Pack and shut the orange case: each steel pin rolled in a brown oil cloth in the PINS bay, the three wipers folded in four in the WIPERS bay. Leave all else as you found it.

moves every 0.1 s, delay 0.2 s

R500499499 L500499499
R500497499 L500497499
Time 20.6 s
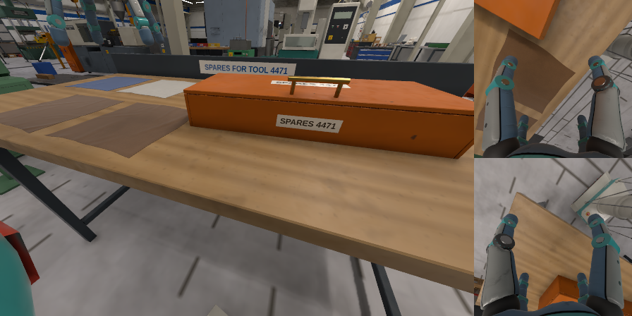C537 R621501247499600501415499553126t500427623i572500623m500572623r428500623e633456175 L454499327500600500585499447126t500573623i573500623m500427623r427500623e385461313 E532537

R500493500e500499501 L499494499e500496500
R499488500e501495501 L499489500e500492500
R499484499e501491501 L500484500e500487500
R500480499e500487500 L500480499e500483500
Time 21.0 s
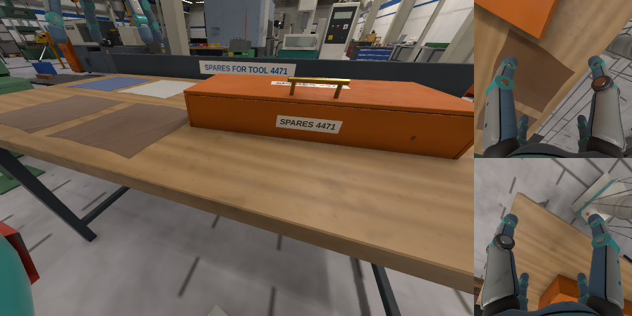C537 R621500247499600501415499553126t500427623i572500623m500572623r428500623e633456175 L454498327500600499585499447126t500573623i573500623m500427623r427500623e385461313 E532537

R500477500e500487501 L500476499e501484501
R499477500e500487501 L499477500e501485501
R499481499e500487501 L499481500e501485501
R500481499e500485500 L500480499e500484501
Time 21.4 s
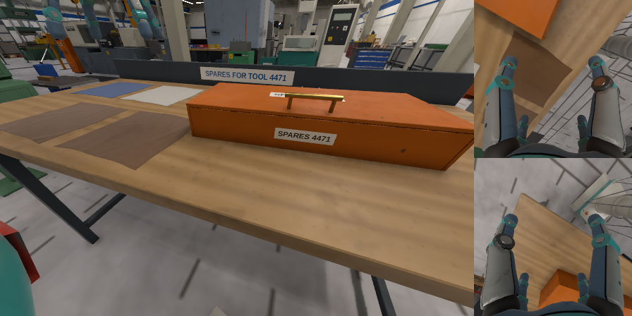C537 R621498248499600501415499553126t500427623i572500623m500572623r428500623e633458177 L454497328500600500585499447126t500573623i573500623m500427623r427500623e385462315 E532537

R500479499e500483500 L500479499e500482500
R500481499e500484500 L500482499e500483500
R499481500e500485501 L499481499e500483500
R499480500e500484501 L500480499e500482500
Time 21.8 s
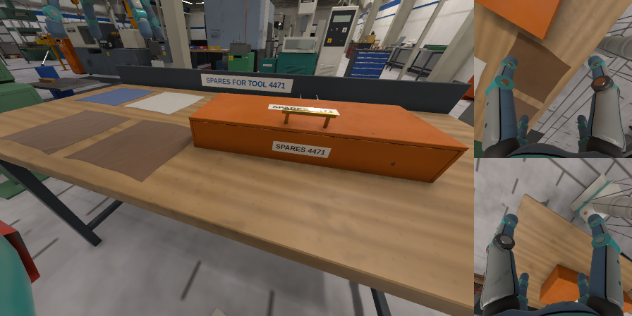C536 R619498249499600501415499553126t500427623i572500623m500572623r428500623e631459178 L452496329501600500585499447126t500573623i573500623m500427623r427500623e383462315 E532537

R500482500e500485500 L500482500e500483500
R500482499e500486500 L499482500e500484500
R500481499e500485500 L499481500e500484500
R500482499e500484500 L500481499e500483500
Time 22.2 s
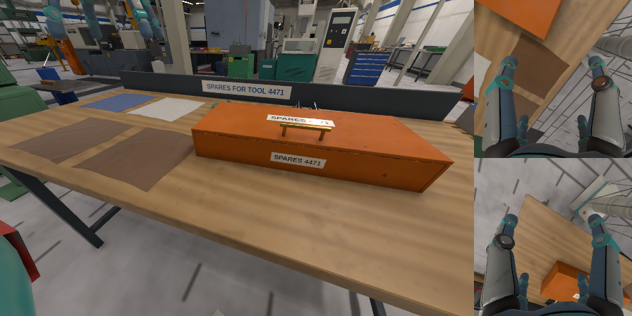C537 R618496250499600501415499553126t500427623i572500623m500572623r428500623e630458179 L452495330500600499584499446126t500573623i573500623m500427623r427500623e383461317 E532537

R499482499e500485501 L500482499e500484500
R499482500e500486501 L500482499e501484501
R500481500e500484501 L500482500e500484501
R500479500e500482500 L499480500e499480500
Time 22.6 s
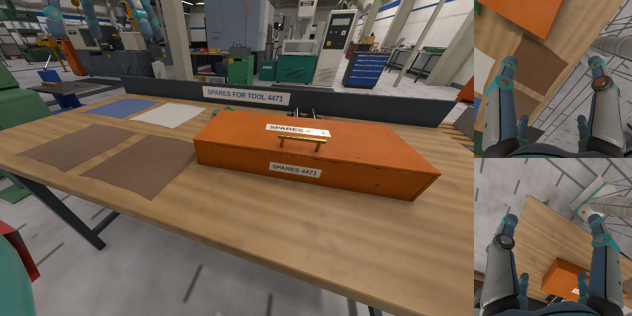C536 R619497249499600501415499553126t500427623i572500623m500572623r428500623e631460178 L453495329500600500584499446126t500573623i573500623m500427623r427500623e384462316 E532537

R500477499e500481500 L499477499e499478499
R499478499e500483500 L500478499e500481500
R499482499e500486500 L500482499e501485501
R500483500e500485500 L500482499e500485501
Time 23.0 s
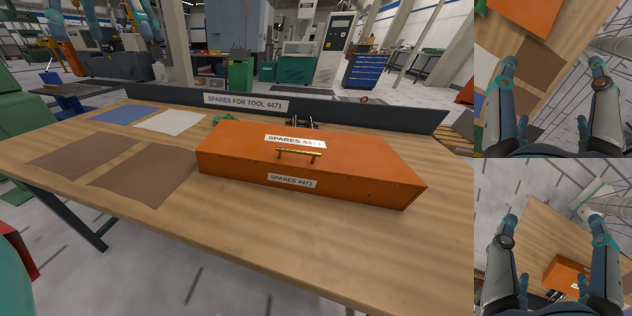C536 R619499248499600501416499554126t500427623i572500623m500572623r428500623e631463177 L453497330500600500584499446126t500573623i573500623m500427623r427500623e384464317 E532537

R500480500e500483500 L500480499e499481500
R500479499e500483501 L499480499e499480500
R499477499e500482501 L499477499e500479500
R499478499e500482501 L500478500e500480500
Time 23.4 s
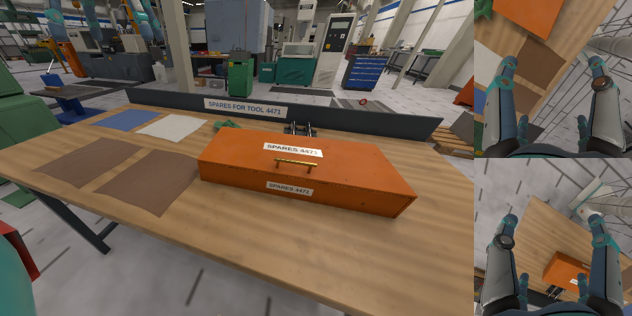C537 R618498246499600501415499553126t500427623i572500623m500572623r428500623e631463176 L452496326500600500585499447126t500573623i573500623m500427623r427500623e383464313 E532537

R499482499e500486501 L500482500e500483500
R500486499e500488500 L499486499e499486500
R500489500e500489500 L499489499e498486499
R500493500e500494501 L500493499
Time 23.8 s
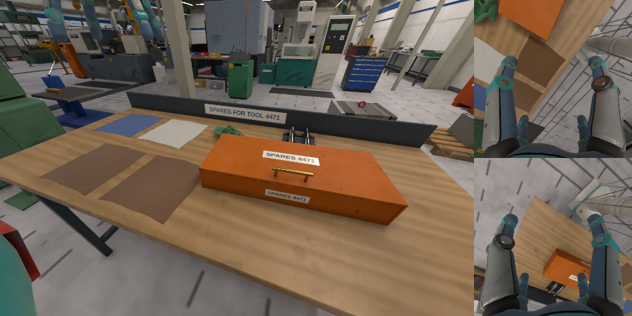C536 R617500245499600500415499553126t500427623i572500623m500572623r428500623e630465175 L451498325500600500584499446126t500573623i573500623m500427623r427500623e382465312 E532537

Re500500501
hold
hold
R499498499 L499498500
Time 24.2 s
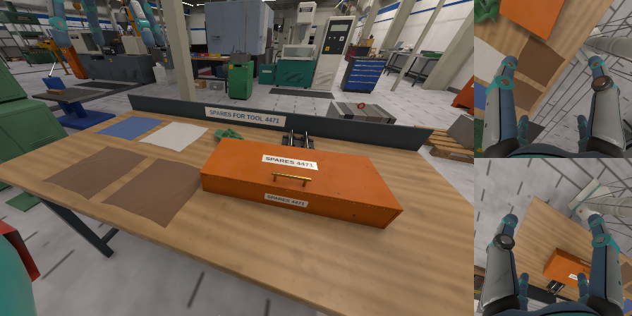C536 R620500249499600501415499553126t500427623i572500623m500572623r428500623e632465179 L453498330500600499584499446126t500573623i573500623m500427623r427500623e384464317 E532537

hold
B500500502
B500500506
B500500514
B500500522
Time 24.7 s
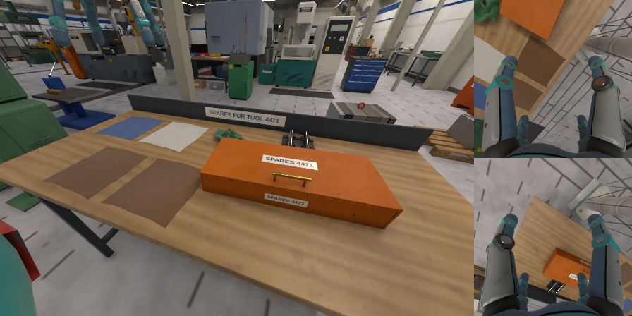C536 R619500249499600501415499553126t500427623i572500623m500572623r428500623e632465179 L453498330500600500584499446126t500573623i573500623m500427623r427500623e384464317 E532537

L498498498 B500501529
B500502534
L499499499 B500503540
R500499502 B500504546
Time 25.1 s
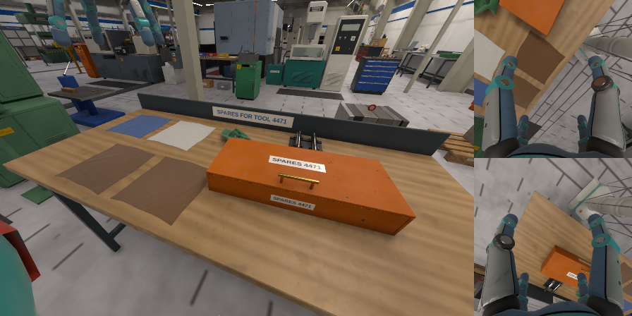C536 R619500249499600501415499553126t500427623i572500623m500572623r428500623e632465181 L453498330500600500584499446126t500573623i573500623m500427623r427500623e383464315 E532537

B500504552
B500506557
B500508561
L499499500 B500509565
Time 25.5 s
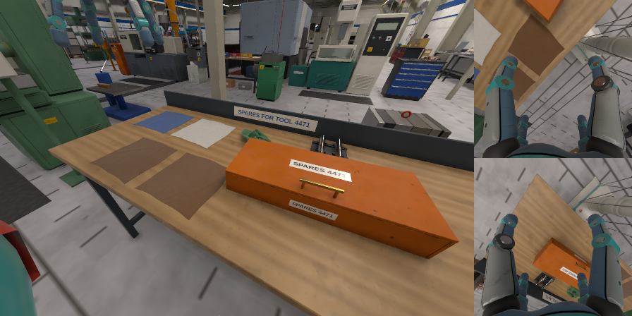C537 R618503248499600501414499551126t500427623i572500623m500572623r428500623e632469178 L450501324500600500585499448126t500573623i573500623m500427623r427500623e382467310 E532537

R500499501 B500511570
B500512574
B500514576
B500517577
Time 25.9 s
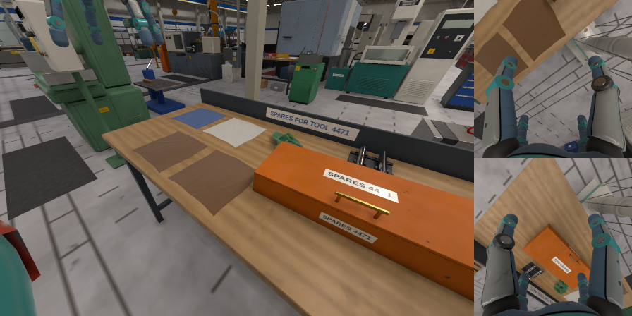C538 R620502254499600501414499551126t500427623i572500623m500572623r428500623e635468185 L451500329500600500586499449126t500573623i573500623m500427623r427500623e383466314 E532537

R499499500 B500519581
L499499500 B501521583
B503523585
B504525586
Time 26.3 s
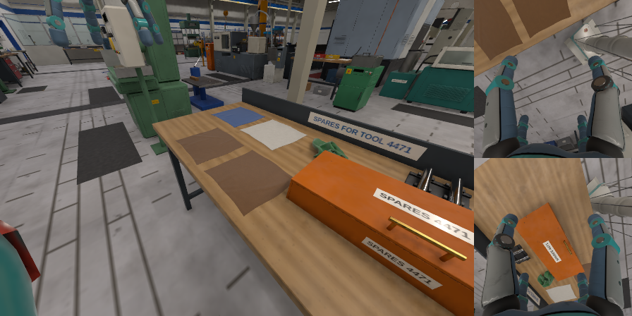C537 R620501250499600501415499553126t500427623i572500623m500572623r428500623e633467185 L453499330500600500584499446126t500573623i573500623m500427623r427500623e381465314 E532537

R500499502 B505527579
B505529575
B505531571
B504534563
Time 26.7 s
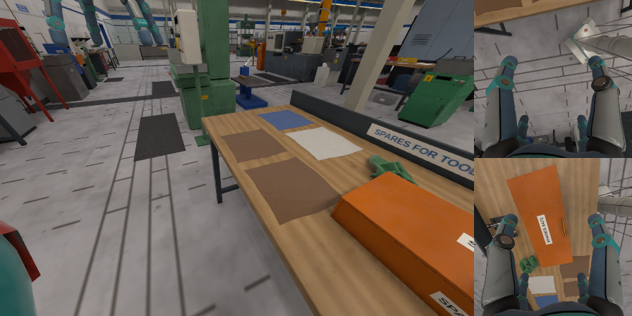C537 R618503257499600500413499549126t500427623i572500623m500572623r428500623e634469188 L448501329501600499587499450126t500573623i573500623m500427623r427500623e380467313 E532537

L500499501 B503536564
B503538564
B503540561
B502542552
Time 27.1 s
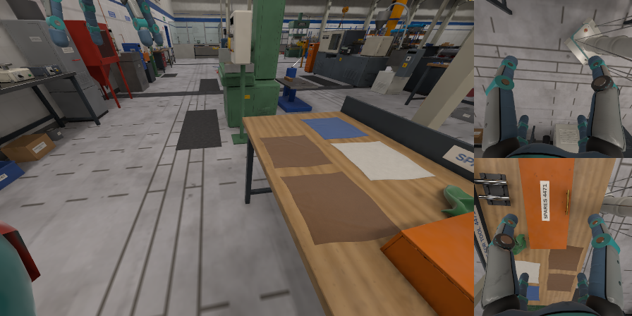C536 R623497253499600500414499550126t500427623i572500623m500572623r428500623e638463184 L454495327501600500586499449126t500573623i573500623m500427623r427500623e386461312 E532537

R500499500 B502544547
B501545544
B501547539
R500499499 B500549535
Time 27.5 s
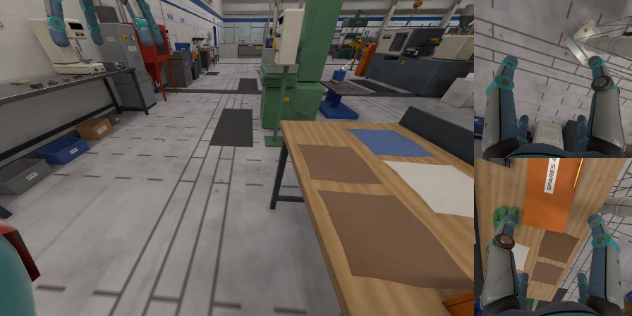C537 R620497252499600501414499551126t500427623i572500623m500572623r428500623e634462182 L451495327501600500586499448126t500573623i573500623m500427623r427500623e383460312 E532537

L500499500 B500550531
B499552521
B499553515
B498554513
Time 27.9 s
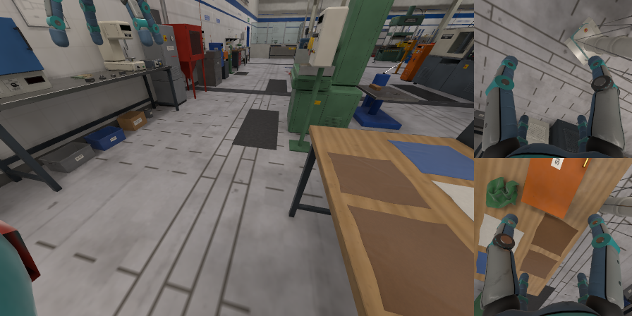C537 R620502252499600500414499551126t500427623i572500623m500572623r428500623e634467182 L452500328501600500585499448126t500573623i573500623m500427623r427500623e383465313 E532537

L499498499 B498555509
B497556504
B497557500
B500557493
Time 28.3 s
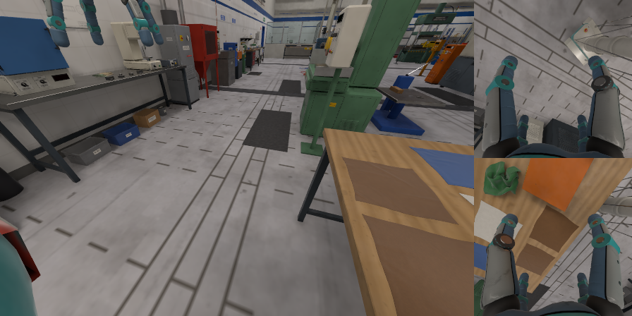C537 R620501251499600500415499553126t500427623i572500623m500572623r428500623e633466181 L453499330501600500585499447126t500573623i573500623m500427623r427500623e384464316 E532537

R499498497 B510557481
L501500501 B525556453
R503501503 B536554429
L507500505 B543553414
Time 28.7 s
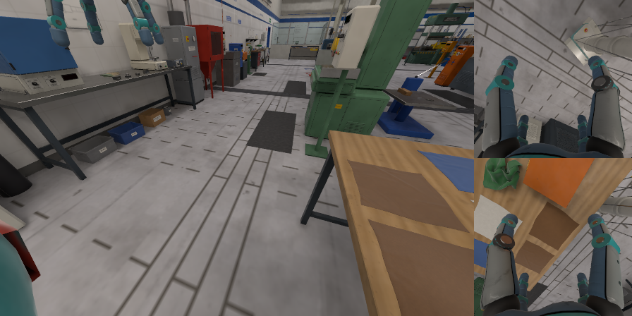C537 R620502250499600501415499553126t500427623i572500623m500572623r428500623e634468181 L454500330501600500584499446126t500573623i573500623m500427623r427500623e386466318 E532537

R502500499 L503498501 B547551405
R498497497 L498498498 B547547406
B543544415
B535542423
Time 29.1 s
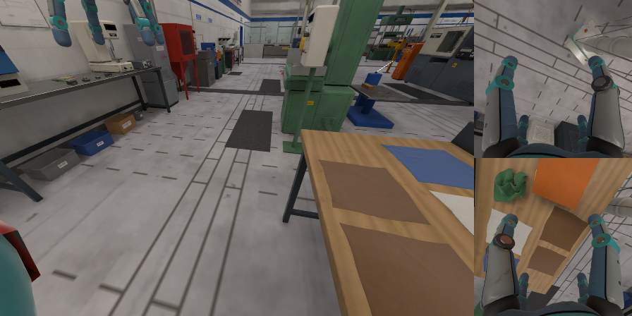C537 R625500244499600501417499555126t500427623i572500623m500572623r428500623e636465174 L461498329500600499583499444126t500573623i573500623m500427623r427500623e392464318 E532537

B524540436
B510539455
R495496495
R498497495 L497498494
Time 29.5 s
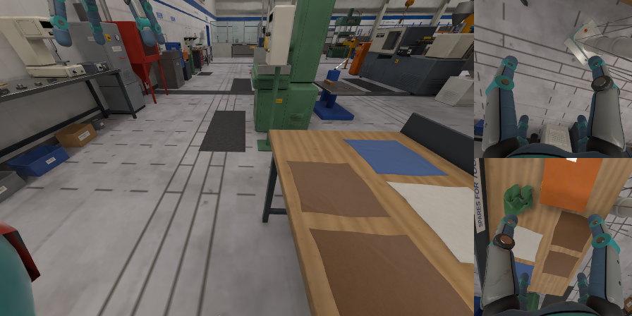C538 R619502247499600500416499554126t500427623i572500623m500572623r428500623e630467176 L454500330500600499584499445126t500573623i573500623m500427623r427500623e384466316 E532537

L498498498
R500500505
hold
hold
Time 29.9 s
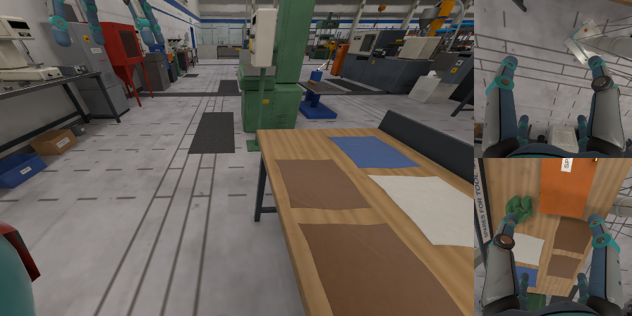C536 R619500250499600501415499553126t500427623i572500623m500572623r428500623e632466182 L453498330500600500584500447126t500573623i573500623m500427623r427500623e383464317 E532537

hold
hold
R500499501
B500500500
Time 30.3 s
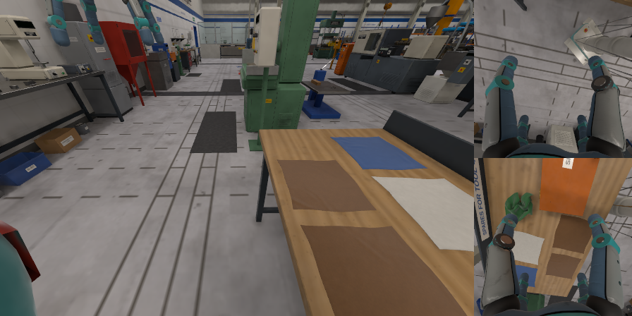C536 R619500250499600501415499553126t500427623i572500623m500572623r428500623e632466181 L452498330500600500584499447126t500573623i573500623m500427623r427500623e383464317 E532537

R500499499 E489500
E468501
R498498499 L498498497 E438502
L497498498 E406504
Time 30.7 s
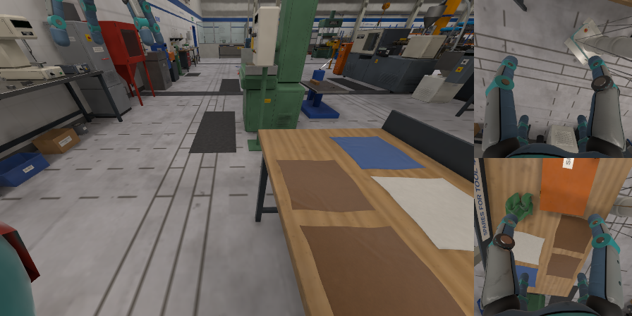C537 R619500250499600500415499553126t500427623i572500623m500572623r428500623e632466180 L452498330500600499585499447126t500573623i573500623m500427623r427500623e383464316 E532537

L499499499 E378505
E357506
L500499499 E344506
E339506
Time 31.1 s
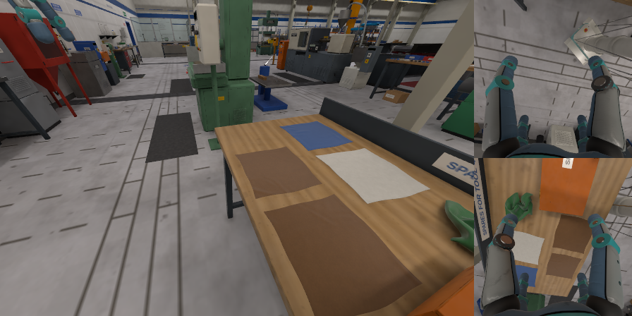C537 R610501281499600500404499528126t500427623i572500623m500572623r428500623e641466218 L428499312501600500596499472126t500573623i573500623m500427623r427500623e365464280 E512538

L500498499 E343506
R501499499 E357505
R501499500 E379504
E408503
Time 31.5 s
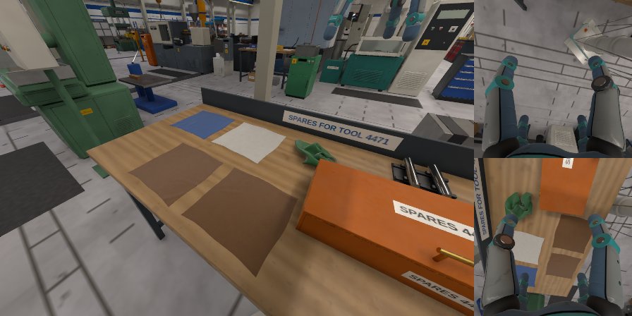C539 R554502338499600500407499463126t500427623i572500623m500572623r428500623e617467307 L390499251501600500593499536126t500573623i573500623m500427623r427500623e361465187 E473539

L501499500 E441502
hold
hold
hold
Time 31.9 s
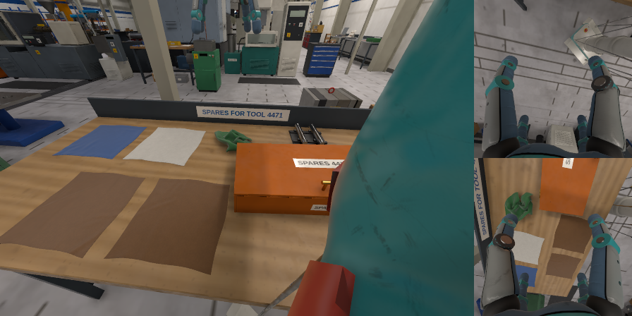C540 R494500351499600499437499422126t500427623i572500623m500572623r428500623e565465355 L394497196501600500563499577126t500573623i573500623m500427623r427500623e399463126 E447540

hold
L501499499
hold
hold
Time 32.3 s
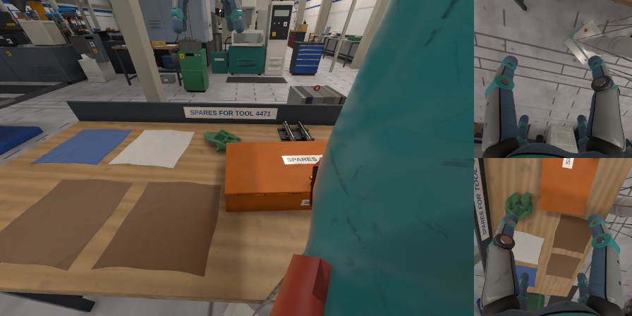C540 R485500351499600499443499418126t500427623i572500623m500572623r428500623e556465360 L397497188501600500558499582126t500573623i573500623m500427623r427500623e407463119 E445540

R501501500 L501501499
R501506499e499510500 L500506499e500508500
R501513499e498520500 L500513500e499516501
R500519499e498525500 L501519500e499522501
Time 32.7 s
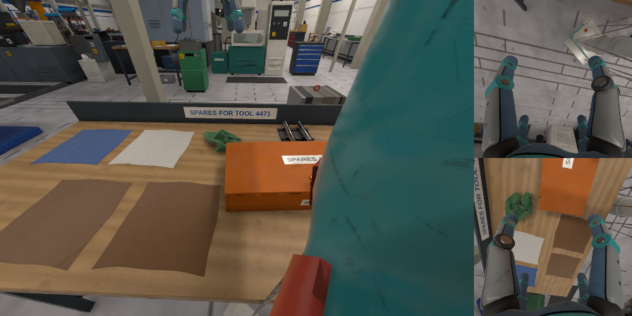C540 R485500351499600499443499418126t500427623i572500623m500572623r428500623e556465360 L397498188500600500558499582126t500573623i573500623m500427623r427500623e407463119 E445540

R500523500e500525500 L501523500e501521499
R501525500e500526500 L501525499e501523499
R501523500e500526500 L501523499e500524500
R501519499e499523500 L501519500e500521500
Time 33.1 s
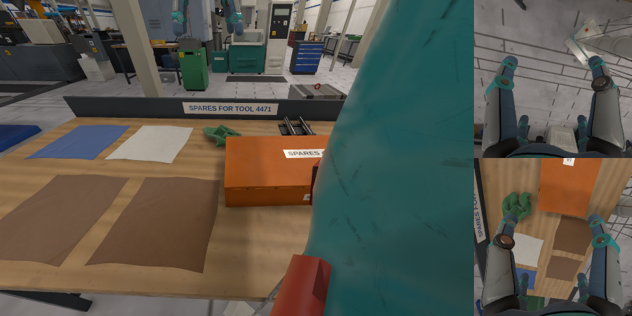C540 R484502348499600499443499418126t500427623i572500623m500572623r428500623e554468358 L396500186501600500557499582126t500573623i573500623m500427623r427500623e406465116 E445540

R500518499e499522500 L500518500e500520501
R501520500e499524500 L500520500e500523500
R501522500e499526500 L501522500e500524500
R501522500e499526500 L501522499e500524500
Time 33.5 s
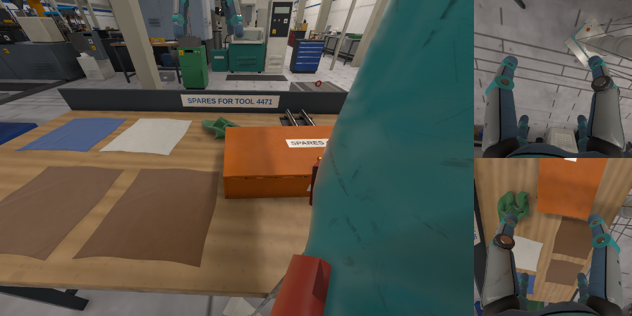C540 R483501348499600499443499418126t500427623i572500623m500572623r428500623e552469358 L395499186500600500558499582126t500573623i573500623m500427623r427500623e405465117 E445540

R500521499e499524500 L500521499e500523500
R500519499e499522500 L500519500e500521500
R500519499e499523500 L501519500e500521500
R501518500e499524500 L501518499e500522500
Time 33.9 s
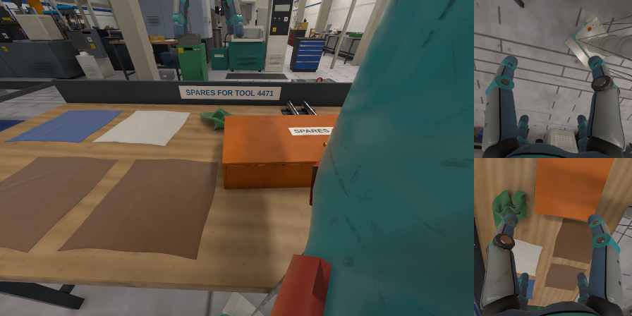C540 R486503347499600499444499417126t500427623i572500623m500572623r428500623e555471357 L399501184501600500557499582126t500573623i573500623m500427623r427500623e409466114 E445540

R501515500e498522500 L501515499e500520500
R501509500e498515500 L501509500e499513502
Le499506501
hold
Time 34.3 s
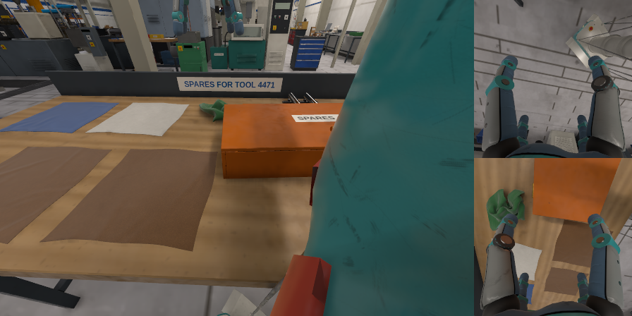C540 R485501349499600499443499418126t500427623i572500623m500572623r428500623e554470359 L398499186500600501557499582126t500573623i573500623m500427623r427500623e408465117 E445540

L500500499
hold
R500500499
Rt500506500i494500500m500494500r506500500
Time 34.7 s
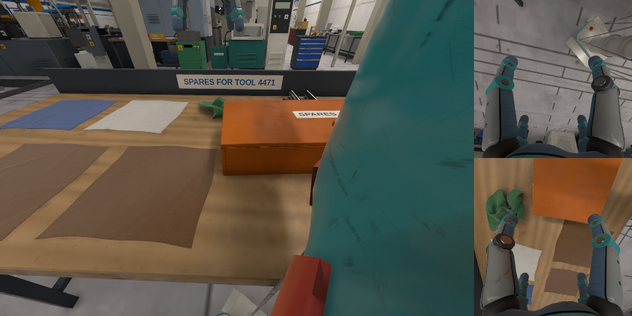C540 R486499351499600499443499418126t500427623i572500623m500572623r428500623e554469360 L398497188500600500557499582126t500573623i573500623m500427623r427500623e408463119 E445540

R502500501500501500500t500512500i488500500m500488500r512500500
R505500503500503500500t500511500i489500500m500489500r511500500e509492500
R511501507500507500500t500509499i490500499m500490499r510500499e516486498
R516503511500510500500t500506500i490500500m500490500r510500500e523481496
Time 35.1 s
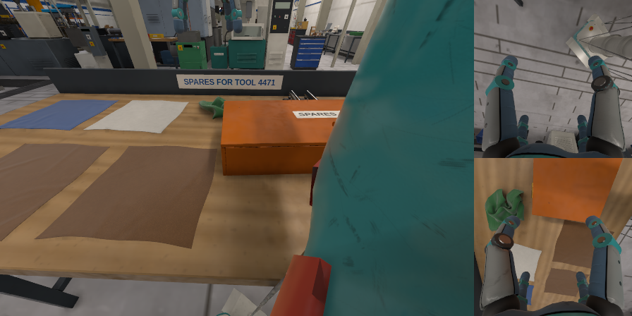C540 R486499351499600499443499418120t500433624i567500624m500567624r433500624e554469360 L398497188500600500557499582126t500573623i573500623m500427623r427500623e408463119 E445540

R521505514500514500500t500506500i489500500m500489500r511500500e528481494
R523505517500516500500t500505500i488500500m500488500r512500500e529486493
R524506518500517500500t500506500i489500500m500489500r511500500e526491493
R524506519500517500500t500507500i489500500m500489500r511500500e524490492
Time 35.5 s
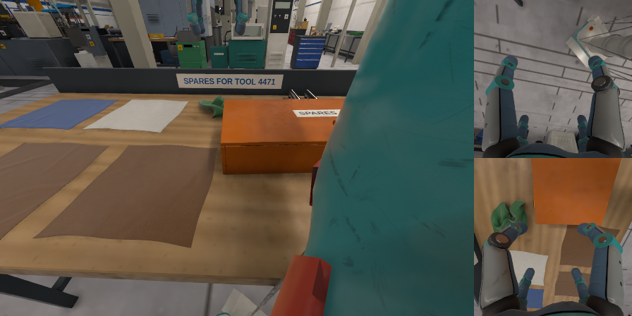C540 R492500355499600499432499427097t500443623i554500623m500554623r446500623e563461359 L398496188501600500557499582126t500573623i573500623m500427623r427500623e408463119 E445540

R525506519501517500500t500508500i495500500m500495500r505500500
R525506518501517500500t500509500i496500500m500496500r504500500
R524505518500517500500t500509500i498500500m500498500r502500500
R524506518500517500500t500501500i491500499m500491499r509500499
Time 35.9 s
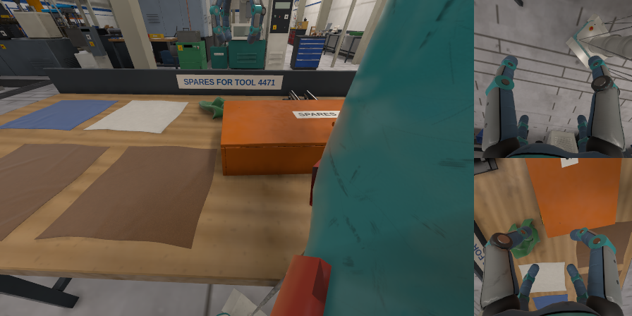C540 R502504364499600499415499447077t500451623i542500623m500542623r458500623e574457355 L398497188501600500557499582126t500573623i573500623m500427623r427500623e408464119 E445540

R525506518500517499500t500499500i499500500m500499500r501500500
R525505518500517499500t500502500
R524505518500517500500
R524506519500517500500
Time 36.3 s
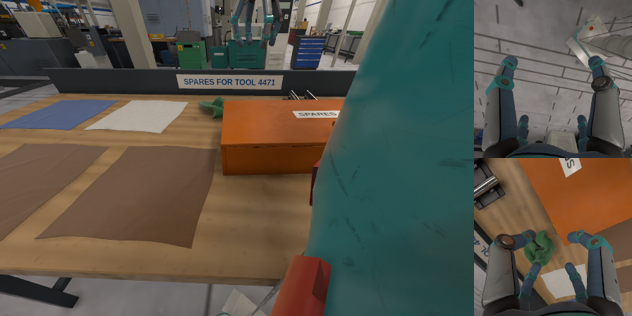C540 R512507372500600500405499470067t500457623i537500623m500537623r463500623e582451351 L398497188501600500557499582126t500573623i573500623m500427623r427500623e408463119 E445540

R524506518500517500500
R524506518501517500500
R524506518500517500500
R524506519500517500500
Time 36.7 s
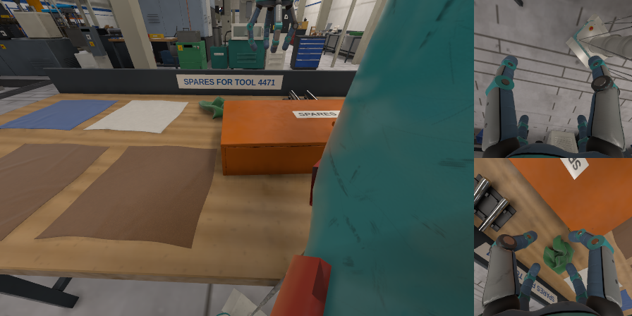C540 R522510380500600499400500495066t500460623i540500623m500540623r460500623e587446347 L398497188500600500557499582126t500573623i573500623m500427623r427500623e408463119 E445540

R524506519500517500500
R524506518500517500500
R524505518500517500500
R525505519501517499500
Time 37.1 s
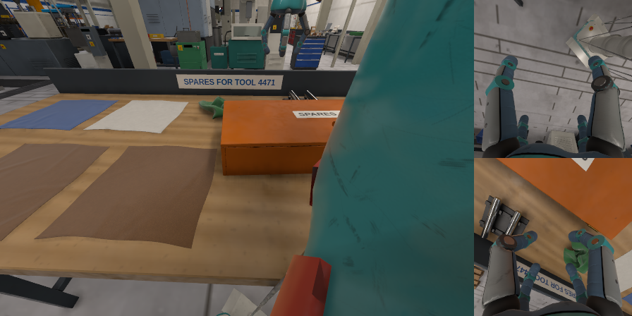C540 R533513388500600500402500521066t500460623i540500623m500540623r460500623e589443344 L398497188500600500557499582126t500573623i573500623m500427623r427500623e408463119 E445540

R525506519501517499500
R524506518500516500500
R523507518500516500500
R522510518500515500500
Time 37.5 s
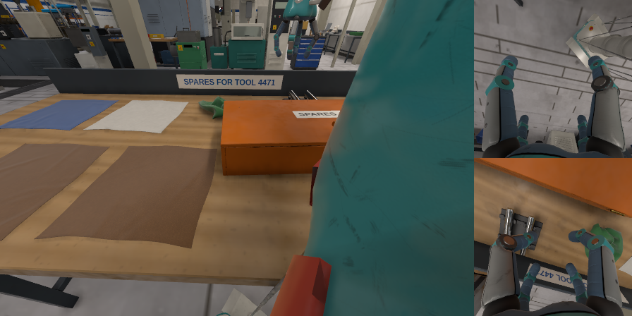C540 R543516397500600500411500545066t500460623i540500623m500540623r460500623e589442344 L398497188500600500557499582126t500573623i573500623m500427623r427500623e408463119 E445540

R520517519500513500500
R517523519501510500500
R514530518501507500500
R512533517500505500500
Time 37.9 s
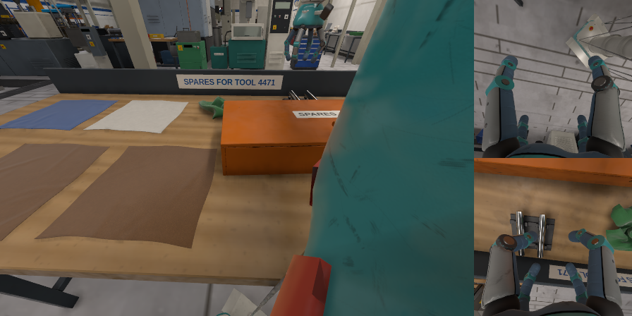C540 R553521405500600499423500564066t500460623i540500623m500540623r460500623e589446346 L398497188500600500557499582126t500573623i573500623m500427623r427500623e408463119 E445540

R509530515500503500500
R507523512500502500500
R504514507
R502506503501501500500
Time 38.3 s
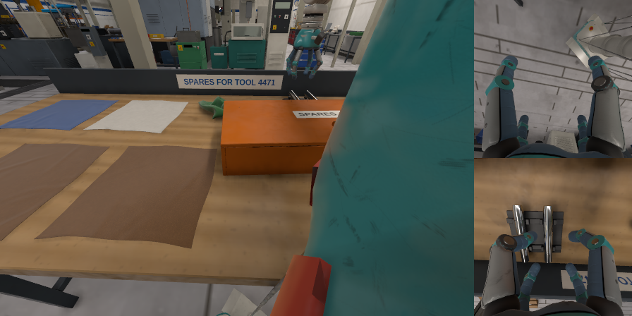C540 R558535412500600499428500570066t500460623i540500623m500540623r460500623e586456350 L398497188500600500557499582126t500573623i573500623m500427623r427500623e408463119 E445540

hold
hold
hold
hold
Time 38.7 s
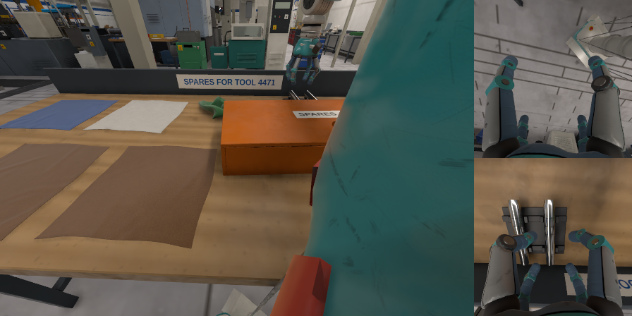C540 R559539414500600500430500571066t500460623i540500623m500540623r460500623e585460351 L398497188500600500557499582126t500573623i573500623m500427623r427500623e408463119 E445540

hold
R501498499
hold
hold
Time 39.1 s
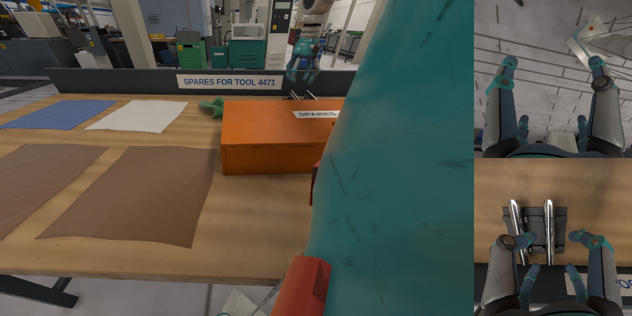C540 R559539414500600500430500571066t500460623i540500623m500540623r460500623e585460351 L398497188500600500557499582126t500573623i573500623m500427623r427500623e408463119 E445540

R501500500t500502500i498500500m500498500r502500500
R501503501t500503499i495500499m500495499r505500499
R502509502t500512497i484500496m500484496r516500496
R502514503t500504499i495500499m500495499r505500499
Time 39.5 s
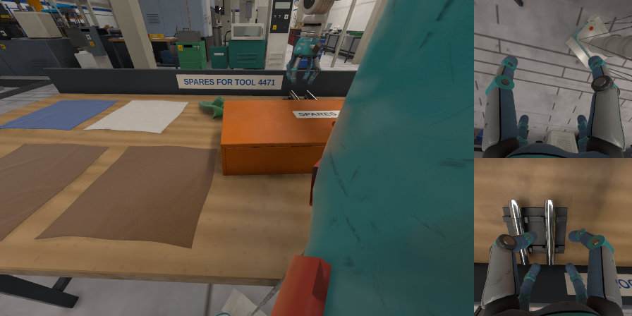C540 R559539414500600500430500571066t500460623i540500623m500540623r460500623e585460351 L398497188500600500557499582126t500573623i573500623m500427623r427500623e408463119 E445540

R502517502t500511497i485500496m500485496r515500496
R502519502t500496502i506500502m500506502r494500502
R502518501
R501516501t500494502
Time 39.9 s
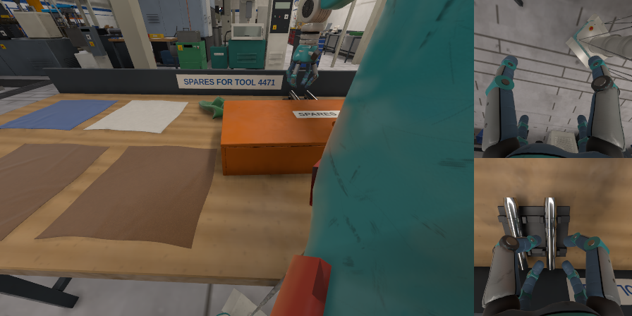C540 R560545415500600500430500571047t500468621i529500621m500529621r471500621e584464352 L398497188500600500557499582126t500573623i573500623m500427623r427500623e408463119 E445540

R501514500
R500514500
R500511500
R500509500
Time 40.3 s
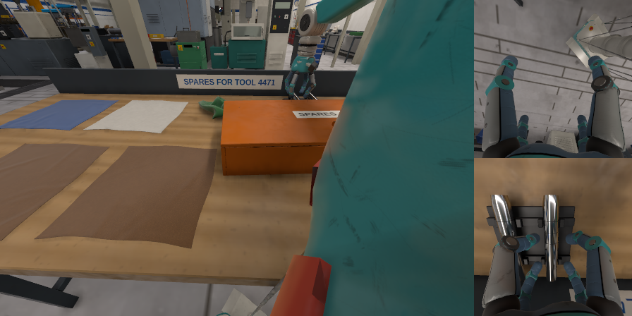C540 R560553416500600500430500571057t500465623i535500623m500535623r465500623e583469353 L398497188500600500557499582126t500573623i573500623m500427623r427500623e408463119 E445540

R501505500
hold
hold
hold
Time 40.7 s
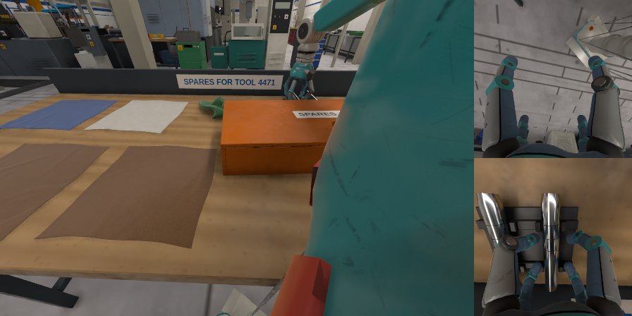C540 R560557416500600500430500571057t500465623i535500623m500535623r464500623e582473353 L398497188500600500557499582126t500573623i573500623m500427623r427500623e408463119 E445540

Rt500508500i492500500m500492500r508500500
Rt500512500i488500500m500488500r512500500
Rt500512500i488500500m500488500r512500500
Rt500512500i488500500m500488500r512500500
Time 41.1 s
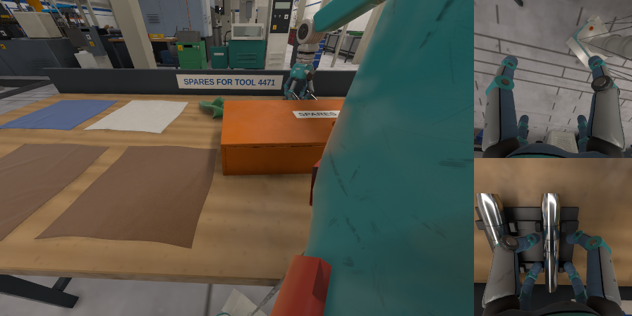C540 R560557416500600500430500571055t500466623i535500623m500535623r465500623e582473353 L398497188500600500557499582126t500573623i573500623m500427623r427500623e408463119 E445540

Rt500504498i494500497m500494497r507500497
Rt500507495i488500493m500488493r513500493
Rt500511493i482500490m500482490r518500490
Rt500512493i483500491m500482491r519500490
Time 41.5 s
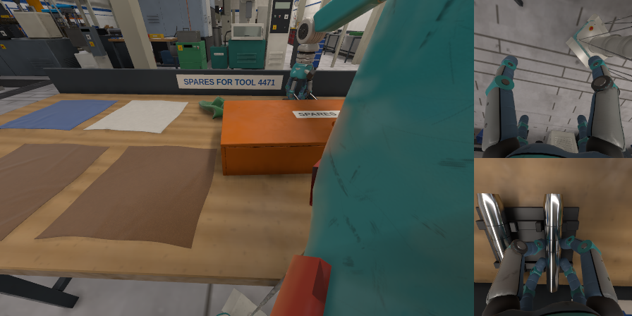C540 R560557416500600500430500571032t500478624i523500624m500523624r477500624e582472353 L398497188500600500557499582126t500573623i573500623m500427623r427500623e408463119 E445540

Rt500512494i483500491m500482491r519500490
hold
hold
hold
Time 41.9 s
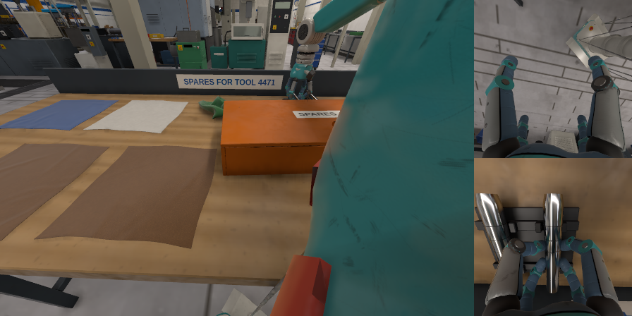C540 R560557416500600500430500571029t500479621i521500621m500521621r478500622e582473353 L398497188500600500557499582126t500573623i573500623m500427623r427500623e408463119 E445540

hold
hold
hold
hold
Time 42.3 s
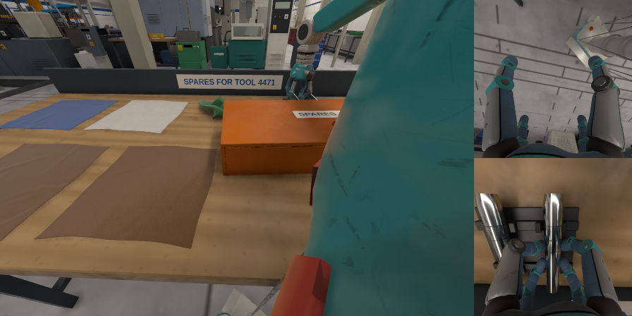C540 R560558416500600500430500571029t500479621i521500621m500521621r478500621e582473353 L398497188500600500557499582126t500573623i573500623m500427623r427500623e408463119 E445540

R500496500
hold
hold
hold
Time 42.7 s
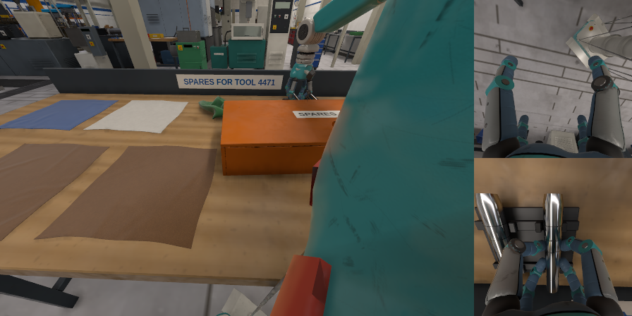C540 R560557416500600500430500571029t500479621i521500621m500521621r478500621e582473353 L398497188500600500557499582126t500573623i573500623m500427623r427500623e408463118 E445540

R500496499t500510495i485499493m500484492r517499491
R500495499
R500492499
R500489499
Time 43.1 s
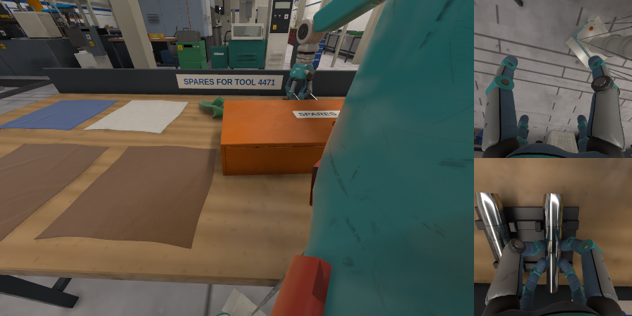C540 R560557416500600500430500571029t500479621i521500621m500521621r478500621e582473353 L398497188500600500557499582126t500573623i573500623m500427623r427500623e408463118 E445540

R501485499
R501481499t500512494i483499492m500483491r519499490
R500477498t500514493i480499490m500480489r522499488
R499475498t500516492i477499488m500477487r525499486
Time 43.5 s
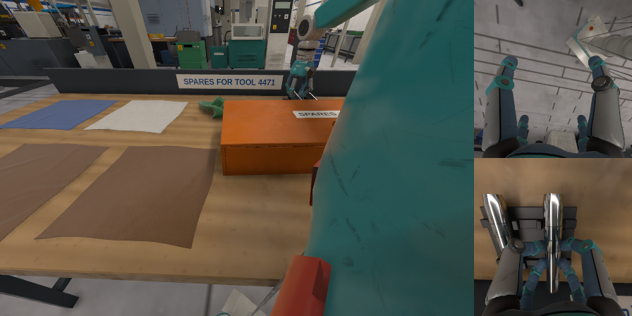C540 R560554415500600500430500571029t500479621i521500621m500521621r478500621e583470353 L398497188500600500557499582126t500573623i573500623m500427623r427500623e408463118 E445540

R499473497t500517491i476499486m500475485r526499484
R498472496i476499486r526499485
R498471496i476499486r526499485
R499471496
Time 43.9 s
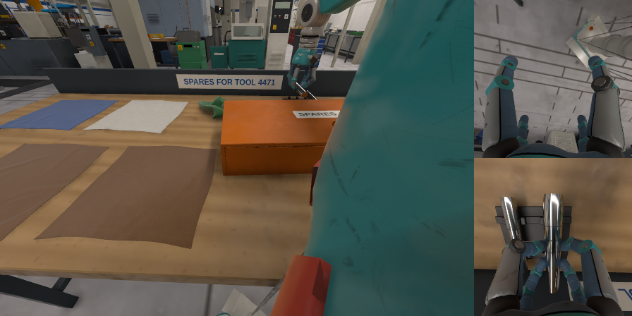C540 R560545415500600500430500571028t500479621i520500621m500521621r479500621e585464352 L398497188500600500557499582126t500573623i573500623m500427623r427500623e408463118 E445540

R499474497
R499479498
R500486498
R500491499
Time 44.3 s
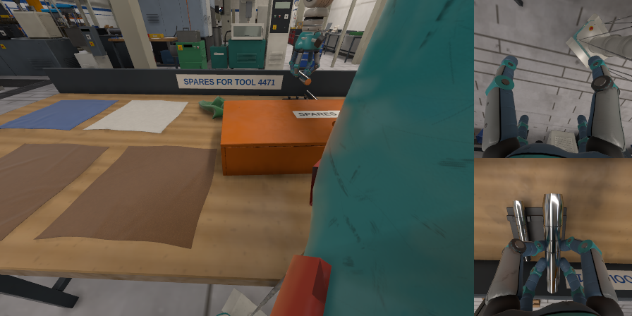C540 R559534414500600500430500571028t500479621i520500621m500521621r479500621e586457350 L398497188500600500557499582126t500573623i573500623m500427623r427500623e408463118 E445540

hold
hold
hold
hold
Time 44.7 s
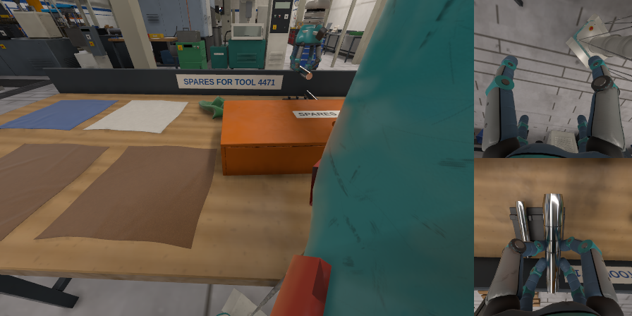C540 R559531413500600500430500571028t500479621i520500621m500521621r479500621e587455349 L398497188500600500557499582126t500573623i573500623m500427623r427500623e408463118 E445540

hold
R501498499
hold
R500498498i476499487m499476486r525499485
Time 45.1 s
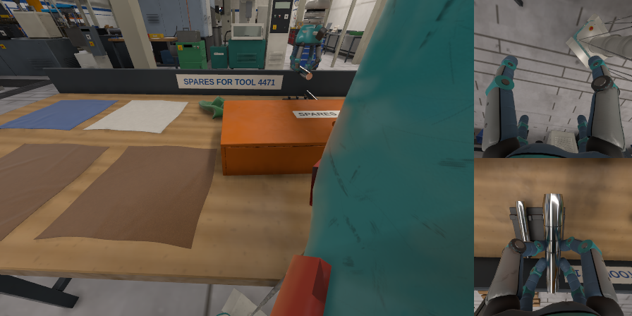C540 R559531413500600500430500571028t500479621i520500621m500521621r479500621e587456349 L398497188500600500557499582126t500573623i573500623m500427623r427500623e408463118 E445540

Ri477499487m499476486r525499485
Ri477499487m499476486r525499485
Ri477499486m499476486r525499485
R499495499i476499486m499476486r525499485
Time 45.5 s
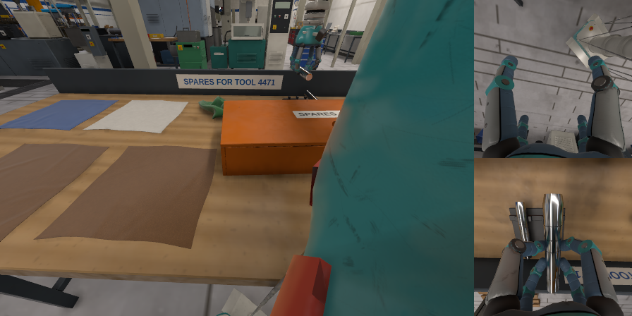C540 R559532413500600500430500571028t500479621i520500621m500521621r479500621e587455349 L398497188500600500557499582126t500573623i573500623m500427623r427500623e408463118 E445540

R495494497500499500500i477499487m499476486r525499485
R487491493500496500500i477499487m499476486r525499485
R479488489500494500500i477499487m499476486r525499485
R471484485500492500500i477499487m499476486r525499485
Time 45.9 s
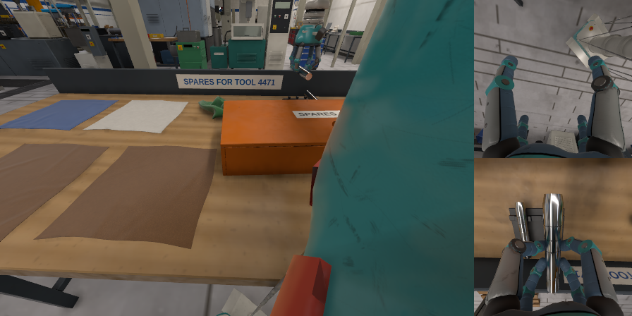C540 R558531413500600500429500571028t500479621i520500621m500521621r479500621e587455349 L398497188500600500557499582126t500573623i573500623m500427623r427500623e408463118 E445540

R465483482500491500500i477499487m499476486r525499485
R463485479500490500500i477499487m499476486r525499485
R463489477500489500500i477499487m499476486r525499485
R464493475500488500500i477499487m499476486r525499485
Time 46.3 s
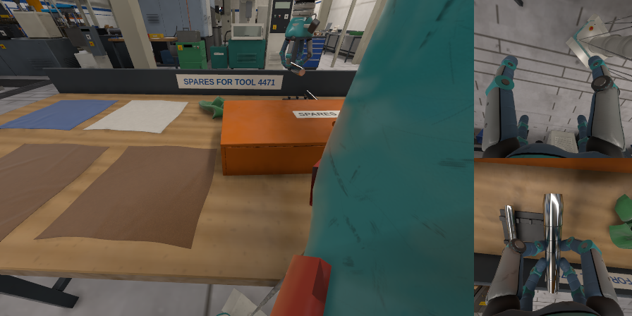C540 R546526407500600500422500562028t500479621i520500621m500521621r479500621e586453349 L398497188500600500557499582126t500573623i573500623m500427623r427500623e408463118 E445540

R464496474500488500500i477499487m499476486r526499485
R465497473500487500500i477499487m499476486r526499485
R465497473500487500500i477498487m499476486r525499485
R464497473500487501500i477498487m499476486r525498485
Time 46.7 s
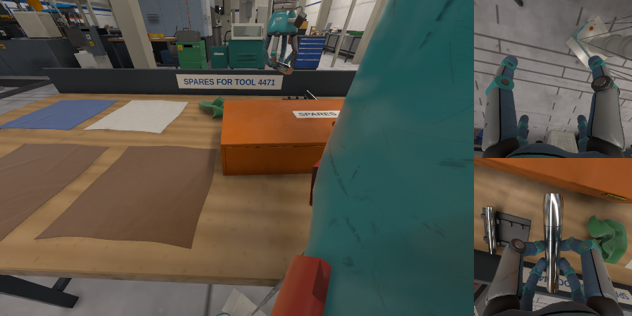C540 R530524397500600500412500548028t500479621i520500621m500521621r479500621e584454350 L398497188500600500557499582126t500573623i573500623m500427623r427500623e408463118 E445540

R464497472500488501500i477498487m499476486r525498485e486511508
R465497472500488500500i477498487m499476486r525498485e483513509
R465497473500487500500i477498487m499476486r526498485e481514509
R465497473500487500500i477498487m499476486r526498485e478515509
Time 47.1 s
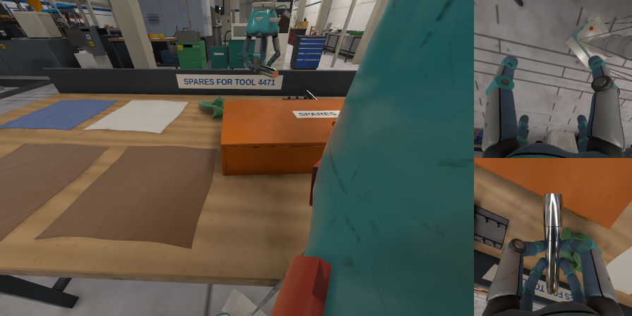C540 R515524385500600500405500530028t500479621i520500621m500521621r479500621e580459354 L398497188500600500557499582126t500573623i573500623m500427623r427500623e408464118 E445540

R465497473500488500500i477498487m499476486r525498485e476517509
R464497473500488500500i477498487m499476486r525498485e471515509
R464497473500487501500i477498487m499476486r525498485 L501499499
R464498472500487501500i477498487m499476486r526498485
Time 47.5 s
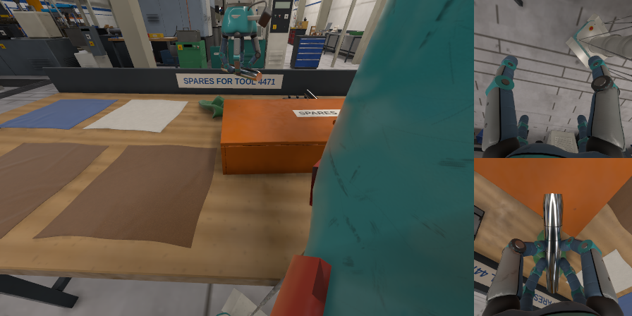C540 R499523373501600500401501512028t500479621i520500621m500521621r479500621e570465357 L398496188501600500557499582126t500573623i573500623m500427623r427500623e408463119 E445540

R465497473500487500500i477498487m499476486r526498485
R465497473500487500500i477498487m499476486r526498485
R466498472500488500500i477498486m499476486r525498484
R469500469500488500500i477498486m499476486r526498484
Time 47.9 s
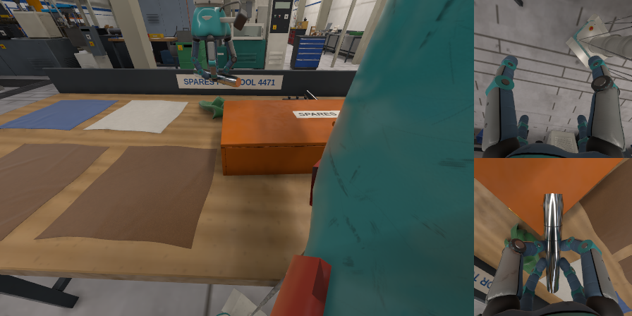C540 R483524361500600500400500492028t500479621i520500621m500521621r479500621e556472360 L398497188500600500557499582126t500573623i573500623m500427623r427500623e408463118 E445540

R473501467500487500500i477498487m499476486r526498485
R478504464500487500500i477498487m499476486r525498485
R482507461500488501500i477498487m499476486r525498485
R485509459500488501500i477498487m499476486r525498485
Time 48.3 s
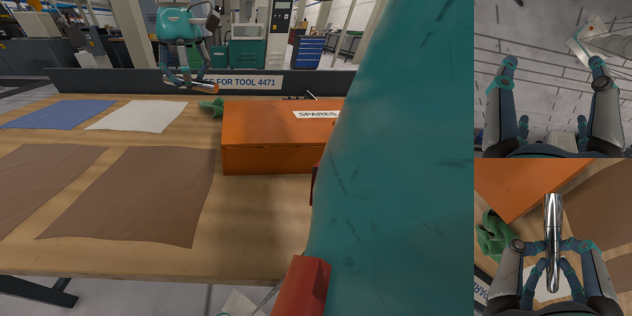C540 R470525348501600500404501474028t500479621i520500621m500521621r479500621e542477360 L398497188500600500557499582126t500573623i573500623m500427623r427500623e408463118 E445540

R485508459500488500500i477498487m499476486r525498485
R485508459500488500500i477498487m499476486r525498485
R485508459500488500500i477498487m499476486r525498485
R485508460499488500500i477498487m499476486r525498485
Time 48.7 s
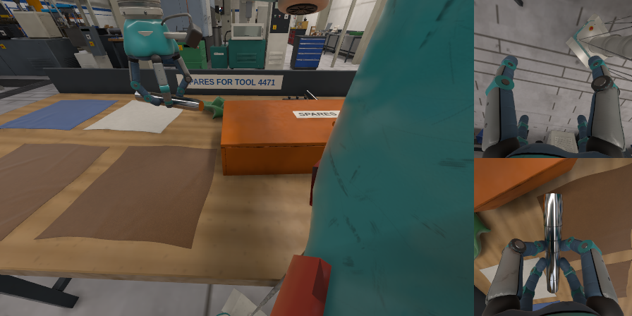C540 R462530331500600501410500456028t500479621i520500621m500521621r479500621e530483357 L398497188500600500557499582126t500573623i573500623m500427623r427500623e408463118 E445540

R485508461499488500500i477498487m499476486r525498485
R488511464500489500500i477498487m499476486r525498485
R491513468500491501500i477498487m499476486r525498485
R495515474500494501500i477498487m499476486r525498485
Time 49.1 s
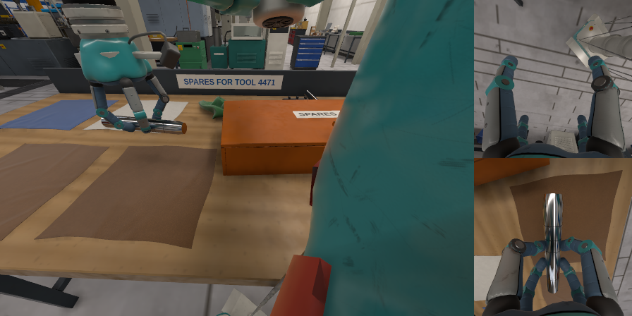C540 R457534316500600500418500443028t500479621i520500621m500521621r479500621e518488352 L398497188500600500557499582126t500573623i573500623m500427623r427500623e408463118 E445540

R498517480500496500500i477498487m499476486r525498485
R500518483i477498487m499476486r525498485e492509492
R500518484500498500500i477498487m499476486r525498485
R500516487500498501500i477498487m499476486r525498485
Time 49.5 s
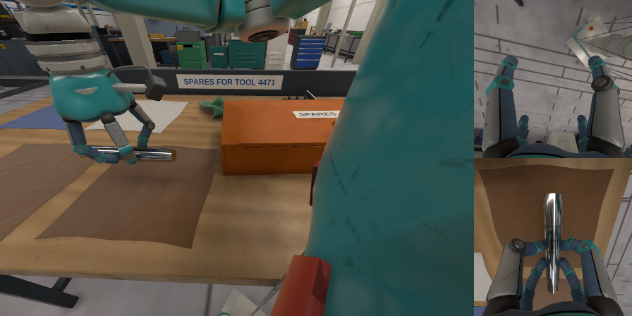C540 R453542303500600500426500433028t500479621i520500621m500521621r479500621e511493347 L398497188500600500557499582126t500573623i573500623m500427623r427500623e408463118 E445540

R501512489i477498487m499476486r525498485
R501506493500499500500i477498487m499476486r525498485
R501501496i477498487m499476486r525498485
R500499498i477498487m499476486r525498485
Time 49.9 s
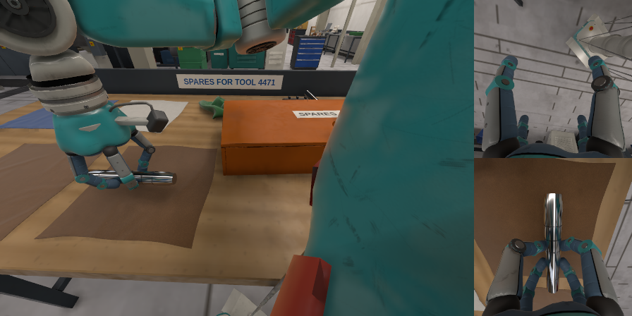C540 R453550297500600500427500431028t500479621i520500621m500521621r479500621e509497344 L398497188501600500557499582126t500573623i573500623m500427623r427500623e408463119 E445540

Ri477498487m499476486r525498485
R501497500i477498487m499476486r525498485
Ri477498487m499476486r525498485
Ri477498487m499476486r525498485
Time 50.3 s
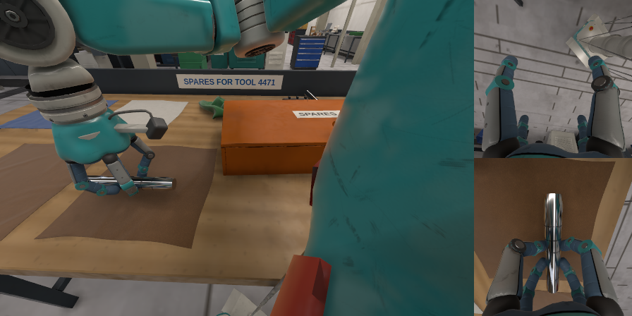C540 R453552296500600500428500431028t500479621i520500621m500521621r479500621e509498343 L398497188501600500557499582126t500573623i573500623m500427623r427500623e408463118 E445540

Ri477498487m499476486r525498485
Ri477498487m499476486r525498485
R501498500i477498487m499476486r525498485
R501501500i477498487m499476486r526498485
R501505500i477498487m499476486r526498485
R500508500i477498487m499476486r526498485
R500510500i477498487m499476486r525498485
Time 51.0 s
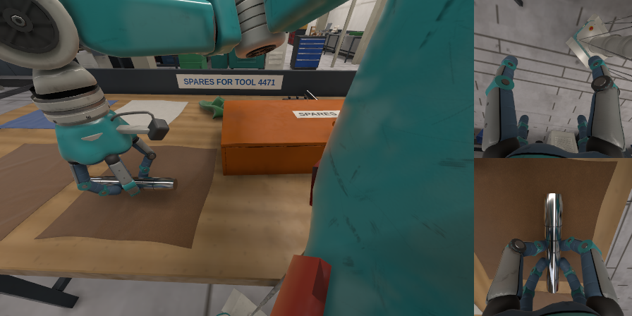C540 R453552296500600500428500431028t500479621i520500621m500521621r479500621e509498343 L398497188501600500557499582126t500573623i573500623m500427623r427500623e408463118 E445540

R501510500i477498487m499476486r526498485
R501508500i477498487m499476486r526498485
R501505499i477498487m499476486r526498485
R500502499i477497487m499476486r526498485
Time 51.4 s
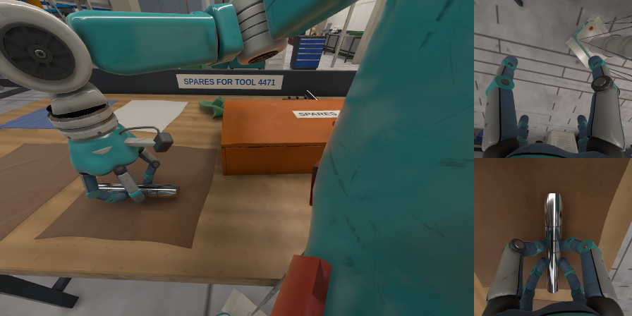C540 R453558297500600500428500431028t500479621i520500621m500521621r479500621e510500342 L398497188501600500557499582126t500573623i573500623m500427623r427500623e408463118 E445540

R500500499i477497487m499476486r526498485
R501499499i477497487m499476486r526498485
Ri477497487m499476486r526498485
Ri477497487m499476486r526497485
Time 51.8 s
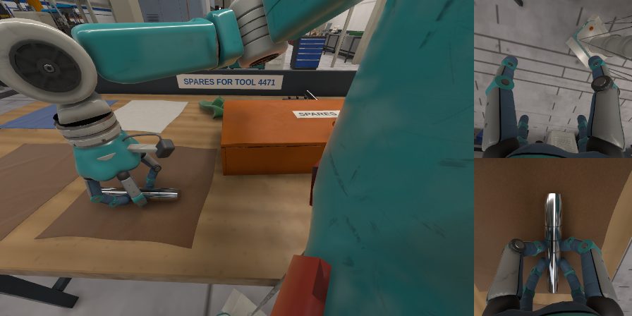C540 R453560297500600500428500431028t500479621i520500621m500521621r479500621e510501342 L398497188501600500557499582126t500573623i573500623m500427623r427500623e408463118 E445540

Ri477497487m499476486r526497485
Ri477497487m499476486r526497485
Ri477497487m499476486r526497485
R500499500t500509496i487499494m499487494r514499493
Rt500499500i499500500m500499500r501500500
Rt500498500i501500500m500501500r499500500
Rt500498500i502500500m500502500r498500500
Rt500497500i503500500m500503500r497500500
Rt500492501i509500501m500509501r492500501
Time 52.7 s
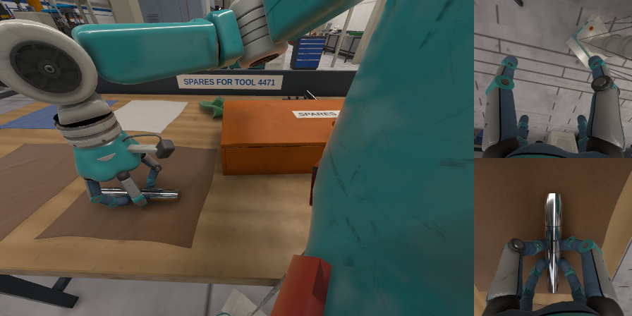C540 R453560297500600500428500431031t500477621i522500622m500522622r477500622e510502342 L398497188500600500557499582126t500573623i573500623m500427623r427500623e408463119 E445540

Rt500485501i516500501m500515501r486500501
Rt500488501i514500501r486500501
Rt500493501i508500501m500508501r492500501
hold
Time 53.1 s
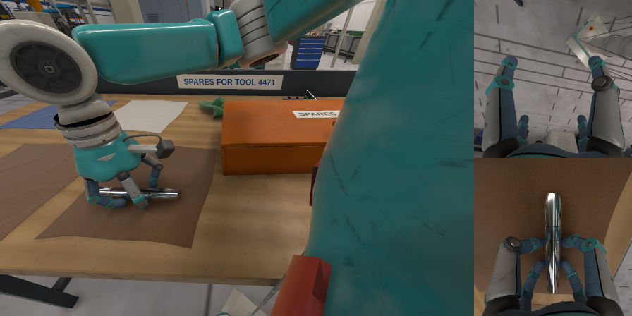C540 R453560297500600500428500431047t500469622i530500622m500530622r470500622e510502342 L398497188501600500557499582126t500573623i573500623m500427623r427500623e408463119 E445540

hold
hold
hold
hold
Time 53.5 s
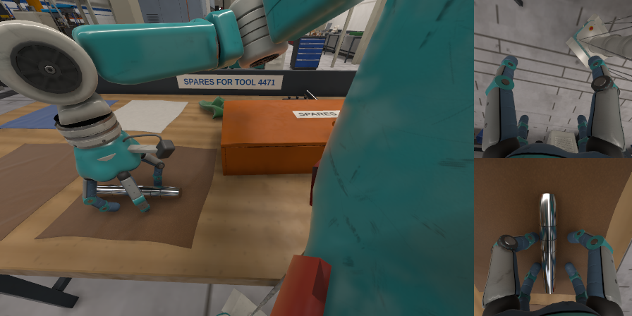C540 R453560297500600500428500431062t500462623i538500623m500538623r462500623e510502342 L398497188501600500557499582126t500573623i573500623m500427623r427500623e408463119 E445540

hold
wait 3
R501497500t500498500i502500500m500502500r498500500
R501495500
R501491500
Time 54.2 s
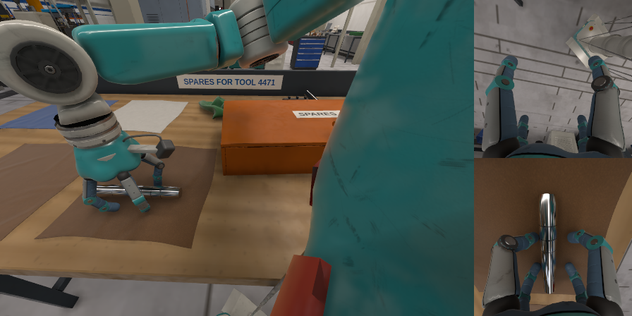C540 R453560297500600500428500431062t500462623i538500623m500538623r462500623e510502342 L398497188500600500557499582126t500573623i573500623m500427623r427500623e408463119 E445540

R501486500
R501481501
R501478502
R500479502
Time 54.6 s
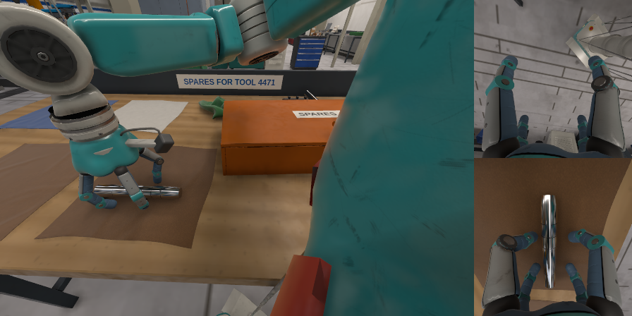C540 R453557297500600500428500431065t500461623i539500623m500539623r460500623e510500342 L398497188500600500557499582126t500573623i573500623m500427623r427500623e408463119 E445540

R500483501
R501489500
R501493500
hold
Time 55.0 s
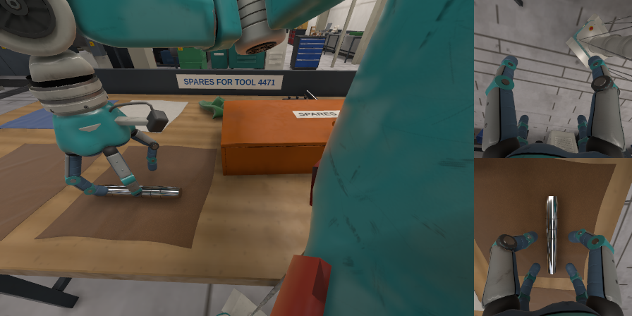C540 R453549298500600500428500431065t500461623i539500623m500539623r460500623e509496344 L398497188500600500557499582126t500573623i573500623m500427623r427500623e408463119 E445540

hold
R500499499
hold
Rt500504500i496500500m500496500r504500500
R501497501t500506499i491500499m500491499r509500499
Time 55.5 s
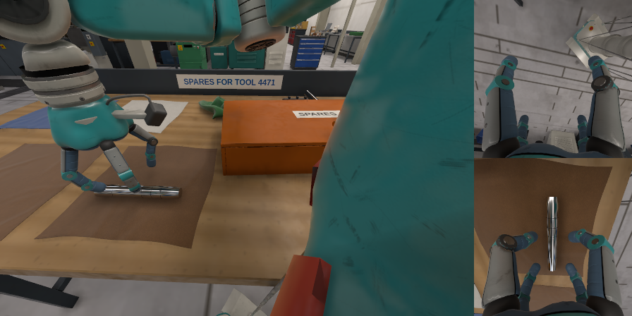C540 R453548298500600500428500431065t500461623i539500623m500539623r460500623e509495344 L398497188501600500557499582126t500573623i573500623m500427623r427500623e408463119 E445540

R501494503500501500500t500503500i497500500m500497500r503500500
R502486509500502500500t500507499i490500498m500490498r510500498
R503479514500503500500t500499500i502500500m500502500r499500500
R504472520500505500500r498500500
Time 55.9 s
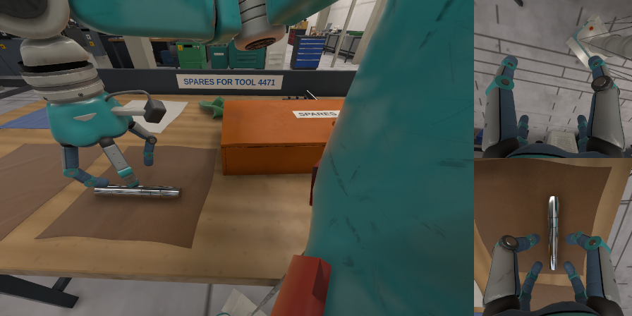C540 R453546299500600500427500431056t500465623i534500623m500534623r466500623e509495345 L398497188501600500557499582126t500573623i573500623m500427623r427500623e408463119 E445540

R505469524500506500500
R508471528500507500500m500502501
R512477532500508500500
R517483535500510500500
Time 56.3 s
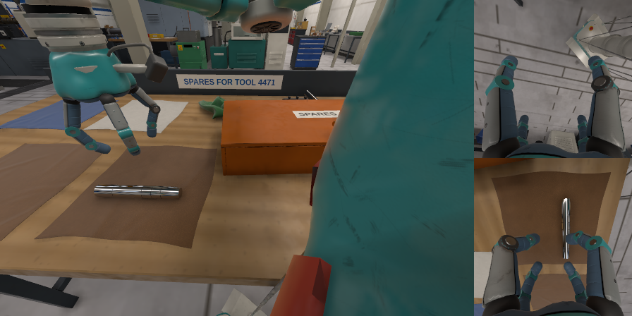C540 R454535308500600500422500437057t500465623i535500623m500535623r465500623e513489349 L398497188501600500557499582126t500573623i573500623m500427623r427500623e408463119 E445540

R520487537500511500500
R520489538500512500500
R520489538500512500500
R520489537500511500500
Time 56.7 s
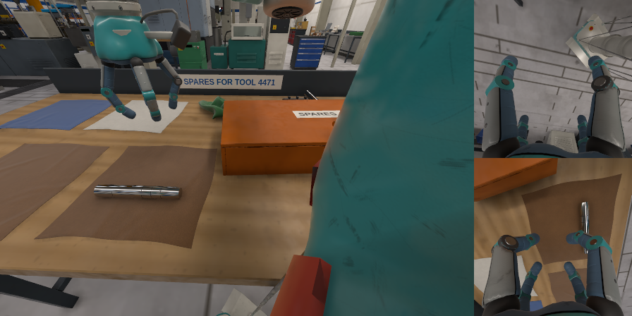C540 R461528324500600500414500450058t500464623i536500623m500536623r465500623e525483355 L398497188501600500557499582126t500573623i573500623m500427623r427500623e408463119 E445540

R520489538501511500500
R521490537501512500500
R522491536500512500500
R525493533500511500500
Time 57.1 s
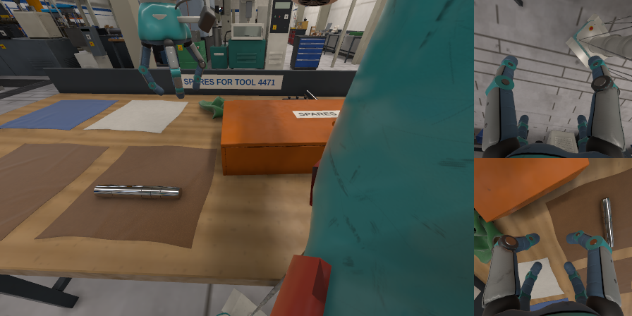C540 R470524340500600500406500465058t500464623i536500623m500536623r465500623e538479359 L398497188501600500557499582126t500573623i573500623m500427623r427500623e408463119 E445540

R529495530500511500500
R534497527500511499500
R537498524500511500500
R538499522500511500500
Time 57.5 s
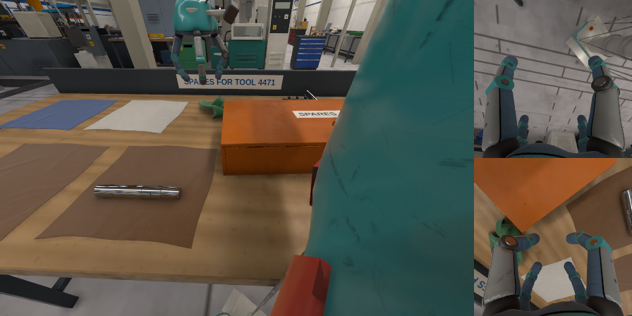C540 R481522355500600500402500482058t500464623i536500623m500536623r465500623e552474360 L398497188501600500557499582126t500573623i573500623m500427623r427500623e408463119 E445540

R538500522500511500500e537479492
R538500522500511500500
R538500522500512500500
R538500522500512499500
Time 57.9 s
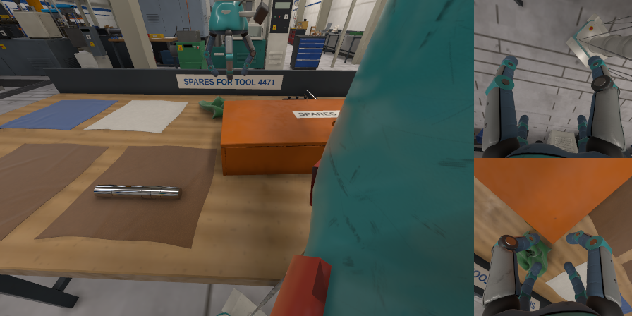C540 R497522365500600500400500498058t500464623i536500623m500536623r465500623e568467358 L398497188501600500557499582126t500573623i573500623m500427623r427500623e408463119 E445540

R538499523500511499500
R537499523500511500500
R538500523500511500500
R538500522500511500500
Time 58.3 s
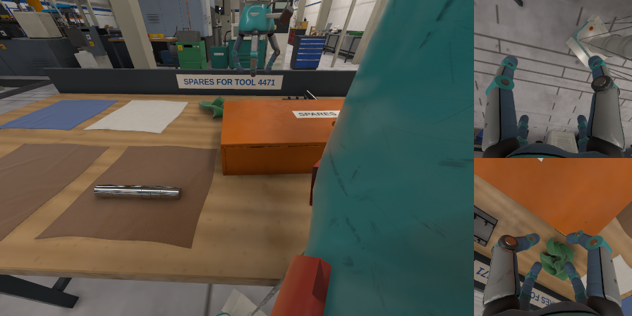C540 R513522375500600500401501516058t500464623i536500623m500536623r465500623e580457353 L398497188501600500557499582126t500573623i573500623m500427623r427500623e408463119 E445540

R538500523500511500500
R538500523500511500500
R538500523500511500500
R538499522501512500500
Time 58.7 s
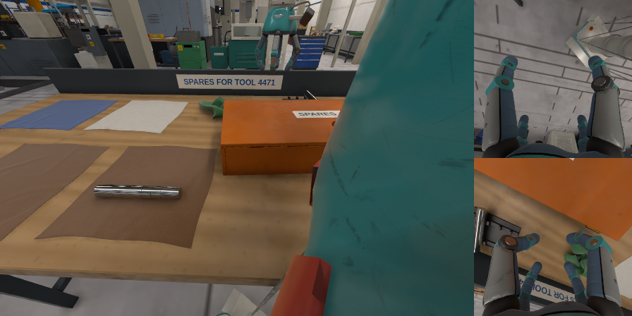C540 R529523385500600499405500532058t500464623i536500623m500536623r465500623e587448348 L398497188501600500557499582126t500573623i573500623m500427623r427500623e408463119 E445540

R537499522500512500500
R537500523500511500500
R537501523500511500500
R537501522500511500500
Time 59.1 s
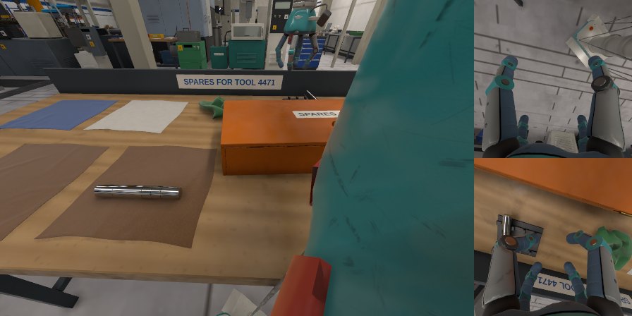C540 R546523396500600500412500548058t500464623i536500623m500536623r465500623e589443344 L398497188500600500557499582126t500573623i573500623m500427623r427500623e408463119 E445540

R537503522500510499500
R534510521500509499500
R531518519500508500500
R527524518501507500500
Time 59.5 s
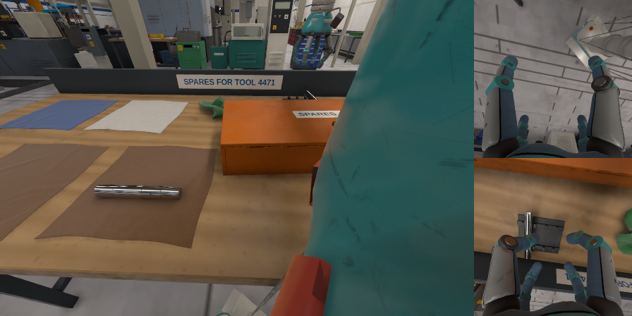C540 R561525406500600500421501561058t500464623i536500623m500536623r465500623e590443344 L398497188500600500557499582126t500573623i573500623m500427623r427500623e408463119 E445540

R525528516501506500500
R521526513500505500500
R517521511500504500500
R511513507
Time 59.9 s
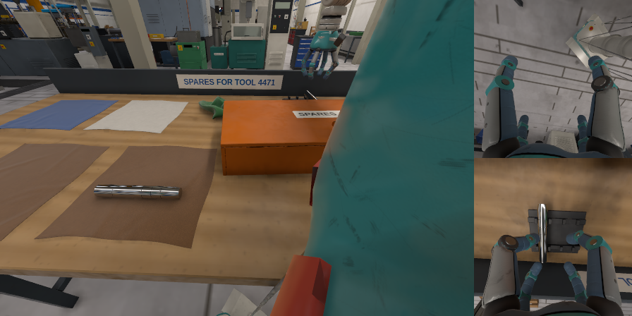C540 R573536413500600500427500569058t500464623i536500623m500536623r465500623e589452347 L398497188500600500557499582126t500573623i573500623m500427623r427500623e408463119 E445540

R506506503
hold
hold
hold
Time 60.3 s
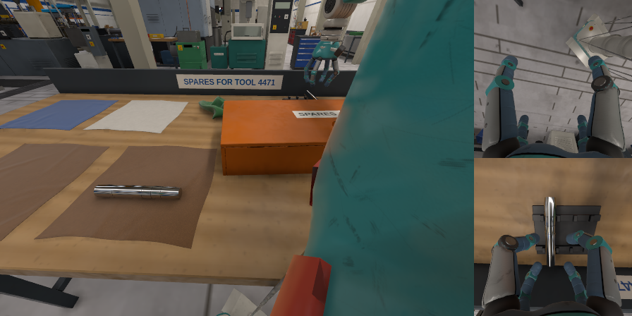C540 R577541415500600500429500571058t500464623i536500623m500536623r465500623e588459349 L398497188500600500557499582126t500573623i573500623m500427623r427500623e408463118 E445540

R500501500
R501503500
R501509500500501500500
R502515500
R502519501500500500500
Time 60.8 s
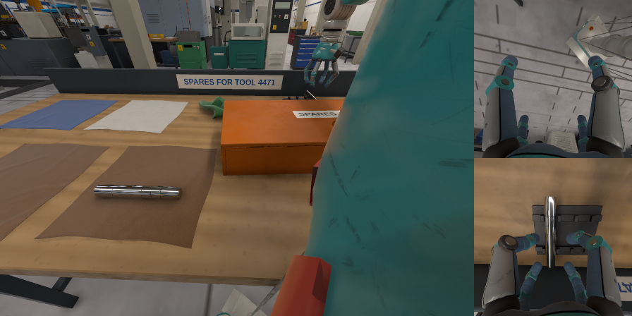C540 R577543416500600500429500571058t500464623i536500623m500536623r465500623e588459350 L398497188500600500557499582126t500573623i573500623m500427623r427500623e408463119 E445540

R501519501
R501517500
R501515499
R501513500
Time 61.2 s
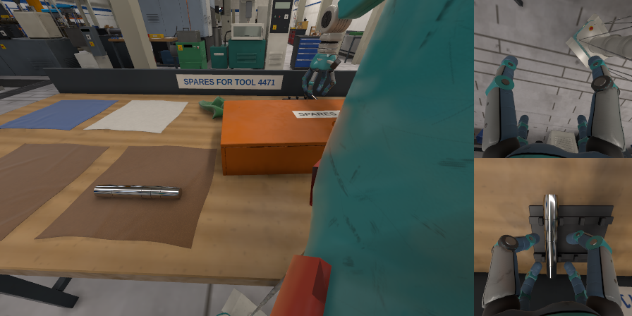C540 R577551416500600500429500571058t500464623i536500623m500536623r465500623e587465351 L398497188500600500557499582126t500573623i573500623m500427623r427500623e408463119 E445540

R500511500
R500506500
R500502500
hold
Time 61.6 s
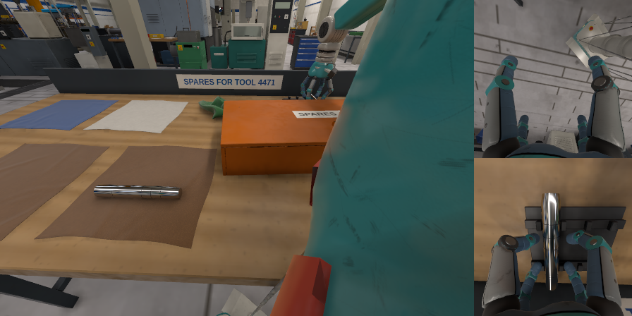C540 R578557416500600500430500571058t500464623i536500623m500536623r465500623e586470351 L398497188500600500557499582126t500573623i573500623m500427623r427500623e408463119 E445540

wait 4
R500499500
hold
hold
hold
Rt500507501i493500501m500491500r508500501
Rt500511501i489500501m500488500r511500501
Rt500511500i488500500m500487500r512500500
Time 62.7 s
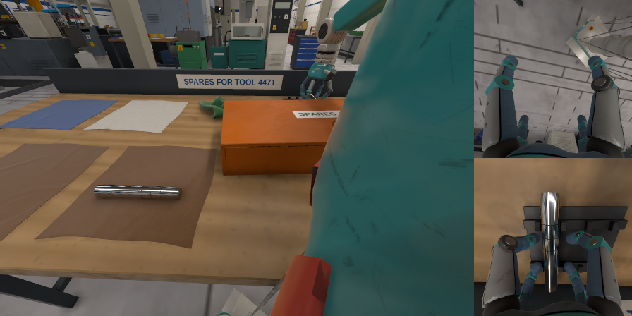C540 R578557416500600500430500571058t500464623i536500623m500536623r465500623e586470352 L398497188500600500557499582126t500573623i573500623m500427623r427500623e408463119 E445540

Rt500513500i487500500m500488500r513500500
Rt500504498i495500497m500495497r507500497
Rt500508496i488500494m500488493r513500493
Rt500512492i481500489m500479488r521500488
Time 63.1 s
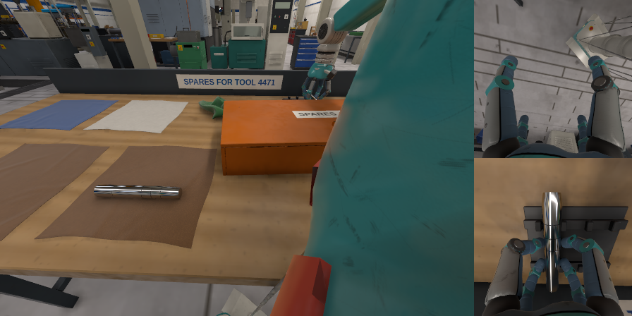C540 R578557416500600500430500571034t500476624i524500623m500523624r475500624e586470352 L398497188500600500557499582126t500573623i573500623m500427623r427500623e408463119 E445540

R500498500t500513493
Ri484500492m500482491
Rt500511495
hold
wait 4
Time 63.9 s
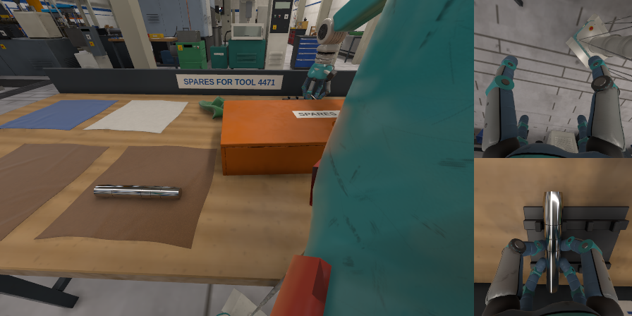C540 R578557416500600500430500571029t500479621i521500621m500521621r478500622e586471351 L398497188500600500557499582126t500573623i573500623m500427623r427500623e408463118 E445540

hold
R500496499
hold
hold
R501496500
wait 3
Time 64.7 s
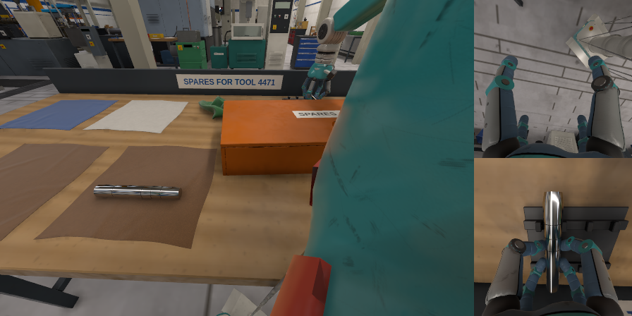C540 R578557416500600500430500571029t500479621i521500621m500521621r478500622e586470351 L398497188500600500557499582126t500573623i573500623m500427623r427500623e408463118 E445540

R500495499
R500492499
R500489499
R500486499
R500481498t500513493i482501491m499479489r522501488
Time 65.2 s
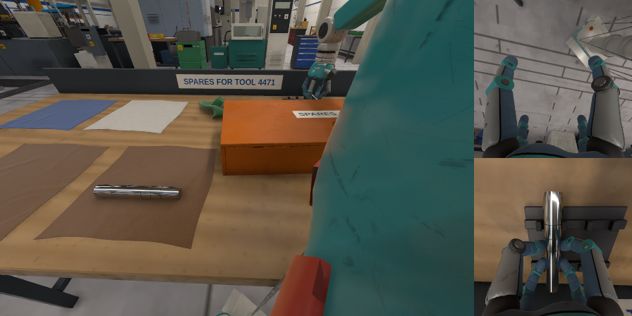C540 R578556416500600500429500571029t500479621i521500621m500521621r478500622e586470351 L398497188500600500557499582126t500573623i573500623m500427623r427500623e408463118 E445540

R500477498t500515492i479501489m499477487r525501486
R500475498t500517490i476501486m499474484r528501483
R499473497i476501486m499474484r527501483
R499472496i476501487r527501484
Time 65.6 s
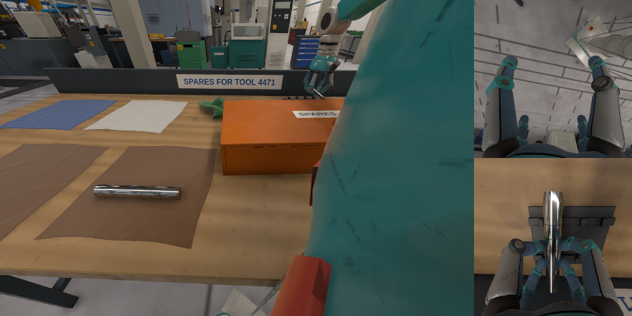C540 R577550415500600500430500571028t500479621i521500621m500521621r478500622e587465350 L398497188500600500557499582126t500573623i573500623m500427623r427500623e408463118 E445540

R499471496i476501487m499474485r527501484
R499471497
R499474497
R498479498
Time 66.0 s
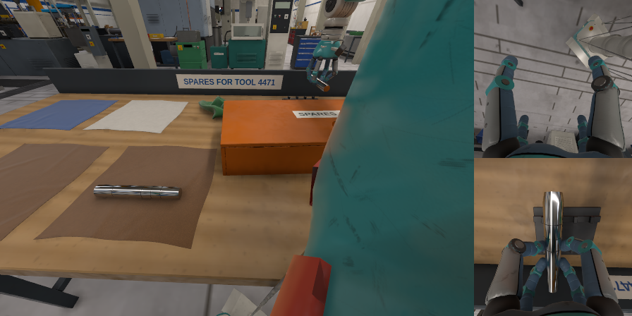C540 R577541414500600500429500571028t500479621i520500621m500521621r479500621e589457348 L398497188500600500557499582126t500573623i573500623m500427623r427500623e408463118 E445540

R499486498
R500492499
R501495499
Rt500516491i476501486m499474484r527501483
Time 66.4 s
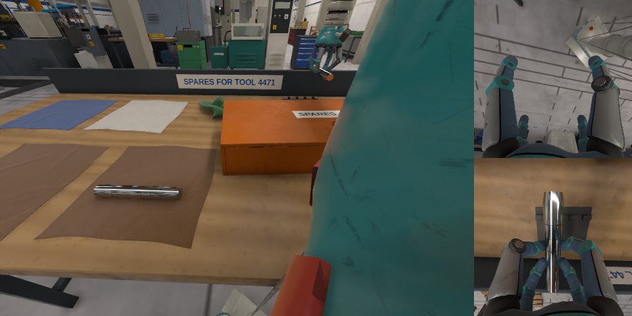C540 R576532414500600500430500571028t500479621i520500621m500521621r479500621e589451347 L398497188500600500557499582126t500573623i573500623m500427623r427500623e408463118 E445540

Ri476501486m499474484r527501483
Ri476501486m499474484r527501483
Ri477501486m499474484r527501483
Ri477501486m499474484r527501483
R500498499i477501486m499474484r527501483
Ri477501487m499474485r527501484
Ri477501487m499474485r527501484
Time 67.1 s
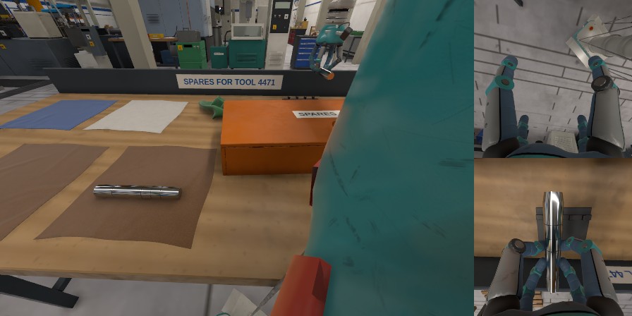C540 R576531414500600500430500571028t500479621i520500621m500521621r479500621e589451347 L398497188500600500557499582126t500573623i573500623m500427623r427500623e408463118 E445540

Ri477502486m499474484r527501483
Ri477502486m499474484r527502483
Ri477502486m499474484r527502483
R499497499i477502487m499474485r527502484
R497496498500499500500i477502487m499474485r527502484
R490493496500497500500i477502486m499474484r527502483
R481489493500495500500i477502486m499474484r527502483
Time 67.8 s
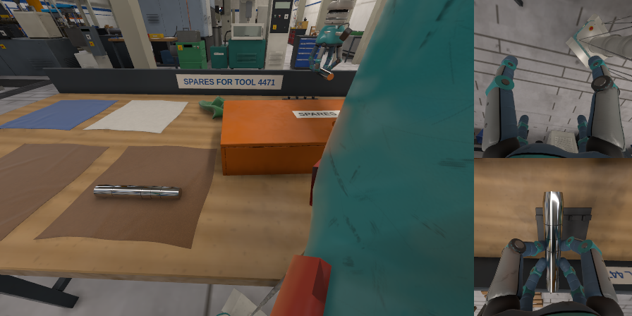C540 R576532413500600500429500571028t500479621i520500621m500521621r479500621e589451347 L398497188500600500557499582126t500573623i573500623m500427623r427500623e408463118 E445540

R472486490500493500500i477502486m499474484r527502483
R465484488500491500500i477502487m499474485r527502484
R461483487500490500500i477502487m499474485r527502484
R459483486500490500500i477502486m499474484r527502483
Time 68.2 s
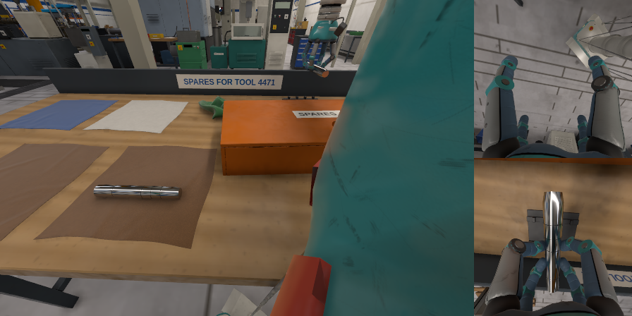C540 R569529411500600500425501566028t500479621i520500621m500521621r479500621e589449346 L398497188500600500557499582126t500573623i573500623m500427623r427500623e408463118 E445540

R460485484500489500500i477502486m499474484r527502483
R461488481500488500500i477502486m499474484r527502483
R462491479500487501500i477502487m499474485r527502484
R462493477500486501500i477502487m499474485r527502484
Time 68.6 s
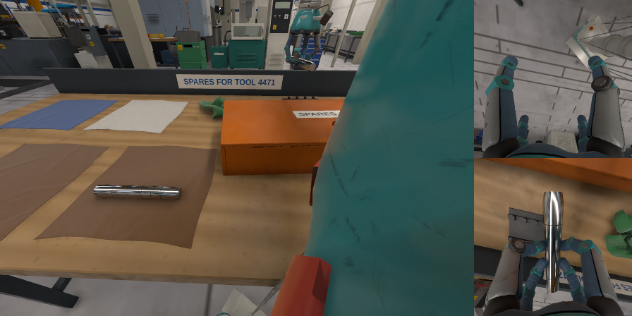C540 R549522404501600500414501552028t500479621i520500621m500521621r479500621e588447346 L398497188500600500557499582126t500573623i573500623m500427623r427500623e408463118 E445540

R462494475500486500500i477502486m499474484r527502483
R463496475500486500500i477502486m499474484r527502483
R462496475500486500500i477502486m499474484r527502483e491510508
R462496475500486500500i477502486m499474484r527502483
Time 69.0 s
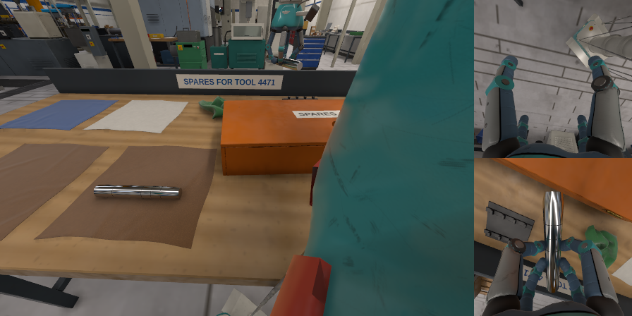C540 R533521394501600500406500533028t500479621i520500621m500521621r479500621e587449348 L398497188500600500557499582126t500573623i573500623m500427623r427500623e408463118 E445540

R462495475500485501500i477502486m499474484r527502483
R463496475500485501500i477502486m499474484r527502483
R463496475500486500500i477502486m498474484r527502483
R463496475500486500500i477502486m498474484r527502483
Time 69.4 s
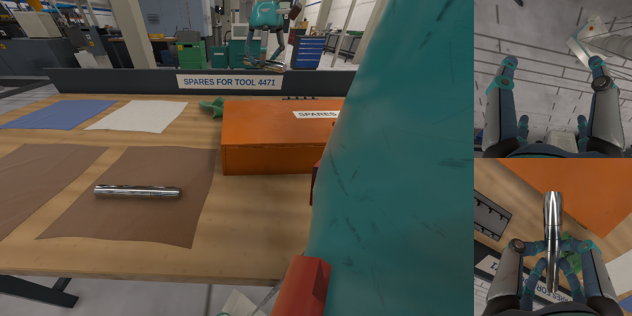C540 R516520383500600500401500511028t500479621i520500621m500521621r479500621e582455352 L398497188500600500557499582126t500573623i573500623m500427623r427500623e408463118 E445540

R463496475500486500500i477502487m498474484r527502483
R463496475500486500500i477502487m498474484r527502483
R463496474500485500500i477503487m498474484r527502483
R463495474500485500500i477503487m498474484r527502483e466512508
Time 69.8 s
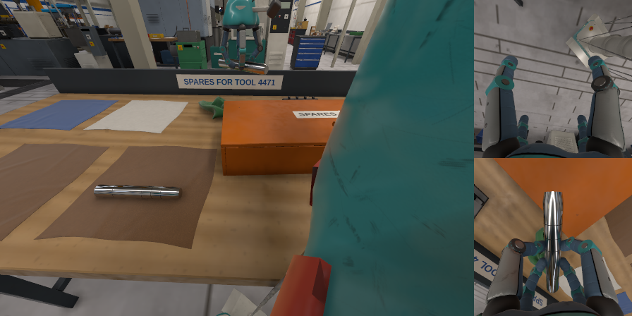C540 R500520373500600500400500490028t500479621i520500621m500521621r479500621e573463356 L398497188500600500557499582126t500573623i573500623m500427623r427500623e408463118 E445540

R465495474500485501500i477503487m498474484r527502483
R468496473500485501500i477503487m498474484r527503483
R472497472500484500500t500516492i477503487m498474484r527503483
R476497471500483500500i477503487m498474484r527503483
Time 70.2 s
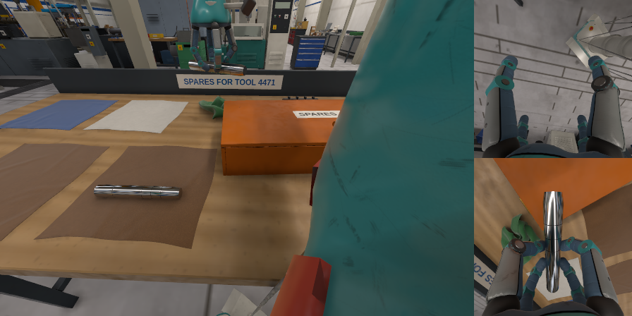C540 R484519361500600500405500468028t500479621i520500621m500521621r479500621e559469360 L398497188500600500557499582126t500573623i573500623m500427623r427500623e408463118 E445540

R478497470500483500500i477503487m498474484r527503483
R479497470500483500500i477503487m498474484r527503483
R478497470500483500500i477503487m498474484r527503483
R478497470499483500500i477503487m498474484r527503483
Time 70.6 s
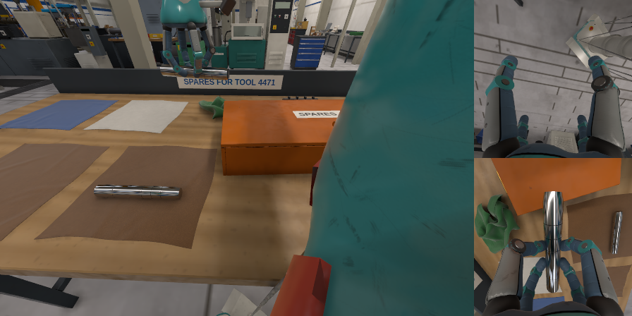C540 R474519349500600501416501446028t500479621i520500621m500520621r479500621e547473360 L398497188500600500557499582126t500573623i573500623m500427623r427500623e408463118 E445540

R478497470499483500500i477503487m498474484r527503483
R478497471500483500500i477503487m498474484r527503483
R480497473500484500500i477503487m498474484r527503483
R483497476500486501500i477503487m498474484r527503483
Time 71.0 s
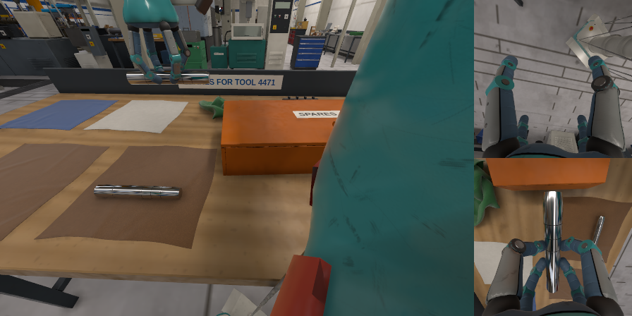C540 R464519336500600500433500426028t500479621i520500621m500520621r479500621e534476359 L398497188500600500557499582126t500573623i573500623m500427623r427500623e408463118 E445540

R488496482500490501500i477503487m498474484r527503483
R494497490500495500500i477503487m498474484r527503483
R498497496500498500500i477503487m498474484r527503483
R500497498i477503487m498474484r527503483
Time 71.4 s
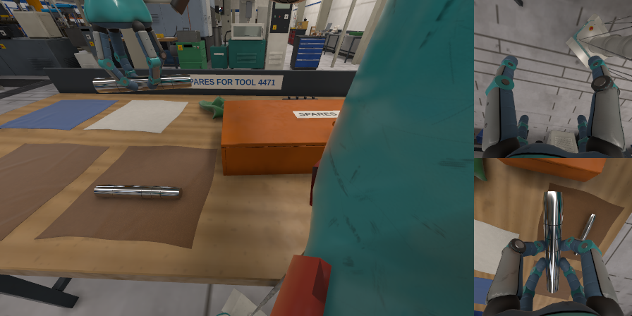C540 R457519327500600500447500415028t500479621i520500621m500520621r479500621e524478356 L398497188501600500557499582126t500573623i573500623m500427623r427500623e408463118 E445540

Ri477503487m498474484r527503483
Ri477503487m498474484r527503483
Ri477503487m498474484r527503483
Ri477503487m498474484r527503483
Ri477503487m498474484r527503483
R502497500i477503487m498473483r527503482
Ri477503487m498473483r528503482
Ri477503487m498473483r527503482
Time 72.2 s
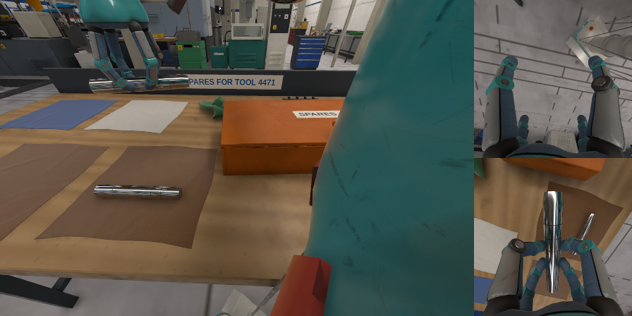C540 R457519327500600500448500415028t500479621i520500621m500520621r479500621e523478356 L398497188501600500557499582126t500573623i573500623m500427623r427500623e408463118 E445540

Ri477503487m498473483r527503483
Ri477503487m498473483r527503483
Ri477503487m498473483r527503483
Ri477503487m498473483r527503483 B500500506
Ri477503487m498473483r527503483 B500500516
Ri477503487m498473483r527503483 B500500529
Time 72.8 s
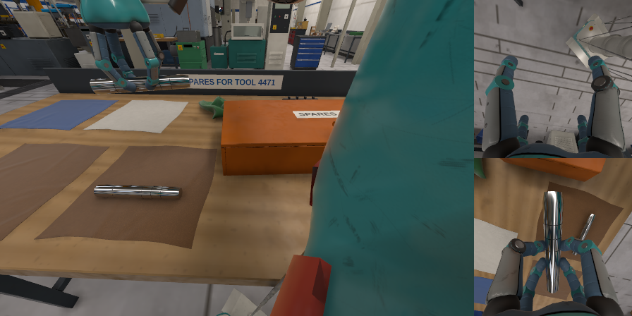C540 R457519327500600500448500415028t500479621i520500621m500520621r479500621e523478356 L398497188501600500557499582126t500573623i573500623m500427623r427500623e408463118 E445540

R501496498i477503487m498473483r527503483 B500501541
R500496498i477503488m498473484r527503483 L501499498 B500502550
Ri477503488m498473484r527503483 L500499499 B500504558
Ri477503487m498473483r527503483 L500499499 B500505566
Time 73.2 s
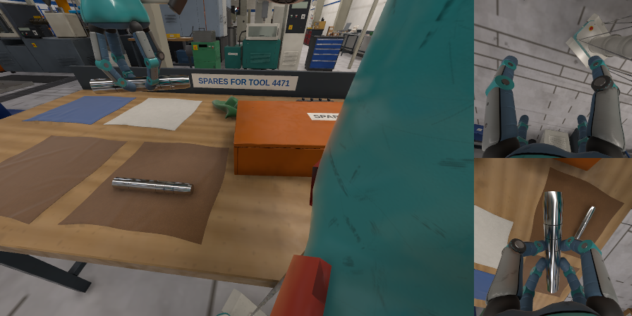C540 R455519326500600500450500414028t500479621i520500621m500520621r479500621e523478356 L399497186500600500556499583126t500573623i573500623m500427623r427500623e408463119 E445540

R500497499500499500500i477503487m498473484r527503483 B500507572
R500497499i477503487m498473484r527503483 B500509574
Ri477503487m498473484r527503483 L500499499 B500512575
Ri477503487m498473484r527503483 B500514574
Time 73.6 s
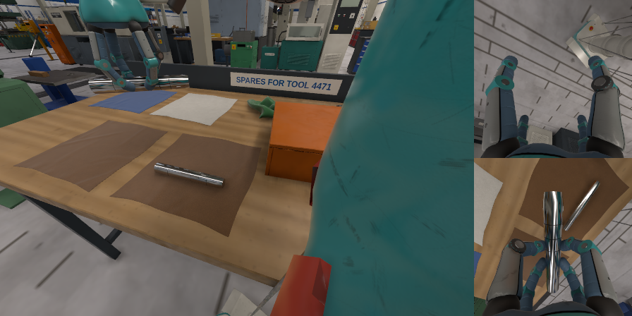C540 R451521324500600500451500413028t500479621i520500621m500520621r479500621e520479355 L397499183500600500555499584126t500573623i573500623m500427623r427500623e406465117 E445540

R500497499i477503487m498473484r527503483 B499517571
Ri477503487m498473484r527503483 B497520564
Ri477503487m498473484r527503483 L500499500 B497522561
Ri477504487m498473484r527503483 B497524561
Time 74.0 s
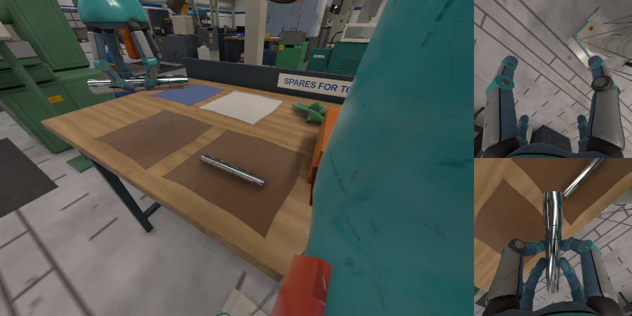C540 R451519325500600500450500413028t500479621i520500621m500520621r479500621e520478354 L395497185500600501556499583126t500573623i573500623m500427623r427500623e404463118 E445540

Ri477504487m498473484r527503483 B497527554
Ri477504487m498473484r527503483 B497529546
Ri477504487m498473484r527503483 B498530538
Ri477504487m498473483r527503483 B499532530
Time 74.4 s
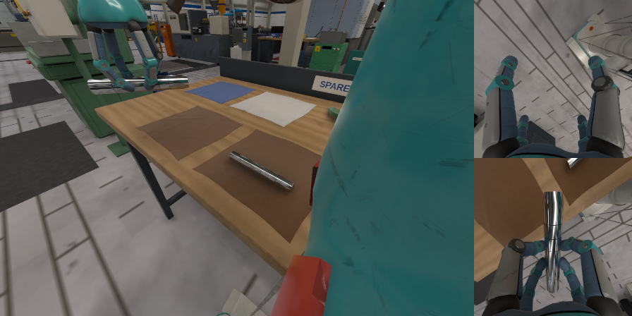C540 R452523323500600500450500414028t500479621i520500621m500520621r479500621e520482352 L395501183501600501556499583126t500573623i573500623m500427623r427500623e405467115 E445540

R501497499i477504487m498473483r527503483 B500533517
R502497500i477504487m498473483r527503483 L501498500 B504534509
Ri477504487m498473483r527503483 L502498500 B513534506
Ri477504487m498473483r527503483 B526535493
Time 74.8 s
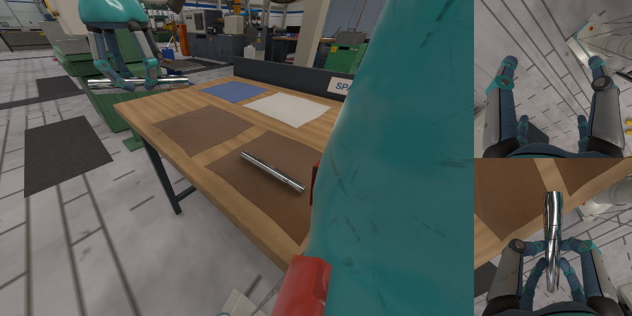C540 R454523323500600500449500414028t500479621i520500621m500520621r479500621e520482352 L395501184501600501557499582126t500573623i573500623m500427623r427500623e405467115 E445540

R497499502500501499500i477504487m498473483r527503483 B537533479
Ri477504487m498473483r527503483 L497500505 B545532478
Ri477504487m498473483r527504483 B553531478
Ri477504487m498473483r528504483 L501498498 B561530478
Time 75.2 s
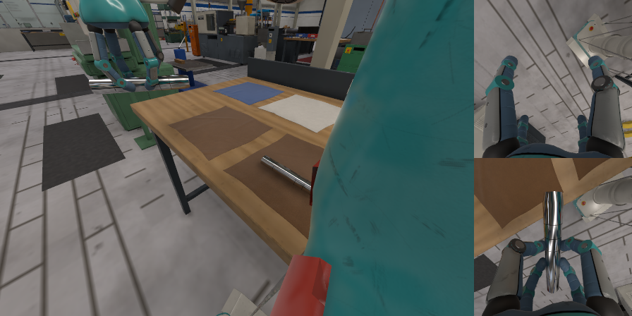C539 R454515327500600500448500414028t500479621i520500621m500520621r479500621e522473355 L395493188501600500557499582126t500573623i573500623m500427623r427500623e408459117 E445540

Ri477504487m498473483r527504483 B567529478
Ri477504487m498473483r527504483 B571528478
R500497501i477504487m498473483r527504483 B574527478
Ri477504487m498473483r528504483 B574526478
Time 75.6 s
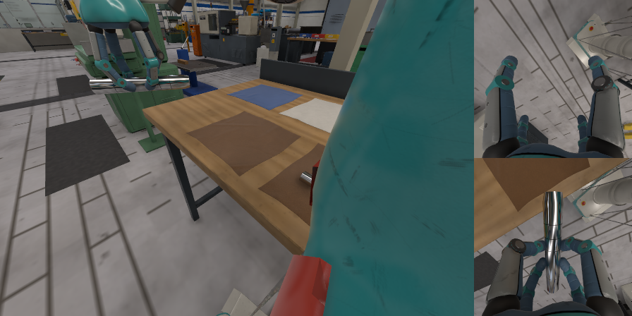C539 R455519329500600500447500415028t500479621i520500621m500520621r479500621e524478355 L394497191500600500558499581126t500573623i573500623m500427623r427500623e406463119 E445540

Ri477504487m498473483r528504483 B573525478
Ri477504487m498473483r528504483 B570524478
Ri477504487m498473483r528504483 B566523478
Ri477504487m498473483r528504483 B559522478
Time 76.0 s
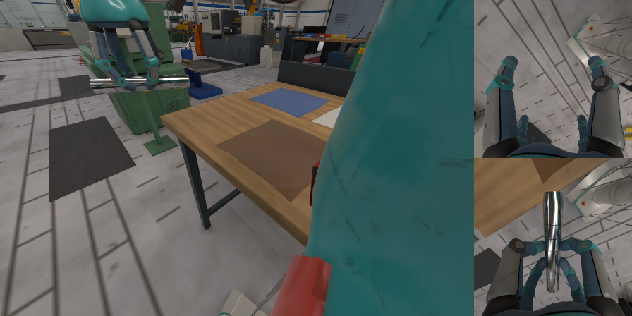C540 R455519329500600500448500415028t500479621i520500621m500520621r479500621e523478356 L395497190501600500558499582126t500573623i573500623m500427623r427500623e408464119 E445540

Rt500515492i477504487m498473483r528504483 B551521477
R503496498i477504487m498473483r528504483 B543521477
Ri477504487m498473483r528504483 B533521477
Ri477504487m498473483r528504483 B522520477
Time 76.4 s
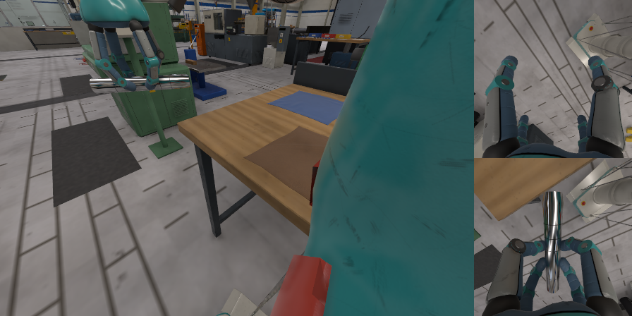C540 R455518328501600500448500415028t500479621i520500621m500520621r479500621e523476355 L395496189501600500558499582126t500573623i573500623m500427623r427500623e407462118 E445540

Ri477504487m498473483r528504483 B512520476
Ri477504487m498473483r528504483 B505520474
Ri477504487m498473483r528504483 B503519482
Ri477504487m498473483r528504483 B503518488
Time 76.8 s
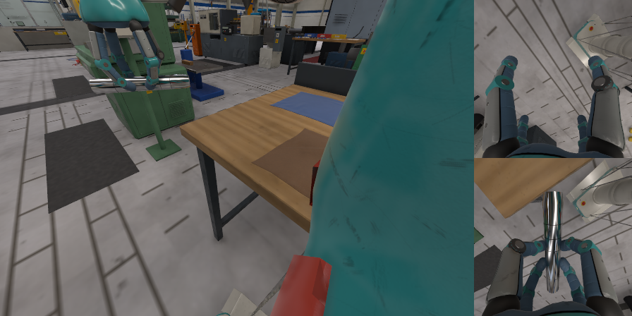C540 R456525325501600500446500416028t500479621i520500621m500520621r479500621e520483353 L393503187501600500559499581126t500573623i573500623m500427623r427500623e404469116 E445540

Ri477504487m498473483r528504483 B503517480
Ri477504487m498473483r528504483 B503517473
Ri477504487m498473483r528504483 B503516468
Ri477504487m498473483r528504483 B503515462
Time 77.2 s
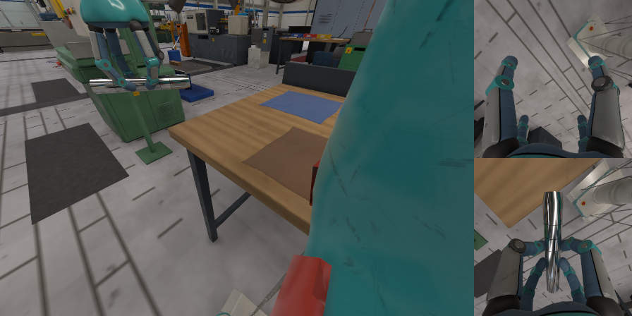C540 R456521325501600500447500415028t500479621i520500621m500520621r479500621e521480354 L396500187501600500558499581126t500573623i573500623m500427623r427500623e406466117 E445540

Ri477504487m498473483r528504483 L500499500 B503514457
Ri477504487m498473483r528504483 B502513451
R501498501i477504487m498473483r528504483 B502511445
R502497500i477504487m498473483r528504483 B502510443
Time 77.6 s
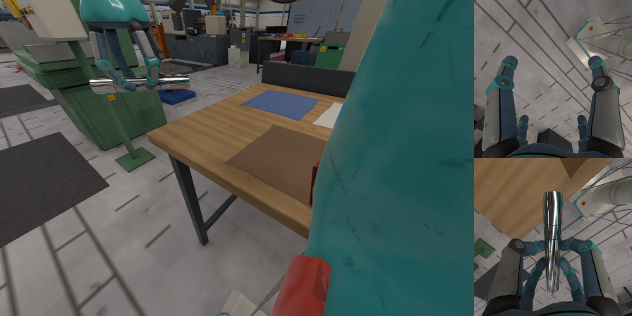C540 R458517323500600500446500416028t500479621i520500621m500520621r479500621e522476351 L396495185500600500559499581126t500573623i573500623m500427623r427500623e406462114 E445540

Ri477504487m498473483r528504483 B501508438
R500497500i477504487m498473483r528504483 L500499501 B501506432
Ri477504487m498473483r528504483 B501504429
Ri477504487m498473483r528504483 B501502427
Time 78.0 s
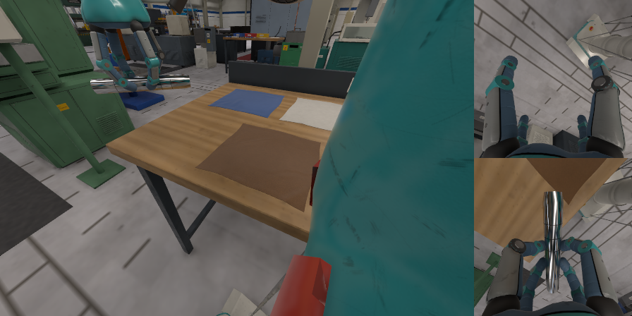C540 R457521325500600500445500416028t500479621i520500621m500520621r479500621e520480352 L393499188501600500560499580126t500573623i573500623m500427623r427500623e403466116 E445540

Ri477504487m498473483r528504483 B501500422
Ri477504487m498473483r528504483 B501498421
Ri477504487m498473483r528504483 B501495418
Ri477504487m498473483r528504483 B501493416
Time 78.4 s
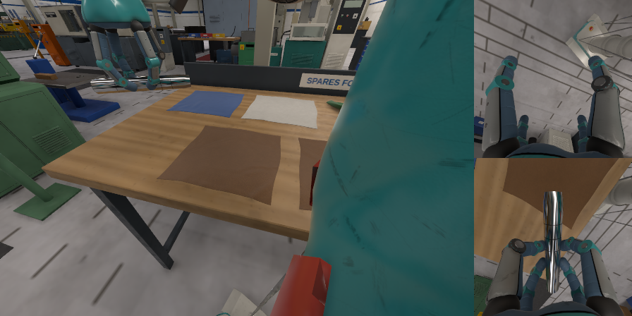C540 R458516325500600500447500415028t500479621i520500621m500520621r479500621e520475353 L396494187501600500558499581126t500573623i573500623m500427623r427500623e408461115 E445540

R501497500i477504487m498473483r528504483 B501490415
Ri477504487m498473483r528504483 B501487416
Ri477504487m498473483r528504483 L501499501 B501485417
R500497500i477504487m498473483r528504483 B501482418
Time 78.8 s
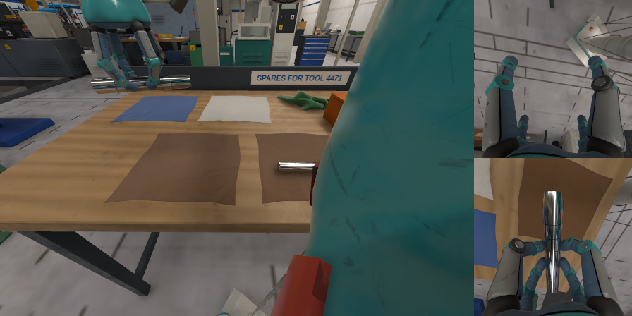C540 R460520327500600500444500417028t500479621i520500621m500520621r479500621e522478354 L394498191501600500561499579126t500573623i573500623m500427623r427500623e404464118 E445540

Ri477504487m498472483r528504483 B502479417
Ri477504487m498472483r528504483 L500499500 B503476421
Ri477504487m498472483r528504483 B502474427
Ri477504487m498473483r528504483 B502471433
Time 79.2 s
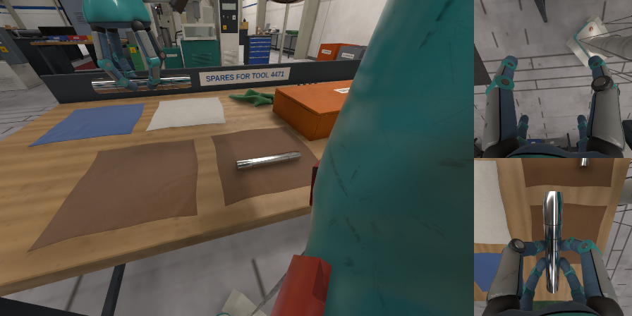C540 R457521326500600500448500415028t500479621i520500621m500520621r479500621e523480354 L397499188500600500558499582126t500573623i573500623m500427623r427500623e405466119 E445540

Ri477504487m498473483r528504483 B501469431
Ri477504487m498472483r528504483 B501466434
Ri477504487m498472483r528504483 B500464439
Ri477505487m498472483r528504483 B500462442
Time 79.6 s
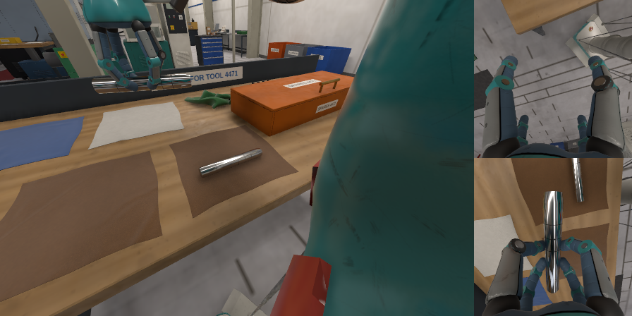C540 R458519327500600500446500416028t500479621i520500621m500520621r479500621e521478355 L395497190501600500559499581126t500573623i573500623m500427623r427500623e405464118 E445540

Ri477505487m498473483r528504483 B500458453
Ri477505487m498473483r528504483 B500456457
Ri477505487m498473483r528504483 L501499500 B499454462
Ri477505486m498472482r528504482 L501499499 B498452468
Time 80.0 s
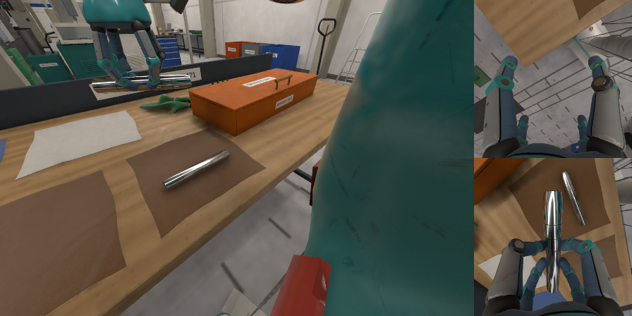C540 R463521329500600500446500416028t500479621i520500621m500520621r479500621e526479356 L399499192501600500560499580126t500573623i573500623m500427623r427500623e409466120 E445540

Ri477505486m498472482r528504482 B498450471
Ri477505487m498473483r528504483 B497448472
R500498501i477505487m498473483r528504483 B497447480
Ri477505487m498473483r528504483 B496446482
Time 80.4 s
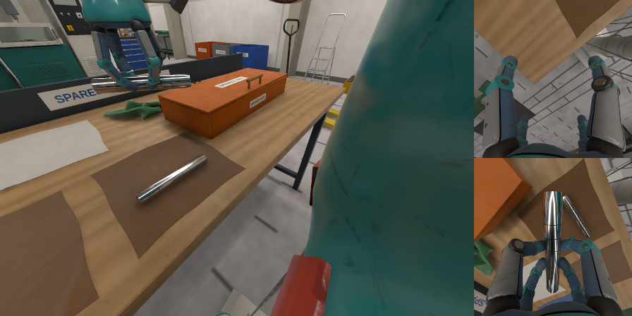C540 R462519327500600500446500416028t500479621i520500621m500520621r479500621e526478355 L400498189500600501559499581126t500573623i573500623m500427623r427500623e410464118 E445540

Ri477505487m498472483r528504483 B496445483
Ri477505487m498472483r528504483 B496444485
Ri477505487m498472483r528504483 B496443484
Ri477505487m498472483r528504483 B496443486
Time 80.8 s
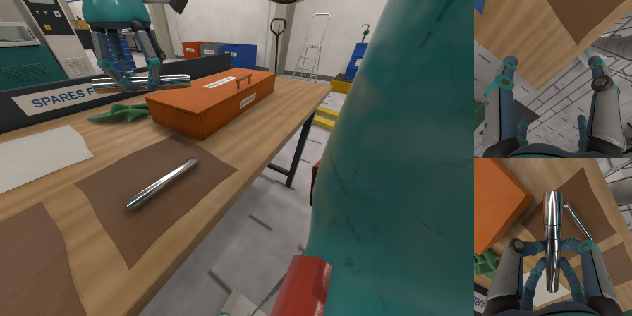C540 R461520326500600500447500415028t500479621i520500621m500520621r479500621e527478354 L401498188501600500558499581126t500573623i573500623m500427623r427500623e410464118 E445540

Ri477505487m498472483r528504483
Ri477505487m498473483r528504483
Ri477505487m498473483r528504483
Ri477505487m498472483r528504483 L501499499
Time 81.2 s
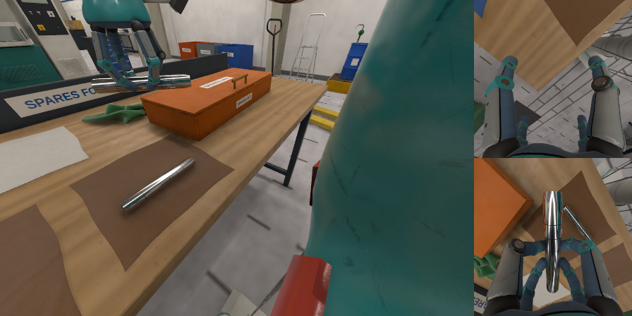C540 R458520327500600500447500415028t500479621i520500621m500520621r479500621e524479355 L396498189500600500559499581126t500573623i573500623m500427623r427500623e404465120 E445540

Ri477505486m498472482r528504482
Ri477505487m498472482r528504482
Ri478505487m497473483r528504482
Ri478505487m497473483r528505483
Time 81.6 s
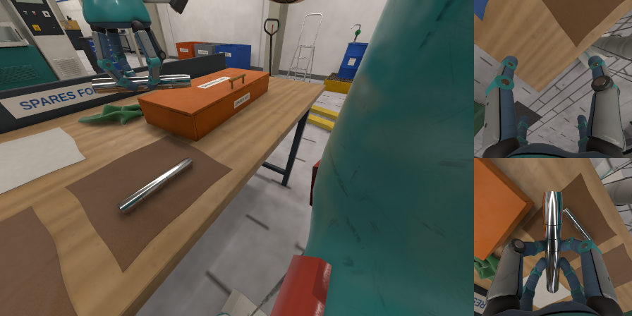C540 R458520327500600500447500415028t500479621i520500621m500520621r479500621e524479355 L396498189500600500559499581126t500573623i573500623m500427623r427500623e404465120 E445540

R500497499i478505487m497473483r528505483
Ri477505487m497472483r528505483
Ri478505487m497472482r528505482 B500500500 E508501
Ri478505486m497472482r528505482 E530505
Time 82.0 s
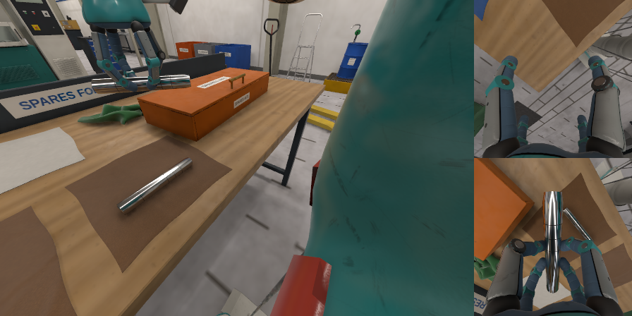C539 R453520328501600500448500415028t500479621i520500621m500520621r479500621e519478356 L393497189501600500558499582126t500573623i573500623m500427623r427500623e403464120 E445540

Ri478505487m497473483r528505482 E562509
Ri478505487m497473483r528505482 L501499498 E596514
Ri478505487m497473483r528505482 L501499498 E622518
Ri478505487m497472482r528505482 E635520
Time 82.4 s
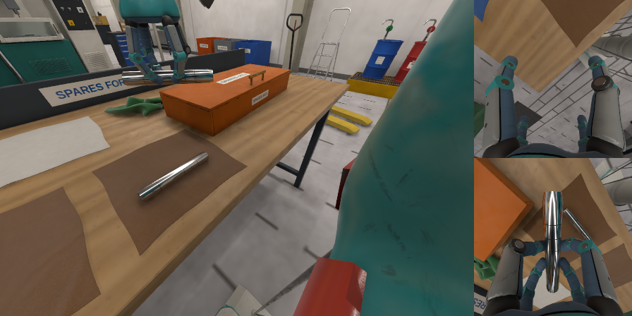C541 R471519330501600500439500421028t500479621i520500621m500520621r479500621e539478351 L397497198501600500566499575126t500573623i573500623m500427623r427500623e399464128 E454541

R500497499i478505487m497472482r528505482 L501498498 E634519
Ri478505487m497473483r528505482 E618517
Ri478505487m497473483r528505482 E589513
Ri478505487m497473483r528505482 L500499499 E553508
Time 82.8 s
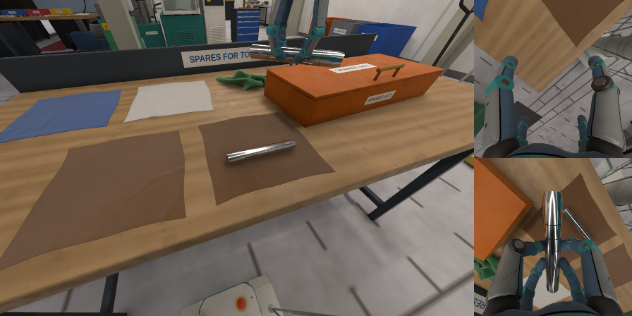C546 R523518334500600500407500463028t500479621i520500621m500520621r479500621e593477317 L392496259501600500595499531126t500573623i573500623m500427623r427500623e358462198 E486546

Ri478505487m497472482r528505482
Ri478505487m497472482r528505482
Ri478505487m497473483r528505482
Ri478505487m497473483r528505482
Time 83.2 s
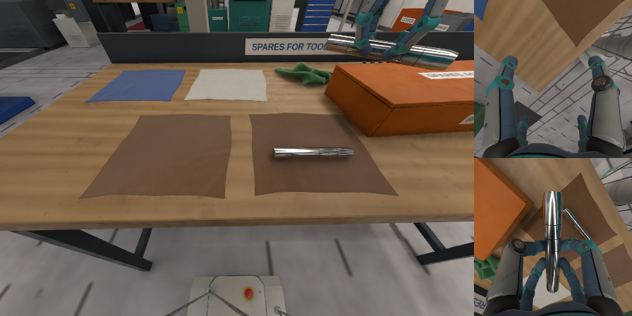C548 R553520323500600500400500493028t500479621i520500621m500520621r479500621e615478285 L406497291501600500600499500126t500573623i573500623m500427623r427500623e354464243 E500548

Ri478505487m497473483r528505482
Ri478505487m497472482r528505482 L500499500
Ri478505487m497472482r528505482
R498497498500499500500i478505487m497473483r528505482
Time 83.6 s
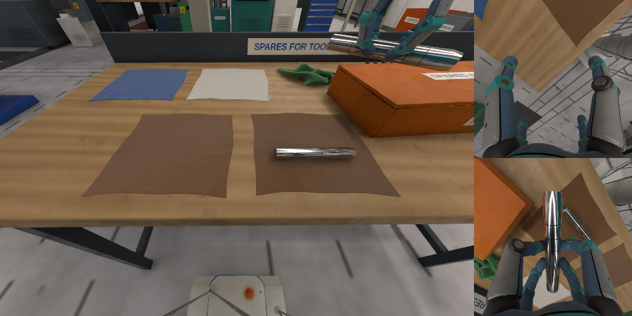C548 R554520322500600500400500494028t500479621i520500621m500520621r479500621e615478284 L406497292501600500600499499126t500573623i573500623m500427623r427500623e355464244 E500548

R494497497500498500500i478505487m497473483r528505482
R484498495500496500500i478505487m497473483r528505482e493495506 L501498499
R474499494500494500500i478505487m497472482r528505482e486492511
R465500493500491500500i478505487m497472482r528505482e477497515
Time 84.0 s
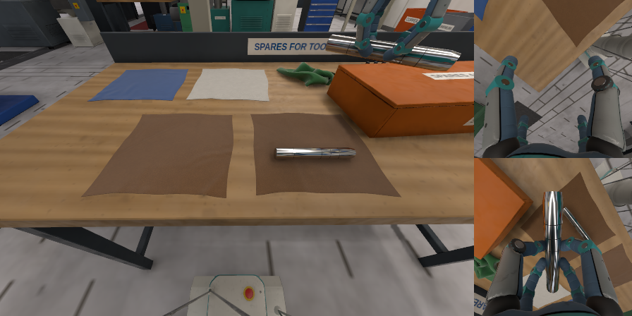C548 R553520321500600499400500492028t500479621i520500621m500520621r479500621e615478285 L406497292501600500600499499126t500573623i573500623m500427623r427500623e355464245 E500548

R460500492500490500500i478505487m497473483r528505482e473500516
R457500491500489500500i478505487m497473483r528505482
R456501490500489500500i478505487m497473482r528505482
R456501490500489501500i478505487m497472482r528505482
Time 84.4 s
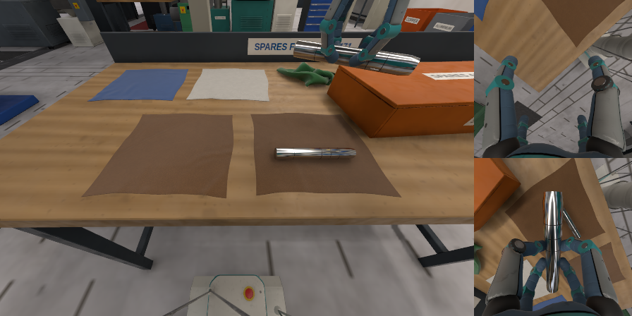C548 R537521319500600499402500479028t500479621i520500621m500520621r479500621e606477290 L406497292501600500600499499126t500573623i573500623m500427623r427500623e355464245 E500548

R457501491501489501500i478505487m497472482r528505482
R457501491501489500500i478505487m497473483r528505482
R457501491500490500500i478505487m497473483r528505482
R456502491500490500500i478505487m497473483r528505482
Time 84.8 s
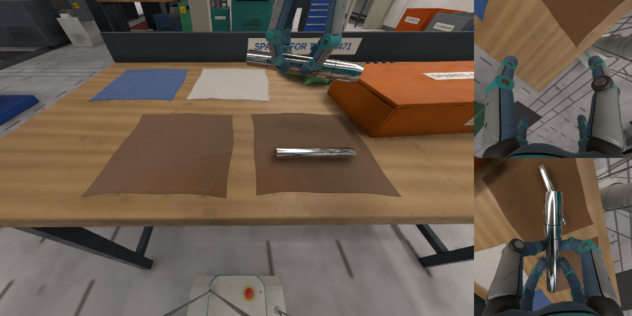C548 R518523315500600500407500463028t500479621i520500621m500520621r479500621e590478296 L407497292501600500600499499126t500573623i573500623m500427623r427500623e355464245 E500548

R457503491500489501500i478505487m497473483r528505482
R458506490500490501500i478505487m497473483r528505482
R459509490500491500500i478505487m497473483r528505482
R460512490500491500500i478505487m497473483r528505482
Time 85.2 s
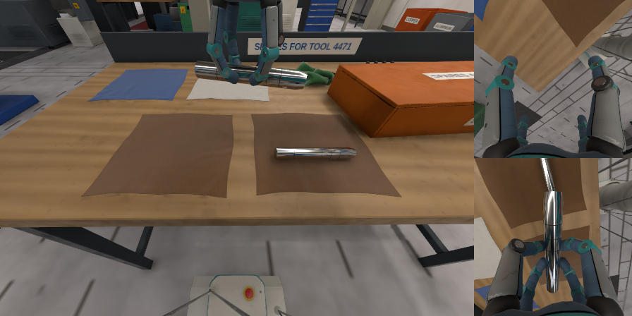C548 R500525311500600499414500449028t500479621i520500621m500520621r479500621e573479299 L406497292501600500600499499126t500573623i573500623m500427623r427500623e355464245 E500548

R460513490501491500500i478505487m497473482r528505482
R460514490501491500500i478505487m497473482r528505482
R461514490500492501500i478505488m497473483r528505482
R463515491500492501500i478505487m497473483r528505482
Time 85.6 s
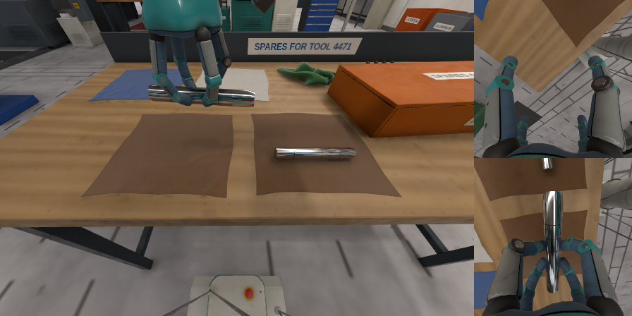C548 R482532307501600500422500438028t500479621i520500621m500520621r479500621e556481298 L407497292501600500600499499126t500573623i573500623m500427623r427500623e355464245 E500548

R467516492500493500500i478505487m497473483r528505482
R476518494500495500500i478505487m497473483r528505482
R485519496500497500500i478505487m497473483r528505482
R493515498i478505487m497473483r528505482
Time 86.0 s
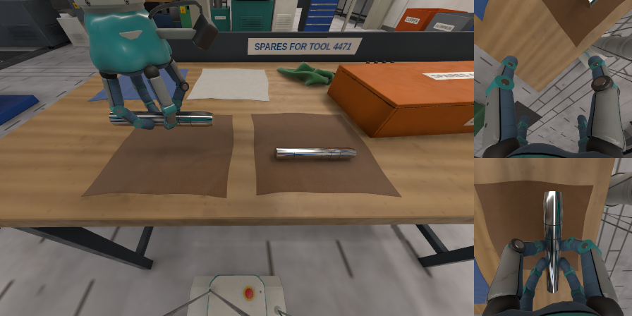C548 R467540304501600499429500430028t500479621i520500621m500520621r479500621e540484293 L406497292501600500600499499126t500573623i573500623m500427623r427500623e355464245 E500548

R498507499i478505487m497473483r528505482
R500500499501500501500i478505487m497473483r528505482
Ri478505487m497473483r528505482
Ri478505487m497473483r528505482
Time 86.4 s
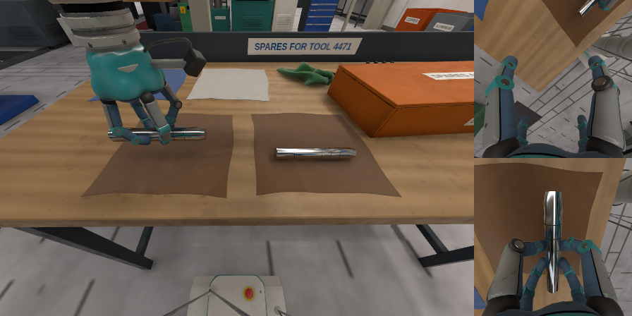C548 R464546303500600499430500428028t500479621i520500621m500520621r479500621e535487290 L406497292501600500600499499126t500573623i573500623m500427623r427500623e355464245 E500548

Ri478505488m497473484r528505483
R500497499i478505488m497474484r528505483 L500500499
R500503499i478506487m497473483r528505482e499503501 L500505499e500506500
R500512499i478506488m497473483r528505482e499512501 L500513499e500515500
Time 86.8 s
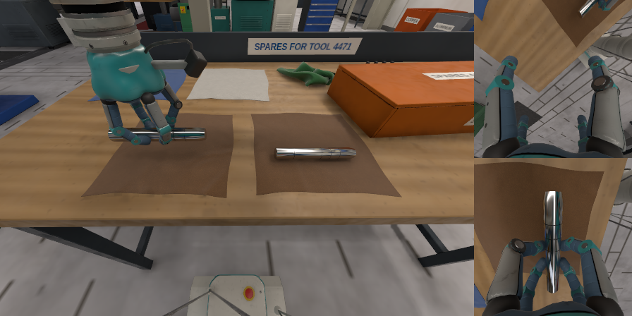C548 R464546303500600500430500428028t500479621i520500621m500520621r479500621e536487290 L406497292501600500600499499126t500573623i573500623m500427623r427500623e355464245 E500548

R500518499i478506488m497473483r528505482e500519501 L500520499e500521500
R500519499i478506487m497473483r528505482e500521501 L500521499e500522500
R500516499i478506487m497473483r528505482e500519501 L500518498e500520500
R500509499i478506487m497473483r528505482e500514502 L500510498e500514500
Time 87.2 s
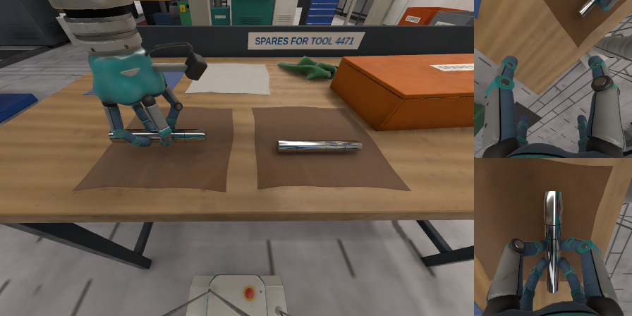C548 R465546304500600500430500428028t500479621i520500621m500520621r479500621e537484291 L407497293501600500600499499126t500573623i573500623m500427623r427500623e355462246 E500548

Ri478506487m497473483r528505482
Ri478506487m497473483r528505482
Ri478506487m497473483r528505482
Ri478506487m497473483r528505482
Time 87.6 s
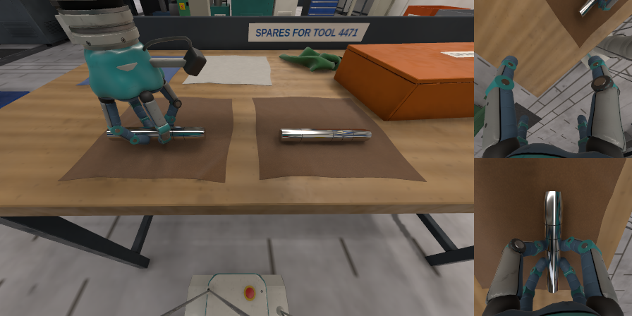C548 R464545302500600500431500428028t500479621i520500621m500520621r479500621e536486290 L406497290501600500600499500126t500573623i573500623m500427623r427500623e355464243 E500548

Ri478506487m497473483r528505482
R500499499i478506487m497473483r528505482 L501501499
R501504499i478506487m497473483r528505482e500506500 L501506499e500507501
R500508499i478506487m497473483r528505482e500511501 L500510499e500512500
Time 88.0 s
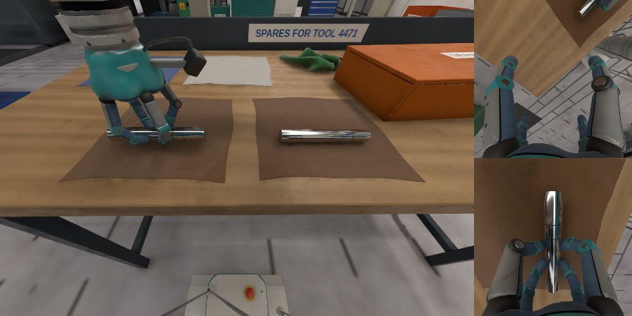C548 R464546302500600500431500428028t500479621i520500621m500520621r479500621e536486290 L406497290501600500600499500126t500573623i573500623m500427623r427500623e354464243 E500548

R500507499i478506487m497473483r528505482e500511501 L500508499e500511500
Ri478506487m497473483r528505482
Ri479506488m497474484r527505483
Ri479506488m497474484r528505483
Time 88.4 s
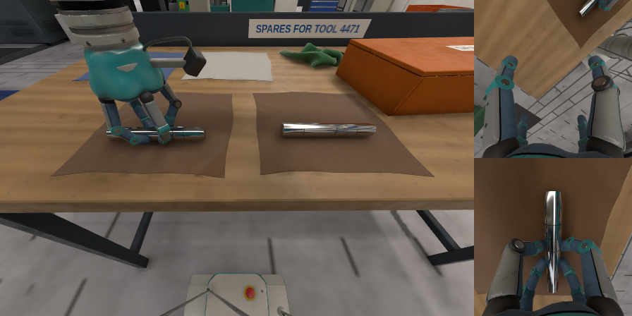C548 R467545303500600500428500430028t500479621i520500621m500520621r479500621e539486289 L409497293501600500600499496126t500573623i573500623m500427623r427500623e356463248 E500548

Ri479506488m497473483r528505482
Ri479506488m497473483r528505482
R500500499t500510495i485502493m498482490r520502490 L500499499
Rt500502499i496501499m499495498r505501498
Rt500499500i501500500m500501500r499500500
Rt500498500i502500500m500502500r498500500
Rt500497500i503500500m500503500r497500500
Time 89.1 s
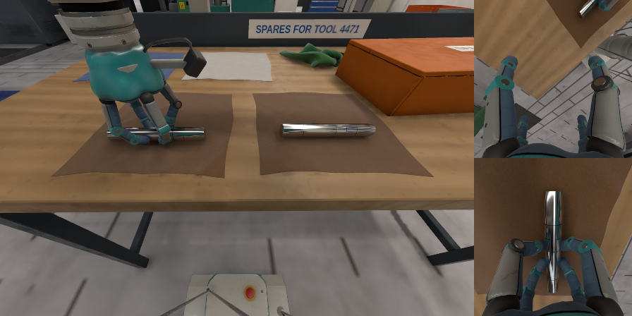C548 R467545303500600500428500430029t500479621i521500621m500521621r478500621e539486289 L409497293501600500600499496126t500573623i573500623m500427623r427500623e356464248 E500548

Rt500495500i506500500m500506500r495500500
Rt500486501i514500501m500514501r486500501
Rt500487501i514500501m500515501r486500501
Rt500491501i510500501m500510501r491500501
Rt500497501
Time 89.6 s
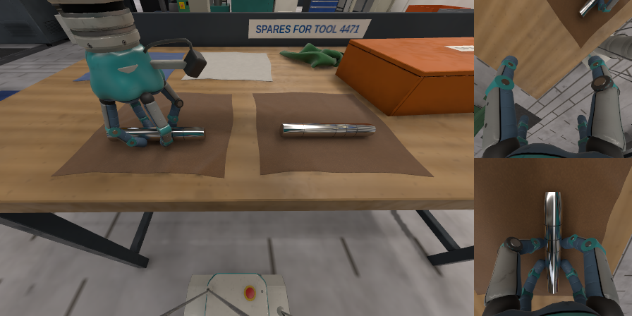C548 R467545303500600500428500430043t500471622i528500622m500528622r472500622e539486289 L409497293501600500600499496126t500573623i573500623m500427623r427500623e356464248 E500548

R500498500
Ri501500501
hold
hold
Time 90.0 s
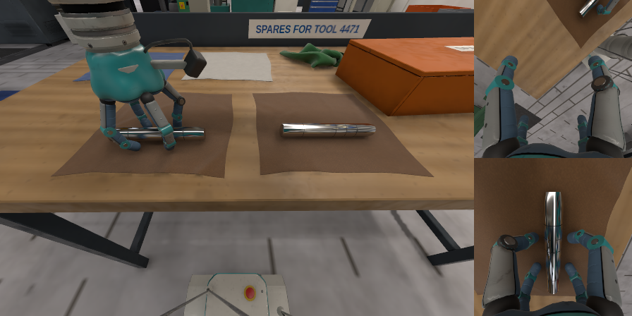C548 R467545303500600500428500430062t500463623i537500623m500538623r463500623e539486289 L409497293501600500600499496126t500573623i573500623m500427623r427500623e356464248 E500548

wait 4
R500498499t500498500i502500500m500502500r498500500
R500496499
R501492500t500498500
R501488500
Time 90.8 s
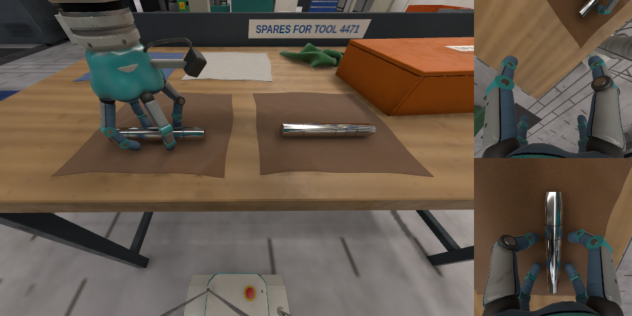C548 R467545303500600500428500430062t500462623i538500623m500538623r462500623e539486289 L409497293501600500600499496126t500573623i573500623m500427623r427500623e356464248 E500548

R500483500
R500480500
R501479500
R501479500
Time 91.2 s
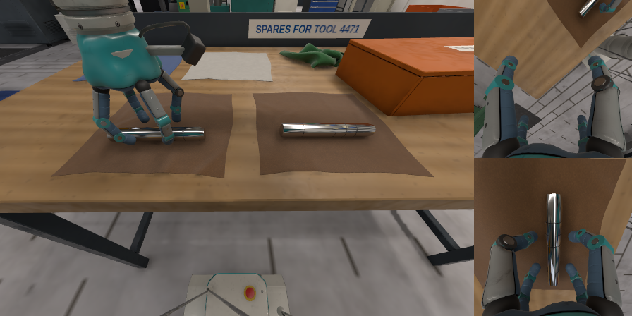C548 R467541303500600500428500430065t500461623i540500623m500539623r461500623e539484290 L409497293501600500600499496126t500573623i573500623m500427623r427500623e356464248 E500548

R500482500
R500485500
R500490500
hold
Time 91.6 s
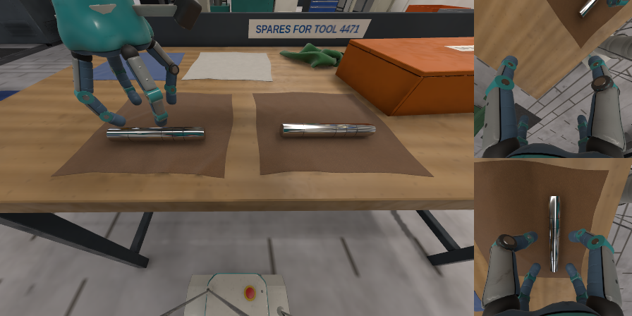C548 R468533304500600500428500430065t500461623i540500623m500539623r461500623e539480291 L409497293501600500600499496126t500573623i573500623m500427623r427500623e356464248 E500548

R500498499
hold
hold
hold
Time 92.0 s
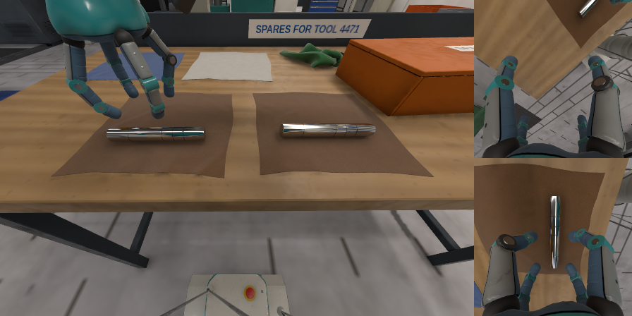C548 R468530304500600500428500430065t500461623i540500623m500539623r461500623e539479291 L409497293501600500600499496126t500573623i573500623m500427623r427500623e356464248 E500548

Rt500498501i503500500m500502501r496500501
Rt500490503i513500501m500510503r485500502
Rt500478503i538500497m500522503r467500500
Rt500475500i542500493m500527500r454500490
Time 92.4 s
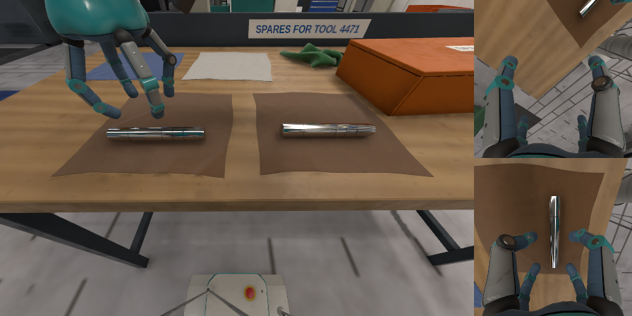C548 R468530304500600500428500430066t500460623i540500623m500540623r460500623e539479291 L409497293501600500600499496126t500573623i573500623m500427623r427500623e356464248 E500548

Rt500479498i542500485m500524498r459500485
Rt500487497i521500489m500515497r474500486
Rt500491498i511500493r487500491
Ri507500494r493500495
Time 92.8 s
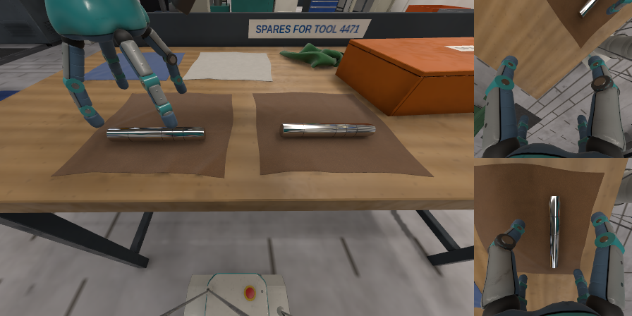C548 R468530304500600500428500430117t500435625i582500619m500566625r418500618e539479291 L409497293501600500600499496126t500573623i573500623m500427623r427500623e356464248 E500548

Rt500499500
R501498499t500511500m500492500
R504497499500499500500t500513500m500488500
R511495499500497500500m500489499
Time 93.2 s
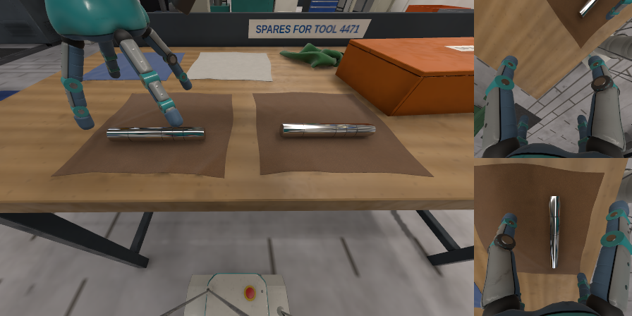C548 R468530304500600500428500430126t500426623i595500610m500572623r404500609e539479291 L409497293501600500600499496126t500573623i573500623m500427623r427500623e356464248 E500548

R520492499500495500500t500508499m500490499
R529489499500492500500t500507500m500489500
R537487498500489500500t500506500m500488500
R542489497500487499500t500506500m500488500
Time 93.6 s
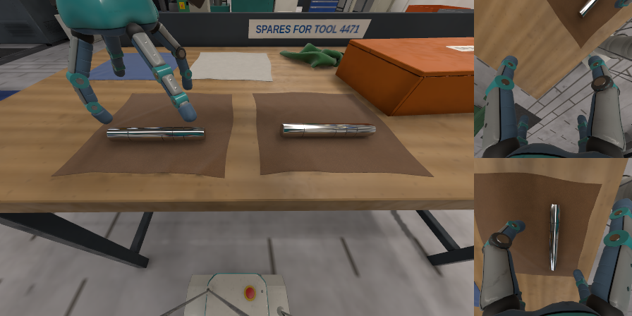C548 R472529303500600500431500427106t500440623i596500608m500559623r405500610e544479293 L409497293501600500600499496126t500573623i573500623m500427623r427500623e356464248 E500548

R544493495499487499500t500506500m500488500e543498508
R545497492499486499500t500507500m500488500e544498506
R545500491500485500500t500507500m500488500e544503502
R544501491500485500500t500508500m500488500e544504499
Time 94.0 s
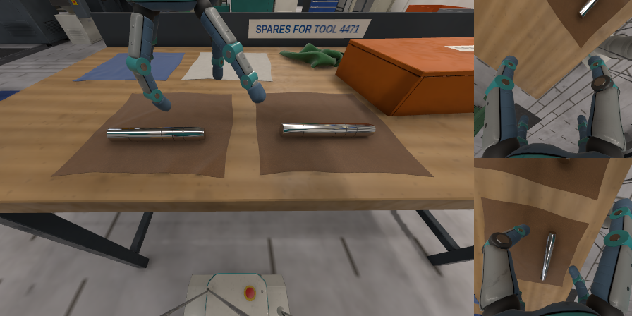C548 R489525302500600500445500416084t500448623i596500608m500546623r405500610e562478297 L409497293501600500600499496126t500573623i573500623m500427623r427500623e356464248 E500548

R544500491500486500500t500508500m500488500
R544501490499486499500t500510500m500488500
R544501491499485499500t500512500m500489500
R544502491500485499500t500512500m500495500
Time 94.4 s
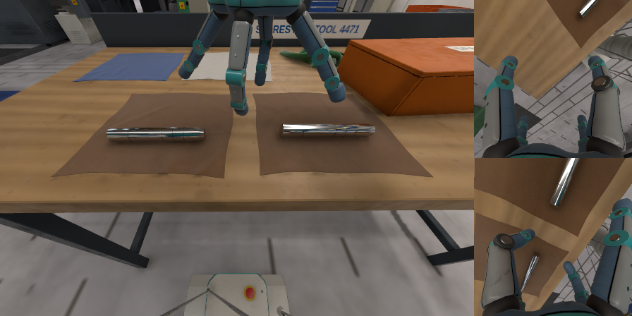C548 R508525298500600500465500406062t500457623i596500608m500532623r405500610e581479296 L409497293501600500600499496126t500573623i573500623m500427623r427500623e356464248 E500548

R543502491500486500500t500513500m500496500
R538505492500488500500t500504499m500496499
R531510493500491500500t500509497i497500503m500484494r501500500
R524515494499494499500t500503500i500500501m500499500r499500499
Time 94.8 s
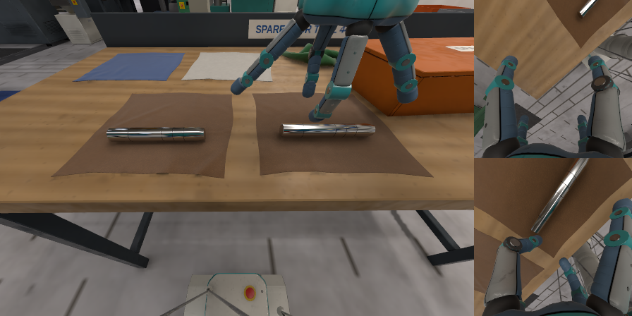C548 R525526294500600500484500401041t500469623i596500608m500524623r405500610e600479291 L409497293501600500600499496126t500573623i573500623m500427623r427500623e356464248 E500548

R518518495499496499500t500509497i498500502m500491496r500500499
R513519496500497500500t500500501i501500499m500507502r497500497
R510517497t500500501m500506502
R507512498m500507503
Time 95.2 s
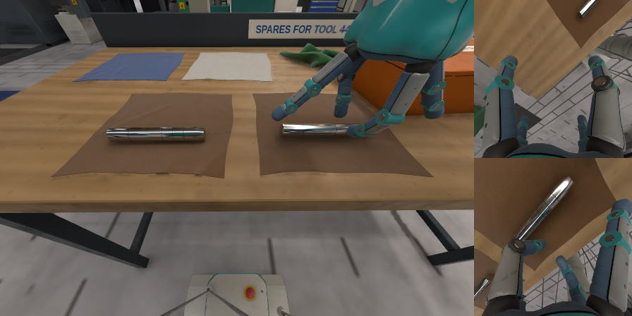C548 R538533291500600499497499400024t500478622i595500609m500516621r407500611e611481285 L409497293501600500600499496126t500573623i573500623m500427623r427500623e356464248 E500548

R503507498
R501503499
R501500500500499500500
hold
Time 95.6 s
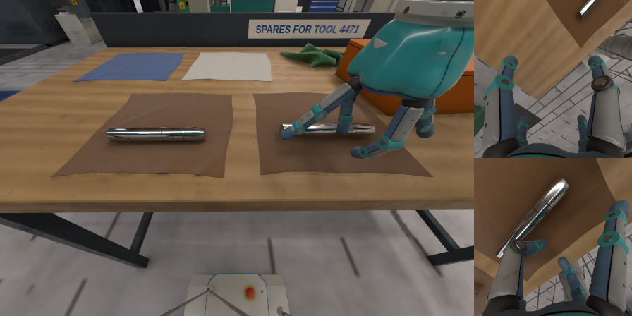C548 R541539290500600500498500400030t500478623i595500610m500521623r408500612e614484282 L409497293501600500600499496126t500573623i573500623m500427623r427500623e356464248 E500548

hold
hold
hold
hold
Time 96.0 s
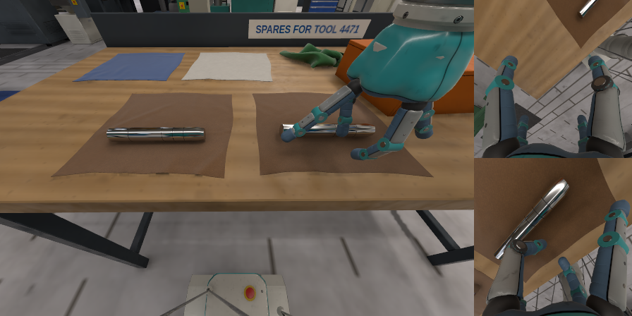C548 R541539290500600500499500400030t500478623i595500610m500521623r408500612e614484282 L409497293501600500600499496126t500573623i573500623m500427623r427500623e356464248 E500548

hold
hold
hold
R500499499
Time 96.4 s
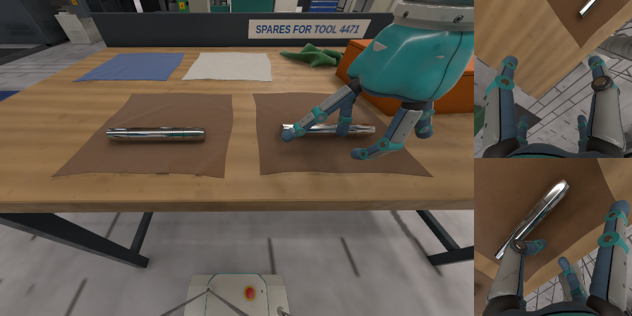C548 R541539291500600500499500400030t500478623i595500610m500521623r408500612e614484282 L409497293501600500600499496126t500573623i573500623m500427623r427500623e356464248 E500548

R500500499
R500504499
R500507498
R500509498
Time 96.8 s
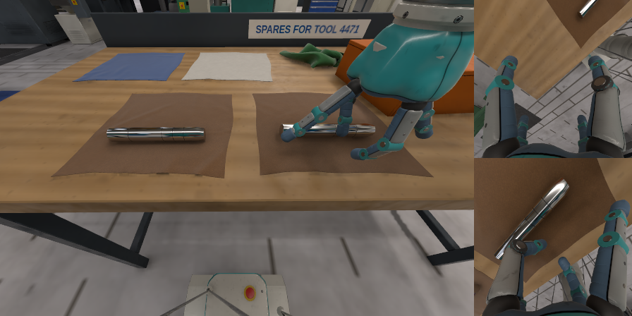C548 R541539290500600500499500400030t500478623i595500610m500521623r408500612e614484282 L409497293501600500600499496126t500573623i573500623m500427623r427500623e356464248 E500548

R500510499
R500509499
R500507499
R500504499
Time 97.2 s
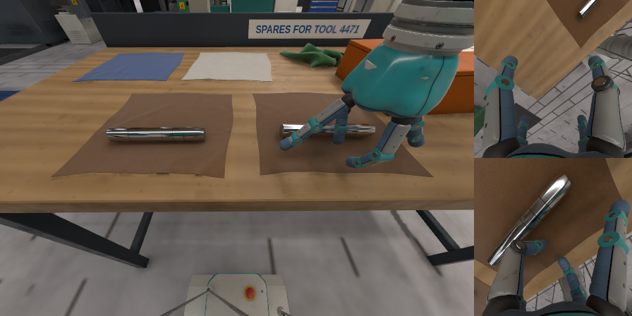C548 R541544290500600500499500400030t500478623i595500610m500521623r408500612e614487281 L409497293501600500600499496126t500573623i573500623m500427623r427500623e356464248 E500548

R500502499
R500501499
hold
R500501500
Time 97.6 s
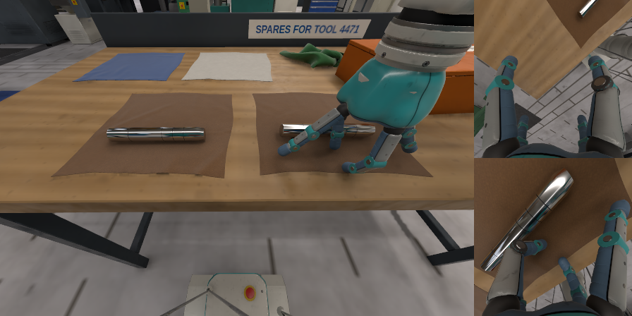C548 R541546290500600500499500400030t500478623i595500610m500521623r408500612e614488281 L409497293501600500600499496126t500573623i573500623m500427623r427500623e356464248 E500548

hold
hold
R500501501t500504500m500497500
R500501502m500496500
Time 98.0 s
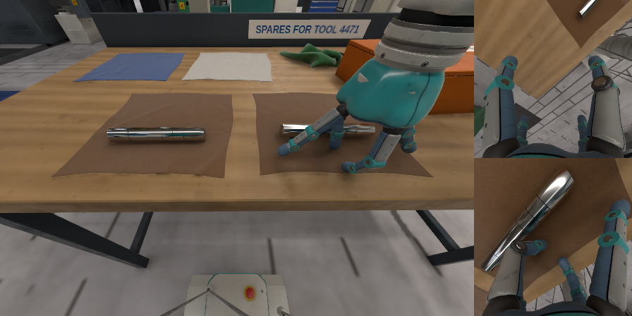C548 R539545293500600500501500400029t500478623i595500610m500521623r408500612e612487285 L407496293501600500600499499126t500573623i573500623m500427623r427500623e355462247 E500548

R500501502t500504500m500496500
R500501502t500504500m500496500
R500501502t500504500m500496500
R500501502t500504501m500496501
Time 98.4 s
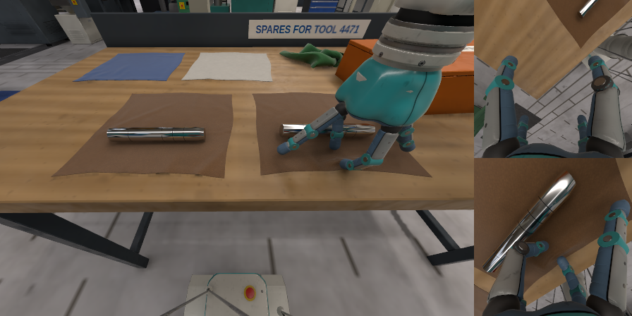C548 R539545293500600500501500400022t500482623i595500610m500518623r408500612e611487285 L407496293501600500600499499126t500573623i573500623m500427623r427500623e355462247 E500548

R500501502t500504501m500497501
R500501502t500504501m500496501
R500502502t500505500m500496500
R500502502t500505500m500495500
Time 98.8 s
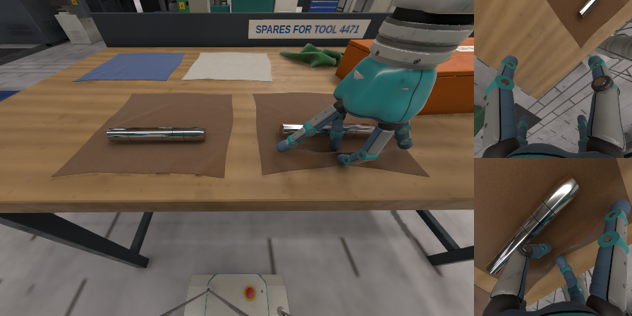C548 R539545295500600500501500400013t500487623i595500610m500513623r408500612e611487285 L407496293501600500600499499126t500573623i573500623m500427623r427500623e355462247 E500548

Rt500505500m500495500
Rt500504500
Rt500504500m500496500
Rt500499500m500495501
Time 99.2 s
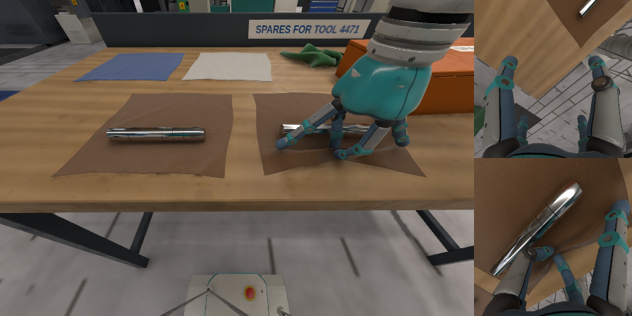C548 R539545296500600500501500400001t500493623i595500610m500508623r408500612e611486285 L407496293501600500600499499126t500573623i573500623m500427623r427500623e355462247 E500548

Rm500494502
Rt500510494i500500499m500487492r497500498
Rt500521487i498500502m500477481r499500500
Rt500529480i495500504m500470470r503500502
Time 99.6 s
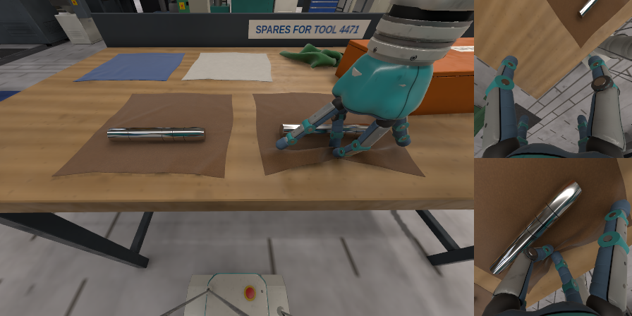C548 R539544296500600500501500400000t500491625i595500610m500504625r407500612e611486286 L407496293501600500600499499126t500573623i573500623m500427623r427500623e355462247 E500548

Rt500527481i495500504m500469471r506500505
Rt500525482i494500504r506500505
Ri495500504
R501502499i495500504r503500502
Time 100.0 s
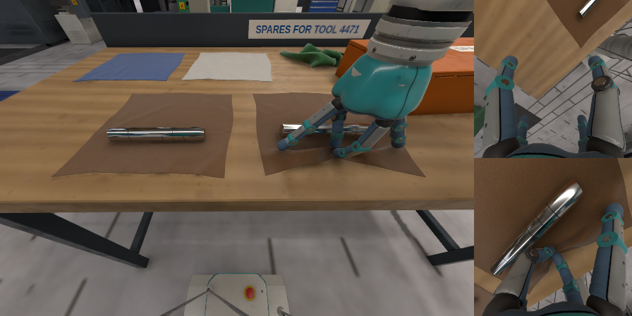C548 R539545296500600500501500400000t500494623i590500614m500506624r412500615e611486285 L407496293501600500600499499126t500573623i573500623m500427623r427500623e355462247 E500548

R501501499i495500503
R500498500i498500501
R500495501r502500501
R500491502
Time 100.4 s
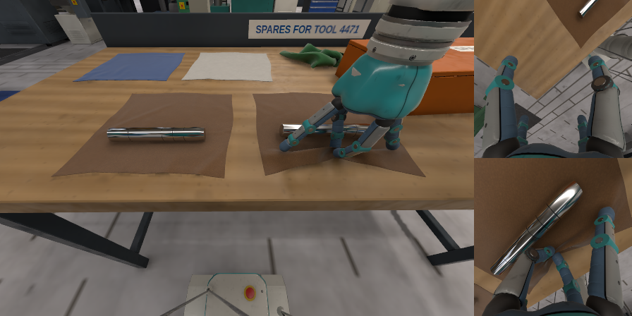C548 R539544296500600500501500400000t500495623i583500619m500506624r415500617e611486285 L407496293501600500600499499126t500573623i573500623m500427623r427500623e355462247 E500548

R500489503r502500501
R500489505r503500501
R500490506r503500502
R500491507r503500502
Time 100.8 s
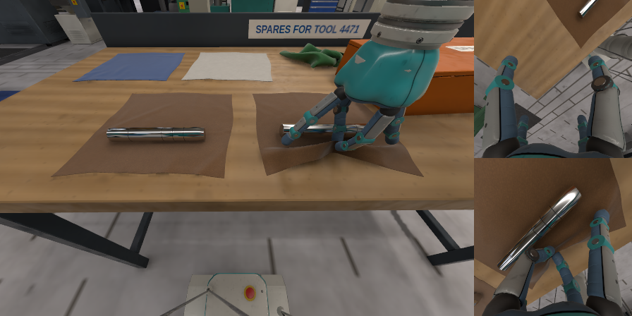C548 R541543295500600500499500400000t500495623i580500620m500506624r417500619e613486282 L409497293501600500600499496126t500573623i573500623m500427623r427500623e356464248 E500548

R500491508r504500502
R500492509r501500500
R500494510
R500495510r501500500
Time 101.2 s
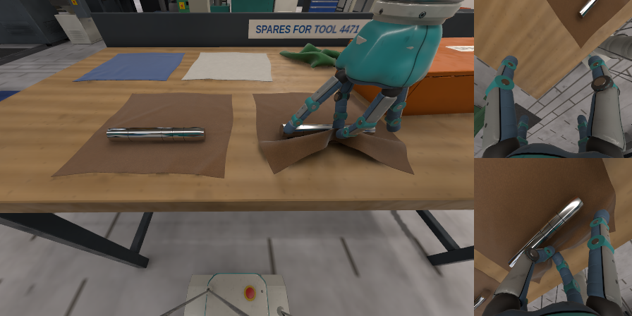C548 R541539298500600500499500400000t500495623i580500620m500506624r421500621e613483283 L409497293501600500600499496126t500573623i573500623m500427623r427500623e356464248 E500548

R500496509r503500501
R500497508
R500497507
R500498505
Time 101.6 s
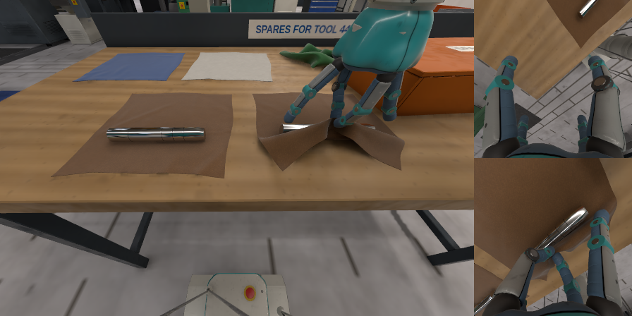C548 R542538303500600500499500400000t500495623i580500620m500506624r423500621e612482284 L409497293501600500600499496126t500573623i573500623m500427623r427500623e356464248 E500548

R500498502
hold
hold
R500499500
hold
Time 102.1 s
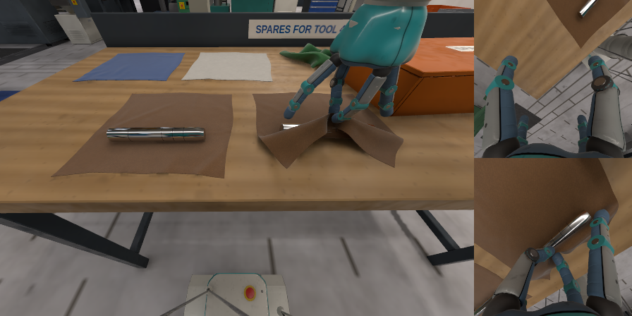C548 R542537304500600500499500400000t500495623i580500620m500506624r424500621e612481284 L409497293501600500600499496126t500573623i573500623m500427623r427500623e356464248 E500548

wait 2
R500499500
R500499503
R500499506
R500499509
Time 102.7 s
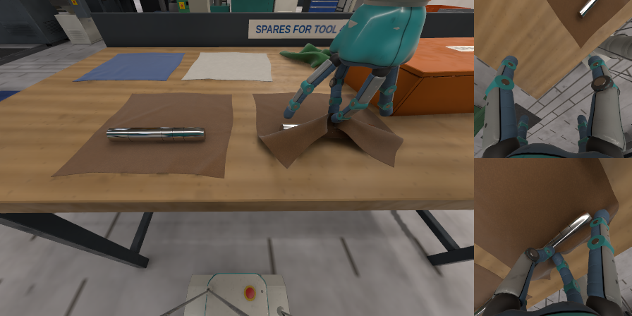C548 R542537305500600500499500400000t500495623i580500620m500506624r424500621e612482284 L409497293501600500600499496126t500573623i573500623m500427623r427500623e356464248 E500548

R500499510
R500499511
R500499511
R500500510
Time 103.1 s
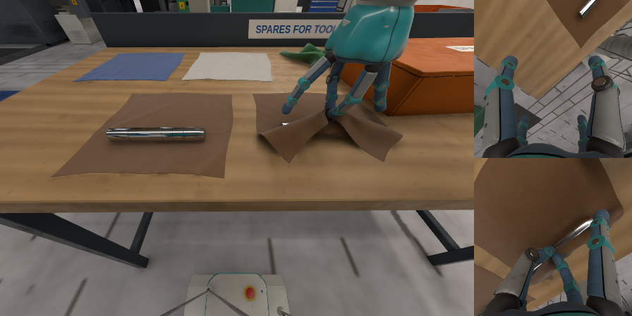C548 R542537309500600500499500400000t500495623i580500620m500506624r424500621e611481285 L409497293501600500600499496126t500573623i573500623m500427623r427500623e356464248 E500548

R499501510
R499503510
R500504509
R501504509
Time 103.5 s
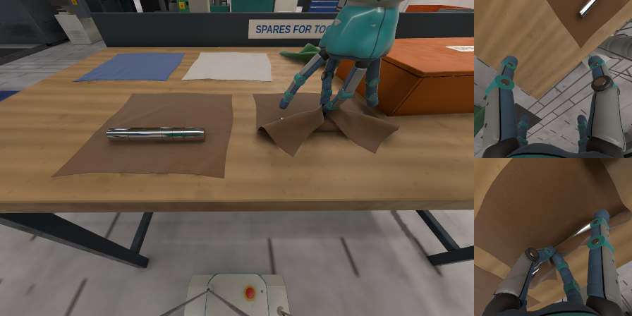C548 R542538314500600500499500400000t500495623i580500620m500506624r424500621e609481286 L409497293501600500600499496126t500573623i573500623m500427623r427500623e356464248 E500548

R500504509
R500505508
R500506507
R500506506
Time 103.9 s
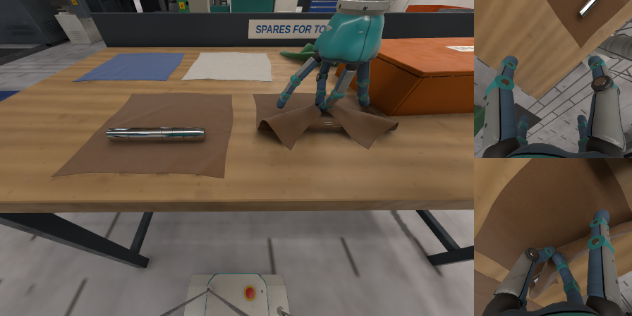C548 R542540318500600500499500400000t500495623i580500620m500506624r424500621e608482286 L409497293501600500600499496126t500573623i573500623m500427623r427500623e356464248 E500548

R500505504
R500503502
hold
R500499500
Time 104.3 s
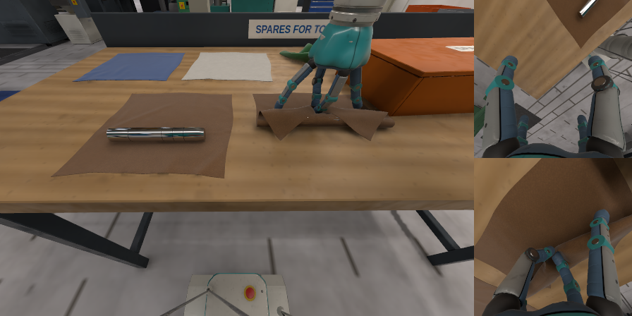C548 R542543321500600500499500400000t500495623i580500620m500506624r424500621e606484287 L409497293501600500600499496126t500573623i573500623m500427623r427500623e356464248 E500548

hold
hold
hold
hold
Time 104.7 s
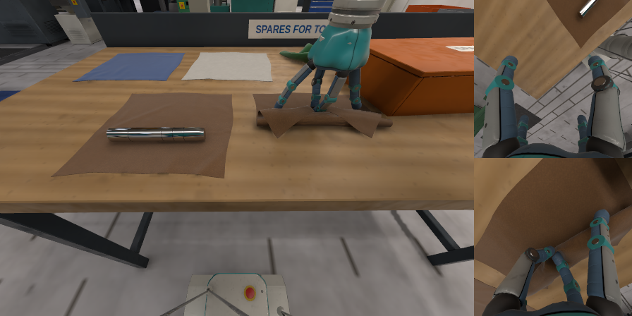C548 R542544321500600500499500400000t500495623i580500620m500506624r424500621e606484287 L409497293501600500600499496126t500573623i573500623m500427623r427500623e356464248 E500548

hold
hold
R500499500
R500499501t500518487i507500496m500474479r497500499
R500499502t500503495i511500492m500492492r490500494
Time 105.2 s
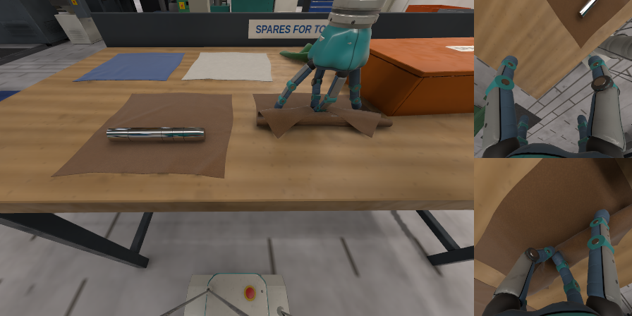C548 R542544321500600500499500400000t500495623i580500620m500506624r424500621e606484287 L409497293501600500600499496126t500573623i573500623m500427623r427500623e356464248 E500548

R500499502t500489499i514500489m500510498r485500491
R499499502t500485500i513500490m500514500r485500491
R499499501t500484502m500516502r488500492
R500499501t500492501m500510502r493500494
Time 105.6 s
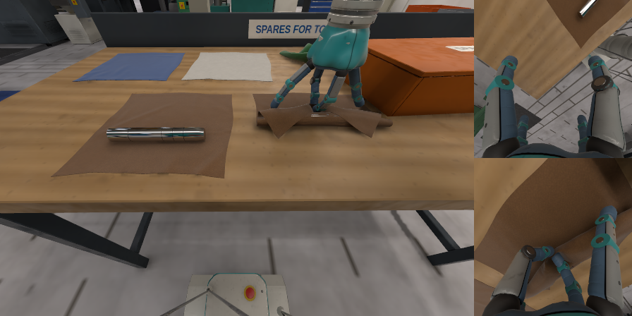C548 R542544322500600500499500400004t500490621i588500615m500508621r413500616e606484287 L409497293501600500600499496126t500573623i573500623m500427623r427500623e356464248 E500548

R500500501t500499500m500507501
R500501501m500505501
R500501501t500501500m500505501
Rm500505502r498500498
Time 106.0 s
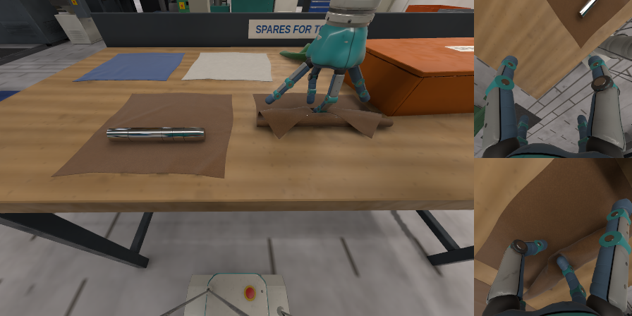C548 R542544323500600500499500400026t500479623i596500609m500518622r406500610e605484287 L409497293501600500600499496126t500573623i573500623m500427623r427500623e356464248 E500548

Rr498500498
Rr498500498
Rr496500496
hold
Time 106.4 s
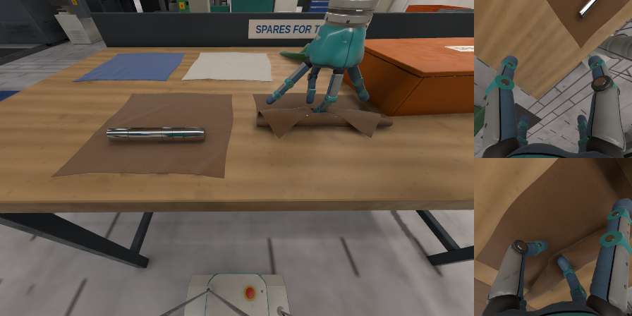C548 R542544324500600500499500400027t500480623i596500609m500520623r408500612e605484287 L409497293501600500600499496126t500573623i573500623m500427623r427500623e356464248 E500548

R501500499
R501498499
R501494500500501500500m500502501
R500490501m500502501
R500485502500503500500m500500501
R500482501500506500500m500498499
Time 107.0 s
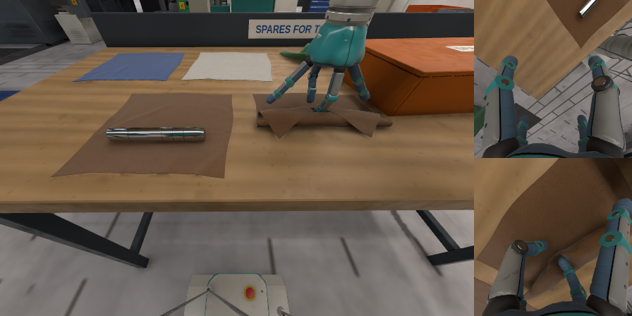C548 R542543324500600500498500400028t500480623i596500609m500522624r408500612e605483287 L409497293501600500600499496126t500573623i573500623m500427623r427500623e356464248 E500548

R500480499501511500500m500497499r498500498
R500480496501514500500
R500480494500516500500r496500496
R500482494500517500500
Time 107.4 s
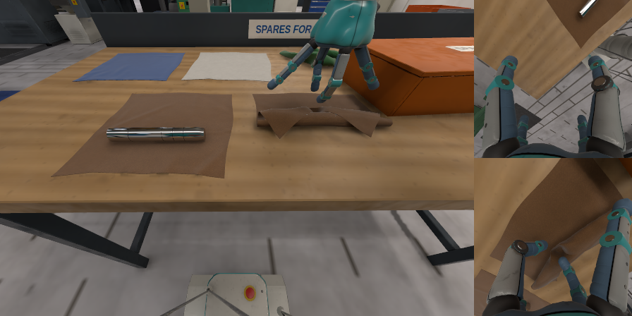C548 R542537324500600500492500400028t500480623i596500608m500522624r408500612e605480288 L409497293501600500600499496126t500573623i573500623m500427623r427500623e356464248 E500548

R500485495500517500500
R500489495500517500500
R500492496500517500500
R500495496500517500500
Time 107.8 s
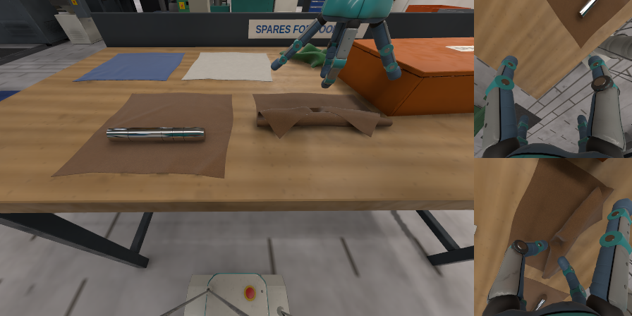C548 R542529322500600500465500406027t500480623i596500608m500520623r408500612e606478288 L409497293501600500600499496126t500573623i573500623m500427623r427500623e356464248 E500548

R500497496500517500500
R500498496500516500500
R500497496500514500500
R500497497500512500500
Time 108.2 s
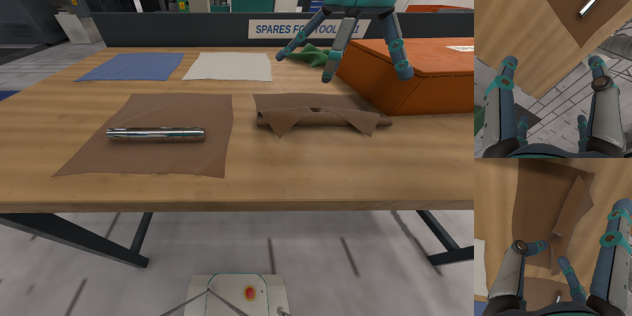C548 R542527321500600500445500416027t500480623i596500608m500520623r408500612e607477288 L409497293501600500600499496126t500573623i573500623m500427623r427500623e356464248 E500548

R500498498500508500500
hold
R500498499500501500500
hold
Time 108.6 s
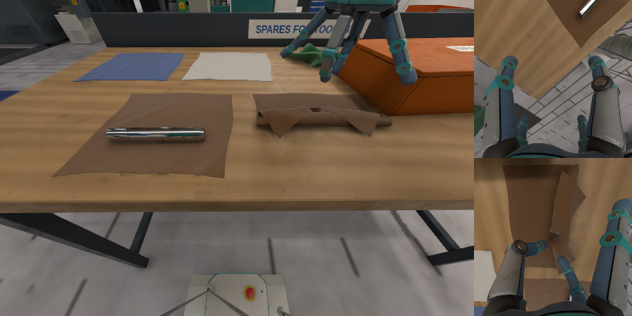C548 R542527320500600500429500429027t500480623i596500608m500520623r408500612e607478287 L409497293501600500600499496126t500573623i573500623m500427623r427500623e356464248 E500548

hold
R500499499
Rr496500497
Rt500487504i501500499m500513504r495500496
Rt500457503i504500496m500543503r492500493
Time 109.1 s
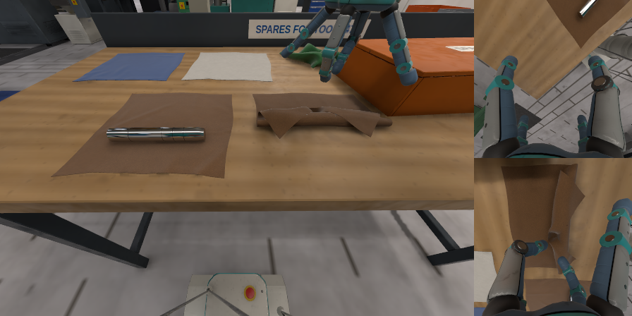C548 R542527320500600500428500430027t500480623i596500608m500520623r408500612e607478287 L409497293501600500600499496126t500573623i573500623m500427623r427500623e356464248 E500548

Rt500435492i507500492m500568490r491500491
Rt500432475i508500491m500569477r491500491
Rt500454473m500549472
Rt500477480i505500494m500527478
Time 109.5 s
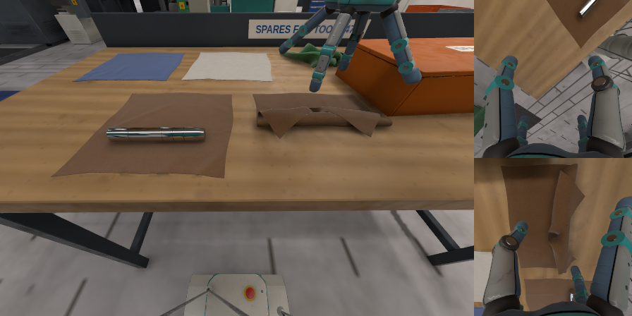C548 R542527320500600500428500430125t500429624i599500605m500568625r400500604e607478287 L409497293501600500600499496126t500573623i573500623m500427623r427500623e356464248 E500548

Rr497500496
Rt500497496
hold
R500500499t500497497
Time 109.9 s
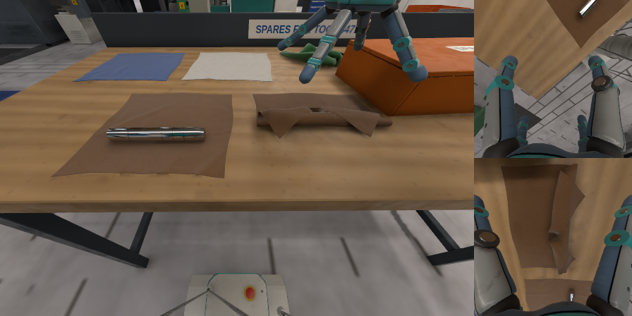C548 R542527320500600500428500430126t500399603i603500602m500604600r397500602e607478287 L409497293501600500600499496126t500573623i573500623m500427623r427500623e356464248 E500548

R500503500
R500511501
R501518502t500498497
R501526502
R500530503t500499499
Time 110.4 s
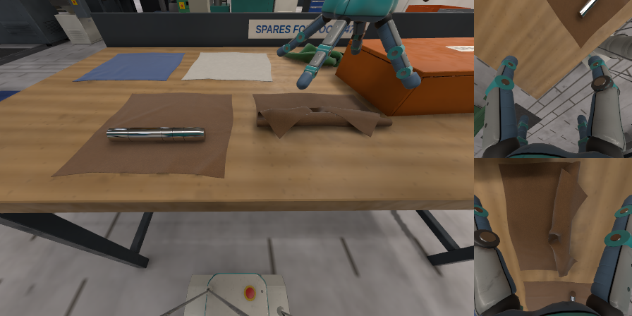C548 R542530320500600500428500430126t500396600i603500602m500604600r398500602e607479287 L409497293501600500600499496126t500573623i573500623m500427623r427500623e356464248 E500548

R500528503
R501524503
R500519502
R500515501
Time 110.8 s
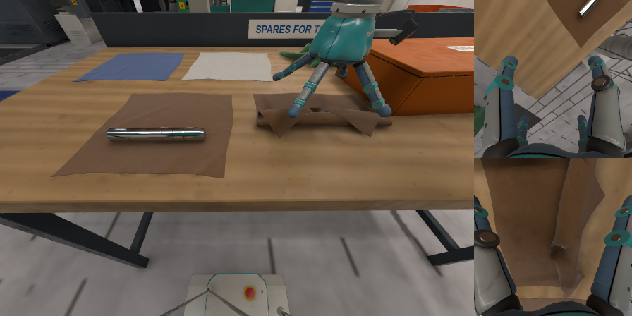C548 R542541321500600499428500430126t500396600i603500602m500604600r398500602e606485286 L409497293501600500600499496126t500573623i573500623m500427623r427500623e356464248 E500548

R500511501
R500508500
R500504500
R500502500
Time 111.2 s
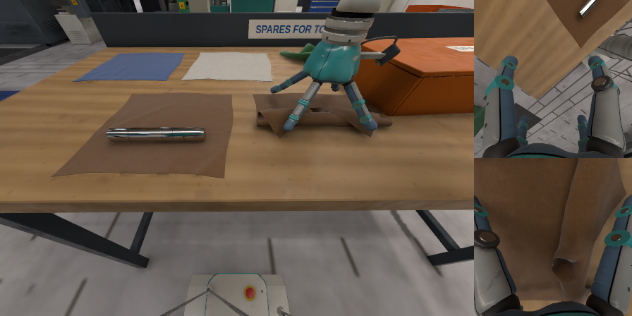C548 R542549322500600500428500430126t500396600i603500602m500604600r398500602e605489286 L409497293501600500600499496126t500573623i573500623m500427623r427500623e356464248 E500548

hold
hold
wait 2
R500498501
R500499503
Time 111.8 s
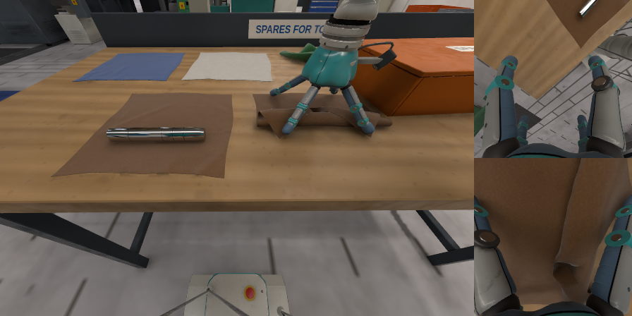C548 R542551323500600500428500430126t500396600i603500601m500604600r398500602e605490286 L409497293501600500600499496126t500573623i573500623m500427623r427500623e356464248 E500548

R500499506
R500498508
R500496509
R500494510
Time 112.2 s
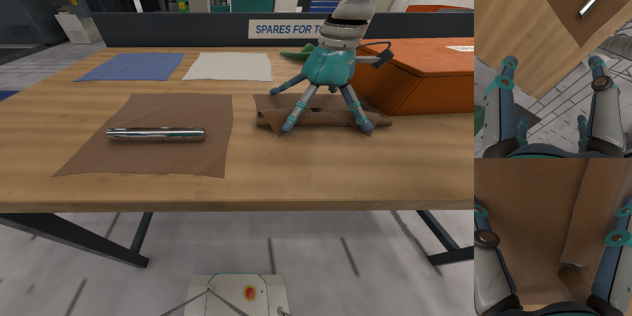C548 R542551325500600500428500430126t500395600i603500601m500604600r398500602e604490286 L409497293501600500600499496126t500573623i573500623m500427623r427500623e356464248 E500548

R500494510
R499494509m500502498
R499494509
R500494509
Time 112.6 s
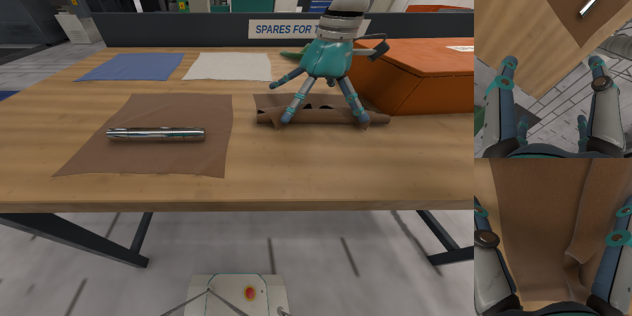C548 R542549329500600500428500430126t500395599i603500601m500604600r398500602e602489287 L409497294501600500600499496126t500573623i573500623m500427623r427500623e356464248 E500548

R501494509
R500495509
R500495510i502500498
R500495510
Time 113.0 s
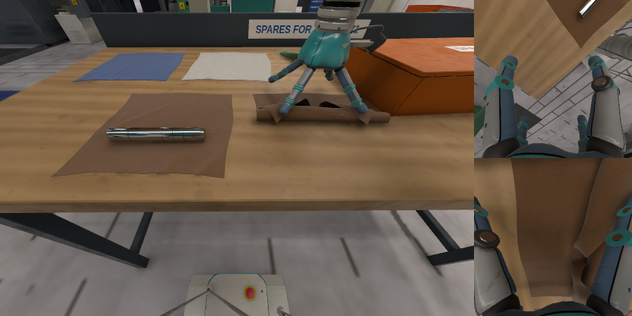C548 R542547333500600500428500430126t500395599i604500601m500604600r398500602e600487289 L409497293501600500600499496126t500573623i573500623m500427623r427500623e356464248 E500548

R500496510m500502497
R500497509m500502498
R500497507
R499498504
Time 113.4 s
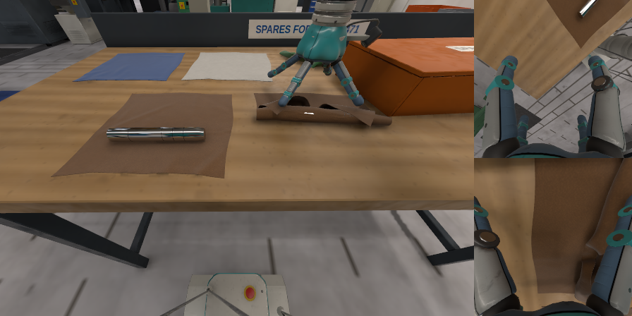C548 R542546338500600500428500430126t500395599i604500600m500604600r398500602e598486290 L409497293501600500600499496126t500573623i573500623m500427623r427500623e356464248 E500548

Rm500502498
R500498500
hold
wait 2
R500498499t500505505i493500507m500492507r504500504
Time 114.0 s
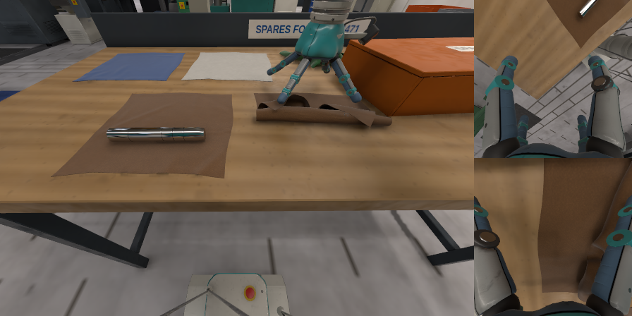C548 R542545339500600500428500430126t500395599i604500600m500604600r398500602e596486291 L409497293501600500600499496126t500573623i573500623m500427623r427500623e356464248 E500548

R500496499t500512510i489500510m500489510r509500508
R500493498t500510508i490500508m500490508r508500507
R500490495t500504502m500496503r504500503
R500489490i500500499m500500499r500500499
R500490485t500497495i505500495m500505495r496500495e510494498
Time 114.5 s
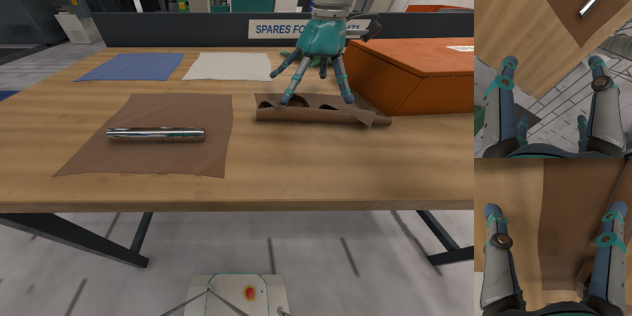C548 R542544339500600500428500430126t500411615i592500612m500592612r408500612e597485291 L409497293501600500600499496126t500573623i573500623m500427623r427500623e356464248 E500548

R501494480t500494495i507500494m500507494r493500494
R501497476t500495495i512500488m500512488r488500488
R501499475t500501500i502500497m500502497r498500497
R500499476t500504503i502500498m500502498r498500498
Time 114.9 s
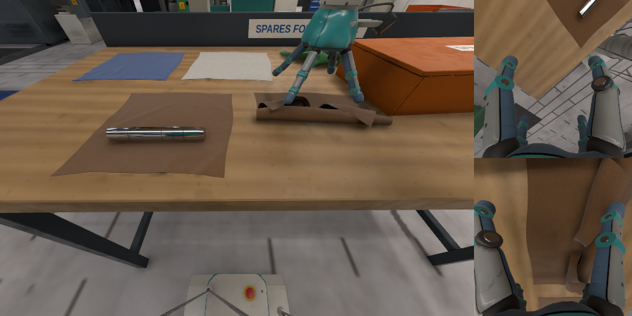C548 R542540334500600500428500430126t500406609i592500612m500592612r408500612e601483290 L409497293501600500600499496126t500573623i573500623m500427623r427500623e356464248 E500548

R500502479t500511508i491500507m500491507r510500507
R500506482t500501501i508500492m500508492r492500492
R500508488t500499499i501500498m500501498r499500498
R500509493t500503502i506500495m500506495r494500495
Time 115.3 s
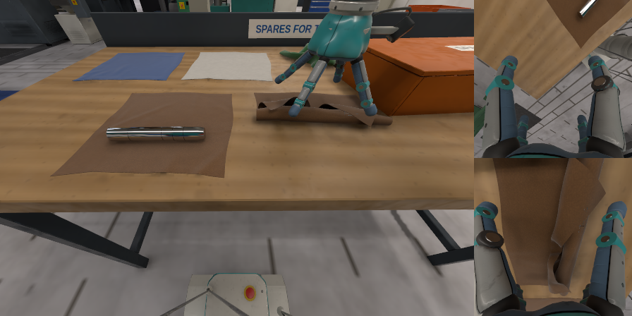C548 R542541323500600500428500430126t500410612i591500613m500591613r409500613e605484287 L409497293501600500600499496126t500573623i573500623m500427623r427500623e356464248 E500548

R500507497t500514507i492500506m500492506r508500506
R500503499t500499499i504500496m500504495r496500496
Rt500497498m500505495
Rt500502501i496500502m500497502r504500502
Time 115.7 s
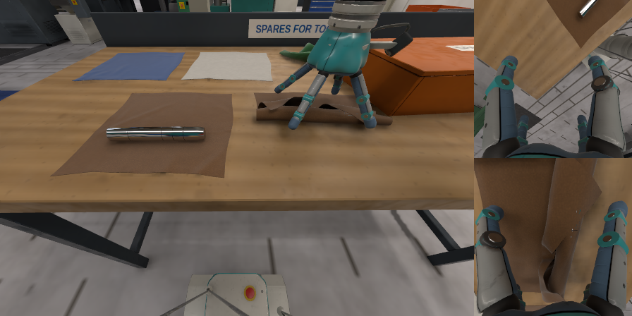C548 R542545320500600500428500430126t500413614i593500611m500593612r407500611e606487286 L409497293501600500600499496126t500573623i573500623m500427623r427500623e356464248 E500548

Rt500496497i500500499m500499500r500500499
Rm500499500
Ri502500498m500501498r498500498
hold
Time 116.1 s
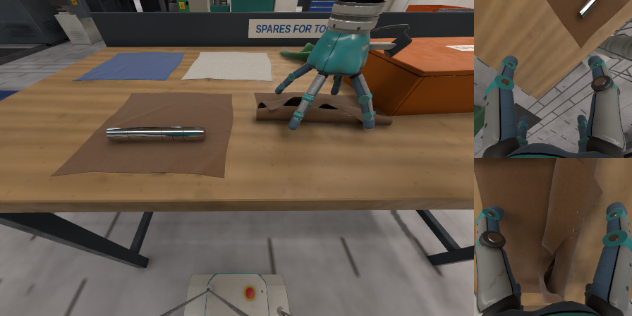C548 R542545320500600500428500430126t500412613i592500612m500591612r408500612e606487286 L409497293501600500600499496126t500573623i573500623m500427623r427500623e356464248 E500548

R500500500
R500501501
R500504503
R500506505
R500506507
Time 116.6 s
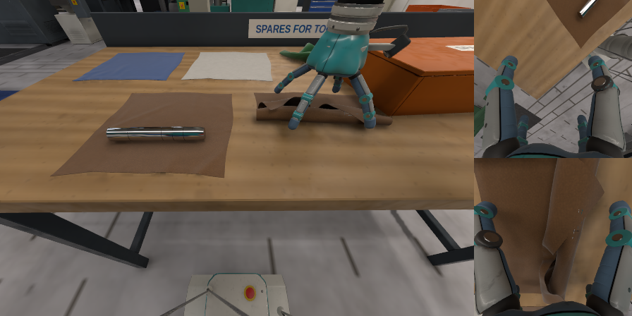C548 R542546321500600500428500430126t500408610i593500610m500592611r407500610e606487286 L409497293501600500600499496126t500573623i573500623m500427623r427500623e356464248 E500548

R500503508
R500500508
R500498507
R499497507
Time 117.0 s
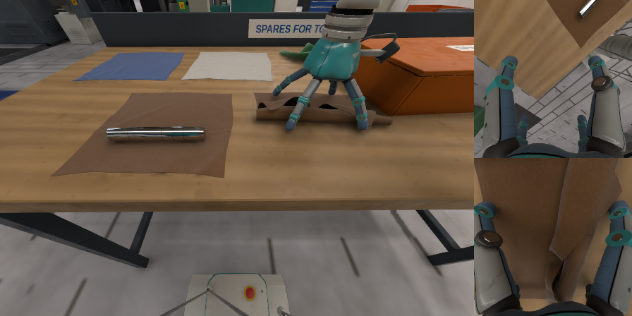C548 R542548324500600500428500430126t500408610i593500610m500592611r407500610e605488286 L409497293501600500600499496126t500573623i573500623m500427623r427500623e356464248 E500548

R500495508
R500494507
R500494507
R500495507i499500500
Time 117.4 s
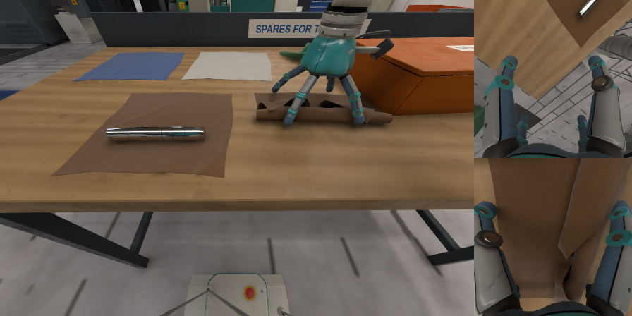C548 R542548327500600500428500430126t500408610i593500610m500592611r407500610e603487287 L409497293501600500600499496126t500573623i573500623m500427623r427500623e356464248 E500548

R500495508
R500495507m500502499
R500495507
R500496508
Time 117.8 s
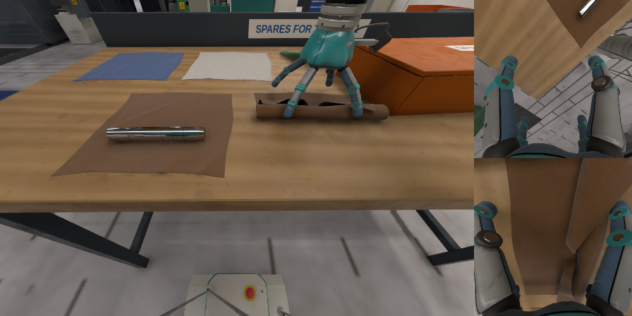C548 R542546331500600500428500430126t500408609i593500610m500592611r407500610e602486288 L409497293501600500600499496126t500573623i573500623m500427623r427500623e356464248 E500548

R500496508i501500499
R500497508m500499501
R500498508i502500499m500498501
R499498507
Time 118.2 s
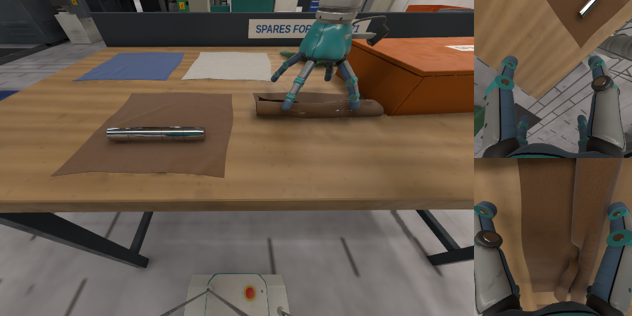C548 R542544334500600500428500430126t500408609i592500611m500594609r407500610e600485290 L409497293501600500600499496126t500573623i573500623m500427623r427500623e356464248 E500548

R500498505i502500499
Rm500498501
R501499501i499500500
R500499500i499500501
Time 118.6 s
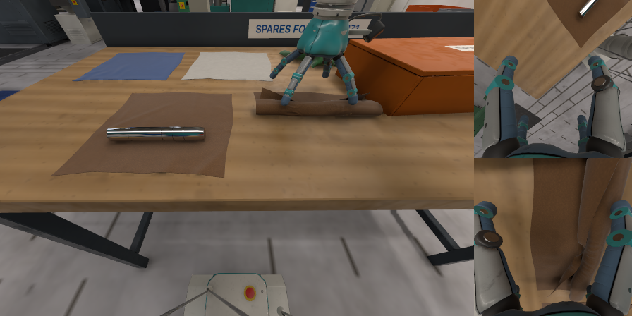C548 R542544337500600499428499430126t500408609i594500609m500593610r407500610e598485290 L409497293501600500600499496126t500573623i573500623m500427623r427500623e356464248 E500548

hold
hold
hold
Rm500501499
R500500500
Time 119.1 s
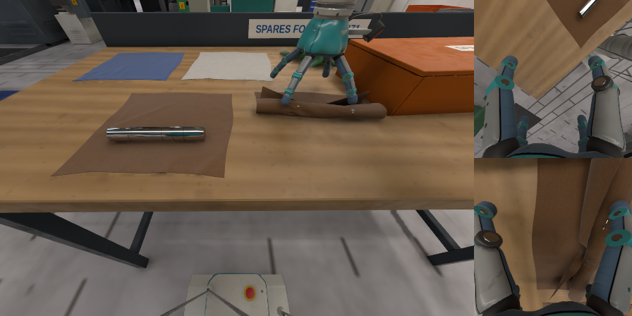C548 R542544337500600500428499430126t500408609i594500610m500592611r407500610e598485290 L409497293501600500600499496126t500573623i573500623m500427623r427500623e356464248 E500548

hold
hold
Rm500501499
Rm500502499
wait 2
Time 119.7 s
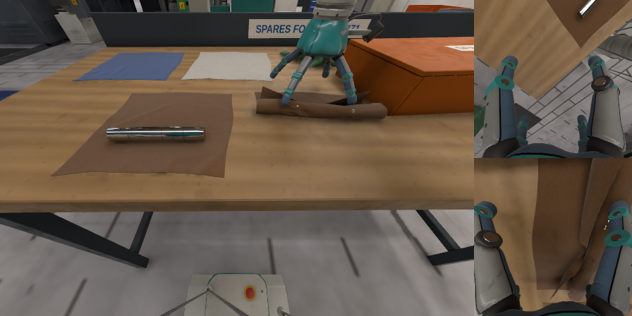C548 R542544338500600500428499430126t500408609i593500610m500592610r407500610e598485290 L409497293501600500600499496126t500573623i573500623m500427623r427500623e356464248 E500548

hold
hold
Rm500499501
hold
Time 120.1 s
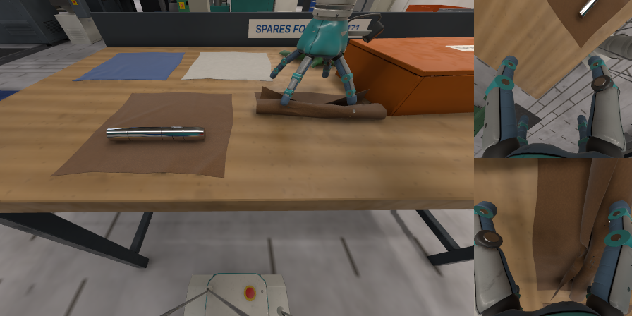C548 R542544338500600500428500430126t500408609i593500610m500594609r407500610e598485290 L409497293501600500600499496126t500573623i573500623m500427623r427500623e356464248 E500548

R500498499t500505504i494500504m500492505r505500503
R500496499i491500506m500490507
R500494499m500494504
R500490497t500504504i498500501r504500503
R500488493t500504503i498500501m500497502r505500504
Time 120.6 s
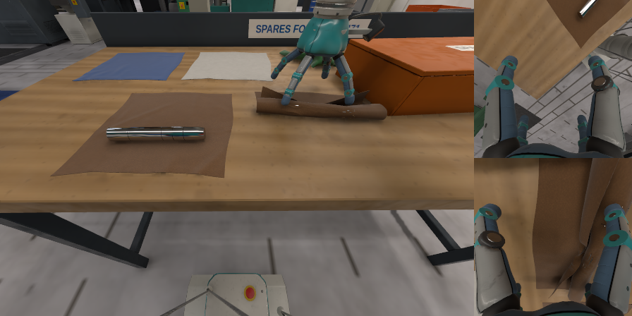C548 R542543337500600500428500430126t500412613i588500614m500589613r410500612e598485290 L409497293501600500600499496126t500573623i573500623m500427623r427500623e356464248 E500548

R500489486t500502501i494500504m500493504r504500503
R500492480t500507503i485500508m500485508r511500506
R501495476t500501501i499500500m500498501r501500501
R500499475i503500498
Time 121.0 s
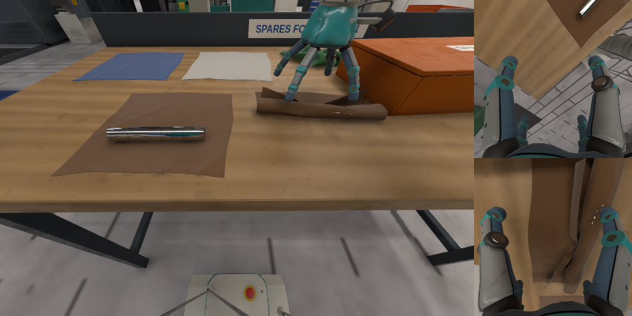C548 R542539333500600500428500430126t500415615i583500617m500584616r415500616e600483290 L409497293501600500600499496126t500573623i573500623m500427623r427500623e356464248 E500548

R500503477r497500498
R500507482t500499499
R501510489
R500510494
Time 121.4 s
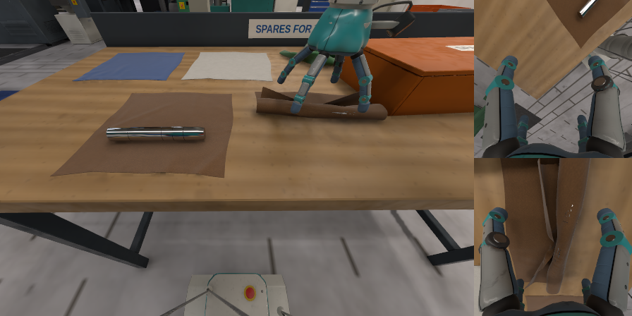C548 R542540324500600500428500430126t500416617i583500617m500583617r416500617e605484287 L409497293501600500600499496126t500573623i573500623m500427623r427500623e356464248 E500548

R500507497
hold
R500500500
hold
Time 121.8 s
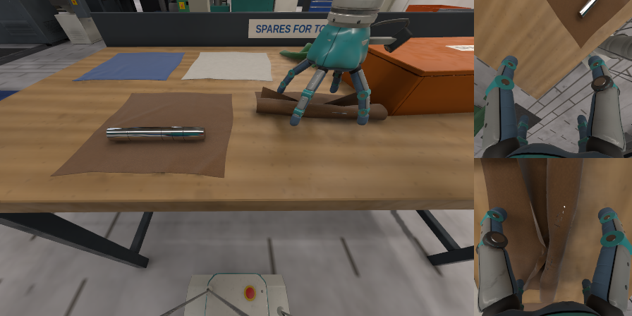C548 R542544322500600500428500430126t500416616i584500617m500583616r416500616e606487286 L409497293501600500600499496126t500573623i573500623m500427623r427500623e356464248 E500548

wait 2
R500500501
R500501503
R500503506
R500505509
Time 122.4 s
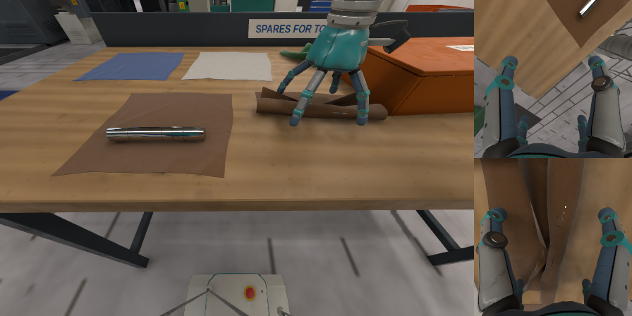C548 R542544322500600500428500430126t500416616i584500617m500584616r416500616e606487286 L409497293501600500600499496126t500573623i573500623m500427623r427500623e356464248 E500548

R500505510
R500503509
R500501509
R500499508
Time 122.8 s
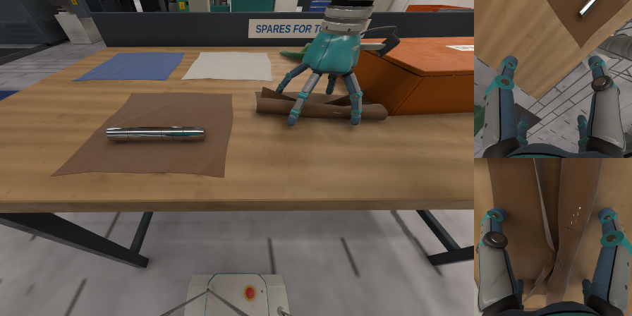C548 R542547326500600500428500430126t500416616i584500617m500584616r416500616e604488287 L409497293501600500600499496126t500573623i573500623m500427623r427500623e356464248 E500548

R500497508
R500496508
R500495507
R499494507
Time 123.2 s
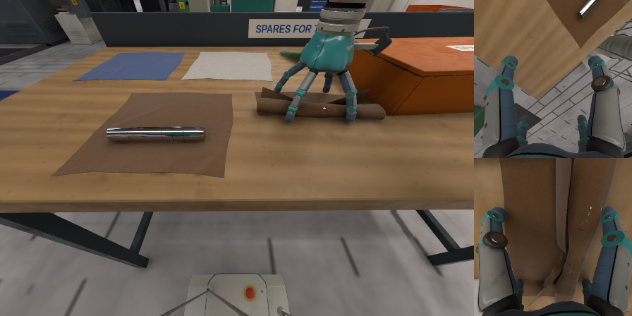C548 R542547329500600500428500430126t500416616i585500616m500584616r416500616e602487288 L409497293501600500600499496126t500573623i573500623m500427623r427500623e356464248 E500548

R500494507
R500494507
R500495508
R500496508
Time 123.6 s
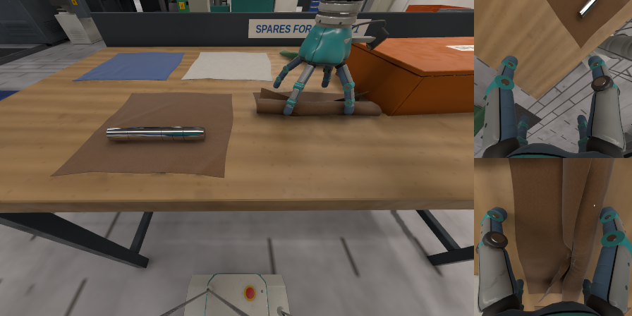C548 R542545333500600500428500430126t500416616i585500616m500584616r416500616e600486289 L409497293501600500600499496126t500573623i573500623m500427623r427500623e356464248 E500548

R500496508
R500496508
R500497508
R500498508
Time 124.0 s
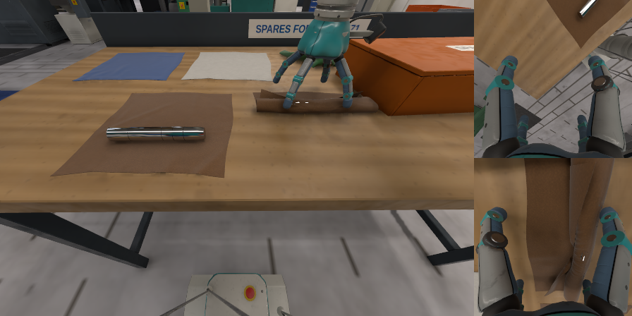C548 R542544336500600500428500430126t500416616i585500616m500584616r416500616e598485290 L409497293501600500600499496126t500573623i573500623m500427623r427500623e356464248 E500548

R500499506
R500499504m500499501
Ri498500501
Ri497500501
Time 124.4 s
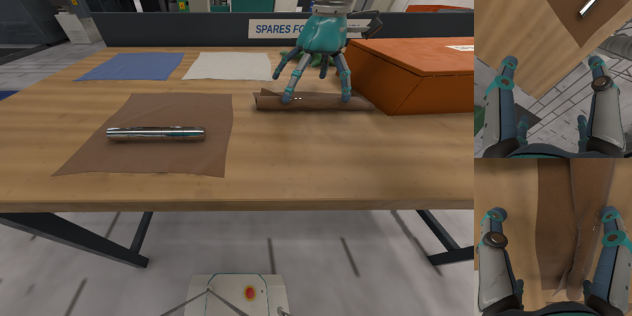C548 R539542342500600499430500429126t500416616i586500615m500585615r416500616e594483295 L407495293501600500600499499126t500573623i573500623m500427623r427500623e355462247 E500548

Rm500498501
Ri497500502
R499500500i497500502m500498501
hold
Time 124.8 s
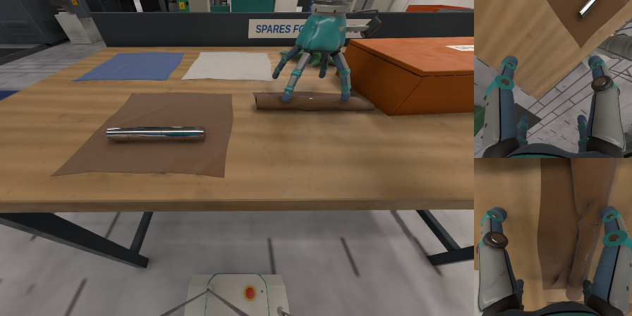C548 R542543340500600499428500430126t500416616i585500615m500585616r416500616e596485291 L409497293501600500600499496126t500573623i573500623m500427623r427500623e356464248 E500548

Ri496500503
hold
Rm500501500
hold
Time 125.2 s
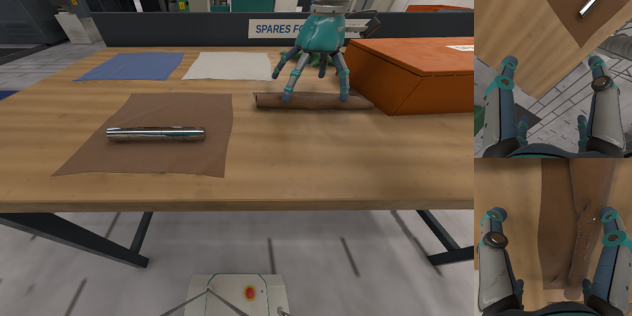C548 R542543340500600499428500430126t500416616i584500616m500583616r416500616e596485291 L409497294501600500600499496126t500573623i573500623m500427623r427500623e356464248 E500548

hold
hold
hold
R500499500
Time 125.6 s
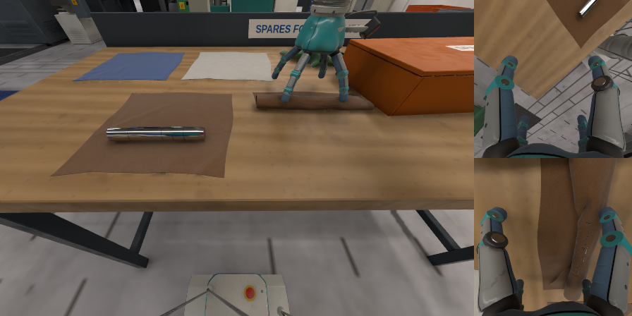C548 R542543340500600500428500430126t500416616i584500616m500585616r416500616e596485291 L409497293501600500600499496126t500573623i573500623m500427623r427500623e356464248 E500548

R500500502
R500499505
R500498507i497500501
R500498508m500499500
R500499508
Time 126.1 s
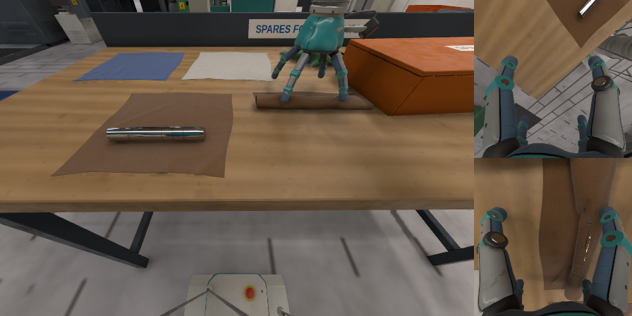C548 R539542344500600499430500429126t500416616i585500616m500585616r416500616e593483295 L407495293501600500600499499126t500573623i573500623m500427623r427500623e355462247 E500548

R500500509m500498500
R500500509m500498501
R500501509m500497501
R500502508m500497502
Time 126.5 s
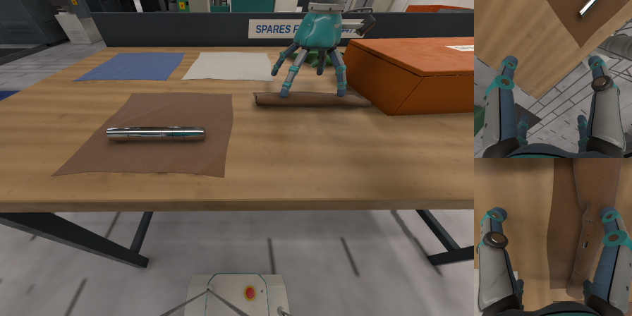C548 R539541347500600499430500429126t500416616i585500615m500586615r416500616e590483296 L407495293501600500600499499126t500573623i573500623m500427623r427500623e355462247 E500548

R500501507
R500499507i496500502m500496503
R499494505i497500502m500495503
R499488502i499500501m500495503e500490502
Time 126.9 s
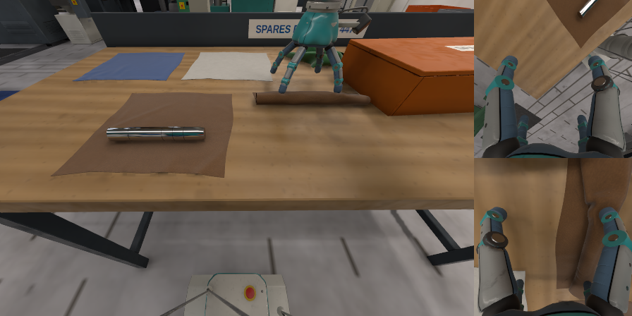C548 R539541351500600499430499429126t500416616i584500616m500586614r416500616e587482297 L407495293501600500600499499126t500573623i573500623m500427623r427500623e355462247 E500548

R500487495i502500499m500497502
R501490488m500501500
R501495480i502500499m500502499
R500497477
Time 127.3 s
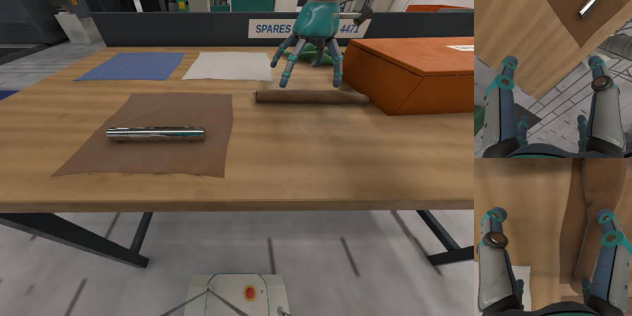C548 R542539349500600500428500430126t500416616i582500617m500582617r416500616e590481294 L409497293501600500600499496126t500573623i573500623m500427623r427500623e356463248 E500548

R500499480
R500499487
R500499493
hold
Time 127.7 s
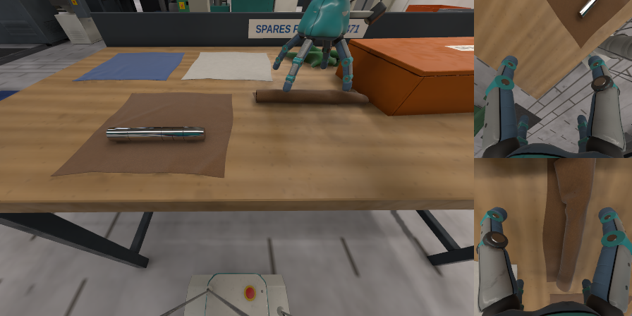C548 R542538341500600500428500430126t500416616i584500616m500584616r416500616e596481292 L409497293501600500600499496126t500573623i573500623m500427623r427500623e356464248 E500548

hold
hold
R500502500
R500506501
R500512502
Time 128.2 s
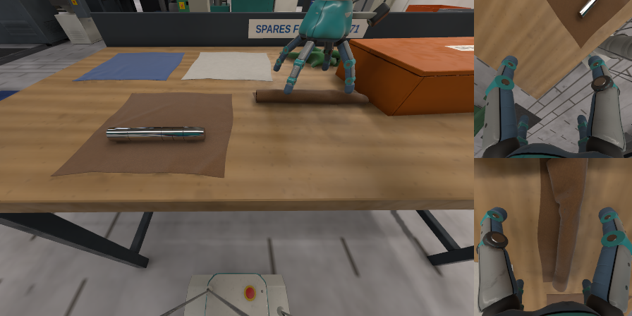C548 R542538340500600500428500430126t500416616i584500616m500584616r416500616e597481291 L409497293501600500600499496126t500573623i573500623m500427623r427500623e356464248 E500548

R500515503
R500514503
R500509503
R500504506
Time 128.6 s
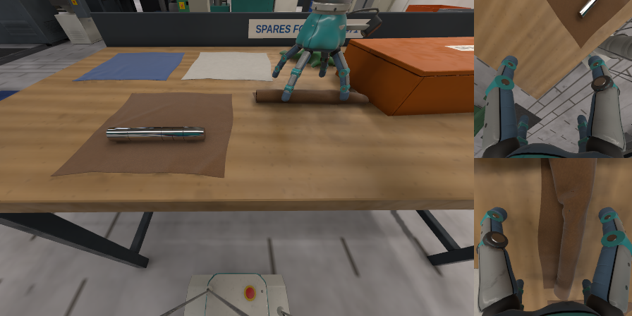C548 R542543341500600500428500430126t500416616i584500616m500584616r416500616e596484291 L409497293501600500600499496126t500573623i573500623m500427623r427500623e356464248 E500548

R500500508
R499497508
R499495508
R500493508
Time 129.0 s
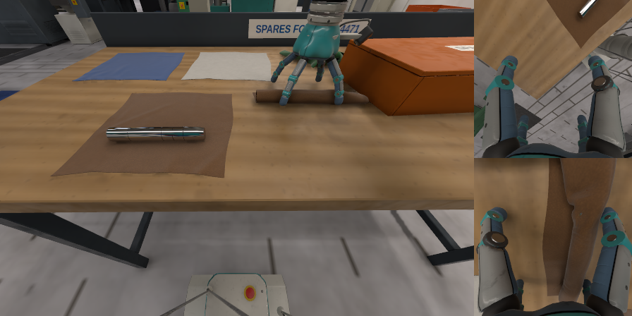C548 R542546343500600500428500430126t500416616i584500616m500584616r416500616e594485292 L409497293501600500600499496126t500573623i573500623m500427623r427500623e356464248 E500548

R500493509
R500494509
R500495508
R500495508
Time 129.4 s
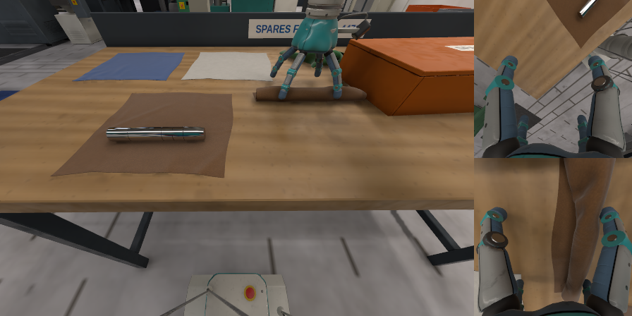C548 R542544347500600500428500430126t500416616i585500616m500584616r416500616e591484293 L409497293501600500600499496126t500573623i573500623m500427623r427500623e356464248 E500548

R500495509
R499496509
R499497509
R500498509
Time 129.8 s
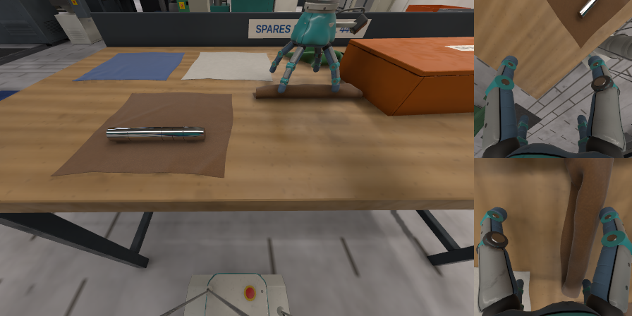C548 R542543351500600500428500430126t500416616i584500616m500584616r416500616e587483294 L409497293501600500600499496126t500573623i573500623m500427623r427500623e356464248 E500548

R500498509
R500499510
R500500510
R500501510
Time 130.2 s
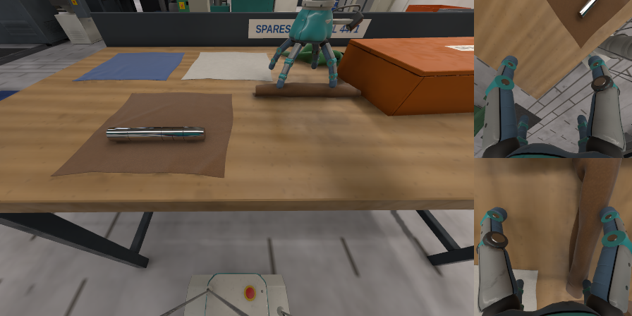C548 R542543355500600499428500430126t500416616i585500616m500585616r416500616e583482295 L409497293501600500600499496126t500573623i573500623m500427623r427500623e356464248 E500548

R500500509i498500501
R500496507m500496502
R499491504m500496503
R500488499m500496503
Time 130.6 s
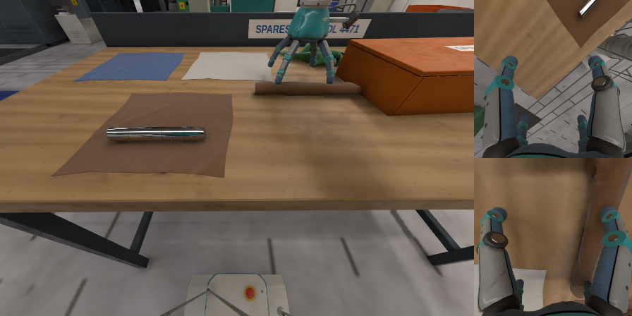C548 R539541362500600499430499429126t500416616i585500616m500587614r416500616e575480300 L407495293501600500600499499126t500573623i573500623m500427623r427500623e355462247 E500548

R500487493i501500500m500499501
R501491485
R501496478m500501499
R501499480
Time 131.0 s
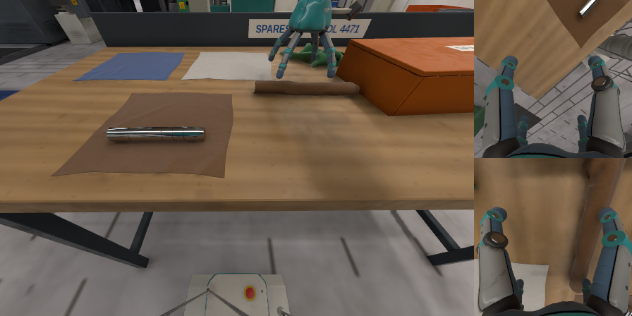C548 R542538360500600500428500430126t500416616i584500616m500583617r416500616e579479296 L409497293501600500600499496126t500573623i573500623m500427623r427500623e356464248 E500548

R500499486i499500500
R500499492
hold
hold
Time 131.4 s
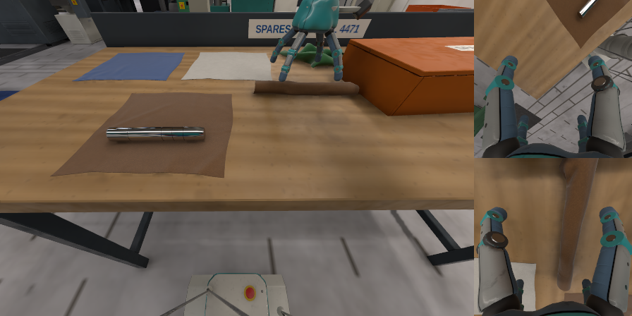C548 R542538352500600500428500430126t500416616i585500616m500584616r416500616e587481295 L409497293501600500600499496126t500573623i573500623m500427623r427500623e356464248 E500548

hold
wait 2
R499498500
hold
hold
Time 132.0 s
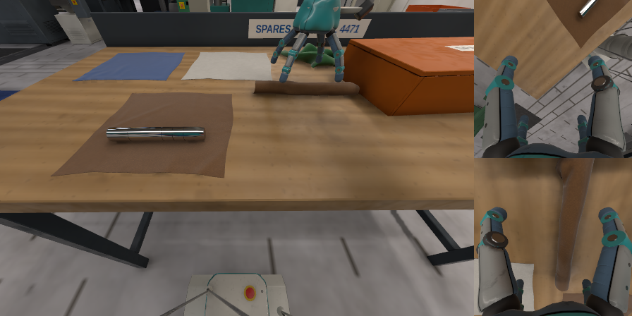C548 R542538352500600500428500430126t500416616i584500616m500584616r416500616e588481295 L409497293501600500600499496126t500573623i573500623m500427623r427500623e356464248 E500548

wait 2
Li504500498r496500498
Li511500494r489500494
Li516500491r484500491
Li519500488r481500488
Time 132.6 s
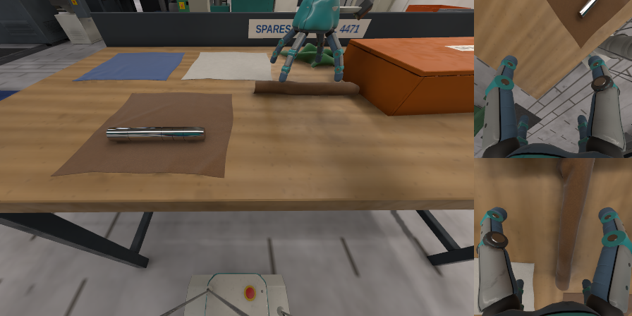C548 R542538352500600500428500430126t500416616i584500616m500584616r416500616e587481295 L409497293501600500600499496126t500573623i574500622m500427623r426500622e356464248 E500548

hold
Li509500493r491500493
hold
hold
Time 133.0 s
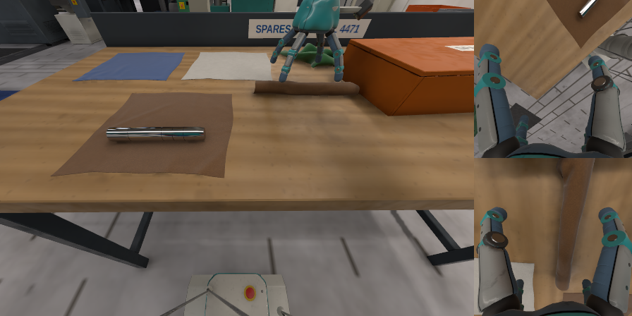C548 R542538352500600500428500430126t500416616i584500616m500584616r416500616e587481295 L409497293501600500600499496126t500573623i593500611m500427623r407500611e356464248 E500548

R500498499t500503502i497500502m500497502r503500502 L501499499500501500500t500496500m500504500
R500497499t500510507i489500507m500489507r511500507 L503500499500502500500t500488500m500512500e500496500
R500494498t500510507m500489507 L508503499500506500500t500488500m500512500e501495503
R501492496t500511505i489500505m500489505r511500505 L514505499500509500500t500490500m500511500e503495508
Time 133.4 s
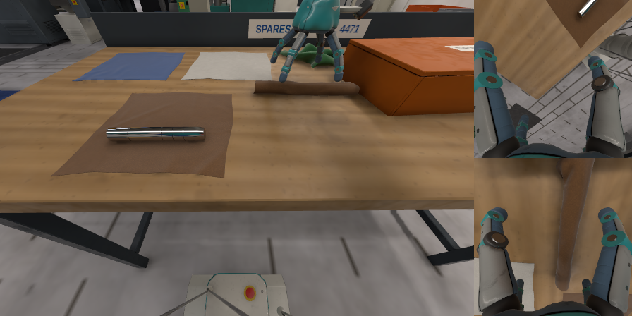C548 R542538352500600500428500430126t500417617i583500617m500583617r417500617e588481295 L410497293501600500600499496126t500570623i596500609m500430623r404500609e356464248 E500548

R501490495t500510502i488500502m500487502r512500502 L519508499500513500500t500493500m500511500e505500514
R501489495i489500501m500488501r511500501 L522509499500515500500t500494500m500511500
R500487495t500504500i488500500m500488500r513500500 L524510499500516500500t500495500m500511500
R500488494t500503500i495500500m500495500r505500500 L524511499501517500500t500494500m500511500e509511522
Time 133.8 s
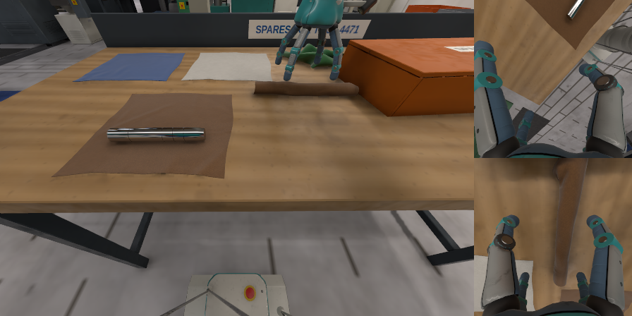C548 R542535350500600500428500430123t500431623i568500623m500568623r432500623e589480294 L416500293500600499598500480099t500557624i596500609m500444624r404500609e357462252 E500548

R501488494t500507500i495500500m500496500r505500500e506491500 L525511499501517500500t500493500m500511500e509505522
R501488494t500509500i496500500m500497500r503500500e505491500 L525510499500517500500t500492500m500512500e511508522
R500486495t500503501i489500501m500489501r511500501 L524510499500517500500t500492500m500512500e514510523
R500489494t500499500i498500500m500498500r502500500 L524511499500516500500t500492500m500512500e512509521
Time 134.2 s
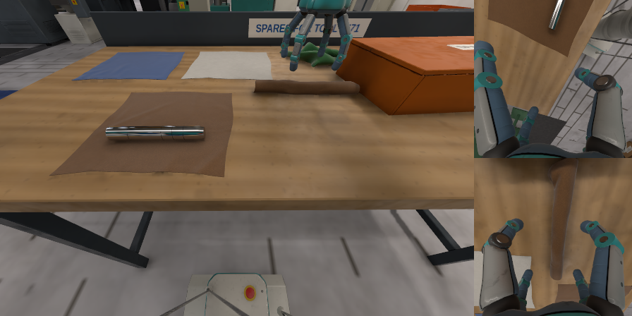C548 R543529348500600500428500430108t500438624i560500623m500560623r440500623e591477294 L427504293500600500590500457079t500550624i596500609m500457624r404500609e362466261 E500548

R501487495t500502500 L524510500500516500500t500493500m500513500e514504521
R502487494t500505500i494500500m500494500r506500500 L524510499500517500500t500488500m500513500
R502487493t500514500i481500499m500481499r519500499 L524510499500517500500t500488500m500506500
R502488492500501500500t500501500i502500500m500502500r498500500 L523511499500516500500t500487499m500507499
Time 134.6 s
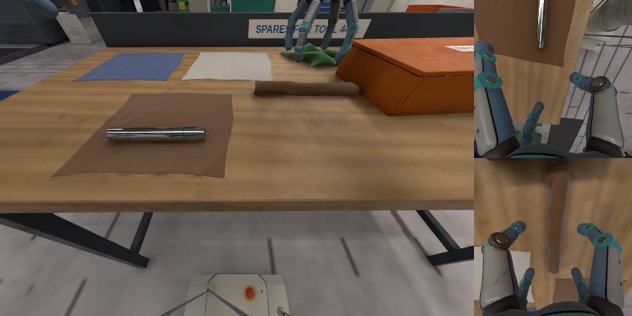C548 R543525346500600500428500430101t500441624i555500623m500555624r445500623e593474294 L437510293500600500577500436056t500540624i596500609m500471624r404500609e368470271 E500548

R505488490500503500500t500498499 L522511499500516499500t500487499
R508488488500505500500 L521511498500517499500t500495498i499500501m500511496r501500501e513505514
R510487486500506500500 L520511498500517500500t500498500i501500500m500502500r499500500e513499514
R510487484500506500500 L519511499501516500500t500498499m500503499e514502513
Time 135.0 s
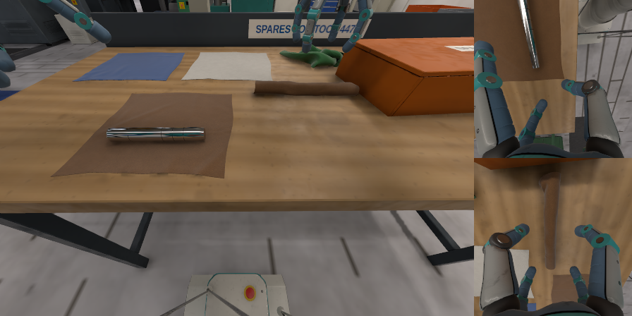C548 R544521343500600500426500432095t500445624i553500624m500553624r447500624e597472293 L447515292500600500558500419032t500524623i596500609m500479623r404500609e376475279 E500548

R511488484500506500500 L518512499500516500500t500489497i497500503m500512495r503500503e515508512
R511489483499507500500 L518513498500517500500t500498501i499500500m500499501r501500500
R511488484499507500500 L519512498500517500500t500496498i499500500m500507497r501500500
R511488484500506500500 L519511498500517500500t500503502i502500498m500491503r498500498
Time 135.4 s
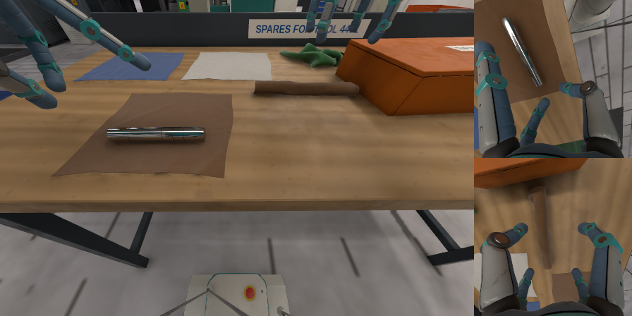C548 R549516336500600500420500440099t500444623i556500623m500556624r444500623e604471290 L455521292500600500536500407018t500519621i595500610m500487620r405500610e382477284 E500548

R511488484500506500500 L517512499500516500500i503500497m500493502r497500497
R512487483500507500500 L516513499500515500500i503500497r497500497
R512488482500508500500 L514515498500512500500i503500497r497500497
R513489482500508499500 L510516499501509499500
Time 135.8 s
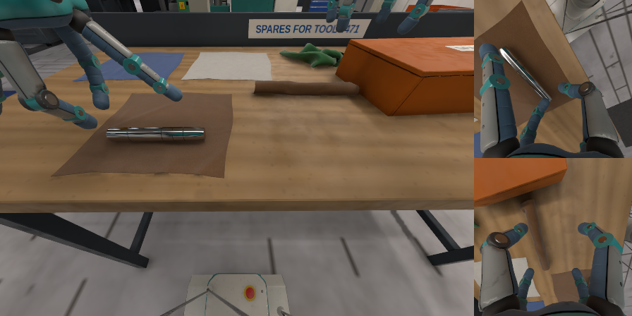C548 R553511330500600500415500448099t500444623i556500623m500556624r444500623e610469287 L463527291500600500512500401025t500520623i593500611m500482622r407500611e390481289 E500548

R514489481500509500500 L506518499501506499500
R513489481500509500500 L503519499500503500500
R512491483500508500500 L502517499
R510492487499506500500 L501513499500501500500
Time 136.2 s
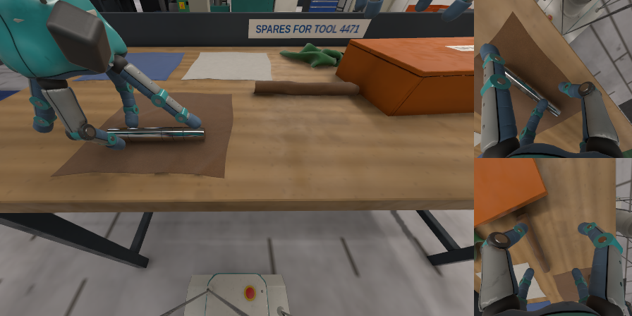C548 R558507323500600500409500458099t500444623i556500623m500556624r444500623e617467282 L466533291500600500500500400028t500521623i592500612m500480623r408500612e394486290 E500548

R506494491499504500500 L500508499
R503496495500502500500 L500503499
hold
hold
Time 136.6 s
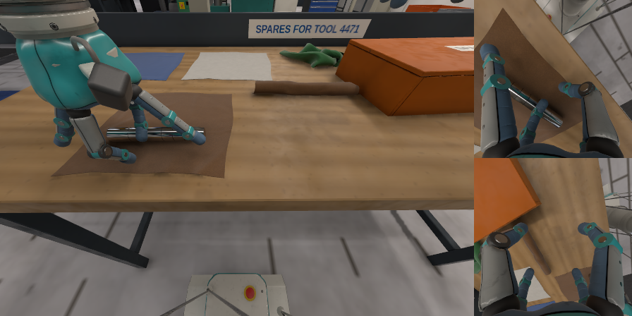C548 R562504317500600500406500467099t500444623i556500623m500556624r444500623e622465278 L467540291500600500499500400028t500521623i592500612m500479623r408500612e394489289 E500548

R500499499
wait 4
L500498499
L500497499
hold
hold
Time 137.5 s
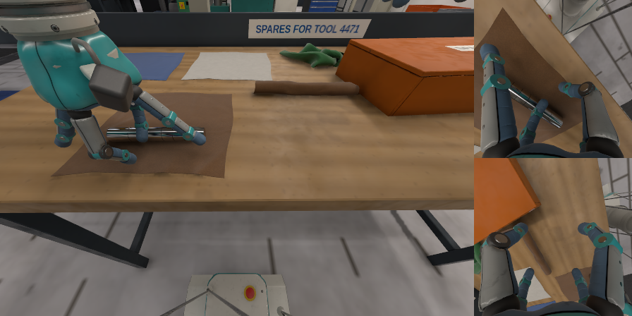C548 R563504317500600500406500467099t500444623i556500623m500556624r444500623e622465278 L467540291500600500499500400028t500521623i592500612m500479623r408500612e394489289 E500548

L500499499
hold
L500500499
L500501499
L500503499
L500505499
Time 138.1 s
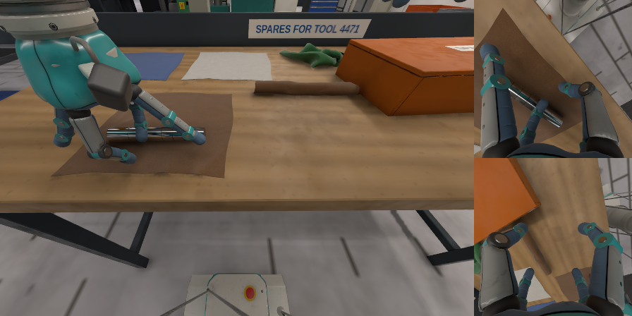C548 R563504317500600500406500467099t500444623i556500623m500556624r444500623e622465278 L467540291500600500499500400028t500521623i592500612m500479623r408500612e394489289 E500548

L500507499
L500508499
L500508500
L500506500
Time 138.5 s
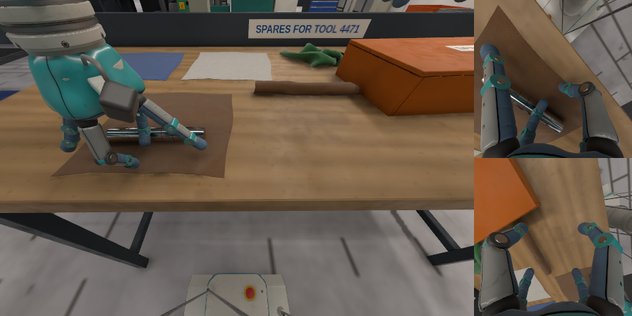C548 R562504317500600500406500467099t500444623i556500623m500556624r444500623e622465278 L467543290500600500499500400028t500521623i592500612m500479623r408500612e394491289 E500548

L500504499
L500502499
hold
L500501500
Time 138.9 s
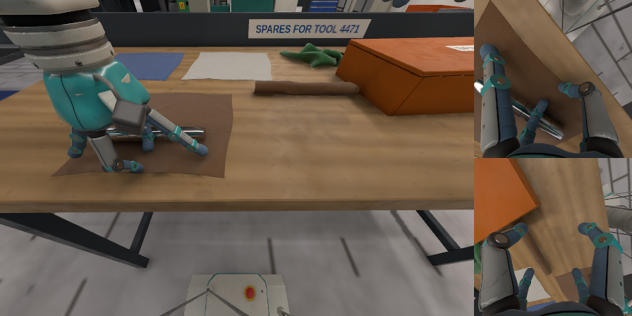C548 R562504317500600500406500467099t500444623i556500623m500556624r444500623e622465278 L467545291500600500499500400027t500520623i592500612m500479623r408500612e394492288 E500548

hold
Lt500501501m500500501
hold
hold
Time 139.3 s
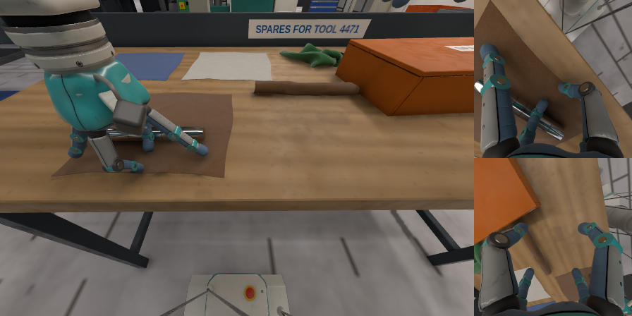C548 R560503320500600500406500465099t500444623i556500623m500556624r444500623e620464282 L465544292500600500501500400027t500520623i592500612m500480623r408500612e392491288 E500548

Lm500499501
Lt500496500m500505500
L499501501t500495500
L499501502m500505500
L499501502t500496500m500505500
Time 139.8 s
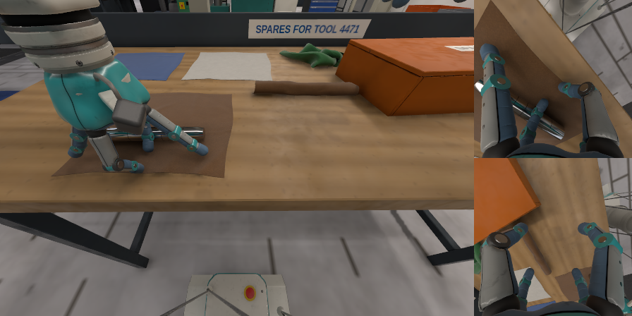C548 R560503320500600500406500465099t500444623i556500623m500556624r444500623e620464282 L465544292500600500501500400026t500520623i592500612m500480623r408500612e392491288 E500548

L500501502t500496500m500505500
L500501502t500496500m500505500
L499501502t500496500m500505500
L499501502t500496500m500505500
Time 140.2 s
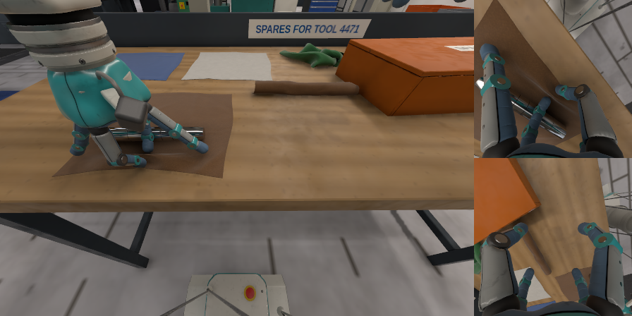C548 R562504317500600500406500467099t500444623i556500623m500556624r444500623e622465278 L467545292500600500499500400014t500514623i592500612m500486623r408500612e394492288 E500548

L500500501m500505500
L500500501t500496500m500504500
L499500501m500505500
Lt500496500m500505500
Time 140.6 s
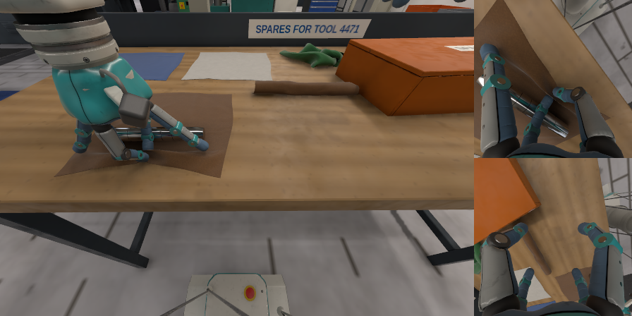C548 R562504317500600500406500467099t500444623i556500623m500556624r444500623e622465278 L467545293500600500499500400004t500509623i592500612m500491623r408500612e394492288 E500548

Lt500496501m500505502
Lt500495500m500502500
Lt500491495i503500497m500513492r497500497
Lt500481487i501500499m500528482r499500499
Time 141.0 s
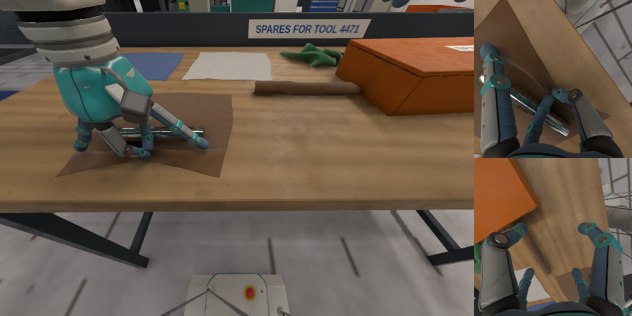C548 R562504317500600500406500467099t500444623i556500623m500556624r444500623e622465278 L467545294500600500499500400000t500507624i592500612m500494624r408500612e394492288 E500548

Lt500474480i498500502m500539470r502500502
Li496500503m500538471r504500503
Li496500503m500537470r504500503
Li496500503r504500503
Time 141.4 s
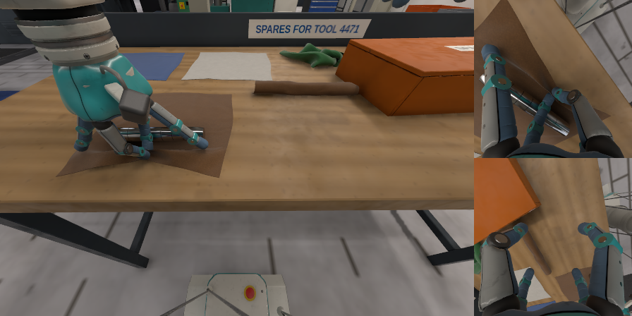C548 R562504317500600500406500467099t500444623i556500623m500556624r444500623e622465278 L467545294501600501499501400000t500507625i591500613m500495625r409500613e394492289 E500548

Li496500503r504500503
L500501498
L500499498i498500501r502500501
L500496499
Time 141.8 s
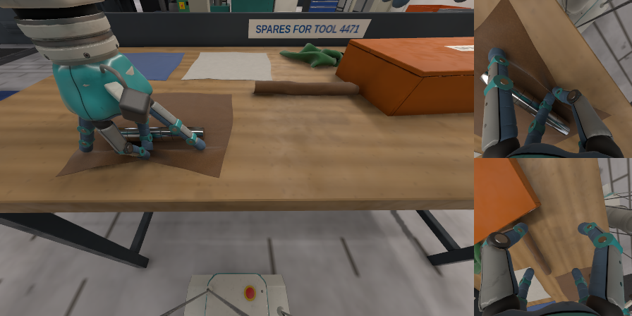C548 R563504317500600500406500467099t500444623i556500623m500556624r444500623e622465278 L467545294500600501499501400000t500508625i586500617m500496625r414500617e394491289 E500548

L500492500
L500488502
L499488505
L499489507
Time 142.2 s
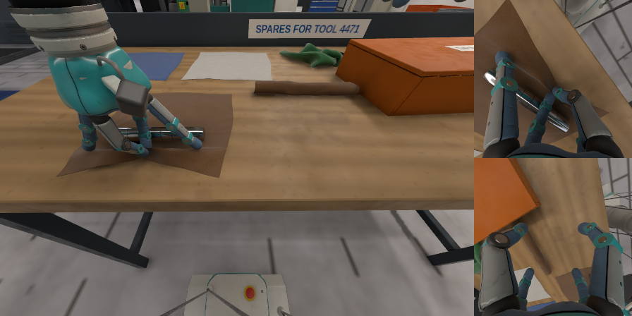C548 R563504317500600500406500467099t500444623i556500623m500556624r444500623e622465278 L467543294500600500499500400000t500508625i581500620m500496625r419500620e394491289 E500548

L500490508
L500491509
L500493510
L500494511
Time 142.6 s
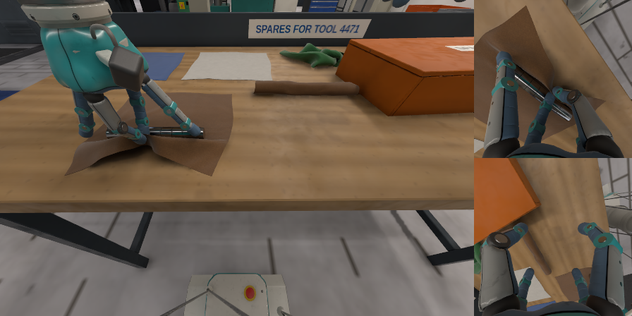C548 R563504317500600500406500467099t500444623i556500623m500556624r444500623e622465278 L467539298500600500499500400000t500508625i581500620m500496625r419500620e394488290 E500548

L500495510
L500496508
L500497505
L500498502
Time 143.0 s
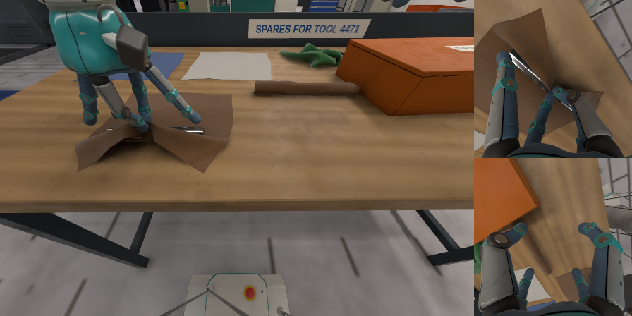C548 R563504317500600500406500467099t500444623i556500623m500556624r444500623e622465278 L467537302500600500499500400000t500508625i581500620m500497625r419500620e395486291 E500548

hold
hold
hold
hold
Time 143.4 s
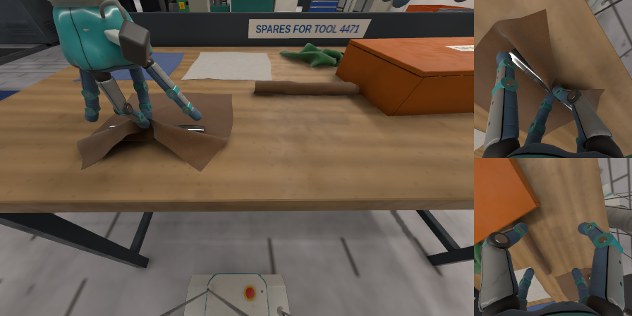C548 R563504317500600500406500467099t500444623i556500623m500556624r444500623e622465278 L467537303500600500499500400000t500508625i581500620m500497625r419500620e395485291 E500548

hold
hold
hold
L500499500
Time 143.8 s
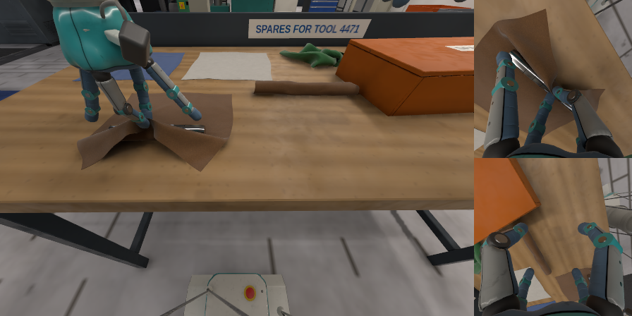C548 R563504317500600500406500467099t500444623i556500623m500556624r444500623e622465278 L467537303500600500499500400000t500508625i581500620m500497625r419500620e395485291 E500548

L500499501
L500499504
L500498507
L500498509
L500499511
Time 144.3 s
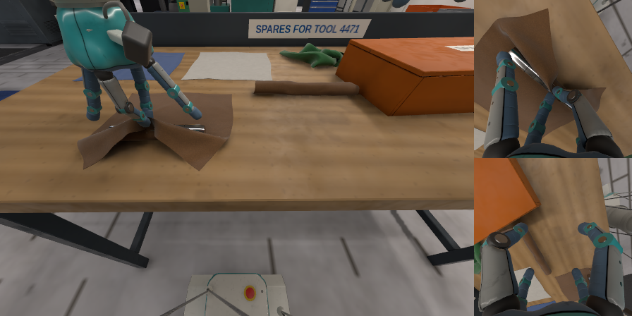C548 R563504317500600500406500467099t500444623i556500623m500556624r444500623e622465278 L467537305500600500499500400000t500508625i581500620m500497625r419500620e395485291 E500548

L500500512
L500501513
L500502512
L499503511
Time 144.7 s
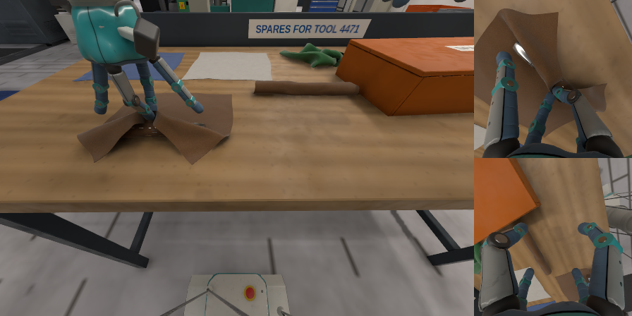C548 R563504317500600500406500467099t500444623i556500623m500556624r444500623e622465278 L467537310500600500499500400000t500508625i581500620m500497625r419500620e396485292 E500548

L499504511
L500505511
L500506510
L500506509
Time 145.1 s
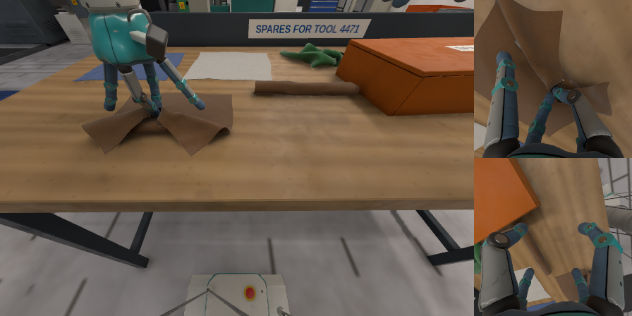C548 R562504317500600500406500467099t500444623i556500623m500556624r444500623e622465278 L467539315500600500499500400000t500508625i581500620m500497625r419500620e398485292 E500548

L500506506
L500505504
L500503503
L500501501
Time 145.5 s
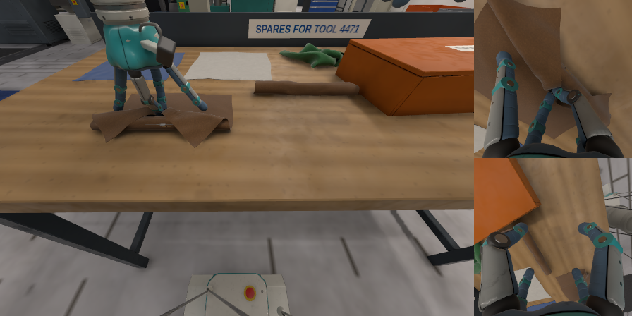C548 R563504317500600500406500467099t500444623i556500623m500556624r444500623e622465278 L467542319500600500499500400000t500508625i581500620m500497625r419500620e399486293 E500548

hold
hold
hold
L500499500i502500499r498500499
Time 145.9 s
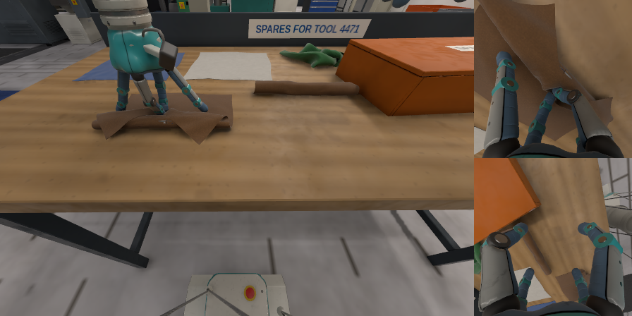C548 R563504317500600500406500467099t500444623i556500623m500556624r444500623e622465278 L467543320500600500499500400000t500508625i581500620m500497625r419500620e400487293 E500548

L500499501t500479485i506500496m500527479r494500496
L500499502t500496494i511500492m500505493r489500492
L500499502t500510498i515500489m500484499r485500489
L500499502t500511498m500482499
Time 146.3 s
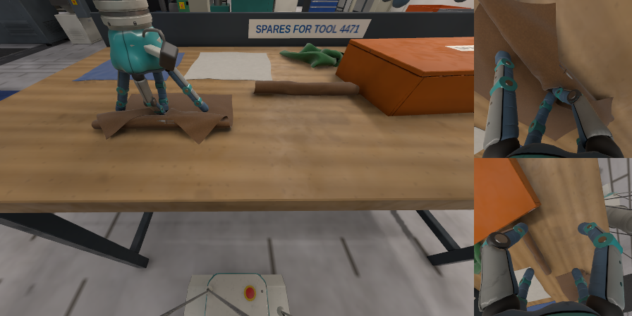C548 R563504317500600500406500467099t500444623i556500623m500556624r444500623e622465278 L467543320500600500499500400000t500509625i582500619m500497625r418500619e400487293 E500548

L500499501t500513500i510500492m500481499r490500492
L500499501t500506500m500491500
L500500501t500503501m500497500
L500500501i501500499r499500499
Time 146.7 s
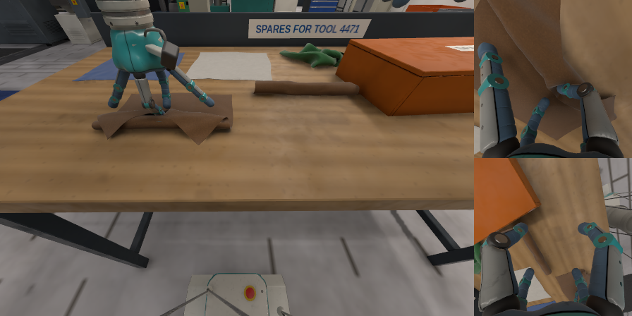C548 R563504317500600500406500467099t500444623i556500623m500556624r444500623e622465278 L467544321500600500499500400024t500519622i594500610m500481623r406500610e400487293 E500548

L500499501
Lt500502501
Lt500501501
Lt500499500
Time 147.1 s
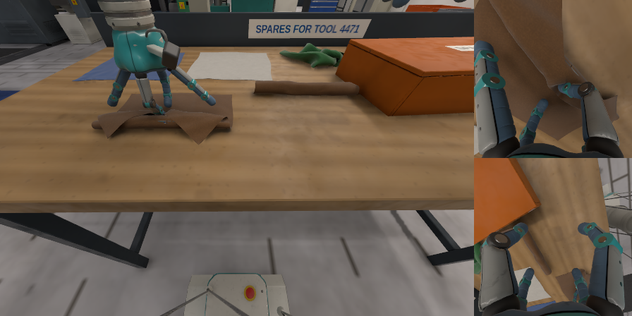C548 R563504317500600500406500467099t500444623i556500623m500556624r444500623e622465278 L468544322500600500499500400027t500520623i596500609m500480623r404500609e401487293 E500548

Lt500499500
hold
L499498500
L499497500
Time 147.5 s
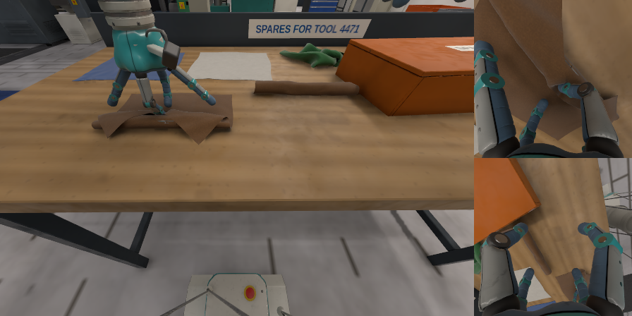C548 R563504317500600500406500467099t500444623i556500623m500556624r444500623e622465278 L468544322500600500499500400027t500520623i596500609m500480623r404500609e401487293 E500548

L500493501
L500489502
L500486502500497500500
L500485501500494500500
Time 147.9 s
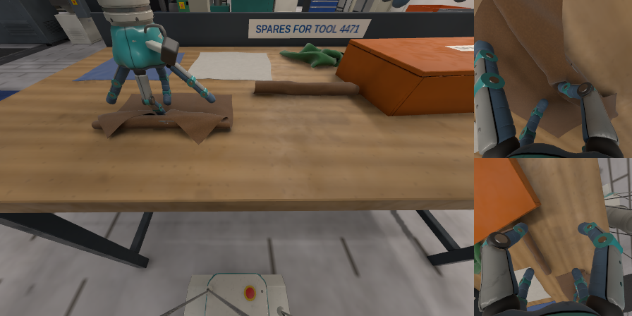C548 R563504317500600500406500467099t500444623i556500623m500556624r444500623e622465278 L467542323500600500499500400026t500520623i596500609m500480623r404500609e401486293 E500548

L500485499500490500500
L500486497500486500500
L500488496500484500500
L500489495500483500500
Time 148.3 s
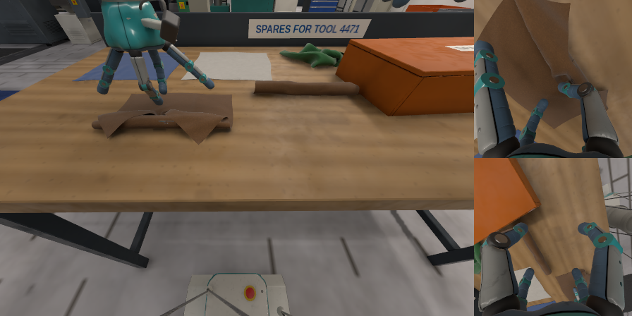C548 R563504317500600500406500467099t500444623i556500623m500556624r444500623e622465278 L467536323500600500510500401026t500520623i596500609m500480623r404500609e400484294 E500548

L501491495500483500500
L500493495500483500500
L500496494500483500500
L500498494500483500500
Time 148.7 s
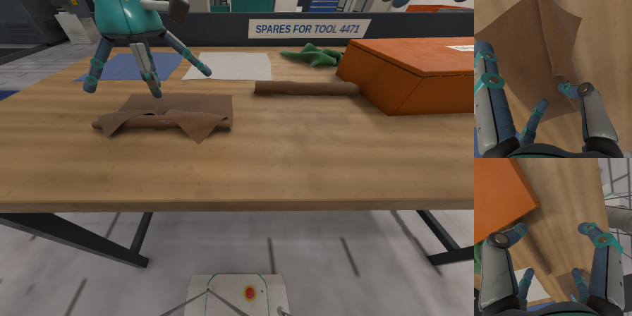C548 R563504317500600500406500467099t500444623i556500623m500556624r444500623e622465278 L467533321500600500535500406026t500520623i596500609m500480623r404500609e400482294 E500548

L500499494500483500500
L500499494501483500500
L500499495501485500500e499506498
L500498496500488500500
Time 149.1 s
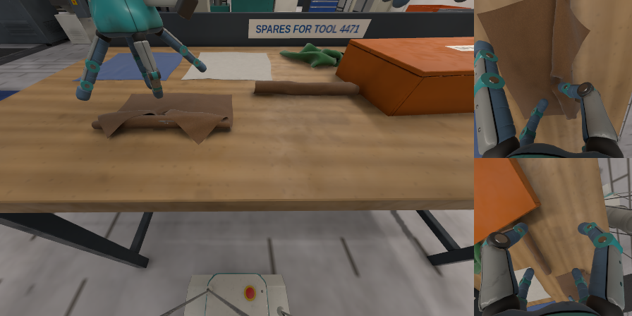C548 R563504317500600500406500467099t500444623i556500623m500556624r444500623e622465278 L467532319500600500557500418026t500520623i596500609m500480623r404500609e399483294 E500548

L500498497500493500500
L500499498500497500500
hold
hold
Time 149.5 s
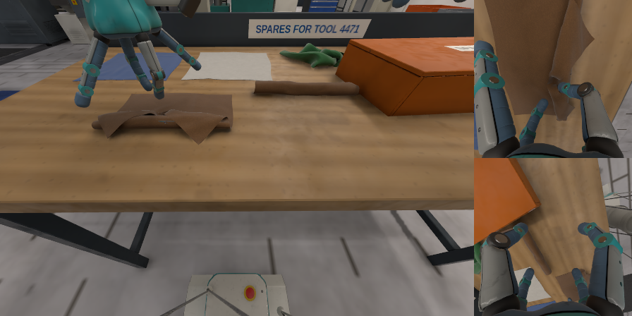C548 R563504317500600500406500467099t500444623i556500623m500556624r444500623e622465278 L467532318500600501569500428026t500520623i596500609m500480623r404500609e399485293 E500548

hold
Lt500505502m500496502
Lt500527505i503500497m500474505r497500497
Lt500555499i506500494m500441497r494500494
Lt500572479i508500491m500427481r492500491
Lt500555476i507500492m500438471r493500492
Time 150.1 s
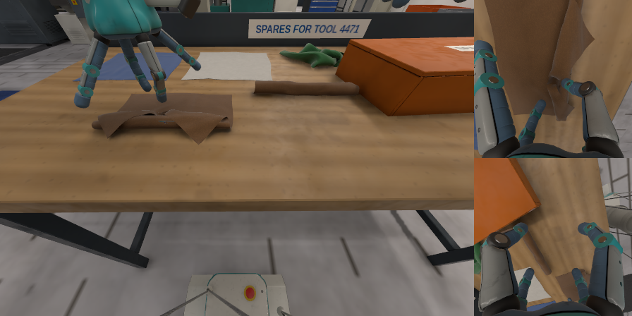C548 R563504317500600500406500467099t500444623i556500623m500556624r444500623e622465278 L467532318500600500569500428054t500534628i597500608m500467627r403500608e399485293 E500548

Lt500533477m500464474
Lt500515486
Lm500494493
hold
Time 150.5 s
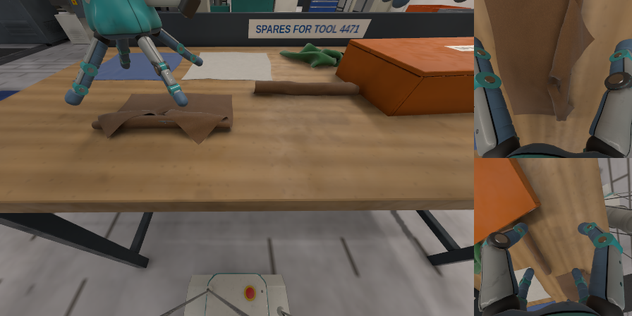C548 R563504317500600500406500467099t500444623i556500623m500556624r444500623e622465278 L467532318500600500569500428126t500600604i603500601m500399603r397500601e399485293 E500548

Lt500495505i493500507m500506506r507500507
Lt500488509i489500509m500511509r511500509
L500499499t500489508
Lt500496502i493500505m500508505r507500505
Li491500506m500509506r509500506
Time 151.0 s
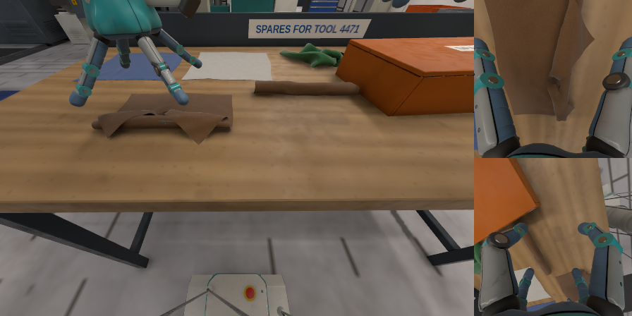C548 R563504317500600500406500467099t500444623i556500623m500556624r444500623e622465278 L467532318500600500569500428126t500598607i598500607m500402607r402500607e399485293 E500548

Lt500503495i495500503m500504503r505500503
Lt500495503m500504503
Lt500492506i497500502m500503502r503500502
Lt500494504
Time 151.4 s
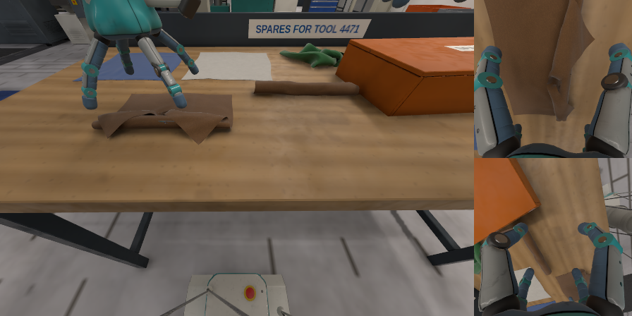C548 R563504317500600500406500467099t500444623i556500623m500556624r444500623e622465278 L467532318500600500569500428126t500593610i588500614m500412614r412500614e399485293 E500548

Li496500503m500505503r504500503
L500500499t500498501i499500501m500501500r501500501
L500501498t500499501
L500503498m500499499
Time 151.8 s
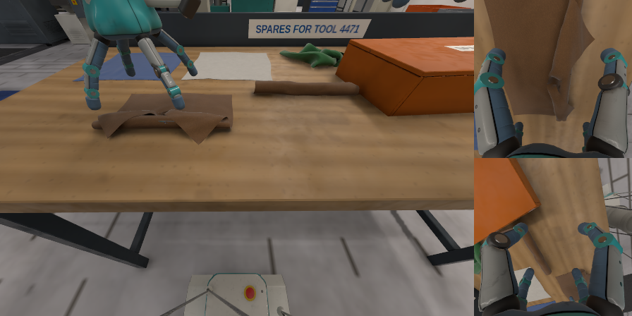C548 R563504317500600500406500467099t500444623i556500623m500556624r444500623e622465278 L467532318500600500569500428126t500586615i585500616m500415616r415500616e399485293 E500548

L500504498
L500505498
L500505498
L500505498
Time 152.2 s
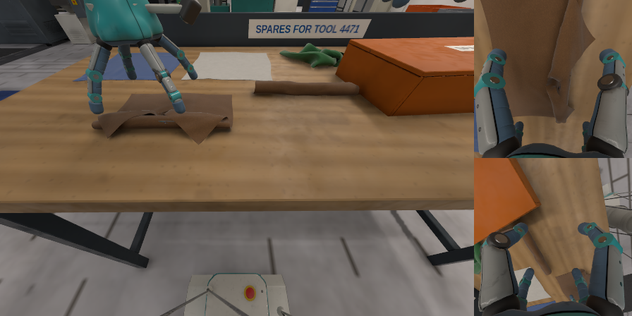C548 R563504317500600500406500467099t500444623i556500623m500556624r444500623e622465278 L467534318500600500569500428126t500585616i585500616m500416616r415500616e399486293 E500548

L500505497
L501504497
L501504498
hold
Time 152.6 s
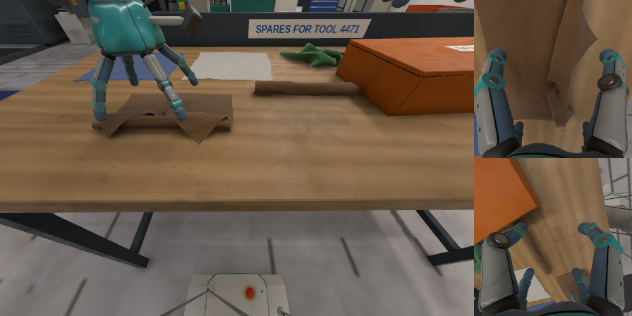C548 R563504317500600500406500467099t500444623i556500623m500556624r444500623e622465278 L467537317500600500569500428126t500585616i585500616m500416616r415500616e399487292 E500548

L500501499
hold
hold
hold
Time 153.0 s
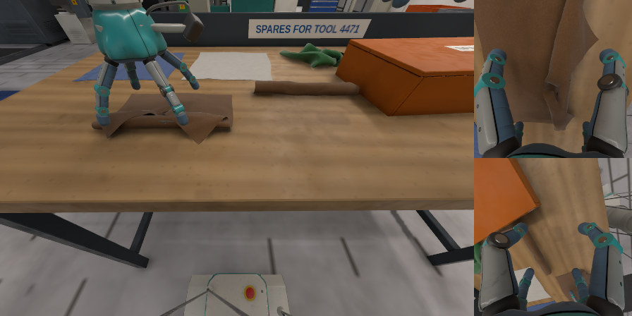C548 R562504317500600500406500467099t500444623i556500623m500556624r444500623e622465278 L467538317500600500569500428126t500585616i585500616m500416616r415500616e399488292 E500548

hold
L500501501
L500505503
L500510505
L500513507
L500513506
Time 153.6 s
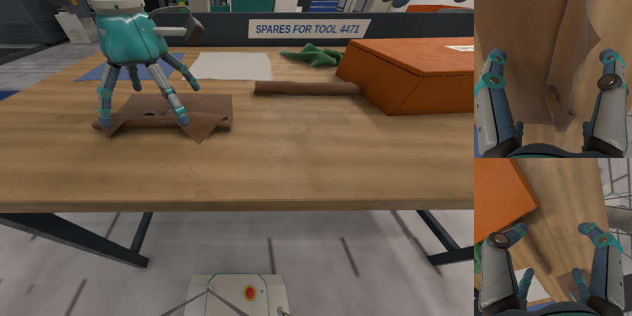C548 R563504317500600500406500467099t500444623i556500623m500556624r444500623e622465278 L468540317500600500569500428126t500585616i585500616m500416616r415500616e399488292 E500548

L500511505
L500506505
L500501507
L500497508
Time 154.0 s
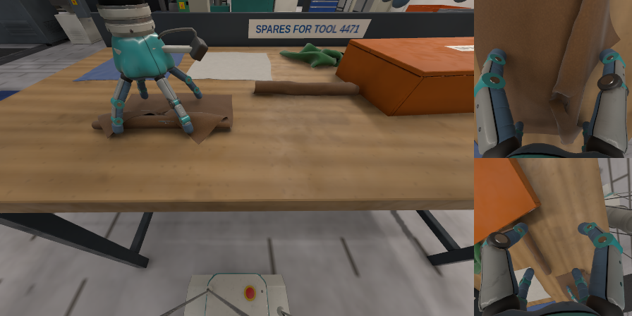C548 R562504317500600500406500467099t500444623i556500623m500556624r444500623e622465278 L468546320500600500569500428126t500585616i585500616m500416616r415500616e400491292 E500548

L500495508
L499494509500499500500
L499494508
L500494508
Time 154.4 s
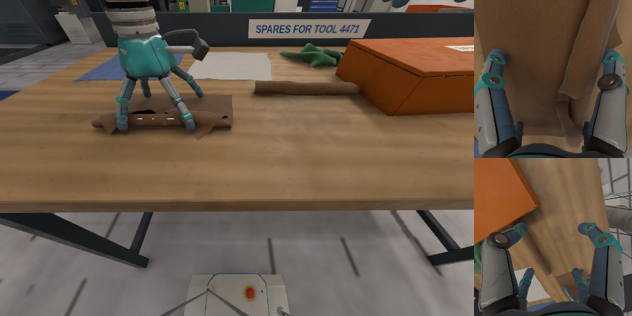C548 R563504317500600500406500467099t500444623i556500623m500556624r444500623e622465278 L468546324500600500569500428126t500585616i585500616m500416616r415500616e402490293 E500548

L500494509r501500500
L500495509
L500496508
L500496508
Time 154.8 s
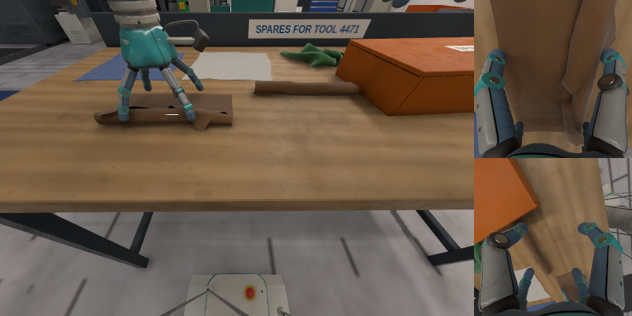C548 R563504317500600500406500467099t500444623i556500623m500556624r444500623e622465278 L468544328500600500570500428126t500585616i585500616m500416616r415500616e403489294 E500548

L500497509
L500499510
L500499510r501500501
L499500510
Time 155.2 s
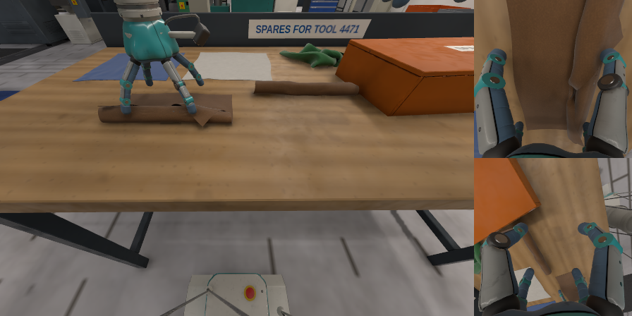C548 R560503320500600500406500465099t500444623i556500623m500556624r444500623e620464282 L465541333500600500571500430126t500586615i585500616m500416616r414500615e403486294 E500548

L499500509t500498501r502500502
L500499508r503500502
L500496507
L500491505r504500502
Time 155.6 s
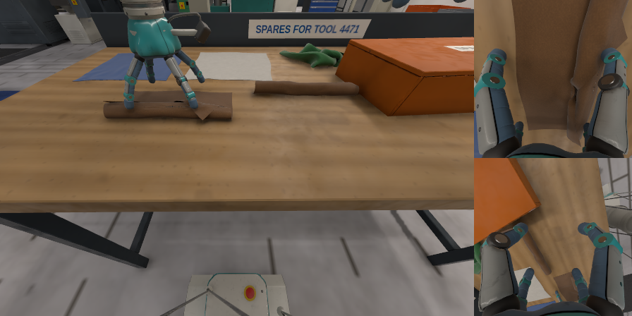C548 R562504317500600500406500467099t500444623i556500623m500556624r444500623e622465278 L468543336500600499570499428126t500586615i585500616m500416616r413500615e407487296 E500548

L500487501
L500488492r501500500
L500492484t500501500r499500500
L500496477
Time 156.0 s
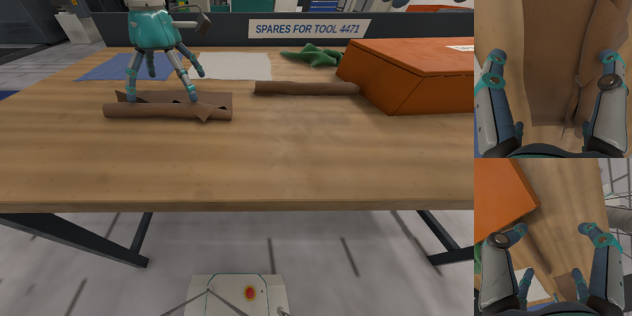C548 R563504317500600500406500467099t500444623i556500623m500556624r444500623e622465278 L468540338500600500570500428126t500584616i585500616m500416616r416500616e408485296 E500548

L500498475r499500499
L500499480
L500499487
L500498493
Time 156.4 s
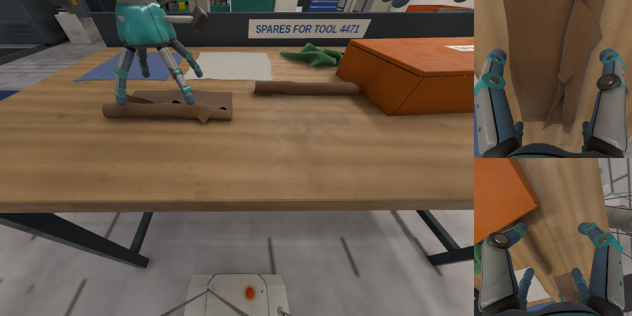C548 R563504317500600500406500467099t500444623i556500623m500556624r444500623e622465278 L468538330500600500570500428126t500585616i585500616m500416616r415500616e404485295 E500548

hold
hold
hold
L501502501
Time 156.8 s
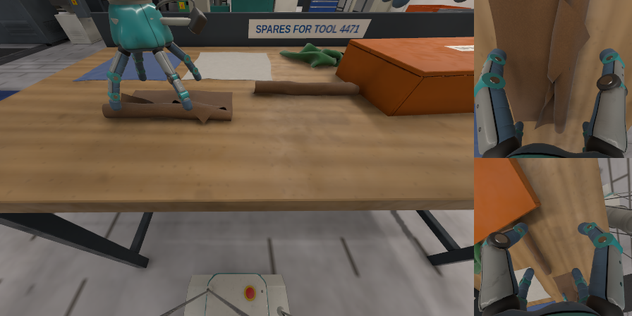C548 R563504317500600500406500467099t500444623i556500623m500556624r444500623e622465278 L468538326500600500570500428126t500585616i585500616m500416616r416500615e402486294 E500548

L500506502
L500512503
L500515504
L500515504
L500511504
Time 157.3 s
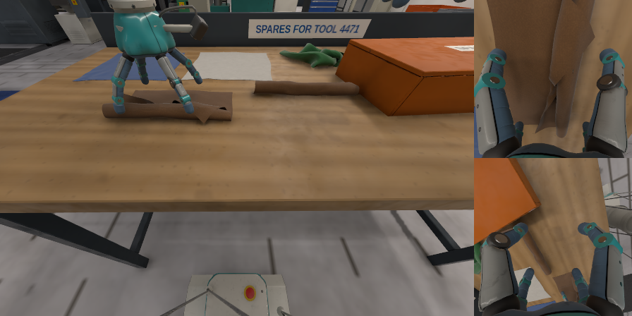C548 R562504317500600500406500467099t500444623i556500623m500556624r444500623e622465278 L468541328500600500570500428126t500585616i585500616m500416616r416500615e403487294 E500548

L499505505
L499500507
L500497509
L501494509
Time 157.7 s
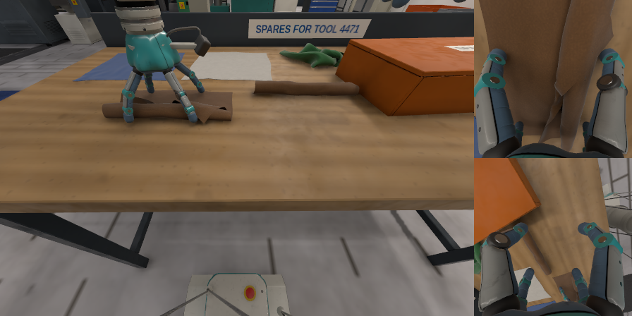C548 R563504317500600500406500467099t500444623i556500623m500556624r444500623e622465278 L468546330500600500570500428126t500585616i585500616m500416616r416500615e404489294 E500548

L500493508
L500494508t500499500
L500495508r500500501
L500494509e505500502
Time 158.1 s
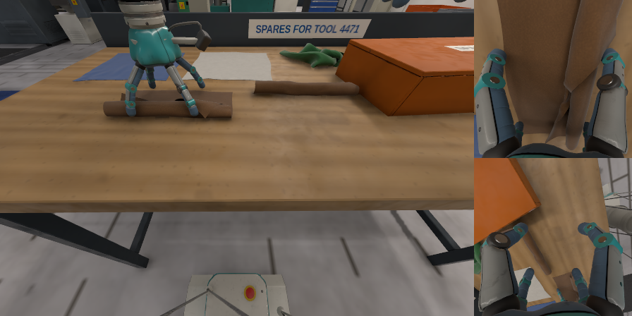C548 R563504317500600500406500467099t500444623i556500623m500556624r444500623e622465278 L468545334500600500570500428126t500585616i585500616m500416616r415500615e406488295 E500548

L499495509
L499496509r502500501
L499497509t500498501
L500497509t500499501
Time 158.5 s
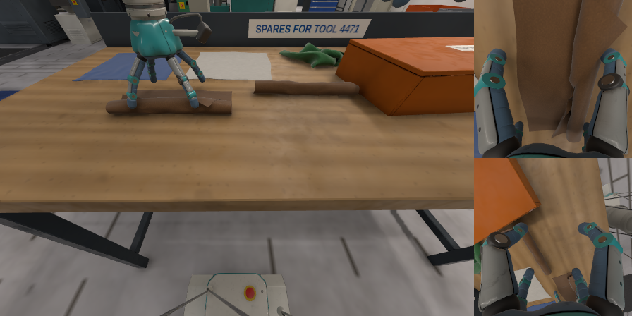C548 R562504317500600500406500467099t500444623i556500623m500556624r444500623e622465278 L468543338500600500570500428126t500585615i585500616m500416616r414500615e408487296 E500548

L500498510
L500500510
L500500509t500498501r503500502
L499501509
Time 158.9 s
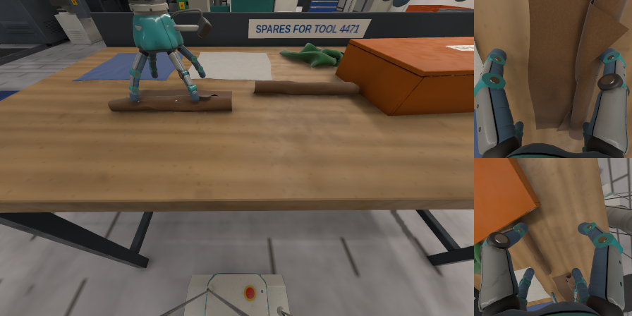C548 R560503320500600500406500465099t500444623i556500623m500556624r444500623e620464282 L464541343500600500571499430126t500586615i585500616m500416616r414500615e408485297 E500548

L499501509t500497502
L500499507r504500502
L500493505
L500487502r504500502
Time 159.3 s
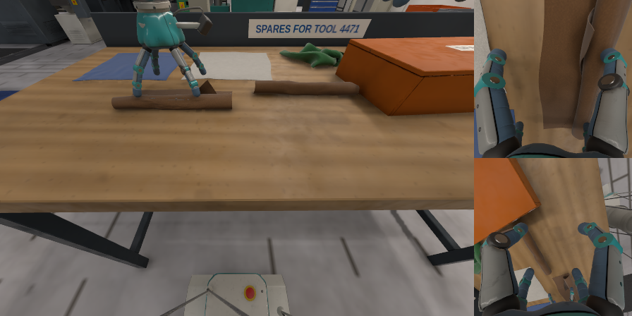C548 R563504317500600500406500467099t500444623i556500623m500556624r444500623e622465278 L468542346500600499570499428126t500585615i585500616m500416616r414500615e414485298 E500548

L500487493t500501500r501500501
L500491484t500501499r499500500
L500496477t500501499r498500499
L500498475
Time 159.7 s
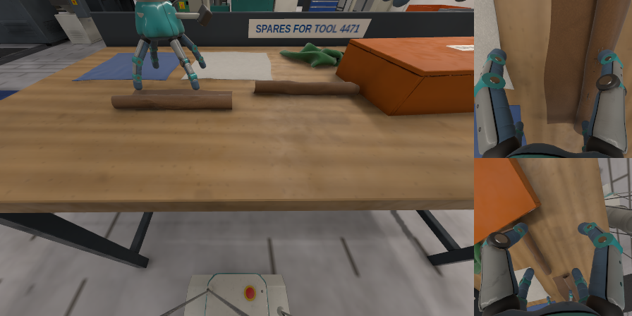C548 R563504317500600500406500467099t500444623i556500623m500556624r444500623e622465278 L468538347500600500570500428126t500583617i585500616m500416616r418500617e414483298 E500548

L500499479
L500499486
L500499493
hold
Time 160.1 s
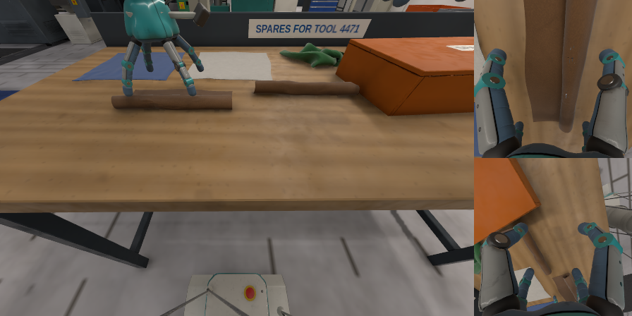C548 R563504317500600500406500467099t500444623i556500623m500556624r444500623e622465278 L468538338500600500570500428126t500584616i585500616m500416616r416500616e407484296 E500548

L500498499
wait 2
L500502500
L500506501
L500512502
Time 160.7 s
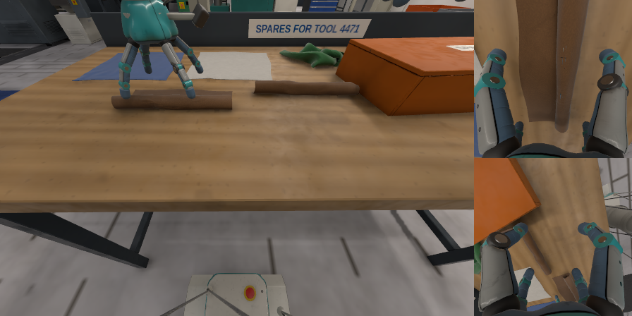C548 R563504317500600500406500467099t500444623i556500623m500556624r444500623e622465278 L468538336500600500570500428126t500584616i585500616m500416616r416500616e407484296 E500548

L500515502
L501514503
L500510504
L500504506
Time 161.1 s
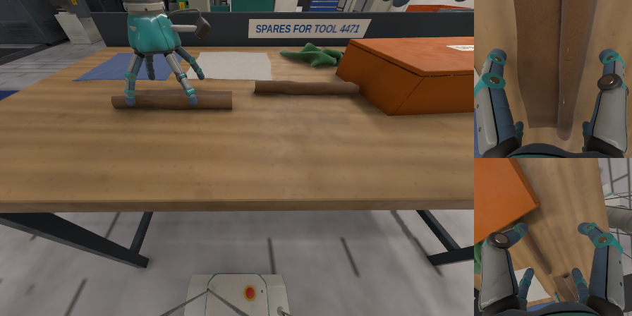C548 R563504317500600500406500467099t500444623i556500623m500556624r444500623e622465278 L468543337500600500570500428126t500584616i585500616m500416616r416500616e408487296 E500548

L500500508
L500496508
L500494508
L499493508
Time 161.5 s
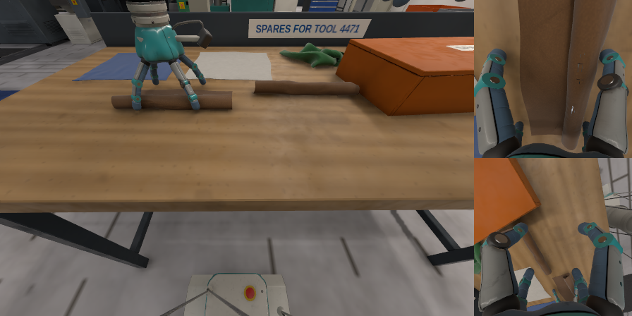C548 R562504317500600500406500467099t500444623i556500623m500556624r444500623e622465278 L468546340500600500570500428126t500584616i585500616m500416616r416500616e410488296 E500548

L499493508
L500494508
L500495508
L500495508
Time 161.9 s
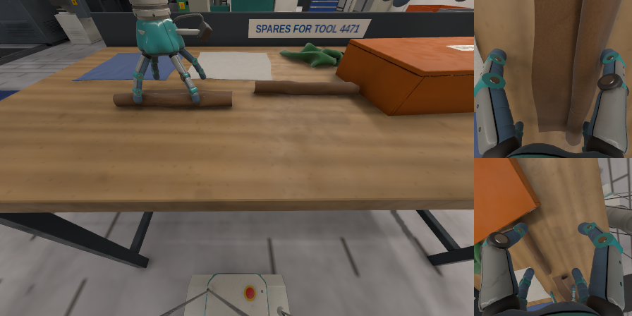C548 R562504317500600500406500467099t500444623i556500623m500556624r444500623e622465278 L468544344500600500570500428126t500585616i585500616m500416616r416500616e412486297 E500548

L500495509
L500496509
L500497509
L500498509
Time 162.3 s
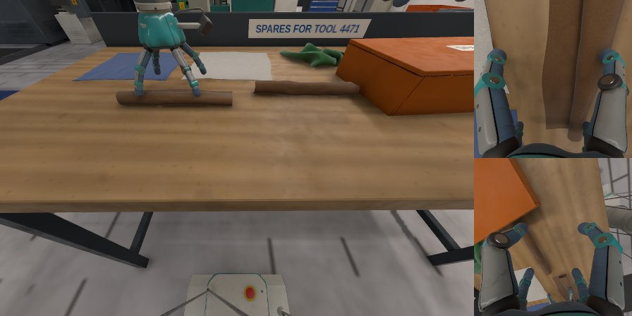C548 R563504317500600500406500467099t500444623i556500623m500556624r444500623e622465278 L468542348500600500570500428126t500585616i585500616m500416616r415500616e415485298 E500548

L499499510
L499499510
L500500509
L500499508
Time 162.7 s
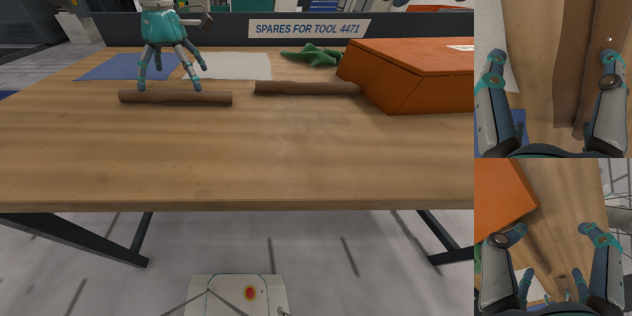C548 R563504317500600500406500467099t500444623i556500623m500556624r444500623e622465278 L468542352500600500570500428126t500585616i585500616m500416616r414500615e418484299 E500548

L500498508
L500492506
L500487503
L500486497
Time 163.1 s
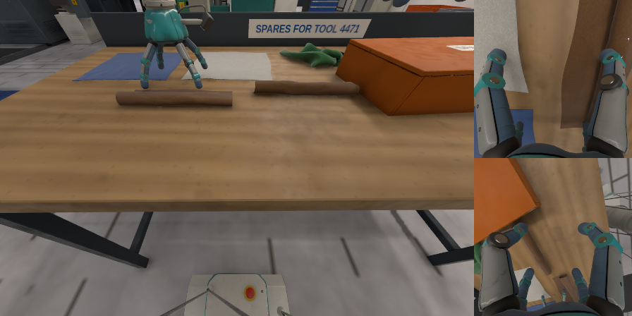C548 R562504317500600500406500467099t500444623i556500623m500556624r444500623e622465278 L468542356500600500570500428126t500585616i585500616m500416616r415500616e422483300 E500548

L500489489
L500494481
L500498476e480508494
L500499479
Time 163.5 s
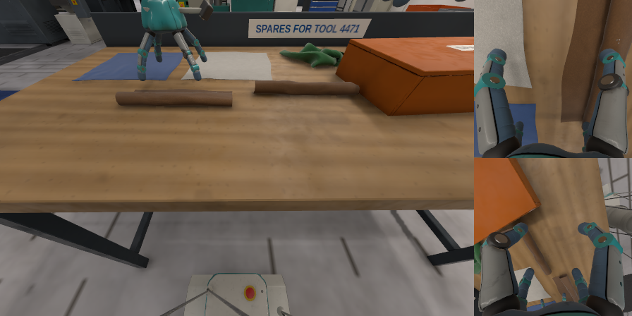C548 R562504317500600500406500467099t500444623i556500623m500556624r444500623e622465278 L468537355500600500570500428126t500585616i585500616m500416616r415500616e420481300 E500548

L500498486
L501498493
hold
hold
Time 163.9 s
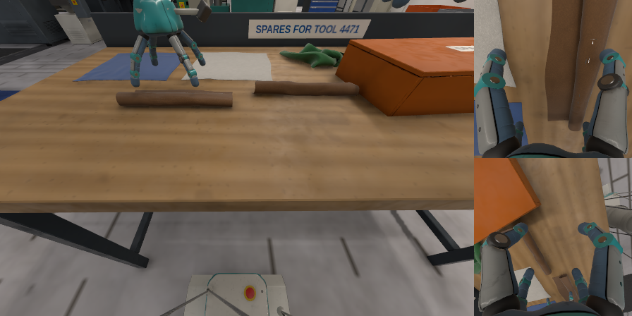C548 R563504317500600500406500467099t500444623i556500623m500556624r444500623e622465278 L468537347500600500570500428126t500585616i585500616m500416616r415500616e414483298 E500548

L500501496
L500505493
L500509488
L500512486
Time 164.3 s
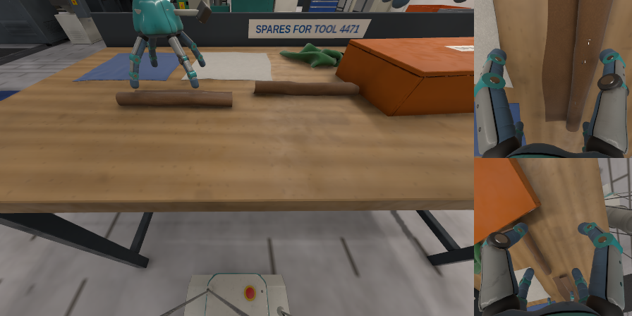C548 R563504317500600500406500467099t500444623i556500623m500556624r444500623e622465278 L468538346500600500570500428126t500585616i585500616m500416616r415500616e413483298 E500548

L500514489
L500514494
L500510500
L500505504
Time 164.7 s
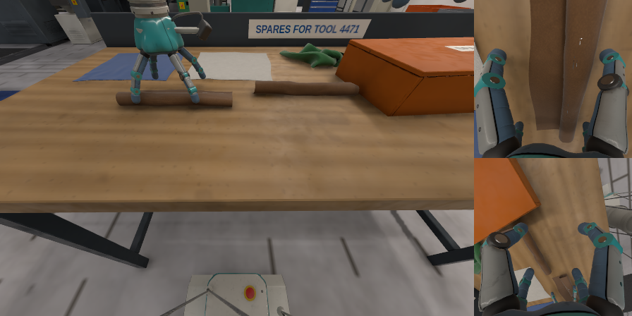C548 R562504317500600500406500467099t500444623i556500623m500556624r444500623e622465278 L468544342500600500570500428126t500585616i585500616m500416616r415500616e411487297 E500548

L500501507
L500497508
L500495508
L500493508
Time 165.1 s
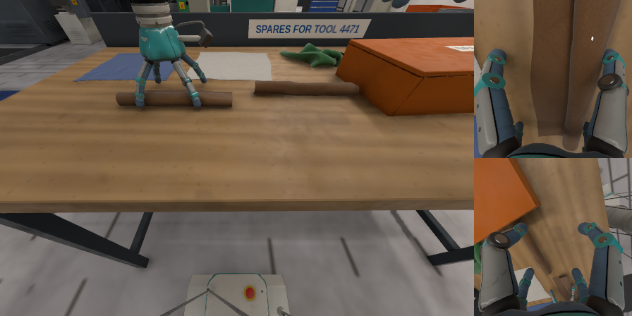C548 R563504317500600500406500467099t500444623i556500623m500556624r444500623e622465278 L468546344500600500570500428126t500585616i585500616m500416616r415500616e412488297 E500548

L500493509
L500494509
L500495509
L500495509
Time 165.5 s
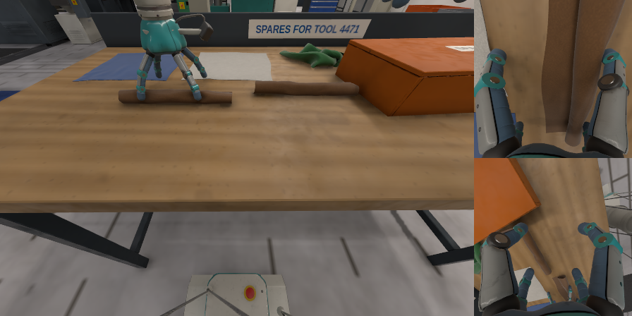C548 R563504317500600500406500467099t500444623i556500623m500556624r444500623e622465278 L468544348500600500570500428126t500585616i585500616m500416616r415500616e415486298 E500548

L499495509
L499496509
L500497509
L500498509
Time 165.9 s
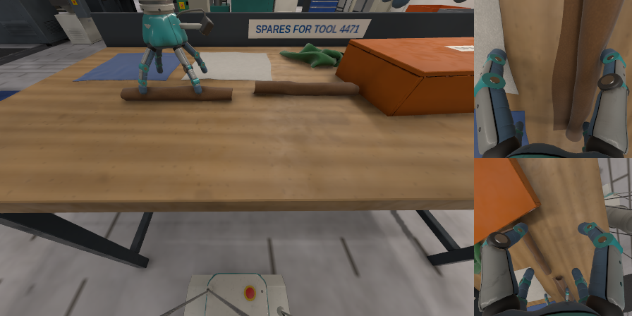C548 R563504317500600500406500467099t500444623i556500623m500556624r444500623e622465278 L468543352500600500570500428126t500585616i585500616m500416616r415500616e418485299 E500548

L500499510
L500500510
L499500509
L499500508
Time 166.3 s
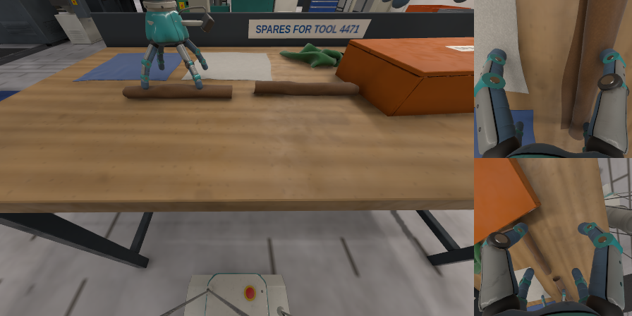C548 R563504317500600500406500467099t500444623i556500623m500556624r444500623e622465278 L468543356500600500570500428126t500585616i585500616m500416616r414500615e422484300 E500548

L499495507r503500502
L500489504r504500503
L501487496r502500502
L500489488r501500500
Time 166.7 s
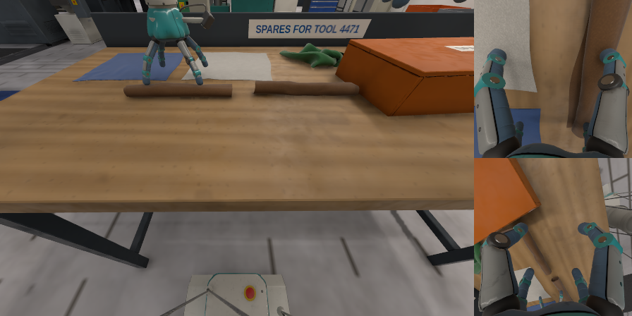C548 R562504317500600500406500467099t500444623i556500623m500556624r444500623e622465278 L468541360500600499570500428126t500585616i585500616m500416616r415500615e427482300 E500548

L500493480r499500499
L500497476
L500499479
L500499485
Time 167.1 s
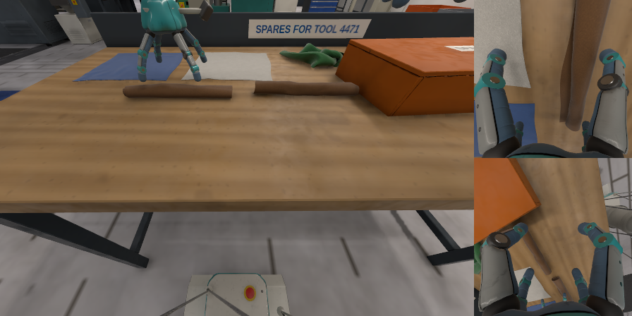C548 R562504317500600500406500467099t500444623i556500623m500556624r444500623e622465278 L468538354500600500570500428126t500585616i585500616m500416616r416500616e421481300 E500548

L500499492
hold
hold
L500502501
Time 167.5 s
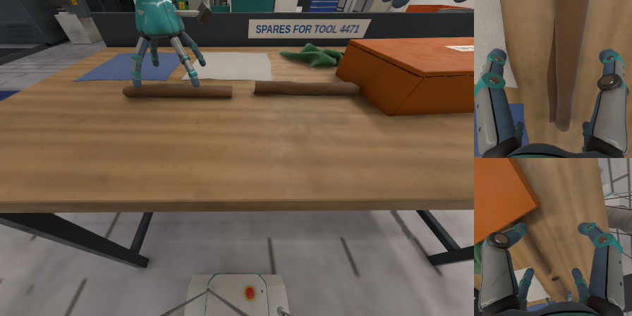C548 R563504317500600500406500467099t500444623i556500623m500556624r444500623e622465278 L468538349500600500570500428126t500585616i585500616m500416616r415500616e415482299 E500548

L500506502
L500512503
L500515504
L500513504
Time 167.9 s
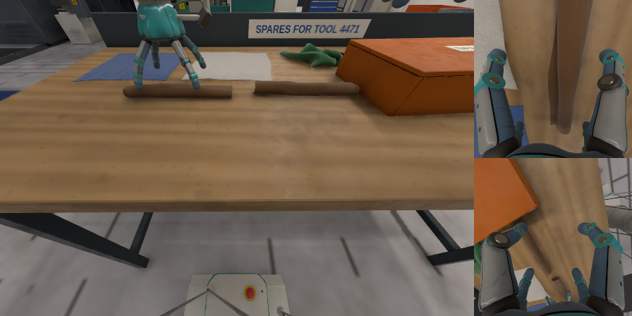C548 R563504317500600500406500467099t500444623i556500623m500556624r444500623e622465278 L468540350500600500570500428126t500585616i585500616m500416616r415500616e416483299 E500548

L500508505
L500503507
L500498508
L500495508
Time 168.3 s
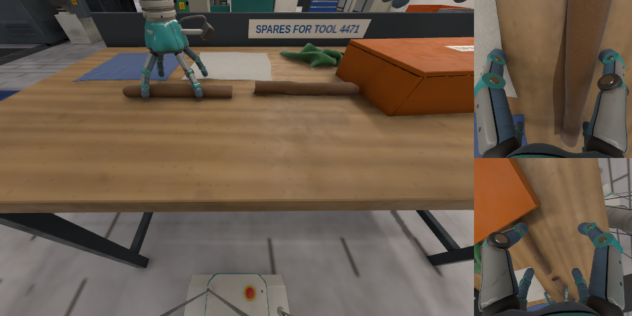C548 R562504317500600500406500467099t500444623i556500623m500556624r444500623e622465278 L468546352500600500570500428126t500585616i585500616m500416616r415500616e419485299 E500548

L500494509
L500494509
L500494509
L500495509r501500501
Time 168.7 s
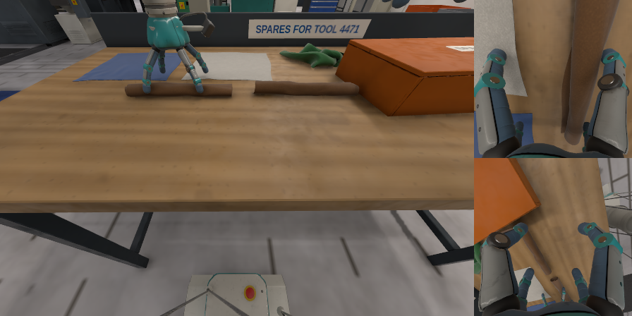C548 R563504317500600500406500467099t500444623i556500623m500556624r444500623e622465278 L468544356500600500570500428126t500585616i585500616m500416616r415500615e422484300 E500548

L500495509
L499497510
L499498510
L500498510r502500501
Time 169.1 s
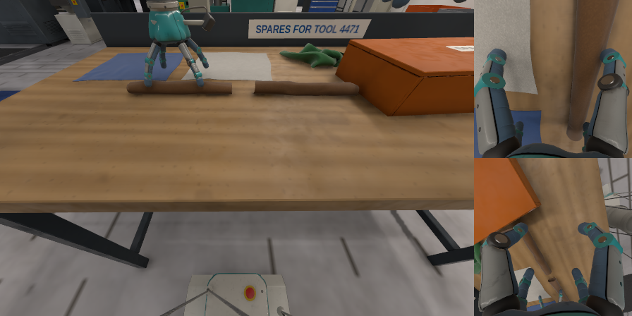C548 R563504317500600500406500467099t500444623i556500623m500556624r444500623e622465278 L468543360500600500570500428126t500585615i585500616m500416616r414500615e427482300 E500548

L500500510
L500501511
L500502511t500498502r504500502
L500500509
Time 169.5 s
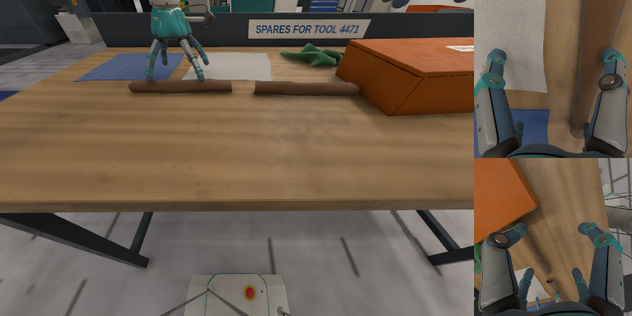C548 R560503320500600500406500465099t500444623i556500623m500556624r444500623e620464282 L464541366500600499571499430126t500586615i585500616m500416616r414500615e432479301 E500548

L499496506t500497502e532493496
L500490504r504500503e511494499
L501487501t500499500r502500501e486497503
L500489495t500501499r499500500e463502505
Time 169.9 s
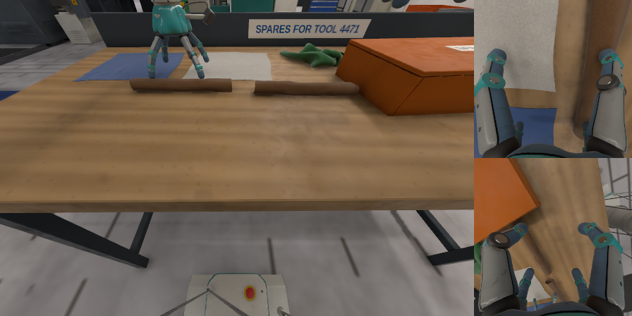C548 R563504317500600500406500467099t500444623i556500623m500556624r444500623e622465278 L468541368500600499570499428126t500584617i585500616m500416616r416500616e449477299 E500548

L500495487e454507502
L499497483r498500499
L500498484
L501498486
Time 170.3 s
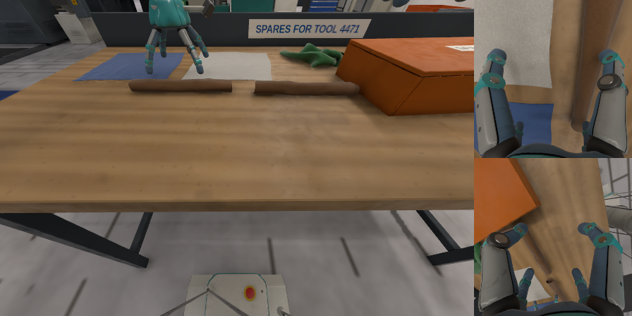C548 R562504317500600500406500467099t500444623i556500623m500556624r444500623e622465278 L468538365500600500570500428126t500584616i585500616m500416616r416500616e437478301 E500548

L501498491
hold
hold
hold
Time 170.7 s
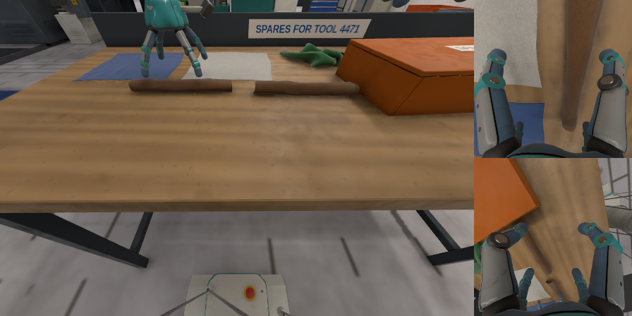C548 R562504317500600500406500467099t500444623i556500623m500556624r444500623e622465278 L468538361500600500570500428126t500584616i585500616m500416616r415500616e427479301 E500548

L500496498t500492505i491500505m500506504r508500505
L499492497t500488507i486500507m500510507r512500507
L497483494t500488507m500511507r512500507
L496473490t500491504i489500504m500511505r512500504
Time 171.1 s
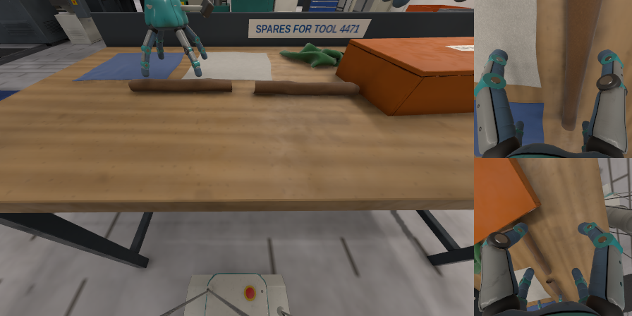C548 R563504317500600500406500467099t500444623i556500623m500556624r444500623e622465278 L468537361500600500570500428126t500581618i582500618m500418617r418500618e427479301 E500548

L493466485500499500500t500493501i492500502m500507502r507500502
L491465480500498500500t500495500m500505501r506500501
L486471474500495500500t500500499i496500501m500504501r503500501
L482478468500493500500t500496502i482500502m500519503r518500502
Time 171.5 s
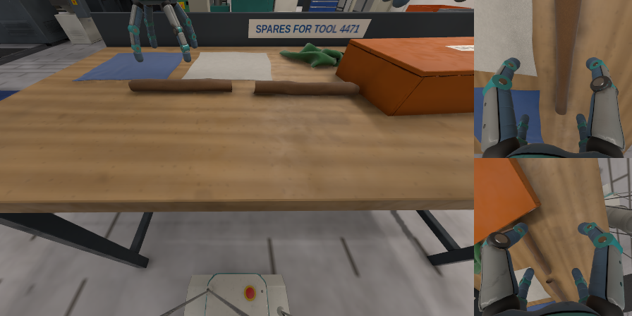C548 R563504317500600500406500467099t500444623i556500623m500556624r444500623e622465278 L466526356500600500570500429125t500568624i568500623m500430623r431500623e420475301 E500548

L479483464500491500500t500499500i499500500m500502500r501500500
L478485462500491500500t500491502i488500502m500512502r512500502e463502485
L477486461499490500500t500501499i509500498m500493498r492500498e463502482
L477487460499490500500
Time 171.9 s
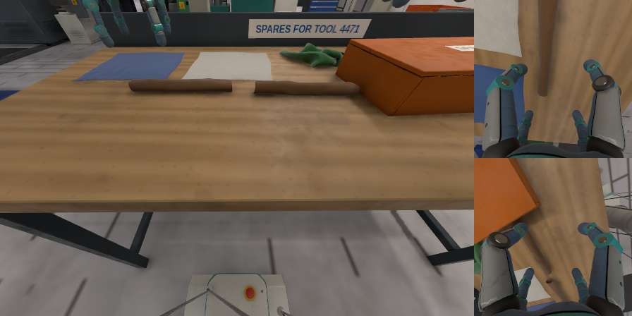C548 R563504317500600500406500467099t500444623i556500623m500556624r444500623e622465278 L457517343500600501578501437113t500566624i559500625m500439625r440500625e404472297 E500548

L477487461500490500500e464489478
L477487461500490500500e465482476
L477487461499490500500
L478487462499491500500
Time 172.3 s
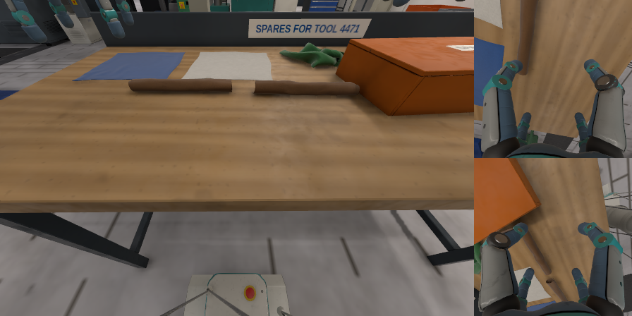C548 R563504317500600500406500467099t500444623i556500623m500556624r444500623e622465278 L447512326500600501586501450119t500567623i566500623m500434624r434500623e388471289 E500548

L481489466499492500500
L484490472499493500500
L490493482499495500500
L495496491
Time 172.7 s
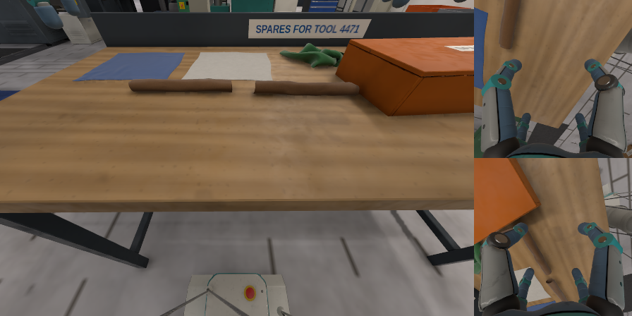C548 R563504317500600500406500467099t500444623i556500623m500556624r444500623e622465278 L437507312500600500592500461120t500567623i567500623m500434623r434500623e375465279 E500548

L498498497
L499498499500500500500
hold
hold
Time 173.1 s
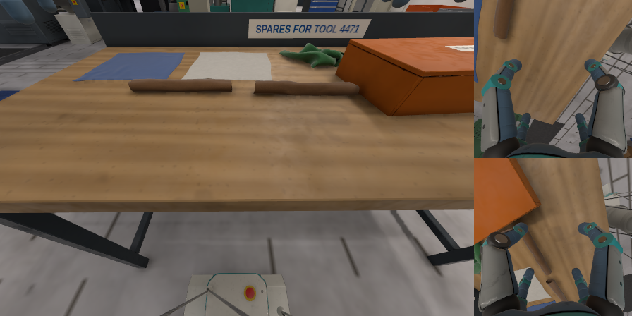C548 R562504317500600500406500467099t500444623i556500623m500556624r444500623e622465278 L435506308500600500593500464120t500567623i567500623m500434623r434500623e371464275 E500548

hold
R500494499e500498500 L501494499e500499501
R500486499e498495501 L501486499e501495501
R500478499e497490501 L500478499e501489501
R500473499e497485501 L500474499e501484500
R500473499e497483501 L500474499e501482500
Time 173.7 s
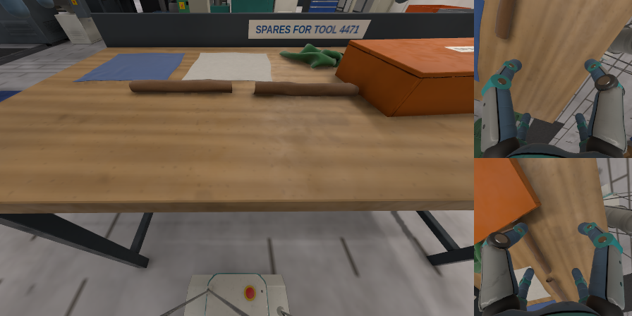C548 R562502317500600500406500467099t500444623i556500623m500556624r444500623e622464278 L435504308500600500593500464120t500567623i567500623m500434623r434500623e372463275 E500548

R500476499e497482500 L500476499e501482500
R500477499e498482500 L500477499e501482500
R500478499e498484500 L500478499e501482500
R500483499e499486500 L500483499e500484499
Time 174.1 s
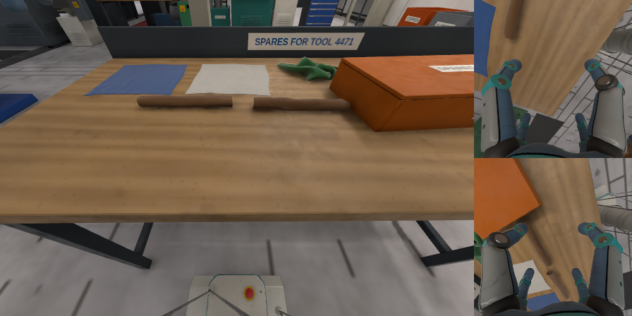C548 R559498320500600500407500464099t500444623i556500623m500556624r444500623e619464283 L432500307500600500595500467120t500567623i567500623m500434623r434500623e370462272 E500548

R500491499e499494500 L500491500e499494499
hold
hold
hold
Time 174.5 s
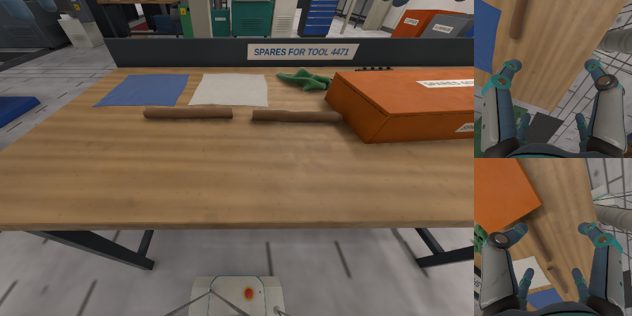C548 R557501323500600500407500463099t500444623i556500623m500556624r444500623e617468287 L430503309500600500595500468120t500567623i567500623m500434623r434500623e369466273 E500548

R500498499
hold
B500500497
B500500491
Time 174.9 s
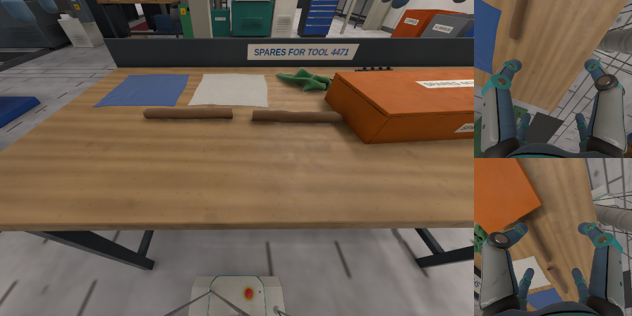C548 R557501323500600500407500463099t500444623i556500623m500556624r444500623e616469287 L430503309500600500595500468120t500567623i567500623m500434623r434500623e369467273 E500548

B500500482
B500500473
R501498498 L501498498 B500499465
B500498459
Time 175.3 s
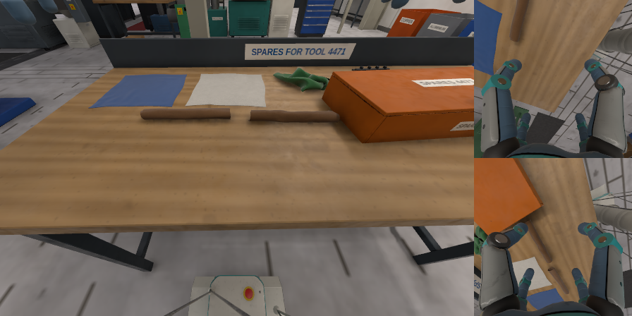C548 R559504318500600500406500466099t500444623i556500623m500556624r444500623e617471280 L431506309500600500594500465120t500567623i567500623m500434623r434500623e369469274 E500548

R501499500 B500496453
B500495446
L501499500 B500493440
B500492436
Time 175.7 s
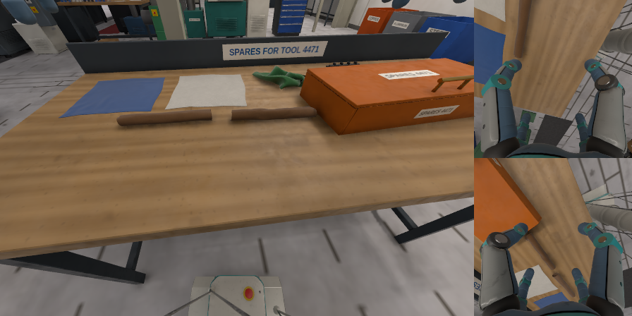C548 R561501319500600500407500464099t500444623i556500623m500556624r444500623e620469282 L434503307500600500594500467120t500567623i567500623m500434623r434500623e372467272 E500548

B500490432
R501499499500501500500 B501487427
B501485423
B502482422
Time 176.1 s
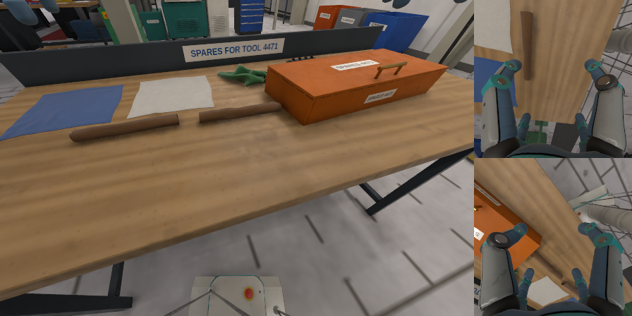C548 R562504319500600500406500465099t500444623i556500623m500556624r444500623e621471282 L435506309500600500594500466120t500567623i567500623m500434623r434500623e373469275 E500548

L500499500 B503480419
B504477418
B504475425
B504472428
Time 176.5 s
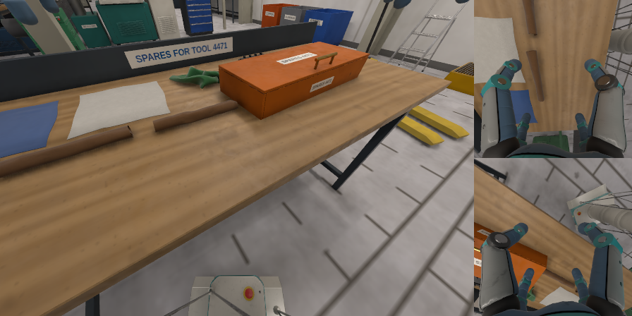C548 R563501317500600500405500469099t500444623i556500623m500556624r444500623e620469278 L435504310500600500593500464120t500567623i567500623m500434623r434500623e372467278 E500548

B504470430
B503467433
R501499501 B502464437
B502462440
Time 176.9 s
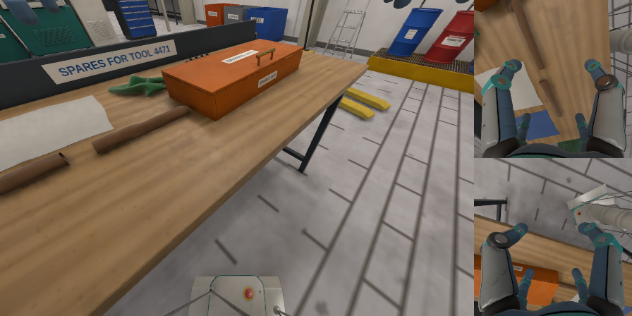C548 R567506316500600500405500468099t500444623i556500623m500556624r444500623e625474277 L440508309500600500593500464120t500567623i567500623m500434623r434500623e377471277 E500548

B502459445
B502457454
B502455461
B501453468
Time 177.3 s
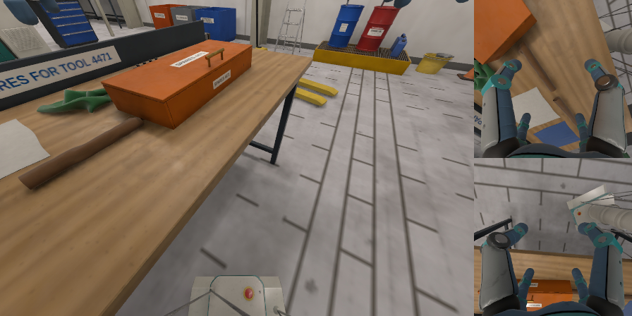C548 R562501319500600500406500467099t500444623i556500623m500556624r444500623e620469281 L434503309500600500594500465120t500567623i567500623m500434623r434500623e372466276 E500548

R499499500 B500451475
B499449479
B499448480
B498446488
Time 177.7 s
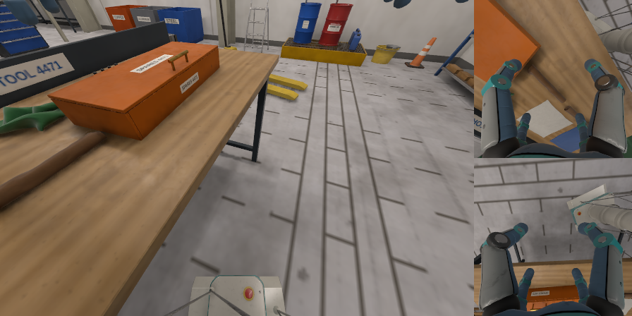C548 R558503317500600500406499467099t500444623i556500623m500556624r444500623e617470278 L431505307500600500594500466120t500567623i567500623m500434623r434500623e369468273 E500548

B498445497
R498498499500499500500 L499498498 B497445500
B501445502
L500498497 B512445502
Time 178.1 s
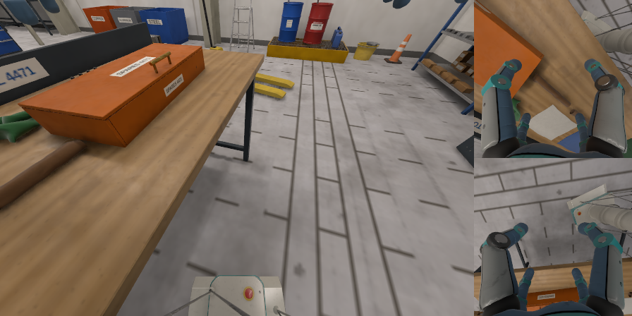C548 R559501319500600500406499465099t500444623i556500623m500556624r444500623e618468282 L432503307500600500594500467120t500567623i567500623m500434623r434500623e370466272 E500548

B528445511
B540446519
R498501506 B549448521
B553449522
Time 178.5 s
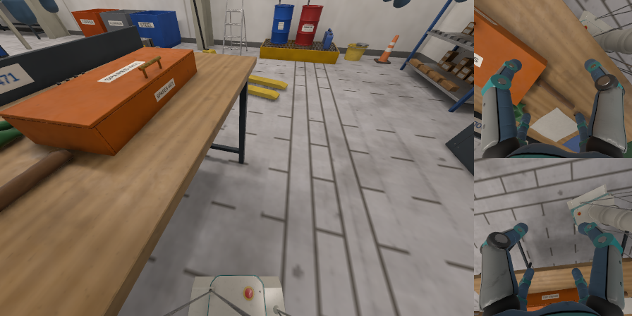C548 R560500323499600500407500464099t500444623i556500623m500556624r443500623e619468287 L433502311500600501594501467120t500567623i567500623m500434623r434500623e371465277 E500548

B553450523
L500498498 B547450523
B538451523
B525451523
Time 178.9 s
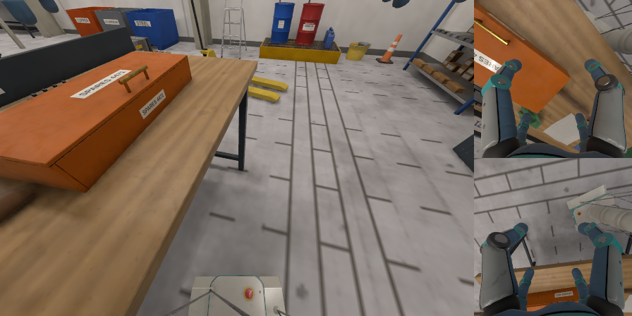C549 R564504323500600500407499464099t500444623i556500623m500556624r443500623e623471286 L437506310500600500594500467120t500567623i567500623m500434623r434500623e375469276 E500548

B510451524
B500451527
B496452524
B495455506
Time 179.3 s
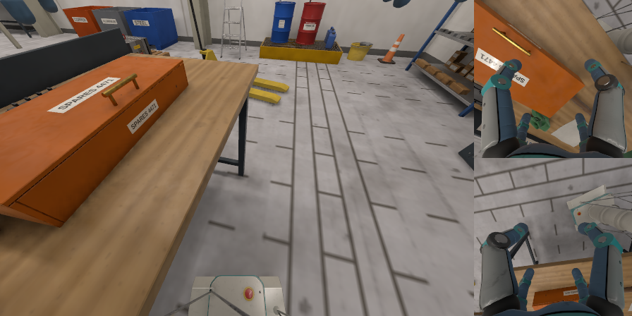C548 R558505321500600499407499464099t500444623i556500623m500556624r443500623e617472283 L431507307500600499595500468120t500567623i567500623m500434623r434500623e369470271 E500548

B496455507
B496455519
B496455533
B495457534
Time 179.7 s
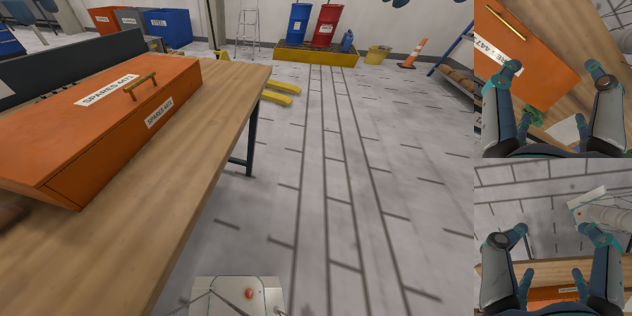C548 R558503321500600499407499464099t500444623i556500623m500556624r443500623e617470284 L431505309500600500594500467120t500567623i567500623m500434623r434500623e369468274 E500548

R500499499 B495459532
R501500501 L501499501 B495460538
B496461547
B496463550
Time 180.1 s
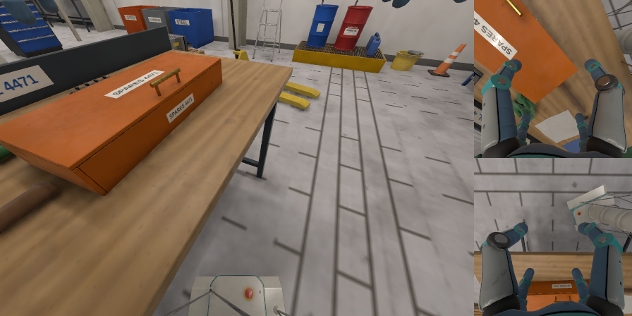C548 R558505324500600500407500463099t500444623i556500623m500556624r443500623e618473288 L431507309500600500595500469120t500567623i567500623m500434623r434500623e370470274 E500548

L500499499 B496466553
B496467559
R499499500 B496470561
B496472564
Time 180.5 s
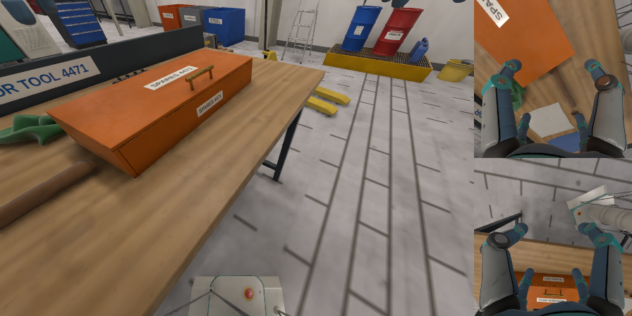C548 R557502321500600500407500462099t500444623i556500623m500556624r443500623e617469285 L430504305500600500595500469120t500567623i567500623m500434623r434500623e369467269 E500548

B497474567
L500498499 B498477571
L499499500 B498479576
R499499500 B499481582
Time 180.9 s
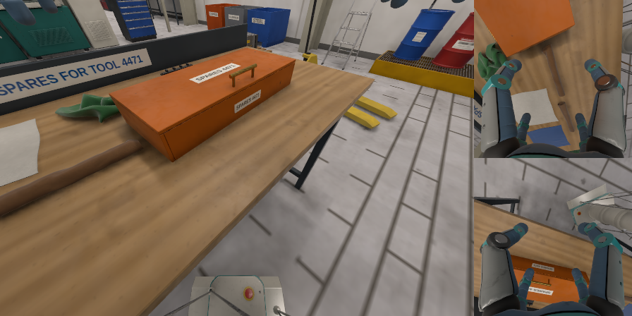C548 R555500321500600500407500462099t500444623i556500623m500556624r443500623e615467286 L428502306500600500595500469120t500567623i567500623m500434623r434500623e367465270 E500548

B500485581
B500487583
L500499500 B500490588
R499499500 B501492588
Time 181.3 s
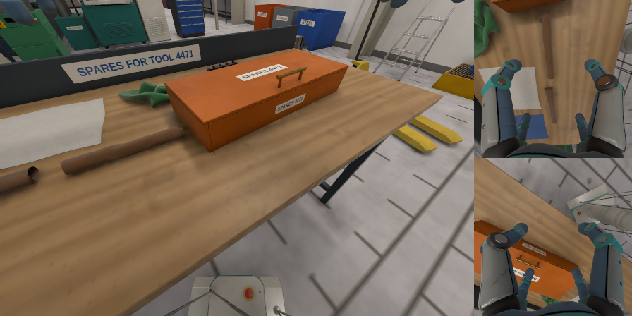C548 R556502320500600500408500461099t500444623i556500623m500556624r443500623e616470285 L429504304500600500595500470120t500567623i567500623m500434623r434500623e369467267 E500548

B502496585
B503498586
B504500589
L499499500 B503503588
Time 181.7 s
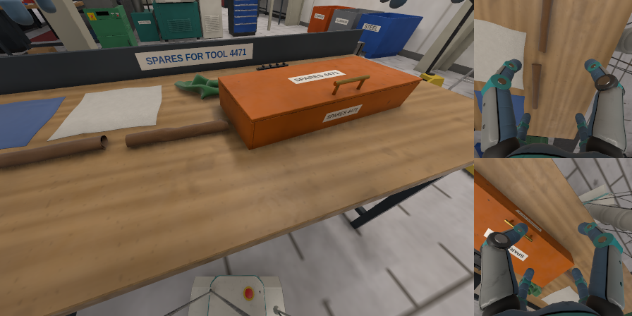C548 R555502321500600500408500461099t500444623i556500623m500556624r443500623e616470286 L428504304500600500595500470120t500567623i567500623m500434623r434500623e368467267 E500548

B503505585
R500499499 B502508581
B502511578
B502513576
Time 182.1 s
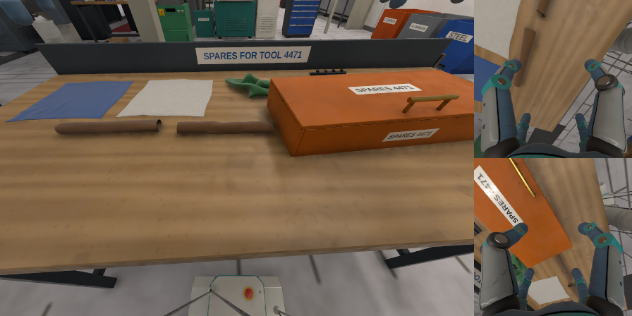C548 R556503322500600500408500461099t500444623i556500623m500556624r443500623e617470287 L430505305500600500596500470120t500567623i567500623m500434623r434500623e369468268 E500548

B502516570
B501519564
B500521562
B500523562
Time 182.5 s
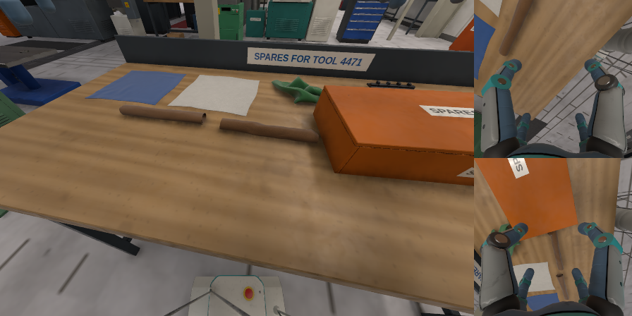C548 R556502322500600500407500463099t500444623i556500623m500556624r443500623e616470287 L429504307500600500595500469120t500567623i567500623m500434623r434500623e369467271 E500548

B502525564
B503527562
B504529551
L501499501 B505531540
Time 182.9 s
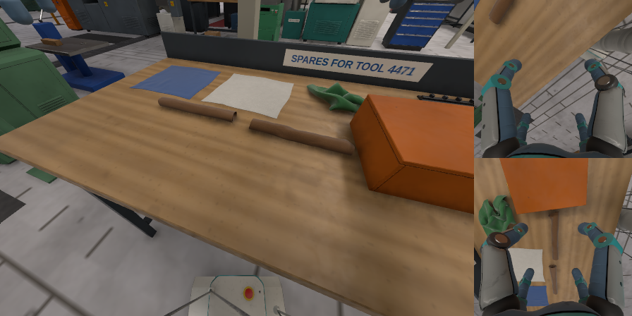C549 R557502321500600500407500463099t500444623i556500623m500556624r443500623e617470286 L430504306500600500595500469120t500567623i567500623m500434623r434500623e369467270 E500548

B505532536
B504534525
B503535522
B503536526
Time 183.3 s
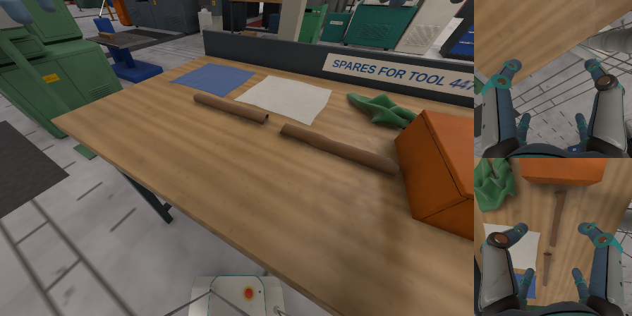C548 R560504318500600500407500464099t500444623i556500623m500556624r443500623e619472282 L433506305500600500595500468120t500567623i567500623m500434623r434500623e372469269 E500548

B503537522
B503538512
R501499500 B502538507
L501498498
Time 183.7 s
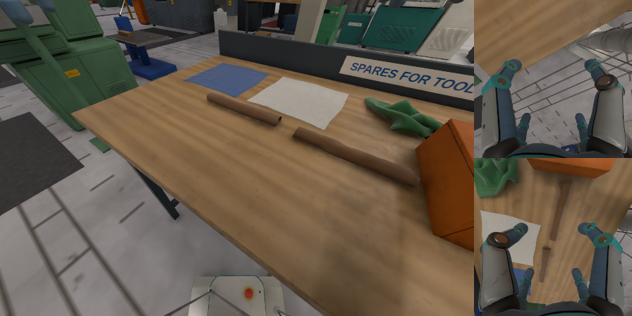C548 R555502318500600500407500464099t500444623i556500623m500556624r443500623e614469281 L428504304500600500595500467120t500567623i567500623m500434623r434500623e366467270 E500548

hold
hold
hold
hold
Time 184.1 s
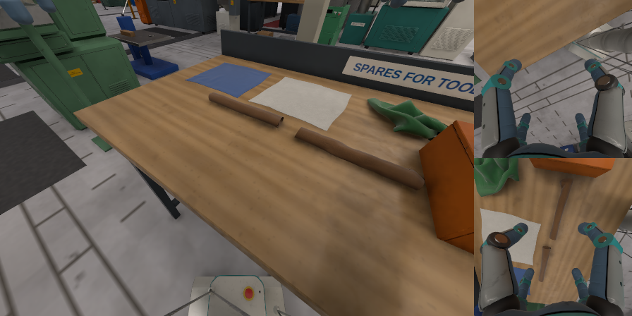C548 R555501317500600500407500464099t500444623i556500623m500556624r443500623e615469280 L428504304500600500594500467120t500567623i567500623m500434623r434500623e367467270 E500548

hold
L500498498
hold
hold
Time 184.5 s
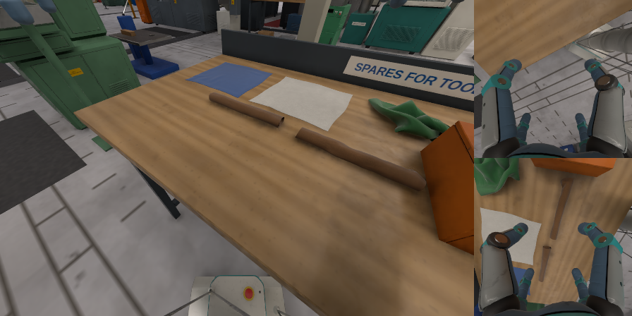C548 R555502317500600500407500464099t500444623i556500623m500556624r443500623e615469280 L428504304500600500594500467120t500567623i567500623m500434623r434500623e367467269 E500548

hold
B500500500 E497499
E480497
E450493
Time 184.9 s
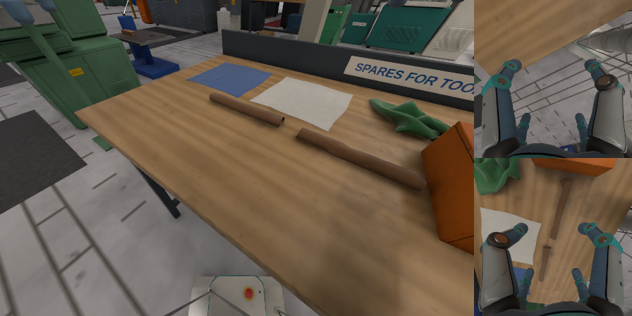C548 R555502317500600500407500464099t500444623i556500623m500556624r443500623e615469280 L428504305500600500594500467120t500567623i567500623m500434623r434500623e367467269 E500548

R502498499 L501499500 E415489
R502499499 E387485
L501499500 E375484
L501498499 E380484
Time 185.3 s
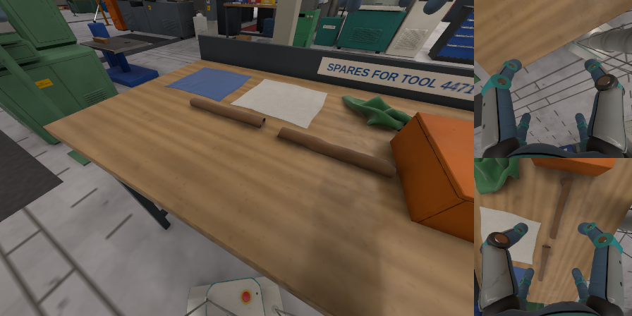C547 R550504323500600500411500454099t500444623i556500623m500556624r443500623e613472294 L425507296500600500598500478120t500567623i567500623m500434623r434500623e368470255 E493547

E403487
E438492
R500499500 L500499499
R499499500
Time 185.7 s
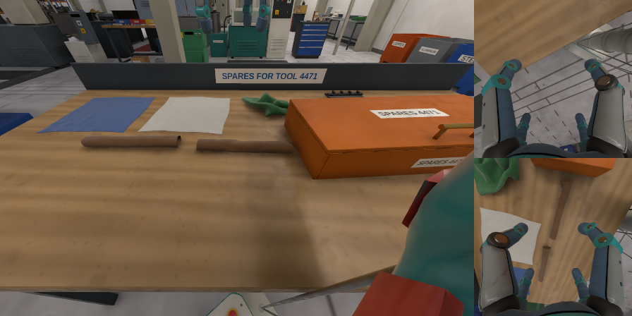C543 R500504338500600499445500416099t500444623i556500623m500556624r443500623e570472343 L404506254500600500596500529120t500567623i567500623m500434623r434500623e374469189 E461543

L501499498
hold
L501498498
R500498499
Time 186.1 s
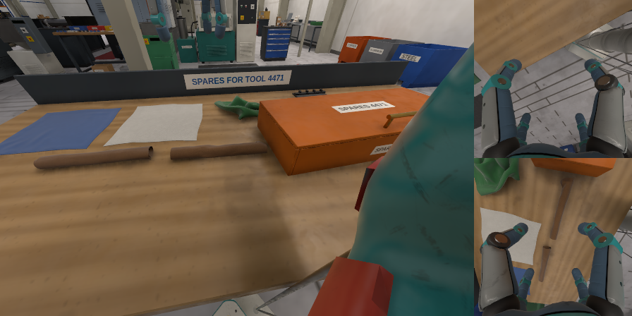C541 R480504334500600499460500408099t500444623i556500623m500556624r443500623e548472350 L400506234500600500590500544120t500567623i567500623m500434623r434500623e382469166 E455542

hold
Rt500498501i502500500m500502500r498500500
R501499499t500492501i507500500m500507500r493500500
Rt500490501i513500500m500513500r487500500
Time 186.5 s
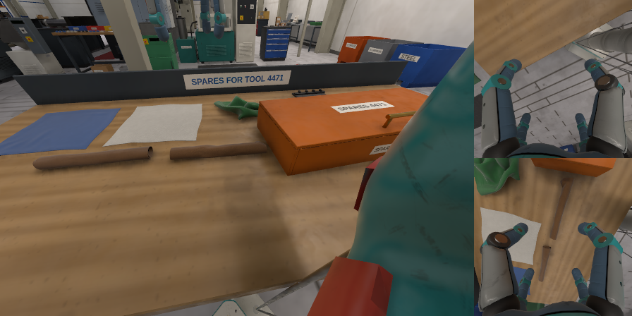C541 R480504334500600499460500408099t500444623i556500623m500556624r443500623e548472350 L400506234500600500589500545120t500567623i567500623m500434623r434500623e383469165 E455542

Rt500487500i514500500m500514500r486500500
Rt500492499m500510499
Rt500494499
Ri501500500r499500500
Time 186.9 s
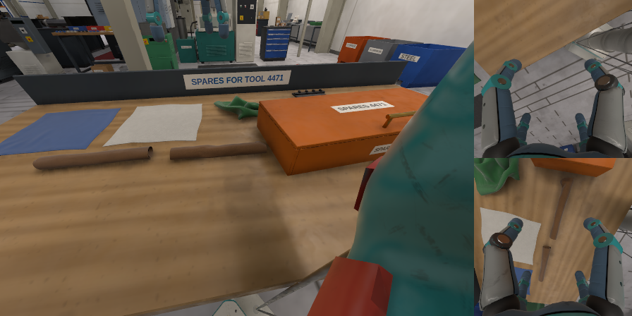C541 R480504334500600499460500408122t500433624i568500624m500568624r432500624e548472350 L400506234500600500589500545120t500567623i567500623m500434623r434500623e383469165 E455542

hold
Rt500504500i497500500m500496500r503500500
R503499500t500512500i488500500m500488500r512500500
R506499500t500512500m500488500e507494501
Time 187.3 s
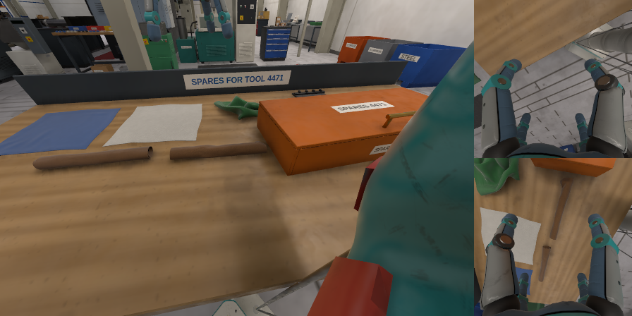C541 R480504334500600499460500408126t500427623i573500623m500573623r427500623e548472350 L400506234500600500589500545120t500567623i567500623m500434623r434500623e383469165 E455542

R516501502t500510499i490500499m500489499r510500499e520486502
R526502504500501500500t500507500i490500499m500489500r510500499e532481502
R536503506500502500500t500506500i489500500m500488500r511500500e541486501
R542504507500502500500t500505500i488500500m500487500r512500500e546491497
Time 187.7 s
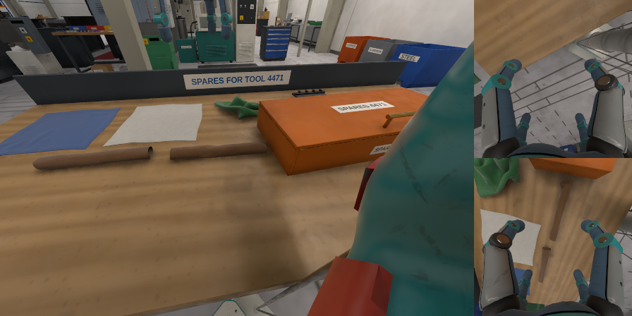C541 R483505334500600500460500408107t500440623i561500624m500560623r439500624e552469351 L400506234500600500589500545120t500567623i567500623m500434623r434500623e383469165 E455542

R545505508500502500500t500505500i488500500m500488500r512500500
R546505508t500506500i488500500m500488500r512500500
R545505508500502500500t500508500i488500500m500488500r512500500
R545504508t500509500i488500500m500489500r512500500
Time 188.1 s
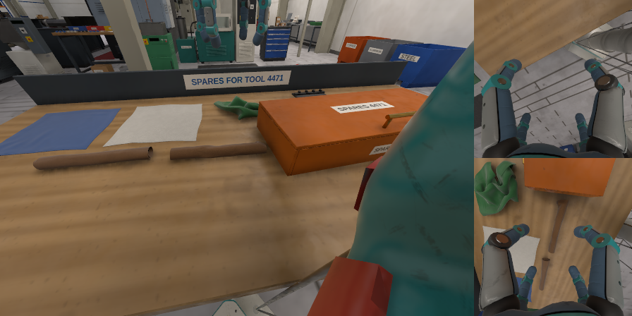C541 R500507338500600500458500409086t500446623i548500623m500546623r452500623e571464350 L400506234500600500589500545120t500567623i567500623m500434623r434500623e383469165 E455542

R545504508500502499500t500509500i495500500m500495500r505500500
R545505508500502499500t500510500i495500500m500495500r505500500
R545505506t500512500i496500500r504500500
R545505503500501500500t500504499i491500498m500491498r509500498
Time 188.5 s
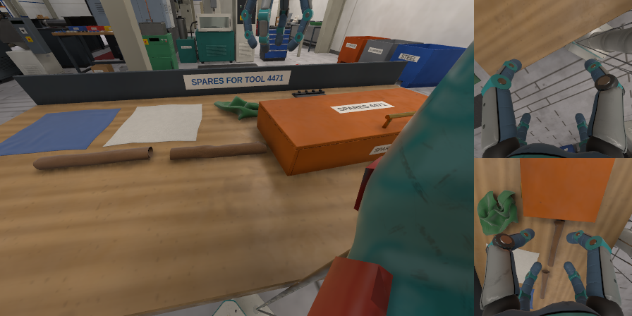C541 R519510342500600500455500411065t500456623i535500623m500534623r465500623e592457342 L400506234500600500589500545120t500567623i567500623m500434623r434500623e383469165 E455542

R545505498500502500500t500502500i498500500m500499500r502500500
R545505495t500505499i494500499m500494499r506500499
R545504493500501500500t500513497i486500495m500486495r514500495
R545504492500501500500t500501500i500500499m500501500r501500500e513466457
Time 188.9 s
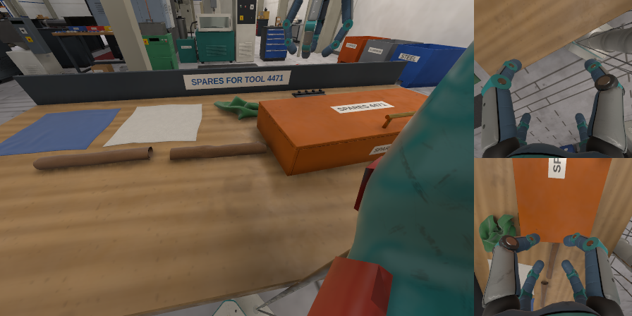C541 R538513344500600500453500412051t500464623i530500623m500529622r470500622e608442328 L400506234500600500589500545120t500567623i567500623m500434623r434500623e382469165 E455542

R545505491t500499501i506500501m500506501r494500501
R544505491499501500500m500510503
R545505491499502500500t500499501
R544505492i502500501
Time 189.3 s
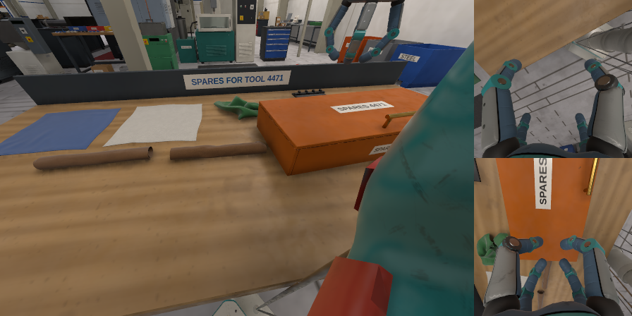C541 R558515342500600501452500412043t500470622i526500621m500526622r474500622e614427309 L400506234500600500589500545120t500567623i567500623m500434623r434500623e383469166 E455542

R543506492
R540507492500501500500
R534508491
R526510491
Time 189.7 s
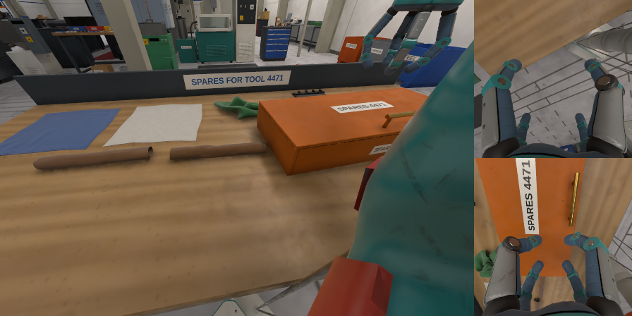C541 R577518338500600500451500413049t500469623i532500623m500531623r468500623e615419295 L400506234500600500589500545120t500567623i567500623m500434623r434500623e382469166 E455542

R520512491
R516513491
R513512491e496497503
R510510493
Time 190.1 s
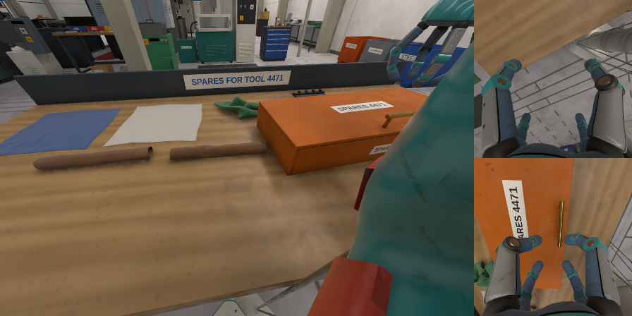C541 R589523335500600500450500413049t500469623i532500623m500531623r468500623e616418290 L400506234500600500589500545120t500567623i567500623m500434623r434500623e382469166 E455542

R506506495
R504502498
R502500499
hold
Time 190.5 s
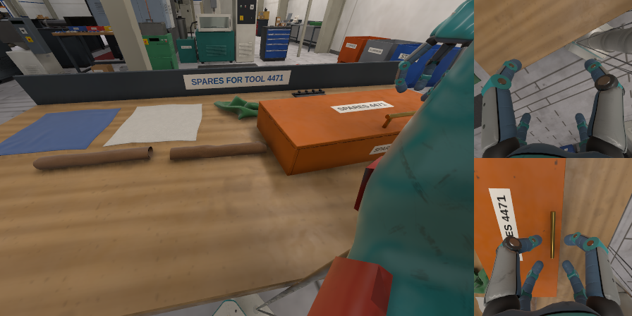C541 R594527332500600500450500413049t500469623i532500623m500531623r468500623e615417291 L400506234500600500589500545120t500567623i567500623m500434623r434500623e382469166 E455542

hold
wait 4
R501500500
hold
hold
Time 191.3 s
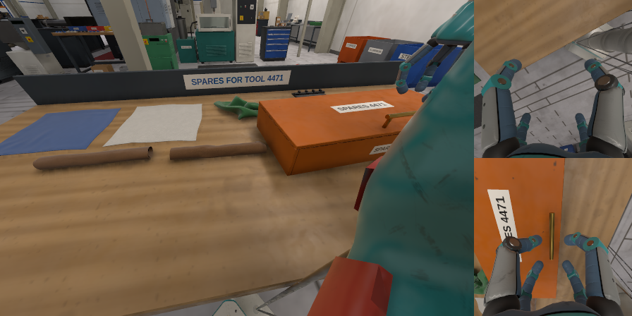C541 R594528332500600500450500413049t500469623i532500623m500531623r468500623e615417291 L400506234500600500589500545120t500567623i567500623m500434623r434500623e382469166 E455542

hold
Rt500502499i498500499m500498499r501500500
R501501500t500507498i491500497m500491497r508500498
R501504500t500503499i497500499m500497499r502500499
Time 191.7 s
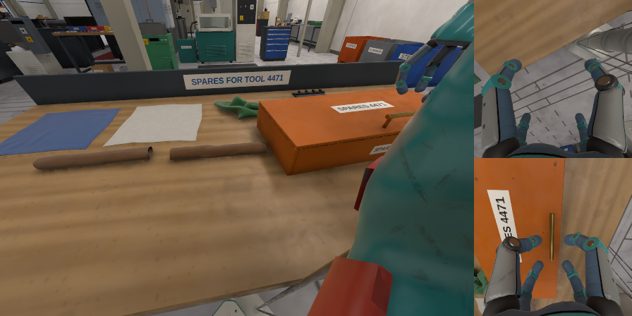C541 R594528332500600500450500413049t500469623i532500623m500531623r468500623e615417291 L400506234500600500589500545120t500567623i567500623m500434623r434500623e382469166 E455542

R500508500t500506499i491500498m500491498r509500498
R500511500t500498501i503500501m500503501r498500501
R500513501i503500502m500503502
R500514501m500505502
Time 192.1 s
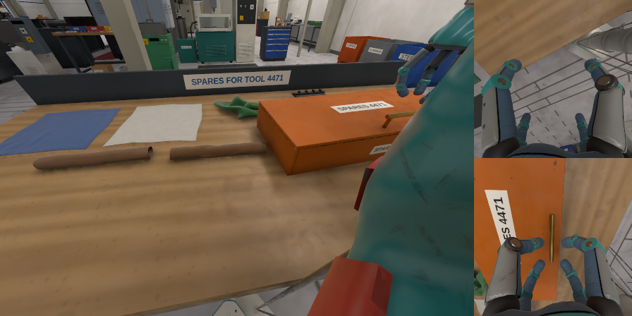C541 R594530332500600500450500413039t500473622i526500622m500526621r473500622e615418293 L400506234500600500589500545120t500567623i567500623m500434623r434500623e382469166 E455542

R501513500i502500501r498500501
R501511500
R500510500
R500508500
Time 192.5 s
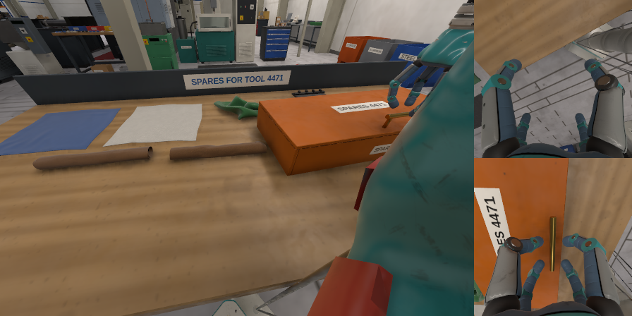C541 R594536332500600500450500413044t500471623i529500623m500529623r471500623e615421299 L400506234500600500589500545120t500567623i567500623m500434623r434500623e382469165 E455542

R500506500
hold
R501501499
hold
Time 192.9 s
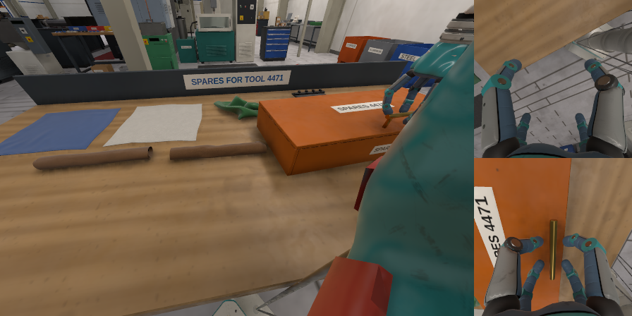C541 R594540332500600500450500413044t500471623i529500623m500529623r470500623e615423303 L400506234500600500589500545120t500567623i567500623m500434623r434500623e382469165 E455542

R500499500
hold
hold
Rt500504500i496500500m500496500r504500500
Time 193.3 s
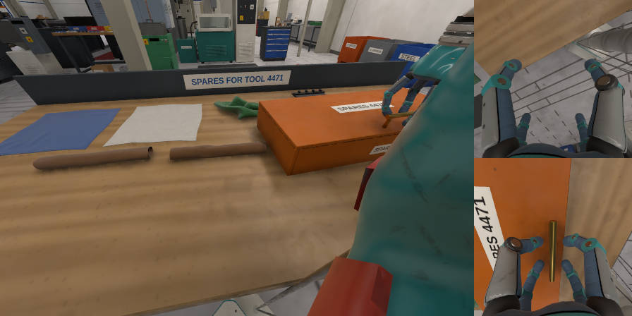C541 R594541332500600500450500413044t500471623i529500623m500529623r470500623e615423303 L400506234500600500589500545120t500567623i567500623m500434623r434500623e382469166 E455542

Rt500505500i495500500m500495500r505500500
Ri495500500m500495500r505500500
Rt500505500i495500500m500495500r505500500
Rt500505500i495500500m500495500r505500500
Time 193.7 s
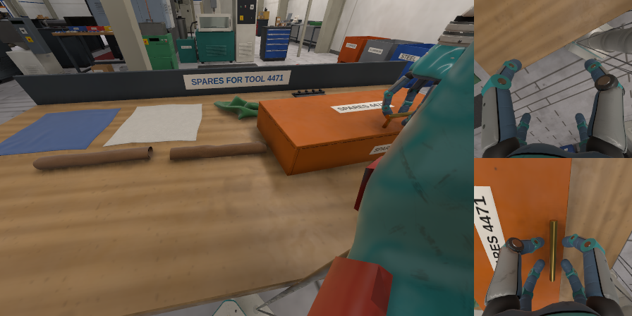C541 R594541332500600500450500413039t500474623i527500623m500527623r473500623e615423303 L400506234500600500589500545120t500567623i567500623m500434623r434500623e382469166 E455542

Ri495500500m500495500r505500500
Rt500505500i495500500m500495500r505500500
Rt500505500i494500500m500495500r505500500
Ri494500500m500495500r505500500
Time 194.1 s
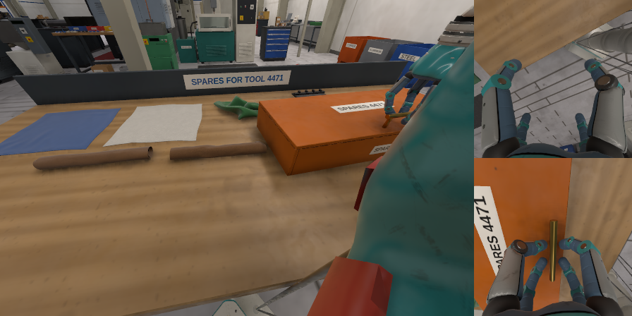C541 R594541332500600500450500413028t500480623i521500623m500521623r478500623e615423303 L400506234500600500589500545120t500567623i567500623m500434623r434500623e382469166 E455542

Rt500505500i494500500m500495500r505500500
Rt500505500i494500500m500494500r505500500
Rt500505500i494500500m500494500r506500500
Ri494500500m500494500r506500500
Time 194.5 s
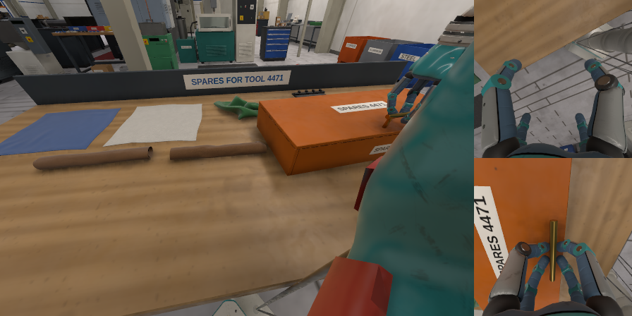C541 R594541332500600500450500413017t500485623i515500624m500516623r484500623e615423303 L400506234500600500589500545120t500567623i567500623m500434623r434500623e382469166 E455542

Rt500499500i499500499m500494500r506500500
Rt500504498i492500496m500493497r506500497
Rt500514492i480500487m500482488r518500488
Rt500522486i470500478m500473478r527500479
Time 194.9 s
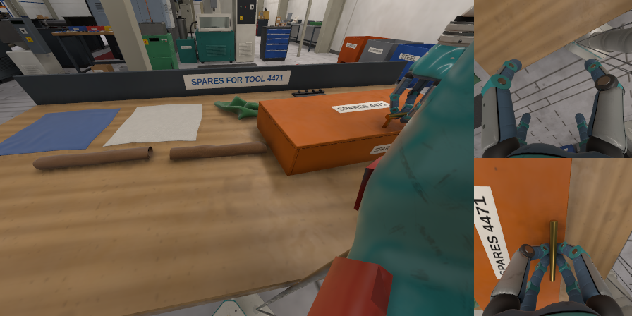C541 R594541332500600500450500413010t500488624i511500624m500511624r488500624e615423303 L400506234500600500589500545120t500567623i567500623m500434623r434500623e382469166 E455542

Rt500521485i471500476m500472476r528500477
Rt500518487i473500477
Ri473500478m500475479r524500481
Rt500495503i499500503m500500503r499500504
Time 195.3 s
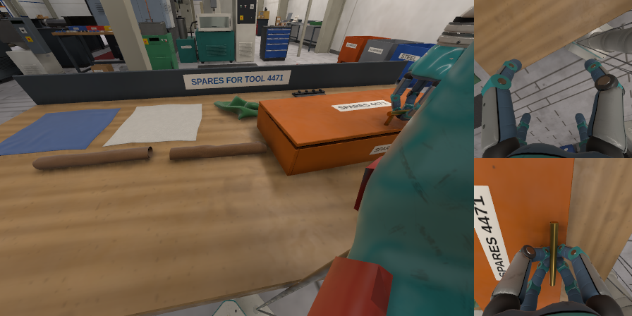C541 R594541332500600500450500413000t500494621i505500621m500505620r495500620e615423303 L400506234500600500589500545120t500567623i567500623m500434623r434500623e382469165 E455542

hold
Ri503500501m500504502r501500502
Rt500507496i488500492m500489493r510500493
Rt500517489i476500481m500477482r523500482
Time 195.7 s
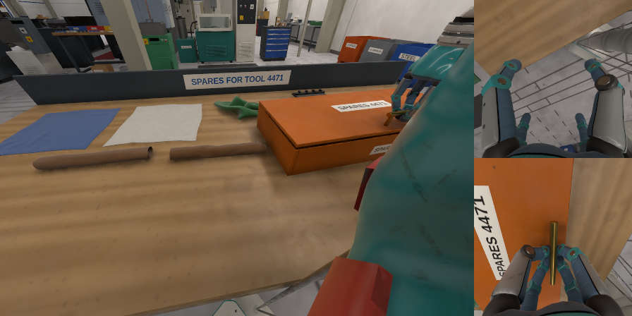C541 R594541332500600500450500413004t500490623i507500624m500508624r493500624e615423303 L400506234500600500589500545120t500567623i567500623m500434623r434500623e382469165 E455542

Rt500522484i469500474m500469474r530500473
Rt500519486r527500476
Rm500472477
R501496498t500502499i492500496m500493496r506500497
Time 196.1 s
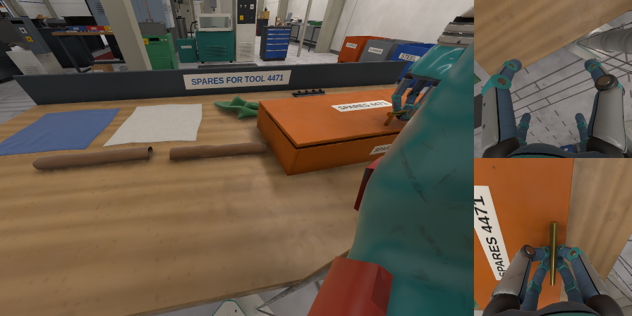C541 R594541332500600500450500413000t500493621i505500622m500506621r495500621e615423303 L400506234500600500589500545120t500567623i567500623m500434623r434500623e382469165 E455542

R501495499t500510494i481500487m500482487r517500488
R500491500t500518487i471500475m500472476r527500477
R500486502i471500475
R499481503m500472477
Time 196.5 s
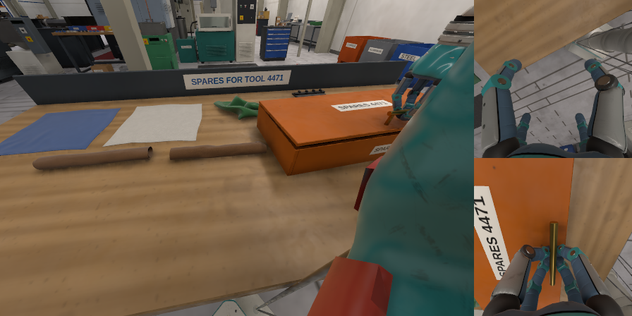C541 R594541332500600500450500413000t500492621i506500622m500506622r495500622e615423303 L400506234500600500589500545120t500567623i567500623m500434623r434500623e382469165 E455542

R499479504
R498479505
R498478506
R498478507
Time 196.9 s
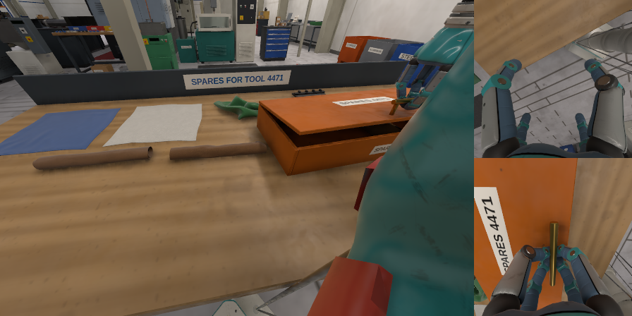C541 R594534334500600500450500413000t500493621i505500622m500506621r496500621e615421298 L400506234500600500589500545120t500567623i567500623m500434623r434500623e382469165 E455542

R498479508
R498479508
R498479509
R497480510
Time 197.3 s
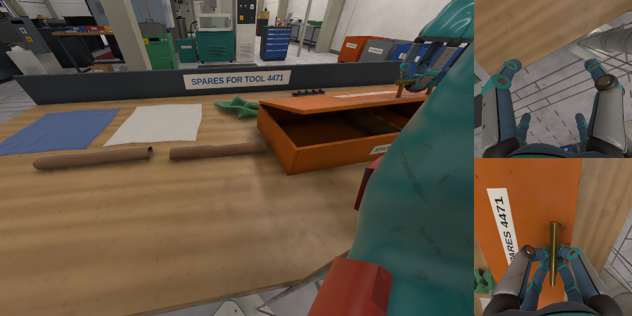C541 R593526338500600500450500413000t500493621i505500622m500505621r496500621e615419294 L400506234500600500589500545120t500567623i567500623m500434623r434500623e382469165 E455542

R497481510
R497481511
R497481512
R497482513
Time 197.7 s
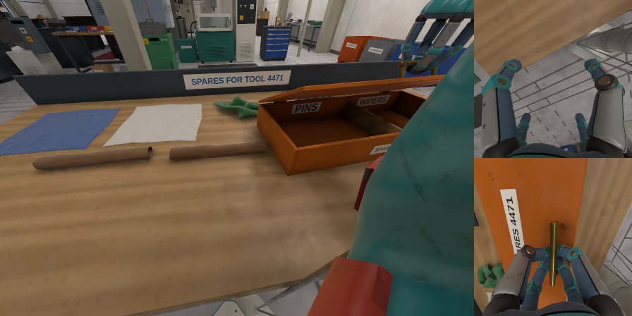C541 R591519342500600500450500413000t500493621i505500622m500505621r496500621e616418292 L400506234500600500589500545120t500567623i567500623m500434623r434500623e382469165 E455542

R496482514
R496480515500500500500
R496482514499500500500
R497485512498500499500
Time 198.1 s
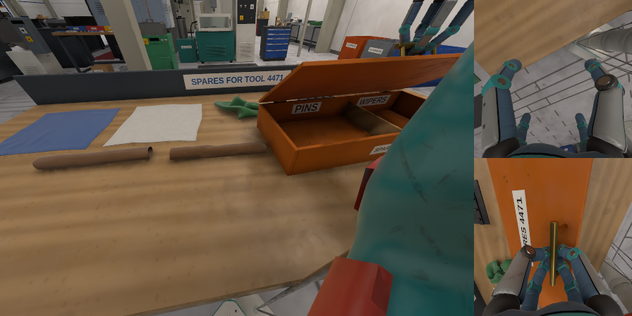C541 R590513348500600500450500413000t500493621i505500622m500505621r496500621e616419293 L400506234500600500589500545120t500567623i567500623m500434623r434500623e382469165 E455542

R497487510498500499500
R498491506
R499493502
R500494500500500500500
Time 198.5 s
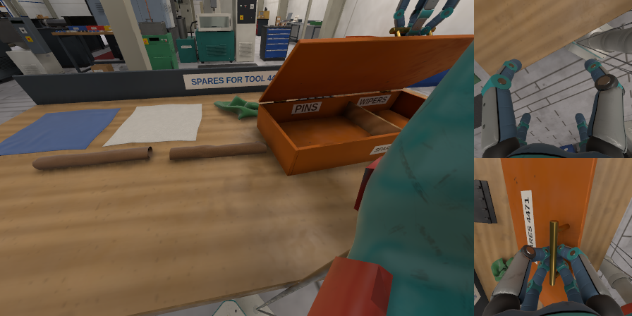C541 R588508354501600497450498413000t500493621i505500622m500505621r497500621e616421296 L400506234500600500589500545120t500567623i567500623m500434623r434500623e382469165 E455542

hold
hold
R500496498
hold
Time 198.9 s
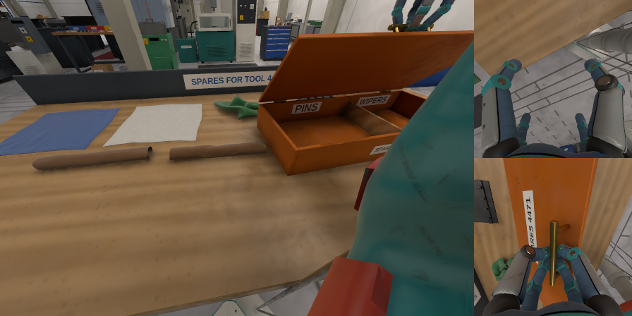C541 R588507355501600496450497413000t500493621i505500622m500505621r497500621e616421297 L400506234500600500589500545120t500567623i567500623m500434623r434500623e382469165 E455542

R500495499
R500495500
R499493504499500499500
R498491508497500499500
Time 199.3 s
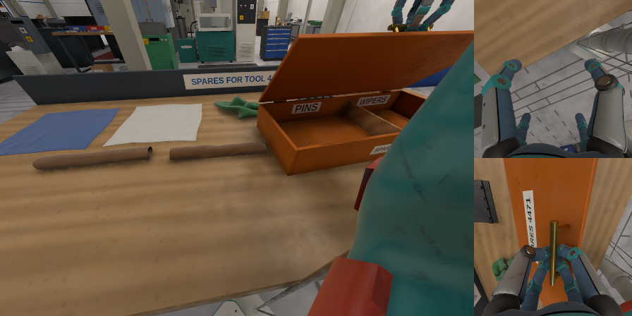C541 R588507355501600496450497413000t500493621i505500622m500505621r497500621e616421298 L400506234500600500589500545120t500567623i567500623m500434623r434500623e382469165 E455542

R497489512496501499500
R496488514496501499500
R496488516496500499500
R495489517496500499500
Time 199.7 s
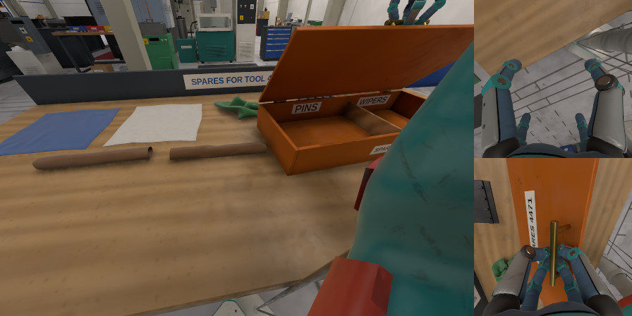C541 R587505359502600492450494414000t500493621i505500622m500505621r497500621e615423302 L400506234500600500589500545120t500567623i567500623m500434623r434500623e382469165 E455542

R495490517496500499500
R495491518496500499500
R495492518496500499500
R495493518496500498500
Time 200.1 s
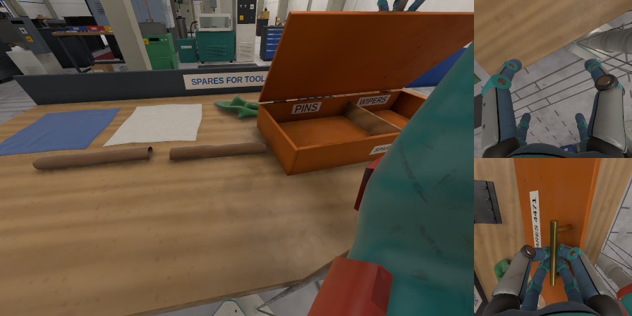C541 R585502366504599485449489414000t500493621i505500622m500505621r497500621e614428311 L400506234500600500589500545120t500567623i567500623m500434623r434500623e382469165 E455542

R495493519496500498500
R495495519495500499500
R495496519495500499500
R495496519496499499500
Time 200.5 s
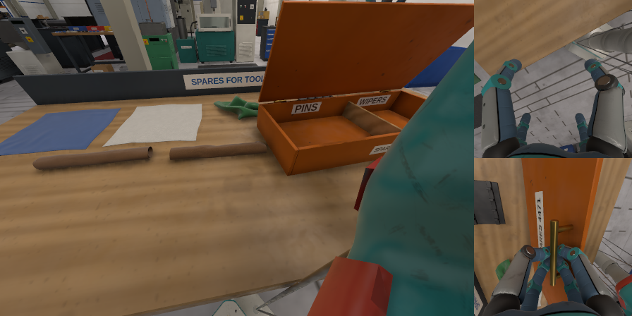C541 R583500374506598479449485415000t500493621i505500622m500505621r496500621e611436320 L400506234500600500589500545120t500567623i567500623m500434623r434500623e382469165 E455542

R495498519496499499500
R495499518496500498500
R495500518496500498500
R495501519496500499500
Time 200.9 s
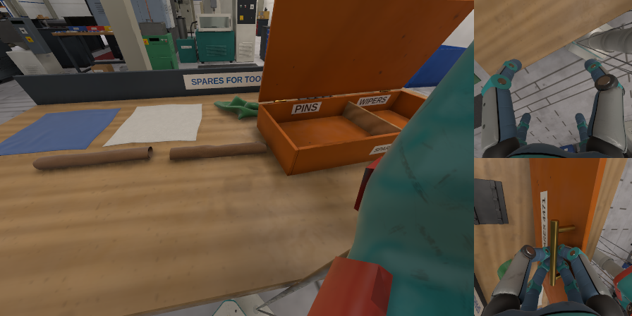C541 R581499381507596473449480416000t500493621i505500622m500505621r496500621e606446330 L400506234500600500589500545120t500567623i567500623m500434623r434500623e382469165 E455542

R495502519495500499500
R496503517495500499500e471510519
R496504514496500499500e473502514
R498504511498500499500m500472476e477498512
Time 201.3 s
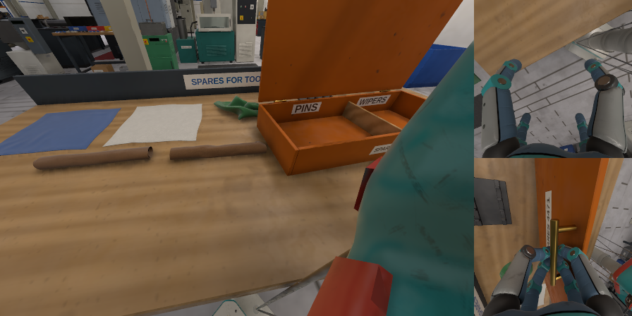C541 R579500390509593465449474418000t500493621i505500622m500505622r496500621e596456340 L400506234500600500589500545120t500567623i567500623m500434623r434500623e382469165 E455542

R499501507499500499500e484498507
R500500503e492499504
R501500501500500500500e497500501
hold
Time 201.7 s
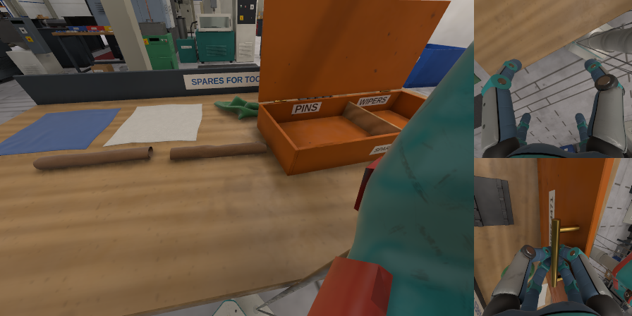C541 R577502395510592461448472419000t500493621i505500622m500506622r496500621e587456345 L400506234500600500589500545120t500567623i567500623m500434623r434500623e383469165 E455542

hold
hold
Rt500517488i472500477r526500478
Rt500510493i481500485m500481485r517500487
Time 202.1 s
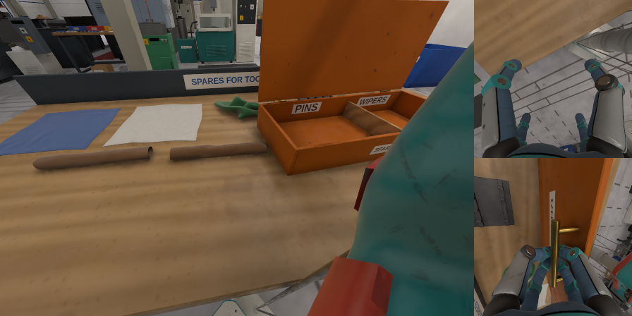C541 R577502396511591461448472419000t500493621i505500622m500506622r496500621e586456345 L400506234500600500589500545120t500567623i567500623m500434623r434500623e383469165 E455542

Rt500495500i501500497m500501497r497500498
Rt500485502i517500501m500516501r482500502
Rt500484502i518500501m500517501r481500502
Ri516500502
Ri508500501m500508501
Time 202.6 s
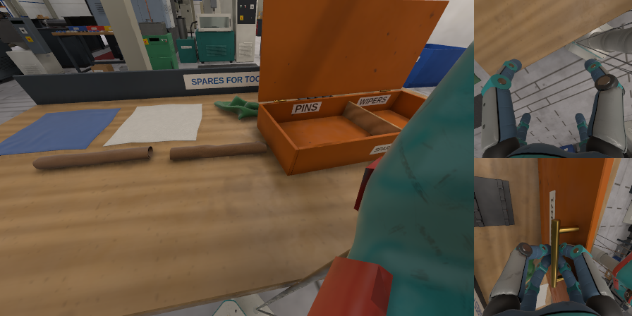C541 R577502396511592461448472419014t500485622i512500621m500513621r488500621e586456345 L400506234500600500589500545120t500567623i567500623m500434623r434500623e382469165 E455542

Rm500505502
Rm500505501
R500499500
hold
R499499501501500500500m500504501
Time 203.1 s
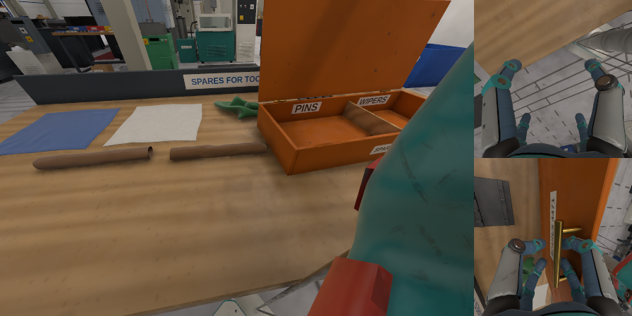C541 R577502396510591461448472419033t500476623i523500623m500522623r476500623e586456345 L400506234500600500589500545120t500567623i567500623m500434623r434500623e382469165 E455542

R498499502
R498500502
R498500502501500500500m500504501
R498500502
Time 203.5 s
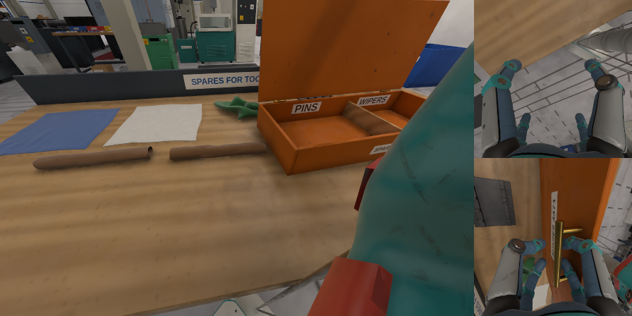C541 R577502397510592462448472419033t500476623i523500623m500523623r476500623e585456345 L400506234500600500589500545120t500567623i567500623m500434623r434500623e382469166 E455542

R498501502
R498501502
hold
hold
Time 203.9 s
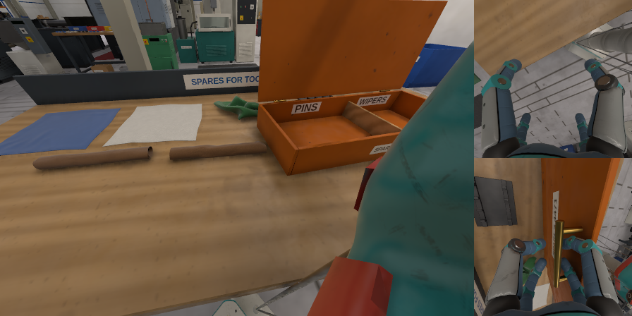C541 R577503398510592462449472419033t500476623i523500623m500523623r476500623e584456346 L400506234500600500589500545120t500567623i567500623m500434623r434500623e382469166 E455542

R499500500
hold
hold
Rm500505501
Rm500505501
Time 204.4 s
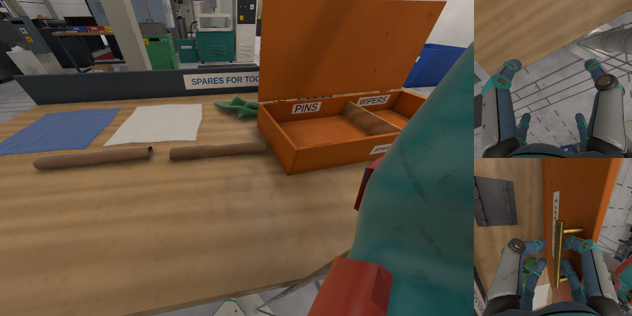C541 R577503398510592462449472419034t500476623i523500623m500524623r476500623e583457346 L400506234500600500589500545120t500567623i567500623m500434623r434500623e382469166 E455542

R498500500m500505501
Rm500505501
Rm500504502
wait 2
R499500499501500500500
R499499498
R500498496502500500500
R500498496
R500498496502500500500
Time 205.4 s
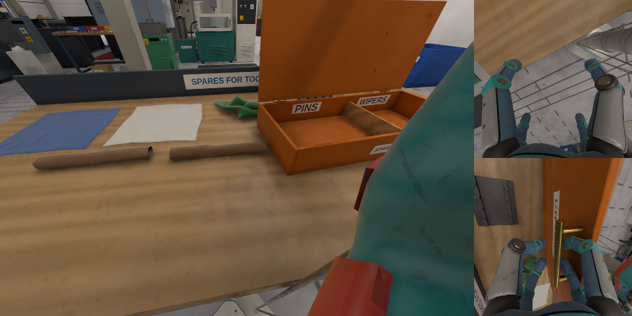C541 R577502398510592463449473419034t500476623i523500623m500523624r476500623e584456346 L400506234500600500589500545120t500567623i567500623m500434623r434500623e382469165 E455542

R500498497m500505500
hold
R500498498501501500500
hold
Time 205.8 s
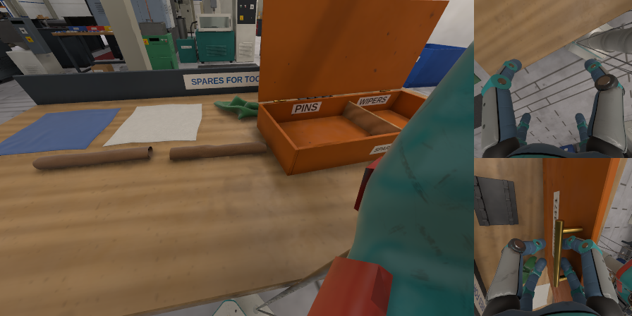C541 R577502397510593465449474418034t500476623i523500623m500523624r476500623e587455344 L400506234500600500589500545120t500567623i567500623m500434623r434500623e382469165 E455542

hold
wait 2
R499498500
R499496500501500500500
R499494500502500501500
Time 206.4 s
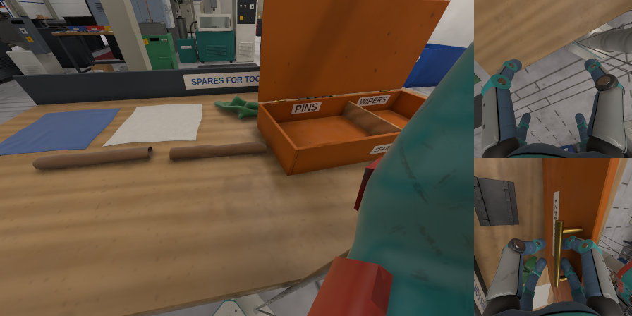C541 R577502397509593466448475418034t500476623i523500623m500524623r476500623e588455344 L400506234500600500589500545120t500567623i567500623m500434623r434500623e382469165 E455542

R499492501503500501500
R500491502504500501500
R501490502504500501500
R501490502504500501500m500498499
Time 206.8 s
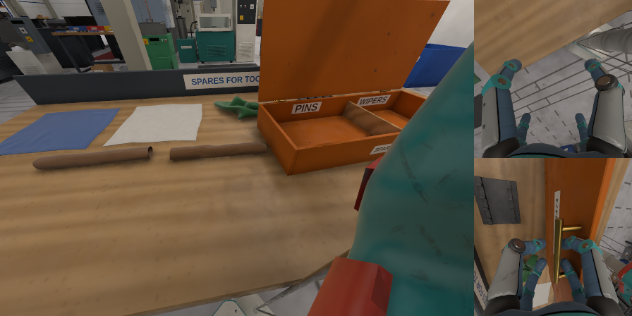C541 R577500397508594468449476417036t500476623i523500623m500526624r476500623e589454343 L400506234500600500589500545120t500567623i567500623m500434623r434500623e382469165 E455542

R500490501504500501500m500497499
R500489501504500501500
R501487500505500501500m500498500
R501487500506500501500
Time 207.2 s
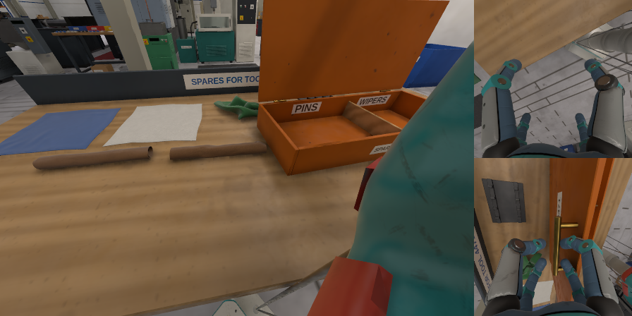C541 R577497398507596474449481416036t500476623i524500623m500526623r476500623e591452342 L400506234500600500589500545120t500567623i567500623m500434623r434500623e382469165 E455542

R501487499506500501500m500499500
R500487499505500501500
R500488500504500502500
R501490500503500501500
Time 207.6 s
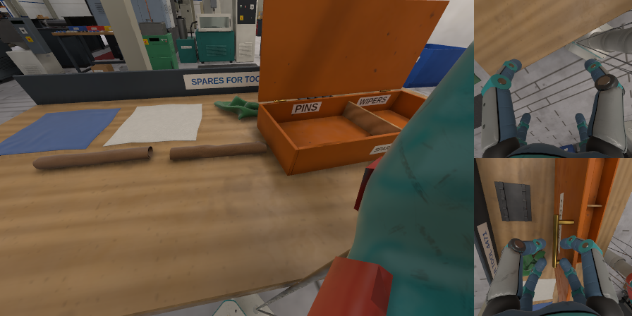C541 R577492399506598481450487415035t500476623i524500623m500524623r476500623e595449340 L400506234500600500589500545120t500567623i567500623m500434623r434500623e382469166 E455542

R501494500502500501500
R501497500
R501498499501500500500
hold
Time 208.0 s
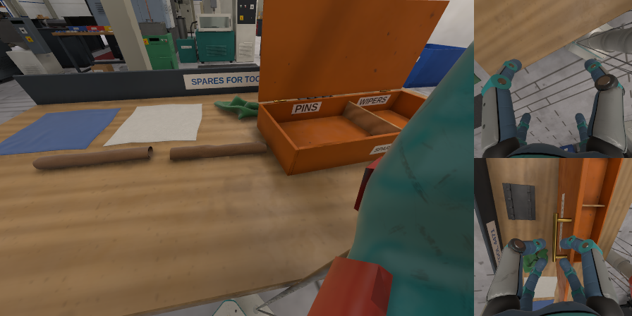C541 R577488399504599486450490414035t500476623i524500623m500524623r476500623e596448338 L400506234500600500589500545120t500567623i567500623m500434623r434500623e383469165 E455542

R500499499
hold
Rt500495500i505500500m500504500r495500500
R501498497t500487500i513500500m500513500r487500500
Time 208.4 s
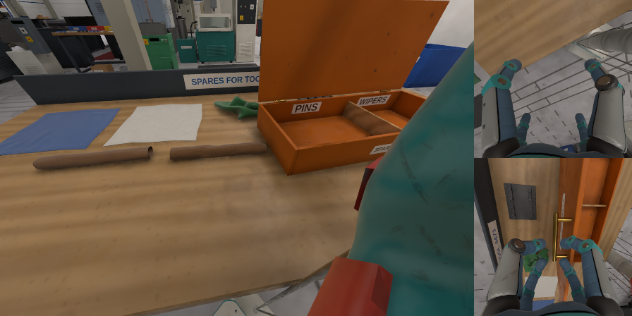C541 R577488399504599487450491414035t500476623i524500623m500524623r476500623e597447338 L400506234500600500589500545120t500567623i567500623m500434623r434500623e382469166 E455542

R501497493501500500500t500480500i520500500m500520500r480500500
R502495483504500501500
R501493473507500502500t500491500
R500493463508500502500
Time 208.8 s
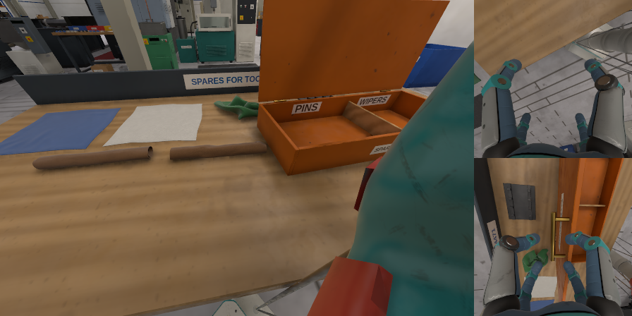C541 R577487397504599488450492414062t500461623i537500623m500537623r463500623e598447336 L400506234500600500589500545120t500567623i567500623m500434623r434500623e383469165 E455542

R498496457507501502500
R494503456504501502500
R490509457502501501500
R488513458
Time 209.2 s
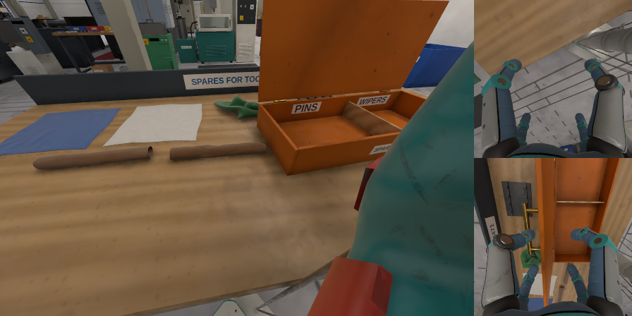C541 R576486382501600499449500414075t500456623i544500623m500544623r456500623e612439322 L400506234500600500589500545120t500567623i567500623m500434623r434500623e382469166 E455542

R488514459500501501500e512495477
R490512464
R492509471
R495506482
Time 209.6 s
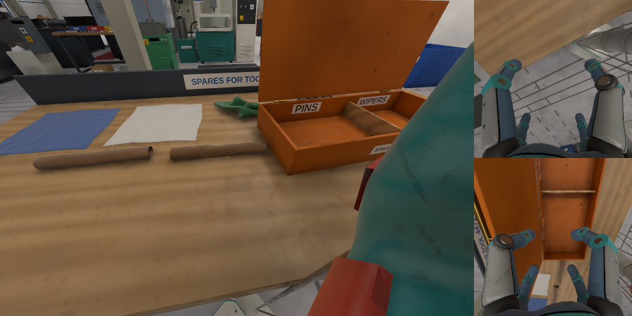C541 R572492364500600501448500415075t500456623i544500623m500544623r456500623e619434309 L400506234500600500589500545120t500567623i567500623m500434623r434500623e383469166 E455542

R497503491499501500500
R499500496
hold
hold
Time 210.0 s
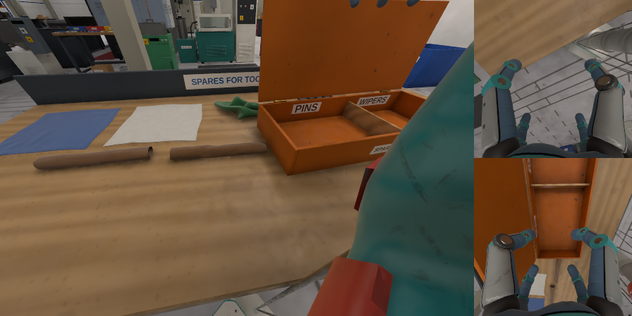C541 R569494357500600500447500415075t500456623i544500623m500544623r456500623e621433305 L400506234500600500589500545120t500567623i567500623m500434623r434500623e382469166 E455542

hold
R498500500
R495502499
R488506496
R480510492
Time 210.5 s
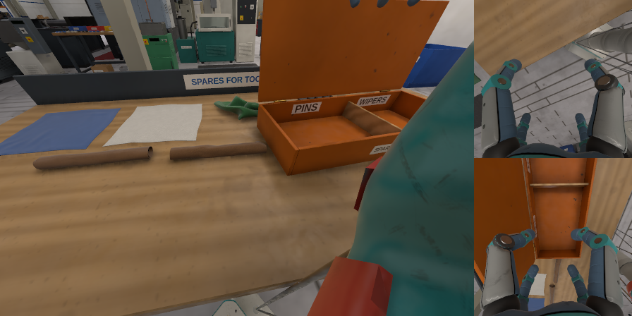C541 R569494357500600500447500415075t500456623i544500623m500544623r456500623e620434305 L400506234500600500589500545120t500567623i567500623m500434623r434500623e382469166 E455542

R472514490
R466516489501500500500
R463518489
R463518488
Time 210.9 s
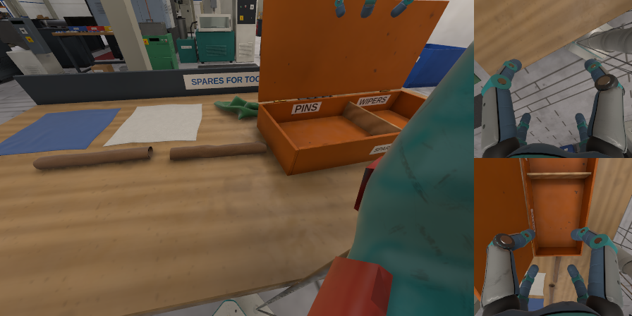C541 R561499354500600500447500415075t500456623i544500623m500544623r456500623e618435310 L400506234500600500589500545120t500567623i567500623m500434623r434500623e382469166 E455542

R463518487500501500500
R463518488
R463518488
R463519488
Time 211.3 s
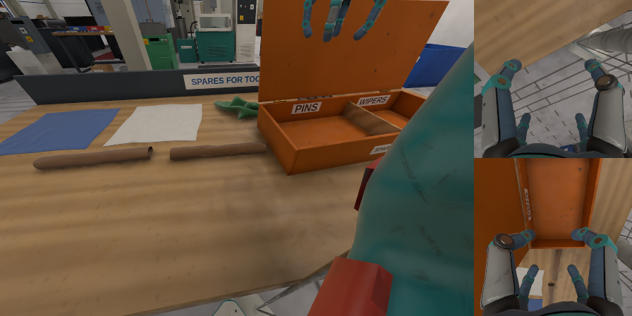C541 R545507349500600500447500415075t500456623i544500623m500544623r456500623e612439322 L400506234500600500589500545120t500567623i567500623m500434623r434500623e382469165 E455542

R463518488
R464518488
R463518489e465521526
R463518489500501500500e462519523
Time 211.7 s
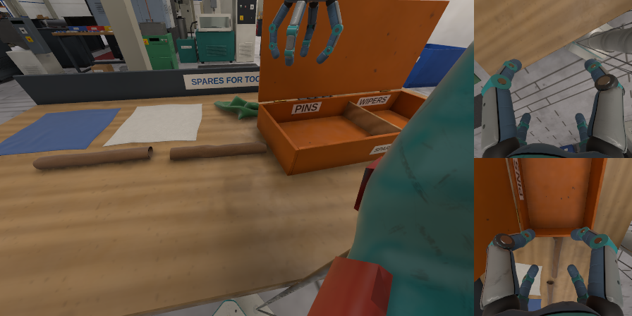C541 R529516343500600500446500416075t500456623i544500623m500544623r456500623e600448336 L400506234500600500589500545120t500567623i567500623m500434623r434500623e382469165 E455542

R463518489
R463518489
R463518490501501501500
R463518490
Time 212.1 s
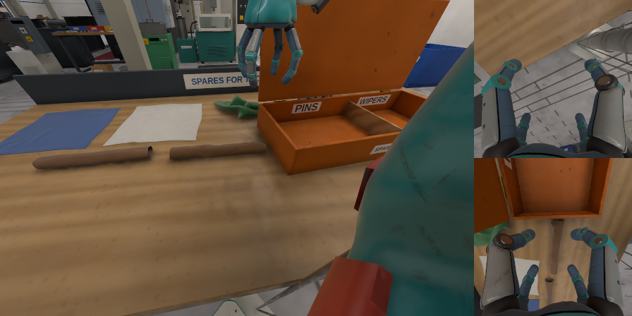C542 R512525338501600500444500417075t500456623i544500623m500544623r456500623e583458344 L397507236500600500590500543120t500567623i567500623m500434623r434500623e378470168 E455542

R464518489
R467519490
R474520492
R482522495
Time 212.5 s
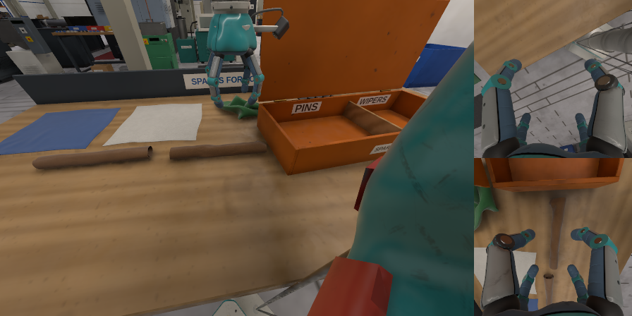C542 R495533333500600500443500418075t500456623i544500623m500544623r456500623e566467349 L397507236500600500590500543120t500567623i567500623m500434623r434500623e378470168 E455542

R491523497
R496523498
R499520498
R500516499
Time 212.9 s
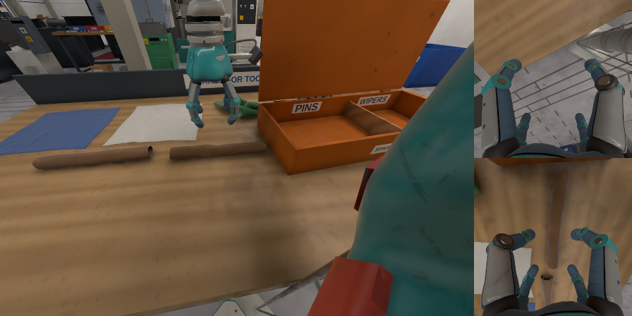C542 R487543331500600500443500418075t500456623i544500623m500544623r456500623e556475350 L397507236500600500590500543120t500567623i567500623m500434623r434500623e378470168 E455542

R500510499
R500504499
R501501500
hold
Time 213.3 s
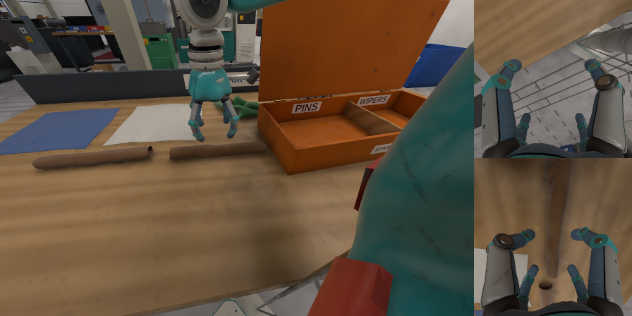C542 R486551331500600500443500418075t500456623i544500623m500544623r456500623e555479349 L397507236500600500590500543120t500567623i567500623m500434623r434500623e378470168 E455542

hold
hold
R500499499t500502500i497500500m500497500r503500500
R500501499t500508499i489500499m500489499r511500499
R501506499t500503500i495500500m500495500r505500500
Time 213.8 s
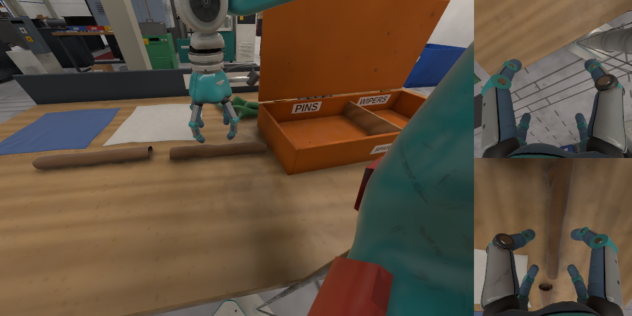C542 R486551331500600500443500418075t500456623i544500623m500544623r456500623e555480349 L397507236500600500590500543120t500567623i567500623m500434623r434500623e378470168 E455542

R501511498500499500500t500500501i501500500m500500501r500500501
R501515498t500497501m500504501r496500501
R501517498500499500500m500503500
R500516498500499500500
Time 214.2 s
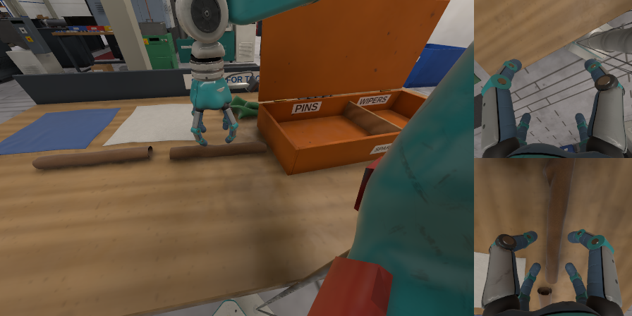C542 R486555330500600500444500417067t500459623i539500623m500540623r461500623e554481349 L397507236500600500590500543120t500567623i567500623m500434623r434500623e378470168 E455542

R501514499
R501511499
R501509499
R500508499
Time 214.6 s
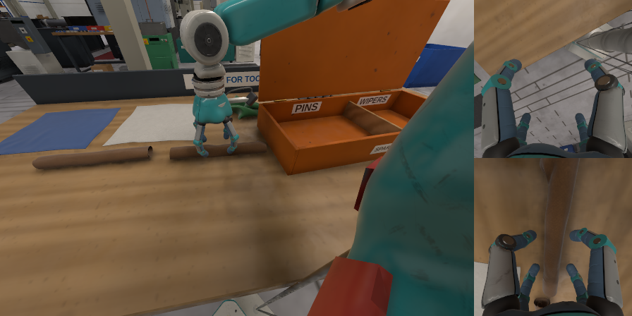C542 R486562330500600500444500417070t500458624i542500623m500541623r459500623e554486348 L397507236500600500590500543120t500567623i567500623m500434623r434500623e378470168 E455542

R500506500
R500503500
hold
R501500499
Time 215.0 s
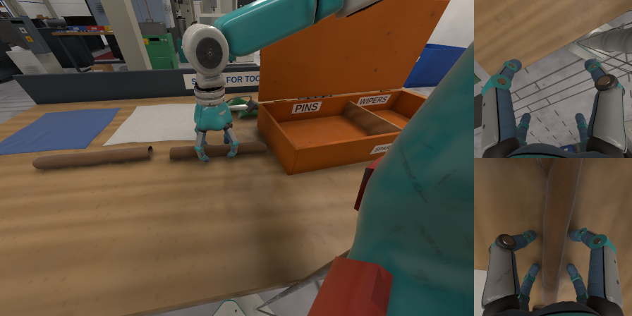C542 R486566330500600500444500417070t500458624i542500623m500541623r459500623e553488347 L397507236500600500590500543120t500567623i567500623m500434623r434500623e378470168 E455542

hold
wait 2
Rt500509500i492500501m500492500r509500500
Rt500512500i488500501m500488500r512500500
Rt500513500i488500500m500488500r512500500
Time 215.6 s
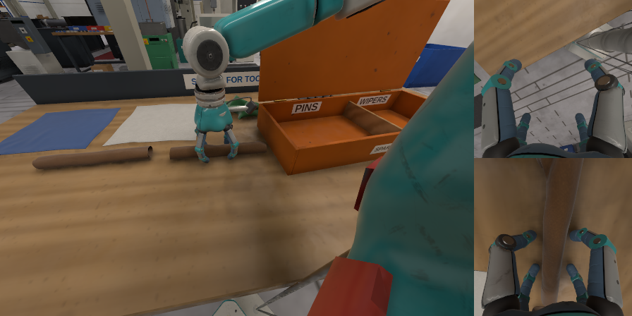C542 R486566330500600500444500417070t500458624i542500623m500541623r459500623e553488347 L397507236500600500590500543120t500567623i567500623m500434623r434500623e378470168 E455542

R500498500t500513500i487500500m500488500r513500500
Rt500513500i487500500m500488500r513500500
Rt500507500i487500500m500488500r512500500
Rt500506499i493500499m500494500r507500499
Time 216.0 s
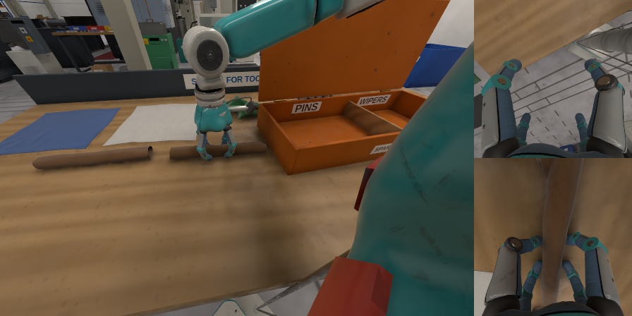C542 R486566330500600500444500417044t500472624i530500624m500530623r471500624e553488347 L397507236500600500590500543120t500567623i567500623m500434623r434500623e378470168 E455542

Rt500504499m500496499r505500498
Rt500512496i484500494m500486494r515500494
Rt500514494i480500492m500482492r519500492
Rt500513495i481500492m500483493r517500493
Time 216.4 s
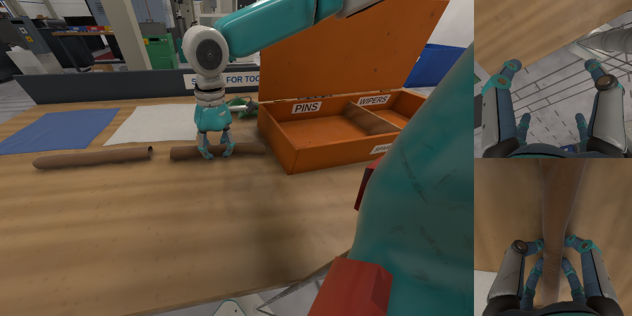C542 R486566330500600500444500417035t500478624i527500625m500526625r475500625e553488347 L397507236500600500590500543120t500567623i567500623m500434623r434500623e378470168 E455542

Rt500511495i482500493m500484494r515500494
Rt500510496i484500494m500486495r513500495
hold
Rm500486494
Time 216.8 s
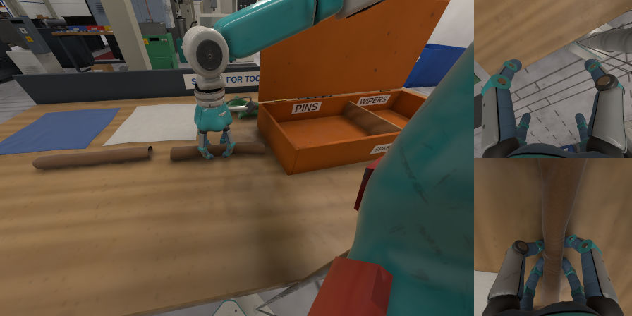C542 R486566330500600500444500417033t500479624i526500625m500525624r477500624e553488347 L397507236500600500590500543120t500567623i567500623m500434623r434500623e378470168 E455542

Rm500485494r514500495
Rt500511495i483500493r515500494
Ri482500493m500484493
hold
Rt500512495i481500492m500483493r516500493
Rt500513494i480500491m500482492r517500492
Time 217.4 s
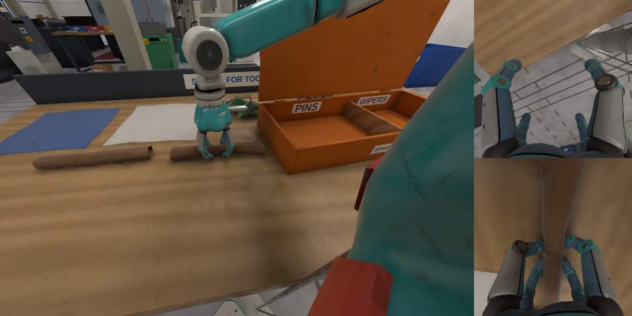C542 R486566330500600500444500417033t500479624i526500625m500525624r477500624e553488347 L397507236500600500590500543120t500567623i567500623m500434623r434500623e378470168 E455542

Ri479500491m500481492r518500492
Rt500514494m500480492r519500492
R501497499i478500490m500479491r520500491
Rt500515493i477500490m500478490
Ri476500489
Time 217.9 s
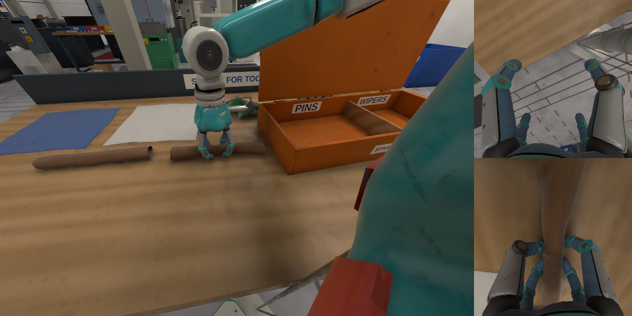C542 R486566330500600500444500417032t500479624i526500625m500525624r478500623e553488347 L397507236500600500590500543120t500567623i567500623m500434623r434500623e378470168 E455542

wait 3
R500496500
R500493499
R499489499
R499485499
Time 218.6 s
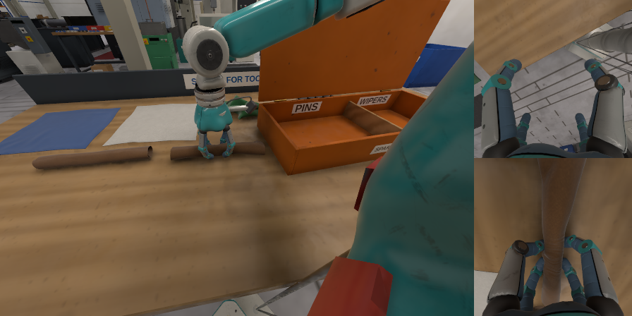C542 R486566330500600500444500417032t500479624i526500625m500525624r478500623e553488347 L397507236500600500590500543120t500567623i567500623m500434623r434500623e378470168 E455542

R498482499t500516492i475500488m500477489r521500489
R498478499t500518491i473500486m500475487r524500488
R499476499t500519490i471500485m500472486r526500486e499487502
R498477499t500521489i468500483m500470484r528500485e498487502
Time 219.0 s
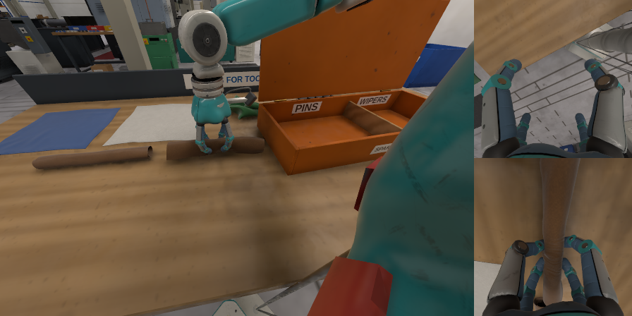C542 R486562330500600500445500417032t500479624i526500625m500525624r478500623e553486348 L397507236500600500590500543120t500567623i567500623m500434623r434500623e378470168 E455542

R498481499i468500482m500470483r528500484e500489502
R499487499r528500484e500494501
R500492499e501496501
hold
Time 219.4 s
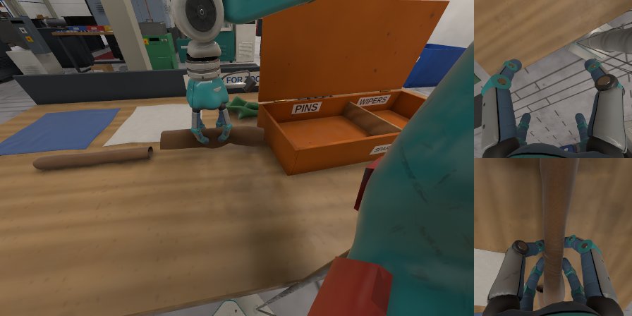C541 R486552330500600500446500416031t500480623i525500624m500524624r479500623e553480350 L400506234500600500589500545120t500567623i567500623m500434623r434500623e383469165 E455542

R501496499
hold
hold
hold
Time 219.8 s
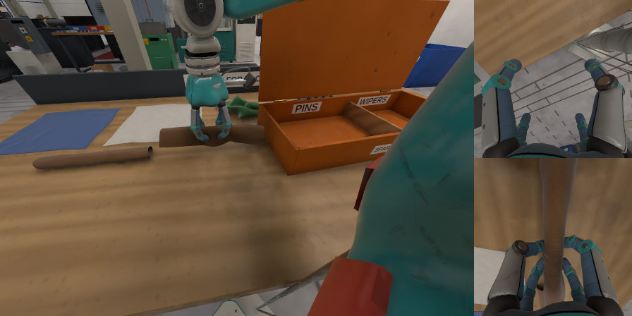C541 R486551329500600500446500416031t500480623i525500624m500524623r479500623e553479350 L400506234500600500589500545120t500567623i567500623m500434623r434500623e383469165 E455542

hold
hold
Rt500521489
hold
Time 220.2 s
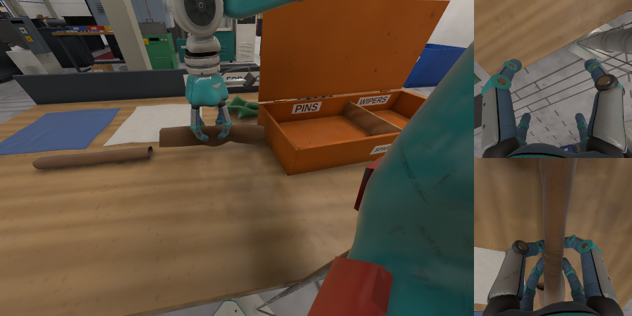C541 R486551329500600500446500416030t500480623i525500624m500524623r479500623e553479350 L400506234500600500589500545120t500567623i567500623m500434623r434500623e383469165 E455542

Ri468500482
Rm500470484
hold
hold
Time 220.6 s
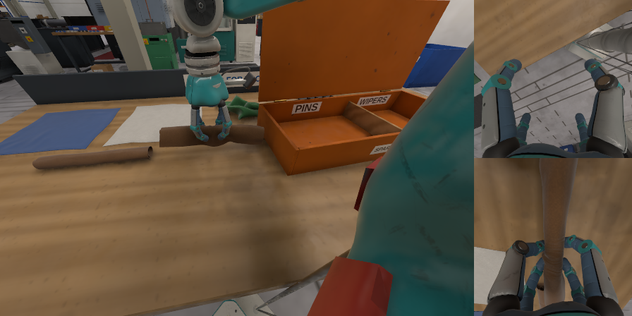C541 R486551329500600500446500416030t500480623i525500624m500524623r479500622e553479350 L400506234500600500589500545120t500567623i567500623m500434623r434500623e383469165 E455542

Rm500471484r527500485
hold
Rt500520489i468500483
hold
Ri469500483
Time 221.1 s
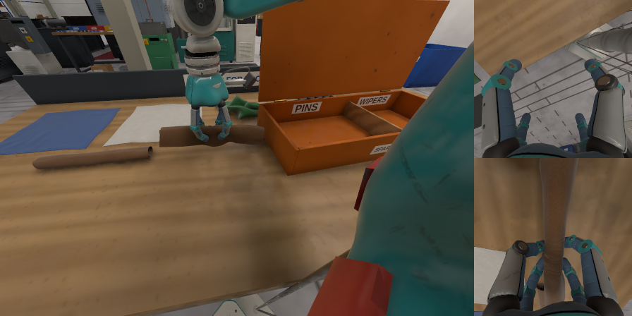C541 R486551329500600500446500416030t500481623i525500624m500524623r480500622e553479350 L400506234500600500589500545120t500567623i567500623m500434623r434500623e383469165 E455542

hold
hold
hold
Ri468500482
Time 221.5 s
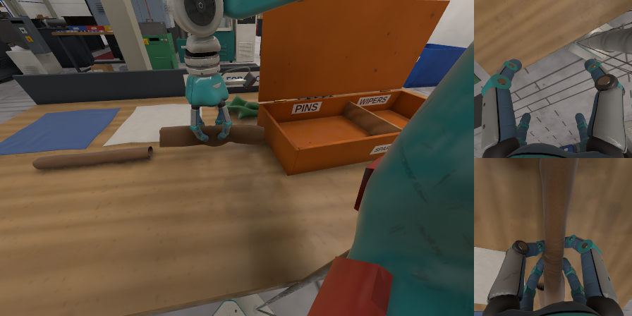C541 R486551329500600500446500416030t500481623i525500624m500524623r480500622e553479350 L400506234500600500589500545120t500567623i567500623m500434623r434500623e383469165 E455542

hold
hold
hold
hold
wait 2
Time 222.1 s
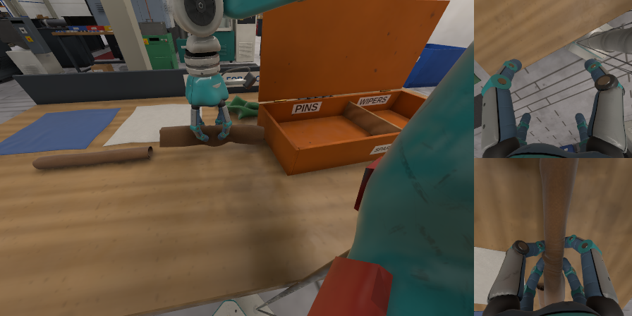C541 R486551329500600500446500416029t500481623i525500624m500524623r480500622e553479350 L400506234500600500589500545120t500567623i567500623m500434623r434500623e383469165 E455542

R501495500
R501491500t500523487i464500478m500467480r531500481
R502482501t500524486i463500477m500466479r532500480
R505474502
R512470505500499500500
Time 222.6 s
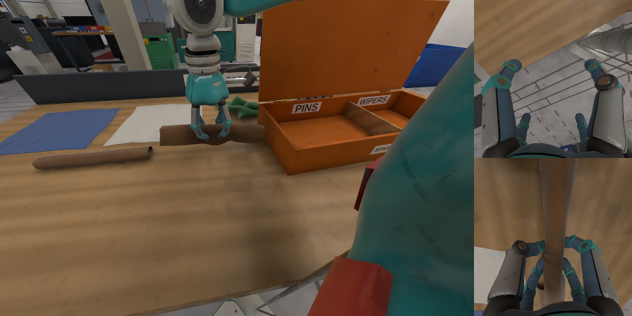C541 R486550330500600500446500416029t500481623i525500624m500524623r480500622e554479350 L400506234500600500589500545120t500567623i567500623m500434623r434500623e383469165 E455542

R520471508m500466479
R529476512
R535482515
R539487516500499500500
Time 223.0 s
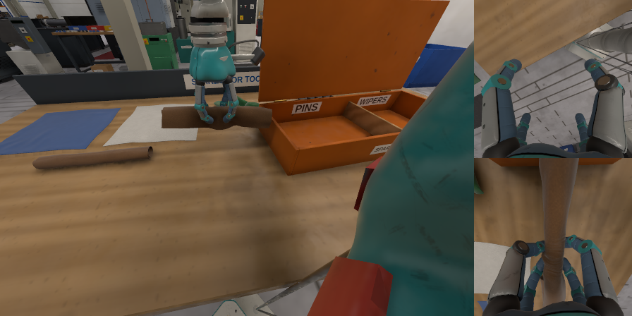C541 R489541332500600500447500415029t500481623i525500624m500523623r480500622e560472351 L400506234500600500589500545120t500567623i567500623m500434623r434500623e383469165 E455542

R541490516
R542492514
R542494514500499499500
R542495514
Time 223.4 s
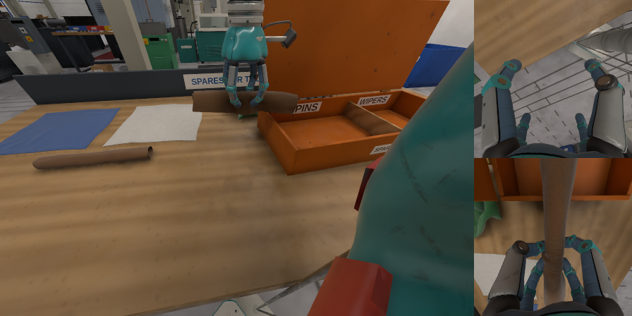C541 R506535340500600500448500415029t500481623i525500624m500523623r480500622e577465349 L400506234500600500589500545120t500567623i567500623m500434623r434500623e383469165 E455542

R542496513
R543497513500499500500
R543497512
R543497513
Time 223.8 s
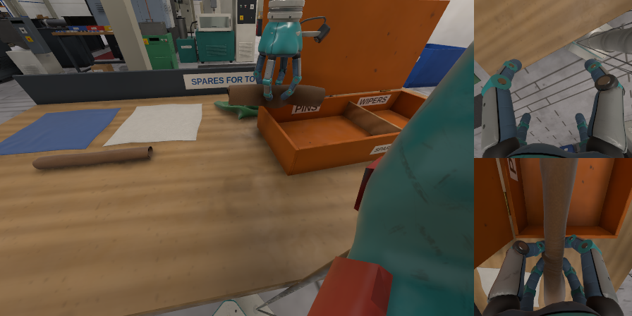C541 R524534346500600500448501414029t500481623i525500624m500523623r480500622e593457342 L400506234500600500589500545120t500567623i567500623m500434623r434500623e383469165 E455542

R542497513
R541498513
R538499512
R531503510500499500500
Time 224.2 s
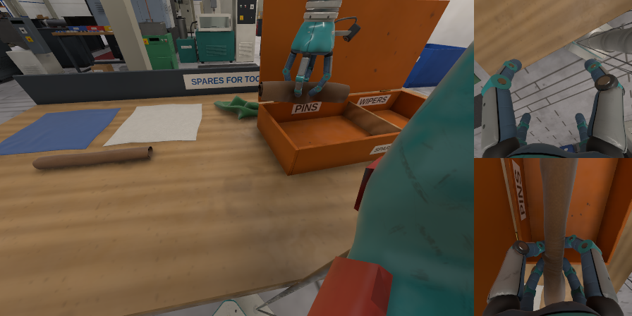C541 R542534353500600500449500414029t500481623i525500624m500523623r480500622e605449332 L400506234500600500589500545120t500567623i567500623m500434623r434500623e382469165 E455542

R523507507
R514513504
R507516501
R503515500
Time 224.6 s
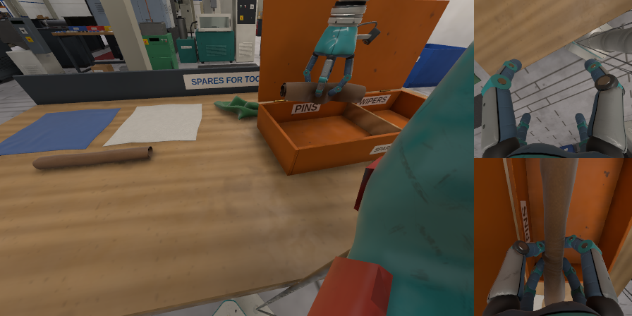C541 R556536358500600500450500413029t500481623i525500624m500523623r480500622e610444327 L400506234500600500589500545120t500567623i567500623m500434623r434500623e382469165 E455542

R502512500
R502506500
R501501500
hold
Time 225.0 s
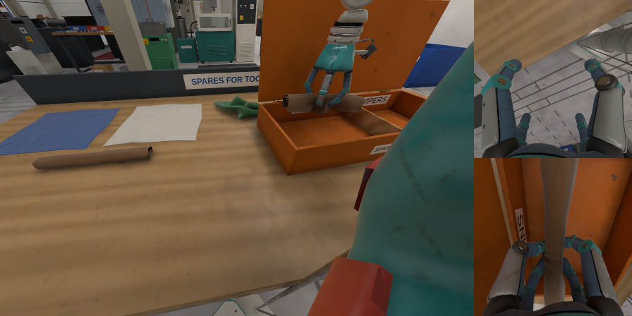C541 R558543358500600500450500413029t500481623i525500624m500523623r480500622e609447328 L400506234500600500589500545120t500567623i567500623m500434623r434500623e382469165 E455542

hold
R500497499
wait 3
R500498499
R500500500
R501503500
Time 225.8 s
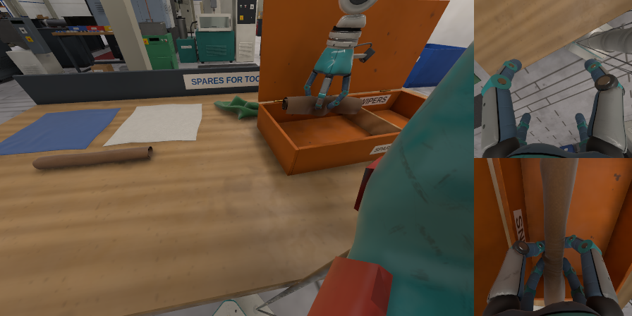C541 R558545358500600501450501413029t500481623i525500624m500523623r480500622e609447329 L400506234500600500589500545120t500567623i567500623m500434623r434500623e382469165 E455542

R501507501
R501511501
R501514501
R501515502
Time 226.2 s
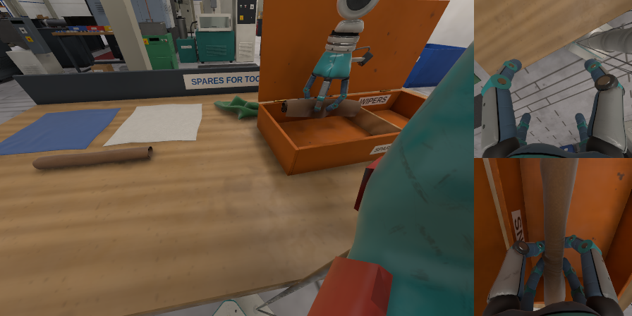C541 R558548359500600501450501413029t500481623i525500624m500523623r480500622e608449330 L400506234500600500589500545120t500567623i567500623m500434623r434500623e382469165 E455542

R500514502
R500513501
R500512500
R501509498
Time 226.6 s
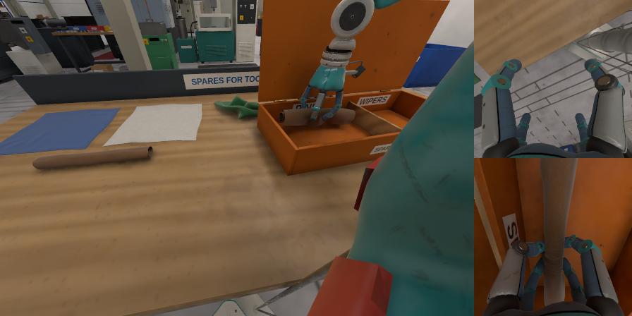C541 R558555360500600500450500413029t500481623i525500624m500523623r480500622e606453333 L400506234500600500589500545120t500567623i567500623m500434623r434500623e382469165 E455542

R502506497
R501504496
R501503495
R501501494
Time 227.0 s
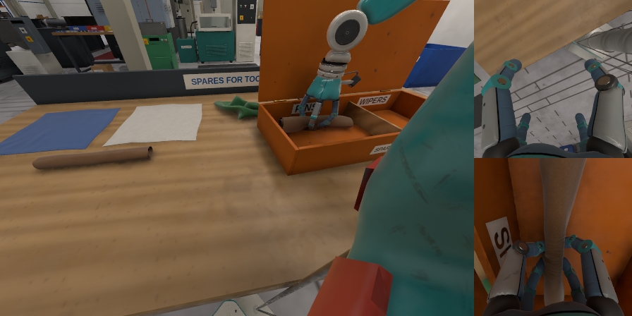C541 R559561359500600500450501413029t500481623i525500624m500523623r480500622e605456334 L400506234500600500589500545120t500567623i567500623m500434623r434500623e382469165 E455542

R502500493
R502500494
R502500495
hold
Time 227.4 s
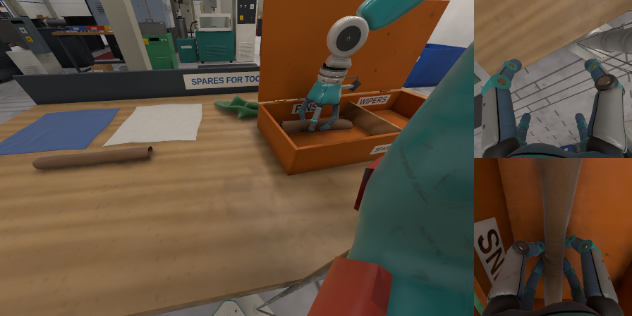C541 R559563357500600501450501413029t500481623i525500624m500523623r480500622e605457334 L400506234500600500589500545120t500567623i567500623m500434623r434500623e382469165 E455542

hold
R500497499
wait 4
R500498499
hold
R500499498
hold
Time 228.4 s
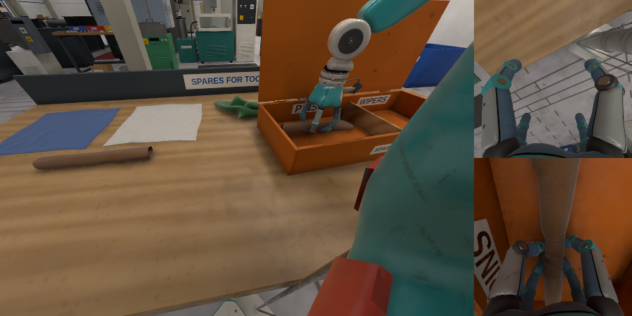C541 R559564356500600501450501413029t500481623i525500624m500523623r480500622e606457334 L400506234500600500589500545120t500567623i567500623m500434623r434500623e382469165 E455542

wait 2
R501499499t500520488i467500481m500470482r528500483
Rt500504496i485500492m500487493r510500494
Rt500485500i507500498m500509499r488500500
Rt500479501i516500500m500517500r480500501
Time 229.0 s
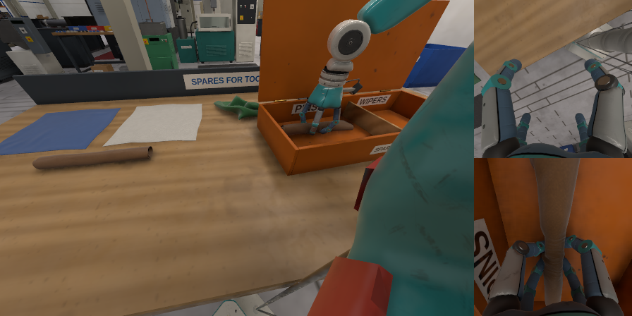C541 R559564356500600501450501413029t500481623i525500624m500523623r480500622e605458334 L400506234500600500589500545120t500567623i567500623m500434623r434500623e382469165 E455542

R500498500t500478500i519500500m500519500r478500500
Rt500487500i514500500r484500500
Rt500496500i505500500m500506500r494500500
Rt500501500m500501500
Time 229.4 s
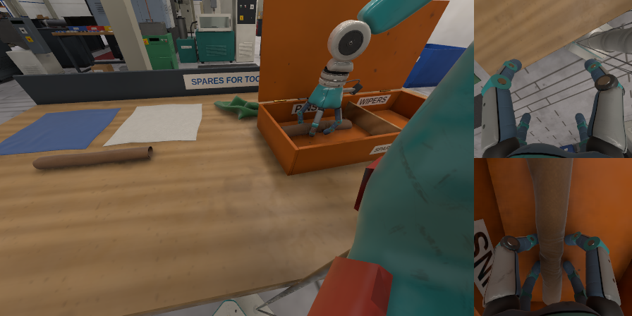C541 R559564356500600501450501413060t500462623i536500623m500536623r464500623e606458334 L400506234500600500589500545120t500567623i567500623m500434623r434500623e382469165 E455542

Rm500499500r502500500
hold
Rr501500500
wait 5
R500498499t500499500i502500500m500501500r498500500
R500497499
R500493500
R501490500t500499500m500501500
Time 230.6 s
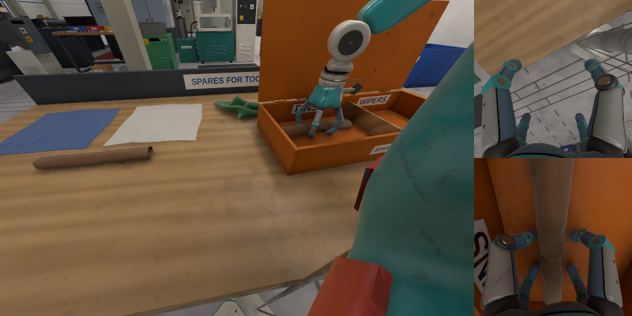C541 R559564356500600500450501413069t500459623i541500623m500541623r459500623e606458334 L400506234500600500589500545120t500567623i567500623m500434623r434500623e382469166 E455542

R501487500
R501485499
R500483499
R500482499
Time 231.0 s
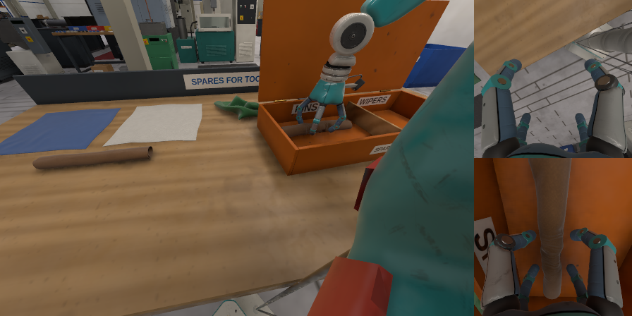C541 R559560356500600501450501413071t500458623i543500623m500542623r458500623e606455333 L400506234500600500589500545120t500567623i567500623m500434623r434500623e382469165 E455542

R500479499
R499476499
R498472498
R497469497
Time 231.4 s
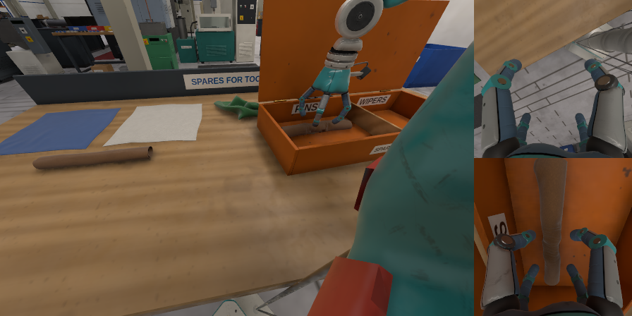C541 R559554356500600501450501413071t500457623i543500623m500542623r457500623e608450331 L400506234500600500589500545120t500567623i567500623m500434623r434500623e382469166 E455542

R496470497
R497475497
R499483498
R499491499
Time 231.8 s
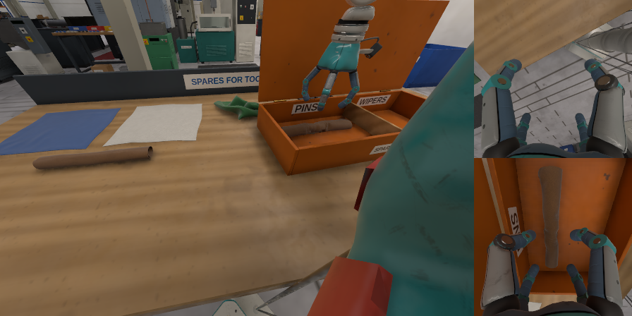C541 R558541355500600501450501413071t500457623i543500623m500542623r457500623e610444326 L400506234500600500589500545120t500567623i567500623m500434623r434500623e382469166 E455542

hold
hold
hold
hold
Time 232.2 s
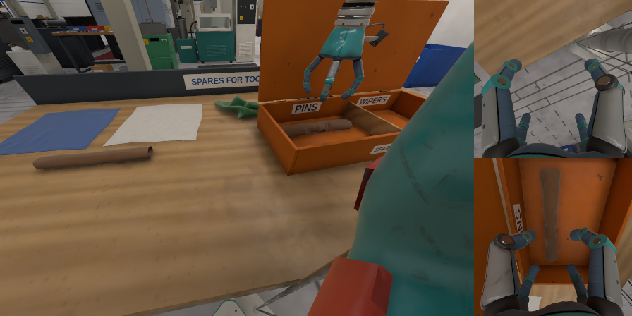C541 R557536354500600500450501413071t500457623i543500623m500542623r457500623e611442325 L400506234500600500589500545120t500567623i567500623m500434623r434500623e382469166 E455542

hold
R501500500
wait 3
R498499498
R494498497500501500500
R486497495500502500500
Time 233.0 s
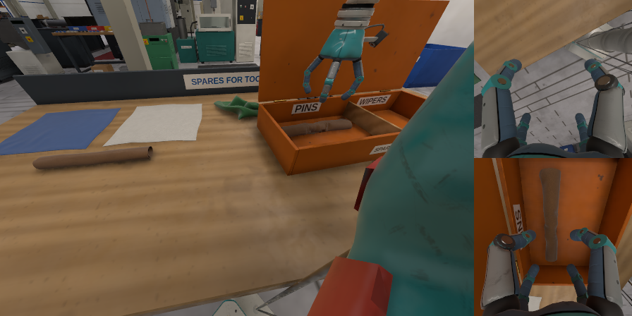C541 R557537355500600500450501413071t500457623i543500623m500542623r457500623e611442325 L400506234500600500589500545120t500567623i567500623m500434623r434500623e382469166 E455542

R476497493500503500500
R467497491500503500500
R461497489500504500500
R459496488500505500500e478517523
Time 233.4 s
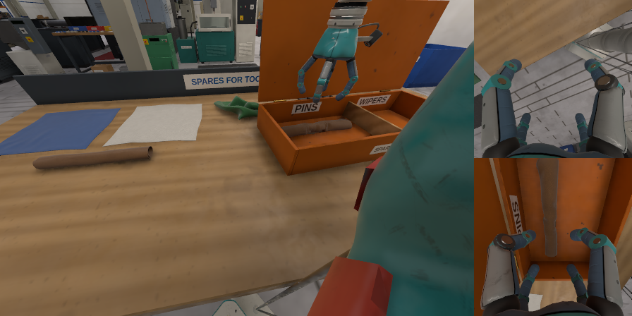C541 R551536353500600500448500415071t500457623i543500623m500542623r457500623e609445328 L400506234500600500589500545120t500567623i567500623m500434623r434500623e382469166 E455542

R458496487500505500500e476516523
R457496488500504500500
R458498489500504500500
R457498493500504501500
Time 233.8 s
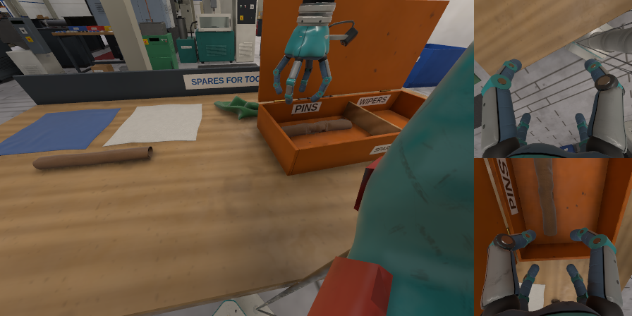C541 R534535347500600500442500418071t500457623i543500623m500542623r457500623e600452337 L400506234500600500589500545120t500567623i567500623m500434623r434500623e382469165 E455542

R457499495500504501500
R457501497500504500500
R456502499501504500500
R456502500500503500500
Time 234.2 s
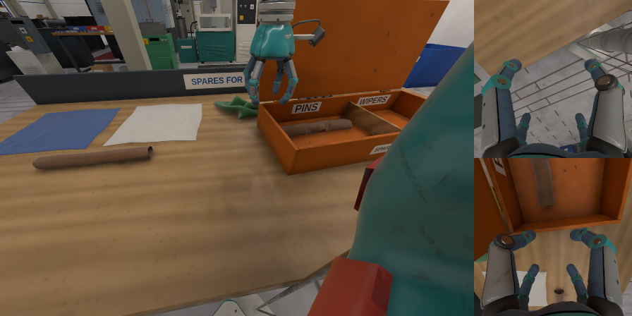C541 R515535343500600500437500422071t500457623i543500623m500542623r457500623e586461346 L400506234500600500589500545120t500567623i567500623m500434623r434500623e382469165 E455542

R456502499500503500500
R456502499500503501500
R456503499501504501500
R456502500501504500500
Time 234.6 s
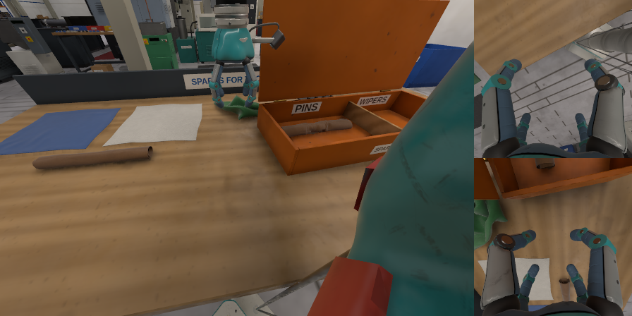C541 R496536343501600500433500425071t500457623i543500623m500542623r457500623e567468351 L400506234500600500589500545120t500567623i567500623m500434623r434500623e383469165 E455542

R457502500500503500500
R457502499500503501500
R458502499500503501500
R463501499500503500500e462503491
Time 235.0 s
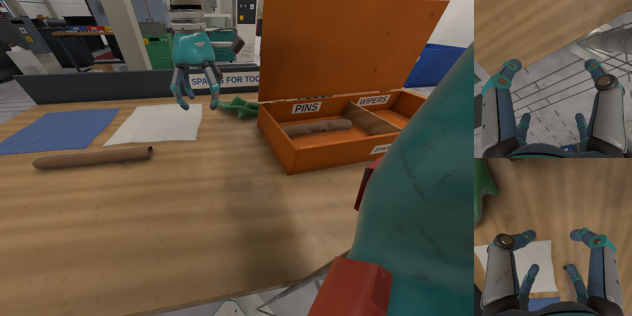C541 R479537343501600500430501429071t500457623i543500623m500542623r457500623e548473350 L400506234500600500589500545120t500567623i567500623m500434623r434500623e383469165 E455542

R470501499501503500500e470501491
R482500500e481502494
R492499500e491502497
R498499500e496501499
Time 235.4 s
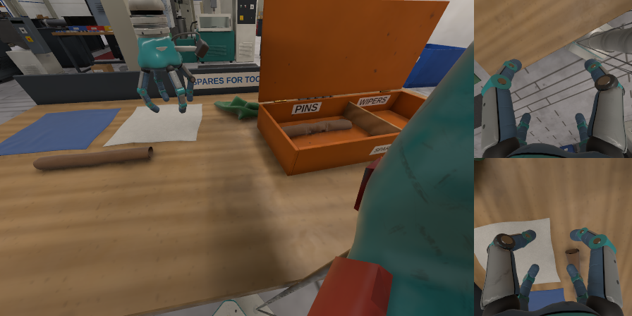C541 R461539342501600500426501432071t500457623i543500623m500542623r457500623e533476346 L400506234500600500589500545120t500567623i567500623m500434623r434500623e383469165 E455542

R499498499500500501500e499500500
Re500500500
hold
hold
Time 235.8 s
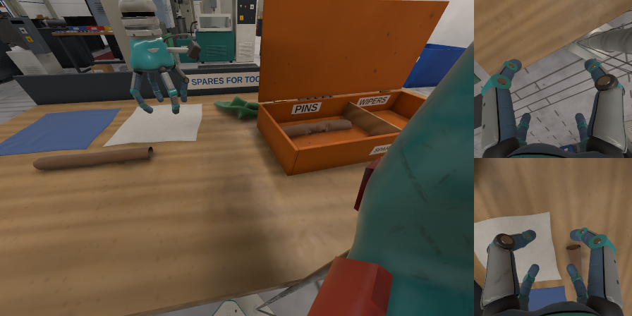C541 R458540342500600500426500433071t500457623i543500623m500542623r457500623e530476346 L400506234500600500589500545120t500567623i567500623m500434623r434500623e383469165 E455542

B500500501
B499500510
B498500526
B497500545
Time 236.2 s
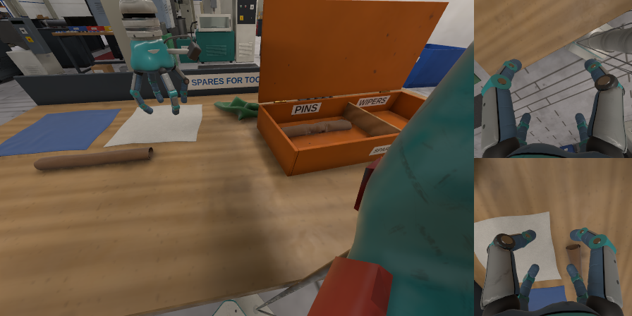C541 R458540342500600500426500433071t500457623i543500623m500542623r457500623e530476346 L400507234500600500589500545120t500567623i567500623m500434623r434500623e383470165 E455542

R500498498 L501499497 B496502557
R499499499 L500499498 B495504561
B495505561
B496507554
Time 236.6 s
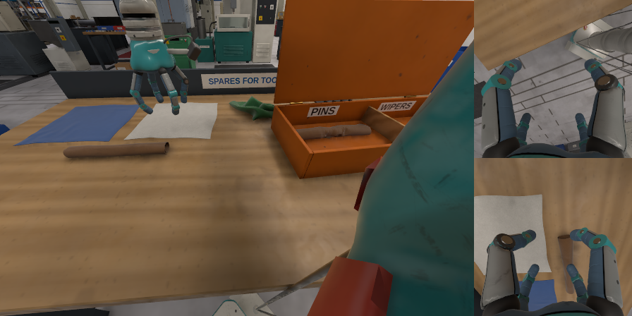C542 R454539340500600500427500432071t500457623i543500623m500542623r457500623e526475345 L398506231500600500589500546120t500567623i567500623m500434623r434500623e381468162 E455542

L500499500 B498509539
B499511520
R500499501
R503498501 L502498501
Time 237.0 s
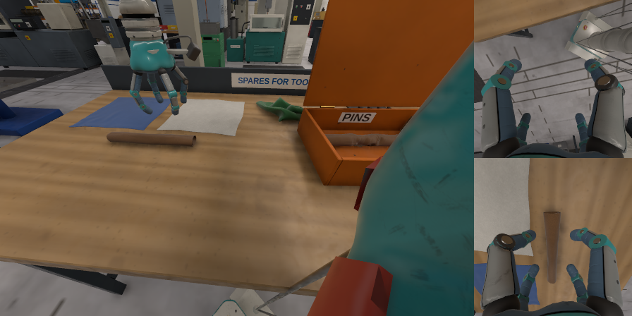C542 R453539343500600500426500433071t500457623i543500623m500542623r457500623e525476347 L396506235500600500590500545120t500567623i567500623m500434623r434500623e378469166 E455542

hold
hold
hold
R498500500 B500500500
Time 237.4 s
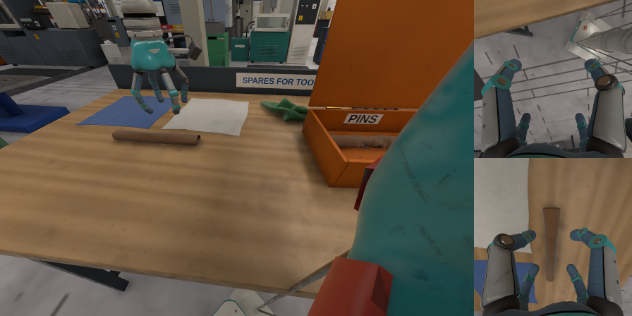C542 R455539343500600500425500434071t500457623i543500623m500542623r457500623e528476346 L396506236500600500590500544120t500567623i567500623m500434623r434500623e377469168 E455542

R496500501
R488502503500501500500
R480506505500502500500
R473510506500502500500
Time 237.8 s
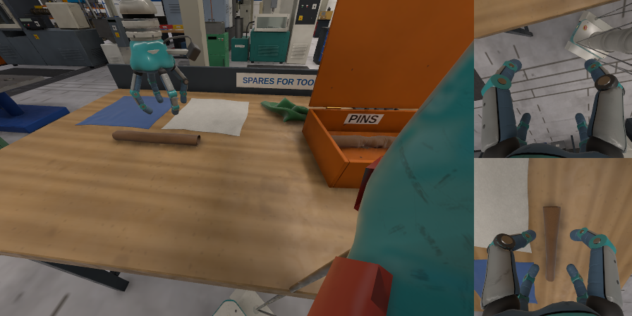C542 R458540343500600500425500434071t500457623i543500623m500542623r457500623e531476345 L400506236500600500590500543120t500567623i567500623m500434623r434500623e381469168 E455542

R471512507500502500500
R477514505
R484515502501501501500
R491514501
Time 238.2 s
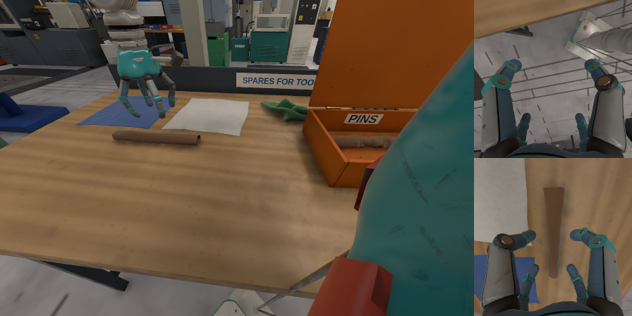C542 R444544347501600499423500436071t500457623i543500623m500542623r457500623e515479340 L396506236500600500590500544120t500567623i567500623m500434623r434500623e377469168 E455542

R495512500
R498508500500500500500
hold
R500500499
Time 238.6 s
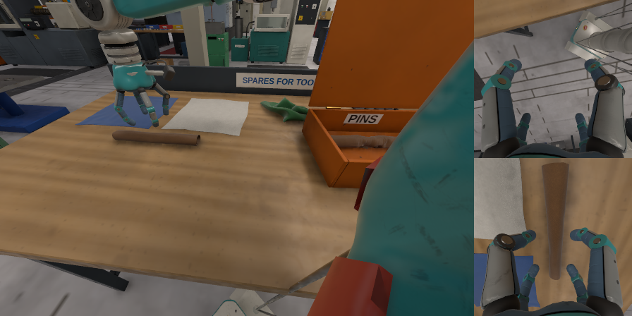C542 R438551347500600500423500437071t500457623i543500623m500542623r457500623e509483335 L396506236500600500590500544120t500567623i567500623m500434623r434500623e377469168 E455542

hold
hold
hold
R501499499t500501500i499500500m500499500r501500500
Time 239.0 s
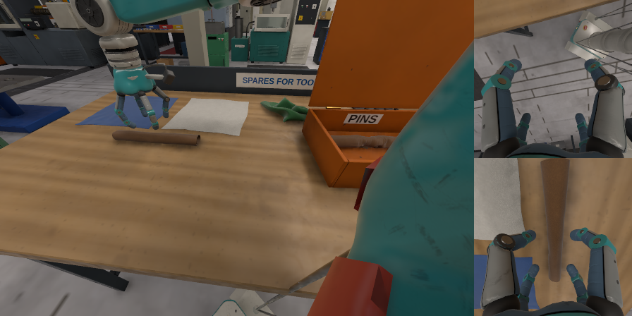C542 R438552347500600500423500437071t500457623i543500623m500542623r457500623e508484335 L396506236500600500590500544120t500567623i567500623m500434623r434500623e377469168 E455542

R501501499
R501505499
R501510498500501500500
R500513498
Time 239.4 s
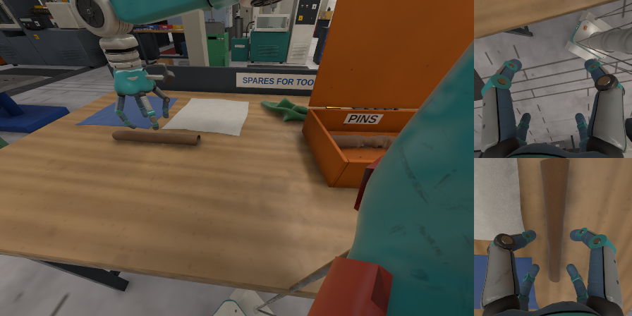C542 R438552347500600500423500437070t500458623i542500623m500542623r458500623e509484335 L396506236500600500590500544120t500567623i567500623m500434623r434500623e377469168 E455542

R500515498
R501514498
R501512498
R501510500
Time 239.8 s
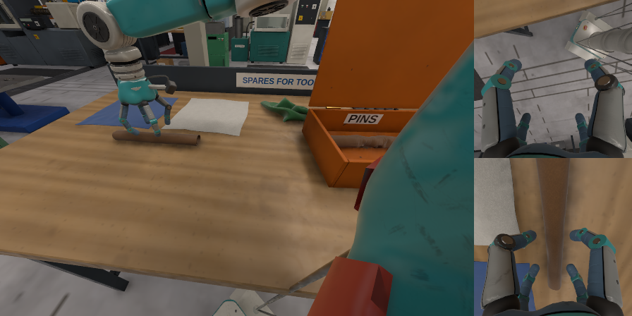C542 R438558347500600500422500437070t500458623i542500623m500542623r458500623e508487333 L396506236500600500590500544120t500567623i567500623m500434623r434500623e377469168 E455542

R500509500
R500507499
R501505499
R501503500
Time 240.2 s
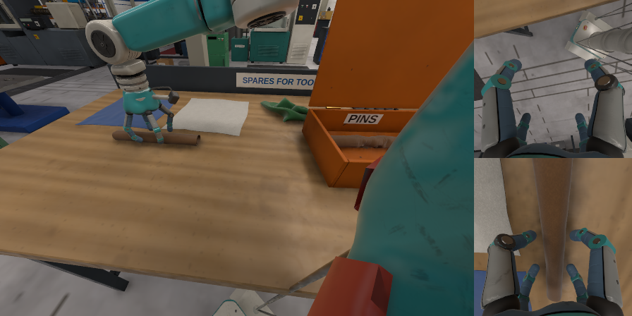C542 R438564347500600500422500437070t500458623i542500623m500542623r458500623e506490331 L396506236500600500590500544120t500567623i567500623m500434623r434500623e377469168 E455542

hold
R500499499
hold
hold
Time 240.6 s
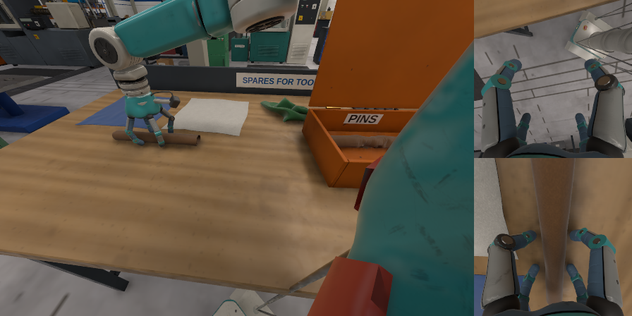C542 R438566347500600500422500437070t500458623i542500623m500542623r458500623e506491330 L396506236500600500590500544120t500567623i567500623m500434623r434500623e377469168 E455542

hold
hold
hold
R501498499
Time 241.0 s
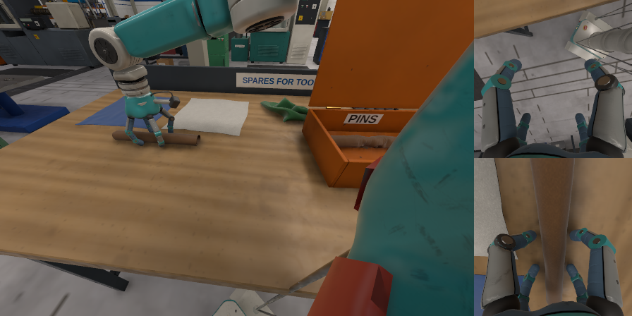C542 R438566347500600500422500437070t500458623i542500623m500542623r458500623e506491330 L396506236500600500590500544120t500567623i567500623m500434623r434500623e377469168 E455542

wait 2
Rt500504500i496500500m500496500r504500500
Rt500512500i488500500m500488500r512500500
Rt500512500i488500500m500488500
Rt500512500i488500500m500488500r512500500
Rt500512500i488500500m500488500r512500500
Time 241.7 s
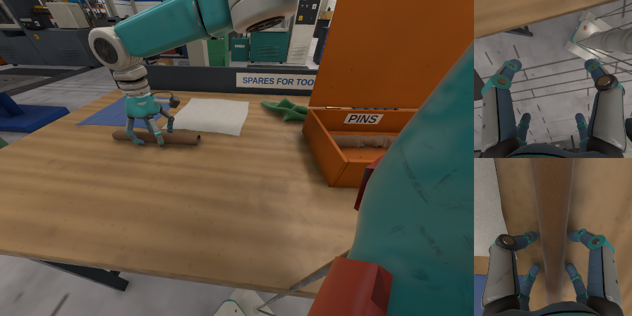C542 R438566347500600500422500437062t500462623i539500623m500538623r461500623e506491330 L396506236500600500590500544120t500567623i567500623m500434623r434500623e377469168 E455542

Rt500512500i488500500m500488500r512500500
Rt500511500i488500500m500488500r512500500
Rt500507497i490500496m500491496r508500497
Rt500517492i474500488m500475488r523500489
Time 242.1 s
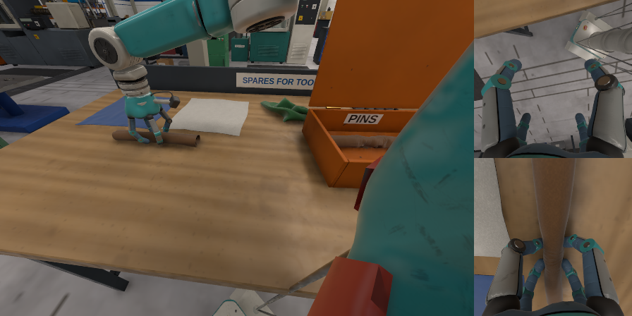C542 R438566347500600500422500437036t500476624i526500624m500526624r475500623e506491330 L396506236500600500590500544120t500567623i567500623m500434623r434500623e377469168 E455542

Rt500521489i469500483m500470484r528500485
Rt500515494i478500491m500479492r519500492
Rt500517493i475500488m500476489r522500490
Rt500519491i471500486m500473487r525500488
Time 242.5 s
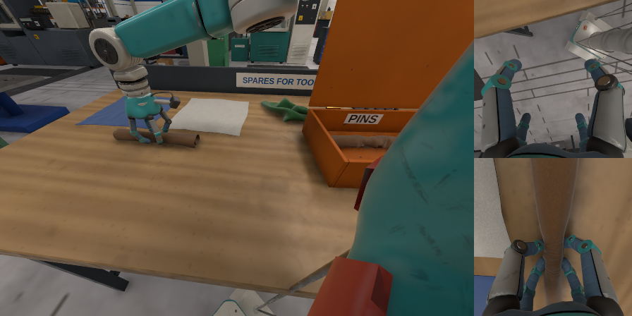C542 R438566347500600500422500437032t500479623i525500624m500524624r478500623e506491330 L396506236500600500590500544120t500567623i567500623m500434623r434500623e377469168 E455542

Rt500520490i470500484m500471485r527500486
Rt500521490i469500484
Rt500521489i468500483m500470484r527500485
Rr528500485
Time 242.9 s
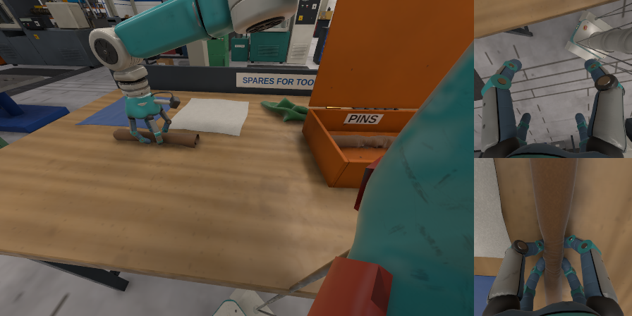C542 R438566347500600500422500437031t500479624i525500624m500524624r478500623e506491330 L396506236500600500590500544120t500567623i567500623m500434623r434500623e377469168 E455542

Rt500522489i467500482m500469483r528500484
Ri467500481r529500483
Rt500522488i466500481m500468482
Rt500523488r530500483
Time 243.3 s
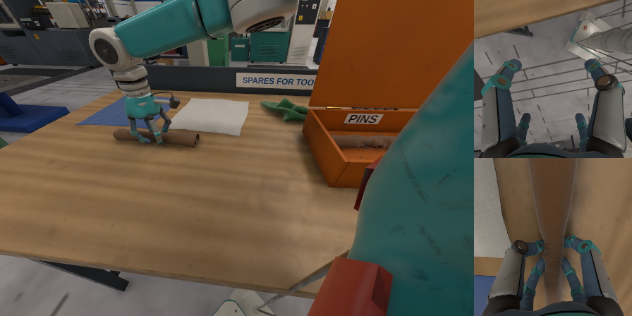C542 R438566347500600500422500437031t500479624i525500624m500524624r478500623e506491330 L396506236500600500590500544120t500567623i567500623m500434623r434500623e377469168 E455542

Rt500523487i465500480m500467481r530500482
Rt500523487i465500479m500467480r531500481
R501496499t500524486i463500477m500465479r532500480
Rt500525485i462500476m500464477r533500479
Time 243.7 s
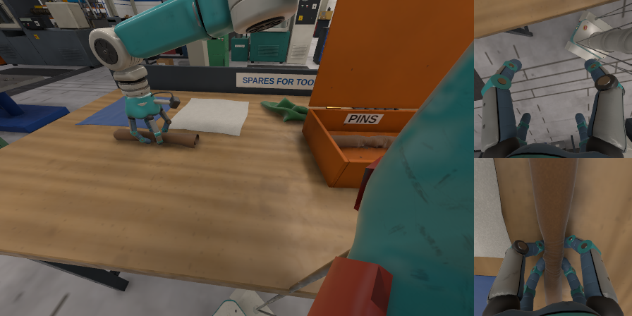C542 R438566346500600500422500437030t500480623i525500624m500523624r479500623e506491330 L396506236500600500590500544120t500567623i567500623m500434623r434500623e377469168 E455542

R500496500t500519490i469500483m500471484r526500486
Rt500518491i470500485m500473486r524500488
hold
hold
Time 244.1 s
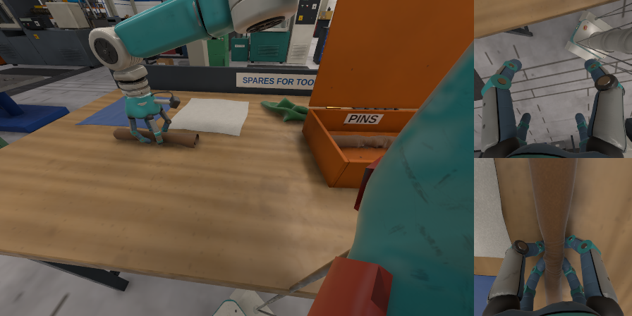C542 R438566346500600500422500437028t500481623i524500624m500523624r480500622e506491330 L396506236500600500590500544120t500567623i567500623m500434623r434500623e377469168 E455542

R501496499
R501495499
R501493499
R501490499
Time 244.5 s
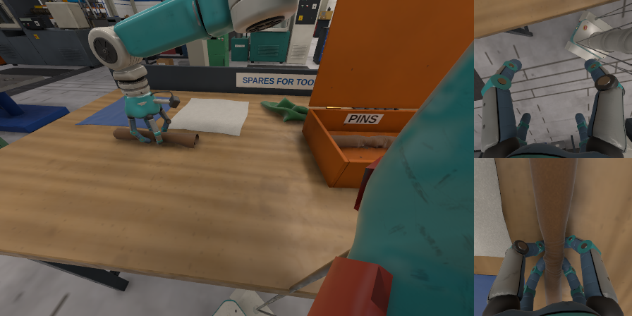C542 R438566347500600500422500437029t500481623i525500624m500523624r479500622e506491330 L396506236500600500590500544120t500567623i567500623m500434623r434500623e377469168 E455542

R501487499
R502483499t500519490i469500483m500471484r526500486
R503480499t500521489i466500481m500468482r529500484
R503478498t500523487i463500478m500466479r531500481e505487509
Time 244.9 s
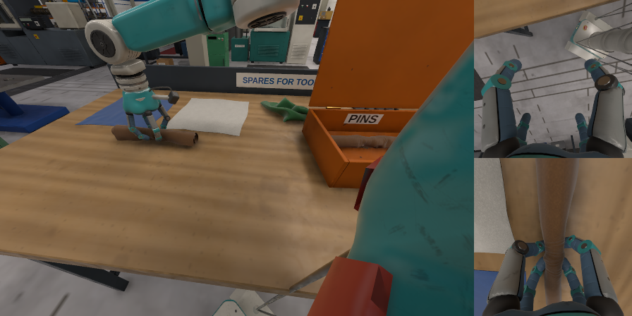C542 R438562346500600500422500437029t500481623i525500624m500523624r479500622e507490331 L396506236500600500590500544120t500567623i567500623m500434623r434500623e377469168 E455542

R503477498t500524486i462500476m500465478r532500480e506487508
R504476498e506488508
R504479498e506490507
R504483498e504491506
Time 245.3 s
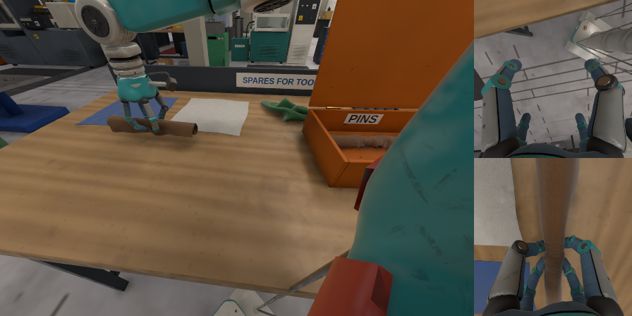C542 R439554346500600500422500437028t500481623i524500624m500523623r480500622e510485335 L396506236500600500590500544120t500567623i567500623m500434623r434500623e377469168 E455542

R502488498
R501492499
hold
R501496499
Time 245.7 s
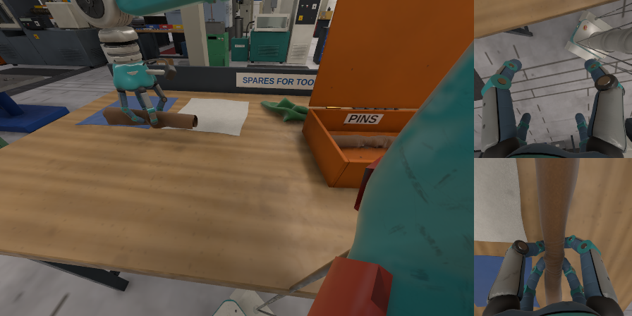C542 R440549346500600500422500437028t500481623i524500624m500523623r480500622e512482337 L396506236500600500590500544120t500567623i567500623m500434623r434500623e377469168 E455542

hold
hold
hold
hold
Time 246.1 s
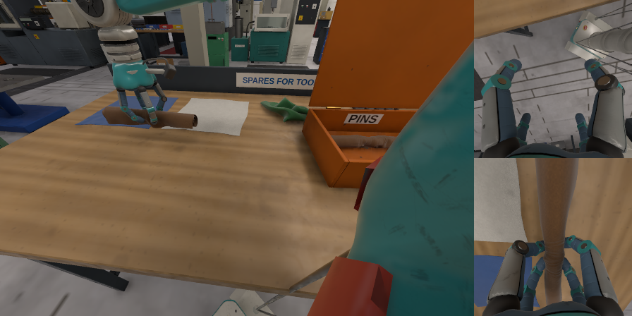C542 R440549346500600500422500437028t500481623i524500624m500523623r480500622e512481337 L396506236500600500590500544120t500567623i567500623m500434623r434500623e377469168 E455542

R501498499
hold
hold
hold
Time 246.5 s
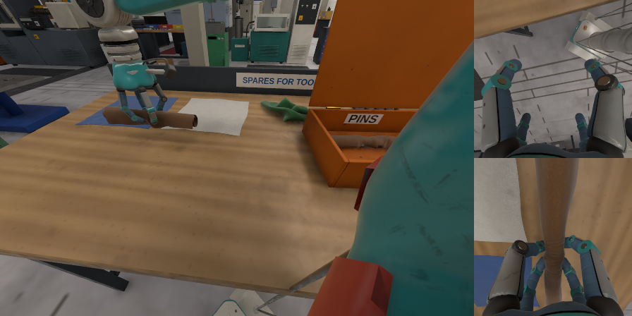C542 R440549346500600500422500437028t500481623i524500624m500523623r480500622e512481337 L396506236500600500590500544120t500567623i567500623m500434623r434500623e377469168 E455542

R503496498
R507495497
R517492497
R527489496
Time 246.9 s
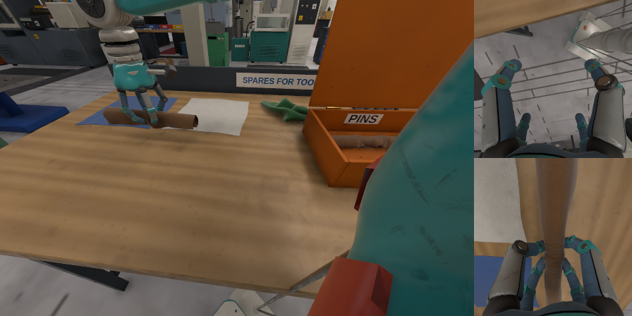C542 R441549345500600500422500437028t500481623i524500624m500523623r480500622e512482337 L396506236500600500590500544120t500567623i567500623m500434623r434500623e377469168 E455542

R537487494
R542485493
R544484492
R544484492
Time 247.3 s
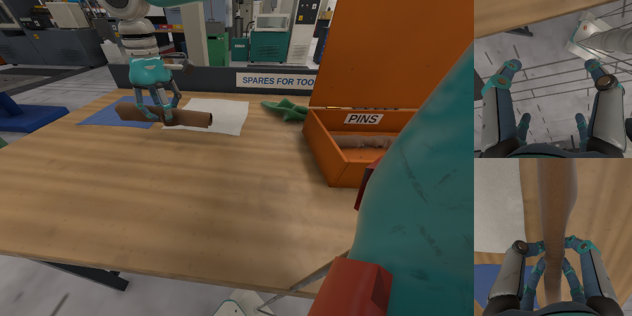C542 R453546344500600500422500437027t500481623i524500624m500522623r481500622e523480344 L396506236500600500590500544120t500567623i567500623m500434623r434500623e377469168 E455542

R545485492
R545485492e542485508
R545486492
R545487492
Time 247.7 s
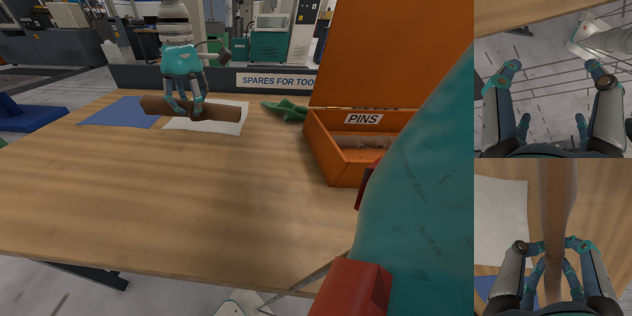C542 R472540341500600500422500437027t500481623i524500624m500521623r481500622e542476350 L396506236500600500590500544120t500567623i567500623m500434623r434500623e377469168 E455542

R545490492500499499500
R545492493
R545493493500498500500
R546494493
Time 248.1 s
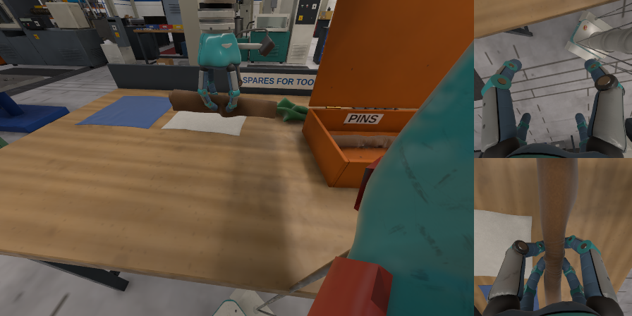C542 R491536338500600500423500437027t500481623i524500624m500521623r481500622e560470351 L396506236500600500590500544120t500567623i567500623m500434623r434500623e377469168 E455542

R546495493500498500500
R546495493
R546494493499498499500
R545494493499498499500
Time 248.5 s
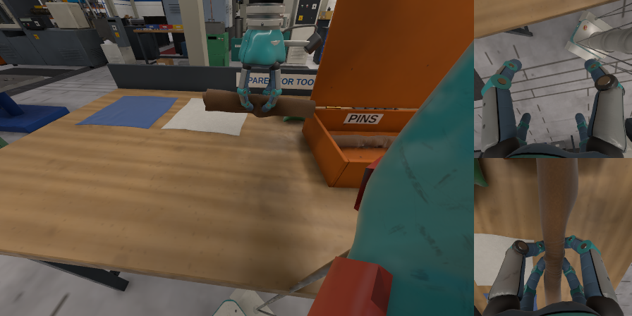C542 R511535336499600500424500435027t500481623i524500624m500521623r481500622e579464347 L396506236500600500590500544120t500567623i567500623m500434623r434500623e377469168 E455542

R545495492500498500500
R546496492500498500500
R546496493
R543496494
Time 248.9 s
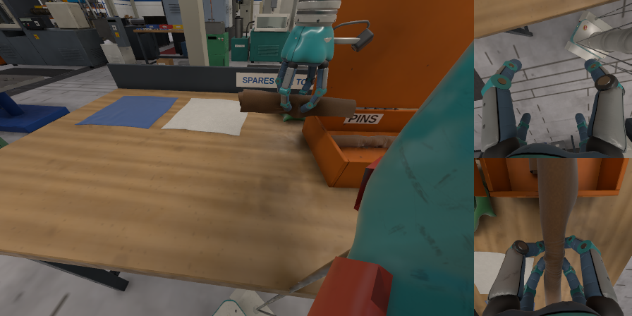C542 R530534333500600500426500433027t500481623i524500624m500521623r481500622e596454338 L396506236500600500590500544120t500567623i567500623m500434623r434500623e377469168 E455542

R532497495
R521497497e506479483
R514497498e497477489
R514498498500499499500e491473491
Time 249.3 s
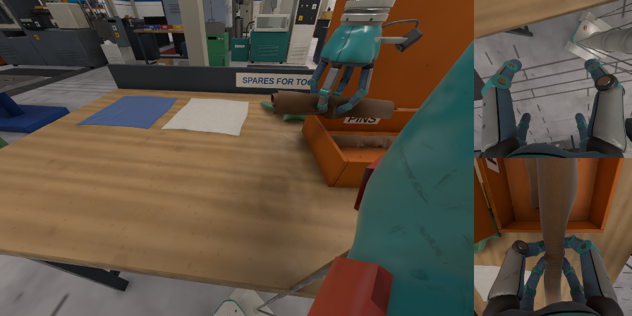C542 R546534331500600500427500432027t500481623i524500624m500521623r481500622e607442325 L396506236500600500590500544120t500567623i567500623m500434623r434500623e377469168 E455542

R513497498e487472492
R513497497e483471492
R517497497499500500500e475465490
R525498495e459456489
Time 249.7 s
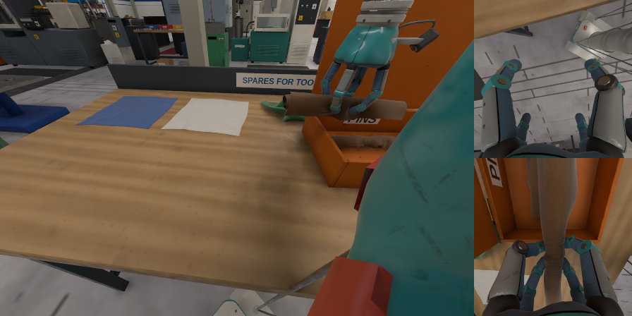C542 R552534331500600500427500432027t500481623i524500624m500521623r481500622e604431320 L396506236500600500590500544120t500567623i567500623m500434623r434500623e377469168 E455542

R530497495e451458489
R536497494500499500500e463471489
R541496495e493486485
R544497495e514496483
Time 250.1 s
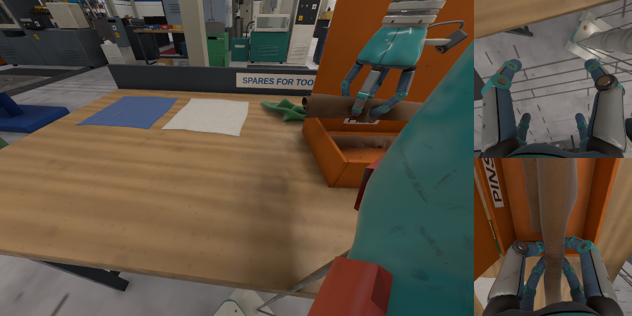C542 R563534329500600500427500431027t500481623i524500624m500521623r481500622e589415316 L396506236500600500590500544120t500567623i567500623m500434623r434500623e377469168 E455542

R543499494e520500484
R535503494
R524508496
R515513498e502513513
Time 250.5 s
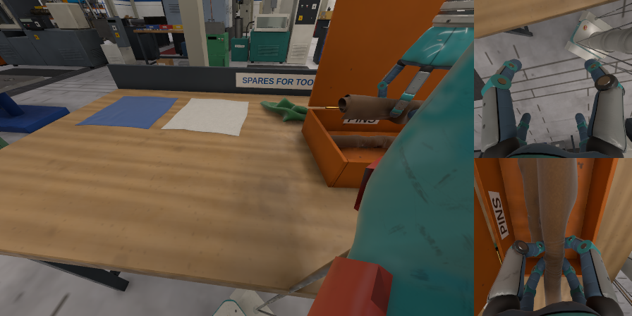C542 R582535327500600500428500431027t500481623i524500624m500521623r481500622e591411310 L396506236500600500590500544120t500567623i567500623m500434623r434500623e377469168 E455542

R508517499e505516516
R502517499e511519513
R501515500e516519508
R501510500501500500500e513514504
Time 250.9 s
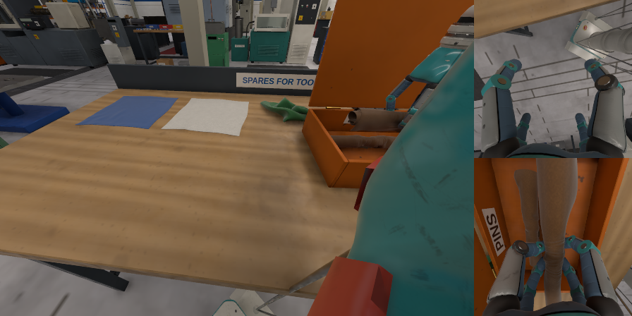C542 R587542326500600499428500431027t500481623i524500624m500521623r481500622e594415314 L396506236500600500590500544120t500567623i567500623m500434623r434500623e377469168 E455542

R500504499e506508502
R500500499e502503500
Re500501500
hold
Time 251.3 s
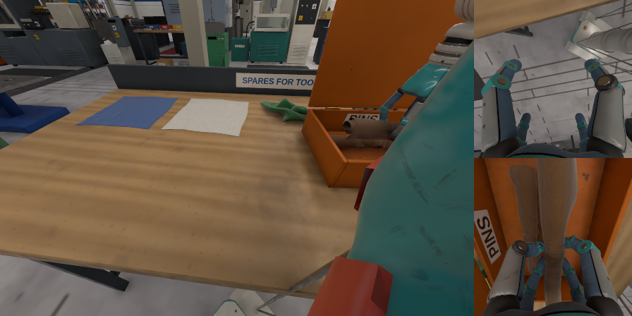C542 R587547327500600500428500431027t500481623i524500624m500521623r481500622e599422316 L396506236500600500590500544120t500567623i567500623m500434623r434500623e377469168 E455542

hold
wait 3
R500498499
R500500499
R500504499
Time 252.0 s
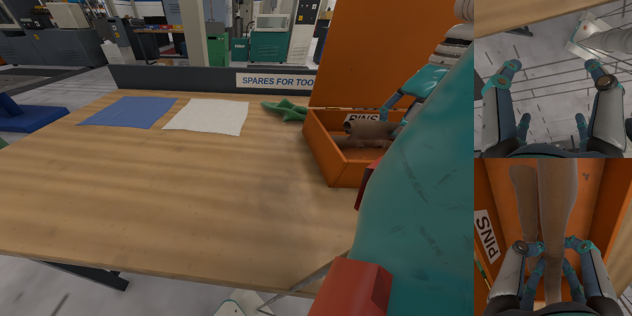C542 R587547327500600500428500431027t500481623i524500624m500521623r481500622e599422316 L396506236500600500590500544120t500567623i567500623m500434623r434500623e377469168 E455542

R500508500
R500511500
R501514500
R500515500
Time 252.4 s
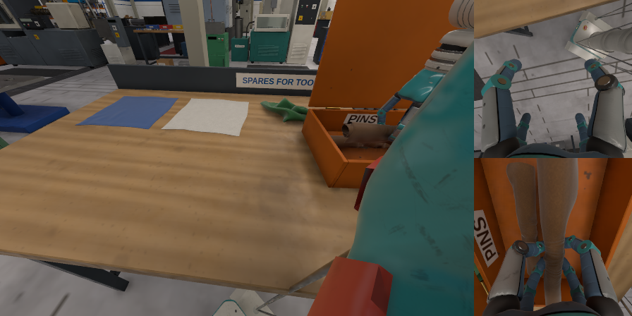C542 R587550327500600500428500431027t500481623i524500624m500521623r481500622e602425317 L396506236500600500590500544120t500567623i567500623m500434623r434500623e377469168 E455542

R500514499
R500512499
R500511498
R500508497
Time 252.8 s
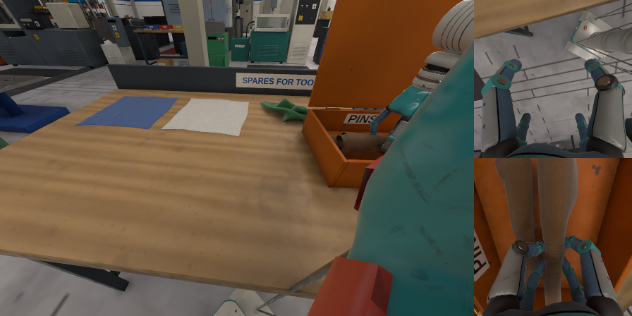C542 R587557327500600500428500431027t500481623i524500624m500521623r481500622e605433320 L396506236500600500590500544120t500567623i567500623m500434623r434500623e377469168 E455542

R500505496
R500503495
R500502494
R499501494
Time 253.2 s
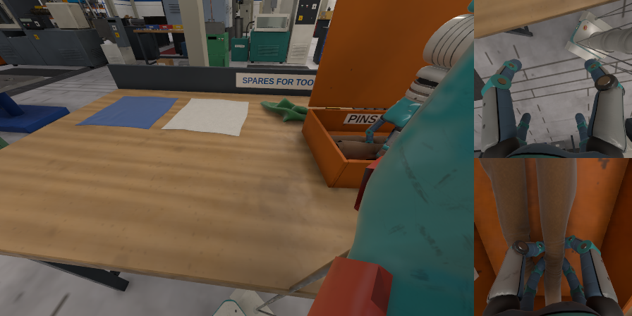C542 R587562326500600500428500431027t500481623i524500624m500521623r481500622e607438322 L396506236500600500590500544120t500567623i567500623m500434623r434500623e377469168 E455542

R500501495
R500500495
R500500496
R500499497
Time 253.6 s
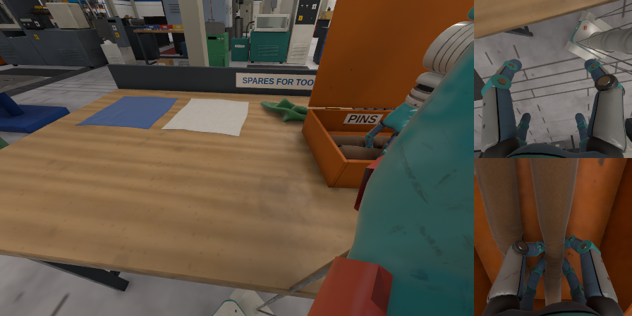C542 R587564324500600500428500431026t500481623i524500624m500521623r481500622e608440323 L396506236500600500590500544120t500567623i567500623m500434623r434500623e377469168 E455542

hold
hold
hold
R500499499
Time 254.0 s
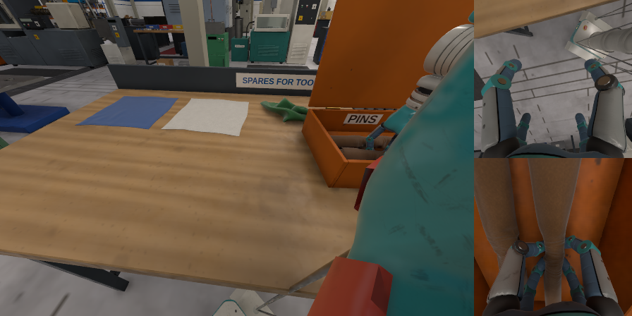C542 R587564323500600500428500431026t500481623i524500624m500521623r481500622e608441323 L396506236500600500590500544120t500567623i567500623m500434623r434500623e377469168 E455542

Rt500517491i470500483m500474485r523500487
Rt500499498i492500495m500495496r502500497
Rt500483500i512500499m500514500r483500501
Rt500479500i517500499m500519500r479500501
Rt500480500i519500500m500521500r478500501
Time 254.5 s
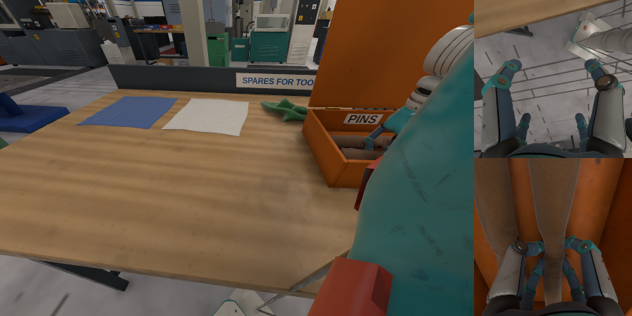C542 R587564323500600500428500431030t500478623i524500623m500522623r479500622e608441323 L396506236500600500590500544120t500567623i567500623m500434623r434500623e377469168 E455542

Rt500491500i511500500m500512500r488500500
Rt500498500i503500500m500504500r496500500
Rm500499500r501500500
R501499500t500502500
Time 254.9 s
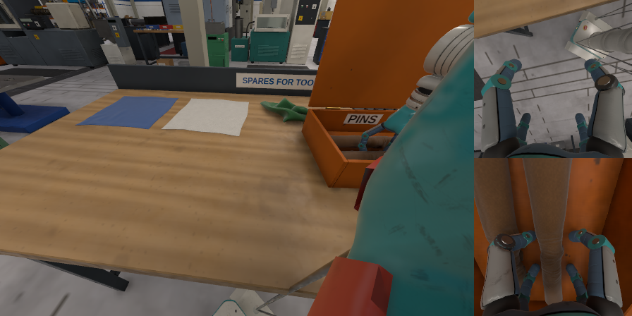C542 R587564323500600500428500431069t500458623i541500623m500541623r459500623e608441323 L396506236500600500590500544120t500567623i567500623m500434623r434500623e377469168 E455542

hold
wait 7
R500500500
hold
R499499500
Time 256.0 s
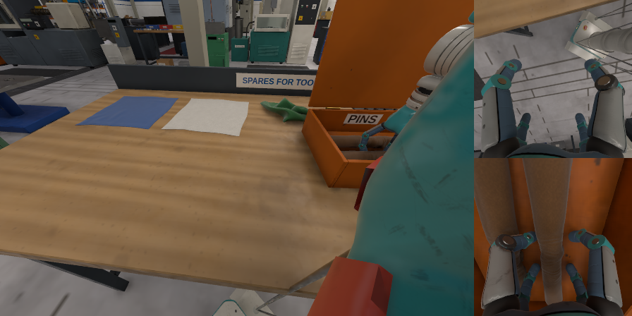C542 R587564323500600500428500431066t500460623i540500623m500540623r460500623e608441323 L396506236500600500590500544120t500567623i567500623m500434623r434500623e377469168 E455542

hold
hold
R501498500t500498500i502500500m500502500r498500500
R501497500
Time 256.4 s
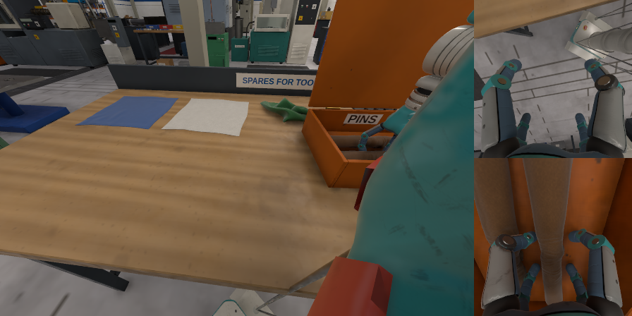C542 R587564323500600500428500431066t500460623i540500623m500540623r460500623e608441323 L396506236500600500590500544120t500567623i567500623m500434623r434500623e377469168 E455542

R501494500
R500491499
R500487499
R500484499
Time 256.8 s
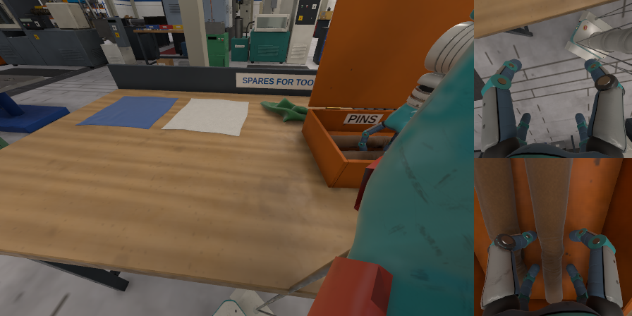C542 R587563323500600500428500431069t500459623i541500623m500541623r458500623e608440322 L396506236500600500590500544120t500567623i567500623m500434623r434500623e377469168 E455542

R500483500
R500482500
R499480500
R499477500
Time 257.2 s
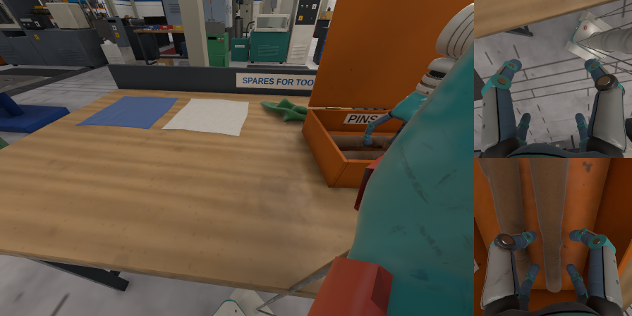C542 R587557323500600500428500431069t500459623i541500623m500542623r458500623e606433320 L396506236500600500590500544120t500567623i567500623m500434623r434500623e377469168 E455542

R498472500
R497468500
R496470500
R496475501
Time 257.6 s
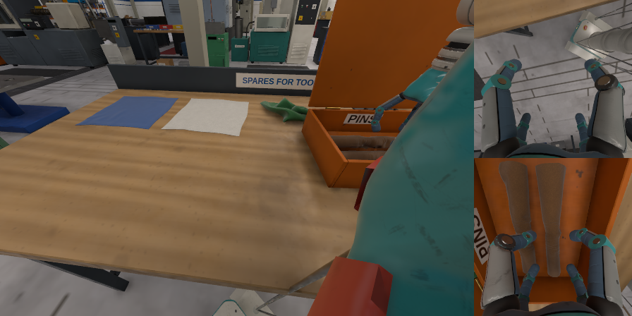C542 R586546323500600500428500431070t500459623i541500623m500542623r458500623e600423317 L396506236500600500590500544120t500567623i567500623m500434623r434500623e377469168 E455542

R497484502
R499492501
hold
hold
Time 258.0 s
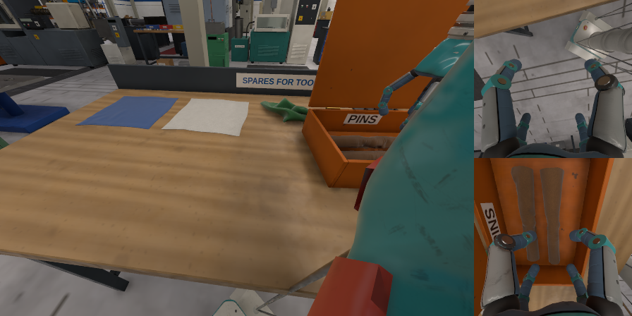C542 R585537324500600500428500431070t500459623i541500623m500542623r458500623e582411316 L396506236500600500590500544120t500567623i567500623m500434623r434500623e377469168 E455542

hold
hold
R498499501t500495500i504500500m500504500r496500500
R496498502t500487500i513500500m500513500r487500500
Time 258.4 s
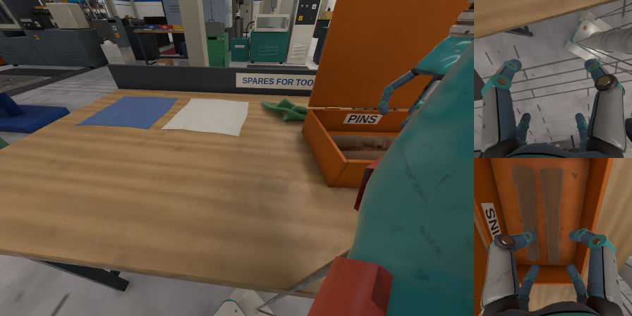C542 R585537324500600500428500431070t500459623i542500623m500542623r458500623e580411317 L396506236500600500590500544120t500567623i567500623m500434623r434500623e377469168 E455542

R492497504501500500500t500479500i521500500m500521500r480500500e507499496
R487497504500500500500t500474500i526500500m500526500r474500500e514499493
R484497504t500480500i521500500m500521500r479500500e512500494
R477496507499501500500e511502496
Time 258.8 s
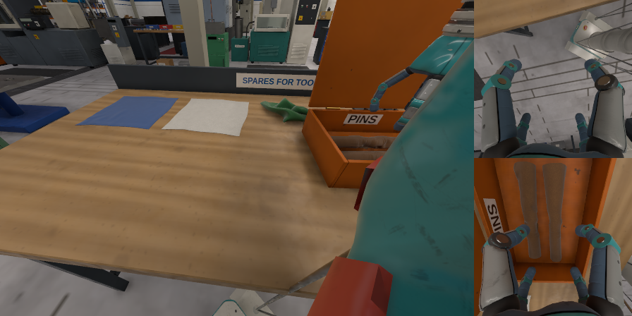C542 R582537325500600501428501431100t500443623i556500624m500556624r444500624e580411316 L396506236500600500590500544120t500567623i567500623m500434623r434500623e377469168 E455542

R468494512e517505497
R463494514500501500500e523511500
R461494515501502500500e526519505
R461494515e522523512
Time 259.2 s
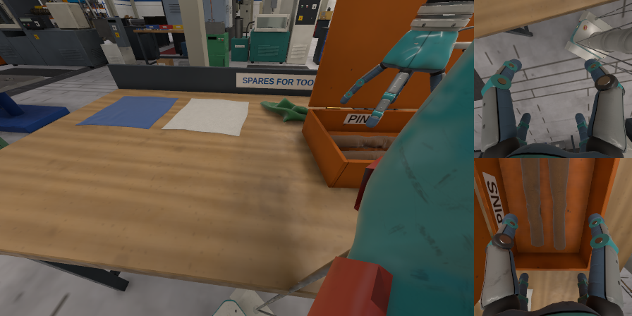C542 R571535329500600500427500432126t500427623i573500623m500573623r427500623e586411314 L396506236500600500590500544120t500567623i567500623m500434623r434500623e377469168 E455542

R461494515
R461496515500501500500
R461498515
R467498513
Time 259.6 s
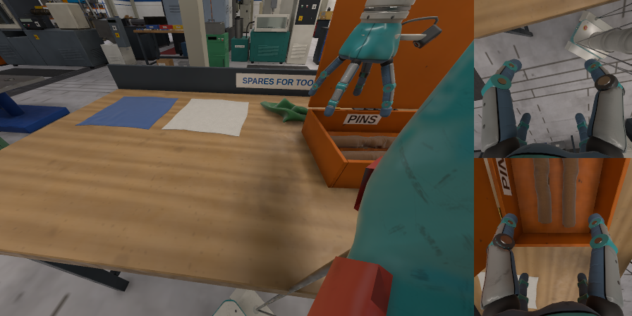C542 R553533336500600500426501433126t500427623i573500624m500573623r427500623e595421319 L396506236500600500590500544120t500567623i567500623m500434623r434500623e377469168 E455542

R477498512501501501500e530585517
R482499510
R481500508501501500500
R475501511
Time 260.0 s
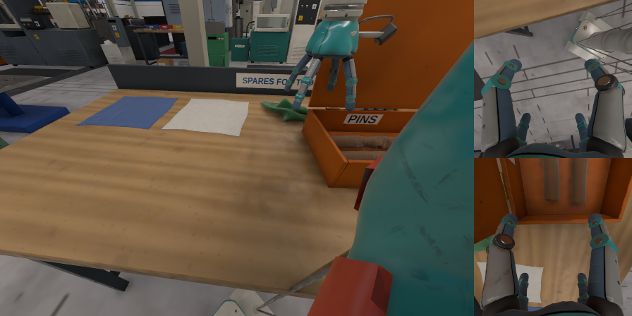C542 R541533341500600500424500435126t500427623i573500624m500573623r427500623e606449328 L396506236500600500590500544120t500567623i567500623m500434623r434500623e377469168 E455542

R467501515500501500500
R462502517500501500500
R461502517500502500500
R460502516
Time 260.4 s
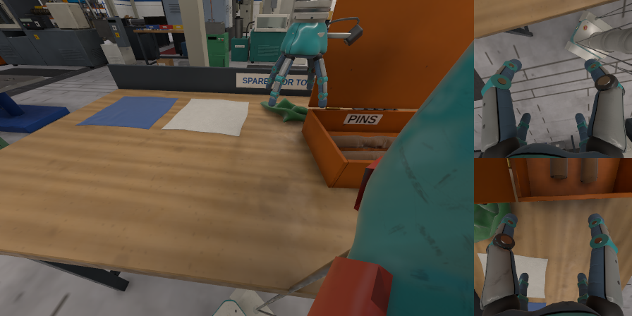C542 R528534346500600500423500436126t500427623i573500624m500573623r427500623e602473335 L396506236500600500590500544120t500567623i567500623m500434623r434500623e377469168 E455542

R461502516501501501500
R462502517501501501500
R462501517
R461501517500502500500
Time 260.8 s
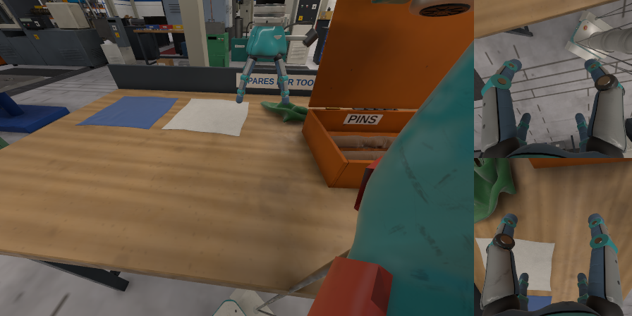C542 R511535354500600500422500437126t500427623i573500624m500573623r427500623e585487343 L396506236500600500590500544120t500567623i567500623m500434623r434500623e377469168 E455542

R462502517
R467502515
R473501512501501501500
R482500507
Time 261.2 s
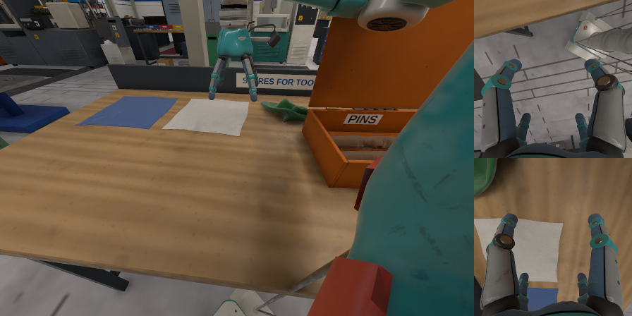C542 R494537361501600499421500439126t500427623i573500624m500573623r427500623e567491346 L396507236500600500590500544120t500567623i567500623m500434623r434500623e377469168 E455542

R491499503
R497499502
hold
hold
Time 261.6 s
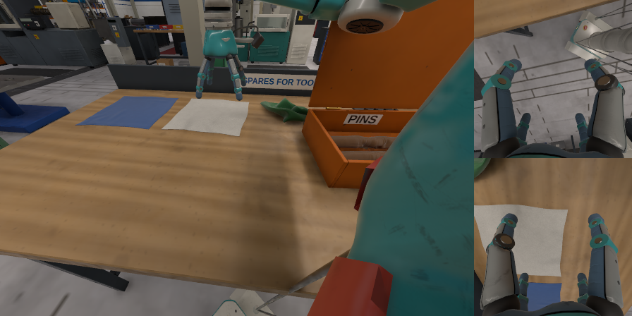C542 R487537364500600500421500439126t500427623i573500624m500573623r427500623e558492347 L396507236500600500590500544120t500567623i567500623m500434623r434500623e377469168 E455542

hold
hold
R501498499
hold
R501498499
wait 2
Ri501500499
Rt500493496i507500496m500507496r493500496
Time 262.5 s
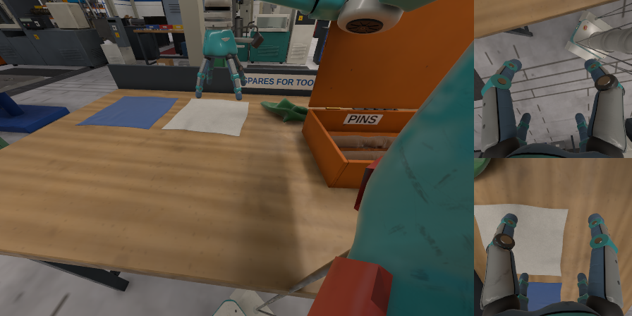C542 R487537364500600500421500439126t500427623i573500624m500573623r427500623e558492347 L396506236500600500590500544120t500567623i567500623m500434623r434500623e377469168 E455542

Rt500481489i519500489m500519489r481500489
Rt500473481i528500480m500528480r472500480
Rt500475480i526500479m500526479r474500479
hold
Rr492500491
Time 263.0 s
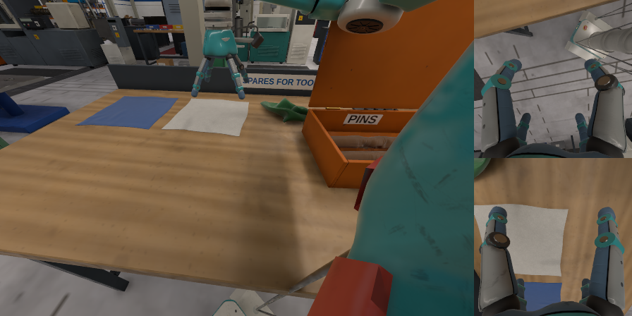C542 R487537364500600500421500439126t500410614i589500615m500589615r411500615e558492347 L396506236500600500590500544120t500567623i567500623m500434623r434500623e377469168 E455542

hold
hold
R499500501t500503504i495500505m500495505r505500505
R496502503t500511509i489500509m500488510r511500509
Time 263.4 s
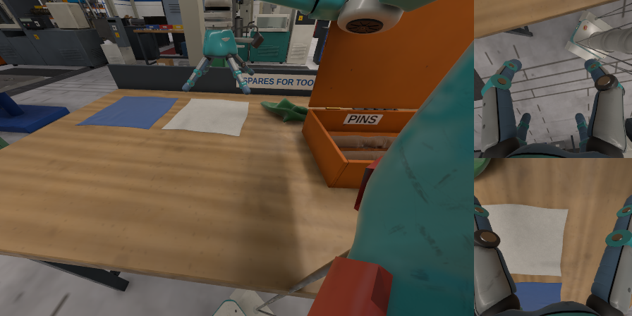C542 R487537364500600500421500439126t500395599i603500601m500604601r397500601e558492347 L396506236500600500590500544120t500567623i567500623m500434623r434500623e377469168 E455542

R490508508t500511509i490500508m500490508r509500508
R483513513500501500500t500510507i495500503m500495503r504500503
R476518519t500503501i500500498m500500498
R473522522t500501501i503500497r498500497
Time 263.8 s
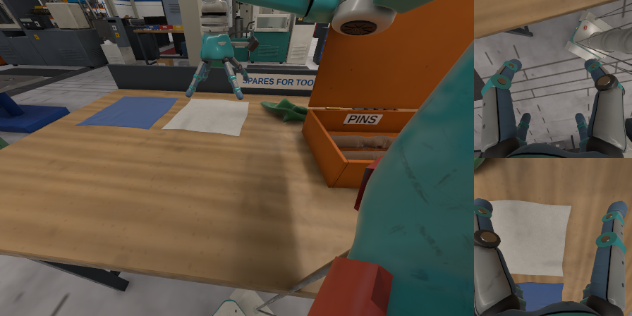C542 R484540367500600500420500439126t500405608i592500612m500592613r408500612e555493347 L396506236500600500590500544120t500567623i567500623m500434623r434500623e377469168 E455542

R474522521t500498499i514500486m500512488r486500486
R478522518t500505503i507500494m500504497r493500494
R485520513t500501501i511500490m500499501r489500490
R492519508t500501501i497500501r503500501
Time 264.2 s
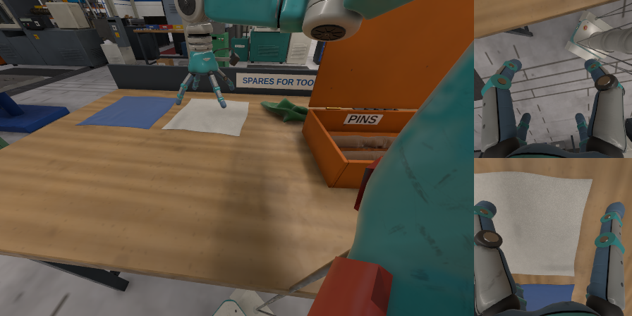C542 R473550375500600500420500440126t500407609i594500610m500596608r405500610e541495345 L396507236500600500590500544120t500567623i567500623m500434623r434500623e377469168 E455542

R497517504i495500503r506500503
R500516501t500507504i498500502m500493505r502500502
R501514500500501500500t500500499i507500494m500499501r494500494
R501512500t500499499i500500498r501500499
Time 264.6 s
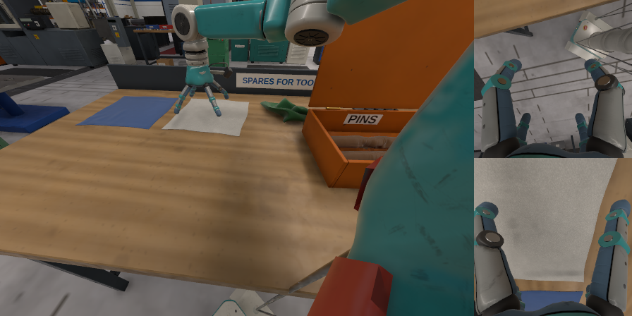C542 R470558379500600500420501440126t500408610i594500611m500593610r407500611e532496342 L396506236500600500590500544120t500567623i567500623m500434623r434500623e377469168 E455542

R501507500i501500499m500502498r500500499
R501503499i494500503r502500501
Ri498500500r503500501
Rt500503502i503500497m500497502r505500504
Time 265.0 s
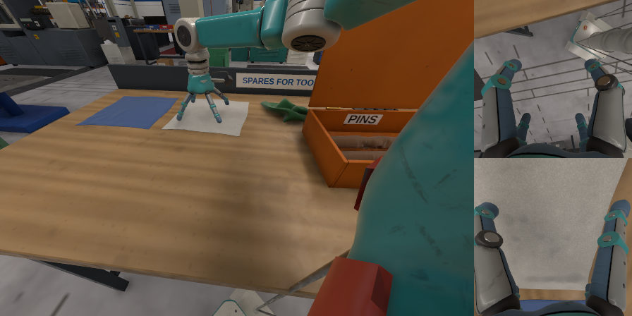C542 R470563379501600500420501440126t500409610i595500610m500592611r405500609e531498341 L396507236500600500590500544120t500567623i567500623m500434623r434500623e377469168 E455542

Rt500510506i497500503m500484509r517500510
Rt500499500i499500501m500500499r499500500
Rt500501502m500499500r501500501
Rt500502502i492500504m500498502r503500502
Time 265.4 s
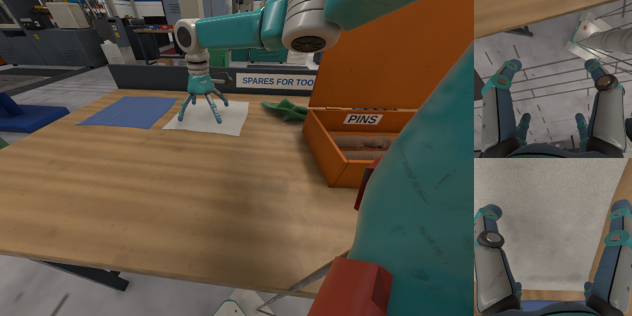C542 R470563379501600500420501441126t500414614i594500610m500585615r414500615e531499341 L396507236500600500590500544120t500567623i567500623m500434623r434500623e377469168 E455542

Rt500505504i492500505m500496503
Rt500506504i491500505m500496503
Rt500502501m500498501r505500502
Rt500509504i486500506m500488505r514500506
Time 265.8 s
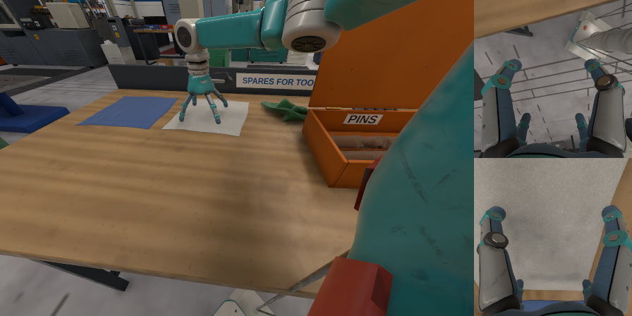C542 R470563379501600500420501441126t500415615i587500614m500584616r416500616e531499341 L396506236500600500590500544120t500567623i567500623m500434623r434500623e377469168 E455542

Rt500502501i497500502m500497502r504500502
R501500499t500507504i490500505m500489505r510500505
Rt500497499i505500498m500505498r493500497
R500501498
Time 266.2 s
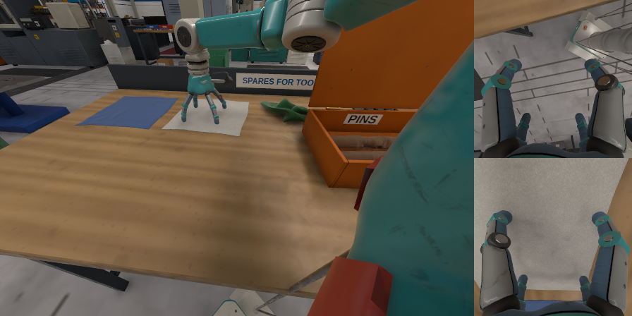C542 R470563379501600500420501441126t500421619i577500620m500578619r425500620e531499341 L396506236500600500590500544120t500567623i567500623m500434623r434500623e377469168 E455542

R500502498
R500503498
R500502498
R501501498
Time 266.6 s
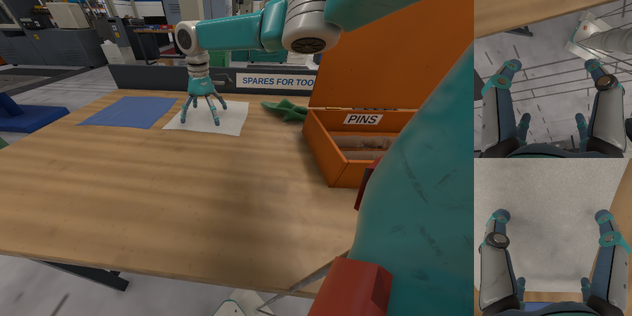C542 R470565378501600500420501441126t500419618i581500618m500581618r419500618e531499341 L396507236500600500590500544120t500567623i567500623m500434623r434500623e377469168 E455542

R501500498
hold
R500499499
hold
hold
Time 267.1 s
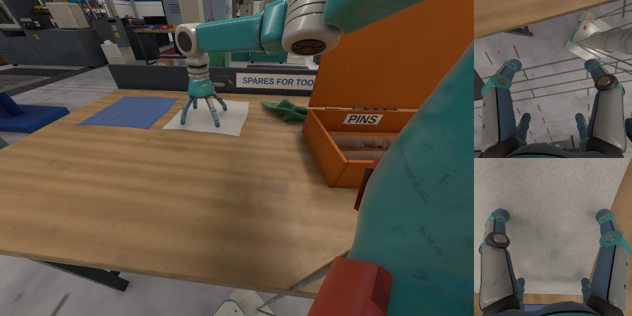C542 R470566378501600500420501441126t500418618i581500618m500582618r418500618e531500340 L396506236500600500590500544120t500567623i567500623m500434623r434500623e377469168 E455542

hold
R501499500
hold
R501500499
R500501499
R500503499
R500503499
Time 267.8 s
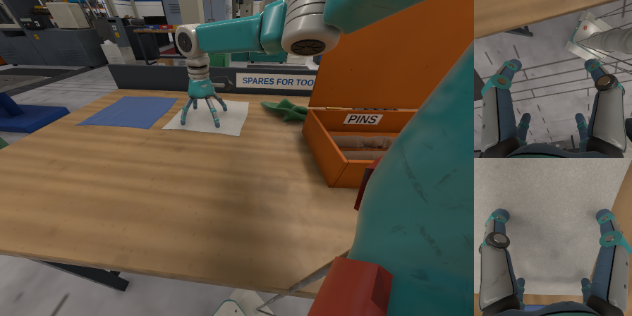C542 R470566378501600500420501441126t500418618i581500618m500582618r418500618e531500340 L396506236500600500590500544120t500567623i567500623m500434623r434500623e377469168 E455542

R501503500
R501502500
hold
hold
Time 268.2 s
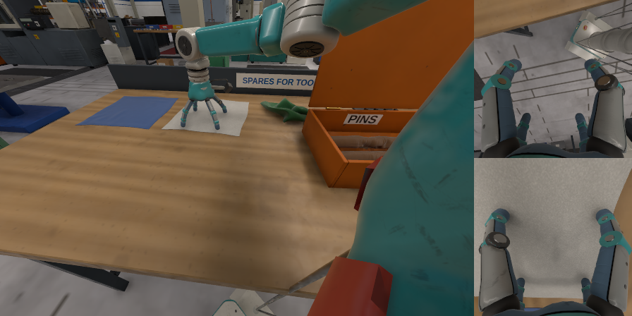C542 R470568378501600500420501441126t500418618i581500618m500582618r418500618e530501340 L396506236500600500590500544120t500567623i567500623m500434623r434500623e377469168 E455542

Rm500499501
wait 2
R501499498
R501499497
R502499494
R502499490
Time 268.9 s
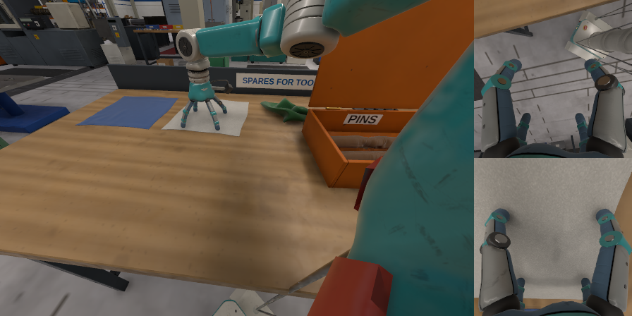C542 R470568378500600500420500441126t500418618i581500618m500582618r418500618e530501340 L396507236500600500590500544120t500567623i567500623m500434623r434500623e377469168 E455542

R502499486
R503500484500499500500
R503500483
R503499483
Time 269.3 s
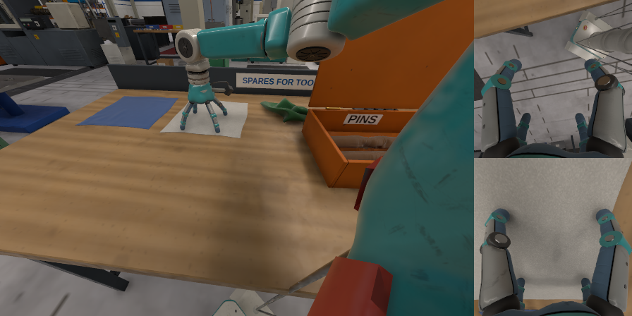C542 R470568373500600500420500441126t500418618i581500618m500582618r418500618e533502340 L396506236500600500590500544120t500567623i567500623m500434623r434500623e377469168 E455542

R503499482m500498501
R503499482
R503500483
R503500484
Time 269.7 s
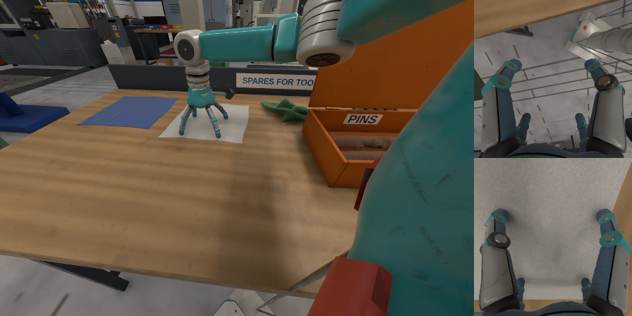C542 R471568366500600500420500440126t500418618i581500618m500582618r418500618e538505340 L396507236500600500590500544120t500567623i567500623m500434623r434500623e377469168 E455542

R502500485
R502500488500499500500
R502500492i501500500
R501499496
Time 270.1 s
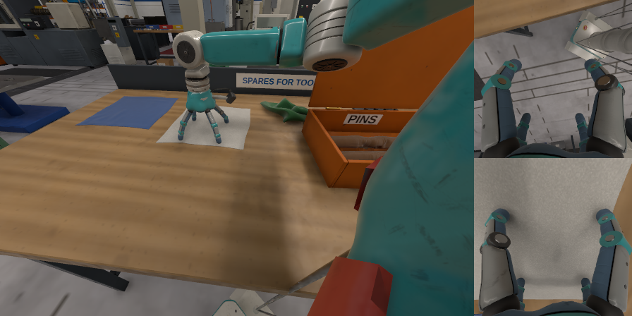C542 R472568359500600500420500440126t500418618i581500618m500582618r418500618e542507340 L396506236500600500590500544120t500567623i567500623m500434623r434500623e377469168 E455542

hold
hold
R501500498
R501500496i499500500
R502499491
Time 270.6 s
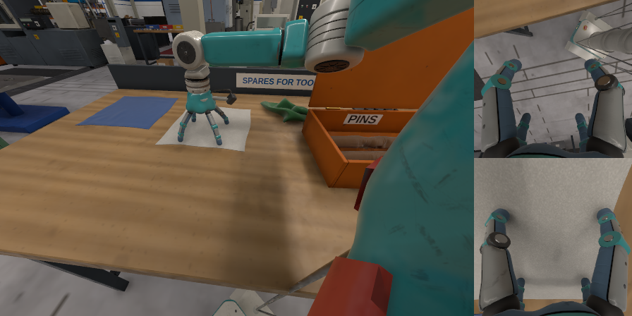C542 R472568358500600500420500440126t500418618i582500618m500582618r418500618e543507339 L396506236500600500590500544120t500567623i567500623m500434623r434500623e377469168 E455542

R503500485
R503500479m500499500
R504499476501499499500
R504500474
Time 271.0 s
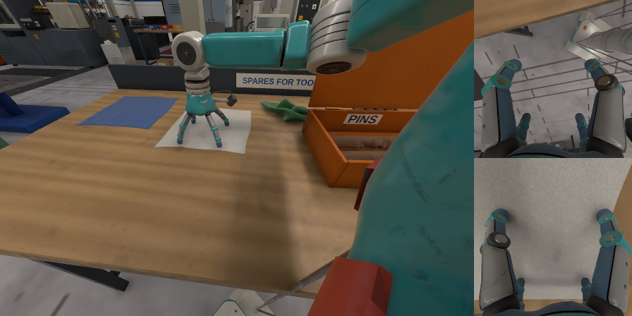C542 R473568354500600499420499440126t500418618i582500618m500582618r418500618e544508339 L396507236500600500590500544120t500567623i567500623m500434623r434500623e377469168 E455542

R504500473
R504500473i500500501
R504500473
R504500473500499500500m500498501
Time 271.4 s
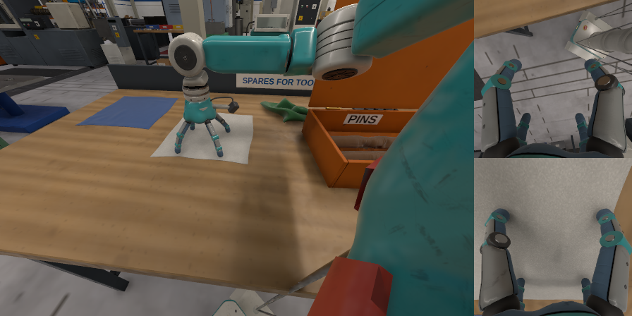C542 R474568344500600500421500439126t500418618i582500618m500582617r418500618e547511338 L396506236500600500590500544120t500567623i567500623m500434623r434500623e377469168 E455542

R503500473
R503500473
R504500473m500499501
R504500473501499500500i498500500
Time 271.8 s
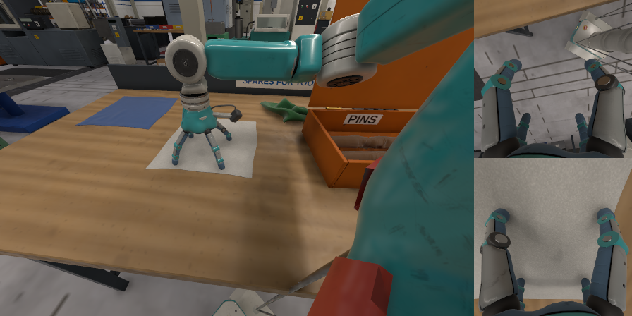C542 R475568333500600500421500438126t500418618i583500618m500581617r418500618e548513336 L396506236500600500590500544120t500567623i567500623m500434623r434500623e377469168 E455542

R504500473
R503500473
R503501473
R504501473
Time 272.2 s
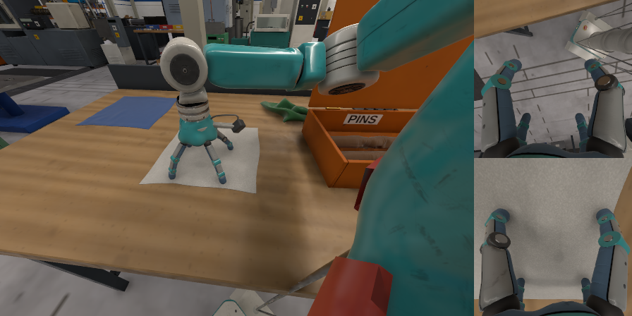C542 R477568322500600500422500438126t500418618i581500618m500582618r418500618e549516334 L396506236500600500590500544120t500567623i567500623m500434623r434500623e377469168 E455542

R504500473
R504500473500499500500
R503501474
R502501477m500498502
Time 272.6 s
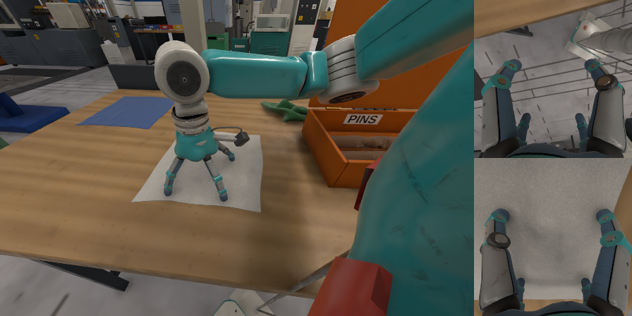C542 R478568310500600500422500438126t500418618i581500618m500582618r418500618e548520331 L396506236500600500590500544120t500567623i567500623m500434623r434500623e377469168 E455542

R503500481
R502500488i500500501
R501501494
hold
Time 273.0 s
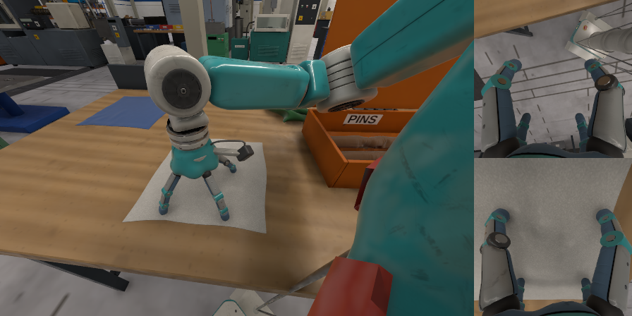C542 R479568301500600499422499437126t500418618i581500618m500582618r418500618e547523329 L396506236500600500590500544120t500567623i567500623m500434623r434500623e377469168 E455542

R501501499501499499500
hold
hold
R501500500t500505503i493500504m500490505r504500503
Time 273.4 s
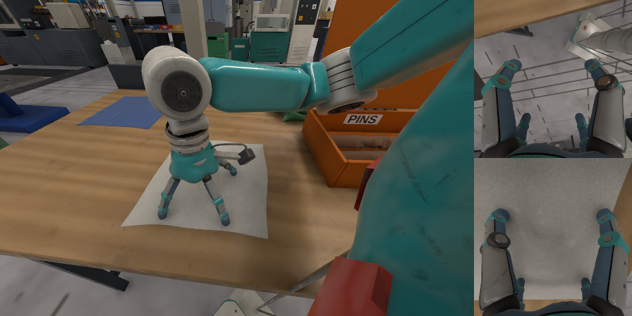C542 R479568299500600499422499437126t500418618i582500618m500582618r418500618e546523328 L396506236500600500590500544120t500567623i567500623m500434623r434500623e377469168 E455542

R501498500m500491505
R500493500i493500504r505500503e496494506
R500488501t500503502i493500503r506500503e495489510
R501482502501499500500t500503502r506500503e494483514
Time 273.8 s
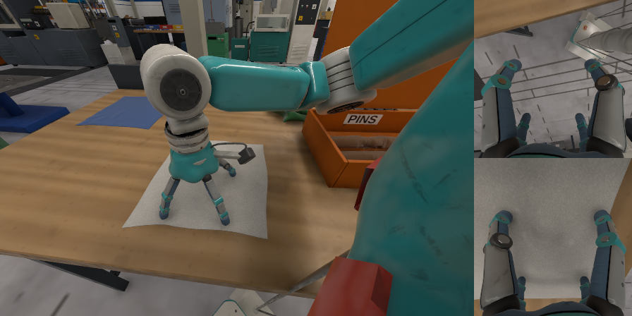C542 R480567299500600499423499437126t500421620i579500620m500580620r420500619e546523328 L396506236500600500590500544120t500567623i567500623m500434623r434500623e377469168 E455542

R502477503500498500500e494477517
R504472508500495500500t500503502e497472520
R505468513500492500500t500507502i484500504m500484504r513500504e500466523
R507466517500489500500t500502500i500500501m500499500r500500501e504463523
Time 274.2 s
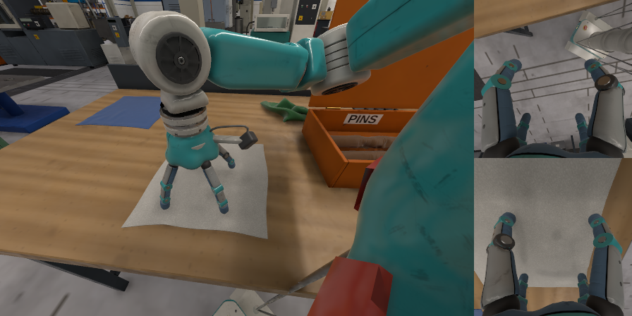C542 R480559300500600500424500435126t500425622i573500623m500574623r427500623e544516334 L396506236500600500590500544120t500567623i567500623m500434623r434500623e377469168 E455542

R509465519500488500500r498500500e508466519
R508469517500489500500t500498499i507500498
R507475513500491500500t500499500r498500499
R504484509500494500500
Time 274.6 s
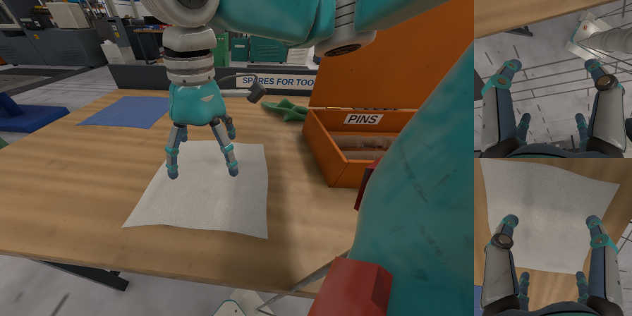C542 R483545308500600500435500424126t500428623i571500624m500570624r428500624e546501343 L396506236500600500590500544120t500567623i567500623m500434623r434500623e377469168 E455542

R502491504500497499500
R501496501
hold
hold
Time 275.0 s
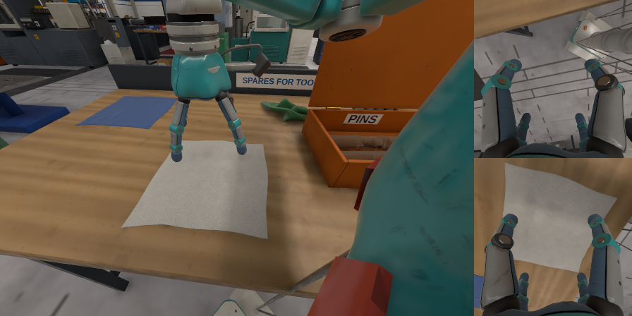C542 R485539311500600500441500419126t500427623i572500623m500572623r427500623e548495346 L396506236500600500590500544120t500567623i567500623m500434623r434500623e377469168 E455542

B500500497
B500500488
B500500473
R502499500 B500499458
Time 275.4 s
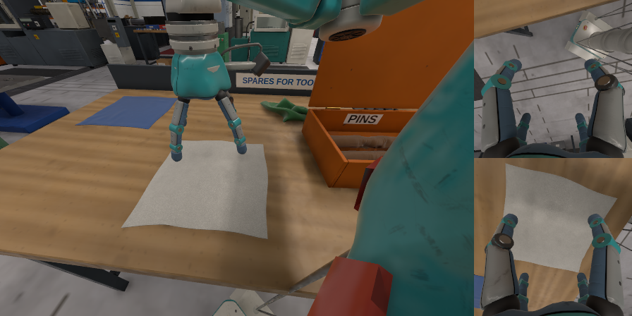C542 R485539311500600500441500419126t500427623i572500623m500572623r427500623e548495346 L396506236500600500590500543120t500567623i567500623m500434623r434500623e377469168 E455542

B500498447
L500499501 B500497438
L500499502 B500495430
R501499500 B500493426
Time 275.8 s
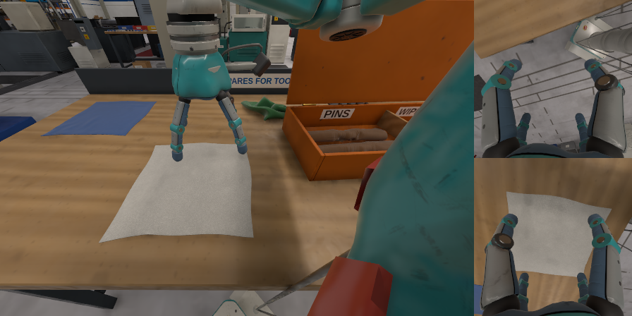C542 R488539310500600500440501420126t500427623i572500623m500572623r427500623e549495345 L398506236500600500591500542120t500567623i567500623m500434623r434500623e379469166 E455542

B500491427
B500489429
B500486435
B500484442
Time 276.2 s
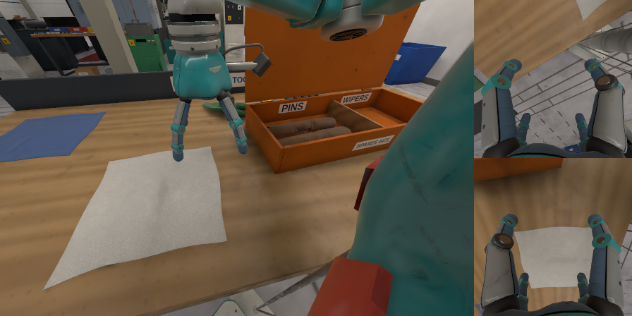C542 R487540309500600500439500420126t500427623i572500623m500572623r427500623e548496343 L396507236500600500591500541120t500567623i567500623m500434623r434500623e377470165 E455542

B499482454
B498480466
B498478475
R500498499 B498477486
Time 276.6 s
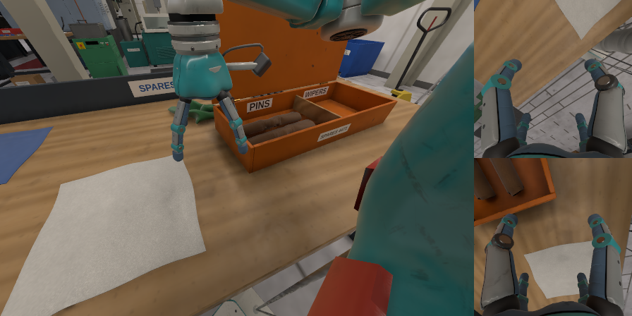C542 R488541313500600500439500420126t500427623i572500623m500572623r427500623e551496346 L397507240500600500591500541120t500567623i567500623m500434623r434500623e378470170 E455542

L501499499
hold
hold
hold
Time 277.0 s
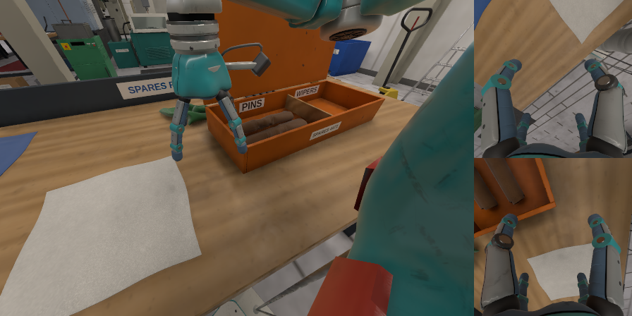C542 R487540312500600500440500420126t500427623i572500623m500572623r427500623e551496346 L398507238500600500591500542120t500567623i567500623m500434623r434500623e378470170 E455542

hold
hold
hold
B500500500 E505501
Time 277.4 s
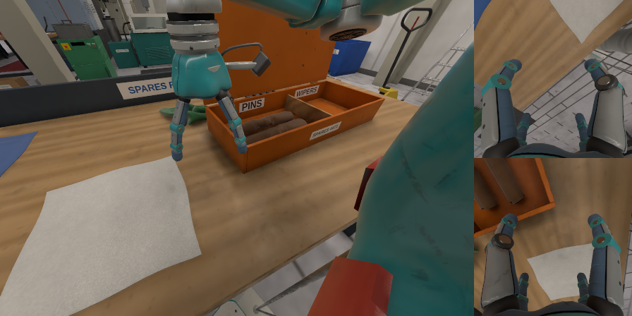C542 R487540312500600500440500420126t500427623i572500623m500572623r427500623e551496346 L397507238500600500591500542120t500567623i567500623m500434623r434500623e378470170 E455542

E526504
E558510
R502499499 L501498500 E592516
R504498497 L503497499 E616521
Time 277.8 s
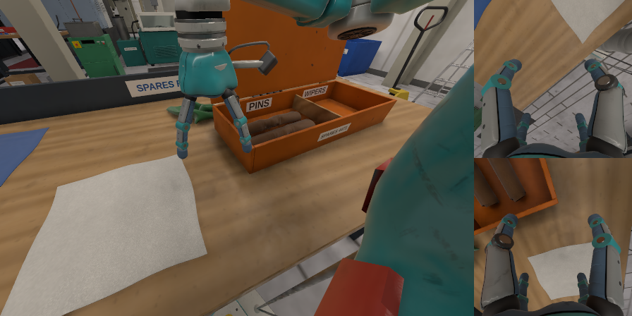C542 R489540313501600500438501422126t500427623i572500623m500572623r427500623e554496344 L398507242500600500592500540120t500567623i567500623m500434623r434500623e376470174 E458543

E625522
E616521
L500499499 E591516
R500498499 E555510
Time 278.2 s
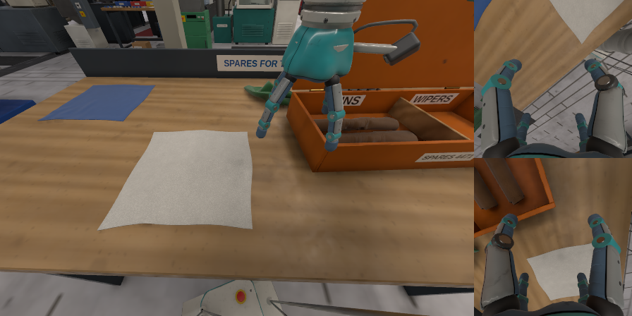C546 R528539311500600500411500454126t500427623i572500623m500572623r427500623e600495313 L415506284500600500600500498120t500567623i567500623m500434623r434500623e368469231 E485547

R499498499 L499498497
L499499499
hold
hold
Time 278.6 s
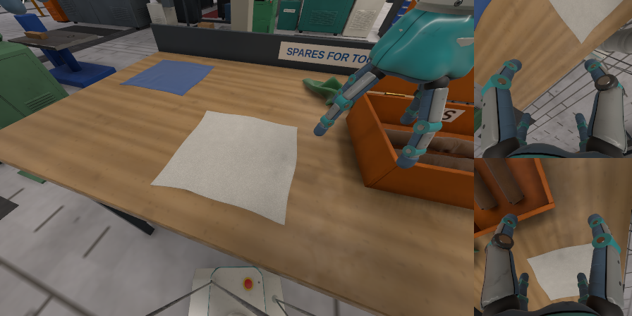C549 R546536299500600500401500485126t500427623i572500623m500572623r427500623e615492278 L430503309500600500594500467120t500567623i567500623m500434623r434500623e369466275 E500550

hold
hold
Ri501500500
Ri505500498r495500498
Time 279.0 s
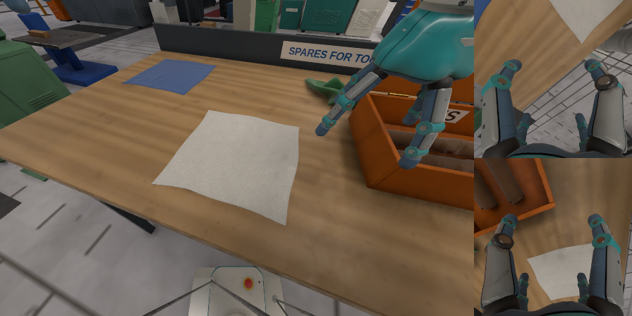C549 R547536298500600500401500486126t500427623i572500623m500572623r427500623e616492277 L431503310500600500594500466120t500567623i567500623m500434623r434500623e369466276 E500550

Ri513500494r489500494
Ri515500492r485500491
Ri517500489r482500488
Ri512500491
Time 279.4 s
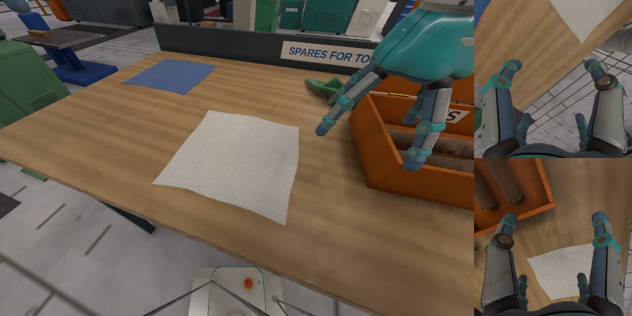C549 R547536298500600500401500486126t500427623i580500620m500572623r421500621e616492277 L431503310500600500594500466120t500567623i567500623m500434623r434500623e369466276 E500550

Ri509500493
Rr495500496
hold
Lr499500500
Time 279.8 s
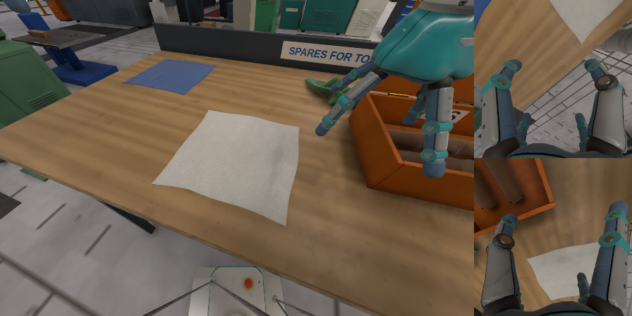C549 R547536298500600500401500486126t500427623i595500610m500572623r406500610e616492277 L431503310500600500594500466120t500567623i567500623m500434623r434500623e369466276 E500550

Lt500501500i506500499m500499500r494500499
Lt500503500i514500495m500497500r485500495
Lt500505500i523500490m500495500r477500490
Li522500488m500495500r478500489
Lt500503500i517500489r484500490
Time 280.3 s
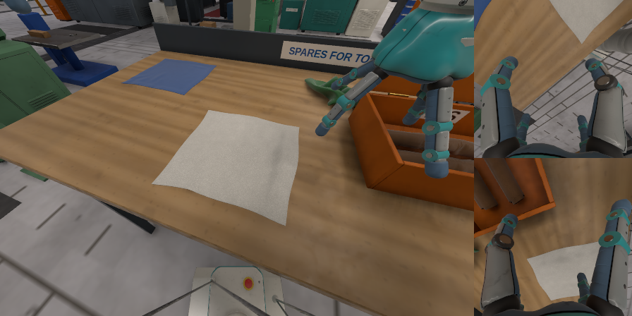C549 R547536298500600500401500486126t500428623i596500609m500572623r404500608e616492277 L431503310500600500594500466124t500569623i575500621m500432623r425500621e369466276 E500550

Lr492500493
Li505500496
Li502500499
Rt500505500m500495500 Lt500495500i501500499m500505500
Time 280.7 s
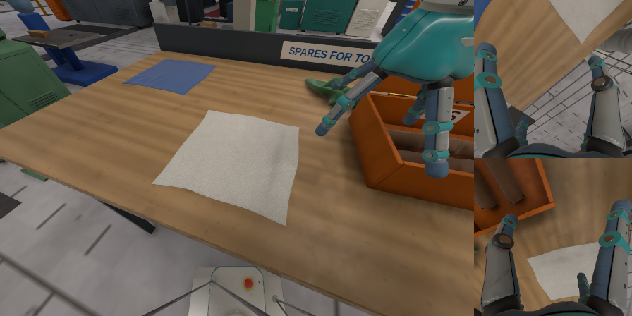C549 R547536298500600500401500486126t500428623i596500609m500572623r404500608e616492277 L431503310500600500594500466126t500573623i595500609m500427623r406500611e369466276 E500550

R500499499500499500500t500512500m500488500 L501500499500499500500t500488500m500512500
R499499499500498500500t500512500 L502501500500497500500t500488500e501494501
R497499500500496500500t500510500m500489500 L506504501500493500500t500490499m500510499e501492502
R494499500500493500500t500507500m500489500 L509506502500489500500t500493500m500510500e505498506
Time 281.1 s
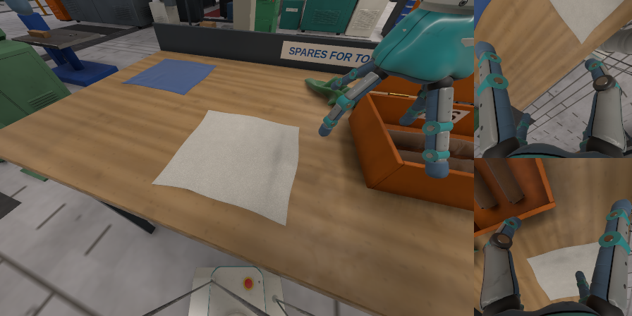C549 R547536298500600500401500485115t500436623i596500609m500564624r404500608e616492277 L432503310500600500594500467116t500565624i594500610m500435624r408500612e369466276 E500550

R493499501500490500500t500505500m500489500 L513510503500486500500t500494500m500511500e508504509
R492499501500488500500t500505500m500489500 L515511504500484500500t500495500m500512500e512508512
R492499501500488500500t500505500m500489500 L516511505501483500500t500494500m500511500
R491500500500488500500t500507500m500489500 L516513504501483500500t500493500m500511500
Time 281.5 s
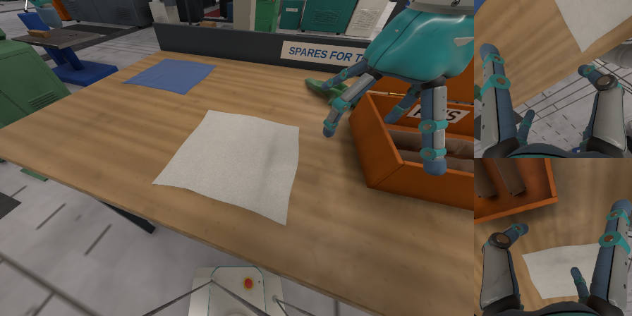C549 R544536299501600500404500473093t500445623i596500609m500552624r404500608e614491278 L436507311500600499599500483095t500556623i593500612m500447623r408500612e372464278 E500550

R491499501500488500500t500508500m500489500 L516512504501482500500t500492500m500512500
R491499501500488500500t500508500m500488500 L515512504500482500500t500492500m500512500
R492499501500488500500t500508500m500488500 L515512505500483500500t500492500m500512500
R492499501500488501500t500508500m500489500 L516512504500483500500t500492500m500511500
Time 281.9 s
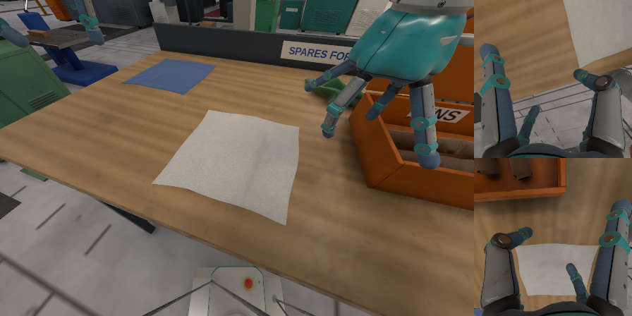C549 R541536300501600500410501456073t500453623i596500609m500539624r404500608e611491281 L443512313500600500600500510073t500547623i593500612m500460623r408500612e377468283 E500550

R491499501500488501500t500512500m500494500 L516512504501482500500t500488500m500506500
R491500501500488500500t500512500m500496500 L516512504501483499500t500488500m500505500
R492500501500488500500t500507500m500497499 L516512504500483499500m500501500
R492499501500488500500t500506498i499500500m500488496r502500501 L515512504500483500500t500494498i503500498m500512496r497500497
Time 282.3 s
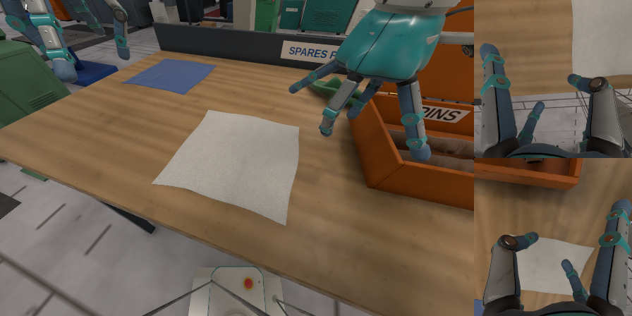C549 R537536300500600500419500441051t500464624i596500609m500529624r404500608e608491283 L450518315500600500594500535051t500536623i593500612m500471623r408500612e383472287 E500550

R492499501500488500500t500504500i501500499m500499500r500500499 L515512504501482500500t500496500i504500497m500501500r496500497
R492501501500488500500t500507498i500500499m500493498r501500501 L516513504501482500500t500493498i503500498m500509497r497500497
R491503500500488500500t500511496i499500501m500488495r502500502 L516516503500483500500t500488496i498500501m500514494r499500500
R491505500500488500500t500500501i503500497m500504501r499500500 L516518503500483500500t500500501i501500499m500496501r497500497
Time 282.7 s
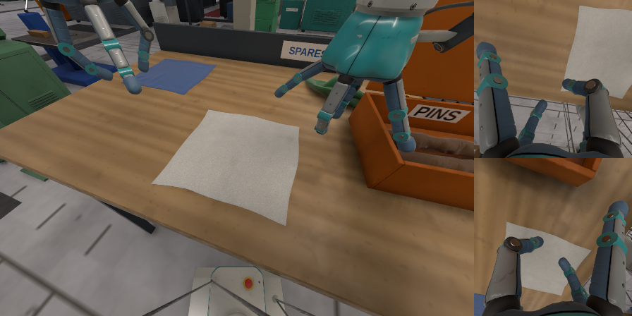C549 R533537301500600500432500427037t500472623i594500611m500523622r405500609e605490285 L457524317500600500581500559037t500528623i595500610m500477622r407500612e388477290 E500550

R492507501500488500500t500497502i503500497 L515519503500483500500t500504502
R493508501500488500500 L515521503501483500500
R492508501500488500500i502500498 L515521503501482500500
R492509501500488500500i502500498 L515521502500483500500
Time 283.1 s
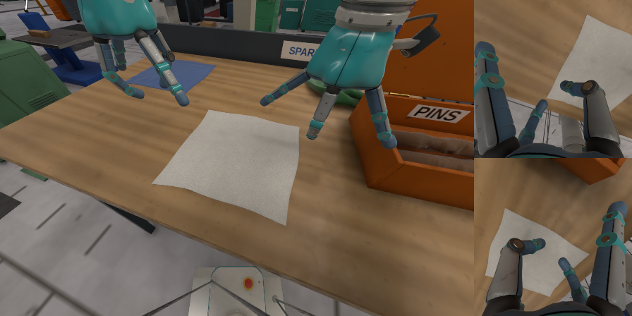C549 R530540302500600500446500416035t500475623i593500611m500523622r404500609e601490287 L463532319500600500564500577035t500525623i596500609m500477622r405500610e395482292 E500550

R492509501500489500500i502500498 L515521502500484500500
R493510501500490500500i502500498 L513521502501485500500
R495513500500492500500i502500498 L510521502501488500500
R497516499500495501500i502500498 L506521501500493500500
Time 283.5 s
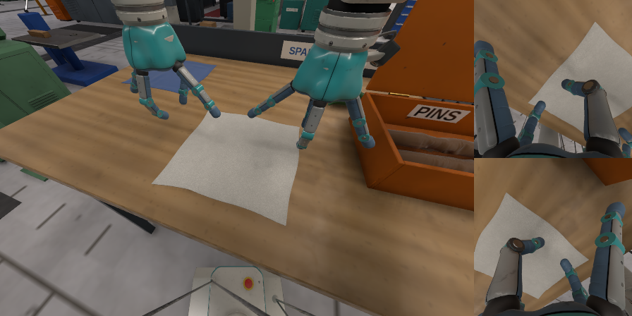C549 R526544303500600500461500408039t500474623i592500612m500526623r404500609e598492288 L470542320500600500542500591040t500527623i596500609m500474623r404500609e402489293 E500550

R499519499 L503521499500497500500
R499520499 L501521499
R500518499 L500518499
R500514499 L499514499
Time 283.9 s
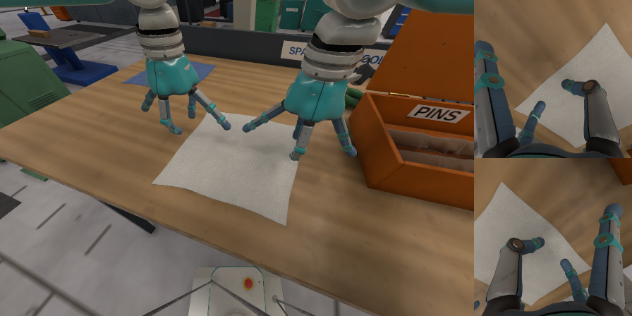C549 R525552303500600499467499406039t500474623i590500614m500526623r404500609e597495287 L472552321499600500533500594040t500527623i596500609m500473623r404500608e406494292 E500550

R500508500 L500508499
R500503500 L500503499
hold
hold
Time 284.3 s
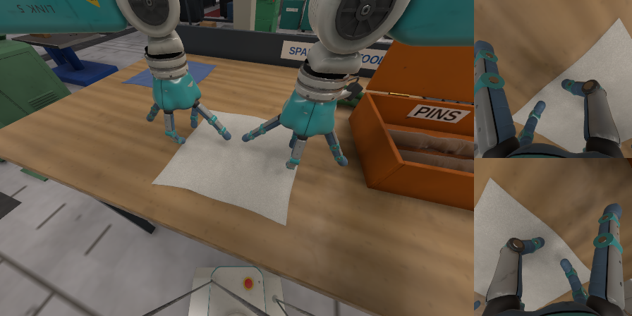C549 R525558303500600500467500406039t500474623i590500614m500526623r404500609e596498286 L472558321499600500533500594040t500527623i596500609m500473623r404500608e406497291 E500550

R500499499
L500499500
R500501499 L500501500
R500503499 L501503499
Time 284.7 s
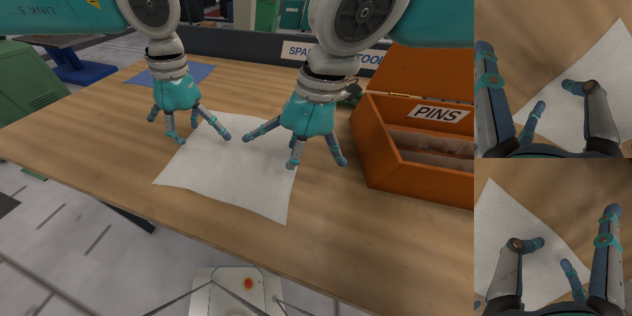C549 R525558303500600500467500406039t500474623i590500614m500526623r404500609e596498286 L472558321500600500533500594040t500527623i596500609m500473623r404500608e406497291 E500550

R500505499 L500505499
R500506499 L500506499
R500507499 L500507499
R500506499 L500506499
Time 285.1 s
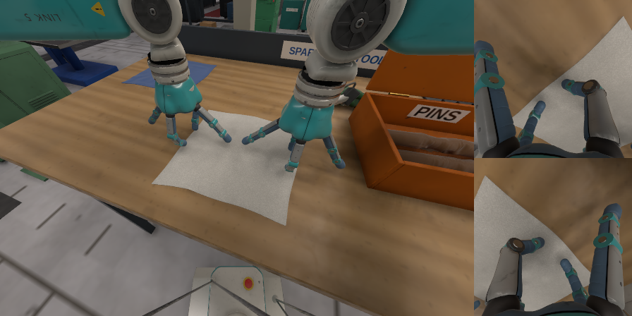C549 R525560303500600500467500406039t500474623i590500614m500526623r404500609e596499285 L472560321500600500533500594040t500527623i596500609m500473623r404500608e407498291 E500550

R500504499 L500503499
L500502499
hold
R500501500
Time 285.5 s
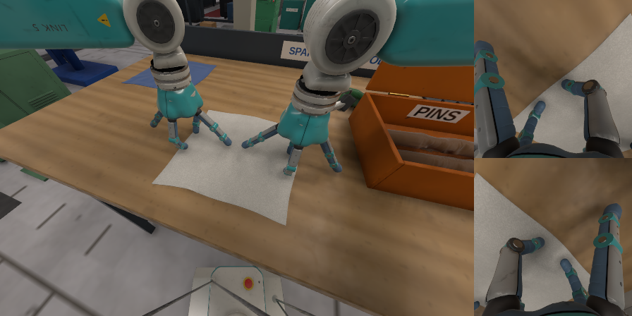C549 R525562303500600500467500406039t500474623i590500614m500526623r404500609e596500285 L472562321500600500533500594040t500527623i596500609m500473623r404500608e407499290 E500550

hold
hold
Rt500505500i506500494m500496500 Lt500495500m500504500
hold
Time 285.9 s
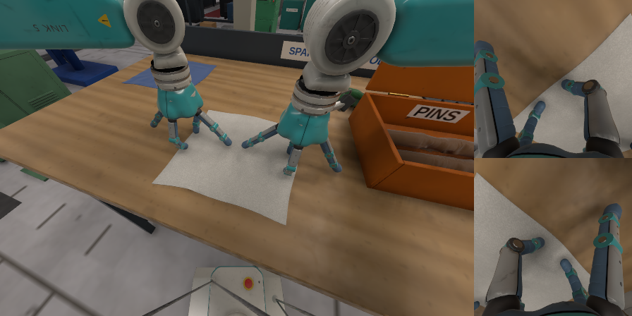C549 R525562303500600500467500406039t500474623i590500614m500526623r404500609e596500285 L472562321500600500533500594040t500526623i596500609m500473623r404500608e407499291 E500550

Rt500505500m500496500
Rt500505500m500496500 Lt500496500m500504500
Rt500505500m500496500 Lt500496501
Rm500496500 Lm500503501
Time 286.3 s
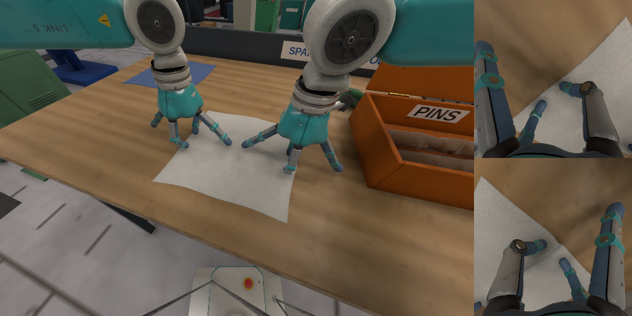C549 R525562303500600500467500406031t500479623i592500612m500523623r404500609e596500285 L473562321500600500533500594032t500522623i596500609m500477622r404500608e407499290 E500550

Rt500504500m500496500 Lt500496501m500503501
Rt500504500m500496500 Lt500495500m500504501
Rt500504500 Lt500495500m500504500
Rt500504501m500496501 Lt500495500m500505500
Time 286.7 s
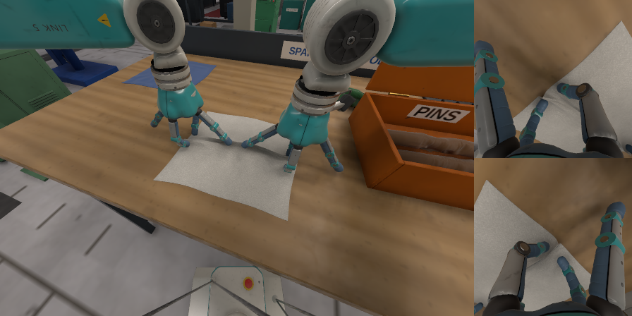C549 R525562303500600500467500406021t500484623i592500612m500519623r404500609e596500285 L473562321500600501533500594023t500517623i596500609m500480623r404500608e407499290 E500550

Rt500504501 L499502499t500495500m500505500
Rt500504500m500496500 Lt500496500
Rt500505500m500495500 Lt500496500m500504500
Rt500505500m500495500 Lt500496500m500504500
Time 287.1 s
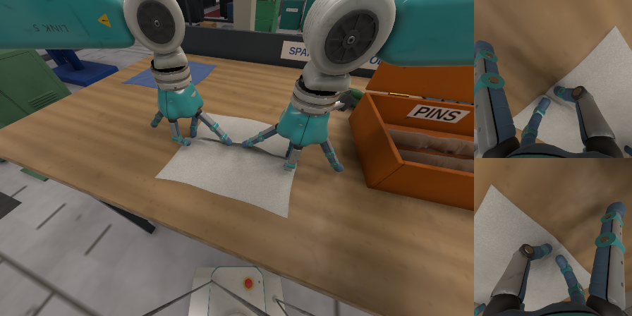C549 R525562303499600500467500406012t500489623i592500612m500515623r404500609e596500285 L473562321500600500533500594011t500510623i596500609m500486623r404500608e407499290 E500550

Rt500504500 Lt500496500
Rt500505500m500495500 Lt500496500m500504500
Rt500505497m500493496 Lm500501500
Rt500514491i502500498m500480488r502500502 Lt500492495i498500501m500513493r502500502
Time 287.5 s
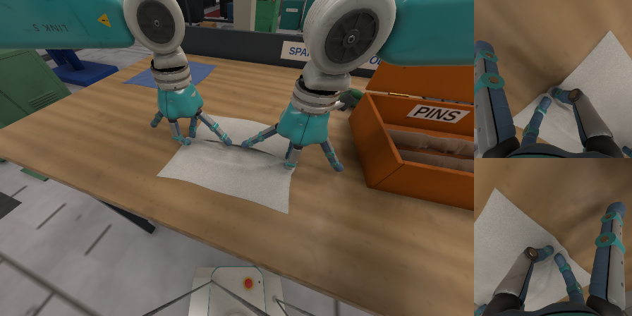C549 R525562303499600500467500406006t500493624i592500612m500512624r404500609e596500285 L473562321500600500533500594005t500506623i596500609m500488623r404500608e407499291 E500550

Rt500522484i499500501m500469477r505500504 Lt500484489i496500504m500525484r504500503
Rt500524482i497500503m500467474r507500505 Lt500479484i495500504m500533475r505500504
Rt500523483i496500503r506500505 Li495500504m500532476r505500504
Ri496500503m500468475r505500504 Li495500504r505500504
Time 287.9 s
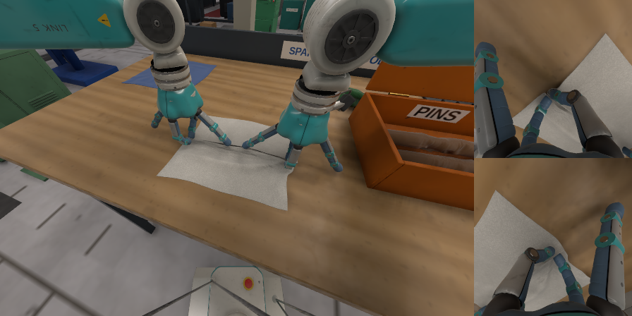C549 R525562303499600500467500406001t500495623i591500613m500510623r407500611e596500285 L472562321500600500533500594001t500503622i594500610m500489623r406500611e407499290 E500550

Ri496500503r506500504 Li495500504r505500504
Ri496500503 Li494500504r506500504
Ri498500502r505500503 Li494500504r506500504
Rr506500503 Li494500504r506500504
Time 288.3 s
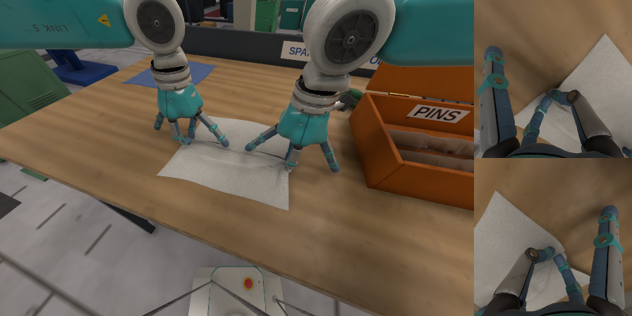C549 R525562303499600500467500406001t500495623i587500616m500510623r414500616e596500285 L473562321500600500533500594000t500503622i588500615m500489623r411500615e407499290 E500550

R501500499r506500503 Li494500503r506500503
Lr506500503
Rr505500503 Lr506500503
R500500499r504500502 Li496500502r505500503
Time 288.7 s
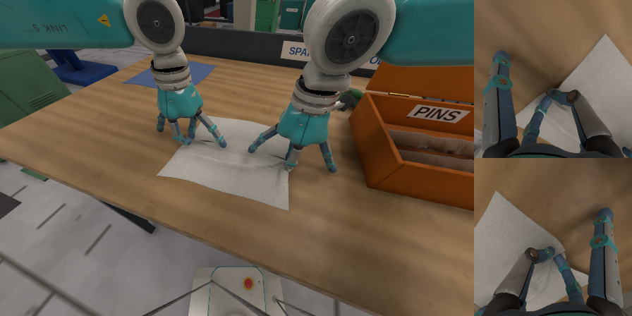C549 R525562303499600500467500406001t500496623i583500619m500510623r420500620e596500285 L473562321500600500533500594000t500503622i581500620m500489623r418500619e407499290 E500550

Li496500502r505500502
L499501499
hold
Rr501500500
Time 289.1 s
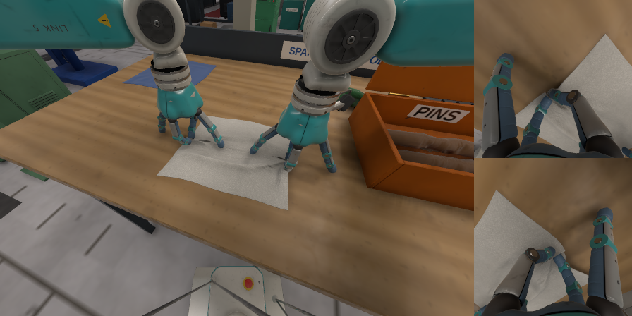C549 R525562303499600500467500406001t500496623i583500619m500510623r424500622e596500285 L473562321500600500533500594000t500503622i577500621m500489623r423500621e407499290 E500550

hold
hold
hold
hold
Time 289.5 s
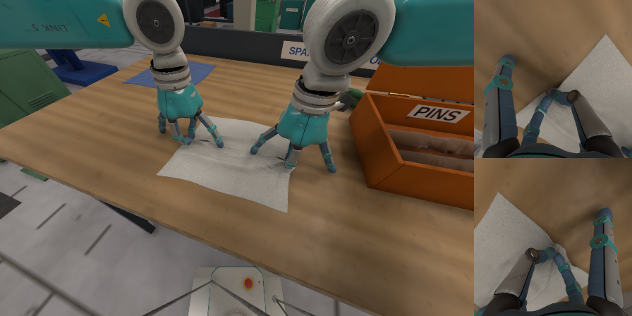C549 R525562303499600500467500406000t500496622i583500619m500509623r425500622e596500285 L472562321500600500533500594000t500503622i576500622m500489623r424500621e407499290 E500550

R501499499 L499500500
R501497499 L499499500
R501494499 L499496499
R500491500 L499492499
R500487500 L499487500
R501484499 L499484500
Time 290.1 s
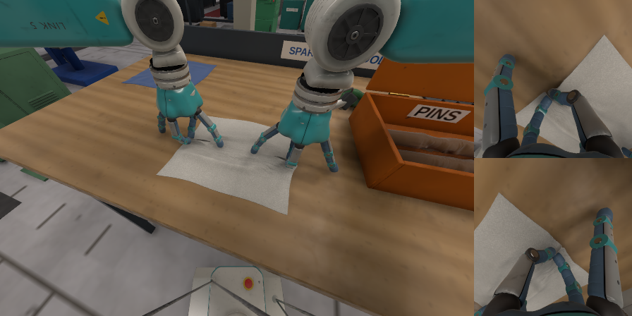C549 R525561303500600500467500406000t500496622i583500619m500509623r425500622e596500285 L472561320500600500533500594000t500503622i576500622m500489623r424500621e407499290 E500550

R501483499 L499483500
R501483499 L499483500
R501483499 L499483500
R501484499 L499483499
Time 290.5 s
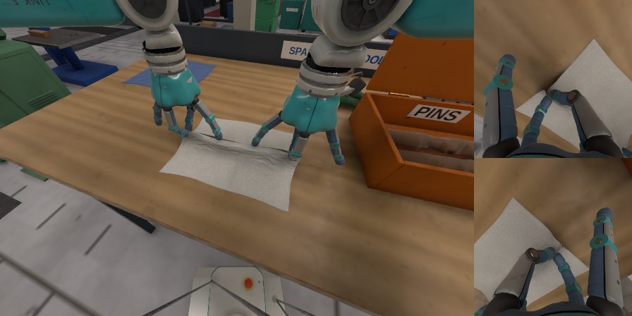C549 R525555303499600500467500406000t500496622i583500619m500509623r425500622e597497286 L472555321500600500533500594000t500503622i576500622m500489623r424500621e406496291 E500550

R501487499 L499486499
R501489499 L499489499
R501492499 L499493500
L499495500
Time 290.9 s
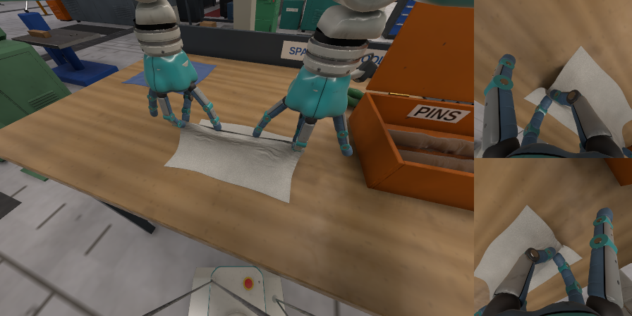C549 R526549303499600500467500406000t500496622i583500619m500509623r424500621e597494287 L472549321500600500533500594000t500503622i576500622m500489623r424500621e405493292 E500550

hold
hold
hold
R500498498
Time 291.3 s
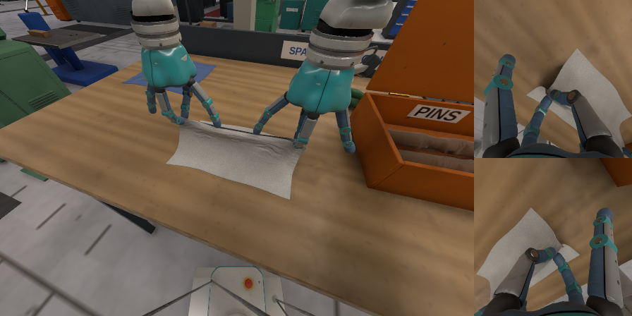C549 R526548303499600500467500406000t500496622i583500619m500509623r424500621e597493288 L472548321500600500533500594000t500503622i576500622m500489623r424500621e405492293 E500550

R500497498 L499497500
R501493499 L499493500
R501489499 L499489499
R501485499 L499485499
R501483499 L499482500
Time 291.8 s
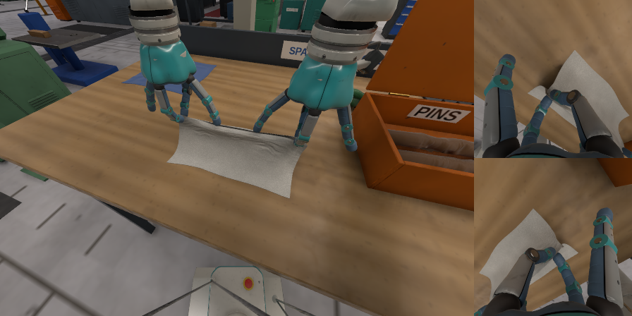C549 R526546303499600500467500406000t500496622i583500619m500509623r424500621e597492288 L472546321500600500534500594000t500503622i576500622m500489623r424500621e405492293 E500550

R501481499 L499481500
R501481499 L499481499
R501481499 L498481499
R501481499 L498481500
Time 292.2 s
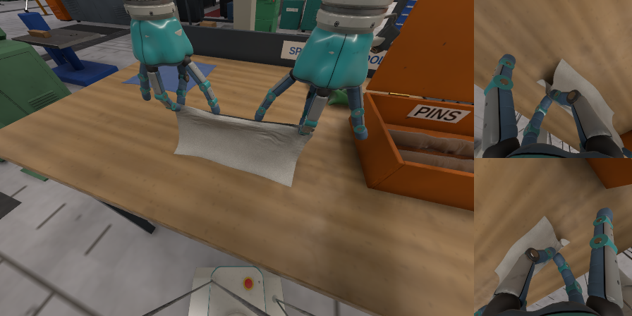C549 R526539303499600500467500406000t500496622i583500619m500509623r424500621e598489289 L472539321500600500533500594000t500503622i576500622m500489623r424500621e404488294 E500550

R501484499 L499483500
R501487498 L499486500500499500500
R501491498 L499491499
R501495499 L499495499
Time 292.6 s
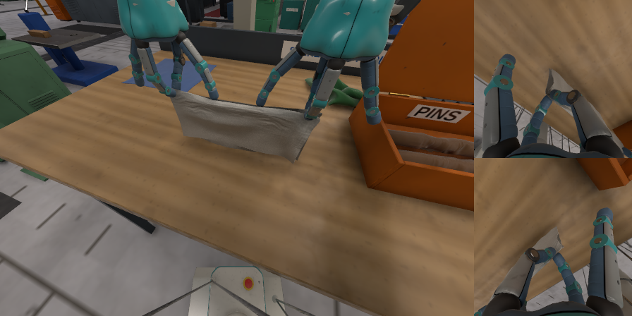C549 R526532303499600500467500406000t500496622i583500619m500509623r424500621e598485290 L472532321500600500533500594000t500503622i576500622m500489623r424500621e404485295 E500550

hold
hold
L498499500
hold
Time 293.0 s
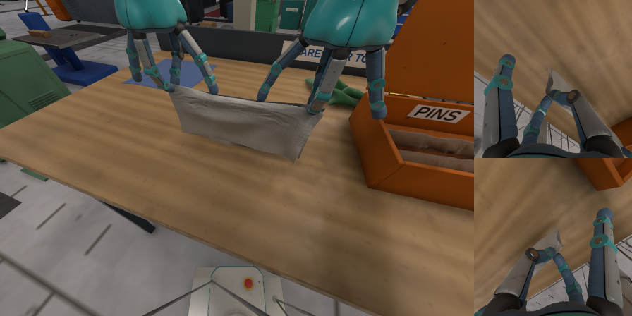C549 R526530303499600500467499406000t500496622i583500619m500509623r424500621e598484291 L472530321500600500533500594000t500503622i576500622m500489623r424500621e404484295 E500550

hold
hold
hold
hold
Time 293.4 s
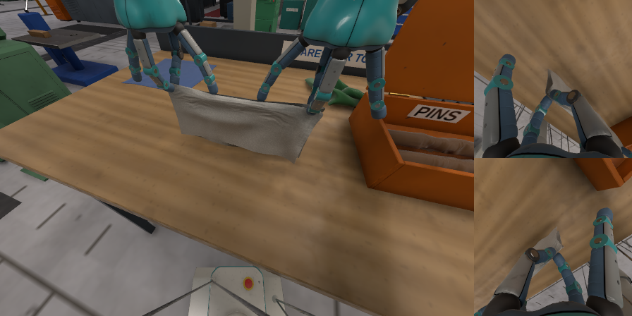C549 R526530303499600500467499406000t500496622i583500619m500509623r424500621e598484291 L472530321500600500533500594000t500503622i576500622m500489623r424500621e404484295 E500550

hold
hold
hold
hold
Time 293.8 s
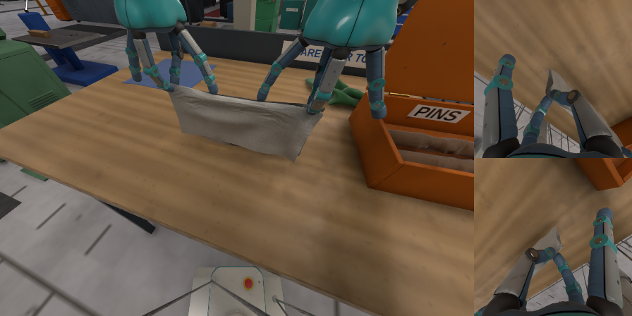C549 R526530303499600500467499406000t500496622i583500619m500509623r424500621e598484291 L472530321500600500533500594000t500503622i576500622m500489623r424500621e404484295 E500550

hold
hold
hold
hold
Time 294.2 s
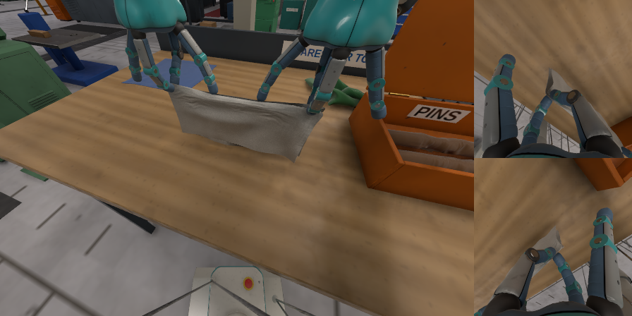C549 R526530303499600500467499406000t500496622i583500619m500509623r424500621e598484291 L472530321500600500533500594000t500503622i576500622m500489623r424500621e404484295 E500550

hold
hold
hold
R500499498 L499499499
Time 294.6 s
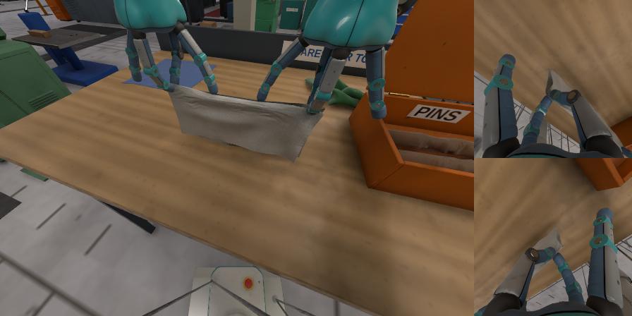C549 R526530303499600500467499406000t500496622i583500619m500509623r424500621e598484291 L472530321500600500533500594000t500503622i576500622m500489623r424500621e404484295 E500550

R500499496 L498500497
R499499492 L496500493
R497500488 L495500489
R495501485 L494499485
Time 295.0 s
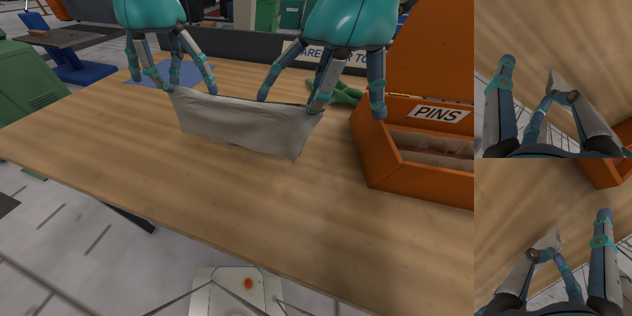C549 R526530302499600500467499406000t500496622i583500619m500509623r424500621e598484291 L472530320500600500533500594000t500503622i576500622m500489623r424500621e404484295 E500550

R495501483 L493499483
R496501483 L493501484
R496502485 L494502487
R498506491 L497505492
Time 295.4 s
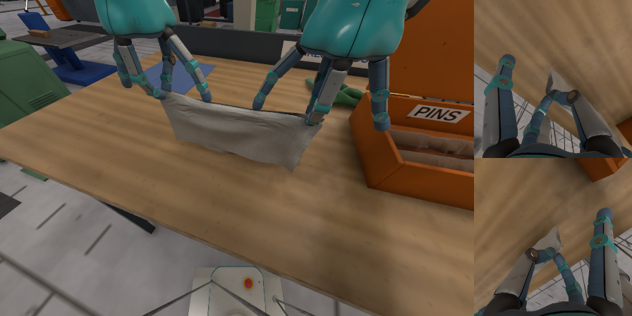C549 R523531296499600500467500406000t500496622i583500619m500509623r424500621e596485291 L469530314500600500533500594000t500503622i576500622m500489623r424500621e400485294 E500550

R500509497 L498508498
R502510502 L500510502
R503510505 L501510505
R504509507 L502510508
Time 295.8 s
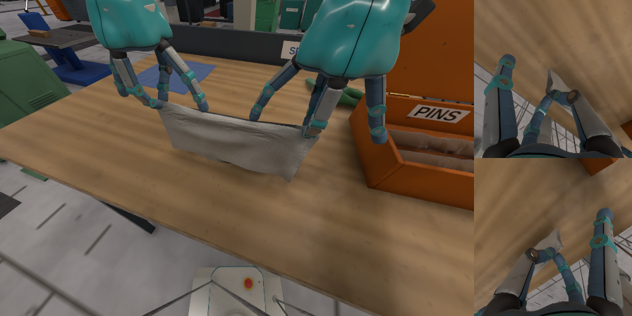C549 R522533294499600500467500406000t500496622i583500619m500509623r424500621e595487291 L469533312500600500533500594000t500503622i576500622m500489623r424500621e399486293 E500550

R504508508 L502509510
R505508509 L503508510
R505508510 L503507510
R505509510 L503508511
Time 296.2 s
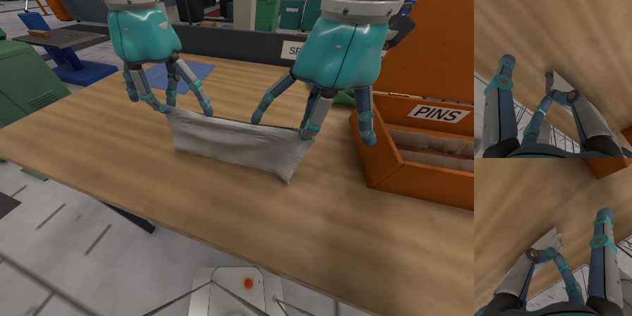C549 R524537297499600500467499406000t500496622i583500619m500509623r424500621e596489290 L470537315500600500533500594000t500503622i576500622m500489623r424500621e400488293 E500550

R505509510 L503509511
R505509510 L503509511
R505510511 L503509511
R505511511 L503510512
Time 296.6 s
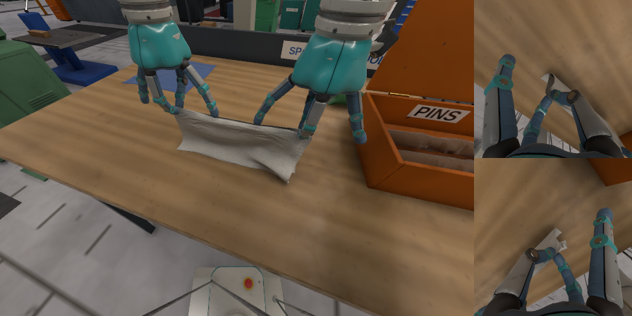C549 R525541302499600500467499406000t500496622i583500619m500509623r424500621e597489289 L472541320500600500533500594000t500503622i576500622m500489623r424500621e403489294 E500550

R505511510 L503511512
R505511510 L503511511
R506511511 L502510511
R506510511 L502510511
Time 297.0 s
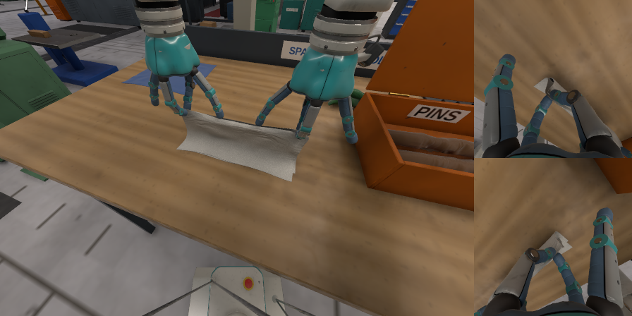C549 R527546307499600500467499406000t500496622i583500619m500509623r424500621e598491288 L474546325500600500533500594000t500503622i576500622m500489623r424500621e407490294 E500550

R505510510 L503511511
R505511510 L503511511
R505511510 L503510512
R505511511 L502510512
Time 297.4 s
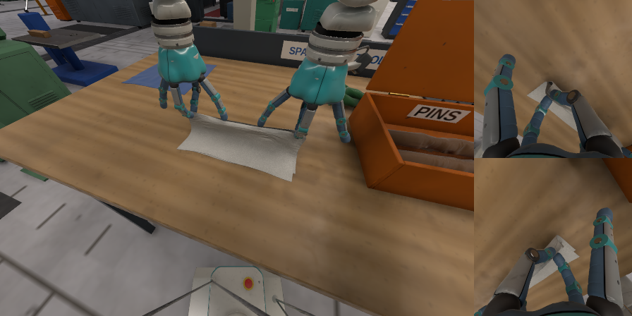C549 R529551312499600500467499406000t500496622i583500619m500509623r424500621e598492288 L475550330500600500533500594000t500503622i576500622m500489623r424500621e411492295 E500550

R506511511 L502510511
R506510510 L502510511
R505509510 L503509511
R505508510 L502507511
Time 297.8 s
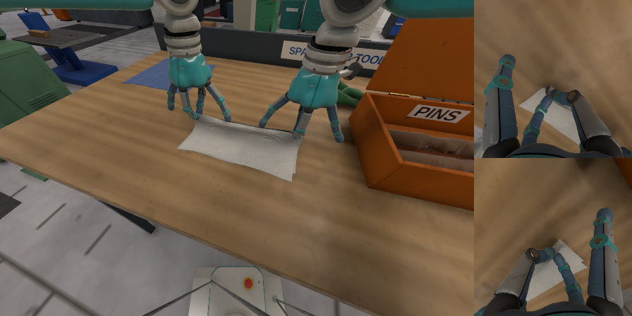C549 R531555317499600500467499406000t500496622i583500619m500509623r424500621e598493288 L477555335500600499533500594000t500503622i576500622m500489623r424500621e416493295 E500550

R505507509 L502506511
R505506509 L502505510
R505505509 L502504509
R505504508 L501503509
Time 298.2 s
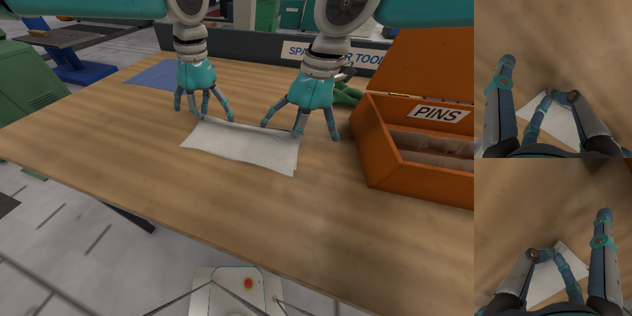C549 R532559321499600500467500406000t500496622i583500619m500509623r424500621e597494287 L479558339500600499533500594000t500503622i576500622m500489623r424500621e421493296 E500550

R504503506 L501503507
R503501504 L500501505
L499500503
R502500500
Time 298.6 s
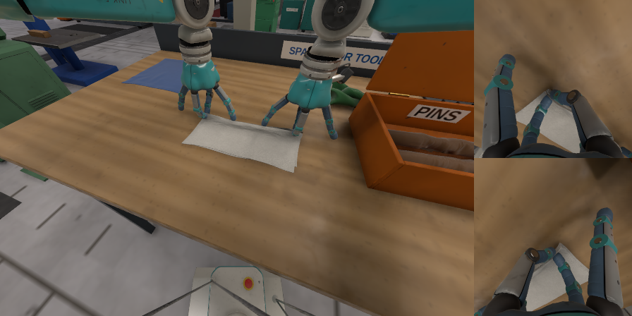C549 R534560325499600500467499406000t500496622i583500619m500509623r424500621e596494288 L480560342500600499533500594000t500503622i576500622m500489623r424500621e425493296 E500550

hold
hold
hold
Rt500518487i503500498m500473479r498500500 Lt500484487i502500499m500528479r499500500
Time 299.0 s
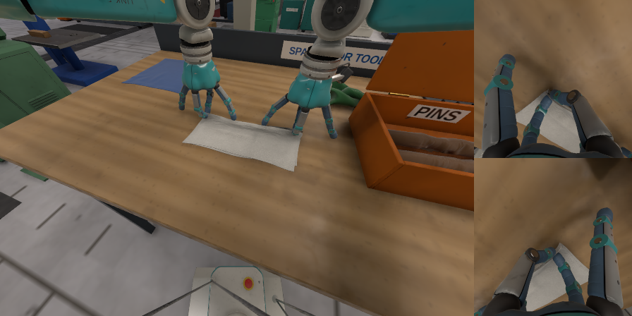C549 R534560325499600500467500406000t500496622i583500619m500509623r424500621e596494288 L480560343500600500533500594000t500503622i576500622m500489623r424500621e426493296 E500550

Rt500502495i507500495m500489491r490500495 Lt500499496i510500495m500512491r490500496
Rt500485500i511500492m500510499r488500493 Lt500515500i514500492m500492499r483500490
Rt500481501i509500493m500518501r484500489 L499499500t500519501i514500491m500483501r487500492
Rt500477502m500522503r487500490 Lt500523502i510500493m500479503r491500493
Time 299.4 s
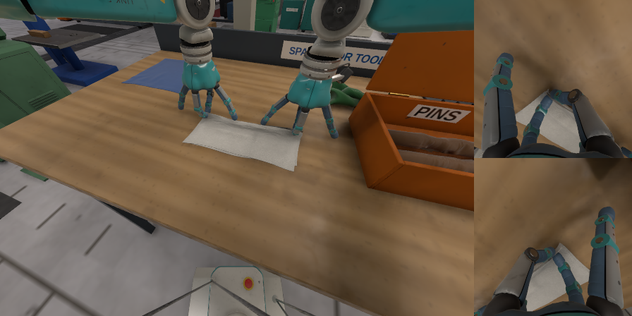C549 R534560325499600500467500406000t500495622i586500617m500508621r419500620e596494288 L480560343500600500533500594001t500505621i581500620m500491621r418500619e426493296 E500550

Rt500487501m500514502r490500493 L501499499t500514501i509500493m500486502r494500495
Ri503500497r496500497 Lt500506501m500494501r495500496
Ri503500497m500501500r498500499 Lm500499500
R500499500t500501500i503500497 L500499500r497500497
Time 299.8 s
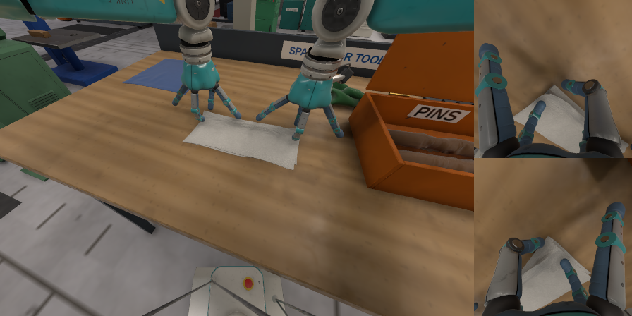C549 R534561325500600500467500406040t500473623i592500612m500527623r405500609e596494288 L480560343500600500533500595041t500527623i594500611m500473623r409500613e426493296 E500550

R500499501 L501499501t500499500r497500497
R501499503 L502499502r497500497
R501499503 L501499503r498500498
R501499503 L501499503
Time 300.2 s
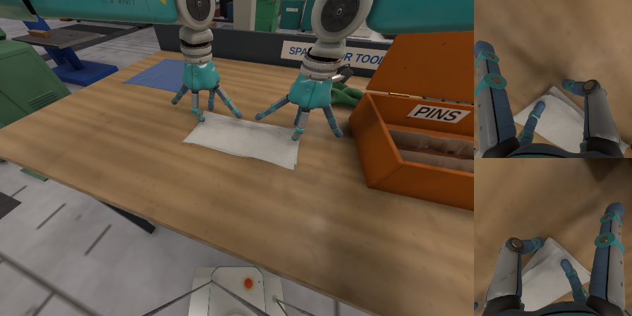C549 R534561326500600500467500406040t500473623i591500613m500527623r404500608e596494288 L480561344500600500533500594041t500527623i596500609m500473623r407500612e427493296 E500550

R501499503 L502499503
R502499503 L502499503r498500498
R502499503 L501499503r496500496
R501499502
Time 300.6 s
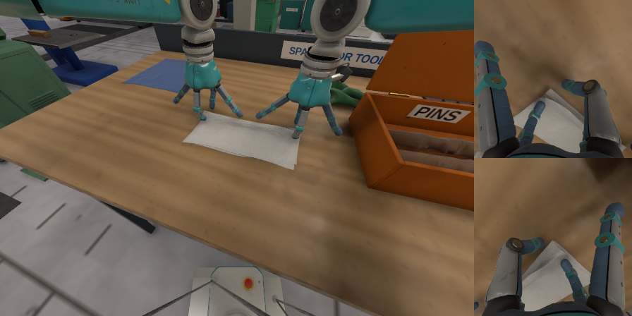C549 R535561327500600500467500406040t500474623i591500613m500527623r404500609e595494288 L481561346500600500533500594040t500527623i596500609m500473623r408500612e429493296 E500550

L500498500
hold
hold
hold
hold
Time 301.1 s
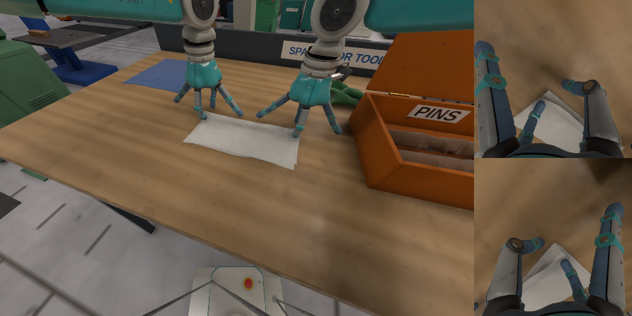C549 R535561328500600500467500406040t500474623i591500613m500527623r404500609e595494288 L481561346500600500533500595040t500527623i596500609m500473623r408500612e430492296 E500550

R500497499t500492500m500507500 L500498499
R500495499 L500496499
R500491499 L500491499
R500486499 L500485499
R499481499 L499481498
R499479498500501500500 L497479497500501500500
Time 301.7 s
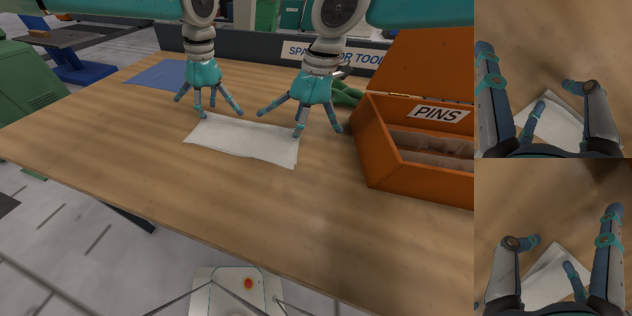C549 R535560328500600500467500406053t500466623i591500613m500533623r404500609e595493288 L481559346500600500533500594040t500527623i596500609m500473623r408500612e430492297 E500550

R497480497500505500500 L492479495500502500500
R494483497500509500500 L486481493500502500500
R491486496500512500500 L480483490500503500500
R490489496500515500500 L476485488500504500500
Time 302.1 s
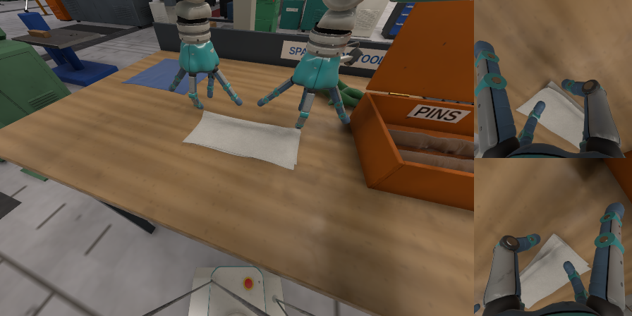C549 R535552328500600500464500407055t500466623i591500613m500534623r404500609e596490289 L480551346500600500534500594040t500527623i596500609m500473623r408500612e425488298 E500550

R490490496500517500500 L474486487500505500500e469500494
R489490496501517500500 L473487487500505500500
R489490496501517500500 L472487487500504500500
R489490495500517500500 L473486488499504500500
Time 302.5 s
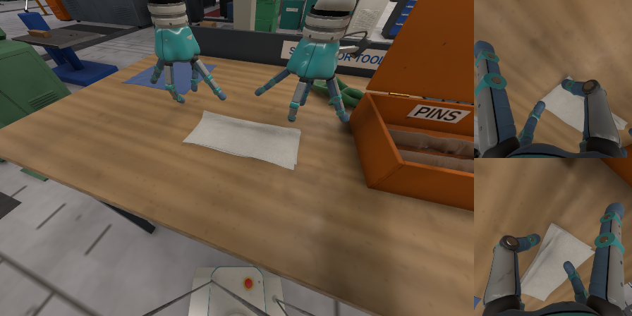C549 R531547327500600500445499416055t500466623i591500613m500534623r404500609e594489290 L470545341500600500539500592040t500527623i596500609m500473623r408500612e412487297 E500550

R489490496500517500500 L473486487499505500500
R489491496500517500500 L473486487500505500500
R488491496500517500500 L474486487500505500500
R489492496500517500500 L476487487500505500500
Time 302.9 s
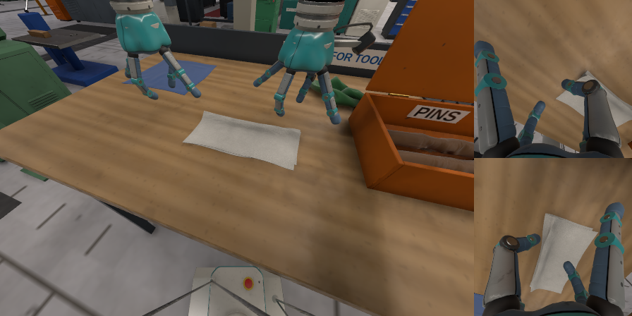C549 R526544325500600500426500433055t500466623i591500613m500534623r404500609e591490291 L458540336500600500545500589040t500527623i596500609m500473623r408500612e399485293 E500550

R489495496500517500500 L479489487500505500500
R487498496500517500500 L481489487499506500500
R487500497500517500500 L483489487499507500500
R486501497501517500500 L484490486500507501500
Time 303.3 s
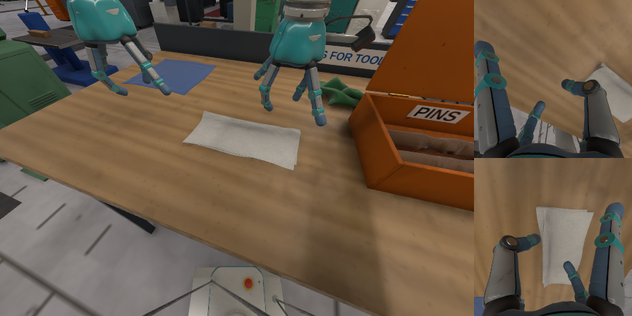C549 R521541324500600500411500454055t500466623i591500613m500534623r404500609e587490292 L447535331500600501552499585040t500527623i596500609m500473623r408500612e388482288 E500550

R487501497501517500500 L485490486500507501500
R487501496500517500500 L485490486500506500500
R486501496500517500500 L485490487500506500500
R486502497500517500500 L485490487500507500500
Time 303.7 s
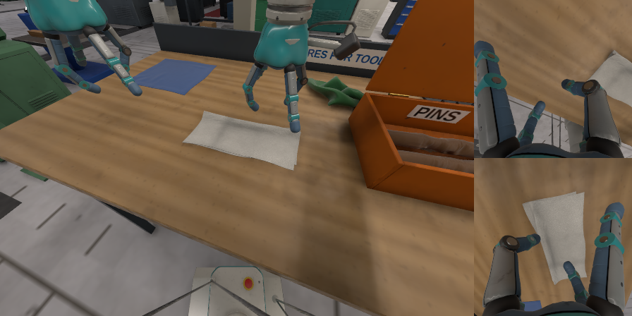C549 R515542323500600500402500478055t500466623i591500613m500534623r404500609e582492293 L440531326500600500561500579040t500527623i596500609m500473623r408500612e381479284 E500550

R487502497500517500500 L485490486500507500500
R487501497500517500500 L485490486500507500500
R487501497501517500500 L485490486499507500500
R487501496501516500500 L486491487499507500500
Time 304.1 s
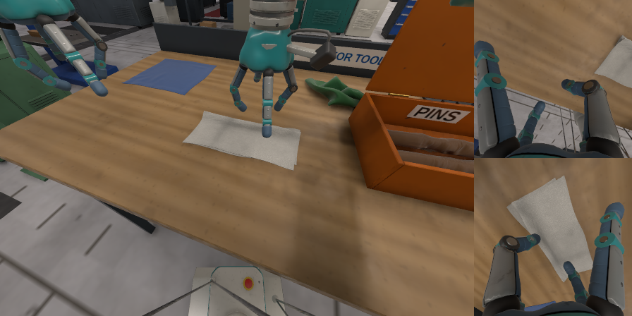C549 R509543322500600500400500504055t500466623i591500613m500534623r404500609e576495293 L433528321500600501568500573040t500527623i596500609m500473623r408500612e374476279 E500550

R489501497500514500500 L487492489500506500500
R491500498500512500500 L490493490500504500500
R494500498500508500500 L493495493500503500500
L497497497
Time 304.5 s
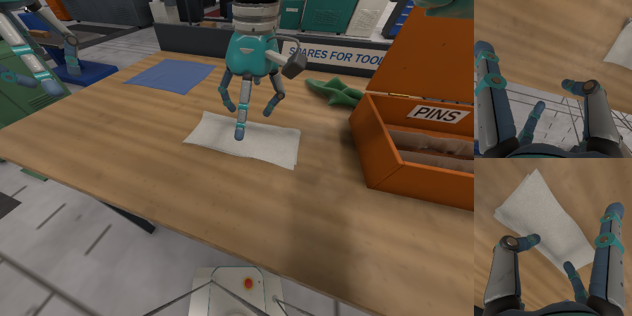C549 R504544321500600500404500527055t500466623i591500613m500534623r404500609e571496293 L427524316500600500575500566040t500527623i596500609m500473623r408500612e368472273 E500550

R499499499500501500500 L499498499
hold
hold
hold
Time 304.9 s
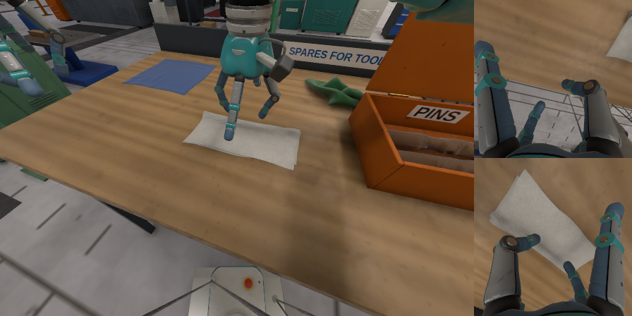C549 R502545321500600500406500535055t500466623i591500613m500534623r404500609e569497292 L425523314500600500577500564040t500527623i596500609m500473623r408500612e366471271 E500550

R501500500t500502500i505500496m500497500
R501502500t500508498i503500497m500489497r501500501
R500506501t500502500i504500496m500496500r500500499
R500511501t500509498i501500499m500488497r502500501
R500516502t500498501i503500497m500504501r499500499
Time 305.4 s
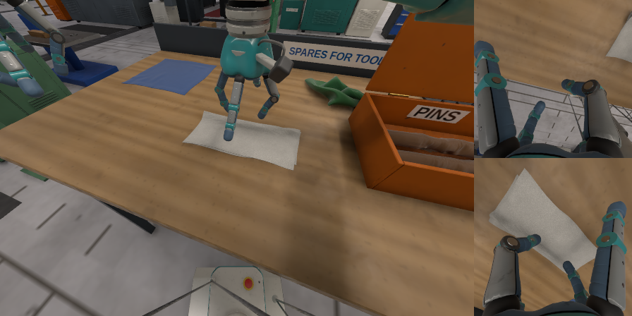C549 R502545321500600500406500535049t500468623i593500611m500531623r404500609e569497292 L425523314500600500577500564040t500527623i596500609m500473623r408500612e366471271 E500550

R500518503m500505501r497500497
R500519504r497500497
R500519503m500504501r497500497
R500517502r498500498
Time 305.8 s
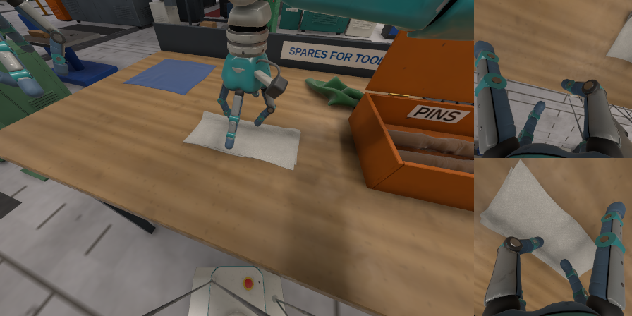C549 R502552322500600500406500535044t500471623i592500612m500528622r407500611e568500291 L425523314500600500577500564040t500527623i596500609m500473623r408500612e366471271 E500550

R500514501r498500498
R500510500
R501508499r498500498
R500505499r498500498
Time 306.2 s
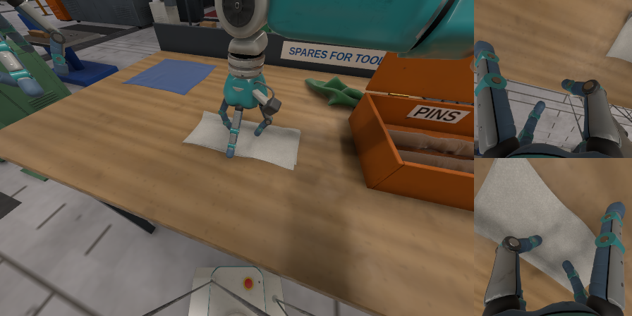C549 R502560324500600500406500535049t500469623i592500612m500531623r407500611e567502290 L425523314500600500577500564040t500527623i596500609m500473623r408500612e366471271 E500550

R500503499r498500498
R500501499r498500498
R501501499
R501501499500500500500
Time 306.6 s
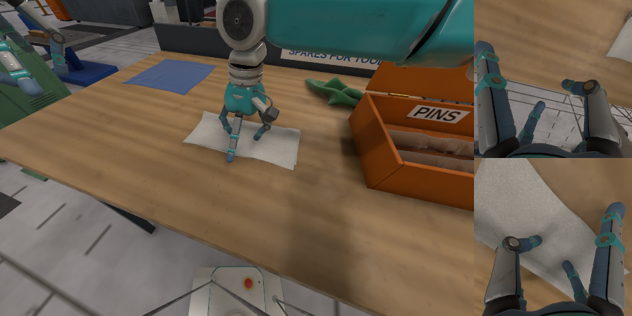C549 R502563324500600500406500534049t500469623i592500612m500531623r409500613e566504289 L425523314500600500577500564040t500527623i596500609m500473623r408500612e366471271 E500550

hold
Rm500502501
Rt500499500
Rt500503500i504500496m500498501r494500495
Rt500504500m500496501
hold
Rt500504500m500496500
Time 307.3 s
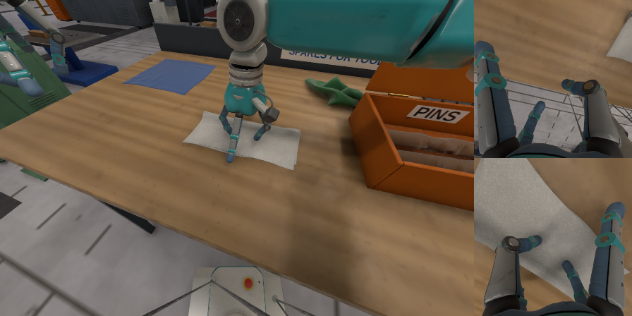C549 R502563324500600500406500534049t500469623i592500612m500531623r409500613e566504289 L425523314500600500577500564040t500527623i596500609m500473623r408500612e366471272 E500550

Rt500504500m500495500
Rt500504500m500495500
Rt500505500
Rm500496500
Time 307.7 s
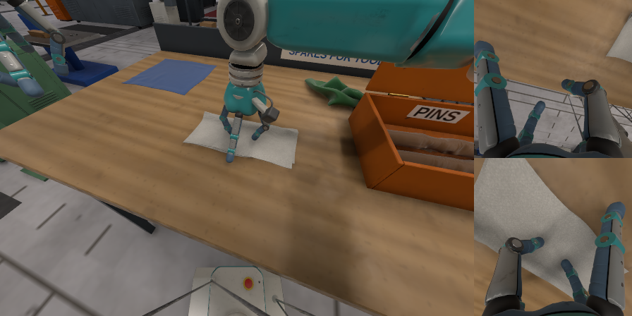C549 R502563324499600500406499534041t500473623i592500612m500528623r404500609e567504289 L425523314500600500577500564040t500527623i596500609m500473623r408500612e366471272 E500550

Rt500504500m500496500
Rt500504500m500496500
Rt500504500m500496500
Rt500504500
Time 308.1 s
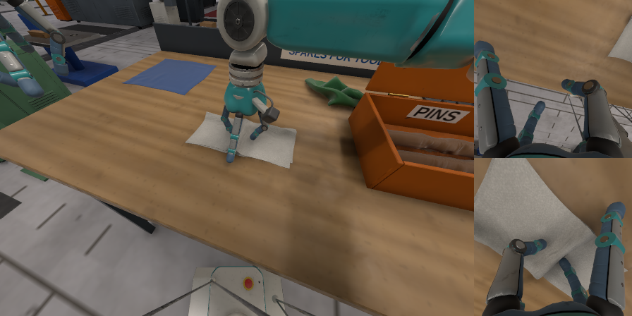C549 R502563324500600500406500534031t500478623i592500612m500523623r404500609e567504289 L425523314500600500577500564040t500527623i596500609m500473623r408500612e366471272 E500550

Rt500504501m500497501
Rt500504501m500497501
Rt500504500m500496500
Rt500505500m500495500
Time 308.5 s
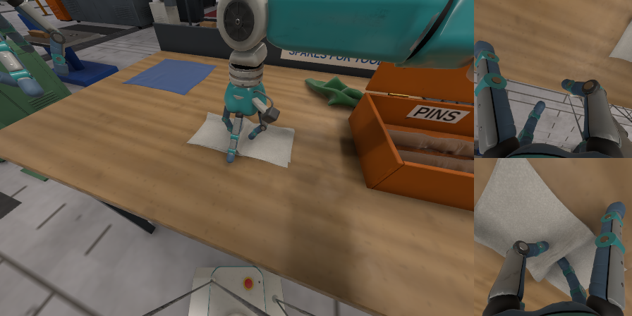C549 R502563324500600500406500534023t500483623i592500612m500519623r404500609e566504289 L425523314500600500577500564040t500527623i596500609m500473623r408500612e366471272 E500550

Rt500505500m500495500
Rt500505500
Rt500499500m500495500
Rm500495500
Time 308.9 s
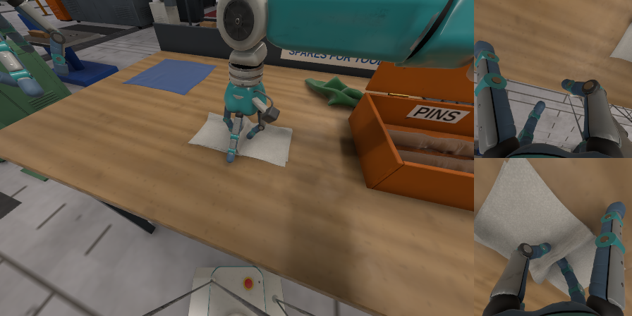C549 R502562324500600500406500534015t500487624i592500612m500516623r404500609e566504289 L425523314500600500577500564040t500527623i596500609m500473623r408500612e366471272 E500550

Rm500495500
Rm500494500
Rm500494500
Rm500494500
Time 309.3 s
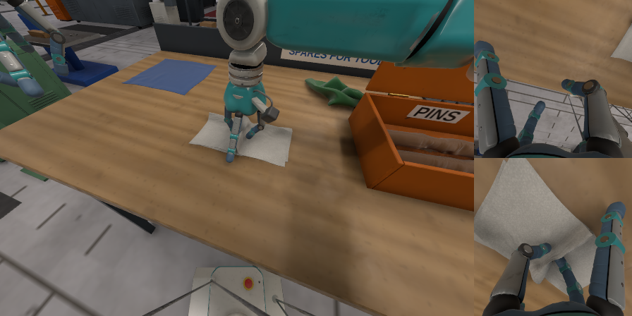C549 R502562324500600500406500534011t500487623i592500612m500512623r404500609e566504289 L425523314500600500577500564040t500527623i596500609m500473623r408500612e366471272 E500550

Rm500494500
Rm500493502
Rm500493502
Rt500507497m500492495
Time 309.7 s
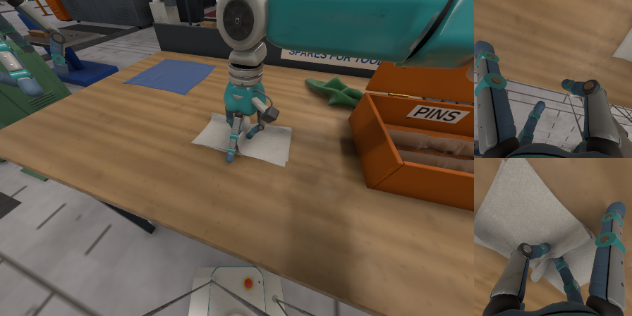C549 R502562324500600500406500534006t500486623i592500612m500505624r404500609e566504289 L425523314500600500577500564040t500527623i596500609m500473623r408500612e366471272 E500550

Rt500516491i501500499m500482483r502500502
Rt500524485i499500501m500473472r505500504
Rt500524484i496500503m500470470r507500506
Ri496500503m500469472
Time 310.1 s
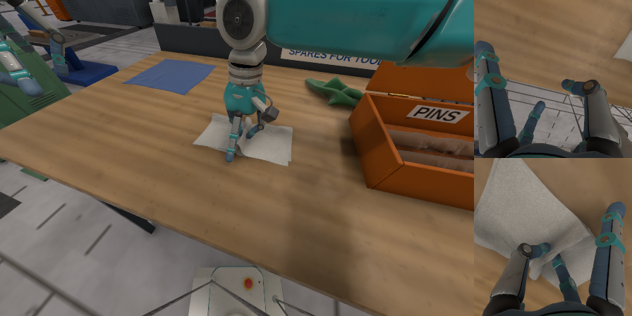C549 R502562324500600500406499534001t500487623i592500612m500501624r404500609e566504289 L425523314500600500577500564040t500527623i596500609m500473623r408500612e366471272 E500550

Rt500522486i496500503r505500504
Ri495500503r505500504
hold
Rr503500502
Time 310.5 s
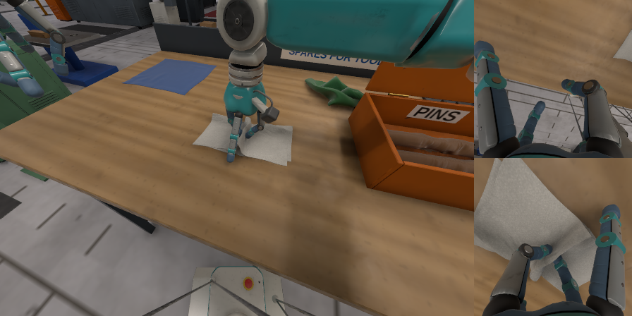C549 R502562324500600500406500534000t500489622i588500615m500503623r410500614e566504289 L425523314500600500577500564040t500527623i596500609m500473623r408500612e366471272 E500550

Ri496500502
Ri495500503
Ri495500503r501500501
Ri496500502r502500501
Rr501500501
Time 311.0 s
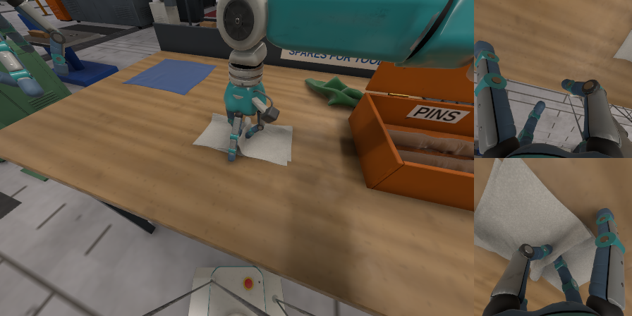C549 R502562324500600500406500534000t500490622i582500619m500503623r415500618e566504289 L425523314500600500577500564040t500527623i596500609m500473623r408500612e366471272 E500550

hold
Ri498500500r498500498
Ri498500501
hold
hold
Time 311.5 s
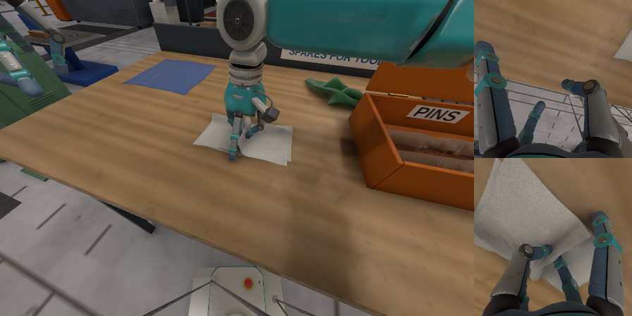C549 R502562324500600500406500534000t500490622i577500621m500503623r418500619e566504289 L425523314500600500577500564040t500527623i596500609m500473623r408500612e366471272 E500550

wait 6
R501501500
R501500500
R501497500
R501493500
R501489499m500468471
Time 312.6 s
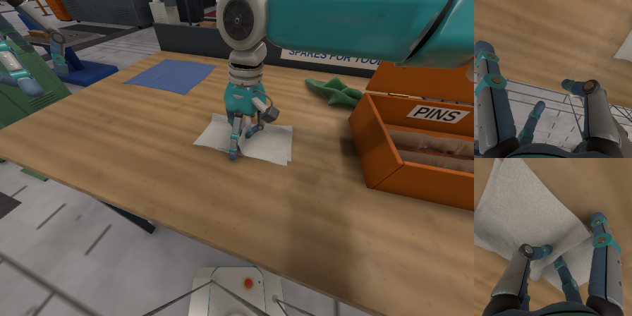C549 R502562324500600500406500534000t500490622i576500622m500503623r420500620e566504289 L425523314500600500577500564040t500527623i596500609m500473623r408500612e366471272 E500550

R500486499
R500486499
R500486499
R500485499
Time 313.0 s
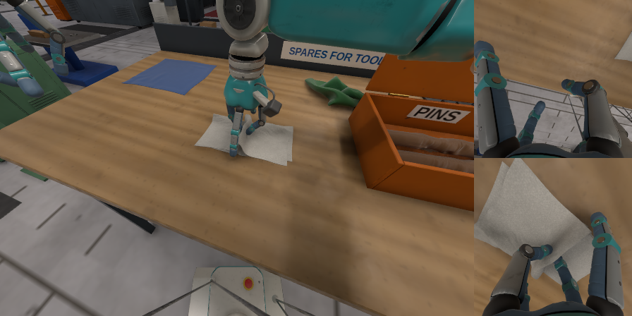C549 R502559324500600500406500534000t500490622i576500622m500503624r420500620e567502290 L425523314500600500577500564040t500527623i596500609m500473623r408500612e366471271 E500550

R500485499
R500488499
R500491500
R500493500
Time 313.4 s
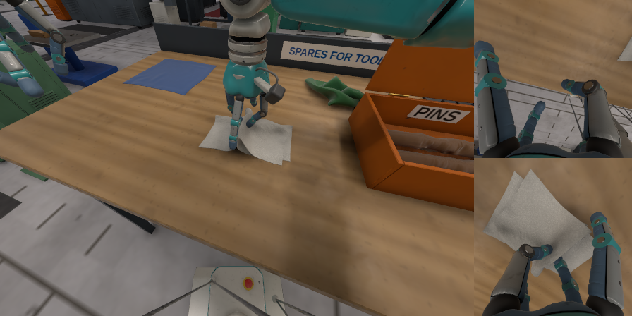C549 R502553323500600500406500534000t500490622i576500622m500503624r420500620e568500291 L425523314500600500577500564040t500527623i596500609m500473623r408500612e366471271 E500550

hold
hold
hold
R500498499
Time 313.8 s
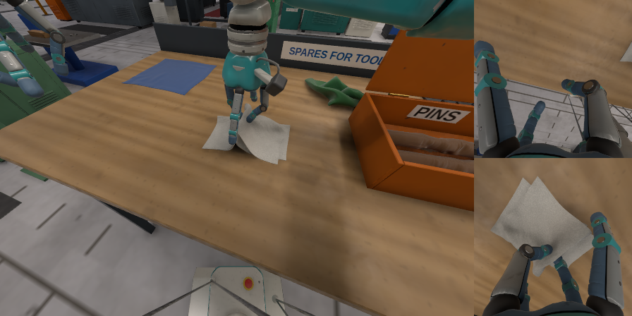C549 R502551324500600500406500534000t500490622i576500622m500503624r420500620e568499291 L425523314500600500577500564040t500527623i596500609m500473623r408500612e366471271 E500550

R500496499
R500493499
R500489499
R500486499
R500484499
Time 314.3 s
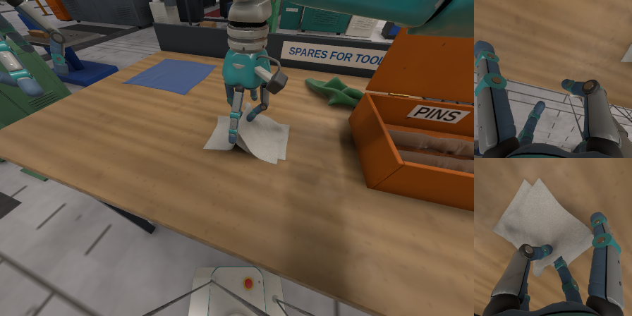C549 R502550324500600500406500534000t500490622i576500622m500503624r420500620e568499292 L425523314500600500577500564040t500527623i596500609m500473623r408500612e366471271 E500550

R500484499
R500483499
R500483499
R500483499
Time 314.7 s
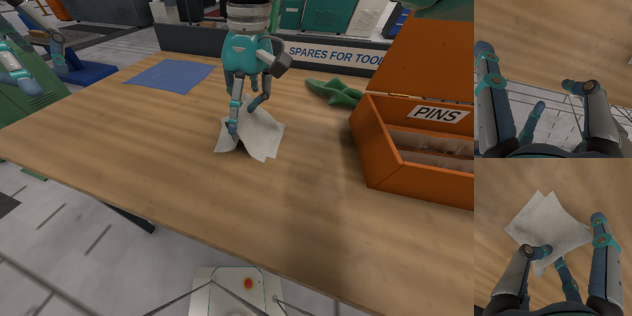C549 R502544324500600500406500535000t500490622i576500622m500503624r420500620e568496293 L425523314500600500577500564040t500527623i596500609m500473623r408500612e366471271 E500550

R501483499500497500500
R502483499500494500500
R503483498500491500500e506485506
R504483497500488500500e508481507
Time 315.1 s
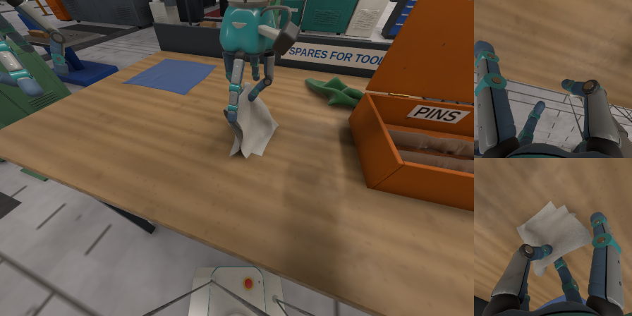C549 R503537323500600500406500533000t500490622i576500622m500503624r420500620e569493294 L425523314500600500577500564040t500527623i596500609m500473623r408500612e366471271 E500550

R504484497500486500500e507483506
R504485497500486500500
R504486498500487500500
R503488498500490500500
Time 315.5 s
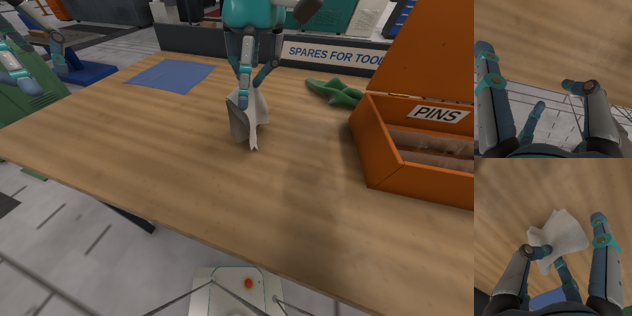C549 R504530323500600500401500517000t500490622i576500622m500503624r420500620e571487296 L425523314500600500577500564040t500527623i596500609m500473623r408500612e366471271 E500550

R502492498500494500500
R501495498500497500500e502492502
hold
R500499500500499500500
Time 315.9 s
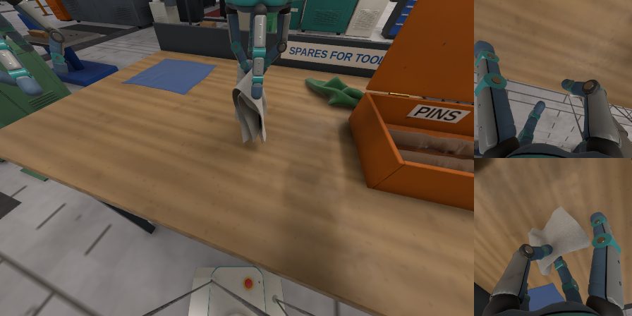C549 R505526322500600500400500502000t500490622i576500622m500503624r420500620e573484297 L425523314500600500577500564040t500527623i596500609m500473623r408500612e366471271 E500550

R500499499
hold
hold
hold
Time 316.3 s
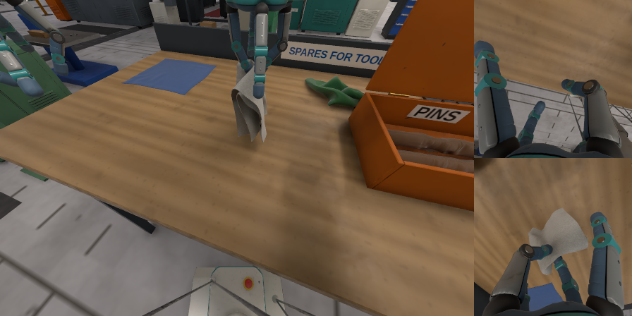C549 R505526322500600500400500500000t500490622i576500622m500503624r420500620e573482298 L425523314500600500577500564040t500527623i596500609m500473623r408500612e366471271 E500550

R500499499
hold
hold
hold
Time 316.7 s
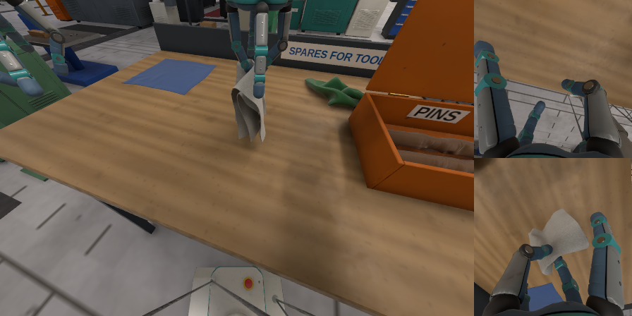C549 R505525322500600500400500500000t500490622i576500622m500503624r420500620e573482298 L425523314500600500577500564040t500527623i596500609m500473623r408500612e366471271 E500550

R501497499
R504494498500501500500
R509488497500503500500e509489502
R515482496500504500500e517483502
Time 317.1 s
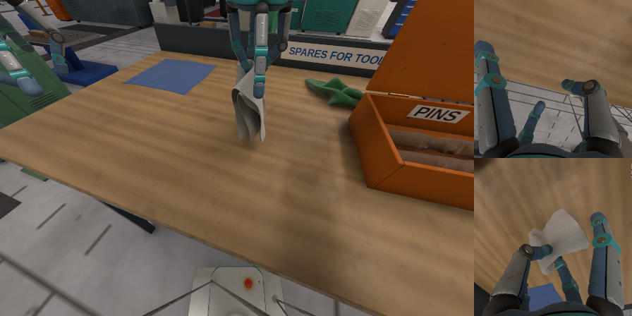C549 R505526322500600500400500500000t500490622i576500622m500503624r420500620e574482298 L425523314500600500577500564040t500527623i596500609m500473623r408500612e366471271 E500550

R520475495500504500500e521477502
R524472494500505500500e526474500
R526471494500506500500e527474498
R526472494500506500500e526477496
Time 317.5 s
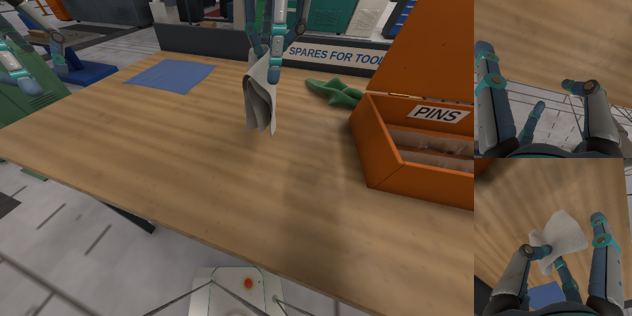C549 R511519321500600500400500505000t500490622i576500622m500503624r419500620e580475298 L425523314500600500577500564040t500527623i596500609m500473623r408500612e366471271 E500550

R528477493500505500500e527476494
R531483492500504500500
R534489491
R537493490499502499500
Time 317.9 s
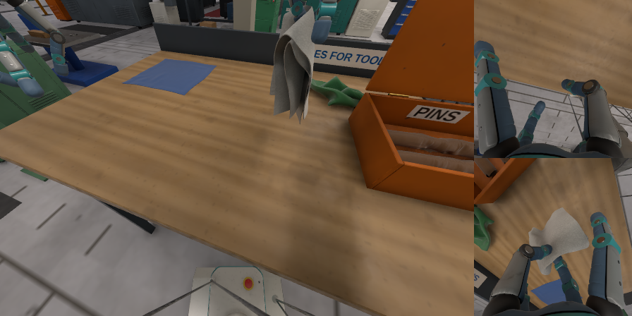C549 R521509319500600500401499513000t500490622i576500622m500503624r419500620e592465296 L425523314500600500577500564040t500527623i596500609m500473623r408500612e366471271 E500550

R538496490499502499500
R537497490500502500500
R537497490500502500500
R538496490500502500500
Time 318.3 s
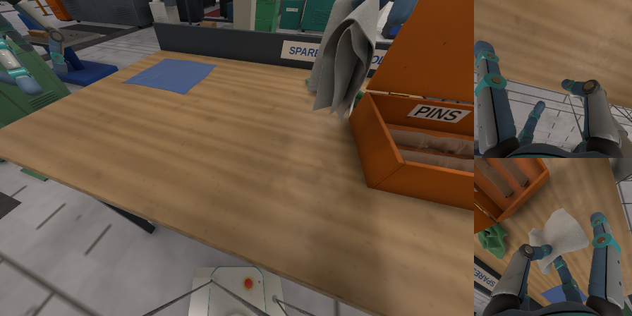C549 R538504315500600500401500517000t500490622i576500622m500503624r419500620e606462290 L425523314500600500577500564040t500527623i596500609m500473623r408500612e366471271 E500550

R537497490500502500500
R537497490500502500500
R537497490500502499500
R538496490500502499500
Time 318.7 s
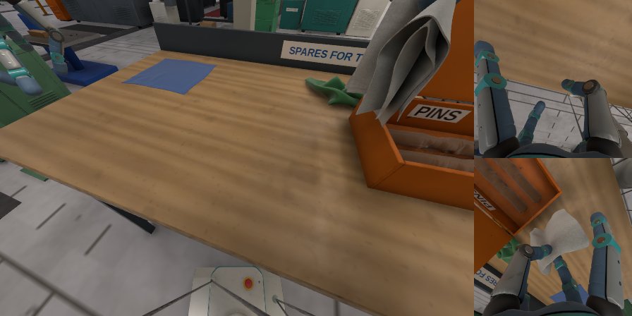C549 R554503311500600500402499520000t500490622i576500622m500503624r419500620e620461280 L425523314500600500577500564040t500527623i596500609m500473623r408500612e366471271 E500550

R537496490499503500500
R537496490
R537497490500502500500
R538497490500502499500
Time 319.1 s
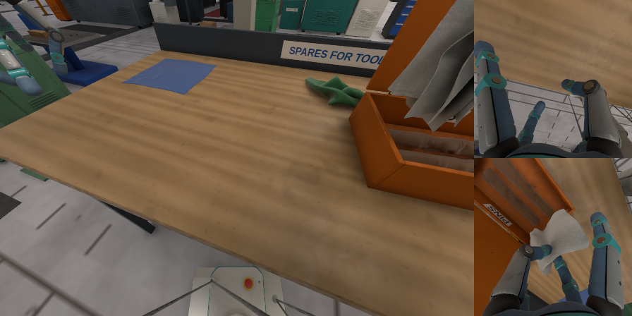C549 R571502307500600500403500524000t500490622i576500622m500503624r419500620e631458267 L425523314500600500577500564040t500527623i596500609m500473623r408500612e366471271 E500550

R537497491
R537497491500501500500
R538498491
R538498491
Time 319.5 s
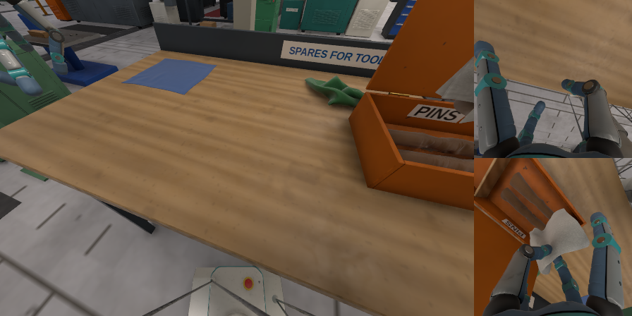C549 R587502303500600500403500526000t500490622i576500622m500503624r419500620e639454252 L425523314500600500577500564040t500527623i596500609m500473623r408500612e366471271 E500550

R537498492
R537498492
R537499492
R538499492
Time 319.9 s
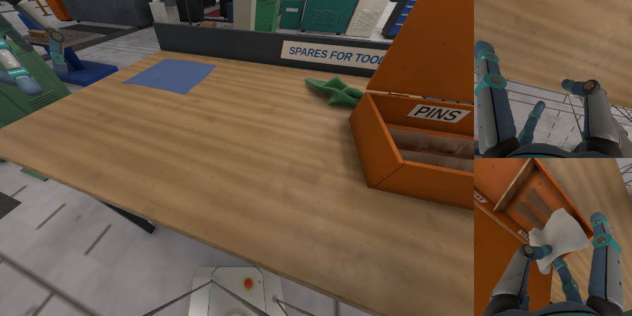C549 R603501299500600500404500526000t500490622i576500622m500503624r419500620e642447238 L425523314500600500577500564040t500527623i596500609m500473623r408500612e366471272 E500550

R538499492
R538498492
R537498492
R537499492
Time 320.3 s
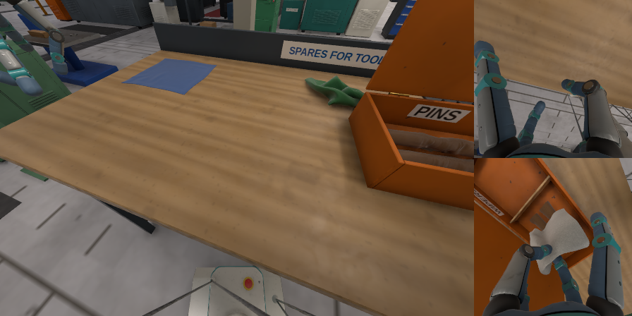C549 R620502296500600500404500527000t500490622i576500622m500503624r419500620e642441227 L425523314500600500577500564040t500527623i596500609m500473623r408500612e366471272 E500550

R538499492
R538498492
R538498492
R537499492
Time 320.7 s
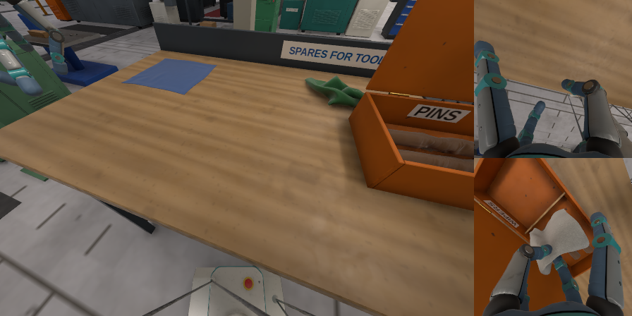C549 R636502292500600500404500527000t500490622i576500622m500503624r419500620e641436220 L425523314500600500577500564040t500527623i596500609m500473623r408500612e366471272 E500550

R537499493500500500500
R537499492
R535500493
R531501494
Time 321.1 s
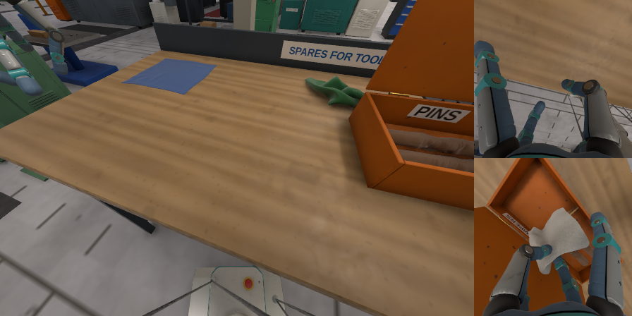C549 R652502289500600500404500527000t500490622i576500622m500503624r419500620e640434218 L425523314500600500577500564040t500527623i596500609m500473623r408500612e366471272 E500550

R527502495
R524503495
R522504495
R521504496
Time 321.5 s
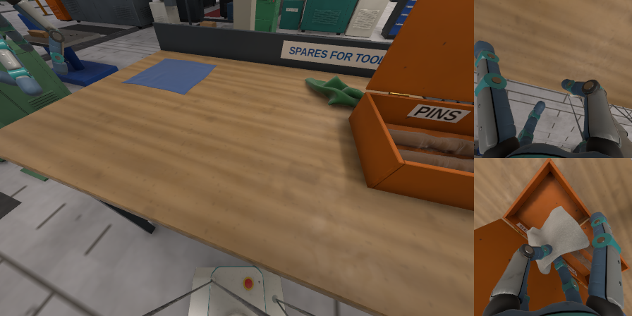C549 R666502286500600500404500527000t500490622i576500622m500503624r419500620e641435219 L425523314500600500577500564040t500527623i596500609m500473623r408500612e366471272 E500550

R518503496
R515502497
R509501498
R505500498
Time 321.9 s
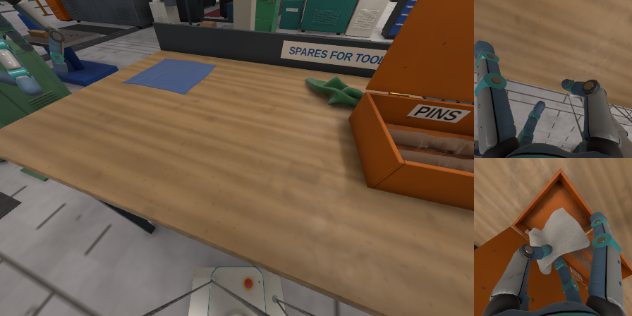C549 R675505284500600500404500527000t500490622i576500622m500503624r418500620e641438221 L425523314500600500577500564040t500527623i596500609m500473623r408500612e366471272 E500550

R502499499
hold
hold
hold
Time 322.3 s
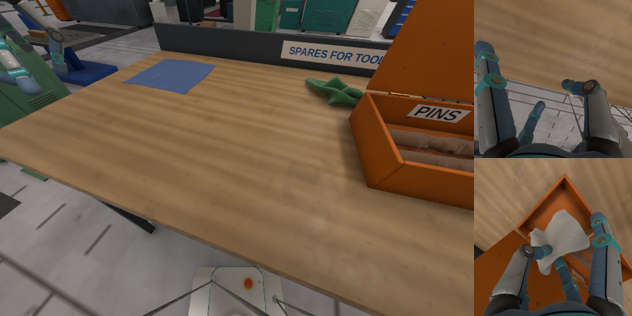C549 R678505284501600500404500526000t500490622i576500622m500503624r418500620e642439221 L425523314500600500577500564040t500527623i596500609m500473623r408500612e366471272 E500550

hold
R500499499500500501500
hold
hold
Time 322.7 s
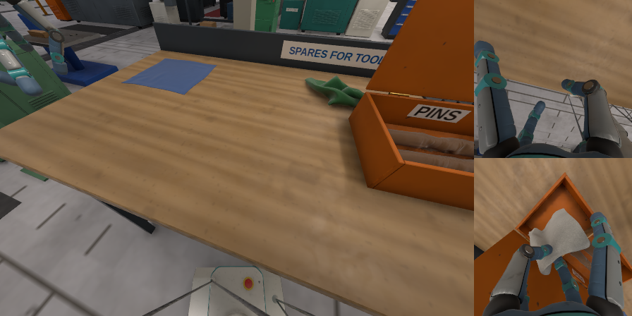C549 R678505284501600500404501527000t500490622i576500622m500503624r418500620e642439221 L425523314500600500577500564040t500527623i596500609m500473623r408500612e366471272 E500550

hold
hold
hold
hold
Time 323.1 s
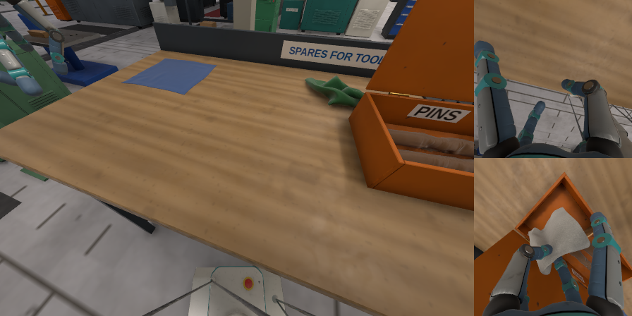C549 R678505284500600500404500527000t500490622i576500622m500503624r418500619e642439222 L425523314500600500577500564040t500527623i596500609m500473623r408500612e366471272 E500550

hold
hold
hold
hold
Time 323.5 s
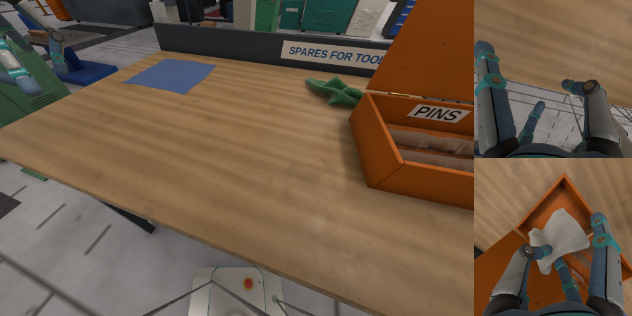C549 R678505284500600500404500527000t500490622i576500622m500503624r418500619e642439222 L425523314500600500577500564040t500527623i596500609m500473623r408500612e366471272 E500550

hold
hold
E488497
E462492
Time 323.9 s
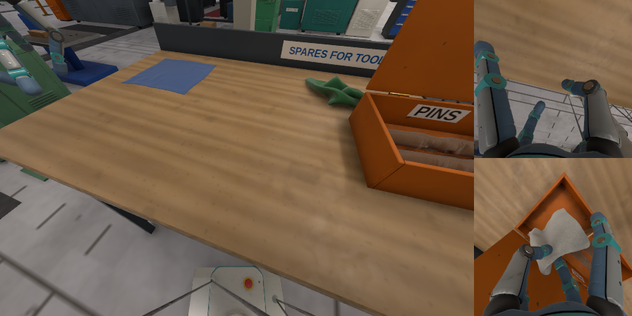C549 R678505284500600500404500527000t500490622i576500622m500503624r418500619e642439222 L425523314500600500577500564040t500527623i596500609m500473623r408500612e366471272 E500550

E428485
E395478
E371473
E360471
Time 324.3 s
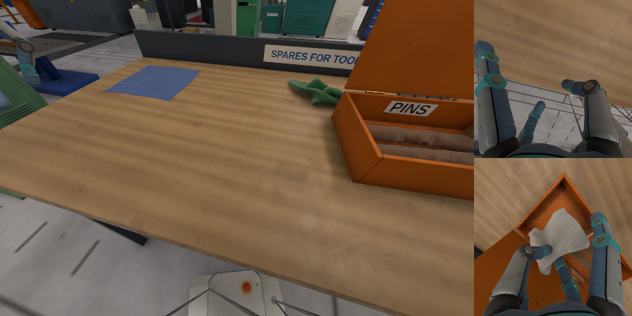C548 R672512301500600500401500516000t500490622i576500622m500503624r418500619e643446236 L418529305500600500570500572040t500527623i596500609m500473623r408500612e364478256 E493548

E363472
E381475
E410481
E447489
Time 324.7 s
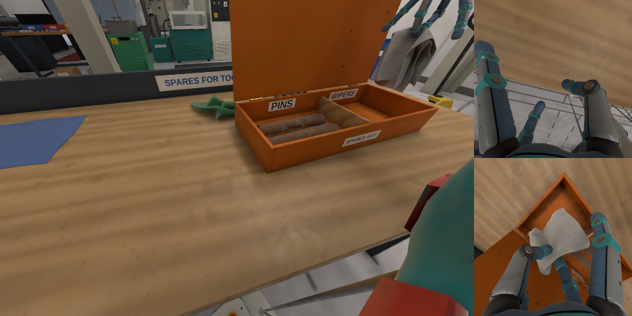C543 R613510378500600500407500464000t500490622i576500622m500503624r417500619e621443307 L391527253500600500524500597040t500527623i596500609m500473623r408500612e369475184 E460542

hold
hold
hold
hold
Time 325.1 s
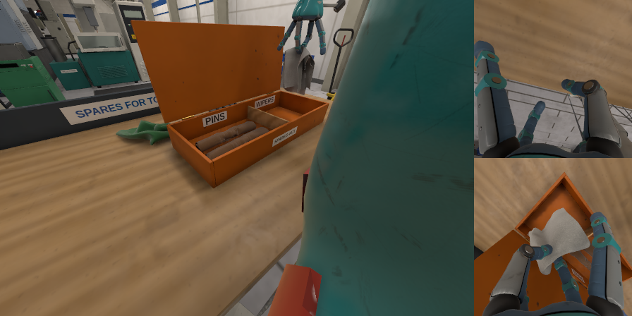C538 R553510408500600500426500433000t500490622i576500622m500503624r417500619e586444344 L391528212500600500488500599040t500527623i596500609m500473623r408500612e395476139 E443538

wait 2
R501499500
R502500500
R503503501
R505506503
R507509504
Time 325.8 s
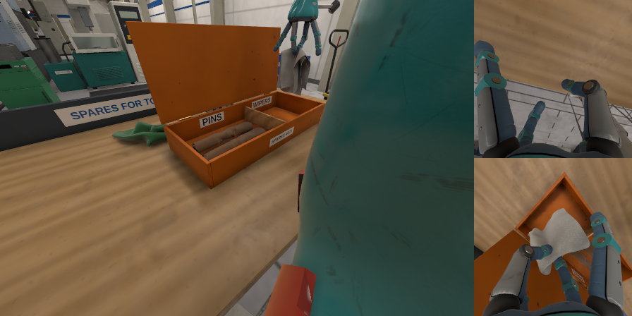C538 R550511409500600500427500432000t500490622i576500622m500503624r417500619e584444346 L391528210500600500486500599040t500527623i596500609m500473623r408500612e397476137 E442538

R508511504
R508512504
R508512505
R508512505
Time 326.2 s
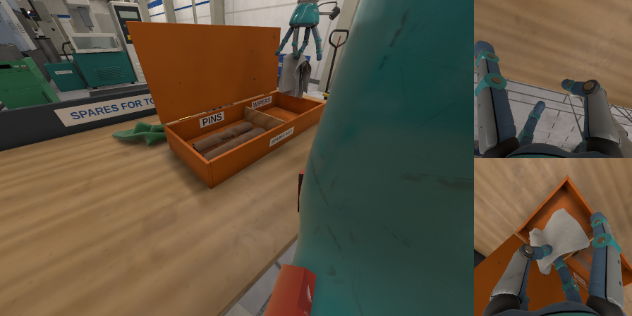C538 R553515411500600500427500432000t500490622i576500622m500503624r417500619e584445346 L391528210500600500486500599040t500527623i596500609m500473623r408500612e397476137 E442538

R508512505
R507512504
R506513503
R505513504
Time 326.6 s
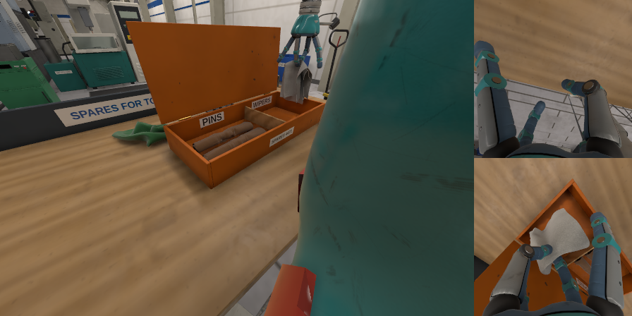C538 R556520413500600500427500432000t500490622i576500622m500503624r417500619e583448348 L391528210500600500486500599040t500527623i596500609m500473623r408500612e397476137 E442538

R504513504
R503512503
R504509502
R503505501
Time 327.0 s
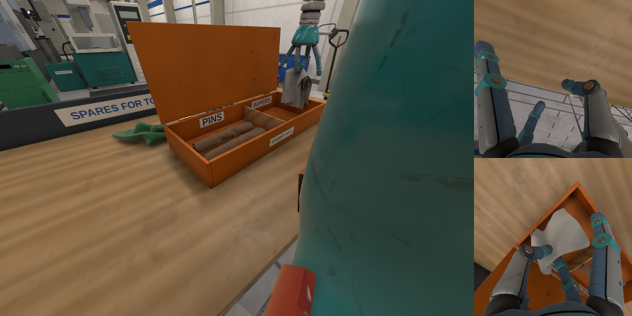C538 R558527415500600500427500432000t500490622i576500622m500503624r417500619e582451349 L391528210500600500486500599040t500527623i596500609m500473623r408500612e397476137 E442538

R501502500
hold
hold
hold
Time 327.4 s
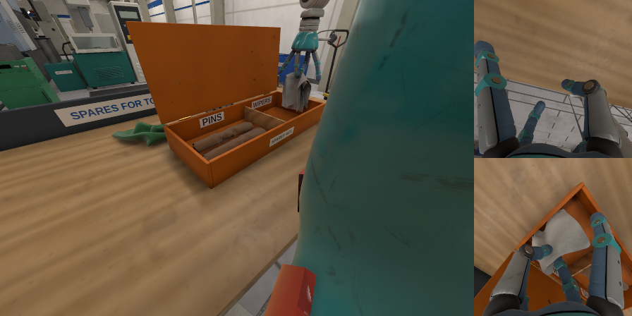C538 R559530415500600500427500432000t500490622i576500622m500503624r417500619e581452350 L391528210500600500486500599040t500527623i596500609m500473623r408500612e397476137 E442538

hold
hold
hold
R501499500
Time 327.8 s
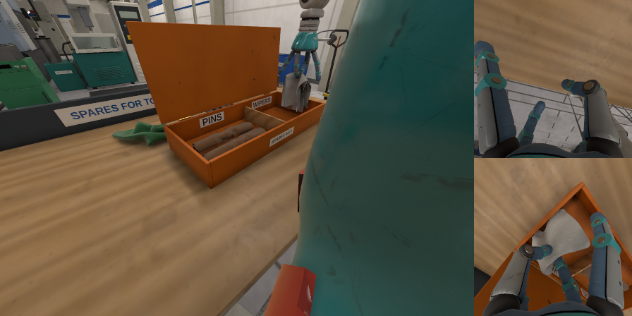C538 R559530415500600500427500432000t500490622i576500622m500503624r417500619e581452350 L391528210500600500486500599040t500527623i596500609m500473623r408500612e397476137 E442538

R502499501
R504499503
R505499504
R507500505
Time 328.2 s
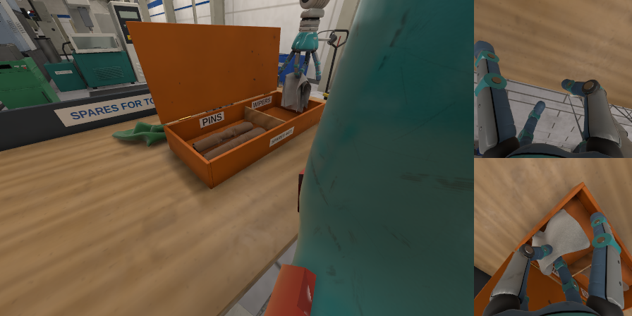C538 R559530416500600500427500432000t500490622i576500622m500503624r417500619e581453350 L391528210500600500486500599040t500527623i596500609m500473623r408500612e397476137 E442538

R508500507
R508500507
R508501507
R507501506
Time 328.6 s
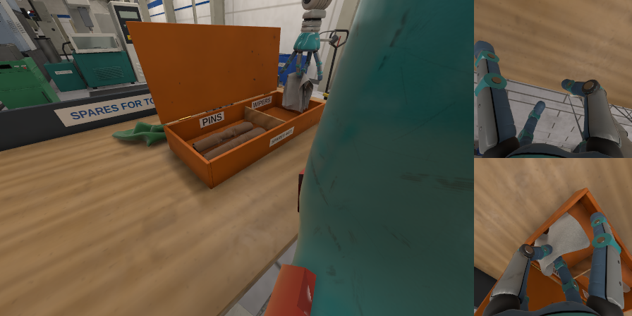C538 R562530418500600500427500432000t500490622i576500622m500503624r417500619e580455351 L391528210500600500486500599040t500527623i596500609m500473623r408500612e397476137 E442538

R505503504
R503504502
R502506500
R500507499
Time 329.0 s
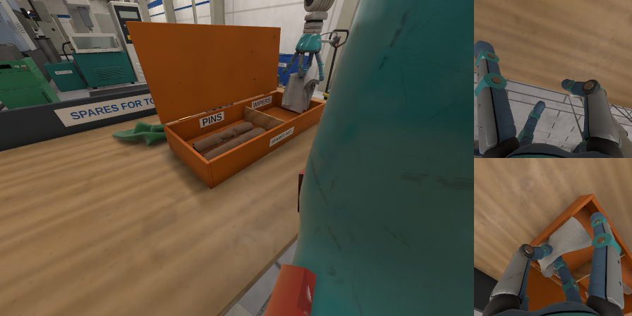C538 R564531421500600500427500432000t500490622i576500622m500503624r417500619e579457352 L391528210500600500486500599040t500527623i596500609m500473623r408500612e397476137 E442538

R498508498
R497507497
R496506495
R495506494
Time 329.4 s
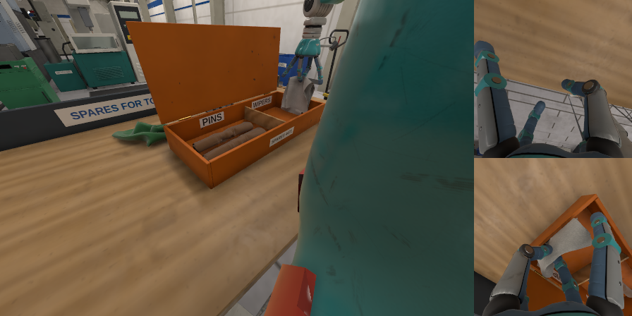C538 R564535421500600500427500432000t500490622i576500622m500503624r417500619e579459353 L391528210500600500486500599040t500527623i596500609m500473623r408500612e397476137 E442538

R494506494
R494505493
R494505493
R494505493
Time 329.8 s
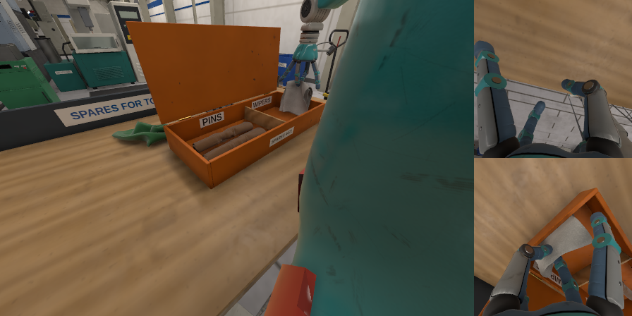C538 R562538418500600500427500432000t500490622i576500622m500503624r417500619e579459352 L391528210500600500486500599040t500527623i596500609m500473623r408500612e397476137 E442538

R494506493
R494506493
R493507493
R493507493
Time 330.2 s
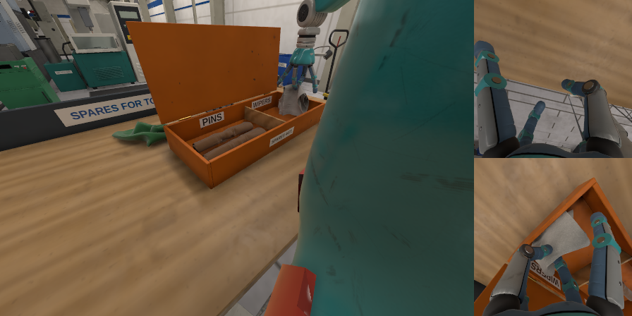C538 R559541416500600500427500432000t500490622i576500622m500503624r417500619e580458352 L391528210500600500486500599040t500527623i596500609m500473623r408500612e397476137 E442538

R492507492
R492507492
R493507492
R493507492
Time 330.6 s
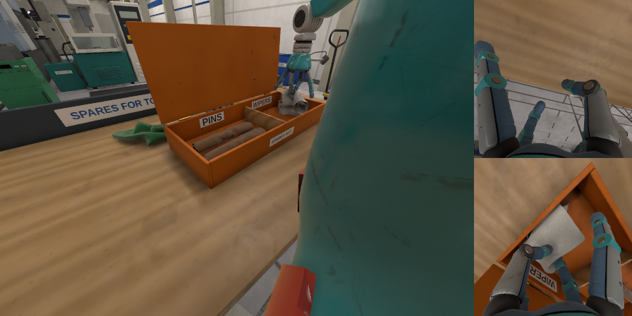C538 R556544412500600500427500432000t500490622i576500622m500503624r417500619e580458352 L391528210500600500486500599040t500527623i596500609m500473623r408500612e397476137 E442538

R493507493
R493507493
R493507492
R494506493
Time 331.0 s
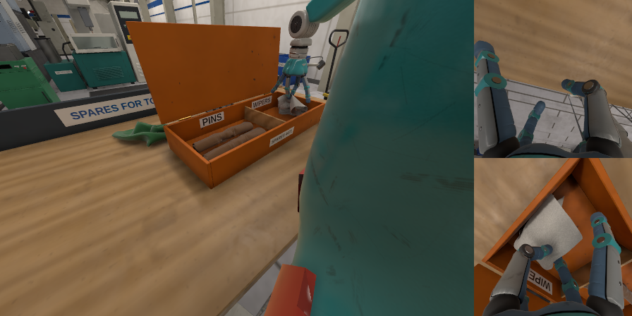C538 R552548409500600500427500432000t500490622i576500622m500503624r417500619e580459352 L391528210500600500486500599040t500527623i596500609m500473623r408500612e397476137 E442538

R495505495
R497503497
R499501498
hold
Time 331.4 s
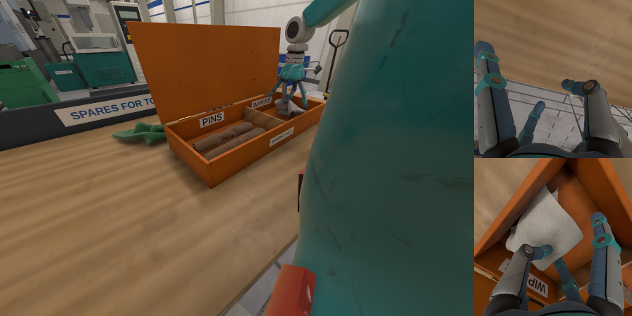C538 R549551407500600500427500432000t500490622i576500622m500503624r417500619e580459352 L391528210500600500486500599040t500527623i596500609m500473623r408500612e397476137 E442538

hold
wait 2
R500499499
R499499498
R497500497
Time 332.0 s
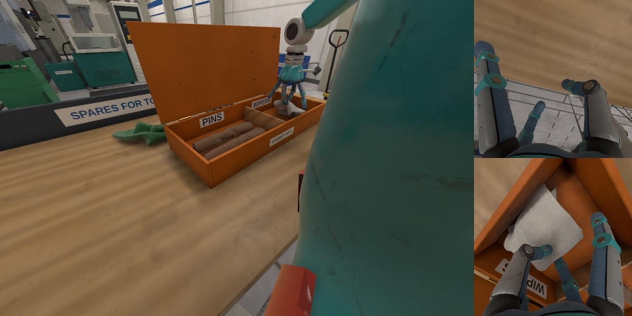C538 R549552406500600500427500432000t500490622i576500622m500503624r417500619e580459352 L391528210500600500486500599040t500527623i596500609m500473623r408500612e397476137 E442538

R496500496
R494501494
R493501492
R492501492
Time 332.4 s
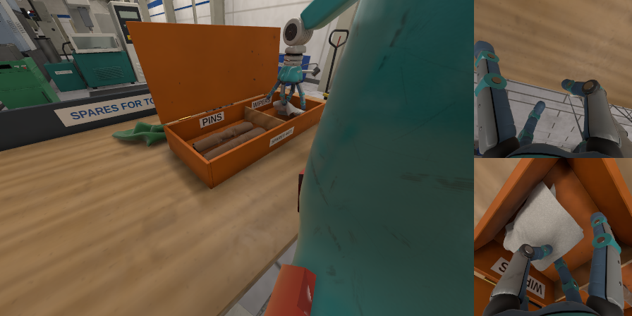C538 R547552405500600500427500432000t500490622i576500622m500503624r417500619e580459352 L391528210500600500486500599040t500527623i596500609m500473623r408500612e397476137 E442538

R492501492
R492501492
R493501492
R493501492
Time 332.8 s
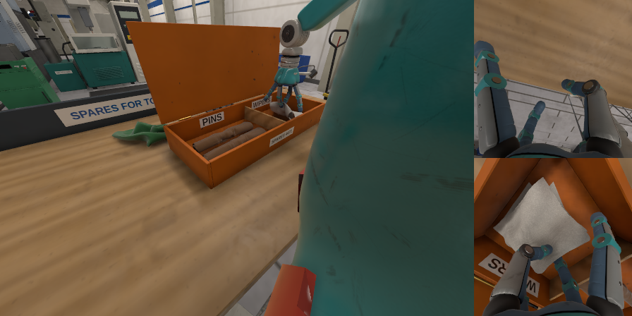C538 R544553402500600500427500432000t500490622i576500622m500503624r417500619e580459352 L391528210500600500486500599040t500527623i596500609m500473623r408500612e397476137 E442538

R492501492
R492501492e497497501
R492501492
R493501493
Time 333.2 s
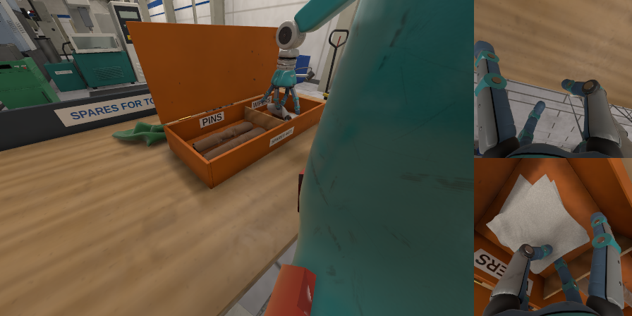C538 R540554398500600500427500432000t500490622i576500622m500503624r417500619e580459352 L391528210500600500486500599040t500527623i596500609m500473623r408500612e397476137 E442538

R493502492
R494500493
R495500494
R497499497
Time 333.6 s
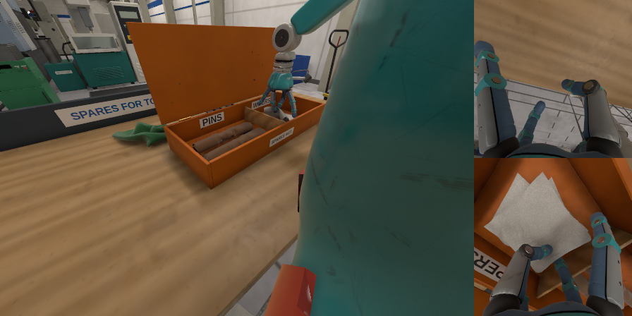C538 R537555396500600500427500431000t500490622i576500622m500503624r417500619e579458354 L393528210500600500485500599040t500527623i596500609m500473623r408500612e399476137 E442538

R498499498
hold
hold
hold
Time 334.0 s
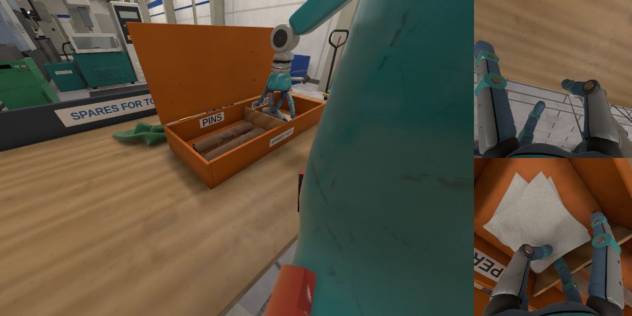C538 R536555395500600500427500431000t500490622i576500622m500503624r417500619e579459354 L393528210500600500485500599040t500527623i596500609m500473623r408500612e399476137 E442538

R501500500
hold
R501502500
R502504501
R502506501
R502507502
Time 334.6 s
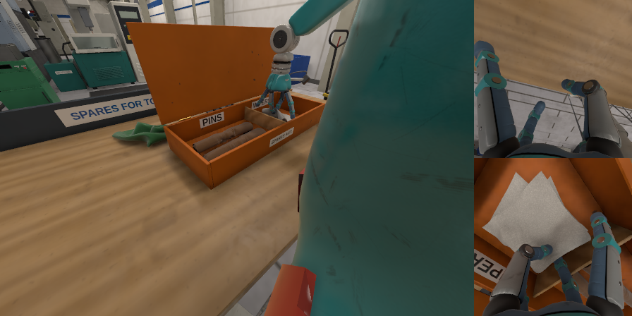C538 R536556395500600500427500431000t500490622i576500622m500503624r417500619e579459354 L393528210500600500485500599040t500527623i596500609m500473623r408500612e399476137 E442538

R502507502
R502507501
R502506501
R502505501
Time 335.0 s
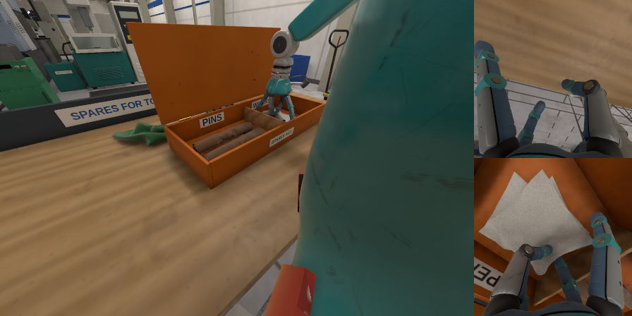C538 R537559396500600500427500431000t500490622i576500622m500503624r417500619e578461355 L393528210500600500485500599040t500527623i596500609m500473623r408500612e399476137 E442538

R502505500
R501504500
R501502500
hold
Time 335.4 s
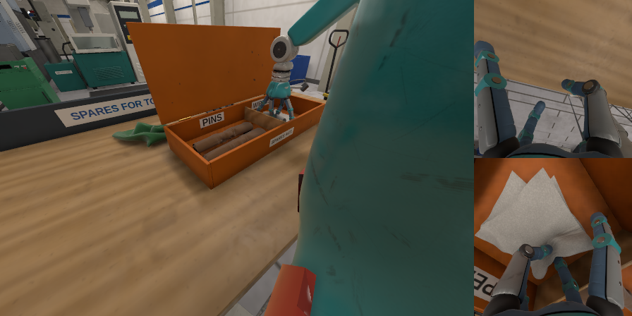C538 R537562396500600500427500431000t500490622i576500622m500503624r417500619e578463355 L393528210500600500485500599040t500527623i596500609m500473623r408500612e399476137 E442538

hold
hold
Rt500494499m500500498
Rt500490500m500506501
Rt500489500
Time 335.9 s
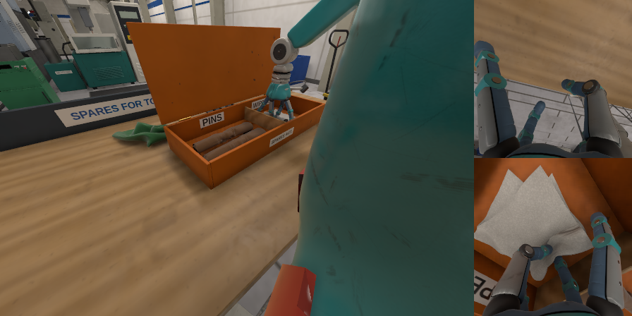C538 R537563396500600500427500431000t500490622i576500622m500503624r417500619e578464355 L393528210500600500485500599040t500527623i596500609m500473623r408500612e399476137 E442538

Rt500486502m500506501
Rm500506500
Rt500493501m500506500
Rm500506500
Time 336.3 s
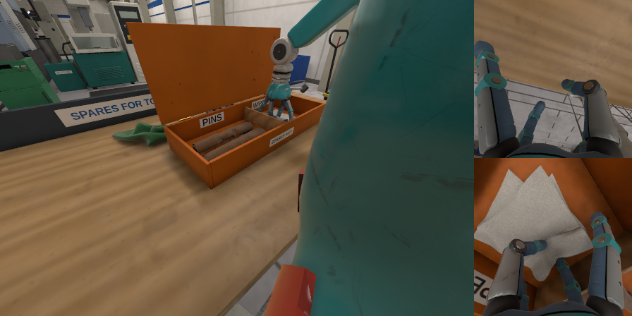C538 R537563396500600500427500431018t500476623i576500622m500508624r417500619e578464355 L393528210500600500485500599040t500527623i596500609m500473623r408500612e399476137 E442538

Rm500506500
Rm500506500
hold
Rm500503500
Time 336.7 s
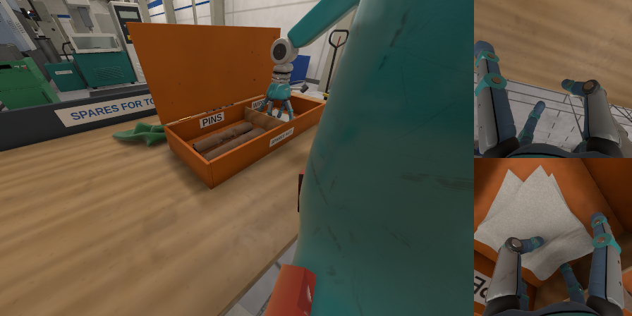C538 R537563396500600500427500431029t500472623i576500622m500514623r417500619e578464355 L393528210500600500485500599040t500527623i596500609m500473623r408500612e399476137 E442538

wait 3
R500497500
R500494500
R500491500
R501488499
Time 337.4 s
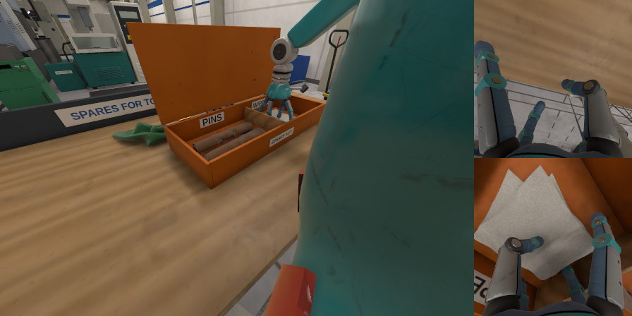C538 R537563396500600500427500431033t500472623i576500622m500518623r417500619e578464355 L393528210500600500485500599040t500527623i596500609m500473623r408500612e399476137 E442538

R501486499
R501485499
R501485500
R501483501
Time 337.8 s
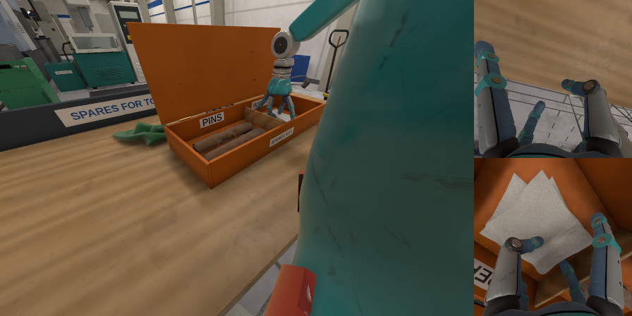C538 R537558396500600500427500431033t500472623i576500622m500518623r417500619e579461354 L393528210500600500485500599040t500527623i596500609m500473623r408500612e399476137 E442538

R502481501
R502478501
R503475502
R504473503
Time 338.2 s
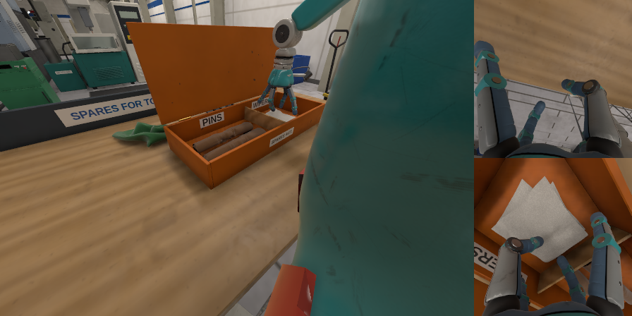C538 R538551396500600500427500431033t500472623i576500622m500518623r417500619e580457353 L393528210500600500485500599040t500527623i596500609m500473623r408500612e399476137 E442538

R505474503
R504477503
R503481502
R502487501
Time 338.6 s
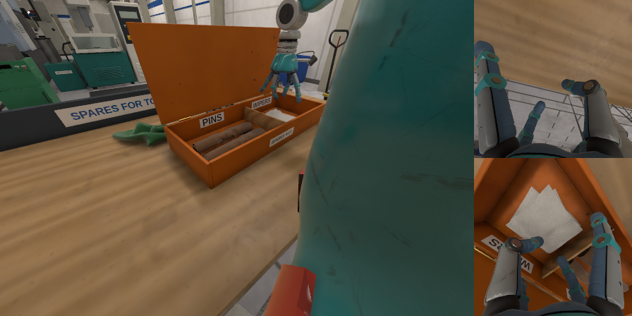C538 R539541398500600500427500431033t500472623i576500622m500518623r417500619e582451351 L393528210500600500485500599040t500527623i596500609m500473623r408500612e399476137 E442538

R501493500
R501496500
hold
hold
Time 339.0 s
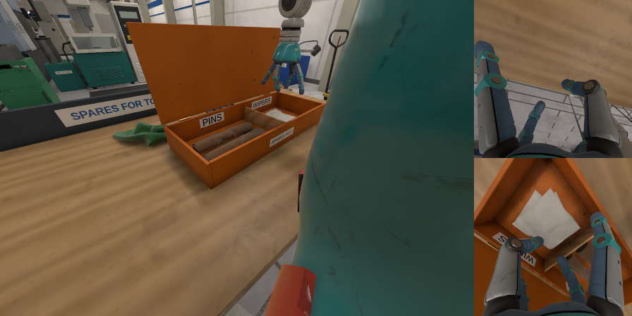C538 R540535398500600500427500431033t500472623i576500622m500518623r417500619e583449350 L393528210500600500485500599040t500527623i596500609m500473623r408500612e399476137 E442538

hold
Lt500504502i501500499m500496502r495500496
Lt500525504i503500497m500476504r493500494
Lt500554495i506500493m500446495r490500490
Lt500567479i508500491m500435482r490500489
R500499500 Lt500552475i508500491m500445474r492500491
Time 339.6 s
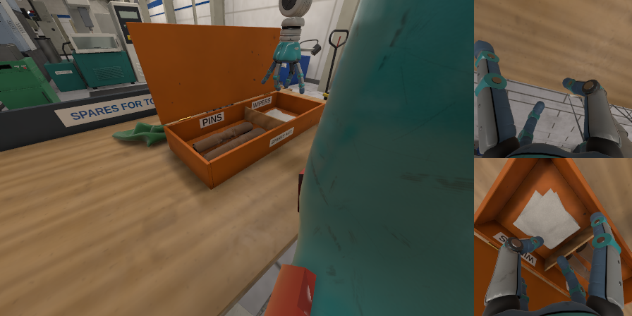C538 R540535398500600500427500431033t500472623i576500622m500518623r417500619e583448349 L393528210500600500485500599052t500533626i596500608m500467625r406500610e399476137 E442538

Lt500528479m500466475
Lt500512488
hold
hold
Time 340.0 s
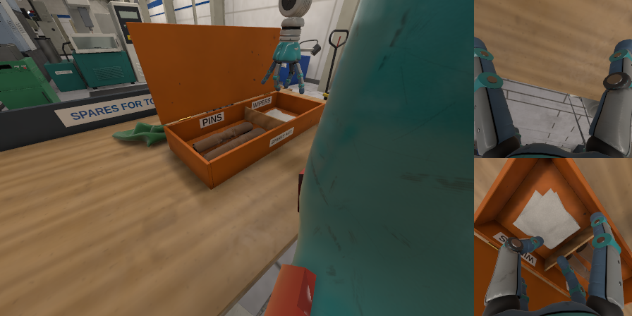C538 R540535399500600500427500431033t500472623i576500622m500518623r417500619e583448349 L393528210500600500485500599126t500600605i602500603m500401606r397500601e399476137 E442538

R500498498t500503500i516500490m500507500r489500492 L500499498t500501499i500500501m500502502r501500501
R498497496500499500500t500495500i517500490m500516500 L498499496500499500500t500488509i491500508m500511510r510500509
R493494489500496500500t500491500i514500491m500518500 L494498489500497500500i488500510m500512510r511500510
R487490482500493500500i510500492 L490498482500496500500t500488509i487500509m500507505r508500506
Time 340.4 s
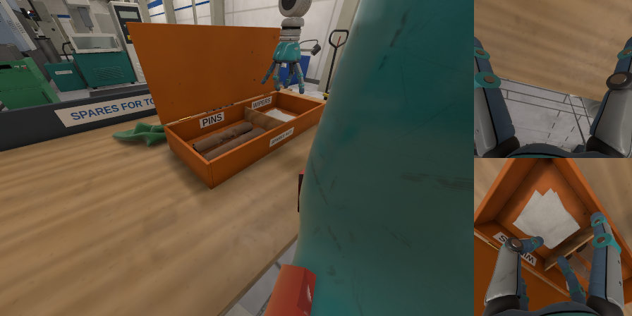C538 R540535398500600500427500431033t500472623i578500621m500519623r416500618e583448349 L393528209500600500485500599126t500604601i603500601m500396601r397500601e399476137 E442538

R482487475500491500500r497500497 L486499476500494500500t500492506i487500508r502500500
R479485471500490500500r497500497 L482499472500493500500t500493505i489500507m500498497r498500497
R477484469500489500500r497500497 L481498470500493500500t500495504i495500504m500486487r486500487
R476486468500488500500r498500498 L482499470500493500500t500495504i497500503m500485486r485500486
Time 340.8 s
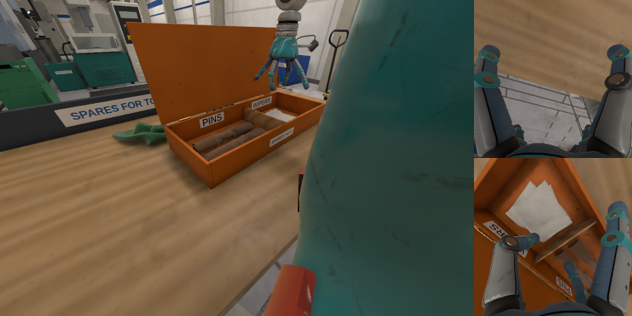C538 R534532391500600500434500425059t500464623i594500610m500536623r407500611e584446348 L389528203500600500479500598126t500590612i588500613m500410613r410500614e401474131 E442538

R475489468500488500500 L484500473500493500500t500496503
R474492469500488500500 L487500476500495500500i495500503m500499499r497500497
R473496468500487500500r498500498 L489501480500496500500t500489505i482500507m500511510r510500509
R472498468500487500500r498500498 L491502482500496501500t500499501i499500500m500508508r508500507
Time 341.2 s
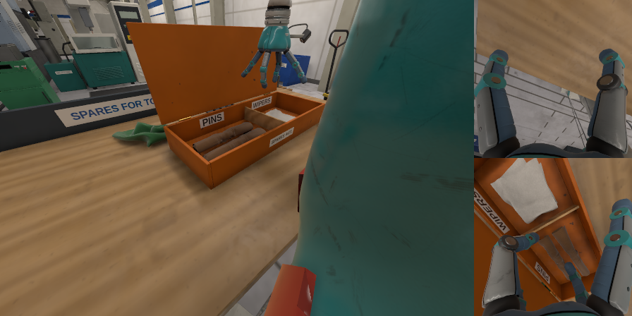C538 R524526378500600500448500415060t500463623i596500609m500537623r408500612e584444347 L381528191500600500469500595126t500584617i583500617m500398603r398500603e406470123 E442538

R472498468500488500500r498500498 L492502483500497501500i504500498m500508506r511500508
R473499468499488500500 L492501483500497500500m500501499r510500506
R473499468499487500500 L492502483500497500500m500499498r511500508
R473500468500487500500r496500497e477517513 L492502483500497500500m500497496r506500504
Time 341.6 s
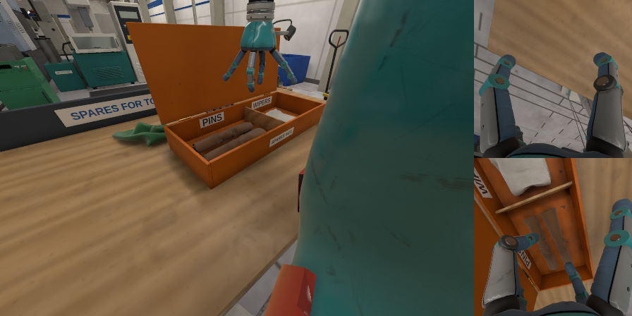C538 R512525364500600500465500406060t500463623i596500608m500537623r410500614e580449351 L376529182499600500464500593126t500580619i577500620m500408612r406500610e409467118 E442538

R472499468500488500500e474516513 L492502483500497500500m500492493r506500504
R473499468500488500500 L492502482500497500500t500492503i487500505m500494495r512500505
R473499467500487500500r497500497 L492502483500497500500t500500499i500500499m500488489r502500502
R473499468500487501500r497500497 L493501483500497500500t500501499i502500499m500500498
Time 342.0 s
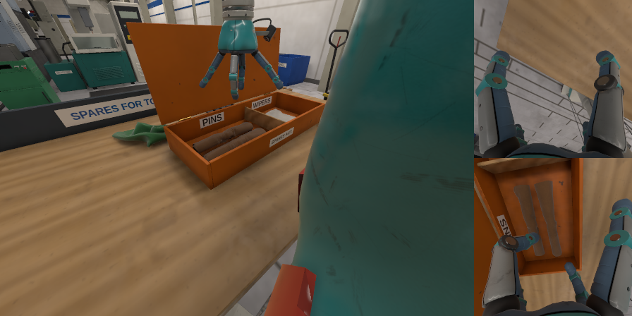C538 R500525350500600500483500401060t500463623i596500608m500537623r408500613e571456357 L373530175500600500460500591126t500582618i582500618m500409613r416500616e412466115 E442538

R473499468500488501500r497500497 L492502483500497500500m500504501
R474499469500489500500r498500498 L492502484500497500500m500505503r499500499
R477499474500490500500 L494501486500497500500t500501500m500505502
R481499480500492500500 L496500488m500509505
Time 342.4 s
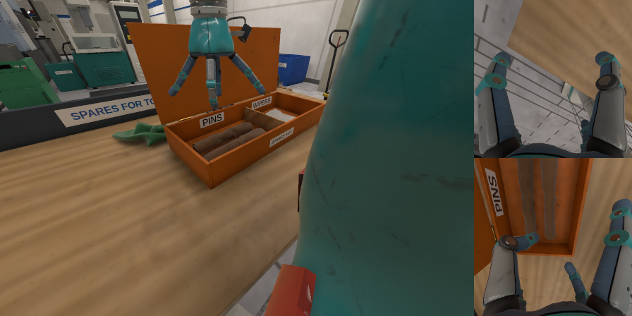C538 R488525336500600500502500400060t500463623i596500608m500537623r407500612e556465361 L369532168500600500455500590126t500581618i581500618m500405610r418500618e414464112 E442538

R489499487499495500500r498500498 L497500493500499500500t500497501i493500503m500503502r507500503
R495499493499497500500r498500498 L499499496t500487505i480500507m500513507r520500507
R499499497r498500498 Lt500501500i501500500m500505504r499500500
Lm500504503
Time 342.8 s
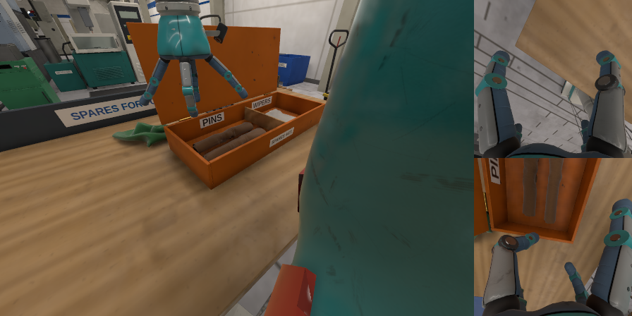C538 R480525327500600500514500401060t500463623i596500608m500537623r409500613e544470362 L367533163500600500453500588126t500581618i581500618m500413614r419500618e415464111 E442538

Lt500507497
Rr496500497 L500499500r495500497
hold
B500500494
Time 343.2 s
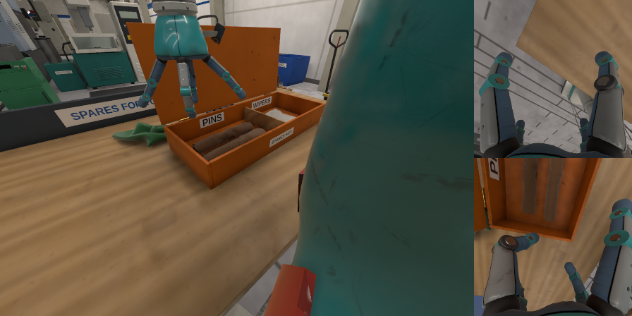C538 R479525326500600500515500401060t500463623i596500608m500537623r410500614e543470362 L367533163500600500453500588126t500581619i580500619m500418618r420500619e415463111 E442538

Rr497500497 L501499500 B500500483
Rr497500497 B500500468
Rr497500497 L501498501 B500499456
R502499500r498500498 B500498447
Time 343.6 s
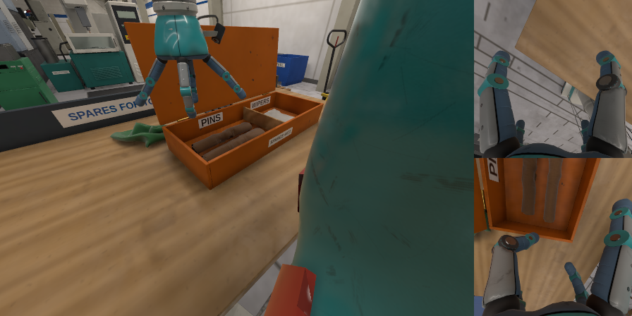C538 R480525327500600499514499401060t500463623i596500608m500537623r407500611e545470361 L366533164500600500454500589126t500582618i582500618m500418618r419500618e414464112 E442538

B500497438
B500495430
Rr498500498 L500499501 B500493426
R500499501r498500498 B499491425
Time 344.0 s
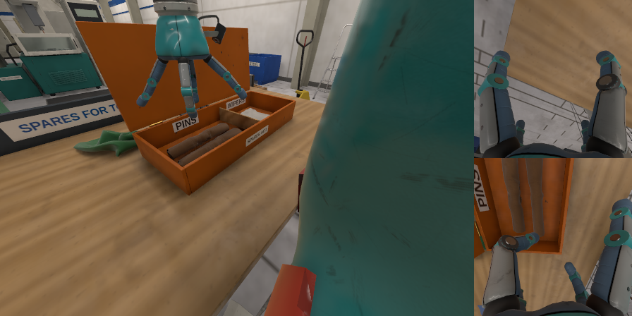C538 R480525328500600500513500401060t500463623i596500608m500537623r408500612e545470362 L363533167500600500455500589126t500582618i582500618m500418618r418500618e411464114 E442538

R500499501r498500498 B499489424
B499487426
B499485431
Rr496500497 B499482438
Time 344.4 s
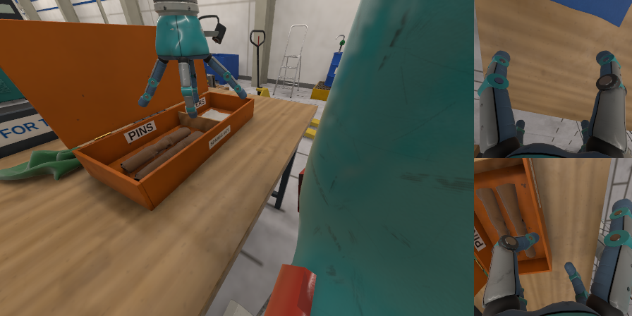C538 R481527324500600500511500401060t500463623i596500608m500537623r410500614e546472357 L362534165500600500456500590126t500582618i582500618m500418618r418500618e409466112 E442538

B500480444
B500478453
Rr497500497 L501499500 B500477465
Rr497500497 L501499498 B501476473
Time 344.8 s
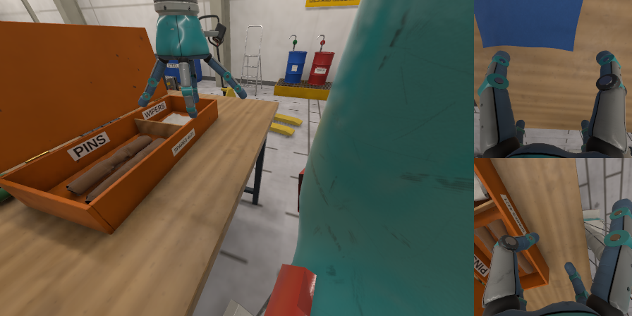C537 R479526328500600500514500401060t500463623i596500608m500537623r409500613e546471362 L365534165500600500453500588126t500582618i582500618m500418618r418500618e411465115 E442538

Rr497500497 B503475483
Rr498500498 L501499499
R499499500 L501499499
hold
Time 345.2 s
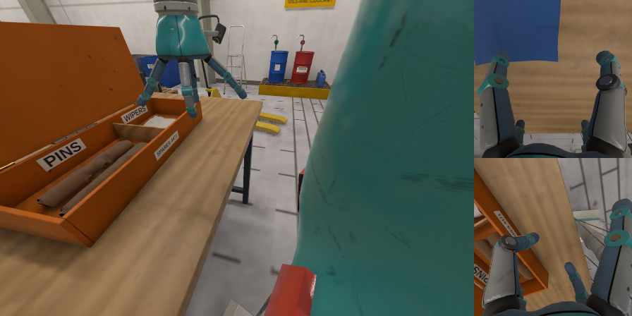C538 R479526326500600500515500401060t500463623i596500608m500537623r407500612e543470361 L367533162500600500452500588126t500582618i582500618m500418618r418500618e415464110 E442538

Rr496500496
hold
hold
hold
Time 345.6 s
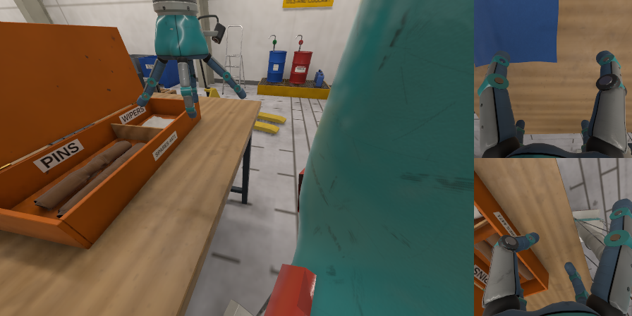C538 R478526326500600500516500401060t500463623i596500608m500537623r408500613e542471361 L367533161500600500452500588126t500582618i582500618m500418618r418500618e416464109 E442538

hold
B500500500 E503500
E517501
E541502
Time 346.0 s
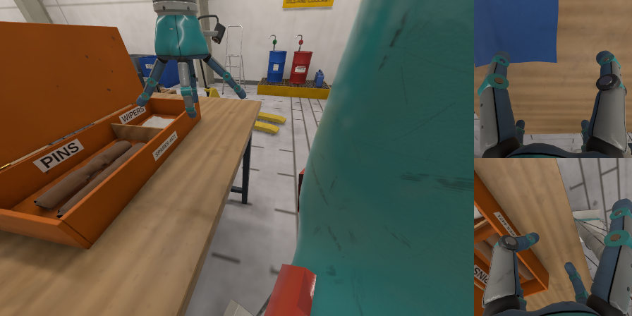C538 R478526326500600500516499401060t500463623i596500608m500537623r408500612e542471361 L367533161500600500452500588126t500582618i582500618m500418618r418500618e416464109 E442538

R499499499 L501498497 E570503
R496500500 L500500498 E599503
E624504
R503497498 L502498498 E645505
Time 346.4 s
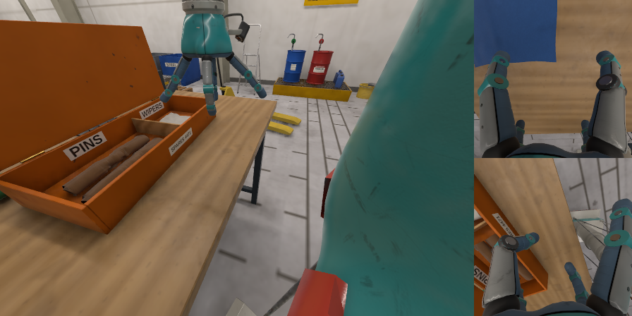C538 R487526328500600499507499400060t500463623i596500608m500537623r408500612e553471357 L361533174500600500460500592126t500582618i582500618m500418618r418500618e405464118 E450538

R503498498 L501498500 E660506
R502499500 L500499503 E668506
E669506
E664506
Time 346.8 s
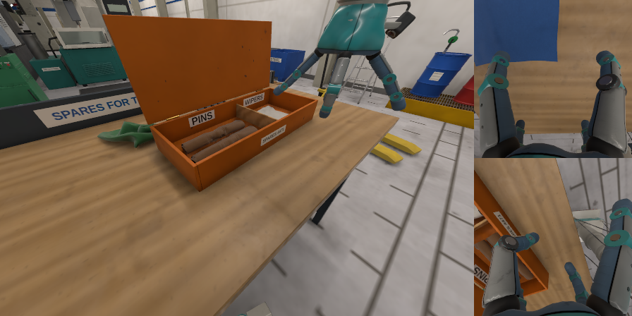C539 R541524319500600500453500412060t500463623i596500608m500537623r408500612e613469310 L354532254500600500514500599126t500582618i582500618m500418618r418500618e362462184 E483539

E653506
E635505
E611504
E583503
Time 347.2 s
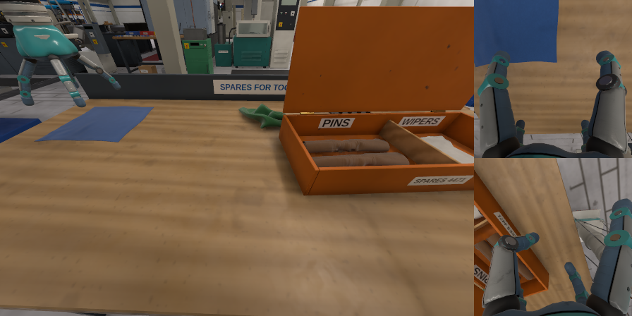C541 R591529276500600500407500464060t500463623i596500608m500537623r408500612e640474221 L407537350500600500576500565126t500582618i582500618m500418618r418500618e367468291 E524541

E552502
hold
hold
hold
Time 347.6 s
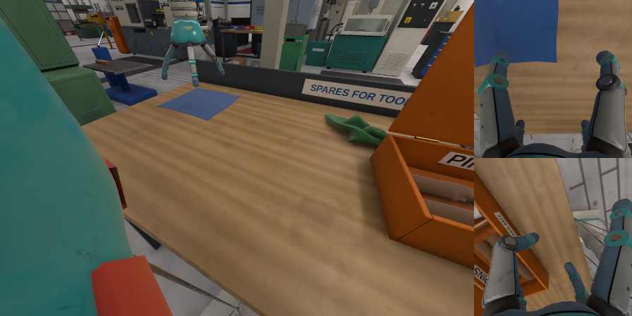C541 R600522224499600500401499511060t500463623i596500608m500537623r408500612e617467153 L471529375500600500597500523126t500582618i582500618m500418618r418500618e408460341 E548542

hold
hold
hold
L499500501
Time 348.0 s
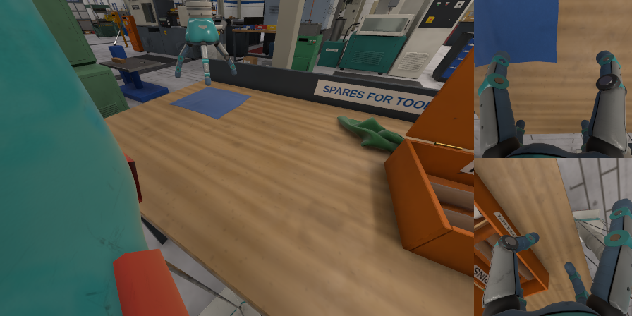C542 R599522218499600500401499517060t500463623i596500608m500537623r408500612e612467146 L479529376500600500599500517126t500582618i582500618m500418618r418500618e415460346 E550542

L499502504
L498507510
L496512516500499500500
L495517523500498500500
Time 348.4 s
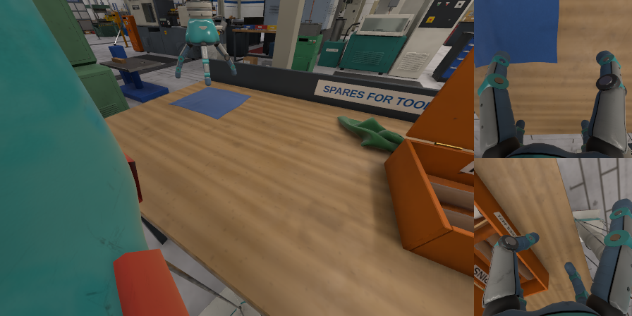C542 R599522218499600500401499517060t500463623i596500608m500537623r408500612e612467146 L479530377500600500599500517126t500582618i582500618m500418618r418500618e415461347 E550542

L494521528500498500500
L494524531501498500500
L494524532501498500500
L494523530
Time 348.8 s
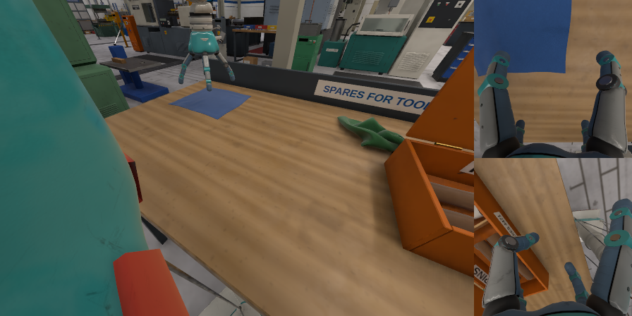C542 R599522218500600500401499517060t500463623i596500608m500537623r408500612e612467146 L478537386500600499598500519126t500582618i582500618m500418618r418500618e418466348 E550542

L495522526500499500500
L496521520501499500500
L497520515
L498518511
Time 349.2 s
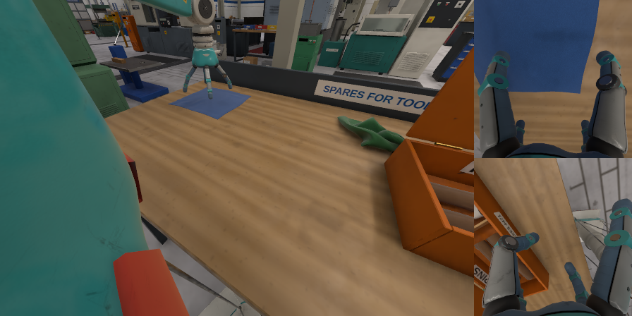C542 R599522218500600500401500517060t500463623i596500608m500537623r408500612e612467146 L476548399500600499598500522126t500582618i582500618m500418618r418500618e426475350 E550542

L499517507
L499514505
L498511504
L499506502
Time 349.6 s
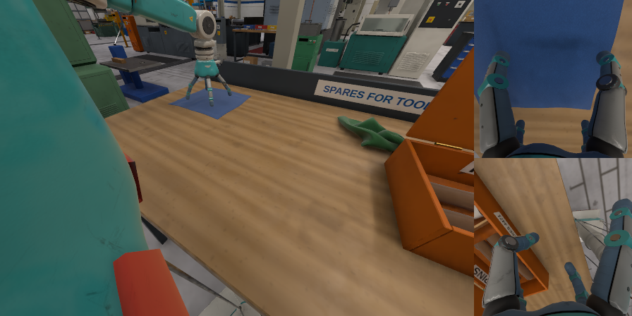C542 R599522218500600500401499517060t500463623i596500608m500537623r408500612e612467146 L475557405500600500598500522126t500582618i582500618m500418618r418500618e431481350 E550542

L499503501
L500500500
hold
hold
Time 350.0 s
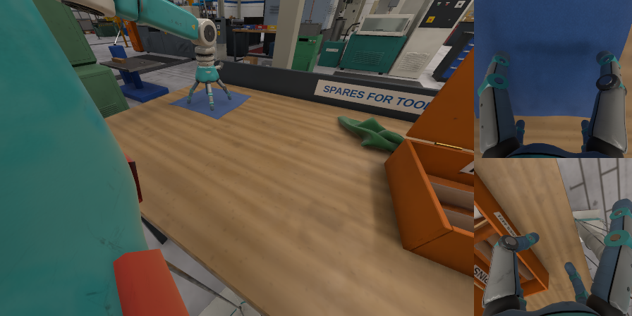C542 R599522218499600500401499517060t500463623i596500608m500537623r408500612e612467146 L475561406500600500598500522126t500582618i582500618m500418618r418500618e434484350 E550542

hold
hold
L499500499
L499501499
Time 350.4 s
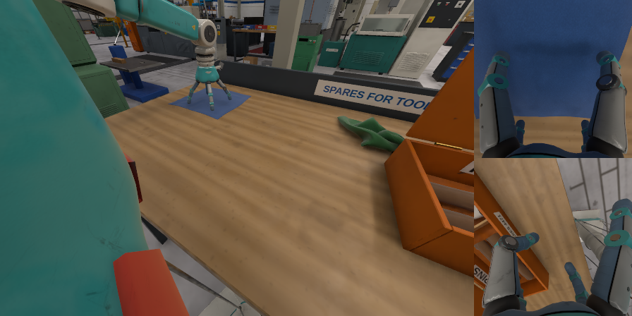C542 R599522218499600500401499517060t500463623i596500608m500537623r408500612e612467146 L475561406500600500598500522126t500582618i582500618m500418618r418500618e434484350 E550542

L499503500
L500504500
L500505500
L499505499
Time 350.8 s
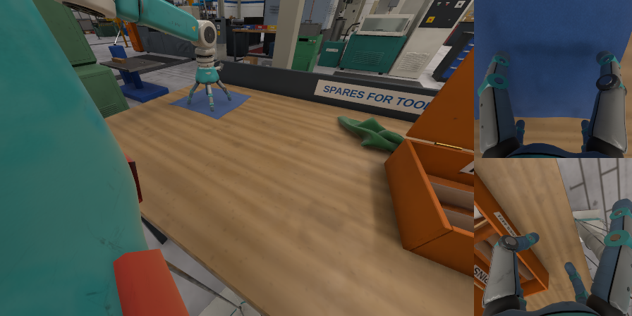C542 R599522218499600500401499517060t500463623i596500608m500537623r408500612e612467146 L475562406500600500598500522126t500582618i582500618m500418618r418500618e434484350 E550542

L499505499
L500504499
L500503500
L499501500
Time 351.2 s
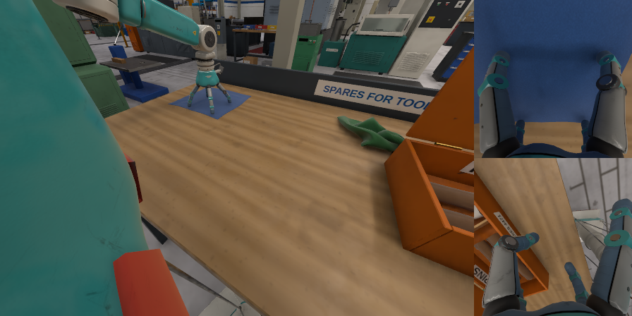C542 R599522218499600500401499517060t500463623i596500608m500537623r408500612e612467146 L475564406500600500598500522126t500582618i582500618m500418618r418500618e435486350 E550542

hold
hold
L500500499
L501500497r501500501
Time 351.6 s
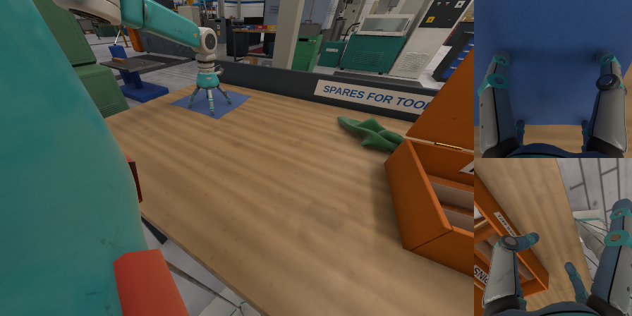C542 R599522218499600500401499517060t500463623i596500608m500537623r408500612e612467146 L475565406500600500598500522126t500582618i582500618m500418618r418500617e435486350 E550542

L502500494
L502500490
L503500487
L505500484
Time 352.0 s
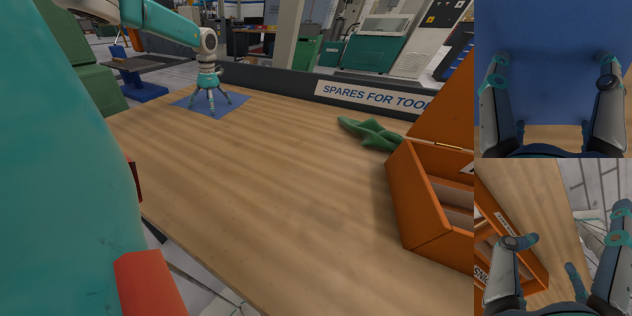C542 R599522218499600500401499517060t500463623i596500608m500537623r408500612e612467146 L475566405500600500598500522126t500582618i582500618m500418618r418500618e435486350 E550542

L505500483
L505500482
L505500482
L505500482
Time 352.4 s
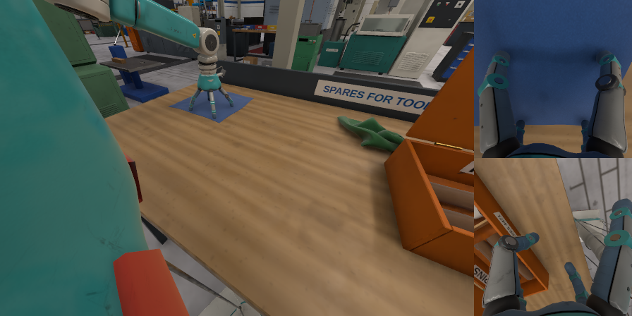C542 R599522218499600500401499517060t500463623i596500608m500537623r408500612e612467146 L477565400500600500598500522126t500582618i582500618m500418618r418500618e431485350 E550542

L506500483
L506500483
L505500483r501500501
L504500483
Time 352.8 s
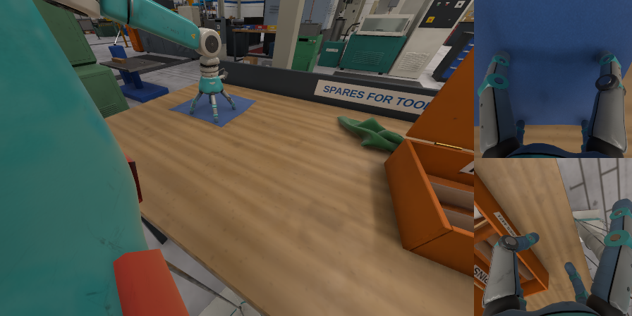C542 R599522218499600500401499517060t500463623i596500608m500537623r408500612e612467146 L480565392500600500598500522126t500582618i582500618m500418618r418500618e428483349 E550542

L504500485
L504500488
L502500492
L501500496
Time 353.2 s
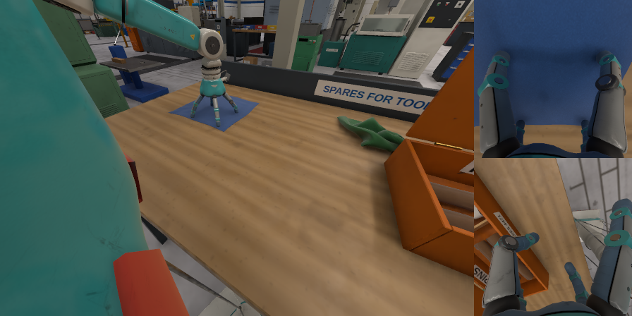C542 R599522218499600500401499517060t500463623i596500608m500537623r408500612e612467146 L482565385500600500598500522126t500582618i582500618m500418618r418500618e426482349 E550542

hold
L499500499
Lr502500500
hold
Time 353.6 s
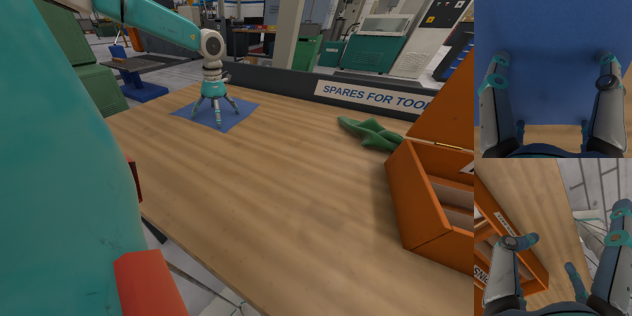C542 R599522218499600500401499517060t500463623i596500608m500537623r408500612e612467146 L483565383500600500598500522126t500582618i582500618m500418618r418500618e425482349 E550542

hold
L500500498
L501500496
L503500489
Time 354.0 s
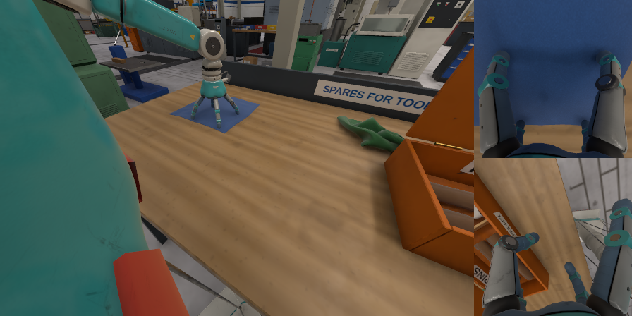C542 R599522218499600500401499517060t500463623i596500608m500537623r408500612e612467146 L482565383500600500598500522126t500582618i582500618m500418618r418500617e425482349 E550542

L505500483
L507500477r500500501
L508500473
L508500470
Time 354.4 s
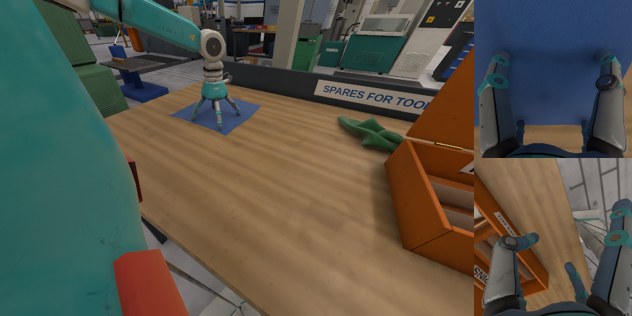C542 R599522218499600500401499517060t500463623i596500608m500537623r408500612e612467146 L484565379500600500598500522126t500582618i582500618m500418618r419500618e424482348 E550542

L508500470
L509500470
L510500471
L510500470
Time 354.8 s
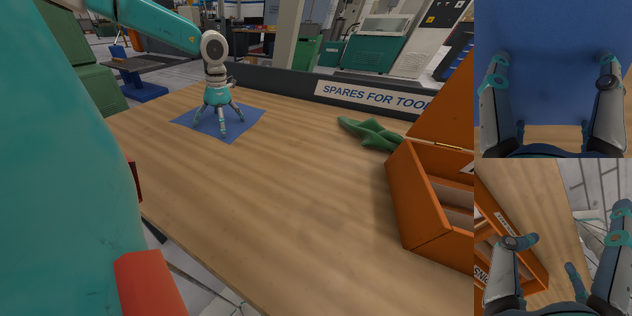C542 R599522218499600500401499517060t500463623i596500608m500537623r408500612e612467146 L487565367500600500598500522126t500582618i582500618m500418618r418500618e423482348 E550542

L509500470
L509500470
L509501470
L509500470
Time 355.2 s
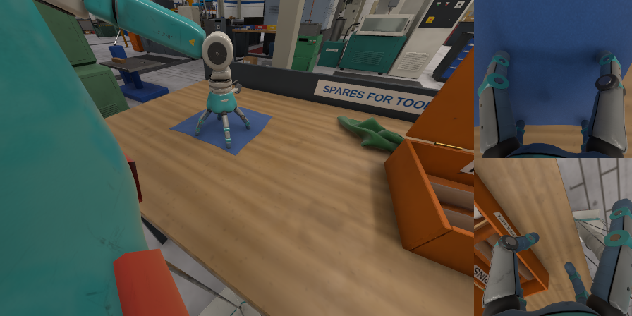C542 R599522218499600500401499517060t500463623i596500608m500537623r408500612e612467146 L491565355500600500598500522126t500582618i582500618m500418618r418500618e424484348 E550542

L509500470
L509500471
L509500471
L509500471
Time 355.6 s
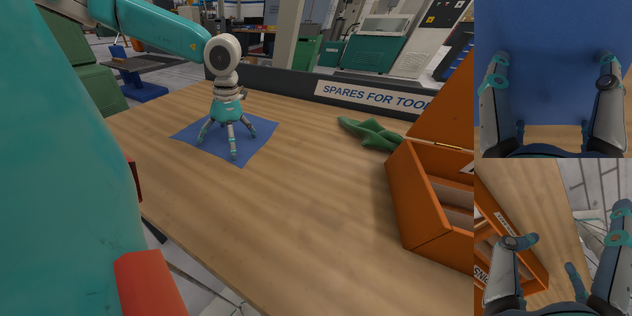C542 R599522218499600500401499517060t500463623i596500608m500537623r408500612e612467146 L495565342500600500598500522126t500582618i582500618m500418618r418500618e426487348 E550542

L510500470
L509501470r502500500
L509500470
L509500470
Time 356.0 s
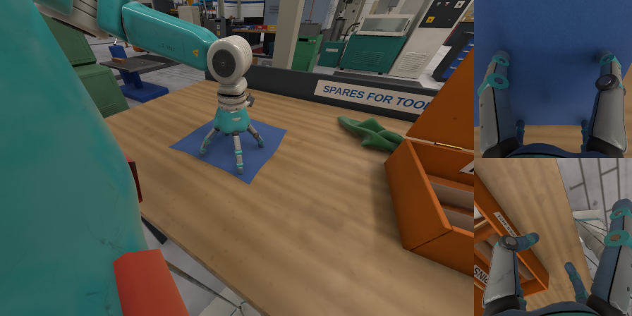C542 R599522218500600500401500517060t500463623i596500608m500537623r408500612e612467146 L499565330500600500598500522126t500582618i582500618m500418618r418500618e431492347 E550542

L509501470m500501500
L509500470e519513497
L509500470r500500501
L510500470
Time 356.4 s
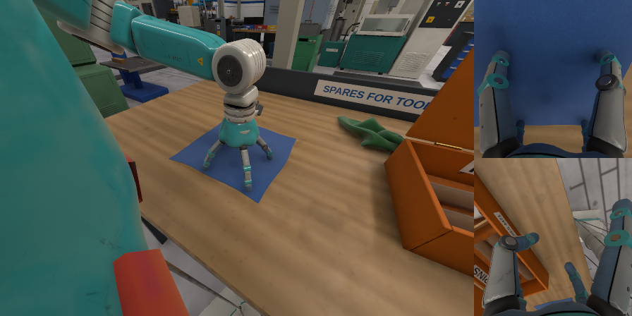C542 R599522218500600500401500517060t500463623i596500608m500537623r408500612e612467146 L503565318500600500598500522126t500582618i582500618m500418618r419500617e437498346 E550542

L509500471r500500501
L509500471
L509500471m500500501
L508500474
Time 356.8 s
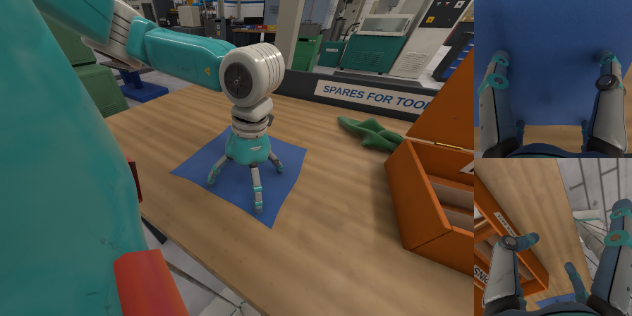C542 R599522218500600500401500517060t500463623i596500608m500537623r408500612e612467146 L506565307500600500598500522126t500582618i582500618m500419617r418500618e445504344 E550542

L506500479
L504501487
L502501493
Lm500501500
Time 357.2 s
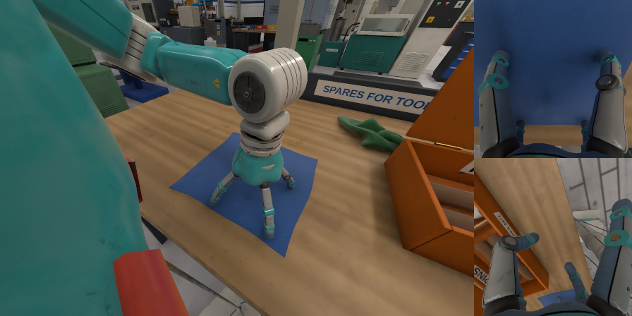C542 R599522218500600500401499517060t500463623i596500608m500537623r408500612e612467146 L510565295500600500598500522126t500582618i582500618m500418618r418500618e453509340 E550542

hold
hold
L500500499t500495503i492500504m500506503r506500503
L500498499m500505503
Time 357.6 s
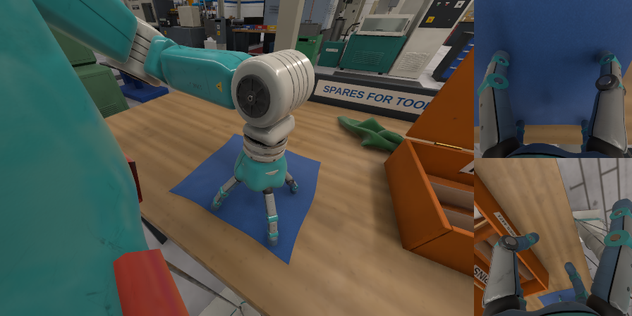C542 R599522218500600500401500517060t500463623i596500608m500537623r408500612e612467146 L510565293500600500598500522126t500582618i582500618m500418618r418500618e454510339 E550542

L499493500t500495503
L499489500t500496502i494500503m500504503r505500503
L501483501t500497502m500504503
L503477502500499500500m500505502r503500502
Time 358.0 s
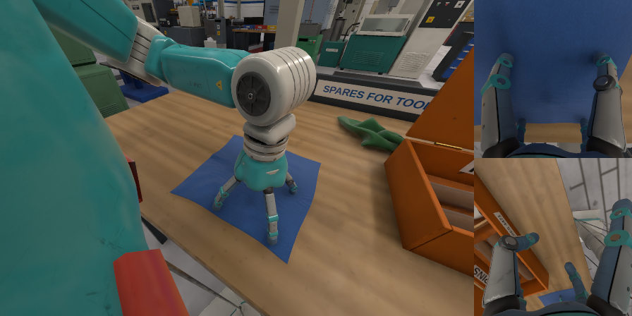C542 R599522218499600500401499517060t500463623i596500608m500537623r408500612e612467146 L510564293500600500598500522126t500578620i576500621m500422620r422500620e454510340 E550542

L506472504500498500500t500497502m500504502r503500502
L509468506500497500500t500497501i492500503m500510504r507500503
L512465509500496500500t500487504i478500506m500523506r522500506e514479510
L513465511500496500500t500499500i501500500m500499500r501500500e515470513
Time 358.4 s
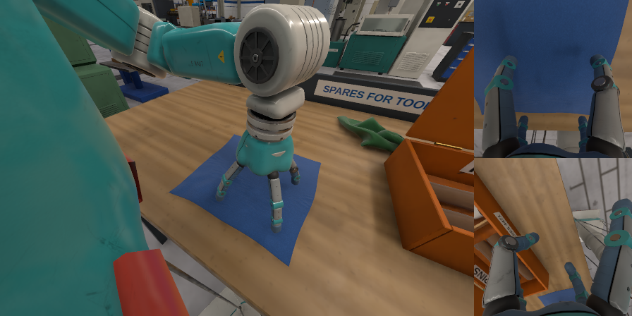C542 R599522218499600500401499517060t500463623i596500608m500537623r408500612e612467146 L512555294500600500597500524126t500575622i573500623m500427623r426500622e457507342 E550542

L512469510500496500500r495500499e513473510
L510475507500497500500t500506498r489500497e510482506
L506484504500498500500e507487504
L503491502e504490503
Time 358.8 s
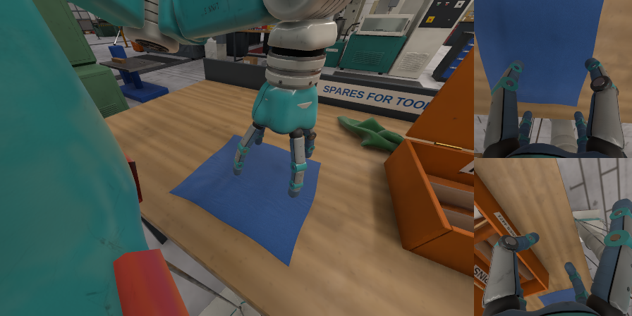C542 R599522218500600500401500517060t500463623i596500608m500537623r408500612e612467146 L517541298500600500596500529124t500570624i567500625m500433626r433500625e463496346 E550542

Le501494502
hold
L499499500
hold
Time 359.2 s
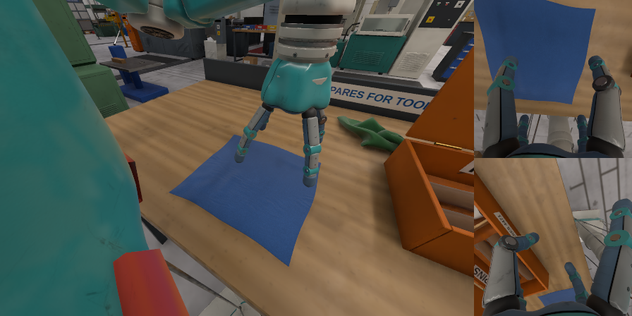C542 R599522218500600500401500517060t500463623i596500608m500537623r408500612e612467146 L519537299500600500595500531126t500573623i572500623m500427624r427500623e465492347 E550542

hold
Li504500498r496500498
Li511500494r490500495
Li519500489r485500492
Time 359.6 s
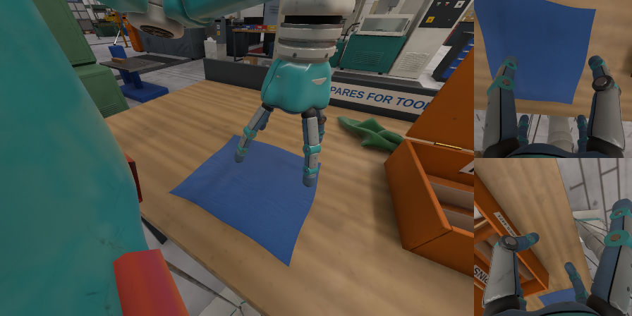C542 R599522218499600500401499517060t500463623i596500608m500537623r408500612e612467146 L519537299500600500595500531126t500573623i572500623m500427624r427500623e465492347 E550542

Li515500491r481500487
Li511500493
Li509500493
Lr494500495
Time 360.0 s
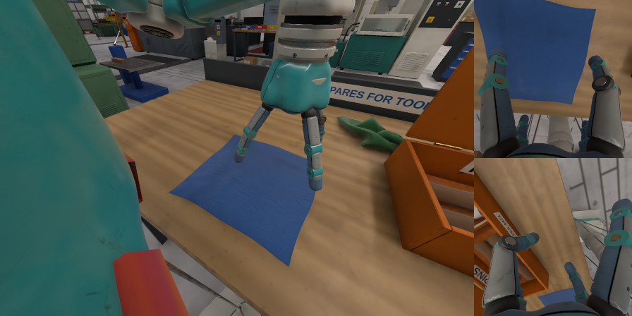C542 R599522218499600500401499517060t500463623i596500608m500537623r408500612e612467146 L519537299500600500595500531126t500573623i588500615m500427624r413500616e465492347 E550542

hold
hold
B500500507
B500500518
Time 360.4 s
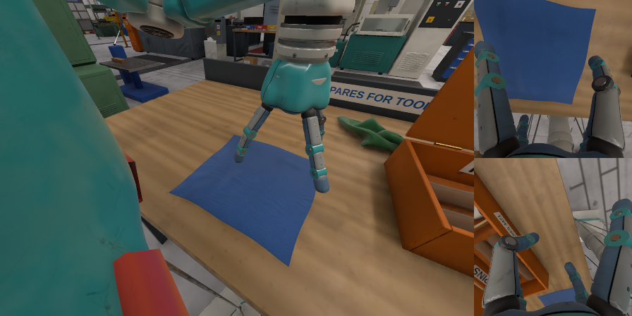C542 R599522218499600500401499517060t500463623i596500608m500537623r408500612e612467146 L519537299500600500595500531126t500573623i596500609m500427624r406500611e465492347 E550542

B500500533
R498499500 L498499500 B500501545
R499499501 B500502555
B500504564
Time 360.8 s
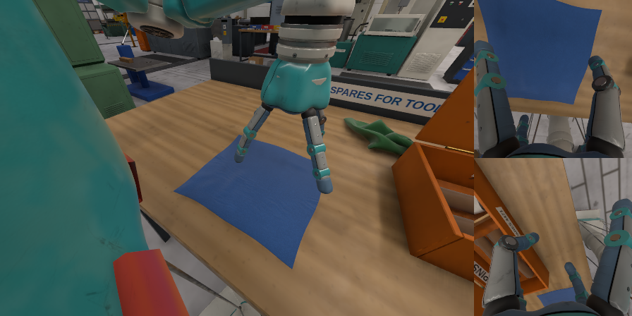C542 R599526220499600500401499515060t500463623i596500608m500537623r408500612e613470148 L517540300500600500595500532126t500573623i596500609m500427624r404500609e462495347 E550542

L500499500 B500505571
R500499500 B500507574
R500499501 L499499500 B500509575
B500511575
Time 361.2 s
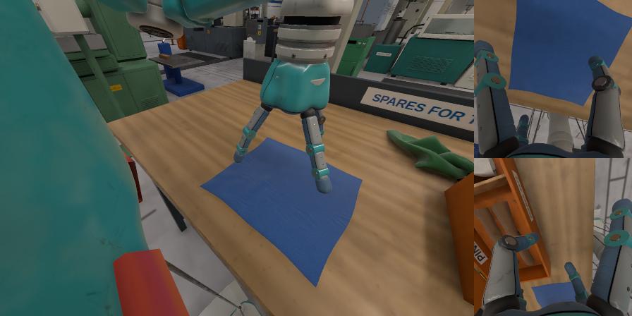C541 R601530223499600500401499512060t500463623i596500608m500537623r408500612e618475152 L517545300500600500593500536126t500573623i596500608m500427624r404500609e460500345 E550542

B500513572
B500516566
B499518558
B499520550
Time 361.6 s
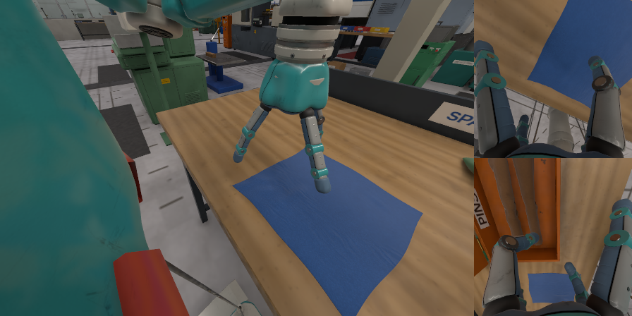C542 R598525222499600500401499514060t500463623i596500608m500537623r408500612e614470151 L515540301500600500594500534126t500573623i596500608m500427624r404500609e460494347 E550542

B500522544
R499498499 B502524534
B503525519
L501499500
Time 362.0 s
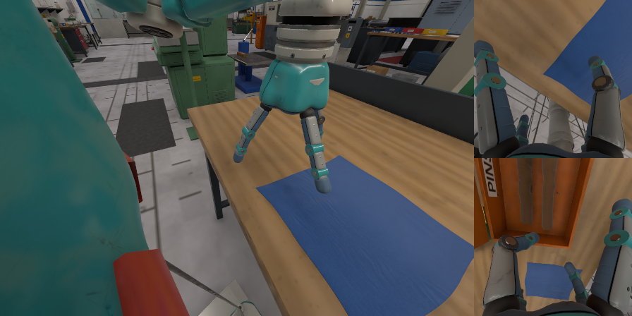C542 R602528221500600500401500515060t500463623i596500608m500537623r408500612e617473150 L519542300500600500594500533126t500573623i596500608m500427624r404500609e464497347 E550542

R499499498
hold
hold
R500499500
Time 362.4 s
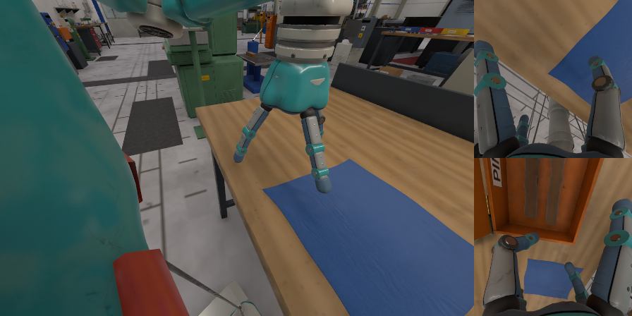C542 R598524222499600500401499515060t500463623i596500608m500537623r408500612e613469150 L516539302500600500595500532126t500573623i596500608m500427624r404500609e461494349 E550542

hold
hold
B500500500 E499500
E485503
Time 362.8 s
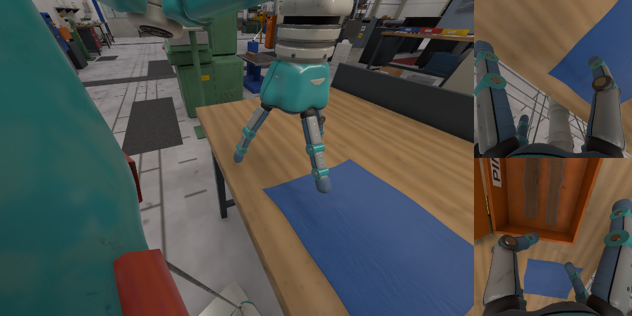C542 R598524222499600500401499515060t500463623i596500608m500537623r408500612e613469150 L517539302500600500595500532126t500573623i596500608m500427624r404500609e462494349 E550542

E458507
R500499498 L501499499 E423513
R501500498500501500500 L503499500500501500500 E392517
E373520
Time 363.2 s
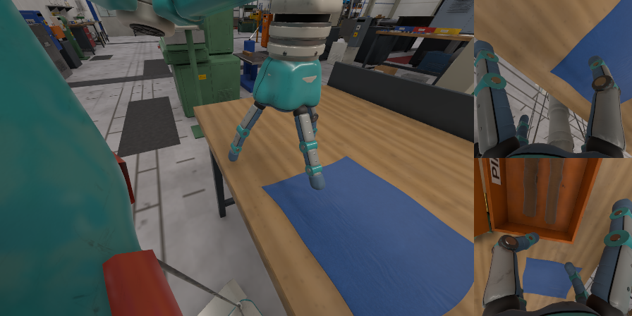C542 R599524225500600500401500513060t500463623i596500608m500537623r408500612e616469154 L514539303500600500594500535126t500573623i596500608m500427624r404500609e459494348 E547543

E369521
R499498500500499500500 L498499499500499500500 E382519
R499499503 E409515
L499499500 E446509
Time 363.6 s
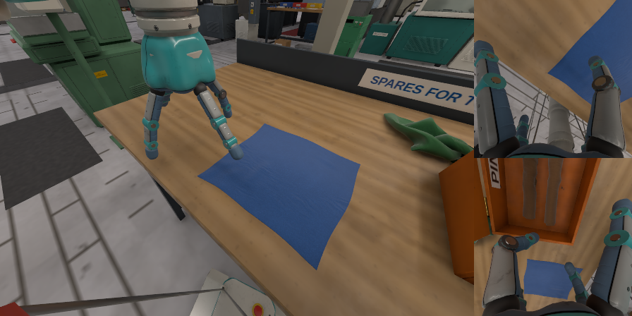C547 R591524270500600500405500469060t500463623i596500608m500537623r408500612e637469213 L482539305500600500570500571126t500573623i596500608m500427624r404500609e412493322 E518547

hold
hold
hold
hold
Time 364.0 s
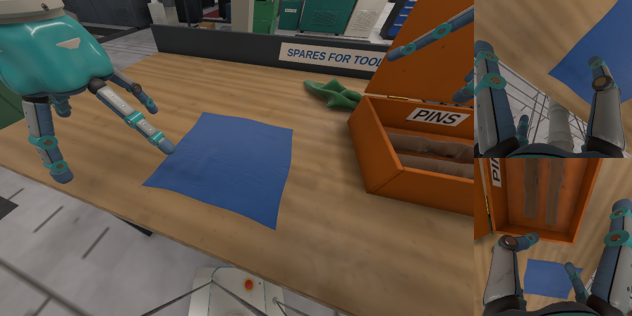C550 R570523299500600500423499437060t500463623i596500608m500537623r408500612e633468262 L456538292500600500539500592126t500573623i596500608m500427624r404500609e384493282 E501550

hold
hold
R499499499t500505500m500495500 Lt500494500m500505499
R497500500500499500500 L501499501t500487500m500512499
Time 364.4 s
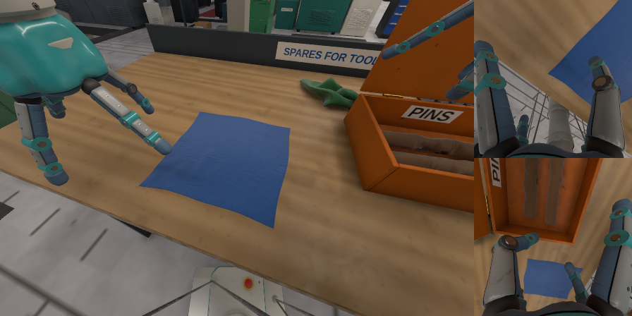C550 R569523300500600500424499435060t500463623i596500608m500537623r408500612e633468264 L455538291500600500538500593126t500573623i596500608m500427624r404500609e383493280 E500550

R491501500500498500500t500505500m500495500 L502499504t500488500
R485503500500496500500t500505500m500495500 L502500507500499500500t500490500m500511500
R480505500500495500500t500505500m500495500 L503500510t500493500m500512500
R476506500500494500500t500502500m500498500 L504500511t500495500m500513500
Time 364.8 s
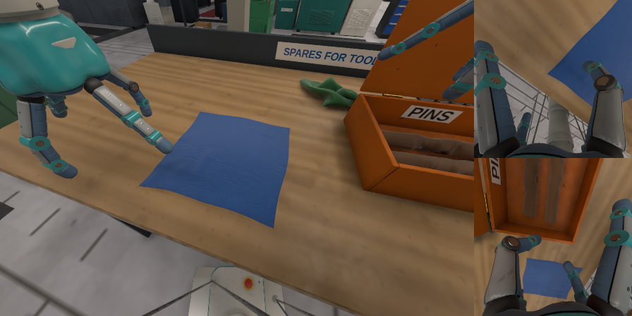C550 R567524301500600500425499434052t500468623i596500608m500533623r408500612e632469266 L455538292500600500538500593111t500562623i596500608m500438623r404500609e384493280 E500550

R475506501501494500500t500507498i498500502m500489497r497500497 L505500512500499500500t500495500m500512500
R475506501501494500500t500502500i501500500m500498500r496500496 L505499512t500495500m500512500
R474506500500494500500t500506498i499500501m500492497r497500497 L505499512501499500500t500493500m500512500
R474506500500494500500t500498501i501500499m500502501r498500498 L505500512501499500500t500492500m500512500
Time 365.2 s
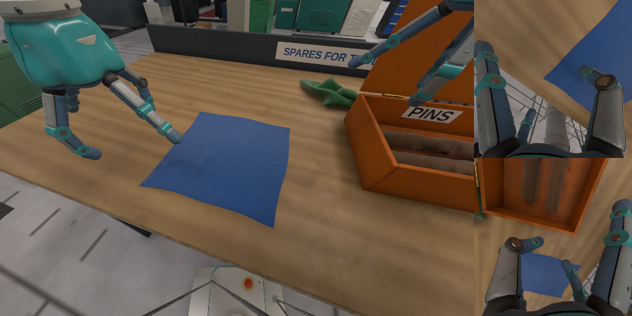C550 R558527301500600500430500428042t500473623i596500609m500528623r408500612e625473273 L457539297500600500536500593090t500554623i596500608m500451623r404500609e386493282 E500550

R475507500500494500500 L505500512500499500500t500492500m500512500
R475506501500494500500t500497501i503500497r498500498 L505500512500499500500t500492500m500512500
R475507500500493500500 L504500512t500490500m500505500
R475508500501493500500 L504501512501499500500t500488500m500505500
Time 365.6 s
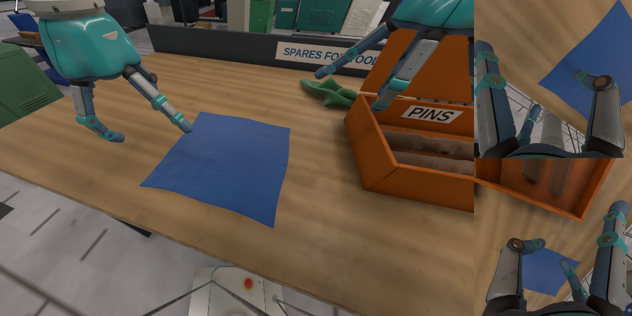C550 R548530301500600500436500423035t500475622i594500610m500524622r409500613e617478281 L459539302500600500535500594071t500547623i596500608m500462623r404500609e389493284 E500550

R476509499501493500500i502500498r496500497 L505502512501498499500t500488500m500503500
R478511499500492500500 L506504512t500498499m500505499
R479514499500491501500 L506507512500499500500t500491497i498500502m500517495r502500501
R480516499500491501500r497500497 L506509511t500498499i499500500m500502499r500500499
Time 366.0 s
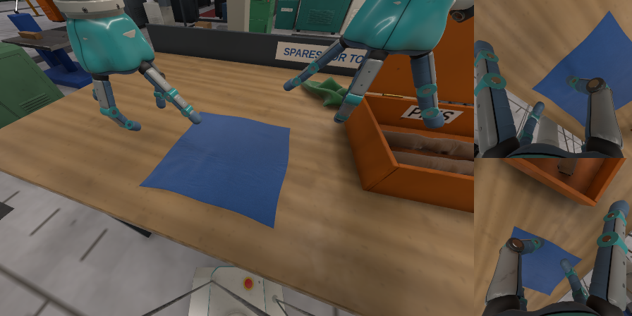C550 R536534302500600500446500416039t500473623i594500610m500526623r410500614e607482287 L461540308500600500533500594048t500533623i596500608m500471623r404500609e392493286 E500550

R481517499500491500500r497500497 L506509511500499500500t500489497i499500501m500510496r501500501
R481517498500491500500r497500497 L506509511t500500501i501500499m500493502r498500499
R481517498500491500500r498500498 L506510510500499500500t500499500m500501500
R483517499500492500500 L506511509t500503502m500492503
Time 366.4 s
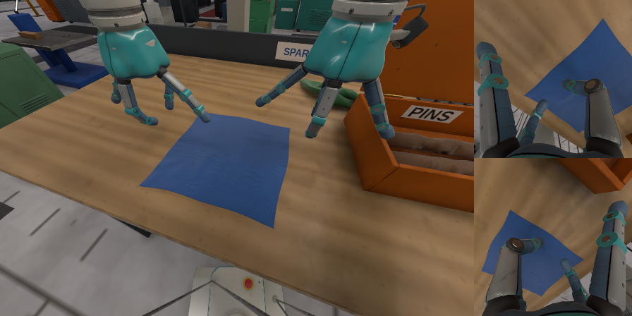C550 R527541301500600500457500410039t500473623i594500611m500526623r407500612e599486290 L464544313500600500532500595034t500527622i594500611m500480621r405500609e396494287 E500550

R488518499500494500500 L504513507501499500500i502500498
R493519499501496500500r498500498 L502516504
R497520498r498500498 L501519501r499500499
R499520499r498500498 L500519499i503500497m500499500
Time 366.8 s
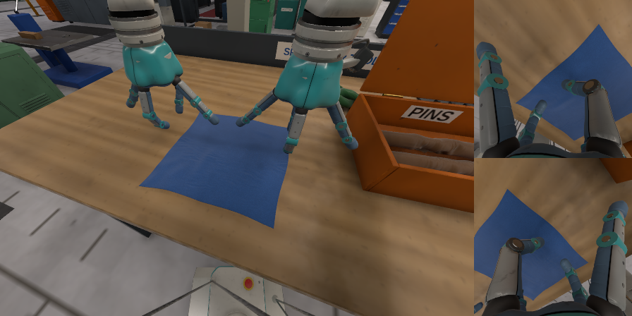C550 R520549301500600500468500405039t500473623i594500611m500526623r408500613e592491291 L466550317500600500531500595038t500527623i595500610m500476623r405500609e399496288 E500550

R500517499 L500517499500500500500
R500514499 L500514499
R500508499r496500497 L500508499
R500503499 L500503499
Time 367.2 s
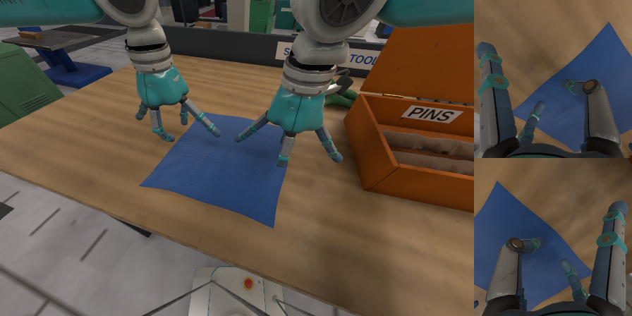C550 R519558301500600500470500405039t500473623i594500611m500526623r410500614e591495290 L466558318500600500530500595040t500527623i594500610m500473623r405500610e401500287 E500550

R500500499 L500500499
Rr497500497
Rr497500497
Rr497500497
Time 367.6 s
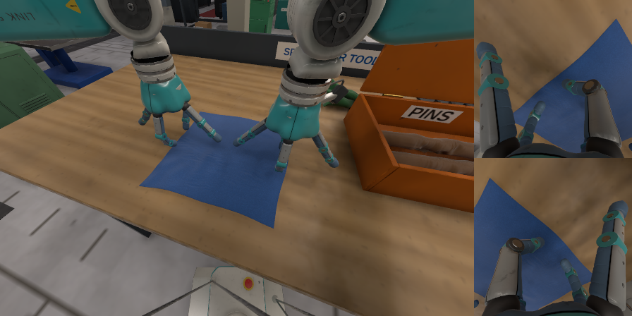C550 R519561301500600501470501405039t500473623i594500611m500526623r407500612e590496289 L466561318500600500530500595040t500527623i594500610m500473623r405500610e401501286 E500550

Rr498500498 L500499499
R500499499
R500501499 L500500499
R500503499r496500496 L500503499
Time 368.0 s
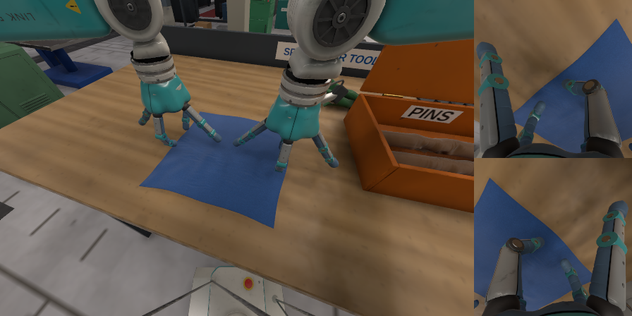C550 R519561301500600500470501405039t500473623i594500611m500526623r407500612e590496289 L466561318500600500530500595040t500527623i594500610m500473623r405500610e401501286 E500550

R500505499 L500506499
R500507500 L500506499
R500507500 L500506500
R500505499 L500505500
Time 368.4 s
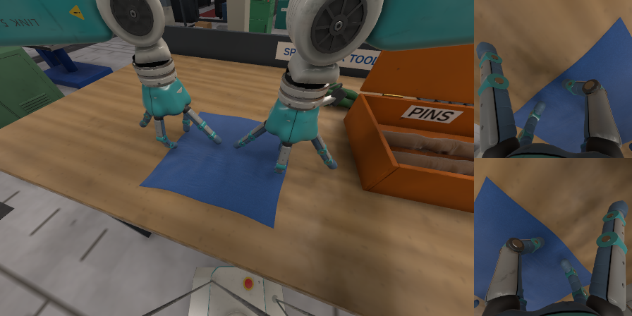C550 R519562301500600500470500405039t500473623i594500611m500526623r408500612e590497289 L466563318500600500530500595040t500527623i594500610m500473623r405500610e401502286 E500550

R500503499 L500504499
R500501499
R500501499 L500502499
Rm500501501
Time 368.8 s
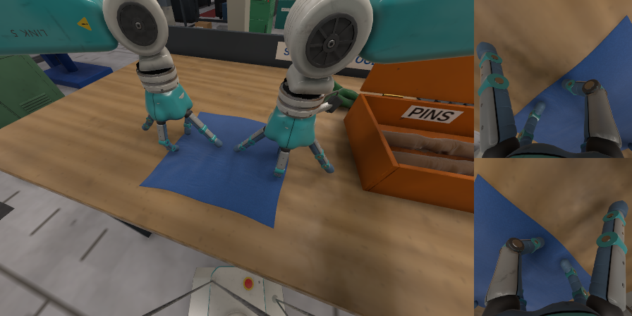C550 R519565301500600501470501405039t500473623i594500611m500526623r408500612e590499288 L466565318500600500530500595040t500527623i594500610m500473623r405500610e402503285 E500550

Lt500499500i502500498
Rm500502501 Lt500496499i501500499m500506499r500500499
R500501500 Lt500492498i498500502m500511497r503500502
Li495500504r505500504
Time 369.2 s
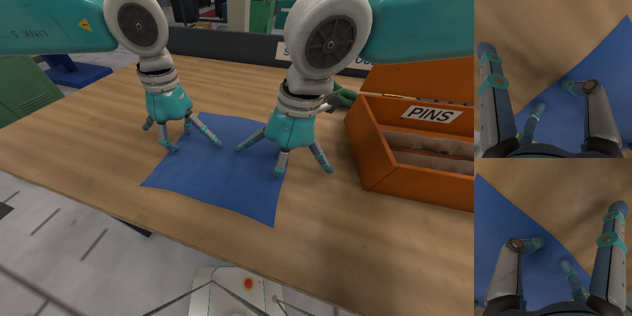C550 R519565301500600501470501405039t500473623i594500611m500526623r408500612e590499289 L466565318500600500530500595040t500527623i594500610m500473623r405500610e402503286 E500550

Rt500505500m500496501 Lt500490496m500514494r504500503
R500501500500500500500 Lt500484493i496500503m500521489r502500502
Lt500482491i496500503m500523486r501500501
Rt500505500m500495500 Li495500504r501500501
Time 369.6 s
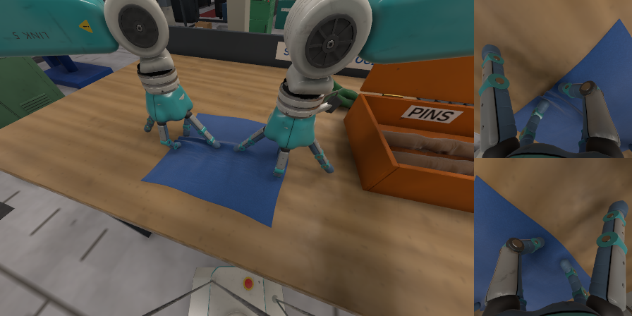C550 R519565301500600500470500405038t500474623i594500611m500526623r408500612e590499289 L466565318500600501530499595021t500519620i590500614m500484619r412500615e402503285 E500550

Rt500505500m500495500 Lt500490495i495500503m500513493
Li497500502r502500501
Rt500504500m500496500 Lt500489494m500515492
Rt500504500m500496500 Lt500486493m500516490
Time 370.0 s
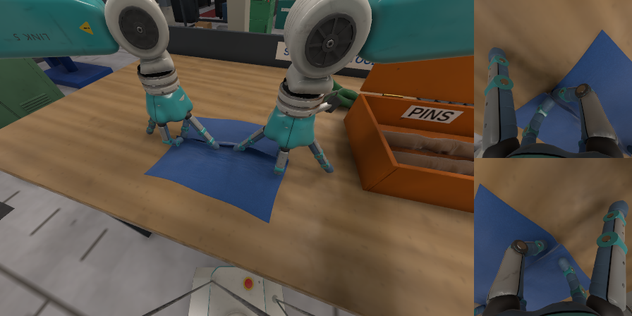C550 R519565301500600500470500405026t500480623i594500611m500520623r408500612e590499289 L466566318500600500530500595000t500509617i586500617m500495614r413500616e402503285 E500550

Rt500504500 Lt500485492m500517490r503500502
Rt500504501m500496501 Lt500483491m500518488r504500503
Rt500504501 Lt500482490m500520487
Rt500504500m500496500 Lt500482489m500521486r501500500
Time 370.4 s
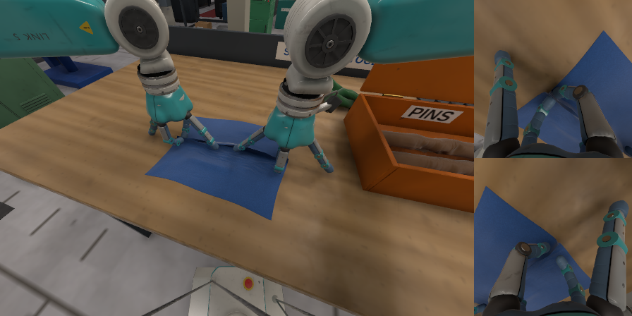C550 R519565301500600501470500405016t500485623i594500611m500515622r408500612e590499289 L466566318500600500530500595000t500509620i582500619m500496616r416500618e402503285 E500550

Rt500505500m500495500 Lt500482488m500522484r498500498
Rt500505500m500495500 Lt500481487m500523483
Rt500505500
Rt500501500m500494500
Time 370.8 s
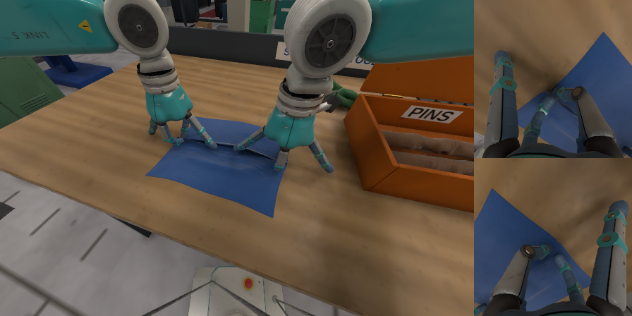C550 R519565302500600501470501405008t500490623i594500611m500512623r408500612e590499289 L467565318500600500530499595000t500508621i582500619m500495619r419500620e402503286 E500550

Rt500506497m500492496
Rt500515491i499500500m500479487r498500498
R501502499t500523484i497500502m500470476r501500501
Rt500524482i495500504m500469473r503500503
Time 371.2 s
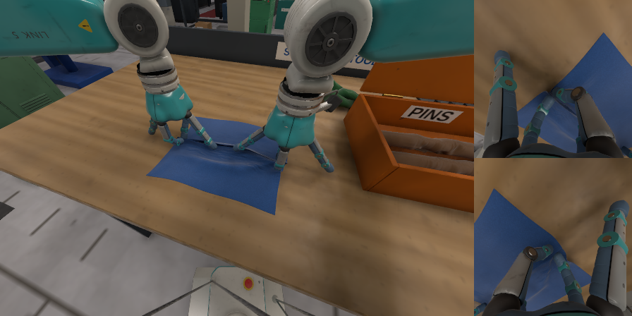C550 R519565301500600501470500405004t500491624i594500610m500509624r408500612e590499289 L467565318500600501530499595000t500508621i582500619m500495619r420500620e402503286 E500550

Ri496500503m500469474r504500503
Ri497500502r504500503
Ri498500501r504500503
Rr504500502
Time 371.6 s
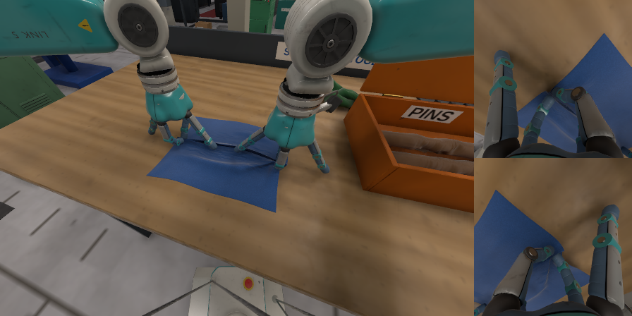C550 R519565301500600501470501405001t500493623i588500615m500507623r410500614e590499289 L467565318500600500530499595000t500508621i582500619m500495619r420500620e402503285 E500550

Ri501500499r502500502
Rr501500501
Ri503500498r504500502
Rr503500502 L499500499
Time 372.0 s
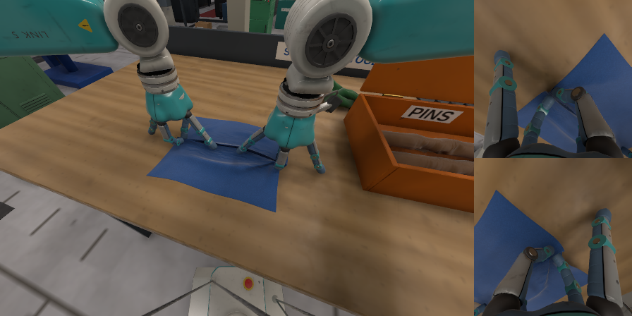C550 R519565301500600501470501405000t500494623i582500620m500507623r416500618e590499289 L467565318500600500530499595000t500508621i583500619m500495619r420500620e402503285 E500550

Rr501500500
hold
hold
hold
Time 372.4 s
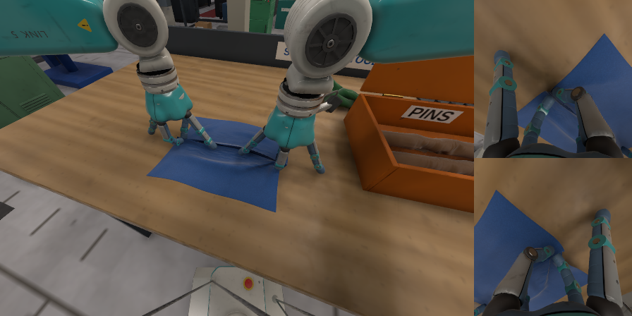C550 R519565301500600501470501405000t500494623i582500620m500507623r420500620e590499289 L466565318500600500530499595000t500508621i583500619m500495619r420500620e402503285 E500550

hold
hold
hold
hold
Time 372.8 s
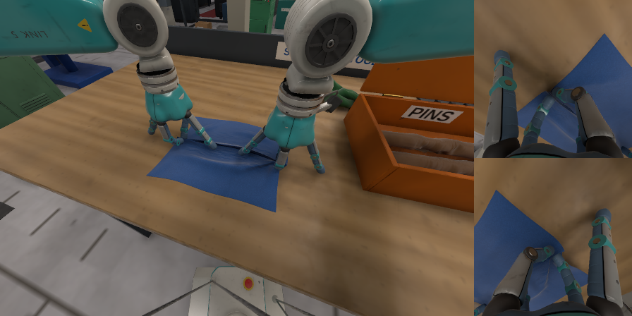C550 R519565301500600501470501405000t500494623i582500619m500507623r420500621e590499289 L466565318500600500530499595000t500508621i583500619m500495619r420500620e402503285 E500550

R500499499 L500499499
R500498498 L500497499
R500494498 L499493499
R501489499t500522484 L499489500
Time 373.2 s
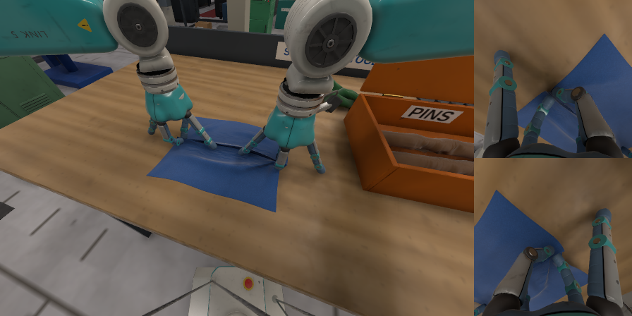C550 R519565301500600500470500405000t500494623i582500619m500508623r420500621e590499289 L466565318500600500530500595000t500508621i583500619m500495619r420500620e402503285 E500550

R501485499 L499485500
R501482499 L499482500
R501481499 L499480500
R501480499 L499480499
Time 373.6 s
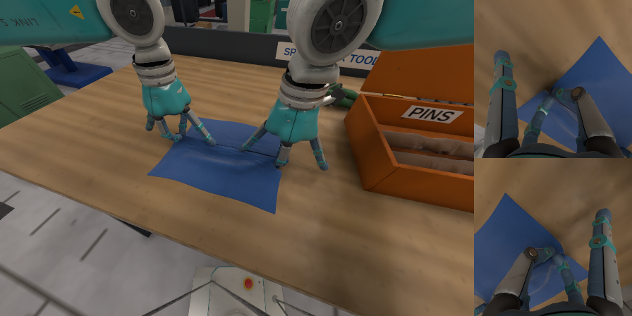C550 R519561301500600500470500405000t500495622i582500619m500508623r420500621e590497289 L466561318500600500530500595000t500508622i583500619m500495619r420500620e401501286 E500550

R501480499 L500481499
R501481499 L499481500
R501481499 L499481500
R501481499 L499481499
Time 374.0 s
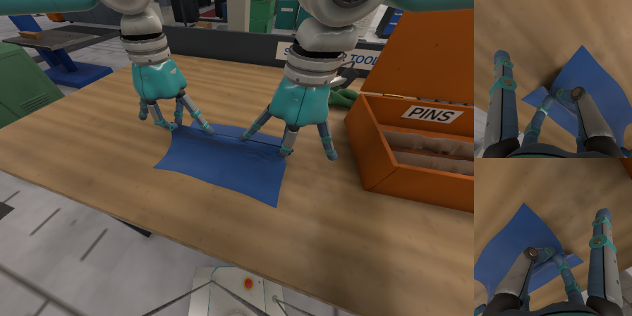C550 R519553301500600500470500405000t500495622i582500619m500508623r420500621e591493290 L466553318500600500530500595000t500508622i583500619m500495619r419500620e400498287 E500550

R501481499 L499481499
R501481498 L499481499
R500481497 L498481498
R500482495 L498481497
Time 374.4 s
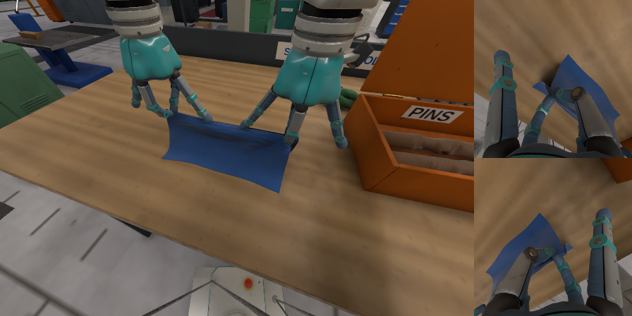C550 R520546301500600500470500405000t500495622i583500619m500508623r420500620e592489292 L466546318500600500530499595000t500508622i583500619m500495619r419500620e399494289 E500550

R499483494 L498482495
R499483493 L497483493
R499485493 L497485493
R499488494 L498488494
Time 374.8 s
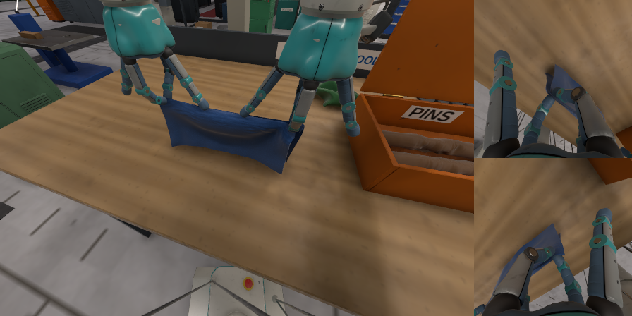C550 R519538300500600500470500405000t500495622i583500619m500508623r420500620e592485293 L465538317500600500530500595000t500508622i583500619m500495619r419500620e398490290 E500550

R499492496 L498492496
R500495497 L499495498
R500498498 L499497499
hold
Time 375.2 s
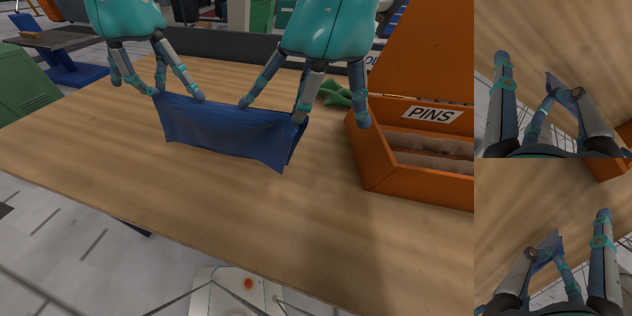C550 R519533298500600500470500405000t500495622i583500619m500508623r420500620e592483294 L465533315500600500530500595000t500508622i583500619m500495619r419500620e397488290 E500550

hold
hold
hold
hold
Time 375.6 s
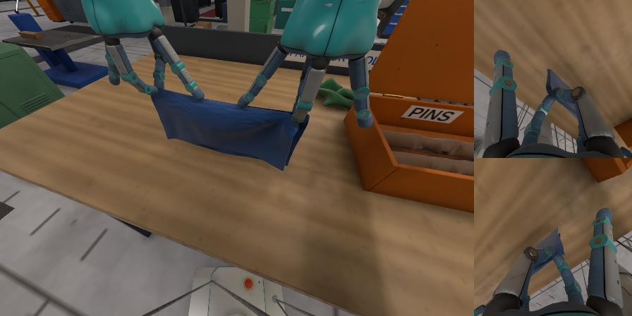C550 R518533297500600500470500405000t500495622i583500619m500508623r420500620e591483294 L465533315500600500530500595000t500508622i583500619m500495619r419500620e396488290 E500550

hold
hold
hold
hold
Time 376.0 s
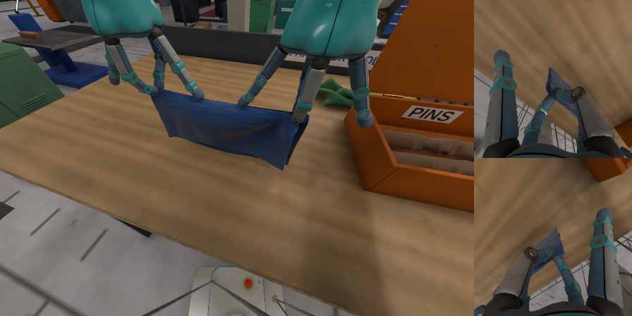C550 R518533297500600500470500405000t500495622i583500619m500508623r420500620e591483294 L465533315500600500530500595000t500508622i583500619m500495619r419500620e396488290 E500550

hold
hold
hold
hold
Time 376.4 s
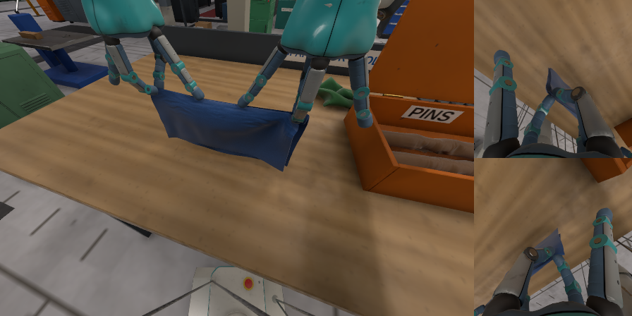C550 R518533297500600500470500405000t500495622i583500619m500508623r420500620e591483294 L465533315500600500530500595000t500508622i583500619m500495619r419500620e397488290 E500550

hold
hold
hold
hold
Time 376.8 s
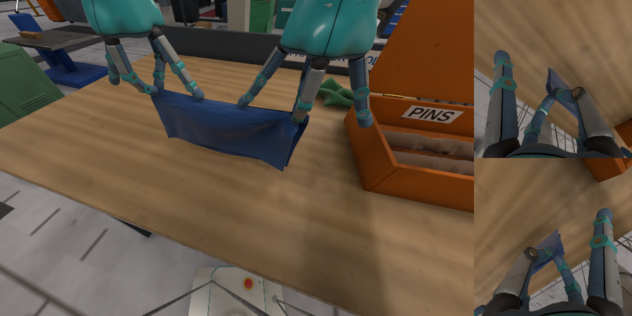C550 R518533297500600500470500405000t500495622i583500619m500508623r420500620e591483294 L465533315500600500530500595000t500508622i583500619m500495619r419500620e397488290 E500550

hold
R500499498 L499500498
R500499496 L499500497
R499500493 L498500494
R497501490 L496500490
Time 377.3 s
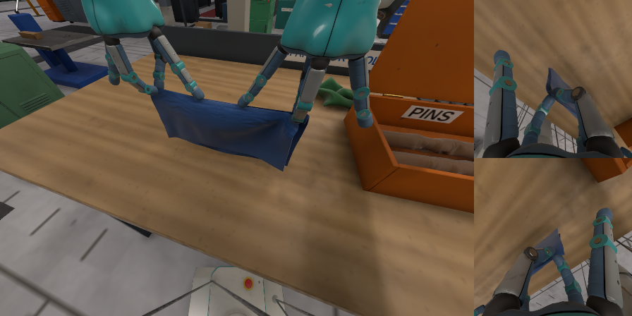C550 R518533297500600500470500405000t500495622i583500619m500508623r420500620e591483294 L465533314500600500530500595000t500508622i583500619m500495619r419500620e396488290 E500550

R496501487 L495500487
R496502486 L495501487
R498504489 L497504490
R499507495 L498507495
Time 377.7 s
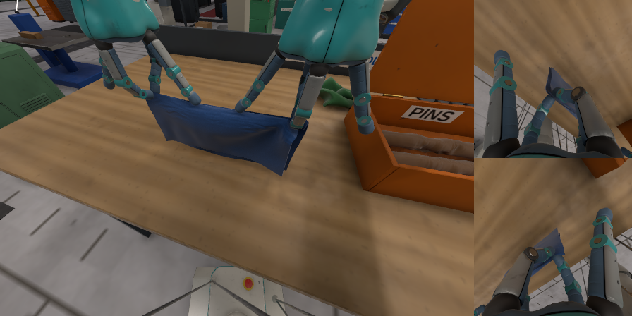C550 R517533294500600500470500405000t500495622i583500619m500508623r420500620e590483294 L463533311500600500530500595000t500508622i583500619m500495619r419500620e394489289 E500550

R501509500 L500509500
R502510503 L501510504
R503509506 L502510506
R504509508 L502509508
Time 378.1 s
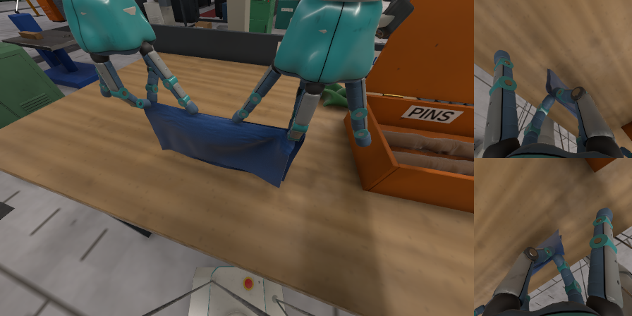C550 R517536292500600500470500405000t500495622i583500619m500508623r420500620e590485294 L463536309500600500530500595000t500508622i583500619m500495619r419500620e393490287 E500550

R504508509 L502508509
R504507510 L503507510
R504507510 L503507510
R504508510 L503508510
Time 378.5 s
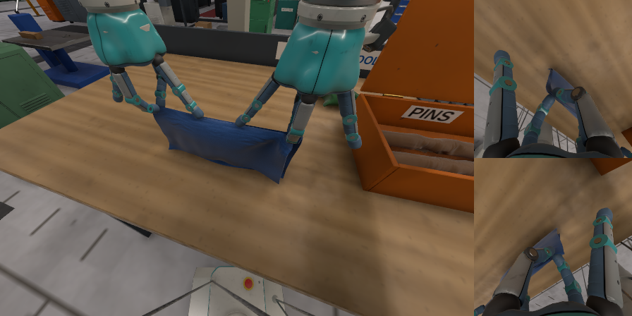C550 R518540295500600500470500405000t500495622i583500619m500508623r419500620e591487293 L464540312500600500530500595000t500508622i583500619m500495619r419500620e395492288 E500550

R504509510 L503509511
R504509510 L503509511
R505509510 L503509510
R505510510 L503510510
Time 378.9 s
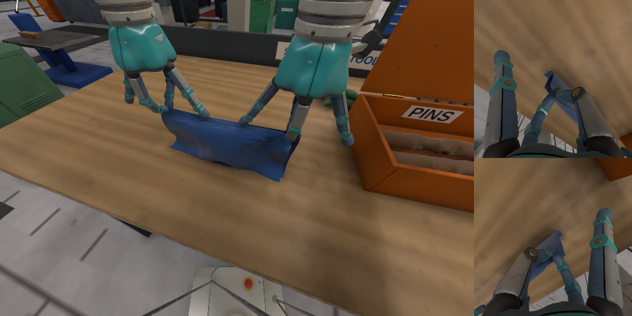C550 R519544300500600500470500405000t500495622i583500619m500508623r419500620e592488292 L465544317500600500530500595000t500508622i583500619m500495619r419500620e398493289 E500550

R504510510 L503510511
R504510510 L503510511
R504510510 L503510511
R505510510 L503510510
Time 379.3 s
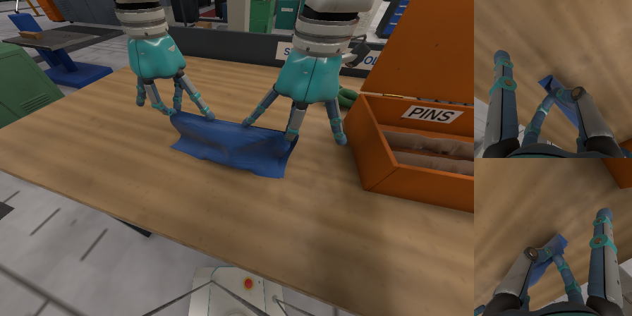C550 R521548304500600500470500405000t500495622i583500619m500508623r419500620e593489291 L467548321500600500530500595000t500508622i583500619m500495619r419500620e401494289 E500550

R505510510 L503509511
R504510510 L503509511
R504510510 L503510511
R505510510 L503510510
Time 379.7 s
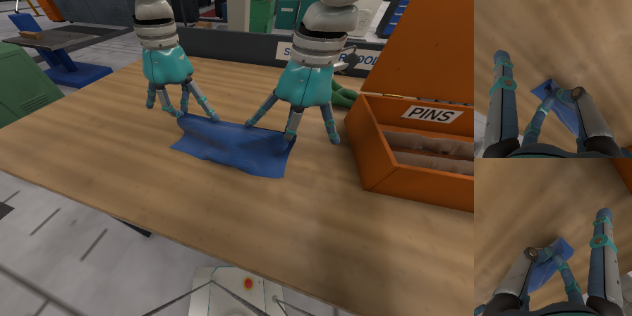C550 R522552308500600500470500405000t500495622i583500619m500508623r419500620e593490291 L468552325500600500530500595000t500508622i583500619m500495619r419500620e405495290 E500550

R505510510 L503510510
R504510510500500500500 L502510511
R504510510 L502509511
R504509510 L502508510
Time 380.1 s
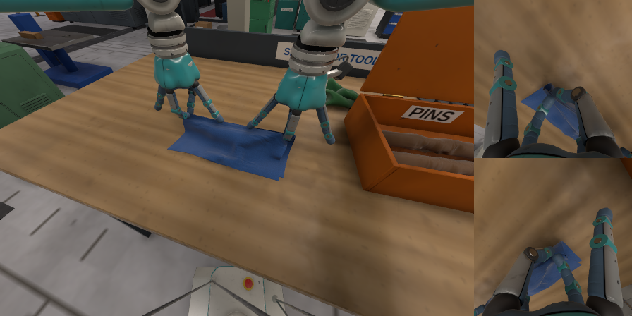C550 R524556313500600500470500405000t500495622i583500619m500508623r419500620e593492290 L470556330500600500530500595000t500508622i583500619m500495619r419500620e409497291 E500550

R505507510 L503507509
R505505509 L502506510
R504505509 L502505510
R504504509 L502504509
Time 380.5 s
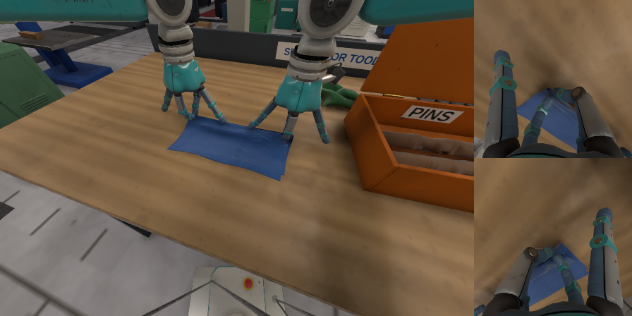C550 R525561318500600500470500405000t500495622i583500619m500508623r419500620e592493290 L472561335500600500530500595000t500508622i583500619m500495619r419500620e414497292 E500550

R504503507 L502503508
R503503506 L502502506
R502502503 L500501504
R502501501
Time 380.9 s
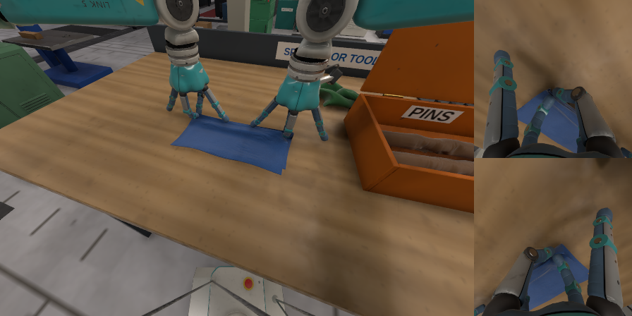C550 R527563322500600500470500405000t500495622i583500619m500508623r419500620e591494290 L473563339500600500530500595000t500508622i583500619m500495619r418500620e418497293 E500550

hold
hold
hold
Rt500518486i503500498m500473478r495500497 L499500500t500484489i504500498m500520485r496500498
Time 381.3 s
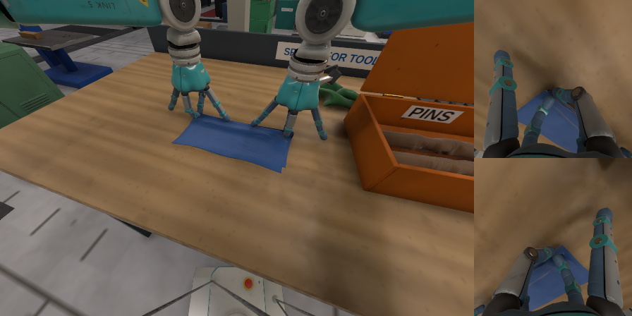C550 R527563323500600500470500405000t500495622i583500619m500508623r419500620e591494290 L473563340500600500530500595000t500508622i583500619m500495619r418500620e419497293 E500550

Rt500503495i504500497m500489491r494500496 Lt500497495i507500495m500505495r491500493
Rt500485500i509500494m500511499r489500492 Lt500513501i511500492m500486503r487500490
Rt500483501m500519501r492500494 Lt500518502i508500494m500478504r490500492
Rt500478502i508500494m500523502r493500495 Lt500519503i506500495m500476505r492500493
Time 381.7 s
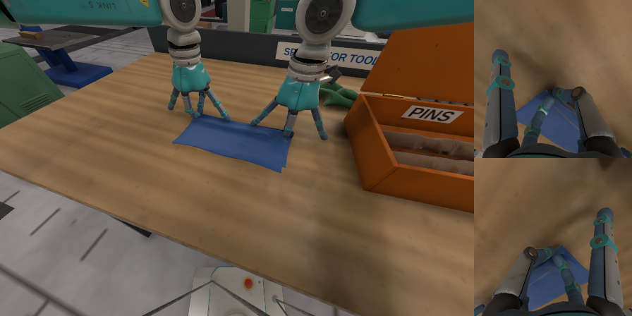C550 R527563323500600500470500405000t500494622i584500618m500507622r417500619e591494290 L473563341500600500530500595000t500509621i585500618m500495619r416500618e419497293 E500550

Rt500488501i505500496m500515502r495500496 Lt500510501i505500496m500486502
Rm500506501 Lt500503500
Ri503500497r497500497 Lm500499500
R500499500t500501500r497500497 L501499500t500499500
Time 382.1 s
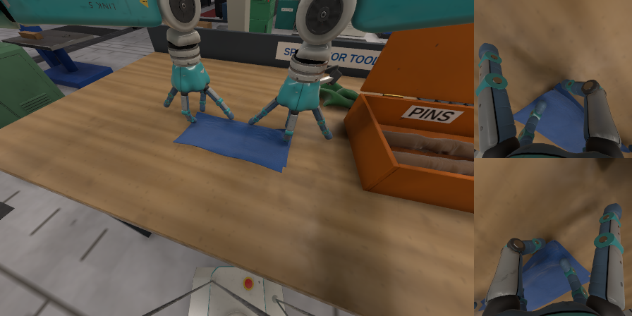C550 R528564323500600500470500405039t500474623i590500614m500526623r410500614e591494290 L473563341500600500530500595040t500527623i594500611m500474623r405500609e419497293 E500550

R500499502i504500497r496500497 L501499501
R500499503i503500497r496500497 L501499502
R501499503r497500497 L501499503
R502499503i503500497r497500497 L502499503
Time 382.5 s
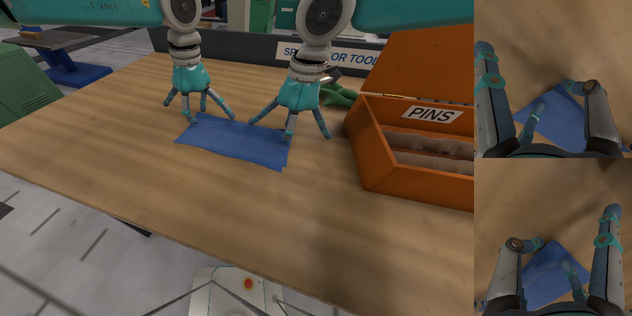C550 R528564324500600500470500405040t500473623i590500614m500527623r410500614e591494290 L473564341500600500530500595040t500527623i596500609m500473623r404500608e420497293 E500550

R502499503i503500497r496500497 L502498503
R501499503 L501499503
R501499503 L501499503
L501499502
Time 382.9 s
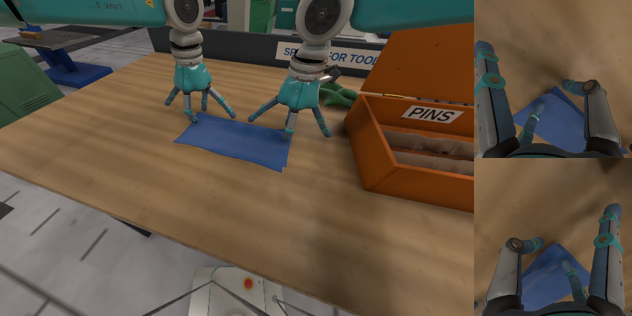C550 R528564325500600500470500405040t500474623i590500614m500527623r406500610e590494290 L474564343500600500530500595040t500527623i596500609m500473623r404500608e422497293 E500550

L501498501
R500498500
hold
hold
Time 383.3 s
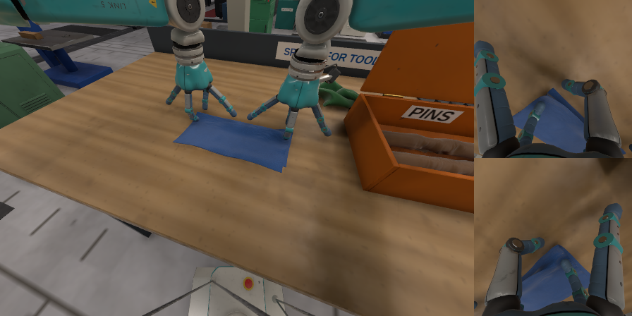C550 R528564326500600500470500405040t500474623i590500614m500527623r404500609e590494290 L474564344500600500530500595040t500527623i596500609m500473623r404500608e423497293 E500550

hold
R500498499t500495501m500505500 L500498499
R500496499 L500496499
R500491499t500495500 L500490499
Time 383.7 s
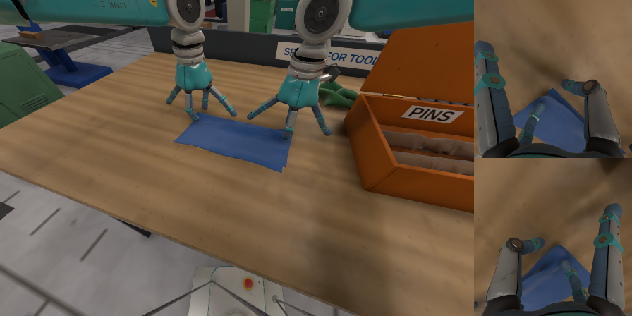C550 R528564327500600500470500405040t500474623i590500614m500527623r404500609e590494291 L474564344500600500530500595040t500527623i596500609m500473623r404500608e423497293 E500550

R500485498 L500485499
R499481498 L499481498
R499479498500502500500 L497479496
R497481497500505500500 L492479494500501500500
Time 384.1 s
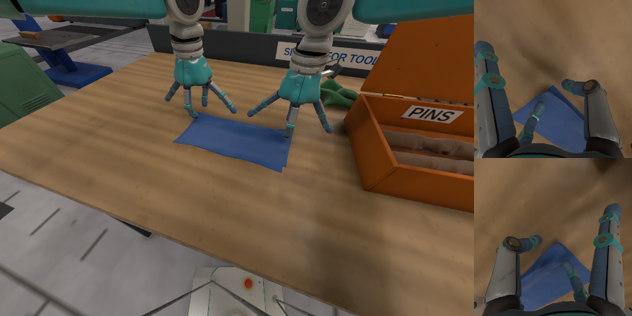C550 R528561326500600500470500405050t500468623i590500614m500532623r404500609e591492291 L474561344500600500530500595040t500527623i596500609m500473623r404500608e422495294 E500550

R495483496500508500500 L486481492500502500500
R492486496500512500500 L480484490500503500500
R490488496500515500500 L476485487500504500500e471499494
R489490495500516500500 L474486486500505500500
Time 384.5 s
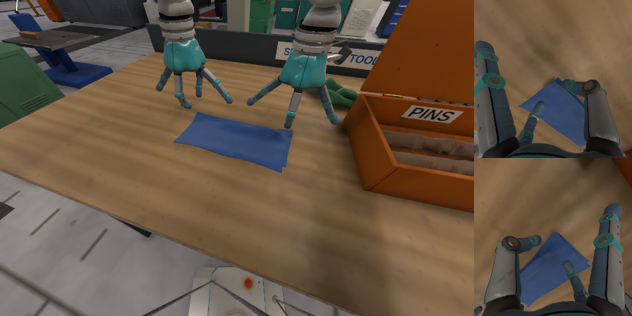C550 R527553326500600500463500407050t500468623i590500614m500532623r404500609e591489292 L471553342500600501532499595040t500527623i596500609m500473623r404500608e416492294 E500550

R489490495500517500500 L472486485499505500500
R490490495500517500500 L472486486499504500500
R490490495500517500500 L473487486500504500500
R490490495500517500500 L473487485500505500500
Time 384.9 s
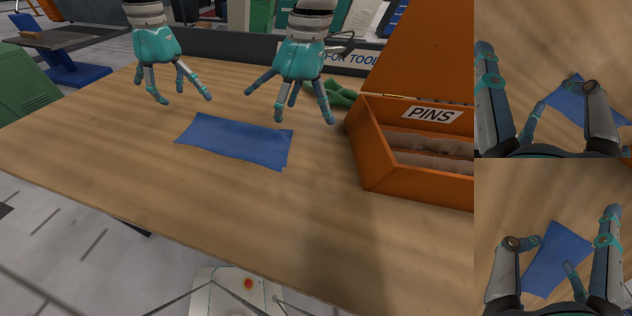C550 R523550324500600500445500416050t500468623i590500614m500532623r404500609e589489293 L461548337500600501537499593040t500527623i596500609m500473623r404500608e402491291 E500550

R489490496501517500500 L473486485500505500500
R489491496501517500500 L474486486500505500500
R489493496500517500500 L476487486499505500500
R488496496500517500500 L479488486499505500500
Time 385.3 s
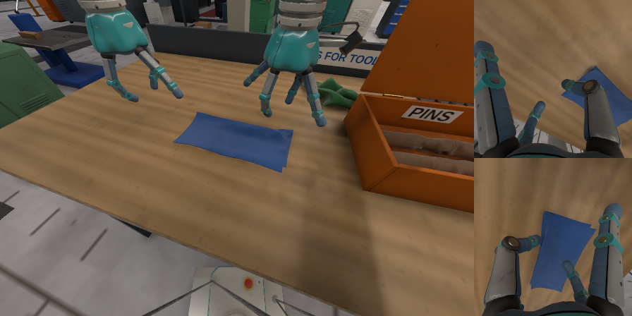C550 R518545322500600500424500436050t500468623i590500614m500532623r404500609e586489294 L448542331500600501544499590040t500527623i596500609m500473623r404500608e390488286 E500550

R487498496500517500500 L481489486500506500500
R487500497500517500500 L483490486500507500500
R487501497500517500500 L485490486500507500500
R487501497500517500500e488502501 L486490486500506500500
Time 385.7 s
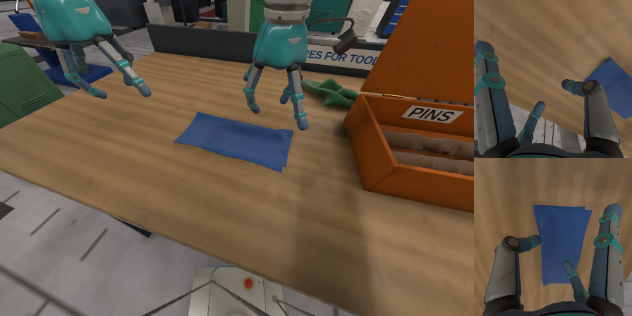C550 R513544321500600500410500457050t500468623i590500614m500532623r404500609e581489294 L438537325501600500551499586040t500527623i596500609m500473623r404500608e380484281 E500550

R487501498501517500500e489501501 L485490486500506500500
R487501497501517500500 L485490486500507501500
R487501497500517500500 L485490486499507501500
R487501497500517500500 L486490486499507500500
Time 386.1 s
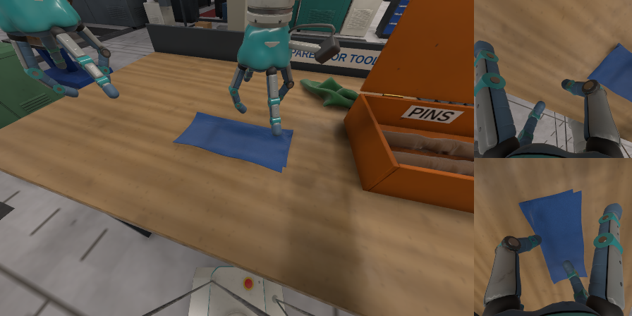C550 R507545320500600500402500481050t500468623i590500614m500532623r404500609e576491295 L432533320501600501560499580040t500527623i596500609m500473623r404500608e373481275 E500550

R487502498500517500500 L485490487500507500500
R487502497500517500500 L485491486500507500500
R488501497500516500500 L486491486500506500500
R489500498501514500500 L488491488500505500500
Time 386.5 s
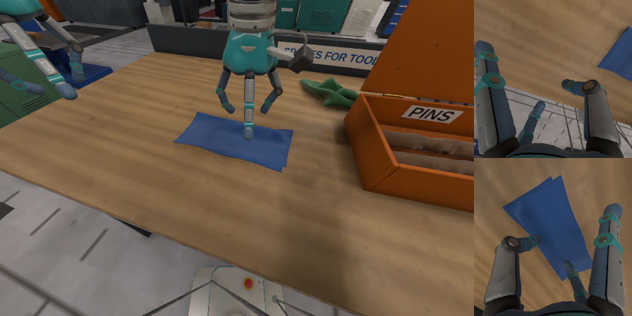C550 R502546320500600500400500507050t500468623i590500614m500532623r404500609e570492295 L425529314500600500568500573040t500527623i596500609m500473623r404500608e367477270 E500550

R491500498501512500500 L490492490500505500500
R494500499500508500500 L493495494
L497497497
R499499499500501501500 L499498498500501500500
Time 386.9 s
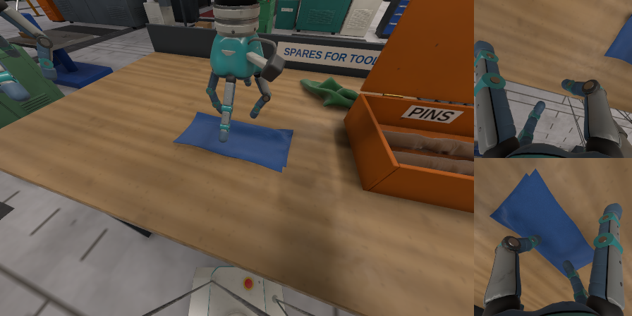C550 R497547319501600500404501528050t500468623i590500614m500532623r404500609e566494294 L420526309500600501574500567040t500527623i596500609m500473623r404500608e363473264 E500550

hold
hold
hold
R500499499 L500499500
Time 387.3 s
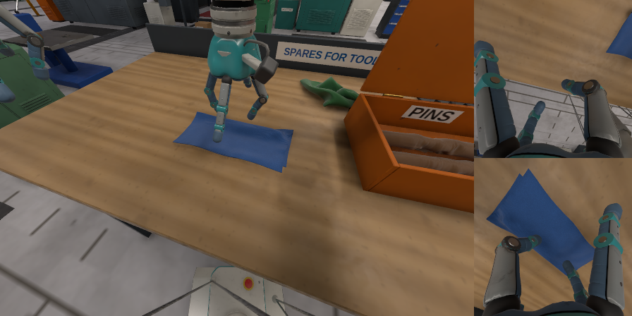C550 R496547319500600500405500532050t500468623i590500614m500532623r404500609e565494294 L419526308500600500575500566040t500527623i596500609m500473623r404500608e362473263 E500550

R500501499
R500506500
R500511501
R500516502
R500519502
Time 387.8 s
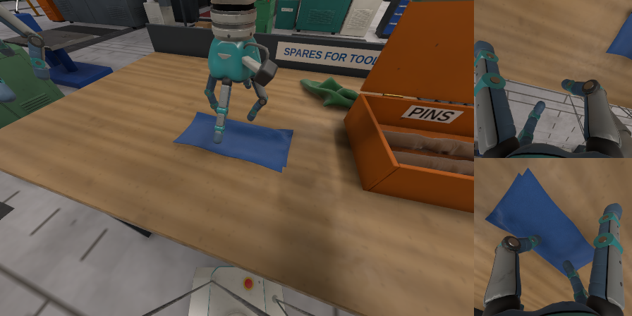C550 R496549319500600500405500532050t500468623i590500614m500532623r404500609e565495294 L419526309500600500575500566040t500527623i596500609m500473623r404500608e362473263 E500550

R499520501
R499519501
R500517501
R500514500
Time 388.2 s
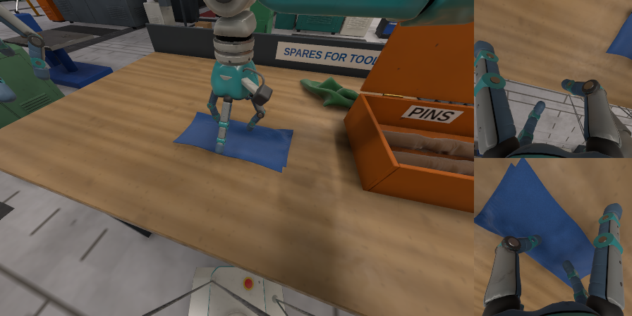C550 R496557320500600500405500532050t500468623i590500614m500532623r404500609e563498292 L419526309500600500575500566040t500527623i596500609m500473623r404500608e362473263 E500550

R500510499
R500508499
R500505500
R500503500
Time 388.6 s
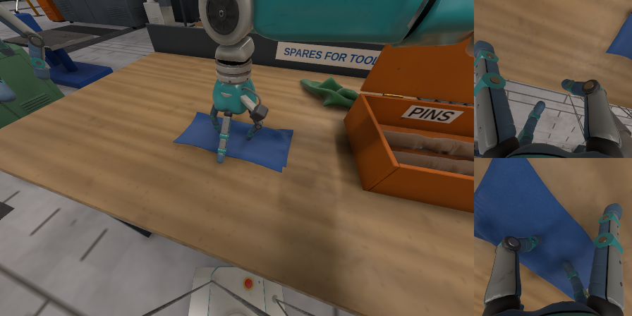C550 R496563320500600500405500532050t500468623i590500614m500532623r404500609e562501291 L419526309500600500575500566040t500527623i596500609m500473623r404500608e362473263 E500550

R500502499
hold
hold
Rt500505500i506500495m500496500
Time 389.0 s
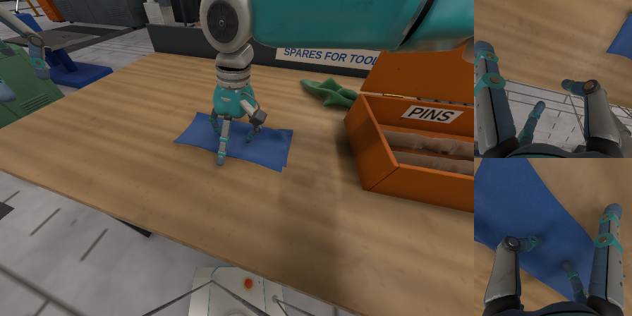C550 R496565320500600500405500531050t500468623i590500614m500531623r404500609e562502290 L419526309500600500575500566040t500527623i596500609m500473623r404500608e362473263 E500550

hold
hold
Rt500505500m500496500
Rt500505500m500496500
hold
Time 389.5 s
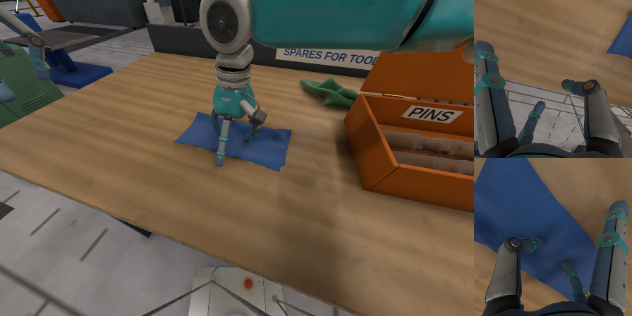C550 R496565320500600500405500531043t500472623i595500610m500528623r404500609e562502290 L419526309500600500575500566040t500527623i596500609m500473623r404500608e362473263 E500550

Rt500505500m500496500
Rt500504500
Rt500504500m500497500
Rt500504501m500497501
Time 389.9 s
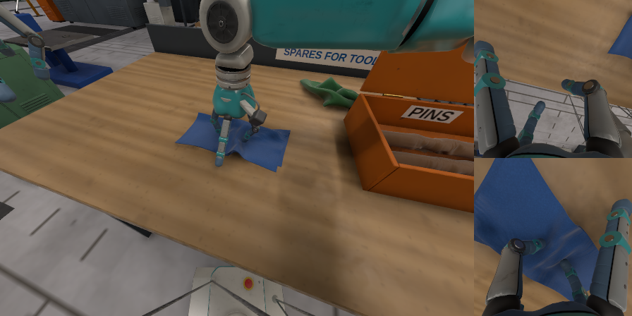C550 R496565320500600500405500532035t500476623i596500609m500525622r404500609e562502290 L419526309500600500575500566040t500527623i596500609m500473623r404500608e362473263 E500550

Rt500504501m500497501
Rt500504500m500496500
Rt500505500m500495500
Rt500505500m500495500
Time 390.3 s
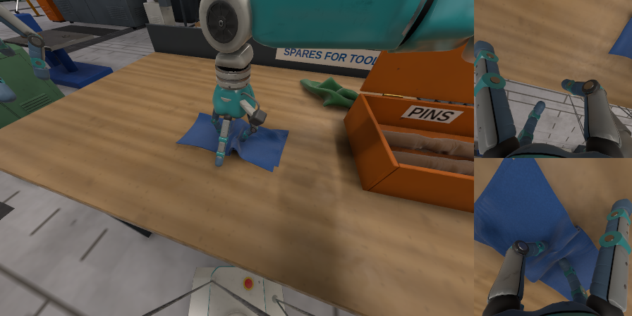C550 R496565320500600500405500531028t500481623i596500609m500522623r404500609e562502290 L419526309500600500575500566040t500527623i596500609m500473623r404500608e362473263 E500550

Rt500505500
Rt500505500m500496500
Rt500505500m500496500
Rt500504500m500496500
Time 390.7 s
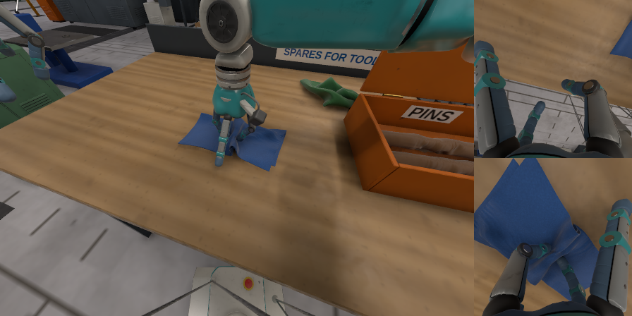C550 R496565320500600500405500531017t500487623i596500609m500518623r404500609e562502290 L419526309500600500575500566040t500527623i596500609m500473623r404500608e362473263 E500550

Rt500504500m500496500
Rt500504500m500496500
Rt500504500m500496500
Rt500504500m500495500
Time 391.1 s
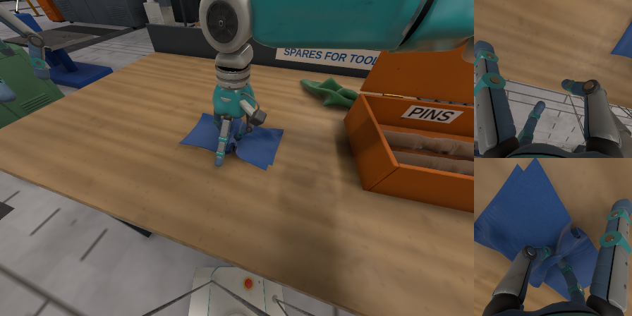C550 R496565320500600500405500531008t500493623i596500609m500514623r404500609e562502290 L419526309500600500575500566040t500527623i596500609m500473623r404500608e362473263 E500550

Rt500504500m500497500
Rm500500499
Rt500509495i499500500m500486493r502500502
Rt500517488i497500503m500474483r505500504
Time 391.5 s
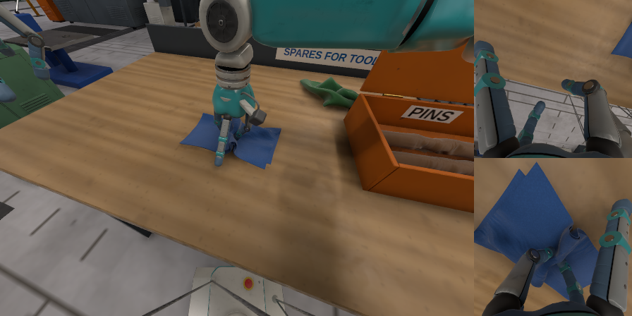C550 R495565320499600500405499531003t500496624i596500609m500513624r404500609e562502290 L419526309500600500575500566040t500527623i596500609m500473623r404500608e362473263 E500550

Rt500522482i494500505m500466474
Ri494500505m500467475r505500504
Ri494500504r505500504
Ri495500504r505500504
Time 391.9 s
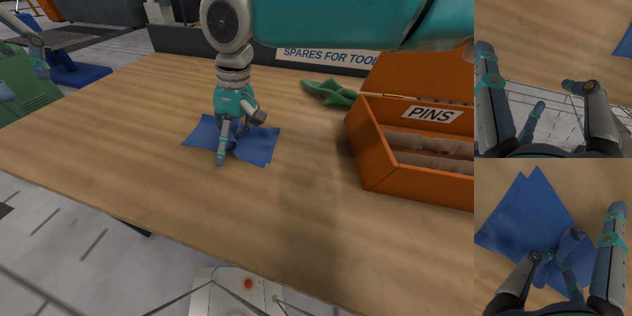C550 R496565320500600500405500532001t500498623i592500612m500512623r408500612e562502290 L419526309500600500575500566040t500527623i596500609m500473623r404500608e362473263 E500550

Ri496500503r506500504
Ri495500503r506500504
Ri498500502r505500503
Rr505500503
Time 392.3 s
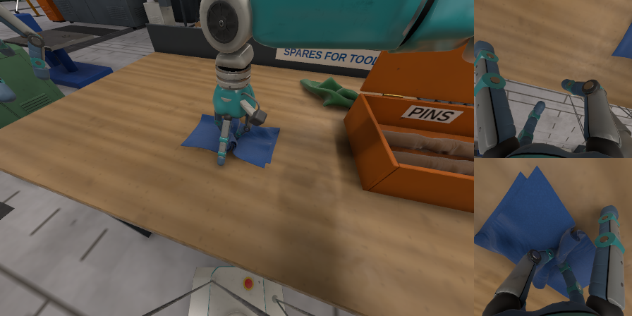C550 R496565320500600500405500532001t500498623i587500616m500512623r413500616e562502290 L419526309500600500575500566040t500527623i596500609m500473623r404500608e362473263 E500550

Ri498500501
Ri498500501r503500502
Rr503500501
Ri498500501r502500501
Ri498500501
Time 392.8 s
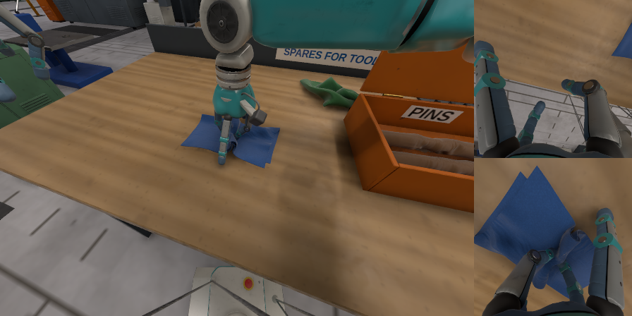C550 R496565320500600500405500532001t500498623i582500619m500512623r420500620e562502290 L419526309500600500575500566040t500527623i596500609m500473623r404500608e362473263 E500550

Ri498500501r502500501
Ri498500501
Ri498500501
hold
Ri498500501r501500500
hold
Rr501500500
Rr501500500
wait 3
R501500499
R501497499
R500493499
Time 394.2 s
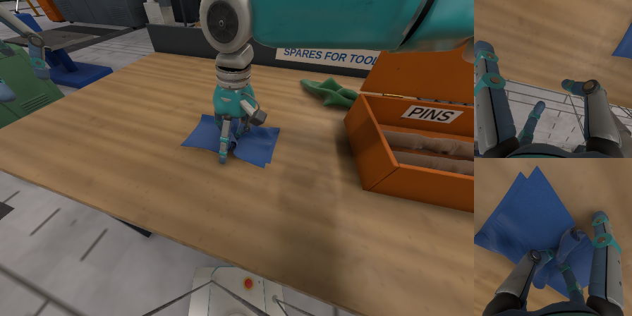C550 R496565320500600500405500532001t500498623i578500621m500512623r425500622e562502290 L419526309500600500575500566040t500527623i596500609m500473623r404500608e362473263 E500550

R500489500
R500486500
R500485499
R500485499
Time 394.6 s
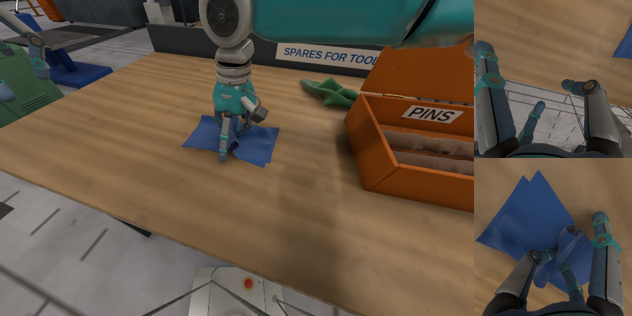C550 R496563320500600500405500532000t500498623i578500621m500512623r425500622e562501291 L419526309500600500575500566040t500527623i596500609m500473623r404500608e362473263 E500550

R500486499
R500486499
R500488499
R500490500
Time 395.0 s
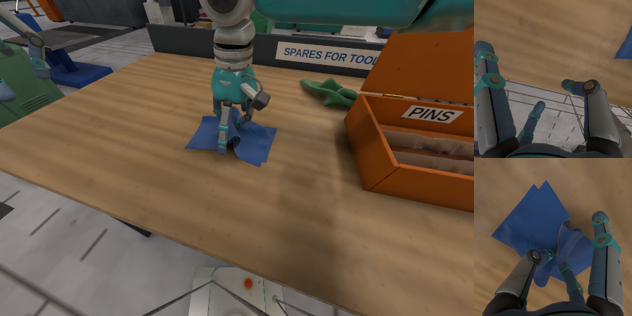C550 R496557320500600500405500532000t500498623i578500621m500512623r425500622e563499292 L419526309500600500575500566040t500527623i596500609m500473623r404500608e362473263 E500550

R500493500
hold
R500498499
hold
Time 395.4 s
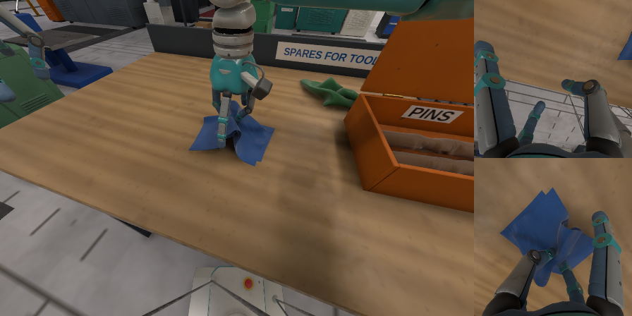C550 R496553320500600500405500532000t500498623i578500621m500512623r425500622e563497293 L419526309500600500575500566040t500527623i596500609m500473623r404500608e362473263 E500550

hold
R500498499
R500496499
R500493499
R500490499
R500486499
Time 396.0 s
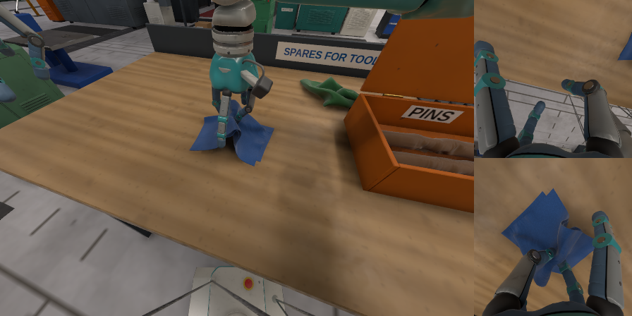C550 R496553320500600500405500532000t500498623i578500621m500512623r425500622e564497293 L419526309500600500575500566040t500527623i596500609m500473623r404500608e362473263 E500550

R500484499
R500483499
R500483499e501489504
R500483499
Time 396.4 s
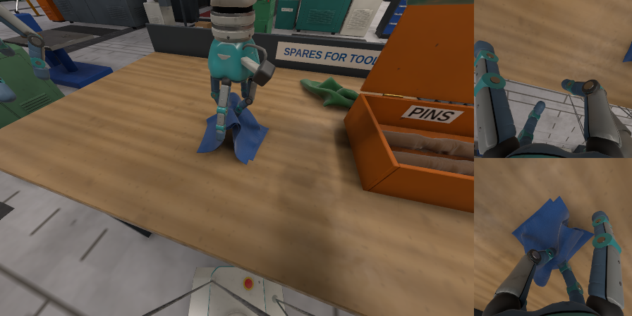C550 R496549320500600500405500532000t500498623i578500621m500512623r425500622e564495294 L419526309500600500575500566040t500527623i596500609m500473623r404500608e362473263 E500550

R501483499
R501483499
R502484498500499500500
R504484498500498500500
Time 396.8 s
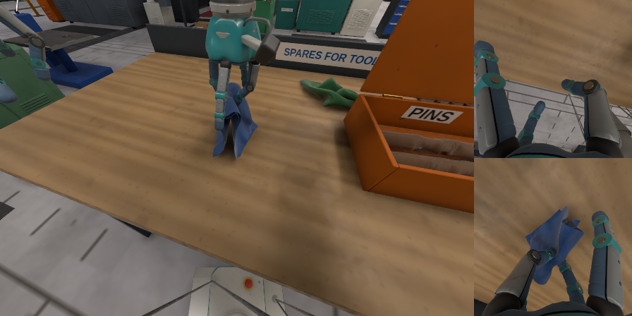C550 R496541320500600500405500532000t500498623i578500621m500512623r425500622e565491295 L419526309500600500575500566040t500527623i596500609m500473623r404500608e362473263 E500550

R505484498500497499500
R506484497500497500500
R506485496500497500500
R506485497
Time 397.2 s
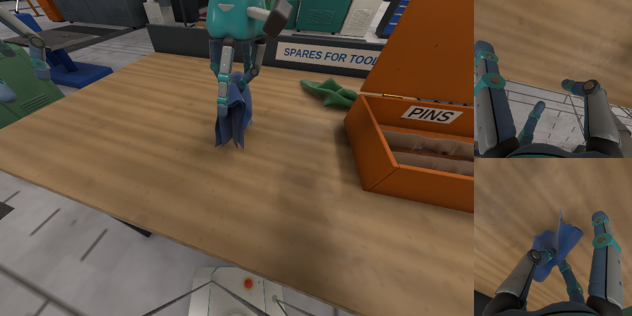C550 R498535320500600500404500529000t500498623i578500621m500512623r425500622e566488296 L419526309500600500575500566040t500527623i596500609m500473623r404500608e362473263 E500550

R506485497500498500500
R505487497500497500500
R504489497e506489503
R503492498500499500500e505487503
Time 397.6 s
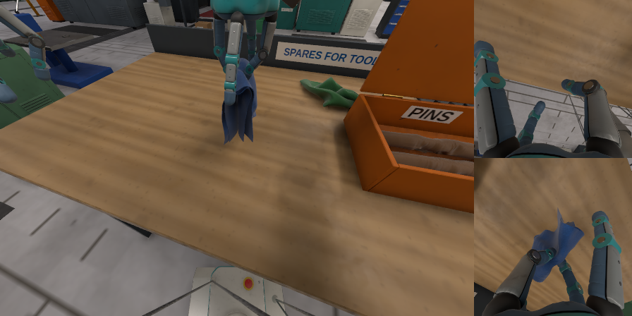C550 R500529319500600500403500526000t500498623i578500621m500512623r425500622e569486297 L419526309500600500575500566040t500527623i596500609m500473623r404500608e362473263 E500550

Re503490502
hold
hold
R500498499
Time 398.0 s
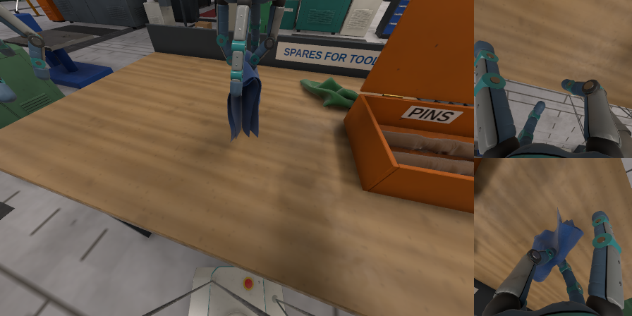C550 R501526318500600500403500523000t500498623i578500621m500512623r425500622e571481298 L419526309500600500575500566040t500527623i596500609m500473623r404500608e362473263 E500550

hold
hold
hold
hold
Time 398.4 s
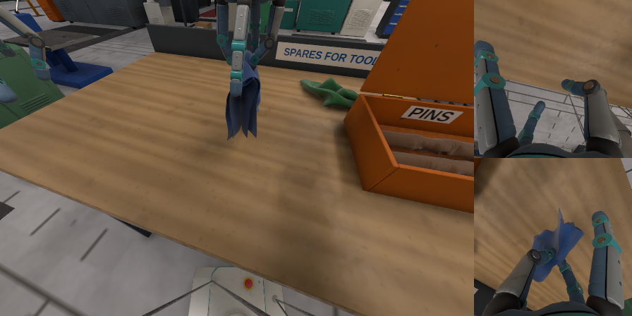C550 R501526318500600500403500524000t500498623i578500621m500512623r425500622e571481298 L419526309500600500575500566040t500527623i596500609m500473623r404500608e362473263 E500550

hold
hold
hold
hold
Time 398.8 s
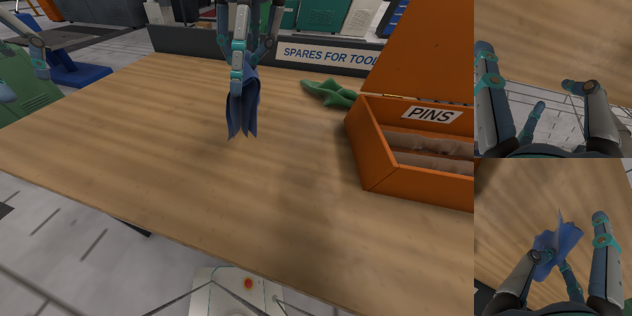C550 R501526318500600500403500524000t500498623i578500621m500512623r425500622e571481298 L419526309500600500575500566040t500527623i596500609m500473623r404500608e362473263 E500550

E498499
E483496
E455491
E421484
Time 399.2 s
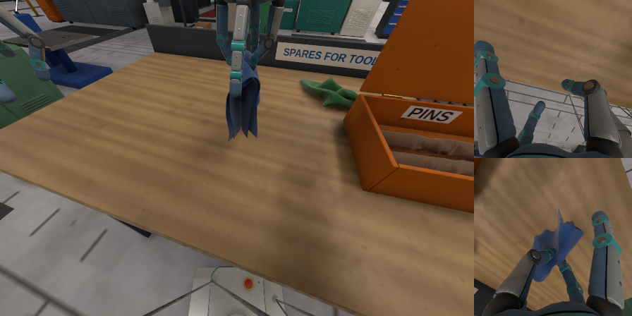C550 R501526318500600500403500523000t500498623i578500621m500512623r425500622e571481298 L419526309500600500575500566040t500527623i596500609m500473623r404500608e362473263 E500550

E389477
E368472
E359471
E366472
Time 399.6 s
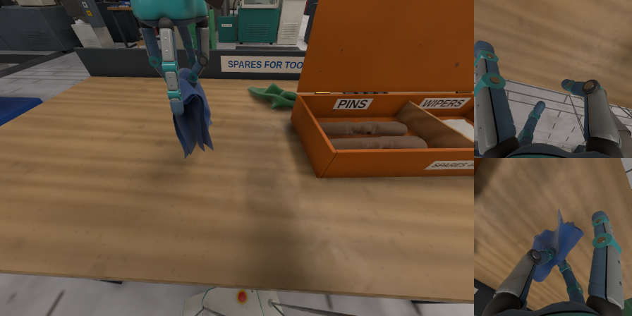C547 R478526315500600500400500495000t500498623i578500621m500512623r425500622e550481316 L402526283500600500553500585040t500527623i596500609m500473623r404500608e360473223 E480546

E386477
E418483
R501499500
hold
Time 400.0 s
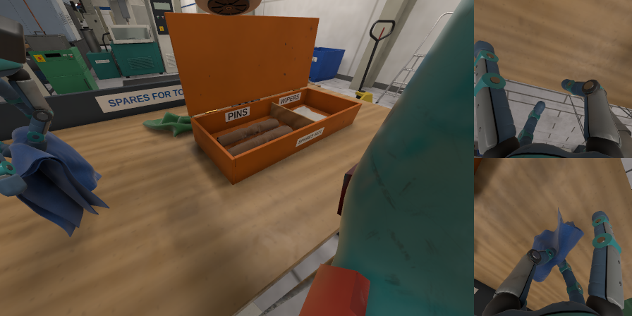C540 R436528288500600500418500442000t500498623i578500621m500512623r425500622e497483327 L389528220500600500499500600040t500527623i596500609m500473623r404500608e385475147 E448539

hold
hold
hold
hold
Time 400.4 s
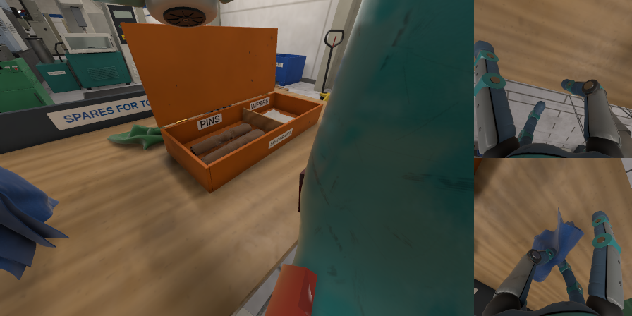C538 R425531279500600500428500431000t500498623i578500621m500512623r425500622e480486326 L389531204500600500485500599040t500527623i596500609m500473623r404500608e396478132 E442538

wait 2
R502497501
R503494502
R507489506
R512483511
R516477516e511480520
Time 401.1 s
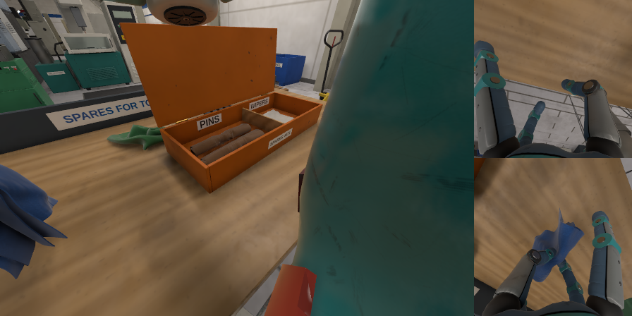C538 R426530279500600500428500431000t500498623i578500621m500512623r425500622e480486327 L389532204500600500485500599040t500527623i596500609m500473623r404500608e396478131 E442538

R518473519e514473523
R520473520e517472523
R521475520e519475522
R522481523
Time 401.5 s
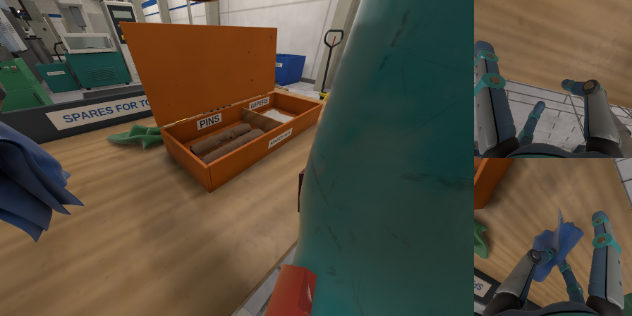C538 R432520287500600500428500431000t500498623i578500621m500512623r425500622e485478334 L389531204500600500485500599040t500527623i596500609m500473623r404500608e396478131 E442538

R523487525
R525492527
R526495528
R526497529
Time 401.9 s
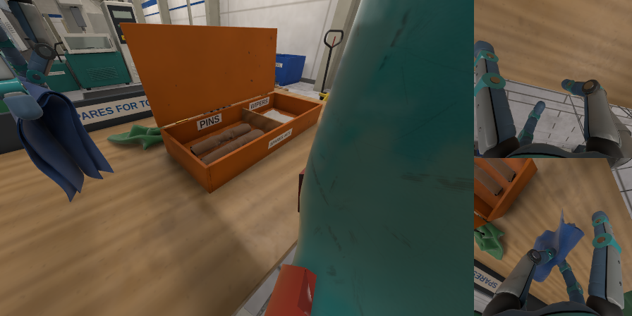C538 R442514297500600500428500431000t500498623i578500621m500512623r425500622e494471344 L389532204500600500485500599040t500527623i596500609m500473623r404500608e396478132 E442538

R526497529
R526497528
R526497528
R526498528
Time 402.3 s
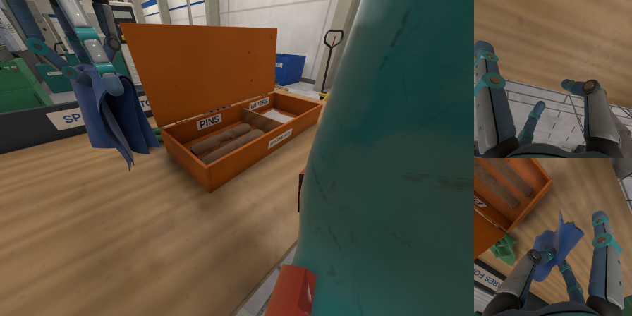C538 R453513310500600500428500431000t500498623i578500621m500512623r425500622e508471353 L389531204500600500485500599040t500527623i596500609m500473623r404500608e396478131 E442538

R526497529
R526497528
R526497528
R526497528
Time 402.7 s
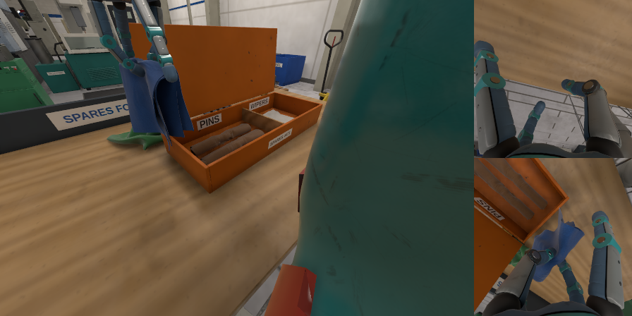C538 R464512322500600500428499431000t500498623i578500621m500512623r425500622e524470358 L389531204500600500485500599040t500527623i596500609m500473623r404500608e396478131 E442538

R526497528
R524499526
R522500524501500499500
R521502522
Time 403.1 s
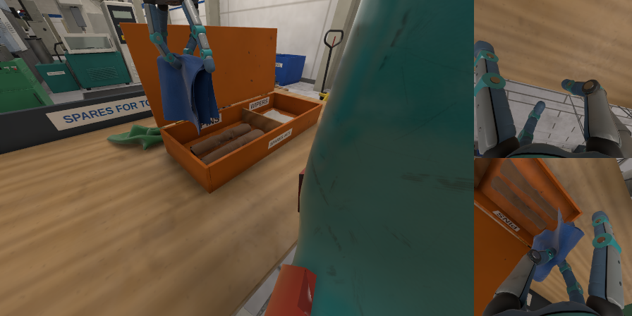C538 R475512334499600500428499431000t500498623i578500621m500512623r425500622e541467360 L389531204500600500485500599040t500527623i596500609m500473623r404500608e396478131 E442538

R520503520
R519504519
R519504519
R519504519
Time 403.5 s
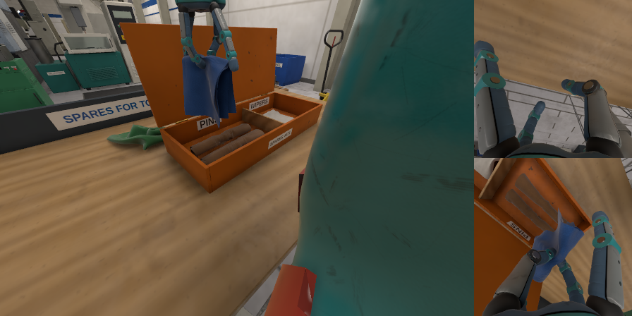C538 R484513344500600501428501431000t500498623i578500621m500512623r425500622e554464359 L389531204500600500485500599040t500527623i596500609m500473623r404500608e396478131 E442538

R518504519
R518503519
R519503519
R519504519
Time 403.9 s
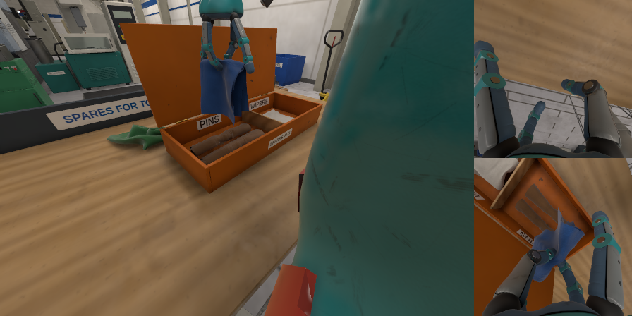C538 R491515352500600501428501431000t500498623i578500621m500512623r425500622e563461357 L389531204500600500485500599040t500527623i596500609m500473623r404500608e396478131 E442538

R519504519
R518504518499500500500
R516505516
R514506514
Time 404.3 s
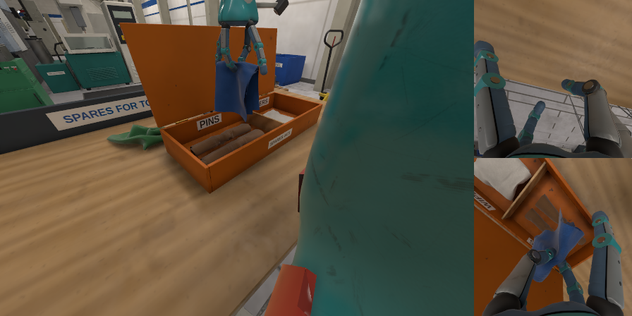C538 R500518360500600501428500431000t500498623i578500621m500512623r425500622e571456353 L389531204500600500485500599040t500527623i596500609m500473623r404500608e396478132 E442538

R513507512
R511507510
R510508509
R510508508
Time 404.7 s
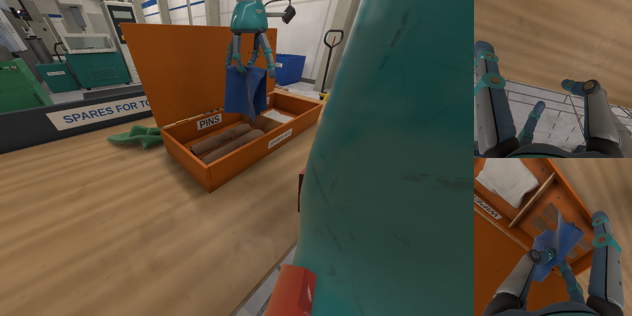C538 R505521366500600500428500431000t500498623i578500621m500512623r425500622e575454351 L389531204500600500485500599040t500527623i596500609m500473623r404500608e396478131 E442538

R510508508
R510508509
R509508509
R509508508
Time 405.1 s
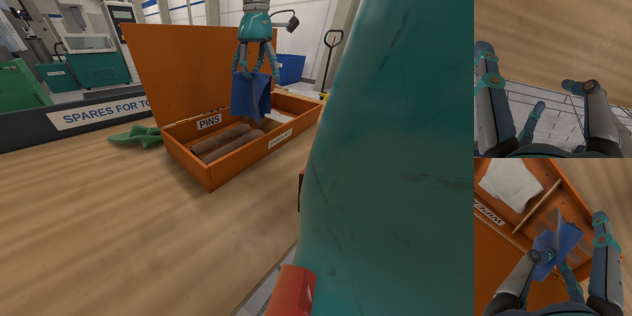C538 R509525370500600500428500431000t500498623i578500621m500512623r425500622e577453350 L389531204500600500485500599040t500527623i596500609m500473623r404500608e396478131 E442538

R509507508
R509507508
R509507508
R509507508
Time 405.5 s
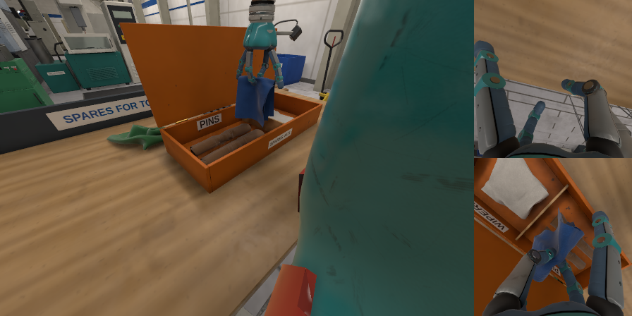C538 R513529374500600500428500431000t500498623i578500621m500512623r425500622e578452349 L389531204500600500485500599040t500527623i596500609m500473623r404500608e396478131 E442538

R509506507
R509506507
R508506507
R508506508
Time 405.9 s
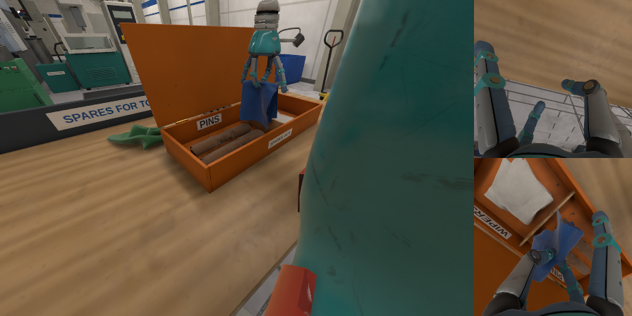C538 R517532377500600500428500431000t500498623i578500621m500512623r425500622e579452349 L389531204500600500485500599040t500527623i596500609m500473623r404500608e396478131 E442538

R509505508
R509503508
R510502509
R510502509
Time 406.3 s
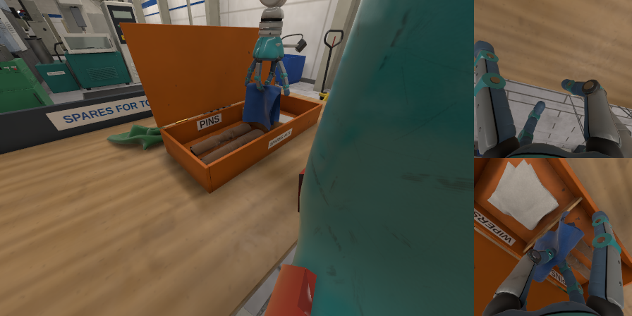C538 R521535381500600500428500431000t500498623i578500621m500512623r425500622e579452348 L389531204500600500485500599040t500527623i596500609m500473623r404500608e396478131 E442538

R510502509
R510502509
R509502508
R506501505
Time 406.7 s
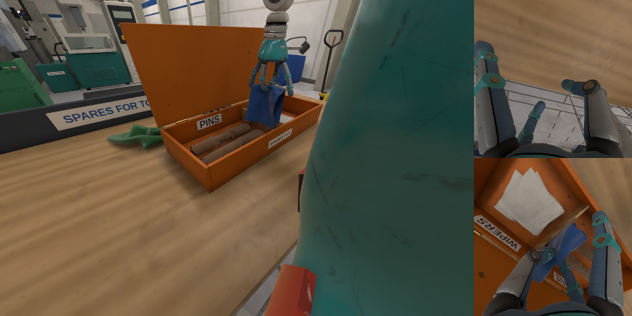C538 R525537385500600500428500431000t500498623i578500621m500512623r425500622e580452348 L389531204500600500485500599040t500527623i596500609m500473623r404500608e396478131 E442538

hold
hold
R500498499
hold
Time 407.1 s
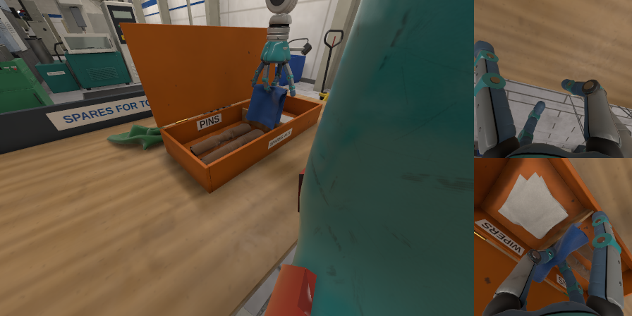C538 R527537387500600500428500431000t500498623i578500621m500512623r425500622e580452348 L389531204500600500485500599040t500527623i596500609m500473623r404500608e396478131 E442538

hold
hold
R499499499
hold
R500499500
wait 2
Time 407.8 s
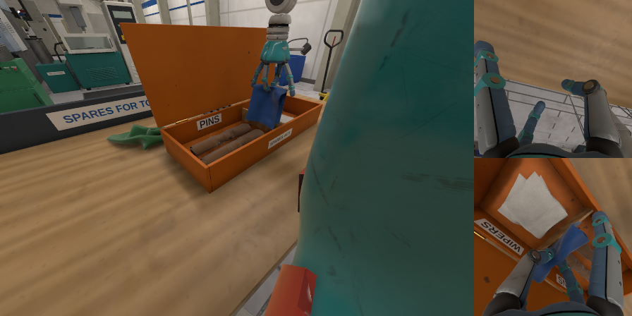C538 R526537387500600500428500431000t500498623i578500621m500512623r425500622e580452348 L389531204500600500485500599040t500527623i596500609m500473623r404500608e396478131 E442538

R504501503
R508502507
R510504508
R509506508
R508507507
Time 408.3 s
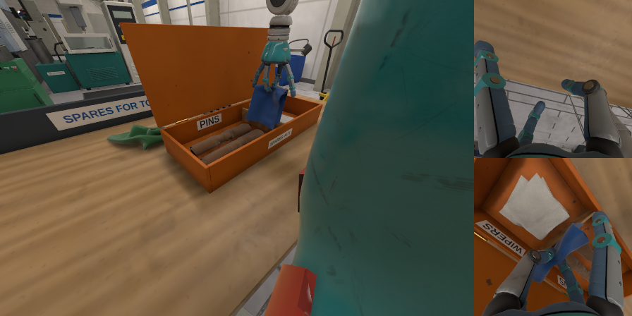C538 R528538388500600500428500431000t500498623i578500621m500512623r425500622e580452348 L389531204500600500485500599040t500527623i596500609m500473623r404500608e396478132 E442538

R508507507
R508507507
R508507507
R507506506
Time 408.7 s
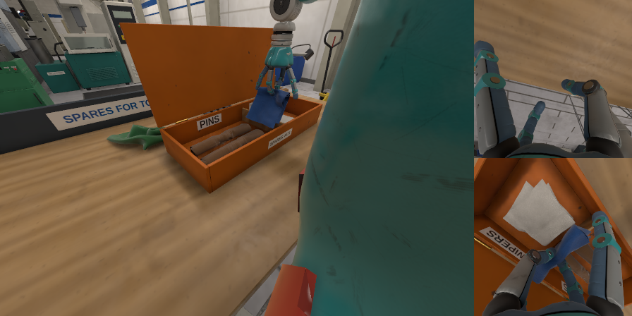C538 R531541391500600500428500431000t500498623i578500621m500512623r425500622e580454348 L389531204500600500485500599040t500527623i596500609m500473623r404500608e396478131 E442538

R506504505
R504502503
R502501502
hold
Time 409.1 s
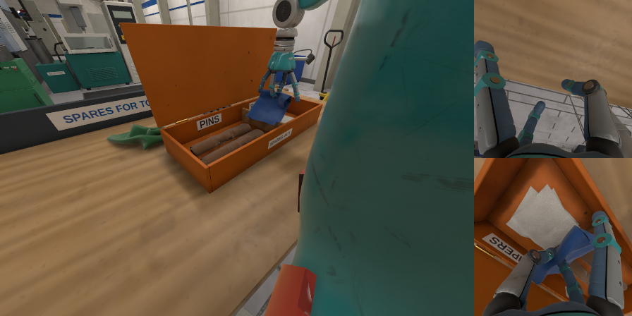C538 R534544394500600500428500431000t500498623i578500621m500512623r425500622e580455349 L389531204500600500485500599040t500527623i596500609m500473623r404500608e396478131 E442538

hold
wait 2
R502499500
R503501502
R505503504
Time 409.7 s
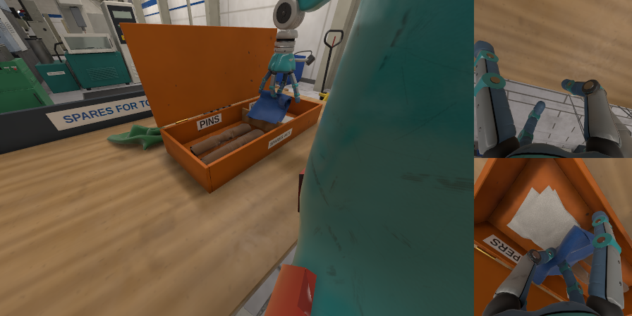C538 R535545395500600500428500431000t500498623i578500621m500512623r425500622e580456349 L389531204500600500485500599040t500527623i596500609m500473623r404500608e396478131 E442538

R507504506
R508505507
R508505507
R508505507
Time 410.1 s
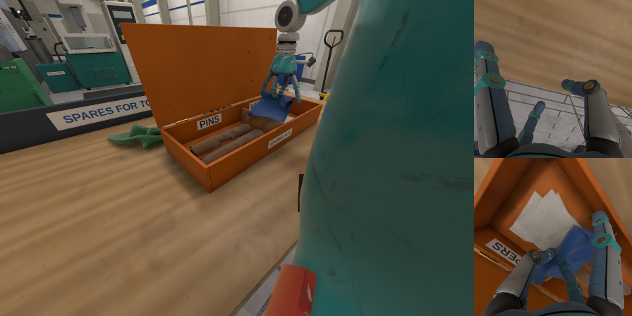C538 R537547397500600500428501431000t500498623i578500621m500512623r425500622e580457349 L389531204500600500485500599040t500527623i596500609m500473623r404500608e396478131 E442538

R508506507
R508506508
R508505507
R508505507
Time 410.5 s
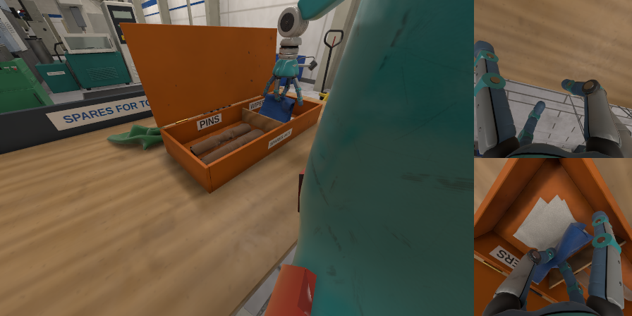C538 R540550400500600500428500431000t500498623i578500621m500512623r425500622e579459350 L389531204500600500485500599040t500527623i596500609m500473623r404500608e396478131 E442538

R507505506
R506506506
R507505506
R507505506
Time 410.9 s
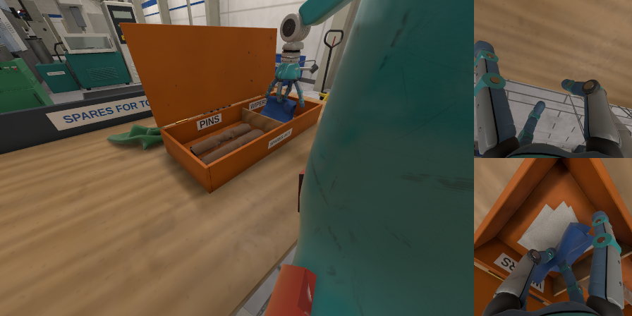C538 R544553403500600500428501431000t500498623i578500621m500512623r425500622e579461351 L389531204500600500485500599040t500527623i596500609m500473623r404500608e396478131 E442538

R507505505
R507505506
R506505506
R505506504
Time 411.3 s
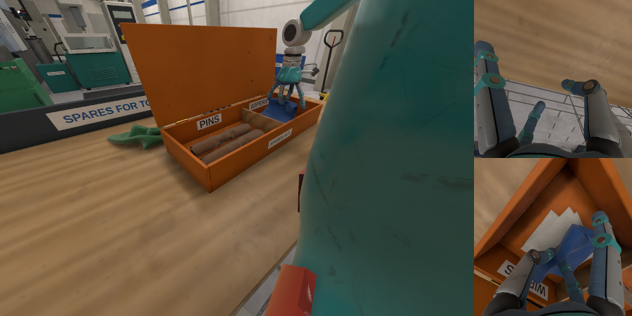C538 R546555406500600500428501431000t500498623i578500621m500512623r425500622e578464351 L389531204500600500485500599040t500527623i596500609m500473623r404500608e396478131 E442538

R504506503
R503506502
R502507502
R501507501
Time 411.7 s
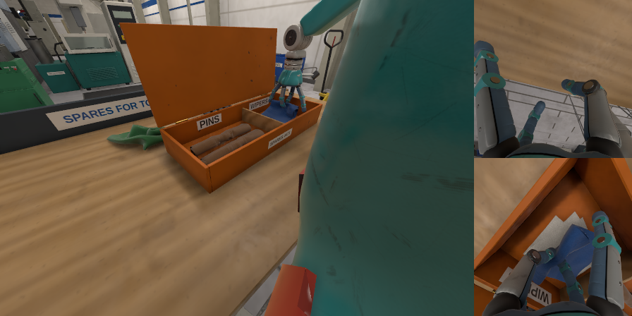C538 R548558407500600501428501431000t500498623i578500621m500512623r425500622e578466352 L389531204500600500485500599040t500527623i596500609m500473623r404500608e396478131 E442538

R501506501
R502504500
R501502500
R500501500
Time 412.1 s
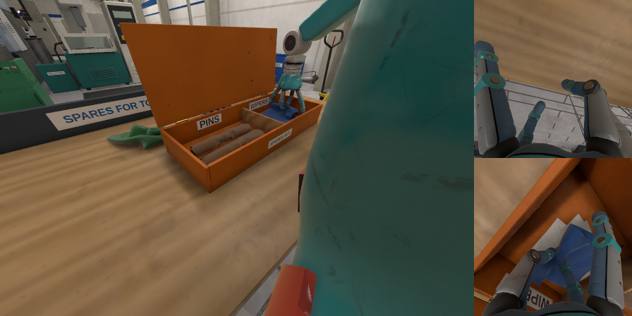C538 R549562408500600501428501431000t500498623i578500621m500512623r425500622e577469353 L389531204500600500485500599040t500527623i596500609m500473623r404500608e396478131 E442538

hold
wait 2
Rt500497498m500500501
Rt500492500
hold
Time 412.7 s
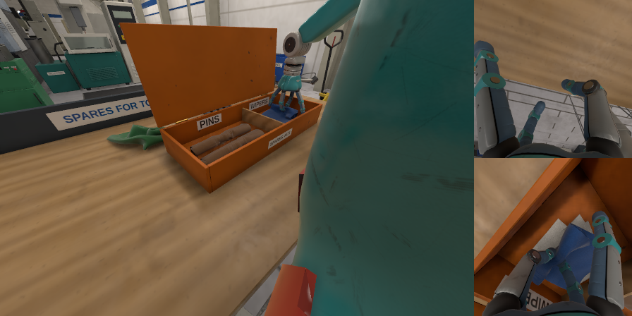C538 R549563408500600501428501431000t500498623i578500621m500512623r425500622e577470353 L389531204500600500485500599040t500527623i596500609m500473623r404500608e396478131 E442538

Rt500491499
Rt500490501
Rt500489501
hold
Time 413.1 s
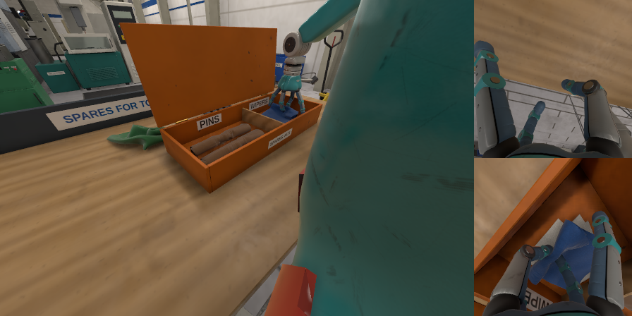C538 R549563408500600501428501431008t500490622i578500621m500512624r425500622e577470353 L389531204500600500485500599040t500527623i596500609m500473623r404500608e396478131 E442538

hold
hold
hold
R501498499
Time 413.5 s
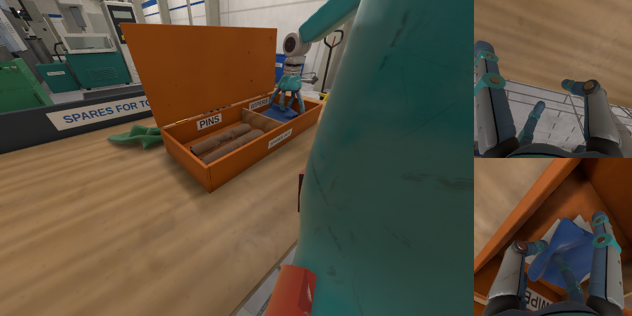C538 R549563408500600501428501431019t500479623i578500621m500512624r425500622e577470353 L389531204500600500485500599040t500527623i596500609m500473623r404500608e396478131 E442538

hold
R501496500
R501493500
R501491501
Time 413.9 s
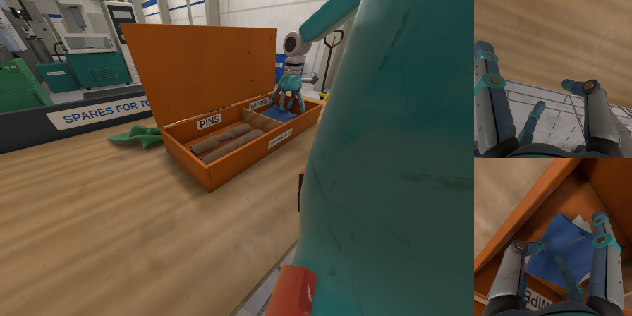C538 R549562408500600501428501431019t500479623i578500621m500512624r425500622e577470353 L389531204500600500485500599040t500527623i596500609m500473623r404500608e396478131 E442538

R502490501
R503488503
R504488503
R503487502
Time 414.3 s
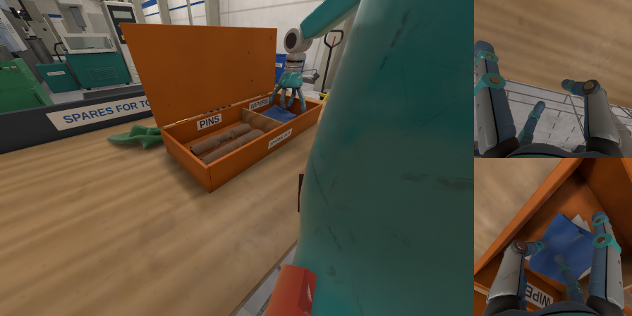C538 R549559408500600501428501431019t500479623i578500621m500512624r425500622e577468352 L389531204500600500485500599040t500527623i596500609m500473623r404500608e396478132 E442538

R502485500
R499481498
R497479497
R496478495
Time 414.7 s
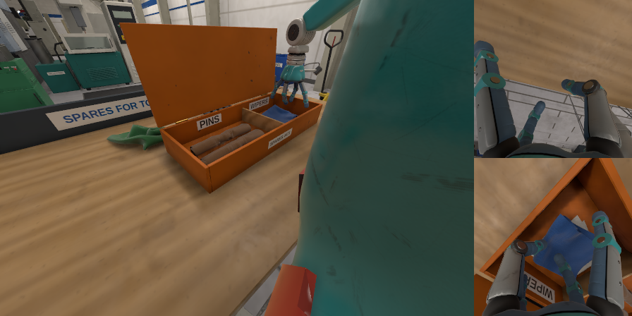C538 R550554409500600501428501431019t500479623i578500621m500512624r425500622e578465352 L389531204500600500485500599040t500527623i596500609m500473623r404500608e396478131 E442538

R494478493
R492479491
R489480488
R487481486
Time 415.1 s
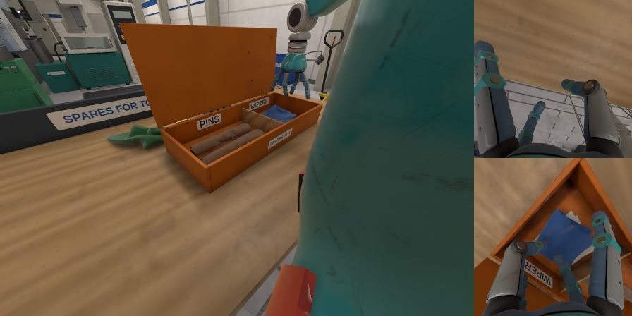C538 R548545407500600501428501431019t500479623i578500621m500512624r425500622e580459350 L389531204500600500485500599040t500527623i596500609m500473623r404500608e396478131 E442538

R487482486
R488485487
R489487489
R493491493
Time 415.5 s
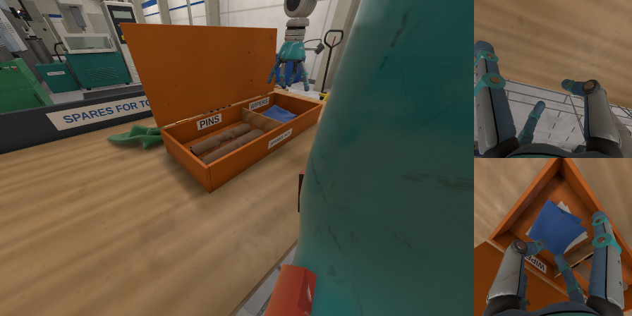C538 R543537402500600501428501431019t500479623i578500621m500512624r425500622e581453348 L389531204500600500485500599040t500527623i596500609m500473623r404500608e396478132 E442538

R497495496
hold
hold
hold
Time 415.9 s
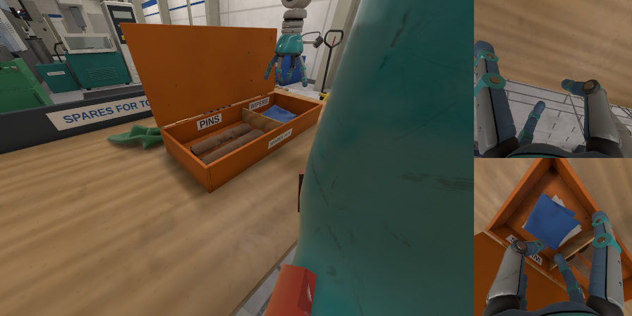C538 R539534399500600501428501431019t500479623i578500621m500512624r425500622e581450347 L389531204500600500485500599040t500527623i596500609m500473623r404500608e396478132 E442538

hold
R500498498t500501500i515500490m500508500r483500490 L500499499500499500500t500505500m500496500
R499497495500499500500t500494500m500515500 L500498497500497500500m500495500
R496494488500498500500r485500491 L498498492500493500500
R493491481500496500500t500495500i509500493r491500494 L496498486500490500500
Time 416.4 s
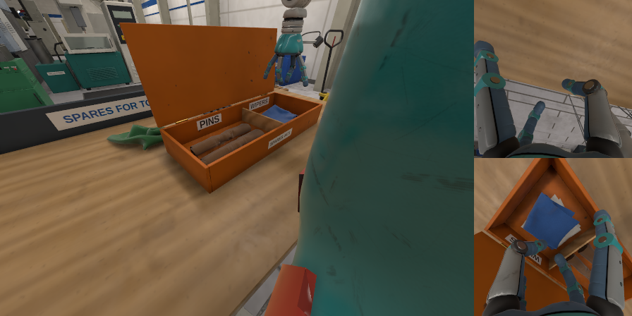C538 R539534398500600500428501431022t500479623i583500618m500514624r418500618e581450347 L388531204500600500483500599044t500529623i596500609m500472623r404500608e396478131 E442538

R490488475500495500500i506500495r494500495 L495497482500486500500
R488487471500494500500 L495497479500484500500
R487488470500494500500 L494497479500483500500
R486489470499493500500 L494497479500482500500
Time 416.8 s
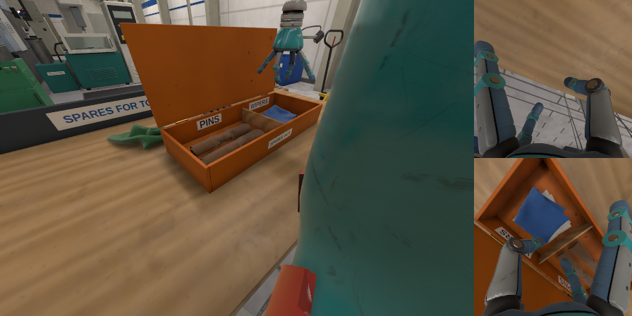C538 R535530390500600501432501427039t500473623i595500610m500526624r405500610e583446344 L386531198500600500467500594050t500532623i596500609m500468623r404500608e398476127 E442538

R483491470499493500500 L493497479500482500500
R480494471500493501500 L493497478500483500500
R479496472500492501500 L494497478500483500500
R479496472500492500500 L494497478500482500500
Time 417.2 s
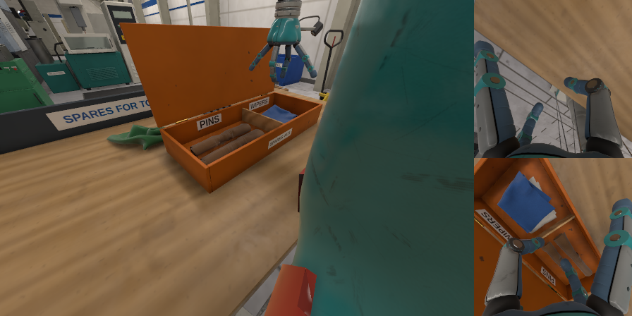C538 R528526377500600500440500420040t500473623i596500608m500527624r404500608e583441341 L383530189500600500443500582050t500532623i596500609m500468623r404500608e402472120 E442538

R478497472500492500500 L493497479500482500500
R478497472500492500500 L493497479500483500500
R478497472500492500500 L494497479500483501500
R478497472500493500500 L494496478500483501500
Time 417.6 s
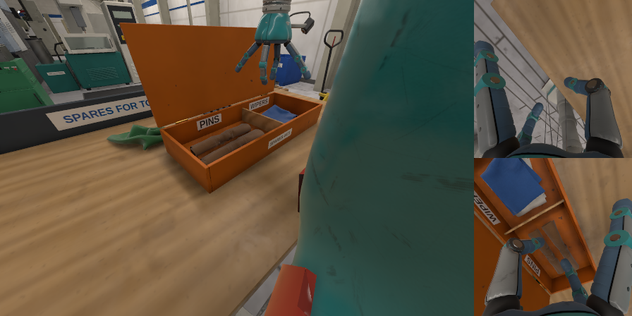C538 R518525365500600501450500413040t500473623i596500608m500527624r404500608e583443343 L380529180500600500424500565050t500532623i596500609m500468623r404500608e407467114 E442538

R478497473499493500500 L494496478500483500500
R478497473499492500500 L493497479500482500500
R478497472500492500500e483520514 L493497479500482500500
R478497472500492500500 L493497478500483500500
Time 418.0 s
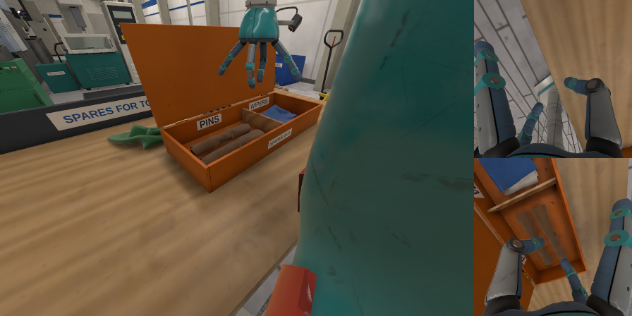C538 R509524353500600500460500408040t500473623i596500608m500527624r404500608e579450348 L377528171500600500410500543050t500532623i596500609m500468623r404500608e412462109 E442538

R478496472500492500500 L494497478500483500500
R478497472500493500500 L494497479500482500500
R478497473500493501500 L494497479500482500500
R478497473500492501500 L493497478500483500500
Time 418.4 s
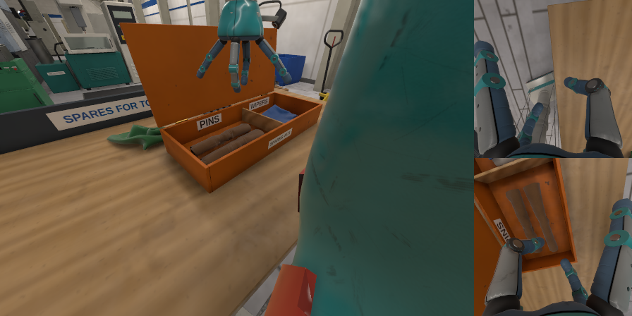C538 R499523341500600500471500404040t500473623i596500608m500527624r404500608e571459354 L374528162500600500402500518050t500532623i596500609m500468623r404500608e417456106 E442538

R478496472500492500500 L494497478500483500500
R478497473500492500500 L494497479500483500500
R481497477500493500500 L495497482500485500500
R485497481500495500500 L495497485500488500500
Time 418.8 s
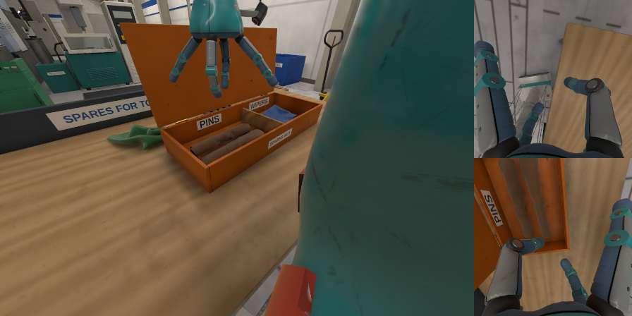C538 R489522329500600500482500402040t500473623i596500608m500527624r404500608e557469359 L371527152500600500400500492050t500532623i596500609m500468623r404500608e421452104 E442538

R490498487500497500500 L498498490500492500500
R495499493 L499498495
L500498498500499501500
hold
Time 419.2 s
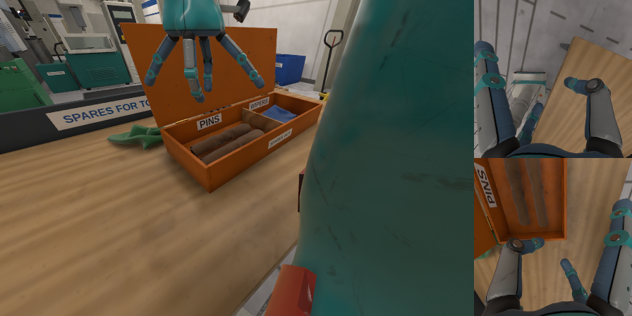C538 R483521322500600501489501401040t500473623i596500608m500527624r404500608e545474360 L369526147500600500403500476050t500532623i596500609m500468623r404500608e423449104 E442538

hold
hold
hold
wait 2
L501500501
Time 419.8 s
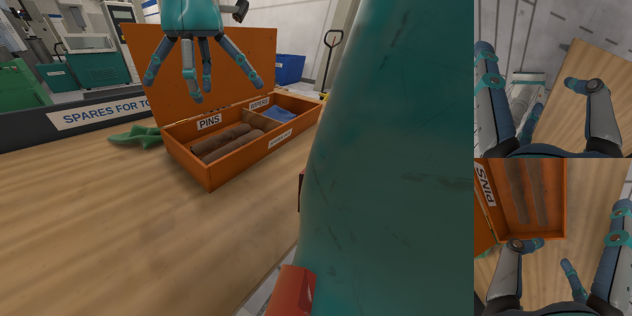C538 R483521322500600500489500401040t500473623i596500608m500527624r404500608e544474360 L369526147499600500403499476050t500532623i596500609m500468623r404500608e423449104 E442538

hold
R501499500 L500499500
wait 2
B500500498
B500500493
B499500484
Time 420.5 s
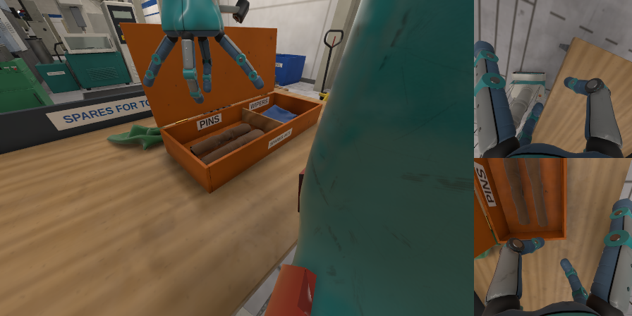C538 R483521322500600500489500401040t500473623i596500608m500527624r404500608e544474360 L369526147499600500403499476050t500532623i596500609m500468623r404500608e423449104 E442538

B499500474
B499499466
R502499500 B498498460
L499499502 B498497453
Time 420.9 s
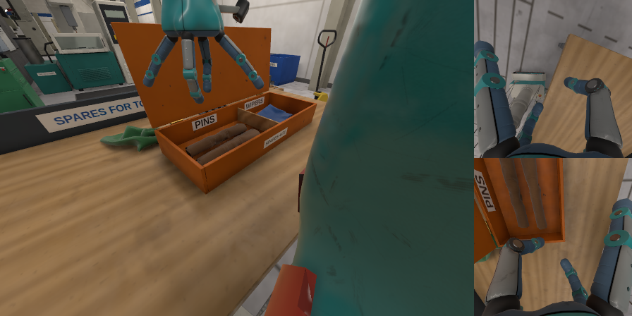C538 R484521322500600500488500401040t500473623i596500608m500527624r404500608e546474360 L368526148499600500403499477050t500532623i596500609m500468623r404500608e422449104 E442538

B498497444
B498495438
B497494433
B497492427
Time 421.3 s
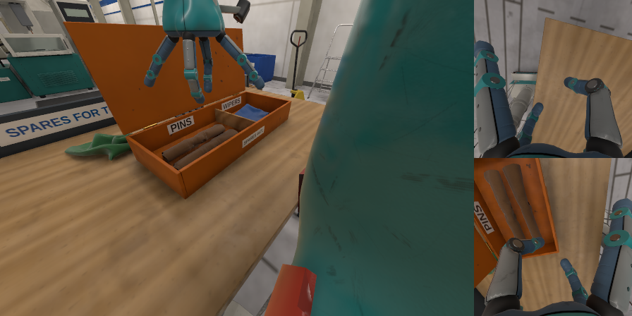C538 R483516322500600501489501401040t500473623i596500608m500527624r404500608e545469360 L369521148499600500403499476050t500532623i596500609m500468623r404500608e423444104 E442538

R501499500 L500499501 B497491423
B496489419
B496487417
B496485413
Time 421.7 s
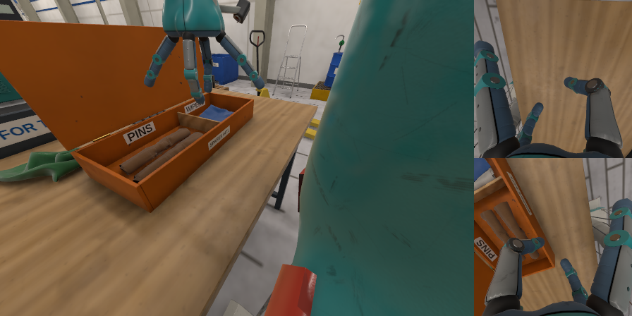C538 R488520324500600501488501401040t500473623i596500608m500527624r404500608e550473361 L373525150499600500403499476050t500532623i596500609m500468623r404500608e426448106 E442538

B496483412
R500499501 B497481411
L500499500 B498479410
B498477412
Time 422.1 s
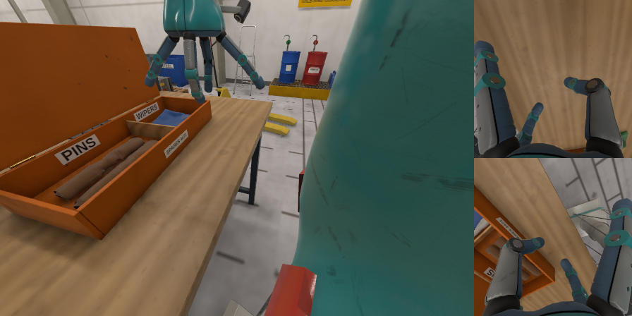C538 R488519323500600500489500401040t500473623i596500608m500527624r404500608e550471360 L373524148499600500403499476050t500532623i596500609m500468623r404500608e426447104 E442538

B499475415
B501473413
B502472420
B502471434
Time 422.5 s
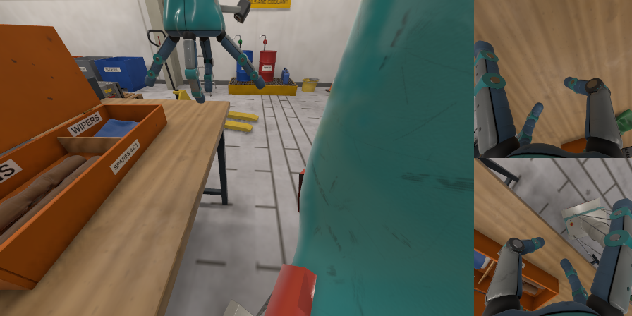C539 R484517325500600501487500401040t500473623i596500608m500527624r404500608e546470362 L365522153499600500402499478050t500532623i596500609m500468623r404500608e418445108 E442538

B501469443
L501499498 B501467451
B500465454
B500465458
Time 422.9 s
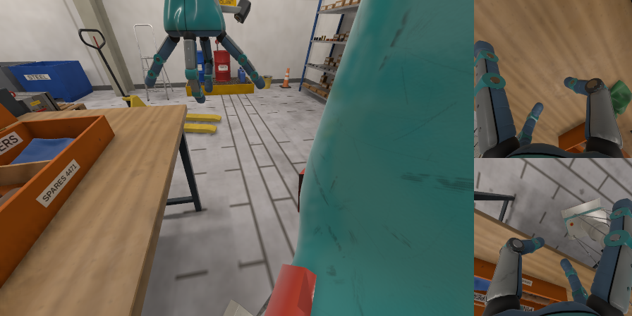C538 R483521327500600500489500401040t500473623i596500608m500527624r404500608e545474365 L368527152499600500403499476050t500532623i596500609m500468623r404500608e422450108 E442538

B500463463
L501499499 B500462472
R499499500 B500461484
L501499499 B500461490
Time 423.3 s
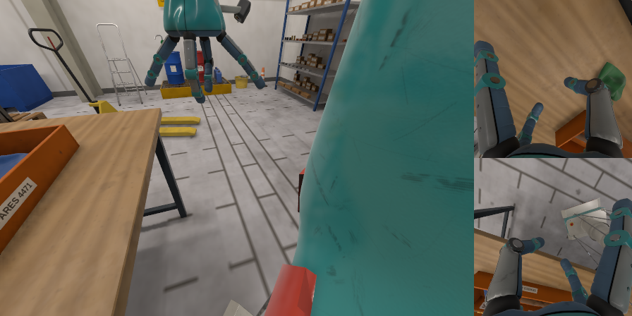C538 R487520325500600501488501401040t500473623i596500608m500527624r404500608e549472362 L371525150499600500403499477050t500532623i596500609m500468623r404500608e424448106 E442538

L502499498500500500500
R501498499
hold
hold
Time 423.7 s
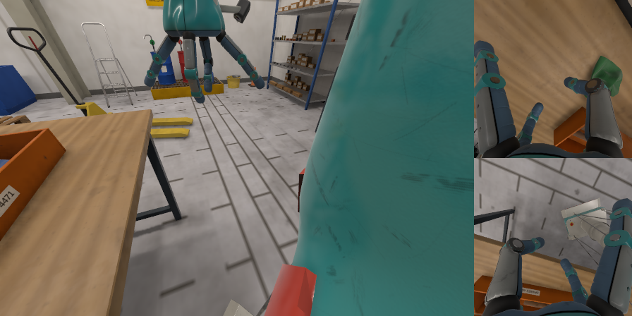C538 R484519321500600500490500401040t500473623i596500608m500527624r404500608e546472360 L371525145499600500403500475050t500532623i596500609m500468623r404500608e426447102 E442538

hold
hold
B500500500
E511501
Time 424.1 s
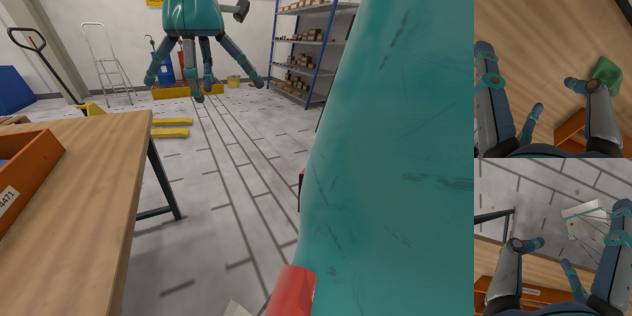C538 R484519322500600500490500401040t500473623i596500608m500527624r404500608e546472360 L371525145500600500403500475050t500532623i596500609m500468623r404500608e426447102 E442538

E535502
E567504
R502499499 L501498500 E599505
L500499501 E626507
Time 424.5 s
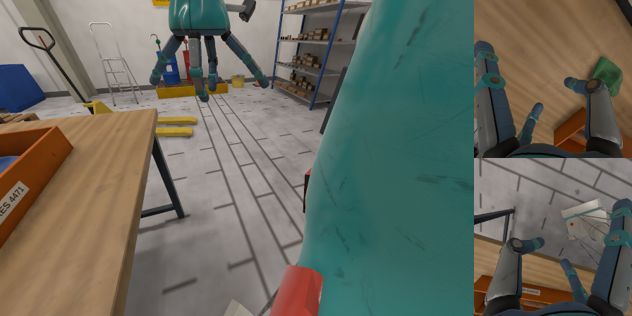C538 R487520325500600500487500401040t500473623i596500608m500527624r404500608e550472361 L371525151500600500403500477050t500532623i596500609m500468623r404500608e424448107 E445538

E644508
E652508
E648508
E634507
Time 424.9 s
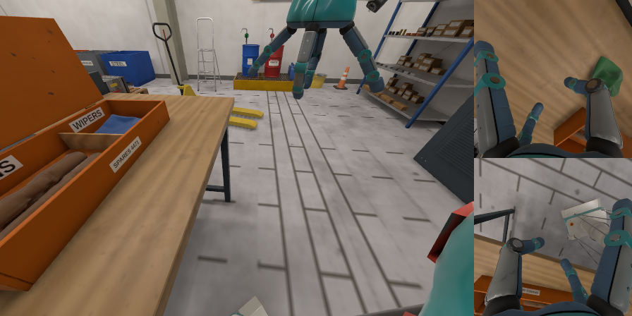C539 R527517319500600500450500413040t500473623i596500608m500527624r404500608e599469328 L352522205500600500401500517050t500532623i596500609m500468623r404500608e383445143 E472540

E609506
R500498500 L499499499 E577504
L499499498
hold
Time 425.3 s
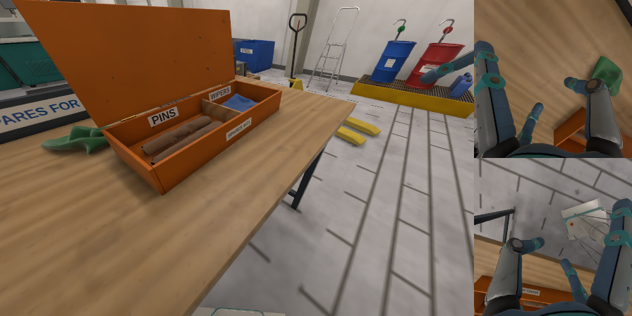C542 R576518288500600500408500460040t500473623i596500608m500527624r404500608e640471253 L368523300500600500431499572050t500532623i596500609m500468623r404500608e356447232 E506542

hold
hold
hold
hold
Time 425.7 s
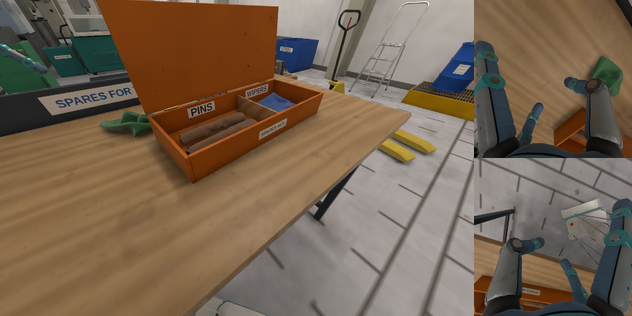C542 R580519269500600500402500479040t500473623i596500608m500527624r404500608e635472223 L377524322500600501446499584050t500532623i596500609m500468623r404500608e353447257 E515542

hold
L500499502m500501500
L501501506t500494499i499500500m500509498r501500501
L502505515t500497500i500500499m500503500r500500501
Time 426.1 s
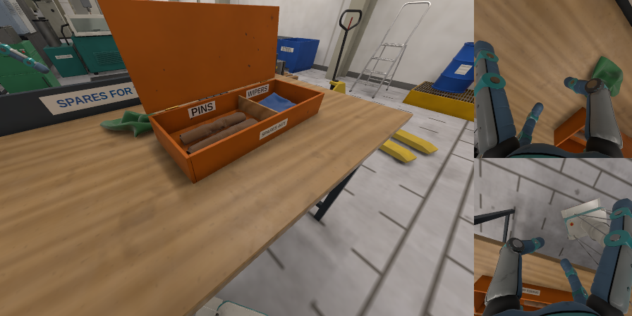C542 R580519269500600500402500479040t500473623i596500608m500527624r404500608e635472222 L378524322500600500447499585050t500532623i596500609m500468623r404500608e353447257 E515542

L504510524t500494499i499500500m500509498
L505514533500499500500t500487496i498500502m500517494r503500503
L506516538t500501501i500500501m500498501r501500500
R500499500 L507517540r500500499
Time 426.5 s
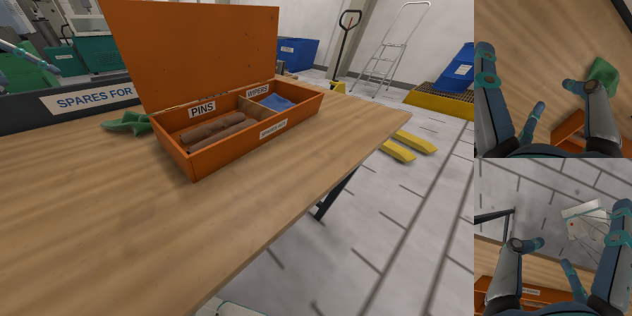C542 R580519269500600500402500479040t500473623i596500608m500527624r404500608e635472222 L379527328500600500447500585041t500528623i595500609m500473622r404500608e353454263 E515542

L507519539500499500500t500508502i502500499r498500498
L506522537r498500499
L505526534
L503529531
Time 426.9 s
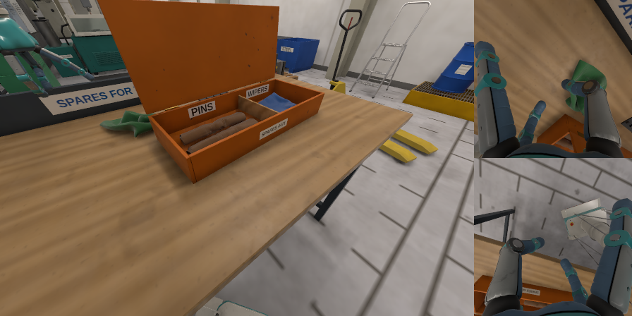C542 R580519269500600500402500479040t500473623i596500608m500527624r404500608e635472222 L382535345500600500446500584041t500528623i596500609m500473623r405500609e359470277 E515542

L502531529
L502528525
L502524519
L501514512
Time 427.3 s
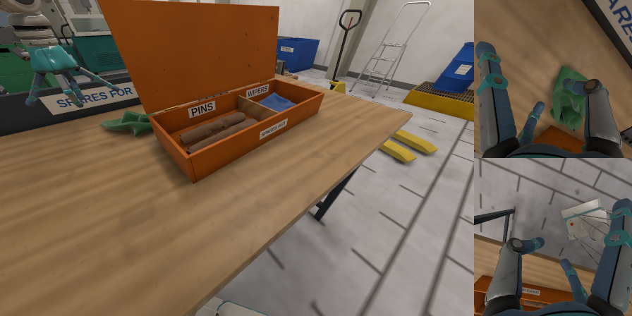C542 R580519269500600500402500479040t500473623i596500608m500527624r404500608e635472222 L383547359501600500445501584044t500529623i595500610m500471623r403500608e370481289 E515542

L500506506
L499501501
hold
hold
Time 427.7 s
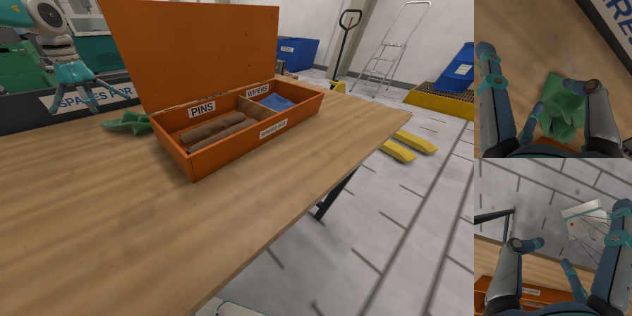C542 R580519269500600500402500479040t500473623i596500608m500527624r404500608e635472222 L384555366500600500445500584044t500529623i595500610m500471623r404500608e377486294 E515542

hold
hold
L500500500
L500502500
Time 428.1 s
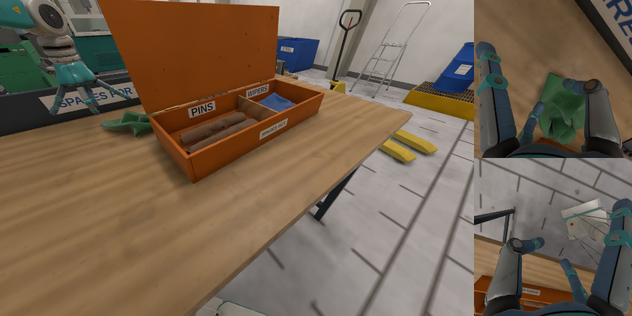C542 R580519269500600500402500479040t500473623i596500608m500527624r404500608e635472222 L384555366500600500445500584044t500529623i595500610m500471623r404500608e377486295 E515542

L501507499
L501512499
L501516499
L501518499
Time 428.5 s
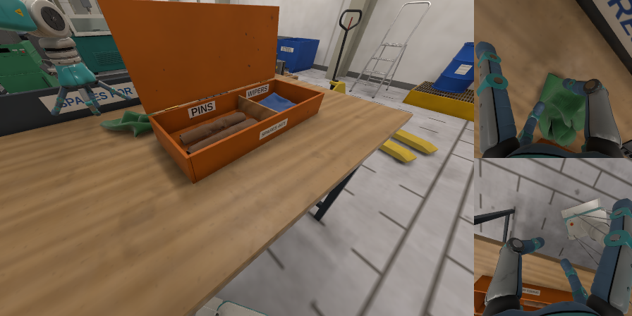C542 R580519269500600500402500479040t500473623i596500608m500527624r404500608e635472222 L384557366500600500445500584044t500529623i595500610m500471623r404500608e378487295 E515542

L500517499
L500514499
L500511499
L500507500
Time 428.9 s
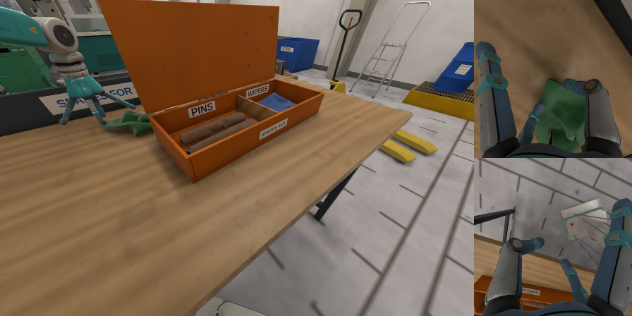C542 R580519269500600500402500479040t500473623i596500608m500527624r404500608e635472222 L384564366500600500445500584044t500529623i595500610m500471623r404500608e381491295 E515542

L500504500
hold
hold
hold
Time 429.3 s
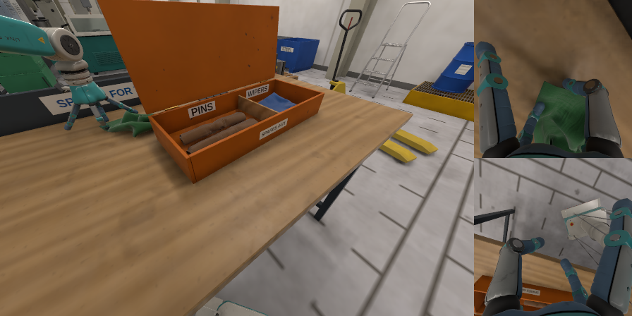C542 R580519269500600500402500479040t500473623i596500608m500527624r404500608e635472222 L385568366500600500445500584044t500529623i595500610m500471623r404500608e383493296 E515542

Lt500496500m500504500
hold
Lt500496500m500504500
Lt500496500m500504500
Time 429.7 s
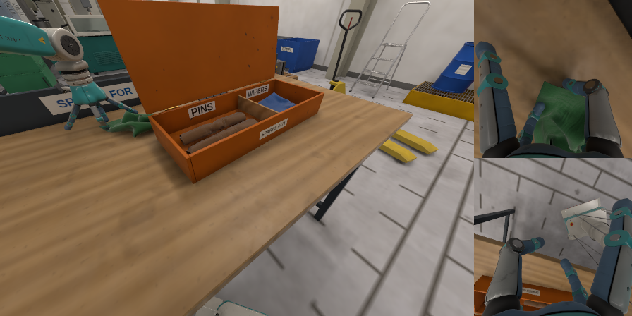C542 R580519269500600500402500479040t500473623i596500608m500527624r404500608e635472222 L385568366500600500445500584043t500528623i595500610m500472623r404500608e383493296 E515542

Lt500496500
Lt500496500m500504500
Lt500496500m500503501
Lt500496500m500503501
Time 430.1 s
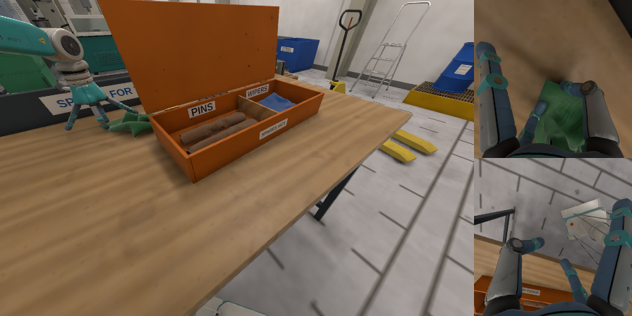C542 R580519269500600500402500479040t500473623i596500608m500527624r404500608e635472222 L385568366500600500445500584033t500523623i595500610m500476622r404500608e383493296 E515542

Lt500496500m500503501
Lt500496500m500504500
Lt500496500m500504500
Lt500496500m500504500
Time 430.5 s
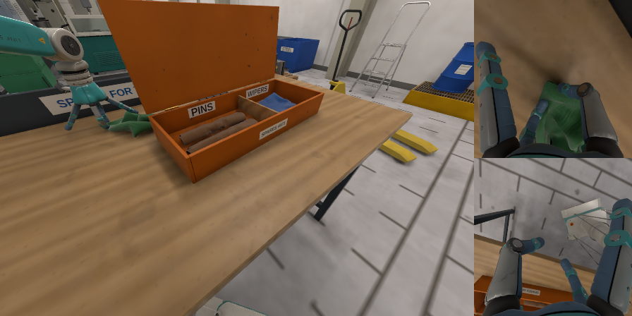C542 R580519269500600500402500479040t500473623i596500608m500527624r404500608e635472222 L385568366500600500445500584025t500518623i595500610m500479623r404500608e383493296 E515542

Lt500496500m500504500
Lt500495500m500504500
Lt500495500
Lt500495500m500503501
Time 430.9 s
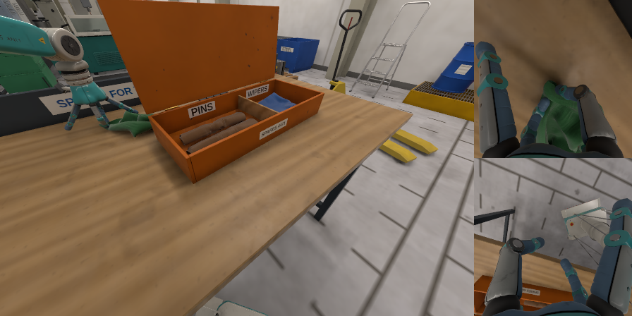C542 R580519269500600500402500479040t500473623i596500608m500527624r404500608e635472222 L385568366500600500445500584016t500513623i595500610m500484623r404500608e383493296 E515542

Lt500495500m500503501
Lt500495500m500504501
Lt500495500m500505500
L499501499t500494500m500505500
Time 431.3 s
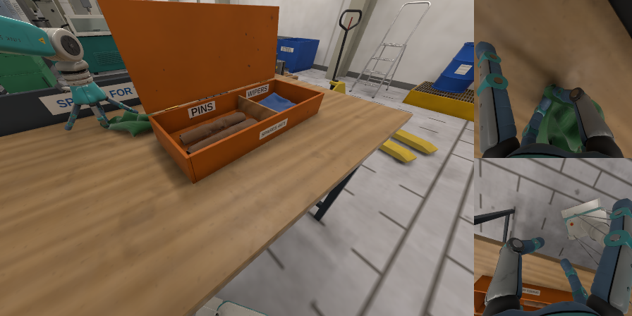C542 R580519269500600500402500479040t500473623i596500608m500527624r404500608e635472222 L385568366500600500445500584007t500508623i595500610m500487623r404500608e383493296 E515542

Lt500494499m500506500
Lt500494497m500507497
Lt500484490i499500501m500520488r502500502
R499499500 Lt500476482i497500503m500531476r505500504
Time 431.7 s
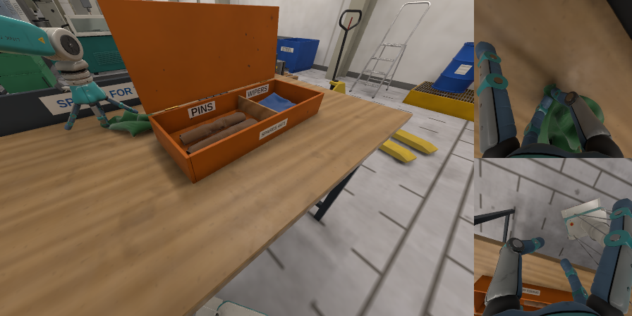C542 R580519269500600500402500479040t500473623i596500608m500527624r404500608e635472222 L385568366500600500445500584001t500505625i595500610m500490624r404500608e382493296 E515542

Lt500474480i494500505m500534472r507500505
Li493500505r506500505
Li494500505m500533473r505500504
Li495500503r506500504
Li494500504
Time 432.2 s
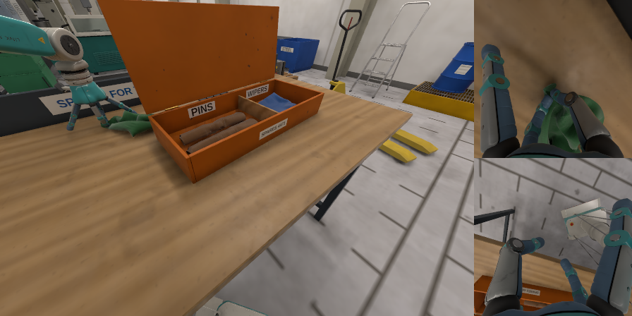C542 R580519269500600500402500479040t500473623i596500608m500527624r404500608e635472222 L385568366500600500445500584000t500503624i590500614m500491624r410500613e382493296 E515542

Lr505500503
Li495500503r506500503
Lr506500503
Lr505500503
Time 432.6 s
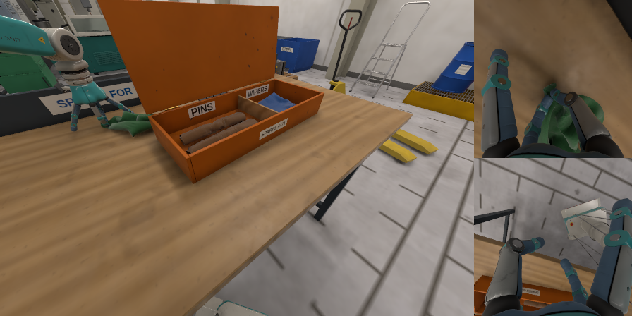C542 R580519269500600500402500479040t500473623i596500608m500527624r404500608e635472222 L385568366500600500445500584000t500503624i584500618m500491624r416500617e382493296 E515542

Li498500501r505500502
Lr504500502
Li498500501
hold
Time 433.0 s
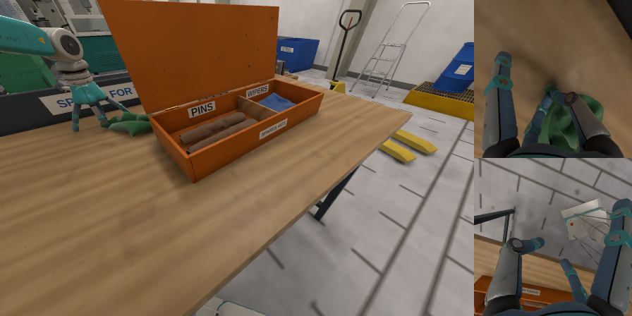C542 R580519269500600500402500479040t500473623i596500608m500527624r404500608e635472222 L385568366500600500445500584000t500503624i580500620m500491624r422500621e382493296 E515542

hold
Li499500500
hold
Li499500500
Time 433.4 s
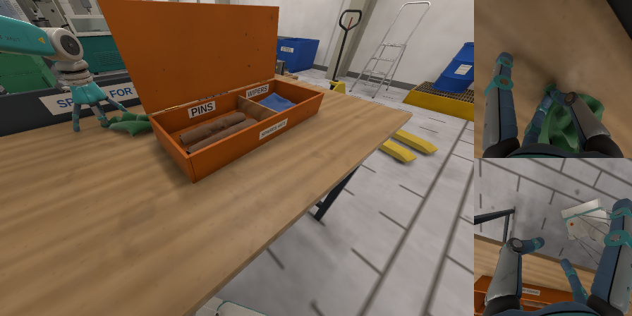C542 R580519269500600500402500479040t500473623i596500608m500527624r404500608e635472222 L385568366500600500445500584000t500503624i579500621m500491624r424500622e382493296 E515542

Li497500501
hold
hold
L499501499
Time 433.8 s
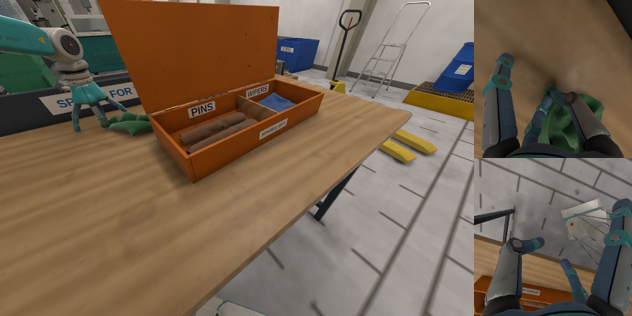C542 R580519269500600500402500479040t500473623i596500608m500527624r404500608e635472222 L385568366500600500445500584000t500503624i577500621m500491624r424500622e382493296 E515542

L499500499
L500497499
L499494499
L499490499
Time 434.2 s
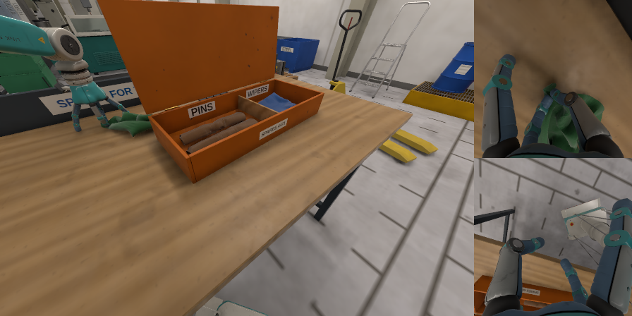C542 R580519269500600500402500479040t500473623i596500608m500527624r404500608e635472222 L385568366500600500445500584000t500503624i575500622m500491624r424500622e382493296 E515542

L500487499
L501487499
L500487499
L500489499
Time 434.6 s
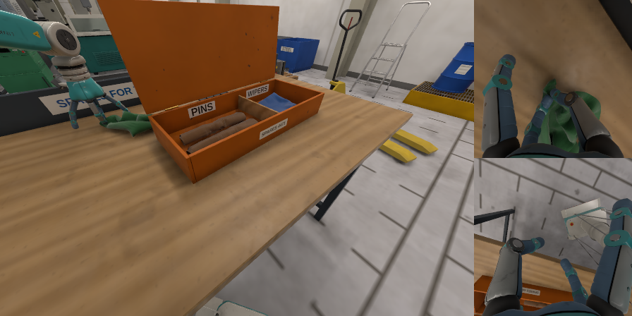C542 R580519269500600500402500479040t500473623i596500608m500527624r404500608e635472222 L384565366500600500445500584000t500503624i575500622m500491624r425500622e381491296 E515542

L500491499
L500494500
L500496500
hold
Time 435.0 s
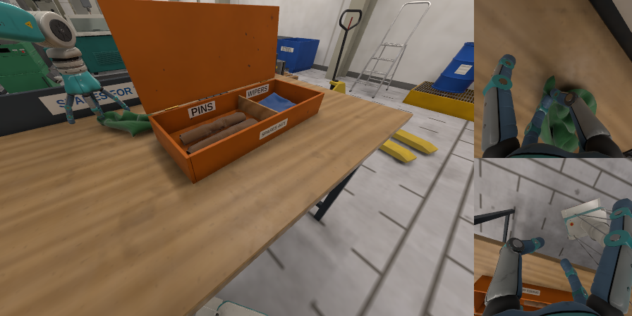C542 R580519269500600500402500479040t500473623i596500608m500527624r404500608e635472222 L385561365500600500445500584000t500503624i575500622m500491624r425500622e379489295 E515542

hold
hold
hold
hold
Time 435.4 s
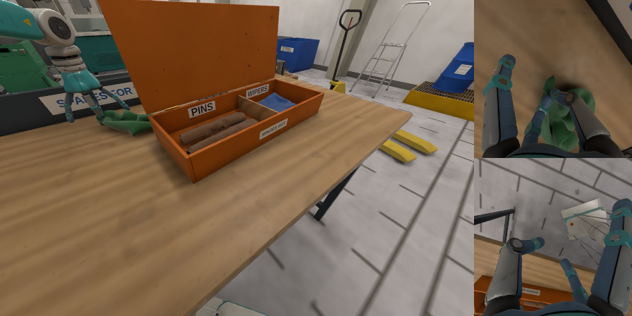C542 R580519269500600500402500479040t500473623i596500608m500527624r404500608e635472222 L385560366500600500445500584000t500503624i575500622m500491624r425500622e379489295 E515542

L499499499
hold
L499498499
hold
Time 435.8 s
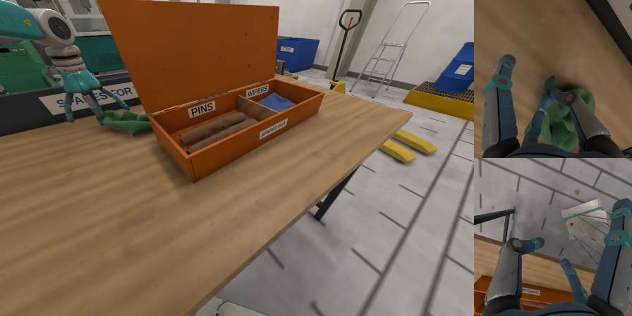C542 R580519269500600500402500479040t500473623i596500608m500527624r404500608e635472222 L385560366500600500445500584000t500503624i575500622m500491624r425500622e379489295 E515542

hold
L500499499
L500498499
L499496498
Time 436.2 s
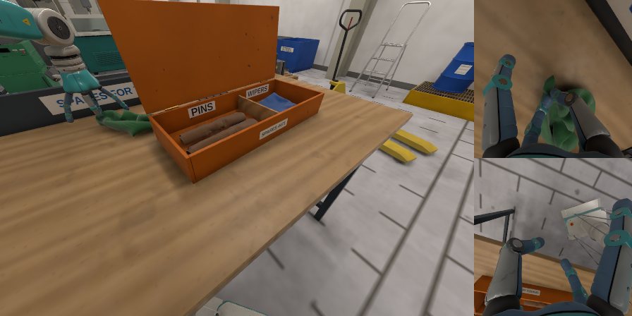C542 R580519269500600500402500479040t500473623i596500608m500527624r404500608e635472222 L384560366500600500445500584000t500503624i575500622m500491624r425500622e379489295 E515542

L498492497
L496484495
L495475493
L493467491
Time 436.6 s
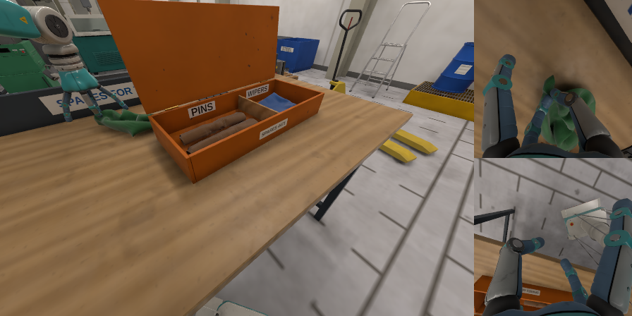C542 R580519269500600500402500479040t500473623i596500608m500527624r404500608e635472222 L384559365500600500445500584000t500503624i575500622m500491624r425500622e378488294 E515542

L492463489
L492462488
L492462487
L493462486500499500500
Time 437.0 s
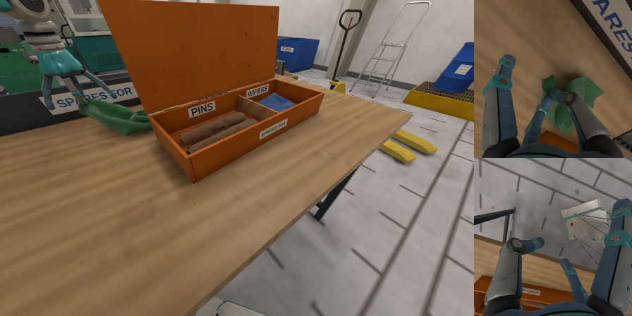C542 R580519269500600500402500479040t500473623i596500608m500527624r404500608e635472222 L381546362500600500445500584000t500503624i575500622m500491624r425500622e371481290 E515542

L494462485
L495462483499498500500
L495463482499498500500
L495463482500498500500
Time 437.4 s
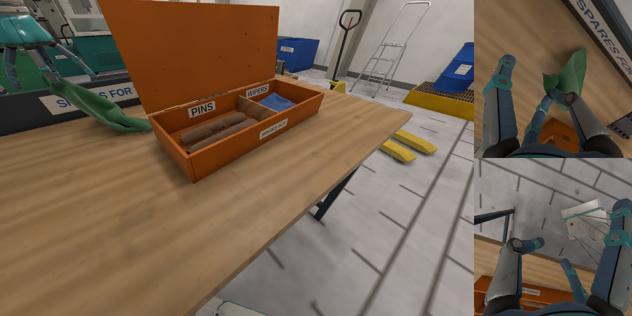C542 R580519269500600500402500479040t500473623i596500608m500527624r404500608e635472222 L378531356500600501445499583000t500503624i575500622m500491623r425500622e364472284 E515542

L494463483500498500500
L495464482500498500500
L496464482500498499500
L495465480
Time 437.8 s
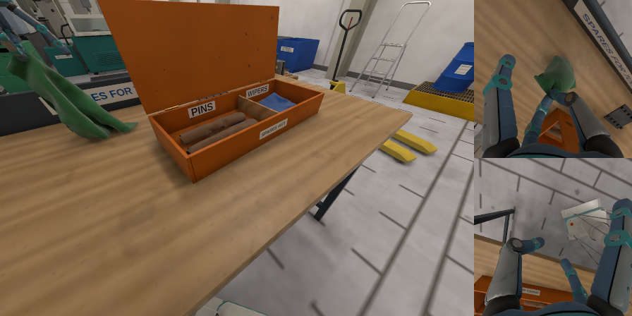C542 R580519269500600500402500479040t500473623i596500608m500527624r404500608e635472222 L376515349499600500442499581000t500503624i575500622m500491623r425500622e360463278 E515542

L495467478500498500500
L496471474500497500500
L497475469499497500500
L497478466499497500500
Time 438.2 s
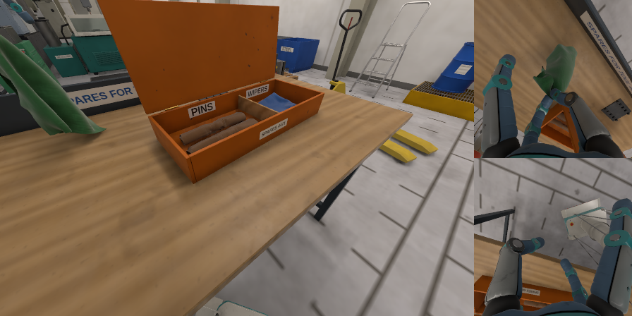C542 R580519269500600500402500479040t500473623i596500608m500527624r404500608e635472222 L374501340500600501440499580000t500503624i575500622m500491623r425500622e356455270 E515542

L497480465500497500500
L497480465500497499500
L497481464500497499500
L498482464500497500500
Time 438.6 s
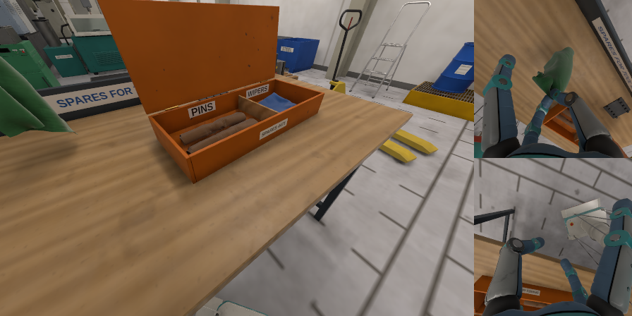C542 R580519269500600500402500479040t500473623i596500608m500527624r404500608e635472222 L373491327500600500436499577000t500503624i575500622m500491623r425500622e354443256 E515542

L500485463500497500500
L502489462e509480462
L504494462499497500500
L506497461499497500500
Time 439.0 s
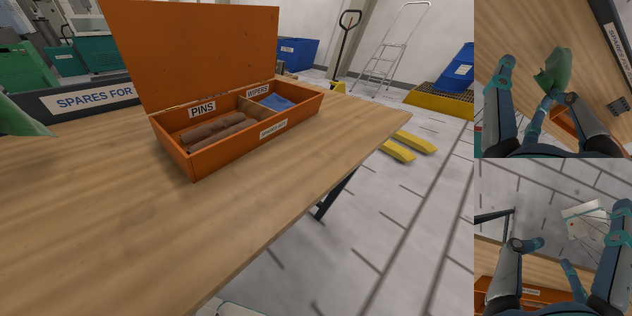C542 R580519269500600500402500479040t500473623i596500608m500527624r404500608e635472222 L372484311500600501433499574000t500503624i575500622m500491623r425500622e357430240 E515542

L508498461500497500500e508495462
L508498461500497499500e503506462
L507499463500497499500e500512465
L506500468500497500500e499514471
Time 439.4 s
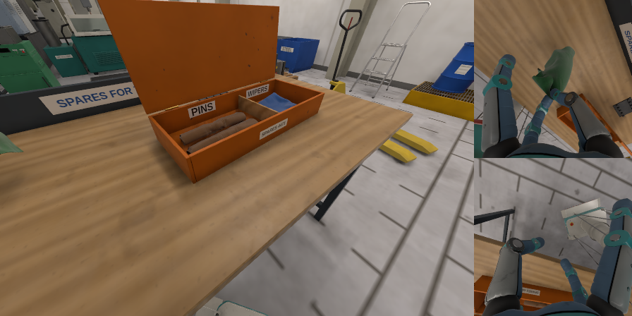C542 R580519269500600500402500479040t500473623i596500608m500527624r404500608e635472222 L375483295500600500430500571000t500503624i575500622m500491623r425500622e362425223 E515542

L505499476e497516480
L503499486499499500500e495515490
L501499494e496510497
hold
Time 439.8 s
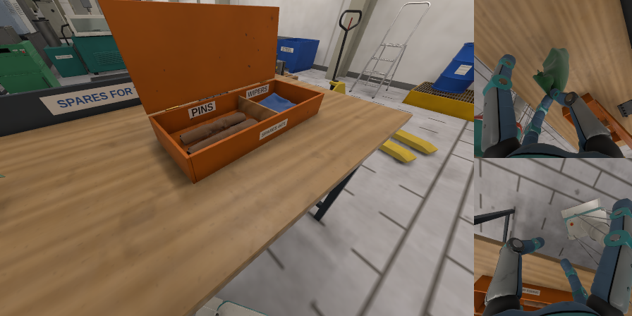C542 R580519269500600500402500479040t500473623i596500608m500527624r404500608e635472222 L378483281500600501427499568000t500503624i575500622m500491623r425500622e361431210 E515542

hold
hold
hold
hold
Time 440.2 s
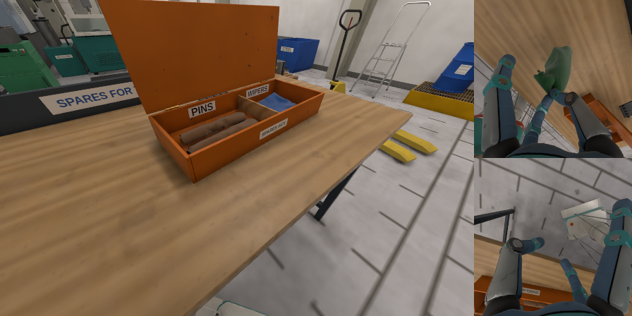C542 R580519269500600500402500479040t500473623i596500608m500527624r404500608e635472222 L378483280500600500427500568000t500503624i575500622m500491623r425500622e360433209 E515542

hold
hold
hold
hold
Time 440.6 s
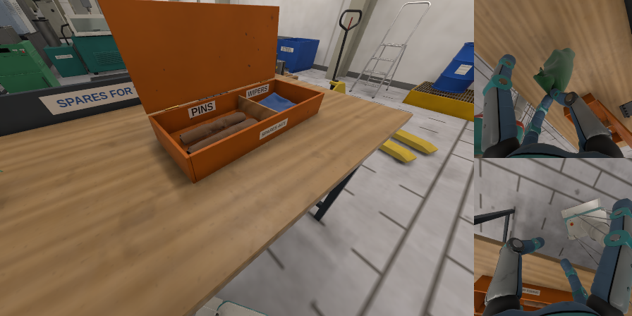C542 R580519269500600500402500479040t500473623i596500608m500527624r404500608e635472222 L378483280500600500427500568000t500503624i575500622m500491623r425500622e360433209 E515542

hold
hold
L500499500
L500499501 B500500501
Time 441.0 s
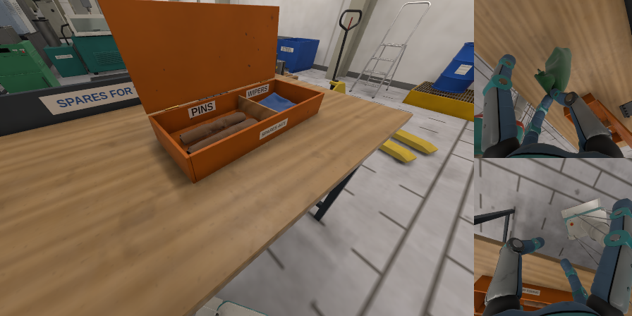C542 R580519269500600500402500479040t500473623i596500608m500527624r404500608e635472222 L378483280500600500427500568000t500503624i575500622m500491623r425500622e360433209 E515542

R499499500 B500500502
R499499501 B500500504
R499499502500499500500 B500500505
R499499502 L501499500 B500500507
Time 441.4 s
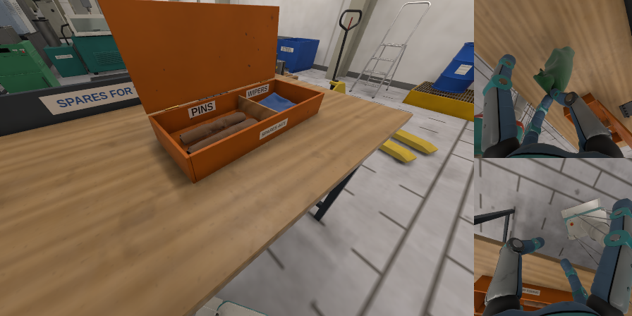C542 R580519269500600500402500479040t500473623i596500608m500527624r404500608e635472222 L378483280500600500427500568000t500503624i575500622m500491623r425500622e360433210 E515542

R498498500 L501498500500501500500 B500500507
R498498499 L501498501 B500501508
R498499500 L502499503500501500500 B500501508
L503499504500501500500 B500501509
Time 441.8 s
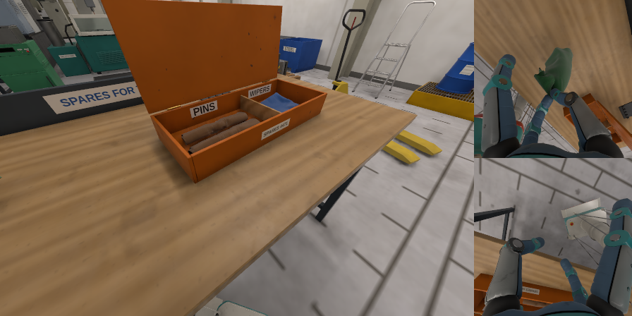C542 R579519270500600500402500478040t500473623i596500608m500527624r404500608e635472223 L378483280500600500427500568000t500503624i575500622m500491623r425500622e360433209 E515542

R499499500500499500500 L503499505501502500500 B500501509
R498498500 L503499505 B500502510
R498498500 L503499505500502500500 B500502511
R498499501 L503499506 B500502512
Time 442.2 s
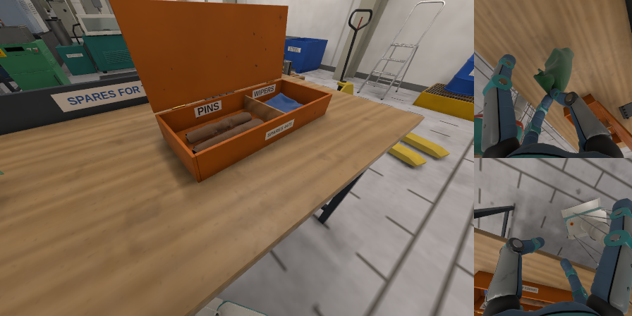C542 R579519271500600500403500478040t500473623i596500608m500527624r404500608e634472224 L379483282500600500428500570000t500503624i575500622m500491623r425500622e359433212 E515542

R498499501 L504498507500502500500 B500503513
L505498507500502500500 B500503514
R498498500 L505499507500502500500 B500504514
R498498500500499500500 L505499508500502500500 B500504515
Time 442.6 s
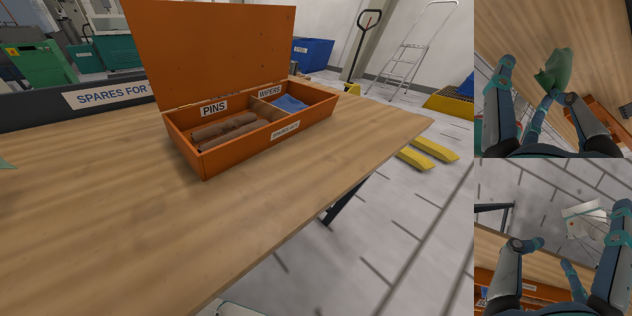C542 R583518273500600500403500478040t500473623i596500608m500527624r404500608e639472227 L386481288500600500431500572000t500503624i575500622m500491623r425500622e363432219 E515542

R498499501 L506499509500503500500 B500505516
R498499501 L506499509500503500500 B500505516
R498499500 L507499509501503500500 B500506517
R498499500 L507499510501503500500 B500506518
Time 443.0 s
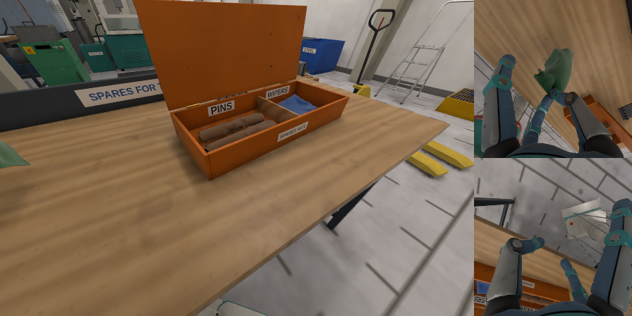C542 R588516275500600500403500477040t500473623i596500608m500527624r404500608e644470231 L393480294500600500433500574000t500503624i575500622m500491623r425500622e367430226 E515542

R498499500 L507499510500503500500 B500507518
R498499501 L508499511500503500500 B500508518
R498499501 L509498512500503500500 B500508519
R498498500500499500500 L509498512500503500500 B500509520
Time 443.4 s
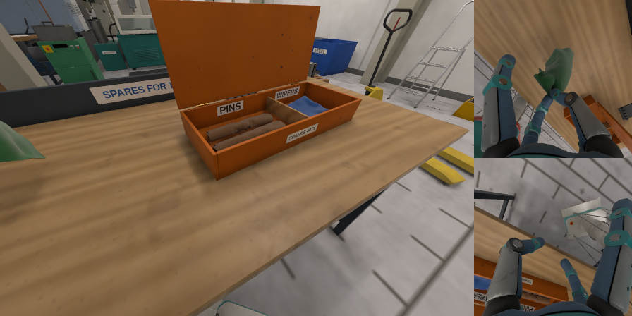C542 R586516277500600500403500476040t500473623i596500608m500527624r404500608e643471232 L396480298499600500436500577000t500503624i575500622m500491623r425500622e365431233 E515542

R498498500 L510499512500504499500 B500509520
R497499500 L510499511500504499500 B499510520
L511499512500504500500 B499511521
R498498500 L511499512501504500500 B500512523
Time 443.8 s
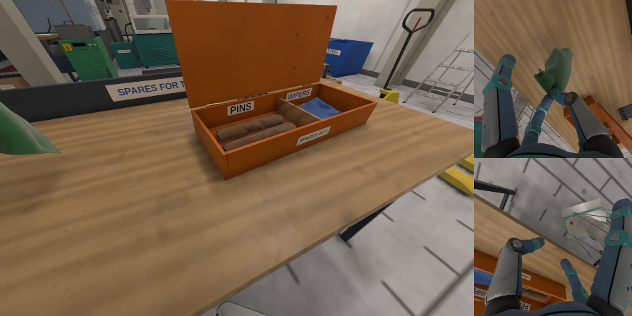C542 R580518276500600500403500475040t500473623i596500608m500527624r404500608e637473232 L395481303500600500440500580000t500503624i575500622m500491623r425500622e358434240 E515542

R497498501 L511499512500504500500 B500512522
L513499515500504500500 B499513520
R499500500 L514499516500504500500 B499514522
R498499499 L513498512500504500500 B499514524
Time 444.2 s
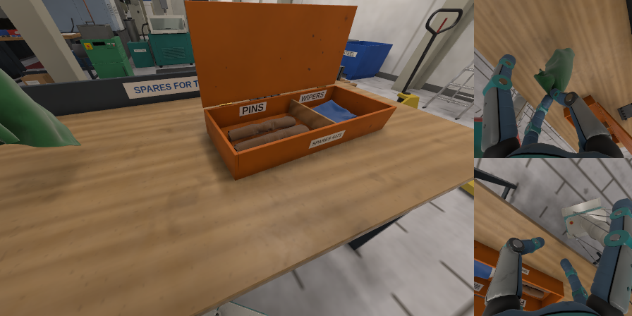C542 R577516280500600500403500475040t500473623i596500608m500527624r404500608e635471237 L398480311500600500445500584000t500503624i575500622m500491623r425500622e357435252 E515542

R497498500 L513498511500504500500 B499515522
R498499500 L514499513500505500500 B498516523
R498499500 L515499514501505500500 B498517524
R498499500500499500500 L515499512501505500500 B498518526
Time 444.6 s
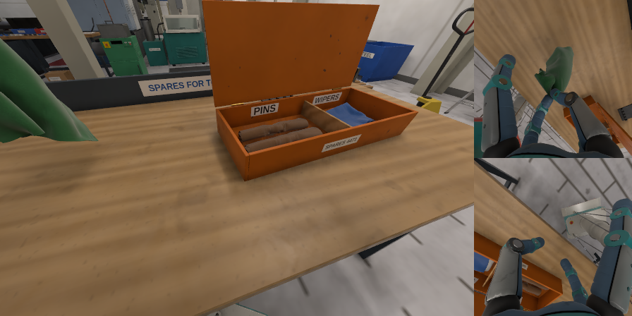C542 R577516280500600500403500475040t500473623i596500608m500527624r404500608e635472238 L404480317500600500450500586000t500503624i575500622m500491623r425500622e358439262 E515542

R496498501 L514498511500504500500 B499519525
R497499501 L516499514500505500500 B498520523
L518500515500505500500 B498520522
R499499498 L519499512500505500500 B498521526
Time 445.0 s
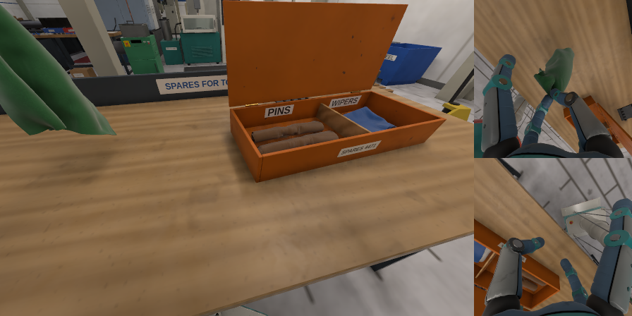C542 R572517276501600500403500476040t500473623i596500608m500527624r404500608e630473233 L408481320500600500458500591000t500503624i575500622m500491623r425500622e357444271 E515542

R497498499 L516498509500504500500e511503519 B498522525
R497499500 L517499512500505500500 B498523523
R498499500 L518499512500505500500 B498524525
R498498500 L518499512500505500500 B497525524
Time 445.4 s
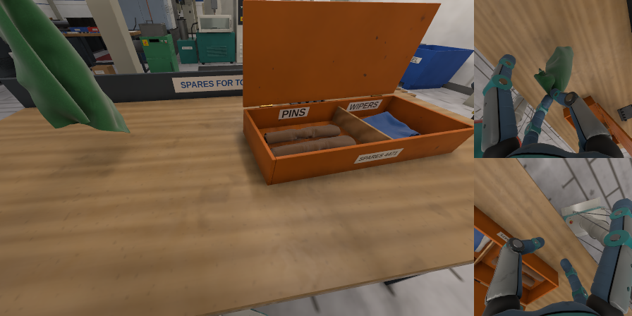C542 R575516277501600500403500475040t500473623i596500608m500527624r404500608e633473235 L418480325500600500463500593000t500503624i575500622m500491623r425500622e365446279 E515542

R498498500 L519499512500506500500 B497526523
R497499499 L518498509501505500500 B497527528
R496499501 L515498508501504500500 B497528526
R497499501 L519500510500505500500 B497529524
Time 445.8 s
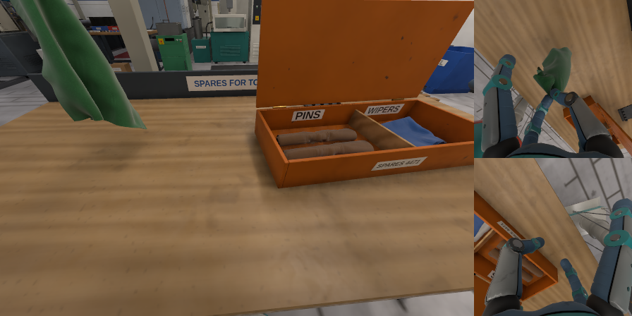C542 R573516277500600499403500474040t500473623i596500608m500527624r404500608e633473237 L425480330500600499470500595000t500503624i575500622m500491623r425500622e370448287 E515542

L521499510500505500500 B497530525
R498499499 L520498509500505499500 B497531523
R498499499 L520498508500506499500 B496532523
R497498499 L519498507501505500500 B496533525
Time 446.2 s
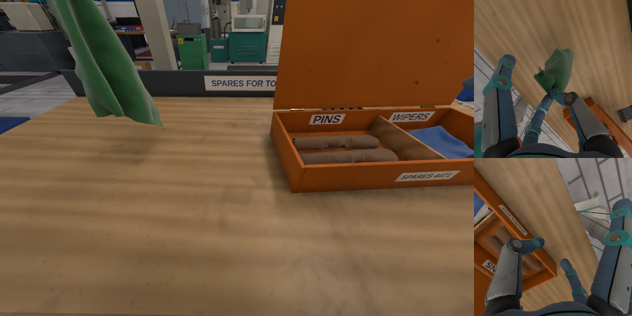C542 R575518278501600500403500474040t500473623i596500608m500527624r404500608e635475239 L436482335500600500477500597000t500503624i575500622m500491623r425500622e380451295 E515542

R497498499 L519498506501505500500 B496534528
R496499501 L516499506500504500500 B497535526
R498500501 L520501509500505500500 B496536521
R500499499500501500500 L523499509500506500500 B496537519
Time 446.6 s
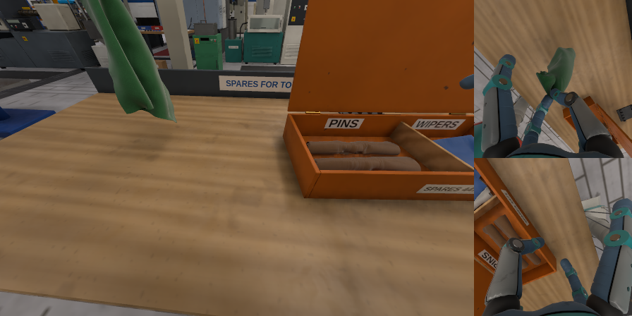C542 R573515279500600500403500474040t500473623i596500608m500527624r404500608e634472241 L444478339500600501485499599000t500503624i575500622m500491623r425500622e386449301 E515542

R500498496 L524497505500506500500 B496538524
R497498499501500500500 L517497502500504500500 B496539525
R496499501 L517500505500504500500 B496540519
L520499505500505500500 B495541524
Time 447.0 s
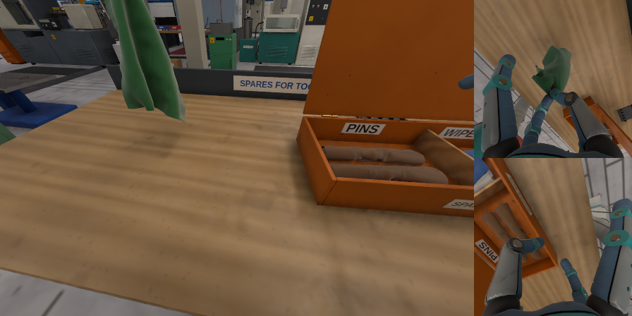C542 R574517277500600500403500476040t500473623i596500608m500527624r404500608e634475239 L454481342500600500493500600000t500503624i575500622m500491623r425500622e395452306 E515542

R497498499 L518497502501505500500 B496542526
R496498500500499500500 L515498500501504500500 B496543530
R494499503 L512499503500503499500 B497544525
R499500501 L520501505500505500500 B497545522
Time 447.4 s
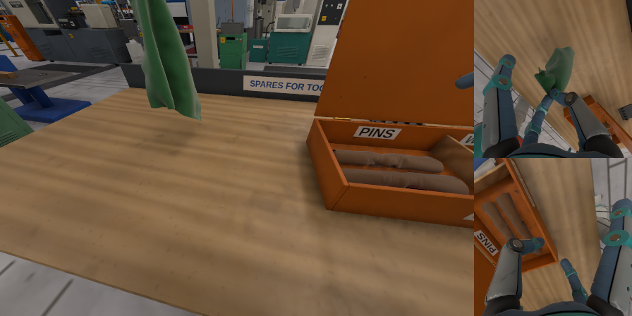C542 R572517277500600500403500475040t500473623i596500608m500527624r404500608e633475240 L461481343500600500500500600000t500503624i575500622m500491623r425500622e402452308 E515542

R501499497500501500500 L521497502501505500500 B498546523
R499498496 L520497499500505500500 B498546523
L516498501500504500500 B499547522
R498498500 L517500502500504500500 B500548524
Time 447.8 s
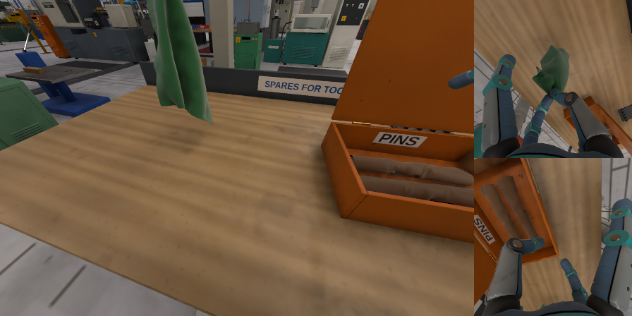C542 R573515281501600500403500475040t500473623i596500608m500527624r404500608e634472244 L471478349500600500507500600000t500503624i575500622m500491623r425500622e411449315 E515542

R498499501 L515498501500503499500 B501549523
R499499499 L518499502500504500500 B502550514
R501499496500501500500 L521499500500505500500 B502551516
R500498496 L518497497501504500500 B502551520
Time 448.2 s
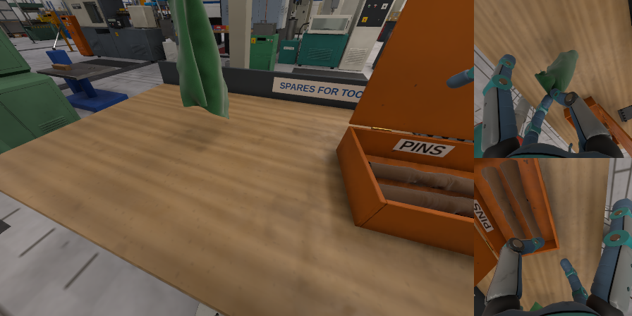C542 R574517282501600500403501476040t500473623i596500608m500527624r404500608e636474244 L481480351500600500514500599000t500503624i575500622m500491623r425500622e420450319 E515542

R497498499 L511498497501503500500 B503551523
R495498502500499500500 L507498499500502500500 B504552527
R496499503 L507499501500502499500 B505553521
R501500500500500500500 L517500502500504500500 B506554509
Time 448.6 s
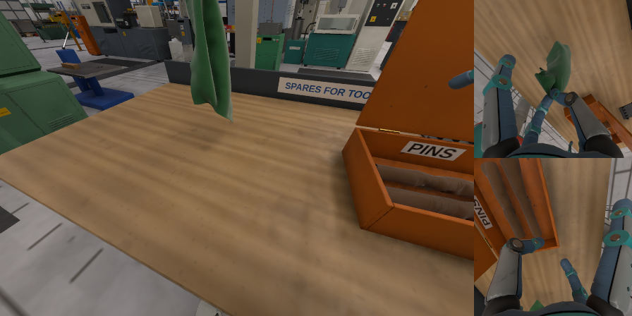C542 R573516281501600500403501476040t500473623i596500608m500527624r404500608e635474246 L487480350500600500519500598000t500503624i575500622m500491623r425500622e426450318 E515542

R505500493501502500500 L526499498500506500500 B506554507
R503498491501502500500 L522496495500505500500 B506555508
R500498495 L514498497500503500500 B506555508
R498498500 L508499500500502500500 B505556511
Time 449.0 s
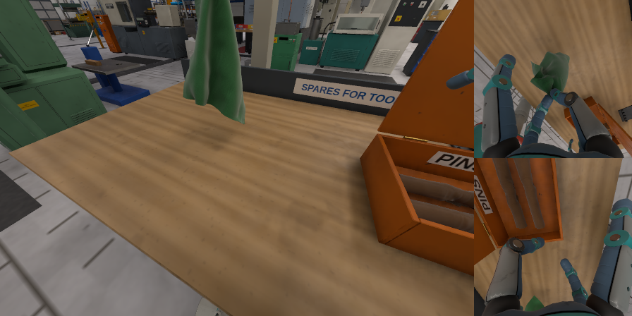C543 R569519276501600500403501477040t500473623i596500608m500527624r404500608e631476240 L489483347500600500524500597000t500503624i575500622m500491623r425500622e428451314 E515542

R498499501 L508499499500502500500 B505556510
L509498497501502500500 B505556512
R498498499 L506498497501502500500 B505557512
L507499498500502500500 B505557507
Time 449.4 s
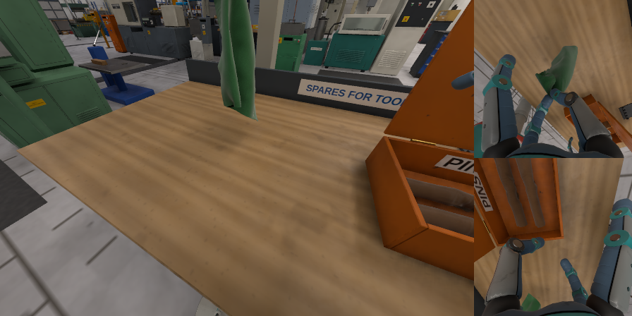C542 R569519276501600500403501477040t500473623i596500608m500527624r404500608e631476240 L495482346500600500528500596000t500503624i575500622m500491623r425500622e433451314 E515542

R500499498 L509498498500502500500 B505558509
R500499498 L507498498 B505558510
L505498498500502500500 B505558507
R499499498500501500500 L507499498500502500500 B504559503
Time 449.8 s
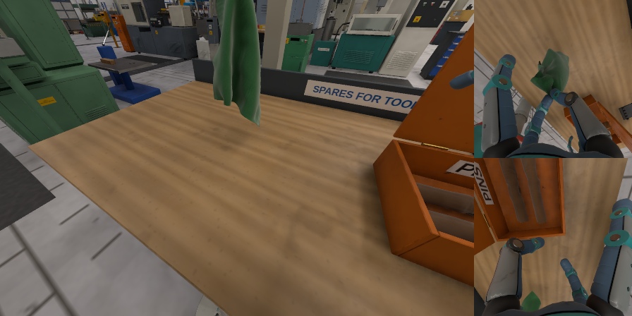C542 R573519277501600500403501476040t500473623i596500608m500527624r404500608e636477243 L502483346500600500530500595000t500503624i575500622m500491623r425500622e440451313 E515542

R501499496 L508498498500502500500 B504559505
R500499497 L505498497 B504559511
R497498502500499500500 L497498499 B504559510
R498498501500500500500 L500500500 B505560501
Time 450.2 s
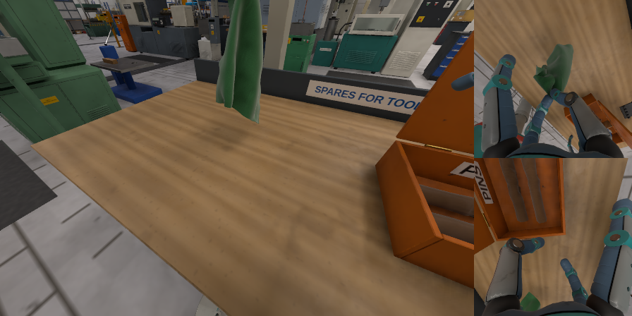C542 R573520276501600500403501477040t500473623i596500608m500527624r404500608e636477243 L505483345500600500532500595000t500503624i575500622m500491623r425500622e444451312 E515542

R502499496500501500500 L507498498500501500500
R503499494 L508497497 B504560496
R503499494500502500500 L507499498500502500500
R501498496500501500500 L503499497
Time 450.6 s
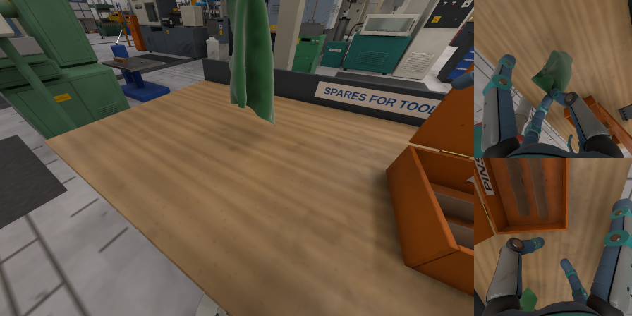C542 R573520276501600500403501478040t500473623i596500608m500527624r404500608e636477242 L507483345500600500534500594000t500503624i575500622m500491623r425500622e445451312 E515542

R495498505500498500500 L490498500501498500500
R493499508500497500500 L486499502500497499500
R499499501500500500500 L497500501500499499500
R506499492500502500500 L511498497500502500500
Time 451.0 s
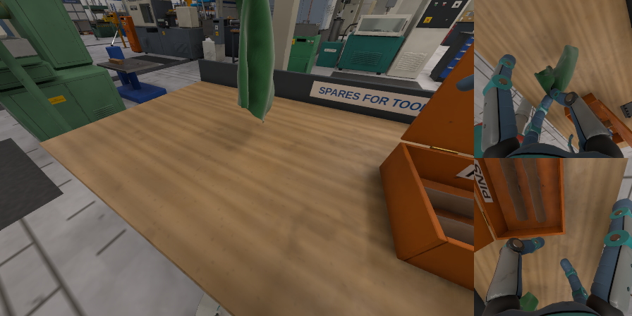C542 R572520277500600500403500477040t500473623i596500608m500527624r404500608e636478244 L506483345499600500533500594000t500503624i575500622m500491623r425500622e444451313 E515542

R506498491500502500500 L513496495500503501500
hold
R498499500 L497499500
R498499501 L495499500500499499500
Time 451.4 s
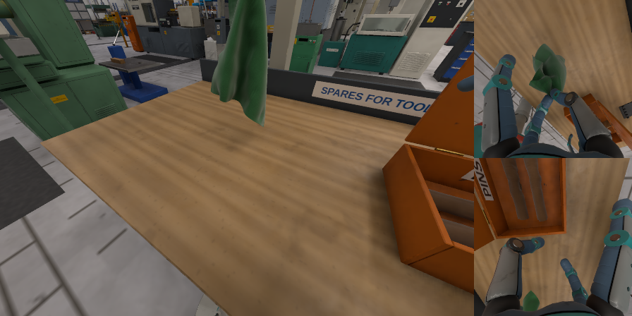C542 R574520275500600500402500479040t500473623i596500608m500527624r404500608e637477241 L509483345500600500535500594000t500503624i575500622m500491623r425500622e447451312 E515542

R500499499 L501499499500500500500 B500500500
R501498498
hold
R502498495500501500500 L506498496500502500500
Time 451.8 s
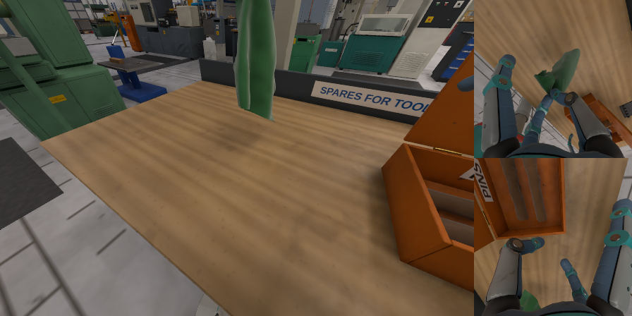C542 R574520276501600499402501478040t500473623i596500608m500527624r404500608e637477241 L508483345500600500535500594000t500503624i575500622m500491623r425500622e447451312 E515542

R503500497500501500500 L507499500
R501499499 L502498499
R498498500 L495497498
R497498501500499500500 L494498498501499500500
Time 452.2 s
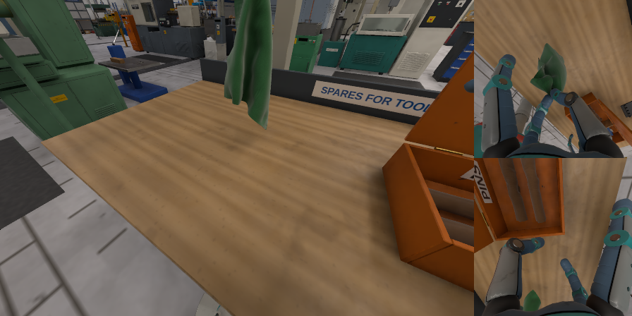C542 R575520274500600499402500480040t500473623i596500608m500527624r404500608e637477240 L511483345499600499537501593000t500503624i575500622m500491623r425500622e449450312 E515542

L497499500500499500500
R500499501
hold
hold
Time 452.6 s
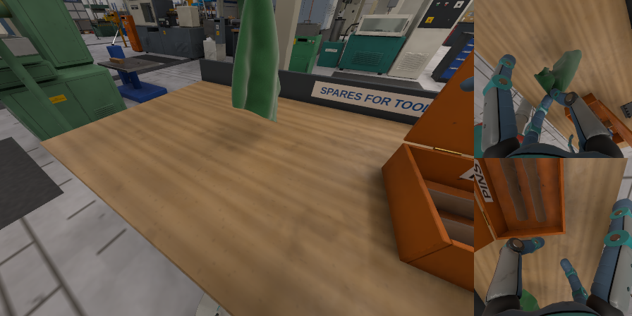C542 R574519275501600500402500479040t500473623i596500608m500527624r404500608e637477241 L509483345499600500536500593000t500503624i575500622m500491623r425500622e448450312 E515542

hold
L500499499
hold
hold
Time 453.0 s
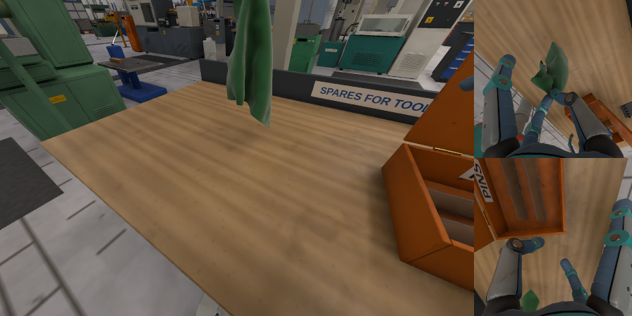C542 R574519275501600499402500479040t500473623i596500608m500527624r404500608e637477241 L509483345500600500536501593000t500503624i575500622m500491623r425500622e448450312 E515542

hold
hold
hold
hold
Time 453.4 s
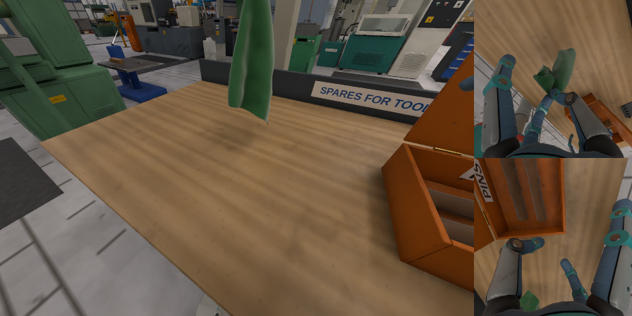C542 R574519275500600499402500479040t500473623i596500608m500527624r404500608e637477241 L509483345499600500536501593000t500503624i575500622m500491623r425500622e448451312 E515542

hold
hold
hold
hold
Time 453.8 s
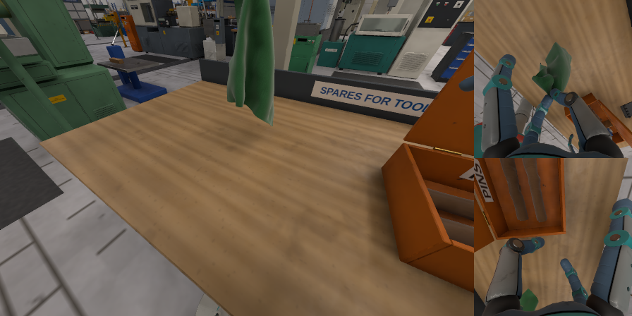C542 R574519275500600499402500479040t500473623i596500608m500527624r404500608e637477241 L509483345499600500536501593000t500503624i575500622m500491623r425500622e448451312 E515542

hold
hold
hold
hold
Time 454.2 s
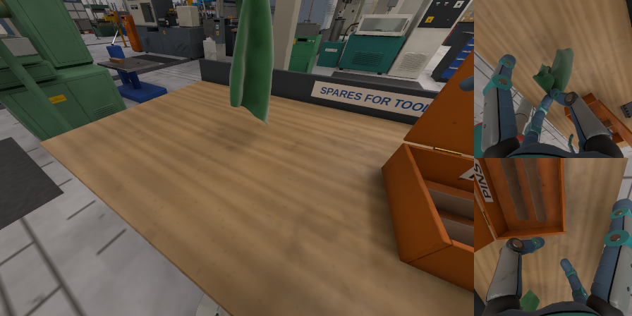C542 R574519275500600499402500479040t500473623i596500608m500527624r404500608e637477241 L509483345499600500536501593000t500503624i575500622m500491623r425500622e448451312 E515542

hold
hold
hold
hold
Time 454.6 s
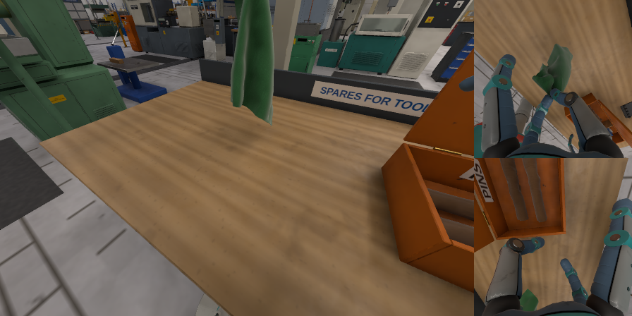C542 R574519275500600499402500479040t500473623i596500608m500527624r404500608e637477241 L509483345499600500536501593000t500503624i575500622m500491623r425500622e448451312 E515542

hold
hold
hold
hold
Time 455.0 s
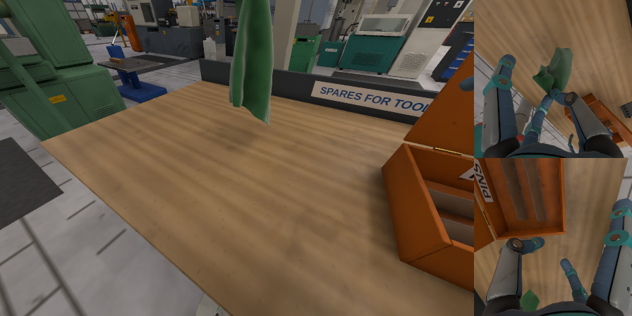C542 R574519275500600499402500479040t500473623i596500608m500527624r404500608e637477241 L509483345499600500536501593000t500503624i575500622m500491623r425500622e448451312 E515542

hold
hold
hold
hold
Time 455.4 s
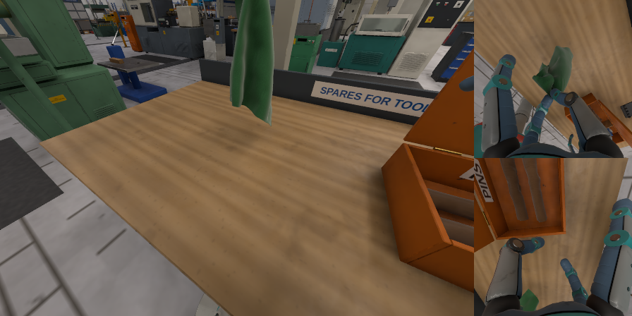C542 R574519275500600499402500479040t500473623i596500608m500527624r404500608e637477241 L509483345499600500536501593000t500503624i575500622m500491623r425500622e448451312 E515542

hold
hold
hold
hold
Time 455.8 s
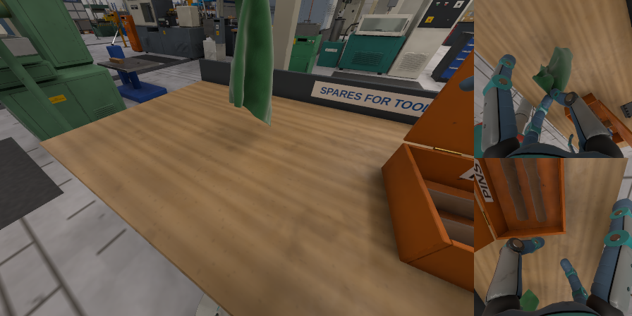C542 R574519275500600499402500479040t500473623i596500608m500527624r404500608e637477241 L509483345499600500536501593000t500503624i575500622m500491623r425500622e448451312 E515542

hold
hold
hold
hold
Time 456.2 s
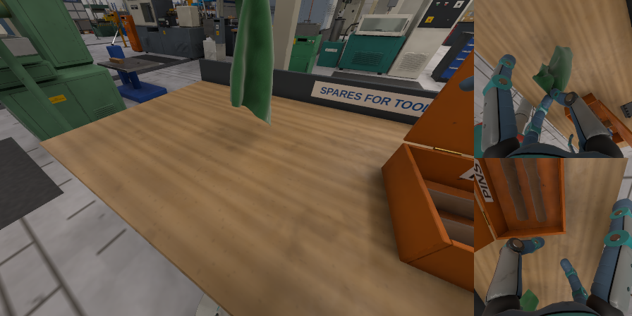C542 R574519275500600499402500479040t500473623i596500608m500527624r404500608e637477241 L509483345499600500536501593000t500503624i575500622m500491623r425500622e448451312 E515542

hold
hold
hold
hold
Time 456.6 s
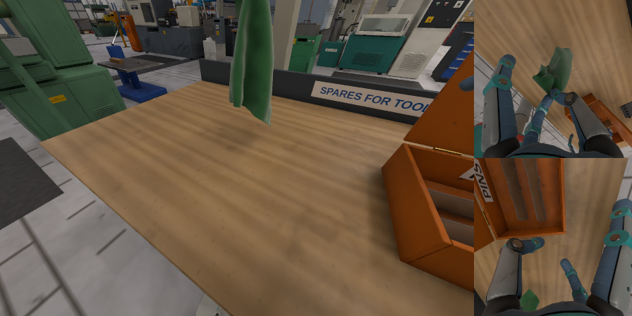C542 R574519275500600499402500479040t500473623i596500608m500527624r404500608e637477241 L509483345499600500536501593000t500503624i575500622m500491623r425500622e448451312 E515542

hold
hold
hold
hold
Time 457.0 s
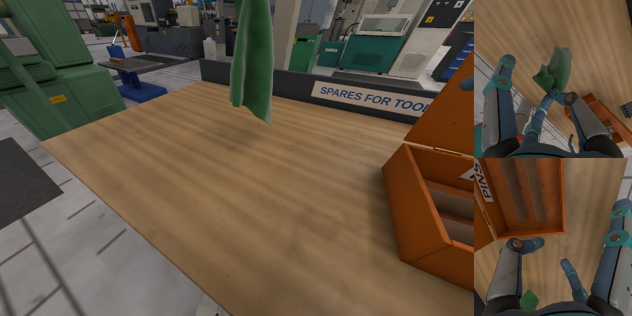C542 R574519275500600499402500479040t500473623i596500608m500527624r404500608e637477241 L509483345499600500536501593000t500503624i575500622m500491623r425500622e448451312 E515542

hold
hold
L501499498500502500500e499496499
L503499496500506500500e499493498
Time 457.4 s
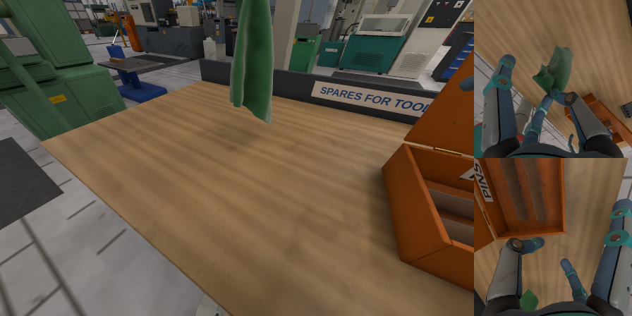C542 R574519275500600499402500479040t500473623i596500608m500527624r404500608e637477241 L509483345499600500536501593000t500503624i575500622m500491623r425500622e448451312 E515542

L505498494500510500500e500491497
L506499493500513500500e501491497
L507500492500515500500
L507500492500516499500
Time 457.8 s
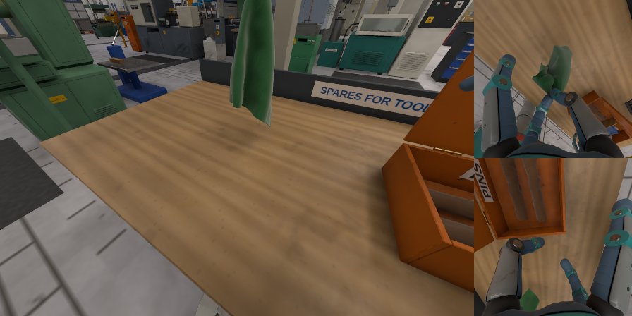C542 R574519275500600499402500479040t500473623i596500608m500527624r404500608e637477241 L510483344499600500543501590000t500503624i575500622m500491623r425500622e448448312 E515542

L508500491500516499500
L508500492500516500500
L508500491500516500500
L508500491500516500500
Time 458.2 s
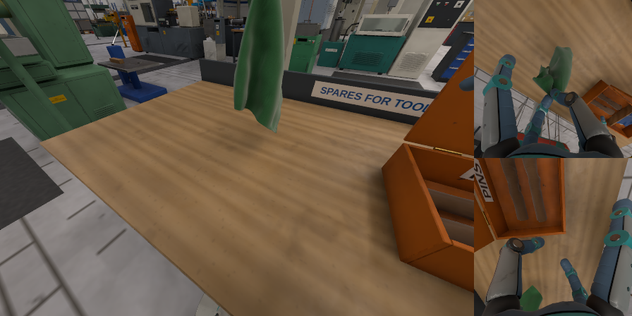C542 R574519275500600499402500479040t500473623i596500608m500527624r404500608e637477241 L513484341500600500563500578000t500503624i575500622m500491623r425500622e449447311 E515542

L508500491500516500500
L508500492500516500500
L508499492500516500500
L507499492500516500500
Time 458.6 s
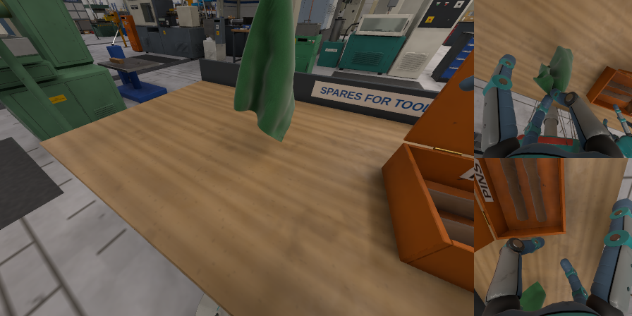C542 R574519275500600499402500479040t500473623i596500608m500527624r404500608e637477241 L517485338500600500579500561000t500503624i575500622m500491623r425500622e451447311 E515542

L507500491500516500500
L508500491500516500500
L508500492500516500500
L508500492500516500500
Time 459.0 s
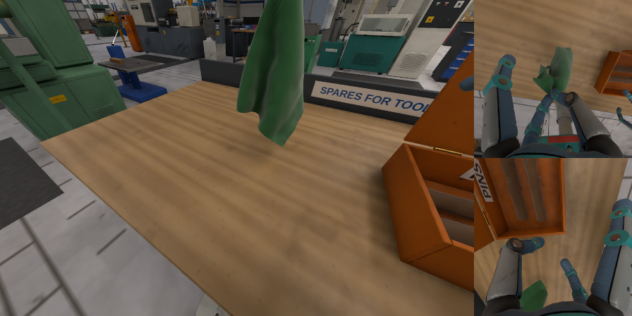C542 R574519275500600499402500479040t500473623i596500608m500527624r404500608e637477241 L520485335500600500592500540000t500503624i575500622m500491623r425500622e454448310 E515542

L507500492500516499500
L506500493500516499500
L506501493500516500500
L505503494500516500500
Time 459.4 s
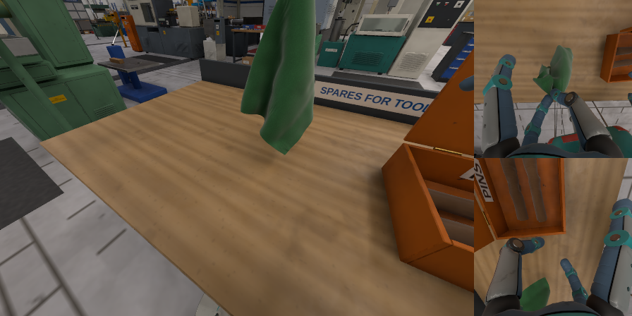C542 R574519275500600499402500479040t500473623i596500608m500527624r404500608e637477241 L524486332500600500599500517000t500503624i575500622m500491623r425500622e456448310 E515542

L504503495500516500500
L503503495500516500500
L503504495500516500500
L503504495500516500500
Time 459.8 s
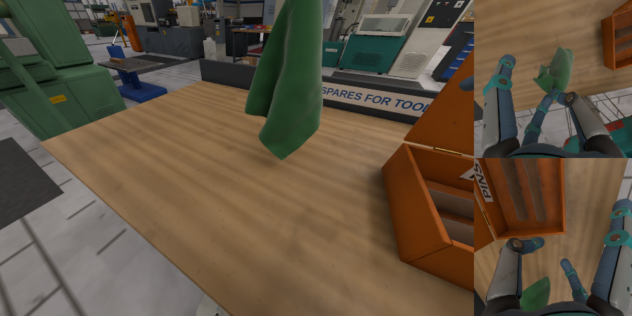C542 R574519275500600499402500479040t500473623i596500608m500527624r404500608e637477241 L526487329500600500600500493000t500503624i575500622m500491623r425500622e458449309 E515542

L503504495500516500500
L503503495500516500500
L504503495500516500500
L504503495500517500500
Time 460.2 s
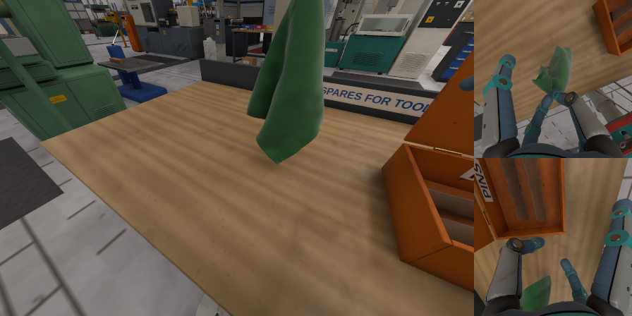C542 R574519275500600499402500479040t500473623i596500608m500527624r404500608e637477241 L527490328500600500595500469000t500503624i575500622m500491623r425500622e458451310 E515542

L503504495500516500500
L503504496501516500500
L503503496501516500500
L503503495500516500500
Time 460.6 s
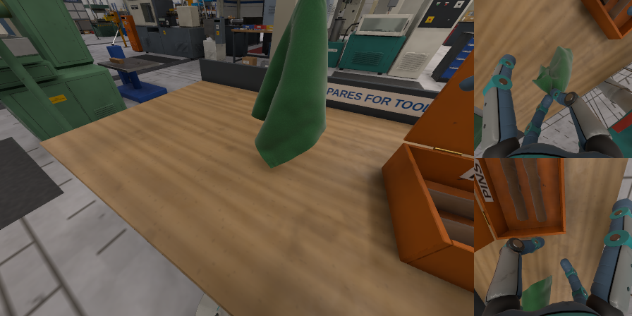C542 R574519275500600499402500479040t500473623i596500608m500527624r404500608e637477241 L529491326500600499586500449000t500503624i575500622m500491623r425500622e460452309 E515542

L503503495500516500500
L502503496500514500500
L502502496500511500500
L502501497500507500500
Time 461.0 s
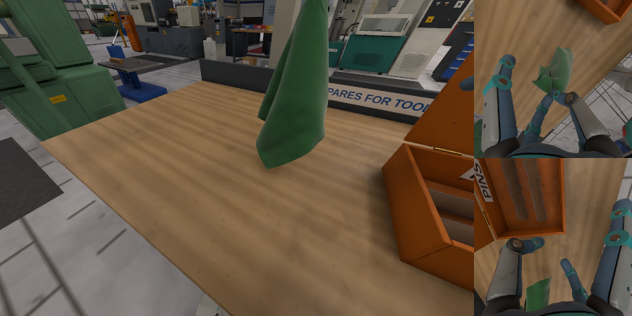C542 R574519275500600499402500479040t500473623i596500608m500527624r404500608e637477241 L530494325500600500570500428000t500503624i575500622m500491623r425500622e460453309 E515542

L501500498500504500500
hold
hold
hold
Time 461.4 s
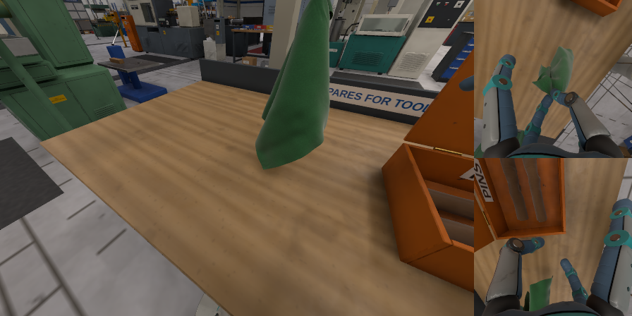C542 R574519275500600499402500479040t500473623i596500608m500527624r404500608e637477241 L531495324500600500560500420000t500503624i575500622m500491623r425500622e461454309 E515542

hold
hold
hold
hold
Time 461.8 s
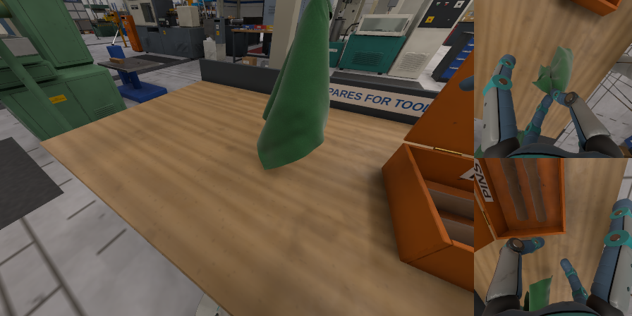C542 R574519275500600499402500479040t500473623i596500608m500527624r404500608e637477241 L531495324500600500560500420000t500503624i575500622m500491623r425500622e461454309 E515542

hold
hold
hold
hold
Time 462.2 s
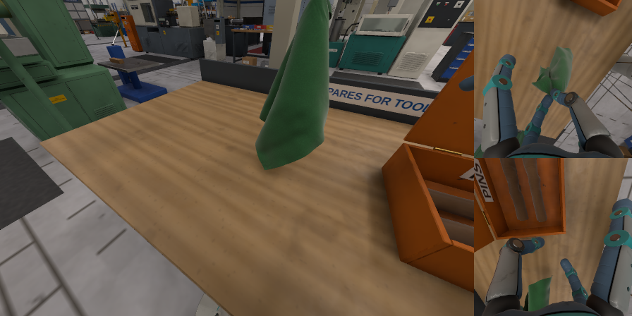C542 R574519275500600499402500479040t500473623i596500608m500527624r404500608e637477241 L531495324500600500560500420000t500503624i575500622m500491623r425500622e461454309 E515542

hold
hold
hold
hold
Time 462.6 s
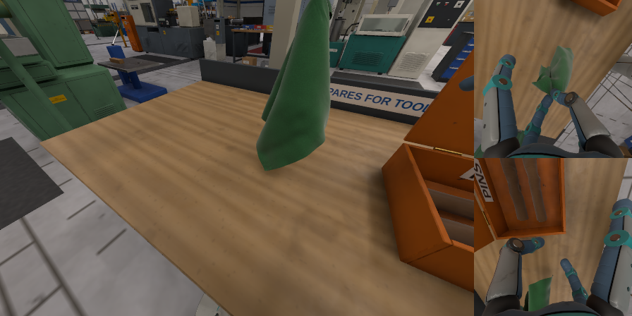C542 R574519275500600499402500479040t500473623i596500608m500527624r404500608e637477241 L531495324500600500560500420000t500503624i575500622m500491623r425500622e461454309 E515542

hold
hold
hold
hold
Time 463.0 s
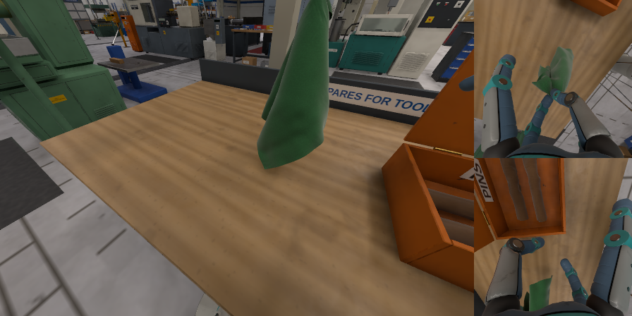C542 R574519275500600499402500479040t500473623i596500608m500527624r404500608e637477241 L531495324500600500560500420000t500503624i575500622m500491623r425500622e461454309 E515542

hold
hold
hold
hold
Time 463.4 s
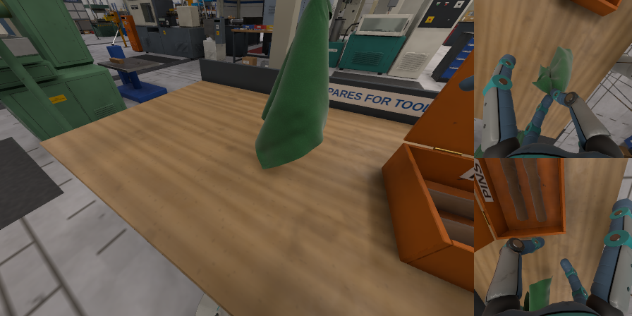C542 R574519275500600499402500479040t500473623i596500608m500527624r404500608e637477241 L531495324500600500560500420000t500503624i575500622m500491623r425500622e461454309 E515542

hold
hold
hold
hold
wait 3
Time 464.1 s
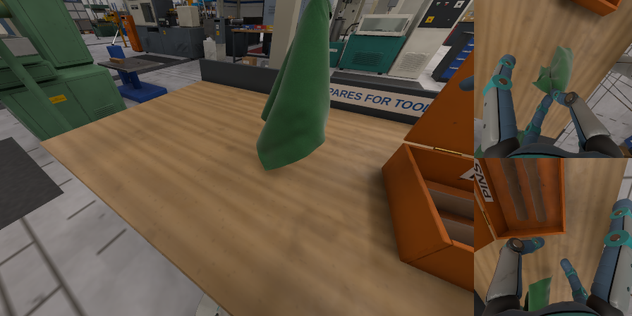C542 R574519275500600499402500479040t500473623i596500608m500527624r404500608e637477241 L531495324500600500560500420000t500503624i575500622m500491623r425500622e461454309 E515542

L498500499
L496502498
L491506497
L486511495500501500500
L481516495500502500500
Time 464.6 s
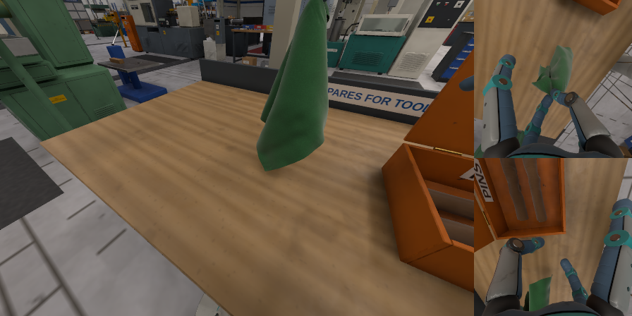C542 R574519275500600499402500479040t500473623i596500608m500527624r404500608e637477241 L530496323500600500560500420000t500503624i575500622m500491623r425500622e460454310 E515542

L478519494500502500500
L477520494500502500500
L476520493
L476520493499502500500
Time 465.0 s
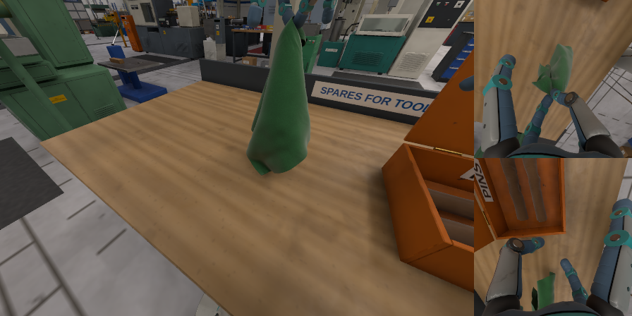C542 R574519275500600499402500479040t500473623i596500608m500527624r404500608e637477241 L522503321500600500558500419000t500503624i575500622m500491623r425500622e452458313 E515542

L477520494
L477521494500502501500
L478521494
L478521493500501500500
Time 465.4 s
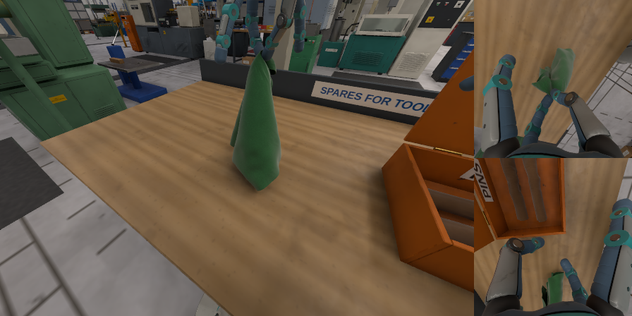C542 R574519275500600499402500479040t500473623i596500608m500527624r404500608e637477241 L512513319500600500556499417000t500503624i575500622m500491623r425500622e441464315 E515542

L478521494500501500500
L478522494500501500500
L478522494500501500500
L478521493500502500500
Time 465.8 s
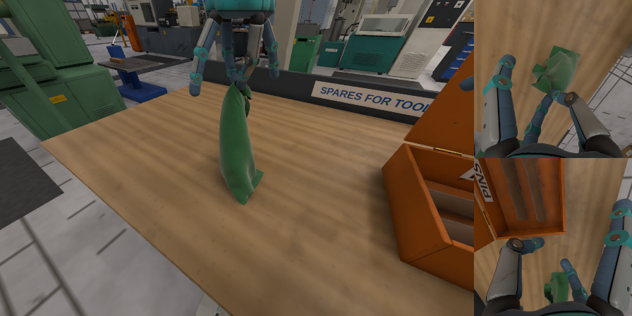C542 R574519275500600499402500479040t500473623i596500608m500527624r404500608e637477241 L503523317500600500555500416000t500503624i575500622m500491623r425500622e431469315 E515542

L477521494
L478521494500501500500
L478522494500501500500
L477521494500501500500
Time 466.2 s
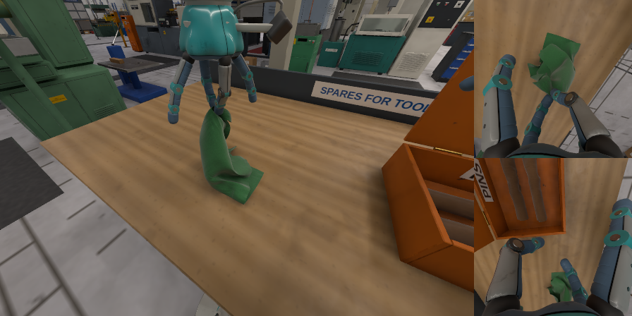C542 R574519275500600499402500479040t500473623i596500608m500527624r404500608e637477241 L493532314500600500553500415000t500503624i575500622m500491623r425500622e421474314 E515542

L477520493500501500500
L476519492500501500500
L475518492500501500500
L475517492500501500500
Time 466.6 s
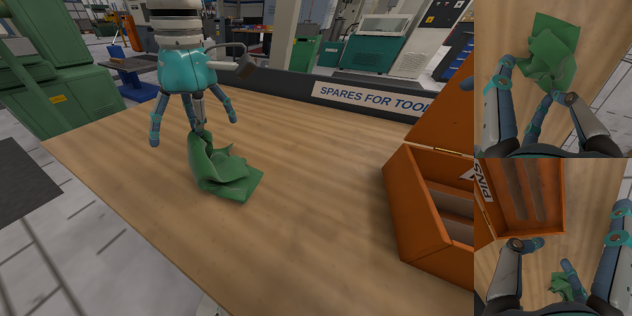C542 R574519275500600499402500479040t500473623i596500608m500527624r404500608e637477241 L483542311500600500552500415000t500503624i575500622m500491623r425500622e412479311 E515542

L475517491
L475517491500501500500
L474517492500502500500
L474517492
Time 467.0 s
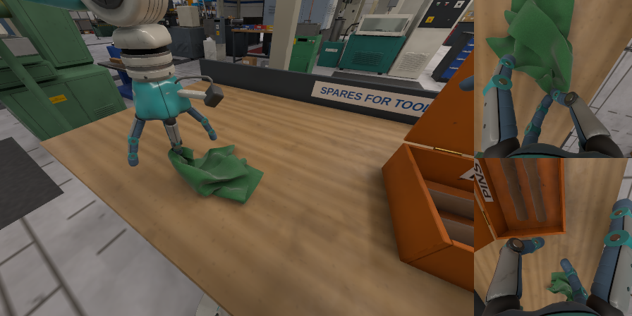C542 R574519275500600499402500479040t500473623i596500608m500527624r404500608e637477241 L474549308500600500551500414000t500503624i575500622m500491623r425500622e402482307 E515542

L475517492500501501500
L479515492
L483512494
L489507496
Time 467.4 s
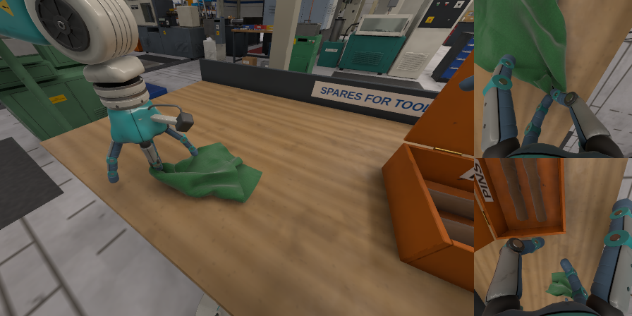C542 R574519275500600499402500479040t500473623i596500608m500527624r404500608e637477241 L462558305500600500549500413000t500503624i575500622m500491623r425500622e393484302 E515542

L494503498
L498500499
hold
hold
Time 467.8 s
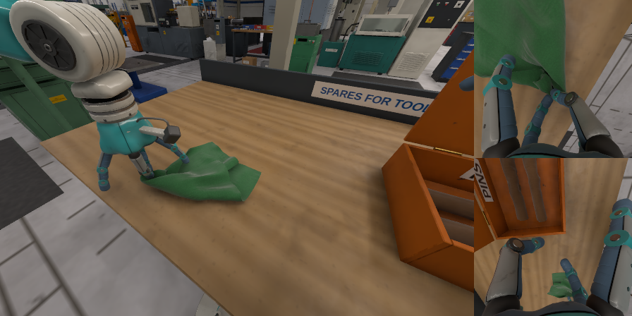C542 R574519275500600499402500479040t500473623i596500608m500527624r404500608e637477241 L458561303500600500549500413000t500503624i575500622m500491623r425500622e389485299 E515542

hold
hold
Lt500476482i501500500m500532475r499500500
Lt500489490i507500497m500519486r493500496
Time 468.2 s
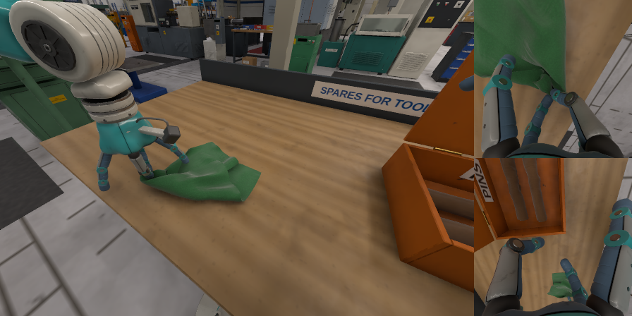C542 R574519275500600499402500479040t500473623i596500608m500527624r404500608e637477241 L458561303500600500549500413000t500503624i575500622m500491623r425500622e389485299 E515542

Lt500510498i514500492m500496497r488500493
Lt500523501i516500490m500483500r483500489
Lt500520499i514500490m500479501
Lt500516500i510500493r490500493
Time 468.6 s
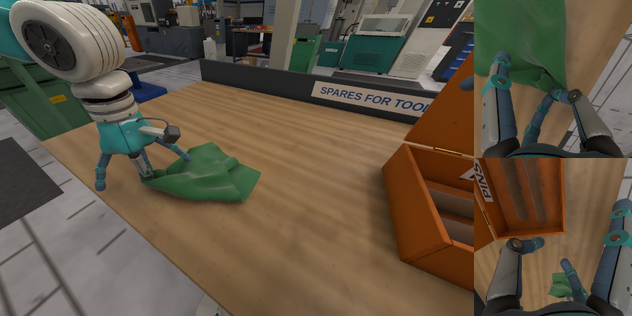C542 R574519275500600499402500479040t500473623i596500608m500527624r404500608e637477241 L458561303500600500549500413002t500507622i584500618m500492621r417500618e389485299 E515542

Lt500506499m500492501r495500495
hold
hold
Lr497500497
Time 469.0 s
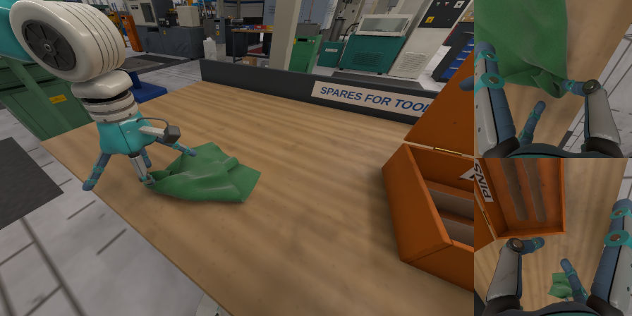C542 R574519275500600499402500479040t500473623i596500608m500527624r404500608e637477241 L458561303500600500549500413040t500527623i595500609m500473623r405500610e389485299 E515542

R499499499 Lr497500497
R497499500500499500500
R493500503500498500500
R485501509500495500500 L499498500
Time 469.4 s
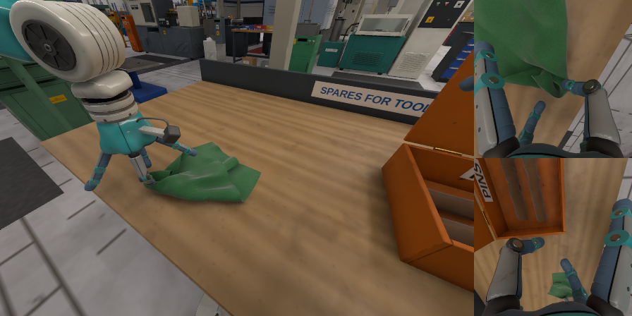C542 R574519275500600499402500479040t500473623i596500608m500527624r404500608e637477241 L458561303500600500549500413040t500527623i596500609m500473623r407500611e389485299 E515542

R477502514500492500500e486498524 L498497501
R469504519501489501500e478494531 L498495502500501500500
R465506521501487501500 L498493503
R463508521500487500500 L498490504500502500500
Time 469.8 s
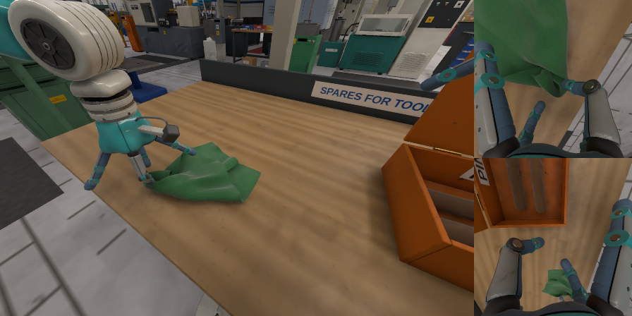C542 R568520279500600499404500472040t500473623i596500608m500527624r404500608e632478248 L458561304500600500549500413040t500527623i596500609m500473623r407500612e389485299 E515542

R463509521500486500500 L499487506500503500500
R463511521500485500500 L499484507500505500500
R463513521501485501500 L498481508500506500500
R463513520501485501500 L498479507500506500500
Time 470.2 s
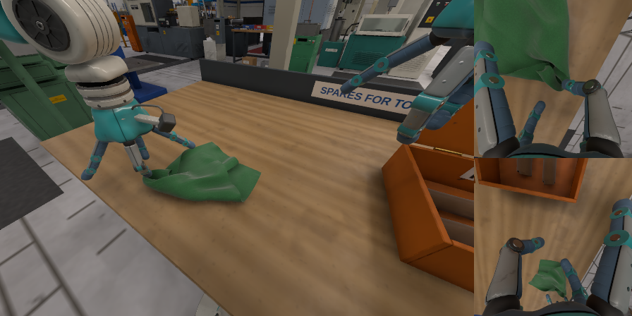C542 R550525289500600499413500451040t500473623i596500608m500527624r404500608e620479262 L457556306500600500546500411040t500527623i596500609m500473623r407500612e388482299 E515542

R464513520500485500500 L498479508500506500500
R465514519500486500500 L498480509500507500500
R468514517501488500500 L499483510500508500500
R474513514501490500500 L500486512500510500500
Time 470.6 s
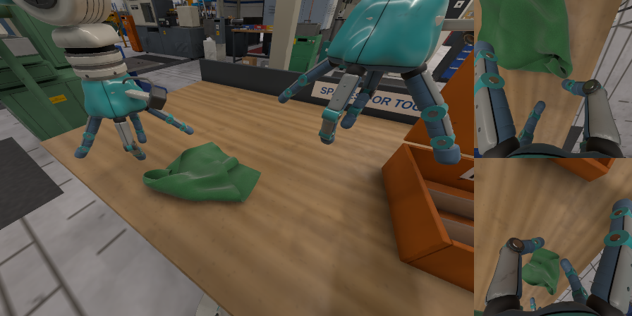C542 R534531298500600499426500432040t500473623i596500608m500527624r404500608e604482271 L456548310500600500537500407040t500527623i596500609m500473623r407500612e387476299 E515542

R480512511500492500500 L501490514500513500500
R484513508500494501500 L501494517500515500500
R487513507501496501500 L502496518500516500500
R489513506500497500500 L503497518500517500500
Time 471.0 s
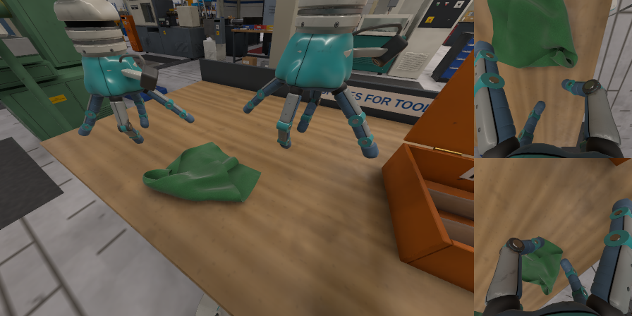C542 R524537304500600499437500423040t500473623i596500608m500527624r404500608e592485276 L456543316500600500521500402040t500527623i596500609m500473623r407500612e387473299 E515542

R489513506500497500500 L503497518500517500500
R488513506501496500500 L502497518500517500500
R488513505501496500500 L502497518500517500500
R488512505500497500500 L502497518500517500500
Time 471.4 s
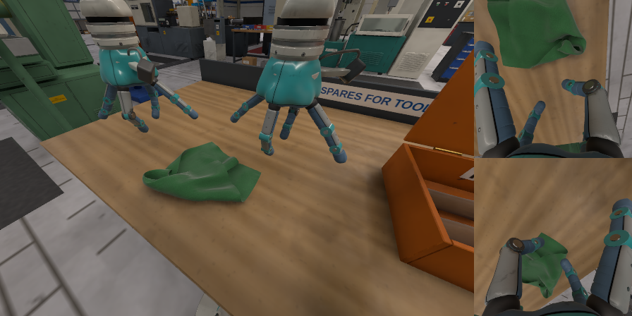C542 R518544306500600500441500419040t500473623i596500608m500527624r404500608e586488277 L457542324500600500496500400040t500527623i596500609m500473623r407500612e390472301 E515542

R489512506500497500500e485510500 L502497519500517500500
R489512506500496500500e485511499 L502497519500517500500
R489512506500497500500 L502497517500516500500
R490510505500497500500 L502497514501514500500
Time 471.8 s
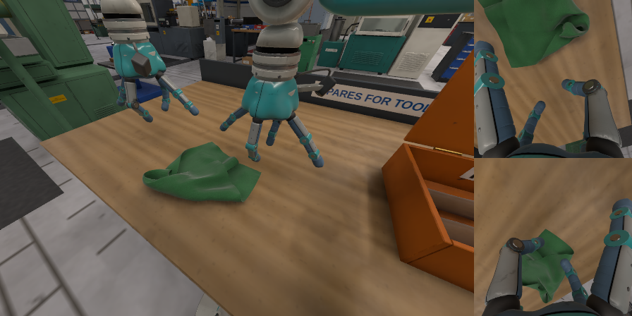C542 R514550309500600500445500416040t500473623i596500608m500527624r404500608e580491277 L458542333500600499471499404040t500527623i596500609m500473623r407500612e393472303 E515542

R493508503 L501497511501511500500
R496504501 L501498507500507500500
R498501500 L500498503500503500500
R499499499501499501500
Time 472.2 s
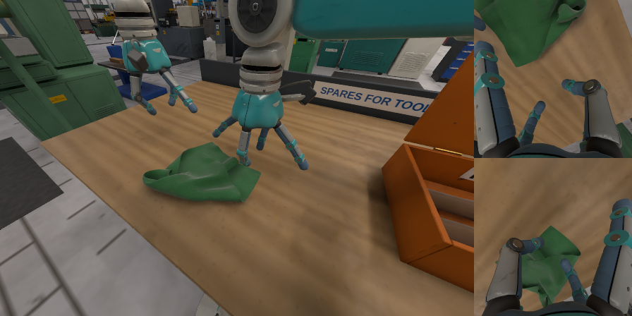C542 R510554311500600499448500414040t500473623i596500608m500527624r404500608e574493277 L459541339500600500453500412040t500527623i596500609m500473623r407500612e396472305 E515542

R499499499
R500499499500500500500
L500499499
hold
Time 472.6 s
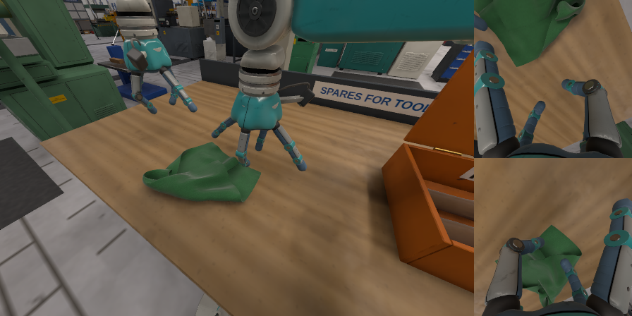C542 R509555311499600500449500414040t500473623i596500608m500527624r404500608e574494277 L459541339500600500452500412040t500527623i596500609m500473623r407500612e396472305 E515542

hold
R499500499
R499503499
R499509498
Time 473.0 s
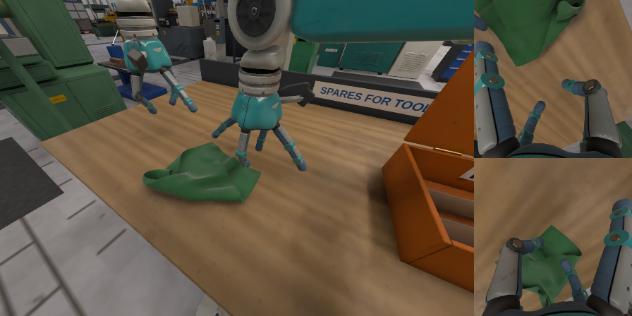C542 R510555311500600500449500414040t500473623i596500608m500527624r404500608e574494277 L459541339500600500452500412040t500527623i596500609m500473623r407500612e396473305 E515542

R498514498
R498518498
R498520498
R499518498
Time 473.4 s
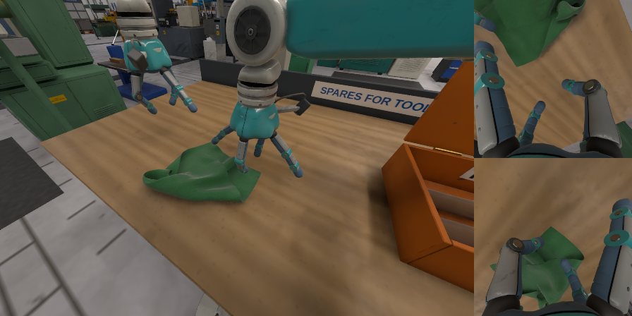C542 R509560311500600500449500414040t500473623i596500608m500527624r404500608e573496276 L459541339500600500452500412040t500527623i596500609m500473623r407500612e396473305 E515542

R499515498
R500511499
R500507499
R500503499
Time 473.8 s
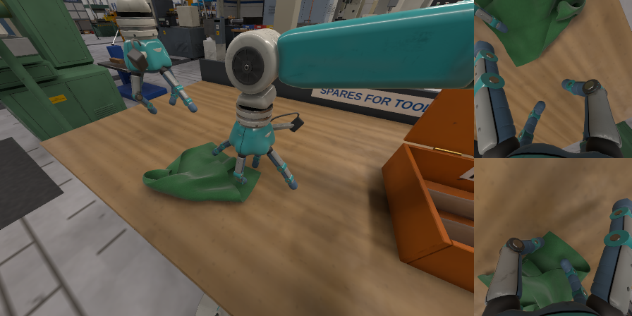C542 R508568310500600500449500414040t500473623i596500608m500527624r404500608e571500275 L459541339500600500452500412040t500527623i596500609m500473623r407500612e396473305 E515542

R500501499
R500501500m500501500
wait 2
Rt500502500m500500501
Rt500505500m500496501
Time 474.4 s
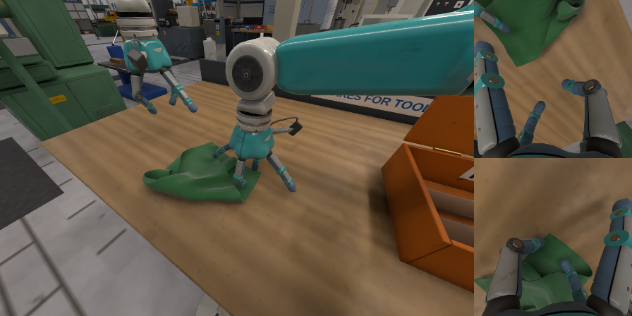C542 R508569311500600500449499414039t500474623i596500608m500526623r404500608e570501274 L459541339500600500452500412040t500527623i596500609m500473623r407500612e396473305 E515542

hold
Rt500505500m500496500
Rt500505500m500495500
Rt500505500m500495500
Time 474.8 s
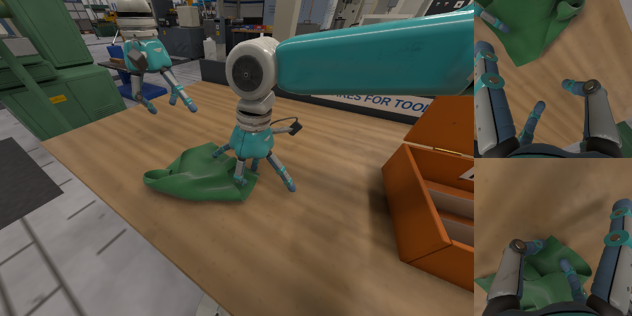C542 R508569311499600500449499414032t500478623i596500608m500523623r404500608e570501274 L459541339500600500452500412040t500527623i596500609m500473623r407500612e396473305 E515542

Rt500505500
Rt500505500m500496500
Rt500505500m500496500
Rt500505500
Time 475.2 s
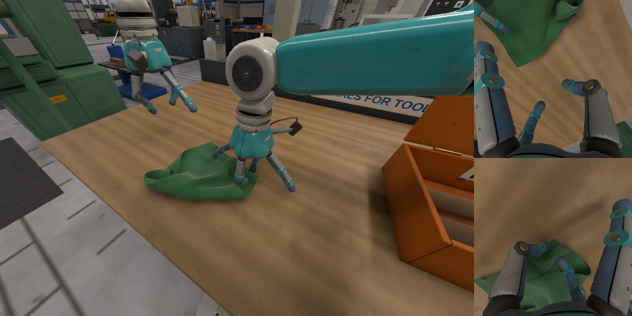C542 R508569311500600500449499414021t500484623i596500608m500518623r404500608e570501274 L459541339500600500452500412040t500527623i596500609m500473623r407500612e396473305 E515542

Rt500505500m500497501
Rt500505500m500497501
Rt500505500m500496501
Rt500505500m500496500
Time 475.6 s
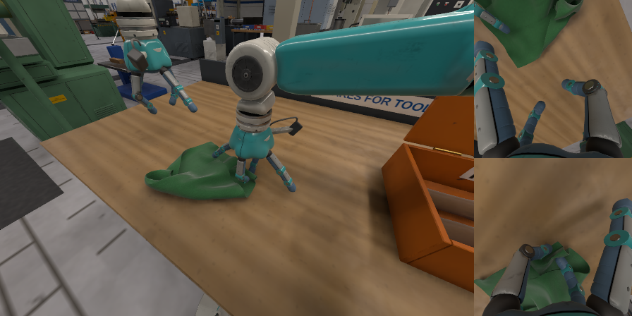C542 R508569311500600500449500414011t500490623i596500608m500514623r404500608e570501274 L459541339500600500452500412040t500527623i596500609m500473623r407500612e396473305 E515542

Rt500505500m500496500
Rt500505500m500496500
Rt500505500
Rt500506499m500500499
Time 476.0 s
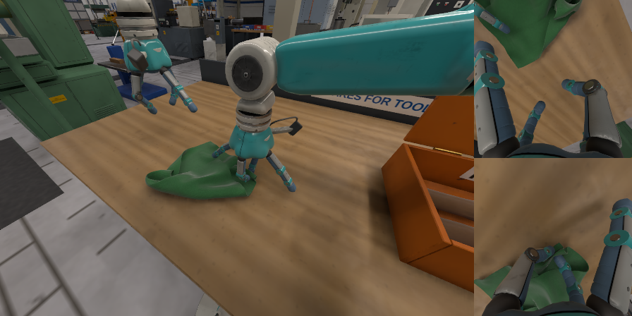C542 R508569311500600500449500414003t500495624i596500608m500511623r404500608e570501274 L459541339500600500452500412040t500527623i596500609m500473623r407500612e396473305 E515542

Rt500509495i499500501m500488494r501500501
Rt500518488i497500503m500475485r503500503
Rt500524481i495500504m500466474r505500504
Ri495500504r505500504
Ri495500504r505500504
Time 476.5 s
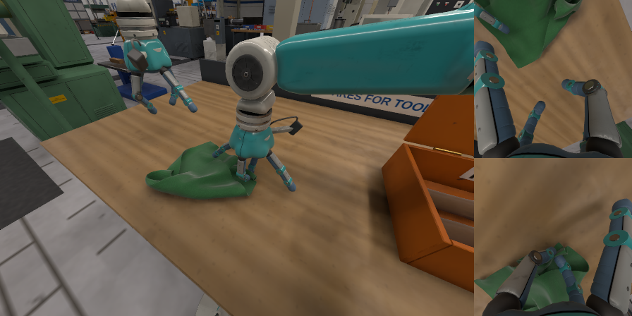C542 R508569311500600500449500414000t500497624i596500609m500511623r405500609e570501274 L459541339500600500452500412040t500527623i596500609m500473623r407500612e396473305 E515542

Ri495500504r505500504
Ri494500504r506500504
Ri494500504r506500504
Ri494500504r506500504
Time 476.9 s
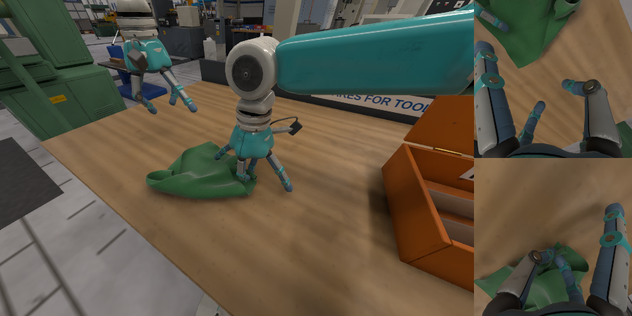C542 R508569311500600500449500414000t500498624i591500613m500511623r410500613e570501274 L459541339500600500452500412040t500527623i596500609m500473623r407500612e396473305 E515542

Ri494500503r506500503
Ri494500503r506500503
Ri495500503r505500503
Ri495500503r505500503
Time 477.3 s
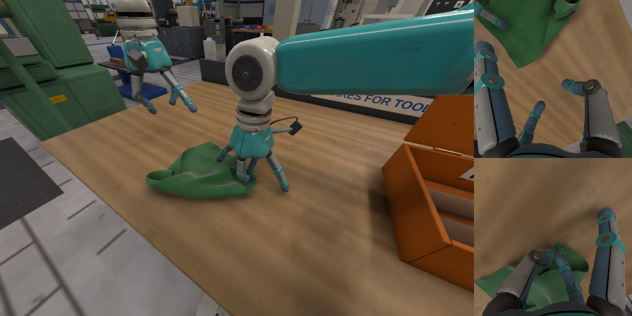C542 R508569311500600500449500414000t500498624i583500618m500511623r417500618e570501274 L459541339500600500452500412040t500527623i596500609m500473623r407500612e396473305 E515542

hold
Ri498500501r502500501
hold
hold
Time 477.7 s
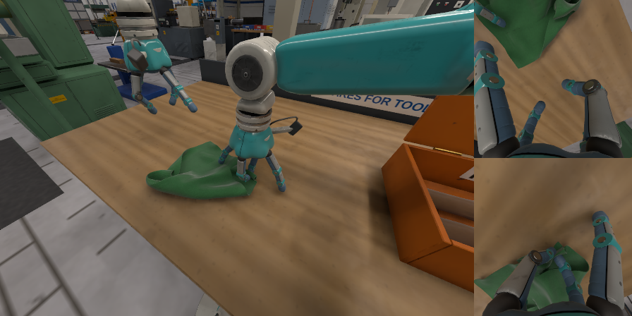C542 R508569311500600500449500414000t500498624i577500622m500511623r423500622e570501274 L459541339500600500452500412040t500527623i596500609m500473623r407500612e396473305 E515542

hold
Ri499500500r501500500
R501499499
R501497499
R501493499
R502489499
R503487499
R505488498
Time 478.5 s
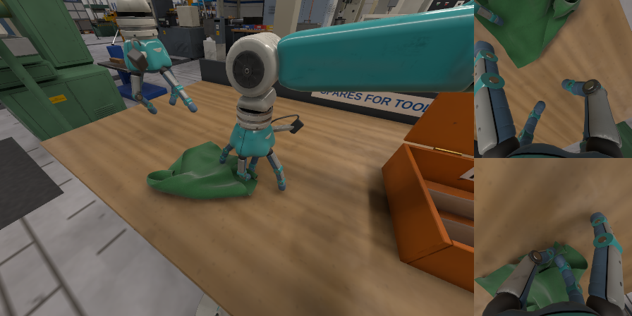C542 R509567310500600500449500414000t500498624i575500622m500510623r424500622e571501274 L459541339500600500452500412040t500527623i596500609m500473623r407500612e396473305 E515542

R508489496
R514491494
R517493493
R519495493
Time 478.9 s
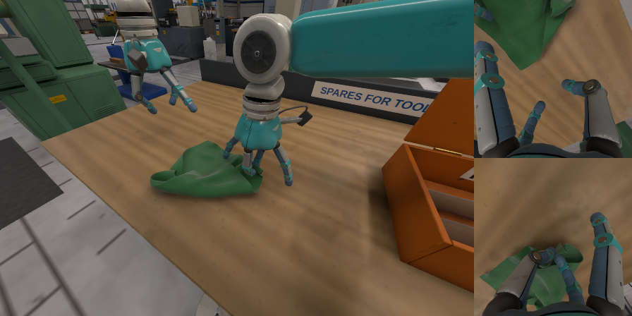C542 R512563310500600500449500414000t500498624i575500622m500510623r424500622e574499275 L459541339500600500452500412040t500527623i596500609m500473623r407500612e396473305 E515542

R520495493
R521497493
R520499493
R520500494
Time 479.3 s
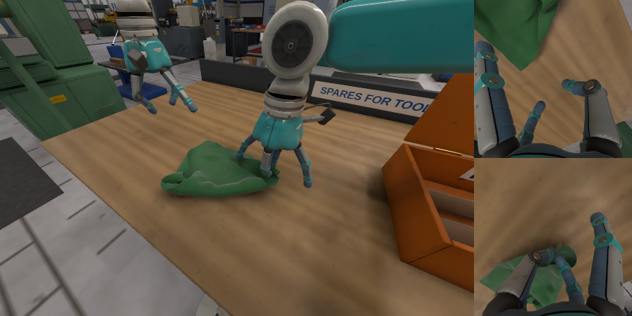C542 R519561307500600500449500414000t500498624i575500622m500510623r424500622e584498274 L459541339500600500452500412040t500527623i596500609m500473623r407500612e396473305 E515542

R520500494
R520500494
R520500494
R517500494
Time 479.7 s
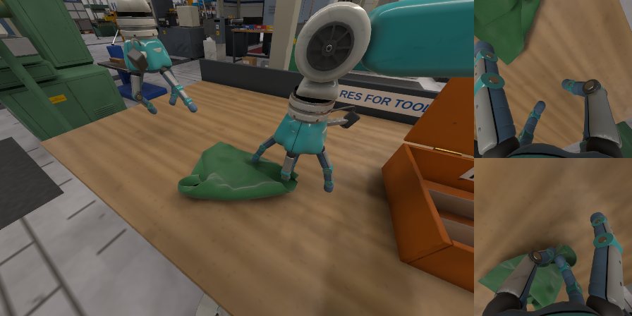C542 R529562305500600500449500414000t500498624i575500622m500510623r424500622e592498272 L459541339500600500452500412040t500527623i596500609m500473623r407500612e396473305 E515542

R513499495
R508499497
R504499498
hold
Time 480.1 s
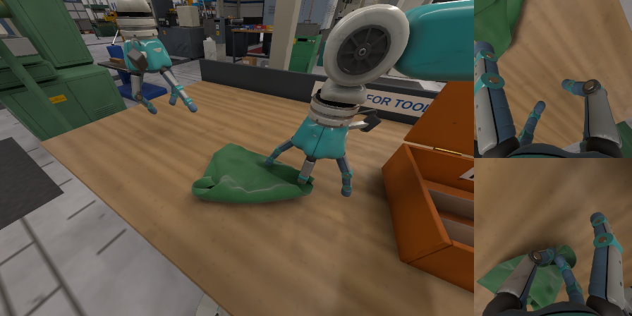C542 R536562303500600500449500414000t500498624i575500622m500510623r424500622e599498269 L459541339500600500452500412040t500527623i596500609m500473623r407500612e396473305 E515542

hold
hold
L502499499
L505499499
L513501498
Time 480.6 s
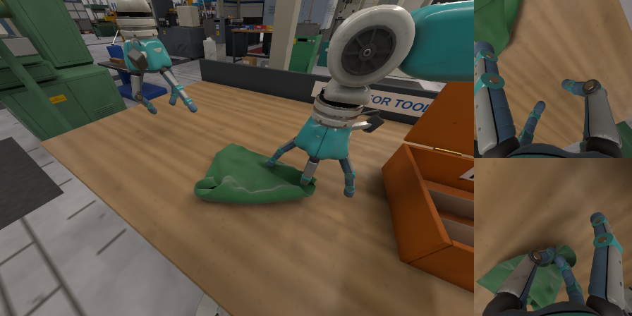C542 R536562303500600500449500414000t500498624i575500622m500510623r424500622e600498268 L459541339500600500452500412040t500527623i596500609m500473623r407500612e396473305 E515542

L521503497
L528505496
L532506495
L535507495
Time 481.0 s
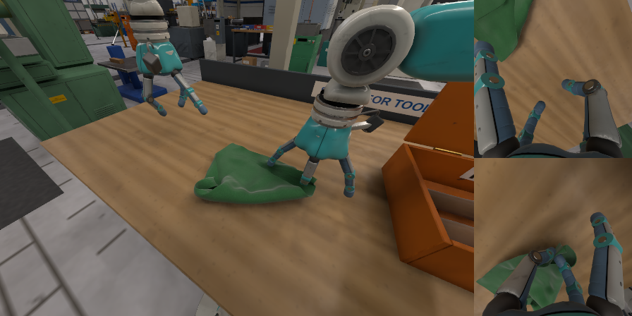C542 R536562303500600500449500414000t500498624i575500622m500510623r424500622e600498269 L466542339500600500452500412040t500527623i596500609m500473623r407500612e400474307 E515542

L535508496
L533511496
L531515495
L529518495
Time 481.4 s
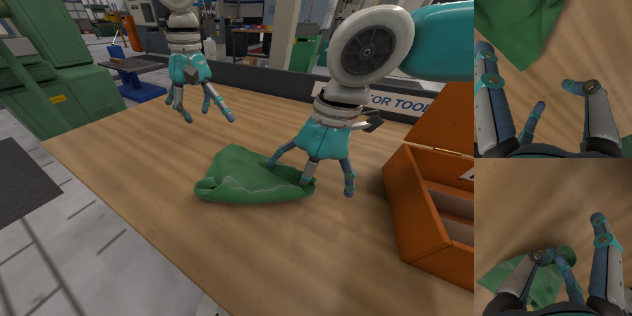C542 R536562303500600500449500414000t500498624i575500622m500510623r424500622e600498269 L481546337500600500452500412040t500527623i596500609m500473623r407500612e412478311 E515542

L527519495
L524518496
L520515497
L512509497
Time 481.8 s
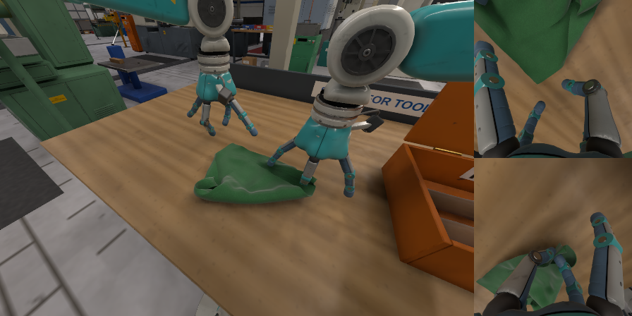C542 R536562303500600500449500414000t500498624i575500622m500510623r424500622e600498268 L493555335500600499452499412040t500527623i596500609m500473623r407500612e424483313 E515542

L506503498
L502500499
hold
hold
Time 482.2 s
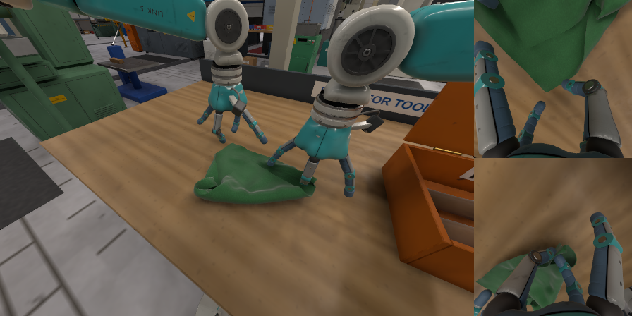C542 R536562303500600500449500414000t500498624i575500622m500510623r424500622e600498268 L498559335500600500452500412040t500527623i596500609m500473623r407500612e431487313 E515542

L499499499
L500501498
L501505497
L502508496
L502512496
L502514496
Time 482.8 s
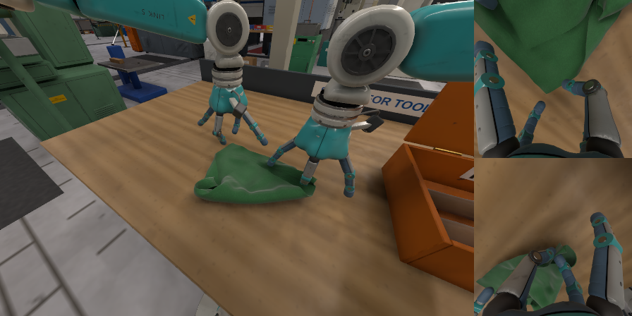C542 R536562303500600500449500414000t500498624i575500622m500510623r424500622e600498269 L498560334500600500452500412040t500527623i596500609m500473623r407500612e431488313 E515542

L502514496
L501512497
L500509498
L500506499
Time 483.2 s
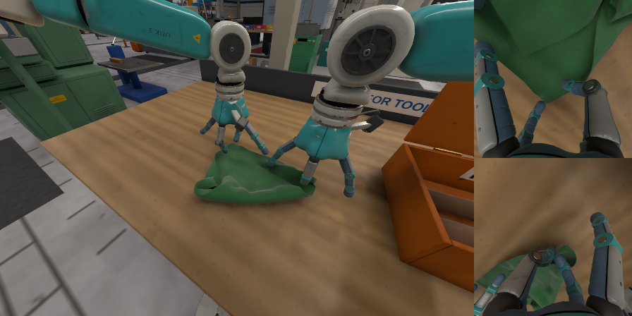C542 R536562303500600500449500414000t500498624i575500622m500510623r424500622e600498268 L499566333500600500452500412040t500527623i596500609m500473623r407500612e433491312 E515542

L500503499
hold
R500499500 Lm500500501
Lt500496499i499500501m500506499r498500498
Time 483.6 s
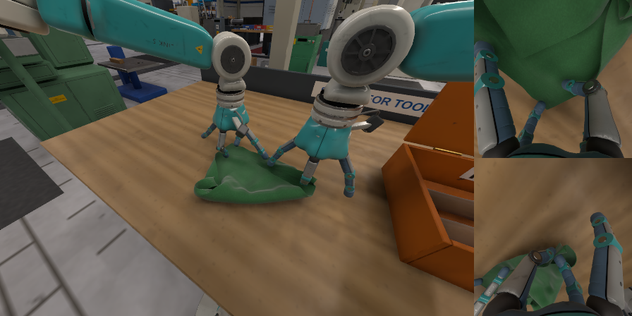C542 R536562303500600500449500414000t500498624i575500622m500510623r424500622e600498269 L499569333500600500452500412039t500527623i596500609m500474623r407500612e433493311 E515542

Lt500493498i495500504m500510497r501500501
Lr503500503
Li495500504m500505499r504500503
Lt500495499i495500504m500507498r502500501
Lt500488495i495500504m500516492r501500501
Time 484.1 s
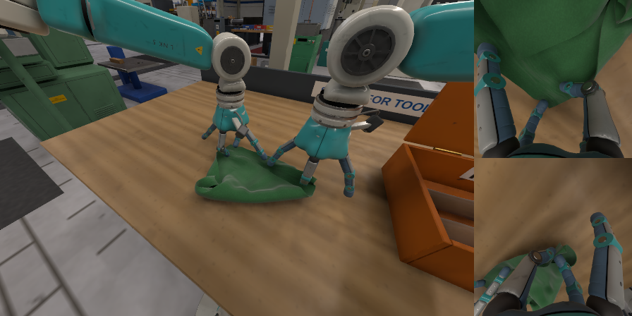C542 R536562303500600500449500414000t500498624i575500622m500510623r424500622e600498269 L499569333500600500452500412027t500522621i592500612m500481621r409500613e433493311 E515542

Lt500482491i494500504m500524485r503500502
Lt500484491i495500503m500521486r505500504
Lt500490495i496500503m500513493r504500503
Lt500509508i511500491m500487511r490500492
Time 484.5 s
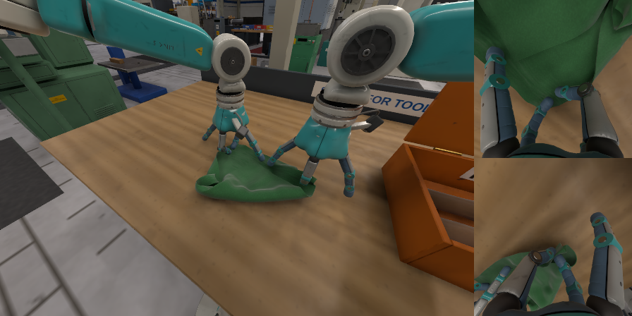C542 R536562303500600500449500414000t500498624i575500622m500510623r424500622e600498269 L499570333500600500452500412001t500510617i587500616m500495614r412500615e433493311 E515542

Lt500507508m500488511
Lt500500505m500490509
Lt500494503m500498504
Lt500491502m500502502
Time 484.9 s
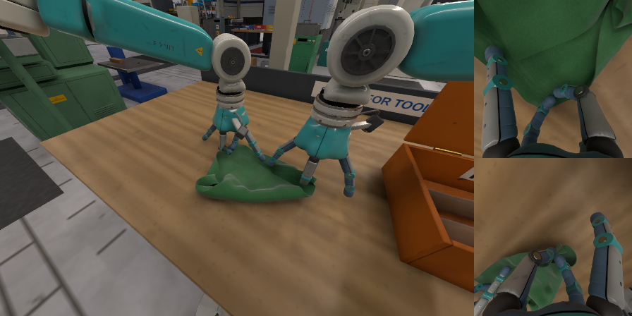C542 R536562303500600500449500414000t500498624i575500622m500510623r424500622e600498269 L499569333500600500452500412005t500511621i591500613m500492620r408500612e433493311 E515542

Lt500491501m500503501
Lt500493500m500505500
L500499500t500499499m500506499
Lm500507500
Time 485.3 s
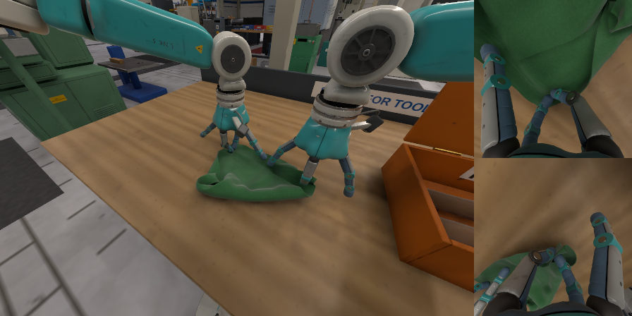C542 R536562303500600500449500414000t500498624i575500622m500510623r424500622e600498269 L499569333500600500452500412000t500503624i592500612m500491624r404500609e433492312 E515542

Lm500508501
Lm500508501
Lt500491496i504500497m500513495
Lt500482489i501500499m500522481r503500502
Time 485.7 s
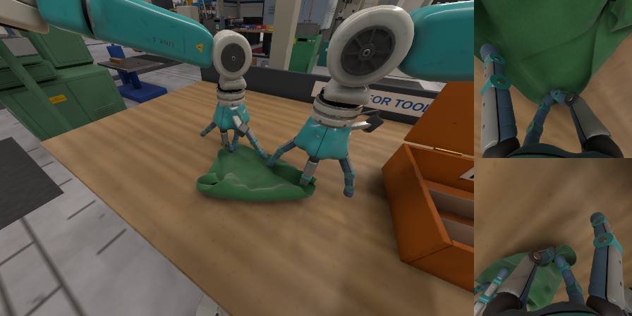C542 R536562303500600500449500414000t500498624i575500622m500510623r424500622e600498268 L500568333500600500452500412000t500505624i592500612m500495625r404500609e433492311 E515542

Lt500474481i498500501m500532468r505500505
Lt500473480i495500504m500534468
Li495500504r505500504
Li495500504m500534470r505500504
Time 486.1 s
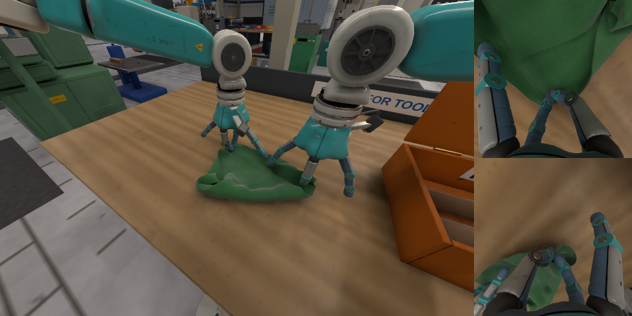C542 R536562303500600500449500414000t500498624i575500622m500510623r424500622e600498269 L499568333500600500452500412000t500504624i593500611m500496625r406500611e433492311 E515542

Lt500476482i494500504r505500504
Li494500504r506500504
Li495500503
Li495500503
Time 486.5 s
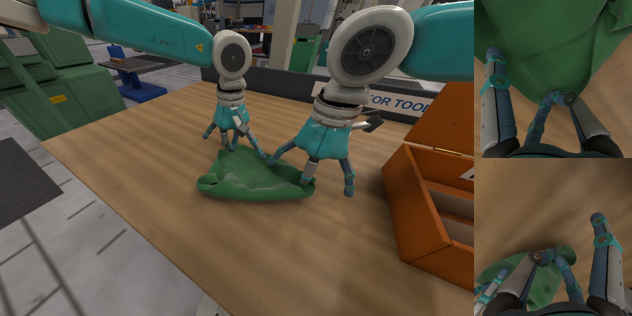C542 R536562303500600500449500414000t500498624i575500622m500510623r424500622e600498269 L499568333500600500452500412000t500502623i587500616m500495625r412500615e433492312 E515542

Lr504500502
Li497500502r504500502
Li498500501r504500502
Lr504500502
Lr504500502
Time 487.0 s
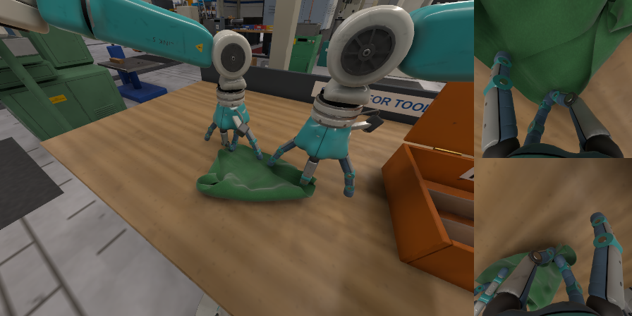C542 R536562303500600500449500414000t500498624i575500622m500510623r424500622e600498269 L499568333500600500452500412000t500502623i581500620m500495625r419500619e433492312 E515542

Li499500500
Lr503500501
Li498500501
Li497500501
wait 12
L499499499
L499496498
L500493498m500535469
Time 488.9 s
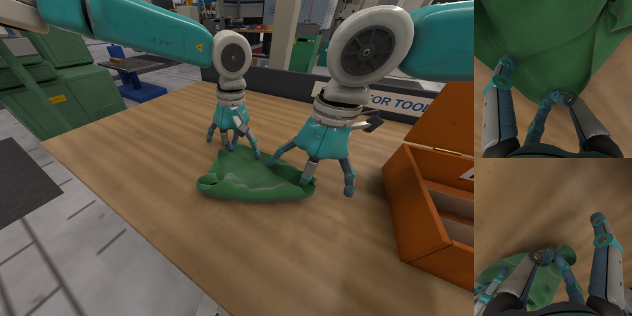C542 R536562303500600500449500414000t500498624i575500622m500510623r424500622e600498269 L499568333500600500452500412000t500502623i575500622m500495625r425500622e433492312 E515542

L500491499t500477482
L500491499
L500493499
hold
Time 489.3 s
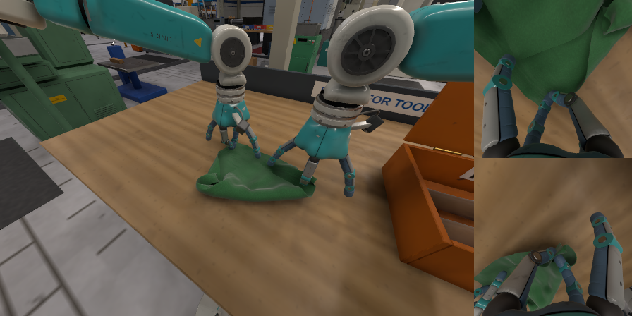C542 R536562303500600500449500414000t500498624i575500622m500510623r424500622e600498268 L499566333500600500452500412000t500501623i575500622m500495625r425500622e433491312 E515542

L500497499500501500500t500497497i501500500m500510493r499500500
Lt500499498i503500499m500507495r498500499
Lt500501498i507500497m500505496r493500497
Lt500499498i510500495r490500494
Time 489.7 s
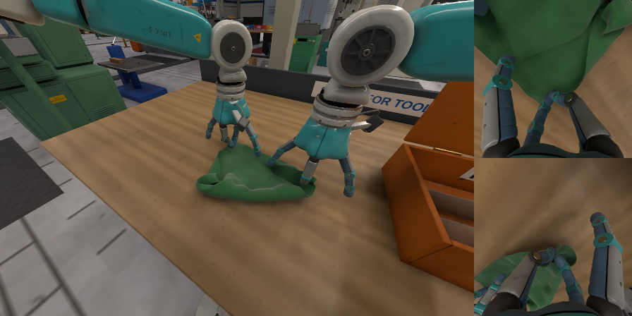C542 R536562303500600500449500414000t500498624i575500622m500510623r424500622e600498268 L499565333500600500452500413000t500503623i576500622m500494625r424500622e433490312 E515542

Lt500497498i509500495m500506496r491500495
Lt500499499i506500496m500503497r493500496
Lt500510501i504500497m500492500r493500495
Lt500521501i507500495m500478501r491500494
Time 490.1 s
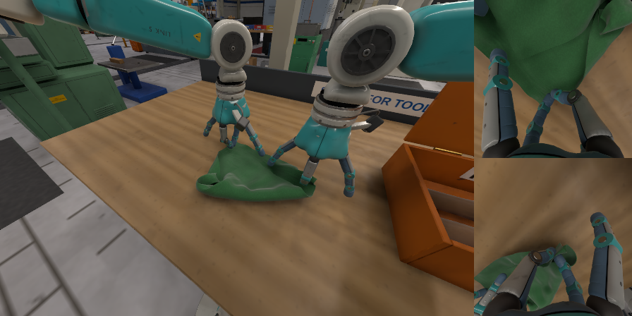C542 R536562303500600500449500414000t500498624i575500622m500510623r424500622e600498269 L499565333500600500452500413000t500504622i586500617m500495624r415500617e433490312 E515542

Lt500526500i508500493m500474500r492500493
Li507500494m500479500
hold
Lt500503500m500495500
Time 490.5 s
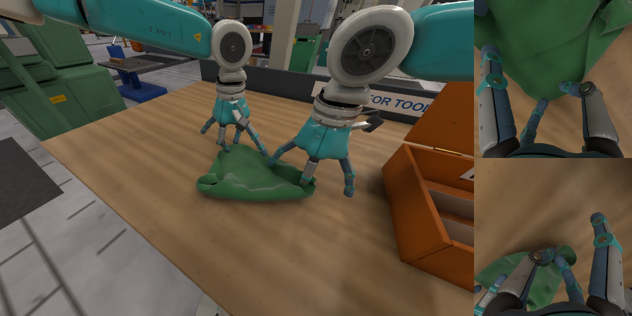C542 R536562303500600500449500414000t500498624i575500622m500510623r424500622e600498269 L499565333500600500452500413036t500526623i592500612m500476624r406500610e433490312 E515542

Lm500499500r499500500
hold
L500499499
Lt500499500
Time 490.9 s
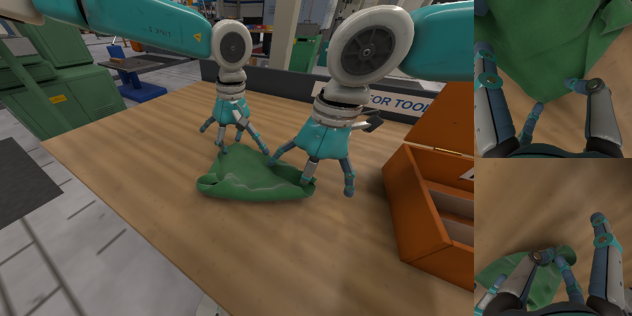C542 R536562303500600500449500414000t500498624i575500622m500510623r424500622e600498269 L499565333500600500452500413050t500532623i596500609m500469624r403500608e433490312 E515542

Lm500501499
L500499499
Lm500501500
L500499498
L501499498
hold
L500499499
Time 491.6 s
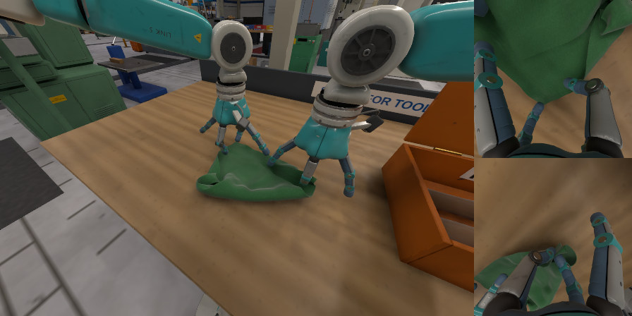C542 R536562303500600500449500414000t500498624i575500622m500510623r424500622e600498269 L500565332500600500452500413048t500531623i596500609m500470623r404500609e433490312 E515542

L500499499
hold
hold
L500499499
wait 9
L500499499
L500501499
L501503499
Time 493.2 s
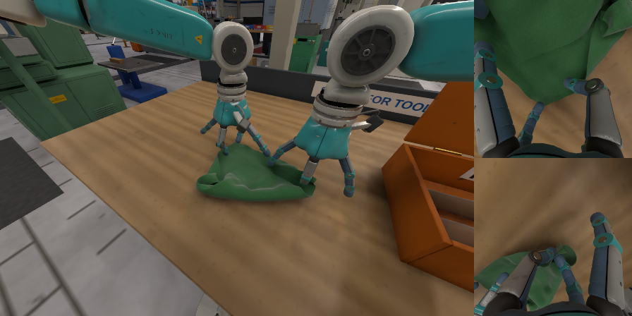C542 R536562303500600500449500414000t500498624i575500622m500510623r424500622e600498269 L500565332500600500452500413047t500531623i596500609m500470623r404500609e433491312 E515542

L502505499
L502506499501499500500
L501505499
L500503499
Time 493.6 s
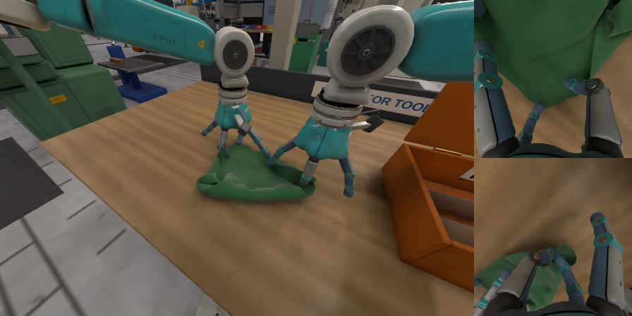C542 R536562303500600500449500414000t500498624i575500622m500510623r424500622e600498269 L501568332500600500452500412047t500531623i596500609m500470623r404500609e434492312 E515542

L500502499
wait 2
Lt500497500m500503500
Lt500496500m500504500
hold
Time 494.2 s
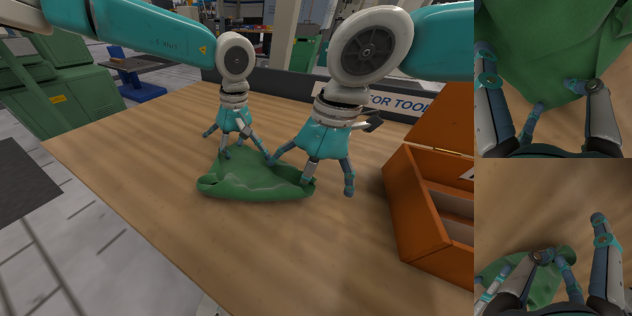C542 R536562303500600500449500414000t500498624i575500622m500510623r424500622e600498269 L501569332500600501452501412046t500531623i596500609m500471623r404500609e435493311 E515542

Lt500496500m500504500
Lt500496501m500504501
hold
Lt500496500m500504500
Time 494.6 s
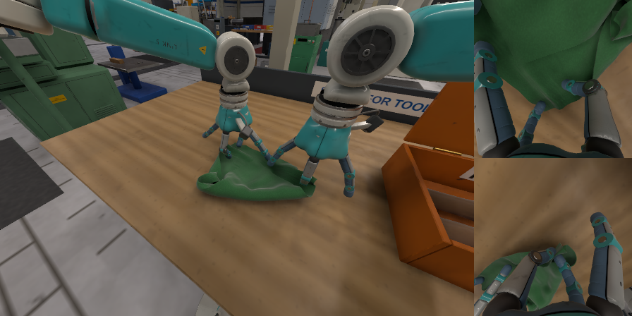C542 R536562303500600500449500414000t500498624i575500622m500510623r424500622e600498269 L501569332500600501452501412038t500526623i596500609m500475623r404500609e435493311 E515542

Lt500495500m500505500
Lt500495500m500505500
Lt500495500m500504500
Lt500495500m500504500
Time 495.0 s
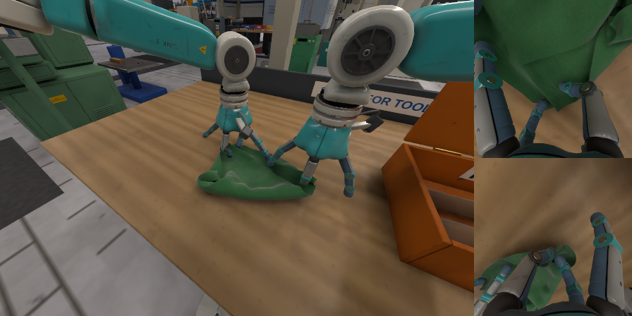C542 R536562303500600500449500414000t500498624i575500622m500510623r424500622e600498269 L501569332500600501452501412029t500521623i596500609m500479623r404500609e435493311 E515542

Lt500495500m500504500
Lt500496500m500504500
Lt500496500m500504500
Lt500496500m500504500
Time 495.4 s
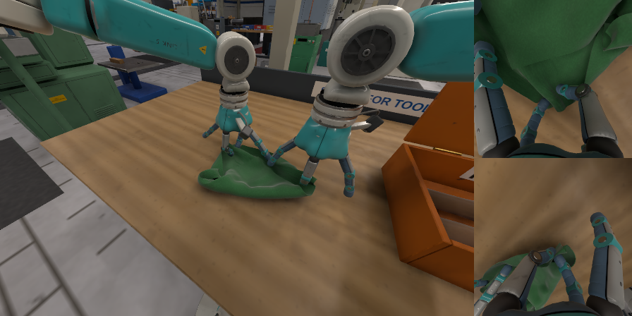C542 R536562303500600500449500414000t500498624i575500622m500510623r424500622e600498269 L501569332500600501452500412018t500515623i596500609m500484623r404500609e435493311 E515542

Lt500496500m500504500
Lt500496501m500504501
Lt500496501m500504501
Lt500496500m500504500
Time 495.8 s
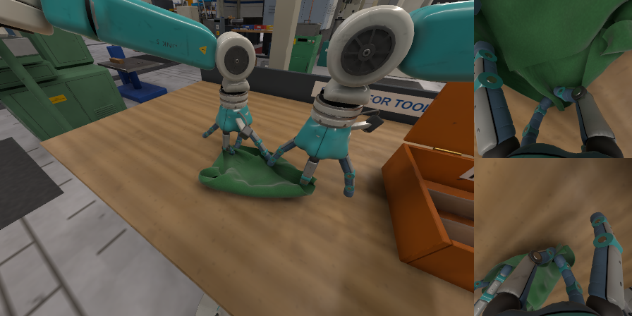C542 R536562303500600500449500414000t500498624i575500622m500510623r424500622e600498269 L501569332500600501452500412009t500511623i596500609m500488622r404500609e435493311 E515542

Lt500495500m500505500
Lt500494500m500505500
Lt500499500m500505500
Lt500493496m500509495
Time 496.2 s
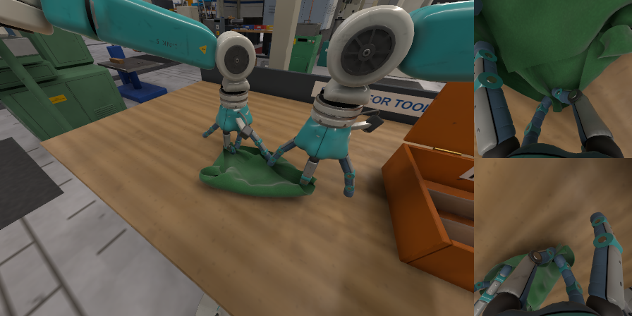C542 R536562303500600500449500414000t500498624i575500622m500510623r424500622e600498269 L501569332500600501452501412002t500507624i596500609m500492624r404500609e435493312 E515542

Lt500483489i497500503m500522485r502500502
Lt500475483i495500504m500531475r505500504
Lt500474481m500533472r507500505
Li495500504r506500505
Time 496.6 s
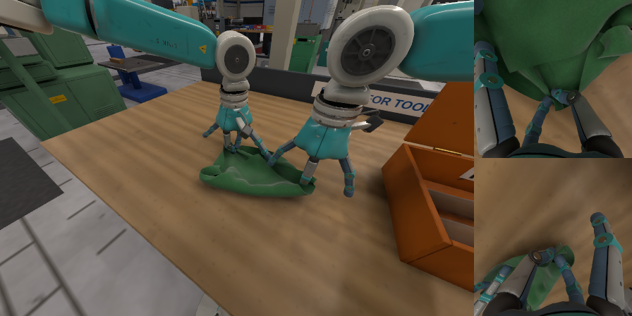C542 R536562303500600500449500414000t500498624i575500622m500510623r424500622e600498269 L501569332500600501452501412000t500505624i595500610m500493624r405500609e435492311 E515542

Li495500504r505500504
Li494500504r506500504
Li494500504
Li494500504r504500503
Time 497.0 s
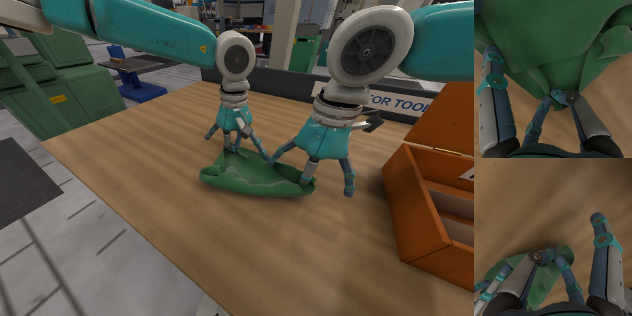C542 R536562303500600500449500414000t500498624i575500622m500510623r424500622e600498269 L501569332500600501452501412000t500505624i590500614m500493624r411500614e435492312 E515542

Li494500503r505500503
Li494500503
Lr501500501
Li495500502r501500500
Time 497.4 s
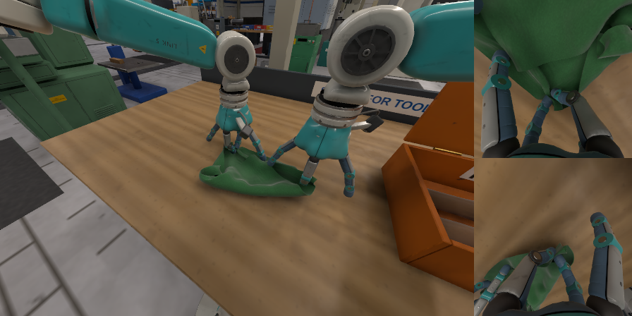C542 R536562303500600500449500414000t500498624i575500622m500510623r424500622e600498269 L501569332500600501452501412000t500505624i581500619m500493624r417500619e435492312 E515542

hold
Lr500500499
Lr502500501
Lr504500502
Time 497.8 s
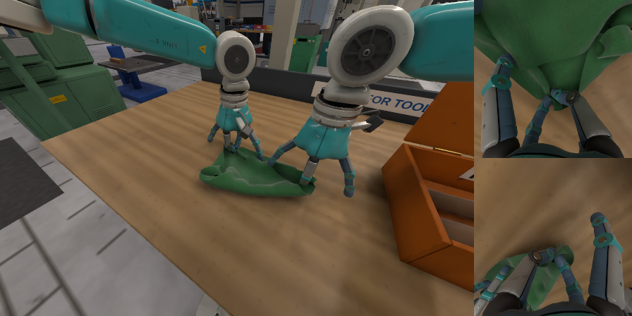C542 R536562303500600500449500414000t500498624i575500622m500510623r424500622e600498269 L501569332500600501452501412000t500505624i576500621m500493624r420500620e435492312 E515542

Lr505500502
hold
Lr502500501
hold
hold
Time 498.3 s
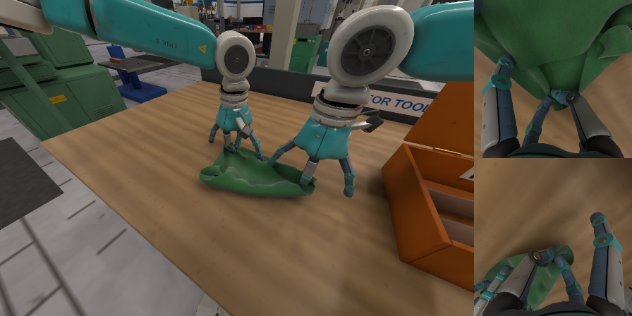C542 R536562303500600500449500414000t500498624i575500622m500510623r424500622e600498269 L501569332500600501452501412000t500505624i576500621m500493624r424500622e435492312 E515542

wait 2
L499501498
R500498500 L499500498
R500496500 L499496499
R501494501 L498492499
R501493501 L499486500
R501491502 L499482500
R501486503 L499478501
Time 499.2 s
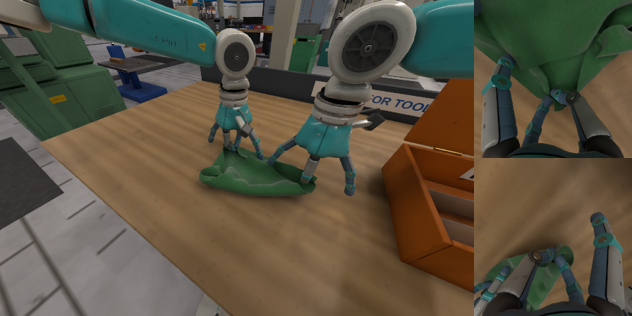C542 R537561304500600500449500414000t500498624i575500622m500510623r424500622e600498269 L501567332500600500452500412000t500505624i576500621m500493624r424500622e434492312 E515542

R502481504 L499475502500501500500
R503476505 L499470502
R503472506 L499467502500501500500
R503470506 L498466503500501500500
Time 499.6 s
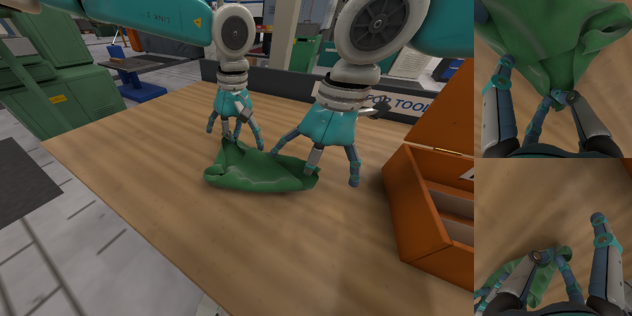C542 R537556305500600500449500414000t500498624i575500622m500510623r424500622e601495270 L500559333500600500452500412000t500505624i576500621m500493624r424500622e433487313 E515542

R503470506 L498466503500502500500
R503469507 L499465503
R503468506 L499465503
R503467506 L499465503
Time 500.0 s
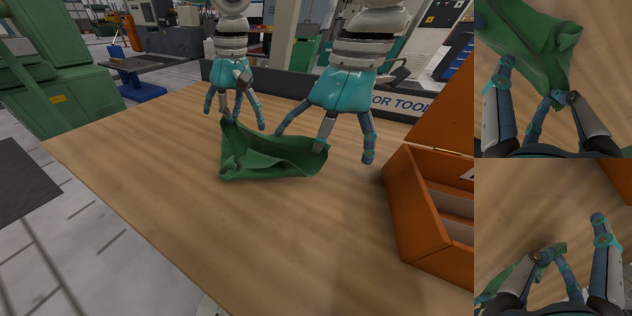C542 R539546308500600500449500414000t500498624i575500622m500510623r424500622e602488271 L500547334500600501450500413000t500505624i576500621m500493624r424500622e431479314 E515542

R503467505 L500465503
R503466504 L501466503
R502466504 L501466504
R502466505 L501466504
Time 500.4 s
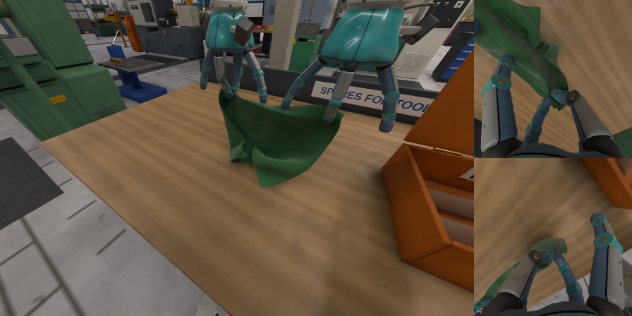C542 R540531311500600500449500414000t500498624i575500622m500510623r424500622e602481273 L499531336500600500450500414000t500505624i576500621m500493624r424500622e430471315 E515542

R502467505 L500467504
R502471503 L501471503
R502476502 L501476502
R501484501 L500484501
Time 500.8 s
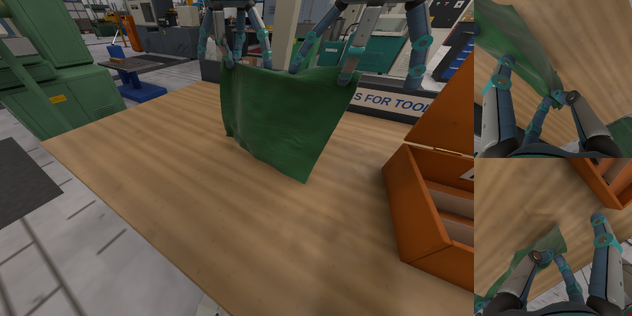C542 R541517314500600500449499414000t500498624i575500622m500510623r424500622e602473274 L500517338500600501450500414000t500505624i576500621m500493624r424500622e431464315 E515542

R500491501 L500491500
hold
hold
hold
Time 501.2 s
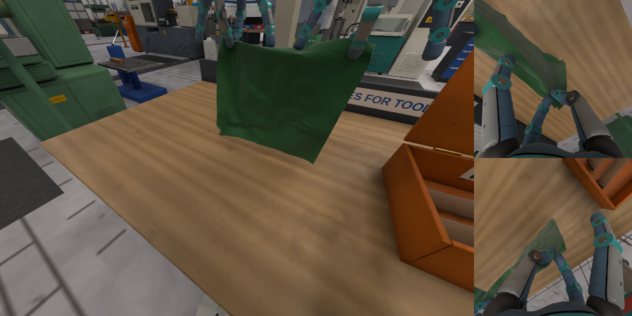C542 R542510315500600500449500414000t500498624i575500622m500510623r424500622e601469274 L500510339500600501450500414000t500505624i576500621m500493624r424500622e432461315 E515542

hold
hold
hold
hold
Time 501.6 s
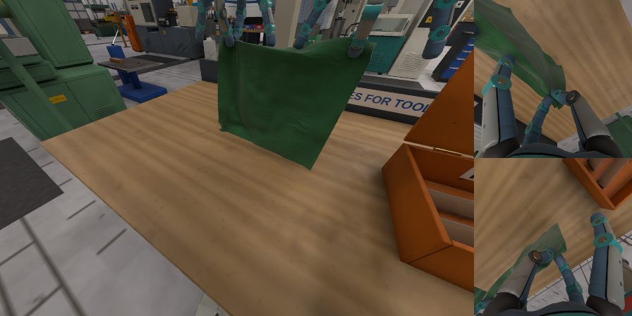C542 R542510315500600500449500414000t500498624i575500622m500510623r424500622e601469274 L500510339500600501450500414000t500505624i576500621m500493624r424500622e432461315 E515542

hold
hold
hold
hold
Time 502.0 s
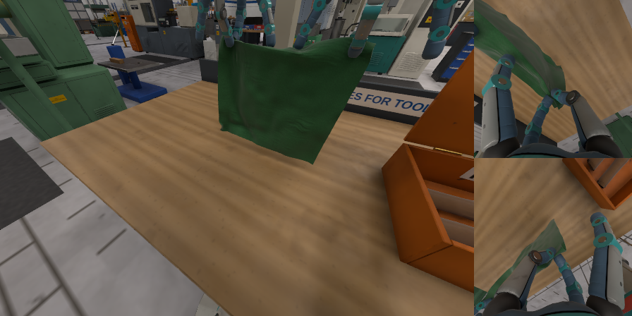C542 R542510315500600500449500414000t500498624i575500622m500510623r424500622e601469274 L500510339500600500450500414000t500505624i576500621m500493624r424500622e432461315 E515542

hold
hold
hold
hold
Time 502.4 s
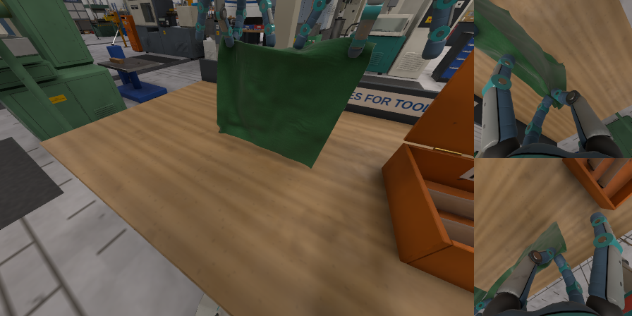C542 R542510315500600500449499414000t500498624i575500622m500510623r424500622e601469274 L500510339500600500450500414000t500505624i576500621m500493624r424500622e432461315 E515542

hold
hold
hold
hold
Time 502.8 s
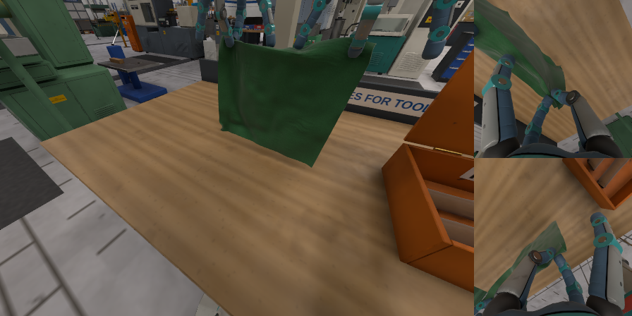C542 R542510315500600500449499414000t500498624i575500622m500510623r424500622e601469274 L500510339500600500450500414000t500505624i576500621m500493624r424500622e432461315 E515542

hold
hold
hold
hold
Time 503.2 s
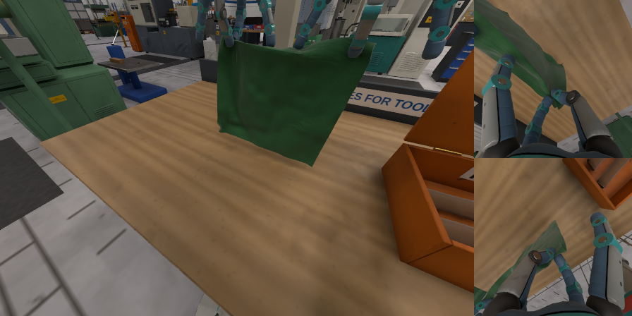C542 R542510315500600500449500414000t500498624i575500622m500510623r424500622e601469274 L500510339500600500450500414000t500505624i576500621m500493624r424500622e432461315 E515542

hold
hold
hold
hold
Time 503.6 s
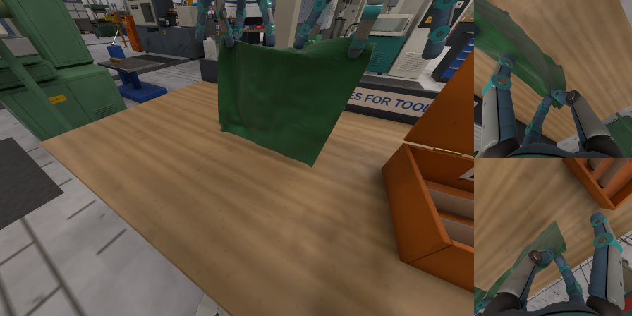C542 R542510315500600500449500414000t500498624i575500622m500510623r424500622e601469274 L500510339500600500450500414000t500505624i576500621m500493624r424500622e432461315 E515542

hold
R501499500 L500499500
R502499501 L501500502
R504499505 L503503505
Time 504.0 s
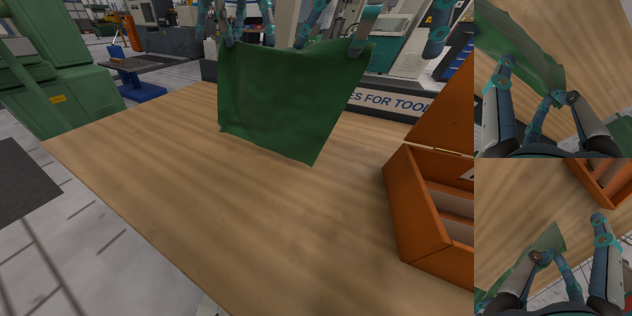C542 R542510315500600500449500414000t500498624i575500622m500510623r424500622e601469274 L500510339500600500450500414000t500505624i576500621m500493624r424500622e432461315 E515542

R506500509 L506506509
R507501512 L508510512
R507502513 L508512513
R505504508 L505512508
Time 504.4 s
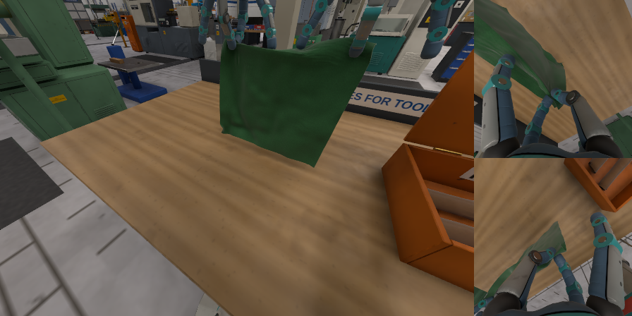C542 R543510317500600500449499414000t500498624i575500622m500510623r424500622e601469274 L502512342500600500450500414000t500505624i576500621m500493624r424500622e434462315 E515542

R501506501 L501512502
R495509492 L497512494
R491512486 L493512488
R490513483 L490512484
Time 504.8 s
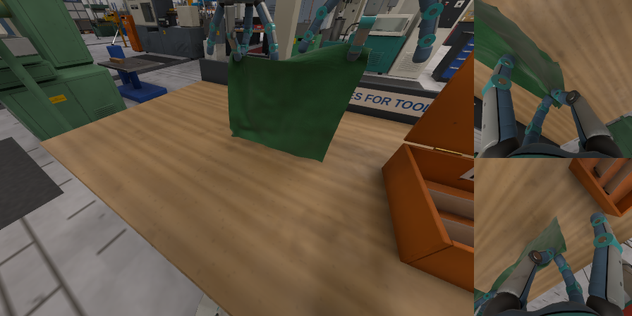C542 R545512321500600500449499414000t500498624i575500622m500510623r424500622e601470274 L504517345500600500450500414000t500505624i576500621m500493624r424500622e438465315 E515542

R490513482 L490512483
R489513482 L491513483
R489513482 L490513484
R489513482 L490512484
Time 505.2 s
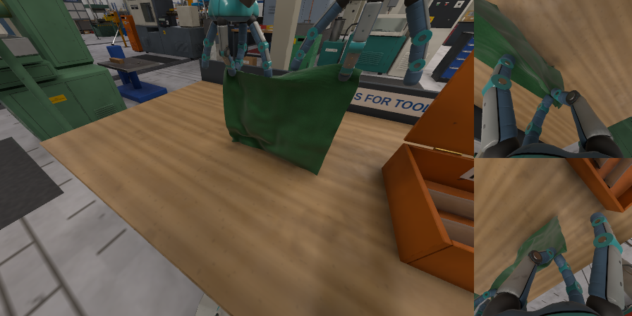C542 R542518315500600500449500414000t500498624i575500622m500510623r424500622e601474274 L501523340500600501450500414000t500505624i576500621m500493624r424500622e432468315 E515542

R489513482e500507499 L490512484
R490513482 L490512483
R490513482 L490512483
R489514482 L491512484
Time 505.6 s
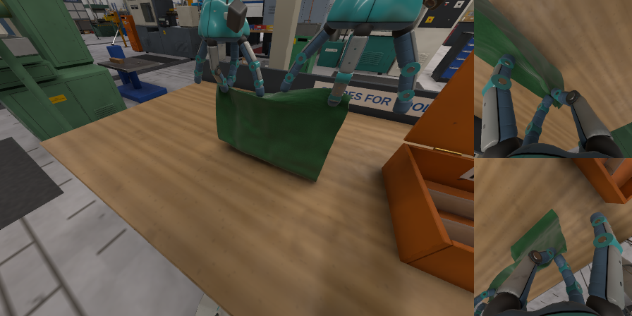C542 R538524308500600500449500414000t500498624i575500622m500510623r424500622e601478273 L497528334500600501450501414000t500505624i576500621m500493624r424500622e426471315 E515542

R489513482 L490513484
R489513482 L490513484
R489513482 L490512483499501500500
R490513482 L490512483
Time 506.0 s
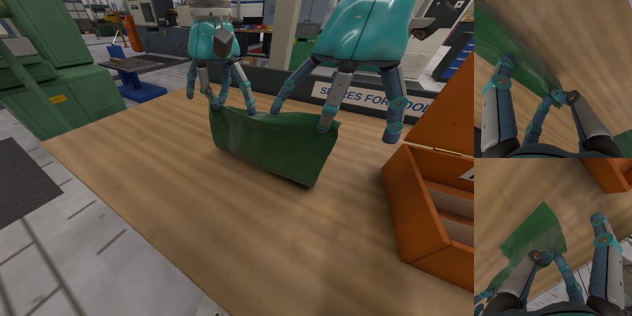C542 R533531300500600500449500414000t500498624i575500622m500510623r424500622e601482273 L493535327500600501450501414000t500505624i576500621m500493624r424500622e421474314 E515542

R490512482 L490512483500500500500
R489512482 L490511483
R488512482 L490510483
R489513482 L490511483
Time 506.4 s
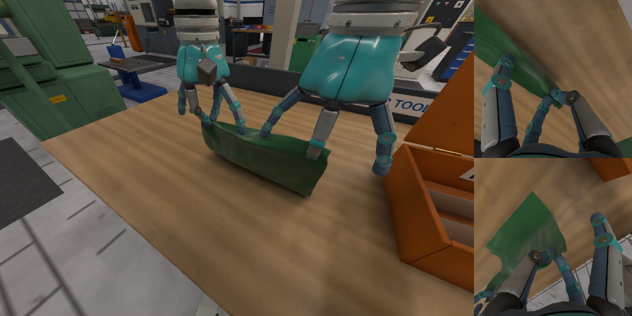C542 R528537292500600500449500414000t500498624i575500622m500510623r424500622e599487273 L489541319500600500449500414000t500505624i576500621m500493624r424500622e417477313 E515542

R489512481 L490511483
R489512481 L490510483
R489512482 L490510483
R491510485 L491509485
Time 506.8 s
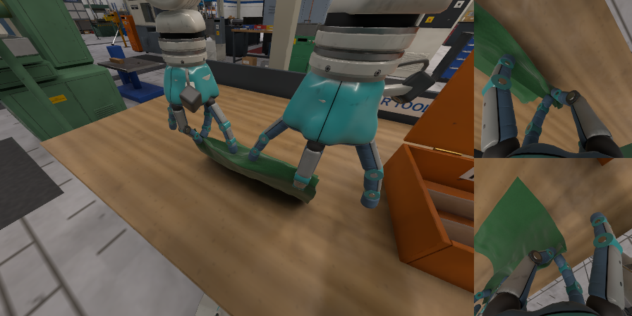C542 R524543285500600500449500414000t500498624i575500622m500510623r424500622e596491273 L484547312500600500449500414000t500505624i576500621m500493624r424500622e413479311 E515542

R493508487 L493507488
R495504492 L496504492
R497502495 L497501495
hold
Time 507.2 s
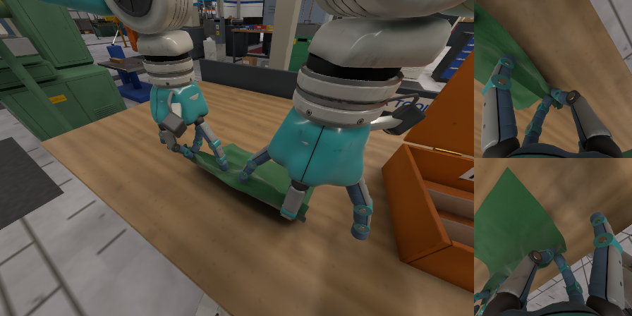C542 R520548278500600500449500414000t500498624i575500622m500510623r424500622e593495273 L481551306500600500449500414000t500505624i576500621m500493624r424500622e410482310 E515542

L500499499
hold
hold
hold
R501498500 L500499500
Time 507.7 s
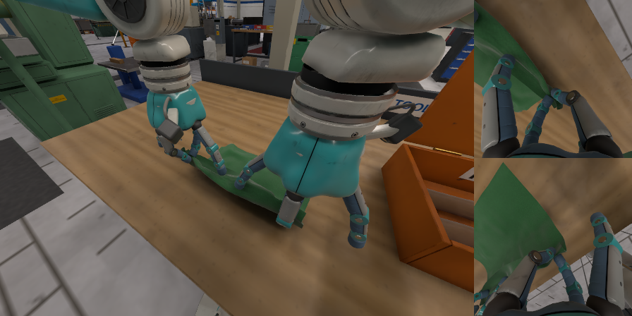C542 R519549277500600500449499414000t500498624i575500622m500510623r424500622e592496273 L480551305500600500449500414000t500505624i576500621m500493624r424500622e409482310 E515542

R502498502 L501498501
R504497505 L503498504
R507497508 L505498507
R509496511 L507498510
R511496514 L508497511
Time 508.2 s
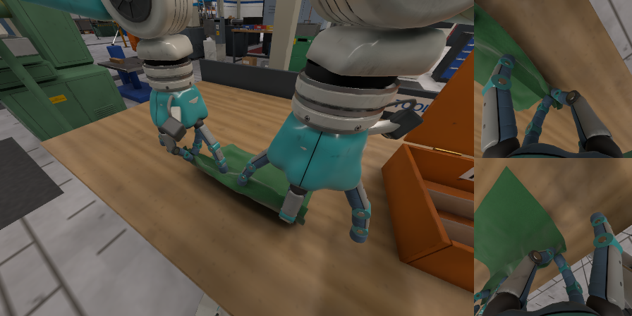C542 R520548279500600500449499414000t500498624i575500622m500510623r424500622e593496272 L481551307500600500449500414000t500505624i576500621m500493624r424500622e410482310 E515542

R511497515 L509498512
R511499515 L508499512
R511502515 L508500512
R510504515 L508502512
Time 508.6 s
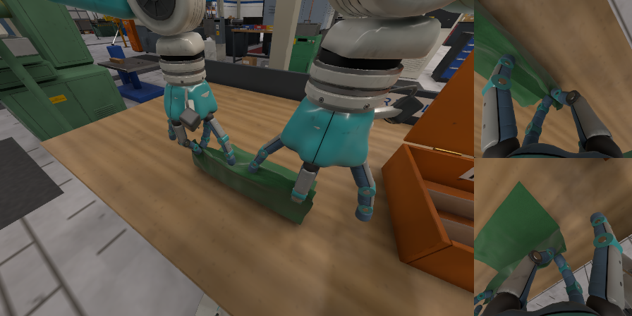C542 R525547285500600500449499414000t500498624i575500622m500510623r424500622e596494272 L485551312500600500449500414000t500505624i576500621m500493624r424500622e413482311 E515542

R510505515 L508503513
R510505515 L507503513
R509506515 L507503512
R509507514 L507504511
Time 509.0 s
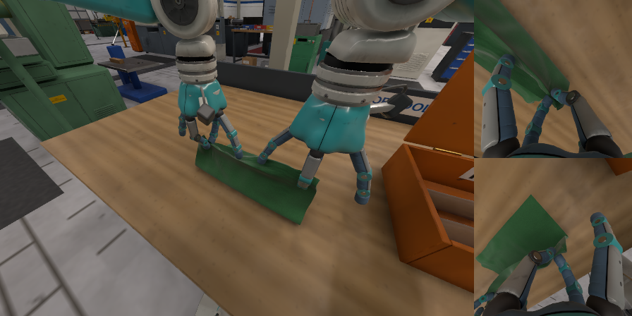C542 R529550292500600500449499414000t500498624i575500622m500510623r424500622e599493271 L488553318500600500449500414000t500505624i576500621m500493624r424500622e417483312 E515542

R509509513 L507506511
R508510513 L507507511
R508510513 L507508511
R508510512 L507508511
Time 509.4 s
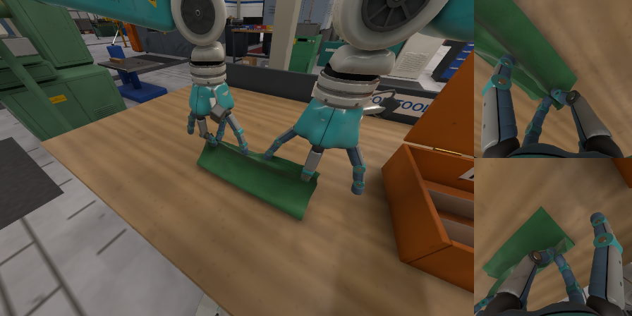C542 R533554299500600500449499414000t500498624i575500622m500510623r424500622e600494270 L491555323500600500449500414000t500505624i576500621m500493624r424500622e420484312 E515542

R507511511 L506508510
R506512510 L505509508
R504514507 L503511505501500500500
R503515503 L502513502
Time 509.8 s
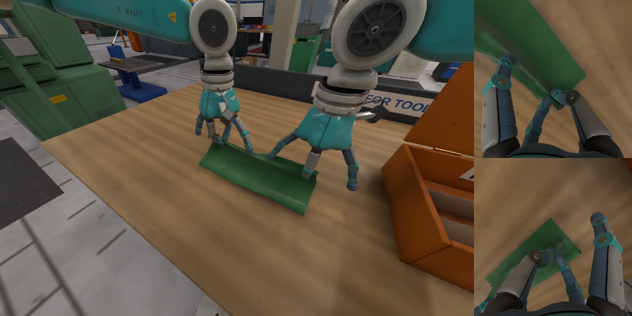C542 R536558304500600500449499414000t500498624i575500622m500510623r424500622e600495270 L494559327500600500449500414000t500505624i576500621m500493624r424500622e425487312 E515542

R501514500 L500513500
R500512499 L499511498
R500507499 L499507498
R500503499 L499503499
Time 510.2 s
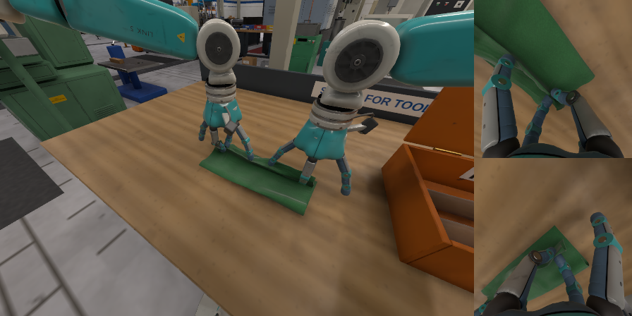C542 R537565306500600500449500414000t500498624i575500622m500510623r424500622e599498269 L495565329500600500449500414000t500505624i576500621m500493624r424500622e427490312 E515542

hold
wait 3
Rt500523482 Lt500476482m500533473
Rt500513489i505500497m500477484r495500498 Lt500485488i505500498m500523482r495500497
Rt500491499i514500492m500498496r486500492 Lt500505497i511500494m500501495r488500494
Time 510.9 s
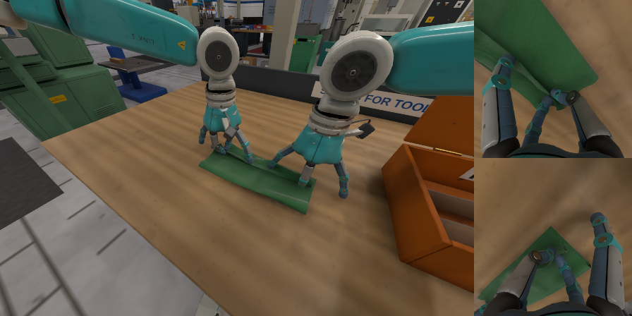C542 R538567306500600500449500414000t500498624i575500622m500510623r424500622e599499269 L495567329500600500449500414000t500505624i576500621m500493624r424500622e427491312 E515542

Rt500481500i515500491m500514500r484500490 Lt500516499i515500491m500484499r485500491
Rt500482500i512500492m500518501r486500490 Lt500521500m500480500r487500491
Rt500482500i509500494r490500492 Lt500519501i510500493m500479502
Rt500491500i506500495m500509501 Lt500509501i507500495m500490502r494500495
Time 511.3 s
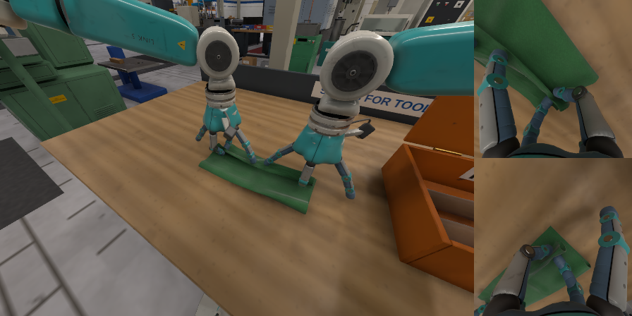C542 R538567306500600500449500414014t500486623i588500615m500513621r412500615e599499269 L494567329500600501449500414012t500514622i587500616m500488621r412500615e427491312 E515542

Rt500496500i505500496m500503501 Lt500502500i505500496r495500496
hold
L501499500t500499500i501500499
R500499500i502500498 Li501500499r497500497
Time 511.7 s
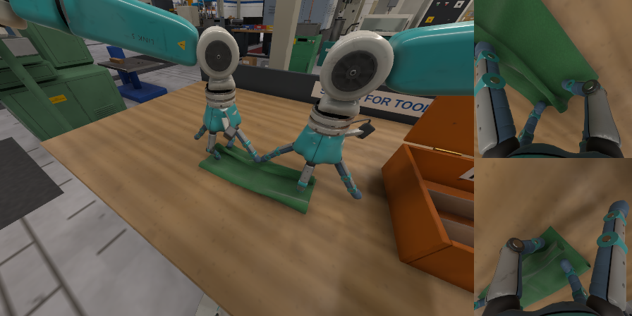C542 R538567306500600500449500414039t500474623i594500611m500526623r405500609e599499269 L494567329500600501449500414040t500527623i595500610m500474623r409500613e427491312 E515542

R500499501r499500500 L501499500r497500497
R500499501 Lr497500497
R501499501i502500498 L501498501r496500496
hold
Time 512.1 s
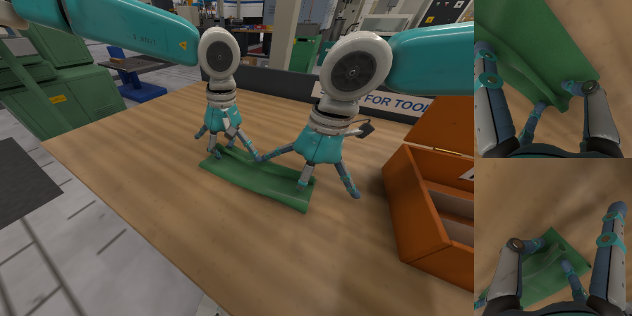C542 R538567306500600500449500414039t500474623i593500611m500526623r404500609e599499269 L495567329500600500449500414039t500526623i596500609m500474623r408500612e428491312 E515542

R501499500 L501499501
R501499501i502500498r499500499
R501499501 L501499501
R501499501i502500498r500500499
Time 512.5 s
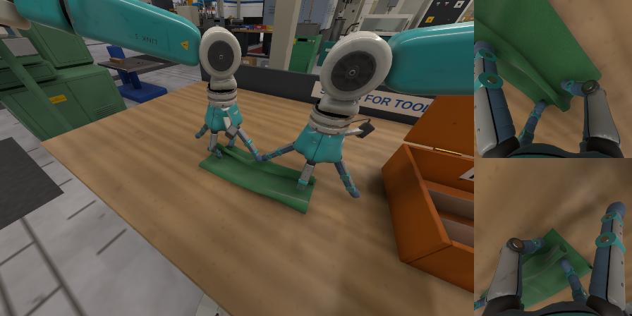C542 R538567307500600500449500414039t500474623i592500612m500526623r404500608e599499269 L495567330500600501449500414039t500526623i596500609m500474623r408500612e428491312 E515542

Ri502500498r501500500 L501499500
R501499500 L501499500
R501499501 L500499501
Ri504500497 L500499501
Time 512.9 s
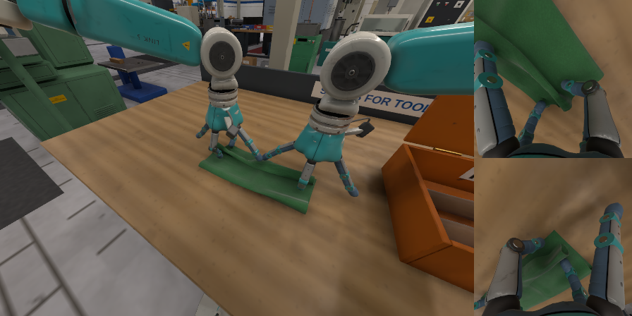C542 R539568308500600500449500414039t500474623i590500613m500526623r404500608e599499269 L496567330500600501449500414039t500526623i596500609m500474623r408500612e429491312 E515542

R500498500r499500500
R500498500 L501499500
R501499500i503500497r500500501
Ri503500497
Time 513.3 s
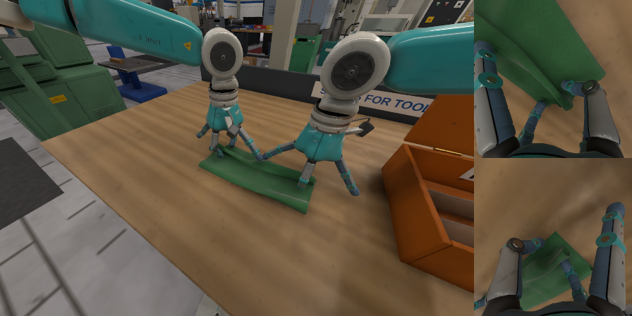C542 R539568308500600500449500414039t500474623i593500612m500526623r403500608e599499269 L496568331500600500449500414039t500526623i596500609m500474623r408500612e429491312 E515542

Ri503500497
Ri502500498
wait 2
R500498499i502500498 L500497499
R500496499i504500496 L500496499
R500492500r499500499 L500493500
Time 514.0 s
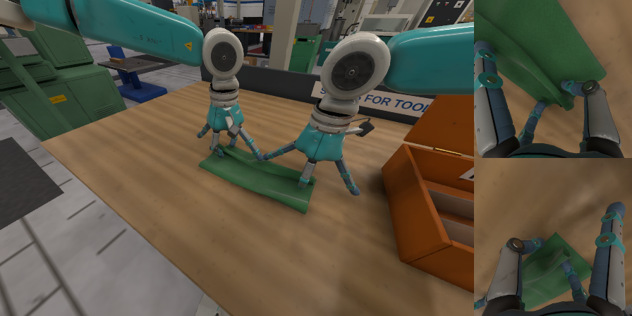C542 R539568308500600500449500414039t500474623i592500612m500526623r404500609e599499269 L496568331500600501449500414039t500526623i596500609m500474623r408500612e429491312 E515542

R500489500 L500490500
R500486501 L499486501
R500483501500501500500 L498482501
R500480501500504500500 L494478502500498500500
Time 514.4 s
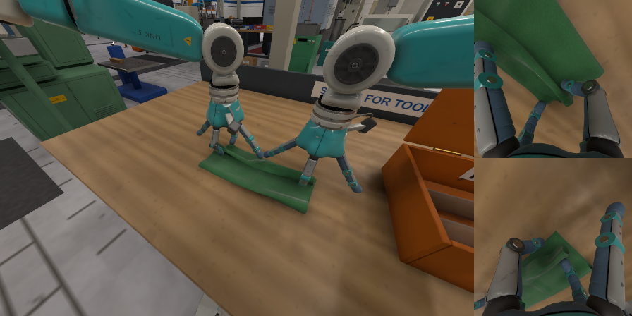C542 R539566309500600500449500414039t500474623i592500612m500526623r404500609e599498269 L496566331500600501449501414039t500526623i596500609m500474623r408500612e429490312 E515542

R500480500500506500500 L488475502500495500500
R499479500500509500500 L481472503500493500500
R498479500500512500500 L475469504500492500500
R497480499500514500500 L472469503500491500500
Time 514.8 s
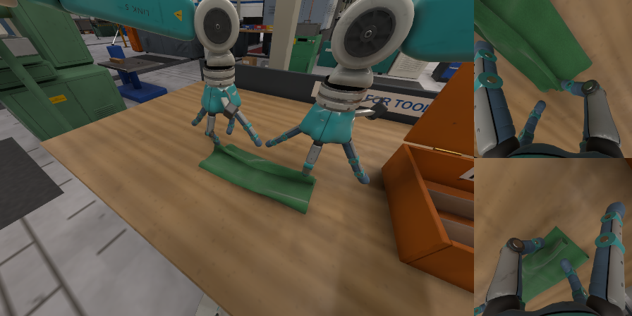C542 R539558309500600500445500417038t500474623i592500612m500526623r405500610e600495270 L493557332500600500452500412039t500526623i596500609m500474623r408500612e425485313 E515542

R497481499500514500500 L471471502500490500500
R497484499500515500500 L470476500499488500500
R496487500501515500500 L468481498500486500500
R495491500500516500500 L467486496500484500500
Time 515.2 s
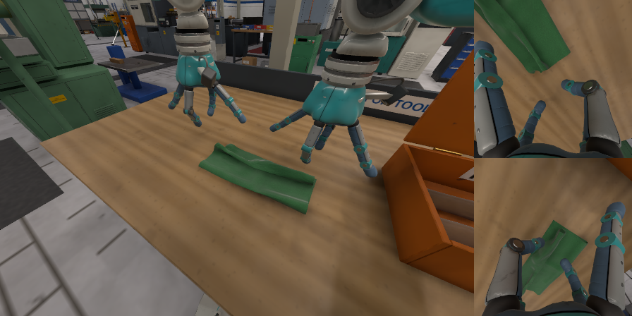C542 R539550309499600500430499429038t500474623i592500612m500526623r405500610e601492271 L482545334500600501464501407039t500526623i596500609m500474623r408500612e414478312 E515542

R495492499500516500500 L467488496500484500500
R495492499500516500500 L467489496500484500500
R495492500500516500500 L467488495500484500500
R496493500500517500500 L466488495500483500500
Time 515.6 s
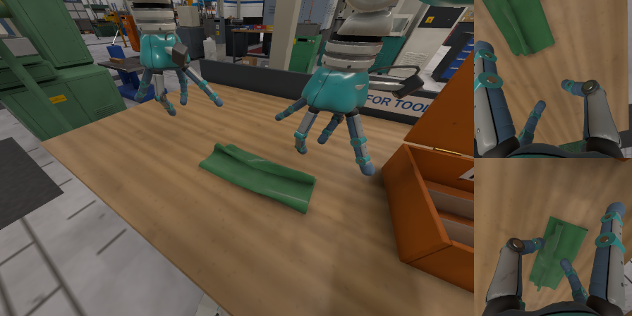C542 R537546310499600500416499445038t500474623i592500612m500526623r405500610e600491271 L470539333500600500483501401039t500526623i596500609m500474623r408500612e401473307 E515542

R496493499500517500500 L466489495500483500500
R495493499500516500500 L467489496499484500500
R495493499500515499500 L469489496499485500500
R496494500501513499500 L473490496500487501500
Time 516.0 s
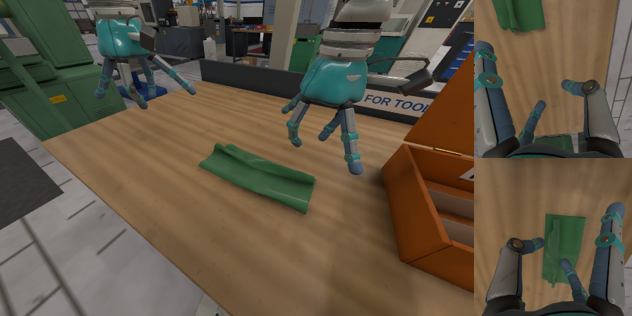C542 R535543310499600500404499470038t500474623i592500612m500526623r405500610e598491272 L454534331500600501511501401039t500526623i596500609m500474623r408500612e388469300 E515542

R497495500501511500500 L478492497500489501500
R498496499500507500500 L486494498500493500500
R499497499500503500500 L493497498500497500500
L497498499
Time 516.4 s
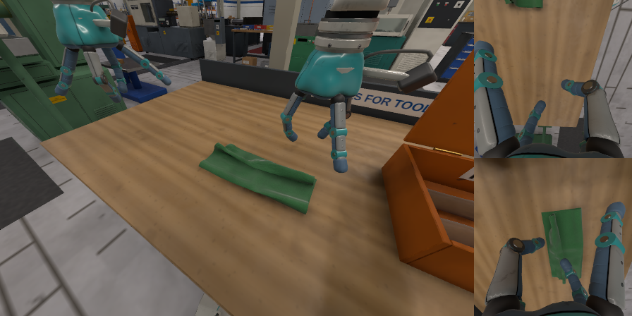C542 R533541310500600500401500490038t500474623i592500612m500526623r405500610e596491273 L442530330500600500531500405039t500526623i596500609m500474623r408500612e380465294 E515542

hold
hold
L500499499
Rt500504500m500495500
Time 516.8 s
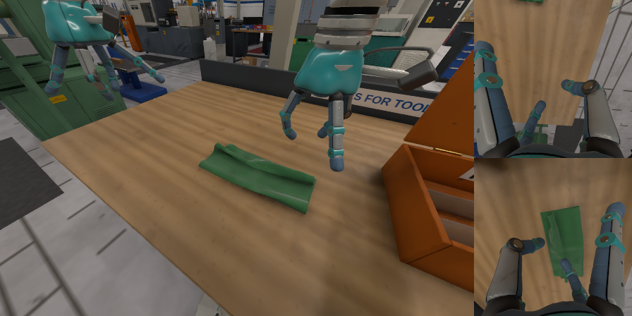C542 R533541310500600500400500493038t500474623i592500612m500526623r405500610e596491273 L440530330500600500533500406039t500526623i596500609m500474623r408500612e379464292 E515542

R500500499500499500500t500505500m500494500
R500500499500498500500
R499502499500494500500t500503499m500494498r499500499
R499504499500490500500t500508497i502500498m500488495r501500501
R498506499500487500500t500501500i506500495m500500499r498500498
R498507498500485500500m500503501r498500498
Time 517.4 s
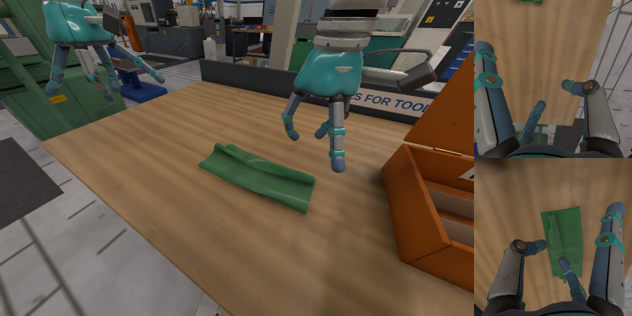C542 R533542310500600500401500488028t500479623i592500612m500520623r405500610e596491273 L440530330500600500533500406039t500526623i596500609m500474623r408500612e379464292 E515542

R498508498500483500500r498500498
R498508498500483500500i502500498
R497508499500483500500r498500498
R497508499500483500500
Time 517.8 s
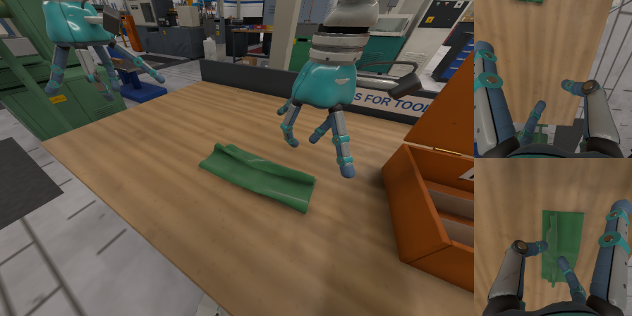C542 R532545309500600500406500467025t500480623i596500609m500519622r405500610e596492273 L440530330500600500533500406039t500526623i596500609m500474623r408500612e379464292 E515542

R498508498500483500500i502500498
R498508498500483500500
R498508498500483500500
R498508499500483500500
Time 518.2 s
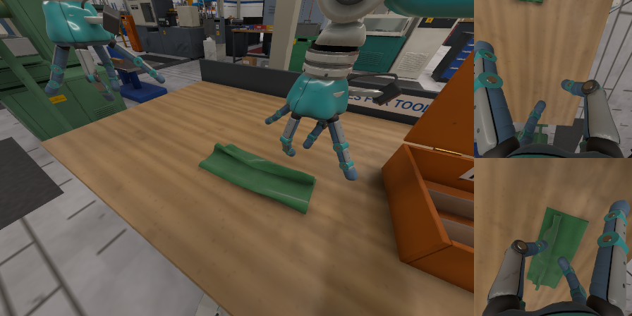C542 R531549309500600500415500447026t500480623i594500610m500520623r405500610e595493273 L440530330500600500533500406039t500526623i596500609m500474623r408500612e379464292 E515542

R498510499500483500500i502500498
R497512498500483500500
R497516498500484500500
R497519498500486500500
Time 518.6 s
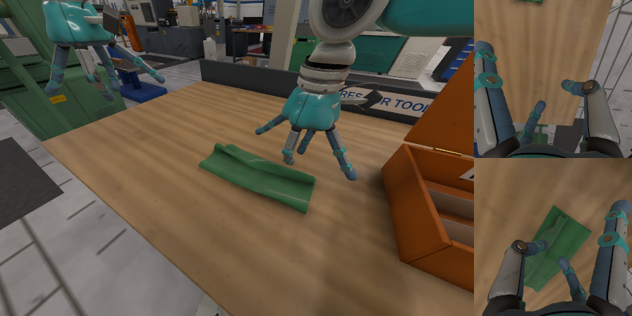C542 R530554309500600500434500425026t500480623i595500610m500520623r405500610e594494273 L440530330500600500533500406039t500526623i596500609m500474623r408500612e379464292 E515542

R498519498500490500500
R499516499500494500500
R500513499500497500500
R499510499
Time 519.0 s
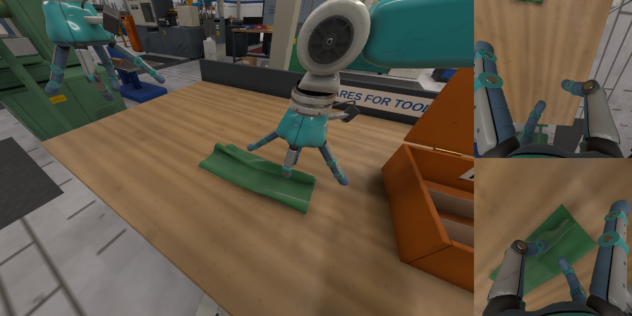C542 R529562308500600500451500413026t500480623i595500610m500520623r405500610e592497272 L440530330500600500533500406039t500526623i596500609m500474623r408500612e379464292 E515542

R500508499
R500507499
R500504499
R500501500
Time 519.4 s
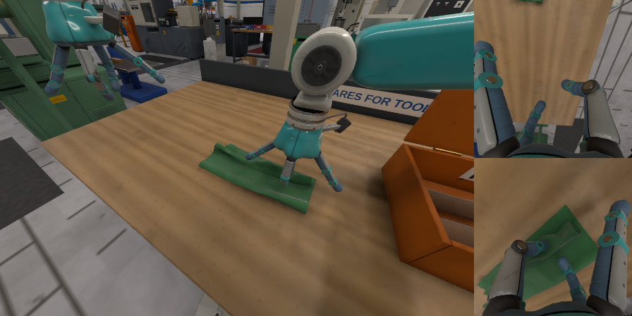C542 R529567308500600500453500412026t500480623i595500610m500520623r405500610e591499272 L440530330500600500533500406039t500526623i596500609m500474623r408500612e379464292 E515542

R500499500
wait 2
Rt500491500m500509500
Rt500482500m500518500
Rt500479500m500521500
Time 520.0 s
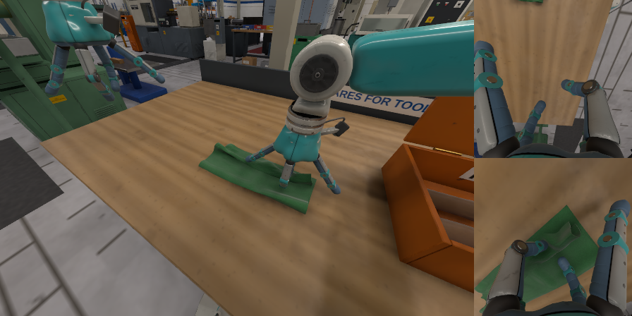C542 R529568308500600500453500412026t500480623i595500610m500520623r405500610e591500271 L440530330500600500533500406039t500526623i596500609m500474623r408500612e379464292 E515542

hold
hold
Rm500504500
hold
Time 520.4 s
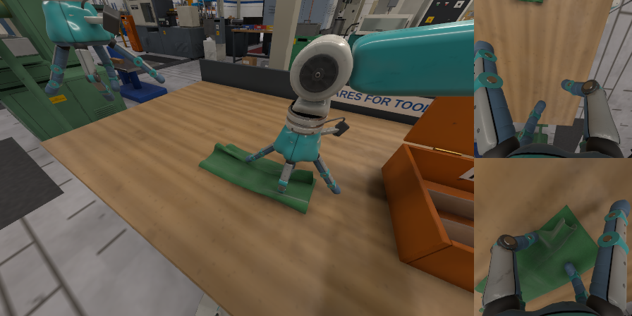C542 R529568308500600500453500412065t500460623i595500610m500538623r405500610e591500271 L440530330500600500533500406039t500526623i596500609m500474623r408500612e379464292 E515542

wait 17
R500498499
R500497499
R500493500
R501489500
R501488500
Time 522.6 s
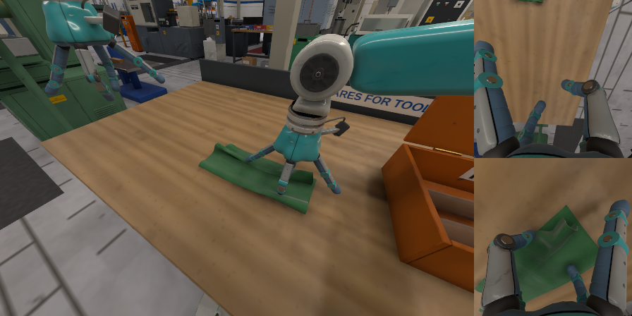C542 R529568308500600500453500412071t500458623i595500610m500542623r405500610e591500271 L440530330500600500533500406039t500526623i596500609m500474623r408500612e379464292 E515542

R501489499
R500492499
R500495500
hold
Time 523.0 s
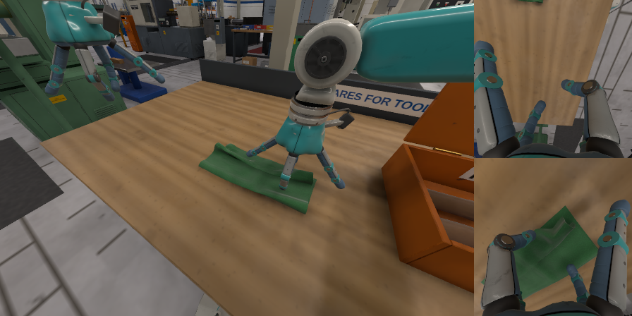C542 R530564308500600500453500412071t500458623i595500610m500542623r405500610e592498272 L440530330500600500533500406039t500526623i596500609m500474623r408500612e379464292 E515542

hold
R500498499
hold
Rt500504500i501500499m500496500r498500498
Rt500512500m500488500
hold
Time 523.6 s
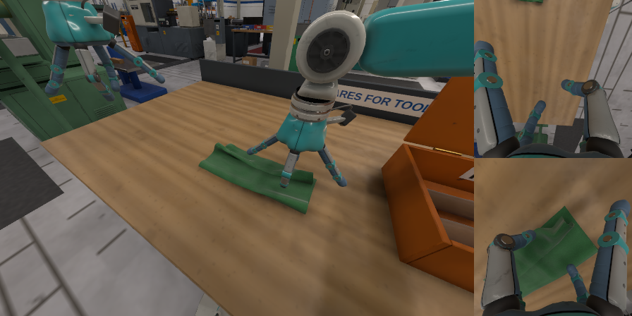C542 R530563309500600500453500412071t500458623i595500610m500542623r405500610e592498272 L440530330500600500533500406039t500526623i596500609m500474623r408500612e379464292 E515542

Rt500512500i502500498m500488500
Rt500506500m500494500r498500498
Rt500507498i501500499m500490497r499500499
Rt500503500i502500498m500497500r498500498
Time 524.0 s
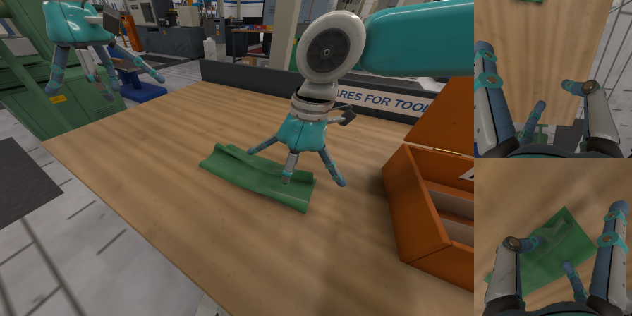C542 R530563309500600500453500412046t500471623i594500610m500530623r405500610e592497272 L440530330500600500533500406039t500526623i596500609m500474623r408500612e379464292 E515542

Rt500504500m500496500
Rt500503499m500495499r498500498
Rt500513495i500500499m500481492r501500500
Rt500502499i503500498m500497499r498500498
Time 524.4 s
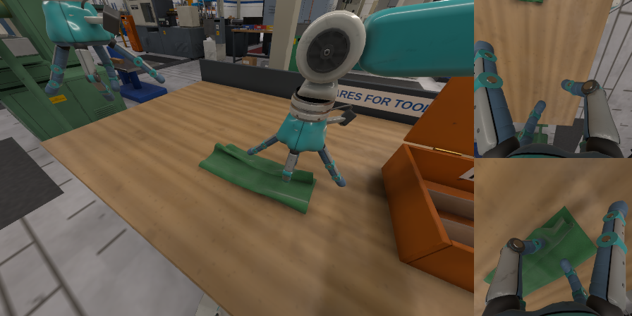C542 R530563309500600500453500412035t500476623i594500611m500525623r406500611e592498272 L440530330500600500533500406039t500526623i596500609m500474623r408500612e379464292 E515542

Rt500507498i501500499m500490497r499500499
Rt500494504m500509505r495500496
Rt500495503i503500497
Rr497500497
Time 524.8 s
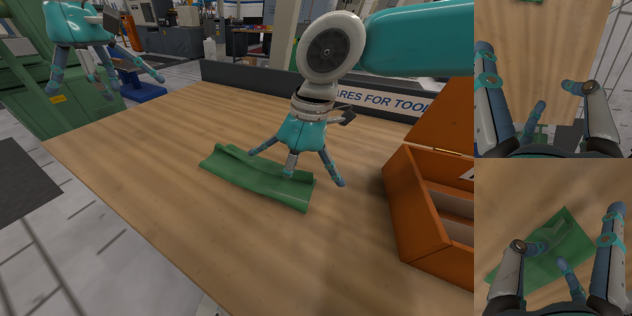C542 R530563309500600500453500412020t500482620i593500612m500516620r408500612e592498272 L440530330500600500533500406039t500526623i596500609m500474623r408500612e379464292 E515542

R500499500i503500497r497500498
R501499500m500502500r498500498
hold
R501499500
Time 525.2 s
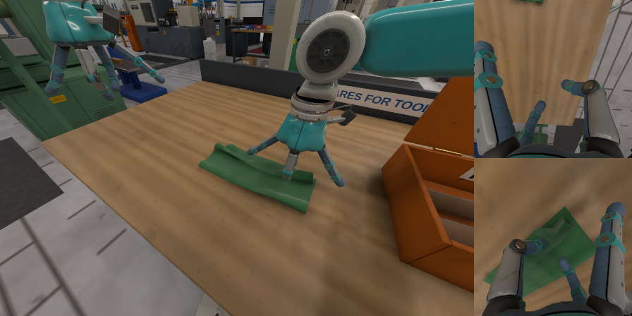C542 R530563309500600500453500412032t500477623i592500612m500522623r405500610e592498272 L440530330500600500533500406039t500526623i596500609m500474623r408500612e379464292 E515542

hold
R501499500
hold
R501499500
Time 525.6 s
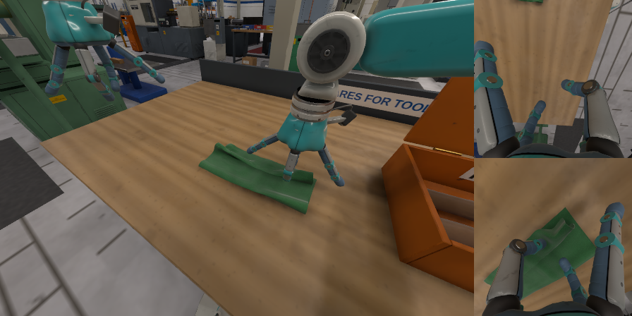C542 R530563309500600500453500412033t500477623i591500613m500523623r404500608e592498272 L440530330500600500533500406039t500526623i596500609m500474623r408500612e379464292 E515542

R501501500
R501503500
R500504499
R500506499
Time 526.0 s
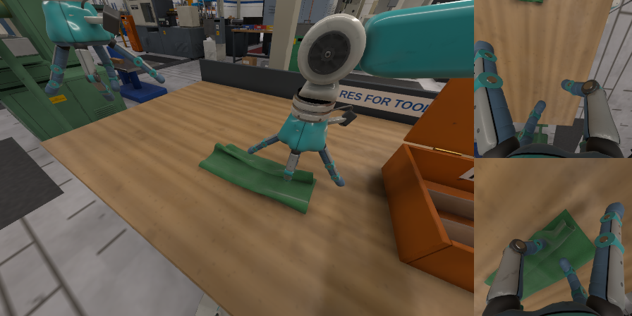C542 R531564309500600500453500412033t500477623i591500613m500523623r403500608e592498272 L440530330500600500533500406039t500526623i596500609m500474623r408500612e379464292 E515542

R500507499
R500507499e499501500
R499506499
R499504499
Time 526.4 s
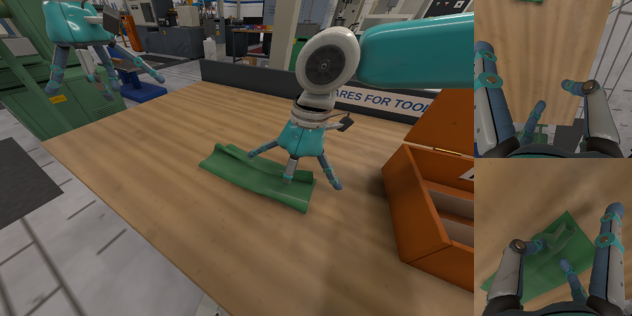C542 R531567309500600500453500412033t500477623i591500613m500523623r403500608e592499271 L440530330500600500533500406039t500526623i596500609m500474623r408500612e379464292 E515542

R500502499
R500501499
hold
Rt500499500
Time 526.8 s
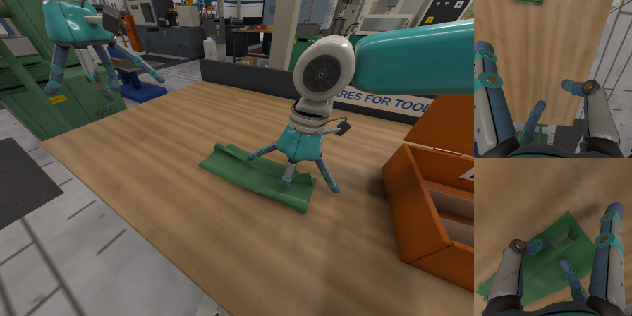C542 R531569309500600500453500412032t500477623i591500613m500523623r403500608e591499271 L440530330500600500533500406039t500526623i596500609m500474623r408500612e379464292 E515542

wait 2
Rt500490500m500509500
Rt500479500m500520500
Rt500476499m500523499
Rt500479499m500521499
Rt500494500m500515499
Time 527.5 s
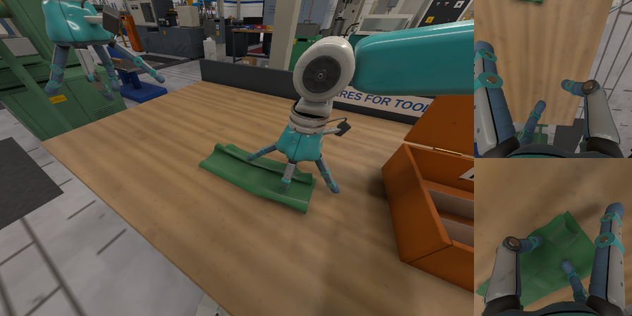C542 R531569309500600500453500412054t500465623i591500613m500533623r403500608e591499271 L440530330500600500533500406039t500526623i596500609m500474623r408500612e379464292 E515542

Rt500501501i505500496m500503500
Rt500513500i503500497m500482499r503500503
Rt500503501i504500496m500496501r500500501
Rt500501500i503500497m500498501
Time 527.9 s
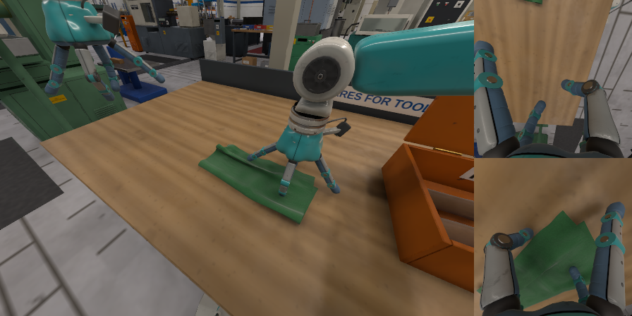C542 R531569309500600500453500412080t500454623i593500612m500548622r403500608e591500271 L440530330500600500533500406039t500526623i596500609m500474623r408500612e379464292 E515542

Rt500510498i502500498m500488498r501500501
Rt500518496i499500501m500478495r504500503
R499499498t500514497i496500503m500483496r506500505
R499499497t500493502i502500498m500509502r498500498
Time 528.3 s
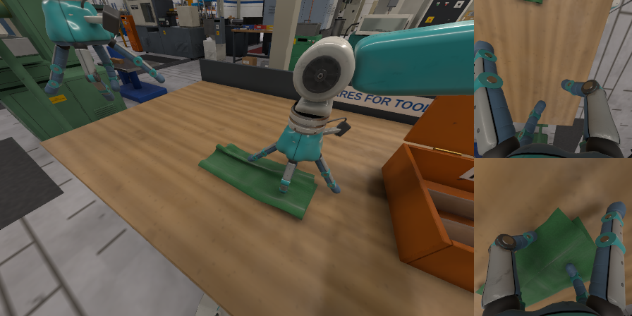C542 R531569309500600500453500412059t500463622i592500612m500536622r405500610e591500271 L440530330500600500533500406039t500526623i596500609m500474623r408500612e379464292 E515542

R499499497t500487503i504500497
R499499497t500488502i507500494
R498499496m500509501
R498499496m500507500
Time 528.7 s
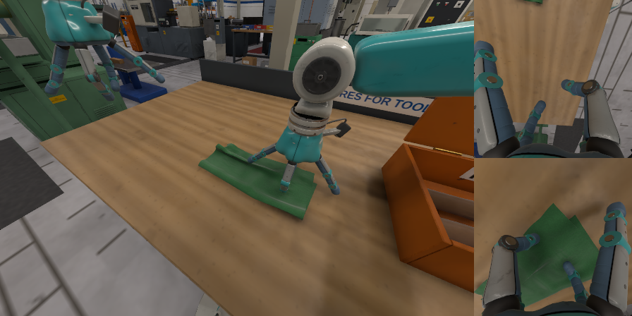C542 R530569308500600500453500412058t500463623i593500611m500534623r405500610e591500271 L440530330500600500533500406039t500526623i596500609m500474623r408500612e379464292 E515542

R498499496i501500499m500506500
R498499496
R498499496m500504500
R499499497
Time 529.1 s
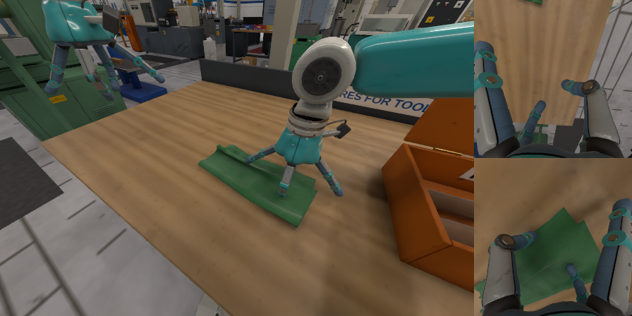C542 R530569307500600500453500412068t500460623i596500608m500541623r404500609e591500271 L440530330500600500533500406039t500526623i596500609m500474623r408500612e379464292 E515542

R499499497m500502501
R499499497m500501501
R499499497m500500501
R499499497
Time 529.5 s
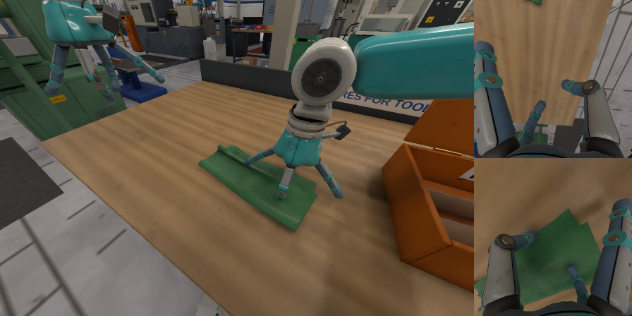C542 R529569306500600500453500412070t500459623i596500608m500543623r404500609e592500271 L440530330500600500533500406039t500526623i596500609m500474623r408500612e379464292 E515542

Rm500500501
hold
hold
Rm500501500
Rm500500499
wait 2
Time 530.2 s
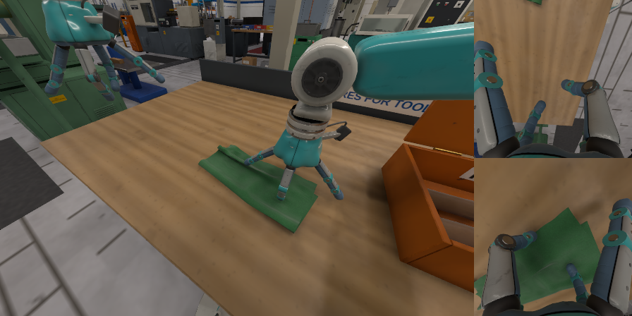C542 R529569305500600500453499412068t500459623i596500608m500541623r404500609e592500271 L440530330500600500533500406039t500526623i596500609m500474623r408500612e379464292 E515542

L501499499t500497500m500504500
R500497500 L504500500500502500500t500495500m500505500
R500493500m500499501 L510503500500506500500
R500489499 L517505501500510500500t500495498i499500501m500509497r497500497
R499486499500501500500 L523508501500514500500t500499500i501500500m500502500r496500496
R500484499500502500500 L527509501500516500500
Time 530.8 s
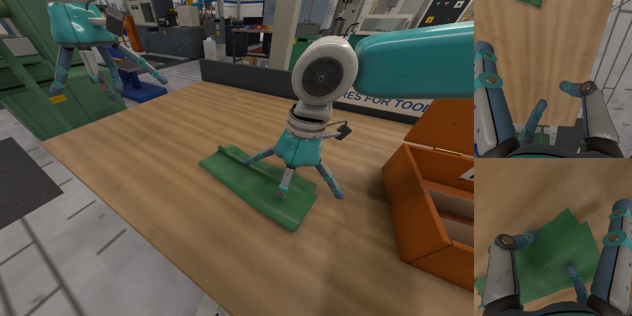C542 R529568305500600500453500412068t500459623i596500608m500541623r404500609e592500271 L442530330500600500530500404031t500522623i596500609m500478624r408500612e380465294 E515542

R500484499500506500500 L530510500500516500500
R501485498500510500500 L532511499501516500500
R501486497500513500500 L533512498501516500500m500499500
R502486496500516500500 L534512496500516499500
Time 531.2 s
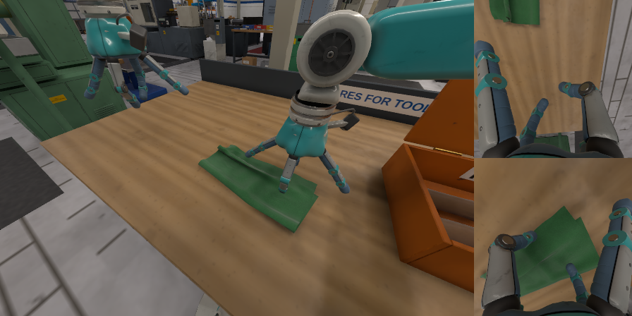C542 R529562305500600500449500414068t500459623i596500608m500541624r404500609e593497272 L453535331499600500508500400027t500521623i596500609m500480623r408500612e388470300 E515542

R501487496500517500500 L535511496500516499500
R501488496500517500500 L535511497500516500500
R502487497500517500500 L534511497500516500500
R502487496500517500500 L533512496500515500500
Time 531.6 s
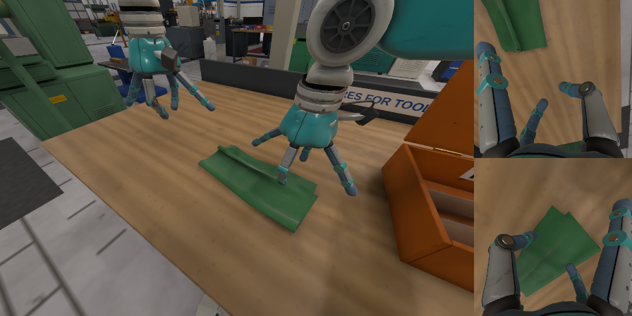C542 R529557304500600500432499427068t500459623i596500608m500541624r404500609e595496272 L468540330500600500484500401028t500521623i595500610m500479623r408500612e400475307 E515542

R501488496501517500500 L530511496500513500500
R501490496500517500500 L525510496500511500500
R501492497500517500500 L518509497501507500500
R501494496500517500500 L513509498501504499500
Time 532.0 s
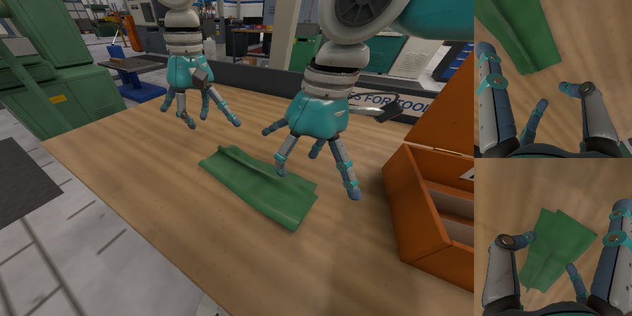C542 R530552303499600500415500447068t500459623i596500608m500541624r404500609e596495271 L482546329499600500463500407028t500521623i595500610m500479623r408500612e413480311 E515542

R501495496500517499500 L509508498500503499500
R501495496500517500500 L507508498500502500500
R501495496500517500500 L508508498500502500500
R502495496500517500500 L508509498500502500500
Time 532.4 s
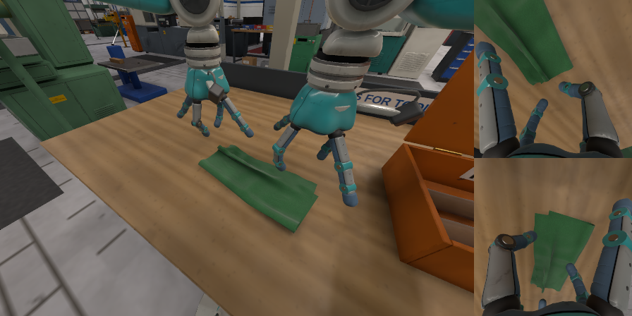C542 R531550302500600500405500470068t500459623i596500608m500541624r404500609e597496271 L489550328500600500455500411028t500521623i595500610m500479623r408500612e419483312 E515542

R501495496501517500500 L507509497500502500500
R501495496501517500500 L507508498500502500500
R501494496500517500500 L507507498
R502495496500517500500 L507507498500502500500
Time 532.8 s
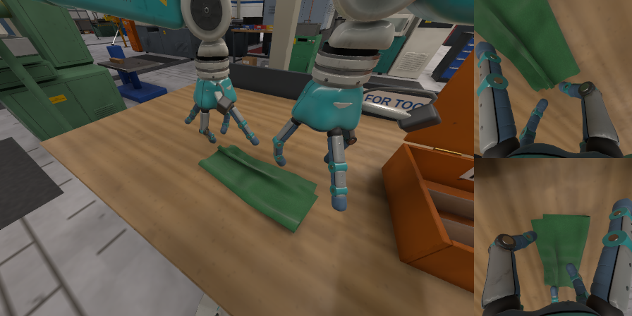C542 R531548300499600500400499492068t500459623i596500608m500541624r404500609e598497270 L492554328500600500453500412028t500521623i595500610m500479623r408500612e423485312 E515542

R501496496500515500500 L506507498
R501496497500512500500 L506506498501501500500
R500497498500507500500 L503503499501501500500
R500498498500503500500 L501500499
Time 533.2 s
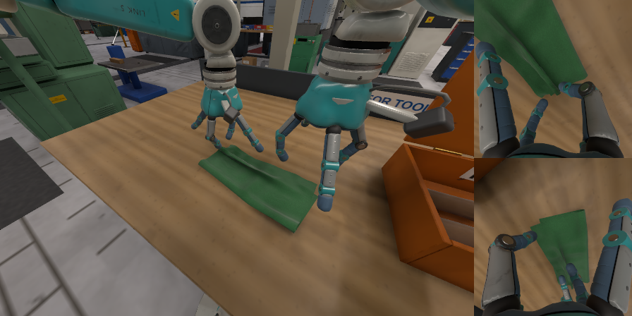C542 R532546299500600500402500520068t500459623i596500608m500541624r404500609e599498269 L495558327500600500450500413028t500521623i595500610m500479623r408500612e426488312 E515542

R499498499500501500500
hold
hold
R500499499
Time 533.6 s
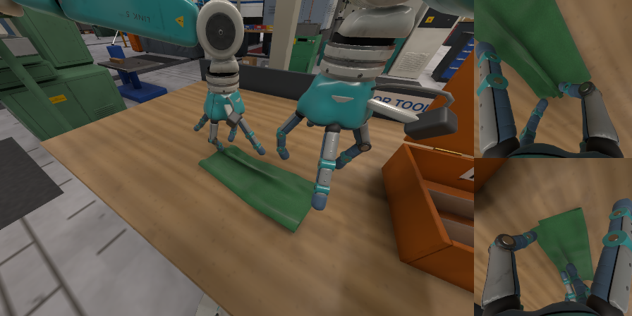C542 R532546299500600500404499527068t500459623i596500608m500541624r404500609e599499269 L496559327500600500449500414028t500521623i595500610m500479623r408500612e427488312 E515542

L500499499
hold
L501500498
L501503496
L501506495
L502508494
L502509494
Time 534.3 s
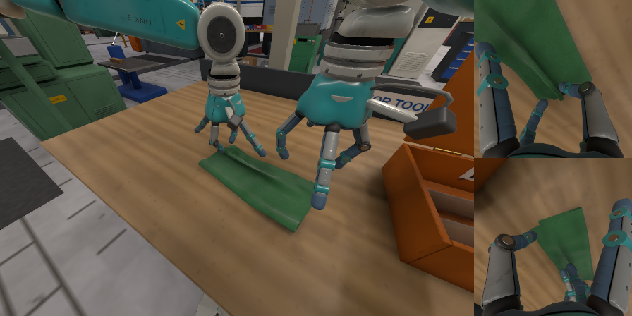C542 R532546299500600500404499527068t500459623i596500608m500541624r404500609e599499269 L497560327500600500449500414028t500521623i595500610m500479623r408500612e427489312 E515542

L501509495
L500508496
L500507497
L500506498
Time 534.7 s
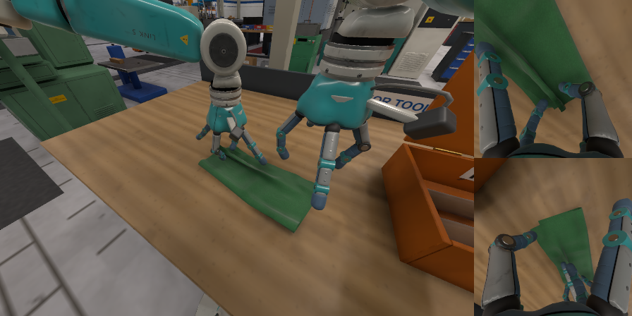C542 R532546299500600500404500527068t500459623i596500608m500541624r404500609e599499269 L497565324500600500449500414028t500521623i595500610m500479623r408500612e428491312 E515542

L500505499
L500504499
L500502499
hold
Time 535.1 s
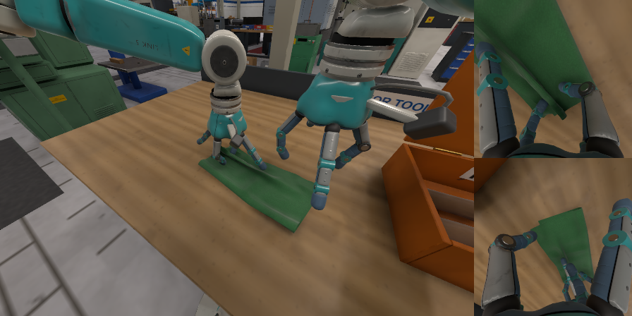C542 R532546299500600500404500527068t500459623i596500608m500541624r404500609e599499269 L497568324500600500449500414028t500521623i595500610m500479623r408500612e429493311 E515542

hold
Lt500503500m500496500
Lt500513500m500486500
L500500500t500518500m500481500
Lt500518499m500481499
Lt500513499m500484499
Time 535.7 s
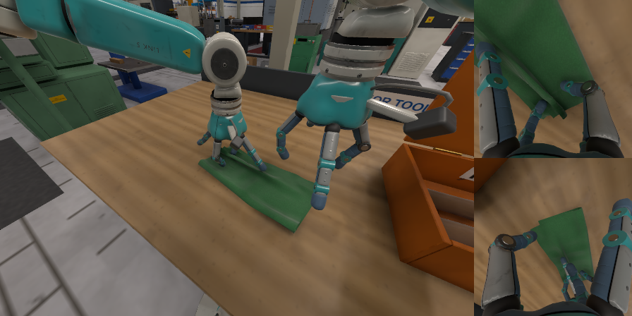C542 R532546299500600500404500527068t500459623i596500608m500541624r404500609e599499269 L498569324500600500449500414040t500528623i595500610m500474623r408500612e429493311 E515542

hold
Lt500497500i501500499m500504500r496500497
Lt500484498i499500501m500522496r498500499
Lt500475494i496500503m500535489r502500501
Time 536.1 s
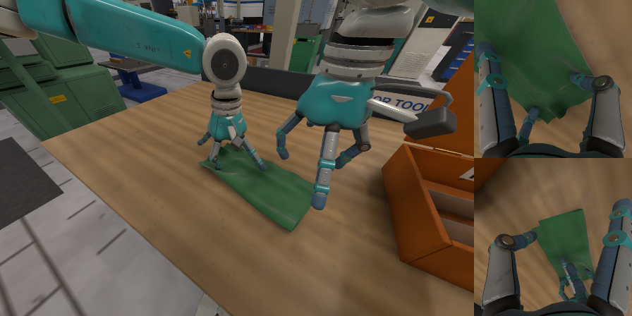C542 R532546299500600500404500527068t500459623i596500608m500541624r404500609e599499269 L498569324500600500449500414070t500543622i595500610m500459622r408500612e429494311 E515542

Lt500476492i494500505m500534486r505500504
Lt500507503i503500498m500489504r496500497
Lm500477509r496500497
L501498500r495500496
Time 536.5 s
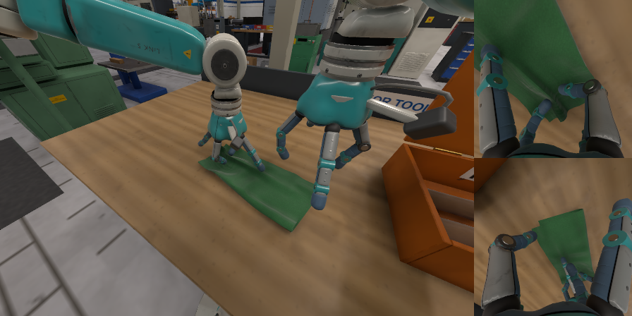C542 R532546299500600500404500527068t500459623i596500608m500541624r404500609e599499269 L498569324500600500449500414013t500518616i591500613m500491612r411500615e429494311 E515542

L501498501i503500497r497500497
L501499502t500504500i503500497r497500497
L501499502m500496500r497500497
L501500502t500504499i502500498r498500498
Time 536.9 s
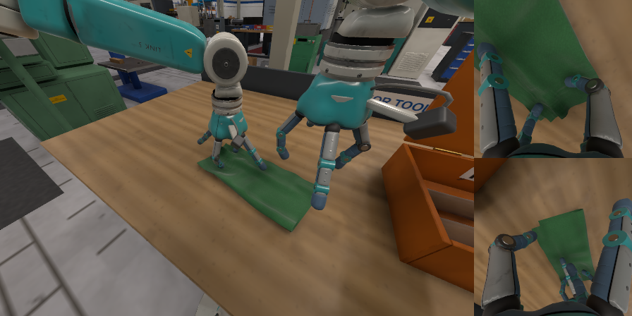C542 R532546299500600500404499527068t500459623i596500608m500541624r404500609e599499269 L498569325500600500449500414052t500533623i594500611m500467623r407500611e430493311 E515542

L502499502m500496501
L502499502t500501500
L502499502r498500498
L501499502t500498501i502500498m500497501r496500496
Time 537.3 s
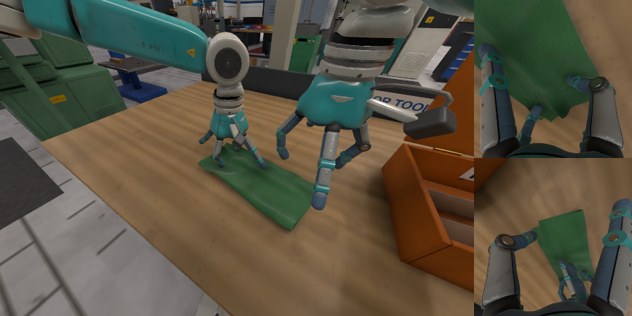C542 R532546299500600500404500527068t500459623i596500608m500541624r404500609e599499269 L499569326500600500449500414058t500537622i593500611m500465623r408500612e430493311 E515542

L501499502
hold
Li502500498
L500500500
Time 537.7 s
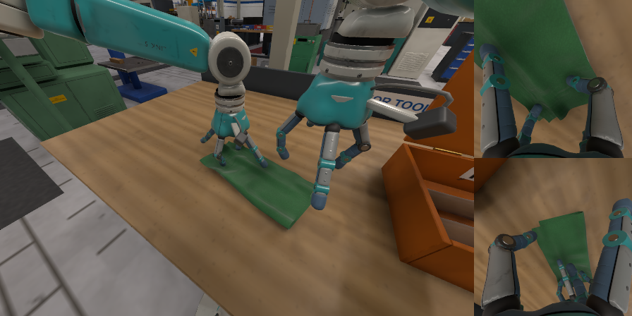C542 R532546299500600500404500527068t500459623i596500608m500541624r404500609e599499269 L499569327500600501449500414057t500535623i593500612m500465623r408500612e431493311 E515542

Li502500498
Li504500496
Li505500496
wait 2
L500498500
L500496500
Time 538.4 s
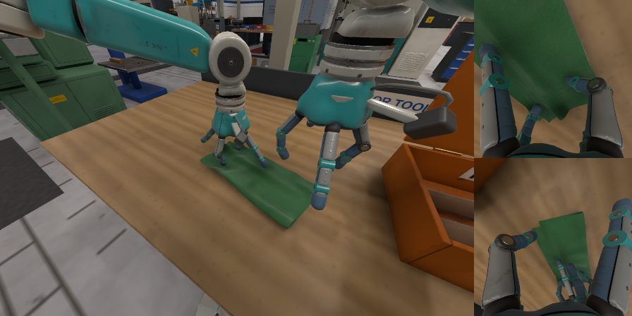C542 R532546299500600500404499527068t500459623i596500608m500541624r404500609e599499269 L499569327500600501449500414057t500535623i594500611m500465623r408500612e432493311 E515542

L499491499
L498485499m500501500
L495479500500499500500
L491474501500497500500
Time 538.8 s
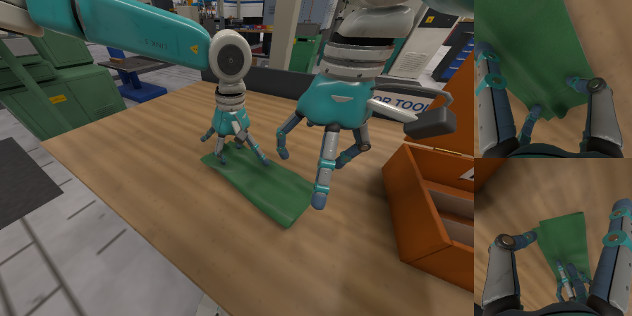C542 R532546299500600500404499527068t500459623i596500608m500541624r404500609e599499269 L499568327500600500449500414058t500535623i596500609m500463624r408500612e431493311 E515542

L484471503500495500500
L477468505500493500500
L472467506500492500500
L469467505499491500500
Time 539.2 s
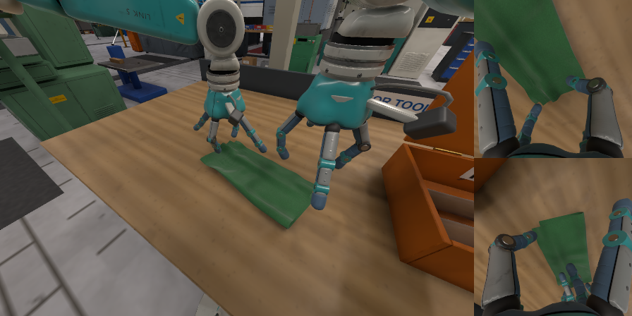C542 R532546299500600500404499527068t500459623i596500608m500541624r404500609e599499269 L495557328500600501453500412057t500535623i596500609m500464624r408500612e426487313 E515542

L467471503500489500500
L466476501500487500500
L464481498500485500500
L462485496500484500500
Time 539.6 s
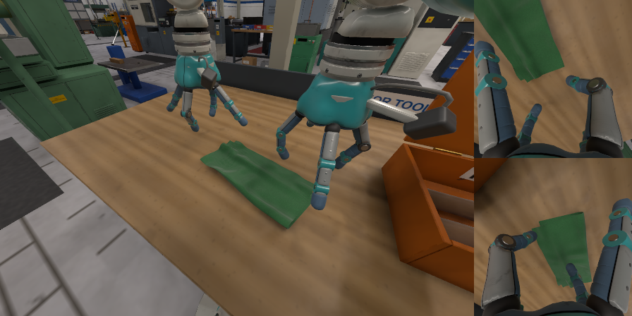C542 R532546299499600500404499527068t500459623i596500608m500541624r404500609e599499269 L482544330500600501465500406057t500535623i596500609m500464624r408500612e413479311 E515542

L462488495500483500500
L462488495500482500500
L461488494500482500500
L461488494499483500500
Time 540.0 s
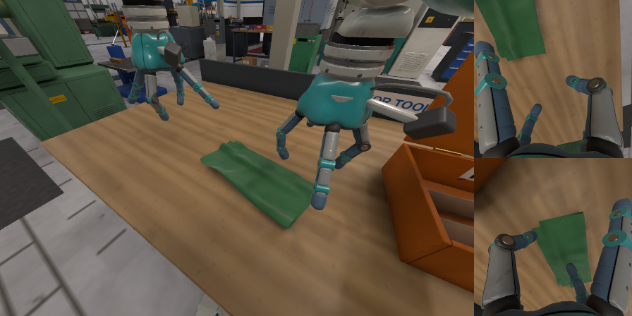C542 R532546299500600500404499527068t500459623i596500608m500541624r404500609e599499269 L466538329500600501488501401057t500535623i596500609m500464624r408500612e398473306 E515542

L462488494499483500500
L463488495500483500500
L467490495500485501500
L473491496500488501500
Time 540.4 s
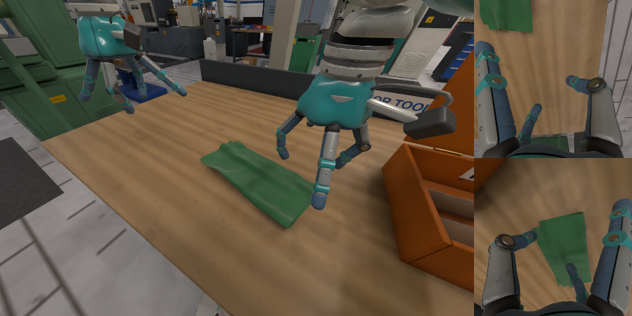C542 R532546299500600500404499527068t500459623i596500608m500541624r404500609e599499269 L450533327500600500515500401057t500535623i596500609m500464624r408500612e384468297 E515542

L483494498500493500500
L491496499500496500500
hold
hold
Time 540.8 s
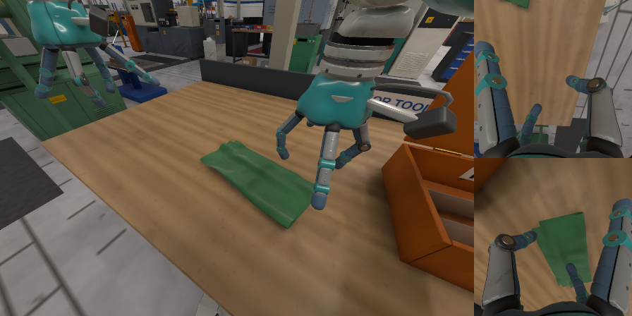C542 R532546299500600500404499527068t500459623i596500608m500541624r404500609e599499269 L438530326500600500532500405057t500535623i596500609m500464624r408500612e376464290 E515542

L500499499
hold
Rt500504500m500495499
R499499500500501500500t500505500
R497500501500503500500m500495499
R492501504500506500500t500505500m500495500
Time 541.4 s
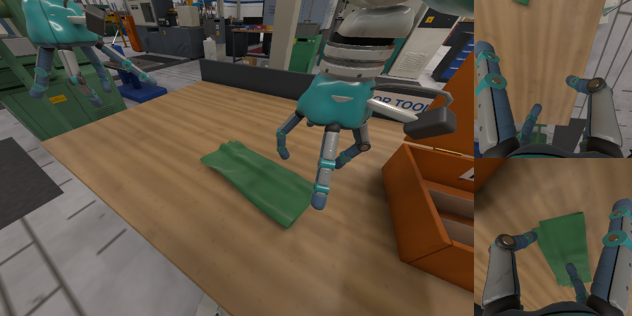C542 R532546299500600500404500527064t500461623i596500608m500539623r404500609e599499269 L438530325500600500534500406057t500535623i596500609m500464624r408500612e376463289 E515542

R487503508500510500500t500505500m500496500
R482504511500514500500t500505499i499500501m500492499r501500501
R480505513501516500500t500502500i500500501m500498500r499500500
R479507513501516500500t500506499i499500501m500491498r501500501
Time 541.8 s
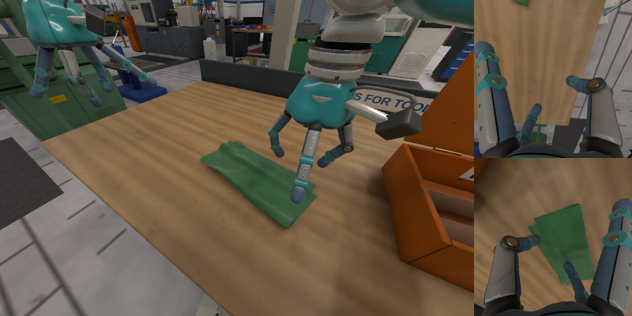C542 R528547301500600500408500538052t500467623i596500608m500533623r404500609e595500270 L438530325500600500533500406057t500535623i596500609m500464624r408500612e376464289 E515542

R479509513500516500500t500500501i500500499m500501501r500500499
R479513513500514500500m500502501
R480516512500511500500t500497501i502500498r498500498
R483520510501509500500
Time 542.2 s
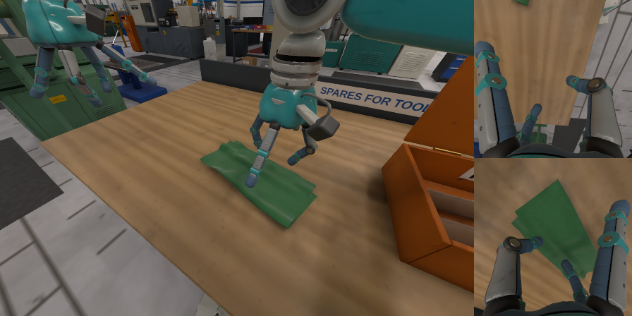C542 R519551307500600500419500559044t500471623i594500610m500528622r406500610e585502272 L438530325500600500533500406057t500535623i596500609m500464624r408500612e376464289 E515542

R486522508501507500500
R489521506501504500500
R492518504500502500500i503500497r497500497
R496515502
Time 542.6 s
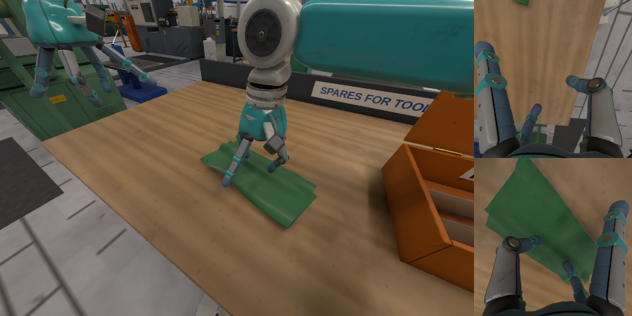C542 R512560311500600500427500568049t500469623i594500610m500531623r406500610e575504272 L438530325500600500533500406057t500535623i596500609m500464624r408500612e376464289 E515542

R499513500
R500510499i502500498r497500497
R500508499
R500505499
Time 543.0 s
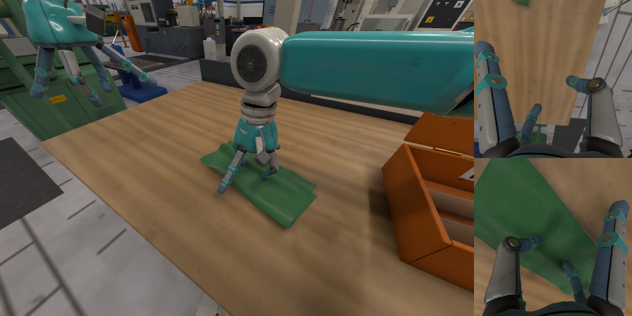C542 R510567312500600500428500569049t500468623i594500610m500531623r406500610e571507271 L438530325500600500533500406057t500535623i596500609m500464624r408500612e376464289 E515542

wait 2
Rt500505500m500496500r498500498
hold
Rt500505500m500496500
Rt500505500m500496500
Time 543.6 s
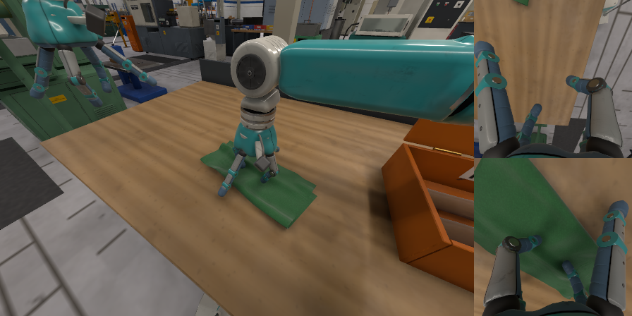C542 R510569312500600500428500569049t500469623i594500611m500531623r406500610e570508271 L438530325500600500533500406057t500535623i596500609m500464624r408500612e376464289 E515542

Rt500505500m500496500
Rt500505500m500496501
Rt500505500m500496500
Rt500505500m500496500
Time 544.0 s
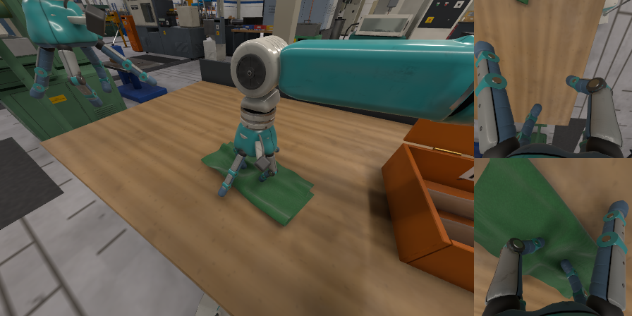C542 R510569312500600500428500569039t500475623i594500611m500527623r406500611e570508271 L438530325500600500533500406057t500535623i596500609m500464624r408500612e376464289 E515542

Rt500505500m500495500
Rt500505500
Rt500505500m500496500
Rt500505500m500496500
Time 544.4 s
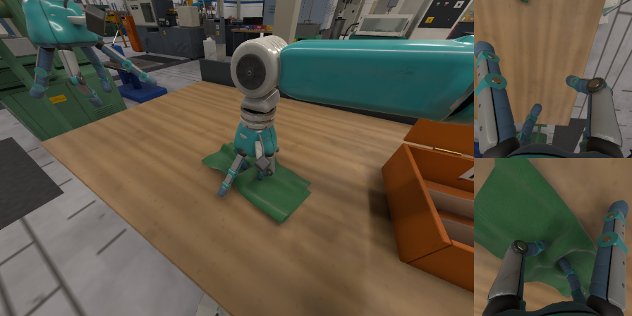C542 R510569312500600500428500569029t500480623i594500611m500523623r406500611e570508271 L438530325500600500533500406057t500535623i596500609m500464624r408500612e376464289 E515542

Rt500505500m500496500
Rt500505500m500496500
Rt500505500m500496500
Rt500505500m500496500
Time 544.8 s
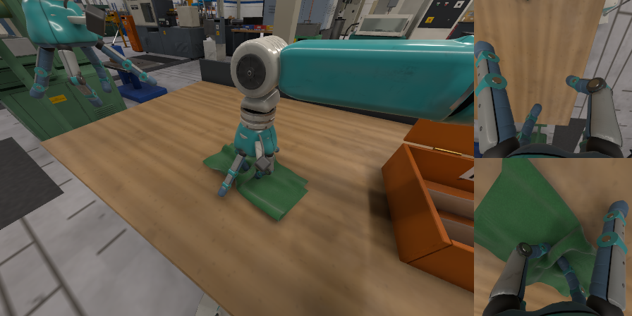C542 R510569312500600500428500569020t500486623i594500611m500519623r406500611e570508271 L438530325500600500533500406057t500535623i596500609m500464624r408500612e376464289 E515542

Rt500505500m500495500
Rt500505500m500495500
Rt500505500m500495500
Rt500505500m500495500
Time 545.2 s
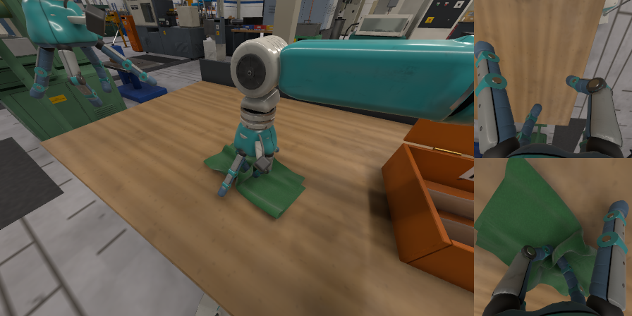C542 R510569312500600500428500569010t500492623i594500611m500515623r406500611e570508271 L438530325500600500533500406057t500535623i596500609m500464624r408500612e376464289 E515542

Rt500505500m500495500
Rt500505500m500495500
R501502499t500505497m500493497
Rt500515491i500500499m500479488r500500499
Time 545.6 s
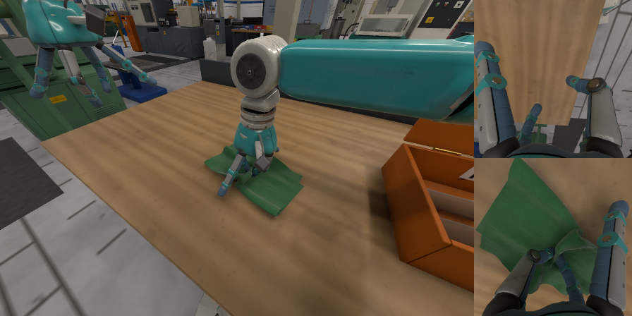C542 R510569312500600500428500569002t500496624i594500610m500512624r406500611e570508271 L438530325500600500533500406057t500535623i596500609m500464624r408500612e376464289 E515542

Rt500523483i497500502m500468477r502500502
Rt500525481i495500504m500466473r505500504
Ri495500504r505500504
Ri497500502r505500503
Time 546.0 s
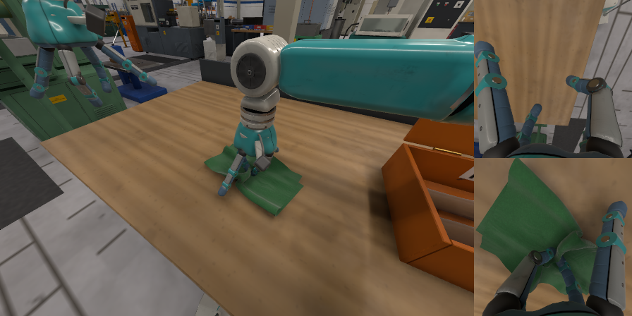C542 R510569312500600500428500569000t500498624i592500612m500511624r408500612e570508271 L438530325500600500533500406057t500535623i596500609m500464624r408500612e376464289 E515542

R501502499i498500501r504500503
Ri498500501r503500502
Ri497500502r504500503
Ri495500503r502500501
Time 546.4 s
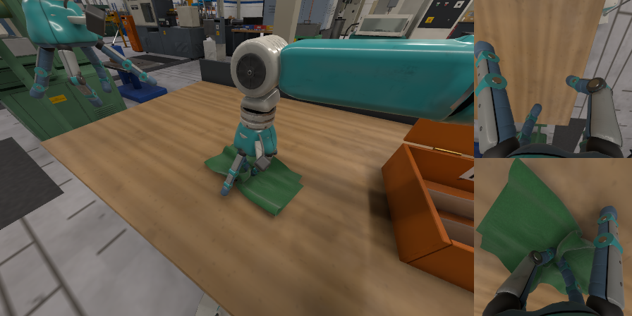C542 R510569312500600500428499569000t500498624i586500617m500511624r414500617e570508271 L438530325500600500533500406057t500535623i596500609m500464624r408500612e376464289 E515542

hold
Ri497500501
Ri498500501
Ri498500501
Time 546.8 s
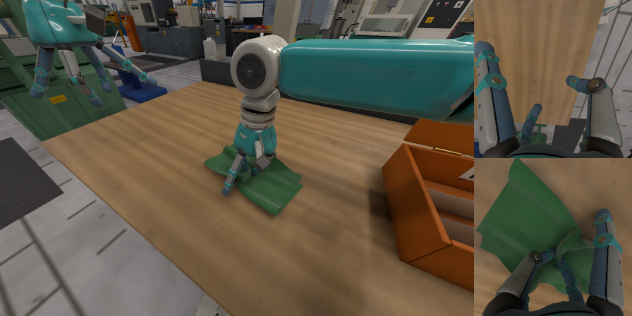C542 R510569312500600500428499569000t500498624i581500620m500511624r418500620e570508271 L438530325500600500533500406057t500535623i596500609m500464624r408500612e376464289 E515542

Ri497500502
Ri497500501
hold
hold
Ri498500501
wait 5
R501501499
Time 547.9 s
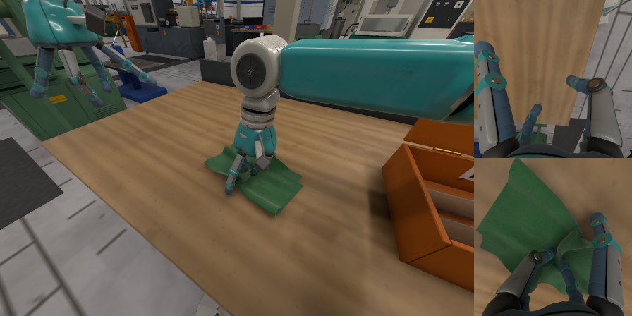C542 R510569312500600500428500569000t500498624i575500622m500511624r420500621e570508271 L438530325500600500533500406057t500535623i596500609m500464624r408500612e376464289 E515542

R501500499
R501496499
R501491499
R501486500
R500484500
R500482499e504491505
R500480499e505490505 Le500496500
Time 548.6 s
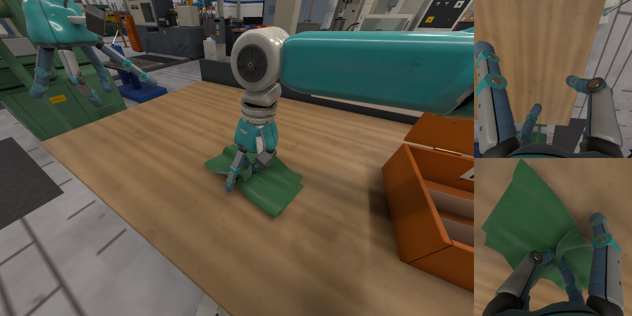C542 R511567312500600500428500569000t500498624i575500622m500511624r420500621e571507271 L438530325500600500533500406057t500535623i596500609m500464624r408500612e376464289 E515542

R501478499e505490504
R502476499500499500500
R502474499500498500500
R502473499500498500500
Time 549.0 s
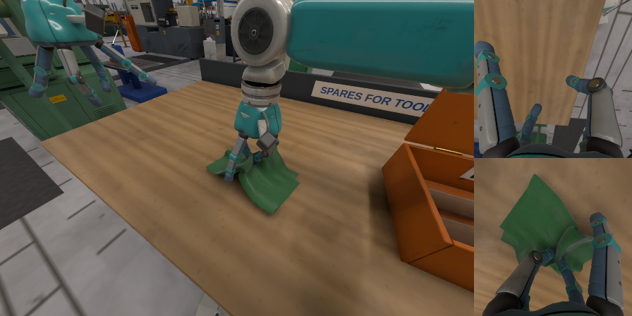C542 R511558312500600500428500569000t500498624i575500622m500511624r420500621e573503273 L438529325500600500533500406057t500535623i596500609m500464624r408500612e376462289 E515542

R503472499500498500500
R504472499500498500500
R504472499500497500500
R505472498500496500500
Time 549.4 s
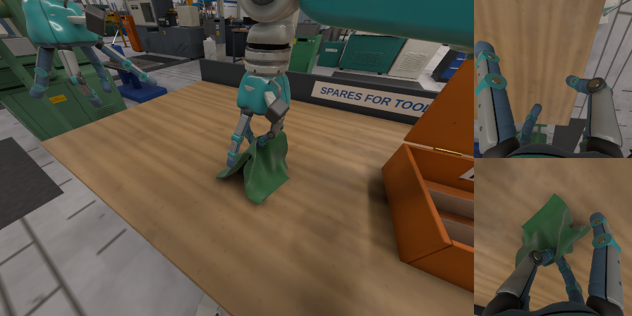C542 R512547312500600500426500567000t500498624i575500622m500511624r420500621e575498275 L438530325500600500533500406057t500535623i596500609m500464624r408500612e376462289 E515542

R507473497500496500500
R508473497500496500500e510480505
R509473497500495500500e513475505
R508474497500495500500e512472505
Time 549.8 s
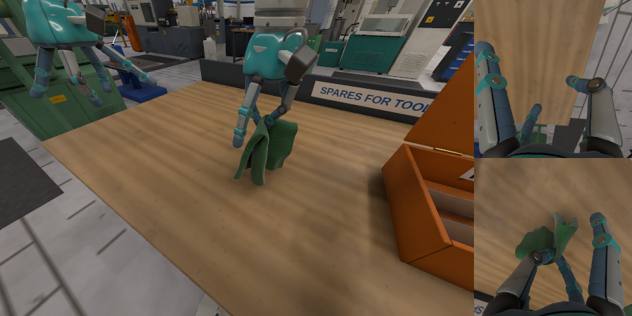C542 R514536312500600500422500563000t500498624i575500622m500511624r420500621e578493277 L438530325500600500533500406057t500535623i596500609m500464624r408500612e376462289 E515542

R507478497500496500500e511476503
R506481498500497500500e507483502
R504487498499498500500
R502493499
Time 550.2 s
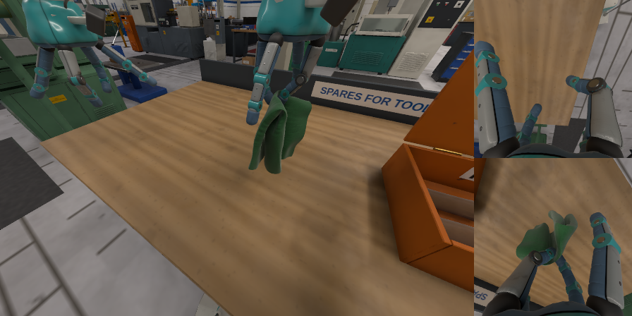C542 R518525311500600501418499558000t500498624i575500622m500511624r420500621e583482279 L438530325500600500533500406057t500535623i596500609m500464624r408500612e376462289 E515542

R501497499500499499500
Rm500466473
hold
hold
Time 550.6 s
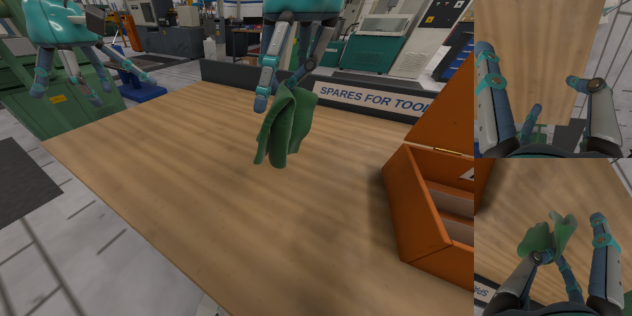C542 R519522311500600500417500556000t500498624i575500622m500511624r420500621e584480279 L438530325500600500533500406057t500535623i596500609m500464624r408500612e376462289 E515542

hold
hold
hold
hold
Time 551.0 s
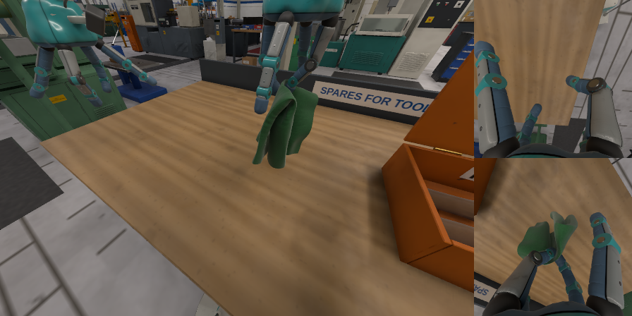C542 R519522311500600500417500555000t500498624i575500622m500511624r420500621e584480279 L438529325500600500533500406057t500535623i596500609m500464624r408500612e376462289 E515542

Rt500525481
hold
hold
hold
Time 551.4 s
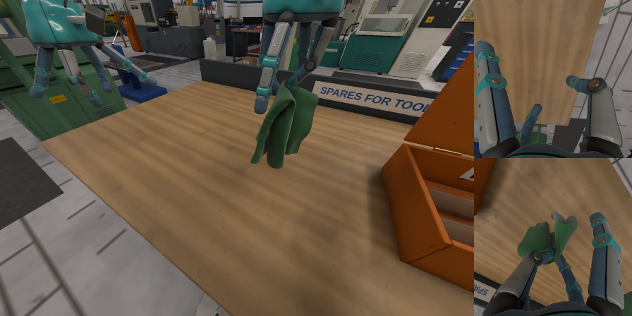C542 R519522311500600500417500555000t500498624i575500622m500511624r420500621e584480279 L438529325500600500533500406057t500535623i596500609m500464624r408500612e376462289 E515542

hold
hold
hold
hold
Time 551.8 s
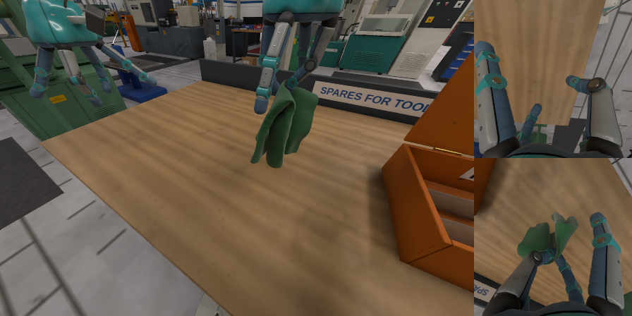C542 R519522311500600500417500555000t500498624i575500622m500511624r420500621e584480279 L438530325500600500533500406057t500535623i596500609m500464624r408500612e376462289 E515542

hold
hold
hold
hold
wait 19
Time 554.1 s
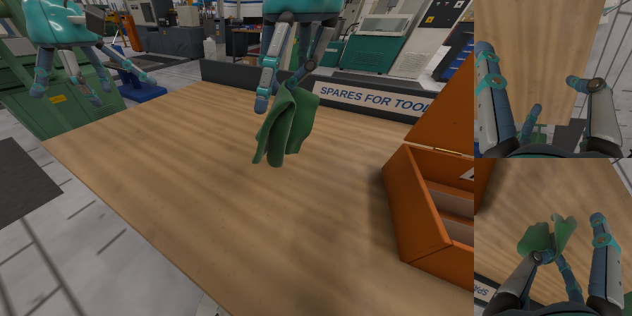C542 R519522311500600500417500555000t500498624i575500622m500511624r419500620e584480279 L438530325500600500533500406057t500535623i596500609m500464624r408500612e376462289 E515542

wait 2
E499500
E487499
E462497
E428494
E396491
E370489
E354488
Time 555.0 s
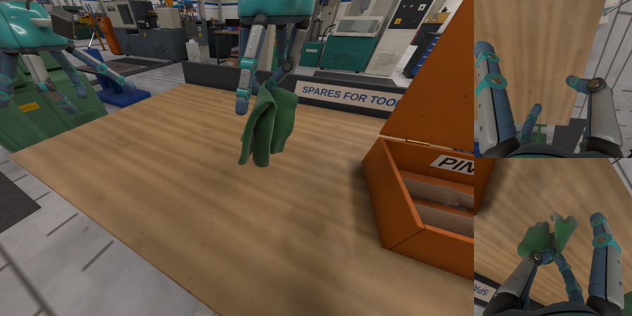C541 R508520313500600500413500549000t500498624i575500622m500511624r419500620e575478286 L425528321500600500540500408057t500535623i596500609m500464624r408500612e367460281 E507541

E349487
E357488
E376489
E404492
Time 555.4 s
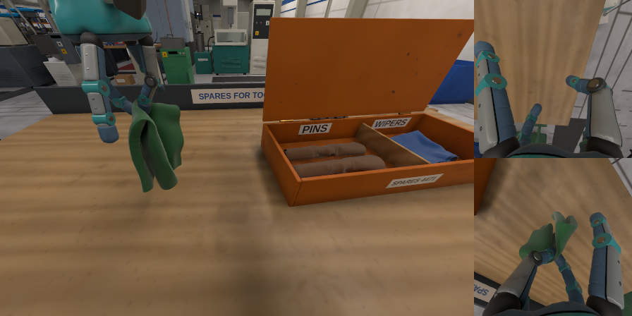C539 R467524300500600500400500497000t500498624i575500622m500511624r419500620e538481312 L392531265500600500582500442057t500535623i596500609m500464624r408500612e363464200 E474539

E440495
hold
hold
hold
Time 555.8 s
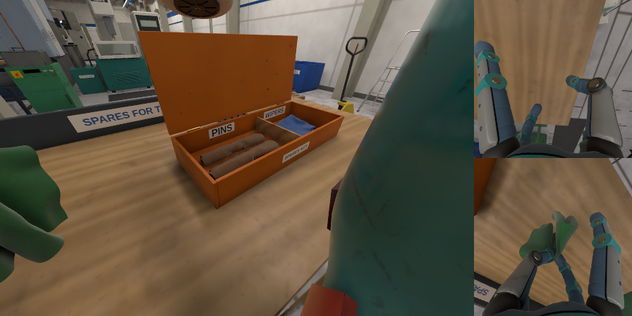C536 R433520275500600500415500447000t500498624i575500622m500511624r419500620e489478321 L387528207500600500600500492057t500535623i596500609m500464624r408500612e395461136 E447536

hold
hold
hold
hold
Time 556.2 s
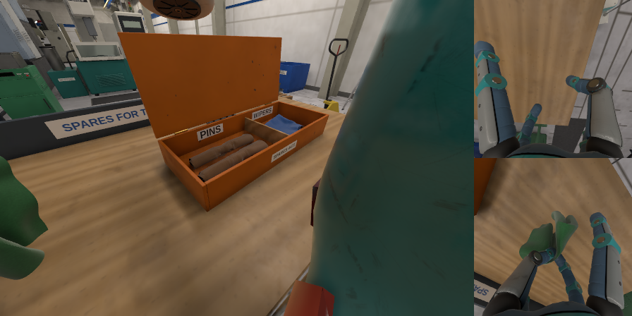C536 R430523271500600500418500443000t500498624i575500622m500511624r419500620e483481320 L387531201500600500600500497057t500535623i596500609m500464624r408500612e398463130 E445536

hold
hold
hold
hold
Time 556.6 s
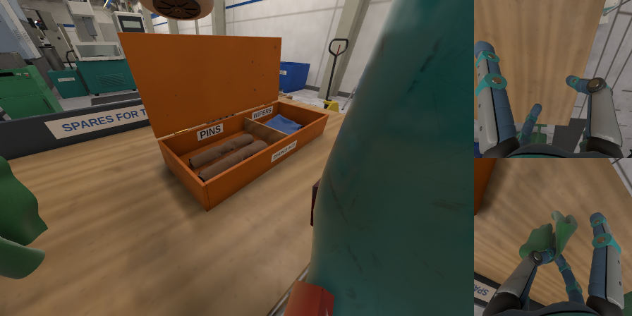C536 R430523271500600500418500443000t500498624i575500622m500511624r419500620e483481320 L387531200500600500600500497057t500535623i596500609m500464624r408500612e399463130 E445536

hold
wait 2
R502497501
R504496503500499501500
R508492509500498501500e507493512
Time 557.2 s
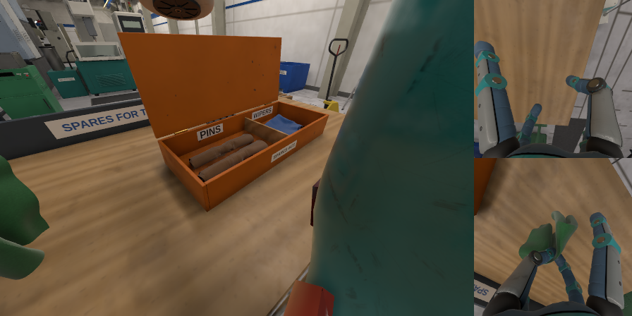C536 R430523271500600500418500442000t500498624i575500622m500511624r419500620e483481320 L387531200500600500600500497057t500535623i596500609m500464624r408500612e399463130 E445536

R513488515500496500500e510483518
R518484520500494499500e515483523
R521482523500493500500e519484525
R523483525500494500500e523482527
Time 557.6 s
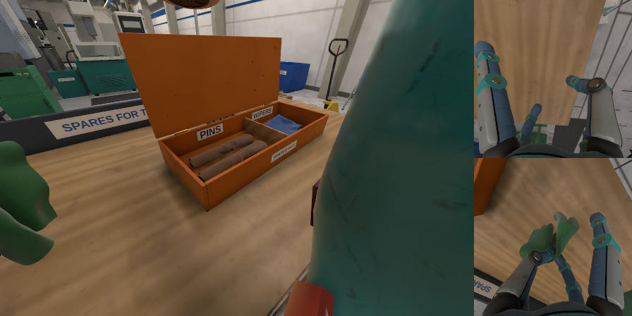C536 R434520276500600500421500439000t500498624i575500622m500511624r418500620e486477325 L387531200500600500600500497057t500535623i596500609m500464624r408500612e399463130 E445536

R524486526500496500500e523485525
R526491527500497499500e526493524
R526493527
R526494528
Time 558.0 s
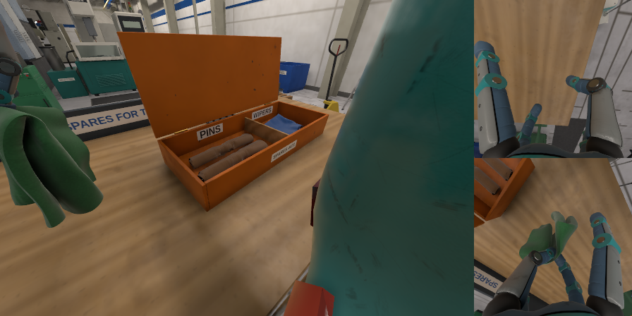C536 R444514287499600500426500433000t500498624i575500622m500511624r418500620e495470336 L387531200500600499600500497057t500535623i596500609m500464624r408500612e398463130 E445536

R527498528
R526497528
R526497527
R526497527
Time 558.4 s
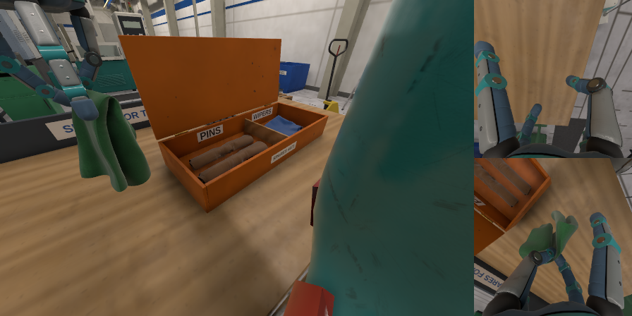C536 R455513300500600500426500432000t500498624i575500622m500511624r418500620e508471345 L387532200500600500600500497057t500535623i596500609m500464624r408500612e398464130 E445536

R527497528
R526497528
R526497528
R527497528
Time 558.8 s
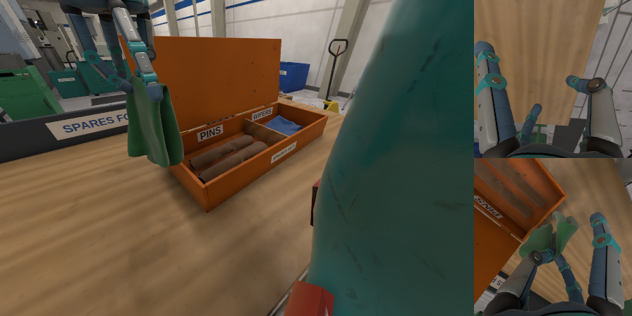C536 R466512312499600500426500432000t500498624i575500622m500511624r418500619e523470353 L387532200500600500600500497057t500535623i596500609m500464624r408500612e398464130 E445536

R527497528
R526499527
R526500526
R527502526
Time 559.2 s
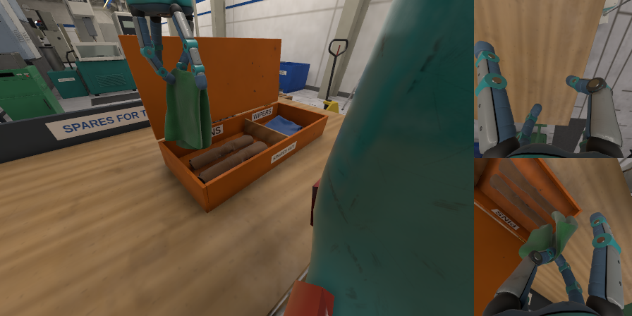C536 R477512324499600500426500432000t500498624i575500622m500511624r418500619e540468356 L387532200500600500600500497057t500535623i596500609m500464624r408500612e398464130 E445536

R527504527500500499500
R527506527
R527506526
R527506526
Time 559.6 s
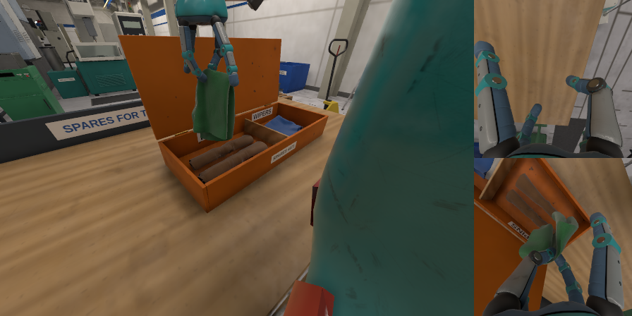C536 R488514336500600500426500432000t500498624i575500622m500511624r418500619e556465356 L387532200500600500600500497057t500535623i596500609m500464624r408500612e398464130 E445536

R526506526
R526506525
R526506524
R524508522
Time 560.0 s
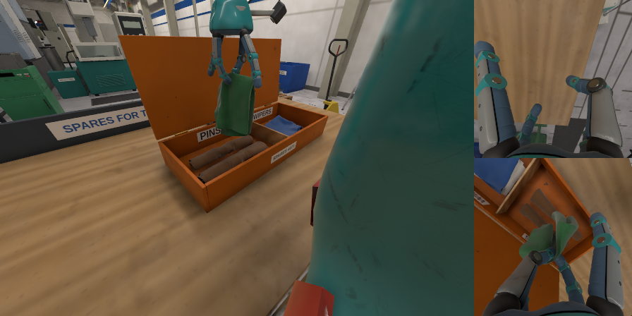C536 R499517348500600500426500433000t500498624i575500622m500511624r418500619e571461353 L387532200500600500600500497057t500535623i596500609m500464624r408500612e398464130 E445536

R521510520
R518511517
R516512515
R515513514
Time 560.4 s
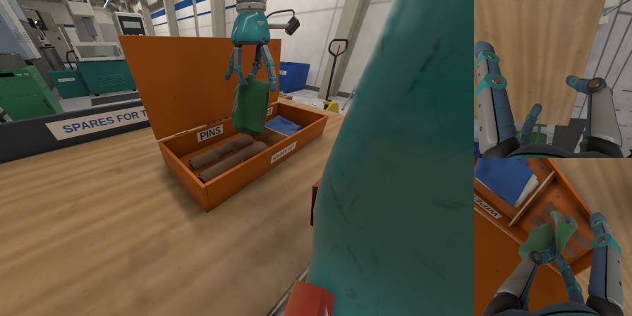C536 R509521357500600500426500433000t500498624i575500622m500511624r418500619e580457349 L387532200500600500600500497057t500535623i596500609m500464624r408500612e398464130 E445536

R515513513
R515513512
R515513512
R514513512
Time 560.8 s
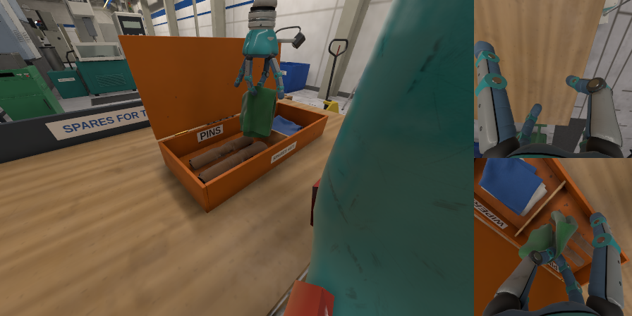C536 R516527363500600500426500433000t500498624i575500622m500511624r418500619e584455347 L387532200500600500600500497057t500535623i596500609m500464624r408500612e398464130 E445536

R513512512
R513511512
R514510512
R514508512
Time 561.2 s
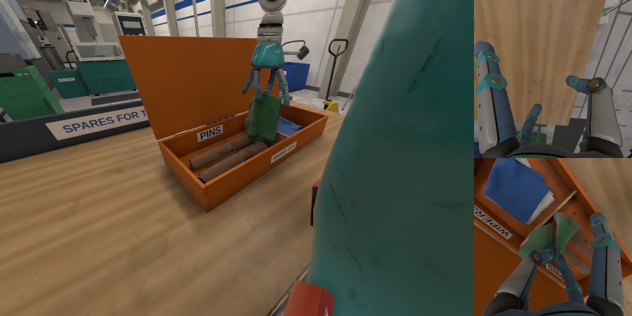C536 R521534369500600500426500433000t500498624i575500622m500511624r418500619e586455346 L387532200500600500600500497057t500535623i596500609m500464624r408500612e398464130 E445536

R515506512
R515504513
R514503513
R512502511
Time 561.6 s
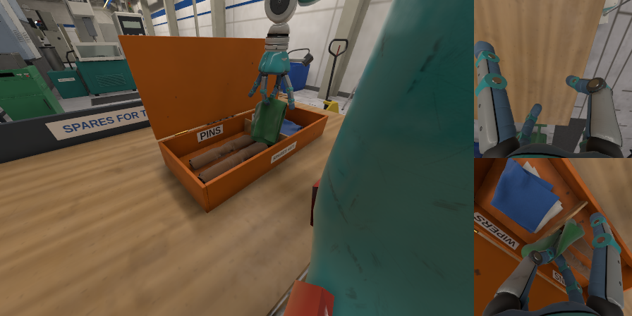C536 R528537374500600501426500433000t500498624i575500622m500511624r418500619e587454345 L387532200500600500600500497057t500535623i596500609m500464624r408500612e398464130 E445536

R510502508
R507501505
R504500503
R502499501499500500500
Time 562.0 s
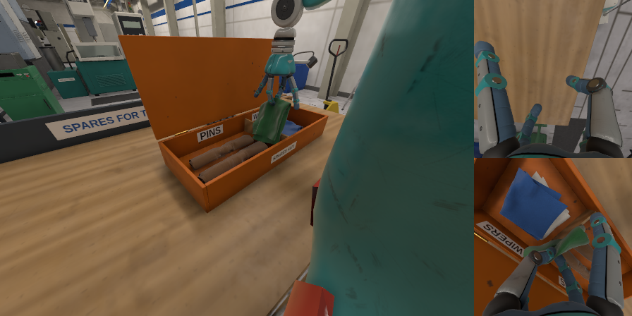C536 R532539378500600501426500433000t500498624i575500622m500511624r418500619e588453344 L387532200500600500600500497057t500535623i596500609m500464624r408500612e398464130 E445536

hold
hold
hold
hold
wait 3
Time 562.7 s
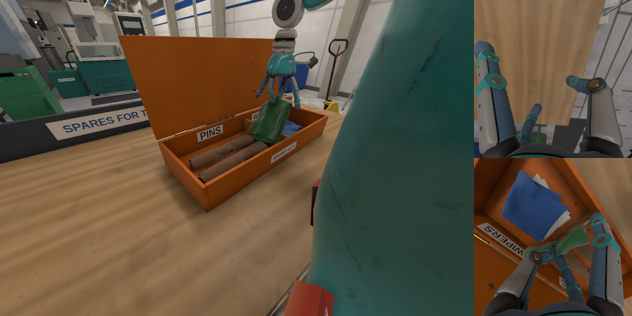C536 R533539379500600500426500433000t500498624i575500622m500511624r418500619e588453344 L387532200500600500600500497057t500535623i596500609m500464624r408500612e398464130 E445536

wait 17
R501499500
R502500501
R504503504
R507505506
R510507508
R512509510
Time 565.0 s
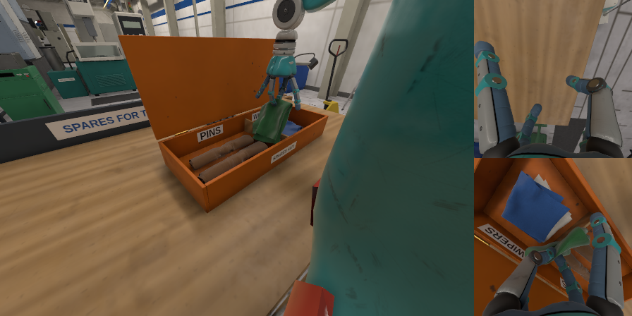C536 R534540380500600500426500433000t500498624i575500622m500511624r418500619e588454344 L387532200500600500600500497057t500535623i596500609m500464624r408500612e398464130 E445536

R512509510
R512509510
R512508510
R512507510
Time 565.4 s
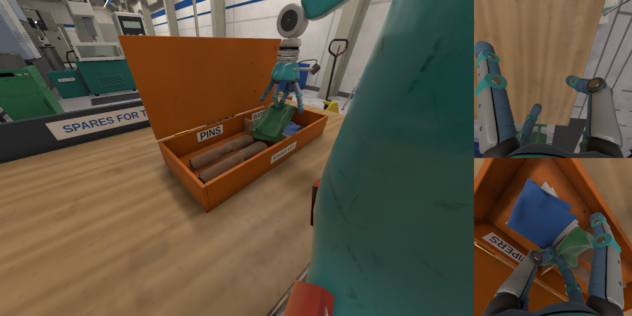C536 R539544384500600500426500432000t500498624i575500622m500511624r418500619e589455344 L387532200500600500600500497057t500535623i596500609m500464624r408500612e398464130 E445536

R512507511
R511507511
R511507510
R511506509
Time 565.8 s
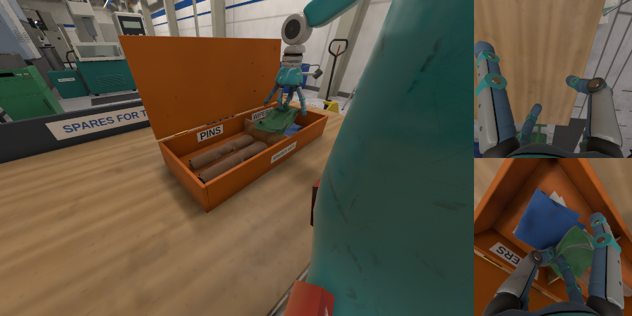C536 R544548389500600500426500433000t500498624i575500622m500511624r418500619e588457345 L387532200500600500600500497057t500535623i596500609m500464624r408500612e398464130 E445536

R511506509
R510506509
R510507509
R510507508
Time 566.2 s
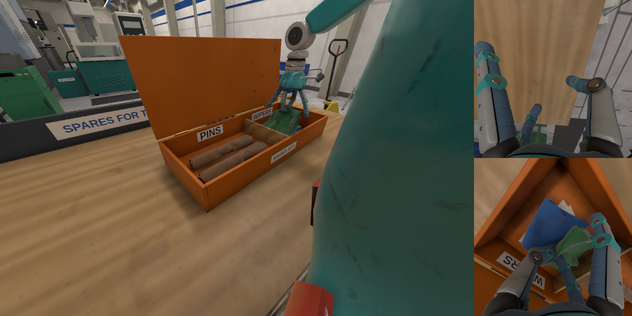C536 R548551393500600500426500433000t500498624i575500622m500511624r418500619e588459345 L387532200500600500600500497057t500535623i596500609m500464624r408500612e398464130 E445536

R509507507
R508507506
R505508505
R503508503
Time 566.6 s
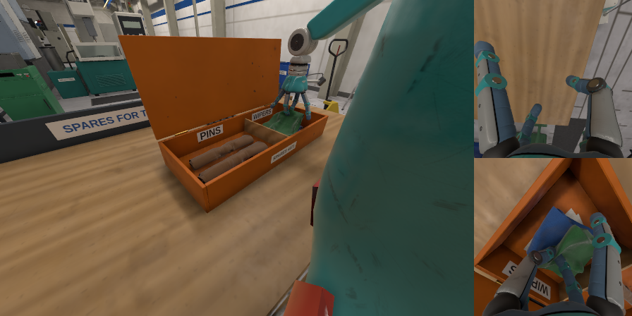C536 R552555397500600500426500433000t500498624i575500622m500511624r418500619e588462346 L387532200500600500600500497057t500535623i596500609m500464624r408500612e398464130 E445536

R502507502
R502506500
R501504500
hold
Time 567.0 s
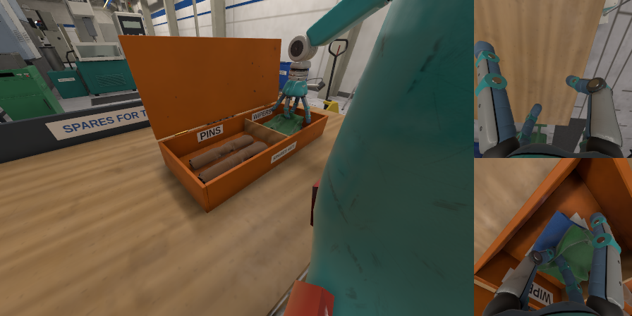C536 R553559398500600500426500432000t500498624i575500622m500511624r418500619e587465347 L387532200500600500600500497057t500535623i596500609m500464624r408500612e398464130 E445536

hold
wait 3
R501499500500500501500
hold
hold
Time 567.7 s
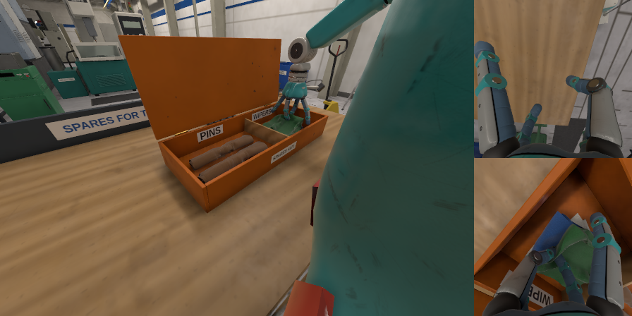C536 R553560398500600500426500433000t500498624i575500622m500511624r418500619e587466347 L387532200500600500600500497057t500535623i596500609m500464624r408500612e398464130 E445536

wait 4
Rt500520485m500471479
Rt500494499m500503499
Rt500492500
Rt500492500m500503500
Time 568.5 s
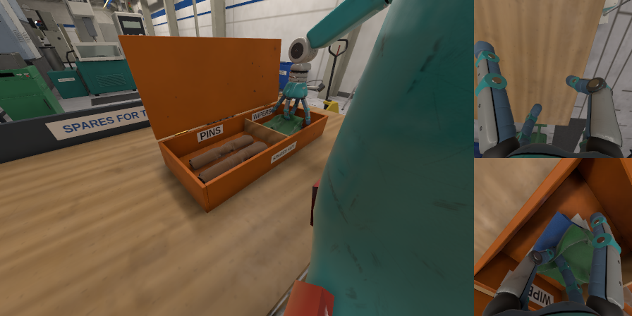C536 R554560398499600500426500433000t500497624i575500622m500511624r418500619e587466347 L387532200500600500600500497057t500535623i596500609m500464624r408500612e398464130 E445536

Rt500492499
Rt500492499
Rt500490500
Rt500492501
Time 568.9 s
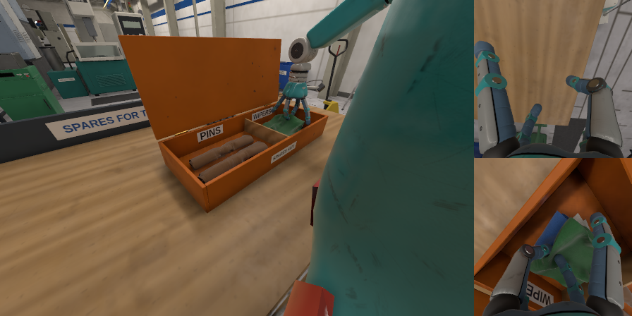C536 R554560398499600500426500433012t500488623i575500622m500513623r418500619e587466347 L387532200500600500600500497057t500535623i596500609m500464624r408500612e398464130 E445536

hold
hold
Rt500499500
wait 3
R501498500
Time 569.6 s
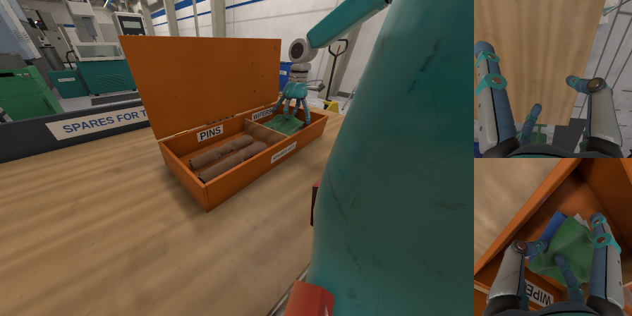C536 R554560398499600500426500433021t500479623i575500622m500513623r418500619e587466347 L387532200500600500600500497057t500535623i596500609m500464624r408500612e398464130 E445536

R502495501
R503493502
R504491503
R504488503
R503485502
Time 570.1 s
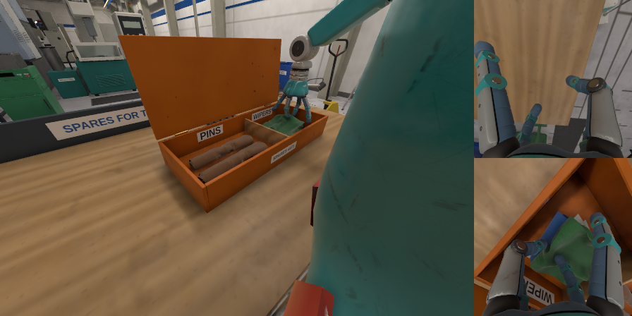C536 R554558399499600500426500432021t500479623i575500622m500513623r418500619e587465347 L387532200500600500600500497057t500535623i596500609m500464624r408500612e398464130 E445536

R502483501
R500480500
R498477497
R495475494
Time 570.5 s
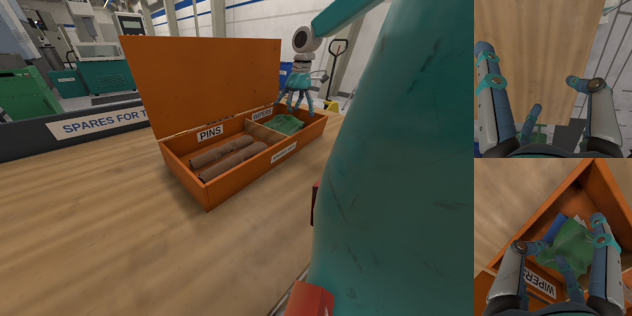C536 R555552400500600500426500433021t500479623i575500622m500513623r418500619e588462346 L387532200500600500600500497057t500535623i596500609m500464624r408500612e398464130 E445536

R493476491
R490478490
R487479488
R486481486
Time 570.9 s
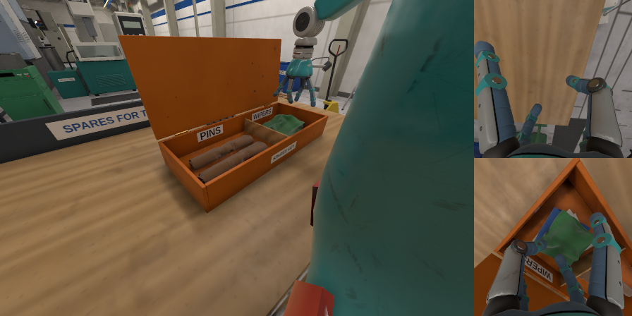C536 R553542397499600500426500433021t500479623i575500622m500513623r418500619e589455344 L387532200500600500600500497057t500535623i596500609m500464624r408500612e398464130 E445536

R486482486
R488484487
R490487490
R493492493
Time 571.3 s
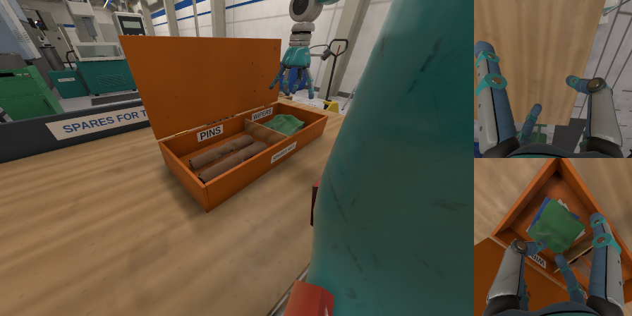C536 R547534392499600500426500433021t500479623i575500622m500513623r418500619e590450342 L387532200500600500600500497057t500535623i596500609m500464624r408500612e398464130 E445536

R497495496
hold
hold
R500499500
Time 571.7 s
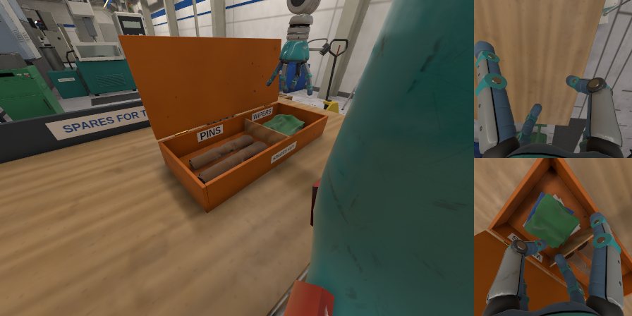C536 R544532389499600500426500433021t500479623i575500622m500513623r418500619e591448341 L387532200500600500600500497057t500535623i596500609m500464624r408500612e398464130 E445536

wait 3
Rt500497501m500503501
Rt500486504m500517505r501500501
Rt500468504i499500500m500532505r505500502
Rt500461501i498500501m500549501r508500503
Rt500465497r508500503
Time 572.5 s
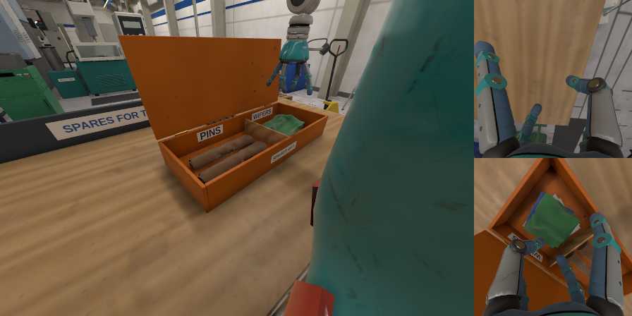C536 R544531389499600500426499433037t500471626i575500622m500521626r418500620e591448341 L387532200500600500600500497057t500535623i596500609m500464624r408500612e398464130 E445536

Rt500477495m500532494
hold
Rt500495498
Rt500497499
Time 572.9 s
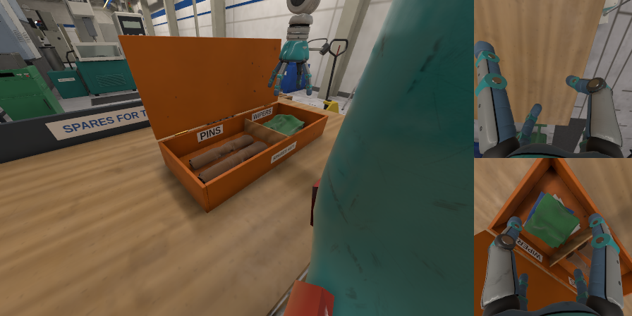C536 R544532389499600500426499433122t500431624i573500623m500566625r427500623e591448341 L387532200500600500600500497057t500535623i596500609m500464624r408500612e398464130 E445536

R501499500500499500500t500510500i491500500m500493499r509500500
Rt500513500i488500500m500488500r512500500
R501501500500497500500t500512500i489500500m500489500r511500500
R501503500500495500500t500508499i490500499m500489499r510500499
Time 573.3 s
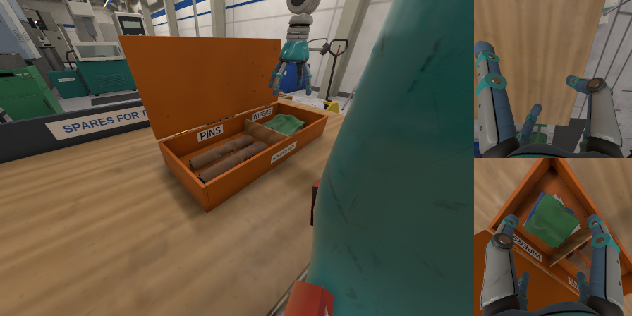C536 R544532389499600500427499432126t500429623i571500624m500570623r429500623e591448341 L387532200500600500600500497057t500535623i596500609m500464624r408500612e398464130 E445536

R502504501500492500500t500506500i490500500m500489500r511500500
R502506501500490500500t500505500i489500500m500489500r511500500
R502507501500489500500t500505500i489500500m500488500r512500500
R502507502500489500500t500506500i489500500m500488500r512500500
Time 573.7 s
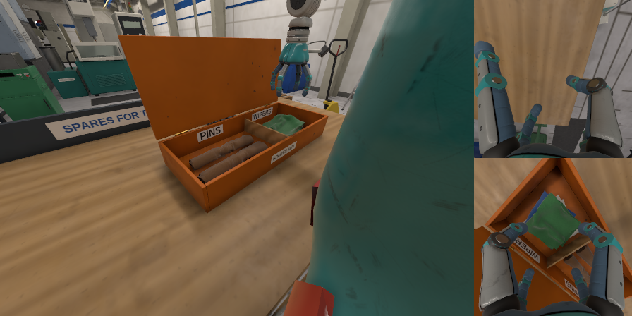C536 R544533390499600500433499426096t500444623i555500623m500554623r445500623e590449341 L387532200500600500600500497057t500535623i596500609m500464624r408500612e398464130 E445536

R503506502500489500500t500507500i489500500m500489500r512500500
R503506502500489500500t500508500i494500500m500495500r505500500
R502507501500489500500t500508500i495500500m500496500r505500500
R502507501500489500500t500508500i496500500
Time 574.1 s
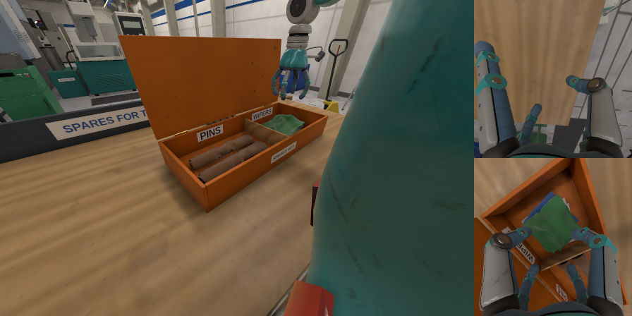C536 R545537390500600500446499416076t500451623i543500624m500541623r459500623e590451342 L387532200500600500600500497057t500535623i596500609m500464624r408500612e398464130 E445536

R503507501500489500500t500501500i494500499m500493499r507500499
R503507502500489500500t500509499i482500496m500483496r518500496
R502507502500489500500t500502500i497500500m500498500r502500500
R502507501500489500500t500511498i489500498m500491498r510500498
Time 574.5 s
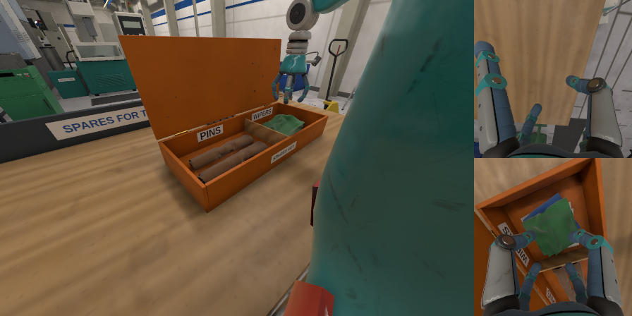C536 R546540391500600499461499408065t500458623i537500623m500536623r464500623e590453343 L387532200500600500600500497057t500535623i596500609m500464624r408500612e398464130 E445536

R502506501500489500500t500500501i508500502m500509502r491500502
R502506501500491500500t500499500i507500501m500507501
R502507501500493500500
R502507501500494500500
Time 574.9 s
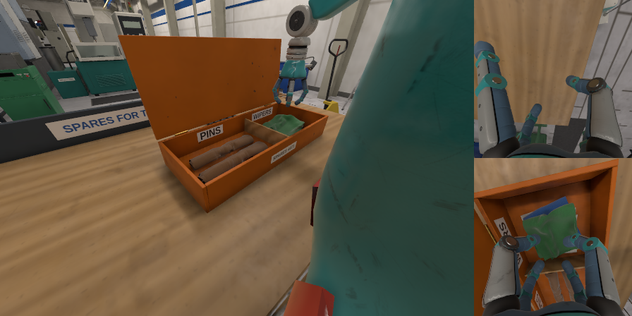C536 R547544392500600499477499403053t500465623i531500623m500532622r469500622e589455344 L387532200500600500600500497057t500535623i596500609m500464624r408500612e398464130 E445536

R502506501501495500500
R502506501501496500500
R501506501500496500500
R501506501500496500500
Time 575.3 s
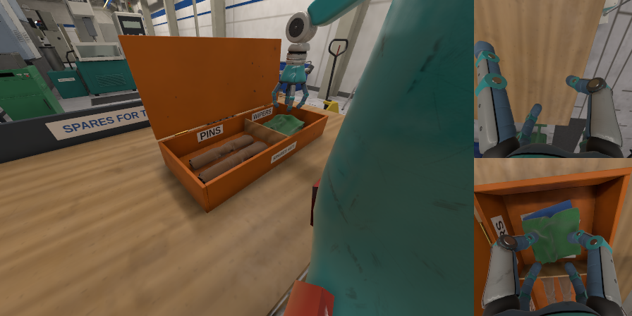C536 R547547392500600500485500401062t500462623i537500623m500537623r463500623e589457344 L387532200500600500600500497057t500535623i596500609m500464624r408500612e398464130 E445536

R502507501500496500500
R502506501500496500500
R502505501500496501500
R501505501500497501500
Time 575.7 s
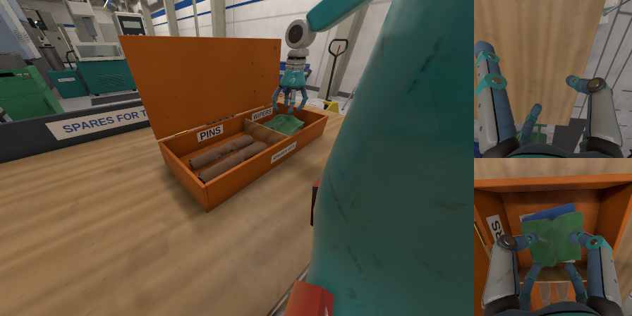C536 R548550393500600500491500400062t500462623i537500623m500537623r462500623e589459345 L387532200500600500600500497057t500535623i596500609m500464624r408500612e398464130 E445536

R501504500500498500500
hold
R501499500500499500500
hold
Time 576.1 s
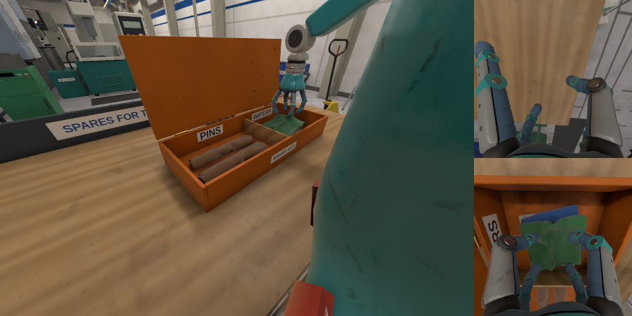C536 R548553393500600500495500400062t500462623i537500623m500537623r462500623e588461346 L387532200500600500600500497057t500535623i596500609m500464624r408500612e398464130 E445536

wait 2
R500500499
R500502499
R501504500
R501506500
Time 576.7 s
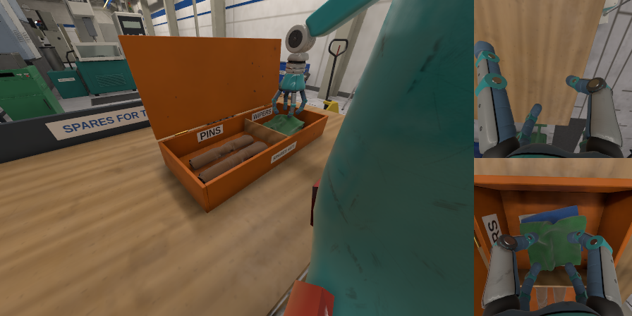C536 R548553393500600500496500400062t500462623i537500623m500537623r462500623e588461346 L387532200500600500600500497057t500535623i596500609m500464624r408500612e398464130 E445536

R501507500
R500507500
R500507500
R500508499
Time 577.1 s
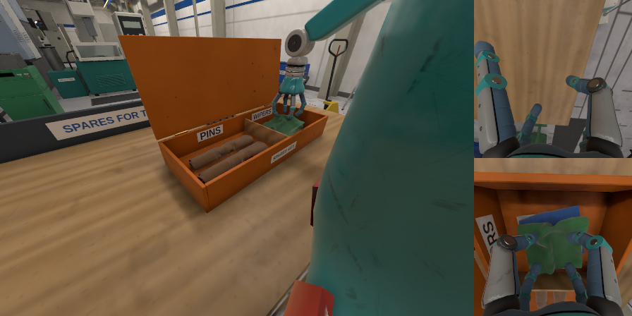C536 R548556393500600500496500400062t500462623i537500623m500537623r462500623e588463346 L387532200500600500600500497057t500535623i596500609m500464624r408500612e398464130 E445536

R501508499
R501507500
R500507500
R500506500
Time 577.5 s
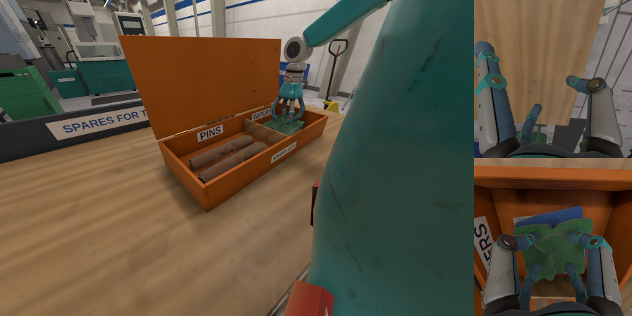C536 R548559393500600500496500400062t500462623i537500623m500537623r462500623e588465347 L387532200500600500600500497057t500535623i596500609m500464624r408500612e398464130 E445536

R500504500
R500502500e496499502
Re498499501
R500499500
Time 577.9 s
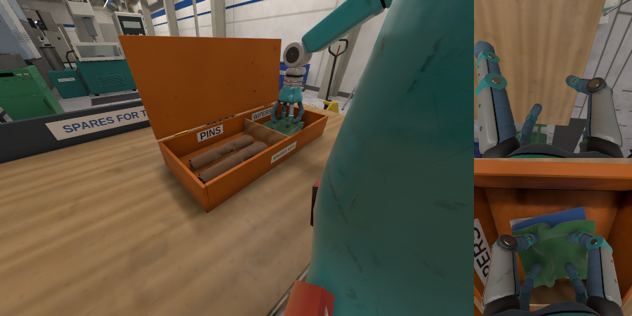C536 R548562393500600500496500400062t500462623i537500623m500537623r462500623e587467347 L387532200500600500600500497057t500535623i596500609m500464624r408500612e398464130 E445536

hold
hold
hold
hold
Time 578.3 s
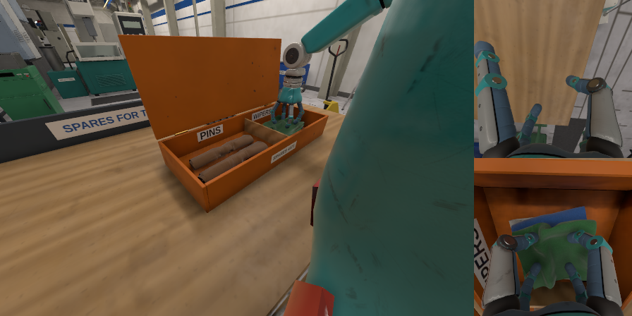C536 R548563393500600500496500400062t500462623i537500623m500537623r462500623e587467348 L387531200500600500600500497057t500535623i596500609m500464624r408500612e398464130 E445536

hold
R501501499
R501502499
R501502500
R500502500
hold
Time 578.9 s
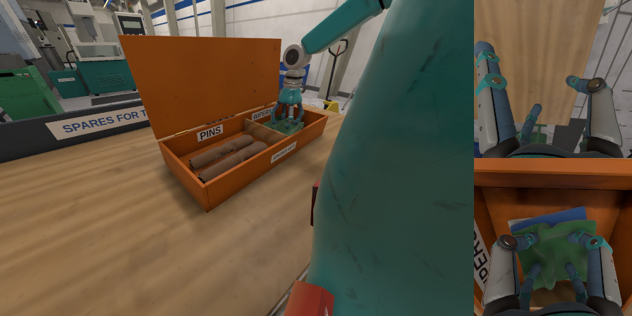C536 R548564393500600500496500400062t500462623i537500623m500537623r462500623e586467348 L387531200500600500600500497057t500535623i596500609m500464624r408500612e398464130 E445536

R501500500
hold
hold
hold
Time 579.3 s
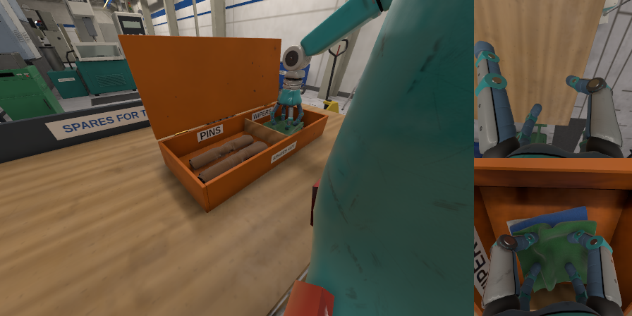C536 R548564393500600500496500400062t500462623i537500623m500537623r462500623e586468348 L387531200500600500600500497057t500535623i596500609m500464624r408500612e398464130 E445536

R500498500
R500496500
R500492500
R500488499
R500482499
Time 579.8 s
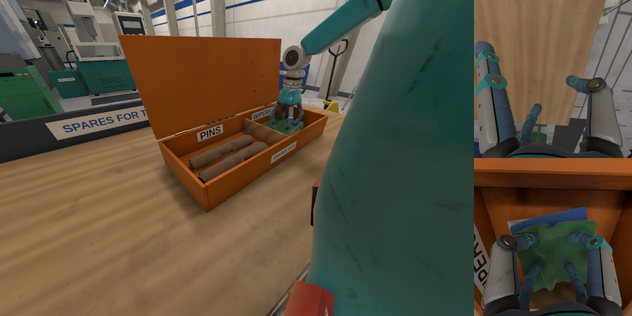C536 R548564393500600500496500400062t500462623i537500623m500537623r462500623e586468348 L387531200500600500600500497057t500535623i596500609m500464624r408500612e398464130 E445536

R499478498
R498472498
R496469497
R495466497
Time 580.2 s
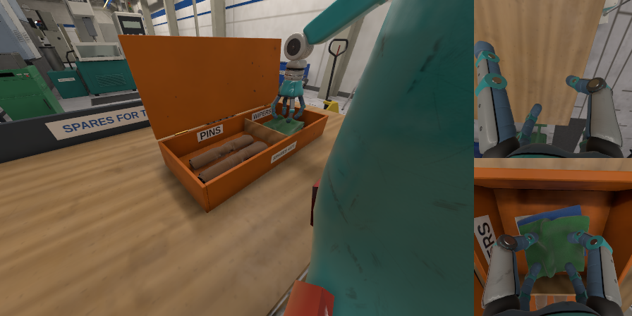C536 R548557393500600500496500400062t500462623i537500623m500537623r462500623e587463347 L387531200500600500600500497057t500535623i596500609m500464624r408500612e398464130 E445536

R494464496
R494463496
R494465496
R495469496
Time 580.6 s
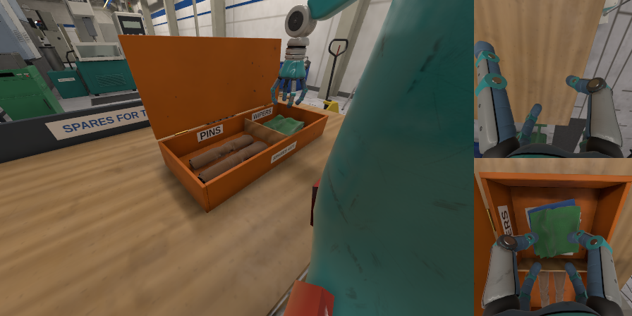C536 R545541392500600500496500400062t500462623i537500623m500537623r462500623e589455344 L387531200500600500600500497057t500535623i596500609m500464624r408500612e398464130 E445536

R496476497
R497485498
R499492499
hold
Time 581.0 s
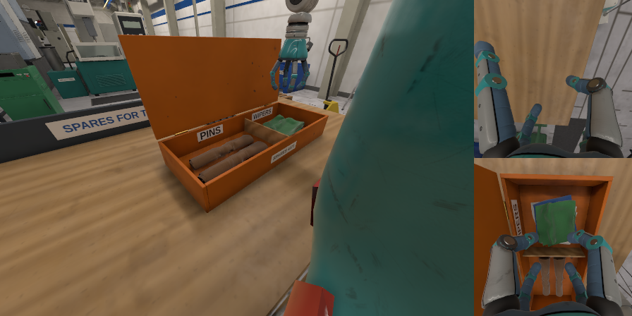C536 R543530391500600500496500400062t500462623i537500623m500537623r462500623e590449342 L387531200500600500600500497057t500535623i596500609m500464624r408500612e398464130 E445536

hold
hold
R500497499t500508500i492500500m500492500r509500500
R498495499t500511500i488500500m500488500r512500500
R494488498t500512500i488500500m500488500r513500500
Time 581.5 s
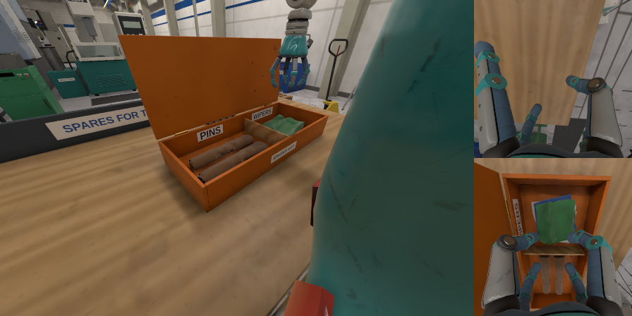C536 R543529391499600500496500400061t500462623i537500623m500537623r463500623e590449341 L387531200500600500600500497057t500535623i596500609m500464624r408500612e398464130 E445536

R491482496t500503500i495500499m500496499r505500499
R488475495t500510497i485500494m500485495r516500494
R485471494t500501500i497500499m500498500r503500499
R484469494t500509497i487500496m500487496r514500495
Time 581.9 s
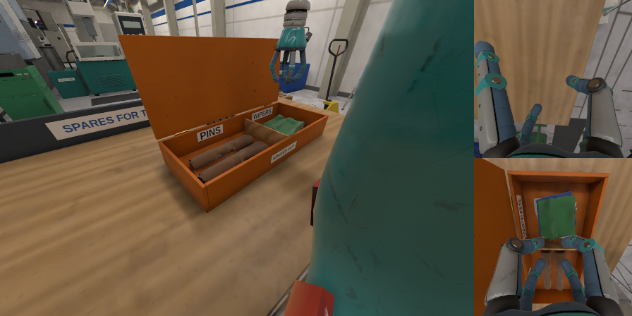C536 R540523389500600500496500400040t500473623i526500623m500526623r474500623e590448341 L387531200500600500600500497057t500535623i596500609m500464624r408500612e398464130 E445536

R483469494t500499502i504500503m500503503r495500503
R482470495500500499500t500504499i496500499m500495499r504500499
R480471496t500497502i507500503m500506503r493500503
R478472498499500499500
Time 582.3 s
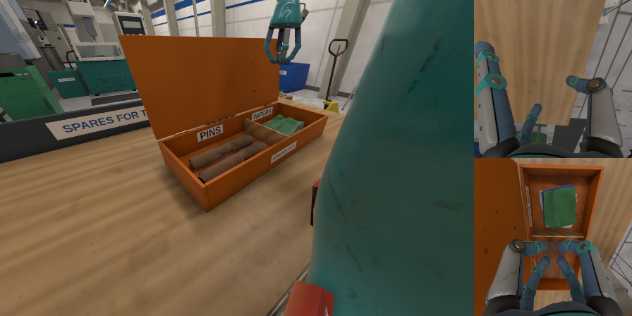C536 R533510387500600500496500400027t500479622i518500621m500519621r482500621e589447341 L387531200500600500600500497057t500535623i596500609m500464624r408500612e398464130 E445536

R477473499i505500502
R476474499498500499500r497500501e478511514
R476474499m500501500e475510514
R475475500499500498500e471510514
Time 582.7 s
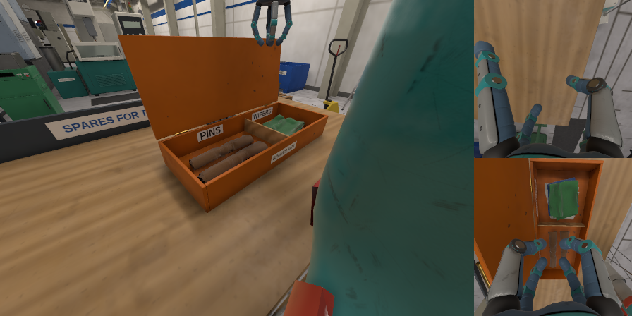C536 R523499386501600498496498400032t500477623i523500623m500523623r478500623e584452346 L387531200500600500600500497057t500535623i596500609m500464624r408500612e398464130 E445536

R474479502498500498500e468510513
R472485505498500498500e465505511
R471491508498500498500e464499508
R470496511497500498500e459495507
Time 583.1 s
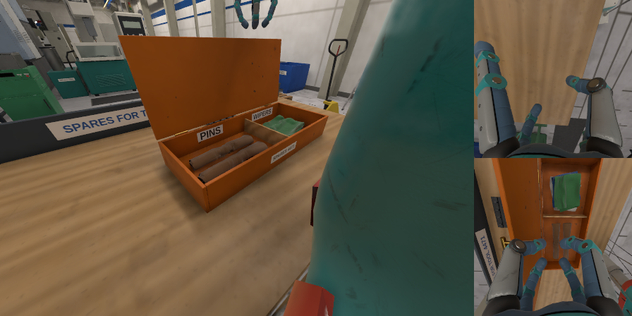C536 R512489387503600495496496400033t500477623i523500623m500523623r477500623e571457352 L387532200500600500600500497057t500535623i596500609m500464624r408500612e398464130 E445536

R469499513497500498500e456494505
R468501515498500498500e455492501
R469500515498500498500e451494499
R473499512498500498500e454497496
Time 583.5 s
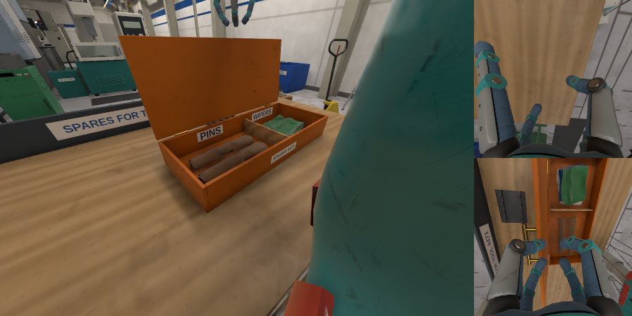C536 R500488391507599492496492400033t500477623i523500623m500523623r477500623e554455355 L387532200500600500600500497057t500535623i596500609m500464624r408500612e398464130 E445536

R479500509
R488500506499500499500
R495499503
hold
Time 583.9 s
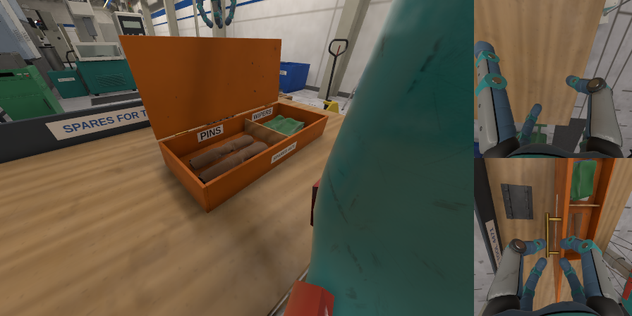C536 R487489397510599489496489401033t500477623i523500623m500523623r477500623e535453354 L387532200500600500600500497057t500535623i596500609m500464624r408500612e399464130 E445536

hold
hold
R500499499
R500501499
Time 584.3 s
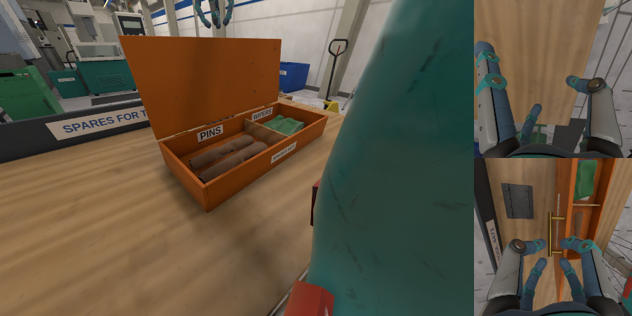C536 R487489397511599488496488401033t500477623i523500623m500523623r477500623e531453353 L387532200500600500600500497057t500535623i596500609m500464624r408500612e398464130 E445536

R500504500
R500506500499500499500
R500509500498500498500
R500512500498500498500
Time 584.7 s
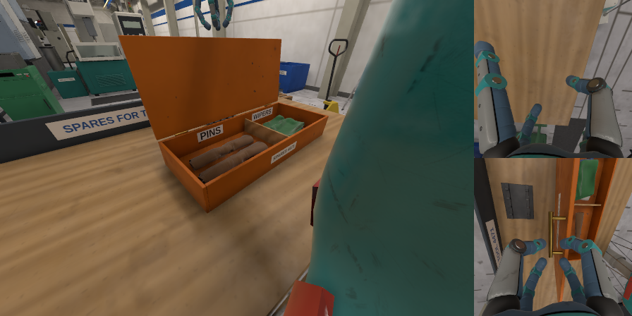C536 R486490397511599488496488401033t500477623i523500623m500523623r477500623e531454353 L387532200500600500600500497057t500535623i596500609m500464624r408500612e398464130 E445536

R500513500498501498500
R501511500
R501510499499500499500
R501508499499500499500
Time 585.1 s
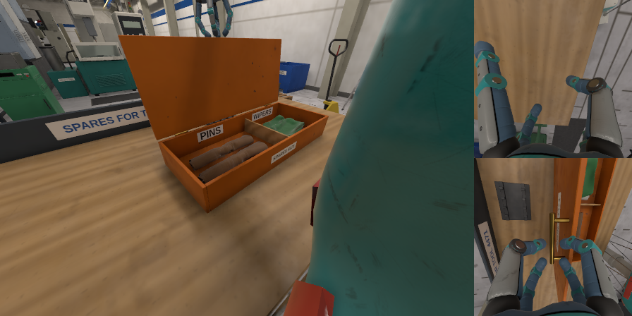C536 R486496397514598485494485401033t500477623i523500623m500523623r477500623e528456353 L387532200500600500600500497057t500535623i596500609m500464624r408500612e398464130 E445536

R501507499499500499500
R501507499499500499500
R502507498499500499500
R502507498499500499500
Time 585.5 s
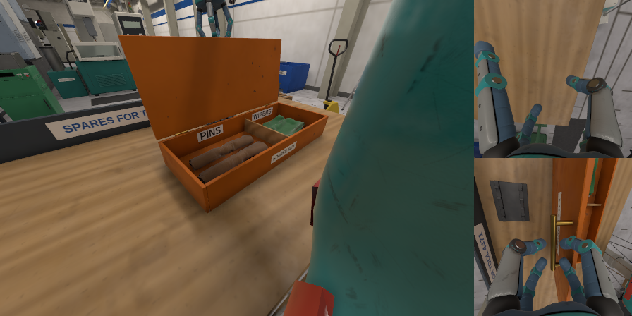C536 R486500397515597483494484401033t500477623i523500623m500523623r477500623e527459353 L387532200500600500600500497057t500535623i596500609m500464624r408500612e398464130 E445536

R502506499499500499500
R501504499m500501500
hold
R501500499
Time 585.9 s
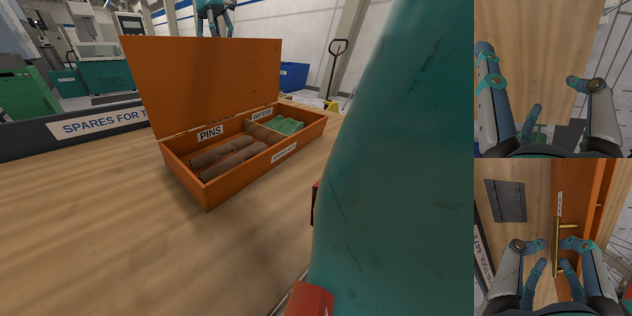C536 R487503397517597482494482402033t500477623i523500623m500523623r477500623e527460353 L387532200500600500600500497057t500535623i596500609m500464624r408500612e398464130 E445536

hold
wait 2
Rt500505500i495500500m500496500r505500500
R501499499m500495500
Rt500505500i495500500r505500500
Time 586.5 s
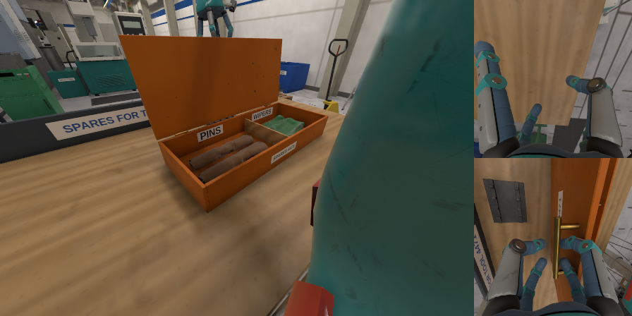C536 R487504396517597482494482402033t500477623i523500623m500523623r477500623e527461353 L387532200500600500600500497057t500535623i596500609m500464624r408500612e398464130 E445536

Rt500505500i494500500m500495500r506500500
Rt500505500i494500500m500495500r505500500
Rt500505500i494500500m500495500r506500500
Rt500505500i499500500m500495500r506500500
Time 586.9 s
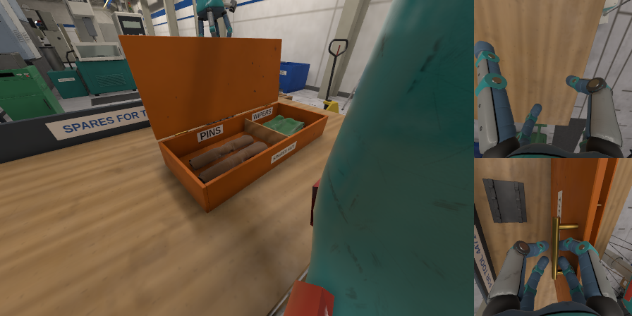C536 R487504396517597482494482402023t500482623i519500624m500519623r482500623e528461354 L387532200500600500600500497057t500535623i596500609m500464624r408500612e398464130 E445536

Rt500505500i500500499m500494500r506500500
Rt500505500m500499500r506500500
Rt500503499i494500498m500495498r505500498
Rt500507495i486500494m500488493r511500493
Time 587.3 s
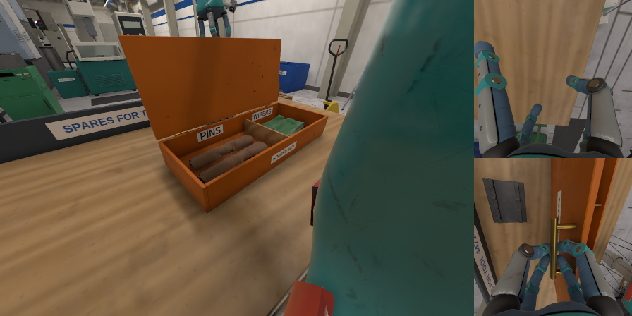C536 R487504396516597482494482402013t500488624i516500624m500514624r488500624e528461353 L387532200500600500600500497057t500535623i596500609m500464624r408500612e398464130 E445536

Rt500511492i479500489m500481488r517500488
R501498499t500512492i480500489m500480488r518500488
R502498498500500500500i483500490m500483489
R502497497i486500492m500485491r514500491
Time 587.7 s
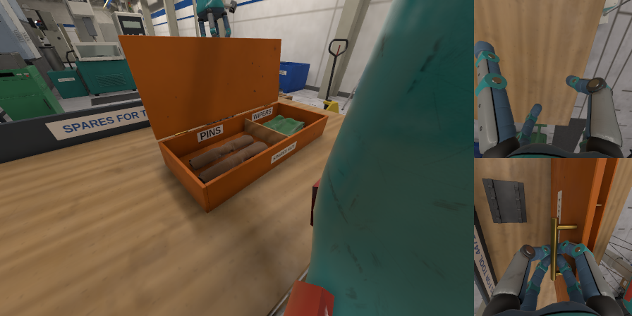C536 R487505396517597482494482402006t500491622i512500622m500511622r492500622e528461354 L387532200500600500600500497057t500535623i596500609m500464624r408500612e398464130 E445536

R503498497i486500491m500486491r514500490
R503499497r514500491
R503499496
R503499496
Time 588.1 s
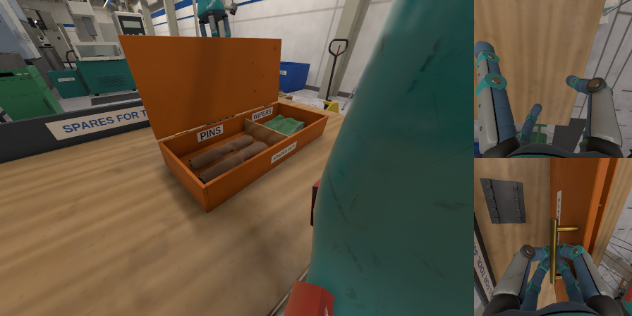C536 R487506396517597482494482402000t500493621i507500620m500506620r495500620e530462354 L387532200500600500600500497057t500535623i596500609m500464624r408500612e398464130 E445536

R504499497t500495502i502500503m500503503r498500503
R504498497i501500503m500501503r500500503
R503498497t500496502i500500502
R504498496501500501500i496500500m500497501r504500500
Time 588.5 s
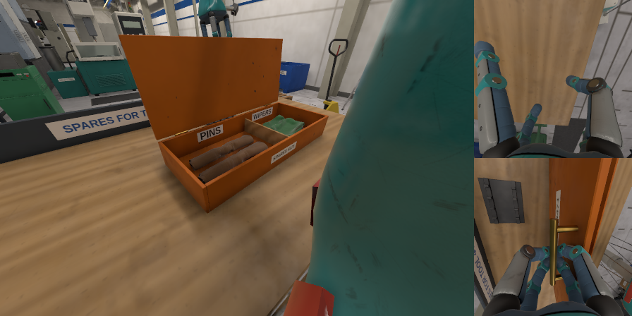C536 R488506395517597482494482402001t500492621i507500621m500506620r495500621e532462355 L387532200500600500600500497057t500535623i596500609m500464624r408500612e398464130 E445536

R505498495i495500500m500495500
R507497494i495500500
R507497493501500501500t500506498i492500496m500491495r510500495
R506497494t500511495i485500490m500484489r517500489
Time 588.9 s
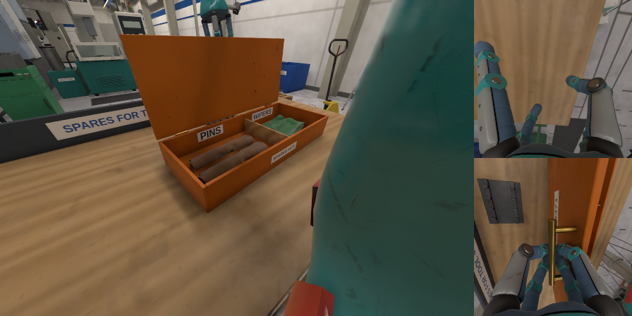C536 R489506393516597482494483402006t500488623i508500624m500508624r494500624e537462355 L387532200500600500600500497057t500535623i596500609m500464624r408500612e399464130 E445536

Rt500512493i482500486m500480486r521500486
Rt500506497i489500493m500487492r514500492
Rt500504498i491500495m500489494r511500494
R501498499t500497501i498500500m500497499r501500499
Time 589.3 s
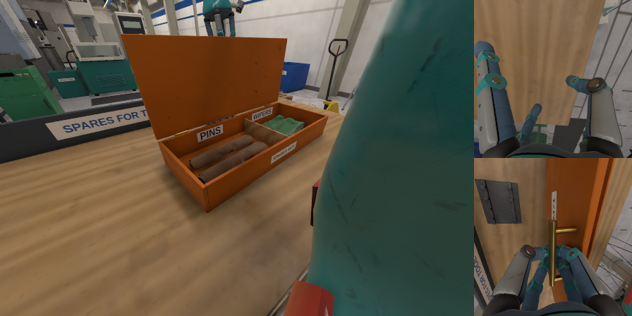C536 R492505391515597483494484401002t500492622i505500623m500507623r495500623e541462356 L387532200500600500600500497057t500535623i596500609m500464624r408500612e398464130 E445536

R502498498t500502498i493500496m500491495r508500495
R505498496501500501500t500508496i485500491m500484490r516500490
R508498491t500512494i482500488m500480487r520500487
R512497487502500502500t500507497i488500493m500486492r514500492
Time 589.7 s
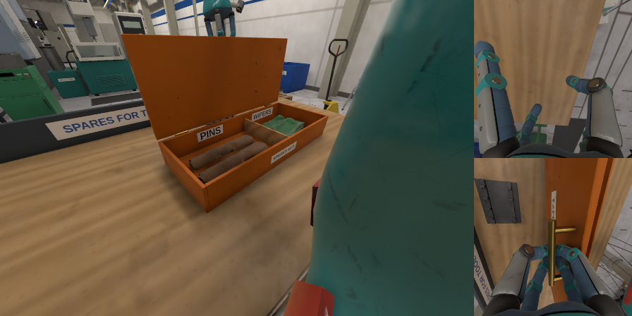C536 R492505391515597483494484401004t500491622i506500623m500508624r494500624e541462356 L387532200500600500600500497057t500535623i596500609m500464624r408500612e398464130 E445536

R516497484503499502500t500504498i491500495m500489494r510500494
R518498482503499503500
R518499481503500503500r511500494
R518500481503501503500
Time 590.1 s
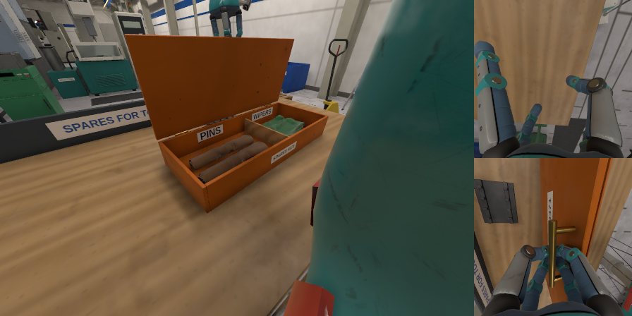C536 R497505385512598487496488401002t500492622i506500623m500507624r495500623e552461356 L387532200500600500600500497057t500535623i596500609m500464624r408500612e398464130 E445536

R518501481502500503500
R517502481502500503500t500506497i489500493m500487493r513500493
R517504481503500502500t500507496i487500492m500485491r515500491
R517506481503500502500t500508495i485500490m500483489r517500489
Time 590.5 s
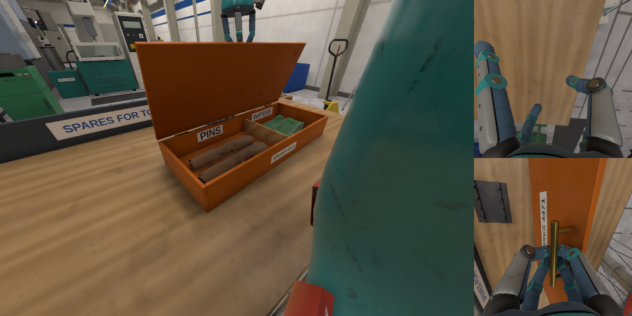C536 R503506378508599491496491400002t500492622i506500623m500508624r495500624e566458354 L387532200500600500600500497057t500535623i596500609m500464624r408500612e398464130 E445536

R517507482502500503500t500507496i486500491m500484490r516500490
R516507483502500503500t500508496i485500491m500483490
R516508483502500503500t500504498i490500494m500488493r512500493
R516510483502500502500i491500495m500489494r511500494
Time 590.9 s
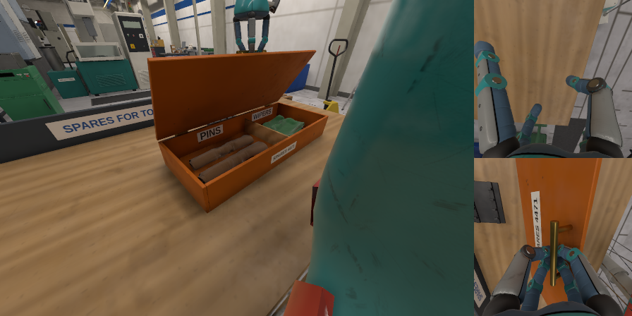C536 R511509370504600495496496400002t500492622i505500623m500507623r495500623e577454350 L387532200500600500600500497057t500535623i596500609m500464624r408500612e398464130 E445536

R516511483502500502500t500505498i489500494m500487493r513500493
R515512484502500502500t500507496i487500492m500485491r515500491
R514513485t500508496i485500491m500484491r516500490
R513514486
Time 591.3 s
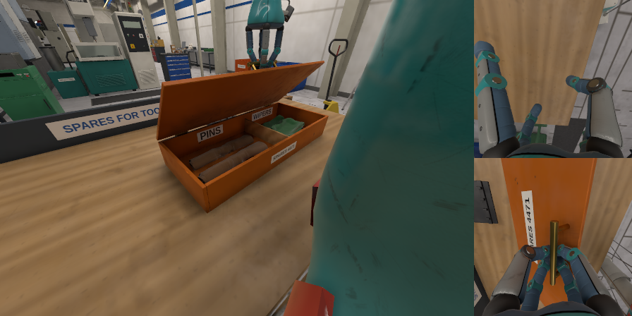C536 R518514363501600499496499400002t500492622i506500623m500508624r495500624e586449344 L387532200500600500600500497057t500535623i596500609m500464624r408500612e398464130 E445536

R513515487
R513515487501500500500
R512516488
R511518489
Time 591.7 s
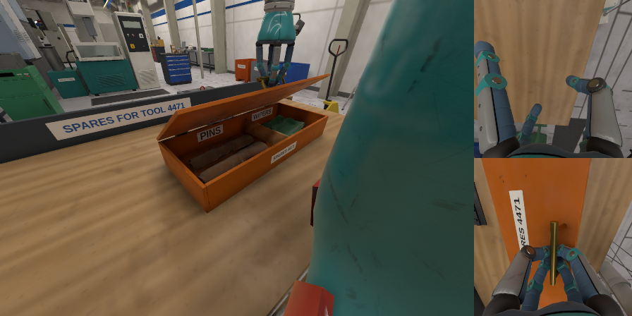C536 R522520358500600499496499400001t500492622i506500623m500507624r495500624e590446340 L387532200500600500600500497057t500535623i596500609m500464624r408500612e398464130 E445536

R510518489
R510518490
R509518491m500484490
R508517492
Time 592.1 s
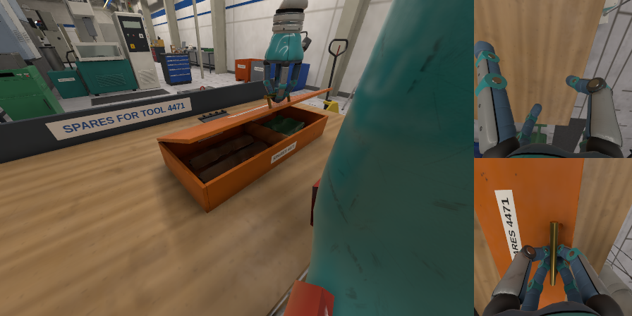C536 R527530352500600500496500400001t500492622i506500623m500507624r495500624e592445339 L387532200500600500600500497057t500535623i596500609m500464624r408500612e398464130 E445536

R506515494t500509495i483500490m500482489r518500489
R505512495t500510494i482500488m500480487r520500487
R504510496m500481488r519500487
R503509497t500508495i485500490m500483490r517500489
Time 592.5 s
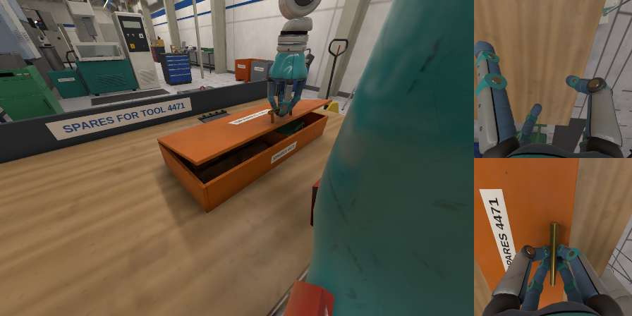C536 R530538350500600500496500400001t500492622i505500623m500507624r495500624e592446339 L387532200500600500600500497057t500535623i596500609m500464624r408500612e398464130 E445536

R503508497t500509495i483500489m500481489r519500488
R503507497t500507496i486500491m500484490r516500490
R502505498
R502505498t500509495i484500490m500482489r518500489
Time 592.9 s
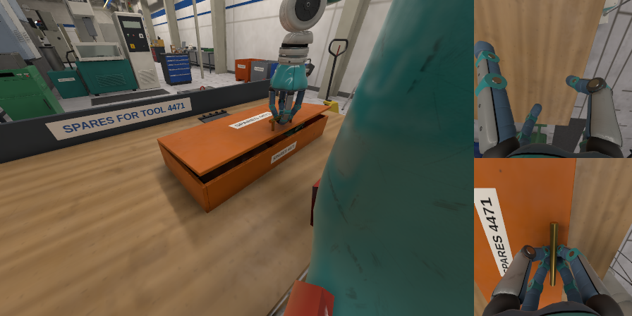C536 R531542348500600500496500400001t500492622i505500623m500507624r495500624e591448340 L387532200500600500600500497057t500535623i596500609m500464624r408500612e398464130 E445536

R502504498t500508495m500483489r517500489
R502504499t500508496i485500491m500484490r516500490
R502503499t500509495i483500489m500482489r518500488
R501502499t500507496i485500491m500484490r516500490
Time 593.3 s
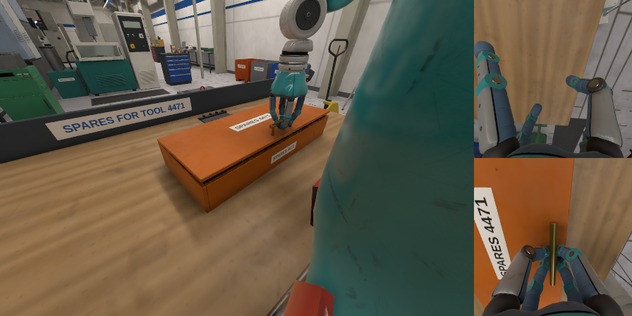C536 R532545348500600500496500400001t500492622i506500623m500507624r495500624e591449341 L387532200500600500600500497057t500535623i596500609m500464624r408500612e398464130 E445536

R501502499t500508496
R501501499
hold
hold
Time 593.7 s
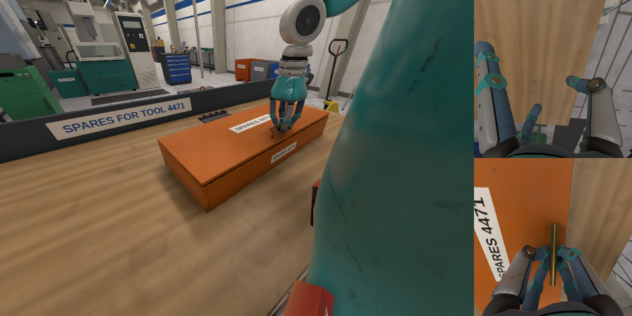C536 R532547348500600500496500400001t500492622i506500623m500507624r495500624e591450342 L387532200500600500600500497057t500535623i596500609m500464624r408500612e398464130 E445536

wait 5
Rt500504498i492500495m500491495r507500495
Rt500499500i500500499m500499499r499500499
Rt500492501i508500500m500507500r491500500
Rt500484500i516500499m500514499r484500499
Rt500485500i519500499m500516499r483500499
Rt500490500i515500500
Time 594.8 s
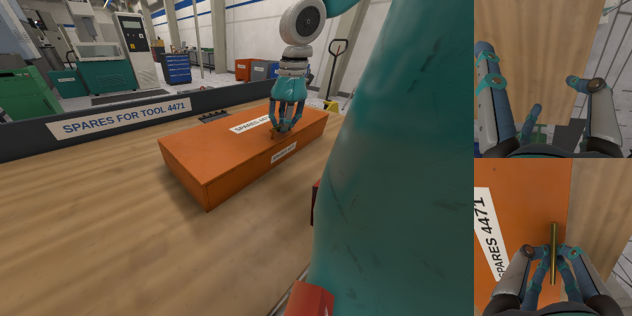C536 R532547348500600500496500400009t500488623i510500623m500510624r491500624e590450342 L387532200500600500600500497057t500535623i596500609m500464624r408500612e398464130 E445536

Ri508500500
Ri502500500
Rm500501500
hold
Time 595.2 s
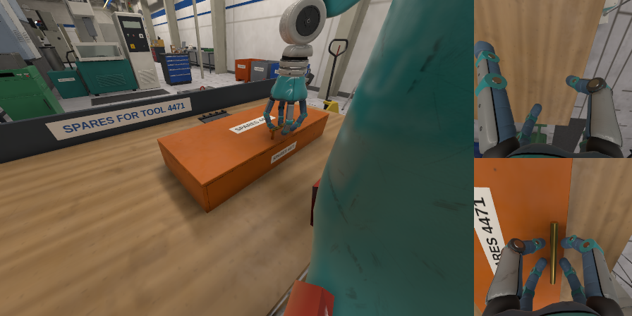C536 R532547348500600500496500400036t500475623i525500623m500524623r476500623e590450342 L387532200500600500600500497057t500535623i596500609m500464624r408500612e398464130 E445536

R500500499
R500501499
R501502499
R501501500
R501501500
R500501500
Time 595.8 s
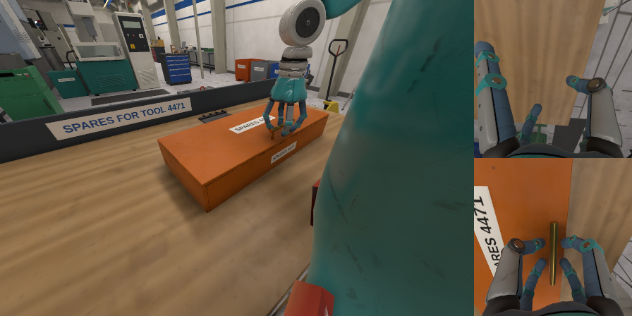C536 R532548347500600500496500400036t500475623i525500623m500525623r476500623e590451342 L387532200500600500600500497057t500535623i596500609m500464624r408500612e398464130 E445536

R500501500
R501501500
R501501499
R500501499
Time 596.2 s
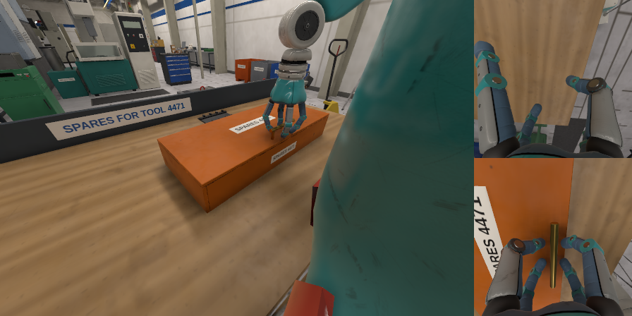C536 R532549348500600500496500400036t500475623i525500623m500525623r476500623e590451342 L387532200500600500600500497057t500535623i596500609m500464624r408500612e398464130 E445536

R500501499
R501501500
hold
hold
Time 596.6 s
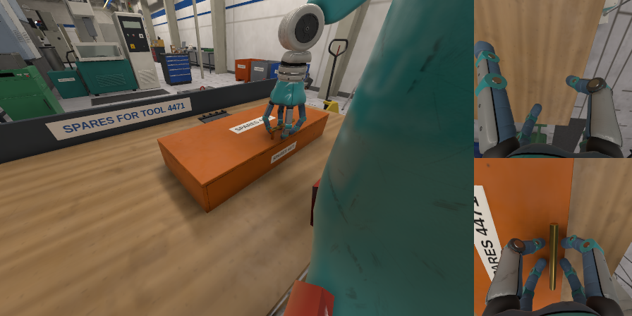C536 R532550347500600500496500400036t500475623i525500623m500525623r476500623e590452343 L387532200500600500600500497057t500535623i596500609m500464624r408500612e398464130 E445536

hold
R500500500
hold
hold
hold
Rr499500501
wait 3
Rm500501501e503505500
R500500500500499500500
hold
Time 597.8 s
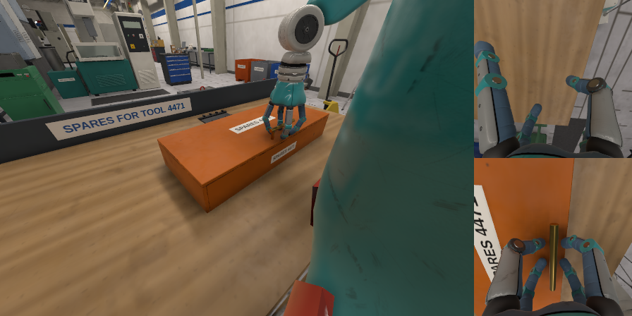C536 R532550348500600500496500400036t500475623i525500623m500525623r476500623e590452343 L387532200500600500600500497057t500535623i596500609m500464624r408500612e398464130 E445536

Re504506499
Rm500501500
Rr498500501e505508499
hold
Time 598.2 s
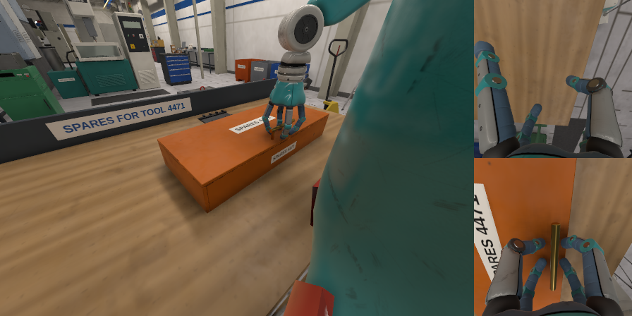C536 R532550348500600500496500400036t500475623i525500623m500524623r476500623e591454343 L387532200500600500600500497057t500535623i596500609m500464624r408500612e398464130 E445536

Re506511499
Re507515499
R500500499e508517499
Re510522498
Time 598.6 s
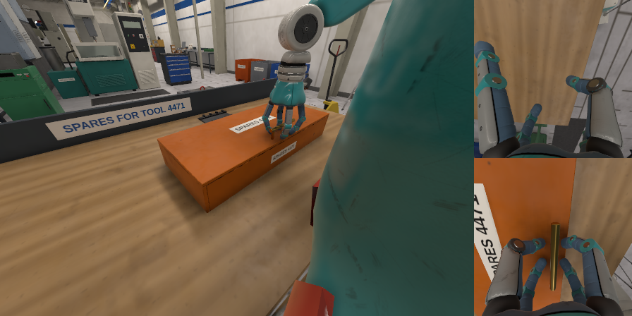C536 R532550348500600500496500400036t500475623i525500623m500525623r476500623e593456342 L387532200500600500600500497057t500535623i596500609m500464624r408500612e398464130 E445536

Rt500497500i502500500m500503500r495500500e513528496
Rt500489500i511500500m500512500r484500500
R501498500t500481500i519500500m500523499r473500499e505509498
R500493500t500473499i525500500m500534498r462500497e499496500
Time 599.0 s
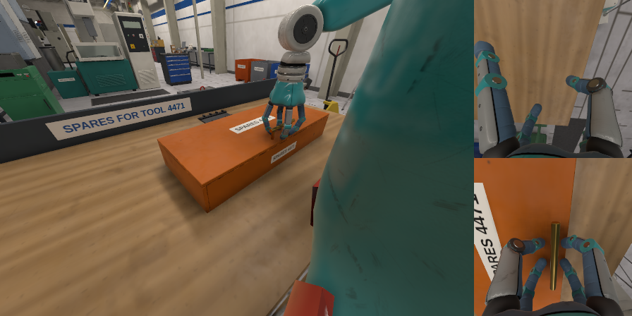C536 R532550347500600500496500400038t500474623i526500623m500525623r475500623e597465341 L387532200500600500600500497057t500535623i596500609m500464624r408500612e398464130 E445536

R500488499t500477500i524500500m500527499r472500498e499486499
R500482499t500486500i516500500m500514500r488500500
R500479499m500503501r499500501
R501476499500499500500r503500502
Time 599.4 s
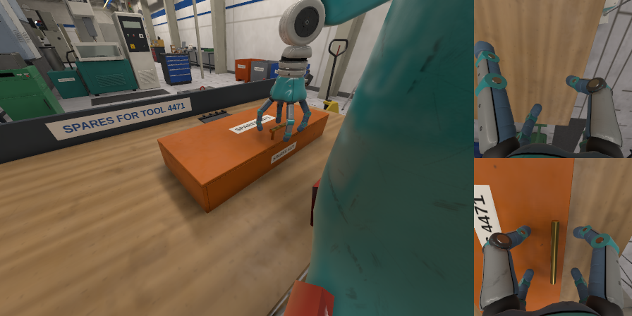C536 R532547347500600500496500400097t500446623i551500623m500557622r441500622e597464340 L387532200500600500600500497057t500535623i596500609m500464624r408500612e398464130 E445536

R504477500r503500501e515508492
R510476501
R515475502
R520474503
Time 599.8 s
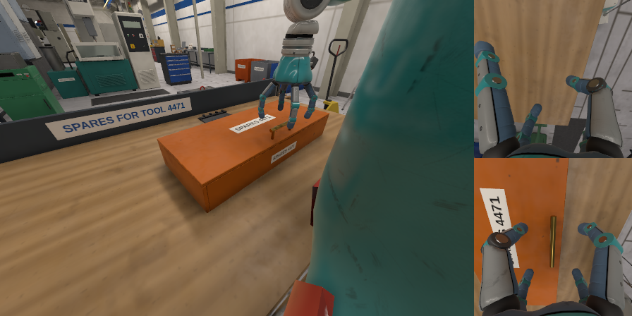C536 R533537348500600500496500400100t500444623i556500623m500557623r443500623e601462338 L387531200500600500600500497057t500535623i596500609m500464624r408500612e398464130 E445536

R524474504
R526475503
R526476503
R527478502500502499500
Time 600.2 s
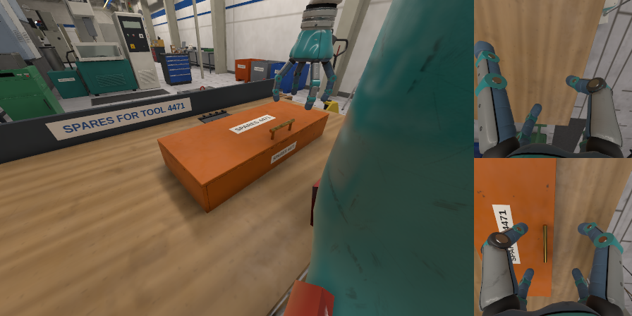C536 R542526349499600500496500400100t500443623i556500623m500557623r443500623e611471330 L387532200500600500600500497057t500535623i596500609m500464624r408500612e398464130 E445536

R529482502500505499500
R532486502500506500500
R534489501500507500500e517504475
R534491500500508500500e518499473
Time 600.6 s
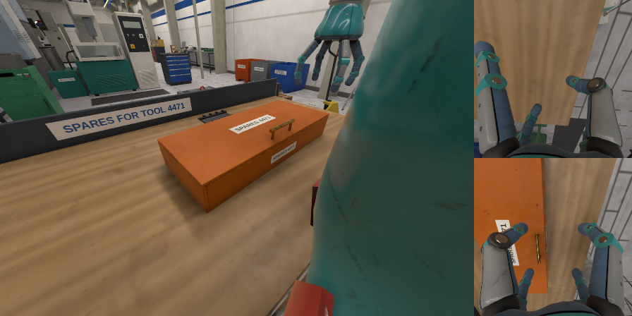C536 R554518350500600500491500400100t500443623i556500623m500557623r443500623e618477322 L387532200500600500600500497057t500535623i596500609m500464624r408500612e398464130 E445536

R534491500500509500500
R534490501500509500500
R534490501500508499500
R534491501500508499500
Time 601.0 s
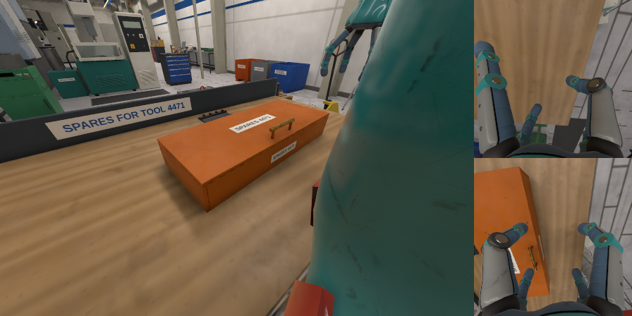C536 R569514350499600500479500402100t500443623i556500623m500557623r443500623e625479311 L387531200500600500600500497057t500535623i596500609m500464624r408500612e398464130 E445536

R534491501500508500500
R530492500500507500500
R525493500500506500500
R517495500500504499500
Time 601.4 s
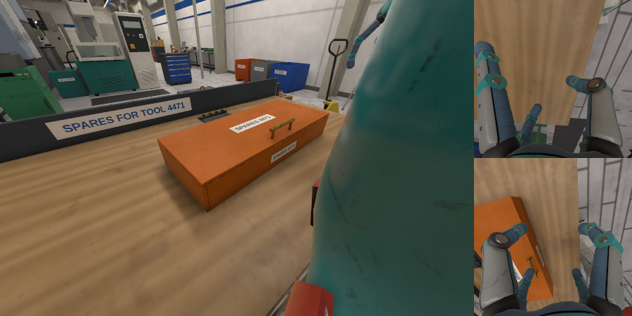C536 R584510350499600500467500405100t500443623i556500623m500557623r443500623e629481301 L387531200500600500600500497057t500535623i596500609m500464624r408500612e398464130 E445536

R509497501500502499500
R503498501500501500500
R501499500
hold
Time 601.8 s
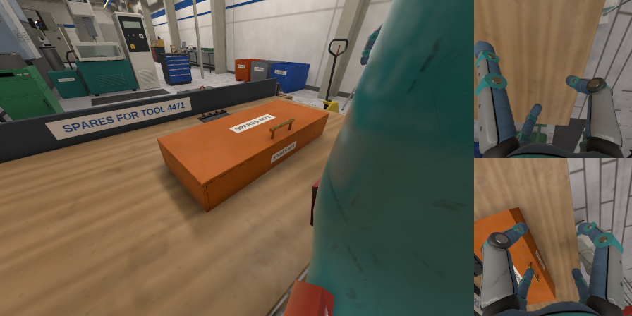C536 R590508350500600500463500407100t500443623i556500623m500557623r443500623e630481297 L387531200500600500600500497057t500535623i596500609m500464624r408500612e398464130 E445536

hold
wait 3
R499500500
hold
hold
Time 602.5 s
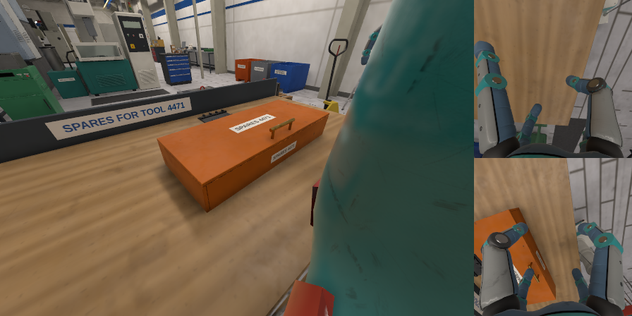C536 R590509350500600500462500407100t500443623i556500623m500557623r443500623e630481297 L387531200500600500600500497057t500535623i596500609m500464624r408500612e398464130 E445536

hold
hold
hold
hold
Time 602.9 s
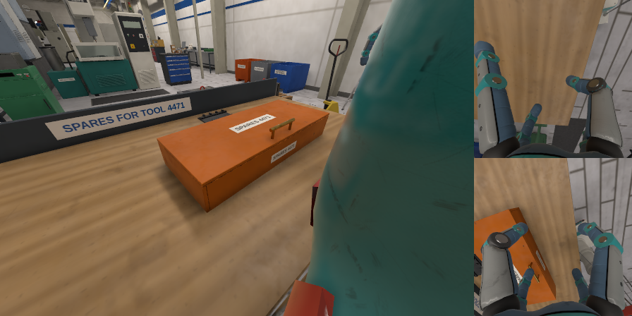C536 R590509350500600500463500407100t500443623i556500623m500557623r443500623e630482297 L387531200500600500600500497057t500535623i596500609m500464624r408500612e398464130 E445536

hold
hold
hold
hold
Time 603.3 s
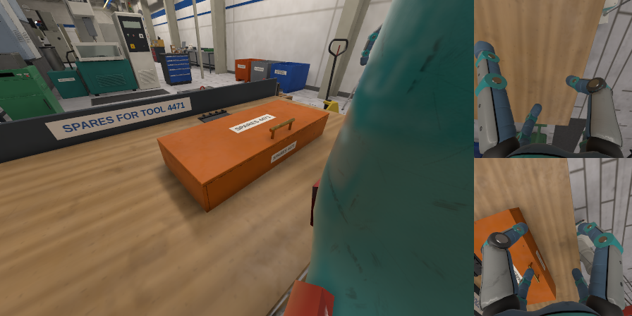C536 R590509350500600500463500407100t500443623i556500623m500557623r443500623e630482297 L387531200500600500600500497057t500535623i596500609m500464624r408500612e398464130 E445536

done
